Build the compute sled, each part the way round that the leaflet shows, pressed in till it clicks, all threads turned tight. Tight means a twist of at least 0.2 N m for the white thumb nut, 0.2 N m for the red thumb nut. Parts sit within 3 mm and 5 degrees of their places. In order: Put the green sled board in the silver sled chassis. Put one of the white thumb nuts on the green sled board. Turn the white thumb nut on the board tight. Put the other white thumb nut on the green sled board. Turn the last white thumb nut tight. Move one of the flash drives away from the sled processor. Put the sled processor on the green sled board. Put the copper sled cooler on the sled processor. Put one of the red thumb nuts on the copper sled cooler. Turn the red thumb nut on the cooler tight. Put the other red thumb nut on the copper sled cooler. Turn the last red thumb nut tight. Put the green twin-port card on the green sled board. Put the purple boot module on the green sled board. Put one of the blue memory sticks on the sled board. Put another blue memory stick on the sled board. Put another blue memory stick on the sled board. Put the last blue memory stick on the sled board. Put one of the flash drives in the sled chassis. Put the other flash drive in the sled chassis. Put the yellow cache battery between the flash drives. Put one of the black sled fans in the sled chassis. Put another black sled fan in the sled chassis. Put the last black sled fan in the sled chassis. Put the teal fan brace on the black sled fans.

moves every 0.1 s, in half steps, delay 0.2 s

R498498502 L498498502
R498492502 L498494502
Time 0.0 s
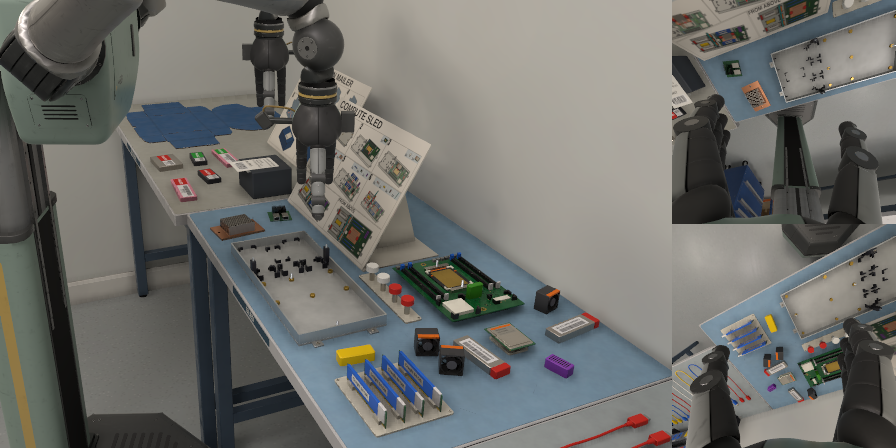C524 R494607521500600500493500600126t500425645i523574647m500574647r477574647e443515471 L467599613499600500506500400126t500576645i523426647m500426647r477426647e444508682

R498478502e504482502 L498480502e502482498
R498462502e504464502 L496462500e502464498
R496454500e504456504 L496452500e502456500
R496452500e502456504 L496454502e500458500
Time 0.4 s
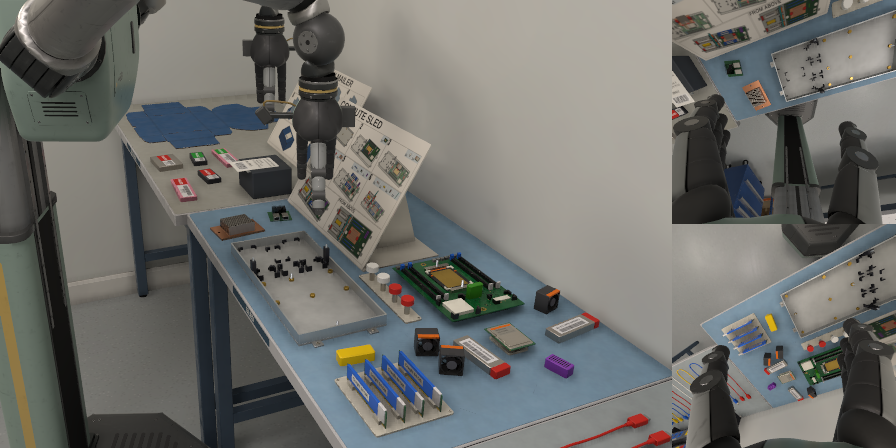C524 R494602521500600500493500600126t500425645i523574647m500574647r477574647e443511471 L467593613499600500506500400126t500576645i523426647m500426647r477426647e444503682

R498456502e504460504 L498458502e502462500
R498470502e506466502 L498470502e506468498
R498488502
hold
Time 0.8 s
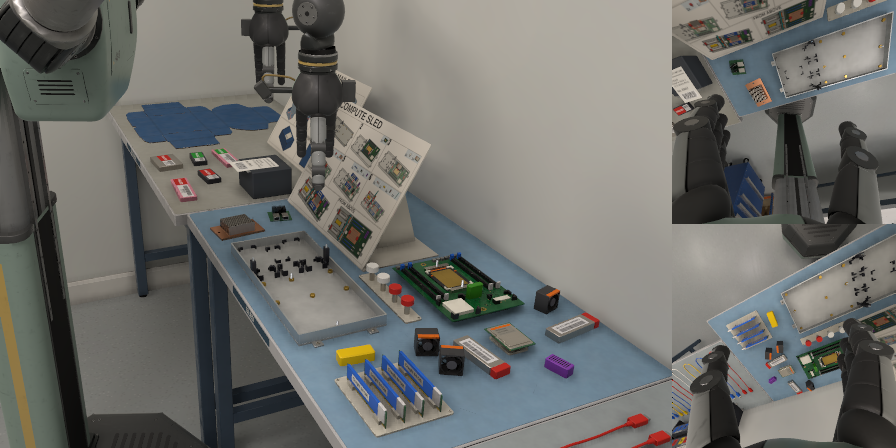C524 R494594521500600500493500600126t500425645i523574647m500574647r477574647e443502471 L467586613499600500506500400126t500576645i523426647m500426647r477426647e444495682

hold
hold
hold
hold
Ri500506498r500506498
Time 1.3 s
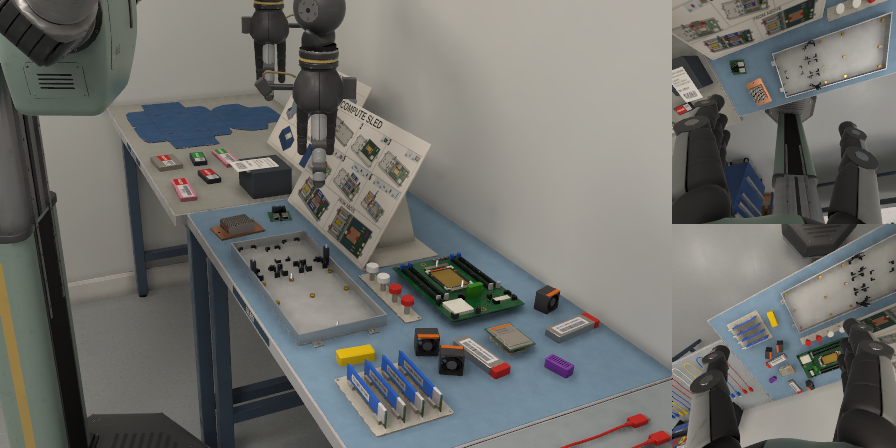C524 R494594521500600500493500600126t500425645i523574647m500574647r477574647e443501471 L467586613499600500506500400126t500576645i523426647m500426647r477426647e444495682

Ri500516492r500516492
Ri500516491r500516491
Ri500522485r500522485
Ri500516489r500516489
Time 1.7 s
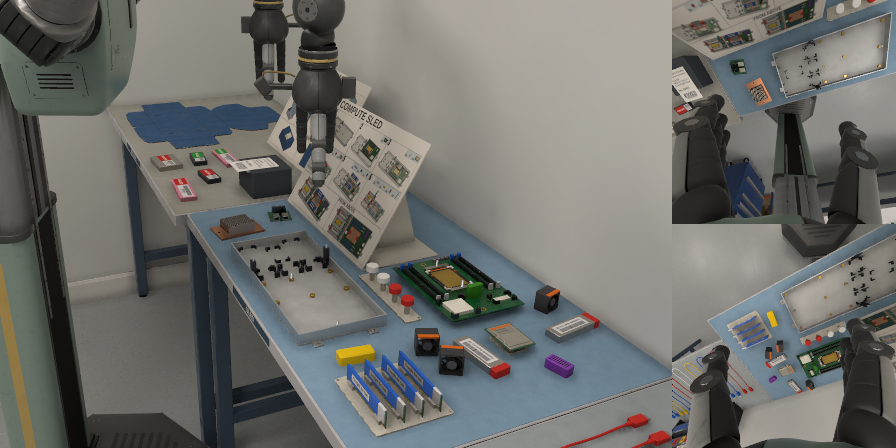C524 R494594521500600500493500600126t500425645i523586641m500574647r477586641e443501471 L467586613499600500506500400126t500576645i523426647m500426647r477426647e444495682

Ri500512491r500512491
hold
Ri500501499r500501499
Ri500502498r500502498 L498500506500498500500
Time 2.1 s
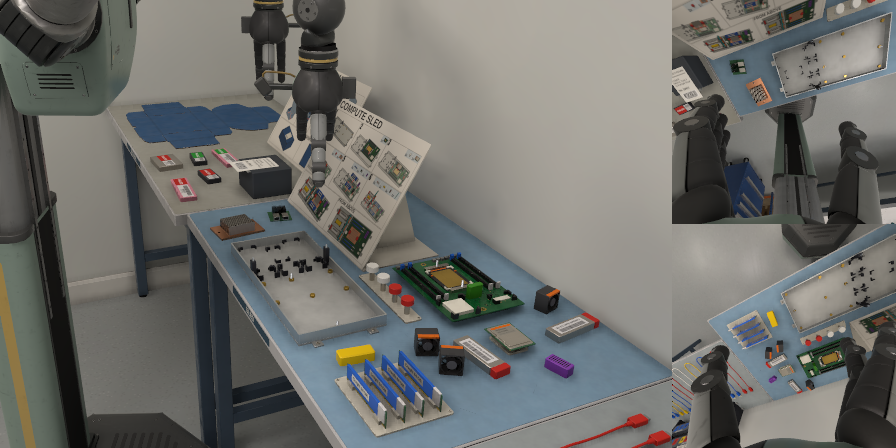C524 R494594521500600500493500600126t500424645i523602630m500574647r477602630e443501471 L467586613499600500506500400126t500576645i523426647m500426647r477426647e444495682

L499508522500494500500e489496513
L499518544500486500500e478496527
L498528566500476500500e477510545
L499534578500468498500e478526559
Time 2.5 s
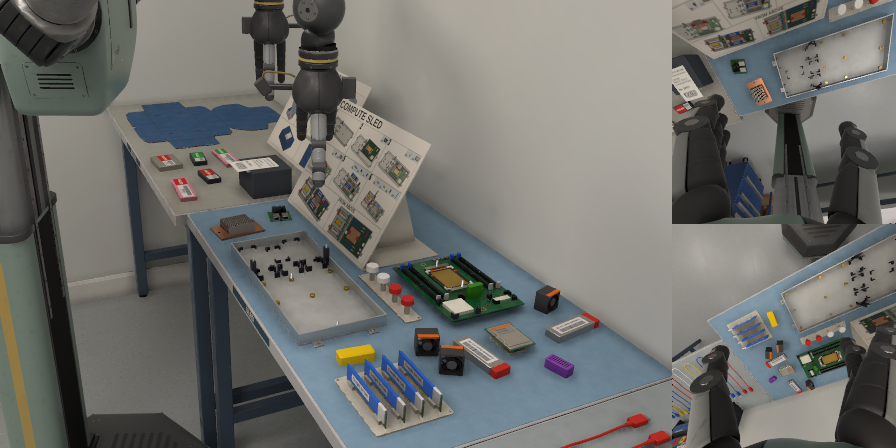C524 R494594521500600500493500600126t500424645i523601631m500574647r477601631e443501471 L467588617499600500511500401126t500576645i523426647m500426647r477426647e442494685

L499536580500464498500e478534559
L499536578500464500500e477536555
L498534572500464500500e475534551
L498530566502464500500
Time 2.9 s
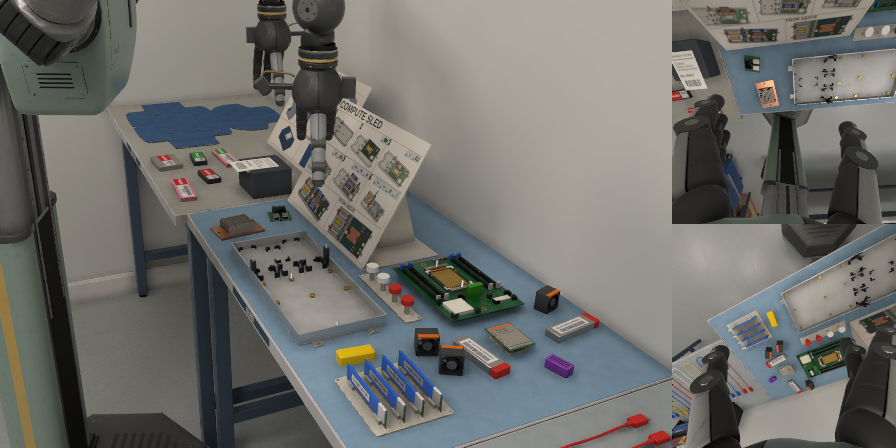C524 R494594522500600500493500600126t500424645i523601631m500574647r477601631e443501471 L468596634500600499536499407126t500576645i523426647m500426647r477426647e436501698

L498530566502462500500
L498530564502462498500
L500530566500462498500
L500530568500464500500
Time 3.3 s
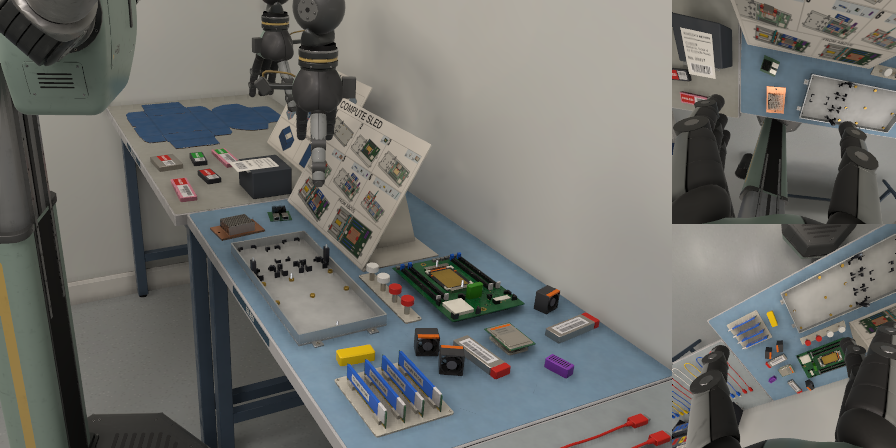C524 R494594522500600500493500600126t500424645i523601631m500574647r477601631e443501471 L468602647500600499558500419126t500576645i523426647m500426647r477426647e430508708

L498530568502464500500e470528532
L498532570502464500500e468526528
L500532572502466498500
L500532570502468500500
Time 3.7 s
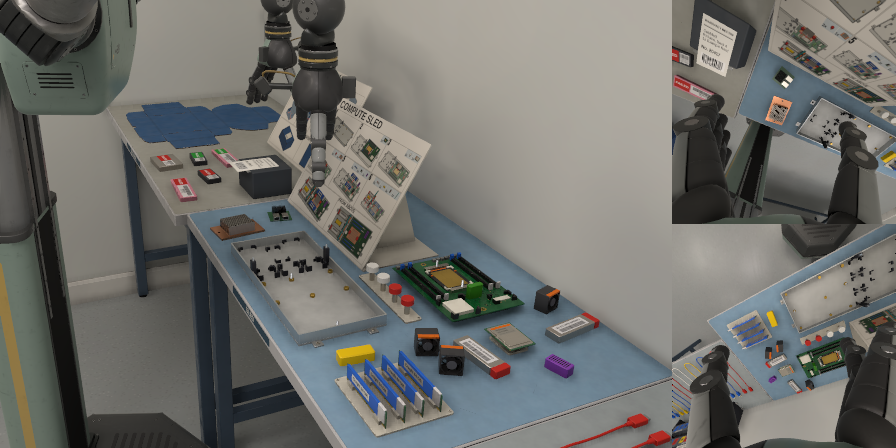C524 R494594522500600500493500600126t500424645i523601630m500574647r477601630e443501471 L469609662500600500578500438126t500576645i523426647m500426647r477426647e422515717

L498528560502474500500
L499524550500482500500
L498514534500488500500
L499506520502494498500
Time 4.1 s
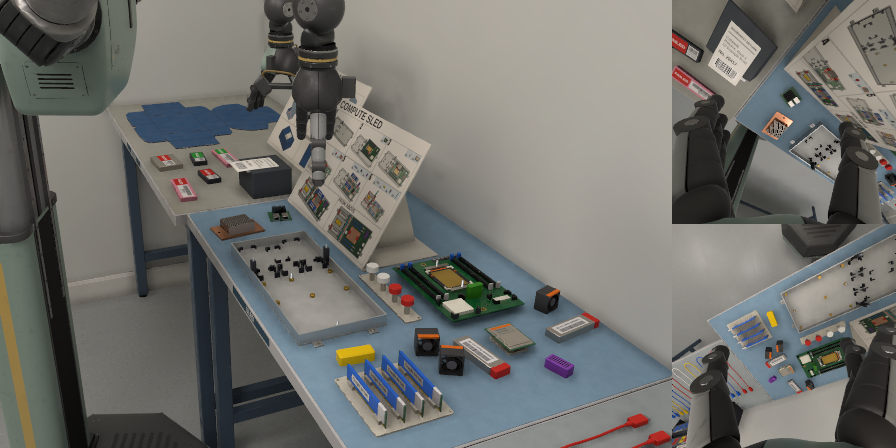C524 R494594522500600500493500600126t500424645i523601630m500574647r477601630e443501471 L469616676500600500590500457126t500576645i523426647m500426647r477426647e415522722

L498502508
hold
L498498498500500500500
L498498498
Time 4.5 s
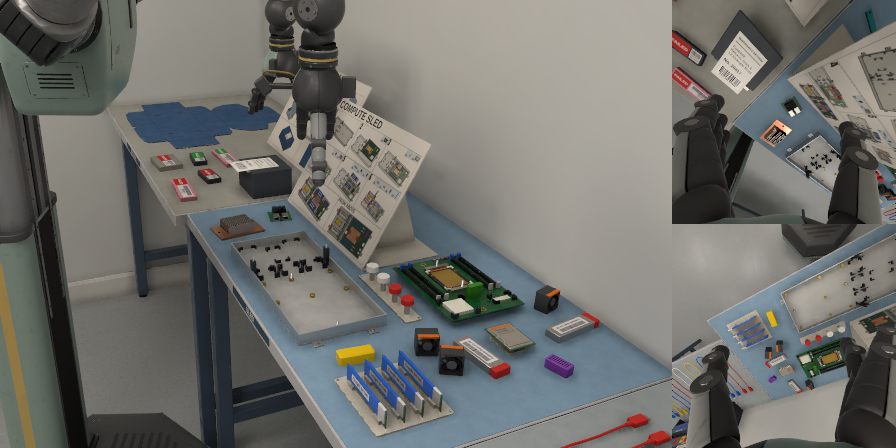C524 R494594522500600500493500600126t500424645i523601630m500574647r477601630e443501471 L470618681500600500592500460126t500576645i523426647m500426647r477426647e414524723

B500499501
B503494505
B508485512
B514474520
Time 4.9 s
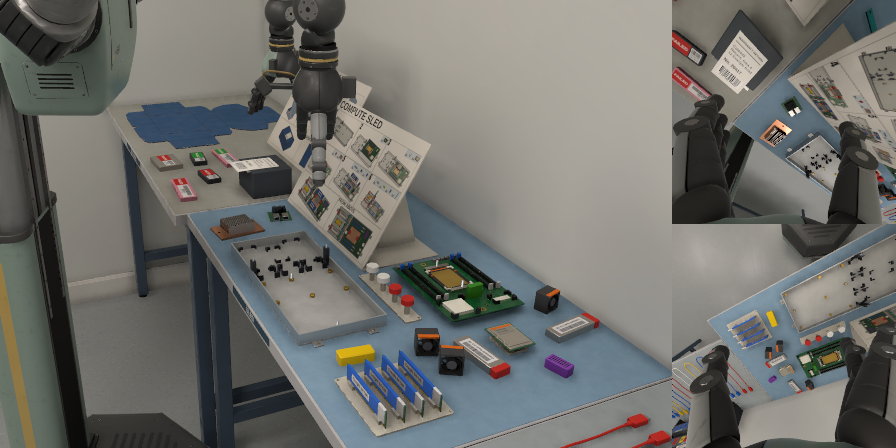C524 R494594522500600500493500600126t500424645i523602630m500574647r477602630e444501471 L469618681500600500592500461126t500576645i523426647m500426647r477426647e414524723

B519465527
B524457533
L501498494 B528451538
B530446542
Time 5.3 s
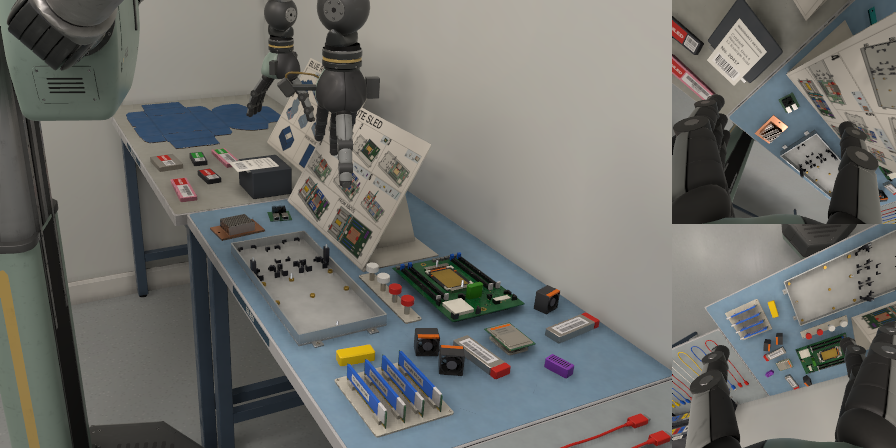C524 R511594517500600500484500599126t500424645i523602630m500574647r477602630e461502463 L471618673500600500595500469126t500576645i523426647m500426647r477426647e412523712

B532444544
B532444545
B532444545
B530448542
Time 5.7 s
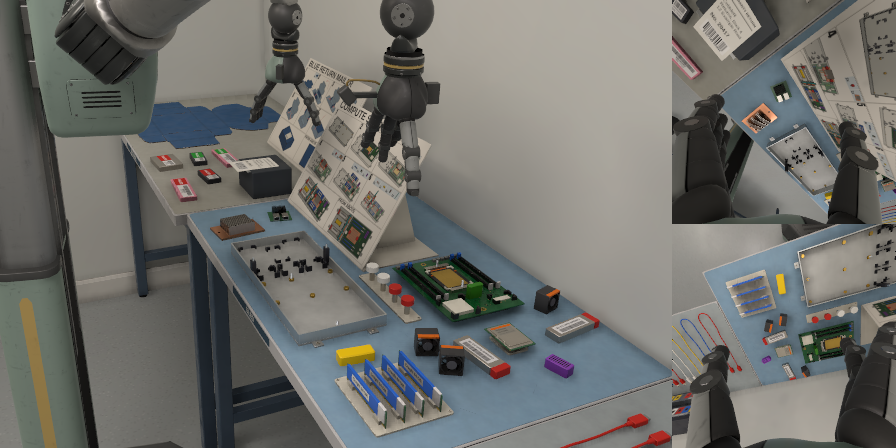C524 R534594514500600500470500596126t500424645i523602630m500574647r477602630e492501454 L474618662500600500598500483126t500576645i523426647m500426647r477426647e410524694

B527452538
B524457534
B518466527
B513476520
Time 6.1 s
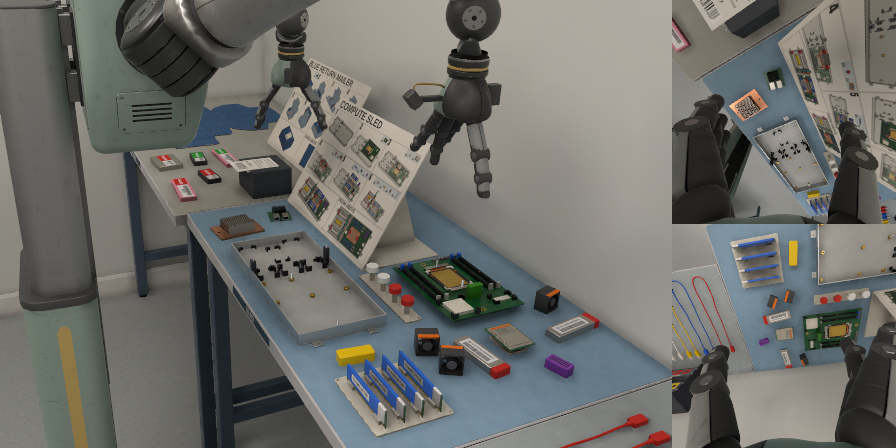C524 R553594513500600500461500592126t500424645i523602630m500574647r477602630e521501449 L478618655500600500600500493126t500576645i523426647m500426647r477426647e410524677

B508485512
hold
hold
hold
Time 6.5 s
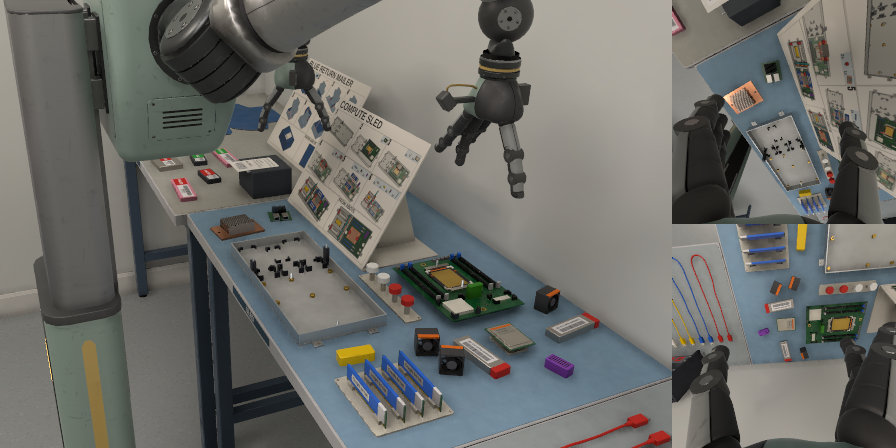C524 R560594513500600500457500590126t500424645i523602630m500574647r477602630e530501448 L479618652500600500600500497126t500576645i523426647m500426647r477426647e411524672

hold
hold
hold
hold
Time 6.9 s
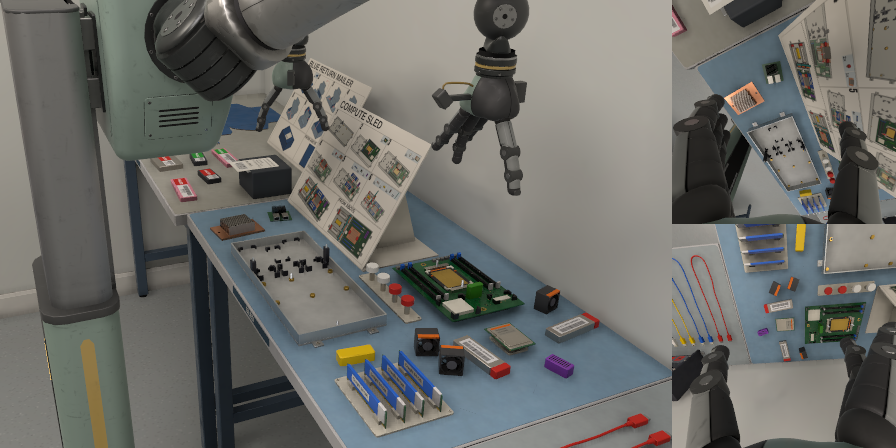C524 R559594514500600500457500590126t500424645i523602630m500574647r477602630e530501448 L478618653500600500600500497126t500576645i523426647m500426647r477426647e411524672

hold
hold
hold
R499498497
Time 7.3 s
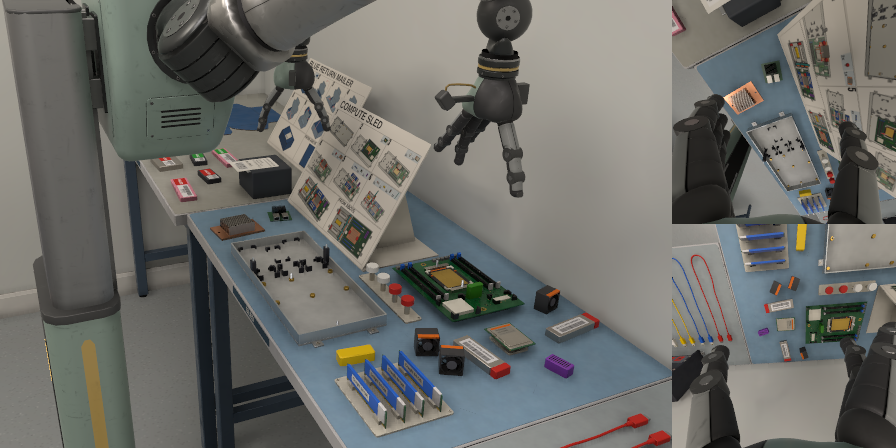C524 R559594514500600500457500590126t500424645i523602630m500574647r477602630e530501448 L479618652500600500600500497126t500576645i523426647m500426647r477426647e411524672

R502498492
R505496485
R507494479501500498500
R510494474e490496484
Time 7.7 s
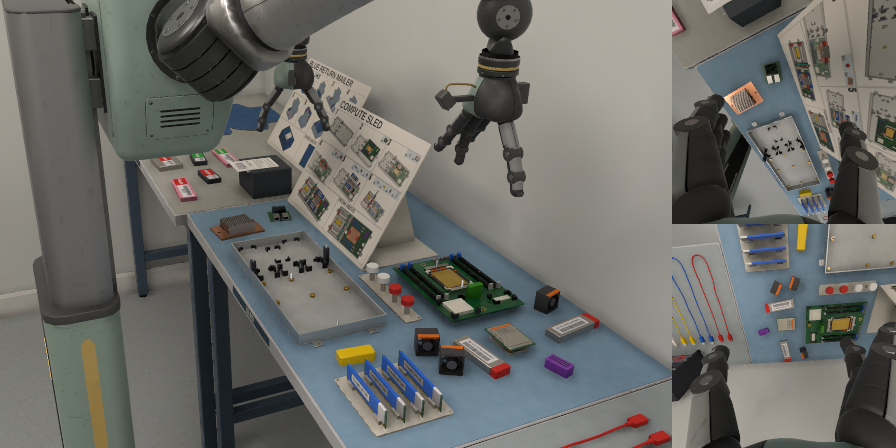C524 R560594512500600500457500590126t500424645i523602630m500574647r477602630e530501447 L479618653500600500600500497126t500576645i523426647m500426647r477426647e411524672

R510492469502500496500e486494483
R512490466e484494477
R512490459503500497500e482496472
R515490454503502497500e480498467
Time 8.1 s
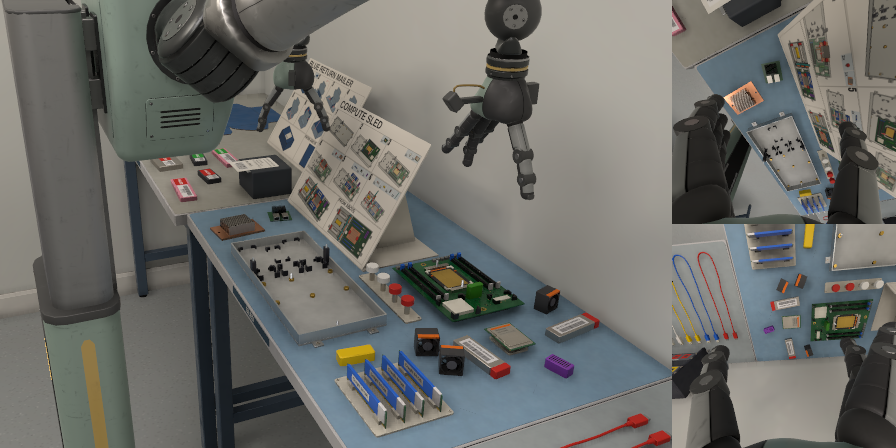C524 R563592505502600502457499590126t500424645i523602630m500574647r477602630e526501442 L478618652500600500600500497126t500576645i523426647m500426647r477426647e411524672

R514492451503500497500e478502466
R512494446503500497500e474504461
R508494444506500496500e471506458
R506496445508498497500e470510455
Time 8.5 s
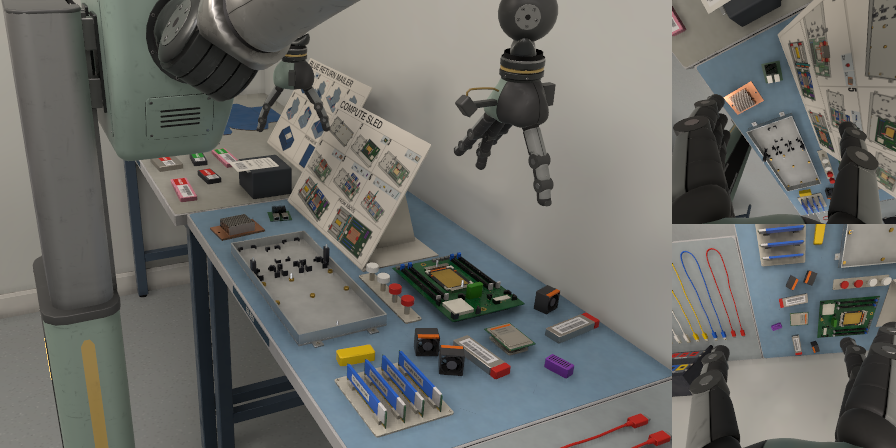C524 R566591494504600505458497591126t500424645i523602630m500574647r477602630e521501433 L479618652500600500600500497126t500576645i523426647m500426647r477426647e411524672

R504500444508496497500e471514458
R503504446510496498500e469518457
R499508449510494498500e469524457
R495514454512492499500e471530458
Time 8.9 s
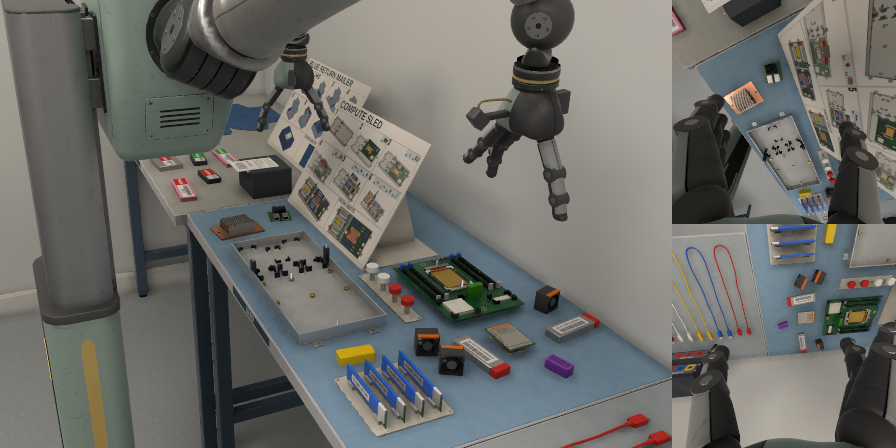C524 R568591484506599512455492589126t500424645i523602630m500574647r477602630e513505422 L478618652500600500600500497126t500576645i523426647m500426647r477426647e411524672

R493518459513492500500e471536458
R491522467514490498500e474542461
R488526473514486498500e477546465
R487532481514482498500e480550467
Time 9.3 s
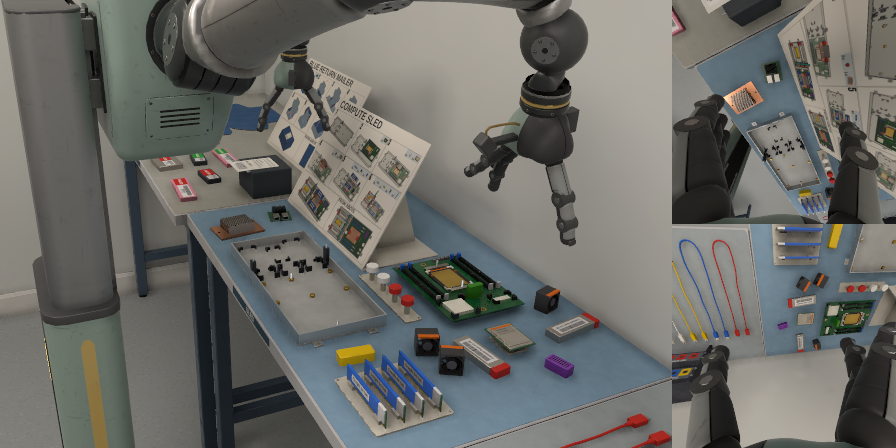C524 R567595476505597522449484585126t500424645i523602630m500574647r477602630e506513412 L478618652500600500600500497126t500576645i523426647m500426647r477426647e411524672

R487534490515478496500e484552473
R487536499515474496500e489556477
R489538506516472494500e494558484
R486540516517468492500e496562485
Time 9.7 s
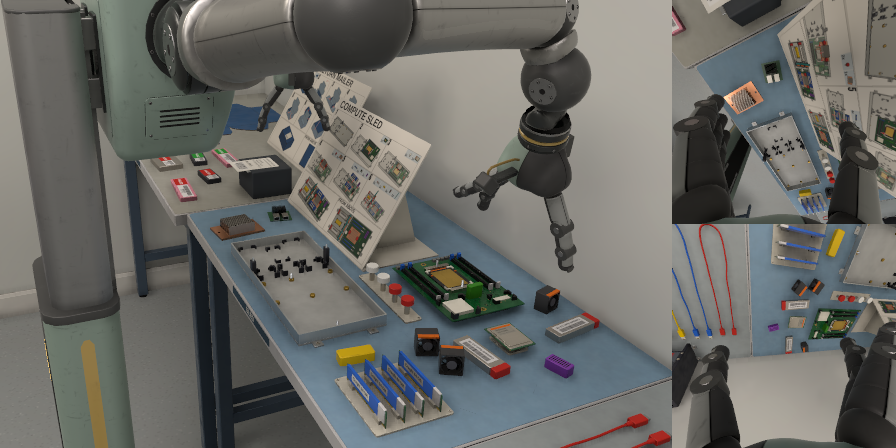C524 R565602473503594534436476573126t500424645i523602630m500574647r477602630e502526406 L478618652500600500600500497126t500576645i523426647m500426647r477426647e411524672

R486540526517466492500e504566491
R486538535516462490500e513568500
R486538544514460489500
R487534556515456487500e525564514
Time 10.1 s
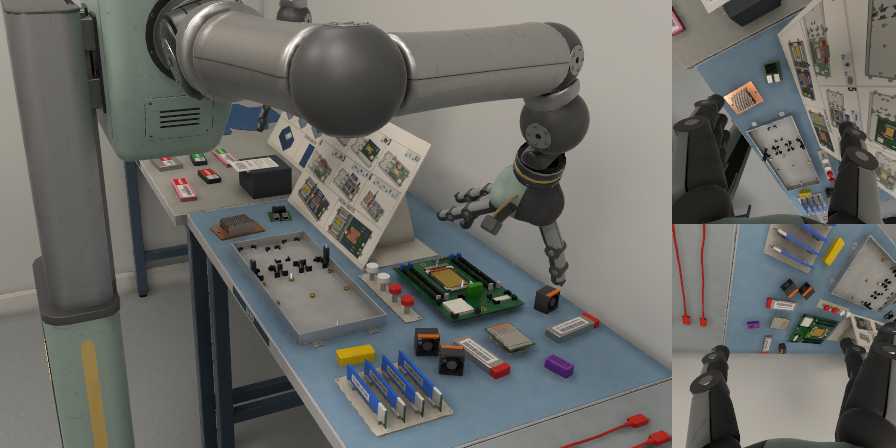C524 R562611479498589546418472550126t500424645i523602630m500574647r477602630e503539404 L478618652500600500600500497126t500576645i523426647m500426647r477426647e411524672

R483534565516454485500e533556520
R486526573517452483500e536556528
R483524574515450483500e544548534
R484518578513448482500e547542542
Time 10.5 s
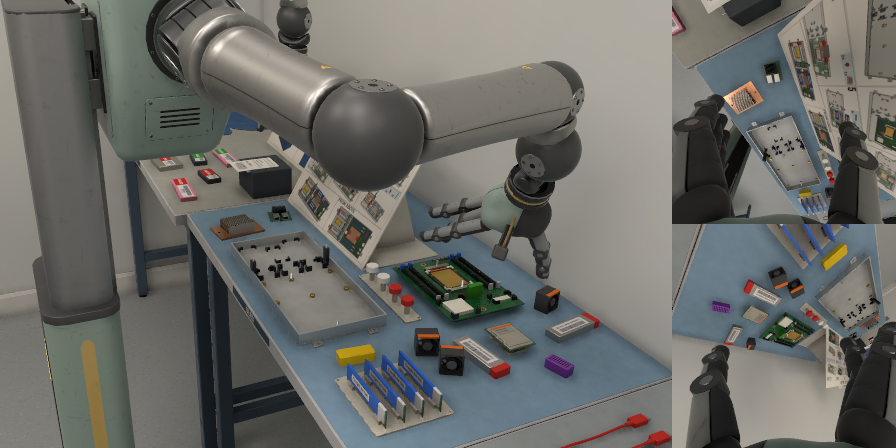C524 R559619495489583555403479511126t500424645i523602630m500574647r477602630e509551408 L479618652500600500600500497126t500576645i523426647m500426647r477426647e411524672

R485512579512446479500e550528545
R483510576510446478500e549518547
R483506574509446476500e553516553
R483504569509444476500e552506555
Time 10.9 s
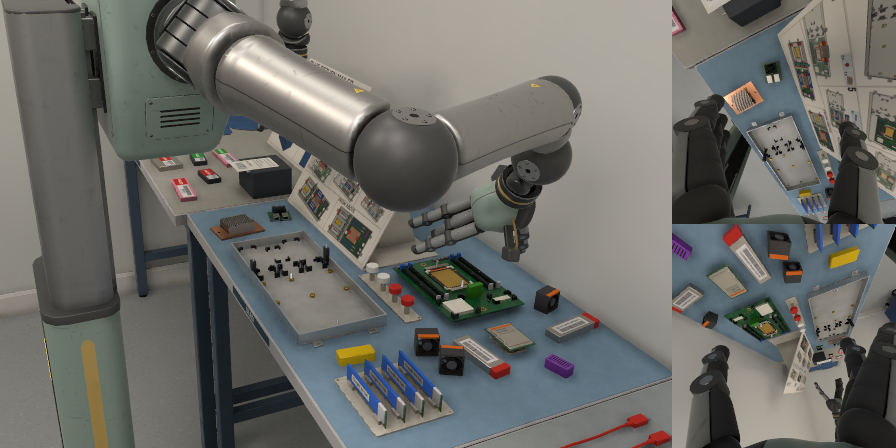C524 R557622510480581555404493475126t500424645i523602630m500574647r477602630e519558417 L479618652500600500600500497126t500576645i523426647m500426647r477426647e411524672

R484502563506446477500e553496558
R486498558505446476500e550488558
R490496550503446475500e547478559
R492494545502448472500e541472554
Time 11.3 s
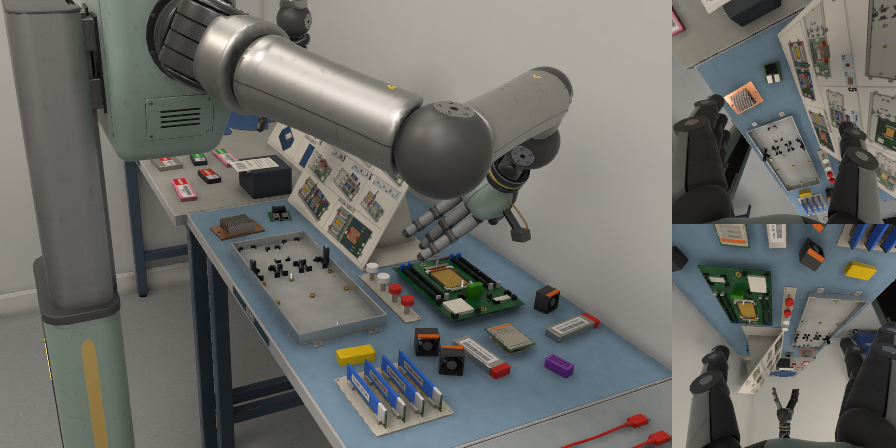C524 R553623526472583548427514433126t500424645i523602630m500574647r477602630e530557429 L479618652500600500600500497126t500576645i523426647m500426647r477426647e411524672

R497494536499450473500e538468555
R498492528497450474500e536462556
R503490521496452476500e532454555
R508490515493456477500e526454554
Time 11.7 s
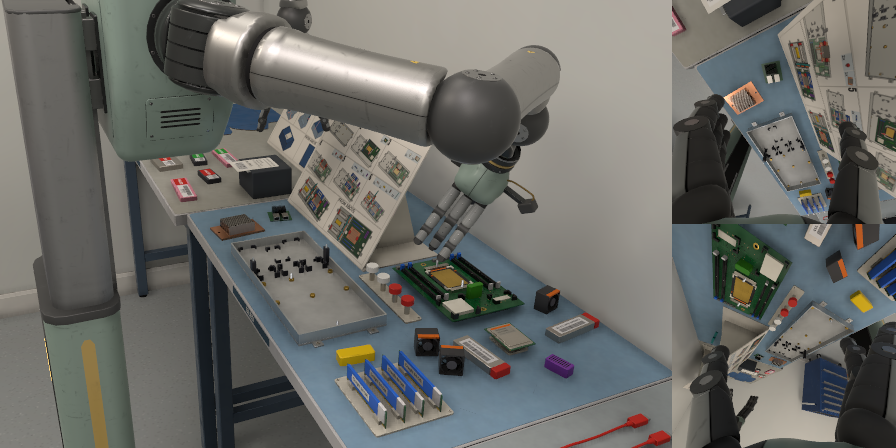C524 R553622533473589536461524411126t500424645i523602630m500574647r477602630e538550440 L479618652500600500600500497126t500576645i523426647m500426647r477426647e411524672

R511488510493458477500e521454549 Le504498500
R514488504492460479500e517456543
R516488499492462479500e511452543
R520482496491466481500e508448539
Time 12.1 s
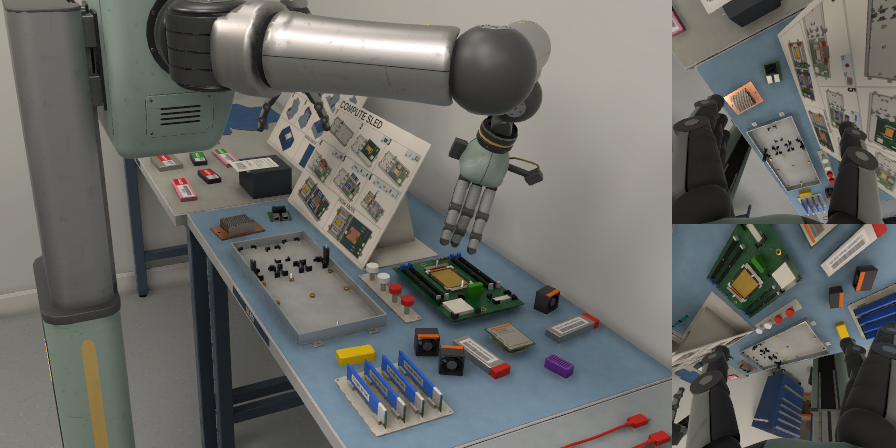C524 R556620535478594525491523403126t500424645i523602630m500574647r477602630e543540450 L478618653500600500600500497126t500576645i523426647m500426647r477426647e411524672

R521482492489468482500e507456536
R522482490489472482500e505460533
R523482489490474484500e502460529
R521482488491478487500e499462526
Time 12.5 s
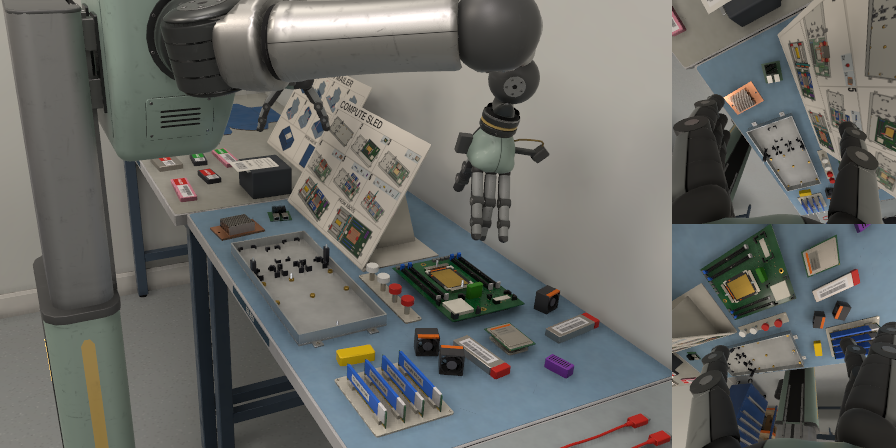C524 R562617533488599512521514403126t500424645i523602630m500574647r477602630e544530457 L478618653500600500600500497126t500576645i523426647m500426647r477426647e411524672

R519482487491480487500e498464523
R517482486492482490500e498470523
R517484488493486492500e498474519
R513486491493488492500e498478519
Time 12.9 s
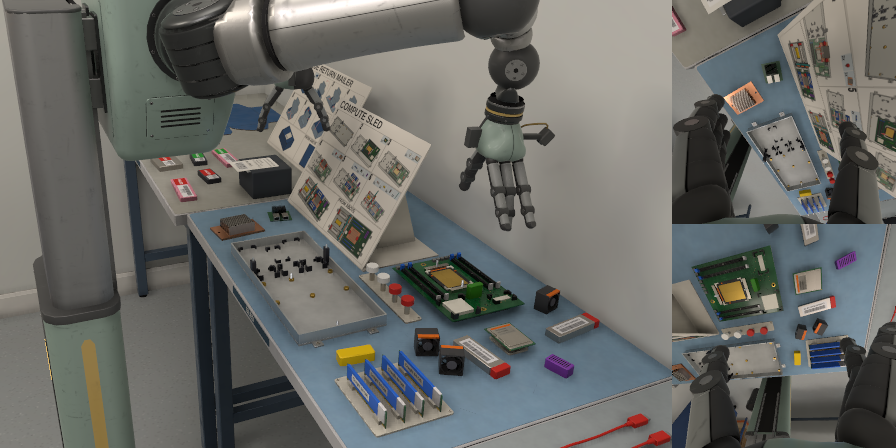C524 R566613531495600505534506406126t500424645i523602630m500574647r477602630e543522461 L478618653500600500600500497126t500576645i523426647m500426647r477426647e411524672

R510490492494490493500e498484514
R506492492495494496500e499490511
R503494495e500494509
R502496496501498498500
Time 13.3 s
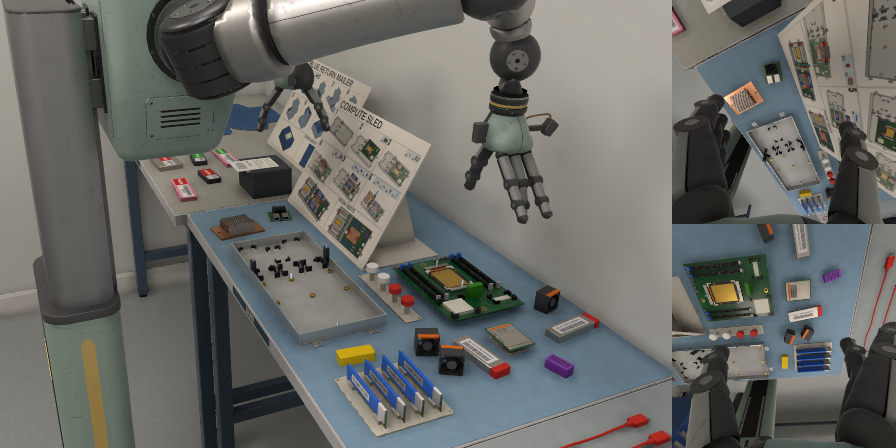C524 R569611529499600500541500409126t500424645i523602630m500574647r477602630e543518464 L478618653500600500600500497126t500576645i523426647m500426647r477426647e411524672

R499498497
R499498497500500500500
hold
Ri500501499r500501499
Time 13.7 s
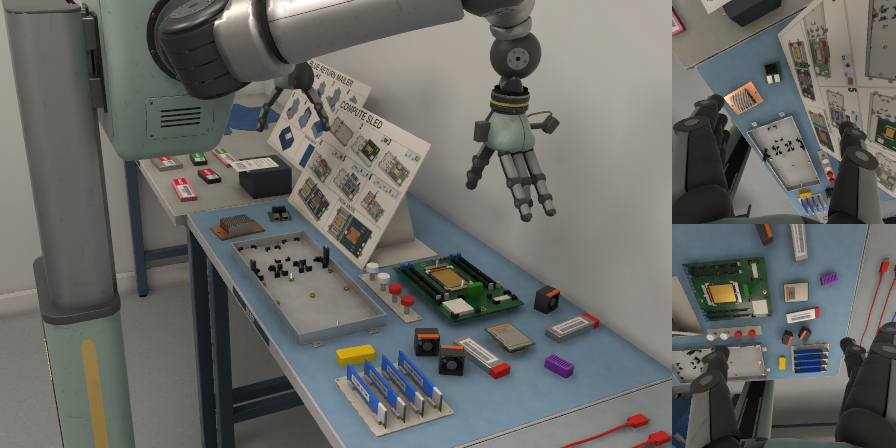C524 R569611529500600500542500409126t500424645i523602630m500574647r477602630e542518464 L478618652500600500600500497126t500576645i523426647m500426647r477426647e411524672

R497510505t500504500m500496500
R498528519502500501500t500507500m500493500
R499550535504500502500t500510500m500490500
R501570549507500503500t500511500m500490500
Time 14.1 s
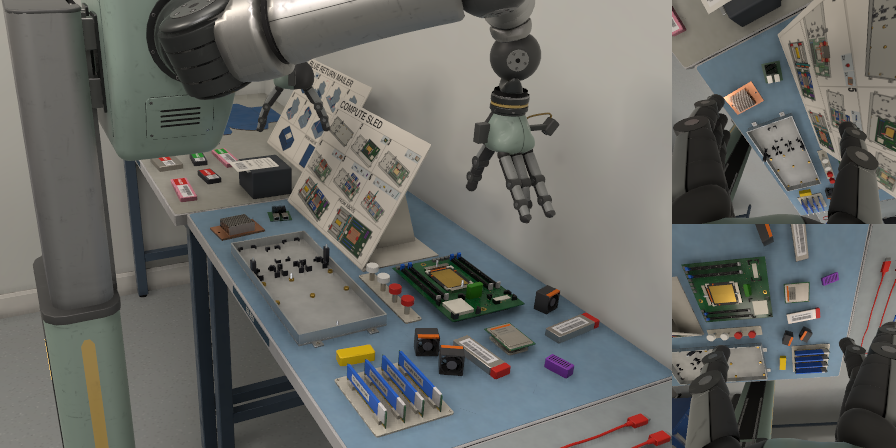C524 R569615532499600501542501409120t500430645i523601630m500568647r477601630e543519466 L478618652500600500600500497126t500576645i523426647m500426647r477426647e411524672

R503582556510500502500t500509500m500490500
R503586561510500502500t500508499m500490499
R501586560510500502500t500506499m500489499
R502586558510500502500t500506500m500489500
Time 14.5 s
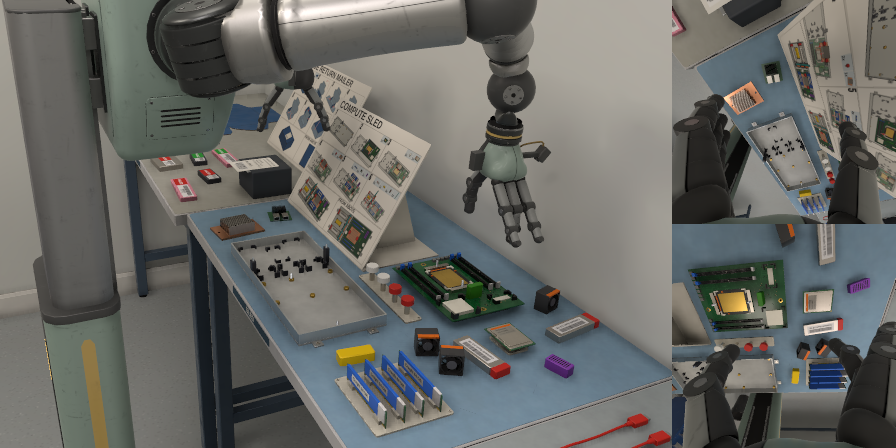C524 R570631544496600506542507409100t500439646i523601630m500557647r477601630e547530476 L479618653500600500600500497126t500576645i523426647m500426647r477426647e411524672

R501588549510500502500t500507500m500489500
R501590536510500502500t500508500m500489500
R499582522t500508500m500489500
R498566508504500500500t500509500m500488500
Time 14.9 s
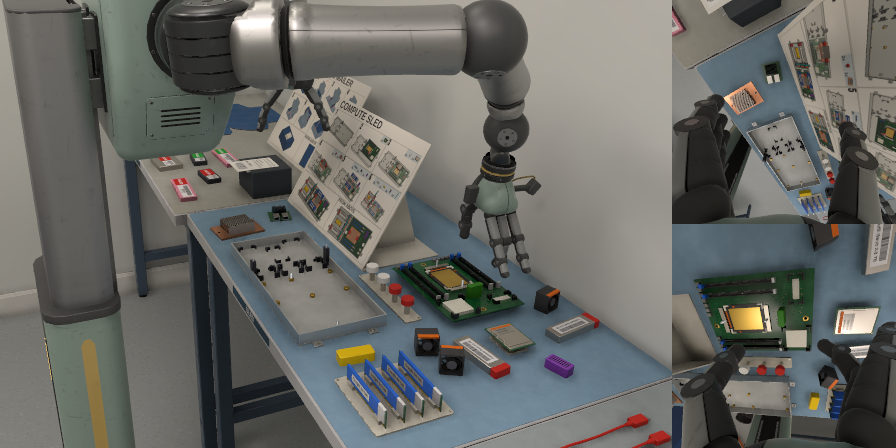C524 R570653556493599513542514410077t500447645i523601630m500542646r477601630e548543486 L478618653500600500600500497126t500576645i523426647m500426647r477426647e411524672

R499544502t500509500m500488500
R499530497t500509500m500488500
R499514497t500509500m500488500
R499504497t500509500m500489500
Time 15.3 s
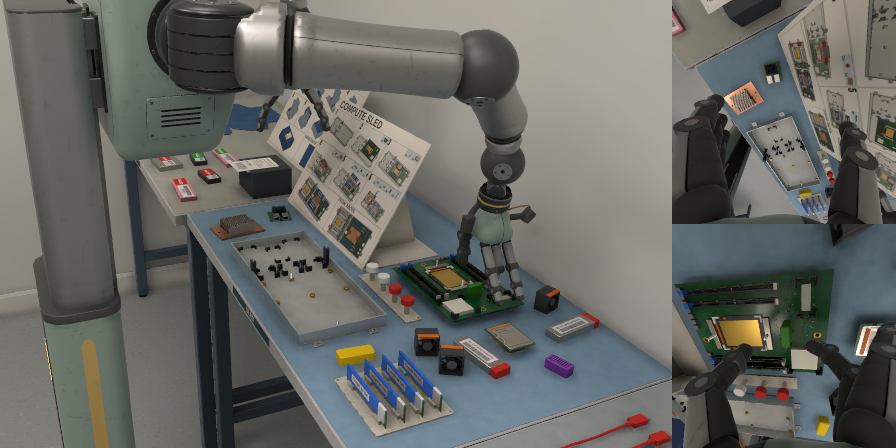C524 R571663557493599514542515410054t500457645i523601630m500528647r477601630e547551489 L478618653500600500600500497126t500576645i523426647m500426647r477426647e411524672

Rt500510500m500495500
Rt500511500m500496500
Rt500512499
Rt500512499
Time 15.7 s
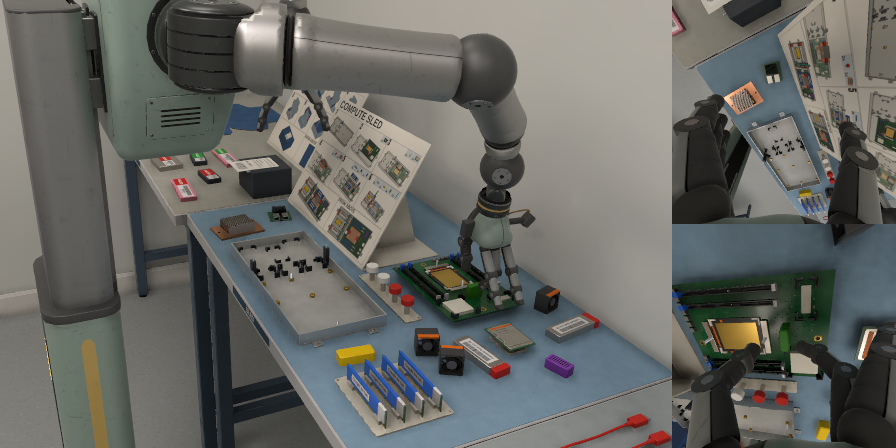C524 R571663557493599514542515410037t500466645i523601630m500521647r477601630e547551489 L478618653500600500600500497126t500576645i523426647m500426647r477426647e411524672

Rt500506498i500501499m500491497r500501499
R498496495t500519493i500499501m500471486r500499501
Rt500501500i500501499m500502500r500501499
Rt500500501i500502498m500505502r500502498
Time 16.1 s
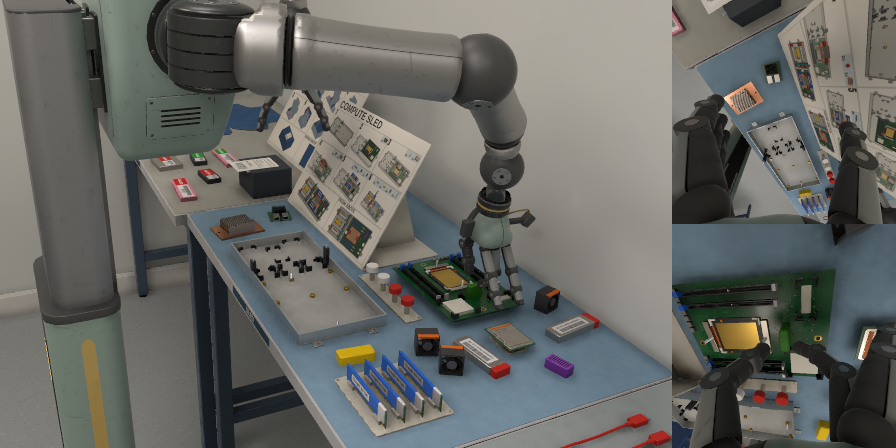C524 R571663556494599514542515410005t500481642i523600631m500504640r477600631e547551489 L478618653500600500600500497126t500576645i523426647m500426647r477426647e411524672

Rt500496503m500516507
Rt500499502i500503497m500508503r500503497
R496500498
R496506498
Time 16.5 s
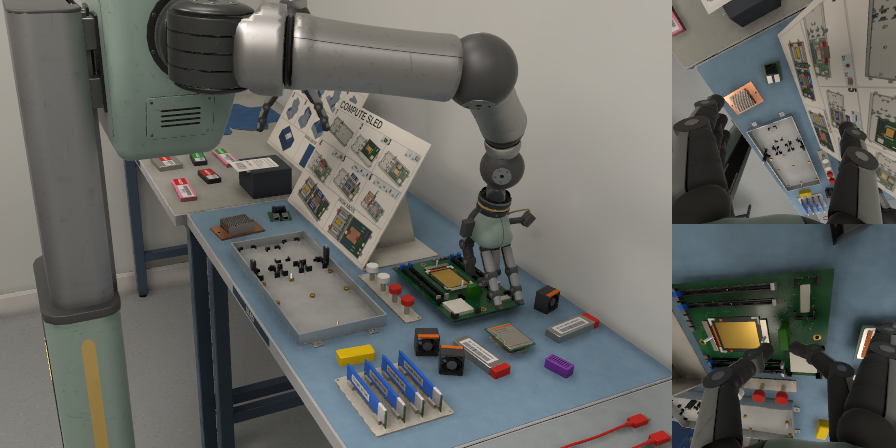C524 R571663556494599514542516410021t500478644i523600631m500517646r477600631e547551489 L478618653500600500600500497126t500576645i523426647m500426647r477426647e411524672

R496514500502500501500
R496516500m500501500
R496516500502500501500
R498512499
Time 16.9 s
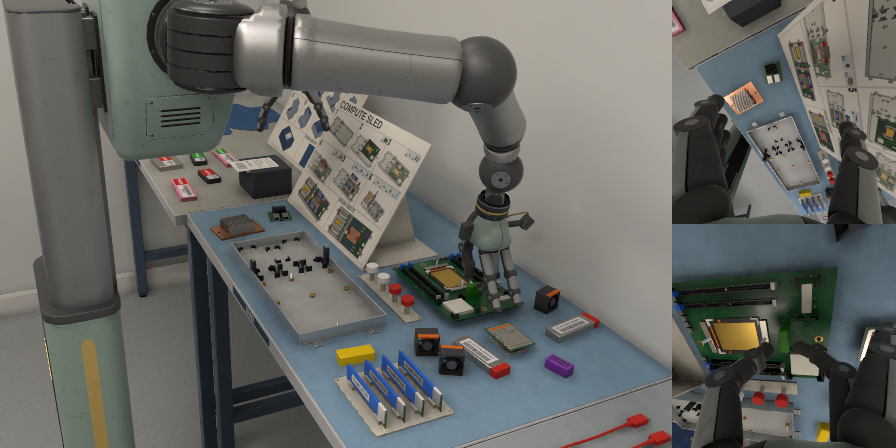C524 R570665557493599515542516411022t500479645i523600631m500519647r477600631e547553489 L478618653500600500600500497126t500576645i523426647m500426647r477426647e411524672

R499510497
R497510497
R497508497
hold
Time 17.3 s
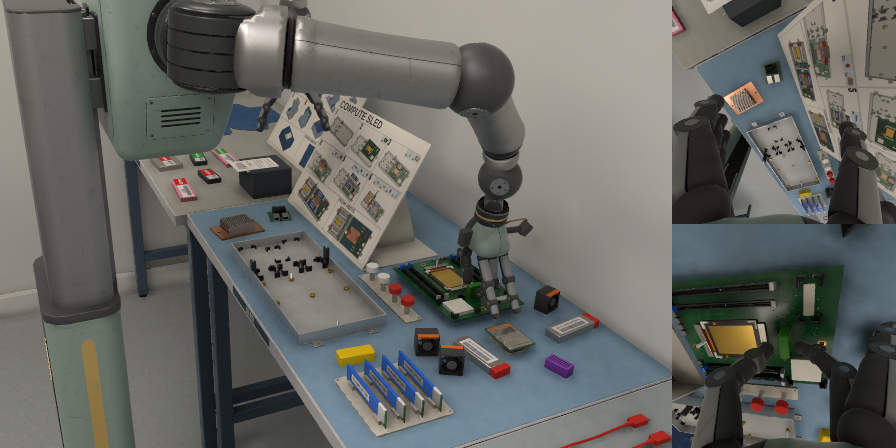C524 R570668557493599515542517411023t500479645i523600631m500519647r477600631e547555490 L478618653500600500600500497126t500576645i523426647m500426647r477426647e411524672

hold
Rt500501500i500502498r500502498
Rt500504500m500496500
Rt500505500m500495500
Rt500505500m500495500
Rt500505500m500495500
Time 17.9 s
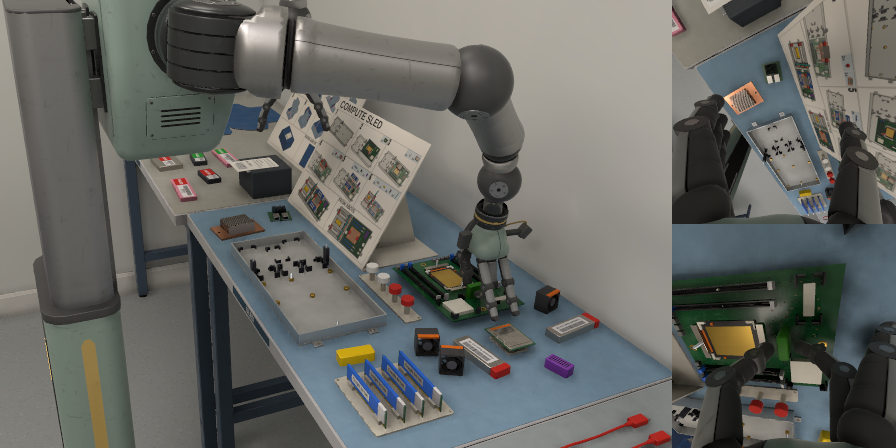C524 R570669557493599515542517411019t500481645i523600632m500518647r477600632e547555490 L478618653500600500600500497126t500576645i523426647m500426647r477426647e411524672

Rt500505500m500495500
Rt500505500m500495500
Rt500501499m500498499
Rt500518490i500501499m500472484r500501499
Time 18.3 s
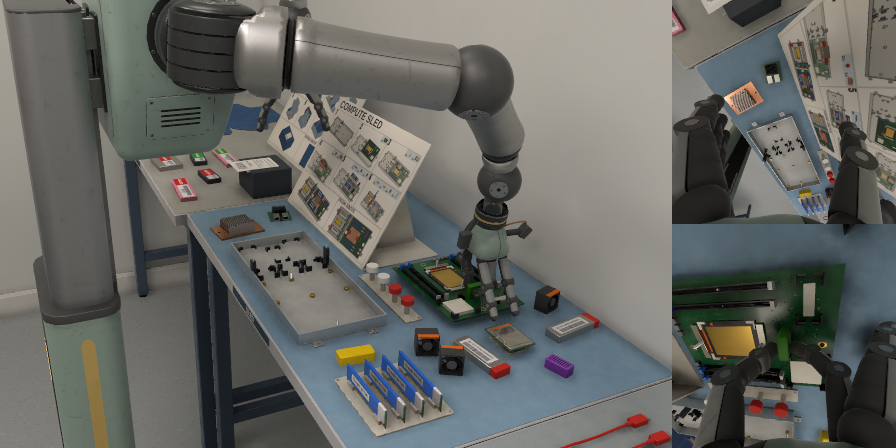C524 R570669557493599515542517411009t500486646i523600632m500513647r477600632e547555490 L478618653500600500600500497126t500576645i523426647m500426647r477426647e411524672

Rt500533478i500498502m500453463r500498502
Rt500540469i500495504m500447448r500495504
R499488497t500539470i500494505m500448449r500494505
R499472497i500494505m500448450r500494505
R498452499t500538471i500494504r500494504
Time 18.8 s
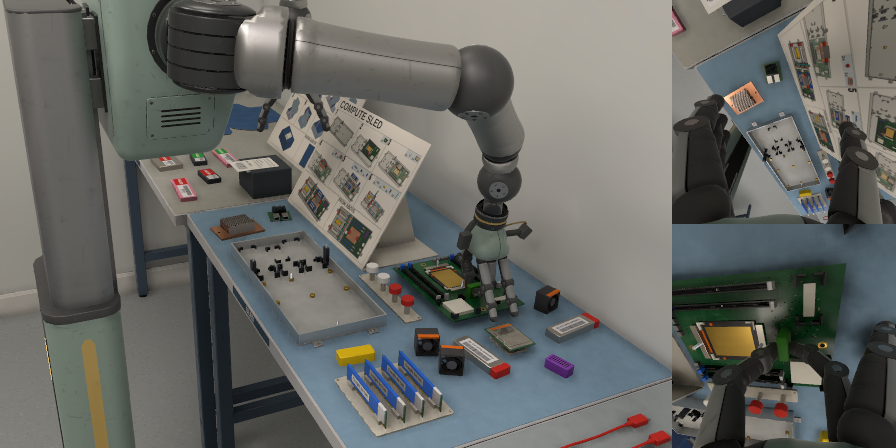C524 R570669557493599515542516411005t500488644i523596635m500511645r477596635e547555490 L479618653500600500600500497126t500576645i523426647m500426647r477426647e411524672

R498436499
R496416498e505448485
R494400495e503438479
R489388495e500436476
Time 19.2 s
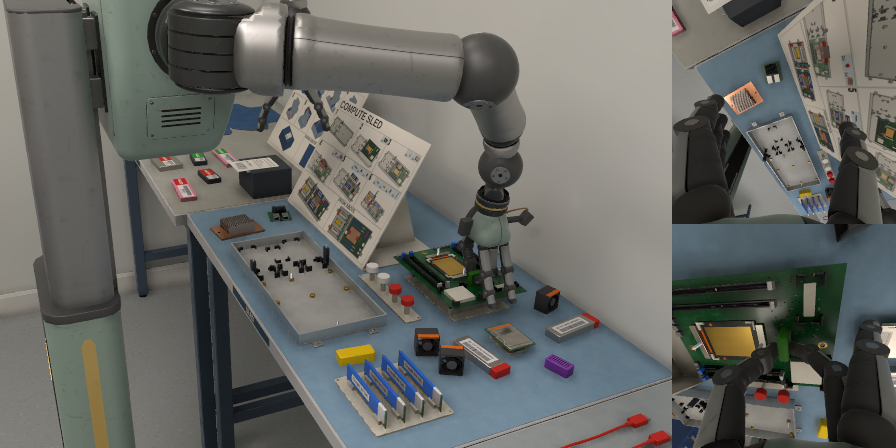C524 R570658557493599515542516411005t500488644i523586642m500511645r477586642e548547486 L478618653500600500600500497126t500576645i523426647m500426647r477426647e411524672

R485388495e498436477
R477392494
R471394491501500503500
R460396490
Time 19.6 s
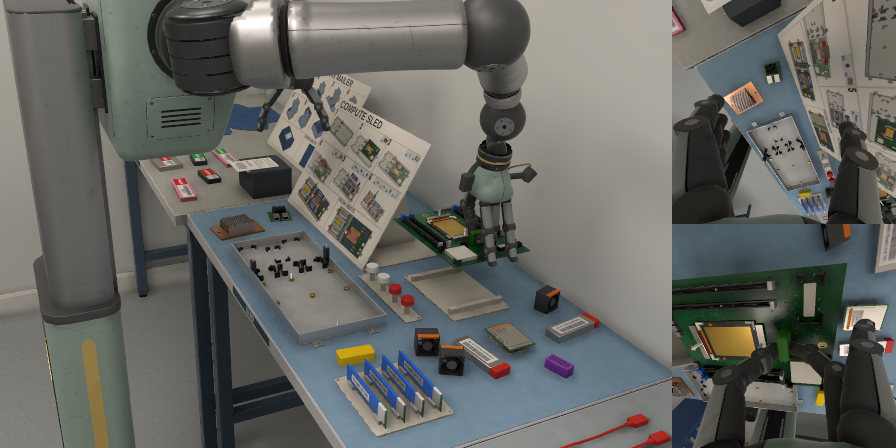C524 R567635556494599515542516411005t500488644i523585643m500511645r477585643e547532480 L478618653500600500600500497126t500576645i523426647m500426647r477426647e411524672

R450402488503500503500
R434416485
R418428482
R406450479
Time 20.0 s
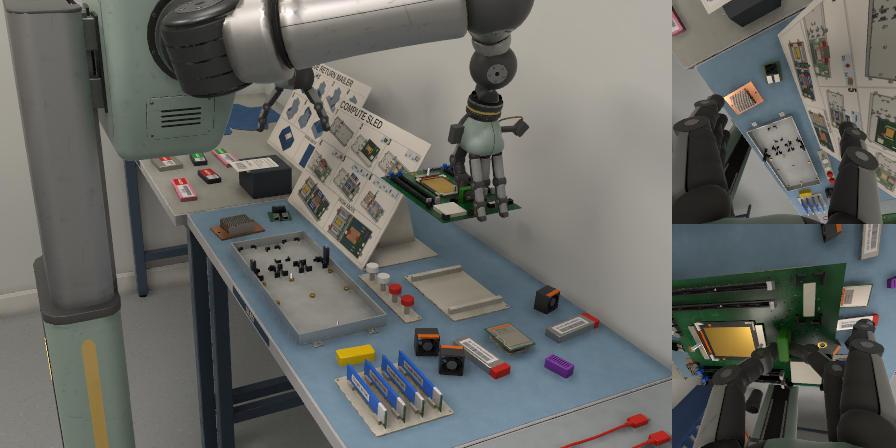C524 R556611554492598516541518411005t500488643i523585643m500511645r477585643e545522472 L478618653500600500600500497126t500576645i523426647m500426647r477426647e411524672

R397470479504500502500
R396490478503500503500e495494473
R394502477
R396518476503500503500
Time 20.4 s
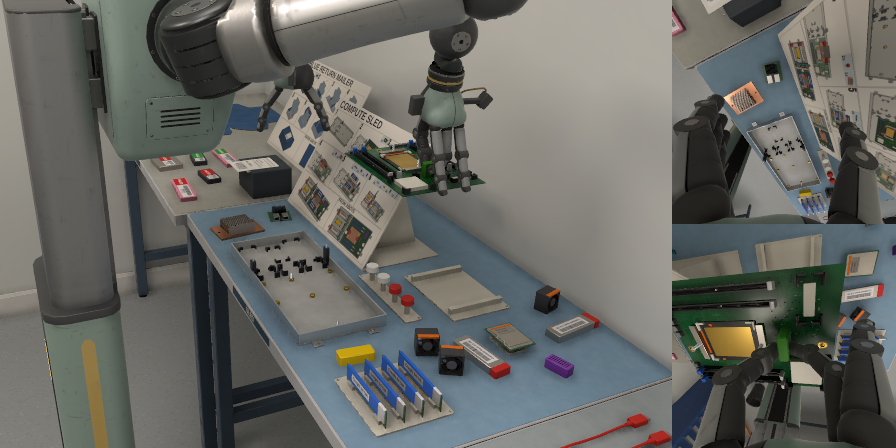C524 R534604550492598517541518411005t500488643i523585643m500511645r477585643e543519465 L478618653500600500600500497126t500576645i523426647m500426647r477426647e411524672

R402538479
R416558481
R429576482e515546525
R444590487503500503500e513558528
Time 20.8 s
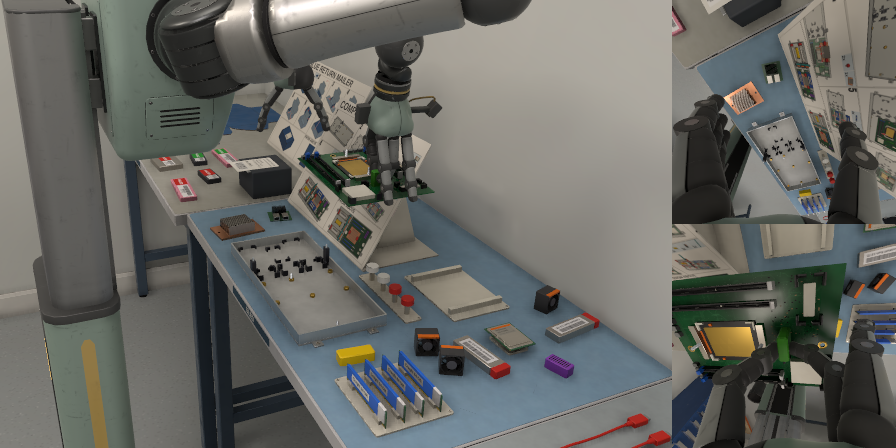C524 R513613545491598517541519411005t500488643i523585643m500511645r477585643e545523466 L478618653500600500600500497126t500576645i523426647m500426647r477426647e411524672

R457598489e512566526
R469600490
R476602491
R482602492
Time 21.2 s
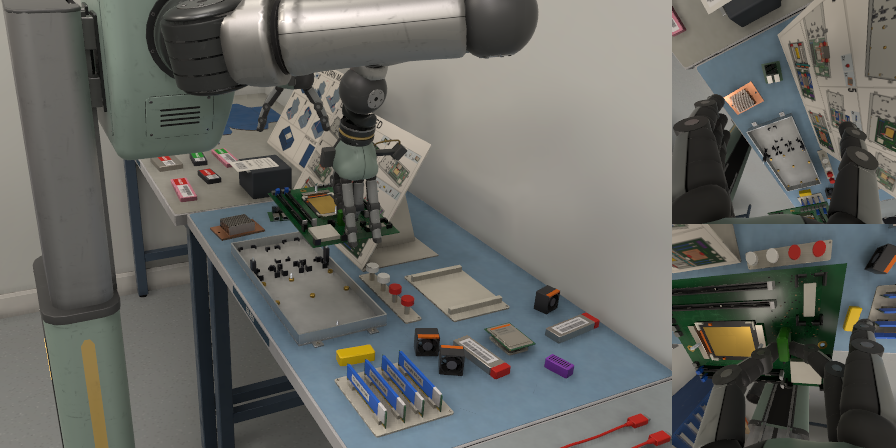C524 R504631544490598518541520411005t500488643i523585643m500511645r477585643e548537473 L478618653500600500600500497126t500576645i523426647m500426647r477426647e411524672

R487596494
R494584495
R497566497
R497544497
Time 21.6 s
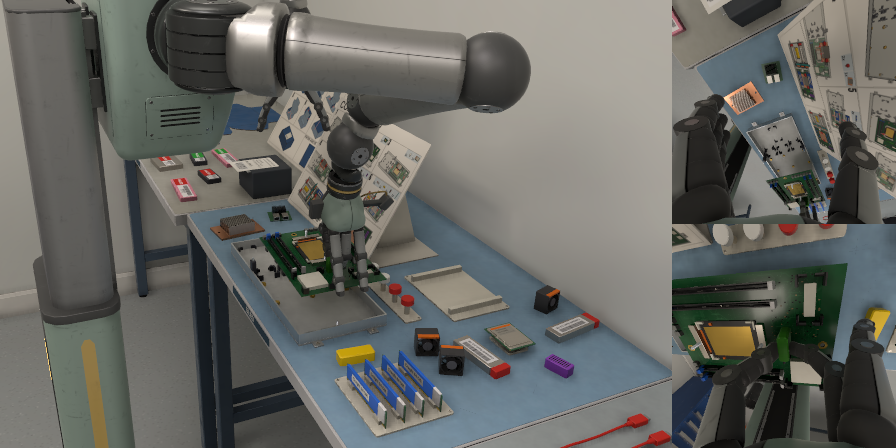C524 R501654543490598518540521411005t500488643i523585643m500511645r477585643e547554475 L478618653500600500600500497126t500576645i523426647m500426647r477426647e411524672

R497528497e498514499
R498512499
R500502500
R499498497
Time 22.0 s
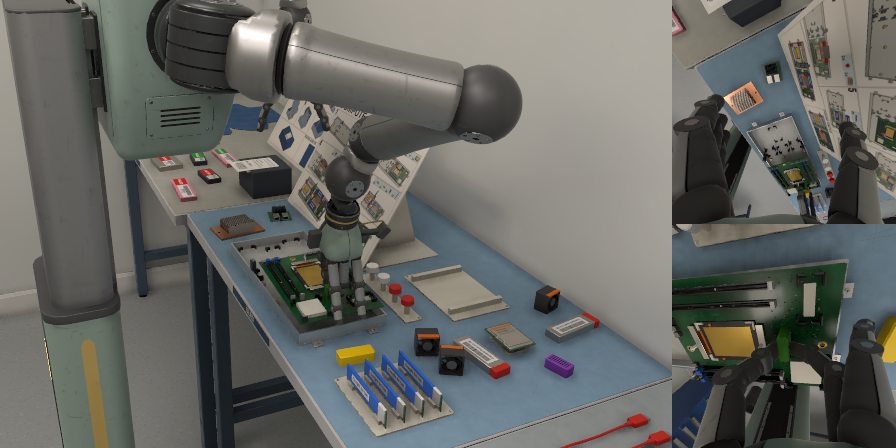C524 R501664542490598518541521411005t500488643i523585643m500511645r477585643e547559476 L478618653500600500600500497126t500576645i523426647m500426647r477426647e411524672

R499496497502500501500
hold
R499496497
hold
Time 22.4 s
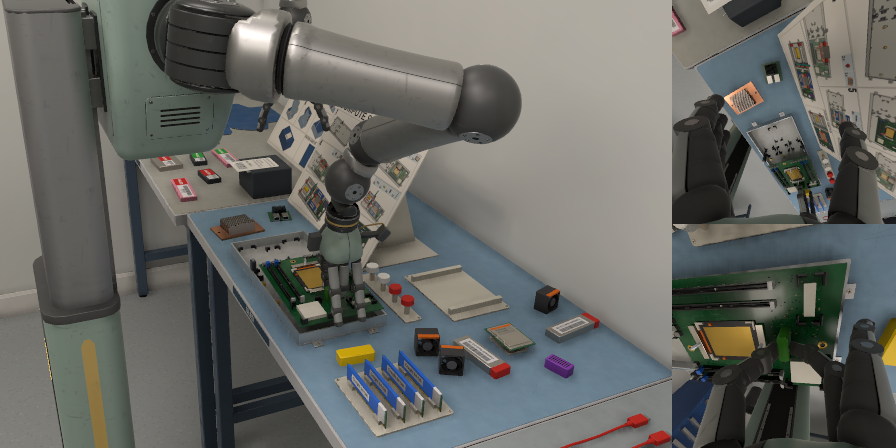C524 R501664543490598518541521411005t500488643i523585643m500511645r477585643e547559475 L478618653500600500600500497126t500576645i523426647m500426647r477426647e411524672

R498500499500498500500
R496502498496498498500
R496504498493500497500
R496502498495500497500
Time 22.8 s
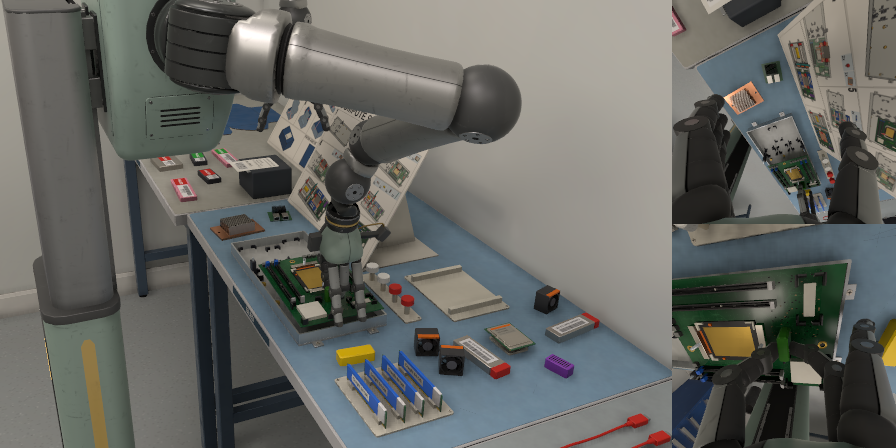C524 R501664543490598517541519411005t500488643i523585643m500511645r477585643e547559477 L478618653500600500600500497126t500576645i523426647m500426647r477426647e411524672

R498500499
R498498499500500500500
hold
hold
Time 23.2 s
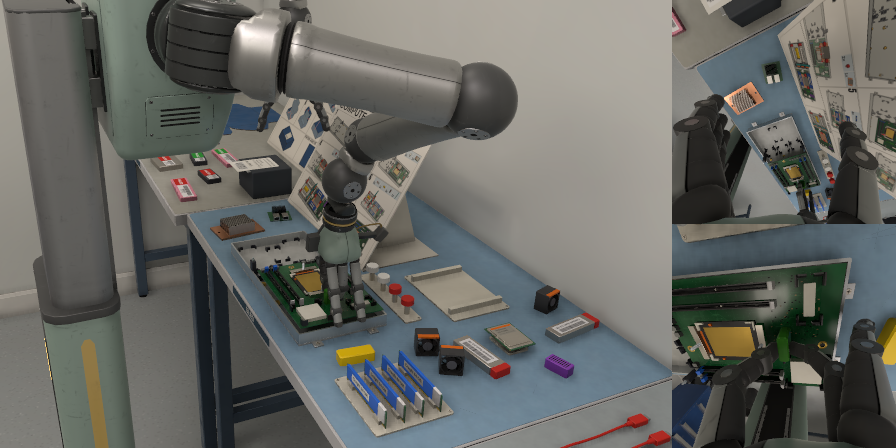C524 R500665543492599513542516410005t500488643i523585643m500511645r477585643e547559481 L478618653500600500600500497126t500576645i523426647m500426647r477426647e411524672

R499498497
hold
R500500496501500498500
R500502496
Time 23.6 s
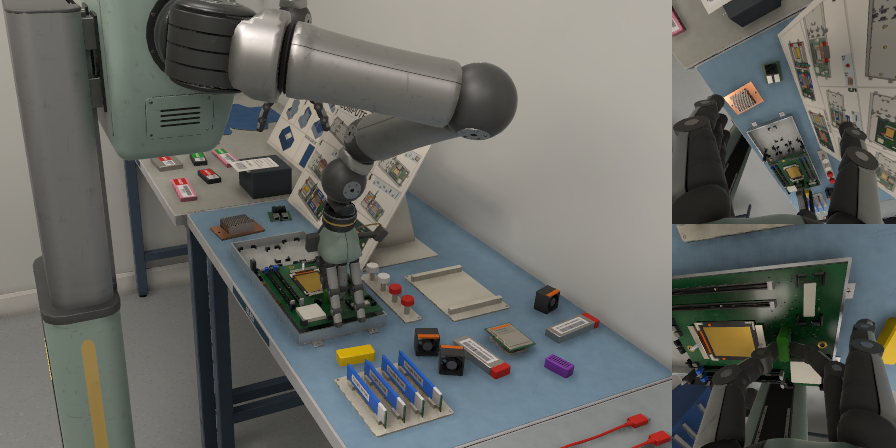C524 R501665543492599513542515410005t500488643i523585643m500511645r477585643e547559481 L478618653500600500600500497126t500576645i523426647m500426647r477426647e411524672

R497504497
R499504497
R499504497
R499504497
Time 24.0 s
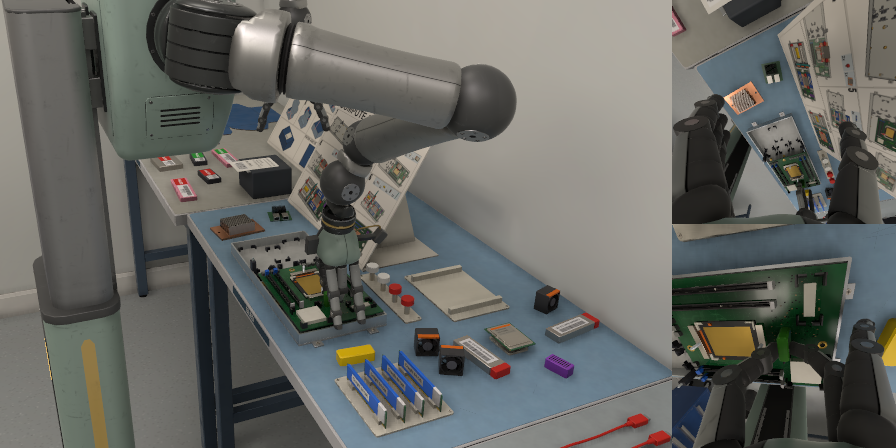C524 R501667543493599513542515410005t500488643i523585643m500511645r477585643e546560482 L478618653500600500600500497126t500576645i523426647m500426647r477426647e411524672

R498504499
R498504499
R499506497
R499506497
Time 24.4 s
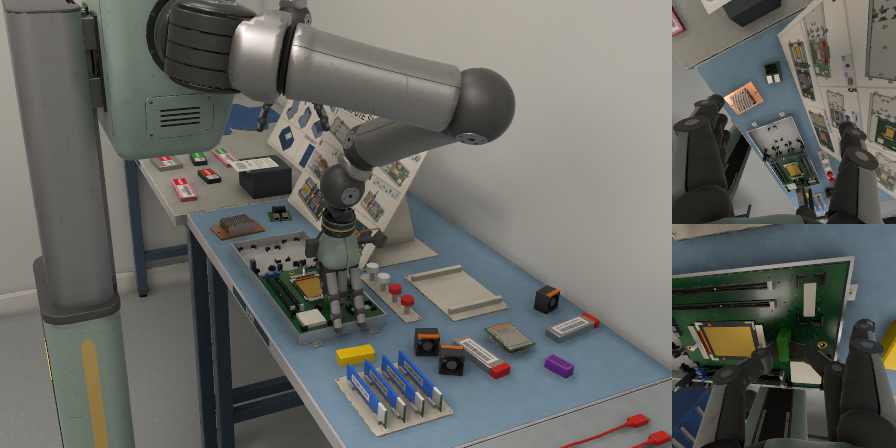C524 R501668543493599513542515410005t500488643i523585643m500511645r477585643e546561482 L478618653500600500600500497126t500576645i523426647m500426647r477426647e411524672

R499504497
R499504497
R499506497
hold
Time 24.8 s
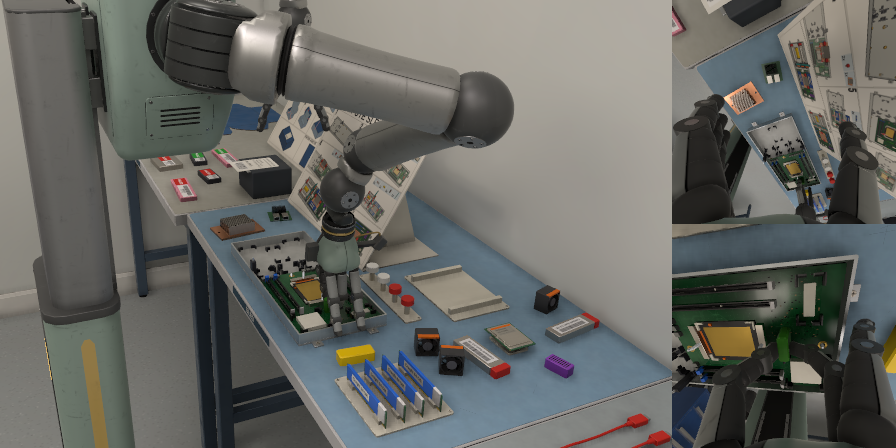C524 R501670543493599513542515410005t500488643i523585643m500511645r477585643e546563482 L478618653500600500600500497126t500576645i523426647m500426647r477426647e411524672

hold
R499502497500500500500t500529482i500503498m500458469r500503498
Rt500509496i500501499m500485494r500501499
Rt500499500i500501500m500499500r500501500
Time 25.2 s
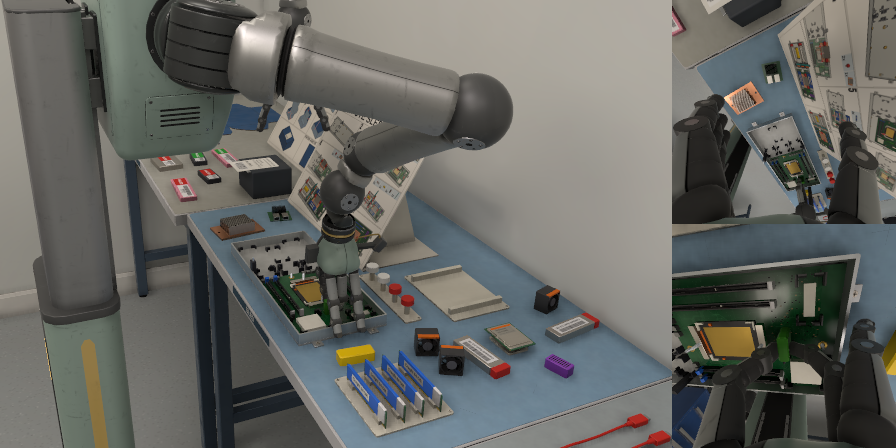C524 R501671543493599513542515410005t500488643i523584643m500511645r477584643e546563482 L478618653500600500600500497126t500576645i523426647m500426647r477426647e411524672

Rm500500501
Ri500502499m500500499r500502499
Rt500500499m500500499
Rt500497500i500504498m500503499r500504498
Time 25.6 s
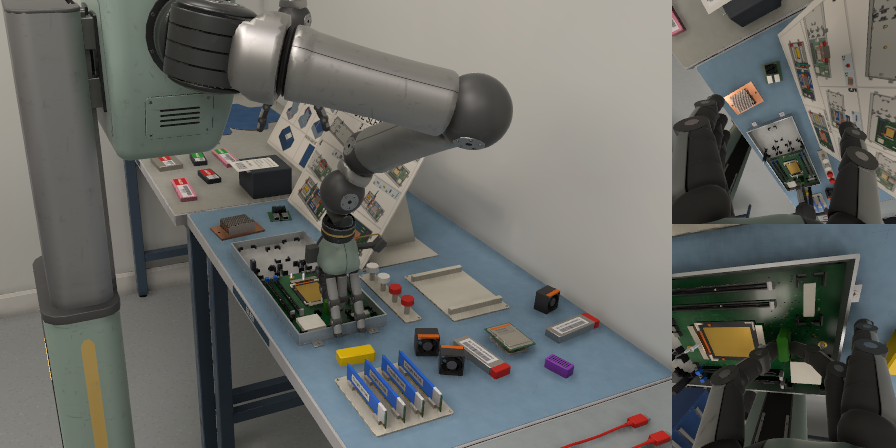C524 R501671543493599513542515410010t500486644i523585643m500513646r477585643e546563482 L478618653500600500600500497126t500576645i523426647m500426647r477426647e411524672

Rt500495500m500504500
Rt500495500m500504500
Ri500507496r500507496
R499496497t500498501i500506496m500502501r500506496
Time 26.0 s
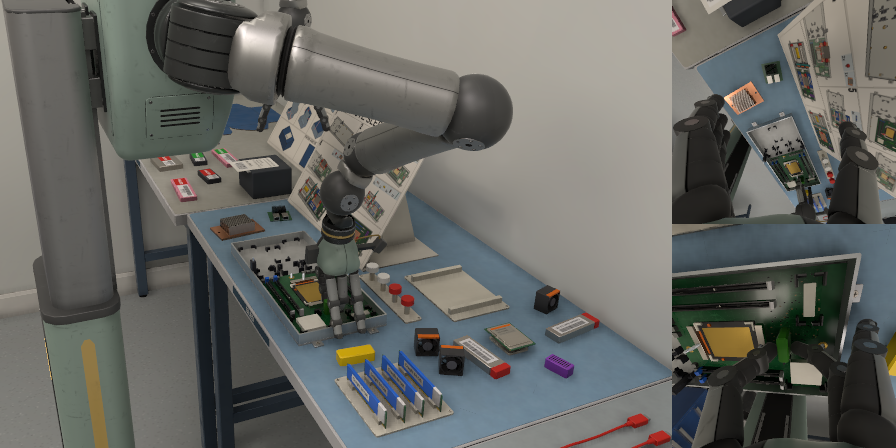C524 R501671543493599513542515410018t500482644i523586642m500517646r477586642e546563482 L478618653500600500600500497126t500576645i523426647m500426647r477426647e411524672

R499488497i500510493r500510493
R498482499t500499501i500508494r500508494
R498476499
R499476497i500504496r500504496
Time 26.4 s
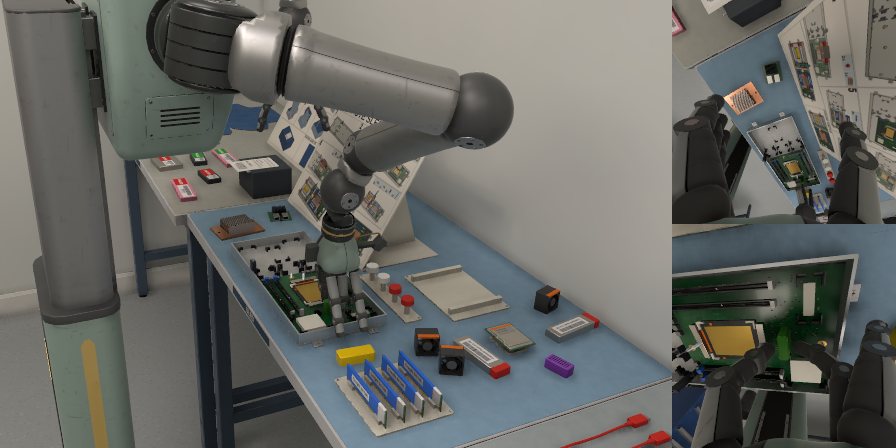C524 R500669543493599513542515410021t500480645i523595636m500519646r477595636e546562482 L478618653500600500600500497126t500576645i523426647m500426647r477426647e411524672

R499480497i500504496r500504496
R499486497
hold
hold
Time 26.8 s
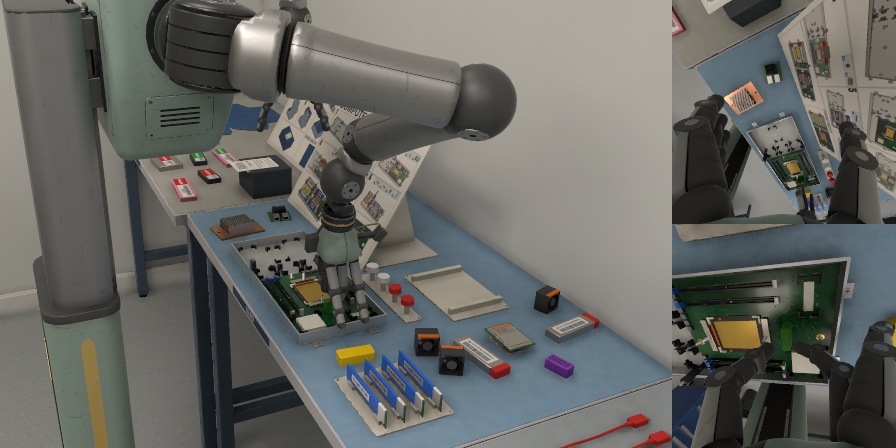C524 R500665542493599513542515410021t500480645i523596635m500519647r477596635e547559481 L478618653500600500600500497126t500576645i523426647m500426647r477426647e411524672

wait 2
R507490510500506500500t500497500m500502500
R514484522498512499500t500494500m500506500
R520484533496522498500t500493500m500506500
R521490541496530498500t500495500
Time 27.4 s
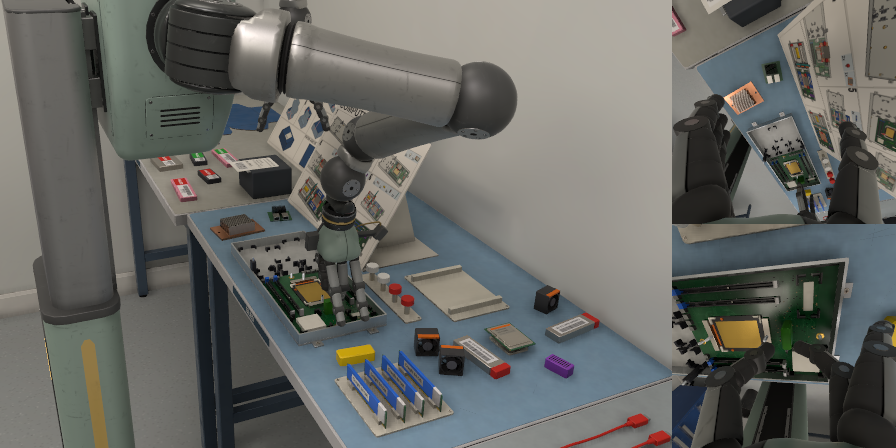C524 R502663544493599513539515409023t500479645i523596635m500520647r477596635e547558483 L478618653500600500600500497126t500576645i523426647m500426647r477426647e411524672

R523492541496534498500
R522494539496536498500m500501500
R521496536495536497500
R520496533495534497500
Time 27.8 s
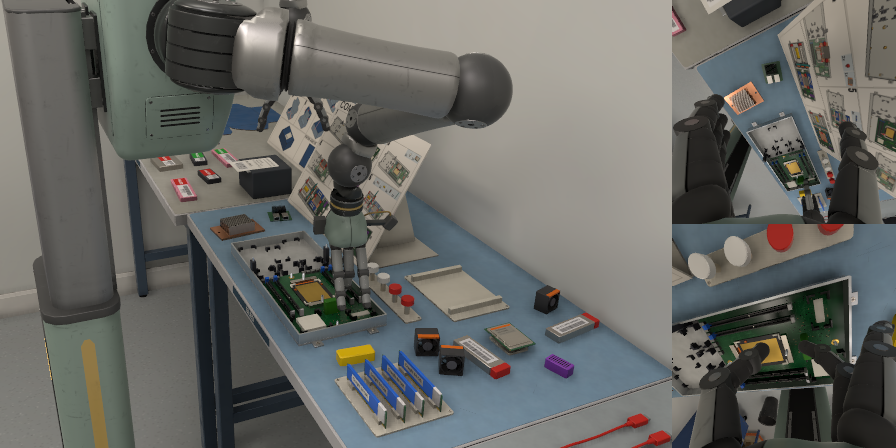C524 R507661553497599511518511402034t500473645i523596635m500525647r477596635e546558491 L478618653500600500600500497126t500576645i523426647m500426647r477426647e411524672

R520496533496534500500
R522498534496536500500
R519498535496536500500
R519498535496536500500e490498540
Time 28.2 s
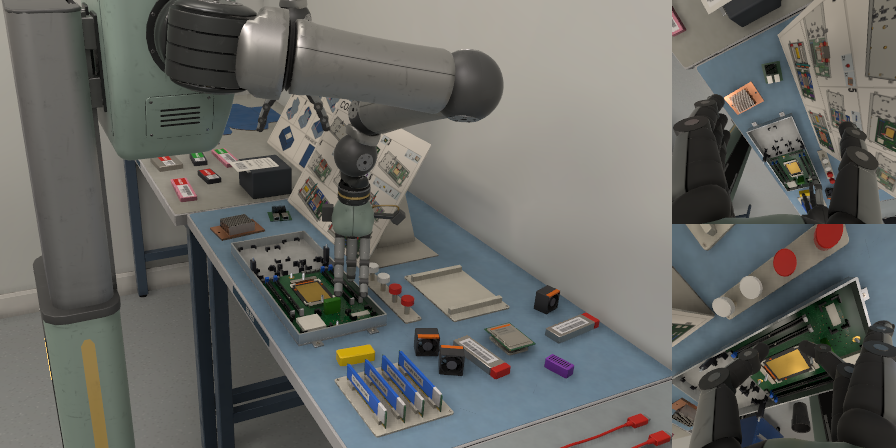C524 R512661562500600507488507401034t500473645i523596635m500525647r477596635e545558499 L478618653500600500600500497126t500576645i523426647m500426647r477426647e411524672

R521498536496536500500
R523498537496536500500
R523500537497534501500
R523502537497532501500
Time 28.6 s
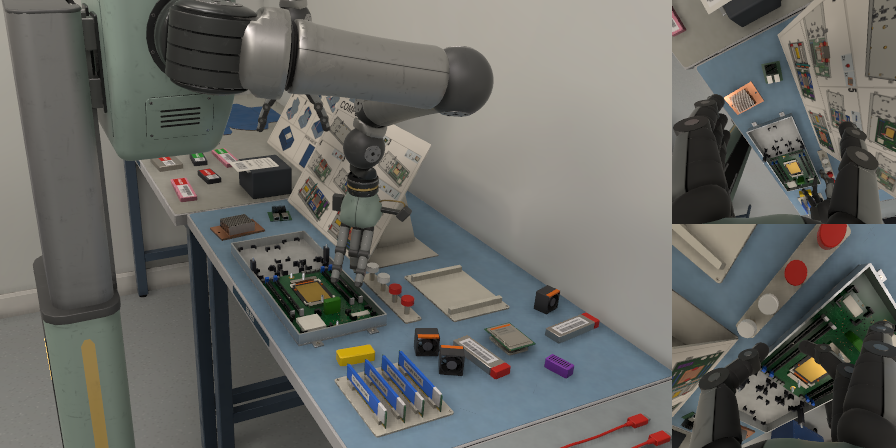C524 R516661569501600503464503407034t500473645i523596635m500525647r477596635e542559507 L478618653500600500600500497126t500576645i523426647m500426647r477426647e411524672

R520504533497524501500
R516506527497518501500
R510510516
R504512506500504500500
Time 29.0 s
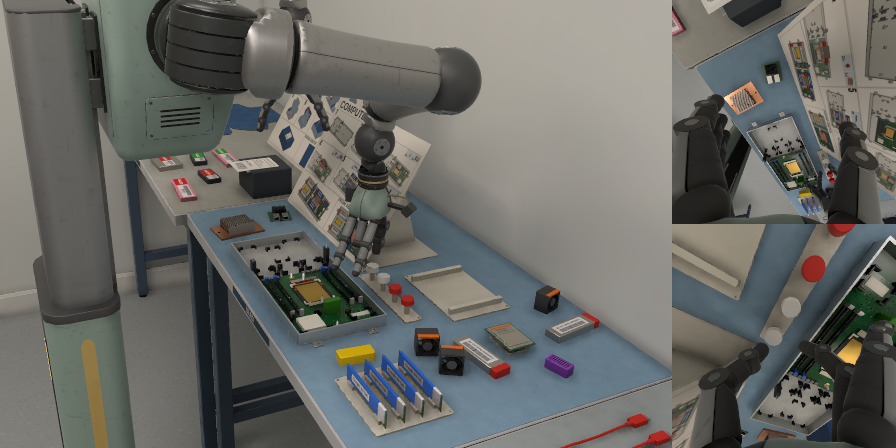C524 R521662577500600501445500416034t500473645i523596635m500525647r477596635e540561514 L478618653500600500600500497126t500576645i523426647m500426647r477426647e411524672

R501508498
hold
hold
hold
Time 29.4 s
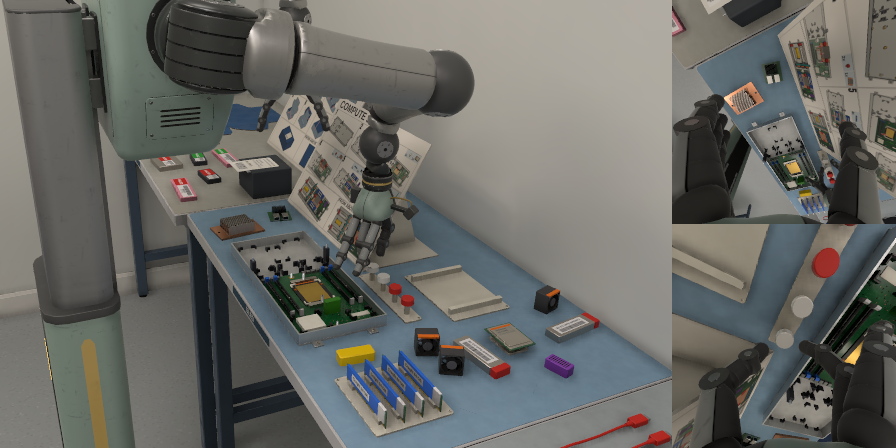C524 R522664579499600500442500418034t500473645i523596635m500525647r477596635e539562515 L478618653500600500600500497126t500576645i523426647m500426647r477426647e411524672

R497506497
R497512497501500498500
R496514498
R498512499
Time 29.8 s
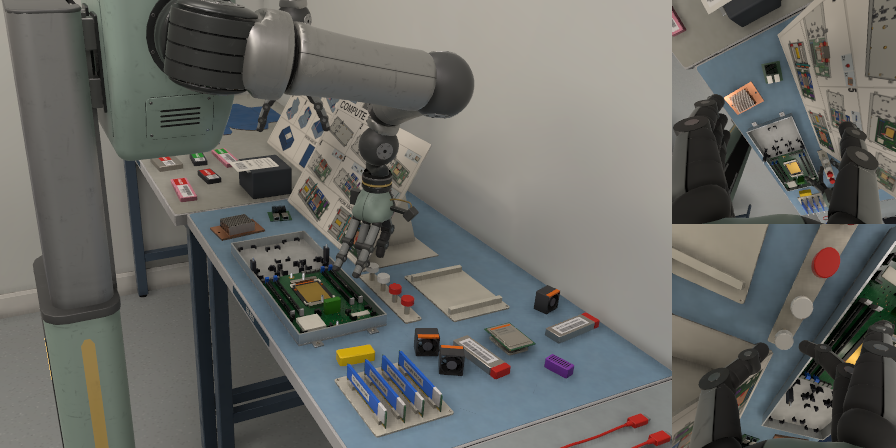C524 R522666579500600500442500418034t500473645i523596635m500525647r477596635e539563515 L478618653500600500600500497126t500576645i523426647m500426647r477426647e411524672

R499510497
R499508497
R499508497
R499506497
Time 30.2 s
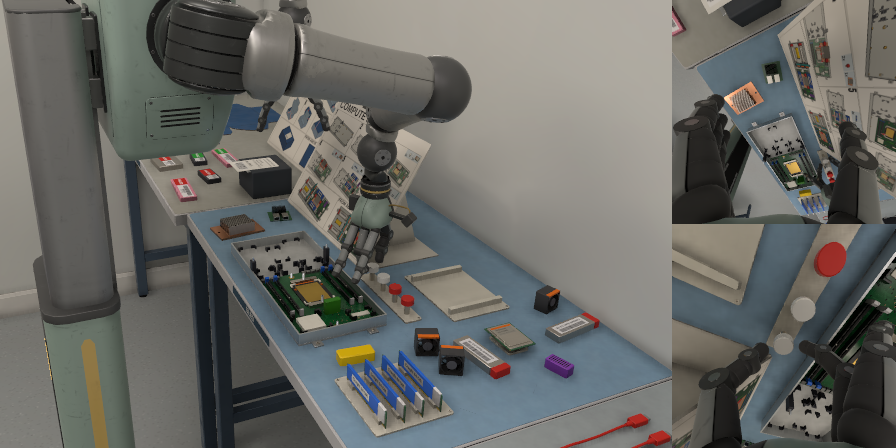C524 R522669579500600500442500418034t500473645i523596635m500525647r477596635e538564515 L478618653500600500600500497126t500576645i523426647m500426647r477426647e411524672

hold
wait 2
Rt500503500i500506495m500496500r500506495
Rt500507500m500493500
Rt500510500m500495500
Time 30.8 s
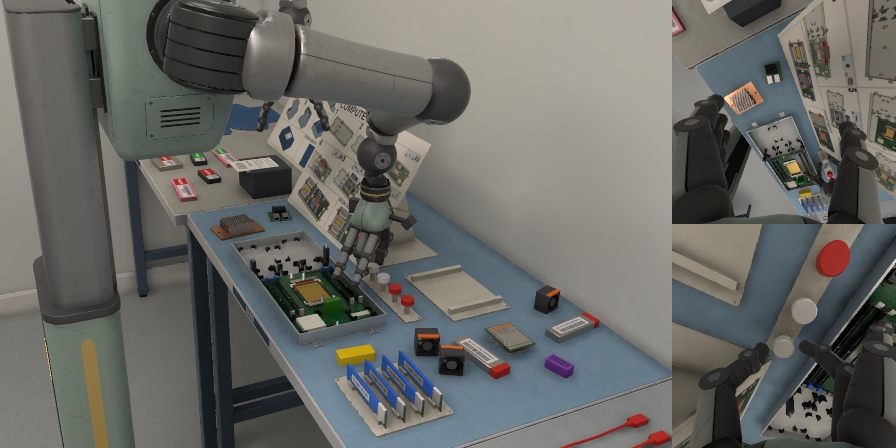C524 R522669579500600500442500418034t500473645i523596634m500525647r477596634e538565515 L478618653500600500600500497126t500576645i523426647m500426647r477426647e411524672

Rt500505500i500503497m500495500r500503497
Rt500505500m500495500
Rt500501499m500495498
Rt500505498i500499501m500491497r500499501
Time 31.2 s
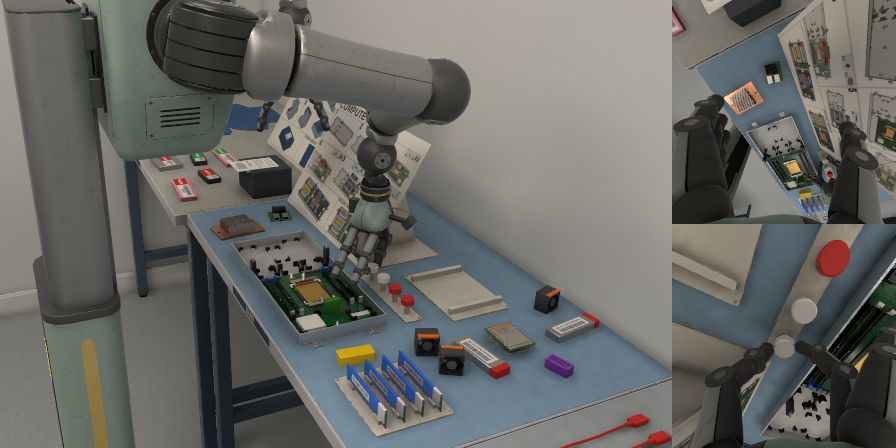C524 R522669579500600500442500418022t500480645i523601631m500520647r477601631e538565515 L478618653500600500600500497126t500576645i523426647m500426647r477426647e411524672

Ri500496503r500496503
R499492497t500506498i500495504r500495504
R499478497i500494504r500494504
R492468498502492501500i500493505r500493505
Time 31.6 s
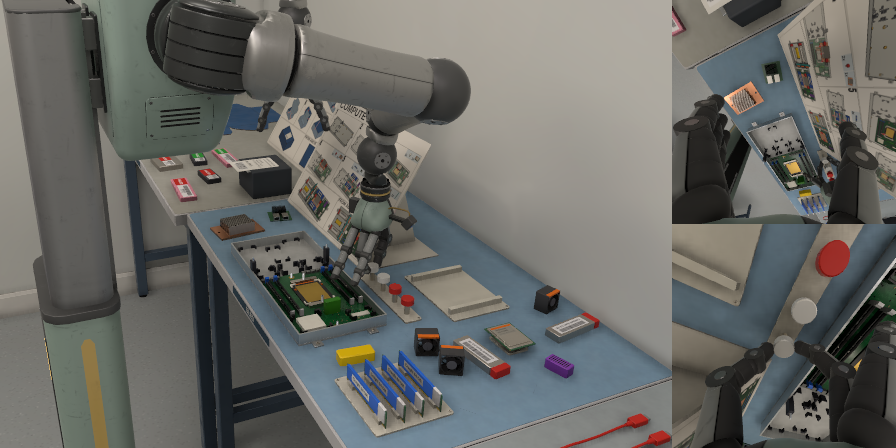C524 R522669579500600500442500418021t500480645i523596634m500518646r477596634e538564515 L478618653500600500600500497126t500576645i523426647m500426647r477426647e411524672

R478468496502478501500i500494504r500494504
R465474495500462500500i500493504r500493504
R456482495500446500500
R455488497500436500500i500495503r500495503
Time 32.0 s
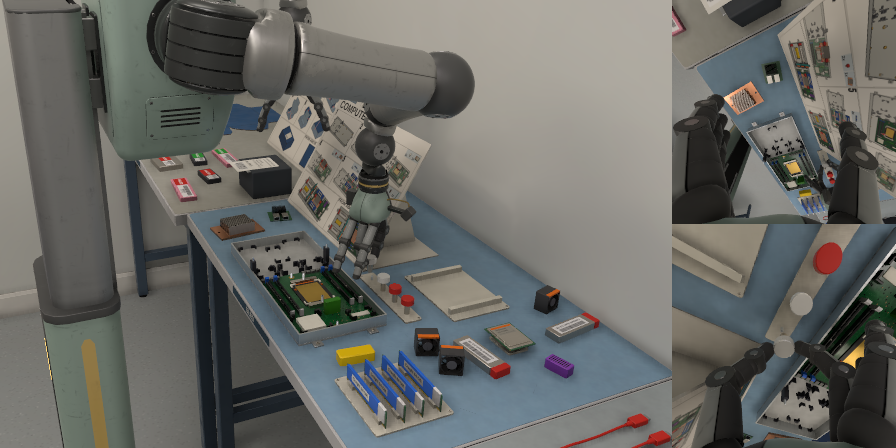C524 R518663579500600501452501412021t500480645i523590639m500518646r477590639e539561515 L478618653500600500600500497126t500576645i523426647m500426647r477426647e411524672

R458492496500434500500i500496502r500496502
R461494493500434500500
R463494494500432500500
R465496495500434500500
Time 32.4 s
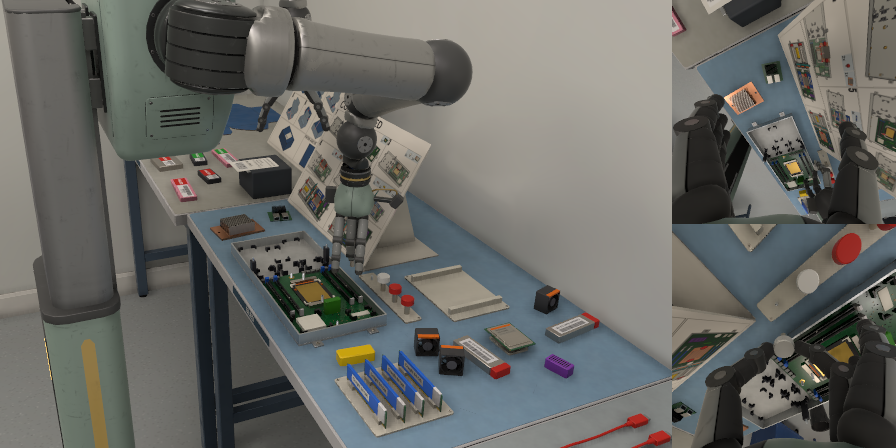C524 R509661578500600501498501400021t500480645i523584642m500518646r477584642e538557519 L478618653500600500600500497126t500576645i523426647m500426647r477426647e411524672

R464496497500434500500
R464496497500434500500e488480525
R463496494500434500500e489478524
R463496494500432500500
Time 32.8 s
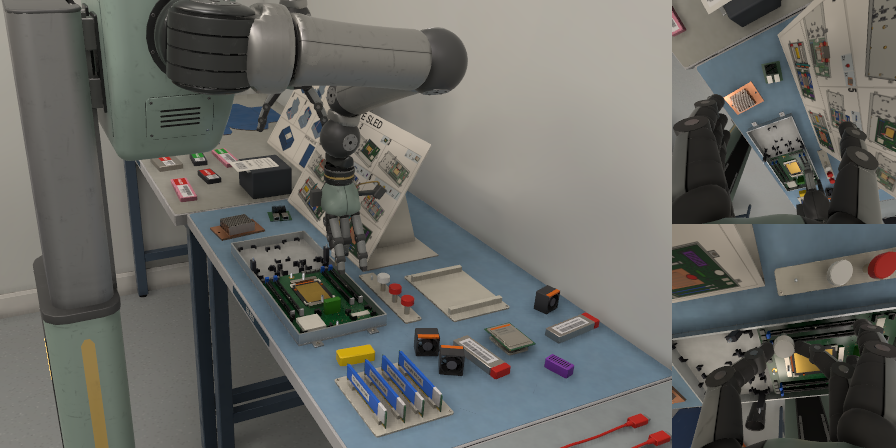C524 R501660578500600501547501412021t500480645i523582643m500518646r477582643e536553524 L478618653500600500600500497126t500576645i523426647m500426647r477426647e411524672

R462496496499432502500
R464496497500434500500
R462498496500434500500
R459498494500434500500
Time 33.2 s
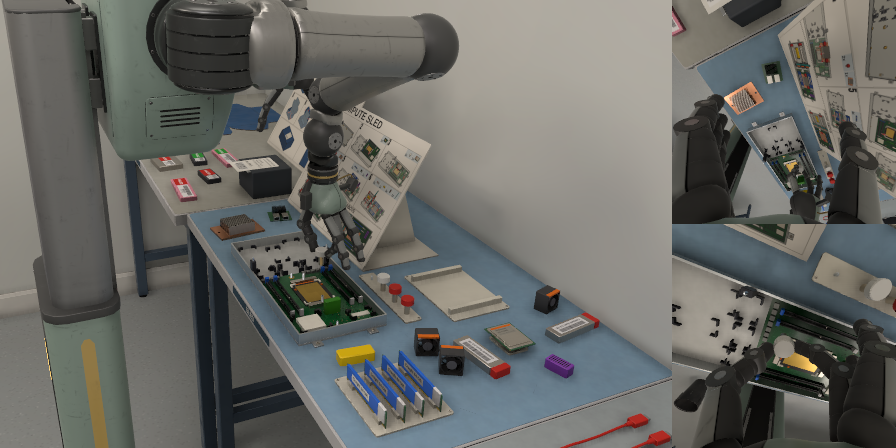C524 R494660577499600500584501446021t500480645i523582643m500518646r477582643e533549529 L478618653500600500600500497126t500576645i523426647m500426647r477426647e411524672

R459500494500438500500
R460502495500446500500
R462506496500458500500
R475510497500474500500e491518509
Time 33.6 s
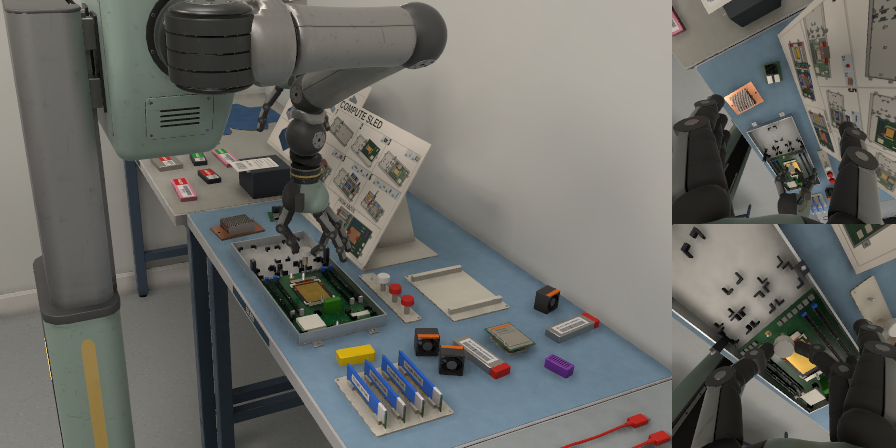C524 R485660577500600500600500492021t500480645i523582643m500518646r477583643e528547535 L478618653500600500600500497126t500576645i523426647m500426647r477426647e411524672

R488516497e499536497
R497514497e503530493
R499506497502500501500e502512496
R499500497
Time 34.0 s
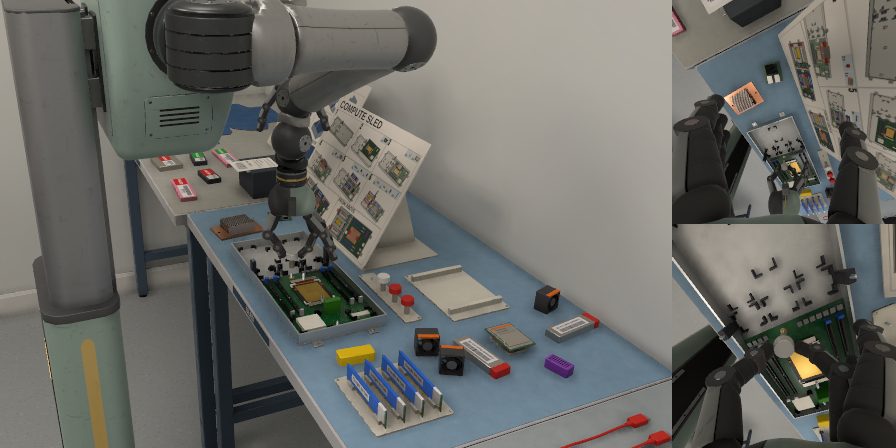C524 R480663577500600500600500508021t500480645i523582643m500518646r477582643e527552536 L478618653500600500600500497126t500576645i523426647m500426647r477426647e411524672

hold
hold
hold
hold
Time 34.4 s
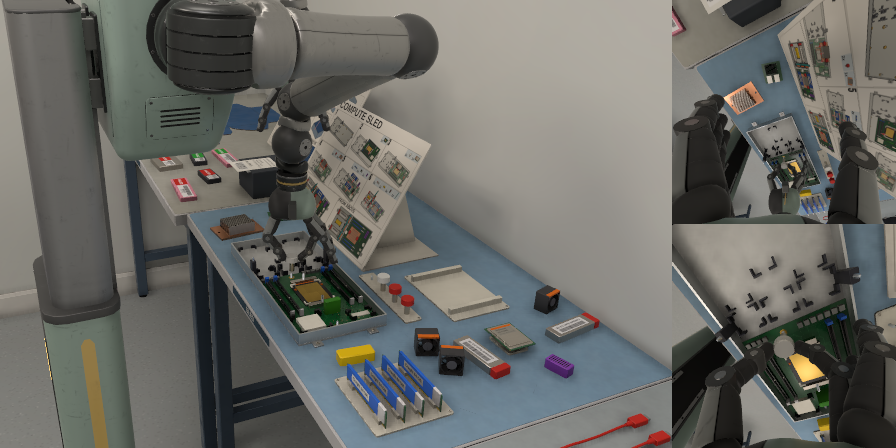C524 R480664577499600500600501508021t500480645i523582643m500518646r477582643e528552536 L478618653500600500600500497126t500576645i523426647m500426647r477426647e411524672

R499500497501500498500
R498502495502500496500
R496504494502500496500
R498506495
R499508497501500498500
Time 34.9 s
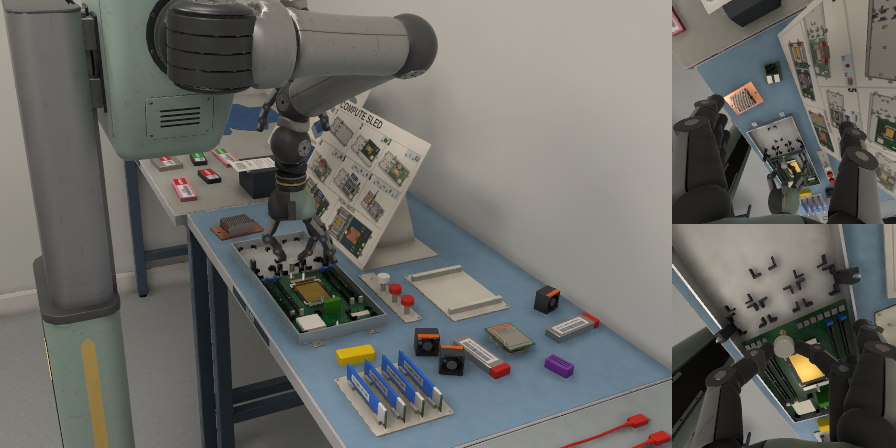C524 R480664576501600501600499508021t500480645i523582643m500518646r477583643e527552536 L478618653500600500600500497126t500576645i523426647m500426647r477426647e411524672

R499508497
R499508497
R499506497
R499504497
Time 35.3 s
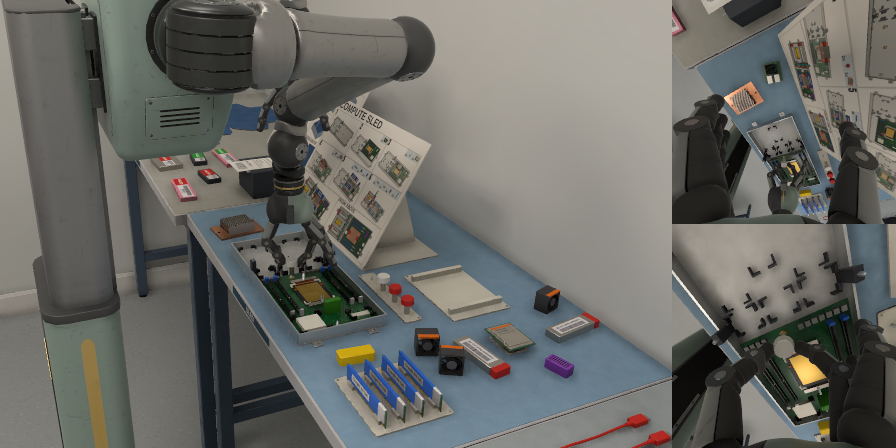C524 R480666576502600501600498508021t500480645i523582643m500518646r477583643e526554537 L478618653500600500600500497126t500576645i523426647m500426647r477426647e411524672

hold
R499500497
hold
hold
R499500497500544500500
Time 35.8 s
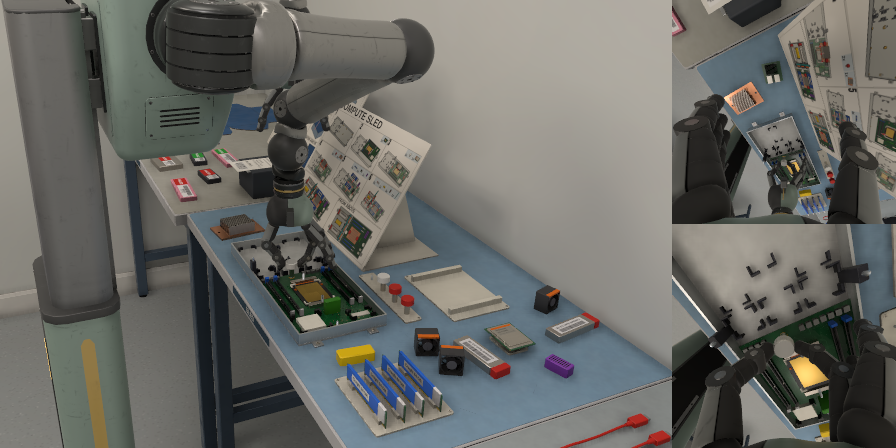C524 R480667576502600501600498508020t500480645i523582643m500519646r477583643e526554537 L478618653500600500600500497126t500576645i523426647m500426647r477426647e411524672

R499500497502588501500
R499500497504604502500
R499500497502606501500
R499500497502608501500
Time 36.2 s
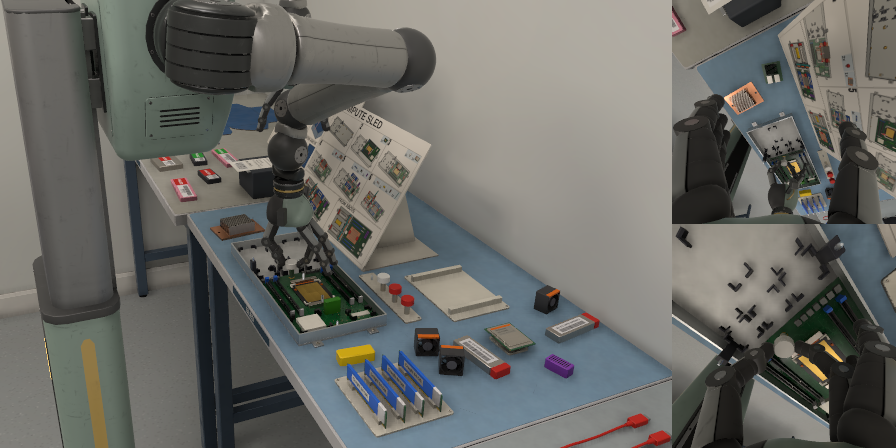C524 R480667576501600501586499448020t500480645i523583643m500518646r477583643e528559534 L478618653500600500600500497126t500576645i523426647m500426647r477426647e411524672

R499500497503606499500
R500500496503606499500e502516492
R500500496502600501500e501502498
R502500496502562501500
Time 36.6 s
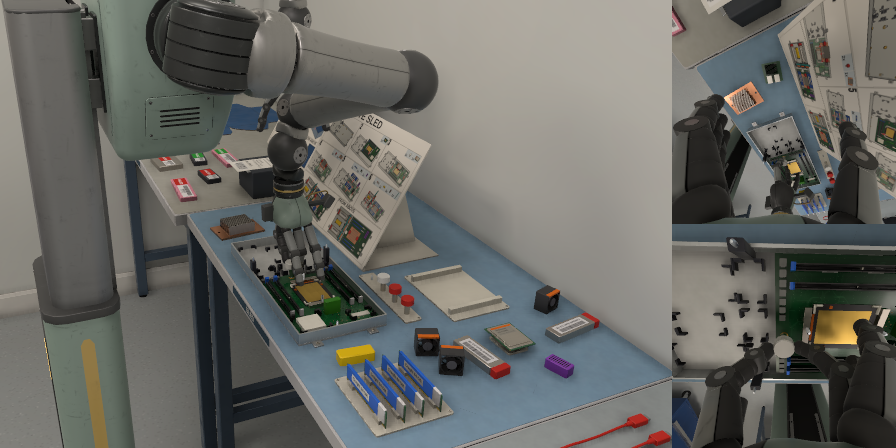C524 R480667576502600501532500405020t500480645i523583643m500518646r477583643e528566531 L478618653500600500600500497126t500576645i523426647m500426647r477426647e411524672

hold
hold
hold
R501500498499498502500t500503499m500496499
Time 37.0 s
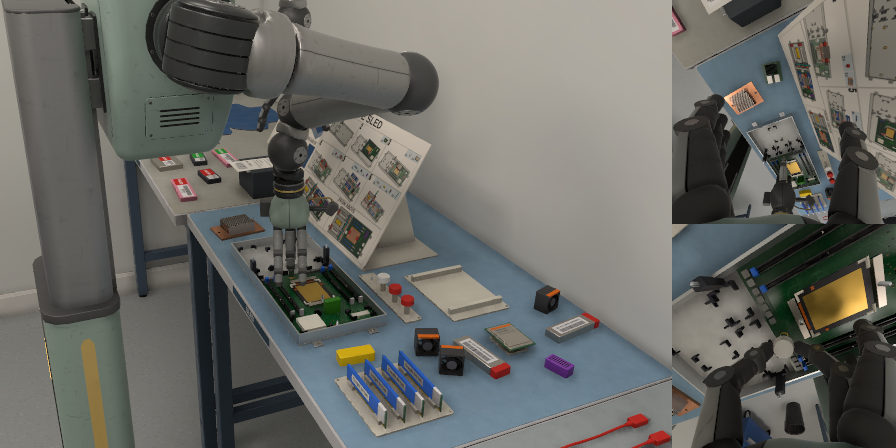C524 R480667576502600501505501400020t500480645i523583643m500518646r477583643e528566531 L478618653500600500600500497126t500576645i523426647m500426647r477426647e411524672

R501500498498490504500t500500501m500499500
R501500498498454504500t500499500m500501500
R501500498499416502500t500499500
R498498499500398500500m500501500
R498498499500396500500t500499500m500502500
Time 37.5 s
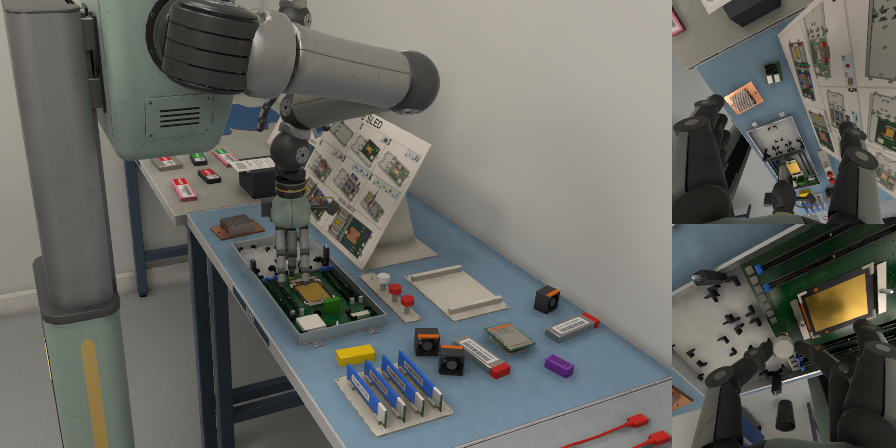C524 R480667576499600500528500404023t500478645i523583643m500519647r477583643e529563532 L478618653500600500600500497126t500576645i523426647m500426647r477426647e411524672

R499498497500398500500t500496500m500504500
R499498497500398500500
R499498497500396500500t500498500i500507496r500507496e497486507
R500498496502404501500i500512493r500512493
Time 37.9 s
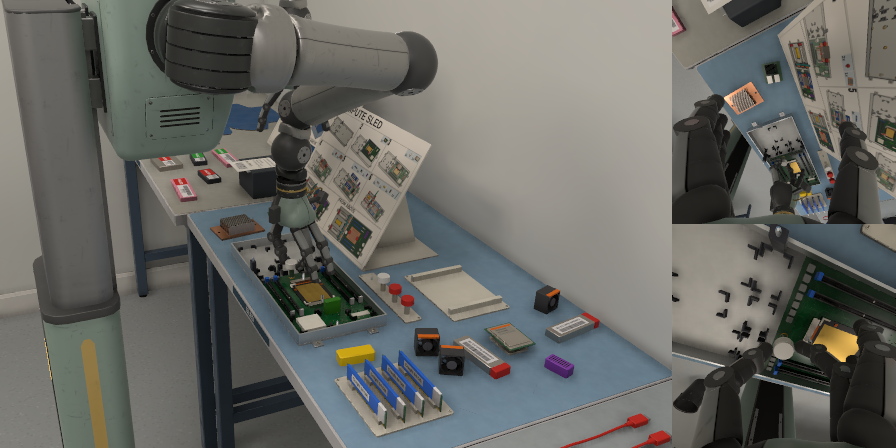C524 R480667576500600500592500461029t500476645i523583643m500522647r477583643e527556536 L478618653500600500600500497126t500576645i523426647m500426647r477426647e411524672

R502496481502438501500i500513492r500513492
R507494470i500512492r500512492
R521494474500498500500i500509493r500509493
R531498486i500506495r500506495
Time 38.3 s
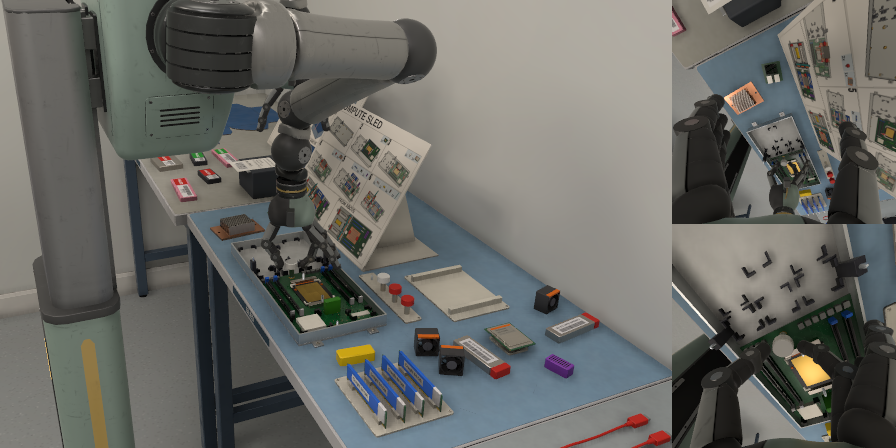C524 R481667574500600500600500506030t500475645i523594636m500523647r477594636e528553534 L478618653500600500600500497126t500576645i523426647m500426647r477426647e411523672

R516500503
R500500520i500502498r500502498
R491498533t500499500
R495496544
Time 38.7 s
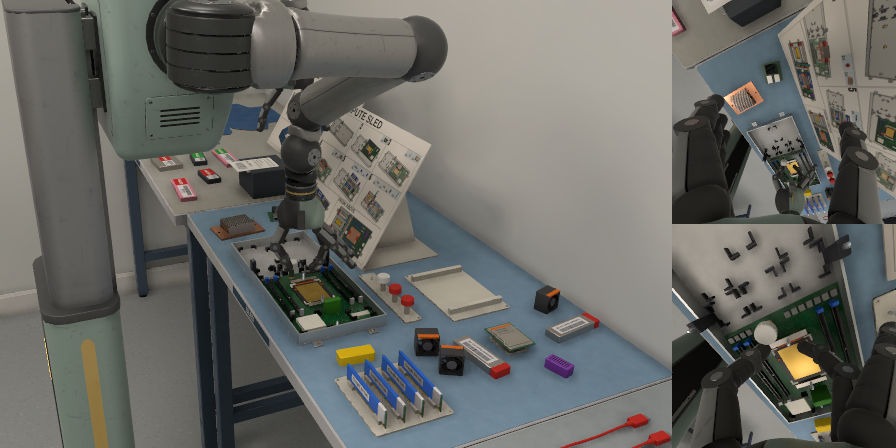C524 R485667573499600500600501507031t500474645i523602630m500523647r477602630e530552533 L479618652500600500600500497126t500576645i523426647m500426647r477426647e411524672

R503498546t500504499
R504500535t500507498
R472500513t500508498e487530509
R438498496t500504499e481542513
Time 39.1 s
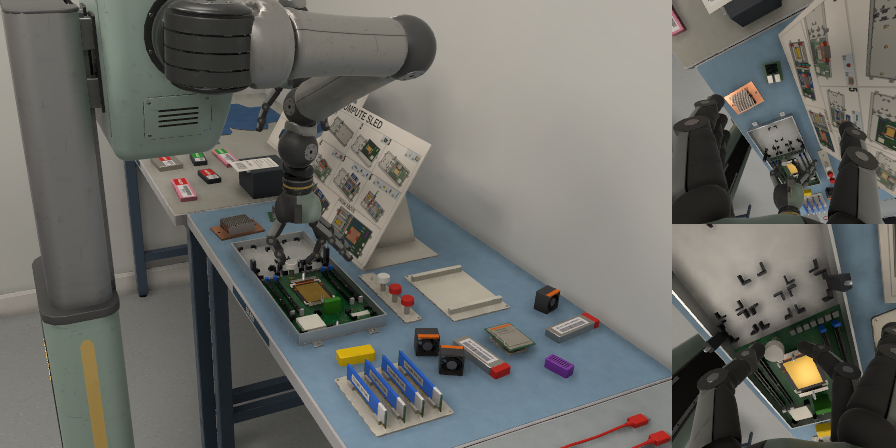C524 R484666581499600500600501506035t500470646i523602629m500523647r477602629e526553537 L478618653500600500600500497126t500576645i523426647m500426647r477426647e411524672

R452498480t500501500e488526508
R485498471
R504498467
R505500456
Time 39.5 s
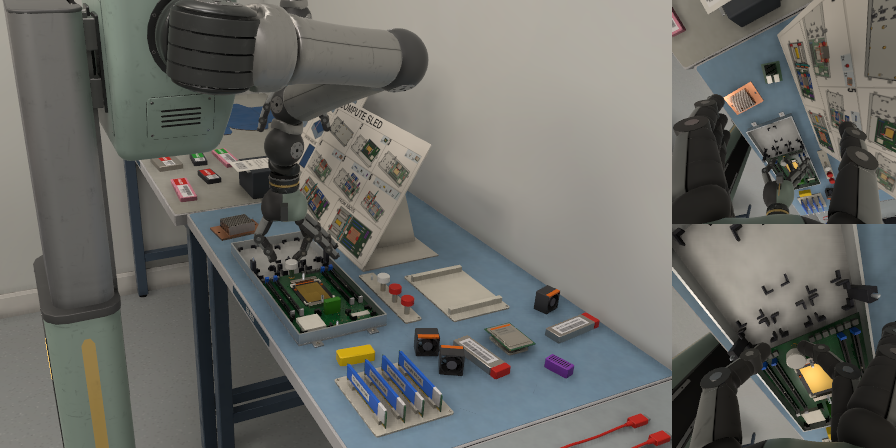C524 R476666580500600501600500506031t500475644i523602629m500525647r477602629e525558538 L478618653500600500600500497126t500576645i523426647m500426647r477426647e411523672

R499500455
R498500462m500491498
R529500480m500492498
R560500499m500497499
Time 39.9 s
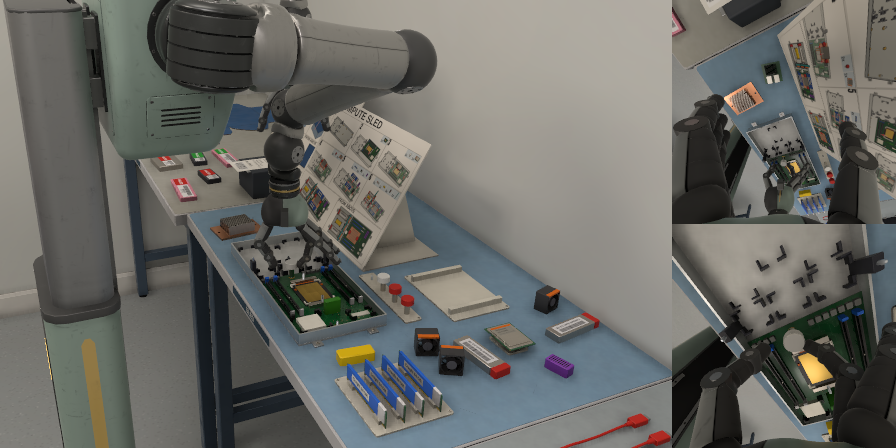C524 R477666571500600501600500506032t500475645i523602629m500525647r477602629e528558534 L479618652500600500600500497126t500576645i523426647m500426647r477426647e411523672

R544498514m500501500
R509498524m500502501
R494498532
R495496544t500501500
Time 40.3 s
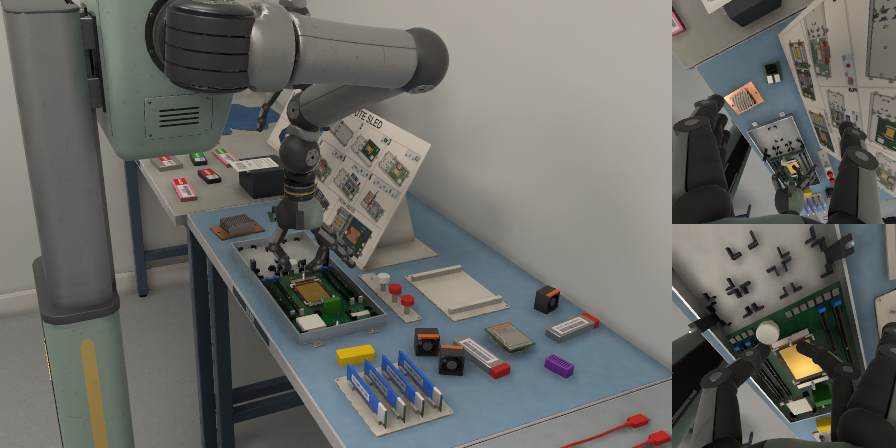C524 R485667572499600500600501506031t500474645i523602629m500523646r477603629e531556531 L479618653500600500600500497126t500576645i523426647m500426647r477426647e411524672

R503498546
R504500535t500508499
R472500513t500508499
R440498496t500504499
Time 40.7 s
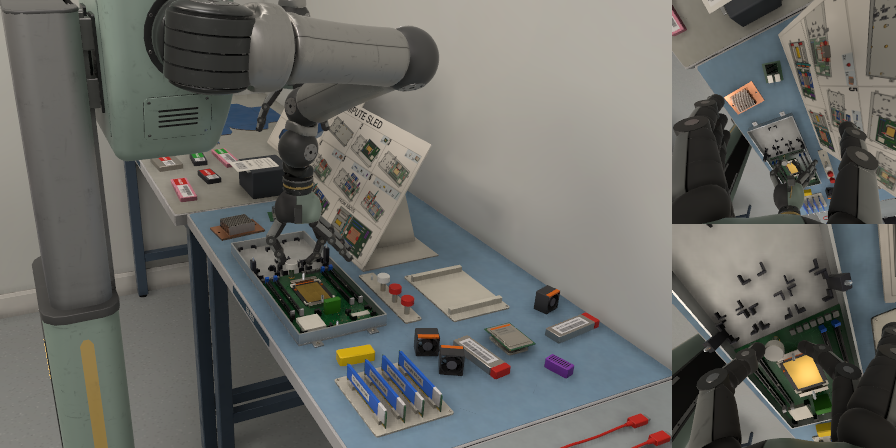C524 R484666581499600500600501506035t500471646i523602629m500524647r477603629e527557535 L478618653500600500600500497126t500576645i523426647m500426647r477426647e411524672

R454498481t500501500
R485498471t500499500
R503498466
R505500456m500497499
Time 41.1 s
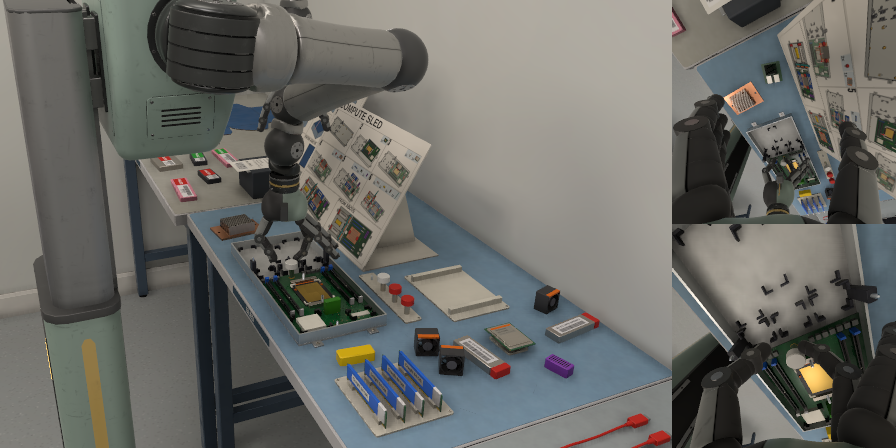C524 R476666580500600501600500506031t500476645i523603629m500525647r477603629e525558538 L478618653500600500600500497126t500576645i523426647m500426647r477426647e411524672

R499502455m500492498
R499500464m500490498
R529498480m500492498
R561498497m500497500
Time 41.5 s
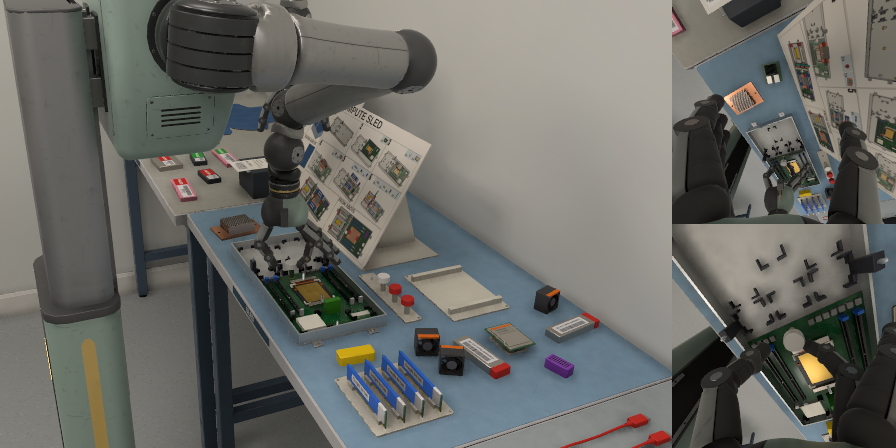C524 R477667571499600500600501506032t500475645i523603629m500525646r477603629e528558534 L479618652500600500600500497126t500576645i523426647m500426647r477426647e411524672

R549500503m500501500
R518500499m500502501
hold
hold
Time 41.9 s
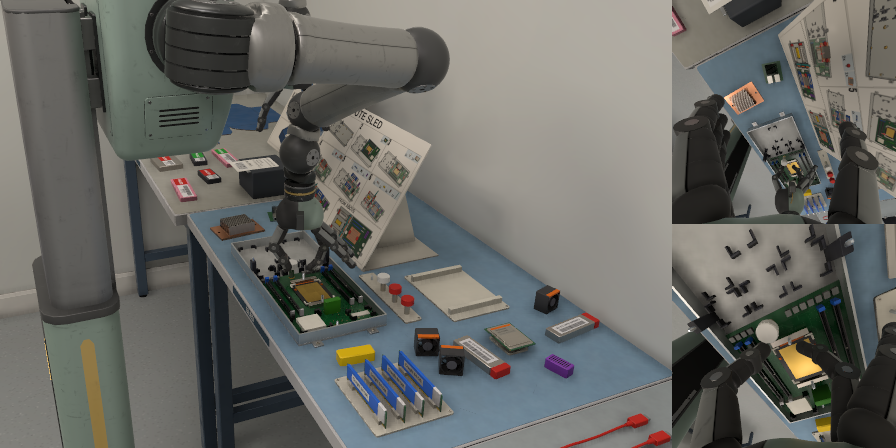C524 R486667571499600500600501506030t500475645i523603629m500523646r477603629e532556529 L479618653500600500600500497126t500576645i523426647m500426647r477426647e411524672

R493498510
R492498523
R491498533
R495498544
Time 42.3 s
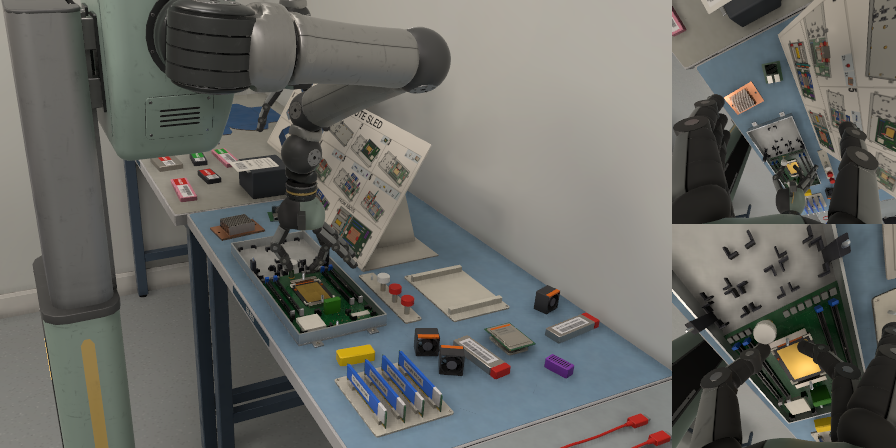C524 R485667572500600500600500506031t500475645i523603629m500523647r477603629e531556531 L478618652500600500600500497126t500576645i523426647m500426647r477426647e411524672

R503498546
R504500535t500507499
R472500513t500508499
R441498495t500503499
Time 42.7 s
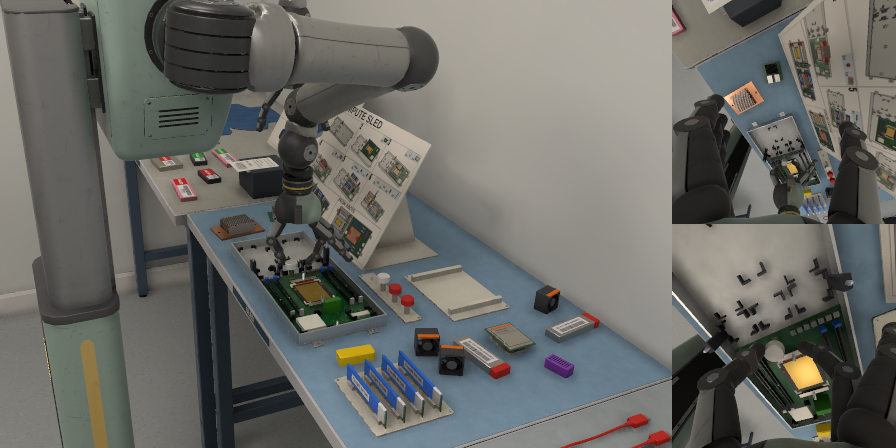C524 R484667581499600500600501506035t500471646i523603629m500523647r477603629e527557535 L478618653500600500600500497126t500576645i523426647m500426647r477426647e411524672

R454496481
R485498471t500499500
R504500467
R505502456
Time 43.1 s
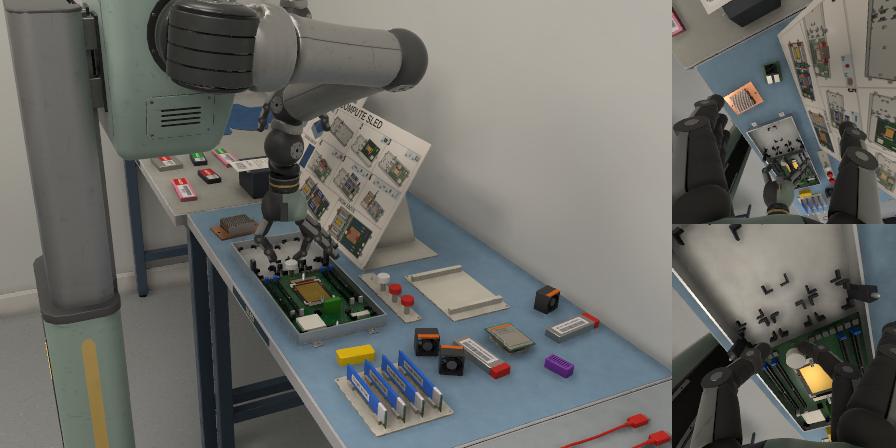C524 R476666580500600501600500506031t500475645i523603629m500525647r477603629e525558538 L478618653500600500600500497126t500576645i523426647m500426647r477426647e411524672

R500500453m500493498
R498500462m500491498
R529498480m500492498
R558500498m500497500
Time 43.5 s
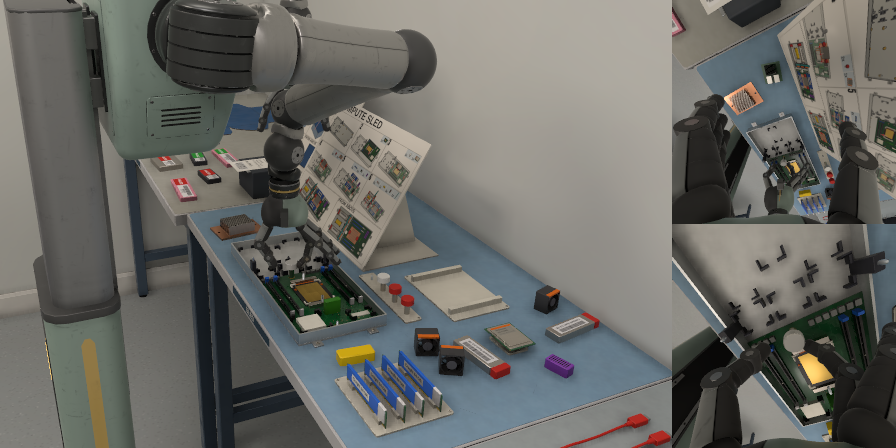C524 R477667572500600501600500506034t500475645i523603629m500527647r477603629e528558534 L479618653500600500600500497126t500576645i523426647m500426647r477426647e411524672

R544500514m500501500
R512500526
R494498532
R493496543
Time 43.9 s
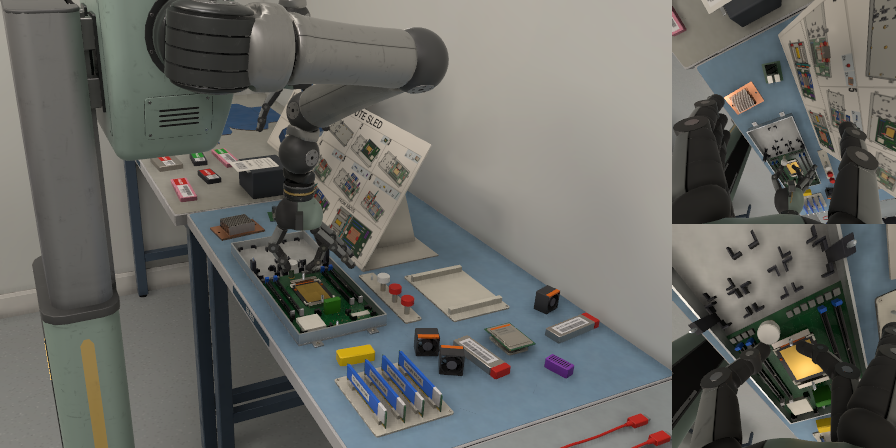C524 R485667573499600499600501507032t500473645i523603629m500523646r477603629e531556531 L479618652500600500600500497126t500576645i523426647m500426647r477426647e411524672

R503498546t500505499
R504500535t500508498
R472500513t500508498
R441498495t500503499
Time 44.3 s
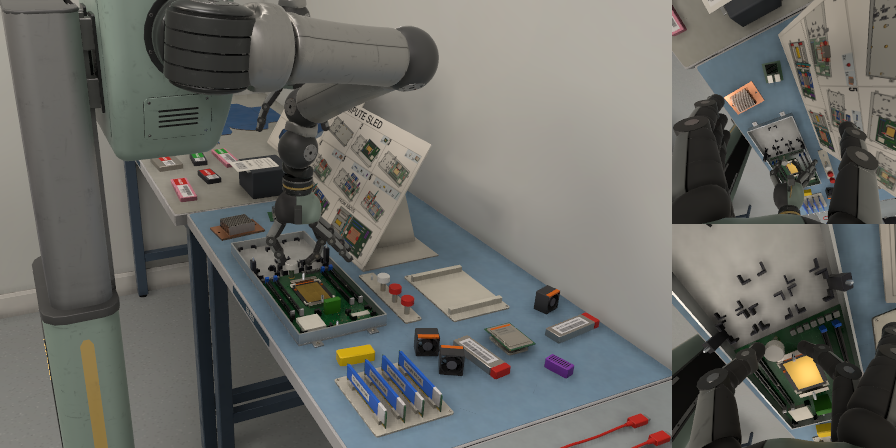C524 R484667581499600500600501506035t500471646i523603629m500523646r477603629e527557535 L478618653500600500600500497126t500576645i523426647m500426647r477426647e411524672

R454496481
R485498471t500499501
R503500466
R505500456m500497500
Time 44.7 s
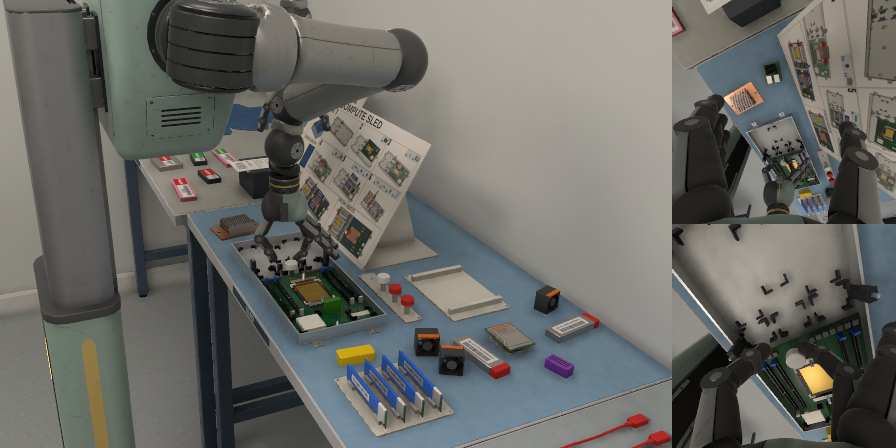C524 R476667580500600501600500506033t500475644i523603629m500526647r477603629e525558538 L478618653500600500600500497126t500576645i523426647m500426647r477426647e411524672

R499500455m500493499
R499500464m500491499
R529500480m500492499
R558500498m500496500
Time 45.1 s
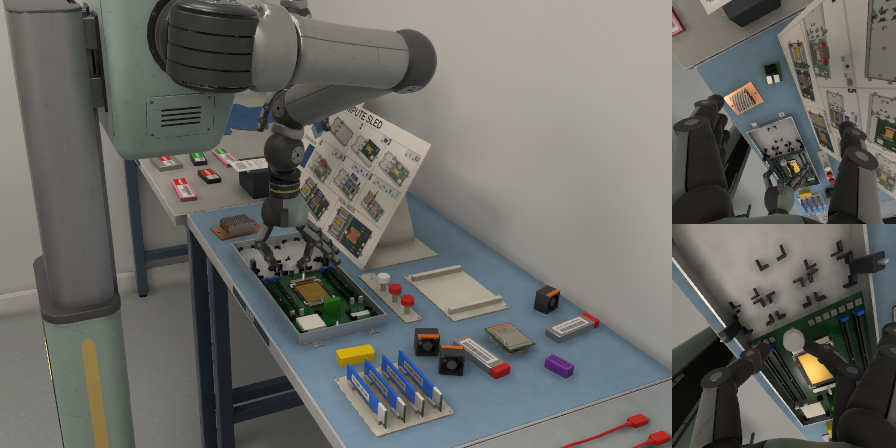C524 R477667572500600501600500506035t500475645i523603629m500527647r477603629e528558534 L479618653500600500600500497126t500576645i523426647m500426647r477426647e411524672

R544498514m500501500
R511498523m500502500
R495498531
R493498543t500502499
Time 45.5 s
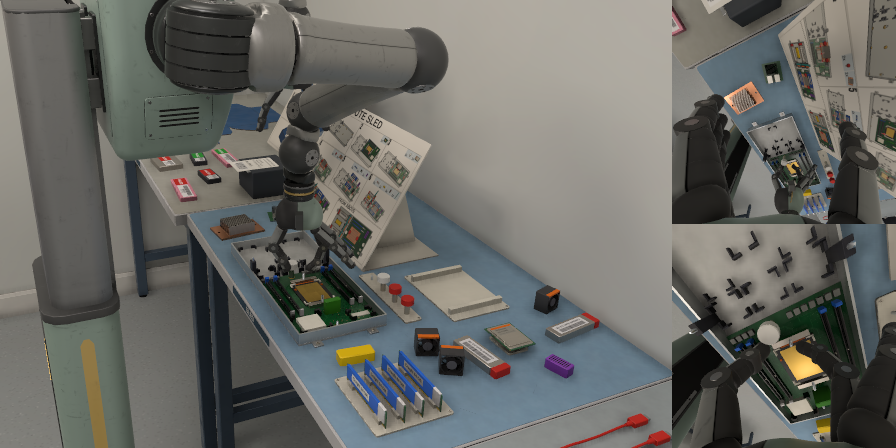C524 R485667573499600499600501507032t500473646i523603629m500523647r477603629e531556531 L479618652500600500600500497126t500576645i523426647m500426647r477426647e411524672

R502498547
R504500535t500508498
R472500513t500508498
R440498496t500503499
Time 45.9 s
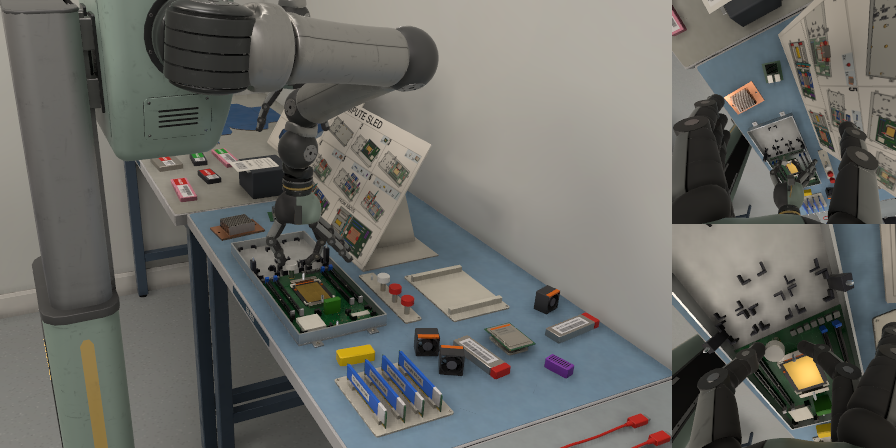C524 R484667581499600500600501506035t500471645i523603629m500524647r477603629e527557535 L478618653500600500600500497126t500576645i523426647m500426647r477426647e411524672

R454496481
R485498471t500499501
R503500464
R505500456
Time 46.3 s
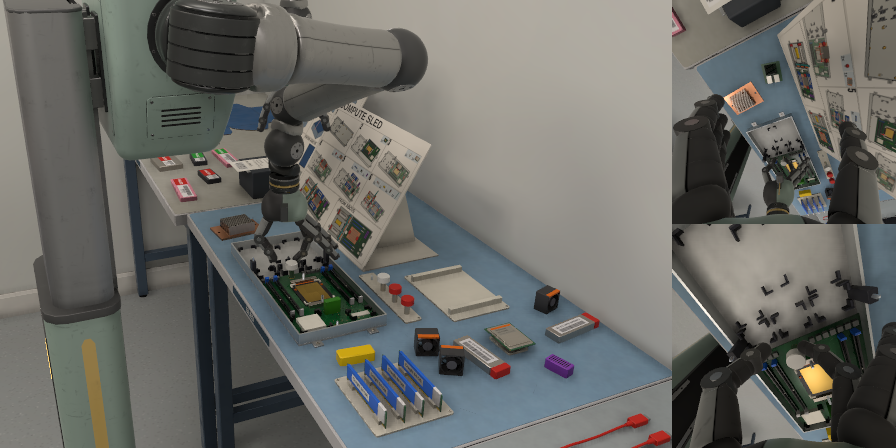C524 R476667580500600501600500506031t500476644i523603629m500525647r477603629e525558538 L478618653500600500600500497126t500576645i523426647m500426647r477426647e411524672

R499500455m500493499
R499500464m500491499
R529500480m500492499
R559498496m500497500
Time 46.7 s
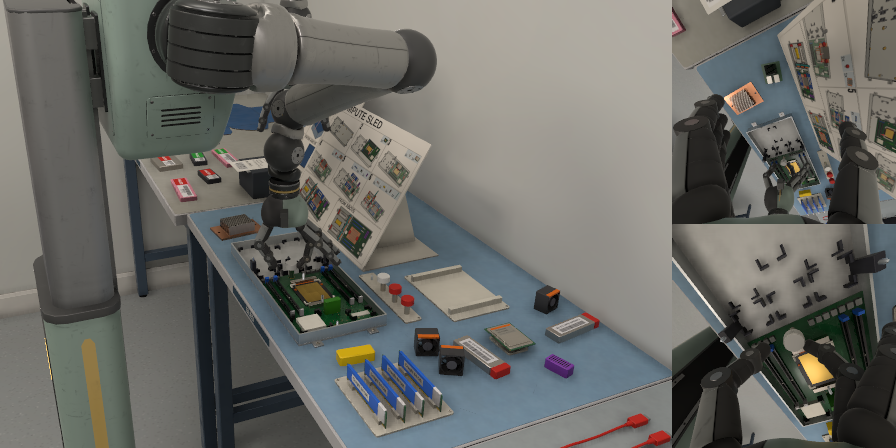C524 R477667572500600501600500506034t500475645i523603629m500527647r477603629e528558534 L479618652500600500600500497126t500576645i523426647m500426647r477426647e411524672

R549498503m500501500
R520500500
hold
hold
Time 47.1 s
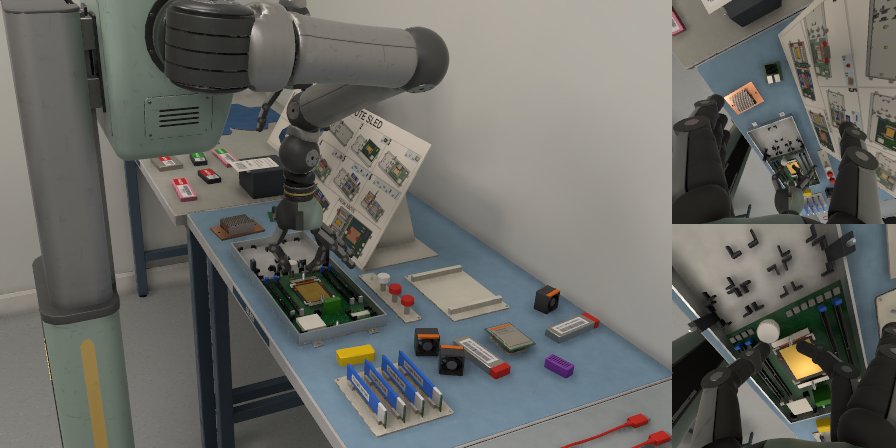C524 R485667571499600500600501506030t500475645i523603629m500523647r477603629e532556529 L479618653500600500600500497126t500576645i523426647m500426647r477426647e411524672

hold
R499498497
R498498504
R494498517
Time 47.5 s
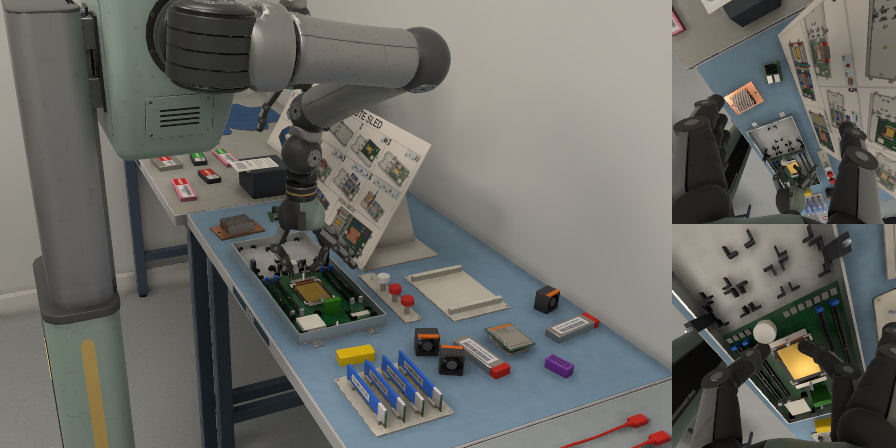C524 R485667571500600500600500506031t500475645i523603629m500524647r477603629e532556529 L478618653500600500600500497126t500576645i523426647m500426647r477426647e411524672

R491498529
R490498540
R500498544t500503499
R507500541t500506498
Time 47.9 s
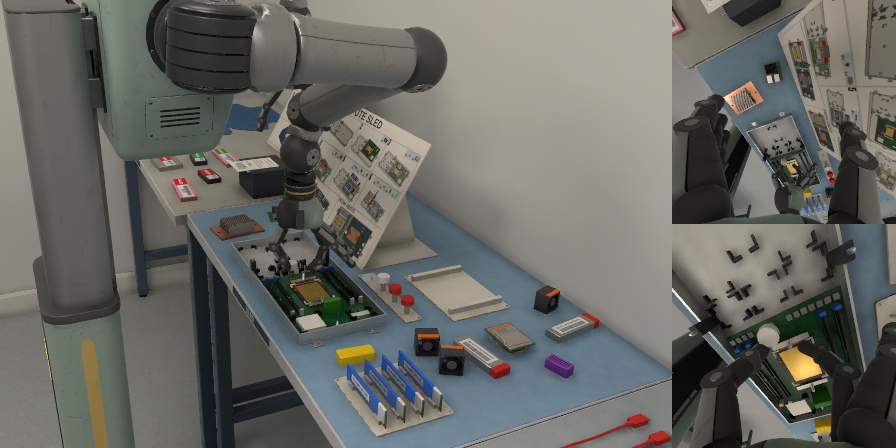C524 R483667575499600500600501507037t500469646i523603629m500524647r477603629e529556533 L478618652500600500600500497126t500576645i523426647m500426647r477426647e411524672

R490500526t500507498
R452498504t500506498
R442496486t500502500
R470498475t500500501
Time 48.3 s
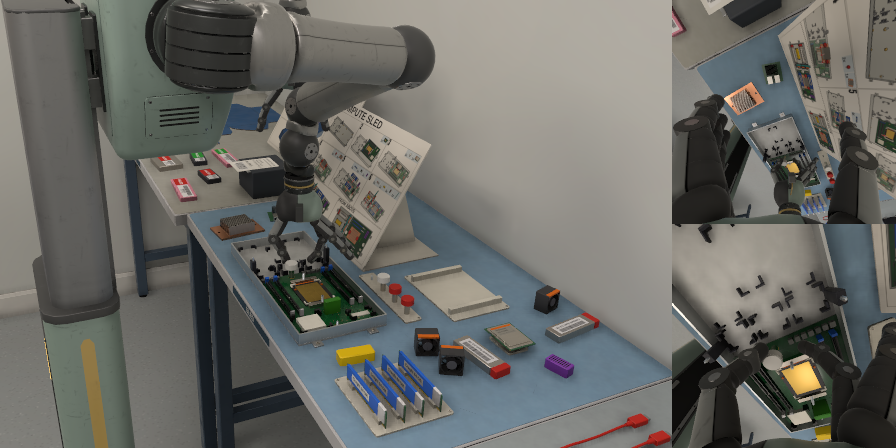C524 R482667582499600500600501506032t500474645i523603629m500524647r477603629e525557538 L479618653500600500600500497126t500576645i523426647m500426647r477426647e411524672

R497500468t500499501
R505500460
R506502450m500497499
R500502443m500494499
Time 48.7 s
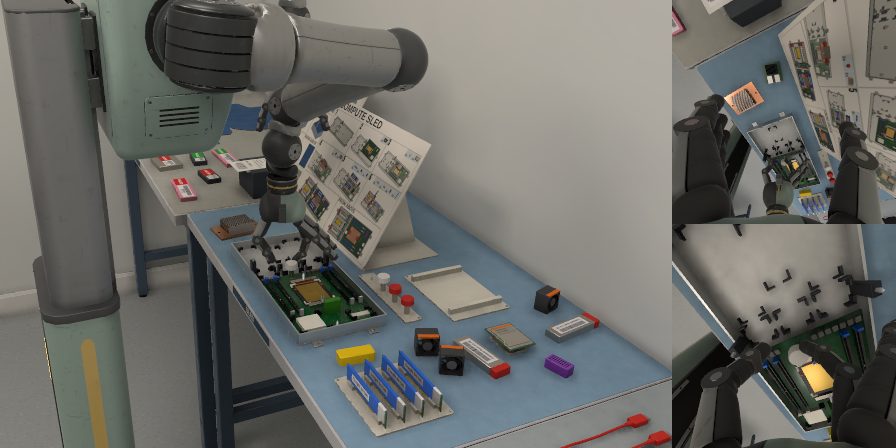C524 R476667579500600502600500506034t500475645i523603629m500527647r477603629e526558537 L478618653500600500600500497126t500576645i523426647m500426647r477426647e411523672

R501498465m500491498
R519498491m500492499
R526500516m500499500
R514502533
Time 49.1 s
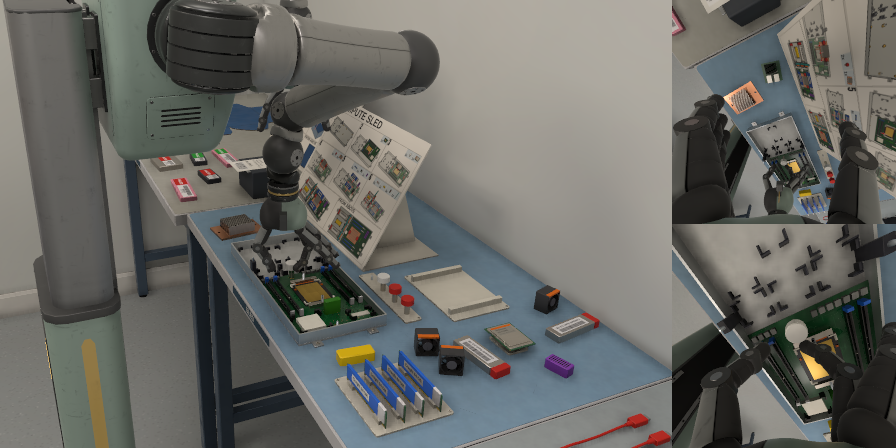C524 R478667571500600501600500506031t500475645i523603629m500523646r477603629e529557533 L479618652500600500600500497126t500576645i523426647m500426647r477426647e411524672

R503500528m500502500
R498498510
hold
hold
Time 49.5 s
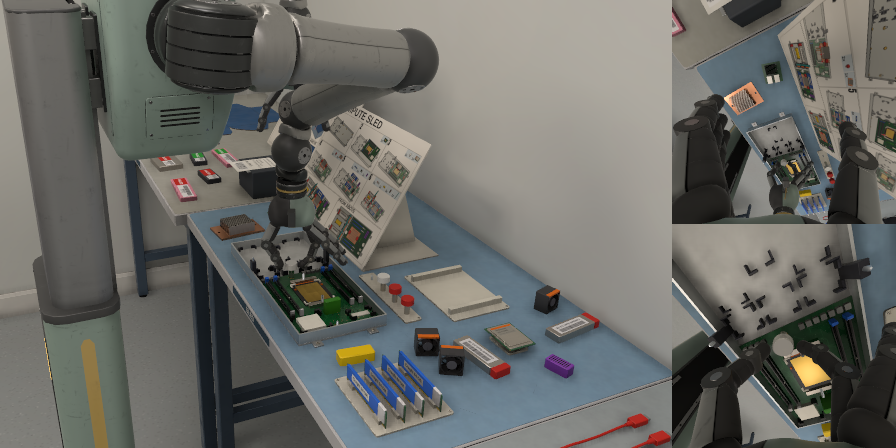C524 R480667577499600500600501506031t500475645i523603629m500523646r477603629e528557534 L478618653500600500600500497126t500576645i523426647m500426647r477426647e411524672

hold
hold
hold
R500500500
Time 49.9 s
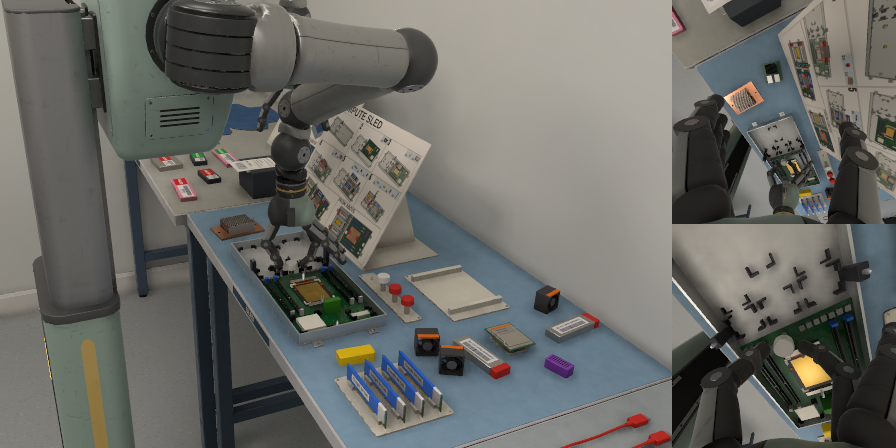C524 R480667576500600500600500506031t500475645i523603629m500523646r477603629e528557534 L478618653500600500600500497126t500576645i523426647m500426647r477426647e411524672

hold
R499500497
hold
hold
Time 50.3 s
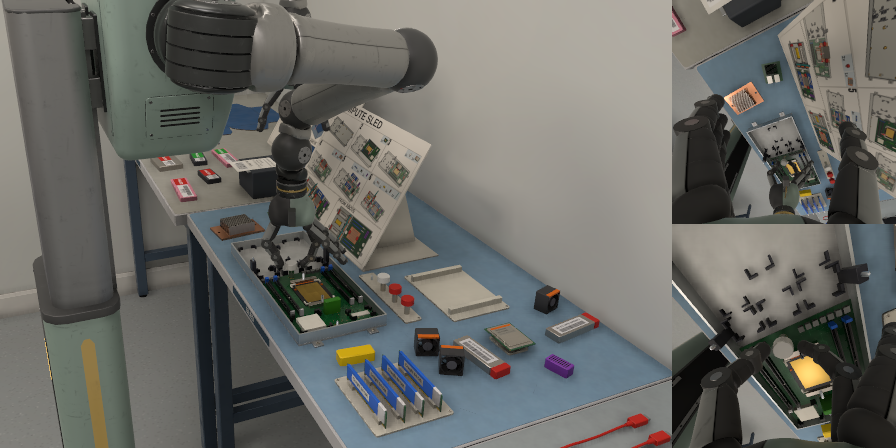C524 R480667577500600500600500506031t500475645i523603629m500523646r477603629e528557535 L478618653500600500600500497126t500576645i523426647m500426647r477426647e411524672

Rt500502500m500499500
R497498497500502500500t500506500m500495500
R497498497500504500500
R497498497500508500500t500506500m500495500
R499498497500534500500t500504500m500495500
R499500497500562500500t500516494i500497502m500476490r500497502
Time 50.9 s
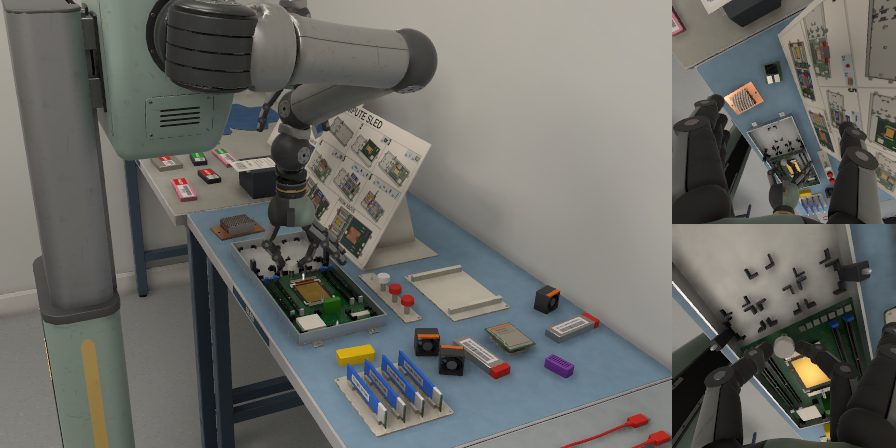C524 R480667576499600500600501503022t500480645i523603629m500520647r477603629e528558534 L478618653500600500600500497126t500576645i523426647m500426647r477426647e411524672

R499500497500576500500t500530483i500494505m500456472r500494505
R499500497500578500500t500534479i500494505m500452465r500494505
R499498497500578500500t500529483i500494505m500457471r500494505
R499498497501580498500t500527486i500494505m500459475r500494505
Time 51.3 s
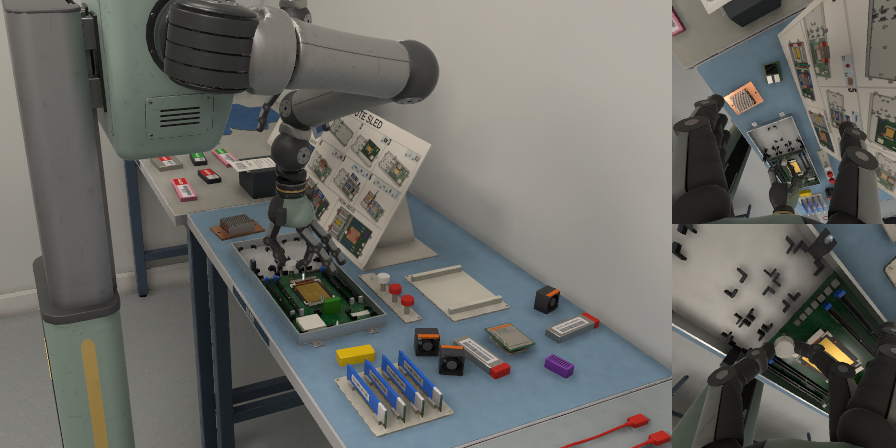C524 R480668576499600500588501453017t500483644i523598633m500518646r477598633e528563532 L478618653500600500600500497126t500576645i523426647m500426647r477426647e411524672

R499498497501578498500t500526486i500493505m500460475r500493505
R499498497500578500500i500493504r500493504e501502498
R499498497500578500500i500493504r500493504
R499498497500574500500i500493504r500493504e501502498
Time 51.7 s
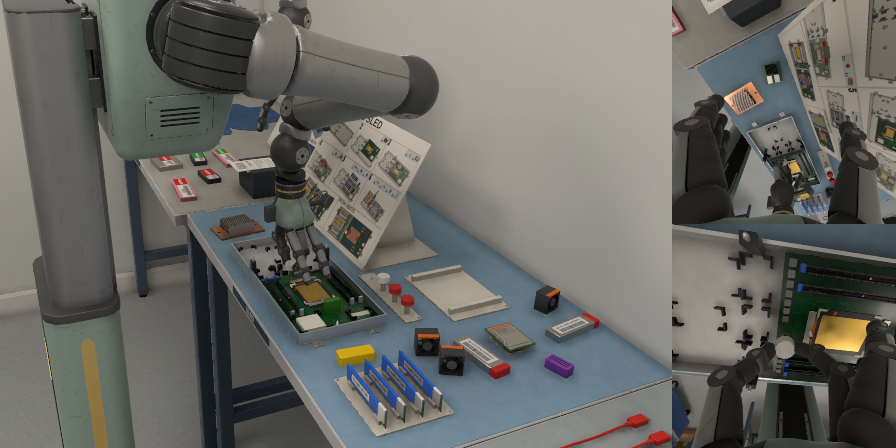C524 R480668577500600500547500412017t500482644i523590639m500518646r477590639e528566530 L478618653500600500600500497126t500576645i523426647m500426647r477426647e411524672

R499498497502546501500t500527486i500493504r500493504
R499498497502516501500i500493504m500459474r500493504
hold
R497498497500502500500i500496502r500496502
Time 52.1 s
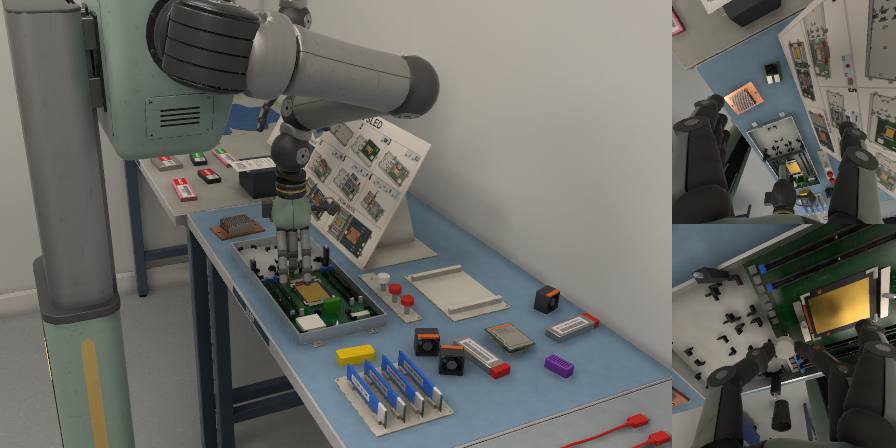C524 R480668577499600501514501401018t500482644i523581644m500518646r477581644e529567530 L478618653500600500600500497126t500576645i523426647m500426647r477426647e411524672

hold
Rt500521490m500467482
R499498497500496500500t500507497i500501500m500488496r500501500
R499498497500490500500t500499500m500500501
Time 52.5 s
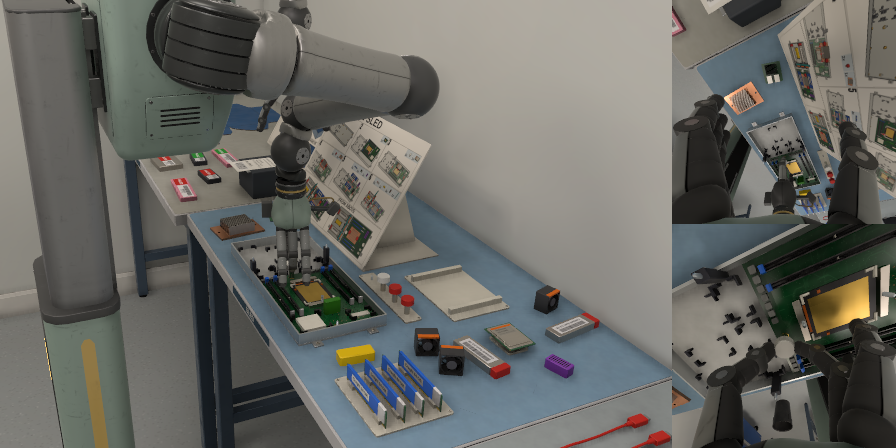C524 R480668577500600500515500401018t500482644i523579645m500518646r477579645e528567530 L478618653500600500600500497126t500576645i523426647m500426647r477426647e411524672

R499498497500486500500m500501500
R499498497502486501500
R499498497502488501500t500500499m500500499
R499498497500492500500t500498500m500502500
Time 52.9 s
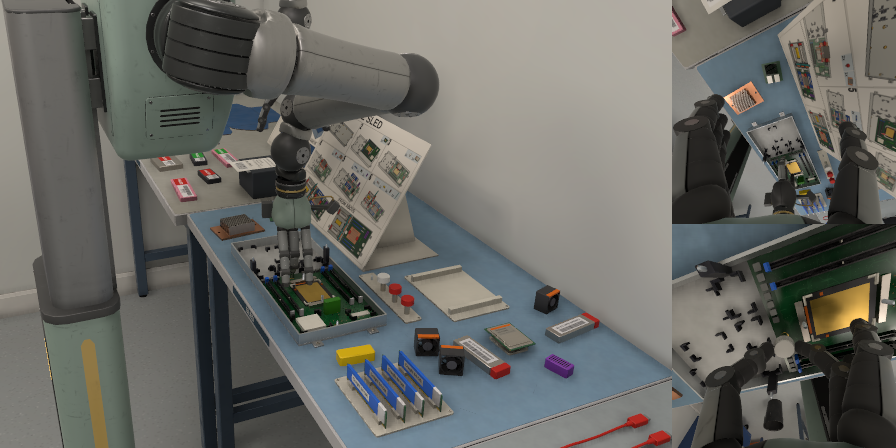C524 R480667576499600500525501403022t500480645i523580645m500520647r477580645e529566530 L478618653500600500600500497126t500576645i523426647m500426647r477426647e411524672

R499492497500496500500t500493500i500507496m500506500r500507496
R499484497t500492500i500512493m500506500r500512493
R499480497t500495500i500513492m500504500r500513492
R499480497i500512492r500512492
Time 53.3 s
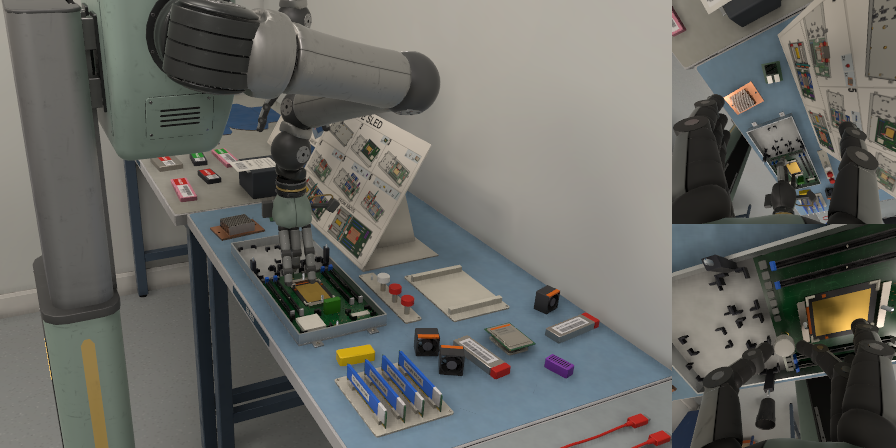C524 R480665576499600500528501404033t500474645i523588640m500525647r477588640e529565530 L478618653500600500600500497126t500576645i523426647m500426647r477426647e411524672

R499484497i500510492r500510492
R501488498i500508493r500508493
hold
hold
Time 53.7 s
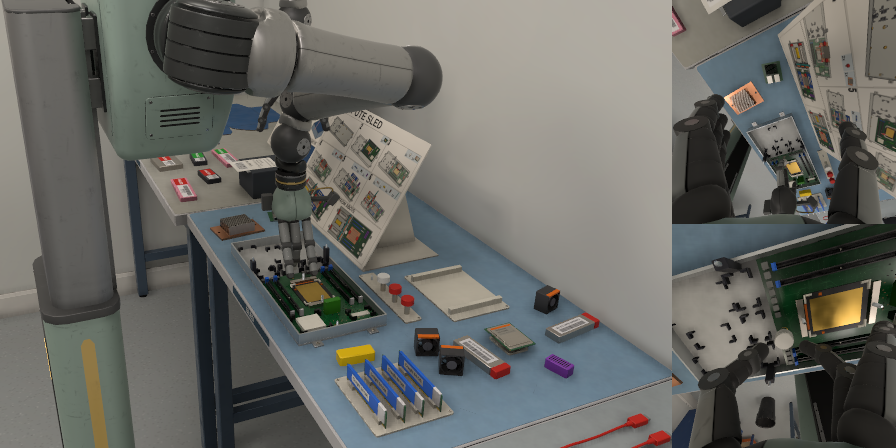C524 R480663576499600500528501404035t500473645i523597634m500526647r477597634e530563530 L478618653500600500600500497126t500576645i523426647m500426647r477426647e411524672

R499498497i500504497r500504497
hold
hold
Ri500504496r500504496
R511498496501502498500
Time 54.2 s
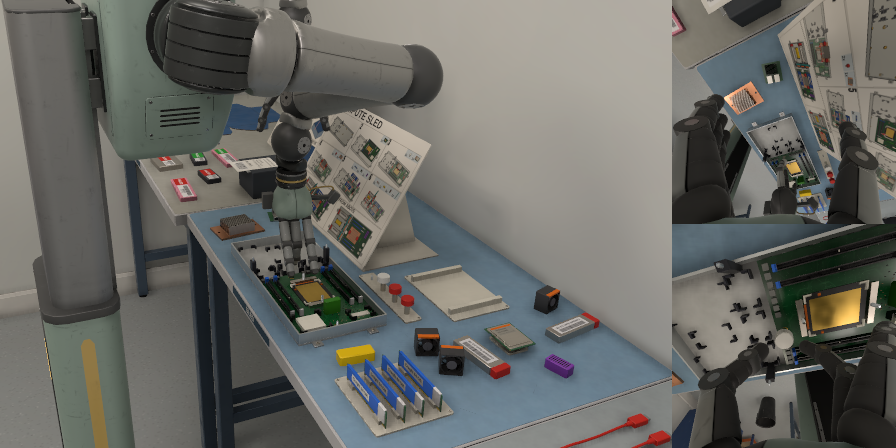C524 R480662576499600500528500404035t500473645i523599632m500526647r477599632e530563530 L478618653500600500600500497126t500576645i523426647m500426647r477426647e411524672

R532498493501506498500i500504497r500504497
R560496486500512500500i500502498r500502498
R584494481500518500500i500504496r500504496e537480449
R600494478500524500500i500502498r500502498e539478441
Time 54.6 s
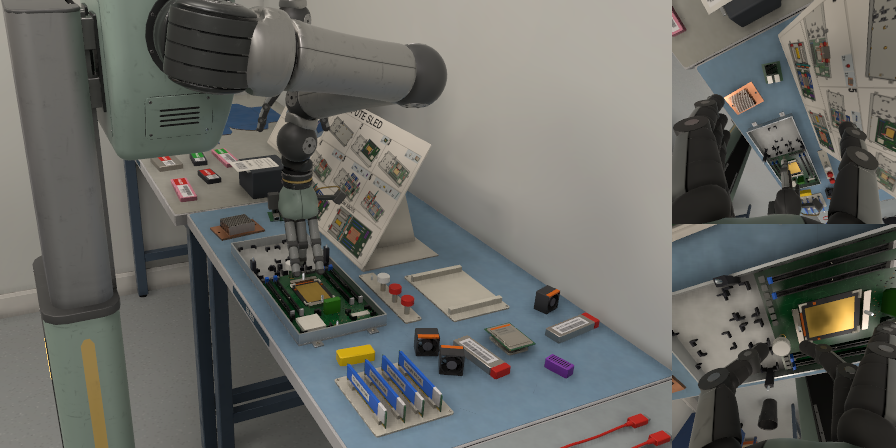C524 R489662575500600500521500402035t500473645i523601631m500526647r477601631e533561526 L478618653500600500600500497126t500576645i523426647m500426647r477426647e411524672

R608494477500528500500
R604496480500528500500
R601496481500526500500
R585500482501520498500
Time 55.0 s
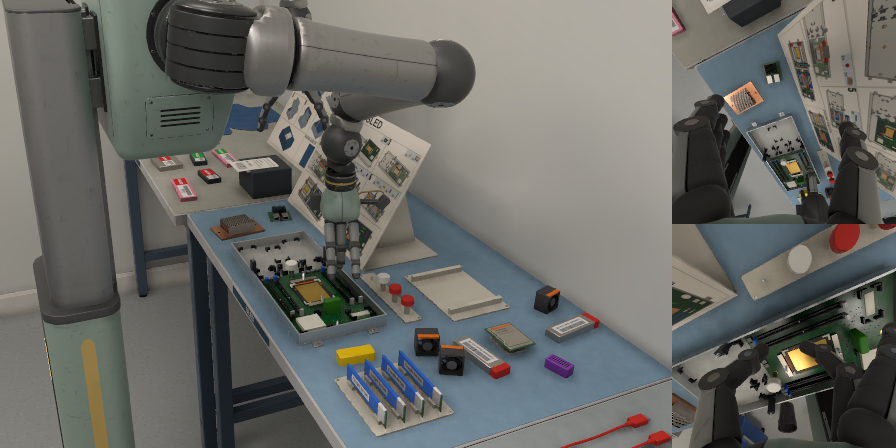C524 R513661571500600500501500400035t500473645i523603629m500526647r477603629e541558513 L479618653500600500600500497126t500576645i523426647m500426647r477426647e411524672

R568504485501514498500
R547508489500508500500
R523514493500504500500
R506514496
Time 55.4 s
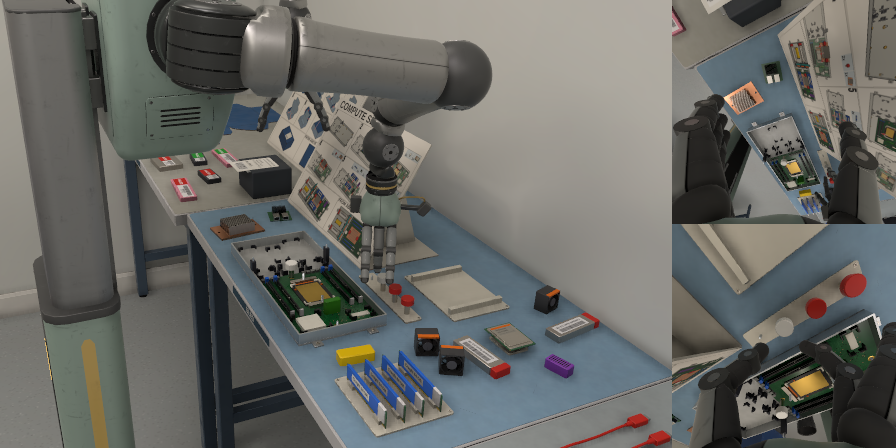C524 R526663568500600500492500400035t500473645i523603629m500526647r477603629e543557505 L478618653500600500600500497126t500576645i523426647m500426647r477426647e411524672

R499506497
hold
hold
hold
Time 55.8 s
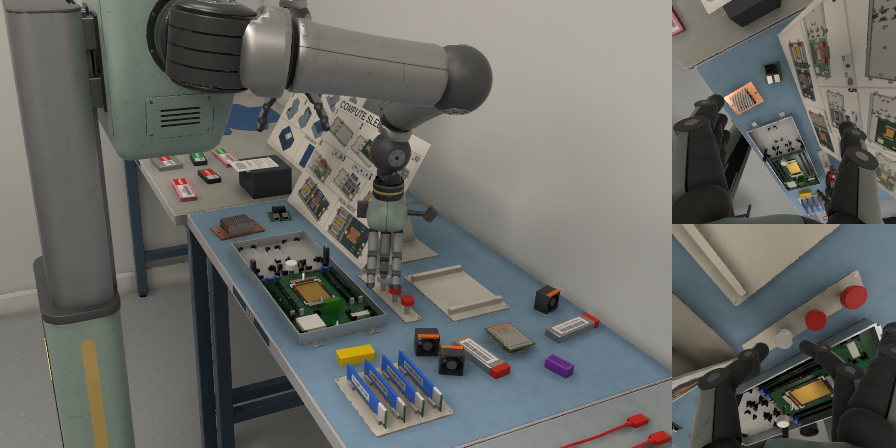C524 R527664568500600500491500400035t500473645i523603629m500526647r477603629e543558505 L478618653500600500600500497126t500576645i523426647m500426647r477426647e411524672

R499504497
R499510497
R498514499
R498512499
R499510497
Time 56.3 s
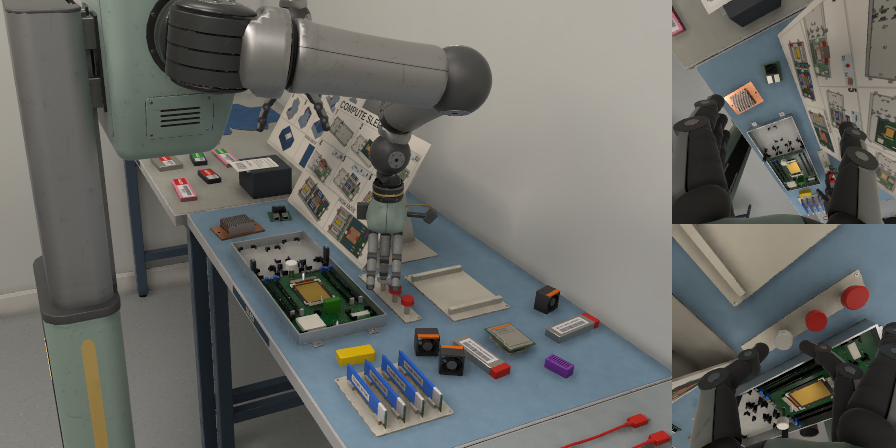C524 R527666568500600500491500400035t500473645i523603629m500526647r477603629e543559506 L478618653500600500600500497126t500576645i523426647m500426647r477426647e411524672

R500510496
R499508497
R499506497
hold
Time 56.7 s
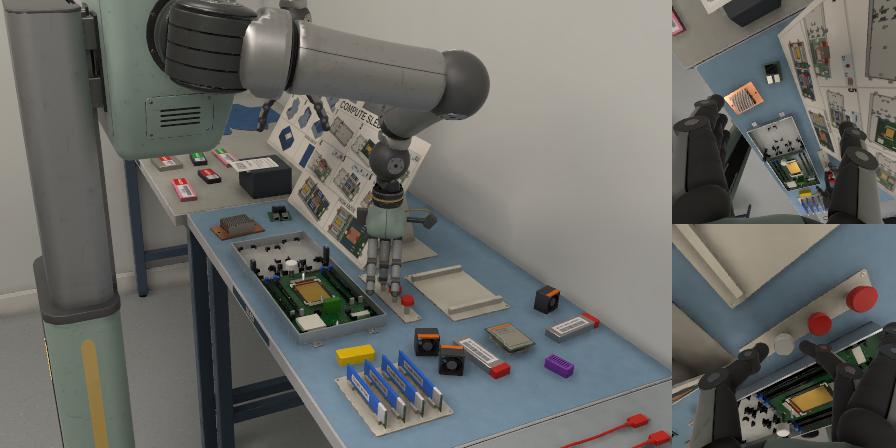C524 R527669568500600500491500400035t500473645i523603629m500526647r477603629e542561506 L478618653500600500600500497126t500576645i523426647m500426647r477426647e411524672

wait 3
Rt500501500m500498500
Rt500504500m500495500
Rt500508500m500492500
Rt500509500m500495500
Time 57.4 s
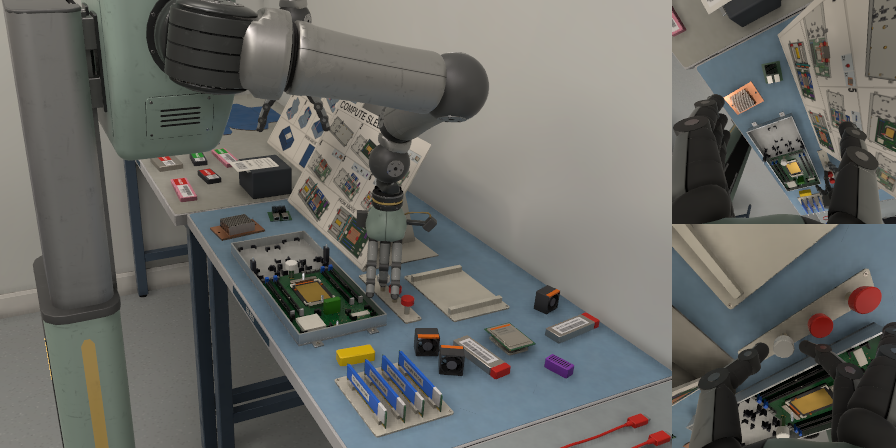C524 R527669568500600500491500400032t500474644i523603629m500524647r477603629e542561506 L478618653500600500600500497126t500576645i523426647m500426647r477426647e411524672

Rt500504500m500495500
Rt500499500m500499500
Rt500501499i500498502m500493498r500498502
Rt500504499i500494505m500491497r500494505
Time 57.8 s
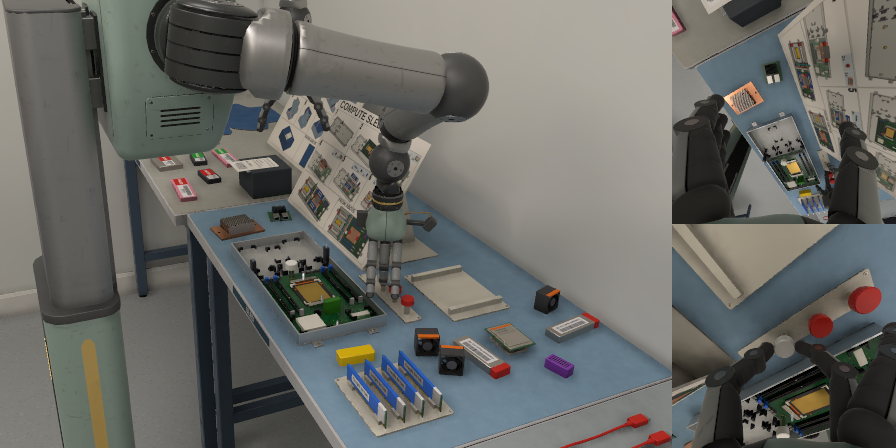C524 R527669568500600500491500400023t500479645i523603629m500520647r477603629e542561506 L478618653500600500600500497126t500576645i523426647m500426647r477426647e411524672

R499498497
R499486497t500506499i500494505r500494505
R497472497i500494505r500494505
R489466482502496501500t500506498i500494505r500494505
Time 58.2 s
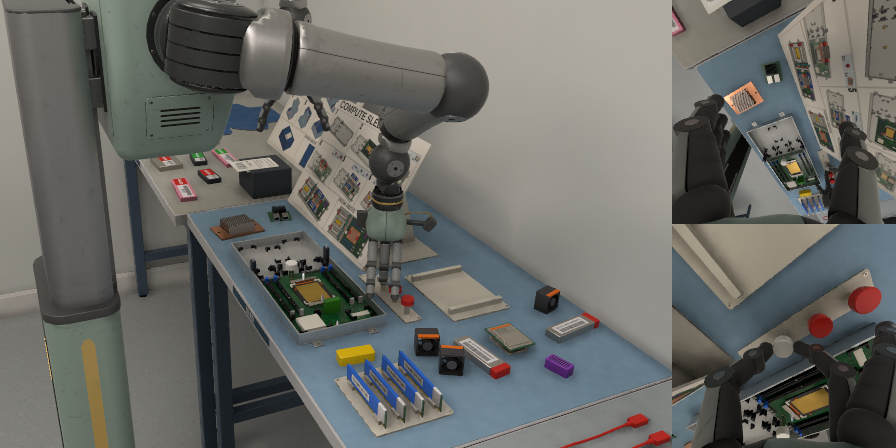C524 R527668568500600500491500400021t500479645i523597634m500518646r477597634e542560506 L478618653500600500600500497126t500576645i523426647m500426647r477426647e411524672

R477468463500490500500i500493505r500493505
R466476445500480500500i500496503r500496503
R458484434499470502500
R458488430499464502500
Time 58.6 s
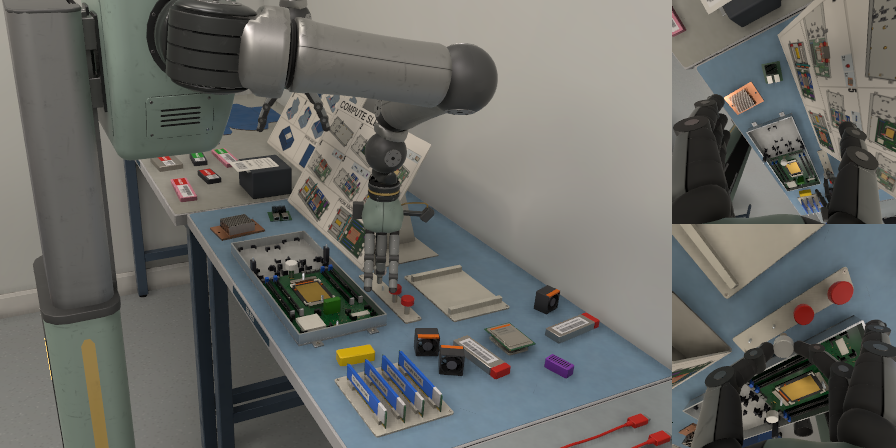C524 R523662562500600501499501400021t500480645i523590639m500518646r477590639e545556500 L478618653500600500600500497126t500576645i523426647m500426647r477426647e411524672

R460492435500464500500i500501499r500501499
R460494435500466500500e507488466
R460496435500466500500e506488468
R460498435500468500500
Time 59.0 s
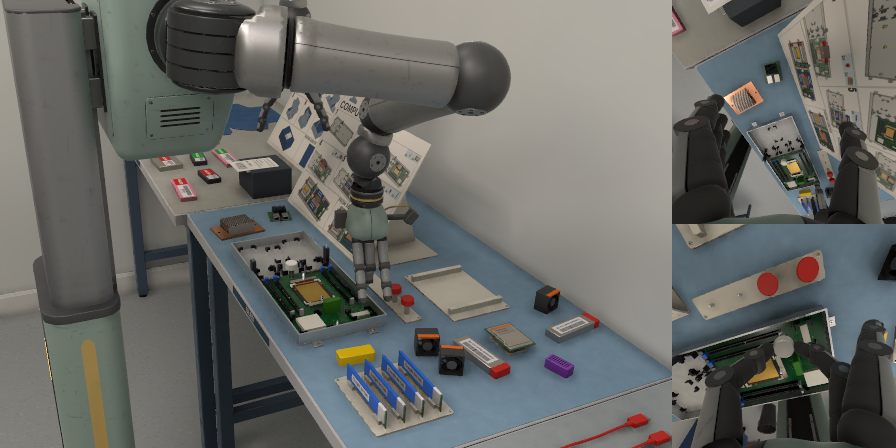C524 R514660547500600501525501403021t500480645i523589640m500518646r477589640e547554491 L478618653500600500600500497126t500576645i523426647m500426647r477426647e411524672

R461500436499470502500
R468504445499478502500
R474510457499486502500
R484514477500494500500
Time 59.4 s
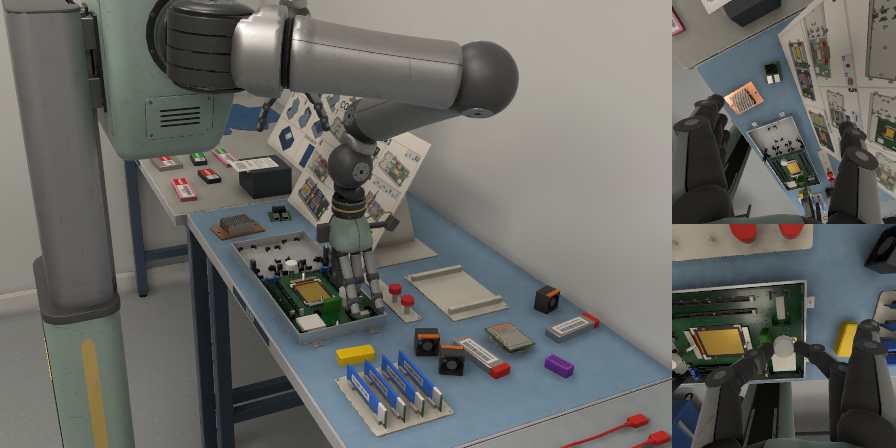C524 R505661533499600501547501412021t500480645i523588641m500518646r477588641e547554484 L478618653500600500600500497126t500576645i523426647m500426647r477426647e411524672

R493516490
R499510497
R500504500500500500500
hold
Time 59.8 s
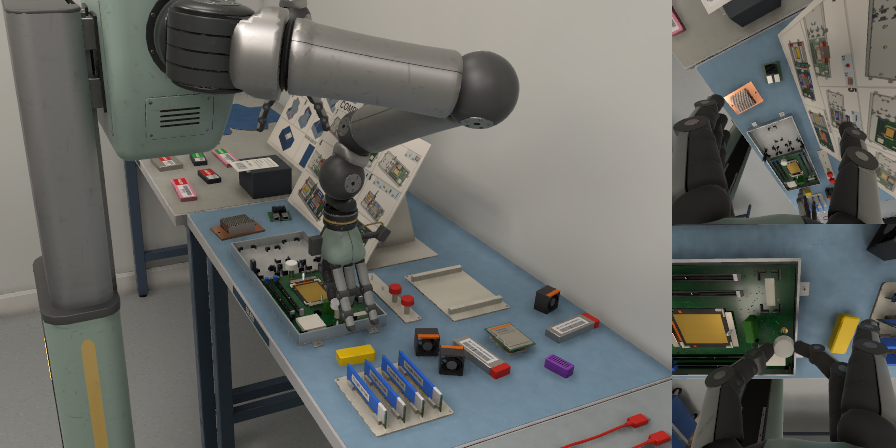C524 R504663532499600500548501412021t500480645i523588641m500518646r477588641e547556483 L478618653500600500600500497126t500576645i523426647m500426647r477426647e411524672

R499498497
hold
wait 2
R499502497501500498500
R498504499500500496500
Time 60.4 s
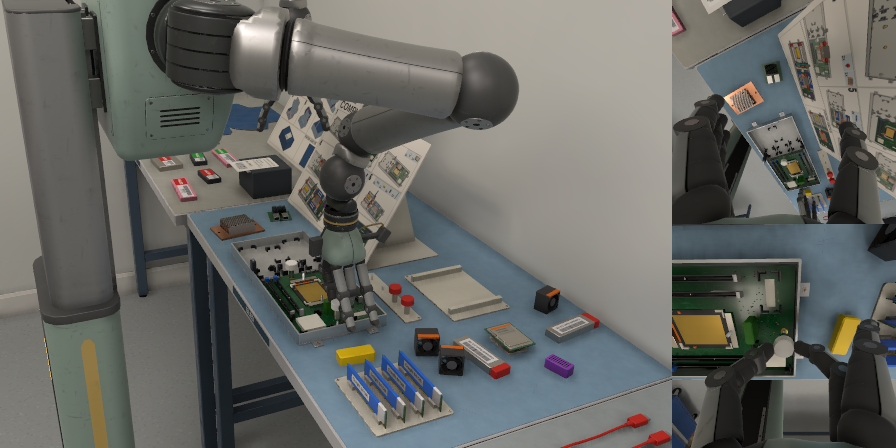C524 R504663532499600500548501412021t500480645i523588641m500518646r477588641e547556483 L478618653500600500600500497126t500576645i523426647m500426647r477426647e411524672

R498504499
R499506497
R497508497
R497508497
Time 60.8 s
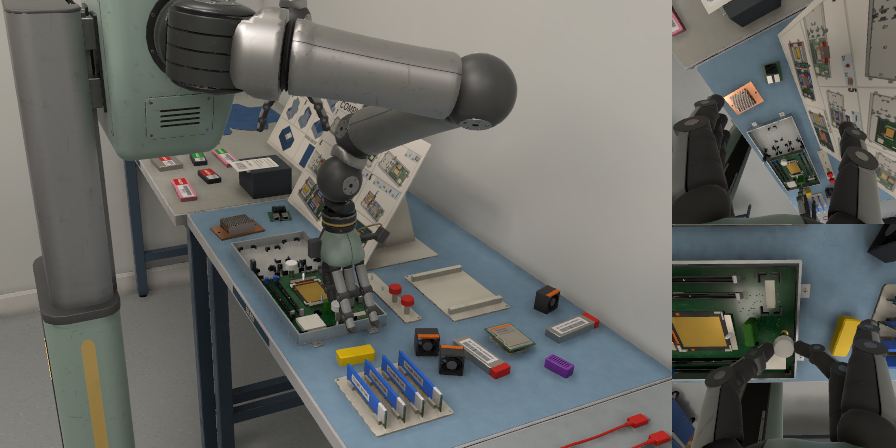C524 R504665532501600500548500412021t500480645i523588641m500518646r477588641e547557484 L478618653500600500600500497126t500576645i523426647m500426647r477426647e411524672

R499508497
R501506498
R501504498
hold
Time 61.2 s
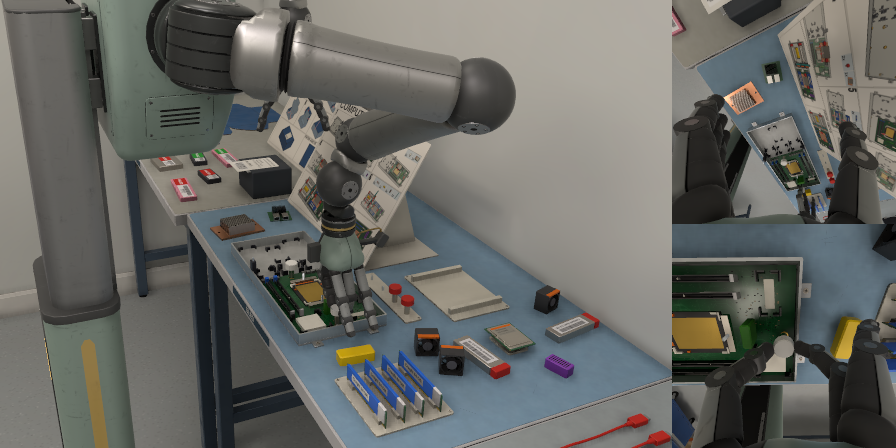C524 R504667532501600500548500412021t500480645i523588641m500518646r477588641e547559484 L478618653500600500600500497126t500576645i523426647m500426647r477426647e411524672

hold
R499500497502544501500
R499500497502588501500
R499500497500604500500e497516492
R499500497500604500500
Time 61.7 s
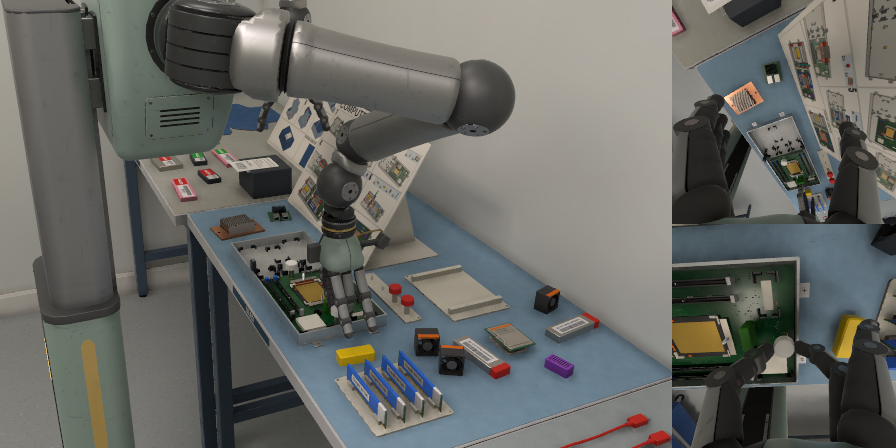C524 R504667532501600501527500404021t500480644i523588641m500518646r477588641e546561482 L478618653500600500600500497126t500576645i523426647m500426647r477426647e411524672

R499500497500608500500
R499500497501608498500
R499500497501608498500e497514492
R499500497502600501500
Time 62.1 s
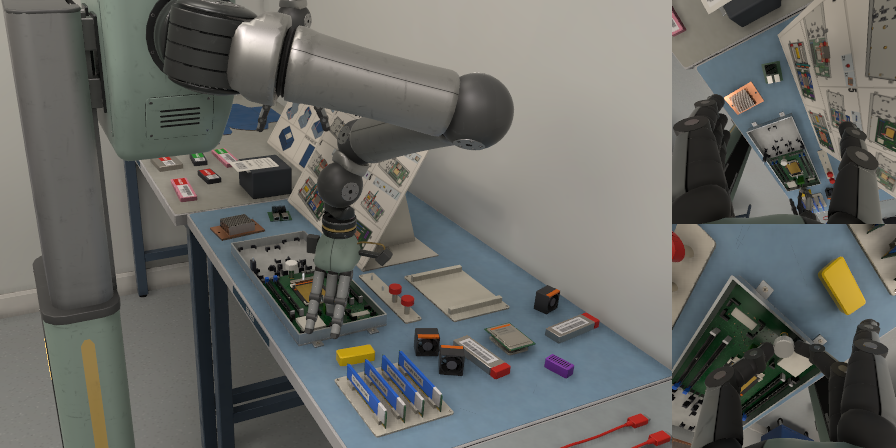C524 R504667532501600500442500418021t500480644i523588641m500518646r477588641e545565480 L478618653500600500600500497126t500576645i523426647m500426647r477426647e411524672

R499500497502560501500
hold
R499498497500504500500
hold
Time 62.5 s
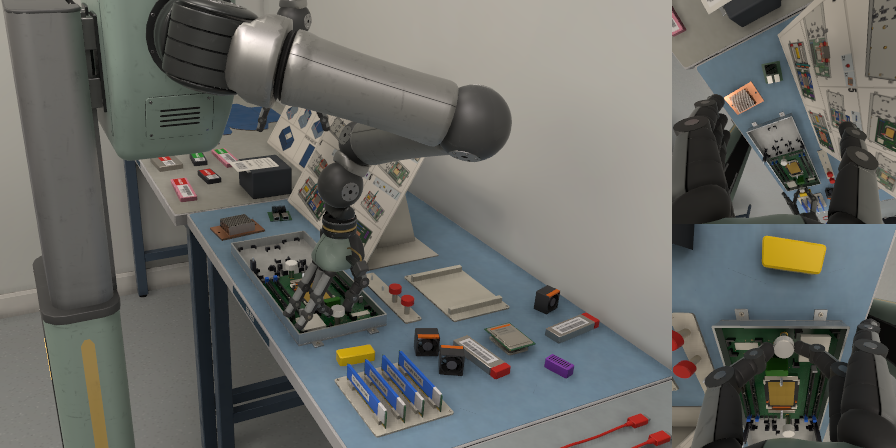C524 R504667532500600500411501454021t500480644i523588641m500518646r477588641e545566478 L478618653500600500600500497126t500576645i523426647m500426647r477426647e411524672

hold
R499500497t500504499i500503498m500494498r500503498
R497500501t500501500i500501499m500498500r500501499
R490498511t500499500i500501500m500501500r500501500
R482496520
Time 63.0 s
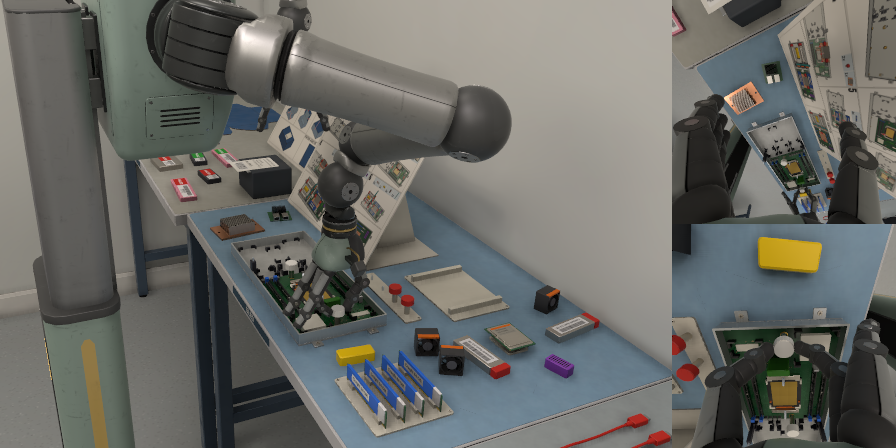C524 R504667532500600500411500454021t500480645i523588641m500518646r477588641e545566479 L478618653500600500600500497126t500576645i523426647m500426647r477426647e411524672

R472496513t500499500m500501500
R470498499t500498500i500503498m500502500r500503498
R487500485i500508494m500502500r500508494
R508500477i500509493m500502500r500509493
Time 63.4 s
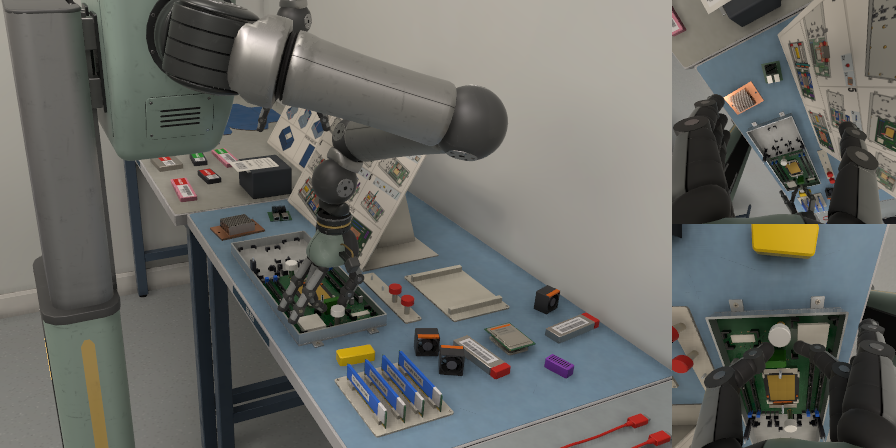C524 R500666535500600500411500454023t500479645i523588641m500519646r477588641e544568484 L478618653500600500600500497126t500576645i523426647m500426647r477426647e411524672

R519500469
R519500458i500504497r500504497
R513500453t500505499i500501500r500501500
R511500463t500508498
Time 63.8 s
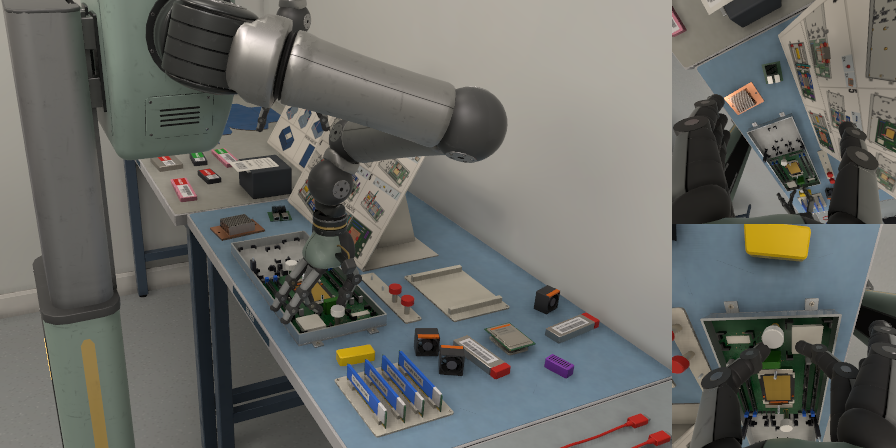C524 R501666532501600501411501454032t500472646i523596634m500521647r477596634e545567478 L478618653500600500600500497126t500576645i523426647m500426647r477426647e411524672

R528500491t500509498i500500501r500500501e504482482
R546498519t500505499i500501499r500501499e505478503
R529498529t500501500i500503497r500503497e504490515
R498500528t500498501i500504496r500504496e500504529
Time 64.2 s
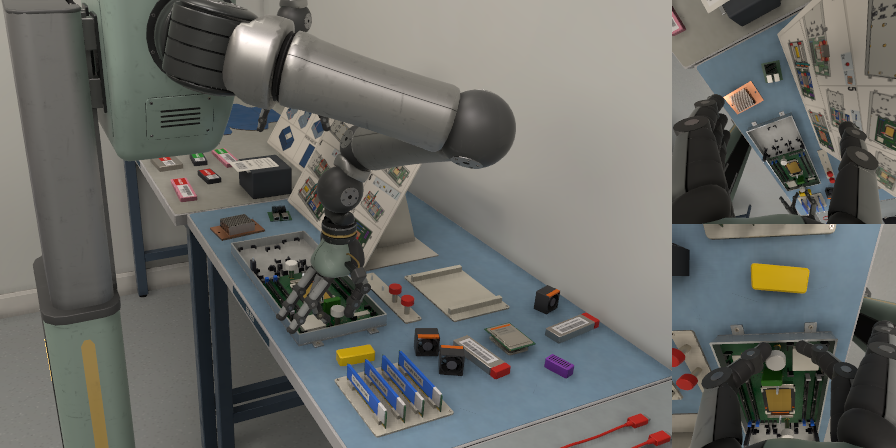C524 R508666528500600500411500454025t500479644i523597634m500521647r477597634e545564473 L478618652500600500600500497126t500576645i523426647m500426647r477426647e411524672

R481500527i500507494r500507494
R478498534
R485498537t500499500i500504497m500494499r500504497
R488498532i500502498m500491499r500502498
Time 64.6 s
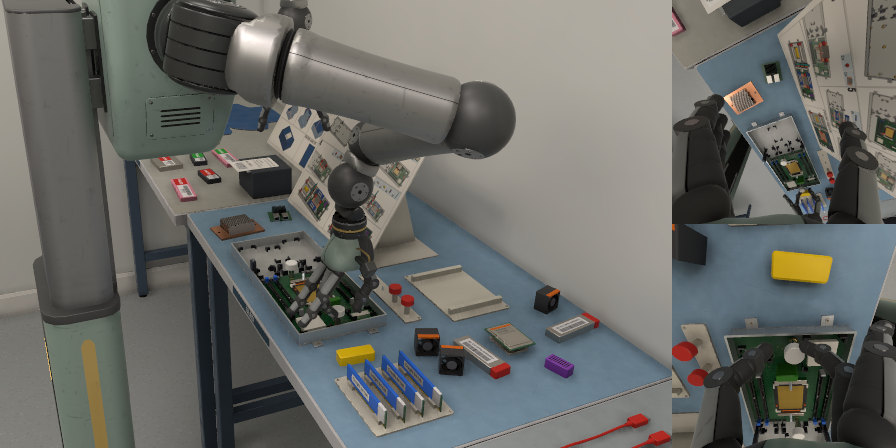C524 R506667532500600500411500454033t500478645i523599633m500528648r477599633e545565480 L479618652500600500600500497126t500576645i523426647m500426647r477426647e411524672

R469500505m500491498
R451500477m500496499
R469498466m500501500
R501498470
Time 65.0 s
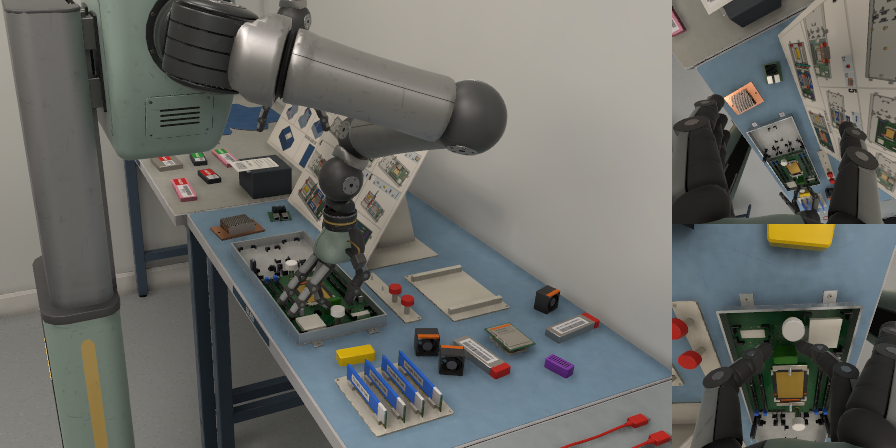C524 R501667537500600500411500454025t500477645i523602630m500520646r477602630e545567485 L478618653500600500600500497126t500576645i523426647m500426647r477426647e411524672

R517500468
R521502459
R514502456t500506499
R508500464
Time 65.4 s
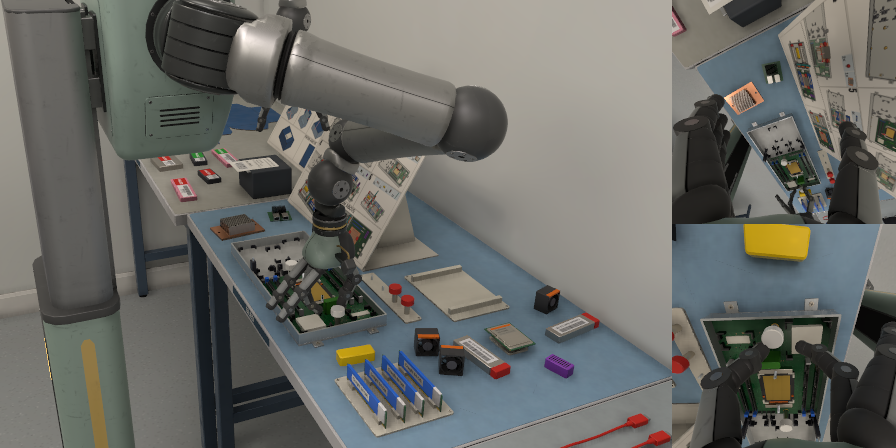C524 R501666531501600501411501454032t500471646i523602630m500521647r477602630e545567478 L478618653500600500600500497126t500576645i523426647m500426647r477426647e411524672

R527498490t500508498
R546498519t500504499
R529500529t500501500
R498500528t500499500
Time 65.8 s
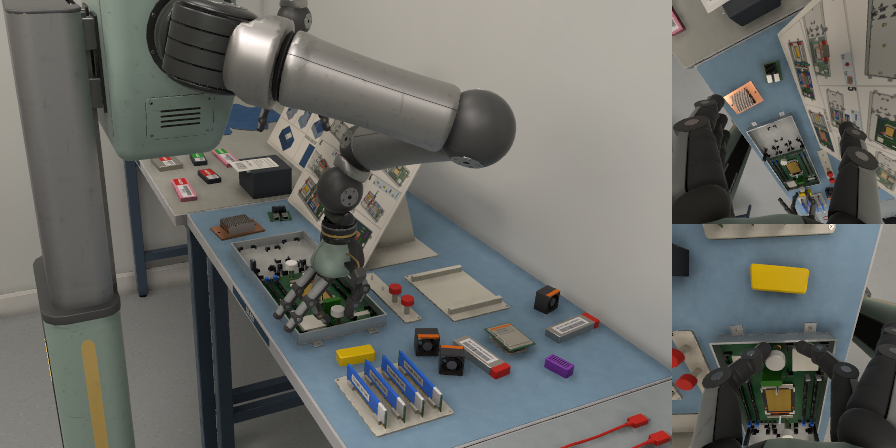C524 R507666527500600501411501454026t500478645i523602630m500521647r477602630e545565472 L478618652500600500600500497126t500576645i523426647m500426647r477426647e411524672

R483498527
R480498535e500502547
R483500536m500493499
R486498531m500491498
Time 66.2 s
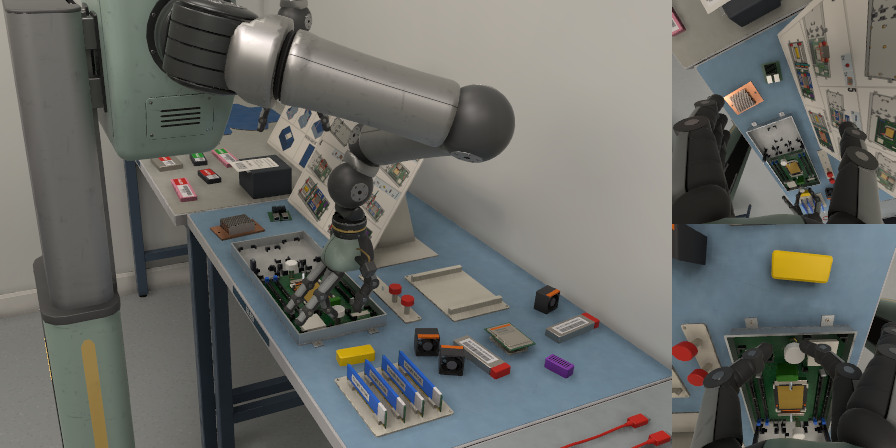C524 R506667533500600500411500454033t500477645i523602630m500529648r477602630e545565480 L478618652500600500600500497126t500576645i523426647m500426647r477426647e411524672

R469498505m500491498
R452500475m500496499
R469500466m500501500
R501498470
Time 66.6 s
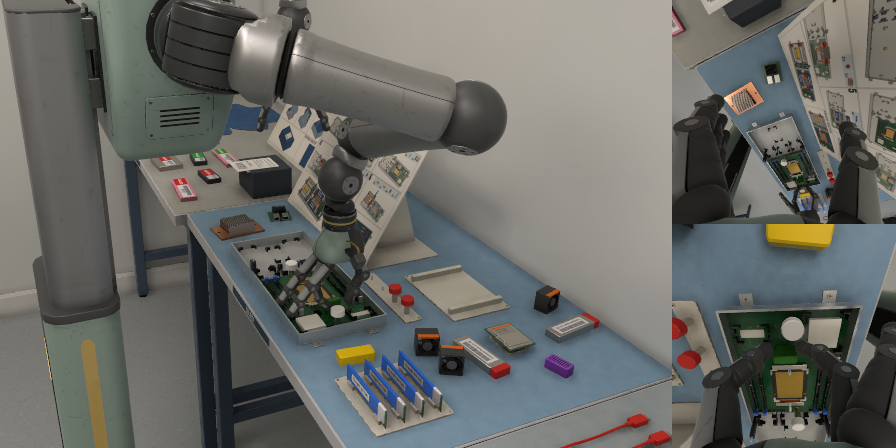C524 R500667536500600500411500454024t500477645i523602630m500519646r477602630e545567485 L478618653500600500600500497126t500576645i523426647m500426647r477426647e411524672

R517498468
R521500459t500502500
R514502456t500506499
R511502463t500508499
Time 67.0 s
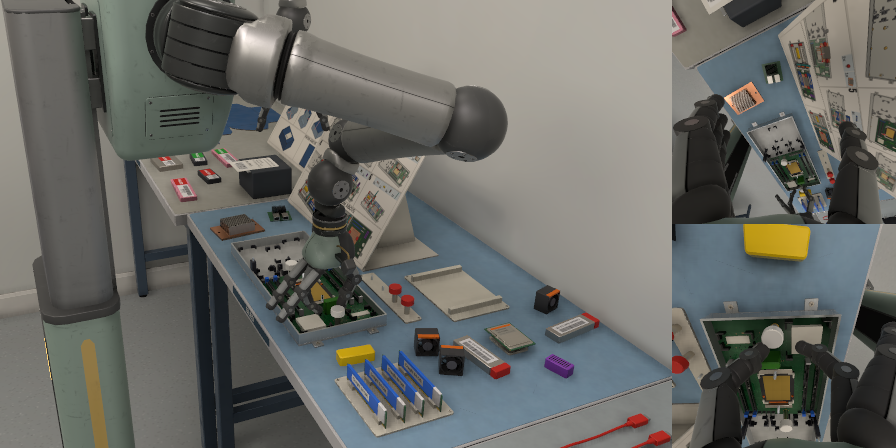C524 R502666530501600501411501454032t500471646i523602630m500521646r477602629e545567478 L478618653500600500600500497126t500576645i523426647m500426647r477426647e411524672

R527500490t500508498
R547498517t500504499
R537498519t500501500
Rt500499500
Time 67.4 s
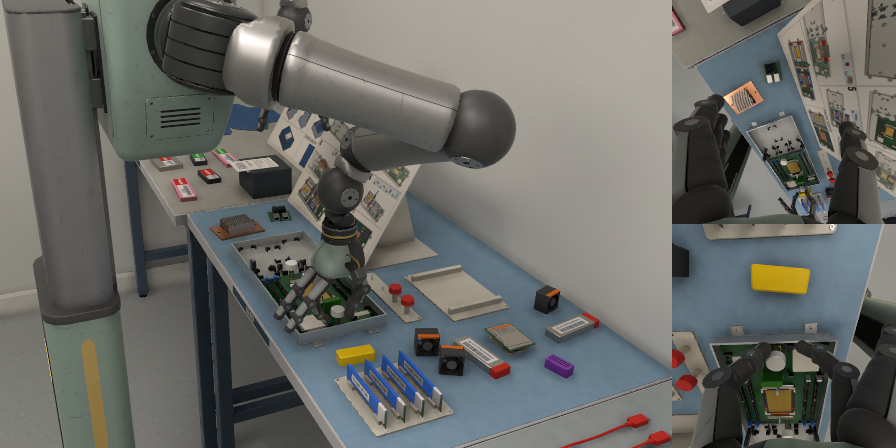C524 R508667528500600500411500454025t500478645i523602629m500521646r477602629e545565472 L478618652500600500600500497126t500576645i523426647m500426647r477426647e411524672

hold
hold
hold
hold
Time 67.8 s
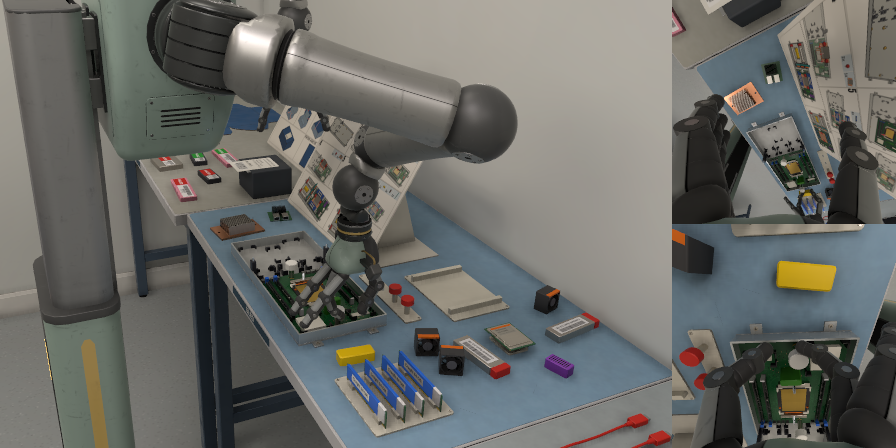C524 R510667529500600500411500454026t500478645i523602629m500521646r477602629e545564472 L479618653500600500600500497126t500576645i523426647m500426647r477426647e411524672

R491500509
R483500518
R479498526e502500543
R479498536e500502548
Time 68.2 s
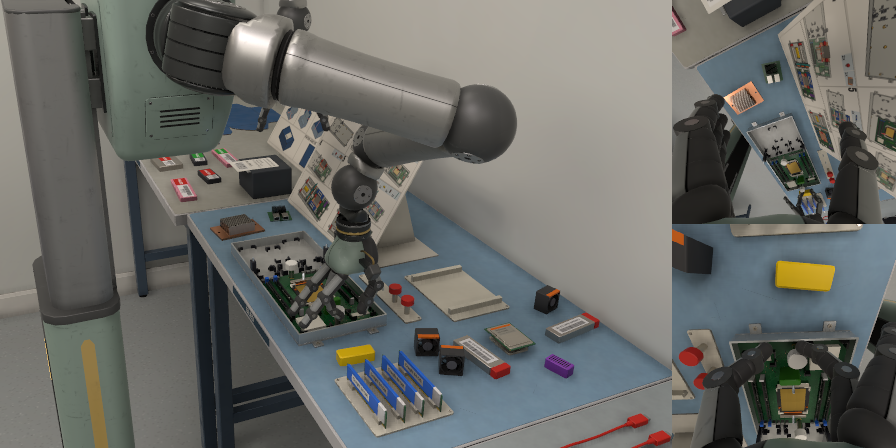C524 R509667530500600500411500454027t500477645i523602629m500522646r477602629e545565475 L479618652500600500600500497126t500576645i523426647m500426647r477426647e411524672

R486498540m500495499
R486498531m500492499
R468500503m500492499
R452500475m500496499
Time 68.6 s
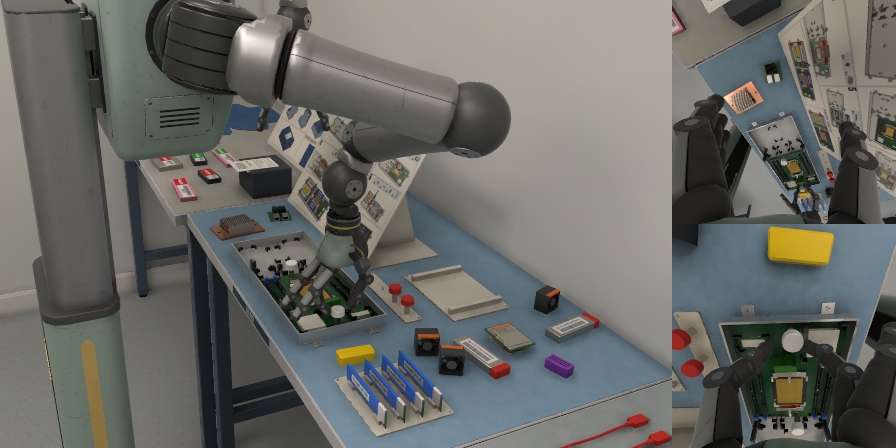C524 R505667537500600500411500454030t500477645i523602629m500525647r477602629e545566484 L478618653500600500600500497126t500576645i523426647m500426647r477426647e411524672

R471498467m500499500
R503498470m500501500
R517500468
R519500458t500502500
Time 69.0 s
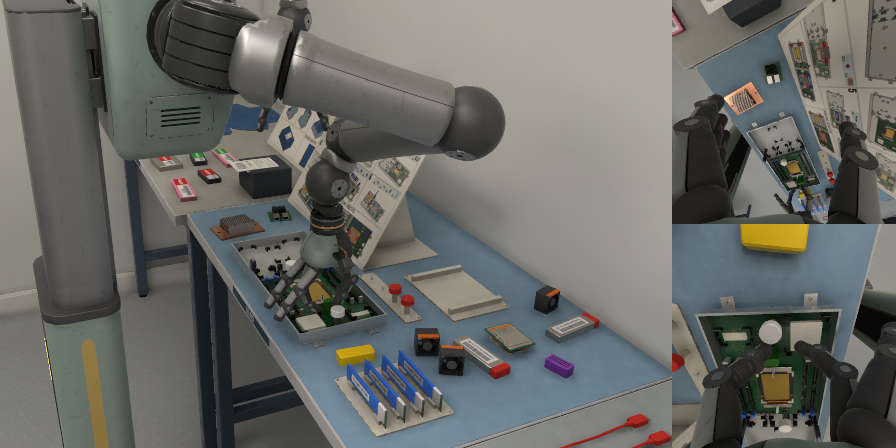C524 R499667534500600501411501454026t500476645i523602629m500520646r477602629e545568482 L478618653500600500600500497126t500576645i523426647m500426647r477426647e411524672

R514500456t500505499m500501500
R511500463t500508499
R527500490t500508498
R546500519t500504499
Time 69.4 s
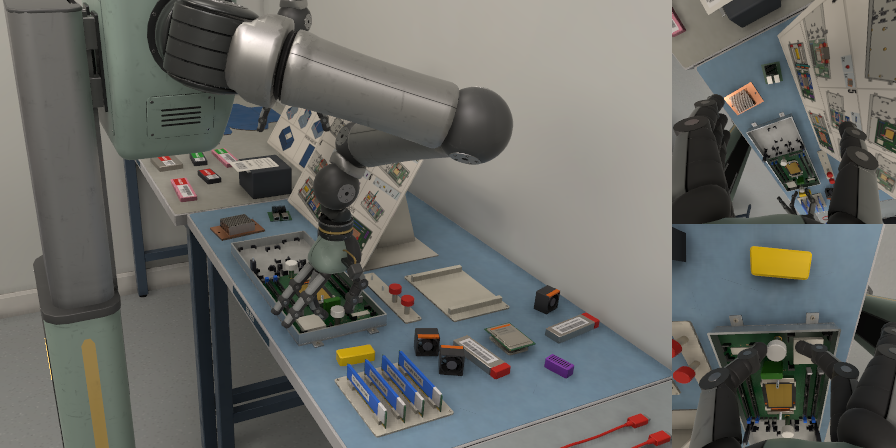C524 R503667527500600500411500454030t500473646i523602629m500521646r477602629e545566473 L479618653500600500600500497126t500576645i523426647m500426647r477426647e411524672

R529500529t500501500
R498500528t500499500
R483498527e502500543
R478496534
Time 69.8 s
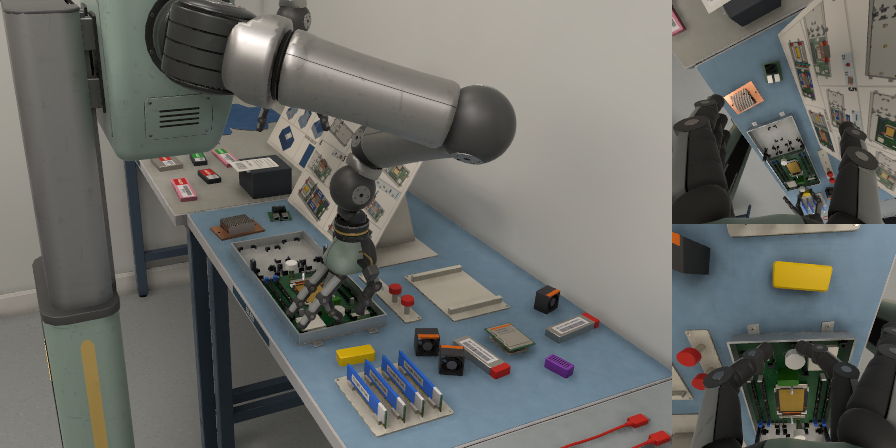C524 R509667530500600500411500454026t500478645i523602629m500522646r477602629e545565475 L479618653500600500600500497126t500576645i523426647m500426647r477426647e411524672

R485498537m500493499
R486498531m500491498
R469500505m500491498
R451500477m500496499
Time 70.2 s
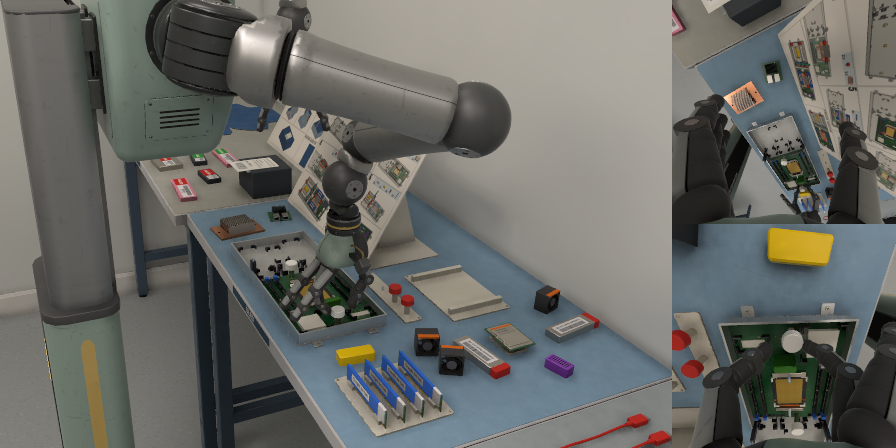C524 R505667537500600500411500454028t500477645i523602629m500523647r477602629e545566484 L478618653500600500600500497126t500576645i523426647m500426647r477426647e411524672

R469500466m500500501
R501498470m500502501
R517498468
R521500459t500502500
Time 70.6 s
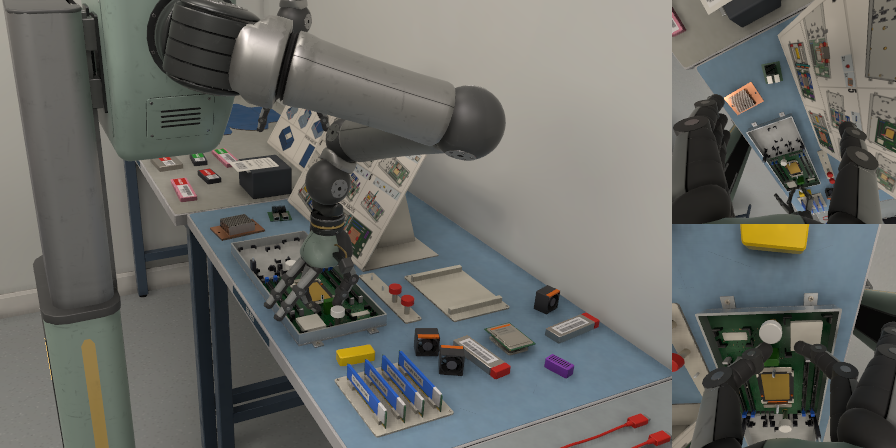C524 R499667534500600501411501454026t500476645i523602629m500520646r477602629e545568483 L478618653500600500600500497126t500576645i523426647m500426647r477426647e411524672

R514502456t500505499
R509502462t500507499
R527500490t500508499
R546498519t500504499
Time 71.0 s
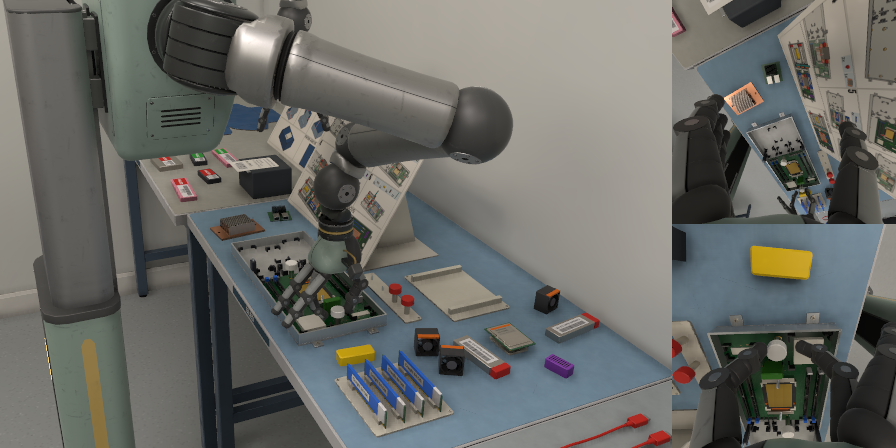C524 R503667526500600500411500454029t500474645i523602629m500521647r477602629e545566473 L479618652500600500600500497126t500576645i523426647m500426647r477426647e411524672

R529498529t500501500
R498500528t500499500
R483500527
R480498535e500500547
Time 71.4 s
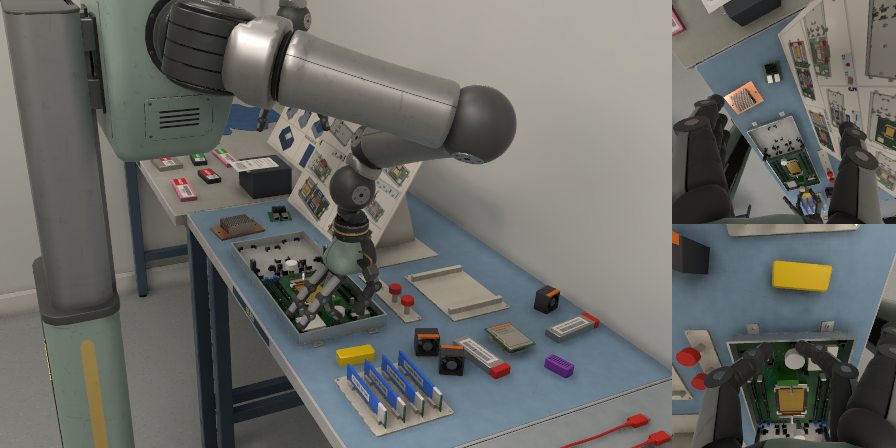C524 R509667530500600500411500454026t500478645i523602629m500522647r477602629e545565475 L478618653500600500600500497126t500576645i523426647m500426647r477426647e411524672

R485498537m500493499e499500546
R486498531m500491498
R467500505m500491498
R451500477m500496499
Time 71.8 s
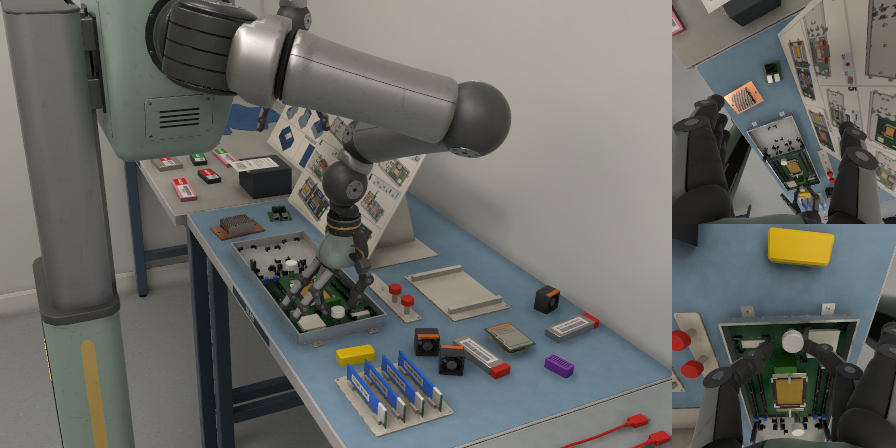C524 R505667537500600500411500454028t500477645i523602629m500523647r477602629e545566484 L478618653500600500600500497126t500576645i523426647m500426647r477426647e411524672

R469498466m500501500
R501498470
R517500468
R521500459
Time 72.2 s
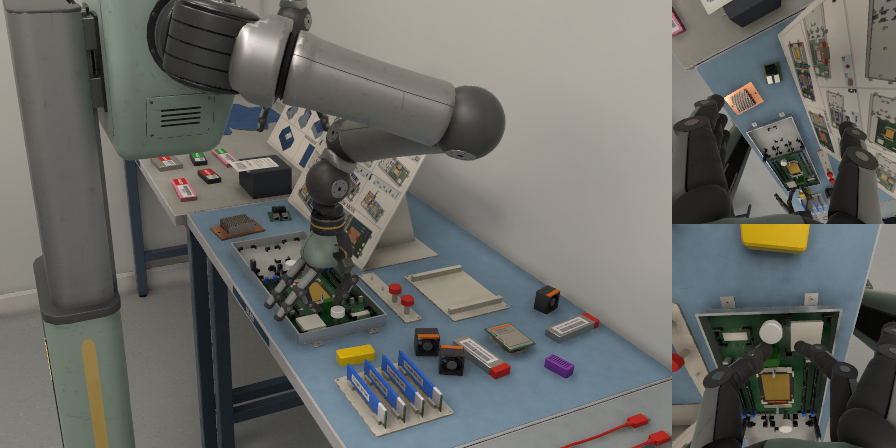C524 R499667534500600501411501454028t500475646i523602629m500521646r477602629e545568483 L478618653500600500600500497126t500576645i523426647m500426647r477426647e411524672

R514502456t500505499
R511502463t500508498
R527500490t500508498
R547498517t500504499
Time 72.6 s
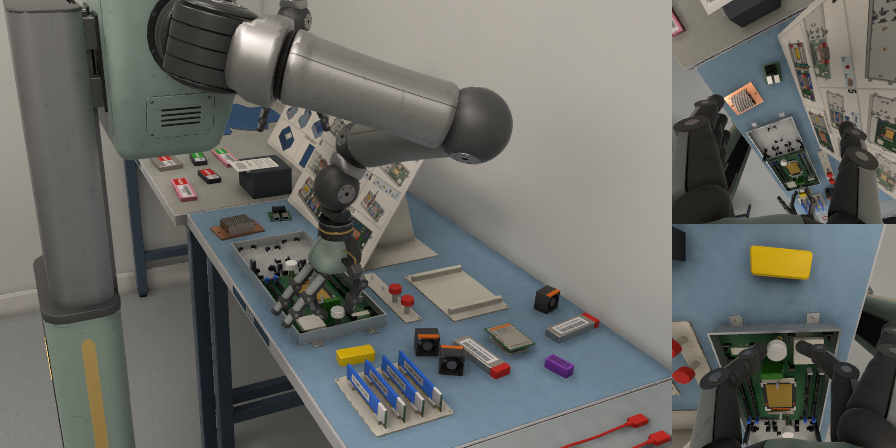C524 R503667527500600500411500454031t500473646i523602629m500521646r477602629e545566473 L479618653500600500600500497126t500576645i523426647m500426647r477426647e411524672

R537498519t500501500
Rt500499500
hold
hold
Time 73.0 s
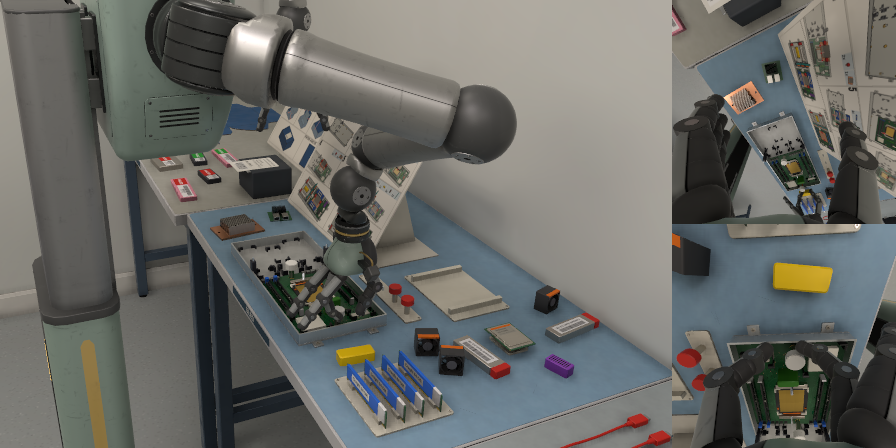C524 R510667529500600500411500454025t500478645i523602629m500522646r477602629e545564472 L478618653500600500600500497126t500576645i523426647m500426647r477426647e411524672

hold
hold
R491500509
R484500519
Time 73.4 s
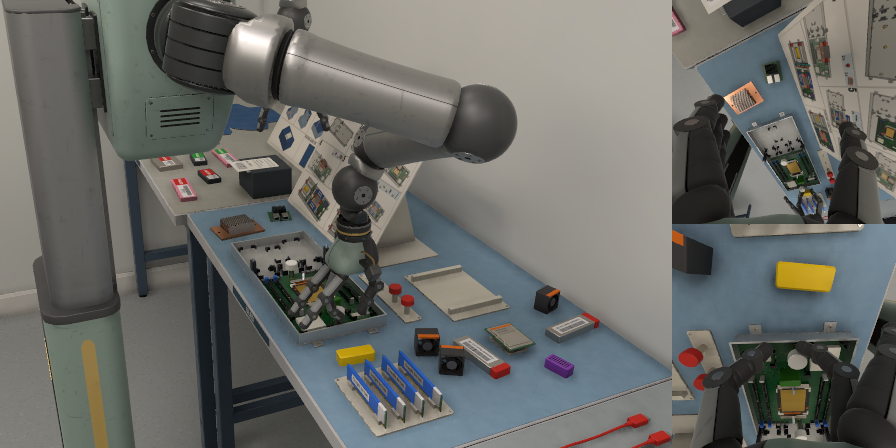C524 R510667529500600500411500454026t500477645i523602629m500522646r477602629e545564472 L478618652500600500600500497126t500576645i523426647m500426647r477426647e411524672

R479498526
R479498536e500504548
R484498539m500494499e500500548
R489498533m500491498
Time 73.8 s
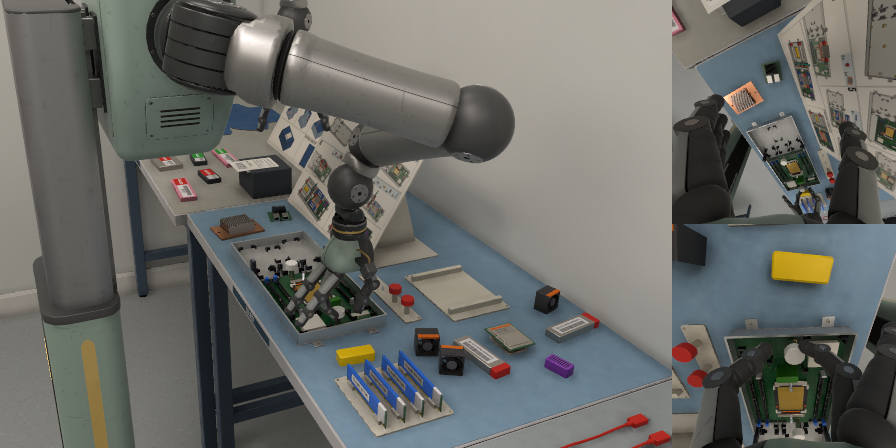C524 R507667532500600500411500454033t500477645i523602629m500528648r477602629e545566480 L479618652500600500600500497126t500576645i523426647m500426647r477426647e411524672

R485498508m500491498
R480500482m500496499
R491500467m500500501
R505500465m500502501
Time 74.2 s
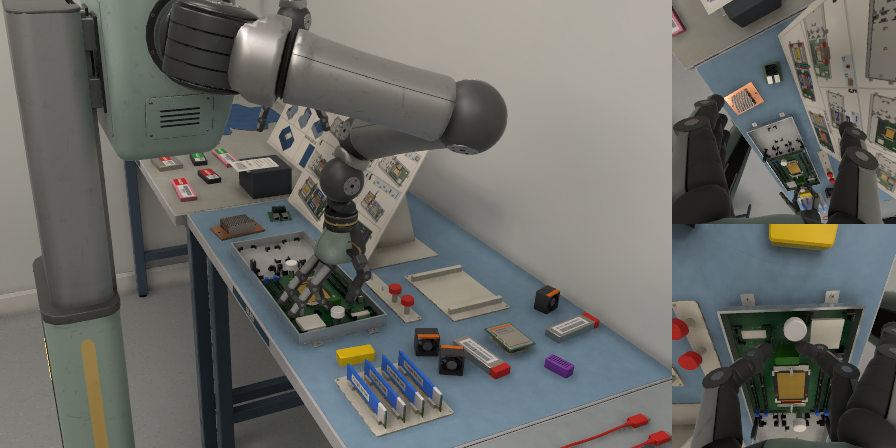C524 R503667537500600500411500454025t500477645i523602629m500520646r477602629e545566484 L478618653500600500600500497126t500576645i523426647m500426647r477426647e411524672

R506500477
hold
hold
hold
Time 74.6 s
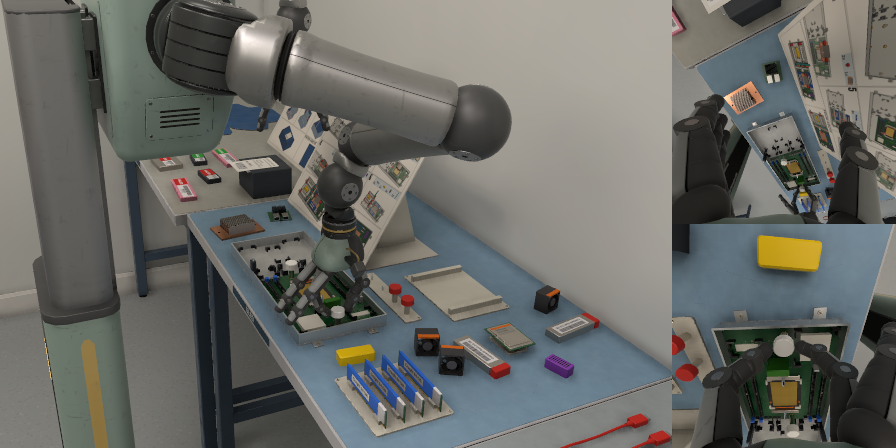C524 R504667532500600500411500454026t500477645i523602629m500521647r477602629e545566479 L478618652500600500600500497126t500576645i523426647m500426647r477426647e411524672

Rt500501500m500498500
R499500497500502500500t500504501m500495500
R499500497500504500500m500495500
R501498498500508500500t500504500
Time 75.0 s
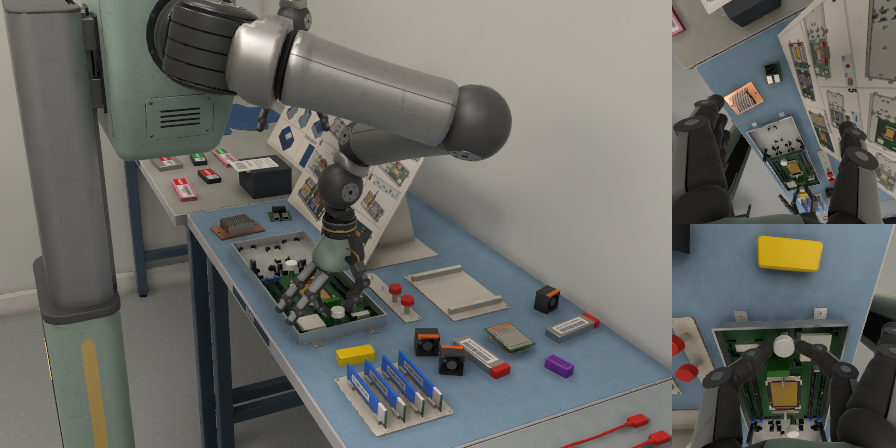C524 R504667532500600500411500455025t500478645i523602629m500520647r477602629e545566479 L478618653500600500600500497126t500576645i523426647m500426647r477426647e411524672

R500498500500534500500t500507497i500499501m500487495r500499501
R498500499500564500500t500522490i500495504m500466482r500495504
R499500497500576500500t500530483i500494505m500455469r500494505
R499498497500578500500t500527485i500494505m500459474r500494505
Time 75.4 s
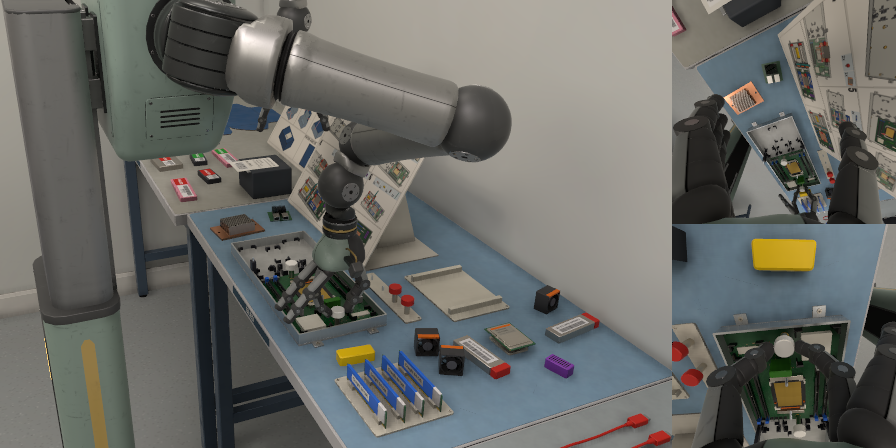C524 R504667532500600500404500472019t500480645i523602630m500518647r477602630e545568478 L478618653500600500600500497126t500576645i523426647m500426647r477426647e411524672

R499498497501580498500t500527487i500494505m500460476r500494505e502490505
R499498497501580498500t500526487i500493505m500461476r500493505e507480510
R499498497500578500500i500493505m500460476r500493505
R499498497500578500500i500493504r500493504
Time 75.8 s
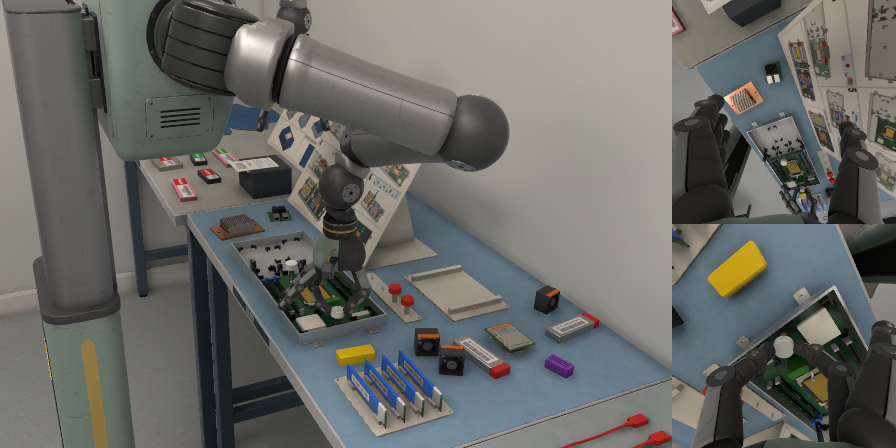C524 R504667532500600500407500537017t500482644i523593637m500517646r477593637e545567479 L478618653500600500600500497126t500576645i523426647m500426647r477426647e411524672

R499498497500580500500i500493504r500493504
R499498497500574500500
R498498499501546498500i500494503r500494503
R498498499501518498500
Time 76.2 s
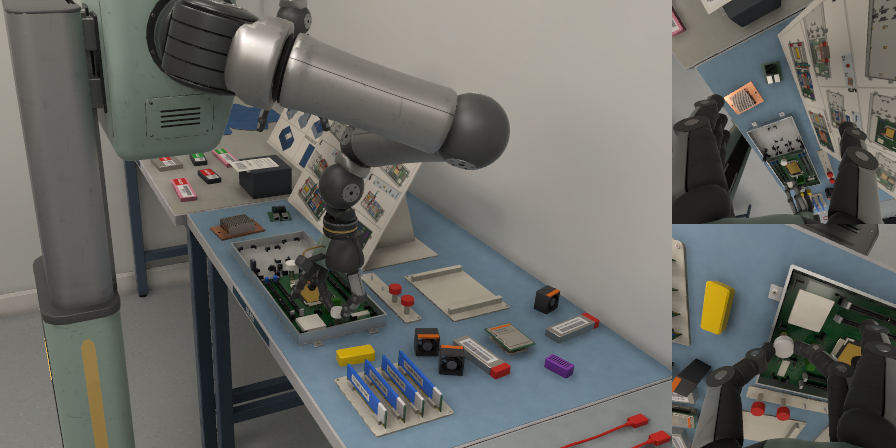C524 R504667532499600500442500581017t500482644i523585642m500517646r477585642e544570477 L478618653500600500600500497126t500576645i523426647m500426647r477426647e411524672

Ri500495502r500495502
Ri500496502r500496502
R499498497500500500500t500520491m500469484
R499498497500494500500t500507498i500501500m500488496r500501500e503492503
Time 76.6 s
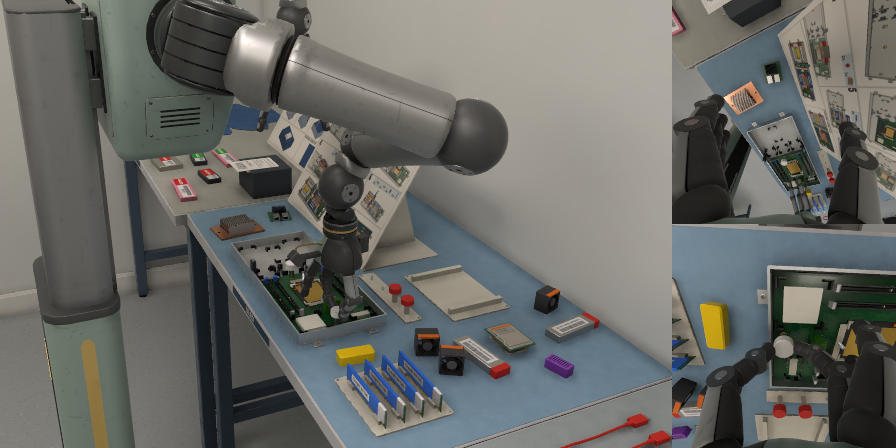C524 R504667532500600500447500585017t500482644i523580644m500517646r477580644e544570476 L478618653500600500600500497126t500576645i523426647m500426647r477426647e411524672

R498498499500490500500t500499500i500503499m500500501r500503499
R498498499500486500500m500501500
R499498497500486500500i500501499r500501499
R499500497500488500500t500500499m500501499
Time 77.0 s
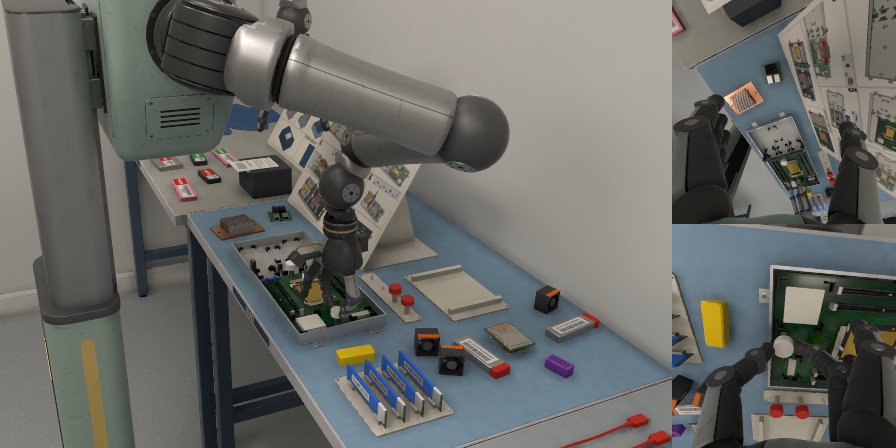C524 R504667532499600500441500581021t500479645i523582644m500518647r477582644e544569477 L478618653500600500600500497126t500576645i523426647m500426647r477426647e411524672

R499498497500492500500t500498499m500502499
R499490497t500493500i500507496m500507500r500507496e504486506
R499482497t500493500i500514492r500514492e507476510
R498478499t500495500i500516490r500516490e508470510
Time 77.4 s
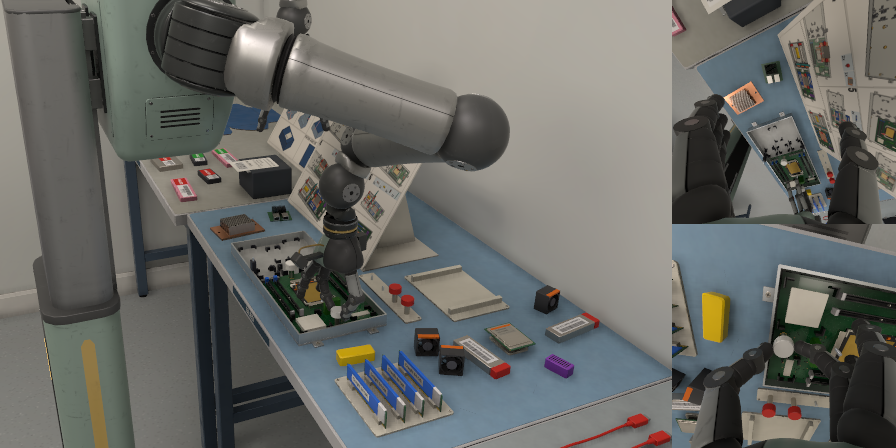C524 R504666532499600500436500577026t500477644i523582643m500521646r477582643e545567477 L478618653500600500600500497126t500576645i523426647m500426647r477426647e411524672

R499476497t500498500i500513491m500502500r500513491e507470510
R499478497t500500501i500508493r500508493
R499484497i500505496r500505496
Ri500503497r500503497
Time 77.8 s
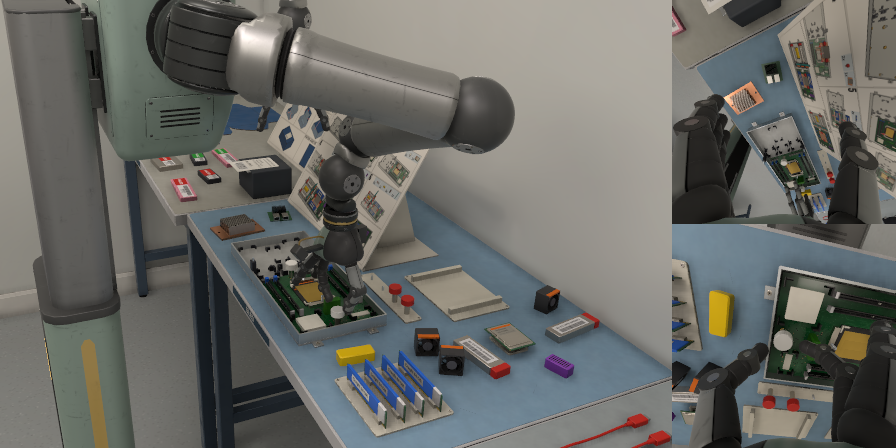C524 R504662532500600500436500577035t500473644i523598633m500526647r477598633e546562479 L478618653500600500600500497126t500576645i523426647m500426647r477426647e411524672

hold
hold
Rt500498501i500501500m500502501r500501500
Rt500486503i500495503m500514503r500496503
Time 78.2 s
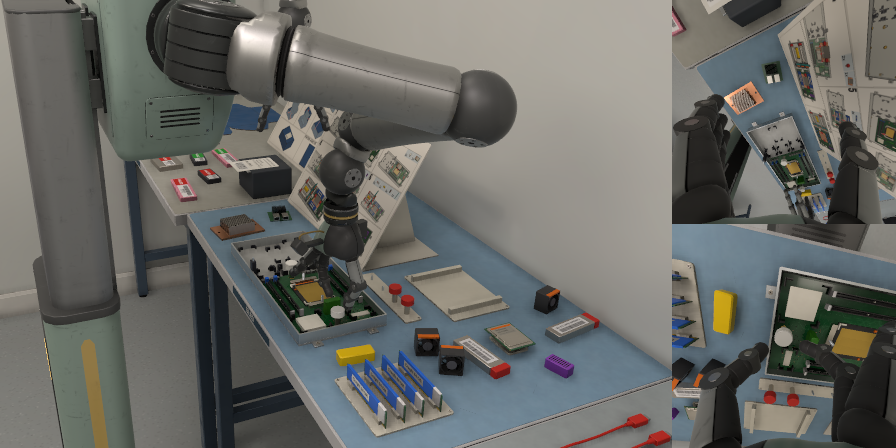C524 R504661532499600500436500577035t500473645i523599632m500526646r477599632e546561479 L478618653500600500600500497126t500576645i523426647m500426647r477426647e411524672

Rt500473504i500486509m500531504r500486509
Rt500461501i500478513m500537501r500478513
Rt500464498i500480511m500534497r500479511
Rt500476496m500522495
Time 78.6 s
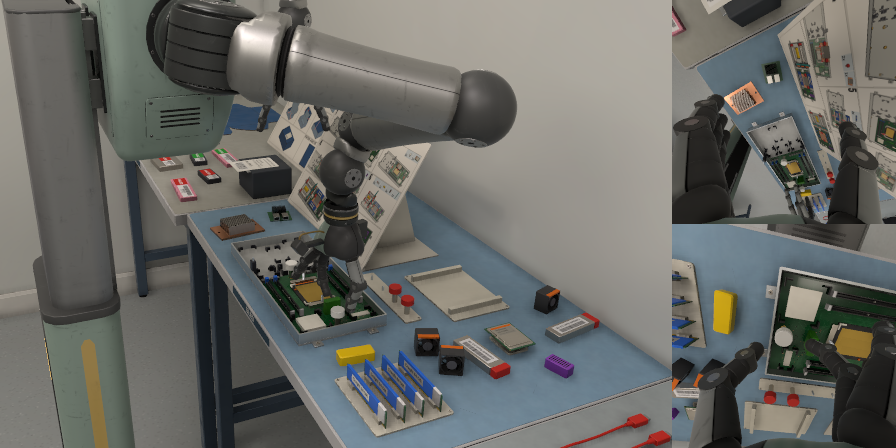C524 R504661532499600500436500577071t500457649i523591638m500546651r477591638e546561479 L478618653500600500600500497126t500576645i523426647m500426647r477426647e411524672

Rt500485496m500511497
hold
hold
R512494492501504498500t500502499i500496500m500496500r500496500
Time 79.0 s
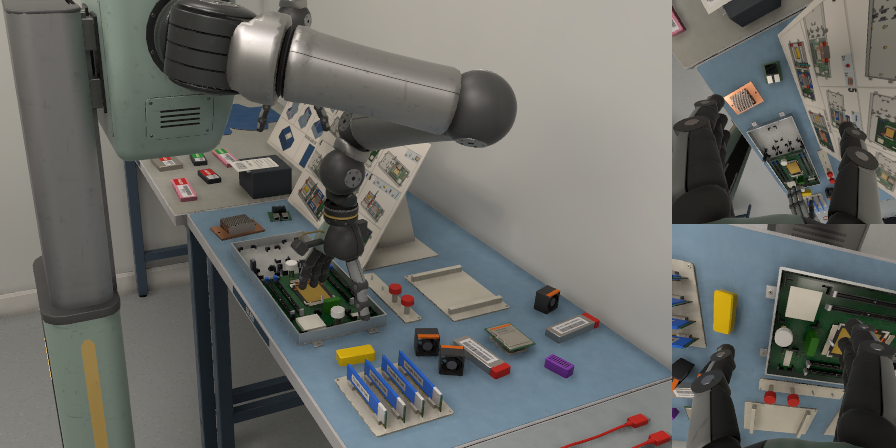C524 R504661532499600500436500577126t500426646i523575646m500574647r477574646e546561479 L478618653500600500600500497126t500576645i523426647m500426647r477426647e411524672

R529488485501512498500t500506499i500493500m500492500r500492500
R543488478500522500500t500509500i500490500m500490500r500490500
R551492475502530501500t500510500i500490500m500490500r500490500
R552496473502534501500t500509500i500490500m500490500r500490500
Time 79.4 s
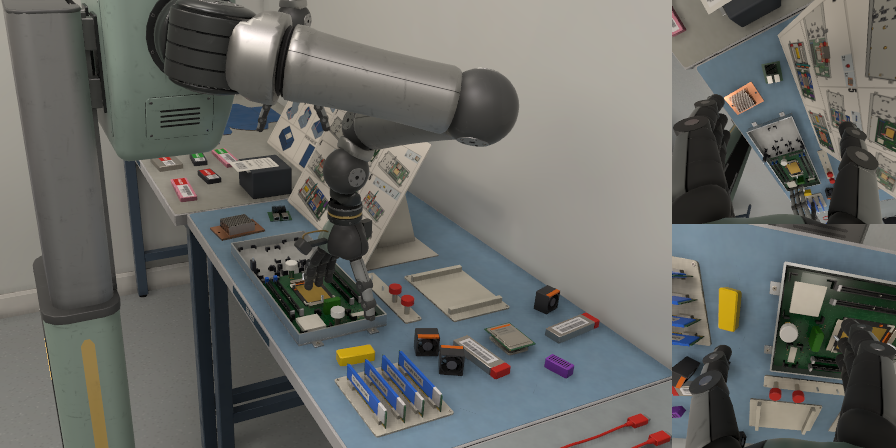C524 R508660530500600500441500581120t500430645i523569647m500568647r477568647e546559473 L478618653500600500600500497126t500576645i523426647m500426647r477426647e411524672

R549498476502536501500t500508500i500489500m500490500r500489500
R547498480500536500500t500506499i500489500m500489500r500489500
R545498479500536500500t500506499i500489500m500489500r500489500
R543498478500536500500t500507499i500489500m500489500r500489500
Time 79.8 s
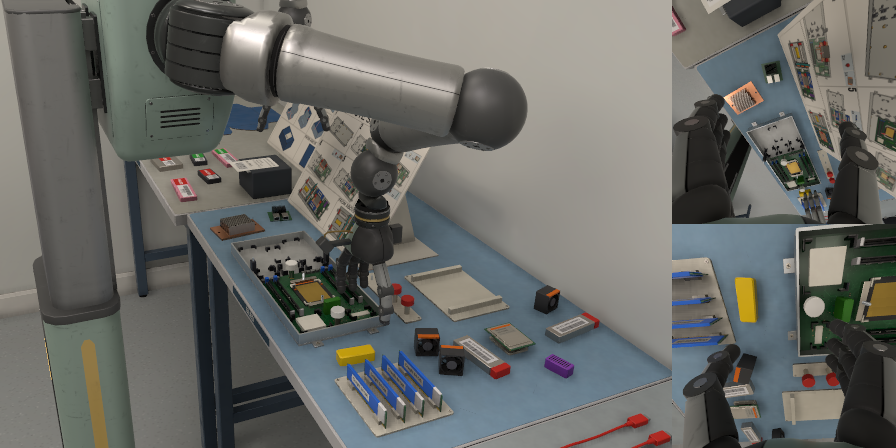C524 R520659525499600501464499593098t500440646i523556647m500555647r477555647e545557462 L478618652500600500600500497126t500576645i523426647m500426647r477426647e411524672

R541498479503534499500t500508500i500489500m500489500r500488500
R540498481503536499500t500509500i500489500m500489500r500488500e493490472
R538500480500536500500t500510500i500488500m500489500r500488500
R539500483500536500500t500510500i500489500m500489500r500490500
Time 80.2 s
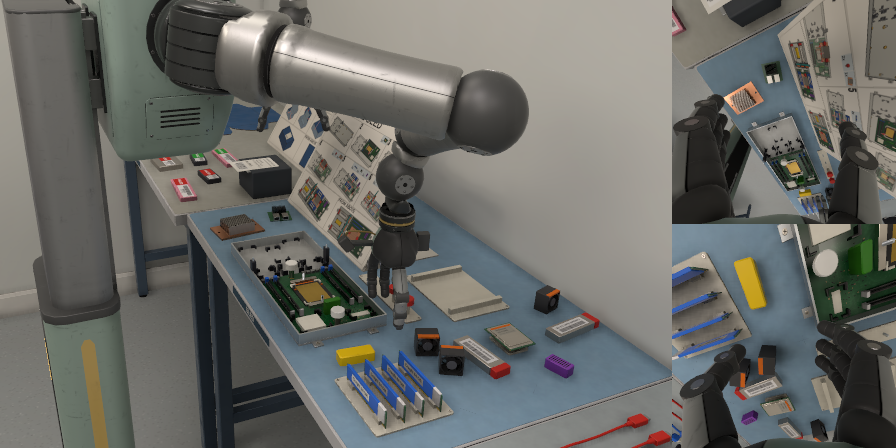C524 R529659521500600502490498599077t500447645i523543647m500542647r477542647e543556454 L478618653500600500600500497126t500576645i523426647m500426647r477426647e411524672

R539498483501536498500t500510500i500495500m500495500r500495500
R538498480501536498500t500510500i500495500m500495500r500496500
R538500480500534500500t500510500
R537500482502534501500t500501500i500498500m500498500r500499500
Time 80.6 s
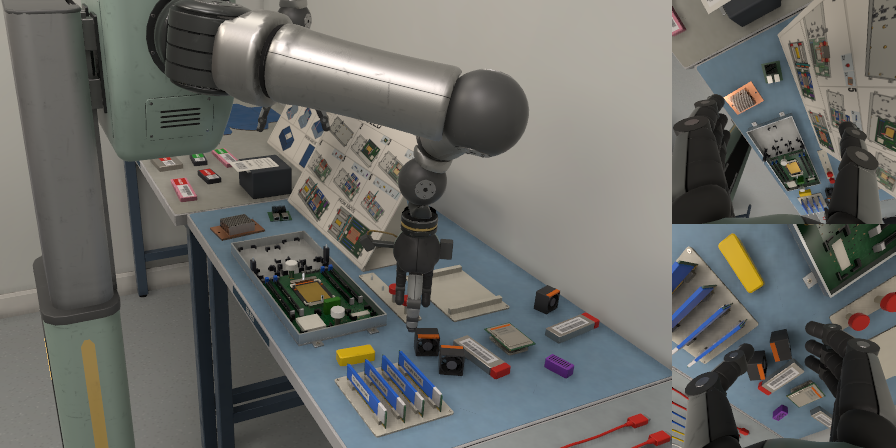C524 R538659517501600502518498598057t500458645i523532647m500532647r477532647e542555449 L478618653500600500600500497126t500576645i523426647m500426647r477426647e411524672

R539500483501536498500t500512498i500493499m500493499r500493499
R540500481501536498500t500502500i500499500m500500499r500499500
R540502481500536500500t500504500i500501500m500501500
R541502479500536500500t500502500e498496495
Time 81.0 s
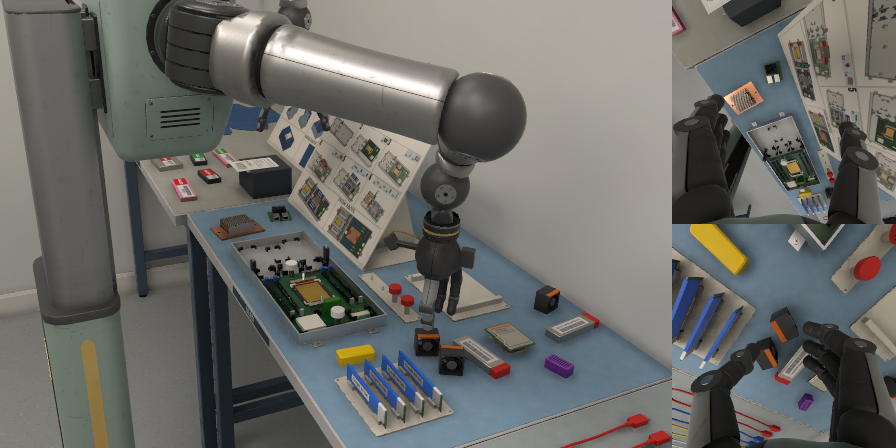C524 R547659514501600503543497590043t500466645i523527647m500527647r477528646e540555445 L478618652500600500600500497126t500576645i523426647m500426647r477426647e411524672

R543504478501536498500t500502500r500502500e498496495
R545506479501536498500
R548510478501536498500
R547514480501532498500
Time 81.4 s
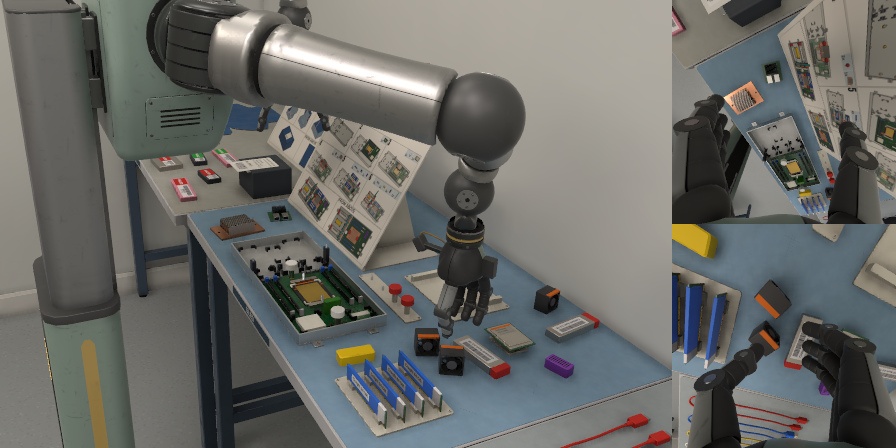C524 R557660509502600502566497575043t500468645i523529647m500529647r477529647e539555444 L478618653500600500600500497126t500576645i523426647m500426647r477426647e411524672

R545520479501530498500
R534526483501522498500
R523530489500514500500
R511526494500506500500
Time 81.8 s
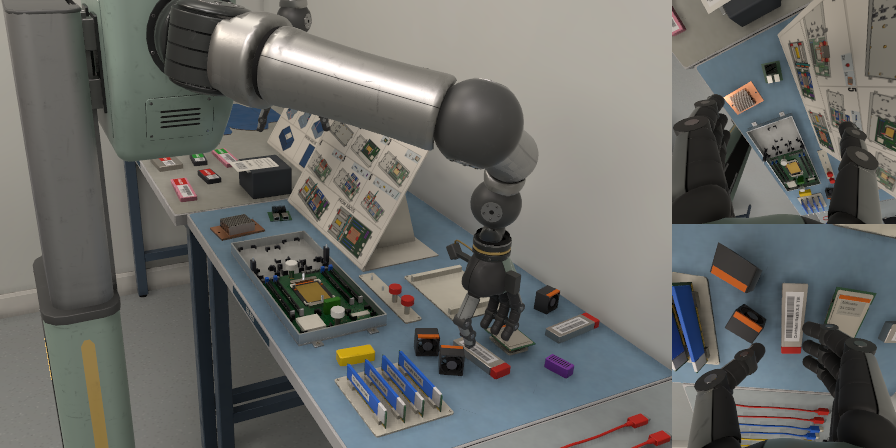C524 R567664505503600502582496557043t500468645i523530647m500529647r477530647e539557444 L479618652500600500600500497126t500576645i523426647m500426647r477426647e411524672

R503520497
R499510497
hold
hold
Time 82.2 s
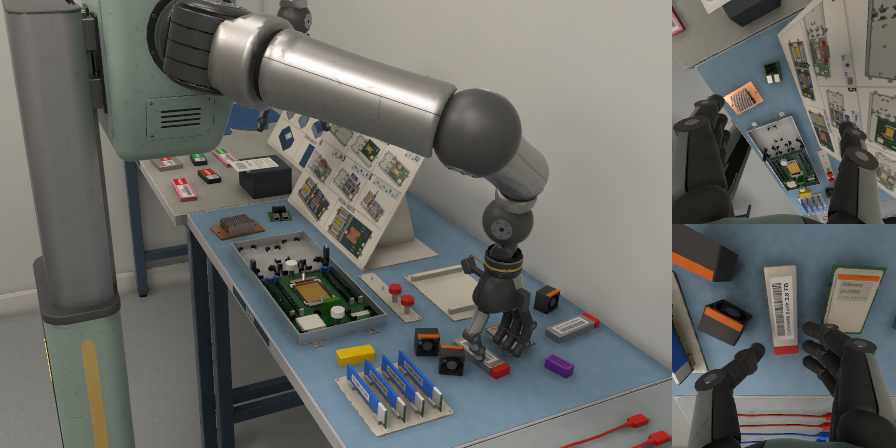C524 R569670504503600502585496553043t500468645i523530647m500529647r477530647e539560445 L479618652500600500600500497126t500576645i523426647m500426647r477426647e411524672

hold
hold
R497506501
R499512502501502498500
R500514500
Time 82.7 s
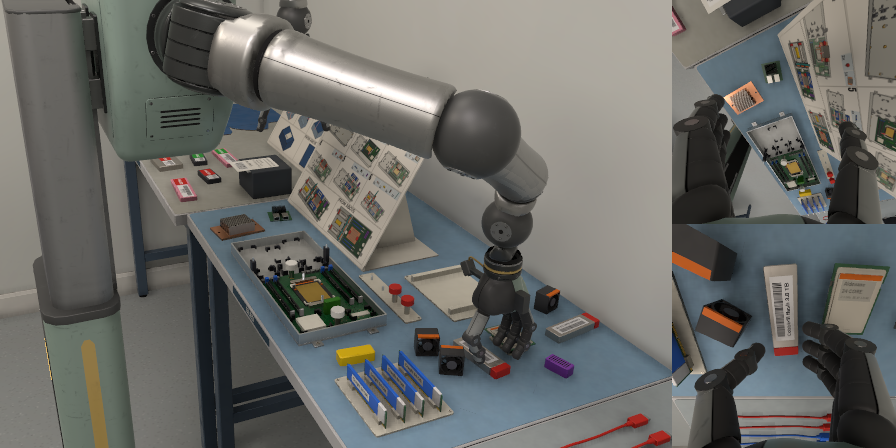C524 R569670504503600502585496553043t500468645i523530647m500529647r477530647e539560445 L478618652500600500600500497126t500576645i523426647m500426647r477426647e411524672

R498512499
R498512499
R500510500
R498508499
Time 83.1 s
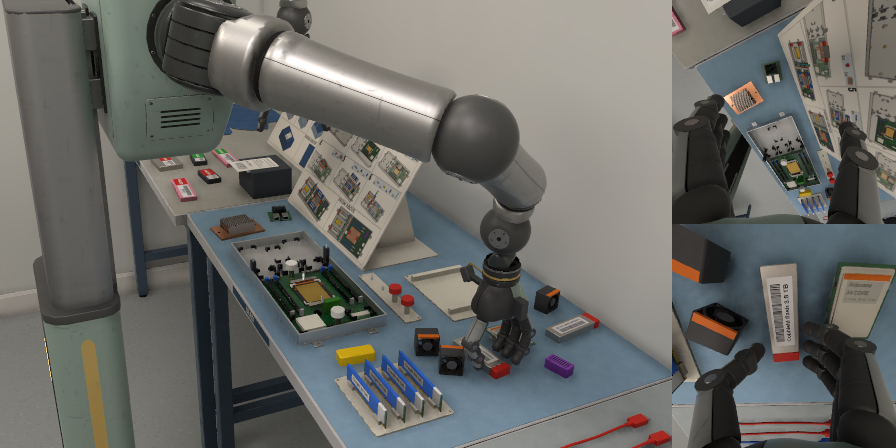C524 R570673504504600502585496553043t500468645i523530647m500529647r477530647e539562446 L478618652500600500600500497126t500576645i523426647m500426647r477426647e411524672

R498506499
R498504499
hold
hold
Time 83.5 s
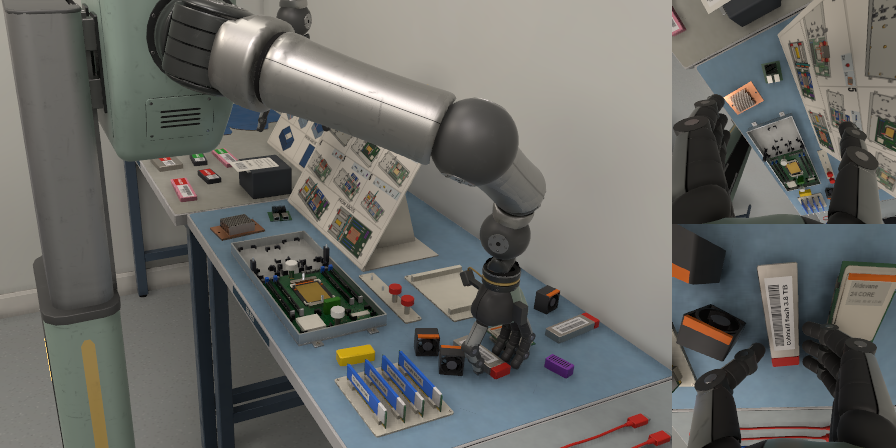C524 R570675504504600502585495553043t500468645i523530647m500529647r477530647e539563447 L478618652500600500600500497126t500576645i523426647m500426647r477426647e411524672

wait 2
Rt500502500i500498500m500498500r500498500
Rt500505500i500495500m500494500r500495500
Rt500508500i500495500r500491500
Rt500505500i500495500m500494500r500495500
Rt500505500i500495500m500494500r500495500
Rt500501500i500498500m500499500r500499500
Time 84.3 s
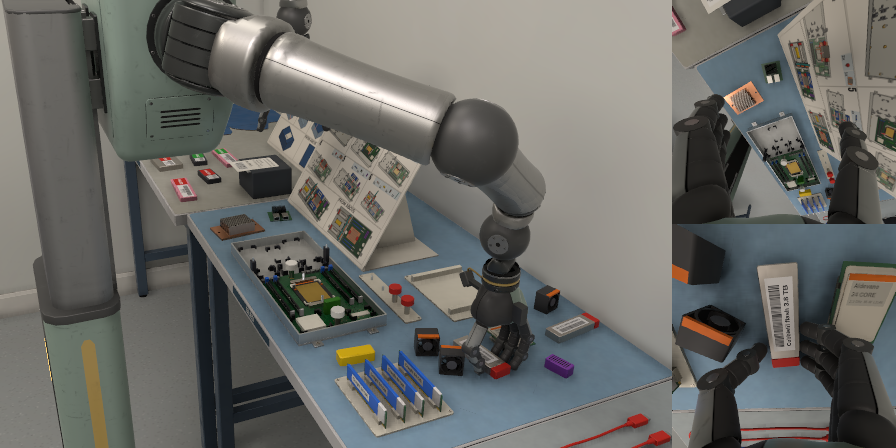C524 R570675504504600502585495553033t500473645i523525647m500525647r477524647e539563447 L478618652500600500600500497126t500576645i523426647m500426647r477426647e411524672

Rt500508498i500497499m500496499r500496499
Rt500516494i500493497m500493497r500492497
R498496499t500522491i500490496m500489496r500489496
R498480499t500521492i500490497e504486502
R500460496i500489497m500489497r500489497
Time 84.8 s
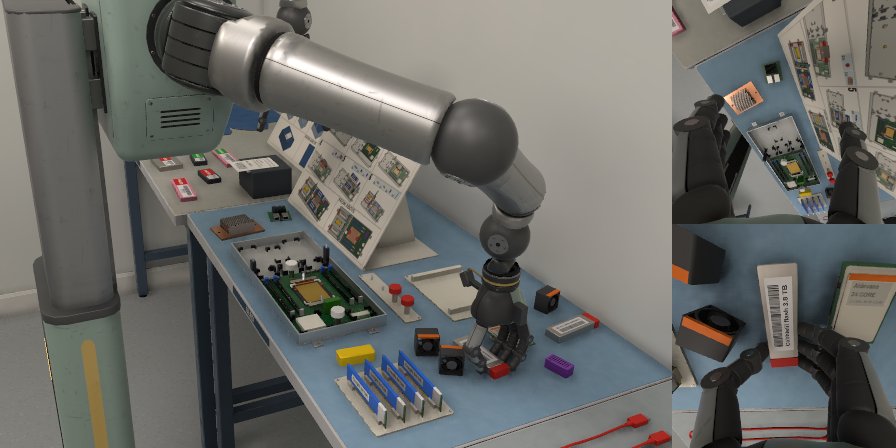C524 R570675504504600502585495553029t500476644i523523646m500522647r477522646e539563447 L478618652500600500600500497126t500576645i523426647m500426647r477426647e411524672

R503442479
R508436460
R518454433
R522484415
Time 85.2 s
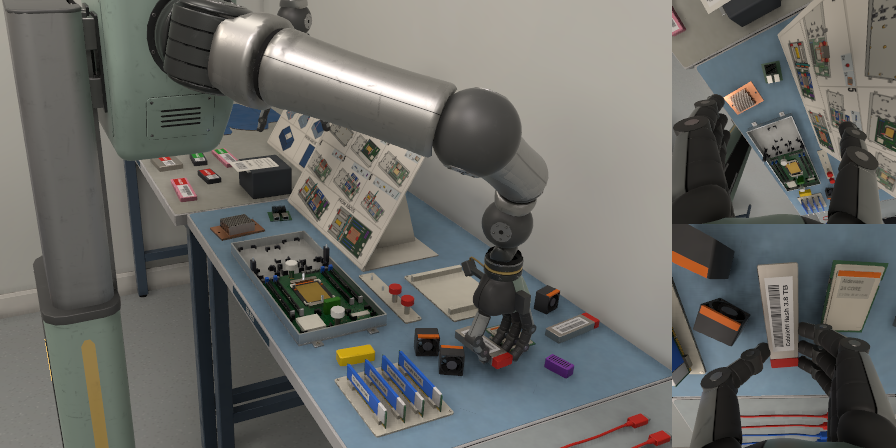C524 R570666501504600502585495552028t500476644i523523646m500522646r477522646e538556441 L479618653500600500600500497126t500576645i523426647m500426647r477426647e411524672

R519520421
R514544441
R508550464e502512505
R502544486e507514514
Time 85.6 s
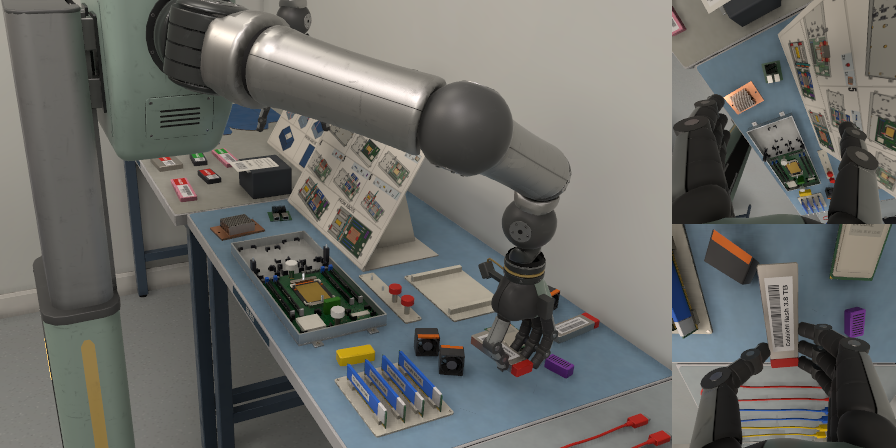C524 R575665485504600503585495553028t500476644i523523646m500522646r477522646e533556433 L478618652500600500600500497126t500576645i523426647m500426647r477426647e411524672

R500530496500500500500
R496520498
hold
R498500499
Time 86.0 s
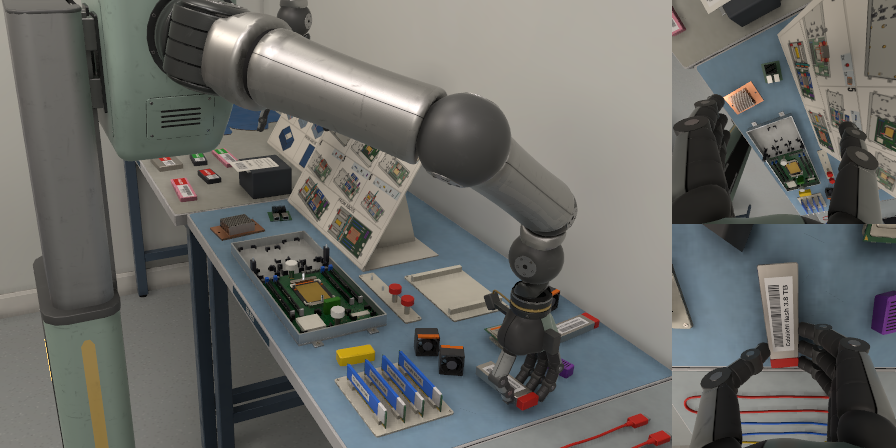C524 R576674482503600502585496553028t500476644i523523646m500522646r477522646e534559435 L479618652500600500600500497126t500576645i523426647m500426647r477426647e411524672

hold
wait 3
R497496501
hold
hold
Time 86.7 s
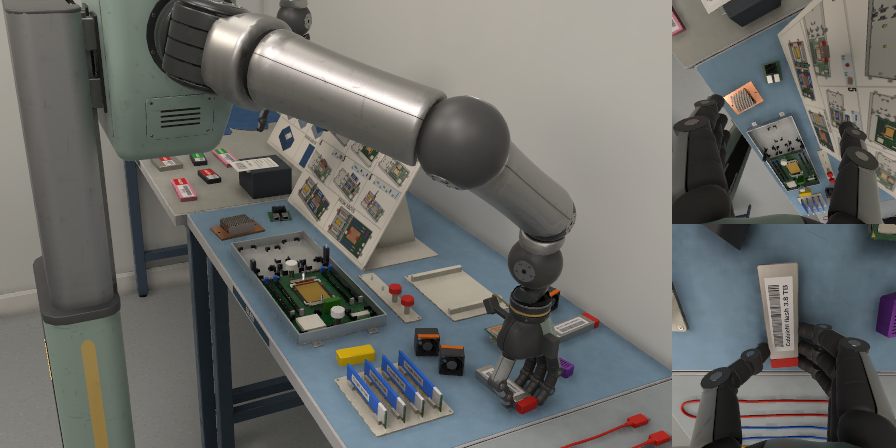C524 R576675482503600502585496552028t500476644i523523646m500522646r477522646e534559435 L479618652500600500600500497126t500576645i523426647m500426647r477426647e411524672

hold
Rt500510497i500495499m500494499r500494499
Rt500499500i500499500m500499500r500499500
Ri500501500m500501500r500501500
hold
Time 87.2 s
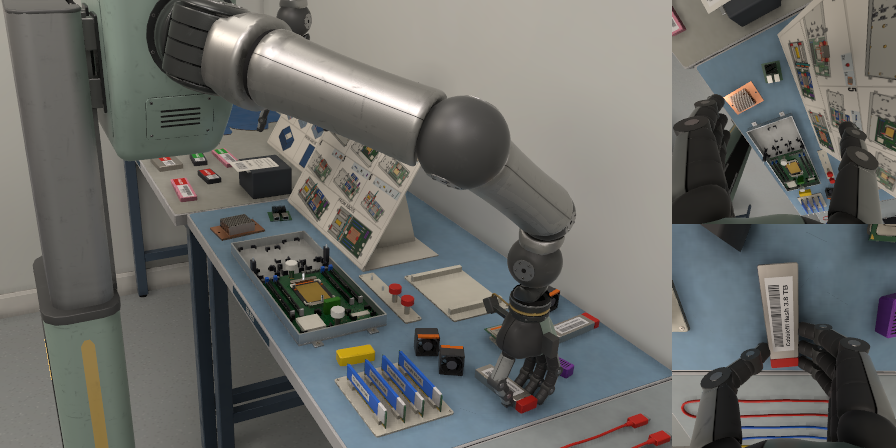C524 R575675482503600502585496552030t500475644i523523647m500523647r477522647e534559435 L479618652500600500600500497126t500576645i523426647m500426647r477426647e411524672

Rt500500499i500501500m500501500r500501500
Ri500501500m500501500r500501500
Rt500496500i500505500m500505500r500505500
Rt500493501i500506500m500506500r500506500
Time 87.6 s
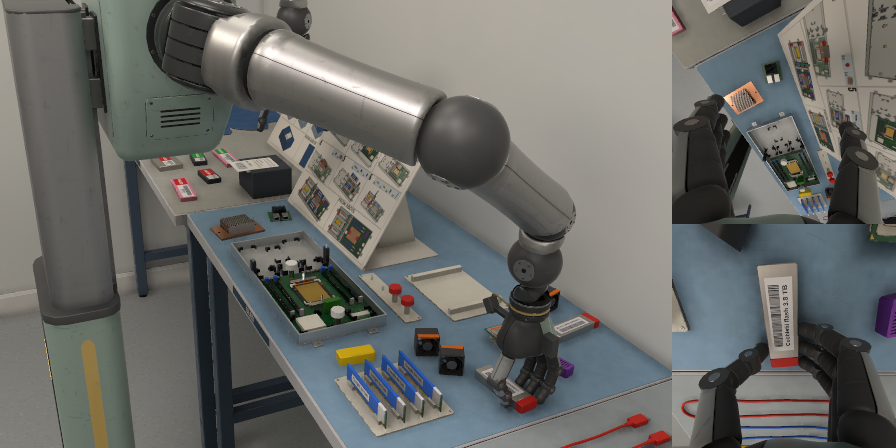C524 R575675482503600502585496553033t500473644i523525647m500524647r477524647e534559435 L479618652500600500600500497126t500576645i523426647m500426647r477426647e411524672

hold
Rt500497501r500503500
Rt500499500
Rr500501500
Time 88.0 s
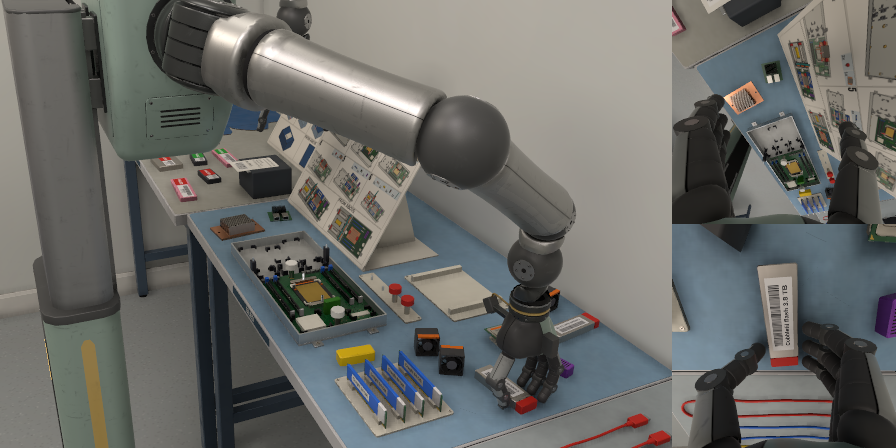C524 R575675482503600502585496552044t500468645i523530647m500530647r477530647e534559435 L479618652500600500600500497126t500576645i523426647m500426647r477426647e411524672

R498496499
R498490499
R498482499
R498478499
R498480499
R497486501
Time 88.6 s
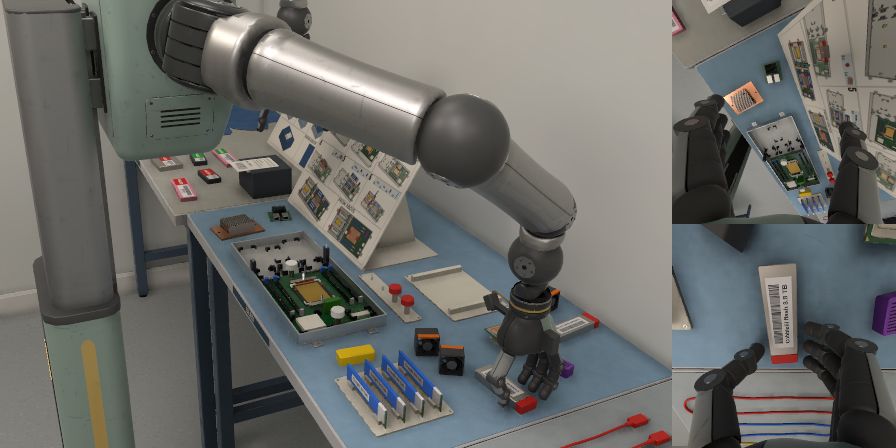C524 R576672482504600503585496552044t500468645i523530647m500530647r477530647e533557434 L479618652500600500600500497126t500576645i523426647m500426647r477426647e411524672

R498492499
R498496499
hold
hold
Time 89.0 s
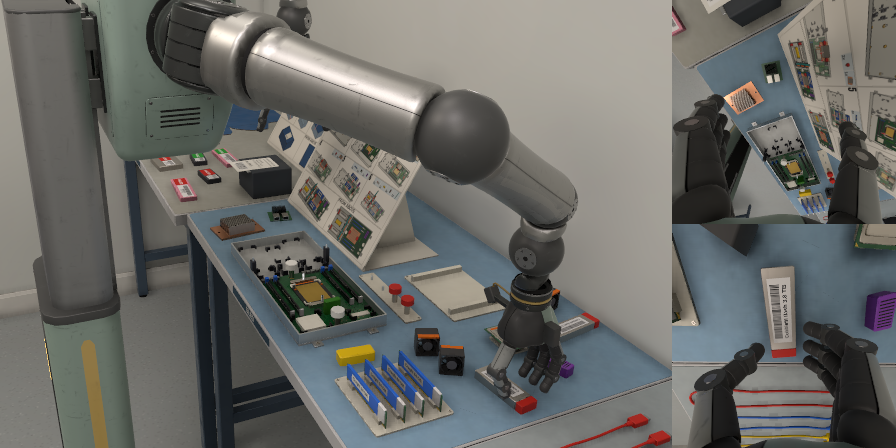C524 R575670482503600503585496552044t500468645i523530647m500530647r477530647e533557433 L479618652500600500600500497126t500576645i523426647m500426647r477426647e411524672

hold
R498488499
R498480499
R498480499
R498486499
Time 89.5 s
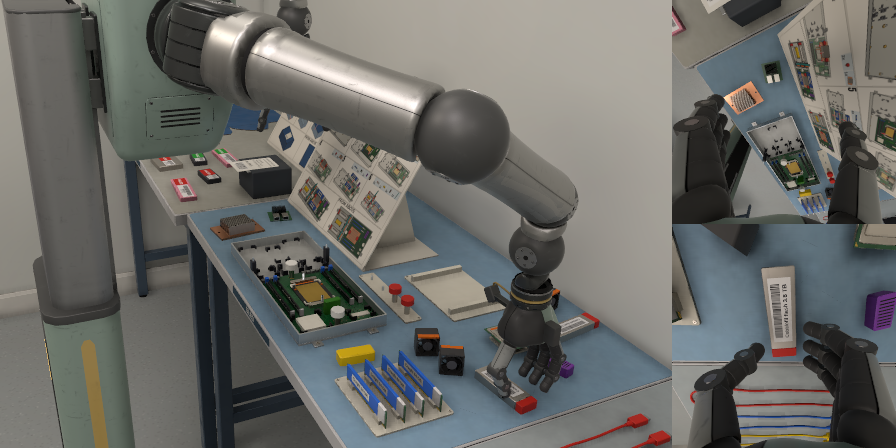C524 R576668482504600502585496552044t500468645i523530647m500530647r477530647e533556432 L479618652500600500600500497126t500576645i523426647m500426647r477426647e411524672

hold
R498496499
hold
hold
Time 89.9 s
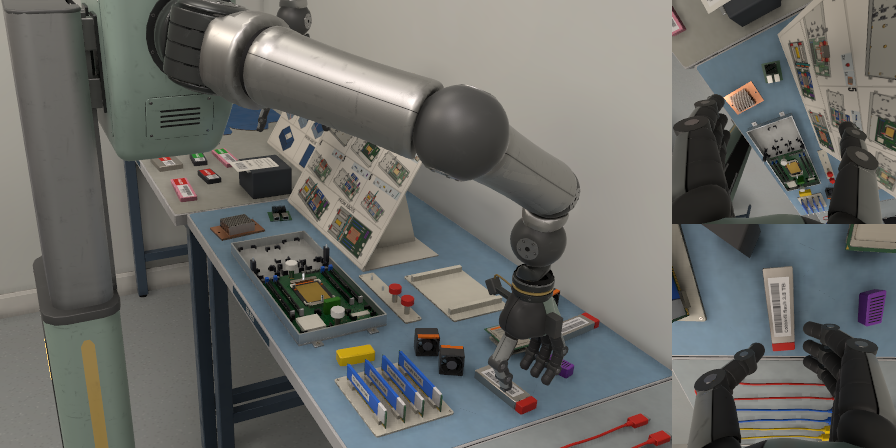C524 R575666482503600503585496553044t500468645i523530647m500530647r477530647e533555432 L479618652500600500600500497126t500576645i523426647m500426647r477426647e411524672

hold
Rt500494502i500510502m500506501r500510502
Rt500481504i500531502m500521503r500531502
Rt500465502i500553494m500530502r500553494
Rt500463498i500560481m500536498r500558483
Rt500472496i500537485m500526496r500538485
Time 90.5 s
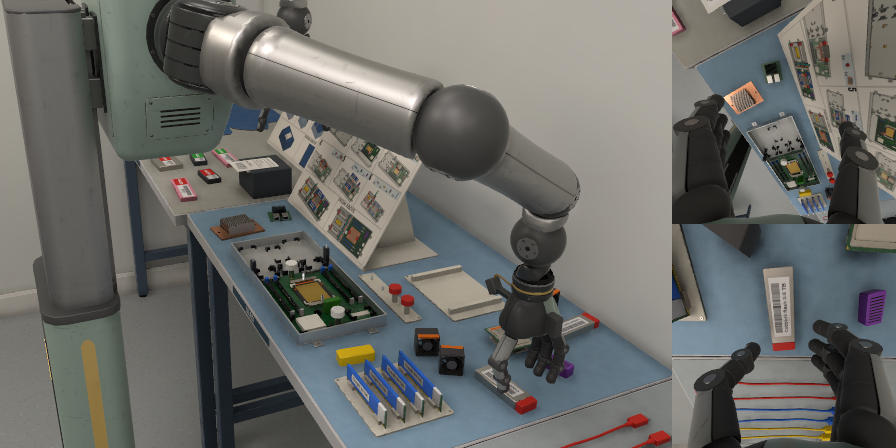C524 R575666482503600502585496552089t500446649i523570647m500553650r477569647e532555432 L479618652500600500600500497126t500576645i523426647m500426647r477426647e411524672

Rt500485497i500520488m500515497r500520488
Rt500493498i500509493r500510492
Ri500506495
R499498502500498500500t500500499m500498500
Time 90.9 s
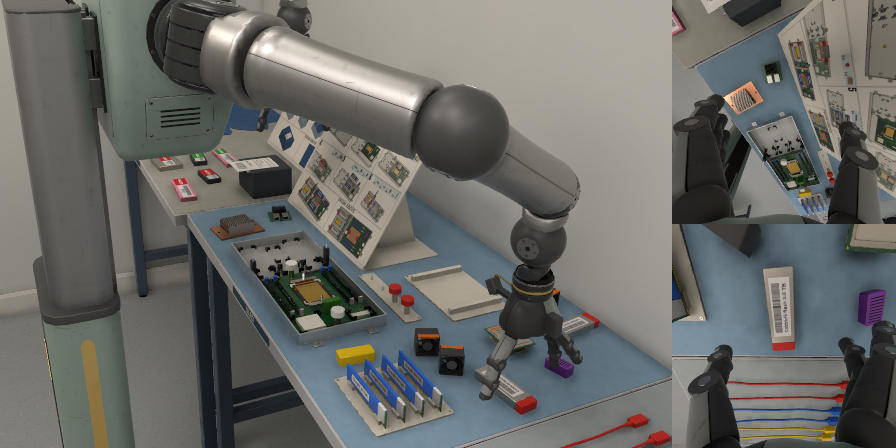C524 R575666482503600502585496552126t500426646i523599632m500574647r477598633e532555432 L479618652500600500600500497126t500576645i523426647m500426647r477426647e411524672

R499498511500486500500t500504499m500494500
R501498521500470500500t500507500m500491500
R504498530500450500500t500510500m500490500
R503498537500434500500t500511500m500490500e524496538
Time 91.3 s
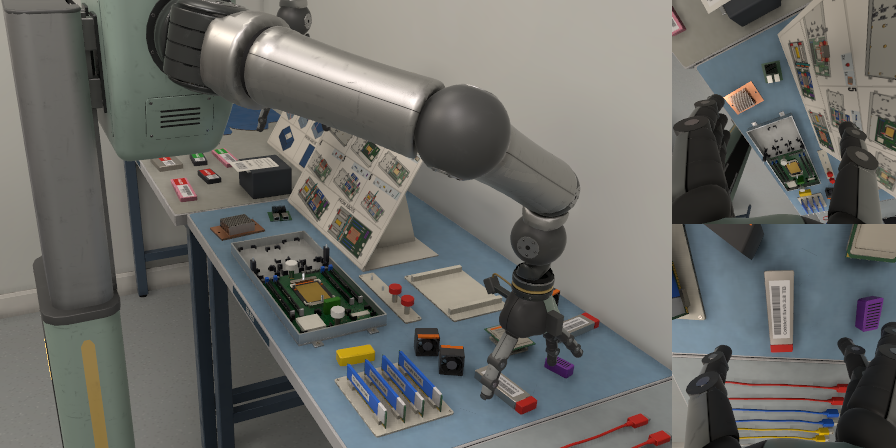C524 R576666485503600503576496565117t500431645i523602629m500566647r477602629e534555434 L478618652500600500600500497126t500576645i523426647m500426647r477426647e411524672

R503500541500424500500t500509500m500490500e526494543
R504500539498418499500t500507500m500489500e525492545
R503498537498416499500t500505500m500489500
R502498534500416500500t500506500m500489500
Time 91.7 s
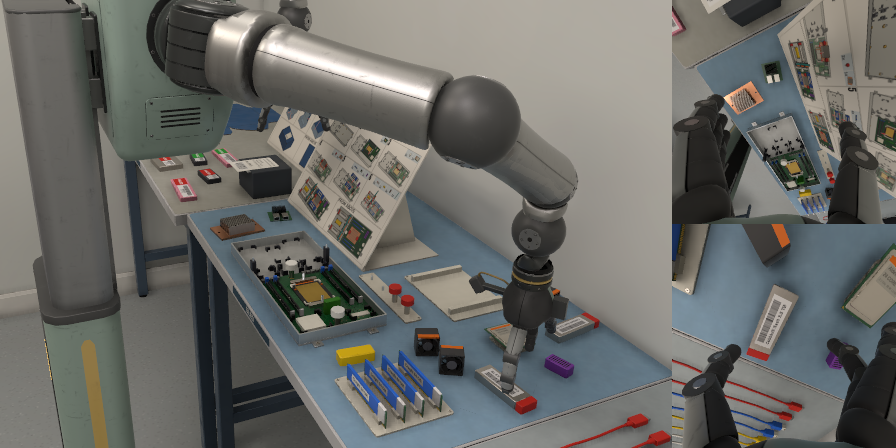C524 R577666493501600503534496594097t500441646i523602629m500555647r477602629e538554441 L479618652500600500600500497126t500576645i523426647m500426647r477426647e411524672

R503498532499416502500t500507499m500489495
R505498533498416499500t500508499m500489490
R505498533498416499500t500508499m500496495e518490546
R503500532498416499500t500509497m500496494e518486548
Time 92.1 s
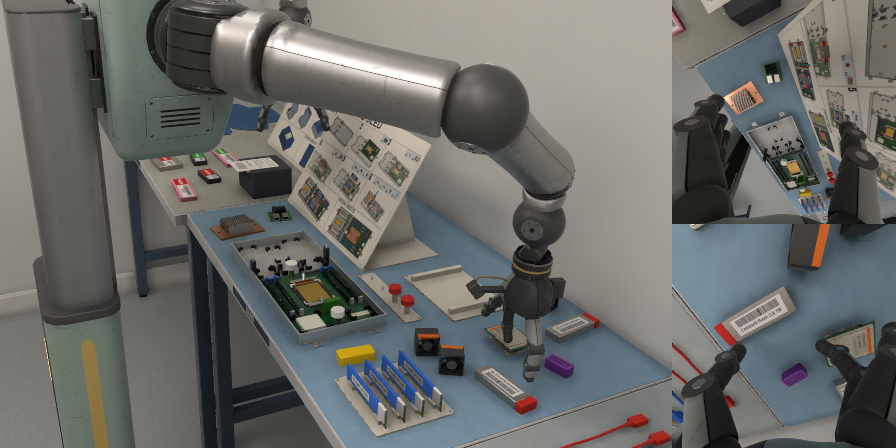C524 R578666501500600503472497596075t500448645i523602629m500540642r477602629e542552449 L478618652500600500600500497126t500576645i523426647m500426647r477426647e411524672

R503498532500416500500t500509494m500498497e516486547
R501498531500416500500t500509491e511486543
R505498533501416498500t500505498m500496498e512488545
R504500535499418497500t500506504i500496503m500488497r500496503e509500542
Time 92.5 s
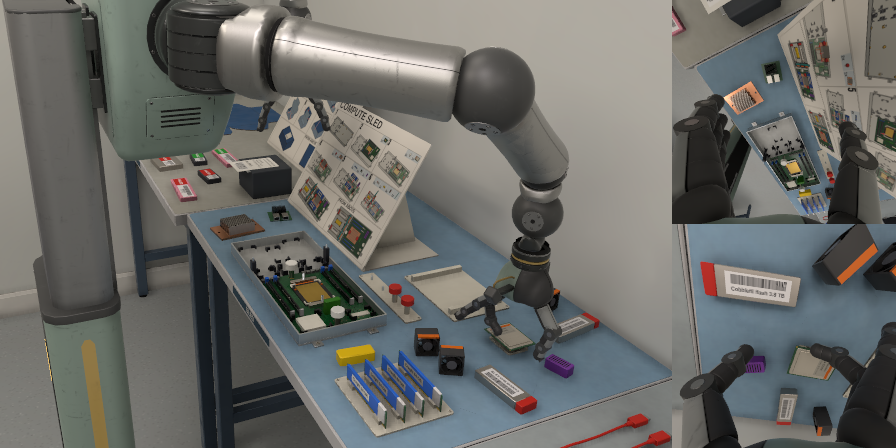C524 R579666508499600501420498560060t500458640i523602629m500536637r477602629e545549458 L478618653500600500600500497126t500576645i523426647m500426647r477426647e411524672

R503500537499416497500t500500498i500501500m500501500r500501500e506506538
R503502537500418500500t500503498i500501500m500498500r500501500
R503502537500424500500t500508496i500497503m500492498r500497503e507508543
R504504535501432498500t500499496i500501500m500504501r500501500e505510537
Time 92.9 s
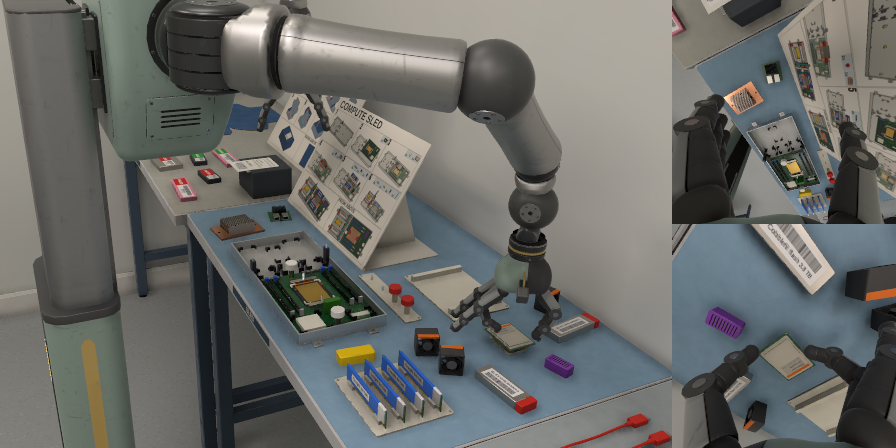C524 R580667517499600500400499495051t500463638i523603629m500532636r477603629e547549467 L478618652500600500600500497126t500576645i523426647m500426647r477426647e411524672

R503506528501446498500
R501506522501462498500
R499510513500480500500
R498512504500494500500t500499500
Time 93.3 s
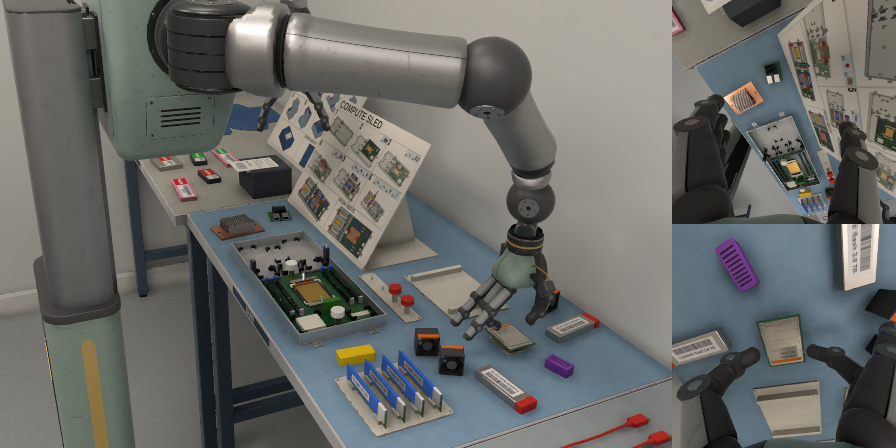C524 R581669523500600500409500459055t500462635i523602630m500535637r477602629e548550473 L478618653500600500600500497126t500576645i523426647m500426647r477426647e411524672

R498510499
hold
hold
hold
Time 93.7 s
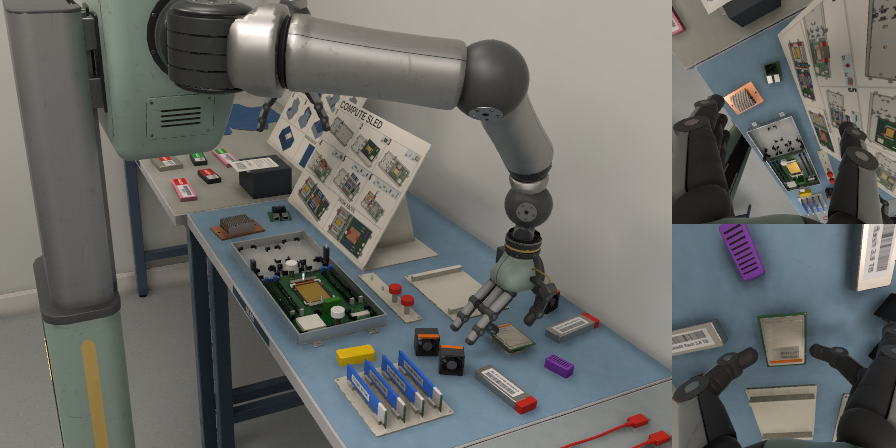C524 R581671523500600500409500459056t500462635i523602629m500536637r477603629e548551475 L478618653500600500600500497126t500576645i523426647m500426647r477426647e411524672

R498504499
R498510499500498500500
R498514499
R499512497501500498500
R497510497
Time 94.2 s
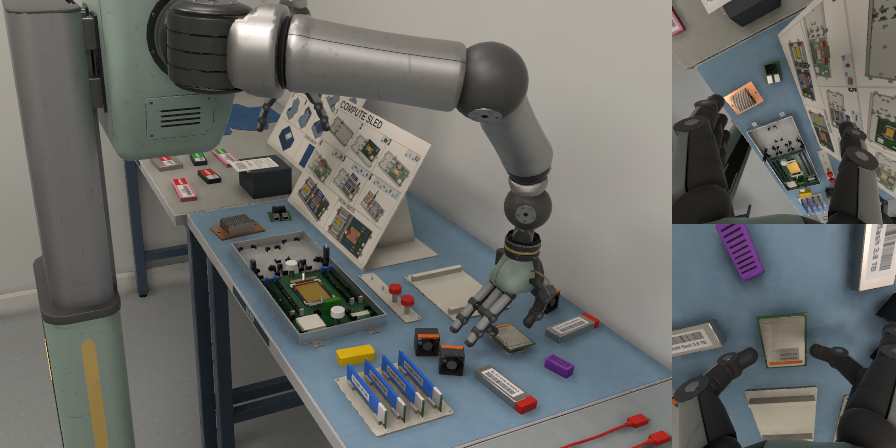C524 R581672524500600500409500458056t500462635i523603629m500536637r477603629e547552476 L478618653500600500600500497126t500576645i523426647m500426647r477426647e411524672

R497510497
R499508497
R499506497
hold
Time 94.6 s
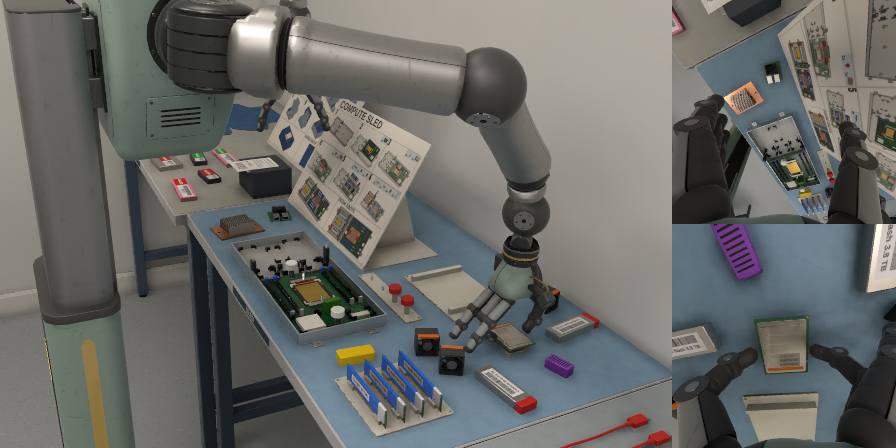C524 R581675523501600501409501458056t500462635i523603629m500536637r477603629e547554476 L478618653500600500600500497126t500576645i523426647m500426647r477426647e411524672

R498500499
hold
hold
Rt500502497m500499497
Rt500506494m500496494
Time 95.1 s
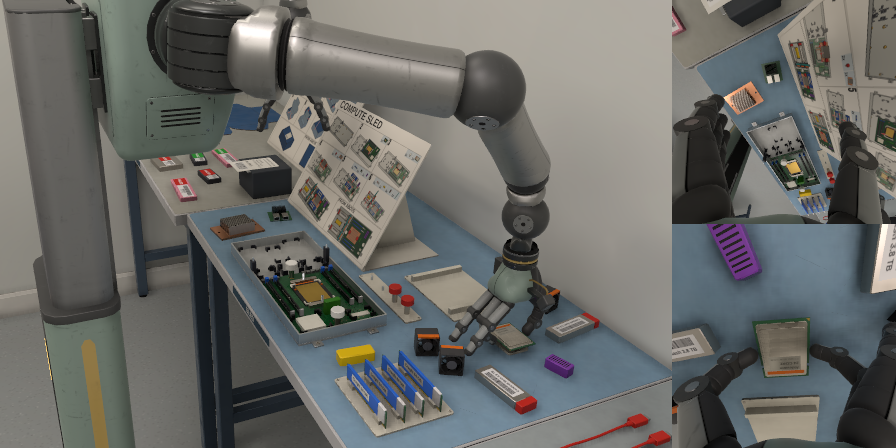C524 R581676523501600501409501458056t500462635i523603629m500536636r477603629e547554476 L478618653500600500600500497126t500576645i523426647m500426647r477426647e411524672

Rt500505494m500496494
Rm500495496
Rm500496499
Rt500501500
Rt500499505i500499501m500497499r500499501
Rt500501504i500495504m500494498r500495504
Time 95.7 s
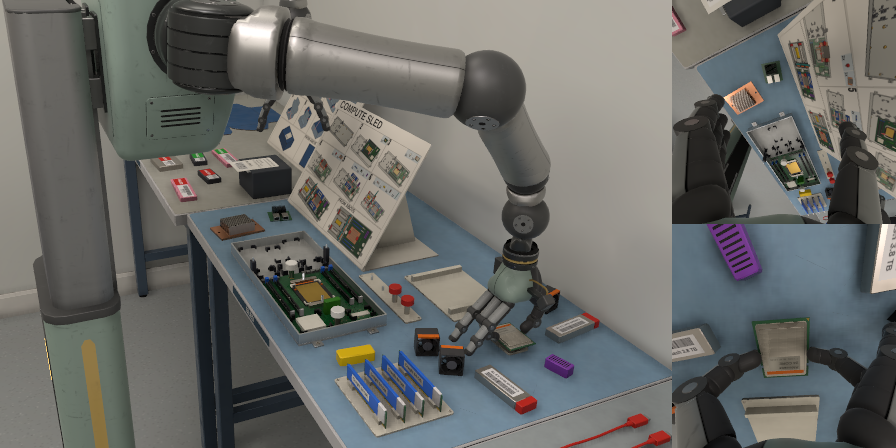C524 R581676523501600501409501458048t500466629i523603629m500532631r477603629e547554476 L478618653500600500600500497126t500576645i523426647m500426647r477426647e411524672

Rt500502503i500494505r500494505
R501496498t500504499i500494505m500494499r500494505
R501494498t500504498i500494505r500494505
R499490497i500494505m500494498r500494505
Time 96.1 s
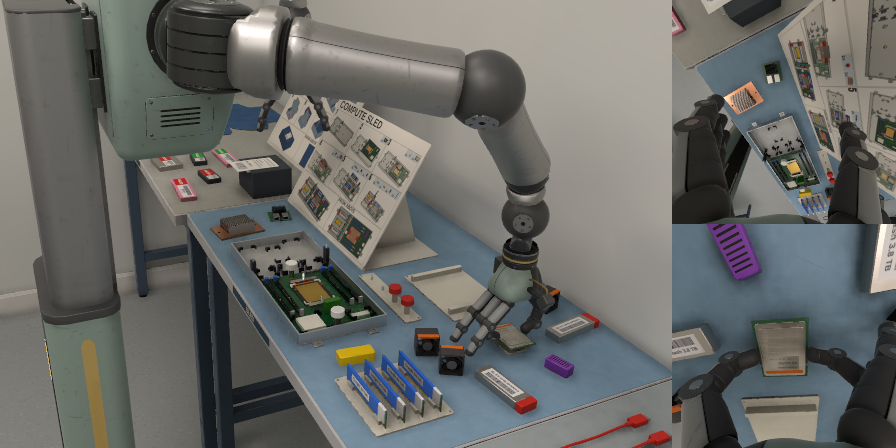C524 R581675523501600501409501458047t500465632i523597633m500530630r477597633e547554476 L478618653500600500600500497126t500576645i523426647m500426647r477426647e411524672

R498484499i500493505r500493505
R498480499i500493504r500493504
R496478498
R497480497i500495503r500495503
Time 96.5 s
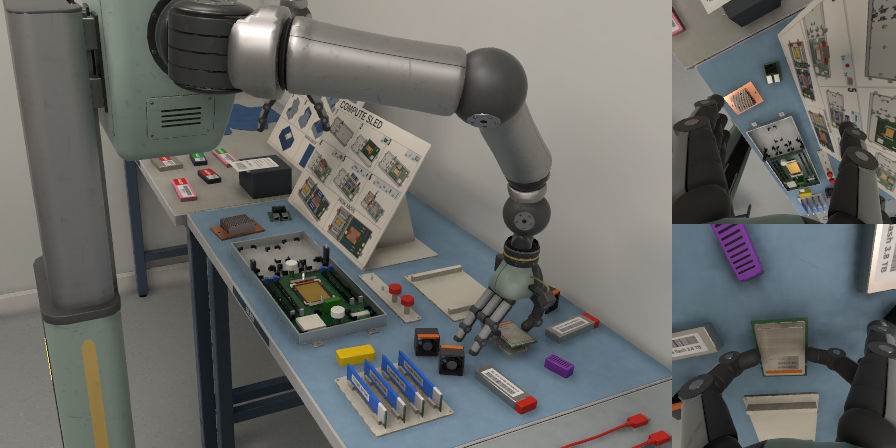C524 R581673524501600501409501458047t500466632i523591638m500530631r477591638e547552475 L479618653500600500600500497126t500576645i523426647m500426647r477426647e411524672

R498484499i500495503r500495503
R500490500
hold
hold
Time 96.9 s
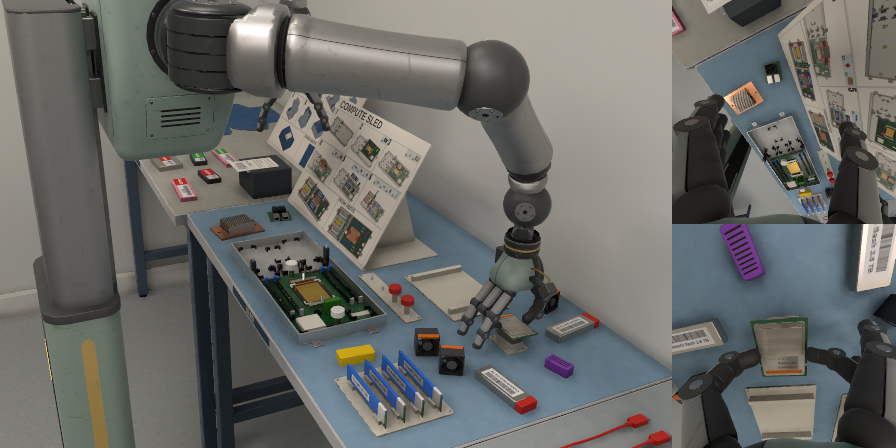C524 R581670524501600501409501458047t500465632i523584642m500530631r477584642e548551474 L478618653500600500600500497126t500576645i523426647m500426647r477426647e411524672

hold
hold
hold
R497500497
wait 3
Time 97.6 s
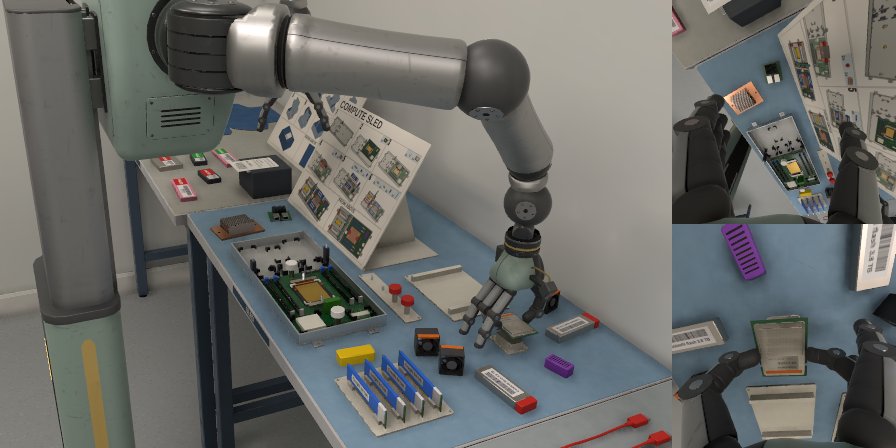C524 R581670523501600501409501458047t500465632i523583643m500530631r477583643e548551474 L478618653500600500600500497126t500576645i523426647m500426647r477426647e411524672

Rt500503498m500495498
R496494498t500502499i500503498m500496499r500502498
R488480501i500505497r500505497
R474466508i500506496m500497499r500507496
R443464518i500506496r500507496
R419470528t500501499i500506496r500506497
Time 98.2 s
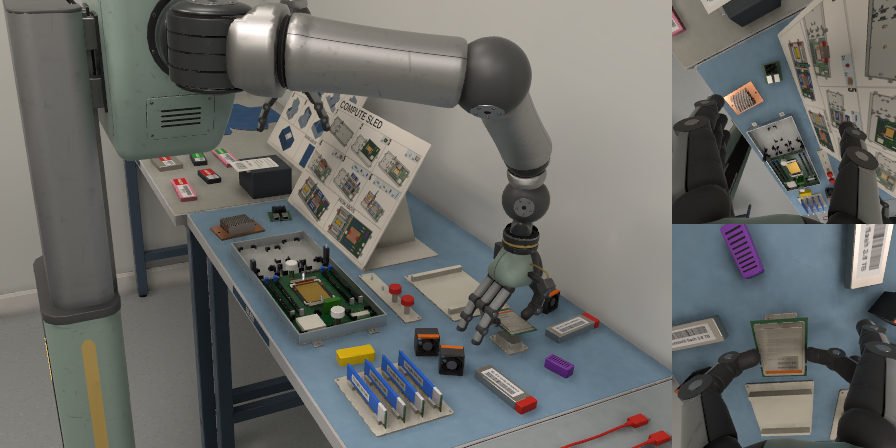C524 R578666524501600501409501458047t500465631i523587640m500530631r477587640e548548472 L479618653500600500600500497126t500576645i523426647m500426647r477426647e411524672

R403480532i500505497r500505497
R401486533i500504497r500503498e502494514
R400494535i500503498m500498499r500505496e501498521
R400496535i500503498e502508529
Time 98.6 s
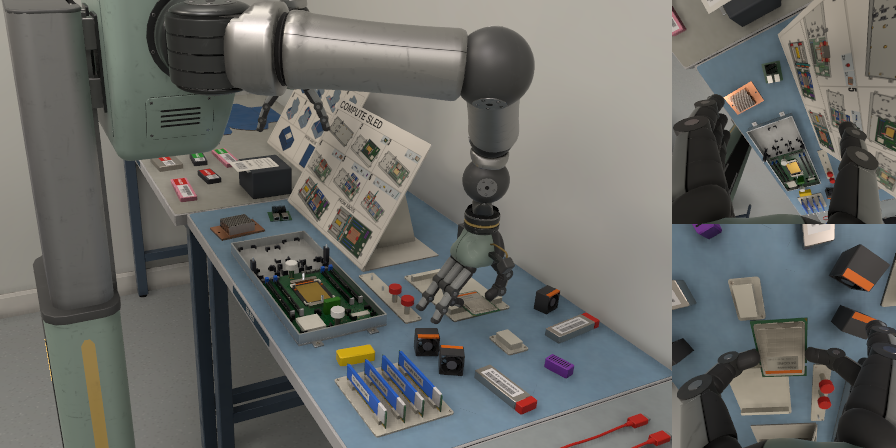C524 R556662532501600501409501458047t500465631i523593636m500530631r477592638e548546472 L478618653500600500600500497126t500576645i523426647m500426647r477426647e411524672

R397498536e502510538
R400500535501500503500
R398500534
R398498539i500501500
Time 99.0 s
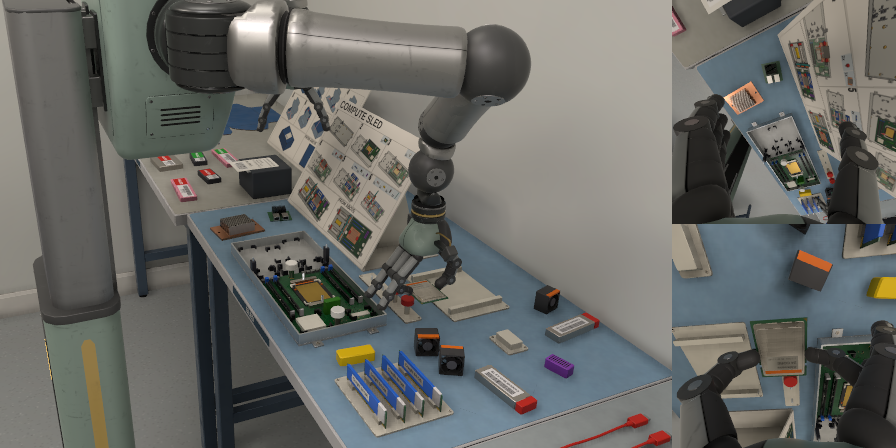C524 R534662540500600501409500458045t500465631i523596634m500529630r477598633e548548479 L478618653500600500600500497126t500576645i523426647m500426647r477426647e411524672

R400500540m500499500r500501499
R405500539t500500499i500506495m500501501r500504496
R443500524t500503499r500505496
Rt500501499i500503497m500499500r500504496
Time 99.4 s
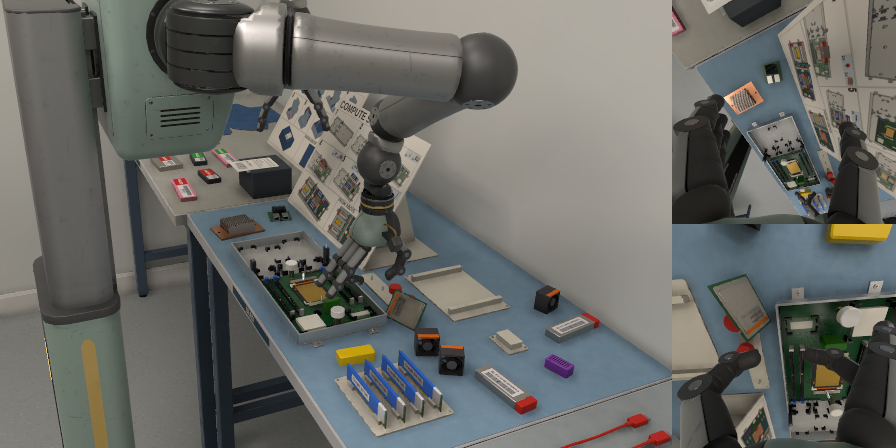C524 R513662549500600501409500458044t500466630i523599632m500528630r477598633e547552492 L478618653500600500600500497126t500576645i523426647m500426647r477426647e411524672

R500498496i500501499r500503498
Rr500501499
Ri500501499
Rt500501499i500504496m500502500r500503497
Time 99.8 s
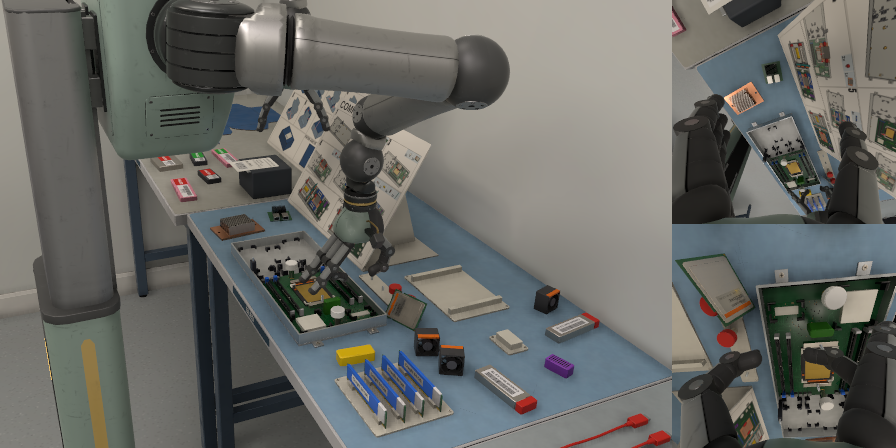C524 R513662549500600501409500458042t500467629i523599633m500527630r477600632e546553494 L479618653500600500600500497126t500576645i523426647m500426647r477426647e411523672

Rt500499500i500504496m500501500
R506498496504508502500t500497504i500504496m500503504
R516498490508522506500t500490511i500502498m500511511
R527498484515538509500t500484514m500517514
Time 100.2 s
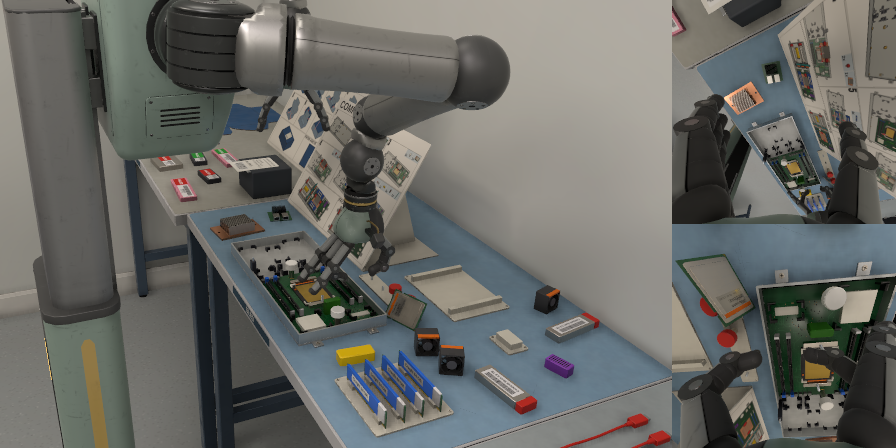C524 R513662549499600502408500460045t500467630i523598633m500529631r477602629e547553493 L478618653500600500600500497126t500576645i523426647m500426647r477426647e411524672

R533496482521550512500t500484512m500519512
R530496483524554511500t500489506i500502498
R529496485527558508500
R529498485528562506500i500503497
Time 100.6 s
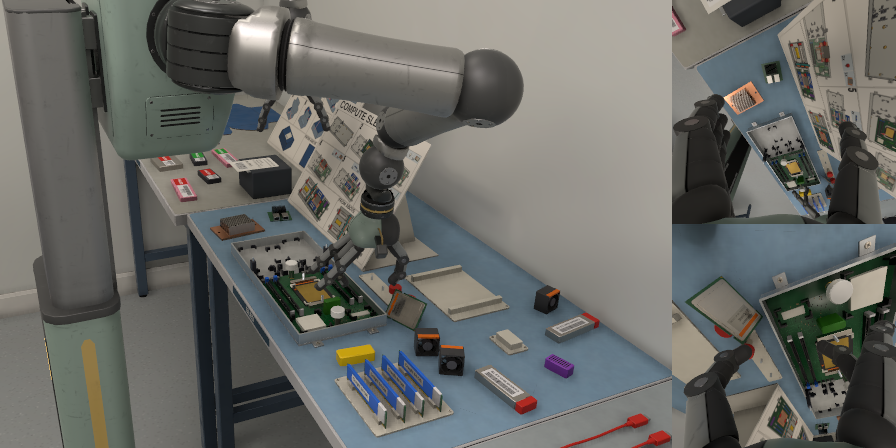C524 R521661546495598519400495499085t500448646i523596635m500551647r477603629e547556473 L479618652500600500600500497126t500576645i523426647m500426647r477426647e411524672

R526498486530560503500t500500499e474518404
R525498485529558498500i500505496 L499498497
R525498485529558496500
R526498488528558493500
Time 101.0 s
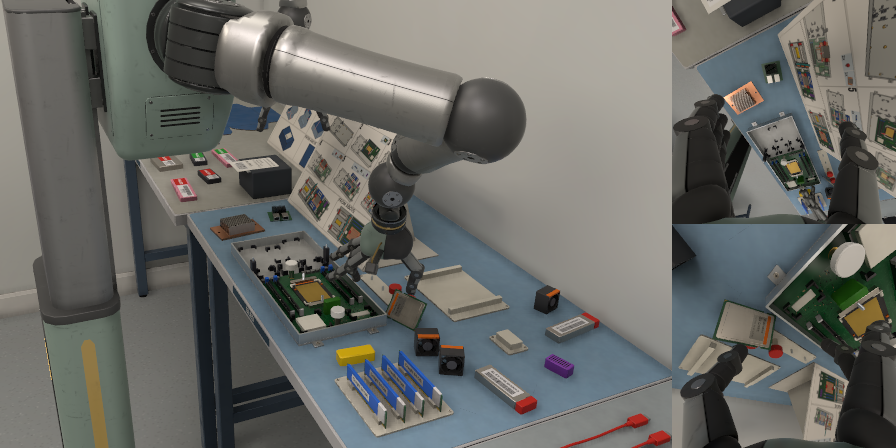C524 R526661544505592538408490537086t500447645i523595635m500551647r477603629e541560451 L478618653500600500600500497126t500576645i523426647m500426647r477426647e411523672

R526500488524556491500i500504497
R525504489519548491500i500504496
R522506490516536490500i500503497
R515510492510522492500
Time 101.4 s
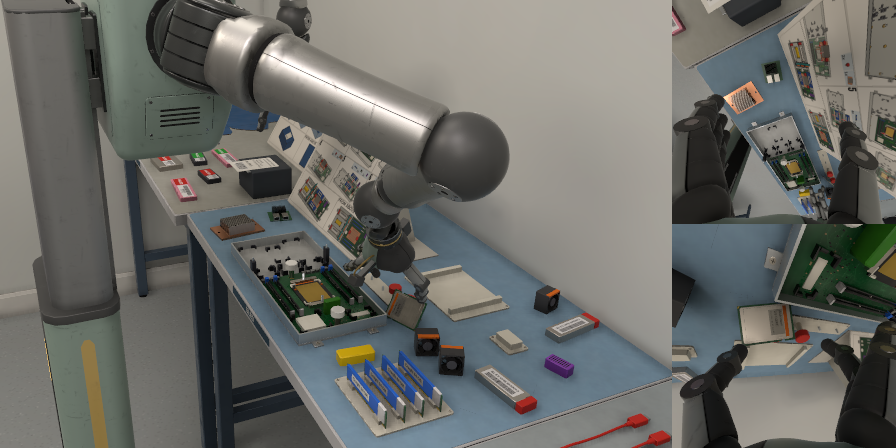C524 R534661542530583547431485571086t500447645i523601631m500551647r477603629e535567440 L478618652500600500600500497126t500576645i523426647m500426647r477426647e411523672

R504514495504510495500e498510499
R501512498
hold
hold
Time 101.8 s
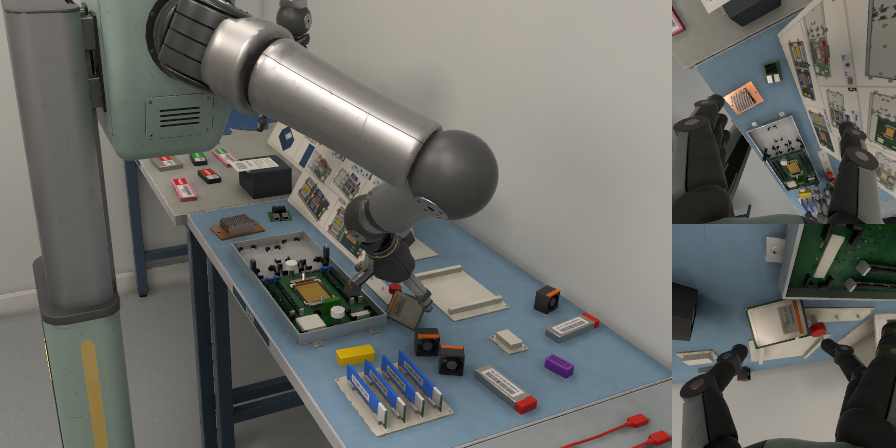C524 R536663541536581547436484575086t500447645i523602629m500551647r477603629e533569439 L479618652500600500600500497126t500576645i523426647m500426647r477426647e411523672

hold
hold
R498506499502500501500
R498514499
R498518499
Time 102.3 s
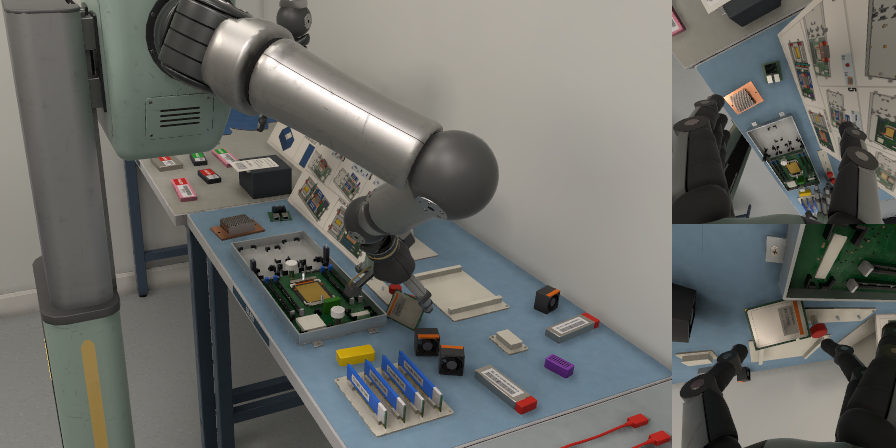C524 R535664541535581547436484575086t500447645i523602629m500551647r477603629e533570439 L478618652500600500600500497126t500576645i523426647m500426647r477426647e411523672

R501516498
R499514497
R499514497
R498514499
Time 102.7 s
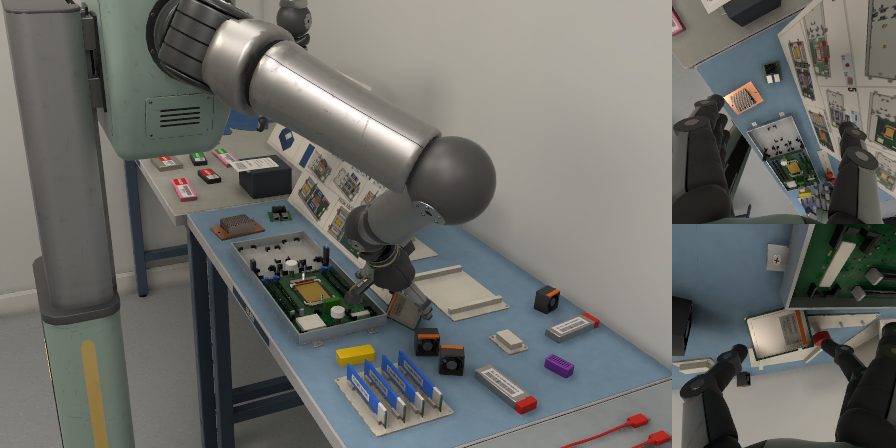C524 R535668541535581548436484575086t500447645i523602629m500551647r477603629e532572440 L479618652500600500600500497126t500576645i523426647m500426647r477426647e411523672

R498512499
R498510499
R498510499
R498510499
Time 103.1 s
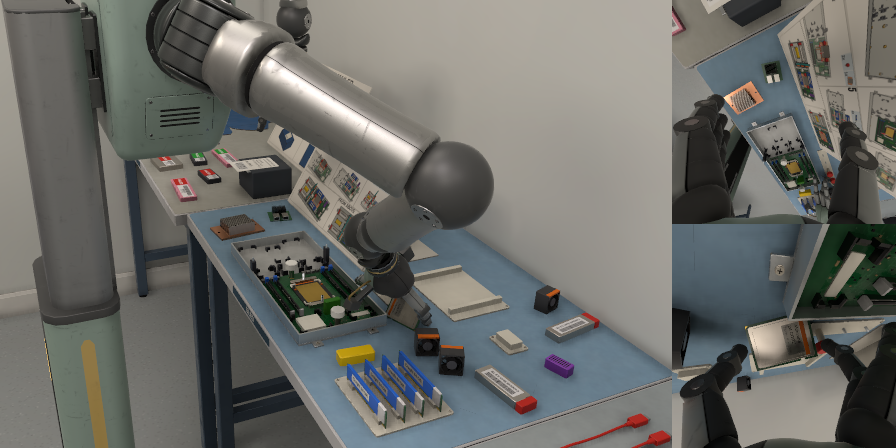C524 R536671541535581547436484575086t500447645i523602629m500551647r477603629e532574440 L479618652500600500600500497126t500576645i523426647m500426647r477426647e411523672

R499506497
R499502497
hold
hold
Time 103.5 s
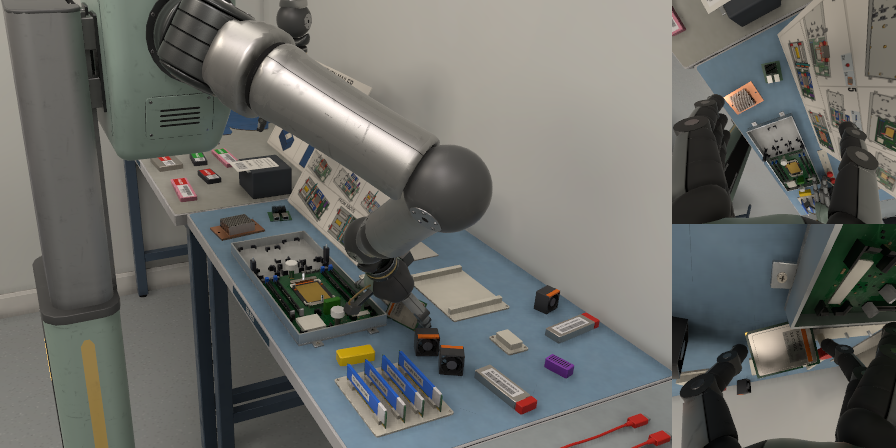C524 R536672541535581547436484575086t500447645i523602629m500551647r477603629e532574441 L479618652500600500600500497126t500576645i523426647m500426647r477426647e411523672

Rt500502500m500499500
Rt500505500m500495500
Rt500509498m500492499
Rt500507498m500494498
Rt500501501i500498502m500498500r500498502
Ri500496504m500499501r500496504
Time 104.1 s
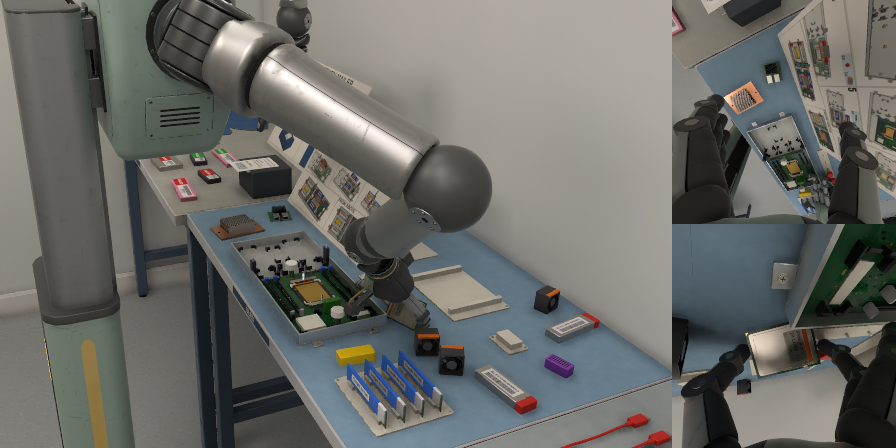C524 R536672541535581547436484575074t500453644i523602629m500546646r477603629e532574441 L479618652500600500600500497126t500576645i523426647m500426647r477426647e411523672

Rt500502501i500495505m500496501r500495504
R498496499i500496503
R498492499i500499501
R500488500i500499500r500498502
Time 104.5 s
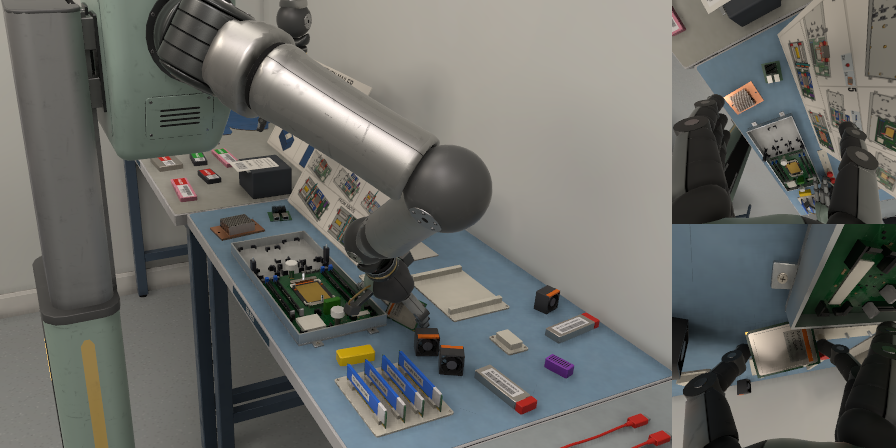C524 R535672541535581547436484575074t500453645i523598633m500545647r477598633e532574441 L479618652500600500600500497126t500576645i523426647m500426647r477426647e411523672

R498484499i500498501m500496500
R499482497t500503500i500499501r500498502
R499480497i500499501r500500499
R499482497t500503500r500502498
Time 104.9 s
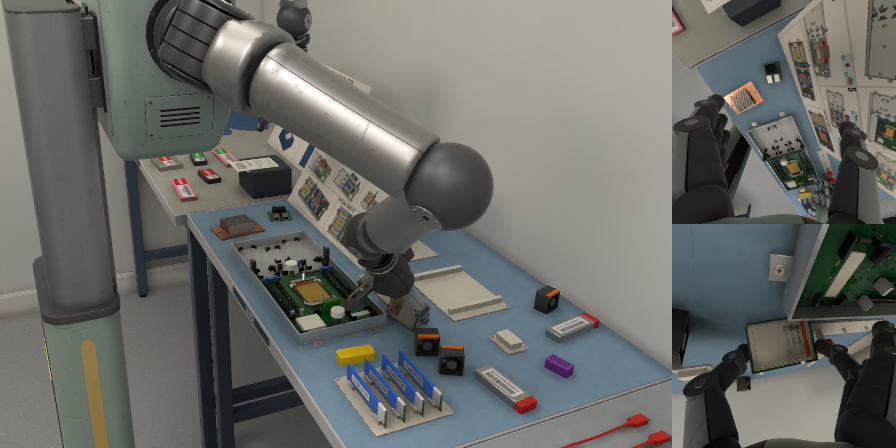C524 R536669541535581548436484575071t500454645i523596634m500543647r477596635e532573440 L479618652500600500600500497126t500576645i523426647m500426647r477426647e411523672

R499486497i500499500m500498500r500501499
R498492499i500499500r500499501
R498496499
hold
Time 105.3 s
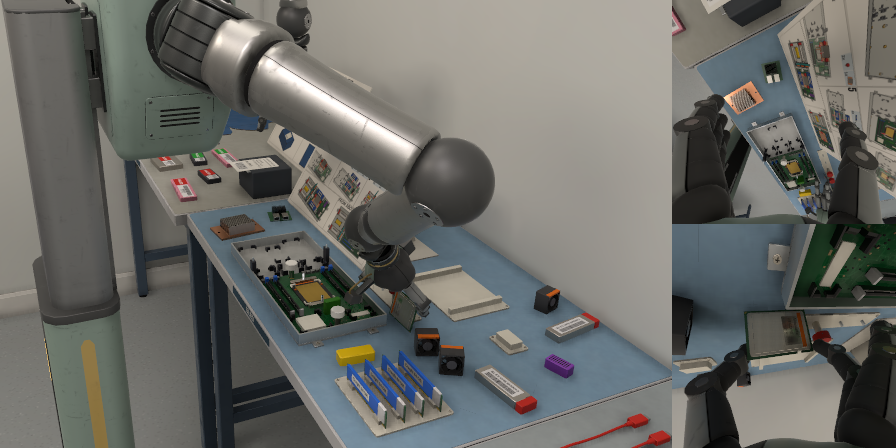C524 R536666541535581548436484575067t500456645i523595635m500541647r477596634e532572439 L479618652500600500600500497126t500576645i523426647m500426647r477426647e411523672

hold
hold
Rt500499499i500508494m500502499r500507494
Rt500501497m500500497
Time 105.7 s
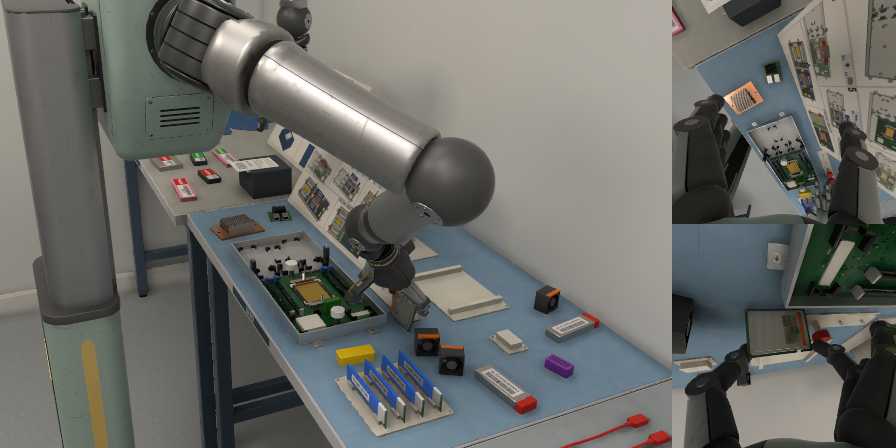C524 R536666541535581548436484575066t500457645i523595635m500541647r477595635e532572439 L479618652500600500600500497126t500576645i523426647m500426647r477426647e411523672

Rt500501500i500504497m500499500r500504497
Rt500499499i500502498m500501499r500503497
Rt500499500m500501500r500501499
Rt500501500i500499501m500498499r500499501
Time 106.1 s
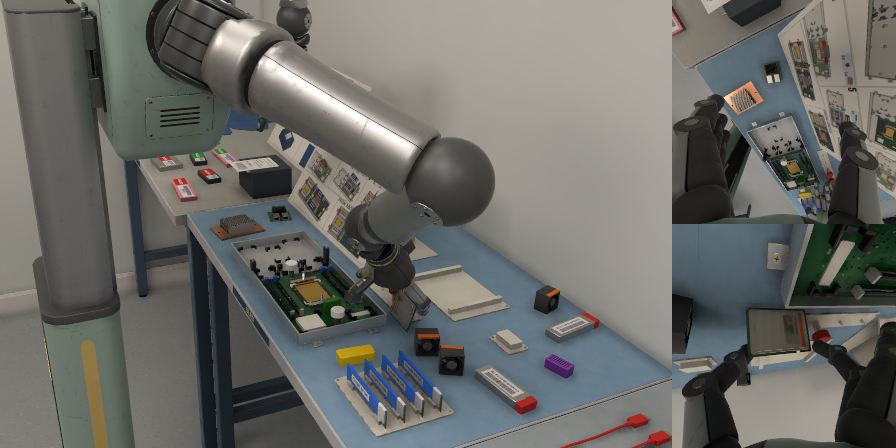C524 R536666541535581548436484575067t500457643i523601630m500541645r477601630e532572439 L479618652500600500600500497126t500576645i523426647m500426647r477426647e411523672

Ri500497503r500499500
Ri500496503r500499500
Ri500495504
Rr500497502
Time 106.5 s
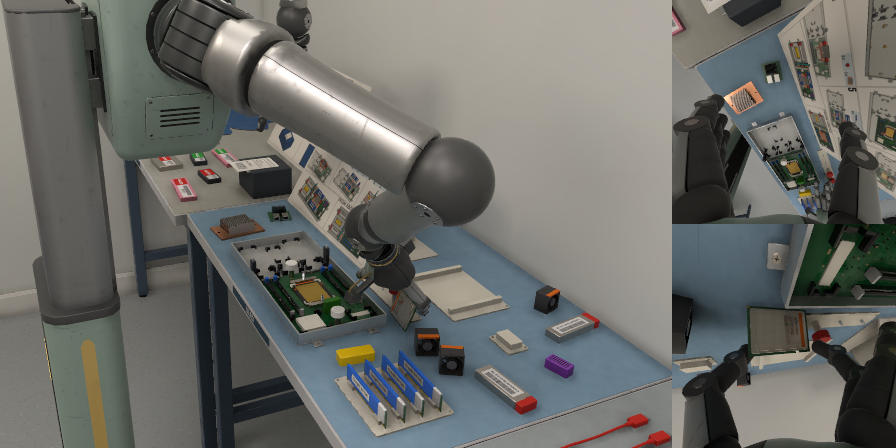C524 R536666541535581548436484575064t500457643i523598633m500539645r477598632e532572439 L479618652500600500600500497126t500576645i523426647m500426647r477426647e411523672

Ri500498502r500498502
hold
Ri500499501r500498502
hold
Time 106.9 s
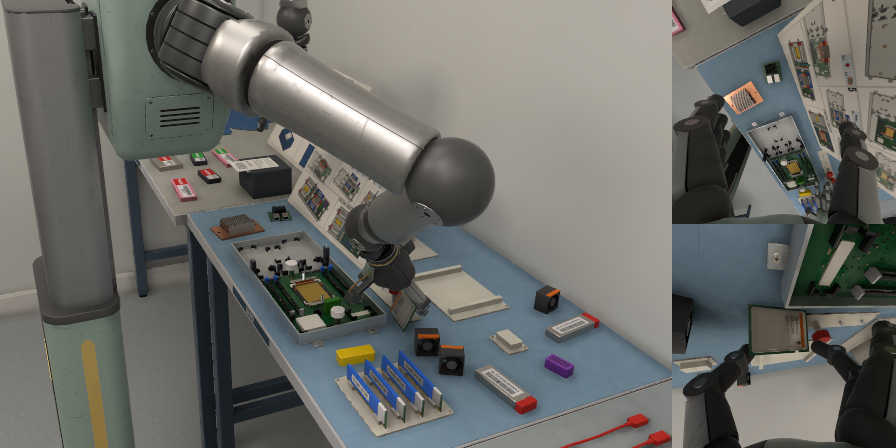C524 R536666541535581548436484575064t500458643i523596635m500539645r477597634e532572439 L479618652500600500600500497126t500576645i523426647m500426647r477426647e411523672

hold
hold
Rt500498500m500503500
Rt500495501i500500499m500506501r500501500
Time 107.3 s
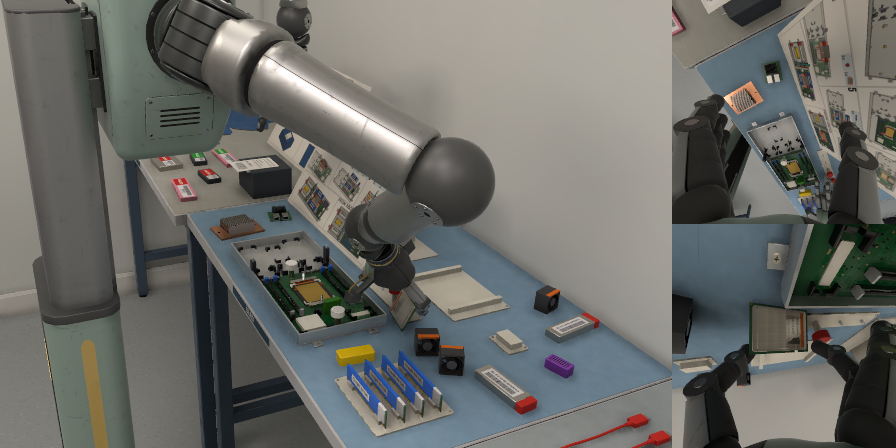C524 R536666541535581548436484575064t500458643i523596635m500539645r477595635e532572439 L479618652500600500600500497126t500576645i523426647m500426647r477426647e411523672

Rt500489503i500503498m500513503r500503498
Rt500479504i500506495m500524503r500505496
Rt500472501i500506495m500523502r500506495
Ri500503497m500521499
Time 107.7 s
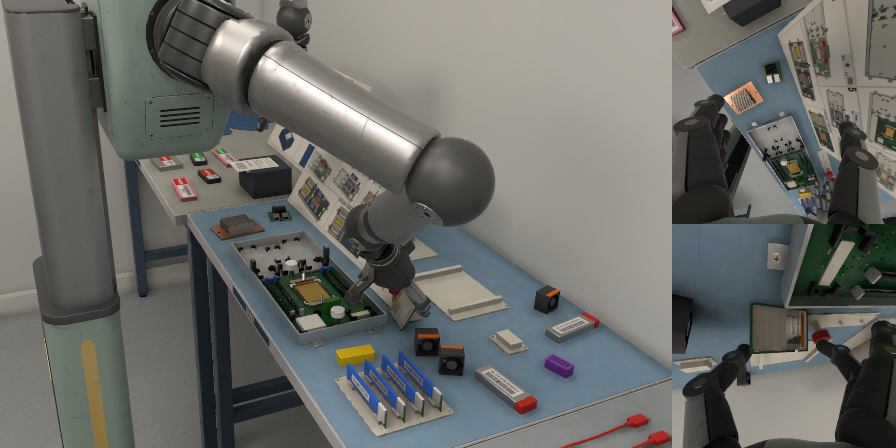C524 R536666541535581548436484575097t500443647i523600632m500558648r477599633e532572439 L479618652500600500600500497126t500576645i523426647m500426647r477426647e411523672

Ri500504496r500503497
Rt500494498i500504496
Rt500497499
Rt500499499
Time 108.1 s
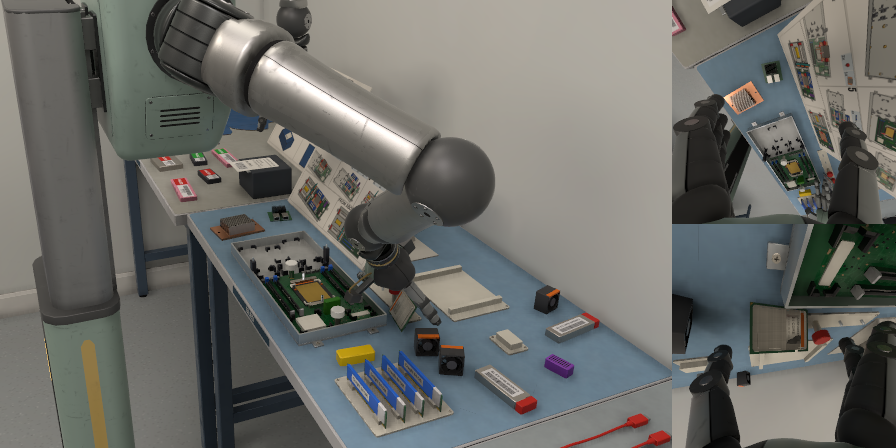C524 R536666541535581548436484575126t500426646i523599632m500574647r477601631e532572439 L479618652500600500600500497126t500576645i523426647m500426647r477426647e411523672

R498496499t500503500m500496500
R498492499t500507500m500492500
R498488499499498502500t500509500m500490500e507486499
R501486498500494504500t500510499m500490499e507480499
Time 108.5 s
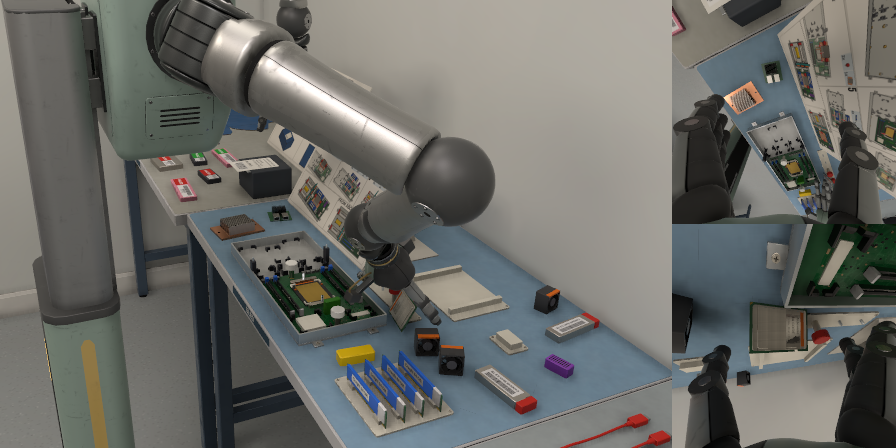C524 R536666541535581547436484575123t500429646i523599633m500570647r477599632e532571439 L479618652500600500600500497126t500576645i523426647m500426647r477426647e411523672

R501484498499488506500t500509499m500490499
R499482497498484508500t500508500m500490500
R501482498498482510500t500506500m500489500
R501482498499480511500t500506500m500489500
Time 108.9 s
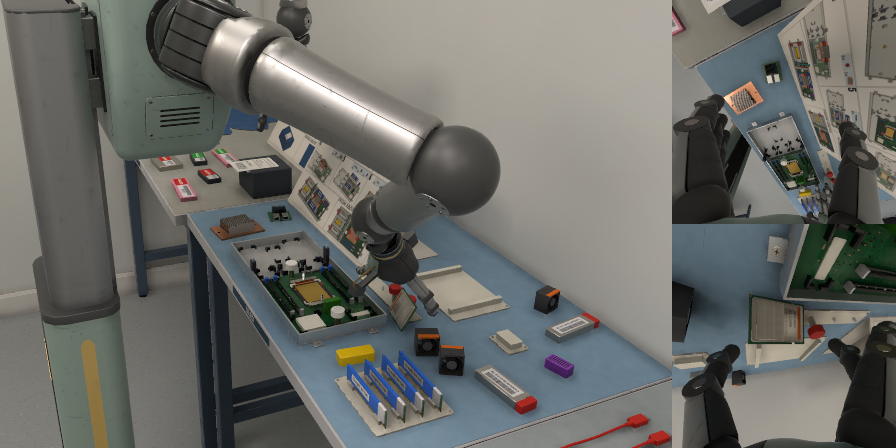C524 R536662541528582550431481570099t500440645i523599633m500557646r477599632e533567438 L479618652500600500600500497126t500576645i523426647m500426647r477426647e411523672

R503484499499478511500t500507500m500488500
R501486498497476512500t500508499m500488500
R503486497496474514500t500508499m500488500
R505486498494474513500t500509500m500488500
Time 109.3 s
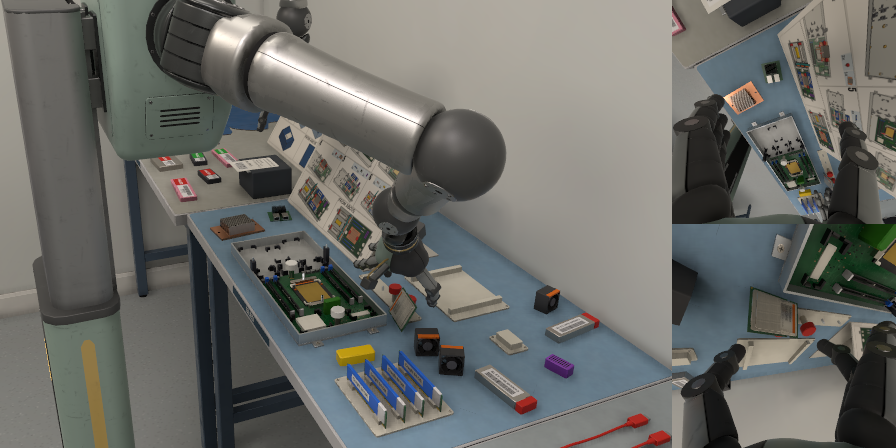C524 R536659541510585552421475556076t500448645i523599633m500541647r477599632e534562437 L479618652500600500600500497126t500576645i523426647m500426647r477426647e411523672

R505488498494472513500t500509500m500488500
R508490497493472515500t500509500m500488500
R510492498493472515500t500509500m500488500
R510494498491470514500t500509500m500493500
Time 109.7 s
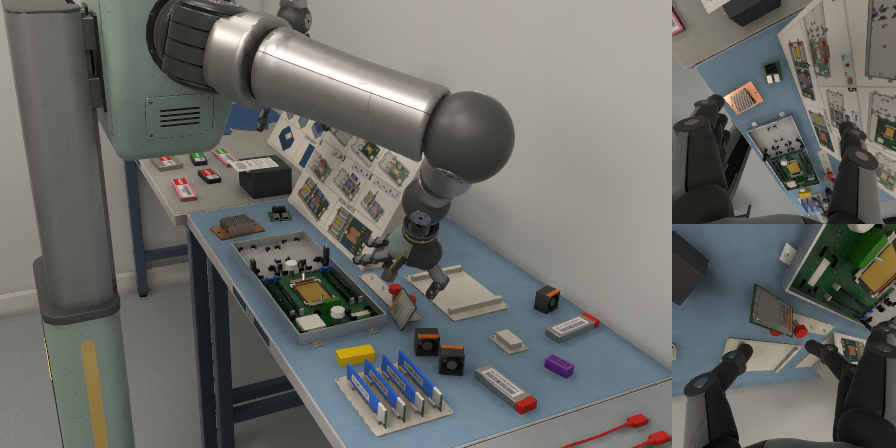C524 R537657541493587549414470542055t500456645i523599633m500529647r477599632e537558440 L479618652500600500600500497126t500576645i523426647m500426647r477426647e411524672

R511498496491470514500t500510500m500495500e526482549
R511500496491470514500t500512500m500496500
R510500498490470513500t500512500
R508502497488470512500t500512500
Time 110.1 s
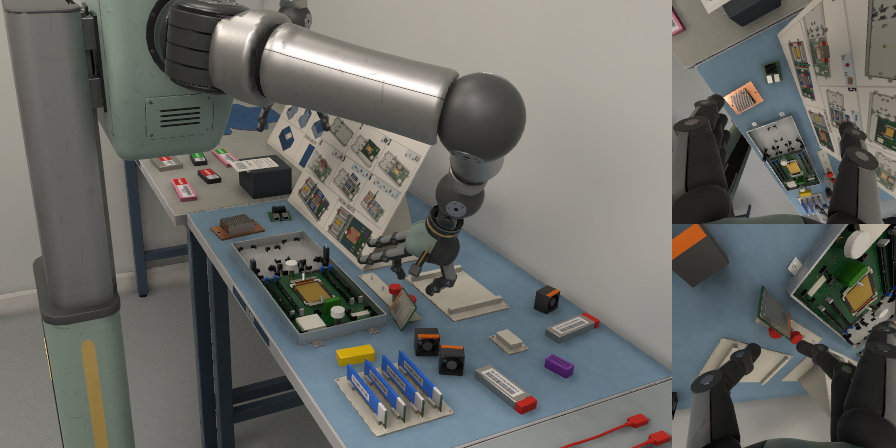C524 R539657540472588538410462522034t500468645i523599633m500520647r477599632e541554449 L479618652500600500600500497126t500576645i523426647m500426647r477426647e411524672

R507502499489470510500t500507498i500503497m500489496r500503497
R507502499489470510500t500501500i500504496m500499500
R505504498489472510500t500502500m500502501
R504504500488472508500t500505499i500504496m500496499
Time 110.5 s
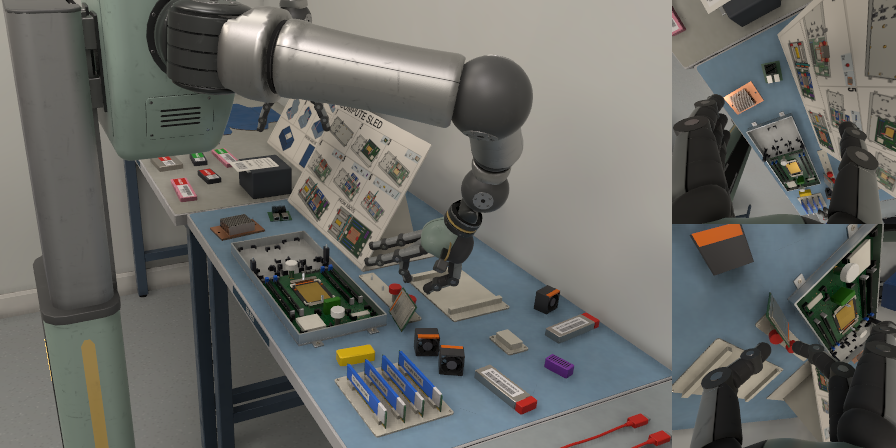C524 R541657540459588524410456507020t500476644i523598633m500514645r477599633e546552463 L479618652500600500600500497126t500576645i523426647m500426647r477426647e411524672

R504504500489472506500t500519493i500502499m500475488r500501499
R502504501489474506500t500501500i500505496m500503500r500504496
R500504500489476506500t500498502i500504496r500504496
R502504501489478506500i500503497m500516506r500504496
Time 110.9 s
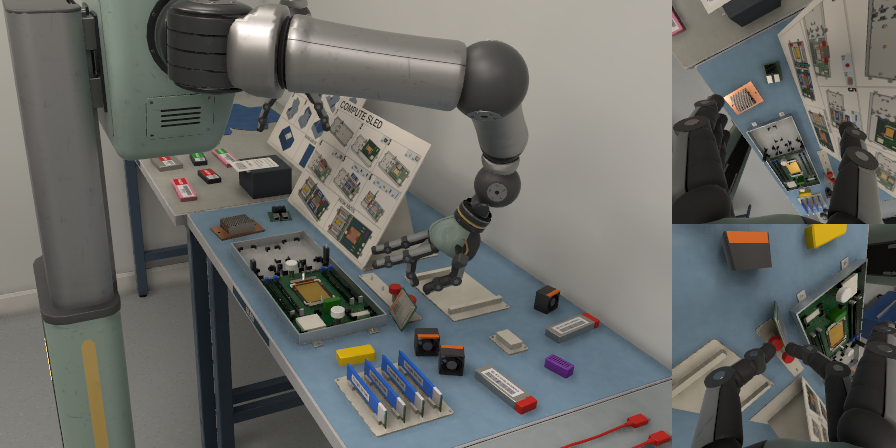C524 R541659539450587508413451492000t500486642i523599632m500503641r477598634e548551479 L479618653500600500600500497126t500576645i523426647m500426647r477426647e411524672

R502504501489480504500
R500502500491480505500
R498502499492484503500
R498502499493486501500
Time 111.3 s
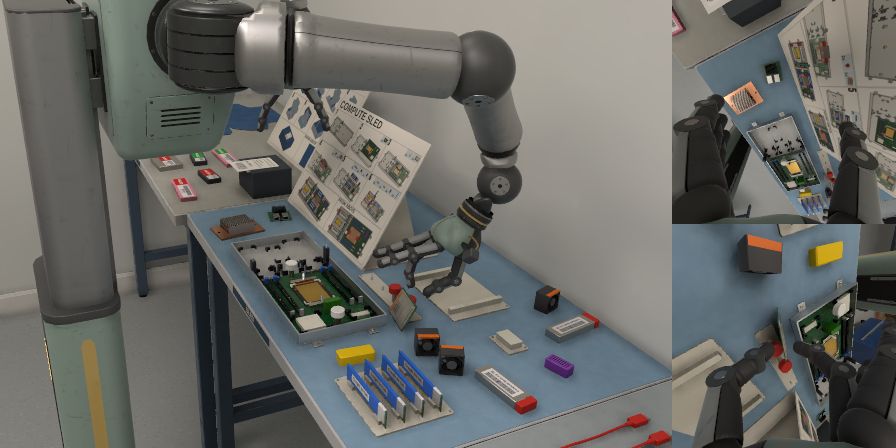C524 R542660540447584491418446482021t500480645i523602629m500519646r477597634e547551495 L478618653500600500600500497126t500576645i523426647m500426647r477426647e411524672

R497502497r500504496
hold
R498500495500500500500
hold
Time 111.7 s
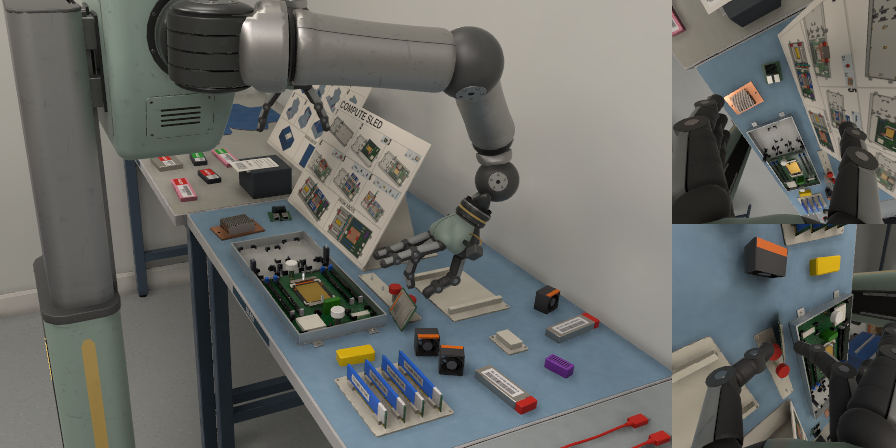C524 R542660540447584487419445479021t500479645i523602629m500519646r477597634e545551500 L478618653500600500600500497126t500576645i523426647m500426647r477426647e411524672

R499500497r500504497
hold
hold
R495504496r500504496
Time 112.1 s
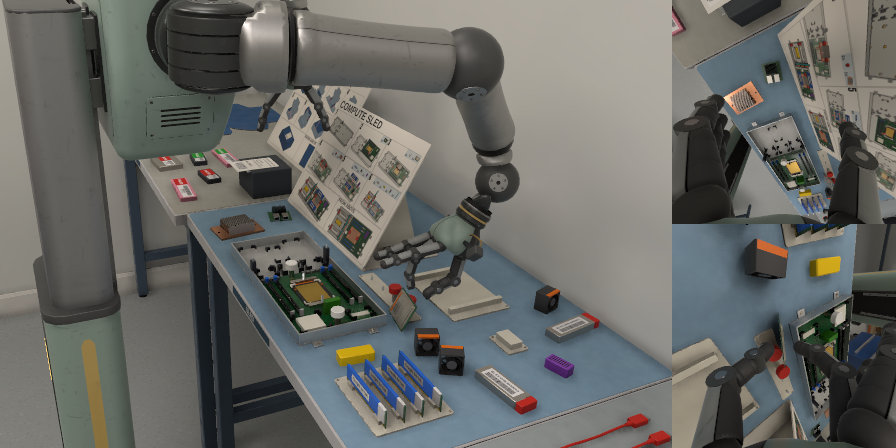C524 R542660540447584487419445479021t500479645i523602629m500519646r477599633e545551501 L478618653500600500600500497126t500576645i523426647m500426647r477426647e411524672

R493510497500498500500
R491514496r500504497
R491514496r500502498
R491514496r500504497
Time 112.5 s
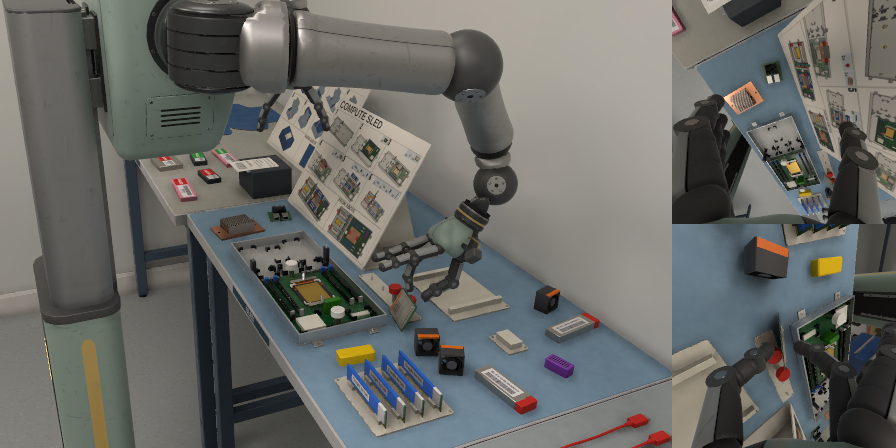C524 R541662540447584486419445479021t500479645i523602629m500519646r477599632e545553501 L478618653500600500600500497126t500576645i523426647m500426647r477426647e411524672

R491514496
R491512496r500501499
R491512496e497520501
R492512494r500501499
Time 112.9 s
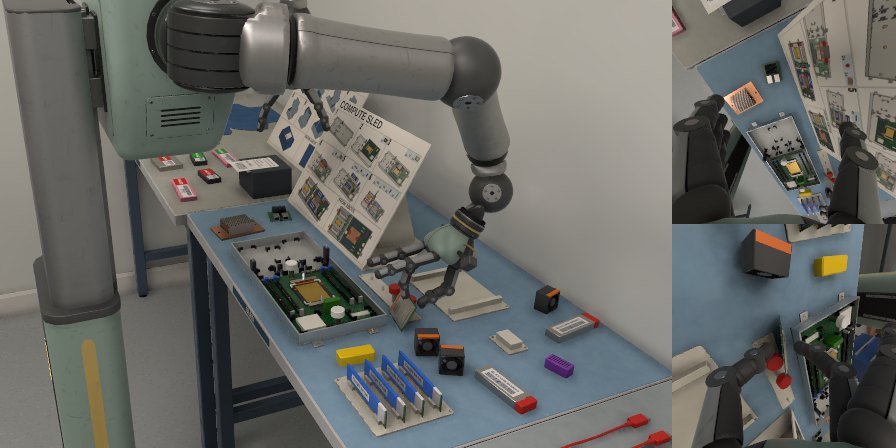C524 R539666539447584486419445479021t500479645i523602629m500519646r477601630e545555501 L478618653500600500600500497126t500576645i523426647m500426647r477426647e411524672

R492510494
R495506497
R495506497
hold
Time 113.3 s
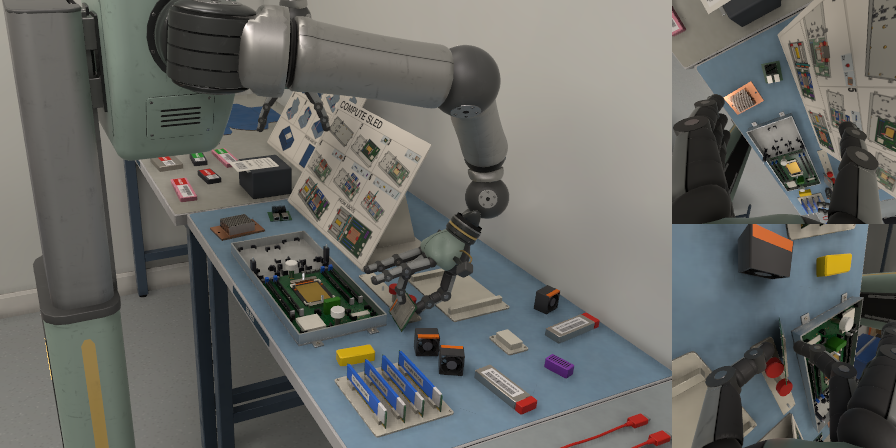C524 R538668539447584486419445479021t500479645i523602629m500519646r477601631e545557500 L478618653500600500600500497126t500576645i523426647m500426647r477426647e411524672

R497500497
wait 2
Rt500503500m500498500
Rt500506500m500495500
hold
Rt500506500m500495500
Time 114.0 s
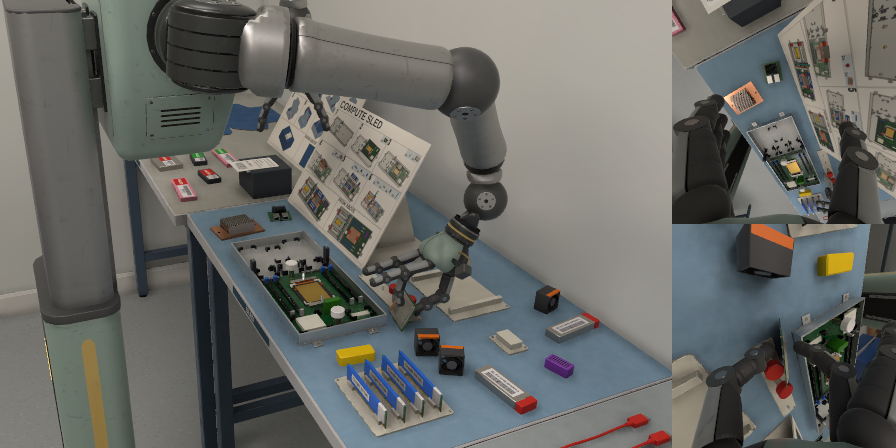C524 R538669539447584486419445479018t500481645i523602629m500517646r477601631e545558500 L478618653500600500600500497126t500576645i523426647m500426647r477426647e411524672

Rt500506500m500495500
Rt500506500m500495500
Rt500506500m500495500
Rt500506500m500495500
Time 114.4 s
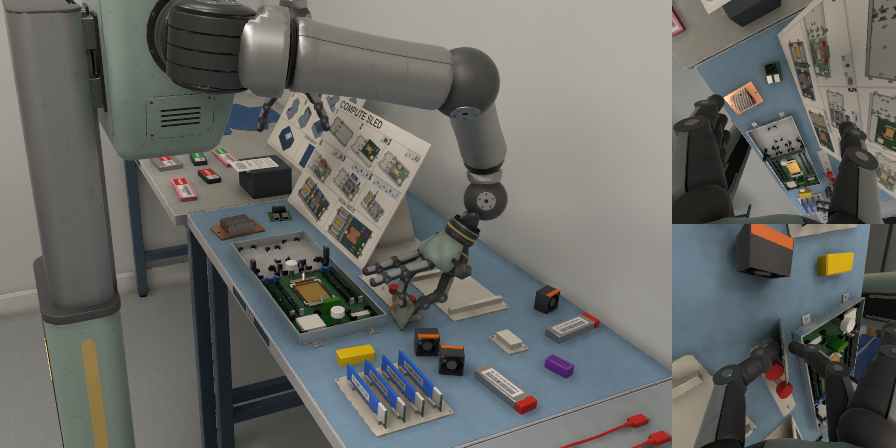C524 R538669539447584486419445479005t500488645i523602629m500511647r477601631e545558500 L478618653500600500600500497126t500576645i523426647m500426647r477426647e411524672

R499494497t500501500m500495500
R499476497t500505498i500499501m500493497r500501499
R503456503t500510494i500495504m500484491r500498501
R515434516502500496500t500517491i500494505m500477486r500495504
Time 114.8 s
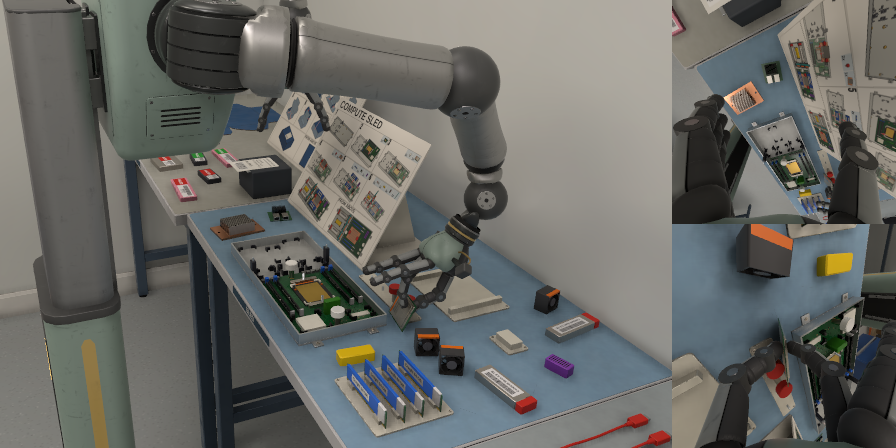C524 R538667539447584486419445479001t500490646i523602629m500509647r477601631e545557499 L479618653500600500600500497126t500576645i523426647m500426647r477426647e411524672

R527428532504500491500i500494505r500493505
R544444551505500485500i500494505r500495504
R556466565504500482500i500493505r500497502
R563486573505498480500i500493505r500499501
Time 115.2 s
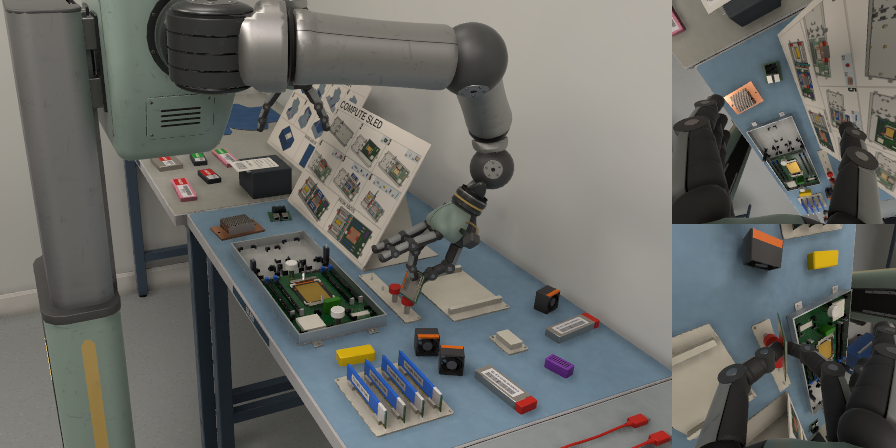C524 R546653548454588488415453477000t500492645i523595636m500508646r477590639e545548501 L478618652500600500600500497126t500576645i523426647m500426647r477426647e411524672

R562502575507498479500i500493504
R557518568507500479500i500493504r500498501
R546532552506500483500i500493504r500499501
R529540529i500493504r500499501
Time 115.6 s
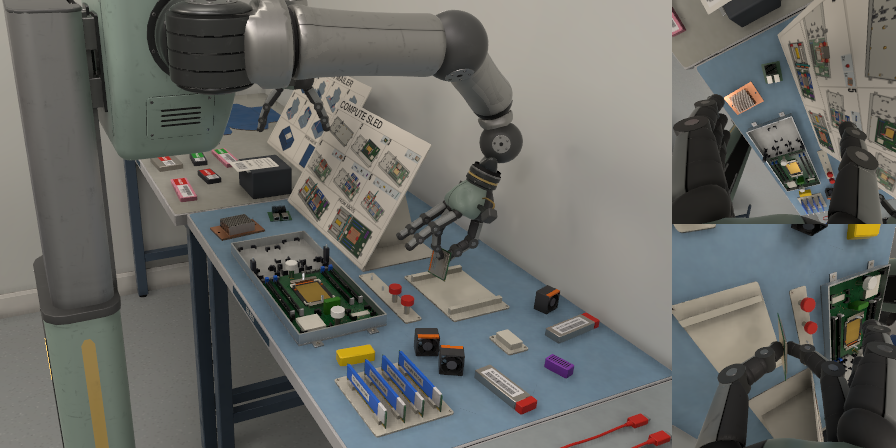C524 R559655564467594492409467475000t500492645i523586641m500508646r477589640e540549516 L478618653500600500600500497126t500576645i523426647m500426647r477426647e411524672

R512540512503500495500i500494503r500498501
R504532502r500499500
R499518497
R497508497i500498501
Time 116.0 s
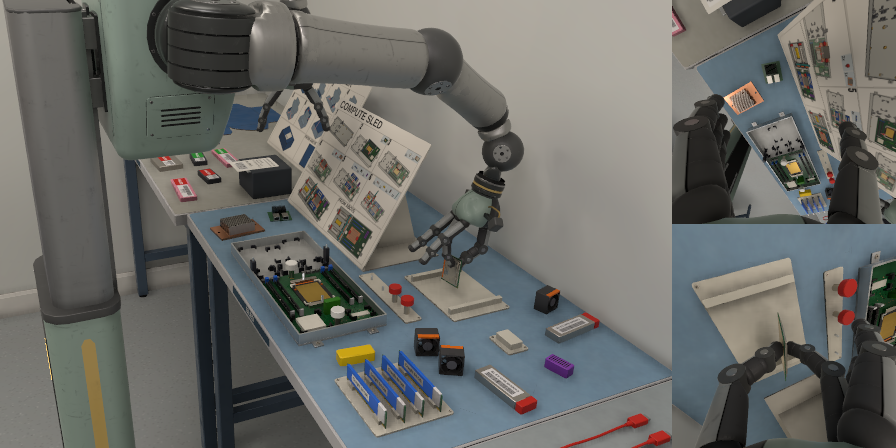C524 R563663567471595493408470475000t500492645i523580644m500508646r477584643e535557524 L479618653500600500600500497126t500576645i523426647m500426647r477426647e411524672

hold
hold
hold
hold
R496496494
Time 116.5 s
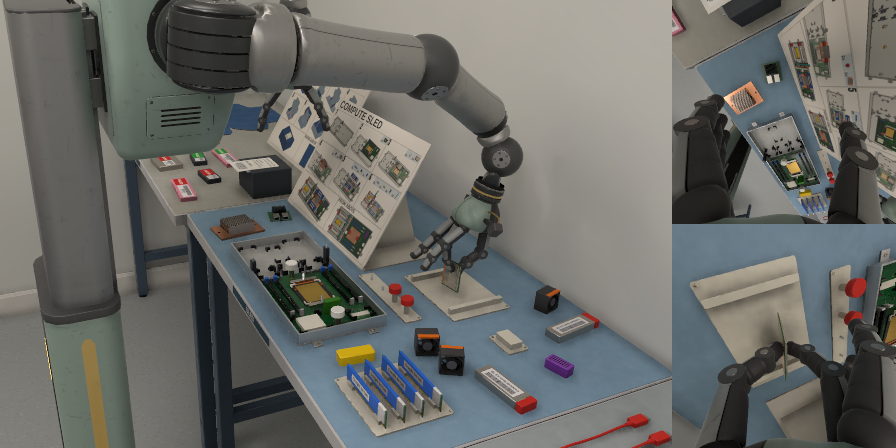C524 R562664567471595493408470475000t500492645i523578645m500508646r477583644e534558525 L478618653500600500600500497126t500576645i523426647m500426647r477426647e411524672

R497496492
hold
hold
hold
R496500494
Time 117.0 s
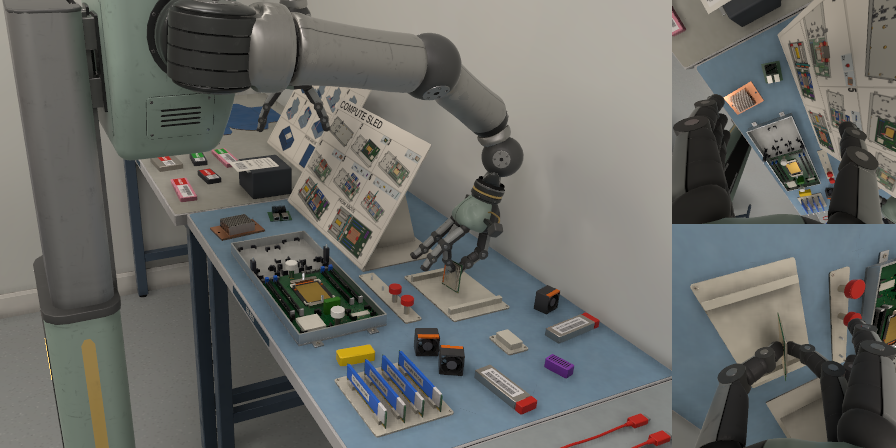C524 R562664567471595493408470475000t500492645i523578645m500508646r477583644e535557524 L478618653500600500600500497126t500576645i523426647m500426647r477426647e411524672

R498504490
R497506488
R498508486
R497506488
R499506488
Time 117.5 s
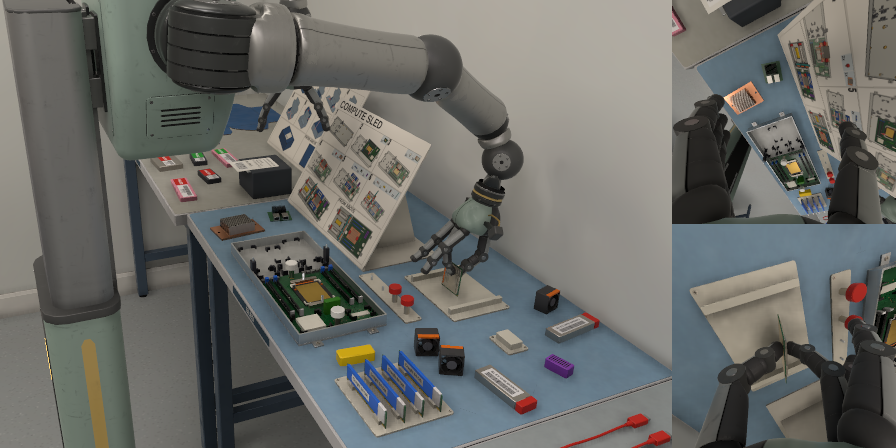C524 R563665565471595493408470475000t500492645i523578645m500508646r477583644e536558523 L478618653500600500600500497126t500576645i523426647m500426647r477426647e411524672

R497504492
R497502492
hold
hold
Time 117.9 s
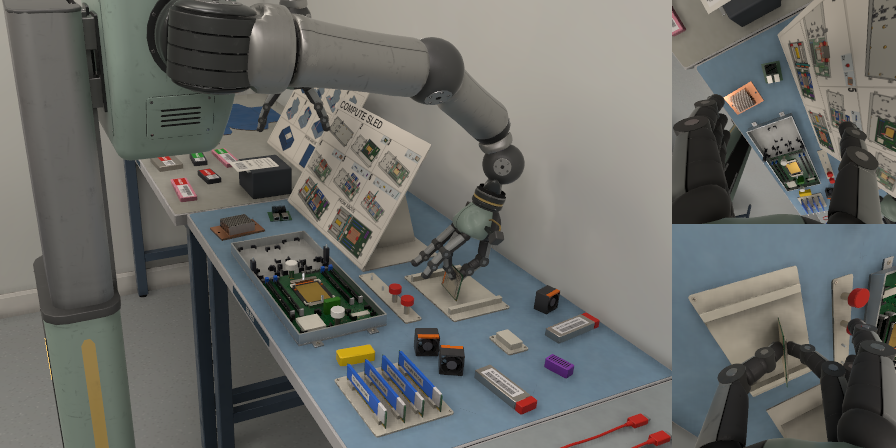C524 R563666564471595493408470475000t500492645i523578645m500508646r477583644e536558522 L478618653500600500600500497126t500576645i523426647m500426647r477426647e411524672

hold
R497500497t500508497m500488495r500503498
R499500497501500498500t500499500m500499500r500501500
R501502498m500501500
R501504498501500498500t500499500
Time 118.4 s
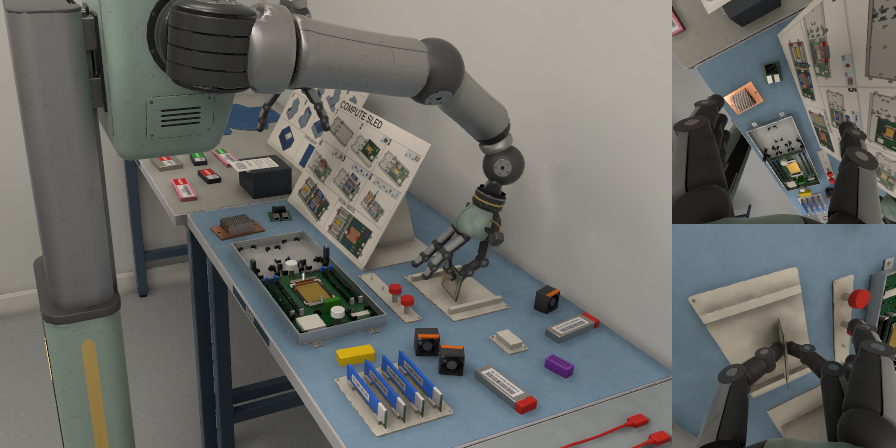C524 R563667564471596494408471475001t500491645i523578645m500509647r477583644e536558522 L478618653500600500600500497126t500576645i523426647m500426647r477426647e411524672

R501504498m500500499
R503504497499500497500t500498500i500502499m500501500
R503504497t500494500i500506497m500505500r500504497
R502504496501500498500t500489500i500514492m500510500r500511493
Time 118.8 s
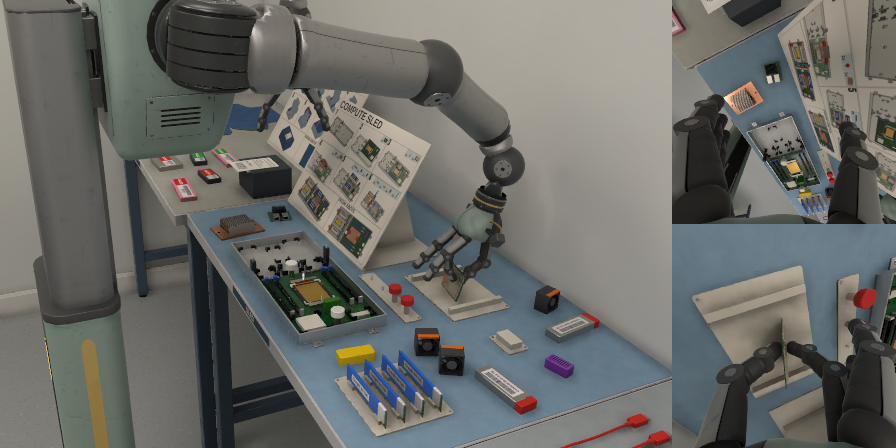C524 R564668564473596493407472475004t500489645i523579645m500511646r477584643e535560523 L478618653500600500600500497126t500576645i523426647m500426647r477426647e411524672

R499506497t500488500i500516491m500511500r500514490
R500506496501500498500t500488500i500515490m500511500r500513490
R501506498502500496500t500486499i500511492m500511500r500509493
R501506498t500484499i500505496m500512500r500506495
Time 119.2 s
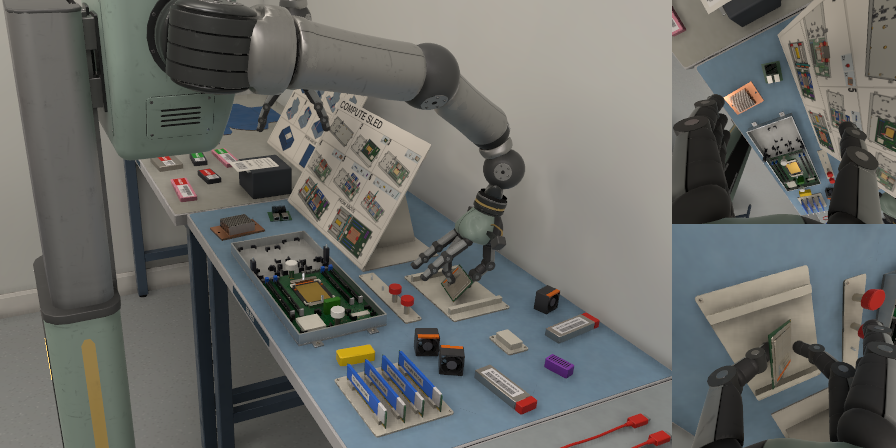C524 R565670564474596494407473475028t500476645i523597634m500522646r477598633e534561523 L478618653500600500600500497126t500576645i523426647m500426647r477426647e411524672

R502506496t500482498i500506494m500512500
R502504496501500498500t500483498i500504496m500509500r500501499
R501502498t500492500r500501499
R502500496501500498500t500501501i500502498r500502498
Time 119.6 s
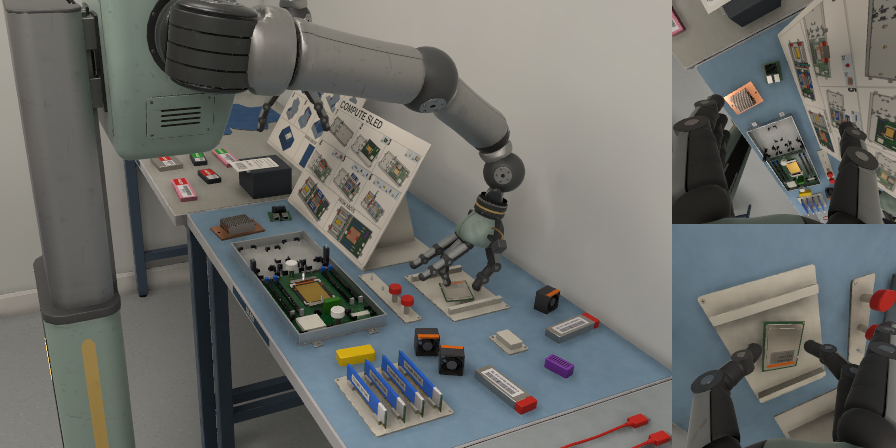C524 R566671565475597494407474475059t500458644i523599632m500535646r477601631e534562524 L478618653500600500600500497126t500576645i523426647m500426647r477426647e411524672

R502500496501500498500t500505501
R505500498
R507500499501500498500i500503498
R507498499
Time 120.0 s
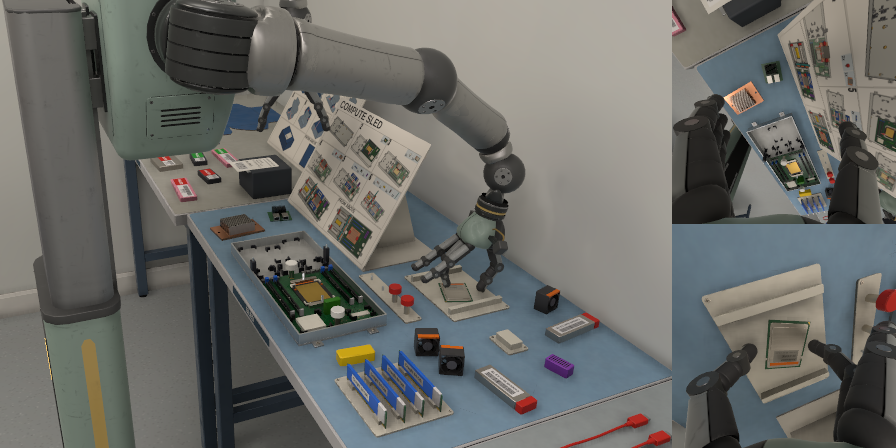C524 R567672565476597494407475475058t500460645i523598633m500536646r477601631e533563525 L478618653500600500600500497126t500576645i523426647m500426647r477426647e411524672

R507498499501500498500i500504496
R505496498502500496500
R500484496501500494500
R496474494502502492500
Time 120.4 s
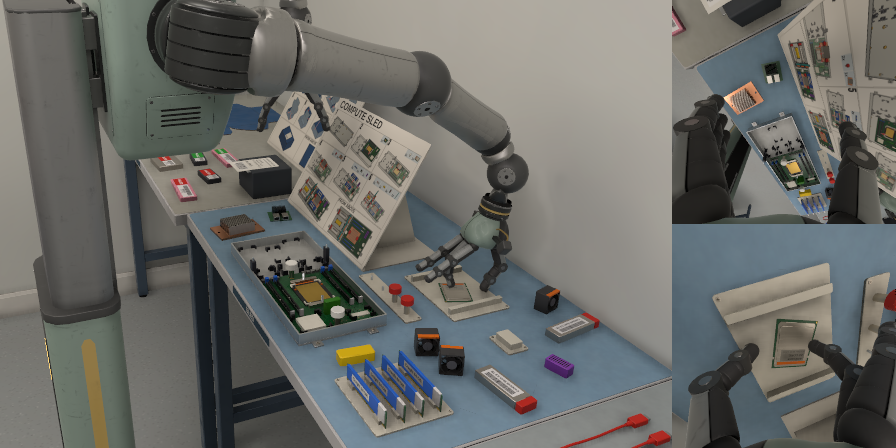C524 R569672566477597495406477474057t500461645i523601630m500536646r477601631e532564525 L478618653500600500600500497126t500576645i523426647m500426647r477426647e411524672

R490474498503502484500e533470447
R488478501505500476500
R489484506506500477500
R488490508506500483500
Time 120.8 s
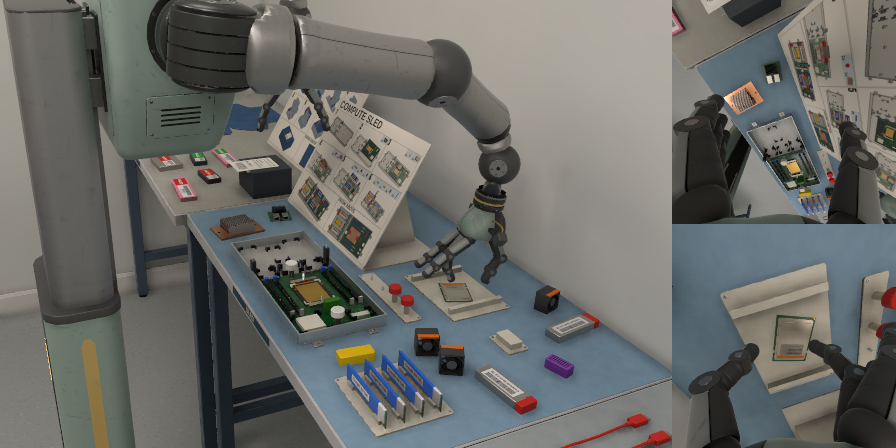C524 R568667566492600498404491474057t500461645i523602629m500536646r477601631e540557514 L479618652500600500600500497126t500576645i523426647m500426647r477426647e411523672

R490494508503500488500
R490496507502500492500
hold
hold
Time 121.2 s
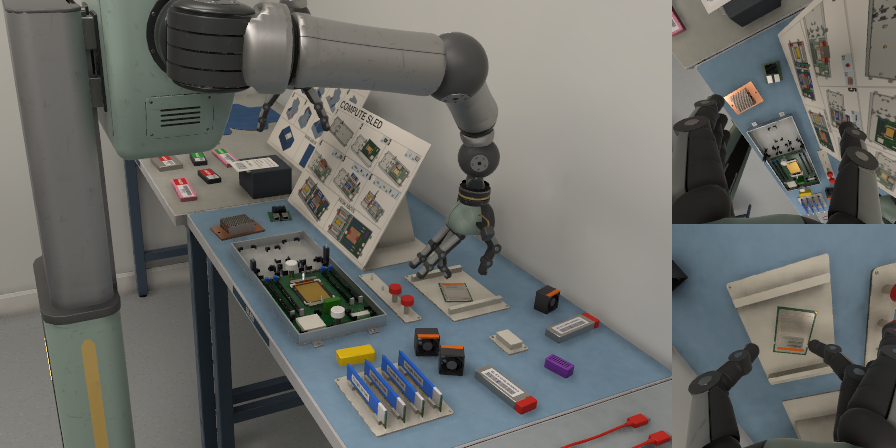C524 R566666569500600500403500474057t500461645i523602629m500536646r477601631e542554510 L478618653500600500600500497126t500576645i523426647m500426647r477426647e411523672

hold
hold
hold
R501500498
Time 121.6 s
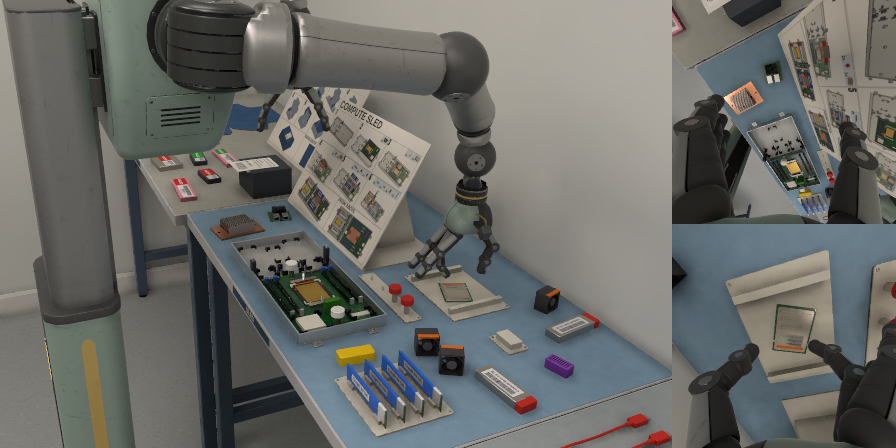C524 R566666568500600500403500474057t500461645i523602629m500536646r477601631e542554509 L478618653500600500600500497126t500576645i523426647m500426647r477426647e411523672

hold
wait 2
Rt500499501m500502501
Rt500489503m500511502
Rt500479504m500524503
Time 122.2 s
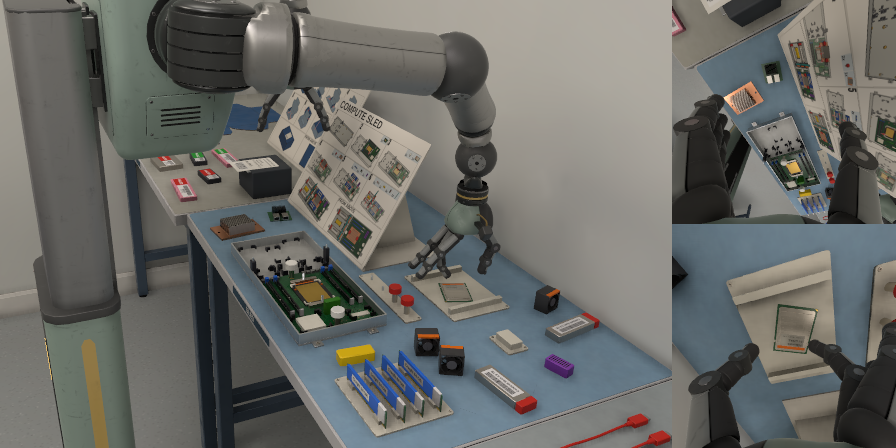C524 R567666568500600500403500474058t500461645i523602629m500537647r477601631e542554510 L478618653500600500600500497126t500576645i523426647m500426647r477426647e411523672

Rt500470501m500532500
Rt500473498m500527498
Rt500481497
Rt500490497m500506498
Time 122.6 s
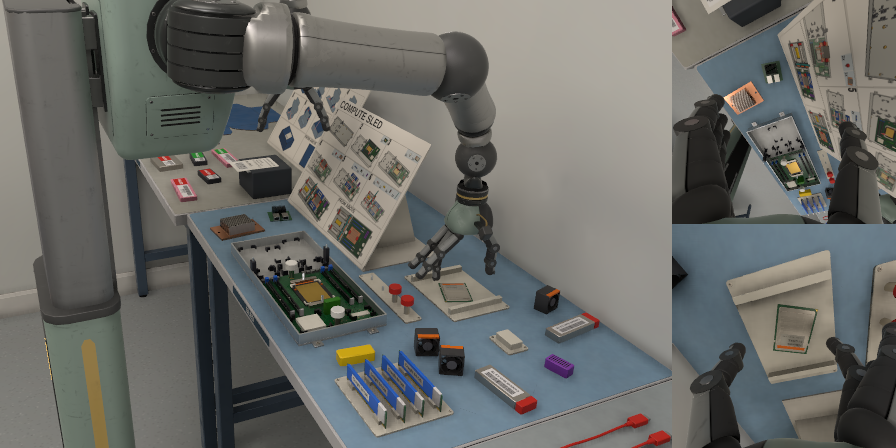C524 R567666568500600500403500474115t500434648i523602629m500568649r477601631e542554510 L478618653500600500600500497126t500576645i523426647m500426647r477426647e411523672

hold
hold
Rt500502499m500497499r500502498
R497500497501502498500t500506500m500494500
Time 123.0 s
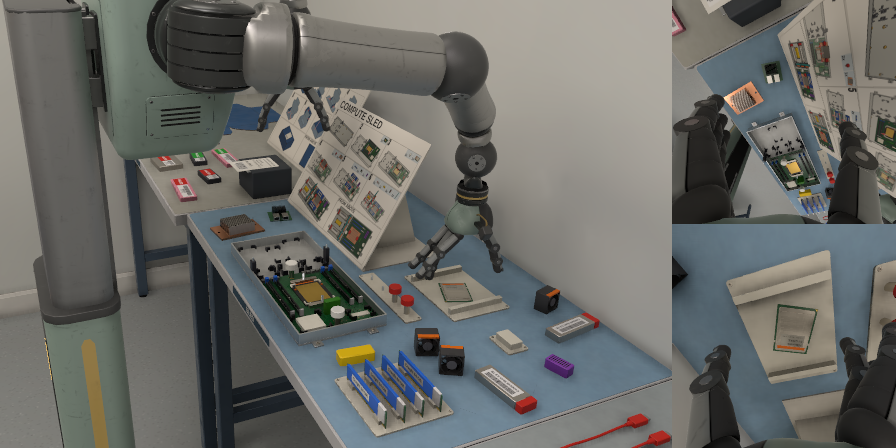C524 R567666568500600500403500474126t500426645i523602629m500573647r477601631e542554510 L478618653500600500600500497126t500576645i523426647m500426647r477426647e411523672

Rt500509500m500491500
R497500497500502500500t500510500m500490500
R497502497500504500500t500509500m500489500
R495504496500504500500t500508500m500489500
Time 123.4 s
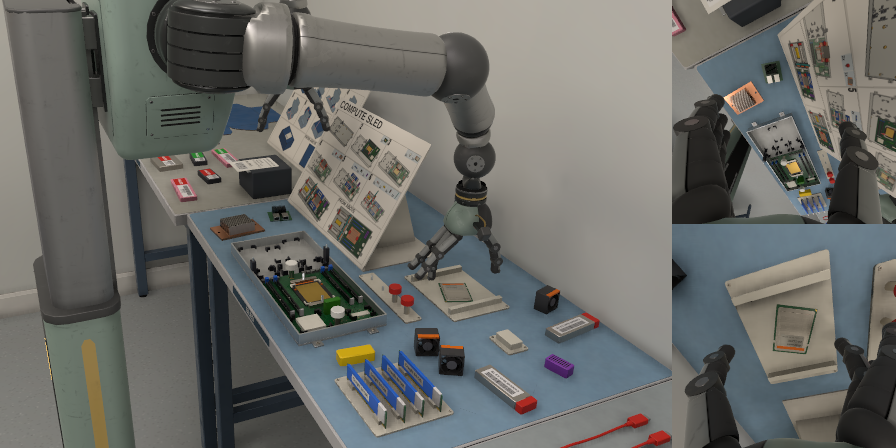C524 R566666568500600500403500476108t500436646i523602629m500562647r477600631e542555509 L478618653500600500600500497126t500576645i523426647m500426647r477426647e411523672

R495504496500504500500t500506500m500489500
R495504496500506500500t500506499m500489500
R495504496500506500500t500506499m500489498
R495504496502506501500t500507499m500489493
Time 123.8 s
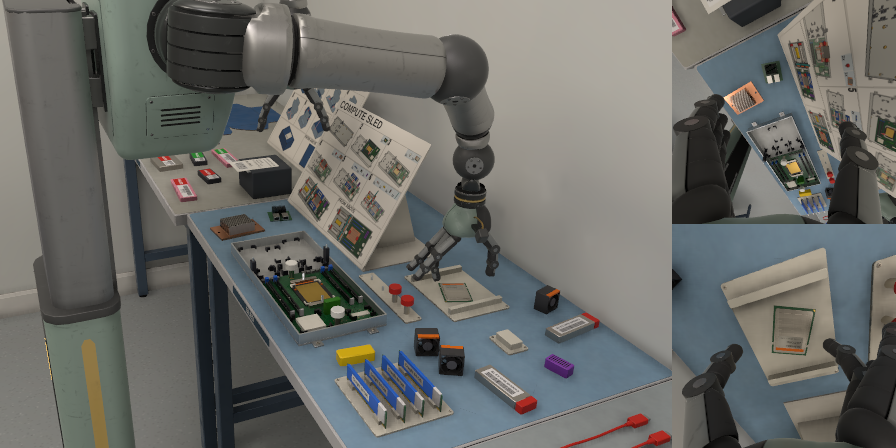C524 R566668568500600500402500480088t500443645i523602629m500549647r477600631e542556509 L478618653500600500600500497126t500576645i523426647m500426647r477426647e411523672

R495504496502506501500t500508500m500489489
R495506496500508500500t500509499m500495493
R495506497500508500500t500509496m500496493
R493506497500506500500t500510493m500497495
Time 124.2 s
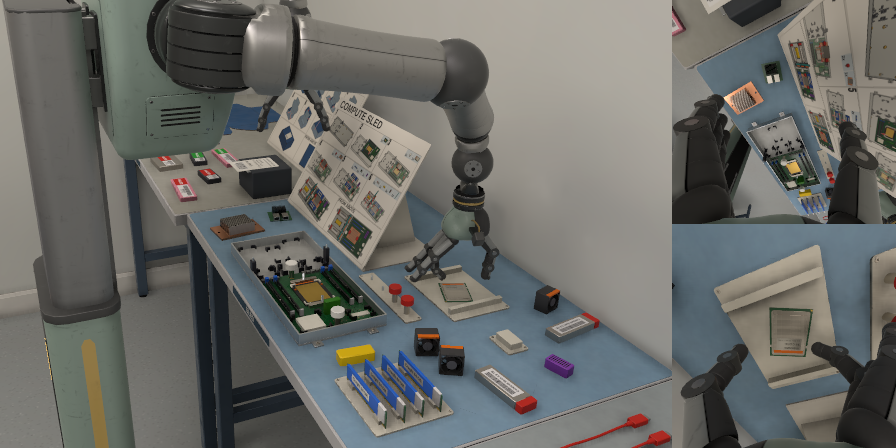C524 R565669568500600500401500485067t500452645i523602629m500537637r477600631e542557509 L478618653500600500600500497126t500576645i523426647m500426647r477426647e411523672

R494504495500506500500t500509490
R495504496500506500500t500506493
R495504496501506498500t500504494
R495504496501506498500t500502496
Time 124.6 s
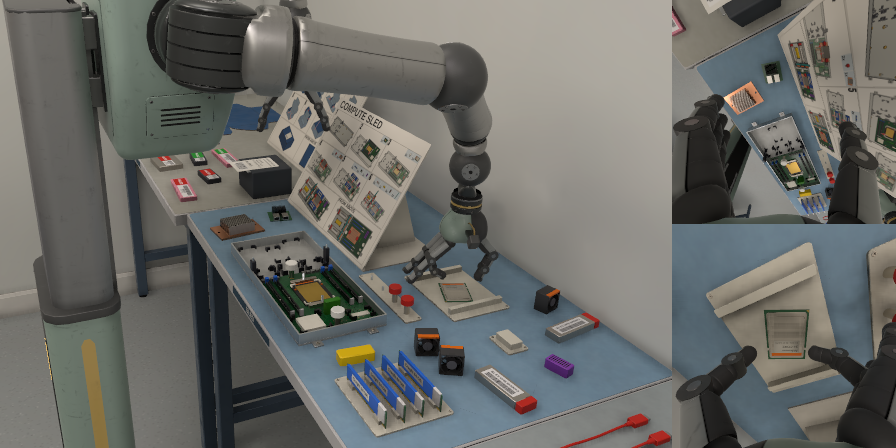C524 R564670568500600500401500490053t500463636i523602629m500533633r477600631e542558509 L478618653500600500600500497126t500576645i523426647m500426647r477426647e411523672

R495504496t500502497m500499500
R497504497500504500500t500502502i500498502m500492498r500501499
R497502497500504500500t500498502i500501500m500500499r500502498
R496500498t500500499m500502500r500503497
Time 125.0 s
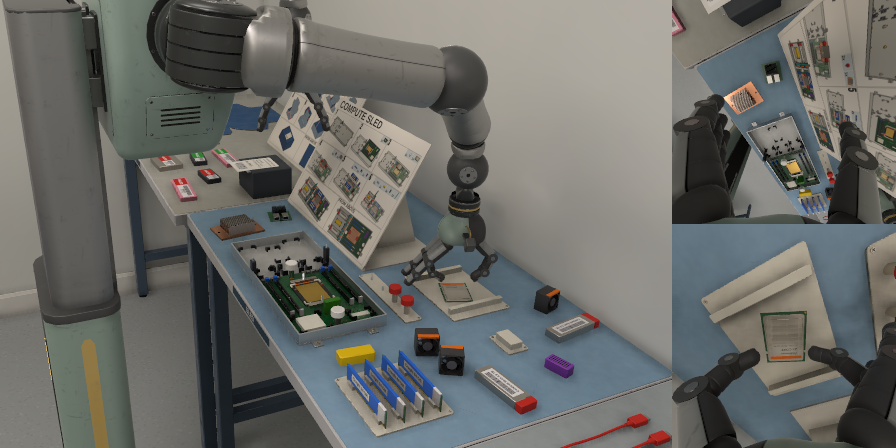C524 R563672567500600500400500493049t500465632i523602629m500532632r477600632e542559508 L478618653500600500600500497126t500576645i523426647m500426647r477426647e411523672

R497500497500502500500
R497500497
hold
Rr500503497
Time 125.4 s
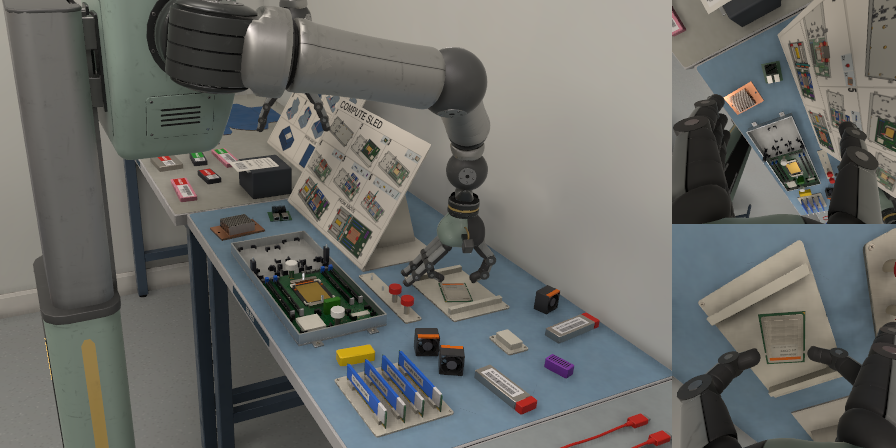C524 R563672567500600500400500494050t500465631i523602630m500533632r477599632e542560508 L478618653500600500600500497126t500576645i523426647m500426647r477426647e411523672

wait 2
R499506497502500501500r500503498
R499514497
R499516497r500504497
R498514499r500502498
R499512497
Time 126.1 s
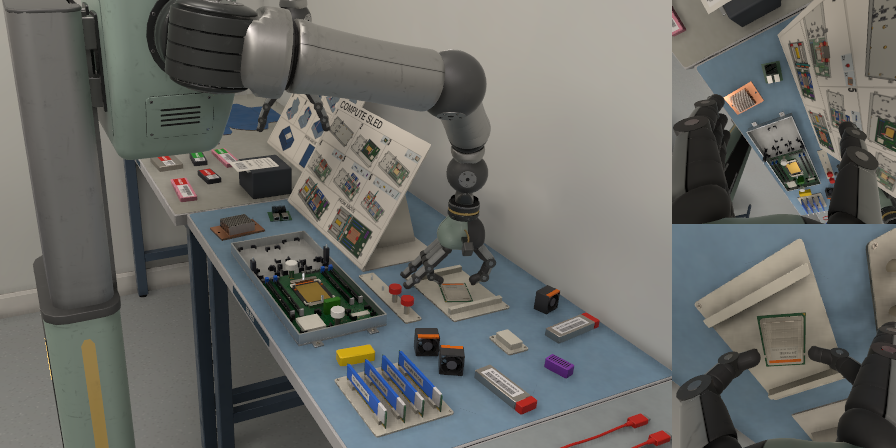C524 R563674567500600500400500495050t500465631i523602630m500533632r477601631e541561508 L478618653500600500600500497126t500576645i523426647m500426647r477426647e411523672

R499510497
R497508497r500502498
R497506497r500503497
R499504497
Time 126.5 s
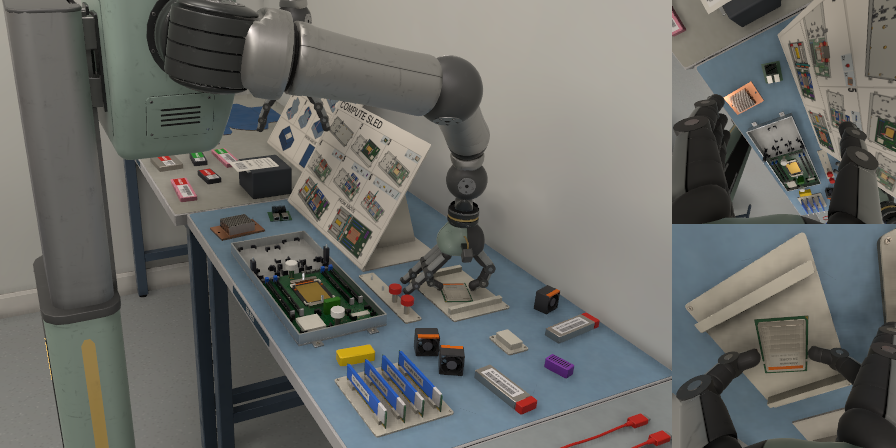C524 R563677567500600501400500495050t500465631i523602630m500533632r477600631e541563509 L478618653500600500600500497126t500576645i523426647m500426647r477426647e411523672

hold
hold
hold
hold
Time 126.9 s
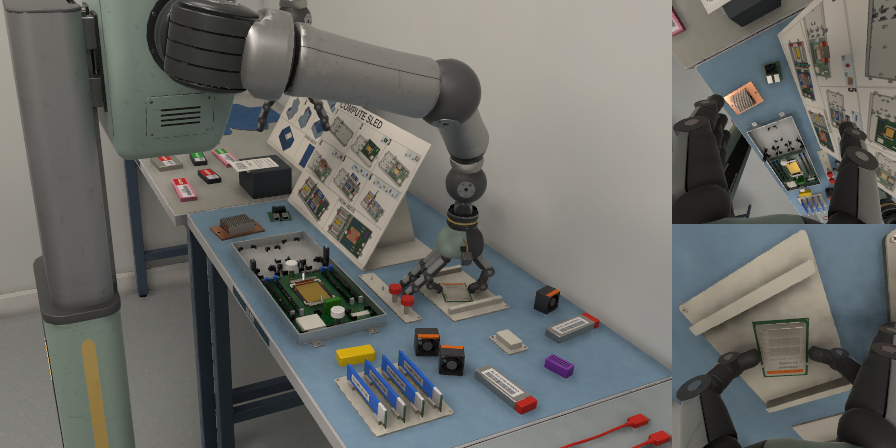C524 R563678567500600501400500495050t500465631i523602630m500534632r477600631e540564509 L478618653500600500600500497126t500576645i523426647m500426647r477426647e411523672

hold
R499500497
hold
R499502497
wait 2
R497502497t500501498i500501499m500498498r500502498
Rt500505498m500494498
Rt500508499m500491499
R499500497t500499501m500499500
Rt500501500i500501499m500496498r500502498
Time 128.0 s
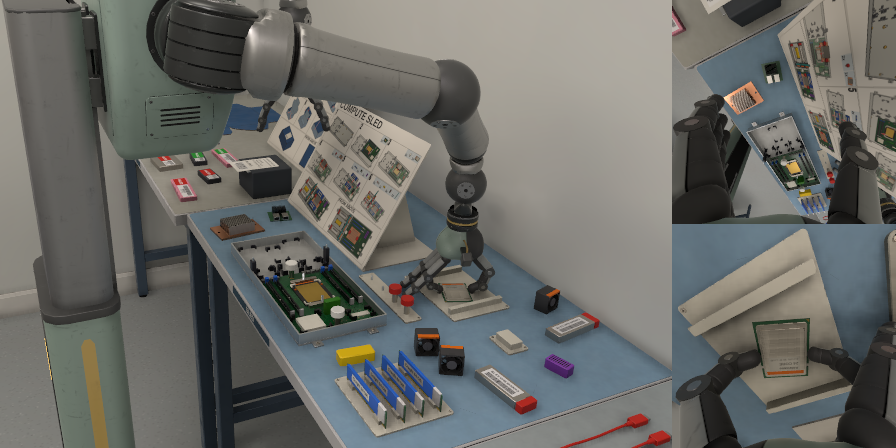C524 R563679567500600501400500495048t500467630i523601631m500532631r477599632e540564509 L478618653500600500600500497126t500576645i523426647m500426647r477426647e411523672

Rt500503499i500498502m500492497r500499500
R499502497t500505499i500494505m500490497r500496503
Ri500493506r500495504
Ri500492506r500496503
R499502497r500496503
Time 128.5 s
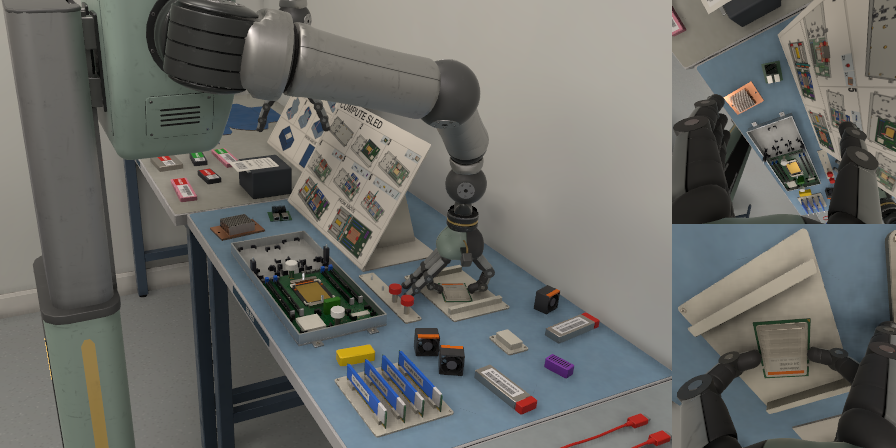C524 R563679567500600501400500495048t500466630i523597634m500532631r477594636e540564510 L478618653500600500600500497126t500576645i523426647m500426647r477426647e411523672

Ri500496503r500496503
R499504497500502500500
hold
R499502497
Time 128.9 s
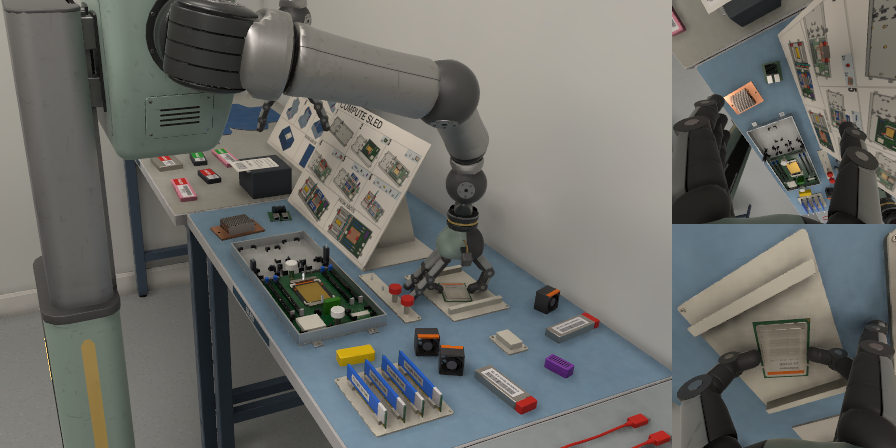C524 R563679567500600501400500495048t500466630i523592638m500532631r477592638e540564510 L478618653500600500600500497126t500576645i523426647m500426647r477426647e411523672

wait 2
R499500497
R499498497
R499494497i500497502m500491497r500497502
R499490497
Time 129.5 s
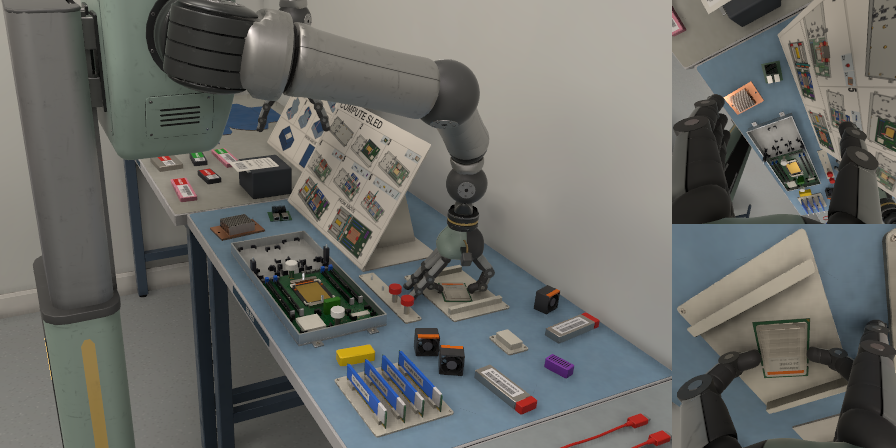C524 R563678567499600500400499495048t500466630i523592638m500532631r477592638e540564510 L478618653500600500600500497126t500576645i523426647m500426647r477426647e411523672

R501484498
R499482497
R499482497t500506498i500498501r500498501
R497484497
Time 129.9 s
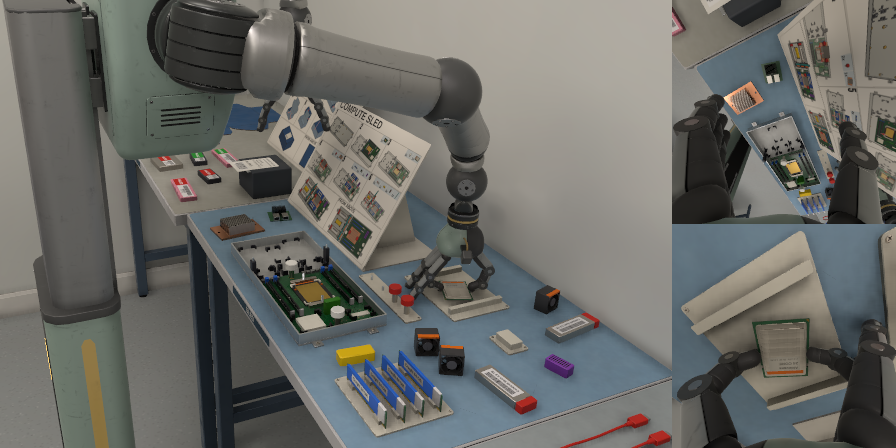C524 R563676567500600501400500495048t500466631i523589640m500531631r477589640e541562509 L479618653500600500600500497126t500576645i523426647m500426647r477426647e411523672

R499486497
R499488497i500497502r500497502
R499492497
hold
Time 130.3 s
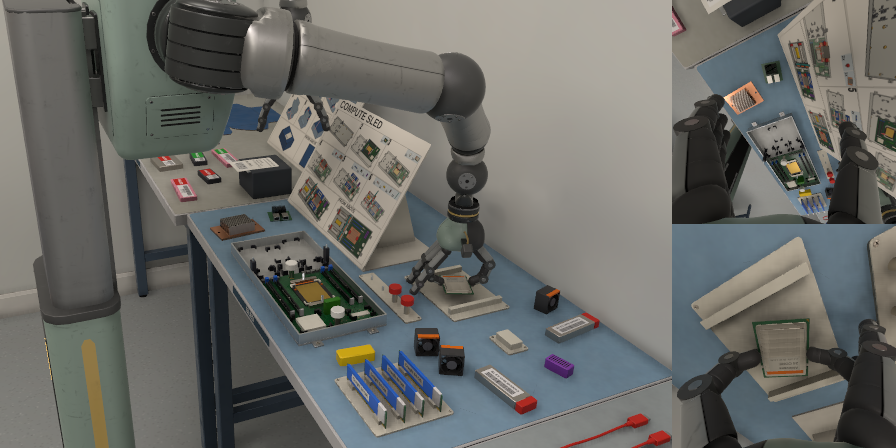C524 R563673567500600501400500495048t500466631i523587641m500531631r477587641e542561508 L478618653500600500600500497126t500576645i523426647m500426647r477426647e411523672

Ri500499500r500499500
hold
R497494497
R493478497i500498501r500498501
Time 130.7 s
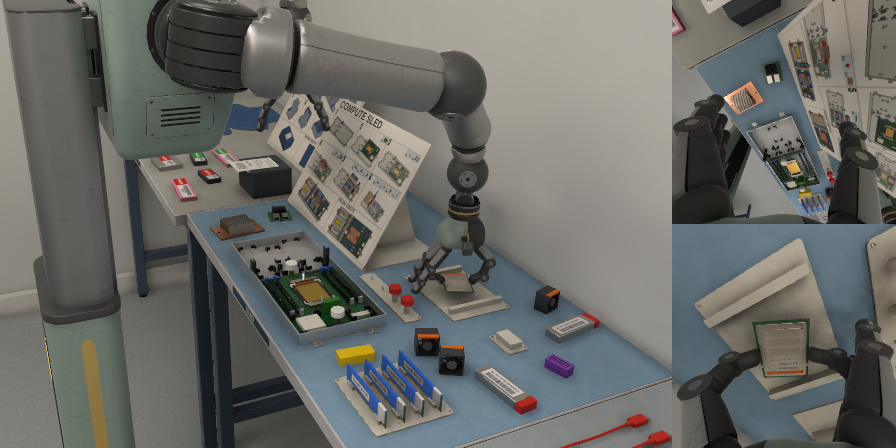C524 R563673567500600500400500495048t500466631i523584643m500531631r477584643e542561508 L478618653500600500600500497126t500576645i523426647m500426647r477426647e411523672

R485458495500498500500i500496502r500496502
R456450491500494500500
R428452484500490500500
R405468480500486500500
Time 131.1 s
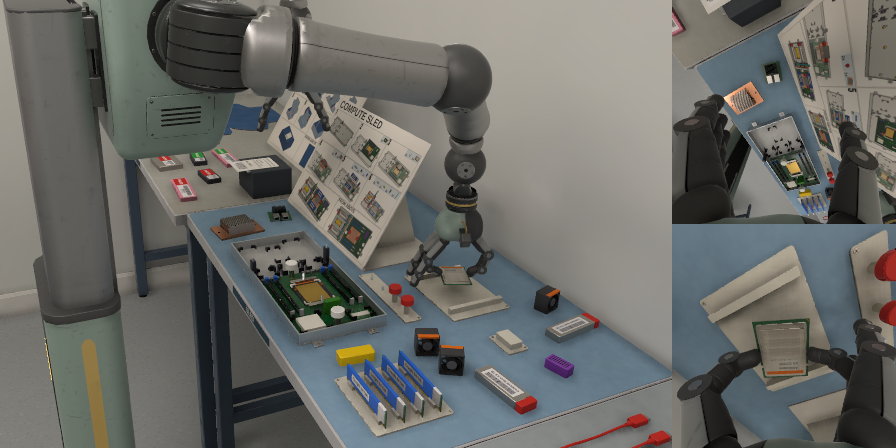C524 R557665566500600500400500492048t500466631i523581644m500531631r477581644e544556504 L479618653500600500600500497126t500576645i523426647m500426647r477426647e411523672

R397482481500484500500i500498501r500498501
R396494482500484500500e502500492
R395498484502482501500e500500500
R392500485500480500500e498504510
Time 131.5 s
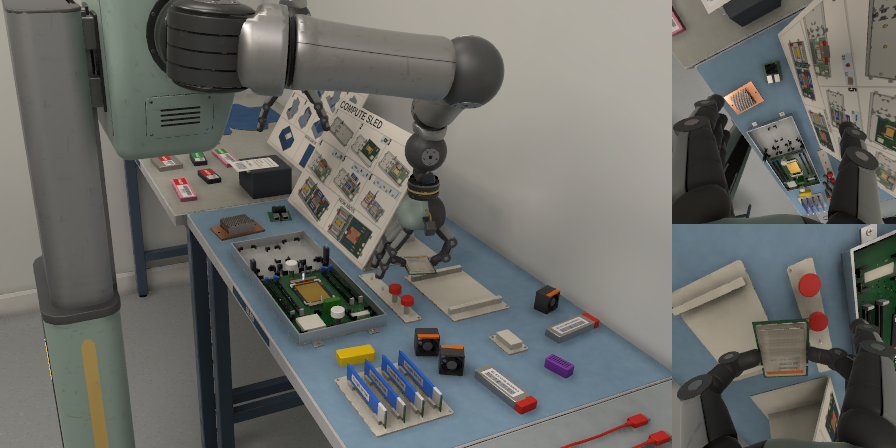C524 R537661563501600501402501482048t500466631i523580645m500531631r477580645e545554499 L478618652500600500600500497126t500576645i523426647m500426647r477426647e411523672

R394500486500480500500e493508525
R392498490500482500500
R392498494500482500500
R396504496500484500500
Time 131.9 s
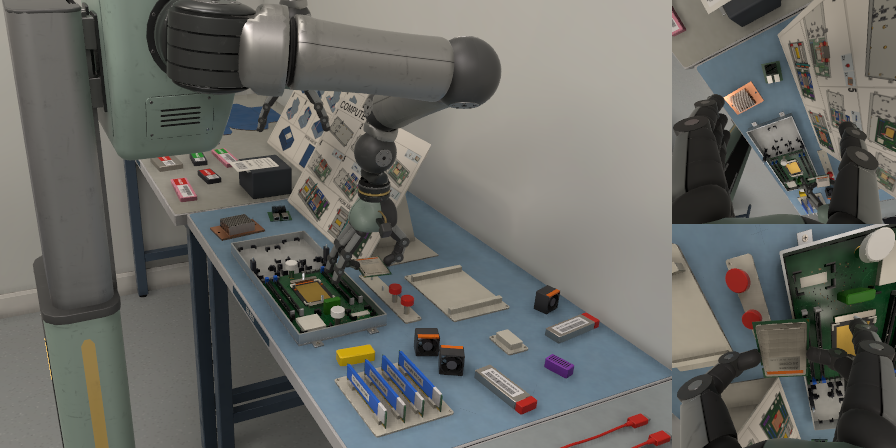C524 R511662560501600501406501466048t500466631i523579645m500531631r477579645e544555503 L478618653500600500600500497126t500576645i523426647m500426647r477426647e411524672

R409510497500486500500
R428518498500490500500
R453524498
R476526495502498501500
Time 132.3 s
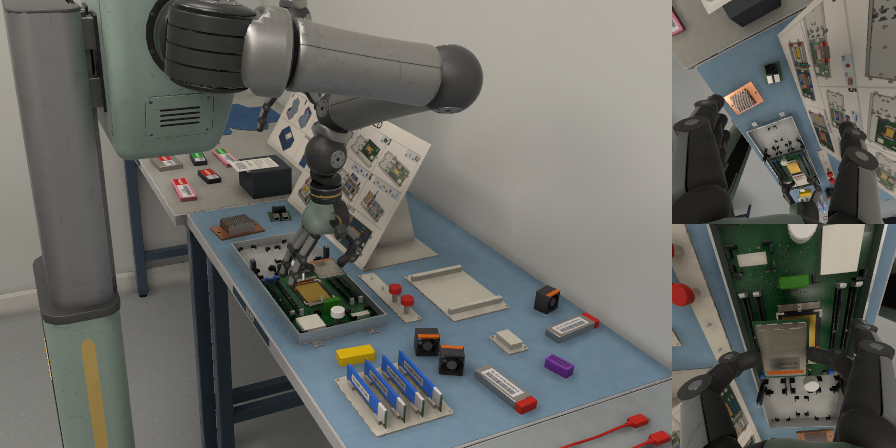C524 R493665560501600501409502458048t500466631i523579645m500531631r477579645e540560513 L478618653500600500600500497126t500576645i523426647m500426647r477426647e411523672

R493520497
R499510497
hold
hold
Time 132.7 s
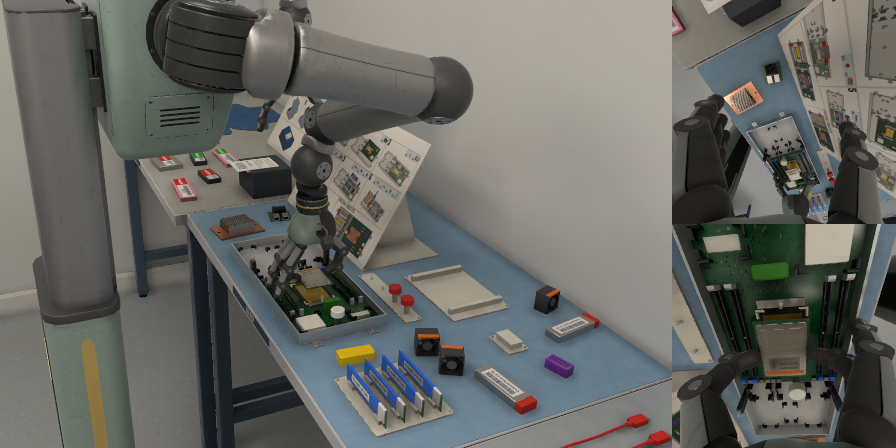C524 R492669560501600502409502458048t500466631i523579645m500531631r477579645e538564514 L479618652500600500600500497126t500576645i523426647m500426647r477426647e411523672

hold
hold
Rt500505498m500494498
R499500497t500504498m500496499
R499502497t500503498i500502498m500497499r500502498
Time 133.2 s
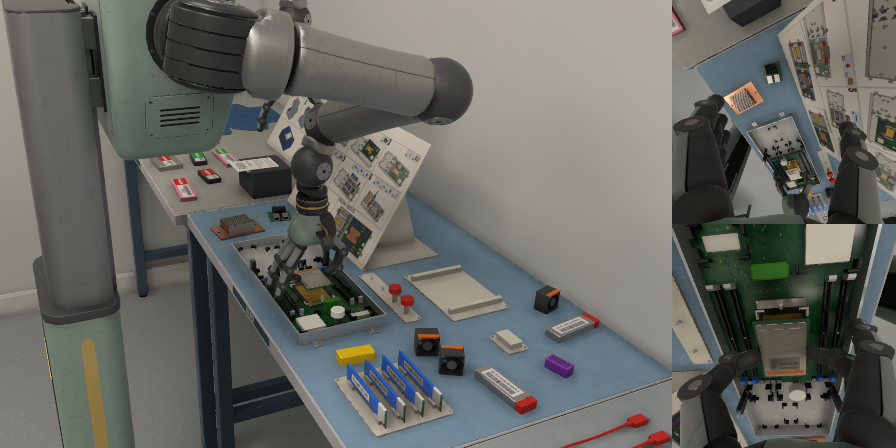C524 R492669560501600502409502458048t500466631i523579645m500531631r477579645e539564514 L478618653500600500600500497126t500576645i523426647m500426647r477426647e411523672

R499504497t500502499i500505497r500505497
R499504497i500508496m500497499r500508496
R499504497i500509495r500509495
R499504497t500501500i500508495m500498499r500508495
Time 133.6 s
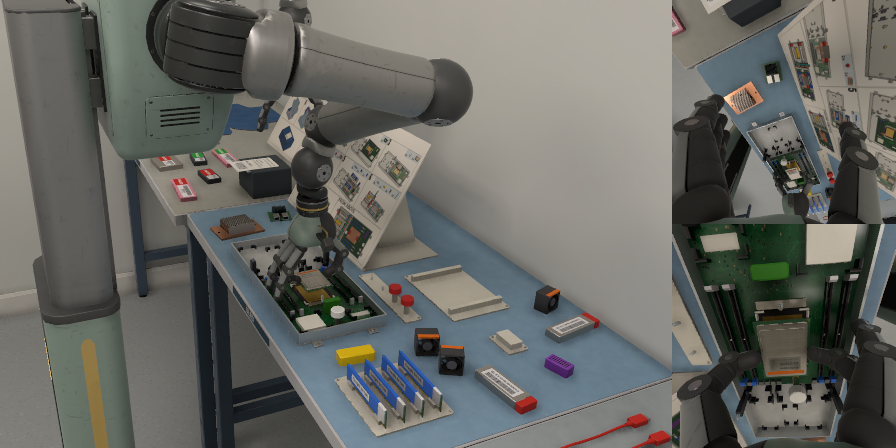C524 R492670560501600502409502458048t500466630i523583642m500532631r477583642e538565514 L478618653500600500600500497126t500576645i523426647m500426647r477426647e411523672

R499504497i500506496r500506496
Ri500505497r500505497
Rt500501499i500504497m500498499r500504497
Ri500503498r500503498
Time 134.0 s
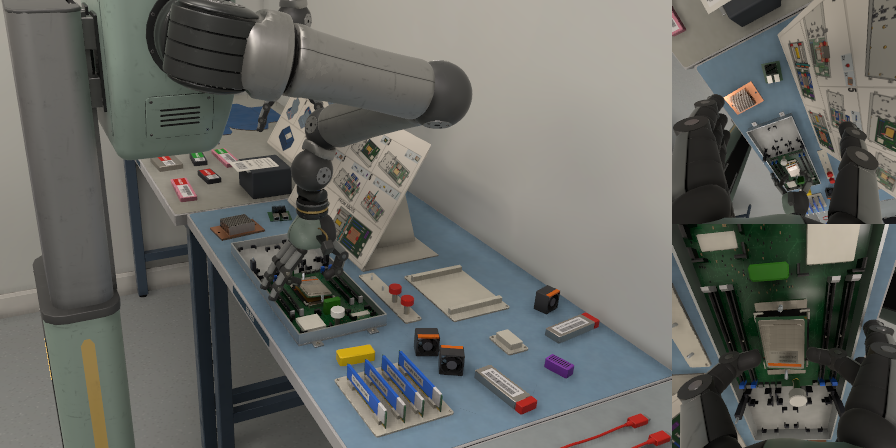C524 R492671560501600502409502458046t500467630i523592637m500530630r477592637e538566514 L478618653500600500600500497126t500576645i523426647m500426647r477426647e411523672

Rt500502499i500510492m500497500r500510492
Rt500505499i500509493m500496500r500509493
Rt500508500m500496501
Rm500496501
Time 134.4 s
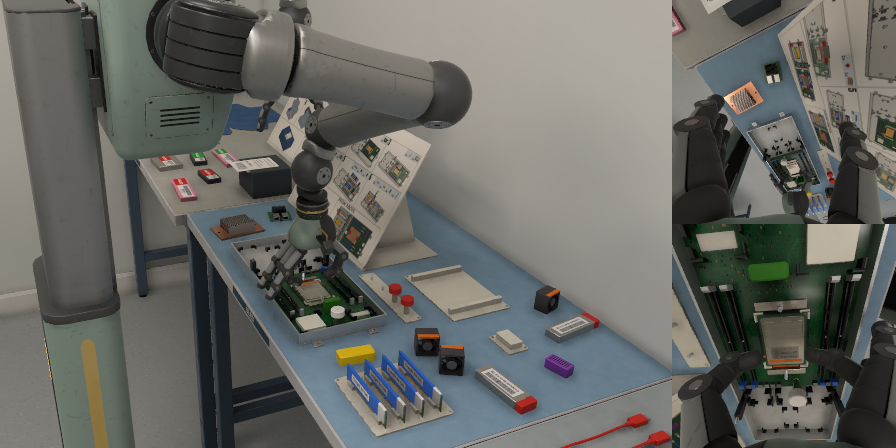C524 R492671560501600502409502458040t500469629i523601630m500527630r477601630e538566514 L478618653500600500600500497126t500576645i523426647m500426647r477426647e411523672

Rm500496500
Rt500503500
Rt500499499i500499500r500499500
R500496496t500499499i500497502m500498499r500497502 L497500497500498500500t500498500i500502500m500502500r500502500
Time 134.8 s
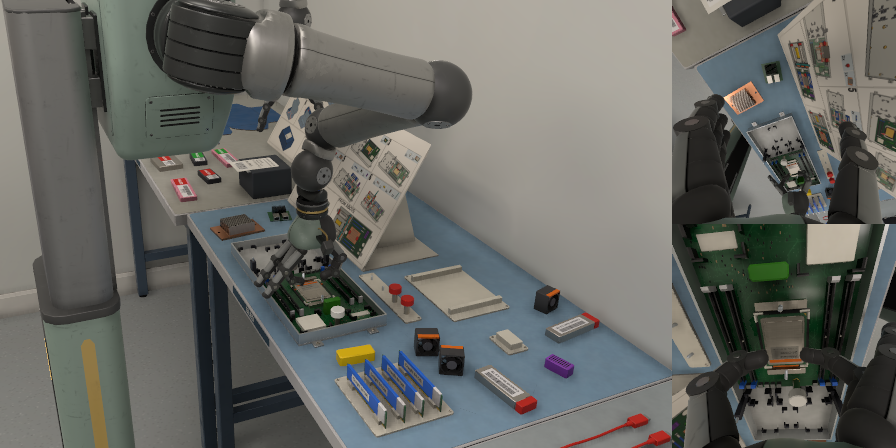C524 R492671560501600502409502458031t500475629i523602629m500523631r477602629e538566514 L478618653500600500600500497126t500576645i523426647m500426647r477426647e411523672

R512488484t500501500i500501500m500499500r500501500 L486510491500486500500t500495500i500505500m500505500r500505500
R526476468t500501500i500501500m500499500r500501500 L474522486500472500500t500492500i500508500m500508500r500508500
R541462449i500499501m500499500r500499501 L465534481501456498500t500490500i500510500m500510500r500510500
R554452437i500501500r500501500 L459540479501444498500t500490500i500510500m500510500r500510500
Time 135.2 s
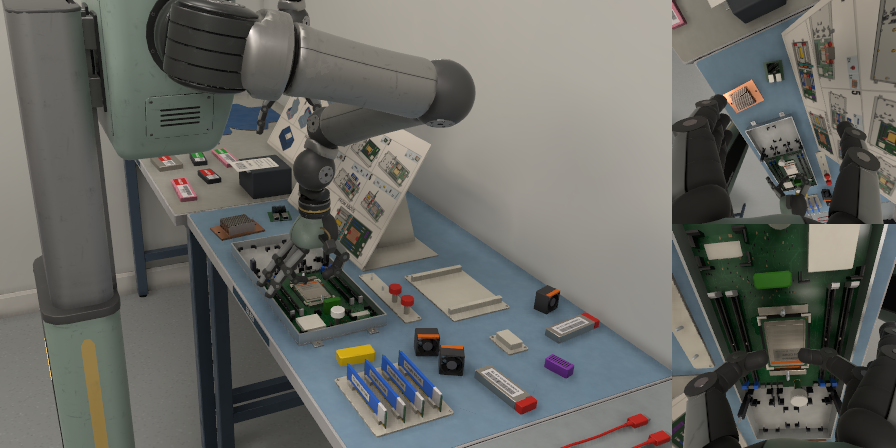C524 R494668557501600502409502458029t500475629i523602629m500522630r477602629e540563510 L476621652500600500600500507122t500571645i523431647m500431647r477431647e410525672

R560446428t500501500m500500501 L457542478502438501500t500491500i500511500m500511500r500511500
R560444427 L458538481502436501500t500493500i500511500m500511500r500511500
R562444427497500501500 L460538481500434500500t500494500i500511500m500511500r500511500
R560446428e509444400 L462536482500434500500t500494500i500511500m500511500r500511500
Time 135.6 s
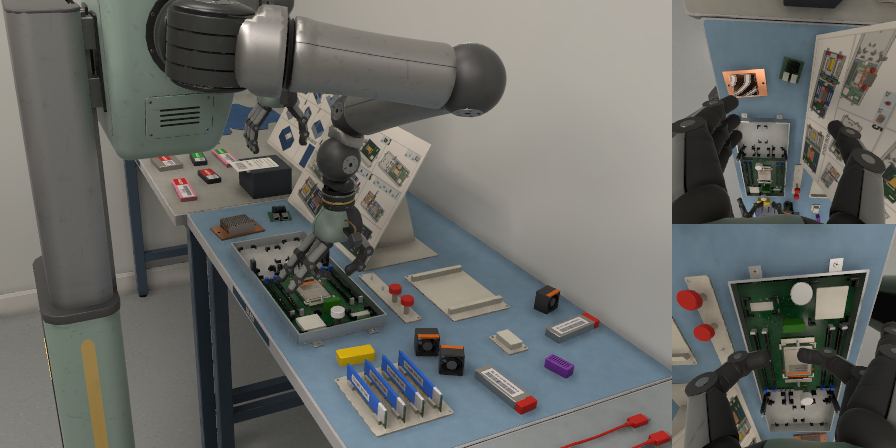C524 R507657543501600503409502458028t500475629i523602629m500522631r477602629e547553489 L467630648500600501586500550098t500560646i523445647m500445647r477445647e404532673

R560446428e500444396 L464534483500434500500t500493500i500510500m500510500r500510500e478534501
R561446429e490450394 L466532484501434498500t500492499i500504500m500504500r500504500
R562444427 L464534483501434498500t500491499i500504500m500504500r500504500
R560446427 L464534483500434500500t500490500e480526500
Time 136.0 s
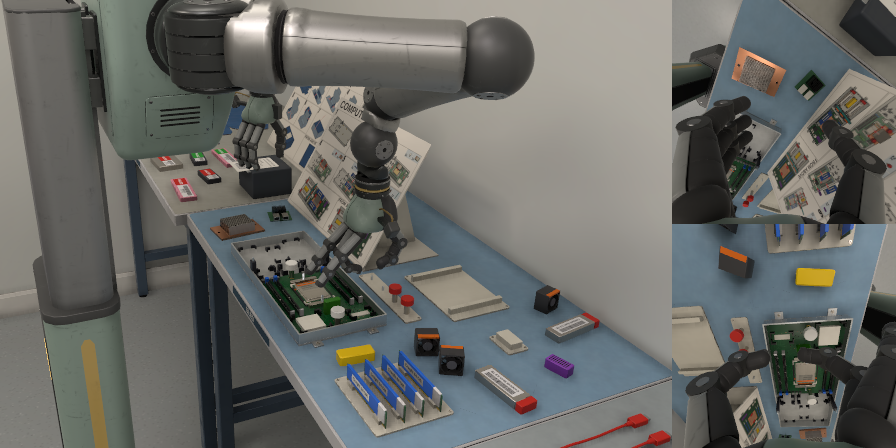C524 R521645527501600502409501458028t500476629i523603629m500522631r477603629e547541466 L459638644500600500551500586080t500553646i523456647m500456647r477456647e398539673

R560446427 L466536484500434500500t500491500i500507499m500507499r500507499e484522497
R562446427 L466538484502434501500t500501500i500501500m500501500r500501500e482522496
R562444427497500501500 L467542485503434499500t500500499
R561446431 L469548486501436498500t500497499i500499500m500499500r500499500
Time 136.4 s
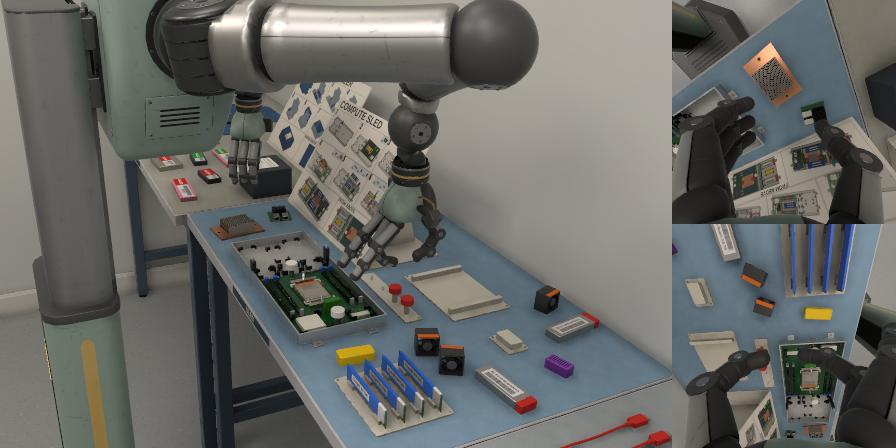C524 R536632510501600502410501457028t500476629i523603629m500522631r477603629e539534443 L451648641500600500498500600069t500546645i523460647m500460647r477460647e393544672

R560448433e460472439 L475556488500438500500t500497500i500499500m500499500r500499500
R554452437e463472456 L477558492500444500500e503522497
R544460448e472486465 L483554494501460498500e503524499
R532468460e480496476 L486550496501476498500
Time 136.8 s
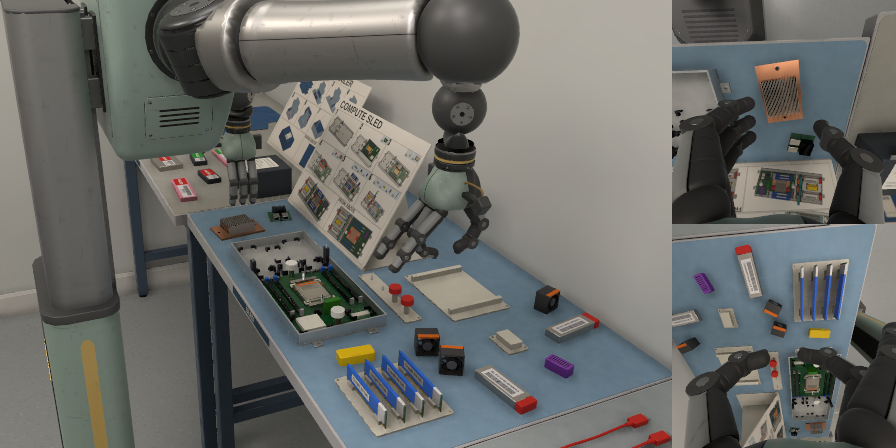C524 R549621496500600501410501457028t500476629i523603629m500522631r477603629e530529429 L446660639499600500455500589067t500544645i523459647m500459647r477459647e393548672

R522478473 L496536498500490500500
R514488484 L498522499
R506494492 L498510499
hold
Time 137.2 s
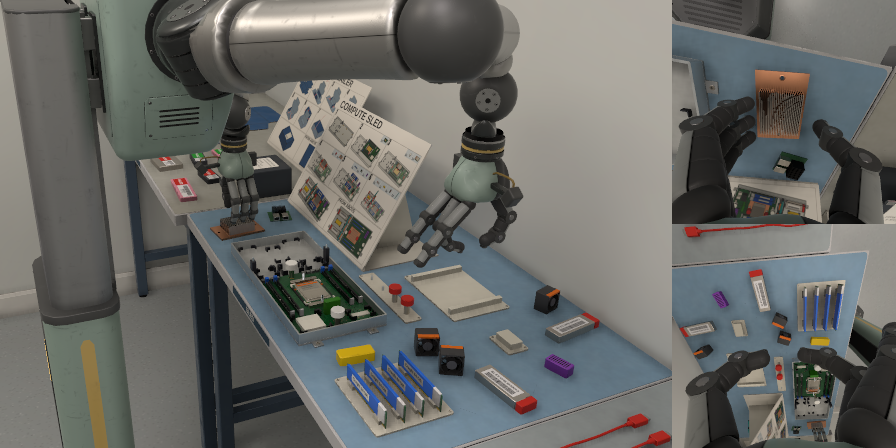C524 R553617491500600501410500457028t500476629i523603629m500522631r477603629e527529425 L445667638499600500448499586067t500543645i523459647m500459647r477459647e395551672

hold
hold
hold
hold
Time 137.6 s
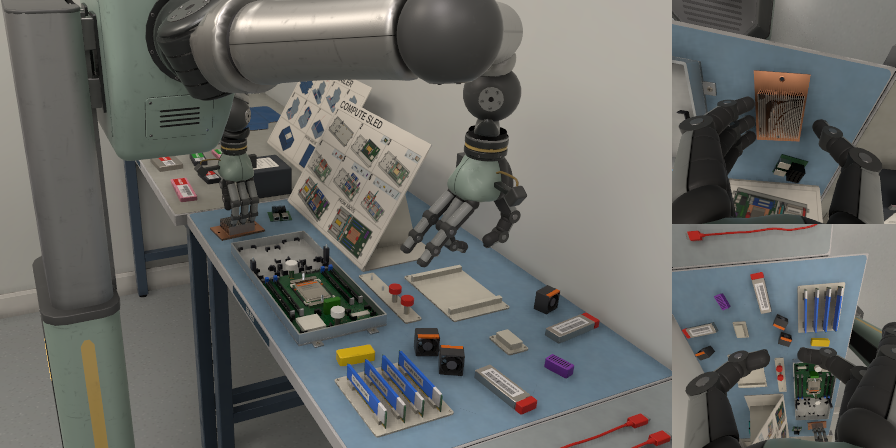C524 R553617490500600500410501457028t500476629i523603629m500522631r477603629e526529425 L445668638499600500449500586067t500543645i523459647m500459647r477459647e395551672

L501498498
R499500502
hold
L498498499
hold
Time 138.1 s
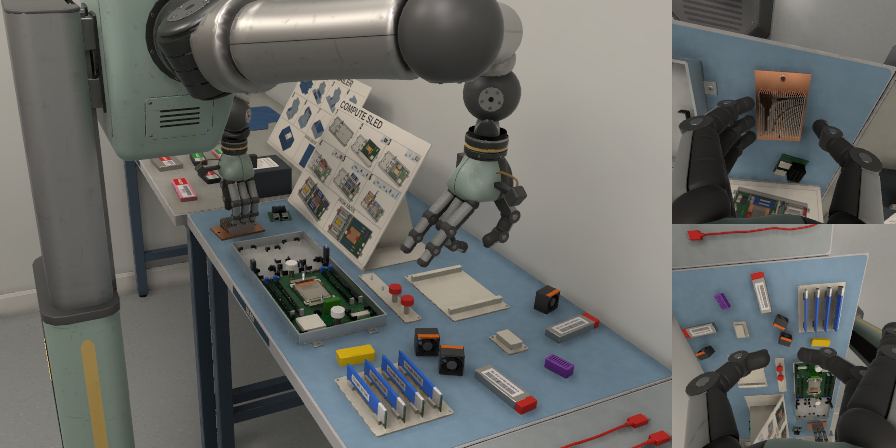C524 R553617491500600500410501457028t500476629i523603629m500522631r477603629e527528425 L446667638499600500449500586067t500543645i523459647m500459647r477459647e395551672

hold
L501506498
L502512496501498498500
L502514496
L502514496498498499500
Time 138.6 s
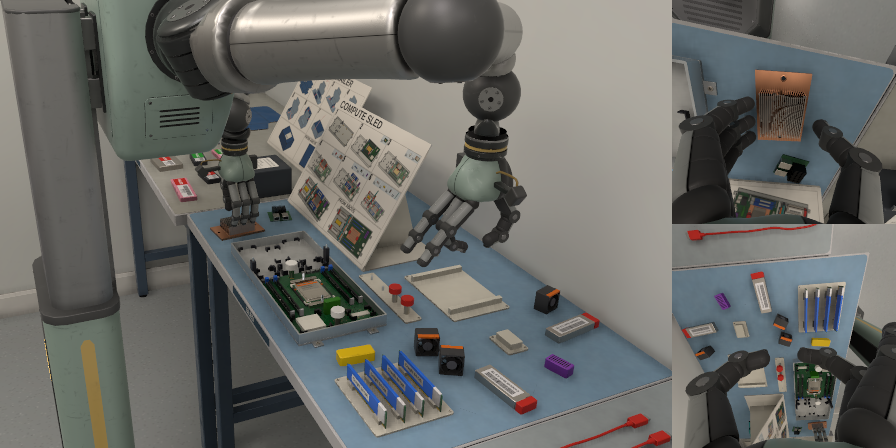C524 R553617491500600500410501457028t500476629i523603629m500522631r477603629e527528425 L446669638500600500448500585067t500543645i523459647m500459647r477459647e396552672

L501514498
L498514499
L498512499
L498510499
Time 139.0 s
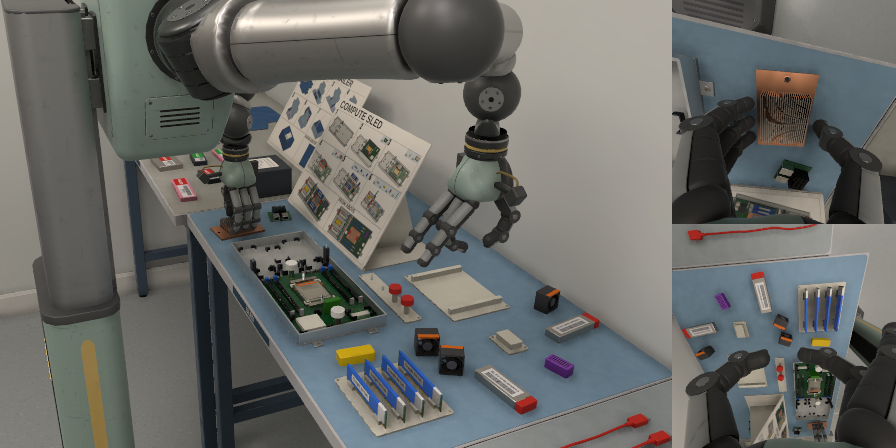C524 R553617491500600500410501457028t500476629i523603629m500522631r477603629e527528425 L447672638500600499447501585067t500543645i523459647m500459647r477459647e398553673

L498508499
L498506499
hold
hold
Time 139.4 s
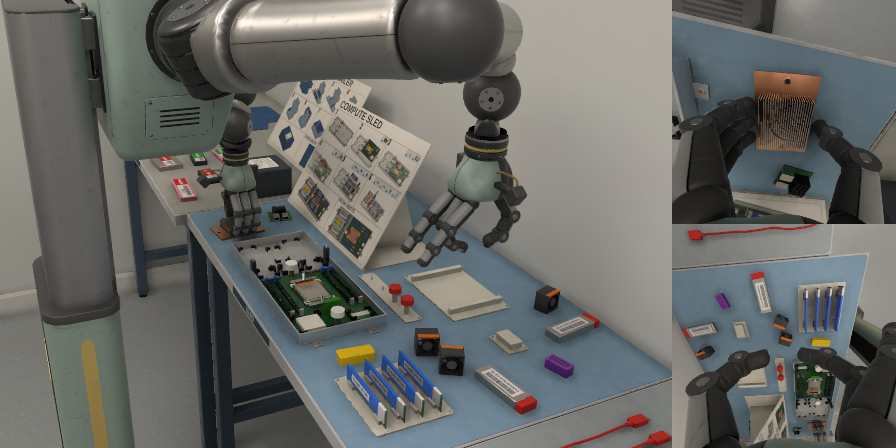C524 R553617491500600500410501457028t500476629i523603629m500522631r477603629e527528425 L447674638500600499447501585067t500543645i523459647m500459647r477459647e399554673

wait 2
Lt500498500i500502500m500502500r500502500
Lt500495500i500505500m500505500r500505500
Lt500492500i500509500m500509500r500509500
Lt500489500i500510500m500510500r500510500
Lt500492499i500504500m500504500r500504500
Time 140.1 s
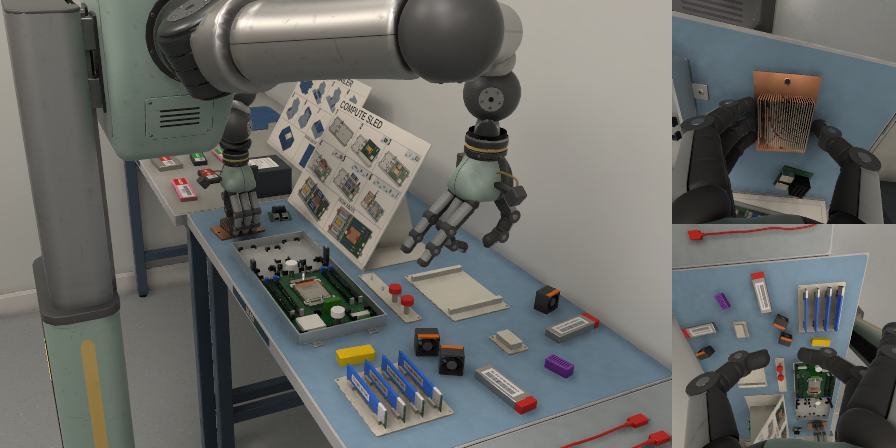C524 R553617491500600500410501457028t500476629i523603629m500522631r477603629e527528425 L446674638500600499447501585060t500540645i523463647m500463647r477463647e399554673

Lt500490498i500504499m500504499r500505499
L498496499t500487498i500507499m500507499r500507499
L502480496t500487498i500508499m500508499r500508499
L505460489t500486497i500509499m500509499r500509499
L520446467500510500500t500485496
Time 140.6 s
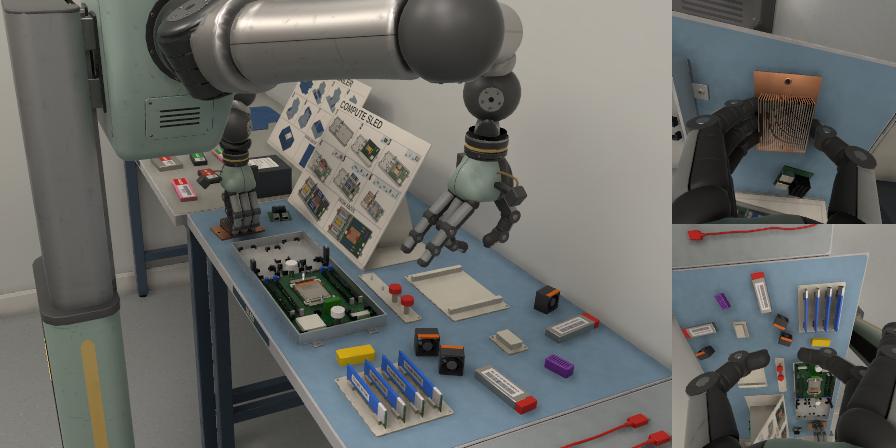C524 R553617491500600500410500457028t500476629i523603629m500522631r477603629e527528425 L447673637500600499447501585052t500535645i523466647m500466647r477466647e399554673

L533442447500522500500t500484496i500509498m500509498r500509498
L540454437500530500500t500483496
L541470435500536500500
L538482436500538500500t500481495i500510498m500510498r500510498e598506497
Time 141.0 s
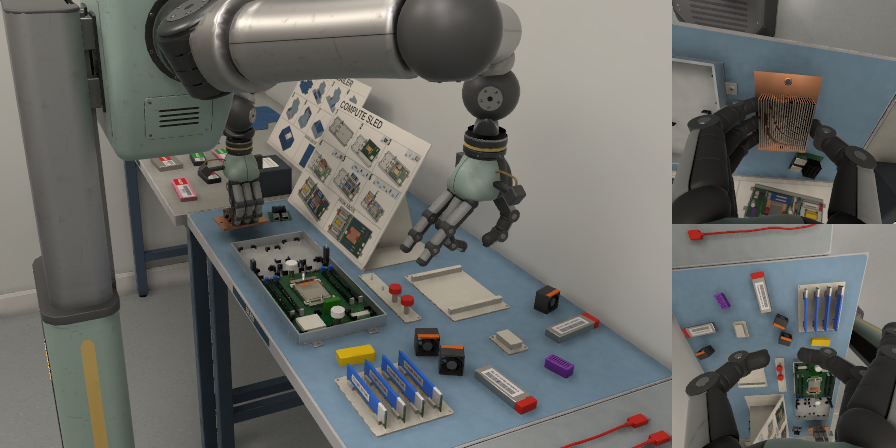C524 R553617491500600500410501457028t500476629i523603629m500522631r477603629e527528425 L451663630500600499457501590051t500535645i523467647m500467647r477467647e407553674

L537486440501538498500e600506489
R496498498 L532490444500536500500t500480495i500511498m500511498r500511498e592506487
L530492445500536500500t500479495m500512498r500512498e585510482
L531494448500536500500e583508479
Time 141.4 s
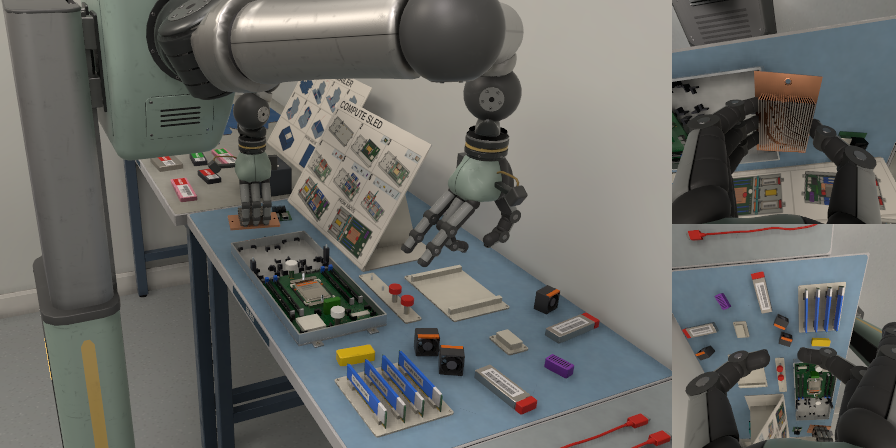C524 R554617491500600500410500457028t500476629i523603629m500522631r477603629e527528425 L460660615500600500487500599051t500535645i523467647m500467647r477467647e427555672

L528496449500536500500t500477494i500513498e580506475
L527496451500536500500t500476493i500513497m500513497r500513497e574506473
L529496452498538499500e569506466
L529496452498536499500t500475492i500514497m500514497r500514497
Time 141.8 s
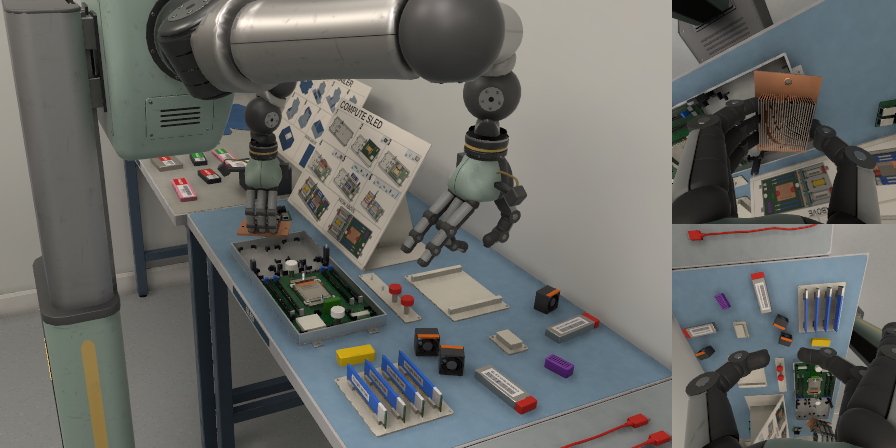C524 R554617491500600500410500457028t500476629i523603629m500522631r477603629e527528425 L467660603500600500515500599051t500535645i523467647m500467647r477467647e445557666

L527496451500536500500
L526498453500536500500t500473492i500515497m500515497r500515497
L530498450500538500500
L530496450500538500500t500472491m500516497
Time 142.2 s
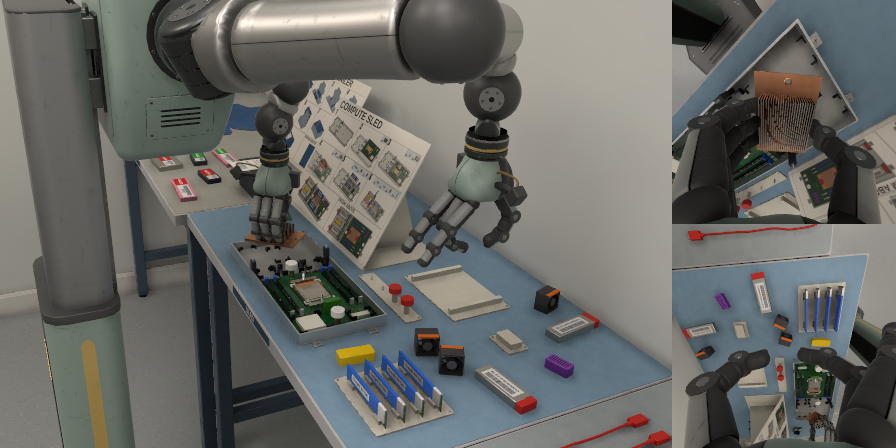C524 R554617491500600500410501457028t500476629i523603629m500522631r477603629e527528425 L474660593500600500541500591050t500535645i523467647m500467647r477467647e459558659

L528496449500536500500
L528498449500536500500t500470490i500517496m500517496r500517496e553500452
L532498446498536499500e550498448
L534498445499536497500t500469489m500518496e548496449
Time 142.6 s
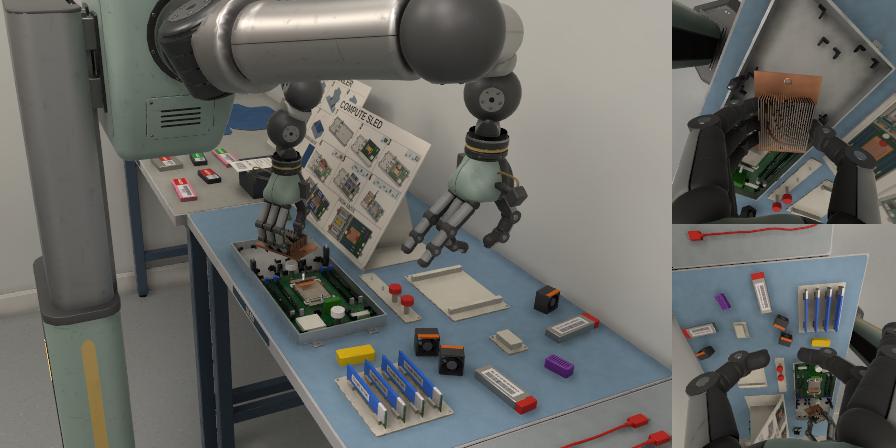C524 R554617491500600500410501457028t500476629i523603629m500522631r477603629e527528425 L479660583499600500563500578050t500535645i523467647m500467647r477467647e472559648

L534498441501536498500
L534500441500534500500
L535504439500532500500
L531508448500526500500
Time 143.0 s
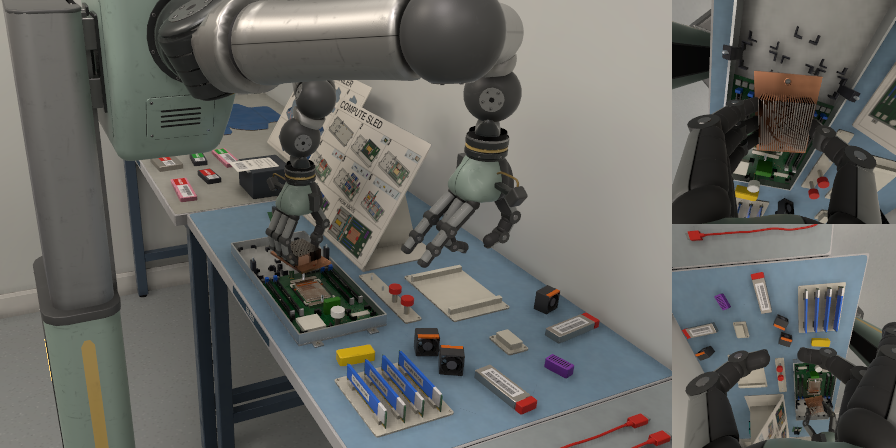C524 R554617490500600500410501457028t500476629i523603629m500522631r477603629e527528425 L487660570500600500582500558050t500534645i523467647m500467647r477467647e482559635

L521510459498518499500
L510512478498510499500
L503514495
L497508501
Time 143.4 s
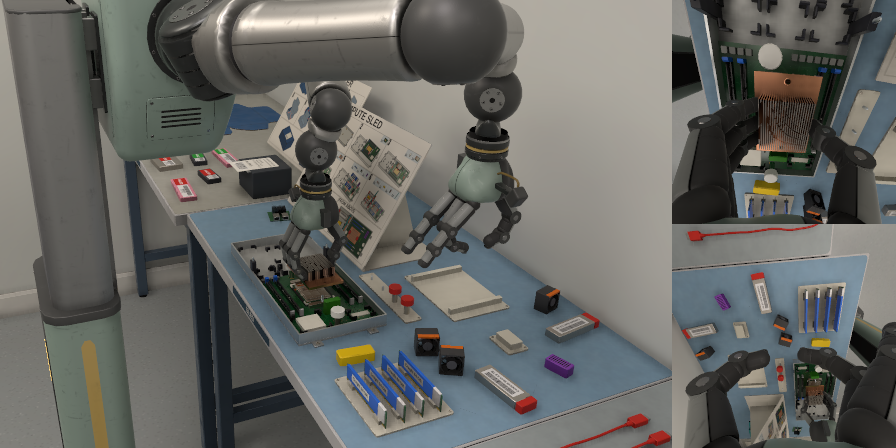C524 R554617490500600501410501457028t500476629i523603629m500522631r477603629e527528425 L493663559500600499590500543050t500534645i523467647m500467647r477467646e487562626

L497500501
L497496501
hold
hold
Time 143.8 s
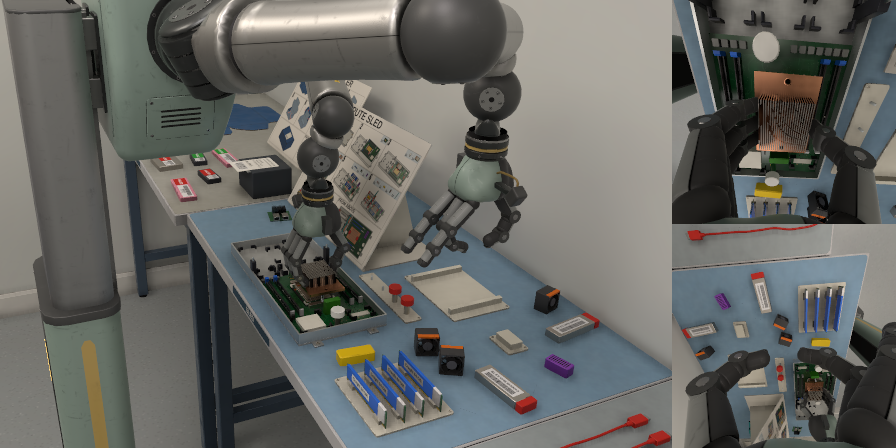C524 R554617491500600501410501457028t500476629i523603629m500522631r477603629e527528425 L494665560500600500591500542050t500534645i523467647m500467647r477467647e487563626

hold
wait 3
L495496502
hold
hold
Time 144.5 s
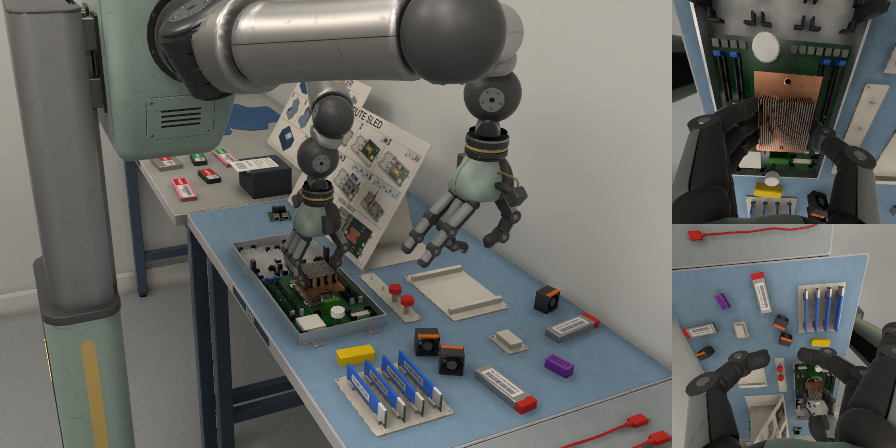C524 R554617490500600501410501457028t500476629i523603629m500522631r477603629e527528425 L493665560500600499591500542050t500534645i523467647m500467647r477467647e487563626

hold
L493498497500498500500
L488498492502498501500
L490498493
L495496497
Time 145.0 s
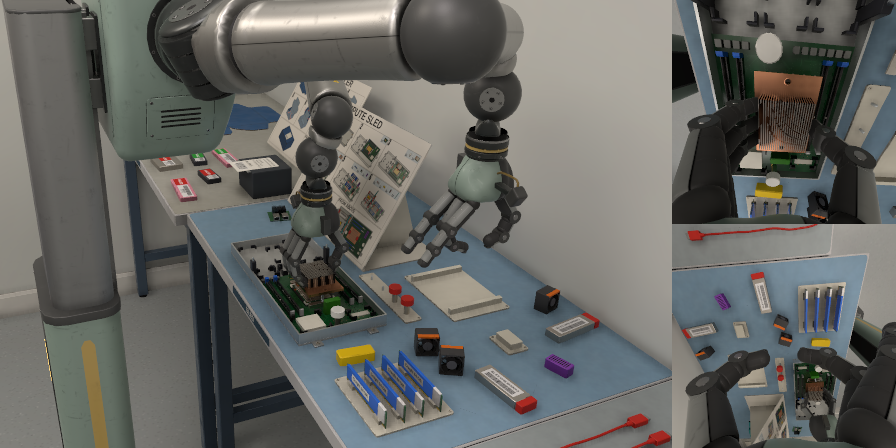C524 R554617491500600501410501457028t500476629i523603629m500522631r477603629e527528425 L492665559499600500590501543050t500534645i523467647m500467647r477467646e487563625

hold
hold
hold
L497498501
L497500501497498501500
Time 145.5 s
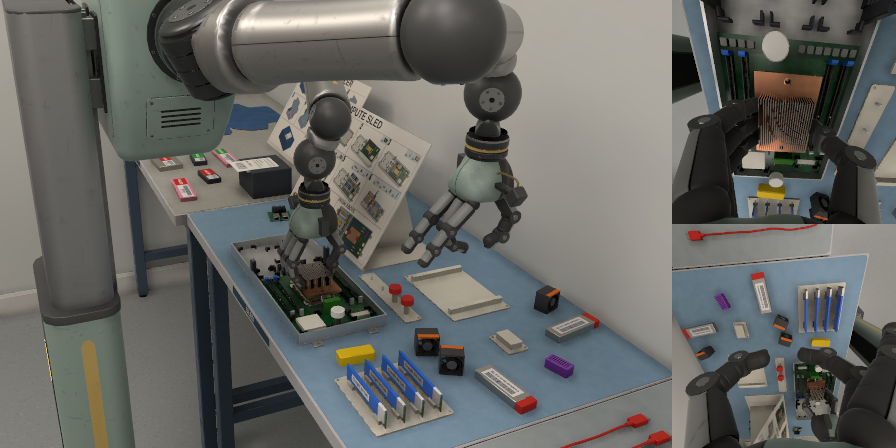C524 R554617491500600501410501457028t500476629i523603629m500522631r477603629e527528425 L492665558499600500590501543050t500534645i523467647m500467647r477467647e487563625

L497502501
L497504501
L497504501
L497504501
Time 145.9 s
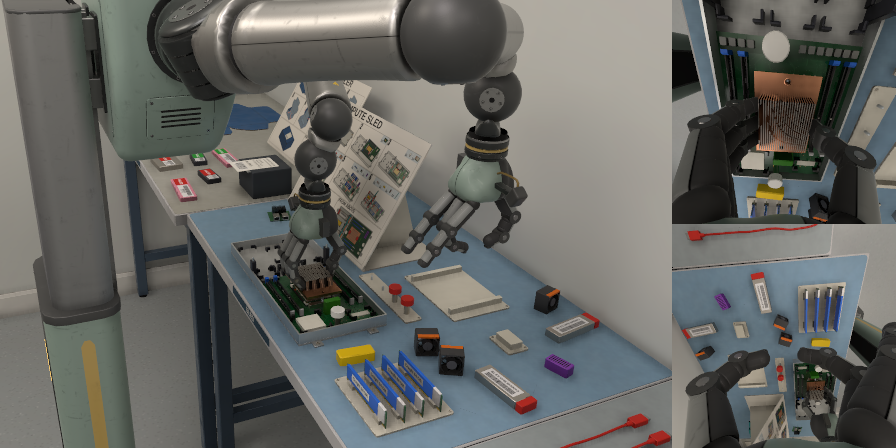C524 R554617491500600501410501457028t500476629i523603629m500522631r477603629e527528425 L492666559499600499590502544050t500534645i523467647m500467647r477467646e487564626

L497504501
L497504501
L497504501
L497504501t500468489i500518495r500518496
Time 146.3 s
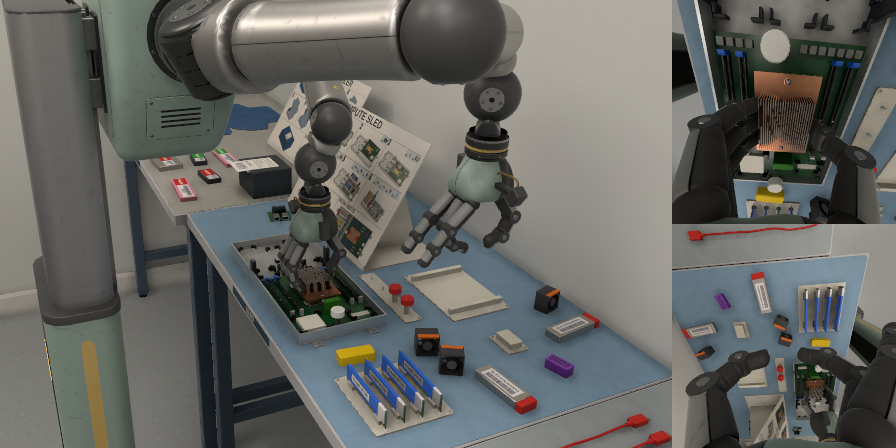C524 R554617490500600501410501457028t500476629i523603629m500522631r477603629e527528425 L492668559499600499590502544050t500534645i523467647m500467647r477467647e486565626

L497504501
L497504501
L497502501
L497500501
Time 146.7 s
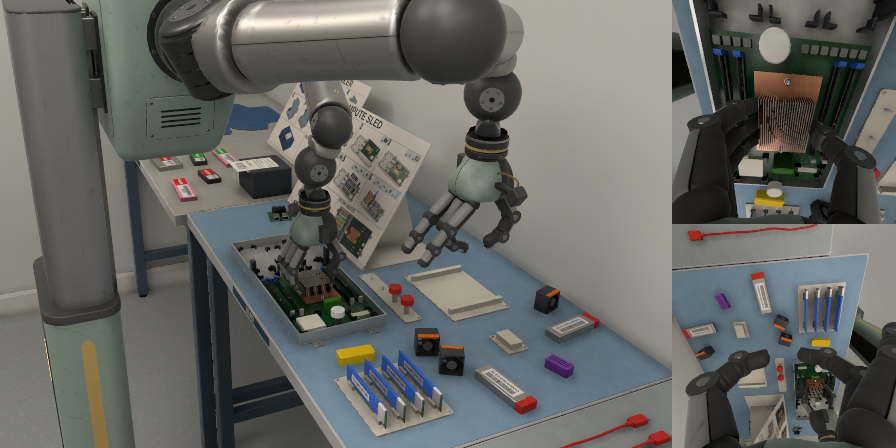C524 R554617490500600501410501457028t500476629i523603629m500522631r477603629e527528425 L492669559499600499590502544050t500534645i523467646m500467647r477467647e486566625

hold
hold
L497496501
hold
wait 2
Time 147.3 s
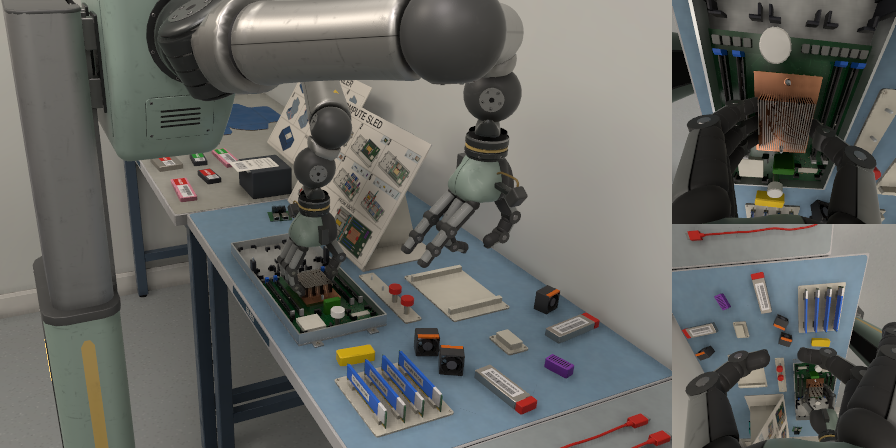C524 R554617491500600501410500457028t500476629i523603629m500522631r477603629e527528425 L492669558499600499590501544050t500534644i523467646m500467647r477467647e486566625

L497500501t500480495i500511498m500511498r500511498
Lt500497500i500502500m500502500r500502500
Lt500501500i500499500m500499500r500499500
hold
Lt500500499i500499500m500499500r500499500
Lt500501500r500499500
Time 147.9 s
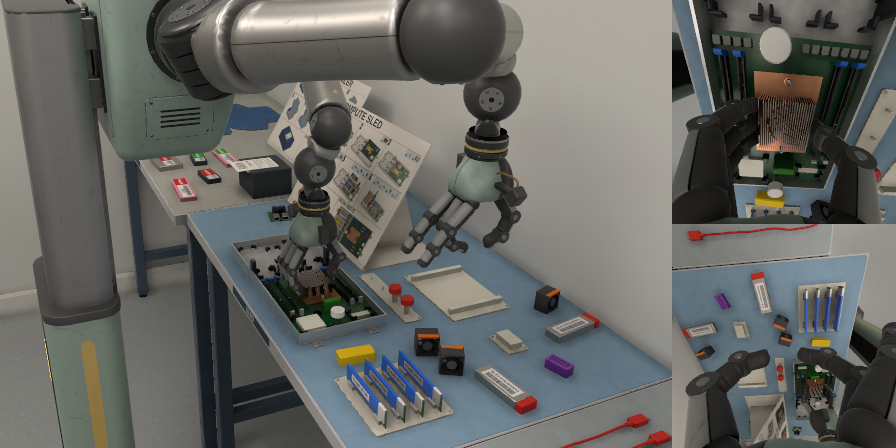C524 R554617490500600501410501457028t500476629i523603629m500522631r477603629e527528425 L492669559499600499590501544055t500537644i523465647m500465647r477464647e486566625

Lt500503500i500496500m500496500r500496500
Lt500506500i500494500m500494500r500494500
Li500495500m500495500r500496500
hold
Lt500501501
hold
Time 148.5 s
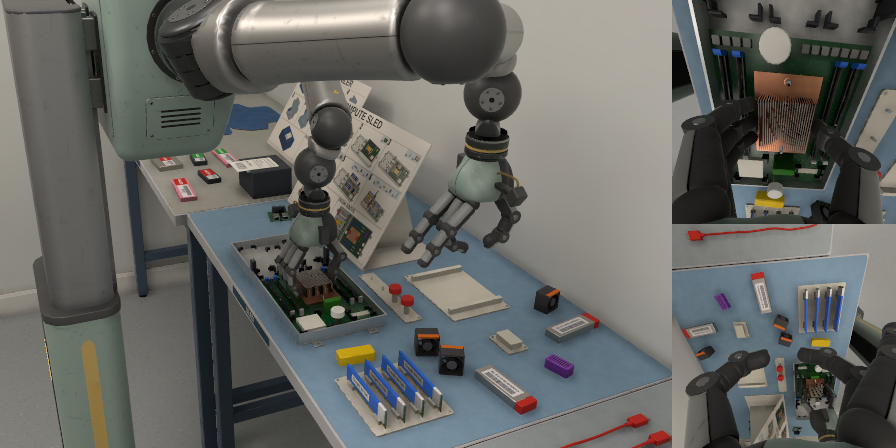C524 R554617490500600501410501457028t500476629i523603629m500522631r477603629e527528425 L492669559499600499590502544065t500542645i523460647m500460647r477460647e486566625

L497496501
L497492501
L499486502
L499478502
L497470501
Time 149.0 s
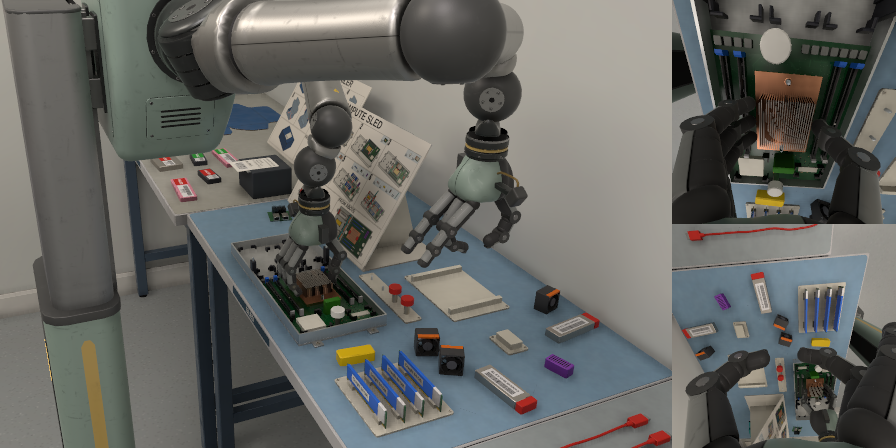C524 R554617490500600501410501457028t500476629i523603629m500522631r477603629e527528425 L492667559499600499590501543065t500542645i523460647m500459647r477460647e486565626

L498464499
L498466499e511462496
L498476499e512460492
L497488501e508476493
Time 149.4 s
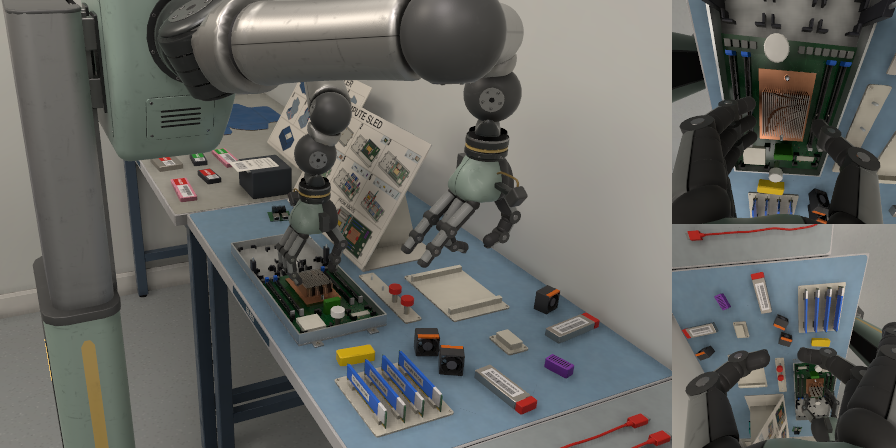C524 R554617491500600501410501457028t500476629i523603629m500522631r477603629e527528425 L492661559499600499590501544065t500542645i523460647m500459647r477460647e488560626

Le503490499
L497498501
hold
hold
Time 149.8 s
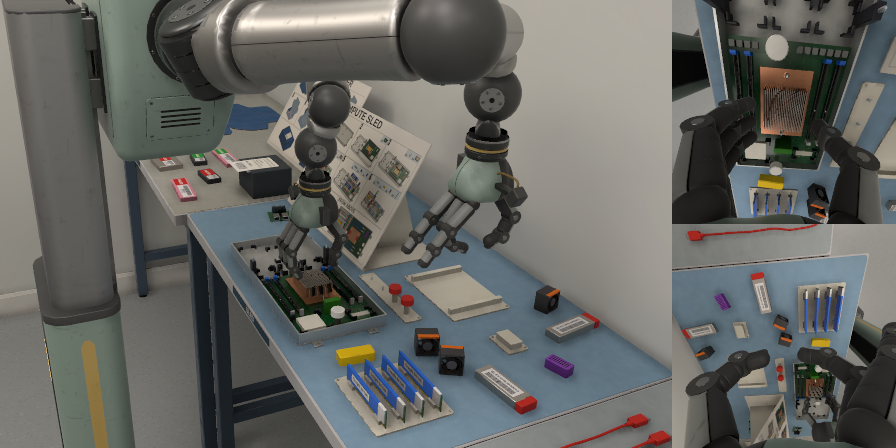C524 R554617491500600501410501457028t500476629i523603629m500522631r477603629e527528425 L492660559499600499590502543065t500542645i523460647m500459647r477460647e489556625

Lt500501500i500498500m500499500r500498500
Lt500508502i500486501m500492502r500486501
Lt500519502i500469499m500481502r500470499
Lt500528500i500453490m500472500r500452490
Lt500526498i500459487m500475498r500458487
Li500472487r500472487
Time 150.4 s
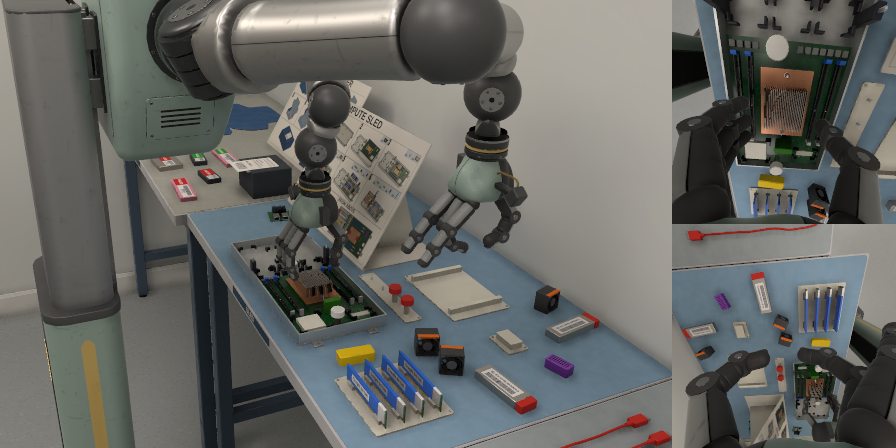C524 R554617490500600501410501457028t500476629i523603629m500522631r477603629e527528425 L492660558499600499590502543098t500557648i523430646m500442649r477431646e489556625

Lt500510498i500486491r500486491
Li500491494r500491493
Li500493495r500493495
L502500501500498500500t500498500m500502500
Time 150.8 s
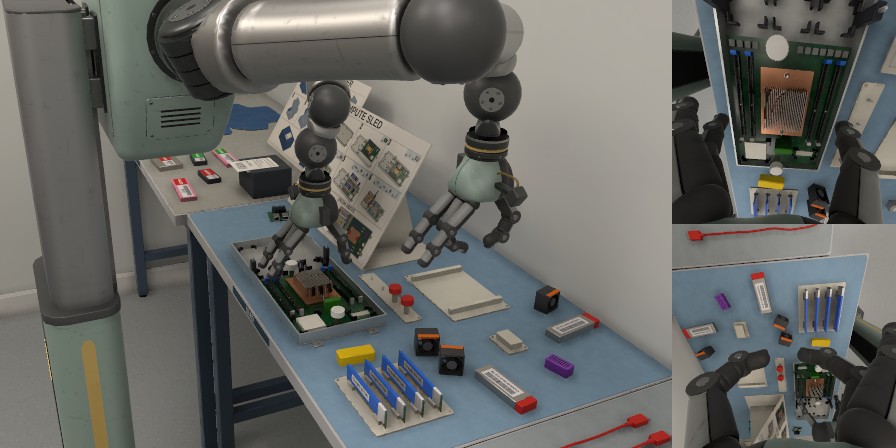C524 R554617490500600501410501457028t500476629i523603629m500522631r477603629e527528425 L492660558499600499590502543126t500574646i523403634m500427647r477403634e489556625

L515500500500492500500t500493500m500506500
L527498499500482500500t500490500m500509500
L538498498500474500500t500489499m500510499
L545500499500468500500t500491499m500510499
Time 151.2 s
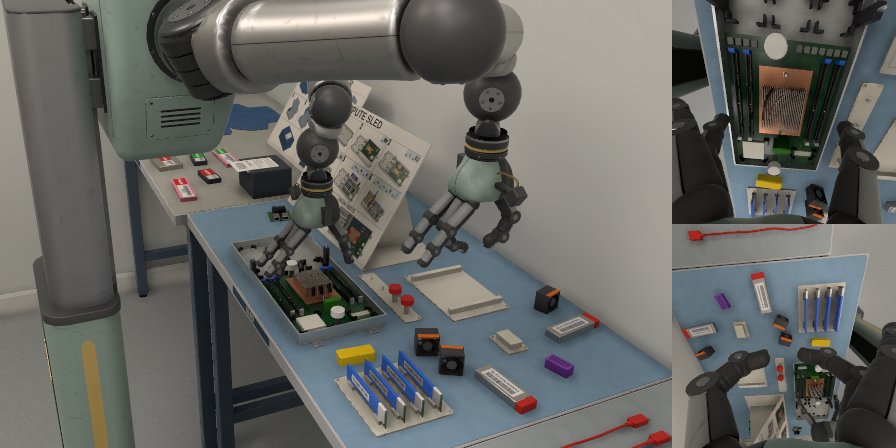C524 R554617490500600501410501457028t500476629i523603629m500522631r477603629e527528425 L494660558498600499588502547122t500570646i523398630m500431647r477397629e489557625

L543500498500466500500t500492499m500510499
L541500497501466498500t500494500m500510500
L538500498501466498500t500494500m500511500
L538500500501464498500t500494500m500511500
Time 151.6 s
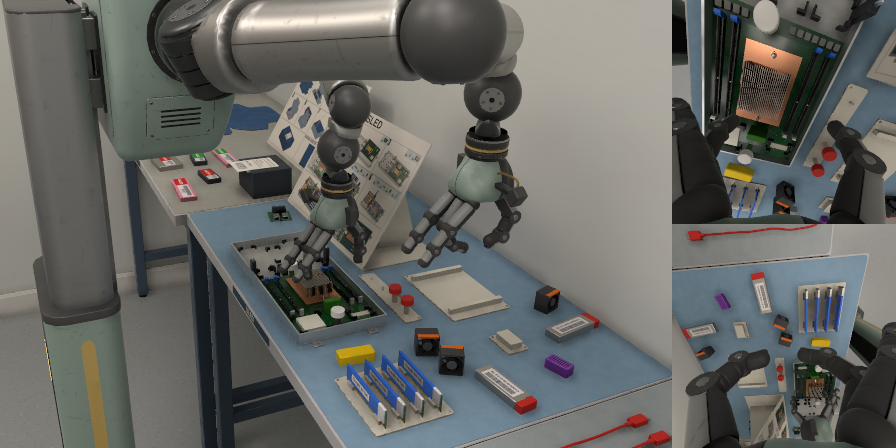C524 R554617490500600501410501457028t500476629i523603629m500522631r477603629e527528425 L504660558498600499574502567098t500560645i523399630m500444646r477398629e490558623

L538498500501464498500t500492500m500512500
L537498497501464498500t500492500m500512500
L537500497500466500500t500491500m500512500
L538500498498466499500t500491500m500512500
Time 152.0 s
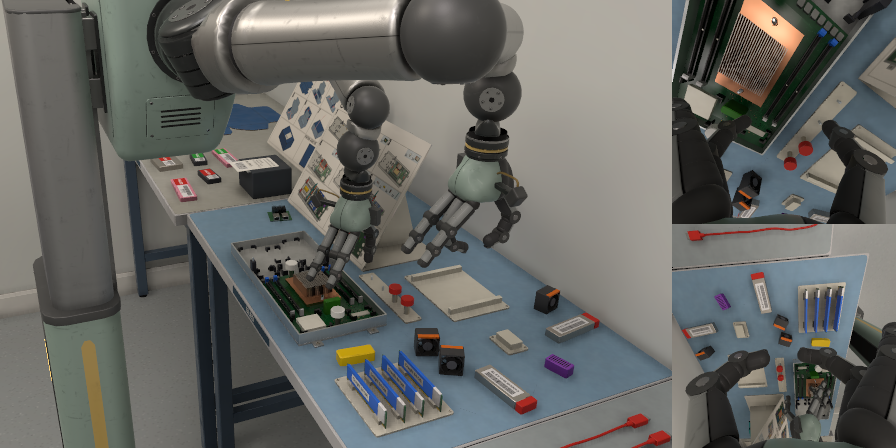C524 R554617490500600501410501457028t500476629i523603629m500522631r477603629e527528425 L513660557499600499554501584078t500553645i523399630m500457646r477398629e490559620

L538500498501466498500t500491500m500512500
L538502500501466498500t500491500m500505500
L540502499501468498500t500491500m500505500
L540504499500472500500t500490500
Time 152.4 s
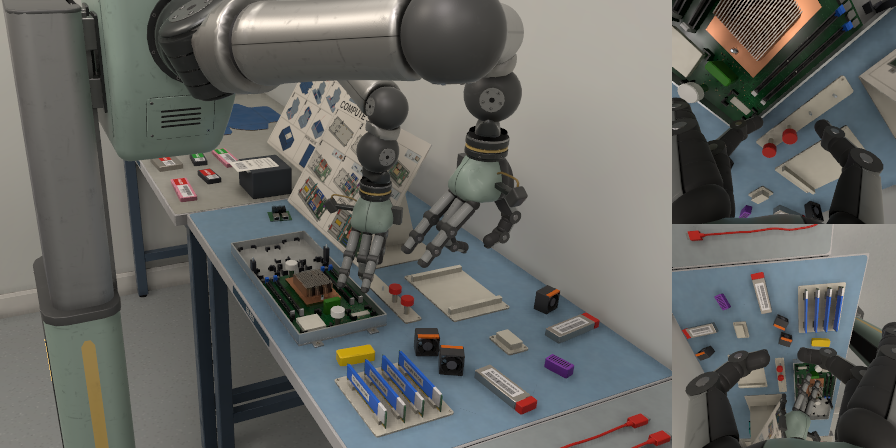C524 R554617490500600501410501457028t500476629i523603629m500522631r477603629e527528425 L523661556499600499527501596053t500542645i523399630m500472646r477398629e491561617

L534508498500478500500t500489500
L524510500501484498500t500498500m500503500
L512512499501492498500t500490497i500501500m500517495r500502501
L502512501t500497499i500499499m500500501r500500499
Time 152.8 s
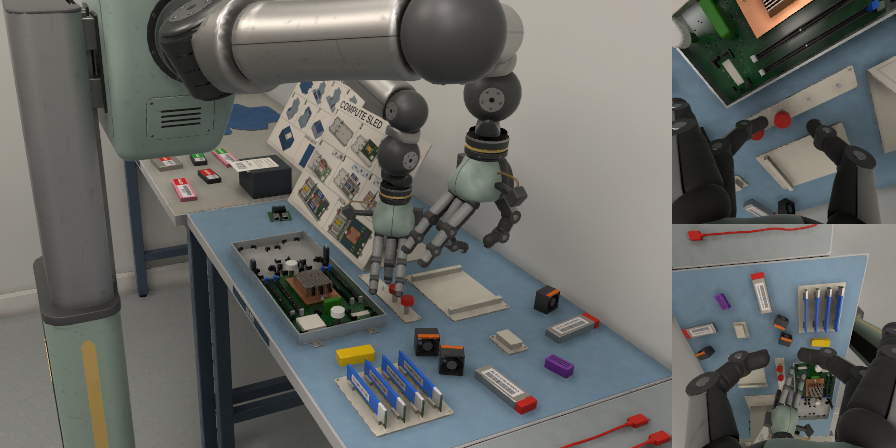C524 R554617490500600501410501457028t500476629i523603629m500522631r477603629e527528425 L531662556499600499510501599041t500533645i523399630m500474646r477398629e493563612

L497506501t500497500i500498498m500498501r500499499
Lt500498501m500492502
Li500496496
hold
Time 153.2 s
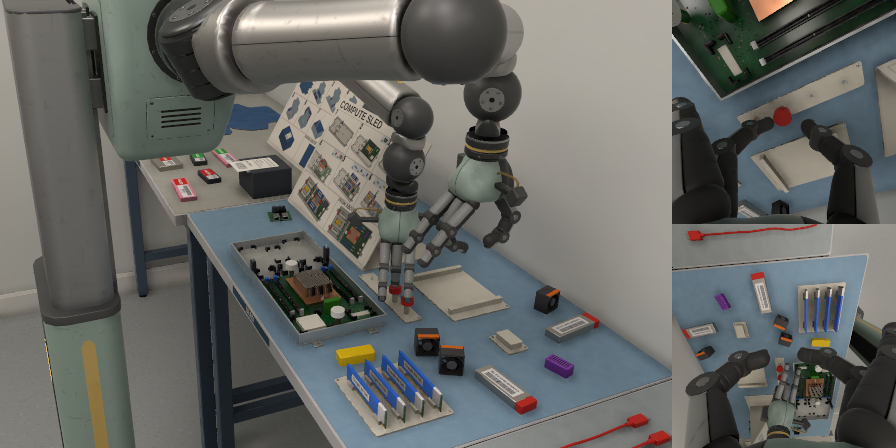C524 R554617490500600501410501457028t500476629i523603629m500522631r477603629e527528425 L532664556499600500508501600034t500529644i523400632m500478646r477398629e493564611

L497500501
L500506500498500499500m500499500
L500512500
L500512500498500499500
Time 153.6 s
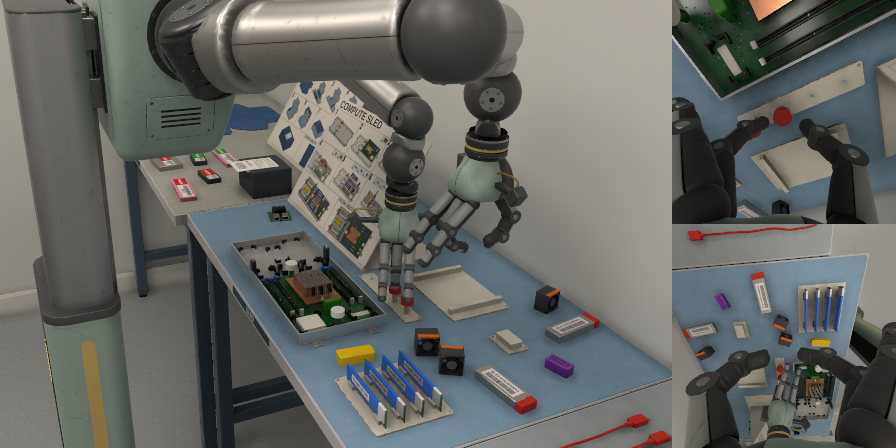C524 R554617490500600501410501457028t500476629i523603629m500522631r477603629e527528425 L532665556499600499508501600035t500527645i523400632m500475647r477397629e492564611

L498512499
L498510499e500500496
L498508499
L497506501
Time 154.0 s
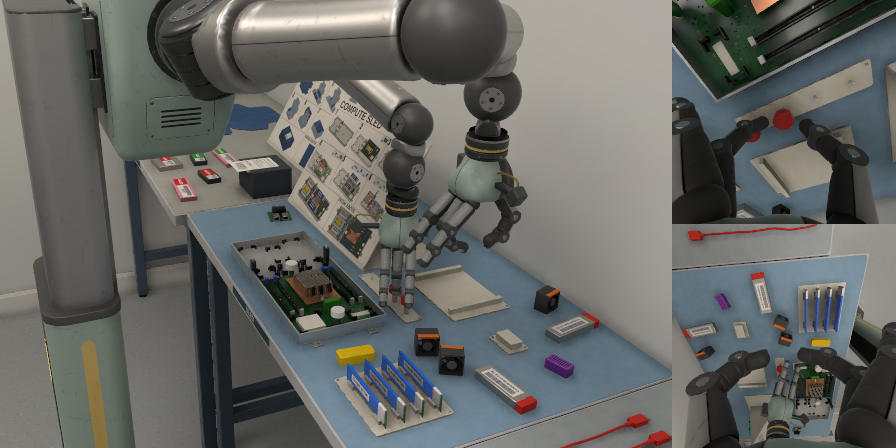C524 R554617491500600501410501457028t500476629i523603629m500522631r477603629e527528425 L532668555500600498508502600035t500527645i523400632m500475647r477397629e492566610

L497506501
hold
L497498501
hold
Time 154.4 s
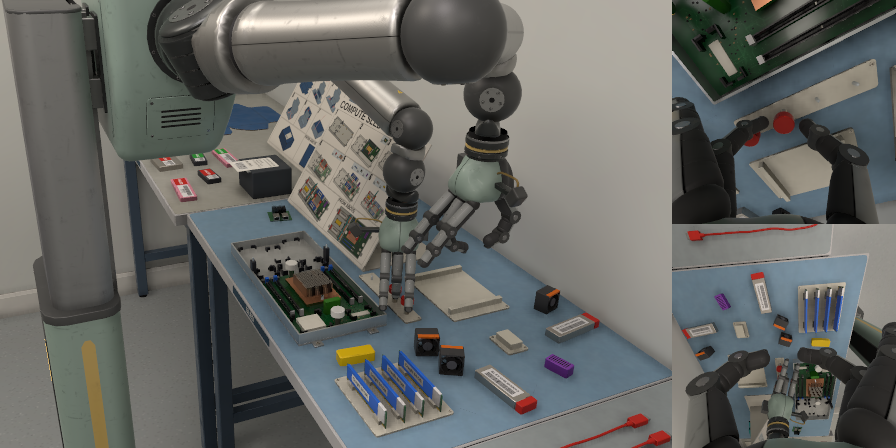C524 R554617490500600501410501457028t500476629i523603629m500522631r477603629e527528425 L533669555500600498508502600035t500527645i523400632m500475647r477397629e492566610

hold
Lt500497500i500497497m500503500
Lt500494500m500506500
Lt500491500m500509500
Lt500495500m500505500
Lt500495500m500505500
Lt500498499m500503499
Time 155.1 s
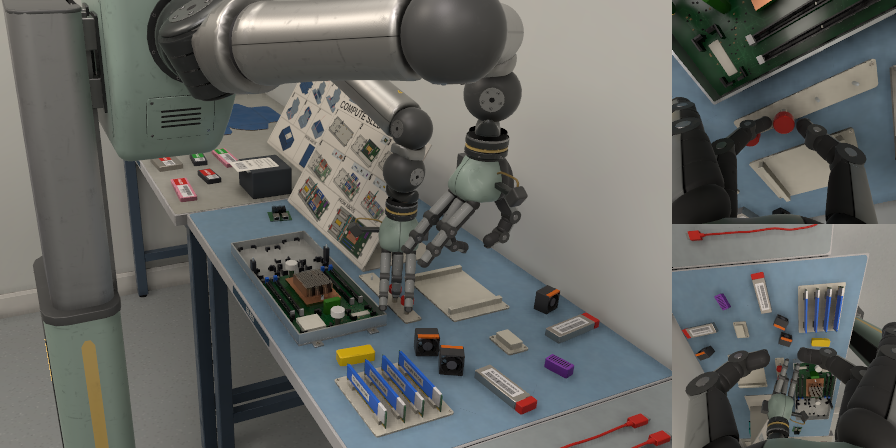C524 R554617490500600501410501457028t500476629i523603629m500522631r477603629e527528425 L533669555500600498508502600023t500521645i523401632m500481647r477397629e492566610

Lt500496498i500499499m500508497r500505504
Li500502502r500506505
L497494501t500495498i500503503m500509497r500506505
L497482501i500503503r500506505
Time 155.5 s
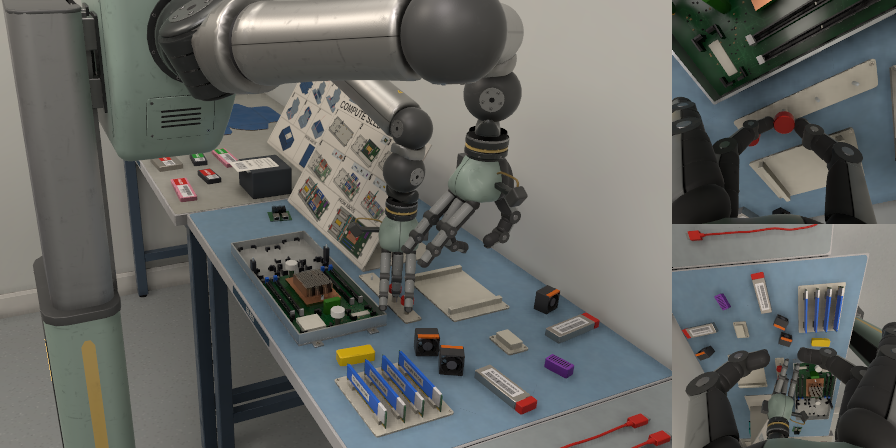C524 R554617490500600501410501457028t500476629i523603629m500522631r477603629e527528425 L533669555500600498508502600021t500520645i523402634m500482646r477401632e492566610

L495466502t500494499i500503502r500506505
L487454505499498497500i500503502r500507505
L472450509499494497500i500503502r500506504e496470533
L443454518500488500500i500505503e493458543
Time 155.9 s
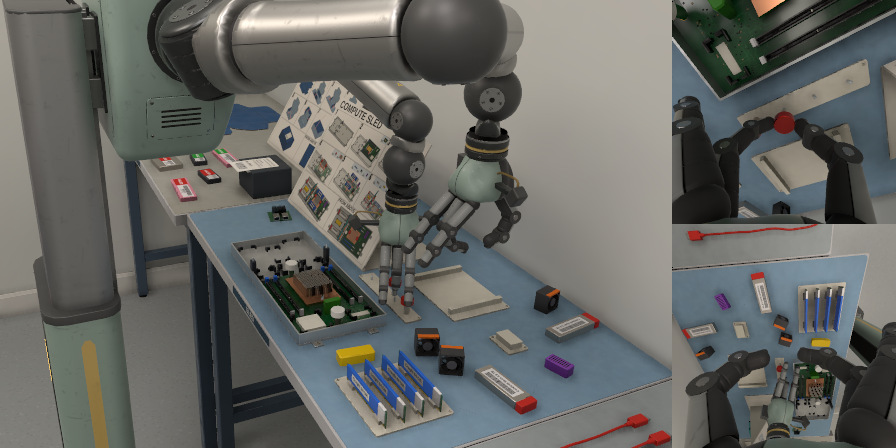C524 R554617490500600501410501457028t500476629i523603629m500522631r477603629e527528425 L532663556500600498508502600021t500520645i523407637m500482646r477407637e492563613

L418466524500480500500r500504502e488462550
L403480528500474500500i500504503r500504502e482470553
L400490531499472502500i500505503r500504502e477482553
L402496532501472503500i500503502r500504502e481484542
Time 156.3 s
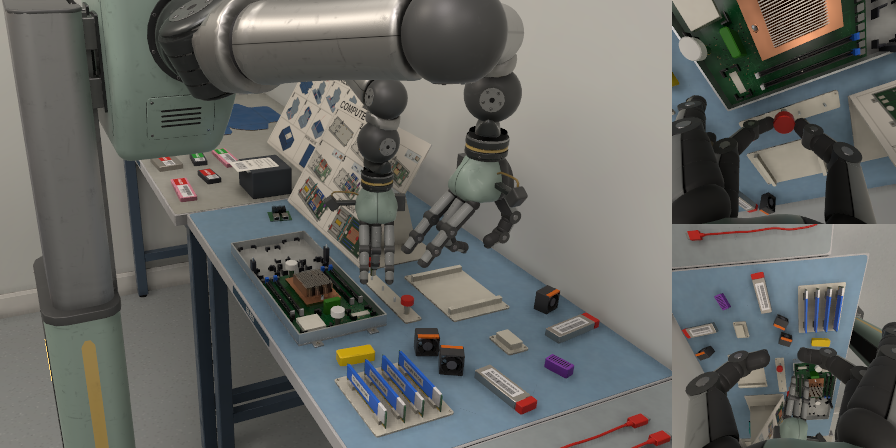C524 R554617491500600501410501457028t500476629i523603629m500522631r477603629e527528425 L516656560501600498494502600021t500520645i523411640m500482646r477413641e489555624

L405500529502472501500i500501500e483484536
L409502526500476500500i500501500
L423508524499482502500
L441512519499486502500i500503501
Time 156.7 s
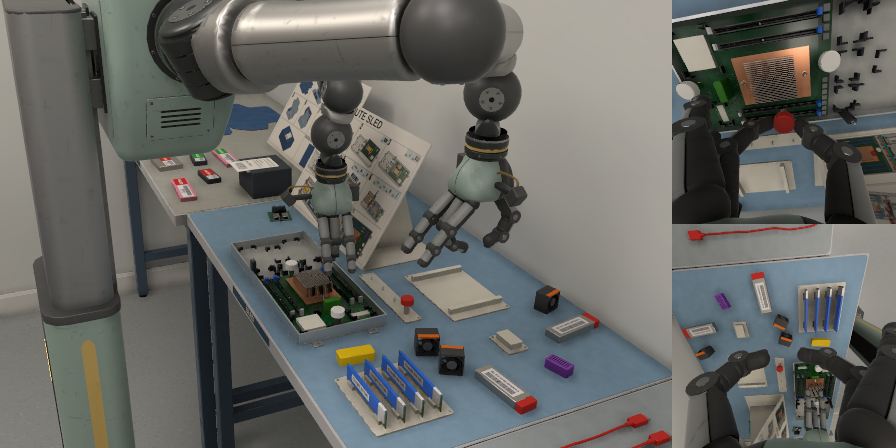C524 R554617490500600501410500457028t500476629i523603629m500522631r477603629e527529425 L493656567501600499473501596021t500520645i523415642m500482646r477417642e485553633

L459516512502492501500
L480518506
L495516502
hold
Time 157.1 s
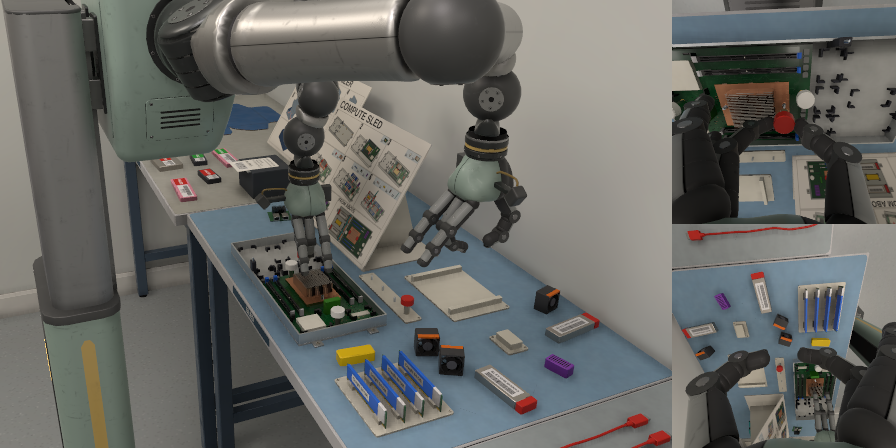C524 R554617491500600501410501457028t500476629i523603629m500522631r477603629e527529425 L487659570500600499468501595021t500520645i523418643m500482646r477417643e482557636

hold
hold
L498500499
L500502500499500502500
L501504498498500504500
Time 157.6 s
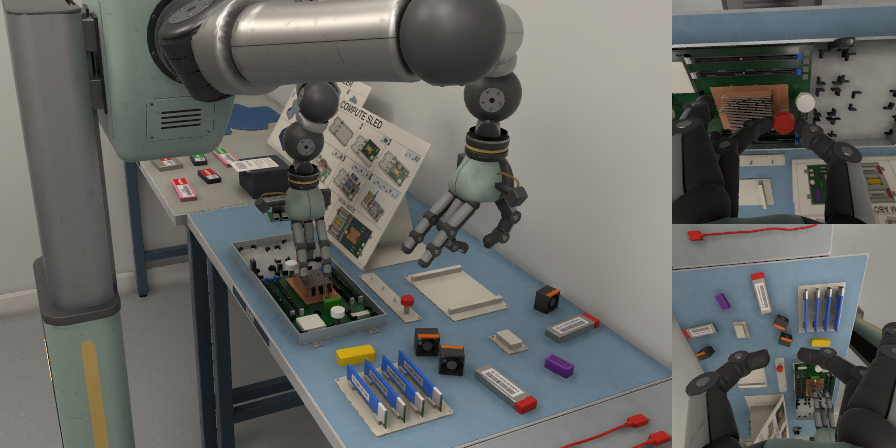C524 R554617491500600501410501457028t500476629i523603629m500522631r477603629e527529425 L487661570500600500468500595021t500520645i523418643m500482646r477417643e482557636

L500506500
L497506501
L497506501
L497504501
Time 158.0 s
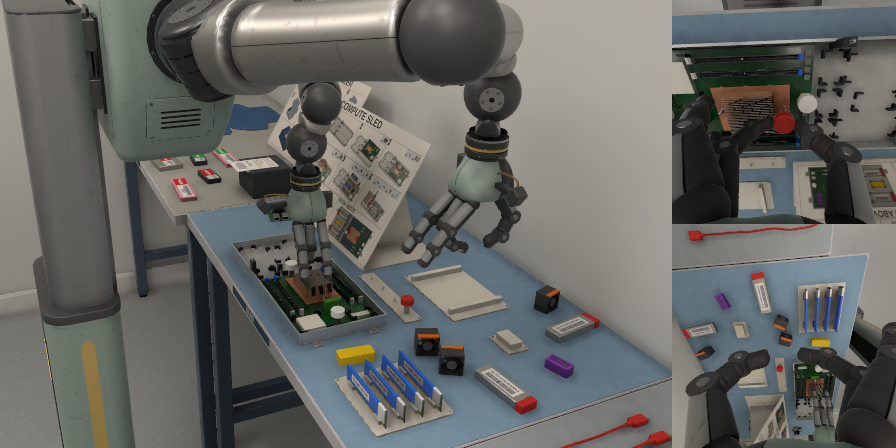C524 R554617490500600501410501457028t500476629i523603629m500522631r477603629e527529425 L487662569498600499468501595021t500520645i523418643m500482646r477417643e482558636

L497504501
L497506501
L497506501
L497504501
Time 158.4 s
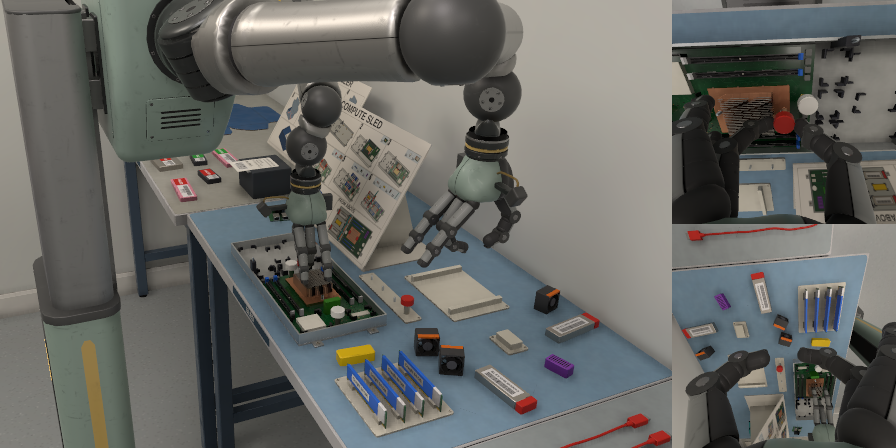C524 R554617490500600501410501457028t500476629i523603629m500522631r477603629e527529425 L487663569498600499468501595021t500520645i523418643m500482646r477417643e482559636

hold
hold
L497500501498544499500e505486494
L497500501498588499500
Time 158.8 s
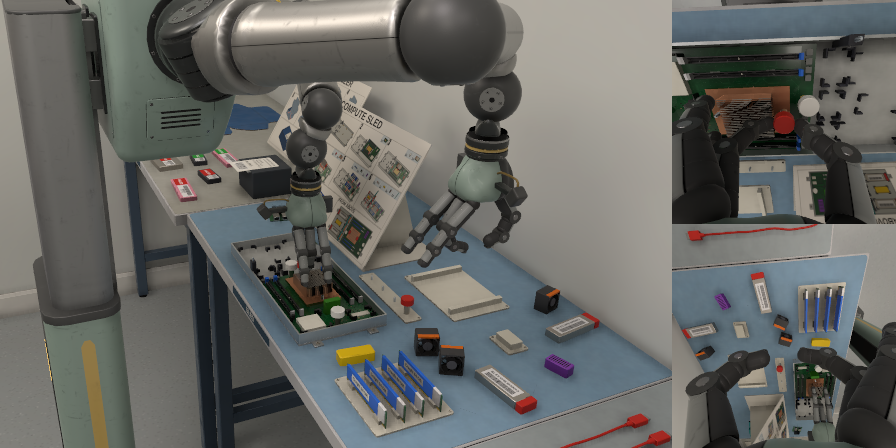C524 R554617490500600501410501457028t500476629i523603629m500522631r477603629e527529425 L487664569498600499468501595021t500520645i523418643m500482646r477417643e482560636

L498500499498604499500
L497500501498606499500
L497498501498606499500e513470486
L497500501500606500500
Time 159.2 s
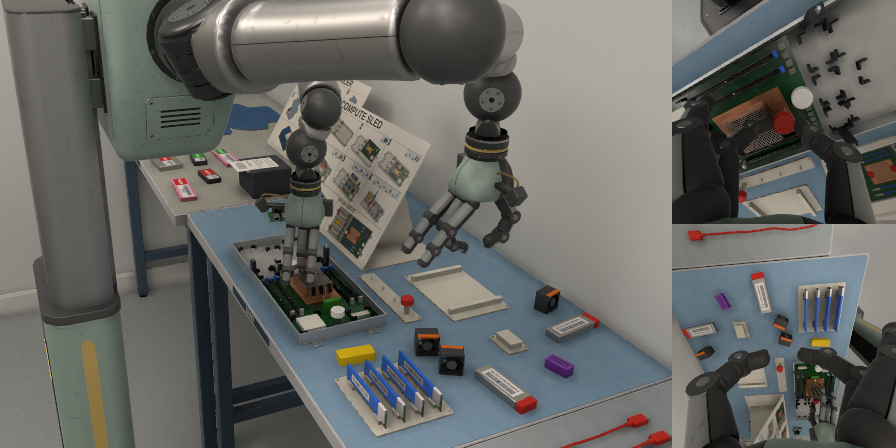C524 R554617490500600501410501457028t500476629i523603629m500522631r477603629e527528425 L487664569499600498539502592021t500520645i523418643m500482646r477417643e484555634

L497500501500608500500
L499498502498600499500
L499500502498560499500
L498500504500522500500
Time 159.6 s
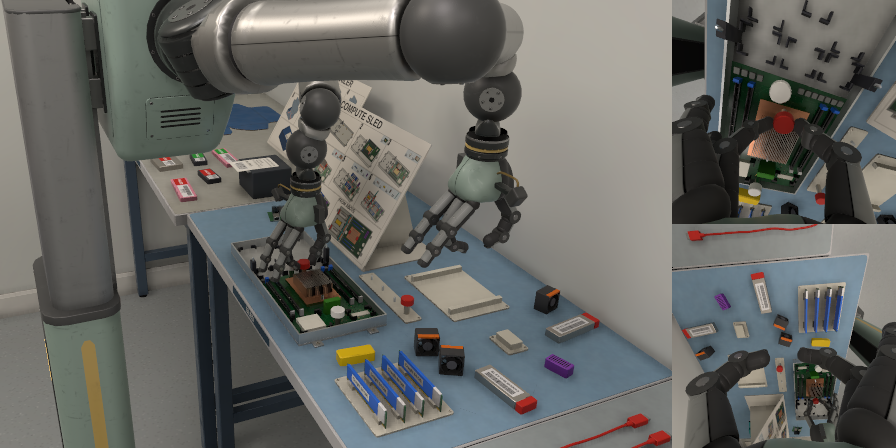C524 R554617490500600501410501457028t500476629i523603629m500522631r477603629e527528425 L487664569498600499589502546021t500520645i523418643m500481647r477417643e486550631

hold
L499500502500500500500
hold
Lt500496499m500507498
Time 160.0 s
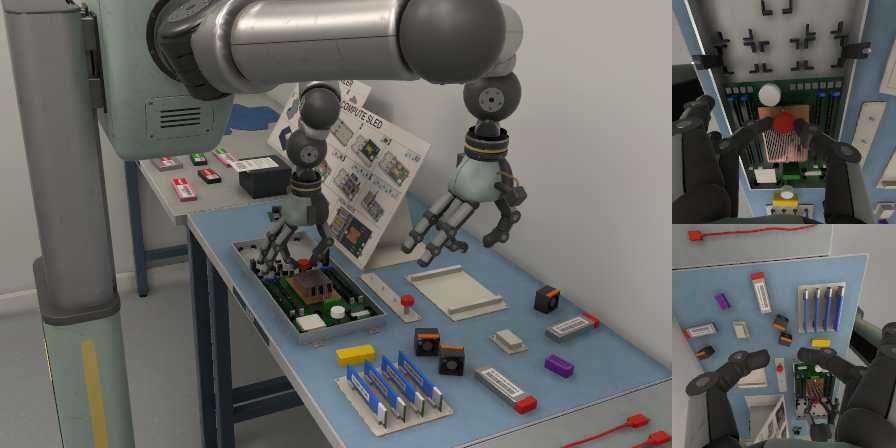C524 R554617490500600501410501457028t500476629i523603629m500522631r477603629e527528425 L487664569498600499596502529021t500519645i523418643m500481647r477417643e487549631

L497500503t500499500m500502500
L494498504499500497500t500501500m500499500
L487496514
L481496527t500501500m500499500
L473496520t500501500e490492517
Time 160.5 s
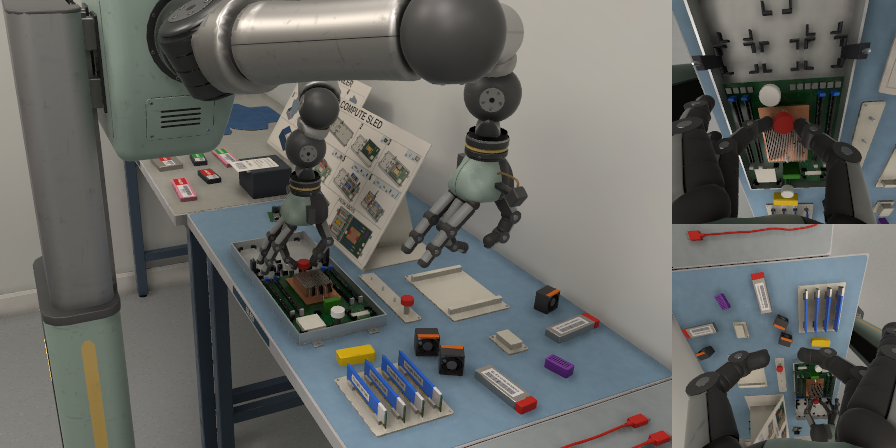C524 R554617490500600501410500457028t500476629i523603629m500522631r477603629e527528425 L486664570499600498596501529023t500521645i523418643m500480647r477417643e486549632

L469498505t500502500i500499499m500498500r500499499
L485498489i500490494r500490494
L502500477
L513498467
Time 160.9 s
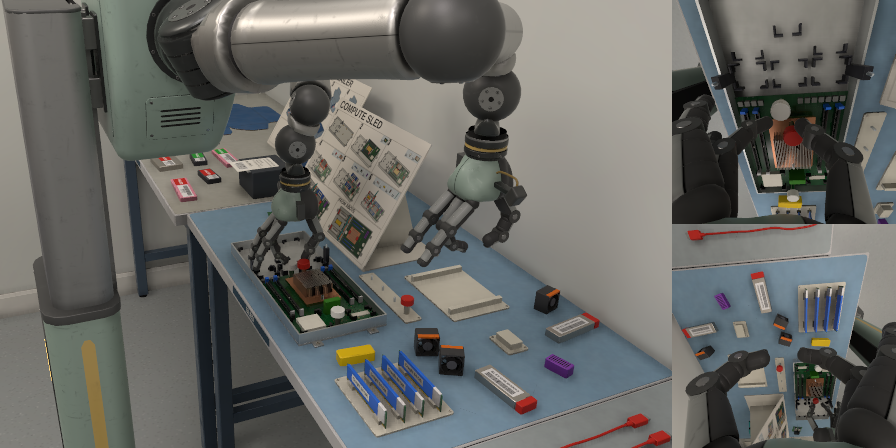C524 R553617491500600501410501457028t500476629i523603629m500522631r477603629e527528425 L482664573499600499596501529027t500523645i523416641m500479647r477415641e485548634

L511498457498500499500t500499499
L503498455
L502498463t500493498
L523500489t500493498i500499500
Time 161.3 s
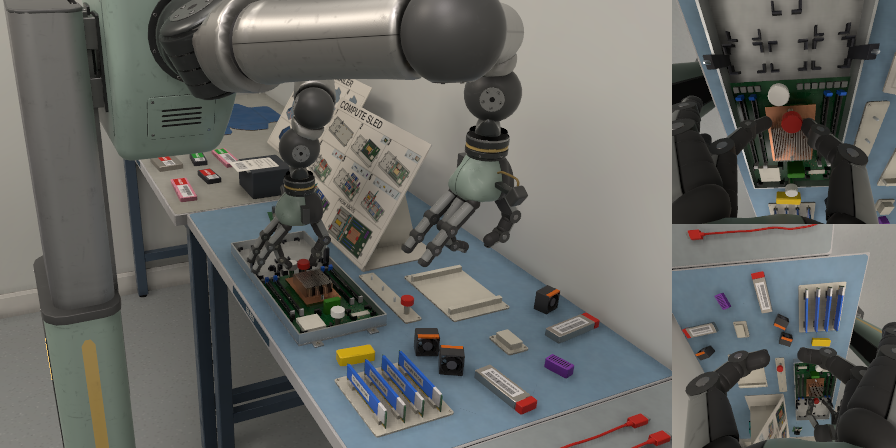C524 R554617490500600501410500457028t500476629i523603629m500522631r477603629e527528425 L485663565499600499596501530031t500527646i523408637m500478647r477407637e488550628

L547500513500500500500t500496499i500497498r500497498
L532500526t500499500i500494496r500494496
L502500529i500493495r500493494
L486498531i500494495r500494495
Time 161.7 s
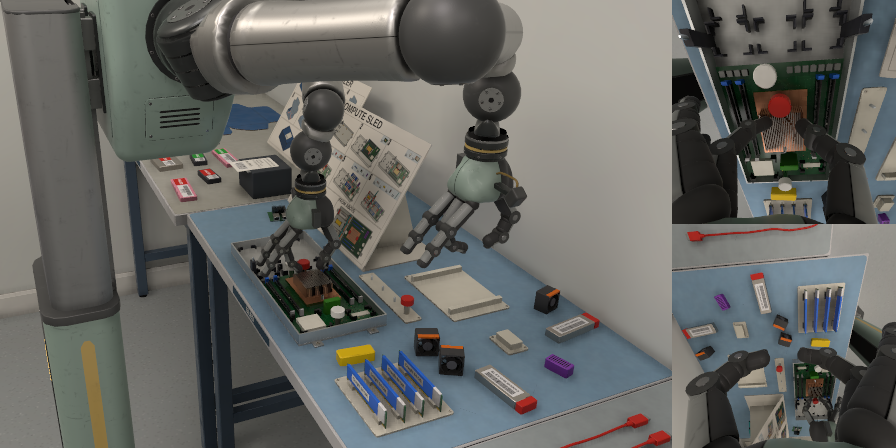C524 R554617491500600501410501457028t500476629i523603629m500522631r477603629e527528425 L491664567499600498596502529027t500522644i523404634m500478647r477403634e488549628

L484498539t500501500e485488528
L490500541i500499499m500507498e485486528
L490500535i500498498m500509498
L469500510i500498498m500508498
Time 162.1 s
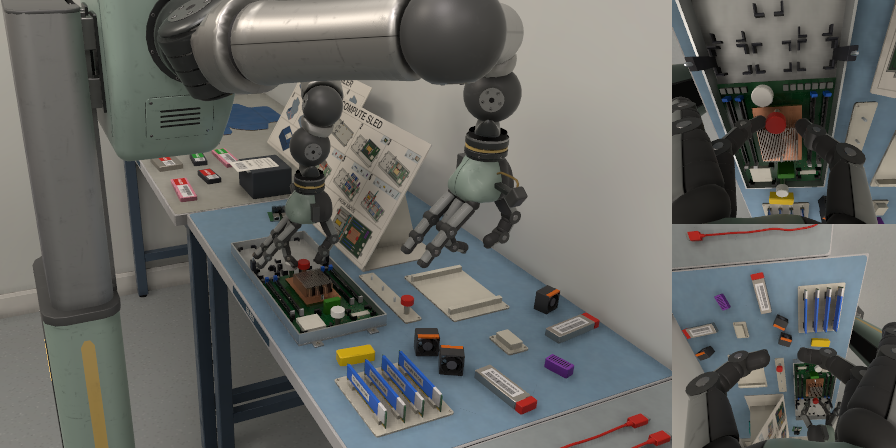C524 R553617490500600501410501457028t500476629i523603629m500522631r477603629e527528425 L489664573499600499596501530032t500523645i523402633m500473648r477399630e485547634

L449498487i500498498m500503499
L463498474m500499500
L493498472i500494495r500499499
L510498469t500499500
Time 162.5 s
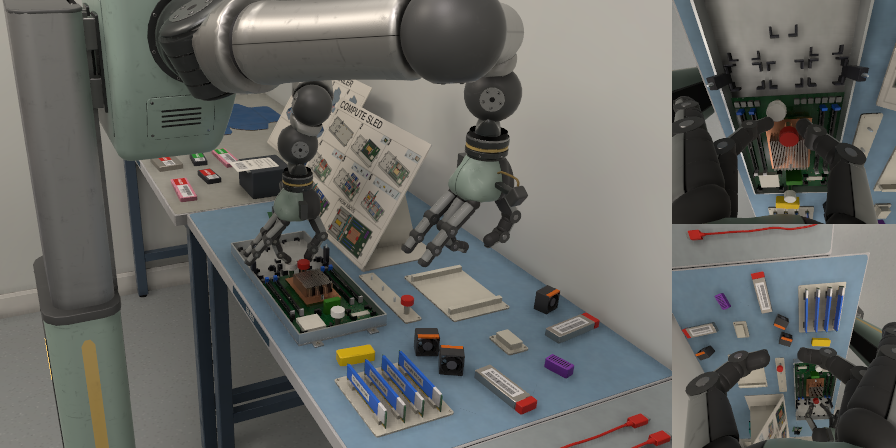C524 R554617491500600501410501457028t500476629i523603629m500522631r477603629e527529425 L482664572499600500596501530027t500525645i523403634m500480646r477398630e485549634

L511498457i500494494
L505500456t500494499i500497498
L503500464t500492499i500498498
L523498489t500491499i500498498
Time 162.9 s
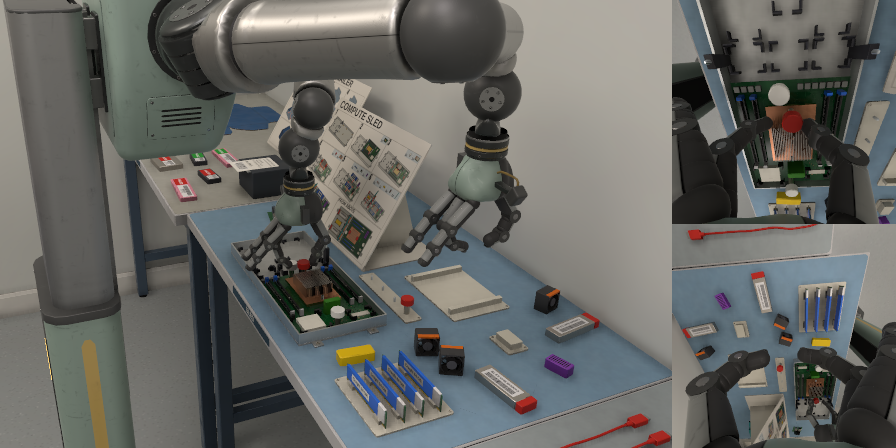C524 R554617490500600501410500457028t500476629i523603629m500522631r477603629e527528425 L485664565499600499595501530030t500527645i523399630m500479646r477398629e488550628

L547500513t500496499i500499499
L531500528t500499500
L502500529t500501500e491488520
L486500531t500502500
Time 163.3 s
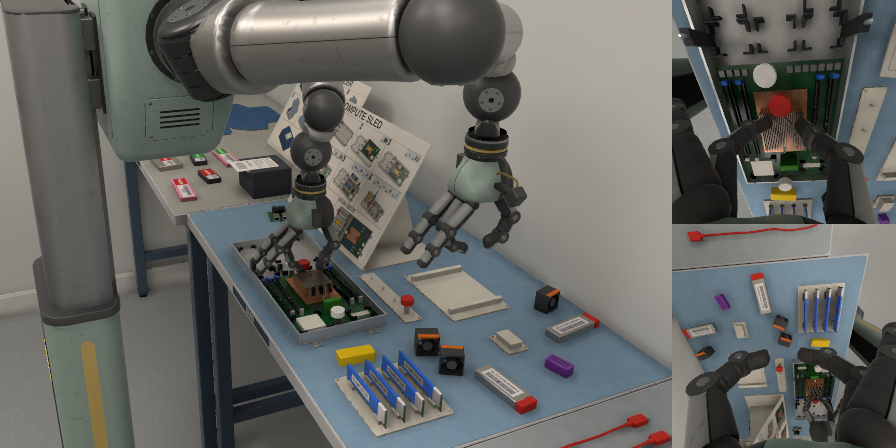C524 R553617490500600501410501457028t500476629i523603629m500522631r477603629e527528425 L491664566499600499596501529025t500521645i523397629m500479646r477398629e488549628

L484500539m500502500
L490500541
L490500535m500508499
L468498512m500508499
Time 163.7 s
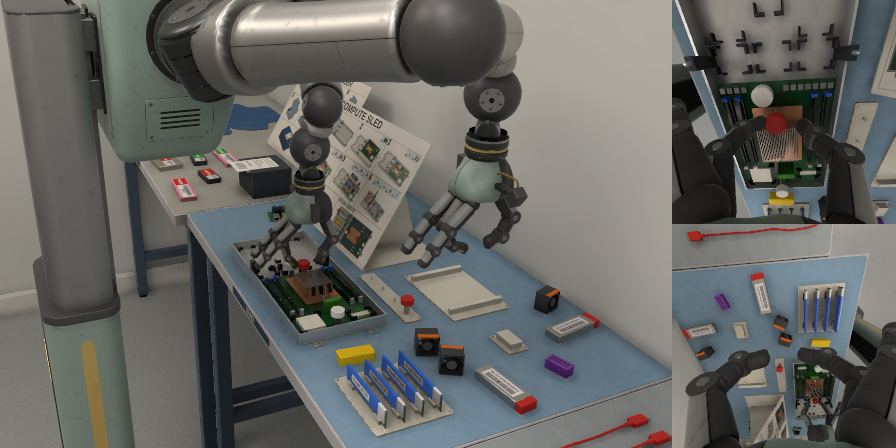C524 R553617490500600501410501457028t500476629i523603629m500522631r477603629e527529425 L489664573499600499596501530032t500523645i523397629m500473647r477398629e485548634

L449498487m500504499
L465498475m500500499
L495498473m500498500
L511498467
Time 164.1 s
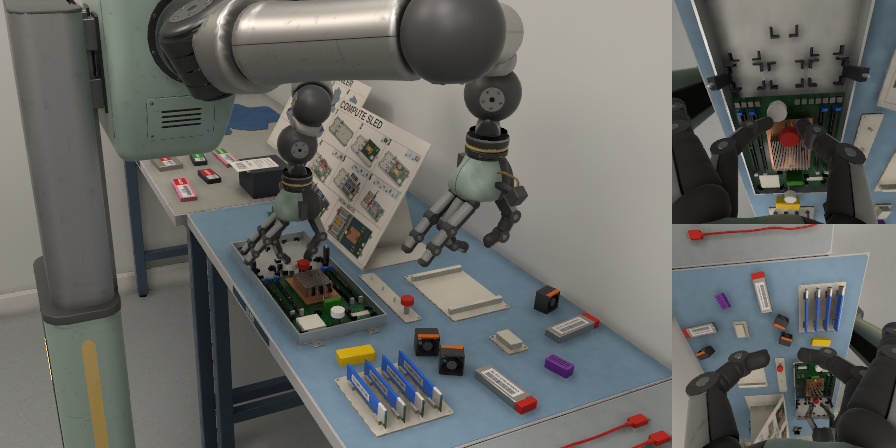C524 R553617490500600501410501457028t500476629i523603629m500522631r477603629e527529425 L482664572499600500596501530027t500524645i523397629m500480646r477398629e485549634

L513498458t500498500
L502500457t500494499
L502500463t500492498
L524498487t500491498e508492488
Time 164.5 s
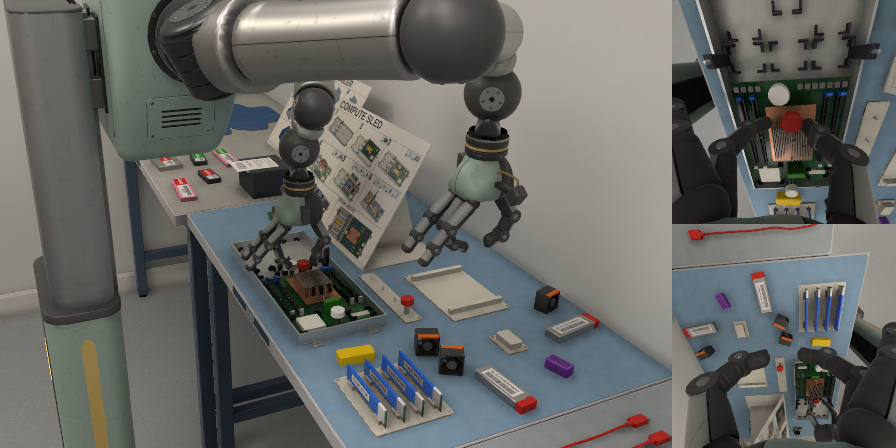C524 R554617491500600500410500457028t500476629i523603629m500522631r477603629e527529425 L485664566499600499595501530032t500529646i523397629m500479646r477398629e488550628

L550498512t500495499
L539500516t500499500
L514500509t500502500
hold
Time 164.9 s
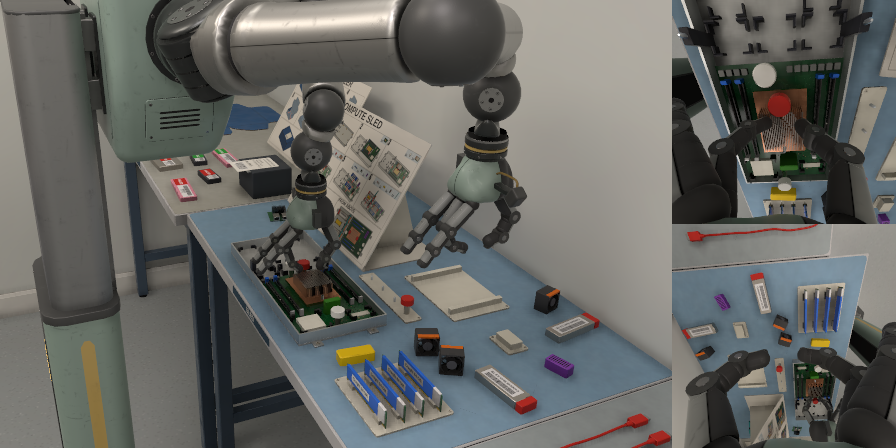C524 R553617490500600501410501457028t500476629i523603629m500522631r477603629e527529425 L492664565499600499596501529025t500521644i523397629m500479646r477398629e489549627

hold
hold
hold
L491500514
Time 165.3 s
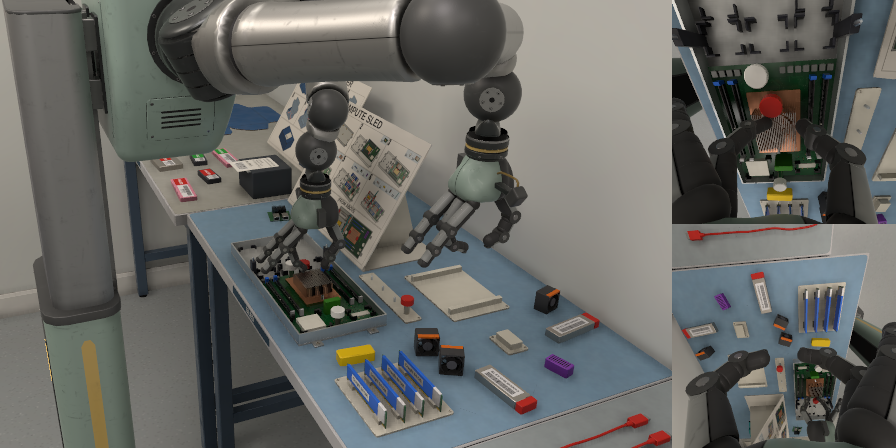C524 R554617490500600501410501457028t500476629i523603629m500522631r477603629e527529425 L492664565499600499596501529027t500523644i523397629m500479646r477398629e489549627

L485500524
L483498532
L483500541t500500501
L490500541m500506499
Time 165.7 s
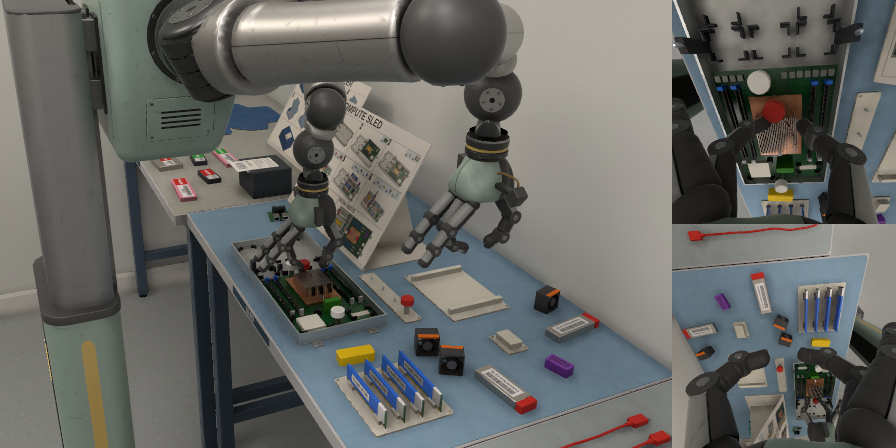C524 R554617490500600501410501457028t500476629i523603629m500522631r477603629e527529425 L490664570499600498596501530034t500523644i523397629m500472648r477398629e487549630

L491500533m500508499
L469500510m500508499
L449498487m500503500
L465498475m500500499
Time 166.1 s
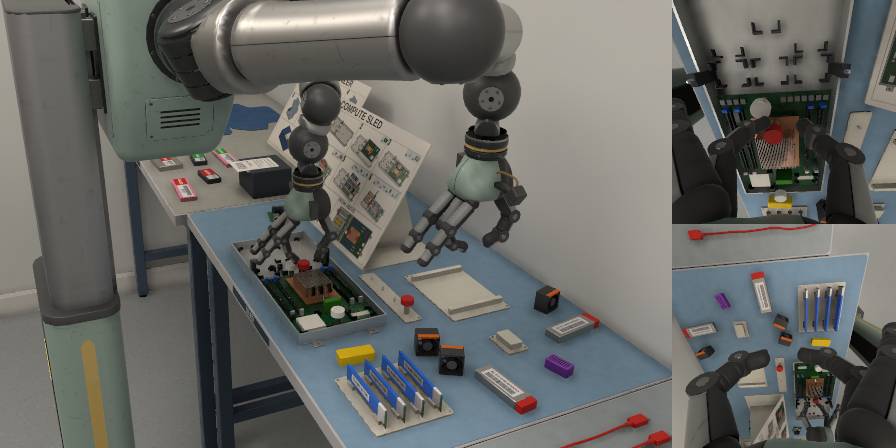C524 R554617491500600500410500457028t500476629i523603629m500522631r477603629e527529425 L486664575499600499596501530027t500524645i523397629m500479647r477398629e484548636

L495498473m500498500e516500474
L510498469
L510498459t500497499
L503500455
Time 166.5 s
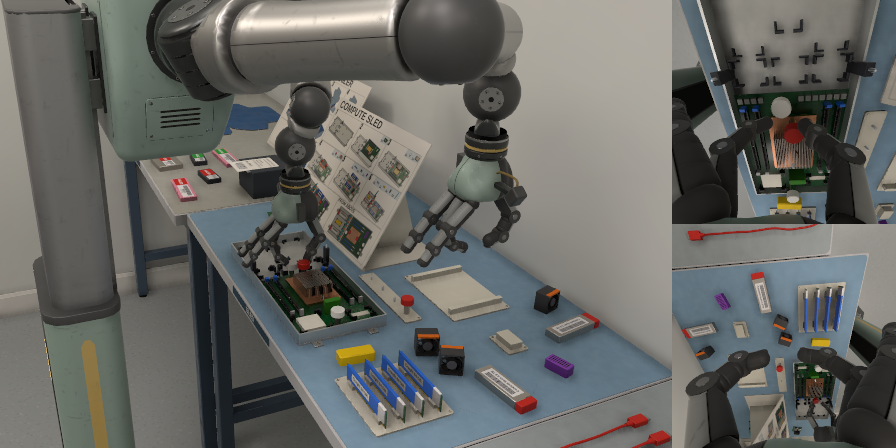C524 R554617491500600501410501457028t500476629i523603629m500522631r477603629e527528425 L484664571500600499595500530031t500528646i523397629m500479646r477398629e486549631

L502500463t500492498
L523500489t500492498
L547500513t500496499
L532500526t500499500
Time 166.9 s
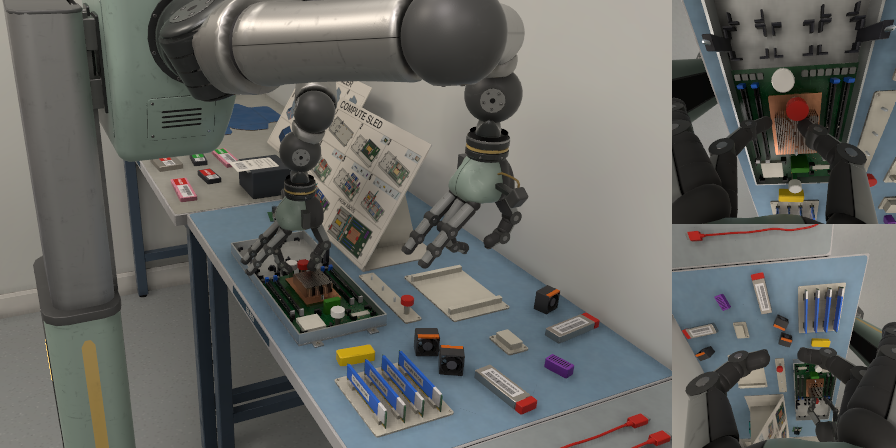C524 R553617490500600501410501457028t500476629i523603629m500522631r477603629e526529425 L487664564499600499596501529027t500523645i523397629m500479647r477398629e489550626

L502500529t500501500
L486498531
L484498539
L490500541m500506499
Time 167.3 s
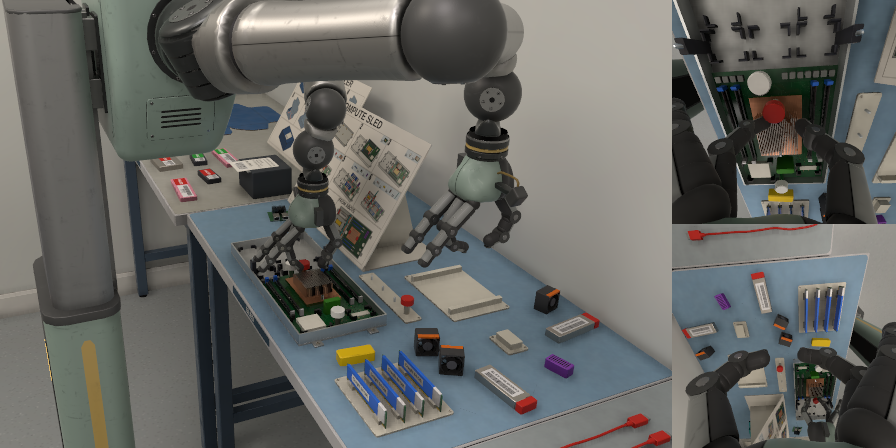C524 R554617490500600501410500457028t500476629i523603629m500522631r477603629e527528425 L490664569499600498595502530032t500522645i523397629m500473648r477398629e487549631

L490500535m500508498e486488525
L468500512m500508498
L449498487m500503499
L465498475m500500501
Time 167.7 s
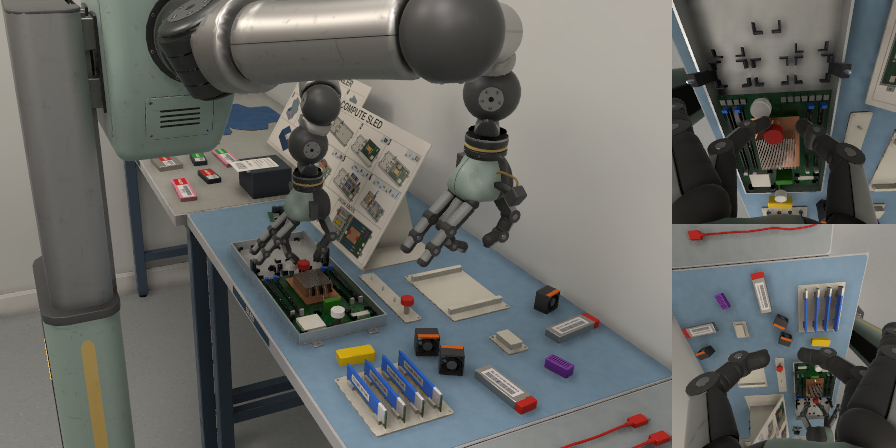C524 R554617491500600500410500457028t500476629i523603629m500522631r477603629e527528425 L485664574499600498596501530025t500523645i523397629m500480646r477398629e484548635

L497498474
L511498467m500499500
L511498457m500499500
L503500455
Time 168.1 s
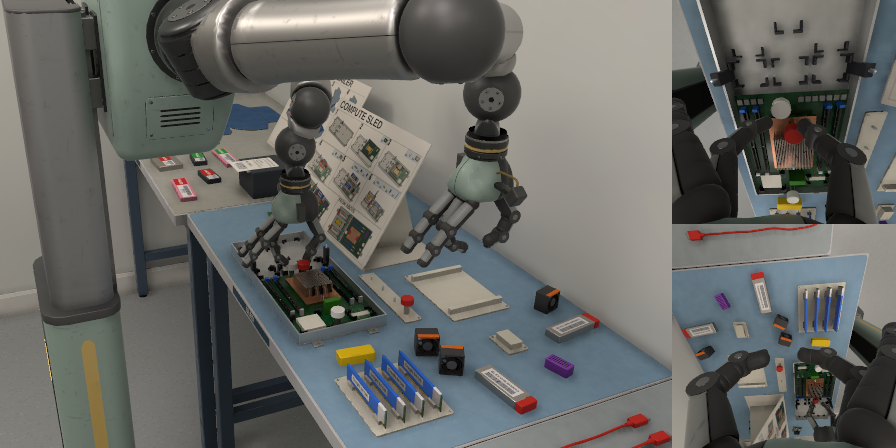C524 R553617491500600500410501457028t500476629i523603629m500522631r477603629e527528425 L484664571500600499595500530031t500528646i523397629m500479647r477398629e486549631

L502500463t500493499
L523498489t500492499
L548498516t500496500
L533500529t500499500e492486516
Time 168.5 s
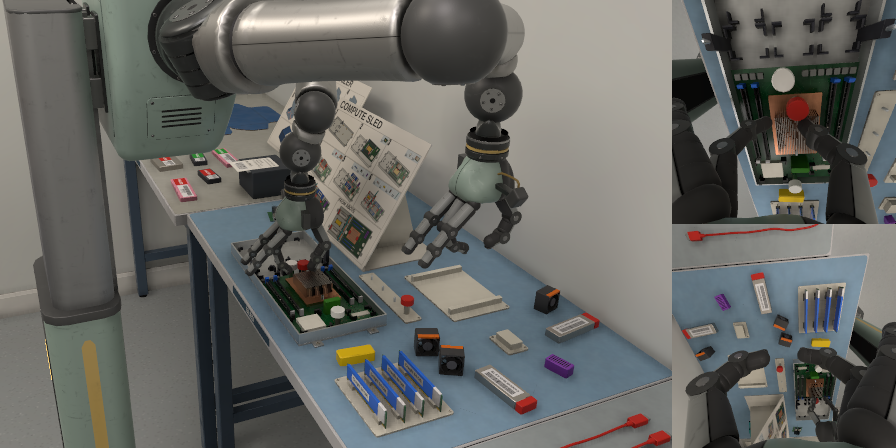C524 R553617490500600501409501457028t500476629i523603629m500522631r477603629e527528425 L487664563499600499596501529027t500523645i523397629m500479647r477398629e489551626

L502500529t500501500
L484500530
L484500539
L490500541m500506499
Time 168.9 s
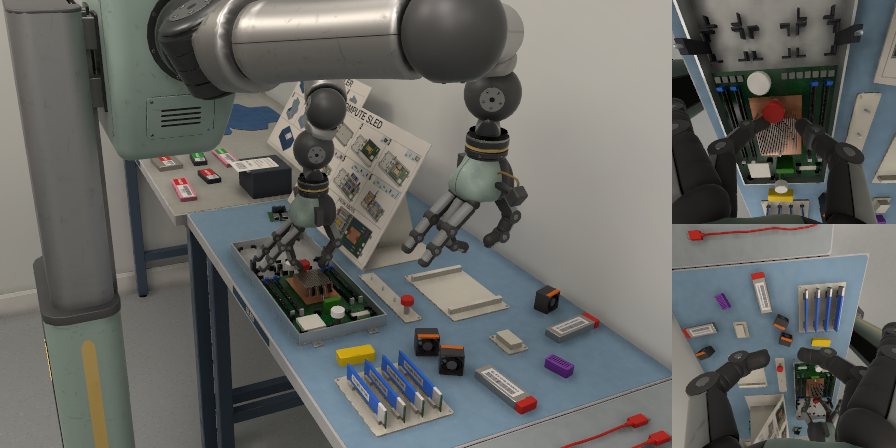C524 R554617490500600501410501457028t500476629i523603629m500522631r477603629e527528425 L490664570499600498595502530033t500523645i523397629m500472648r477398629e487549630

L490500535m500508498
L468500512m500509498
L445500499
L459498490m500505498
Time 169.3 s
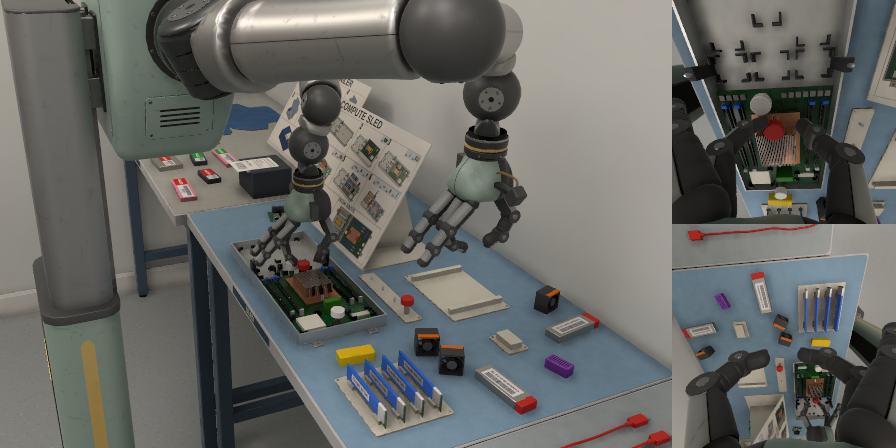C524 R554617490500600501410501457028t500476629i523603629m500522631r477603629e527528425 L487664573500600497595501530027t500523645i523397629m500478647r477398629e484549635

L493498477m500499500
L509498467m500497501e520502465
L511498457e523498464
L504498453e519506465
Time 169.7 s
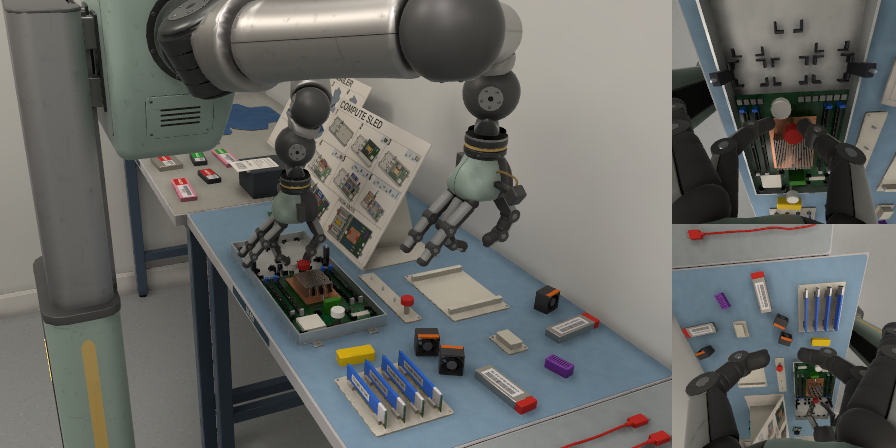C524 R553617491500600500410500457028t500476629i523603629m500522631r477603629e527528425 L484664570500600499595500530030t500528646i523397629m500480646r477398629e486550632

L502498461t500493498e514508475
L524500487t500492498m500499500e505502489
L548500511t500496499e499492502
L536498517t500499500e497490505
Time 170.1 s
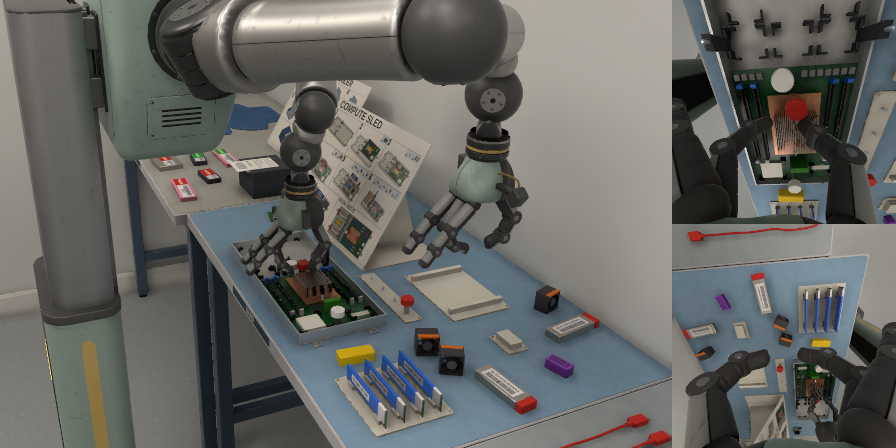C524 R553617490500600501409501457028t500476629i523603629m500522631r477603629e527528425 L489664564499600499596501529026t500522644i523397629m500479647r477398629e489550626

L514498509t500501501
L500498500
hold
hold
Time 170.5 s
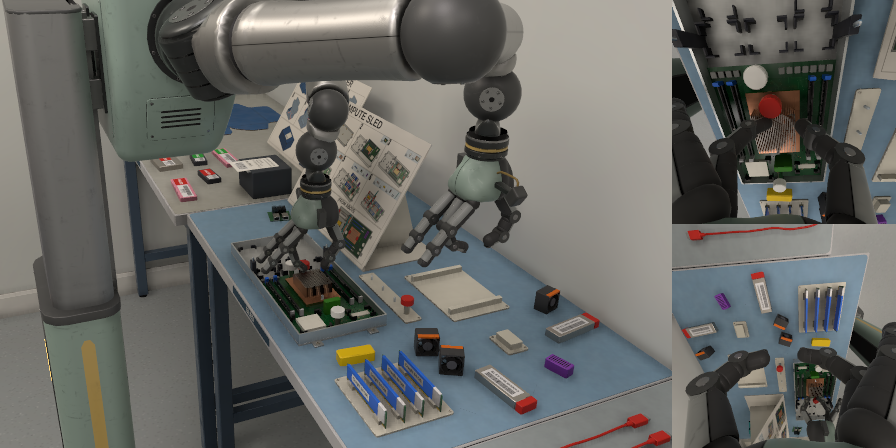C524 R554617491500600500410500457028t500476629i523603629m500522631r477603629e527529425 L492664566499600499596501529027t500523645i523397629m500479647r477398629e489549627

hold
L491500514
L485500524
L483500532
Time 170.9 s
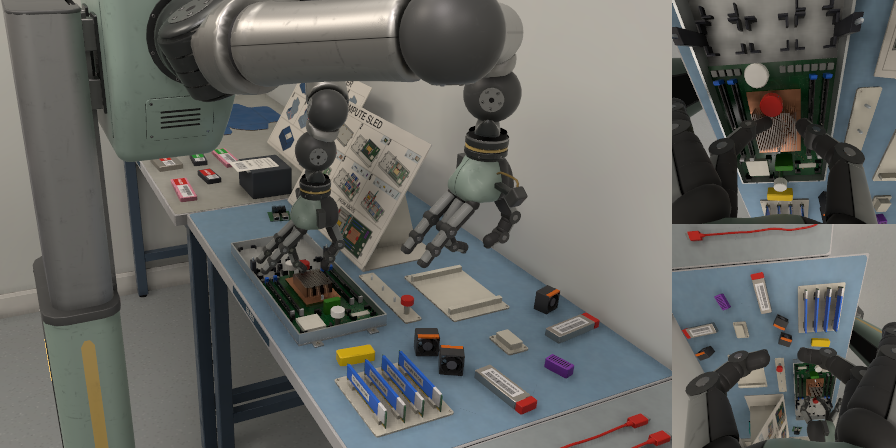C524 R554617490500600501410501457028t500476629i523603629m500522631r477603629e527529425 L491664567499600498596501529027t500523645i523397629m500478647r477398629e488549628

L483500541
L489500543m500505499
L495500535m500508499
L485500513m500508499
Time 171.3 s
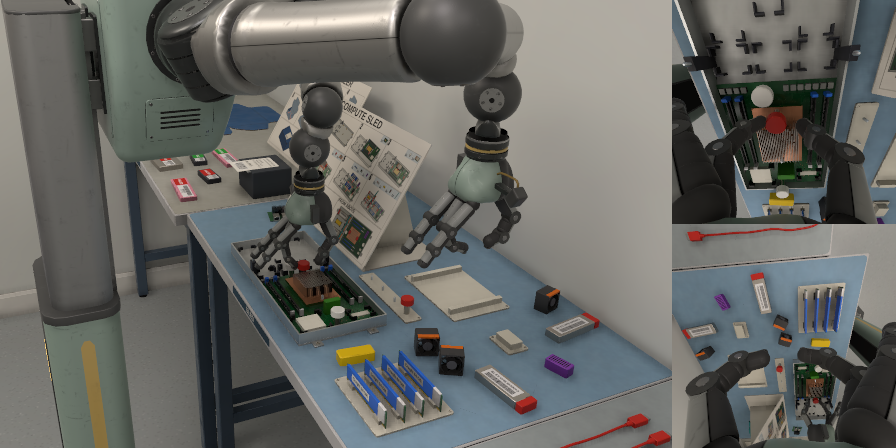C524 R553617491500600501410501457028t500476629i523603629m500522631r477603629e527528425 L489664573499600498595501530032t500523645i523397629m500474648r477398629e485548634

L476500500m500509498
L482500487m500507498
L496500476
L503500479m500498500
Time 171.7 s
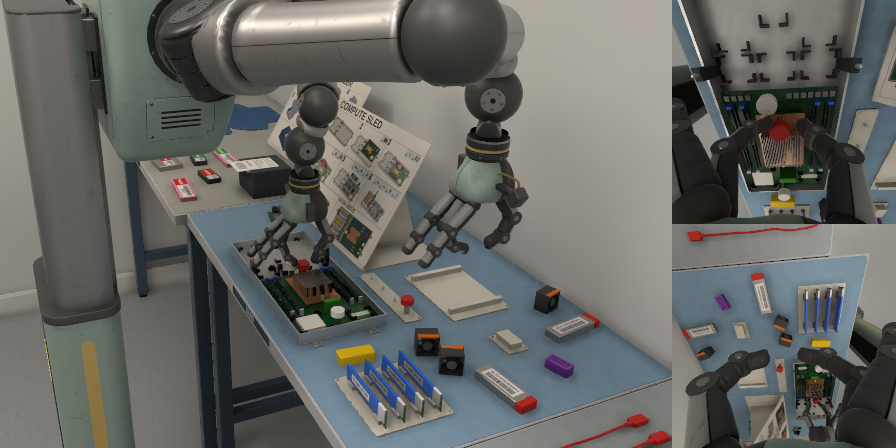C524 R554617490500600501410500457028t500476629i523603629m500522631r477603629e527529425 L486664572499600499595501530024t500523645i523397629m500482646r477398629e485549634

Lm500497501
hold
hold
Lm500499500
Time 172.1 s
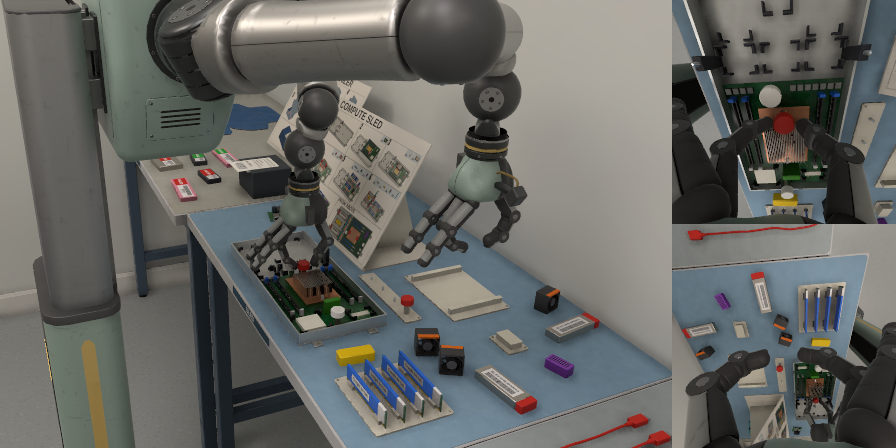C524 R554617490500600501410501457028t500476629i523603629m500522631r477603629e527529425 L487664569499600499596501530026t500523645i523397629m500479647r477398629e486550631

Lt500496500m500504500
L497498501500502500500t500496499m500506499
Lt500482493i500504503m500526489r500504503
L498500499500504500500t500469484i500506505m500543472r500506505
L498500499500518500500t500467481i500506505m500546467r500506505
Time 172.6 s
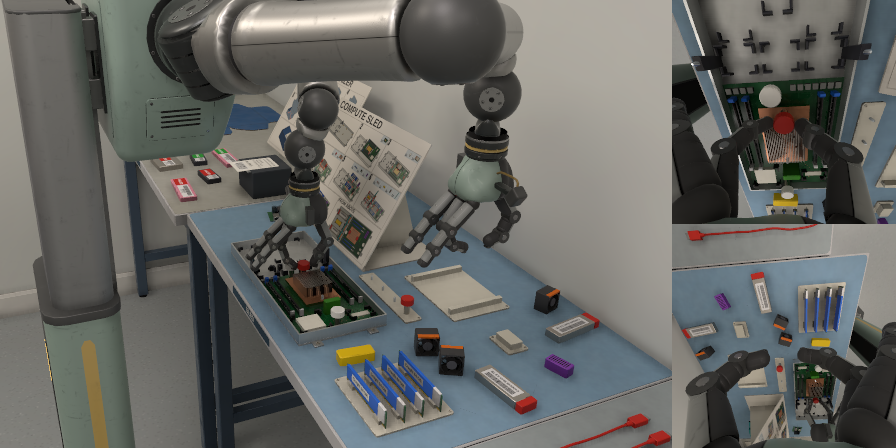C524 R554617491500600501410501457028t500476629i523603629m500522631r477603629e527529425 L487664569499600499596501529020t500520645i523398630m500483646r477398630e486550631

L498498499500546500500t500468482i500506505m500545469r500506505e508484488
L498496499498570499500i500506505r500506505
L498496499498578499500i500507505m500546468r500507505
L498498499500578500500i500507504r500507504
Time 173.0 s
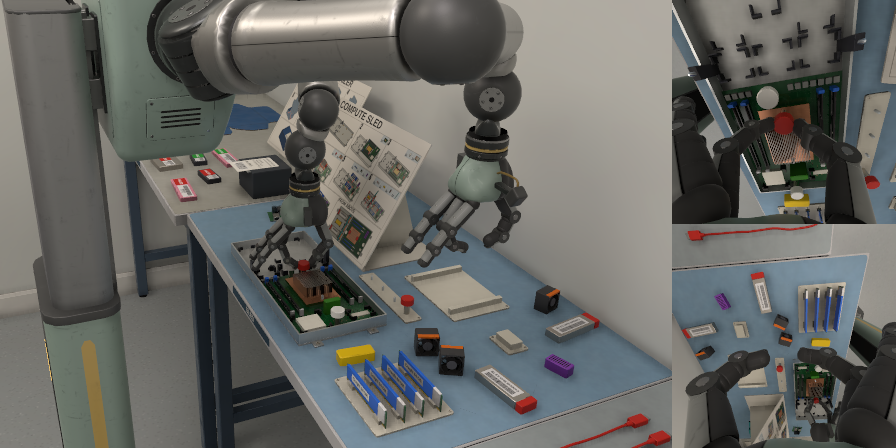C524 R554617491500600501410501457028t500476629i523603629m500522631r477603629e527528425 L487665569499600499600501497017t500518644i523405636m500483646r477406636e488547629

L498498499500578500500i500506504r500507504e503498499
L497498501498578499500i500507504m500547467r500507504
L497498501498580499500i500507504r500507504
L498498499500572500500t500468482i500505502r500507504e502500501
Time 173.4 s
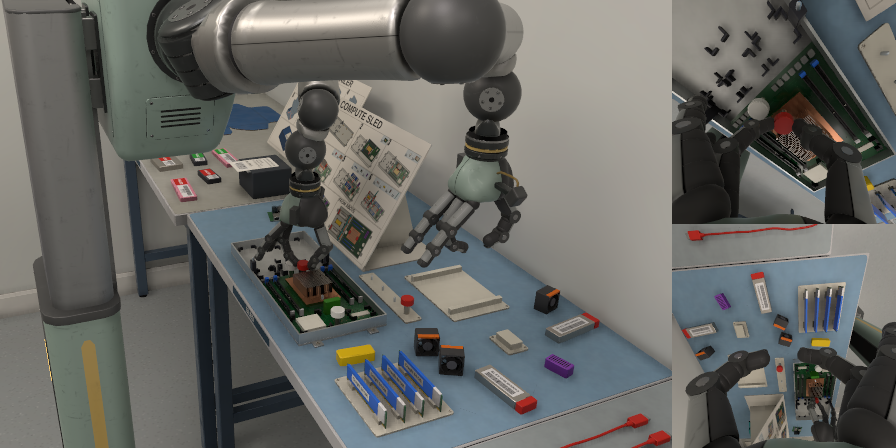C524 R554617490500600501410501457028t500476629i523603629m500522631r477603629e527529425 L487665569499600499586501450017t500518644i523412640m500483646r477413640e488546628

L496498498500550500500i500504502m500547466e495514511
L497498501500534500500i500503501r500504502
L497498501501528498500i500504502
L497498501501528498500
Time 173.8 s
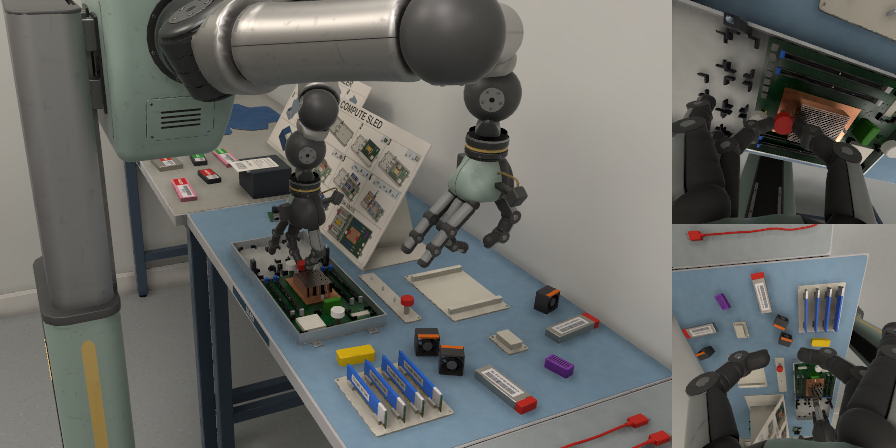C524 R554617491500600501410501457028t500476629i523603629m500522631r477603629e527528425 L487665569499600499554500416017t500518644i523419644m500483646r477421645e488547628

L497498501500528500500
L497498501500498500500
hold
hold
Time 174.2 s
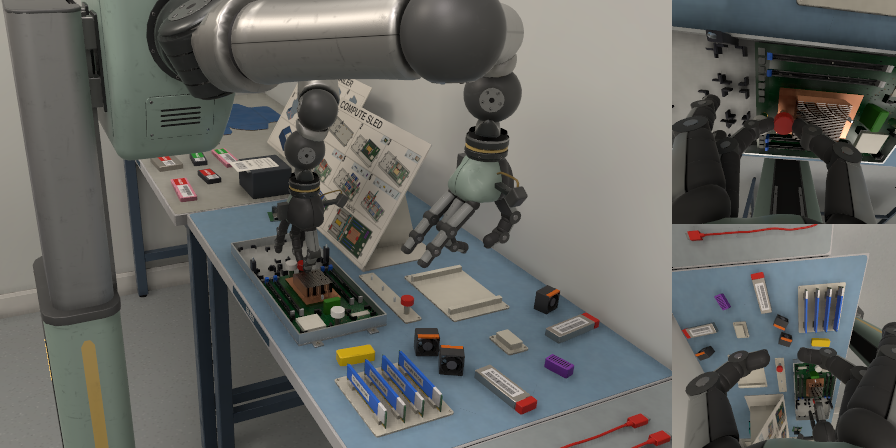C524 R554617490500600501410501457028t500476629i523603629m500522631r477603629e527528425 L487665569499600500545500411017t500518644i523422645m500483646r477422645e488546628

hold
hold
L497498501498532499500
L497498501498558499500e494508508
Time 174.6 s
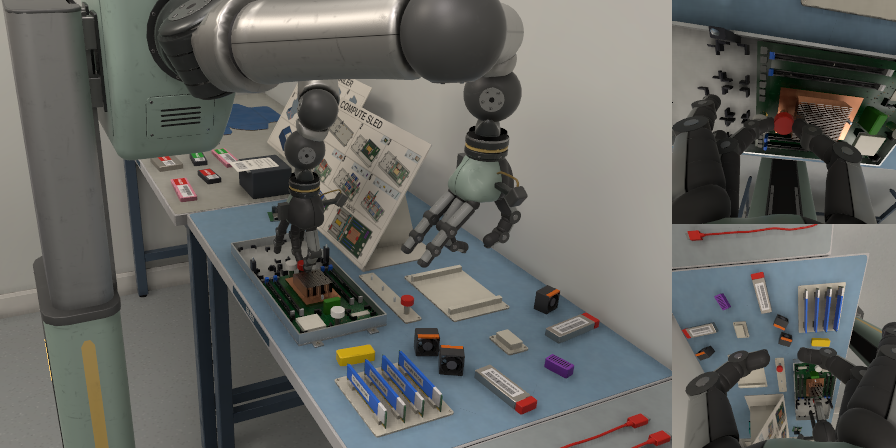C524 R554617490500600501410501457028t500476629i523603629m500522631r477603629e527528425 L487665569499600499545500410017t500518644i523422645m500483646r477422645e488546628

L497498501498544499500
hold
L497498501501506498500
hold
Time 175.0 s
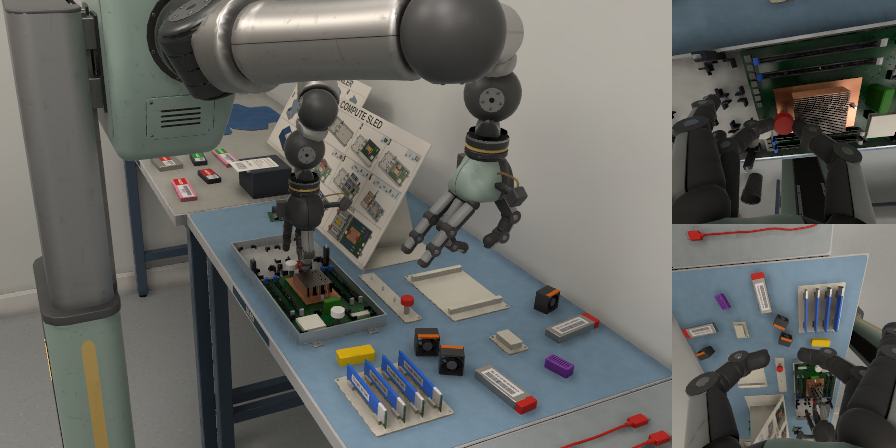C524 R554617491500600501410501457028t500476629i523603629m500522631r477603629e527528425 L487665569499600498522499402017t500518644i523423645m500483646r477422645e487547629

hold
L497498501500496500500t500475488m500539477
L497498501500490500500t500491497m500515495
L497498501498488499500t500501500m500500501
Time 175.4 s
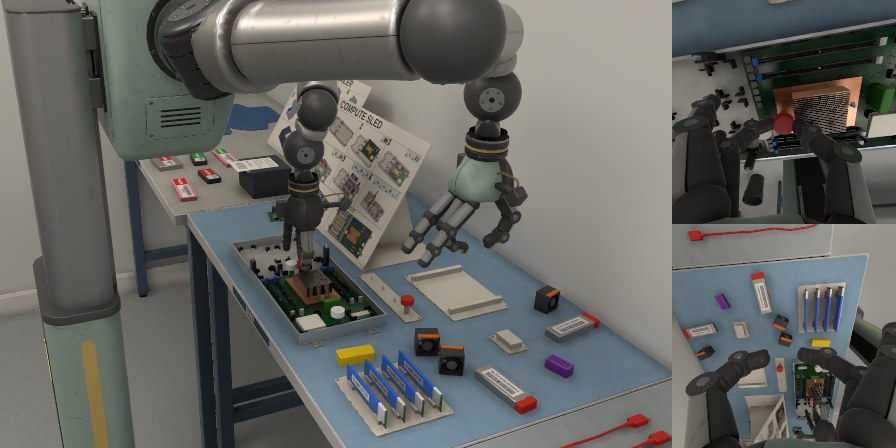C524 R554617490500600501410501457028t500476629i523603629m500522631r477603629e527528425 L487665569500600499525500403018t500518644i523423645m500483646r477422645e488547629

L497498501498486499500m500499500
L497500501500488500500t500500499
L497498501500492500500t500500499m500500499
L497492501t500502499m500498499
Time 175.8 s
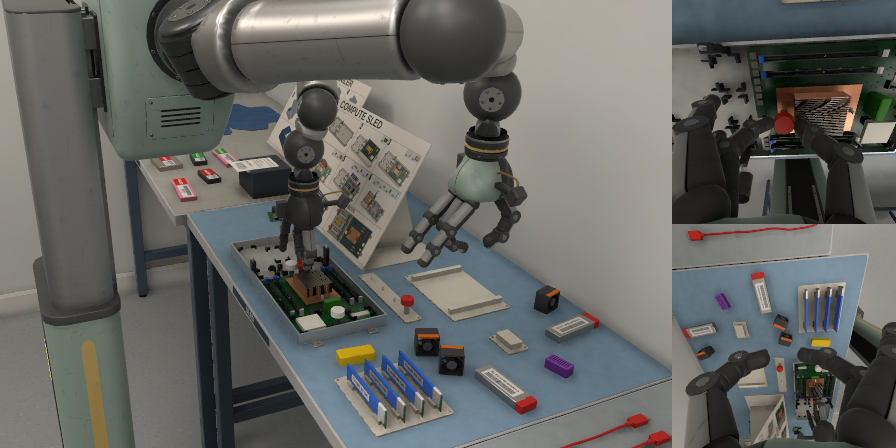C524 R554617491500600501410501457028t500476629i523603629m500522631r477603629e527528425 L487664569500600499534499406022t500520644i523423645m500481646r477422645e487548630

L499486502t500506500i500492496m500494500r500492496
L497482501t500507501i500486492m500494500r500486492
L497480501t500505501i500481488r500482489
L497482501i500485490r500484489
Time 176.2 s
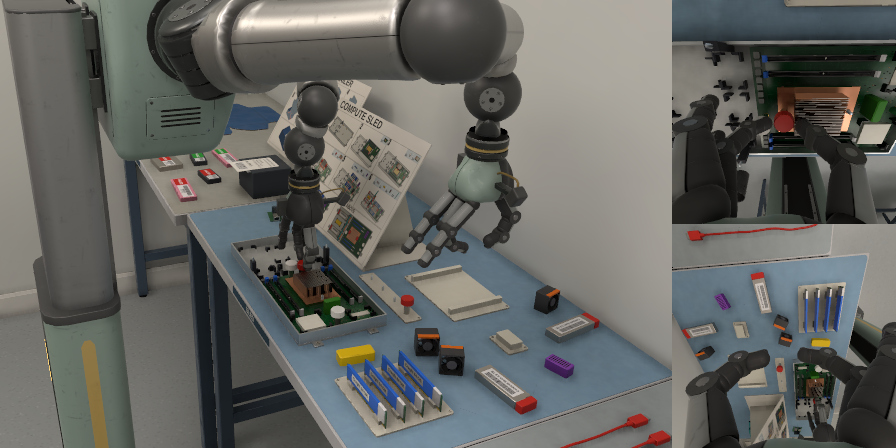C524 R554617490500600501410501457028t500476629i523603629m500522631r477603629e527528425 L487662570500600499535499406030t500525644i523416642m500477646r477415642e487546630

L498488499i500489492r500489492
L498494499i500493495r500494495
Li500496496r500497497
Lr500498498
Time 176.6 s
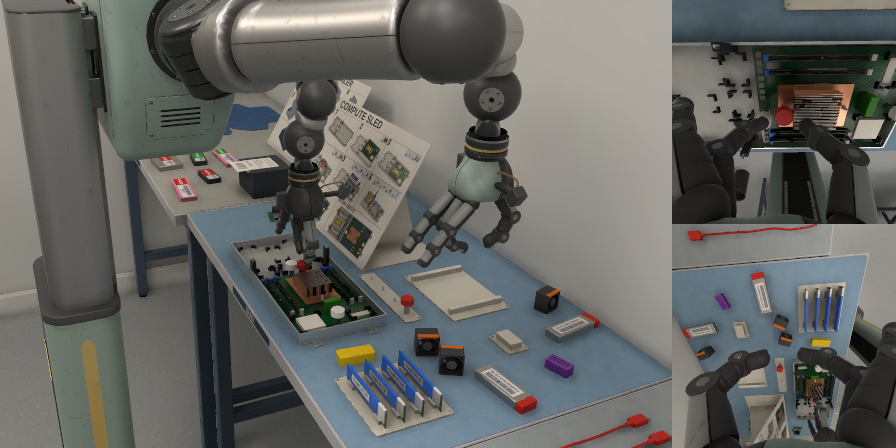C524 R554617490500600501410501457028t500476629i523603629m500522631r477603629e527528425 L487659569500600499535499406035t500527644i523399631m500474646r477399631e487544631

Li500499499r500498498
L500498500500498500500r500496497
L511490494500490500500
L526482486500480500500r500498498
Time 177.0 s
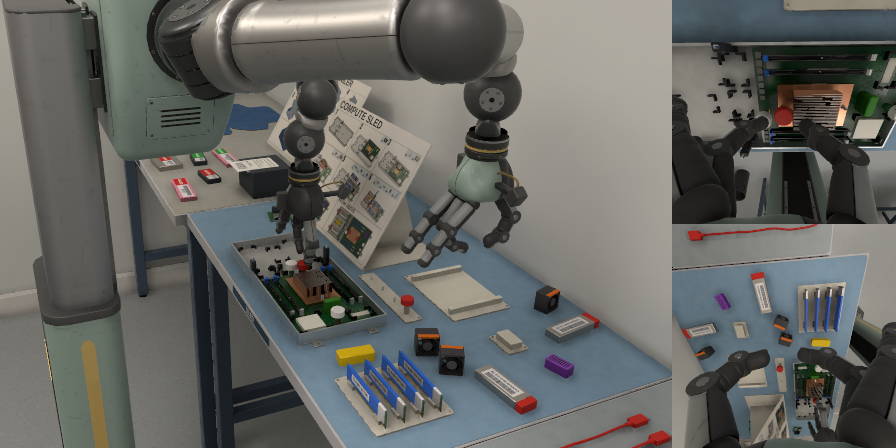C524 R554617490500600501410501457028t500476629i523603629m500522631r477603629e527528425 L487659569500600499535499406035t500527644i523398629m500474646r477400631e487544631

L542482480500462500500
L551488475500444500500
L552494473500436500500
L549496474500434500500
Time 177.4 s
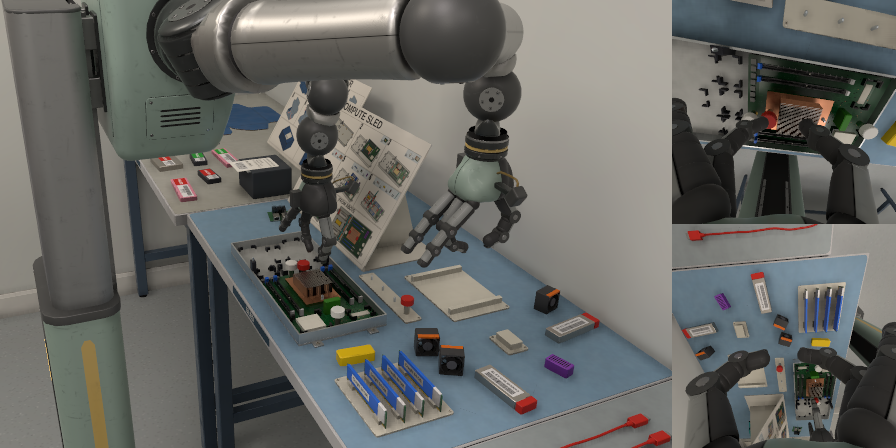C524 R554617490500600501410501457028t500476629i523603629m500522631r477603629e527528425 L496656565499600499560499420035t500527644i523398629m500474646r477398629e489544627

L548496478500434500500
L545498479501434498500
L542498480501434498500
L542498480499432497500
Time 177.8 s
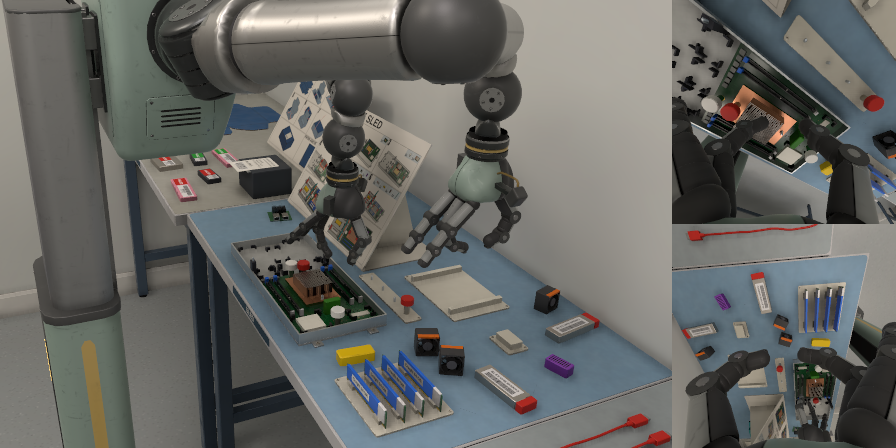C524 R554617490500600501410501457028t500476629i523603629m500522631r477603629e527528425 L507656560499600499591500458035t500527644i523398629m500474646r477398629e491548623

L541500479498434499500
L541500479500434500500
L541500477500434500500
L542500480500434500500
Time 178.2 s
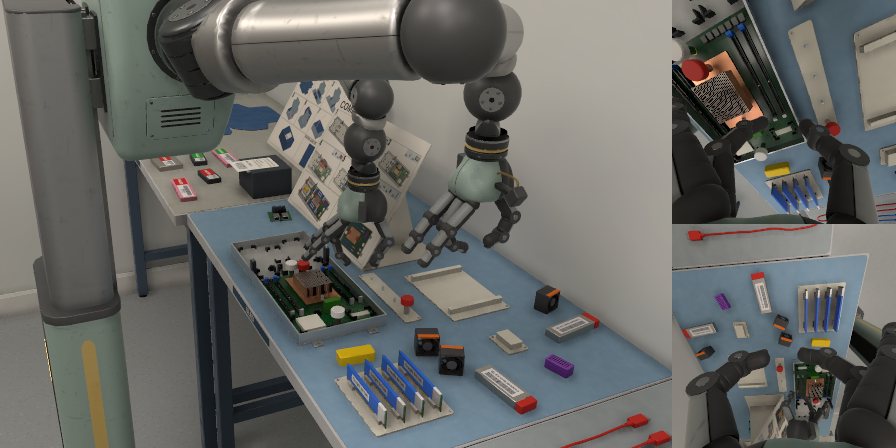C524 R554617491500600501410501457028t500476629i523603629m500522631r477603629e527528425 L517656555500600498600501508035t500527644i523398629m500474646r477398629e492553618

L545502479500434500500
L548504478501434498500
L549510474501436498500
L549514476500440500500
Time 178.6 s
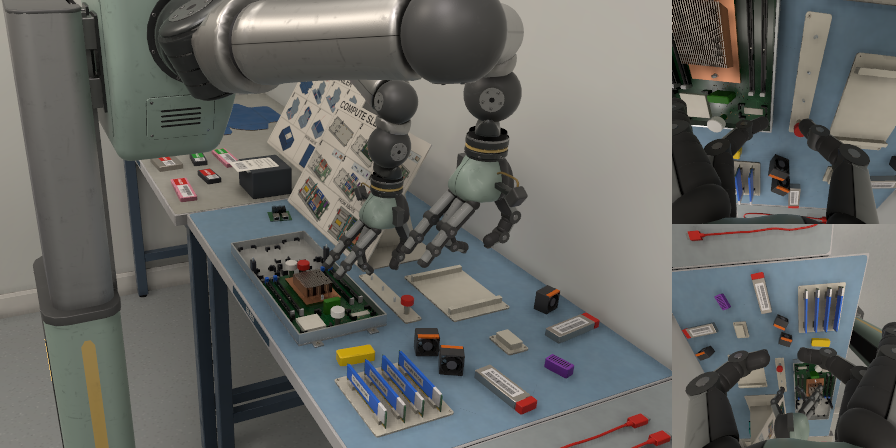C524 R554617491500600501410501457028t500476629i523603629m500522631r477603629e527528425 L529657549500600498580501560035t500527644i523398629m500474646r477398629e494558610

L538520480500454500500
L529526485501468498500
L514524493499484497500
L503520499
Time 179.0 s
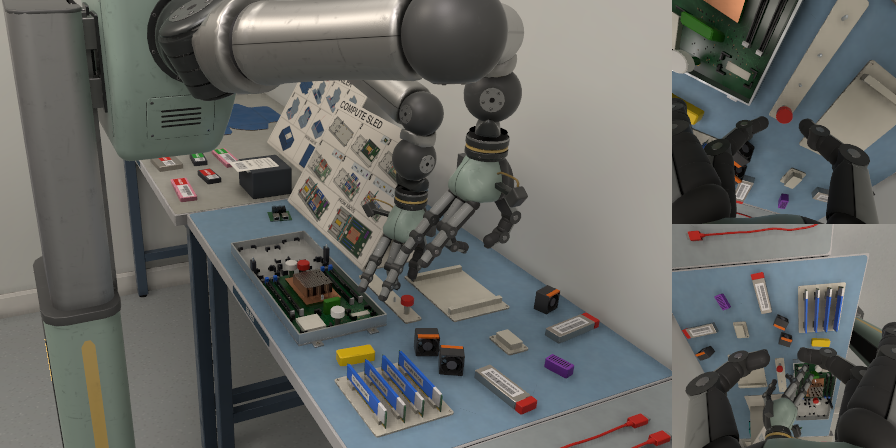C524 R554617490500600501410501457028t500476629i523603629m500522631r477603629e527528425 L537661545499600499558501581035t500527644i523398629m500474646r477398629e495563600

hold
L497502501
hold
hold
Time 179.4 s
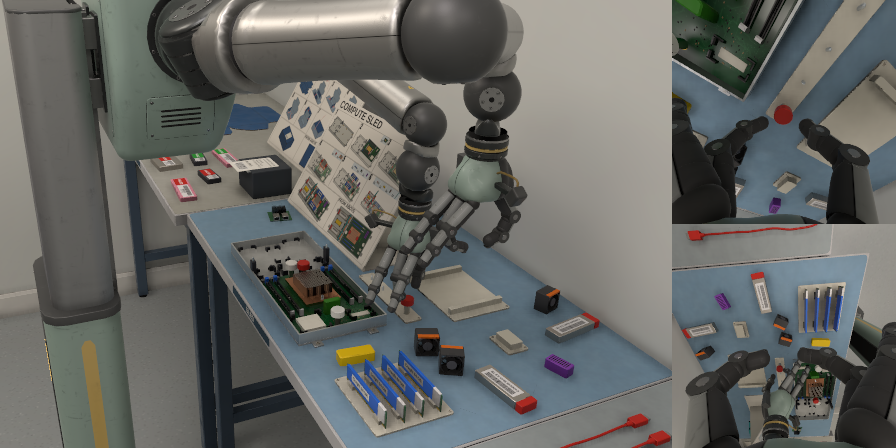C524 R554617491500600501410501457028t500476629i523603629m500522631r477603629e527528425 L538664545500600498557502582035t500527644i523398629m500474646r477398629e495565599

L496504500
L496510500502500501500
L496512500
L496512498
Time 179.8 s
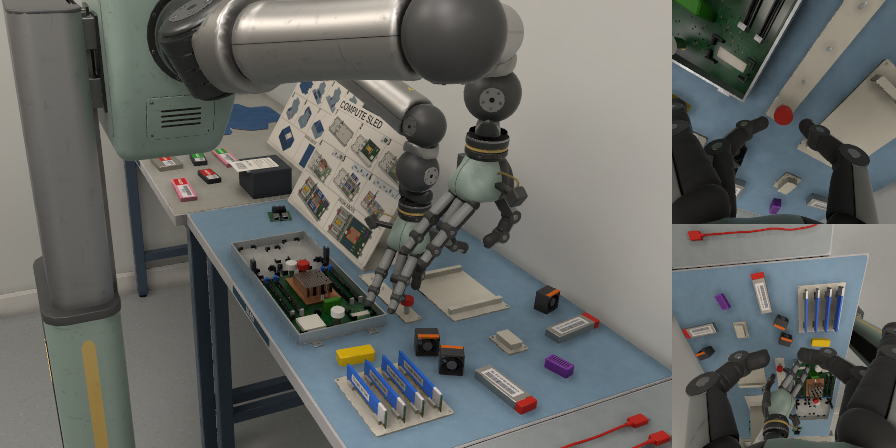C524 R554617491500600501410501457028t500476629i523603629m500522631r477603629e527528425 L537666544500600499557501582035t500527644i523398629m500474646r477398629e495565599

L497510501
L497508501500502500500
L497506501
L497506501
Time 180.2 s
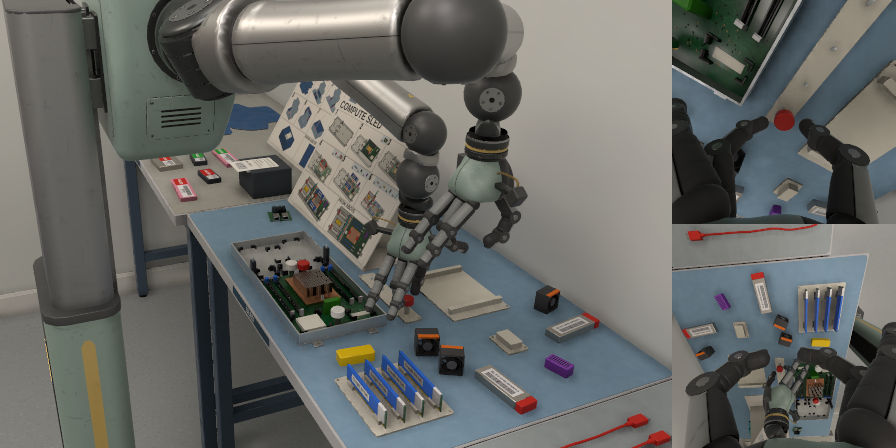C524 R554617490500600501410501457028t500476629i523603629m500522631r477603629e527528425 L537668544500600499557501582035t500527644i523398629m500474646r477398629e495567597

hold
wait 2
Lt500498500m500503500
Lt500494500m500506500
Lt500491500m500509500
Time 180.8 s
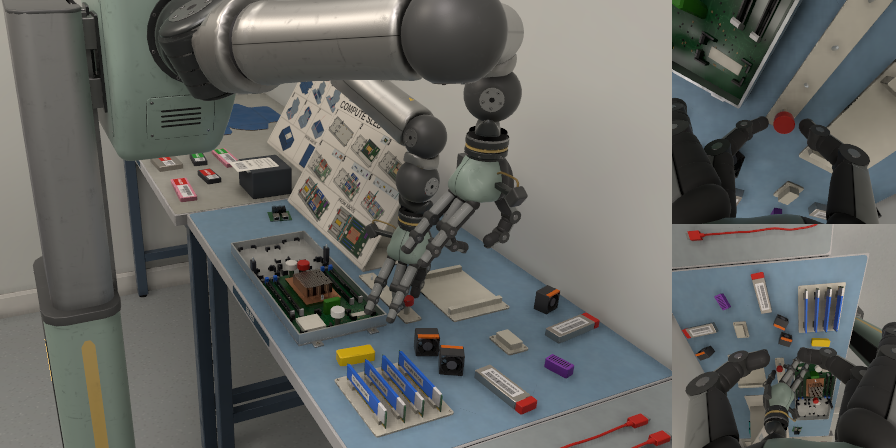C524 R554617490500600501410501457028t500476629i523603629m500522631r477603629e527528425 L537669544500600499557501582034t500527644i523398629m500475646r477398629e495567597

Lt500499500m500502500
Lt500496499i500504504m500507498r500504504
Lt500499500i500499500m500502500r500501500
Lt500495499i500503503m500507498r500503503
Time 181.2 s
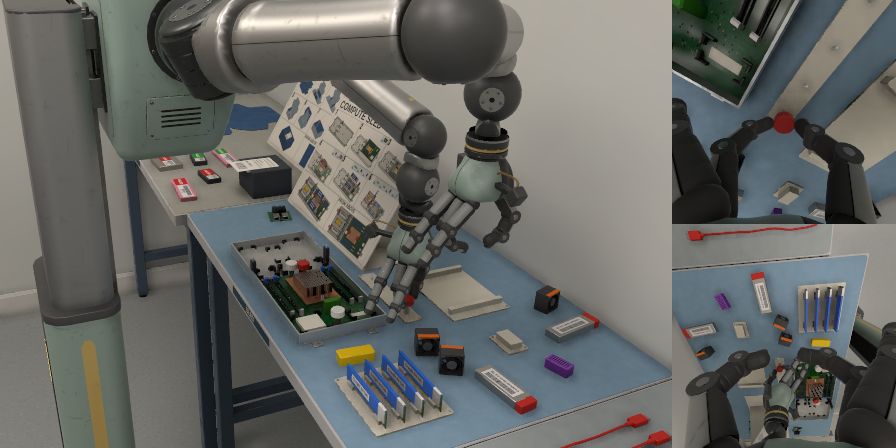C524 R554617490500600501410501457028t500476629i523603629m500522631r477603629e527528425 L537669544500600499557501582024t500522644i523398630m500481646r477398630e495567597

Li500504504r500506505
L496490500t500495499i500506505m500507498e501492498
L496478500i500506505r500506505e504482502
L490470502500496500500i500505504m500507498r500505504
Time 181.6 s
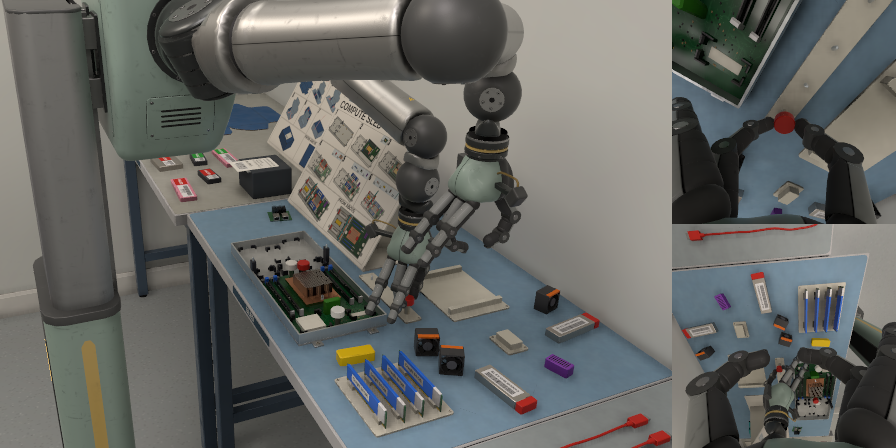C524 R554617491500600501410501457028t500476629i523603629m500522631r477603629e527528425 L537668544500600499557501582021t500520644i523403634m500482646r477404635e495567597

L477472502500488500500i500504503
L464476506500480500500
L458482505500472500500
L455486506500466500500e496492527
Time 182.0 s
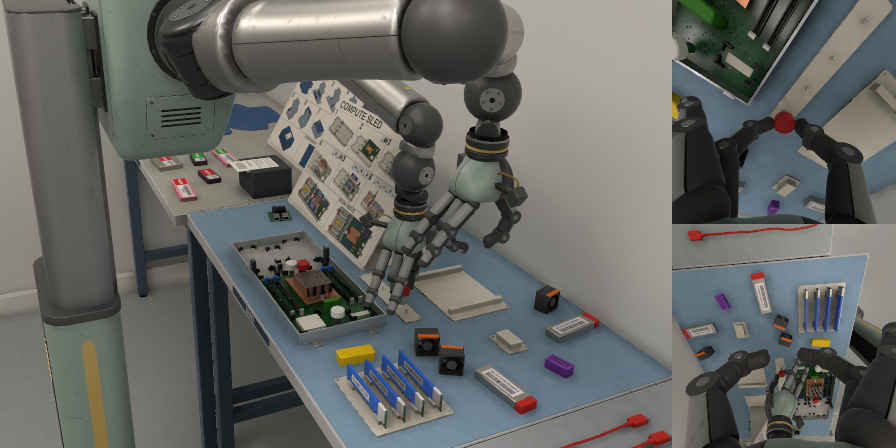C524 R554617490500600501410501457028t500476629i523603629m500522631r477603629e527528425 L533663545500600499550501586021t500520645i523408638m500482646r477408638e495564602

L456488504500464500500e499482522
L459488503500464500500e501480518
L460492501500464500500e500482515
L463492505500464500500e500482513
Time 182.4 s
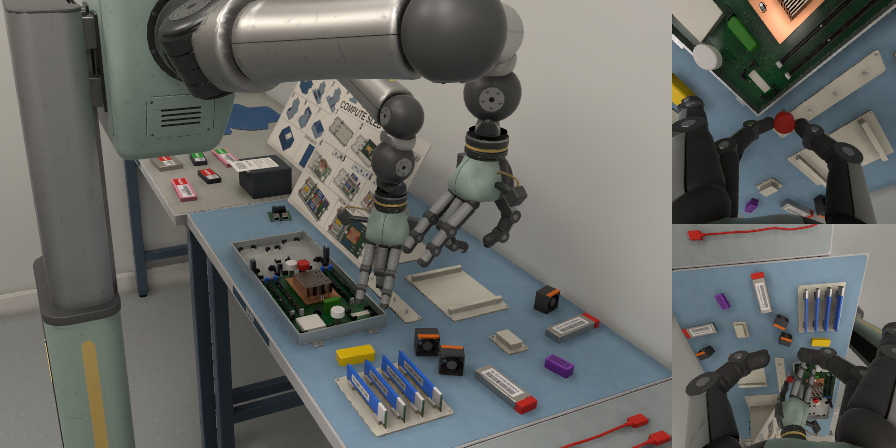C524 R554617491500600501410501457028t500476629i523603629m500522631r477603629e527528425 L524661545500600499526501597021t500520645i523408638m500482646r477408638e494561607

L463492505500464500500e499488513
L463492505500464500500e498492514
L463492505500464500500e499488513
L463494503500464500500e499494506
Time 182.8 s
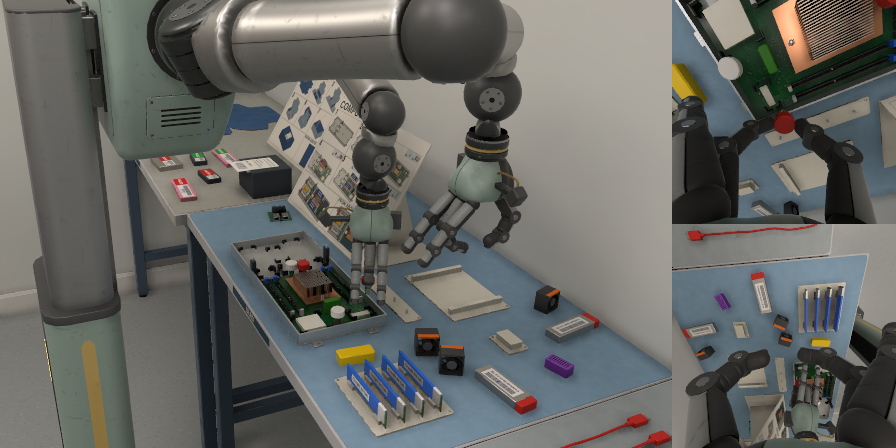C524 R554617490500600501410501457028t500476629i523603629m500522631r477603629e527528425 L516659546500600499499501600021t500520645i523408638m500482646r477408638e494558611

L463492503500464500500e498494508
L461492504500464500500e499486511
L458492505500464500500e499490506
L456494504499466502500e498492508
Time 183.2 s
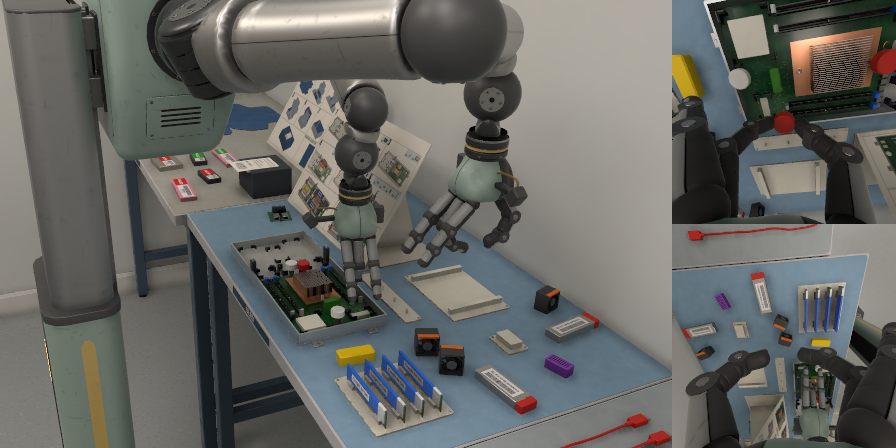C524 R554617490500600501410500457028t500476629i523603629m500522631r477603629e527528425 L509658547500600499472501596021t500520645i523408638m500482646r477408638e494556613

L456496504499468502500e500488504
L458500505500472500500e501488503
L463504503500478500500
L474510503500488500500
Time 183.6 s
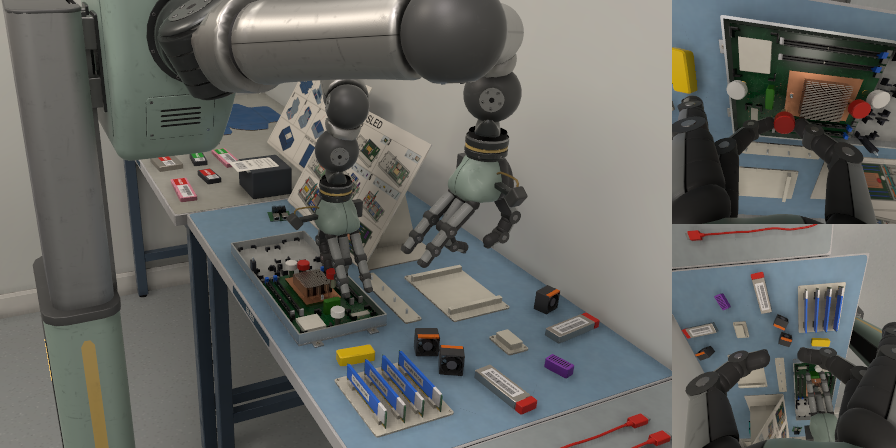C524 R554617491500600501410501457028t500476629i523603629m500522631r477603629e527528425 L500658548500600499449501586021t500520645i523408638m500482646r477408638e493554614

L487514500500494500500
L496512500
L497506501
hold
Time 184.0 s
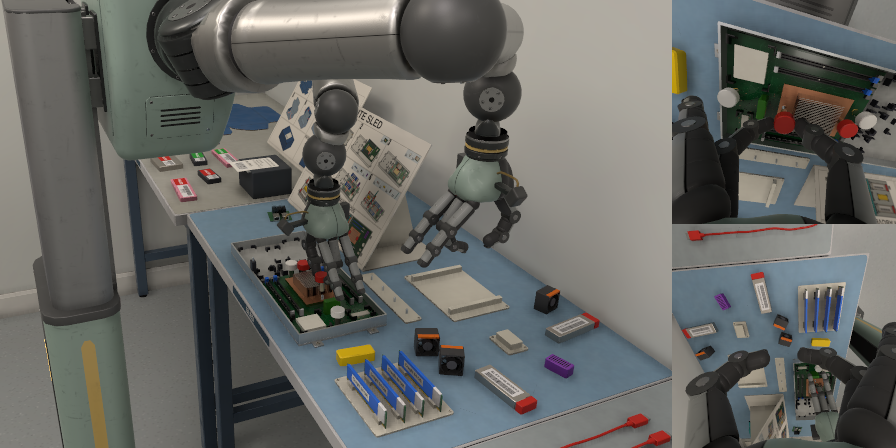C524 R554617491500600501410501457028t500476629i523603629m500522631r477603629e527528425 L496660548499600499444500583021t500520645i523408638m500482646r477408638e493556615

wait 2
L500500500499500502500
L502504501
L501506503497500501500
L499506502
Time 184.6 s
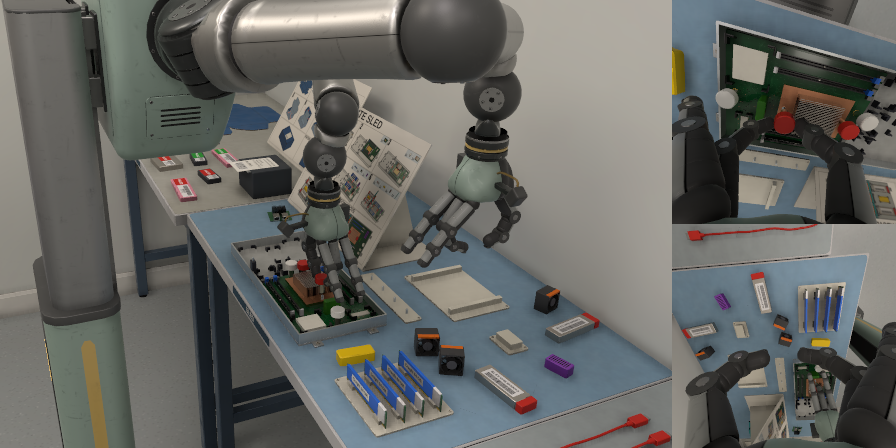C524 R554617490500600501410501457028t500476629i523603629m500522631r477603629e527528425 L497661548498600499444500583021t500520645i523408638m500482646r477408638e493557615

L497506501
L497504501
L497504501
L497506501
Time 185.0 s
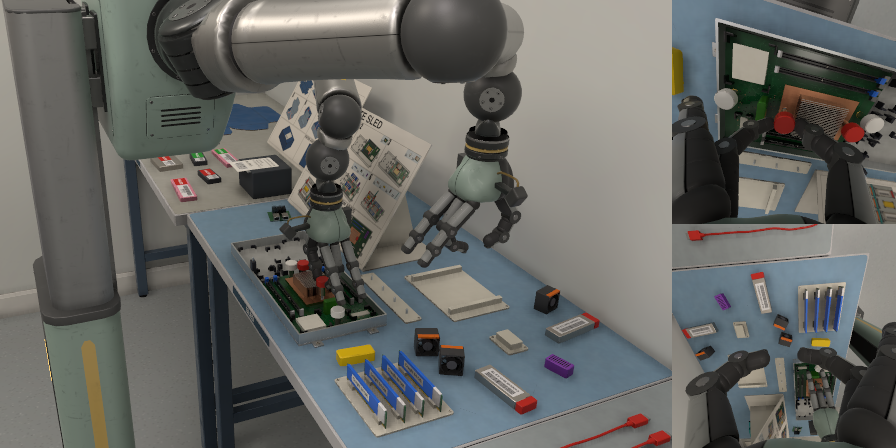C524 R554617491500600501410501457028t500476629i523603629m500522631r477603629e527528425 L497663548498600498444501583021t500520645i523408638m500482646r477408638e493558615

L497506501
L497504501
hold
hold
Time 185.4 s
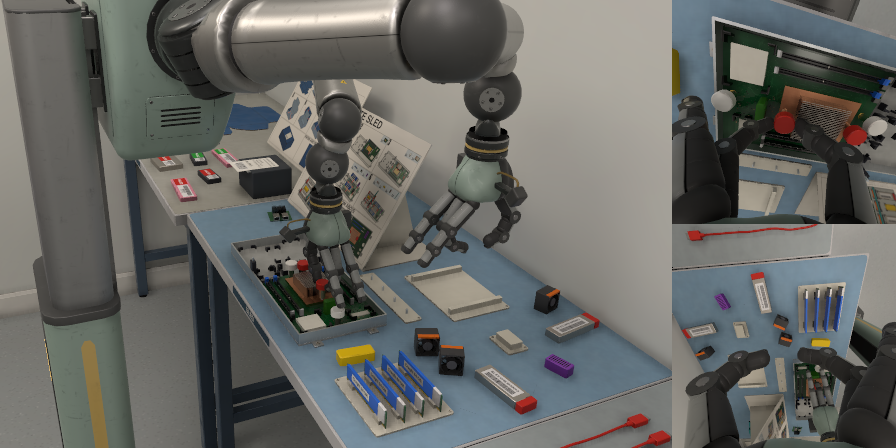C524 R554617490500600501410501457028t500476629i523603629m500522631r477603629e527528425 L497664548498600498444501583021t500520645i523408638m500482646r477408638e492559615

L497500501500546500500
L497500501498590499500e509472485
L497500501498606499500
L497500501498606499500
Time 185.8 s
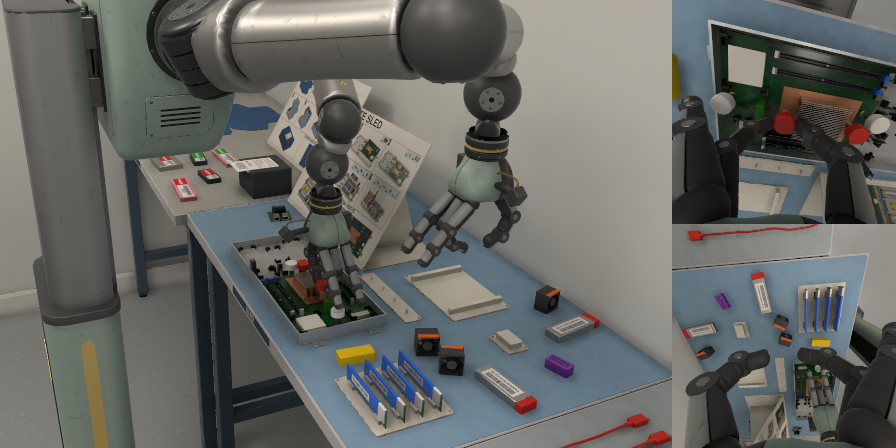C524 R554617491500600501410501457028t500476629i523603629m500522631r477603629e527528425 L497664548498600498474502597021t500520645i523408638m500482646r477408638e493556614

L497498501498604499500e509464485
L499498502496606498500
L499500502496604498500
L499500502499600497500i500501500
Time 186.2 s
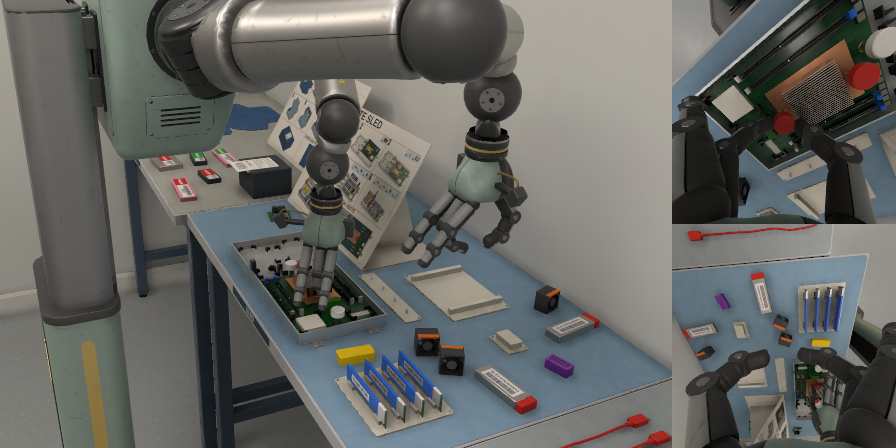C524 R554617490500600501410500457028t500476629i523603629m500522631r477603629e527528425 L497664548498600498551503586021t500520644i523408638m500482646r477408638e495549610

L498498504499562497500
L498498504500522500500i500502501
Li500505503m500508498
Li500506504
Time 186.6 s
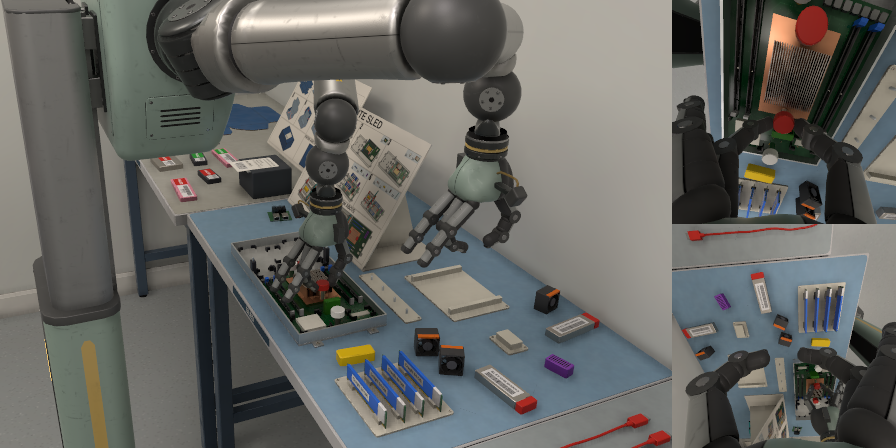C524 R554617490500600501410501457028t500476629i523603629m500522631r477603629e527528425 L497664548498600497585503553021t500520644i523410639m500481646r477408638e496545608

Lt500497499i500503502m500506498
L497500503501498498500t500499500i500498499m500502500
L495500502503488497500t500501500i500496497m500500499
L495500502503452497500m500499500
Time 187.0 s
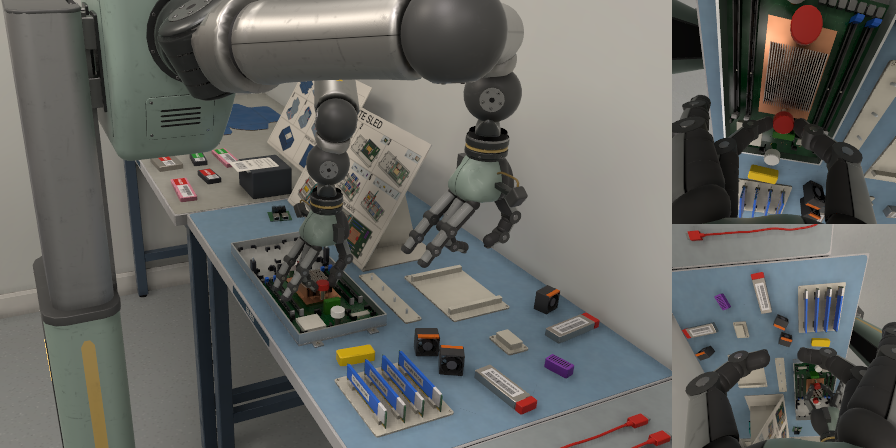C524 R554617490500600501410501457028t500476629i523603629m500522631r477603629e527528425 L497664548498600498585503553021t500519644i523414642m500481646r477408638e496545607

L497498501501414498500t500501500
L498498499501396498500t500501500m500499500
L497500501500394500500t500503500m500497500
L497500501500394500500
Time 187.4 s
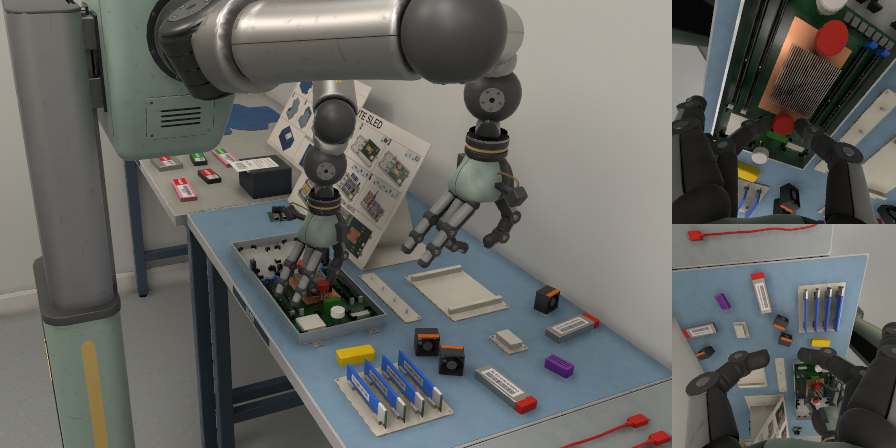C524 R554617490500600501410501457028t500476629i523603629m500522631r477603629e527528425 L497664548499600499554501584024t500521645i523411639m500480646r477408638e495551610

L497498501502394501500m500498500e492530512
L497498501503392499500t500502500i500497498r500497498
L496498498501400498500i500492495r500494495
L485496491500440500500i500491494r500495496
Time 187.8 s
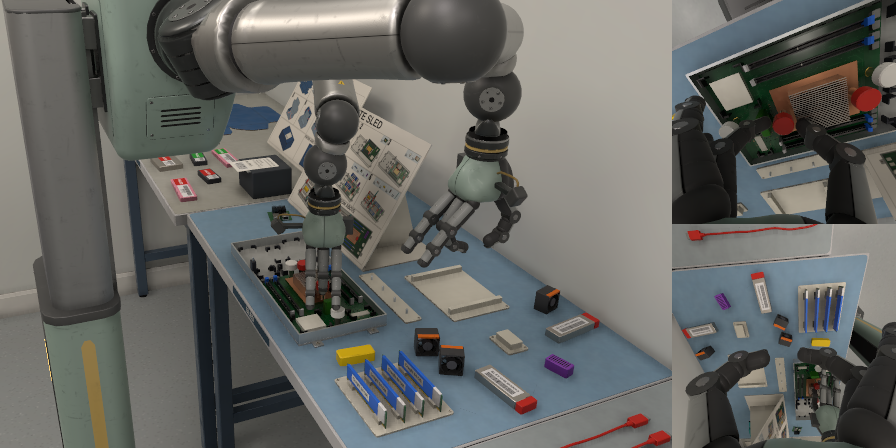C524 R554617491500600501410501457028t500476629i523603629m500522631r477603629e527528425 L497664548499600499476500597029t500523645i523410639m500477646r477408638e493558614

L478494481500480500500t500501500i500492494r500496497
L488496468i500495496m500499500r500496497
L503498466e511498463
L512498488i500498498r500496496
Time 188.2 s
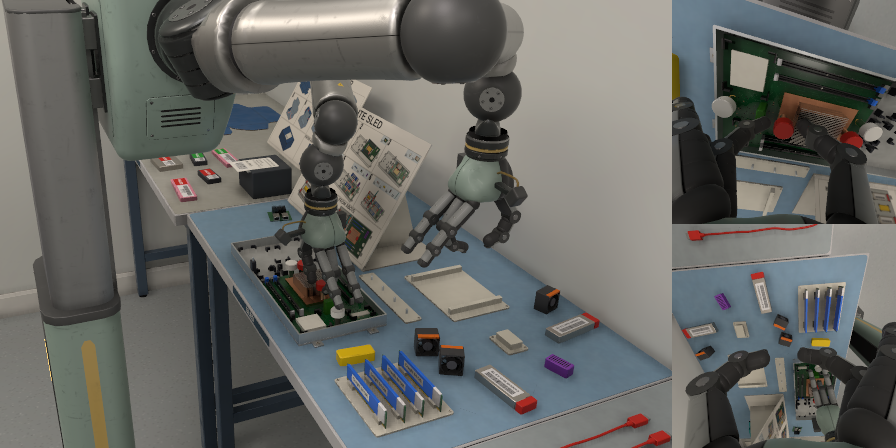C524 R554617491500600501410501457028t500476629i523603629m500522631r477603629e527528425 L494663544499600499442500582030t500525645i523400631m500477646r477404635e493562611

L518498513i500498498r500496496
L525500527
L534500531i500497497r500493494
L538500522t500495499
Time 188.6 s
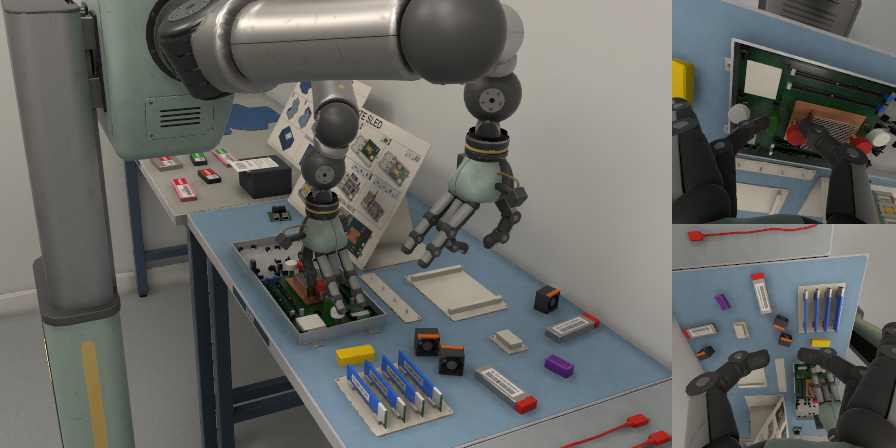C524 R553617490500600501410501457028t500476629i523603629m500522631r477603629e527528425 L497663544498600500442499582036t500530646i523400631m500476646r477403634e493561611

L530500516t500493499
L497498534t500493499r500498498
L465498552t500496499
L459498532t500499500
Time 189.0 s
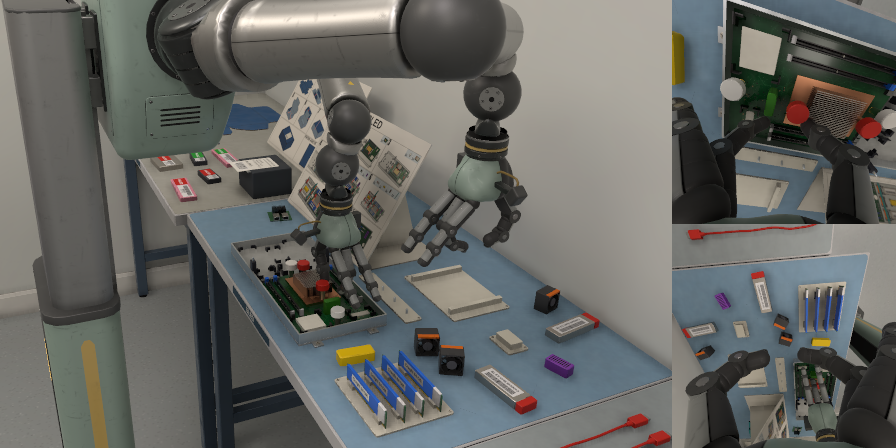C524 R554617490500600501410500457028t500476629i523603629m500522631r477603629e527528425 L502664550499600499442500582032t500525645i523400631m500476646r477397629e492560616

L468498498t500501500
L473498478e507502479
L464500472e508504477
L462500478m500508499
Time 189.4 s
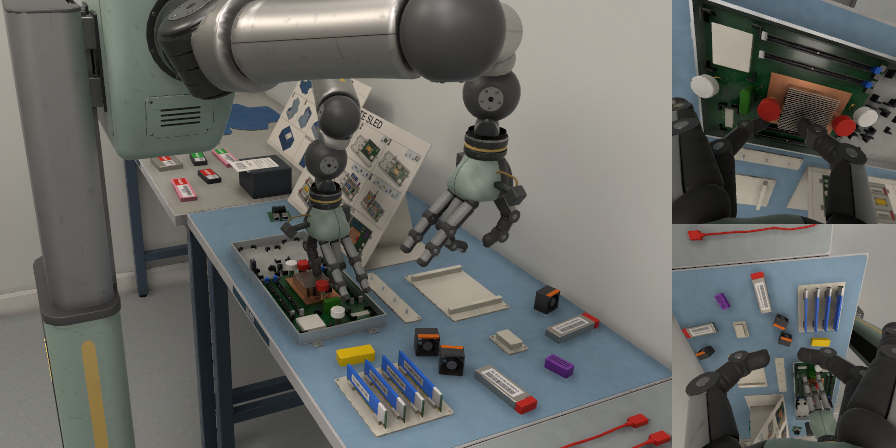C524 R554617491500600500410500457028t500476629i523603629m500522631r477603629e527528425 L496663552500600499442501581038t500525645i523400631m500469648r477398629e491560618

L468498483m500510498
L498498466500500500500m500509498
L529500452m500503499
L535500472m500499500
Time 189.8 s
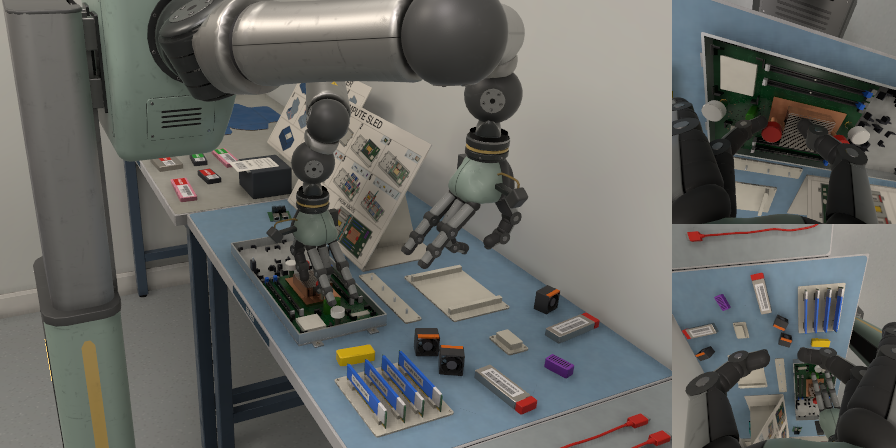C524 R553617491500600501410501457028t500476629i523603629m500522631r477603629e527528425 L491663546499600499442500582030t500525645i523400631m500478646r477397629e493561613

L527500504m500498501
L525498523
L532498530
L538500527t500494499
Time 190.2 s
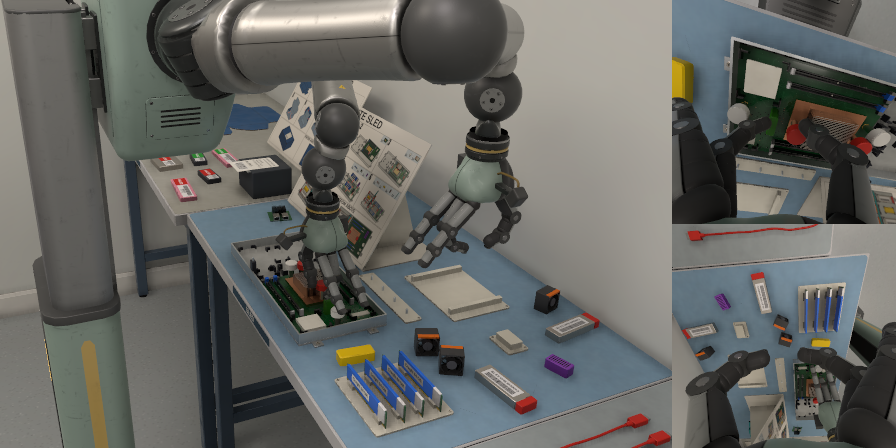C524 R553617490500600501410501457028t500476629i523603629m500522631r477603629e527528425 L497663544498600500442499582036t500530646i523400631m500477646r477397629e493561611

L531500519t500492499
L497500534t500492499e492486532
L466498550t500497499
L458496529t500499500
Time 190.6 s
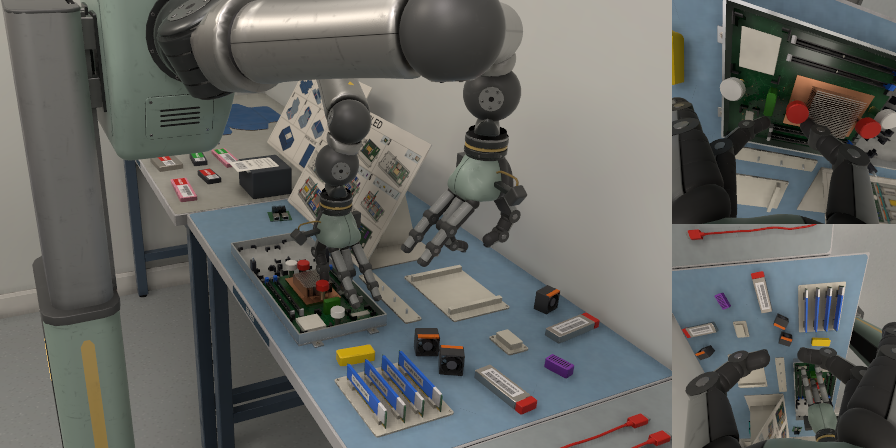C524 R554617491500600500410500457028t500476629i523603629m500522631r477603629e527528425 L503664548499600499442500582032t500526645i523400631m500476647r477397629e492559615

L468498498t500501500
L472500480
L464500472
L460500477t500501500m500507498
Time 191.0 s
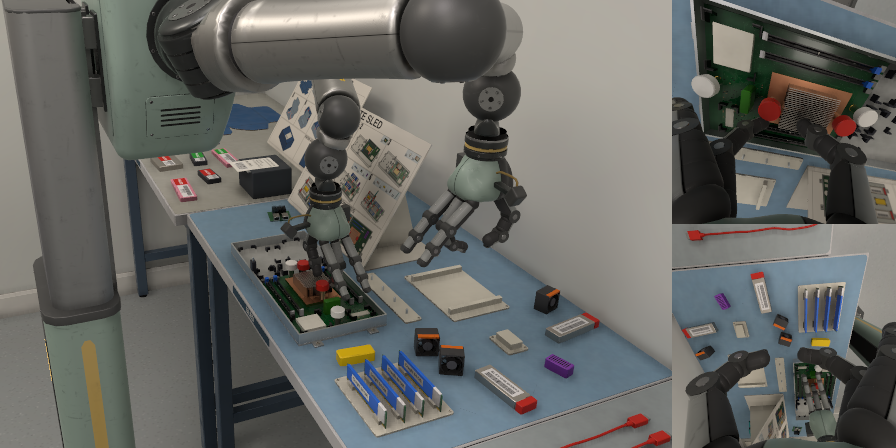C524 R553617491500600500410501457028t500476629i523603629m500522631r477603629e527528425 L497663553500600499442501581034t500524645i523400631m500472647r477397629e491560618

L468500483m500510498
L498498466m500509498
L528498449m500504499
L527500462m500499500
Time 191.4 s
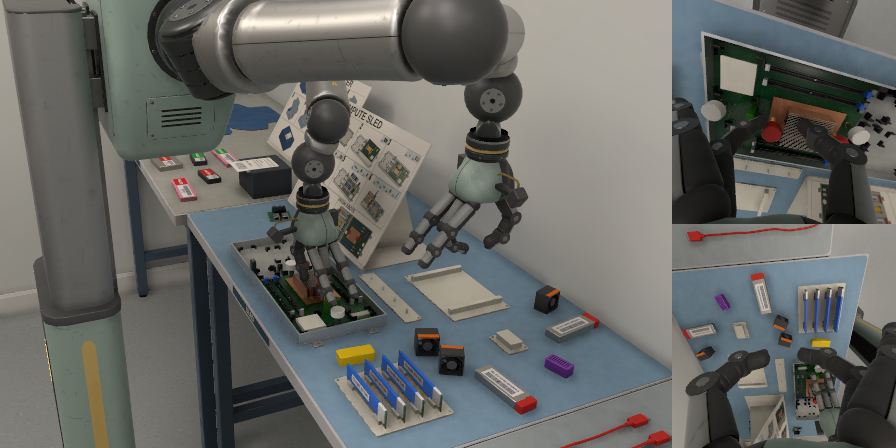C524 R553617490500600501410501457028t500476629i523603629m500522631r477603629e527528425 L491664548499600500442500582031t500525645i523400631m500476646r477397629e492562613

L509500485m500498501
Lm500498501
hold
hold
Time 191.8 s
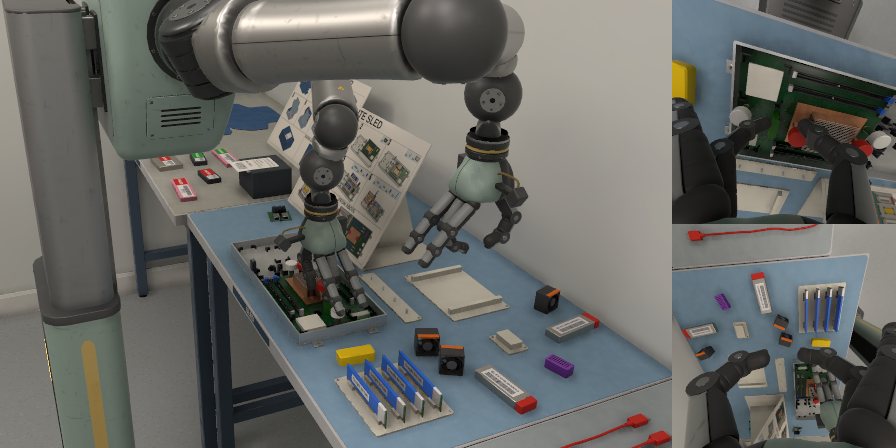C524 R554617490500600501410500457028t500476629i523603629m500522631r477603629e527528425 L495664541499600500442500582031t500525645i523400631m500477646r477397629e494562608

hold
L508498510
L517500521
L523500526
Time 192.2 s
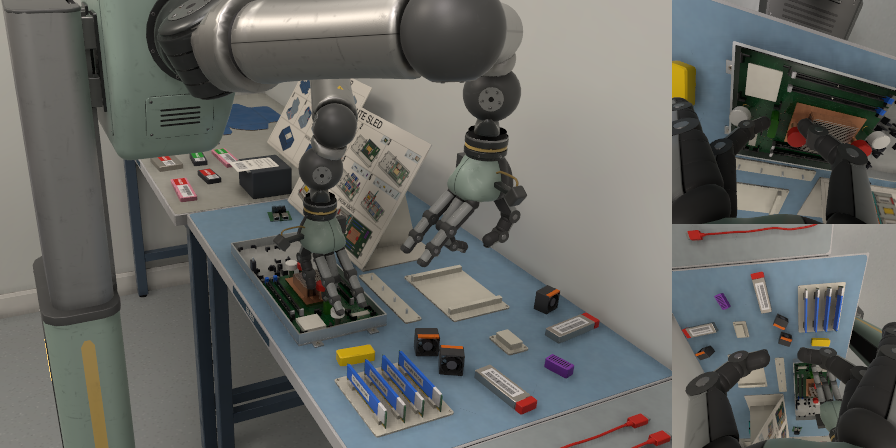C524 R554617491500600501410501457028t500476629i523603629m500522631r477603629e527528425 L495664541499600499442500582031t500525645i523400631m500477647r477397629e494562609

L534500531
L538500522t500495499e500486509
L530500516t500493499
L497498534t500493499
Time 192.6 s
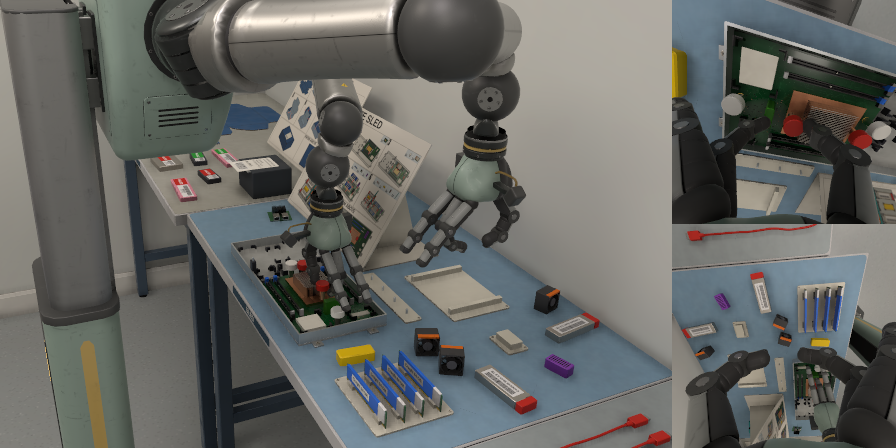C524 R553617491500600500410501457028t500476629i523603629m500522631r477603629e527528425 L501664547499600499442500581036t500530646i523400631m500477647r477397629e493560613

L465498552
L457498531t500499500
L468498498t500501500
L473498478
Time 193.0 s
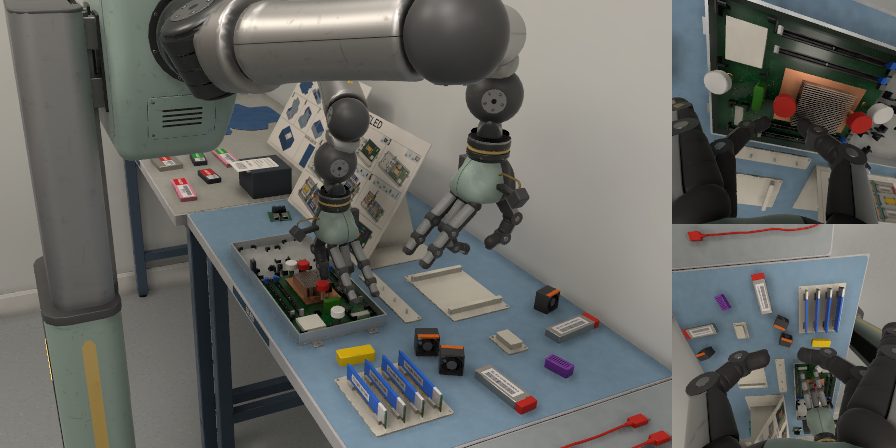C524 R554617490500600501410501457028t500476629i523603629m500522631r477603629e527528425 L498664554500600499442500582030t500524645i523400631m500476647r477397629e490560620

L465500471
L460500477m500508498
L466498482m500510498
L498498466m500509498
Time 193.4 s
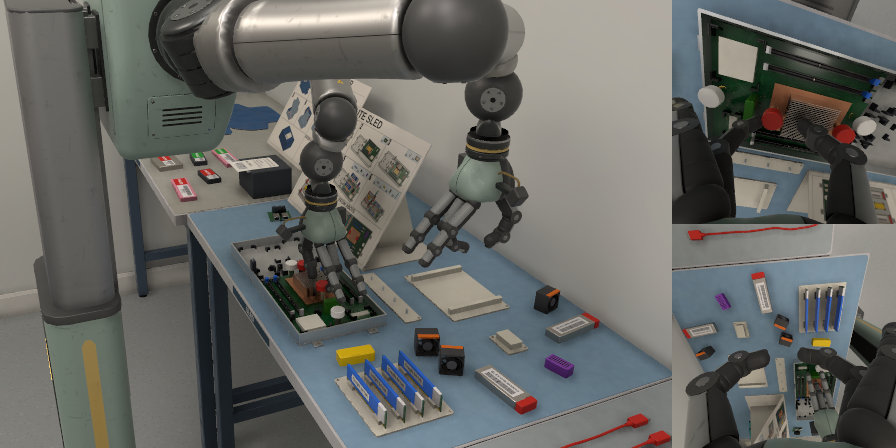C524 R554617490500600501410500457028t500476629i523603629m500522631r477603629e527528425 L494664550499600499442500581038t500525645i523400631m500469648r477397629e491561617

L531500453m500503499e517496448
L535500472m500499500
L528500502m500498501
L523498522
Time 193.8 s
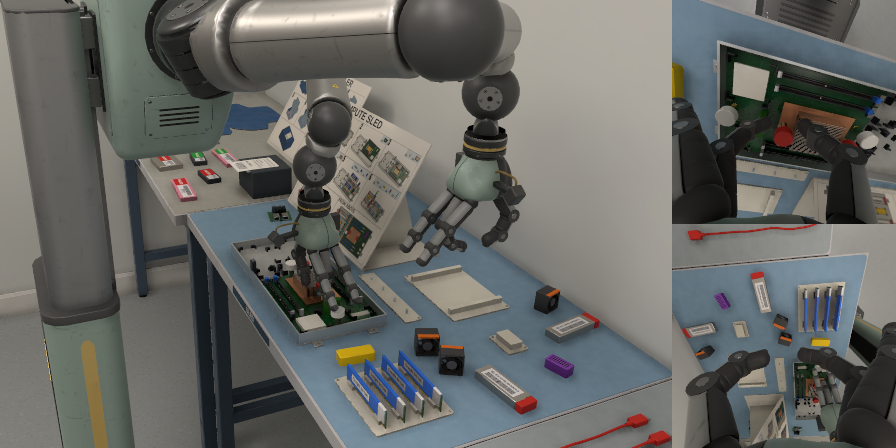C524 R554617491500600501410501457028t500476629i523603629m500522631r477603629e527528425 L495664542499600500442500582030t500526645i523399631m500478646r477397629e494561609

L532498530
L539500525t500494499
L531500519t500492499
L497498534t500492499
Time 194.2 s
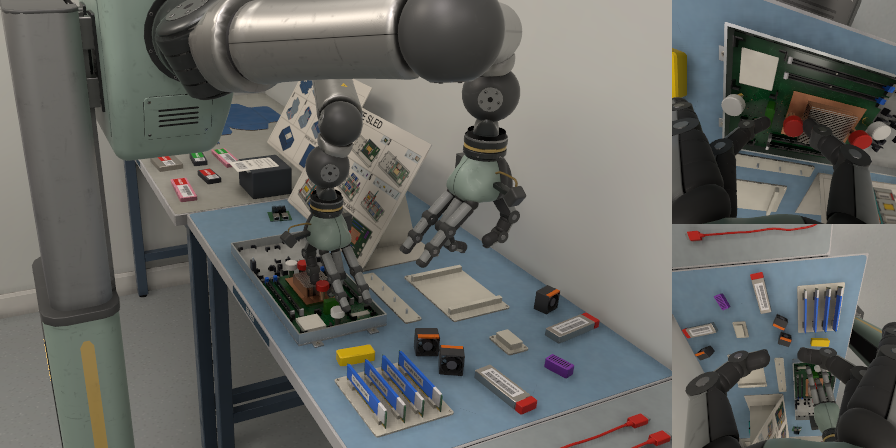C524 R553617491500600500410501457028t500476629i523603629m500522631r477603629e527528425 L501664547499600499442500582036t500530646i523399631m500476647r477397629e493560612

L466498550t500496499
L457498531t500500499
L468498498t500501500
L472498480
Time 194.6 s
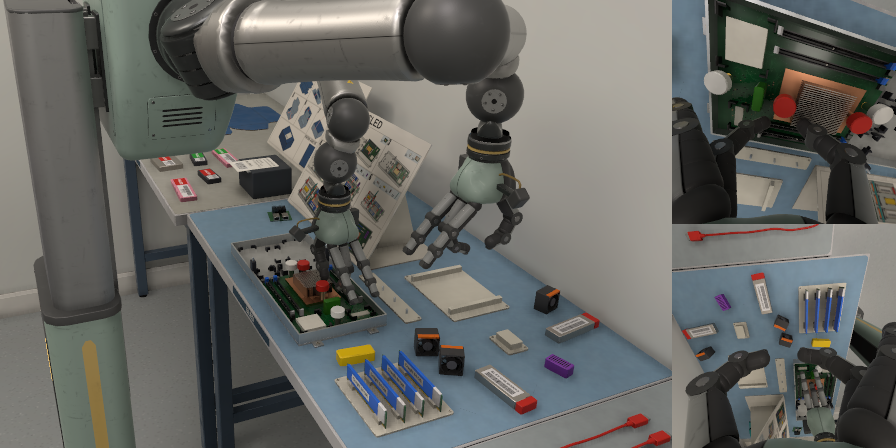C524 R554617490500600501410500457028t500476629i523603629m500522631r477603629e527528425 L499664554499600499442500582030t500524645i523399631m500476647r477397629e490560620

L464500472t500501501m500503499
L460500477m500508498
L468500483m500510498e507502481
L500500467m500509498
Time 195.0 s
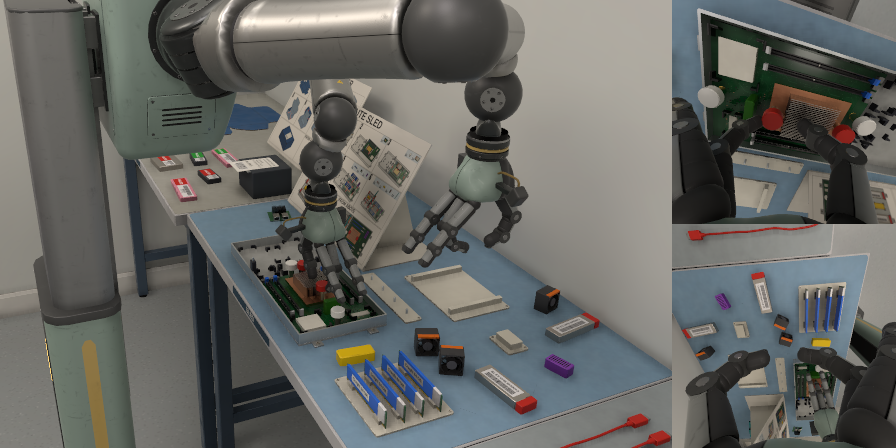C524 R554617490500600501410500457028t500476629i523603629m500522631r477603629e527528425 L493664550500600499442500581038t500525645i523399631m500469648r477397629e491562617

L532498451m500503500
L533498471m500499500
L525500503
L524500524
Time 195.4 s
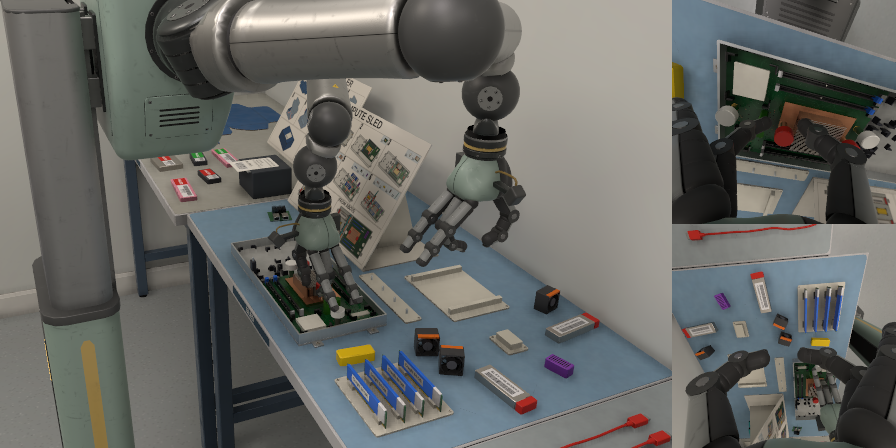C524 R553617491500600501410501457028t500476629i523603629m500522631r477603629e527528425 L495664542499600499442500582029t500525645i523399631m500478646r477397629e494562609

L534500531t500498499
L541500526
L531500519t500492498
L496498533t500492498
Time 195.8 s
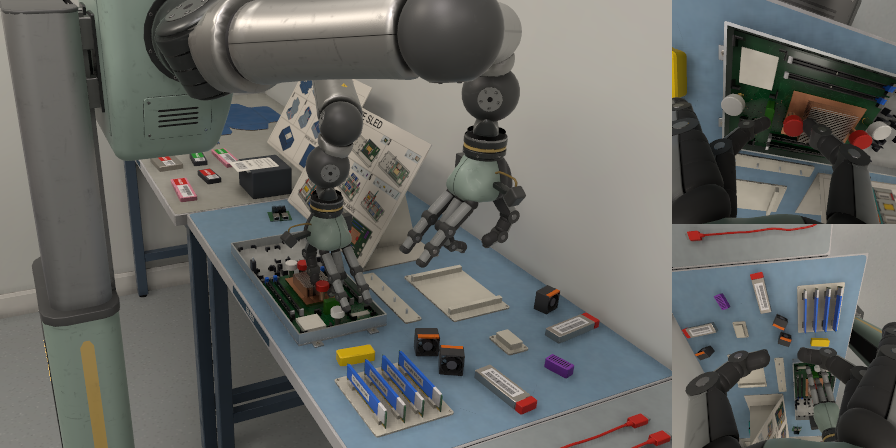C524 R553617491501600501410501457028t500476629i523603629m500522631r477603629e527528425 L500664546499600500442500582037t500531646i523399631m500477646r477397629e493561613

L464498549t500497499e484490548
L457498531t500500501
L468498498
L472500480t500501500
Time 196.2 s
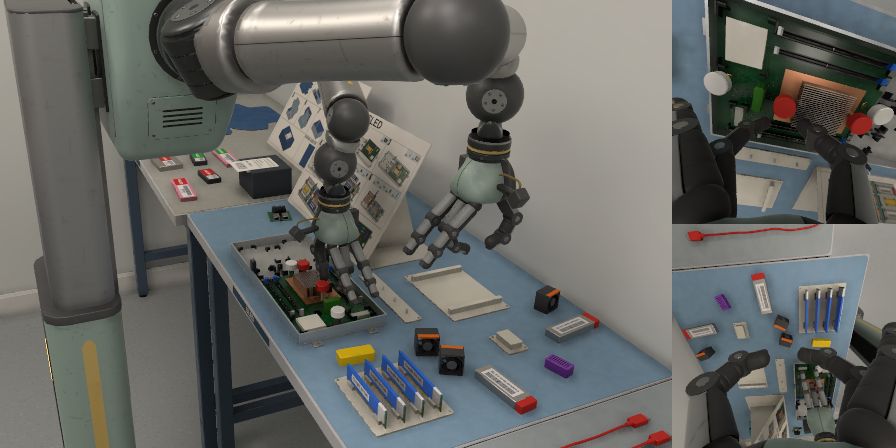C524 R554617490500600501410500457028t500476629i523603629m500522631r477603629e527528425 L499664554499600500442500582030t500524644i523399631m500477646r477397629e491559620

L464500472t500501500
L460500477m500507499
L466498482m500510499
L498498466m500510499
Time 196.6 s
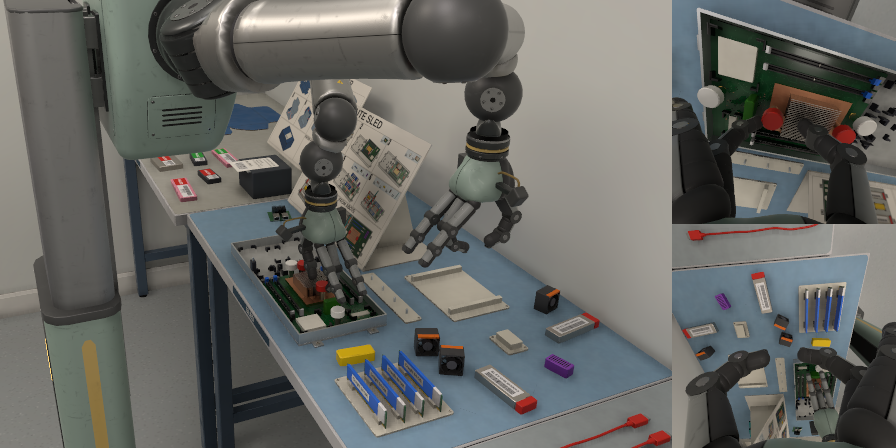C524 R554617490500600501410500457028t500476629i523603629m500522631r477603629e527528425 L493664550499600499442500581038t500525645i523399631m500469647r477397629e491561617

L528500449m500504500
L527500462m500499500
L512498484
hold
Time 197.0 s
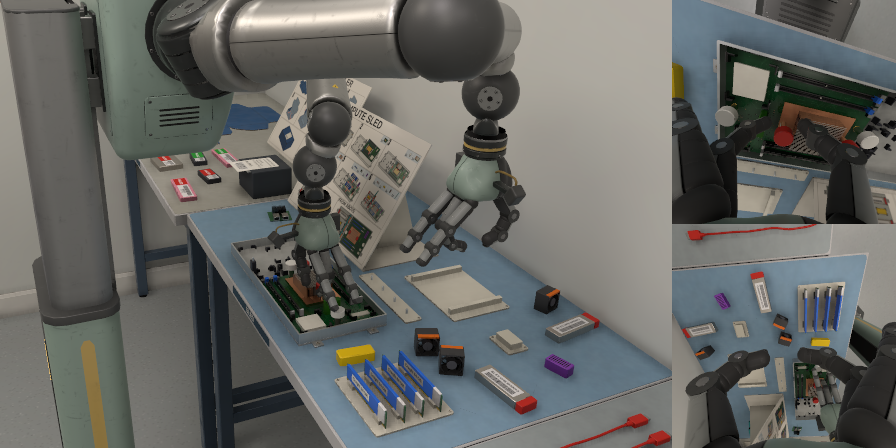C524 R554617491500600501410501457028t500476629i523603629m500522631r477603629e527528425 L495664541499600499442500582029t500525645i523399631m500478647r477397629e494562609

hold
hold
hold
L506500511
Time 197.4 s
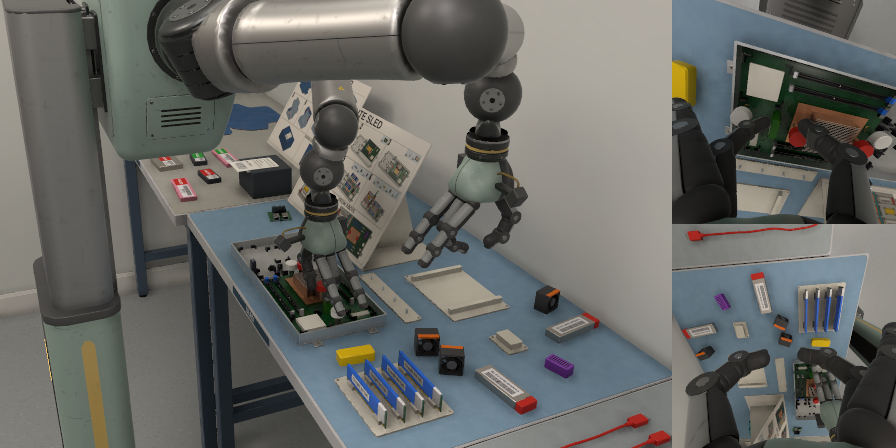C524 R553617491500600501410501457028t500476629i523603629m500522631r477603629e527528425 L495664541499600499442500582032t500526645i523399631m500476647r477397629e494562608

L515500520
L522500528
L533500529
L538500522t500495499e500486509
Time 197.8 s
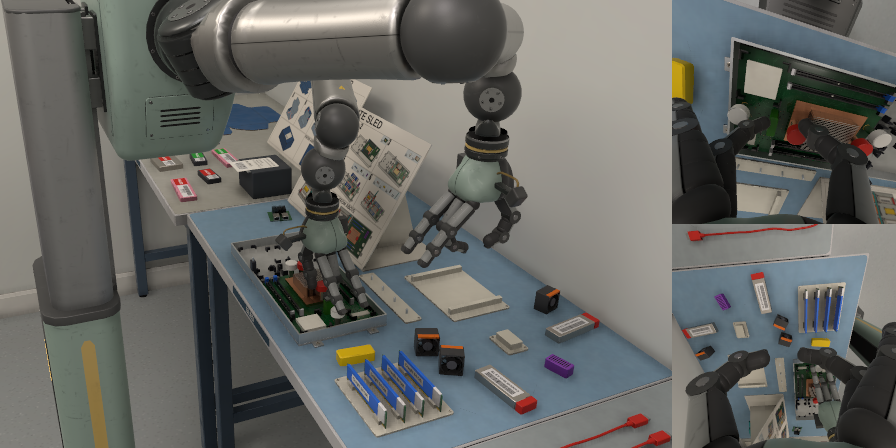C524 R553617490500600501410501457028t500476629i523603629m500522631r477603629e527528425 L497664544498600499442500582036t500530646i523399631m500476647r477397629e493562611

L529500518t500493499
L496498533t500492498
L466498550t500496499
L460498530t500499500
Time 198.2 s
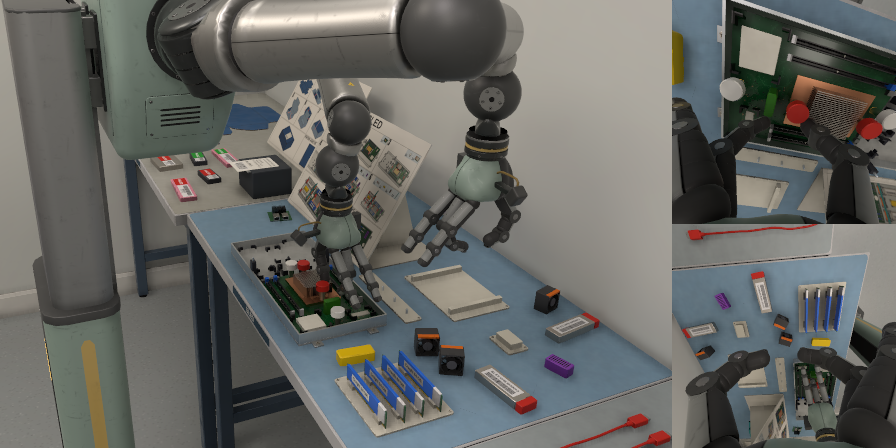C524 R554617491500600501410500457028t500476629i523603629m500522631r477603629e527528425 L503664548499600499442500582032t500526645i523399631m500476647r477397629e492560616

L468498498t500501500
L473498478
L465500471
L458500476m500507499
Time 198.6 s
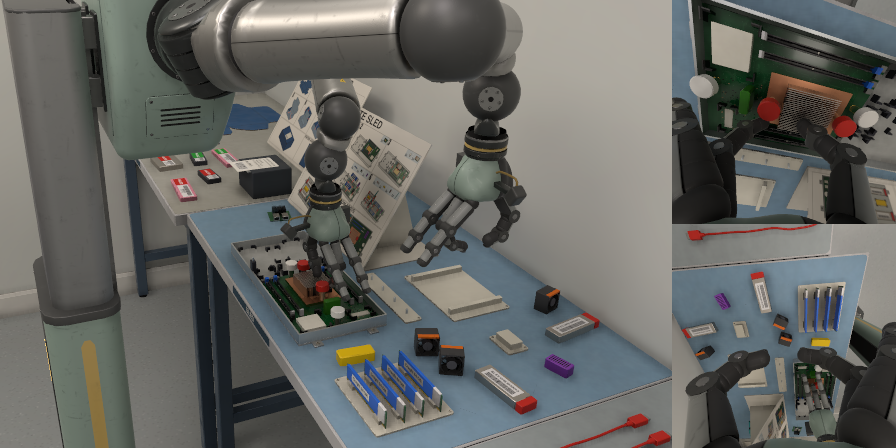C524 R554617491500600500410501457028t500476629i523603629m500522631r477603629e527528425 L497664553500600499442501581035t500524645i523399631m500472647r477397629e491560619

L465498486m500510498
L490498484m500509498
L517500482m500503499
L531502495m500499500e506492487
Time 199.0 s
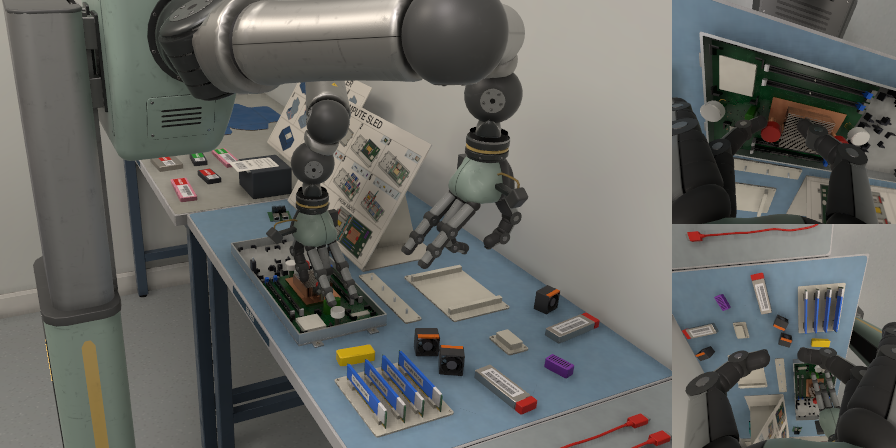C524 R553617490500600501410501457028t500476629i523603629m500522631r477603629e527528425 L490664548499600499442500582031t500525645i523399631m500476646r477397629e492562615

L531502510
L516500512
hold
hold
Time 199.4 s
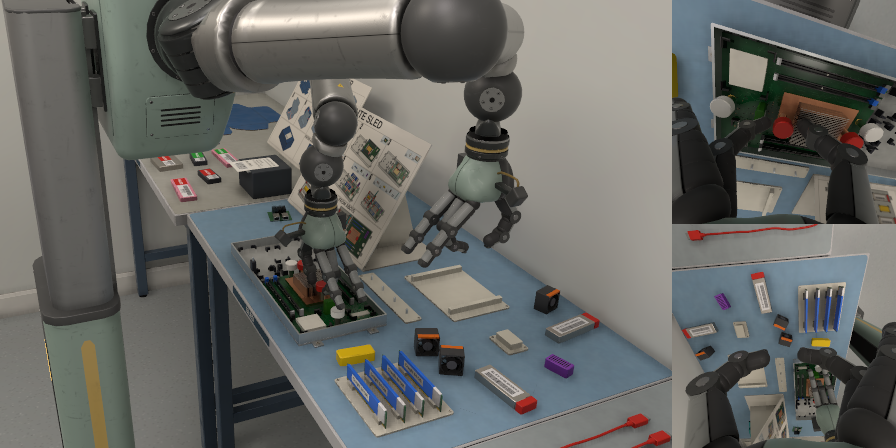C524 R554617490500600501410500457028t500476629i523603629m500522631r477603629e527528425 L497664548499600499442500582030t500525644i523399630m500477646r477397629e492561614

hold
L500498500t500499500i500499499m500501500
L500498500500502500500t500496500m500504500
L500498500500504500500
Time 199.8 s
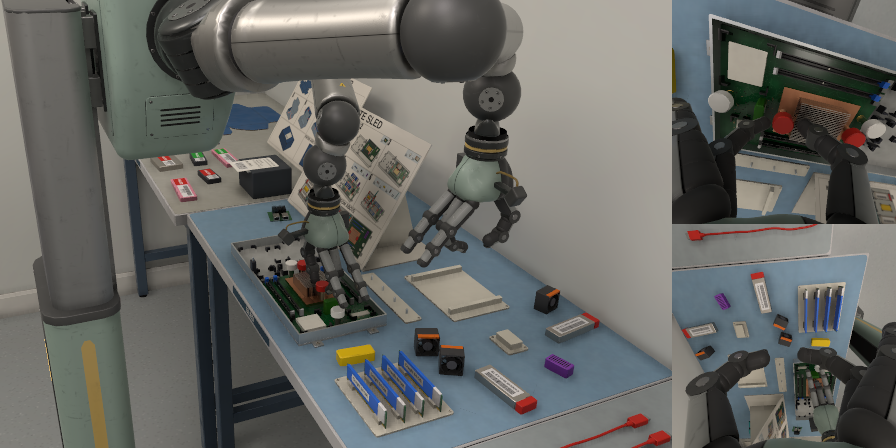C524 R553617491500600501410501457028t500476629i523603629m500522631r477603629e527528425 L496664548499600499442500582030t500525644i523399630m500477646r477397629e492561615

L497498501500508500500t500496500i500498498m500504500
L497498501500534500500t500496500m500504500
L497500501500562500500t500496500m500504500
L497500501498576499500t500493498i500498498m500511496r500501501e508476488
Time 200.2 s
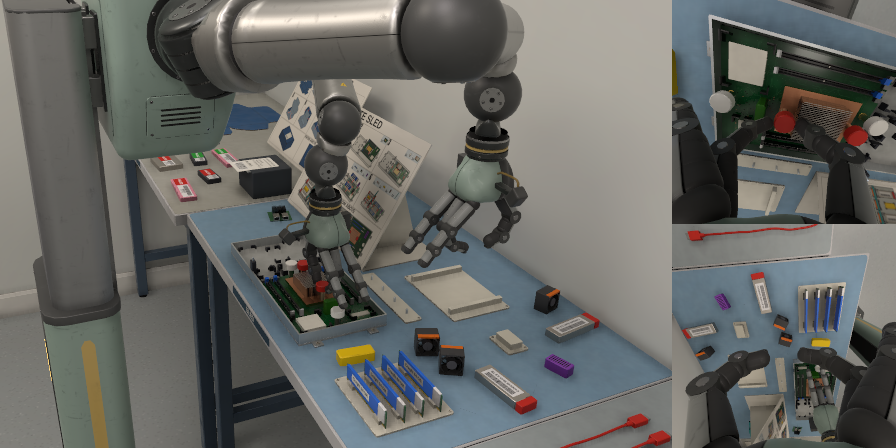C524 R554617490500600501410501457028t500476629i523603629m500522631r477603629e527528425 L497664548499600499448500585023t500521645i523400631m500481646r477397629e492560614

L498498499498578499500t500477489i500501500m500535481r500505504
L497498501500578500500t500464477i500504503m500551460r500506505
L497498501500578500500t500463476i500506504m500551458r500506505
L497496501498578499500t500463477i500505504m500551459r500506505
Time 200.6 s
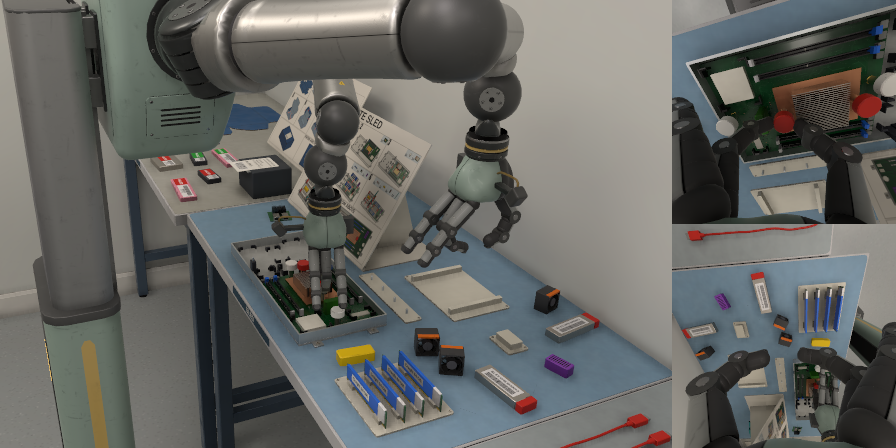C524 R554617490500600501410501457028t500476629i523603629m500522631r477603629e527528425 L497664548499600499502501600018t500519644i523402633m500483646r477400631e494555612

L497496501498578499500t500464478i500503502m500551460r500506505e507472485
L497496501500578500500r500507505
L497496501500574500500i500501500r500507504
L497496501500546500500t500465478i500503502r500504503
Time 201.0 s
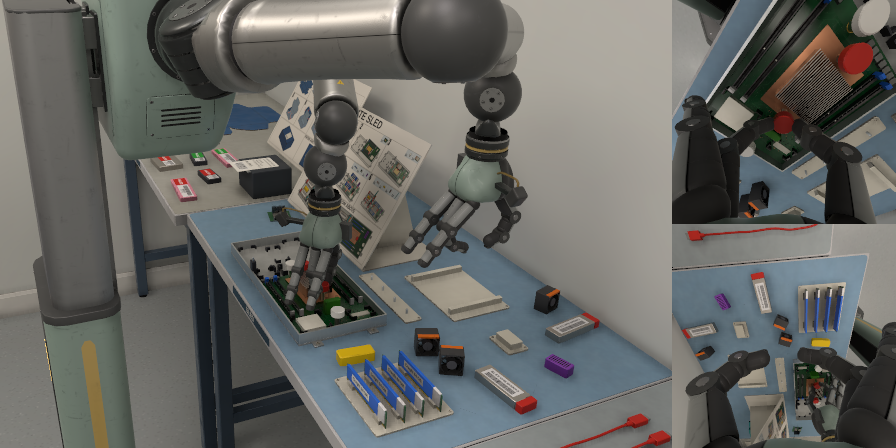C524 R554617491500600501410500457028t500476629i523603629m500522631r477603629e527528425 L497665548499600499563501578017t500518643i523410640m500483645r477408638e495550609

Li500505503r500505503
hold
Lt500465479m500550461r500502501
Li500502501r500502501
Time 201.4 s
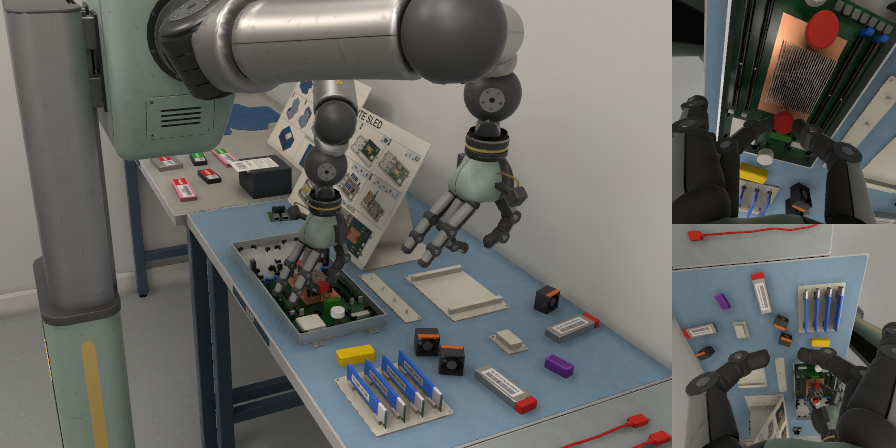C524 R554617490500600501410501457028t500476629i523603629m500522631r477603629e527528425 L497665548499600499577502564017t500518643i523414641m500483645r477413641e496548609

hold
hold
L499494502i500502501r500502501
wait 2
L499494502500530500500
L499494502500556500500i500502500r500502501
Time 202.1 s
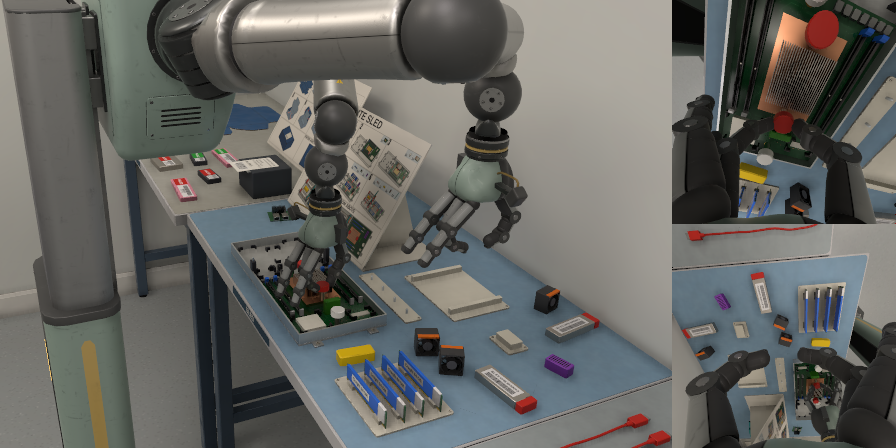C524 R554617490500600501410501457028t500476629i523603629m500522631r477603629e527528425 L497665548499600499578502562017t500517643i523418643m500483645r477417643e496548609

L499494502501564498500e501496498
L497494503501562498500i500502501
L498494504500540500500t500466480i500503501
L499494502500516500500r500501500
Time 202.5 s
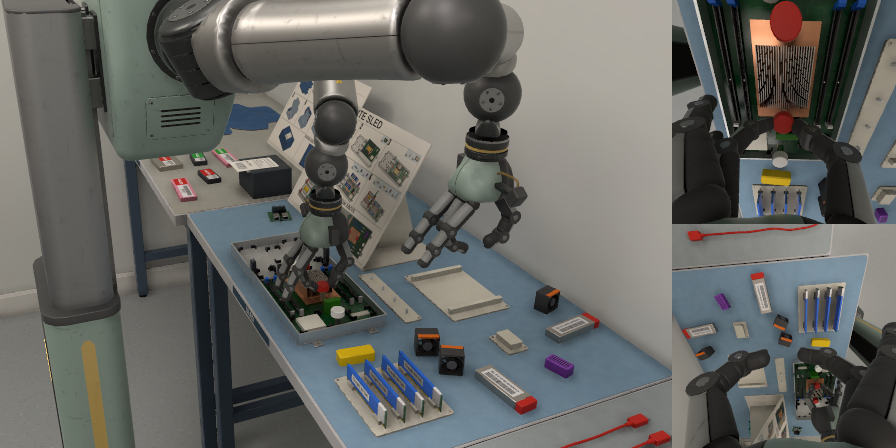C524 R554617490500600501410501457028t500476629i523603629m500522631r477603629e527528425 L497665548499600499596501527017t500517643i523420644m500483645r477419644e496547608

Lm500550462
Lr500501500
L497498501500500500500r500502501
hold
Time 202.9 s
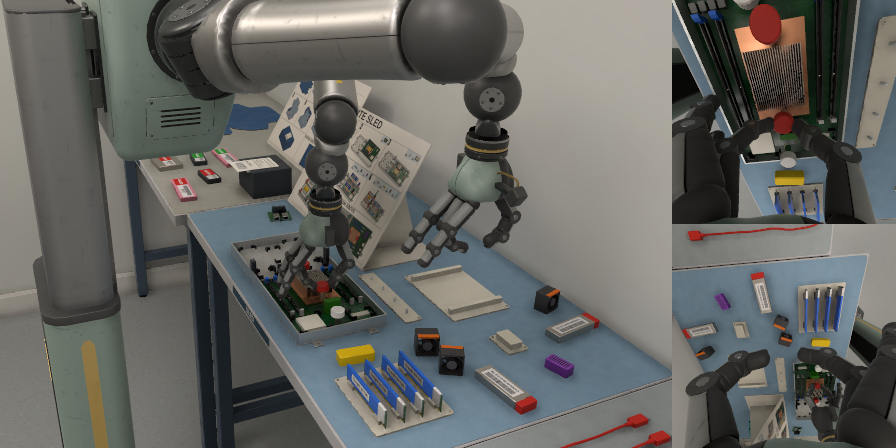C524 R554617490500600501410501457028t500476629i523603629m500522631r477603629e527528425 L497664548498600499598502521017t500517643i523423645m500483645r477420644e496547607

hold
hold
L497498501500500500500
hold
hold
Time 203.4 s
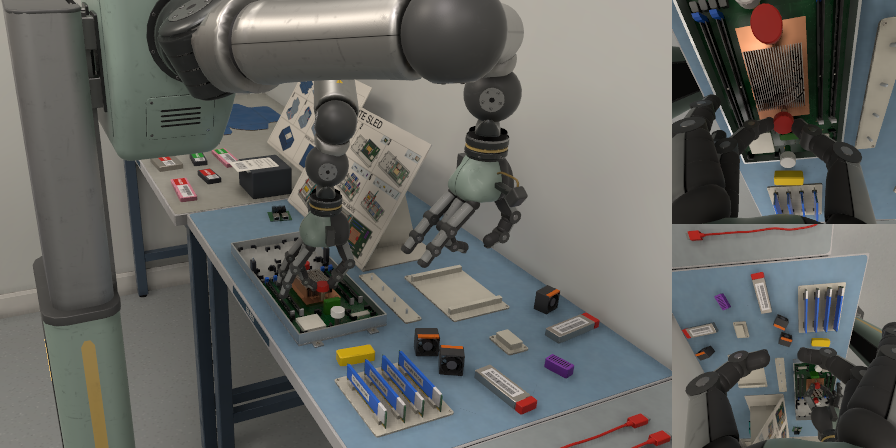C524 R554617490500600501410501457028t500476629i523603629m500522631r477603629e527528425 L497665548498600499597502523017t500517643i523423645m500483645r477422645e496547608

hold
Lt500468481m500548464r500501500
L497496501501498498500t500483493m500527487
L499494502501492498500t500501500m500501500r500499500
L499494502501490498500m500500501r500499500
L499496502501488498500m500501500
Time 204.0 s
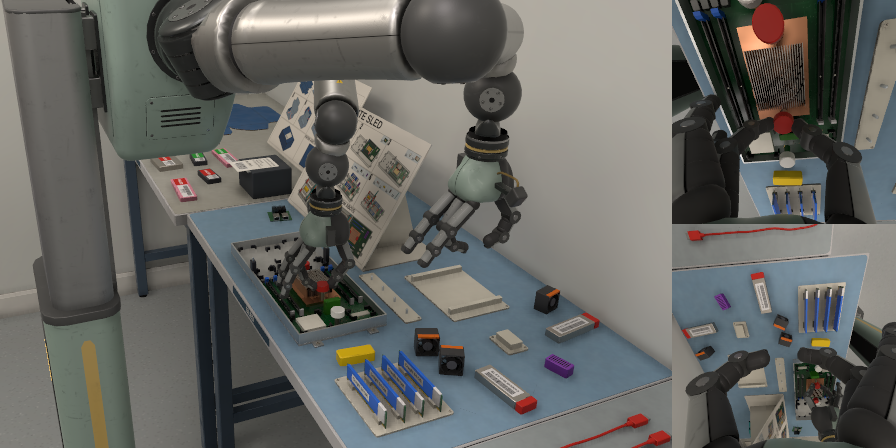C524 R554617490500600501410501457028t500476629i523603629m500522631r477603629e527528425 L497664548498600499597502525018t500518644i523423645m500482646r477423645e496547608

L497498503500488500500t500501500m500501499
L497498503500490500500t500502500i500498499m500500499r500499499
L497492501t500506500i500495498m500496499r500496498
L497486501t500507500i500488494m500495499r500487492
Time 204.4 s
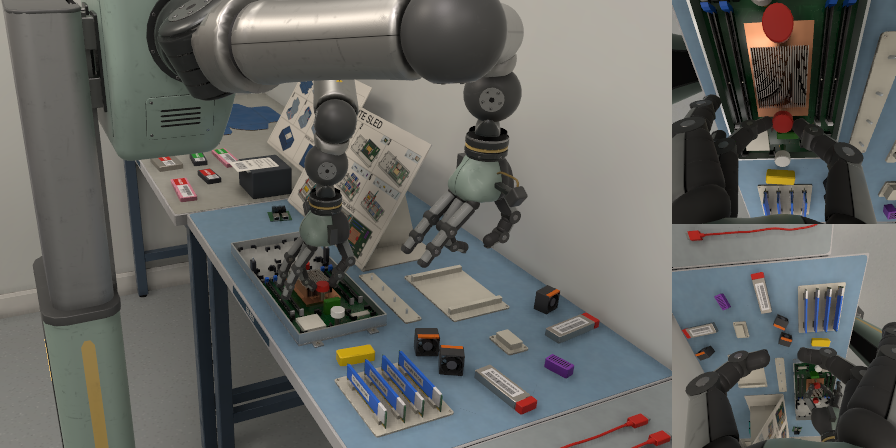C524 R554617490500600501410501457028t500476629i523603629m500522631r477603629e527528425 L497664548499600499594502534022t500520644i523423645m500480647r477421645e496548608

L497480501t500506501i500486492m500496500r500486492
L497478501i500487492r500487491
L498482499i500488492r500488492
L497488501i500491493r500490493
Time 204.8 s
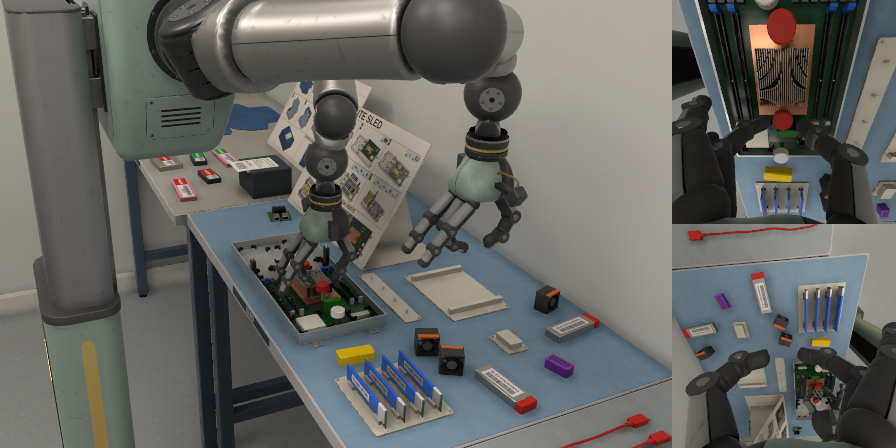C524 R554617490500600501410501457028t500476629i523603629m500522631r477603629e527528425 L497661548499600499594501535033t500526644i523411639m500475646r477409638e496545609

L497494501i500493494
Lr500497497
Li500497498
Li500498499
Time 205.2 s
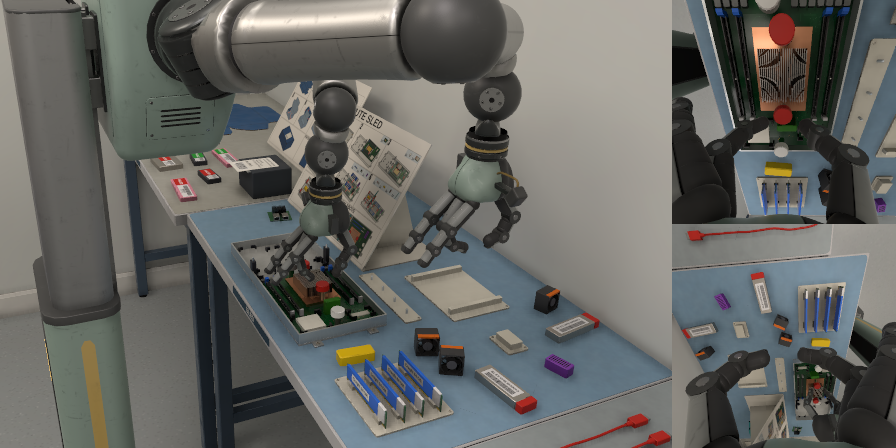C524 R554617490500600501410501457028t500476629i523603629m500522631r477603629e527528425 L497659548499600499594501535034t500527645i523399630m500475646r477399630e496544609

hold
hold
L497500501
L497502501
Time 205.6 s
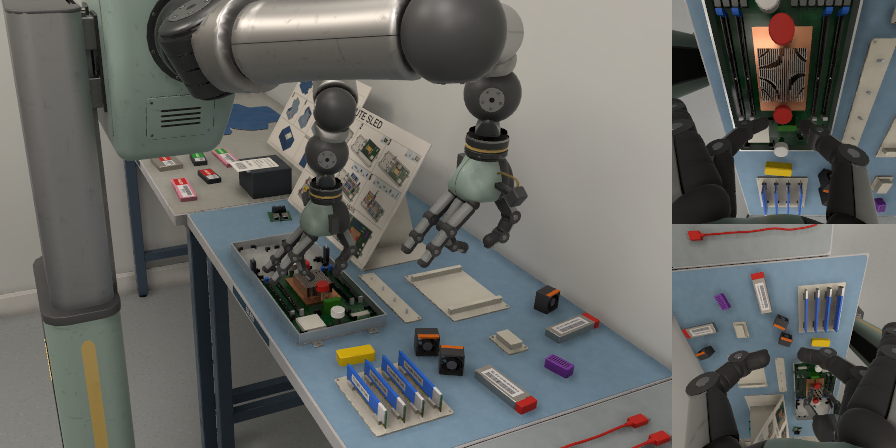C524 R554617490500600501410501457028t500476629i523603629m500522631r477603629e527528425 L497659548499600499594502535034t500527645i523397629m500475646r477398629e496544609

hold
hold
hold
L492490518t500504500m500496500
L487482542
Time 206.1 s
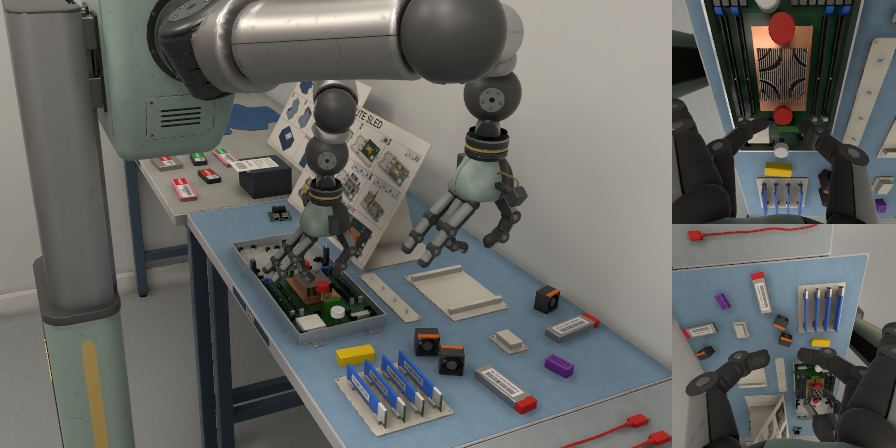C524 R554617490500600501410501457028t500476629i523603629m500522631r477603629e527528425 L497659548499600499594502535034t500527645i523397629m500475646r477398629e496545609

L480482572498502499500
L473488596e467474582
L472492608500504500500e458472586
L471494606e451480587
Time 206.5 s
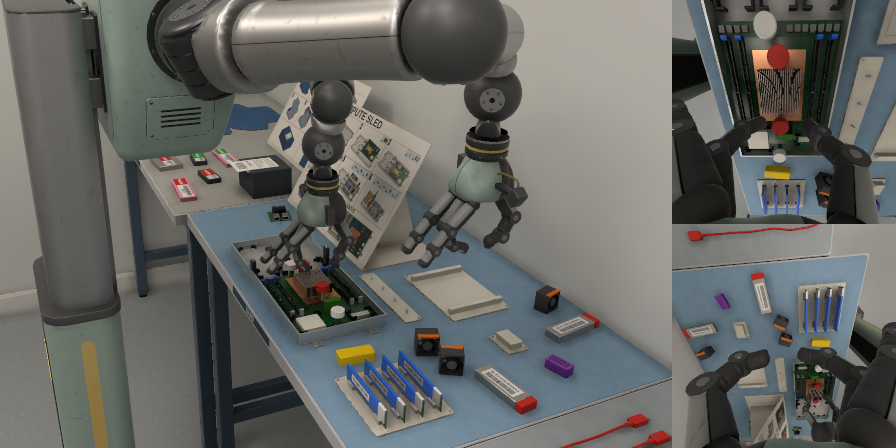C524 R554617490500600501410501457028t500476629i523603629m500522631r477603629e527529425 L494657559499600499594501534041t500530645i523397629m500471646r477398629e491540623

L472496604499504502500e437496599
L470498607e414524614
L468502611501504503500e399532612
L468500613502504501500e393526598
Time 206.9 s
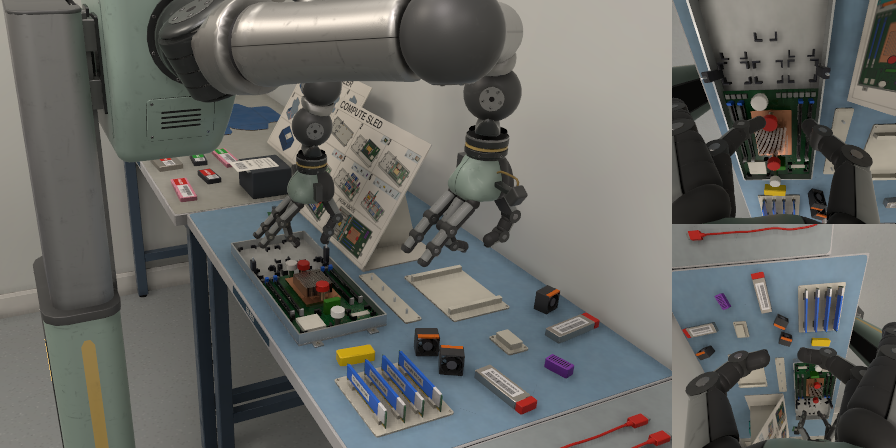C524 R554617490500600501410501457028t500476629i523603629m500522631r477603629e527528425 L488656585498600498595502531042t500531645i523397629m500471646r477398629e476539645

L470498607500504500500e393512583
L470500607500504500500e385514572
L470502607502504501500e392508556
L469502609501504503500e390510546
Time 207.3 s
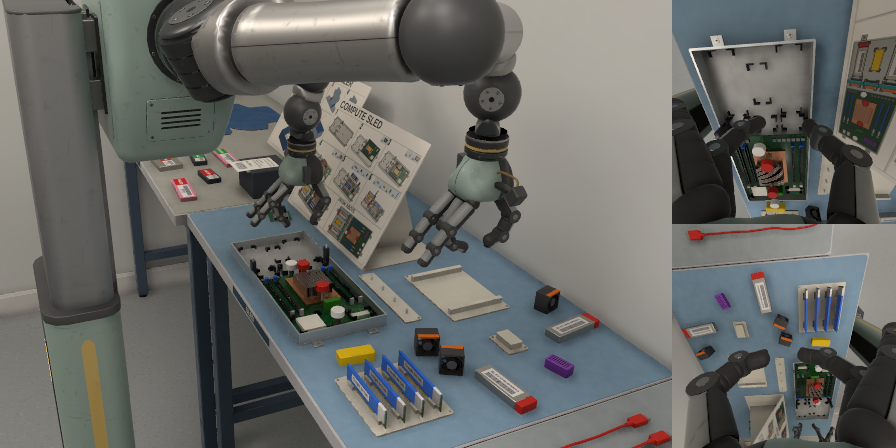C524 R554617491500600501410501457028t500476629i523603629m500522631r477603629e527528425 L482656610498600498596502528042t500531645i523397629m500471646r477398629e452543664

Re505498504 L472498608500504500500e394508534
L469504609500504500500e401506524
L471508606500504500500
L473512602501504503500e430512509
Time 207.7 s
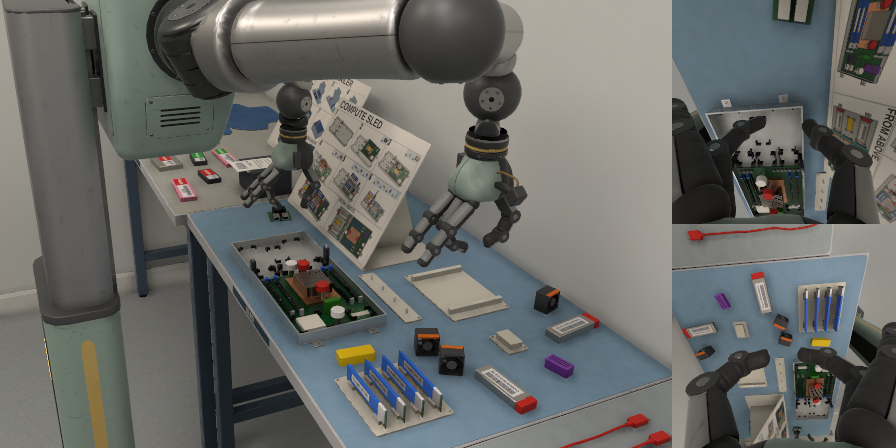C524 R554617491500600501410501457028t500476629i523603629m500522631r477603629e527529425 L477656631498600498597503525042t500531645i523397629m500471646r477398629e428545673

L474520598
L476530590500502500500
L480536566
L485540542502502501500
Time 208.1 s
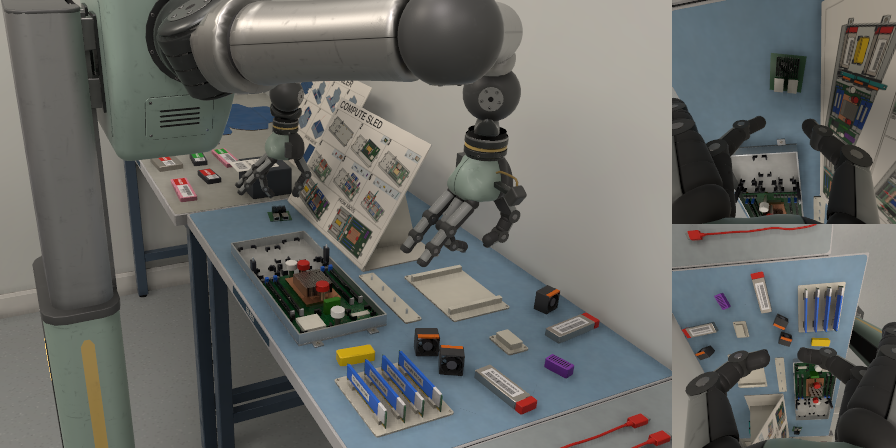C524 R553617491500600501410501457028t500476629i523603629m500522631r477603629e527529425 L472660653497600498597503523042t500531645i523397629m500471646r477398629e414547674

L493532519
L500522504
L499510497
L499502497
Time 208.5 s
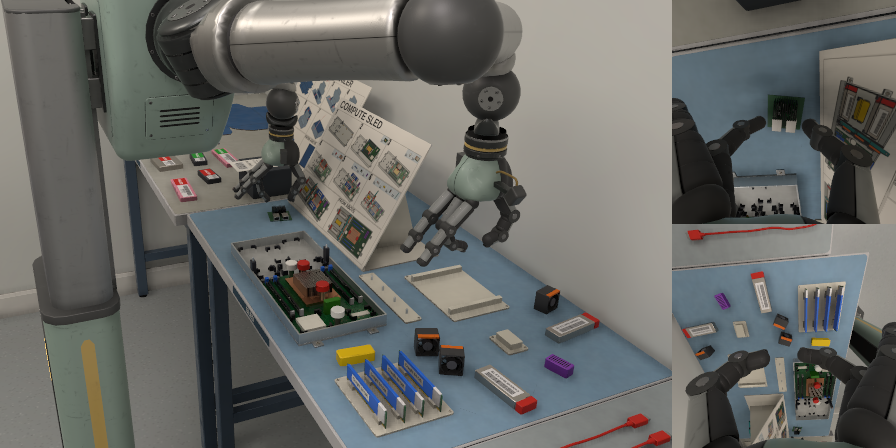C524 R554617491500600500410501457028t500476629i523603629m500522631r477603629e527529425 L470668662497600498597504522042t500531645i523397629m500471646r477398629e415550674

hold
hold
hold
hold
L499498497
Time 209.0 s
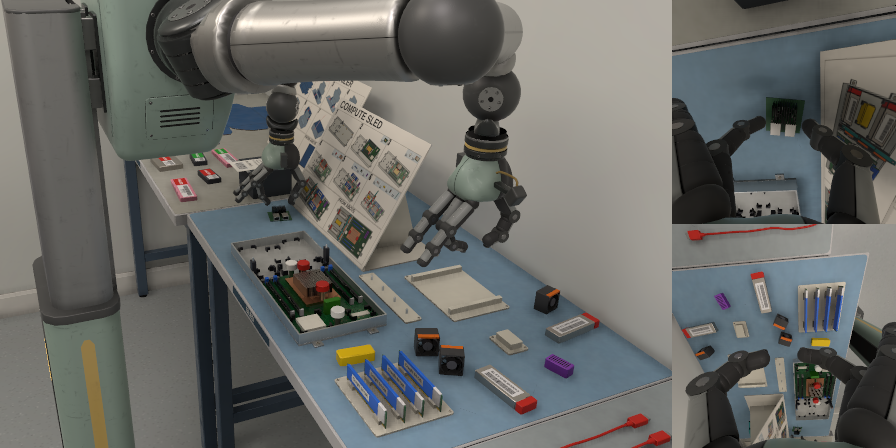C524 R553617491500600500410501457028t500476629i523603629m500522631r477603629e527529425 L470669661497600499597503522042t500531645i523397629m500471646r477398629e415550674

L500498496
hold
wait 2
L498506499
L498512499
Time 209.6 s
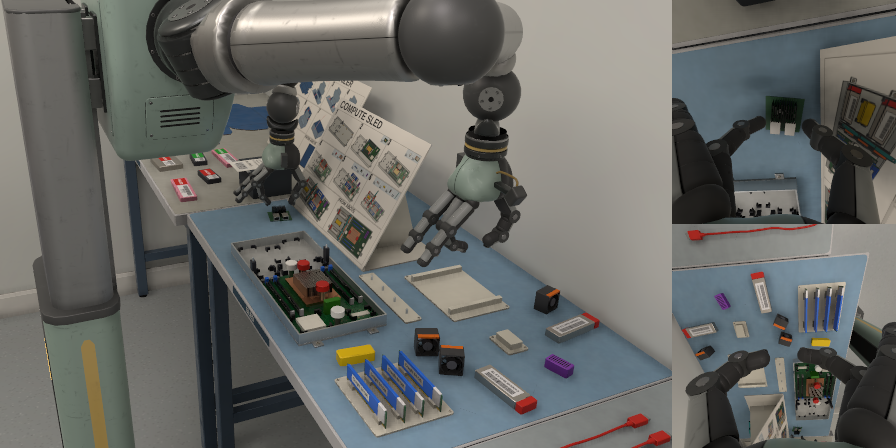C524 R553617491500600500410501457028t500476629i523603629m500522631r477603629e527529425 L470669661497600499597503522042t500531645i523397629m500471646r477398629e415550674

L496514498501498498500
L498514499
L498512499
L498510499
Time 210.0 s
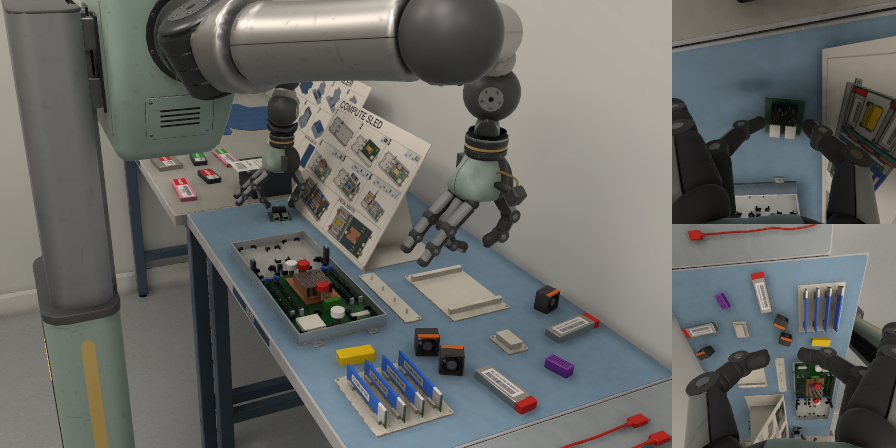C524 R553617491500600500410501457028t500476629i523603629m500522631r477603629e527529425 L470672661498600499597503523042t500531645i523397629m500471646r477398629e416551674

L498508499e501512498
L498506499e496514498
L496504498
hold
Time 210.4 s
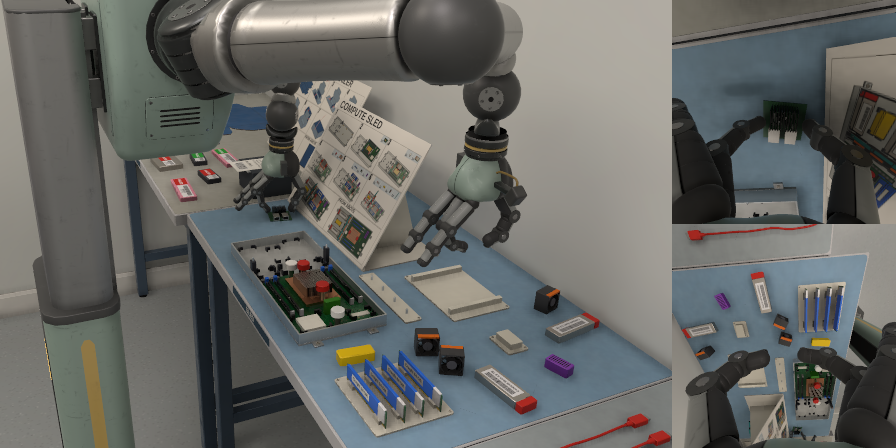C524 R554617491500600500410501457028t500476629i523603629m500522631r477603629e527529425 L470674661498600499597503523042t500531645i523397629m500471646r477398629e416553673

hold
L500498500t500499500m500501500
Lt500495500m500504500
Lt500492500m500508500
Lt500496500m500503500
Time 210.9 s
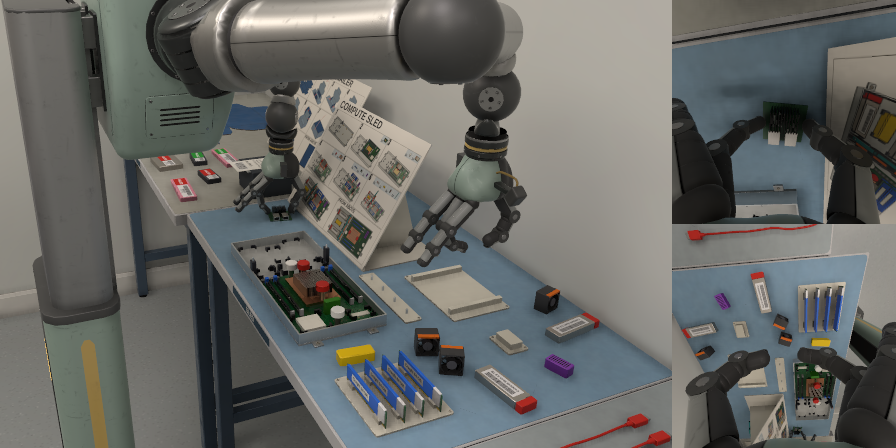C524 R553617491500600500410501457028t500476629i523603629m500522631r477603629e527529425 L470675661498600499597503523038t500528645i523397629m500473646r477398629e416554673

Lt500489497i500502501m500517495r500502502
Lt500473489i500504503m500538481r500505504
Lt500460477i500506505m500553461r500506505
Lt500458474i500506505m500554457r500506505
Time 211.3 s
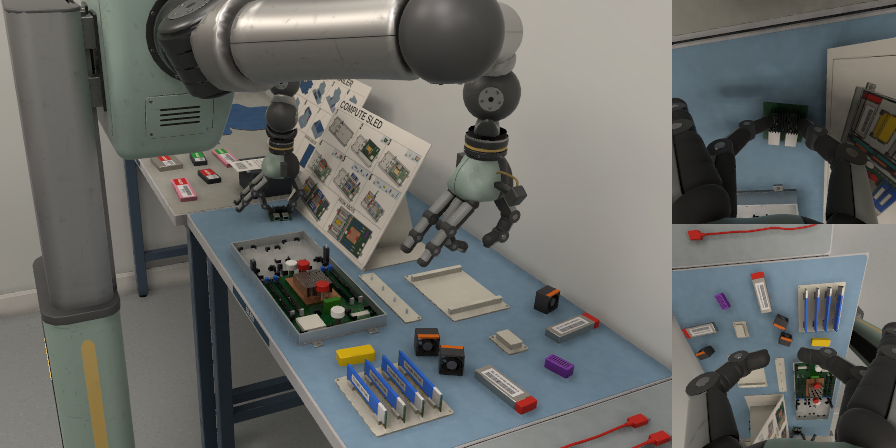C524 R553617491500600500410501457028t500476629i523603629m500522631r477603629e527529425 L470675661498600499597502523026t500523644i523400631m500480645r477399631e416554673

L498494499t500458474i500506505m500555456r500506505
L499478497i500506505r500507505
L499458493t500460475i500507505r500507505
L502438477i500507504r500507504
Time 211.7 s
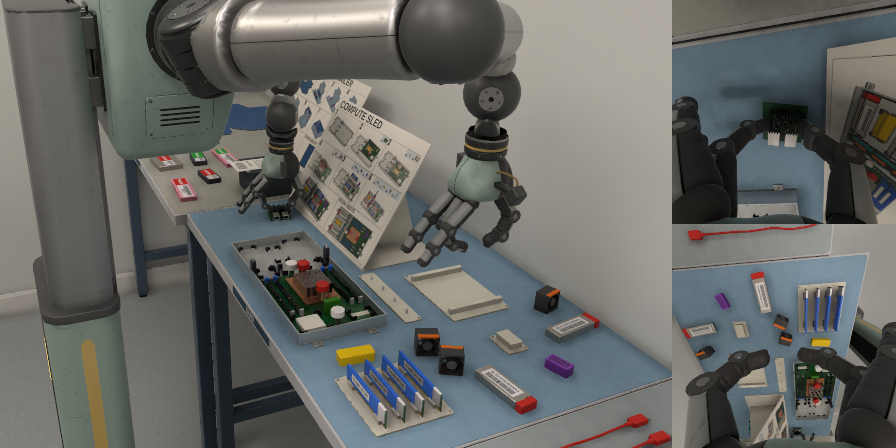C524 R554617491500600500410501457028t500476629i523603629m500522631r477603629e527529425 L470672661498600499597502523024t500521643i523407637m500479645r477408637e415553674

L507424457i500504503r500507504
L511430434498498499500i500505503r500507504
L515444416500496500500i500505503r500507504
L518462405500496500500i500501501r500506503e554492497
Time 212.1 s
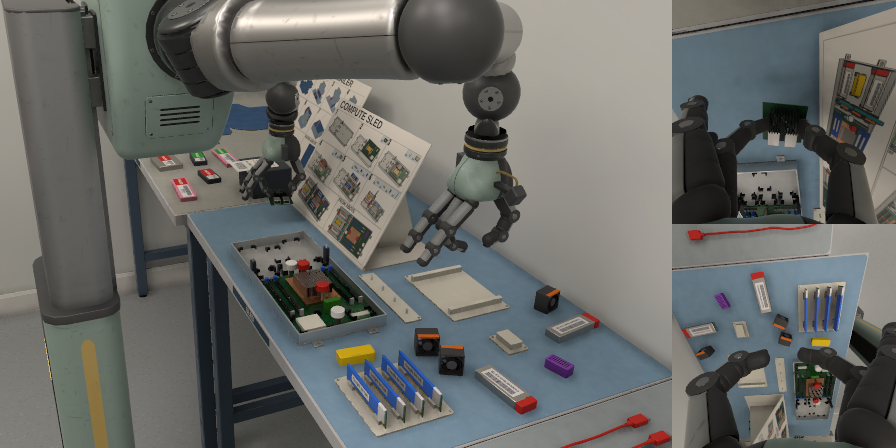C524 R553617491500600500410501457028t500476629i523603629m500522631r477603629e527529425 L471657650498600498597502524024t500521643i523414641m500479645r477416642e412549674

L518474398499496502500i500501500e571494495
L517484396499496502500e579500492
L516490395500496500500i500500499r500502501e586506485
L516494395498494499500i500502501
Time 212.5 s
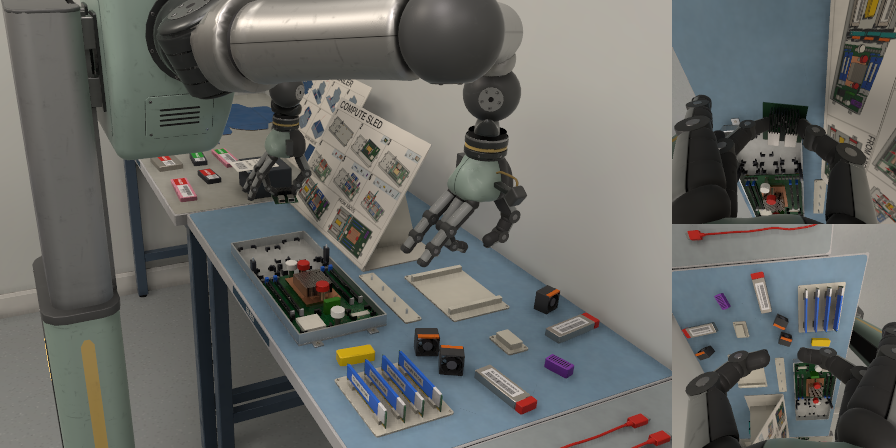C524 R554617491500600500410500457028t500476629i523603629m500522631r477603629e527529425 L475652630497600499596503527024t500521643i523416643m500479645r477421644e426548673

L517498393498494499500i500504502
L517500398498494499500
L517500393498494499500e605514449
L518498394498494499500i500503501e614494434
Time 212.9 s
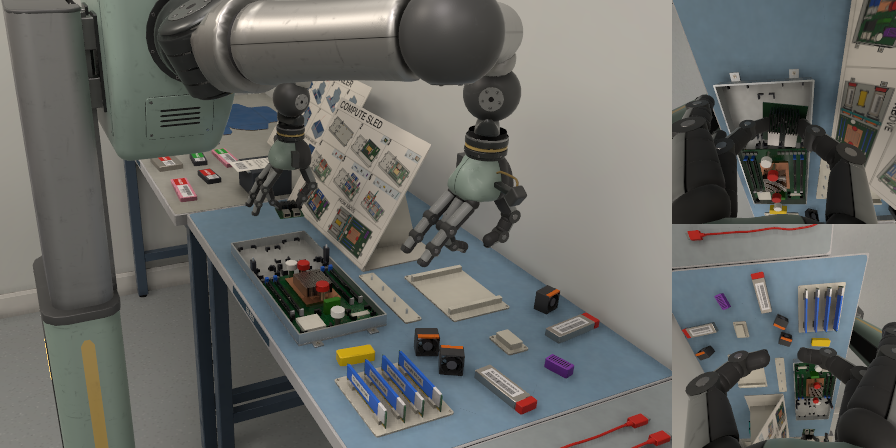C524 R554617491500600500410501457028t500476629i523603629m500522631r477603629e527529425 L479652604497600498595503531024t500521643i523419644m500479645r477422645e446551667

L518498396500494500500e611494428
L516498399500494500500e597502424
L517498398498494499500e591496412
L517498398498496499500e584492409
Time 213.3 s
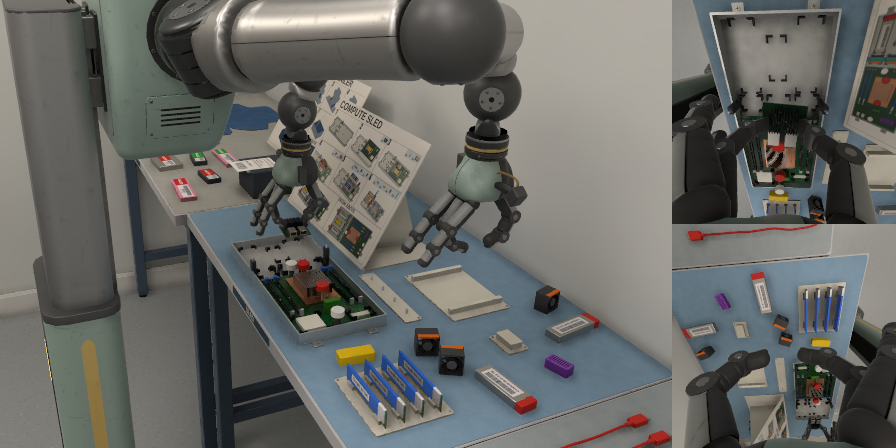C524 R554617490500600500410500457028t500476629i523603629m500522631r477603629e527529425 L482652584497600498594503535024t500521643i523422645m500479645r477422645e470551651

L515500397498496499500e572504408
L515502397498494499500e561514402
L516504395498494499500e559494393
L516510399500496500500e550496393
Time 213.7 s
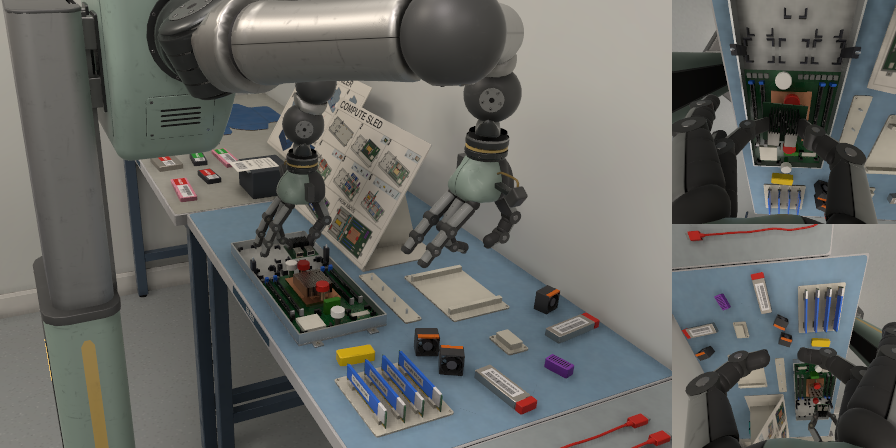C524 R554617490500600500410500457028t500476629i523603629m500522631r477603629e527529425 L487652558497600497592504539024t500521643i523422645m500479645r477422645e487551630

L516516404500496500500e535516401
L512526407e523534413
L510536421498498499500e514536423
L507544448498498499500e506536445
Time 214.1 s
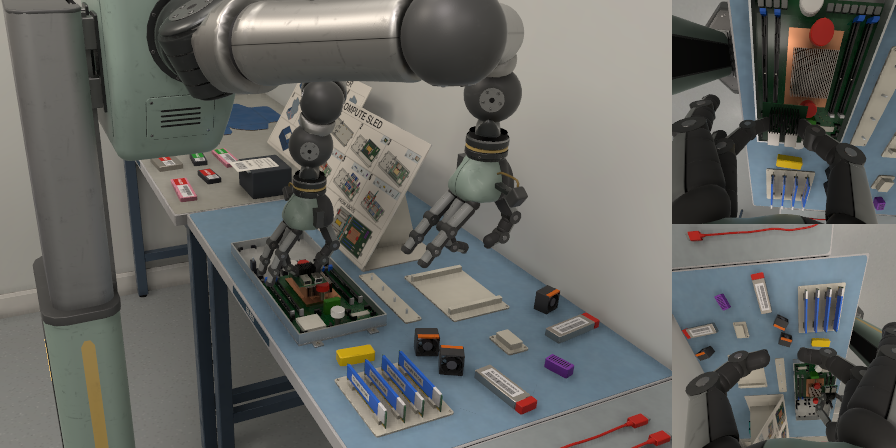C524 R554617490500600501410501457028t500476629i523603629m500522631r477603629e527529425 L490656539497600498591504541024t500521643i523422645m500479645r477422645e495554607

L504542473e497542474
L498534490e493538490
L496522500
L497510501
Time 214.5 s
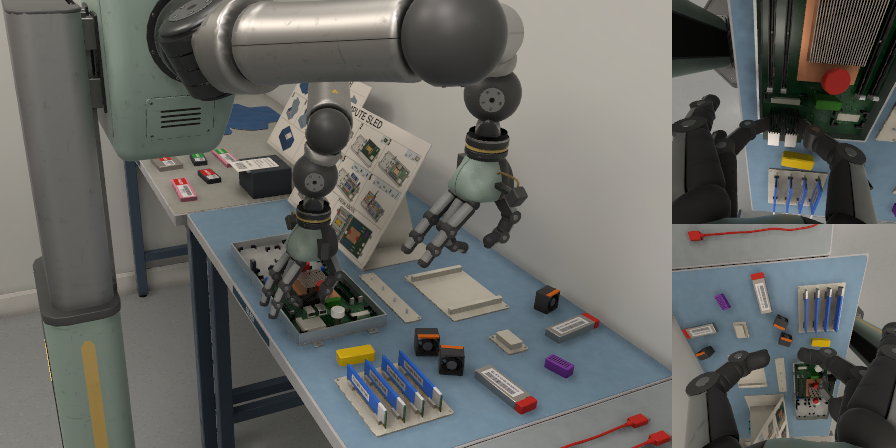C524 R554617491500600501410501457028t500476629i523603629m500522631r477603629e527529425 L491666531497600497591504542024t500521643i523422645m500479645r477422645e496562599

hold
hold
hold
hold
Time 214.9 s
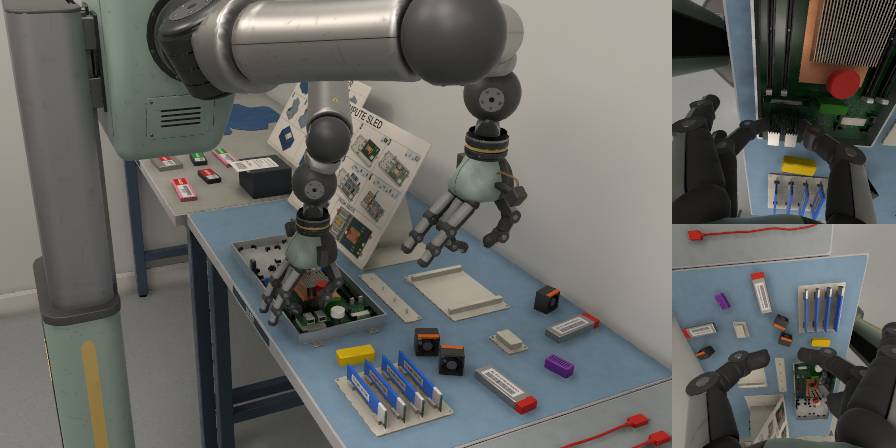C524 R554617490500600501410501457028t500476629i523603629m500522631r477603629e527529425 L491667531497600497591504542024t500521643i523422645m500479645r477422645e495563599

hold
hold
L497498503
L496498505
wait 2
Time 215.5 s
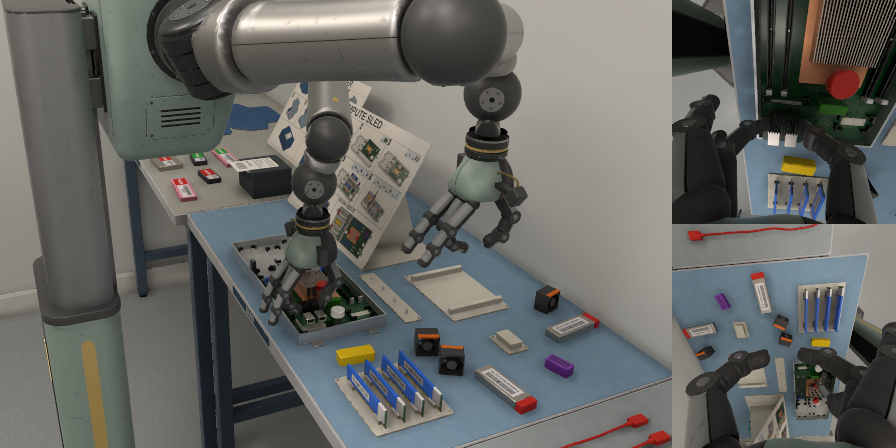C524 R554617490500600501410501457028t500476629i523603629m500522631r477603629e527529425 L491667531497600497591504542024t500521643i523422645m500479645r477422645e495563600

hold
L497500501
L499502502500498500500
L499506502
L499508502
L497508501
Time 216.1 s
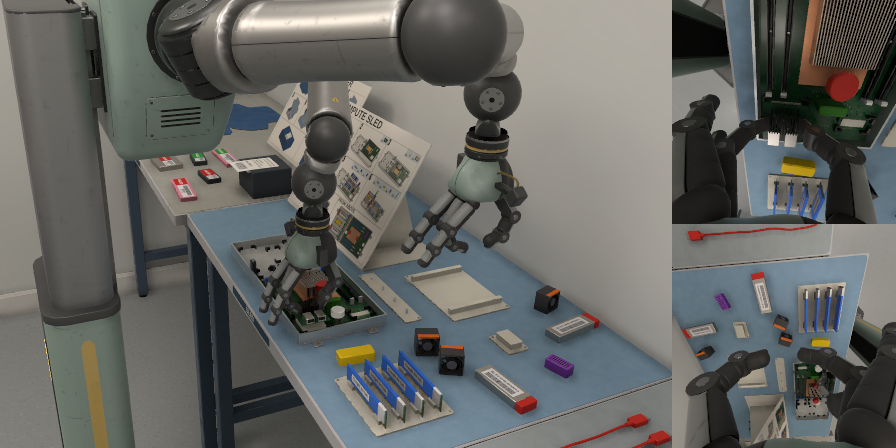C524 R554617490500600501410501457028t500476629i523603629m500522631r477603629e527529425 L491667531497600497590504543024t500521643i523422645m500479645r477422645e495564600

L497508501
L497506501
L497506501
hold
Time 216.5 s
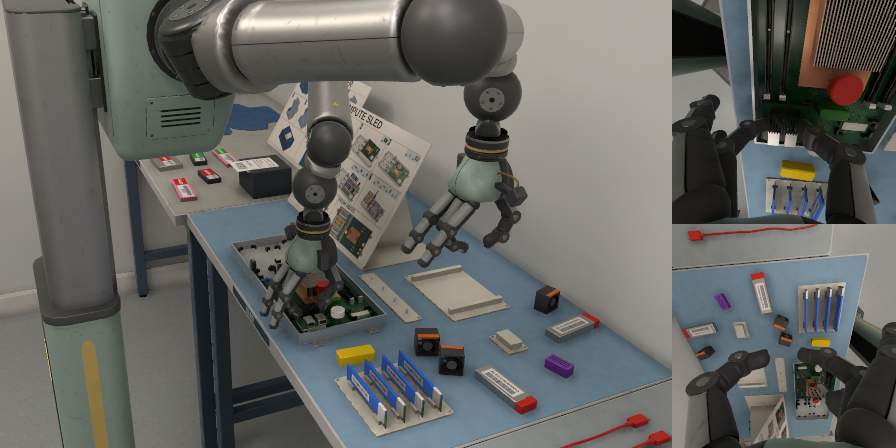C524 R554617490500600501410501457028t500476629i523603629m500522631r477603629e527529425 L491669531497600497590504543024t500521643i523422645m500479645r477422645e495565600

hold
L497504501
L497508501
L497510501
L497512501
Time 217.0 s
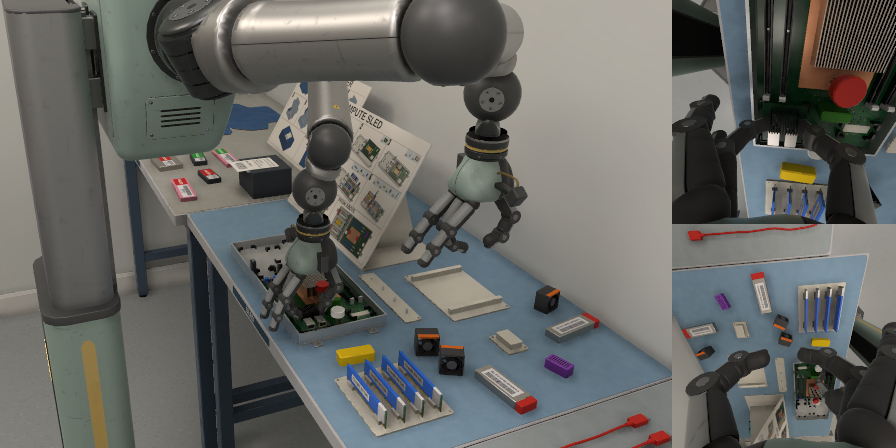C524 R554617491500600501410501457028t500476629i523603629m500522631r477603629e527529425 L491670531497600497590504543024t500521643i523422645m500479645r477422645e495565600

L497514501
L497516501
L496516500
hold
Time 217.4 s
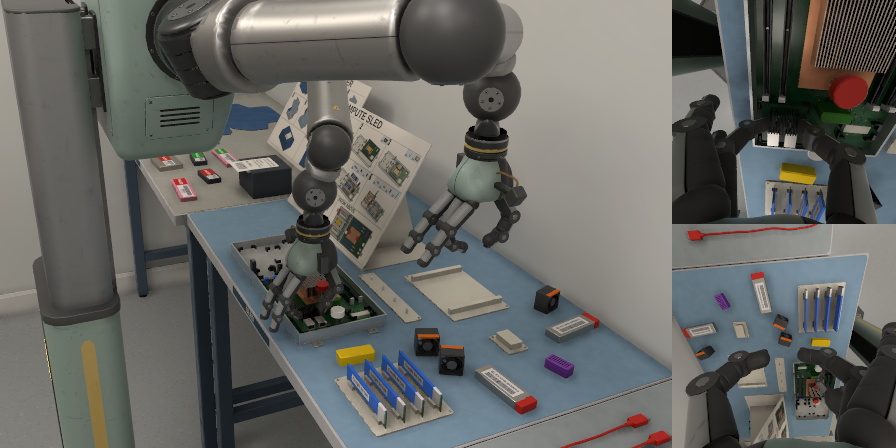C524 R553617491500600501410501457028t500476629i523603629m500522631r477603629e527529425 L491670531497600497590504543024t500521643i523422645m500479645r477422645e495566600

hold
L496510500t500478491m500534484
L496506500t500501500m500501501
L497502501m500500501
L497498501
Lt500500499m500501500
Lt500500499m500500499
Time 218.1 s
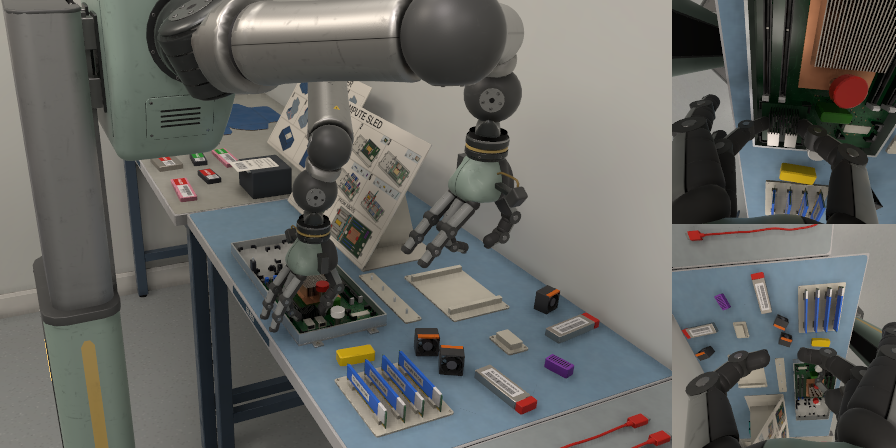C524 R554617490500600501410501457028t500476629i523603629m500522631r477603629e527529425 L491670531497600497590504543030t500524643i523422645m500476646r477422645e495566600

L496498500t500501500m500499499
L497496501t500501500
L497490501
L497484501
L497482501
L497480501
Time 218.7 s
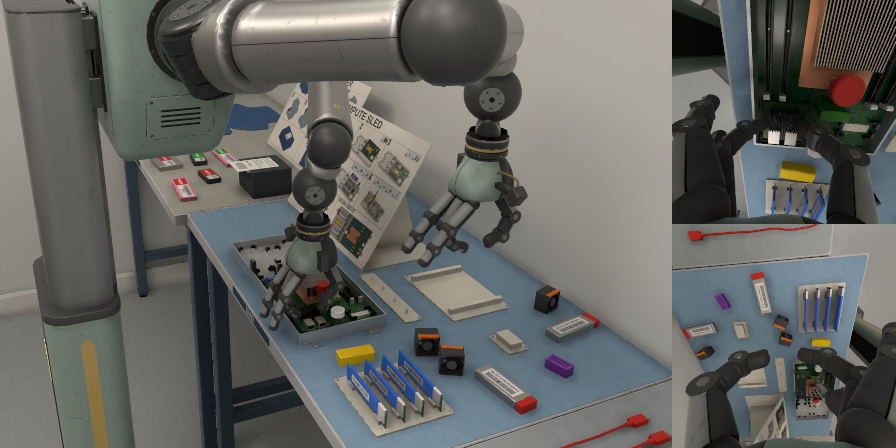C524 R554617490500600501410501457028t500476629i523603629m500522631r477603629e527529425 L491668531497600497590504543032t500525643i523422645m500476645r477422645e495564600

L497482501t500501501i500492496m500499501r500492496
L498488499t500502501i500486492m500498501r500486492
Lt500503502i500486492m500498501r500486492
Lt500503501i500487491r500487491
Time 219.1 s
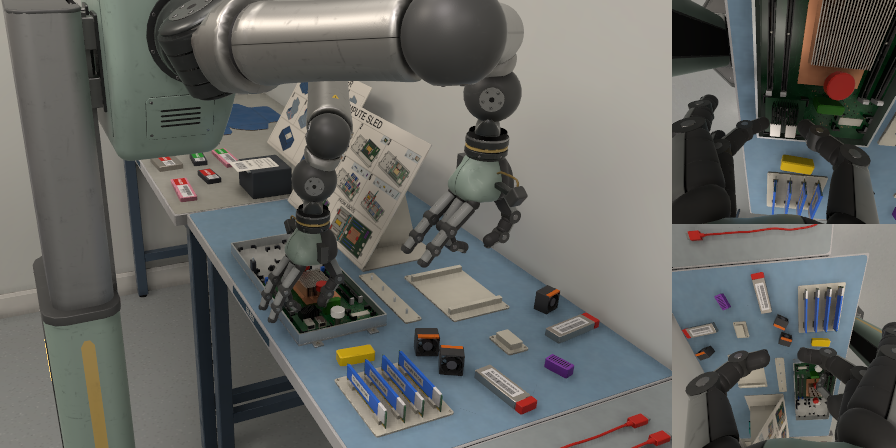C524 R554617490500600501410501457028t500476629i523603629m500522631r477603629e527529425 L491665531497600497590504543034t500526644i523415642m500475646r477416642e495563600

L497498501i500490493m500499500r500488491
Li500491494m500499500r500491493
Li500494495r500494495
Rt500496505m500506505
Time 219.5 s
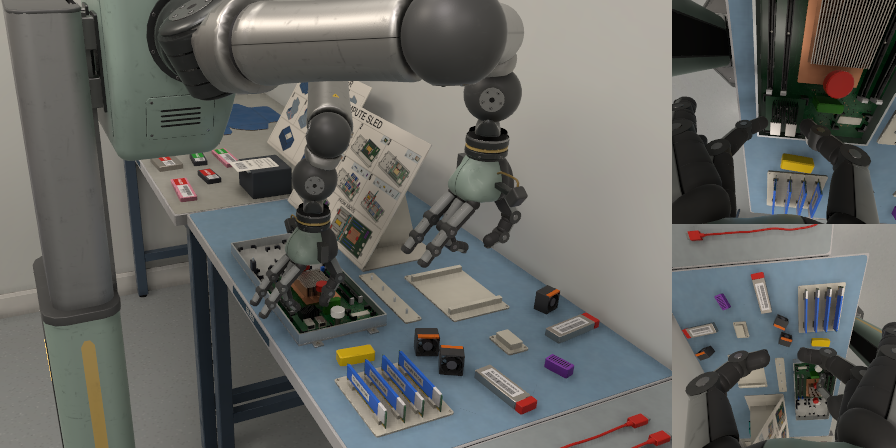C524 R554617490500600501410501457028t500476629i523603629m500522631r477603629e527529425 L491665531497600497590504543037t500528644i523401632m500473646r477401632e495562600

Rt500482514m500522514 Li500498498
Rt500462517m500540516 Lr500499499
Rt500457511m500544509
Rt500468504
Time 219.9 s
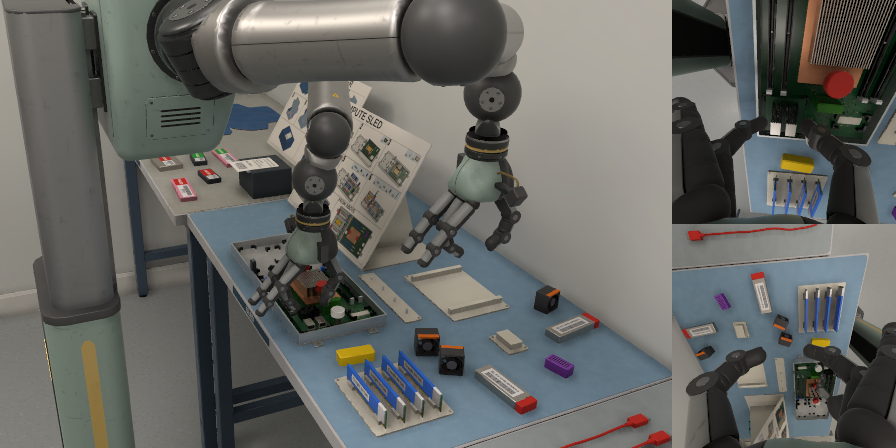C524 R554617490500600501410501457065t500460642i523603629m500543645r477603629e527529425 L491665531497600497590504543038t500528644i523400632m500473646r477398630e495562600

hold
Rm500505499
Rt500498500
R499500502t500501499m500498500 L498496504
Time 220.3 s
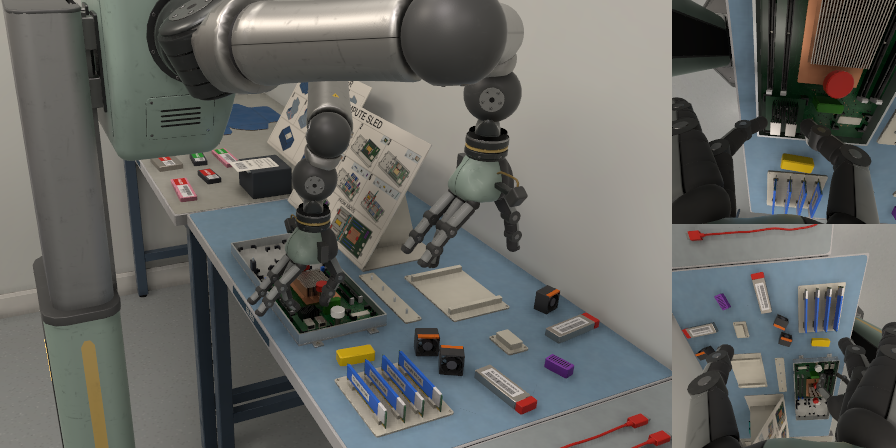C524 R554617490500600501410501457126t500428646i523603629m500573647r477603629e527529425 L491665531497600497590504543038t500528644i523399631m500473646r477398629e495562600

R515512507500498500500t500505499m500494500 L498482514
R532526512500496500500t500508499m500491500 L495466531
R553542518500492500500t500510499m500490500 L491456558
R570554526499490502500t500508499m500490500e541504559 L492452580
R578560527497488501500t500507500m500489500e545506569 L489454594
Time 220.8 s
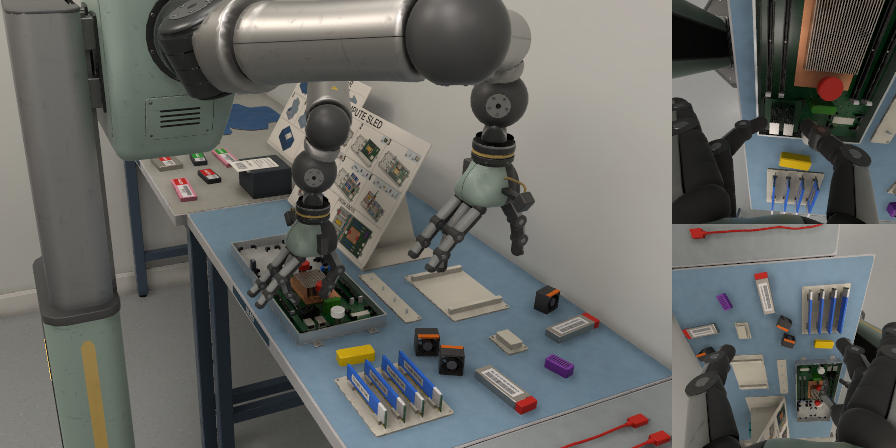C524 R561623493500600501411500454110t500436645i523603629m500564647r477603629e531530430 L490659538497600497590504543038t500528644i523399631m500473646r477398629e495558608

R580562528498484499500t500506500m500489500e543516573 L487456600503500499500
R579564525500484500500t500506500m500489500e540522576 L487458600
R578564523500484500500t500506500m500489500 L485460599
R575568524498484499500t500507500m500488500 L486462602e444456593
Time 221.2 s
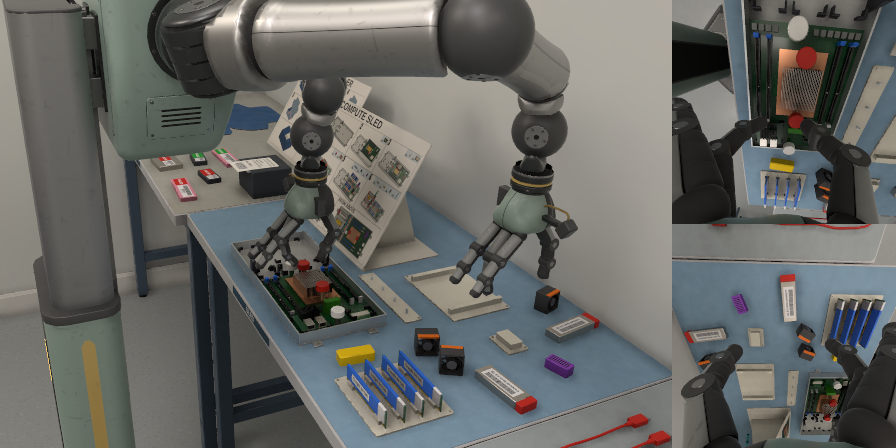C524 R579637499498600499417498445090t500443645i523603629m500551647r477603629e540532446 L489649559498600498590503543038t500528644i523399631m500473646r477398629e488549628

R568574525498486499500t500508500m500488500e530564582 L486464602
R555582519500488500500t500508500m500488500e520574575 L488464602
R537584511500490500500t500509500m500489500e512562569 L486464602501500498500
R523572508501492498500t500509500m500488500e505552555 L486464602
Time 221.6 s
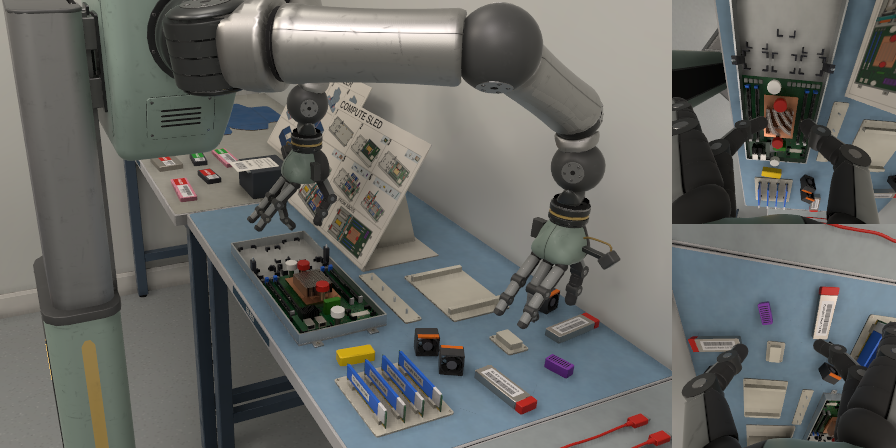C524 R593651503497600498422496437071t500450645i523603629m500539647r477603629e546544463 L486642579498600498590503543038t500528644i523399631m500473646r477398629e473539648

R509556504t500509500m500495500 L484464601
R502538501t500508500m500495500 L486462602503498499500
R497522501t500509500m500496500 L485464599
R496510500t500511500 L487466600502500501500
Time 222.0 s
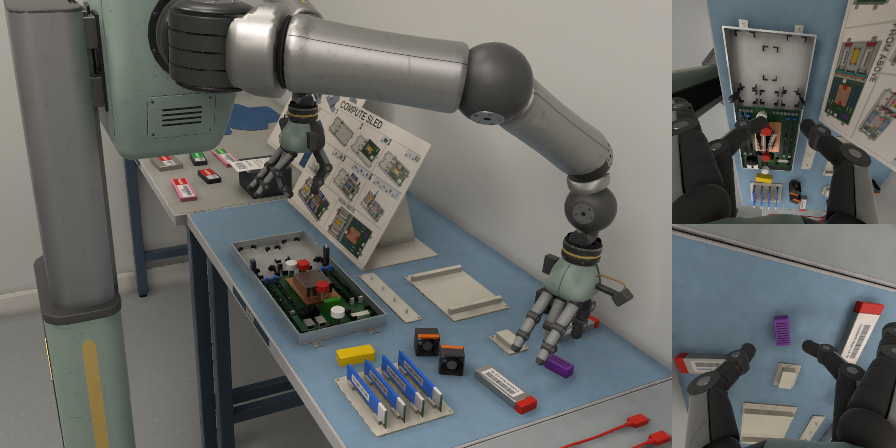C524 R598667504497600498425496434050t500460646i523603629m500528647r477603629e547553472 L484633604500600498590501543038t500528644i523399631m500473646r477398629e451533664

Rm500499500 L488464602e405484529
R498498499t500502499i500498502m500497499r500498502 L487464600e415474518
Rt500502499i500500501m500499500r500500501 L488464598503500499500e422476512
Rt500505500 L488466593e433486506
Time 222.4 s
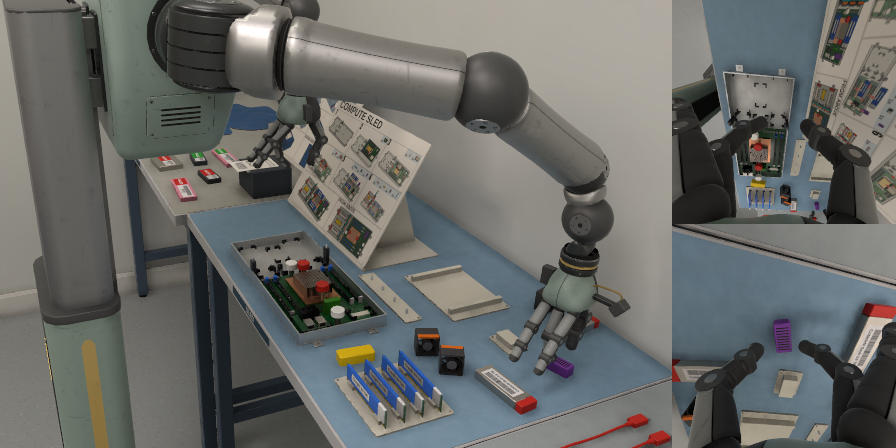C524 R597669505497600498425497434038t500469646i523603629m500525647r477603629e547554472 L482627624500600498590501543038t500528644i523399631m500473646r477398629e429529671

Rt500503500i500499501m500498500r500499501 L489468590
L491474571
Rt500502500i500501499m500501500r500501499 L493480554
L494484537
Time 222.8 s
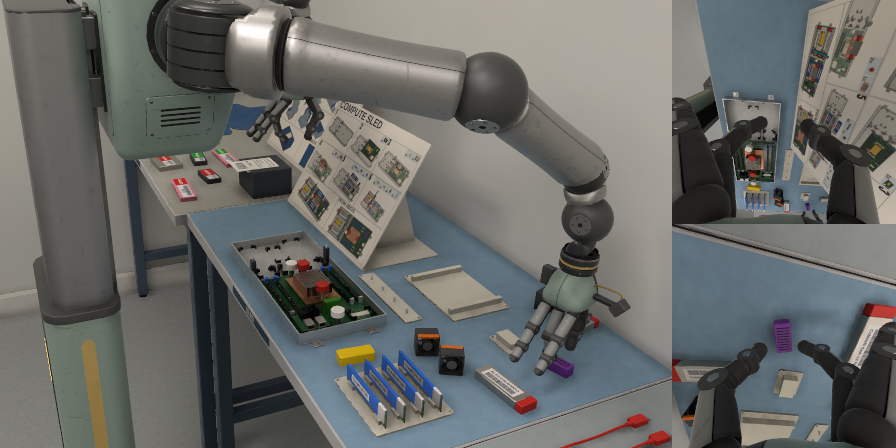C524 R597669505497600498425497434033t500472645i523601631m500523647r477601631e547554472 L480619644500600499590500543038t500528644i523399631m500473646r477398629e414528673

Ri500502498r500502498 L497490521
L498494510
hold
hold
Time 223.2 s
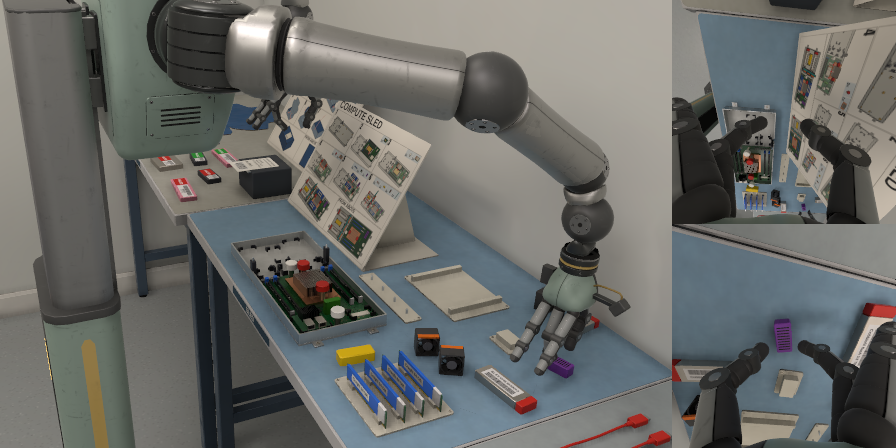C524 R598669505497600498425497434033t500473645i523601631m500524647r477601631e547554472 L479617652500600499590500543038t500528644i523399631m500473646r477398629e411528673

Ri500503497r500503497
hold
hold
L499498497
R497496497 L500498496
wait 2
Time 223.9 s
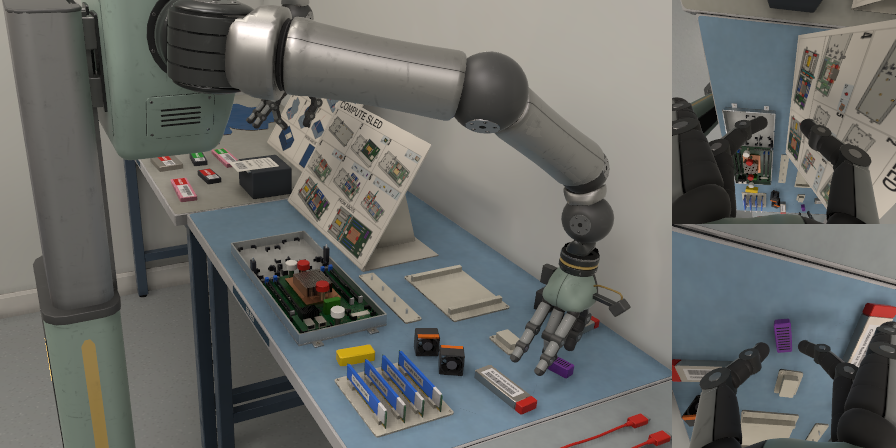C524 R597668505497600498425497434033t500474645i523601631m500524647r477601631e547554472 L480617652500600500590500543038t500528644i523399631m500473646r477398629e411528673

hold
R498506499
R498514499
R499518497498500499500
R499516497
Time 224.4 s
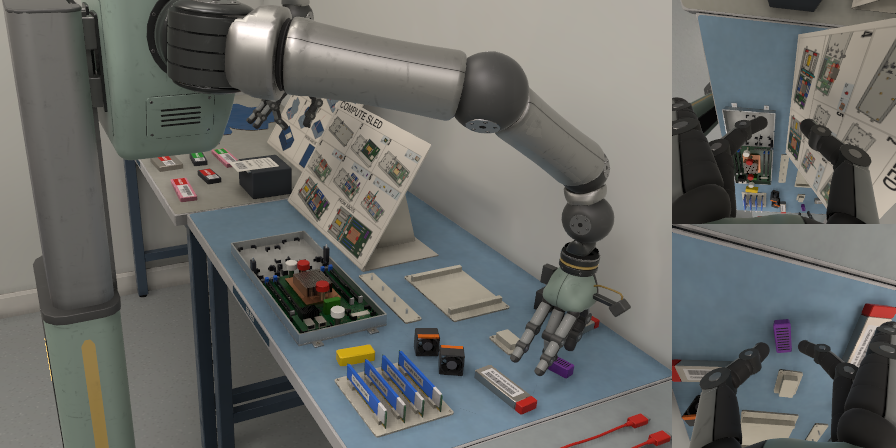C524 R598669504497600498425497434033t500474645i523601631m500524647r477601631e547555472 L480617652500600500590500543038t500528644i523399631m500473646r477398629e411528673

R499514497
R496512498
R496510498
R498508499
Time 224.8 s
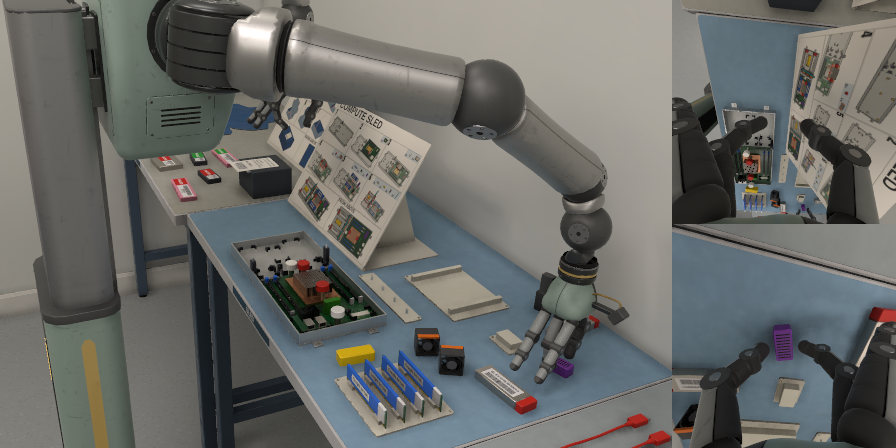C524 R598673504497600497425496434033t500474645i523601631m500524647r477601631e547558474 L480617652500600500590500543038t500528644i523399631m500473646r477398629e411528673

hold
hold
hold
Rt500504500i500502498m500496500r500502498
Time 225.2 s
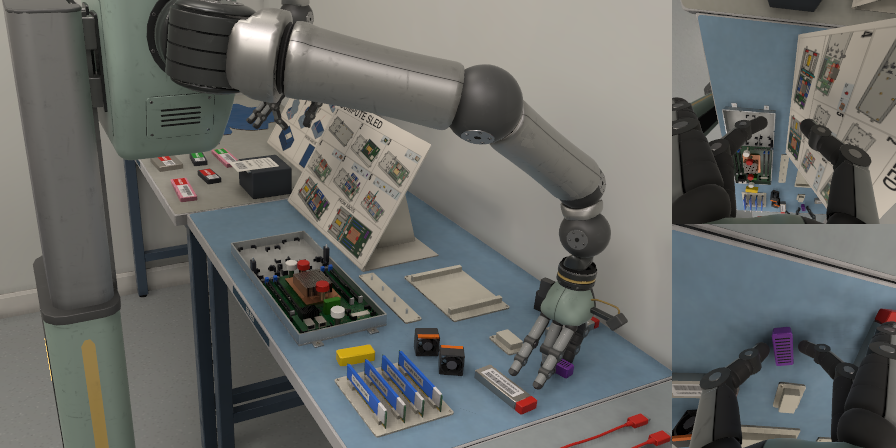C524 R598675504498600497425496434033t500474645i523601631m500524647r477601631e546559475 L480617652500600500590500543038t500528644i523399631m500473646r477398629e411528673

Rt500505500m500495500
Rt500505500m500495500
Rt500505500m500495500
Rt500505500m500495500
Rt500505500m500495500
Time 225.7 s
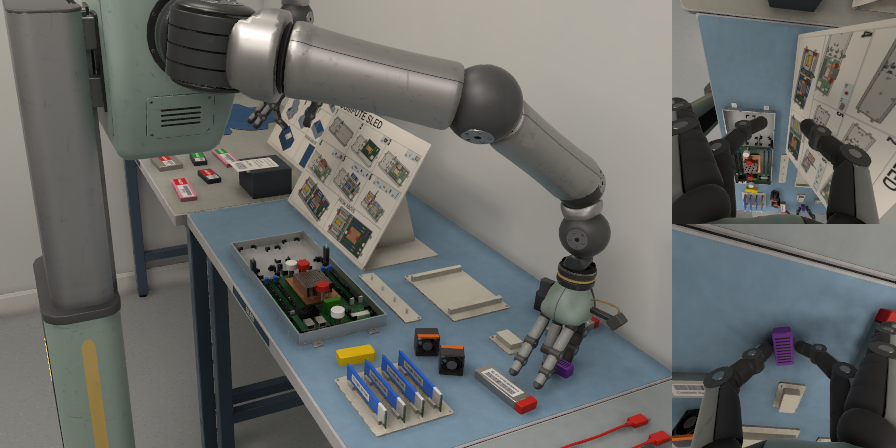C524 R598675504498600497425496434023t500479645i523600632m500519647r477600632e546558475 L480617652500600500590500543038t500528644i523399631m500473646r477398629e411528673

Rt500501500m500499500
Rt500517493i500501499m500475488r500501499
Rt500532482i500498501m500454468r500498501
Rt500542470i500495504m500445449r500495504
R496488500t500540471i500494505m500446451r500494505
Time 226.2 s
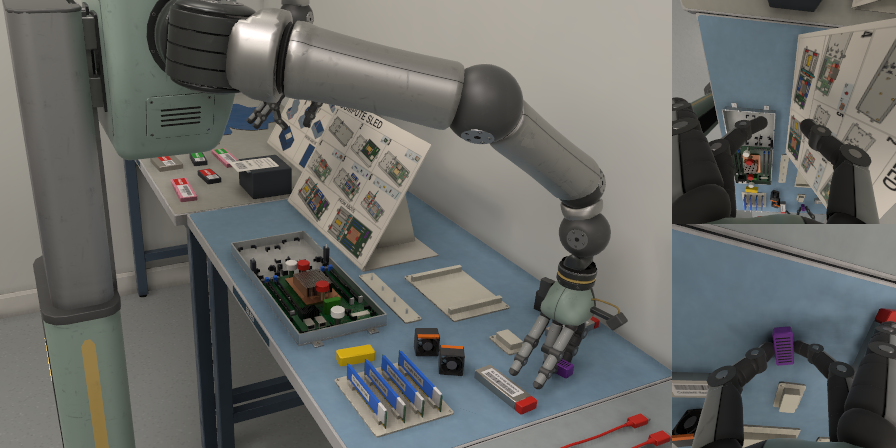C524 R598675504498600497425496434015t500482645i523598633m500515646r477598633e547558475 L480617652500600500590500543038t500528644i523399631m500473646r477398629e411528673

R490468502t500540472i500496503m500446450r500496503
R473452510500494500500t500539473i500497502m500445450r500497502
R443450522500484500500i500497502r500497502
R421458532500476500500
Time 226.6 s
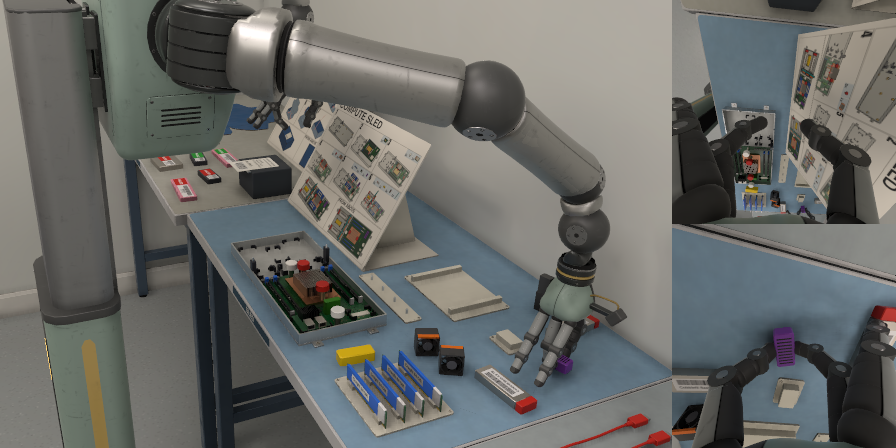C524 R596671505498600497425497433014t500484643i523592638m500516646r477592638e547554471 L480617652500600500590500543038t500528644i523399631m500473646r477398629e411528673

R412470537500468500500t500538474i500497502r500497502
R412480537502462501500
R417488536502462501500
R423494533499464502500
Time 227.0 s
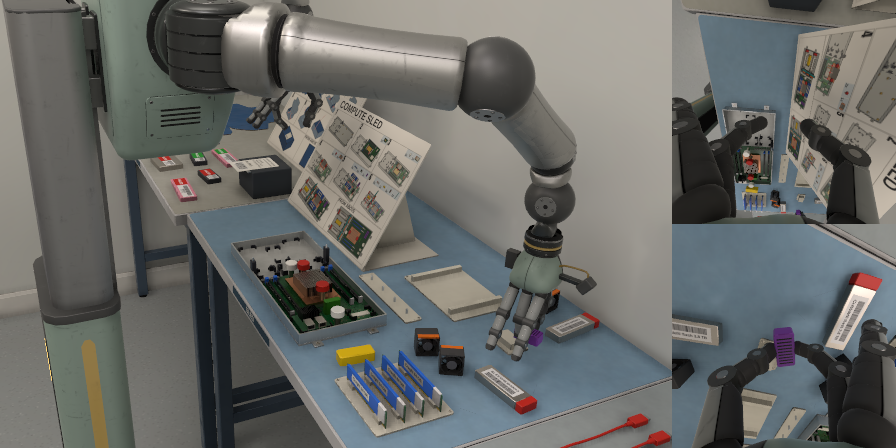C524 R580663512499600497441497419014t500484643i523589640m500516646r477589640e546547464 L480617652500600500590500543038t500528644i523399631m500473646r477398629e411528673

R424496531499462502500
R426498532500462500500e501506512
R428498531502462501500e503512517
R428500531501462503500
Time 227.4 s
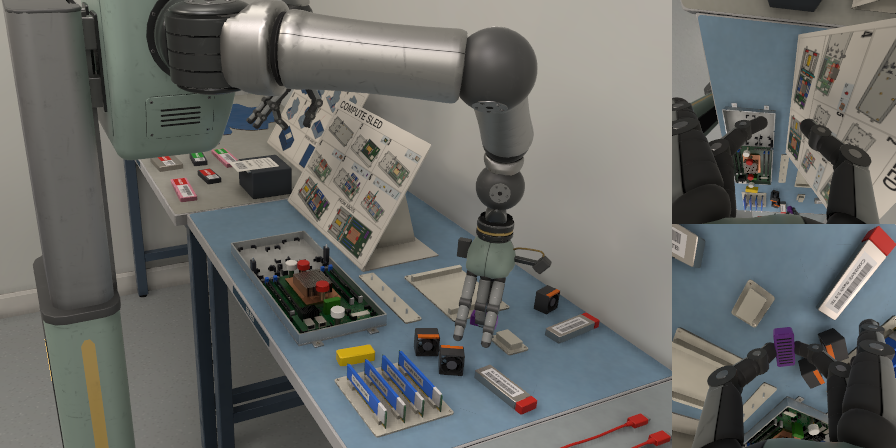C524 R563661520499600497466497406014t500484643i523588641m500516646r477588641e547546465 L480617652500600500590500543038t500528644i523399631m500473646r477398629e412528673

R427500528499462502500
R427498530500462500500
R427500530500464500500
R424502531502464501500
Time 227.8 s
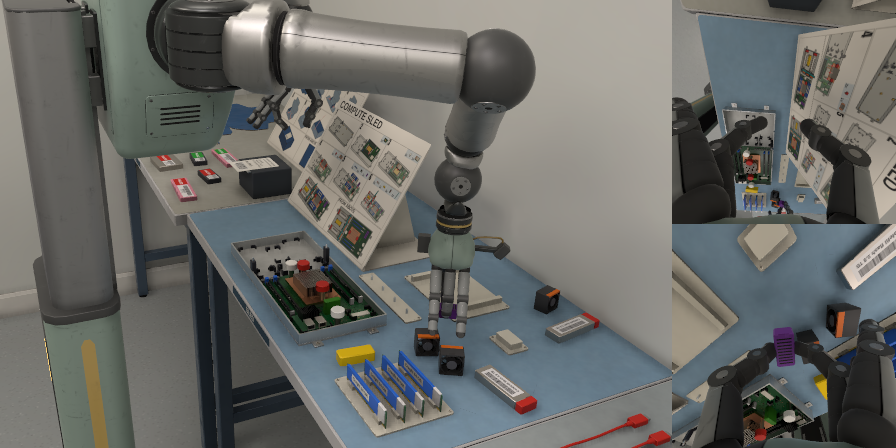C524 R547661527500600497495497400014t500484643i523588641m500516646r477587641e547547470 L480617652500600500590500543038t500528644i523399631m500473646r477398629e412528673

R420502534502462501500
R417504536500462500500
R414506537500466500500
R420512534500472500500
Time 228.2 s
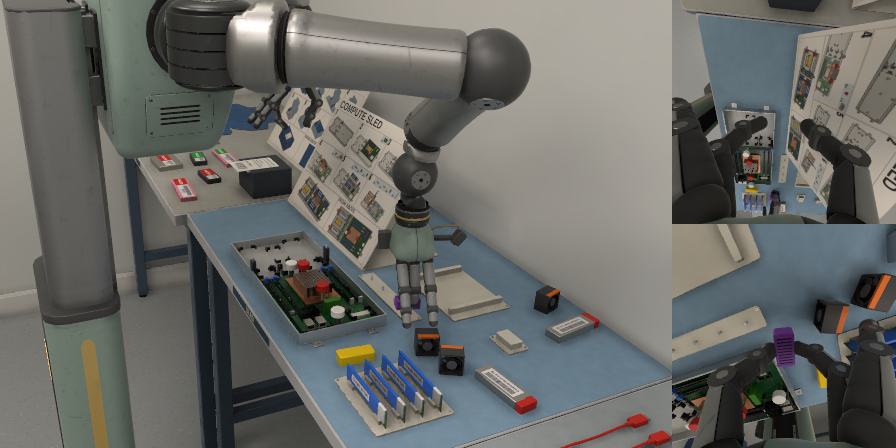C524 R528662535501600497526497404014t500484643i523587641m500516646r477587641e548548480 L480617652500600500590500543038t500528644i523399631m500473646r477398629e412528673

R438518524499480502500
R462520515500488500500
R483520503e497510521
R496516498
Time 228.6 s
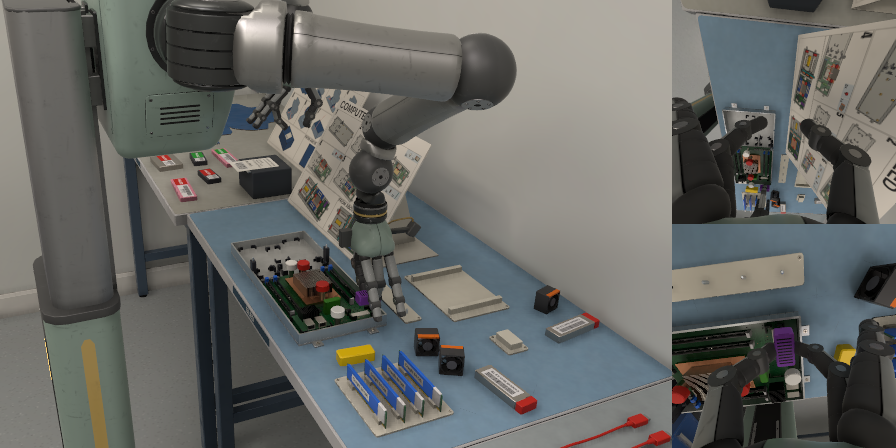C524 R515665541501600497541496409014t500484643i523587641m500516646r477587641e547553492 L480617652500600500590500543038t500528644i523399631m500473646r477398629e412528673

hold
hold
hold
R499500497498500499500
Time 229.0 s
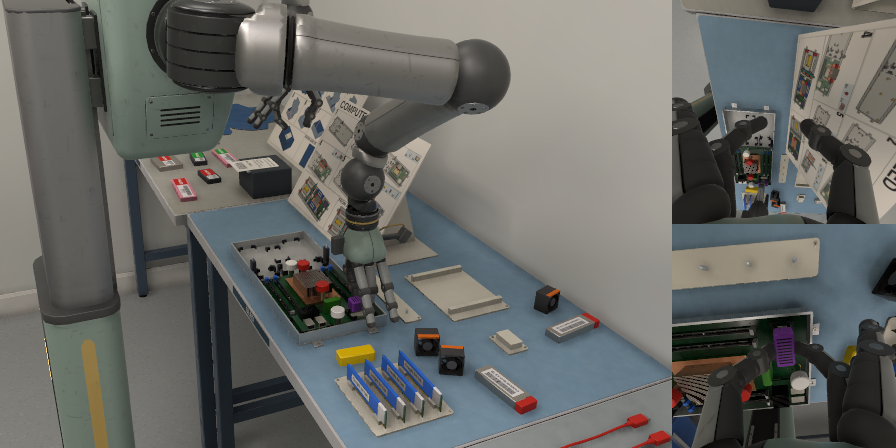C524 R514668542502600497542497409014t500484643i523587641m500516646r477587641e546554493 L480617652500600500590500543038t500528644i523399631m500473646r477398629e412528673

R500502500495500497500
R499504502495500497500
R498506499
R499508497499500497500
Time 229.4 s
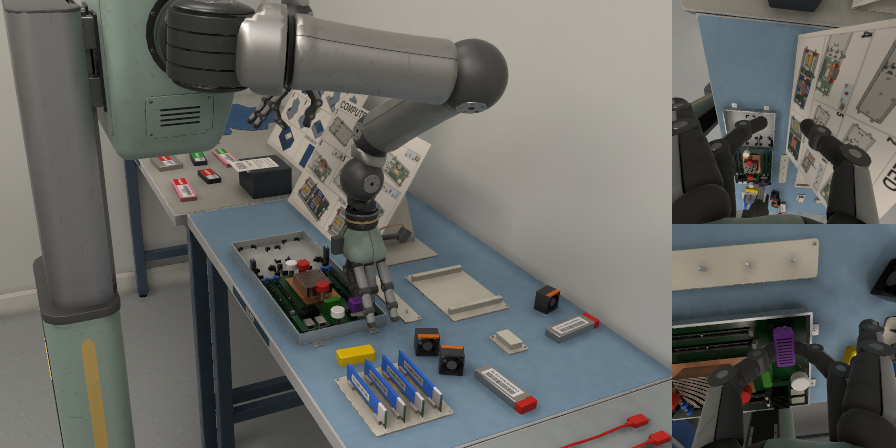C524 R514669542503600494542493409014t500484643i523587641m500516646r477587641e546554496 L480617652500600500590500543038t500528644i523399631m500473646r477398629e412528673

R500508496
R499508497
R499508497m500445449
R499506497
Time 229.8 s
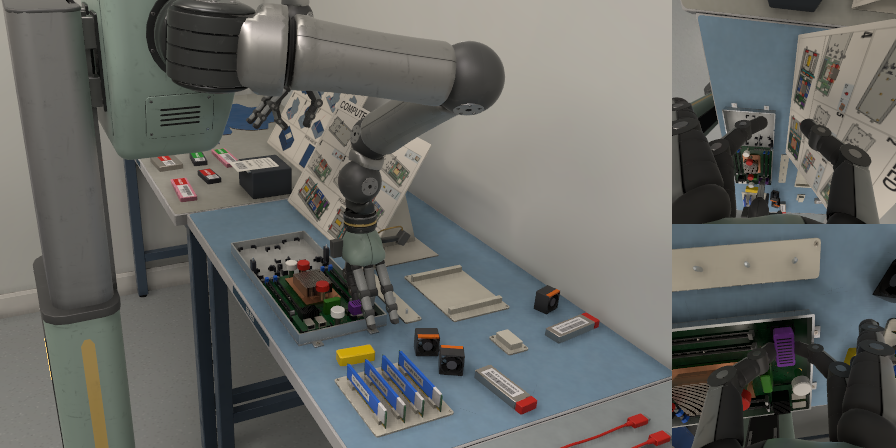C524 R515671542504600493541492409014t500484643i523587641m500516646r477587641e545556497 L480617652500600500590500543038t500528644i523399631m500473646r477398629e412528673

hold
hold
hold
R499500497
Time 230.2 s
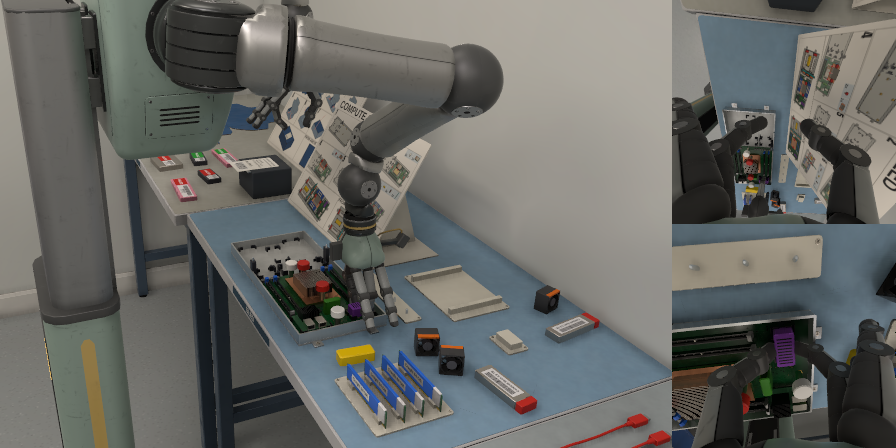C524 R514672542504600494542493409014t500484643i523587641m500516646r477587641e545556497 L480617652500600500590500543038t500528644i523399631m500473646r477398629e412528673

R499502497
R499506497
R499508497
R499510497
R499514497
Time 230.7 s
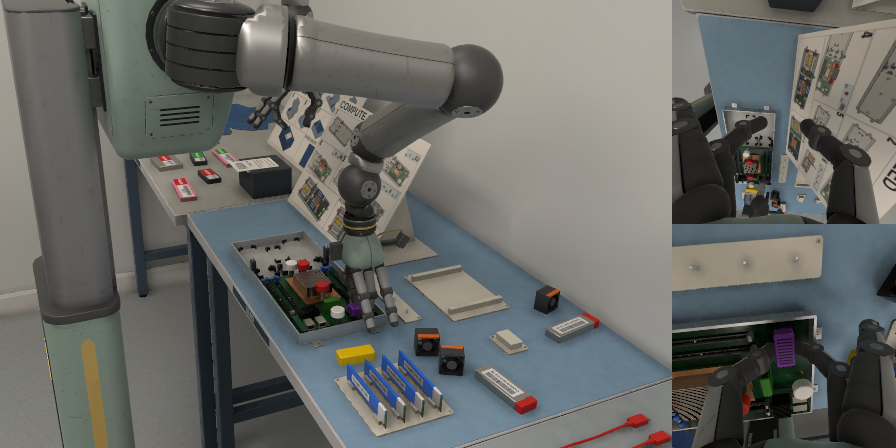C524 R514672542504600494542492409014t500484643i523587641m500516646r477587641e545557497 L480617652500600500590500543038t500528644i523399631m500473646r477398629e412528673

R500516496t500537475
R500516496t500538474m500444451
hold
hold
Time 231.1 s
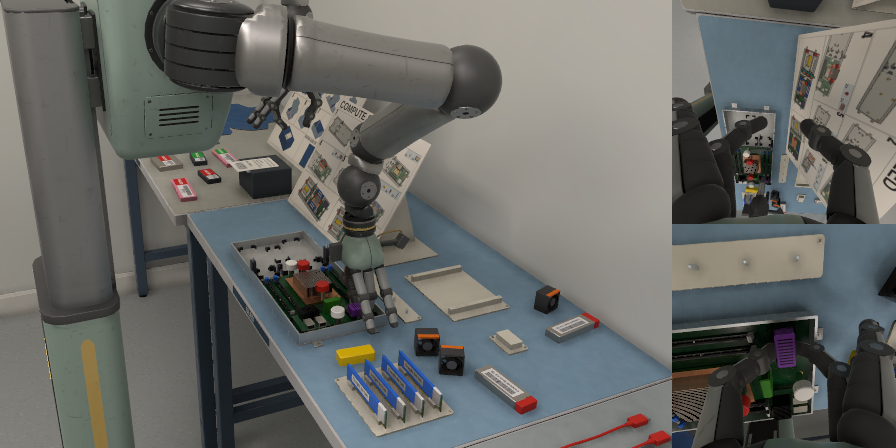C524 R514672542504600493542492409014t500485642i523587641m500517645r477587641e545557498 L479617652501600500590500543038t500528644i523399631m500473646r477398629e412528673

R500510496t500521489m500465481
R500504496t500499500m500499501
R500500496
R500498496m500499500
R500496496t500500499m500499500
Rt500500499m500500499 L497498497
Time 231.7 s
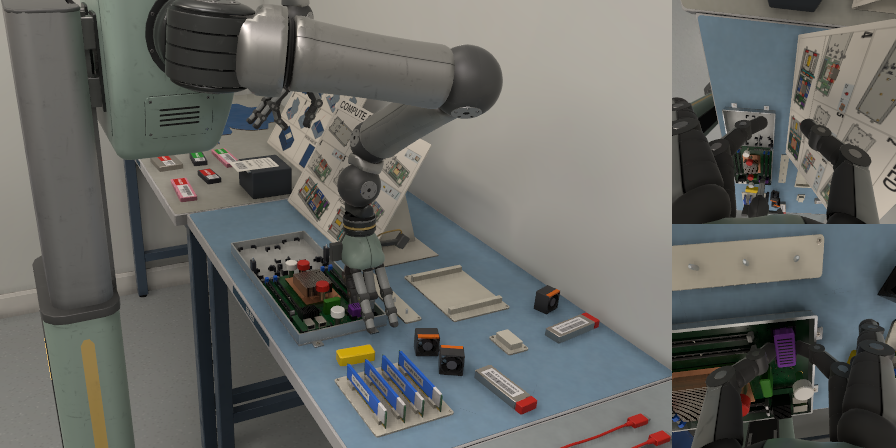C524 R514672542504600493542492409018t500483643i523587641m500519647r477587641e545557497 L480617652500600500590500543038t500528644i523399631m500473646r477398629e412528673

R499498497t500498500m500502499
R499496497m500503499
R499490497t500499500
R499484497m500501500
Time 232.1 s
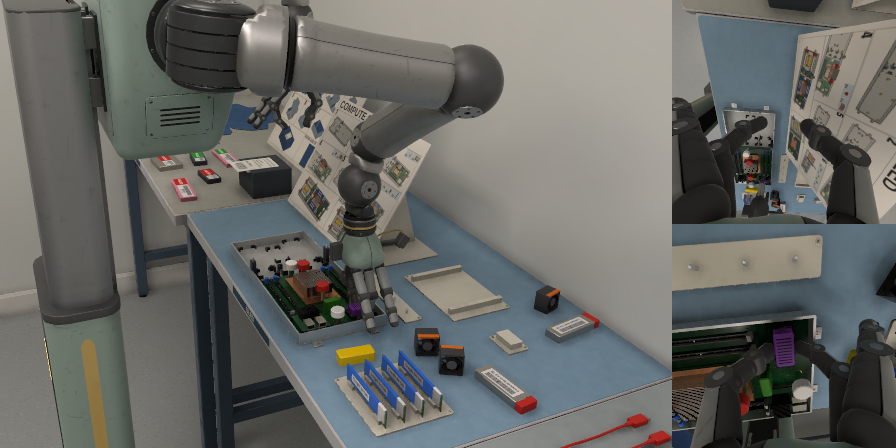C524 R514672542504600493542492409021t500481643i523587641m500520646r477587641e545556497 L480617652500600500590500543038t500528644i523399631m500473646r477398629e411528673

R498480499
R498478499
R498476499t500499501i500507495m500501501r500507495
R499478497t500497501i500511492r500511492
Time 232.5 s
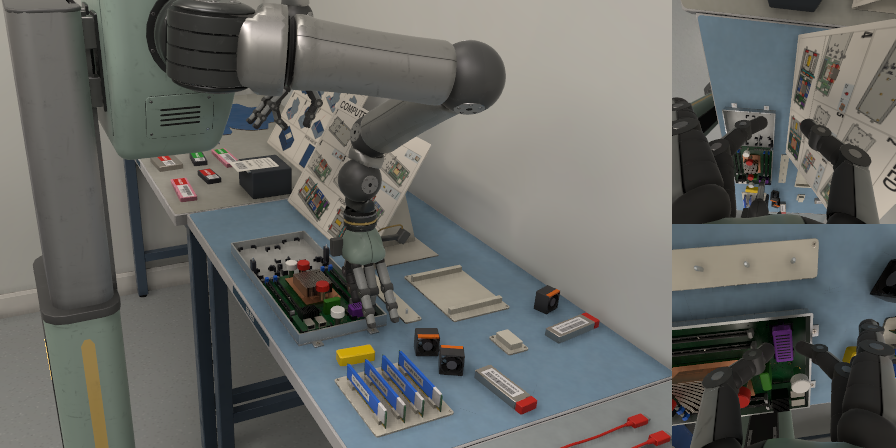C524 R514668542504600494542493409023t500480643i523587641m500521646r477587641e546554497 L480617652500600500590500543038t500528644i523399631m500473646r477398629e412528673

R499484497i500511491r500511491
R499490497t500497501
Ri500504497r500504497
hold
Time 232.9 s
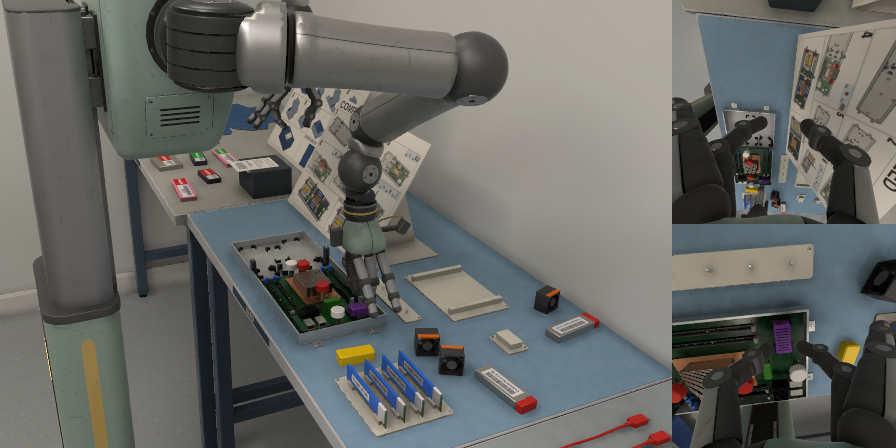C524 R514664542504600494542493409027t500477644i523597634m500522647r477597634e546552496 L480617652500600500590500543038t500528644i523399631m500473646r477398629e411528673

hold
Rt500497502i500502499m500503501r500502499
Rt500484505i500495504m500515503r500495504
Rt500470505i500485510m500533504r500485510
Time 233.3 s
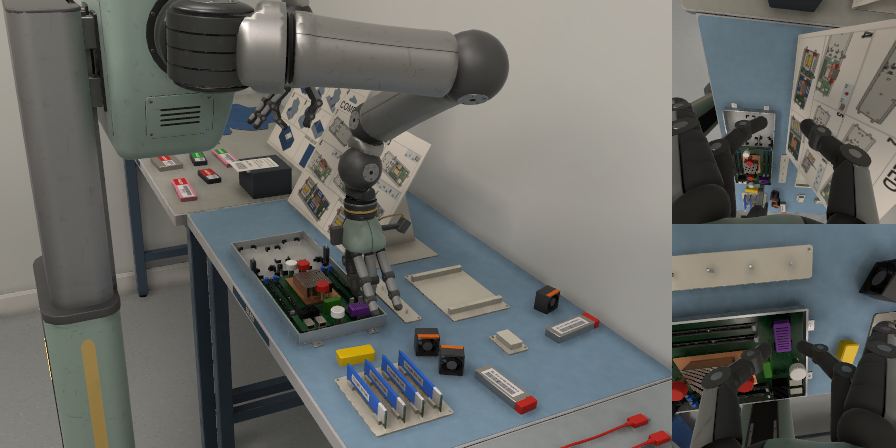C524 R514664542504600494542492409029t500476645i523599633m500523647r477599633e546551496 L480617652500600500590500543038t500528644i523399631m500473646r477398629e412528673

Rt500459501i500479512m500540500r500479512
Rt500463497i500480510m500537496r500480510
Rt500474495
Rt500484496
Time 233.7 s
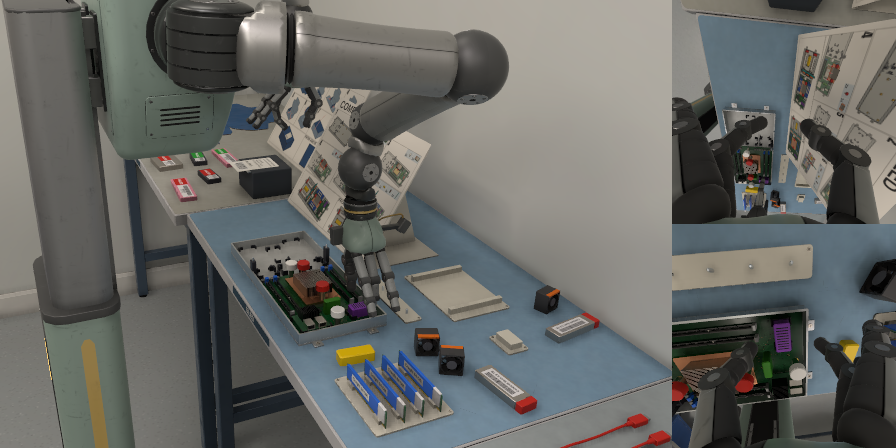C524 R514664542504600494542492409094t500446650i523582643m500557651r477582643e546551496 L480617652500600500590500543038t500528644i523399631m500473646r477398629e411528673

hold
hold
R505498485500508500500t500502499i500496500m500497500r500496500
R512496470500516500500t500507499i500493500m500493500r500493500
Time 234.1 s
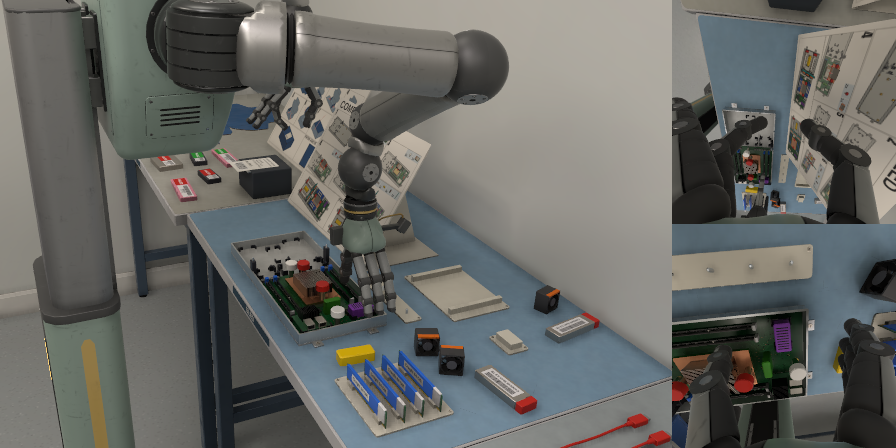C524 R514664542504600494542492409126t500425645i523574646m500573647r477574646e546551496 L480617652500600500590500543038t500528644i523399631m500473646r477398629e411528673

R517496455500524500500t500510499i500490500m500490500r500490500
R519496449500532500500t500510500i500490500m500490500r500490500
R521496450499536502500t500509500i500490500m500490500r500490500
R520496452499538502500t500508500i500490500m500489500r500490500
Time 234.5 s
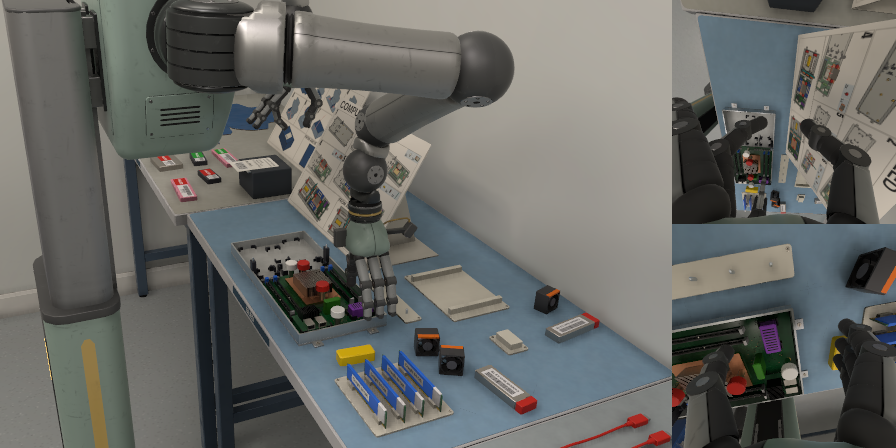C524 R517664535503600493528492404113t500433645i523565647m500564647r477565647e547551487 L480617652500600500590500543038t500528644i523399631m500473646r477398629e412528673

R517496455500538500500t500506500i500489500m500489500r500489500
R516496457498538499500t500506500i500488500m500489500r500488500
R516496457498538499500t500506500i500488500m500489500r500488500
R517496459500536500500t500508500i500489500m500489500r500489500e496492452
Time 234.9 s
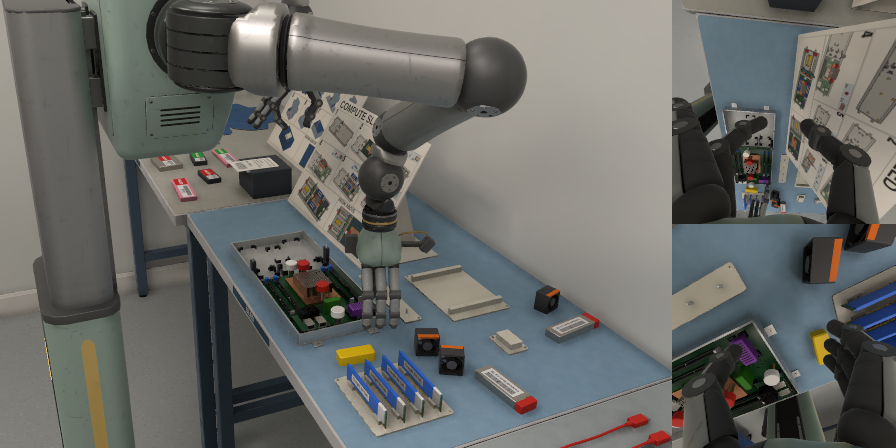C524 R522663524500600492496492400090t500442646i523551647m500550647r477551647e547551474 L480617652500600500590500543038t500528644i523399631m500473646r477398629e411528673

R517496459500538500500t500509499i500489500m500489500r500489500e493494453
R516496461500538500500t500509499i500489500m500489500r500489500e491498452
R514498460500538500500t500510500i500488500m500488500r500488500e491496454
R515498458499538502500t500510500i500488500m500488500r500488500
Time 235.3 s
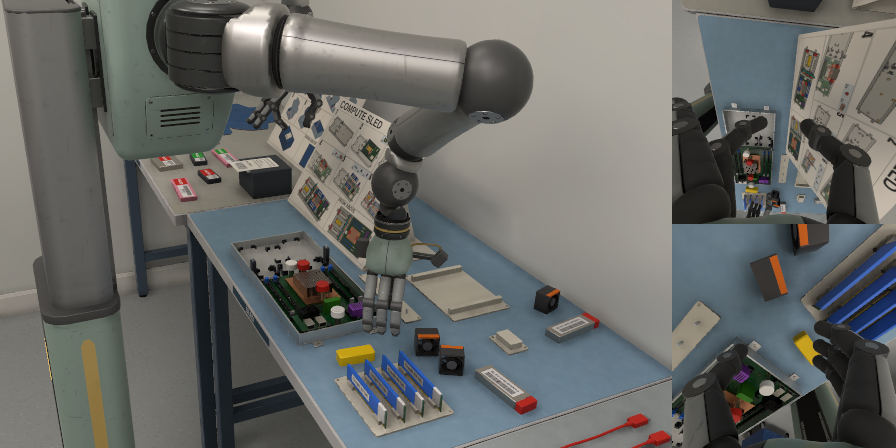C524 R525662517497600492472492404071t500450645i523539647m500539647r477539647e546550463 L480617652500600500590500543038t500528644i523399631m500473646r477398629e411528673

R514496460499536502500t500510500i500488500m500488500r500488500
R515496458500538500500t500510500i500488500m500488500r500488500
R517496459500538500500t500511500i500489500m500492500r500489500
R518498457500538500500t500512500i500494500m500494500r500494500
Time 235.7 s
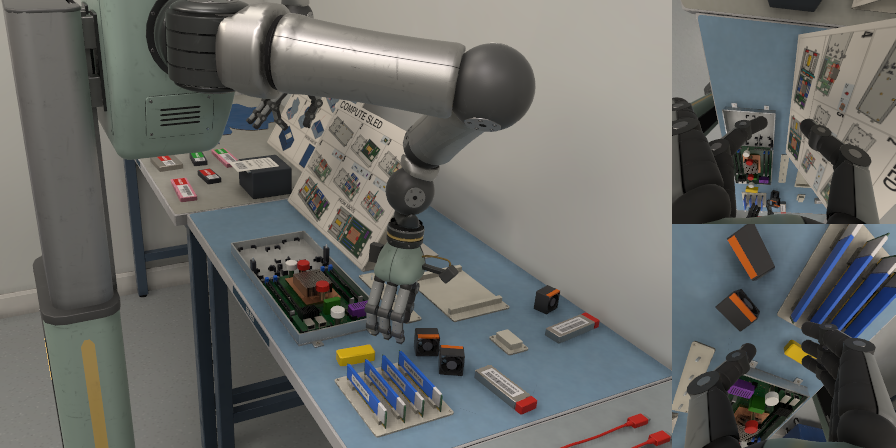C524 R529662508494600493446491416047t500460645i523525647m500525647r477525647e543549452 L480617652500600500590500543038t500528644i523399631m500473646r477398629e411528673

R518498456498538499500t500512500i500496500m500495500r500496500
R517498455499536502500t500513500i500498500r500498500
R517498453499536502500t500507500
R518500451500534500500t500511496i500493497m500493497r500493497
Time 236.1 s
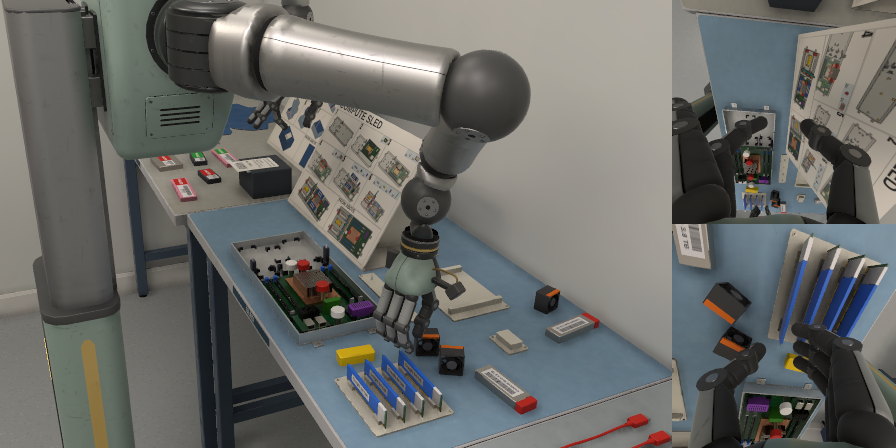C524 R533661498492600495422490438024t500474645i523517647m500516647r477517647e538548440 L480617652500600500590500543038t500528644i523399631m500473646r477398629e412528673

R516502457500528500500t500502500i500499500m500500499r500499500
R512506464500520500500t500504500m500501500
R506510477500510500500t500509497i500497499m500497499r500497499
R503512488t500500501i500502500m500501500r500502500
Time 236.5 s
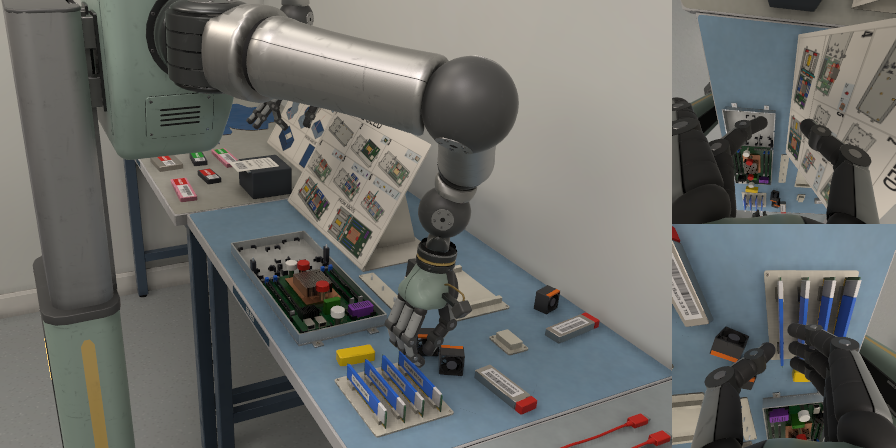C524 R537662489490599497411490455014t500481644i523513646m500513646r477513646e533548431 L480617651500600500590500543038t500528644i523399631m500473646r477398629e412528673

R500508496t500501500i500500499m500499500r500500499
R498502499t500498502i500503501m500503501r500503501
Rt500499501
hold
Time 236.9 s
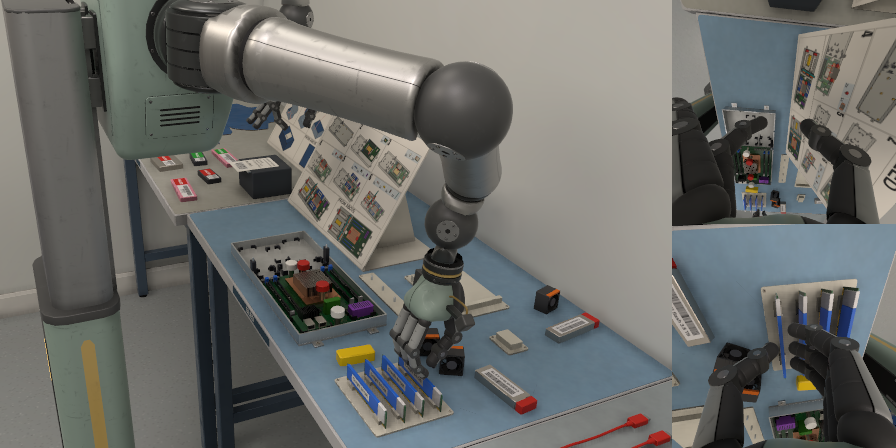C524 R538664487490599497410490458012t500484644i523514646m500514646r477514646e532549431 L480617652500600500590500543038t500528644i523399631m500473646r477398629e412528673

R498500499
R498506499499502497500
R499512502
R499514502
R498514499e508502512
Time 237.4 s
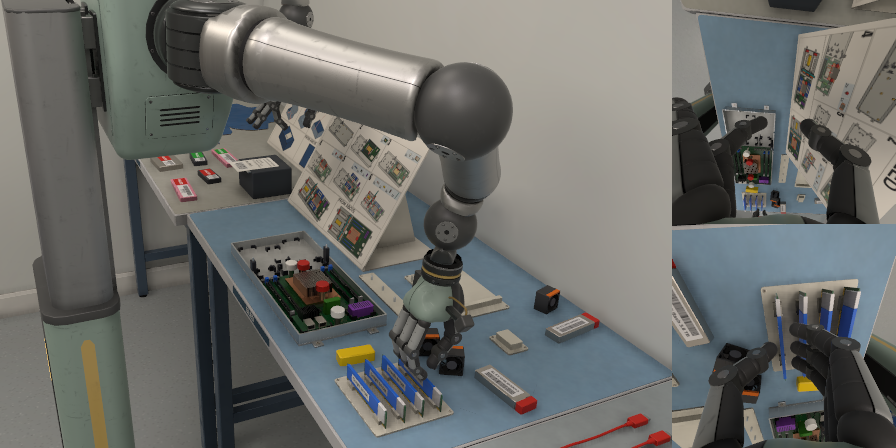C524 R538665487491600496410490458014t500483645i523515647m500515646r477515646e533550431 L480617651500600500590500543038t500528644i523399631m500473646r477398629e412528673

R498514499501500498500
R500512500
R496510498
R498506499
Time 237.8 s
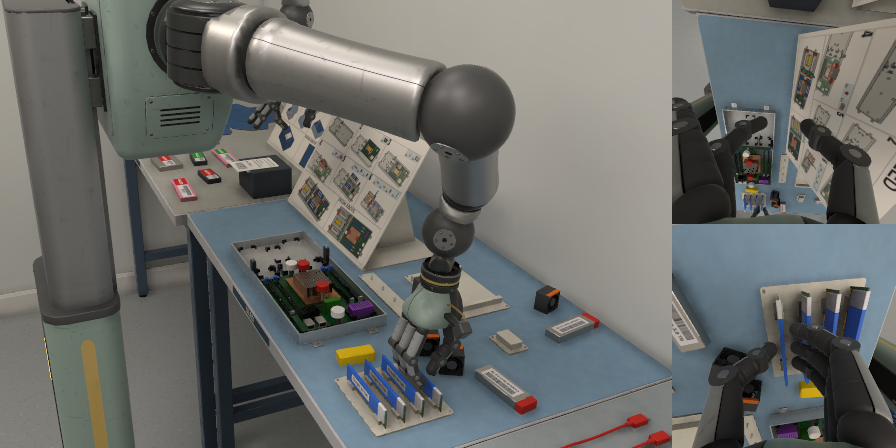C524 R538669487492600497410491458014t500483645i523515647m500515646r477515647e534551433 L480617652500600500590500543038t500528644i523399631m500473646r477398629e412528673

hold
hold
hold
Rt500504500i500497500m500497500r500497500
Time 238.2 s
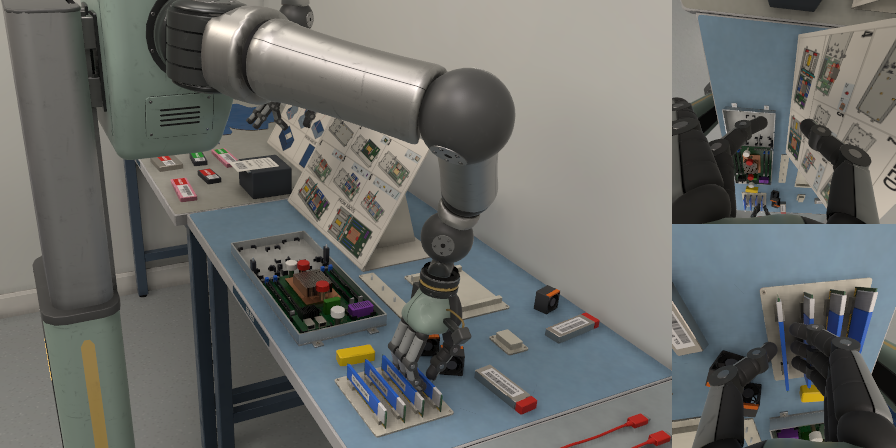C524 R538670487492600497410491458014t500483645i523515647m500515646r477515647e534551433 L480617652500600500590500543038t500528644i523399631m500473646r477398629e412528673

Rt500505500i500495500m500496500r500495500
Rt500505500m500496500
Rt500505500i500495500m500496500r500495500
Rt500505500i500495500m500496500r500495500
Rt500505500i500495500m500495500r500495500
Rt500500499i500497500m500495500r500499500
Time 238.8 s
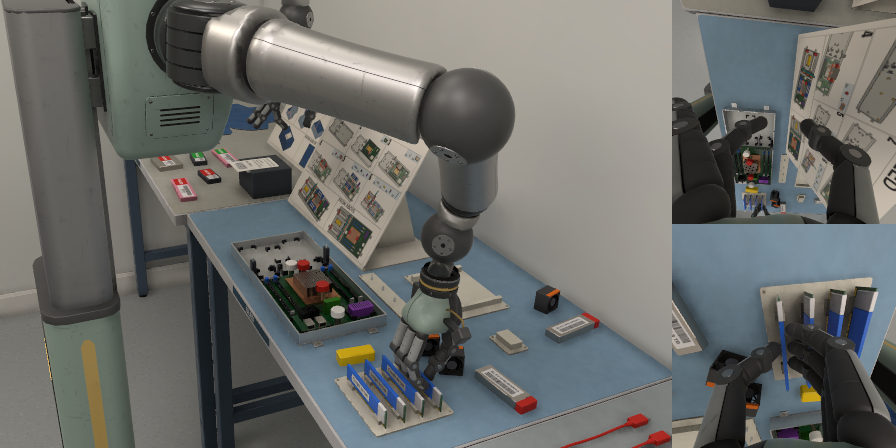C524 R538670487492600497410491458004t500488645i523510647m500511646r477510647e534551433 L480617652500600500590500543038t500528644i523399631m500473646r477398629e412528673

Rt500502499i500499499m500499500r500499499
Rt500518490i500491495m500492496r500490495
R498500499t500534478i500483491m500484491r500482491
Rt500541467i500476487m500478487r500476487
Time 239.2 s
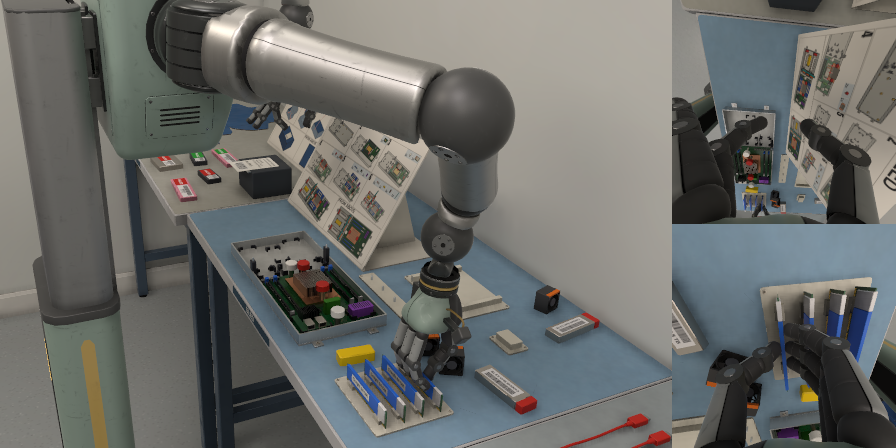C524 R538670487492600497410491458001t500489645i523508646m500508647r477508646e534551433 L480617652500600500590500543038t500528644i523399631m500473646r477398629e412528673

Rt500540468
R497490501t500539469
R497476503t500538470m500478488r500476487
R489468519
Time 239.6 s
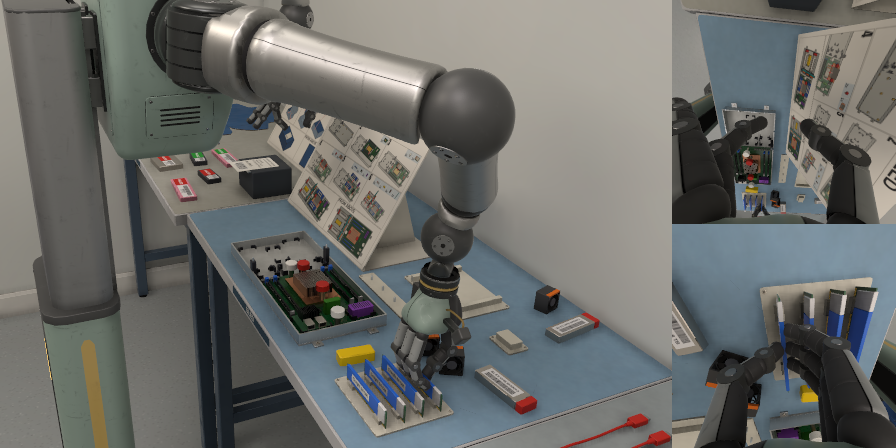C524 R538670487492600497410491458000t500492644i523507646m500507646r477507646e534551433 L480617652500600500590500543038t500528644i523399631m500473646r477398629e412528673

R477468545
R466472573
R461478590497500501500e545500585
R458486595e544506595
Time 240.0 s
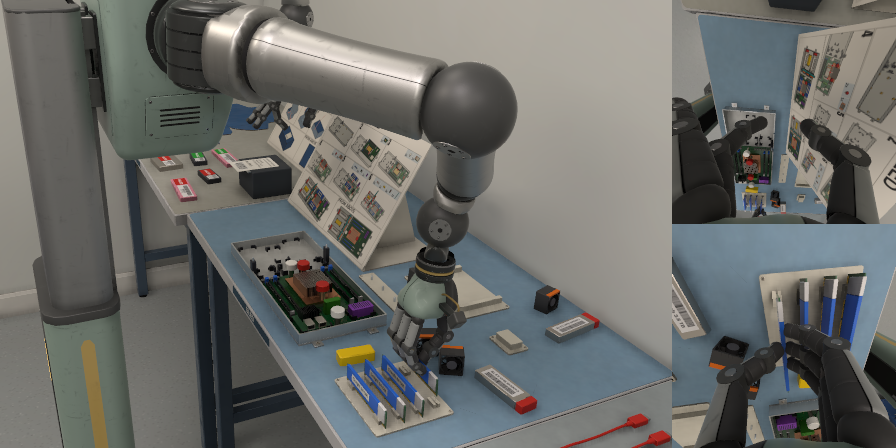C524 R535663494492600497409491458000t500492644i523507646m500507646r477507646e537550438 L480617651500600500590500543038t500528644i523399631m500473646r477398629e412528673

R456490599e538508599
R455494596501500503500e530510602
R456494594
R456496594
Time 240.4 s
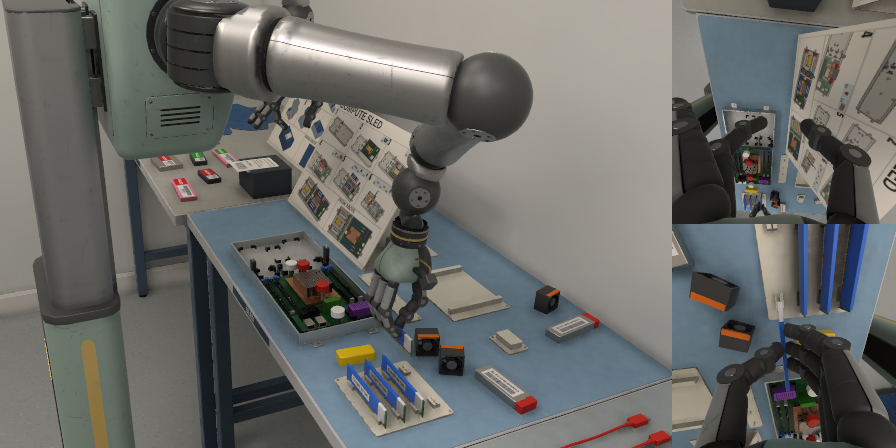C524 R524661518491599496410490458000t500492644i523507646m500507646r477507646e545551460 L480617652500600500590500543038t500528644i523399631m500473646r477398629e412528673

R455496596
R456496594499500502500
R455496598e495508610
R458498595
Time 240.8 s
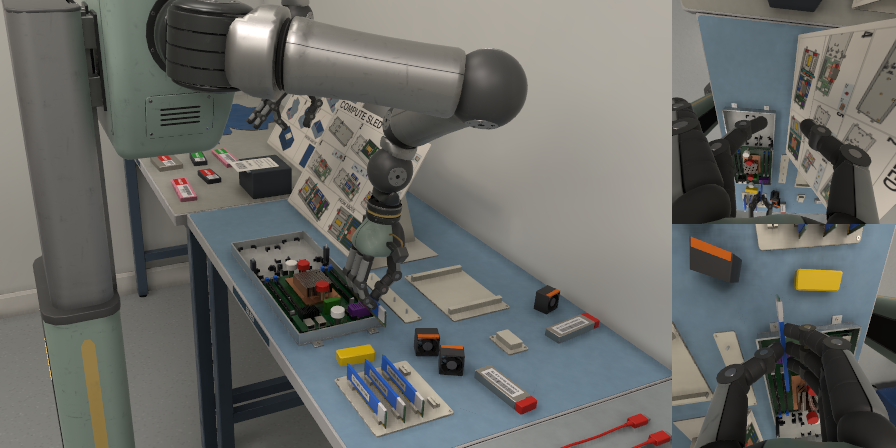C524 R515660539490599495410489459000t500492644i523507646m500507646r477507646e547555483 L480617652500600500590500543038t500528644i523399631m500473646r477398629e412528673

R459500589m500477487
R464502574502500501500
R472506555
R484510534
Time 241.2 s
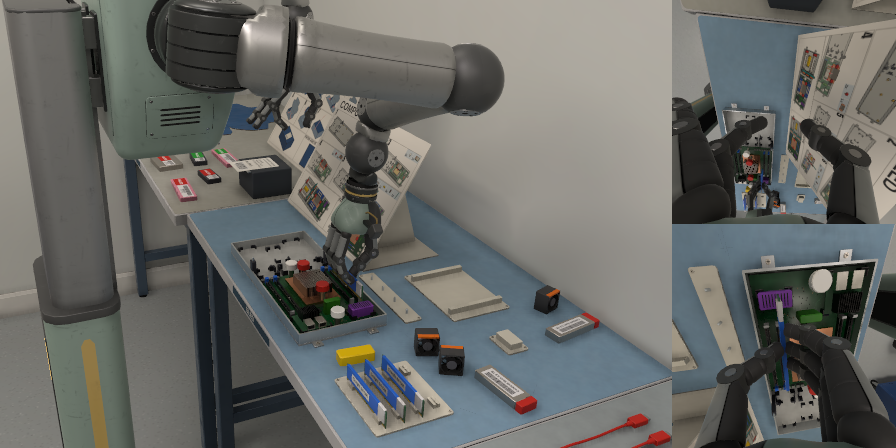C524 R506660559489599495410488459000t500492644i523507646m500507646r477507646e544557504 L480617652500600500590500543038t500528644i523399631m500473646r477398629e411528673

R493514515
R498514499
R500508496
hold
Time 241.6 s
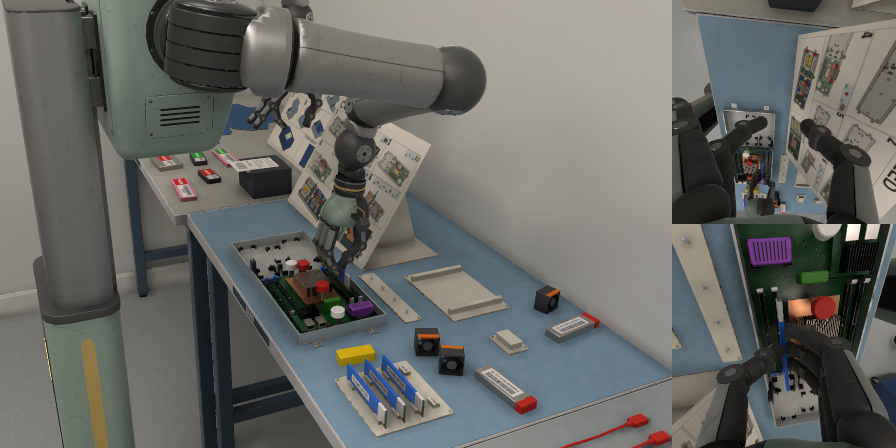C524 R504663564489599495410488459000t500492644i523507646m500507646r477507646e542560508 L480617652500600500590500543038t500528644i523399631m500473646r477398629e412528673

hold
hold
hold
R501498498
R502502496499500502500
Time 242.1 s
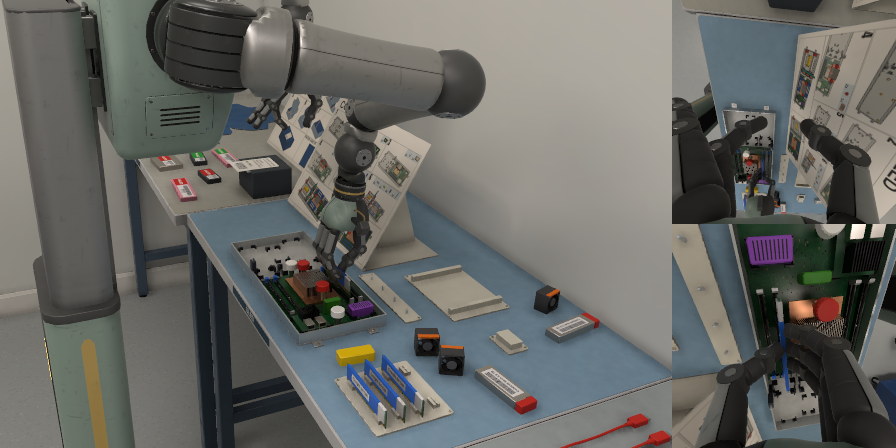C524 R504663564489599496410488458000t500492644i523507646m500507646r477507646e542560508 L480617652500600500590500543038t500528644i523399631m500473646r477398629e412528673

R501506498
R501508498
R499506497
R499506497t500538471i500476487
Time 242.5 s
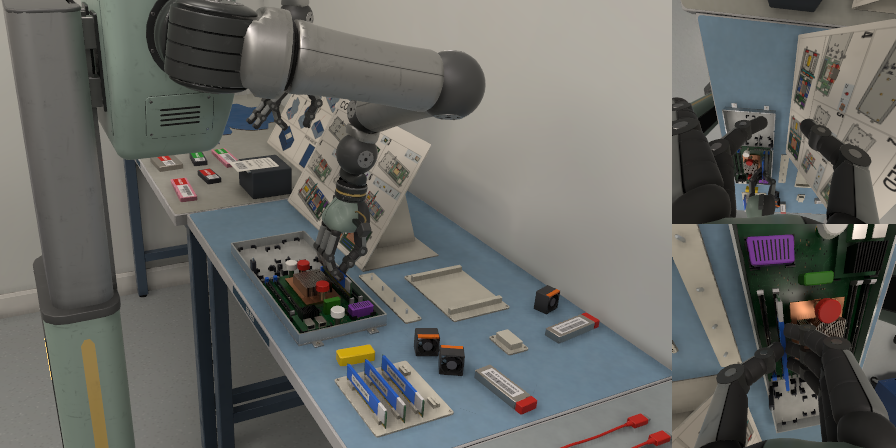C524 R505665564488599495410487459000t500492644i523507646m500507646r477507646e541561508 L480617652500600500590500543038t500528644i523399631m500473646r477398629e412528673

R499508497
R499510497
R498512499 L499498497
R496512498
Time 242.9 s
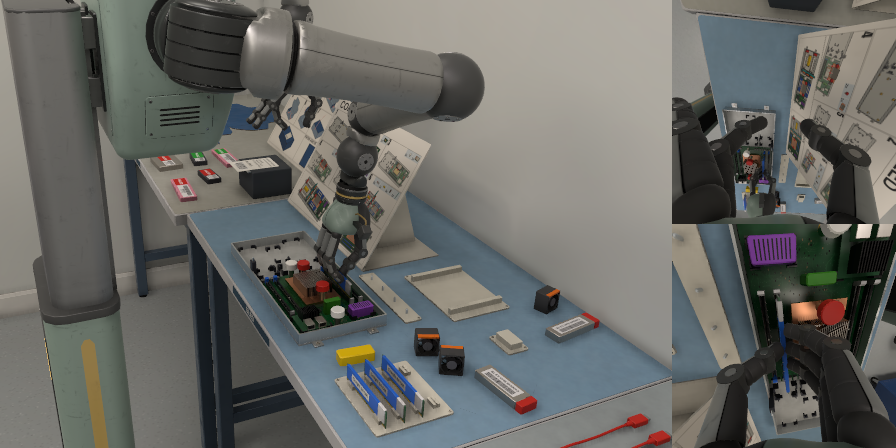C524 R505666564488599495410487458000t500492644i523507646m500507646r477507646e541561508 L480617652500600500590500543038t500528644i523399631m500473646r477398629e412528673

hold
hold
R498510499
R498514499500500500500
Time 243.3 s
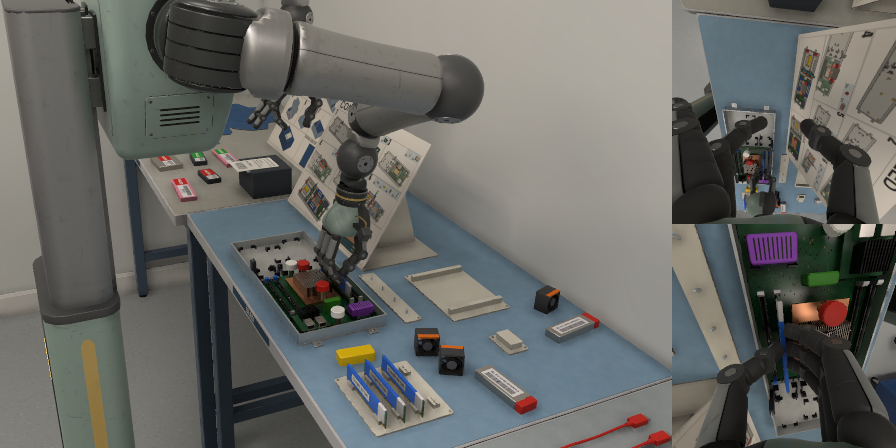C524 R505666564488599496410487458000t500492644i523507646m500507646r477507646e541562508 L480617652500600500590500543038t500528644i523399631m500473646r477398629e412528673

R496516498
R496518498t500538469m500478488
R496520498
R496520498
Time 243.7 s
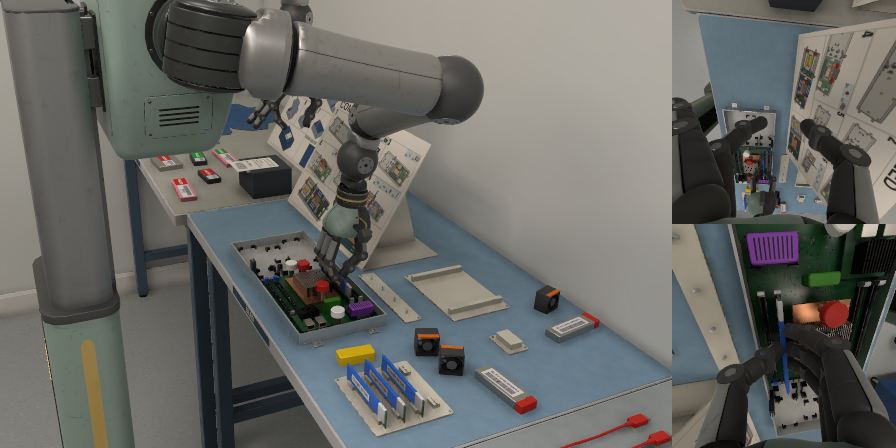C524 R505667564488599496410487458000t500492643i523507646m500507646r477507646e541562508 L479617651500600500590500543038t500528644i523399631m500473646r477398629e412528673

R496520498
hold
hold
hold
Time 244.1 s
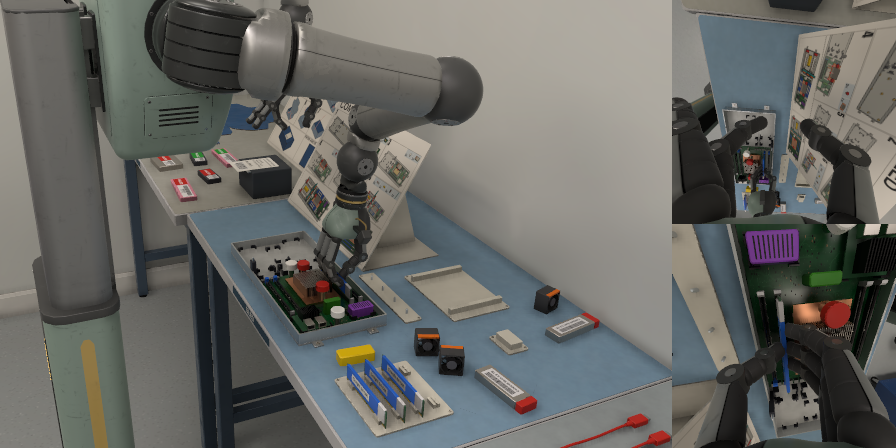C524 R505668564488599495410487458000t500493643i523508646m500508646r477508646e541563508 L479617652500600500590500543038t500528644i523399631m500473646r477398629e412528673

R499510497t500530480i500481491m500482492r500481491
R499504497t500511495i500493498m500494498r500493498
R499500497t500499500i500499500m500500501r500500501
R499498497i500501500m500501500r500501500
R499498497t500500499
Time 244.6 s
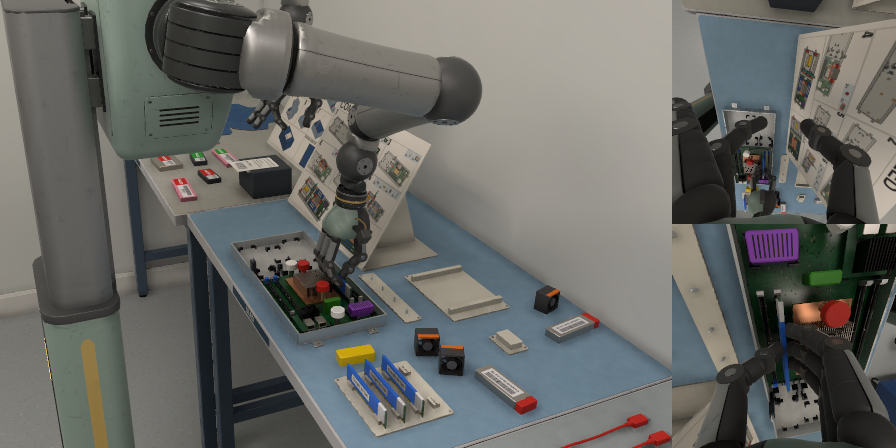C524 R505668564488599495410487458000t500491644i523509647m500509646r477509647e541563509 L480617652500600500590500543038t500528644i523399631m500473646r477398629e412528673

R499498497t500500499i500500499m500501499r500501499
Rt500498499i500502499m500502499r500502499
R499496497t500497499i500504499m500504499r500504499
R499490497t500497500i500504500m500503500
R499484497r500503500
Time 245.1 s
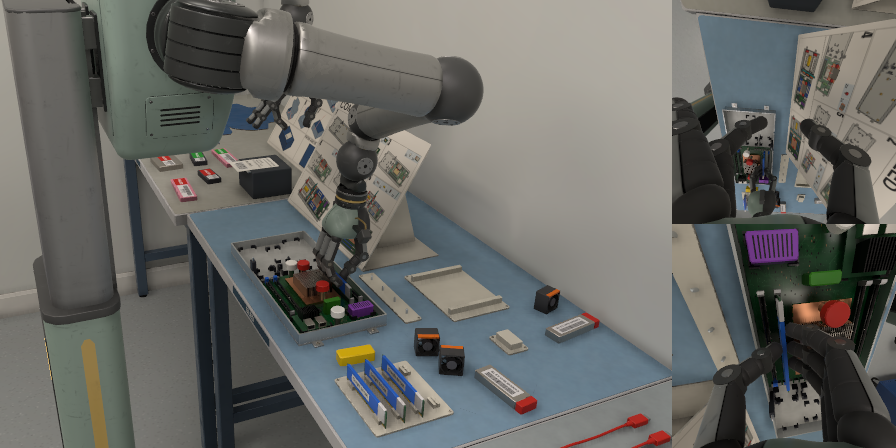C524 R505667564488599495410487458005t500489643i523511646m500512646r477512646e541563508 L480617652500600500590500543038t500528644i523399631m500473646r477398629e411528673

R499482497t500497502i500502501m500502501
R497480497t500497502r500502501
R497484497t500497501i500501500
R498488499i500501500m500501500
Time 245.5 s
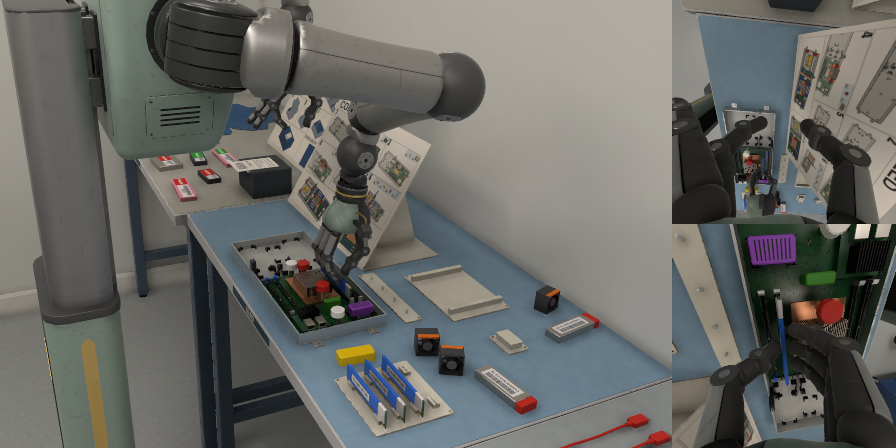C524 R504664564488599495410487458011t500485644i523514646m500514646r477514646e542561508 L480617652500600500590500543038t500528644i523399631m500473646r477398629e412528673

hold
hold
Rt500499501
hold
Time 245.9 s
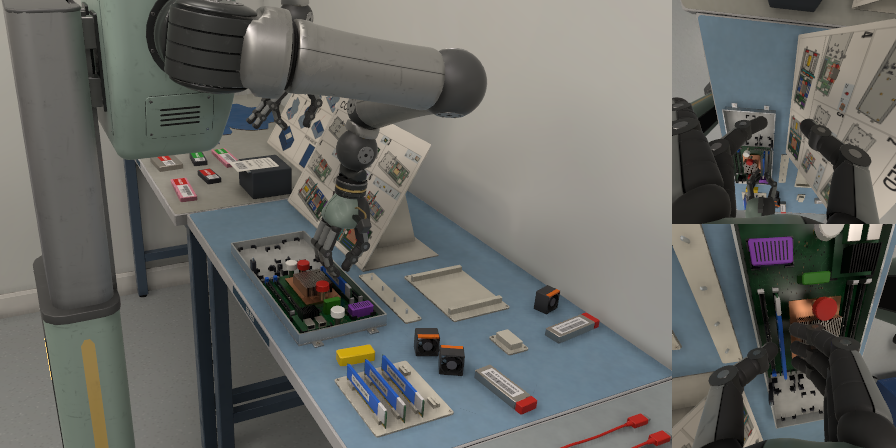C524 R504662564488599495410487458014t500484644i523515646m500515646r477515647e542560508 L480617652500600500590500543038t500528644i523399631m500473646r477398629e412528673

R501498494
R506496477
R514494451
R524494425e520486432
R529496405501500498500e521480417
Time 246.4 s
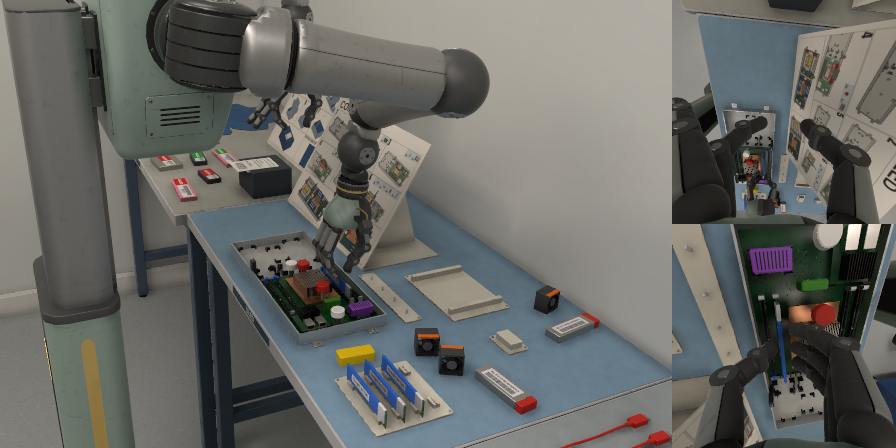C524 R507662557488599495410487458014t500483645i523515646m500515646r477515647e543559503 L480617652500600500590500543038t500528644i523399631m500473646r477398629e412528673

R532496393
R533496392
R533498392
R533498392
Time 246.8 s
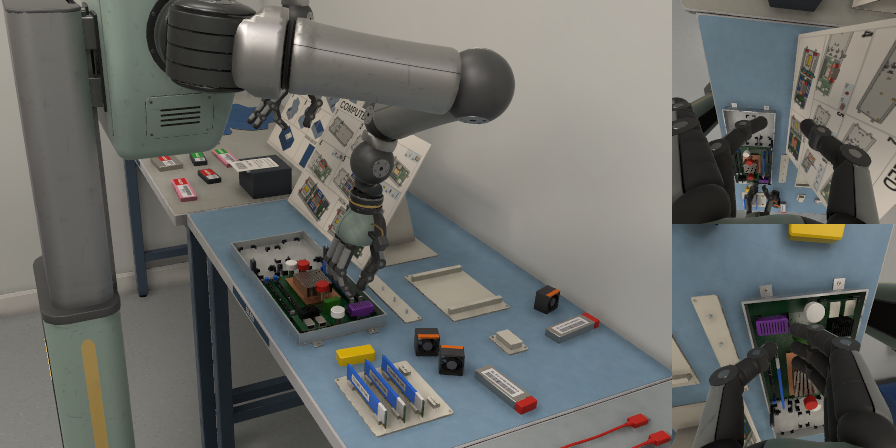C524 R514661535489599496410488458014t500483645i523515646m500515646r477515647e547555482 L480617652500600500590500543038t500528644i523399631m500473646r477398629e411528673

R534498393501500498500
R534498393e478480386
R533498392e469480395
R531500395499500497500e463482395
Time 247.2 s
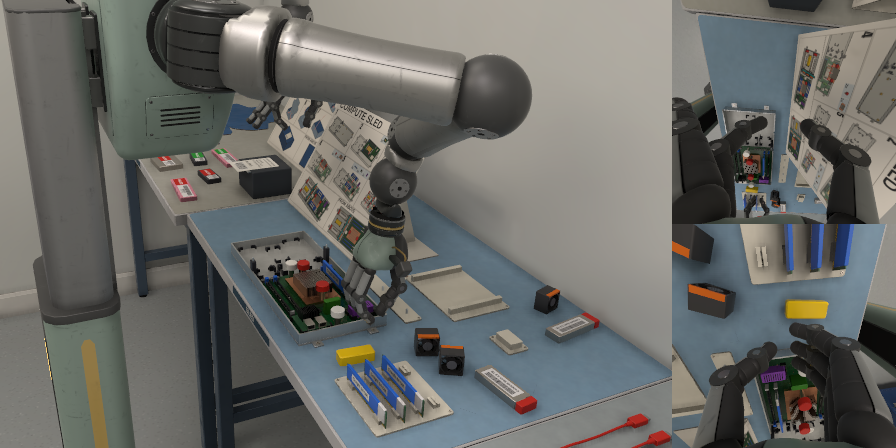C524 R521661514490599497410489458014t500483645i523515646m500515646r477515647e544552456 L480617652500600500590500543038t500528644i523399631m500473646r477398629e411528673

R531502395e455486398
R529502403e452490409
R525504421e460494435
R518508442e467504452
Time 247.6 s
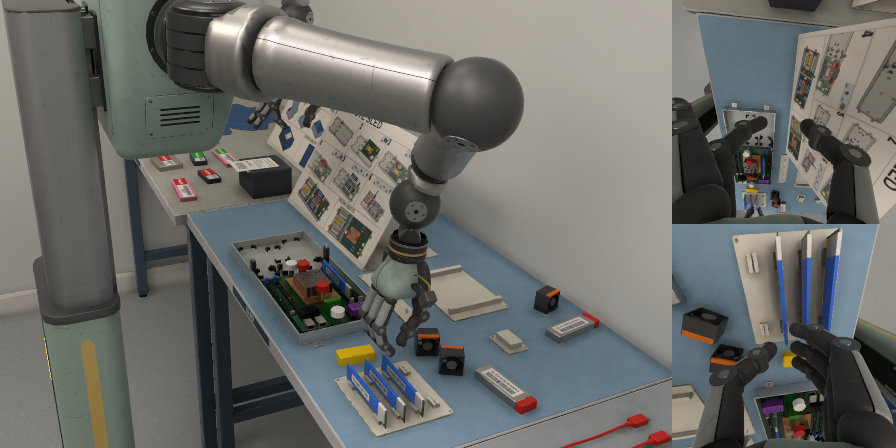C524 R528661492491600497410490458014t500483645i523515646m500515646r477515647e534549433 L480617651500600500590500543038t500528644i523399631m500473646r477398629e412528673

R510512465e480510473
R503514484e492512490
R502508496
hold
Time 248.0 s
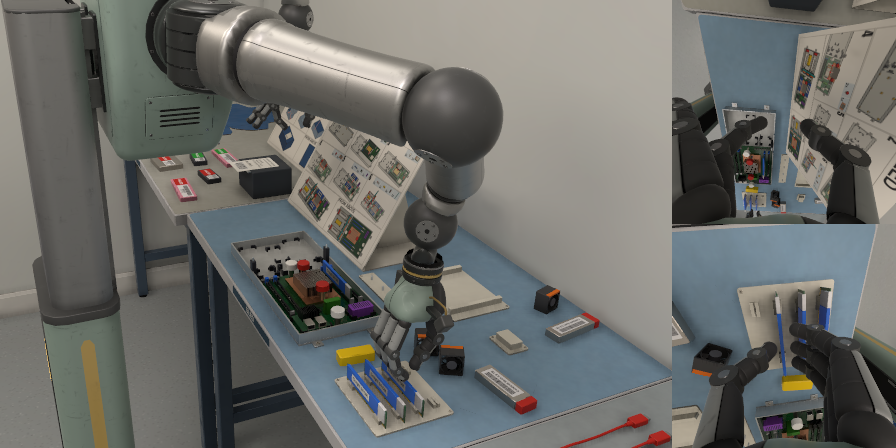C524 R531664483491600496410490458014t500483645i523515646m500515646r477515647e529550426 L480617651500600500590500543038t500528644i523399631m500473646r477398629e412528673

hold
hold
R496506500
R496514500501500498500
R497516501
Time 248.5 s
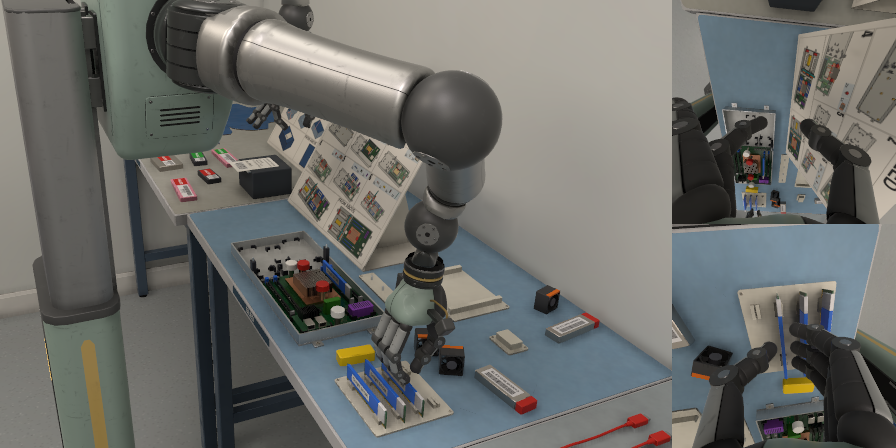C524 R531664484491600496410490458014t500483645i523515646m500515646r477515647e529551426 L480617651500600500590500543038t500528644i523399631m500473646r477398629e412528673

R499514502
R498512499
R496512498
R498510499
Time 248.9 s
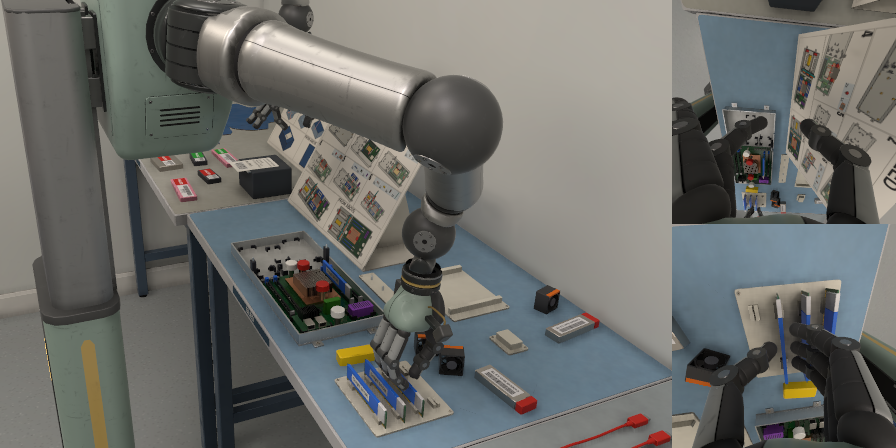C524 R531668484492600496410491458014t500483645i523515646m500515646r477515647e530552427 L480617651500600500590500543038t500528644i523399631m500473646r477398629e412528673

R498508499
hold
hold
hold
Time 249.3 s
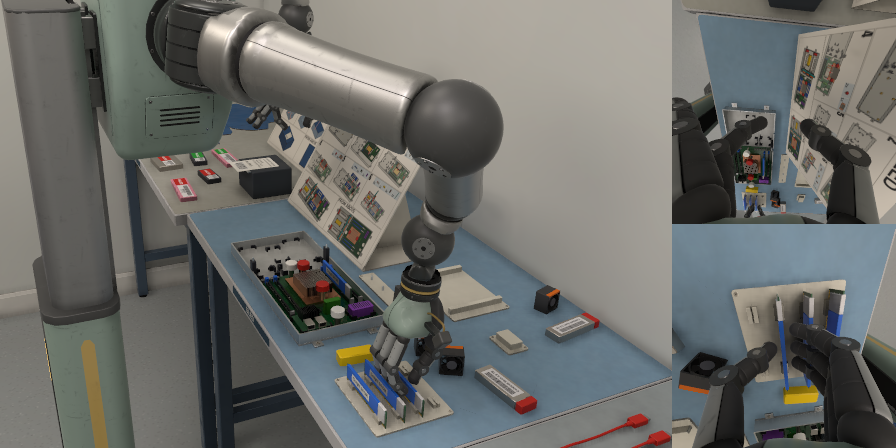C524 R530670484492600497410491458014t500483645i523515646m500515646r477515647e530553428 L480617651500600500590500543038t500528644i523399631m500473646r477398629e412528673

Rt500504500i500497500m500497500r500496500
Rt500506500i500495500m500496500r500494500
Rm500496500
Rt500506500i500495500m500495500r500494500
Rt500506500i500495500m500495500r500494500
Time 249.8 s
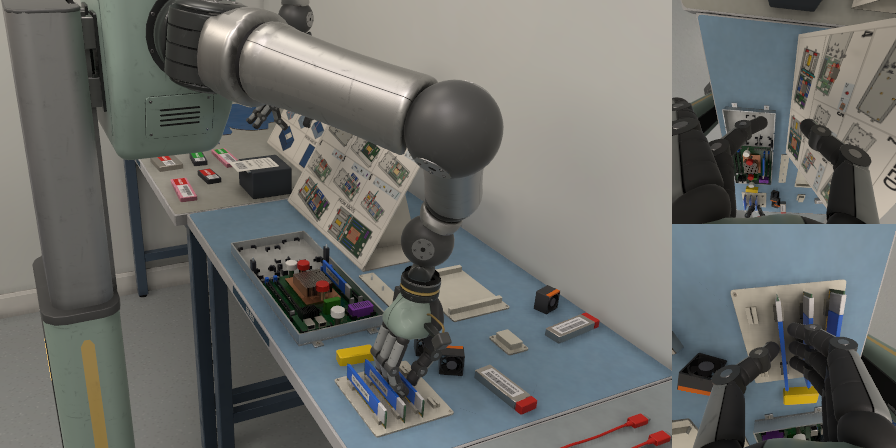C524 R530670484492600497410491458006t500488645i523511647m500512646r477510647e530553428 L480617651500600500590500543038t500528644i523399631m500473646r477398629e412528673

Rt500501499i500495500m500495500r500494499
R498492499t500500499i500498500m500495500r500499499
R498478499t500518490i500492496m500492496r500490495
R497462512t500535478i500485492m500485492r500483491
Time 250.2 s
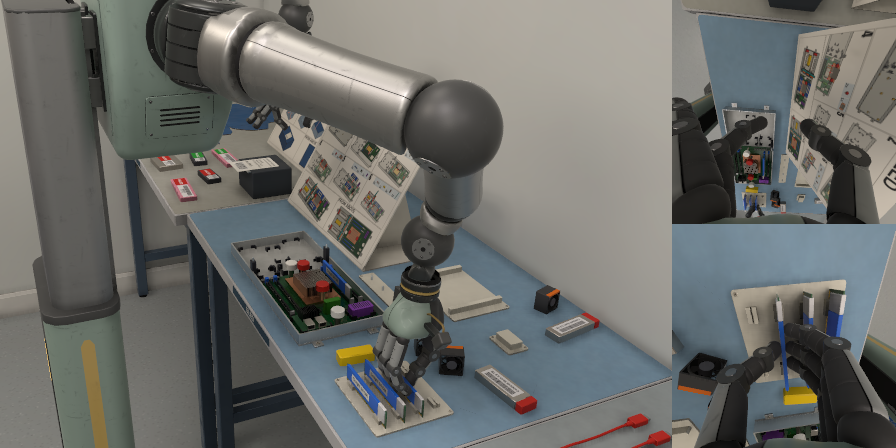C524 R530669484492600496410491458002t500488646i523508647m500507647r477507647e530553428 L480617651500600500590500543038t500528644i523399631m500473646r477398629e412528673

R492448532t500543466i500478487m500479487r500476487
R484450554499500502500t500541468
R479460578i500477487m500478487
R475474592498500504500t500539469e554496589
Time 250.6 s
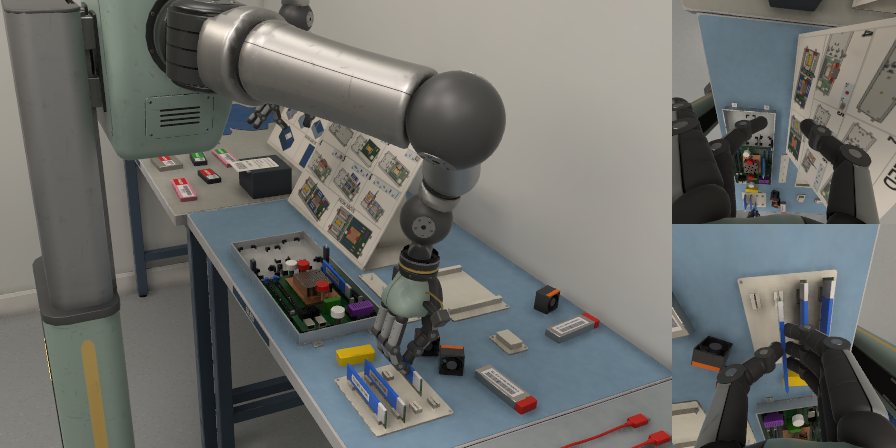C524 R528659492491600496410491458000t500492644i523507646m500507646r477507646e532550430 L480617651500600500590500543038t500528644i523399631m500473646r477398629e412528673

R474482598e553496604
R473488596498500504500
R473492596498500504500
R472496597498500504500
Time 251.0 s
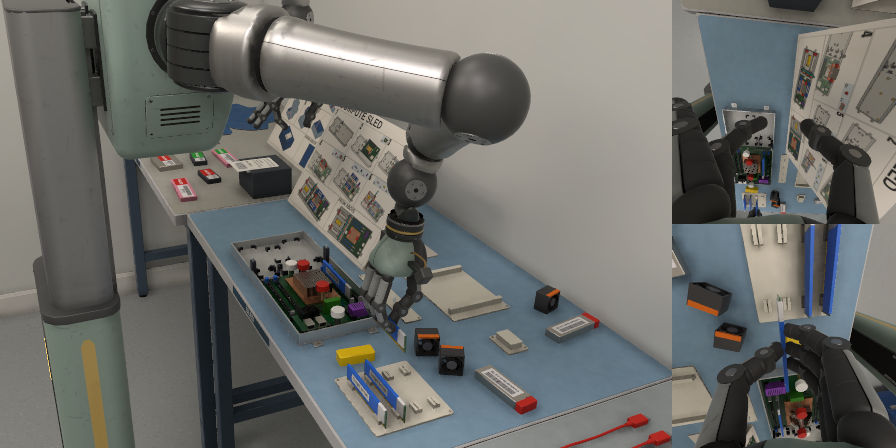C524 R524656511489599495410488458000t500492644i523507646m500507646r477507646e543550451 L480617652500600500590500543038t500528644i523399631m500473646r477398629e412528673

R473498596498498504500
R473500600500498504500
R472500597500500504500
R473502596500500504500e498508605
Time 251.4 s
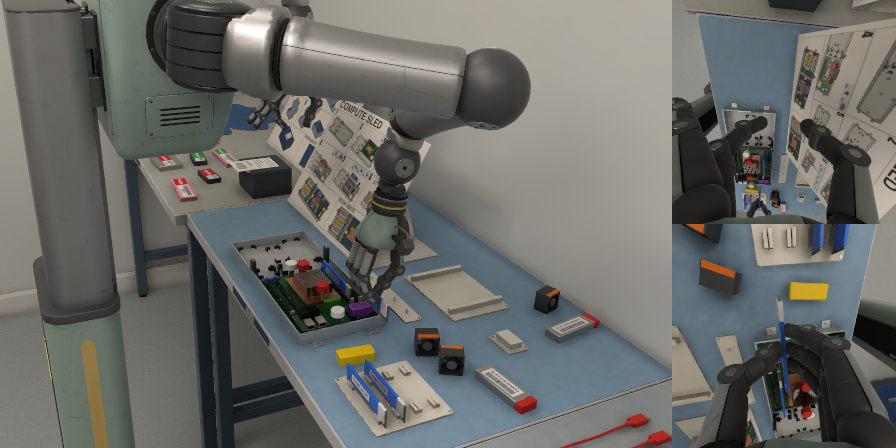C524 R518655533486599494411485458000t500492644i523507646m500507646r477507646e547553474 L480617652500600500590500543038t500528644i523399631m500473646r477398629e412528673

R475504596498500504500
R475508592498500504500
R476512586e481498593
R480516566e481492579
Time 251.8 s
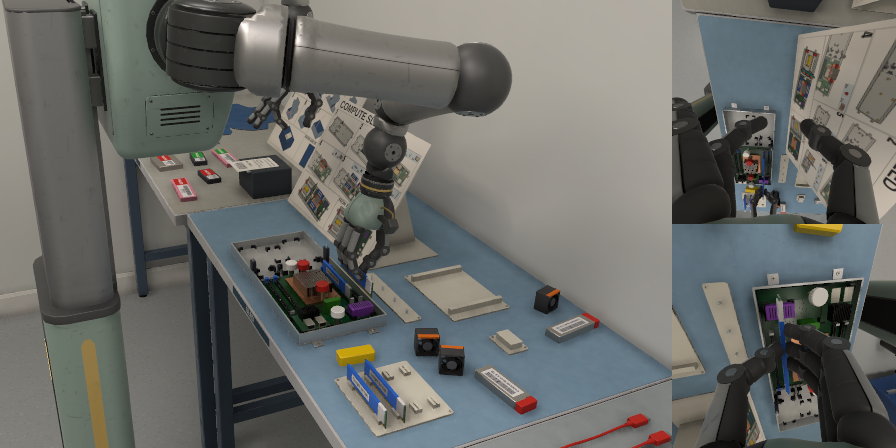C524 R512657554483598492411481458000t500492644i523507646m500507646r477507646e545556497 L480617652500600500590500543038t500528644i523399631m500473646r477398629e411528673

R487522547502500501500e482506558
R493524525
R497520507
R499514497
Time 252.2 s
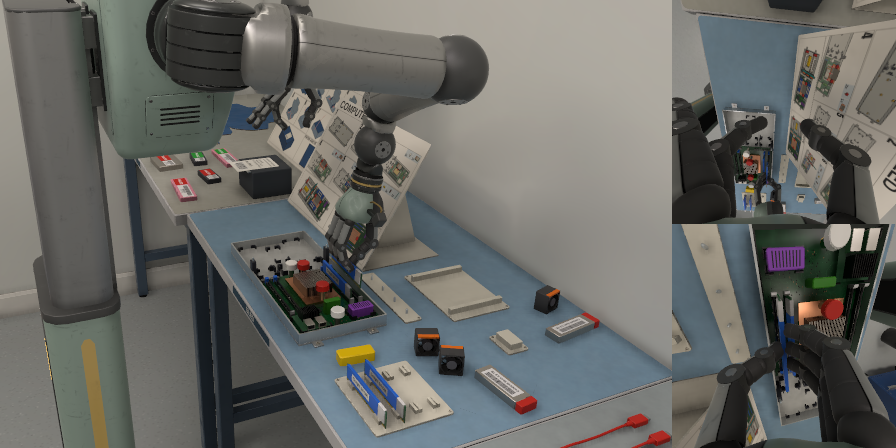C524 R509661566482598492411480458000t500492644i523507646m500507646r477507646e542556510 L479617652500600500590500543038t500528644i523399631m500473646r477398629e412528673

R499506497
hold
hold
hold
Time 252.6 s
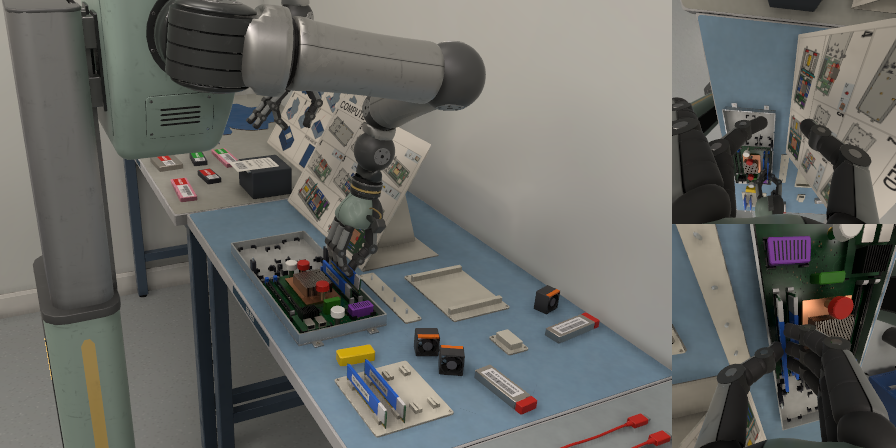C524 R509663566482598492411480458000t500492644i523507646m500507646r477507646e541558510 L480617652500600500590500543038t500528644i523399631m500473646r477398629e412528673

hold
hold
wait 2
R499502497497500501500
R499504497
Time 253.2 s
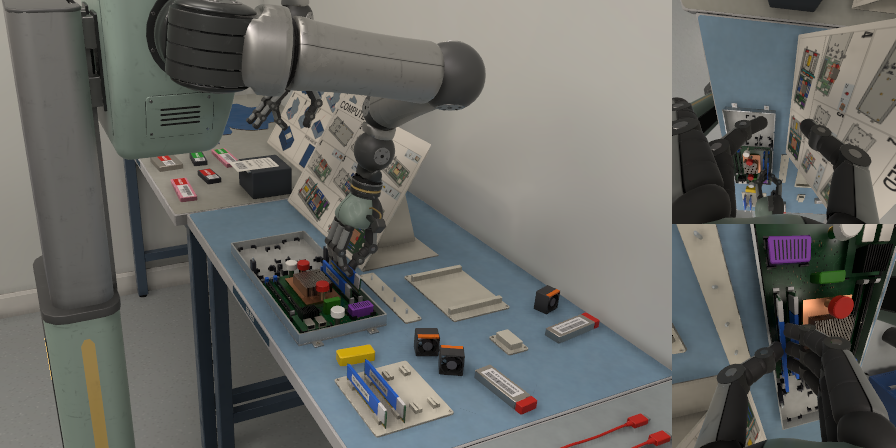C524 R509663566482598492411480458000t500492644i523507646m500507646r477507646e541558510 L480617652500600500590500543038t500528644i523399631m500473646r477398629e412528673

R499504497
R499506497
R499506497
R499506497
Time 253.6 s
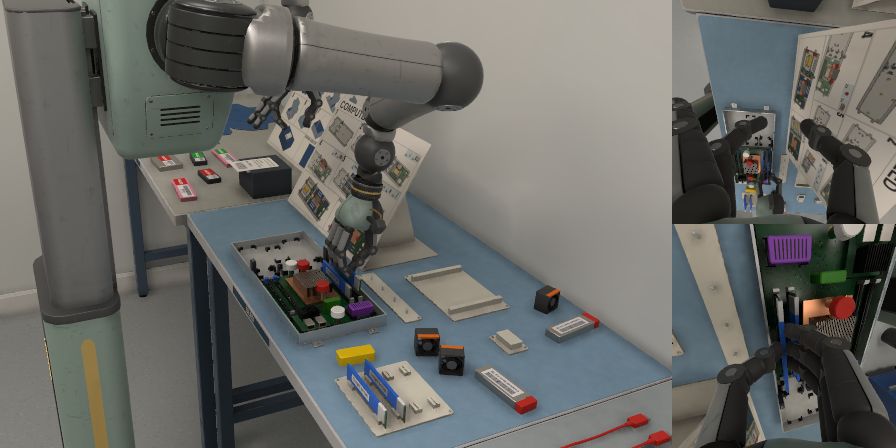C524 R509665566481598491411479458000t500492644i523507646m500507646r477507646e541558511 L480617652500600500590500543038t500528644i523399631m500473646r477398629e412528673

R499506497t500539470i500476486m500477487
R499508497
R499510497
R499512497
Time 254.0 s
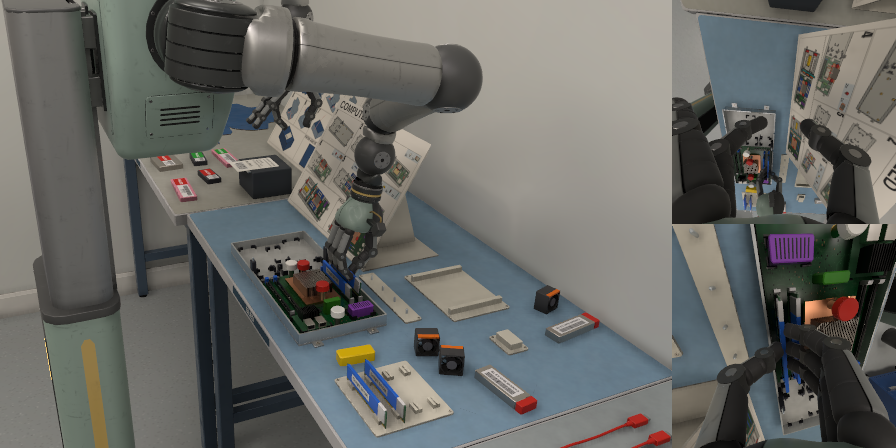C524 R509666566481598491411480458000t500492644i523507646m500507646r477507646e541559511 L480617652500600500590500543038t500528644i523399631m500473646r477398629e412528673

hold
hold
R497504497t500531480i500481490m500482491r500481491
R497502497t500511494i500493497m500494497r500493497
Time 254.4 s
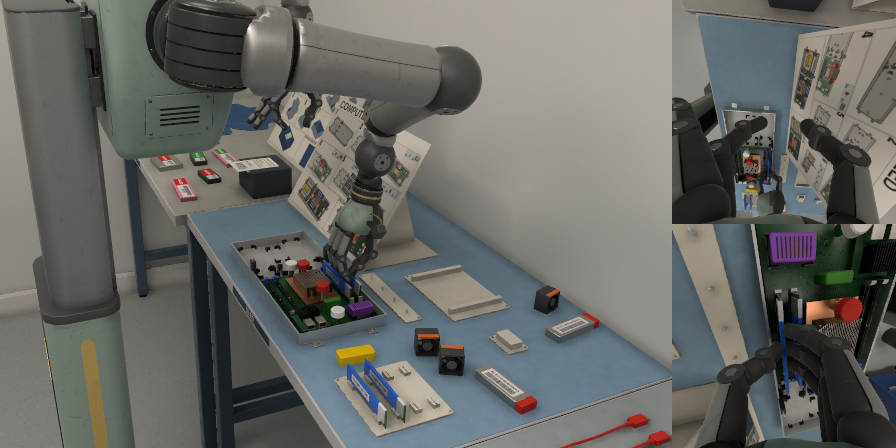C524 R509666566481598491412479458000t500492644i523507646m500507646r477507646e541560511 L480617652500600500590500543038t500528644i523399631m500473646r477398629e412528673

R499500497t500499500i500501500m500501500r500500501
R499498497r500501500
Ri500501500
R497496497t500500499m500500499r500501499
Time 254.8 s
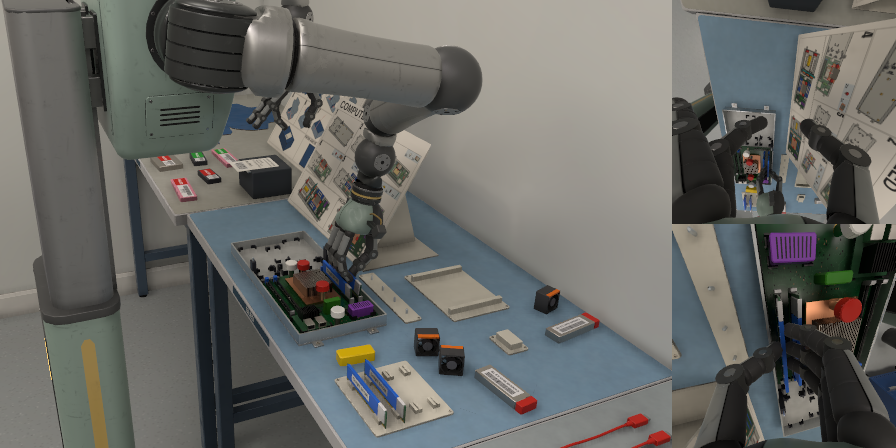C524 R509666566481598491411479458002t500489645i523509647m500509646r477508647e541559511 L480617652500600500590500543038t500528644i523399631m500473646r477398629e412528673

R497486497501500498500t500499499i500501499m500501499r500501499
R499476497503500495500r500501499
R496474498505500489500i500501500m500501500r500501500
R496480498508500482500r500502500
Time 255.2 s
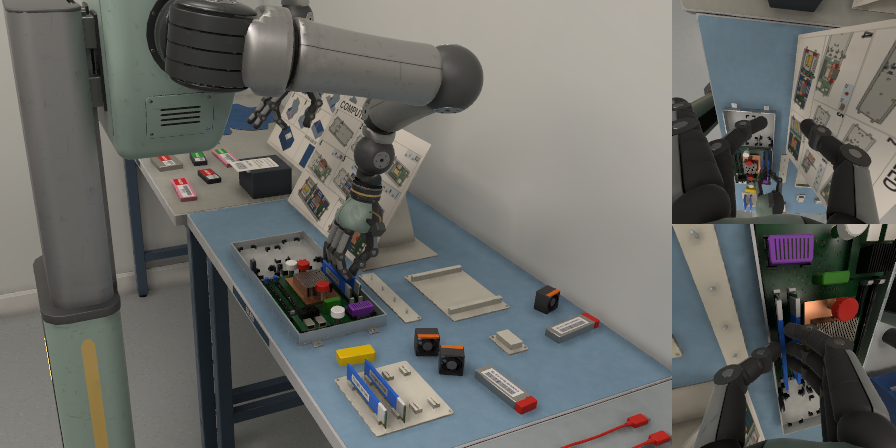C524 R509663566484598493411483458004t500488644i523510646m500510645r477510646e541558510 L480617652500600500590500543038t500528644i523399631m500473646r477398629e411528673

R496486500509500480500t500499501i500501501m500501501
R496492505508502482500i500501500m500501501
R495496506506502487500t500499501i500501500m500501501
R496498505503500493500
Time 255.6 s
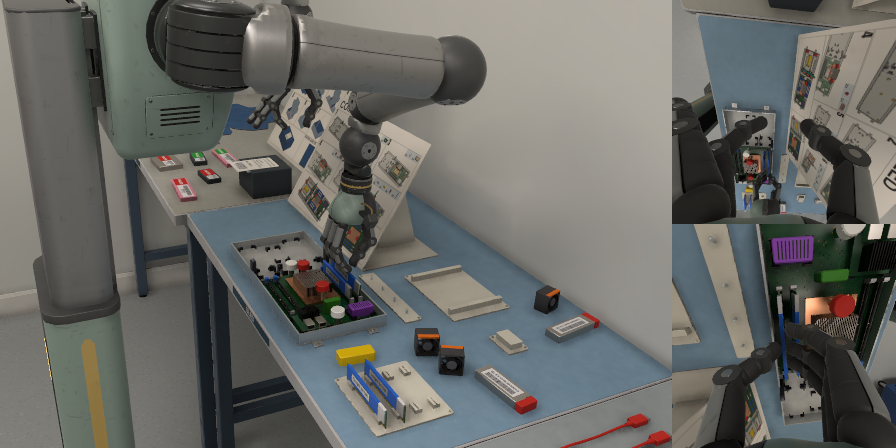C524 R509661567496600498409496458005t500487644i523511646m500511646r477511646e542556511 L479617652500600500590500543038t500528644i523399631m500473646r477398629e411528673

R499498502
R501498498501500498500
hold
hold
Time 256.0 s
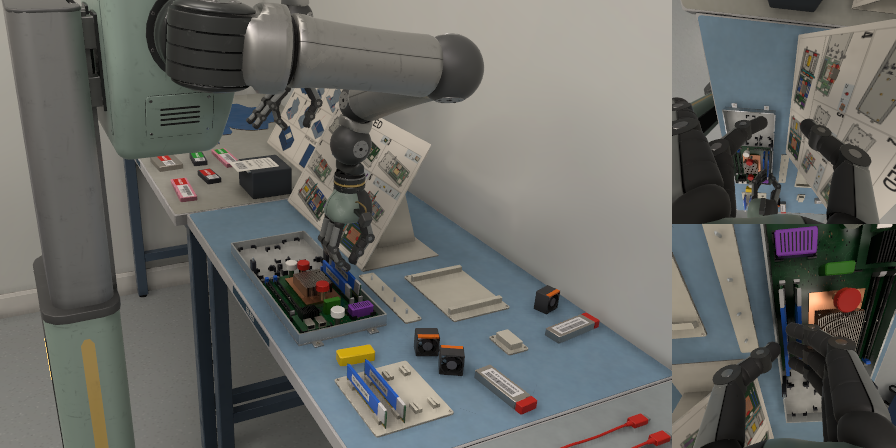C524 R508661568500600500409500458007t500487645i523512646m500511647r477511646e541555512 L480617652500600500590500543038t500528644i523399631m500473646r477398629e412528673

hold
hold
R499500497502490501500t500496500i500504500m500504500r500504500
R499500497504480502500t500493500i500507500m500507500r500507500
R499498497504472502500t500490500i500510500m500510500r500510500
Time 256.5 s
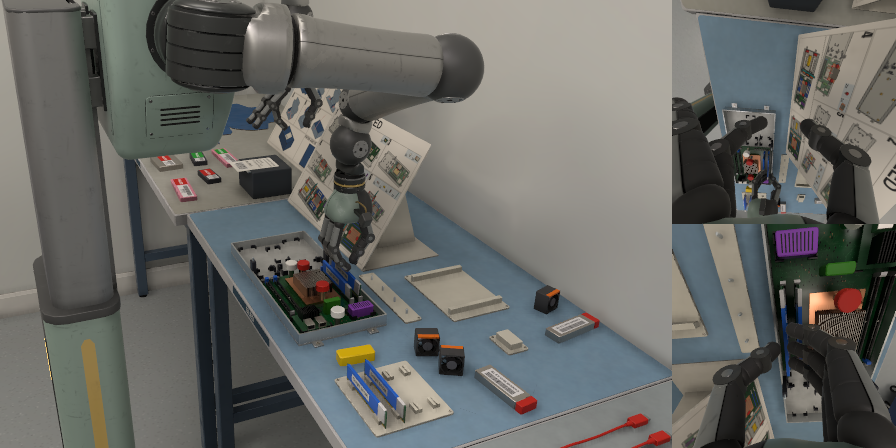C524 R508661568500600501411500454010t500486645i523513646m500513647r477513646e541555512 L480617652500600500590500543038t500528644i523399631m500473646r477398629e412528673

R499498497504466502500t500488500i500511500m500512500r500512500
R497498497503464503500t500487500i500512500m500512500r500512500
R497498497505464504500t500487500i500512500m500512500r500512500
R499498497505462504500t500487500i500512500m500512500r500512500
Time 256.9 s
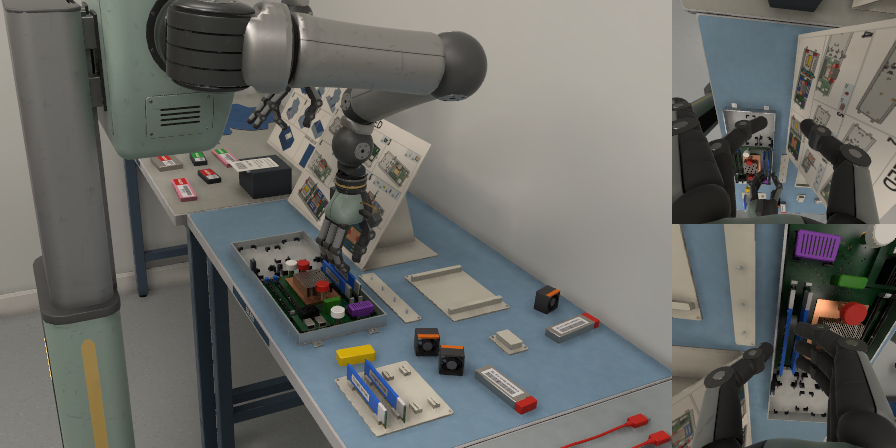C524 R508661568497600503426500433035t500473645i523526646m500526647r477526646e542554510 L480617652500600500590500543038t500528644i523399631m500473646r477398629e412528673

R500500496503464503500t500487500i500512500m500512500r500512500e503484499
R501500498503464503500t500488500i500512500m500512500r500512500
R498498499505464504500
R501498498502464505500
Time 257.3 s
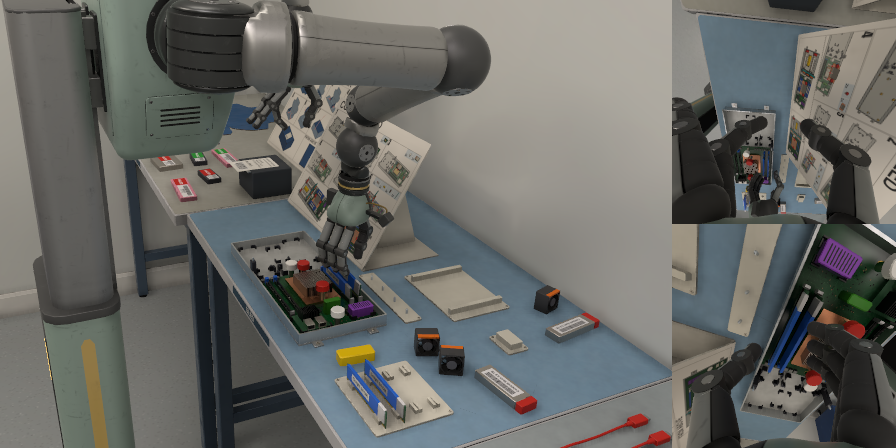C524 R508661568494600504445500417060t500461645i523538647m500538647r477538646e543551509 L480617652500600500590500543038t500528644i523399631m500473646r477398629e411528673

R500498496502464505500
R499498497503464503500
R499500497502462505500
R499500497502464505500
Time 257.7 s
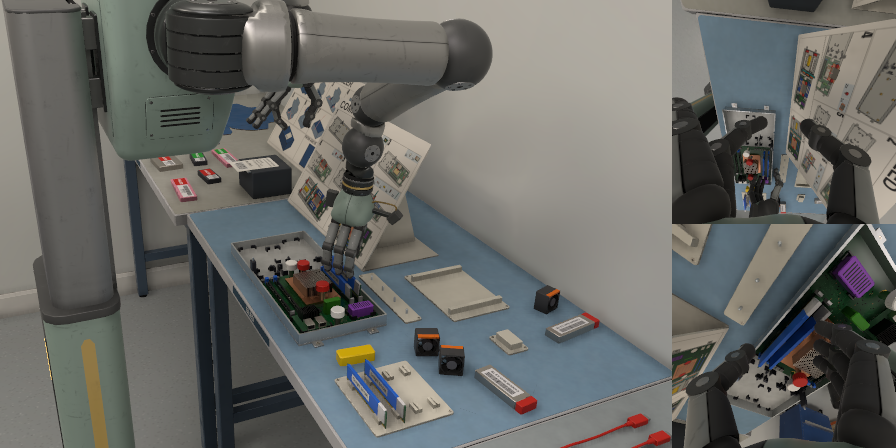C524 R508661568490599503470500405069t500456645i523543646m500543647r477543646e543549509 L480617652500600500590500543038t500528644i523399631m500473646r477398629e411528673

R501500498502464505500
R501498498500464504500
R499498497500462504500
R498500499500464504500
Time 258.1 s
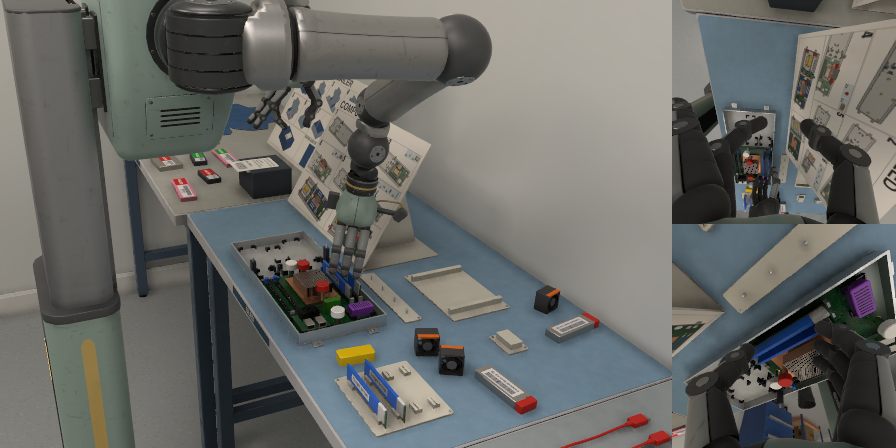C524 R508661568485599500501500400069t500456645i523543646m500543647r477543646e542548510 L480617652500600500590500543038t500528644i523399631m500473646r477398629e411528673

R498500499499464506500
R499500497499464506500
R501500498498464504500
R499498497498470504500
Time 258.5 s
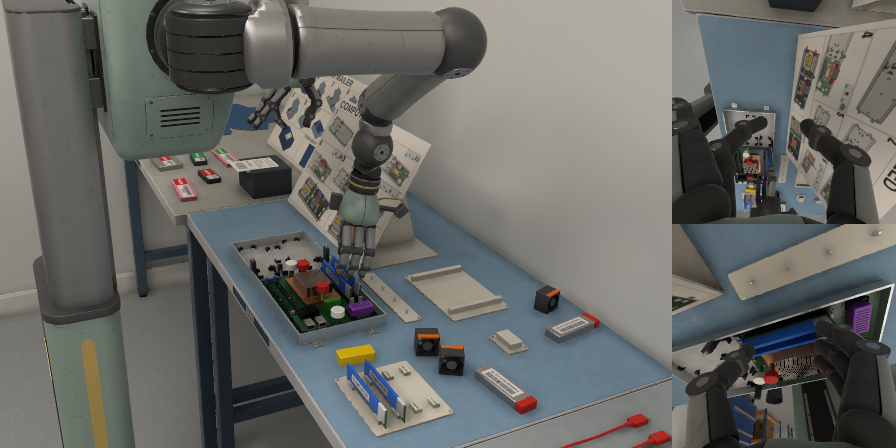C524 R508661568481598495529500404069t500456645i523543646m500543647r477543646e541546514 L480617652500600500590500543038t500528644i523399631m500473646r477398629e411528673

R498500499499478502500
R499506497499488502500
R499510497
R499510497
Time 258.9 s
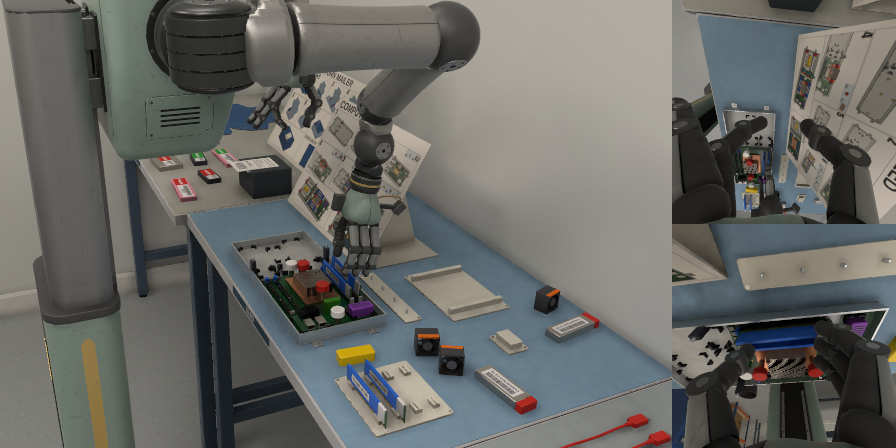C524 R508662568481598491542500409069t500456645i523543646m500543647r477543646e539545518 L479617652500600500590500543038t500528644i523399631m500473646r477398629e411528673

R499508497
R498510495t500499500
R498510495
R495512496t500499500
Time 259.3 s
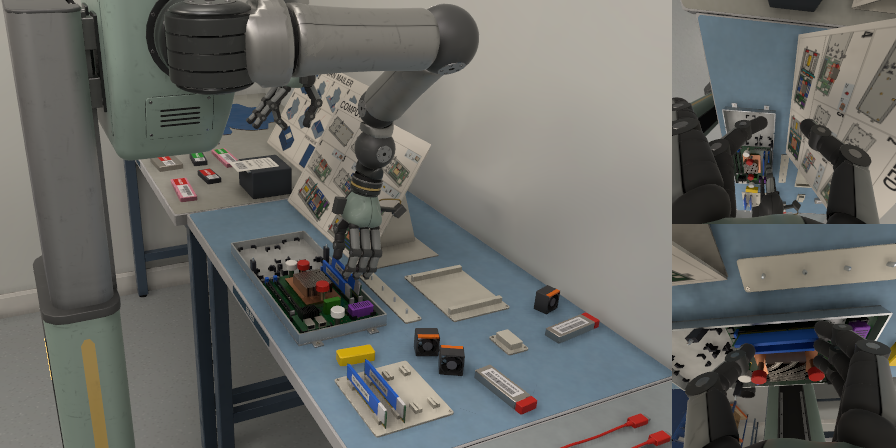C524 R509663568480598492542501409069t500456645i523543646m500543647r477543646e539546518 L480617652500600500590500543038t500528644i523399631m500473646r477398629e412528673

R494516495
R491518491
R489518490t500498501
hold
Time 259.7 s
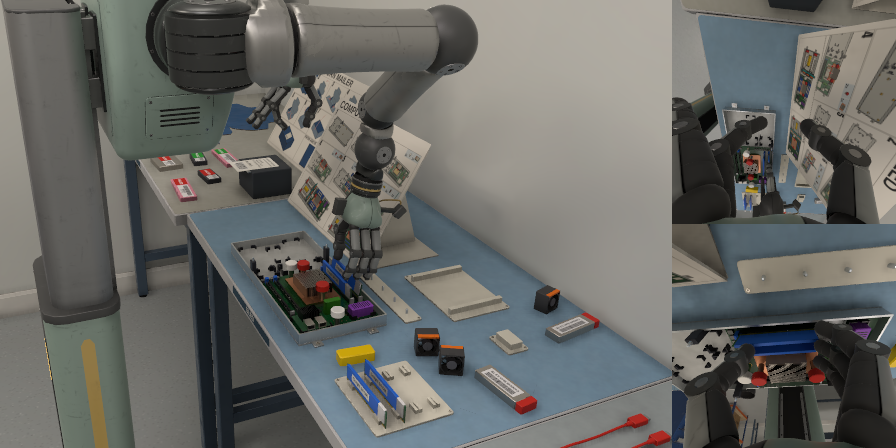C524 R509664568481598492542500409069t500456644i523543646m500543646r477543646e539546518 L479617652500600500590500543038t500528644i523399631m500473646r477398629e412528673

R491518491
hold
hold
R495508496m500501502
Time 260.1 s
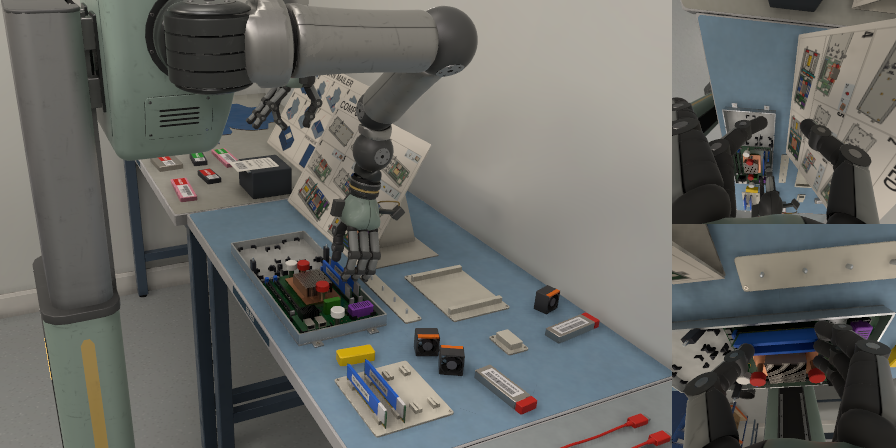C524 R508664568481598491542500409069t500455645i523543646m500543646r477543646e539547518 L479617652500600500590500543038t500528644i523399631m500473646r477398629e412528673

R497506497
R497504497
R497500497
R498494495
R498488495m500502501e500486500
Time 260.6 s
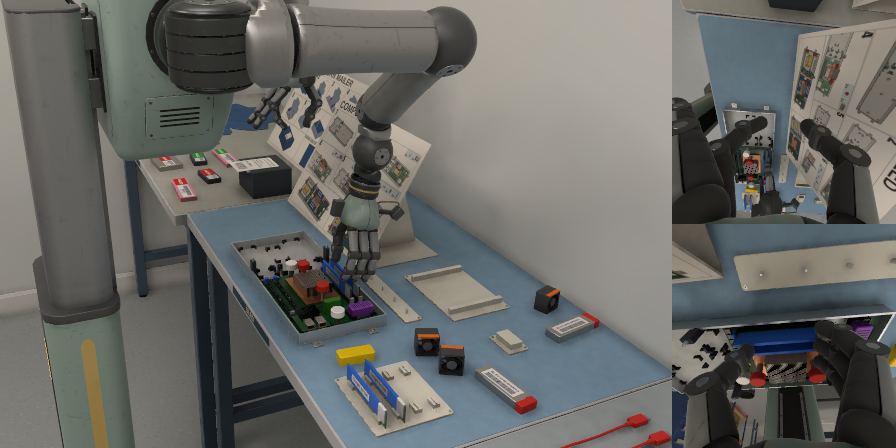C524 R508664568481598491542500409069t500455645i523543646m500542647r477543646e539547519 L480617652500600500590500543038t500528644i523399631m500473646r477398629e412528673

R499482497t500501499m500500499e500484500
R498480499
R499484497
R499488497
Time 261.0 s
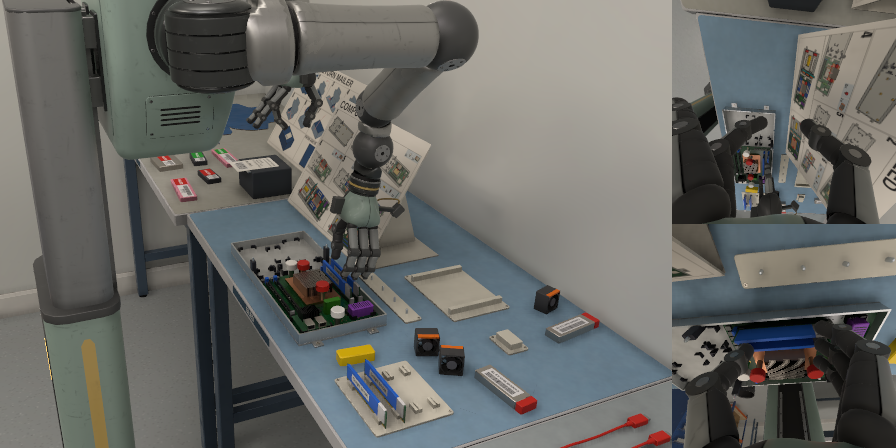C524 R507661568481598491542500409070t500455645i523543646m500543647r477543646e539544518 L480617652501600500590500543038t500528644i523399631m500473646r477398629e412527673

hold
hold
R499498497
hold
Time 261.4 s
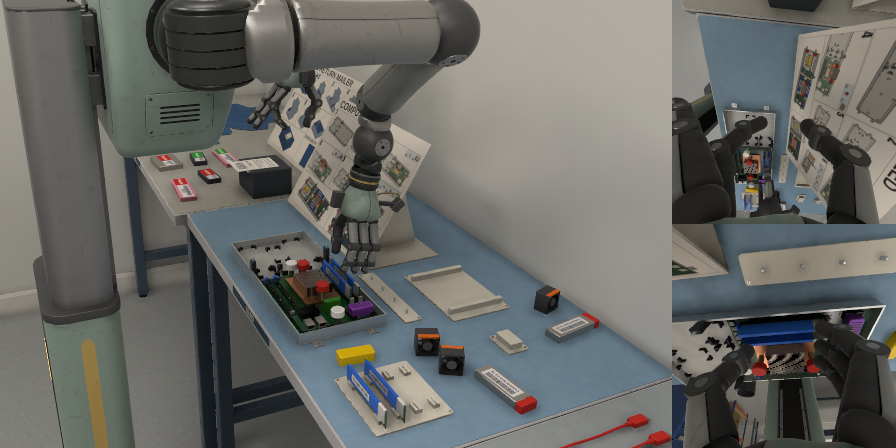C524 R508659568481598491542500409069t500456645i523543646m500543647r477543646e540543518 L480617652500600500590500543038t500528644i523399631m500473646r477398629e412528673

R499498493t500502500i500498500m500498500r500498500
R503500475501506498500t500506500i500495500m500495500r500494500
R508500453502516496500t500509500i500491500m500491500r500491500
R511500433500526496500t500511500i500489500m500489500r500489500
R513500420500534496500t500512500i500488500m500488500r500489500
R514500418500536496500t500512500i500488500m500488500r500488500
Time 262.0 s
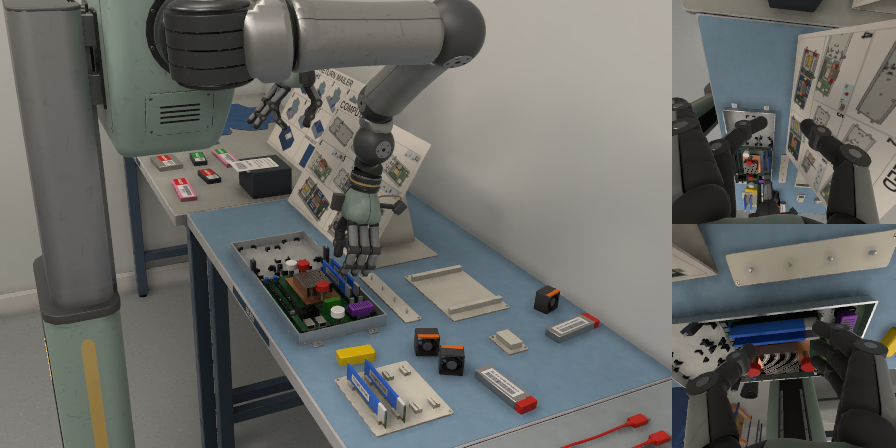C524 R509660561482598493534500406058t500461645i523537647m500537647r477537646e543543509 L480617652500600500590500543038t500528644i523399631m500473646r477398629e412528673

R511498424498536495500t500511500i500488500m500488500r500488500
R509498429498538495500t500511500i500488500m500488500r500489500
R510500432498538495500t500503500i500499500m500499500r500501500e509520414
R510500432498538495500t500512496i500494498m500494498r500495498
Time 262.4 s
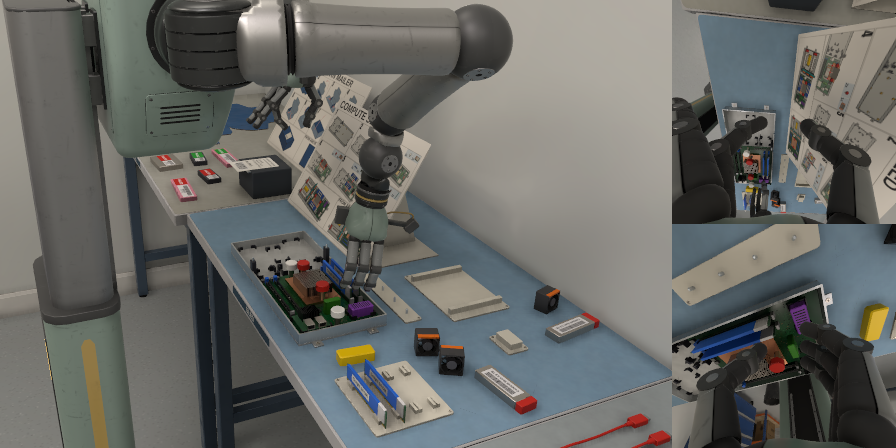C524 R512659543484599497504498400028t500475645i523521647m500521647r477522646e547543491 L480617652500600500590500543038t500528644i523399631m500473646r477398629e412528673

R510500432495538496500t500501500i500498500m500498500r500499500
R511500434495536496500t500503500i500496500m500496500r500496500
R510500436495536496500t500501502m500497501e493516424
R508500440495536496500i500498500r500497500e490522422
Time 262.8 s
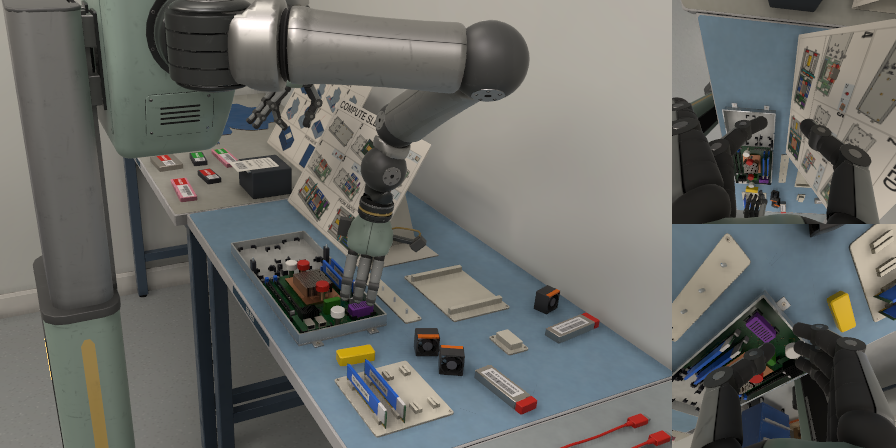C524 R514660530487599499478496402019t500481643i523518646m500518646r477519646e548546473 L480617652500600500590500543038t500528644i523399631m500473646r477398629e412528673

R509500438495538496500t500512496i500493498m500493498r500494499
R512500437495538496500t500527486i500485494m500485494r500485495
R511500434495538496500t500499501i500500501m500501500r500500501
R509500434495538497500t500492504i500505502r500503502
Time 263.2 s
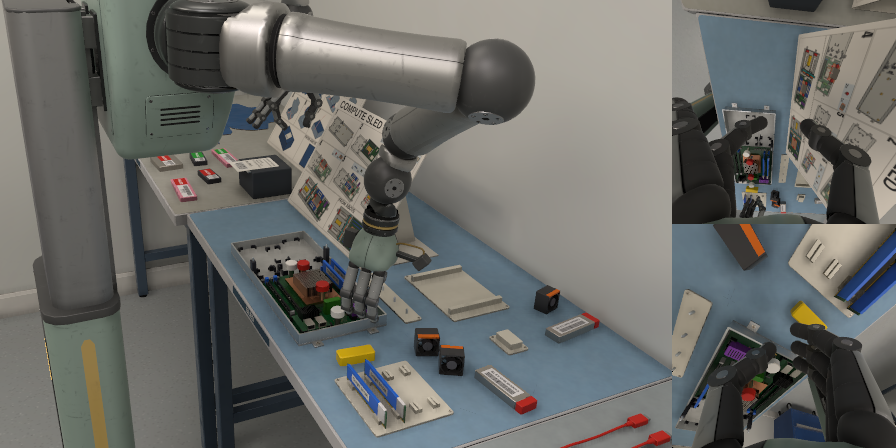C524 R517660515490600499449494414001t500491641i523510644m500510645r477512645e545549457 L480617652500600500590500543038t500528644i523399631m500473646r477398629e411528673

R509502434495536497500e473506430
R510502432495536497500e466510420
R511502428495538497500e462506425
R512502426495536497500
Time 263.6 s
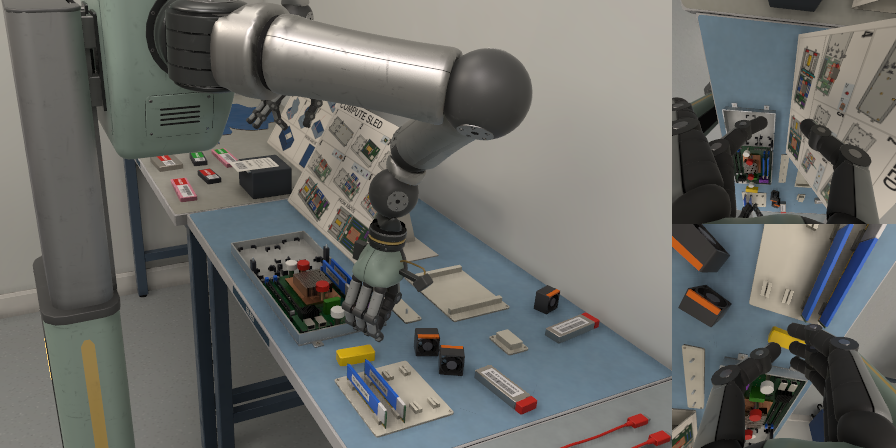C524 R519660503491600498429493430012t500485644i523514646m500515646r477515646e538550440 L480617652500600500590500543038t500528644i523399631m500473646r477398629e412528673

R512504426496532500500
R511506433496528500500
R507508446496520498500
R505512465498512499500e477508474
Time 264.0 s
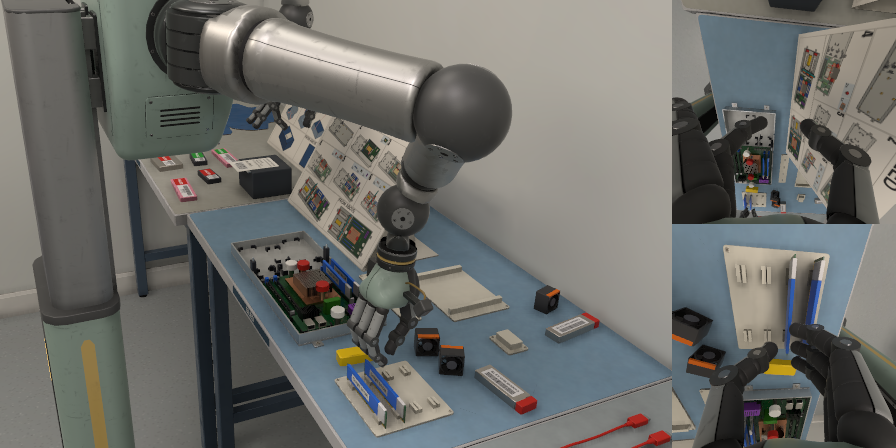C524 R522661487491600497413491451014t500483645i523515646m500515646r477515647e529549426 L480617651500600500590500543038t500528644i523399631m500473646r477398629e412528673

R501514483e486516487
R500510496e498510499
hold
hold
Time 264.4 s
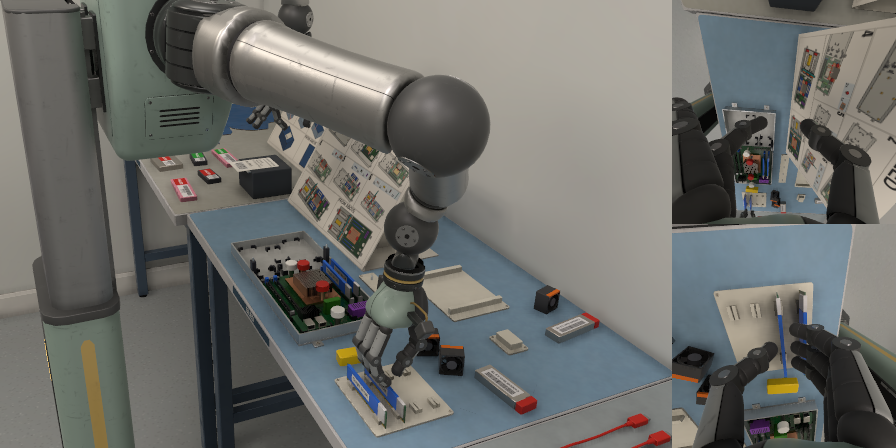C524 R523664480491600496410491458014t500483645i523515646m500515646r477515647e525551422 L480617651500600500590500543038t500528644i523399631m500473646r477398629e412528673

hold
R496504498
R496512500
R497516501
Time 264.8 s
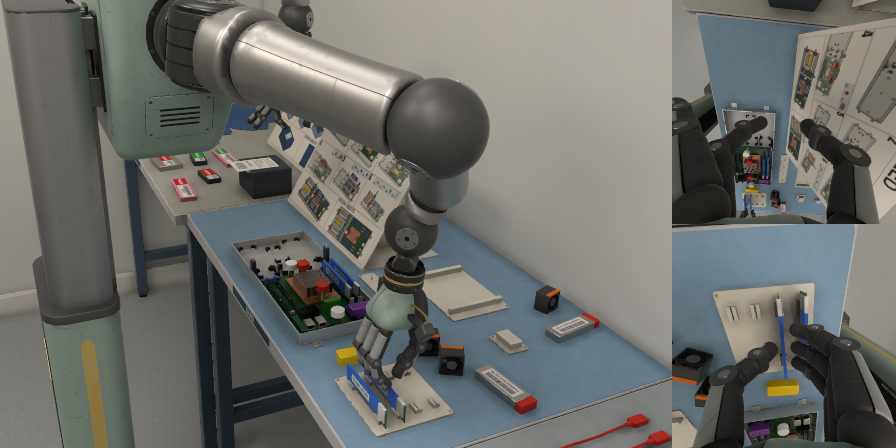C524 R523665480491600496410491458014t500483645i523515646m500515646r477515647e525552422 L480617651500600500590500543038t500528644i523399631m500473646r477398629e412528673

R500514500499500497500
R498512499
R497510501500500500500
R498508499
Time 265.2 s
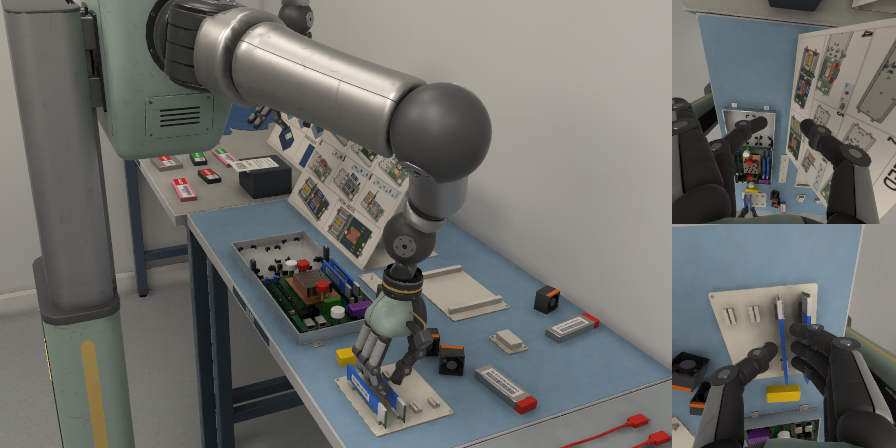C524 R523668480492600496410491458014t500483645i523515646m500515646r477515647e526553423 L480617651500600500590500543038t500528644i523399631m500473646r477398629e412528673

R498506499
R498504499
hold
hold
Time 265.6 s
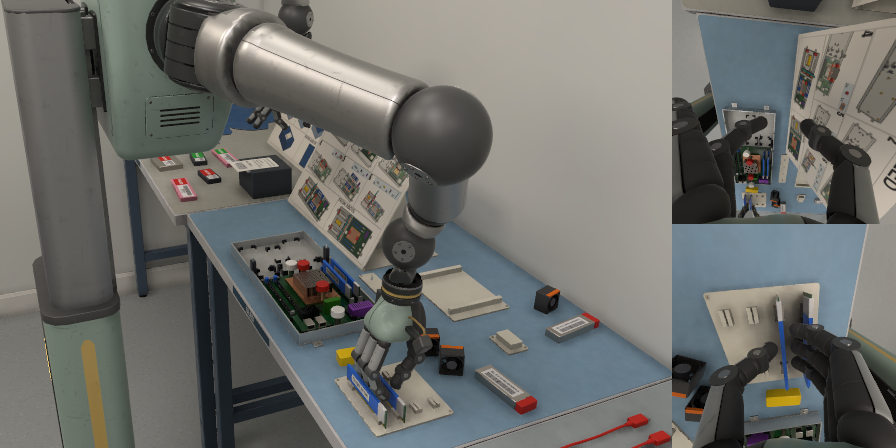C524 R523670480492600496410491458014t500483645i523515646m500515646r477515647e527554424 L480617651500600500590500543038t500528644i523399631m500473646r477398629e412528673

hold
Rt500504500i500497500m500497500r500497500
Rt500505500i500496500m500496500r500495500
Rt500505500m500496500r500495500
Rt500505500i500496500m500495500r500495500
Rt500505500i500496500m500496500r500495500
Rt500505500i500496500m500495500r500495500
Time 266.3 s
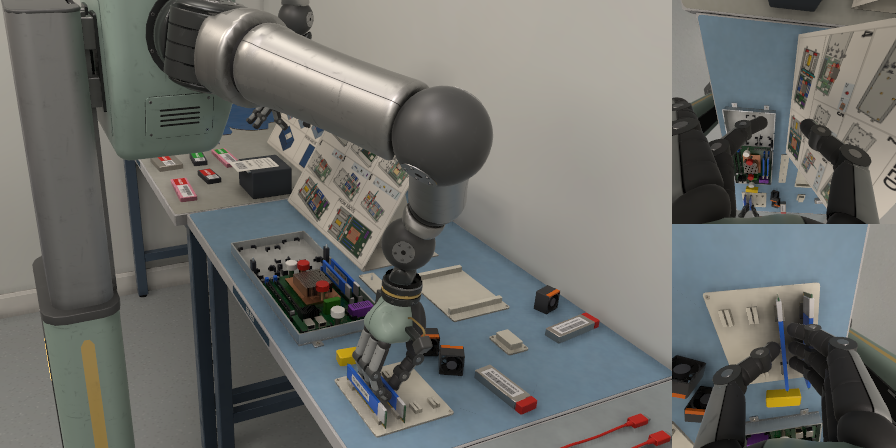C524 R523670480492600496410491458006t500488645i523512646m500512646r477511647e527554424 L480617651500600500590500543038t500528644i523399631m500473646r477398629e412528673

Rt500500499i500496500m500495500r500500499
Rt500509496i500497498m500496498r500495497
Rt500525485i500488494m500488494r500486493
Rt500538472i500481490m500481489r500478489
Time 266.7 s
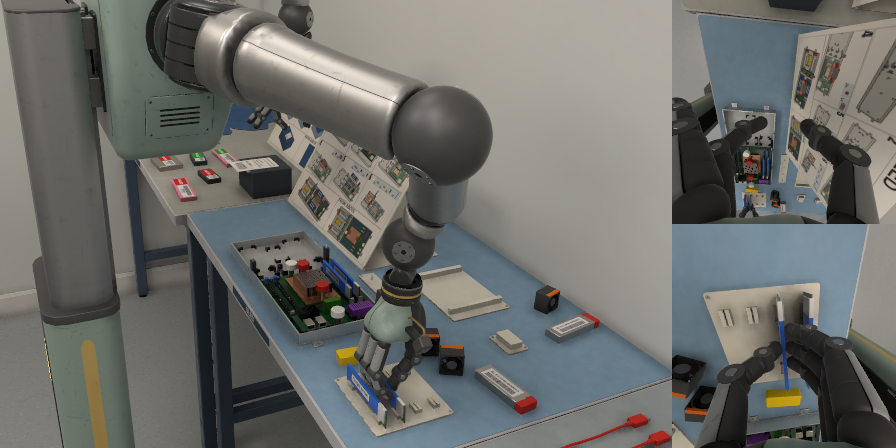C524 R523670480492600496410491458002t500489646i523509647m500508647r477509647e526554424 L480617651500600500590500543038t500528644i523399631m500473646r477398629e412528673

R498490499t500541467i500478488m500477487r500476487
R497474501t500539468
R489458515t500539469
R475446535
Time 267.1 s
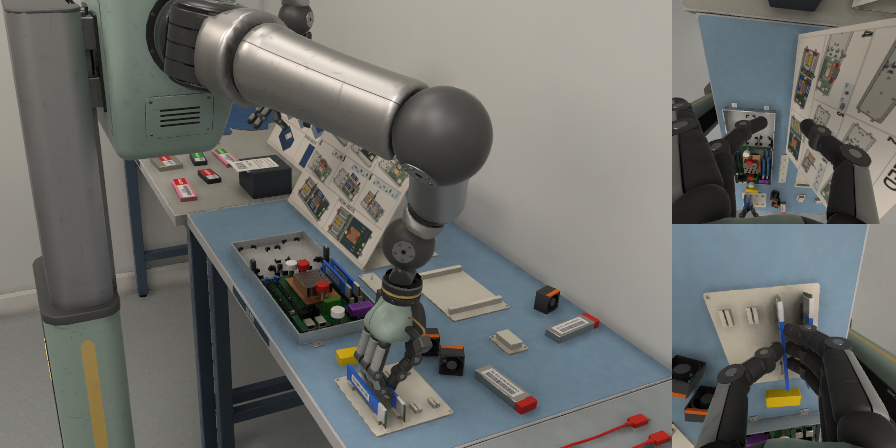C524 R523667481492600496410491458000t500492644i523508646m500508646r477507646e526553423 L480617651500600500590500543038t500528644i523399631m500473646r477398629e412528673

R460448558
R449462578e556500579
R440476591499500502500e567508604
R437486594e564516624
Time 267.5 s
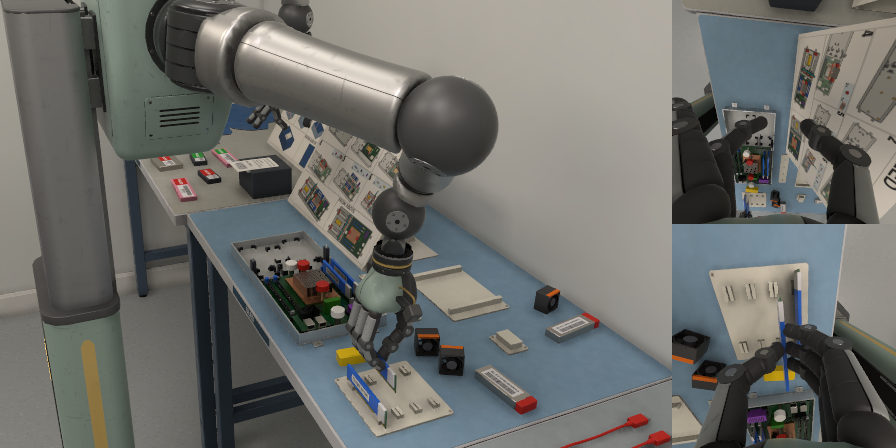C524 R517658490492600496410491458000t500492644i523508646m500508646r477507646e533552431 L480617651500600500590500543038t500528644i523399631m500473646r477398629e412528673

R435492593e556518632
R436496590499500502500
R436498591
R437500592501502503500e516514642
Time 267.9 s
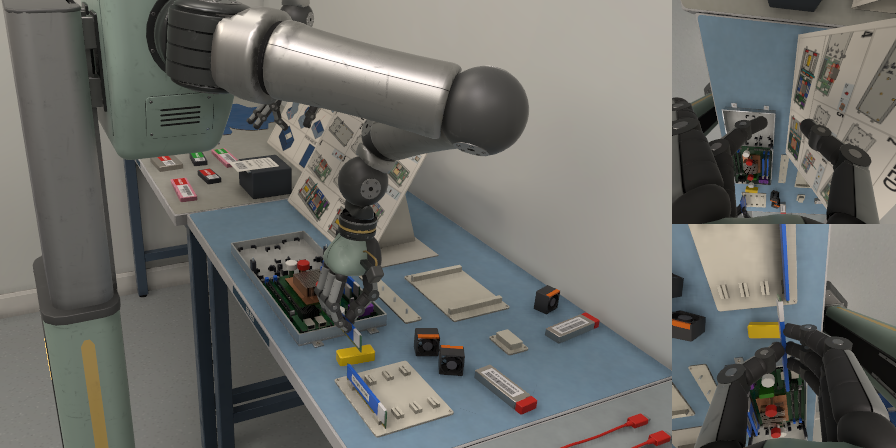C524 R502655513491599495410490458000t500492644i523508646m500508646r477507646e545556460 L480617652500600500590500543038t500528644i523399631m500473646r477398629e412528673

R437500592e506498644
R437502592e492504640
R439506589e480516625
R439510584501500503500e469510618
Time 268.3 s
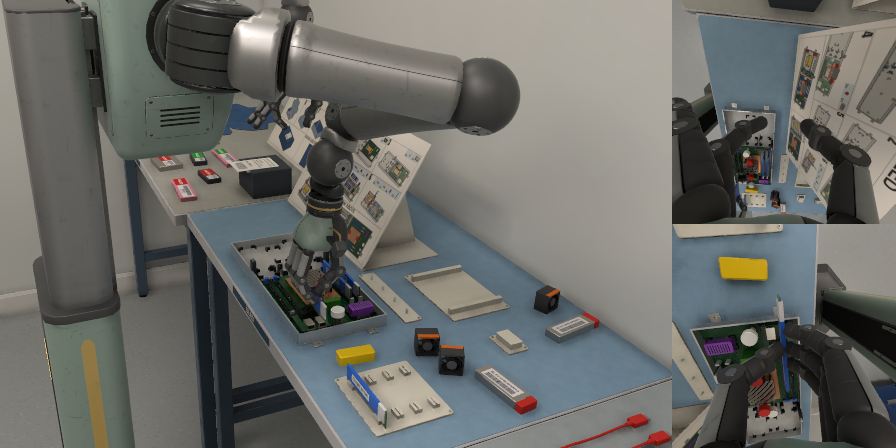C524 R490656531490599495410489459000t500492644i523508646m500508646r477507646e546558492 L480617652500600500590500543038t500528644i523399631m500473646r477398629e412528673

R449516571e468496602
R462524553t500538471i500477488m500477487
R479524530
R491522509
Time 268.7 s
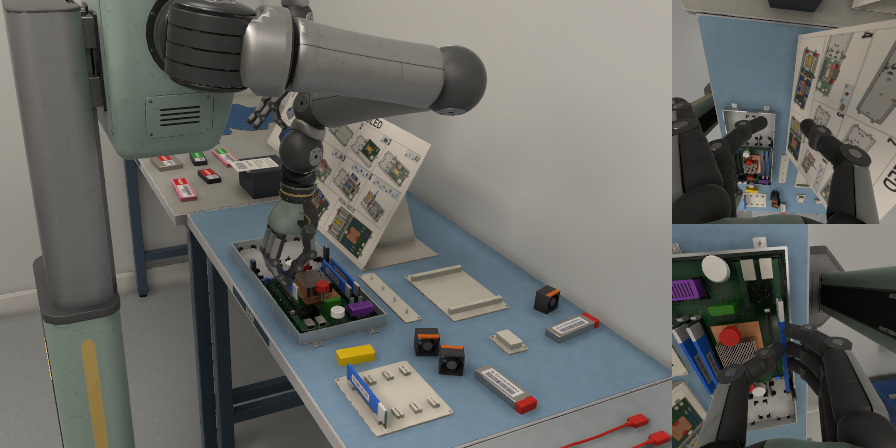C524 R477660549489599495410488459000t500492644i523508646m500508646r477507646e540560514 L479617652500600500590500543038t500528644i523399631m500473646r477398629e412528673

R498516499
hold
R499500497
hold
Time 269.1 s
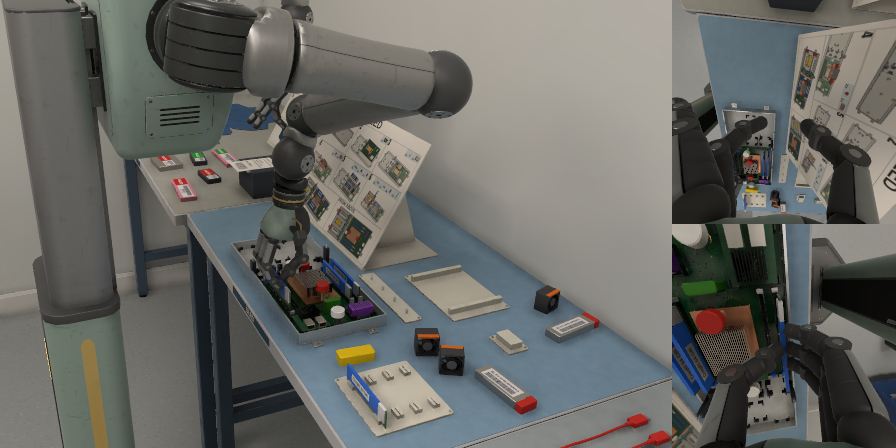C524 R476663551489599495410488459000t500492644i523508646m500508646r477507646e538562515 L480617651500600500590500543038t500528644i523399631m500473646r477398629e412528673

hold
hold
hold
hold
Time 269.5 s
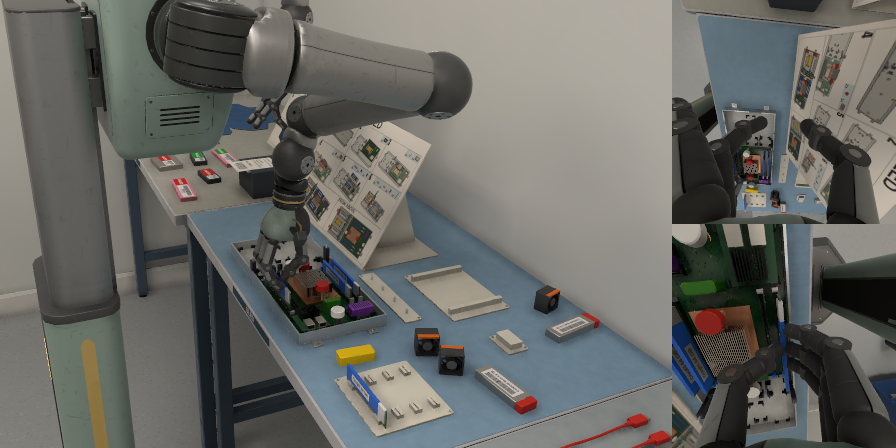C524 R476663551489599496410488459000t500492644i523508646m500508646r477507646e538562515 L480617652500600500590500543038t500528644i523399631m500473646r477398629e412528673

R499500497
R501502498499498502500
R503502497
R502502496499498502500
hold
R499502497
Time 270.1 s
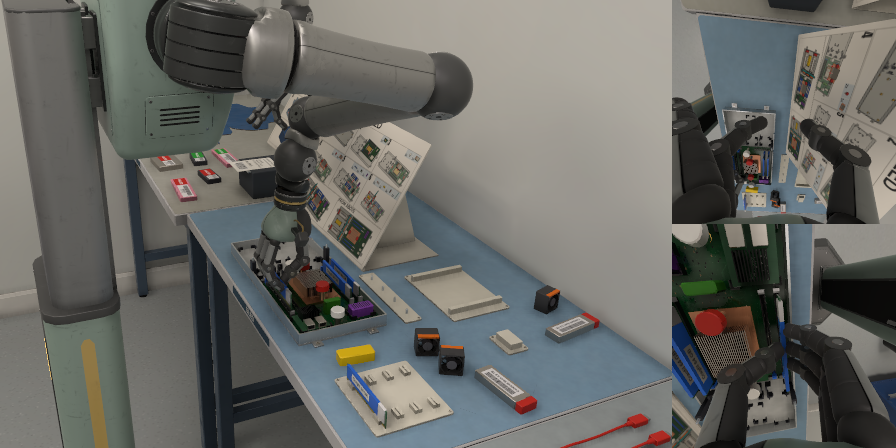C524 R477664551488599495410487458000t500492644i523508646m500508646r477507646e539563514 L480617652500600500590500543038t500528644i523399631m500473646r477398629e412528673

R499506497
R499508497
R499506497i500477487m500476486r500476488
R501508498
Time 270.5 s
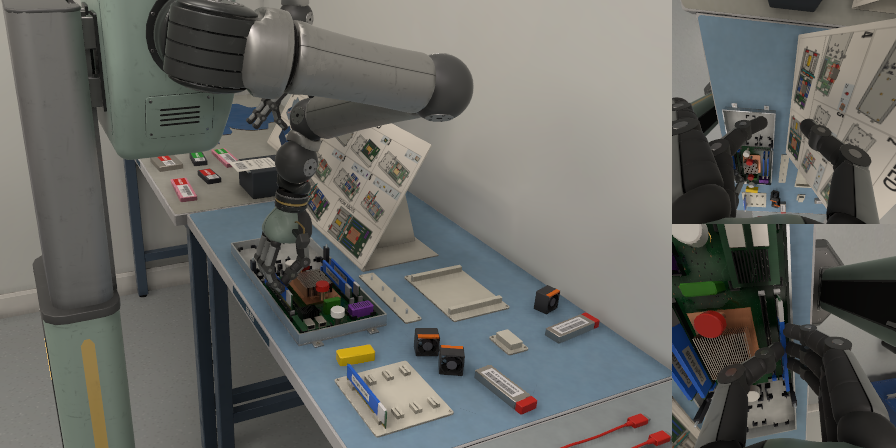C524 R477665551487599495411486457000t500492644i523508646m500508646r477507646e538564514 L480617652500600500590500543038t500528644i523399631m500473646r477398629e412528673

R501510498
R499512497
R499510497
hold
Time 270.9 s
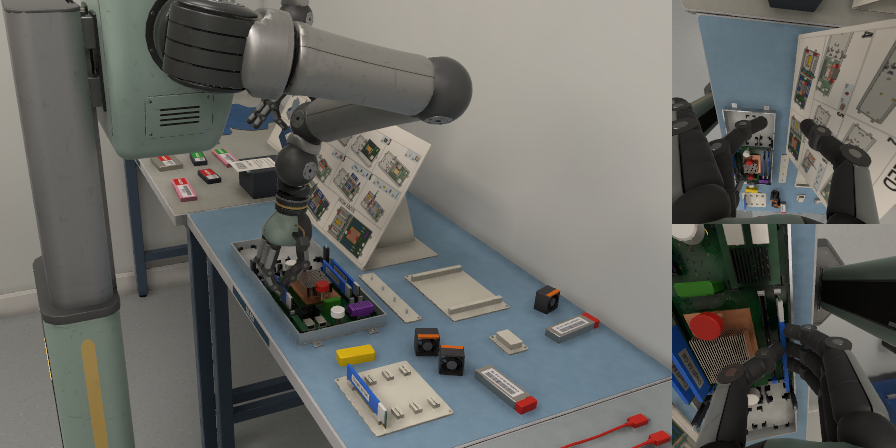C524 R477666551487599495411486457000t500492644i523508646m500507646r477507646e538564514 L480617652500600500590500543038t500528644i523399631m500473646r477398629e412528673

hold
R499510497
R499514497
R499516497
R499518497t500539469i500478488m500478488r500476487
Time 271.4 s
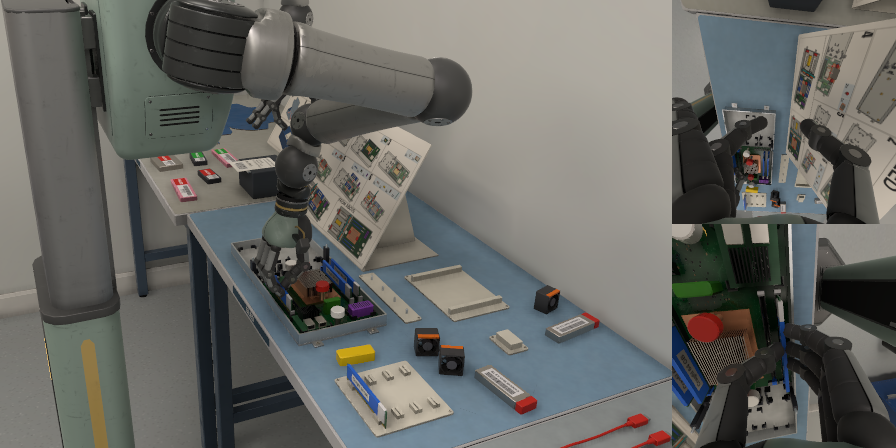C524 R477667551487599495411486457000t500492644i523508645m500507646r477507646e538565514 L480617652500600500590500543038t500528644i523399631m500473646r477398629e412528673

R499516497
R499518497
hold
hold
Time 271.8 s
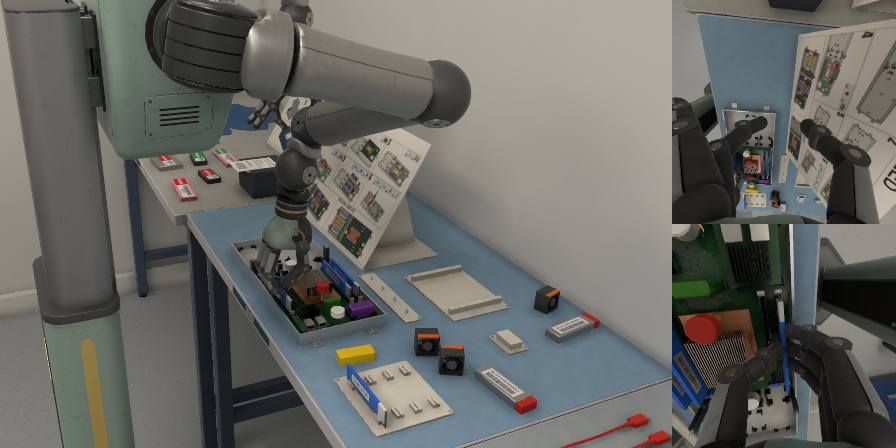C524 R477668551487599495411486457000t500493643i523508645m500508646r477508646e538565514 L479617652500600500590500543038t500528644i523399631m500473646r477398629e412528673

R499512497t500522488i500488495m500488495r500487495
R499506497t500499500i500499500m500499500r500499500
R499502497i500501500m500501500r500501500
R499498497
Rt500500499
Ri500500499m500500499r500500499
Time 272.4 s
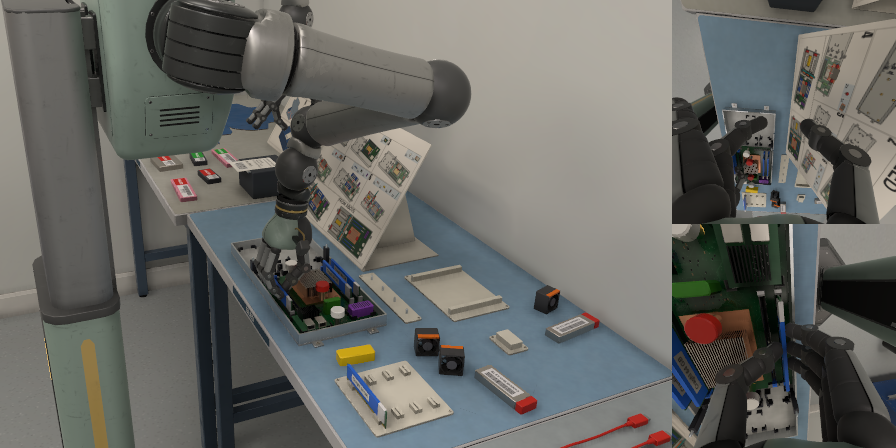C524 R477668551487599495411486458002t500490644i523510646m500510646r477510647e538565514 L480617652500600500590500543038t500528644i523399631m500473646r477398629e412528673

R499498497t500496500i500504500m500504500r500504500
R499496497t500494501i500506501m500506500r500506500
R499490497t500493501
R499486497t500496501i500502501
R499482497r500501500
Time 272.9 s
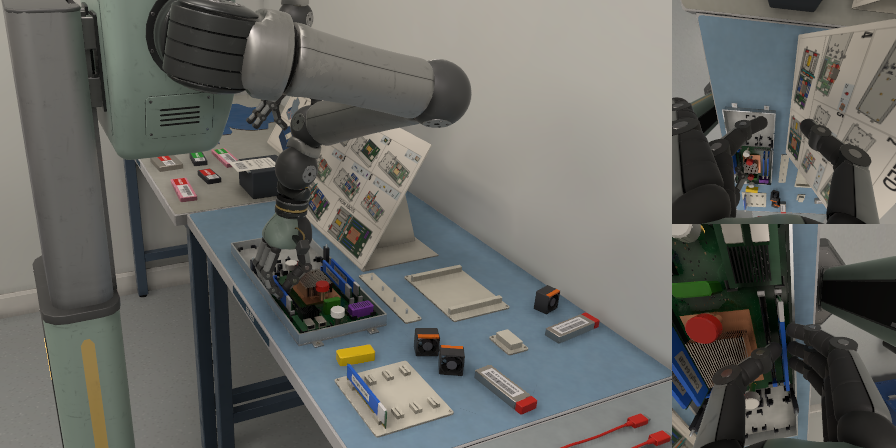C524 R477667551487599495411486458012t500485644i523515646m500515646r477514646e538565514 L480617652500600500590500543038t500528644i523399631m500473646r477398629e412528673

R499480497
R499484497
R499488497
hold
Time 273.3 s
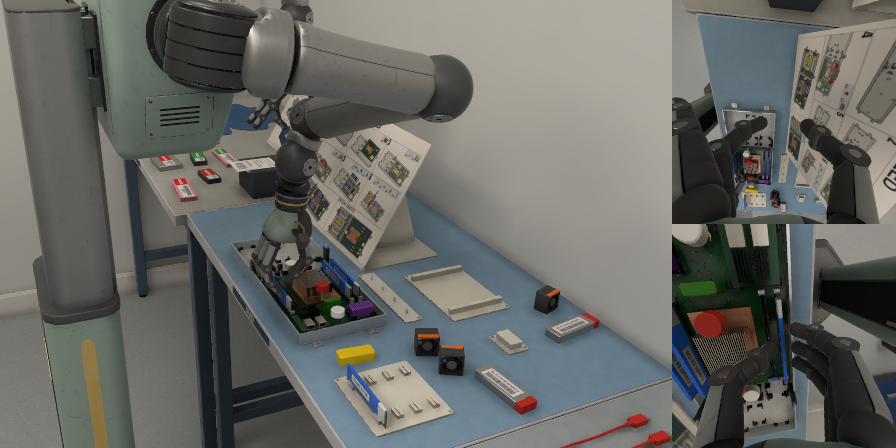C524 R477663551487599495410486458015t500483645i523515647m500516646r477515646e539562514 L480617652500600500590500543038t500528644i523399631m500473646r477398629e412528673

hold
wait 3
R499500497
hold
hold
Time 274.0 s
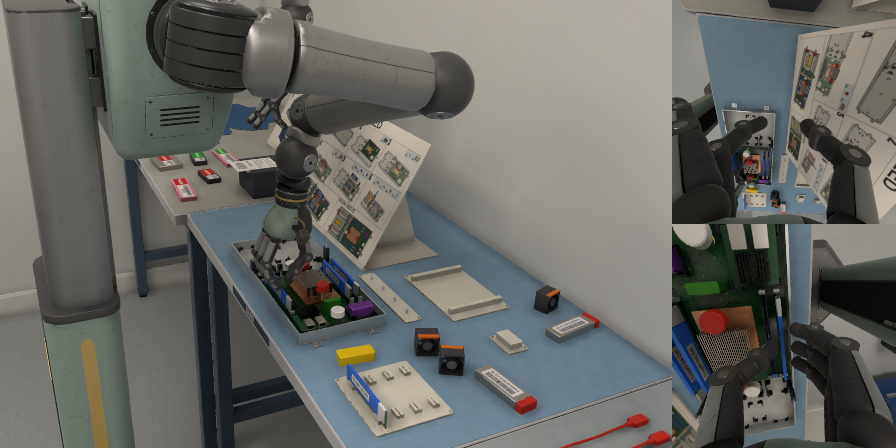C524 R477662551487599495411486458015t500483645i523515647m500516646r477515646e539562514 L480617652500600500590500543038t500528644i523399631m500473646r477398629e412528673

R510498478
R524498454
R537498429501500498500e527482433
R543498412
R546496405501500498500
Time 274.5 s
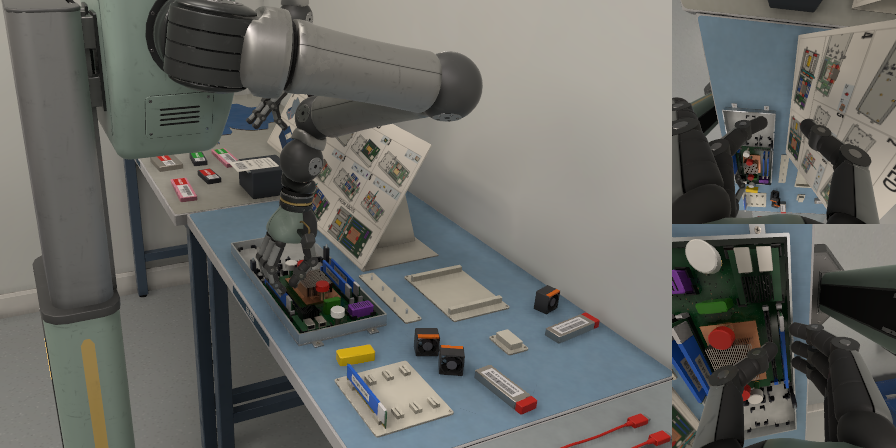C524 R483662540488599495410487457015t500483645i523515647m500516646r477515646e543560505 L480617652500600500590500543038t500528644i523399631m500473646r477398629e412528673

R549496399
R550496402
R550496402501500498500e499484360
R551496400e482490348
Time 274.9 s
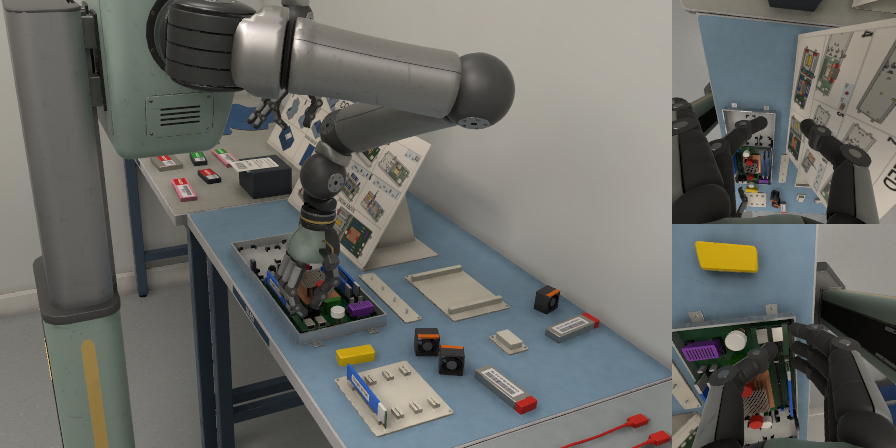C524 R493662521489599495410488458015t500483645i523515647m500516646r477515646e547556479 L480617652500600500590500543038t500528644i523399631m500473646r477398629e412528673

R548498401501502498500e465496343
R548498401499502497500e450498347
R550498402499500497500
R549500404
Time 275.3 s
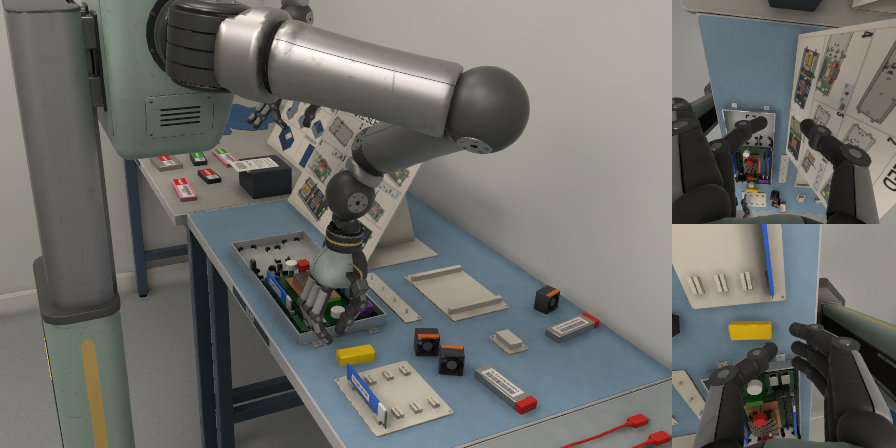C524 R505661497490599496410489458015t500483645i523515647m500516646r477515646e540555445 L480617651500600500590500543038t500528644i523399631m500473646r477398629e411528673

R545502413501500498500e425490395
R536506426e435494417
R526508444e454496448
R517510468
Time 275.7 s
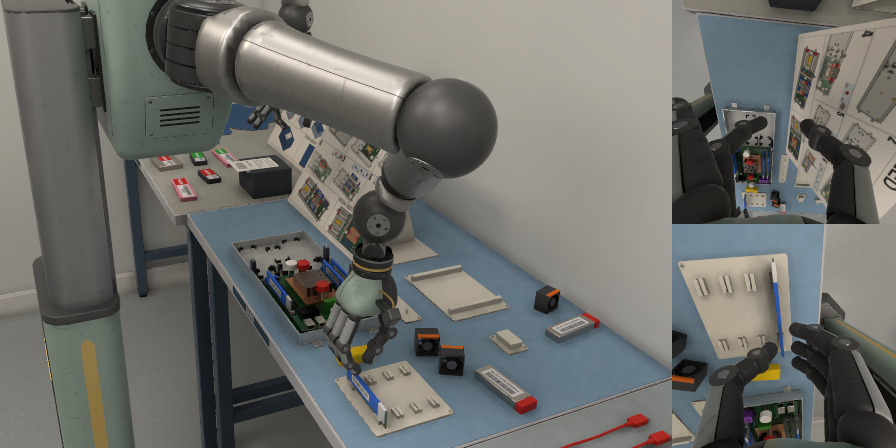C524 R514662481491600496410490458015t500483645i523515647m500516646r477515646e524552421 L480617651500600500590500543038t500528644i523399631m500473646r477398629e412528673

R506512487
R502508496
R498502499
hold
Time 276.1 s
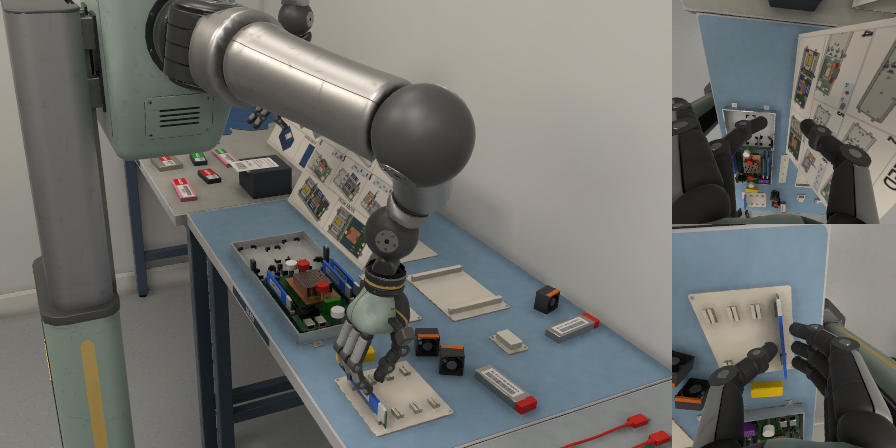C524 R516664477491600496410490458015t500483645i523515647m500516646r477515646e521552418 L480617651500600500590500543038t500528644i523399631m500473646r477398629e412528673

hold
R498500499
hold
R499500502
hold
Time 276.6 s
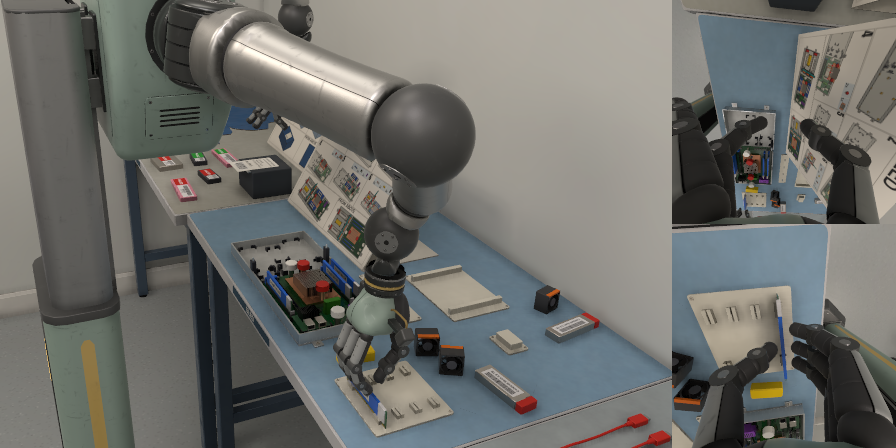C524 R516664477491600496410491458015t500483645i523515647m500516646r477515646e521552418 L480617651500600500590500543038t500528644i523399631m500473646r477398629e412528673

hold
hold
R497506501
R497512501
R498514499
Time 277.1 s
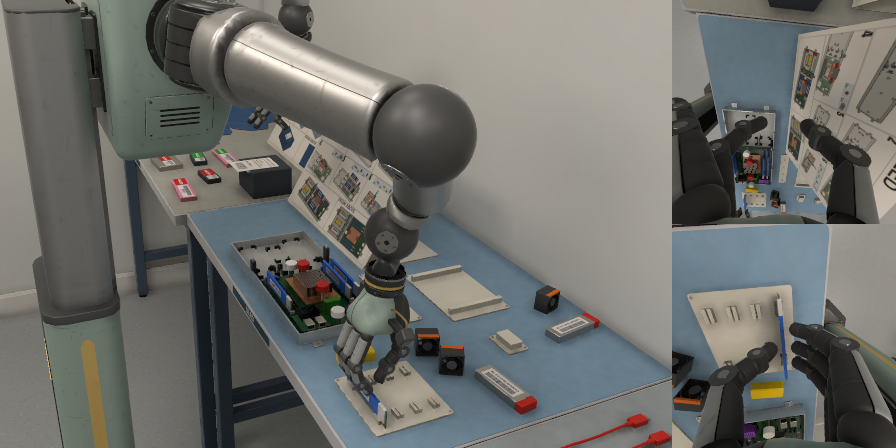C524 R516664477491600496410491458015t500483645i523515647m500516646r477515646e522552418 L480617651500600500590500543038t500528644i523399631m500473646r477398629e412528673

R498514499
R496512498
R498510499
R498508499
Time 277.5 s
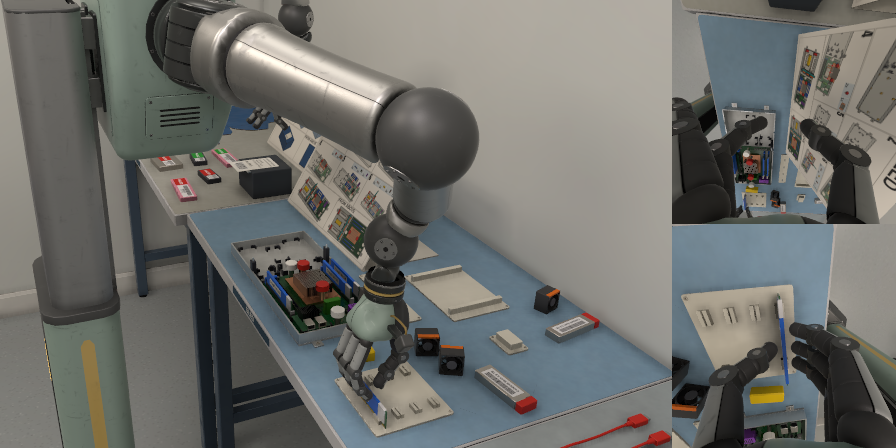C524 R516668477491600496410490458015t500483645i523515647m500516646r477515646e522554419 L480617651500600500590500543038t500528644i523399631m500473646r477398629e412528673

R498506499
R498504499
hold
hold
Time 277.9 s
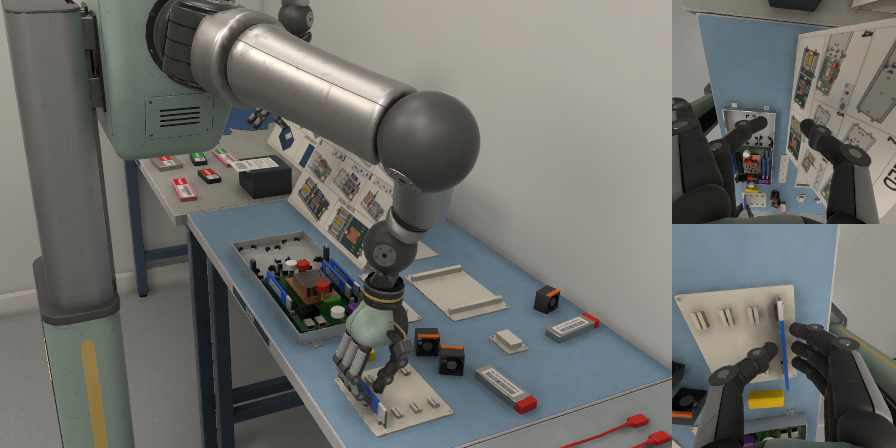C524 R516670477491600496410491458015t500483645i523515647m500516646r477515646e523554420 L480617651500600500590500543038t500528644i523399631m500473646r477398629e412528673

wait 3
R498498499
hold
R498498499
hold
hold
Rt500503500i500496500m500498500r500497500
Rt500505500i500495500m500496500r500495500
Ri500495500
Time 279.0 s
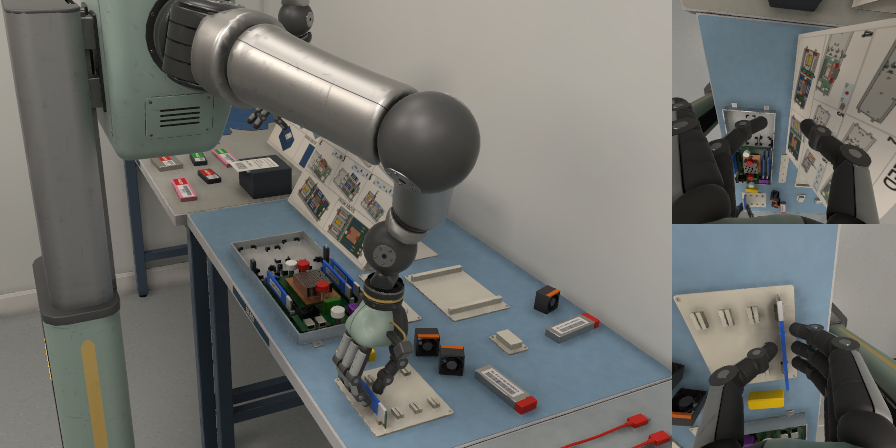C524 R516670477491600496410491458014t500484645i523514647m500516646r477515646e523554420 L480617651500600500590500543038t500528644i523399631m500473646r477398629e412528673

Rt500505500i500494500m500496500r500495500
Rt500505500i500494500m500496500r500495500
Rt500505500i500494499m500496500r500495500
Rt500499500i500499499m500496500r500495500
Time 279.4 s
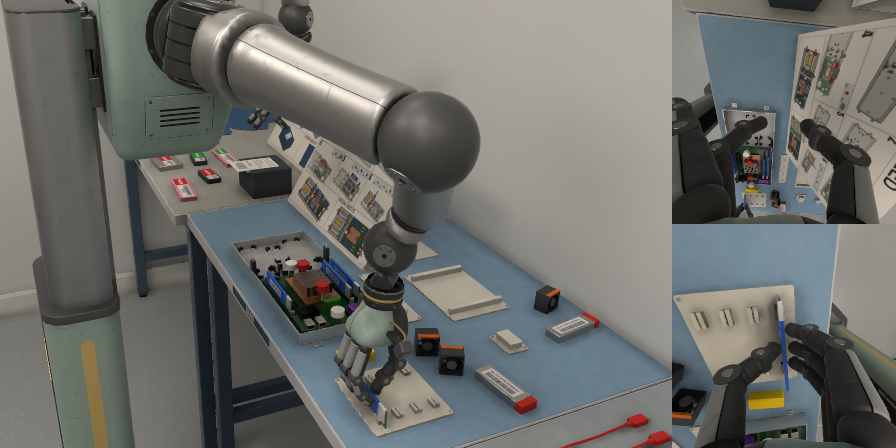C524 R516670477491600496410491458005t500489645i523509647m500511646r477509647e523554420 L480617651500600500590500543038t500528644i523399631m500473646r477398629e412528673

Ri500500499m500496500r500500499
Rm500496500
Rt500510496i500495498m500497499r500495498
Rt500526486i500486494m500489494r500485494
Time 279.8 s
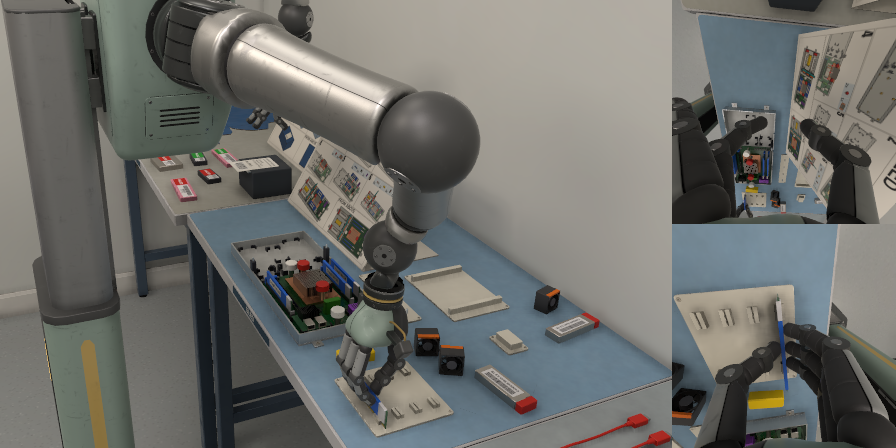C524 R516669477491600496410491458003t500487645i523508647m500508647r477508647e523554420 L480617651500600500590500543038t500528644i523399631m500473646r477398629e412528673

Rt500538473i500478489m500481489r500477489
R498490499t500540468i500476486m500478487r500475486
R497474501t500539469i500476487
R491458514
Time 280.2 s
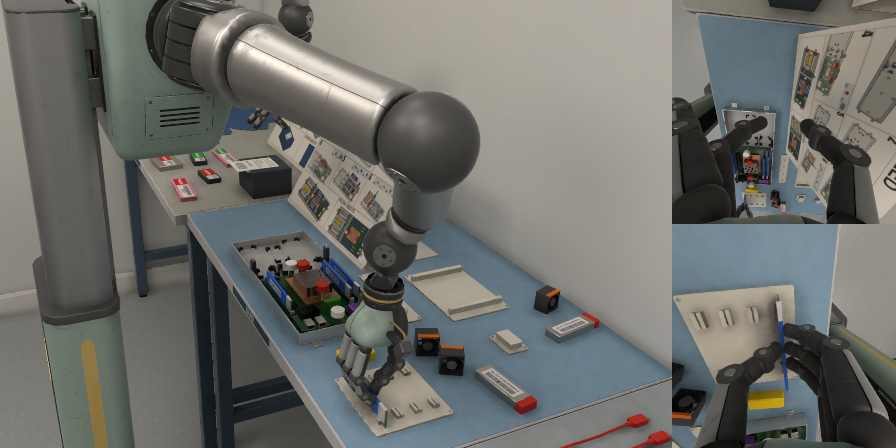C524 R516669477491600496410490458000t500491644i523507646m500507646r477507646e523554419 L480617651500600500590500543038t500528644i523399631m500473646r477398629e412528673

R482446538t500538470r500475486
R471450564
R460462585497500501500e574502592
R455476598498500504500e581506624
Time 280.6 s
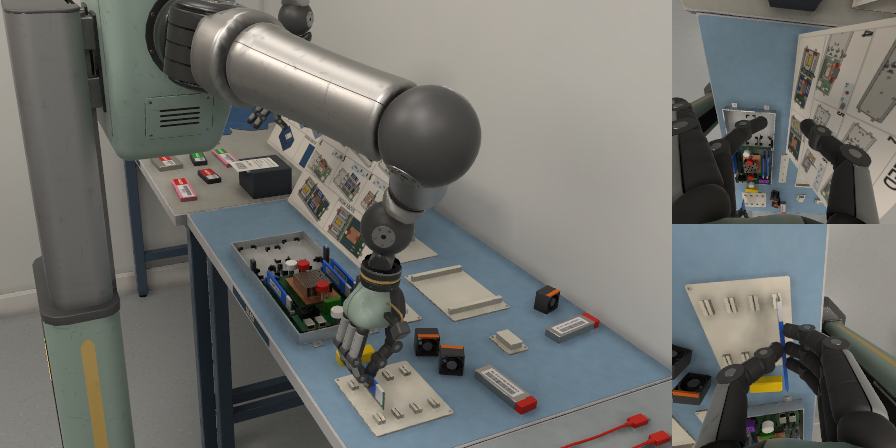C524 R514660483492600496410491458000t500491644i523507646m500507646r477507646e526552424 L480617651500600500590500543038t500528644i523399631m500473646r477398629e412528673

R454486600497500505500
R453492597497502505500
R451496601498502504500
R451498601500500504500e531514642
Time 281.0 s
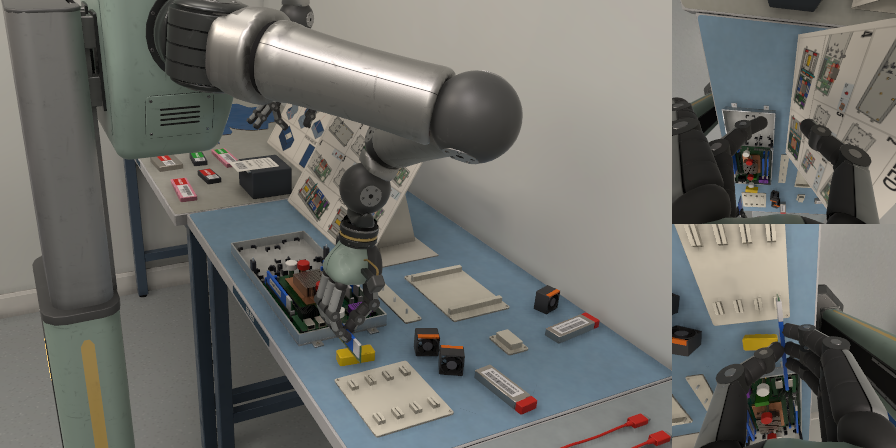C524 R504656504489599494410488458000t500491644i523507646m500507646r477507646e542555451 L480617652500600500590500543038t500528644i523399631m500473646r477398629e412528673

R451498601499500506500e520496646
R455500598e507496638
R454502600498500504500e494510627
R453506597500500504500e483520613
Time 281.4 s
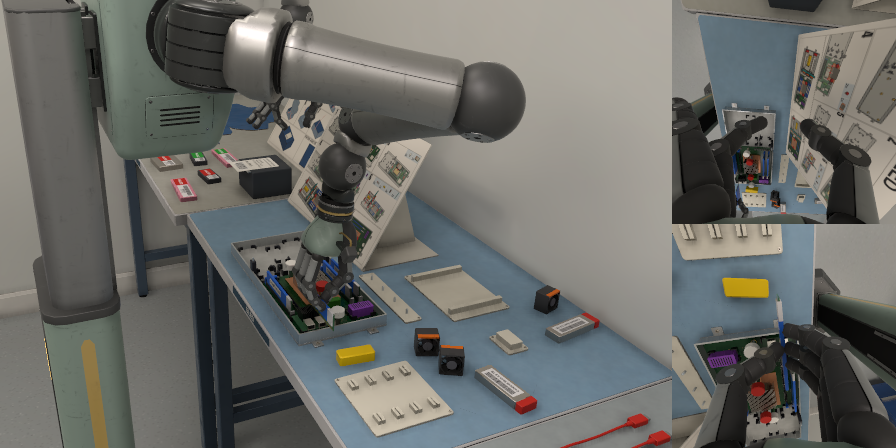C524 R494655526485599493410484459000t500491644i523507646m500507646r477507646e547556483 L480617652500600500590500543038t500528644i523399631m500473646r477398629e412528673

R455512592500500504500e477520602
R462518577
R471522557t500538471r500474485
R483524532
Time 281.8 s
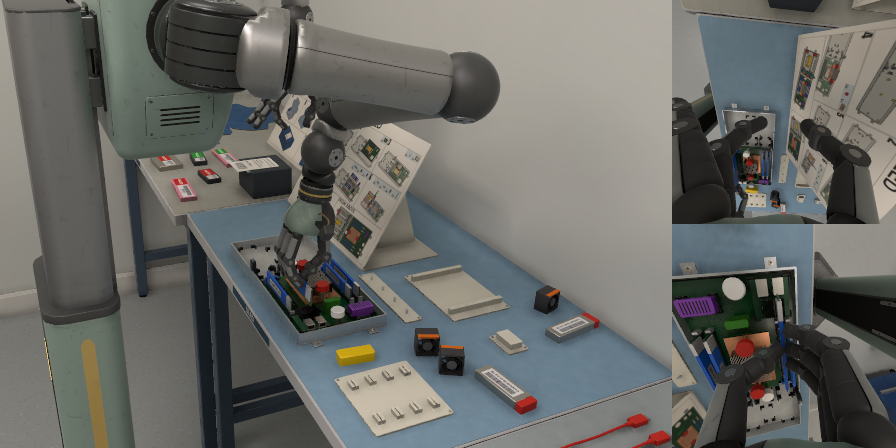C524 R483658549483598492411481459000t500491644i523507646m500507646r477507646e542561506 L479617652500600500590500543038t500528644i523399631m500473646r477398629e412528673

R493524510
R500516500
R502506496
R500500496500500500500
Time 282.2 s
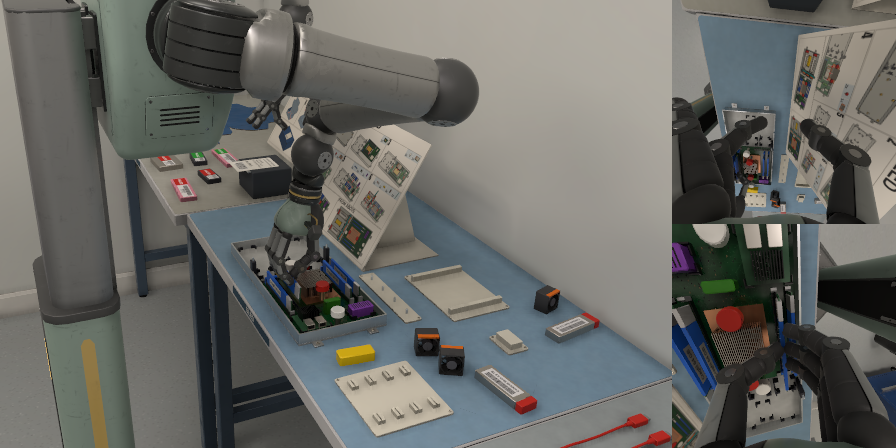C524 R481663553482598492411481459000t500491644i523507646m500507646r477506646e540565510 L480617652500600500590500543038t500528644i523399631m500473646r477398629e412528673

hold
hold
hold
hold
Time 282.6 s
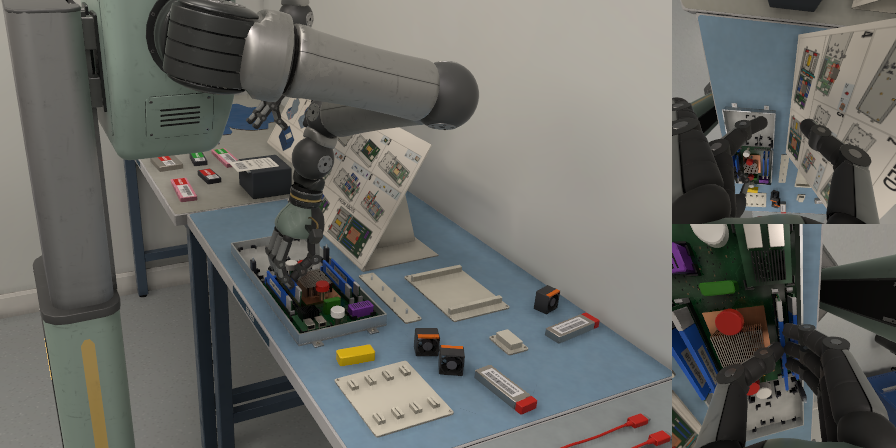C524 R481663553482598492411481459000t500491644i523507646m500507646r477506646e540565510 L480617652500600500590500543038t500528644i523399631m500473646r477398629e412528673

hold
hold
Rt500537472i500476486m500478487
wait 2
R499500497
R501502498502498501500
hold
R501500498502500501500
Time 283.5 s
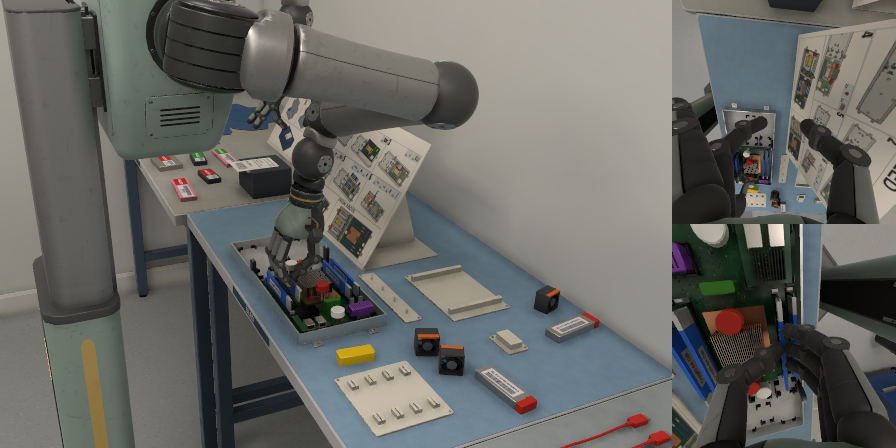C524 R481663553482598492411481458000t500491644i523507646m500507646r477506646e540565510 L480617652500600500590500543038t500528644i523399631m500473646r477398629e412528673

R499500497
R499504497
R499506497r500473484
R499506497
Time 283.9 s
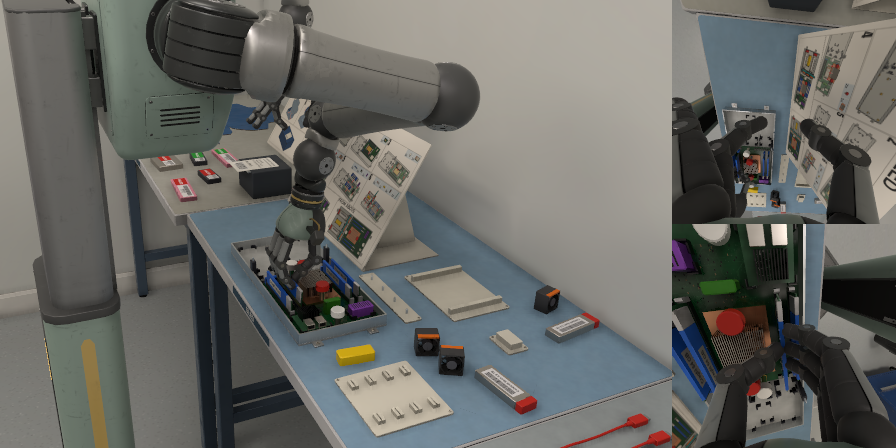C524 R482664553482598493411481458000t500491644i523507646m500507646r477506646e540565509 L480617652500600500590500543038t500528644i523399631m500473646r477398629e412528673

R499506497
R499508497
R499510497
R499510497
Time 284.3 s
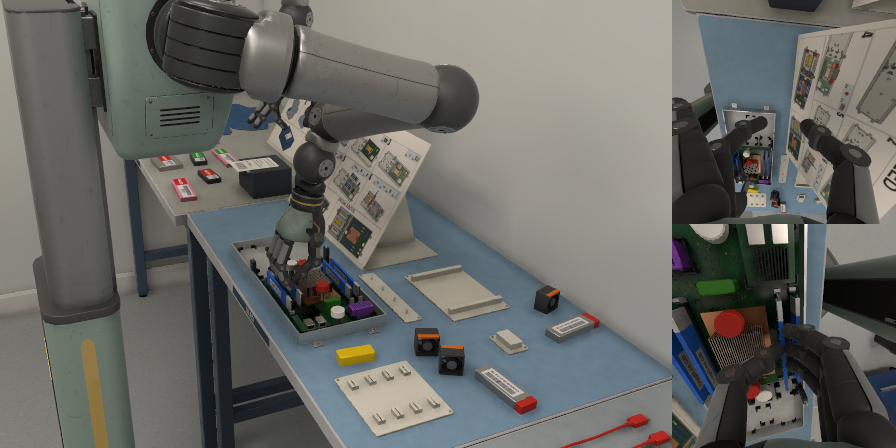C524 R482665553482598493411480458000t500491644i523507646m500507646r477506646e540566509 L480617652500600500590500543038t500528644i523399631m500473646r477398629e412528673

R499510497
hold
hold
R499504497t500529481i500481490m500483491r500479489
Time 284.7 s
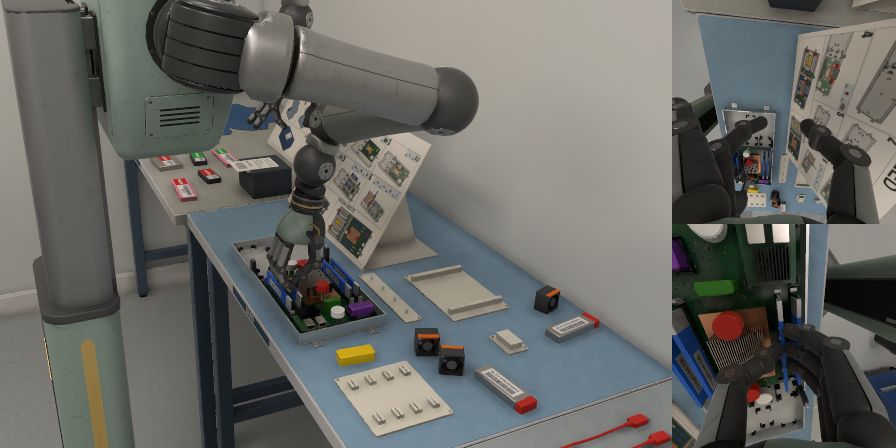C524 R482666553482598493411480458000t500491644i523507646m500507645r477506646e540567509 L480617652500600500590500543038t500528644i523399631m500473646r477398629e412528673

R499500497t500511495i500493497m500494497r500493497
Rt500499500i500501500m500501500r500500501
R499498497r500501500
hold
R498496499t500500499i500500499m500500499r500500499
R498484499502500496500i500501499m500501499r500501499
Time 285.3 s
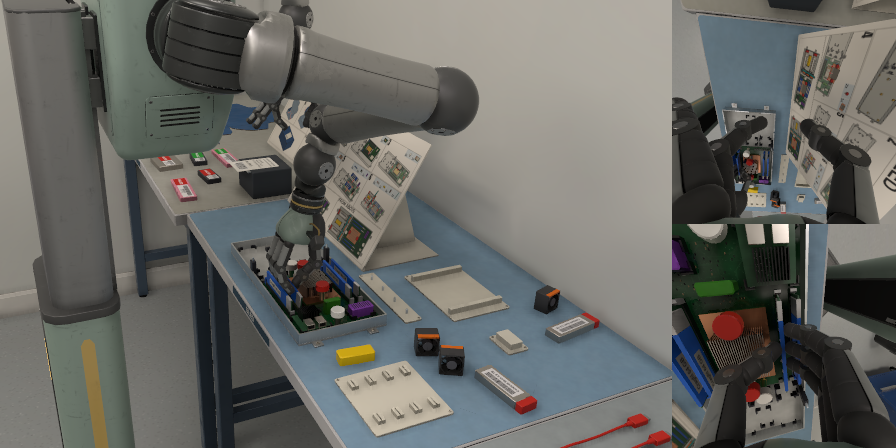C524 R482666553482598493411480458002t500488644i523509647m500509646r477508647e540567509 L480617652500600500590500543038t500528644i523399631m500473646r477398629e412528673

R498472499504500491500t500500499
R496474500508500482500i500501500m500501500
R495482502509500476500t500499501i500502501m500501501r500502501e490468546
R495490506507500479500m500502501r500502501e485468552
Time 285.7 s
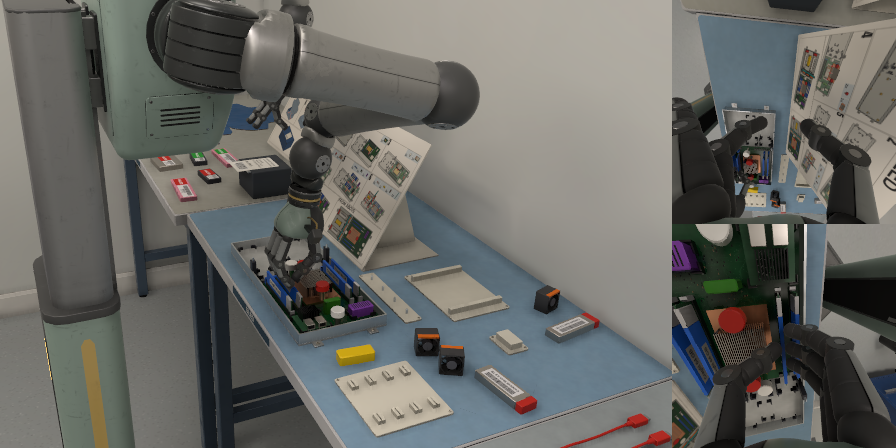C524 R481661554491600497410491458003t500488644i523509646m500509645r477509646e540564511 L480617652500600500590500543038t500528644i523399631m500473646r477398629e412528673

R494496508506500487500t500499501m500502501r500502501e487478538
Ri500501500r500502500e492490518
Ri500501500
Rt500499500r500501500
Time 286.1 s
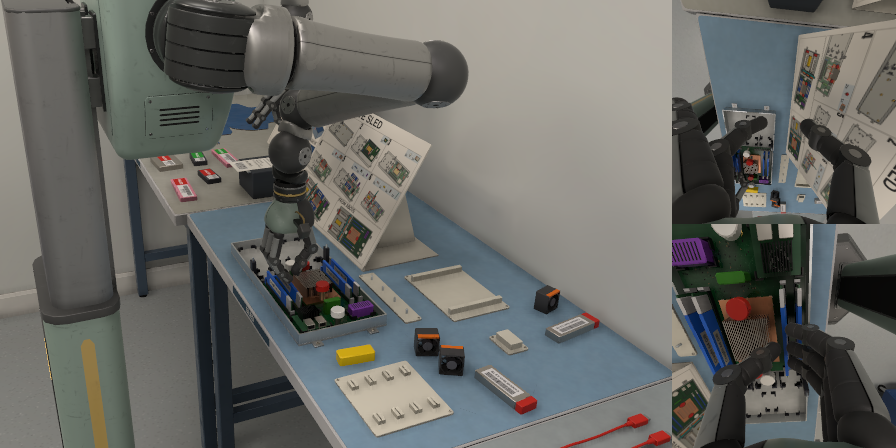C524 R481661555499600500409500458006t500487645i523511646m500511646r477511647e537559519 L479617652500600500590500543038t500528644i523399631m500473646r477398629e412528673

hold
Rt500497500i500502500m500502500r500502500
R499498497501492498500t500494500i500506500m500506500r500506500
R499498497502482501500t500491500i500509500m500509500r500509500
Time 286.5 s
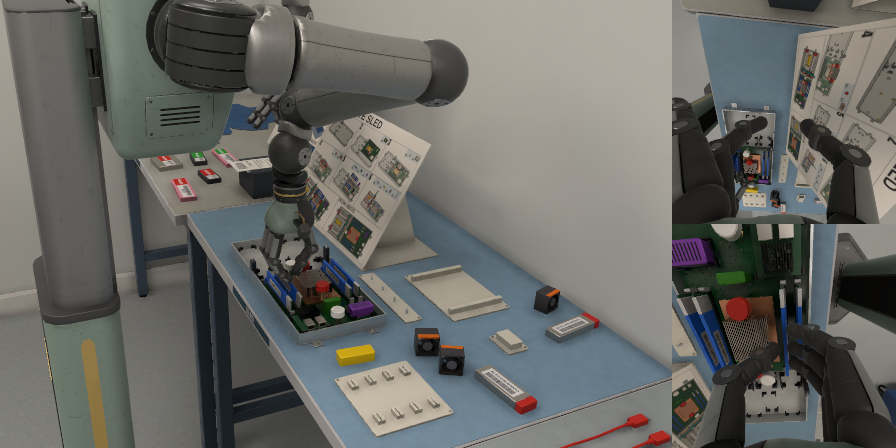C524 R481661555499600500409500458007t500486645i523512646m500512646r477512646e537559519 L480617652500600500590500543038t500528644i523399631m500473646r477398629e412528673

R499500497504472502500t500489500i500511500m500511500r500511500
R500500496505466503500t500488500i500512500m500512500r500511500
R500498496505464504500t500488500i500512500m500512500r500512500
R501498498503462503500t500488500i500512500m500512500r500512500
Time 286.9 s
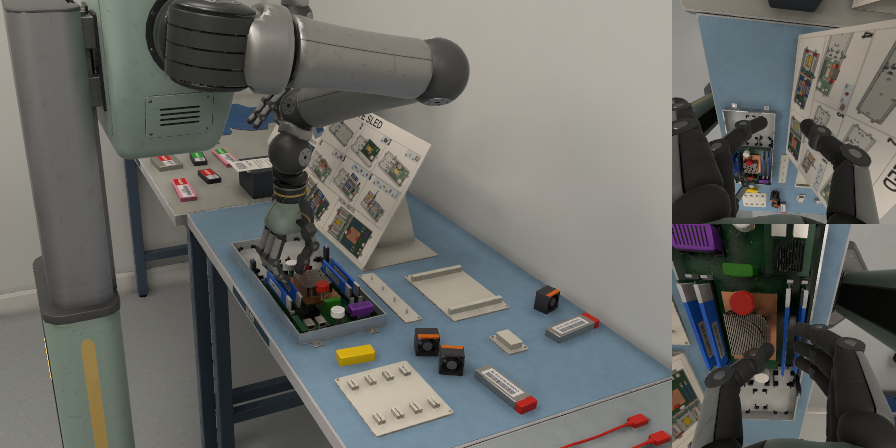C524 R481661555498600503421500439032t500474645i523525646m500524646r477524646e538558518 L480617652500600500590500543038t500528644i523399631m500473646r477398629e412528673

R498500499505462504500t500488500i500512500m500512500r500512500
R499500497505464504500t500487500i500512500m500512500r500512500
R500500496503464503500t500489500i500510500m500510500r500510500
R499500497503462503500i500506500
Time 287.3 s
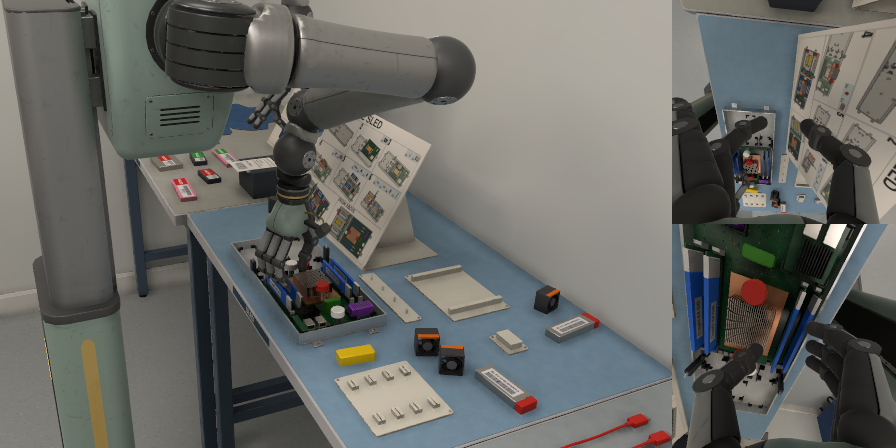C524 R481661555494600504441500419060t500461645i523539647m500538646r477539647e540557515 L480617652500600500590500543038t500528644i523399631m500473646r477398629e412528673

R501498498502462505500r500503500
R501498498502464505500e505486494
R501500498502464505500
R499500497502464505500
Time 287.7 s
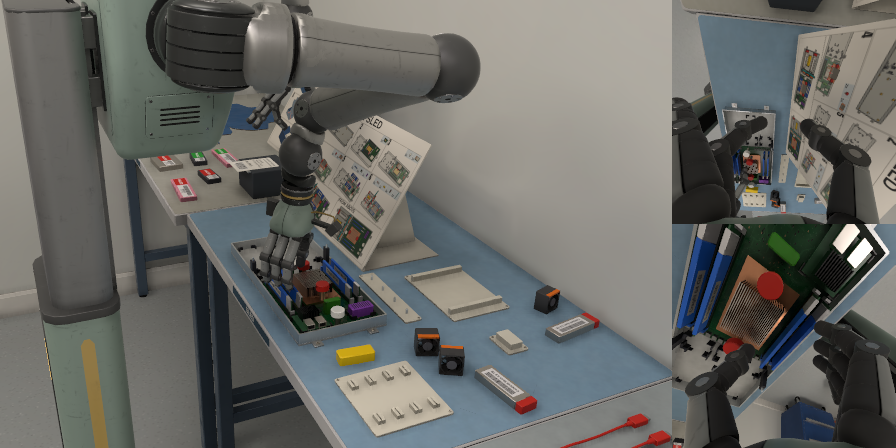C524 R481661555490599504463500407069t500456645i523542647m500543646r477543647e540555514 L480617652500600500590500543038t500528644i523399631m500473646r477398629e412528673

R499500497502464505500
R499500497502462505500
R499498497502462505500
R501498498500464504500
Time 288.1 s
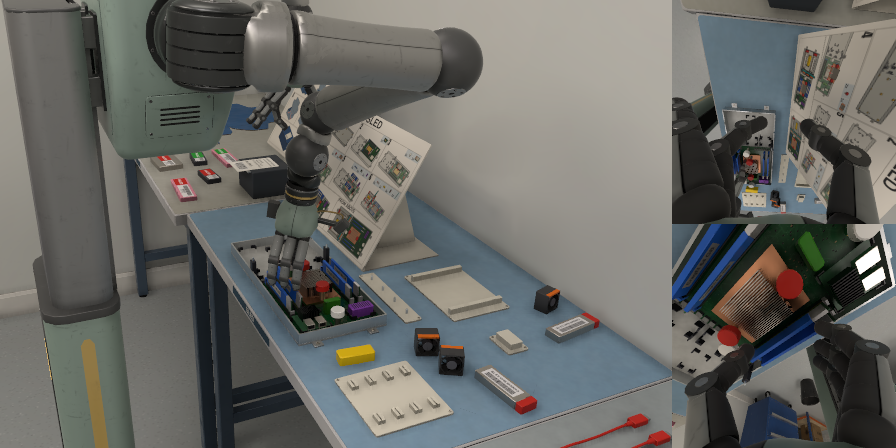C524 R481661555485599501491500400069t500456645i523543647m500543646r477543647e541553513 L480617652500600500590500543038t500528644i523399631m500473646r477398629e412528673

R501500498500464504500
R498500499500464504500
R498500499499464506500
R499500497497464505500
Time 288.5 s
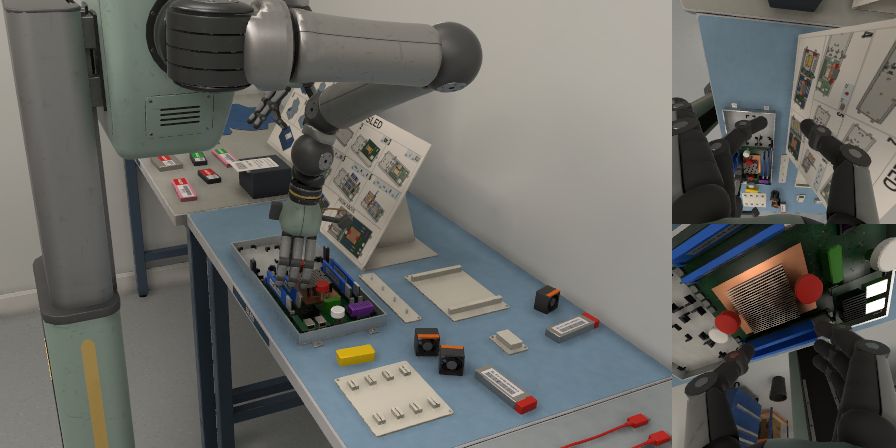C524 R481661555482598497519500402069t500456645i523543647m500543646r477543647e540551515 L480617652500600500590500543038t500528644i523399631m500473646r477398629e412528673

R499500497498470504500
R501502498499478502500e492492518
R499506497499488502500
R499510497
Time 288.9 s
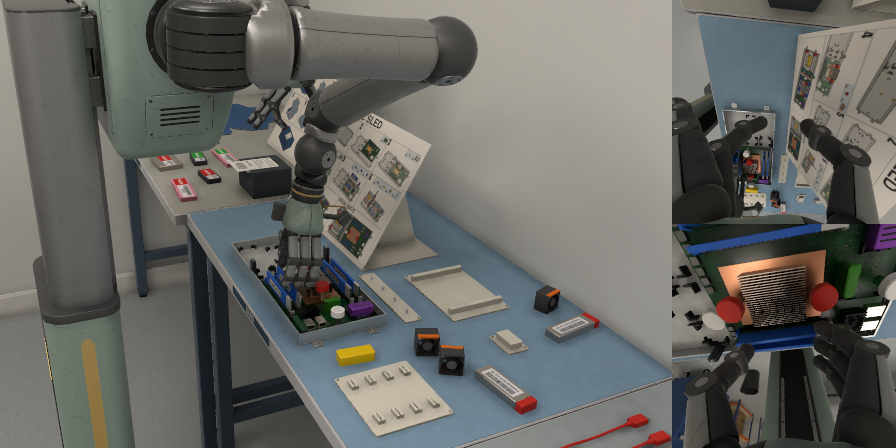C524 R481662555480598491541500409069t500456645i523543647m500543646r477543647e539550518 L480617652500600500590500543038t500528644i523399631m500473646r477398629e412528673

R499510497
R499508497
R499510497
R497512497
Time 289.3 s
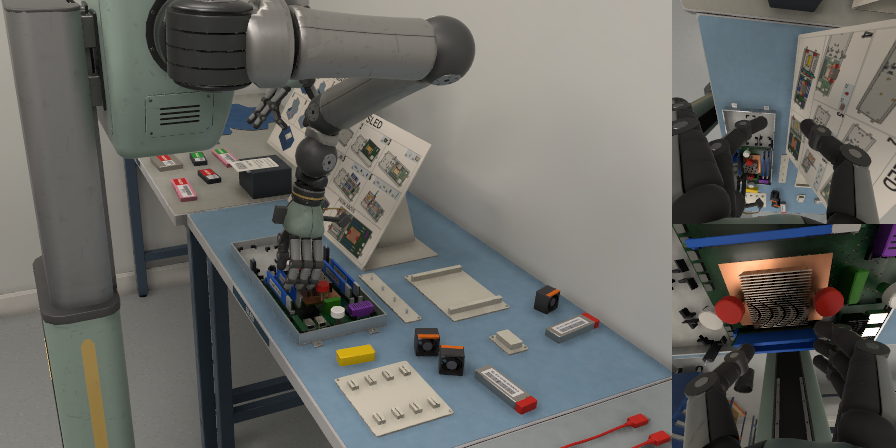C524 R481663555479597491542501409069t500456645i523543647m500543646r477543647e539550519 L480617652500600500590500543038t500528644i523399631m500473646r477398629e412528673

R496512494
R494514493
R491516491m500500501
R489518490t500499501
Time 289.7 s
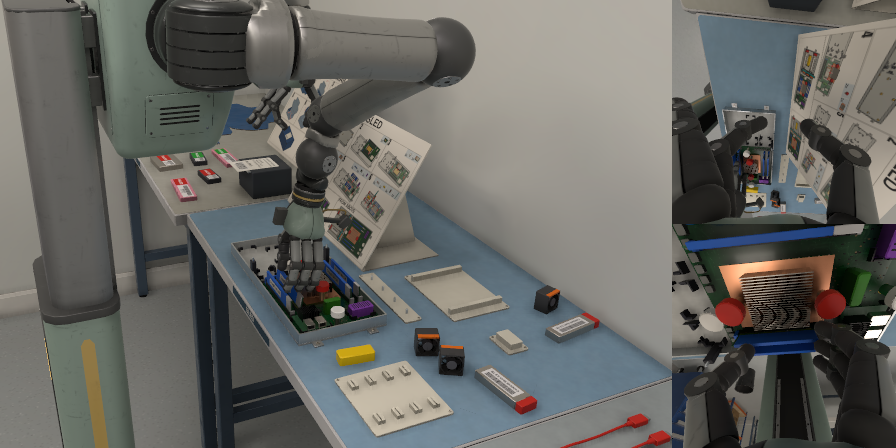C524 R481664555480598492542501409069t500456644i523543647m500543645r477543647e539551518 L480617652500600500590500543038t500528644i523399631m500473646r477398629e412528673

Rt500498501m500500502
hold
R496512494500500500500
hold
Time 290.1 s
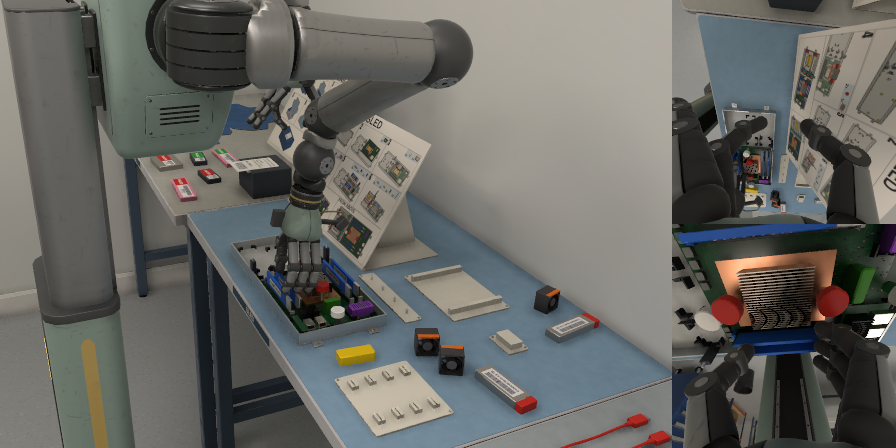C524 R480664555480598491542500409069t500456645i523543647m500542646r477543647e538552519 L479617652500600500590500543038t500528644i523399631m500473646r477398629e412528673

Rm500501502
R496510494
R496508494
R496504494t500499501
R498502495
R497496497
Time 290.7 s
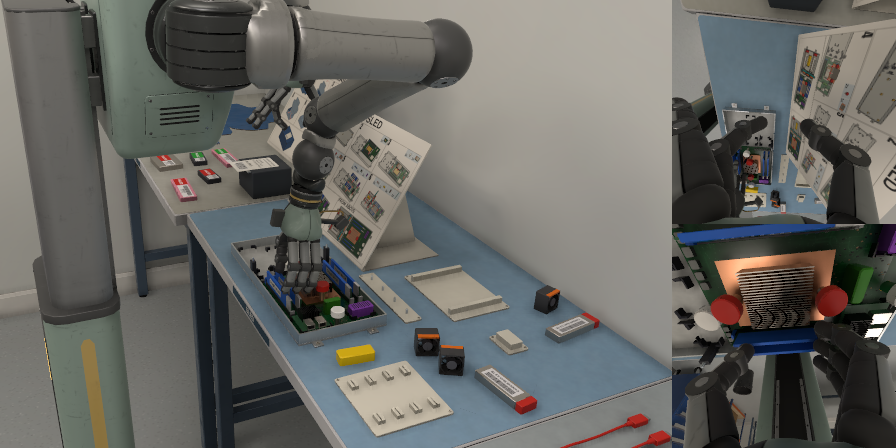C524 R480664555481598491542500409069t500455645i523543647m500542647r477543647e538551520 L480617652500600500590500543038t500528644i523399631m500473646r477398629e412528673

R497490497m500503501
R497482497
R499478497t500501499m500500499
R499484497
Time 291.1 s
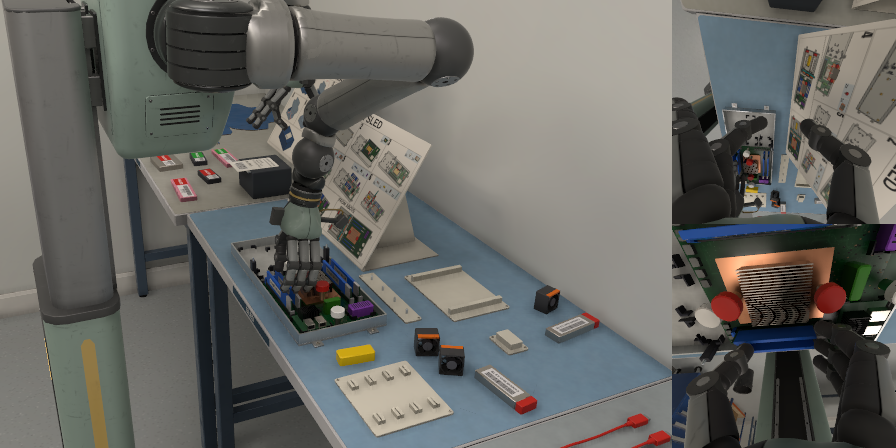C524 R480661554480598491542500409072t500454646i523543647m500544648r477543647e539550519 L480617652500600500590500543038t500528644i523399631m500473646r477398629e412528673

R499490497
R499494497
hold
hold
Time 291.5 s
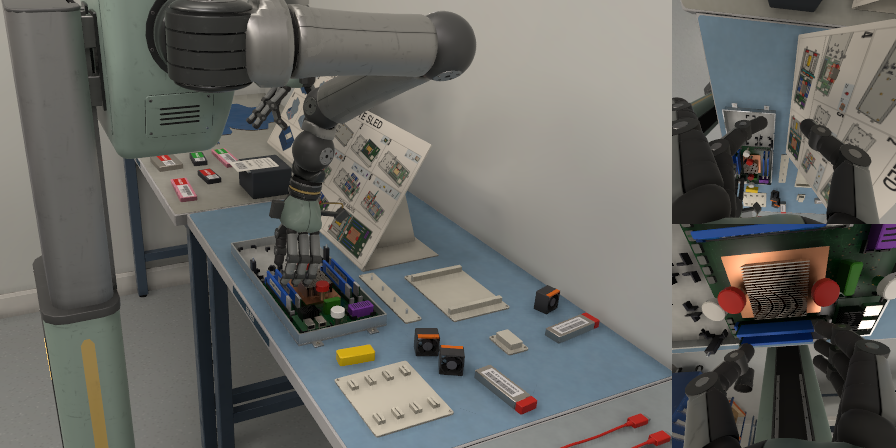C524 R480660554480598491542500409070t500455645i523543647m500543647r477543647e539548519 L480617652500600500590500543038t500528644i523399631m500473646r477398629e412528673

R501490498
R501480498
R499480497
R497486497
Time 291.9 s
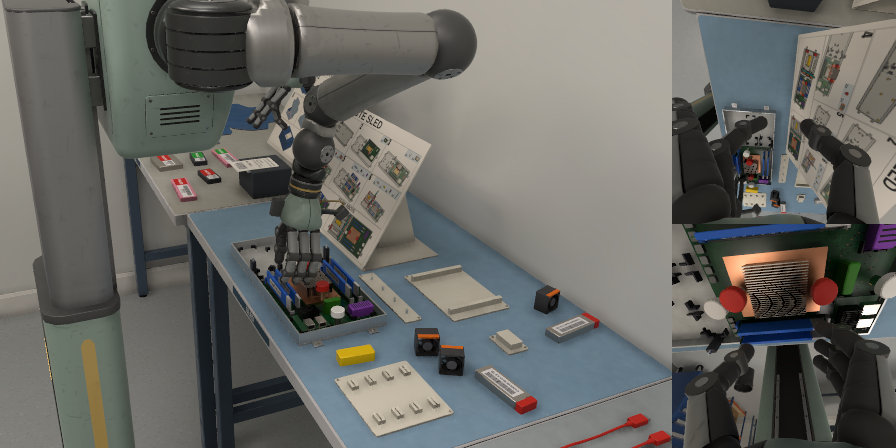C524 R480657555480598491542500409070t500455645i523543647m500543647r477543647e539547518 L480617652500600500590500543038t500528644i523399631m500473646r477398629e412528673

hold
hold
hold
R498498499 B503503500
B510513499
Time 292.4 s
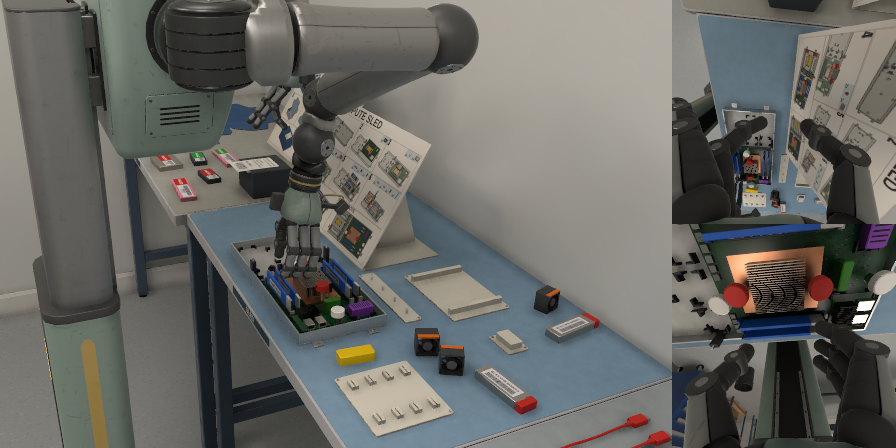C524 R480656554480598491542500409070t500455645i523543647m500543647r477543647e539546518 L480617652500600500590500543038t500528644i523399631m500473646r477398629e412528673

B519526499
B526535498
B528537498
B525533499
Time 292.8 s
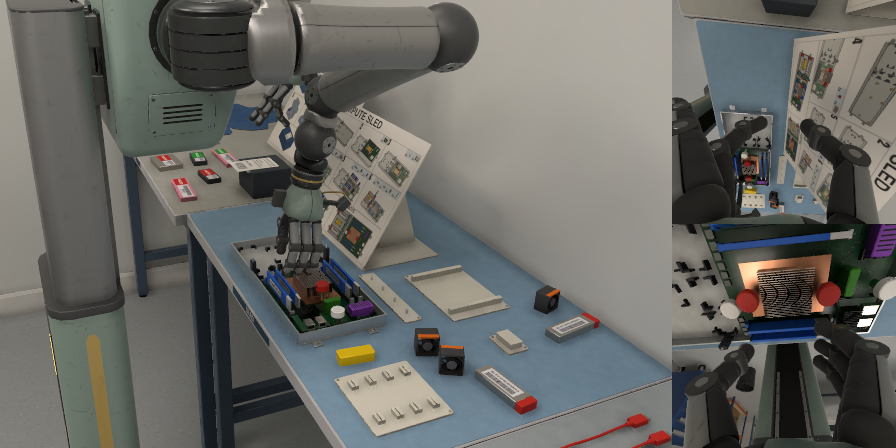C524 R482656562480598492542501409070t500455645i523543647m500543647r477543647e542546529 L482616659501600500590499543038t500528644i523399631m500473646r477398629e415528685

B517523500
hold
hold
hold
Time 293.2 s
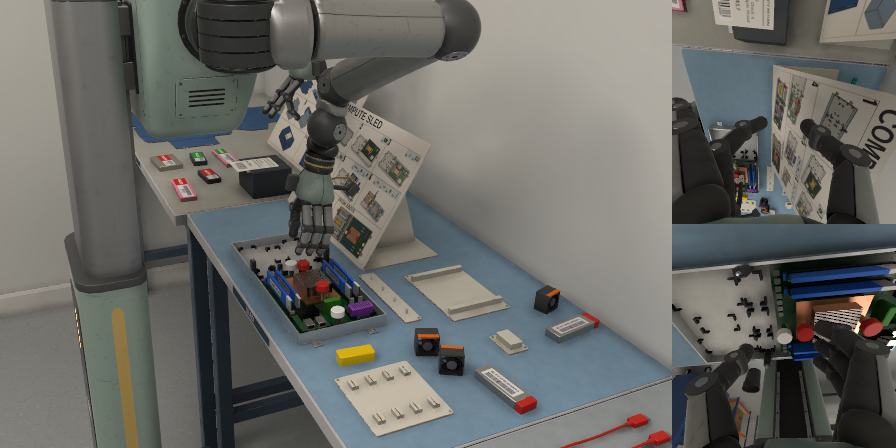C524 R486656581480597490542499409070t500455645i523543647m500543647r477543647e545546542 L486618678500600499590500543038t500528644i523399631m500473646r477398629e418528697

hold
hold
hold
hold
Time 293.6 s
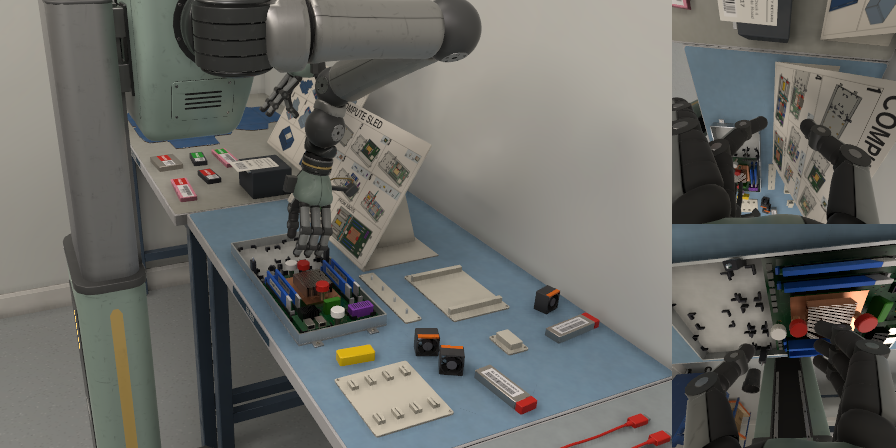C524 R485656576480598492541501409070t500455645i523543647m500543647r477543647e544546541 L485616673501600500591499542038t500528644i523399631m500473646r477398629e418528696

hold
R498498490
hold
R502500495500504500500t500502500i500498500m500498500r500498500
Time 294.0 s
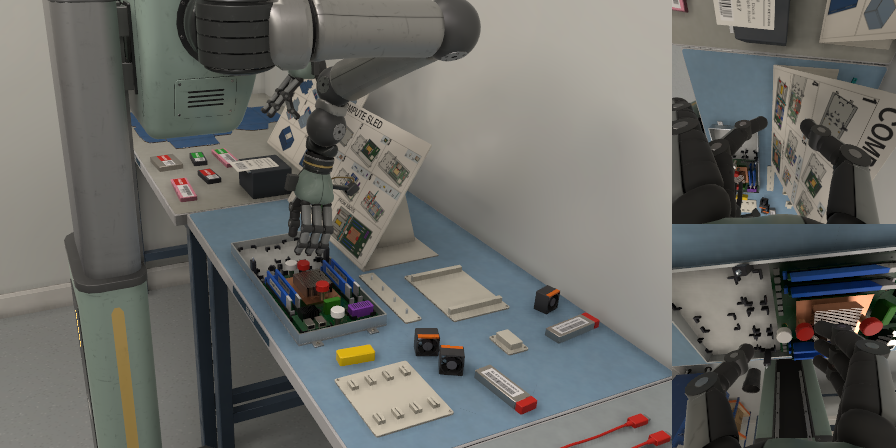C524 R485656578480598491542500409070t500455645i523543647m500543647r477543647e544546541 L485617675500600499590500543038t500528644i523399631m500473646r477398629e418528697

R514500484500516500500t500506500i500494500m500495500r500494500
R529500469501530498500t500509500i500491500m500491500r500491500
R542502451501546498500t500511500i500489500m500489500r500489500
R552502440500560496500t500506500i500497500m500497500r500497500
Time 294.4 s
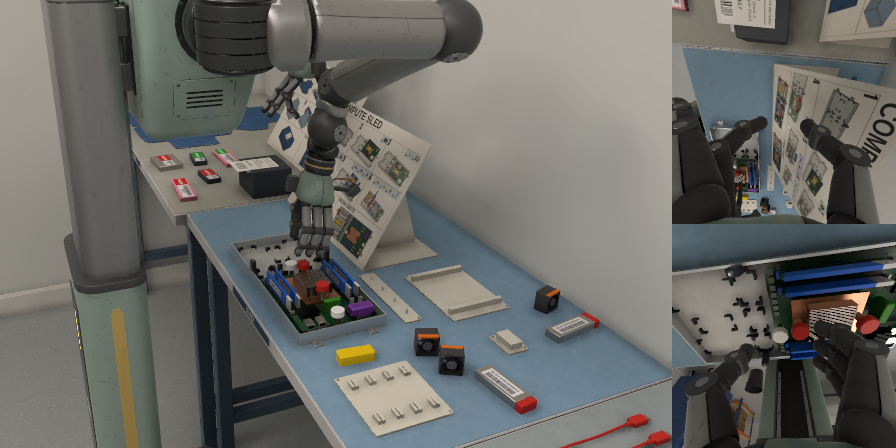C524 R488656575480598493530500405062t500460645i523538647m500539647r477538647e547546535 L485617675500600499591500543038t500528644i523399631m500473646r477398629e418528697

R552502440500564496500t500522495i500489498m500489498r500489498
R548502443499566497500t500501500i500498500m500498500r500498500
R544504447499568497500t500504500i500497500m500497500r500497500e511498399
R542502451499568497500t500495502i500501501r500501501
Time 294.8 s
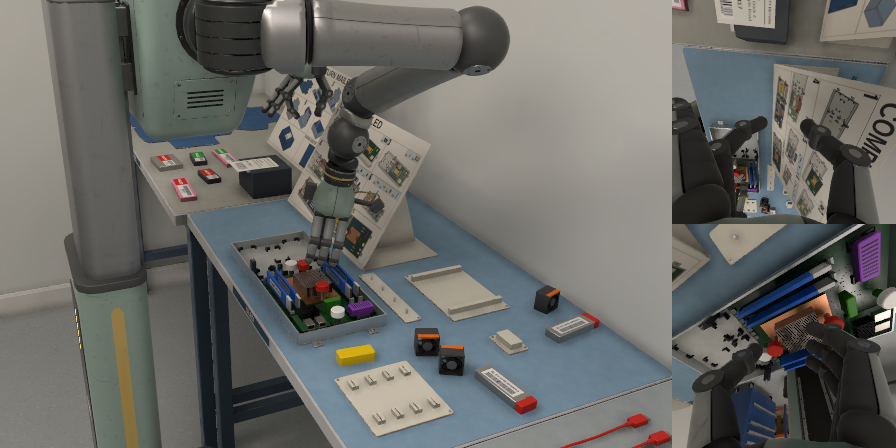C524 R500657563481598503483499401038t500474643i523529646m500529646r477529646e552547511 L485617675500600500591500542038t500528644i523399631m500473646r477398629e418528697

R541502453497568497500t500497501
R541502453497568497500
R541502453497568497500
R538502456497566497500
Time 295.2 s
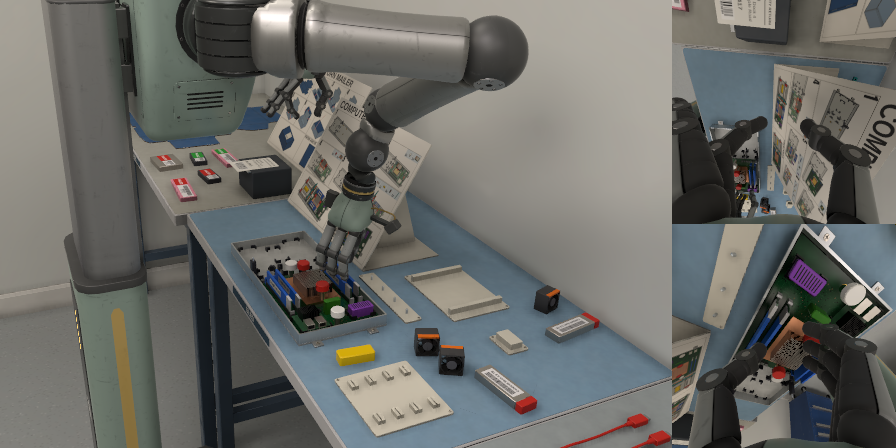C524 R508657554485599509442499419042t500470645i523530647m500530647r477530647e552548491 L485617675500600500591500543038t500528644i523399631m500473646r477398629e417528697

R535502457496566498500e479520420
R534502459496568498500e478518428
R537502458496568498500
R536502459498566499500
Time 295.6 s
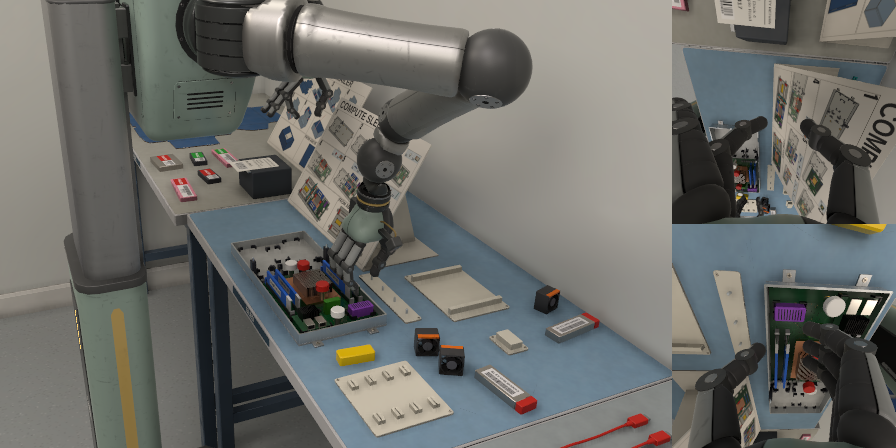C524 R518658544493599513407498464043t500469645i523530647m500530647r477530647e548550475 L485617675500600500591500543038t500528644i523399631m500473646r477398629e417528697

R535502461497566501500
R535502461496568500500
R535500461496566500500e485494471
R535500461497568501500e483492470
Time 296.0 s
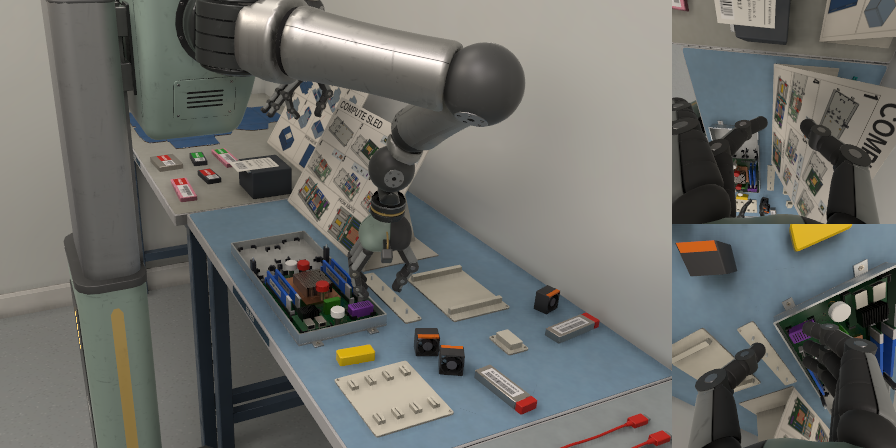C524 R526659535499599512401498514043t500469645i523530647m500530647r477530647e543551464 L485617675500600500591500543038t500528644i523399631m500473646r477398629e417528697

R535502463497568501500
R534502460497568501500
R536502459497568501500
R535502461499566502500
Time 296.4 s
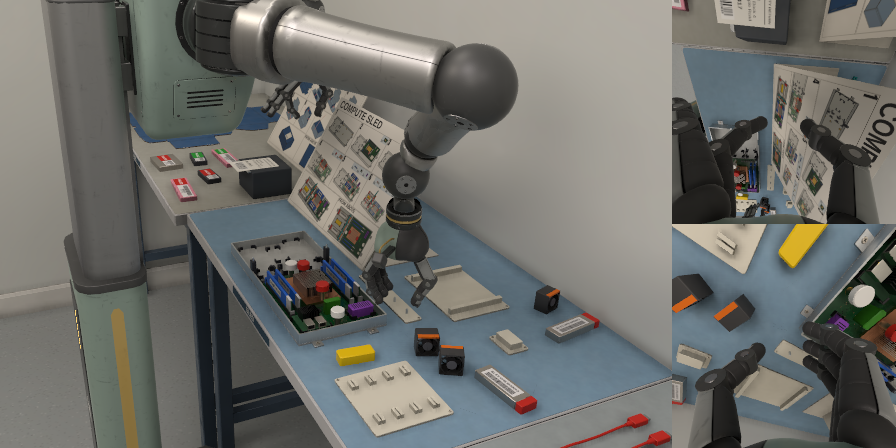C524 R534659527504600509421498562043t500469645i523530647m500530647r477530647e539550456 L485617675500600500591500543038t500528644i523399631m500473646r477398629e418528697

R536502459498568504500
R536500459498568504500e488492479
R538500460499568502500
R538502460499566502500
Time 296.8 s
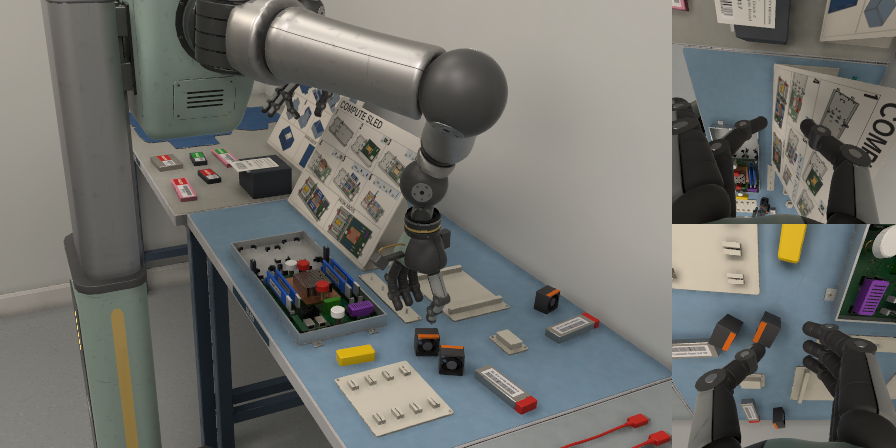C524 R543660518505600506462497592043t500469645i523530647m500530647r477530647e535549451 L485617675500600500591500543038t500528644i523399631m500473646r477398629e418528697

R540502457501568503500
R540502455501566503500
R541504453501568503500
R544504452501568503500
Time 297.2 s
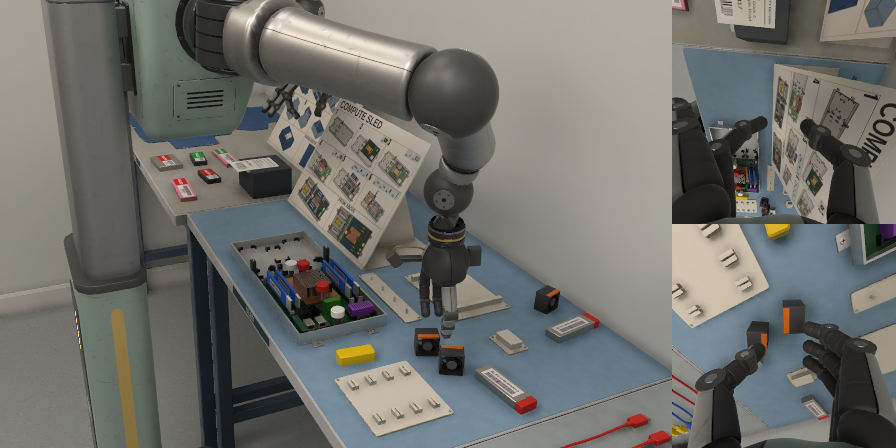C524 R552660509505600503512496599043t500469645i523530647m500530647r477530647e531549446 L485617675500600500591500543038t500528644i523399631m500473646r477398629e418528697

R547506451501568503500e494494493
R547508451501566503500
R550512448502564501500
R546516448502558501500
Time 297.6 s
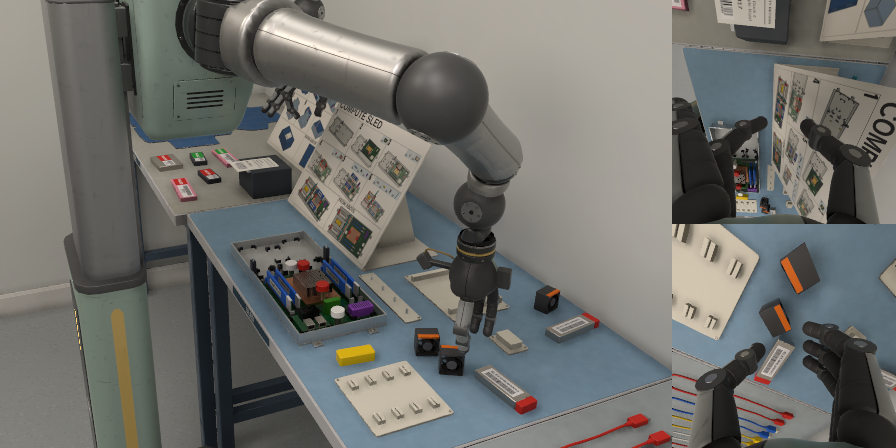C524 R561662499504600502554496584043t500469645i523530647m500530647r477530647e529549443 L485617675500600500591500543038t500528644i523399631m500473646r477398629e418528697

R540520457502546501500
R528524467503532499500
R515522481501516498500
R503518493
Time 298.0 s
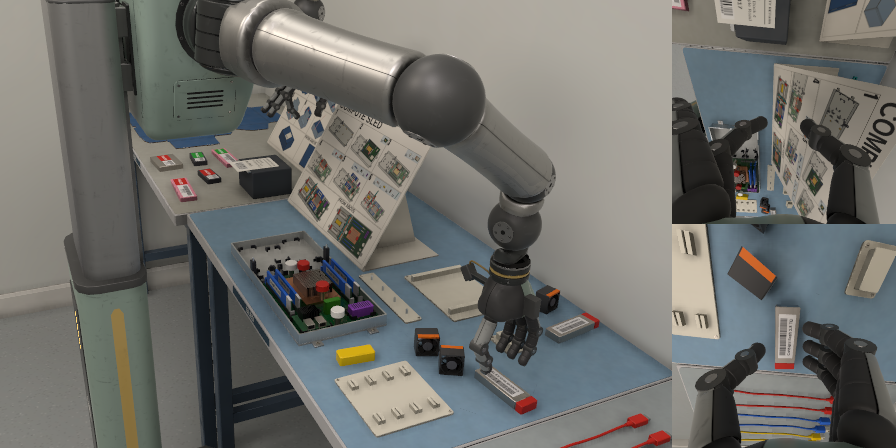C524 R571666489503600503583496556043t500469645i523530647m500530647r477530647e528550443 L485617675500600500591500543038t500528644i523399631m500473646r477398629e418528697

R500508500500500500500
hold
R497498501
hold
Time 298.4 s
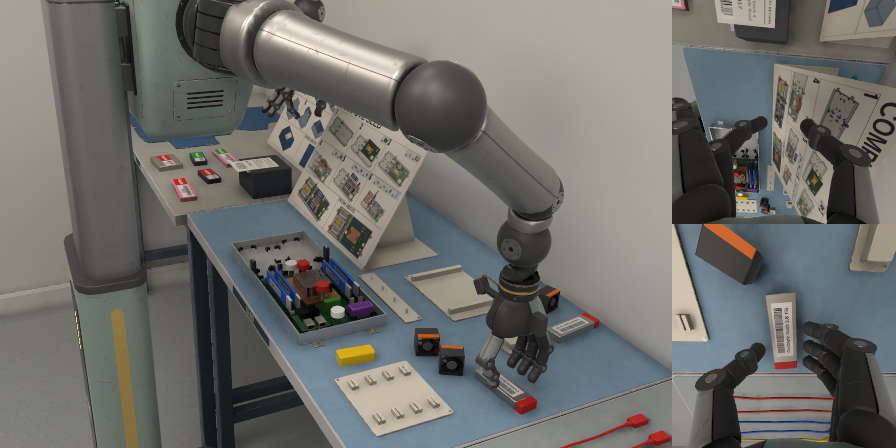C524 R572669488503600503585496552043t500469645i523530647m500530647r477530647e528551444 L486617675500600500591500543038t500528644i523399631m500473646r477398629e418528697

hold
hold
R497498503
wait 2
R499500502
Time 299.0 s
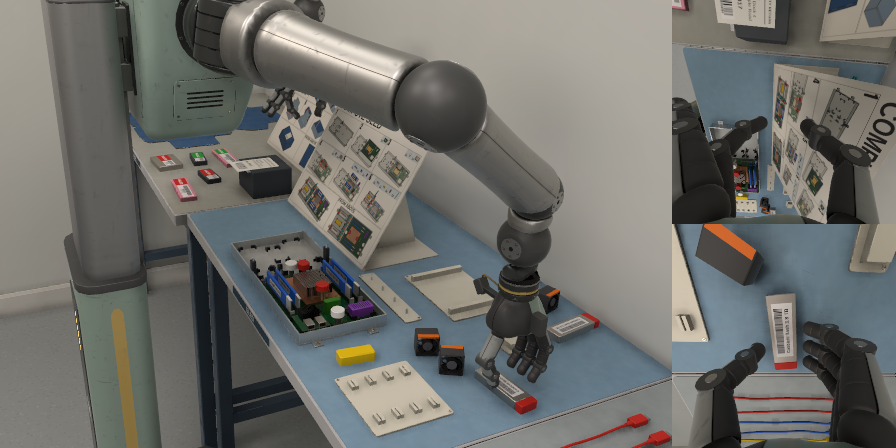C524 R572669488503600503585496553043t500469645i523530647m500530647r477530647e529551444 L486617675500600500591500543038t500528644i523399631m500473646r477398629e418528697

R499504502
R498510504500502500500
R497514503
R497514501500502500500
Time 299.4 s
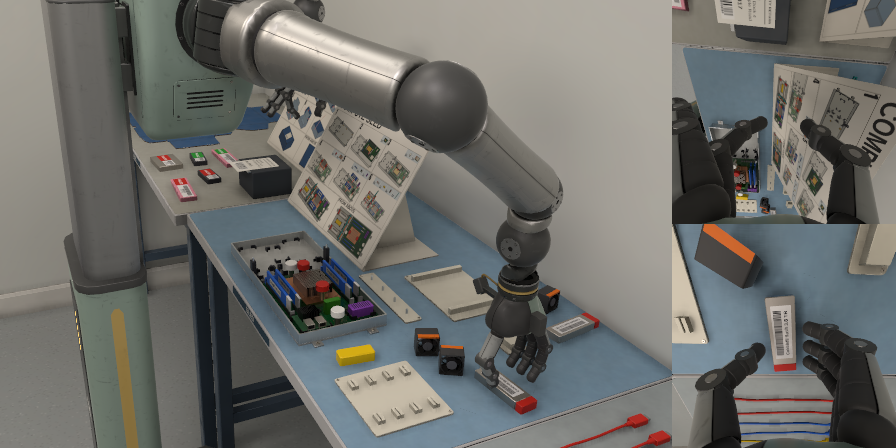C524 R572671489503600503585496552043t500469645i523530647m500530647r477530647e529552445 L485617675500600500591500543038t500528644i523399631m500473646r477398629e418528697

R498512499
R498510499
R497508501
R497506501
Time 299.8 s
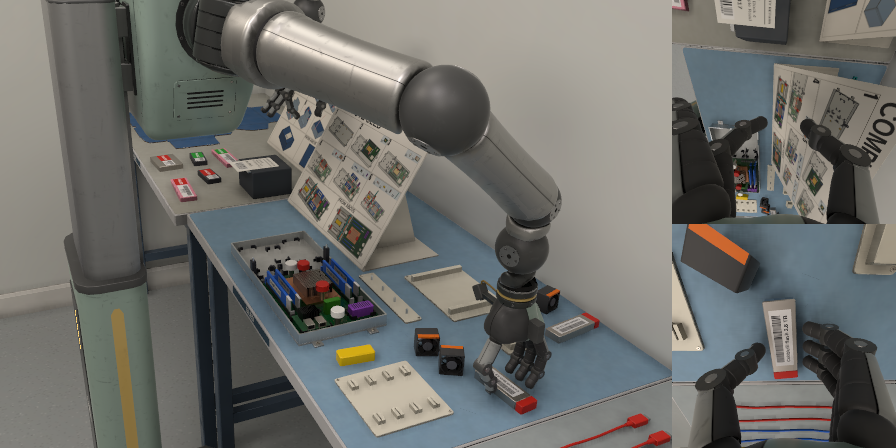C524 R572673489503600503586496551043t500469645i523530647m500530647r477530647e530553446 L486617675500600500591500543038t500528644i523399631m500473646r477398629e418528697

hold
hold
hold
Rt500504500i500496500m500497500r500496500
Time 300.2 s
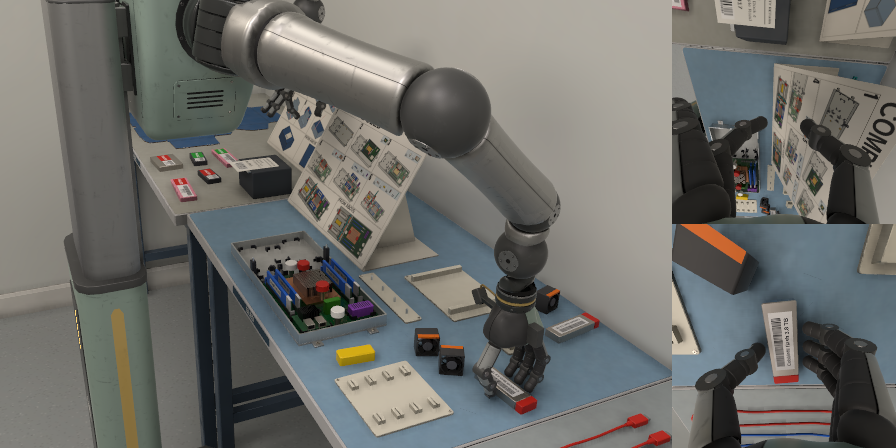C524 R572675489503600503586496551043t500469645i523530647m500530647r477530647e530554446 L486617675500600500591500543038t500528644i523399631m500473646r477398629e418528697

Rt500505500i500495500m500493500r500493500
Rt500505500i500495500r500495500
Rt500505500i500495500m500495500r500495500
Rt500505500i500495500m500495500r500495500
Rt500501500i500499500m500499500r500499500
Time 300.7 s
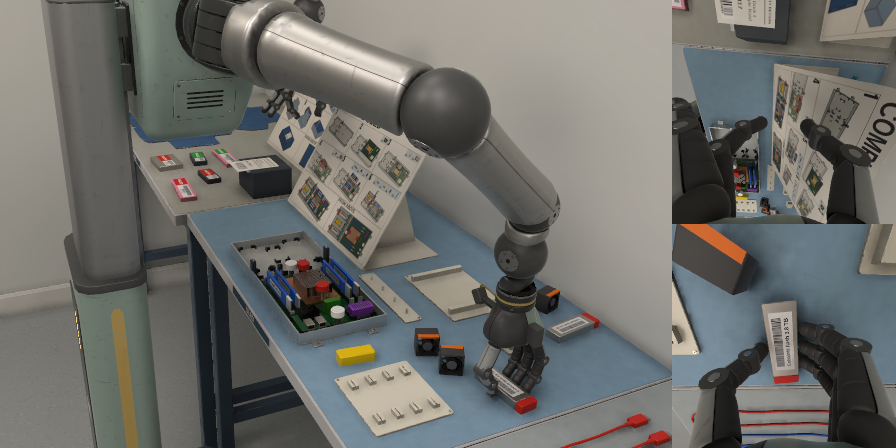C524 R572675489503600503586496551032t500474645i523524647m500524647r477524647e530554446 L486617675500600500591500543038t500528644i523399631m500473646r477398629e418528697

Rt500508498i500497499m500496499r500496499
Rt500516494i500493497m500492497r500492497
Rt500522491i500490496m500489496r500489496
Ri500490497
R497486501t500521492i500489497m500488497r500489497
R497468503
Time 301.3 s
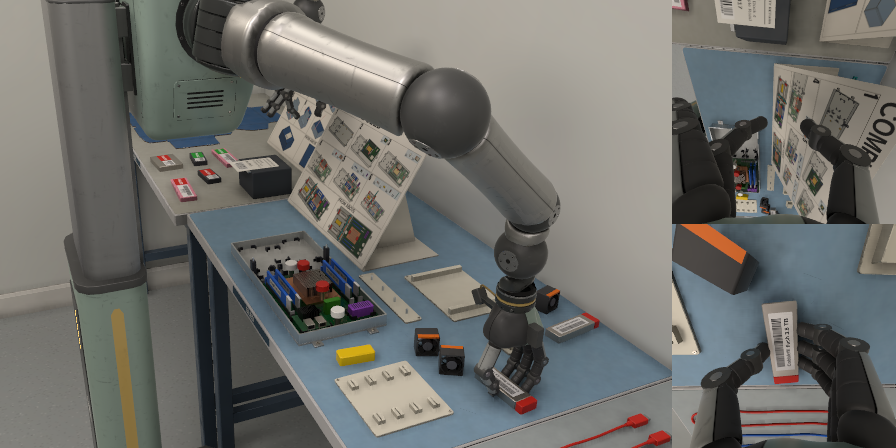C524 R572675489503600503586496551028t500476644i523522646m500522646r477522646e530554446 L486617675500600500591500543038t500528644i523399631m500473646r477398629e418528697

R486448511501496498500
R470430528501488498500
R451432546500478500500e493476490
R437446561501464498500e501478498
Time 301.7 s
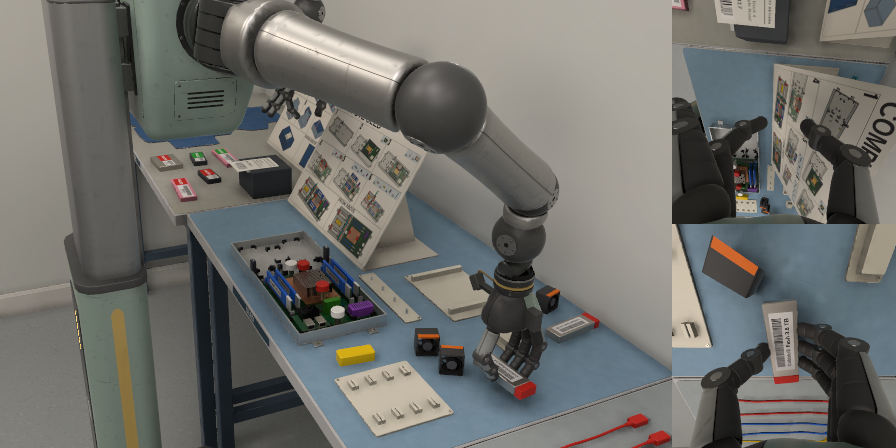C524 R569665492504600503584495555028t500476644i523522646m500522647r477522646e527550442 L486617675500600500591500543038t500528644i523399631m500473646r477398629e418528697

R429462569501454498500e507492508
R426476572501450498500e514500513
R422484574503444499500e522502523
R422492574503442499500e531504534
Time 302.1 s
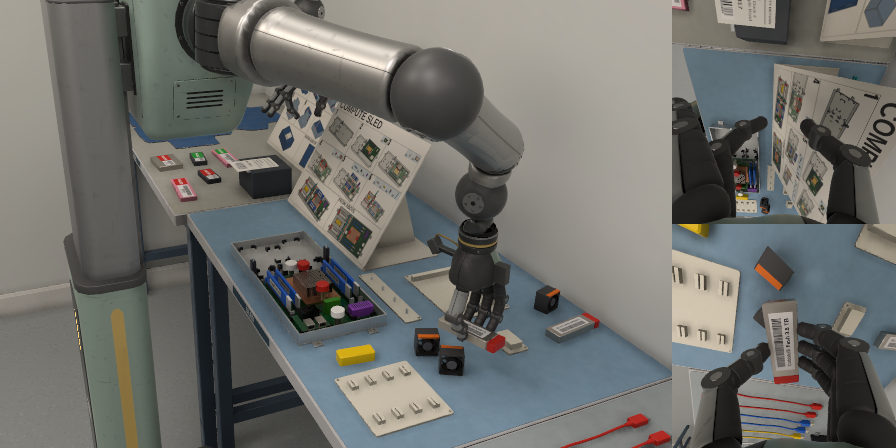C524 R554656506504600505562493578028t500476644i523522646m500522647r477522646e528548443 L485617675500600500591500543038t500528644i523399631m500473646r477398629e418528697

R424496575504440500500e535508544
R424498575504438500500e540506551
R426500572504436500500e540510556
R426498572504432502500e544512568
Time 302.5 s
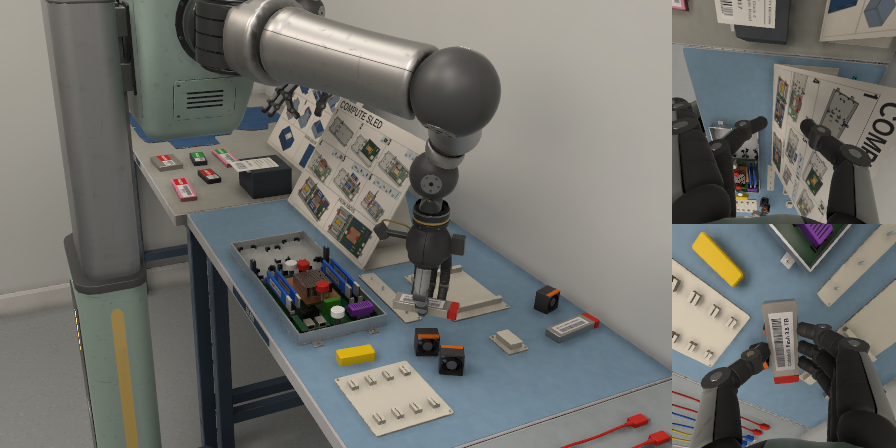C524 R537655523502600509521491597028t500476644i523522646m500522647r477522646e535549451 L486617675500600500591500543038t500528644i523399631m500473646r477398629e418528697

R426498570504434502500
R426498570504434500500
R428498571504434502500
R431498570504434502500e537510603
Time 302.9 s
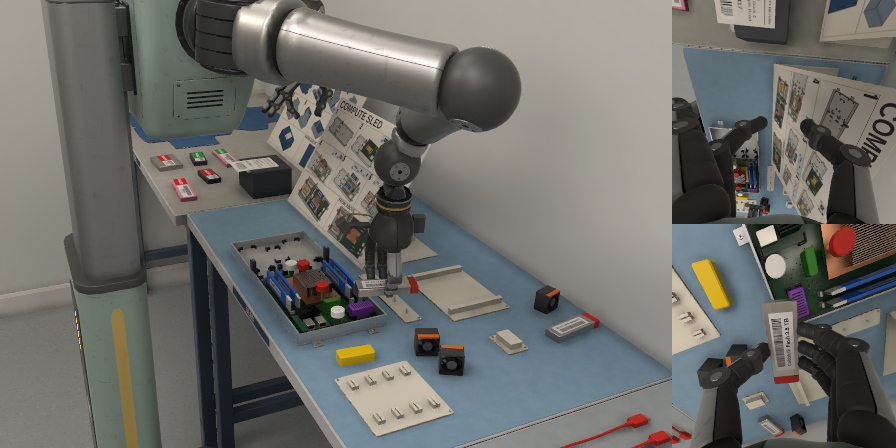C524 R521655539497599511471489595028t500476644i523522646m500522647r477522646e544552467 L486617675500600500591500543038t500528644i523399631m500473646r477398629e418528697

R432498568504436502500
R429498569505434504500
R428498571503434503500
R428500571503436503500
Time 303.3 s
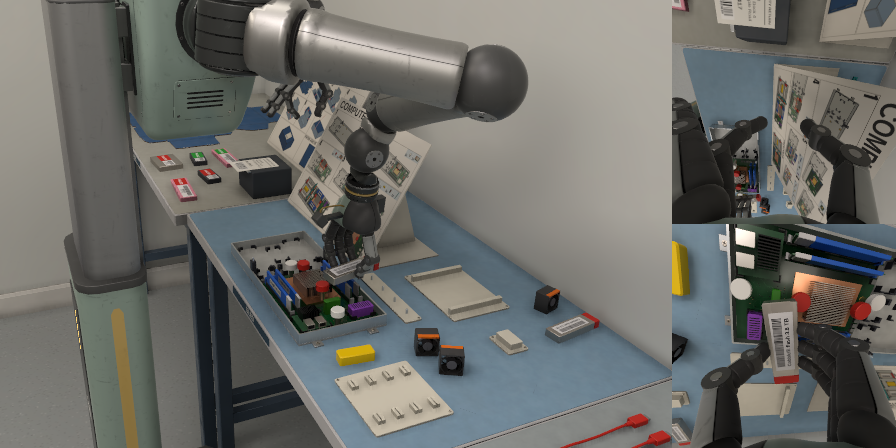C524 R506655554490599510429485569028t500476644i523522646m500522647r477522646e551555491 L485617675500600500591500543038t500528644i523399631m500473646r477398629e418528697

R425500573503436503500e495508632
R425498573503436503500
R425498573503438503500
R424500575501440503500
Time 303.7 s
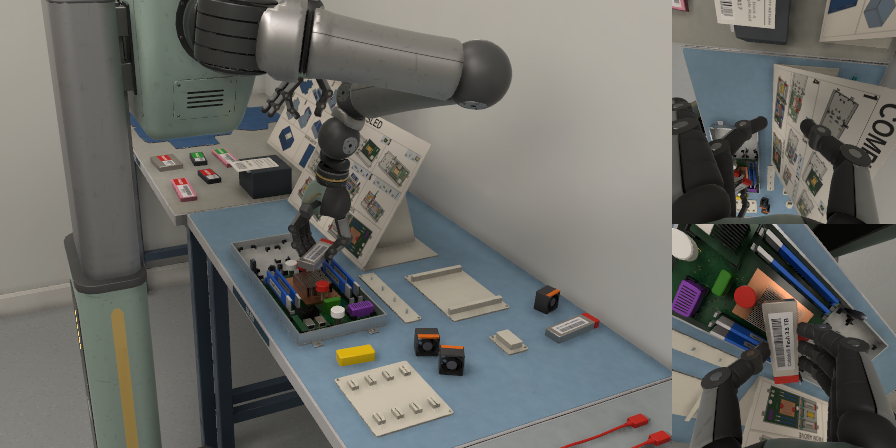C524 R490655570484599505405483527028t500476644i523522646m500522647r477522646e550557519 L485617675500600500591500543038t500528644i523399631m500473646r477398629e418528697

R422504574501442503500
R423508572501446503500
R426514572501450503500e434506611
R432520566501458503500e433506595
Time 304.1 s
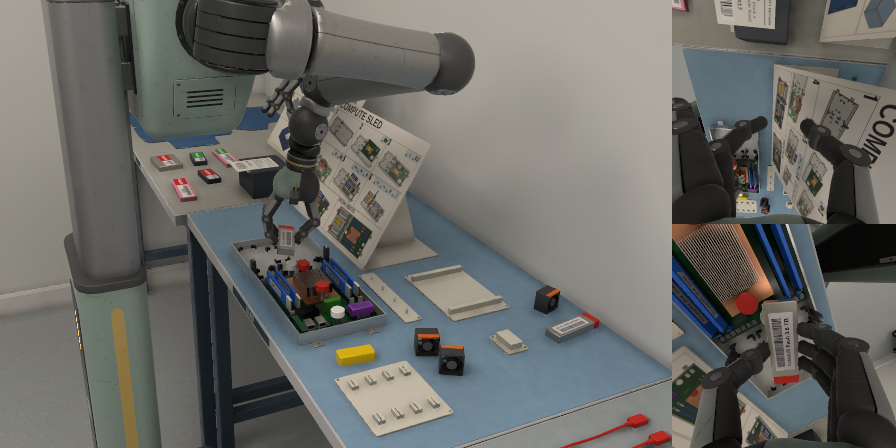C524 R471657589481598496404480479028t500476644i523522646m500522647r477522646e540560546 L485617675500600500591500543038t500528644i523399631m500473646r477398629e418528697

R445528554501468503500
R462536535502480501500
R480536515502490501500
R494526504e487526505
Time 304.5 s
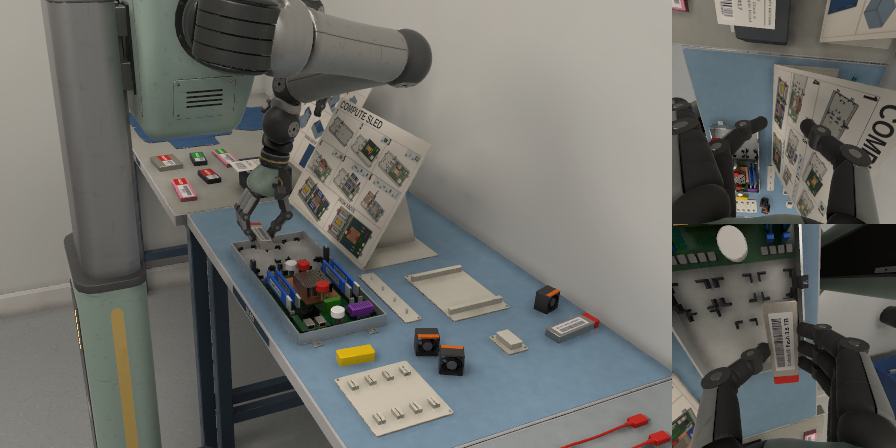C524 R460664599481598492411479459028t500476644i523522646m500522647r477522646e527563562 L485617675500600500591500543038t500528644i523399631m500473646r477398629e418528697

R499514497e495522498
Re496510498
R499500497
R499500497501500498500
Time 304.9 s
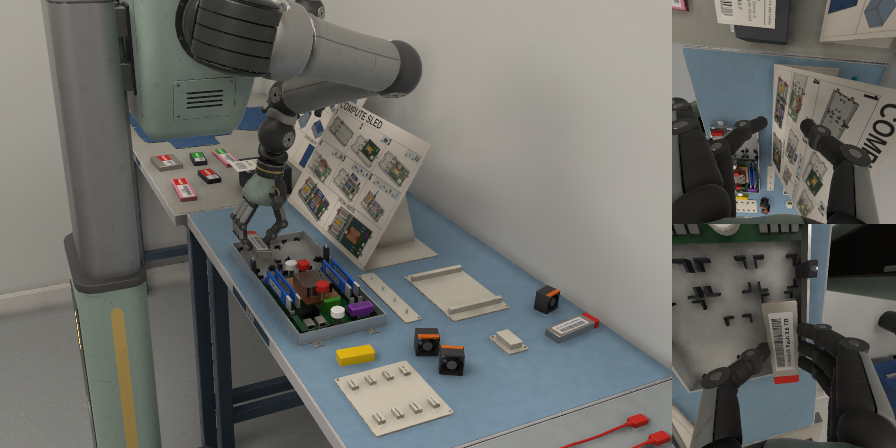C524 R460667600481598492411479459028t500476644i523522646m500522647r477522646e525567562 L486617675500600500591500542038t500528644i523399631m500473646r477398629e418528697

hold
hold
hold
hold
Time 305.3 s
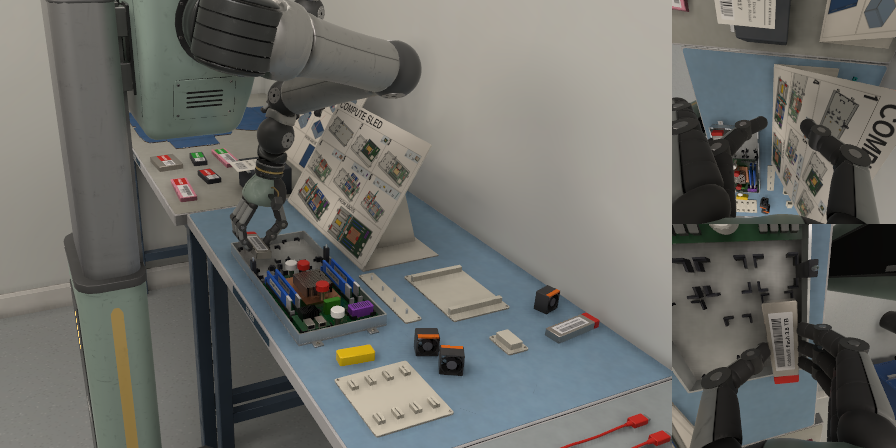C524 R460667600481598492411480459028t500476644i523522646m500522647r477522646e525567563 L485617675500600500591500543038t500528644i523399631m500473646r477398629e418528697

hold
R500498496
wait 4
R497502497499500502500
hold
R500502496
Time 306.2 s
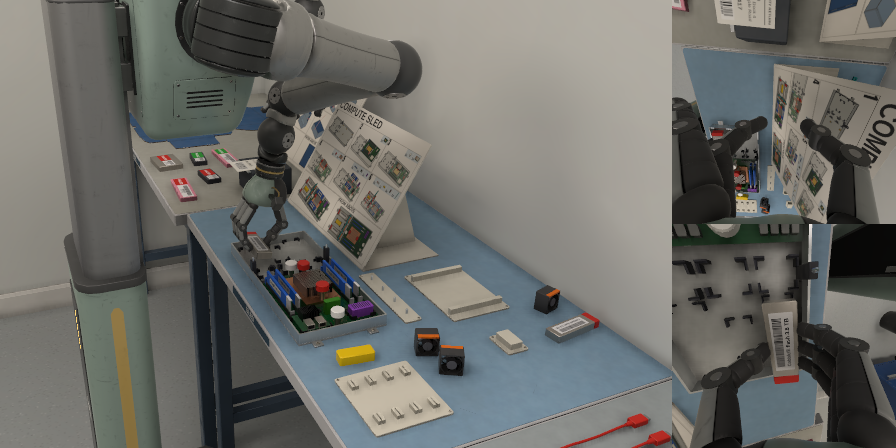C524 R460667599481598492411480459028t500476644i523522646m500522647r477522646e525567562 L485617675500600500591500543038t500528644i523399631m500473646r477398629e418528697

R499502497t500520493m500487496r500488496
R499504497
R499506497
R499508497
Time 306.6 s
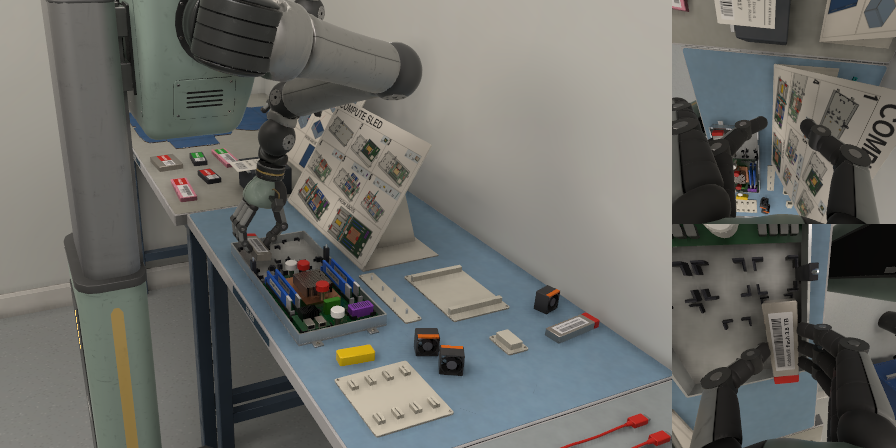C524 R460668599480598492411479459028t500476644i523522646m500522646r477522646e525568562 L485617675500600500591500543038t500528644i523399631m500473646r477398629e418528697

R498508499
R498506499
R499506497
R499508497e497514497
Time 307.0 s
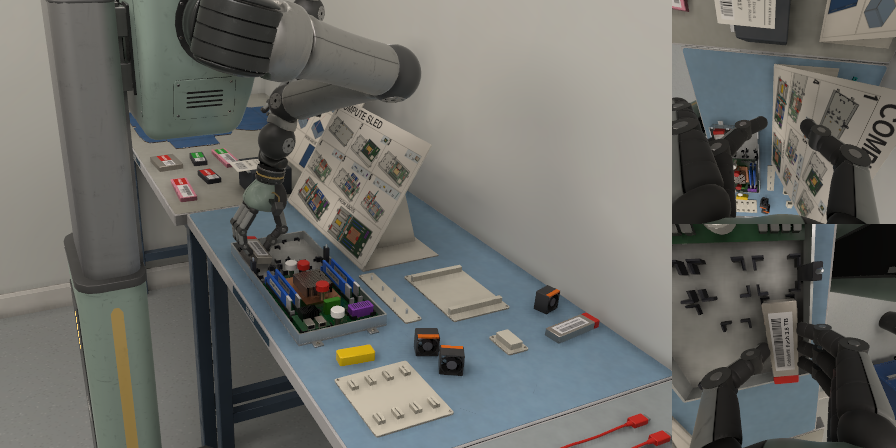C524 R460670599480598492411479459028t500476644i523522646m500522646r477522646e525569562 L485617675500600500591500543038t500528644i523399631m500473646r477398629e418528697

R499508497e497524492
R499508497e497522492
Re496518494
hold
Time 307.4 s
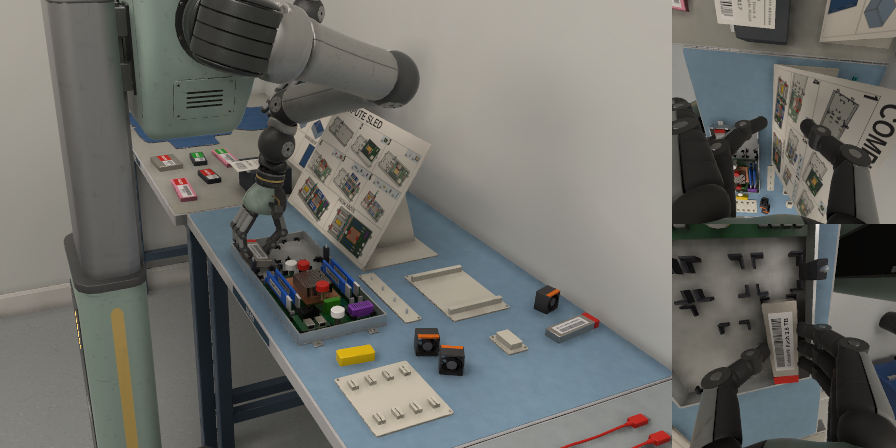C524 R460672599480598492411479459028t500476644i523522646m500522646r477522646e524573561 L485617675500600500591500543038t500528644i523399631m500473646r477398629e418528697

R499500497
hold
hold
Rt500510497i500495499m500493498r500494498
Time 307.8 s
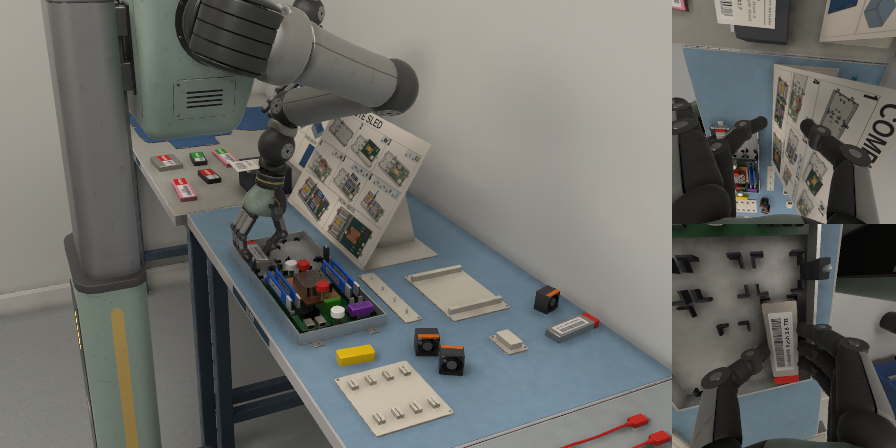C524 R460673599480598492411479459028t500476644i523522646m500522646r477522646e524574560 L485617675500600500591500543038t500528644i523399631m500473646r477398629e418528697

R501500498t500501500i500499500m500499500r500500501
Rt500499500i500501500m500501500r500501500
hold
Rt500499499i500500499m500500499r500500499
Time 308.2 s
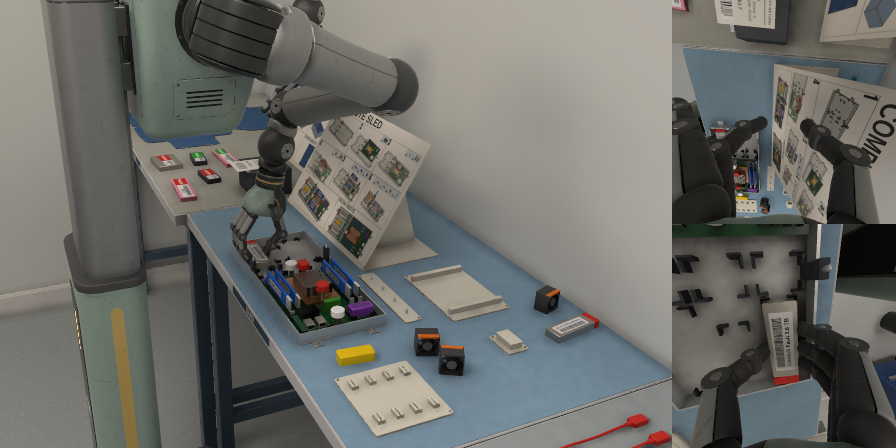C524 R460673599481598492411479459031t500475645i523524647m500524647r477524647e524574560 L485617675500600500591500543038t500528644i523399631m500473646r477398629e418528697

Rt500499500i500500499m500500499r500500499
Rt500498500i500501500m500501500r500501500 L499498497
Ri500501500m500501500r500501500
R501498498t500499500
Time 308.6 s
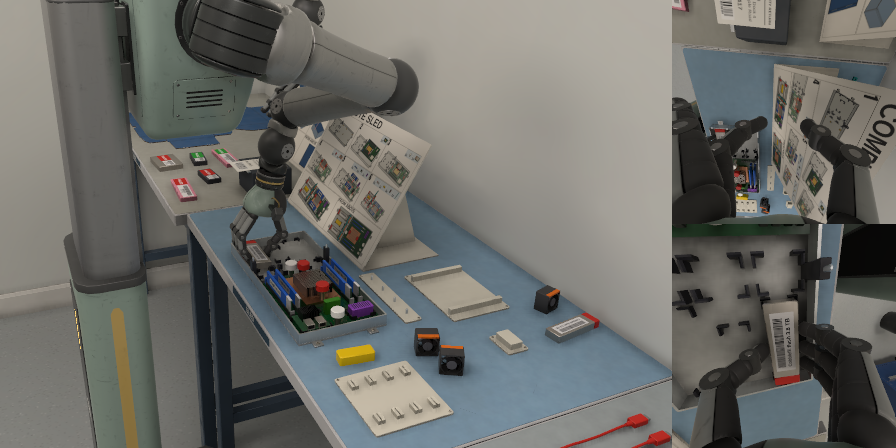C524 R460673599480598492411479459033t500474644i523525646m500525646r477525646e524574560 L485617675500600500591500543038t500528644i523399631m500473646r477398629e418528697

hold
R501498498
R501498498
hold
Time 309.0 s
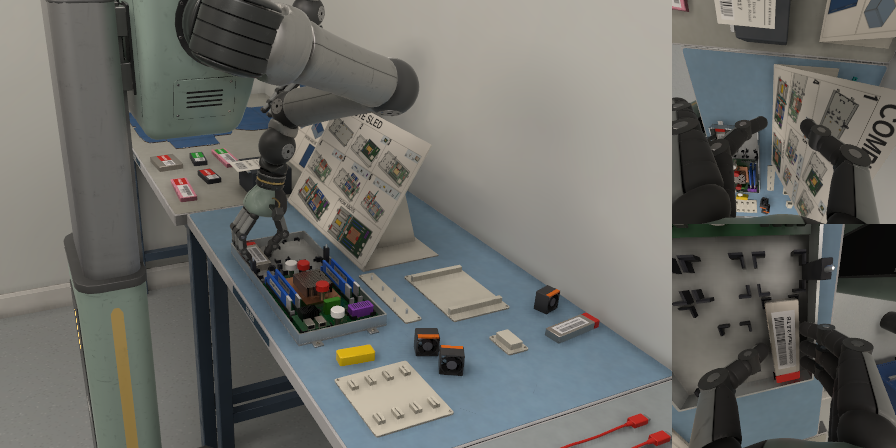C524 R460673599480598492411479459035t500473644i523526646m500526647r477526647e524574560 L485617675500600500591500543038t500528644i523399631m500473646r477398629e418528697

R501494498
R499490497
R499488497
R499486497t500499500m500501500
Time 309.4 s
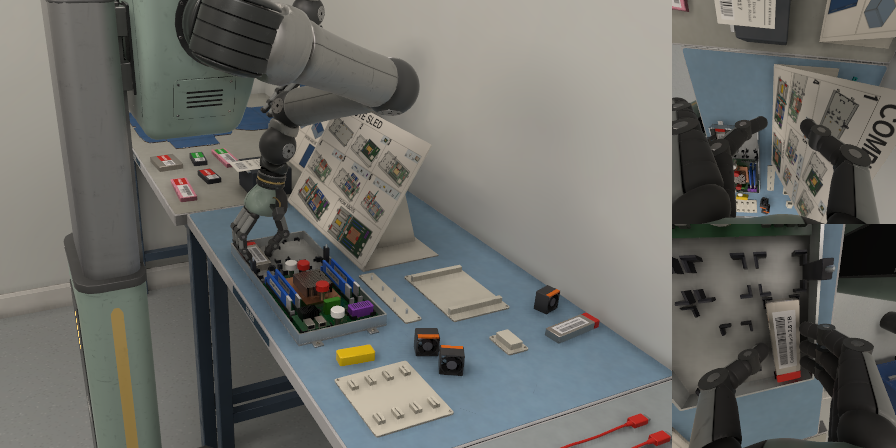C524 R461672599480598492411479459035t500473644i523526646m500526647r477526647e525573560 L485617675500600500591500543038t500528644i523399631m500473646r477398629e418528697

R499486497
R501488498500500496500r500501500
R506492501503500488500
R511494505507500484500i500501500
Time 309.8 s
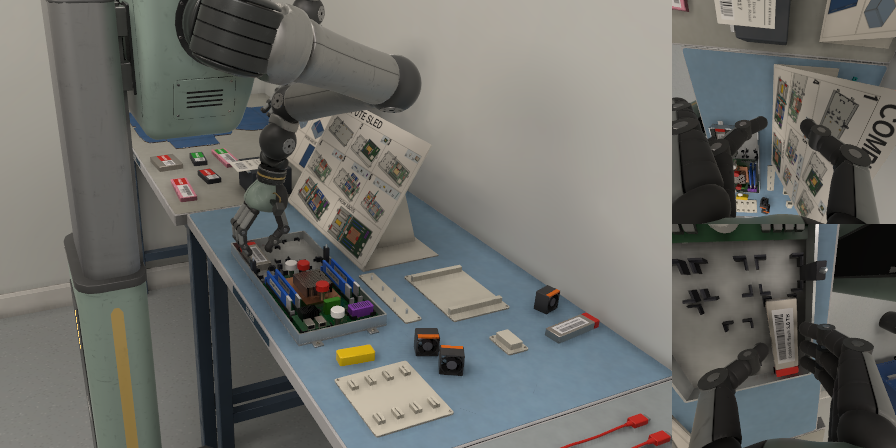C524 R461670599481598492411479459036t500472644i523526646m500527647r477526647e525572561 L485617675500600500591500543038t500528644i523399631m500473646r477398629e418528697

R513492506510500478500
R511492505510500478500
R508494502507500484500
R504496500504500491500
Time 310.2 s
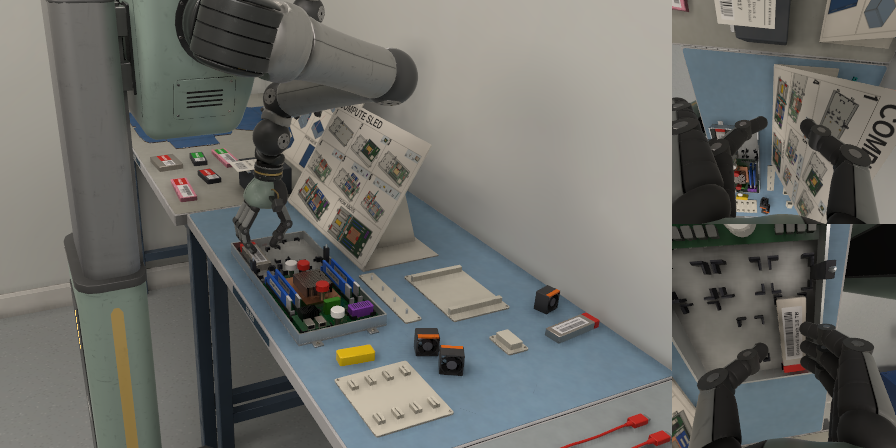C524 R464668601496600498409495458037t500472644i523527646m500527647r477527647e522569564 L485617675500600500591500543038t500528644i523399631m500473646r477398629e418528697

R503498499
hold
hold
hold
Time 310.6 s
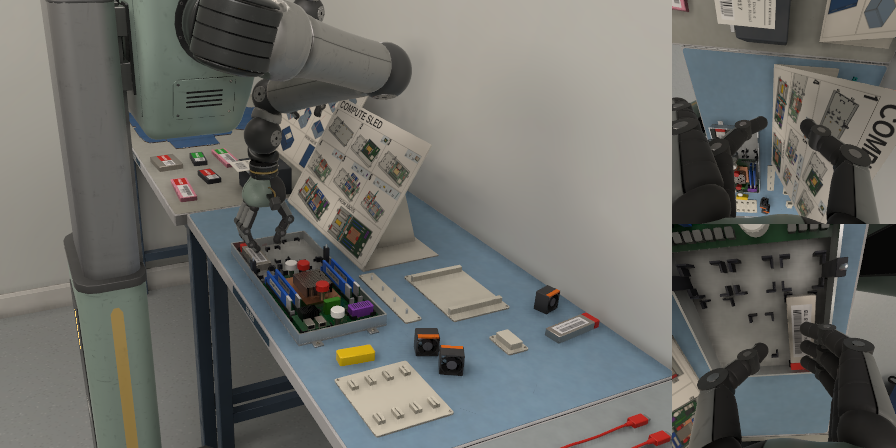C524 R465668602500600500409500458037t500472644i523527646m500527647r477527647e521568566 L485617675500600500591500543038t500528644i523399631m500473646r477398629e418528697

R499502497
R497506497
R497508497
R499508497
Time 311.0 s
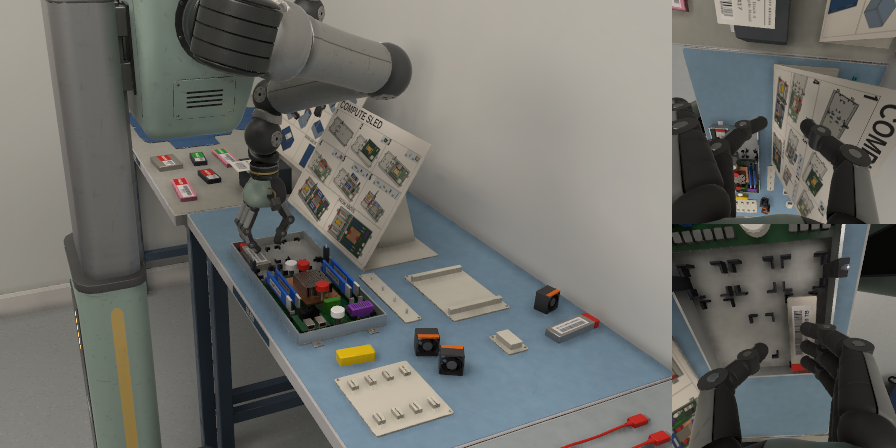C524 R465669601500600500409500458037t500472644i523527646m500527647r477527647e521569565 L485617675500600500591500543038t500528644i523399631m500473646r477398629e418528697

R499508497
R499508497
R499508497
R499508497
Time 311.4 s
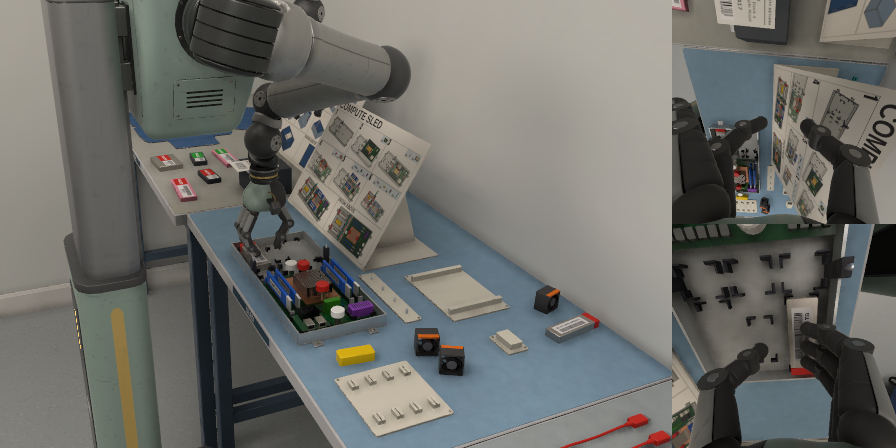C524 R465671601500600500409500458037t500472644i523527646m500527646r477527646e521570565 L485617675500600500591500543038t500528644i523399631m500473646r477398629e418528697

R501512498
R501514498i500500501
R503518499m500501501r500501501
R503520499
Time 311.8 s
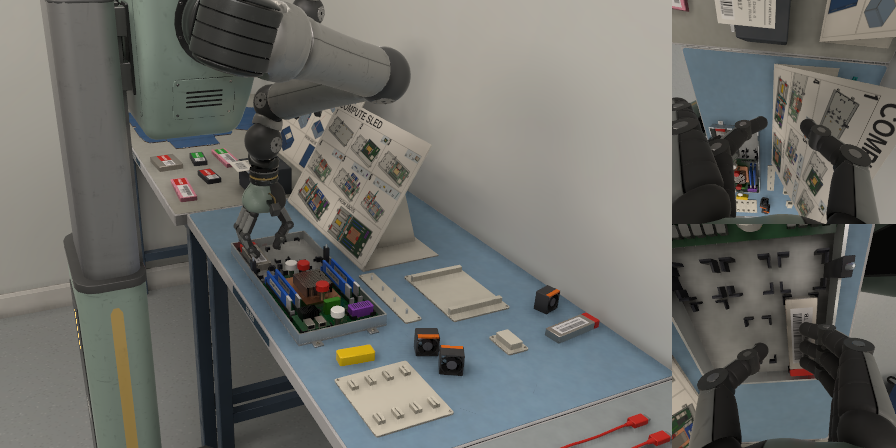C524 R464671601499600499409499458035t500472644i523526646m500526646r477525646e521570565 L485617675500600500591500543038t500528644i523399631m500473646r477398629e418528697

R503524499i500501502r500502502
R503528499m500502502
R504530500i500502502
R502500501501500498500m500504503r500504503
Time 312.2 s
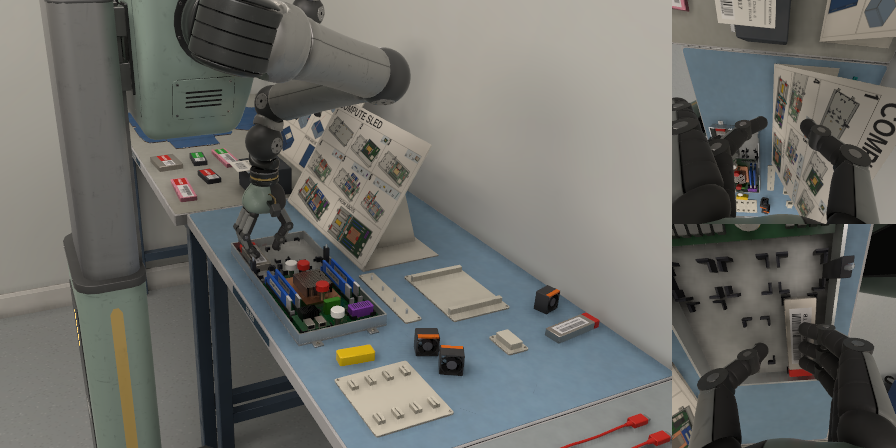C524 R464671601498600499410497457034t500472644i523525645m500524645r477524645e521571565 L485617675500600500591500542038t500528644i523399631m500473646r477398629e418528697

R503500499502502496500i500503503r500505503
R499502497i500502501
Ri500501500m500501500r500501500 L498496495
R499504497i500500499r500501500
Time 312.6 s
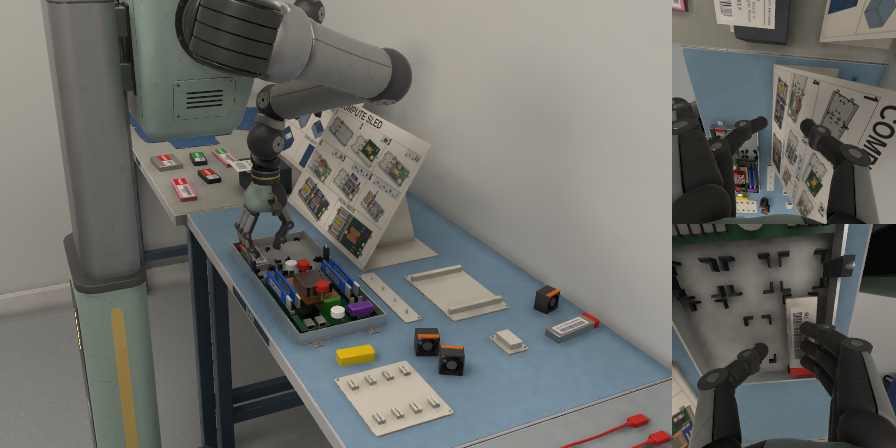C524 R465671601498600499409497458037t500472644i523527647m500527647r477527647e521570565 L485617675500600500590500543038t500528644i523399631m500473646r477398629e418528697

hold
R501502498502500496500
hold
R501498498502502496500r500501500
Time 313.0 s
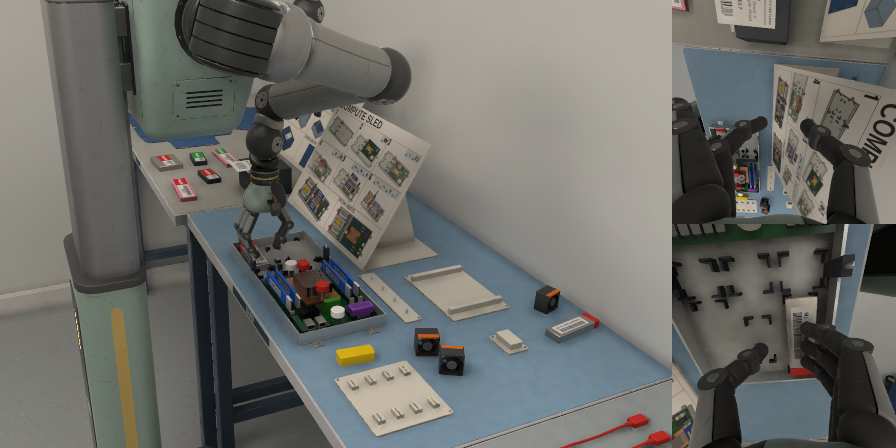C524 R464671601499600500409499458037t500472644i523527647m500527647r477527647e521570565 L485617675500600500591500543038t500528644i523399631m500473646r477398629e418528697

R501492498
R501484498m500499500r500499500
R499476497
R499474497
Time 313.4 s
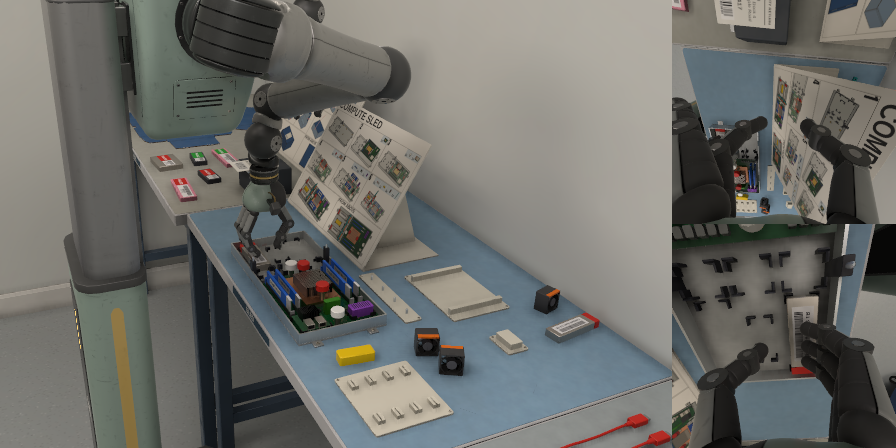C524 R465669602500600500409500458038t500472644i523527647m500528647r477528647e521569565 L485617675500600500591500543038t500528644i523399631m500473646r477398629e418528697

R499480497
R499486497
hold
hold
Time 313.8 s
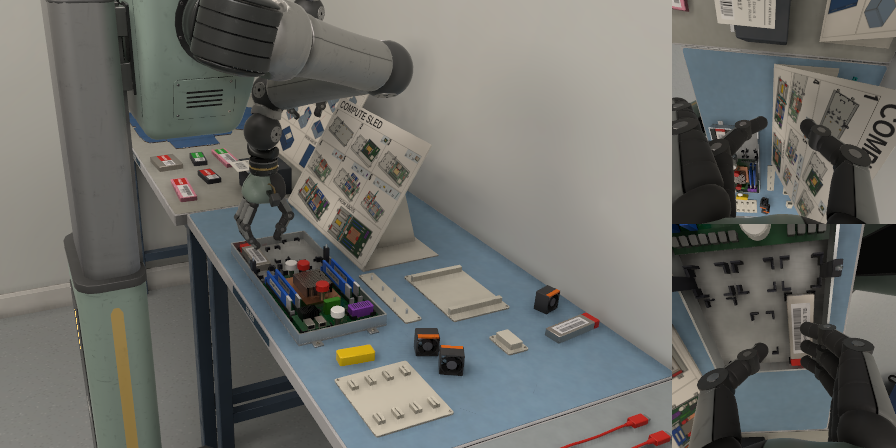C524 R465665602500600500409500458037t500472644i523527647m500527647r477527647e522567566 L485617675500600500591500543038t500528644i523399631m500473646r477398629e418528697

R502496496t500499501
R509480491t500496501i500503500m500503500r500503500
R521466483500502500500e523458493
R544464467500508500500t500497500e538444480
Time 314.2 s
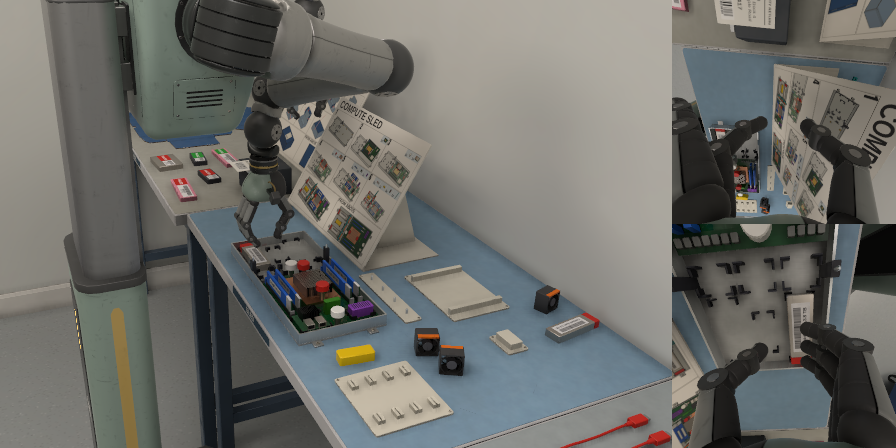C524 R466663601500600500409500458038t500471645i523527647m500527647r477527647e523566565 L485617675500600500591500543038t500528644i523399631m500473646r477398629e418528697

R566466451500514500500e560452450
R580476440499518502500e569484422
R586484438499522502500e569496406
R588492437500524500500
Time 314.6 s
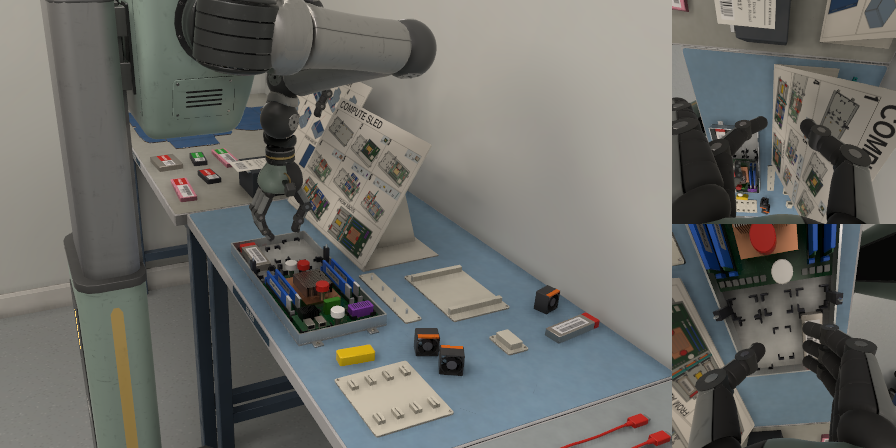C524 R481656590499600500405499469044t500468645i523530647m500530647r477530647e535557555 L485617675500600500591500543038t500528644i523399631m500473646r477398629e418528697

R586496438500524500500
R584498437500526500500
R586498438500528500500
R587500439500528500500
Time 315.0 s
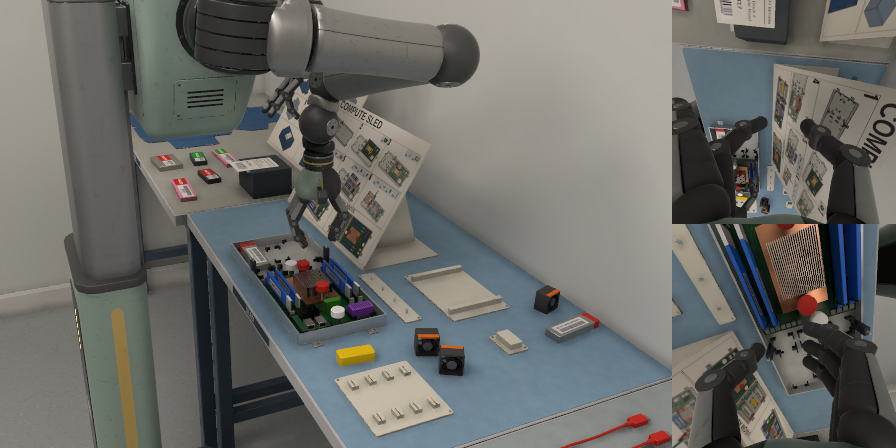C524 R500655577499600500401499488044t500468645i523530647m500530647r477530647e547555533 L485617675500600500591500543038t500528644i523399631m500473646r477398629e418528697

R590500438499530502500
R588500443499530502500
R590500447500530500500e508478409
R592498452500530500500e502480418
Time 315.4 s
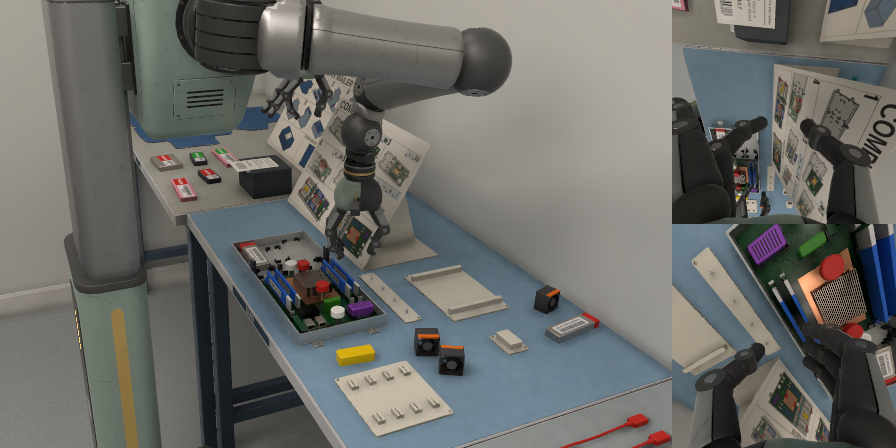C524 R520655565498600500401498510044t500468645i523530647m500530647r477530647e552553509 L485617675500600500591500542038t500528644i523399631m500473646r477398629e417528697

R597498456500532500500e498488422
R595500460500532500500e495492438
R596500463500532500500e495490449
R599498466500532500500
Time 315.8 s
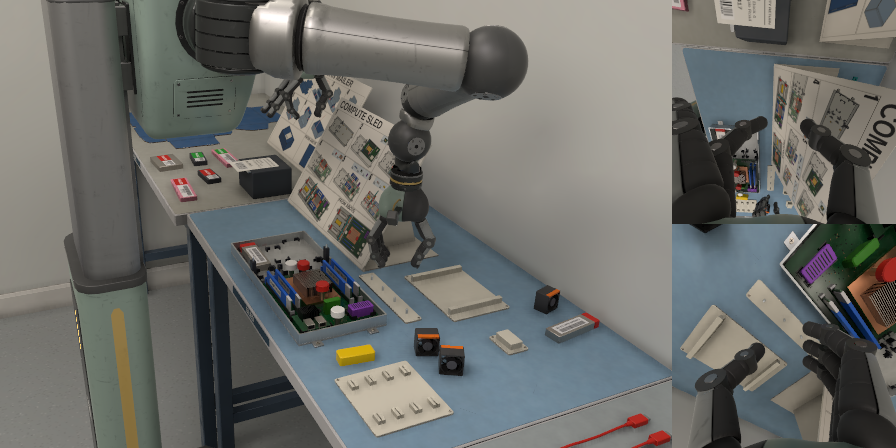C524 R538655557498600501405498531044t500468645i523530647m500530647r477530647e552549492 L485617675500600500591500543038t500528644i523399631m500473646r477398629e417528697

R600498469500530500500
R602498470500530500500
R600500469500530500500
R597500470501528498500
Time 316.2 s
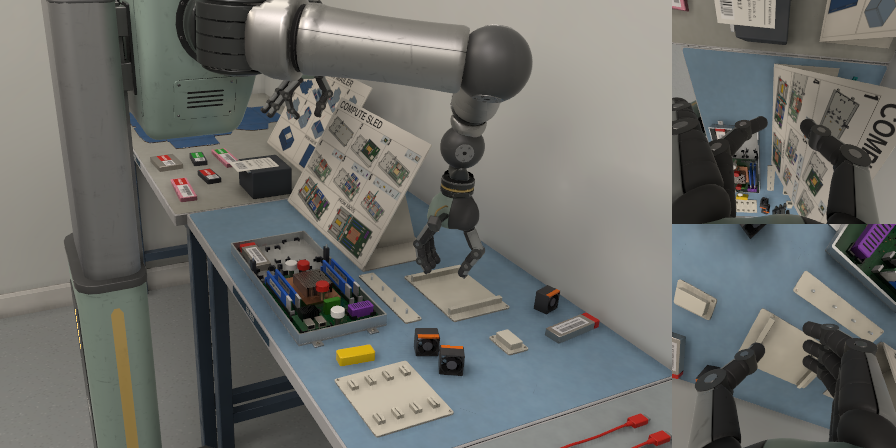C524 R561655550497600502415497553044t500468645i523530647m500530647r477530647e551548485 L485617675500600500591500543038t500528644i523399631m500473646r477398629e417528697

R597500470501528498500
R600500469501528498500e506502520
R602504470500526500500e505502533
R601508471501524498500
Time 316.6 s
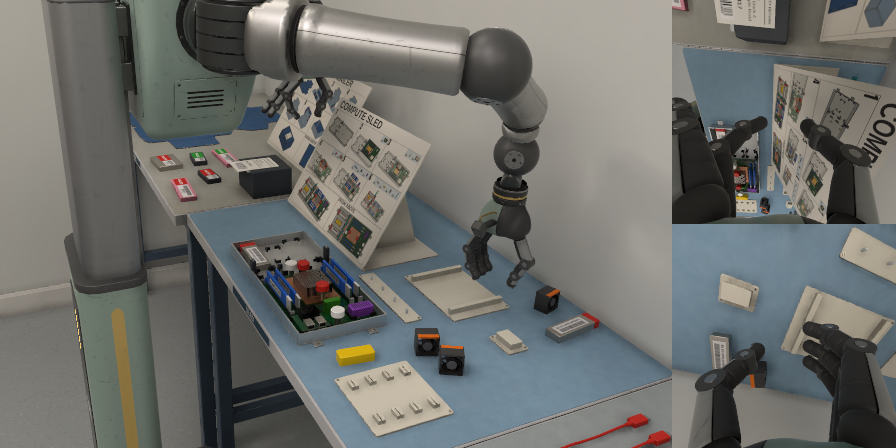C524 R586656543497600503430496571044t500468645i523530647m500530647r477530647e551549486 L485617675500600500591500543038t500528644i523399631m500473646r477398629e417528697

R597516470501522498500
R587524474501518498500
R575532475500516500500
R555538481500512500500
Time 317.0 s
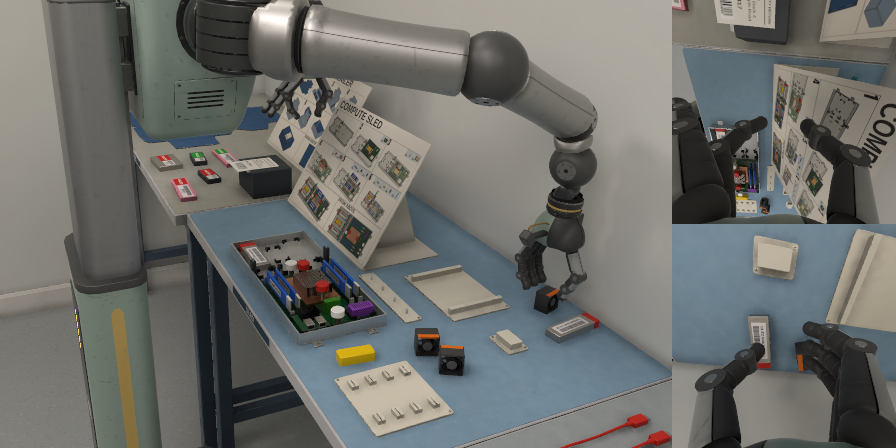C524 R604659538497600504441496580044t500468645i523530647m500530647r477530647e552553496 L486617675500600500591500543038t500528644i523399631m500473646r477398629e417528697

R531538490501506498500
R514532493
R504520495499502497500
R497510497
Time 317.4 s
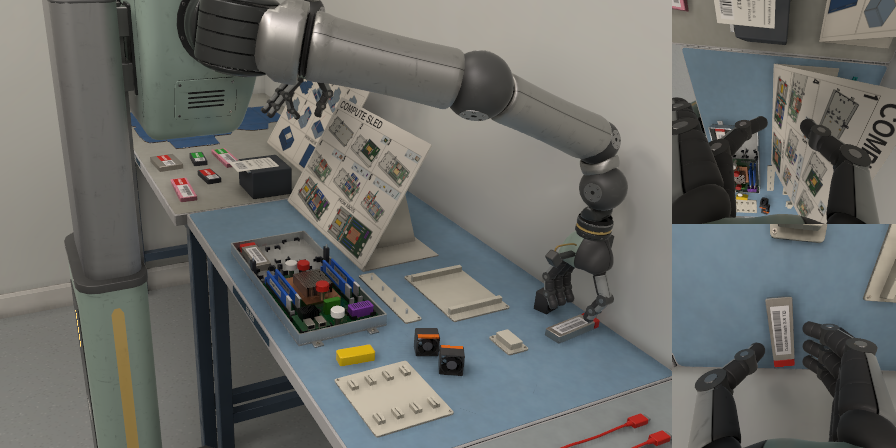C524 R613668535497600504445495584044t500468645i523530647m500530647r477530647e551562510 L486617675500600500591500543038t500528644i523399631m500473646r477398629e417528697

hold
hold
R496498498
hold
hold
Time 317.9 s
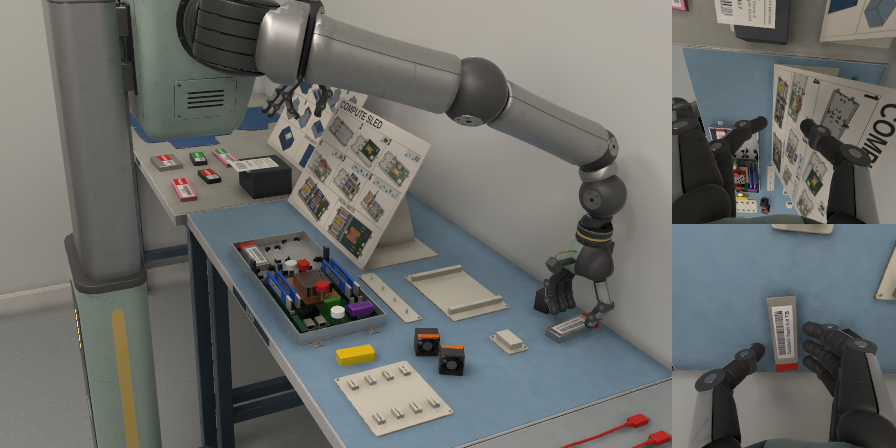C524 R613669535498600504446496584044t500468645i523530647m500530647r477530647e550563511 L485617675500600500591500543038t500528644i523399631m500473646r477398629e417528697

R495504498
R494510499
R494514499501500498500
R494514499
R495512498
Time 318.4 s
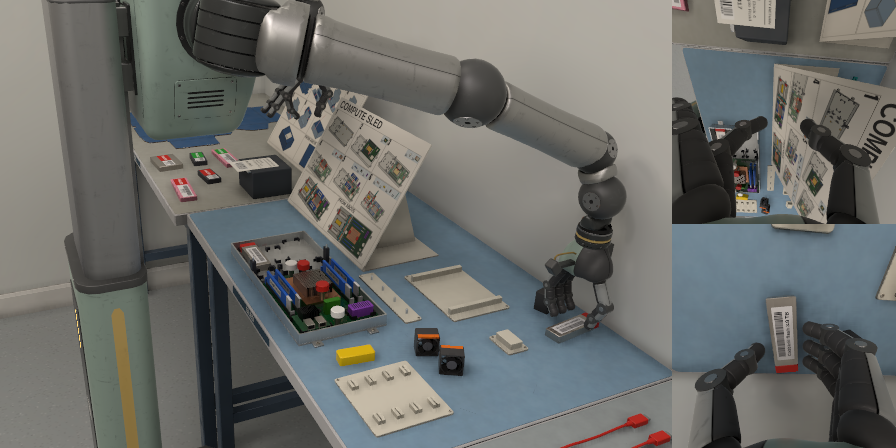C524 R613671535498600504446496584044t500468645i523530647m500530647r477530647e550565512 L485617675500600500591500543038t500528644i523399631m500473646r477398629e417528697

R496510498
R496508498
R496506498
R495502498
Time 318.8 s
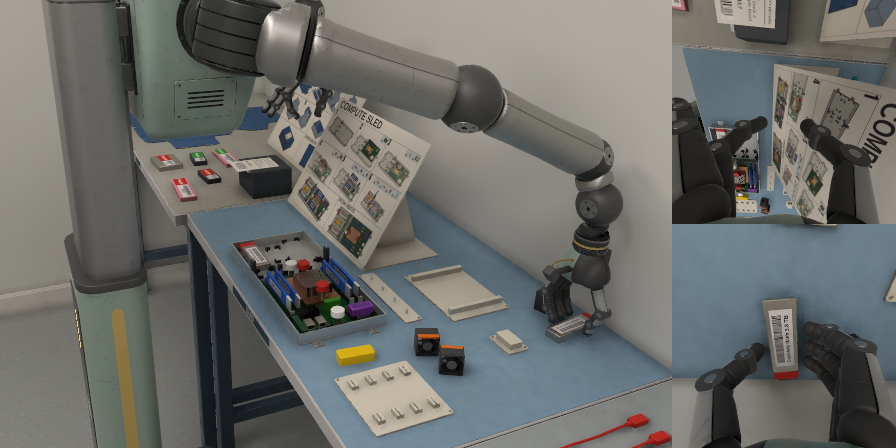C524 R613674535499600504446496584044t500468645i523530647m500530647r477530647e549567514 L485617675500600500591500543038t500528644i523399631m500473646r477398629e417528697

hold
hold
hold
hold
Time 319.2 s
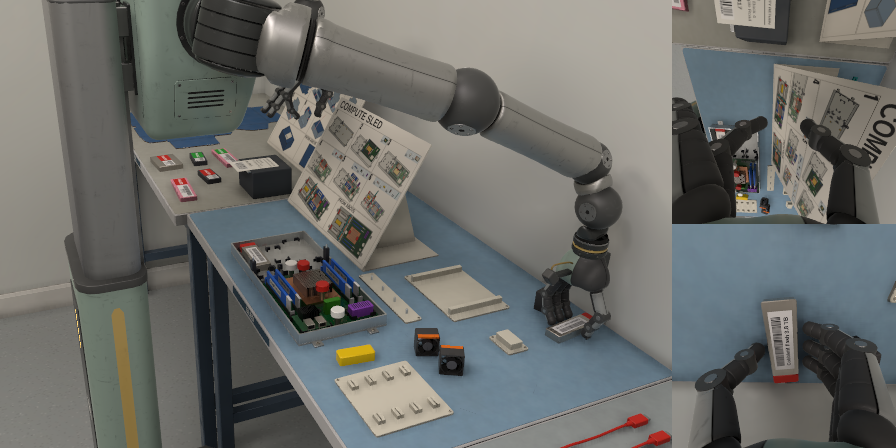C524 R613675535499600504446496584044t500468645i523530647m500530647r477530647e549568514 L485617675500600500591500543038t500528644i523399631m500473646r477398629e417528697

hold
hold
R493496497
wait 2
R494498499
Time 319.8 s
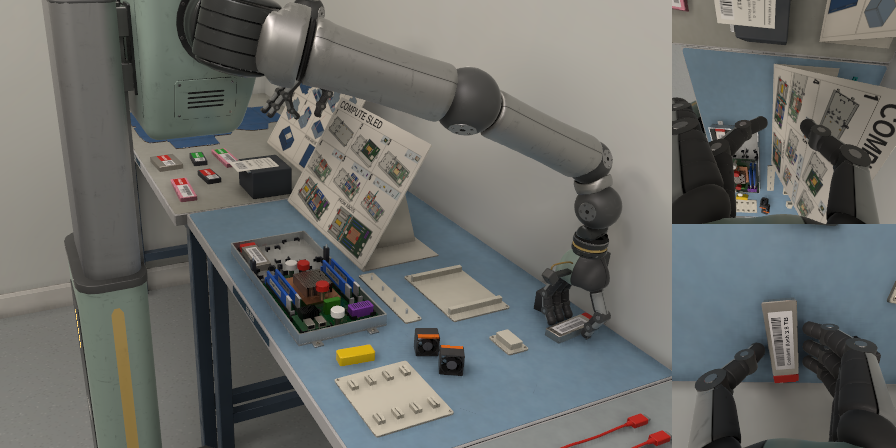C524 R613675535499600504446496584044t500468645i523530647m500530647r477530647e549567513 L485617675500600500591500543038t500528644i523399631m500473646r477398629e417528697

hold
Rt500503500i500497500m500496500r500496500
Rt500507500i500494500m500494500r500494500
Rt500510500
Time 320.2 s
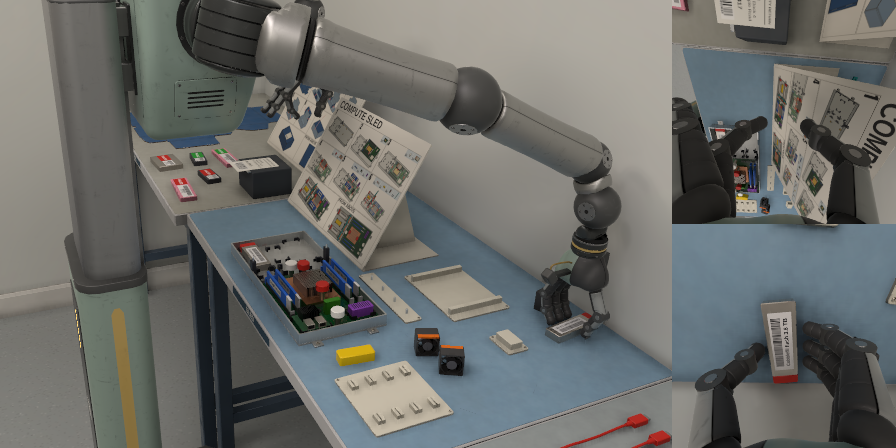C524 R612675535499600504446496584043t500468645i523529647m500529647r477529647e549567513 L485617675500600500591500543038t500528644i523399631m500473646r477398629e417528697

Rt500505500i500495500m500494500r500494500
Rt500500499i500495500m500494500r500494500
Rt500503499i500499500m500498499r500498499
Rt500512496i500496499m500495498r500496498
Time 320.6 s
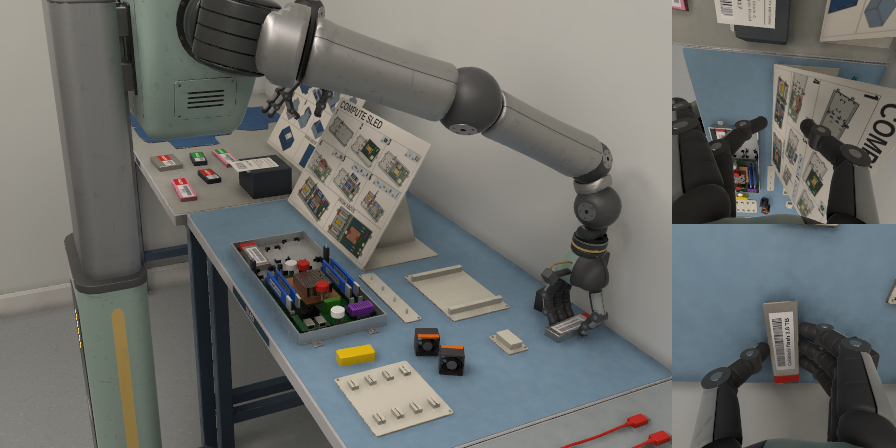C524 R612675535499600504446496584031t500473645i523523647m500522647r477522647e549567513 L485617675500600500591500543038t500528644i523399631m500473646r477398629e417528697

Rt500521493i500493498m500493497r500493497
R495490498t500524491i500490497m500490497r500490497
R490472498t500521492m500489497r500489497
R478456501502498501500t500521492
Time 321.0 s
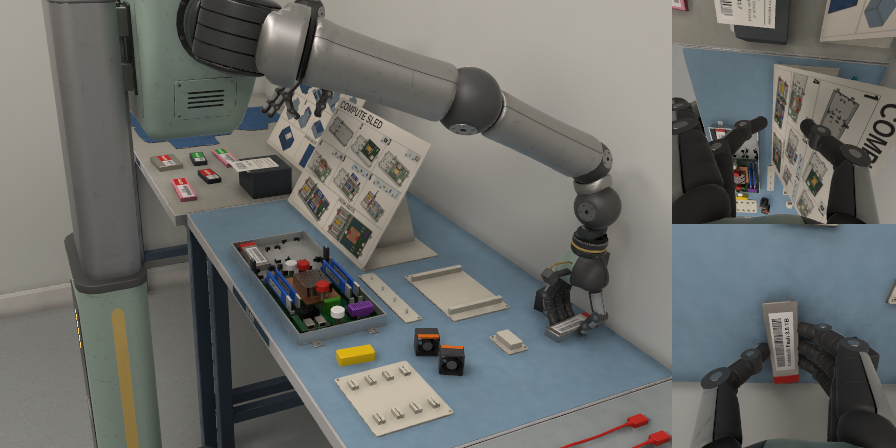C524 R612674536499600504446496584028t500477644i523523647m500523647r477523646e549567512 L485617675500600500591500543038t500528644i523399631m500473646r477398629e417528697

R455444508500494500500m500488496
R434442514498490499500i500489496
R415452523498484499500
R400468527498478499500
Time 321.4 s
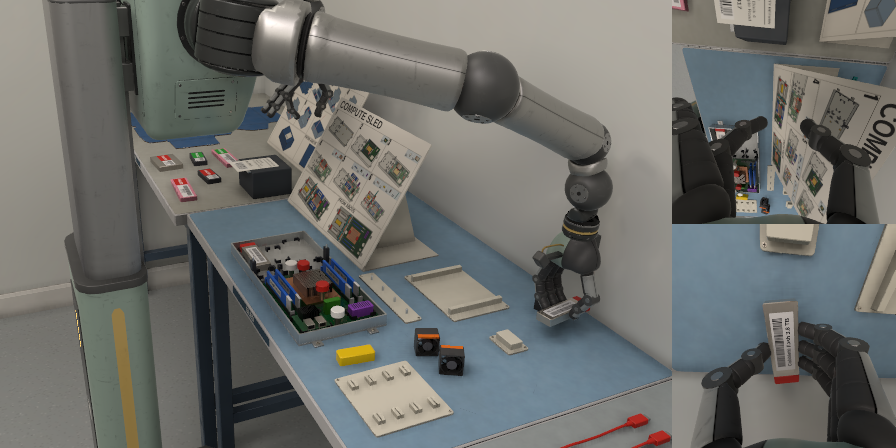C524 R604664537499600503442497582028t500477644i523523647m500523647r477523646e551556496 L485617675500600500591500543038t500528644i523399631m500473646r477398629e417528697

R394480531498474499500
R394488531498472499500
R391492532498470499500
R394496529498470499500
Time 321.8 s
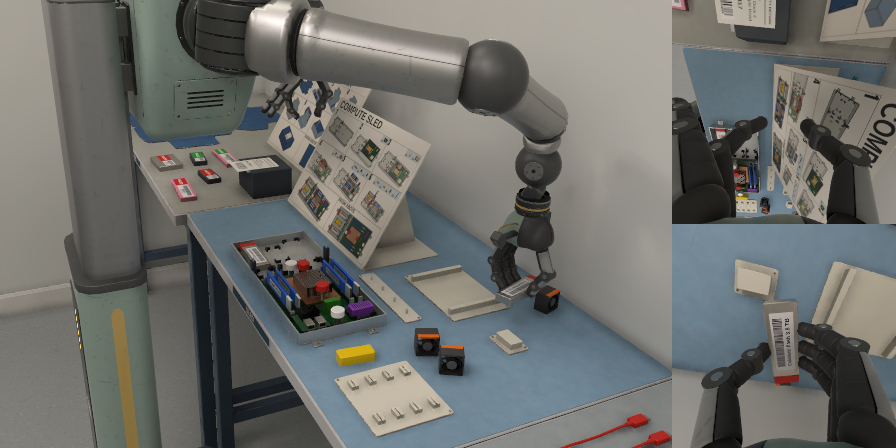C524 R582659544501600502428499570028t500477644i523523646m500523647r477523646e550552485 L485617675500600500591500543038t500528644i523399631m500473646r477398629e417528697

R395498529498470499500e503496512
R392498530496468498500
R395498529497466497500
R392500530499466497500
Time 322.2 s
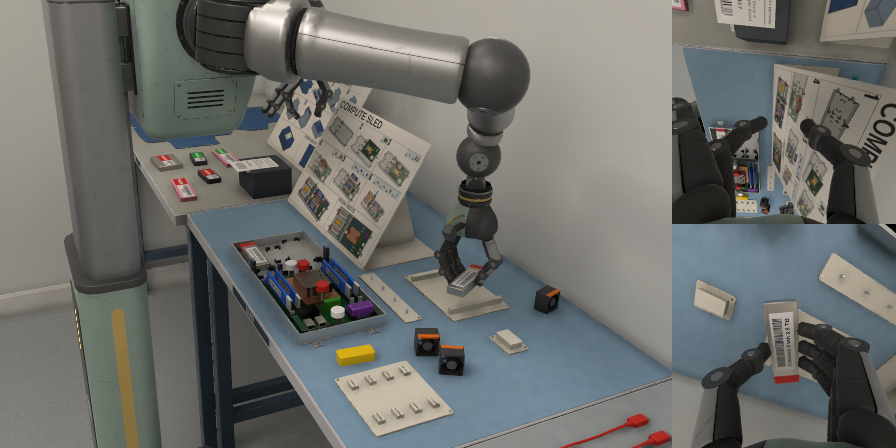C524 R559658550503600500414502551028t500477644i523523646m500523647r477523646e551552486 L485617675500600500591500542038t500528644i523399631m500473646r477398629e417528697

R394500531499466497500
R396498536497464497500
R399498544499464497500
R402500550499466497500e500512592
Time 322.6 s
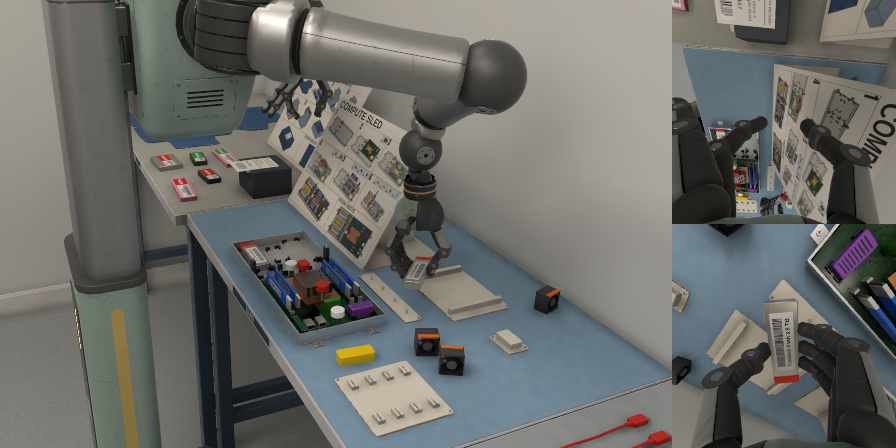C524 R536658558506600499404506527028t500477644i523523646m500523647r477523646e552554496 L485617675500600500591500543038t500528644i523399631m500473646r477398629e417528697

R407500559499466497500e495500612
R413498566500466496500e487492624
R419496571500468496500e476484630
R422496574500468496500e468488624
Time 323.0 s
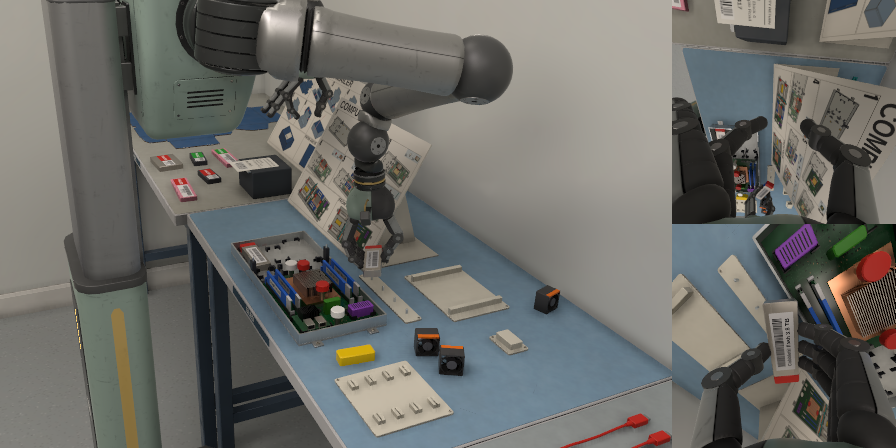C524 R514659573509600501400509498028t500477644i523523646m500523647r477523646e551555519 L485617675500600500591500543038t500528644i523399631m500473646r477398629e418528697

R425498578502470496500e457500612
R427502579502472496500e449492611
R429502578502474496500e443484606
R432504577502474496500e438496593
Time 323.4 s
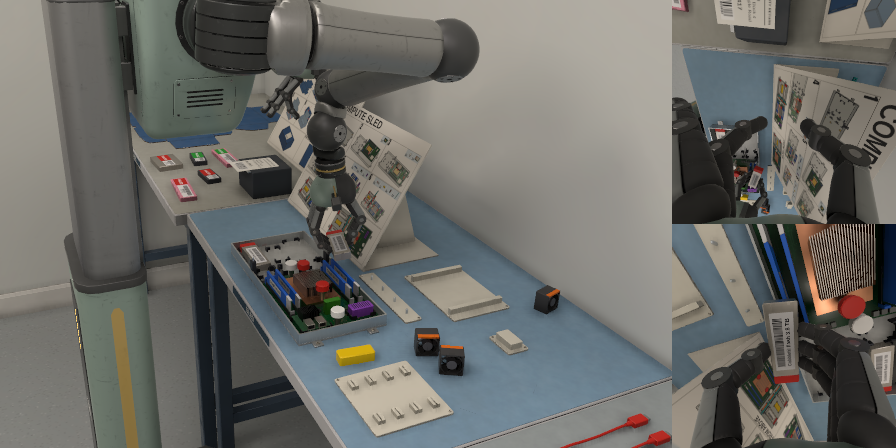C524 R500659588511599503403512478028t500477644i523523646m500523647r477523646e541553546 L485617675500600500590500543038t500528644i523399631m500473646r477398629e418528697

R433510575501476498500e437508579
R438514568503480499500e442530559
R453520551503488499500
R468526532503492499500
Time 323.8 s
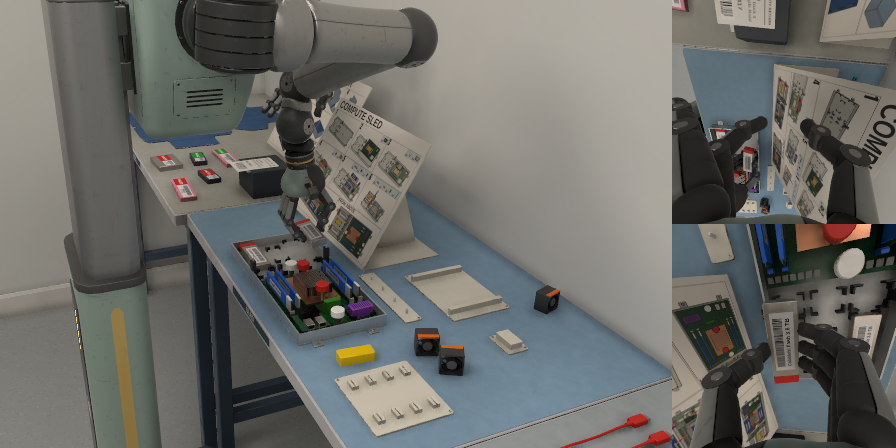C524 R484662606513599506409514461028t500477644i523523646m500523647r477523646e528555563 L485617675500600500591500543038t500528644i523399631m500473646r477398629e418528697

R485524513
R496518500
R499510497
hold
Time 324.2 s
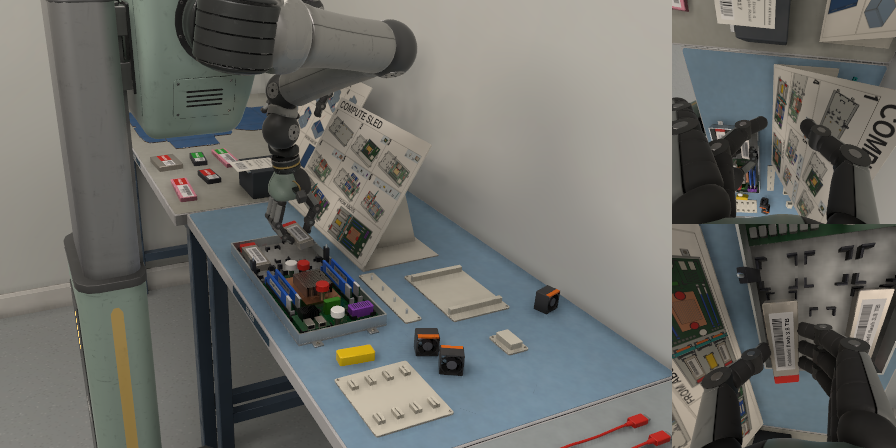C524 R481667609513599507410515458028t500477644i523523646m500523647r477523646e523560567 L485617675500600500591500543038t500528644i523399631m500473646r477398629e418528697

hold
hold
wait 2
R503498497
hold
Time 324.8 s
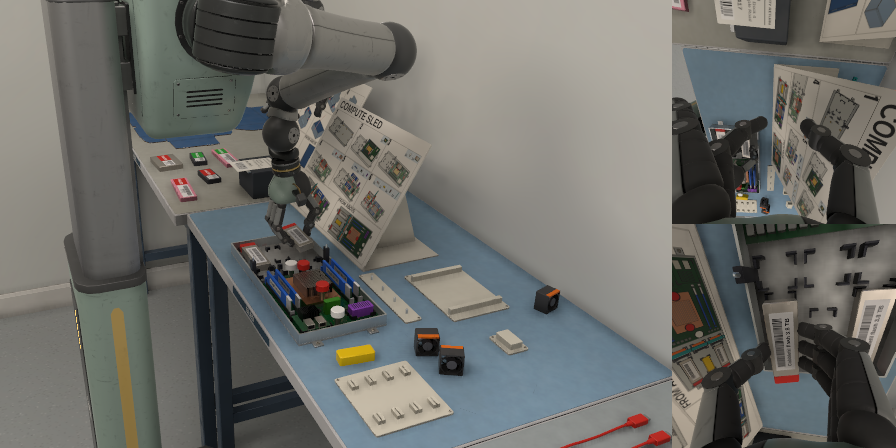C524 R481667610513599507410515458028t500477644i523523646m500523647r477523646e523560567 L485617675500600500591500543038t500528644i523399631m500473646r477398629e418528697

hold
hold
R499500497
R500502496
R502502496502498501500
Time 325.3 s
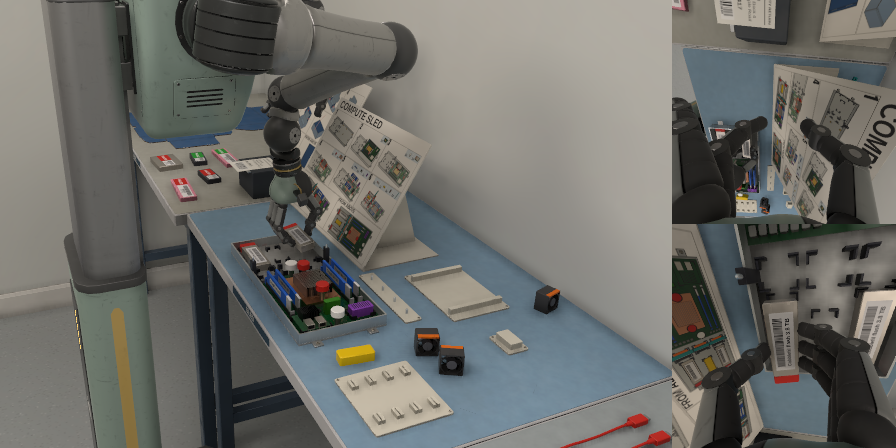C524 R482667610513599507410515459028t500477644i523523646m500523647r477523646e523560567 L485617675500600500591500543038t500528644i523399631m500473646r477398629e418528697

hold
R499502497
R499506497e500516496
R499506497e502524492
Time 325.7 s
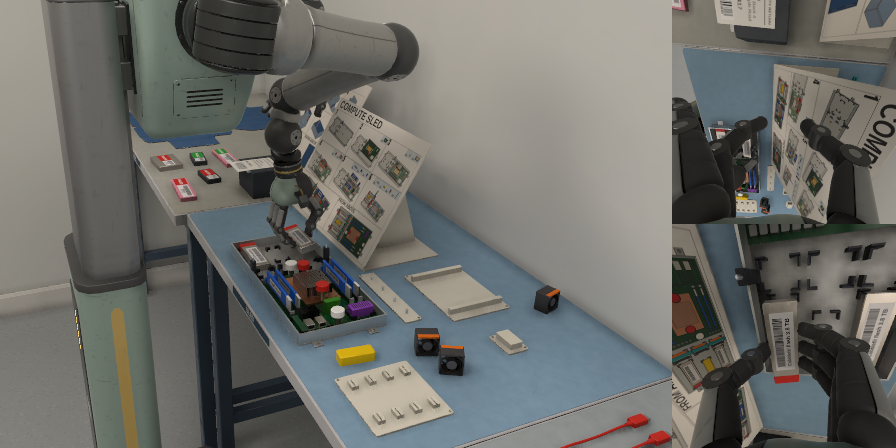C524 R482668609512599508411515458028t500477644i523523646m500523647r477523646e524560566 L485617675500600500591500543038t500528644i523399631m500473646r477398629e418528697

R499506497e502524490
R499508497e501516494
R499508497e500512496
R499506497e498508499
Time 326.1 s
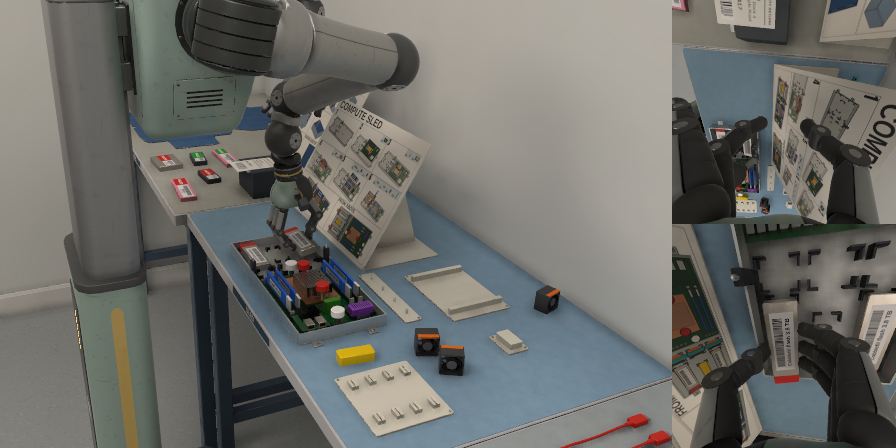C524 R482670609512599508410514458028t500477644i523523646m500523647r477523646e524565564 L485617675500600500591500543038t500528644i523399631m500473646r477398629e418528697

R499506497
R496508498
R499508497
R499504497
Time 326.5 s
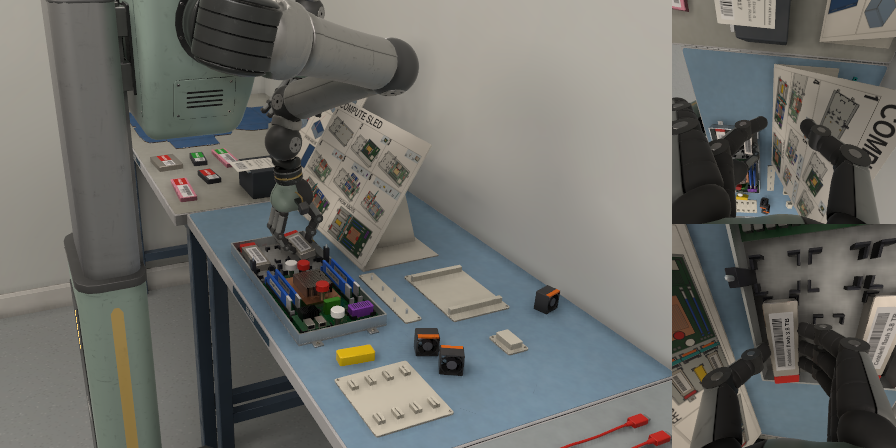C524 R482672609513599508410515458028t500477644i523523646m500523646r477523646e524567564 L485617675500600500591500543038t500528644i523399631m500473646r477398629e418528697

hold
hold
hold
R497500497t500510497i500494499m500494499r500494499
Rt500501500i500500501m500499500r500499500
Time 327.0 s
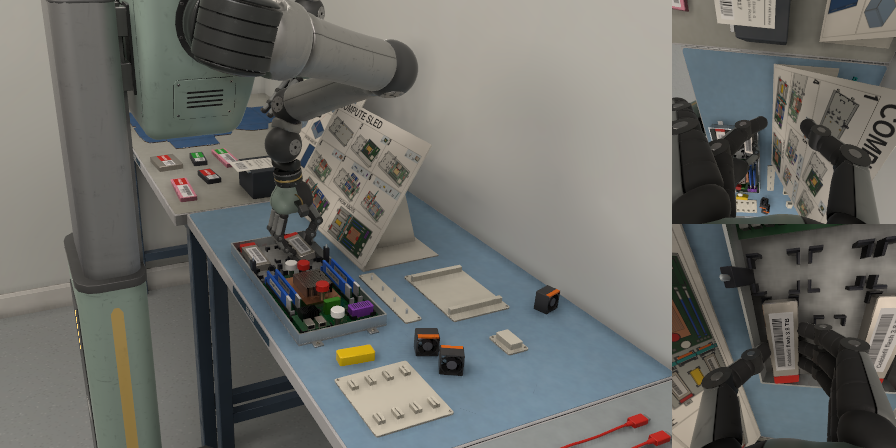C524 R482673609512599508410515458028t500477644i523523646m500523646r477523646e524567564 L485617675500600500591500543038t500528644i523399631m500473646r477398629e418528697

Rt500500499i500501500m500501500r500501500
Rt500500499
Rt500501499i500502499m500502500r500502500
Rt500501500i500502500m500502500r500502500
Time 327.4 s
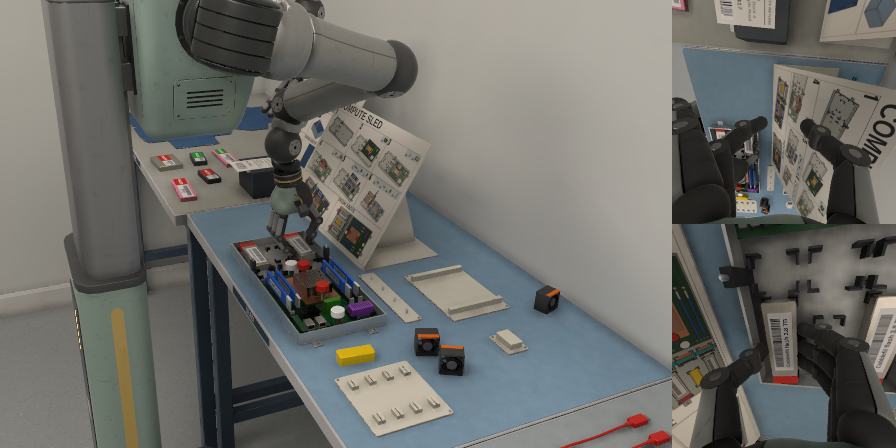C524 R482673609512599508410514458032t500473645i523523646m500523647r477523647e524567564 L485617675500600500591500543038t500528644i523399631m500473646r477398629e418528697

Rt500500499m500502500r500502500
R497498497r500502500
R497498497m500501500
R497498497t500501500
R497496497t500502500
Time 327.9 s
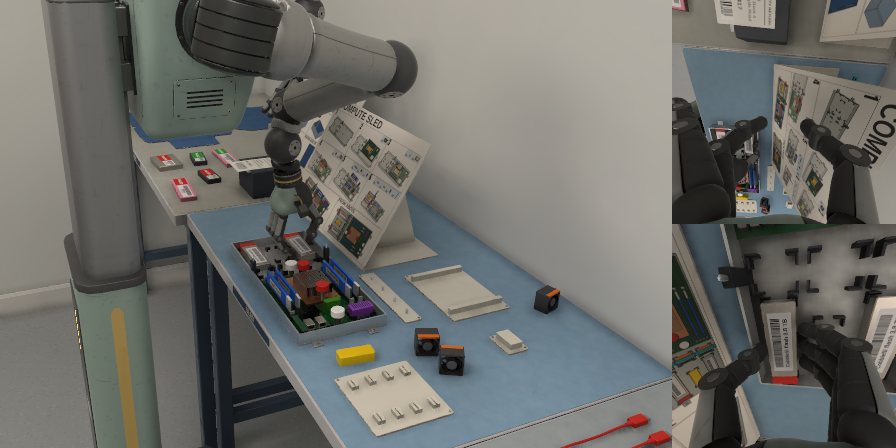C524 R482673609512599508410514458036t500472644i523525646m500525647r477525647e523567564 L485617675500600500591500543038t500528644i523399631m500473646r477398629e418528697

R497494497
R499490497t500503500
R499486497
R499486497
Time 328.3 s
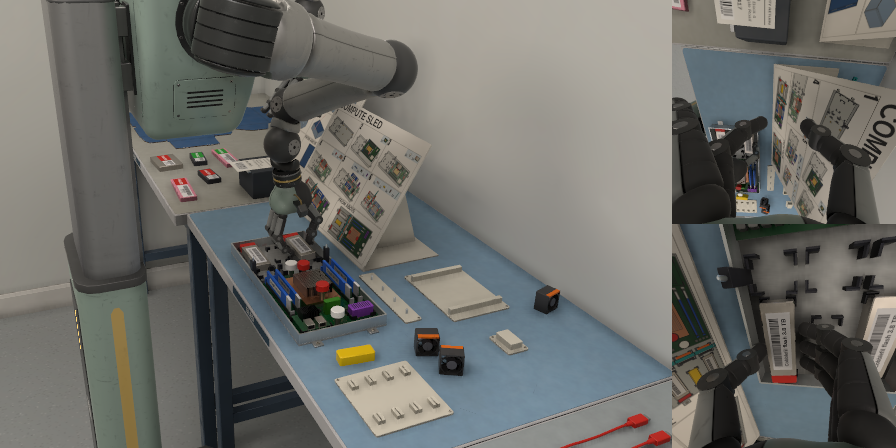C524 R482672609512599508410515458036t500471645i523525646m500526647r477526647e524567564 L485617675500600500591500543038t500528644i523399631m500473646r477398629e418528697

R499486497t500499500i500501500m500501500
R495488498498500504500
R487492494495500506500
R484494491493502510500
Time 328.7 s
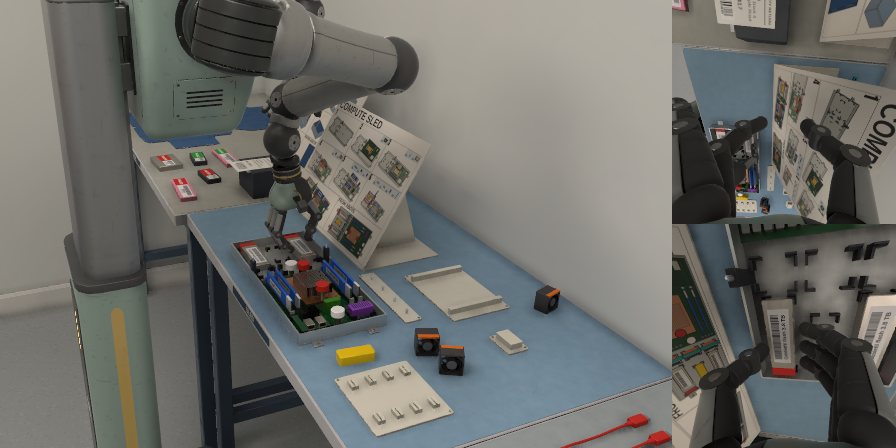C524 R481670609512599508410514458035t500473645i523525646m500526647r477526647e524565564 L485617675500600500591500543038t500528644i523399631m500473646r477398629e418528697

R483494490492502514500
R484494491492500514500
R486496492495500511500
R490496493498500505500
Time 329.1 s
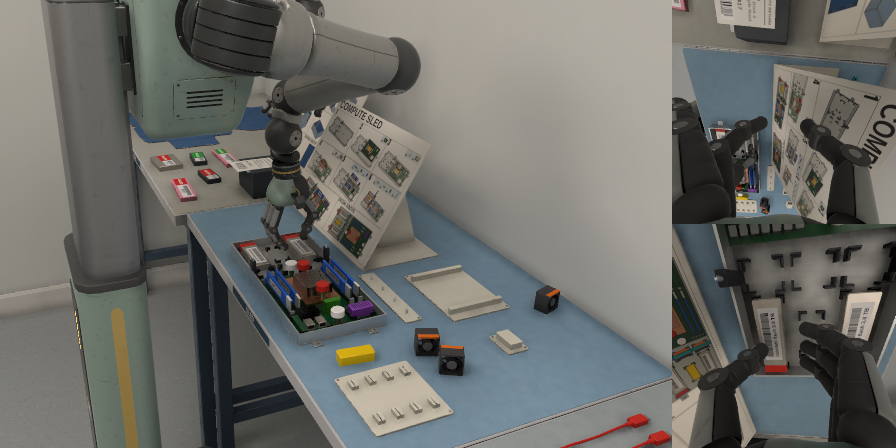C524 R478668608504600502409504458036t500472645i523526646m500526647r477526647e525566563 L485617675500600500591500543038t500528644i523399631m500473646r477398629e418528697

hold
hold
hold
R501502498
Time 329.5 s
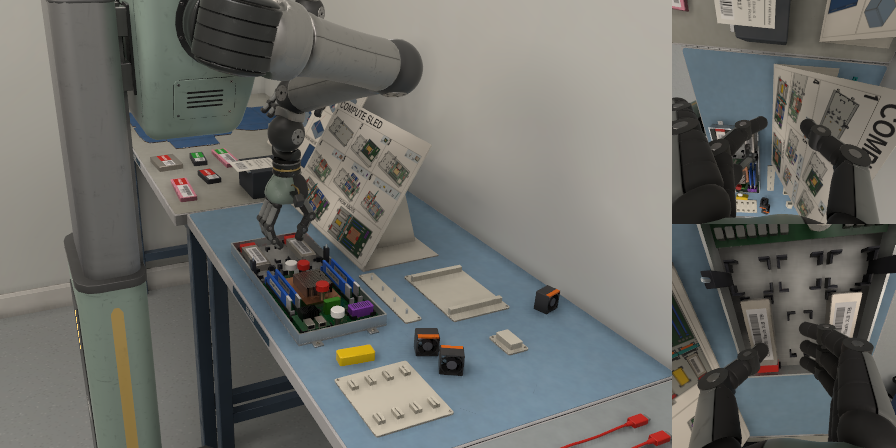C524 R476668607500600500409500458036t500472645i523526646m500526647r477526647e525566563 L485617675500600500591500543038t500528644i523399631m500473646r477398629e418528697

R501504498
R499506497
R499508497
R499508497
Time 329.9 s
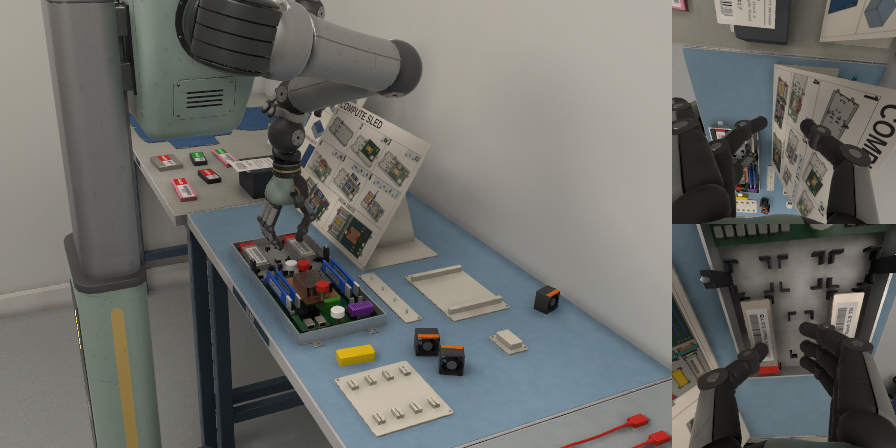C524 R476669607500600500409500458036t500472645i523526646m500526647r477526647e525567562 L485617675500600500591500543038t500528644i523399631m500473646r477398629e418528697

R499508497
R499508497
R499508497
R499512497t500499501
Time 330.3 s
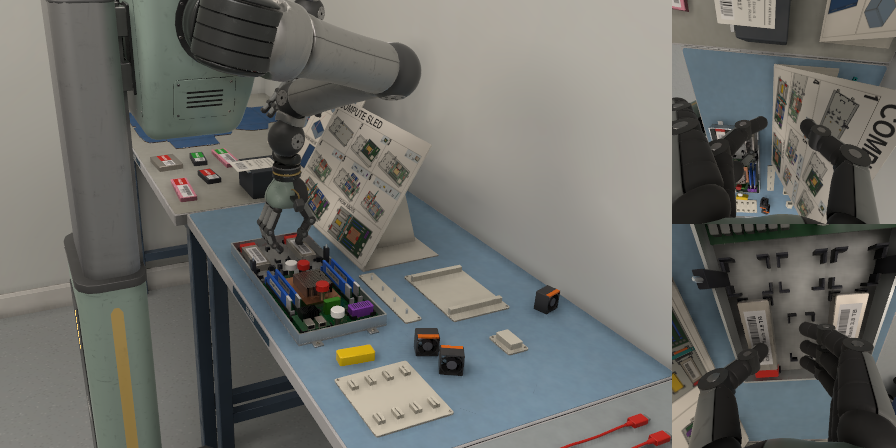C524 R476671607500600500409500458036t500473644i523526646m500526647r477526647e525568562 L485617675500600500591500543038t500528644i523399631m500473646r477398629e418528697

R499514497
R497518497
R497522497t500498502
R497524497t500497502
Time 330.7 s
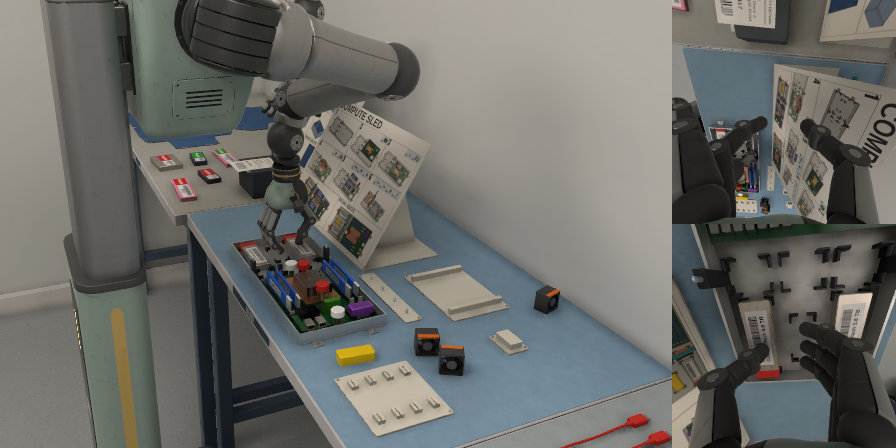C524 R477671607502600501409502458035t500474644i523526646m500526647r477526647e524568563 L485617675500600500591500542038t500528644i523399631m500473646r477398629e418528697

R497526497t500496503
R495528496t500495503
Rt500494504
R500500500500500500500t500493504 L500500500
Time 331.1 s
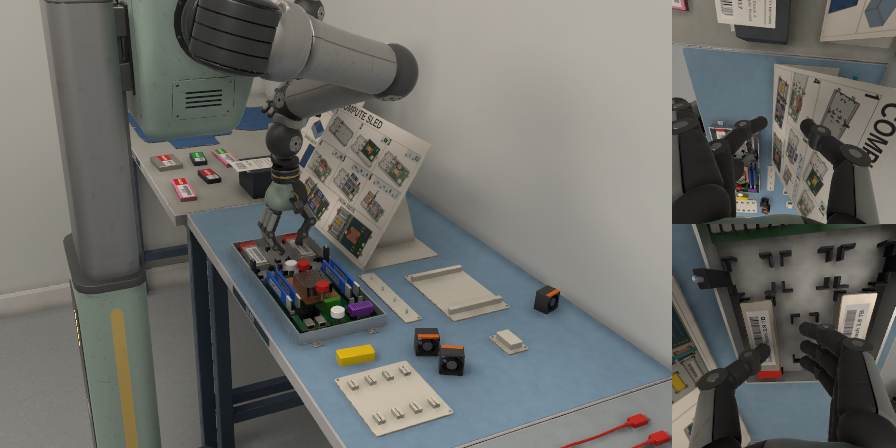C524 R477672607503600502409504458034t500475643i523526646m500526647r477526647e524568563 L485617675500600500591500542038t500528644i523399631m500473646r477398629e418528697

hold
R502502501498500504500
Rt500497501
hold
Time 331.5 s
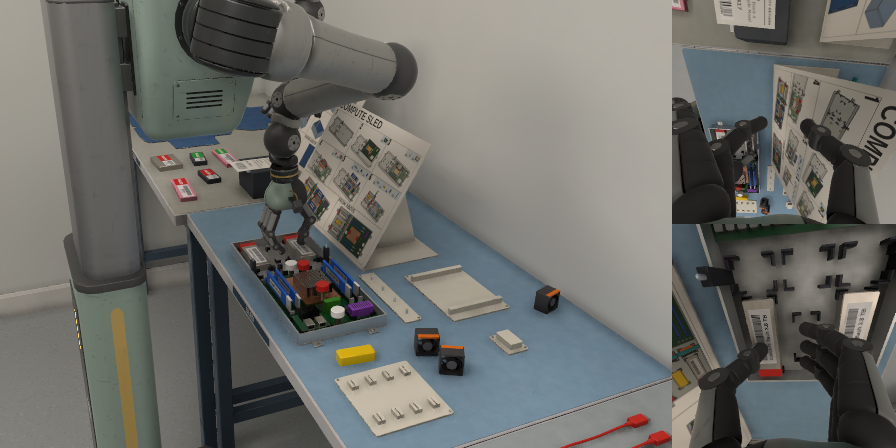C524 R477671608504600502409505458037t500472646i523526646m500526647r477526647e524568563 L485617675500600500590500543038t500528644i523399631m500473646r477398629e418528697

hold
R499502497
R499500497t500498500
R501492498
R501484498t500499500
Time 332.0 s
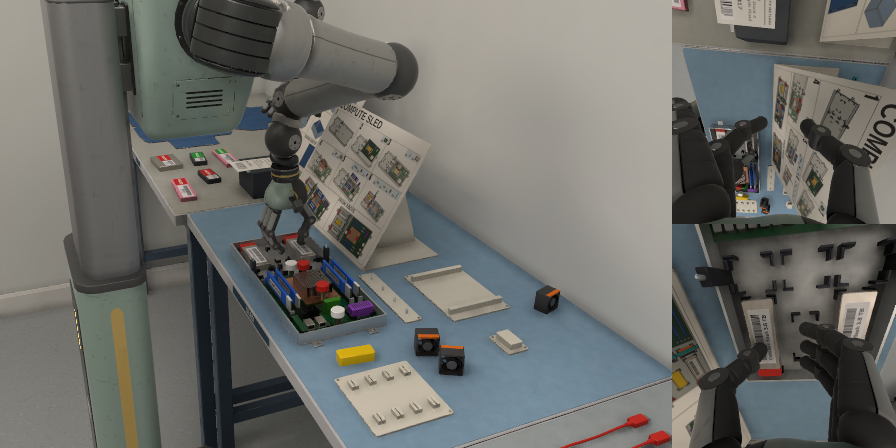C524 R477671608504600502409504458038t500471646i523526646m500526647r477526647e524568563 L485617675500600500591500543038t500528644i523399631m500473646r477398629e418528697

R499476497t500501499
R500474496t500502499
R500480496
R499486497
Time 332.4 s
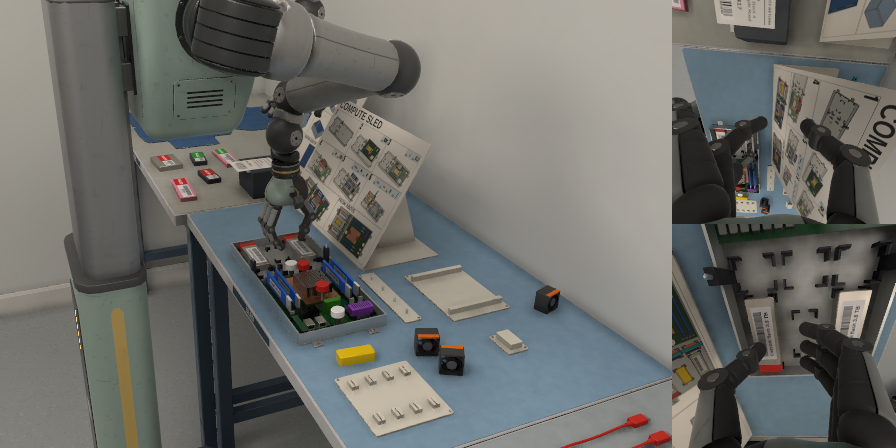C524 R477667608503600501409503458038t500470645i523526646m500526647r477526647e525566563 L485617675500600500591500543038t500528644i523399631m500473646r477398629e418528697

hold
hold
R499498497
hold
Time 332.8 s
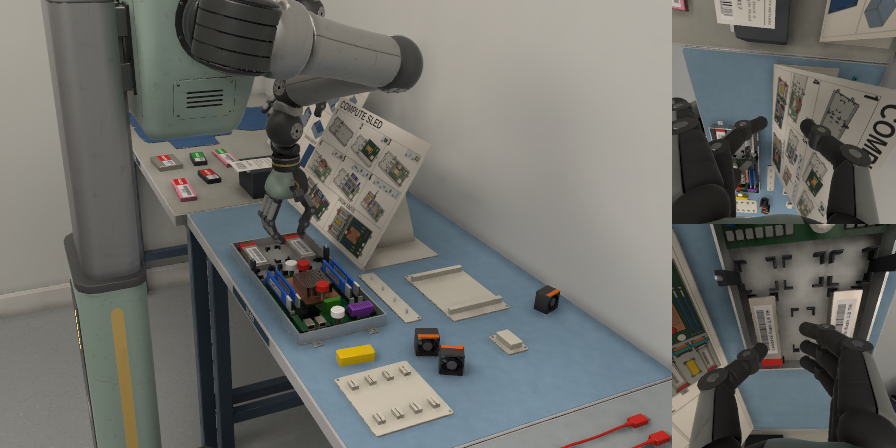C524 R477665607503600501409503458037t500471645i523526646m500526647r477526647e526565563 L485617675500600500591500543038t500528644i523399631m500473646r477398629e418528697

Ri500501500r500501500
Rt500493502i500512503m500507502r500511502
Rt500478505i500536502m500522504r500533503
Rt500462503i500554495m500537502r500561492
Rt500463499i500560483m500539498r500557486
Rt500470496i500538486m500528496r500538485
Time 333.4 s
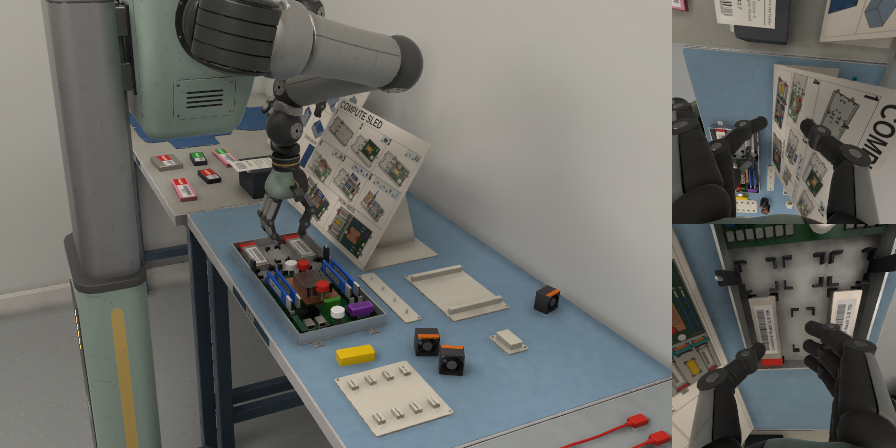C524 R477665607503600501409503458074t500454650i523558649m500546651r477558650e526565563 L485617675500600500591500543038t500528644i523399631m500473646r477398629e418528697

Rt500483495i500519489
Rt500491497i500511492m500505498r500512491
hold
R500496496t500499499m500499500
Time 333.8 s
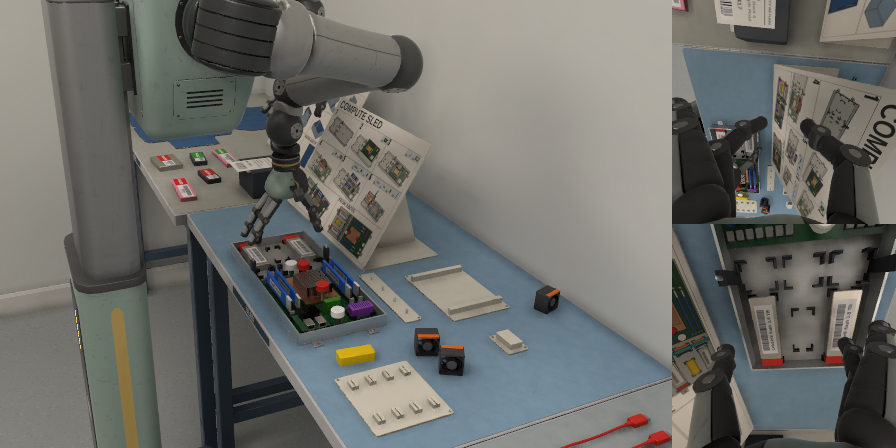C524 R477665607503600501409503458126t500427646i523595635m500573647r477595636e526565563 L485617675500600500591500543038t500528644i523399631m500473646r477398629e418528697

R504486482t500504500m500495500
R510474463t500508500m500492500
R523474436500502500500t500510500m500490500r500501499e541458468
R532478411t500510499m500490499e553454452
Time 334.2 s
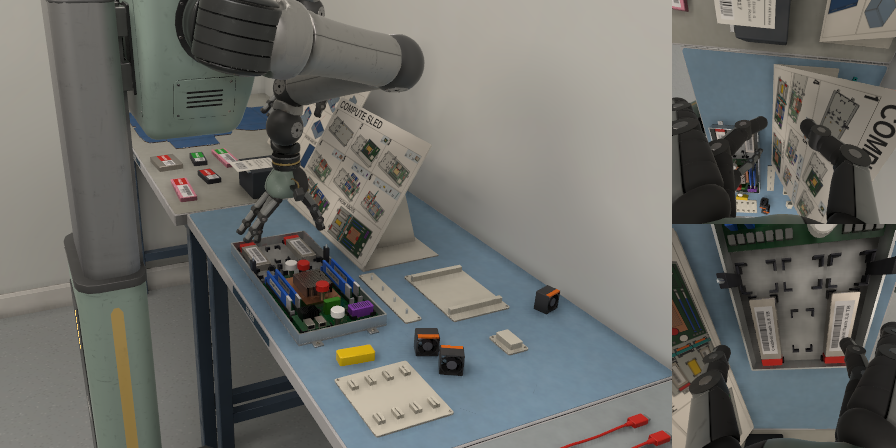C524 R478663605503600501409503458124t500428646i523602630m500570647r477602630e528563561 L485617675500600500591500543038t500528644i523399631m500473646r477398629e418528697

R536486398499504502500t500508499m500489499e553472436
R536492393t500507499m500489499
R536494393499504502500t500506500m500489500
R535496395499504502500t500506500m500494501
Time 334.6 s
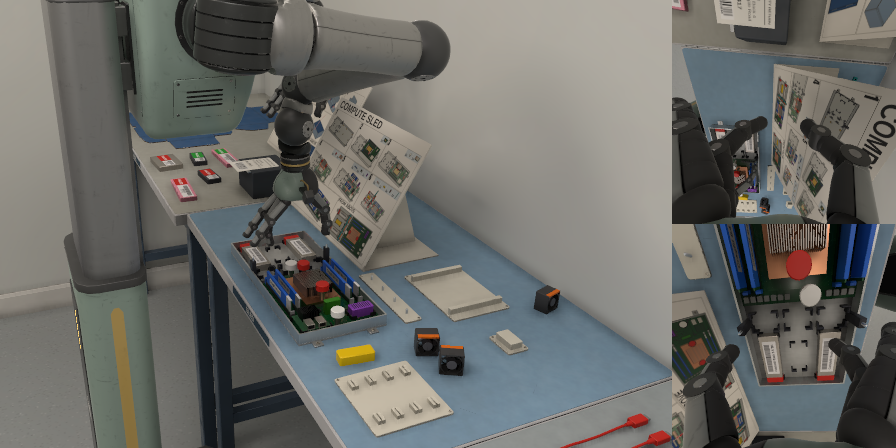C524 R485659586502600501408503460100t500439645i523602629m500557646r477602629e540556547 L485617675500600500591500543038t500528644i523399631m500473646r477398629e418528697

R535498395499504502500t500507500m500494501
R536500393498504504500t500508500m500496500
R535500395498504504500t500504500m500499500e526502376
R536500393497504501500t500503500i500499501m500490499r500498502
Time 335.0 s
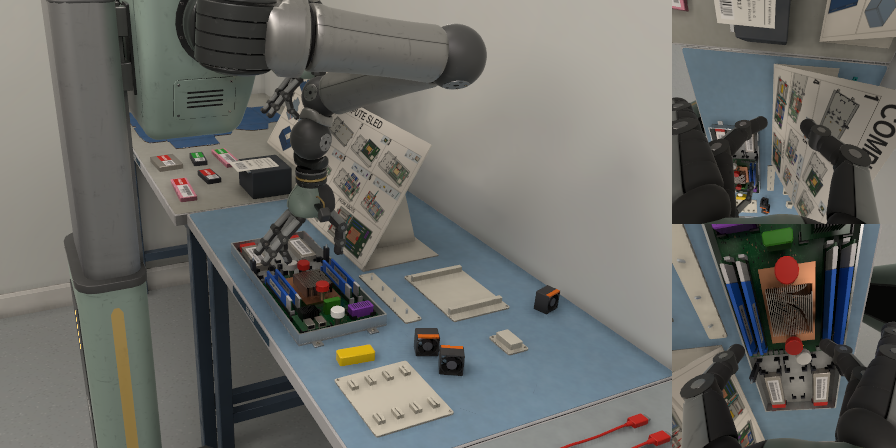C524 R494659560500600501407501463083t500447645i523602629m500547647r477603629e549555525 L485617675500600500591500543038t500528644i523399631m500473646r477398629e418528697

R536500393499504502500t500498500i500501500m500499500r500501500
R537502394499504502500t500502500
R536506393499504502500t500503500m500502500e474496332
R534508397499504502500t500505500m500502500e457494329
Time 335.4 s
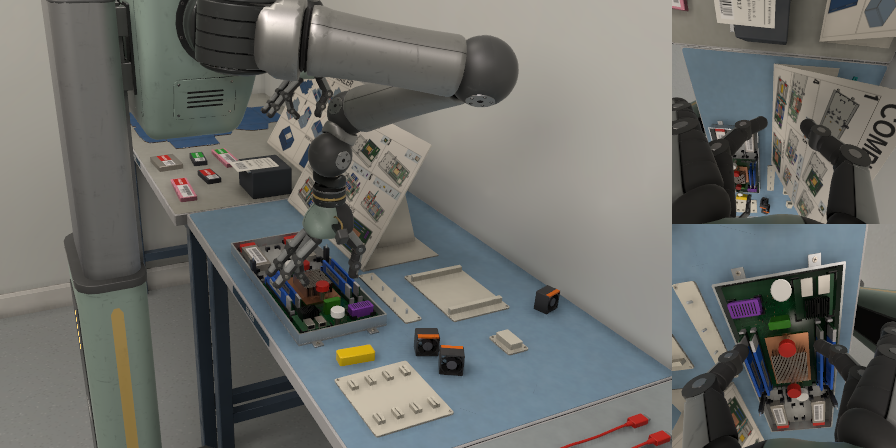C524 R502659537499600500406499466078t500448645i523603629m500544647r477603629e551554492 L485617675500600500591500542038t500528644i523399631m500473646r477398629e417528697

R532514400499504502500i500501499e433506329
R531520409e418516348
R523528425e429512391
R516532450500502500500
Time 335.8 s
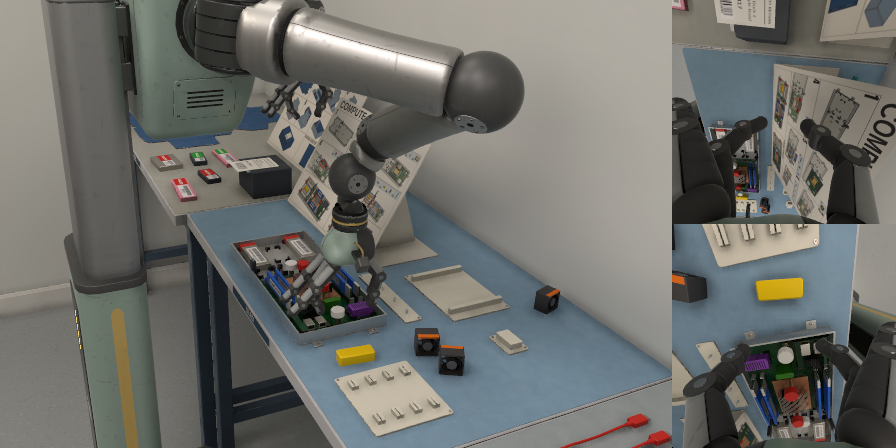C524 R509661518497600500405498468076t500452645i523601630m500545647r477602630e538555456 L485617675500600500591500543038t500528644i523399631m500473646r477398629e417528697

R509528476
R502522490
R499512497
hold
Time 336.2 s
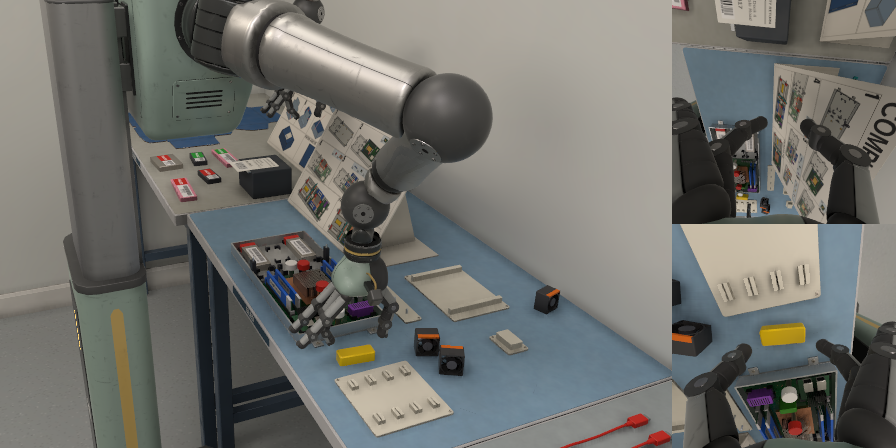C524 R512668509497600500405497469075t500452645i523601631m500545647r477602630e531556448 L485617675500600500591500543038t500528644i523399631m500473646r477398629e418528697

hold
hold
hold
hold
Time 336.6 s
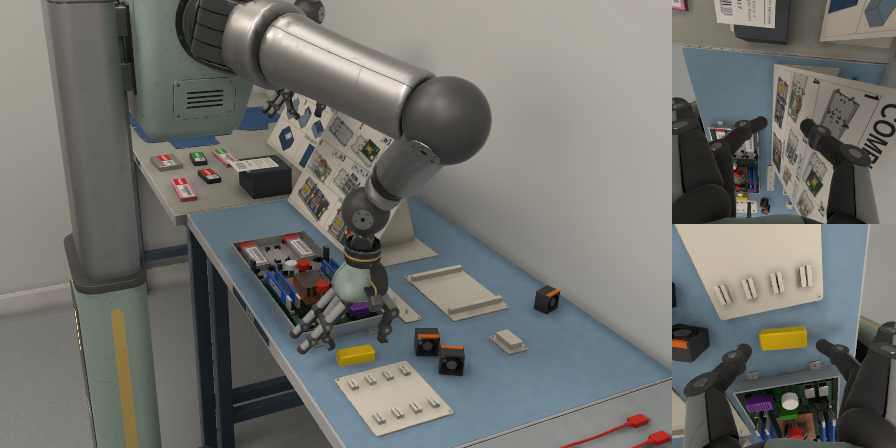C524 R512669509497600500405498469075t500452645i523601631m500545647r477602630e531557448 L485617675500600500591500543038t500528644i523399631m500473646r477398629e418528697

R499498502
R498500504
hold
hold
hold
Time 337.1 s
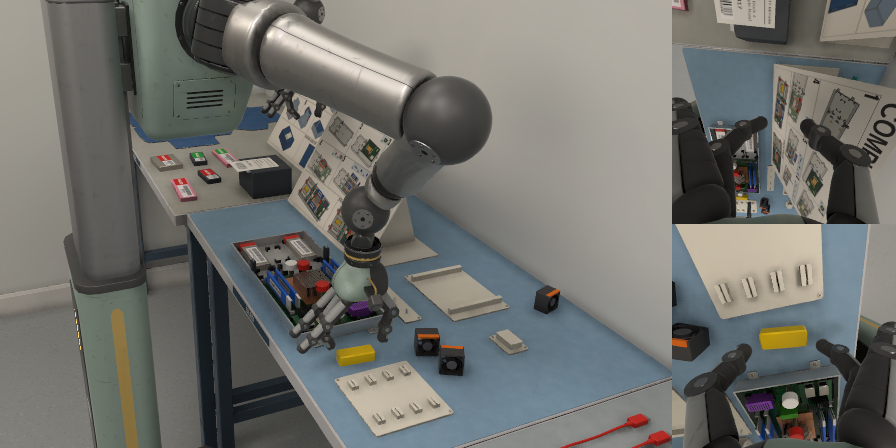C524 R512669510497600500405498469075t500452645i523601631m500545647r477602630e532557448 L485617675500600500591500543038t500528644i523399631m500473646r477398629e418528697

R499506497
R499512497
R496514498e497514503
R498514499e495516502
R499514497498498499500e498516499
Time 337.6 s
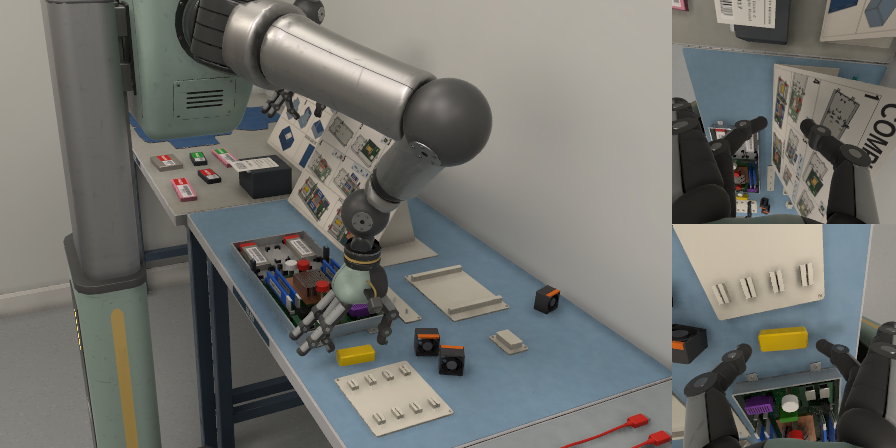C524 R512671509497600500405498469075t500452645i523601631m500545647r477602630e531558448 L485617675500600500591500543038t500528644i523399631m500473646r477398629e418528697

R498512499e502512505
R498508499500500500500e503504503
R498506499
hold
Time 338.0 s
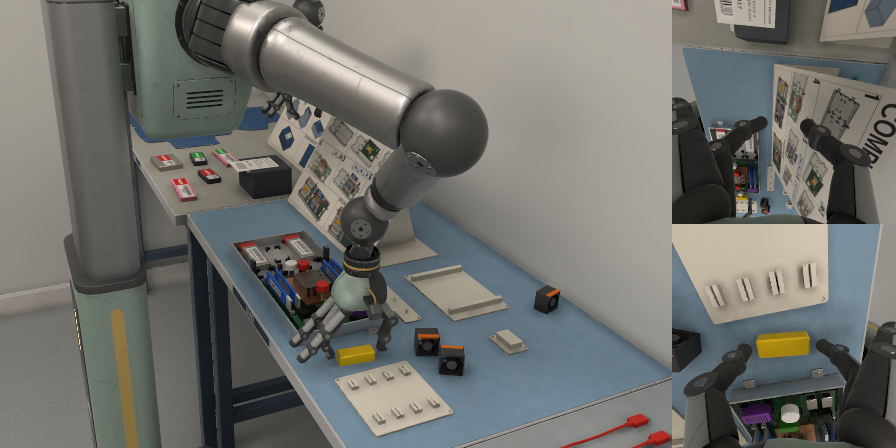C524 R512674509497600499405497468075t500452645i523601631m500545647r477602630e531561449 L485617675500600500591500543038t500528644i523399631m500473646r477398629e418528697

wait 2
Rt500502500m500497500r500501499
Rt500506500m500493500
Rt500509500m500490500
Rt500510500m500495500r500501499
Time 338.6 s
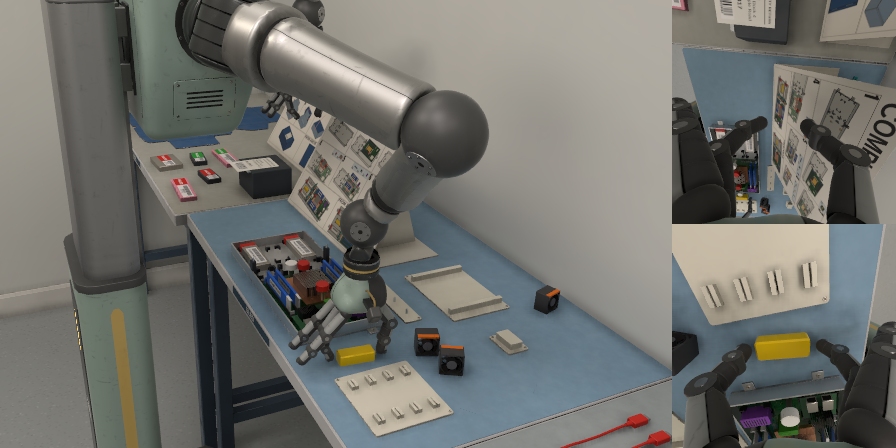C524 R512674509497600499405497469071t500454645i523601631m500543647r477602630e531561449 L485617675500600500591500543038t500528644i523399631m500473646r477398629e418528697

Rt500504500m500495500
Rt500507499i500501499m500487498r500501499
Rt500525494i500499501m500459486r500499501
Rt500542484i500496504m500441468r500496504
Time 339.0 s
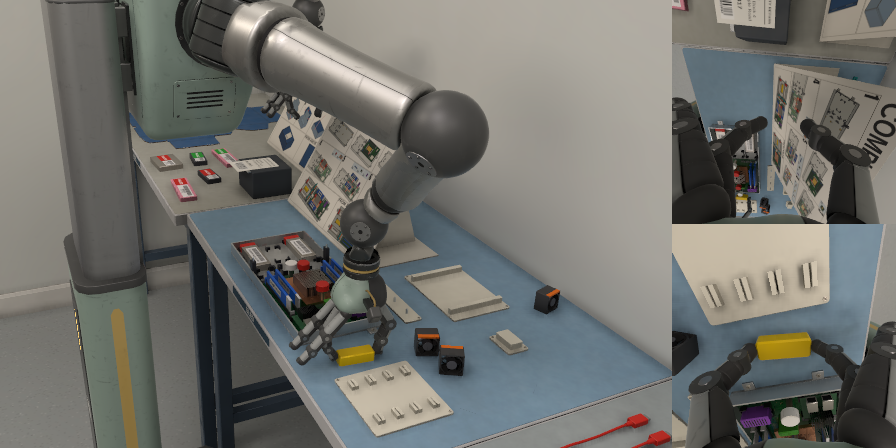C524 R512674509497600499405497469061t500460645i523601631m500538647r477601631e531561449 L485617675500600500591500543038t500528644i523399631m500473646r477398629e418528697

R500488500t500545482i500493506m500440465r500493506
R498470504t500542484i500492506m500443470r500492506
R492450518500504500500t500536488m500448476r500494505
R481434537500510500500t500532491i500494504m500453481r500494504
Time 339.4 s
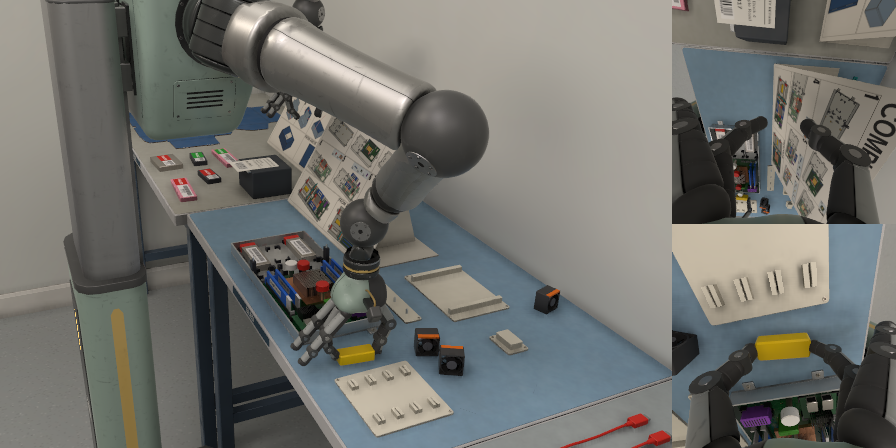C524 R512671510498600500405497469056t500462645i523595636m500536646r477595636e531560448 L486617675500600500591500543038t500528644i523399631m500473646r477398629e418528697

R473436560500518500500t500529492i500494504m500457484r500494504
R465450581500528500500t500527493i500493504m500459486e567504612
R462468588500534500500t500525494m500461487r500496503
R461478585500538500500i500496502
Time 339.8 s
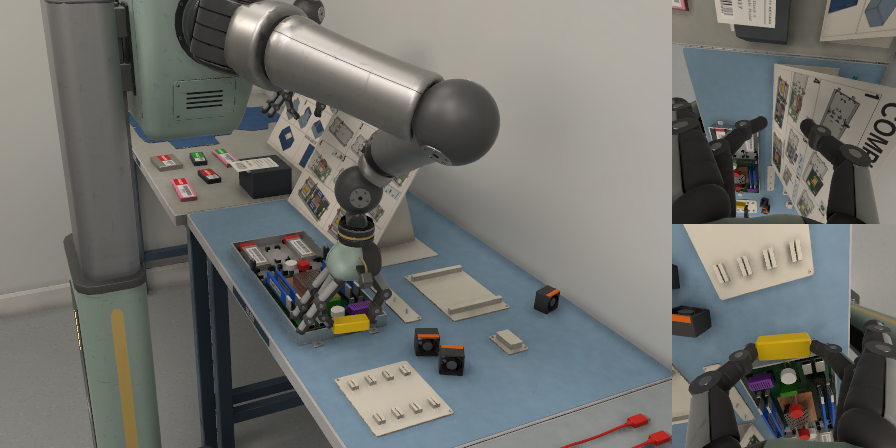C524 R508660519497600500402497478057t500462645i523589640m500536646r477589640e541559462 L485617675500600500591500543038t500528644i523399631m500473646r477398629e418528697

R463486582500538500500t500524494i500496502m500462487r500499501e544498643
R464492578500538500500i500496502m500462488r500502499e533488645
R466494575500538500500e518482638
R466498570500538500500t500525494i500497501m500461487e507488620
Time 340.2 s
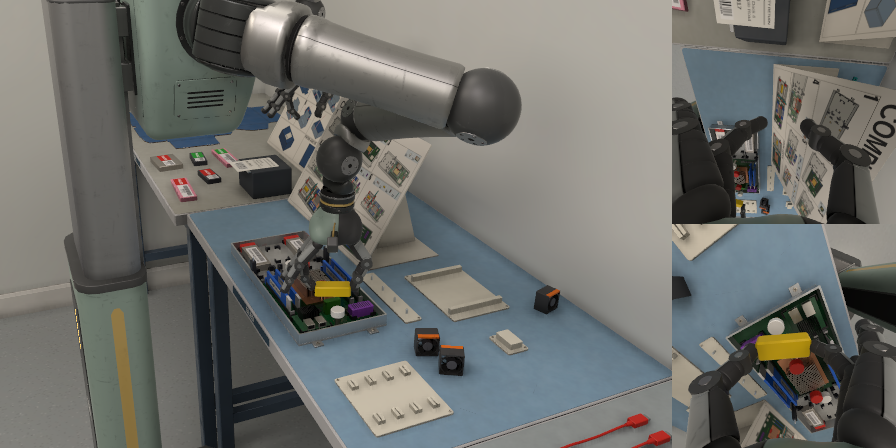C524 R499656540498600501400498509057t500461645i523582643m500536646r477587642e551559493 L485617675500600500591500543038t500528644i523399631m500473646r477398629e418528697

R468498571500538500500e499498603
R468498569502538501500i500497501e491490597
R467498568502538501500e485486596
R468498569500538500500e480496588
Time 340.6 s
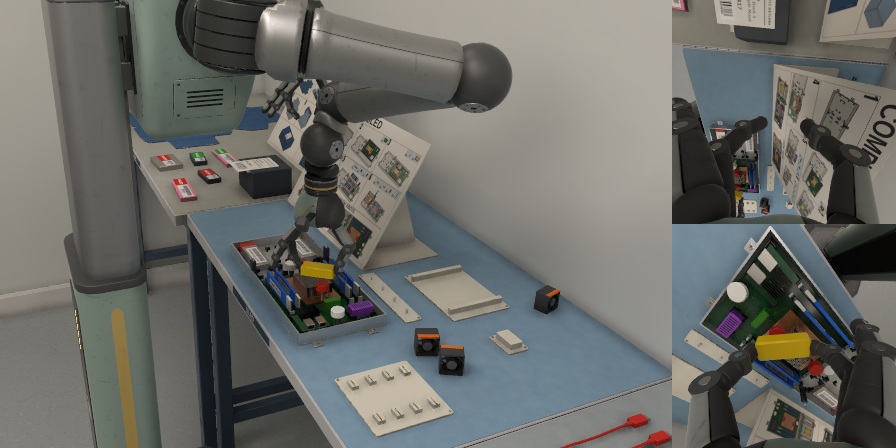C524 R493655554498600501406497533057t500461645i523579644m500536646r477587641e550558518 L485617675500600500591500543038t500528644i523399631m500473646r477398629e418528697

R468500571500538500500e475498583
R468500571502538501500e472484582
R468500571502536501500e469490574
R468502571502536501500e466504564
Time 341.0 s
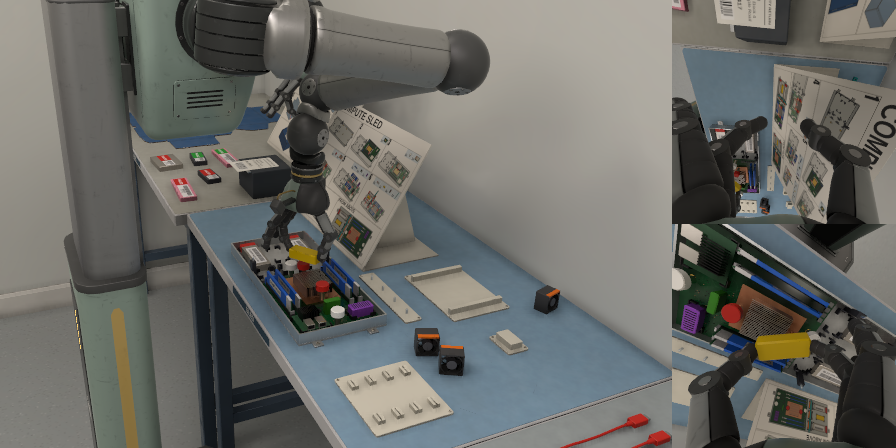C524 R486655570498600502419497558057t500461645i523578645m500536646r477587641e545555538 L485617675500600500591500543038t500528644i523399631m500473646r477398629e418528697

R465506576502536501500
R463510580500536500500
R463518582500536500500
R463530580501532498500
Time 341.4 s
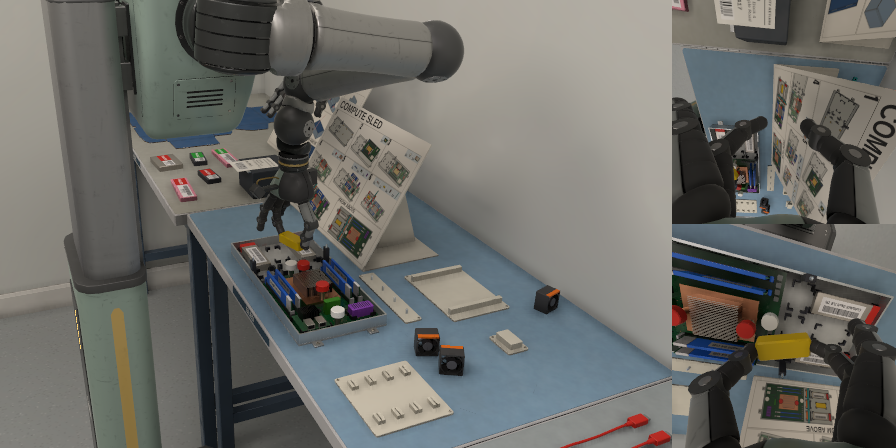C524 R477657589498600502441497581057t500461645i523578645m500536646r477587641e536558553 L485617675500600500591500543038t500528644i523399631m500473646r477398629e418528697

R468538565503524499500
R480542539502514501500
R492538518502506501500
R498530504
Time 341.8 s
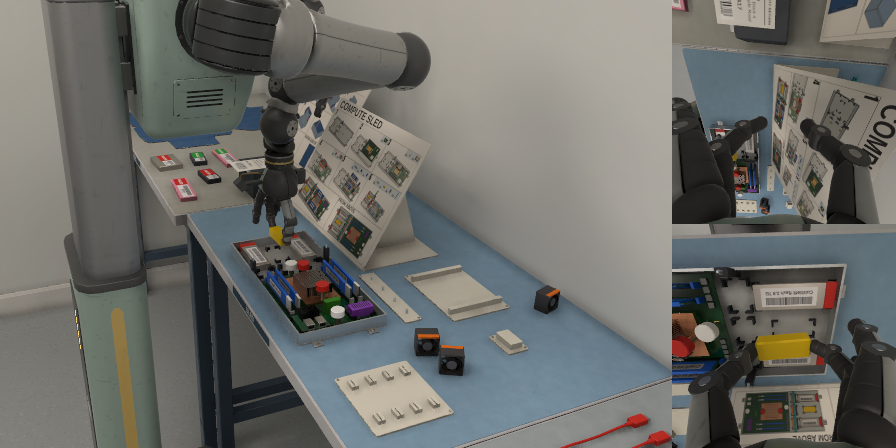C524 R471664603499600502456497590057t500461645i523578645m500536646r477587641e526566562 L485617675500600500590500543038t500528644i523399631m500473646r477398629e418528697

R499516497e495520496
hold
R499500497
hold
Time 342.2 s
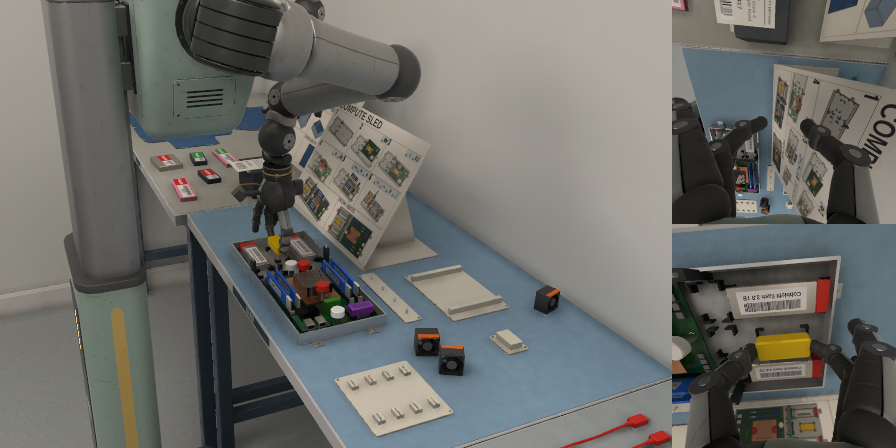C524 R471670605499600502458497591057t500461645i523578645m500536646r477587641e525570562 L485617675500600500591500542038t500528644i523399631m500473646r477398629e418528697

hold
hold
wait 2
R500498496
hold
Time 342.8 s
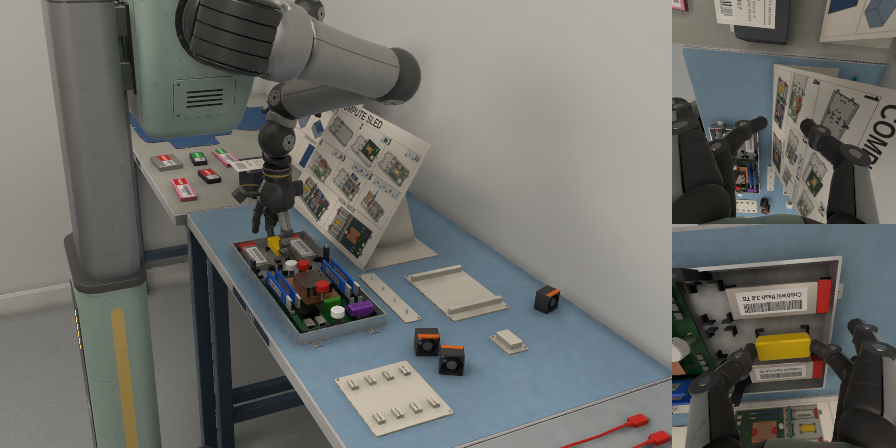C524 R471670605499600503458497590057t500461645i523578645m500536646r477587641e525570561 L485617675500600500591500543038t500528644i523399631m500473646r477398629e418528697

hold
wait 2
R499500497503502499500
R497504497
R497506497
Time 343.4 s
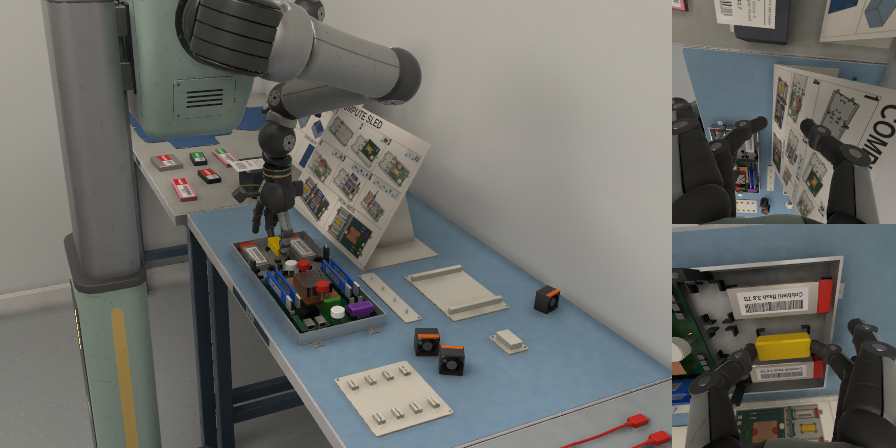C524 R471670604499600504458496591057t500461645i523578645m500536646r477587641e525570561 L485617675500600500591500543038t500528644i523399631m500473646r477398629e418528697

R498506499
R499506497
R499506497
R499506497
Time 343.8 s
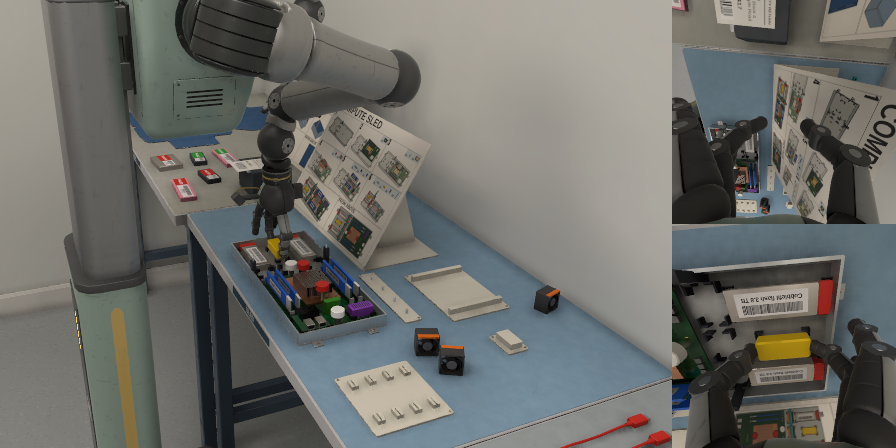C524 R471672604499600504458496591057t500461645i523578645m500536646r477587641e525571561 L485617675500600500591500543038t500528644i523399631m500473646r477398629e418528697

R499506497
R499506497
hold
R499500497
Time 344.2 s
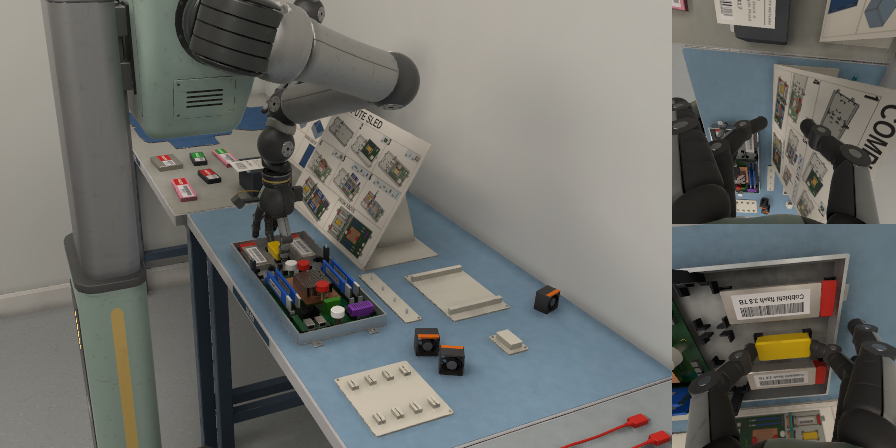C524 R471673604499600504458496591057t500461645i523578645m500536646r477587641e524572561 L485617675500600500591500543038t500528644i523399631m500473646r477398629e418528697

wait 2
R499504497
R499506497
R499508497
R499512497
R499514497
R499514497
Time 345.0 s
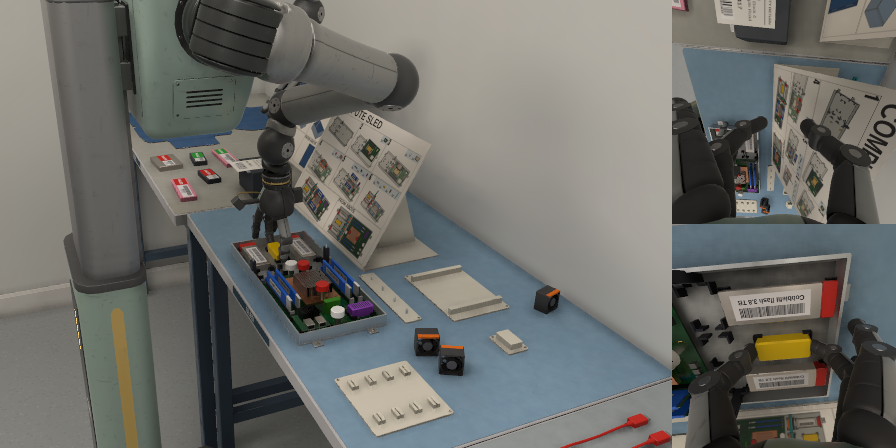C524 R471674604499600504458496591057t500461644i523578645m500536646r477587641e524572561 L485617675500600500591500543038t500528644i523399631m500473646r477398629e418528697

hold
R500514496
Rt500527494m500460487
hold
Rt500520496m500469492
R500510496t500507500m500489499r500501500
R500504496t500499500m500500501
R499500497
R499496497t500499500m500499500
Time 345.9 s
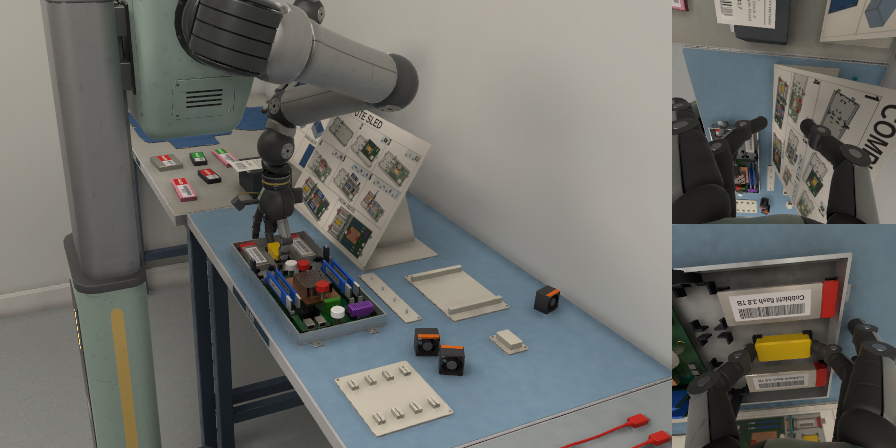C524 R471674604499600504458496591059t500460644i523578645m500538646r477587641e524572561 L485617675500600500591500543038t500528644i523399631m500473646r477398629e418528697

Rt500499500m500499500r500499501
R499496497t500497500m500502499r500500501
Rt500495500i500508496m500505499r500505497
R501496498i500516491m500505499r500507495
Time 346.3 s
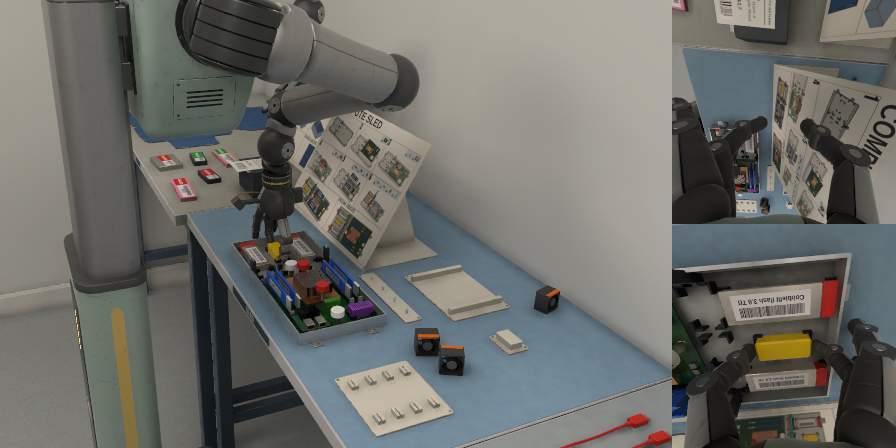C524 R471673604499600504458496591063t500458644i523578645m500539647r477588641e524572561 L485617675500600500591500543038t500528644i523399631m500473646r477398629e418528697

R501490498t500498500i500517490m500503500r500512491
R499484497i500516490r500509493
R499482497i500510493r500505496
R499482497i500507494r500505496
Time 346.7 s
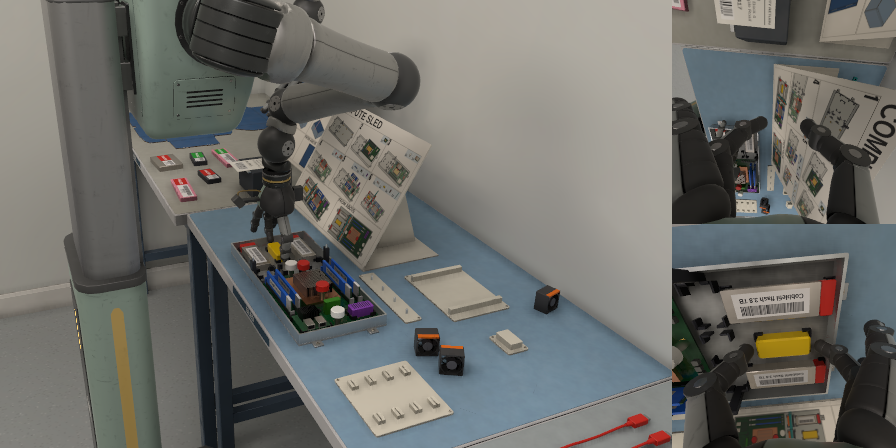C524 R471671604499600504458496591071t500455644i523597634m500543646r477598634e525571561 L485617675500600500591500543038t500528644i523399631m500473646r477398629e418528697

R499484497r500504496
R499488497
Ri500504496r500503497
Ri500504496r500502498
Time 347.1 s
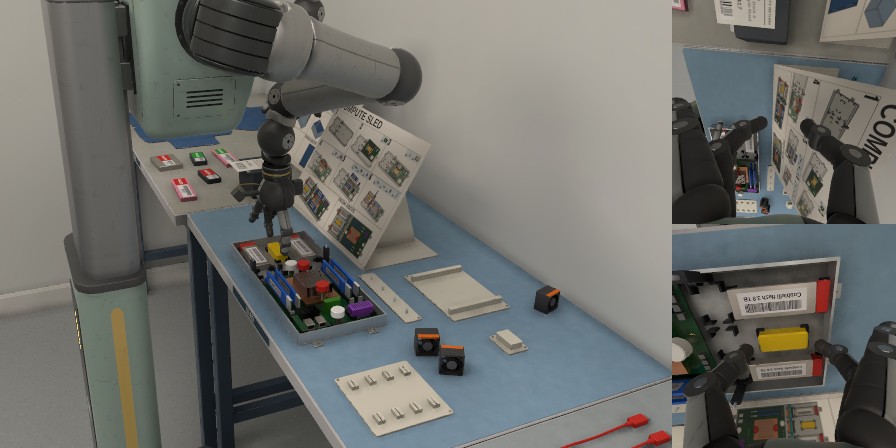C524 R471668604499600504458496591071t500455644i523598633m500543646r477599632e525570561 L485617675500600500591500543038t500528644i523399631m500473646r477398629e418528697

R499498497
hold
R502496496t500502500m500498500r500504496
R507482490t500506500m500494500
R517466477t500509500m500491500
R534462454500502500500t500511500m500489500e542456471
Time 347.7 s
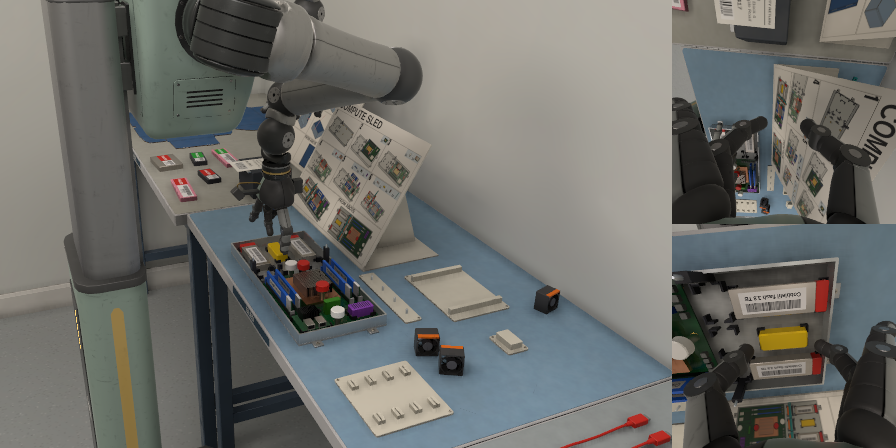C524 R471667604499600504458496591069t500456644i523598633m500543646r477598633e527569560 L485617675500600500591500543038t500528644i523399631m500473646r477398629e418528697

R551466431500506500500t500512500m500489500e556440455
R562476418499510502500t500511499i500503497m500483497r500504497e562454432
R569484413499512502500t500500501i500505496m500500501r500505496e562472412
R569490413500512500500t500500501m500501501e555482404
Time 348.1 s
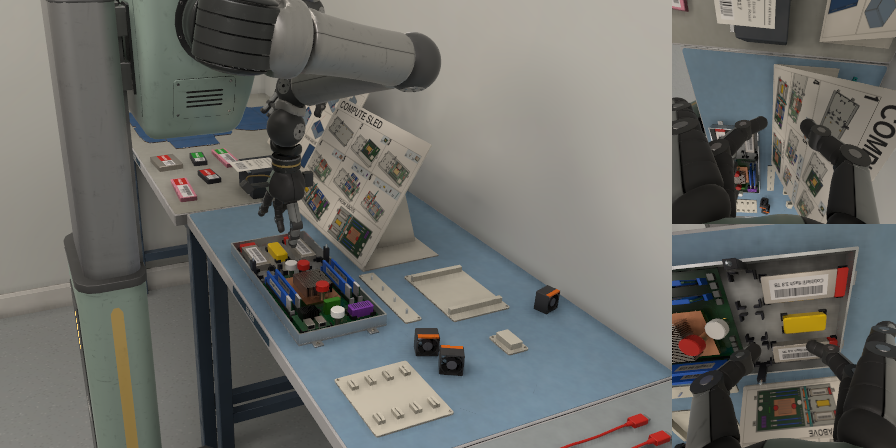C524 R480660593499600504461496592046t500467645i523598633m500530646r477598633e538559550 L485617675500600500591500543038t500528644i523399631m500473646r477398629e418528697

R569494413500512500500t500504500m500495500r500502498e550482395
R566498414500512500500t500521493i500500499m500469488r500499501e543488388
R565500415500512500500t500501500i500502498m500501500r500501499e534498377
R566500414500514500500t500497501m500509502r500502498
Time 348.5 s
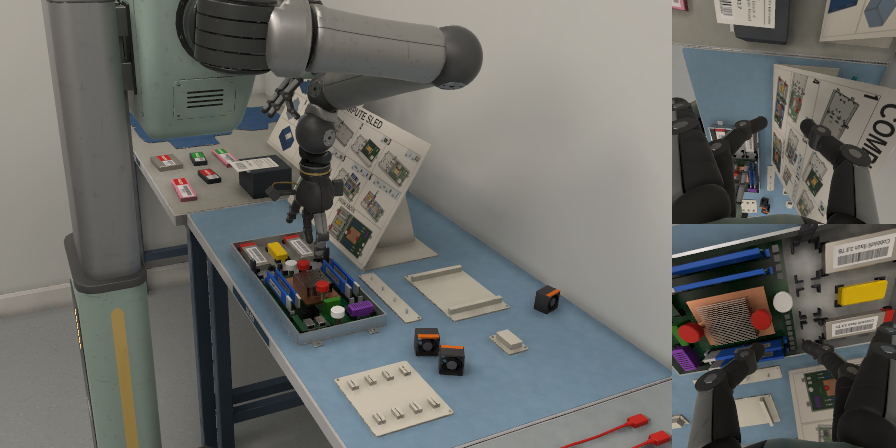C524 R495658575499600505470495595036t500470645i523601631m500524646r477601631e549555527 L485617675500600500591500542038t500528644i523399631m500473646r477398629e418528697

R569500413500514500500m500517505
R569498413500514500500
R566500414500514500500i500504497r500503497
R566500414500514500500e481478377
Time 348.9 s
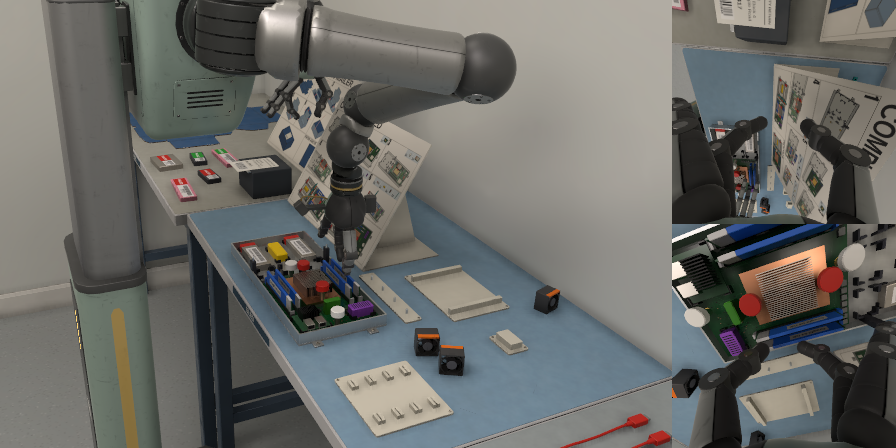C524 R510658556499600505480495598036t500472645i523600631m500526646r477600631e552553498 L485617675500600500591500543038t500528644i523399631m500473646r477398629e417528697

R566500414500512500500i500502498e474474385
R569500413500512500500
R567502416500512500500
R566504418500510500500
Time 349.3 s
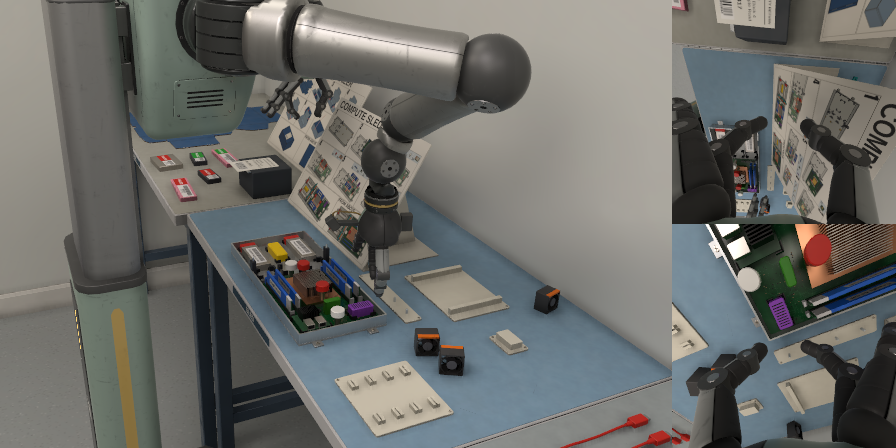C524 R527659535499600505491495599038t500471645i523603629m500527646r477600631e546549471 L485617675500600500591500543038t500528644i523399631m500473646r477398629e417528697

R559506424498508499500
R549508437498508499500
R534512454
R519514473500502500500
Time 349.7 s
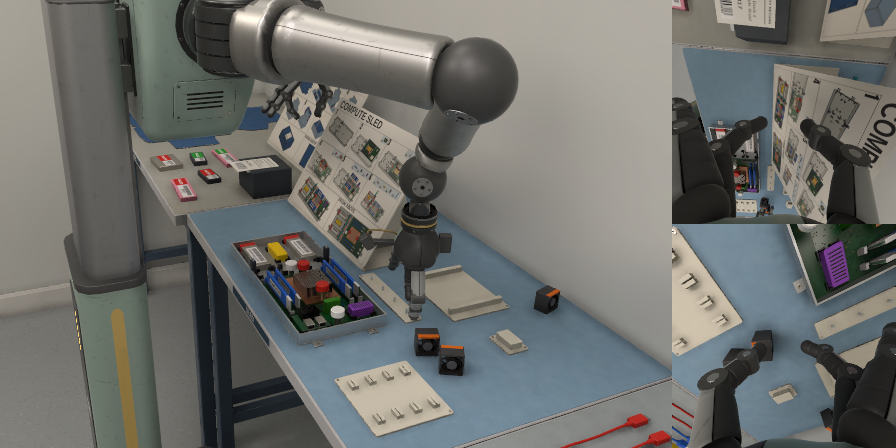C524 R539660520500600505497495600038t500471645i523603629m500527646r477600631e537547454 L485617675500600500591500543038t500528644i523399631m500473646r477398629e417528697

R508514488
R501508498
R498502499
R498500499
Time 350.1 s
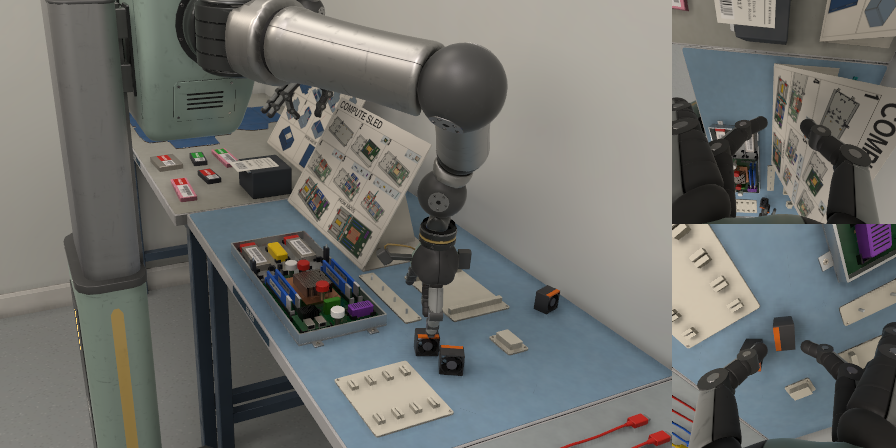C524 R543663515499600505498495600038t500471645i523603629m500527646r477600631e535548451 L485617675500600500591500543038t500528644i523399631m500473646r477398629e418528697

hold
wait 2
R497498501
hold
hold
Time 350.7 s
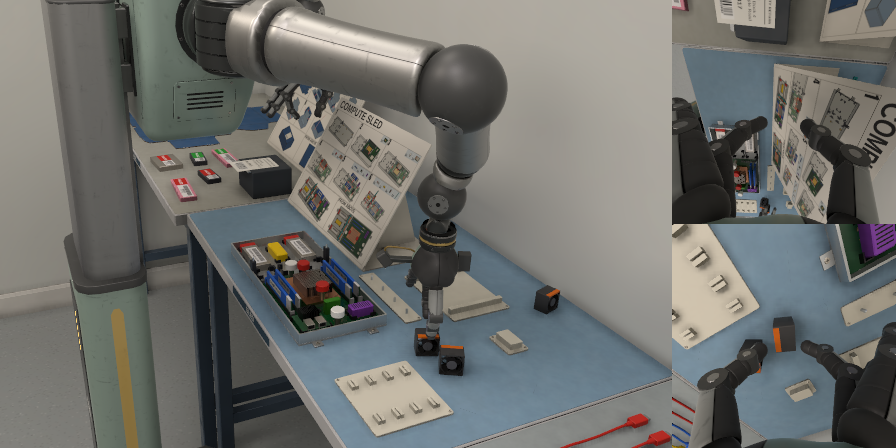C524 R543663516500600505498495600038t500471645i523603629m500527646r477600631e536548452 L485617675500600500591500543038t500528644i523399631m500473646r477398629e418528697

hold
R497506501
R497514501
R497518501498498499500
R497516501
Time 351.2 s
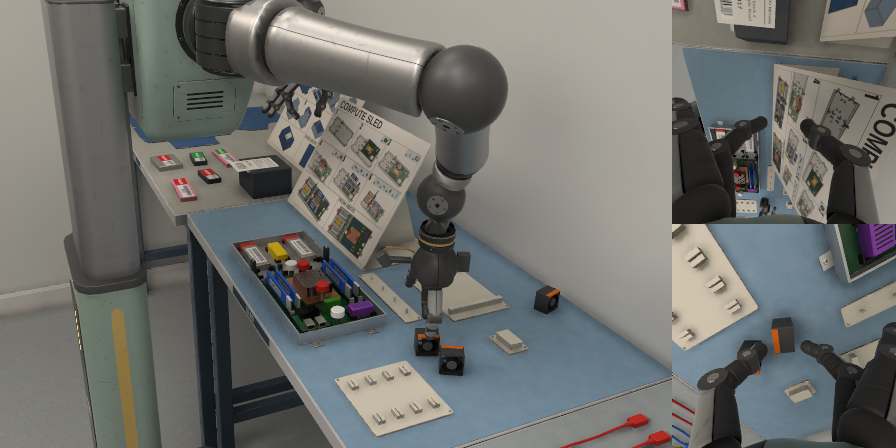C524 R543665516500600505498495600038t500471645i523603629m500527646r477600631e536549452 L485617675500600500591500543038t500528644i523399631m500473646r477398629e418528697

R499514502
R498512499
R498510499
R498508499
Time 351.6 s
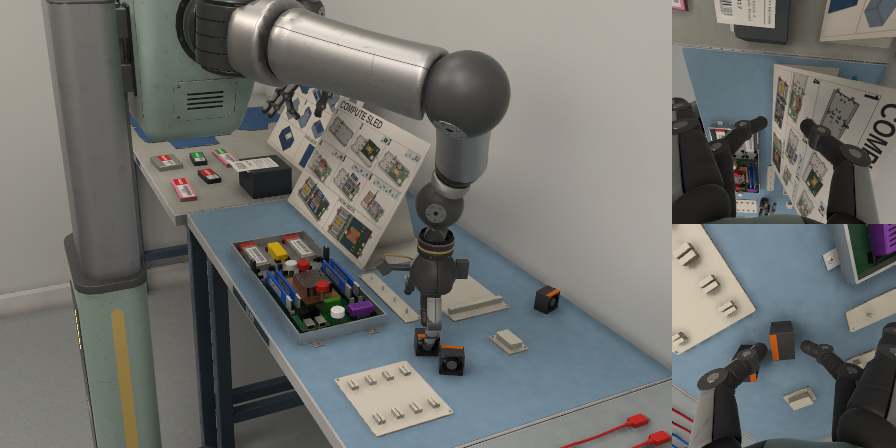C524 R543668516500600504498496600038t500471645i523603629m500527646r477600631e537551454 L485617675500600500591500543038t500528644i523399631m500473646r477398629e418528697

hold
R498500499
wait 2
Rt500503500m500497500r500502498
Rt500507500m500494500
Rt500510500m500490500
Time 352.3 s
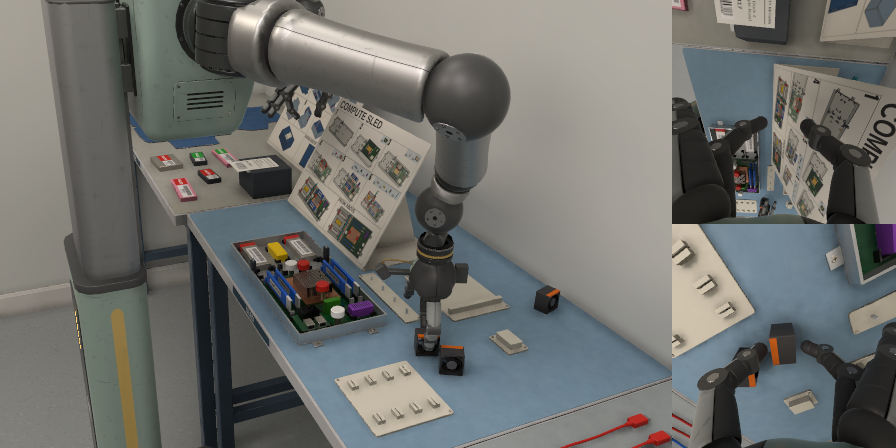C524 R543669516500600504498496600038t500472645i523603629m500527646r477600631e537551454 L485617675500600500591500543038t500528644i523399631m500473646r477398629e417528697

Rt500505499i500499501m500493499
Rt500519493i500495504m500472488r500500499
Rt500533482i500494505m500453469r500498502
Rt500542473i500494505m500446454r500495504
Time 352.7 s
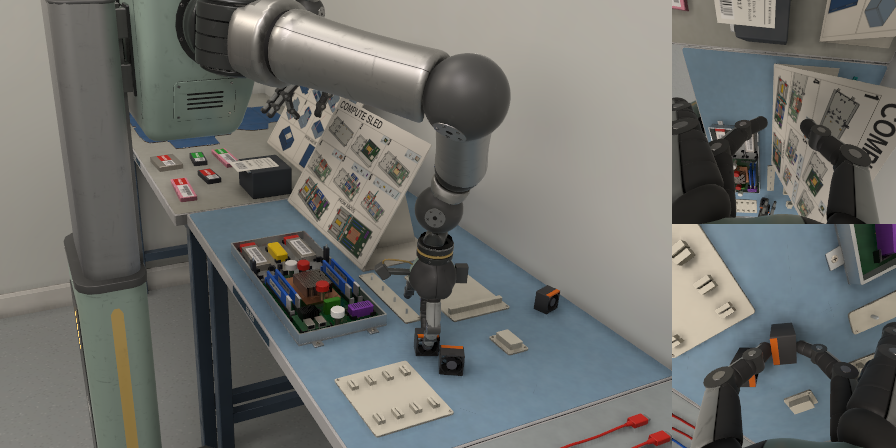C524 R543669516500600504498496600022t500479644i523600631m500519646r477598633e537551454 L485617675500600500591500543038t500528644i523399631m500473646r477398629e418528697

Ri500494505r500495504
R498488499i500494505m500446454r500494504
R497468501i500493505r500495503
R487446509i500493504r500496503
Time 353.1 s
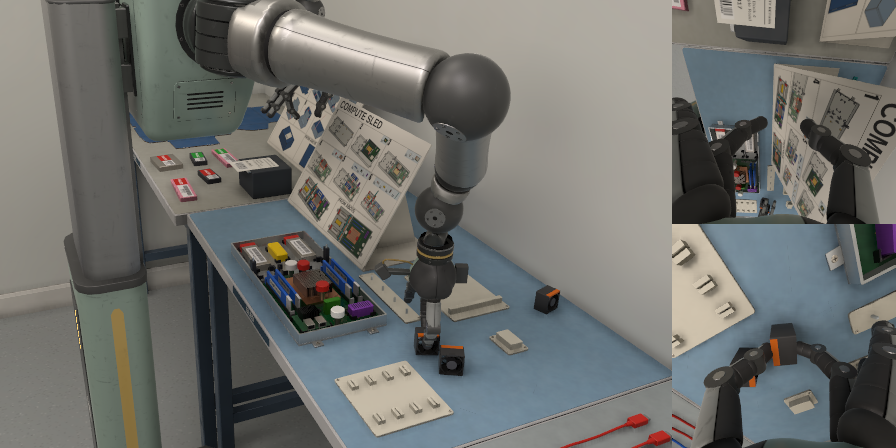C524 R543668516500600504498496600020t500481643i523594636m500518645r477593637e537551454 L485617675500600500591500543038t500528644i523399631m500473646r477398629e417528697

R469428523500498500500i500495503r500494504
R453426540500496500500i500494504
R437440555500492500500i500493504r500498501
R427458563500490500500i500495503
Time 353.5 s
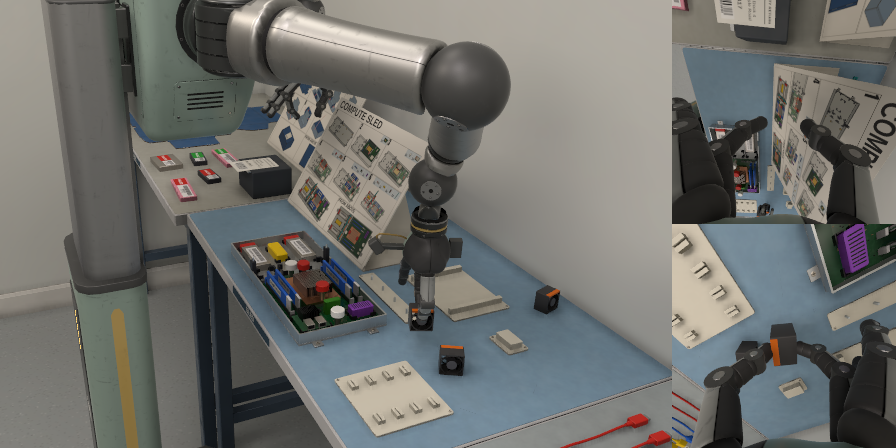C524 R535653523500600505495495600020t500481643i523586641m500518645r477586642e537547454 L485617675500600500591500543038t500528644i523399631m500473646r477398629e417528697

R420472569498488499500i500498501r500499500
R417484570500486500500i500499500r500498501
R417490572500486500500r500497502
R416494569500486500500i500498501r500496502e537512636
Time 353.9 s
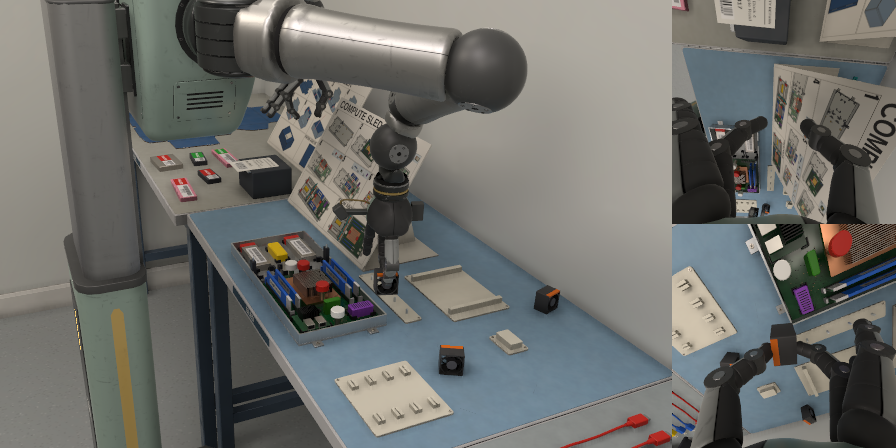C524 R520648536500600504487496599020t500481643i523582643m500518645r477585642e547547472 L486617675500600500591500543038t500528644i523399631m500473646r477398629e418528697

R416498569500486500500i500497501r500498501e528508645
R415500571502484501500
R415500571502484501500r500499500e498504653
R417500572500486500500e483494662
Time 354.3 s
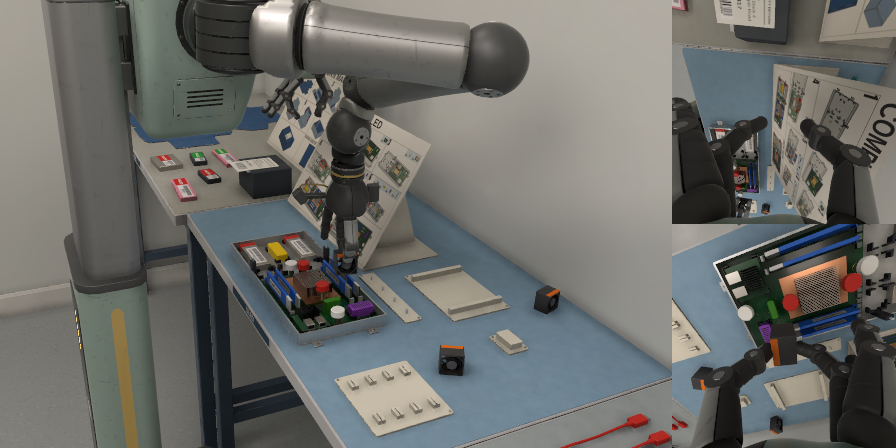C524 R502648552500600504476496597020t500481643i523579645m500518645r477582644e553550503 L485617675500600500591500543038t500528644i523399631m500473646r477398629e418528697

R417502570500486500500e469500649
R416508569502486501500i500499500r500497501e455500638
R416514567502486501500e442494632
R423524562500488500500e441512609
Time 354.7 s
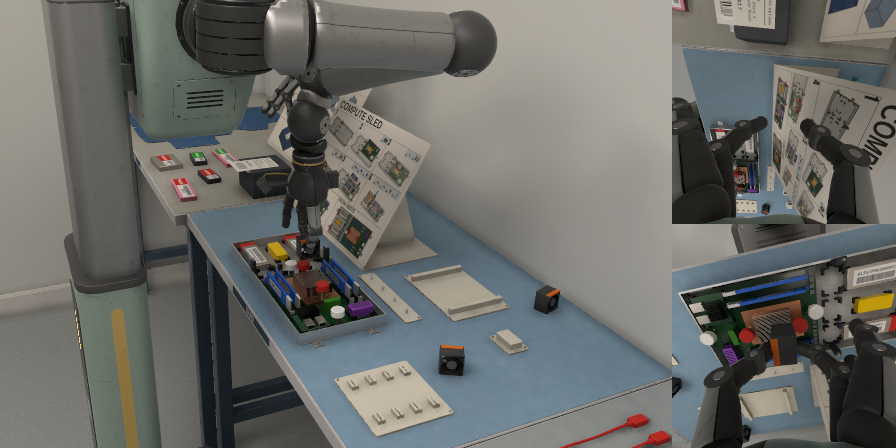C524 R484649568499600504466496594020t500481643i523578645m500518645r477580644e546549537 L485617675500600500591500543038t500528644i523399631m500473646r477398629e418528697

R430536558499490502500e439536584
R448546542502492501500
R467550524
R485542509502498501500e488546501
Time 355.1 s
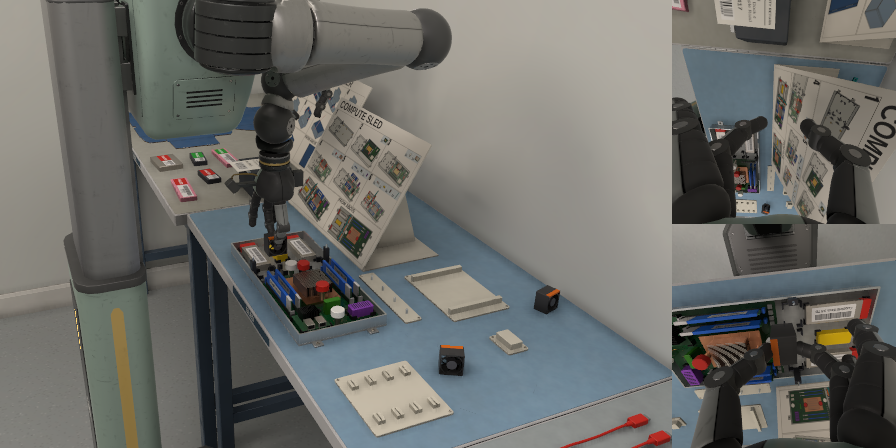C524 R469658581499600504458496591020t500481643i523577645m500518645r477578645e533555557 L485617675500600500591500543038t500528644i523399631m500473646r477398629e418528697

R496528500e497534492
R499516497e499520493
hold
R499500497
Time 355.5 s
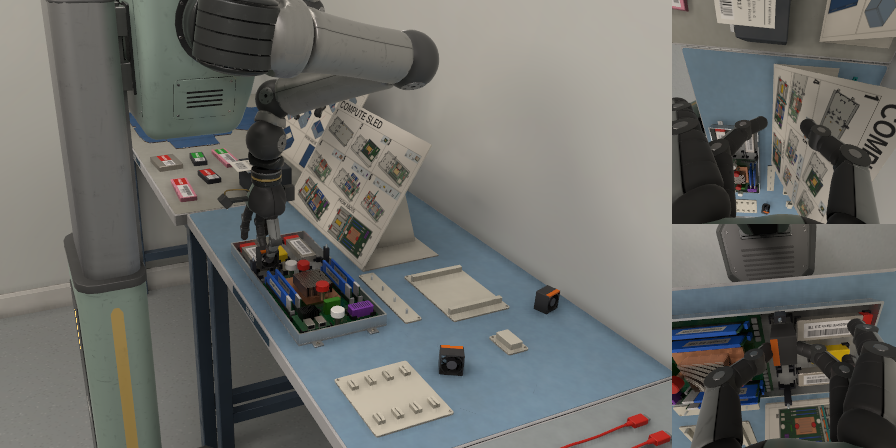C524 R468664582498600504458496591020t500481643i523577645m500518645r477578645e531562557 L485617675500600500591500542038t500528644i523399631m500473646r477398629e418528697

hold
hold
hold
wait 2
R500498496
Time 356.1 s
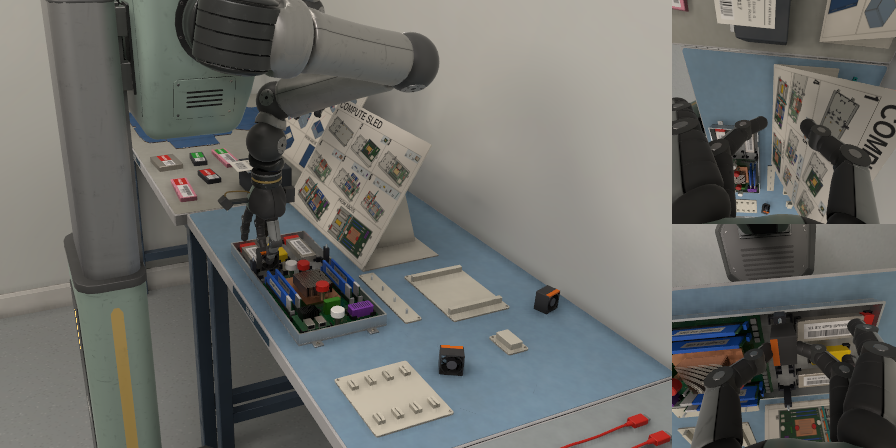C524 R468664582498600504458495591020t500481643i523577645m500518645r477578645e532563557 L485617675500600500591500543038t500528644i523399631m500473646r477398629e418528697

hold
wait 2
R497500497
R494504495
R493504492
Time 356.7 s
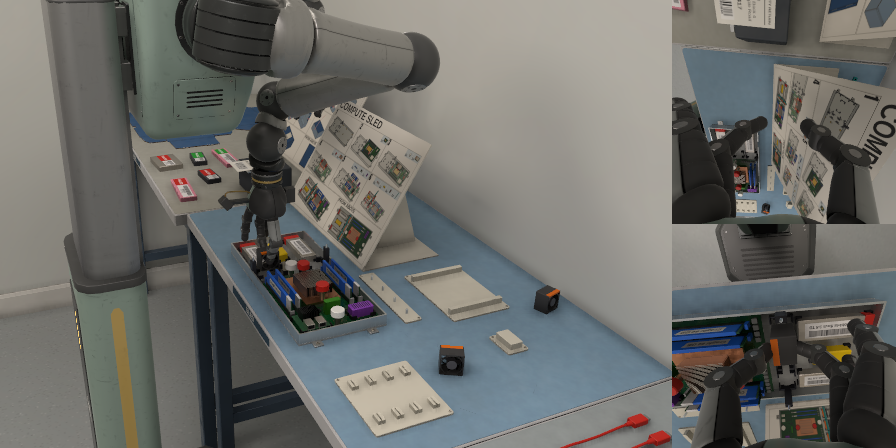C524 R468664581498600504458495591020t500481643i523577645m500518645r477578645e532563557 L485617675500600500591500543038t500528644i523399631m500473646r477398629e418528697

R496504494
R499504497
R501506498
R499506497502500501500
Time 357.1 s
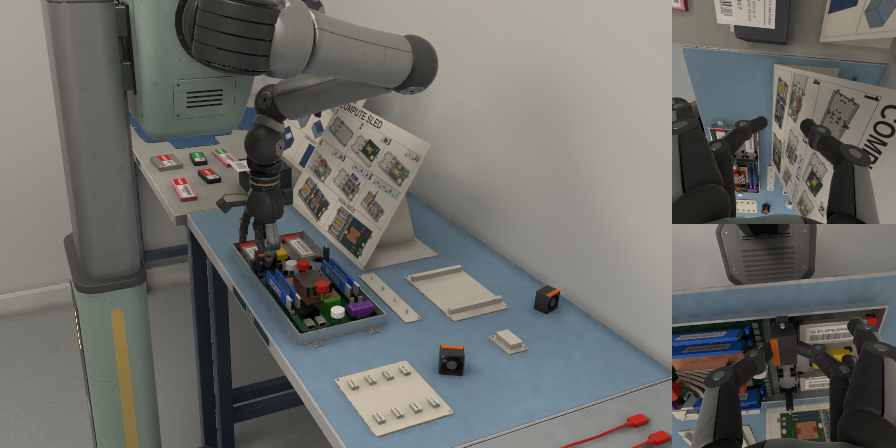C524 R467665581498600504458496591020t500481643i523577645m500518645r477578645e531564557 L485617675500600500591500543038t500528644i523399631m500473646r477398629e418528697

R499506497
R499506497
R497508497
R497508497
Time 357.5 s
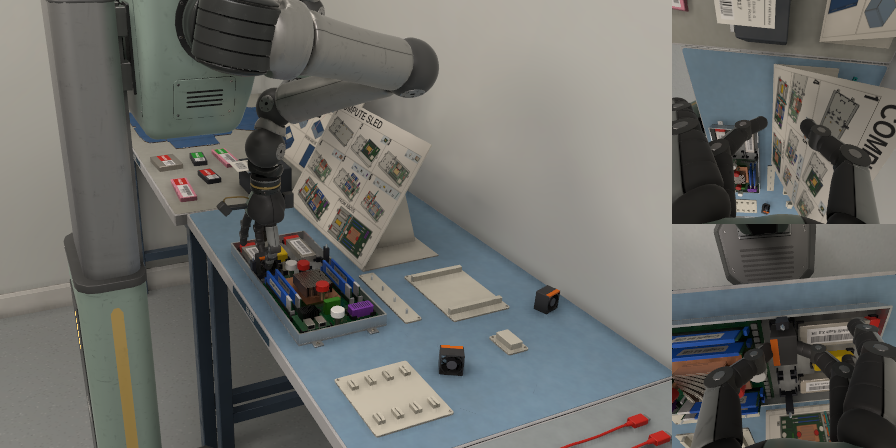C524 R467667581498600505458495591020t500481643i523577645m500519645r477578645e531565556 L485617675500600500591500543038t500528644i523399631m500473646r477398629e418528697

R499506497
R499504497
R499502497
hold
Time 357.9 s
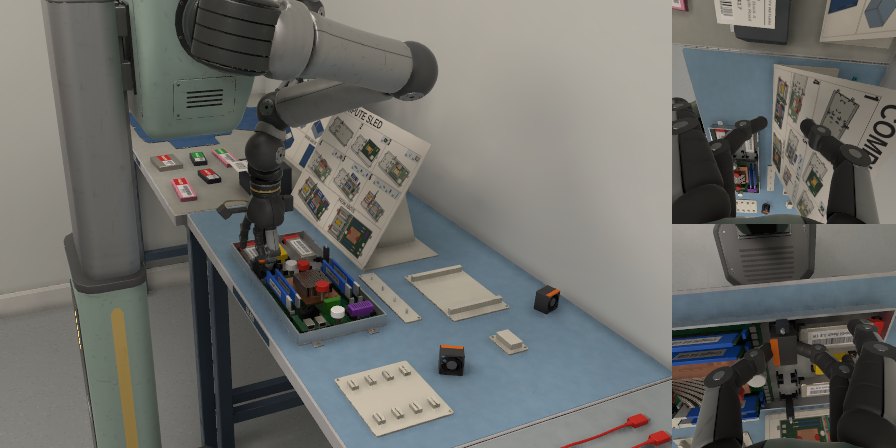C524 R467669581498600505458495591020t500481643i523577645m500519645r477578645e531566556 L485617675500600500591500543038t500528644i523399631m500473646r477398629e418528697

hold
R499504497
R499506497
R499510497
R499512497
R501514498
R499516497
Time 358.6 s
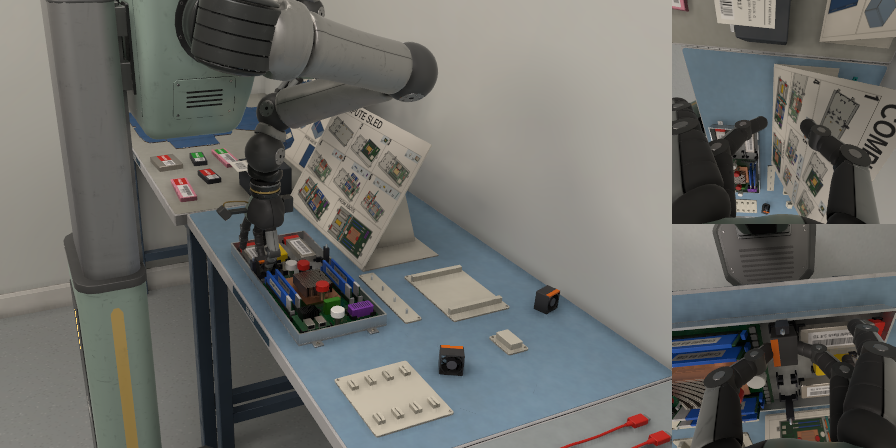C524 R467669581498600505458495591020t500481643i523577645m500519645r477578645e531567556 L485617675500600500591500543038t500528644i523399631m500473646r477398629e418528697

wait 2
R498510499t500531483m500454470
R498506499t500511496m500481494
R499502497t500499500m500499501
R499498497m500500501
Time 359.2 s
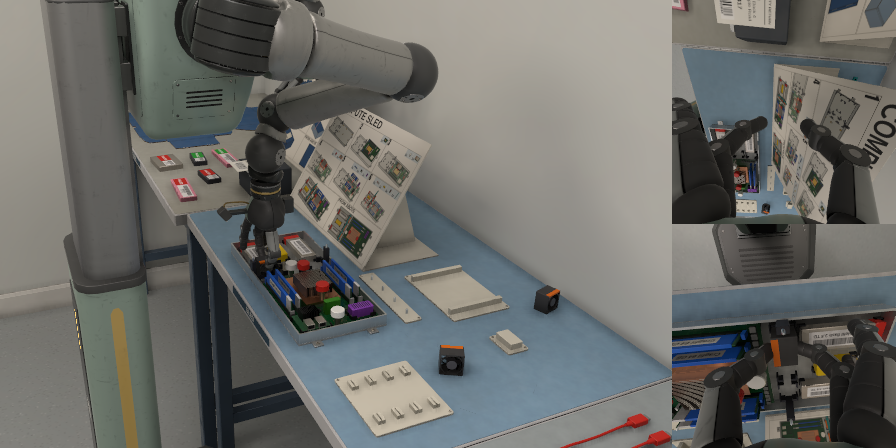C524 R467669581498600505458494591021t500480643i523577645m500519645r477578645e531567556 L485617675500600500591500543038t500528644i523399631m500473646r477398629e418528697

Rm500501500
Rt500500499
Rt500498500i500503499m500503499r500503499
R499496497t500497500
R499490497
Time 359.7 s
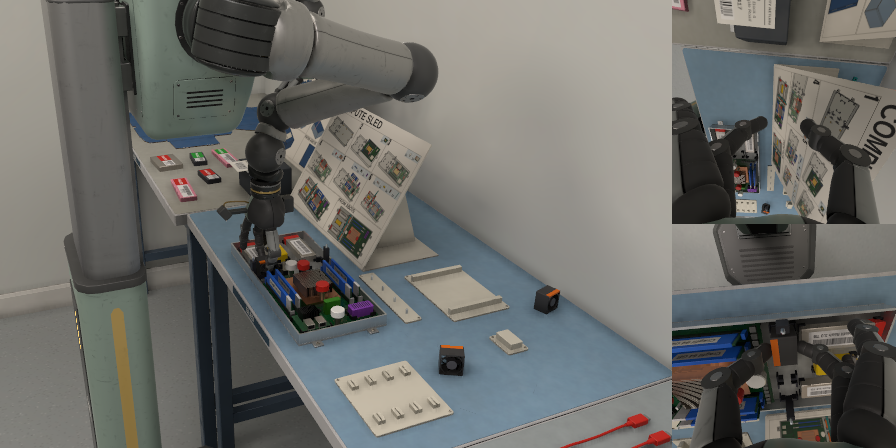C524 R467669581498600505458495591026t500478643i523578645m500522646r477579645e531567556 L485617675500600500591500543038t500528644i523399631m500473646r477398629e418528697

R498486499i500506497r500506497
R498482499t500498501i500513493m500501501r500513492
R499480497t500498501i500514492m500502501r500513492
R499484497t500497502i500513491r500513491
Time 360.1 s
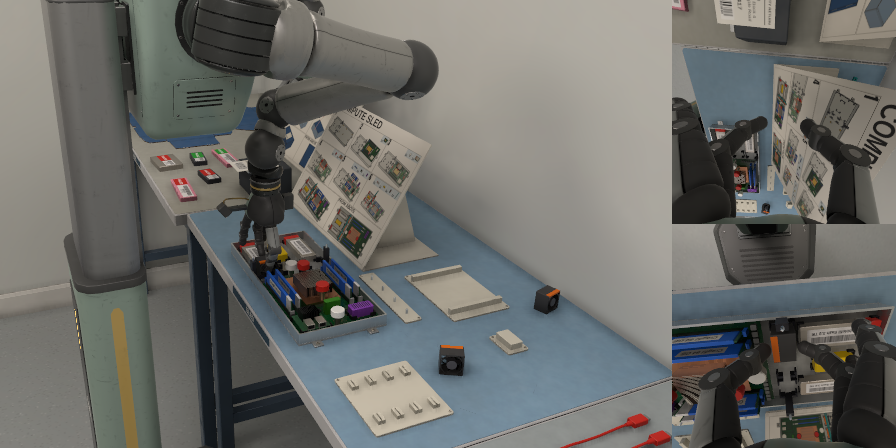C524 R467666581498600505458495591031t500476643i523585641m500524646r477586641e532565556 L485617675500600500591500543038t500528644i523399631m500473646r477398629e418528697

R499488497t500498501i500511492r500510492
Rr500507494
Rt500499500i500505496r500505496
Ri500502498
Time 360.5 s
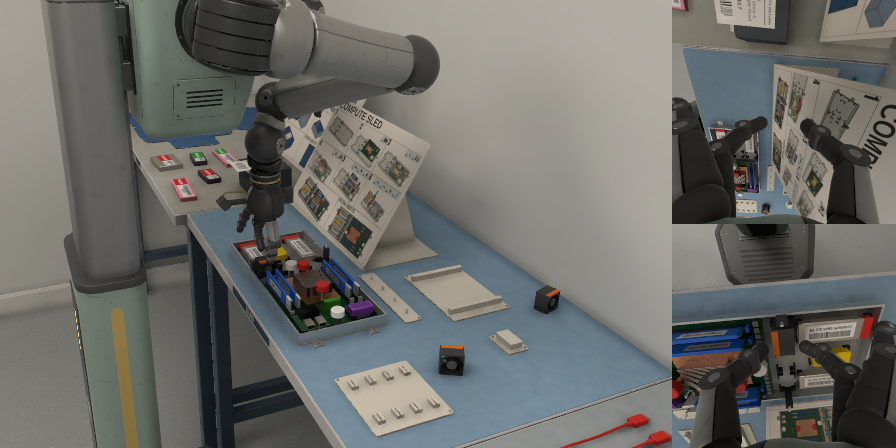C524 R467664581498600505458495591035t500473645i523600631m500526646r477600631e532563556 L485617675500600500591500543038t500528644i523399631m500473646r477398629e418528697

hold
R502498496t500498500m500502500
R511488485500496500500
R527478470500488500500e527470475
R549478450500470500500
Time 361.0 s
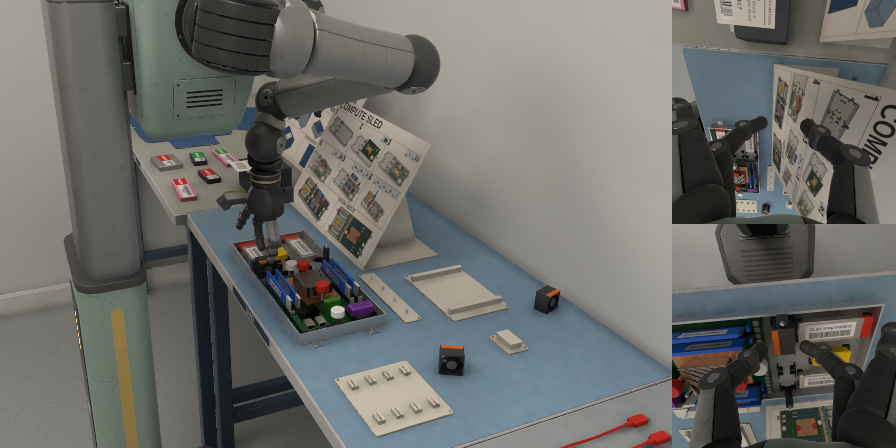C524 R469662579498600505456495590038t500471645i523602629m500527646r477603629e533562555 L485617675500600500591500543038t500528644i523399631m500473646r477398629e418528697

R568482434500452500500
R575488427500442500500
R576492425500436500500
R573496428498432499500
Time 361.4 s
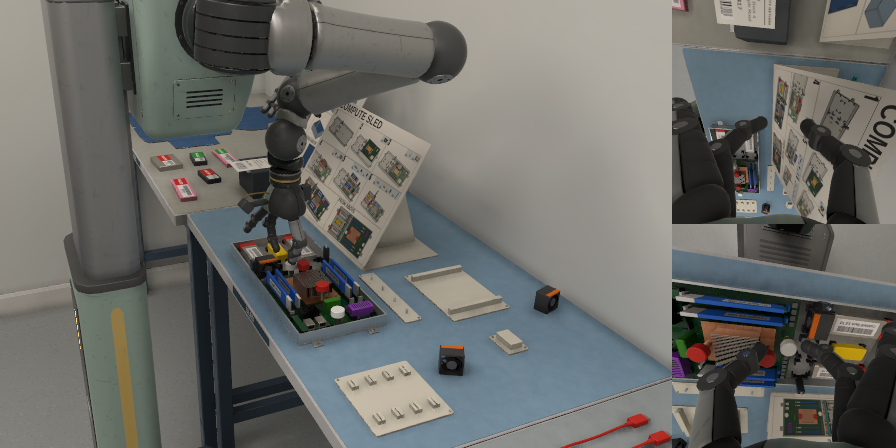C524 R483659565496600504426495567039t500471645i523602629m500527646r477603629e544554540 L486617675500600500591500543038t500528644i523399631m500473646r477398629e418528697

R567498434498432499500e530476395
R564498437500432500500e524490381
R561500438500432500500e514506372
R561500440498432499500e506514377
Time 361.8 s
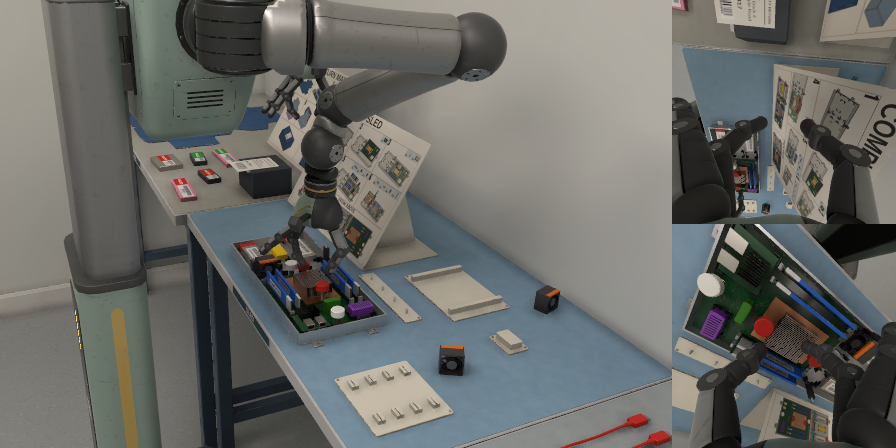C524 R497658553495600502404495529039t500471645i523602629m500527646r477603629e552549515 L485617675500600500591500543038t500528644i523399631m500473646r477398629e417528697

R561500440498430499500e498508385
R558500441500432500500e489496398
R562498442501432498500e483494398
R560500442501432498500e478492409
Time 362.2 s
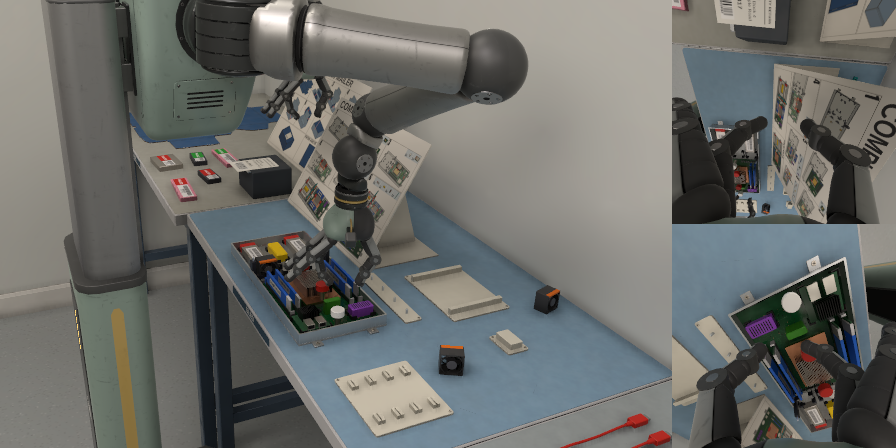C524 R510658540495600499403495478039t500471645i523602629m500527646r477603629e551550489 L485617675500600500591500542038t500528644i523399631m500473646r477398629e417528697

R561500440500432500500e474492413
R561500440500432500500e469498413
R565500435500430500500
R568500434501432498500
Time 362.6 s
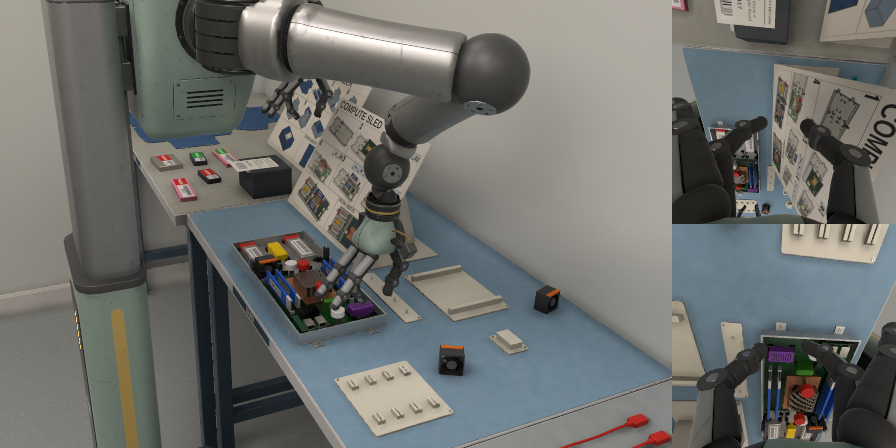C524 R524658527496600498426496433039t500471645i523602629m500527646r477603629e545549468 L485617675500600500591500543038t500528644i523399631m500473646r477398629e418528697

R571502431501432498500e460494429
R571504431500436500500e460502438
R568506434500444500500e466498449
R557508443501456498500e475496469
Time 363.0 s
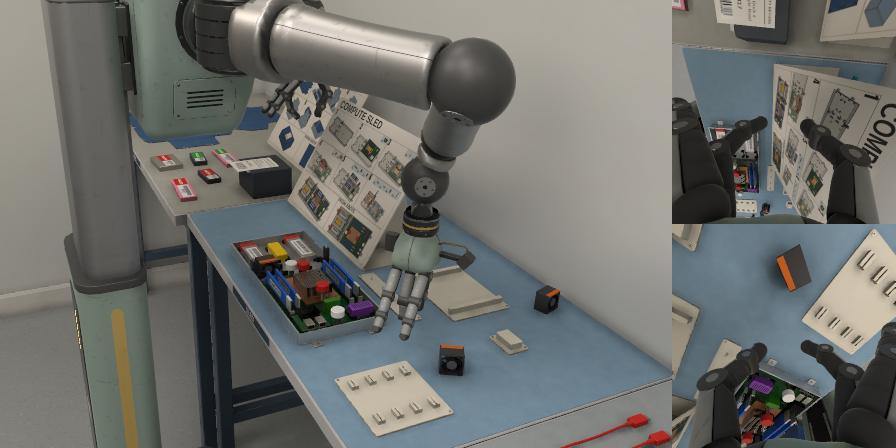C524 R542659511498600497471496404039t500471645i523602629m500527646r477603629e537548453 L485617675500600500591500543038t500528644i523399631m500473646r477398629e418528697

R541510457499470497500
R522512475498484499500
R509514491500494500500
R501510498
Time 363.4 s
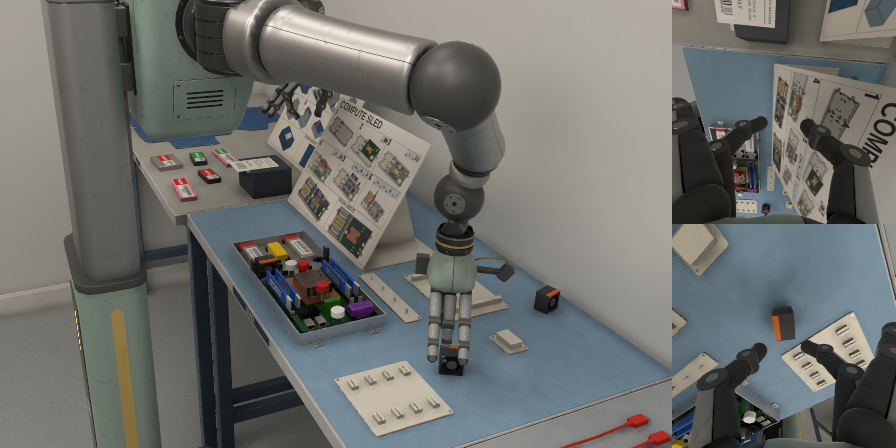C524 R550662503499600496490496401039t500471645i523602629m500527646r477603629e533547448 L485617675500600500591500543038t500528644i523399631m500473646r477398629e418528697

hold
hold
hold
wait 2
R499498502
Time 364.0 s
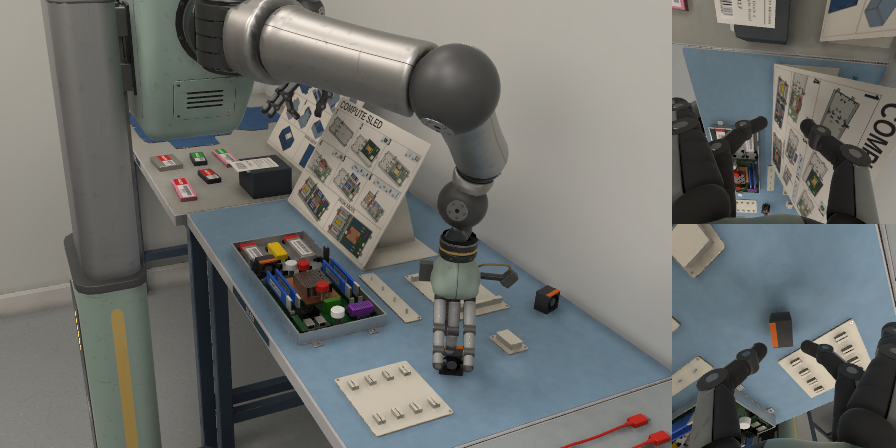C524 R550663503499600497490497401039t500471645i523602629m500527646r477603629e533548448 L485617675500600500591500543038t500528644i523399631m500473646r477398629e418528697

hold
R497498501
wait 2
R498508499
R499516497
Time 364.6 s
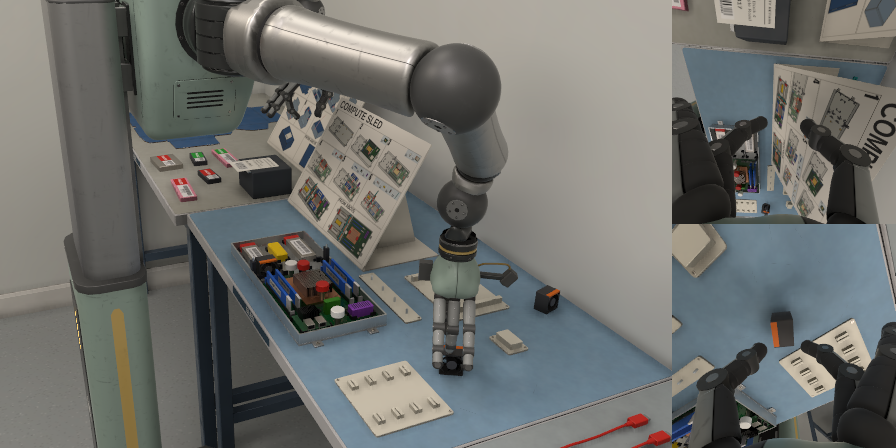C524 R550663503499600497490497401039t500471645i523602629m500527646r477603629e533548448 L485617675500600500591500543038t500528644i523399631m500473646r477398629e418528697

R501516498
R501514498501498498500
R498514499
R498514499
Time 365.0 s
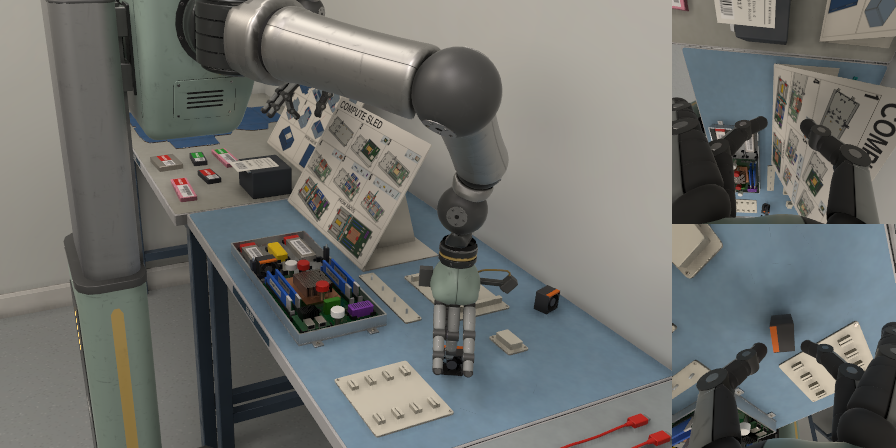C524 R550667503500600497491497400039t500471645i523602629m500527646r477603629e534549449 L486617675500600500591500543038t500528644i523399631m500473646r477398629e418528697

R498510499
R498508499
R498504499
hold
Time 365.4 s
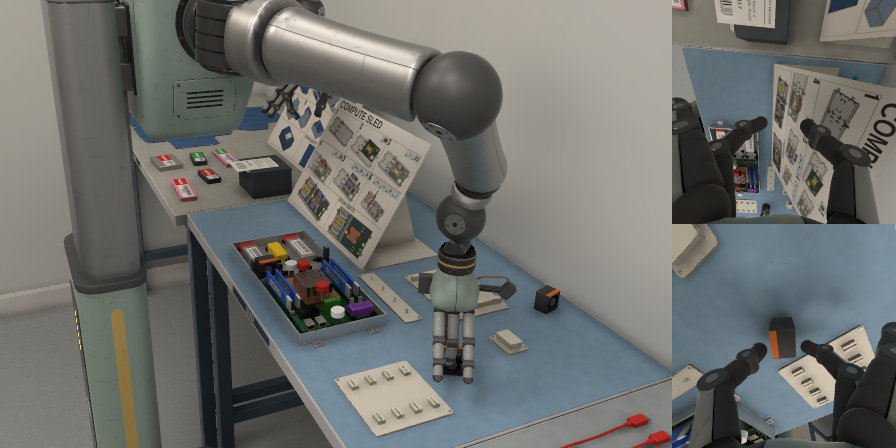C524 R550669503500600497491497400039t500471645i523602629m500527646r477603629e534550450 L485617675500600500591500543038t500528644i523399631m500473646r477398629e418528697

hold
Rt500503500m500497500
Rt500507500m500493500
Rt500510500m500490500
Rt500504499m500493498
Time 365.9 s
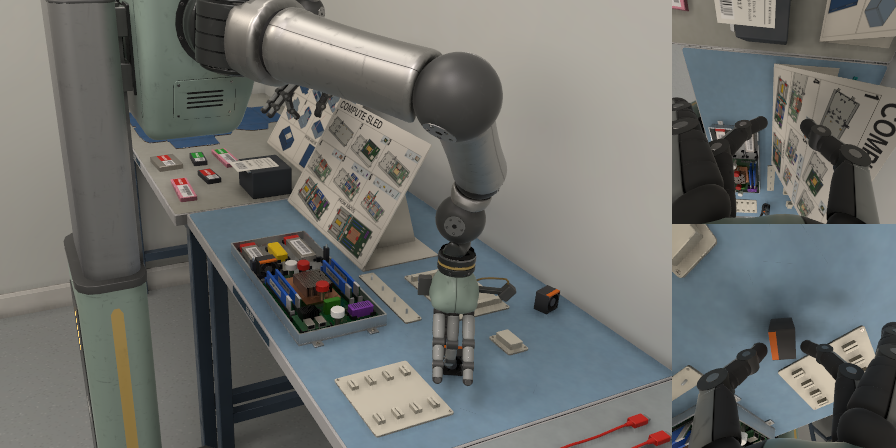C524 R550669503500600497491497400034t500473645i523602629m500525646r477603629e534550450 L485617675500600500591500543038t500528644i523399631m500473646r477398629e418528697

Rt500519493i500496504m500472488r500497502
Rt500533482i500494505m500454469r500495504
Rt500542473i500494505m500446455r500494505
Ri500494505r500494505
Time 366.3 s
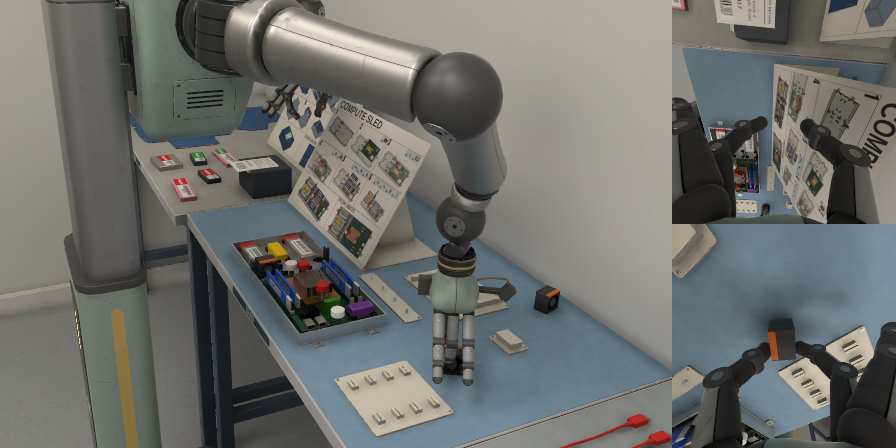C524 R550669503500600497491497400021t500479644i523600632m500518645r477600632e534550450 L485617675500600500591500543038t500528644i523399631m500473646r477398629e418528697

R497486501i500494505m500446455r500494505
R497466501t500539475i500493505r500493505
R488444512500506500500r500493505
R473428530500514500500
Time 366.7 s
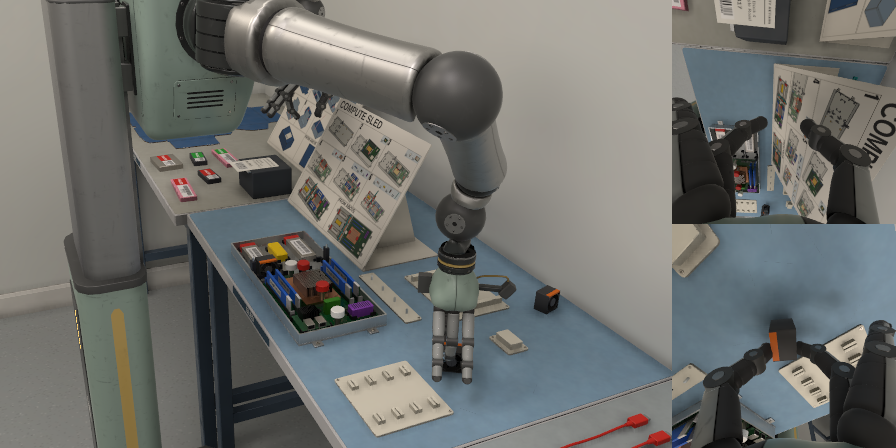C524 R550665503500600497491497400020t500480643i523591639m500518645r477592638e533549449 L486617675500600500591500543038t500528644i523399631m500473646r477398629e418528697

R460426550498530499500i500496502r500495503
R445440567497548501500i500495503
R436458577499560502500
R436474576500566500500i500495503r500497502
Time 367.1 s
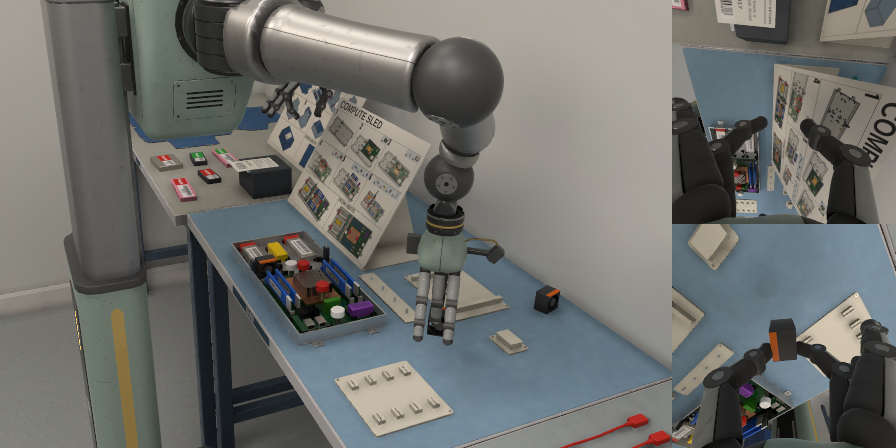C524 R540651515499600496464496407020t500480643i523586641m500518645r477586642e536546452 L485617675500600500590500543038t500528644i523399631m500473646r477398629e418528697

R435484576500570500500
R439492571500568500500
R443496566502568501500i500499500r500500499e534506579
R443496566502570501500
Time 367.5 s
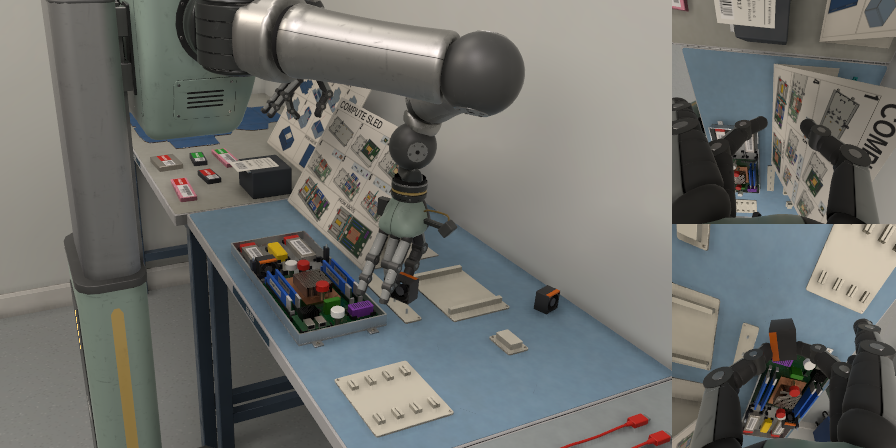C524 R528648530498600497428496431020t500480643i523582644m500518645r477584643e545547467 L485617675500600500591500543038t500528644i523399631m500473646r477398629e418528697

R444498565500570500500i500499500r500500499e530504588
R444500565500570500500i500497501r500496502e527498596
R447498564500568500500r500494503e519502592
R445498563502568501500e509512590
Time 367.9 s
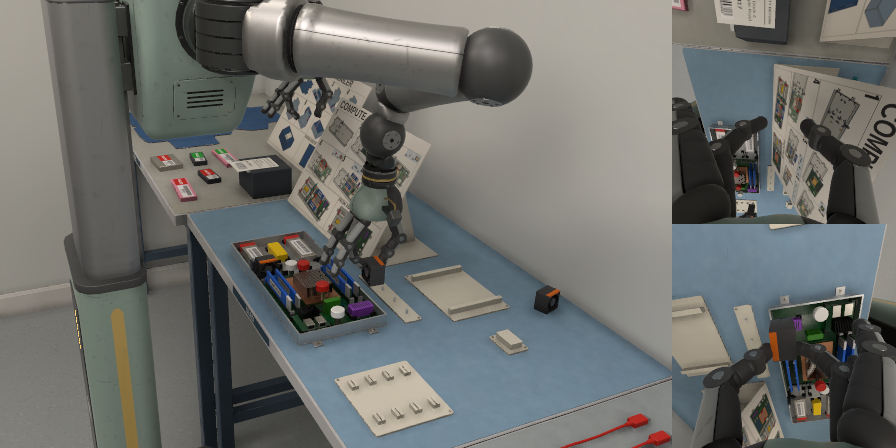C524 R516648544497600499403496476020t500480643i523581644m500518645r477583643e551548487 L485617675500600500591500543038t500528644i523399631m500473646r477398629e418528697

R443500562502570501500e505500599
R445498563500570500500e502490606
R444500565500570500500e492506604
R440502569502570501500e486504603
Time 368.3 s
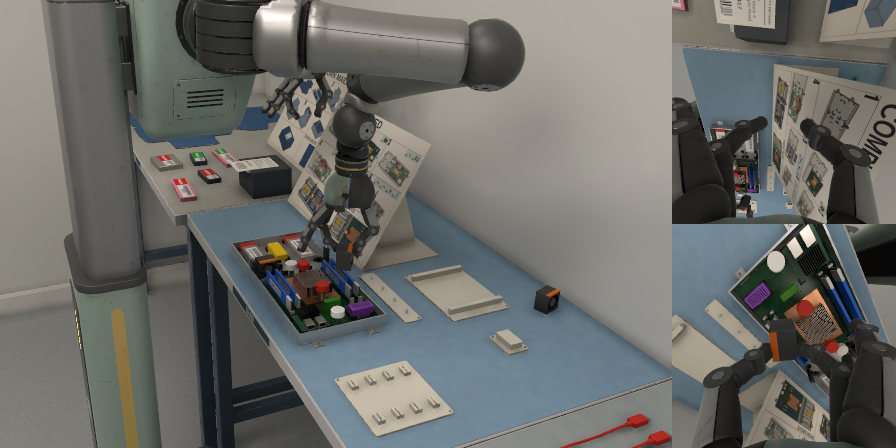C524 R504648559496600501404496527020t500480643i523579645m500518645r477578645e553548509 L485617675500600500591500543038t500528644i523399631m500473646r477398629e418528697

R439508571502568501500e477500608
R437514575500568500500e467514610
R436524572500564500500e459536600
R438536568502560501500e454546587
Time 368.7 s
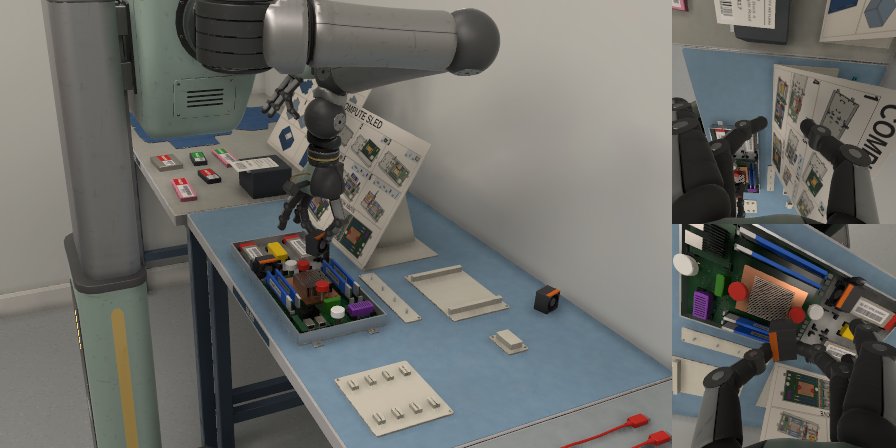C524 R489650577497600503434496575020t500480643i523579645m500518645r477578645e547550533 L485617675500600500591500543038t500528644i523399631m500473646r477398629e418528697

R452544553502546501500e461534566
R470550532502526501500
R488542512502510501500
R497530501
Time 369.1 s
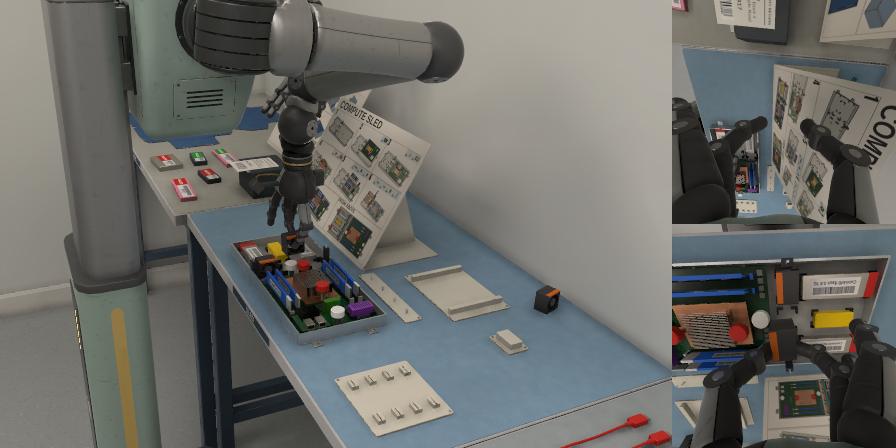C524 R481659587498600503457496590020t500480643i523579645m500518645r477578645e539558549 L485617675500600500590500543038t500528644i523399631m500473646r477398629e418528697

R499518497
R499506497501500498500
hold
hold
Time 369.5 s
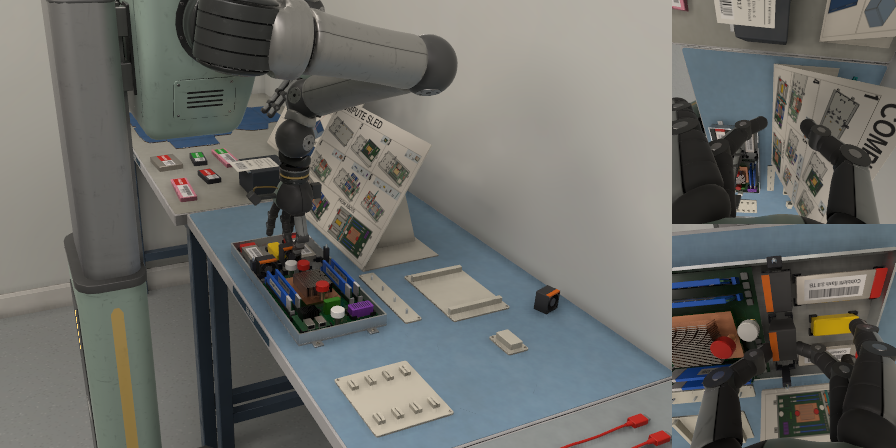C524 R480664588498600504459496591020t500480643i523579645m500518645r477578645e538562549 L485617675500600500591500542038t500528644i523399631m500473646r477398629e418528697

hold
hold
hold
hold
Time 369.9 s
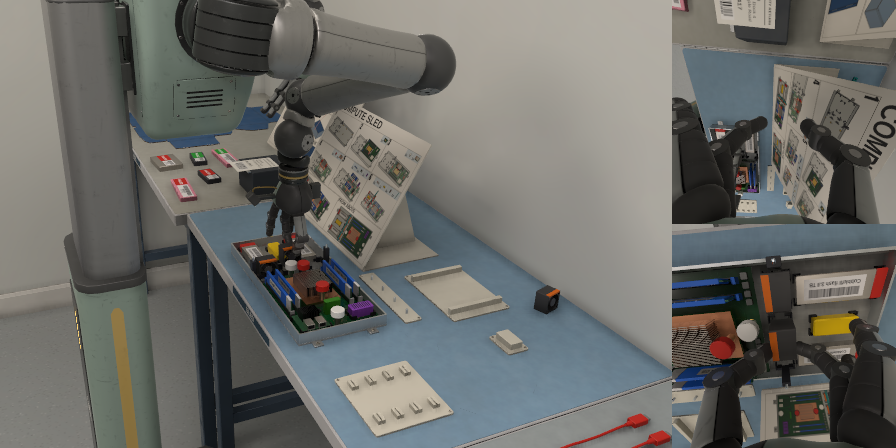C524 R480664588498600504458496591020t500480643i523579645m500518645r477578645e538562549 L485617675500600500591500543038t500528644i523399631m500473646r477398629e418528697

R500498496
hold
hold
hold
R499500497499500502500
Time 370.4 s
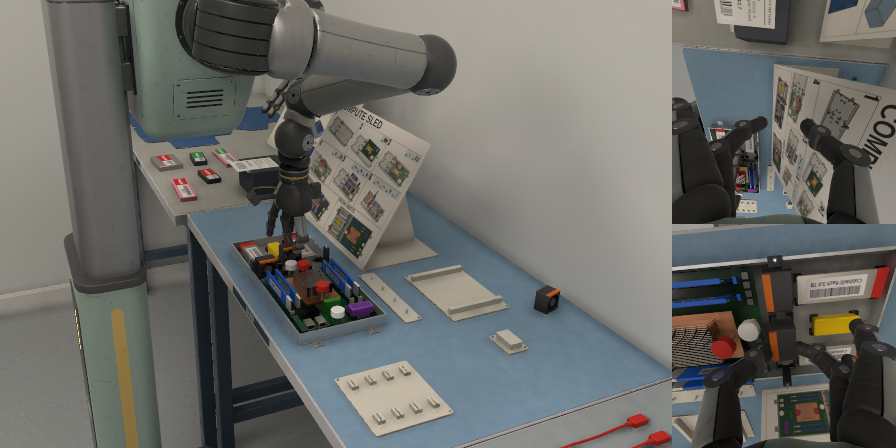C524 R481664587498600504458496591020t500480643i523579645m500518645r477578645e538562549 L485617675500600500591500543038t500528644i523399631m500473646r477398629e418528697

R501502498498498505500
R503504499499498506500
R501506498
R497506497
R497506497
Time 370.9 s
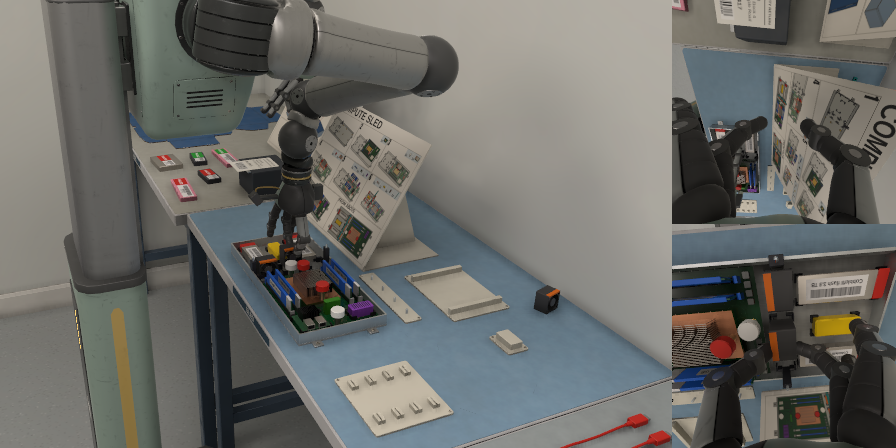C524 R481665588495600503458495591020t500480643i523579645m500518645r477578645e539563547 L485617675500600500591500543038t500528644i523399631m500473646r477398629e418528697

R499506497
R499506497
R499506497
R499508497
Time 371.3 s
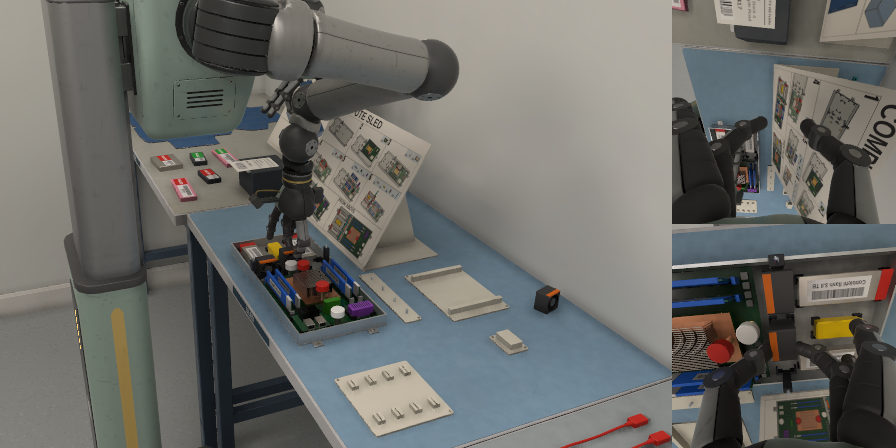C524 R481666588495600503458495591020t500480643i523579645m500518645r477578645e538564547 L485617675500600500591500543038t500528644i523399631m500473646r477398629e418528697

R497510497
R495512496
hold
R499502497
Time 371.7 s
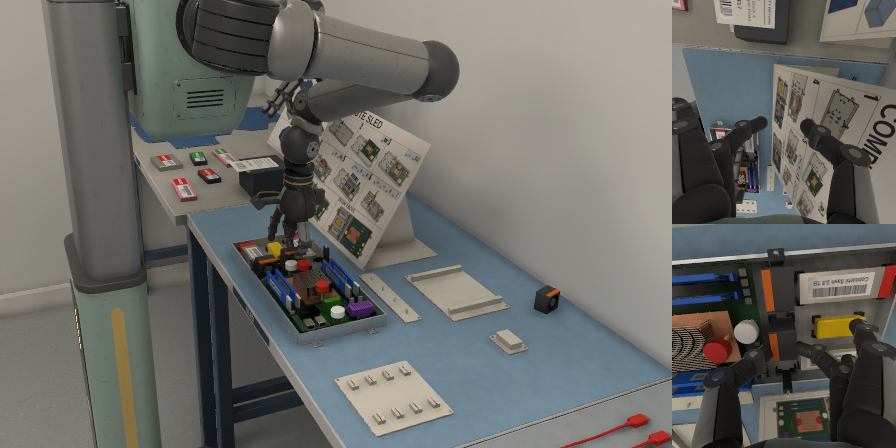C524 R481668587495600503458495591020t500481643i523579645m500518645r477578645e538565547 L485617675500600500591500543038t500528644i523399631m500473646r477398629e418528697

hold
hold
hold
R499502497
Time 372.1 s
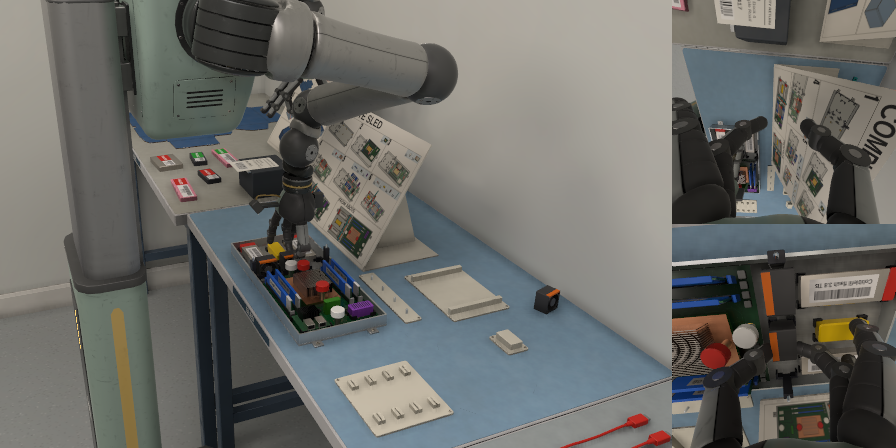C524 R481669587495600503458495591020t500481643i523579645m500518645r477578645e538565547 L485617675500600500591500543038t500528644i523399631m500473646r477398629e418528697

R499506497
R499510497
R499512497
R499514497
R497516497
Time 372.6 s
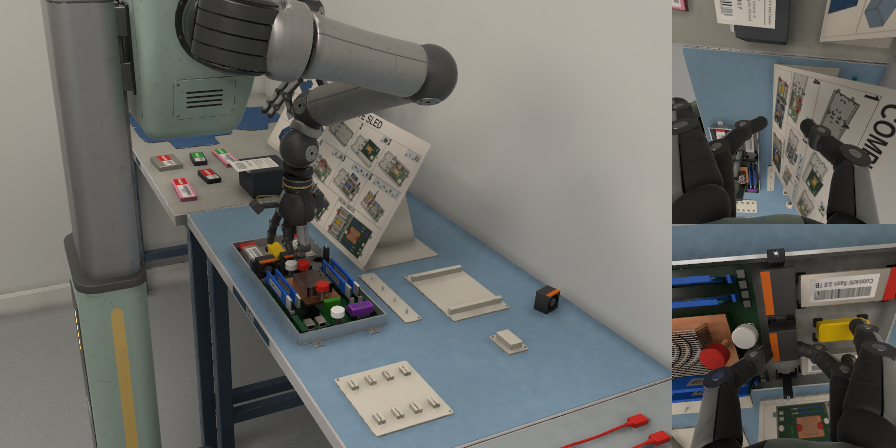C524 R481669588495600503458495591020t500481643i523579645m500519645r477578645e538565547 L485617675500600500591500543038t500528644i523399631m500473646r477398629e418528697

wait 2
R499510497t500521490m500466483
R499506497t500499500m500499501
R499502497m500500501
R499498497
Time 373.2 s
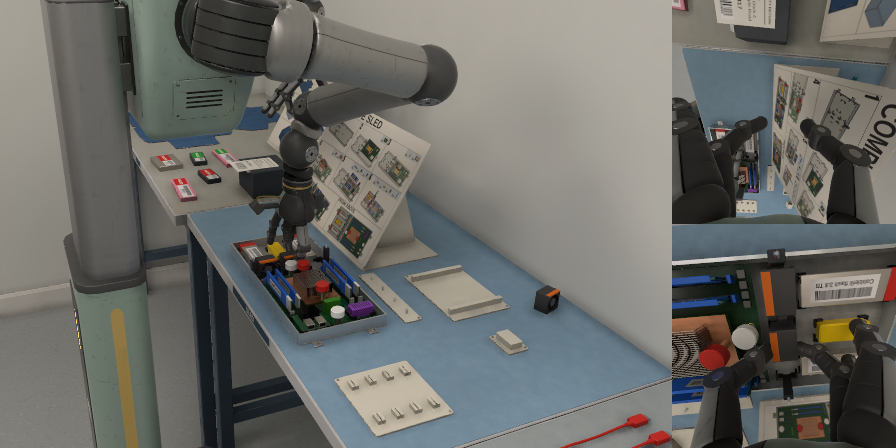C524 R481669588495600503458495590021t500480643i523579645m500519645r477578645e538566546 L485617675500600500591500543038t500528644i523399631m500473646r477398629e418528697

Rt500501500m500499499
Rt500499500m500500499
R499498497t500498500m500501499
R499496497
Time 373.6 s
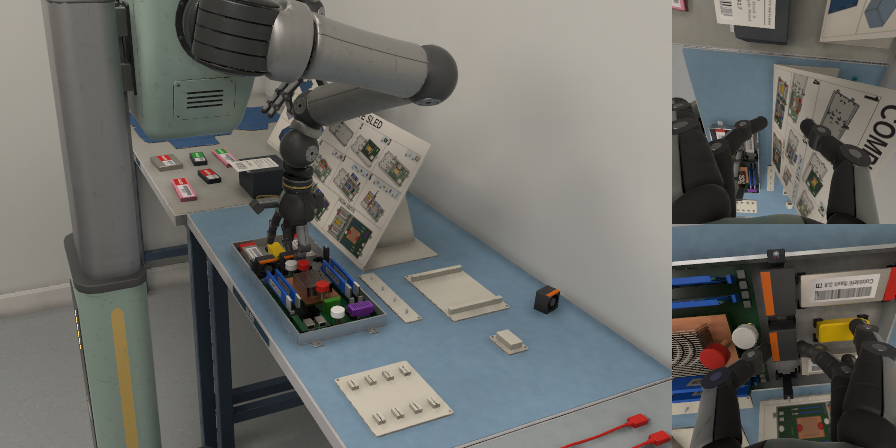C524 R481669587495600503458495591025t500478643i523579645m500521646r477578645e538566546 L485617675500600500591500543038t500528644i523399631m500473646r477398629e418528697

R499488497
R499482497
R499476497t500501500e502480505
R499476497t500499501i500509495m500502501r500509495
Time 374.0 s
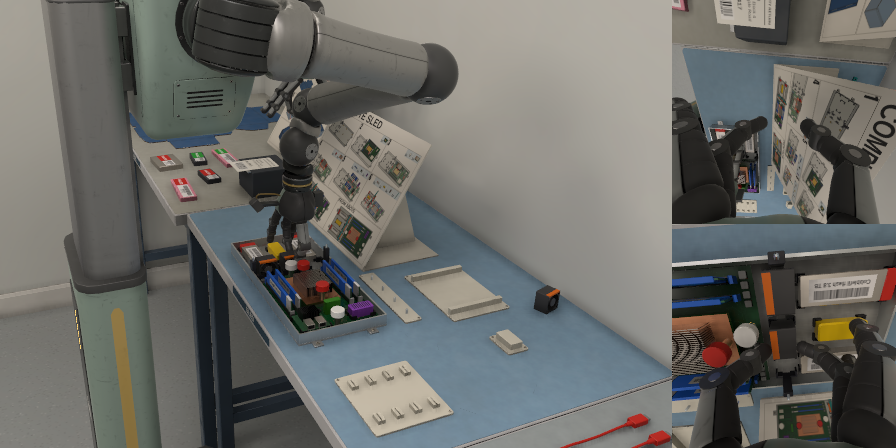C524 R481667587495600503458495590028t500477643i523579645m500522645r477578645e538564546 L485617675500600500591500543038t500528644i523399631m500473646r477398629e418528697

R499480497t500498501i500514492m500503501r500514492
R499486497t500497502i500514492m500503501r500516490
Rt500497501i500512492r500513491
Ri500510492r500510493
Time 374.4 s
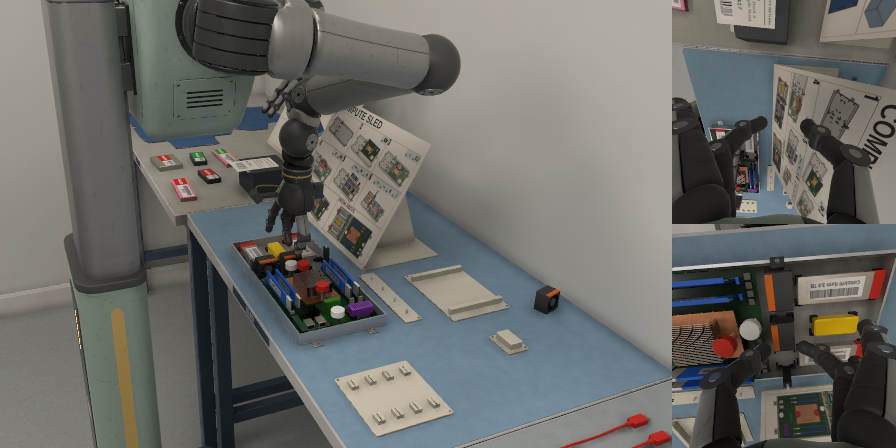C524 R481663587495600503458495591031t500475644i523591638m500524646r477590639e539561547 L485617675500600500591500543038t500528644i523399631m500473646r477398629e418528697

Ri500508493m500501500
Rt500499500i500506495r500505496
R502496496t500498500i500503498m500502500r500504497
R514488489t500498500m500502500
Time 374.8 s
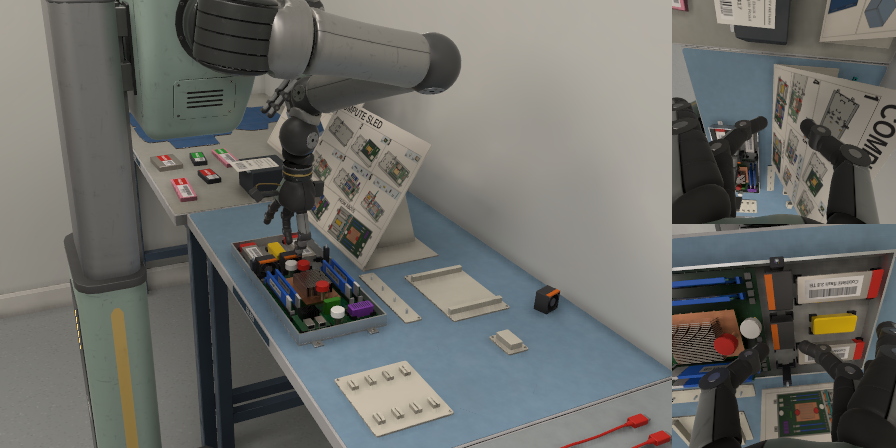C524 R481662587495600503458495591035t500473645i523601630m500526646r477600631e539561547 L485617675500600500591500543038t500528644i523399631m500473646r477398629e418528697

R532480477i500501500
R558480460500498500500
R580486446500496500500
R592492439500494500500e542464403
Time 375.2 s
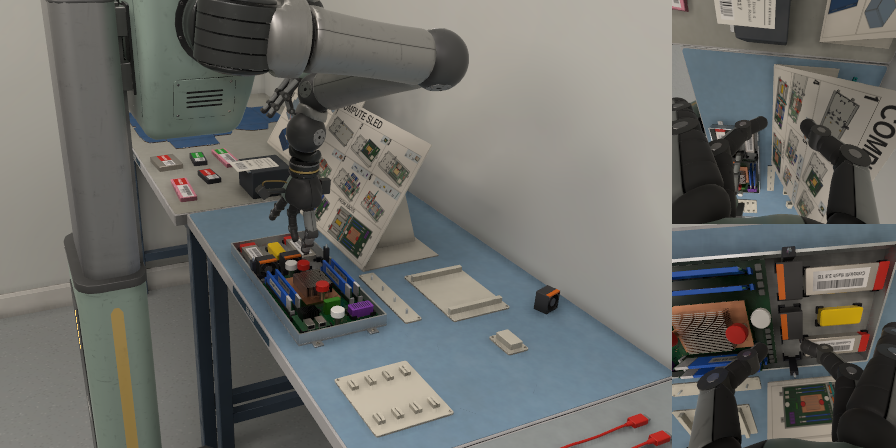C524 R488659583495600503457495590038t500472645i523603629m500527646r477603629e544557540 L485617675500600500591500543038t500528644i523399631m500473646r477398629e418528697

R594496438500492500500
R596498443499492497500
R596500445499494497500
R599500451501494498500
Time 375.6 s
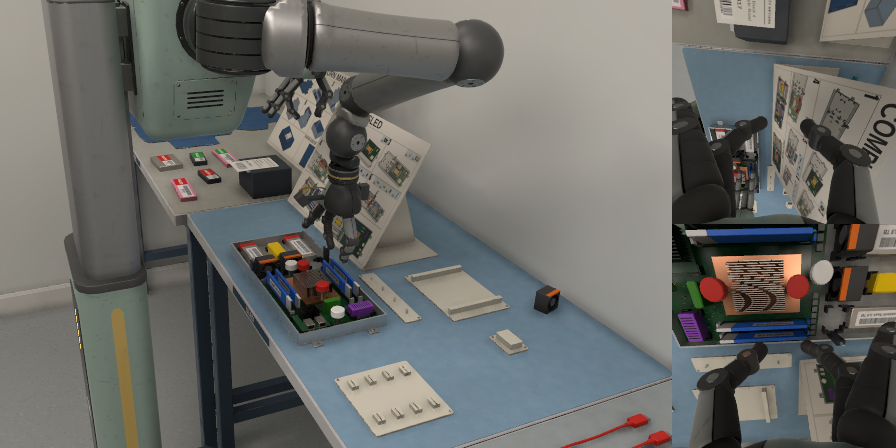C524 R509658571495600503452495588038t500471645i523601630m500527646r477603629e551551518 L486617675500600500591500542038t500528644i523399631m500473646r477398629e418528697

R602500459500492500500
R606500465500492500500e502474444
R606498471501492498500
R606498480501492498500
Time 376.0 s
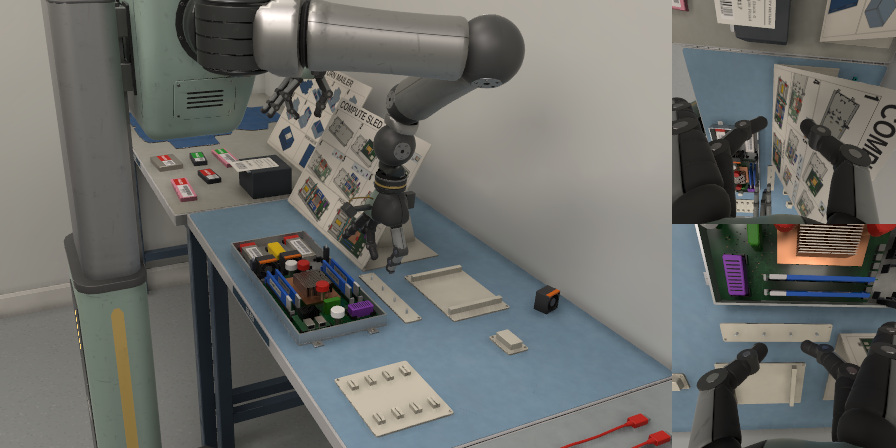C524 R531659562495600503448495585038t500471645i523601630m500527646r477603629e553546501 L485617675500600500591500543038t500528644i523399631m500473646r477398629e417528697

R608500485501492498500
R608498490501492498500
R608498490499492497500e503492512
R610498491499492497500e503492523
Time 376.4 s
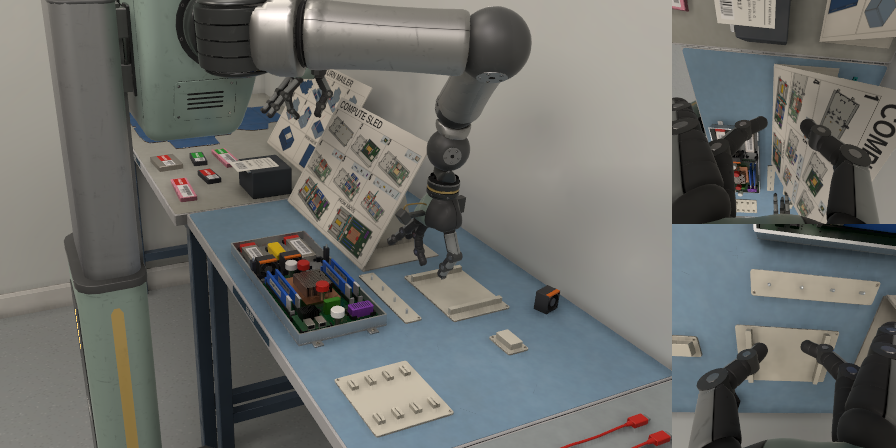C524 R555658558496600503442495582038t500471645i523601630m500527646r477603629e553543496 L485617675500600500591500543038t500528644i523399631m500473646r477398629e417528697

R610500491501492498500e503498528
R610500491501494498500e501512531
R610500491501494498500e499528535
R603504490501494498500
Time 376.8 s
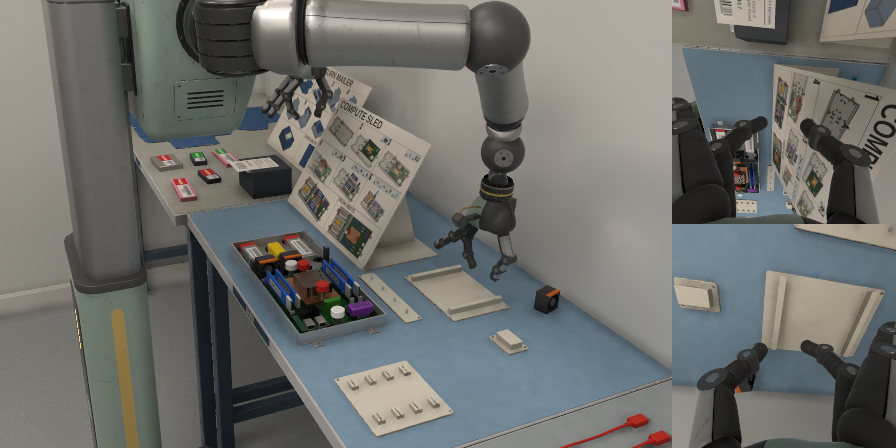C524 R580658557497600503438496578038t500471645i523601630m500527646r477603629e553543501 L485617675500600500591500543038t500528644i523399631m500473646r477398629e417528697

R596506491501496498500
R580506493502496496500e496536557
R560510494e494540552
R533514495e494534541
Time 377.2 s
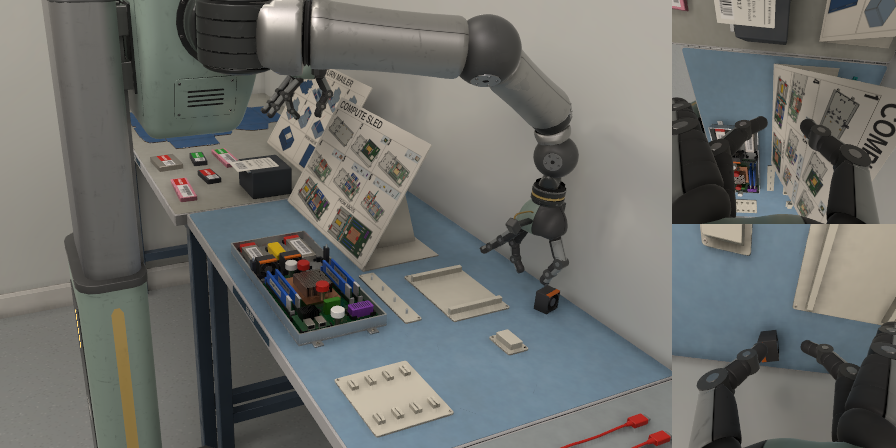C524 R603660555497600504435495575038t500471645i523601630m500527646r477603629e552550511 L486617675500600500591500543038t500528644i523399631m500473646r477398629e417527697

R512514497
hold
hold
hold
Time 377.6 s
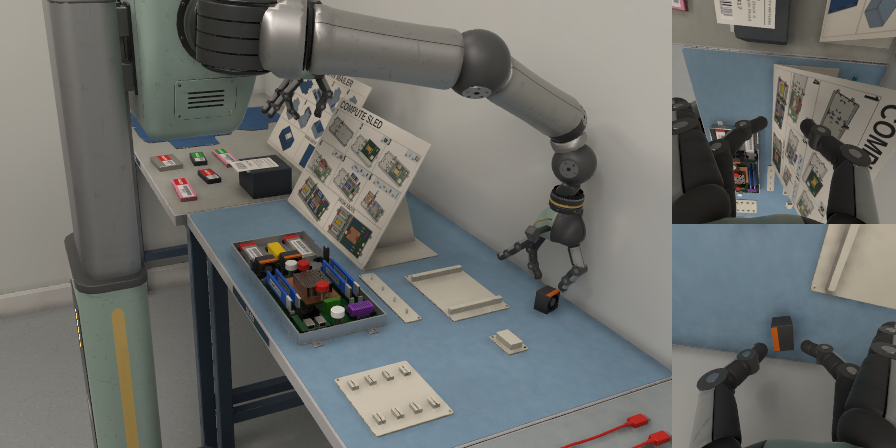C524 R606663555498600504434496575038t500471645i523601630m500527646r477603629e551554516 L485617675500600500591500543038t500528644i523399631m500473646r477398629e417528697

hold
hold
R497506497
R497512497497498501500
R496514498
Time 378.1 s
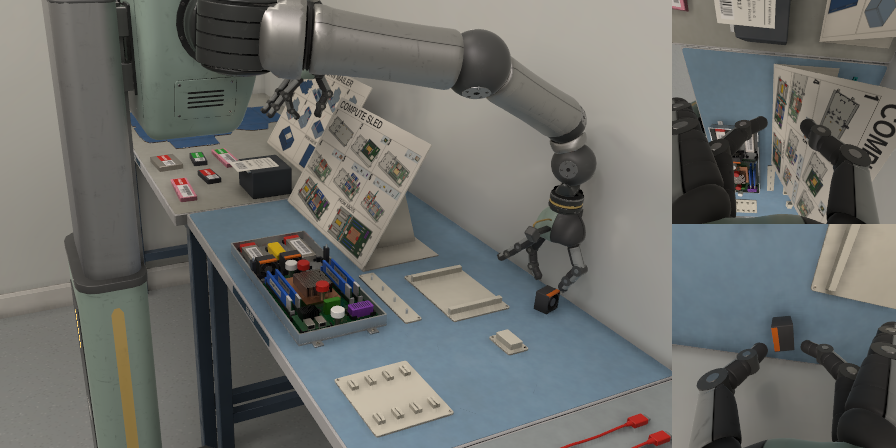C524 R606664555498600503434496575038t500471645i523601630m500527646r477603629e551555516 L485617675500600500591500543038t500528644i523399631m500473646r477398629e417528697

R496512500
R497512497
R497512497
R497510497
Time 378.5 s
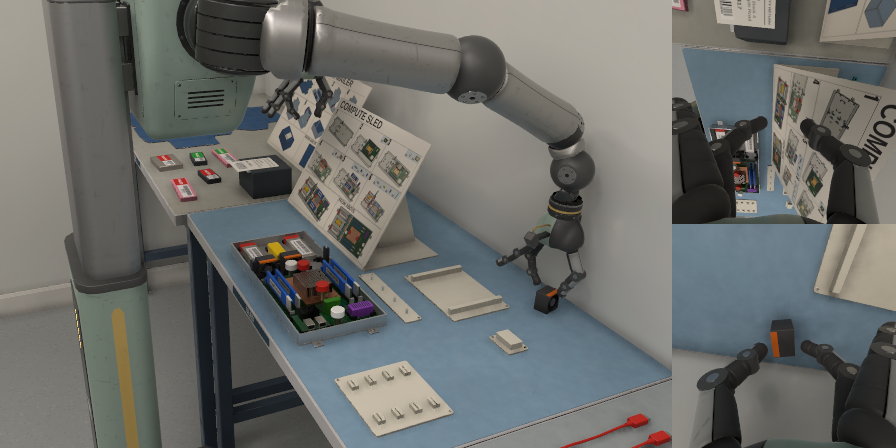C524 R606667555497600502434496575038t500471645i523601630m500527646r477603629e550557519 L485617675500600500591500543038t500528644i523399631m500473646r477398629e417528697

R496508498
R496506498
R496504498
R497502497
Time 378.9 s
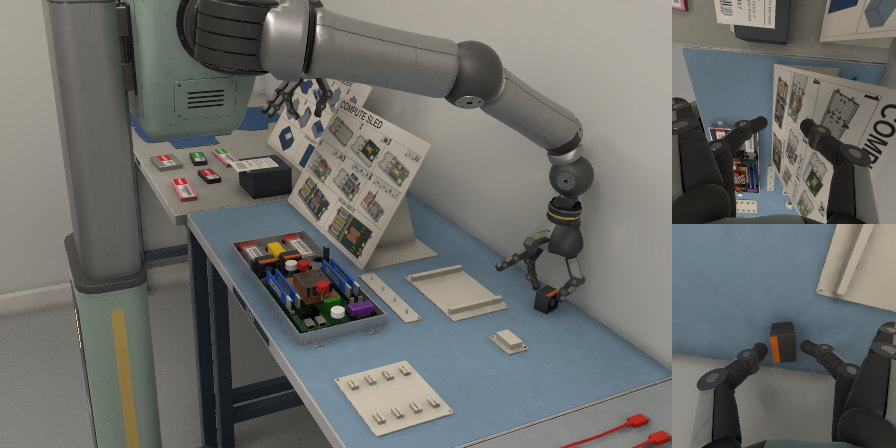C524 R606669555497600502434496575038t500471645i523601630m500527646r477603629e550559520 L485617675500600500591500543038t500528644i523399631m500473646r477398629e417528697

hold
hold
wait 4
R495496498
hold
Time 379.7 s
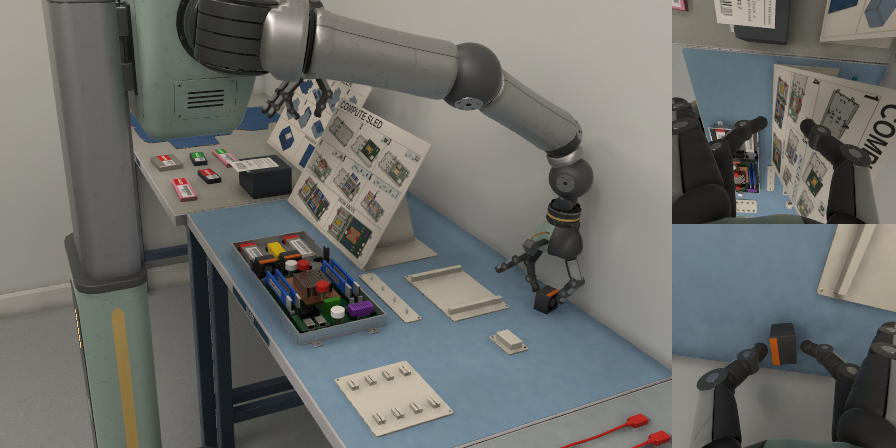C524 R606670555497600502434496575038t500471645i523601630m500527646r477603629e550560520 L485617675500600500591500543038t500528644i523399631m500473646r477398629e417528697

R497498497
hold
Rt500501500m500499500
Rt500504500m500495500
Rt500508500m500492500
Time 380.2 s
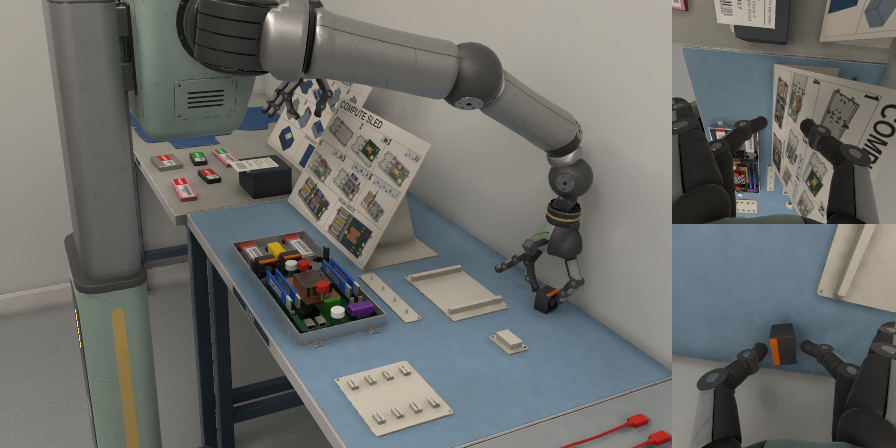C524 R605669555497600502434496575038t500472645i523601630m500527646r477603629e550559520 L485617675500600500591500543038t500528644i523399631m500473646r477398629e417528697

Rt500504500m500496500
Rt500511497i500499500m500483494r500498501
Rt500526489i500497502m500462480r500496504
Rt500539477i500495504m500448460r500494505
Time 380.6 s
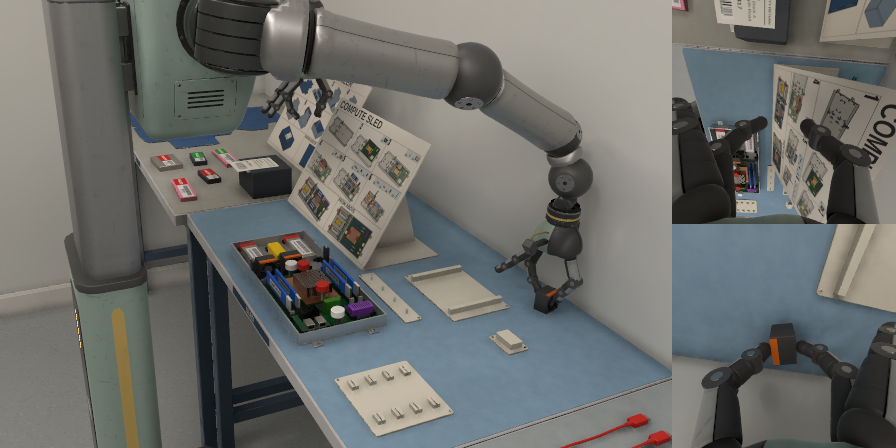C524 R605669555497600502434496575025t500477644i523601631m500520646r477602630e550559520 L485617675500600500591500543038t500528644i523399631m500473646r477398629e417528697

Rt500541473i500495504m500447455r500494505
R496494498t500541473i500496503r500494505
R495476498t500540474i500497502m500446455r500494505
R488458497t500539475r500493505
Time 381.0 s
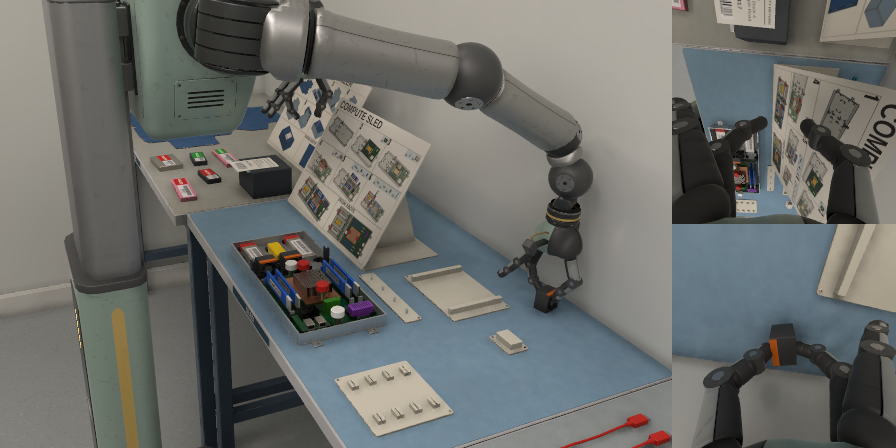C524 R605669555497600502434496575020t500480643i523592638m500518645r477596635e550559520 L485617675500600500591500543038t500528644i523399631m500473646r477398629e417528697

R466442498i500499500
R438436500502502501500
R416444501502504501500i500502499r500497502
R402460503500506500500
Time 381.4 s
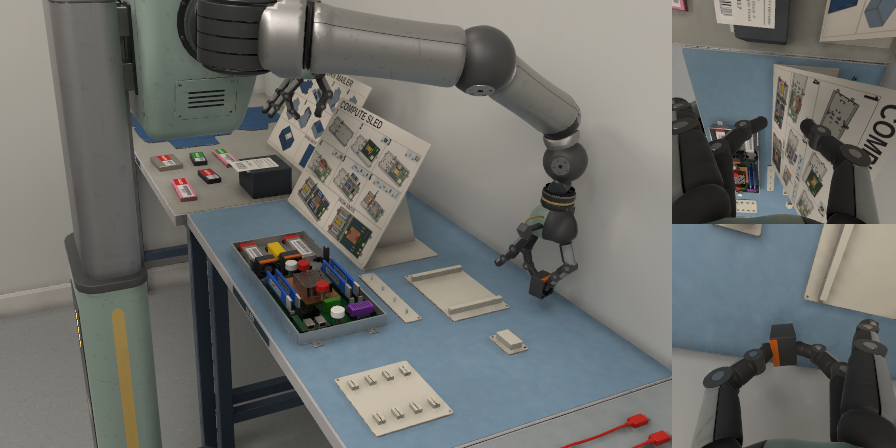C524 R596657556498600503435496576020t500480643i523585642m500518645r477589640e553549507 L485617675500600500591500543038t500528644i523399631m500473646r477398629e417528697

R394476506499506502500e498480455
R391486507499506502500e496490465
R391492507499506502500e497496472 Le506496501
R391496507501508503500e498502481
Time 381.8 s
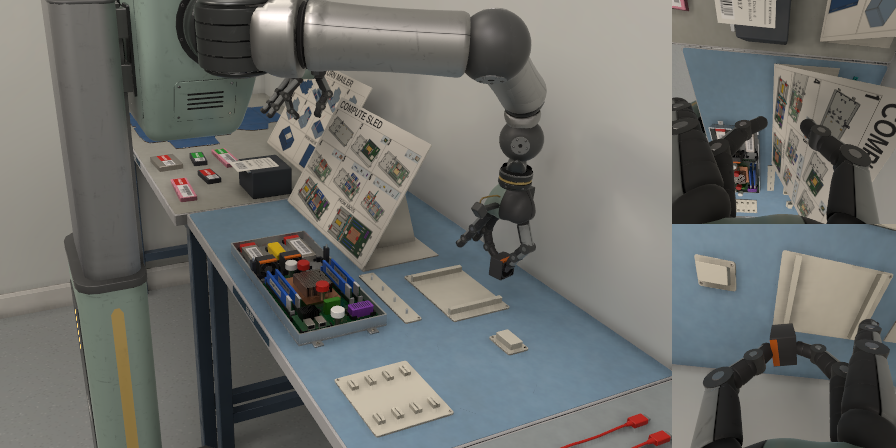C524 R573652557499600503438497579020t500480643i523588641m500518645r477587641e552544495 L485617675500600500591500543038t500528644i523399631m500473646r477398629e417528697

R390498505501508503500e498506486
R392498506502508501500e499508493
R389500507500508500500e501508507
R392498510500508500500
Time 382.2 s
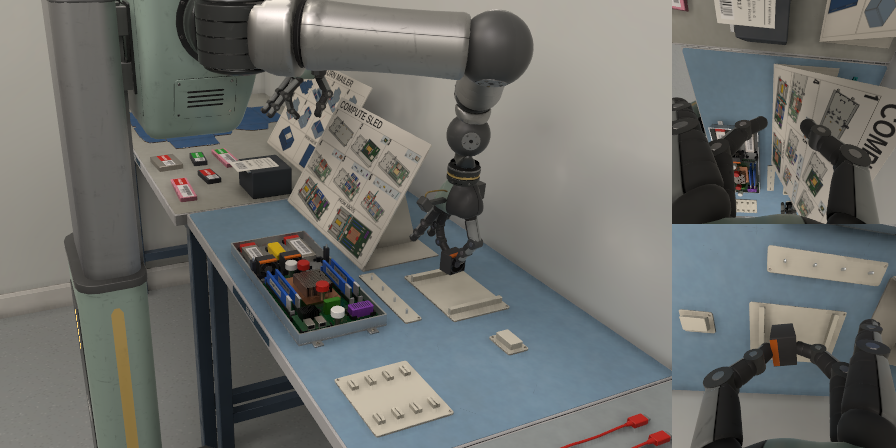C524 R550652559498600504444496582020t500480643i523588641m500518645r477587641e552545491 L485617675500600500591500543038t500528644i523399631m500473646r477398629e417528697

R392498519499508502500
R393498528499508502500
R400500536500508500500
R402498545502508501500
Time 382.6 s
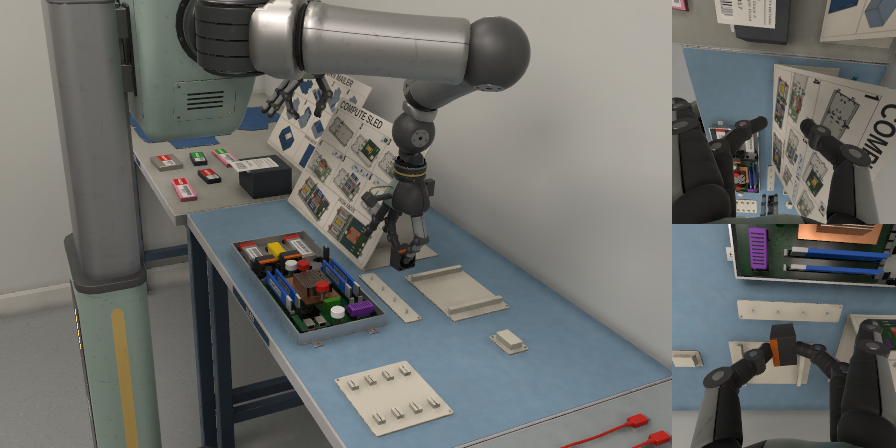C524 R527651564498600503449496586020t500480643i523588641m500518645r477587641e553548498 L485617675500600500591500543038t500528644i523399631m500473646r477398629e417528697

R407498554502508501500e492518595
R412498563500508500500e486514608
R416502567500506500500e478514611
R422508570502506501500e467498615
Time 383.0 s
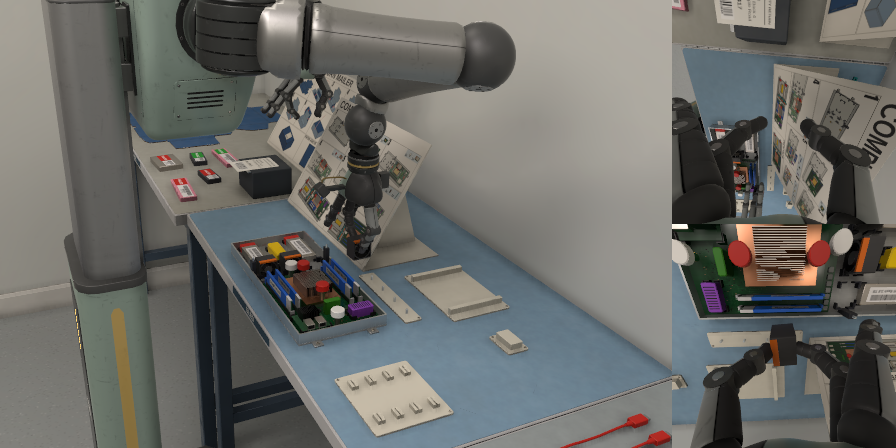C524 R509651575499600504453496588020t500480643i523588641m500518645r477587641e551552519 L485617675500600500591500543038t500528644i523399631m500473646r477398629e418528697

R426518565502506501500e463502606
R437530555500506500500e462524584
R457540536e470536552
R476544518
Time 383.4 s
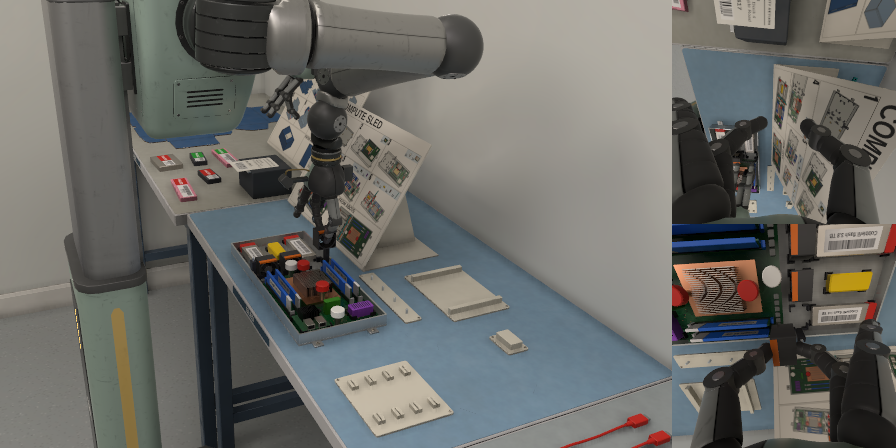C524 R493656589499600503457496590020t500480643i523588641m500518645r477587641e543554541 L485617675500600500590500543038t500528644i523399631m500473646r477398629e418528697

R491534505502500501500
R496522498
R499510497
R499502497
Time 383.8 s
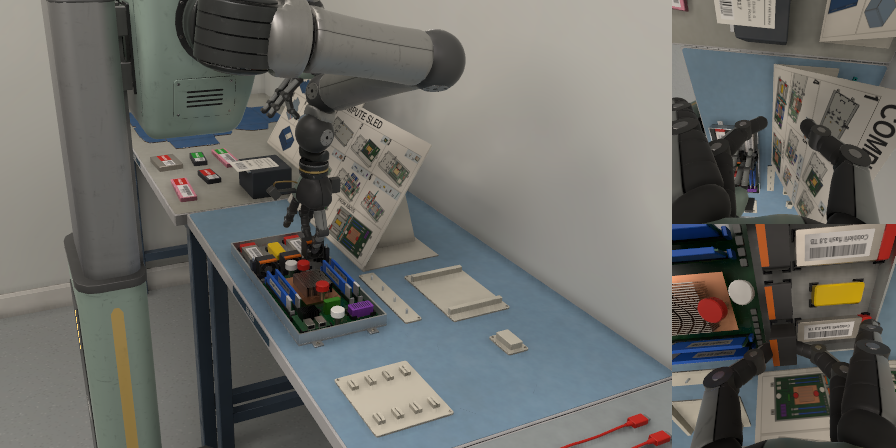C524 R490664592498600504458496591020t500480643i523588641m500518645r477587641e540560545 L486617675500600500591500542038t500528644i523399631m500473646r477398629e418528697

hold
hold
hold
hold
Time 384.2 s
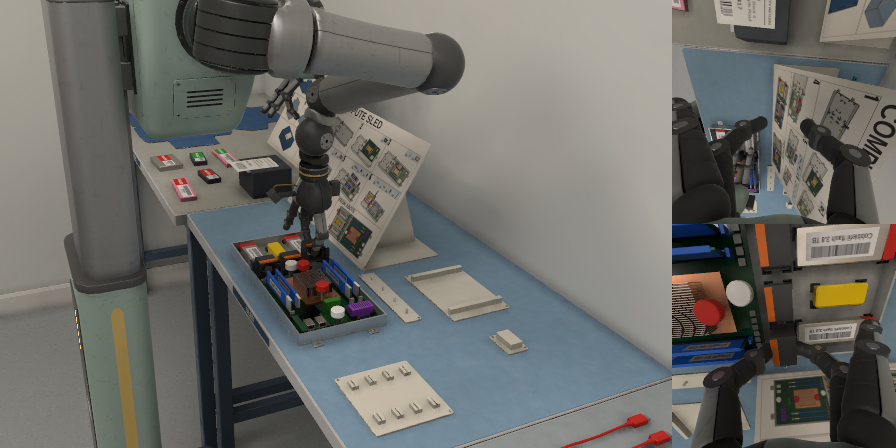C524 R490664592498600504458496590020t500480643i523588641m500518645r477587641e540561545 L485617675500600500591500543038t500528644i523399631m500473646r477398629e418528697

hold
hold
R501498498
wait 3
R501500498
R504502500
R504504500
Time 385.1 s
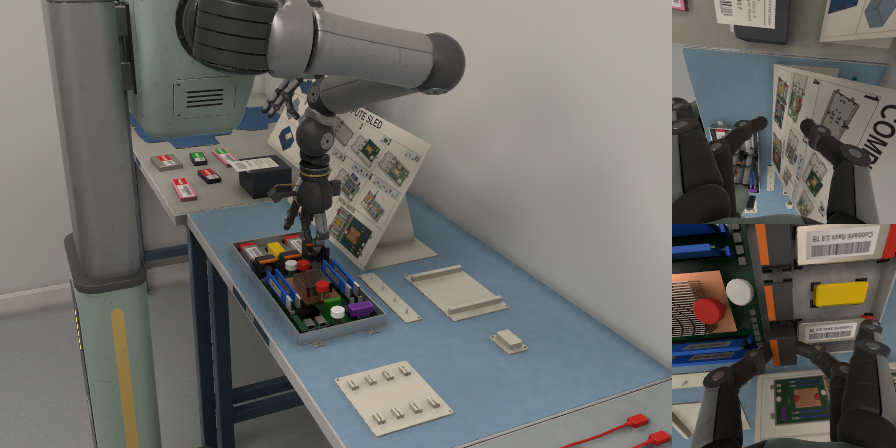C524 R491664592498600504458496590020t500480643i523588641m500518645r477587641e540560545 L485617675500600500591500543038t500528644i523399631m500473646r477398629e418528697

R503506499
R499506497
R499506497
R499506497
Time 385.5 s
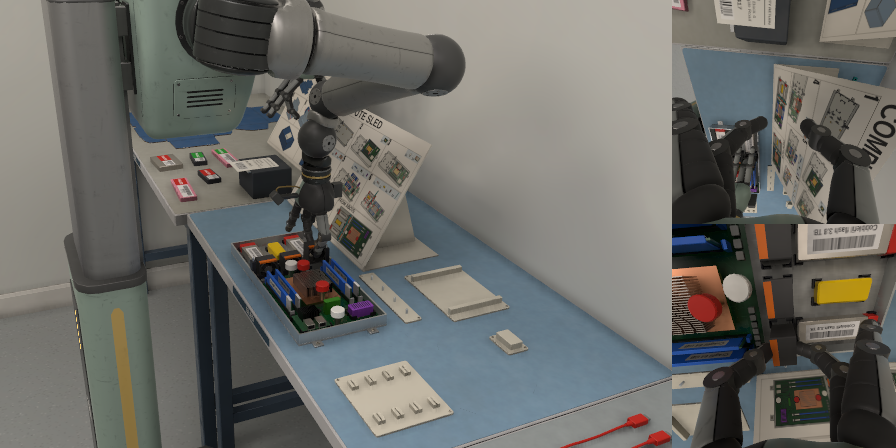C524 R491666593498600504458496590020t500480643i523588641m500518645r477587641e540561545 L485617675500600500591500543038t500528644i523399631m500473646r477398629e418528697

R499506497
R499508497
R501510498
R499508497
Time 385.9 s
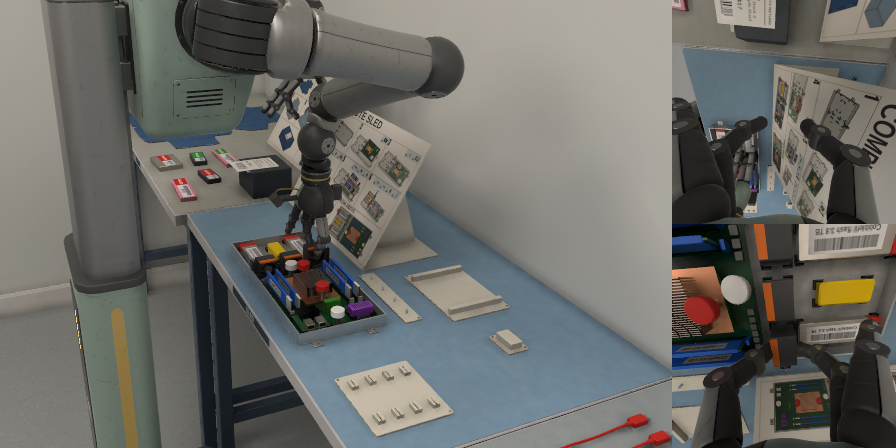C524 R491668592498600504458496591020t500480643i523588641m500518645r477587641e540562544 L485617675500600500591500543038t500528644i523399631m500473646r477398629e418528697

R499506497
R499504497
hold
hold
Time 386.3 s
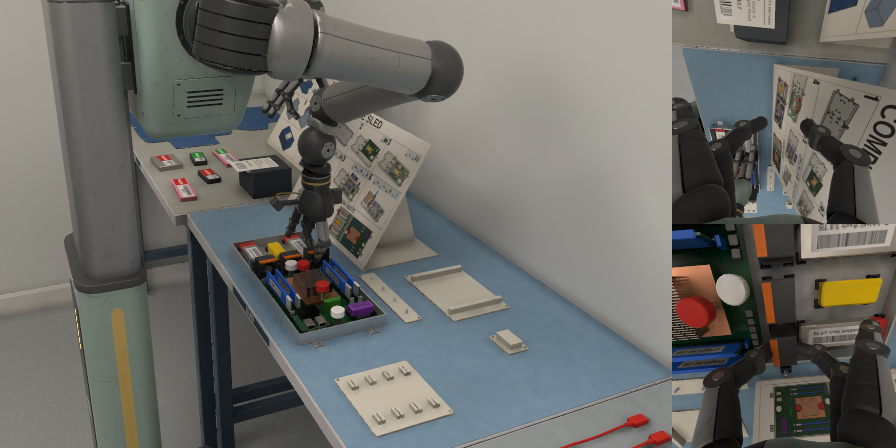C524 R491669592498600504458496590020t500480643i523588641m500518645r477587641e540563544 L485617675500600500591500543038t500528644i523399631m500473646r477398629e418528697

hold
R499504497
R499508497
R499510497
R499514497
R499516497
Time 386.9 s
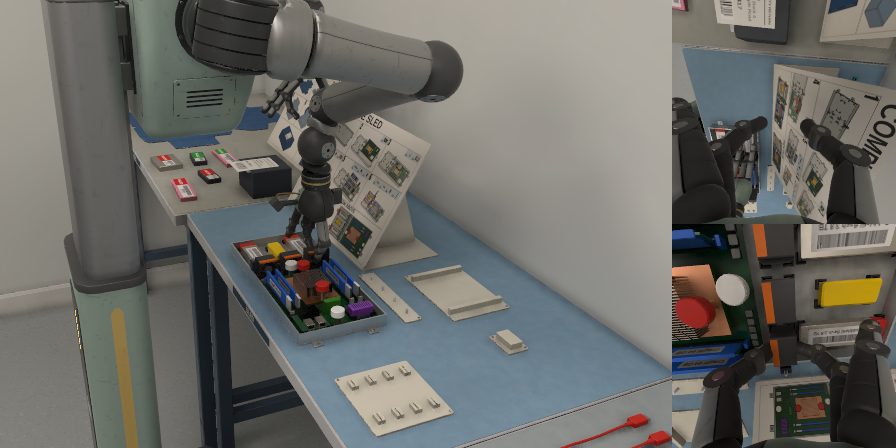C524 R491669592498600504458496590020t500481643i523588641m500518645r477587641e540564544 L485617675500600500591500543038t500528644i523399631m500473646r477398629e418528697

R499518497
hold
R499518497
hold
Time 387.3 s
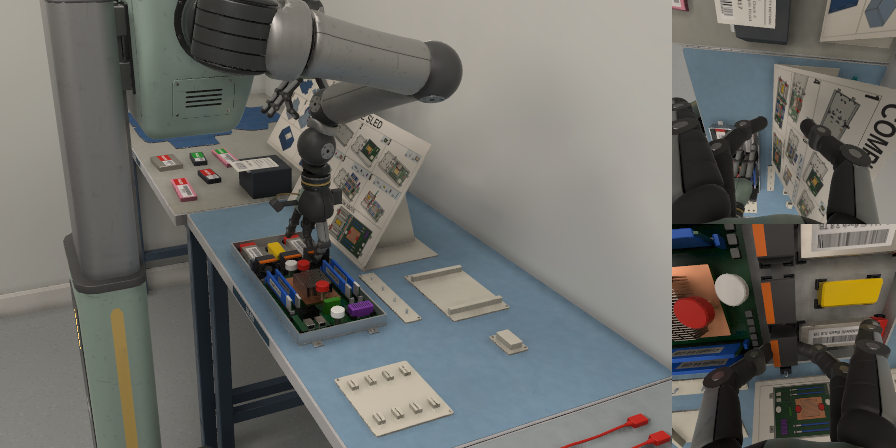C524 R491669592498600504458496590020t500481642i523588641m500519645r477587641e540564544 L485617675500600500591500542038t500528644i523399631m500473646r477398629e418528697

R499516497498502499500
hold
hold
R499512497t500531484m500454470
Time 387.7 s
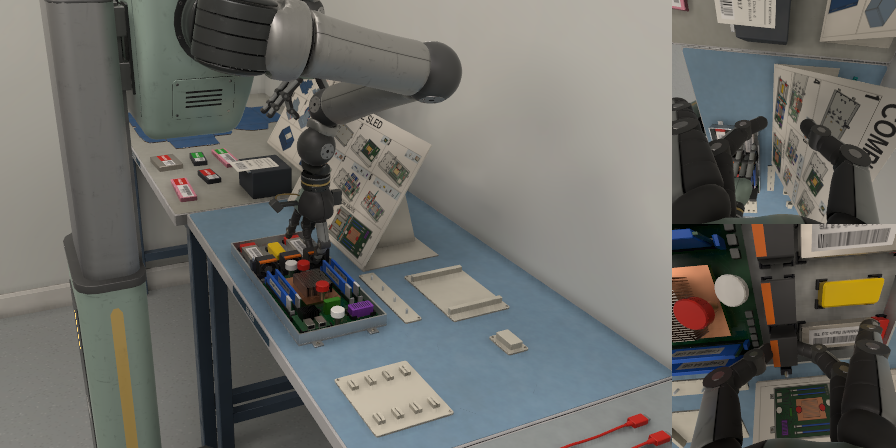C524 R491669592499600504458496591020t500481642i523588641m500519645r477587641e539564545 L485617675500600500591500542038t500528644i523399631m500473646r477398629e418528697

R499506497t500511496m500481494
R499502497t500499500i500501500m500499501
R499498497m500500501
R499498497m500500499
R499498497t500500499m500500499
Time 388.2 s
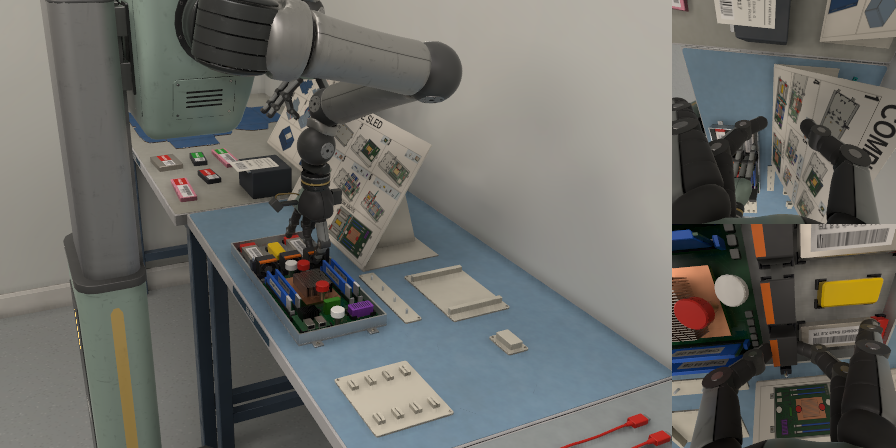C524 R491669592499600504458496591024t500478643i523588641m500520646r477587641e540564545 L485617675500600500591500543038t500528644i523399631m500473646r477398629e418528697

Rt500499499i500499501m500501499
R499496497i500498502
R499490497i500499501
R499484497
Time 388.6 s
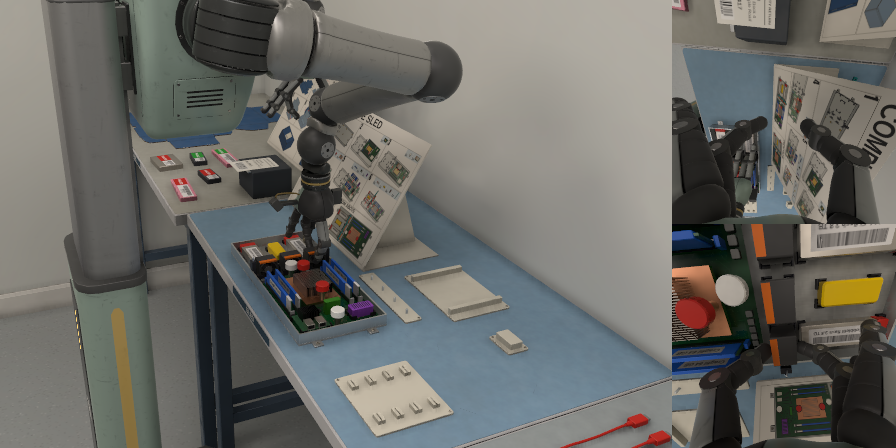C524 R491668592499600503458496591027t500477642i523587641m500522645r477587641e540564545 L485617675500600500591500543038t500528644i523399631m500473646r477398629e418528697

R499482497
R499480497e504484502
R499484497t500499502i500506496m500502501r500506496e503484503
R498488499t500497502m500503501r500508494
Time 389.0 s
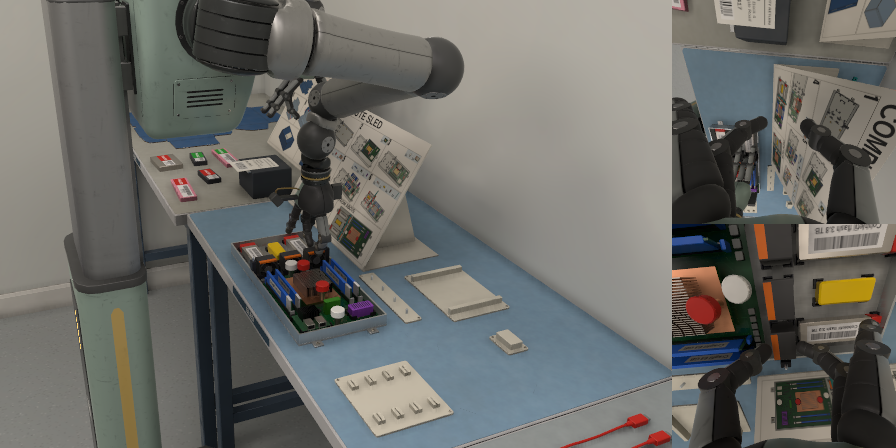C524 R491665592499600503458496591027t500477642i523588641m500522645r477587641e540561545 L485617675500600500591500543038t500528644i523399631m500473646r477398629e418528697

Rt500497502i500511492m500503501r500508494
Rt500497502m500503501r500508494
Ri500507494r500509493
Ri500506494
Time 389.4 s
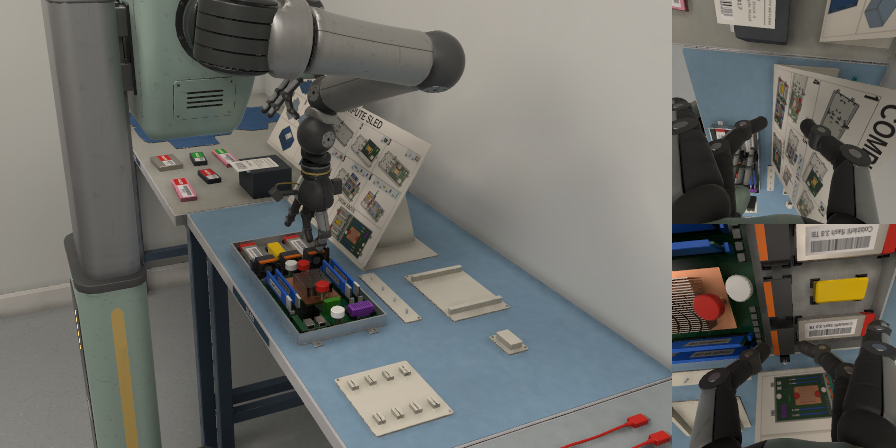C524 R491664593499600503458496591034t500474645i523597634m500525646r477597634e540560545 L485617675500600500591500543038t500528644i523399631m500473646r477398629e418528697

R501498494t500499500i500504497 L499496497
R512490483r500502498 L499488497
R526480468i500504496 L499480497e501486498
R539470448i500503497 L500480496e502480496
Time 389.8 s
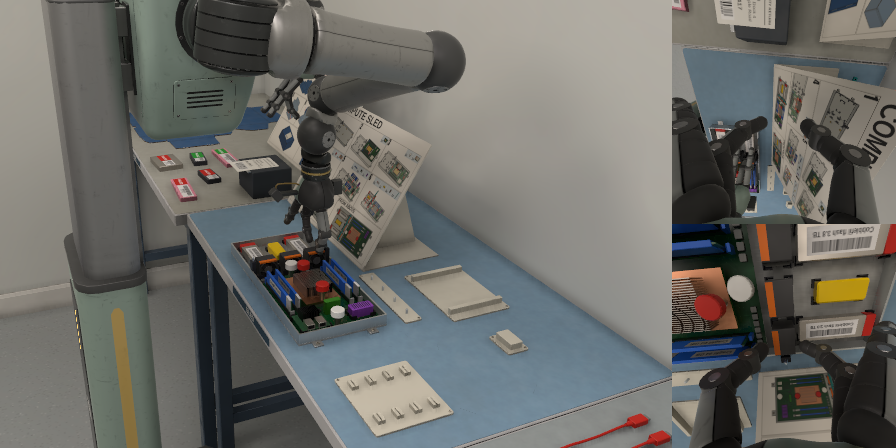C524 R492663591499600503458497591035t500473645i523600632m500526647r477602630e541559544 L485616675500600500591500543038t500528644i523399631m500473646r477398629e417528697

R552462434r500502498 L501486494e503484497
R559458428 L498492495e501490498
R559456428r500503497 Le503498499
R560456426 L498498499
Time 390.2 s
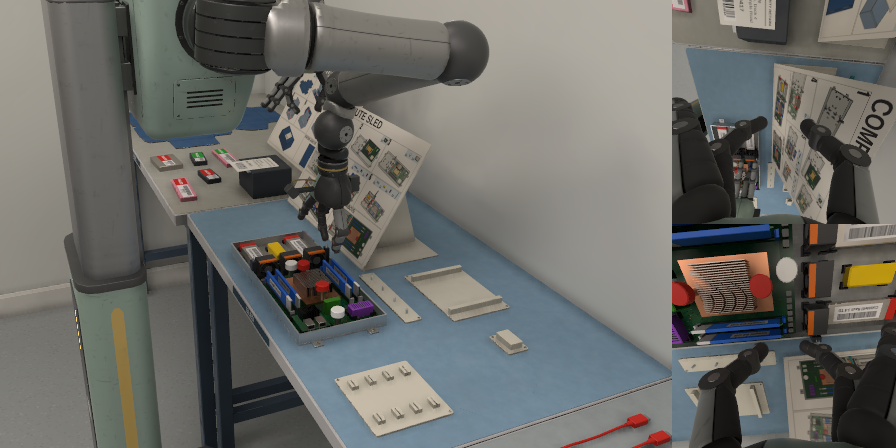C524 R503655579499600504458496591035t500472645i523602629m500526647r477600631e549552528 L485613675500600500591500543038t500528644i523399631m500473646r477398629e417524696

R560456426497500501500
R561456424
R559456424498500499500e500456399
R558456425e492454402
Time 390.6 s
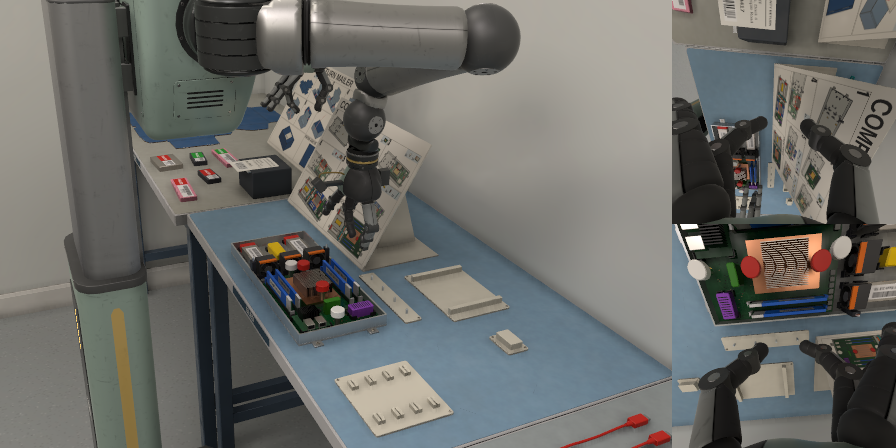C524 R518644561498600503458497591036t500472645i523602629m500526647r477600631e553542505 L485613675500600500591500543038t500528644i523399631m500473646r477398629e417525696

R560456426498500499500
R560456426
R560458426498500499500
R560456426
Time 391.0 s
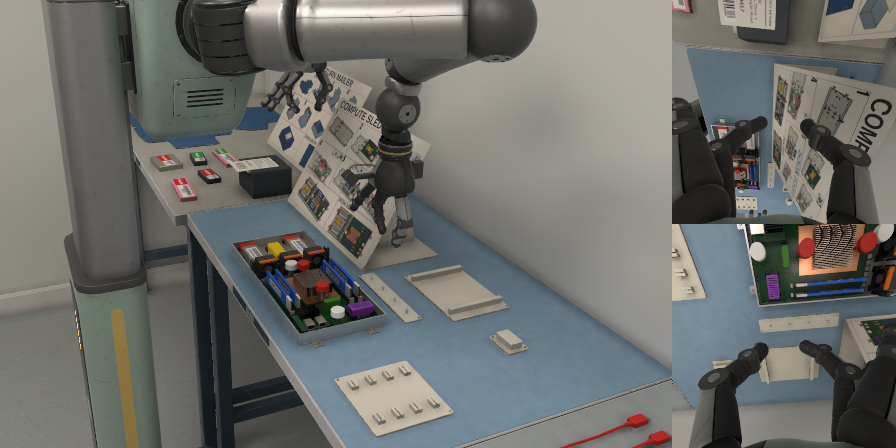C524 R530636547499600503458497591036t500472645i523602629m500526647r477600631e550534481 L485613675500600500591500543038t500528644i523399631m500473646r477398629e417524696

R561456424498500499500
R558456425
R559458428498500499500e460484438
R558458432e462484448
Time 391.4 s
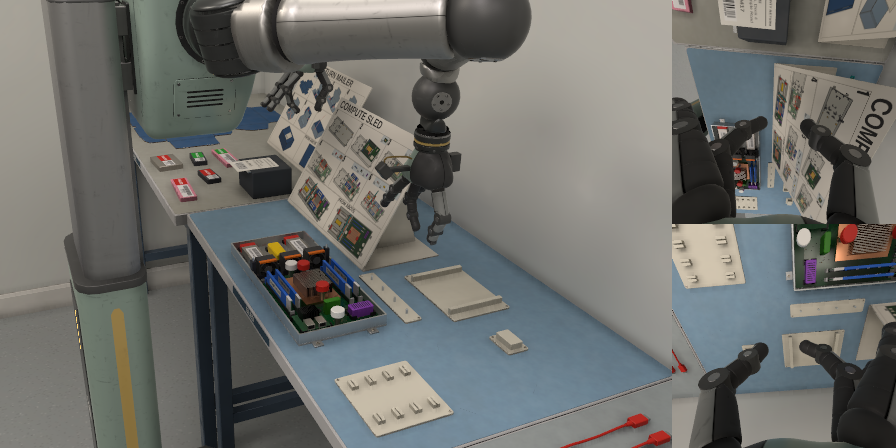C524 R545625529499600502458498591036t500472645i523602629m500526647r477600631e541531461 L485613675500600500591500543038t500528644i523399631m500473646r477398629e417524696

R551460436e466484458
R541468448e474482470
R531476461498500499500e484492482
R521484474e493500492
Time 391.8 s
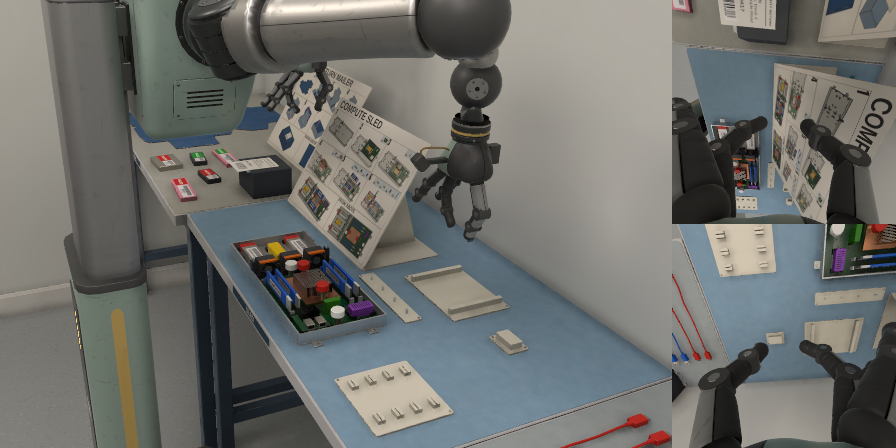C524 R555618517499600502458498591036t500472645i523602629m500526647r477600631e533527450 L486613675500600500591500543038t500528644i523399631m500473646r477398629e417525696

R512490483
R504494491
hold
hold
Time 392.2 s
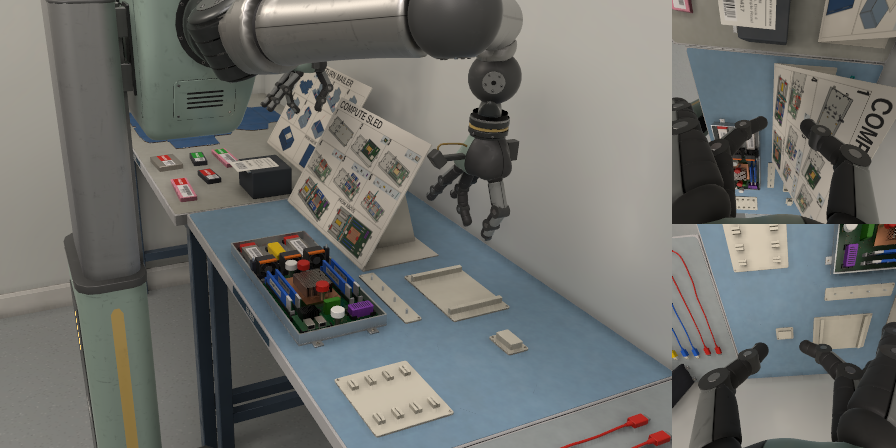C524 R559616513500600501458499591036t500472645i523602629m500526647r477600631e531527447 L486613675500600500591500542038t500528644i523399631m500473646r477398629e417525696

hold
hold
hold
R497500501
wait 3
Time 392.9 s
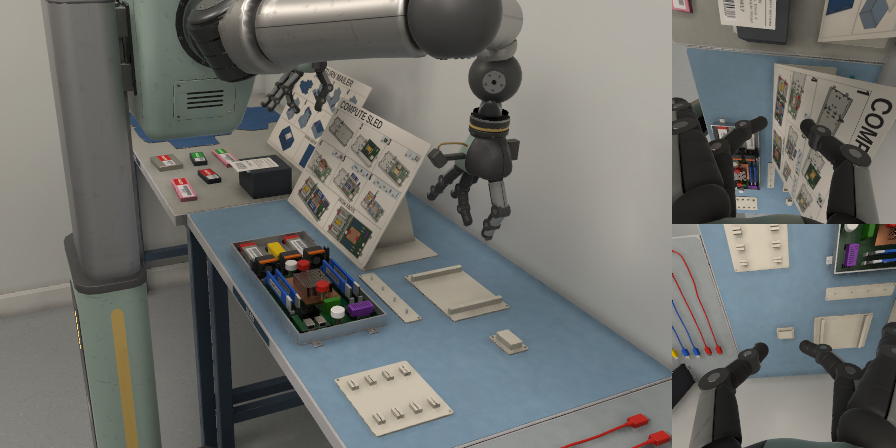C524 R558616513500600501458499591036t500472645i523602629m500526647r477600631e531527448 L486613675500600500591500542038t500528644i523399631m500473646r477398629e417525696

Lt500503501i500499498m500497501r500501501
Lt500514504i500505504m500486503r500508506
Lt500527505i500516511m500470504r500518513
Lt500538501i500517511m500465501r500524515
Lt500534498i500518509m500467497r500521512
Lt500523496m500479496
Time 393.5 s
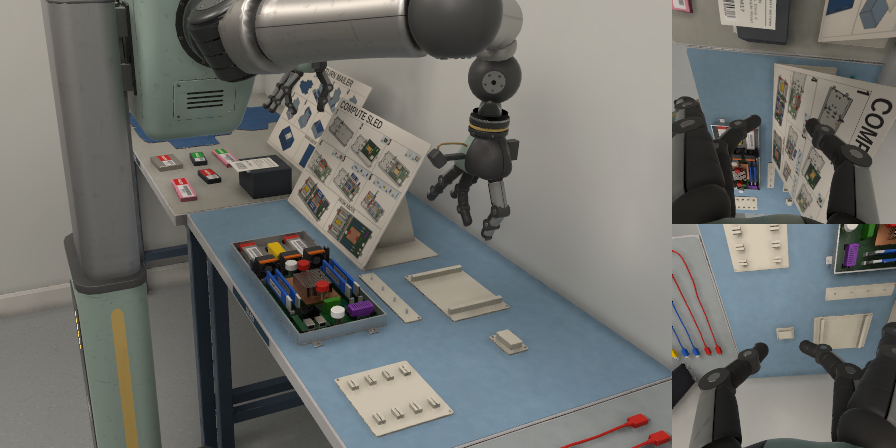C524 R558616513500600501458499591036t500472645i523602629m500526647r477600631e531527448 L486613675500600500591500543086t500551650i523415643m500447651r477413640e417525696

Lt500514496
hold
hold
L507480499500502500500t500499499i500504500m500503500r500504500
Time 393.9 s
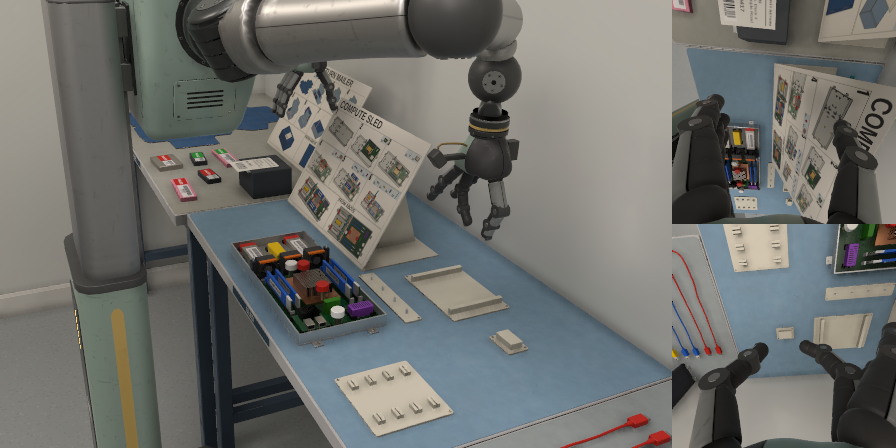C524 R558616513500600501458499591036t500472645i523602629m500526647r477600631e531527448 L486613675500600500591500543126t500572646i523426647m500427647r477425646e417525696

L517460501t500494500i500507500m500507500r500508500e519472493
L525450503499504502500t500491500i500510500m500510500r500510500e527454488
L531448503498504504500t500489500i500510500m500510500r500510500e535454485
L540452503498504504500t500491500i500511500m500510500r500510500e544448481
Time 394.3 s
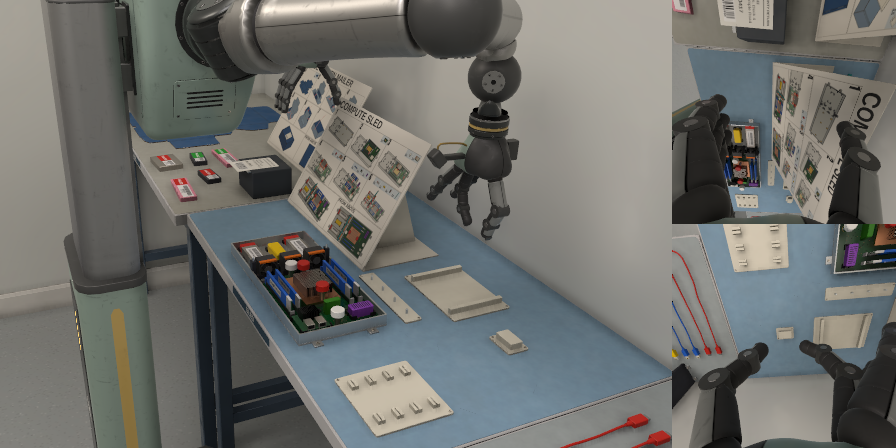C524 R558616513500600501458499591036t500472645i523602629m500526647r477600631e531527448 L489607675500600500591500541118t500569645i523433647m500433647r477433647e420519695

L546462506498506504500t500493500i500511500m500510500r500510500e552452478
L553470509498506504500t500494499i500511499m500510499r500511499e558462478
L555482510498506504500t500494499i500511499m500510499r500511499e562476480
L559490511499506502500t500493500i500511500m500510500r500511500
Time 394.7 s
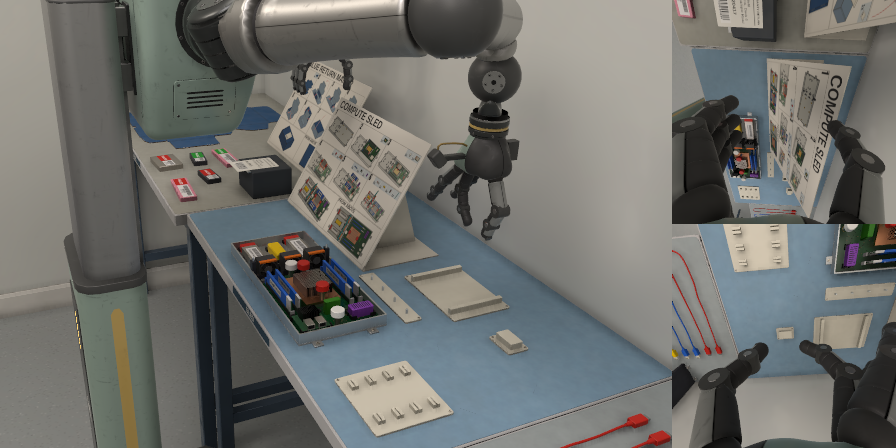C524 R558616513500600501458499591036t500472645i523602629m500526647r477600631e531527448 L499598677497600498593504537096t500559646i523446647m500446647r477446647e430510690

L559496510499508502500t500492499i500511500m500511500r500511500
L559500510498508504500t500491499i500512500m500512500r500511500
L559500511498506504500t500491500i500512500m500512500r500512500
L559498511499506502500t500490500i500512500m500512500r500512500
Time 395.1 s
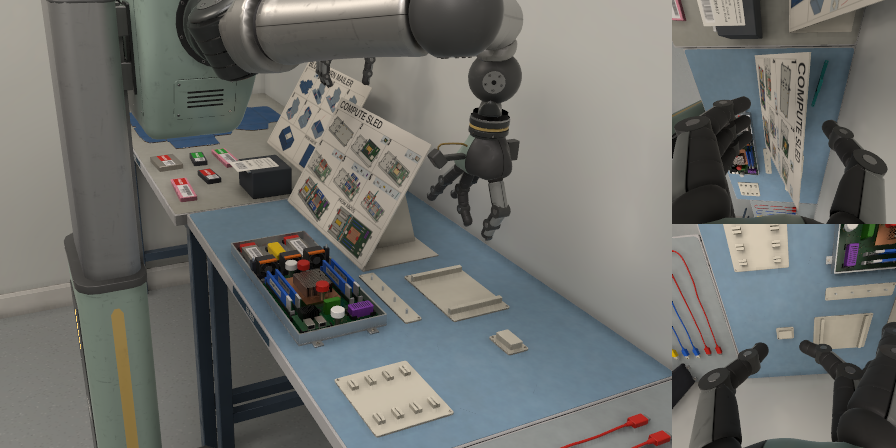C524 R558616513500600501458499591036t500472645i523602629m500526647r477600631e531527448 L511597678494600497594506532079t500553645i523458646m500457647r477457646e445507685

L559498510499506502500t500490500i500512500m500512500r500512500
L557500511499504502500t500490500i500512500m500512500r500512500
L557504511501504503500t500490500i500505500m500507500r500506500
L555516510t500489500i500504500m500505500r500505500
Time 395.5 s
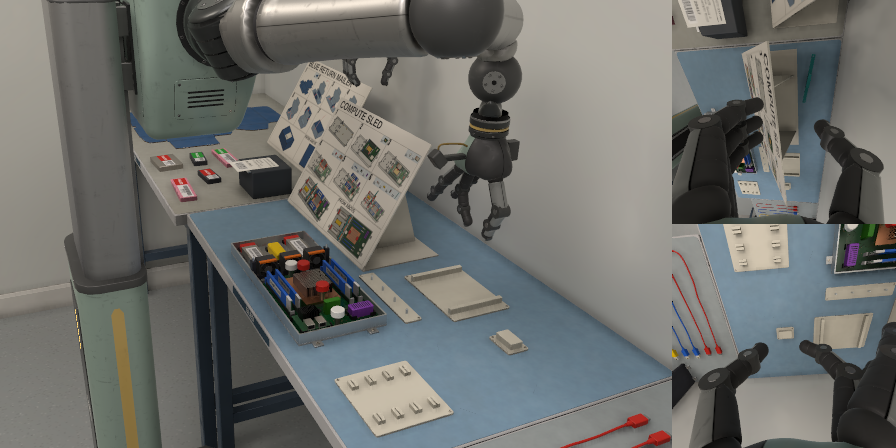C524 R558616513500600501458499591036t500472645i523602629m500526647r477600631e531527448 L526597681491600496596509528051t500541645i523474646m500473647r477473646e459508678

L547530508500502500500t500488500i500503500m500504500r500503500
L532544508t500488500r500503500
L520554505t500496499m500503499r500503499
L505560502t500482494i500511497m500511497r500511497
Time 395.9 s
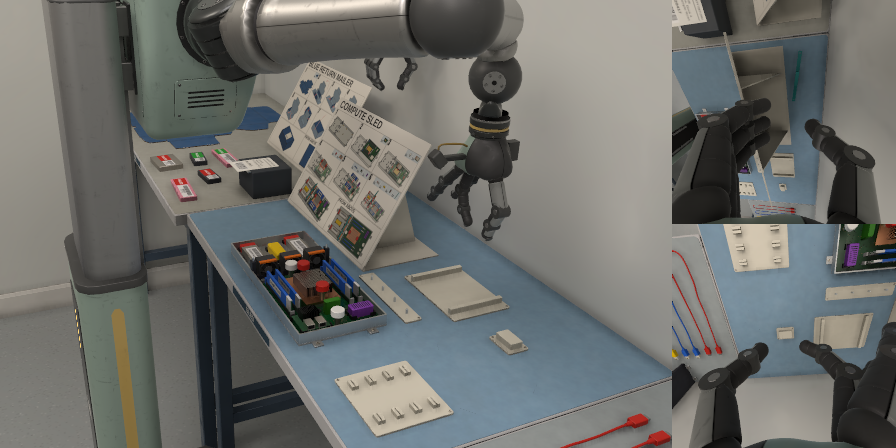C524 R559616513500600501458499591036t500472645i523602629m500526647r477600631e531527448 L536602683490599496596511526035t500531645i523478646m500478647r477478646e472513672

L497560501t500498500i500501500m500501500r500500501
L496560500t500497500i500501500m500501500r500500501
L498560499t500503502i500495501m500495501r500495501
L496562500i500497501
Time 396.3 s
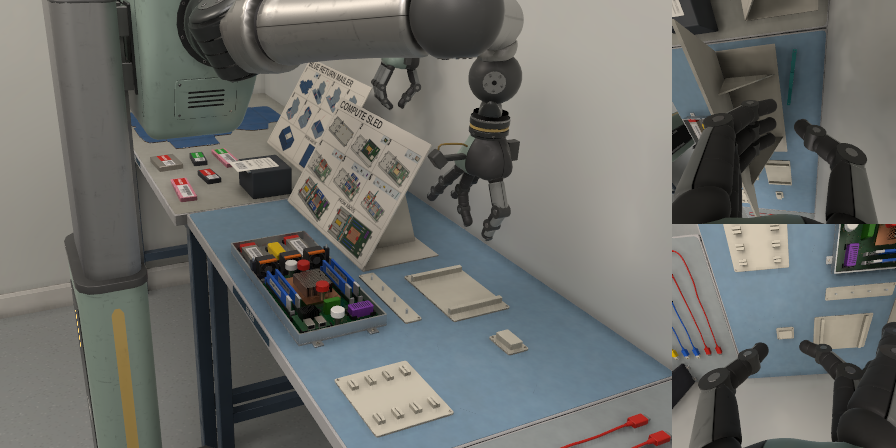C524 R558616513500600501458499591036t500472645i523602629m500526647r477600631e531527448 L538617683490599496596510526021t500521644i523482646m500482646r477482646e475521672

L496560500t500501501m500497501r500498500
L496556500
L496550500
L496538498e511536496
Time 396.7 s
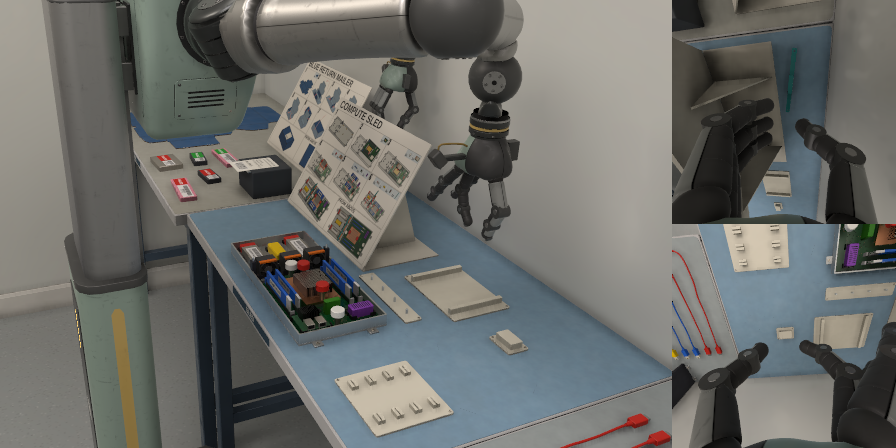C524 R559616513500600501458499591036t500472645i523602629m500526647r477600631e531527448 L538629683490599496596510526026t500523645i523479647m500479646r477479646e476529673

L496524498e508530497
L497510501e506518496
hold
hold
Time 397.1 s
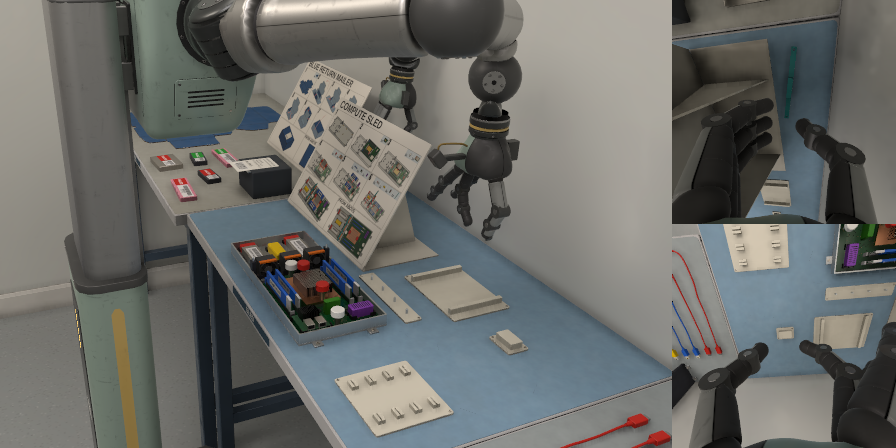C524 R559616513500600501458499591036t500472645i523602629m500526647r477600631e531527448 L538636683490599496596510526027t500523645i523479647m500479647r477479646e477534673

L496498498
L496502498
L496520500
L496542500
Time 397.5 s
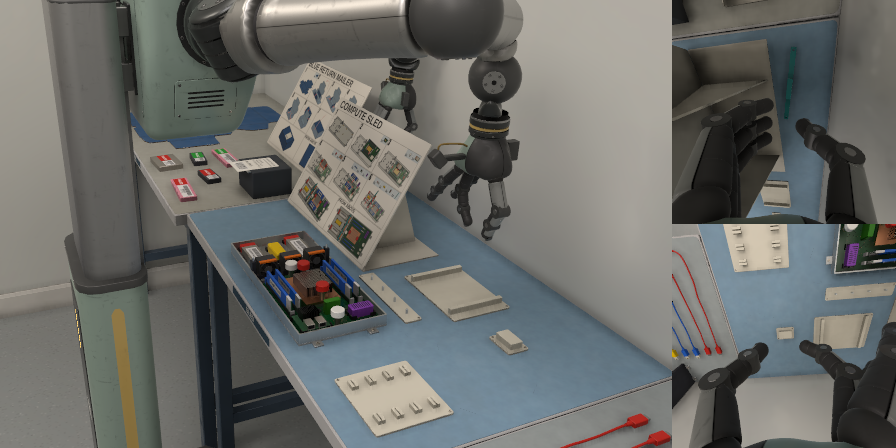C524 R558616513500600501458499591036t500472645i523602629m500526647r477600631e531527448 L538637683491600496596510526027t500523645i523479647m500479647r477479646e477534673

L496566500500502500500
L496584500e514572484
L494592499
L493588501503500499500
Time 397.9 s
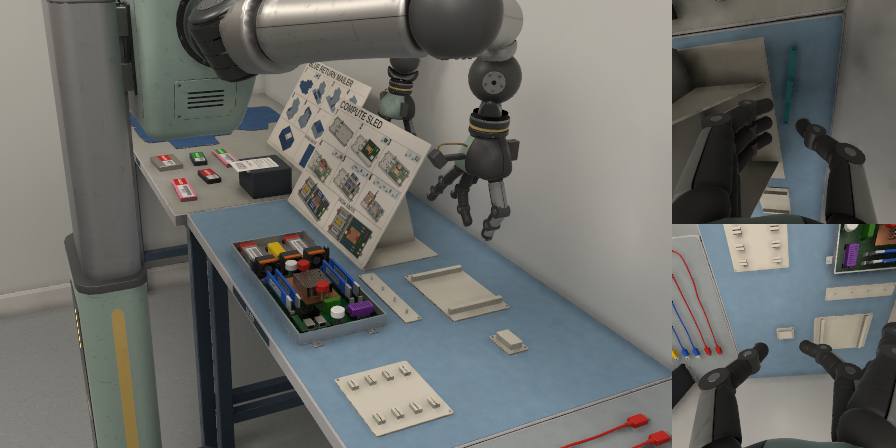C524 R558616513500600501458499591036t500472645i523602629m500526647r477600631e531527448 L538648683490599496596510525027t500523645i523479647m500479647r477479646e479544672

L496570500
L496552500e513552475
L498532499e510542478
L496522498e507528484
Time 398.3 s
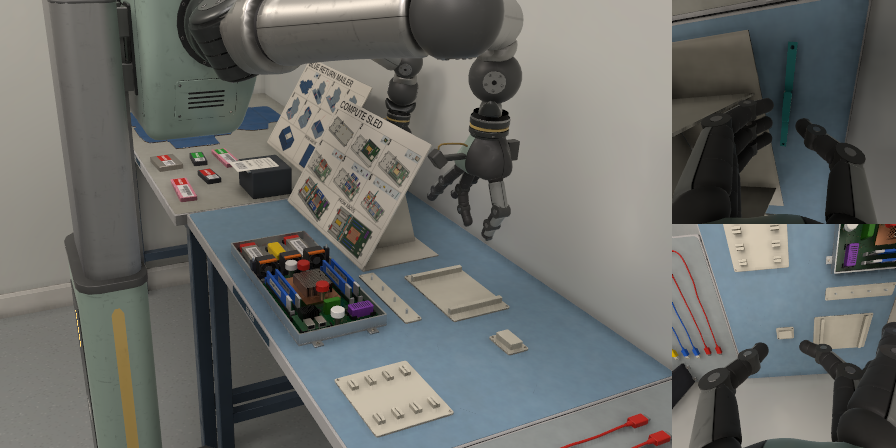C524 R559616513500600501458499591036t500472645i523602629m500526647r477600631e531527448 L538667683491600497596510525027t500523645i523479647m500479647r477479646e481556668

L496510500
L496502500
hold
hold
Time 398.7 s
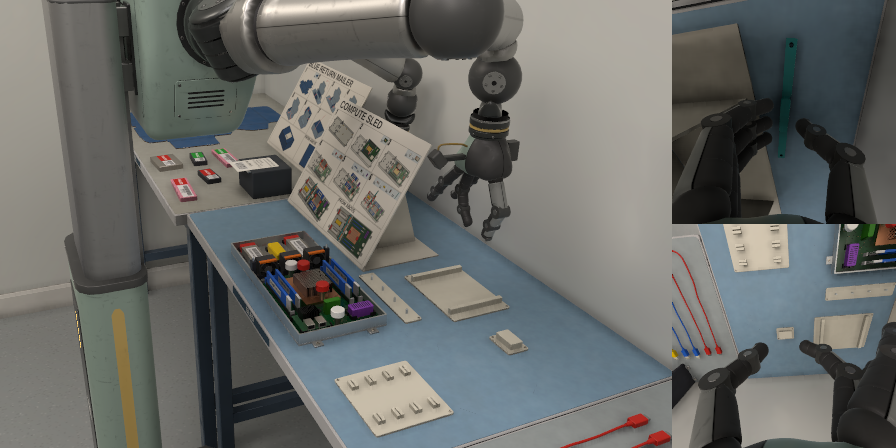C524 R559616513500600501458499591036t500472645i523602629m500526647r477600631e531527448 L538670683491600497596510525027t500523645i523479647m500479647r477479646e482560667

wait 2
L496498500
hold
L496498500
hold
L496498500
hold
L496502500
L496508500
L496512500
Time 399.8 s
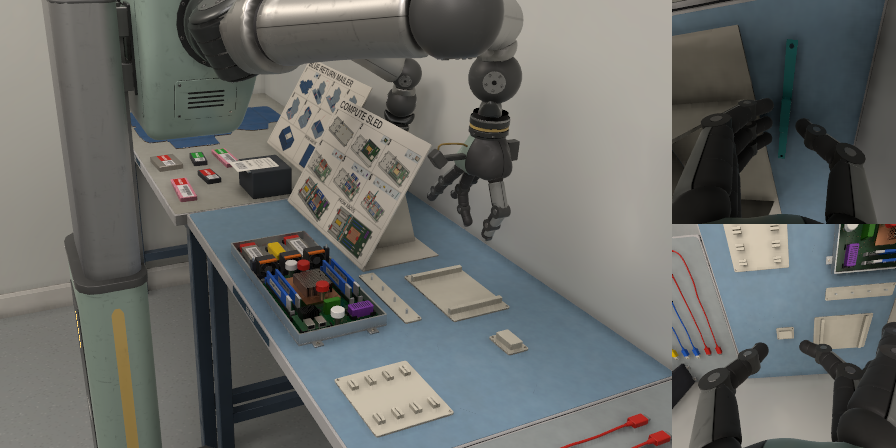C524 R558616513500600501458499591036t500472645i523602629m500526647r477600631e531527448 L538670683491600497596509525027t500523645i523479647m500479647r477479646e481560667

L496512498499500502500
L496512498
L496510498
L495508498
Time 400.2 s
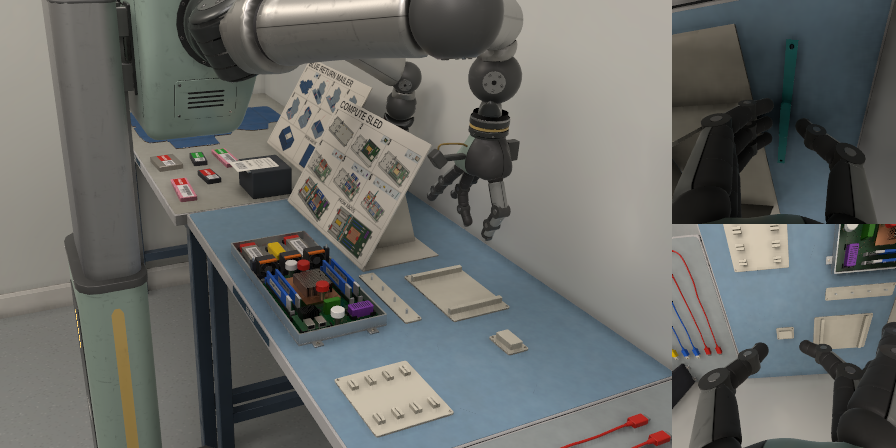C524 R558616513500600501458499591036t500472645i523602629m500526647r477600631e531527448 L538673683490599497596510525027t500523645i523479647m500479647r477479646e483563664

L496506500
L496504500
hold
hold
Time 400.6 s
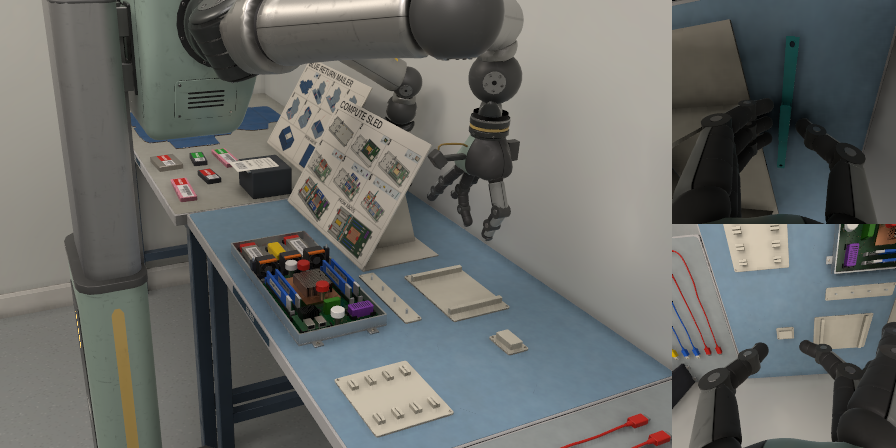C524 R558616513500600501458499591036t500472645i523602629m500526647r477600631e531527448 L538675683490599497596510525026t500523645i523479647m500479647r477479646e483564663

Lt500497500i500503500m500504500r500503500
Lt500496500i500505500m500505500r500504500
Lt500496500i500505500m500505500r500504500
Lt500495500i500505500m500505500r500504500
Lt500495500i500505500m500505500r500504500
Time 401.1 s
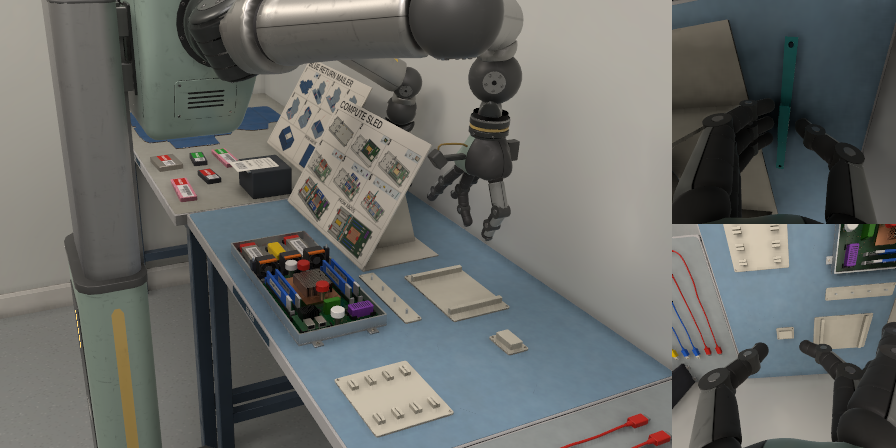C524 R559616513500600501458499591036t500472645i523602629m500526647r477600631e531527448 L538675683490599497596510525020t500521645i523483647m500483647r477482646e483564663

Li500505500m500505500r500504500
Lt500495500i500505500m500506500r500504500
Lt500495500i500505500m500506500r500504500
Lt500499500i500505500m500506500r500504500
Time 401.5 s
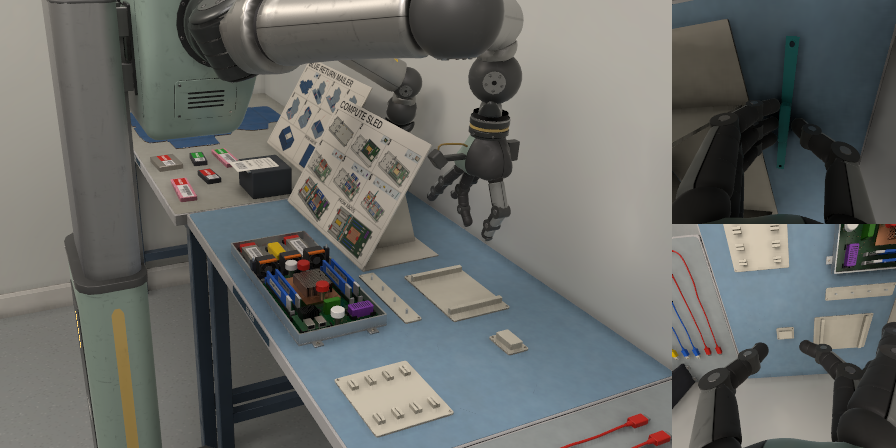C524 R558616513500600501458499591036t500472645i523602629m500526647r477600631e531527448 L538675683490599497596510525012t500517645i523488647m500488647r477486646e483564663

Li500501500m500500499r500505500
Lt500491497i500505498m500506498r500504499
Lt500473486i500513493m500514493r500511494
Lt500460473i500522488m500523488r500519489
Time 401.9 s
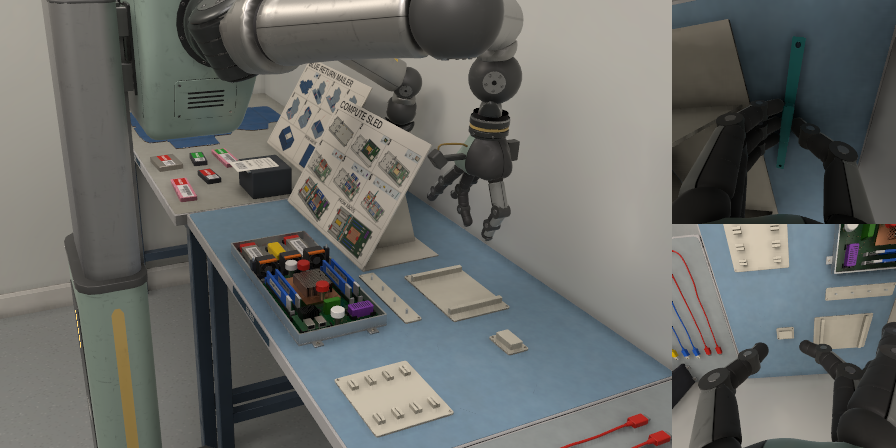C524 R558616513500600501458499591036t500472645i523602629m500526647r477600631e531527448 L538675683490599497596510525009t500517645i523491647m500490647r477490647e483564663

Lt500458469i500524487m500525486r500522488
L496488500
L496468500t500460471
L497442501
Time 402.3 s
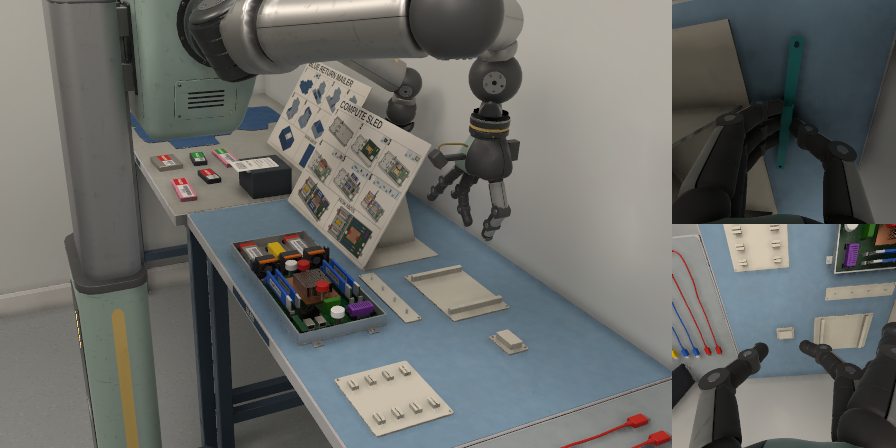C524 R559616513500600501458499591036t500472645i523602629m500526647r477600631e531527448 L537675683490599497596510525005t500514644i523491646m500491647r477490646e483563664

L496418498
L496402498498500499500
L498394499
L498394499
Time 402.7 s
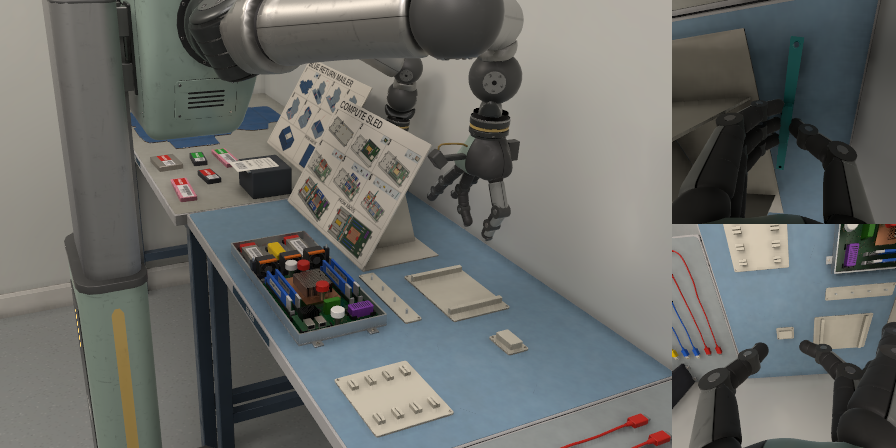C524 R559616513500600501458499591036t500472645i523602629m500526647r477600631e531527448 L538658683491600497596510526005t500513644i523491646m500491647r477490646e479551671

L498392499
L496394500
L498392499e495424496
L498392499e499422488
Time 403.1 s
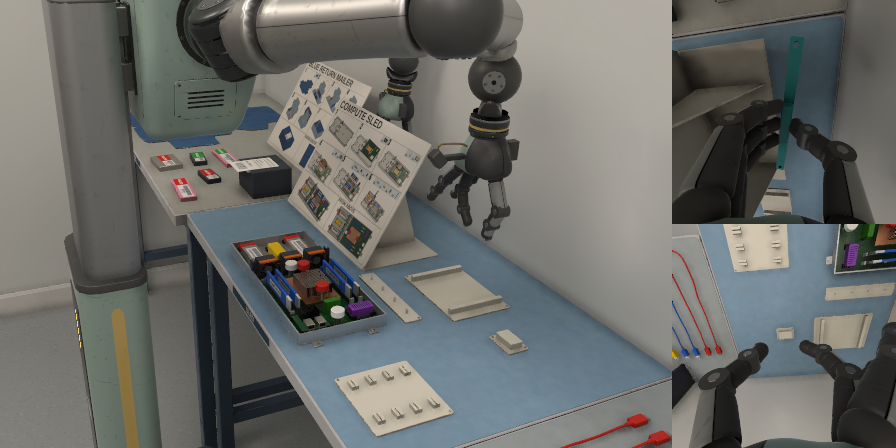C524 R559616513500600501458499591036t500472645i523602629m500526647r477600631e531527448 L538635683491600497596510525005t500513644i523491646m500491647r477490646e475537676

L498392499e502426481
L494394493e496426480
L488398483e489424480
L475412462500500500500e475426488
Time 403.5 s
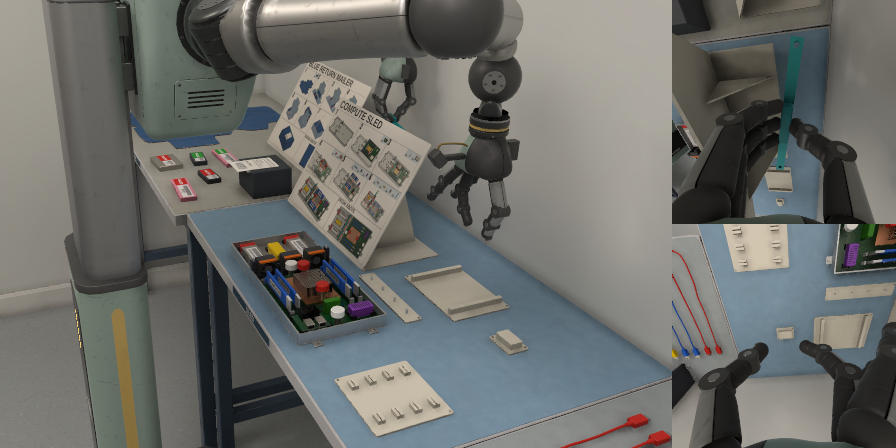C524 R558616513500600501458499591036t500472645i523602629m500526647r477600631e531527448 L538614683491600497596510525005t500513644i523491646m500491647r477490646e472520674

L459442435e463444503
L447466419500508500500
L443486412500518500500
L442498410497528501500
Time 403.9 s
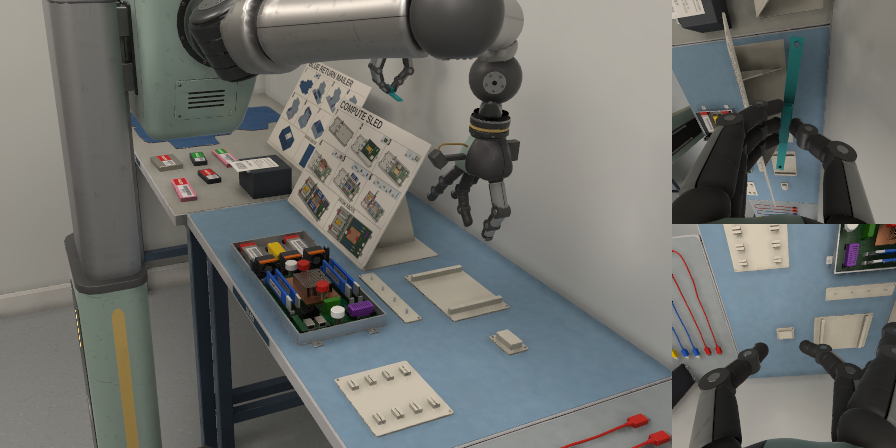C524 R559616513500600501458499591036t500472645i523602629m500526647r477600631e531527448 L531598673491600497596510525005t500513644i523491646m500491647r477490646e464506675

L445502409497532501500
L445508409500536500500
L448516412500538500500e499494497
L452524418497536501500e508498493
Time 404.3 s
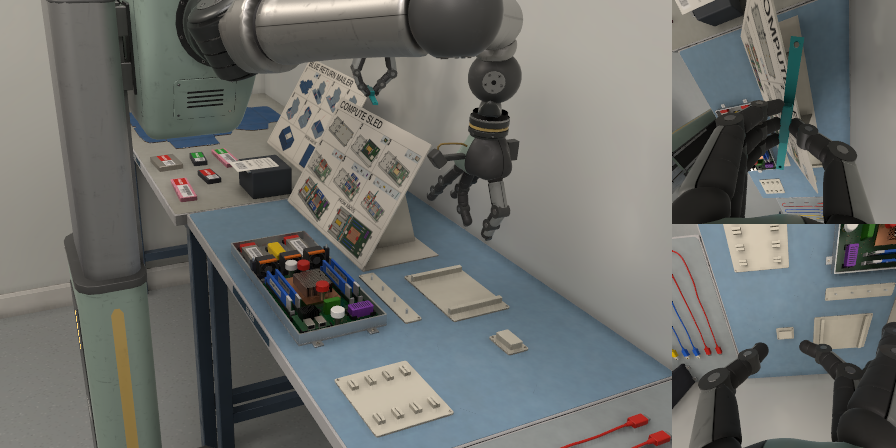C524 R559616513500600501458499591036t500472645i523602629m500526647r477600631e531527448 L517599650490600500600510500005t500513644i523491646m500491647r477490646e458504677

L455532425497536501500
L457538430498538499500
L459542435498538499500
L460546438500536500500
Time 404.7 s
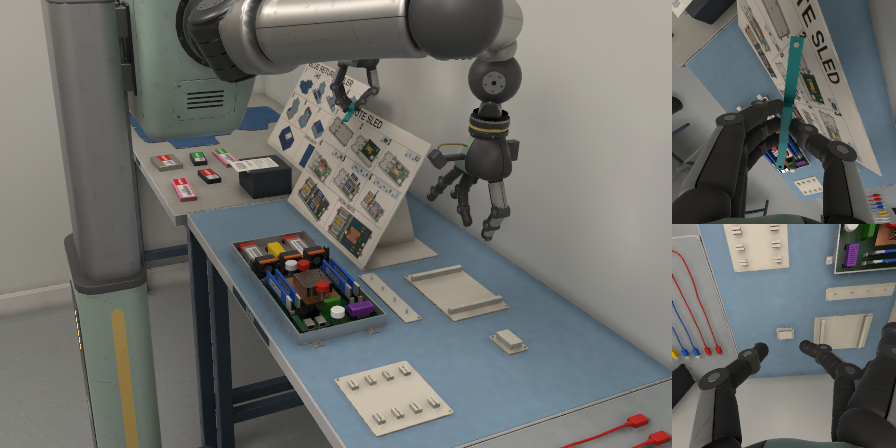C524 R558616513500600501458499591036t500472645i523602629m500526647r477600631e531527448 L508605633491600502596510472005t500513644i523491646m500491647r477490646e461505676

L462550439500536500500
L462552439498536499500
L462554439498538499500
L462554439500538500500
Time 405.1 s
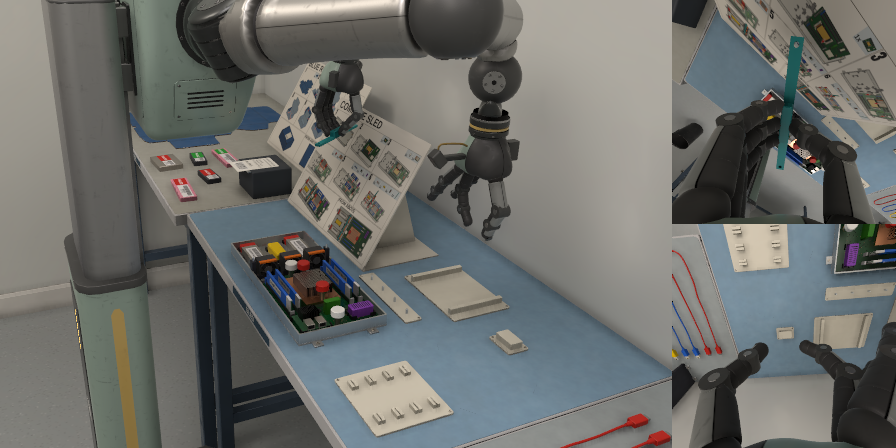C524 R559616513500600501458499591036t500472645i523602629m500526647r477600631e531527448 L499617620492600505584510447005t500513644i523491646m500491647r477490646e470509671

L461554436500538500500
L458558433498538499500
L457560430498536499500
L455564429498534499500
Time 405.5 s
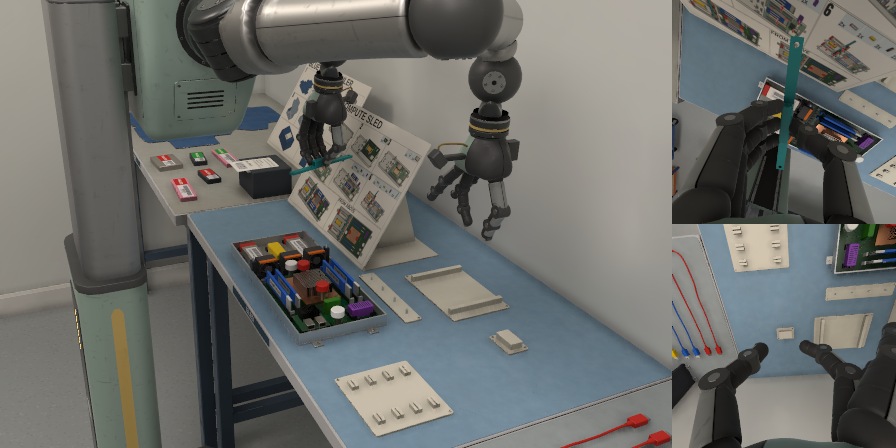C524 R559616513500600501458499591036t500472645i523602629m500526647r477600631e531527448 L493627608493600507568510427005t500513644i523491646m500491647r477490646e483517661

L456566432500532500500
L460572438500526500500
L467578447498516499500t500461472i500524487m500526486
L475576464498508499500
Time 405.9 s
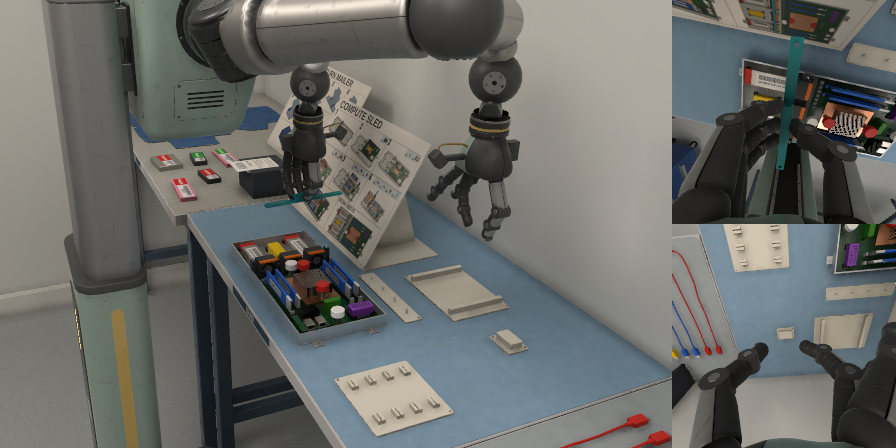C524 R559616513500600501458499591036t500472645i523602629m500526647r477600631e531527448 L483642592495600508548510413005t500513644i523491646m500491647r477490646e496531644

L486562483
L492548494
L496532500
L497516501
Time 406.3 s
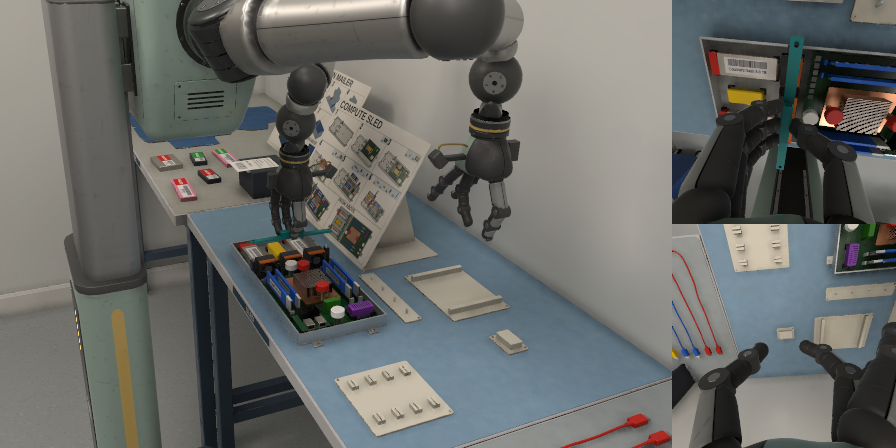C524 R559616513500600501458499591036t500472645i523602629m500526647r477600631e531527448 L479657585495600508543509410005t500513644i523491646m500491647r477490646e500544637

hold
L497500501
hold
hold
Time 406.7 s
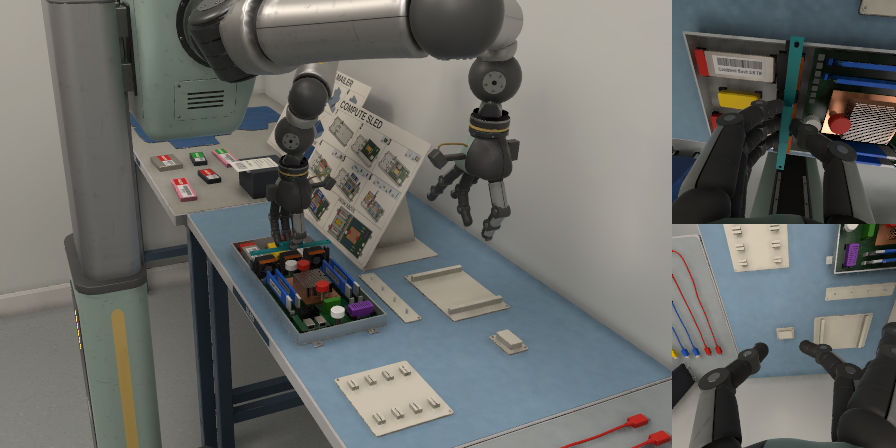C524 R559616513500600501458499591036t500472645i523602629m500526647r477600631e531527448 L479661585495600507543509410005t500513644i523491646m500491647r477490646e500546637

hold
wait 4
L499500502503500499500
L498502504506498501500
L497504503508496502500
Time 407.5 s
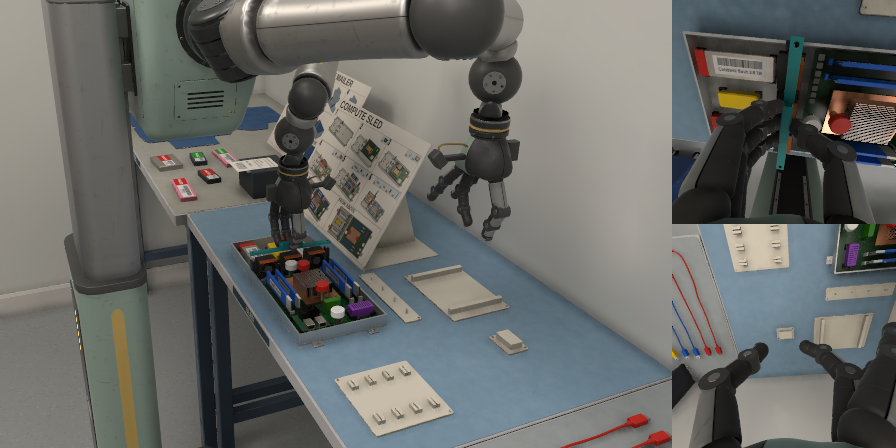C524 R559616513500600501458499591036t500472645i523602629m500526647r477600631e531527448 L479661585496600508543509410005t500513644i523491646m500491647r477490646e500546636

hold
L497504501
L497506503
L497506503
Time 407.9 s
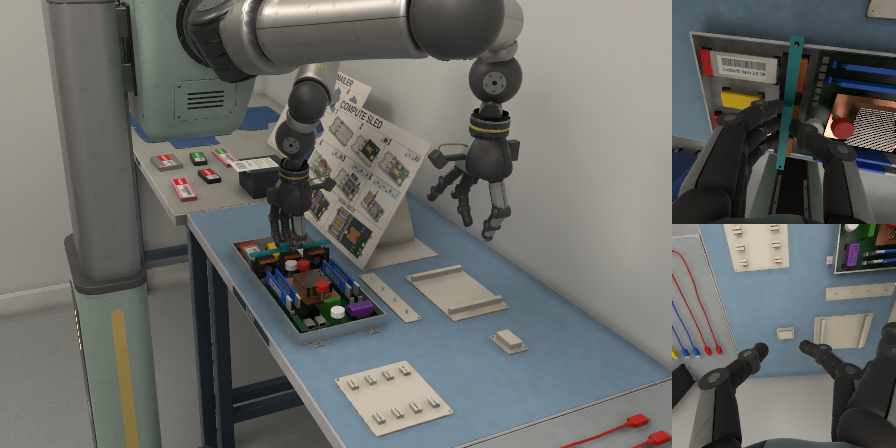C524 R559616513500600501458499591036t500472645i523602629m500526647r477600631e531527448 L479662586495599512545513412005t500513644i523491646m500491647r477490646e501547634

L497506501
L498508499
L497508501
L499504502
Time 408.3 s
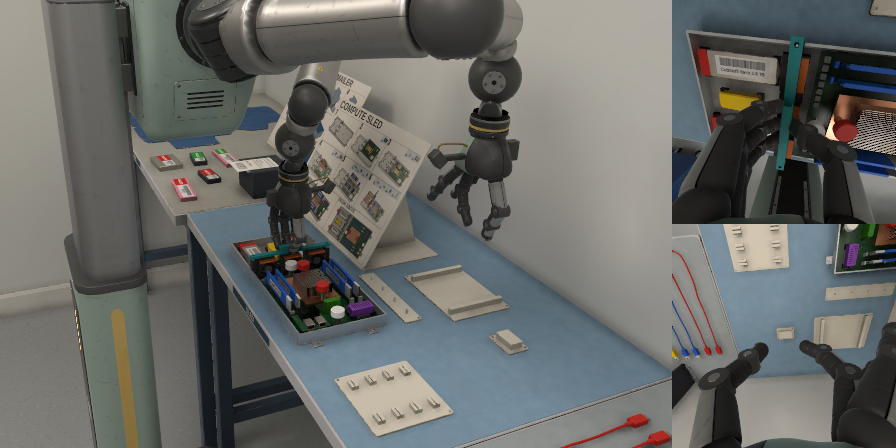C524 R558616513500600501458499591036t500472645i523602629m500526647r477600631e531527448 L479664586495599512545513411005t500513644i523491646m500491647r477490646e501548634

hold
hold
L497504501
L497508501
L497510501
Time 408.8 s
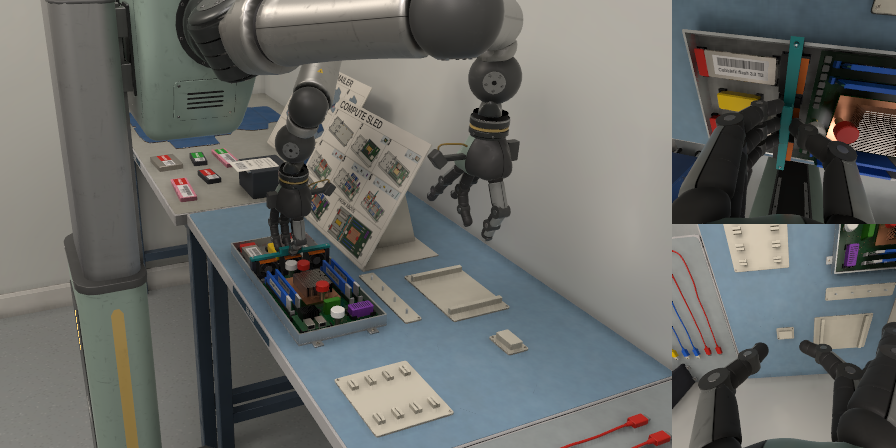C524 R558616513500600501458499591036t500472645i523602629m500526647r477600631e531527448 L479664586495599512545513411005t500513644i523491646m500491647r477490646e501549634

L499512502t500462474r500523488
L499514502
L499518502500500500500t500461471m500525486r500522488
hold
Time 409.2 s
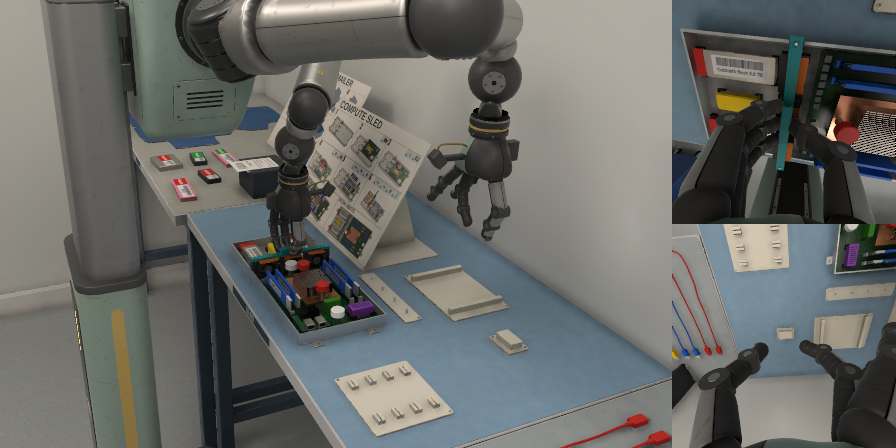C524 R558616513500600501458499591036t500472645i523602629m500526647r477600631e531527448 L479665586495599512544513411005t500513643i523491646m500491647r477490646e501549634

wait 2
L498510504t500478489i500513495m500514495r500512496
L498506504t500501500i500501500m500501500r500501500
L498502504i500499500m500499500r500499500
L498498504
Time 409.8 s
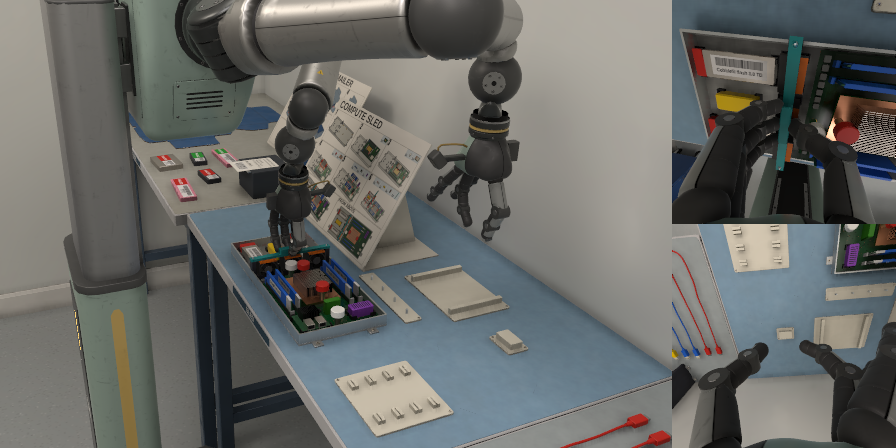C524 R558616513500600501458499591036t500472645i523602629m500526647r477600631e531527448 L479665586495599512544513411006t500514643i523490647m500490647r477489646e501549634

L499498502t500500499i500499500m500499500r500499500
Lt500500499
L497498501t500503500i500495500m500495500r500495500
L497496501t500506501i500492500m500493500r500495500
L497490501t500507502i500493500r500495501
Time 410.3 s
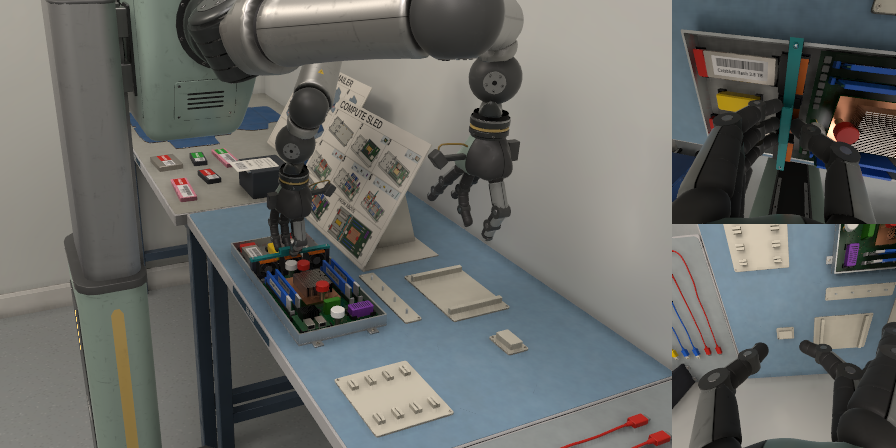C524 R559616513500600501458499591036t500472645i523602629m500526647r477600631e531527448 L479664586495599512544513411011t500516643i523488647m500488647r477487646e501549634

L497486501t500505501
L497482501t500501501e502480501
L497480501r500499500
L497484501
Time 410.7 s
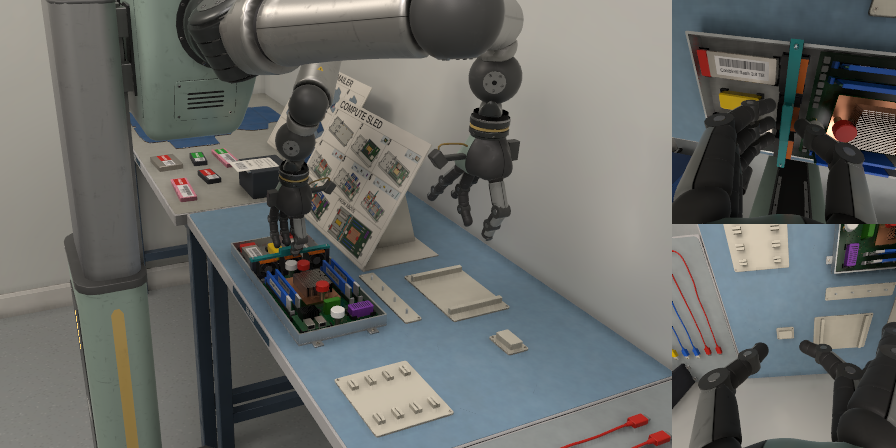C524 R559616513500600501458499591036t500472645i523602629m500526647r477600631e531527448 L479662586495599512545513411023t500522645i523481647m500481647r477482647e501546634

L497488501t500499500
hold
hold
hold
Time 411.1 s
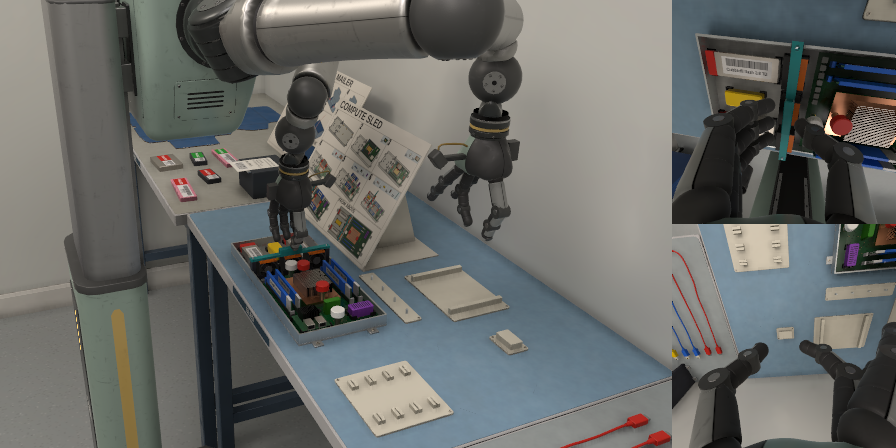C524 R559616513500600501458499591036t500472645i523602629m500526647r477600631e531527448 L479659586495599512544513411023t500521645i523481647m500481647r477481647e501544634

hold
L499490522t500501500i500498500m500498500r500498500
L500478544498500499500t500505500i500495500m500495500r500495500
L501466571496500498500t500508500i500492500m500491500r500491500
L502458591496500498500t500511500i500490500m500489500r500489500
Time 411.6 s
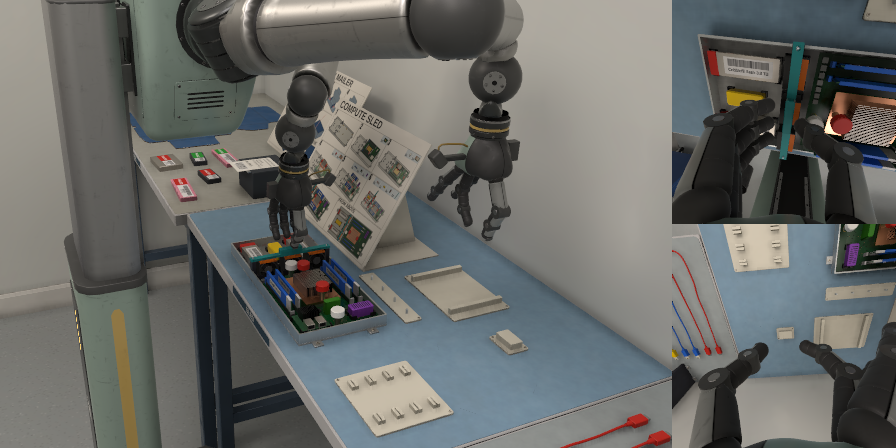C524 R559616513500600501458499591036t500472645i523602629m500526647r477600631e531527448 L479658589495599512545513411024t500521645i523480647m500480647r477481647e499542639

L503452600496500498500t500512500i500488500m500488500r500488500
L503452600496500498500t500512500i500488500m500488500r500488500e414464621
L503450600496500498500t500512500i500488500m500488500r500488500e393480629
L501452599496500498500t500510500i500490500m500491500r500490500e381488617
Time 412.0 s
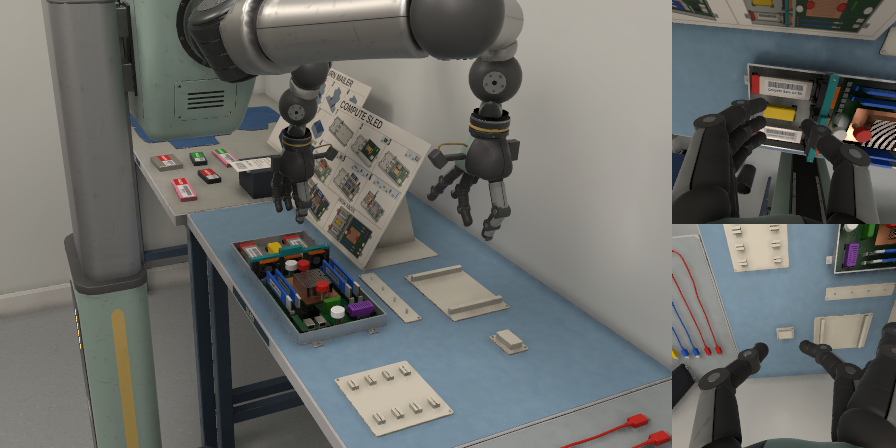C524 R559616513500600501458499591036t500472645i523602629m500526647r477600631e531527448 L481647611496600508545509411050t500534645i523467647m500466647r477467647e485531664

L503452605496500498500t500507500r500494500
L503452605496500498500
L502452602496500498500
L503452600496500498500
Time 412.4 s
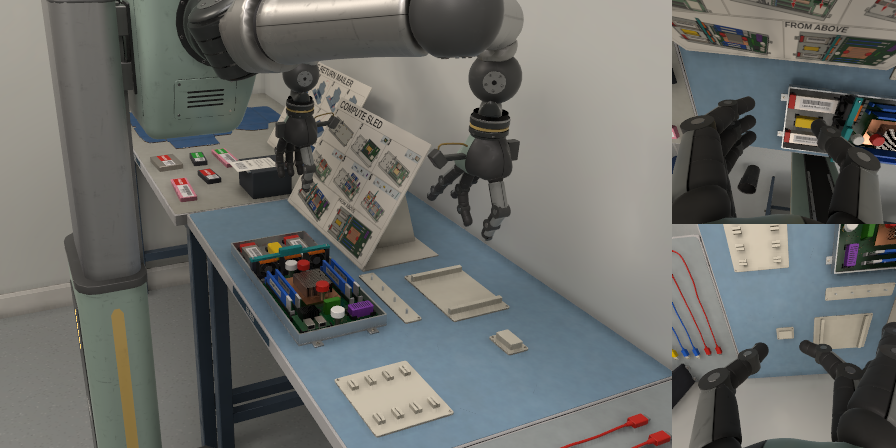C524 R558616513500600501458499591036t500472645i523602629m500526647r477600631e531527448 L482637633498600505544505411068t500543645i523457647m500458647r477458647e457526686

L503452598496500498500
L503452598496500500500
L502456596496500500500e415496514
L503458589e432498509
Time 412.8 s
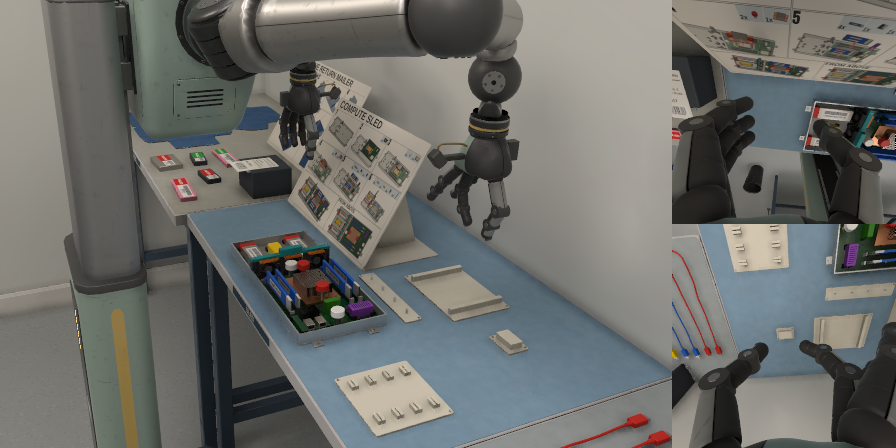C524 R558616513500600501458499591036t500472645i523602629m500526647r477600631e531527448 L484627652499600502544502410069t500544645i523457647m500458647r477457647e431524695

L503464574498500499500e454500503
L501472555e473496501
L500480538
L501486522
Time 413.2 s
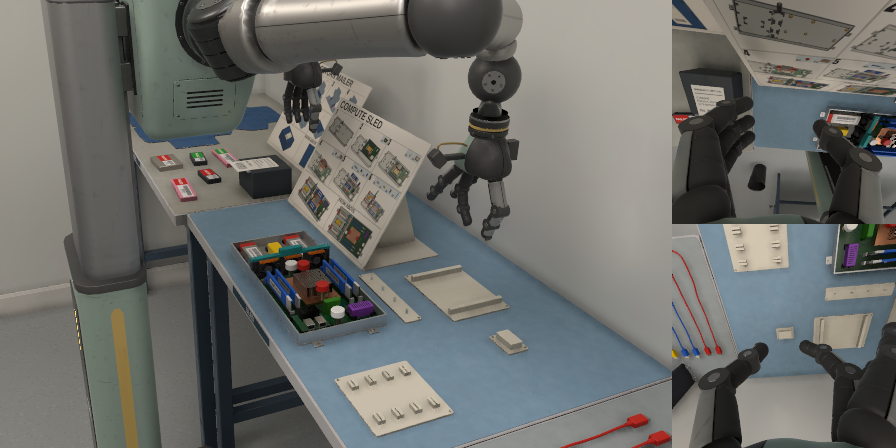C524 R558616513500600501458499591036t500472645i523602629m500526647r477600631e531527448 L485619671500600498544498410069t500544645i523457647m500458647r477457647e419524696

L498494508
hold
L498498499
hold
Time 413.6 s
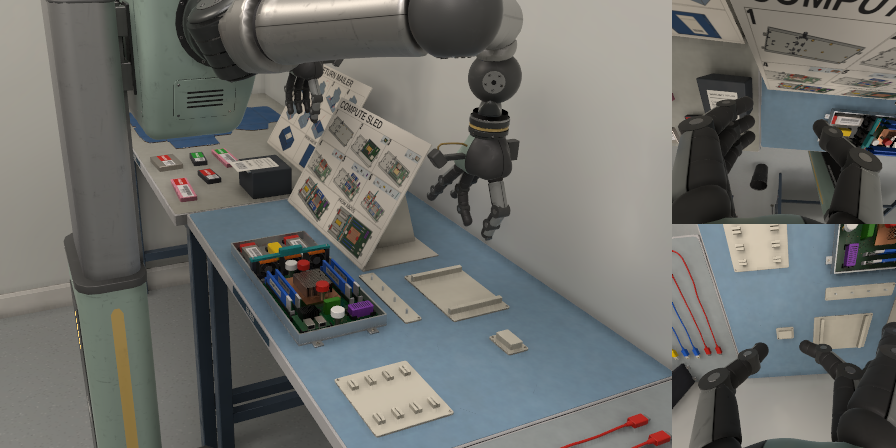C524 R558616513500600501458499591036t500472645i523602629m500526647r477600631e531527448 L485617675500600499544499410069t500544645i523457647m500458647r477457647e418524696

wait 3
L499500497
hold
hold
L498498499
hold
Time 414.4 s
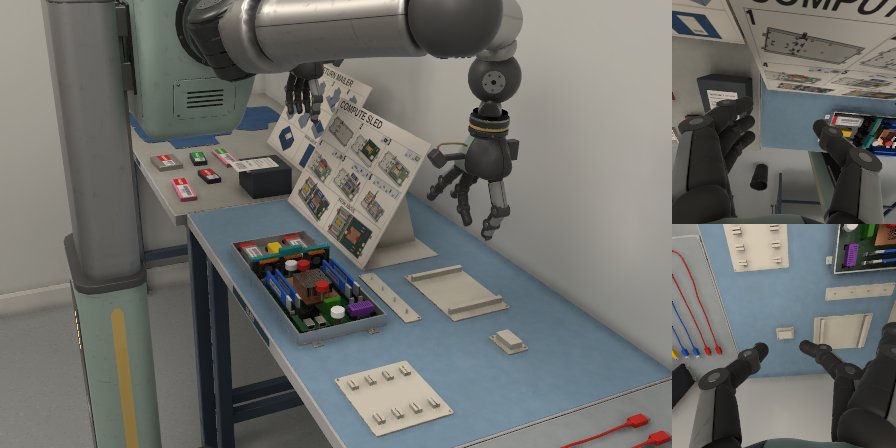C524 R558616513500600501458499591036t500472645i523602629m500526647r477600631e531527448 L485617675500600499544499410069t500544645i523457647m500458647r477457647e418523696

hold
hold
hold
hold
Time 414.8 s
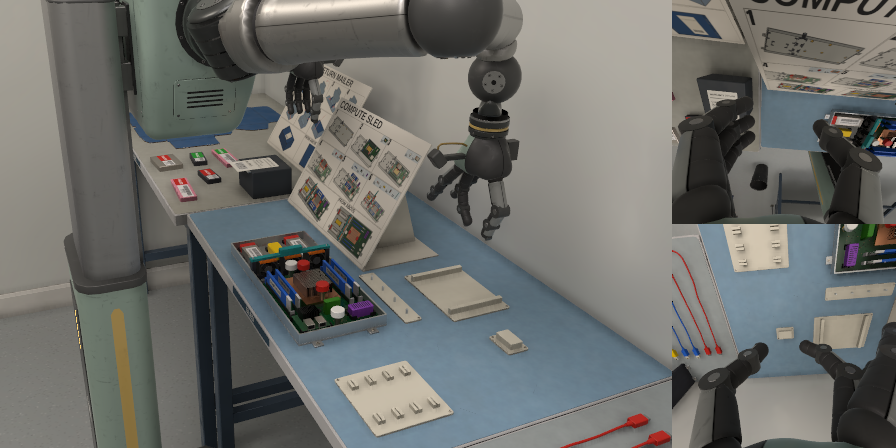C524 R558616513500600501458499591036t500472645i523602629m500526647r477600631e531527448 L485617675500600499544499410069t500544645i523457647m500458647r477457647e418523696

hold
hold
hold
hold
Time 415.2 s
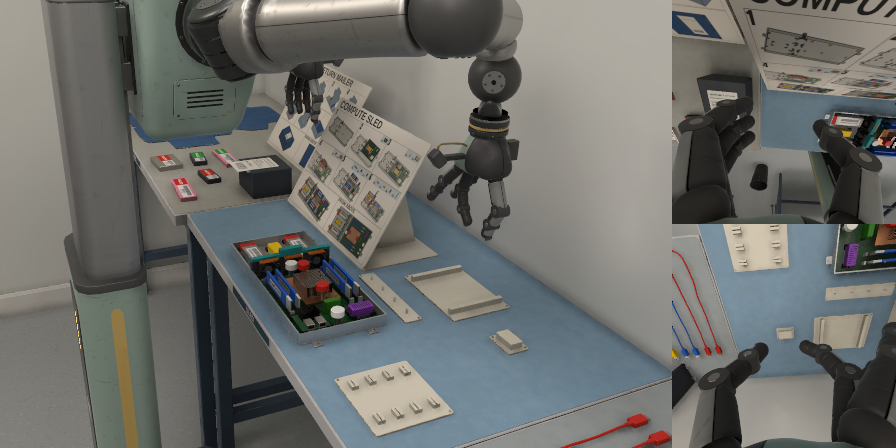C524 R558616513500600501458499591036t500472645i523602629m500526647r477600631e531527448 L485617675500600499544499410069t500544645i523457647m500458647r477457647e418523696

done
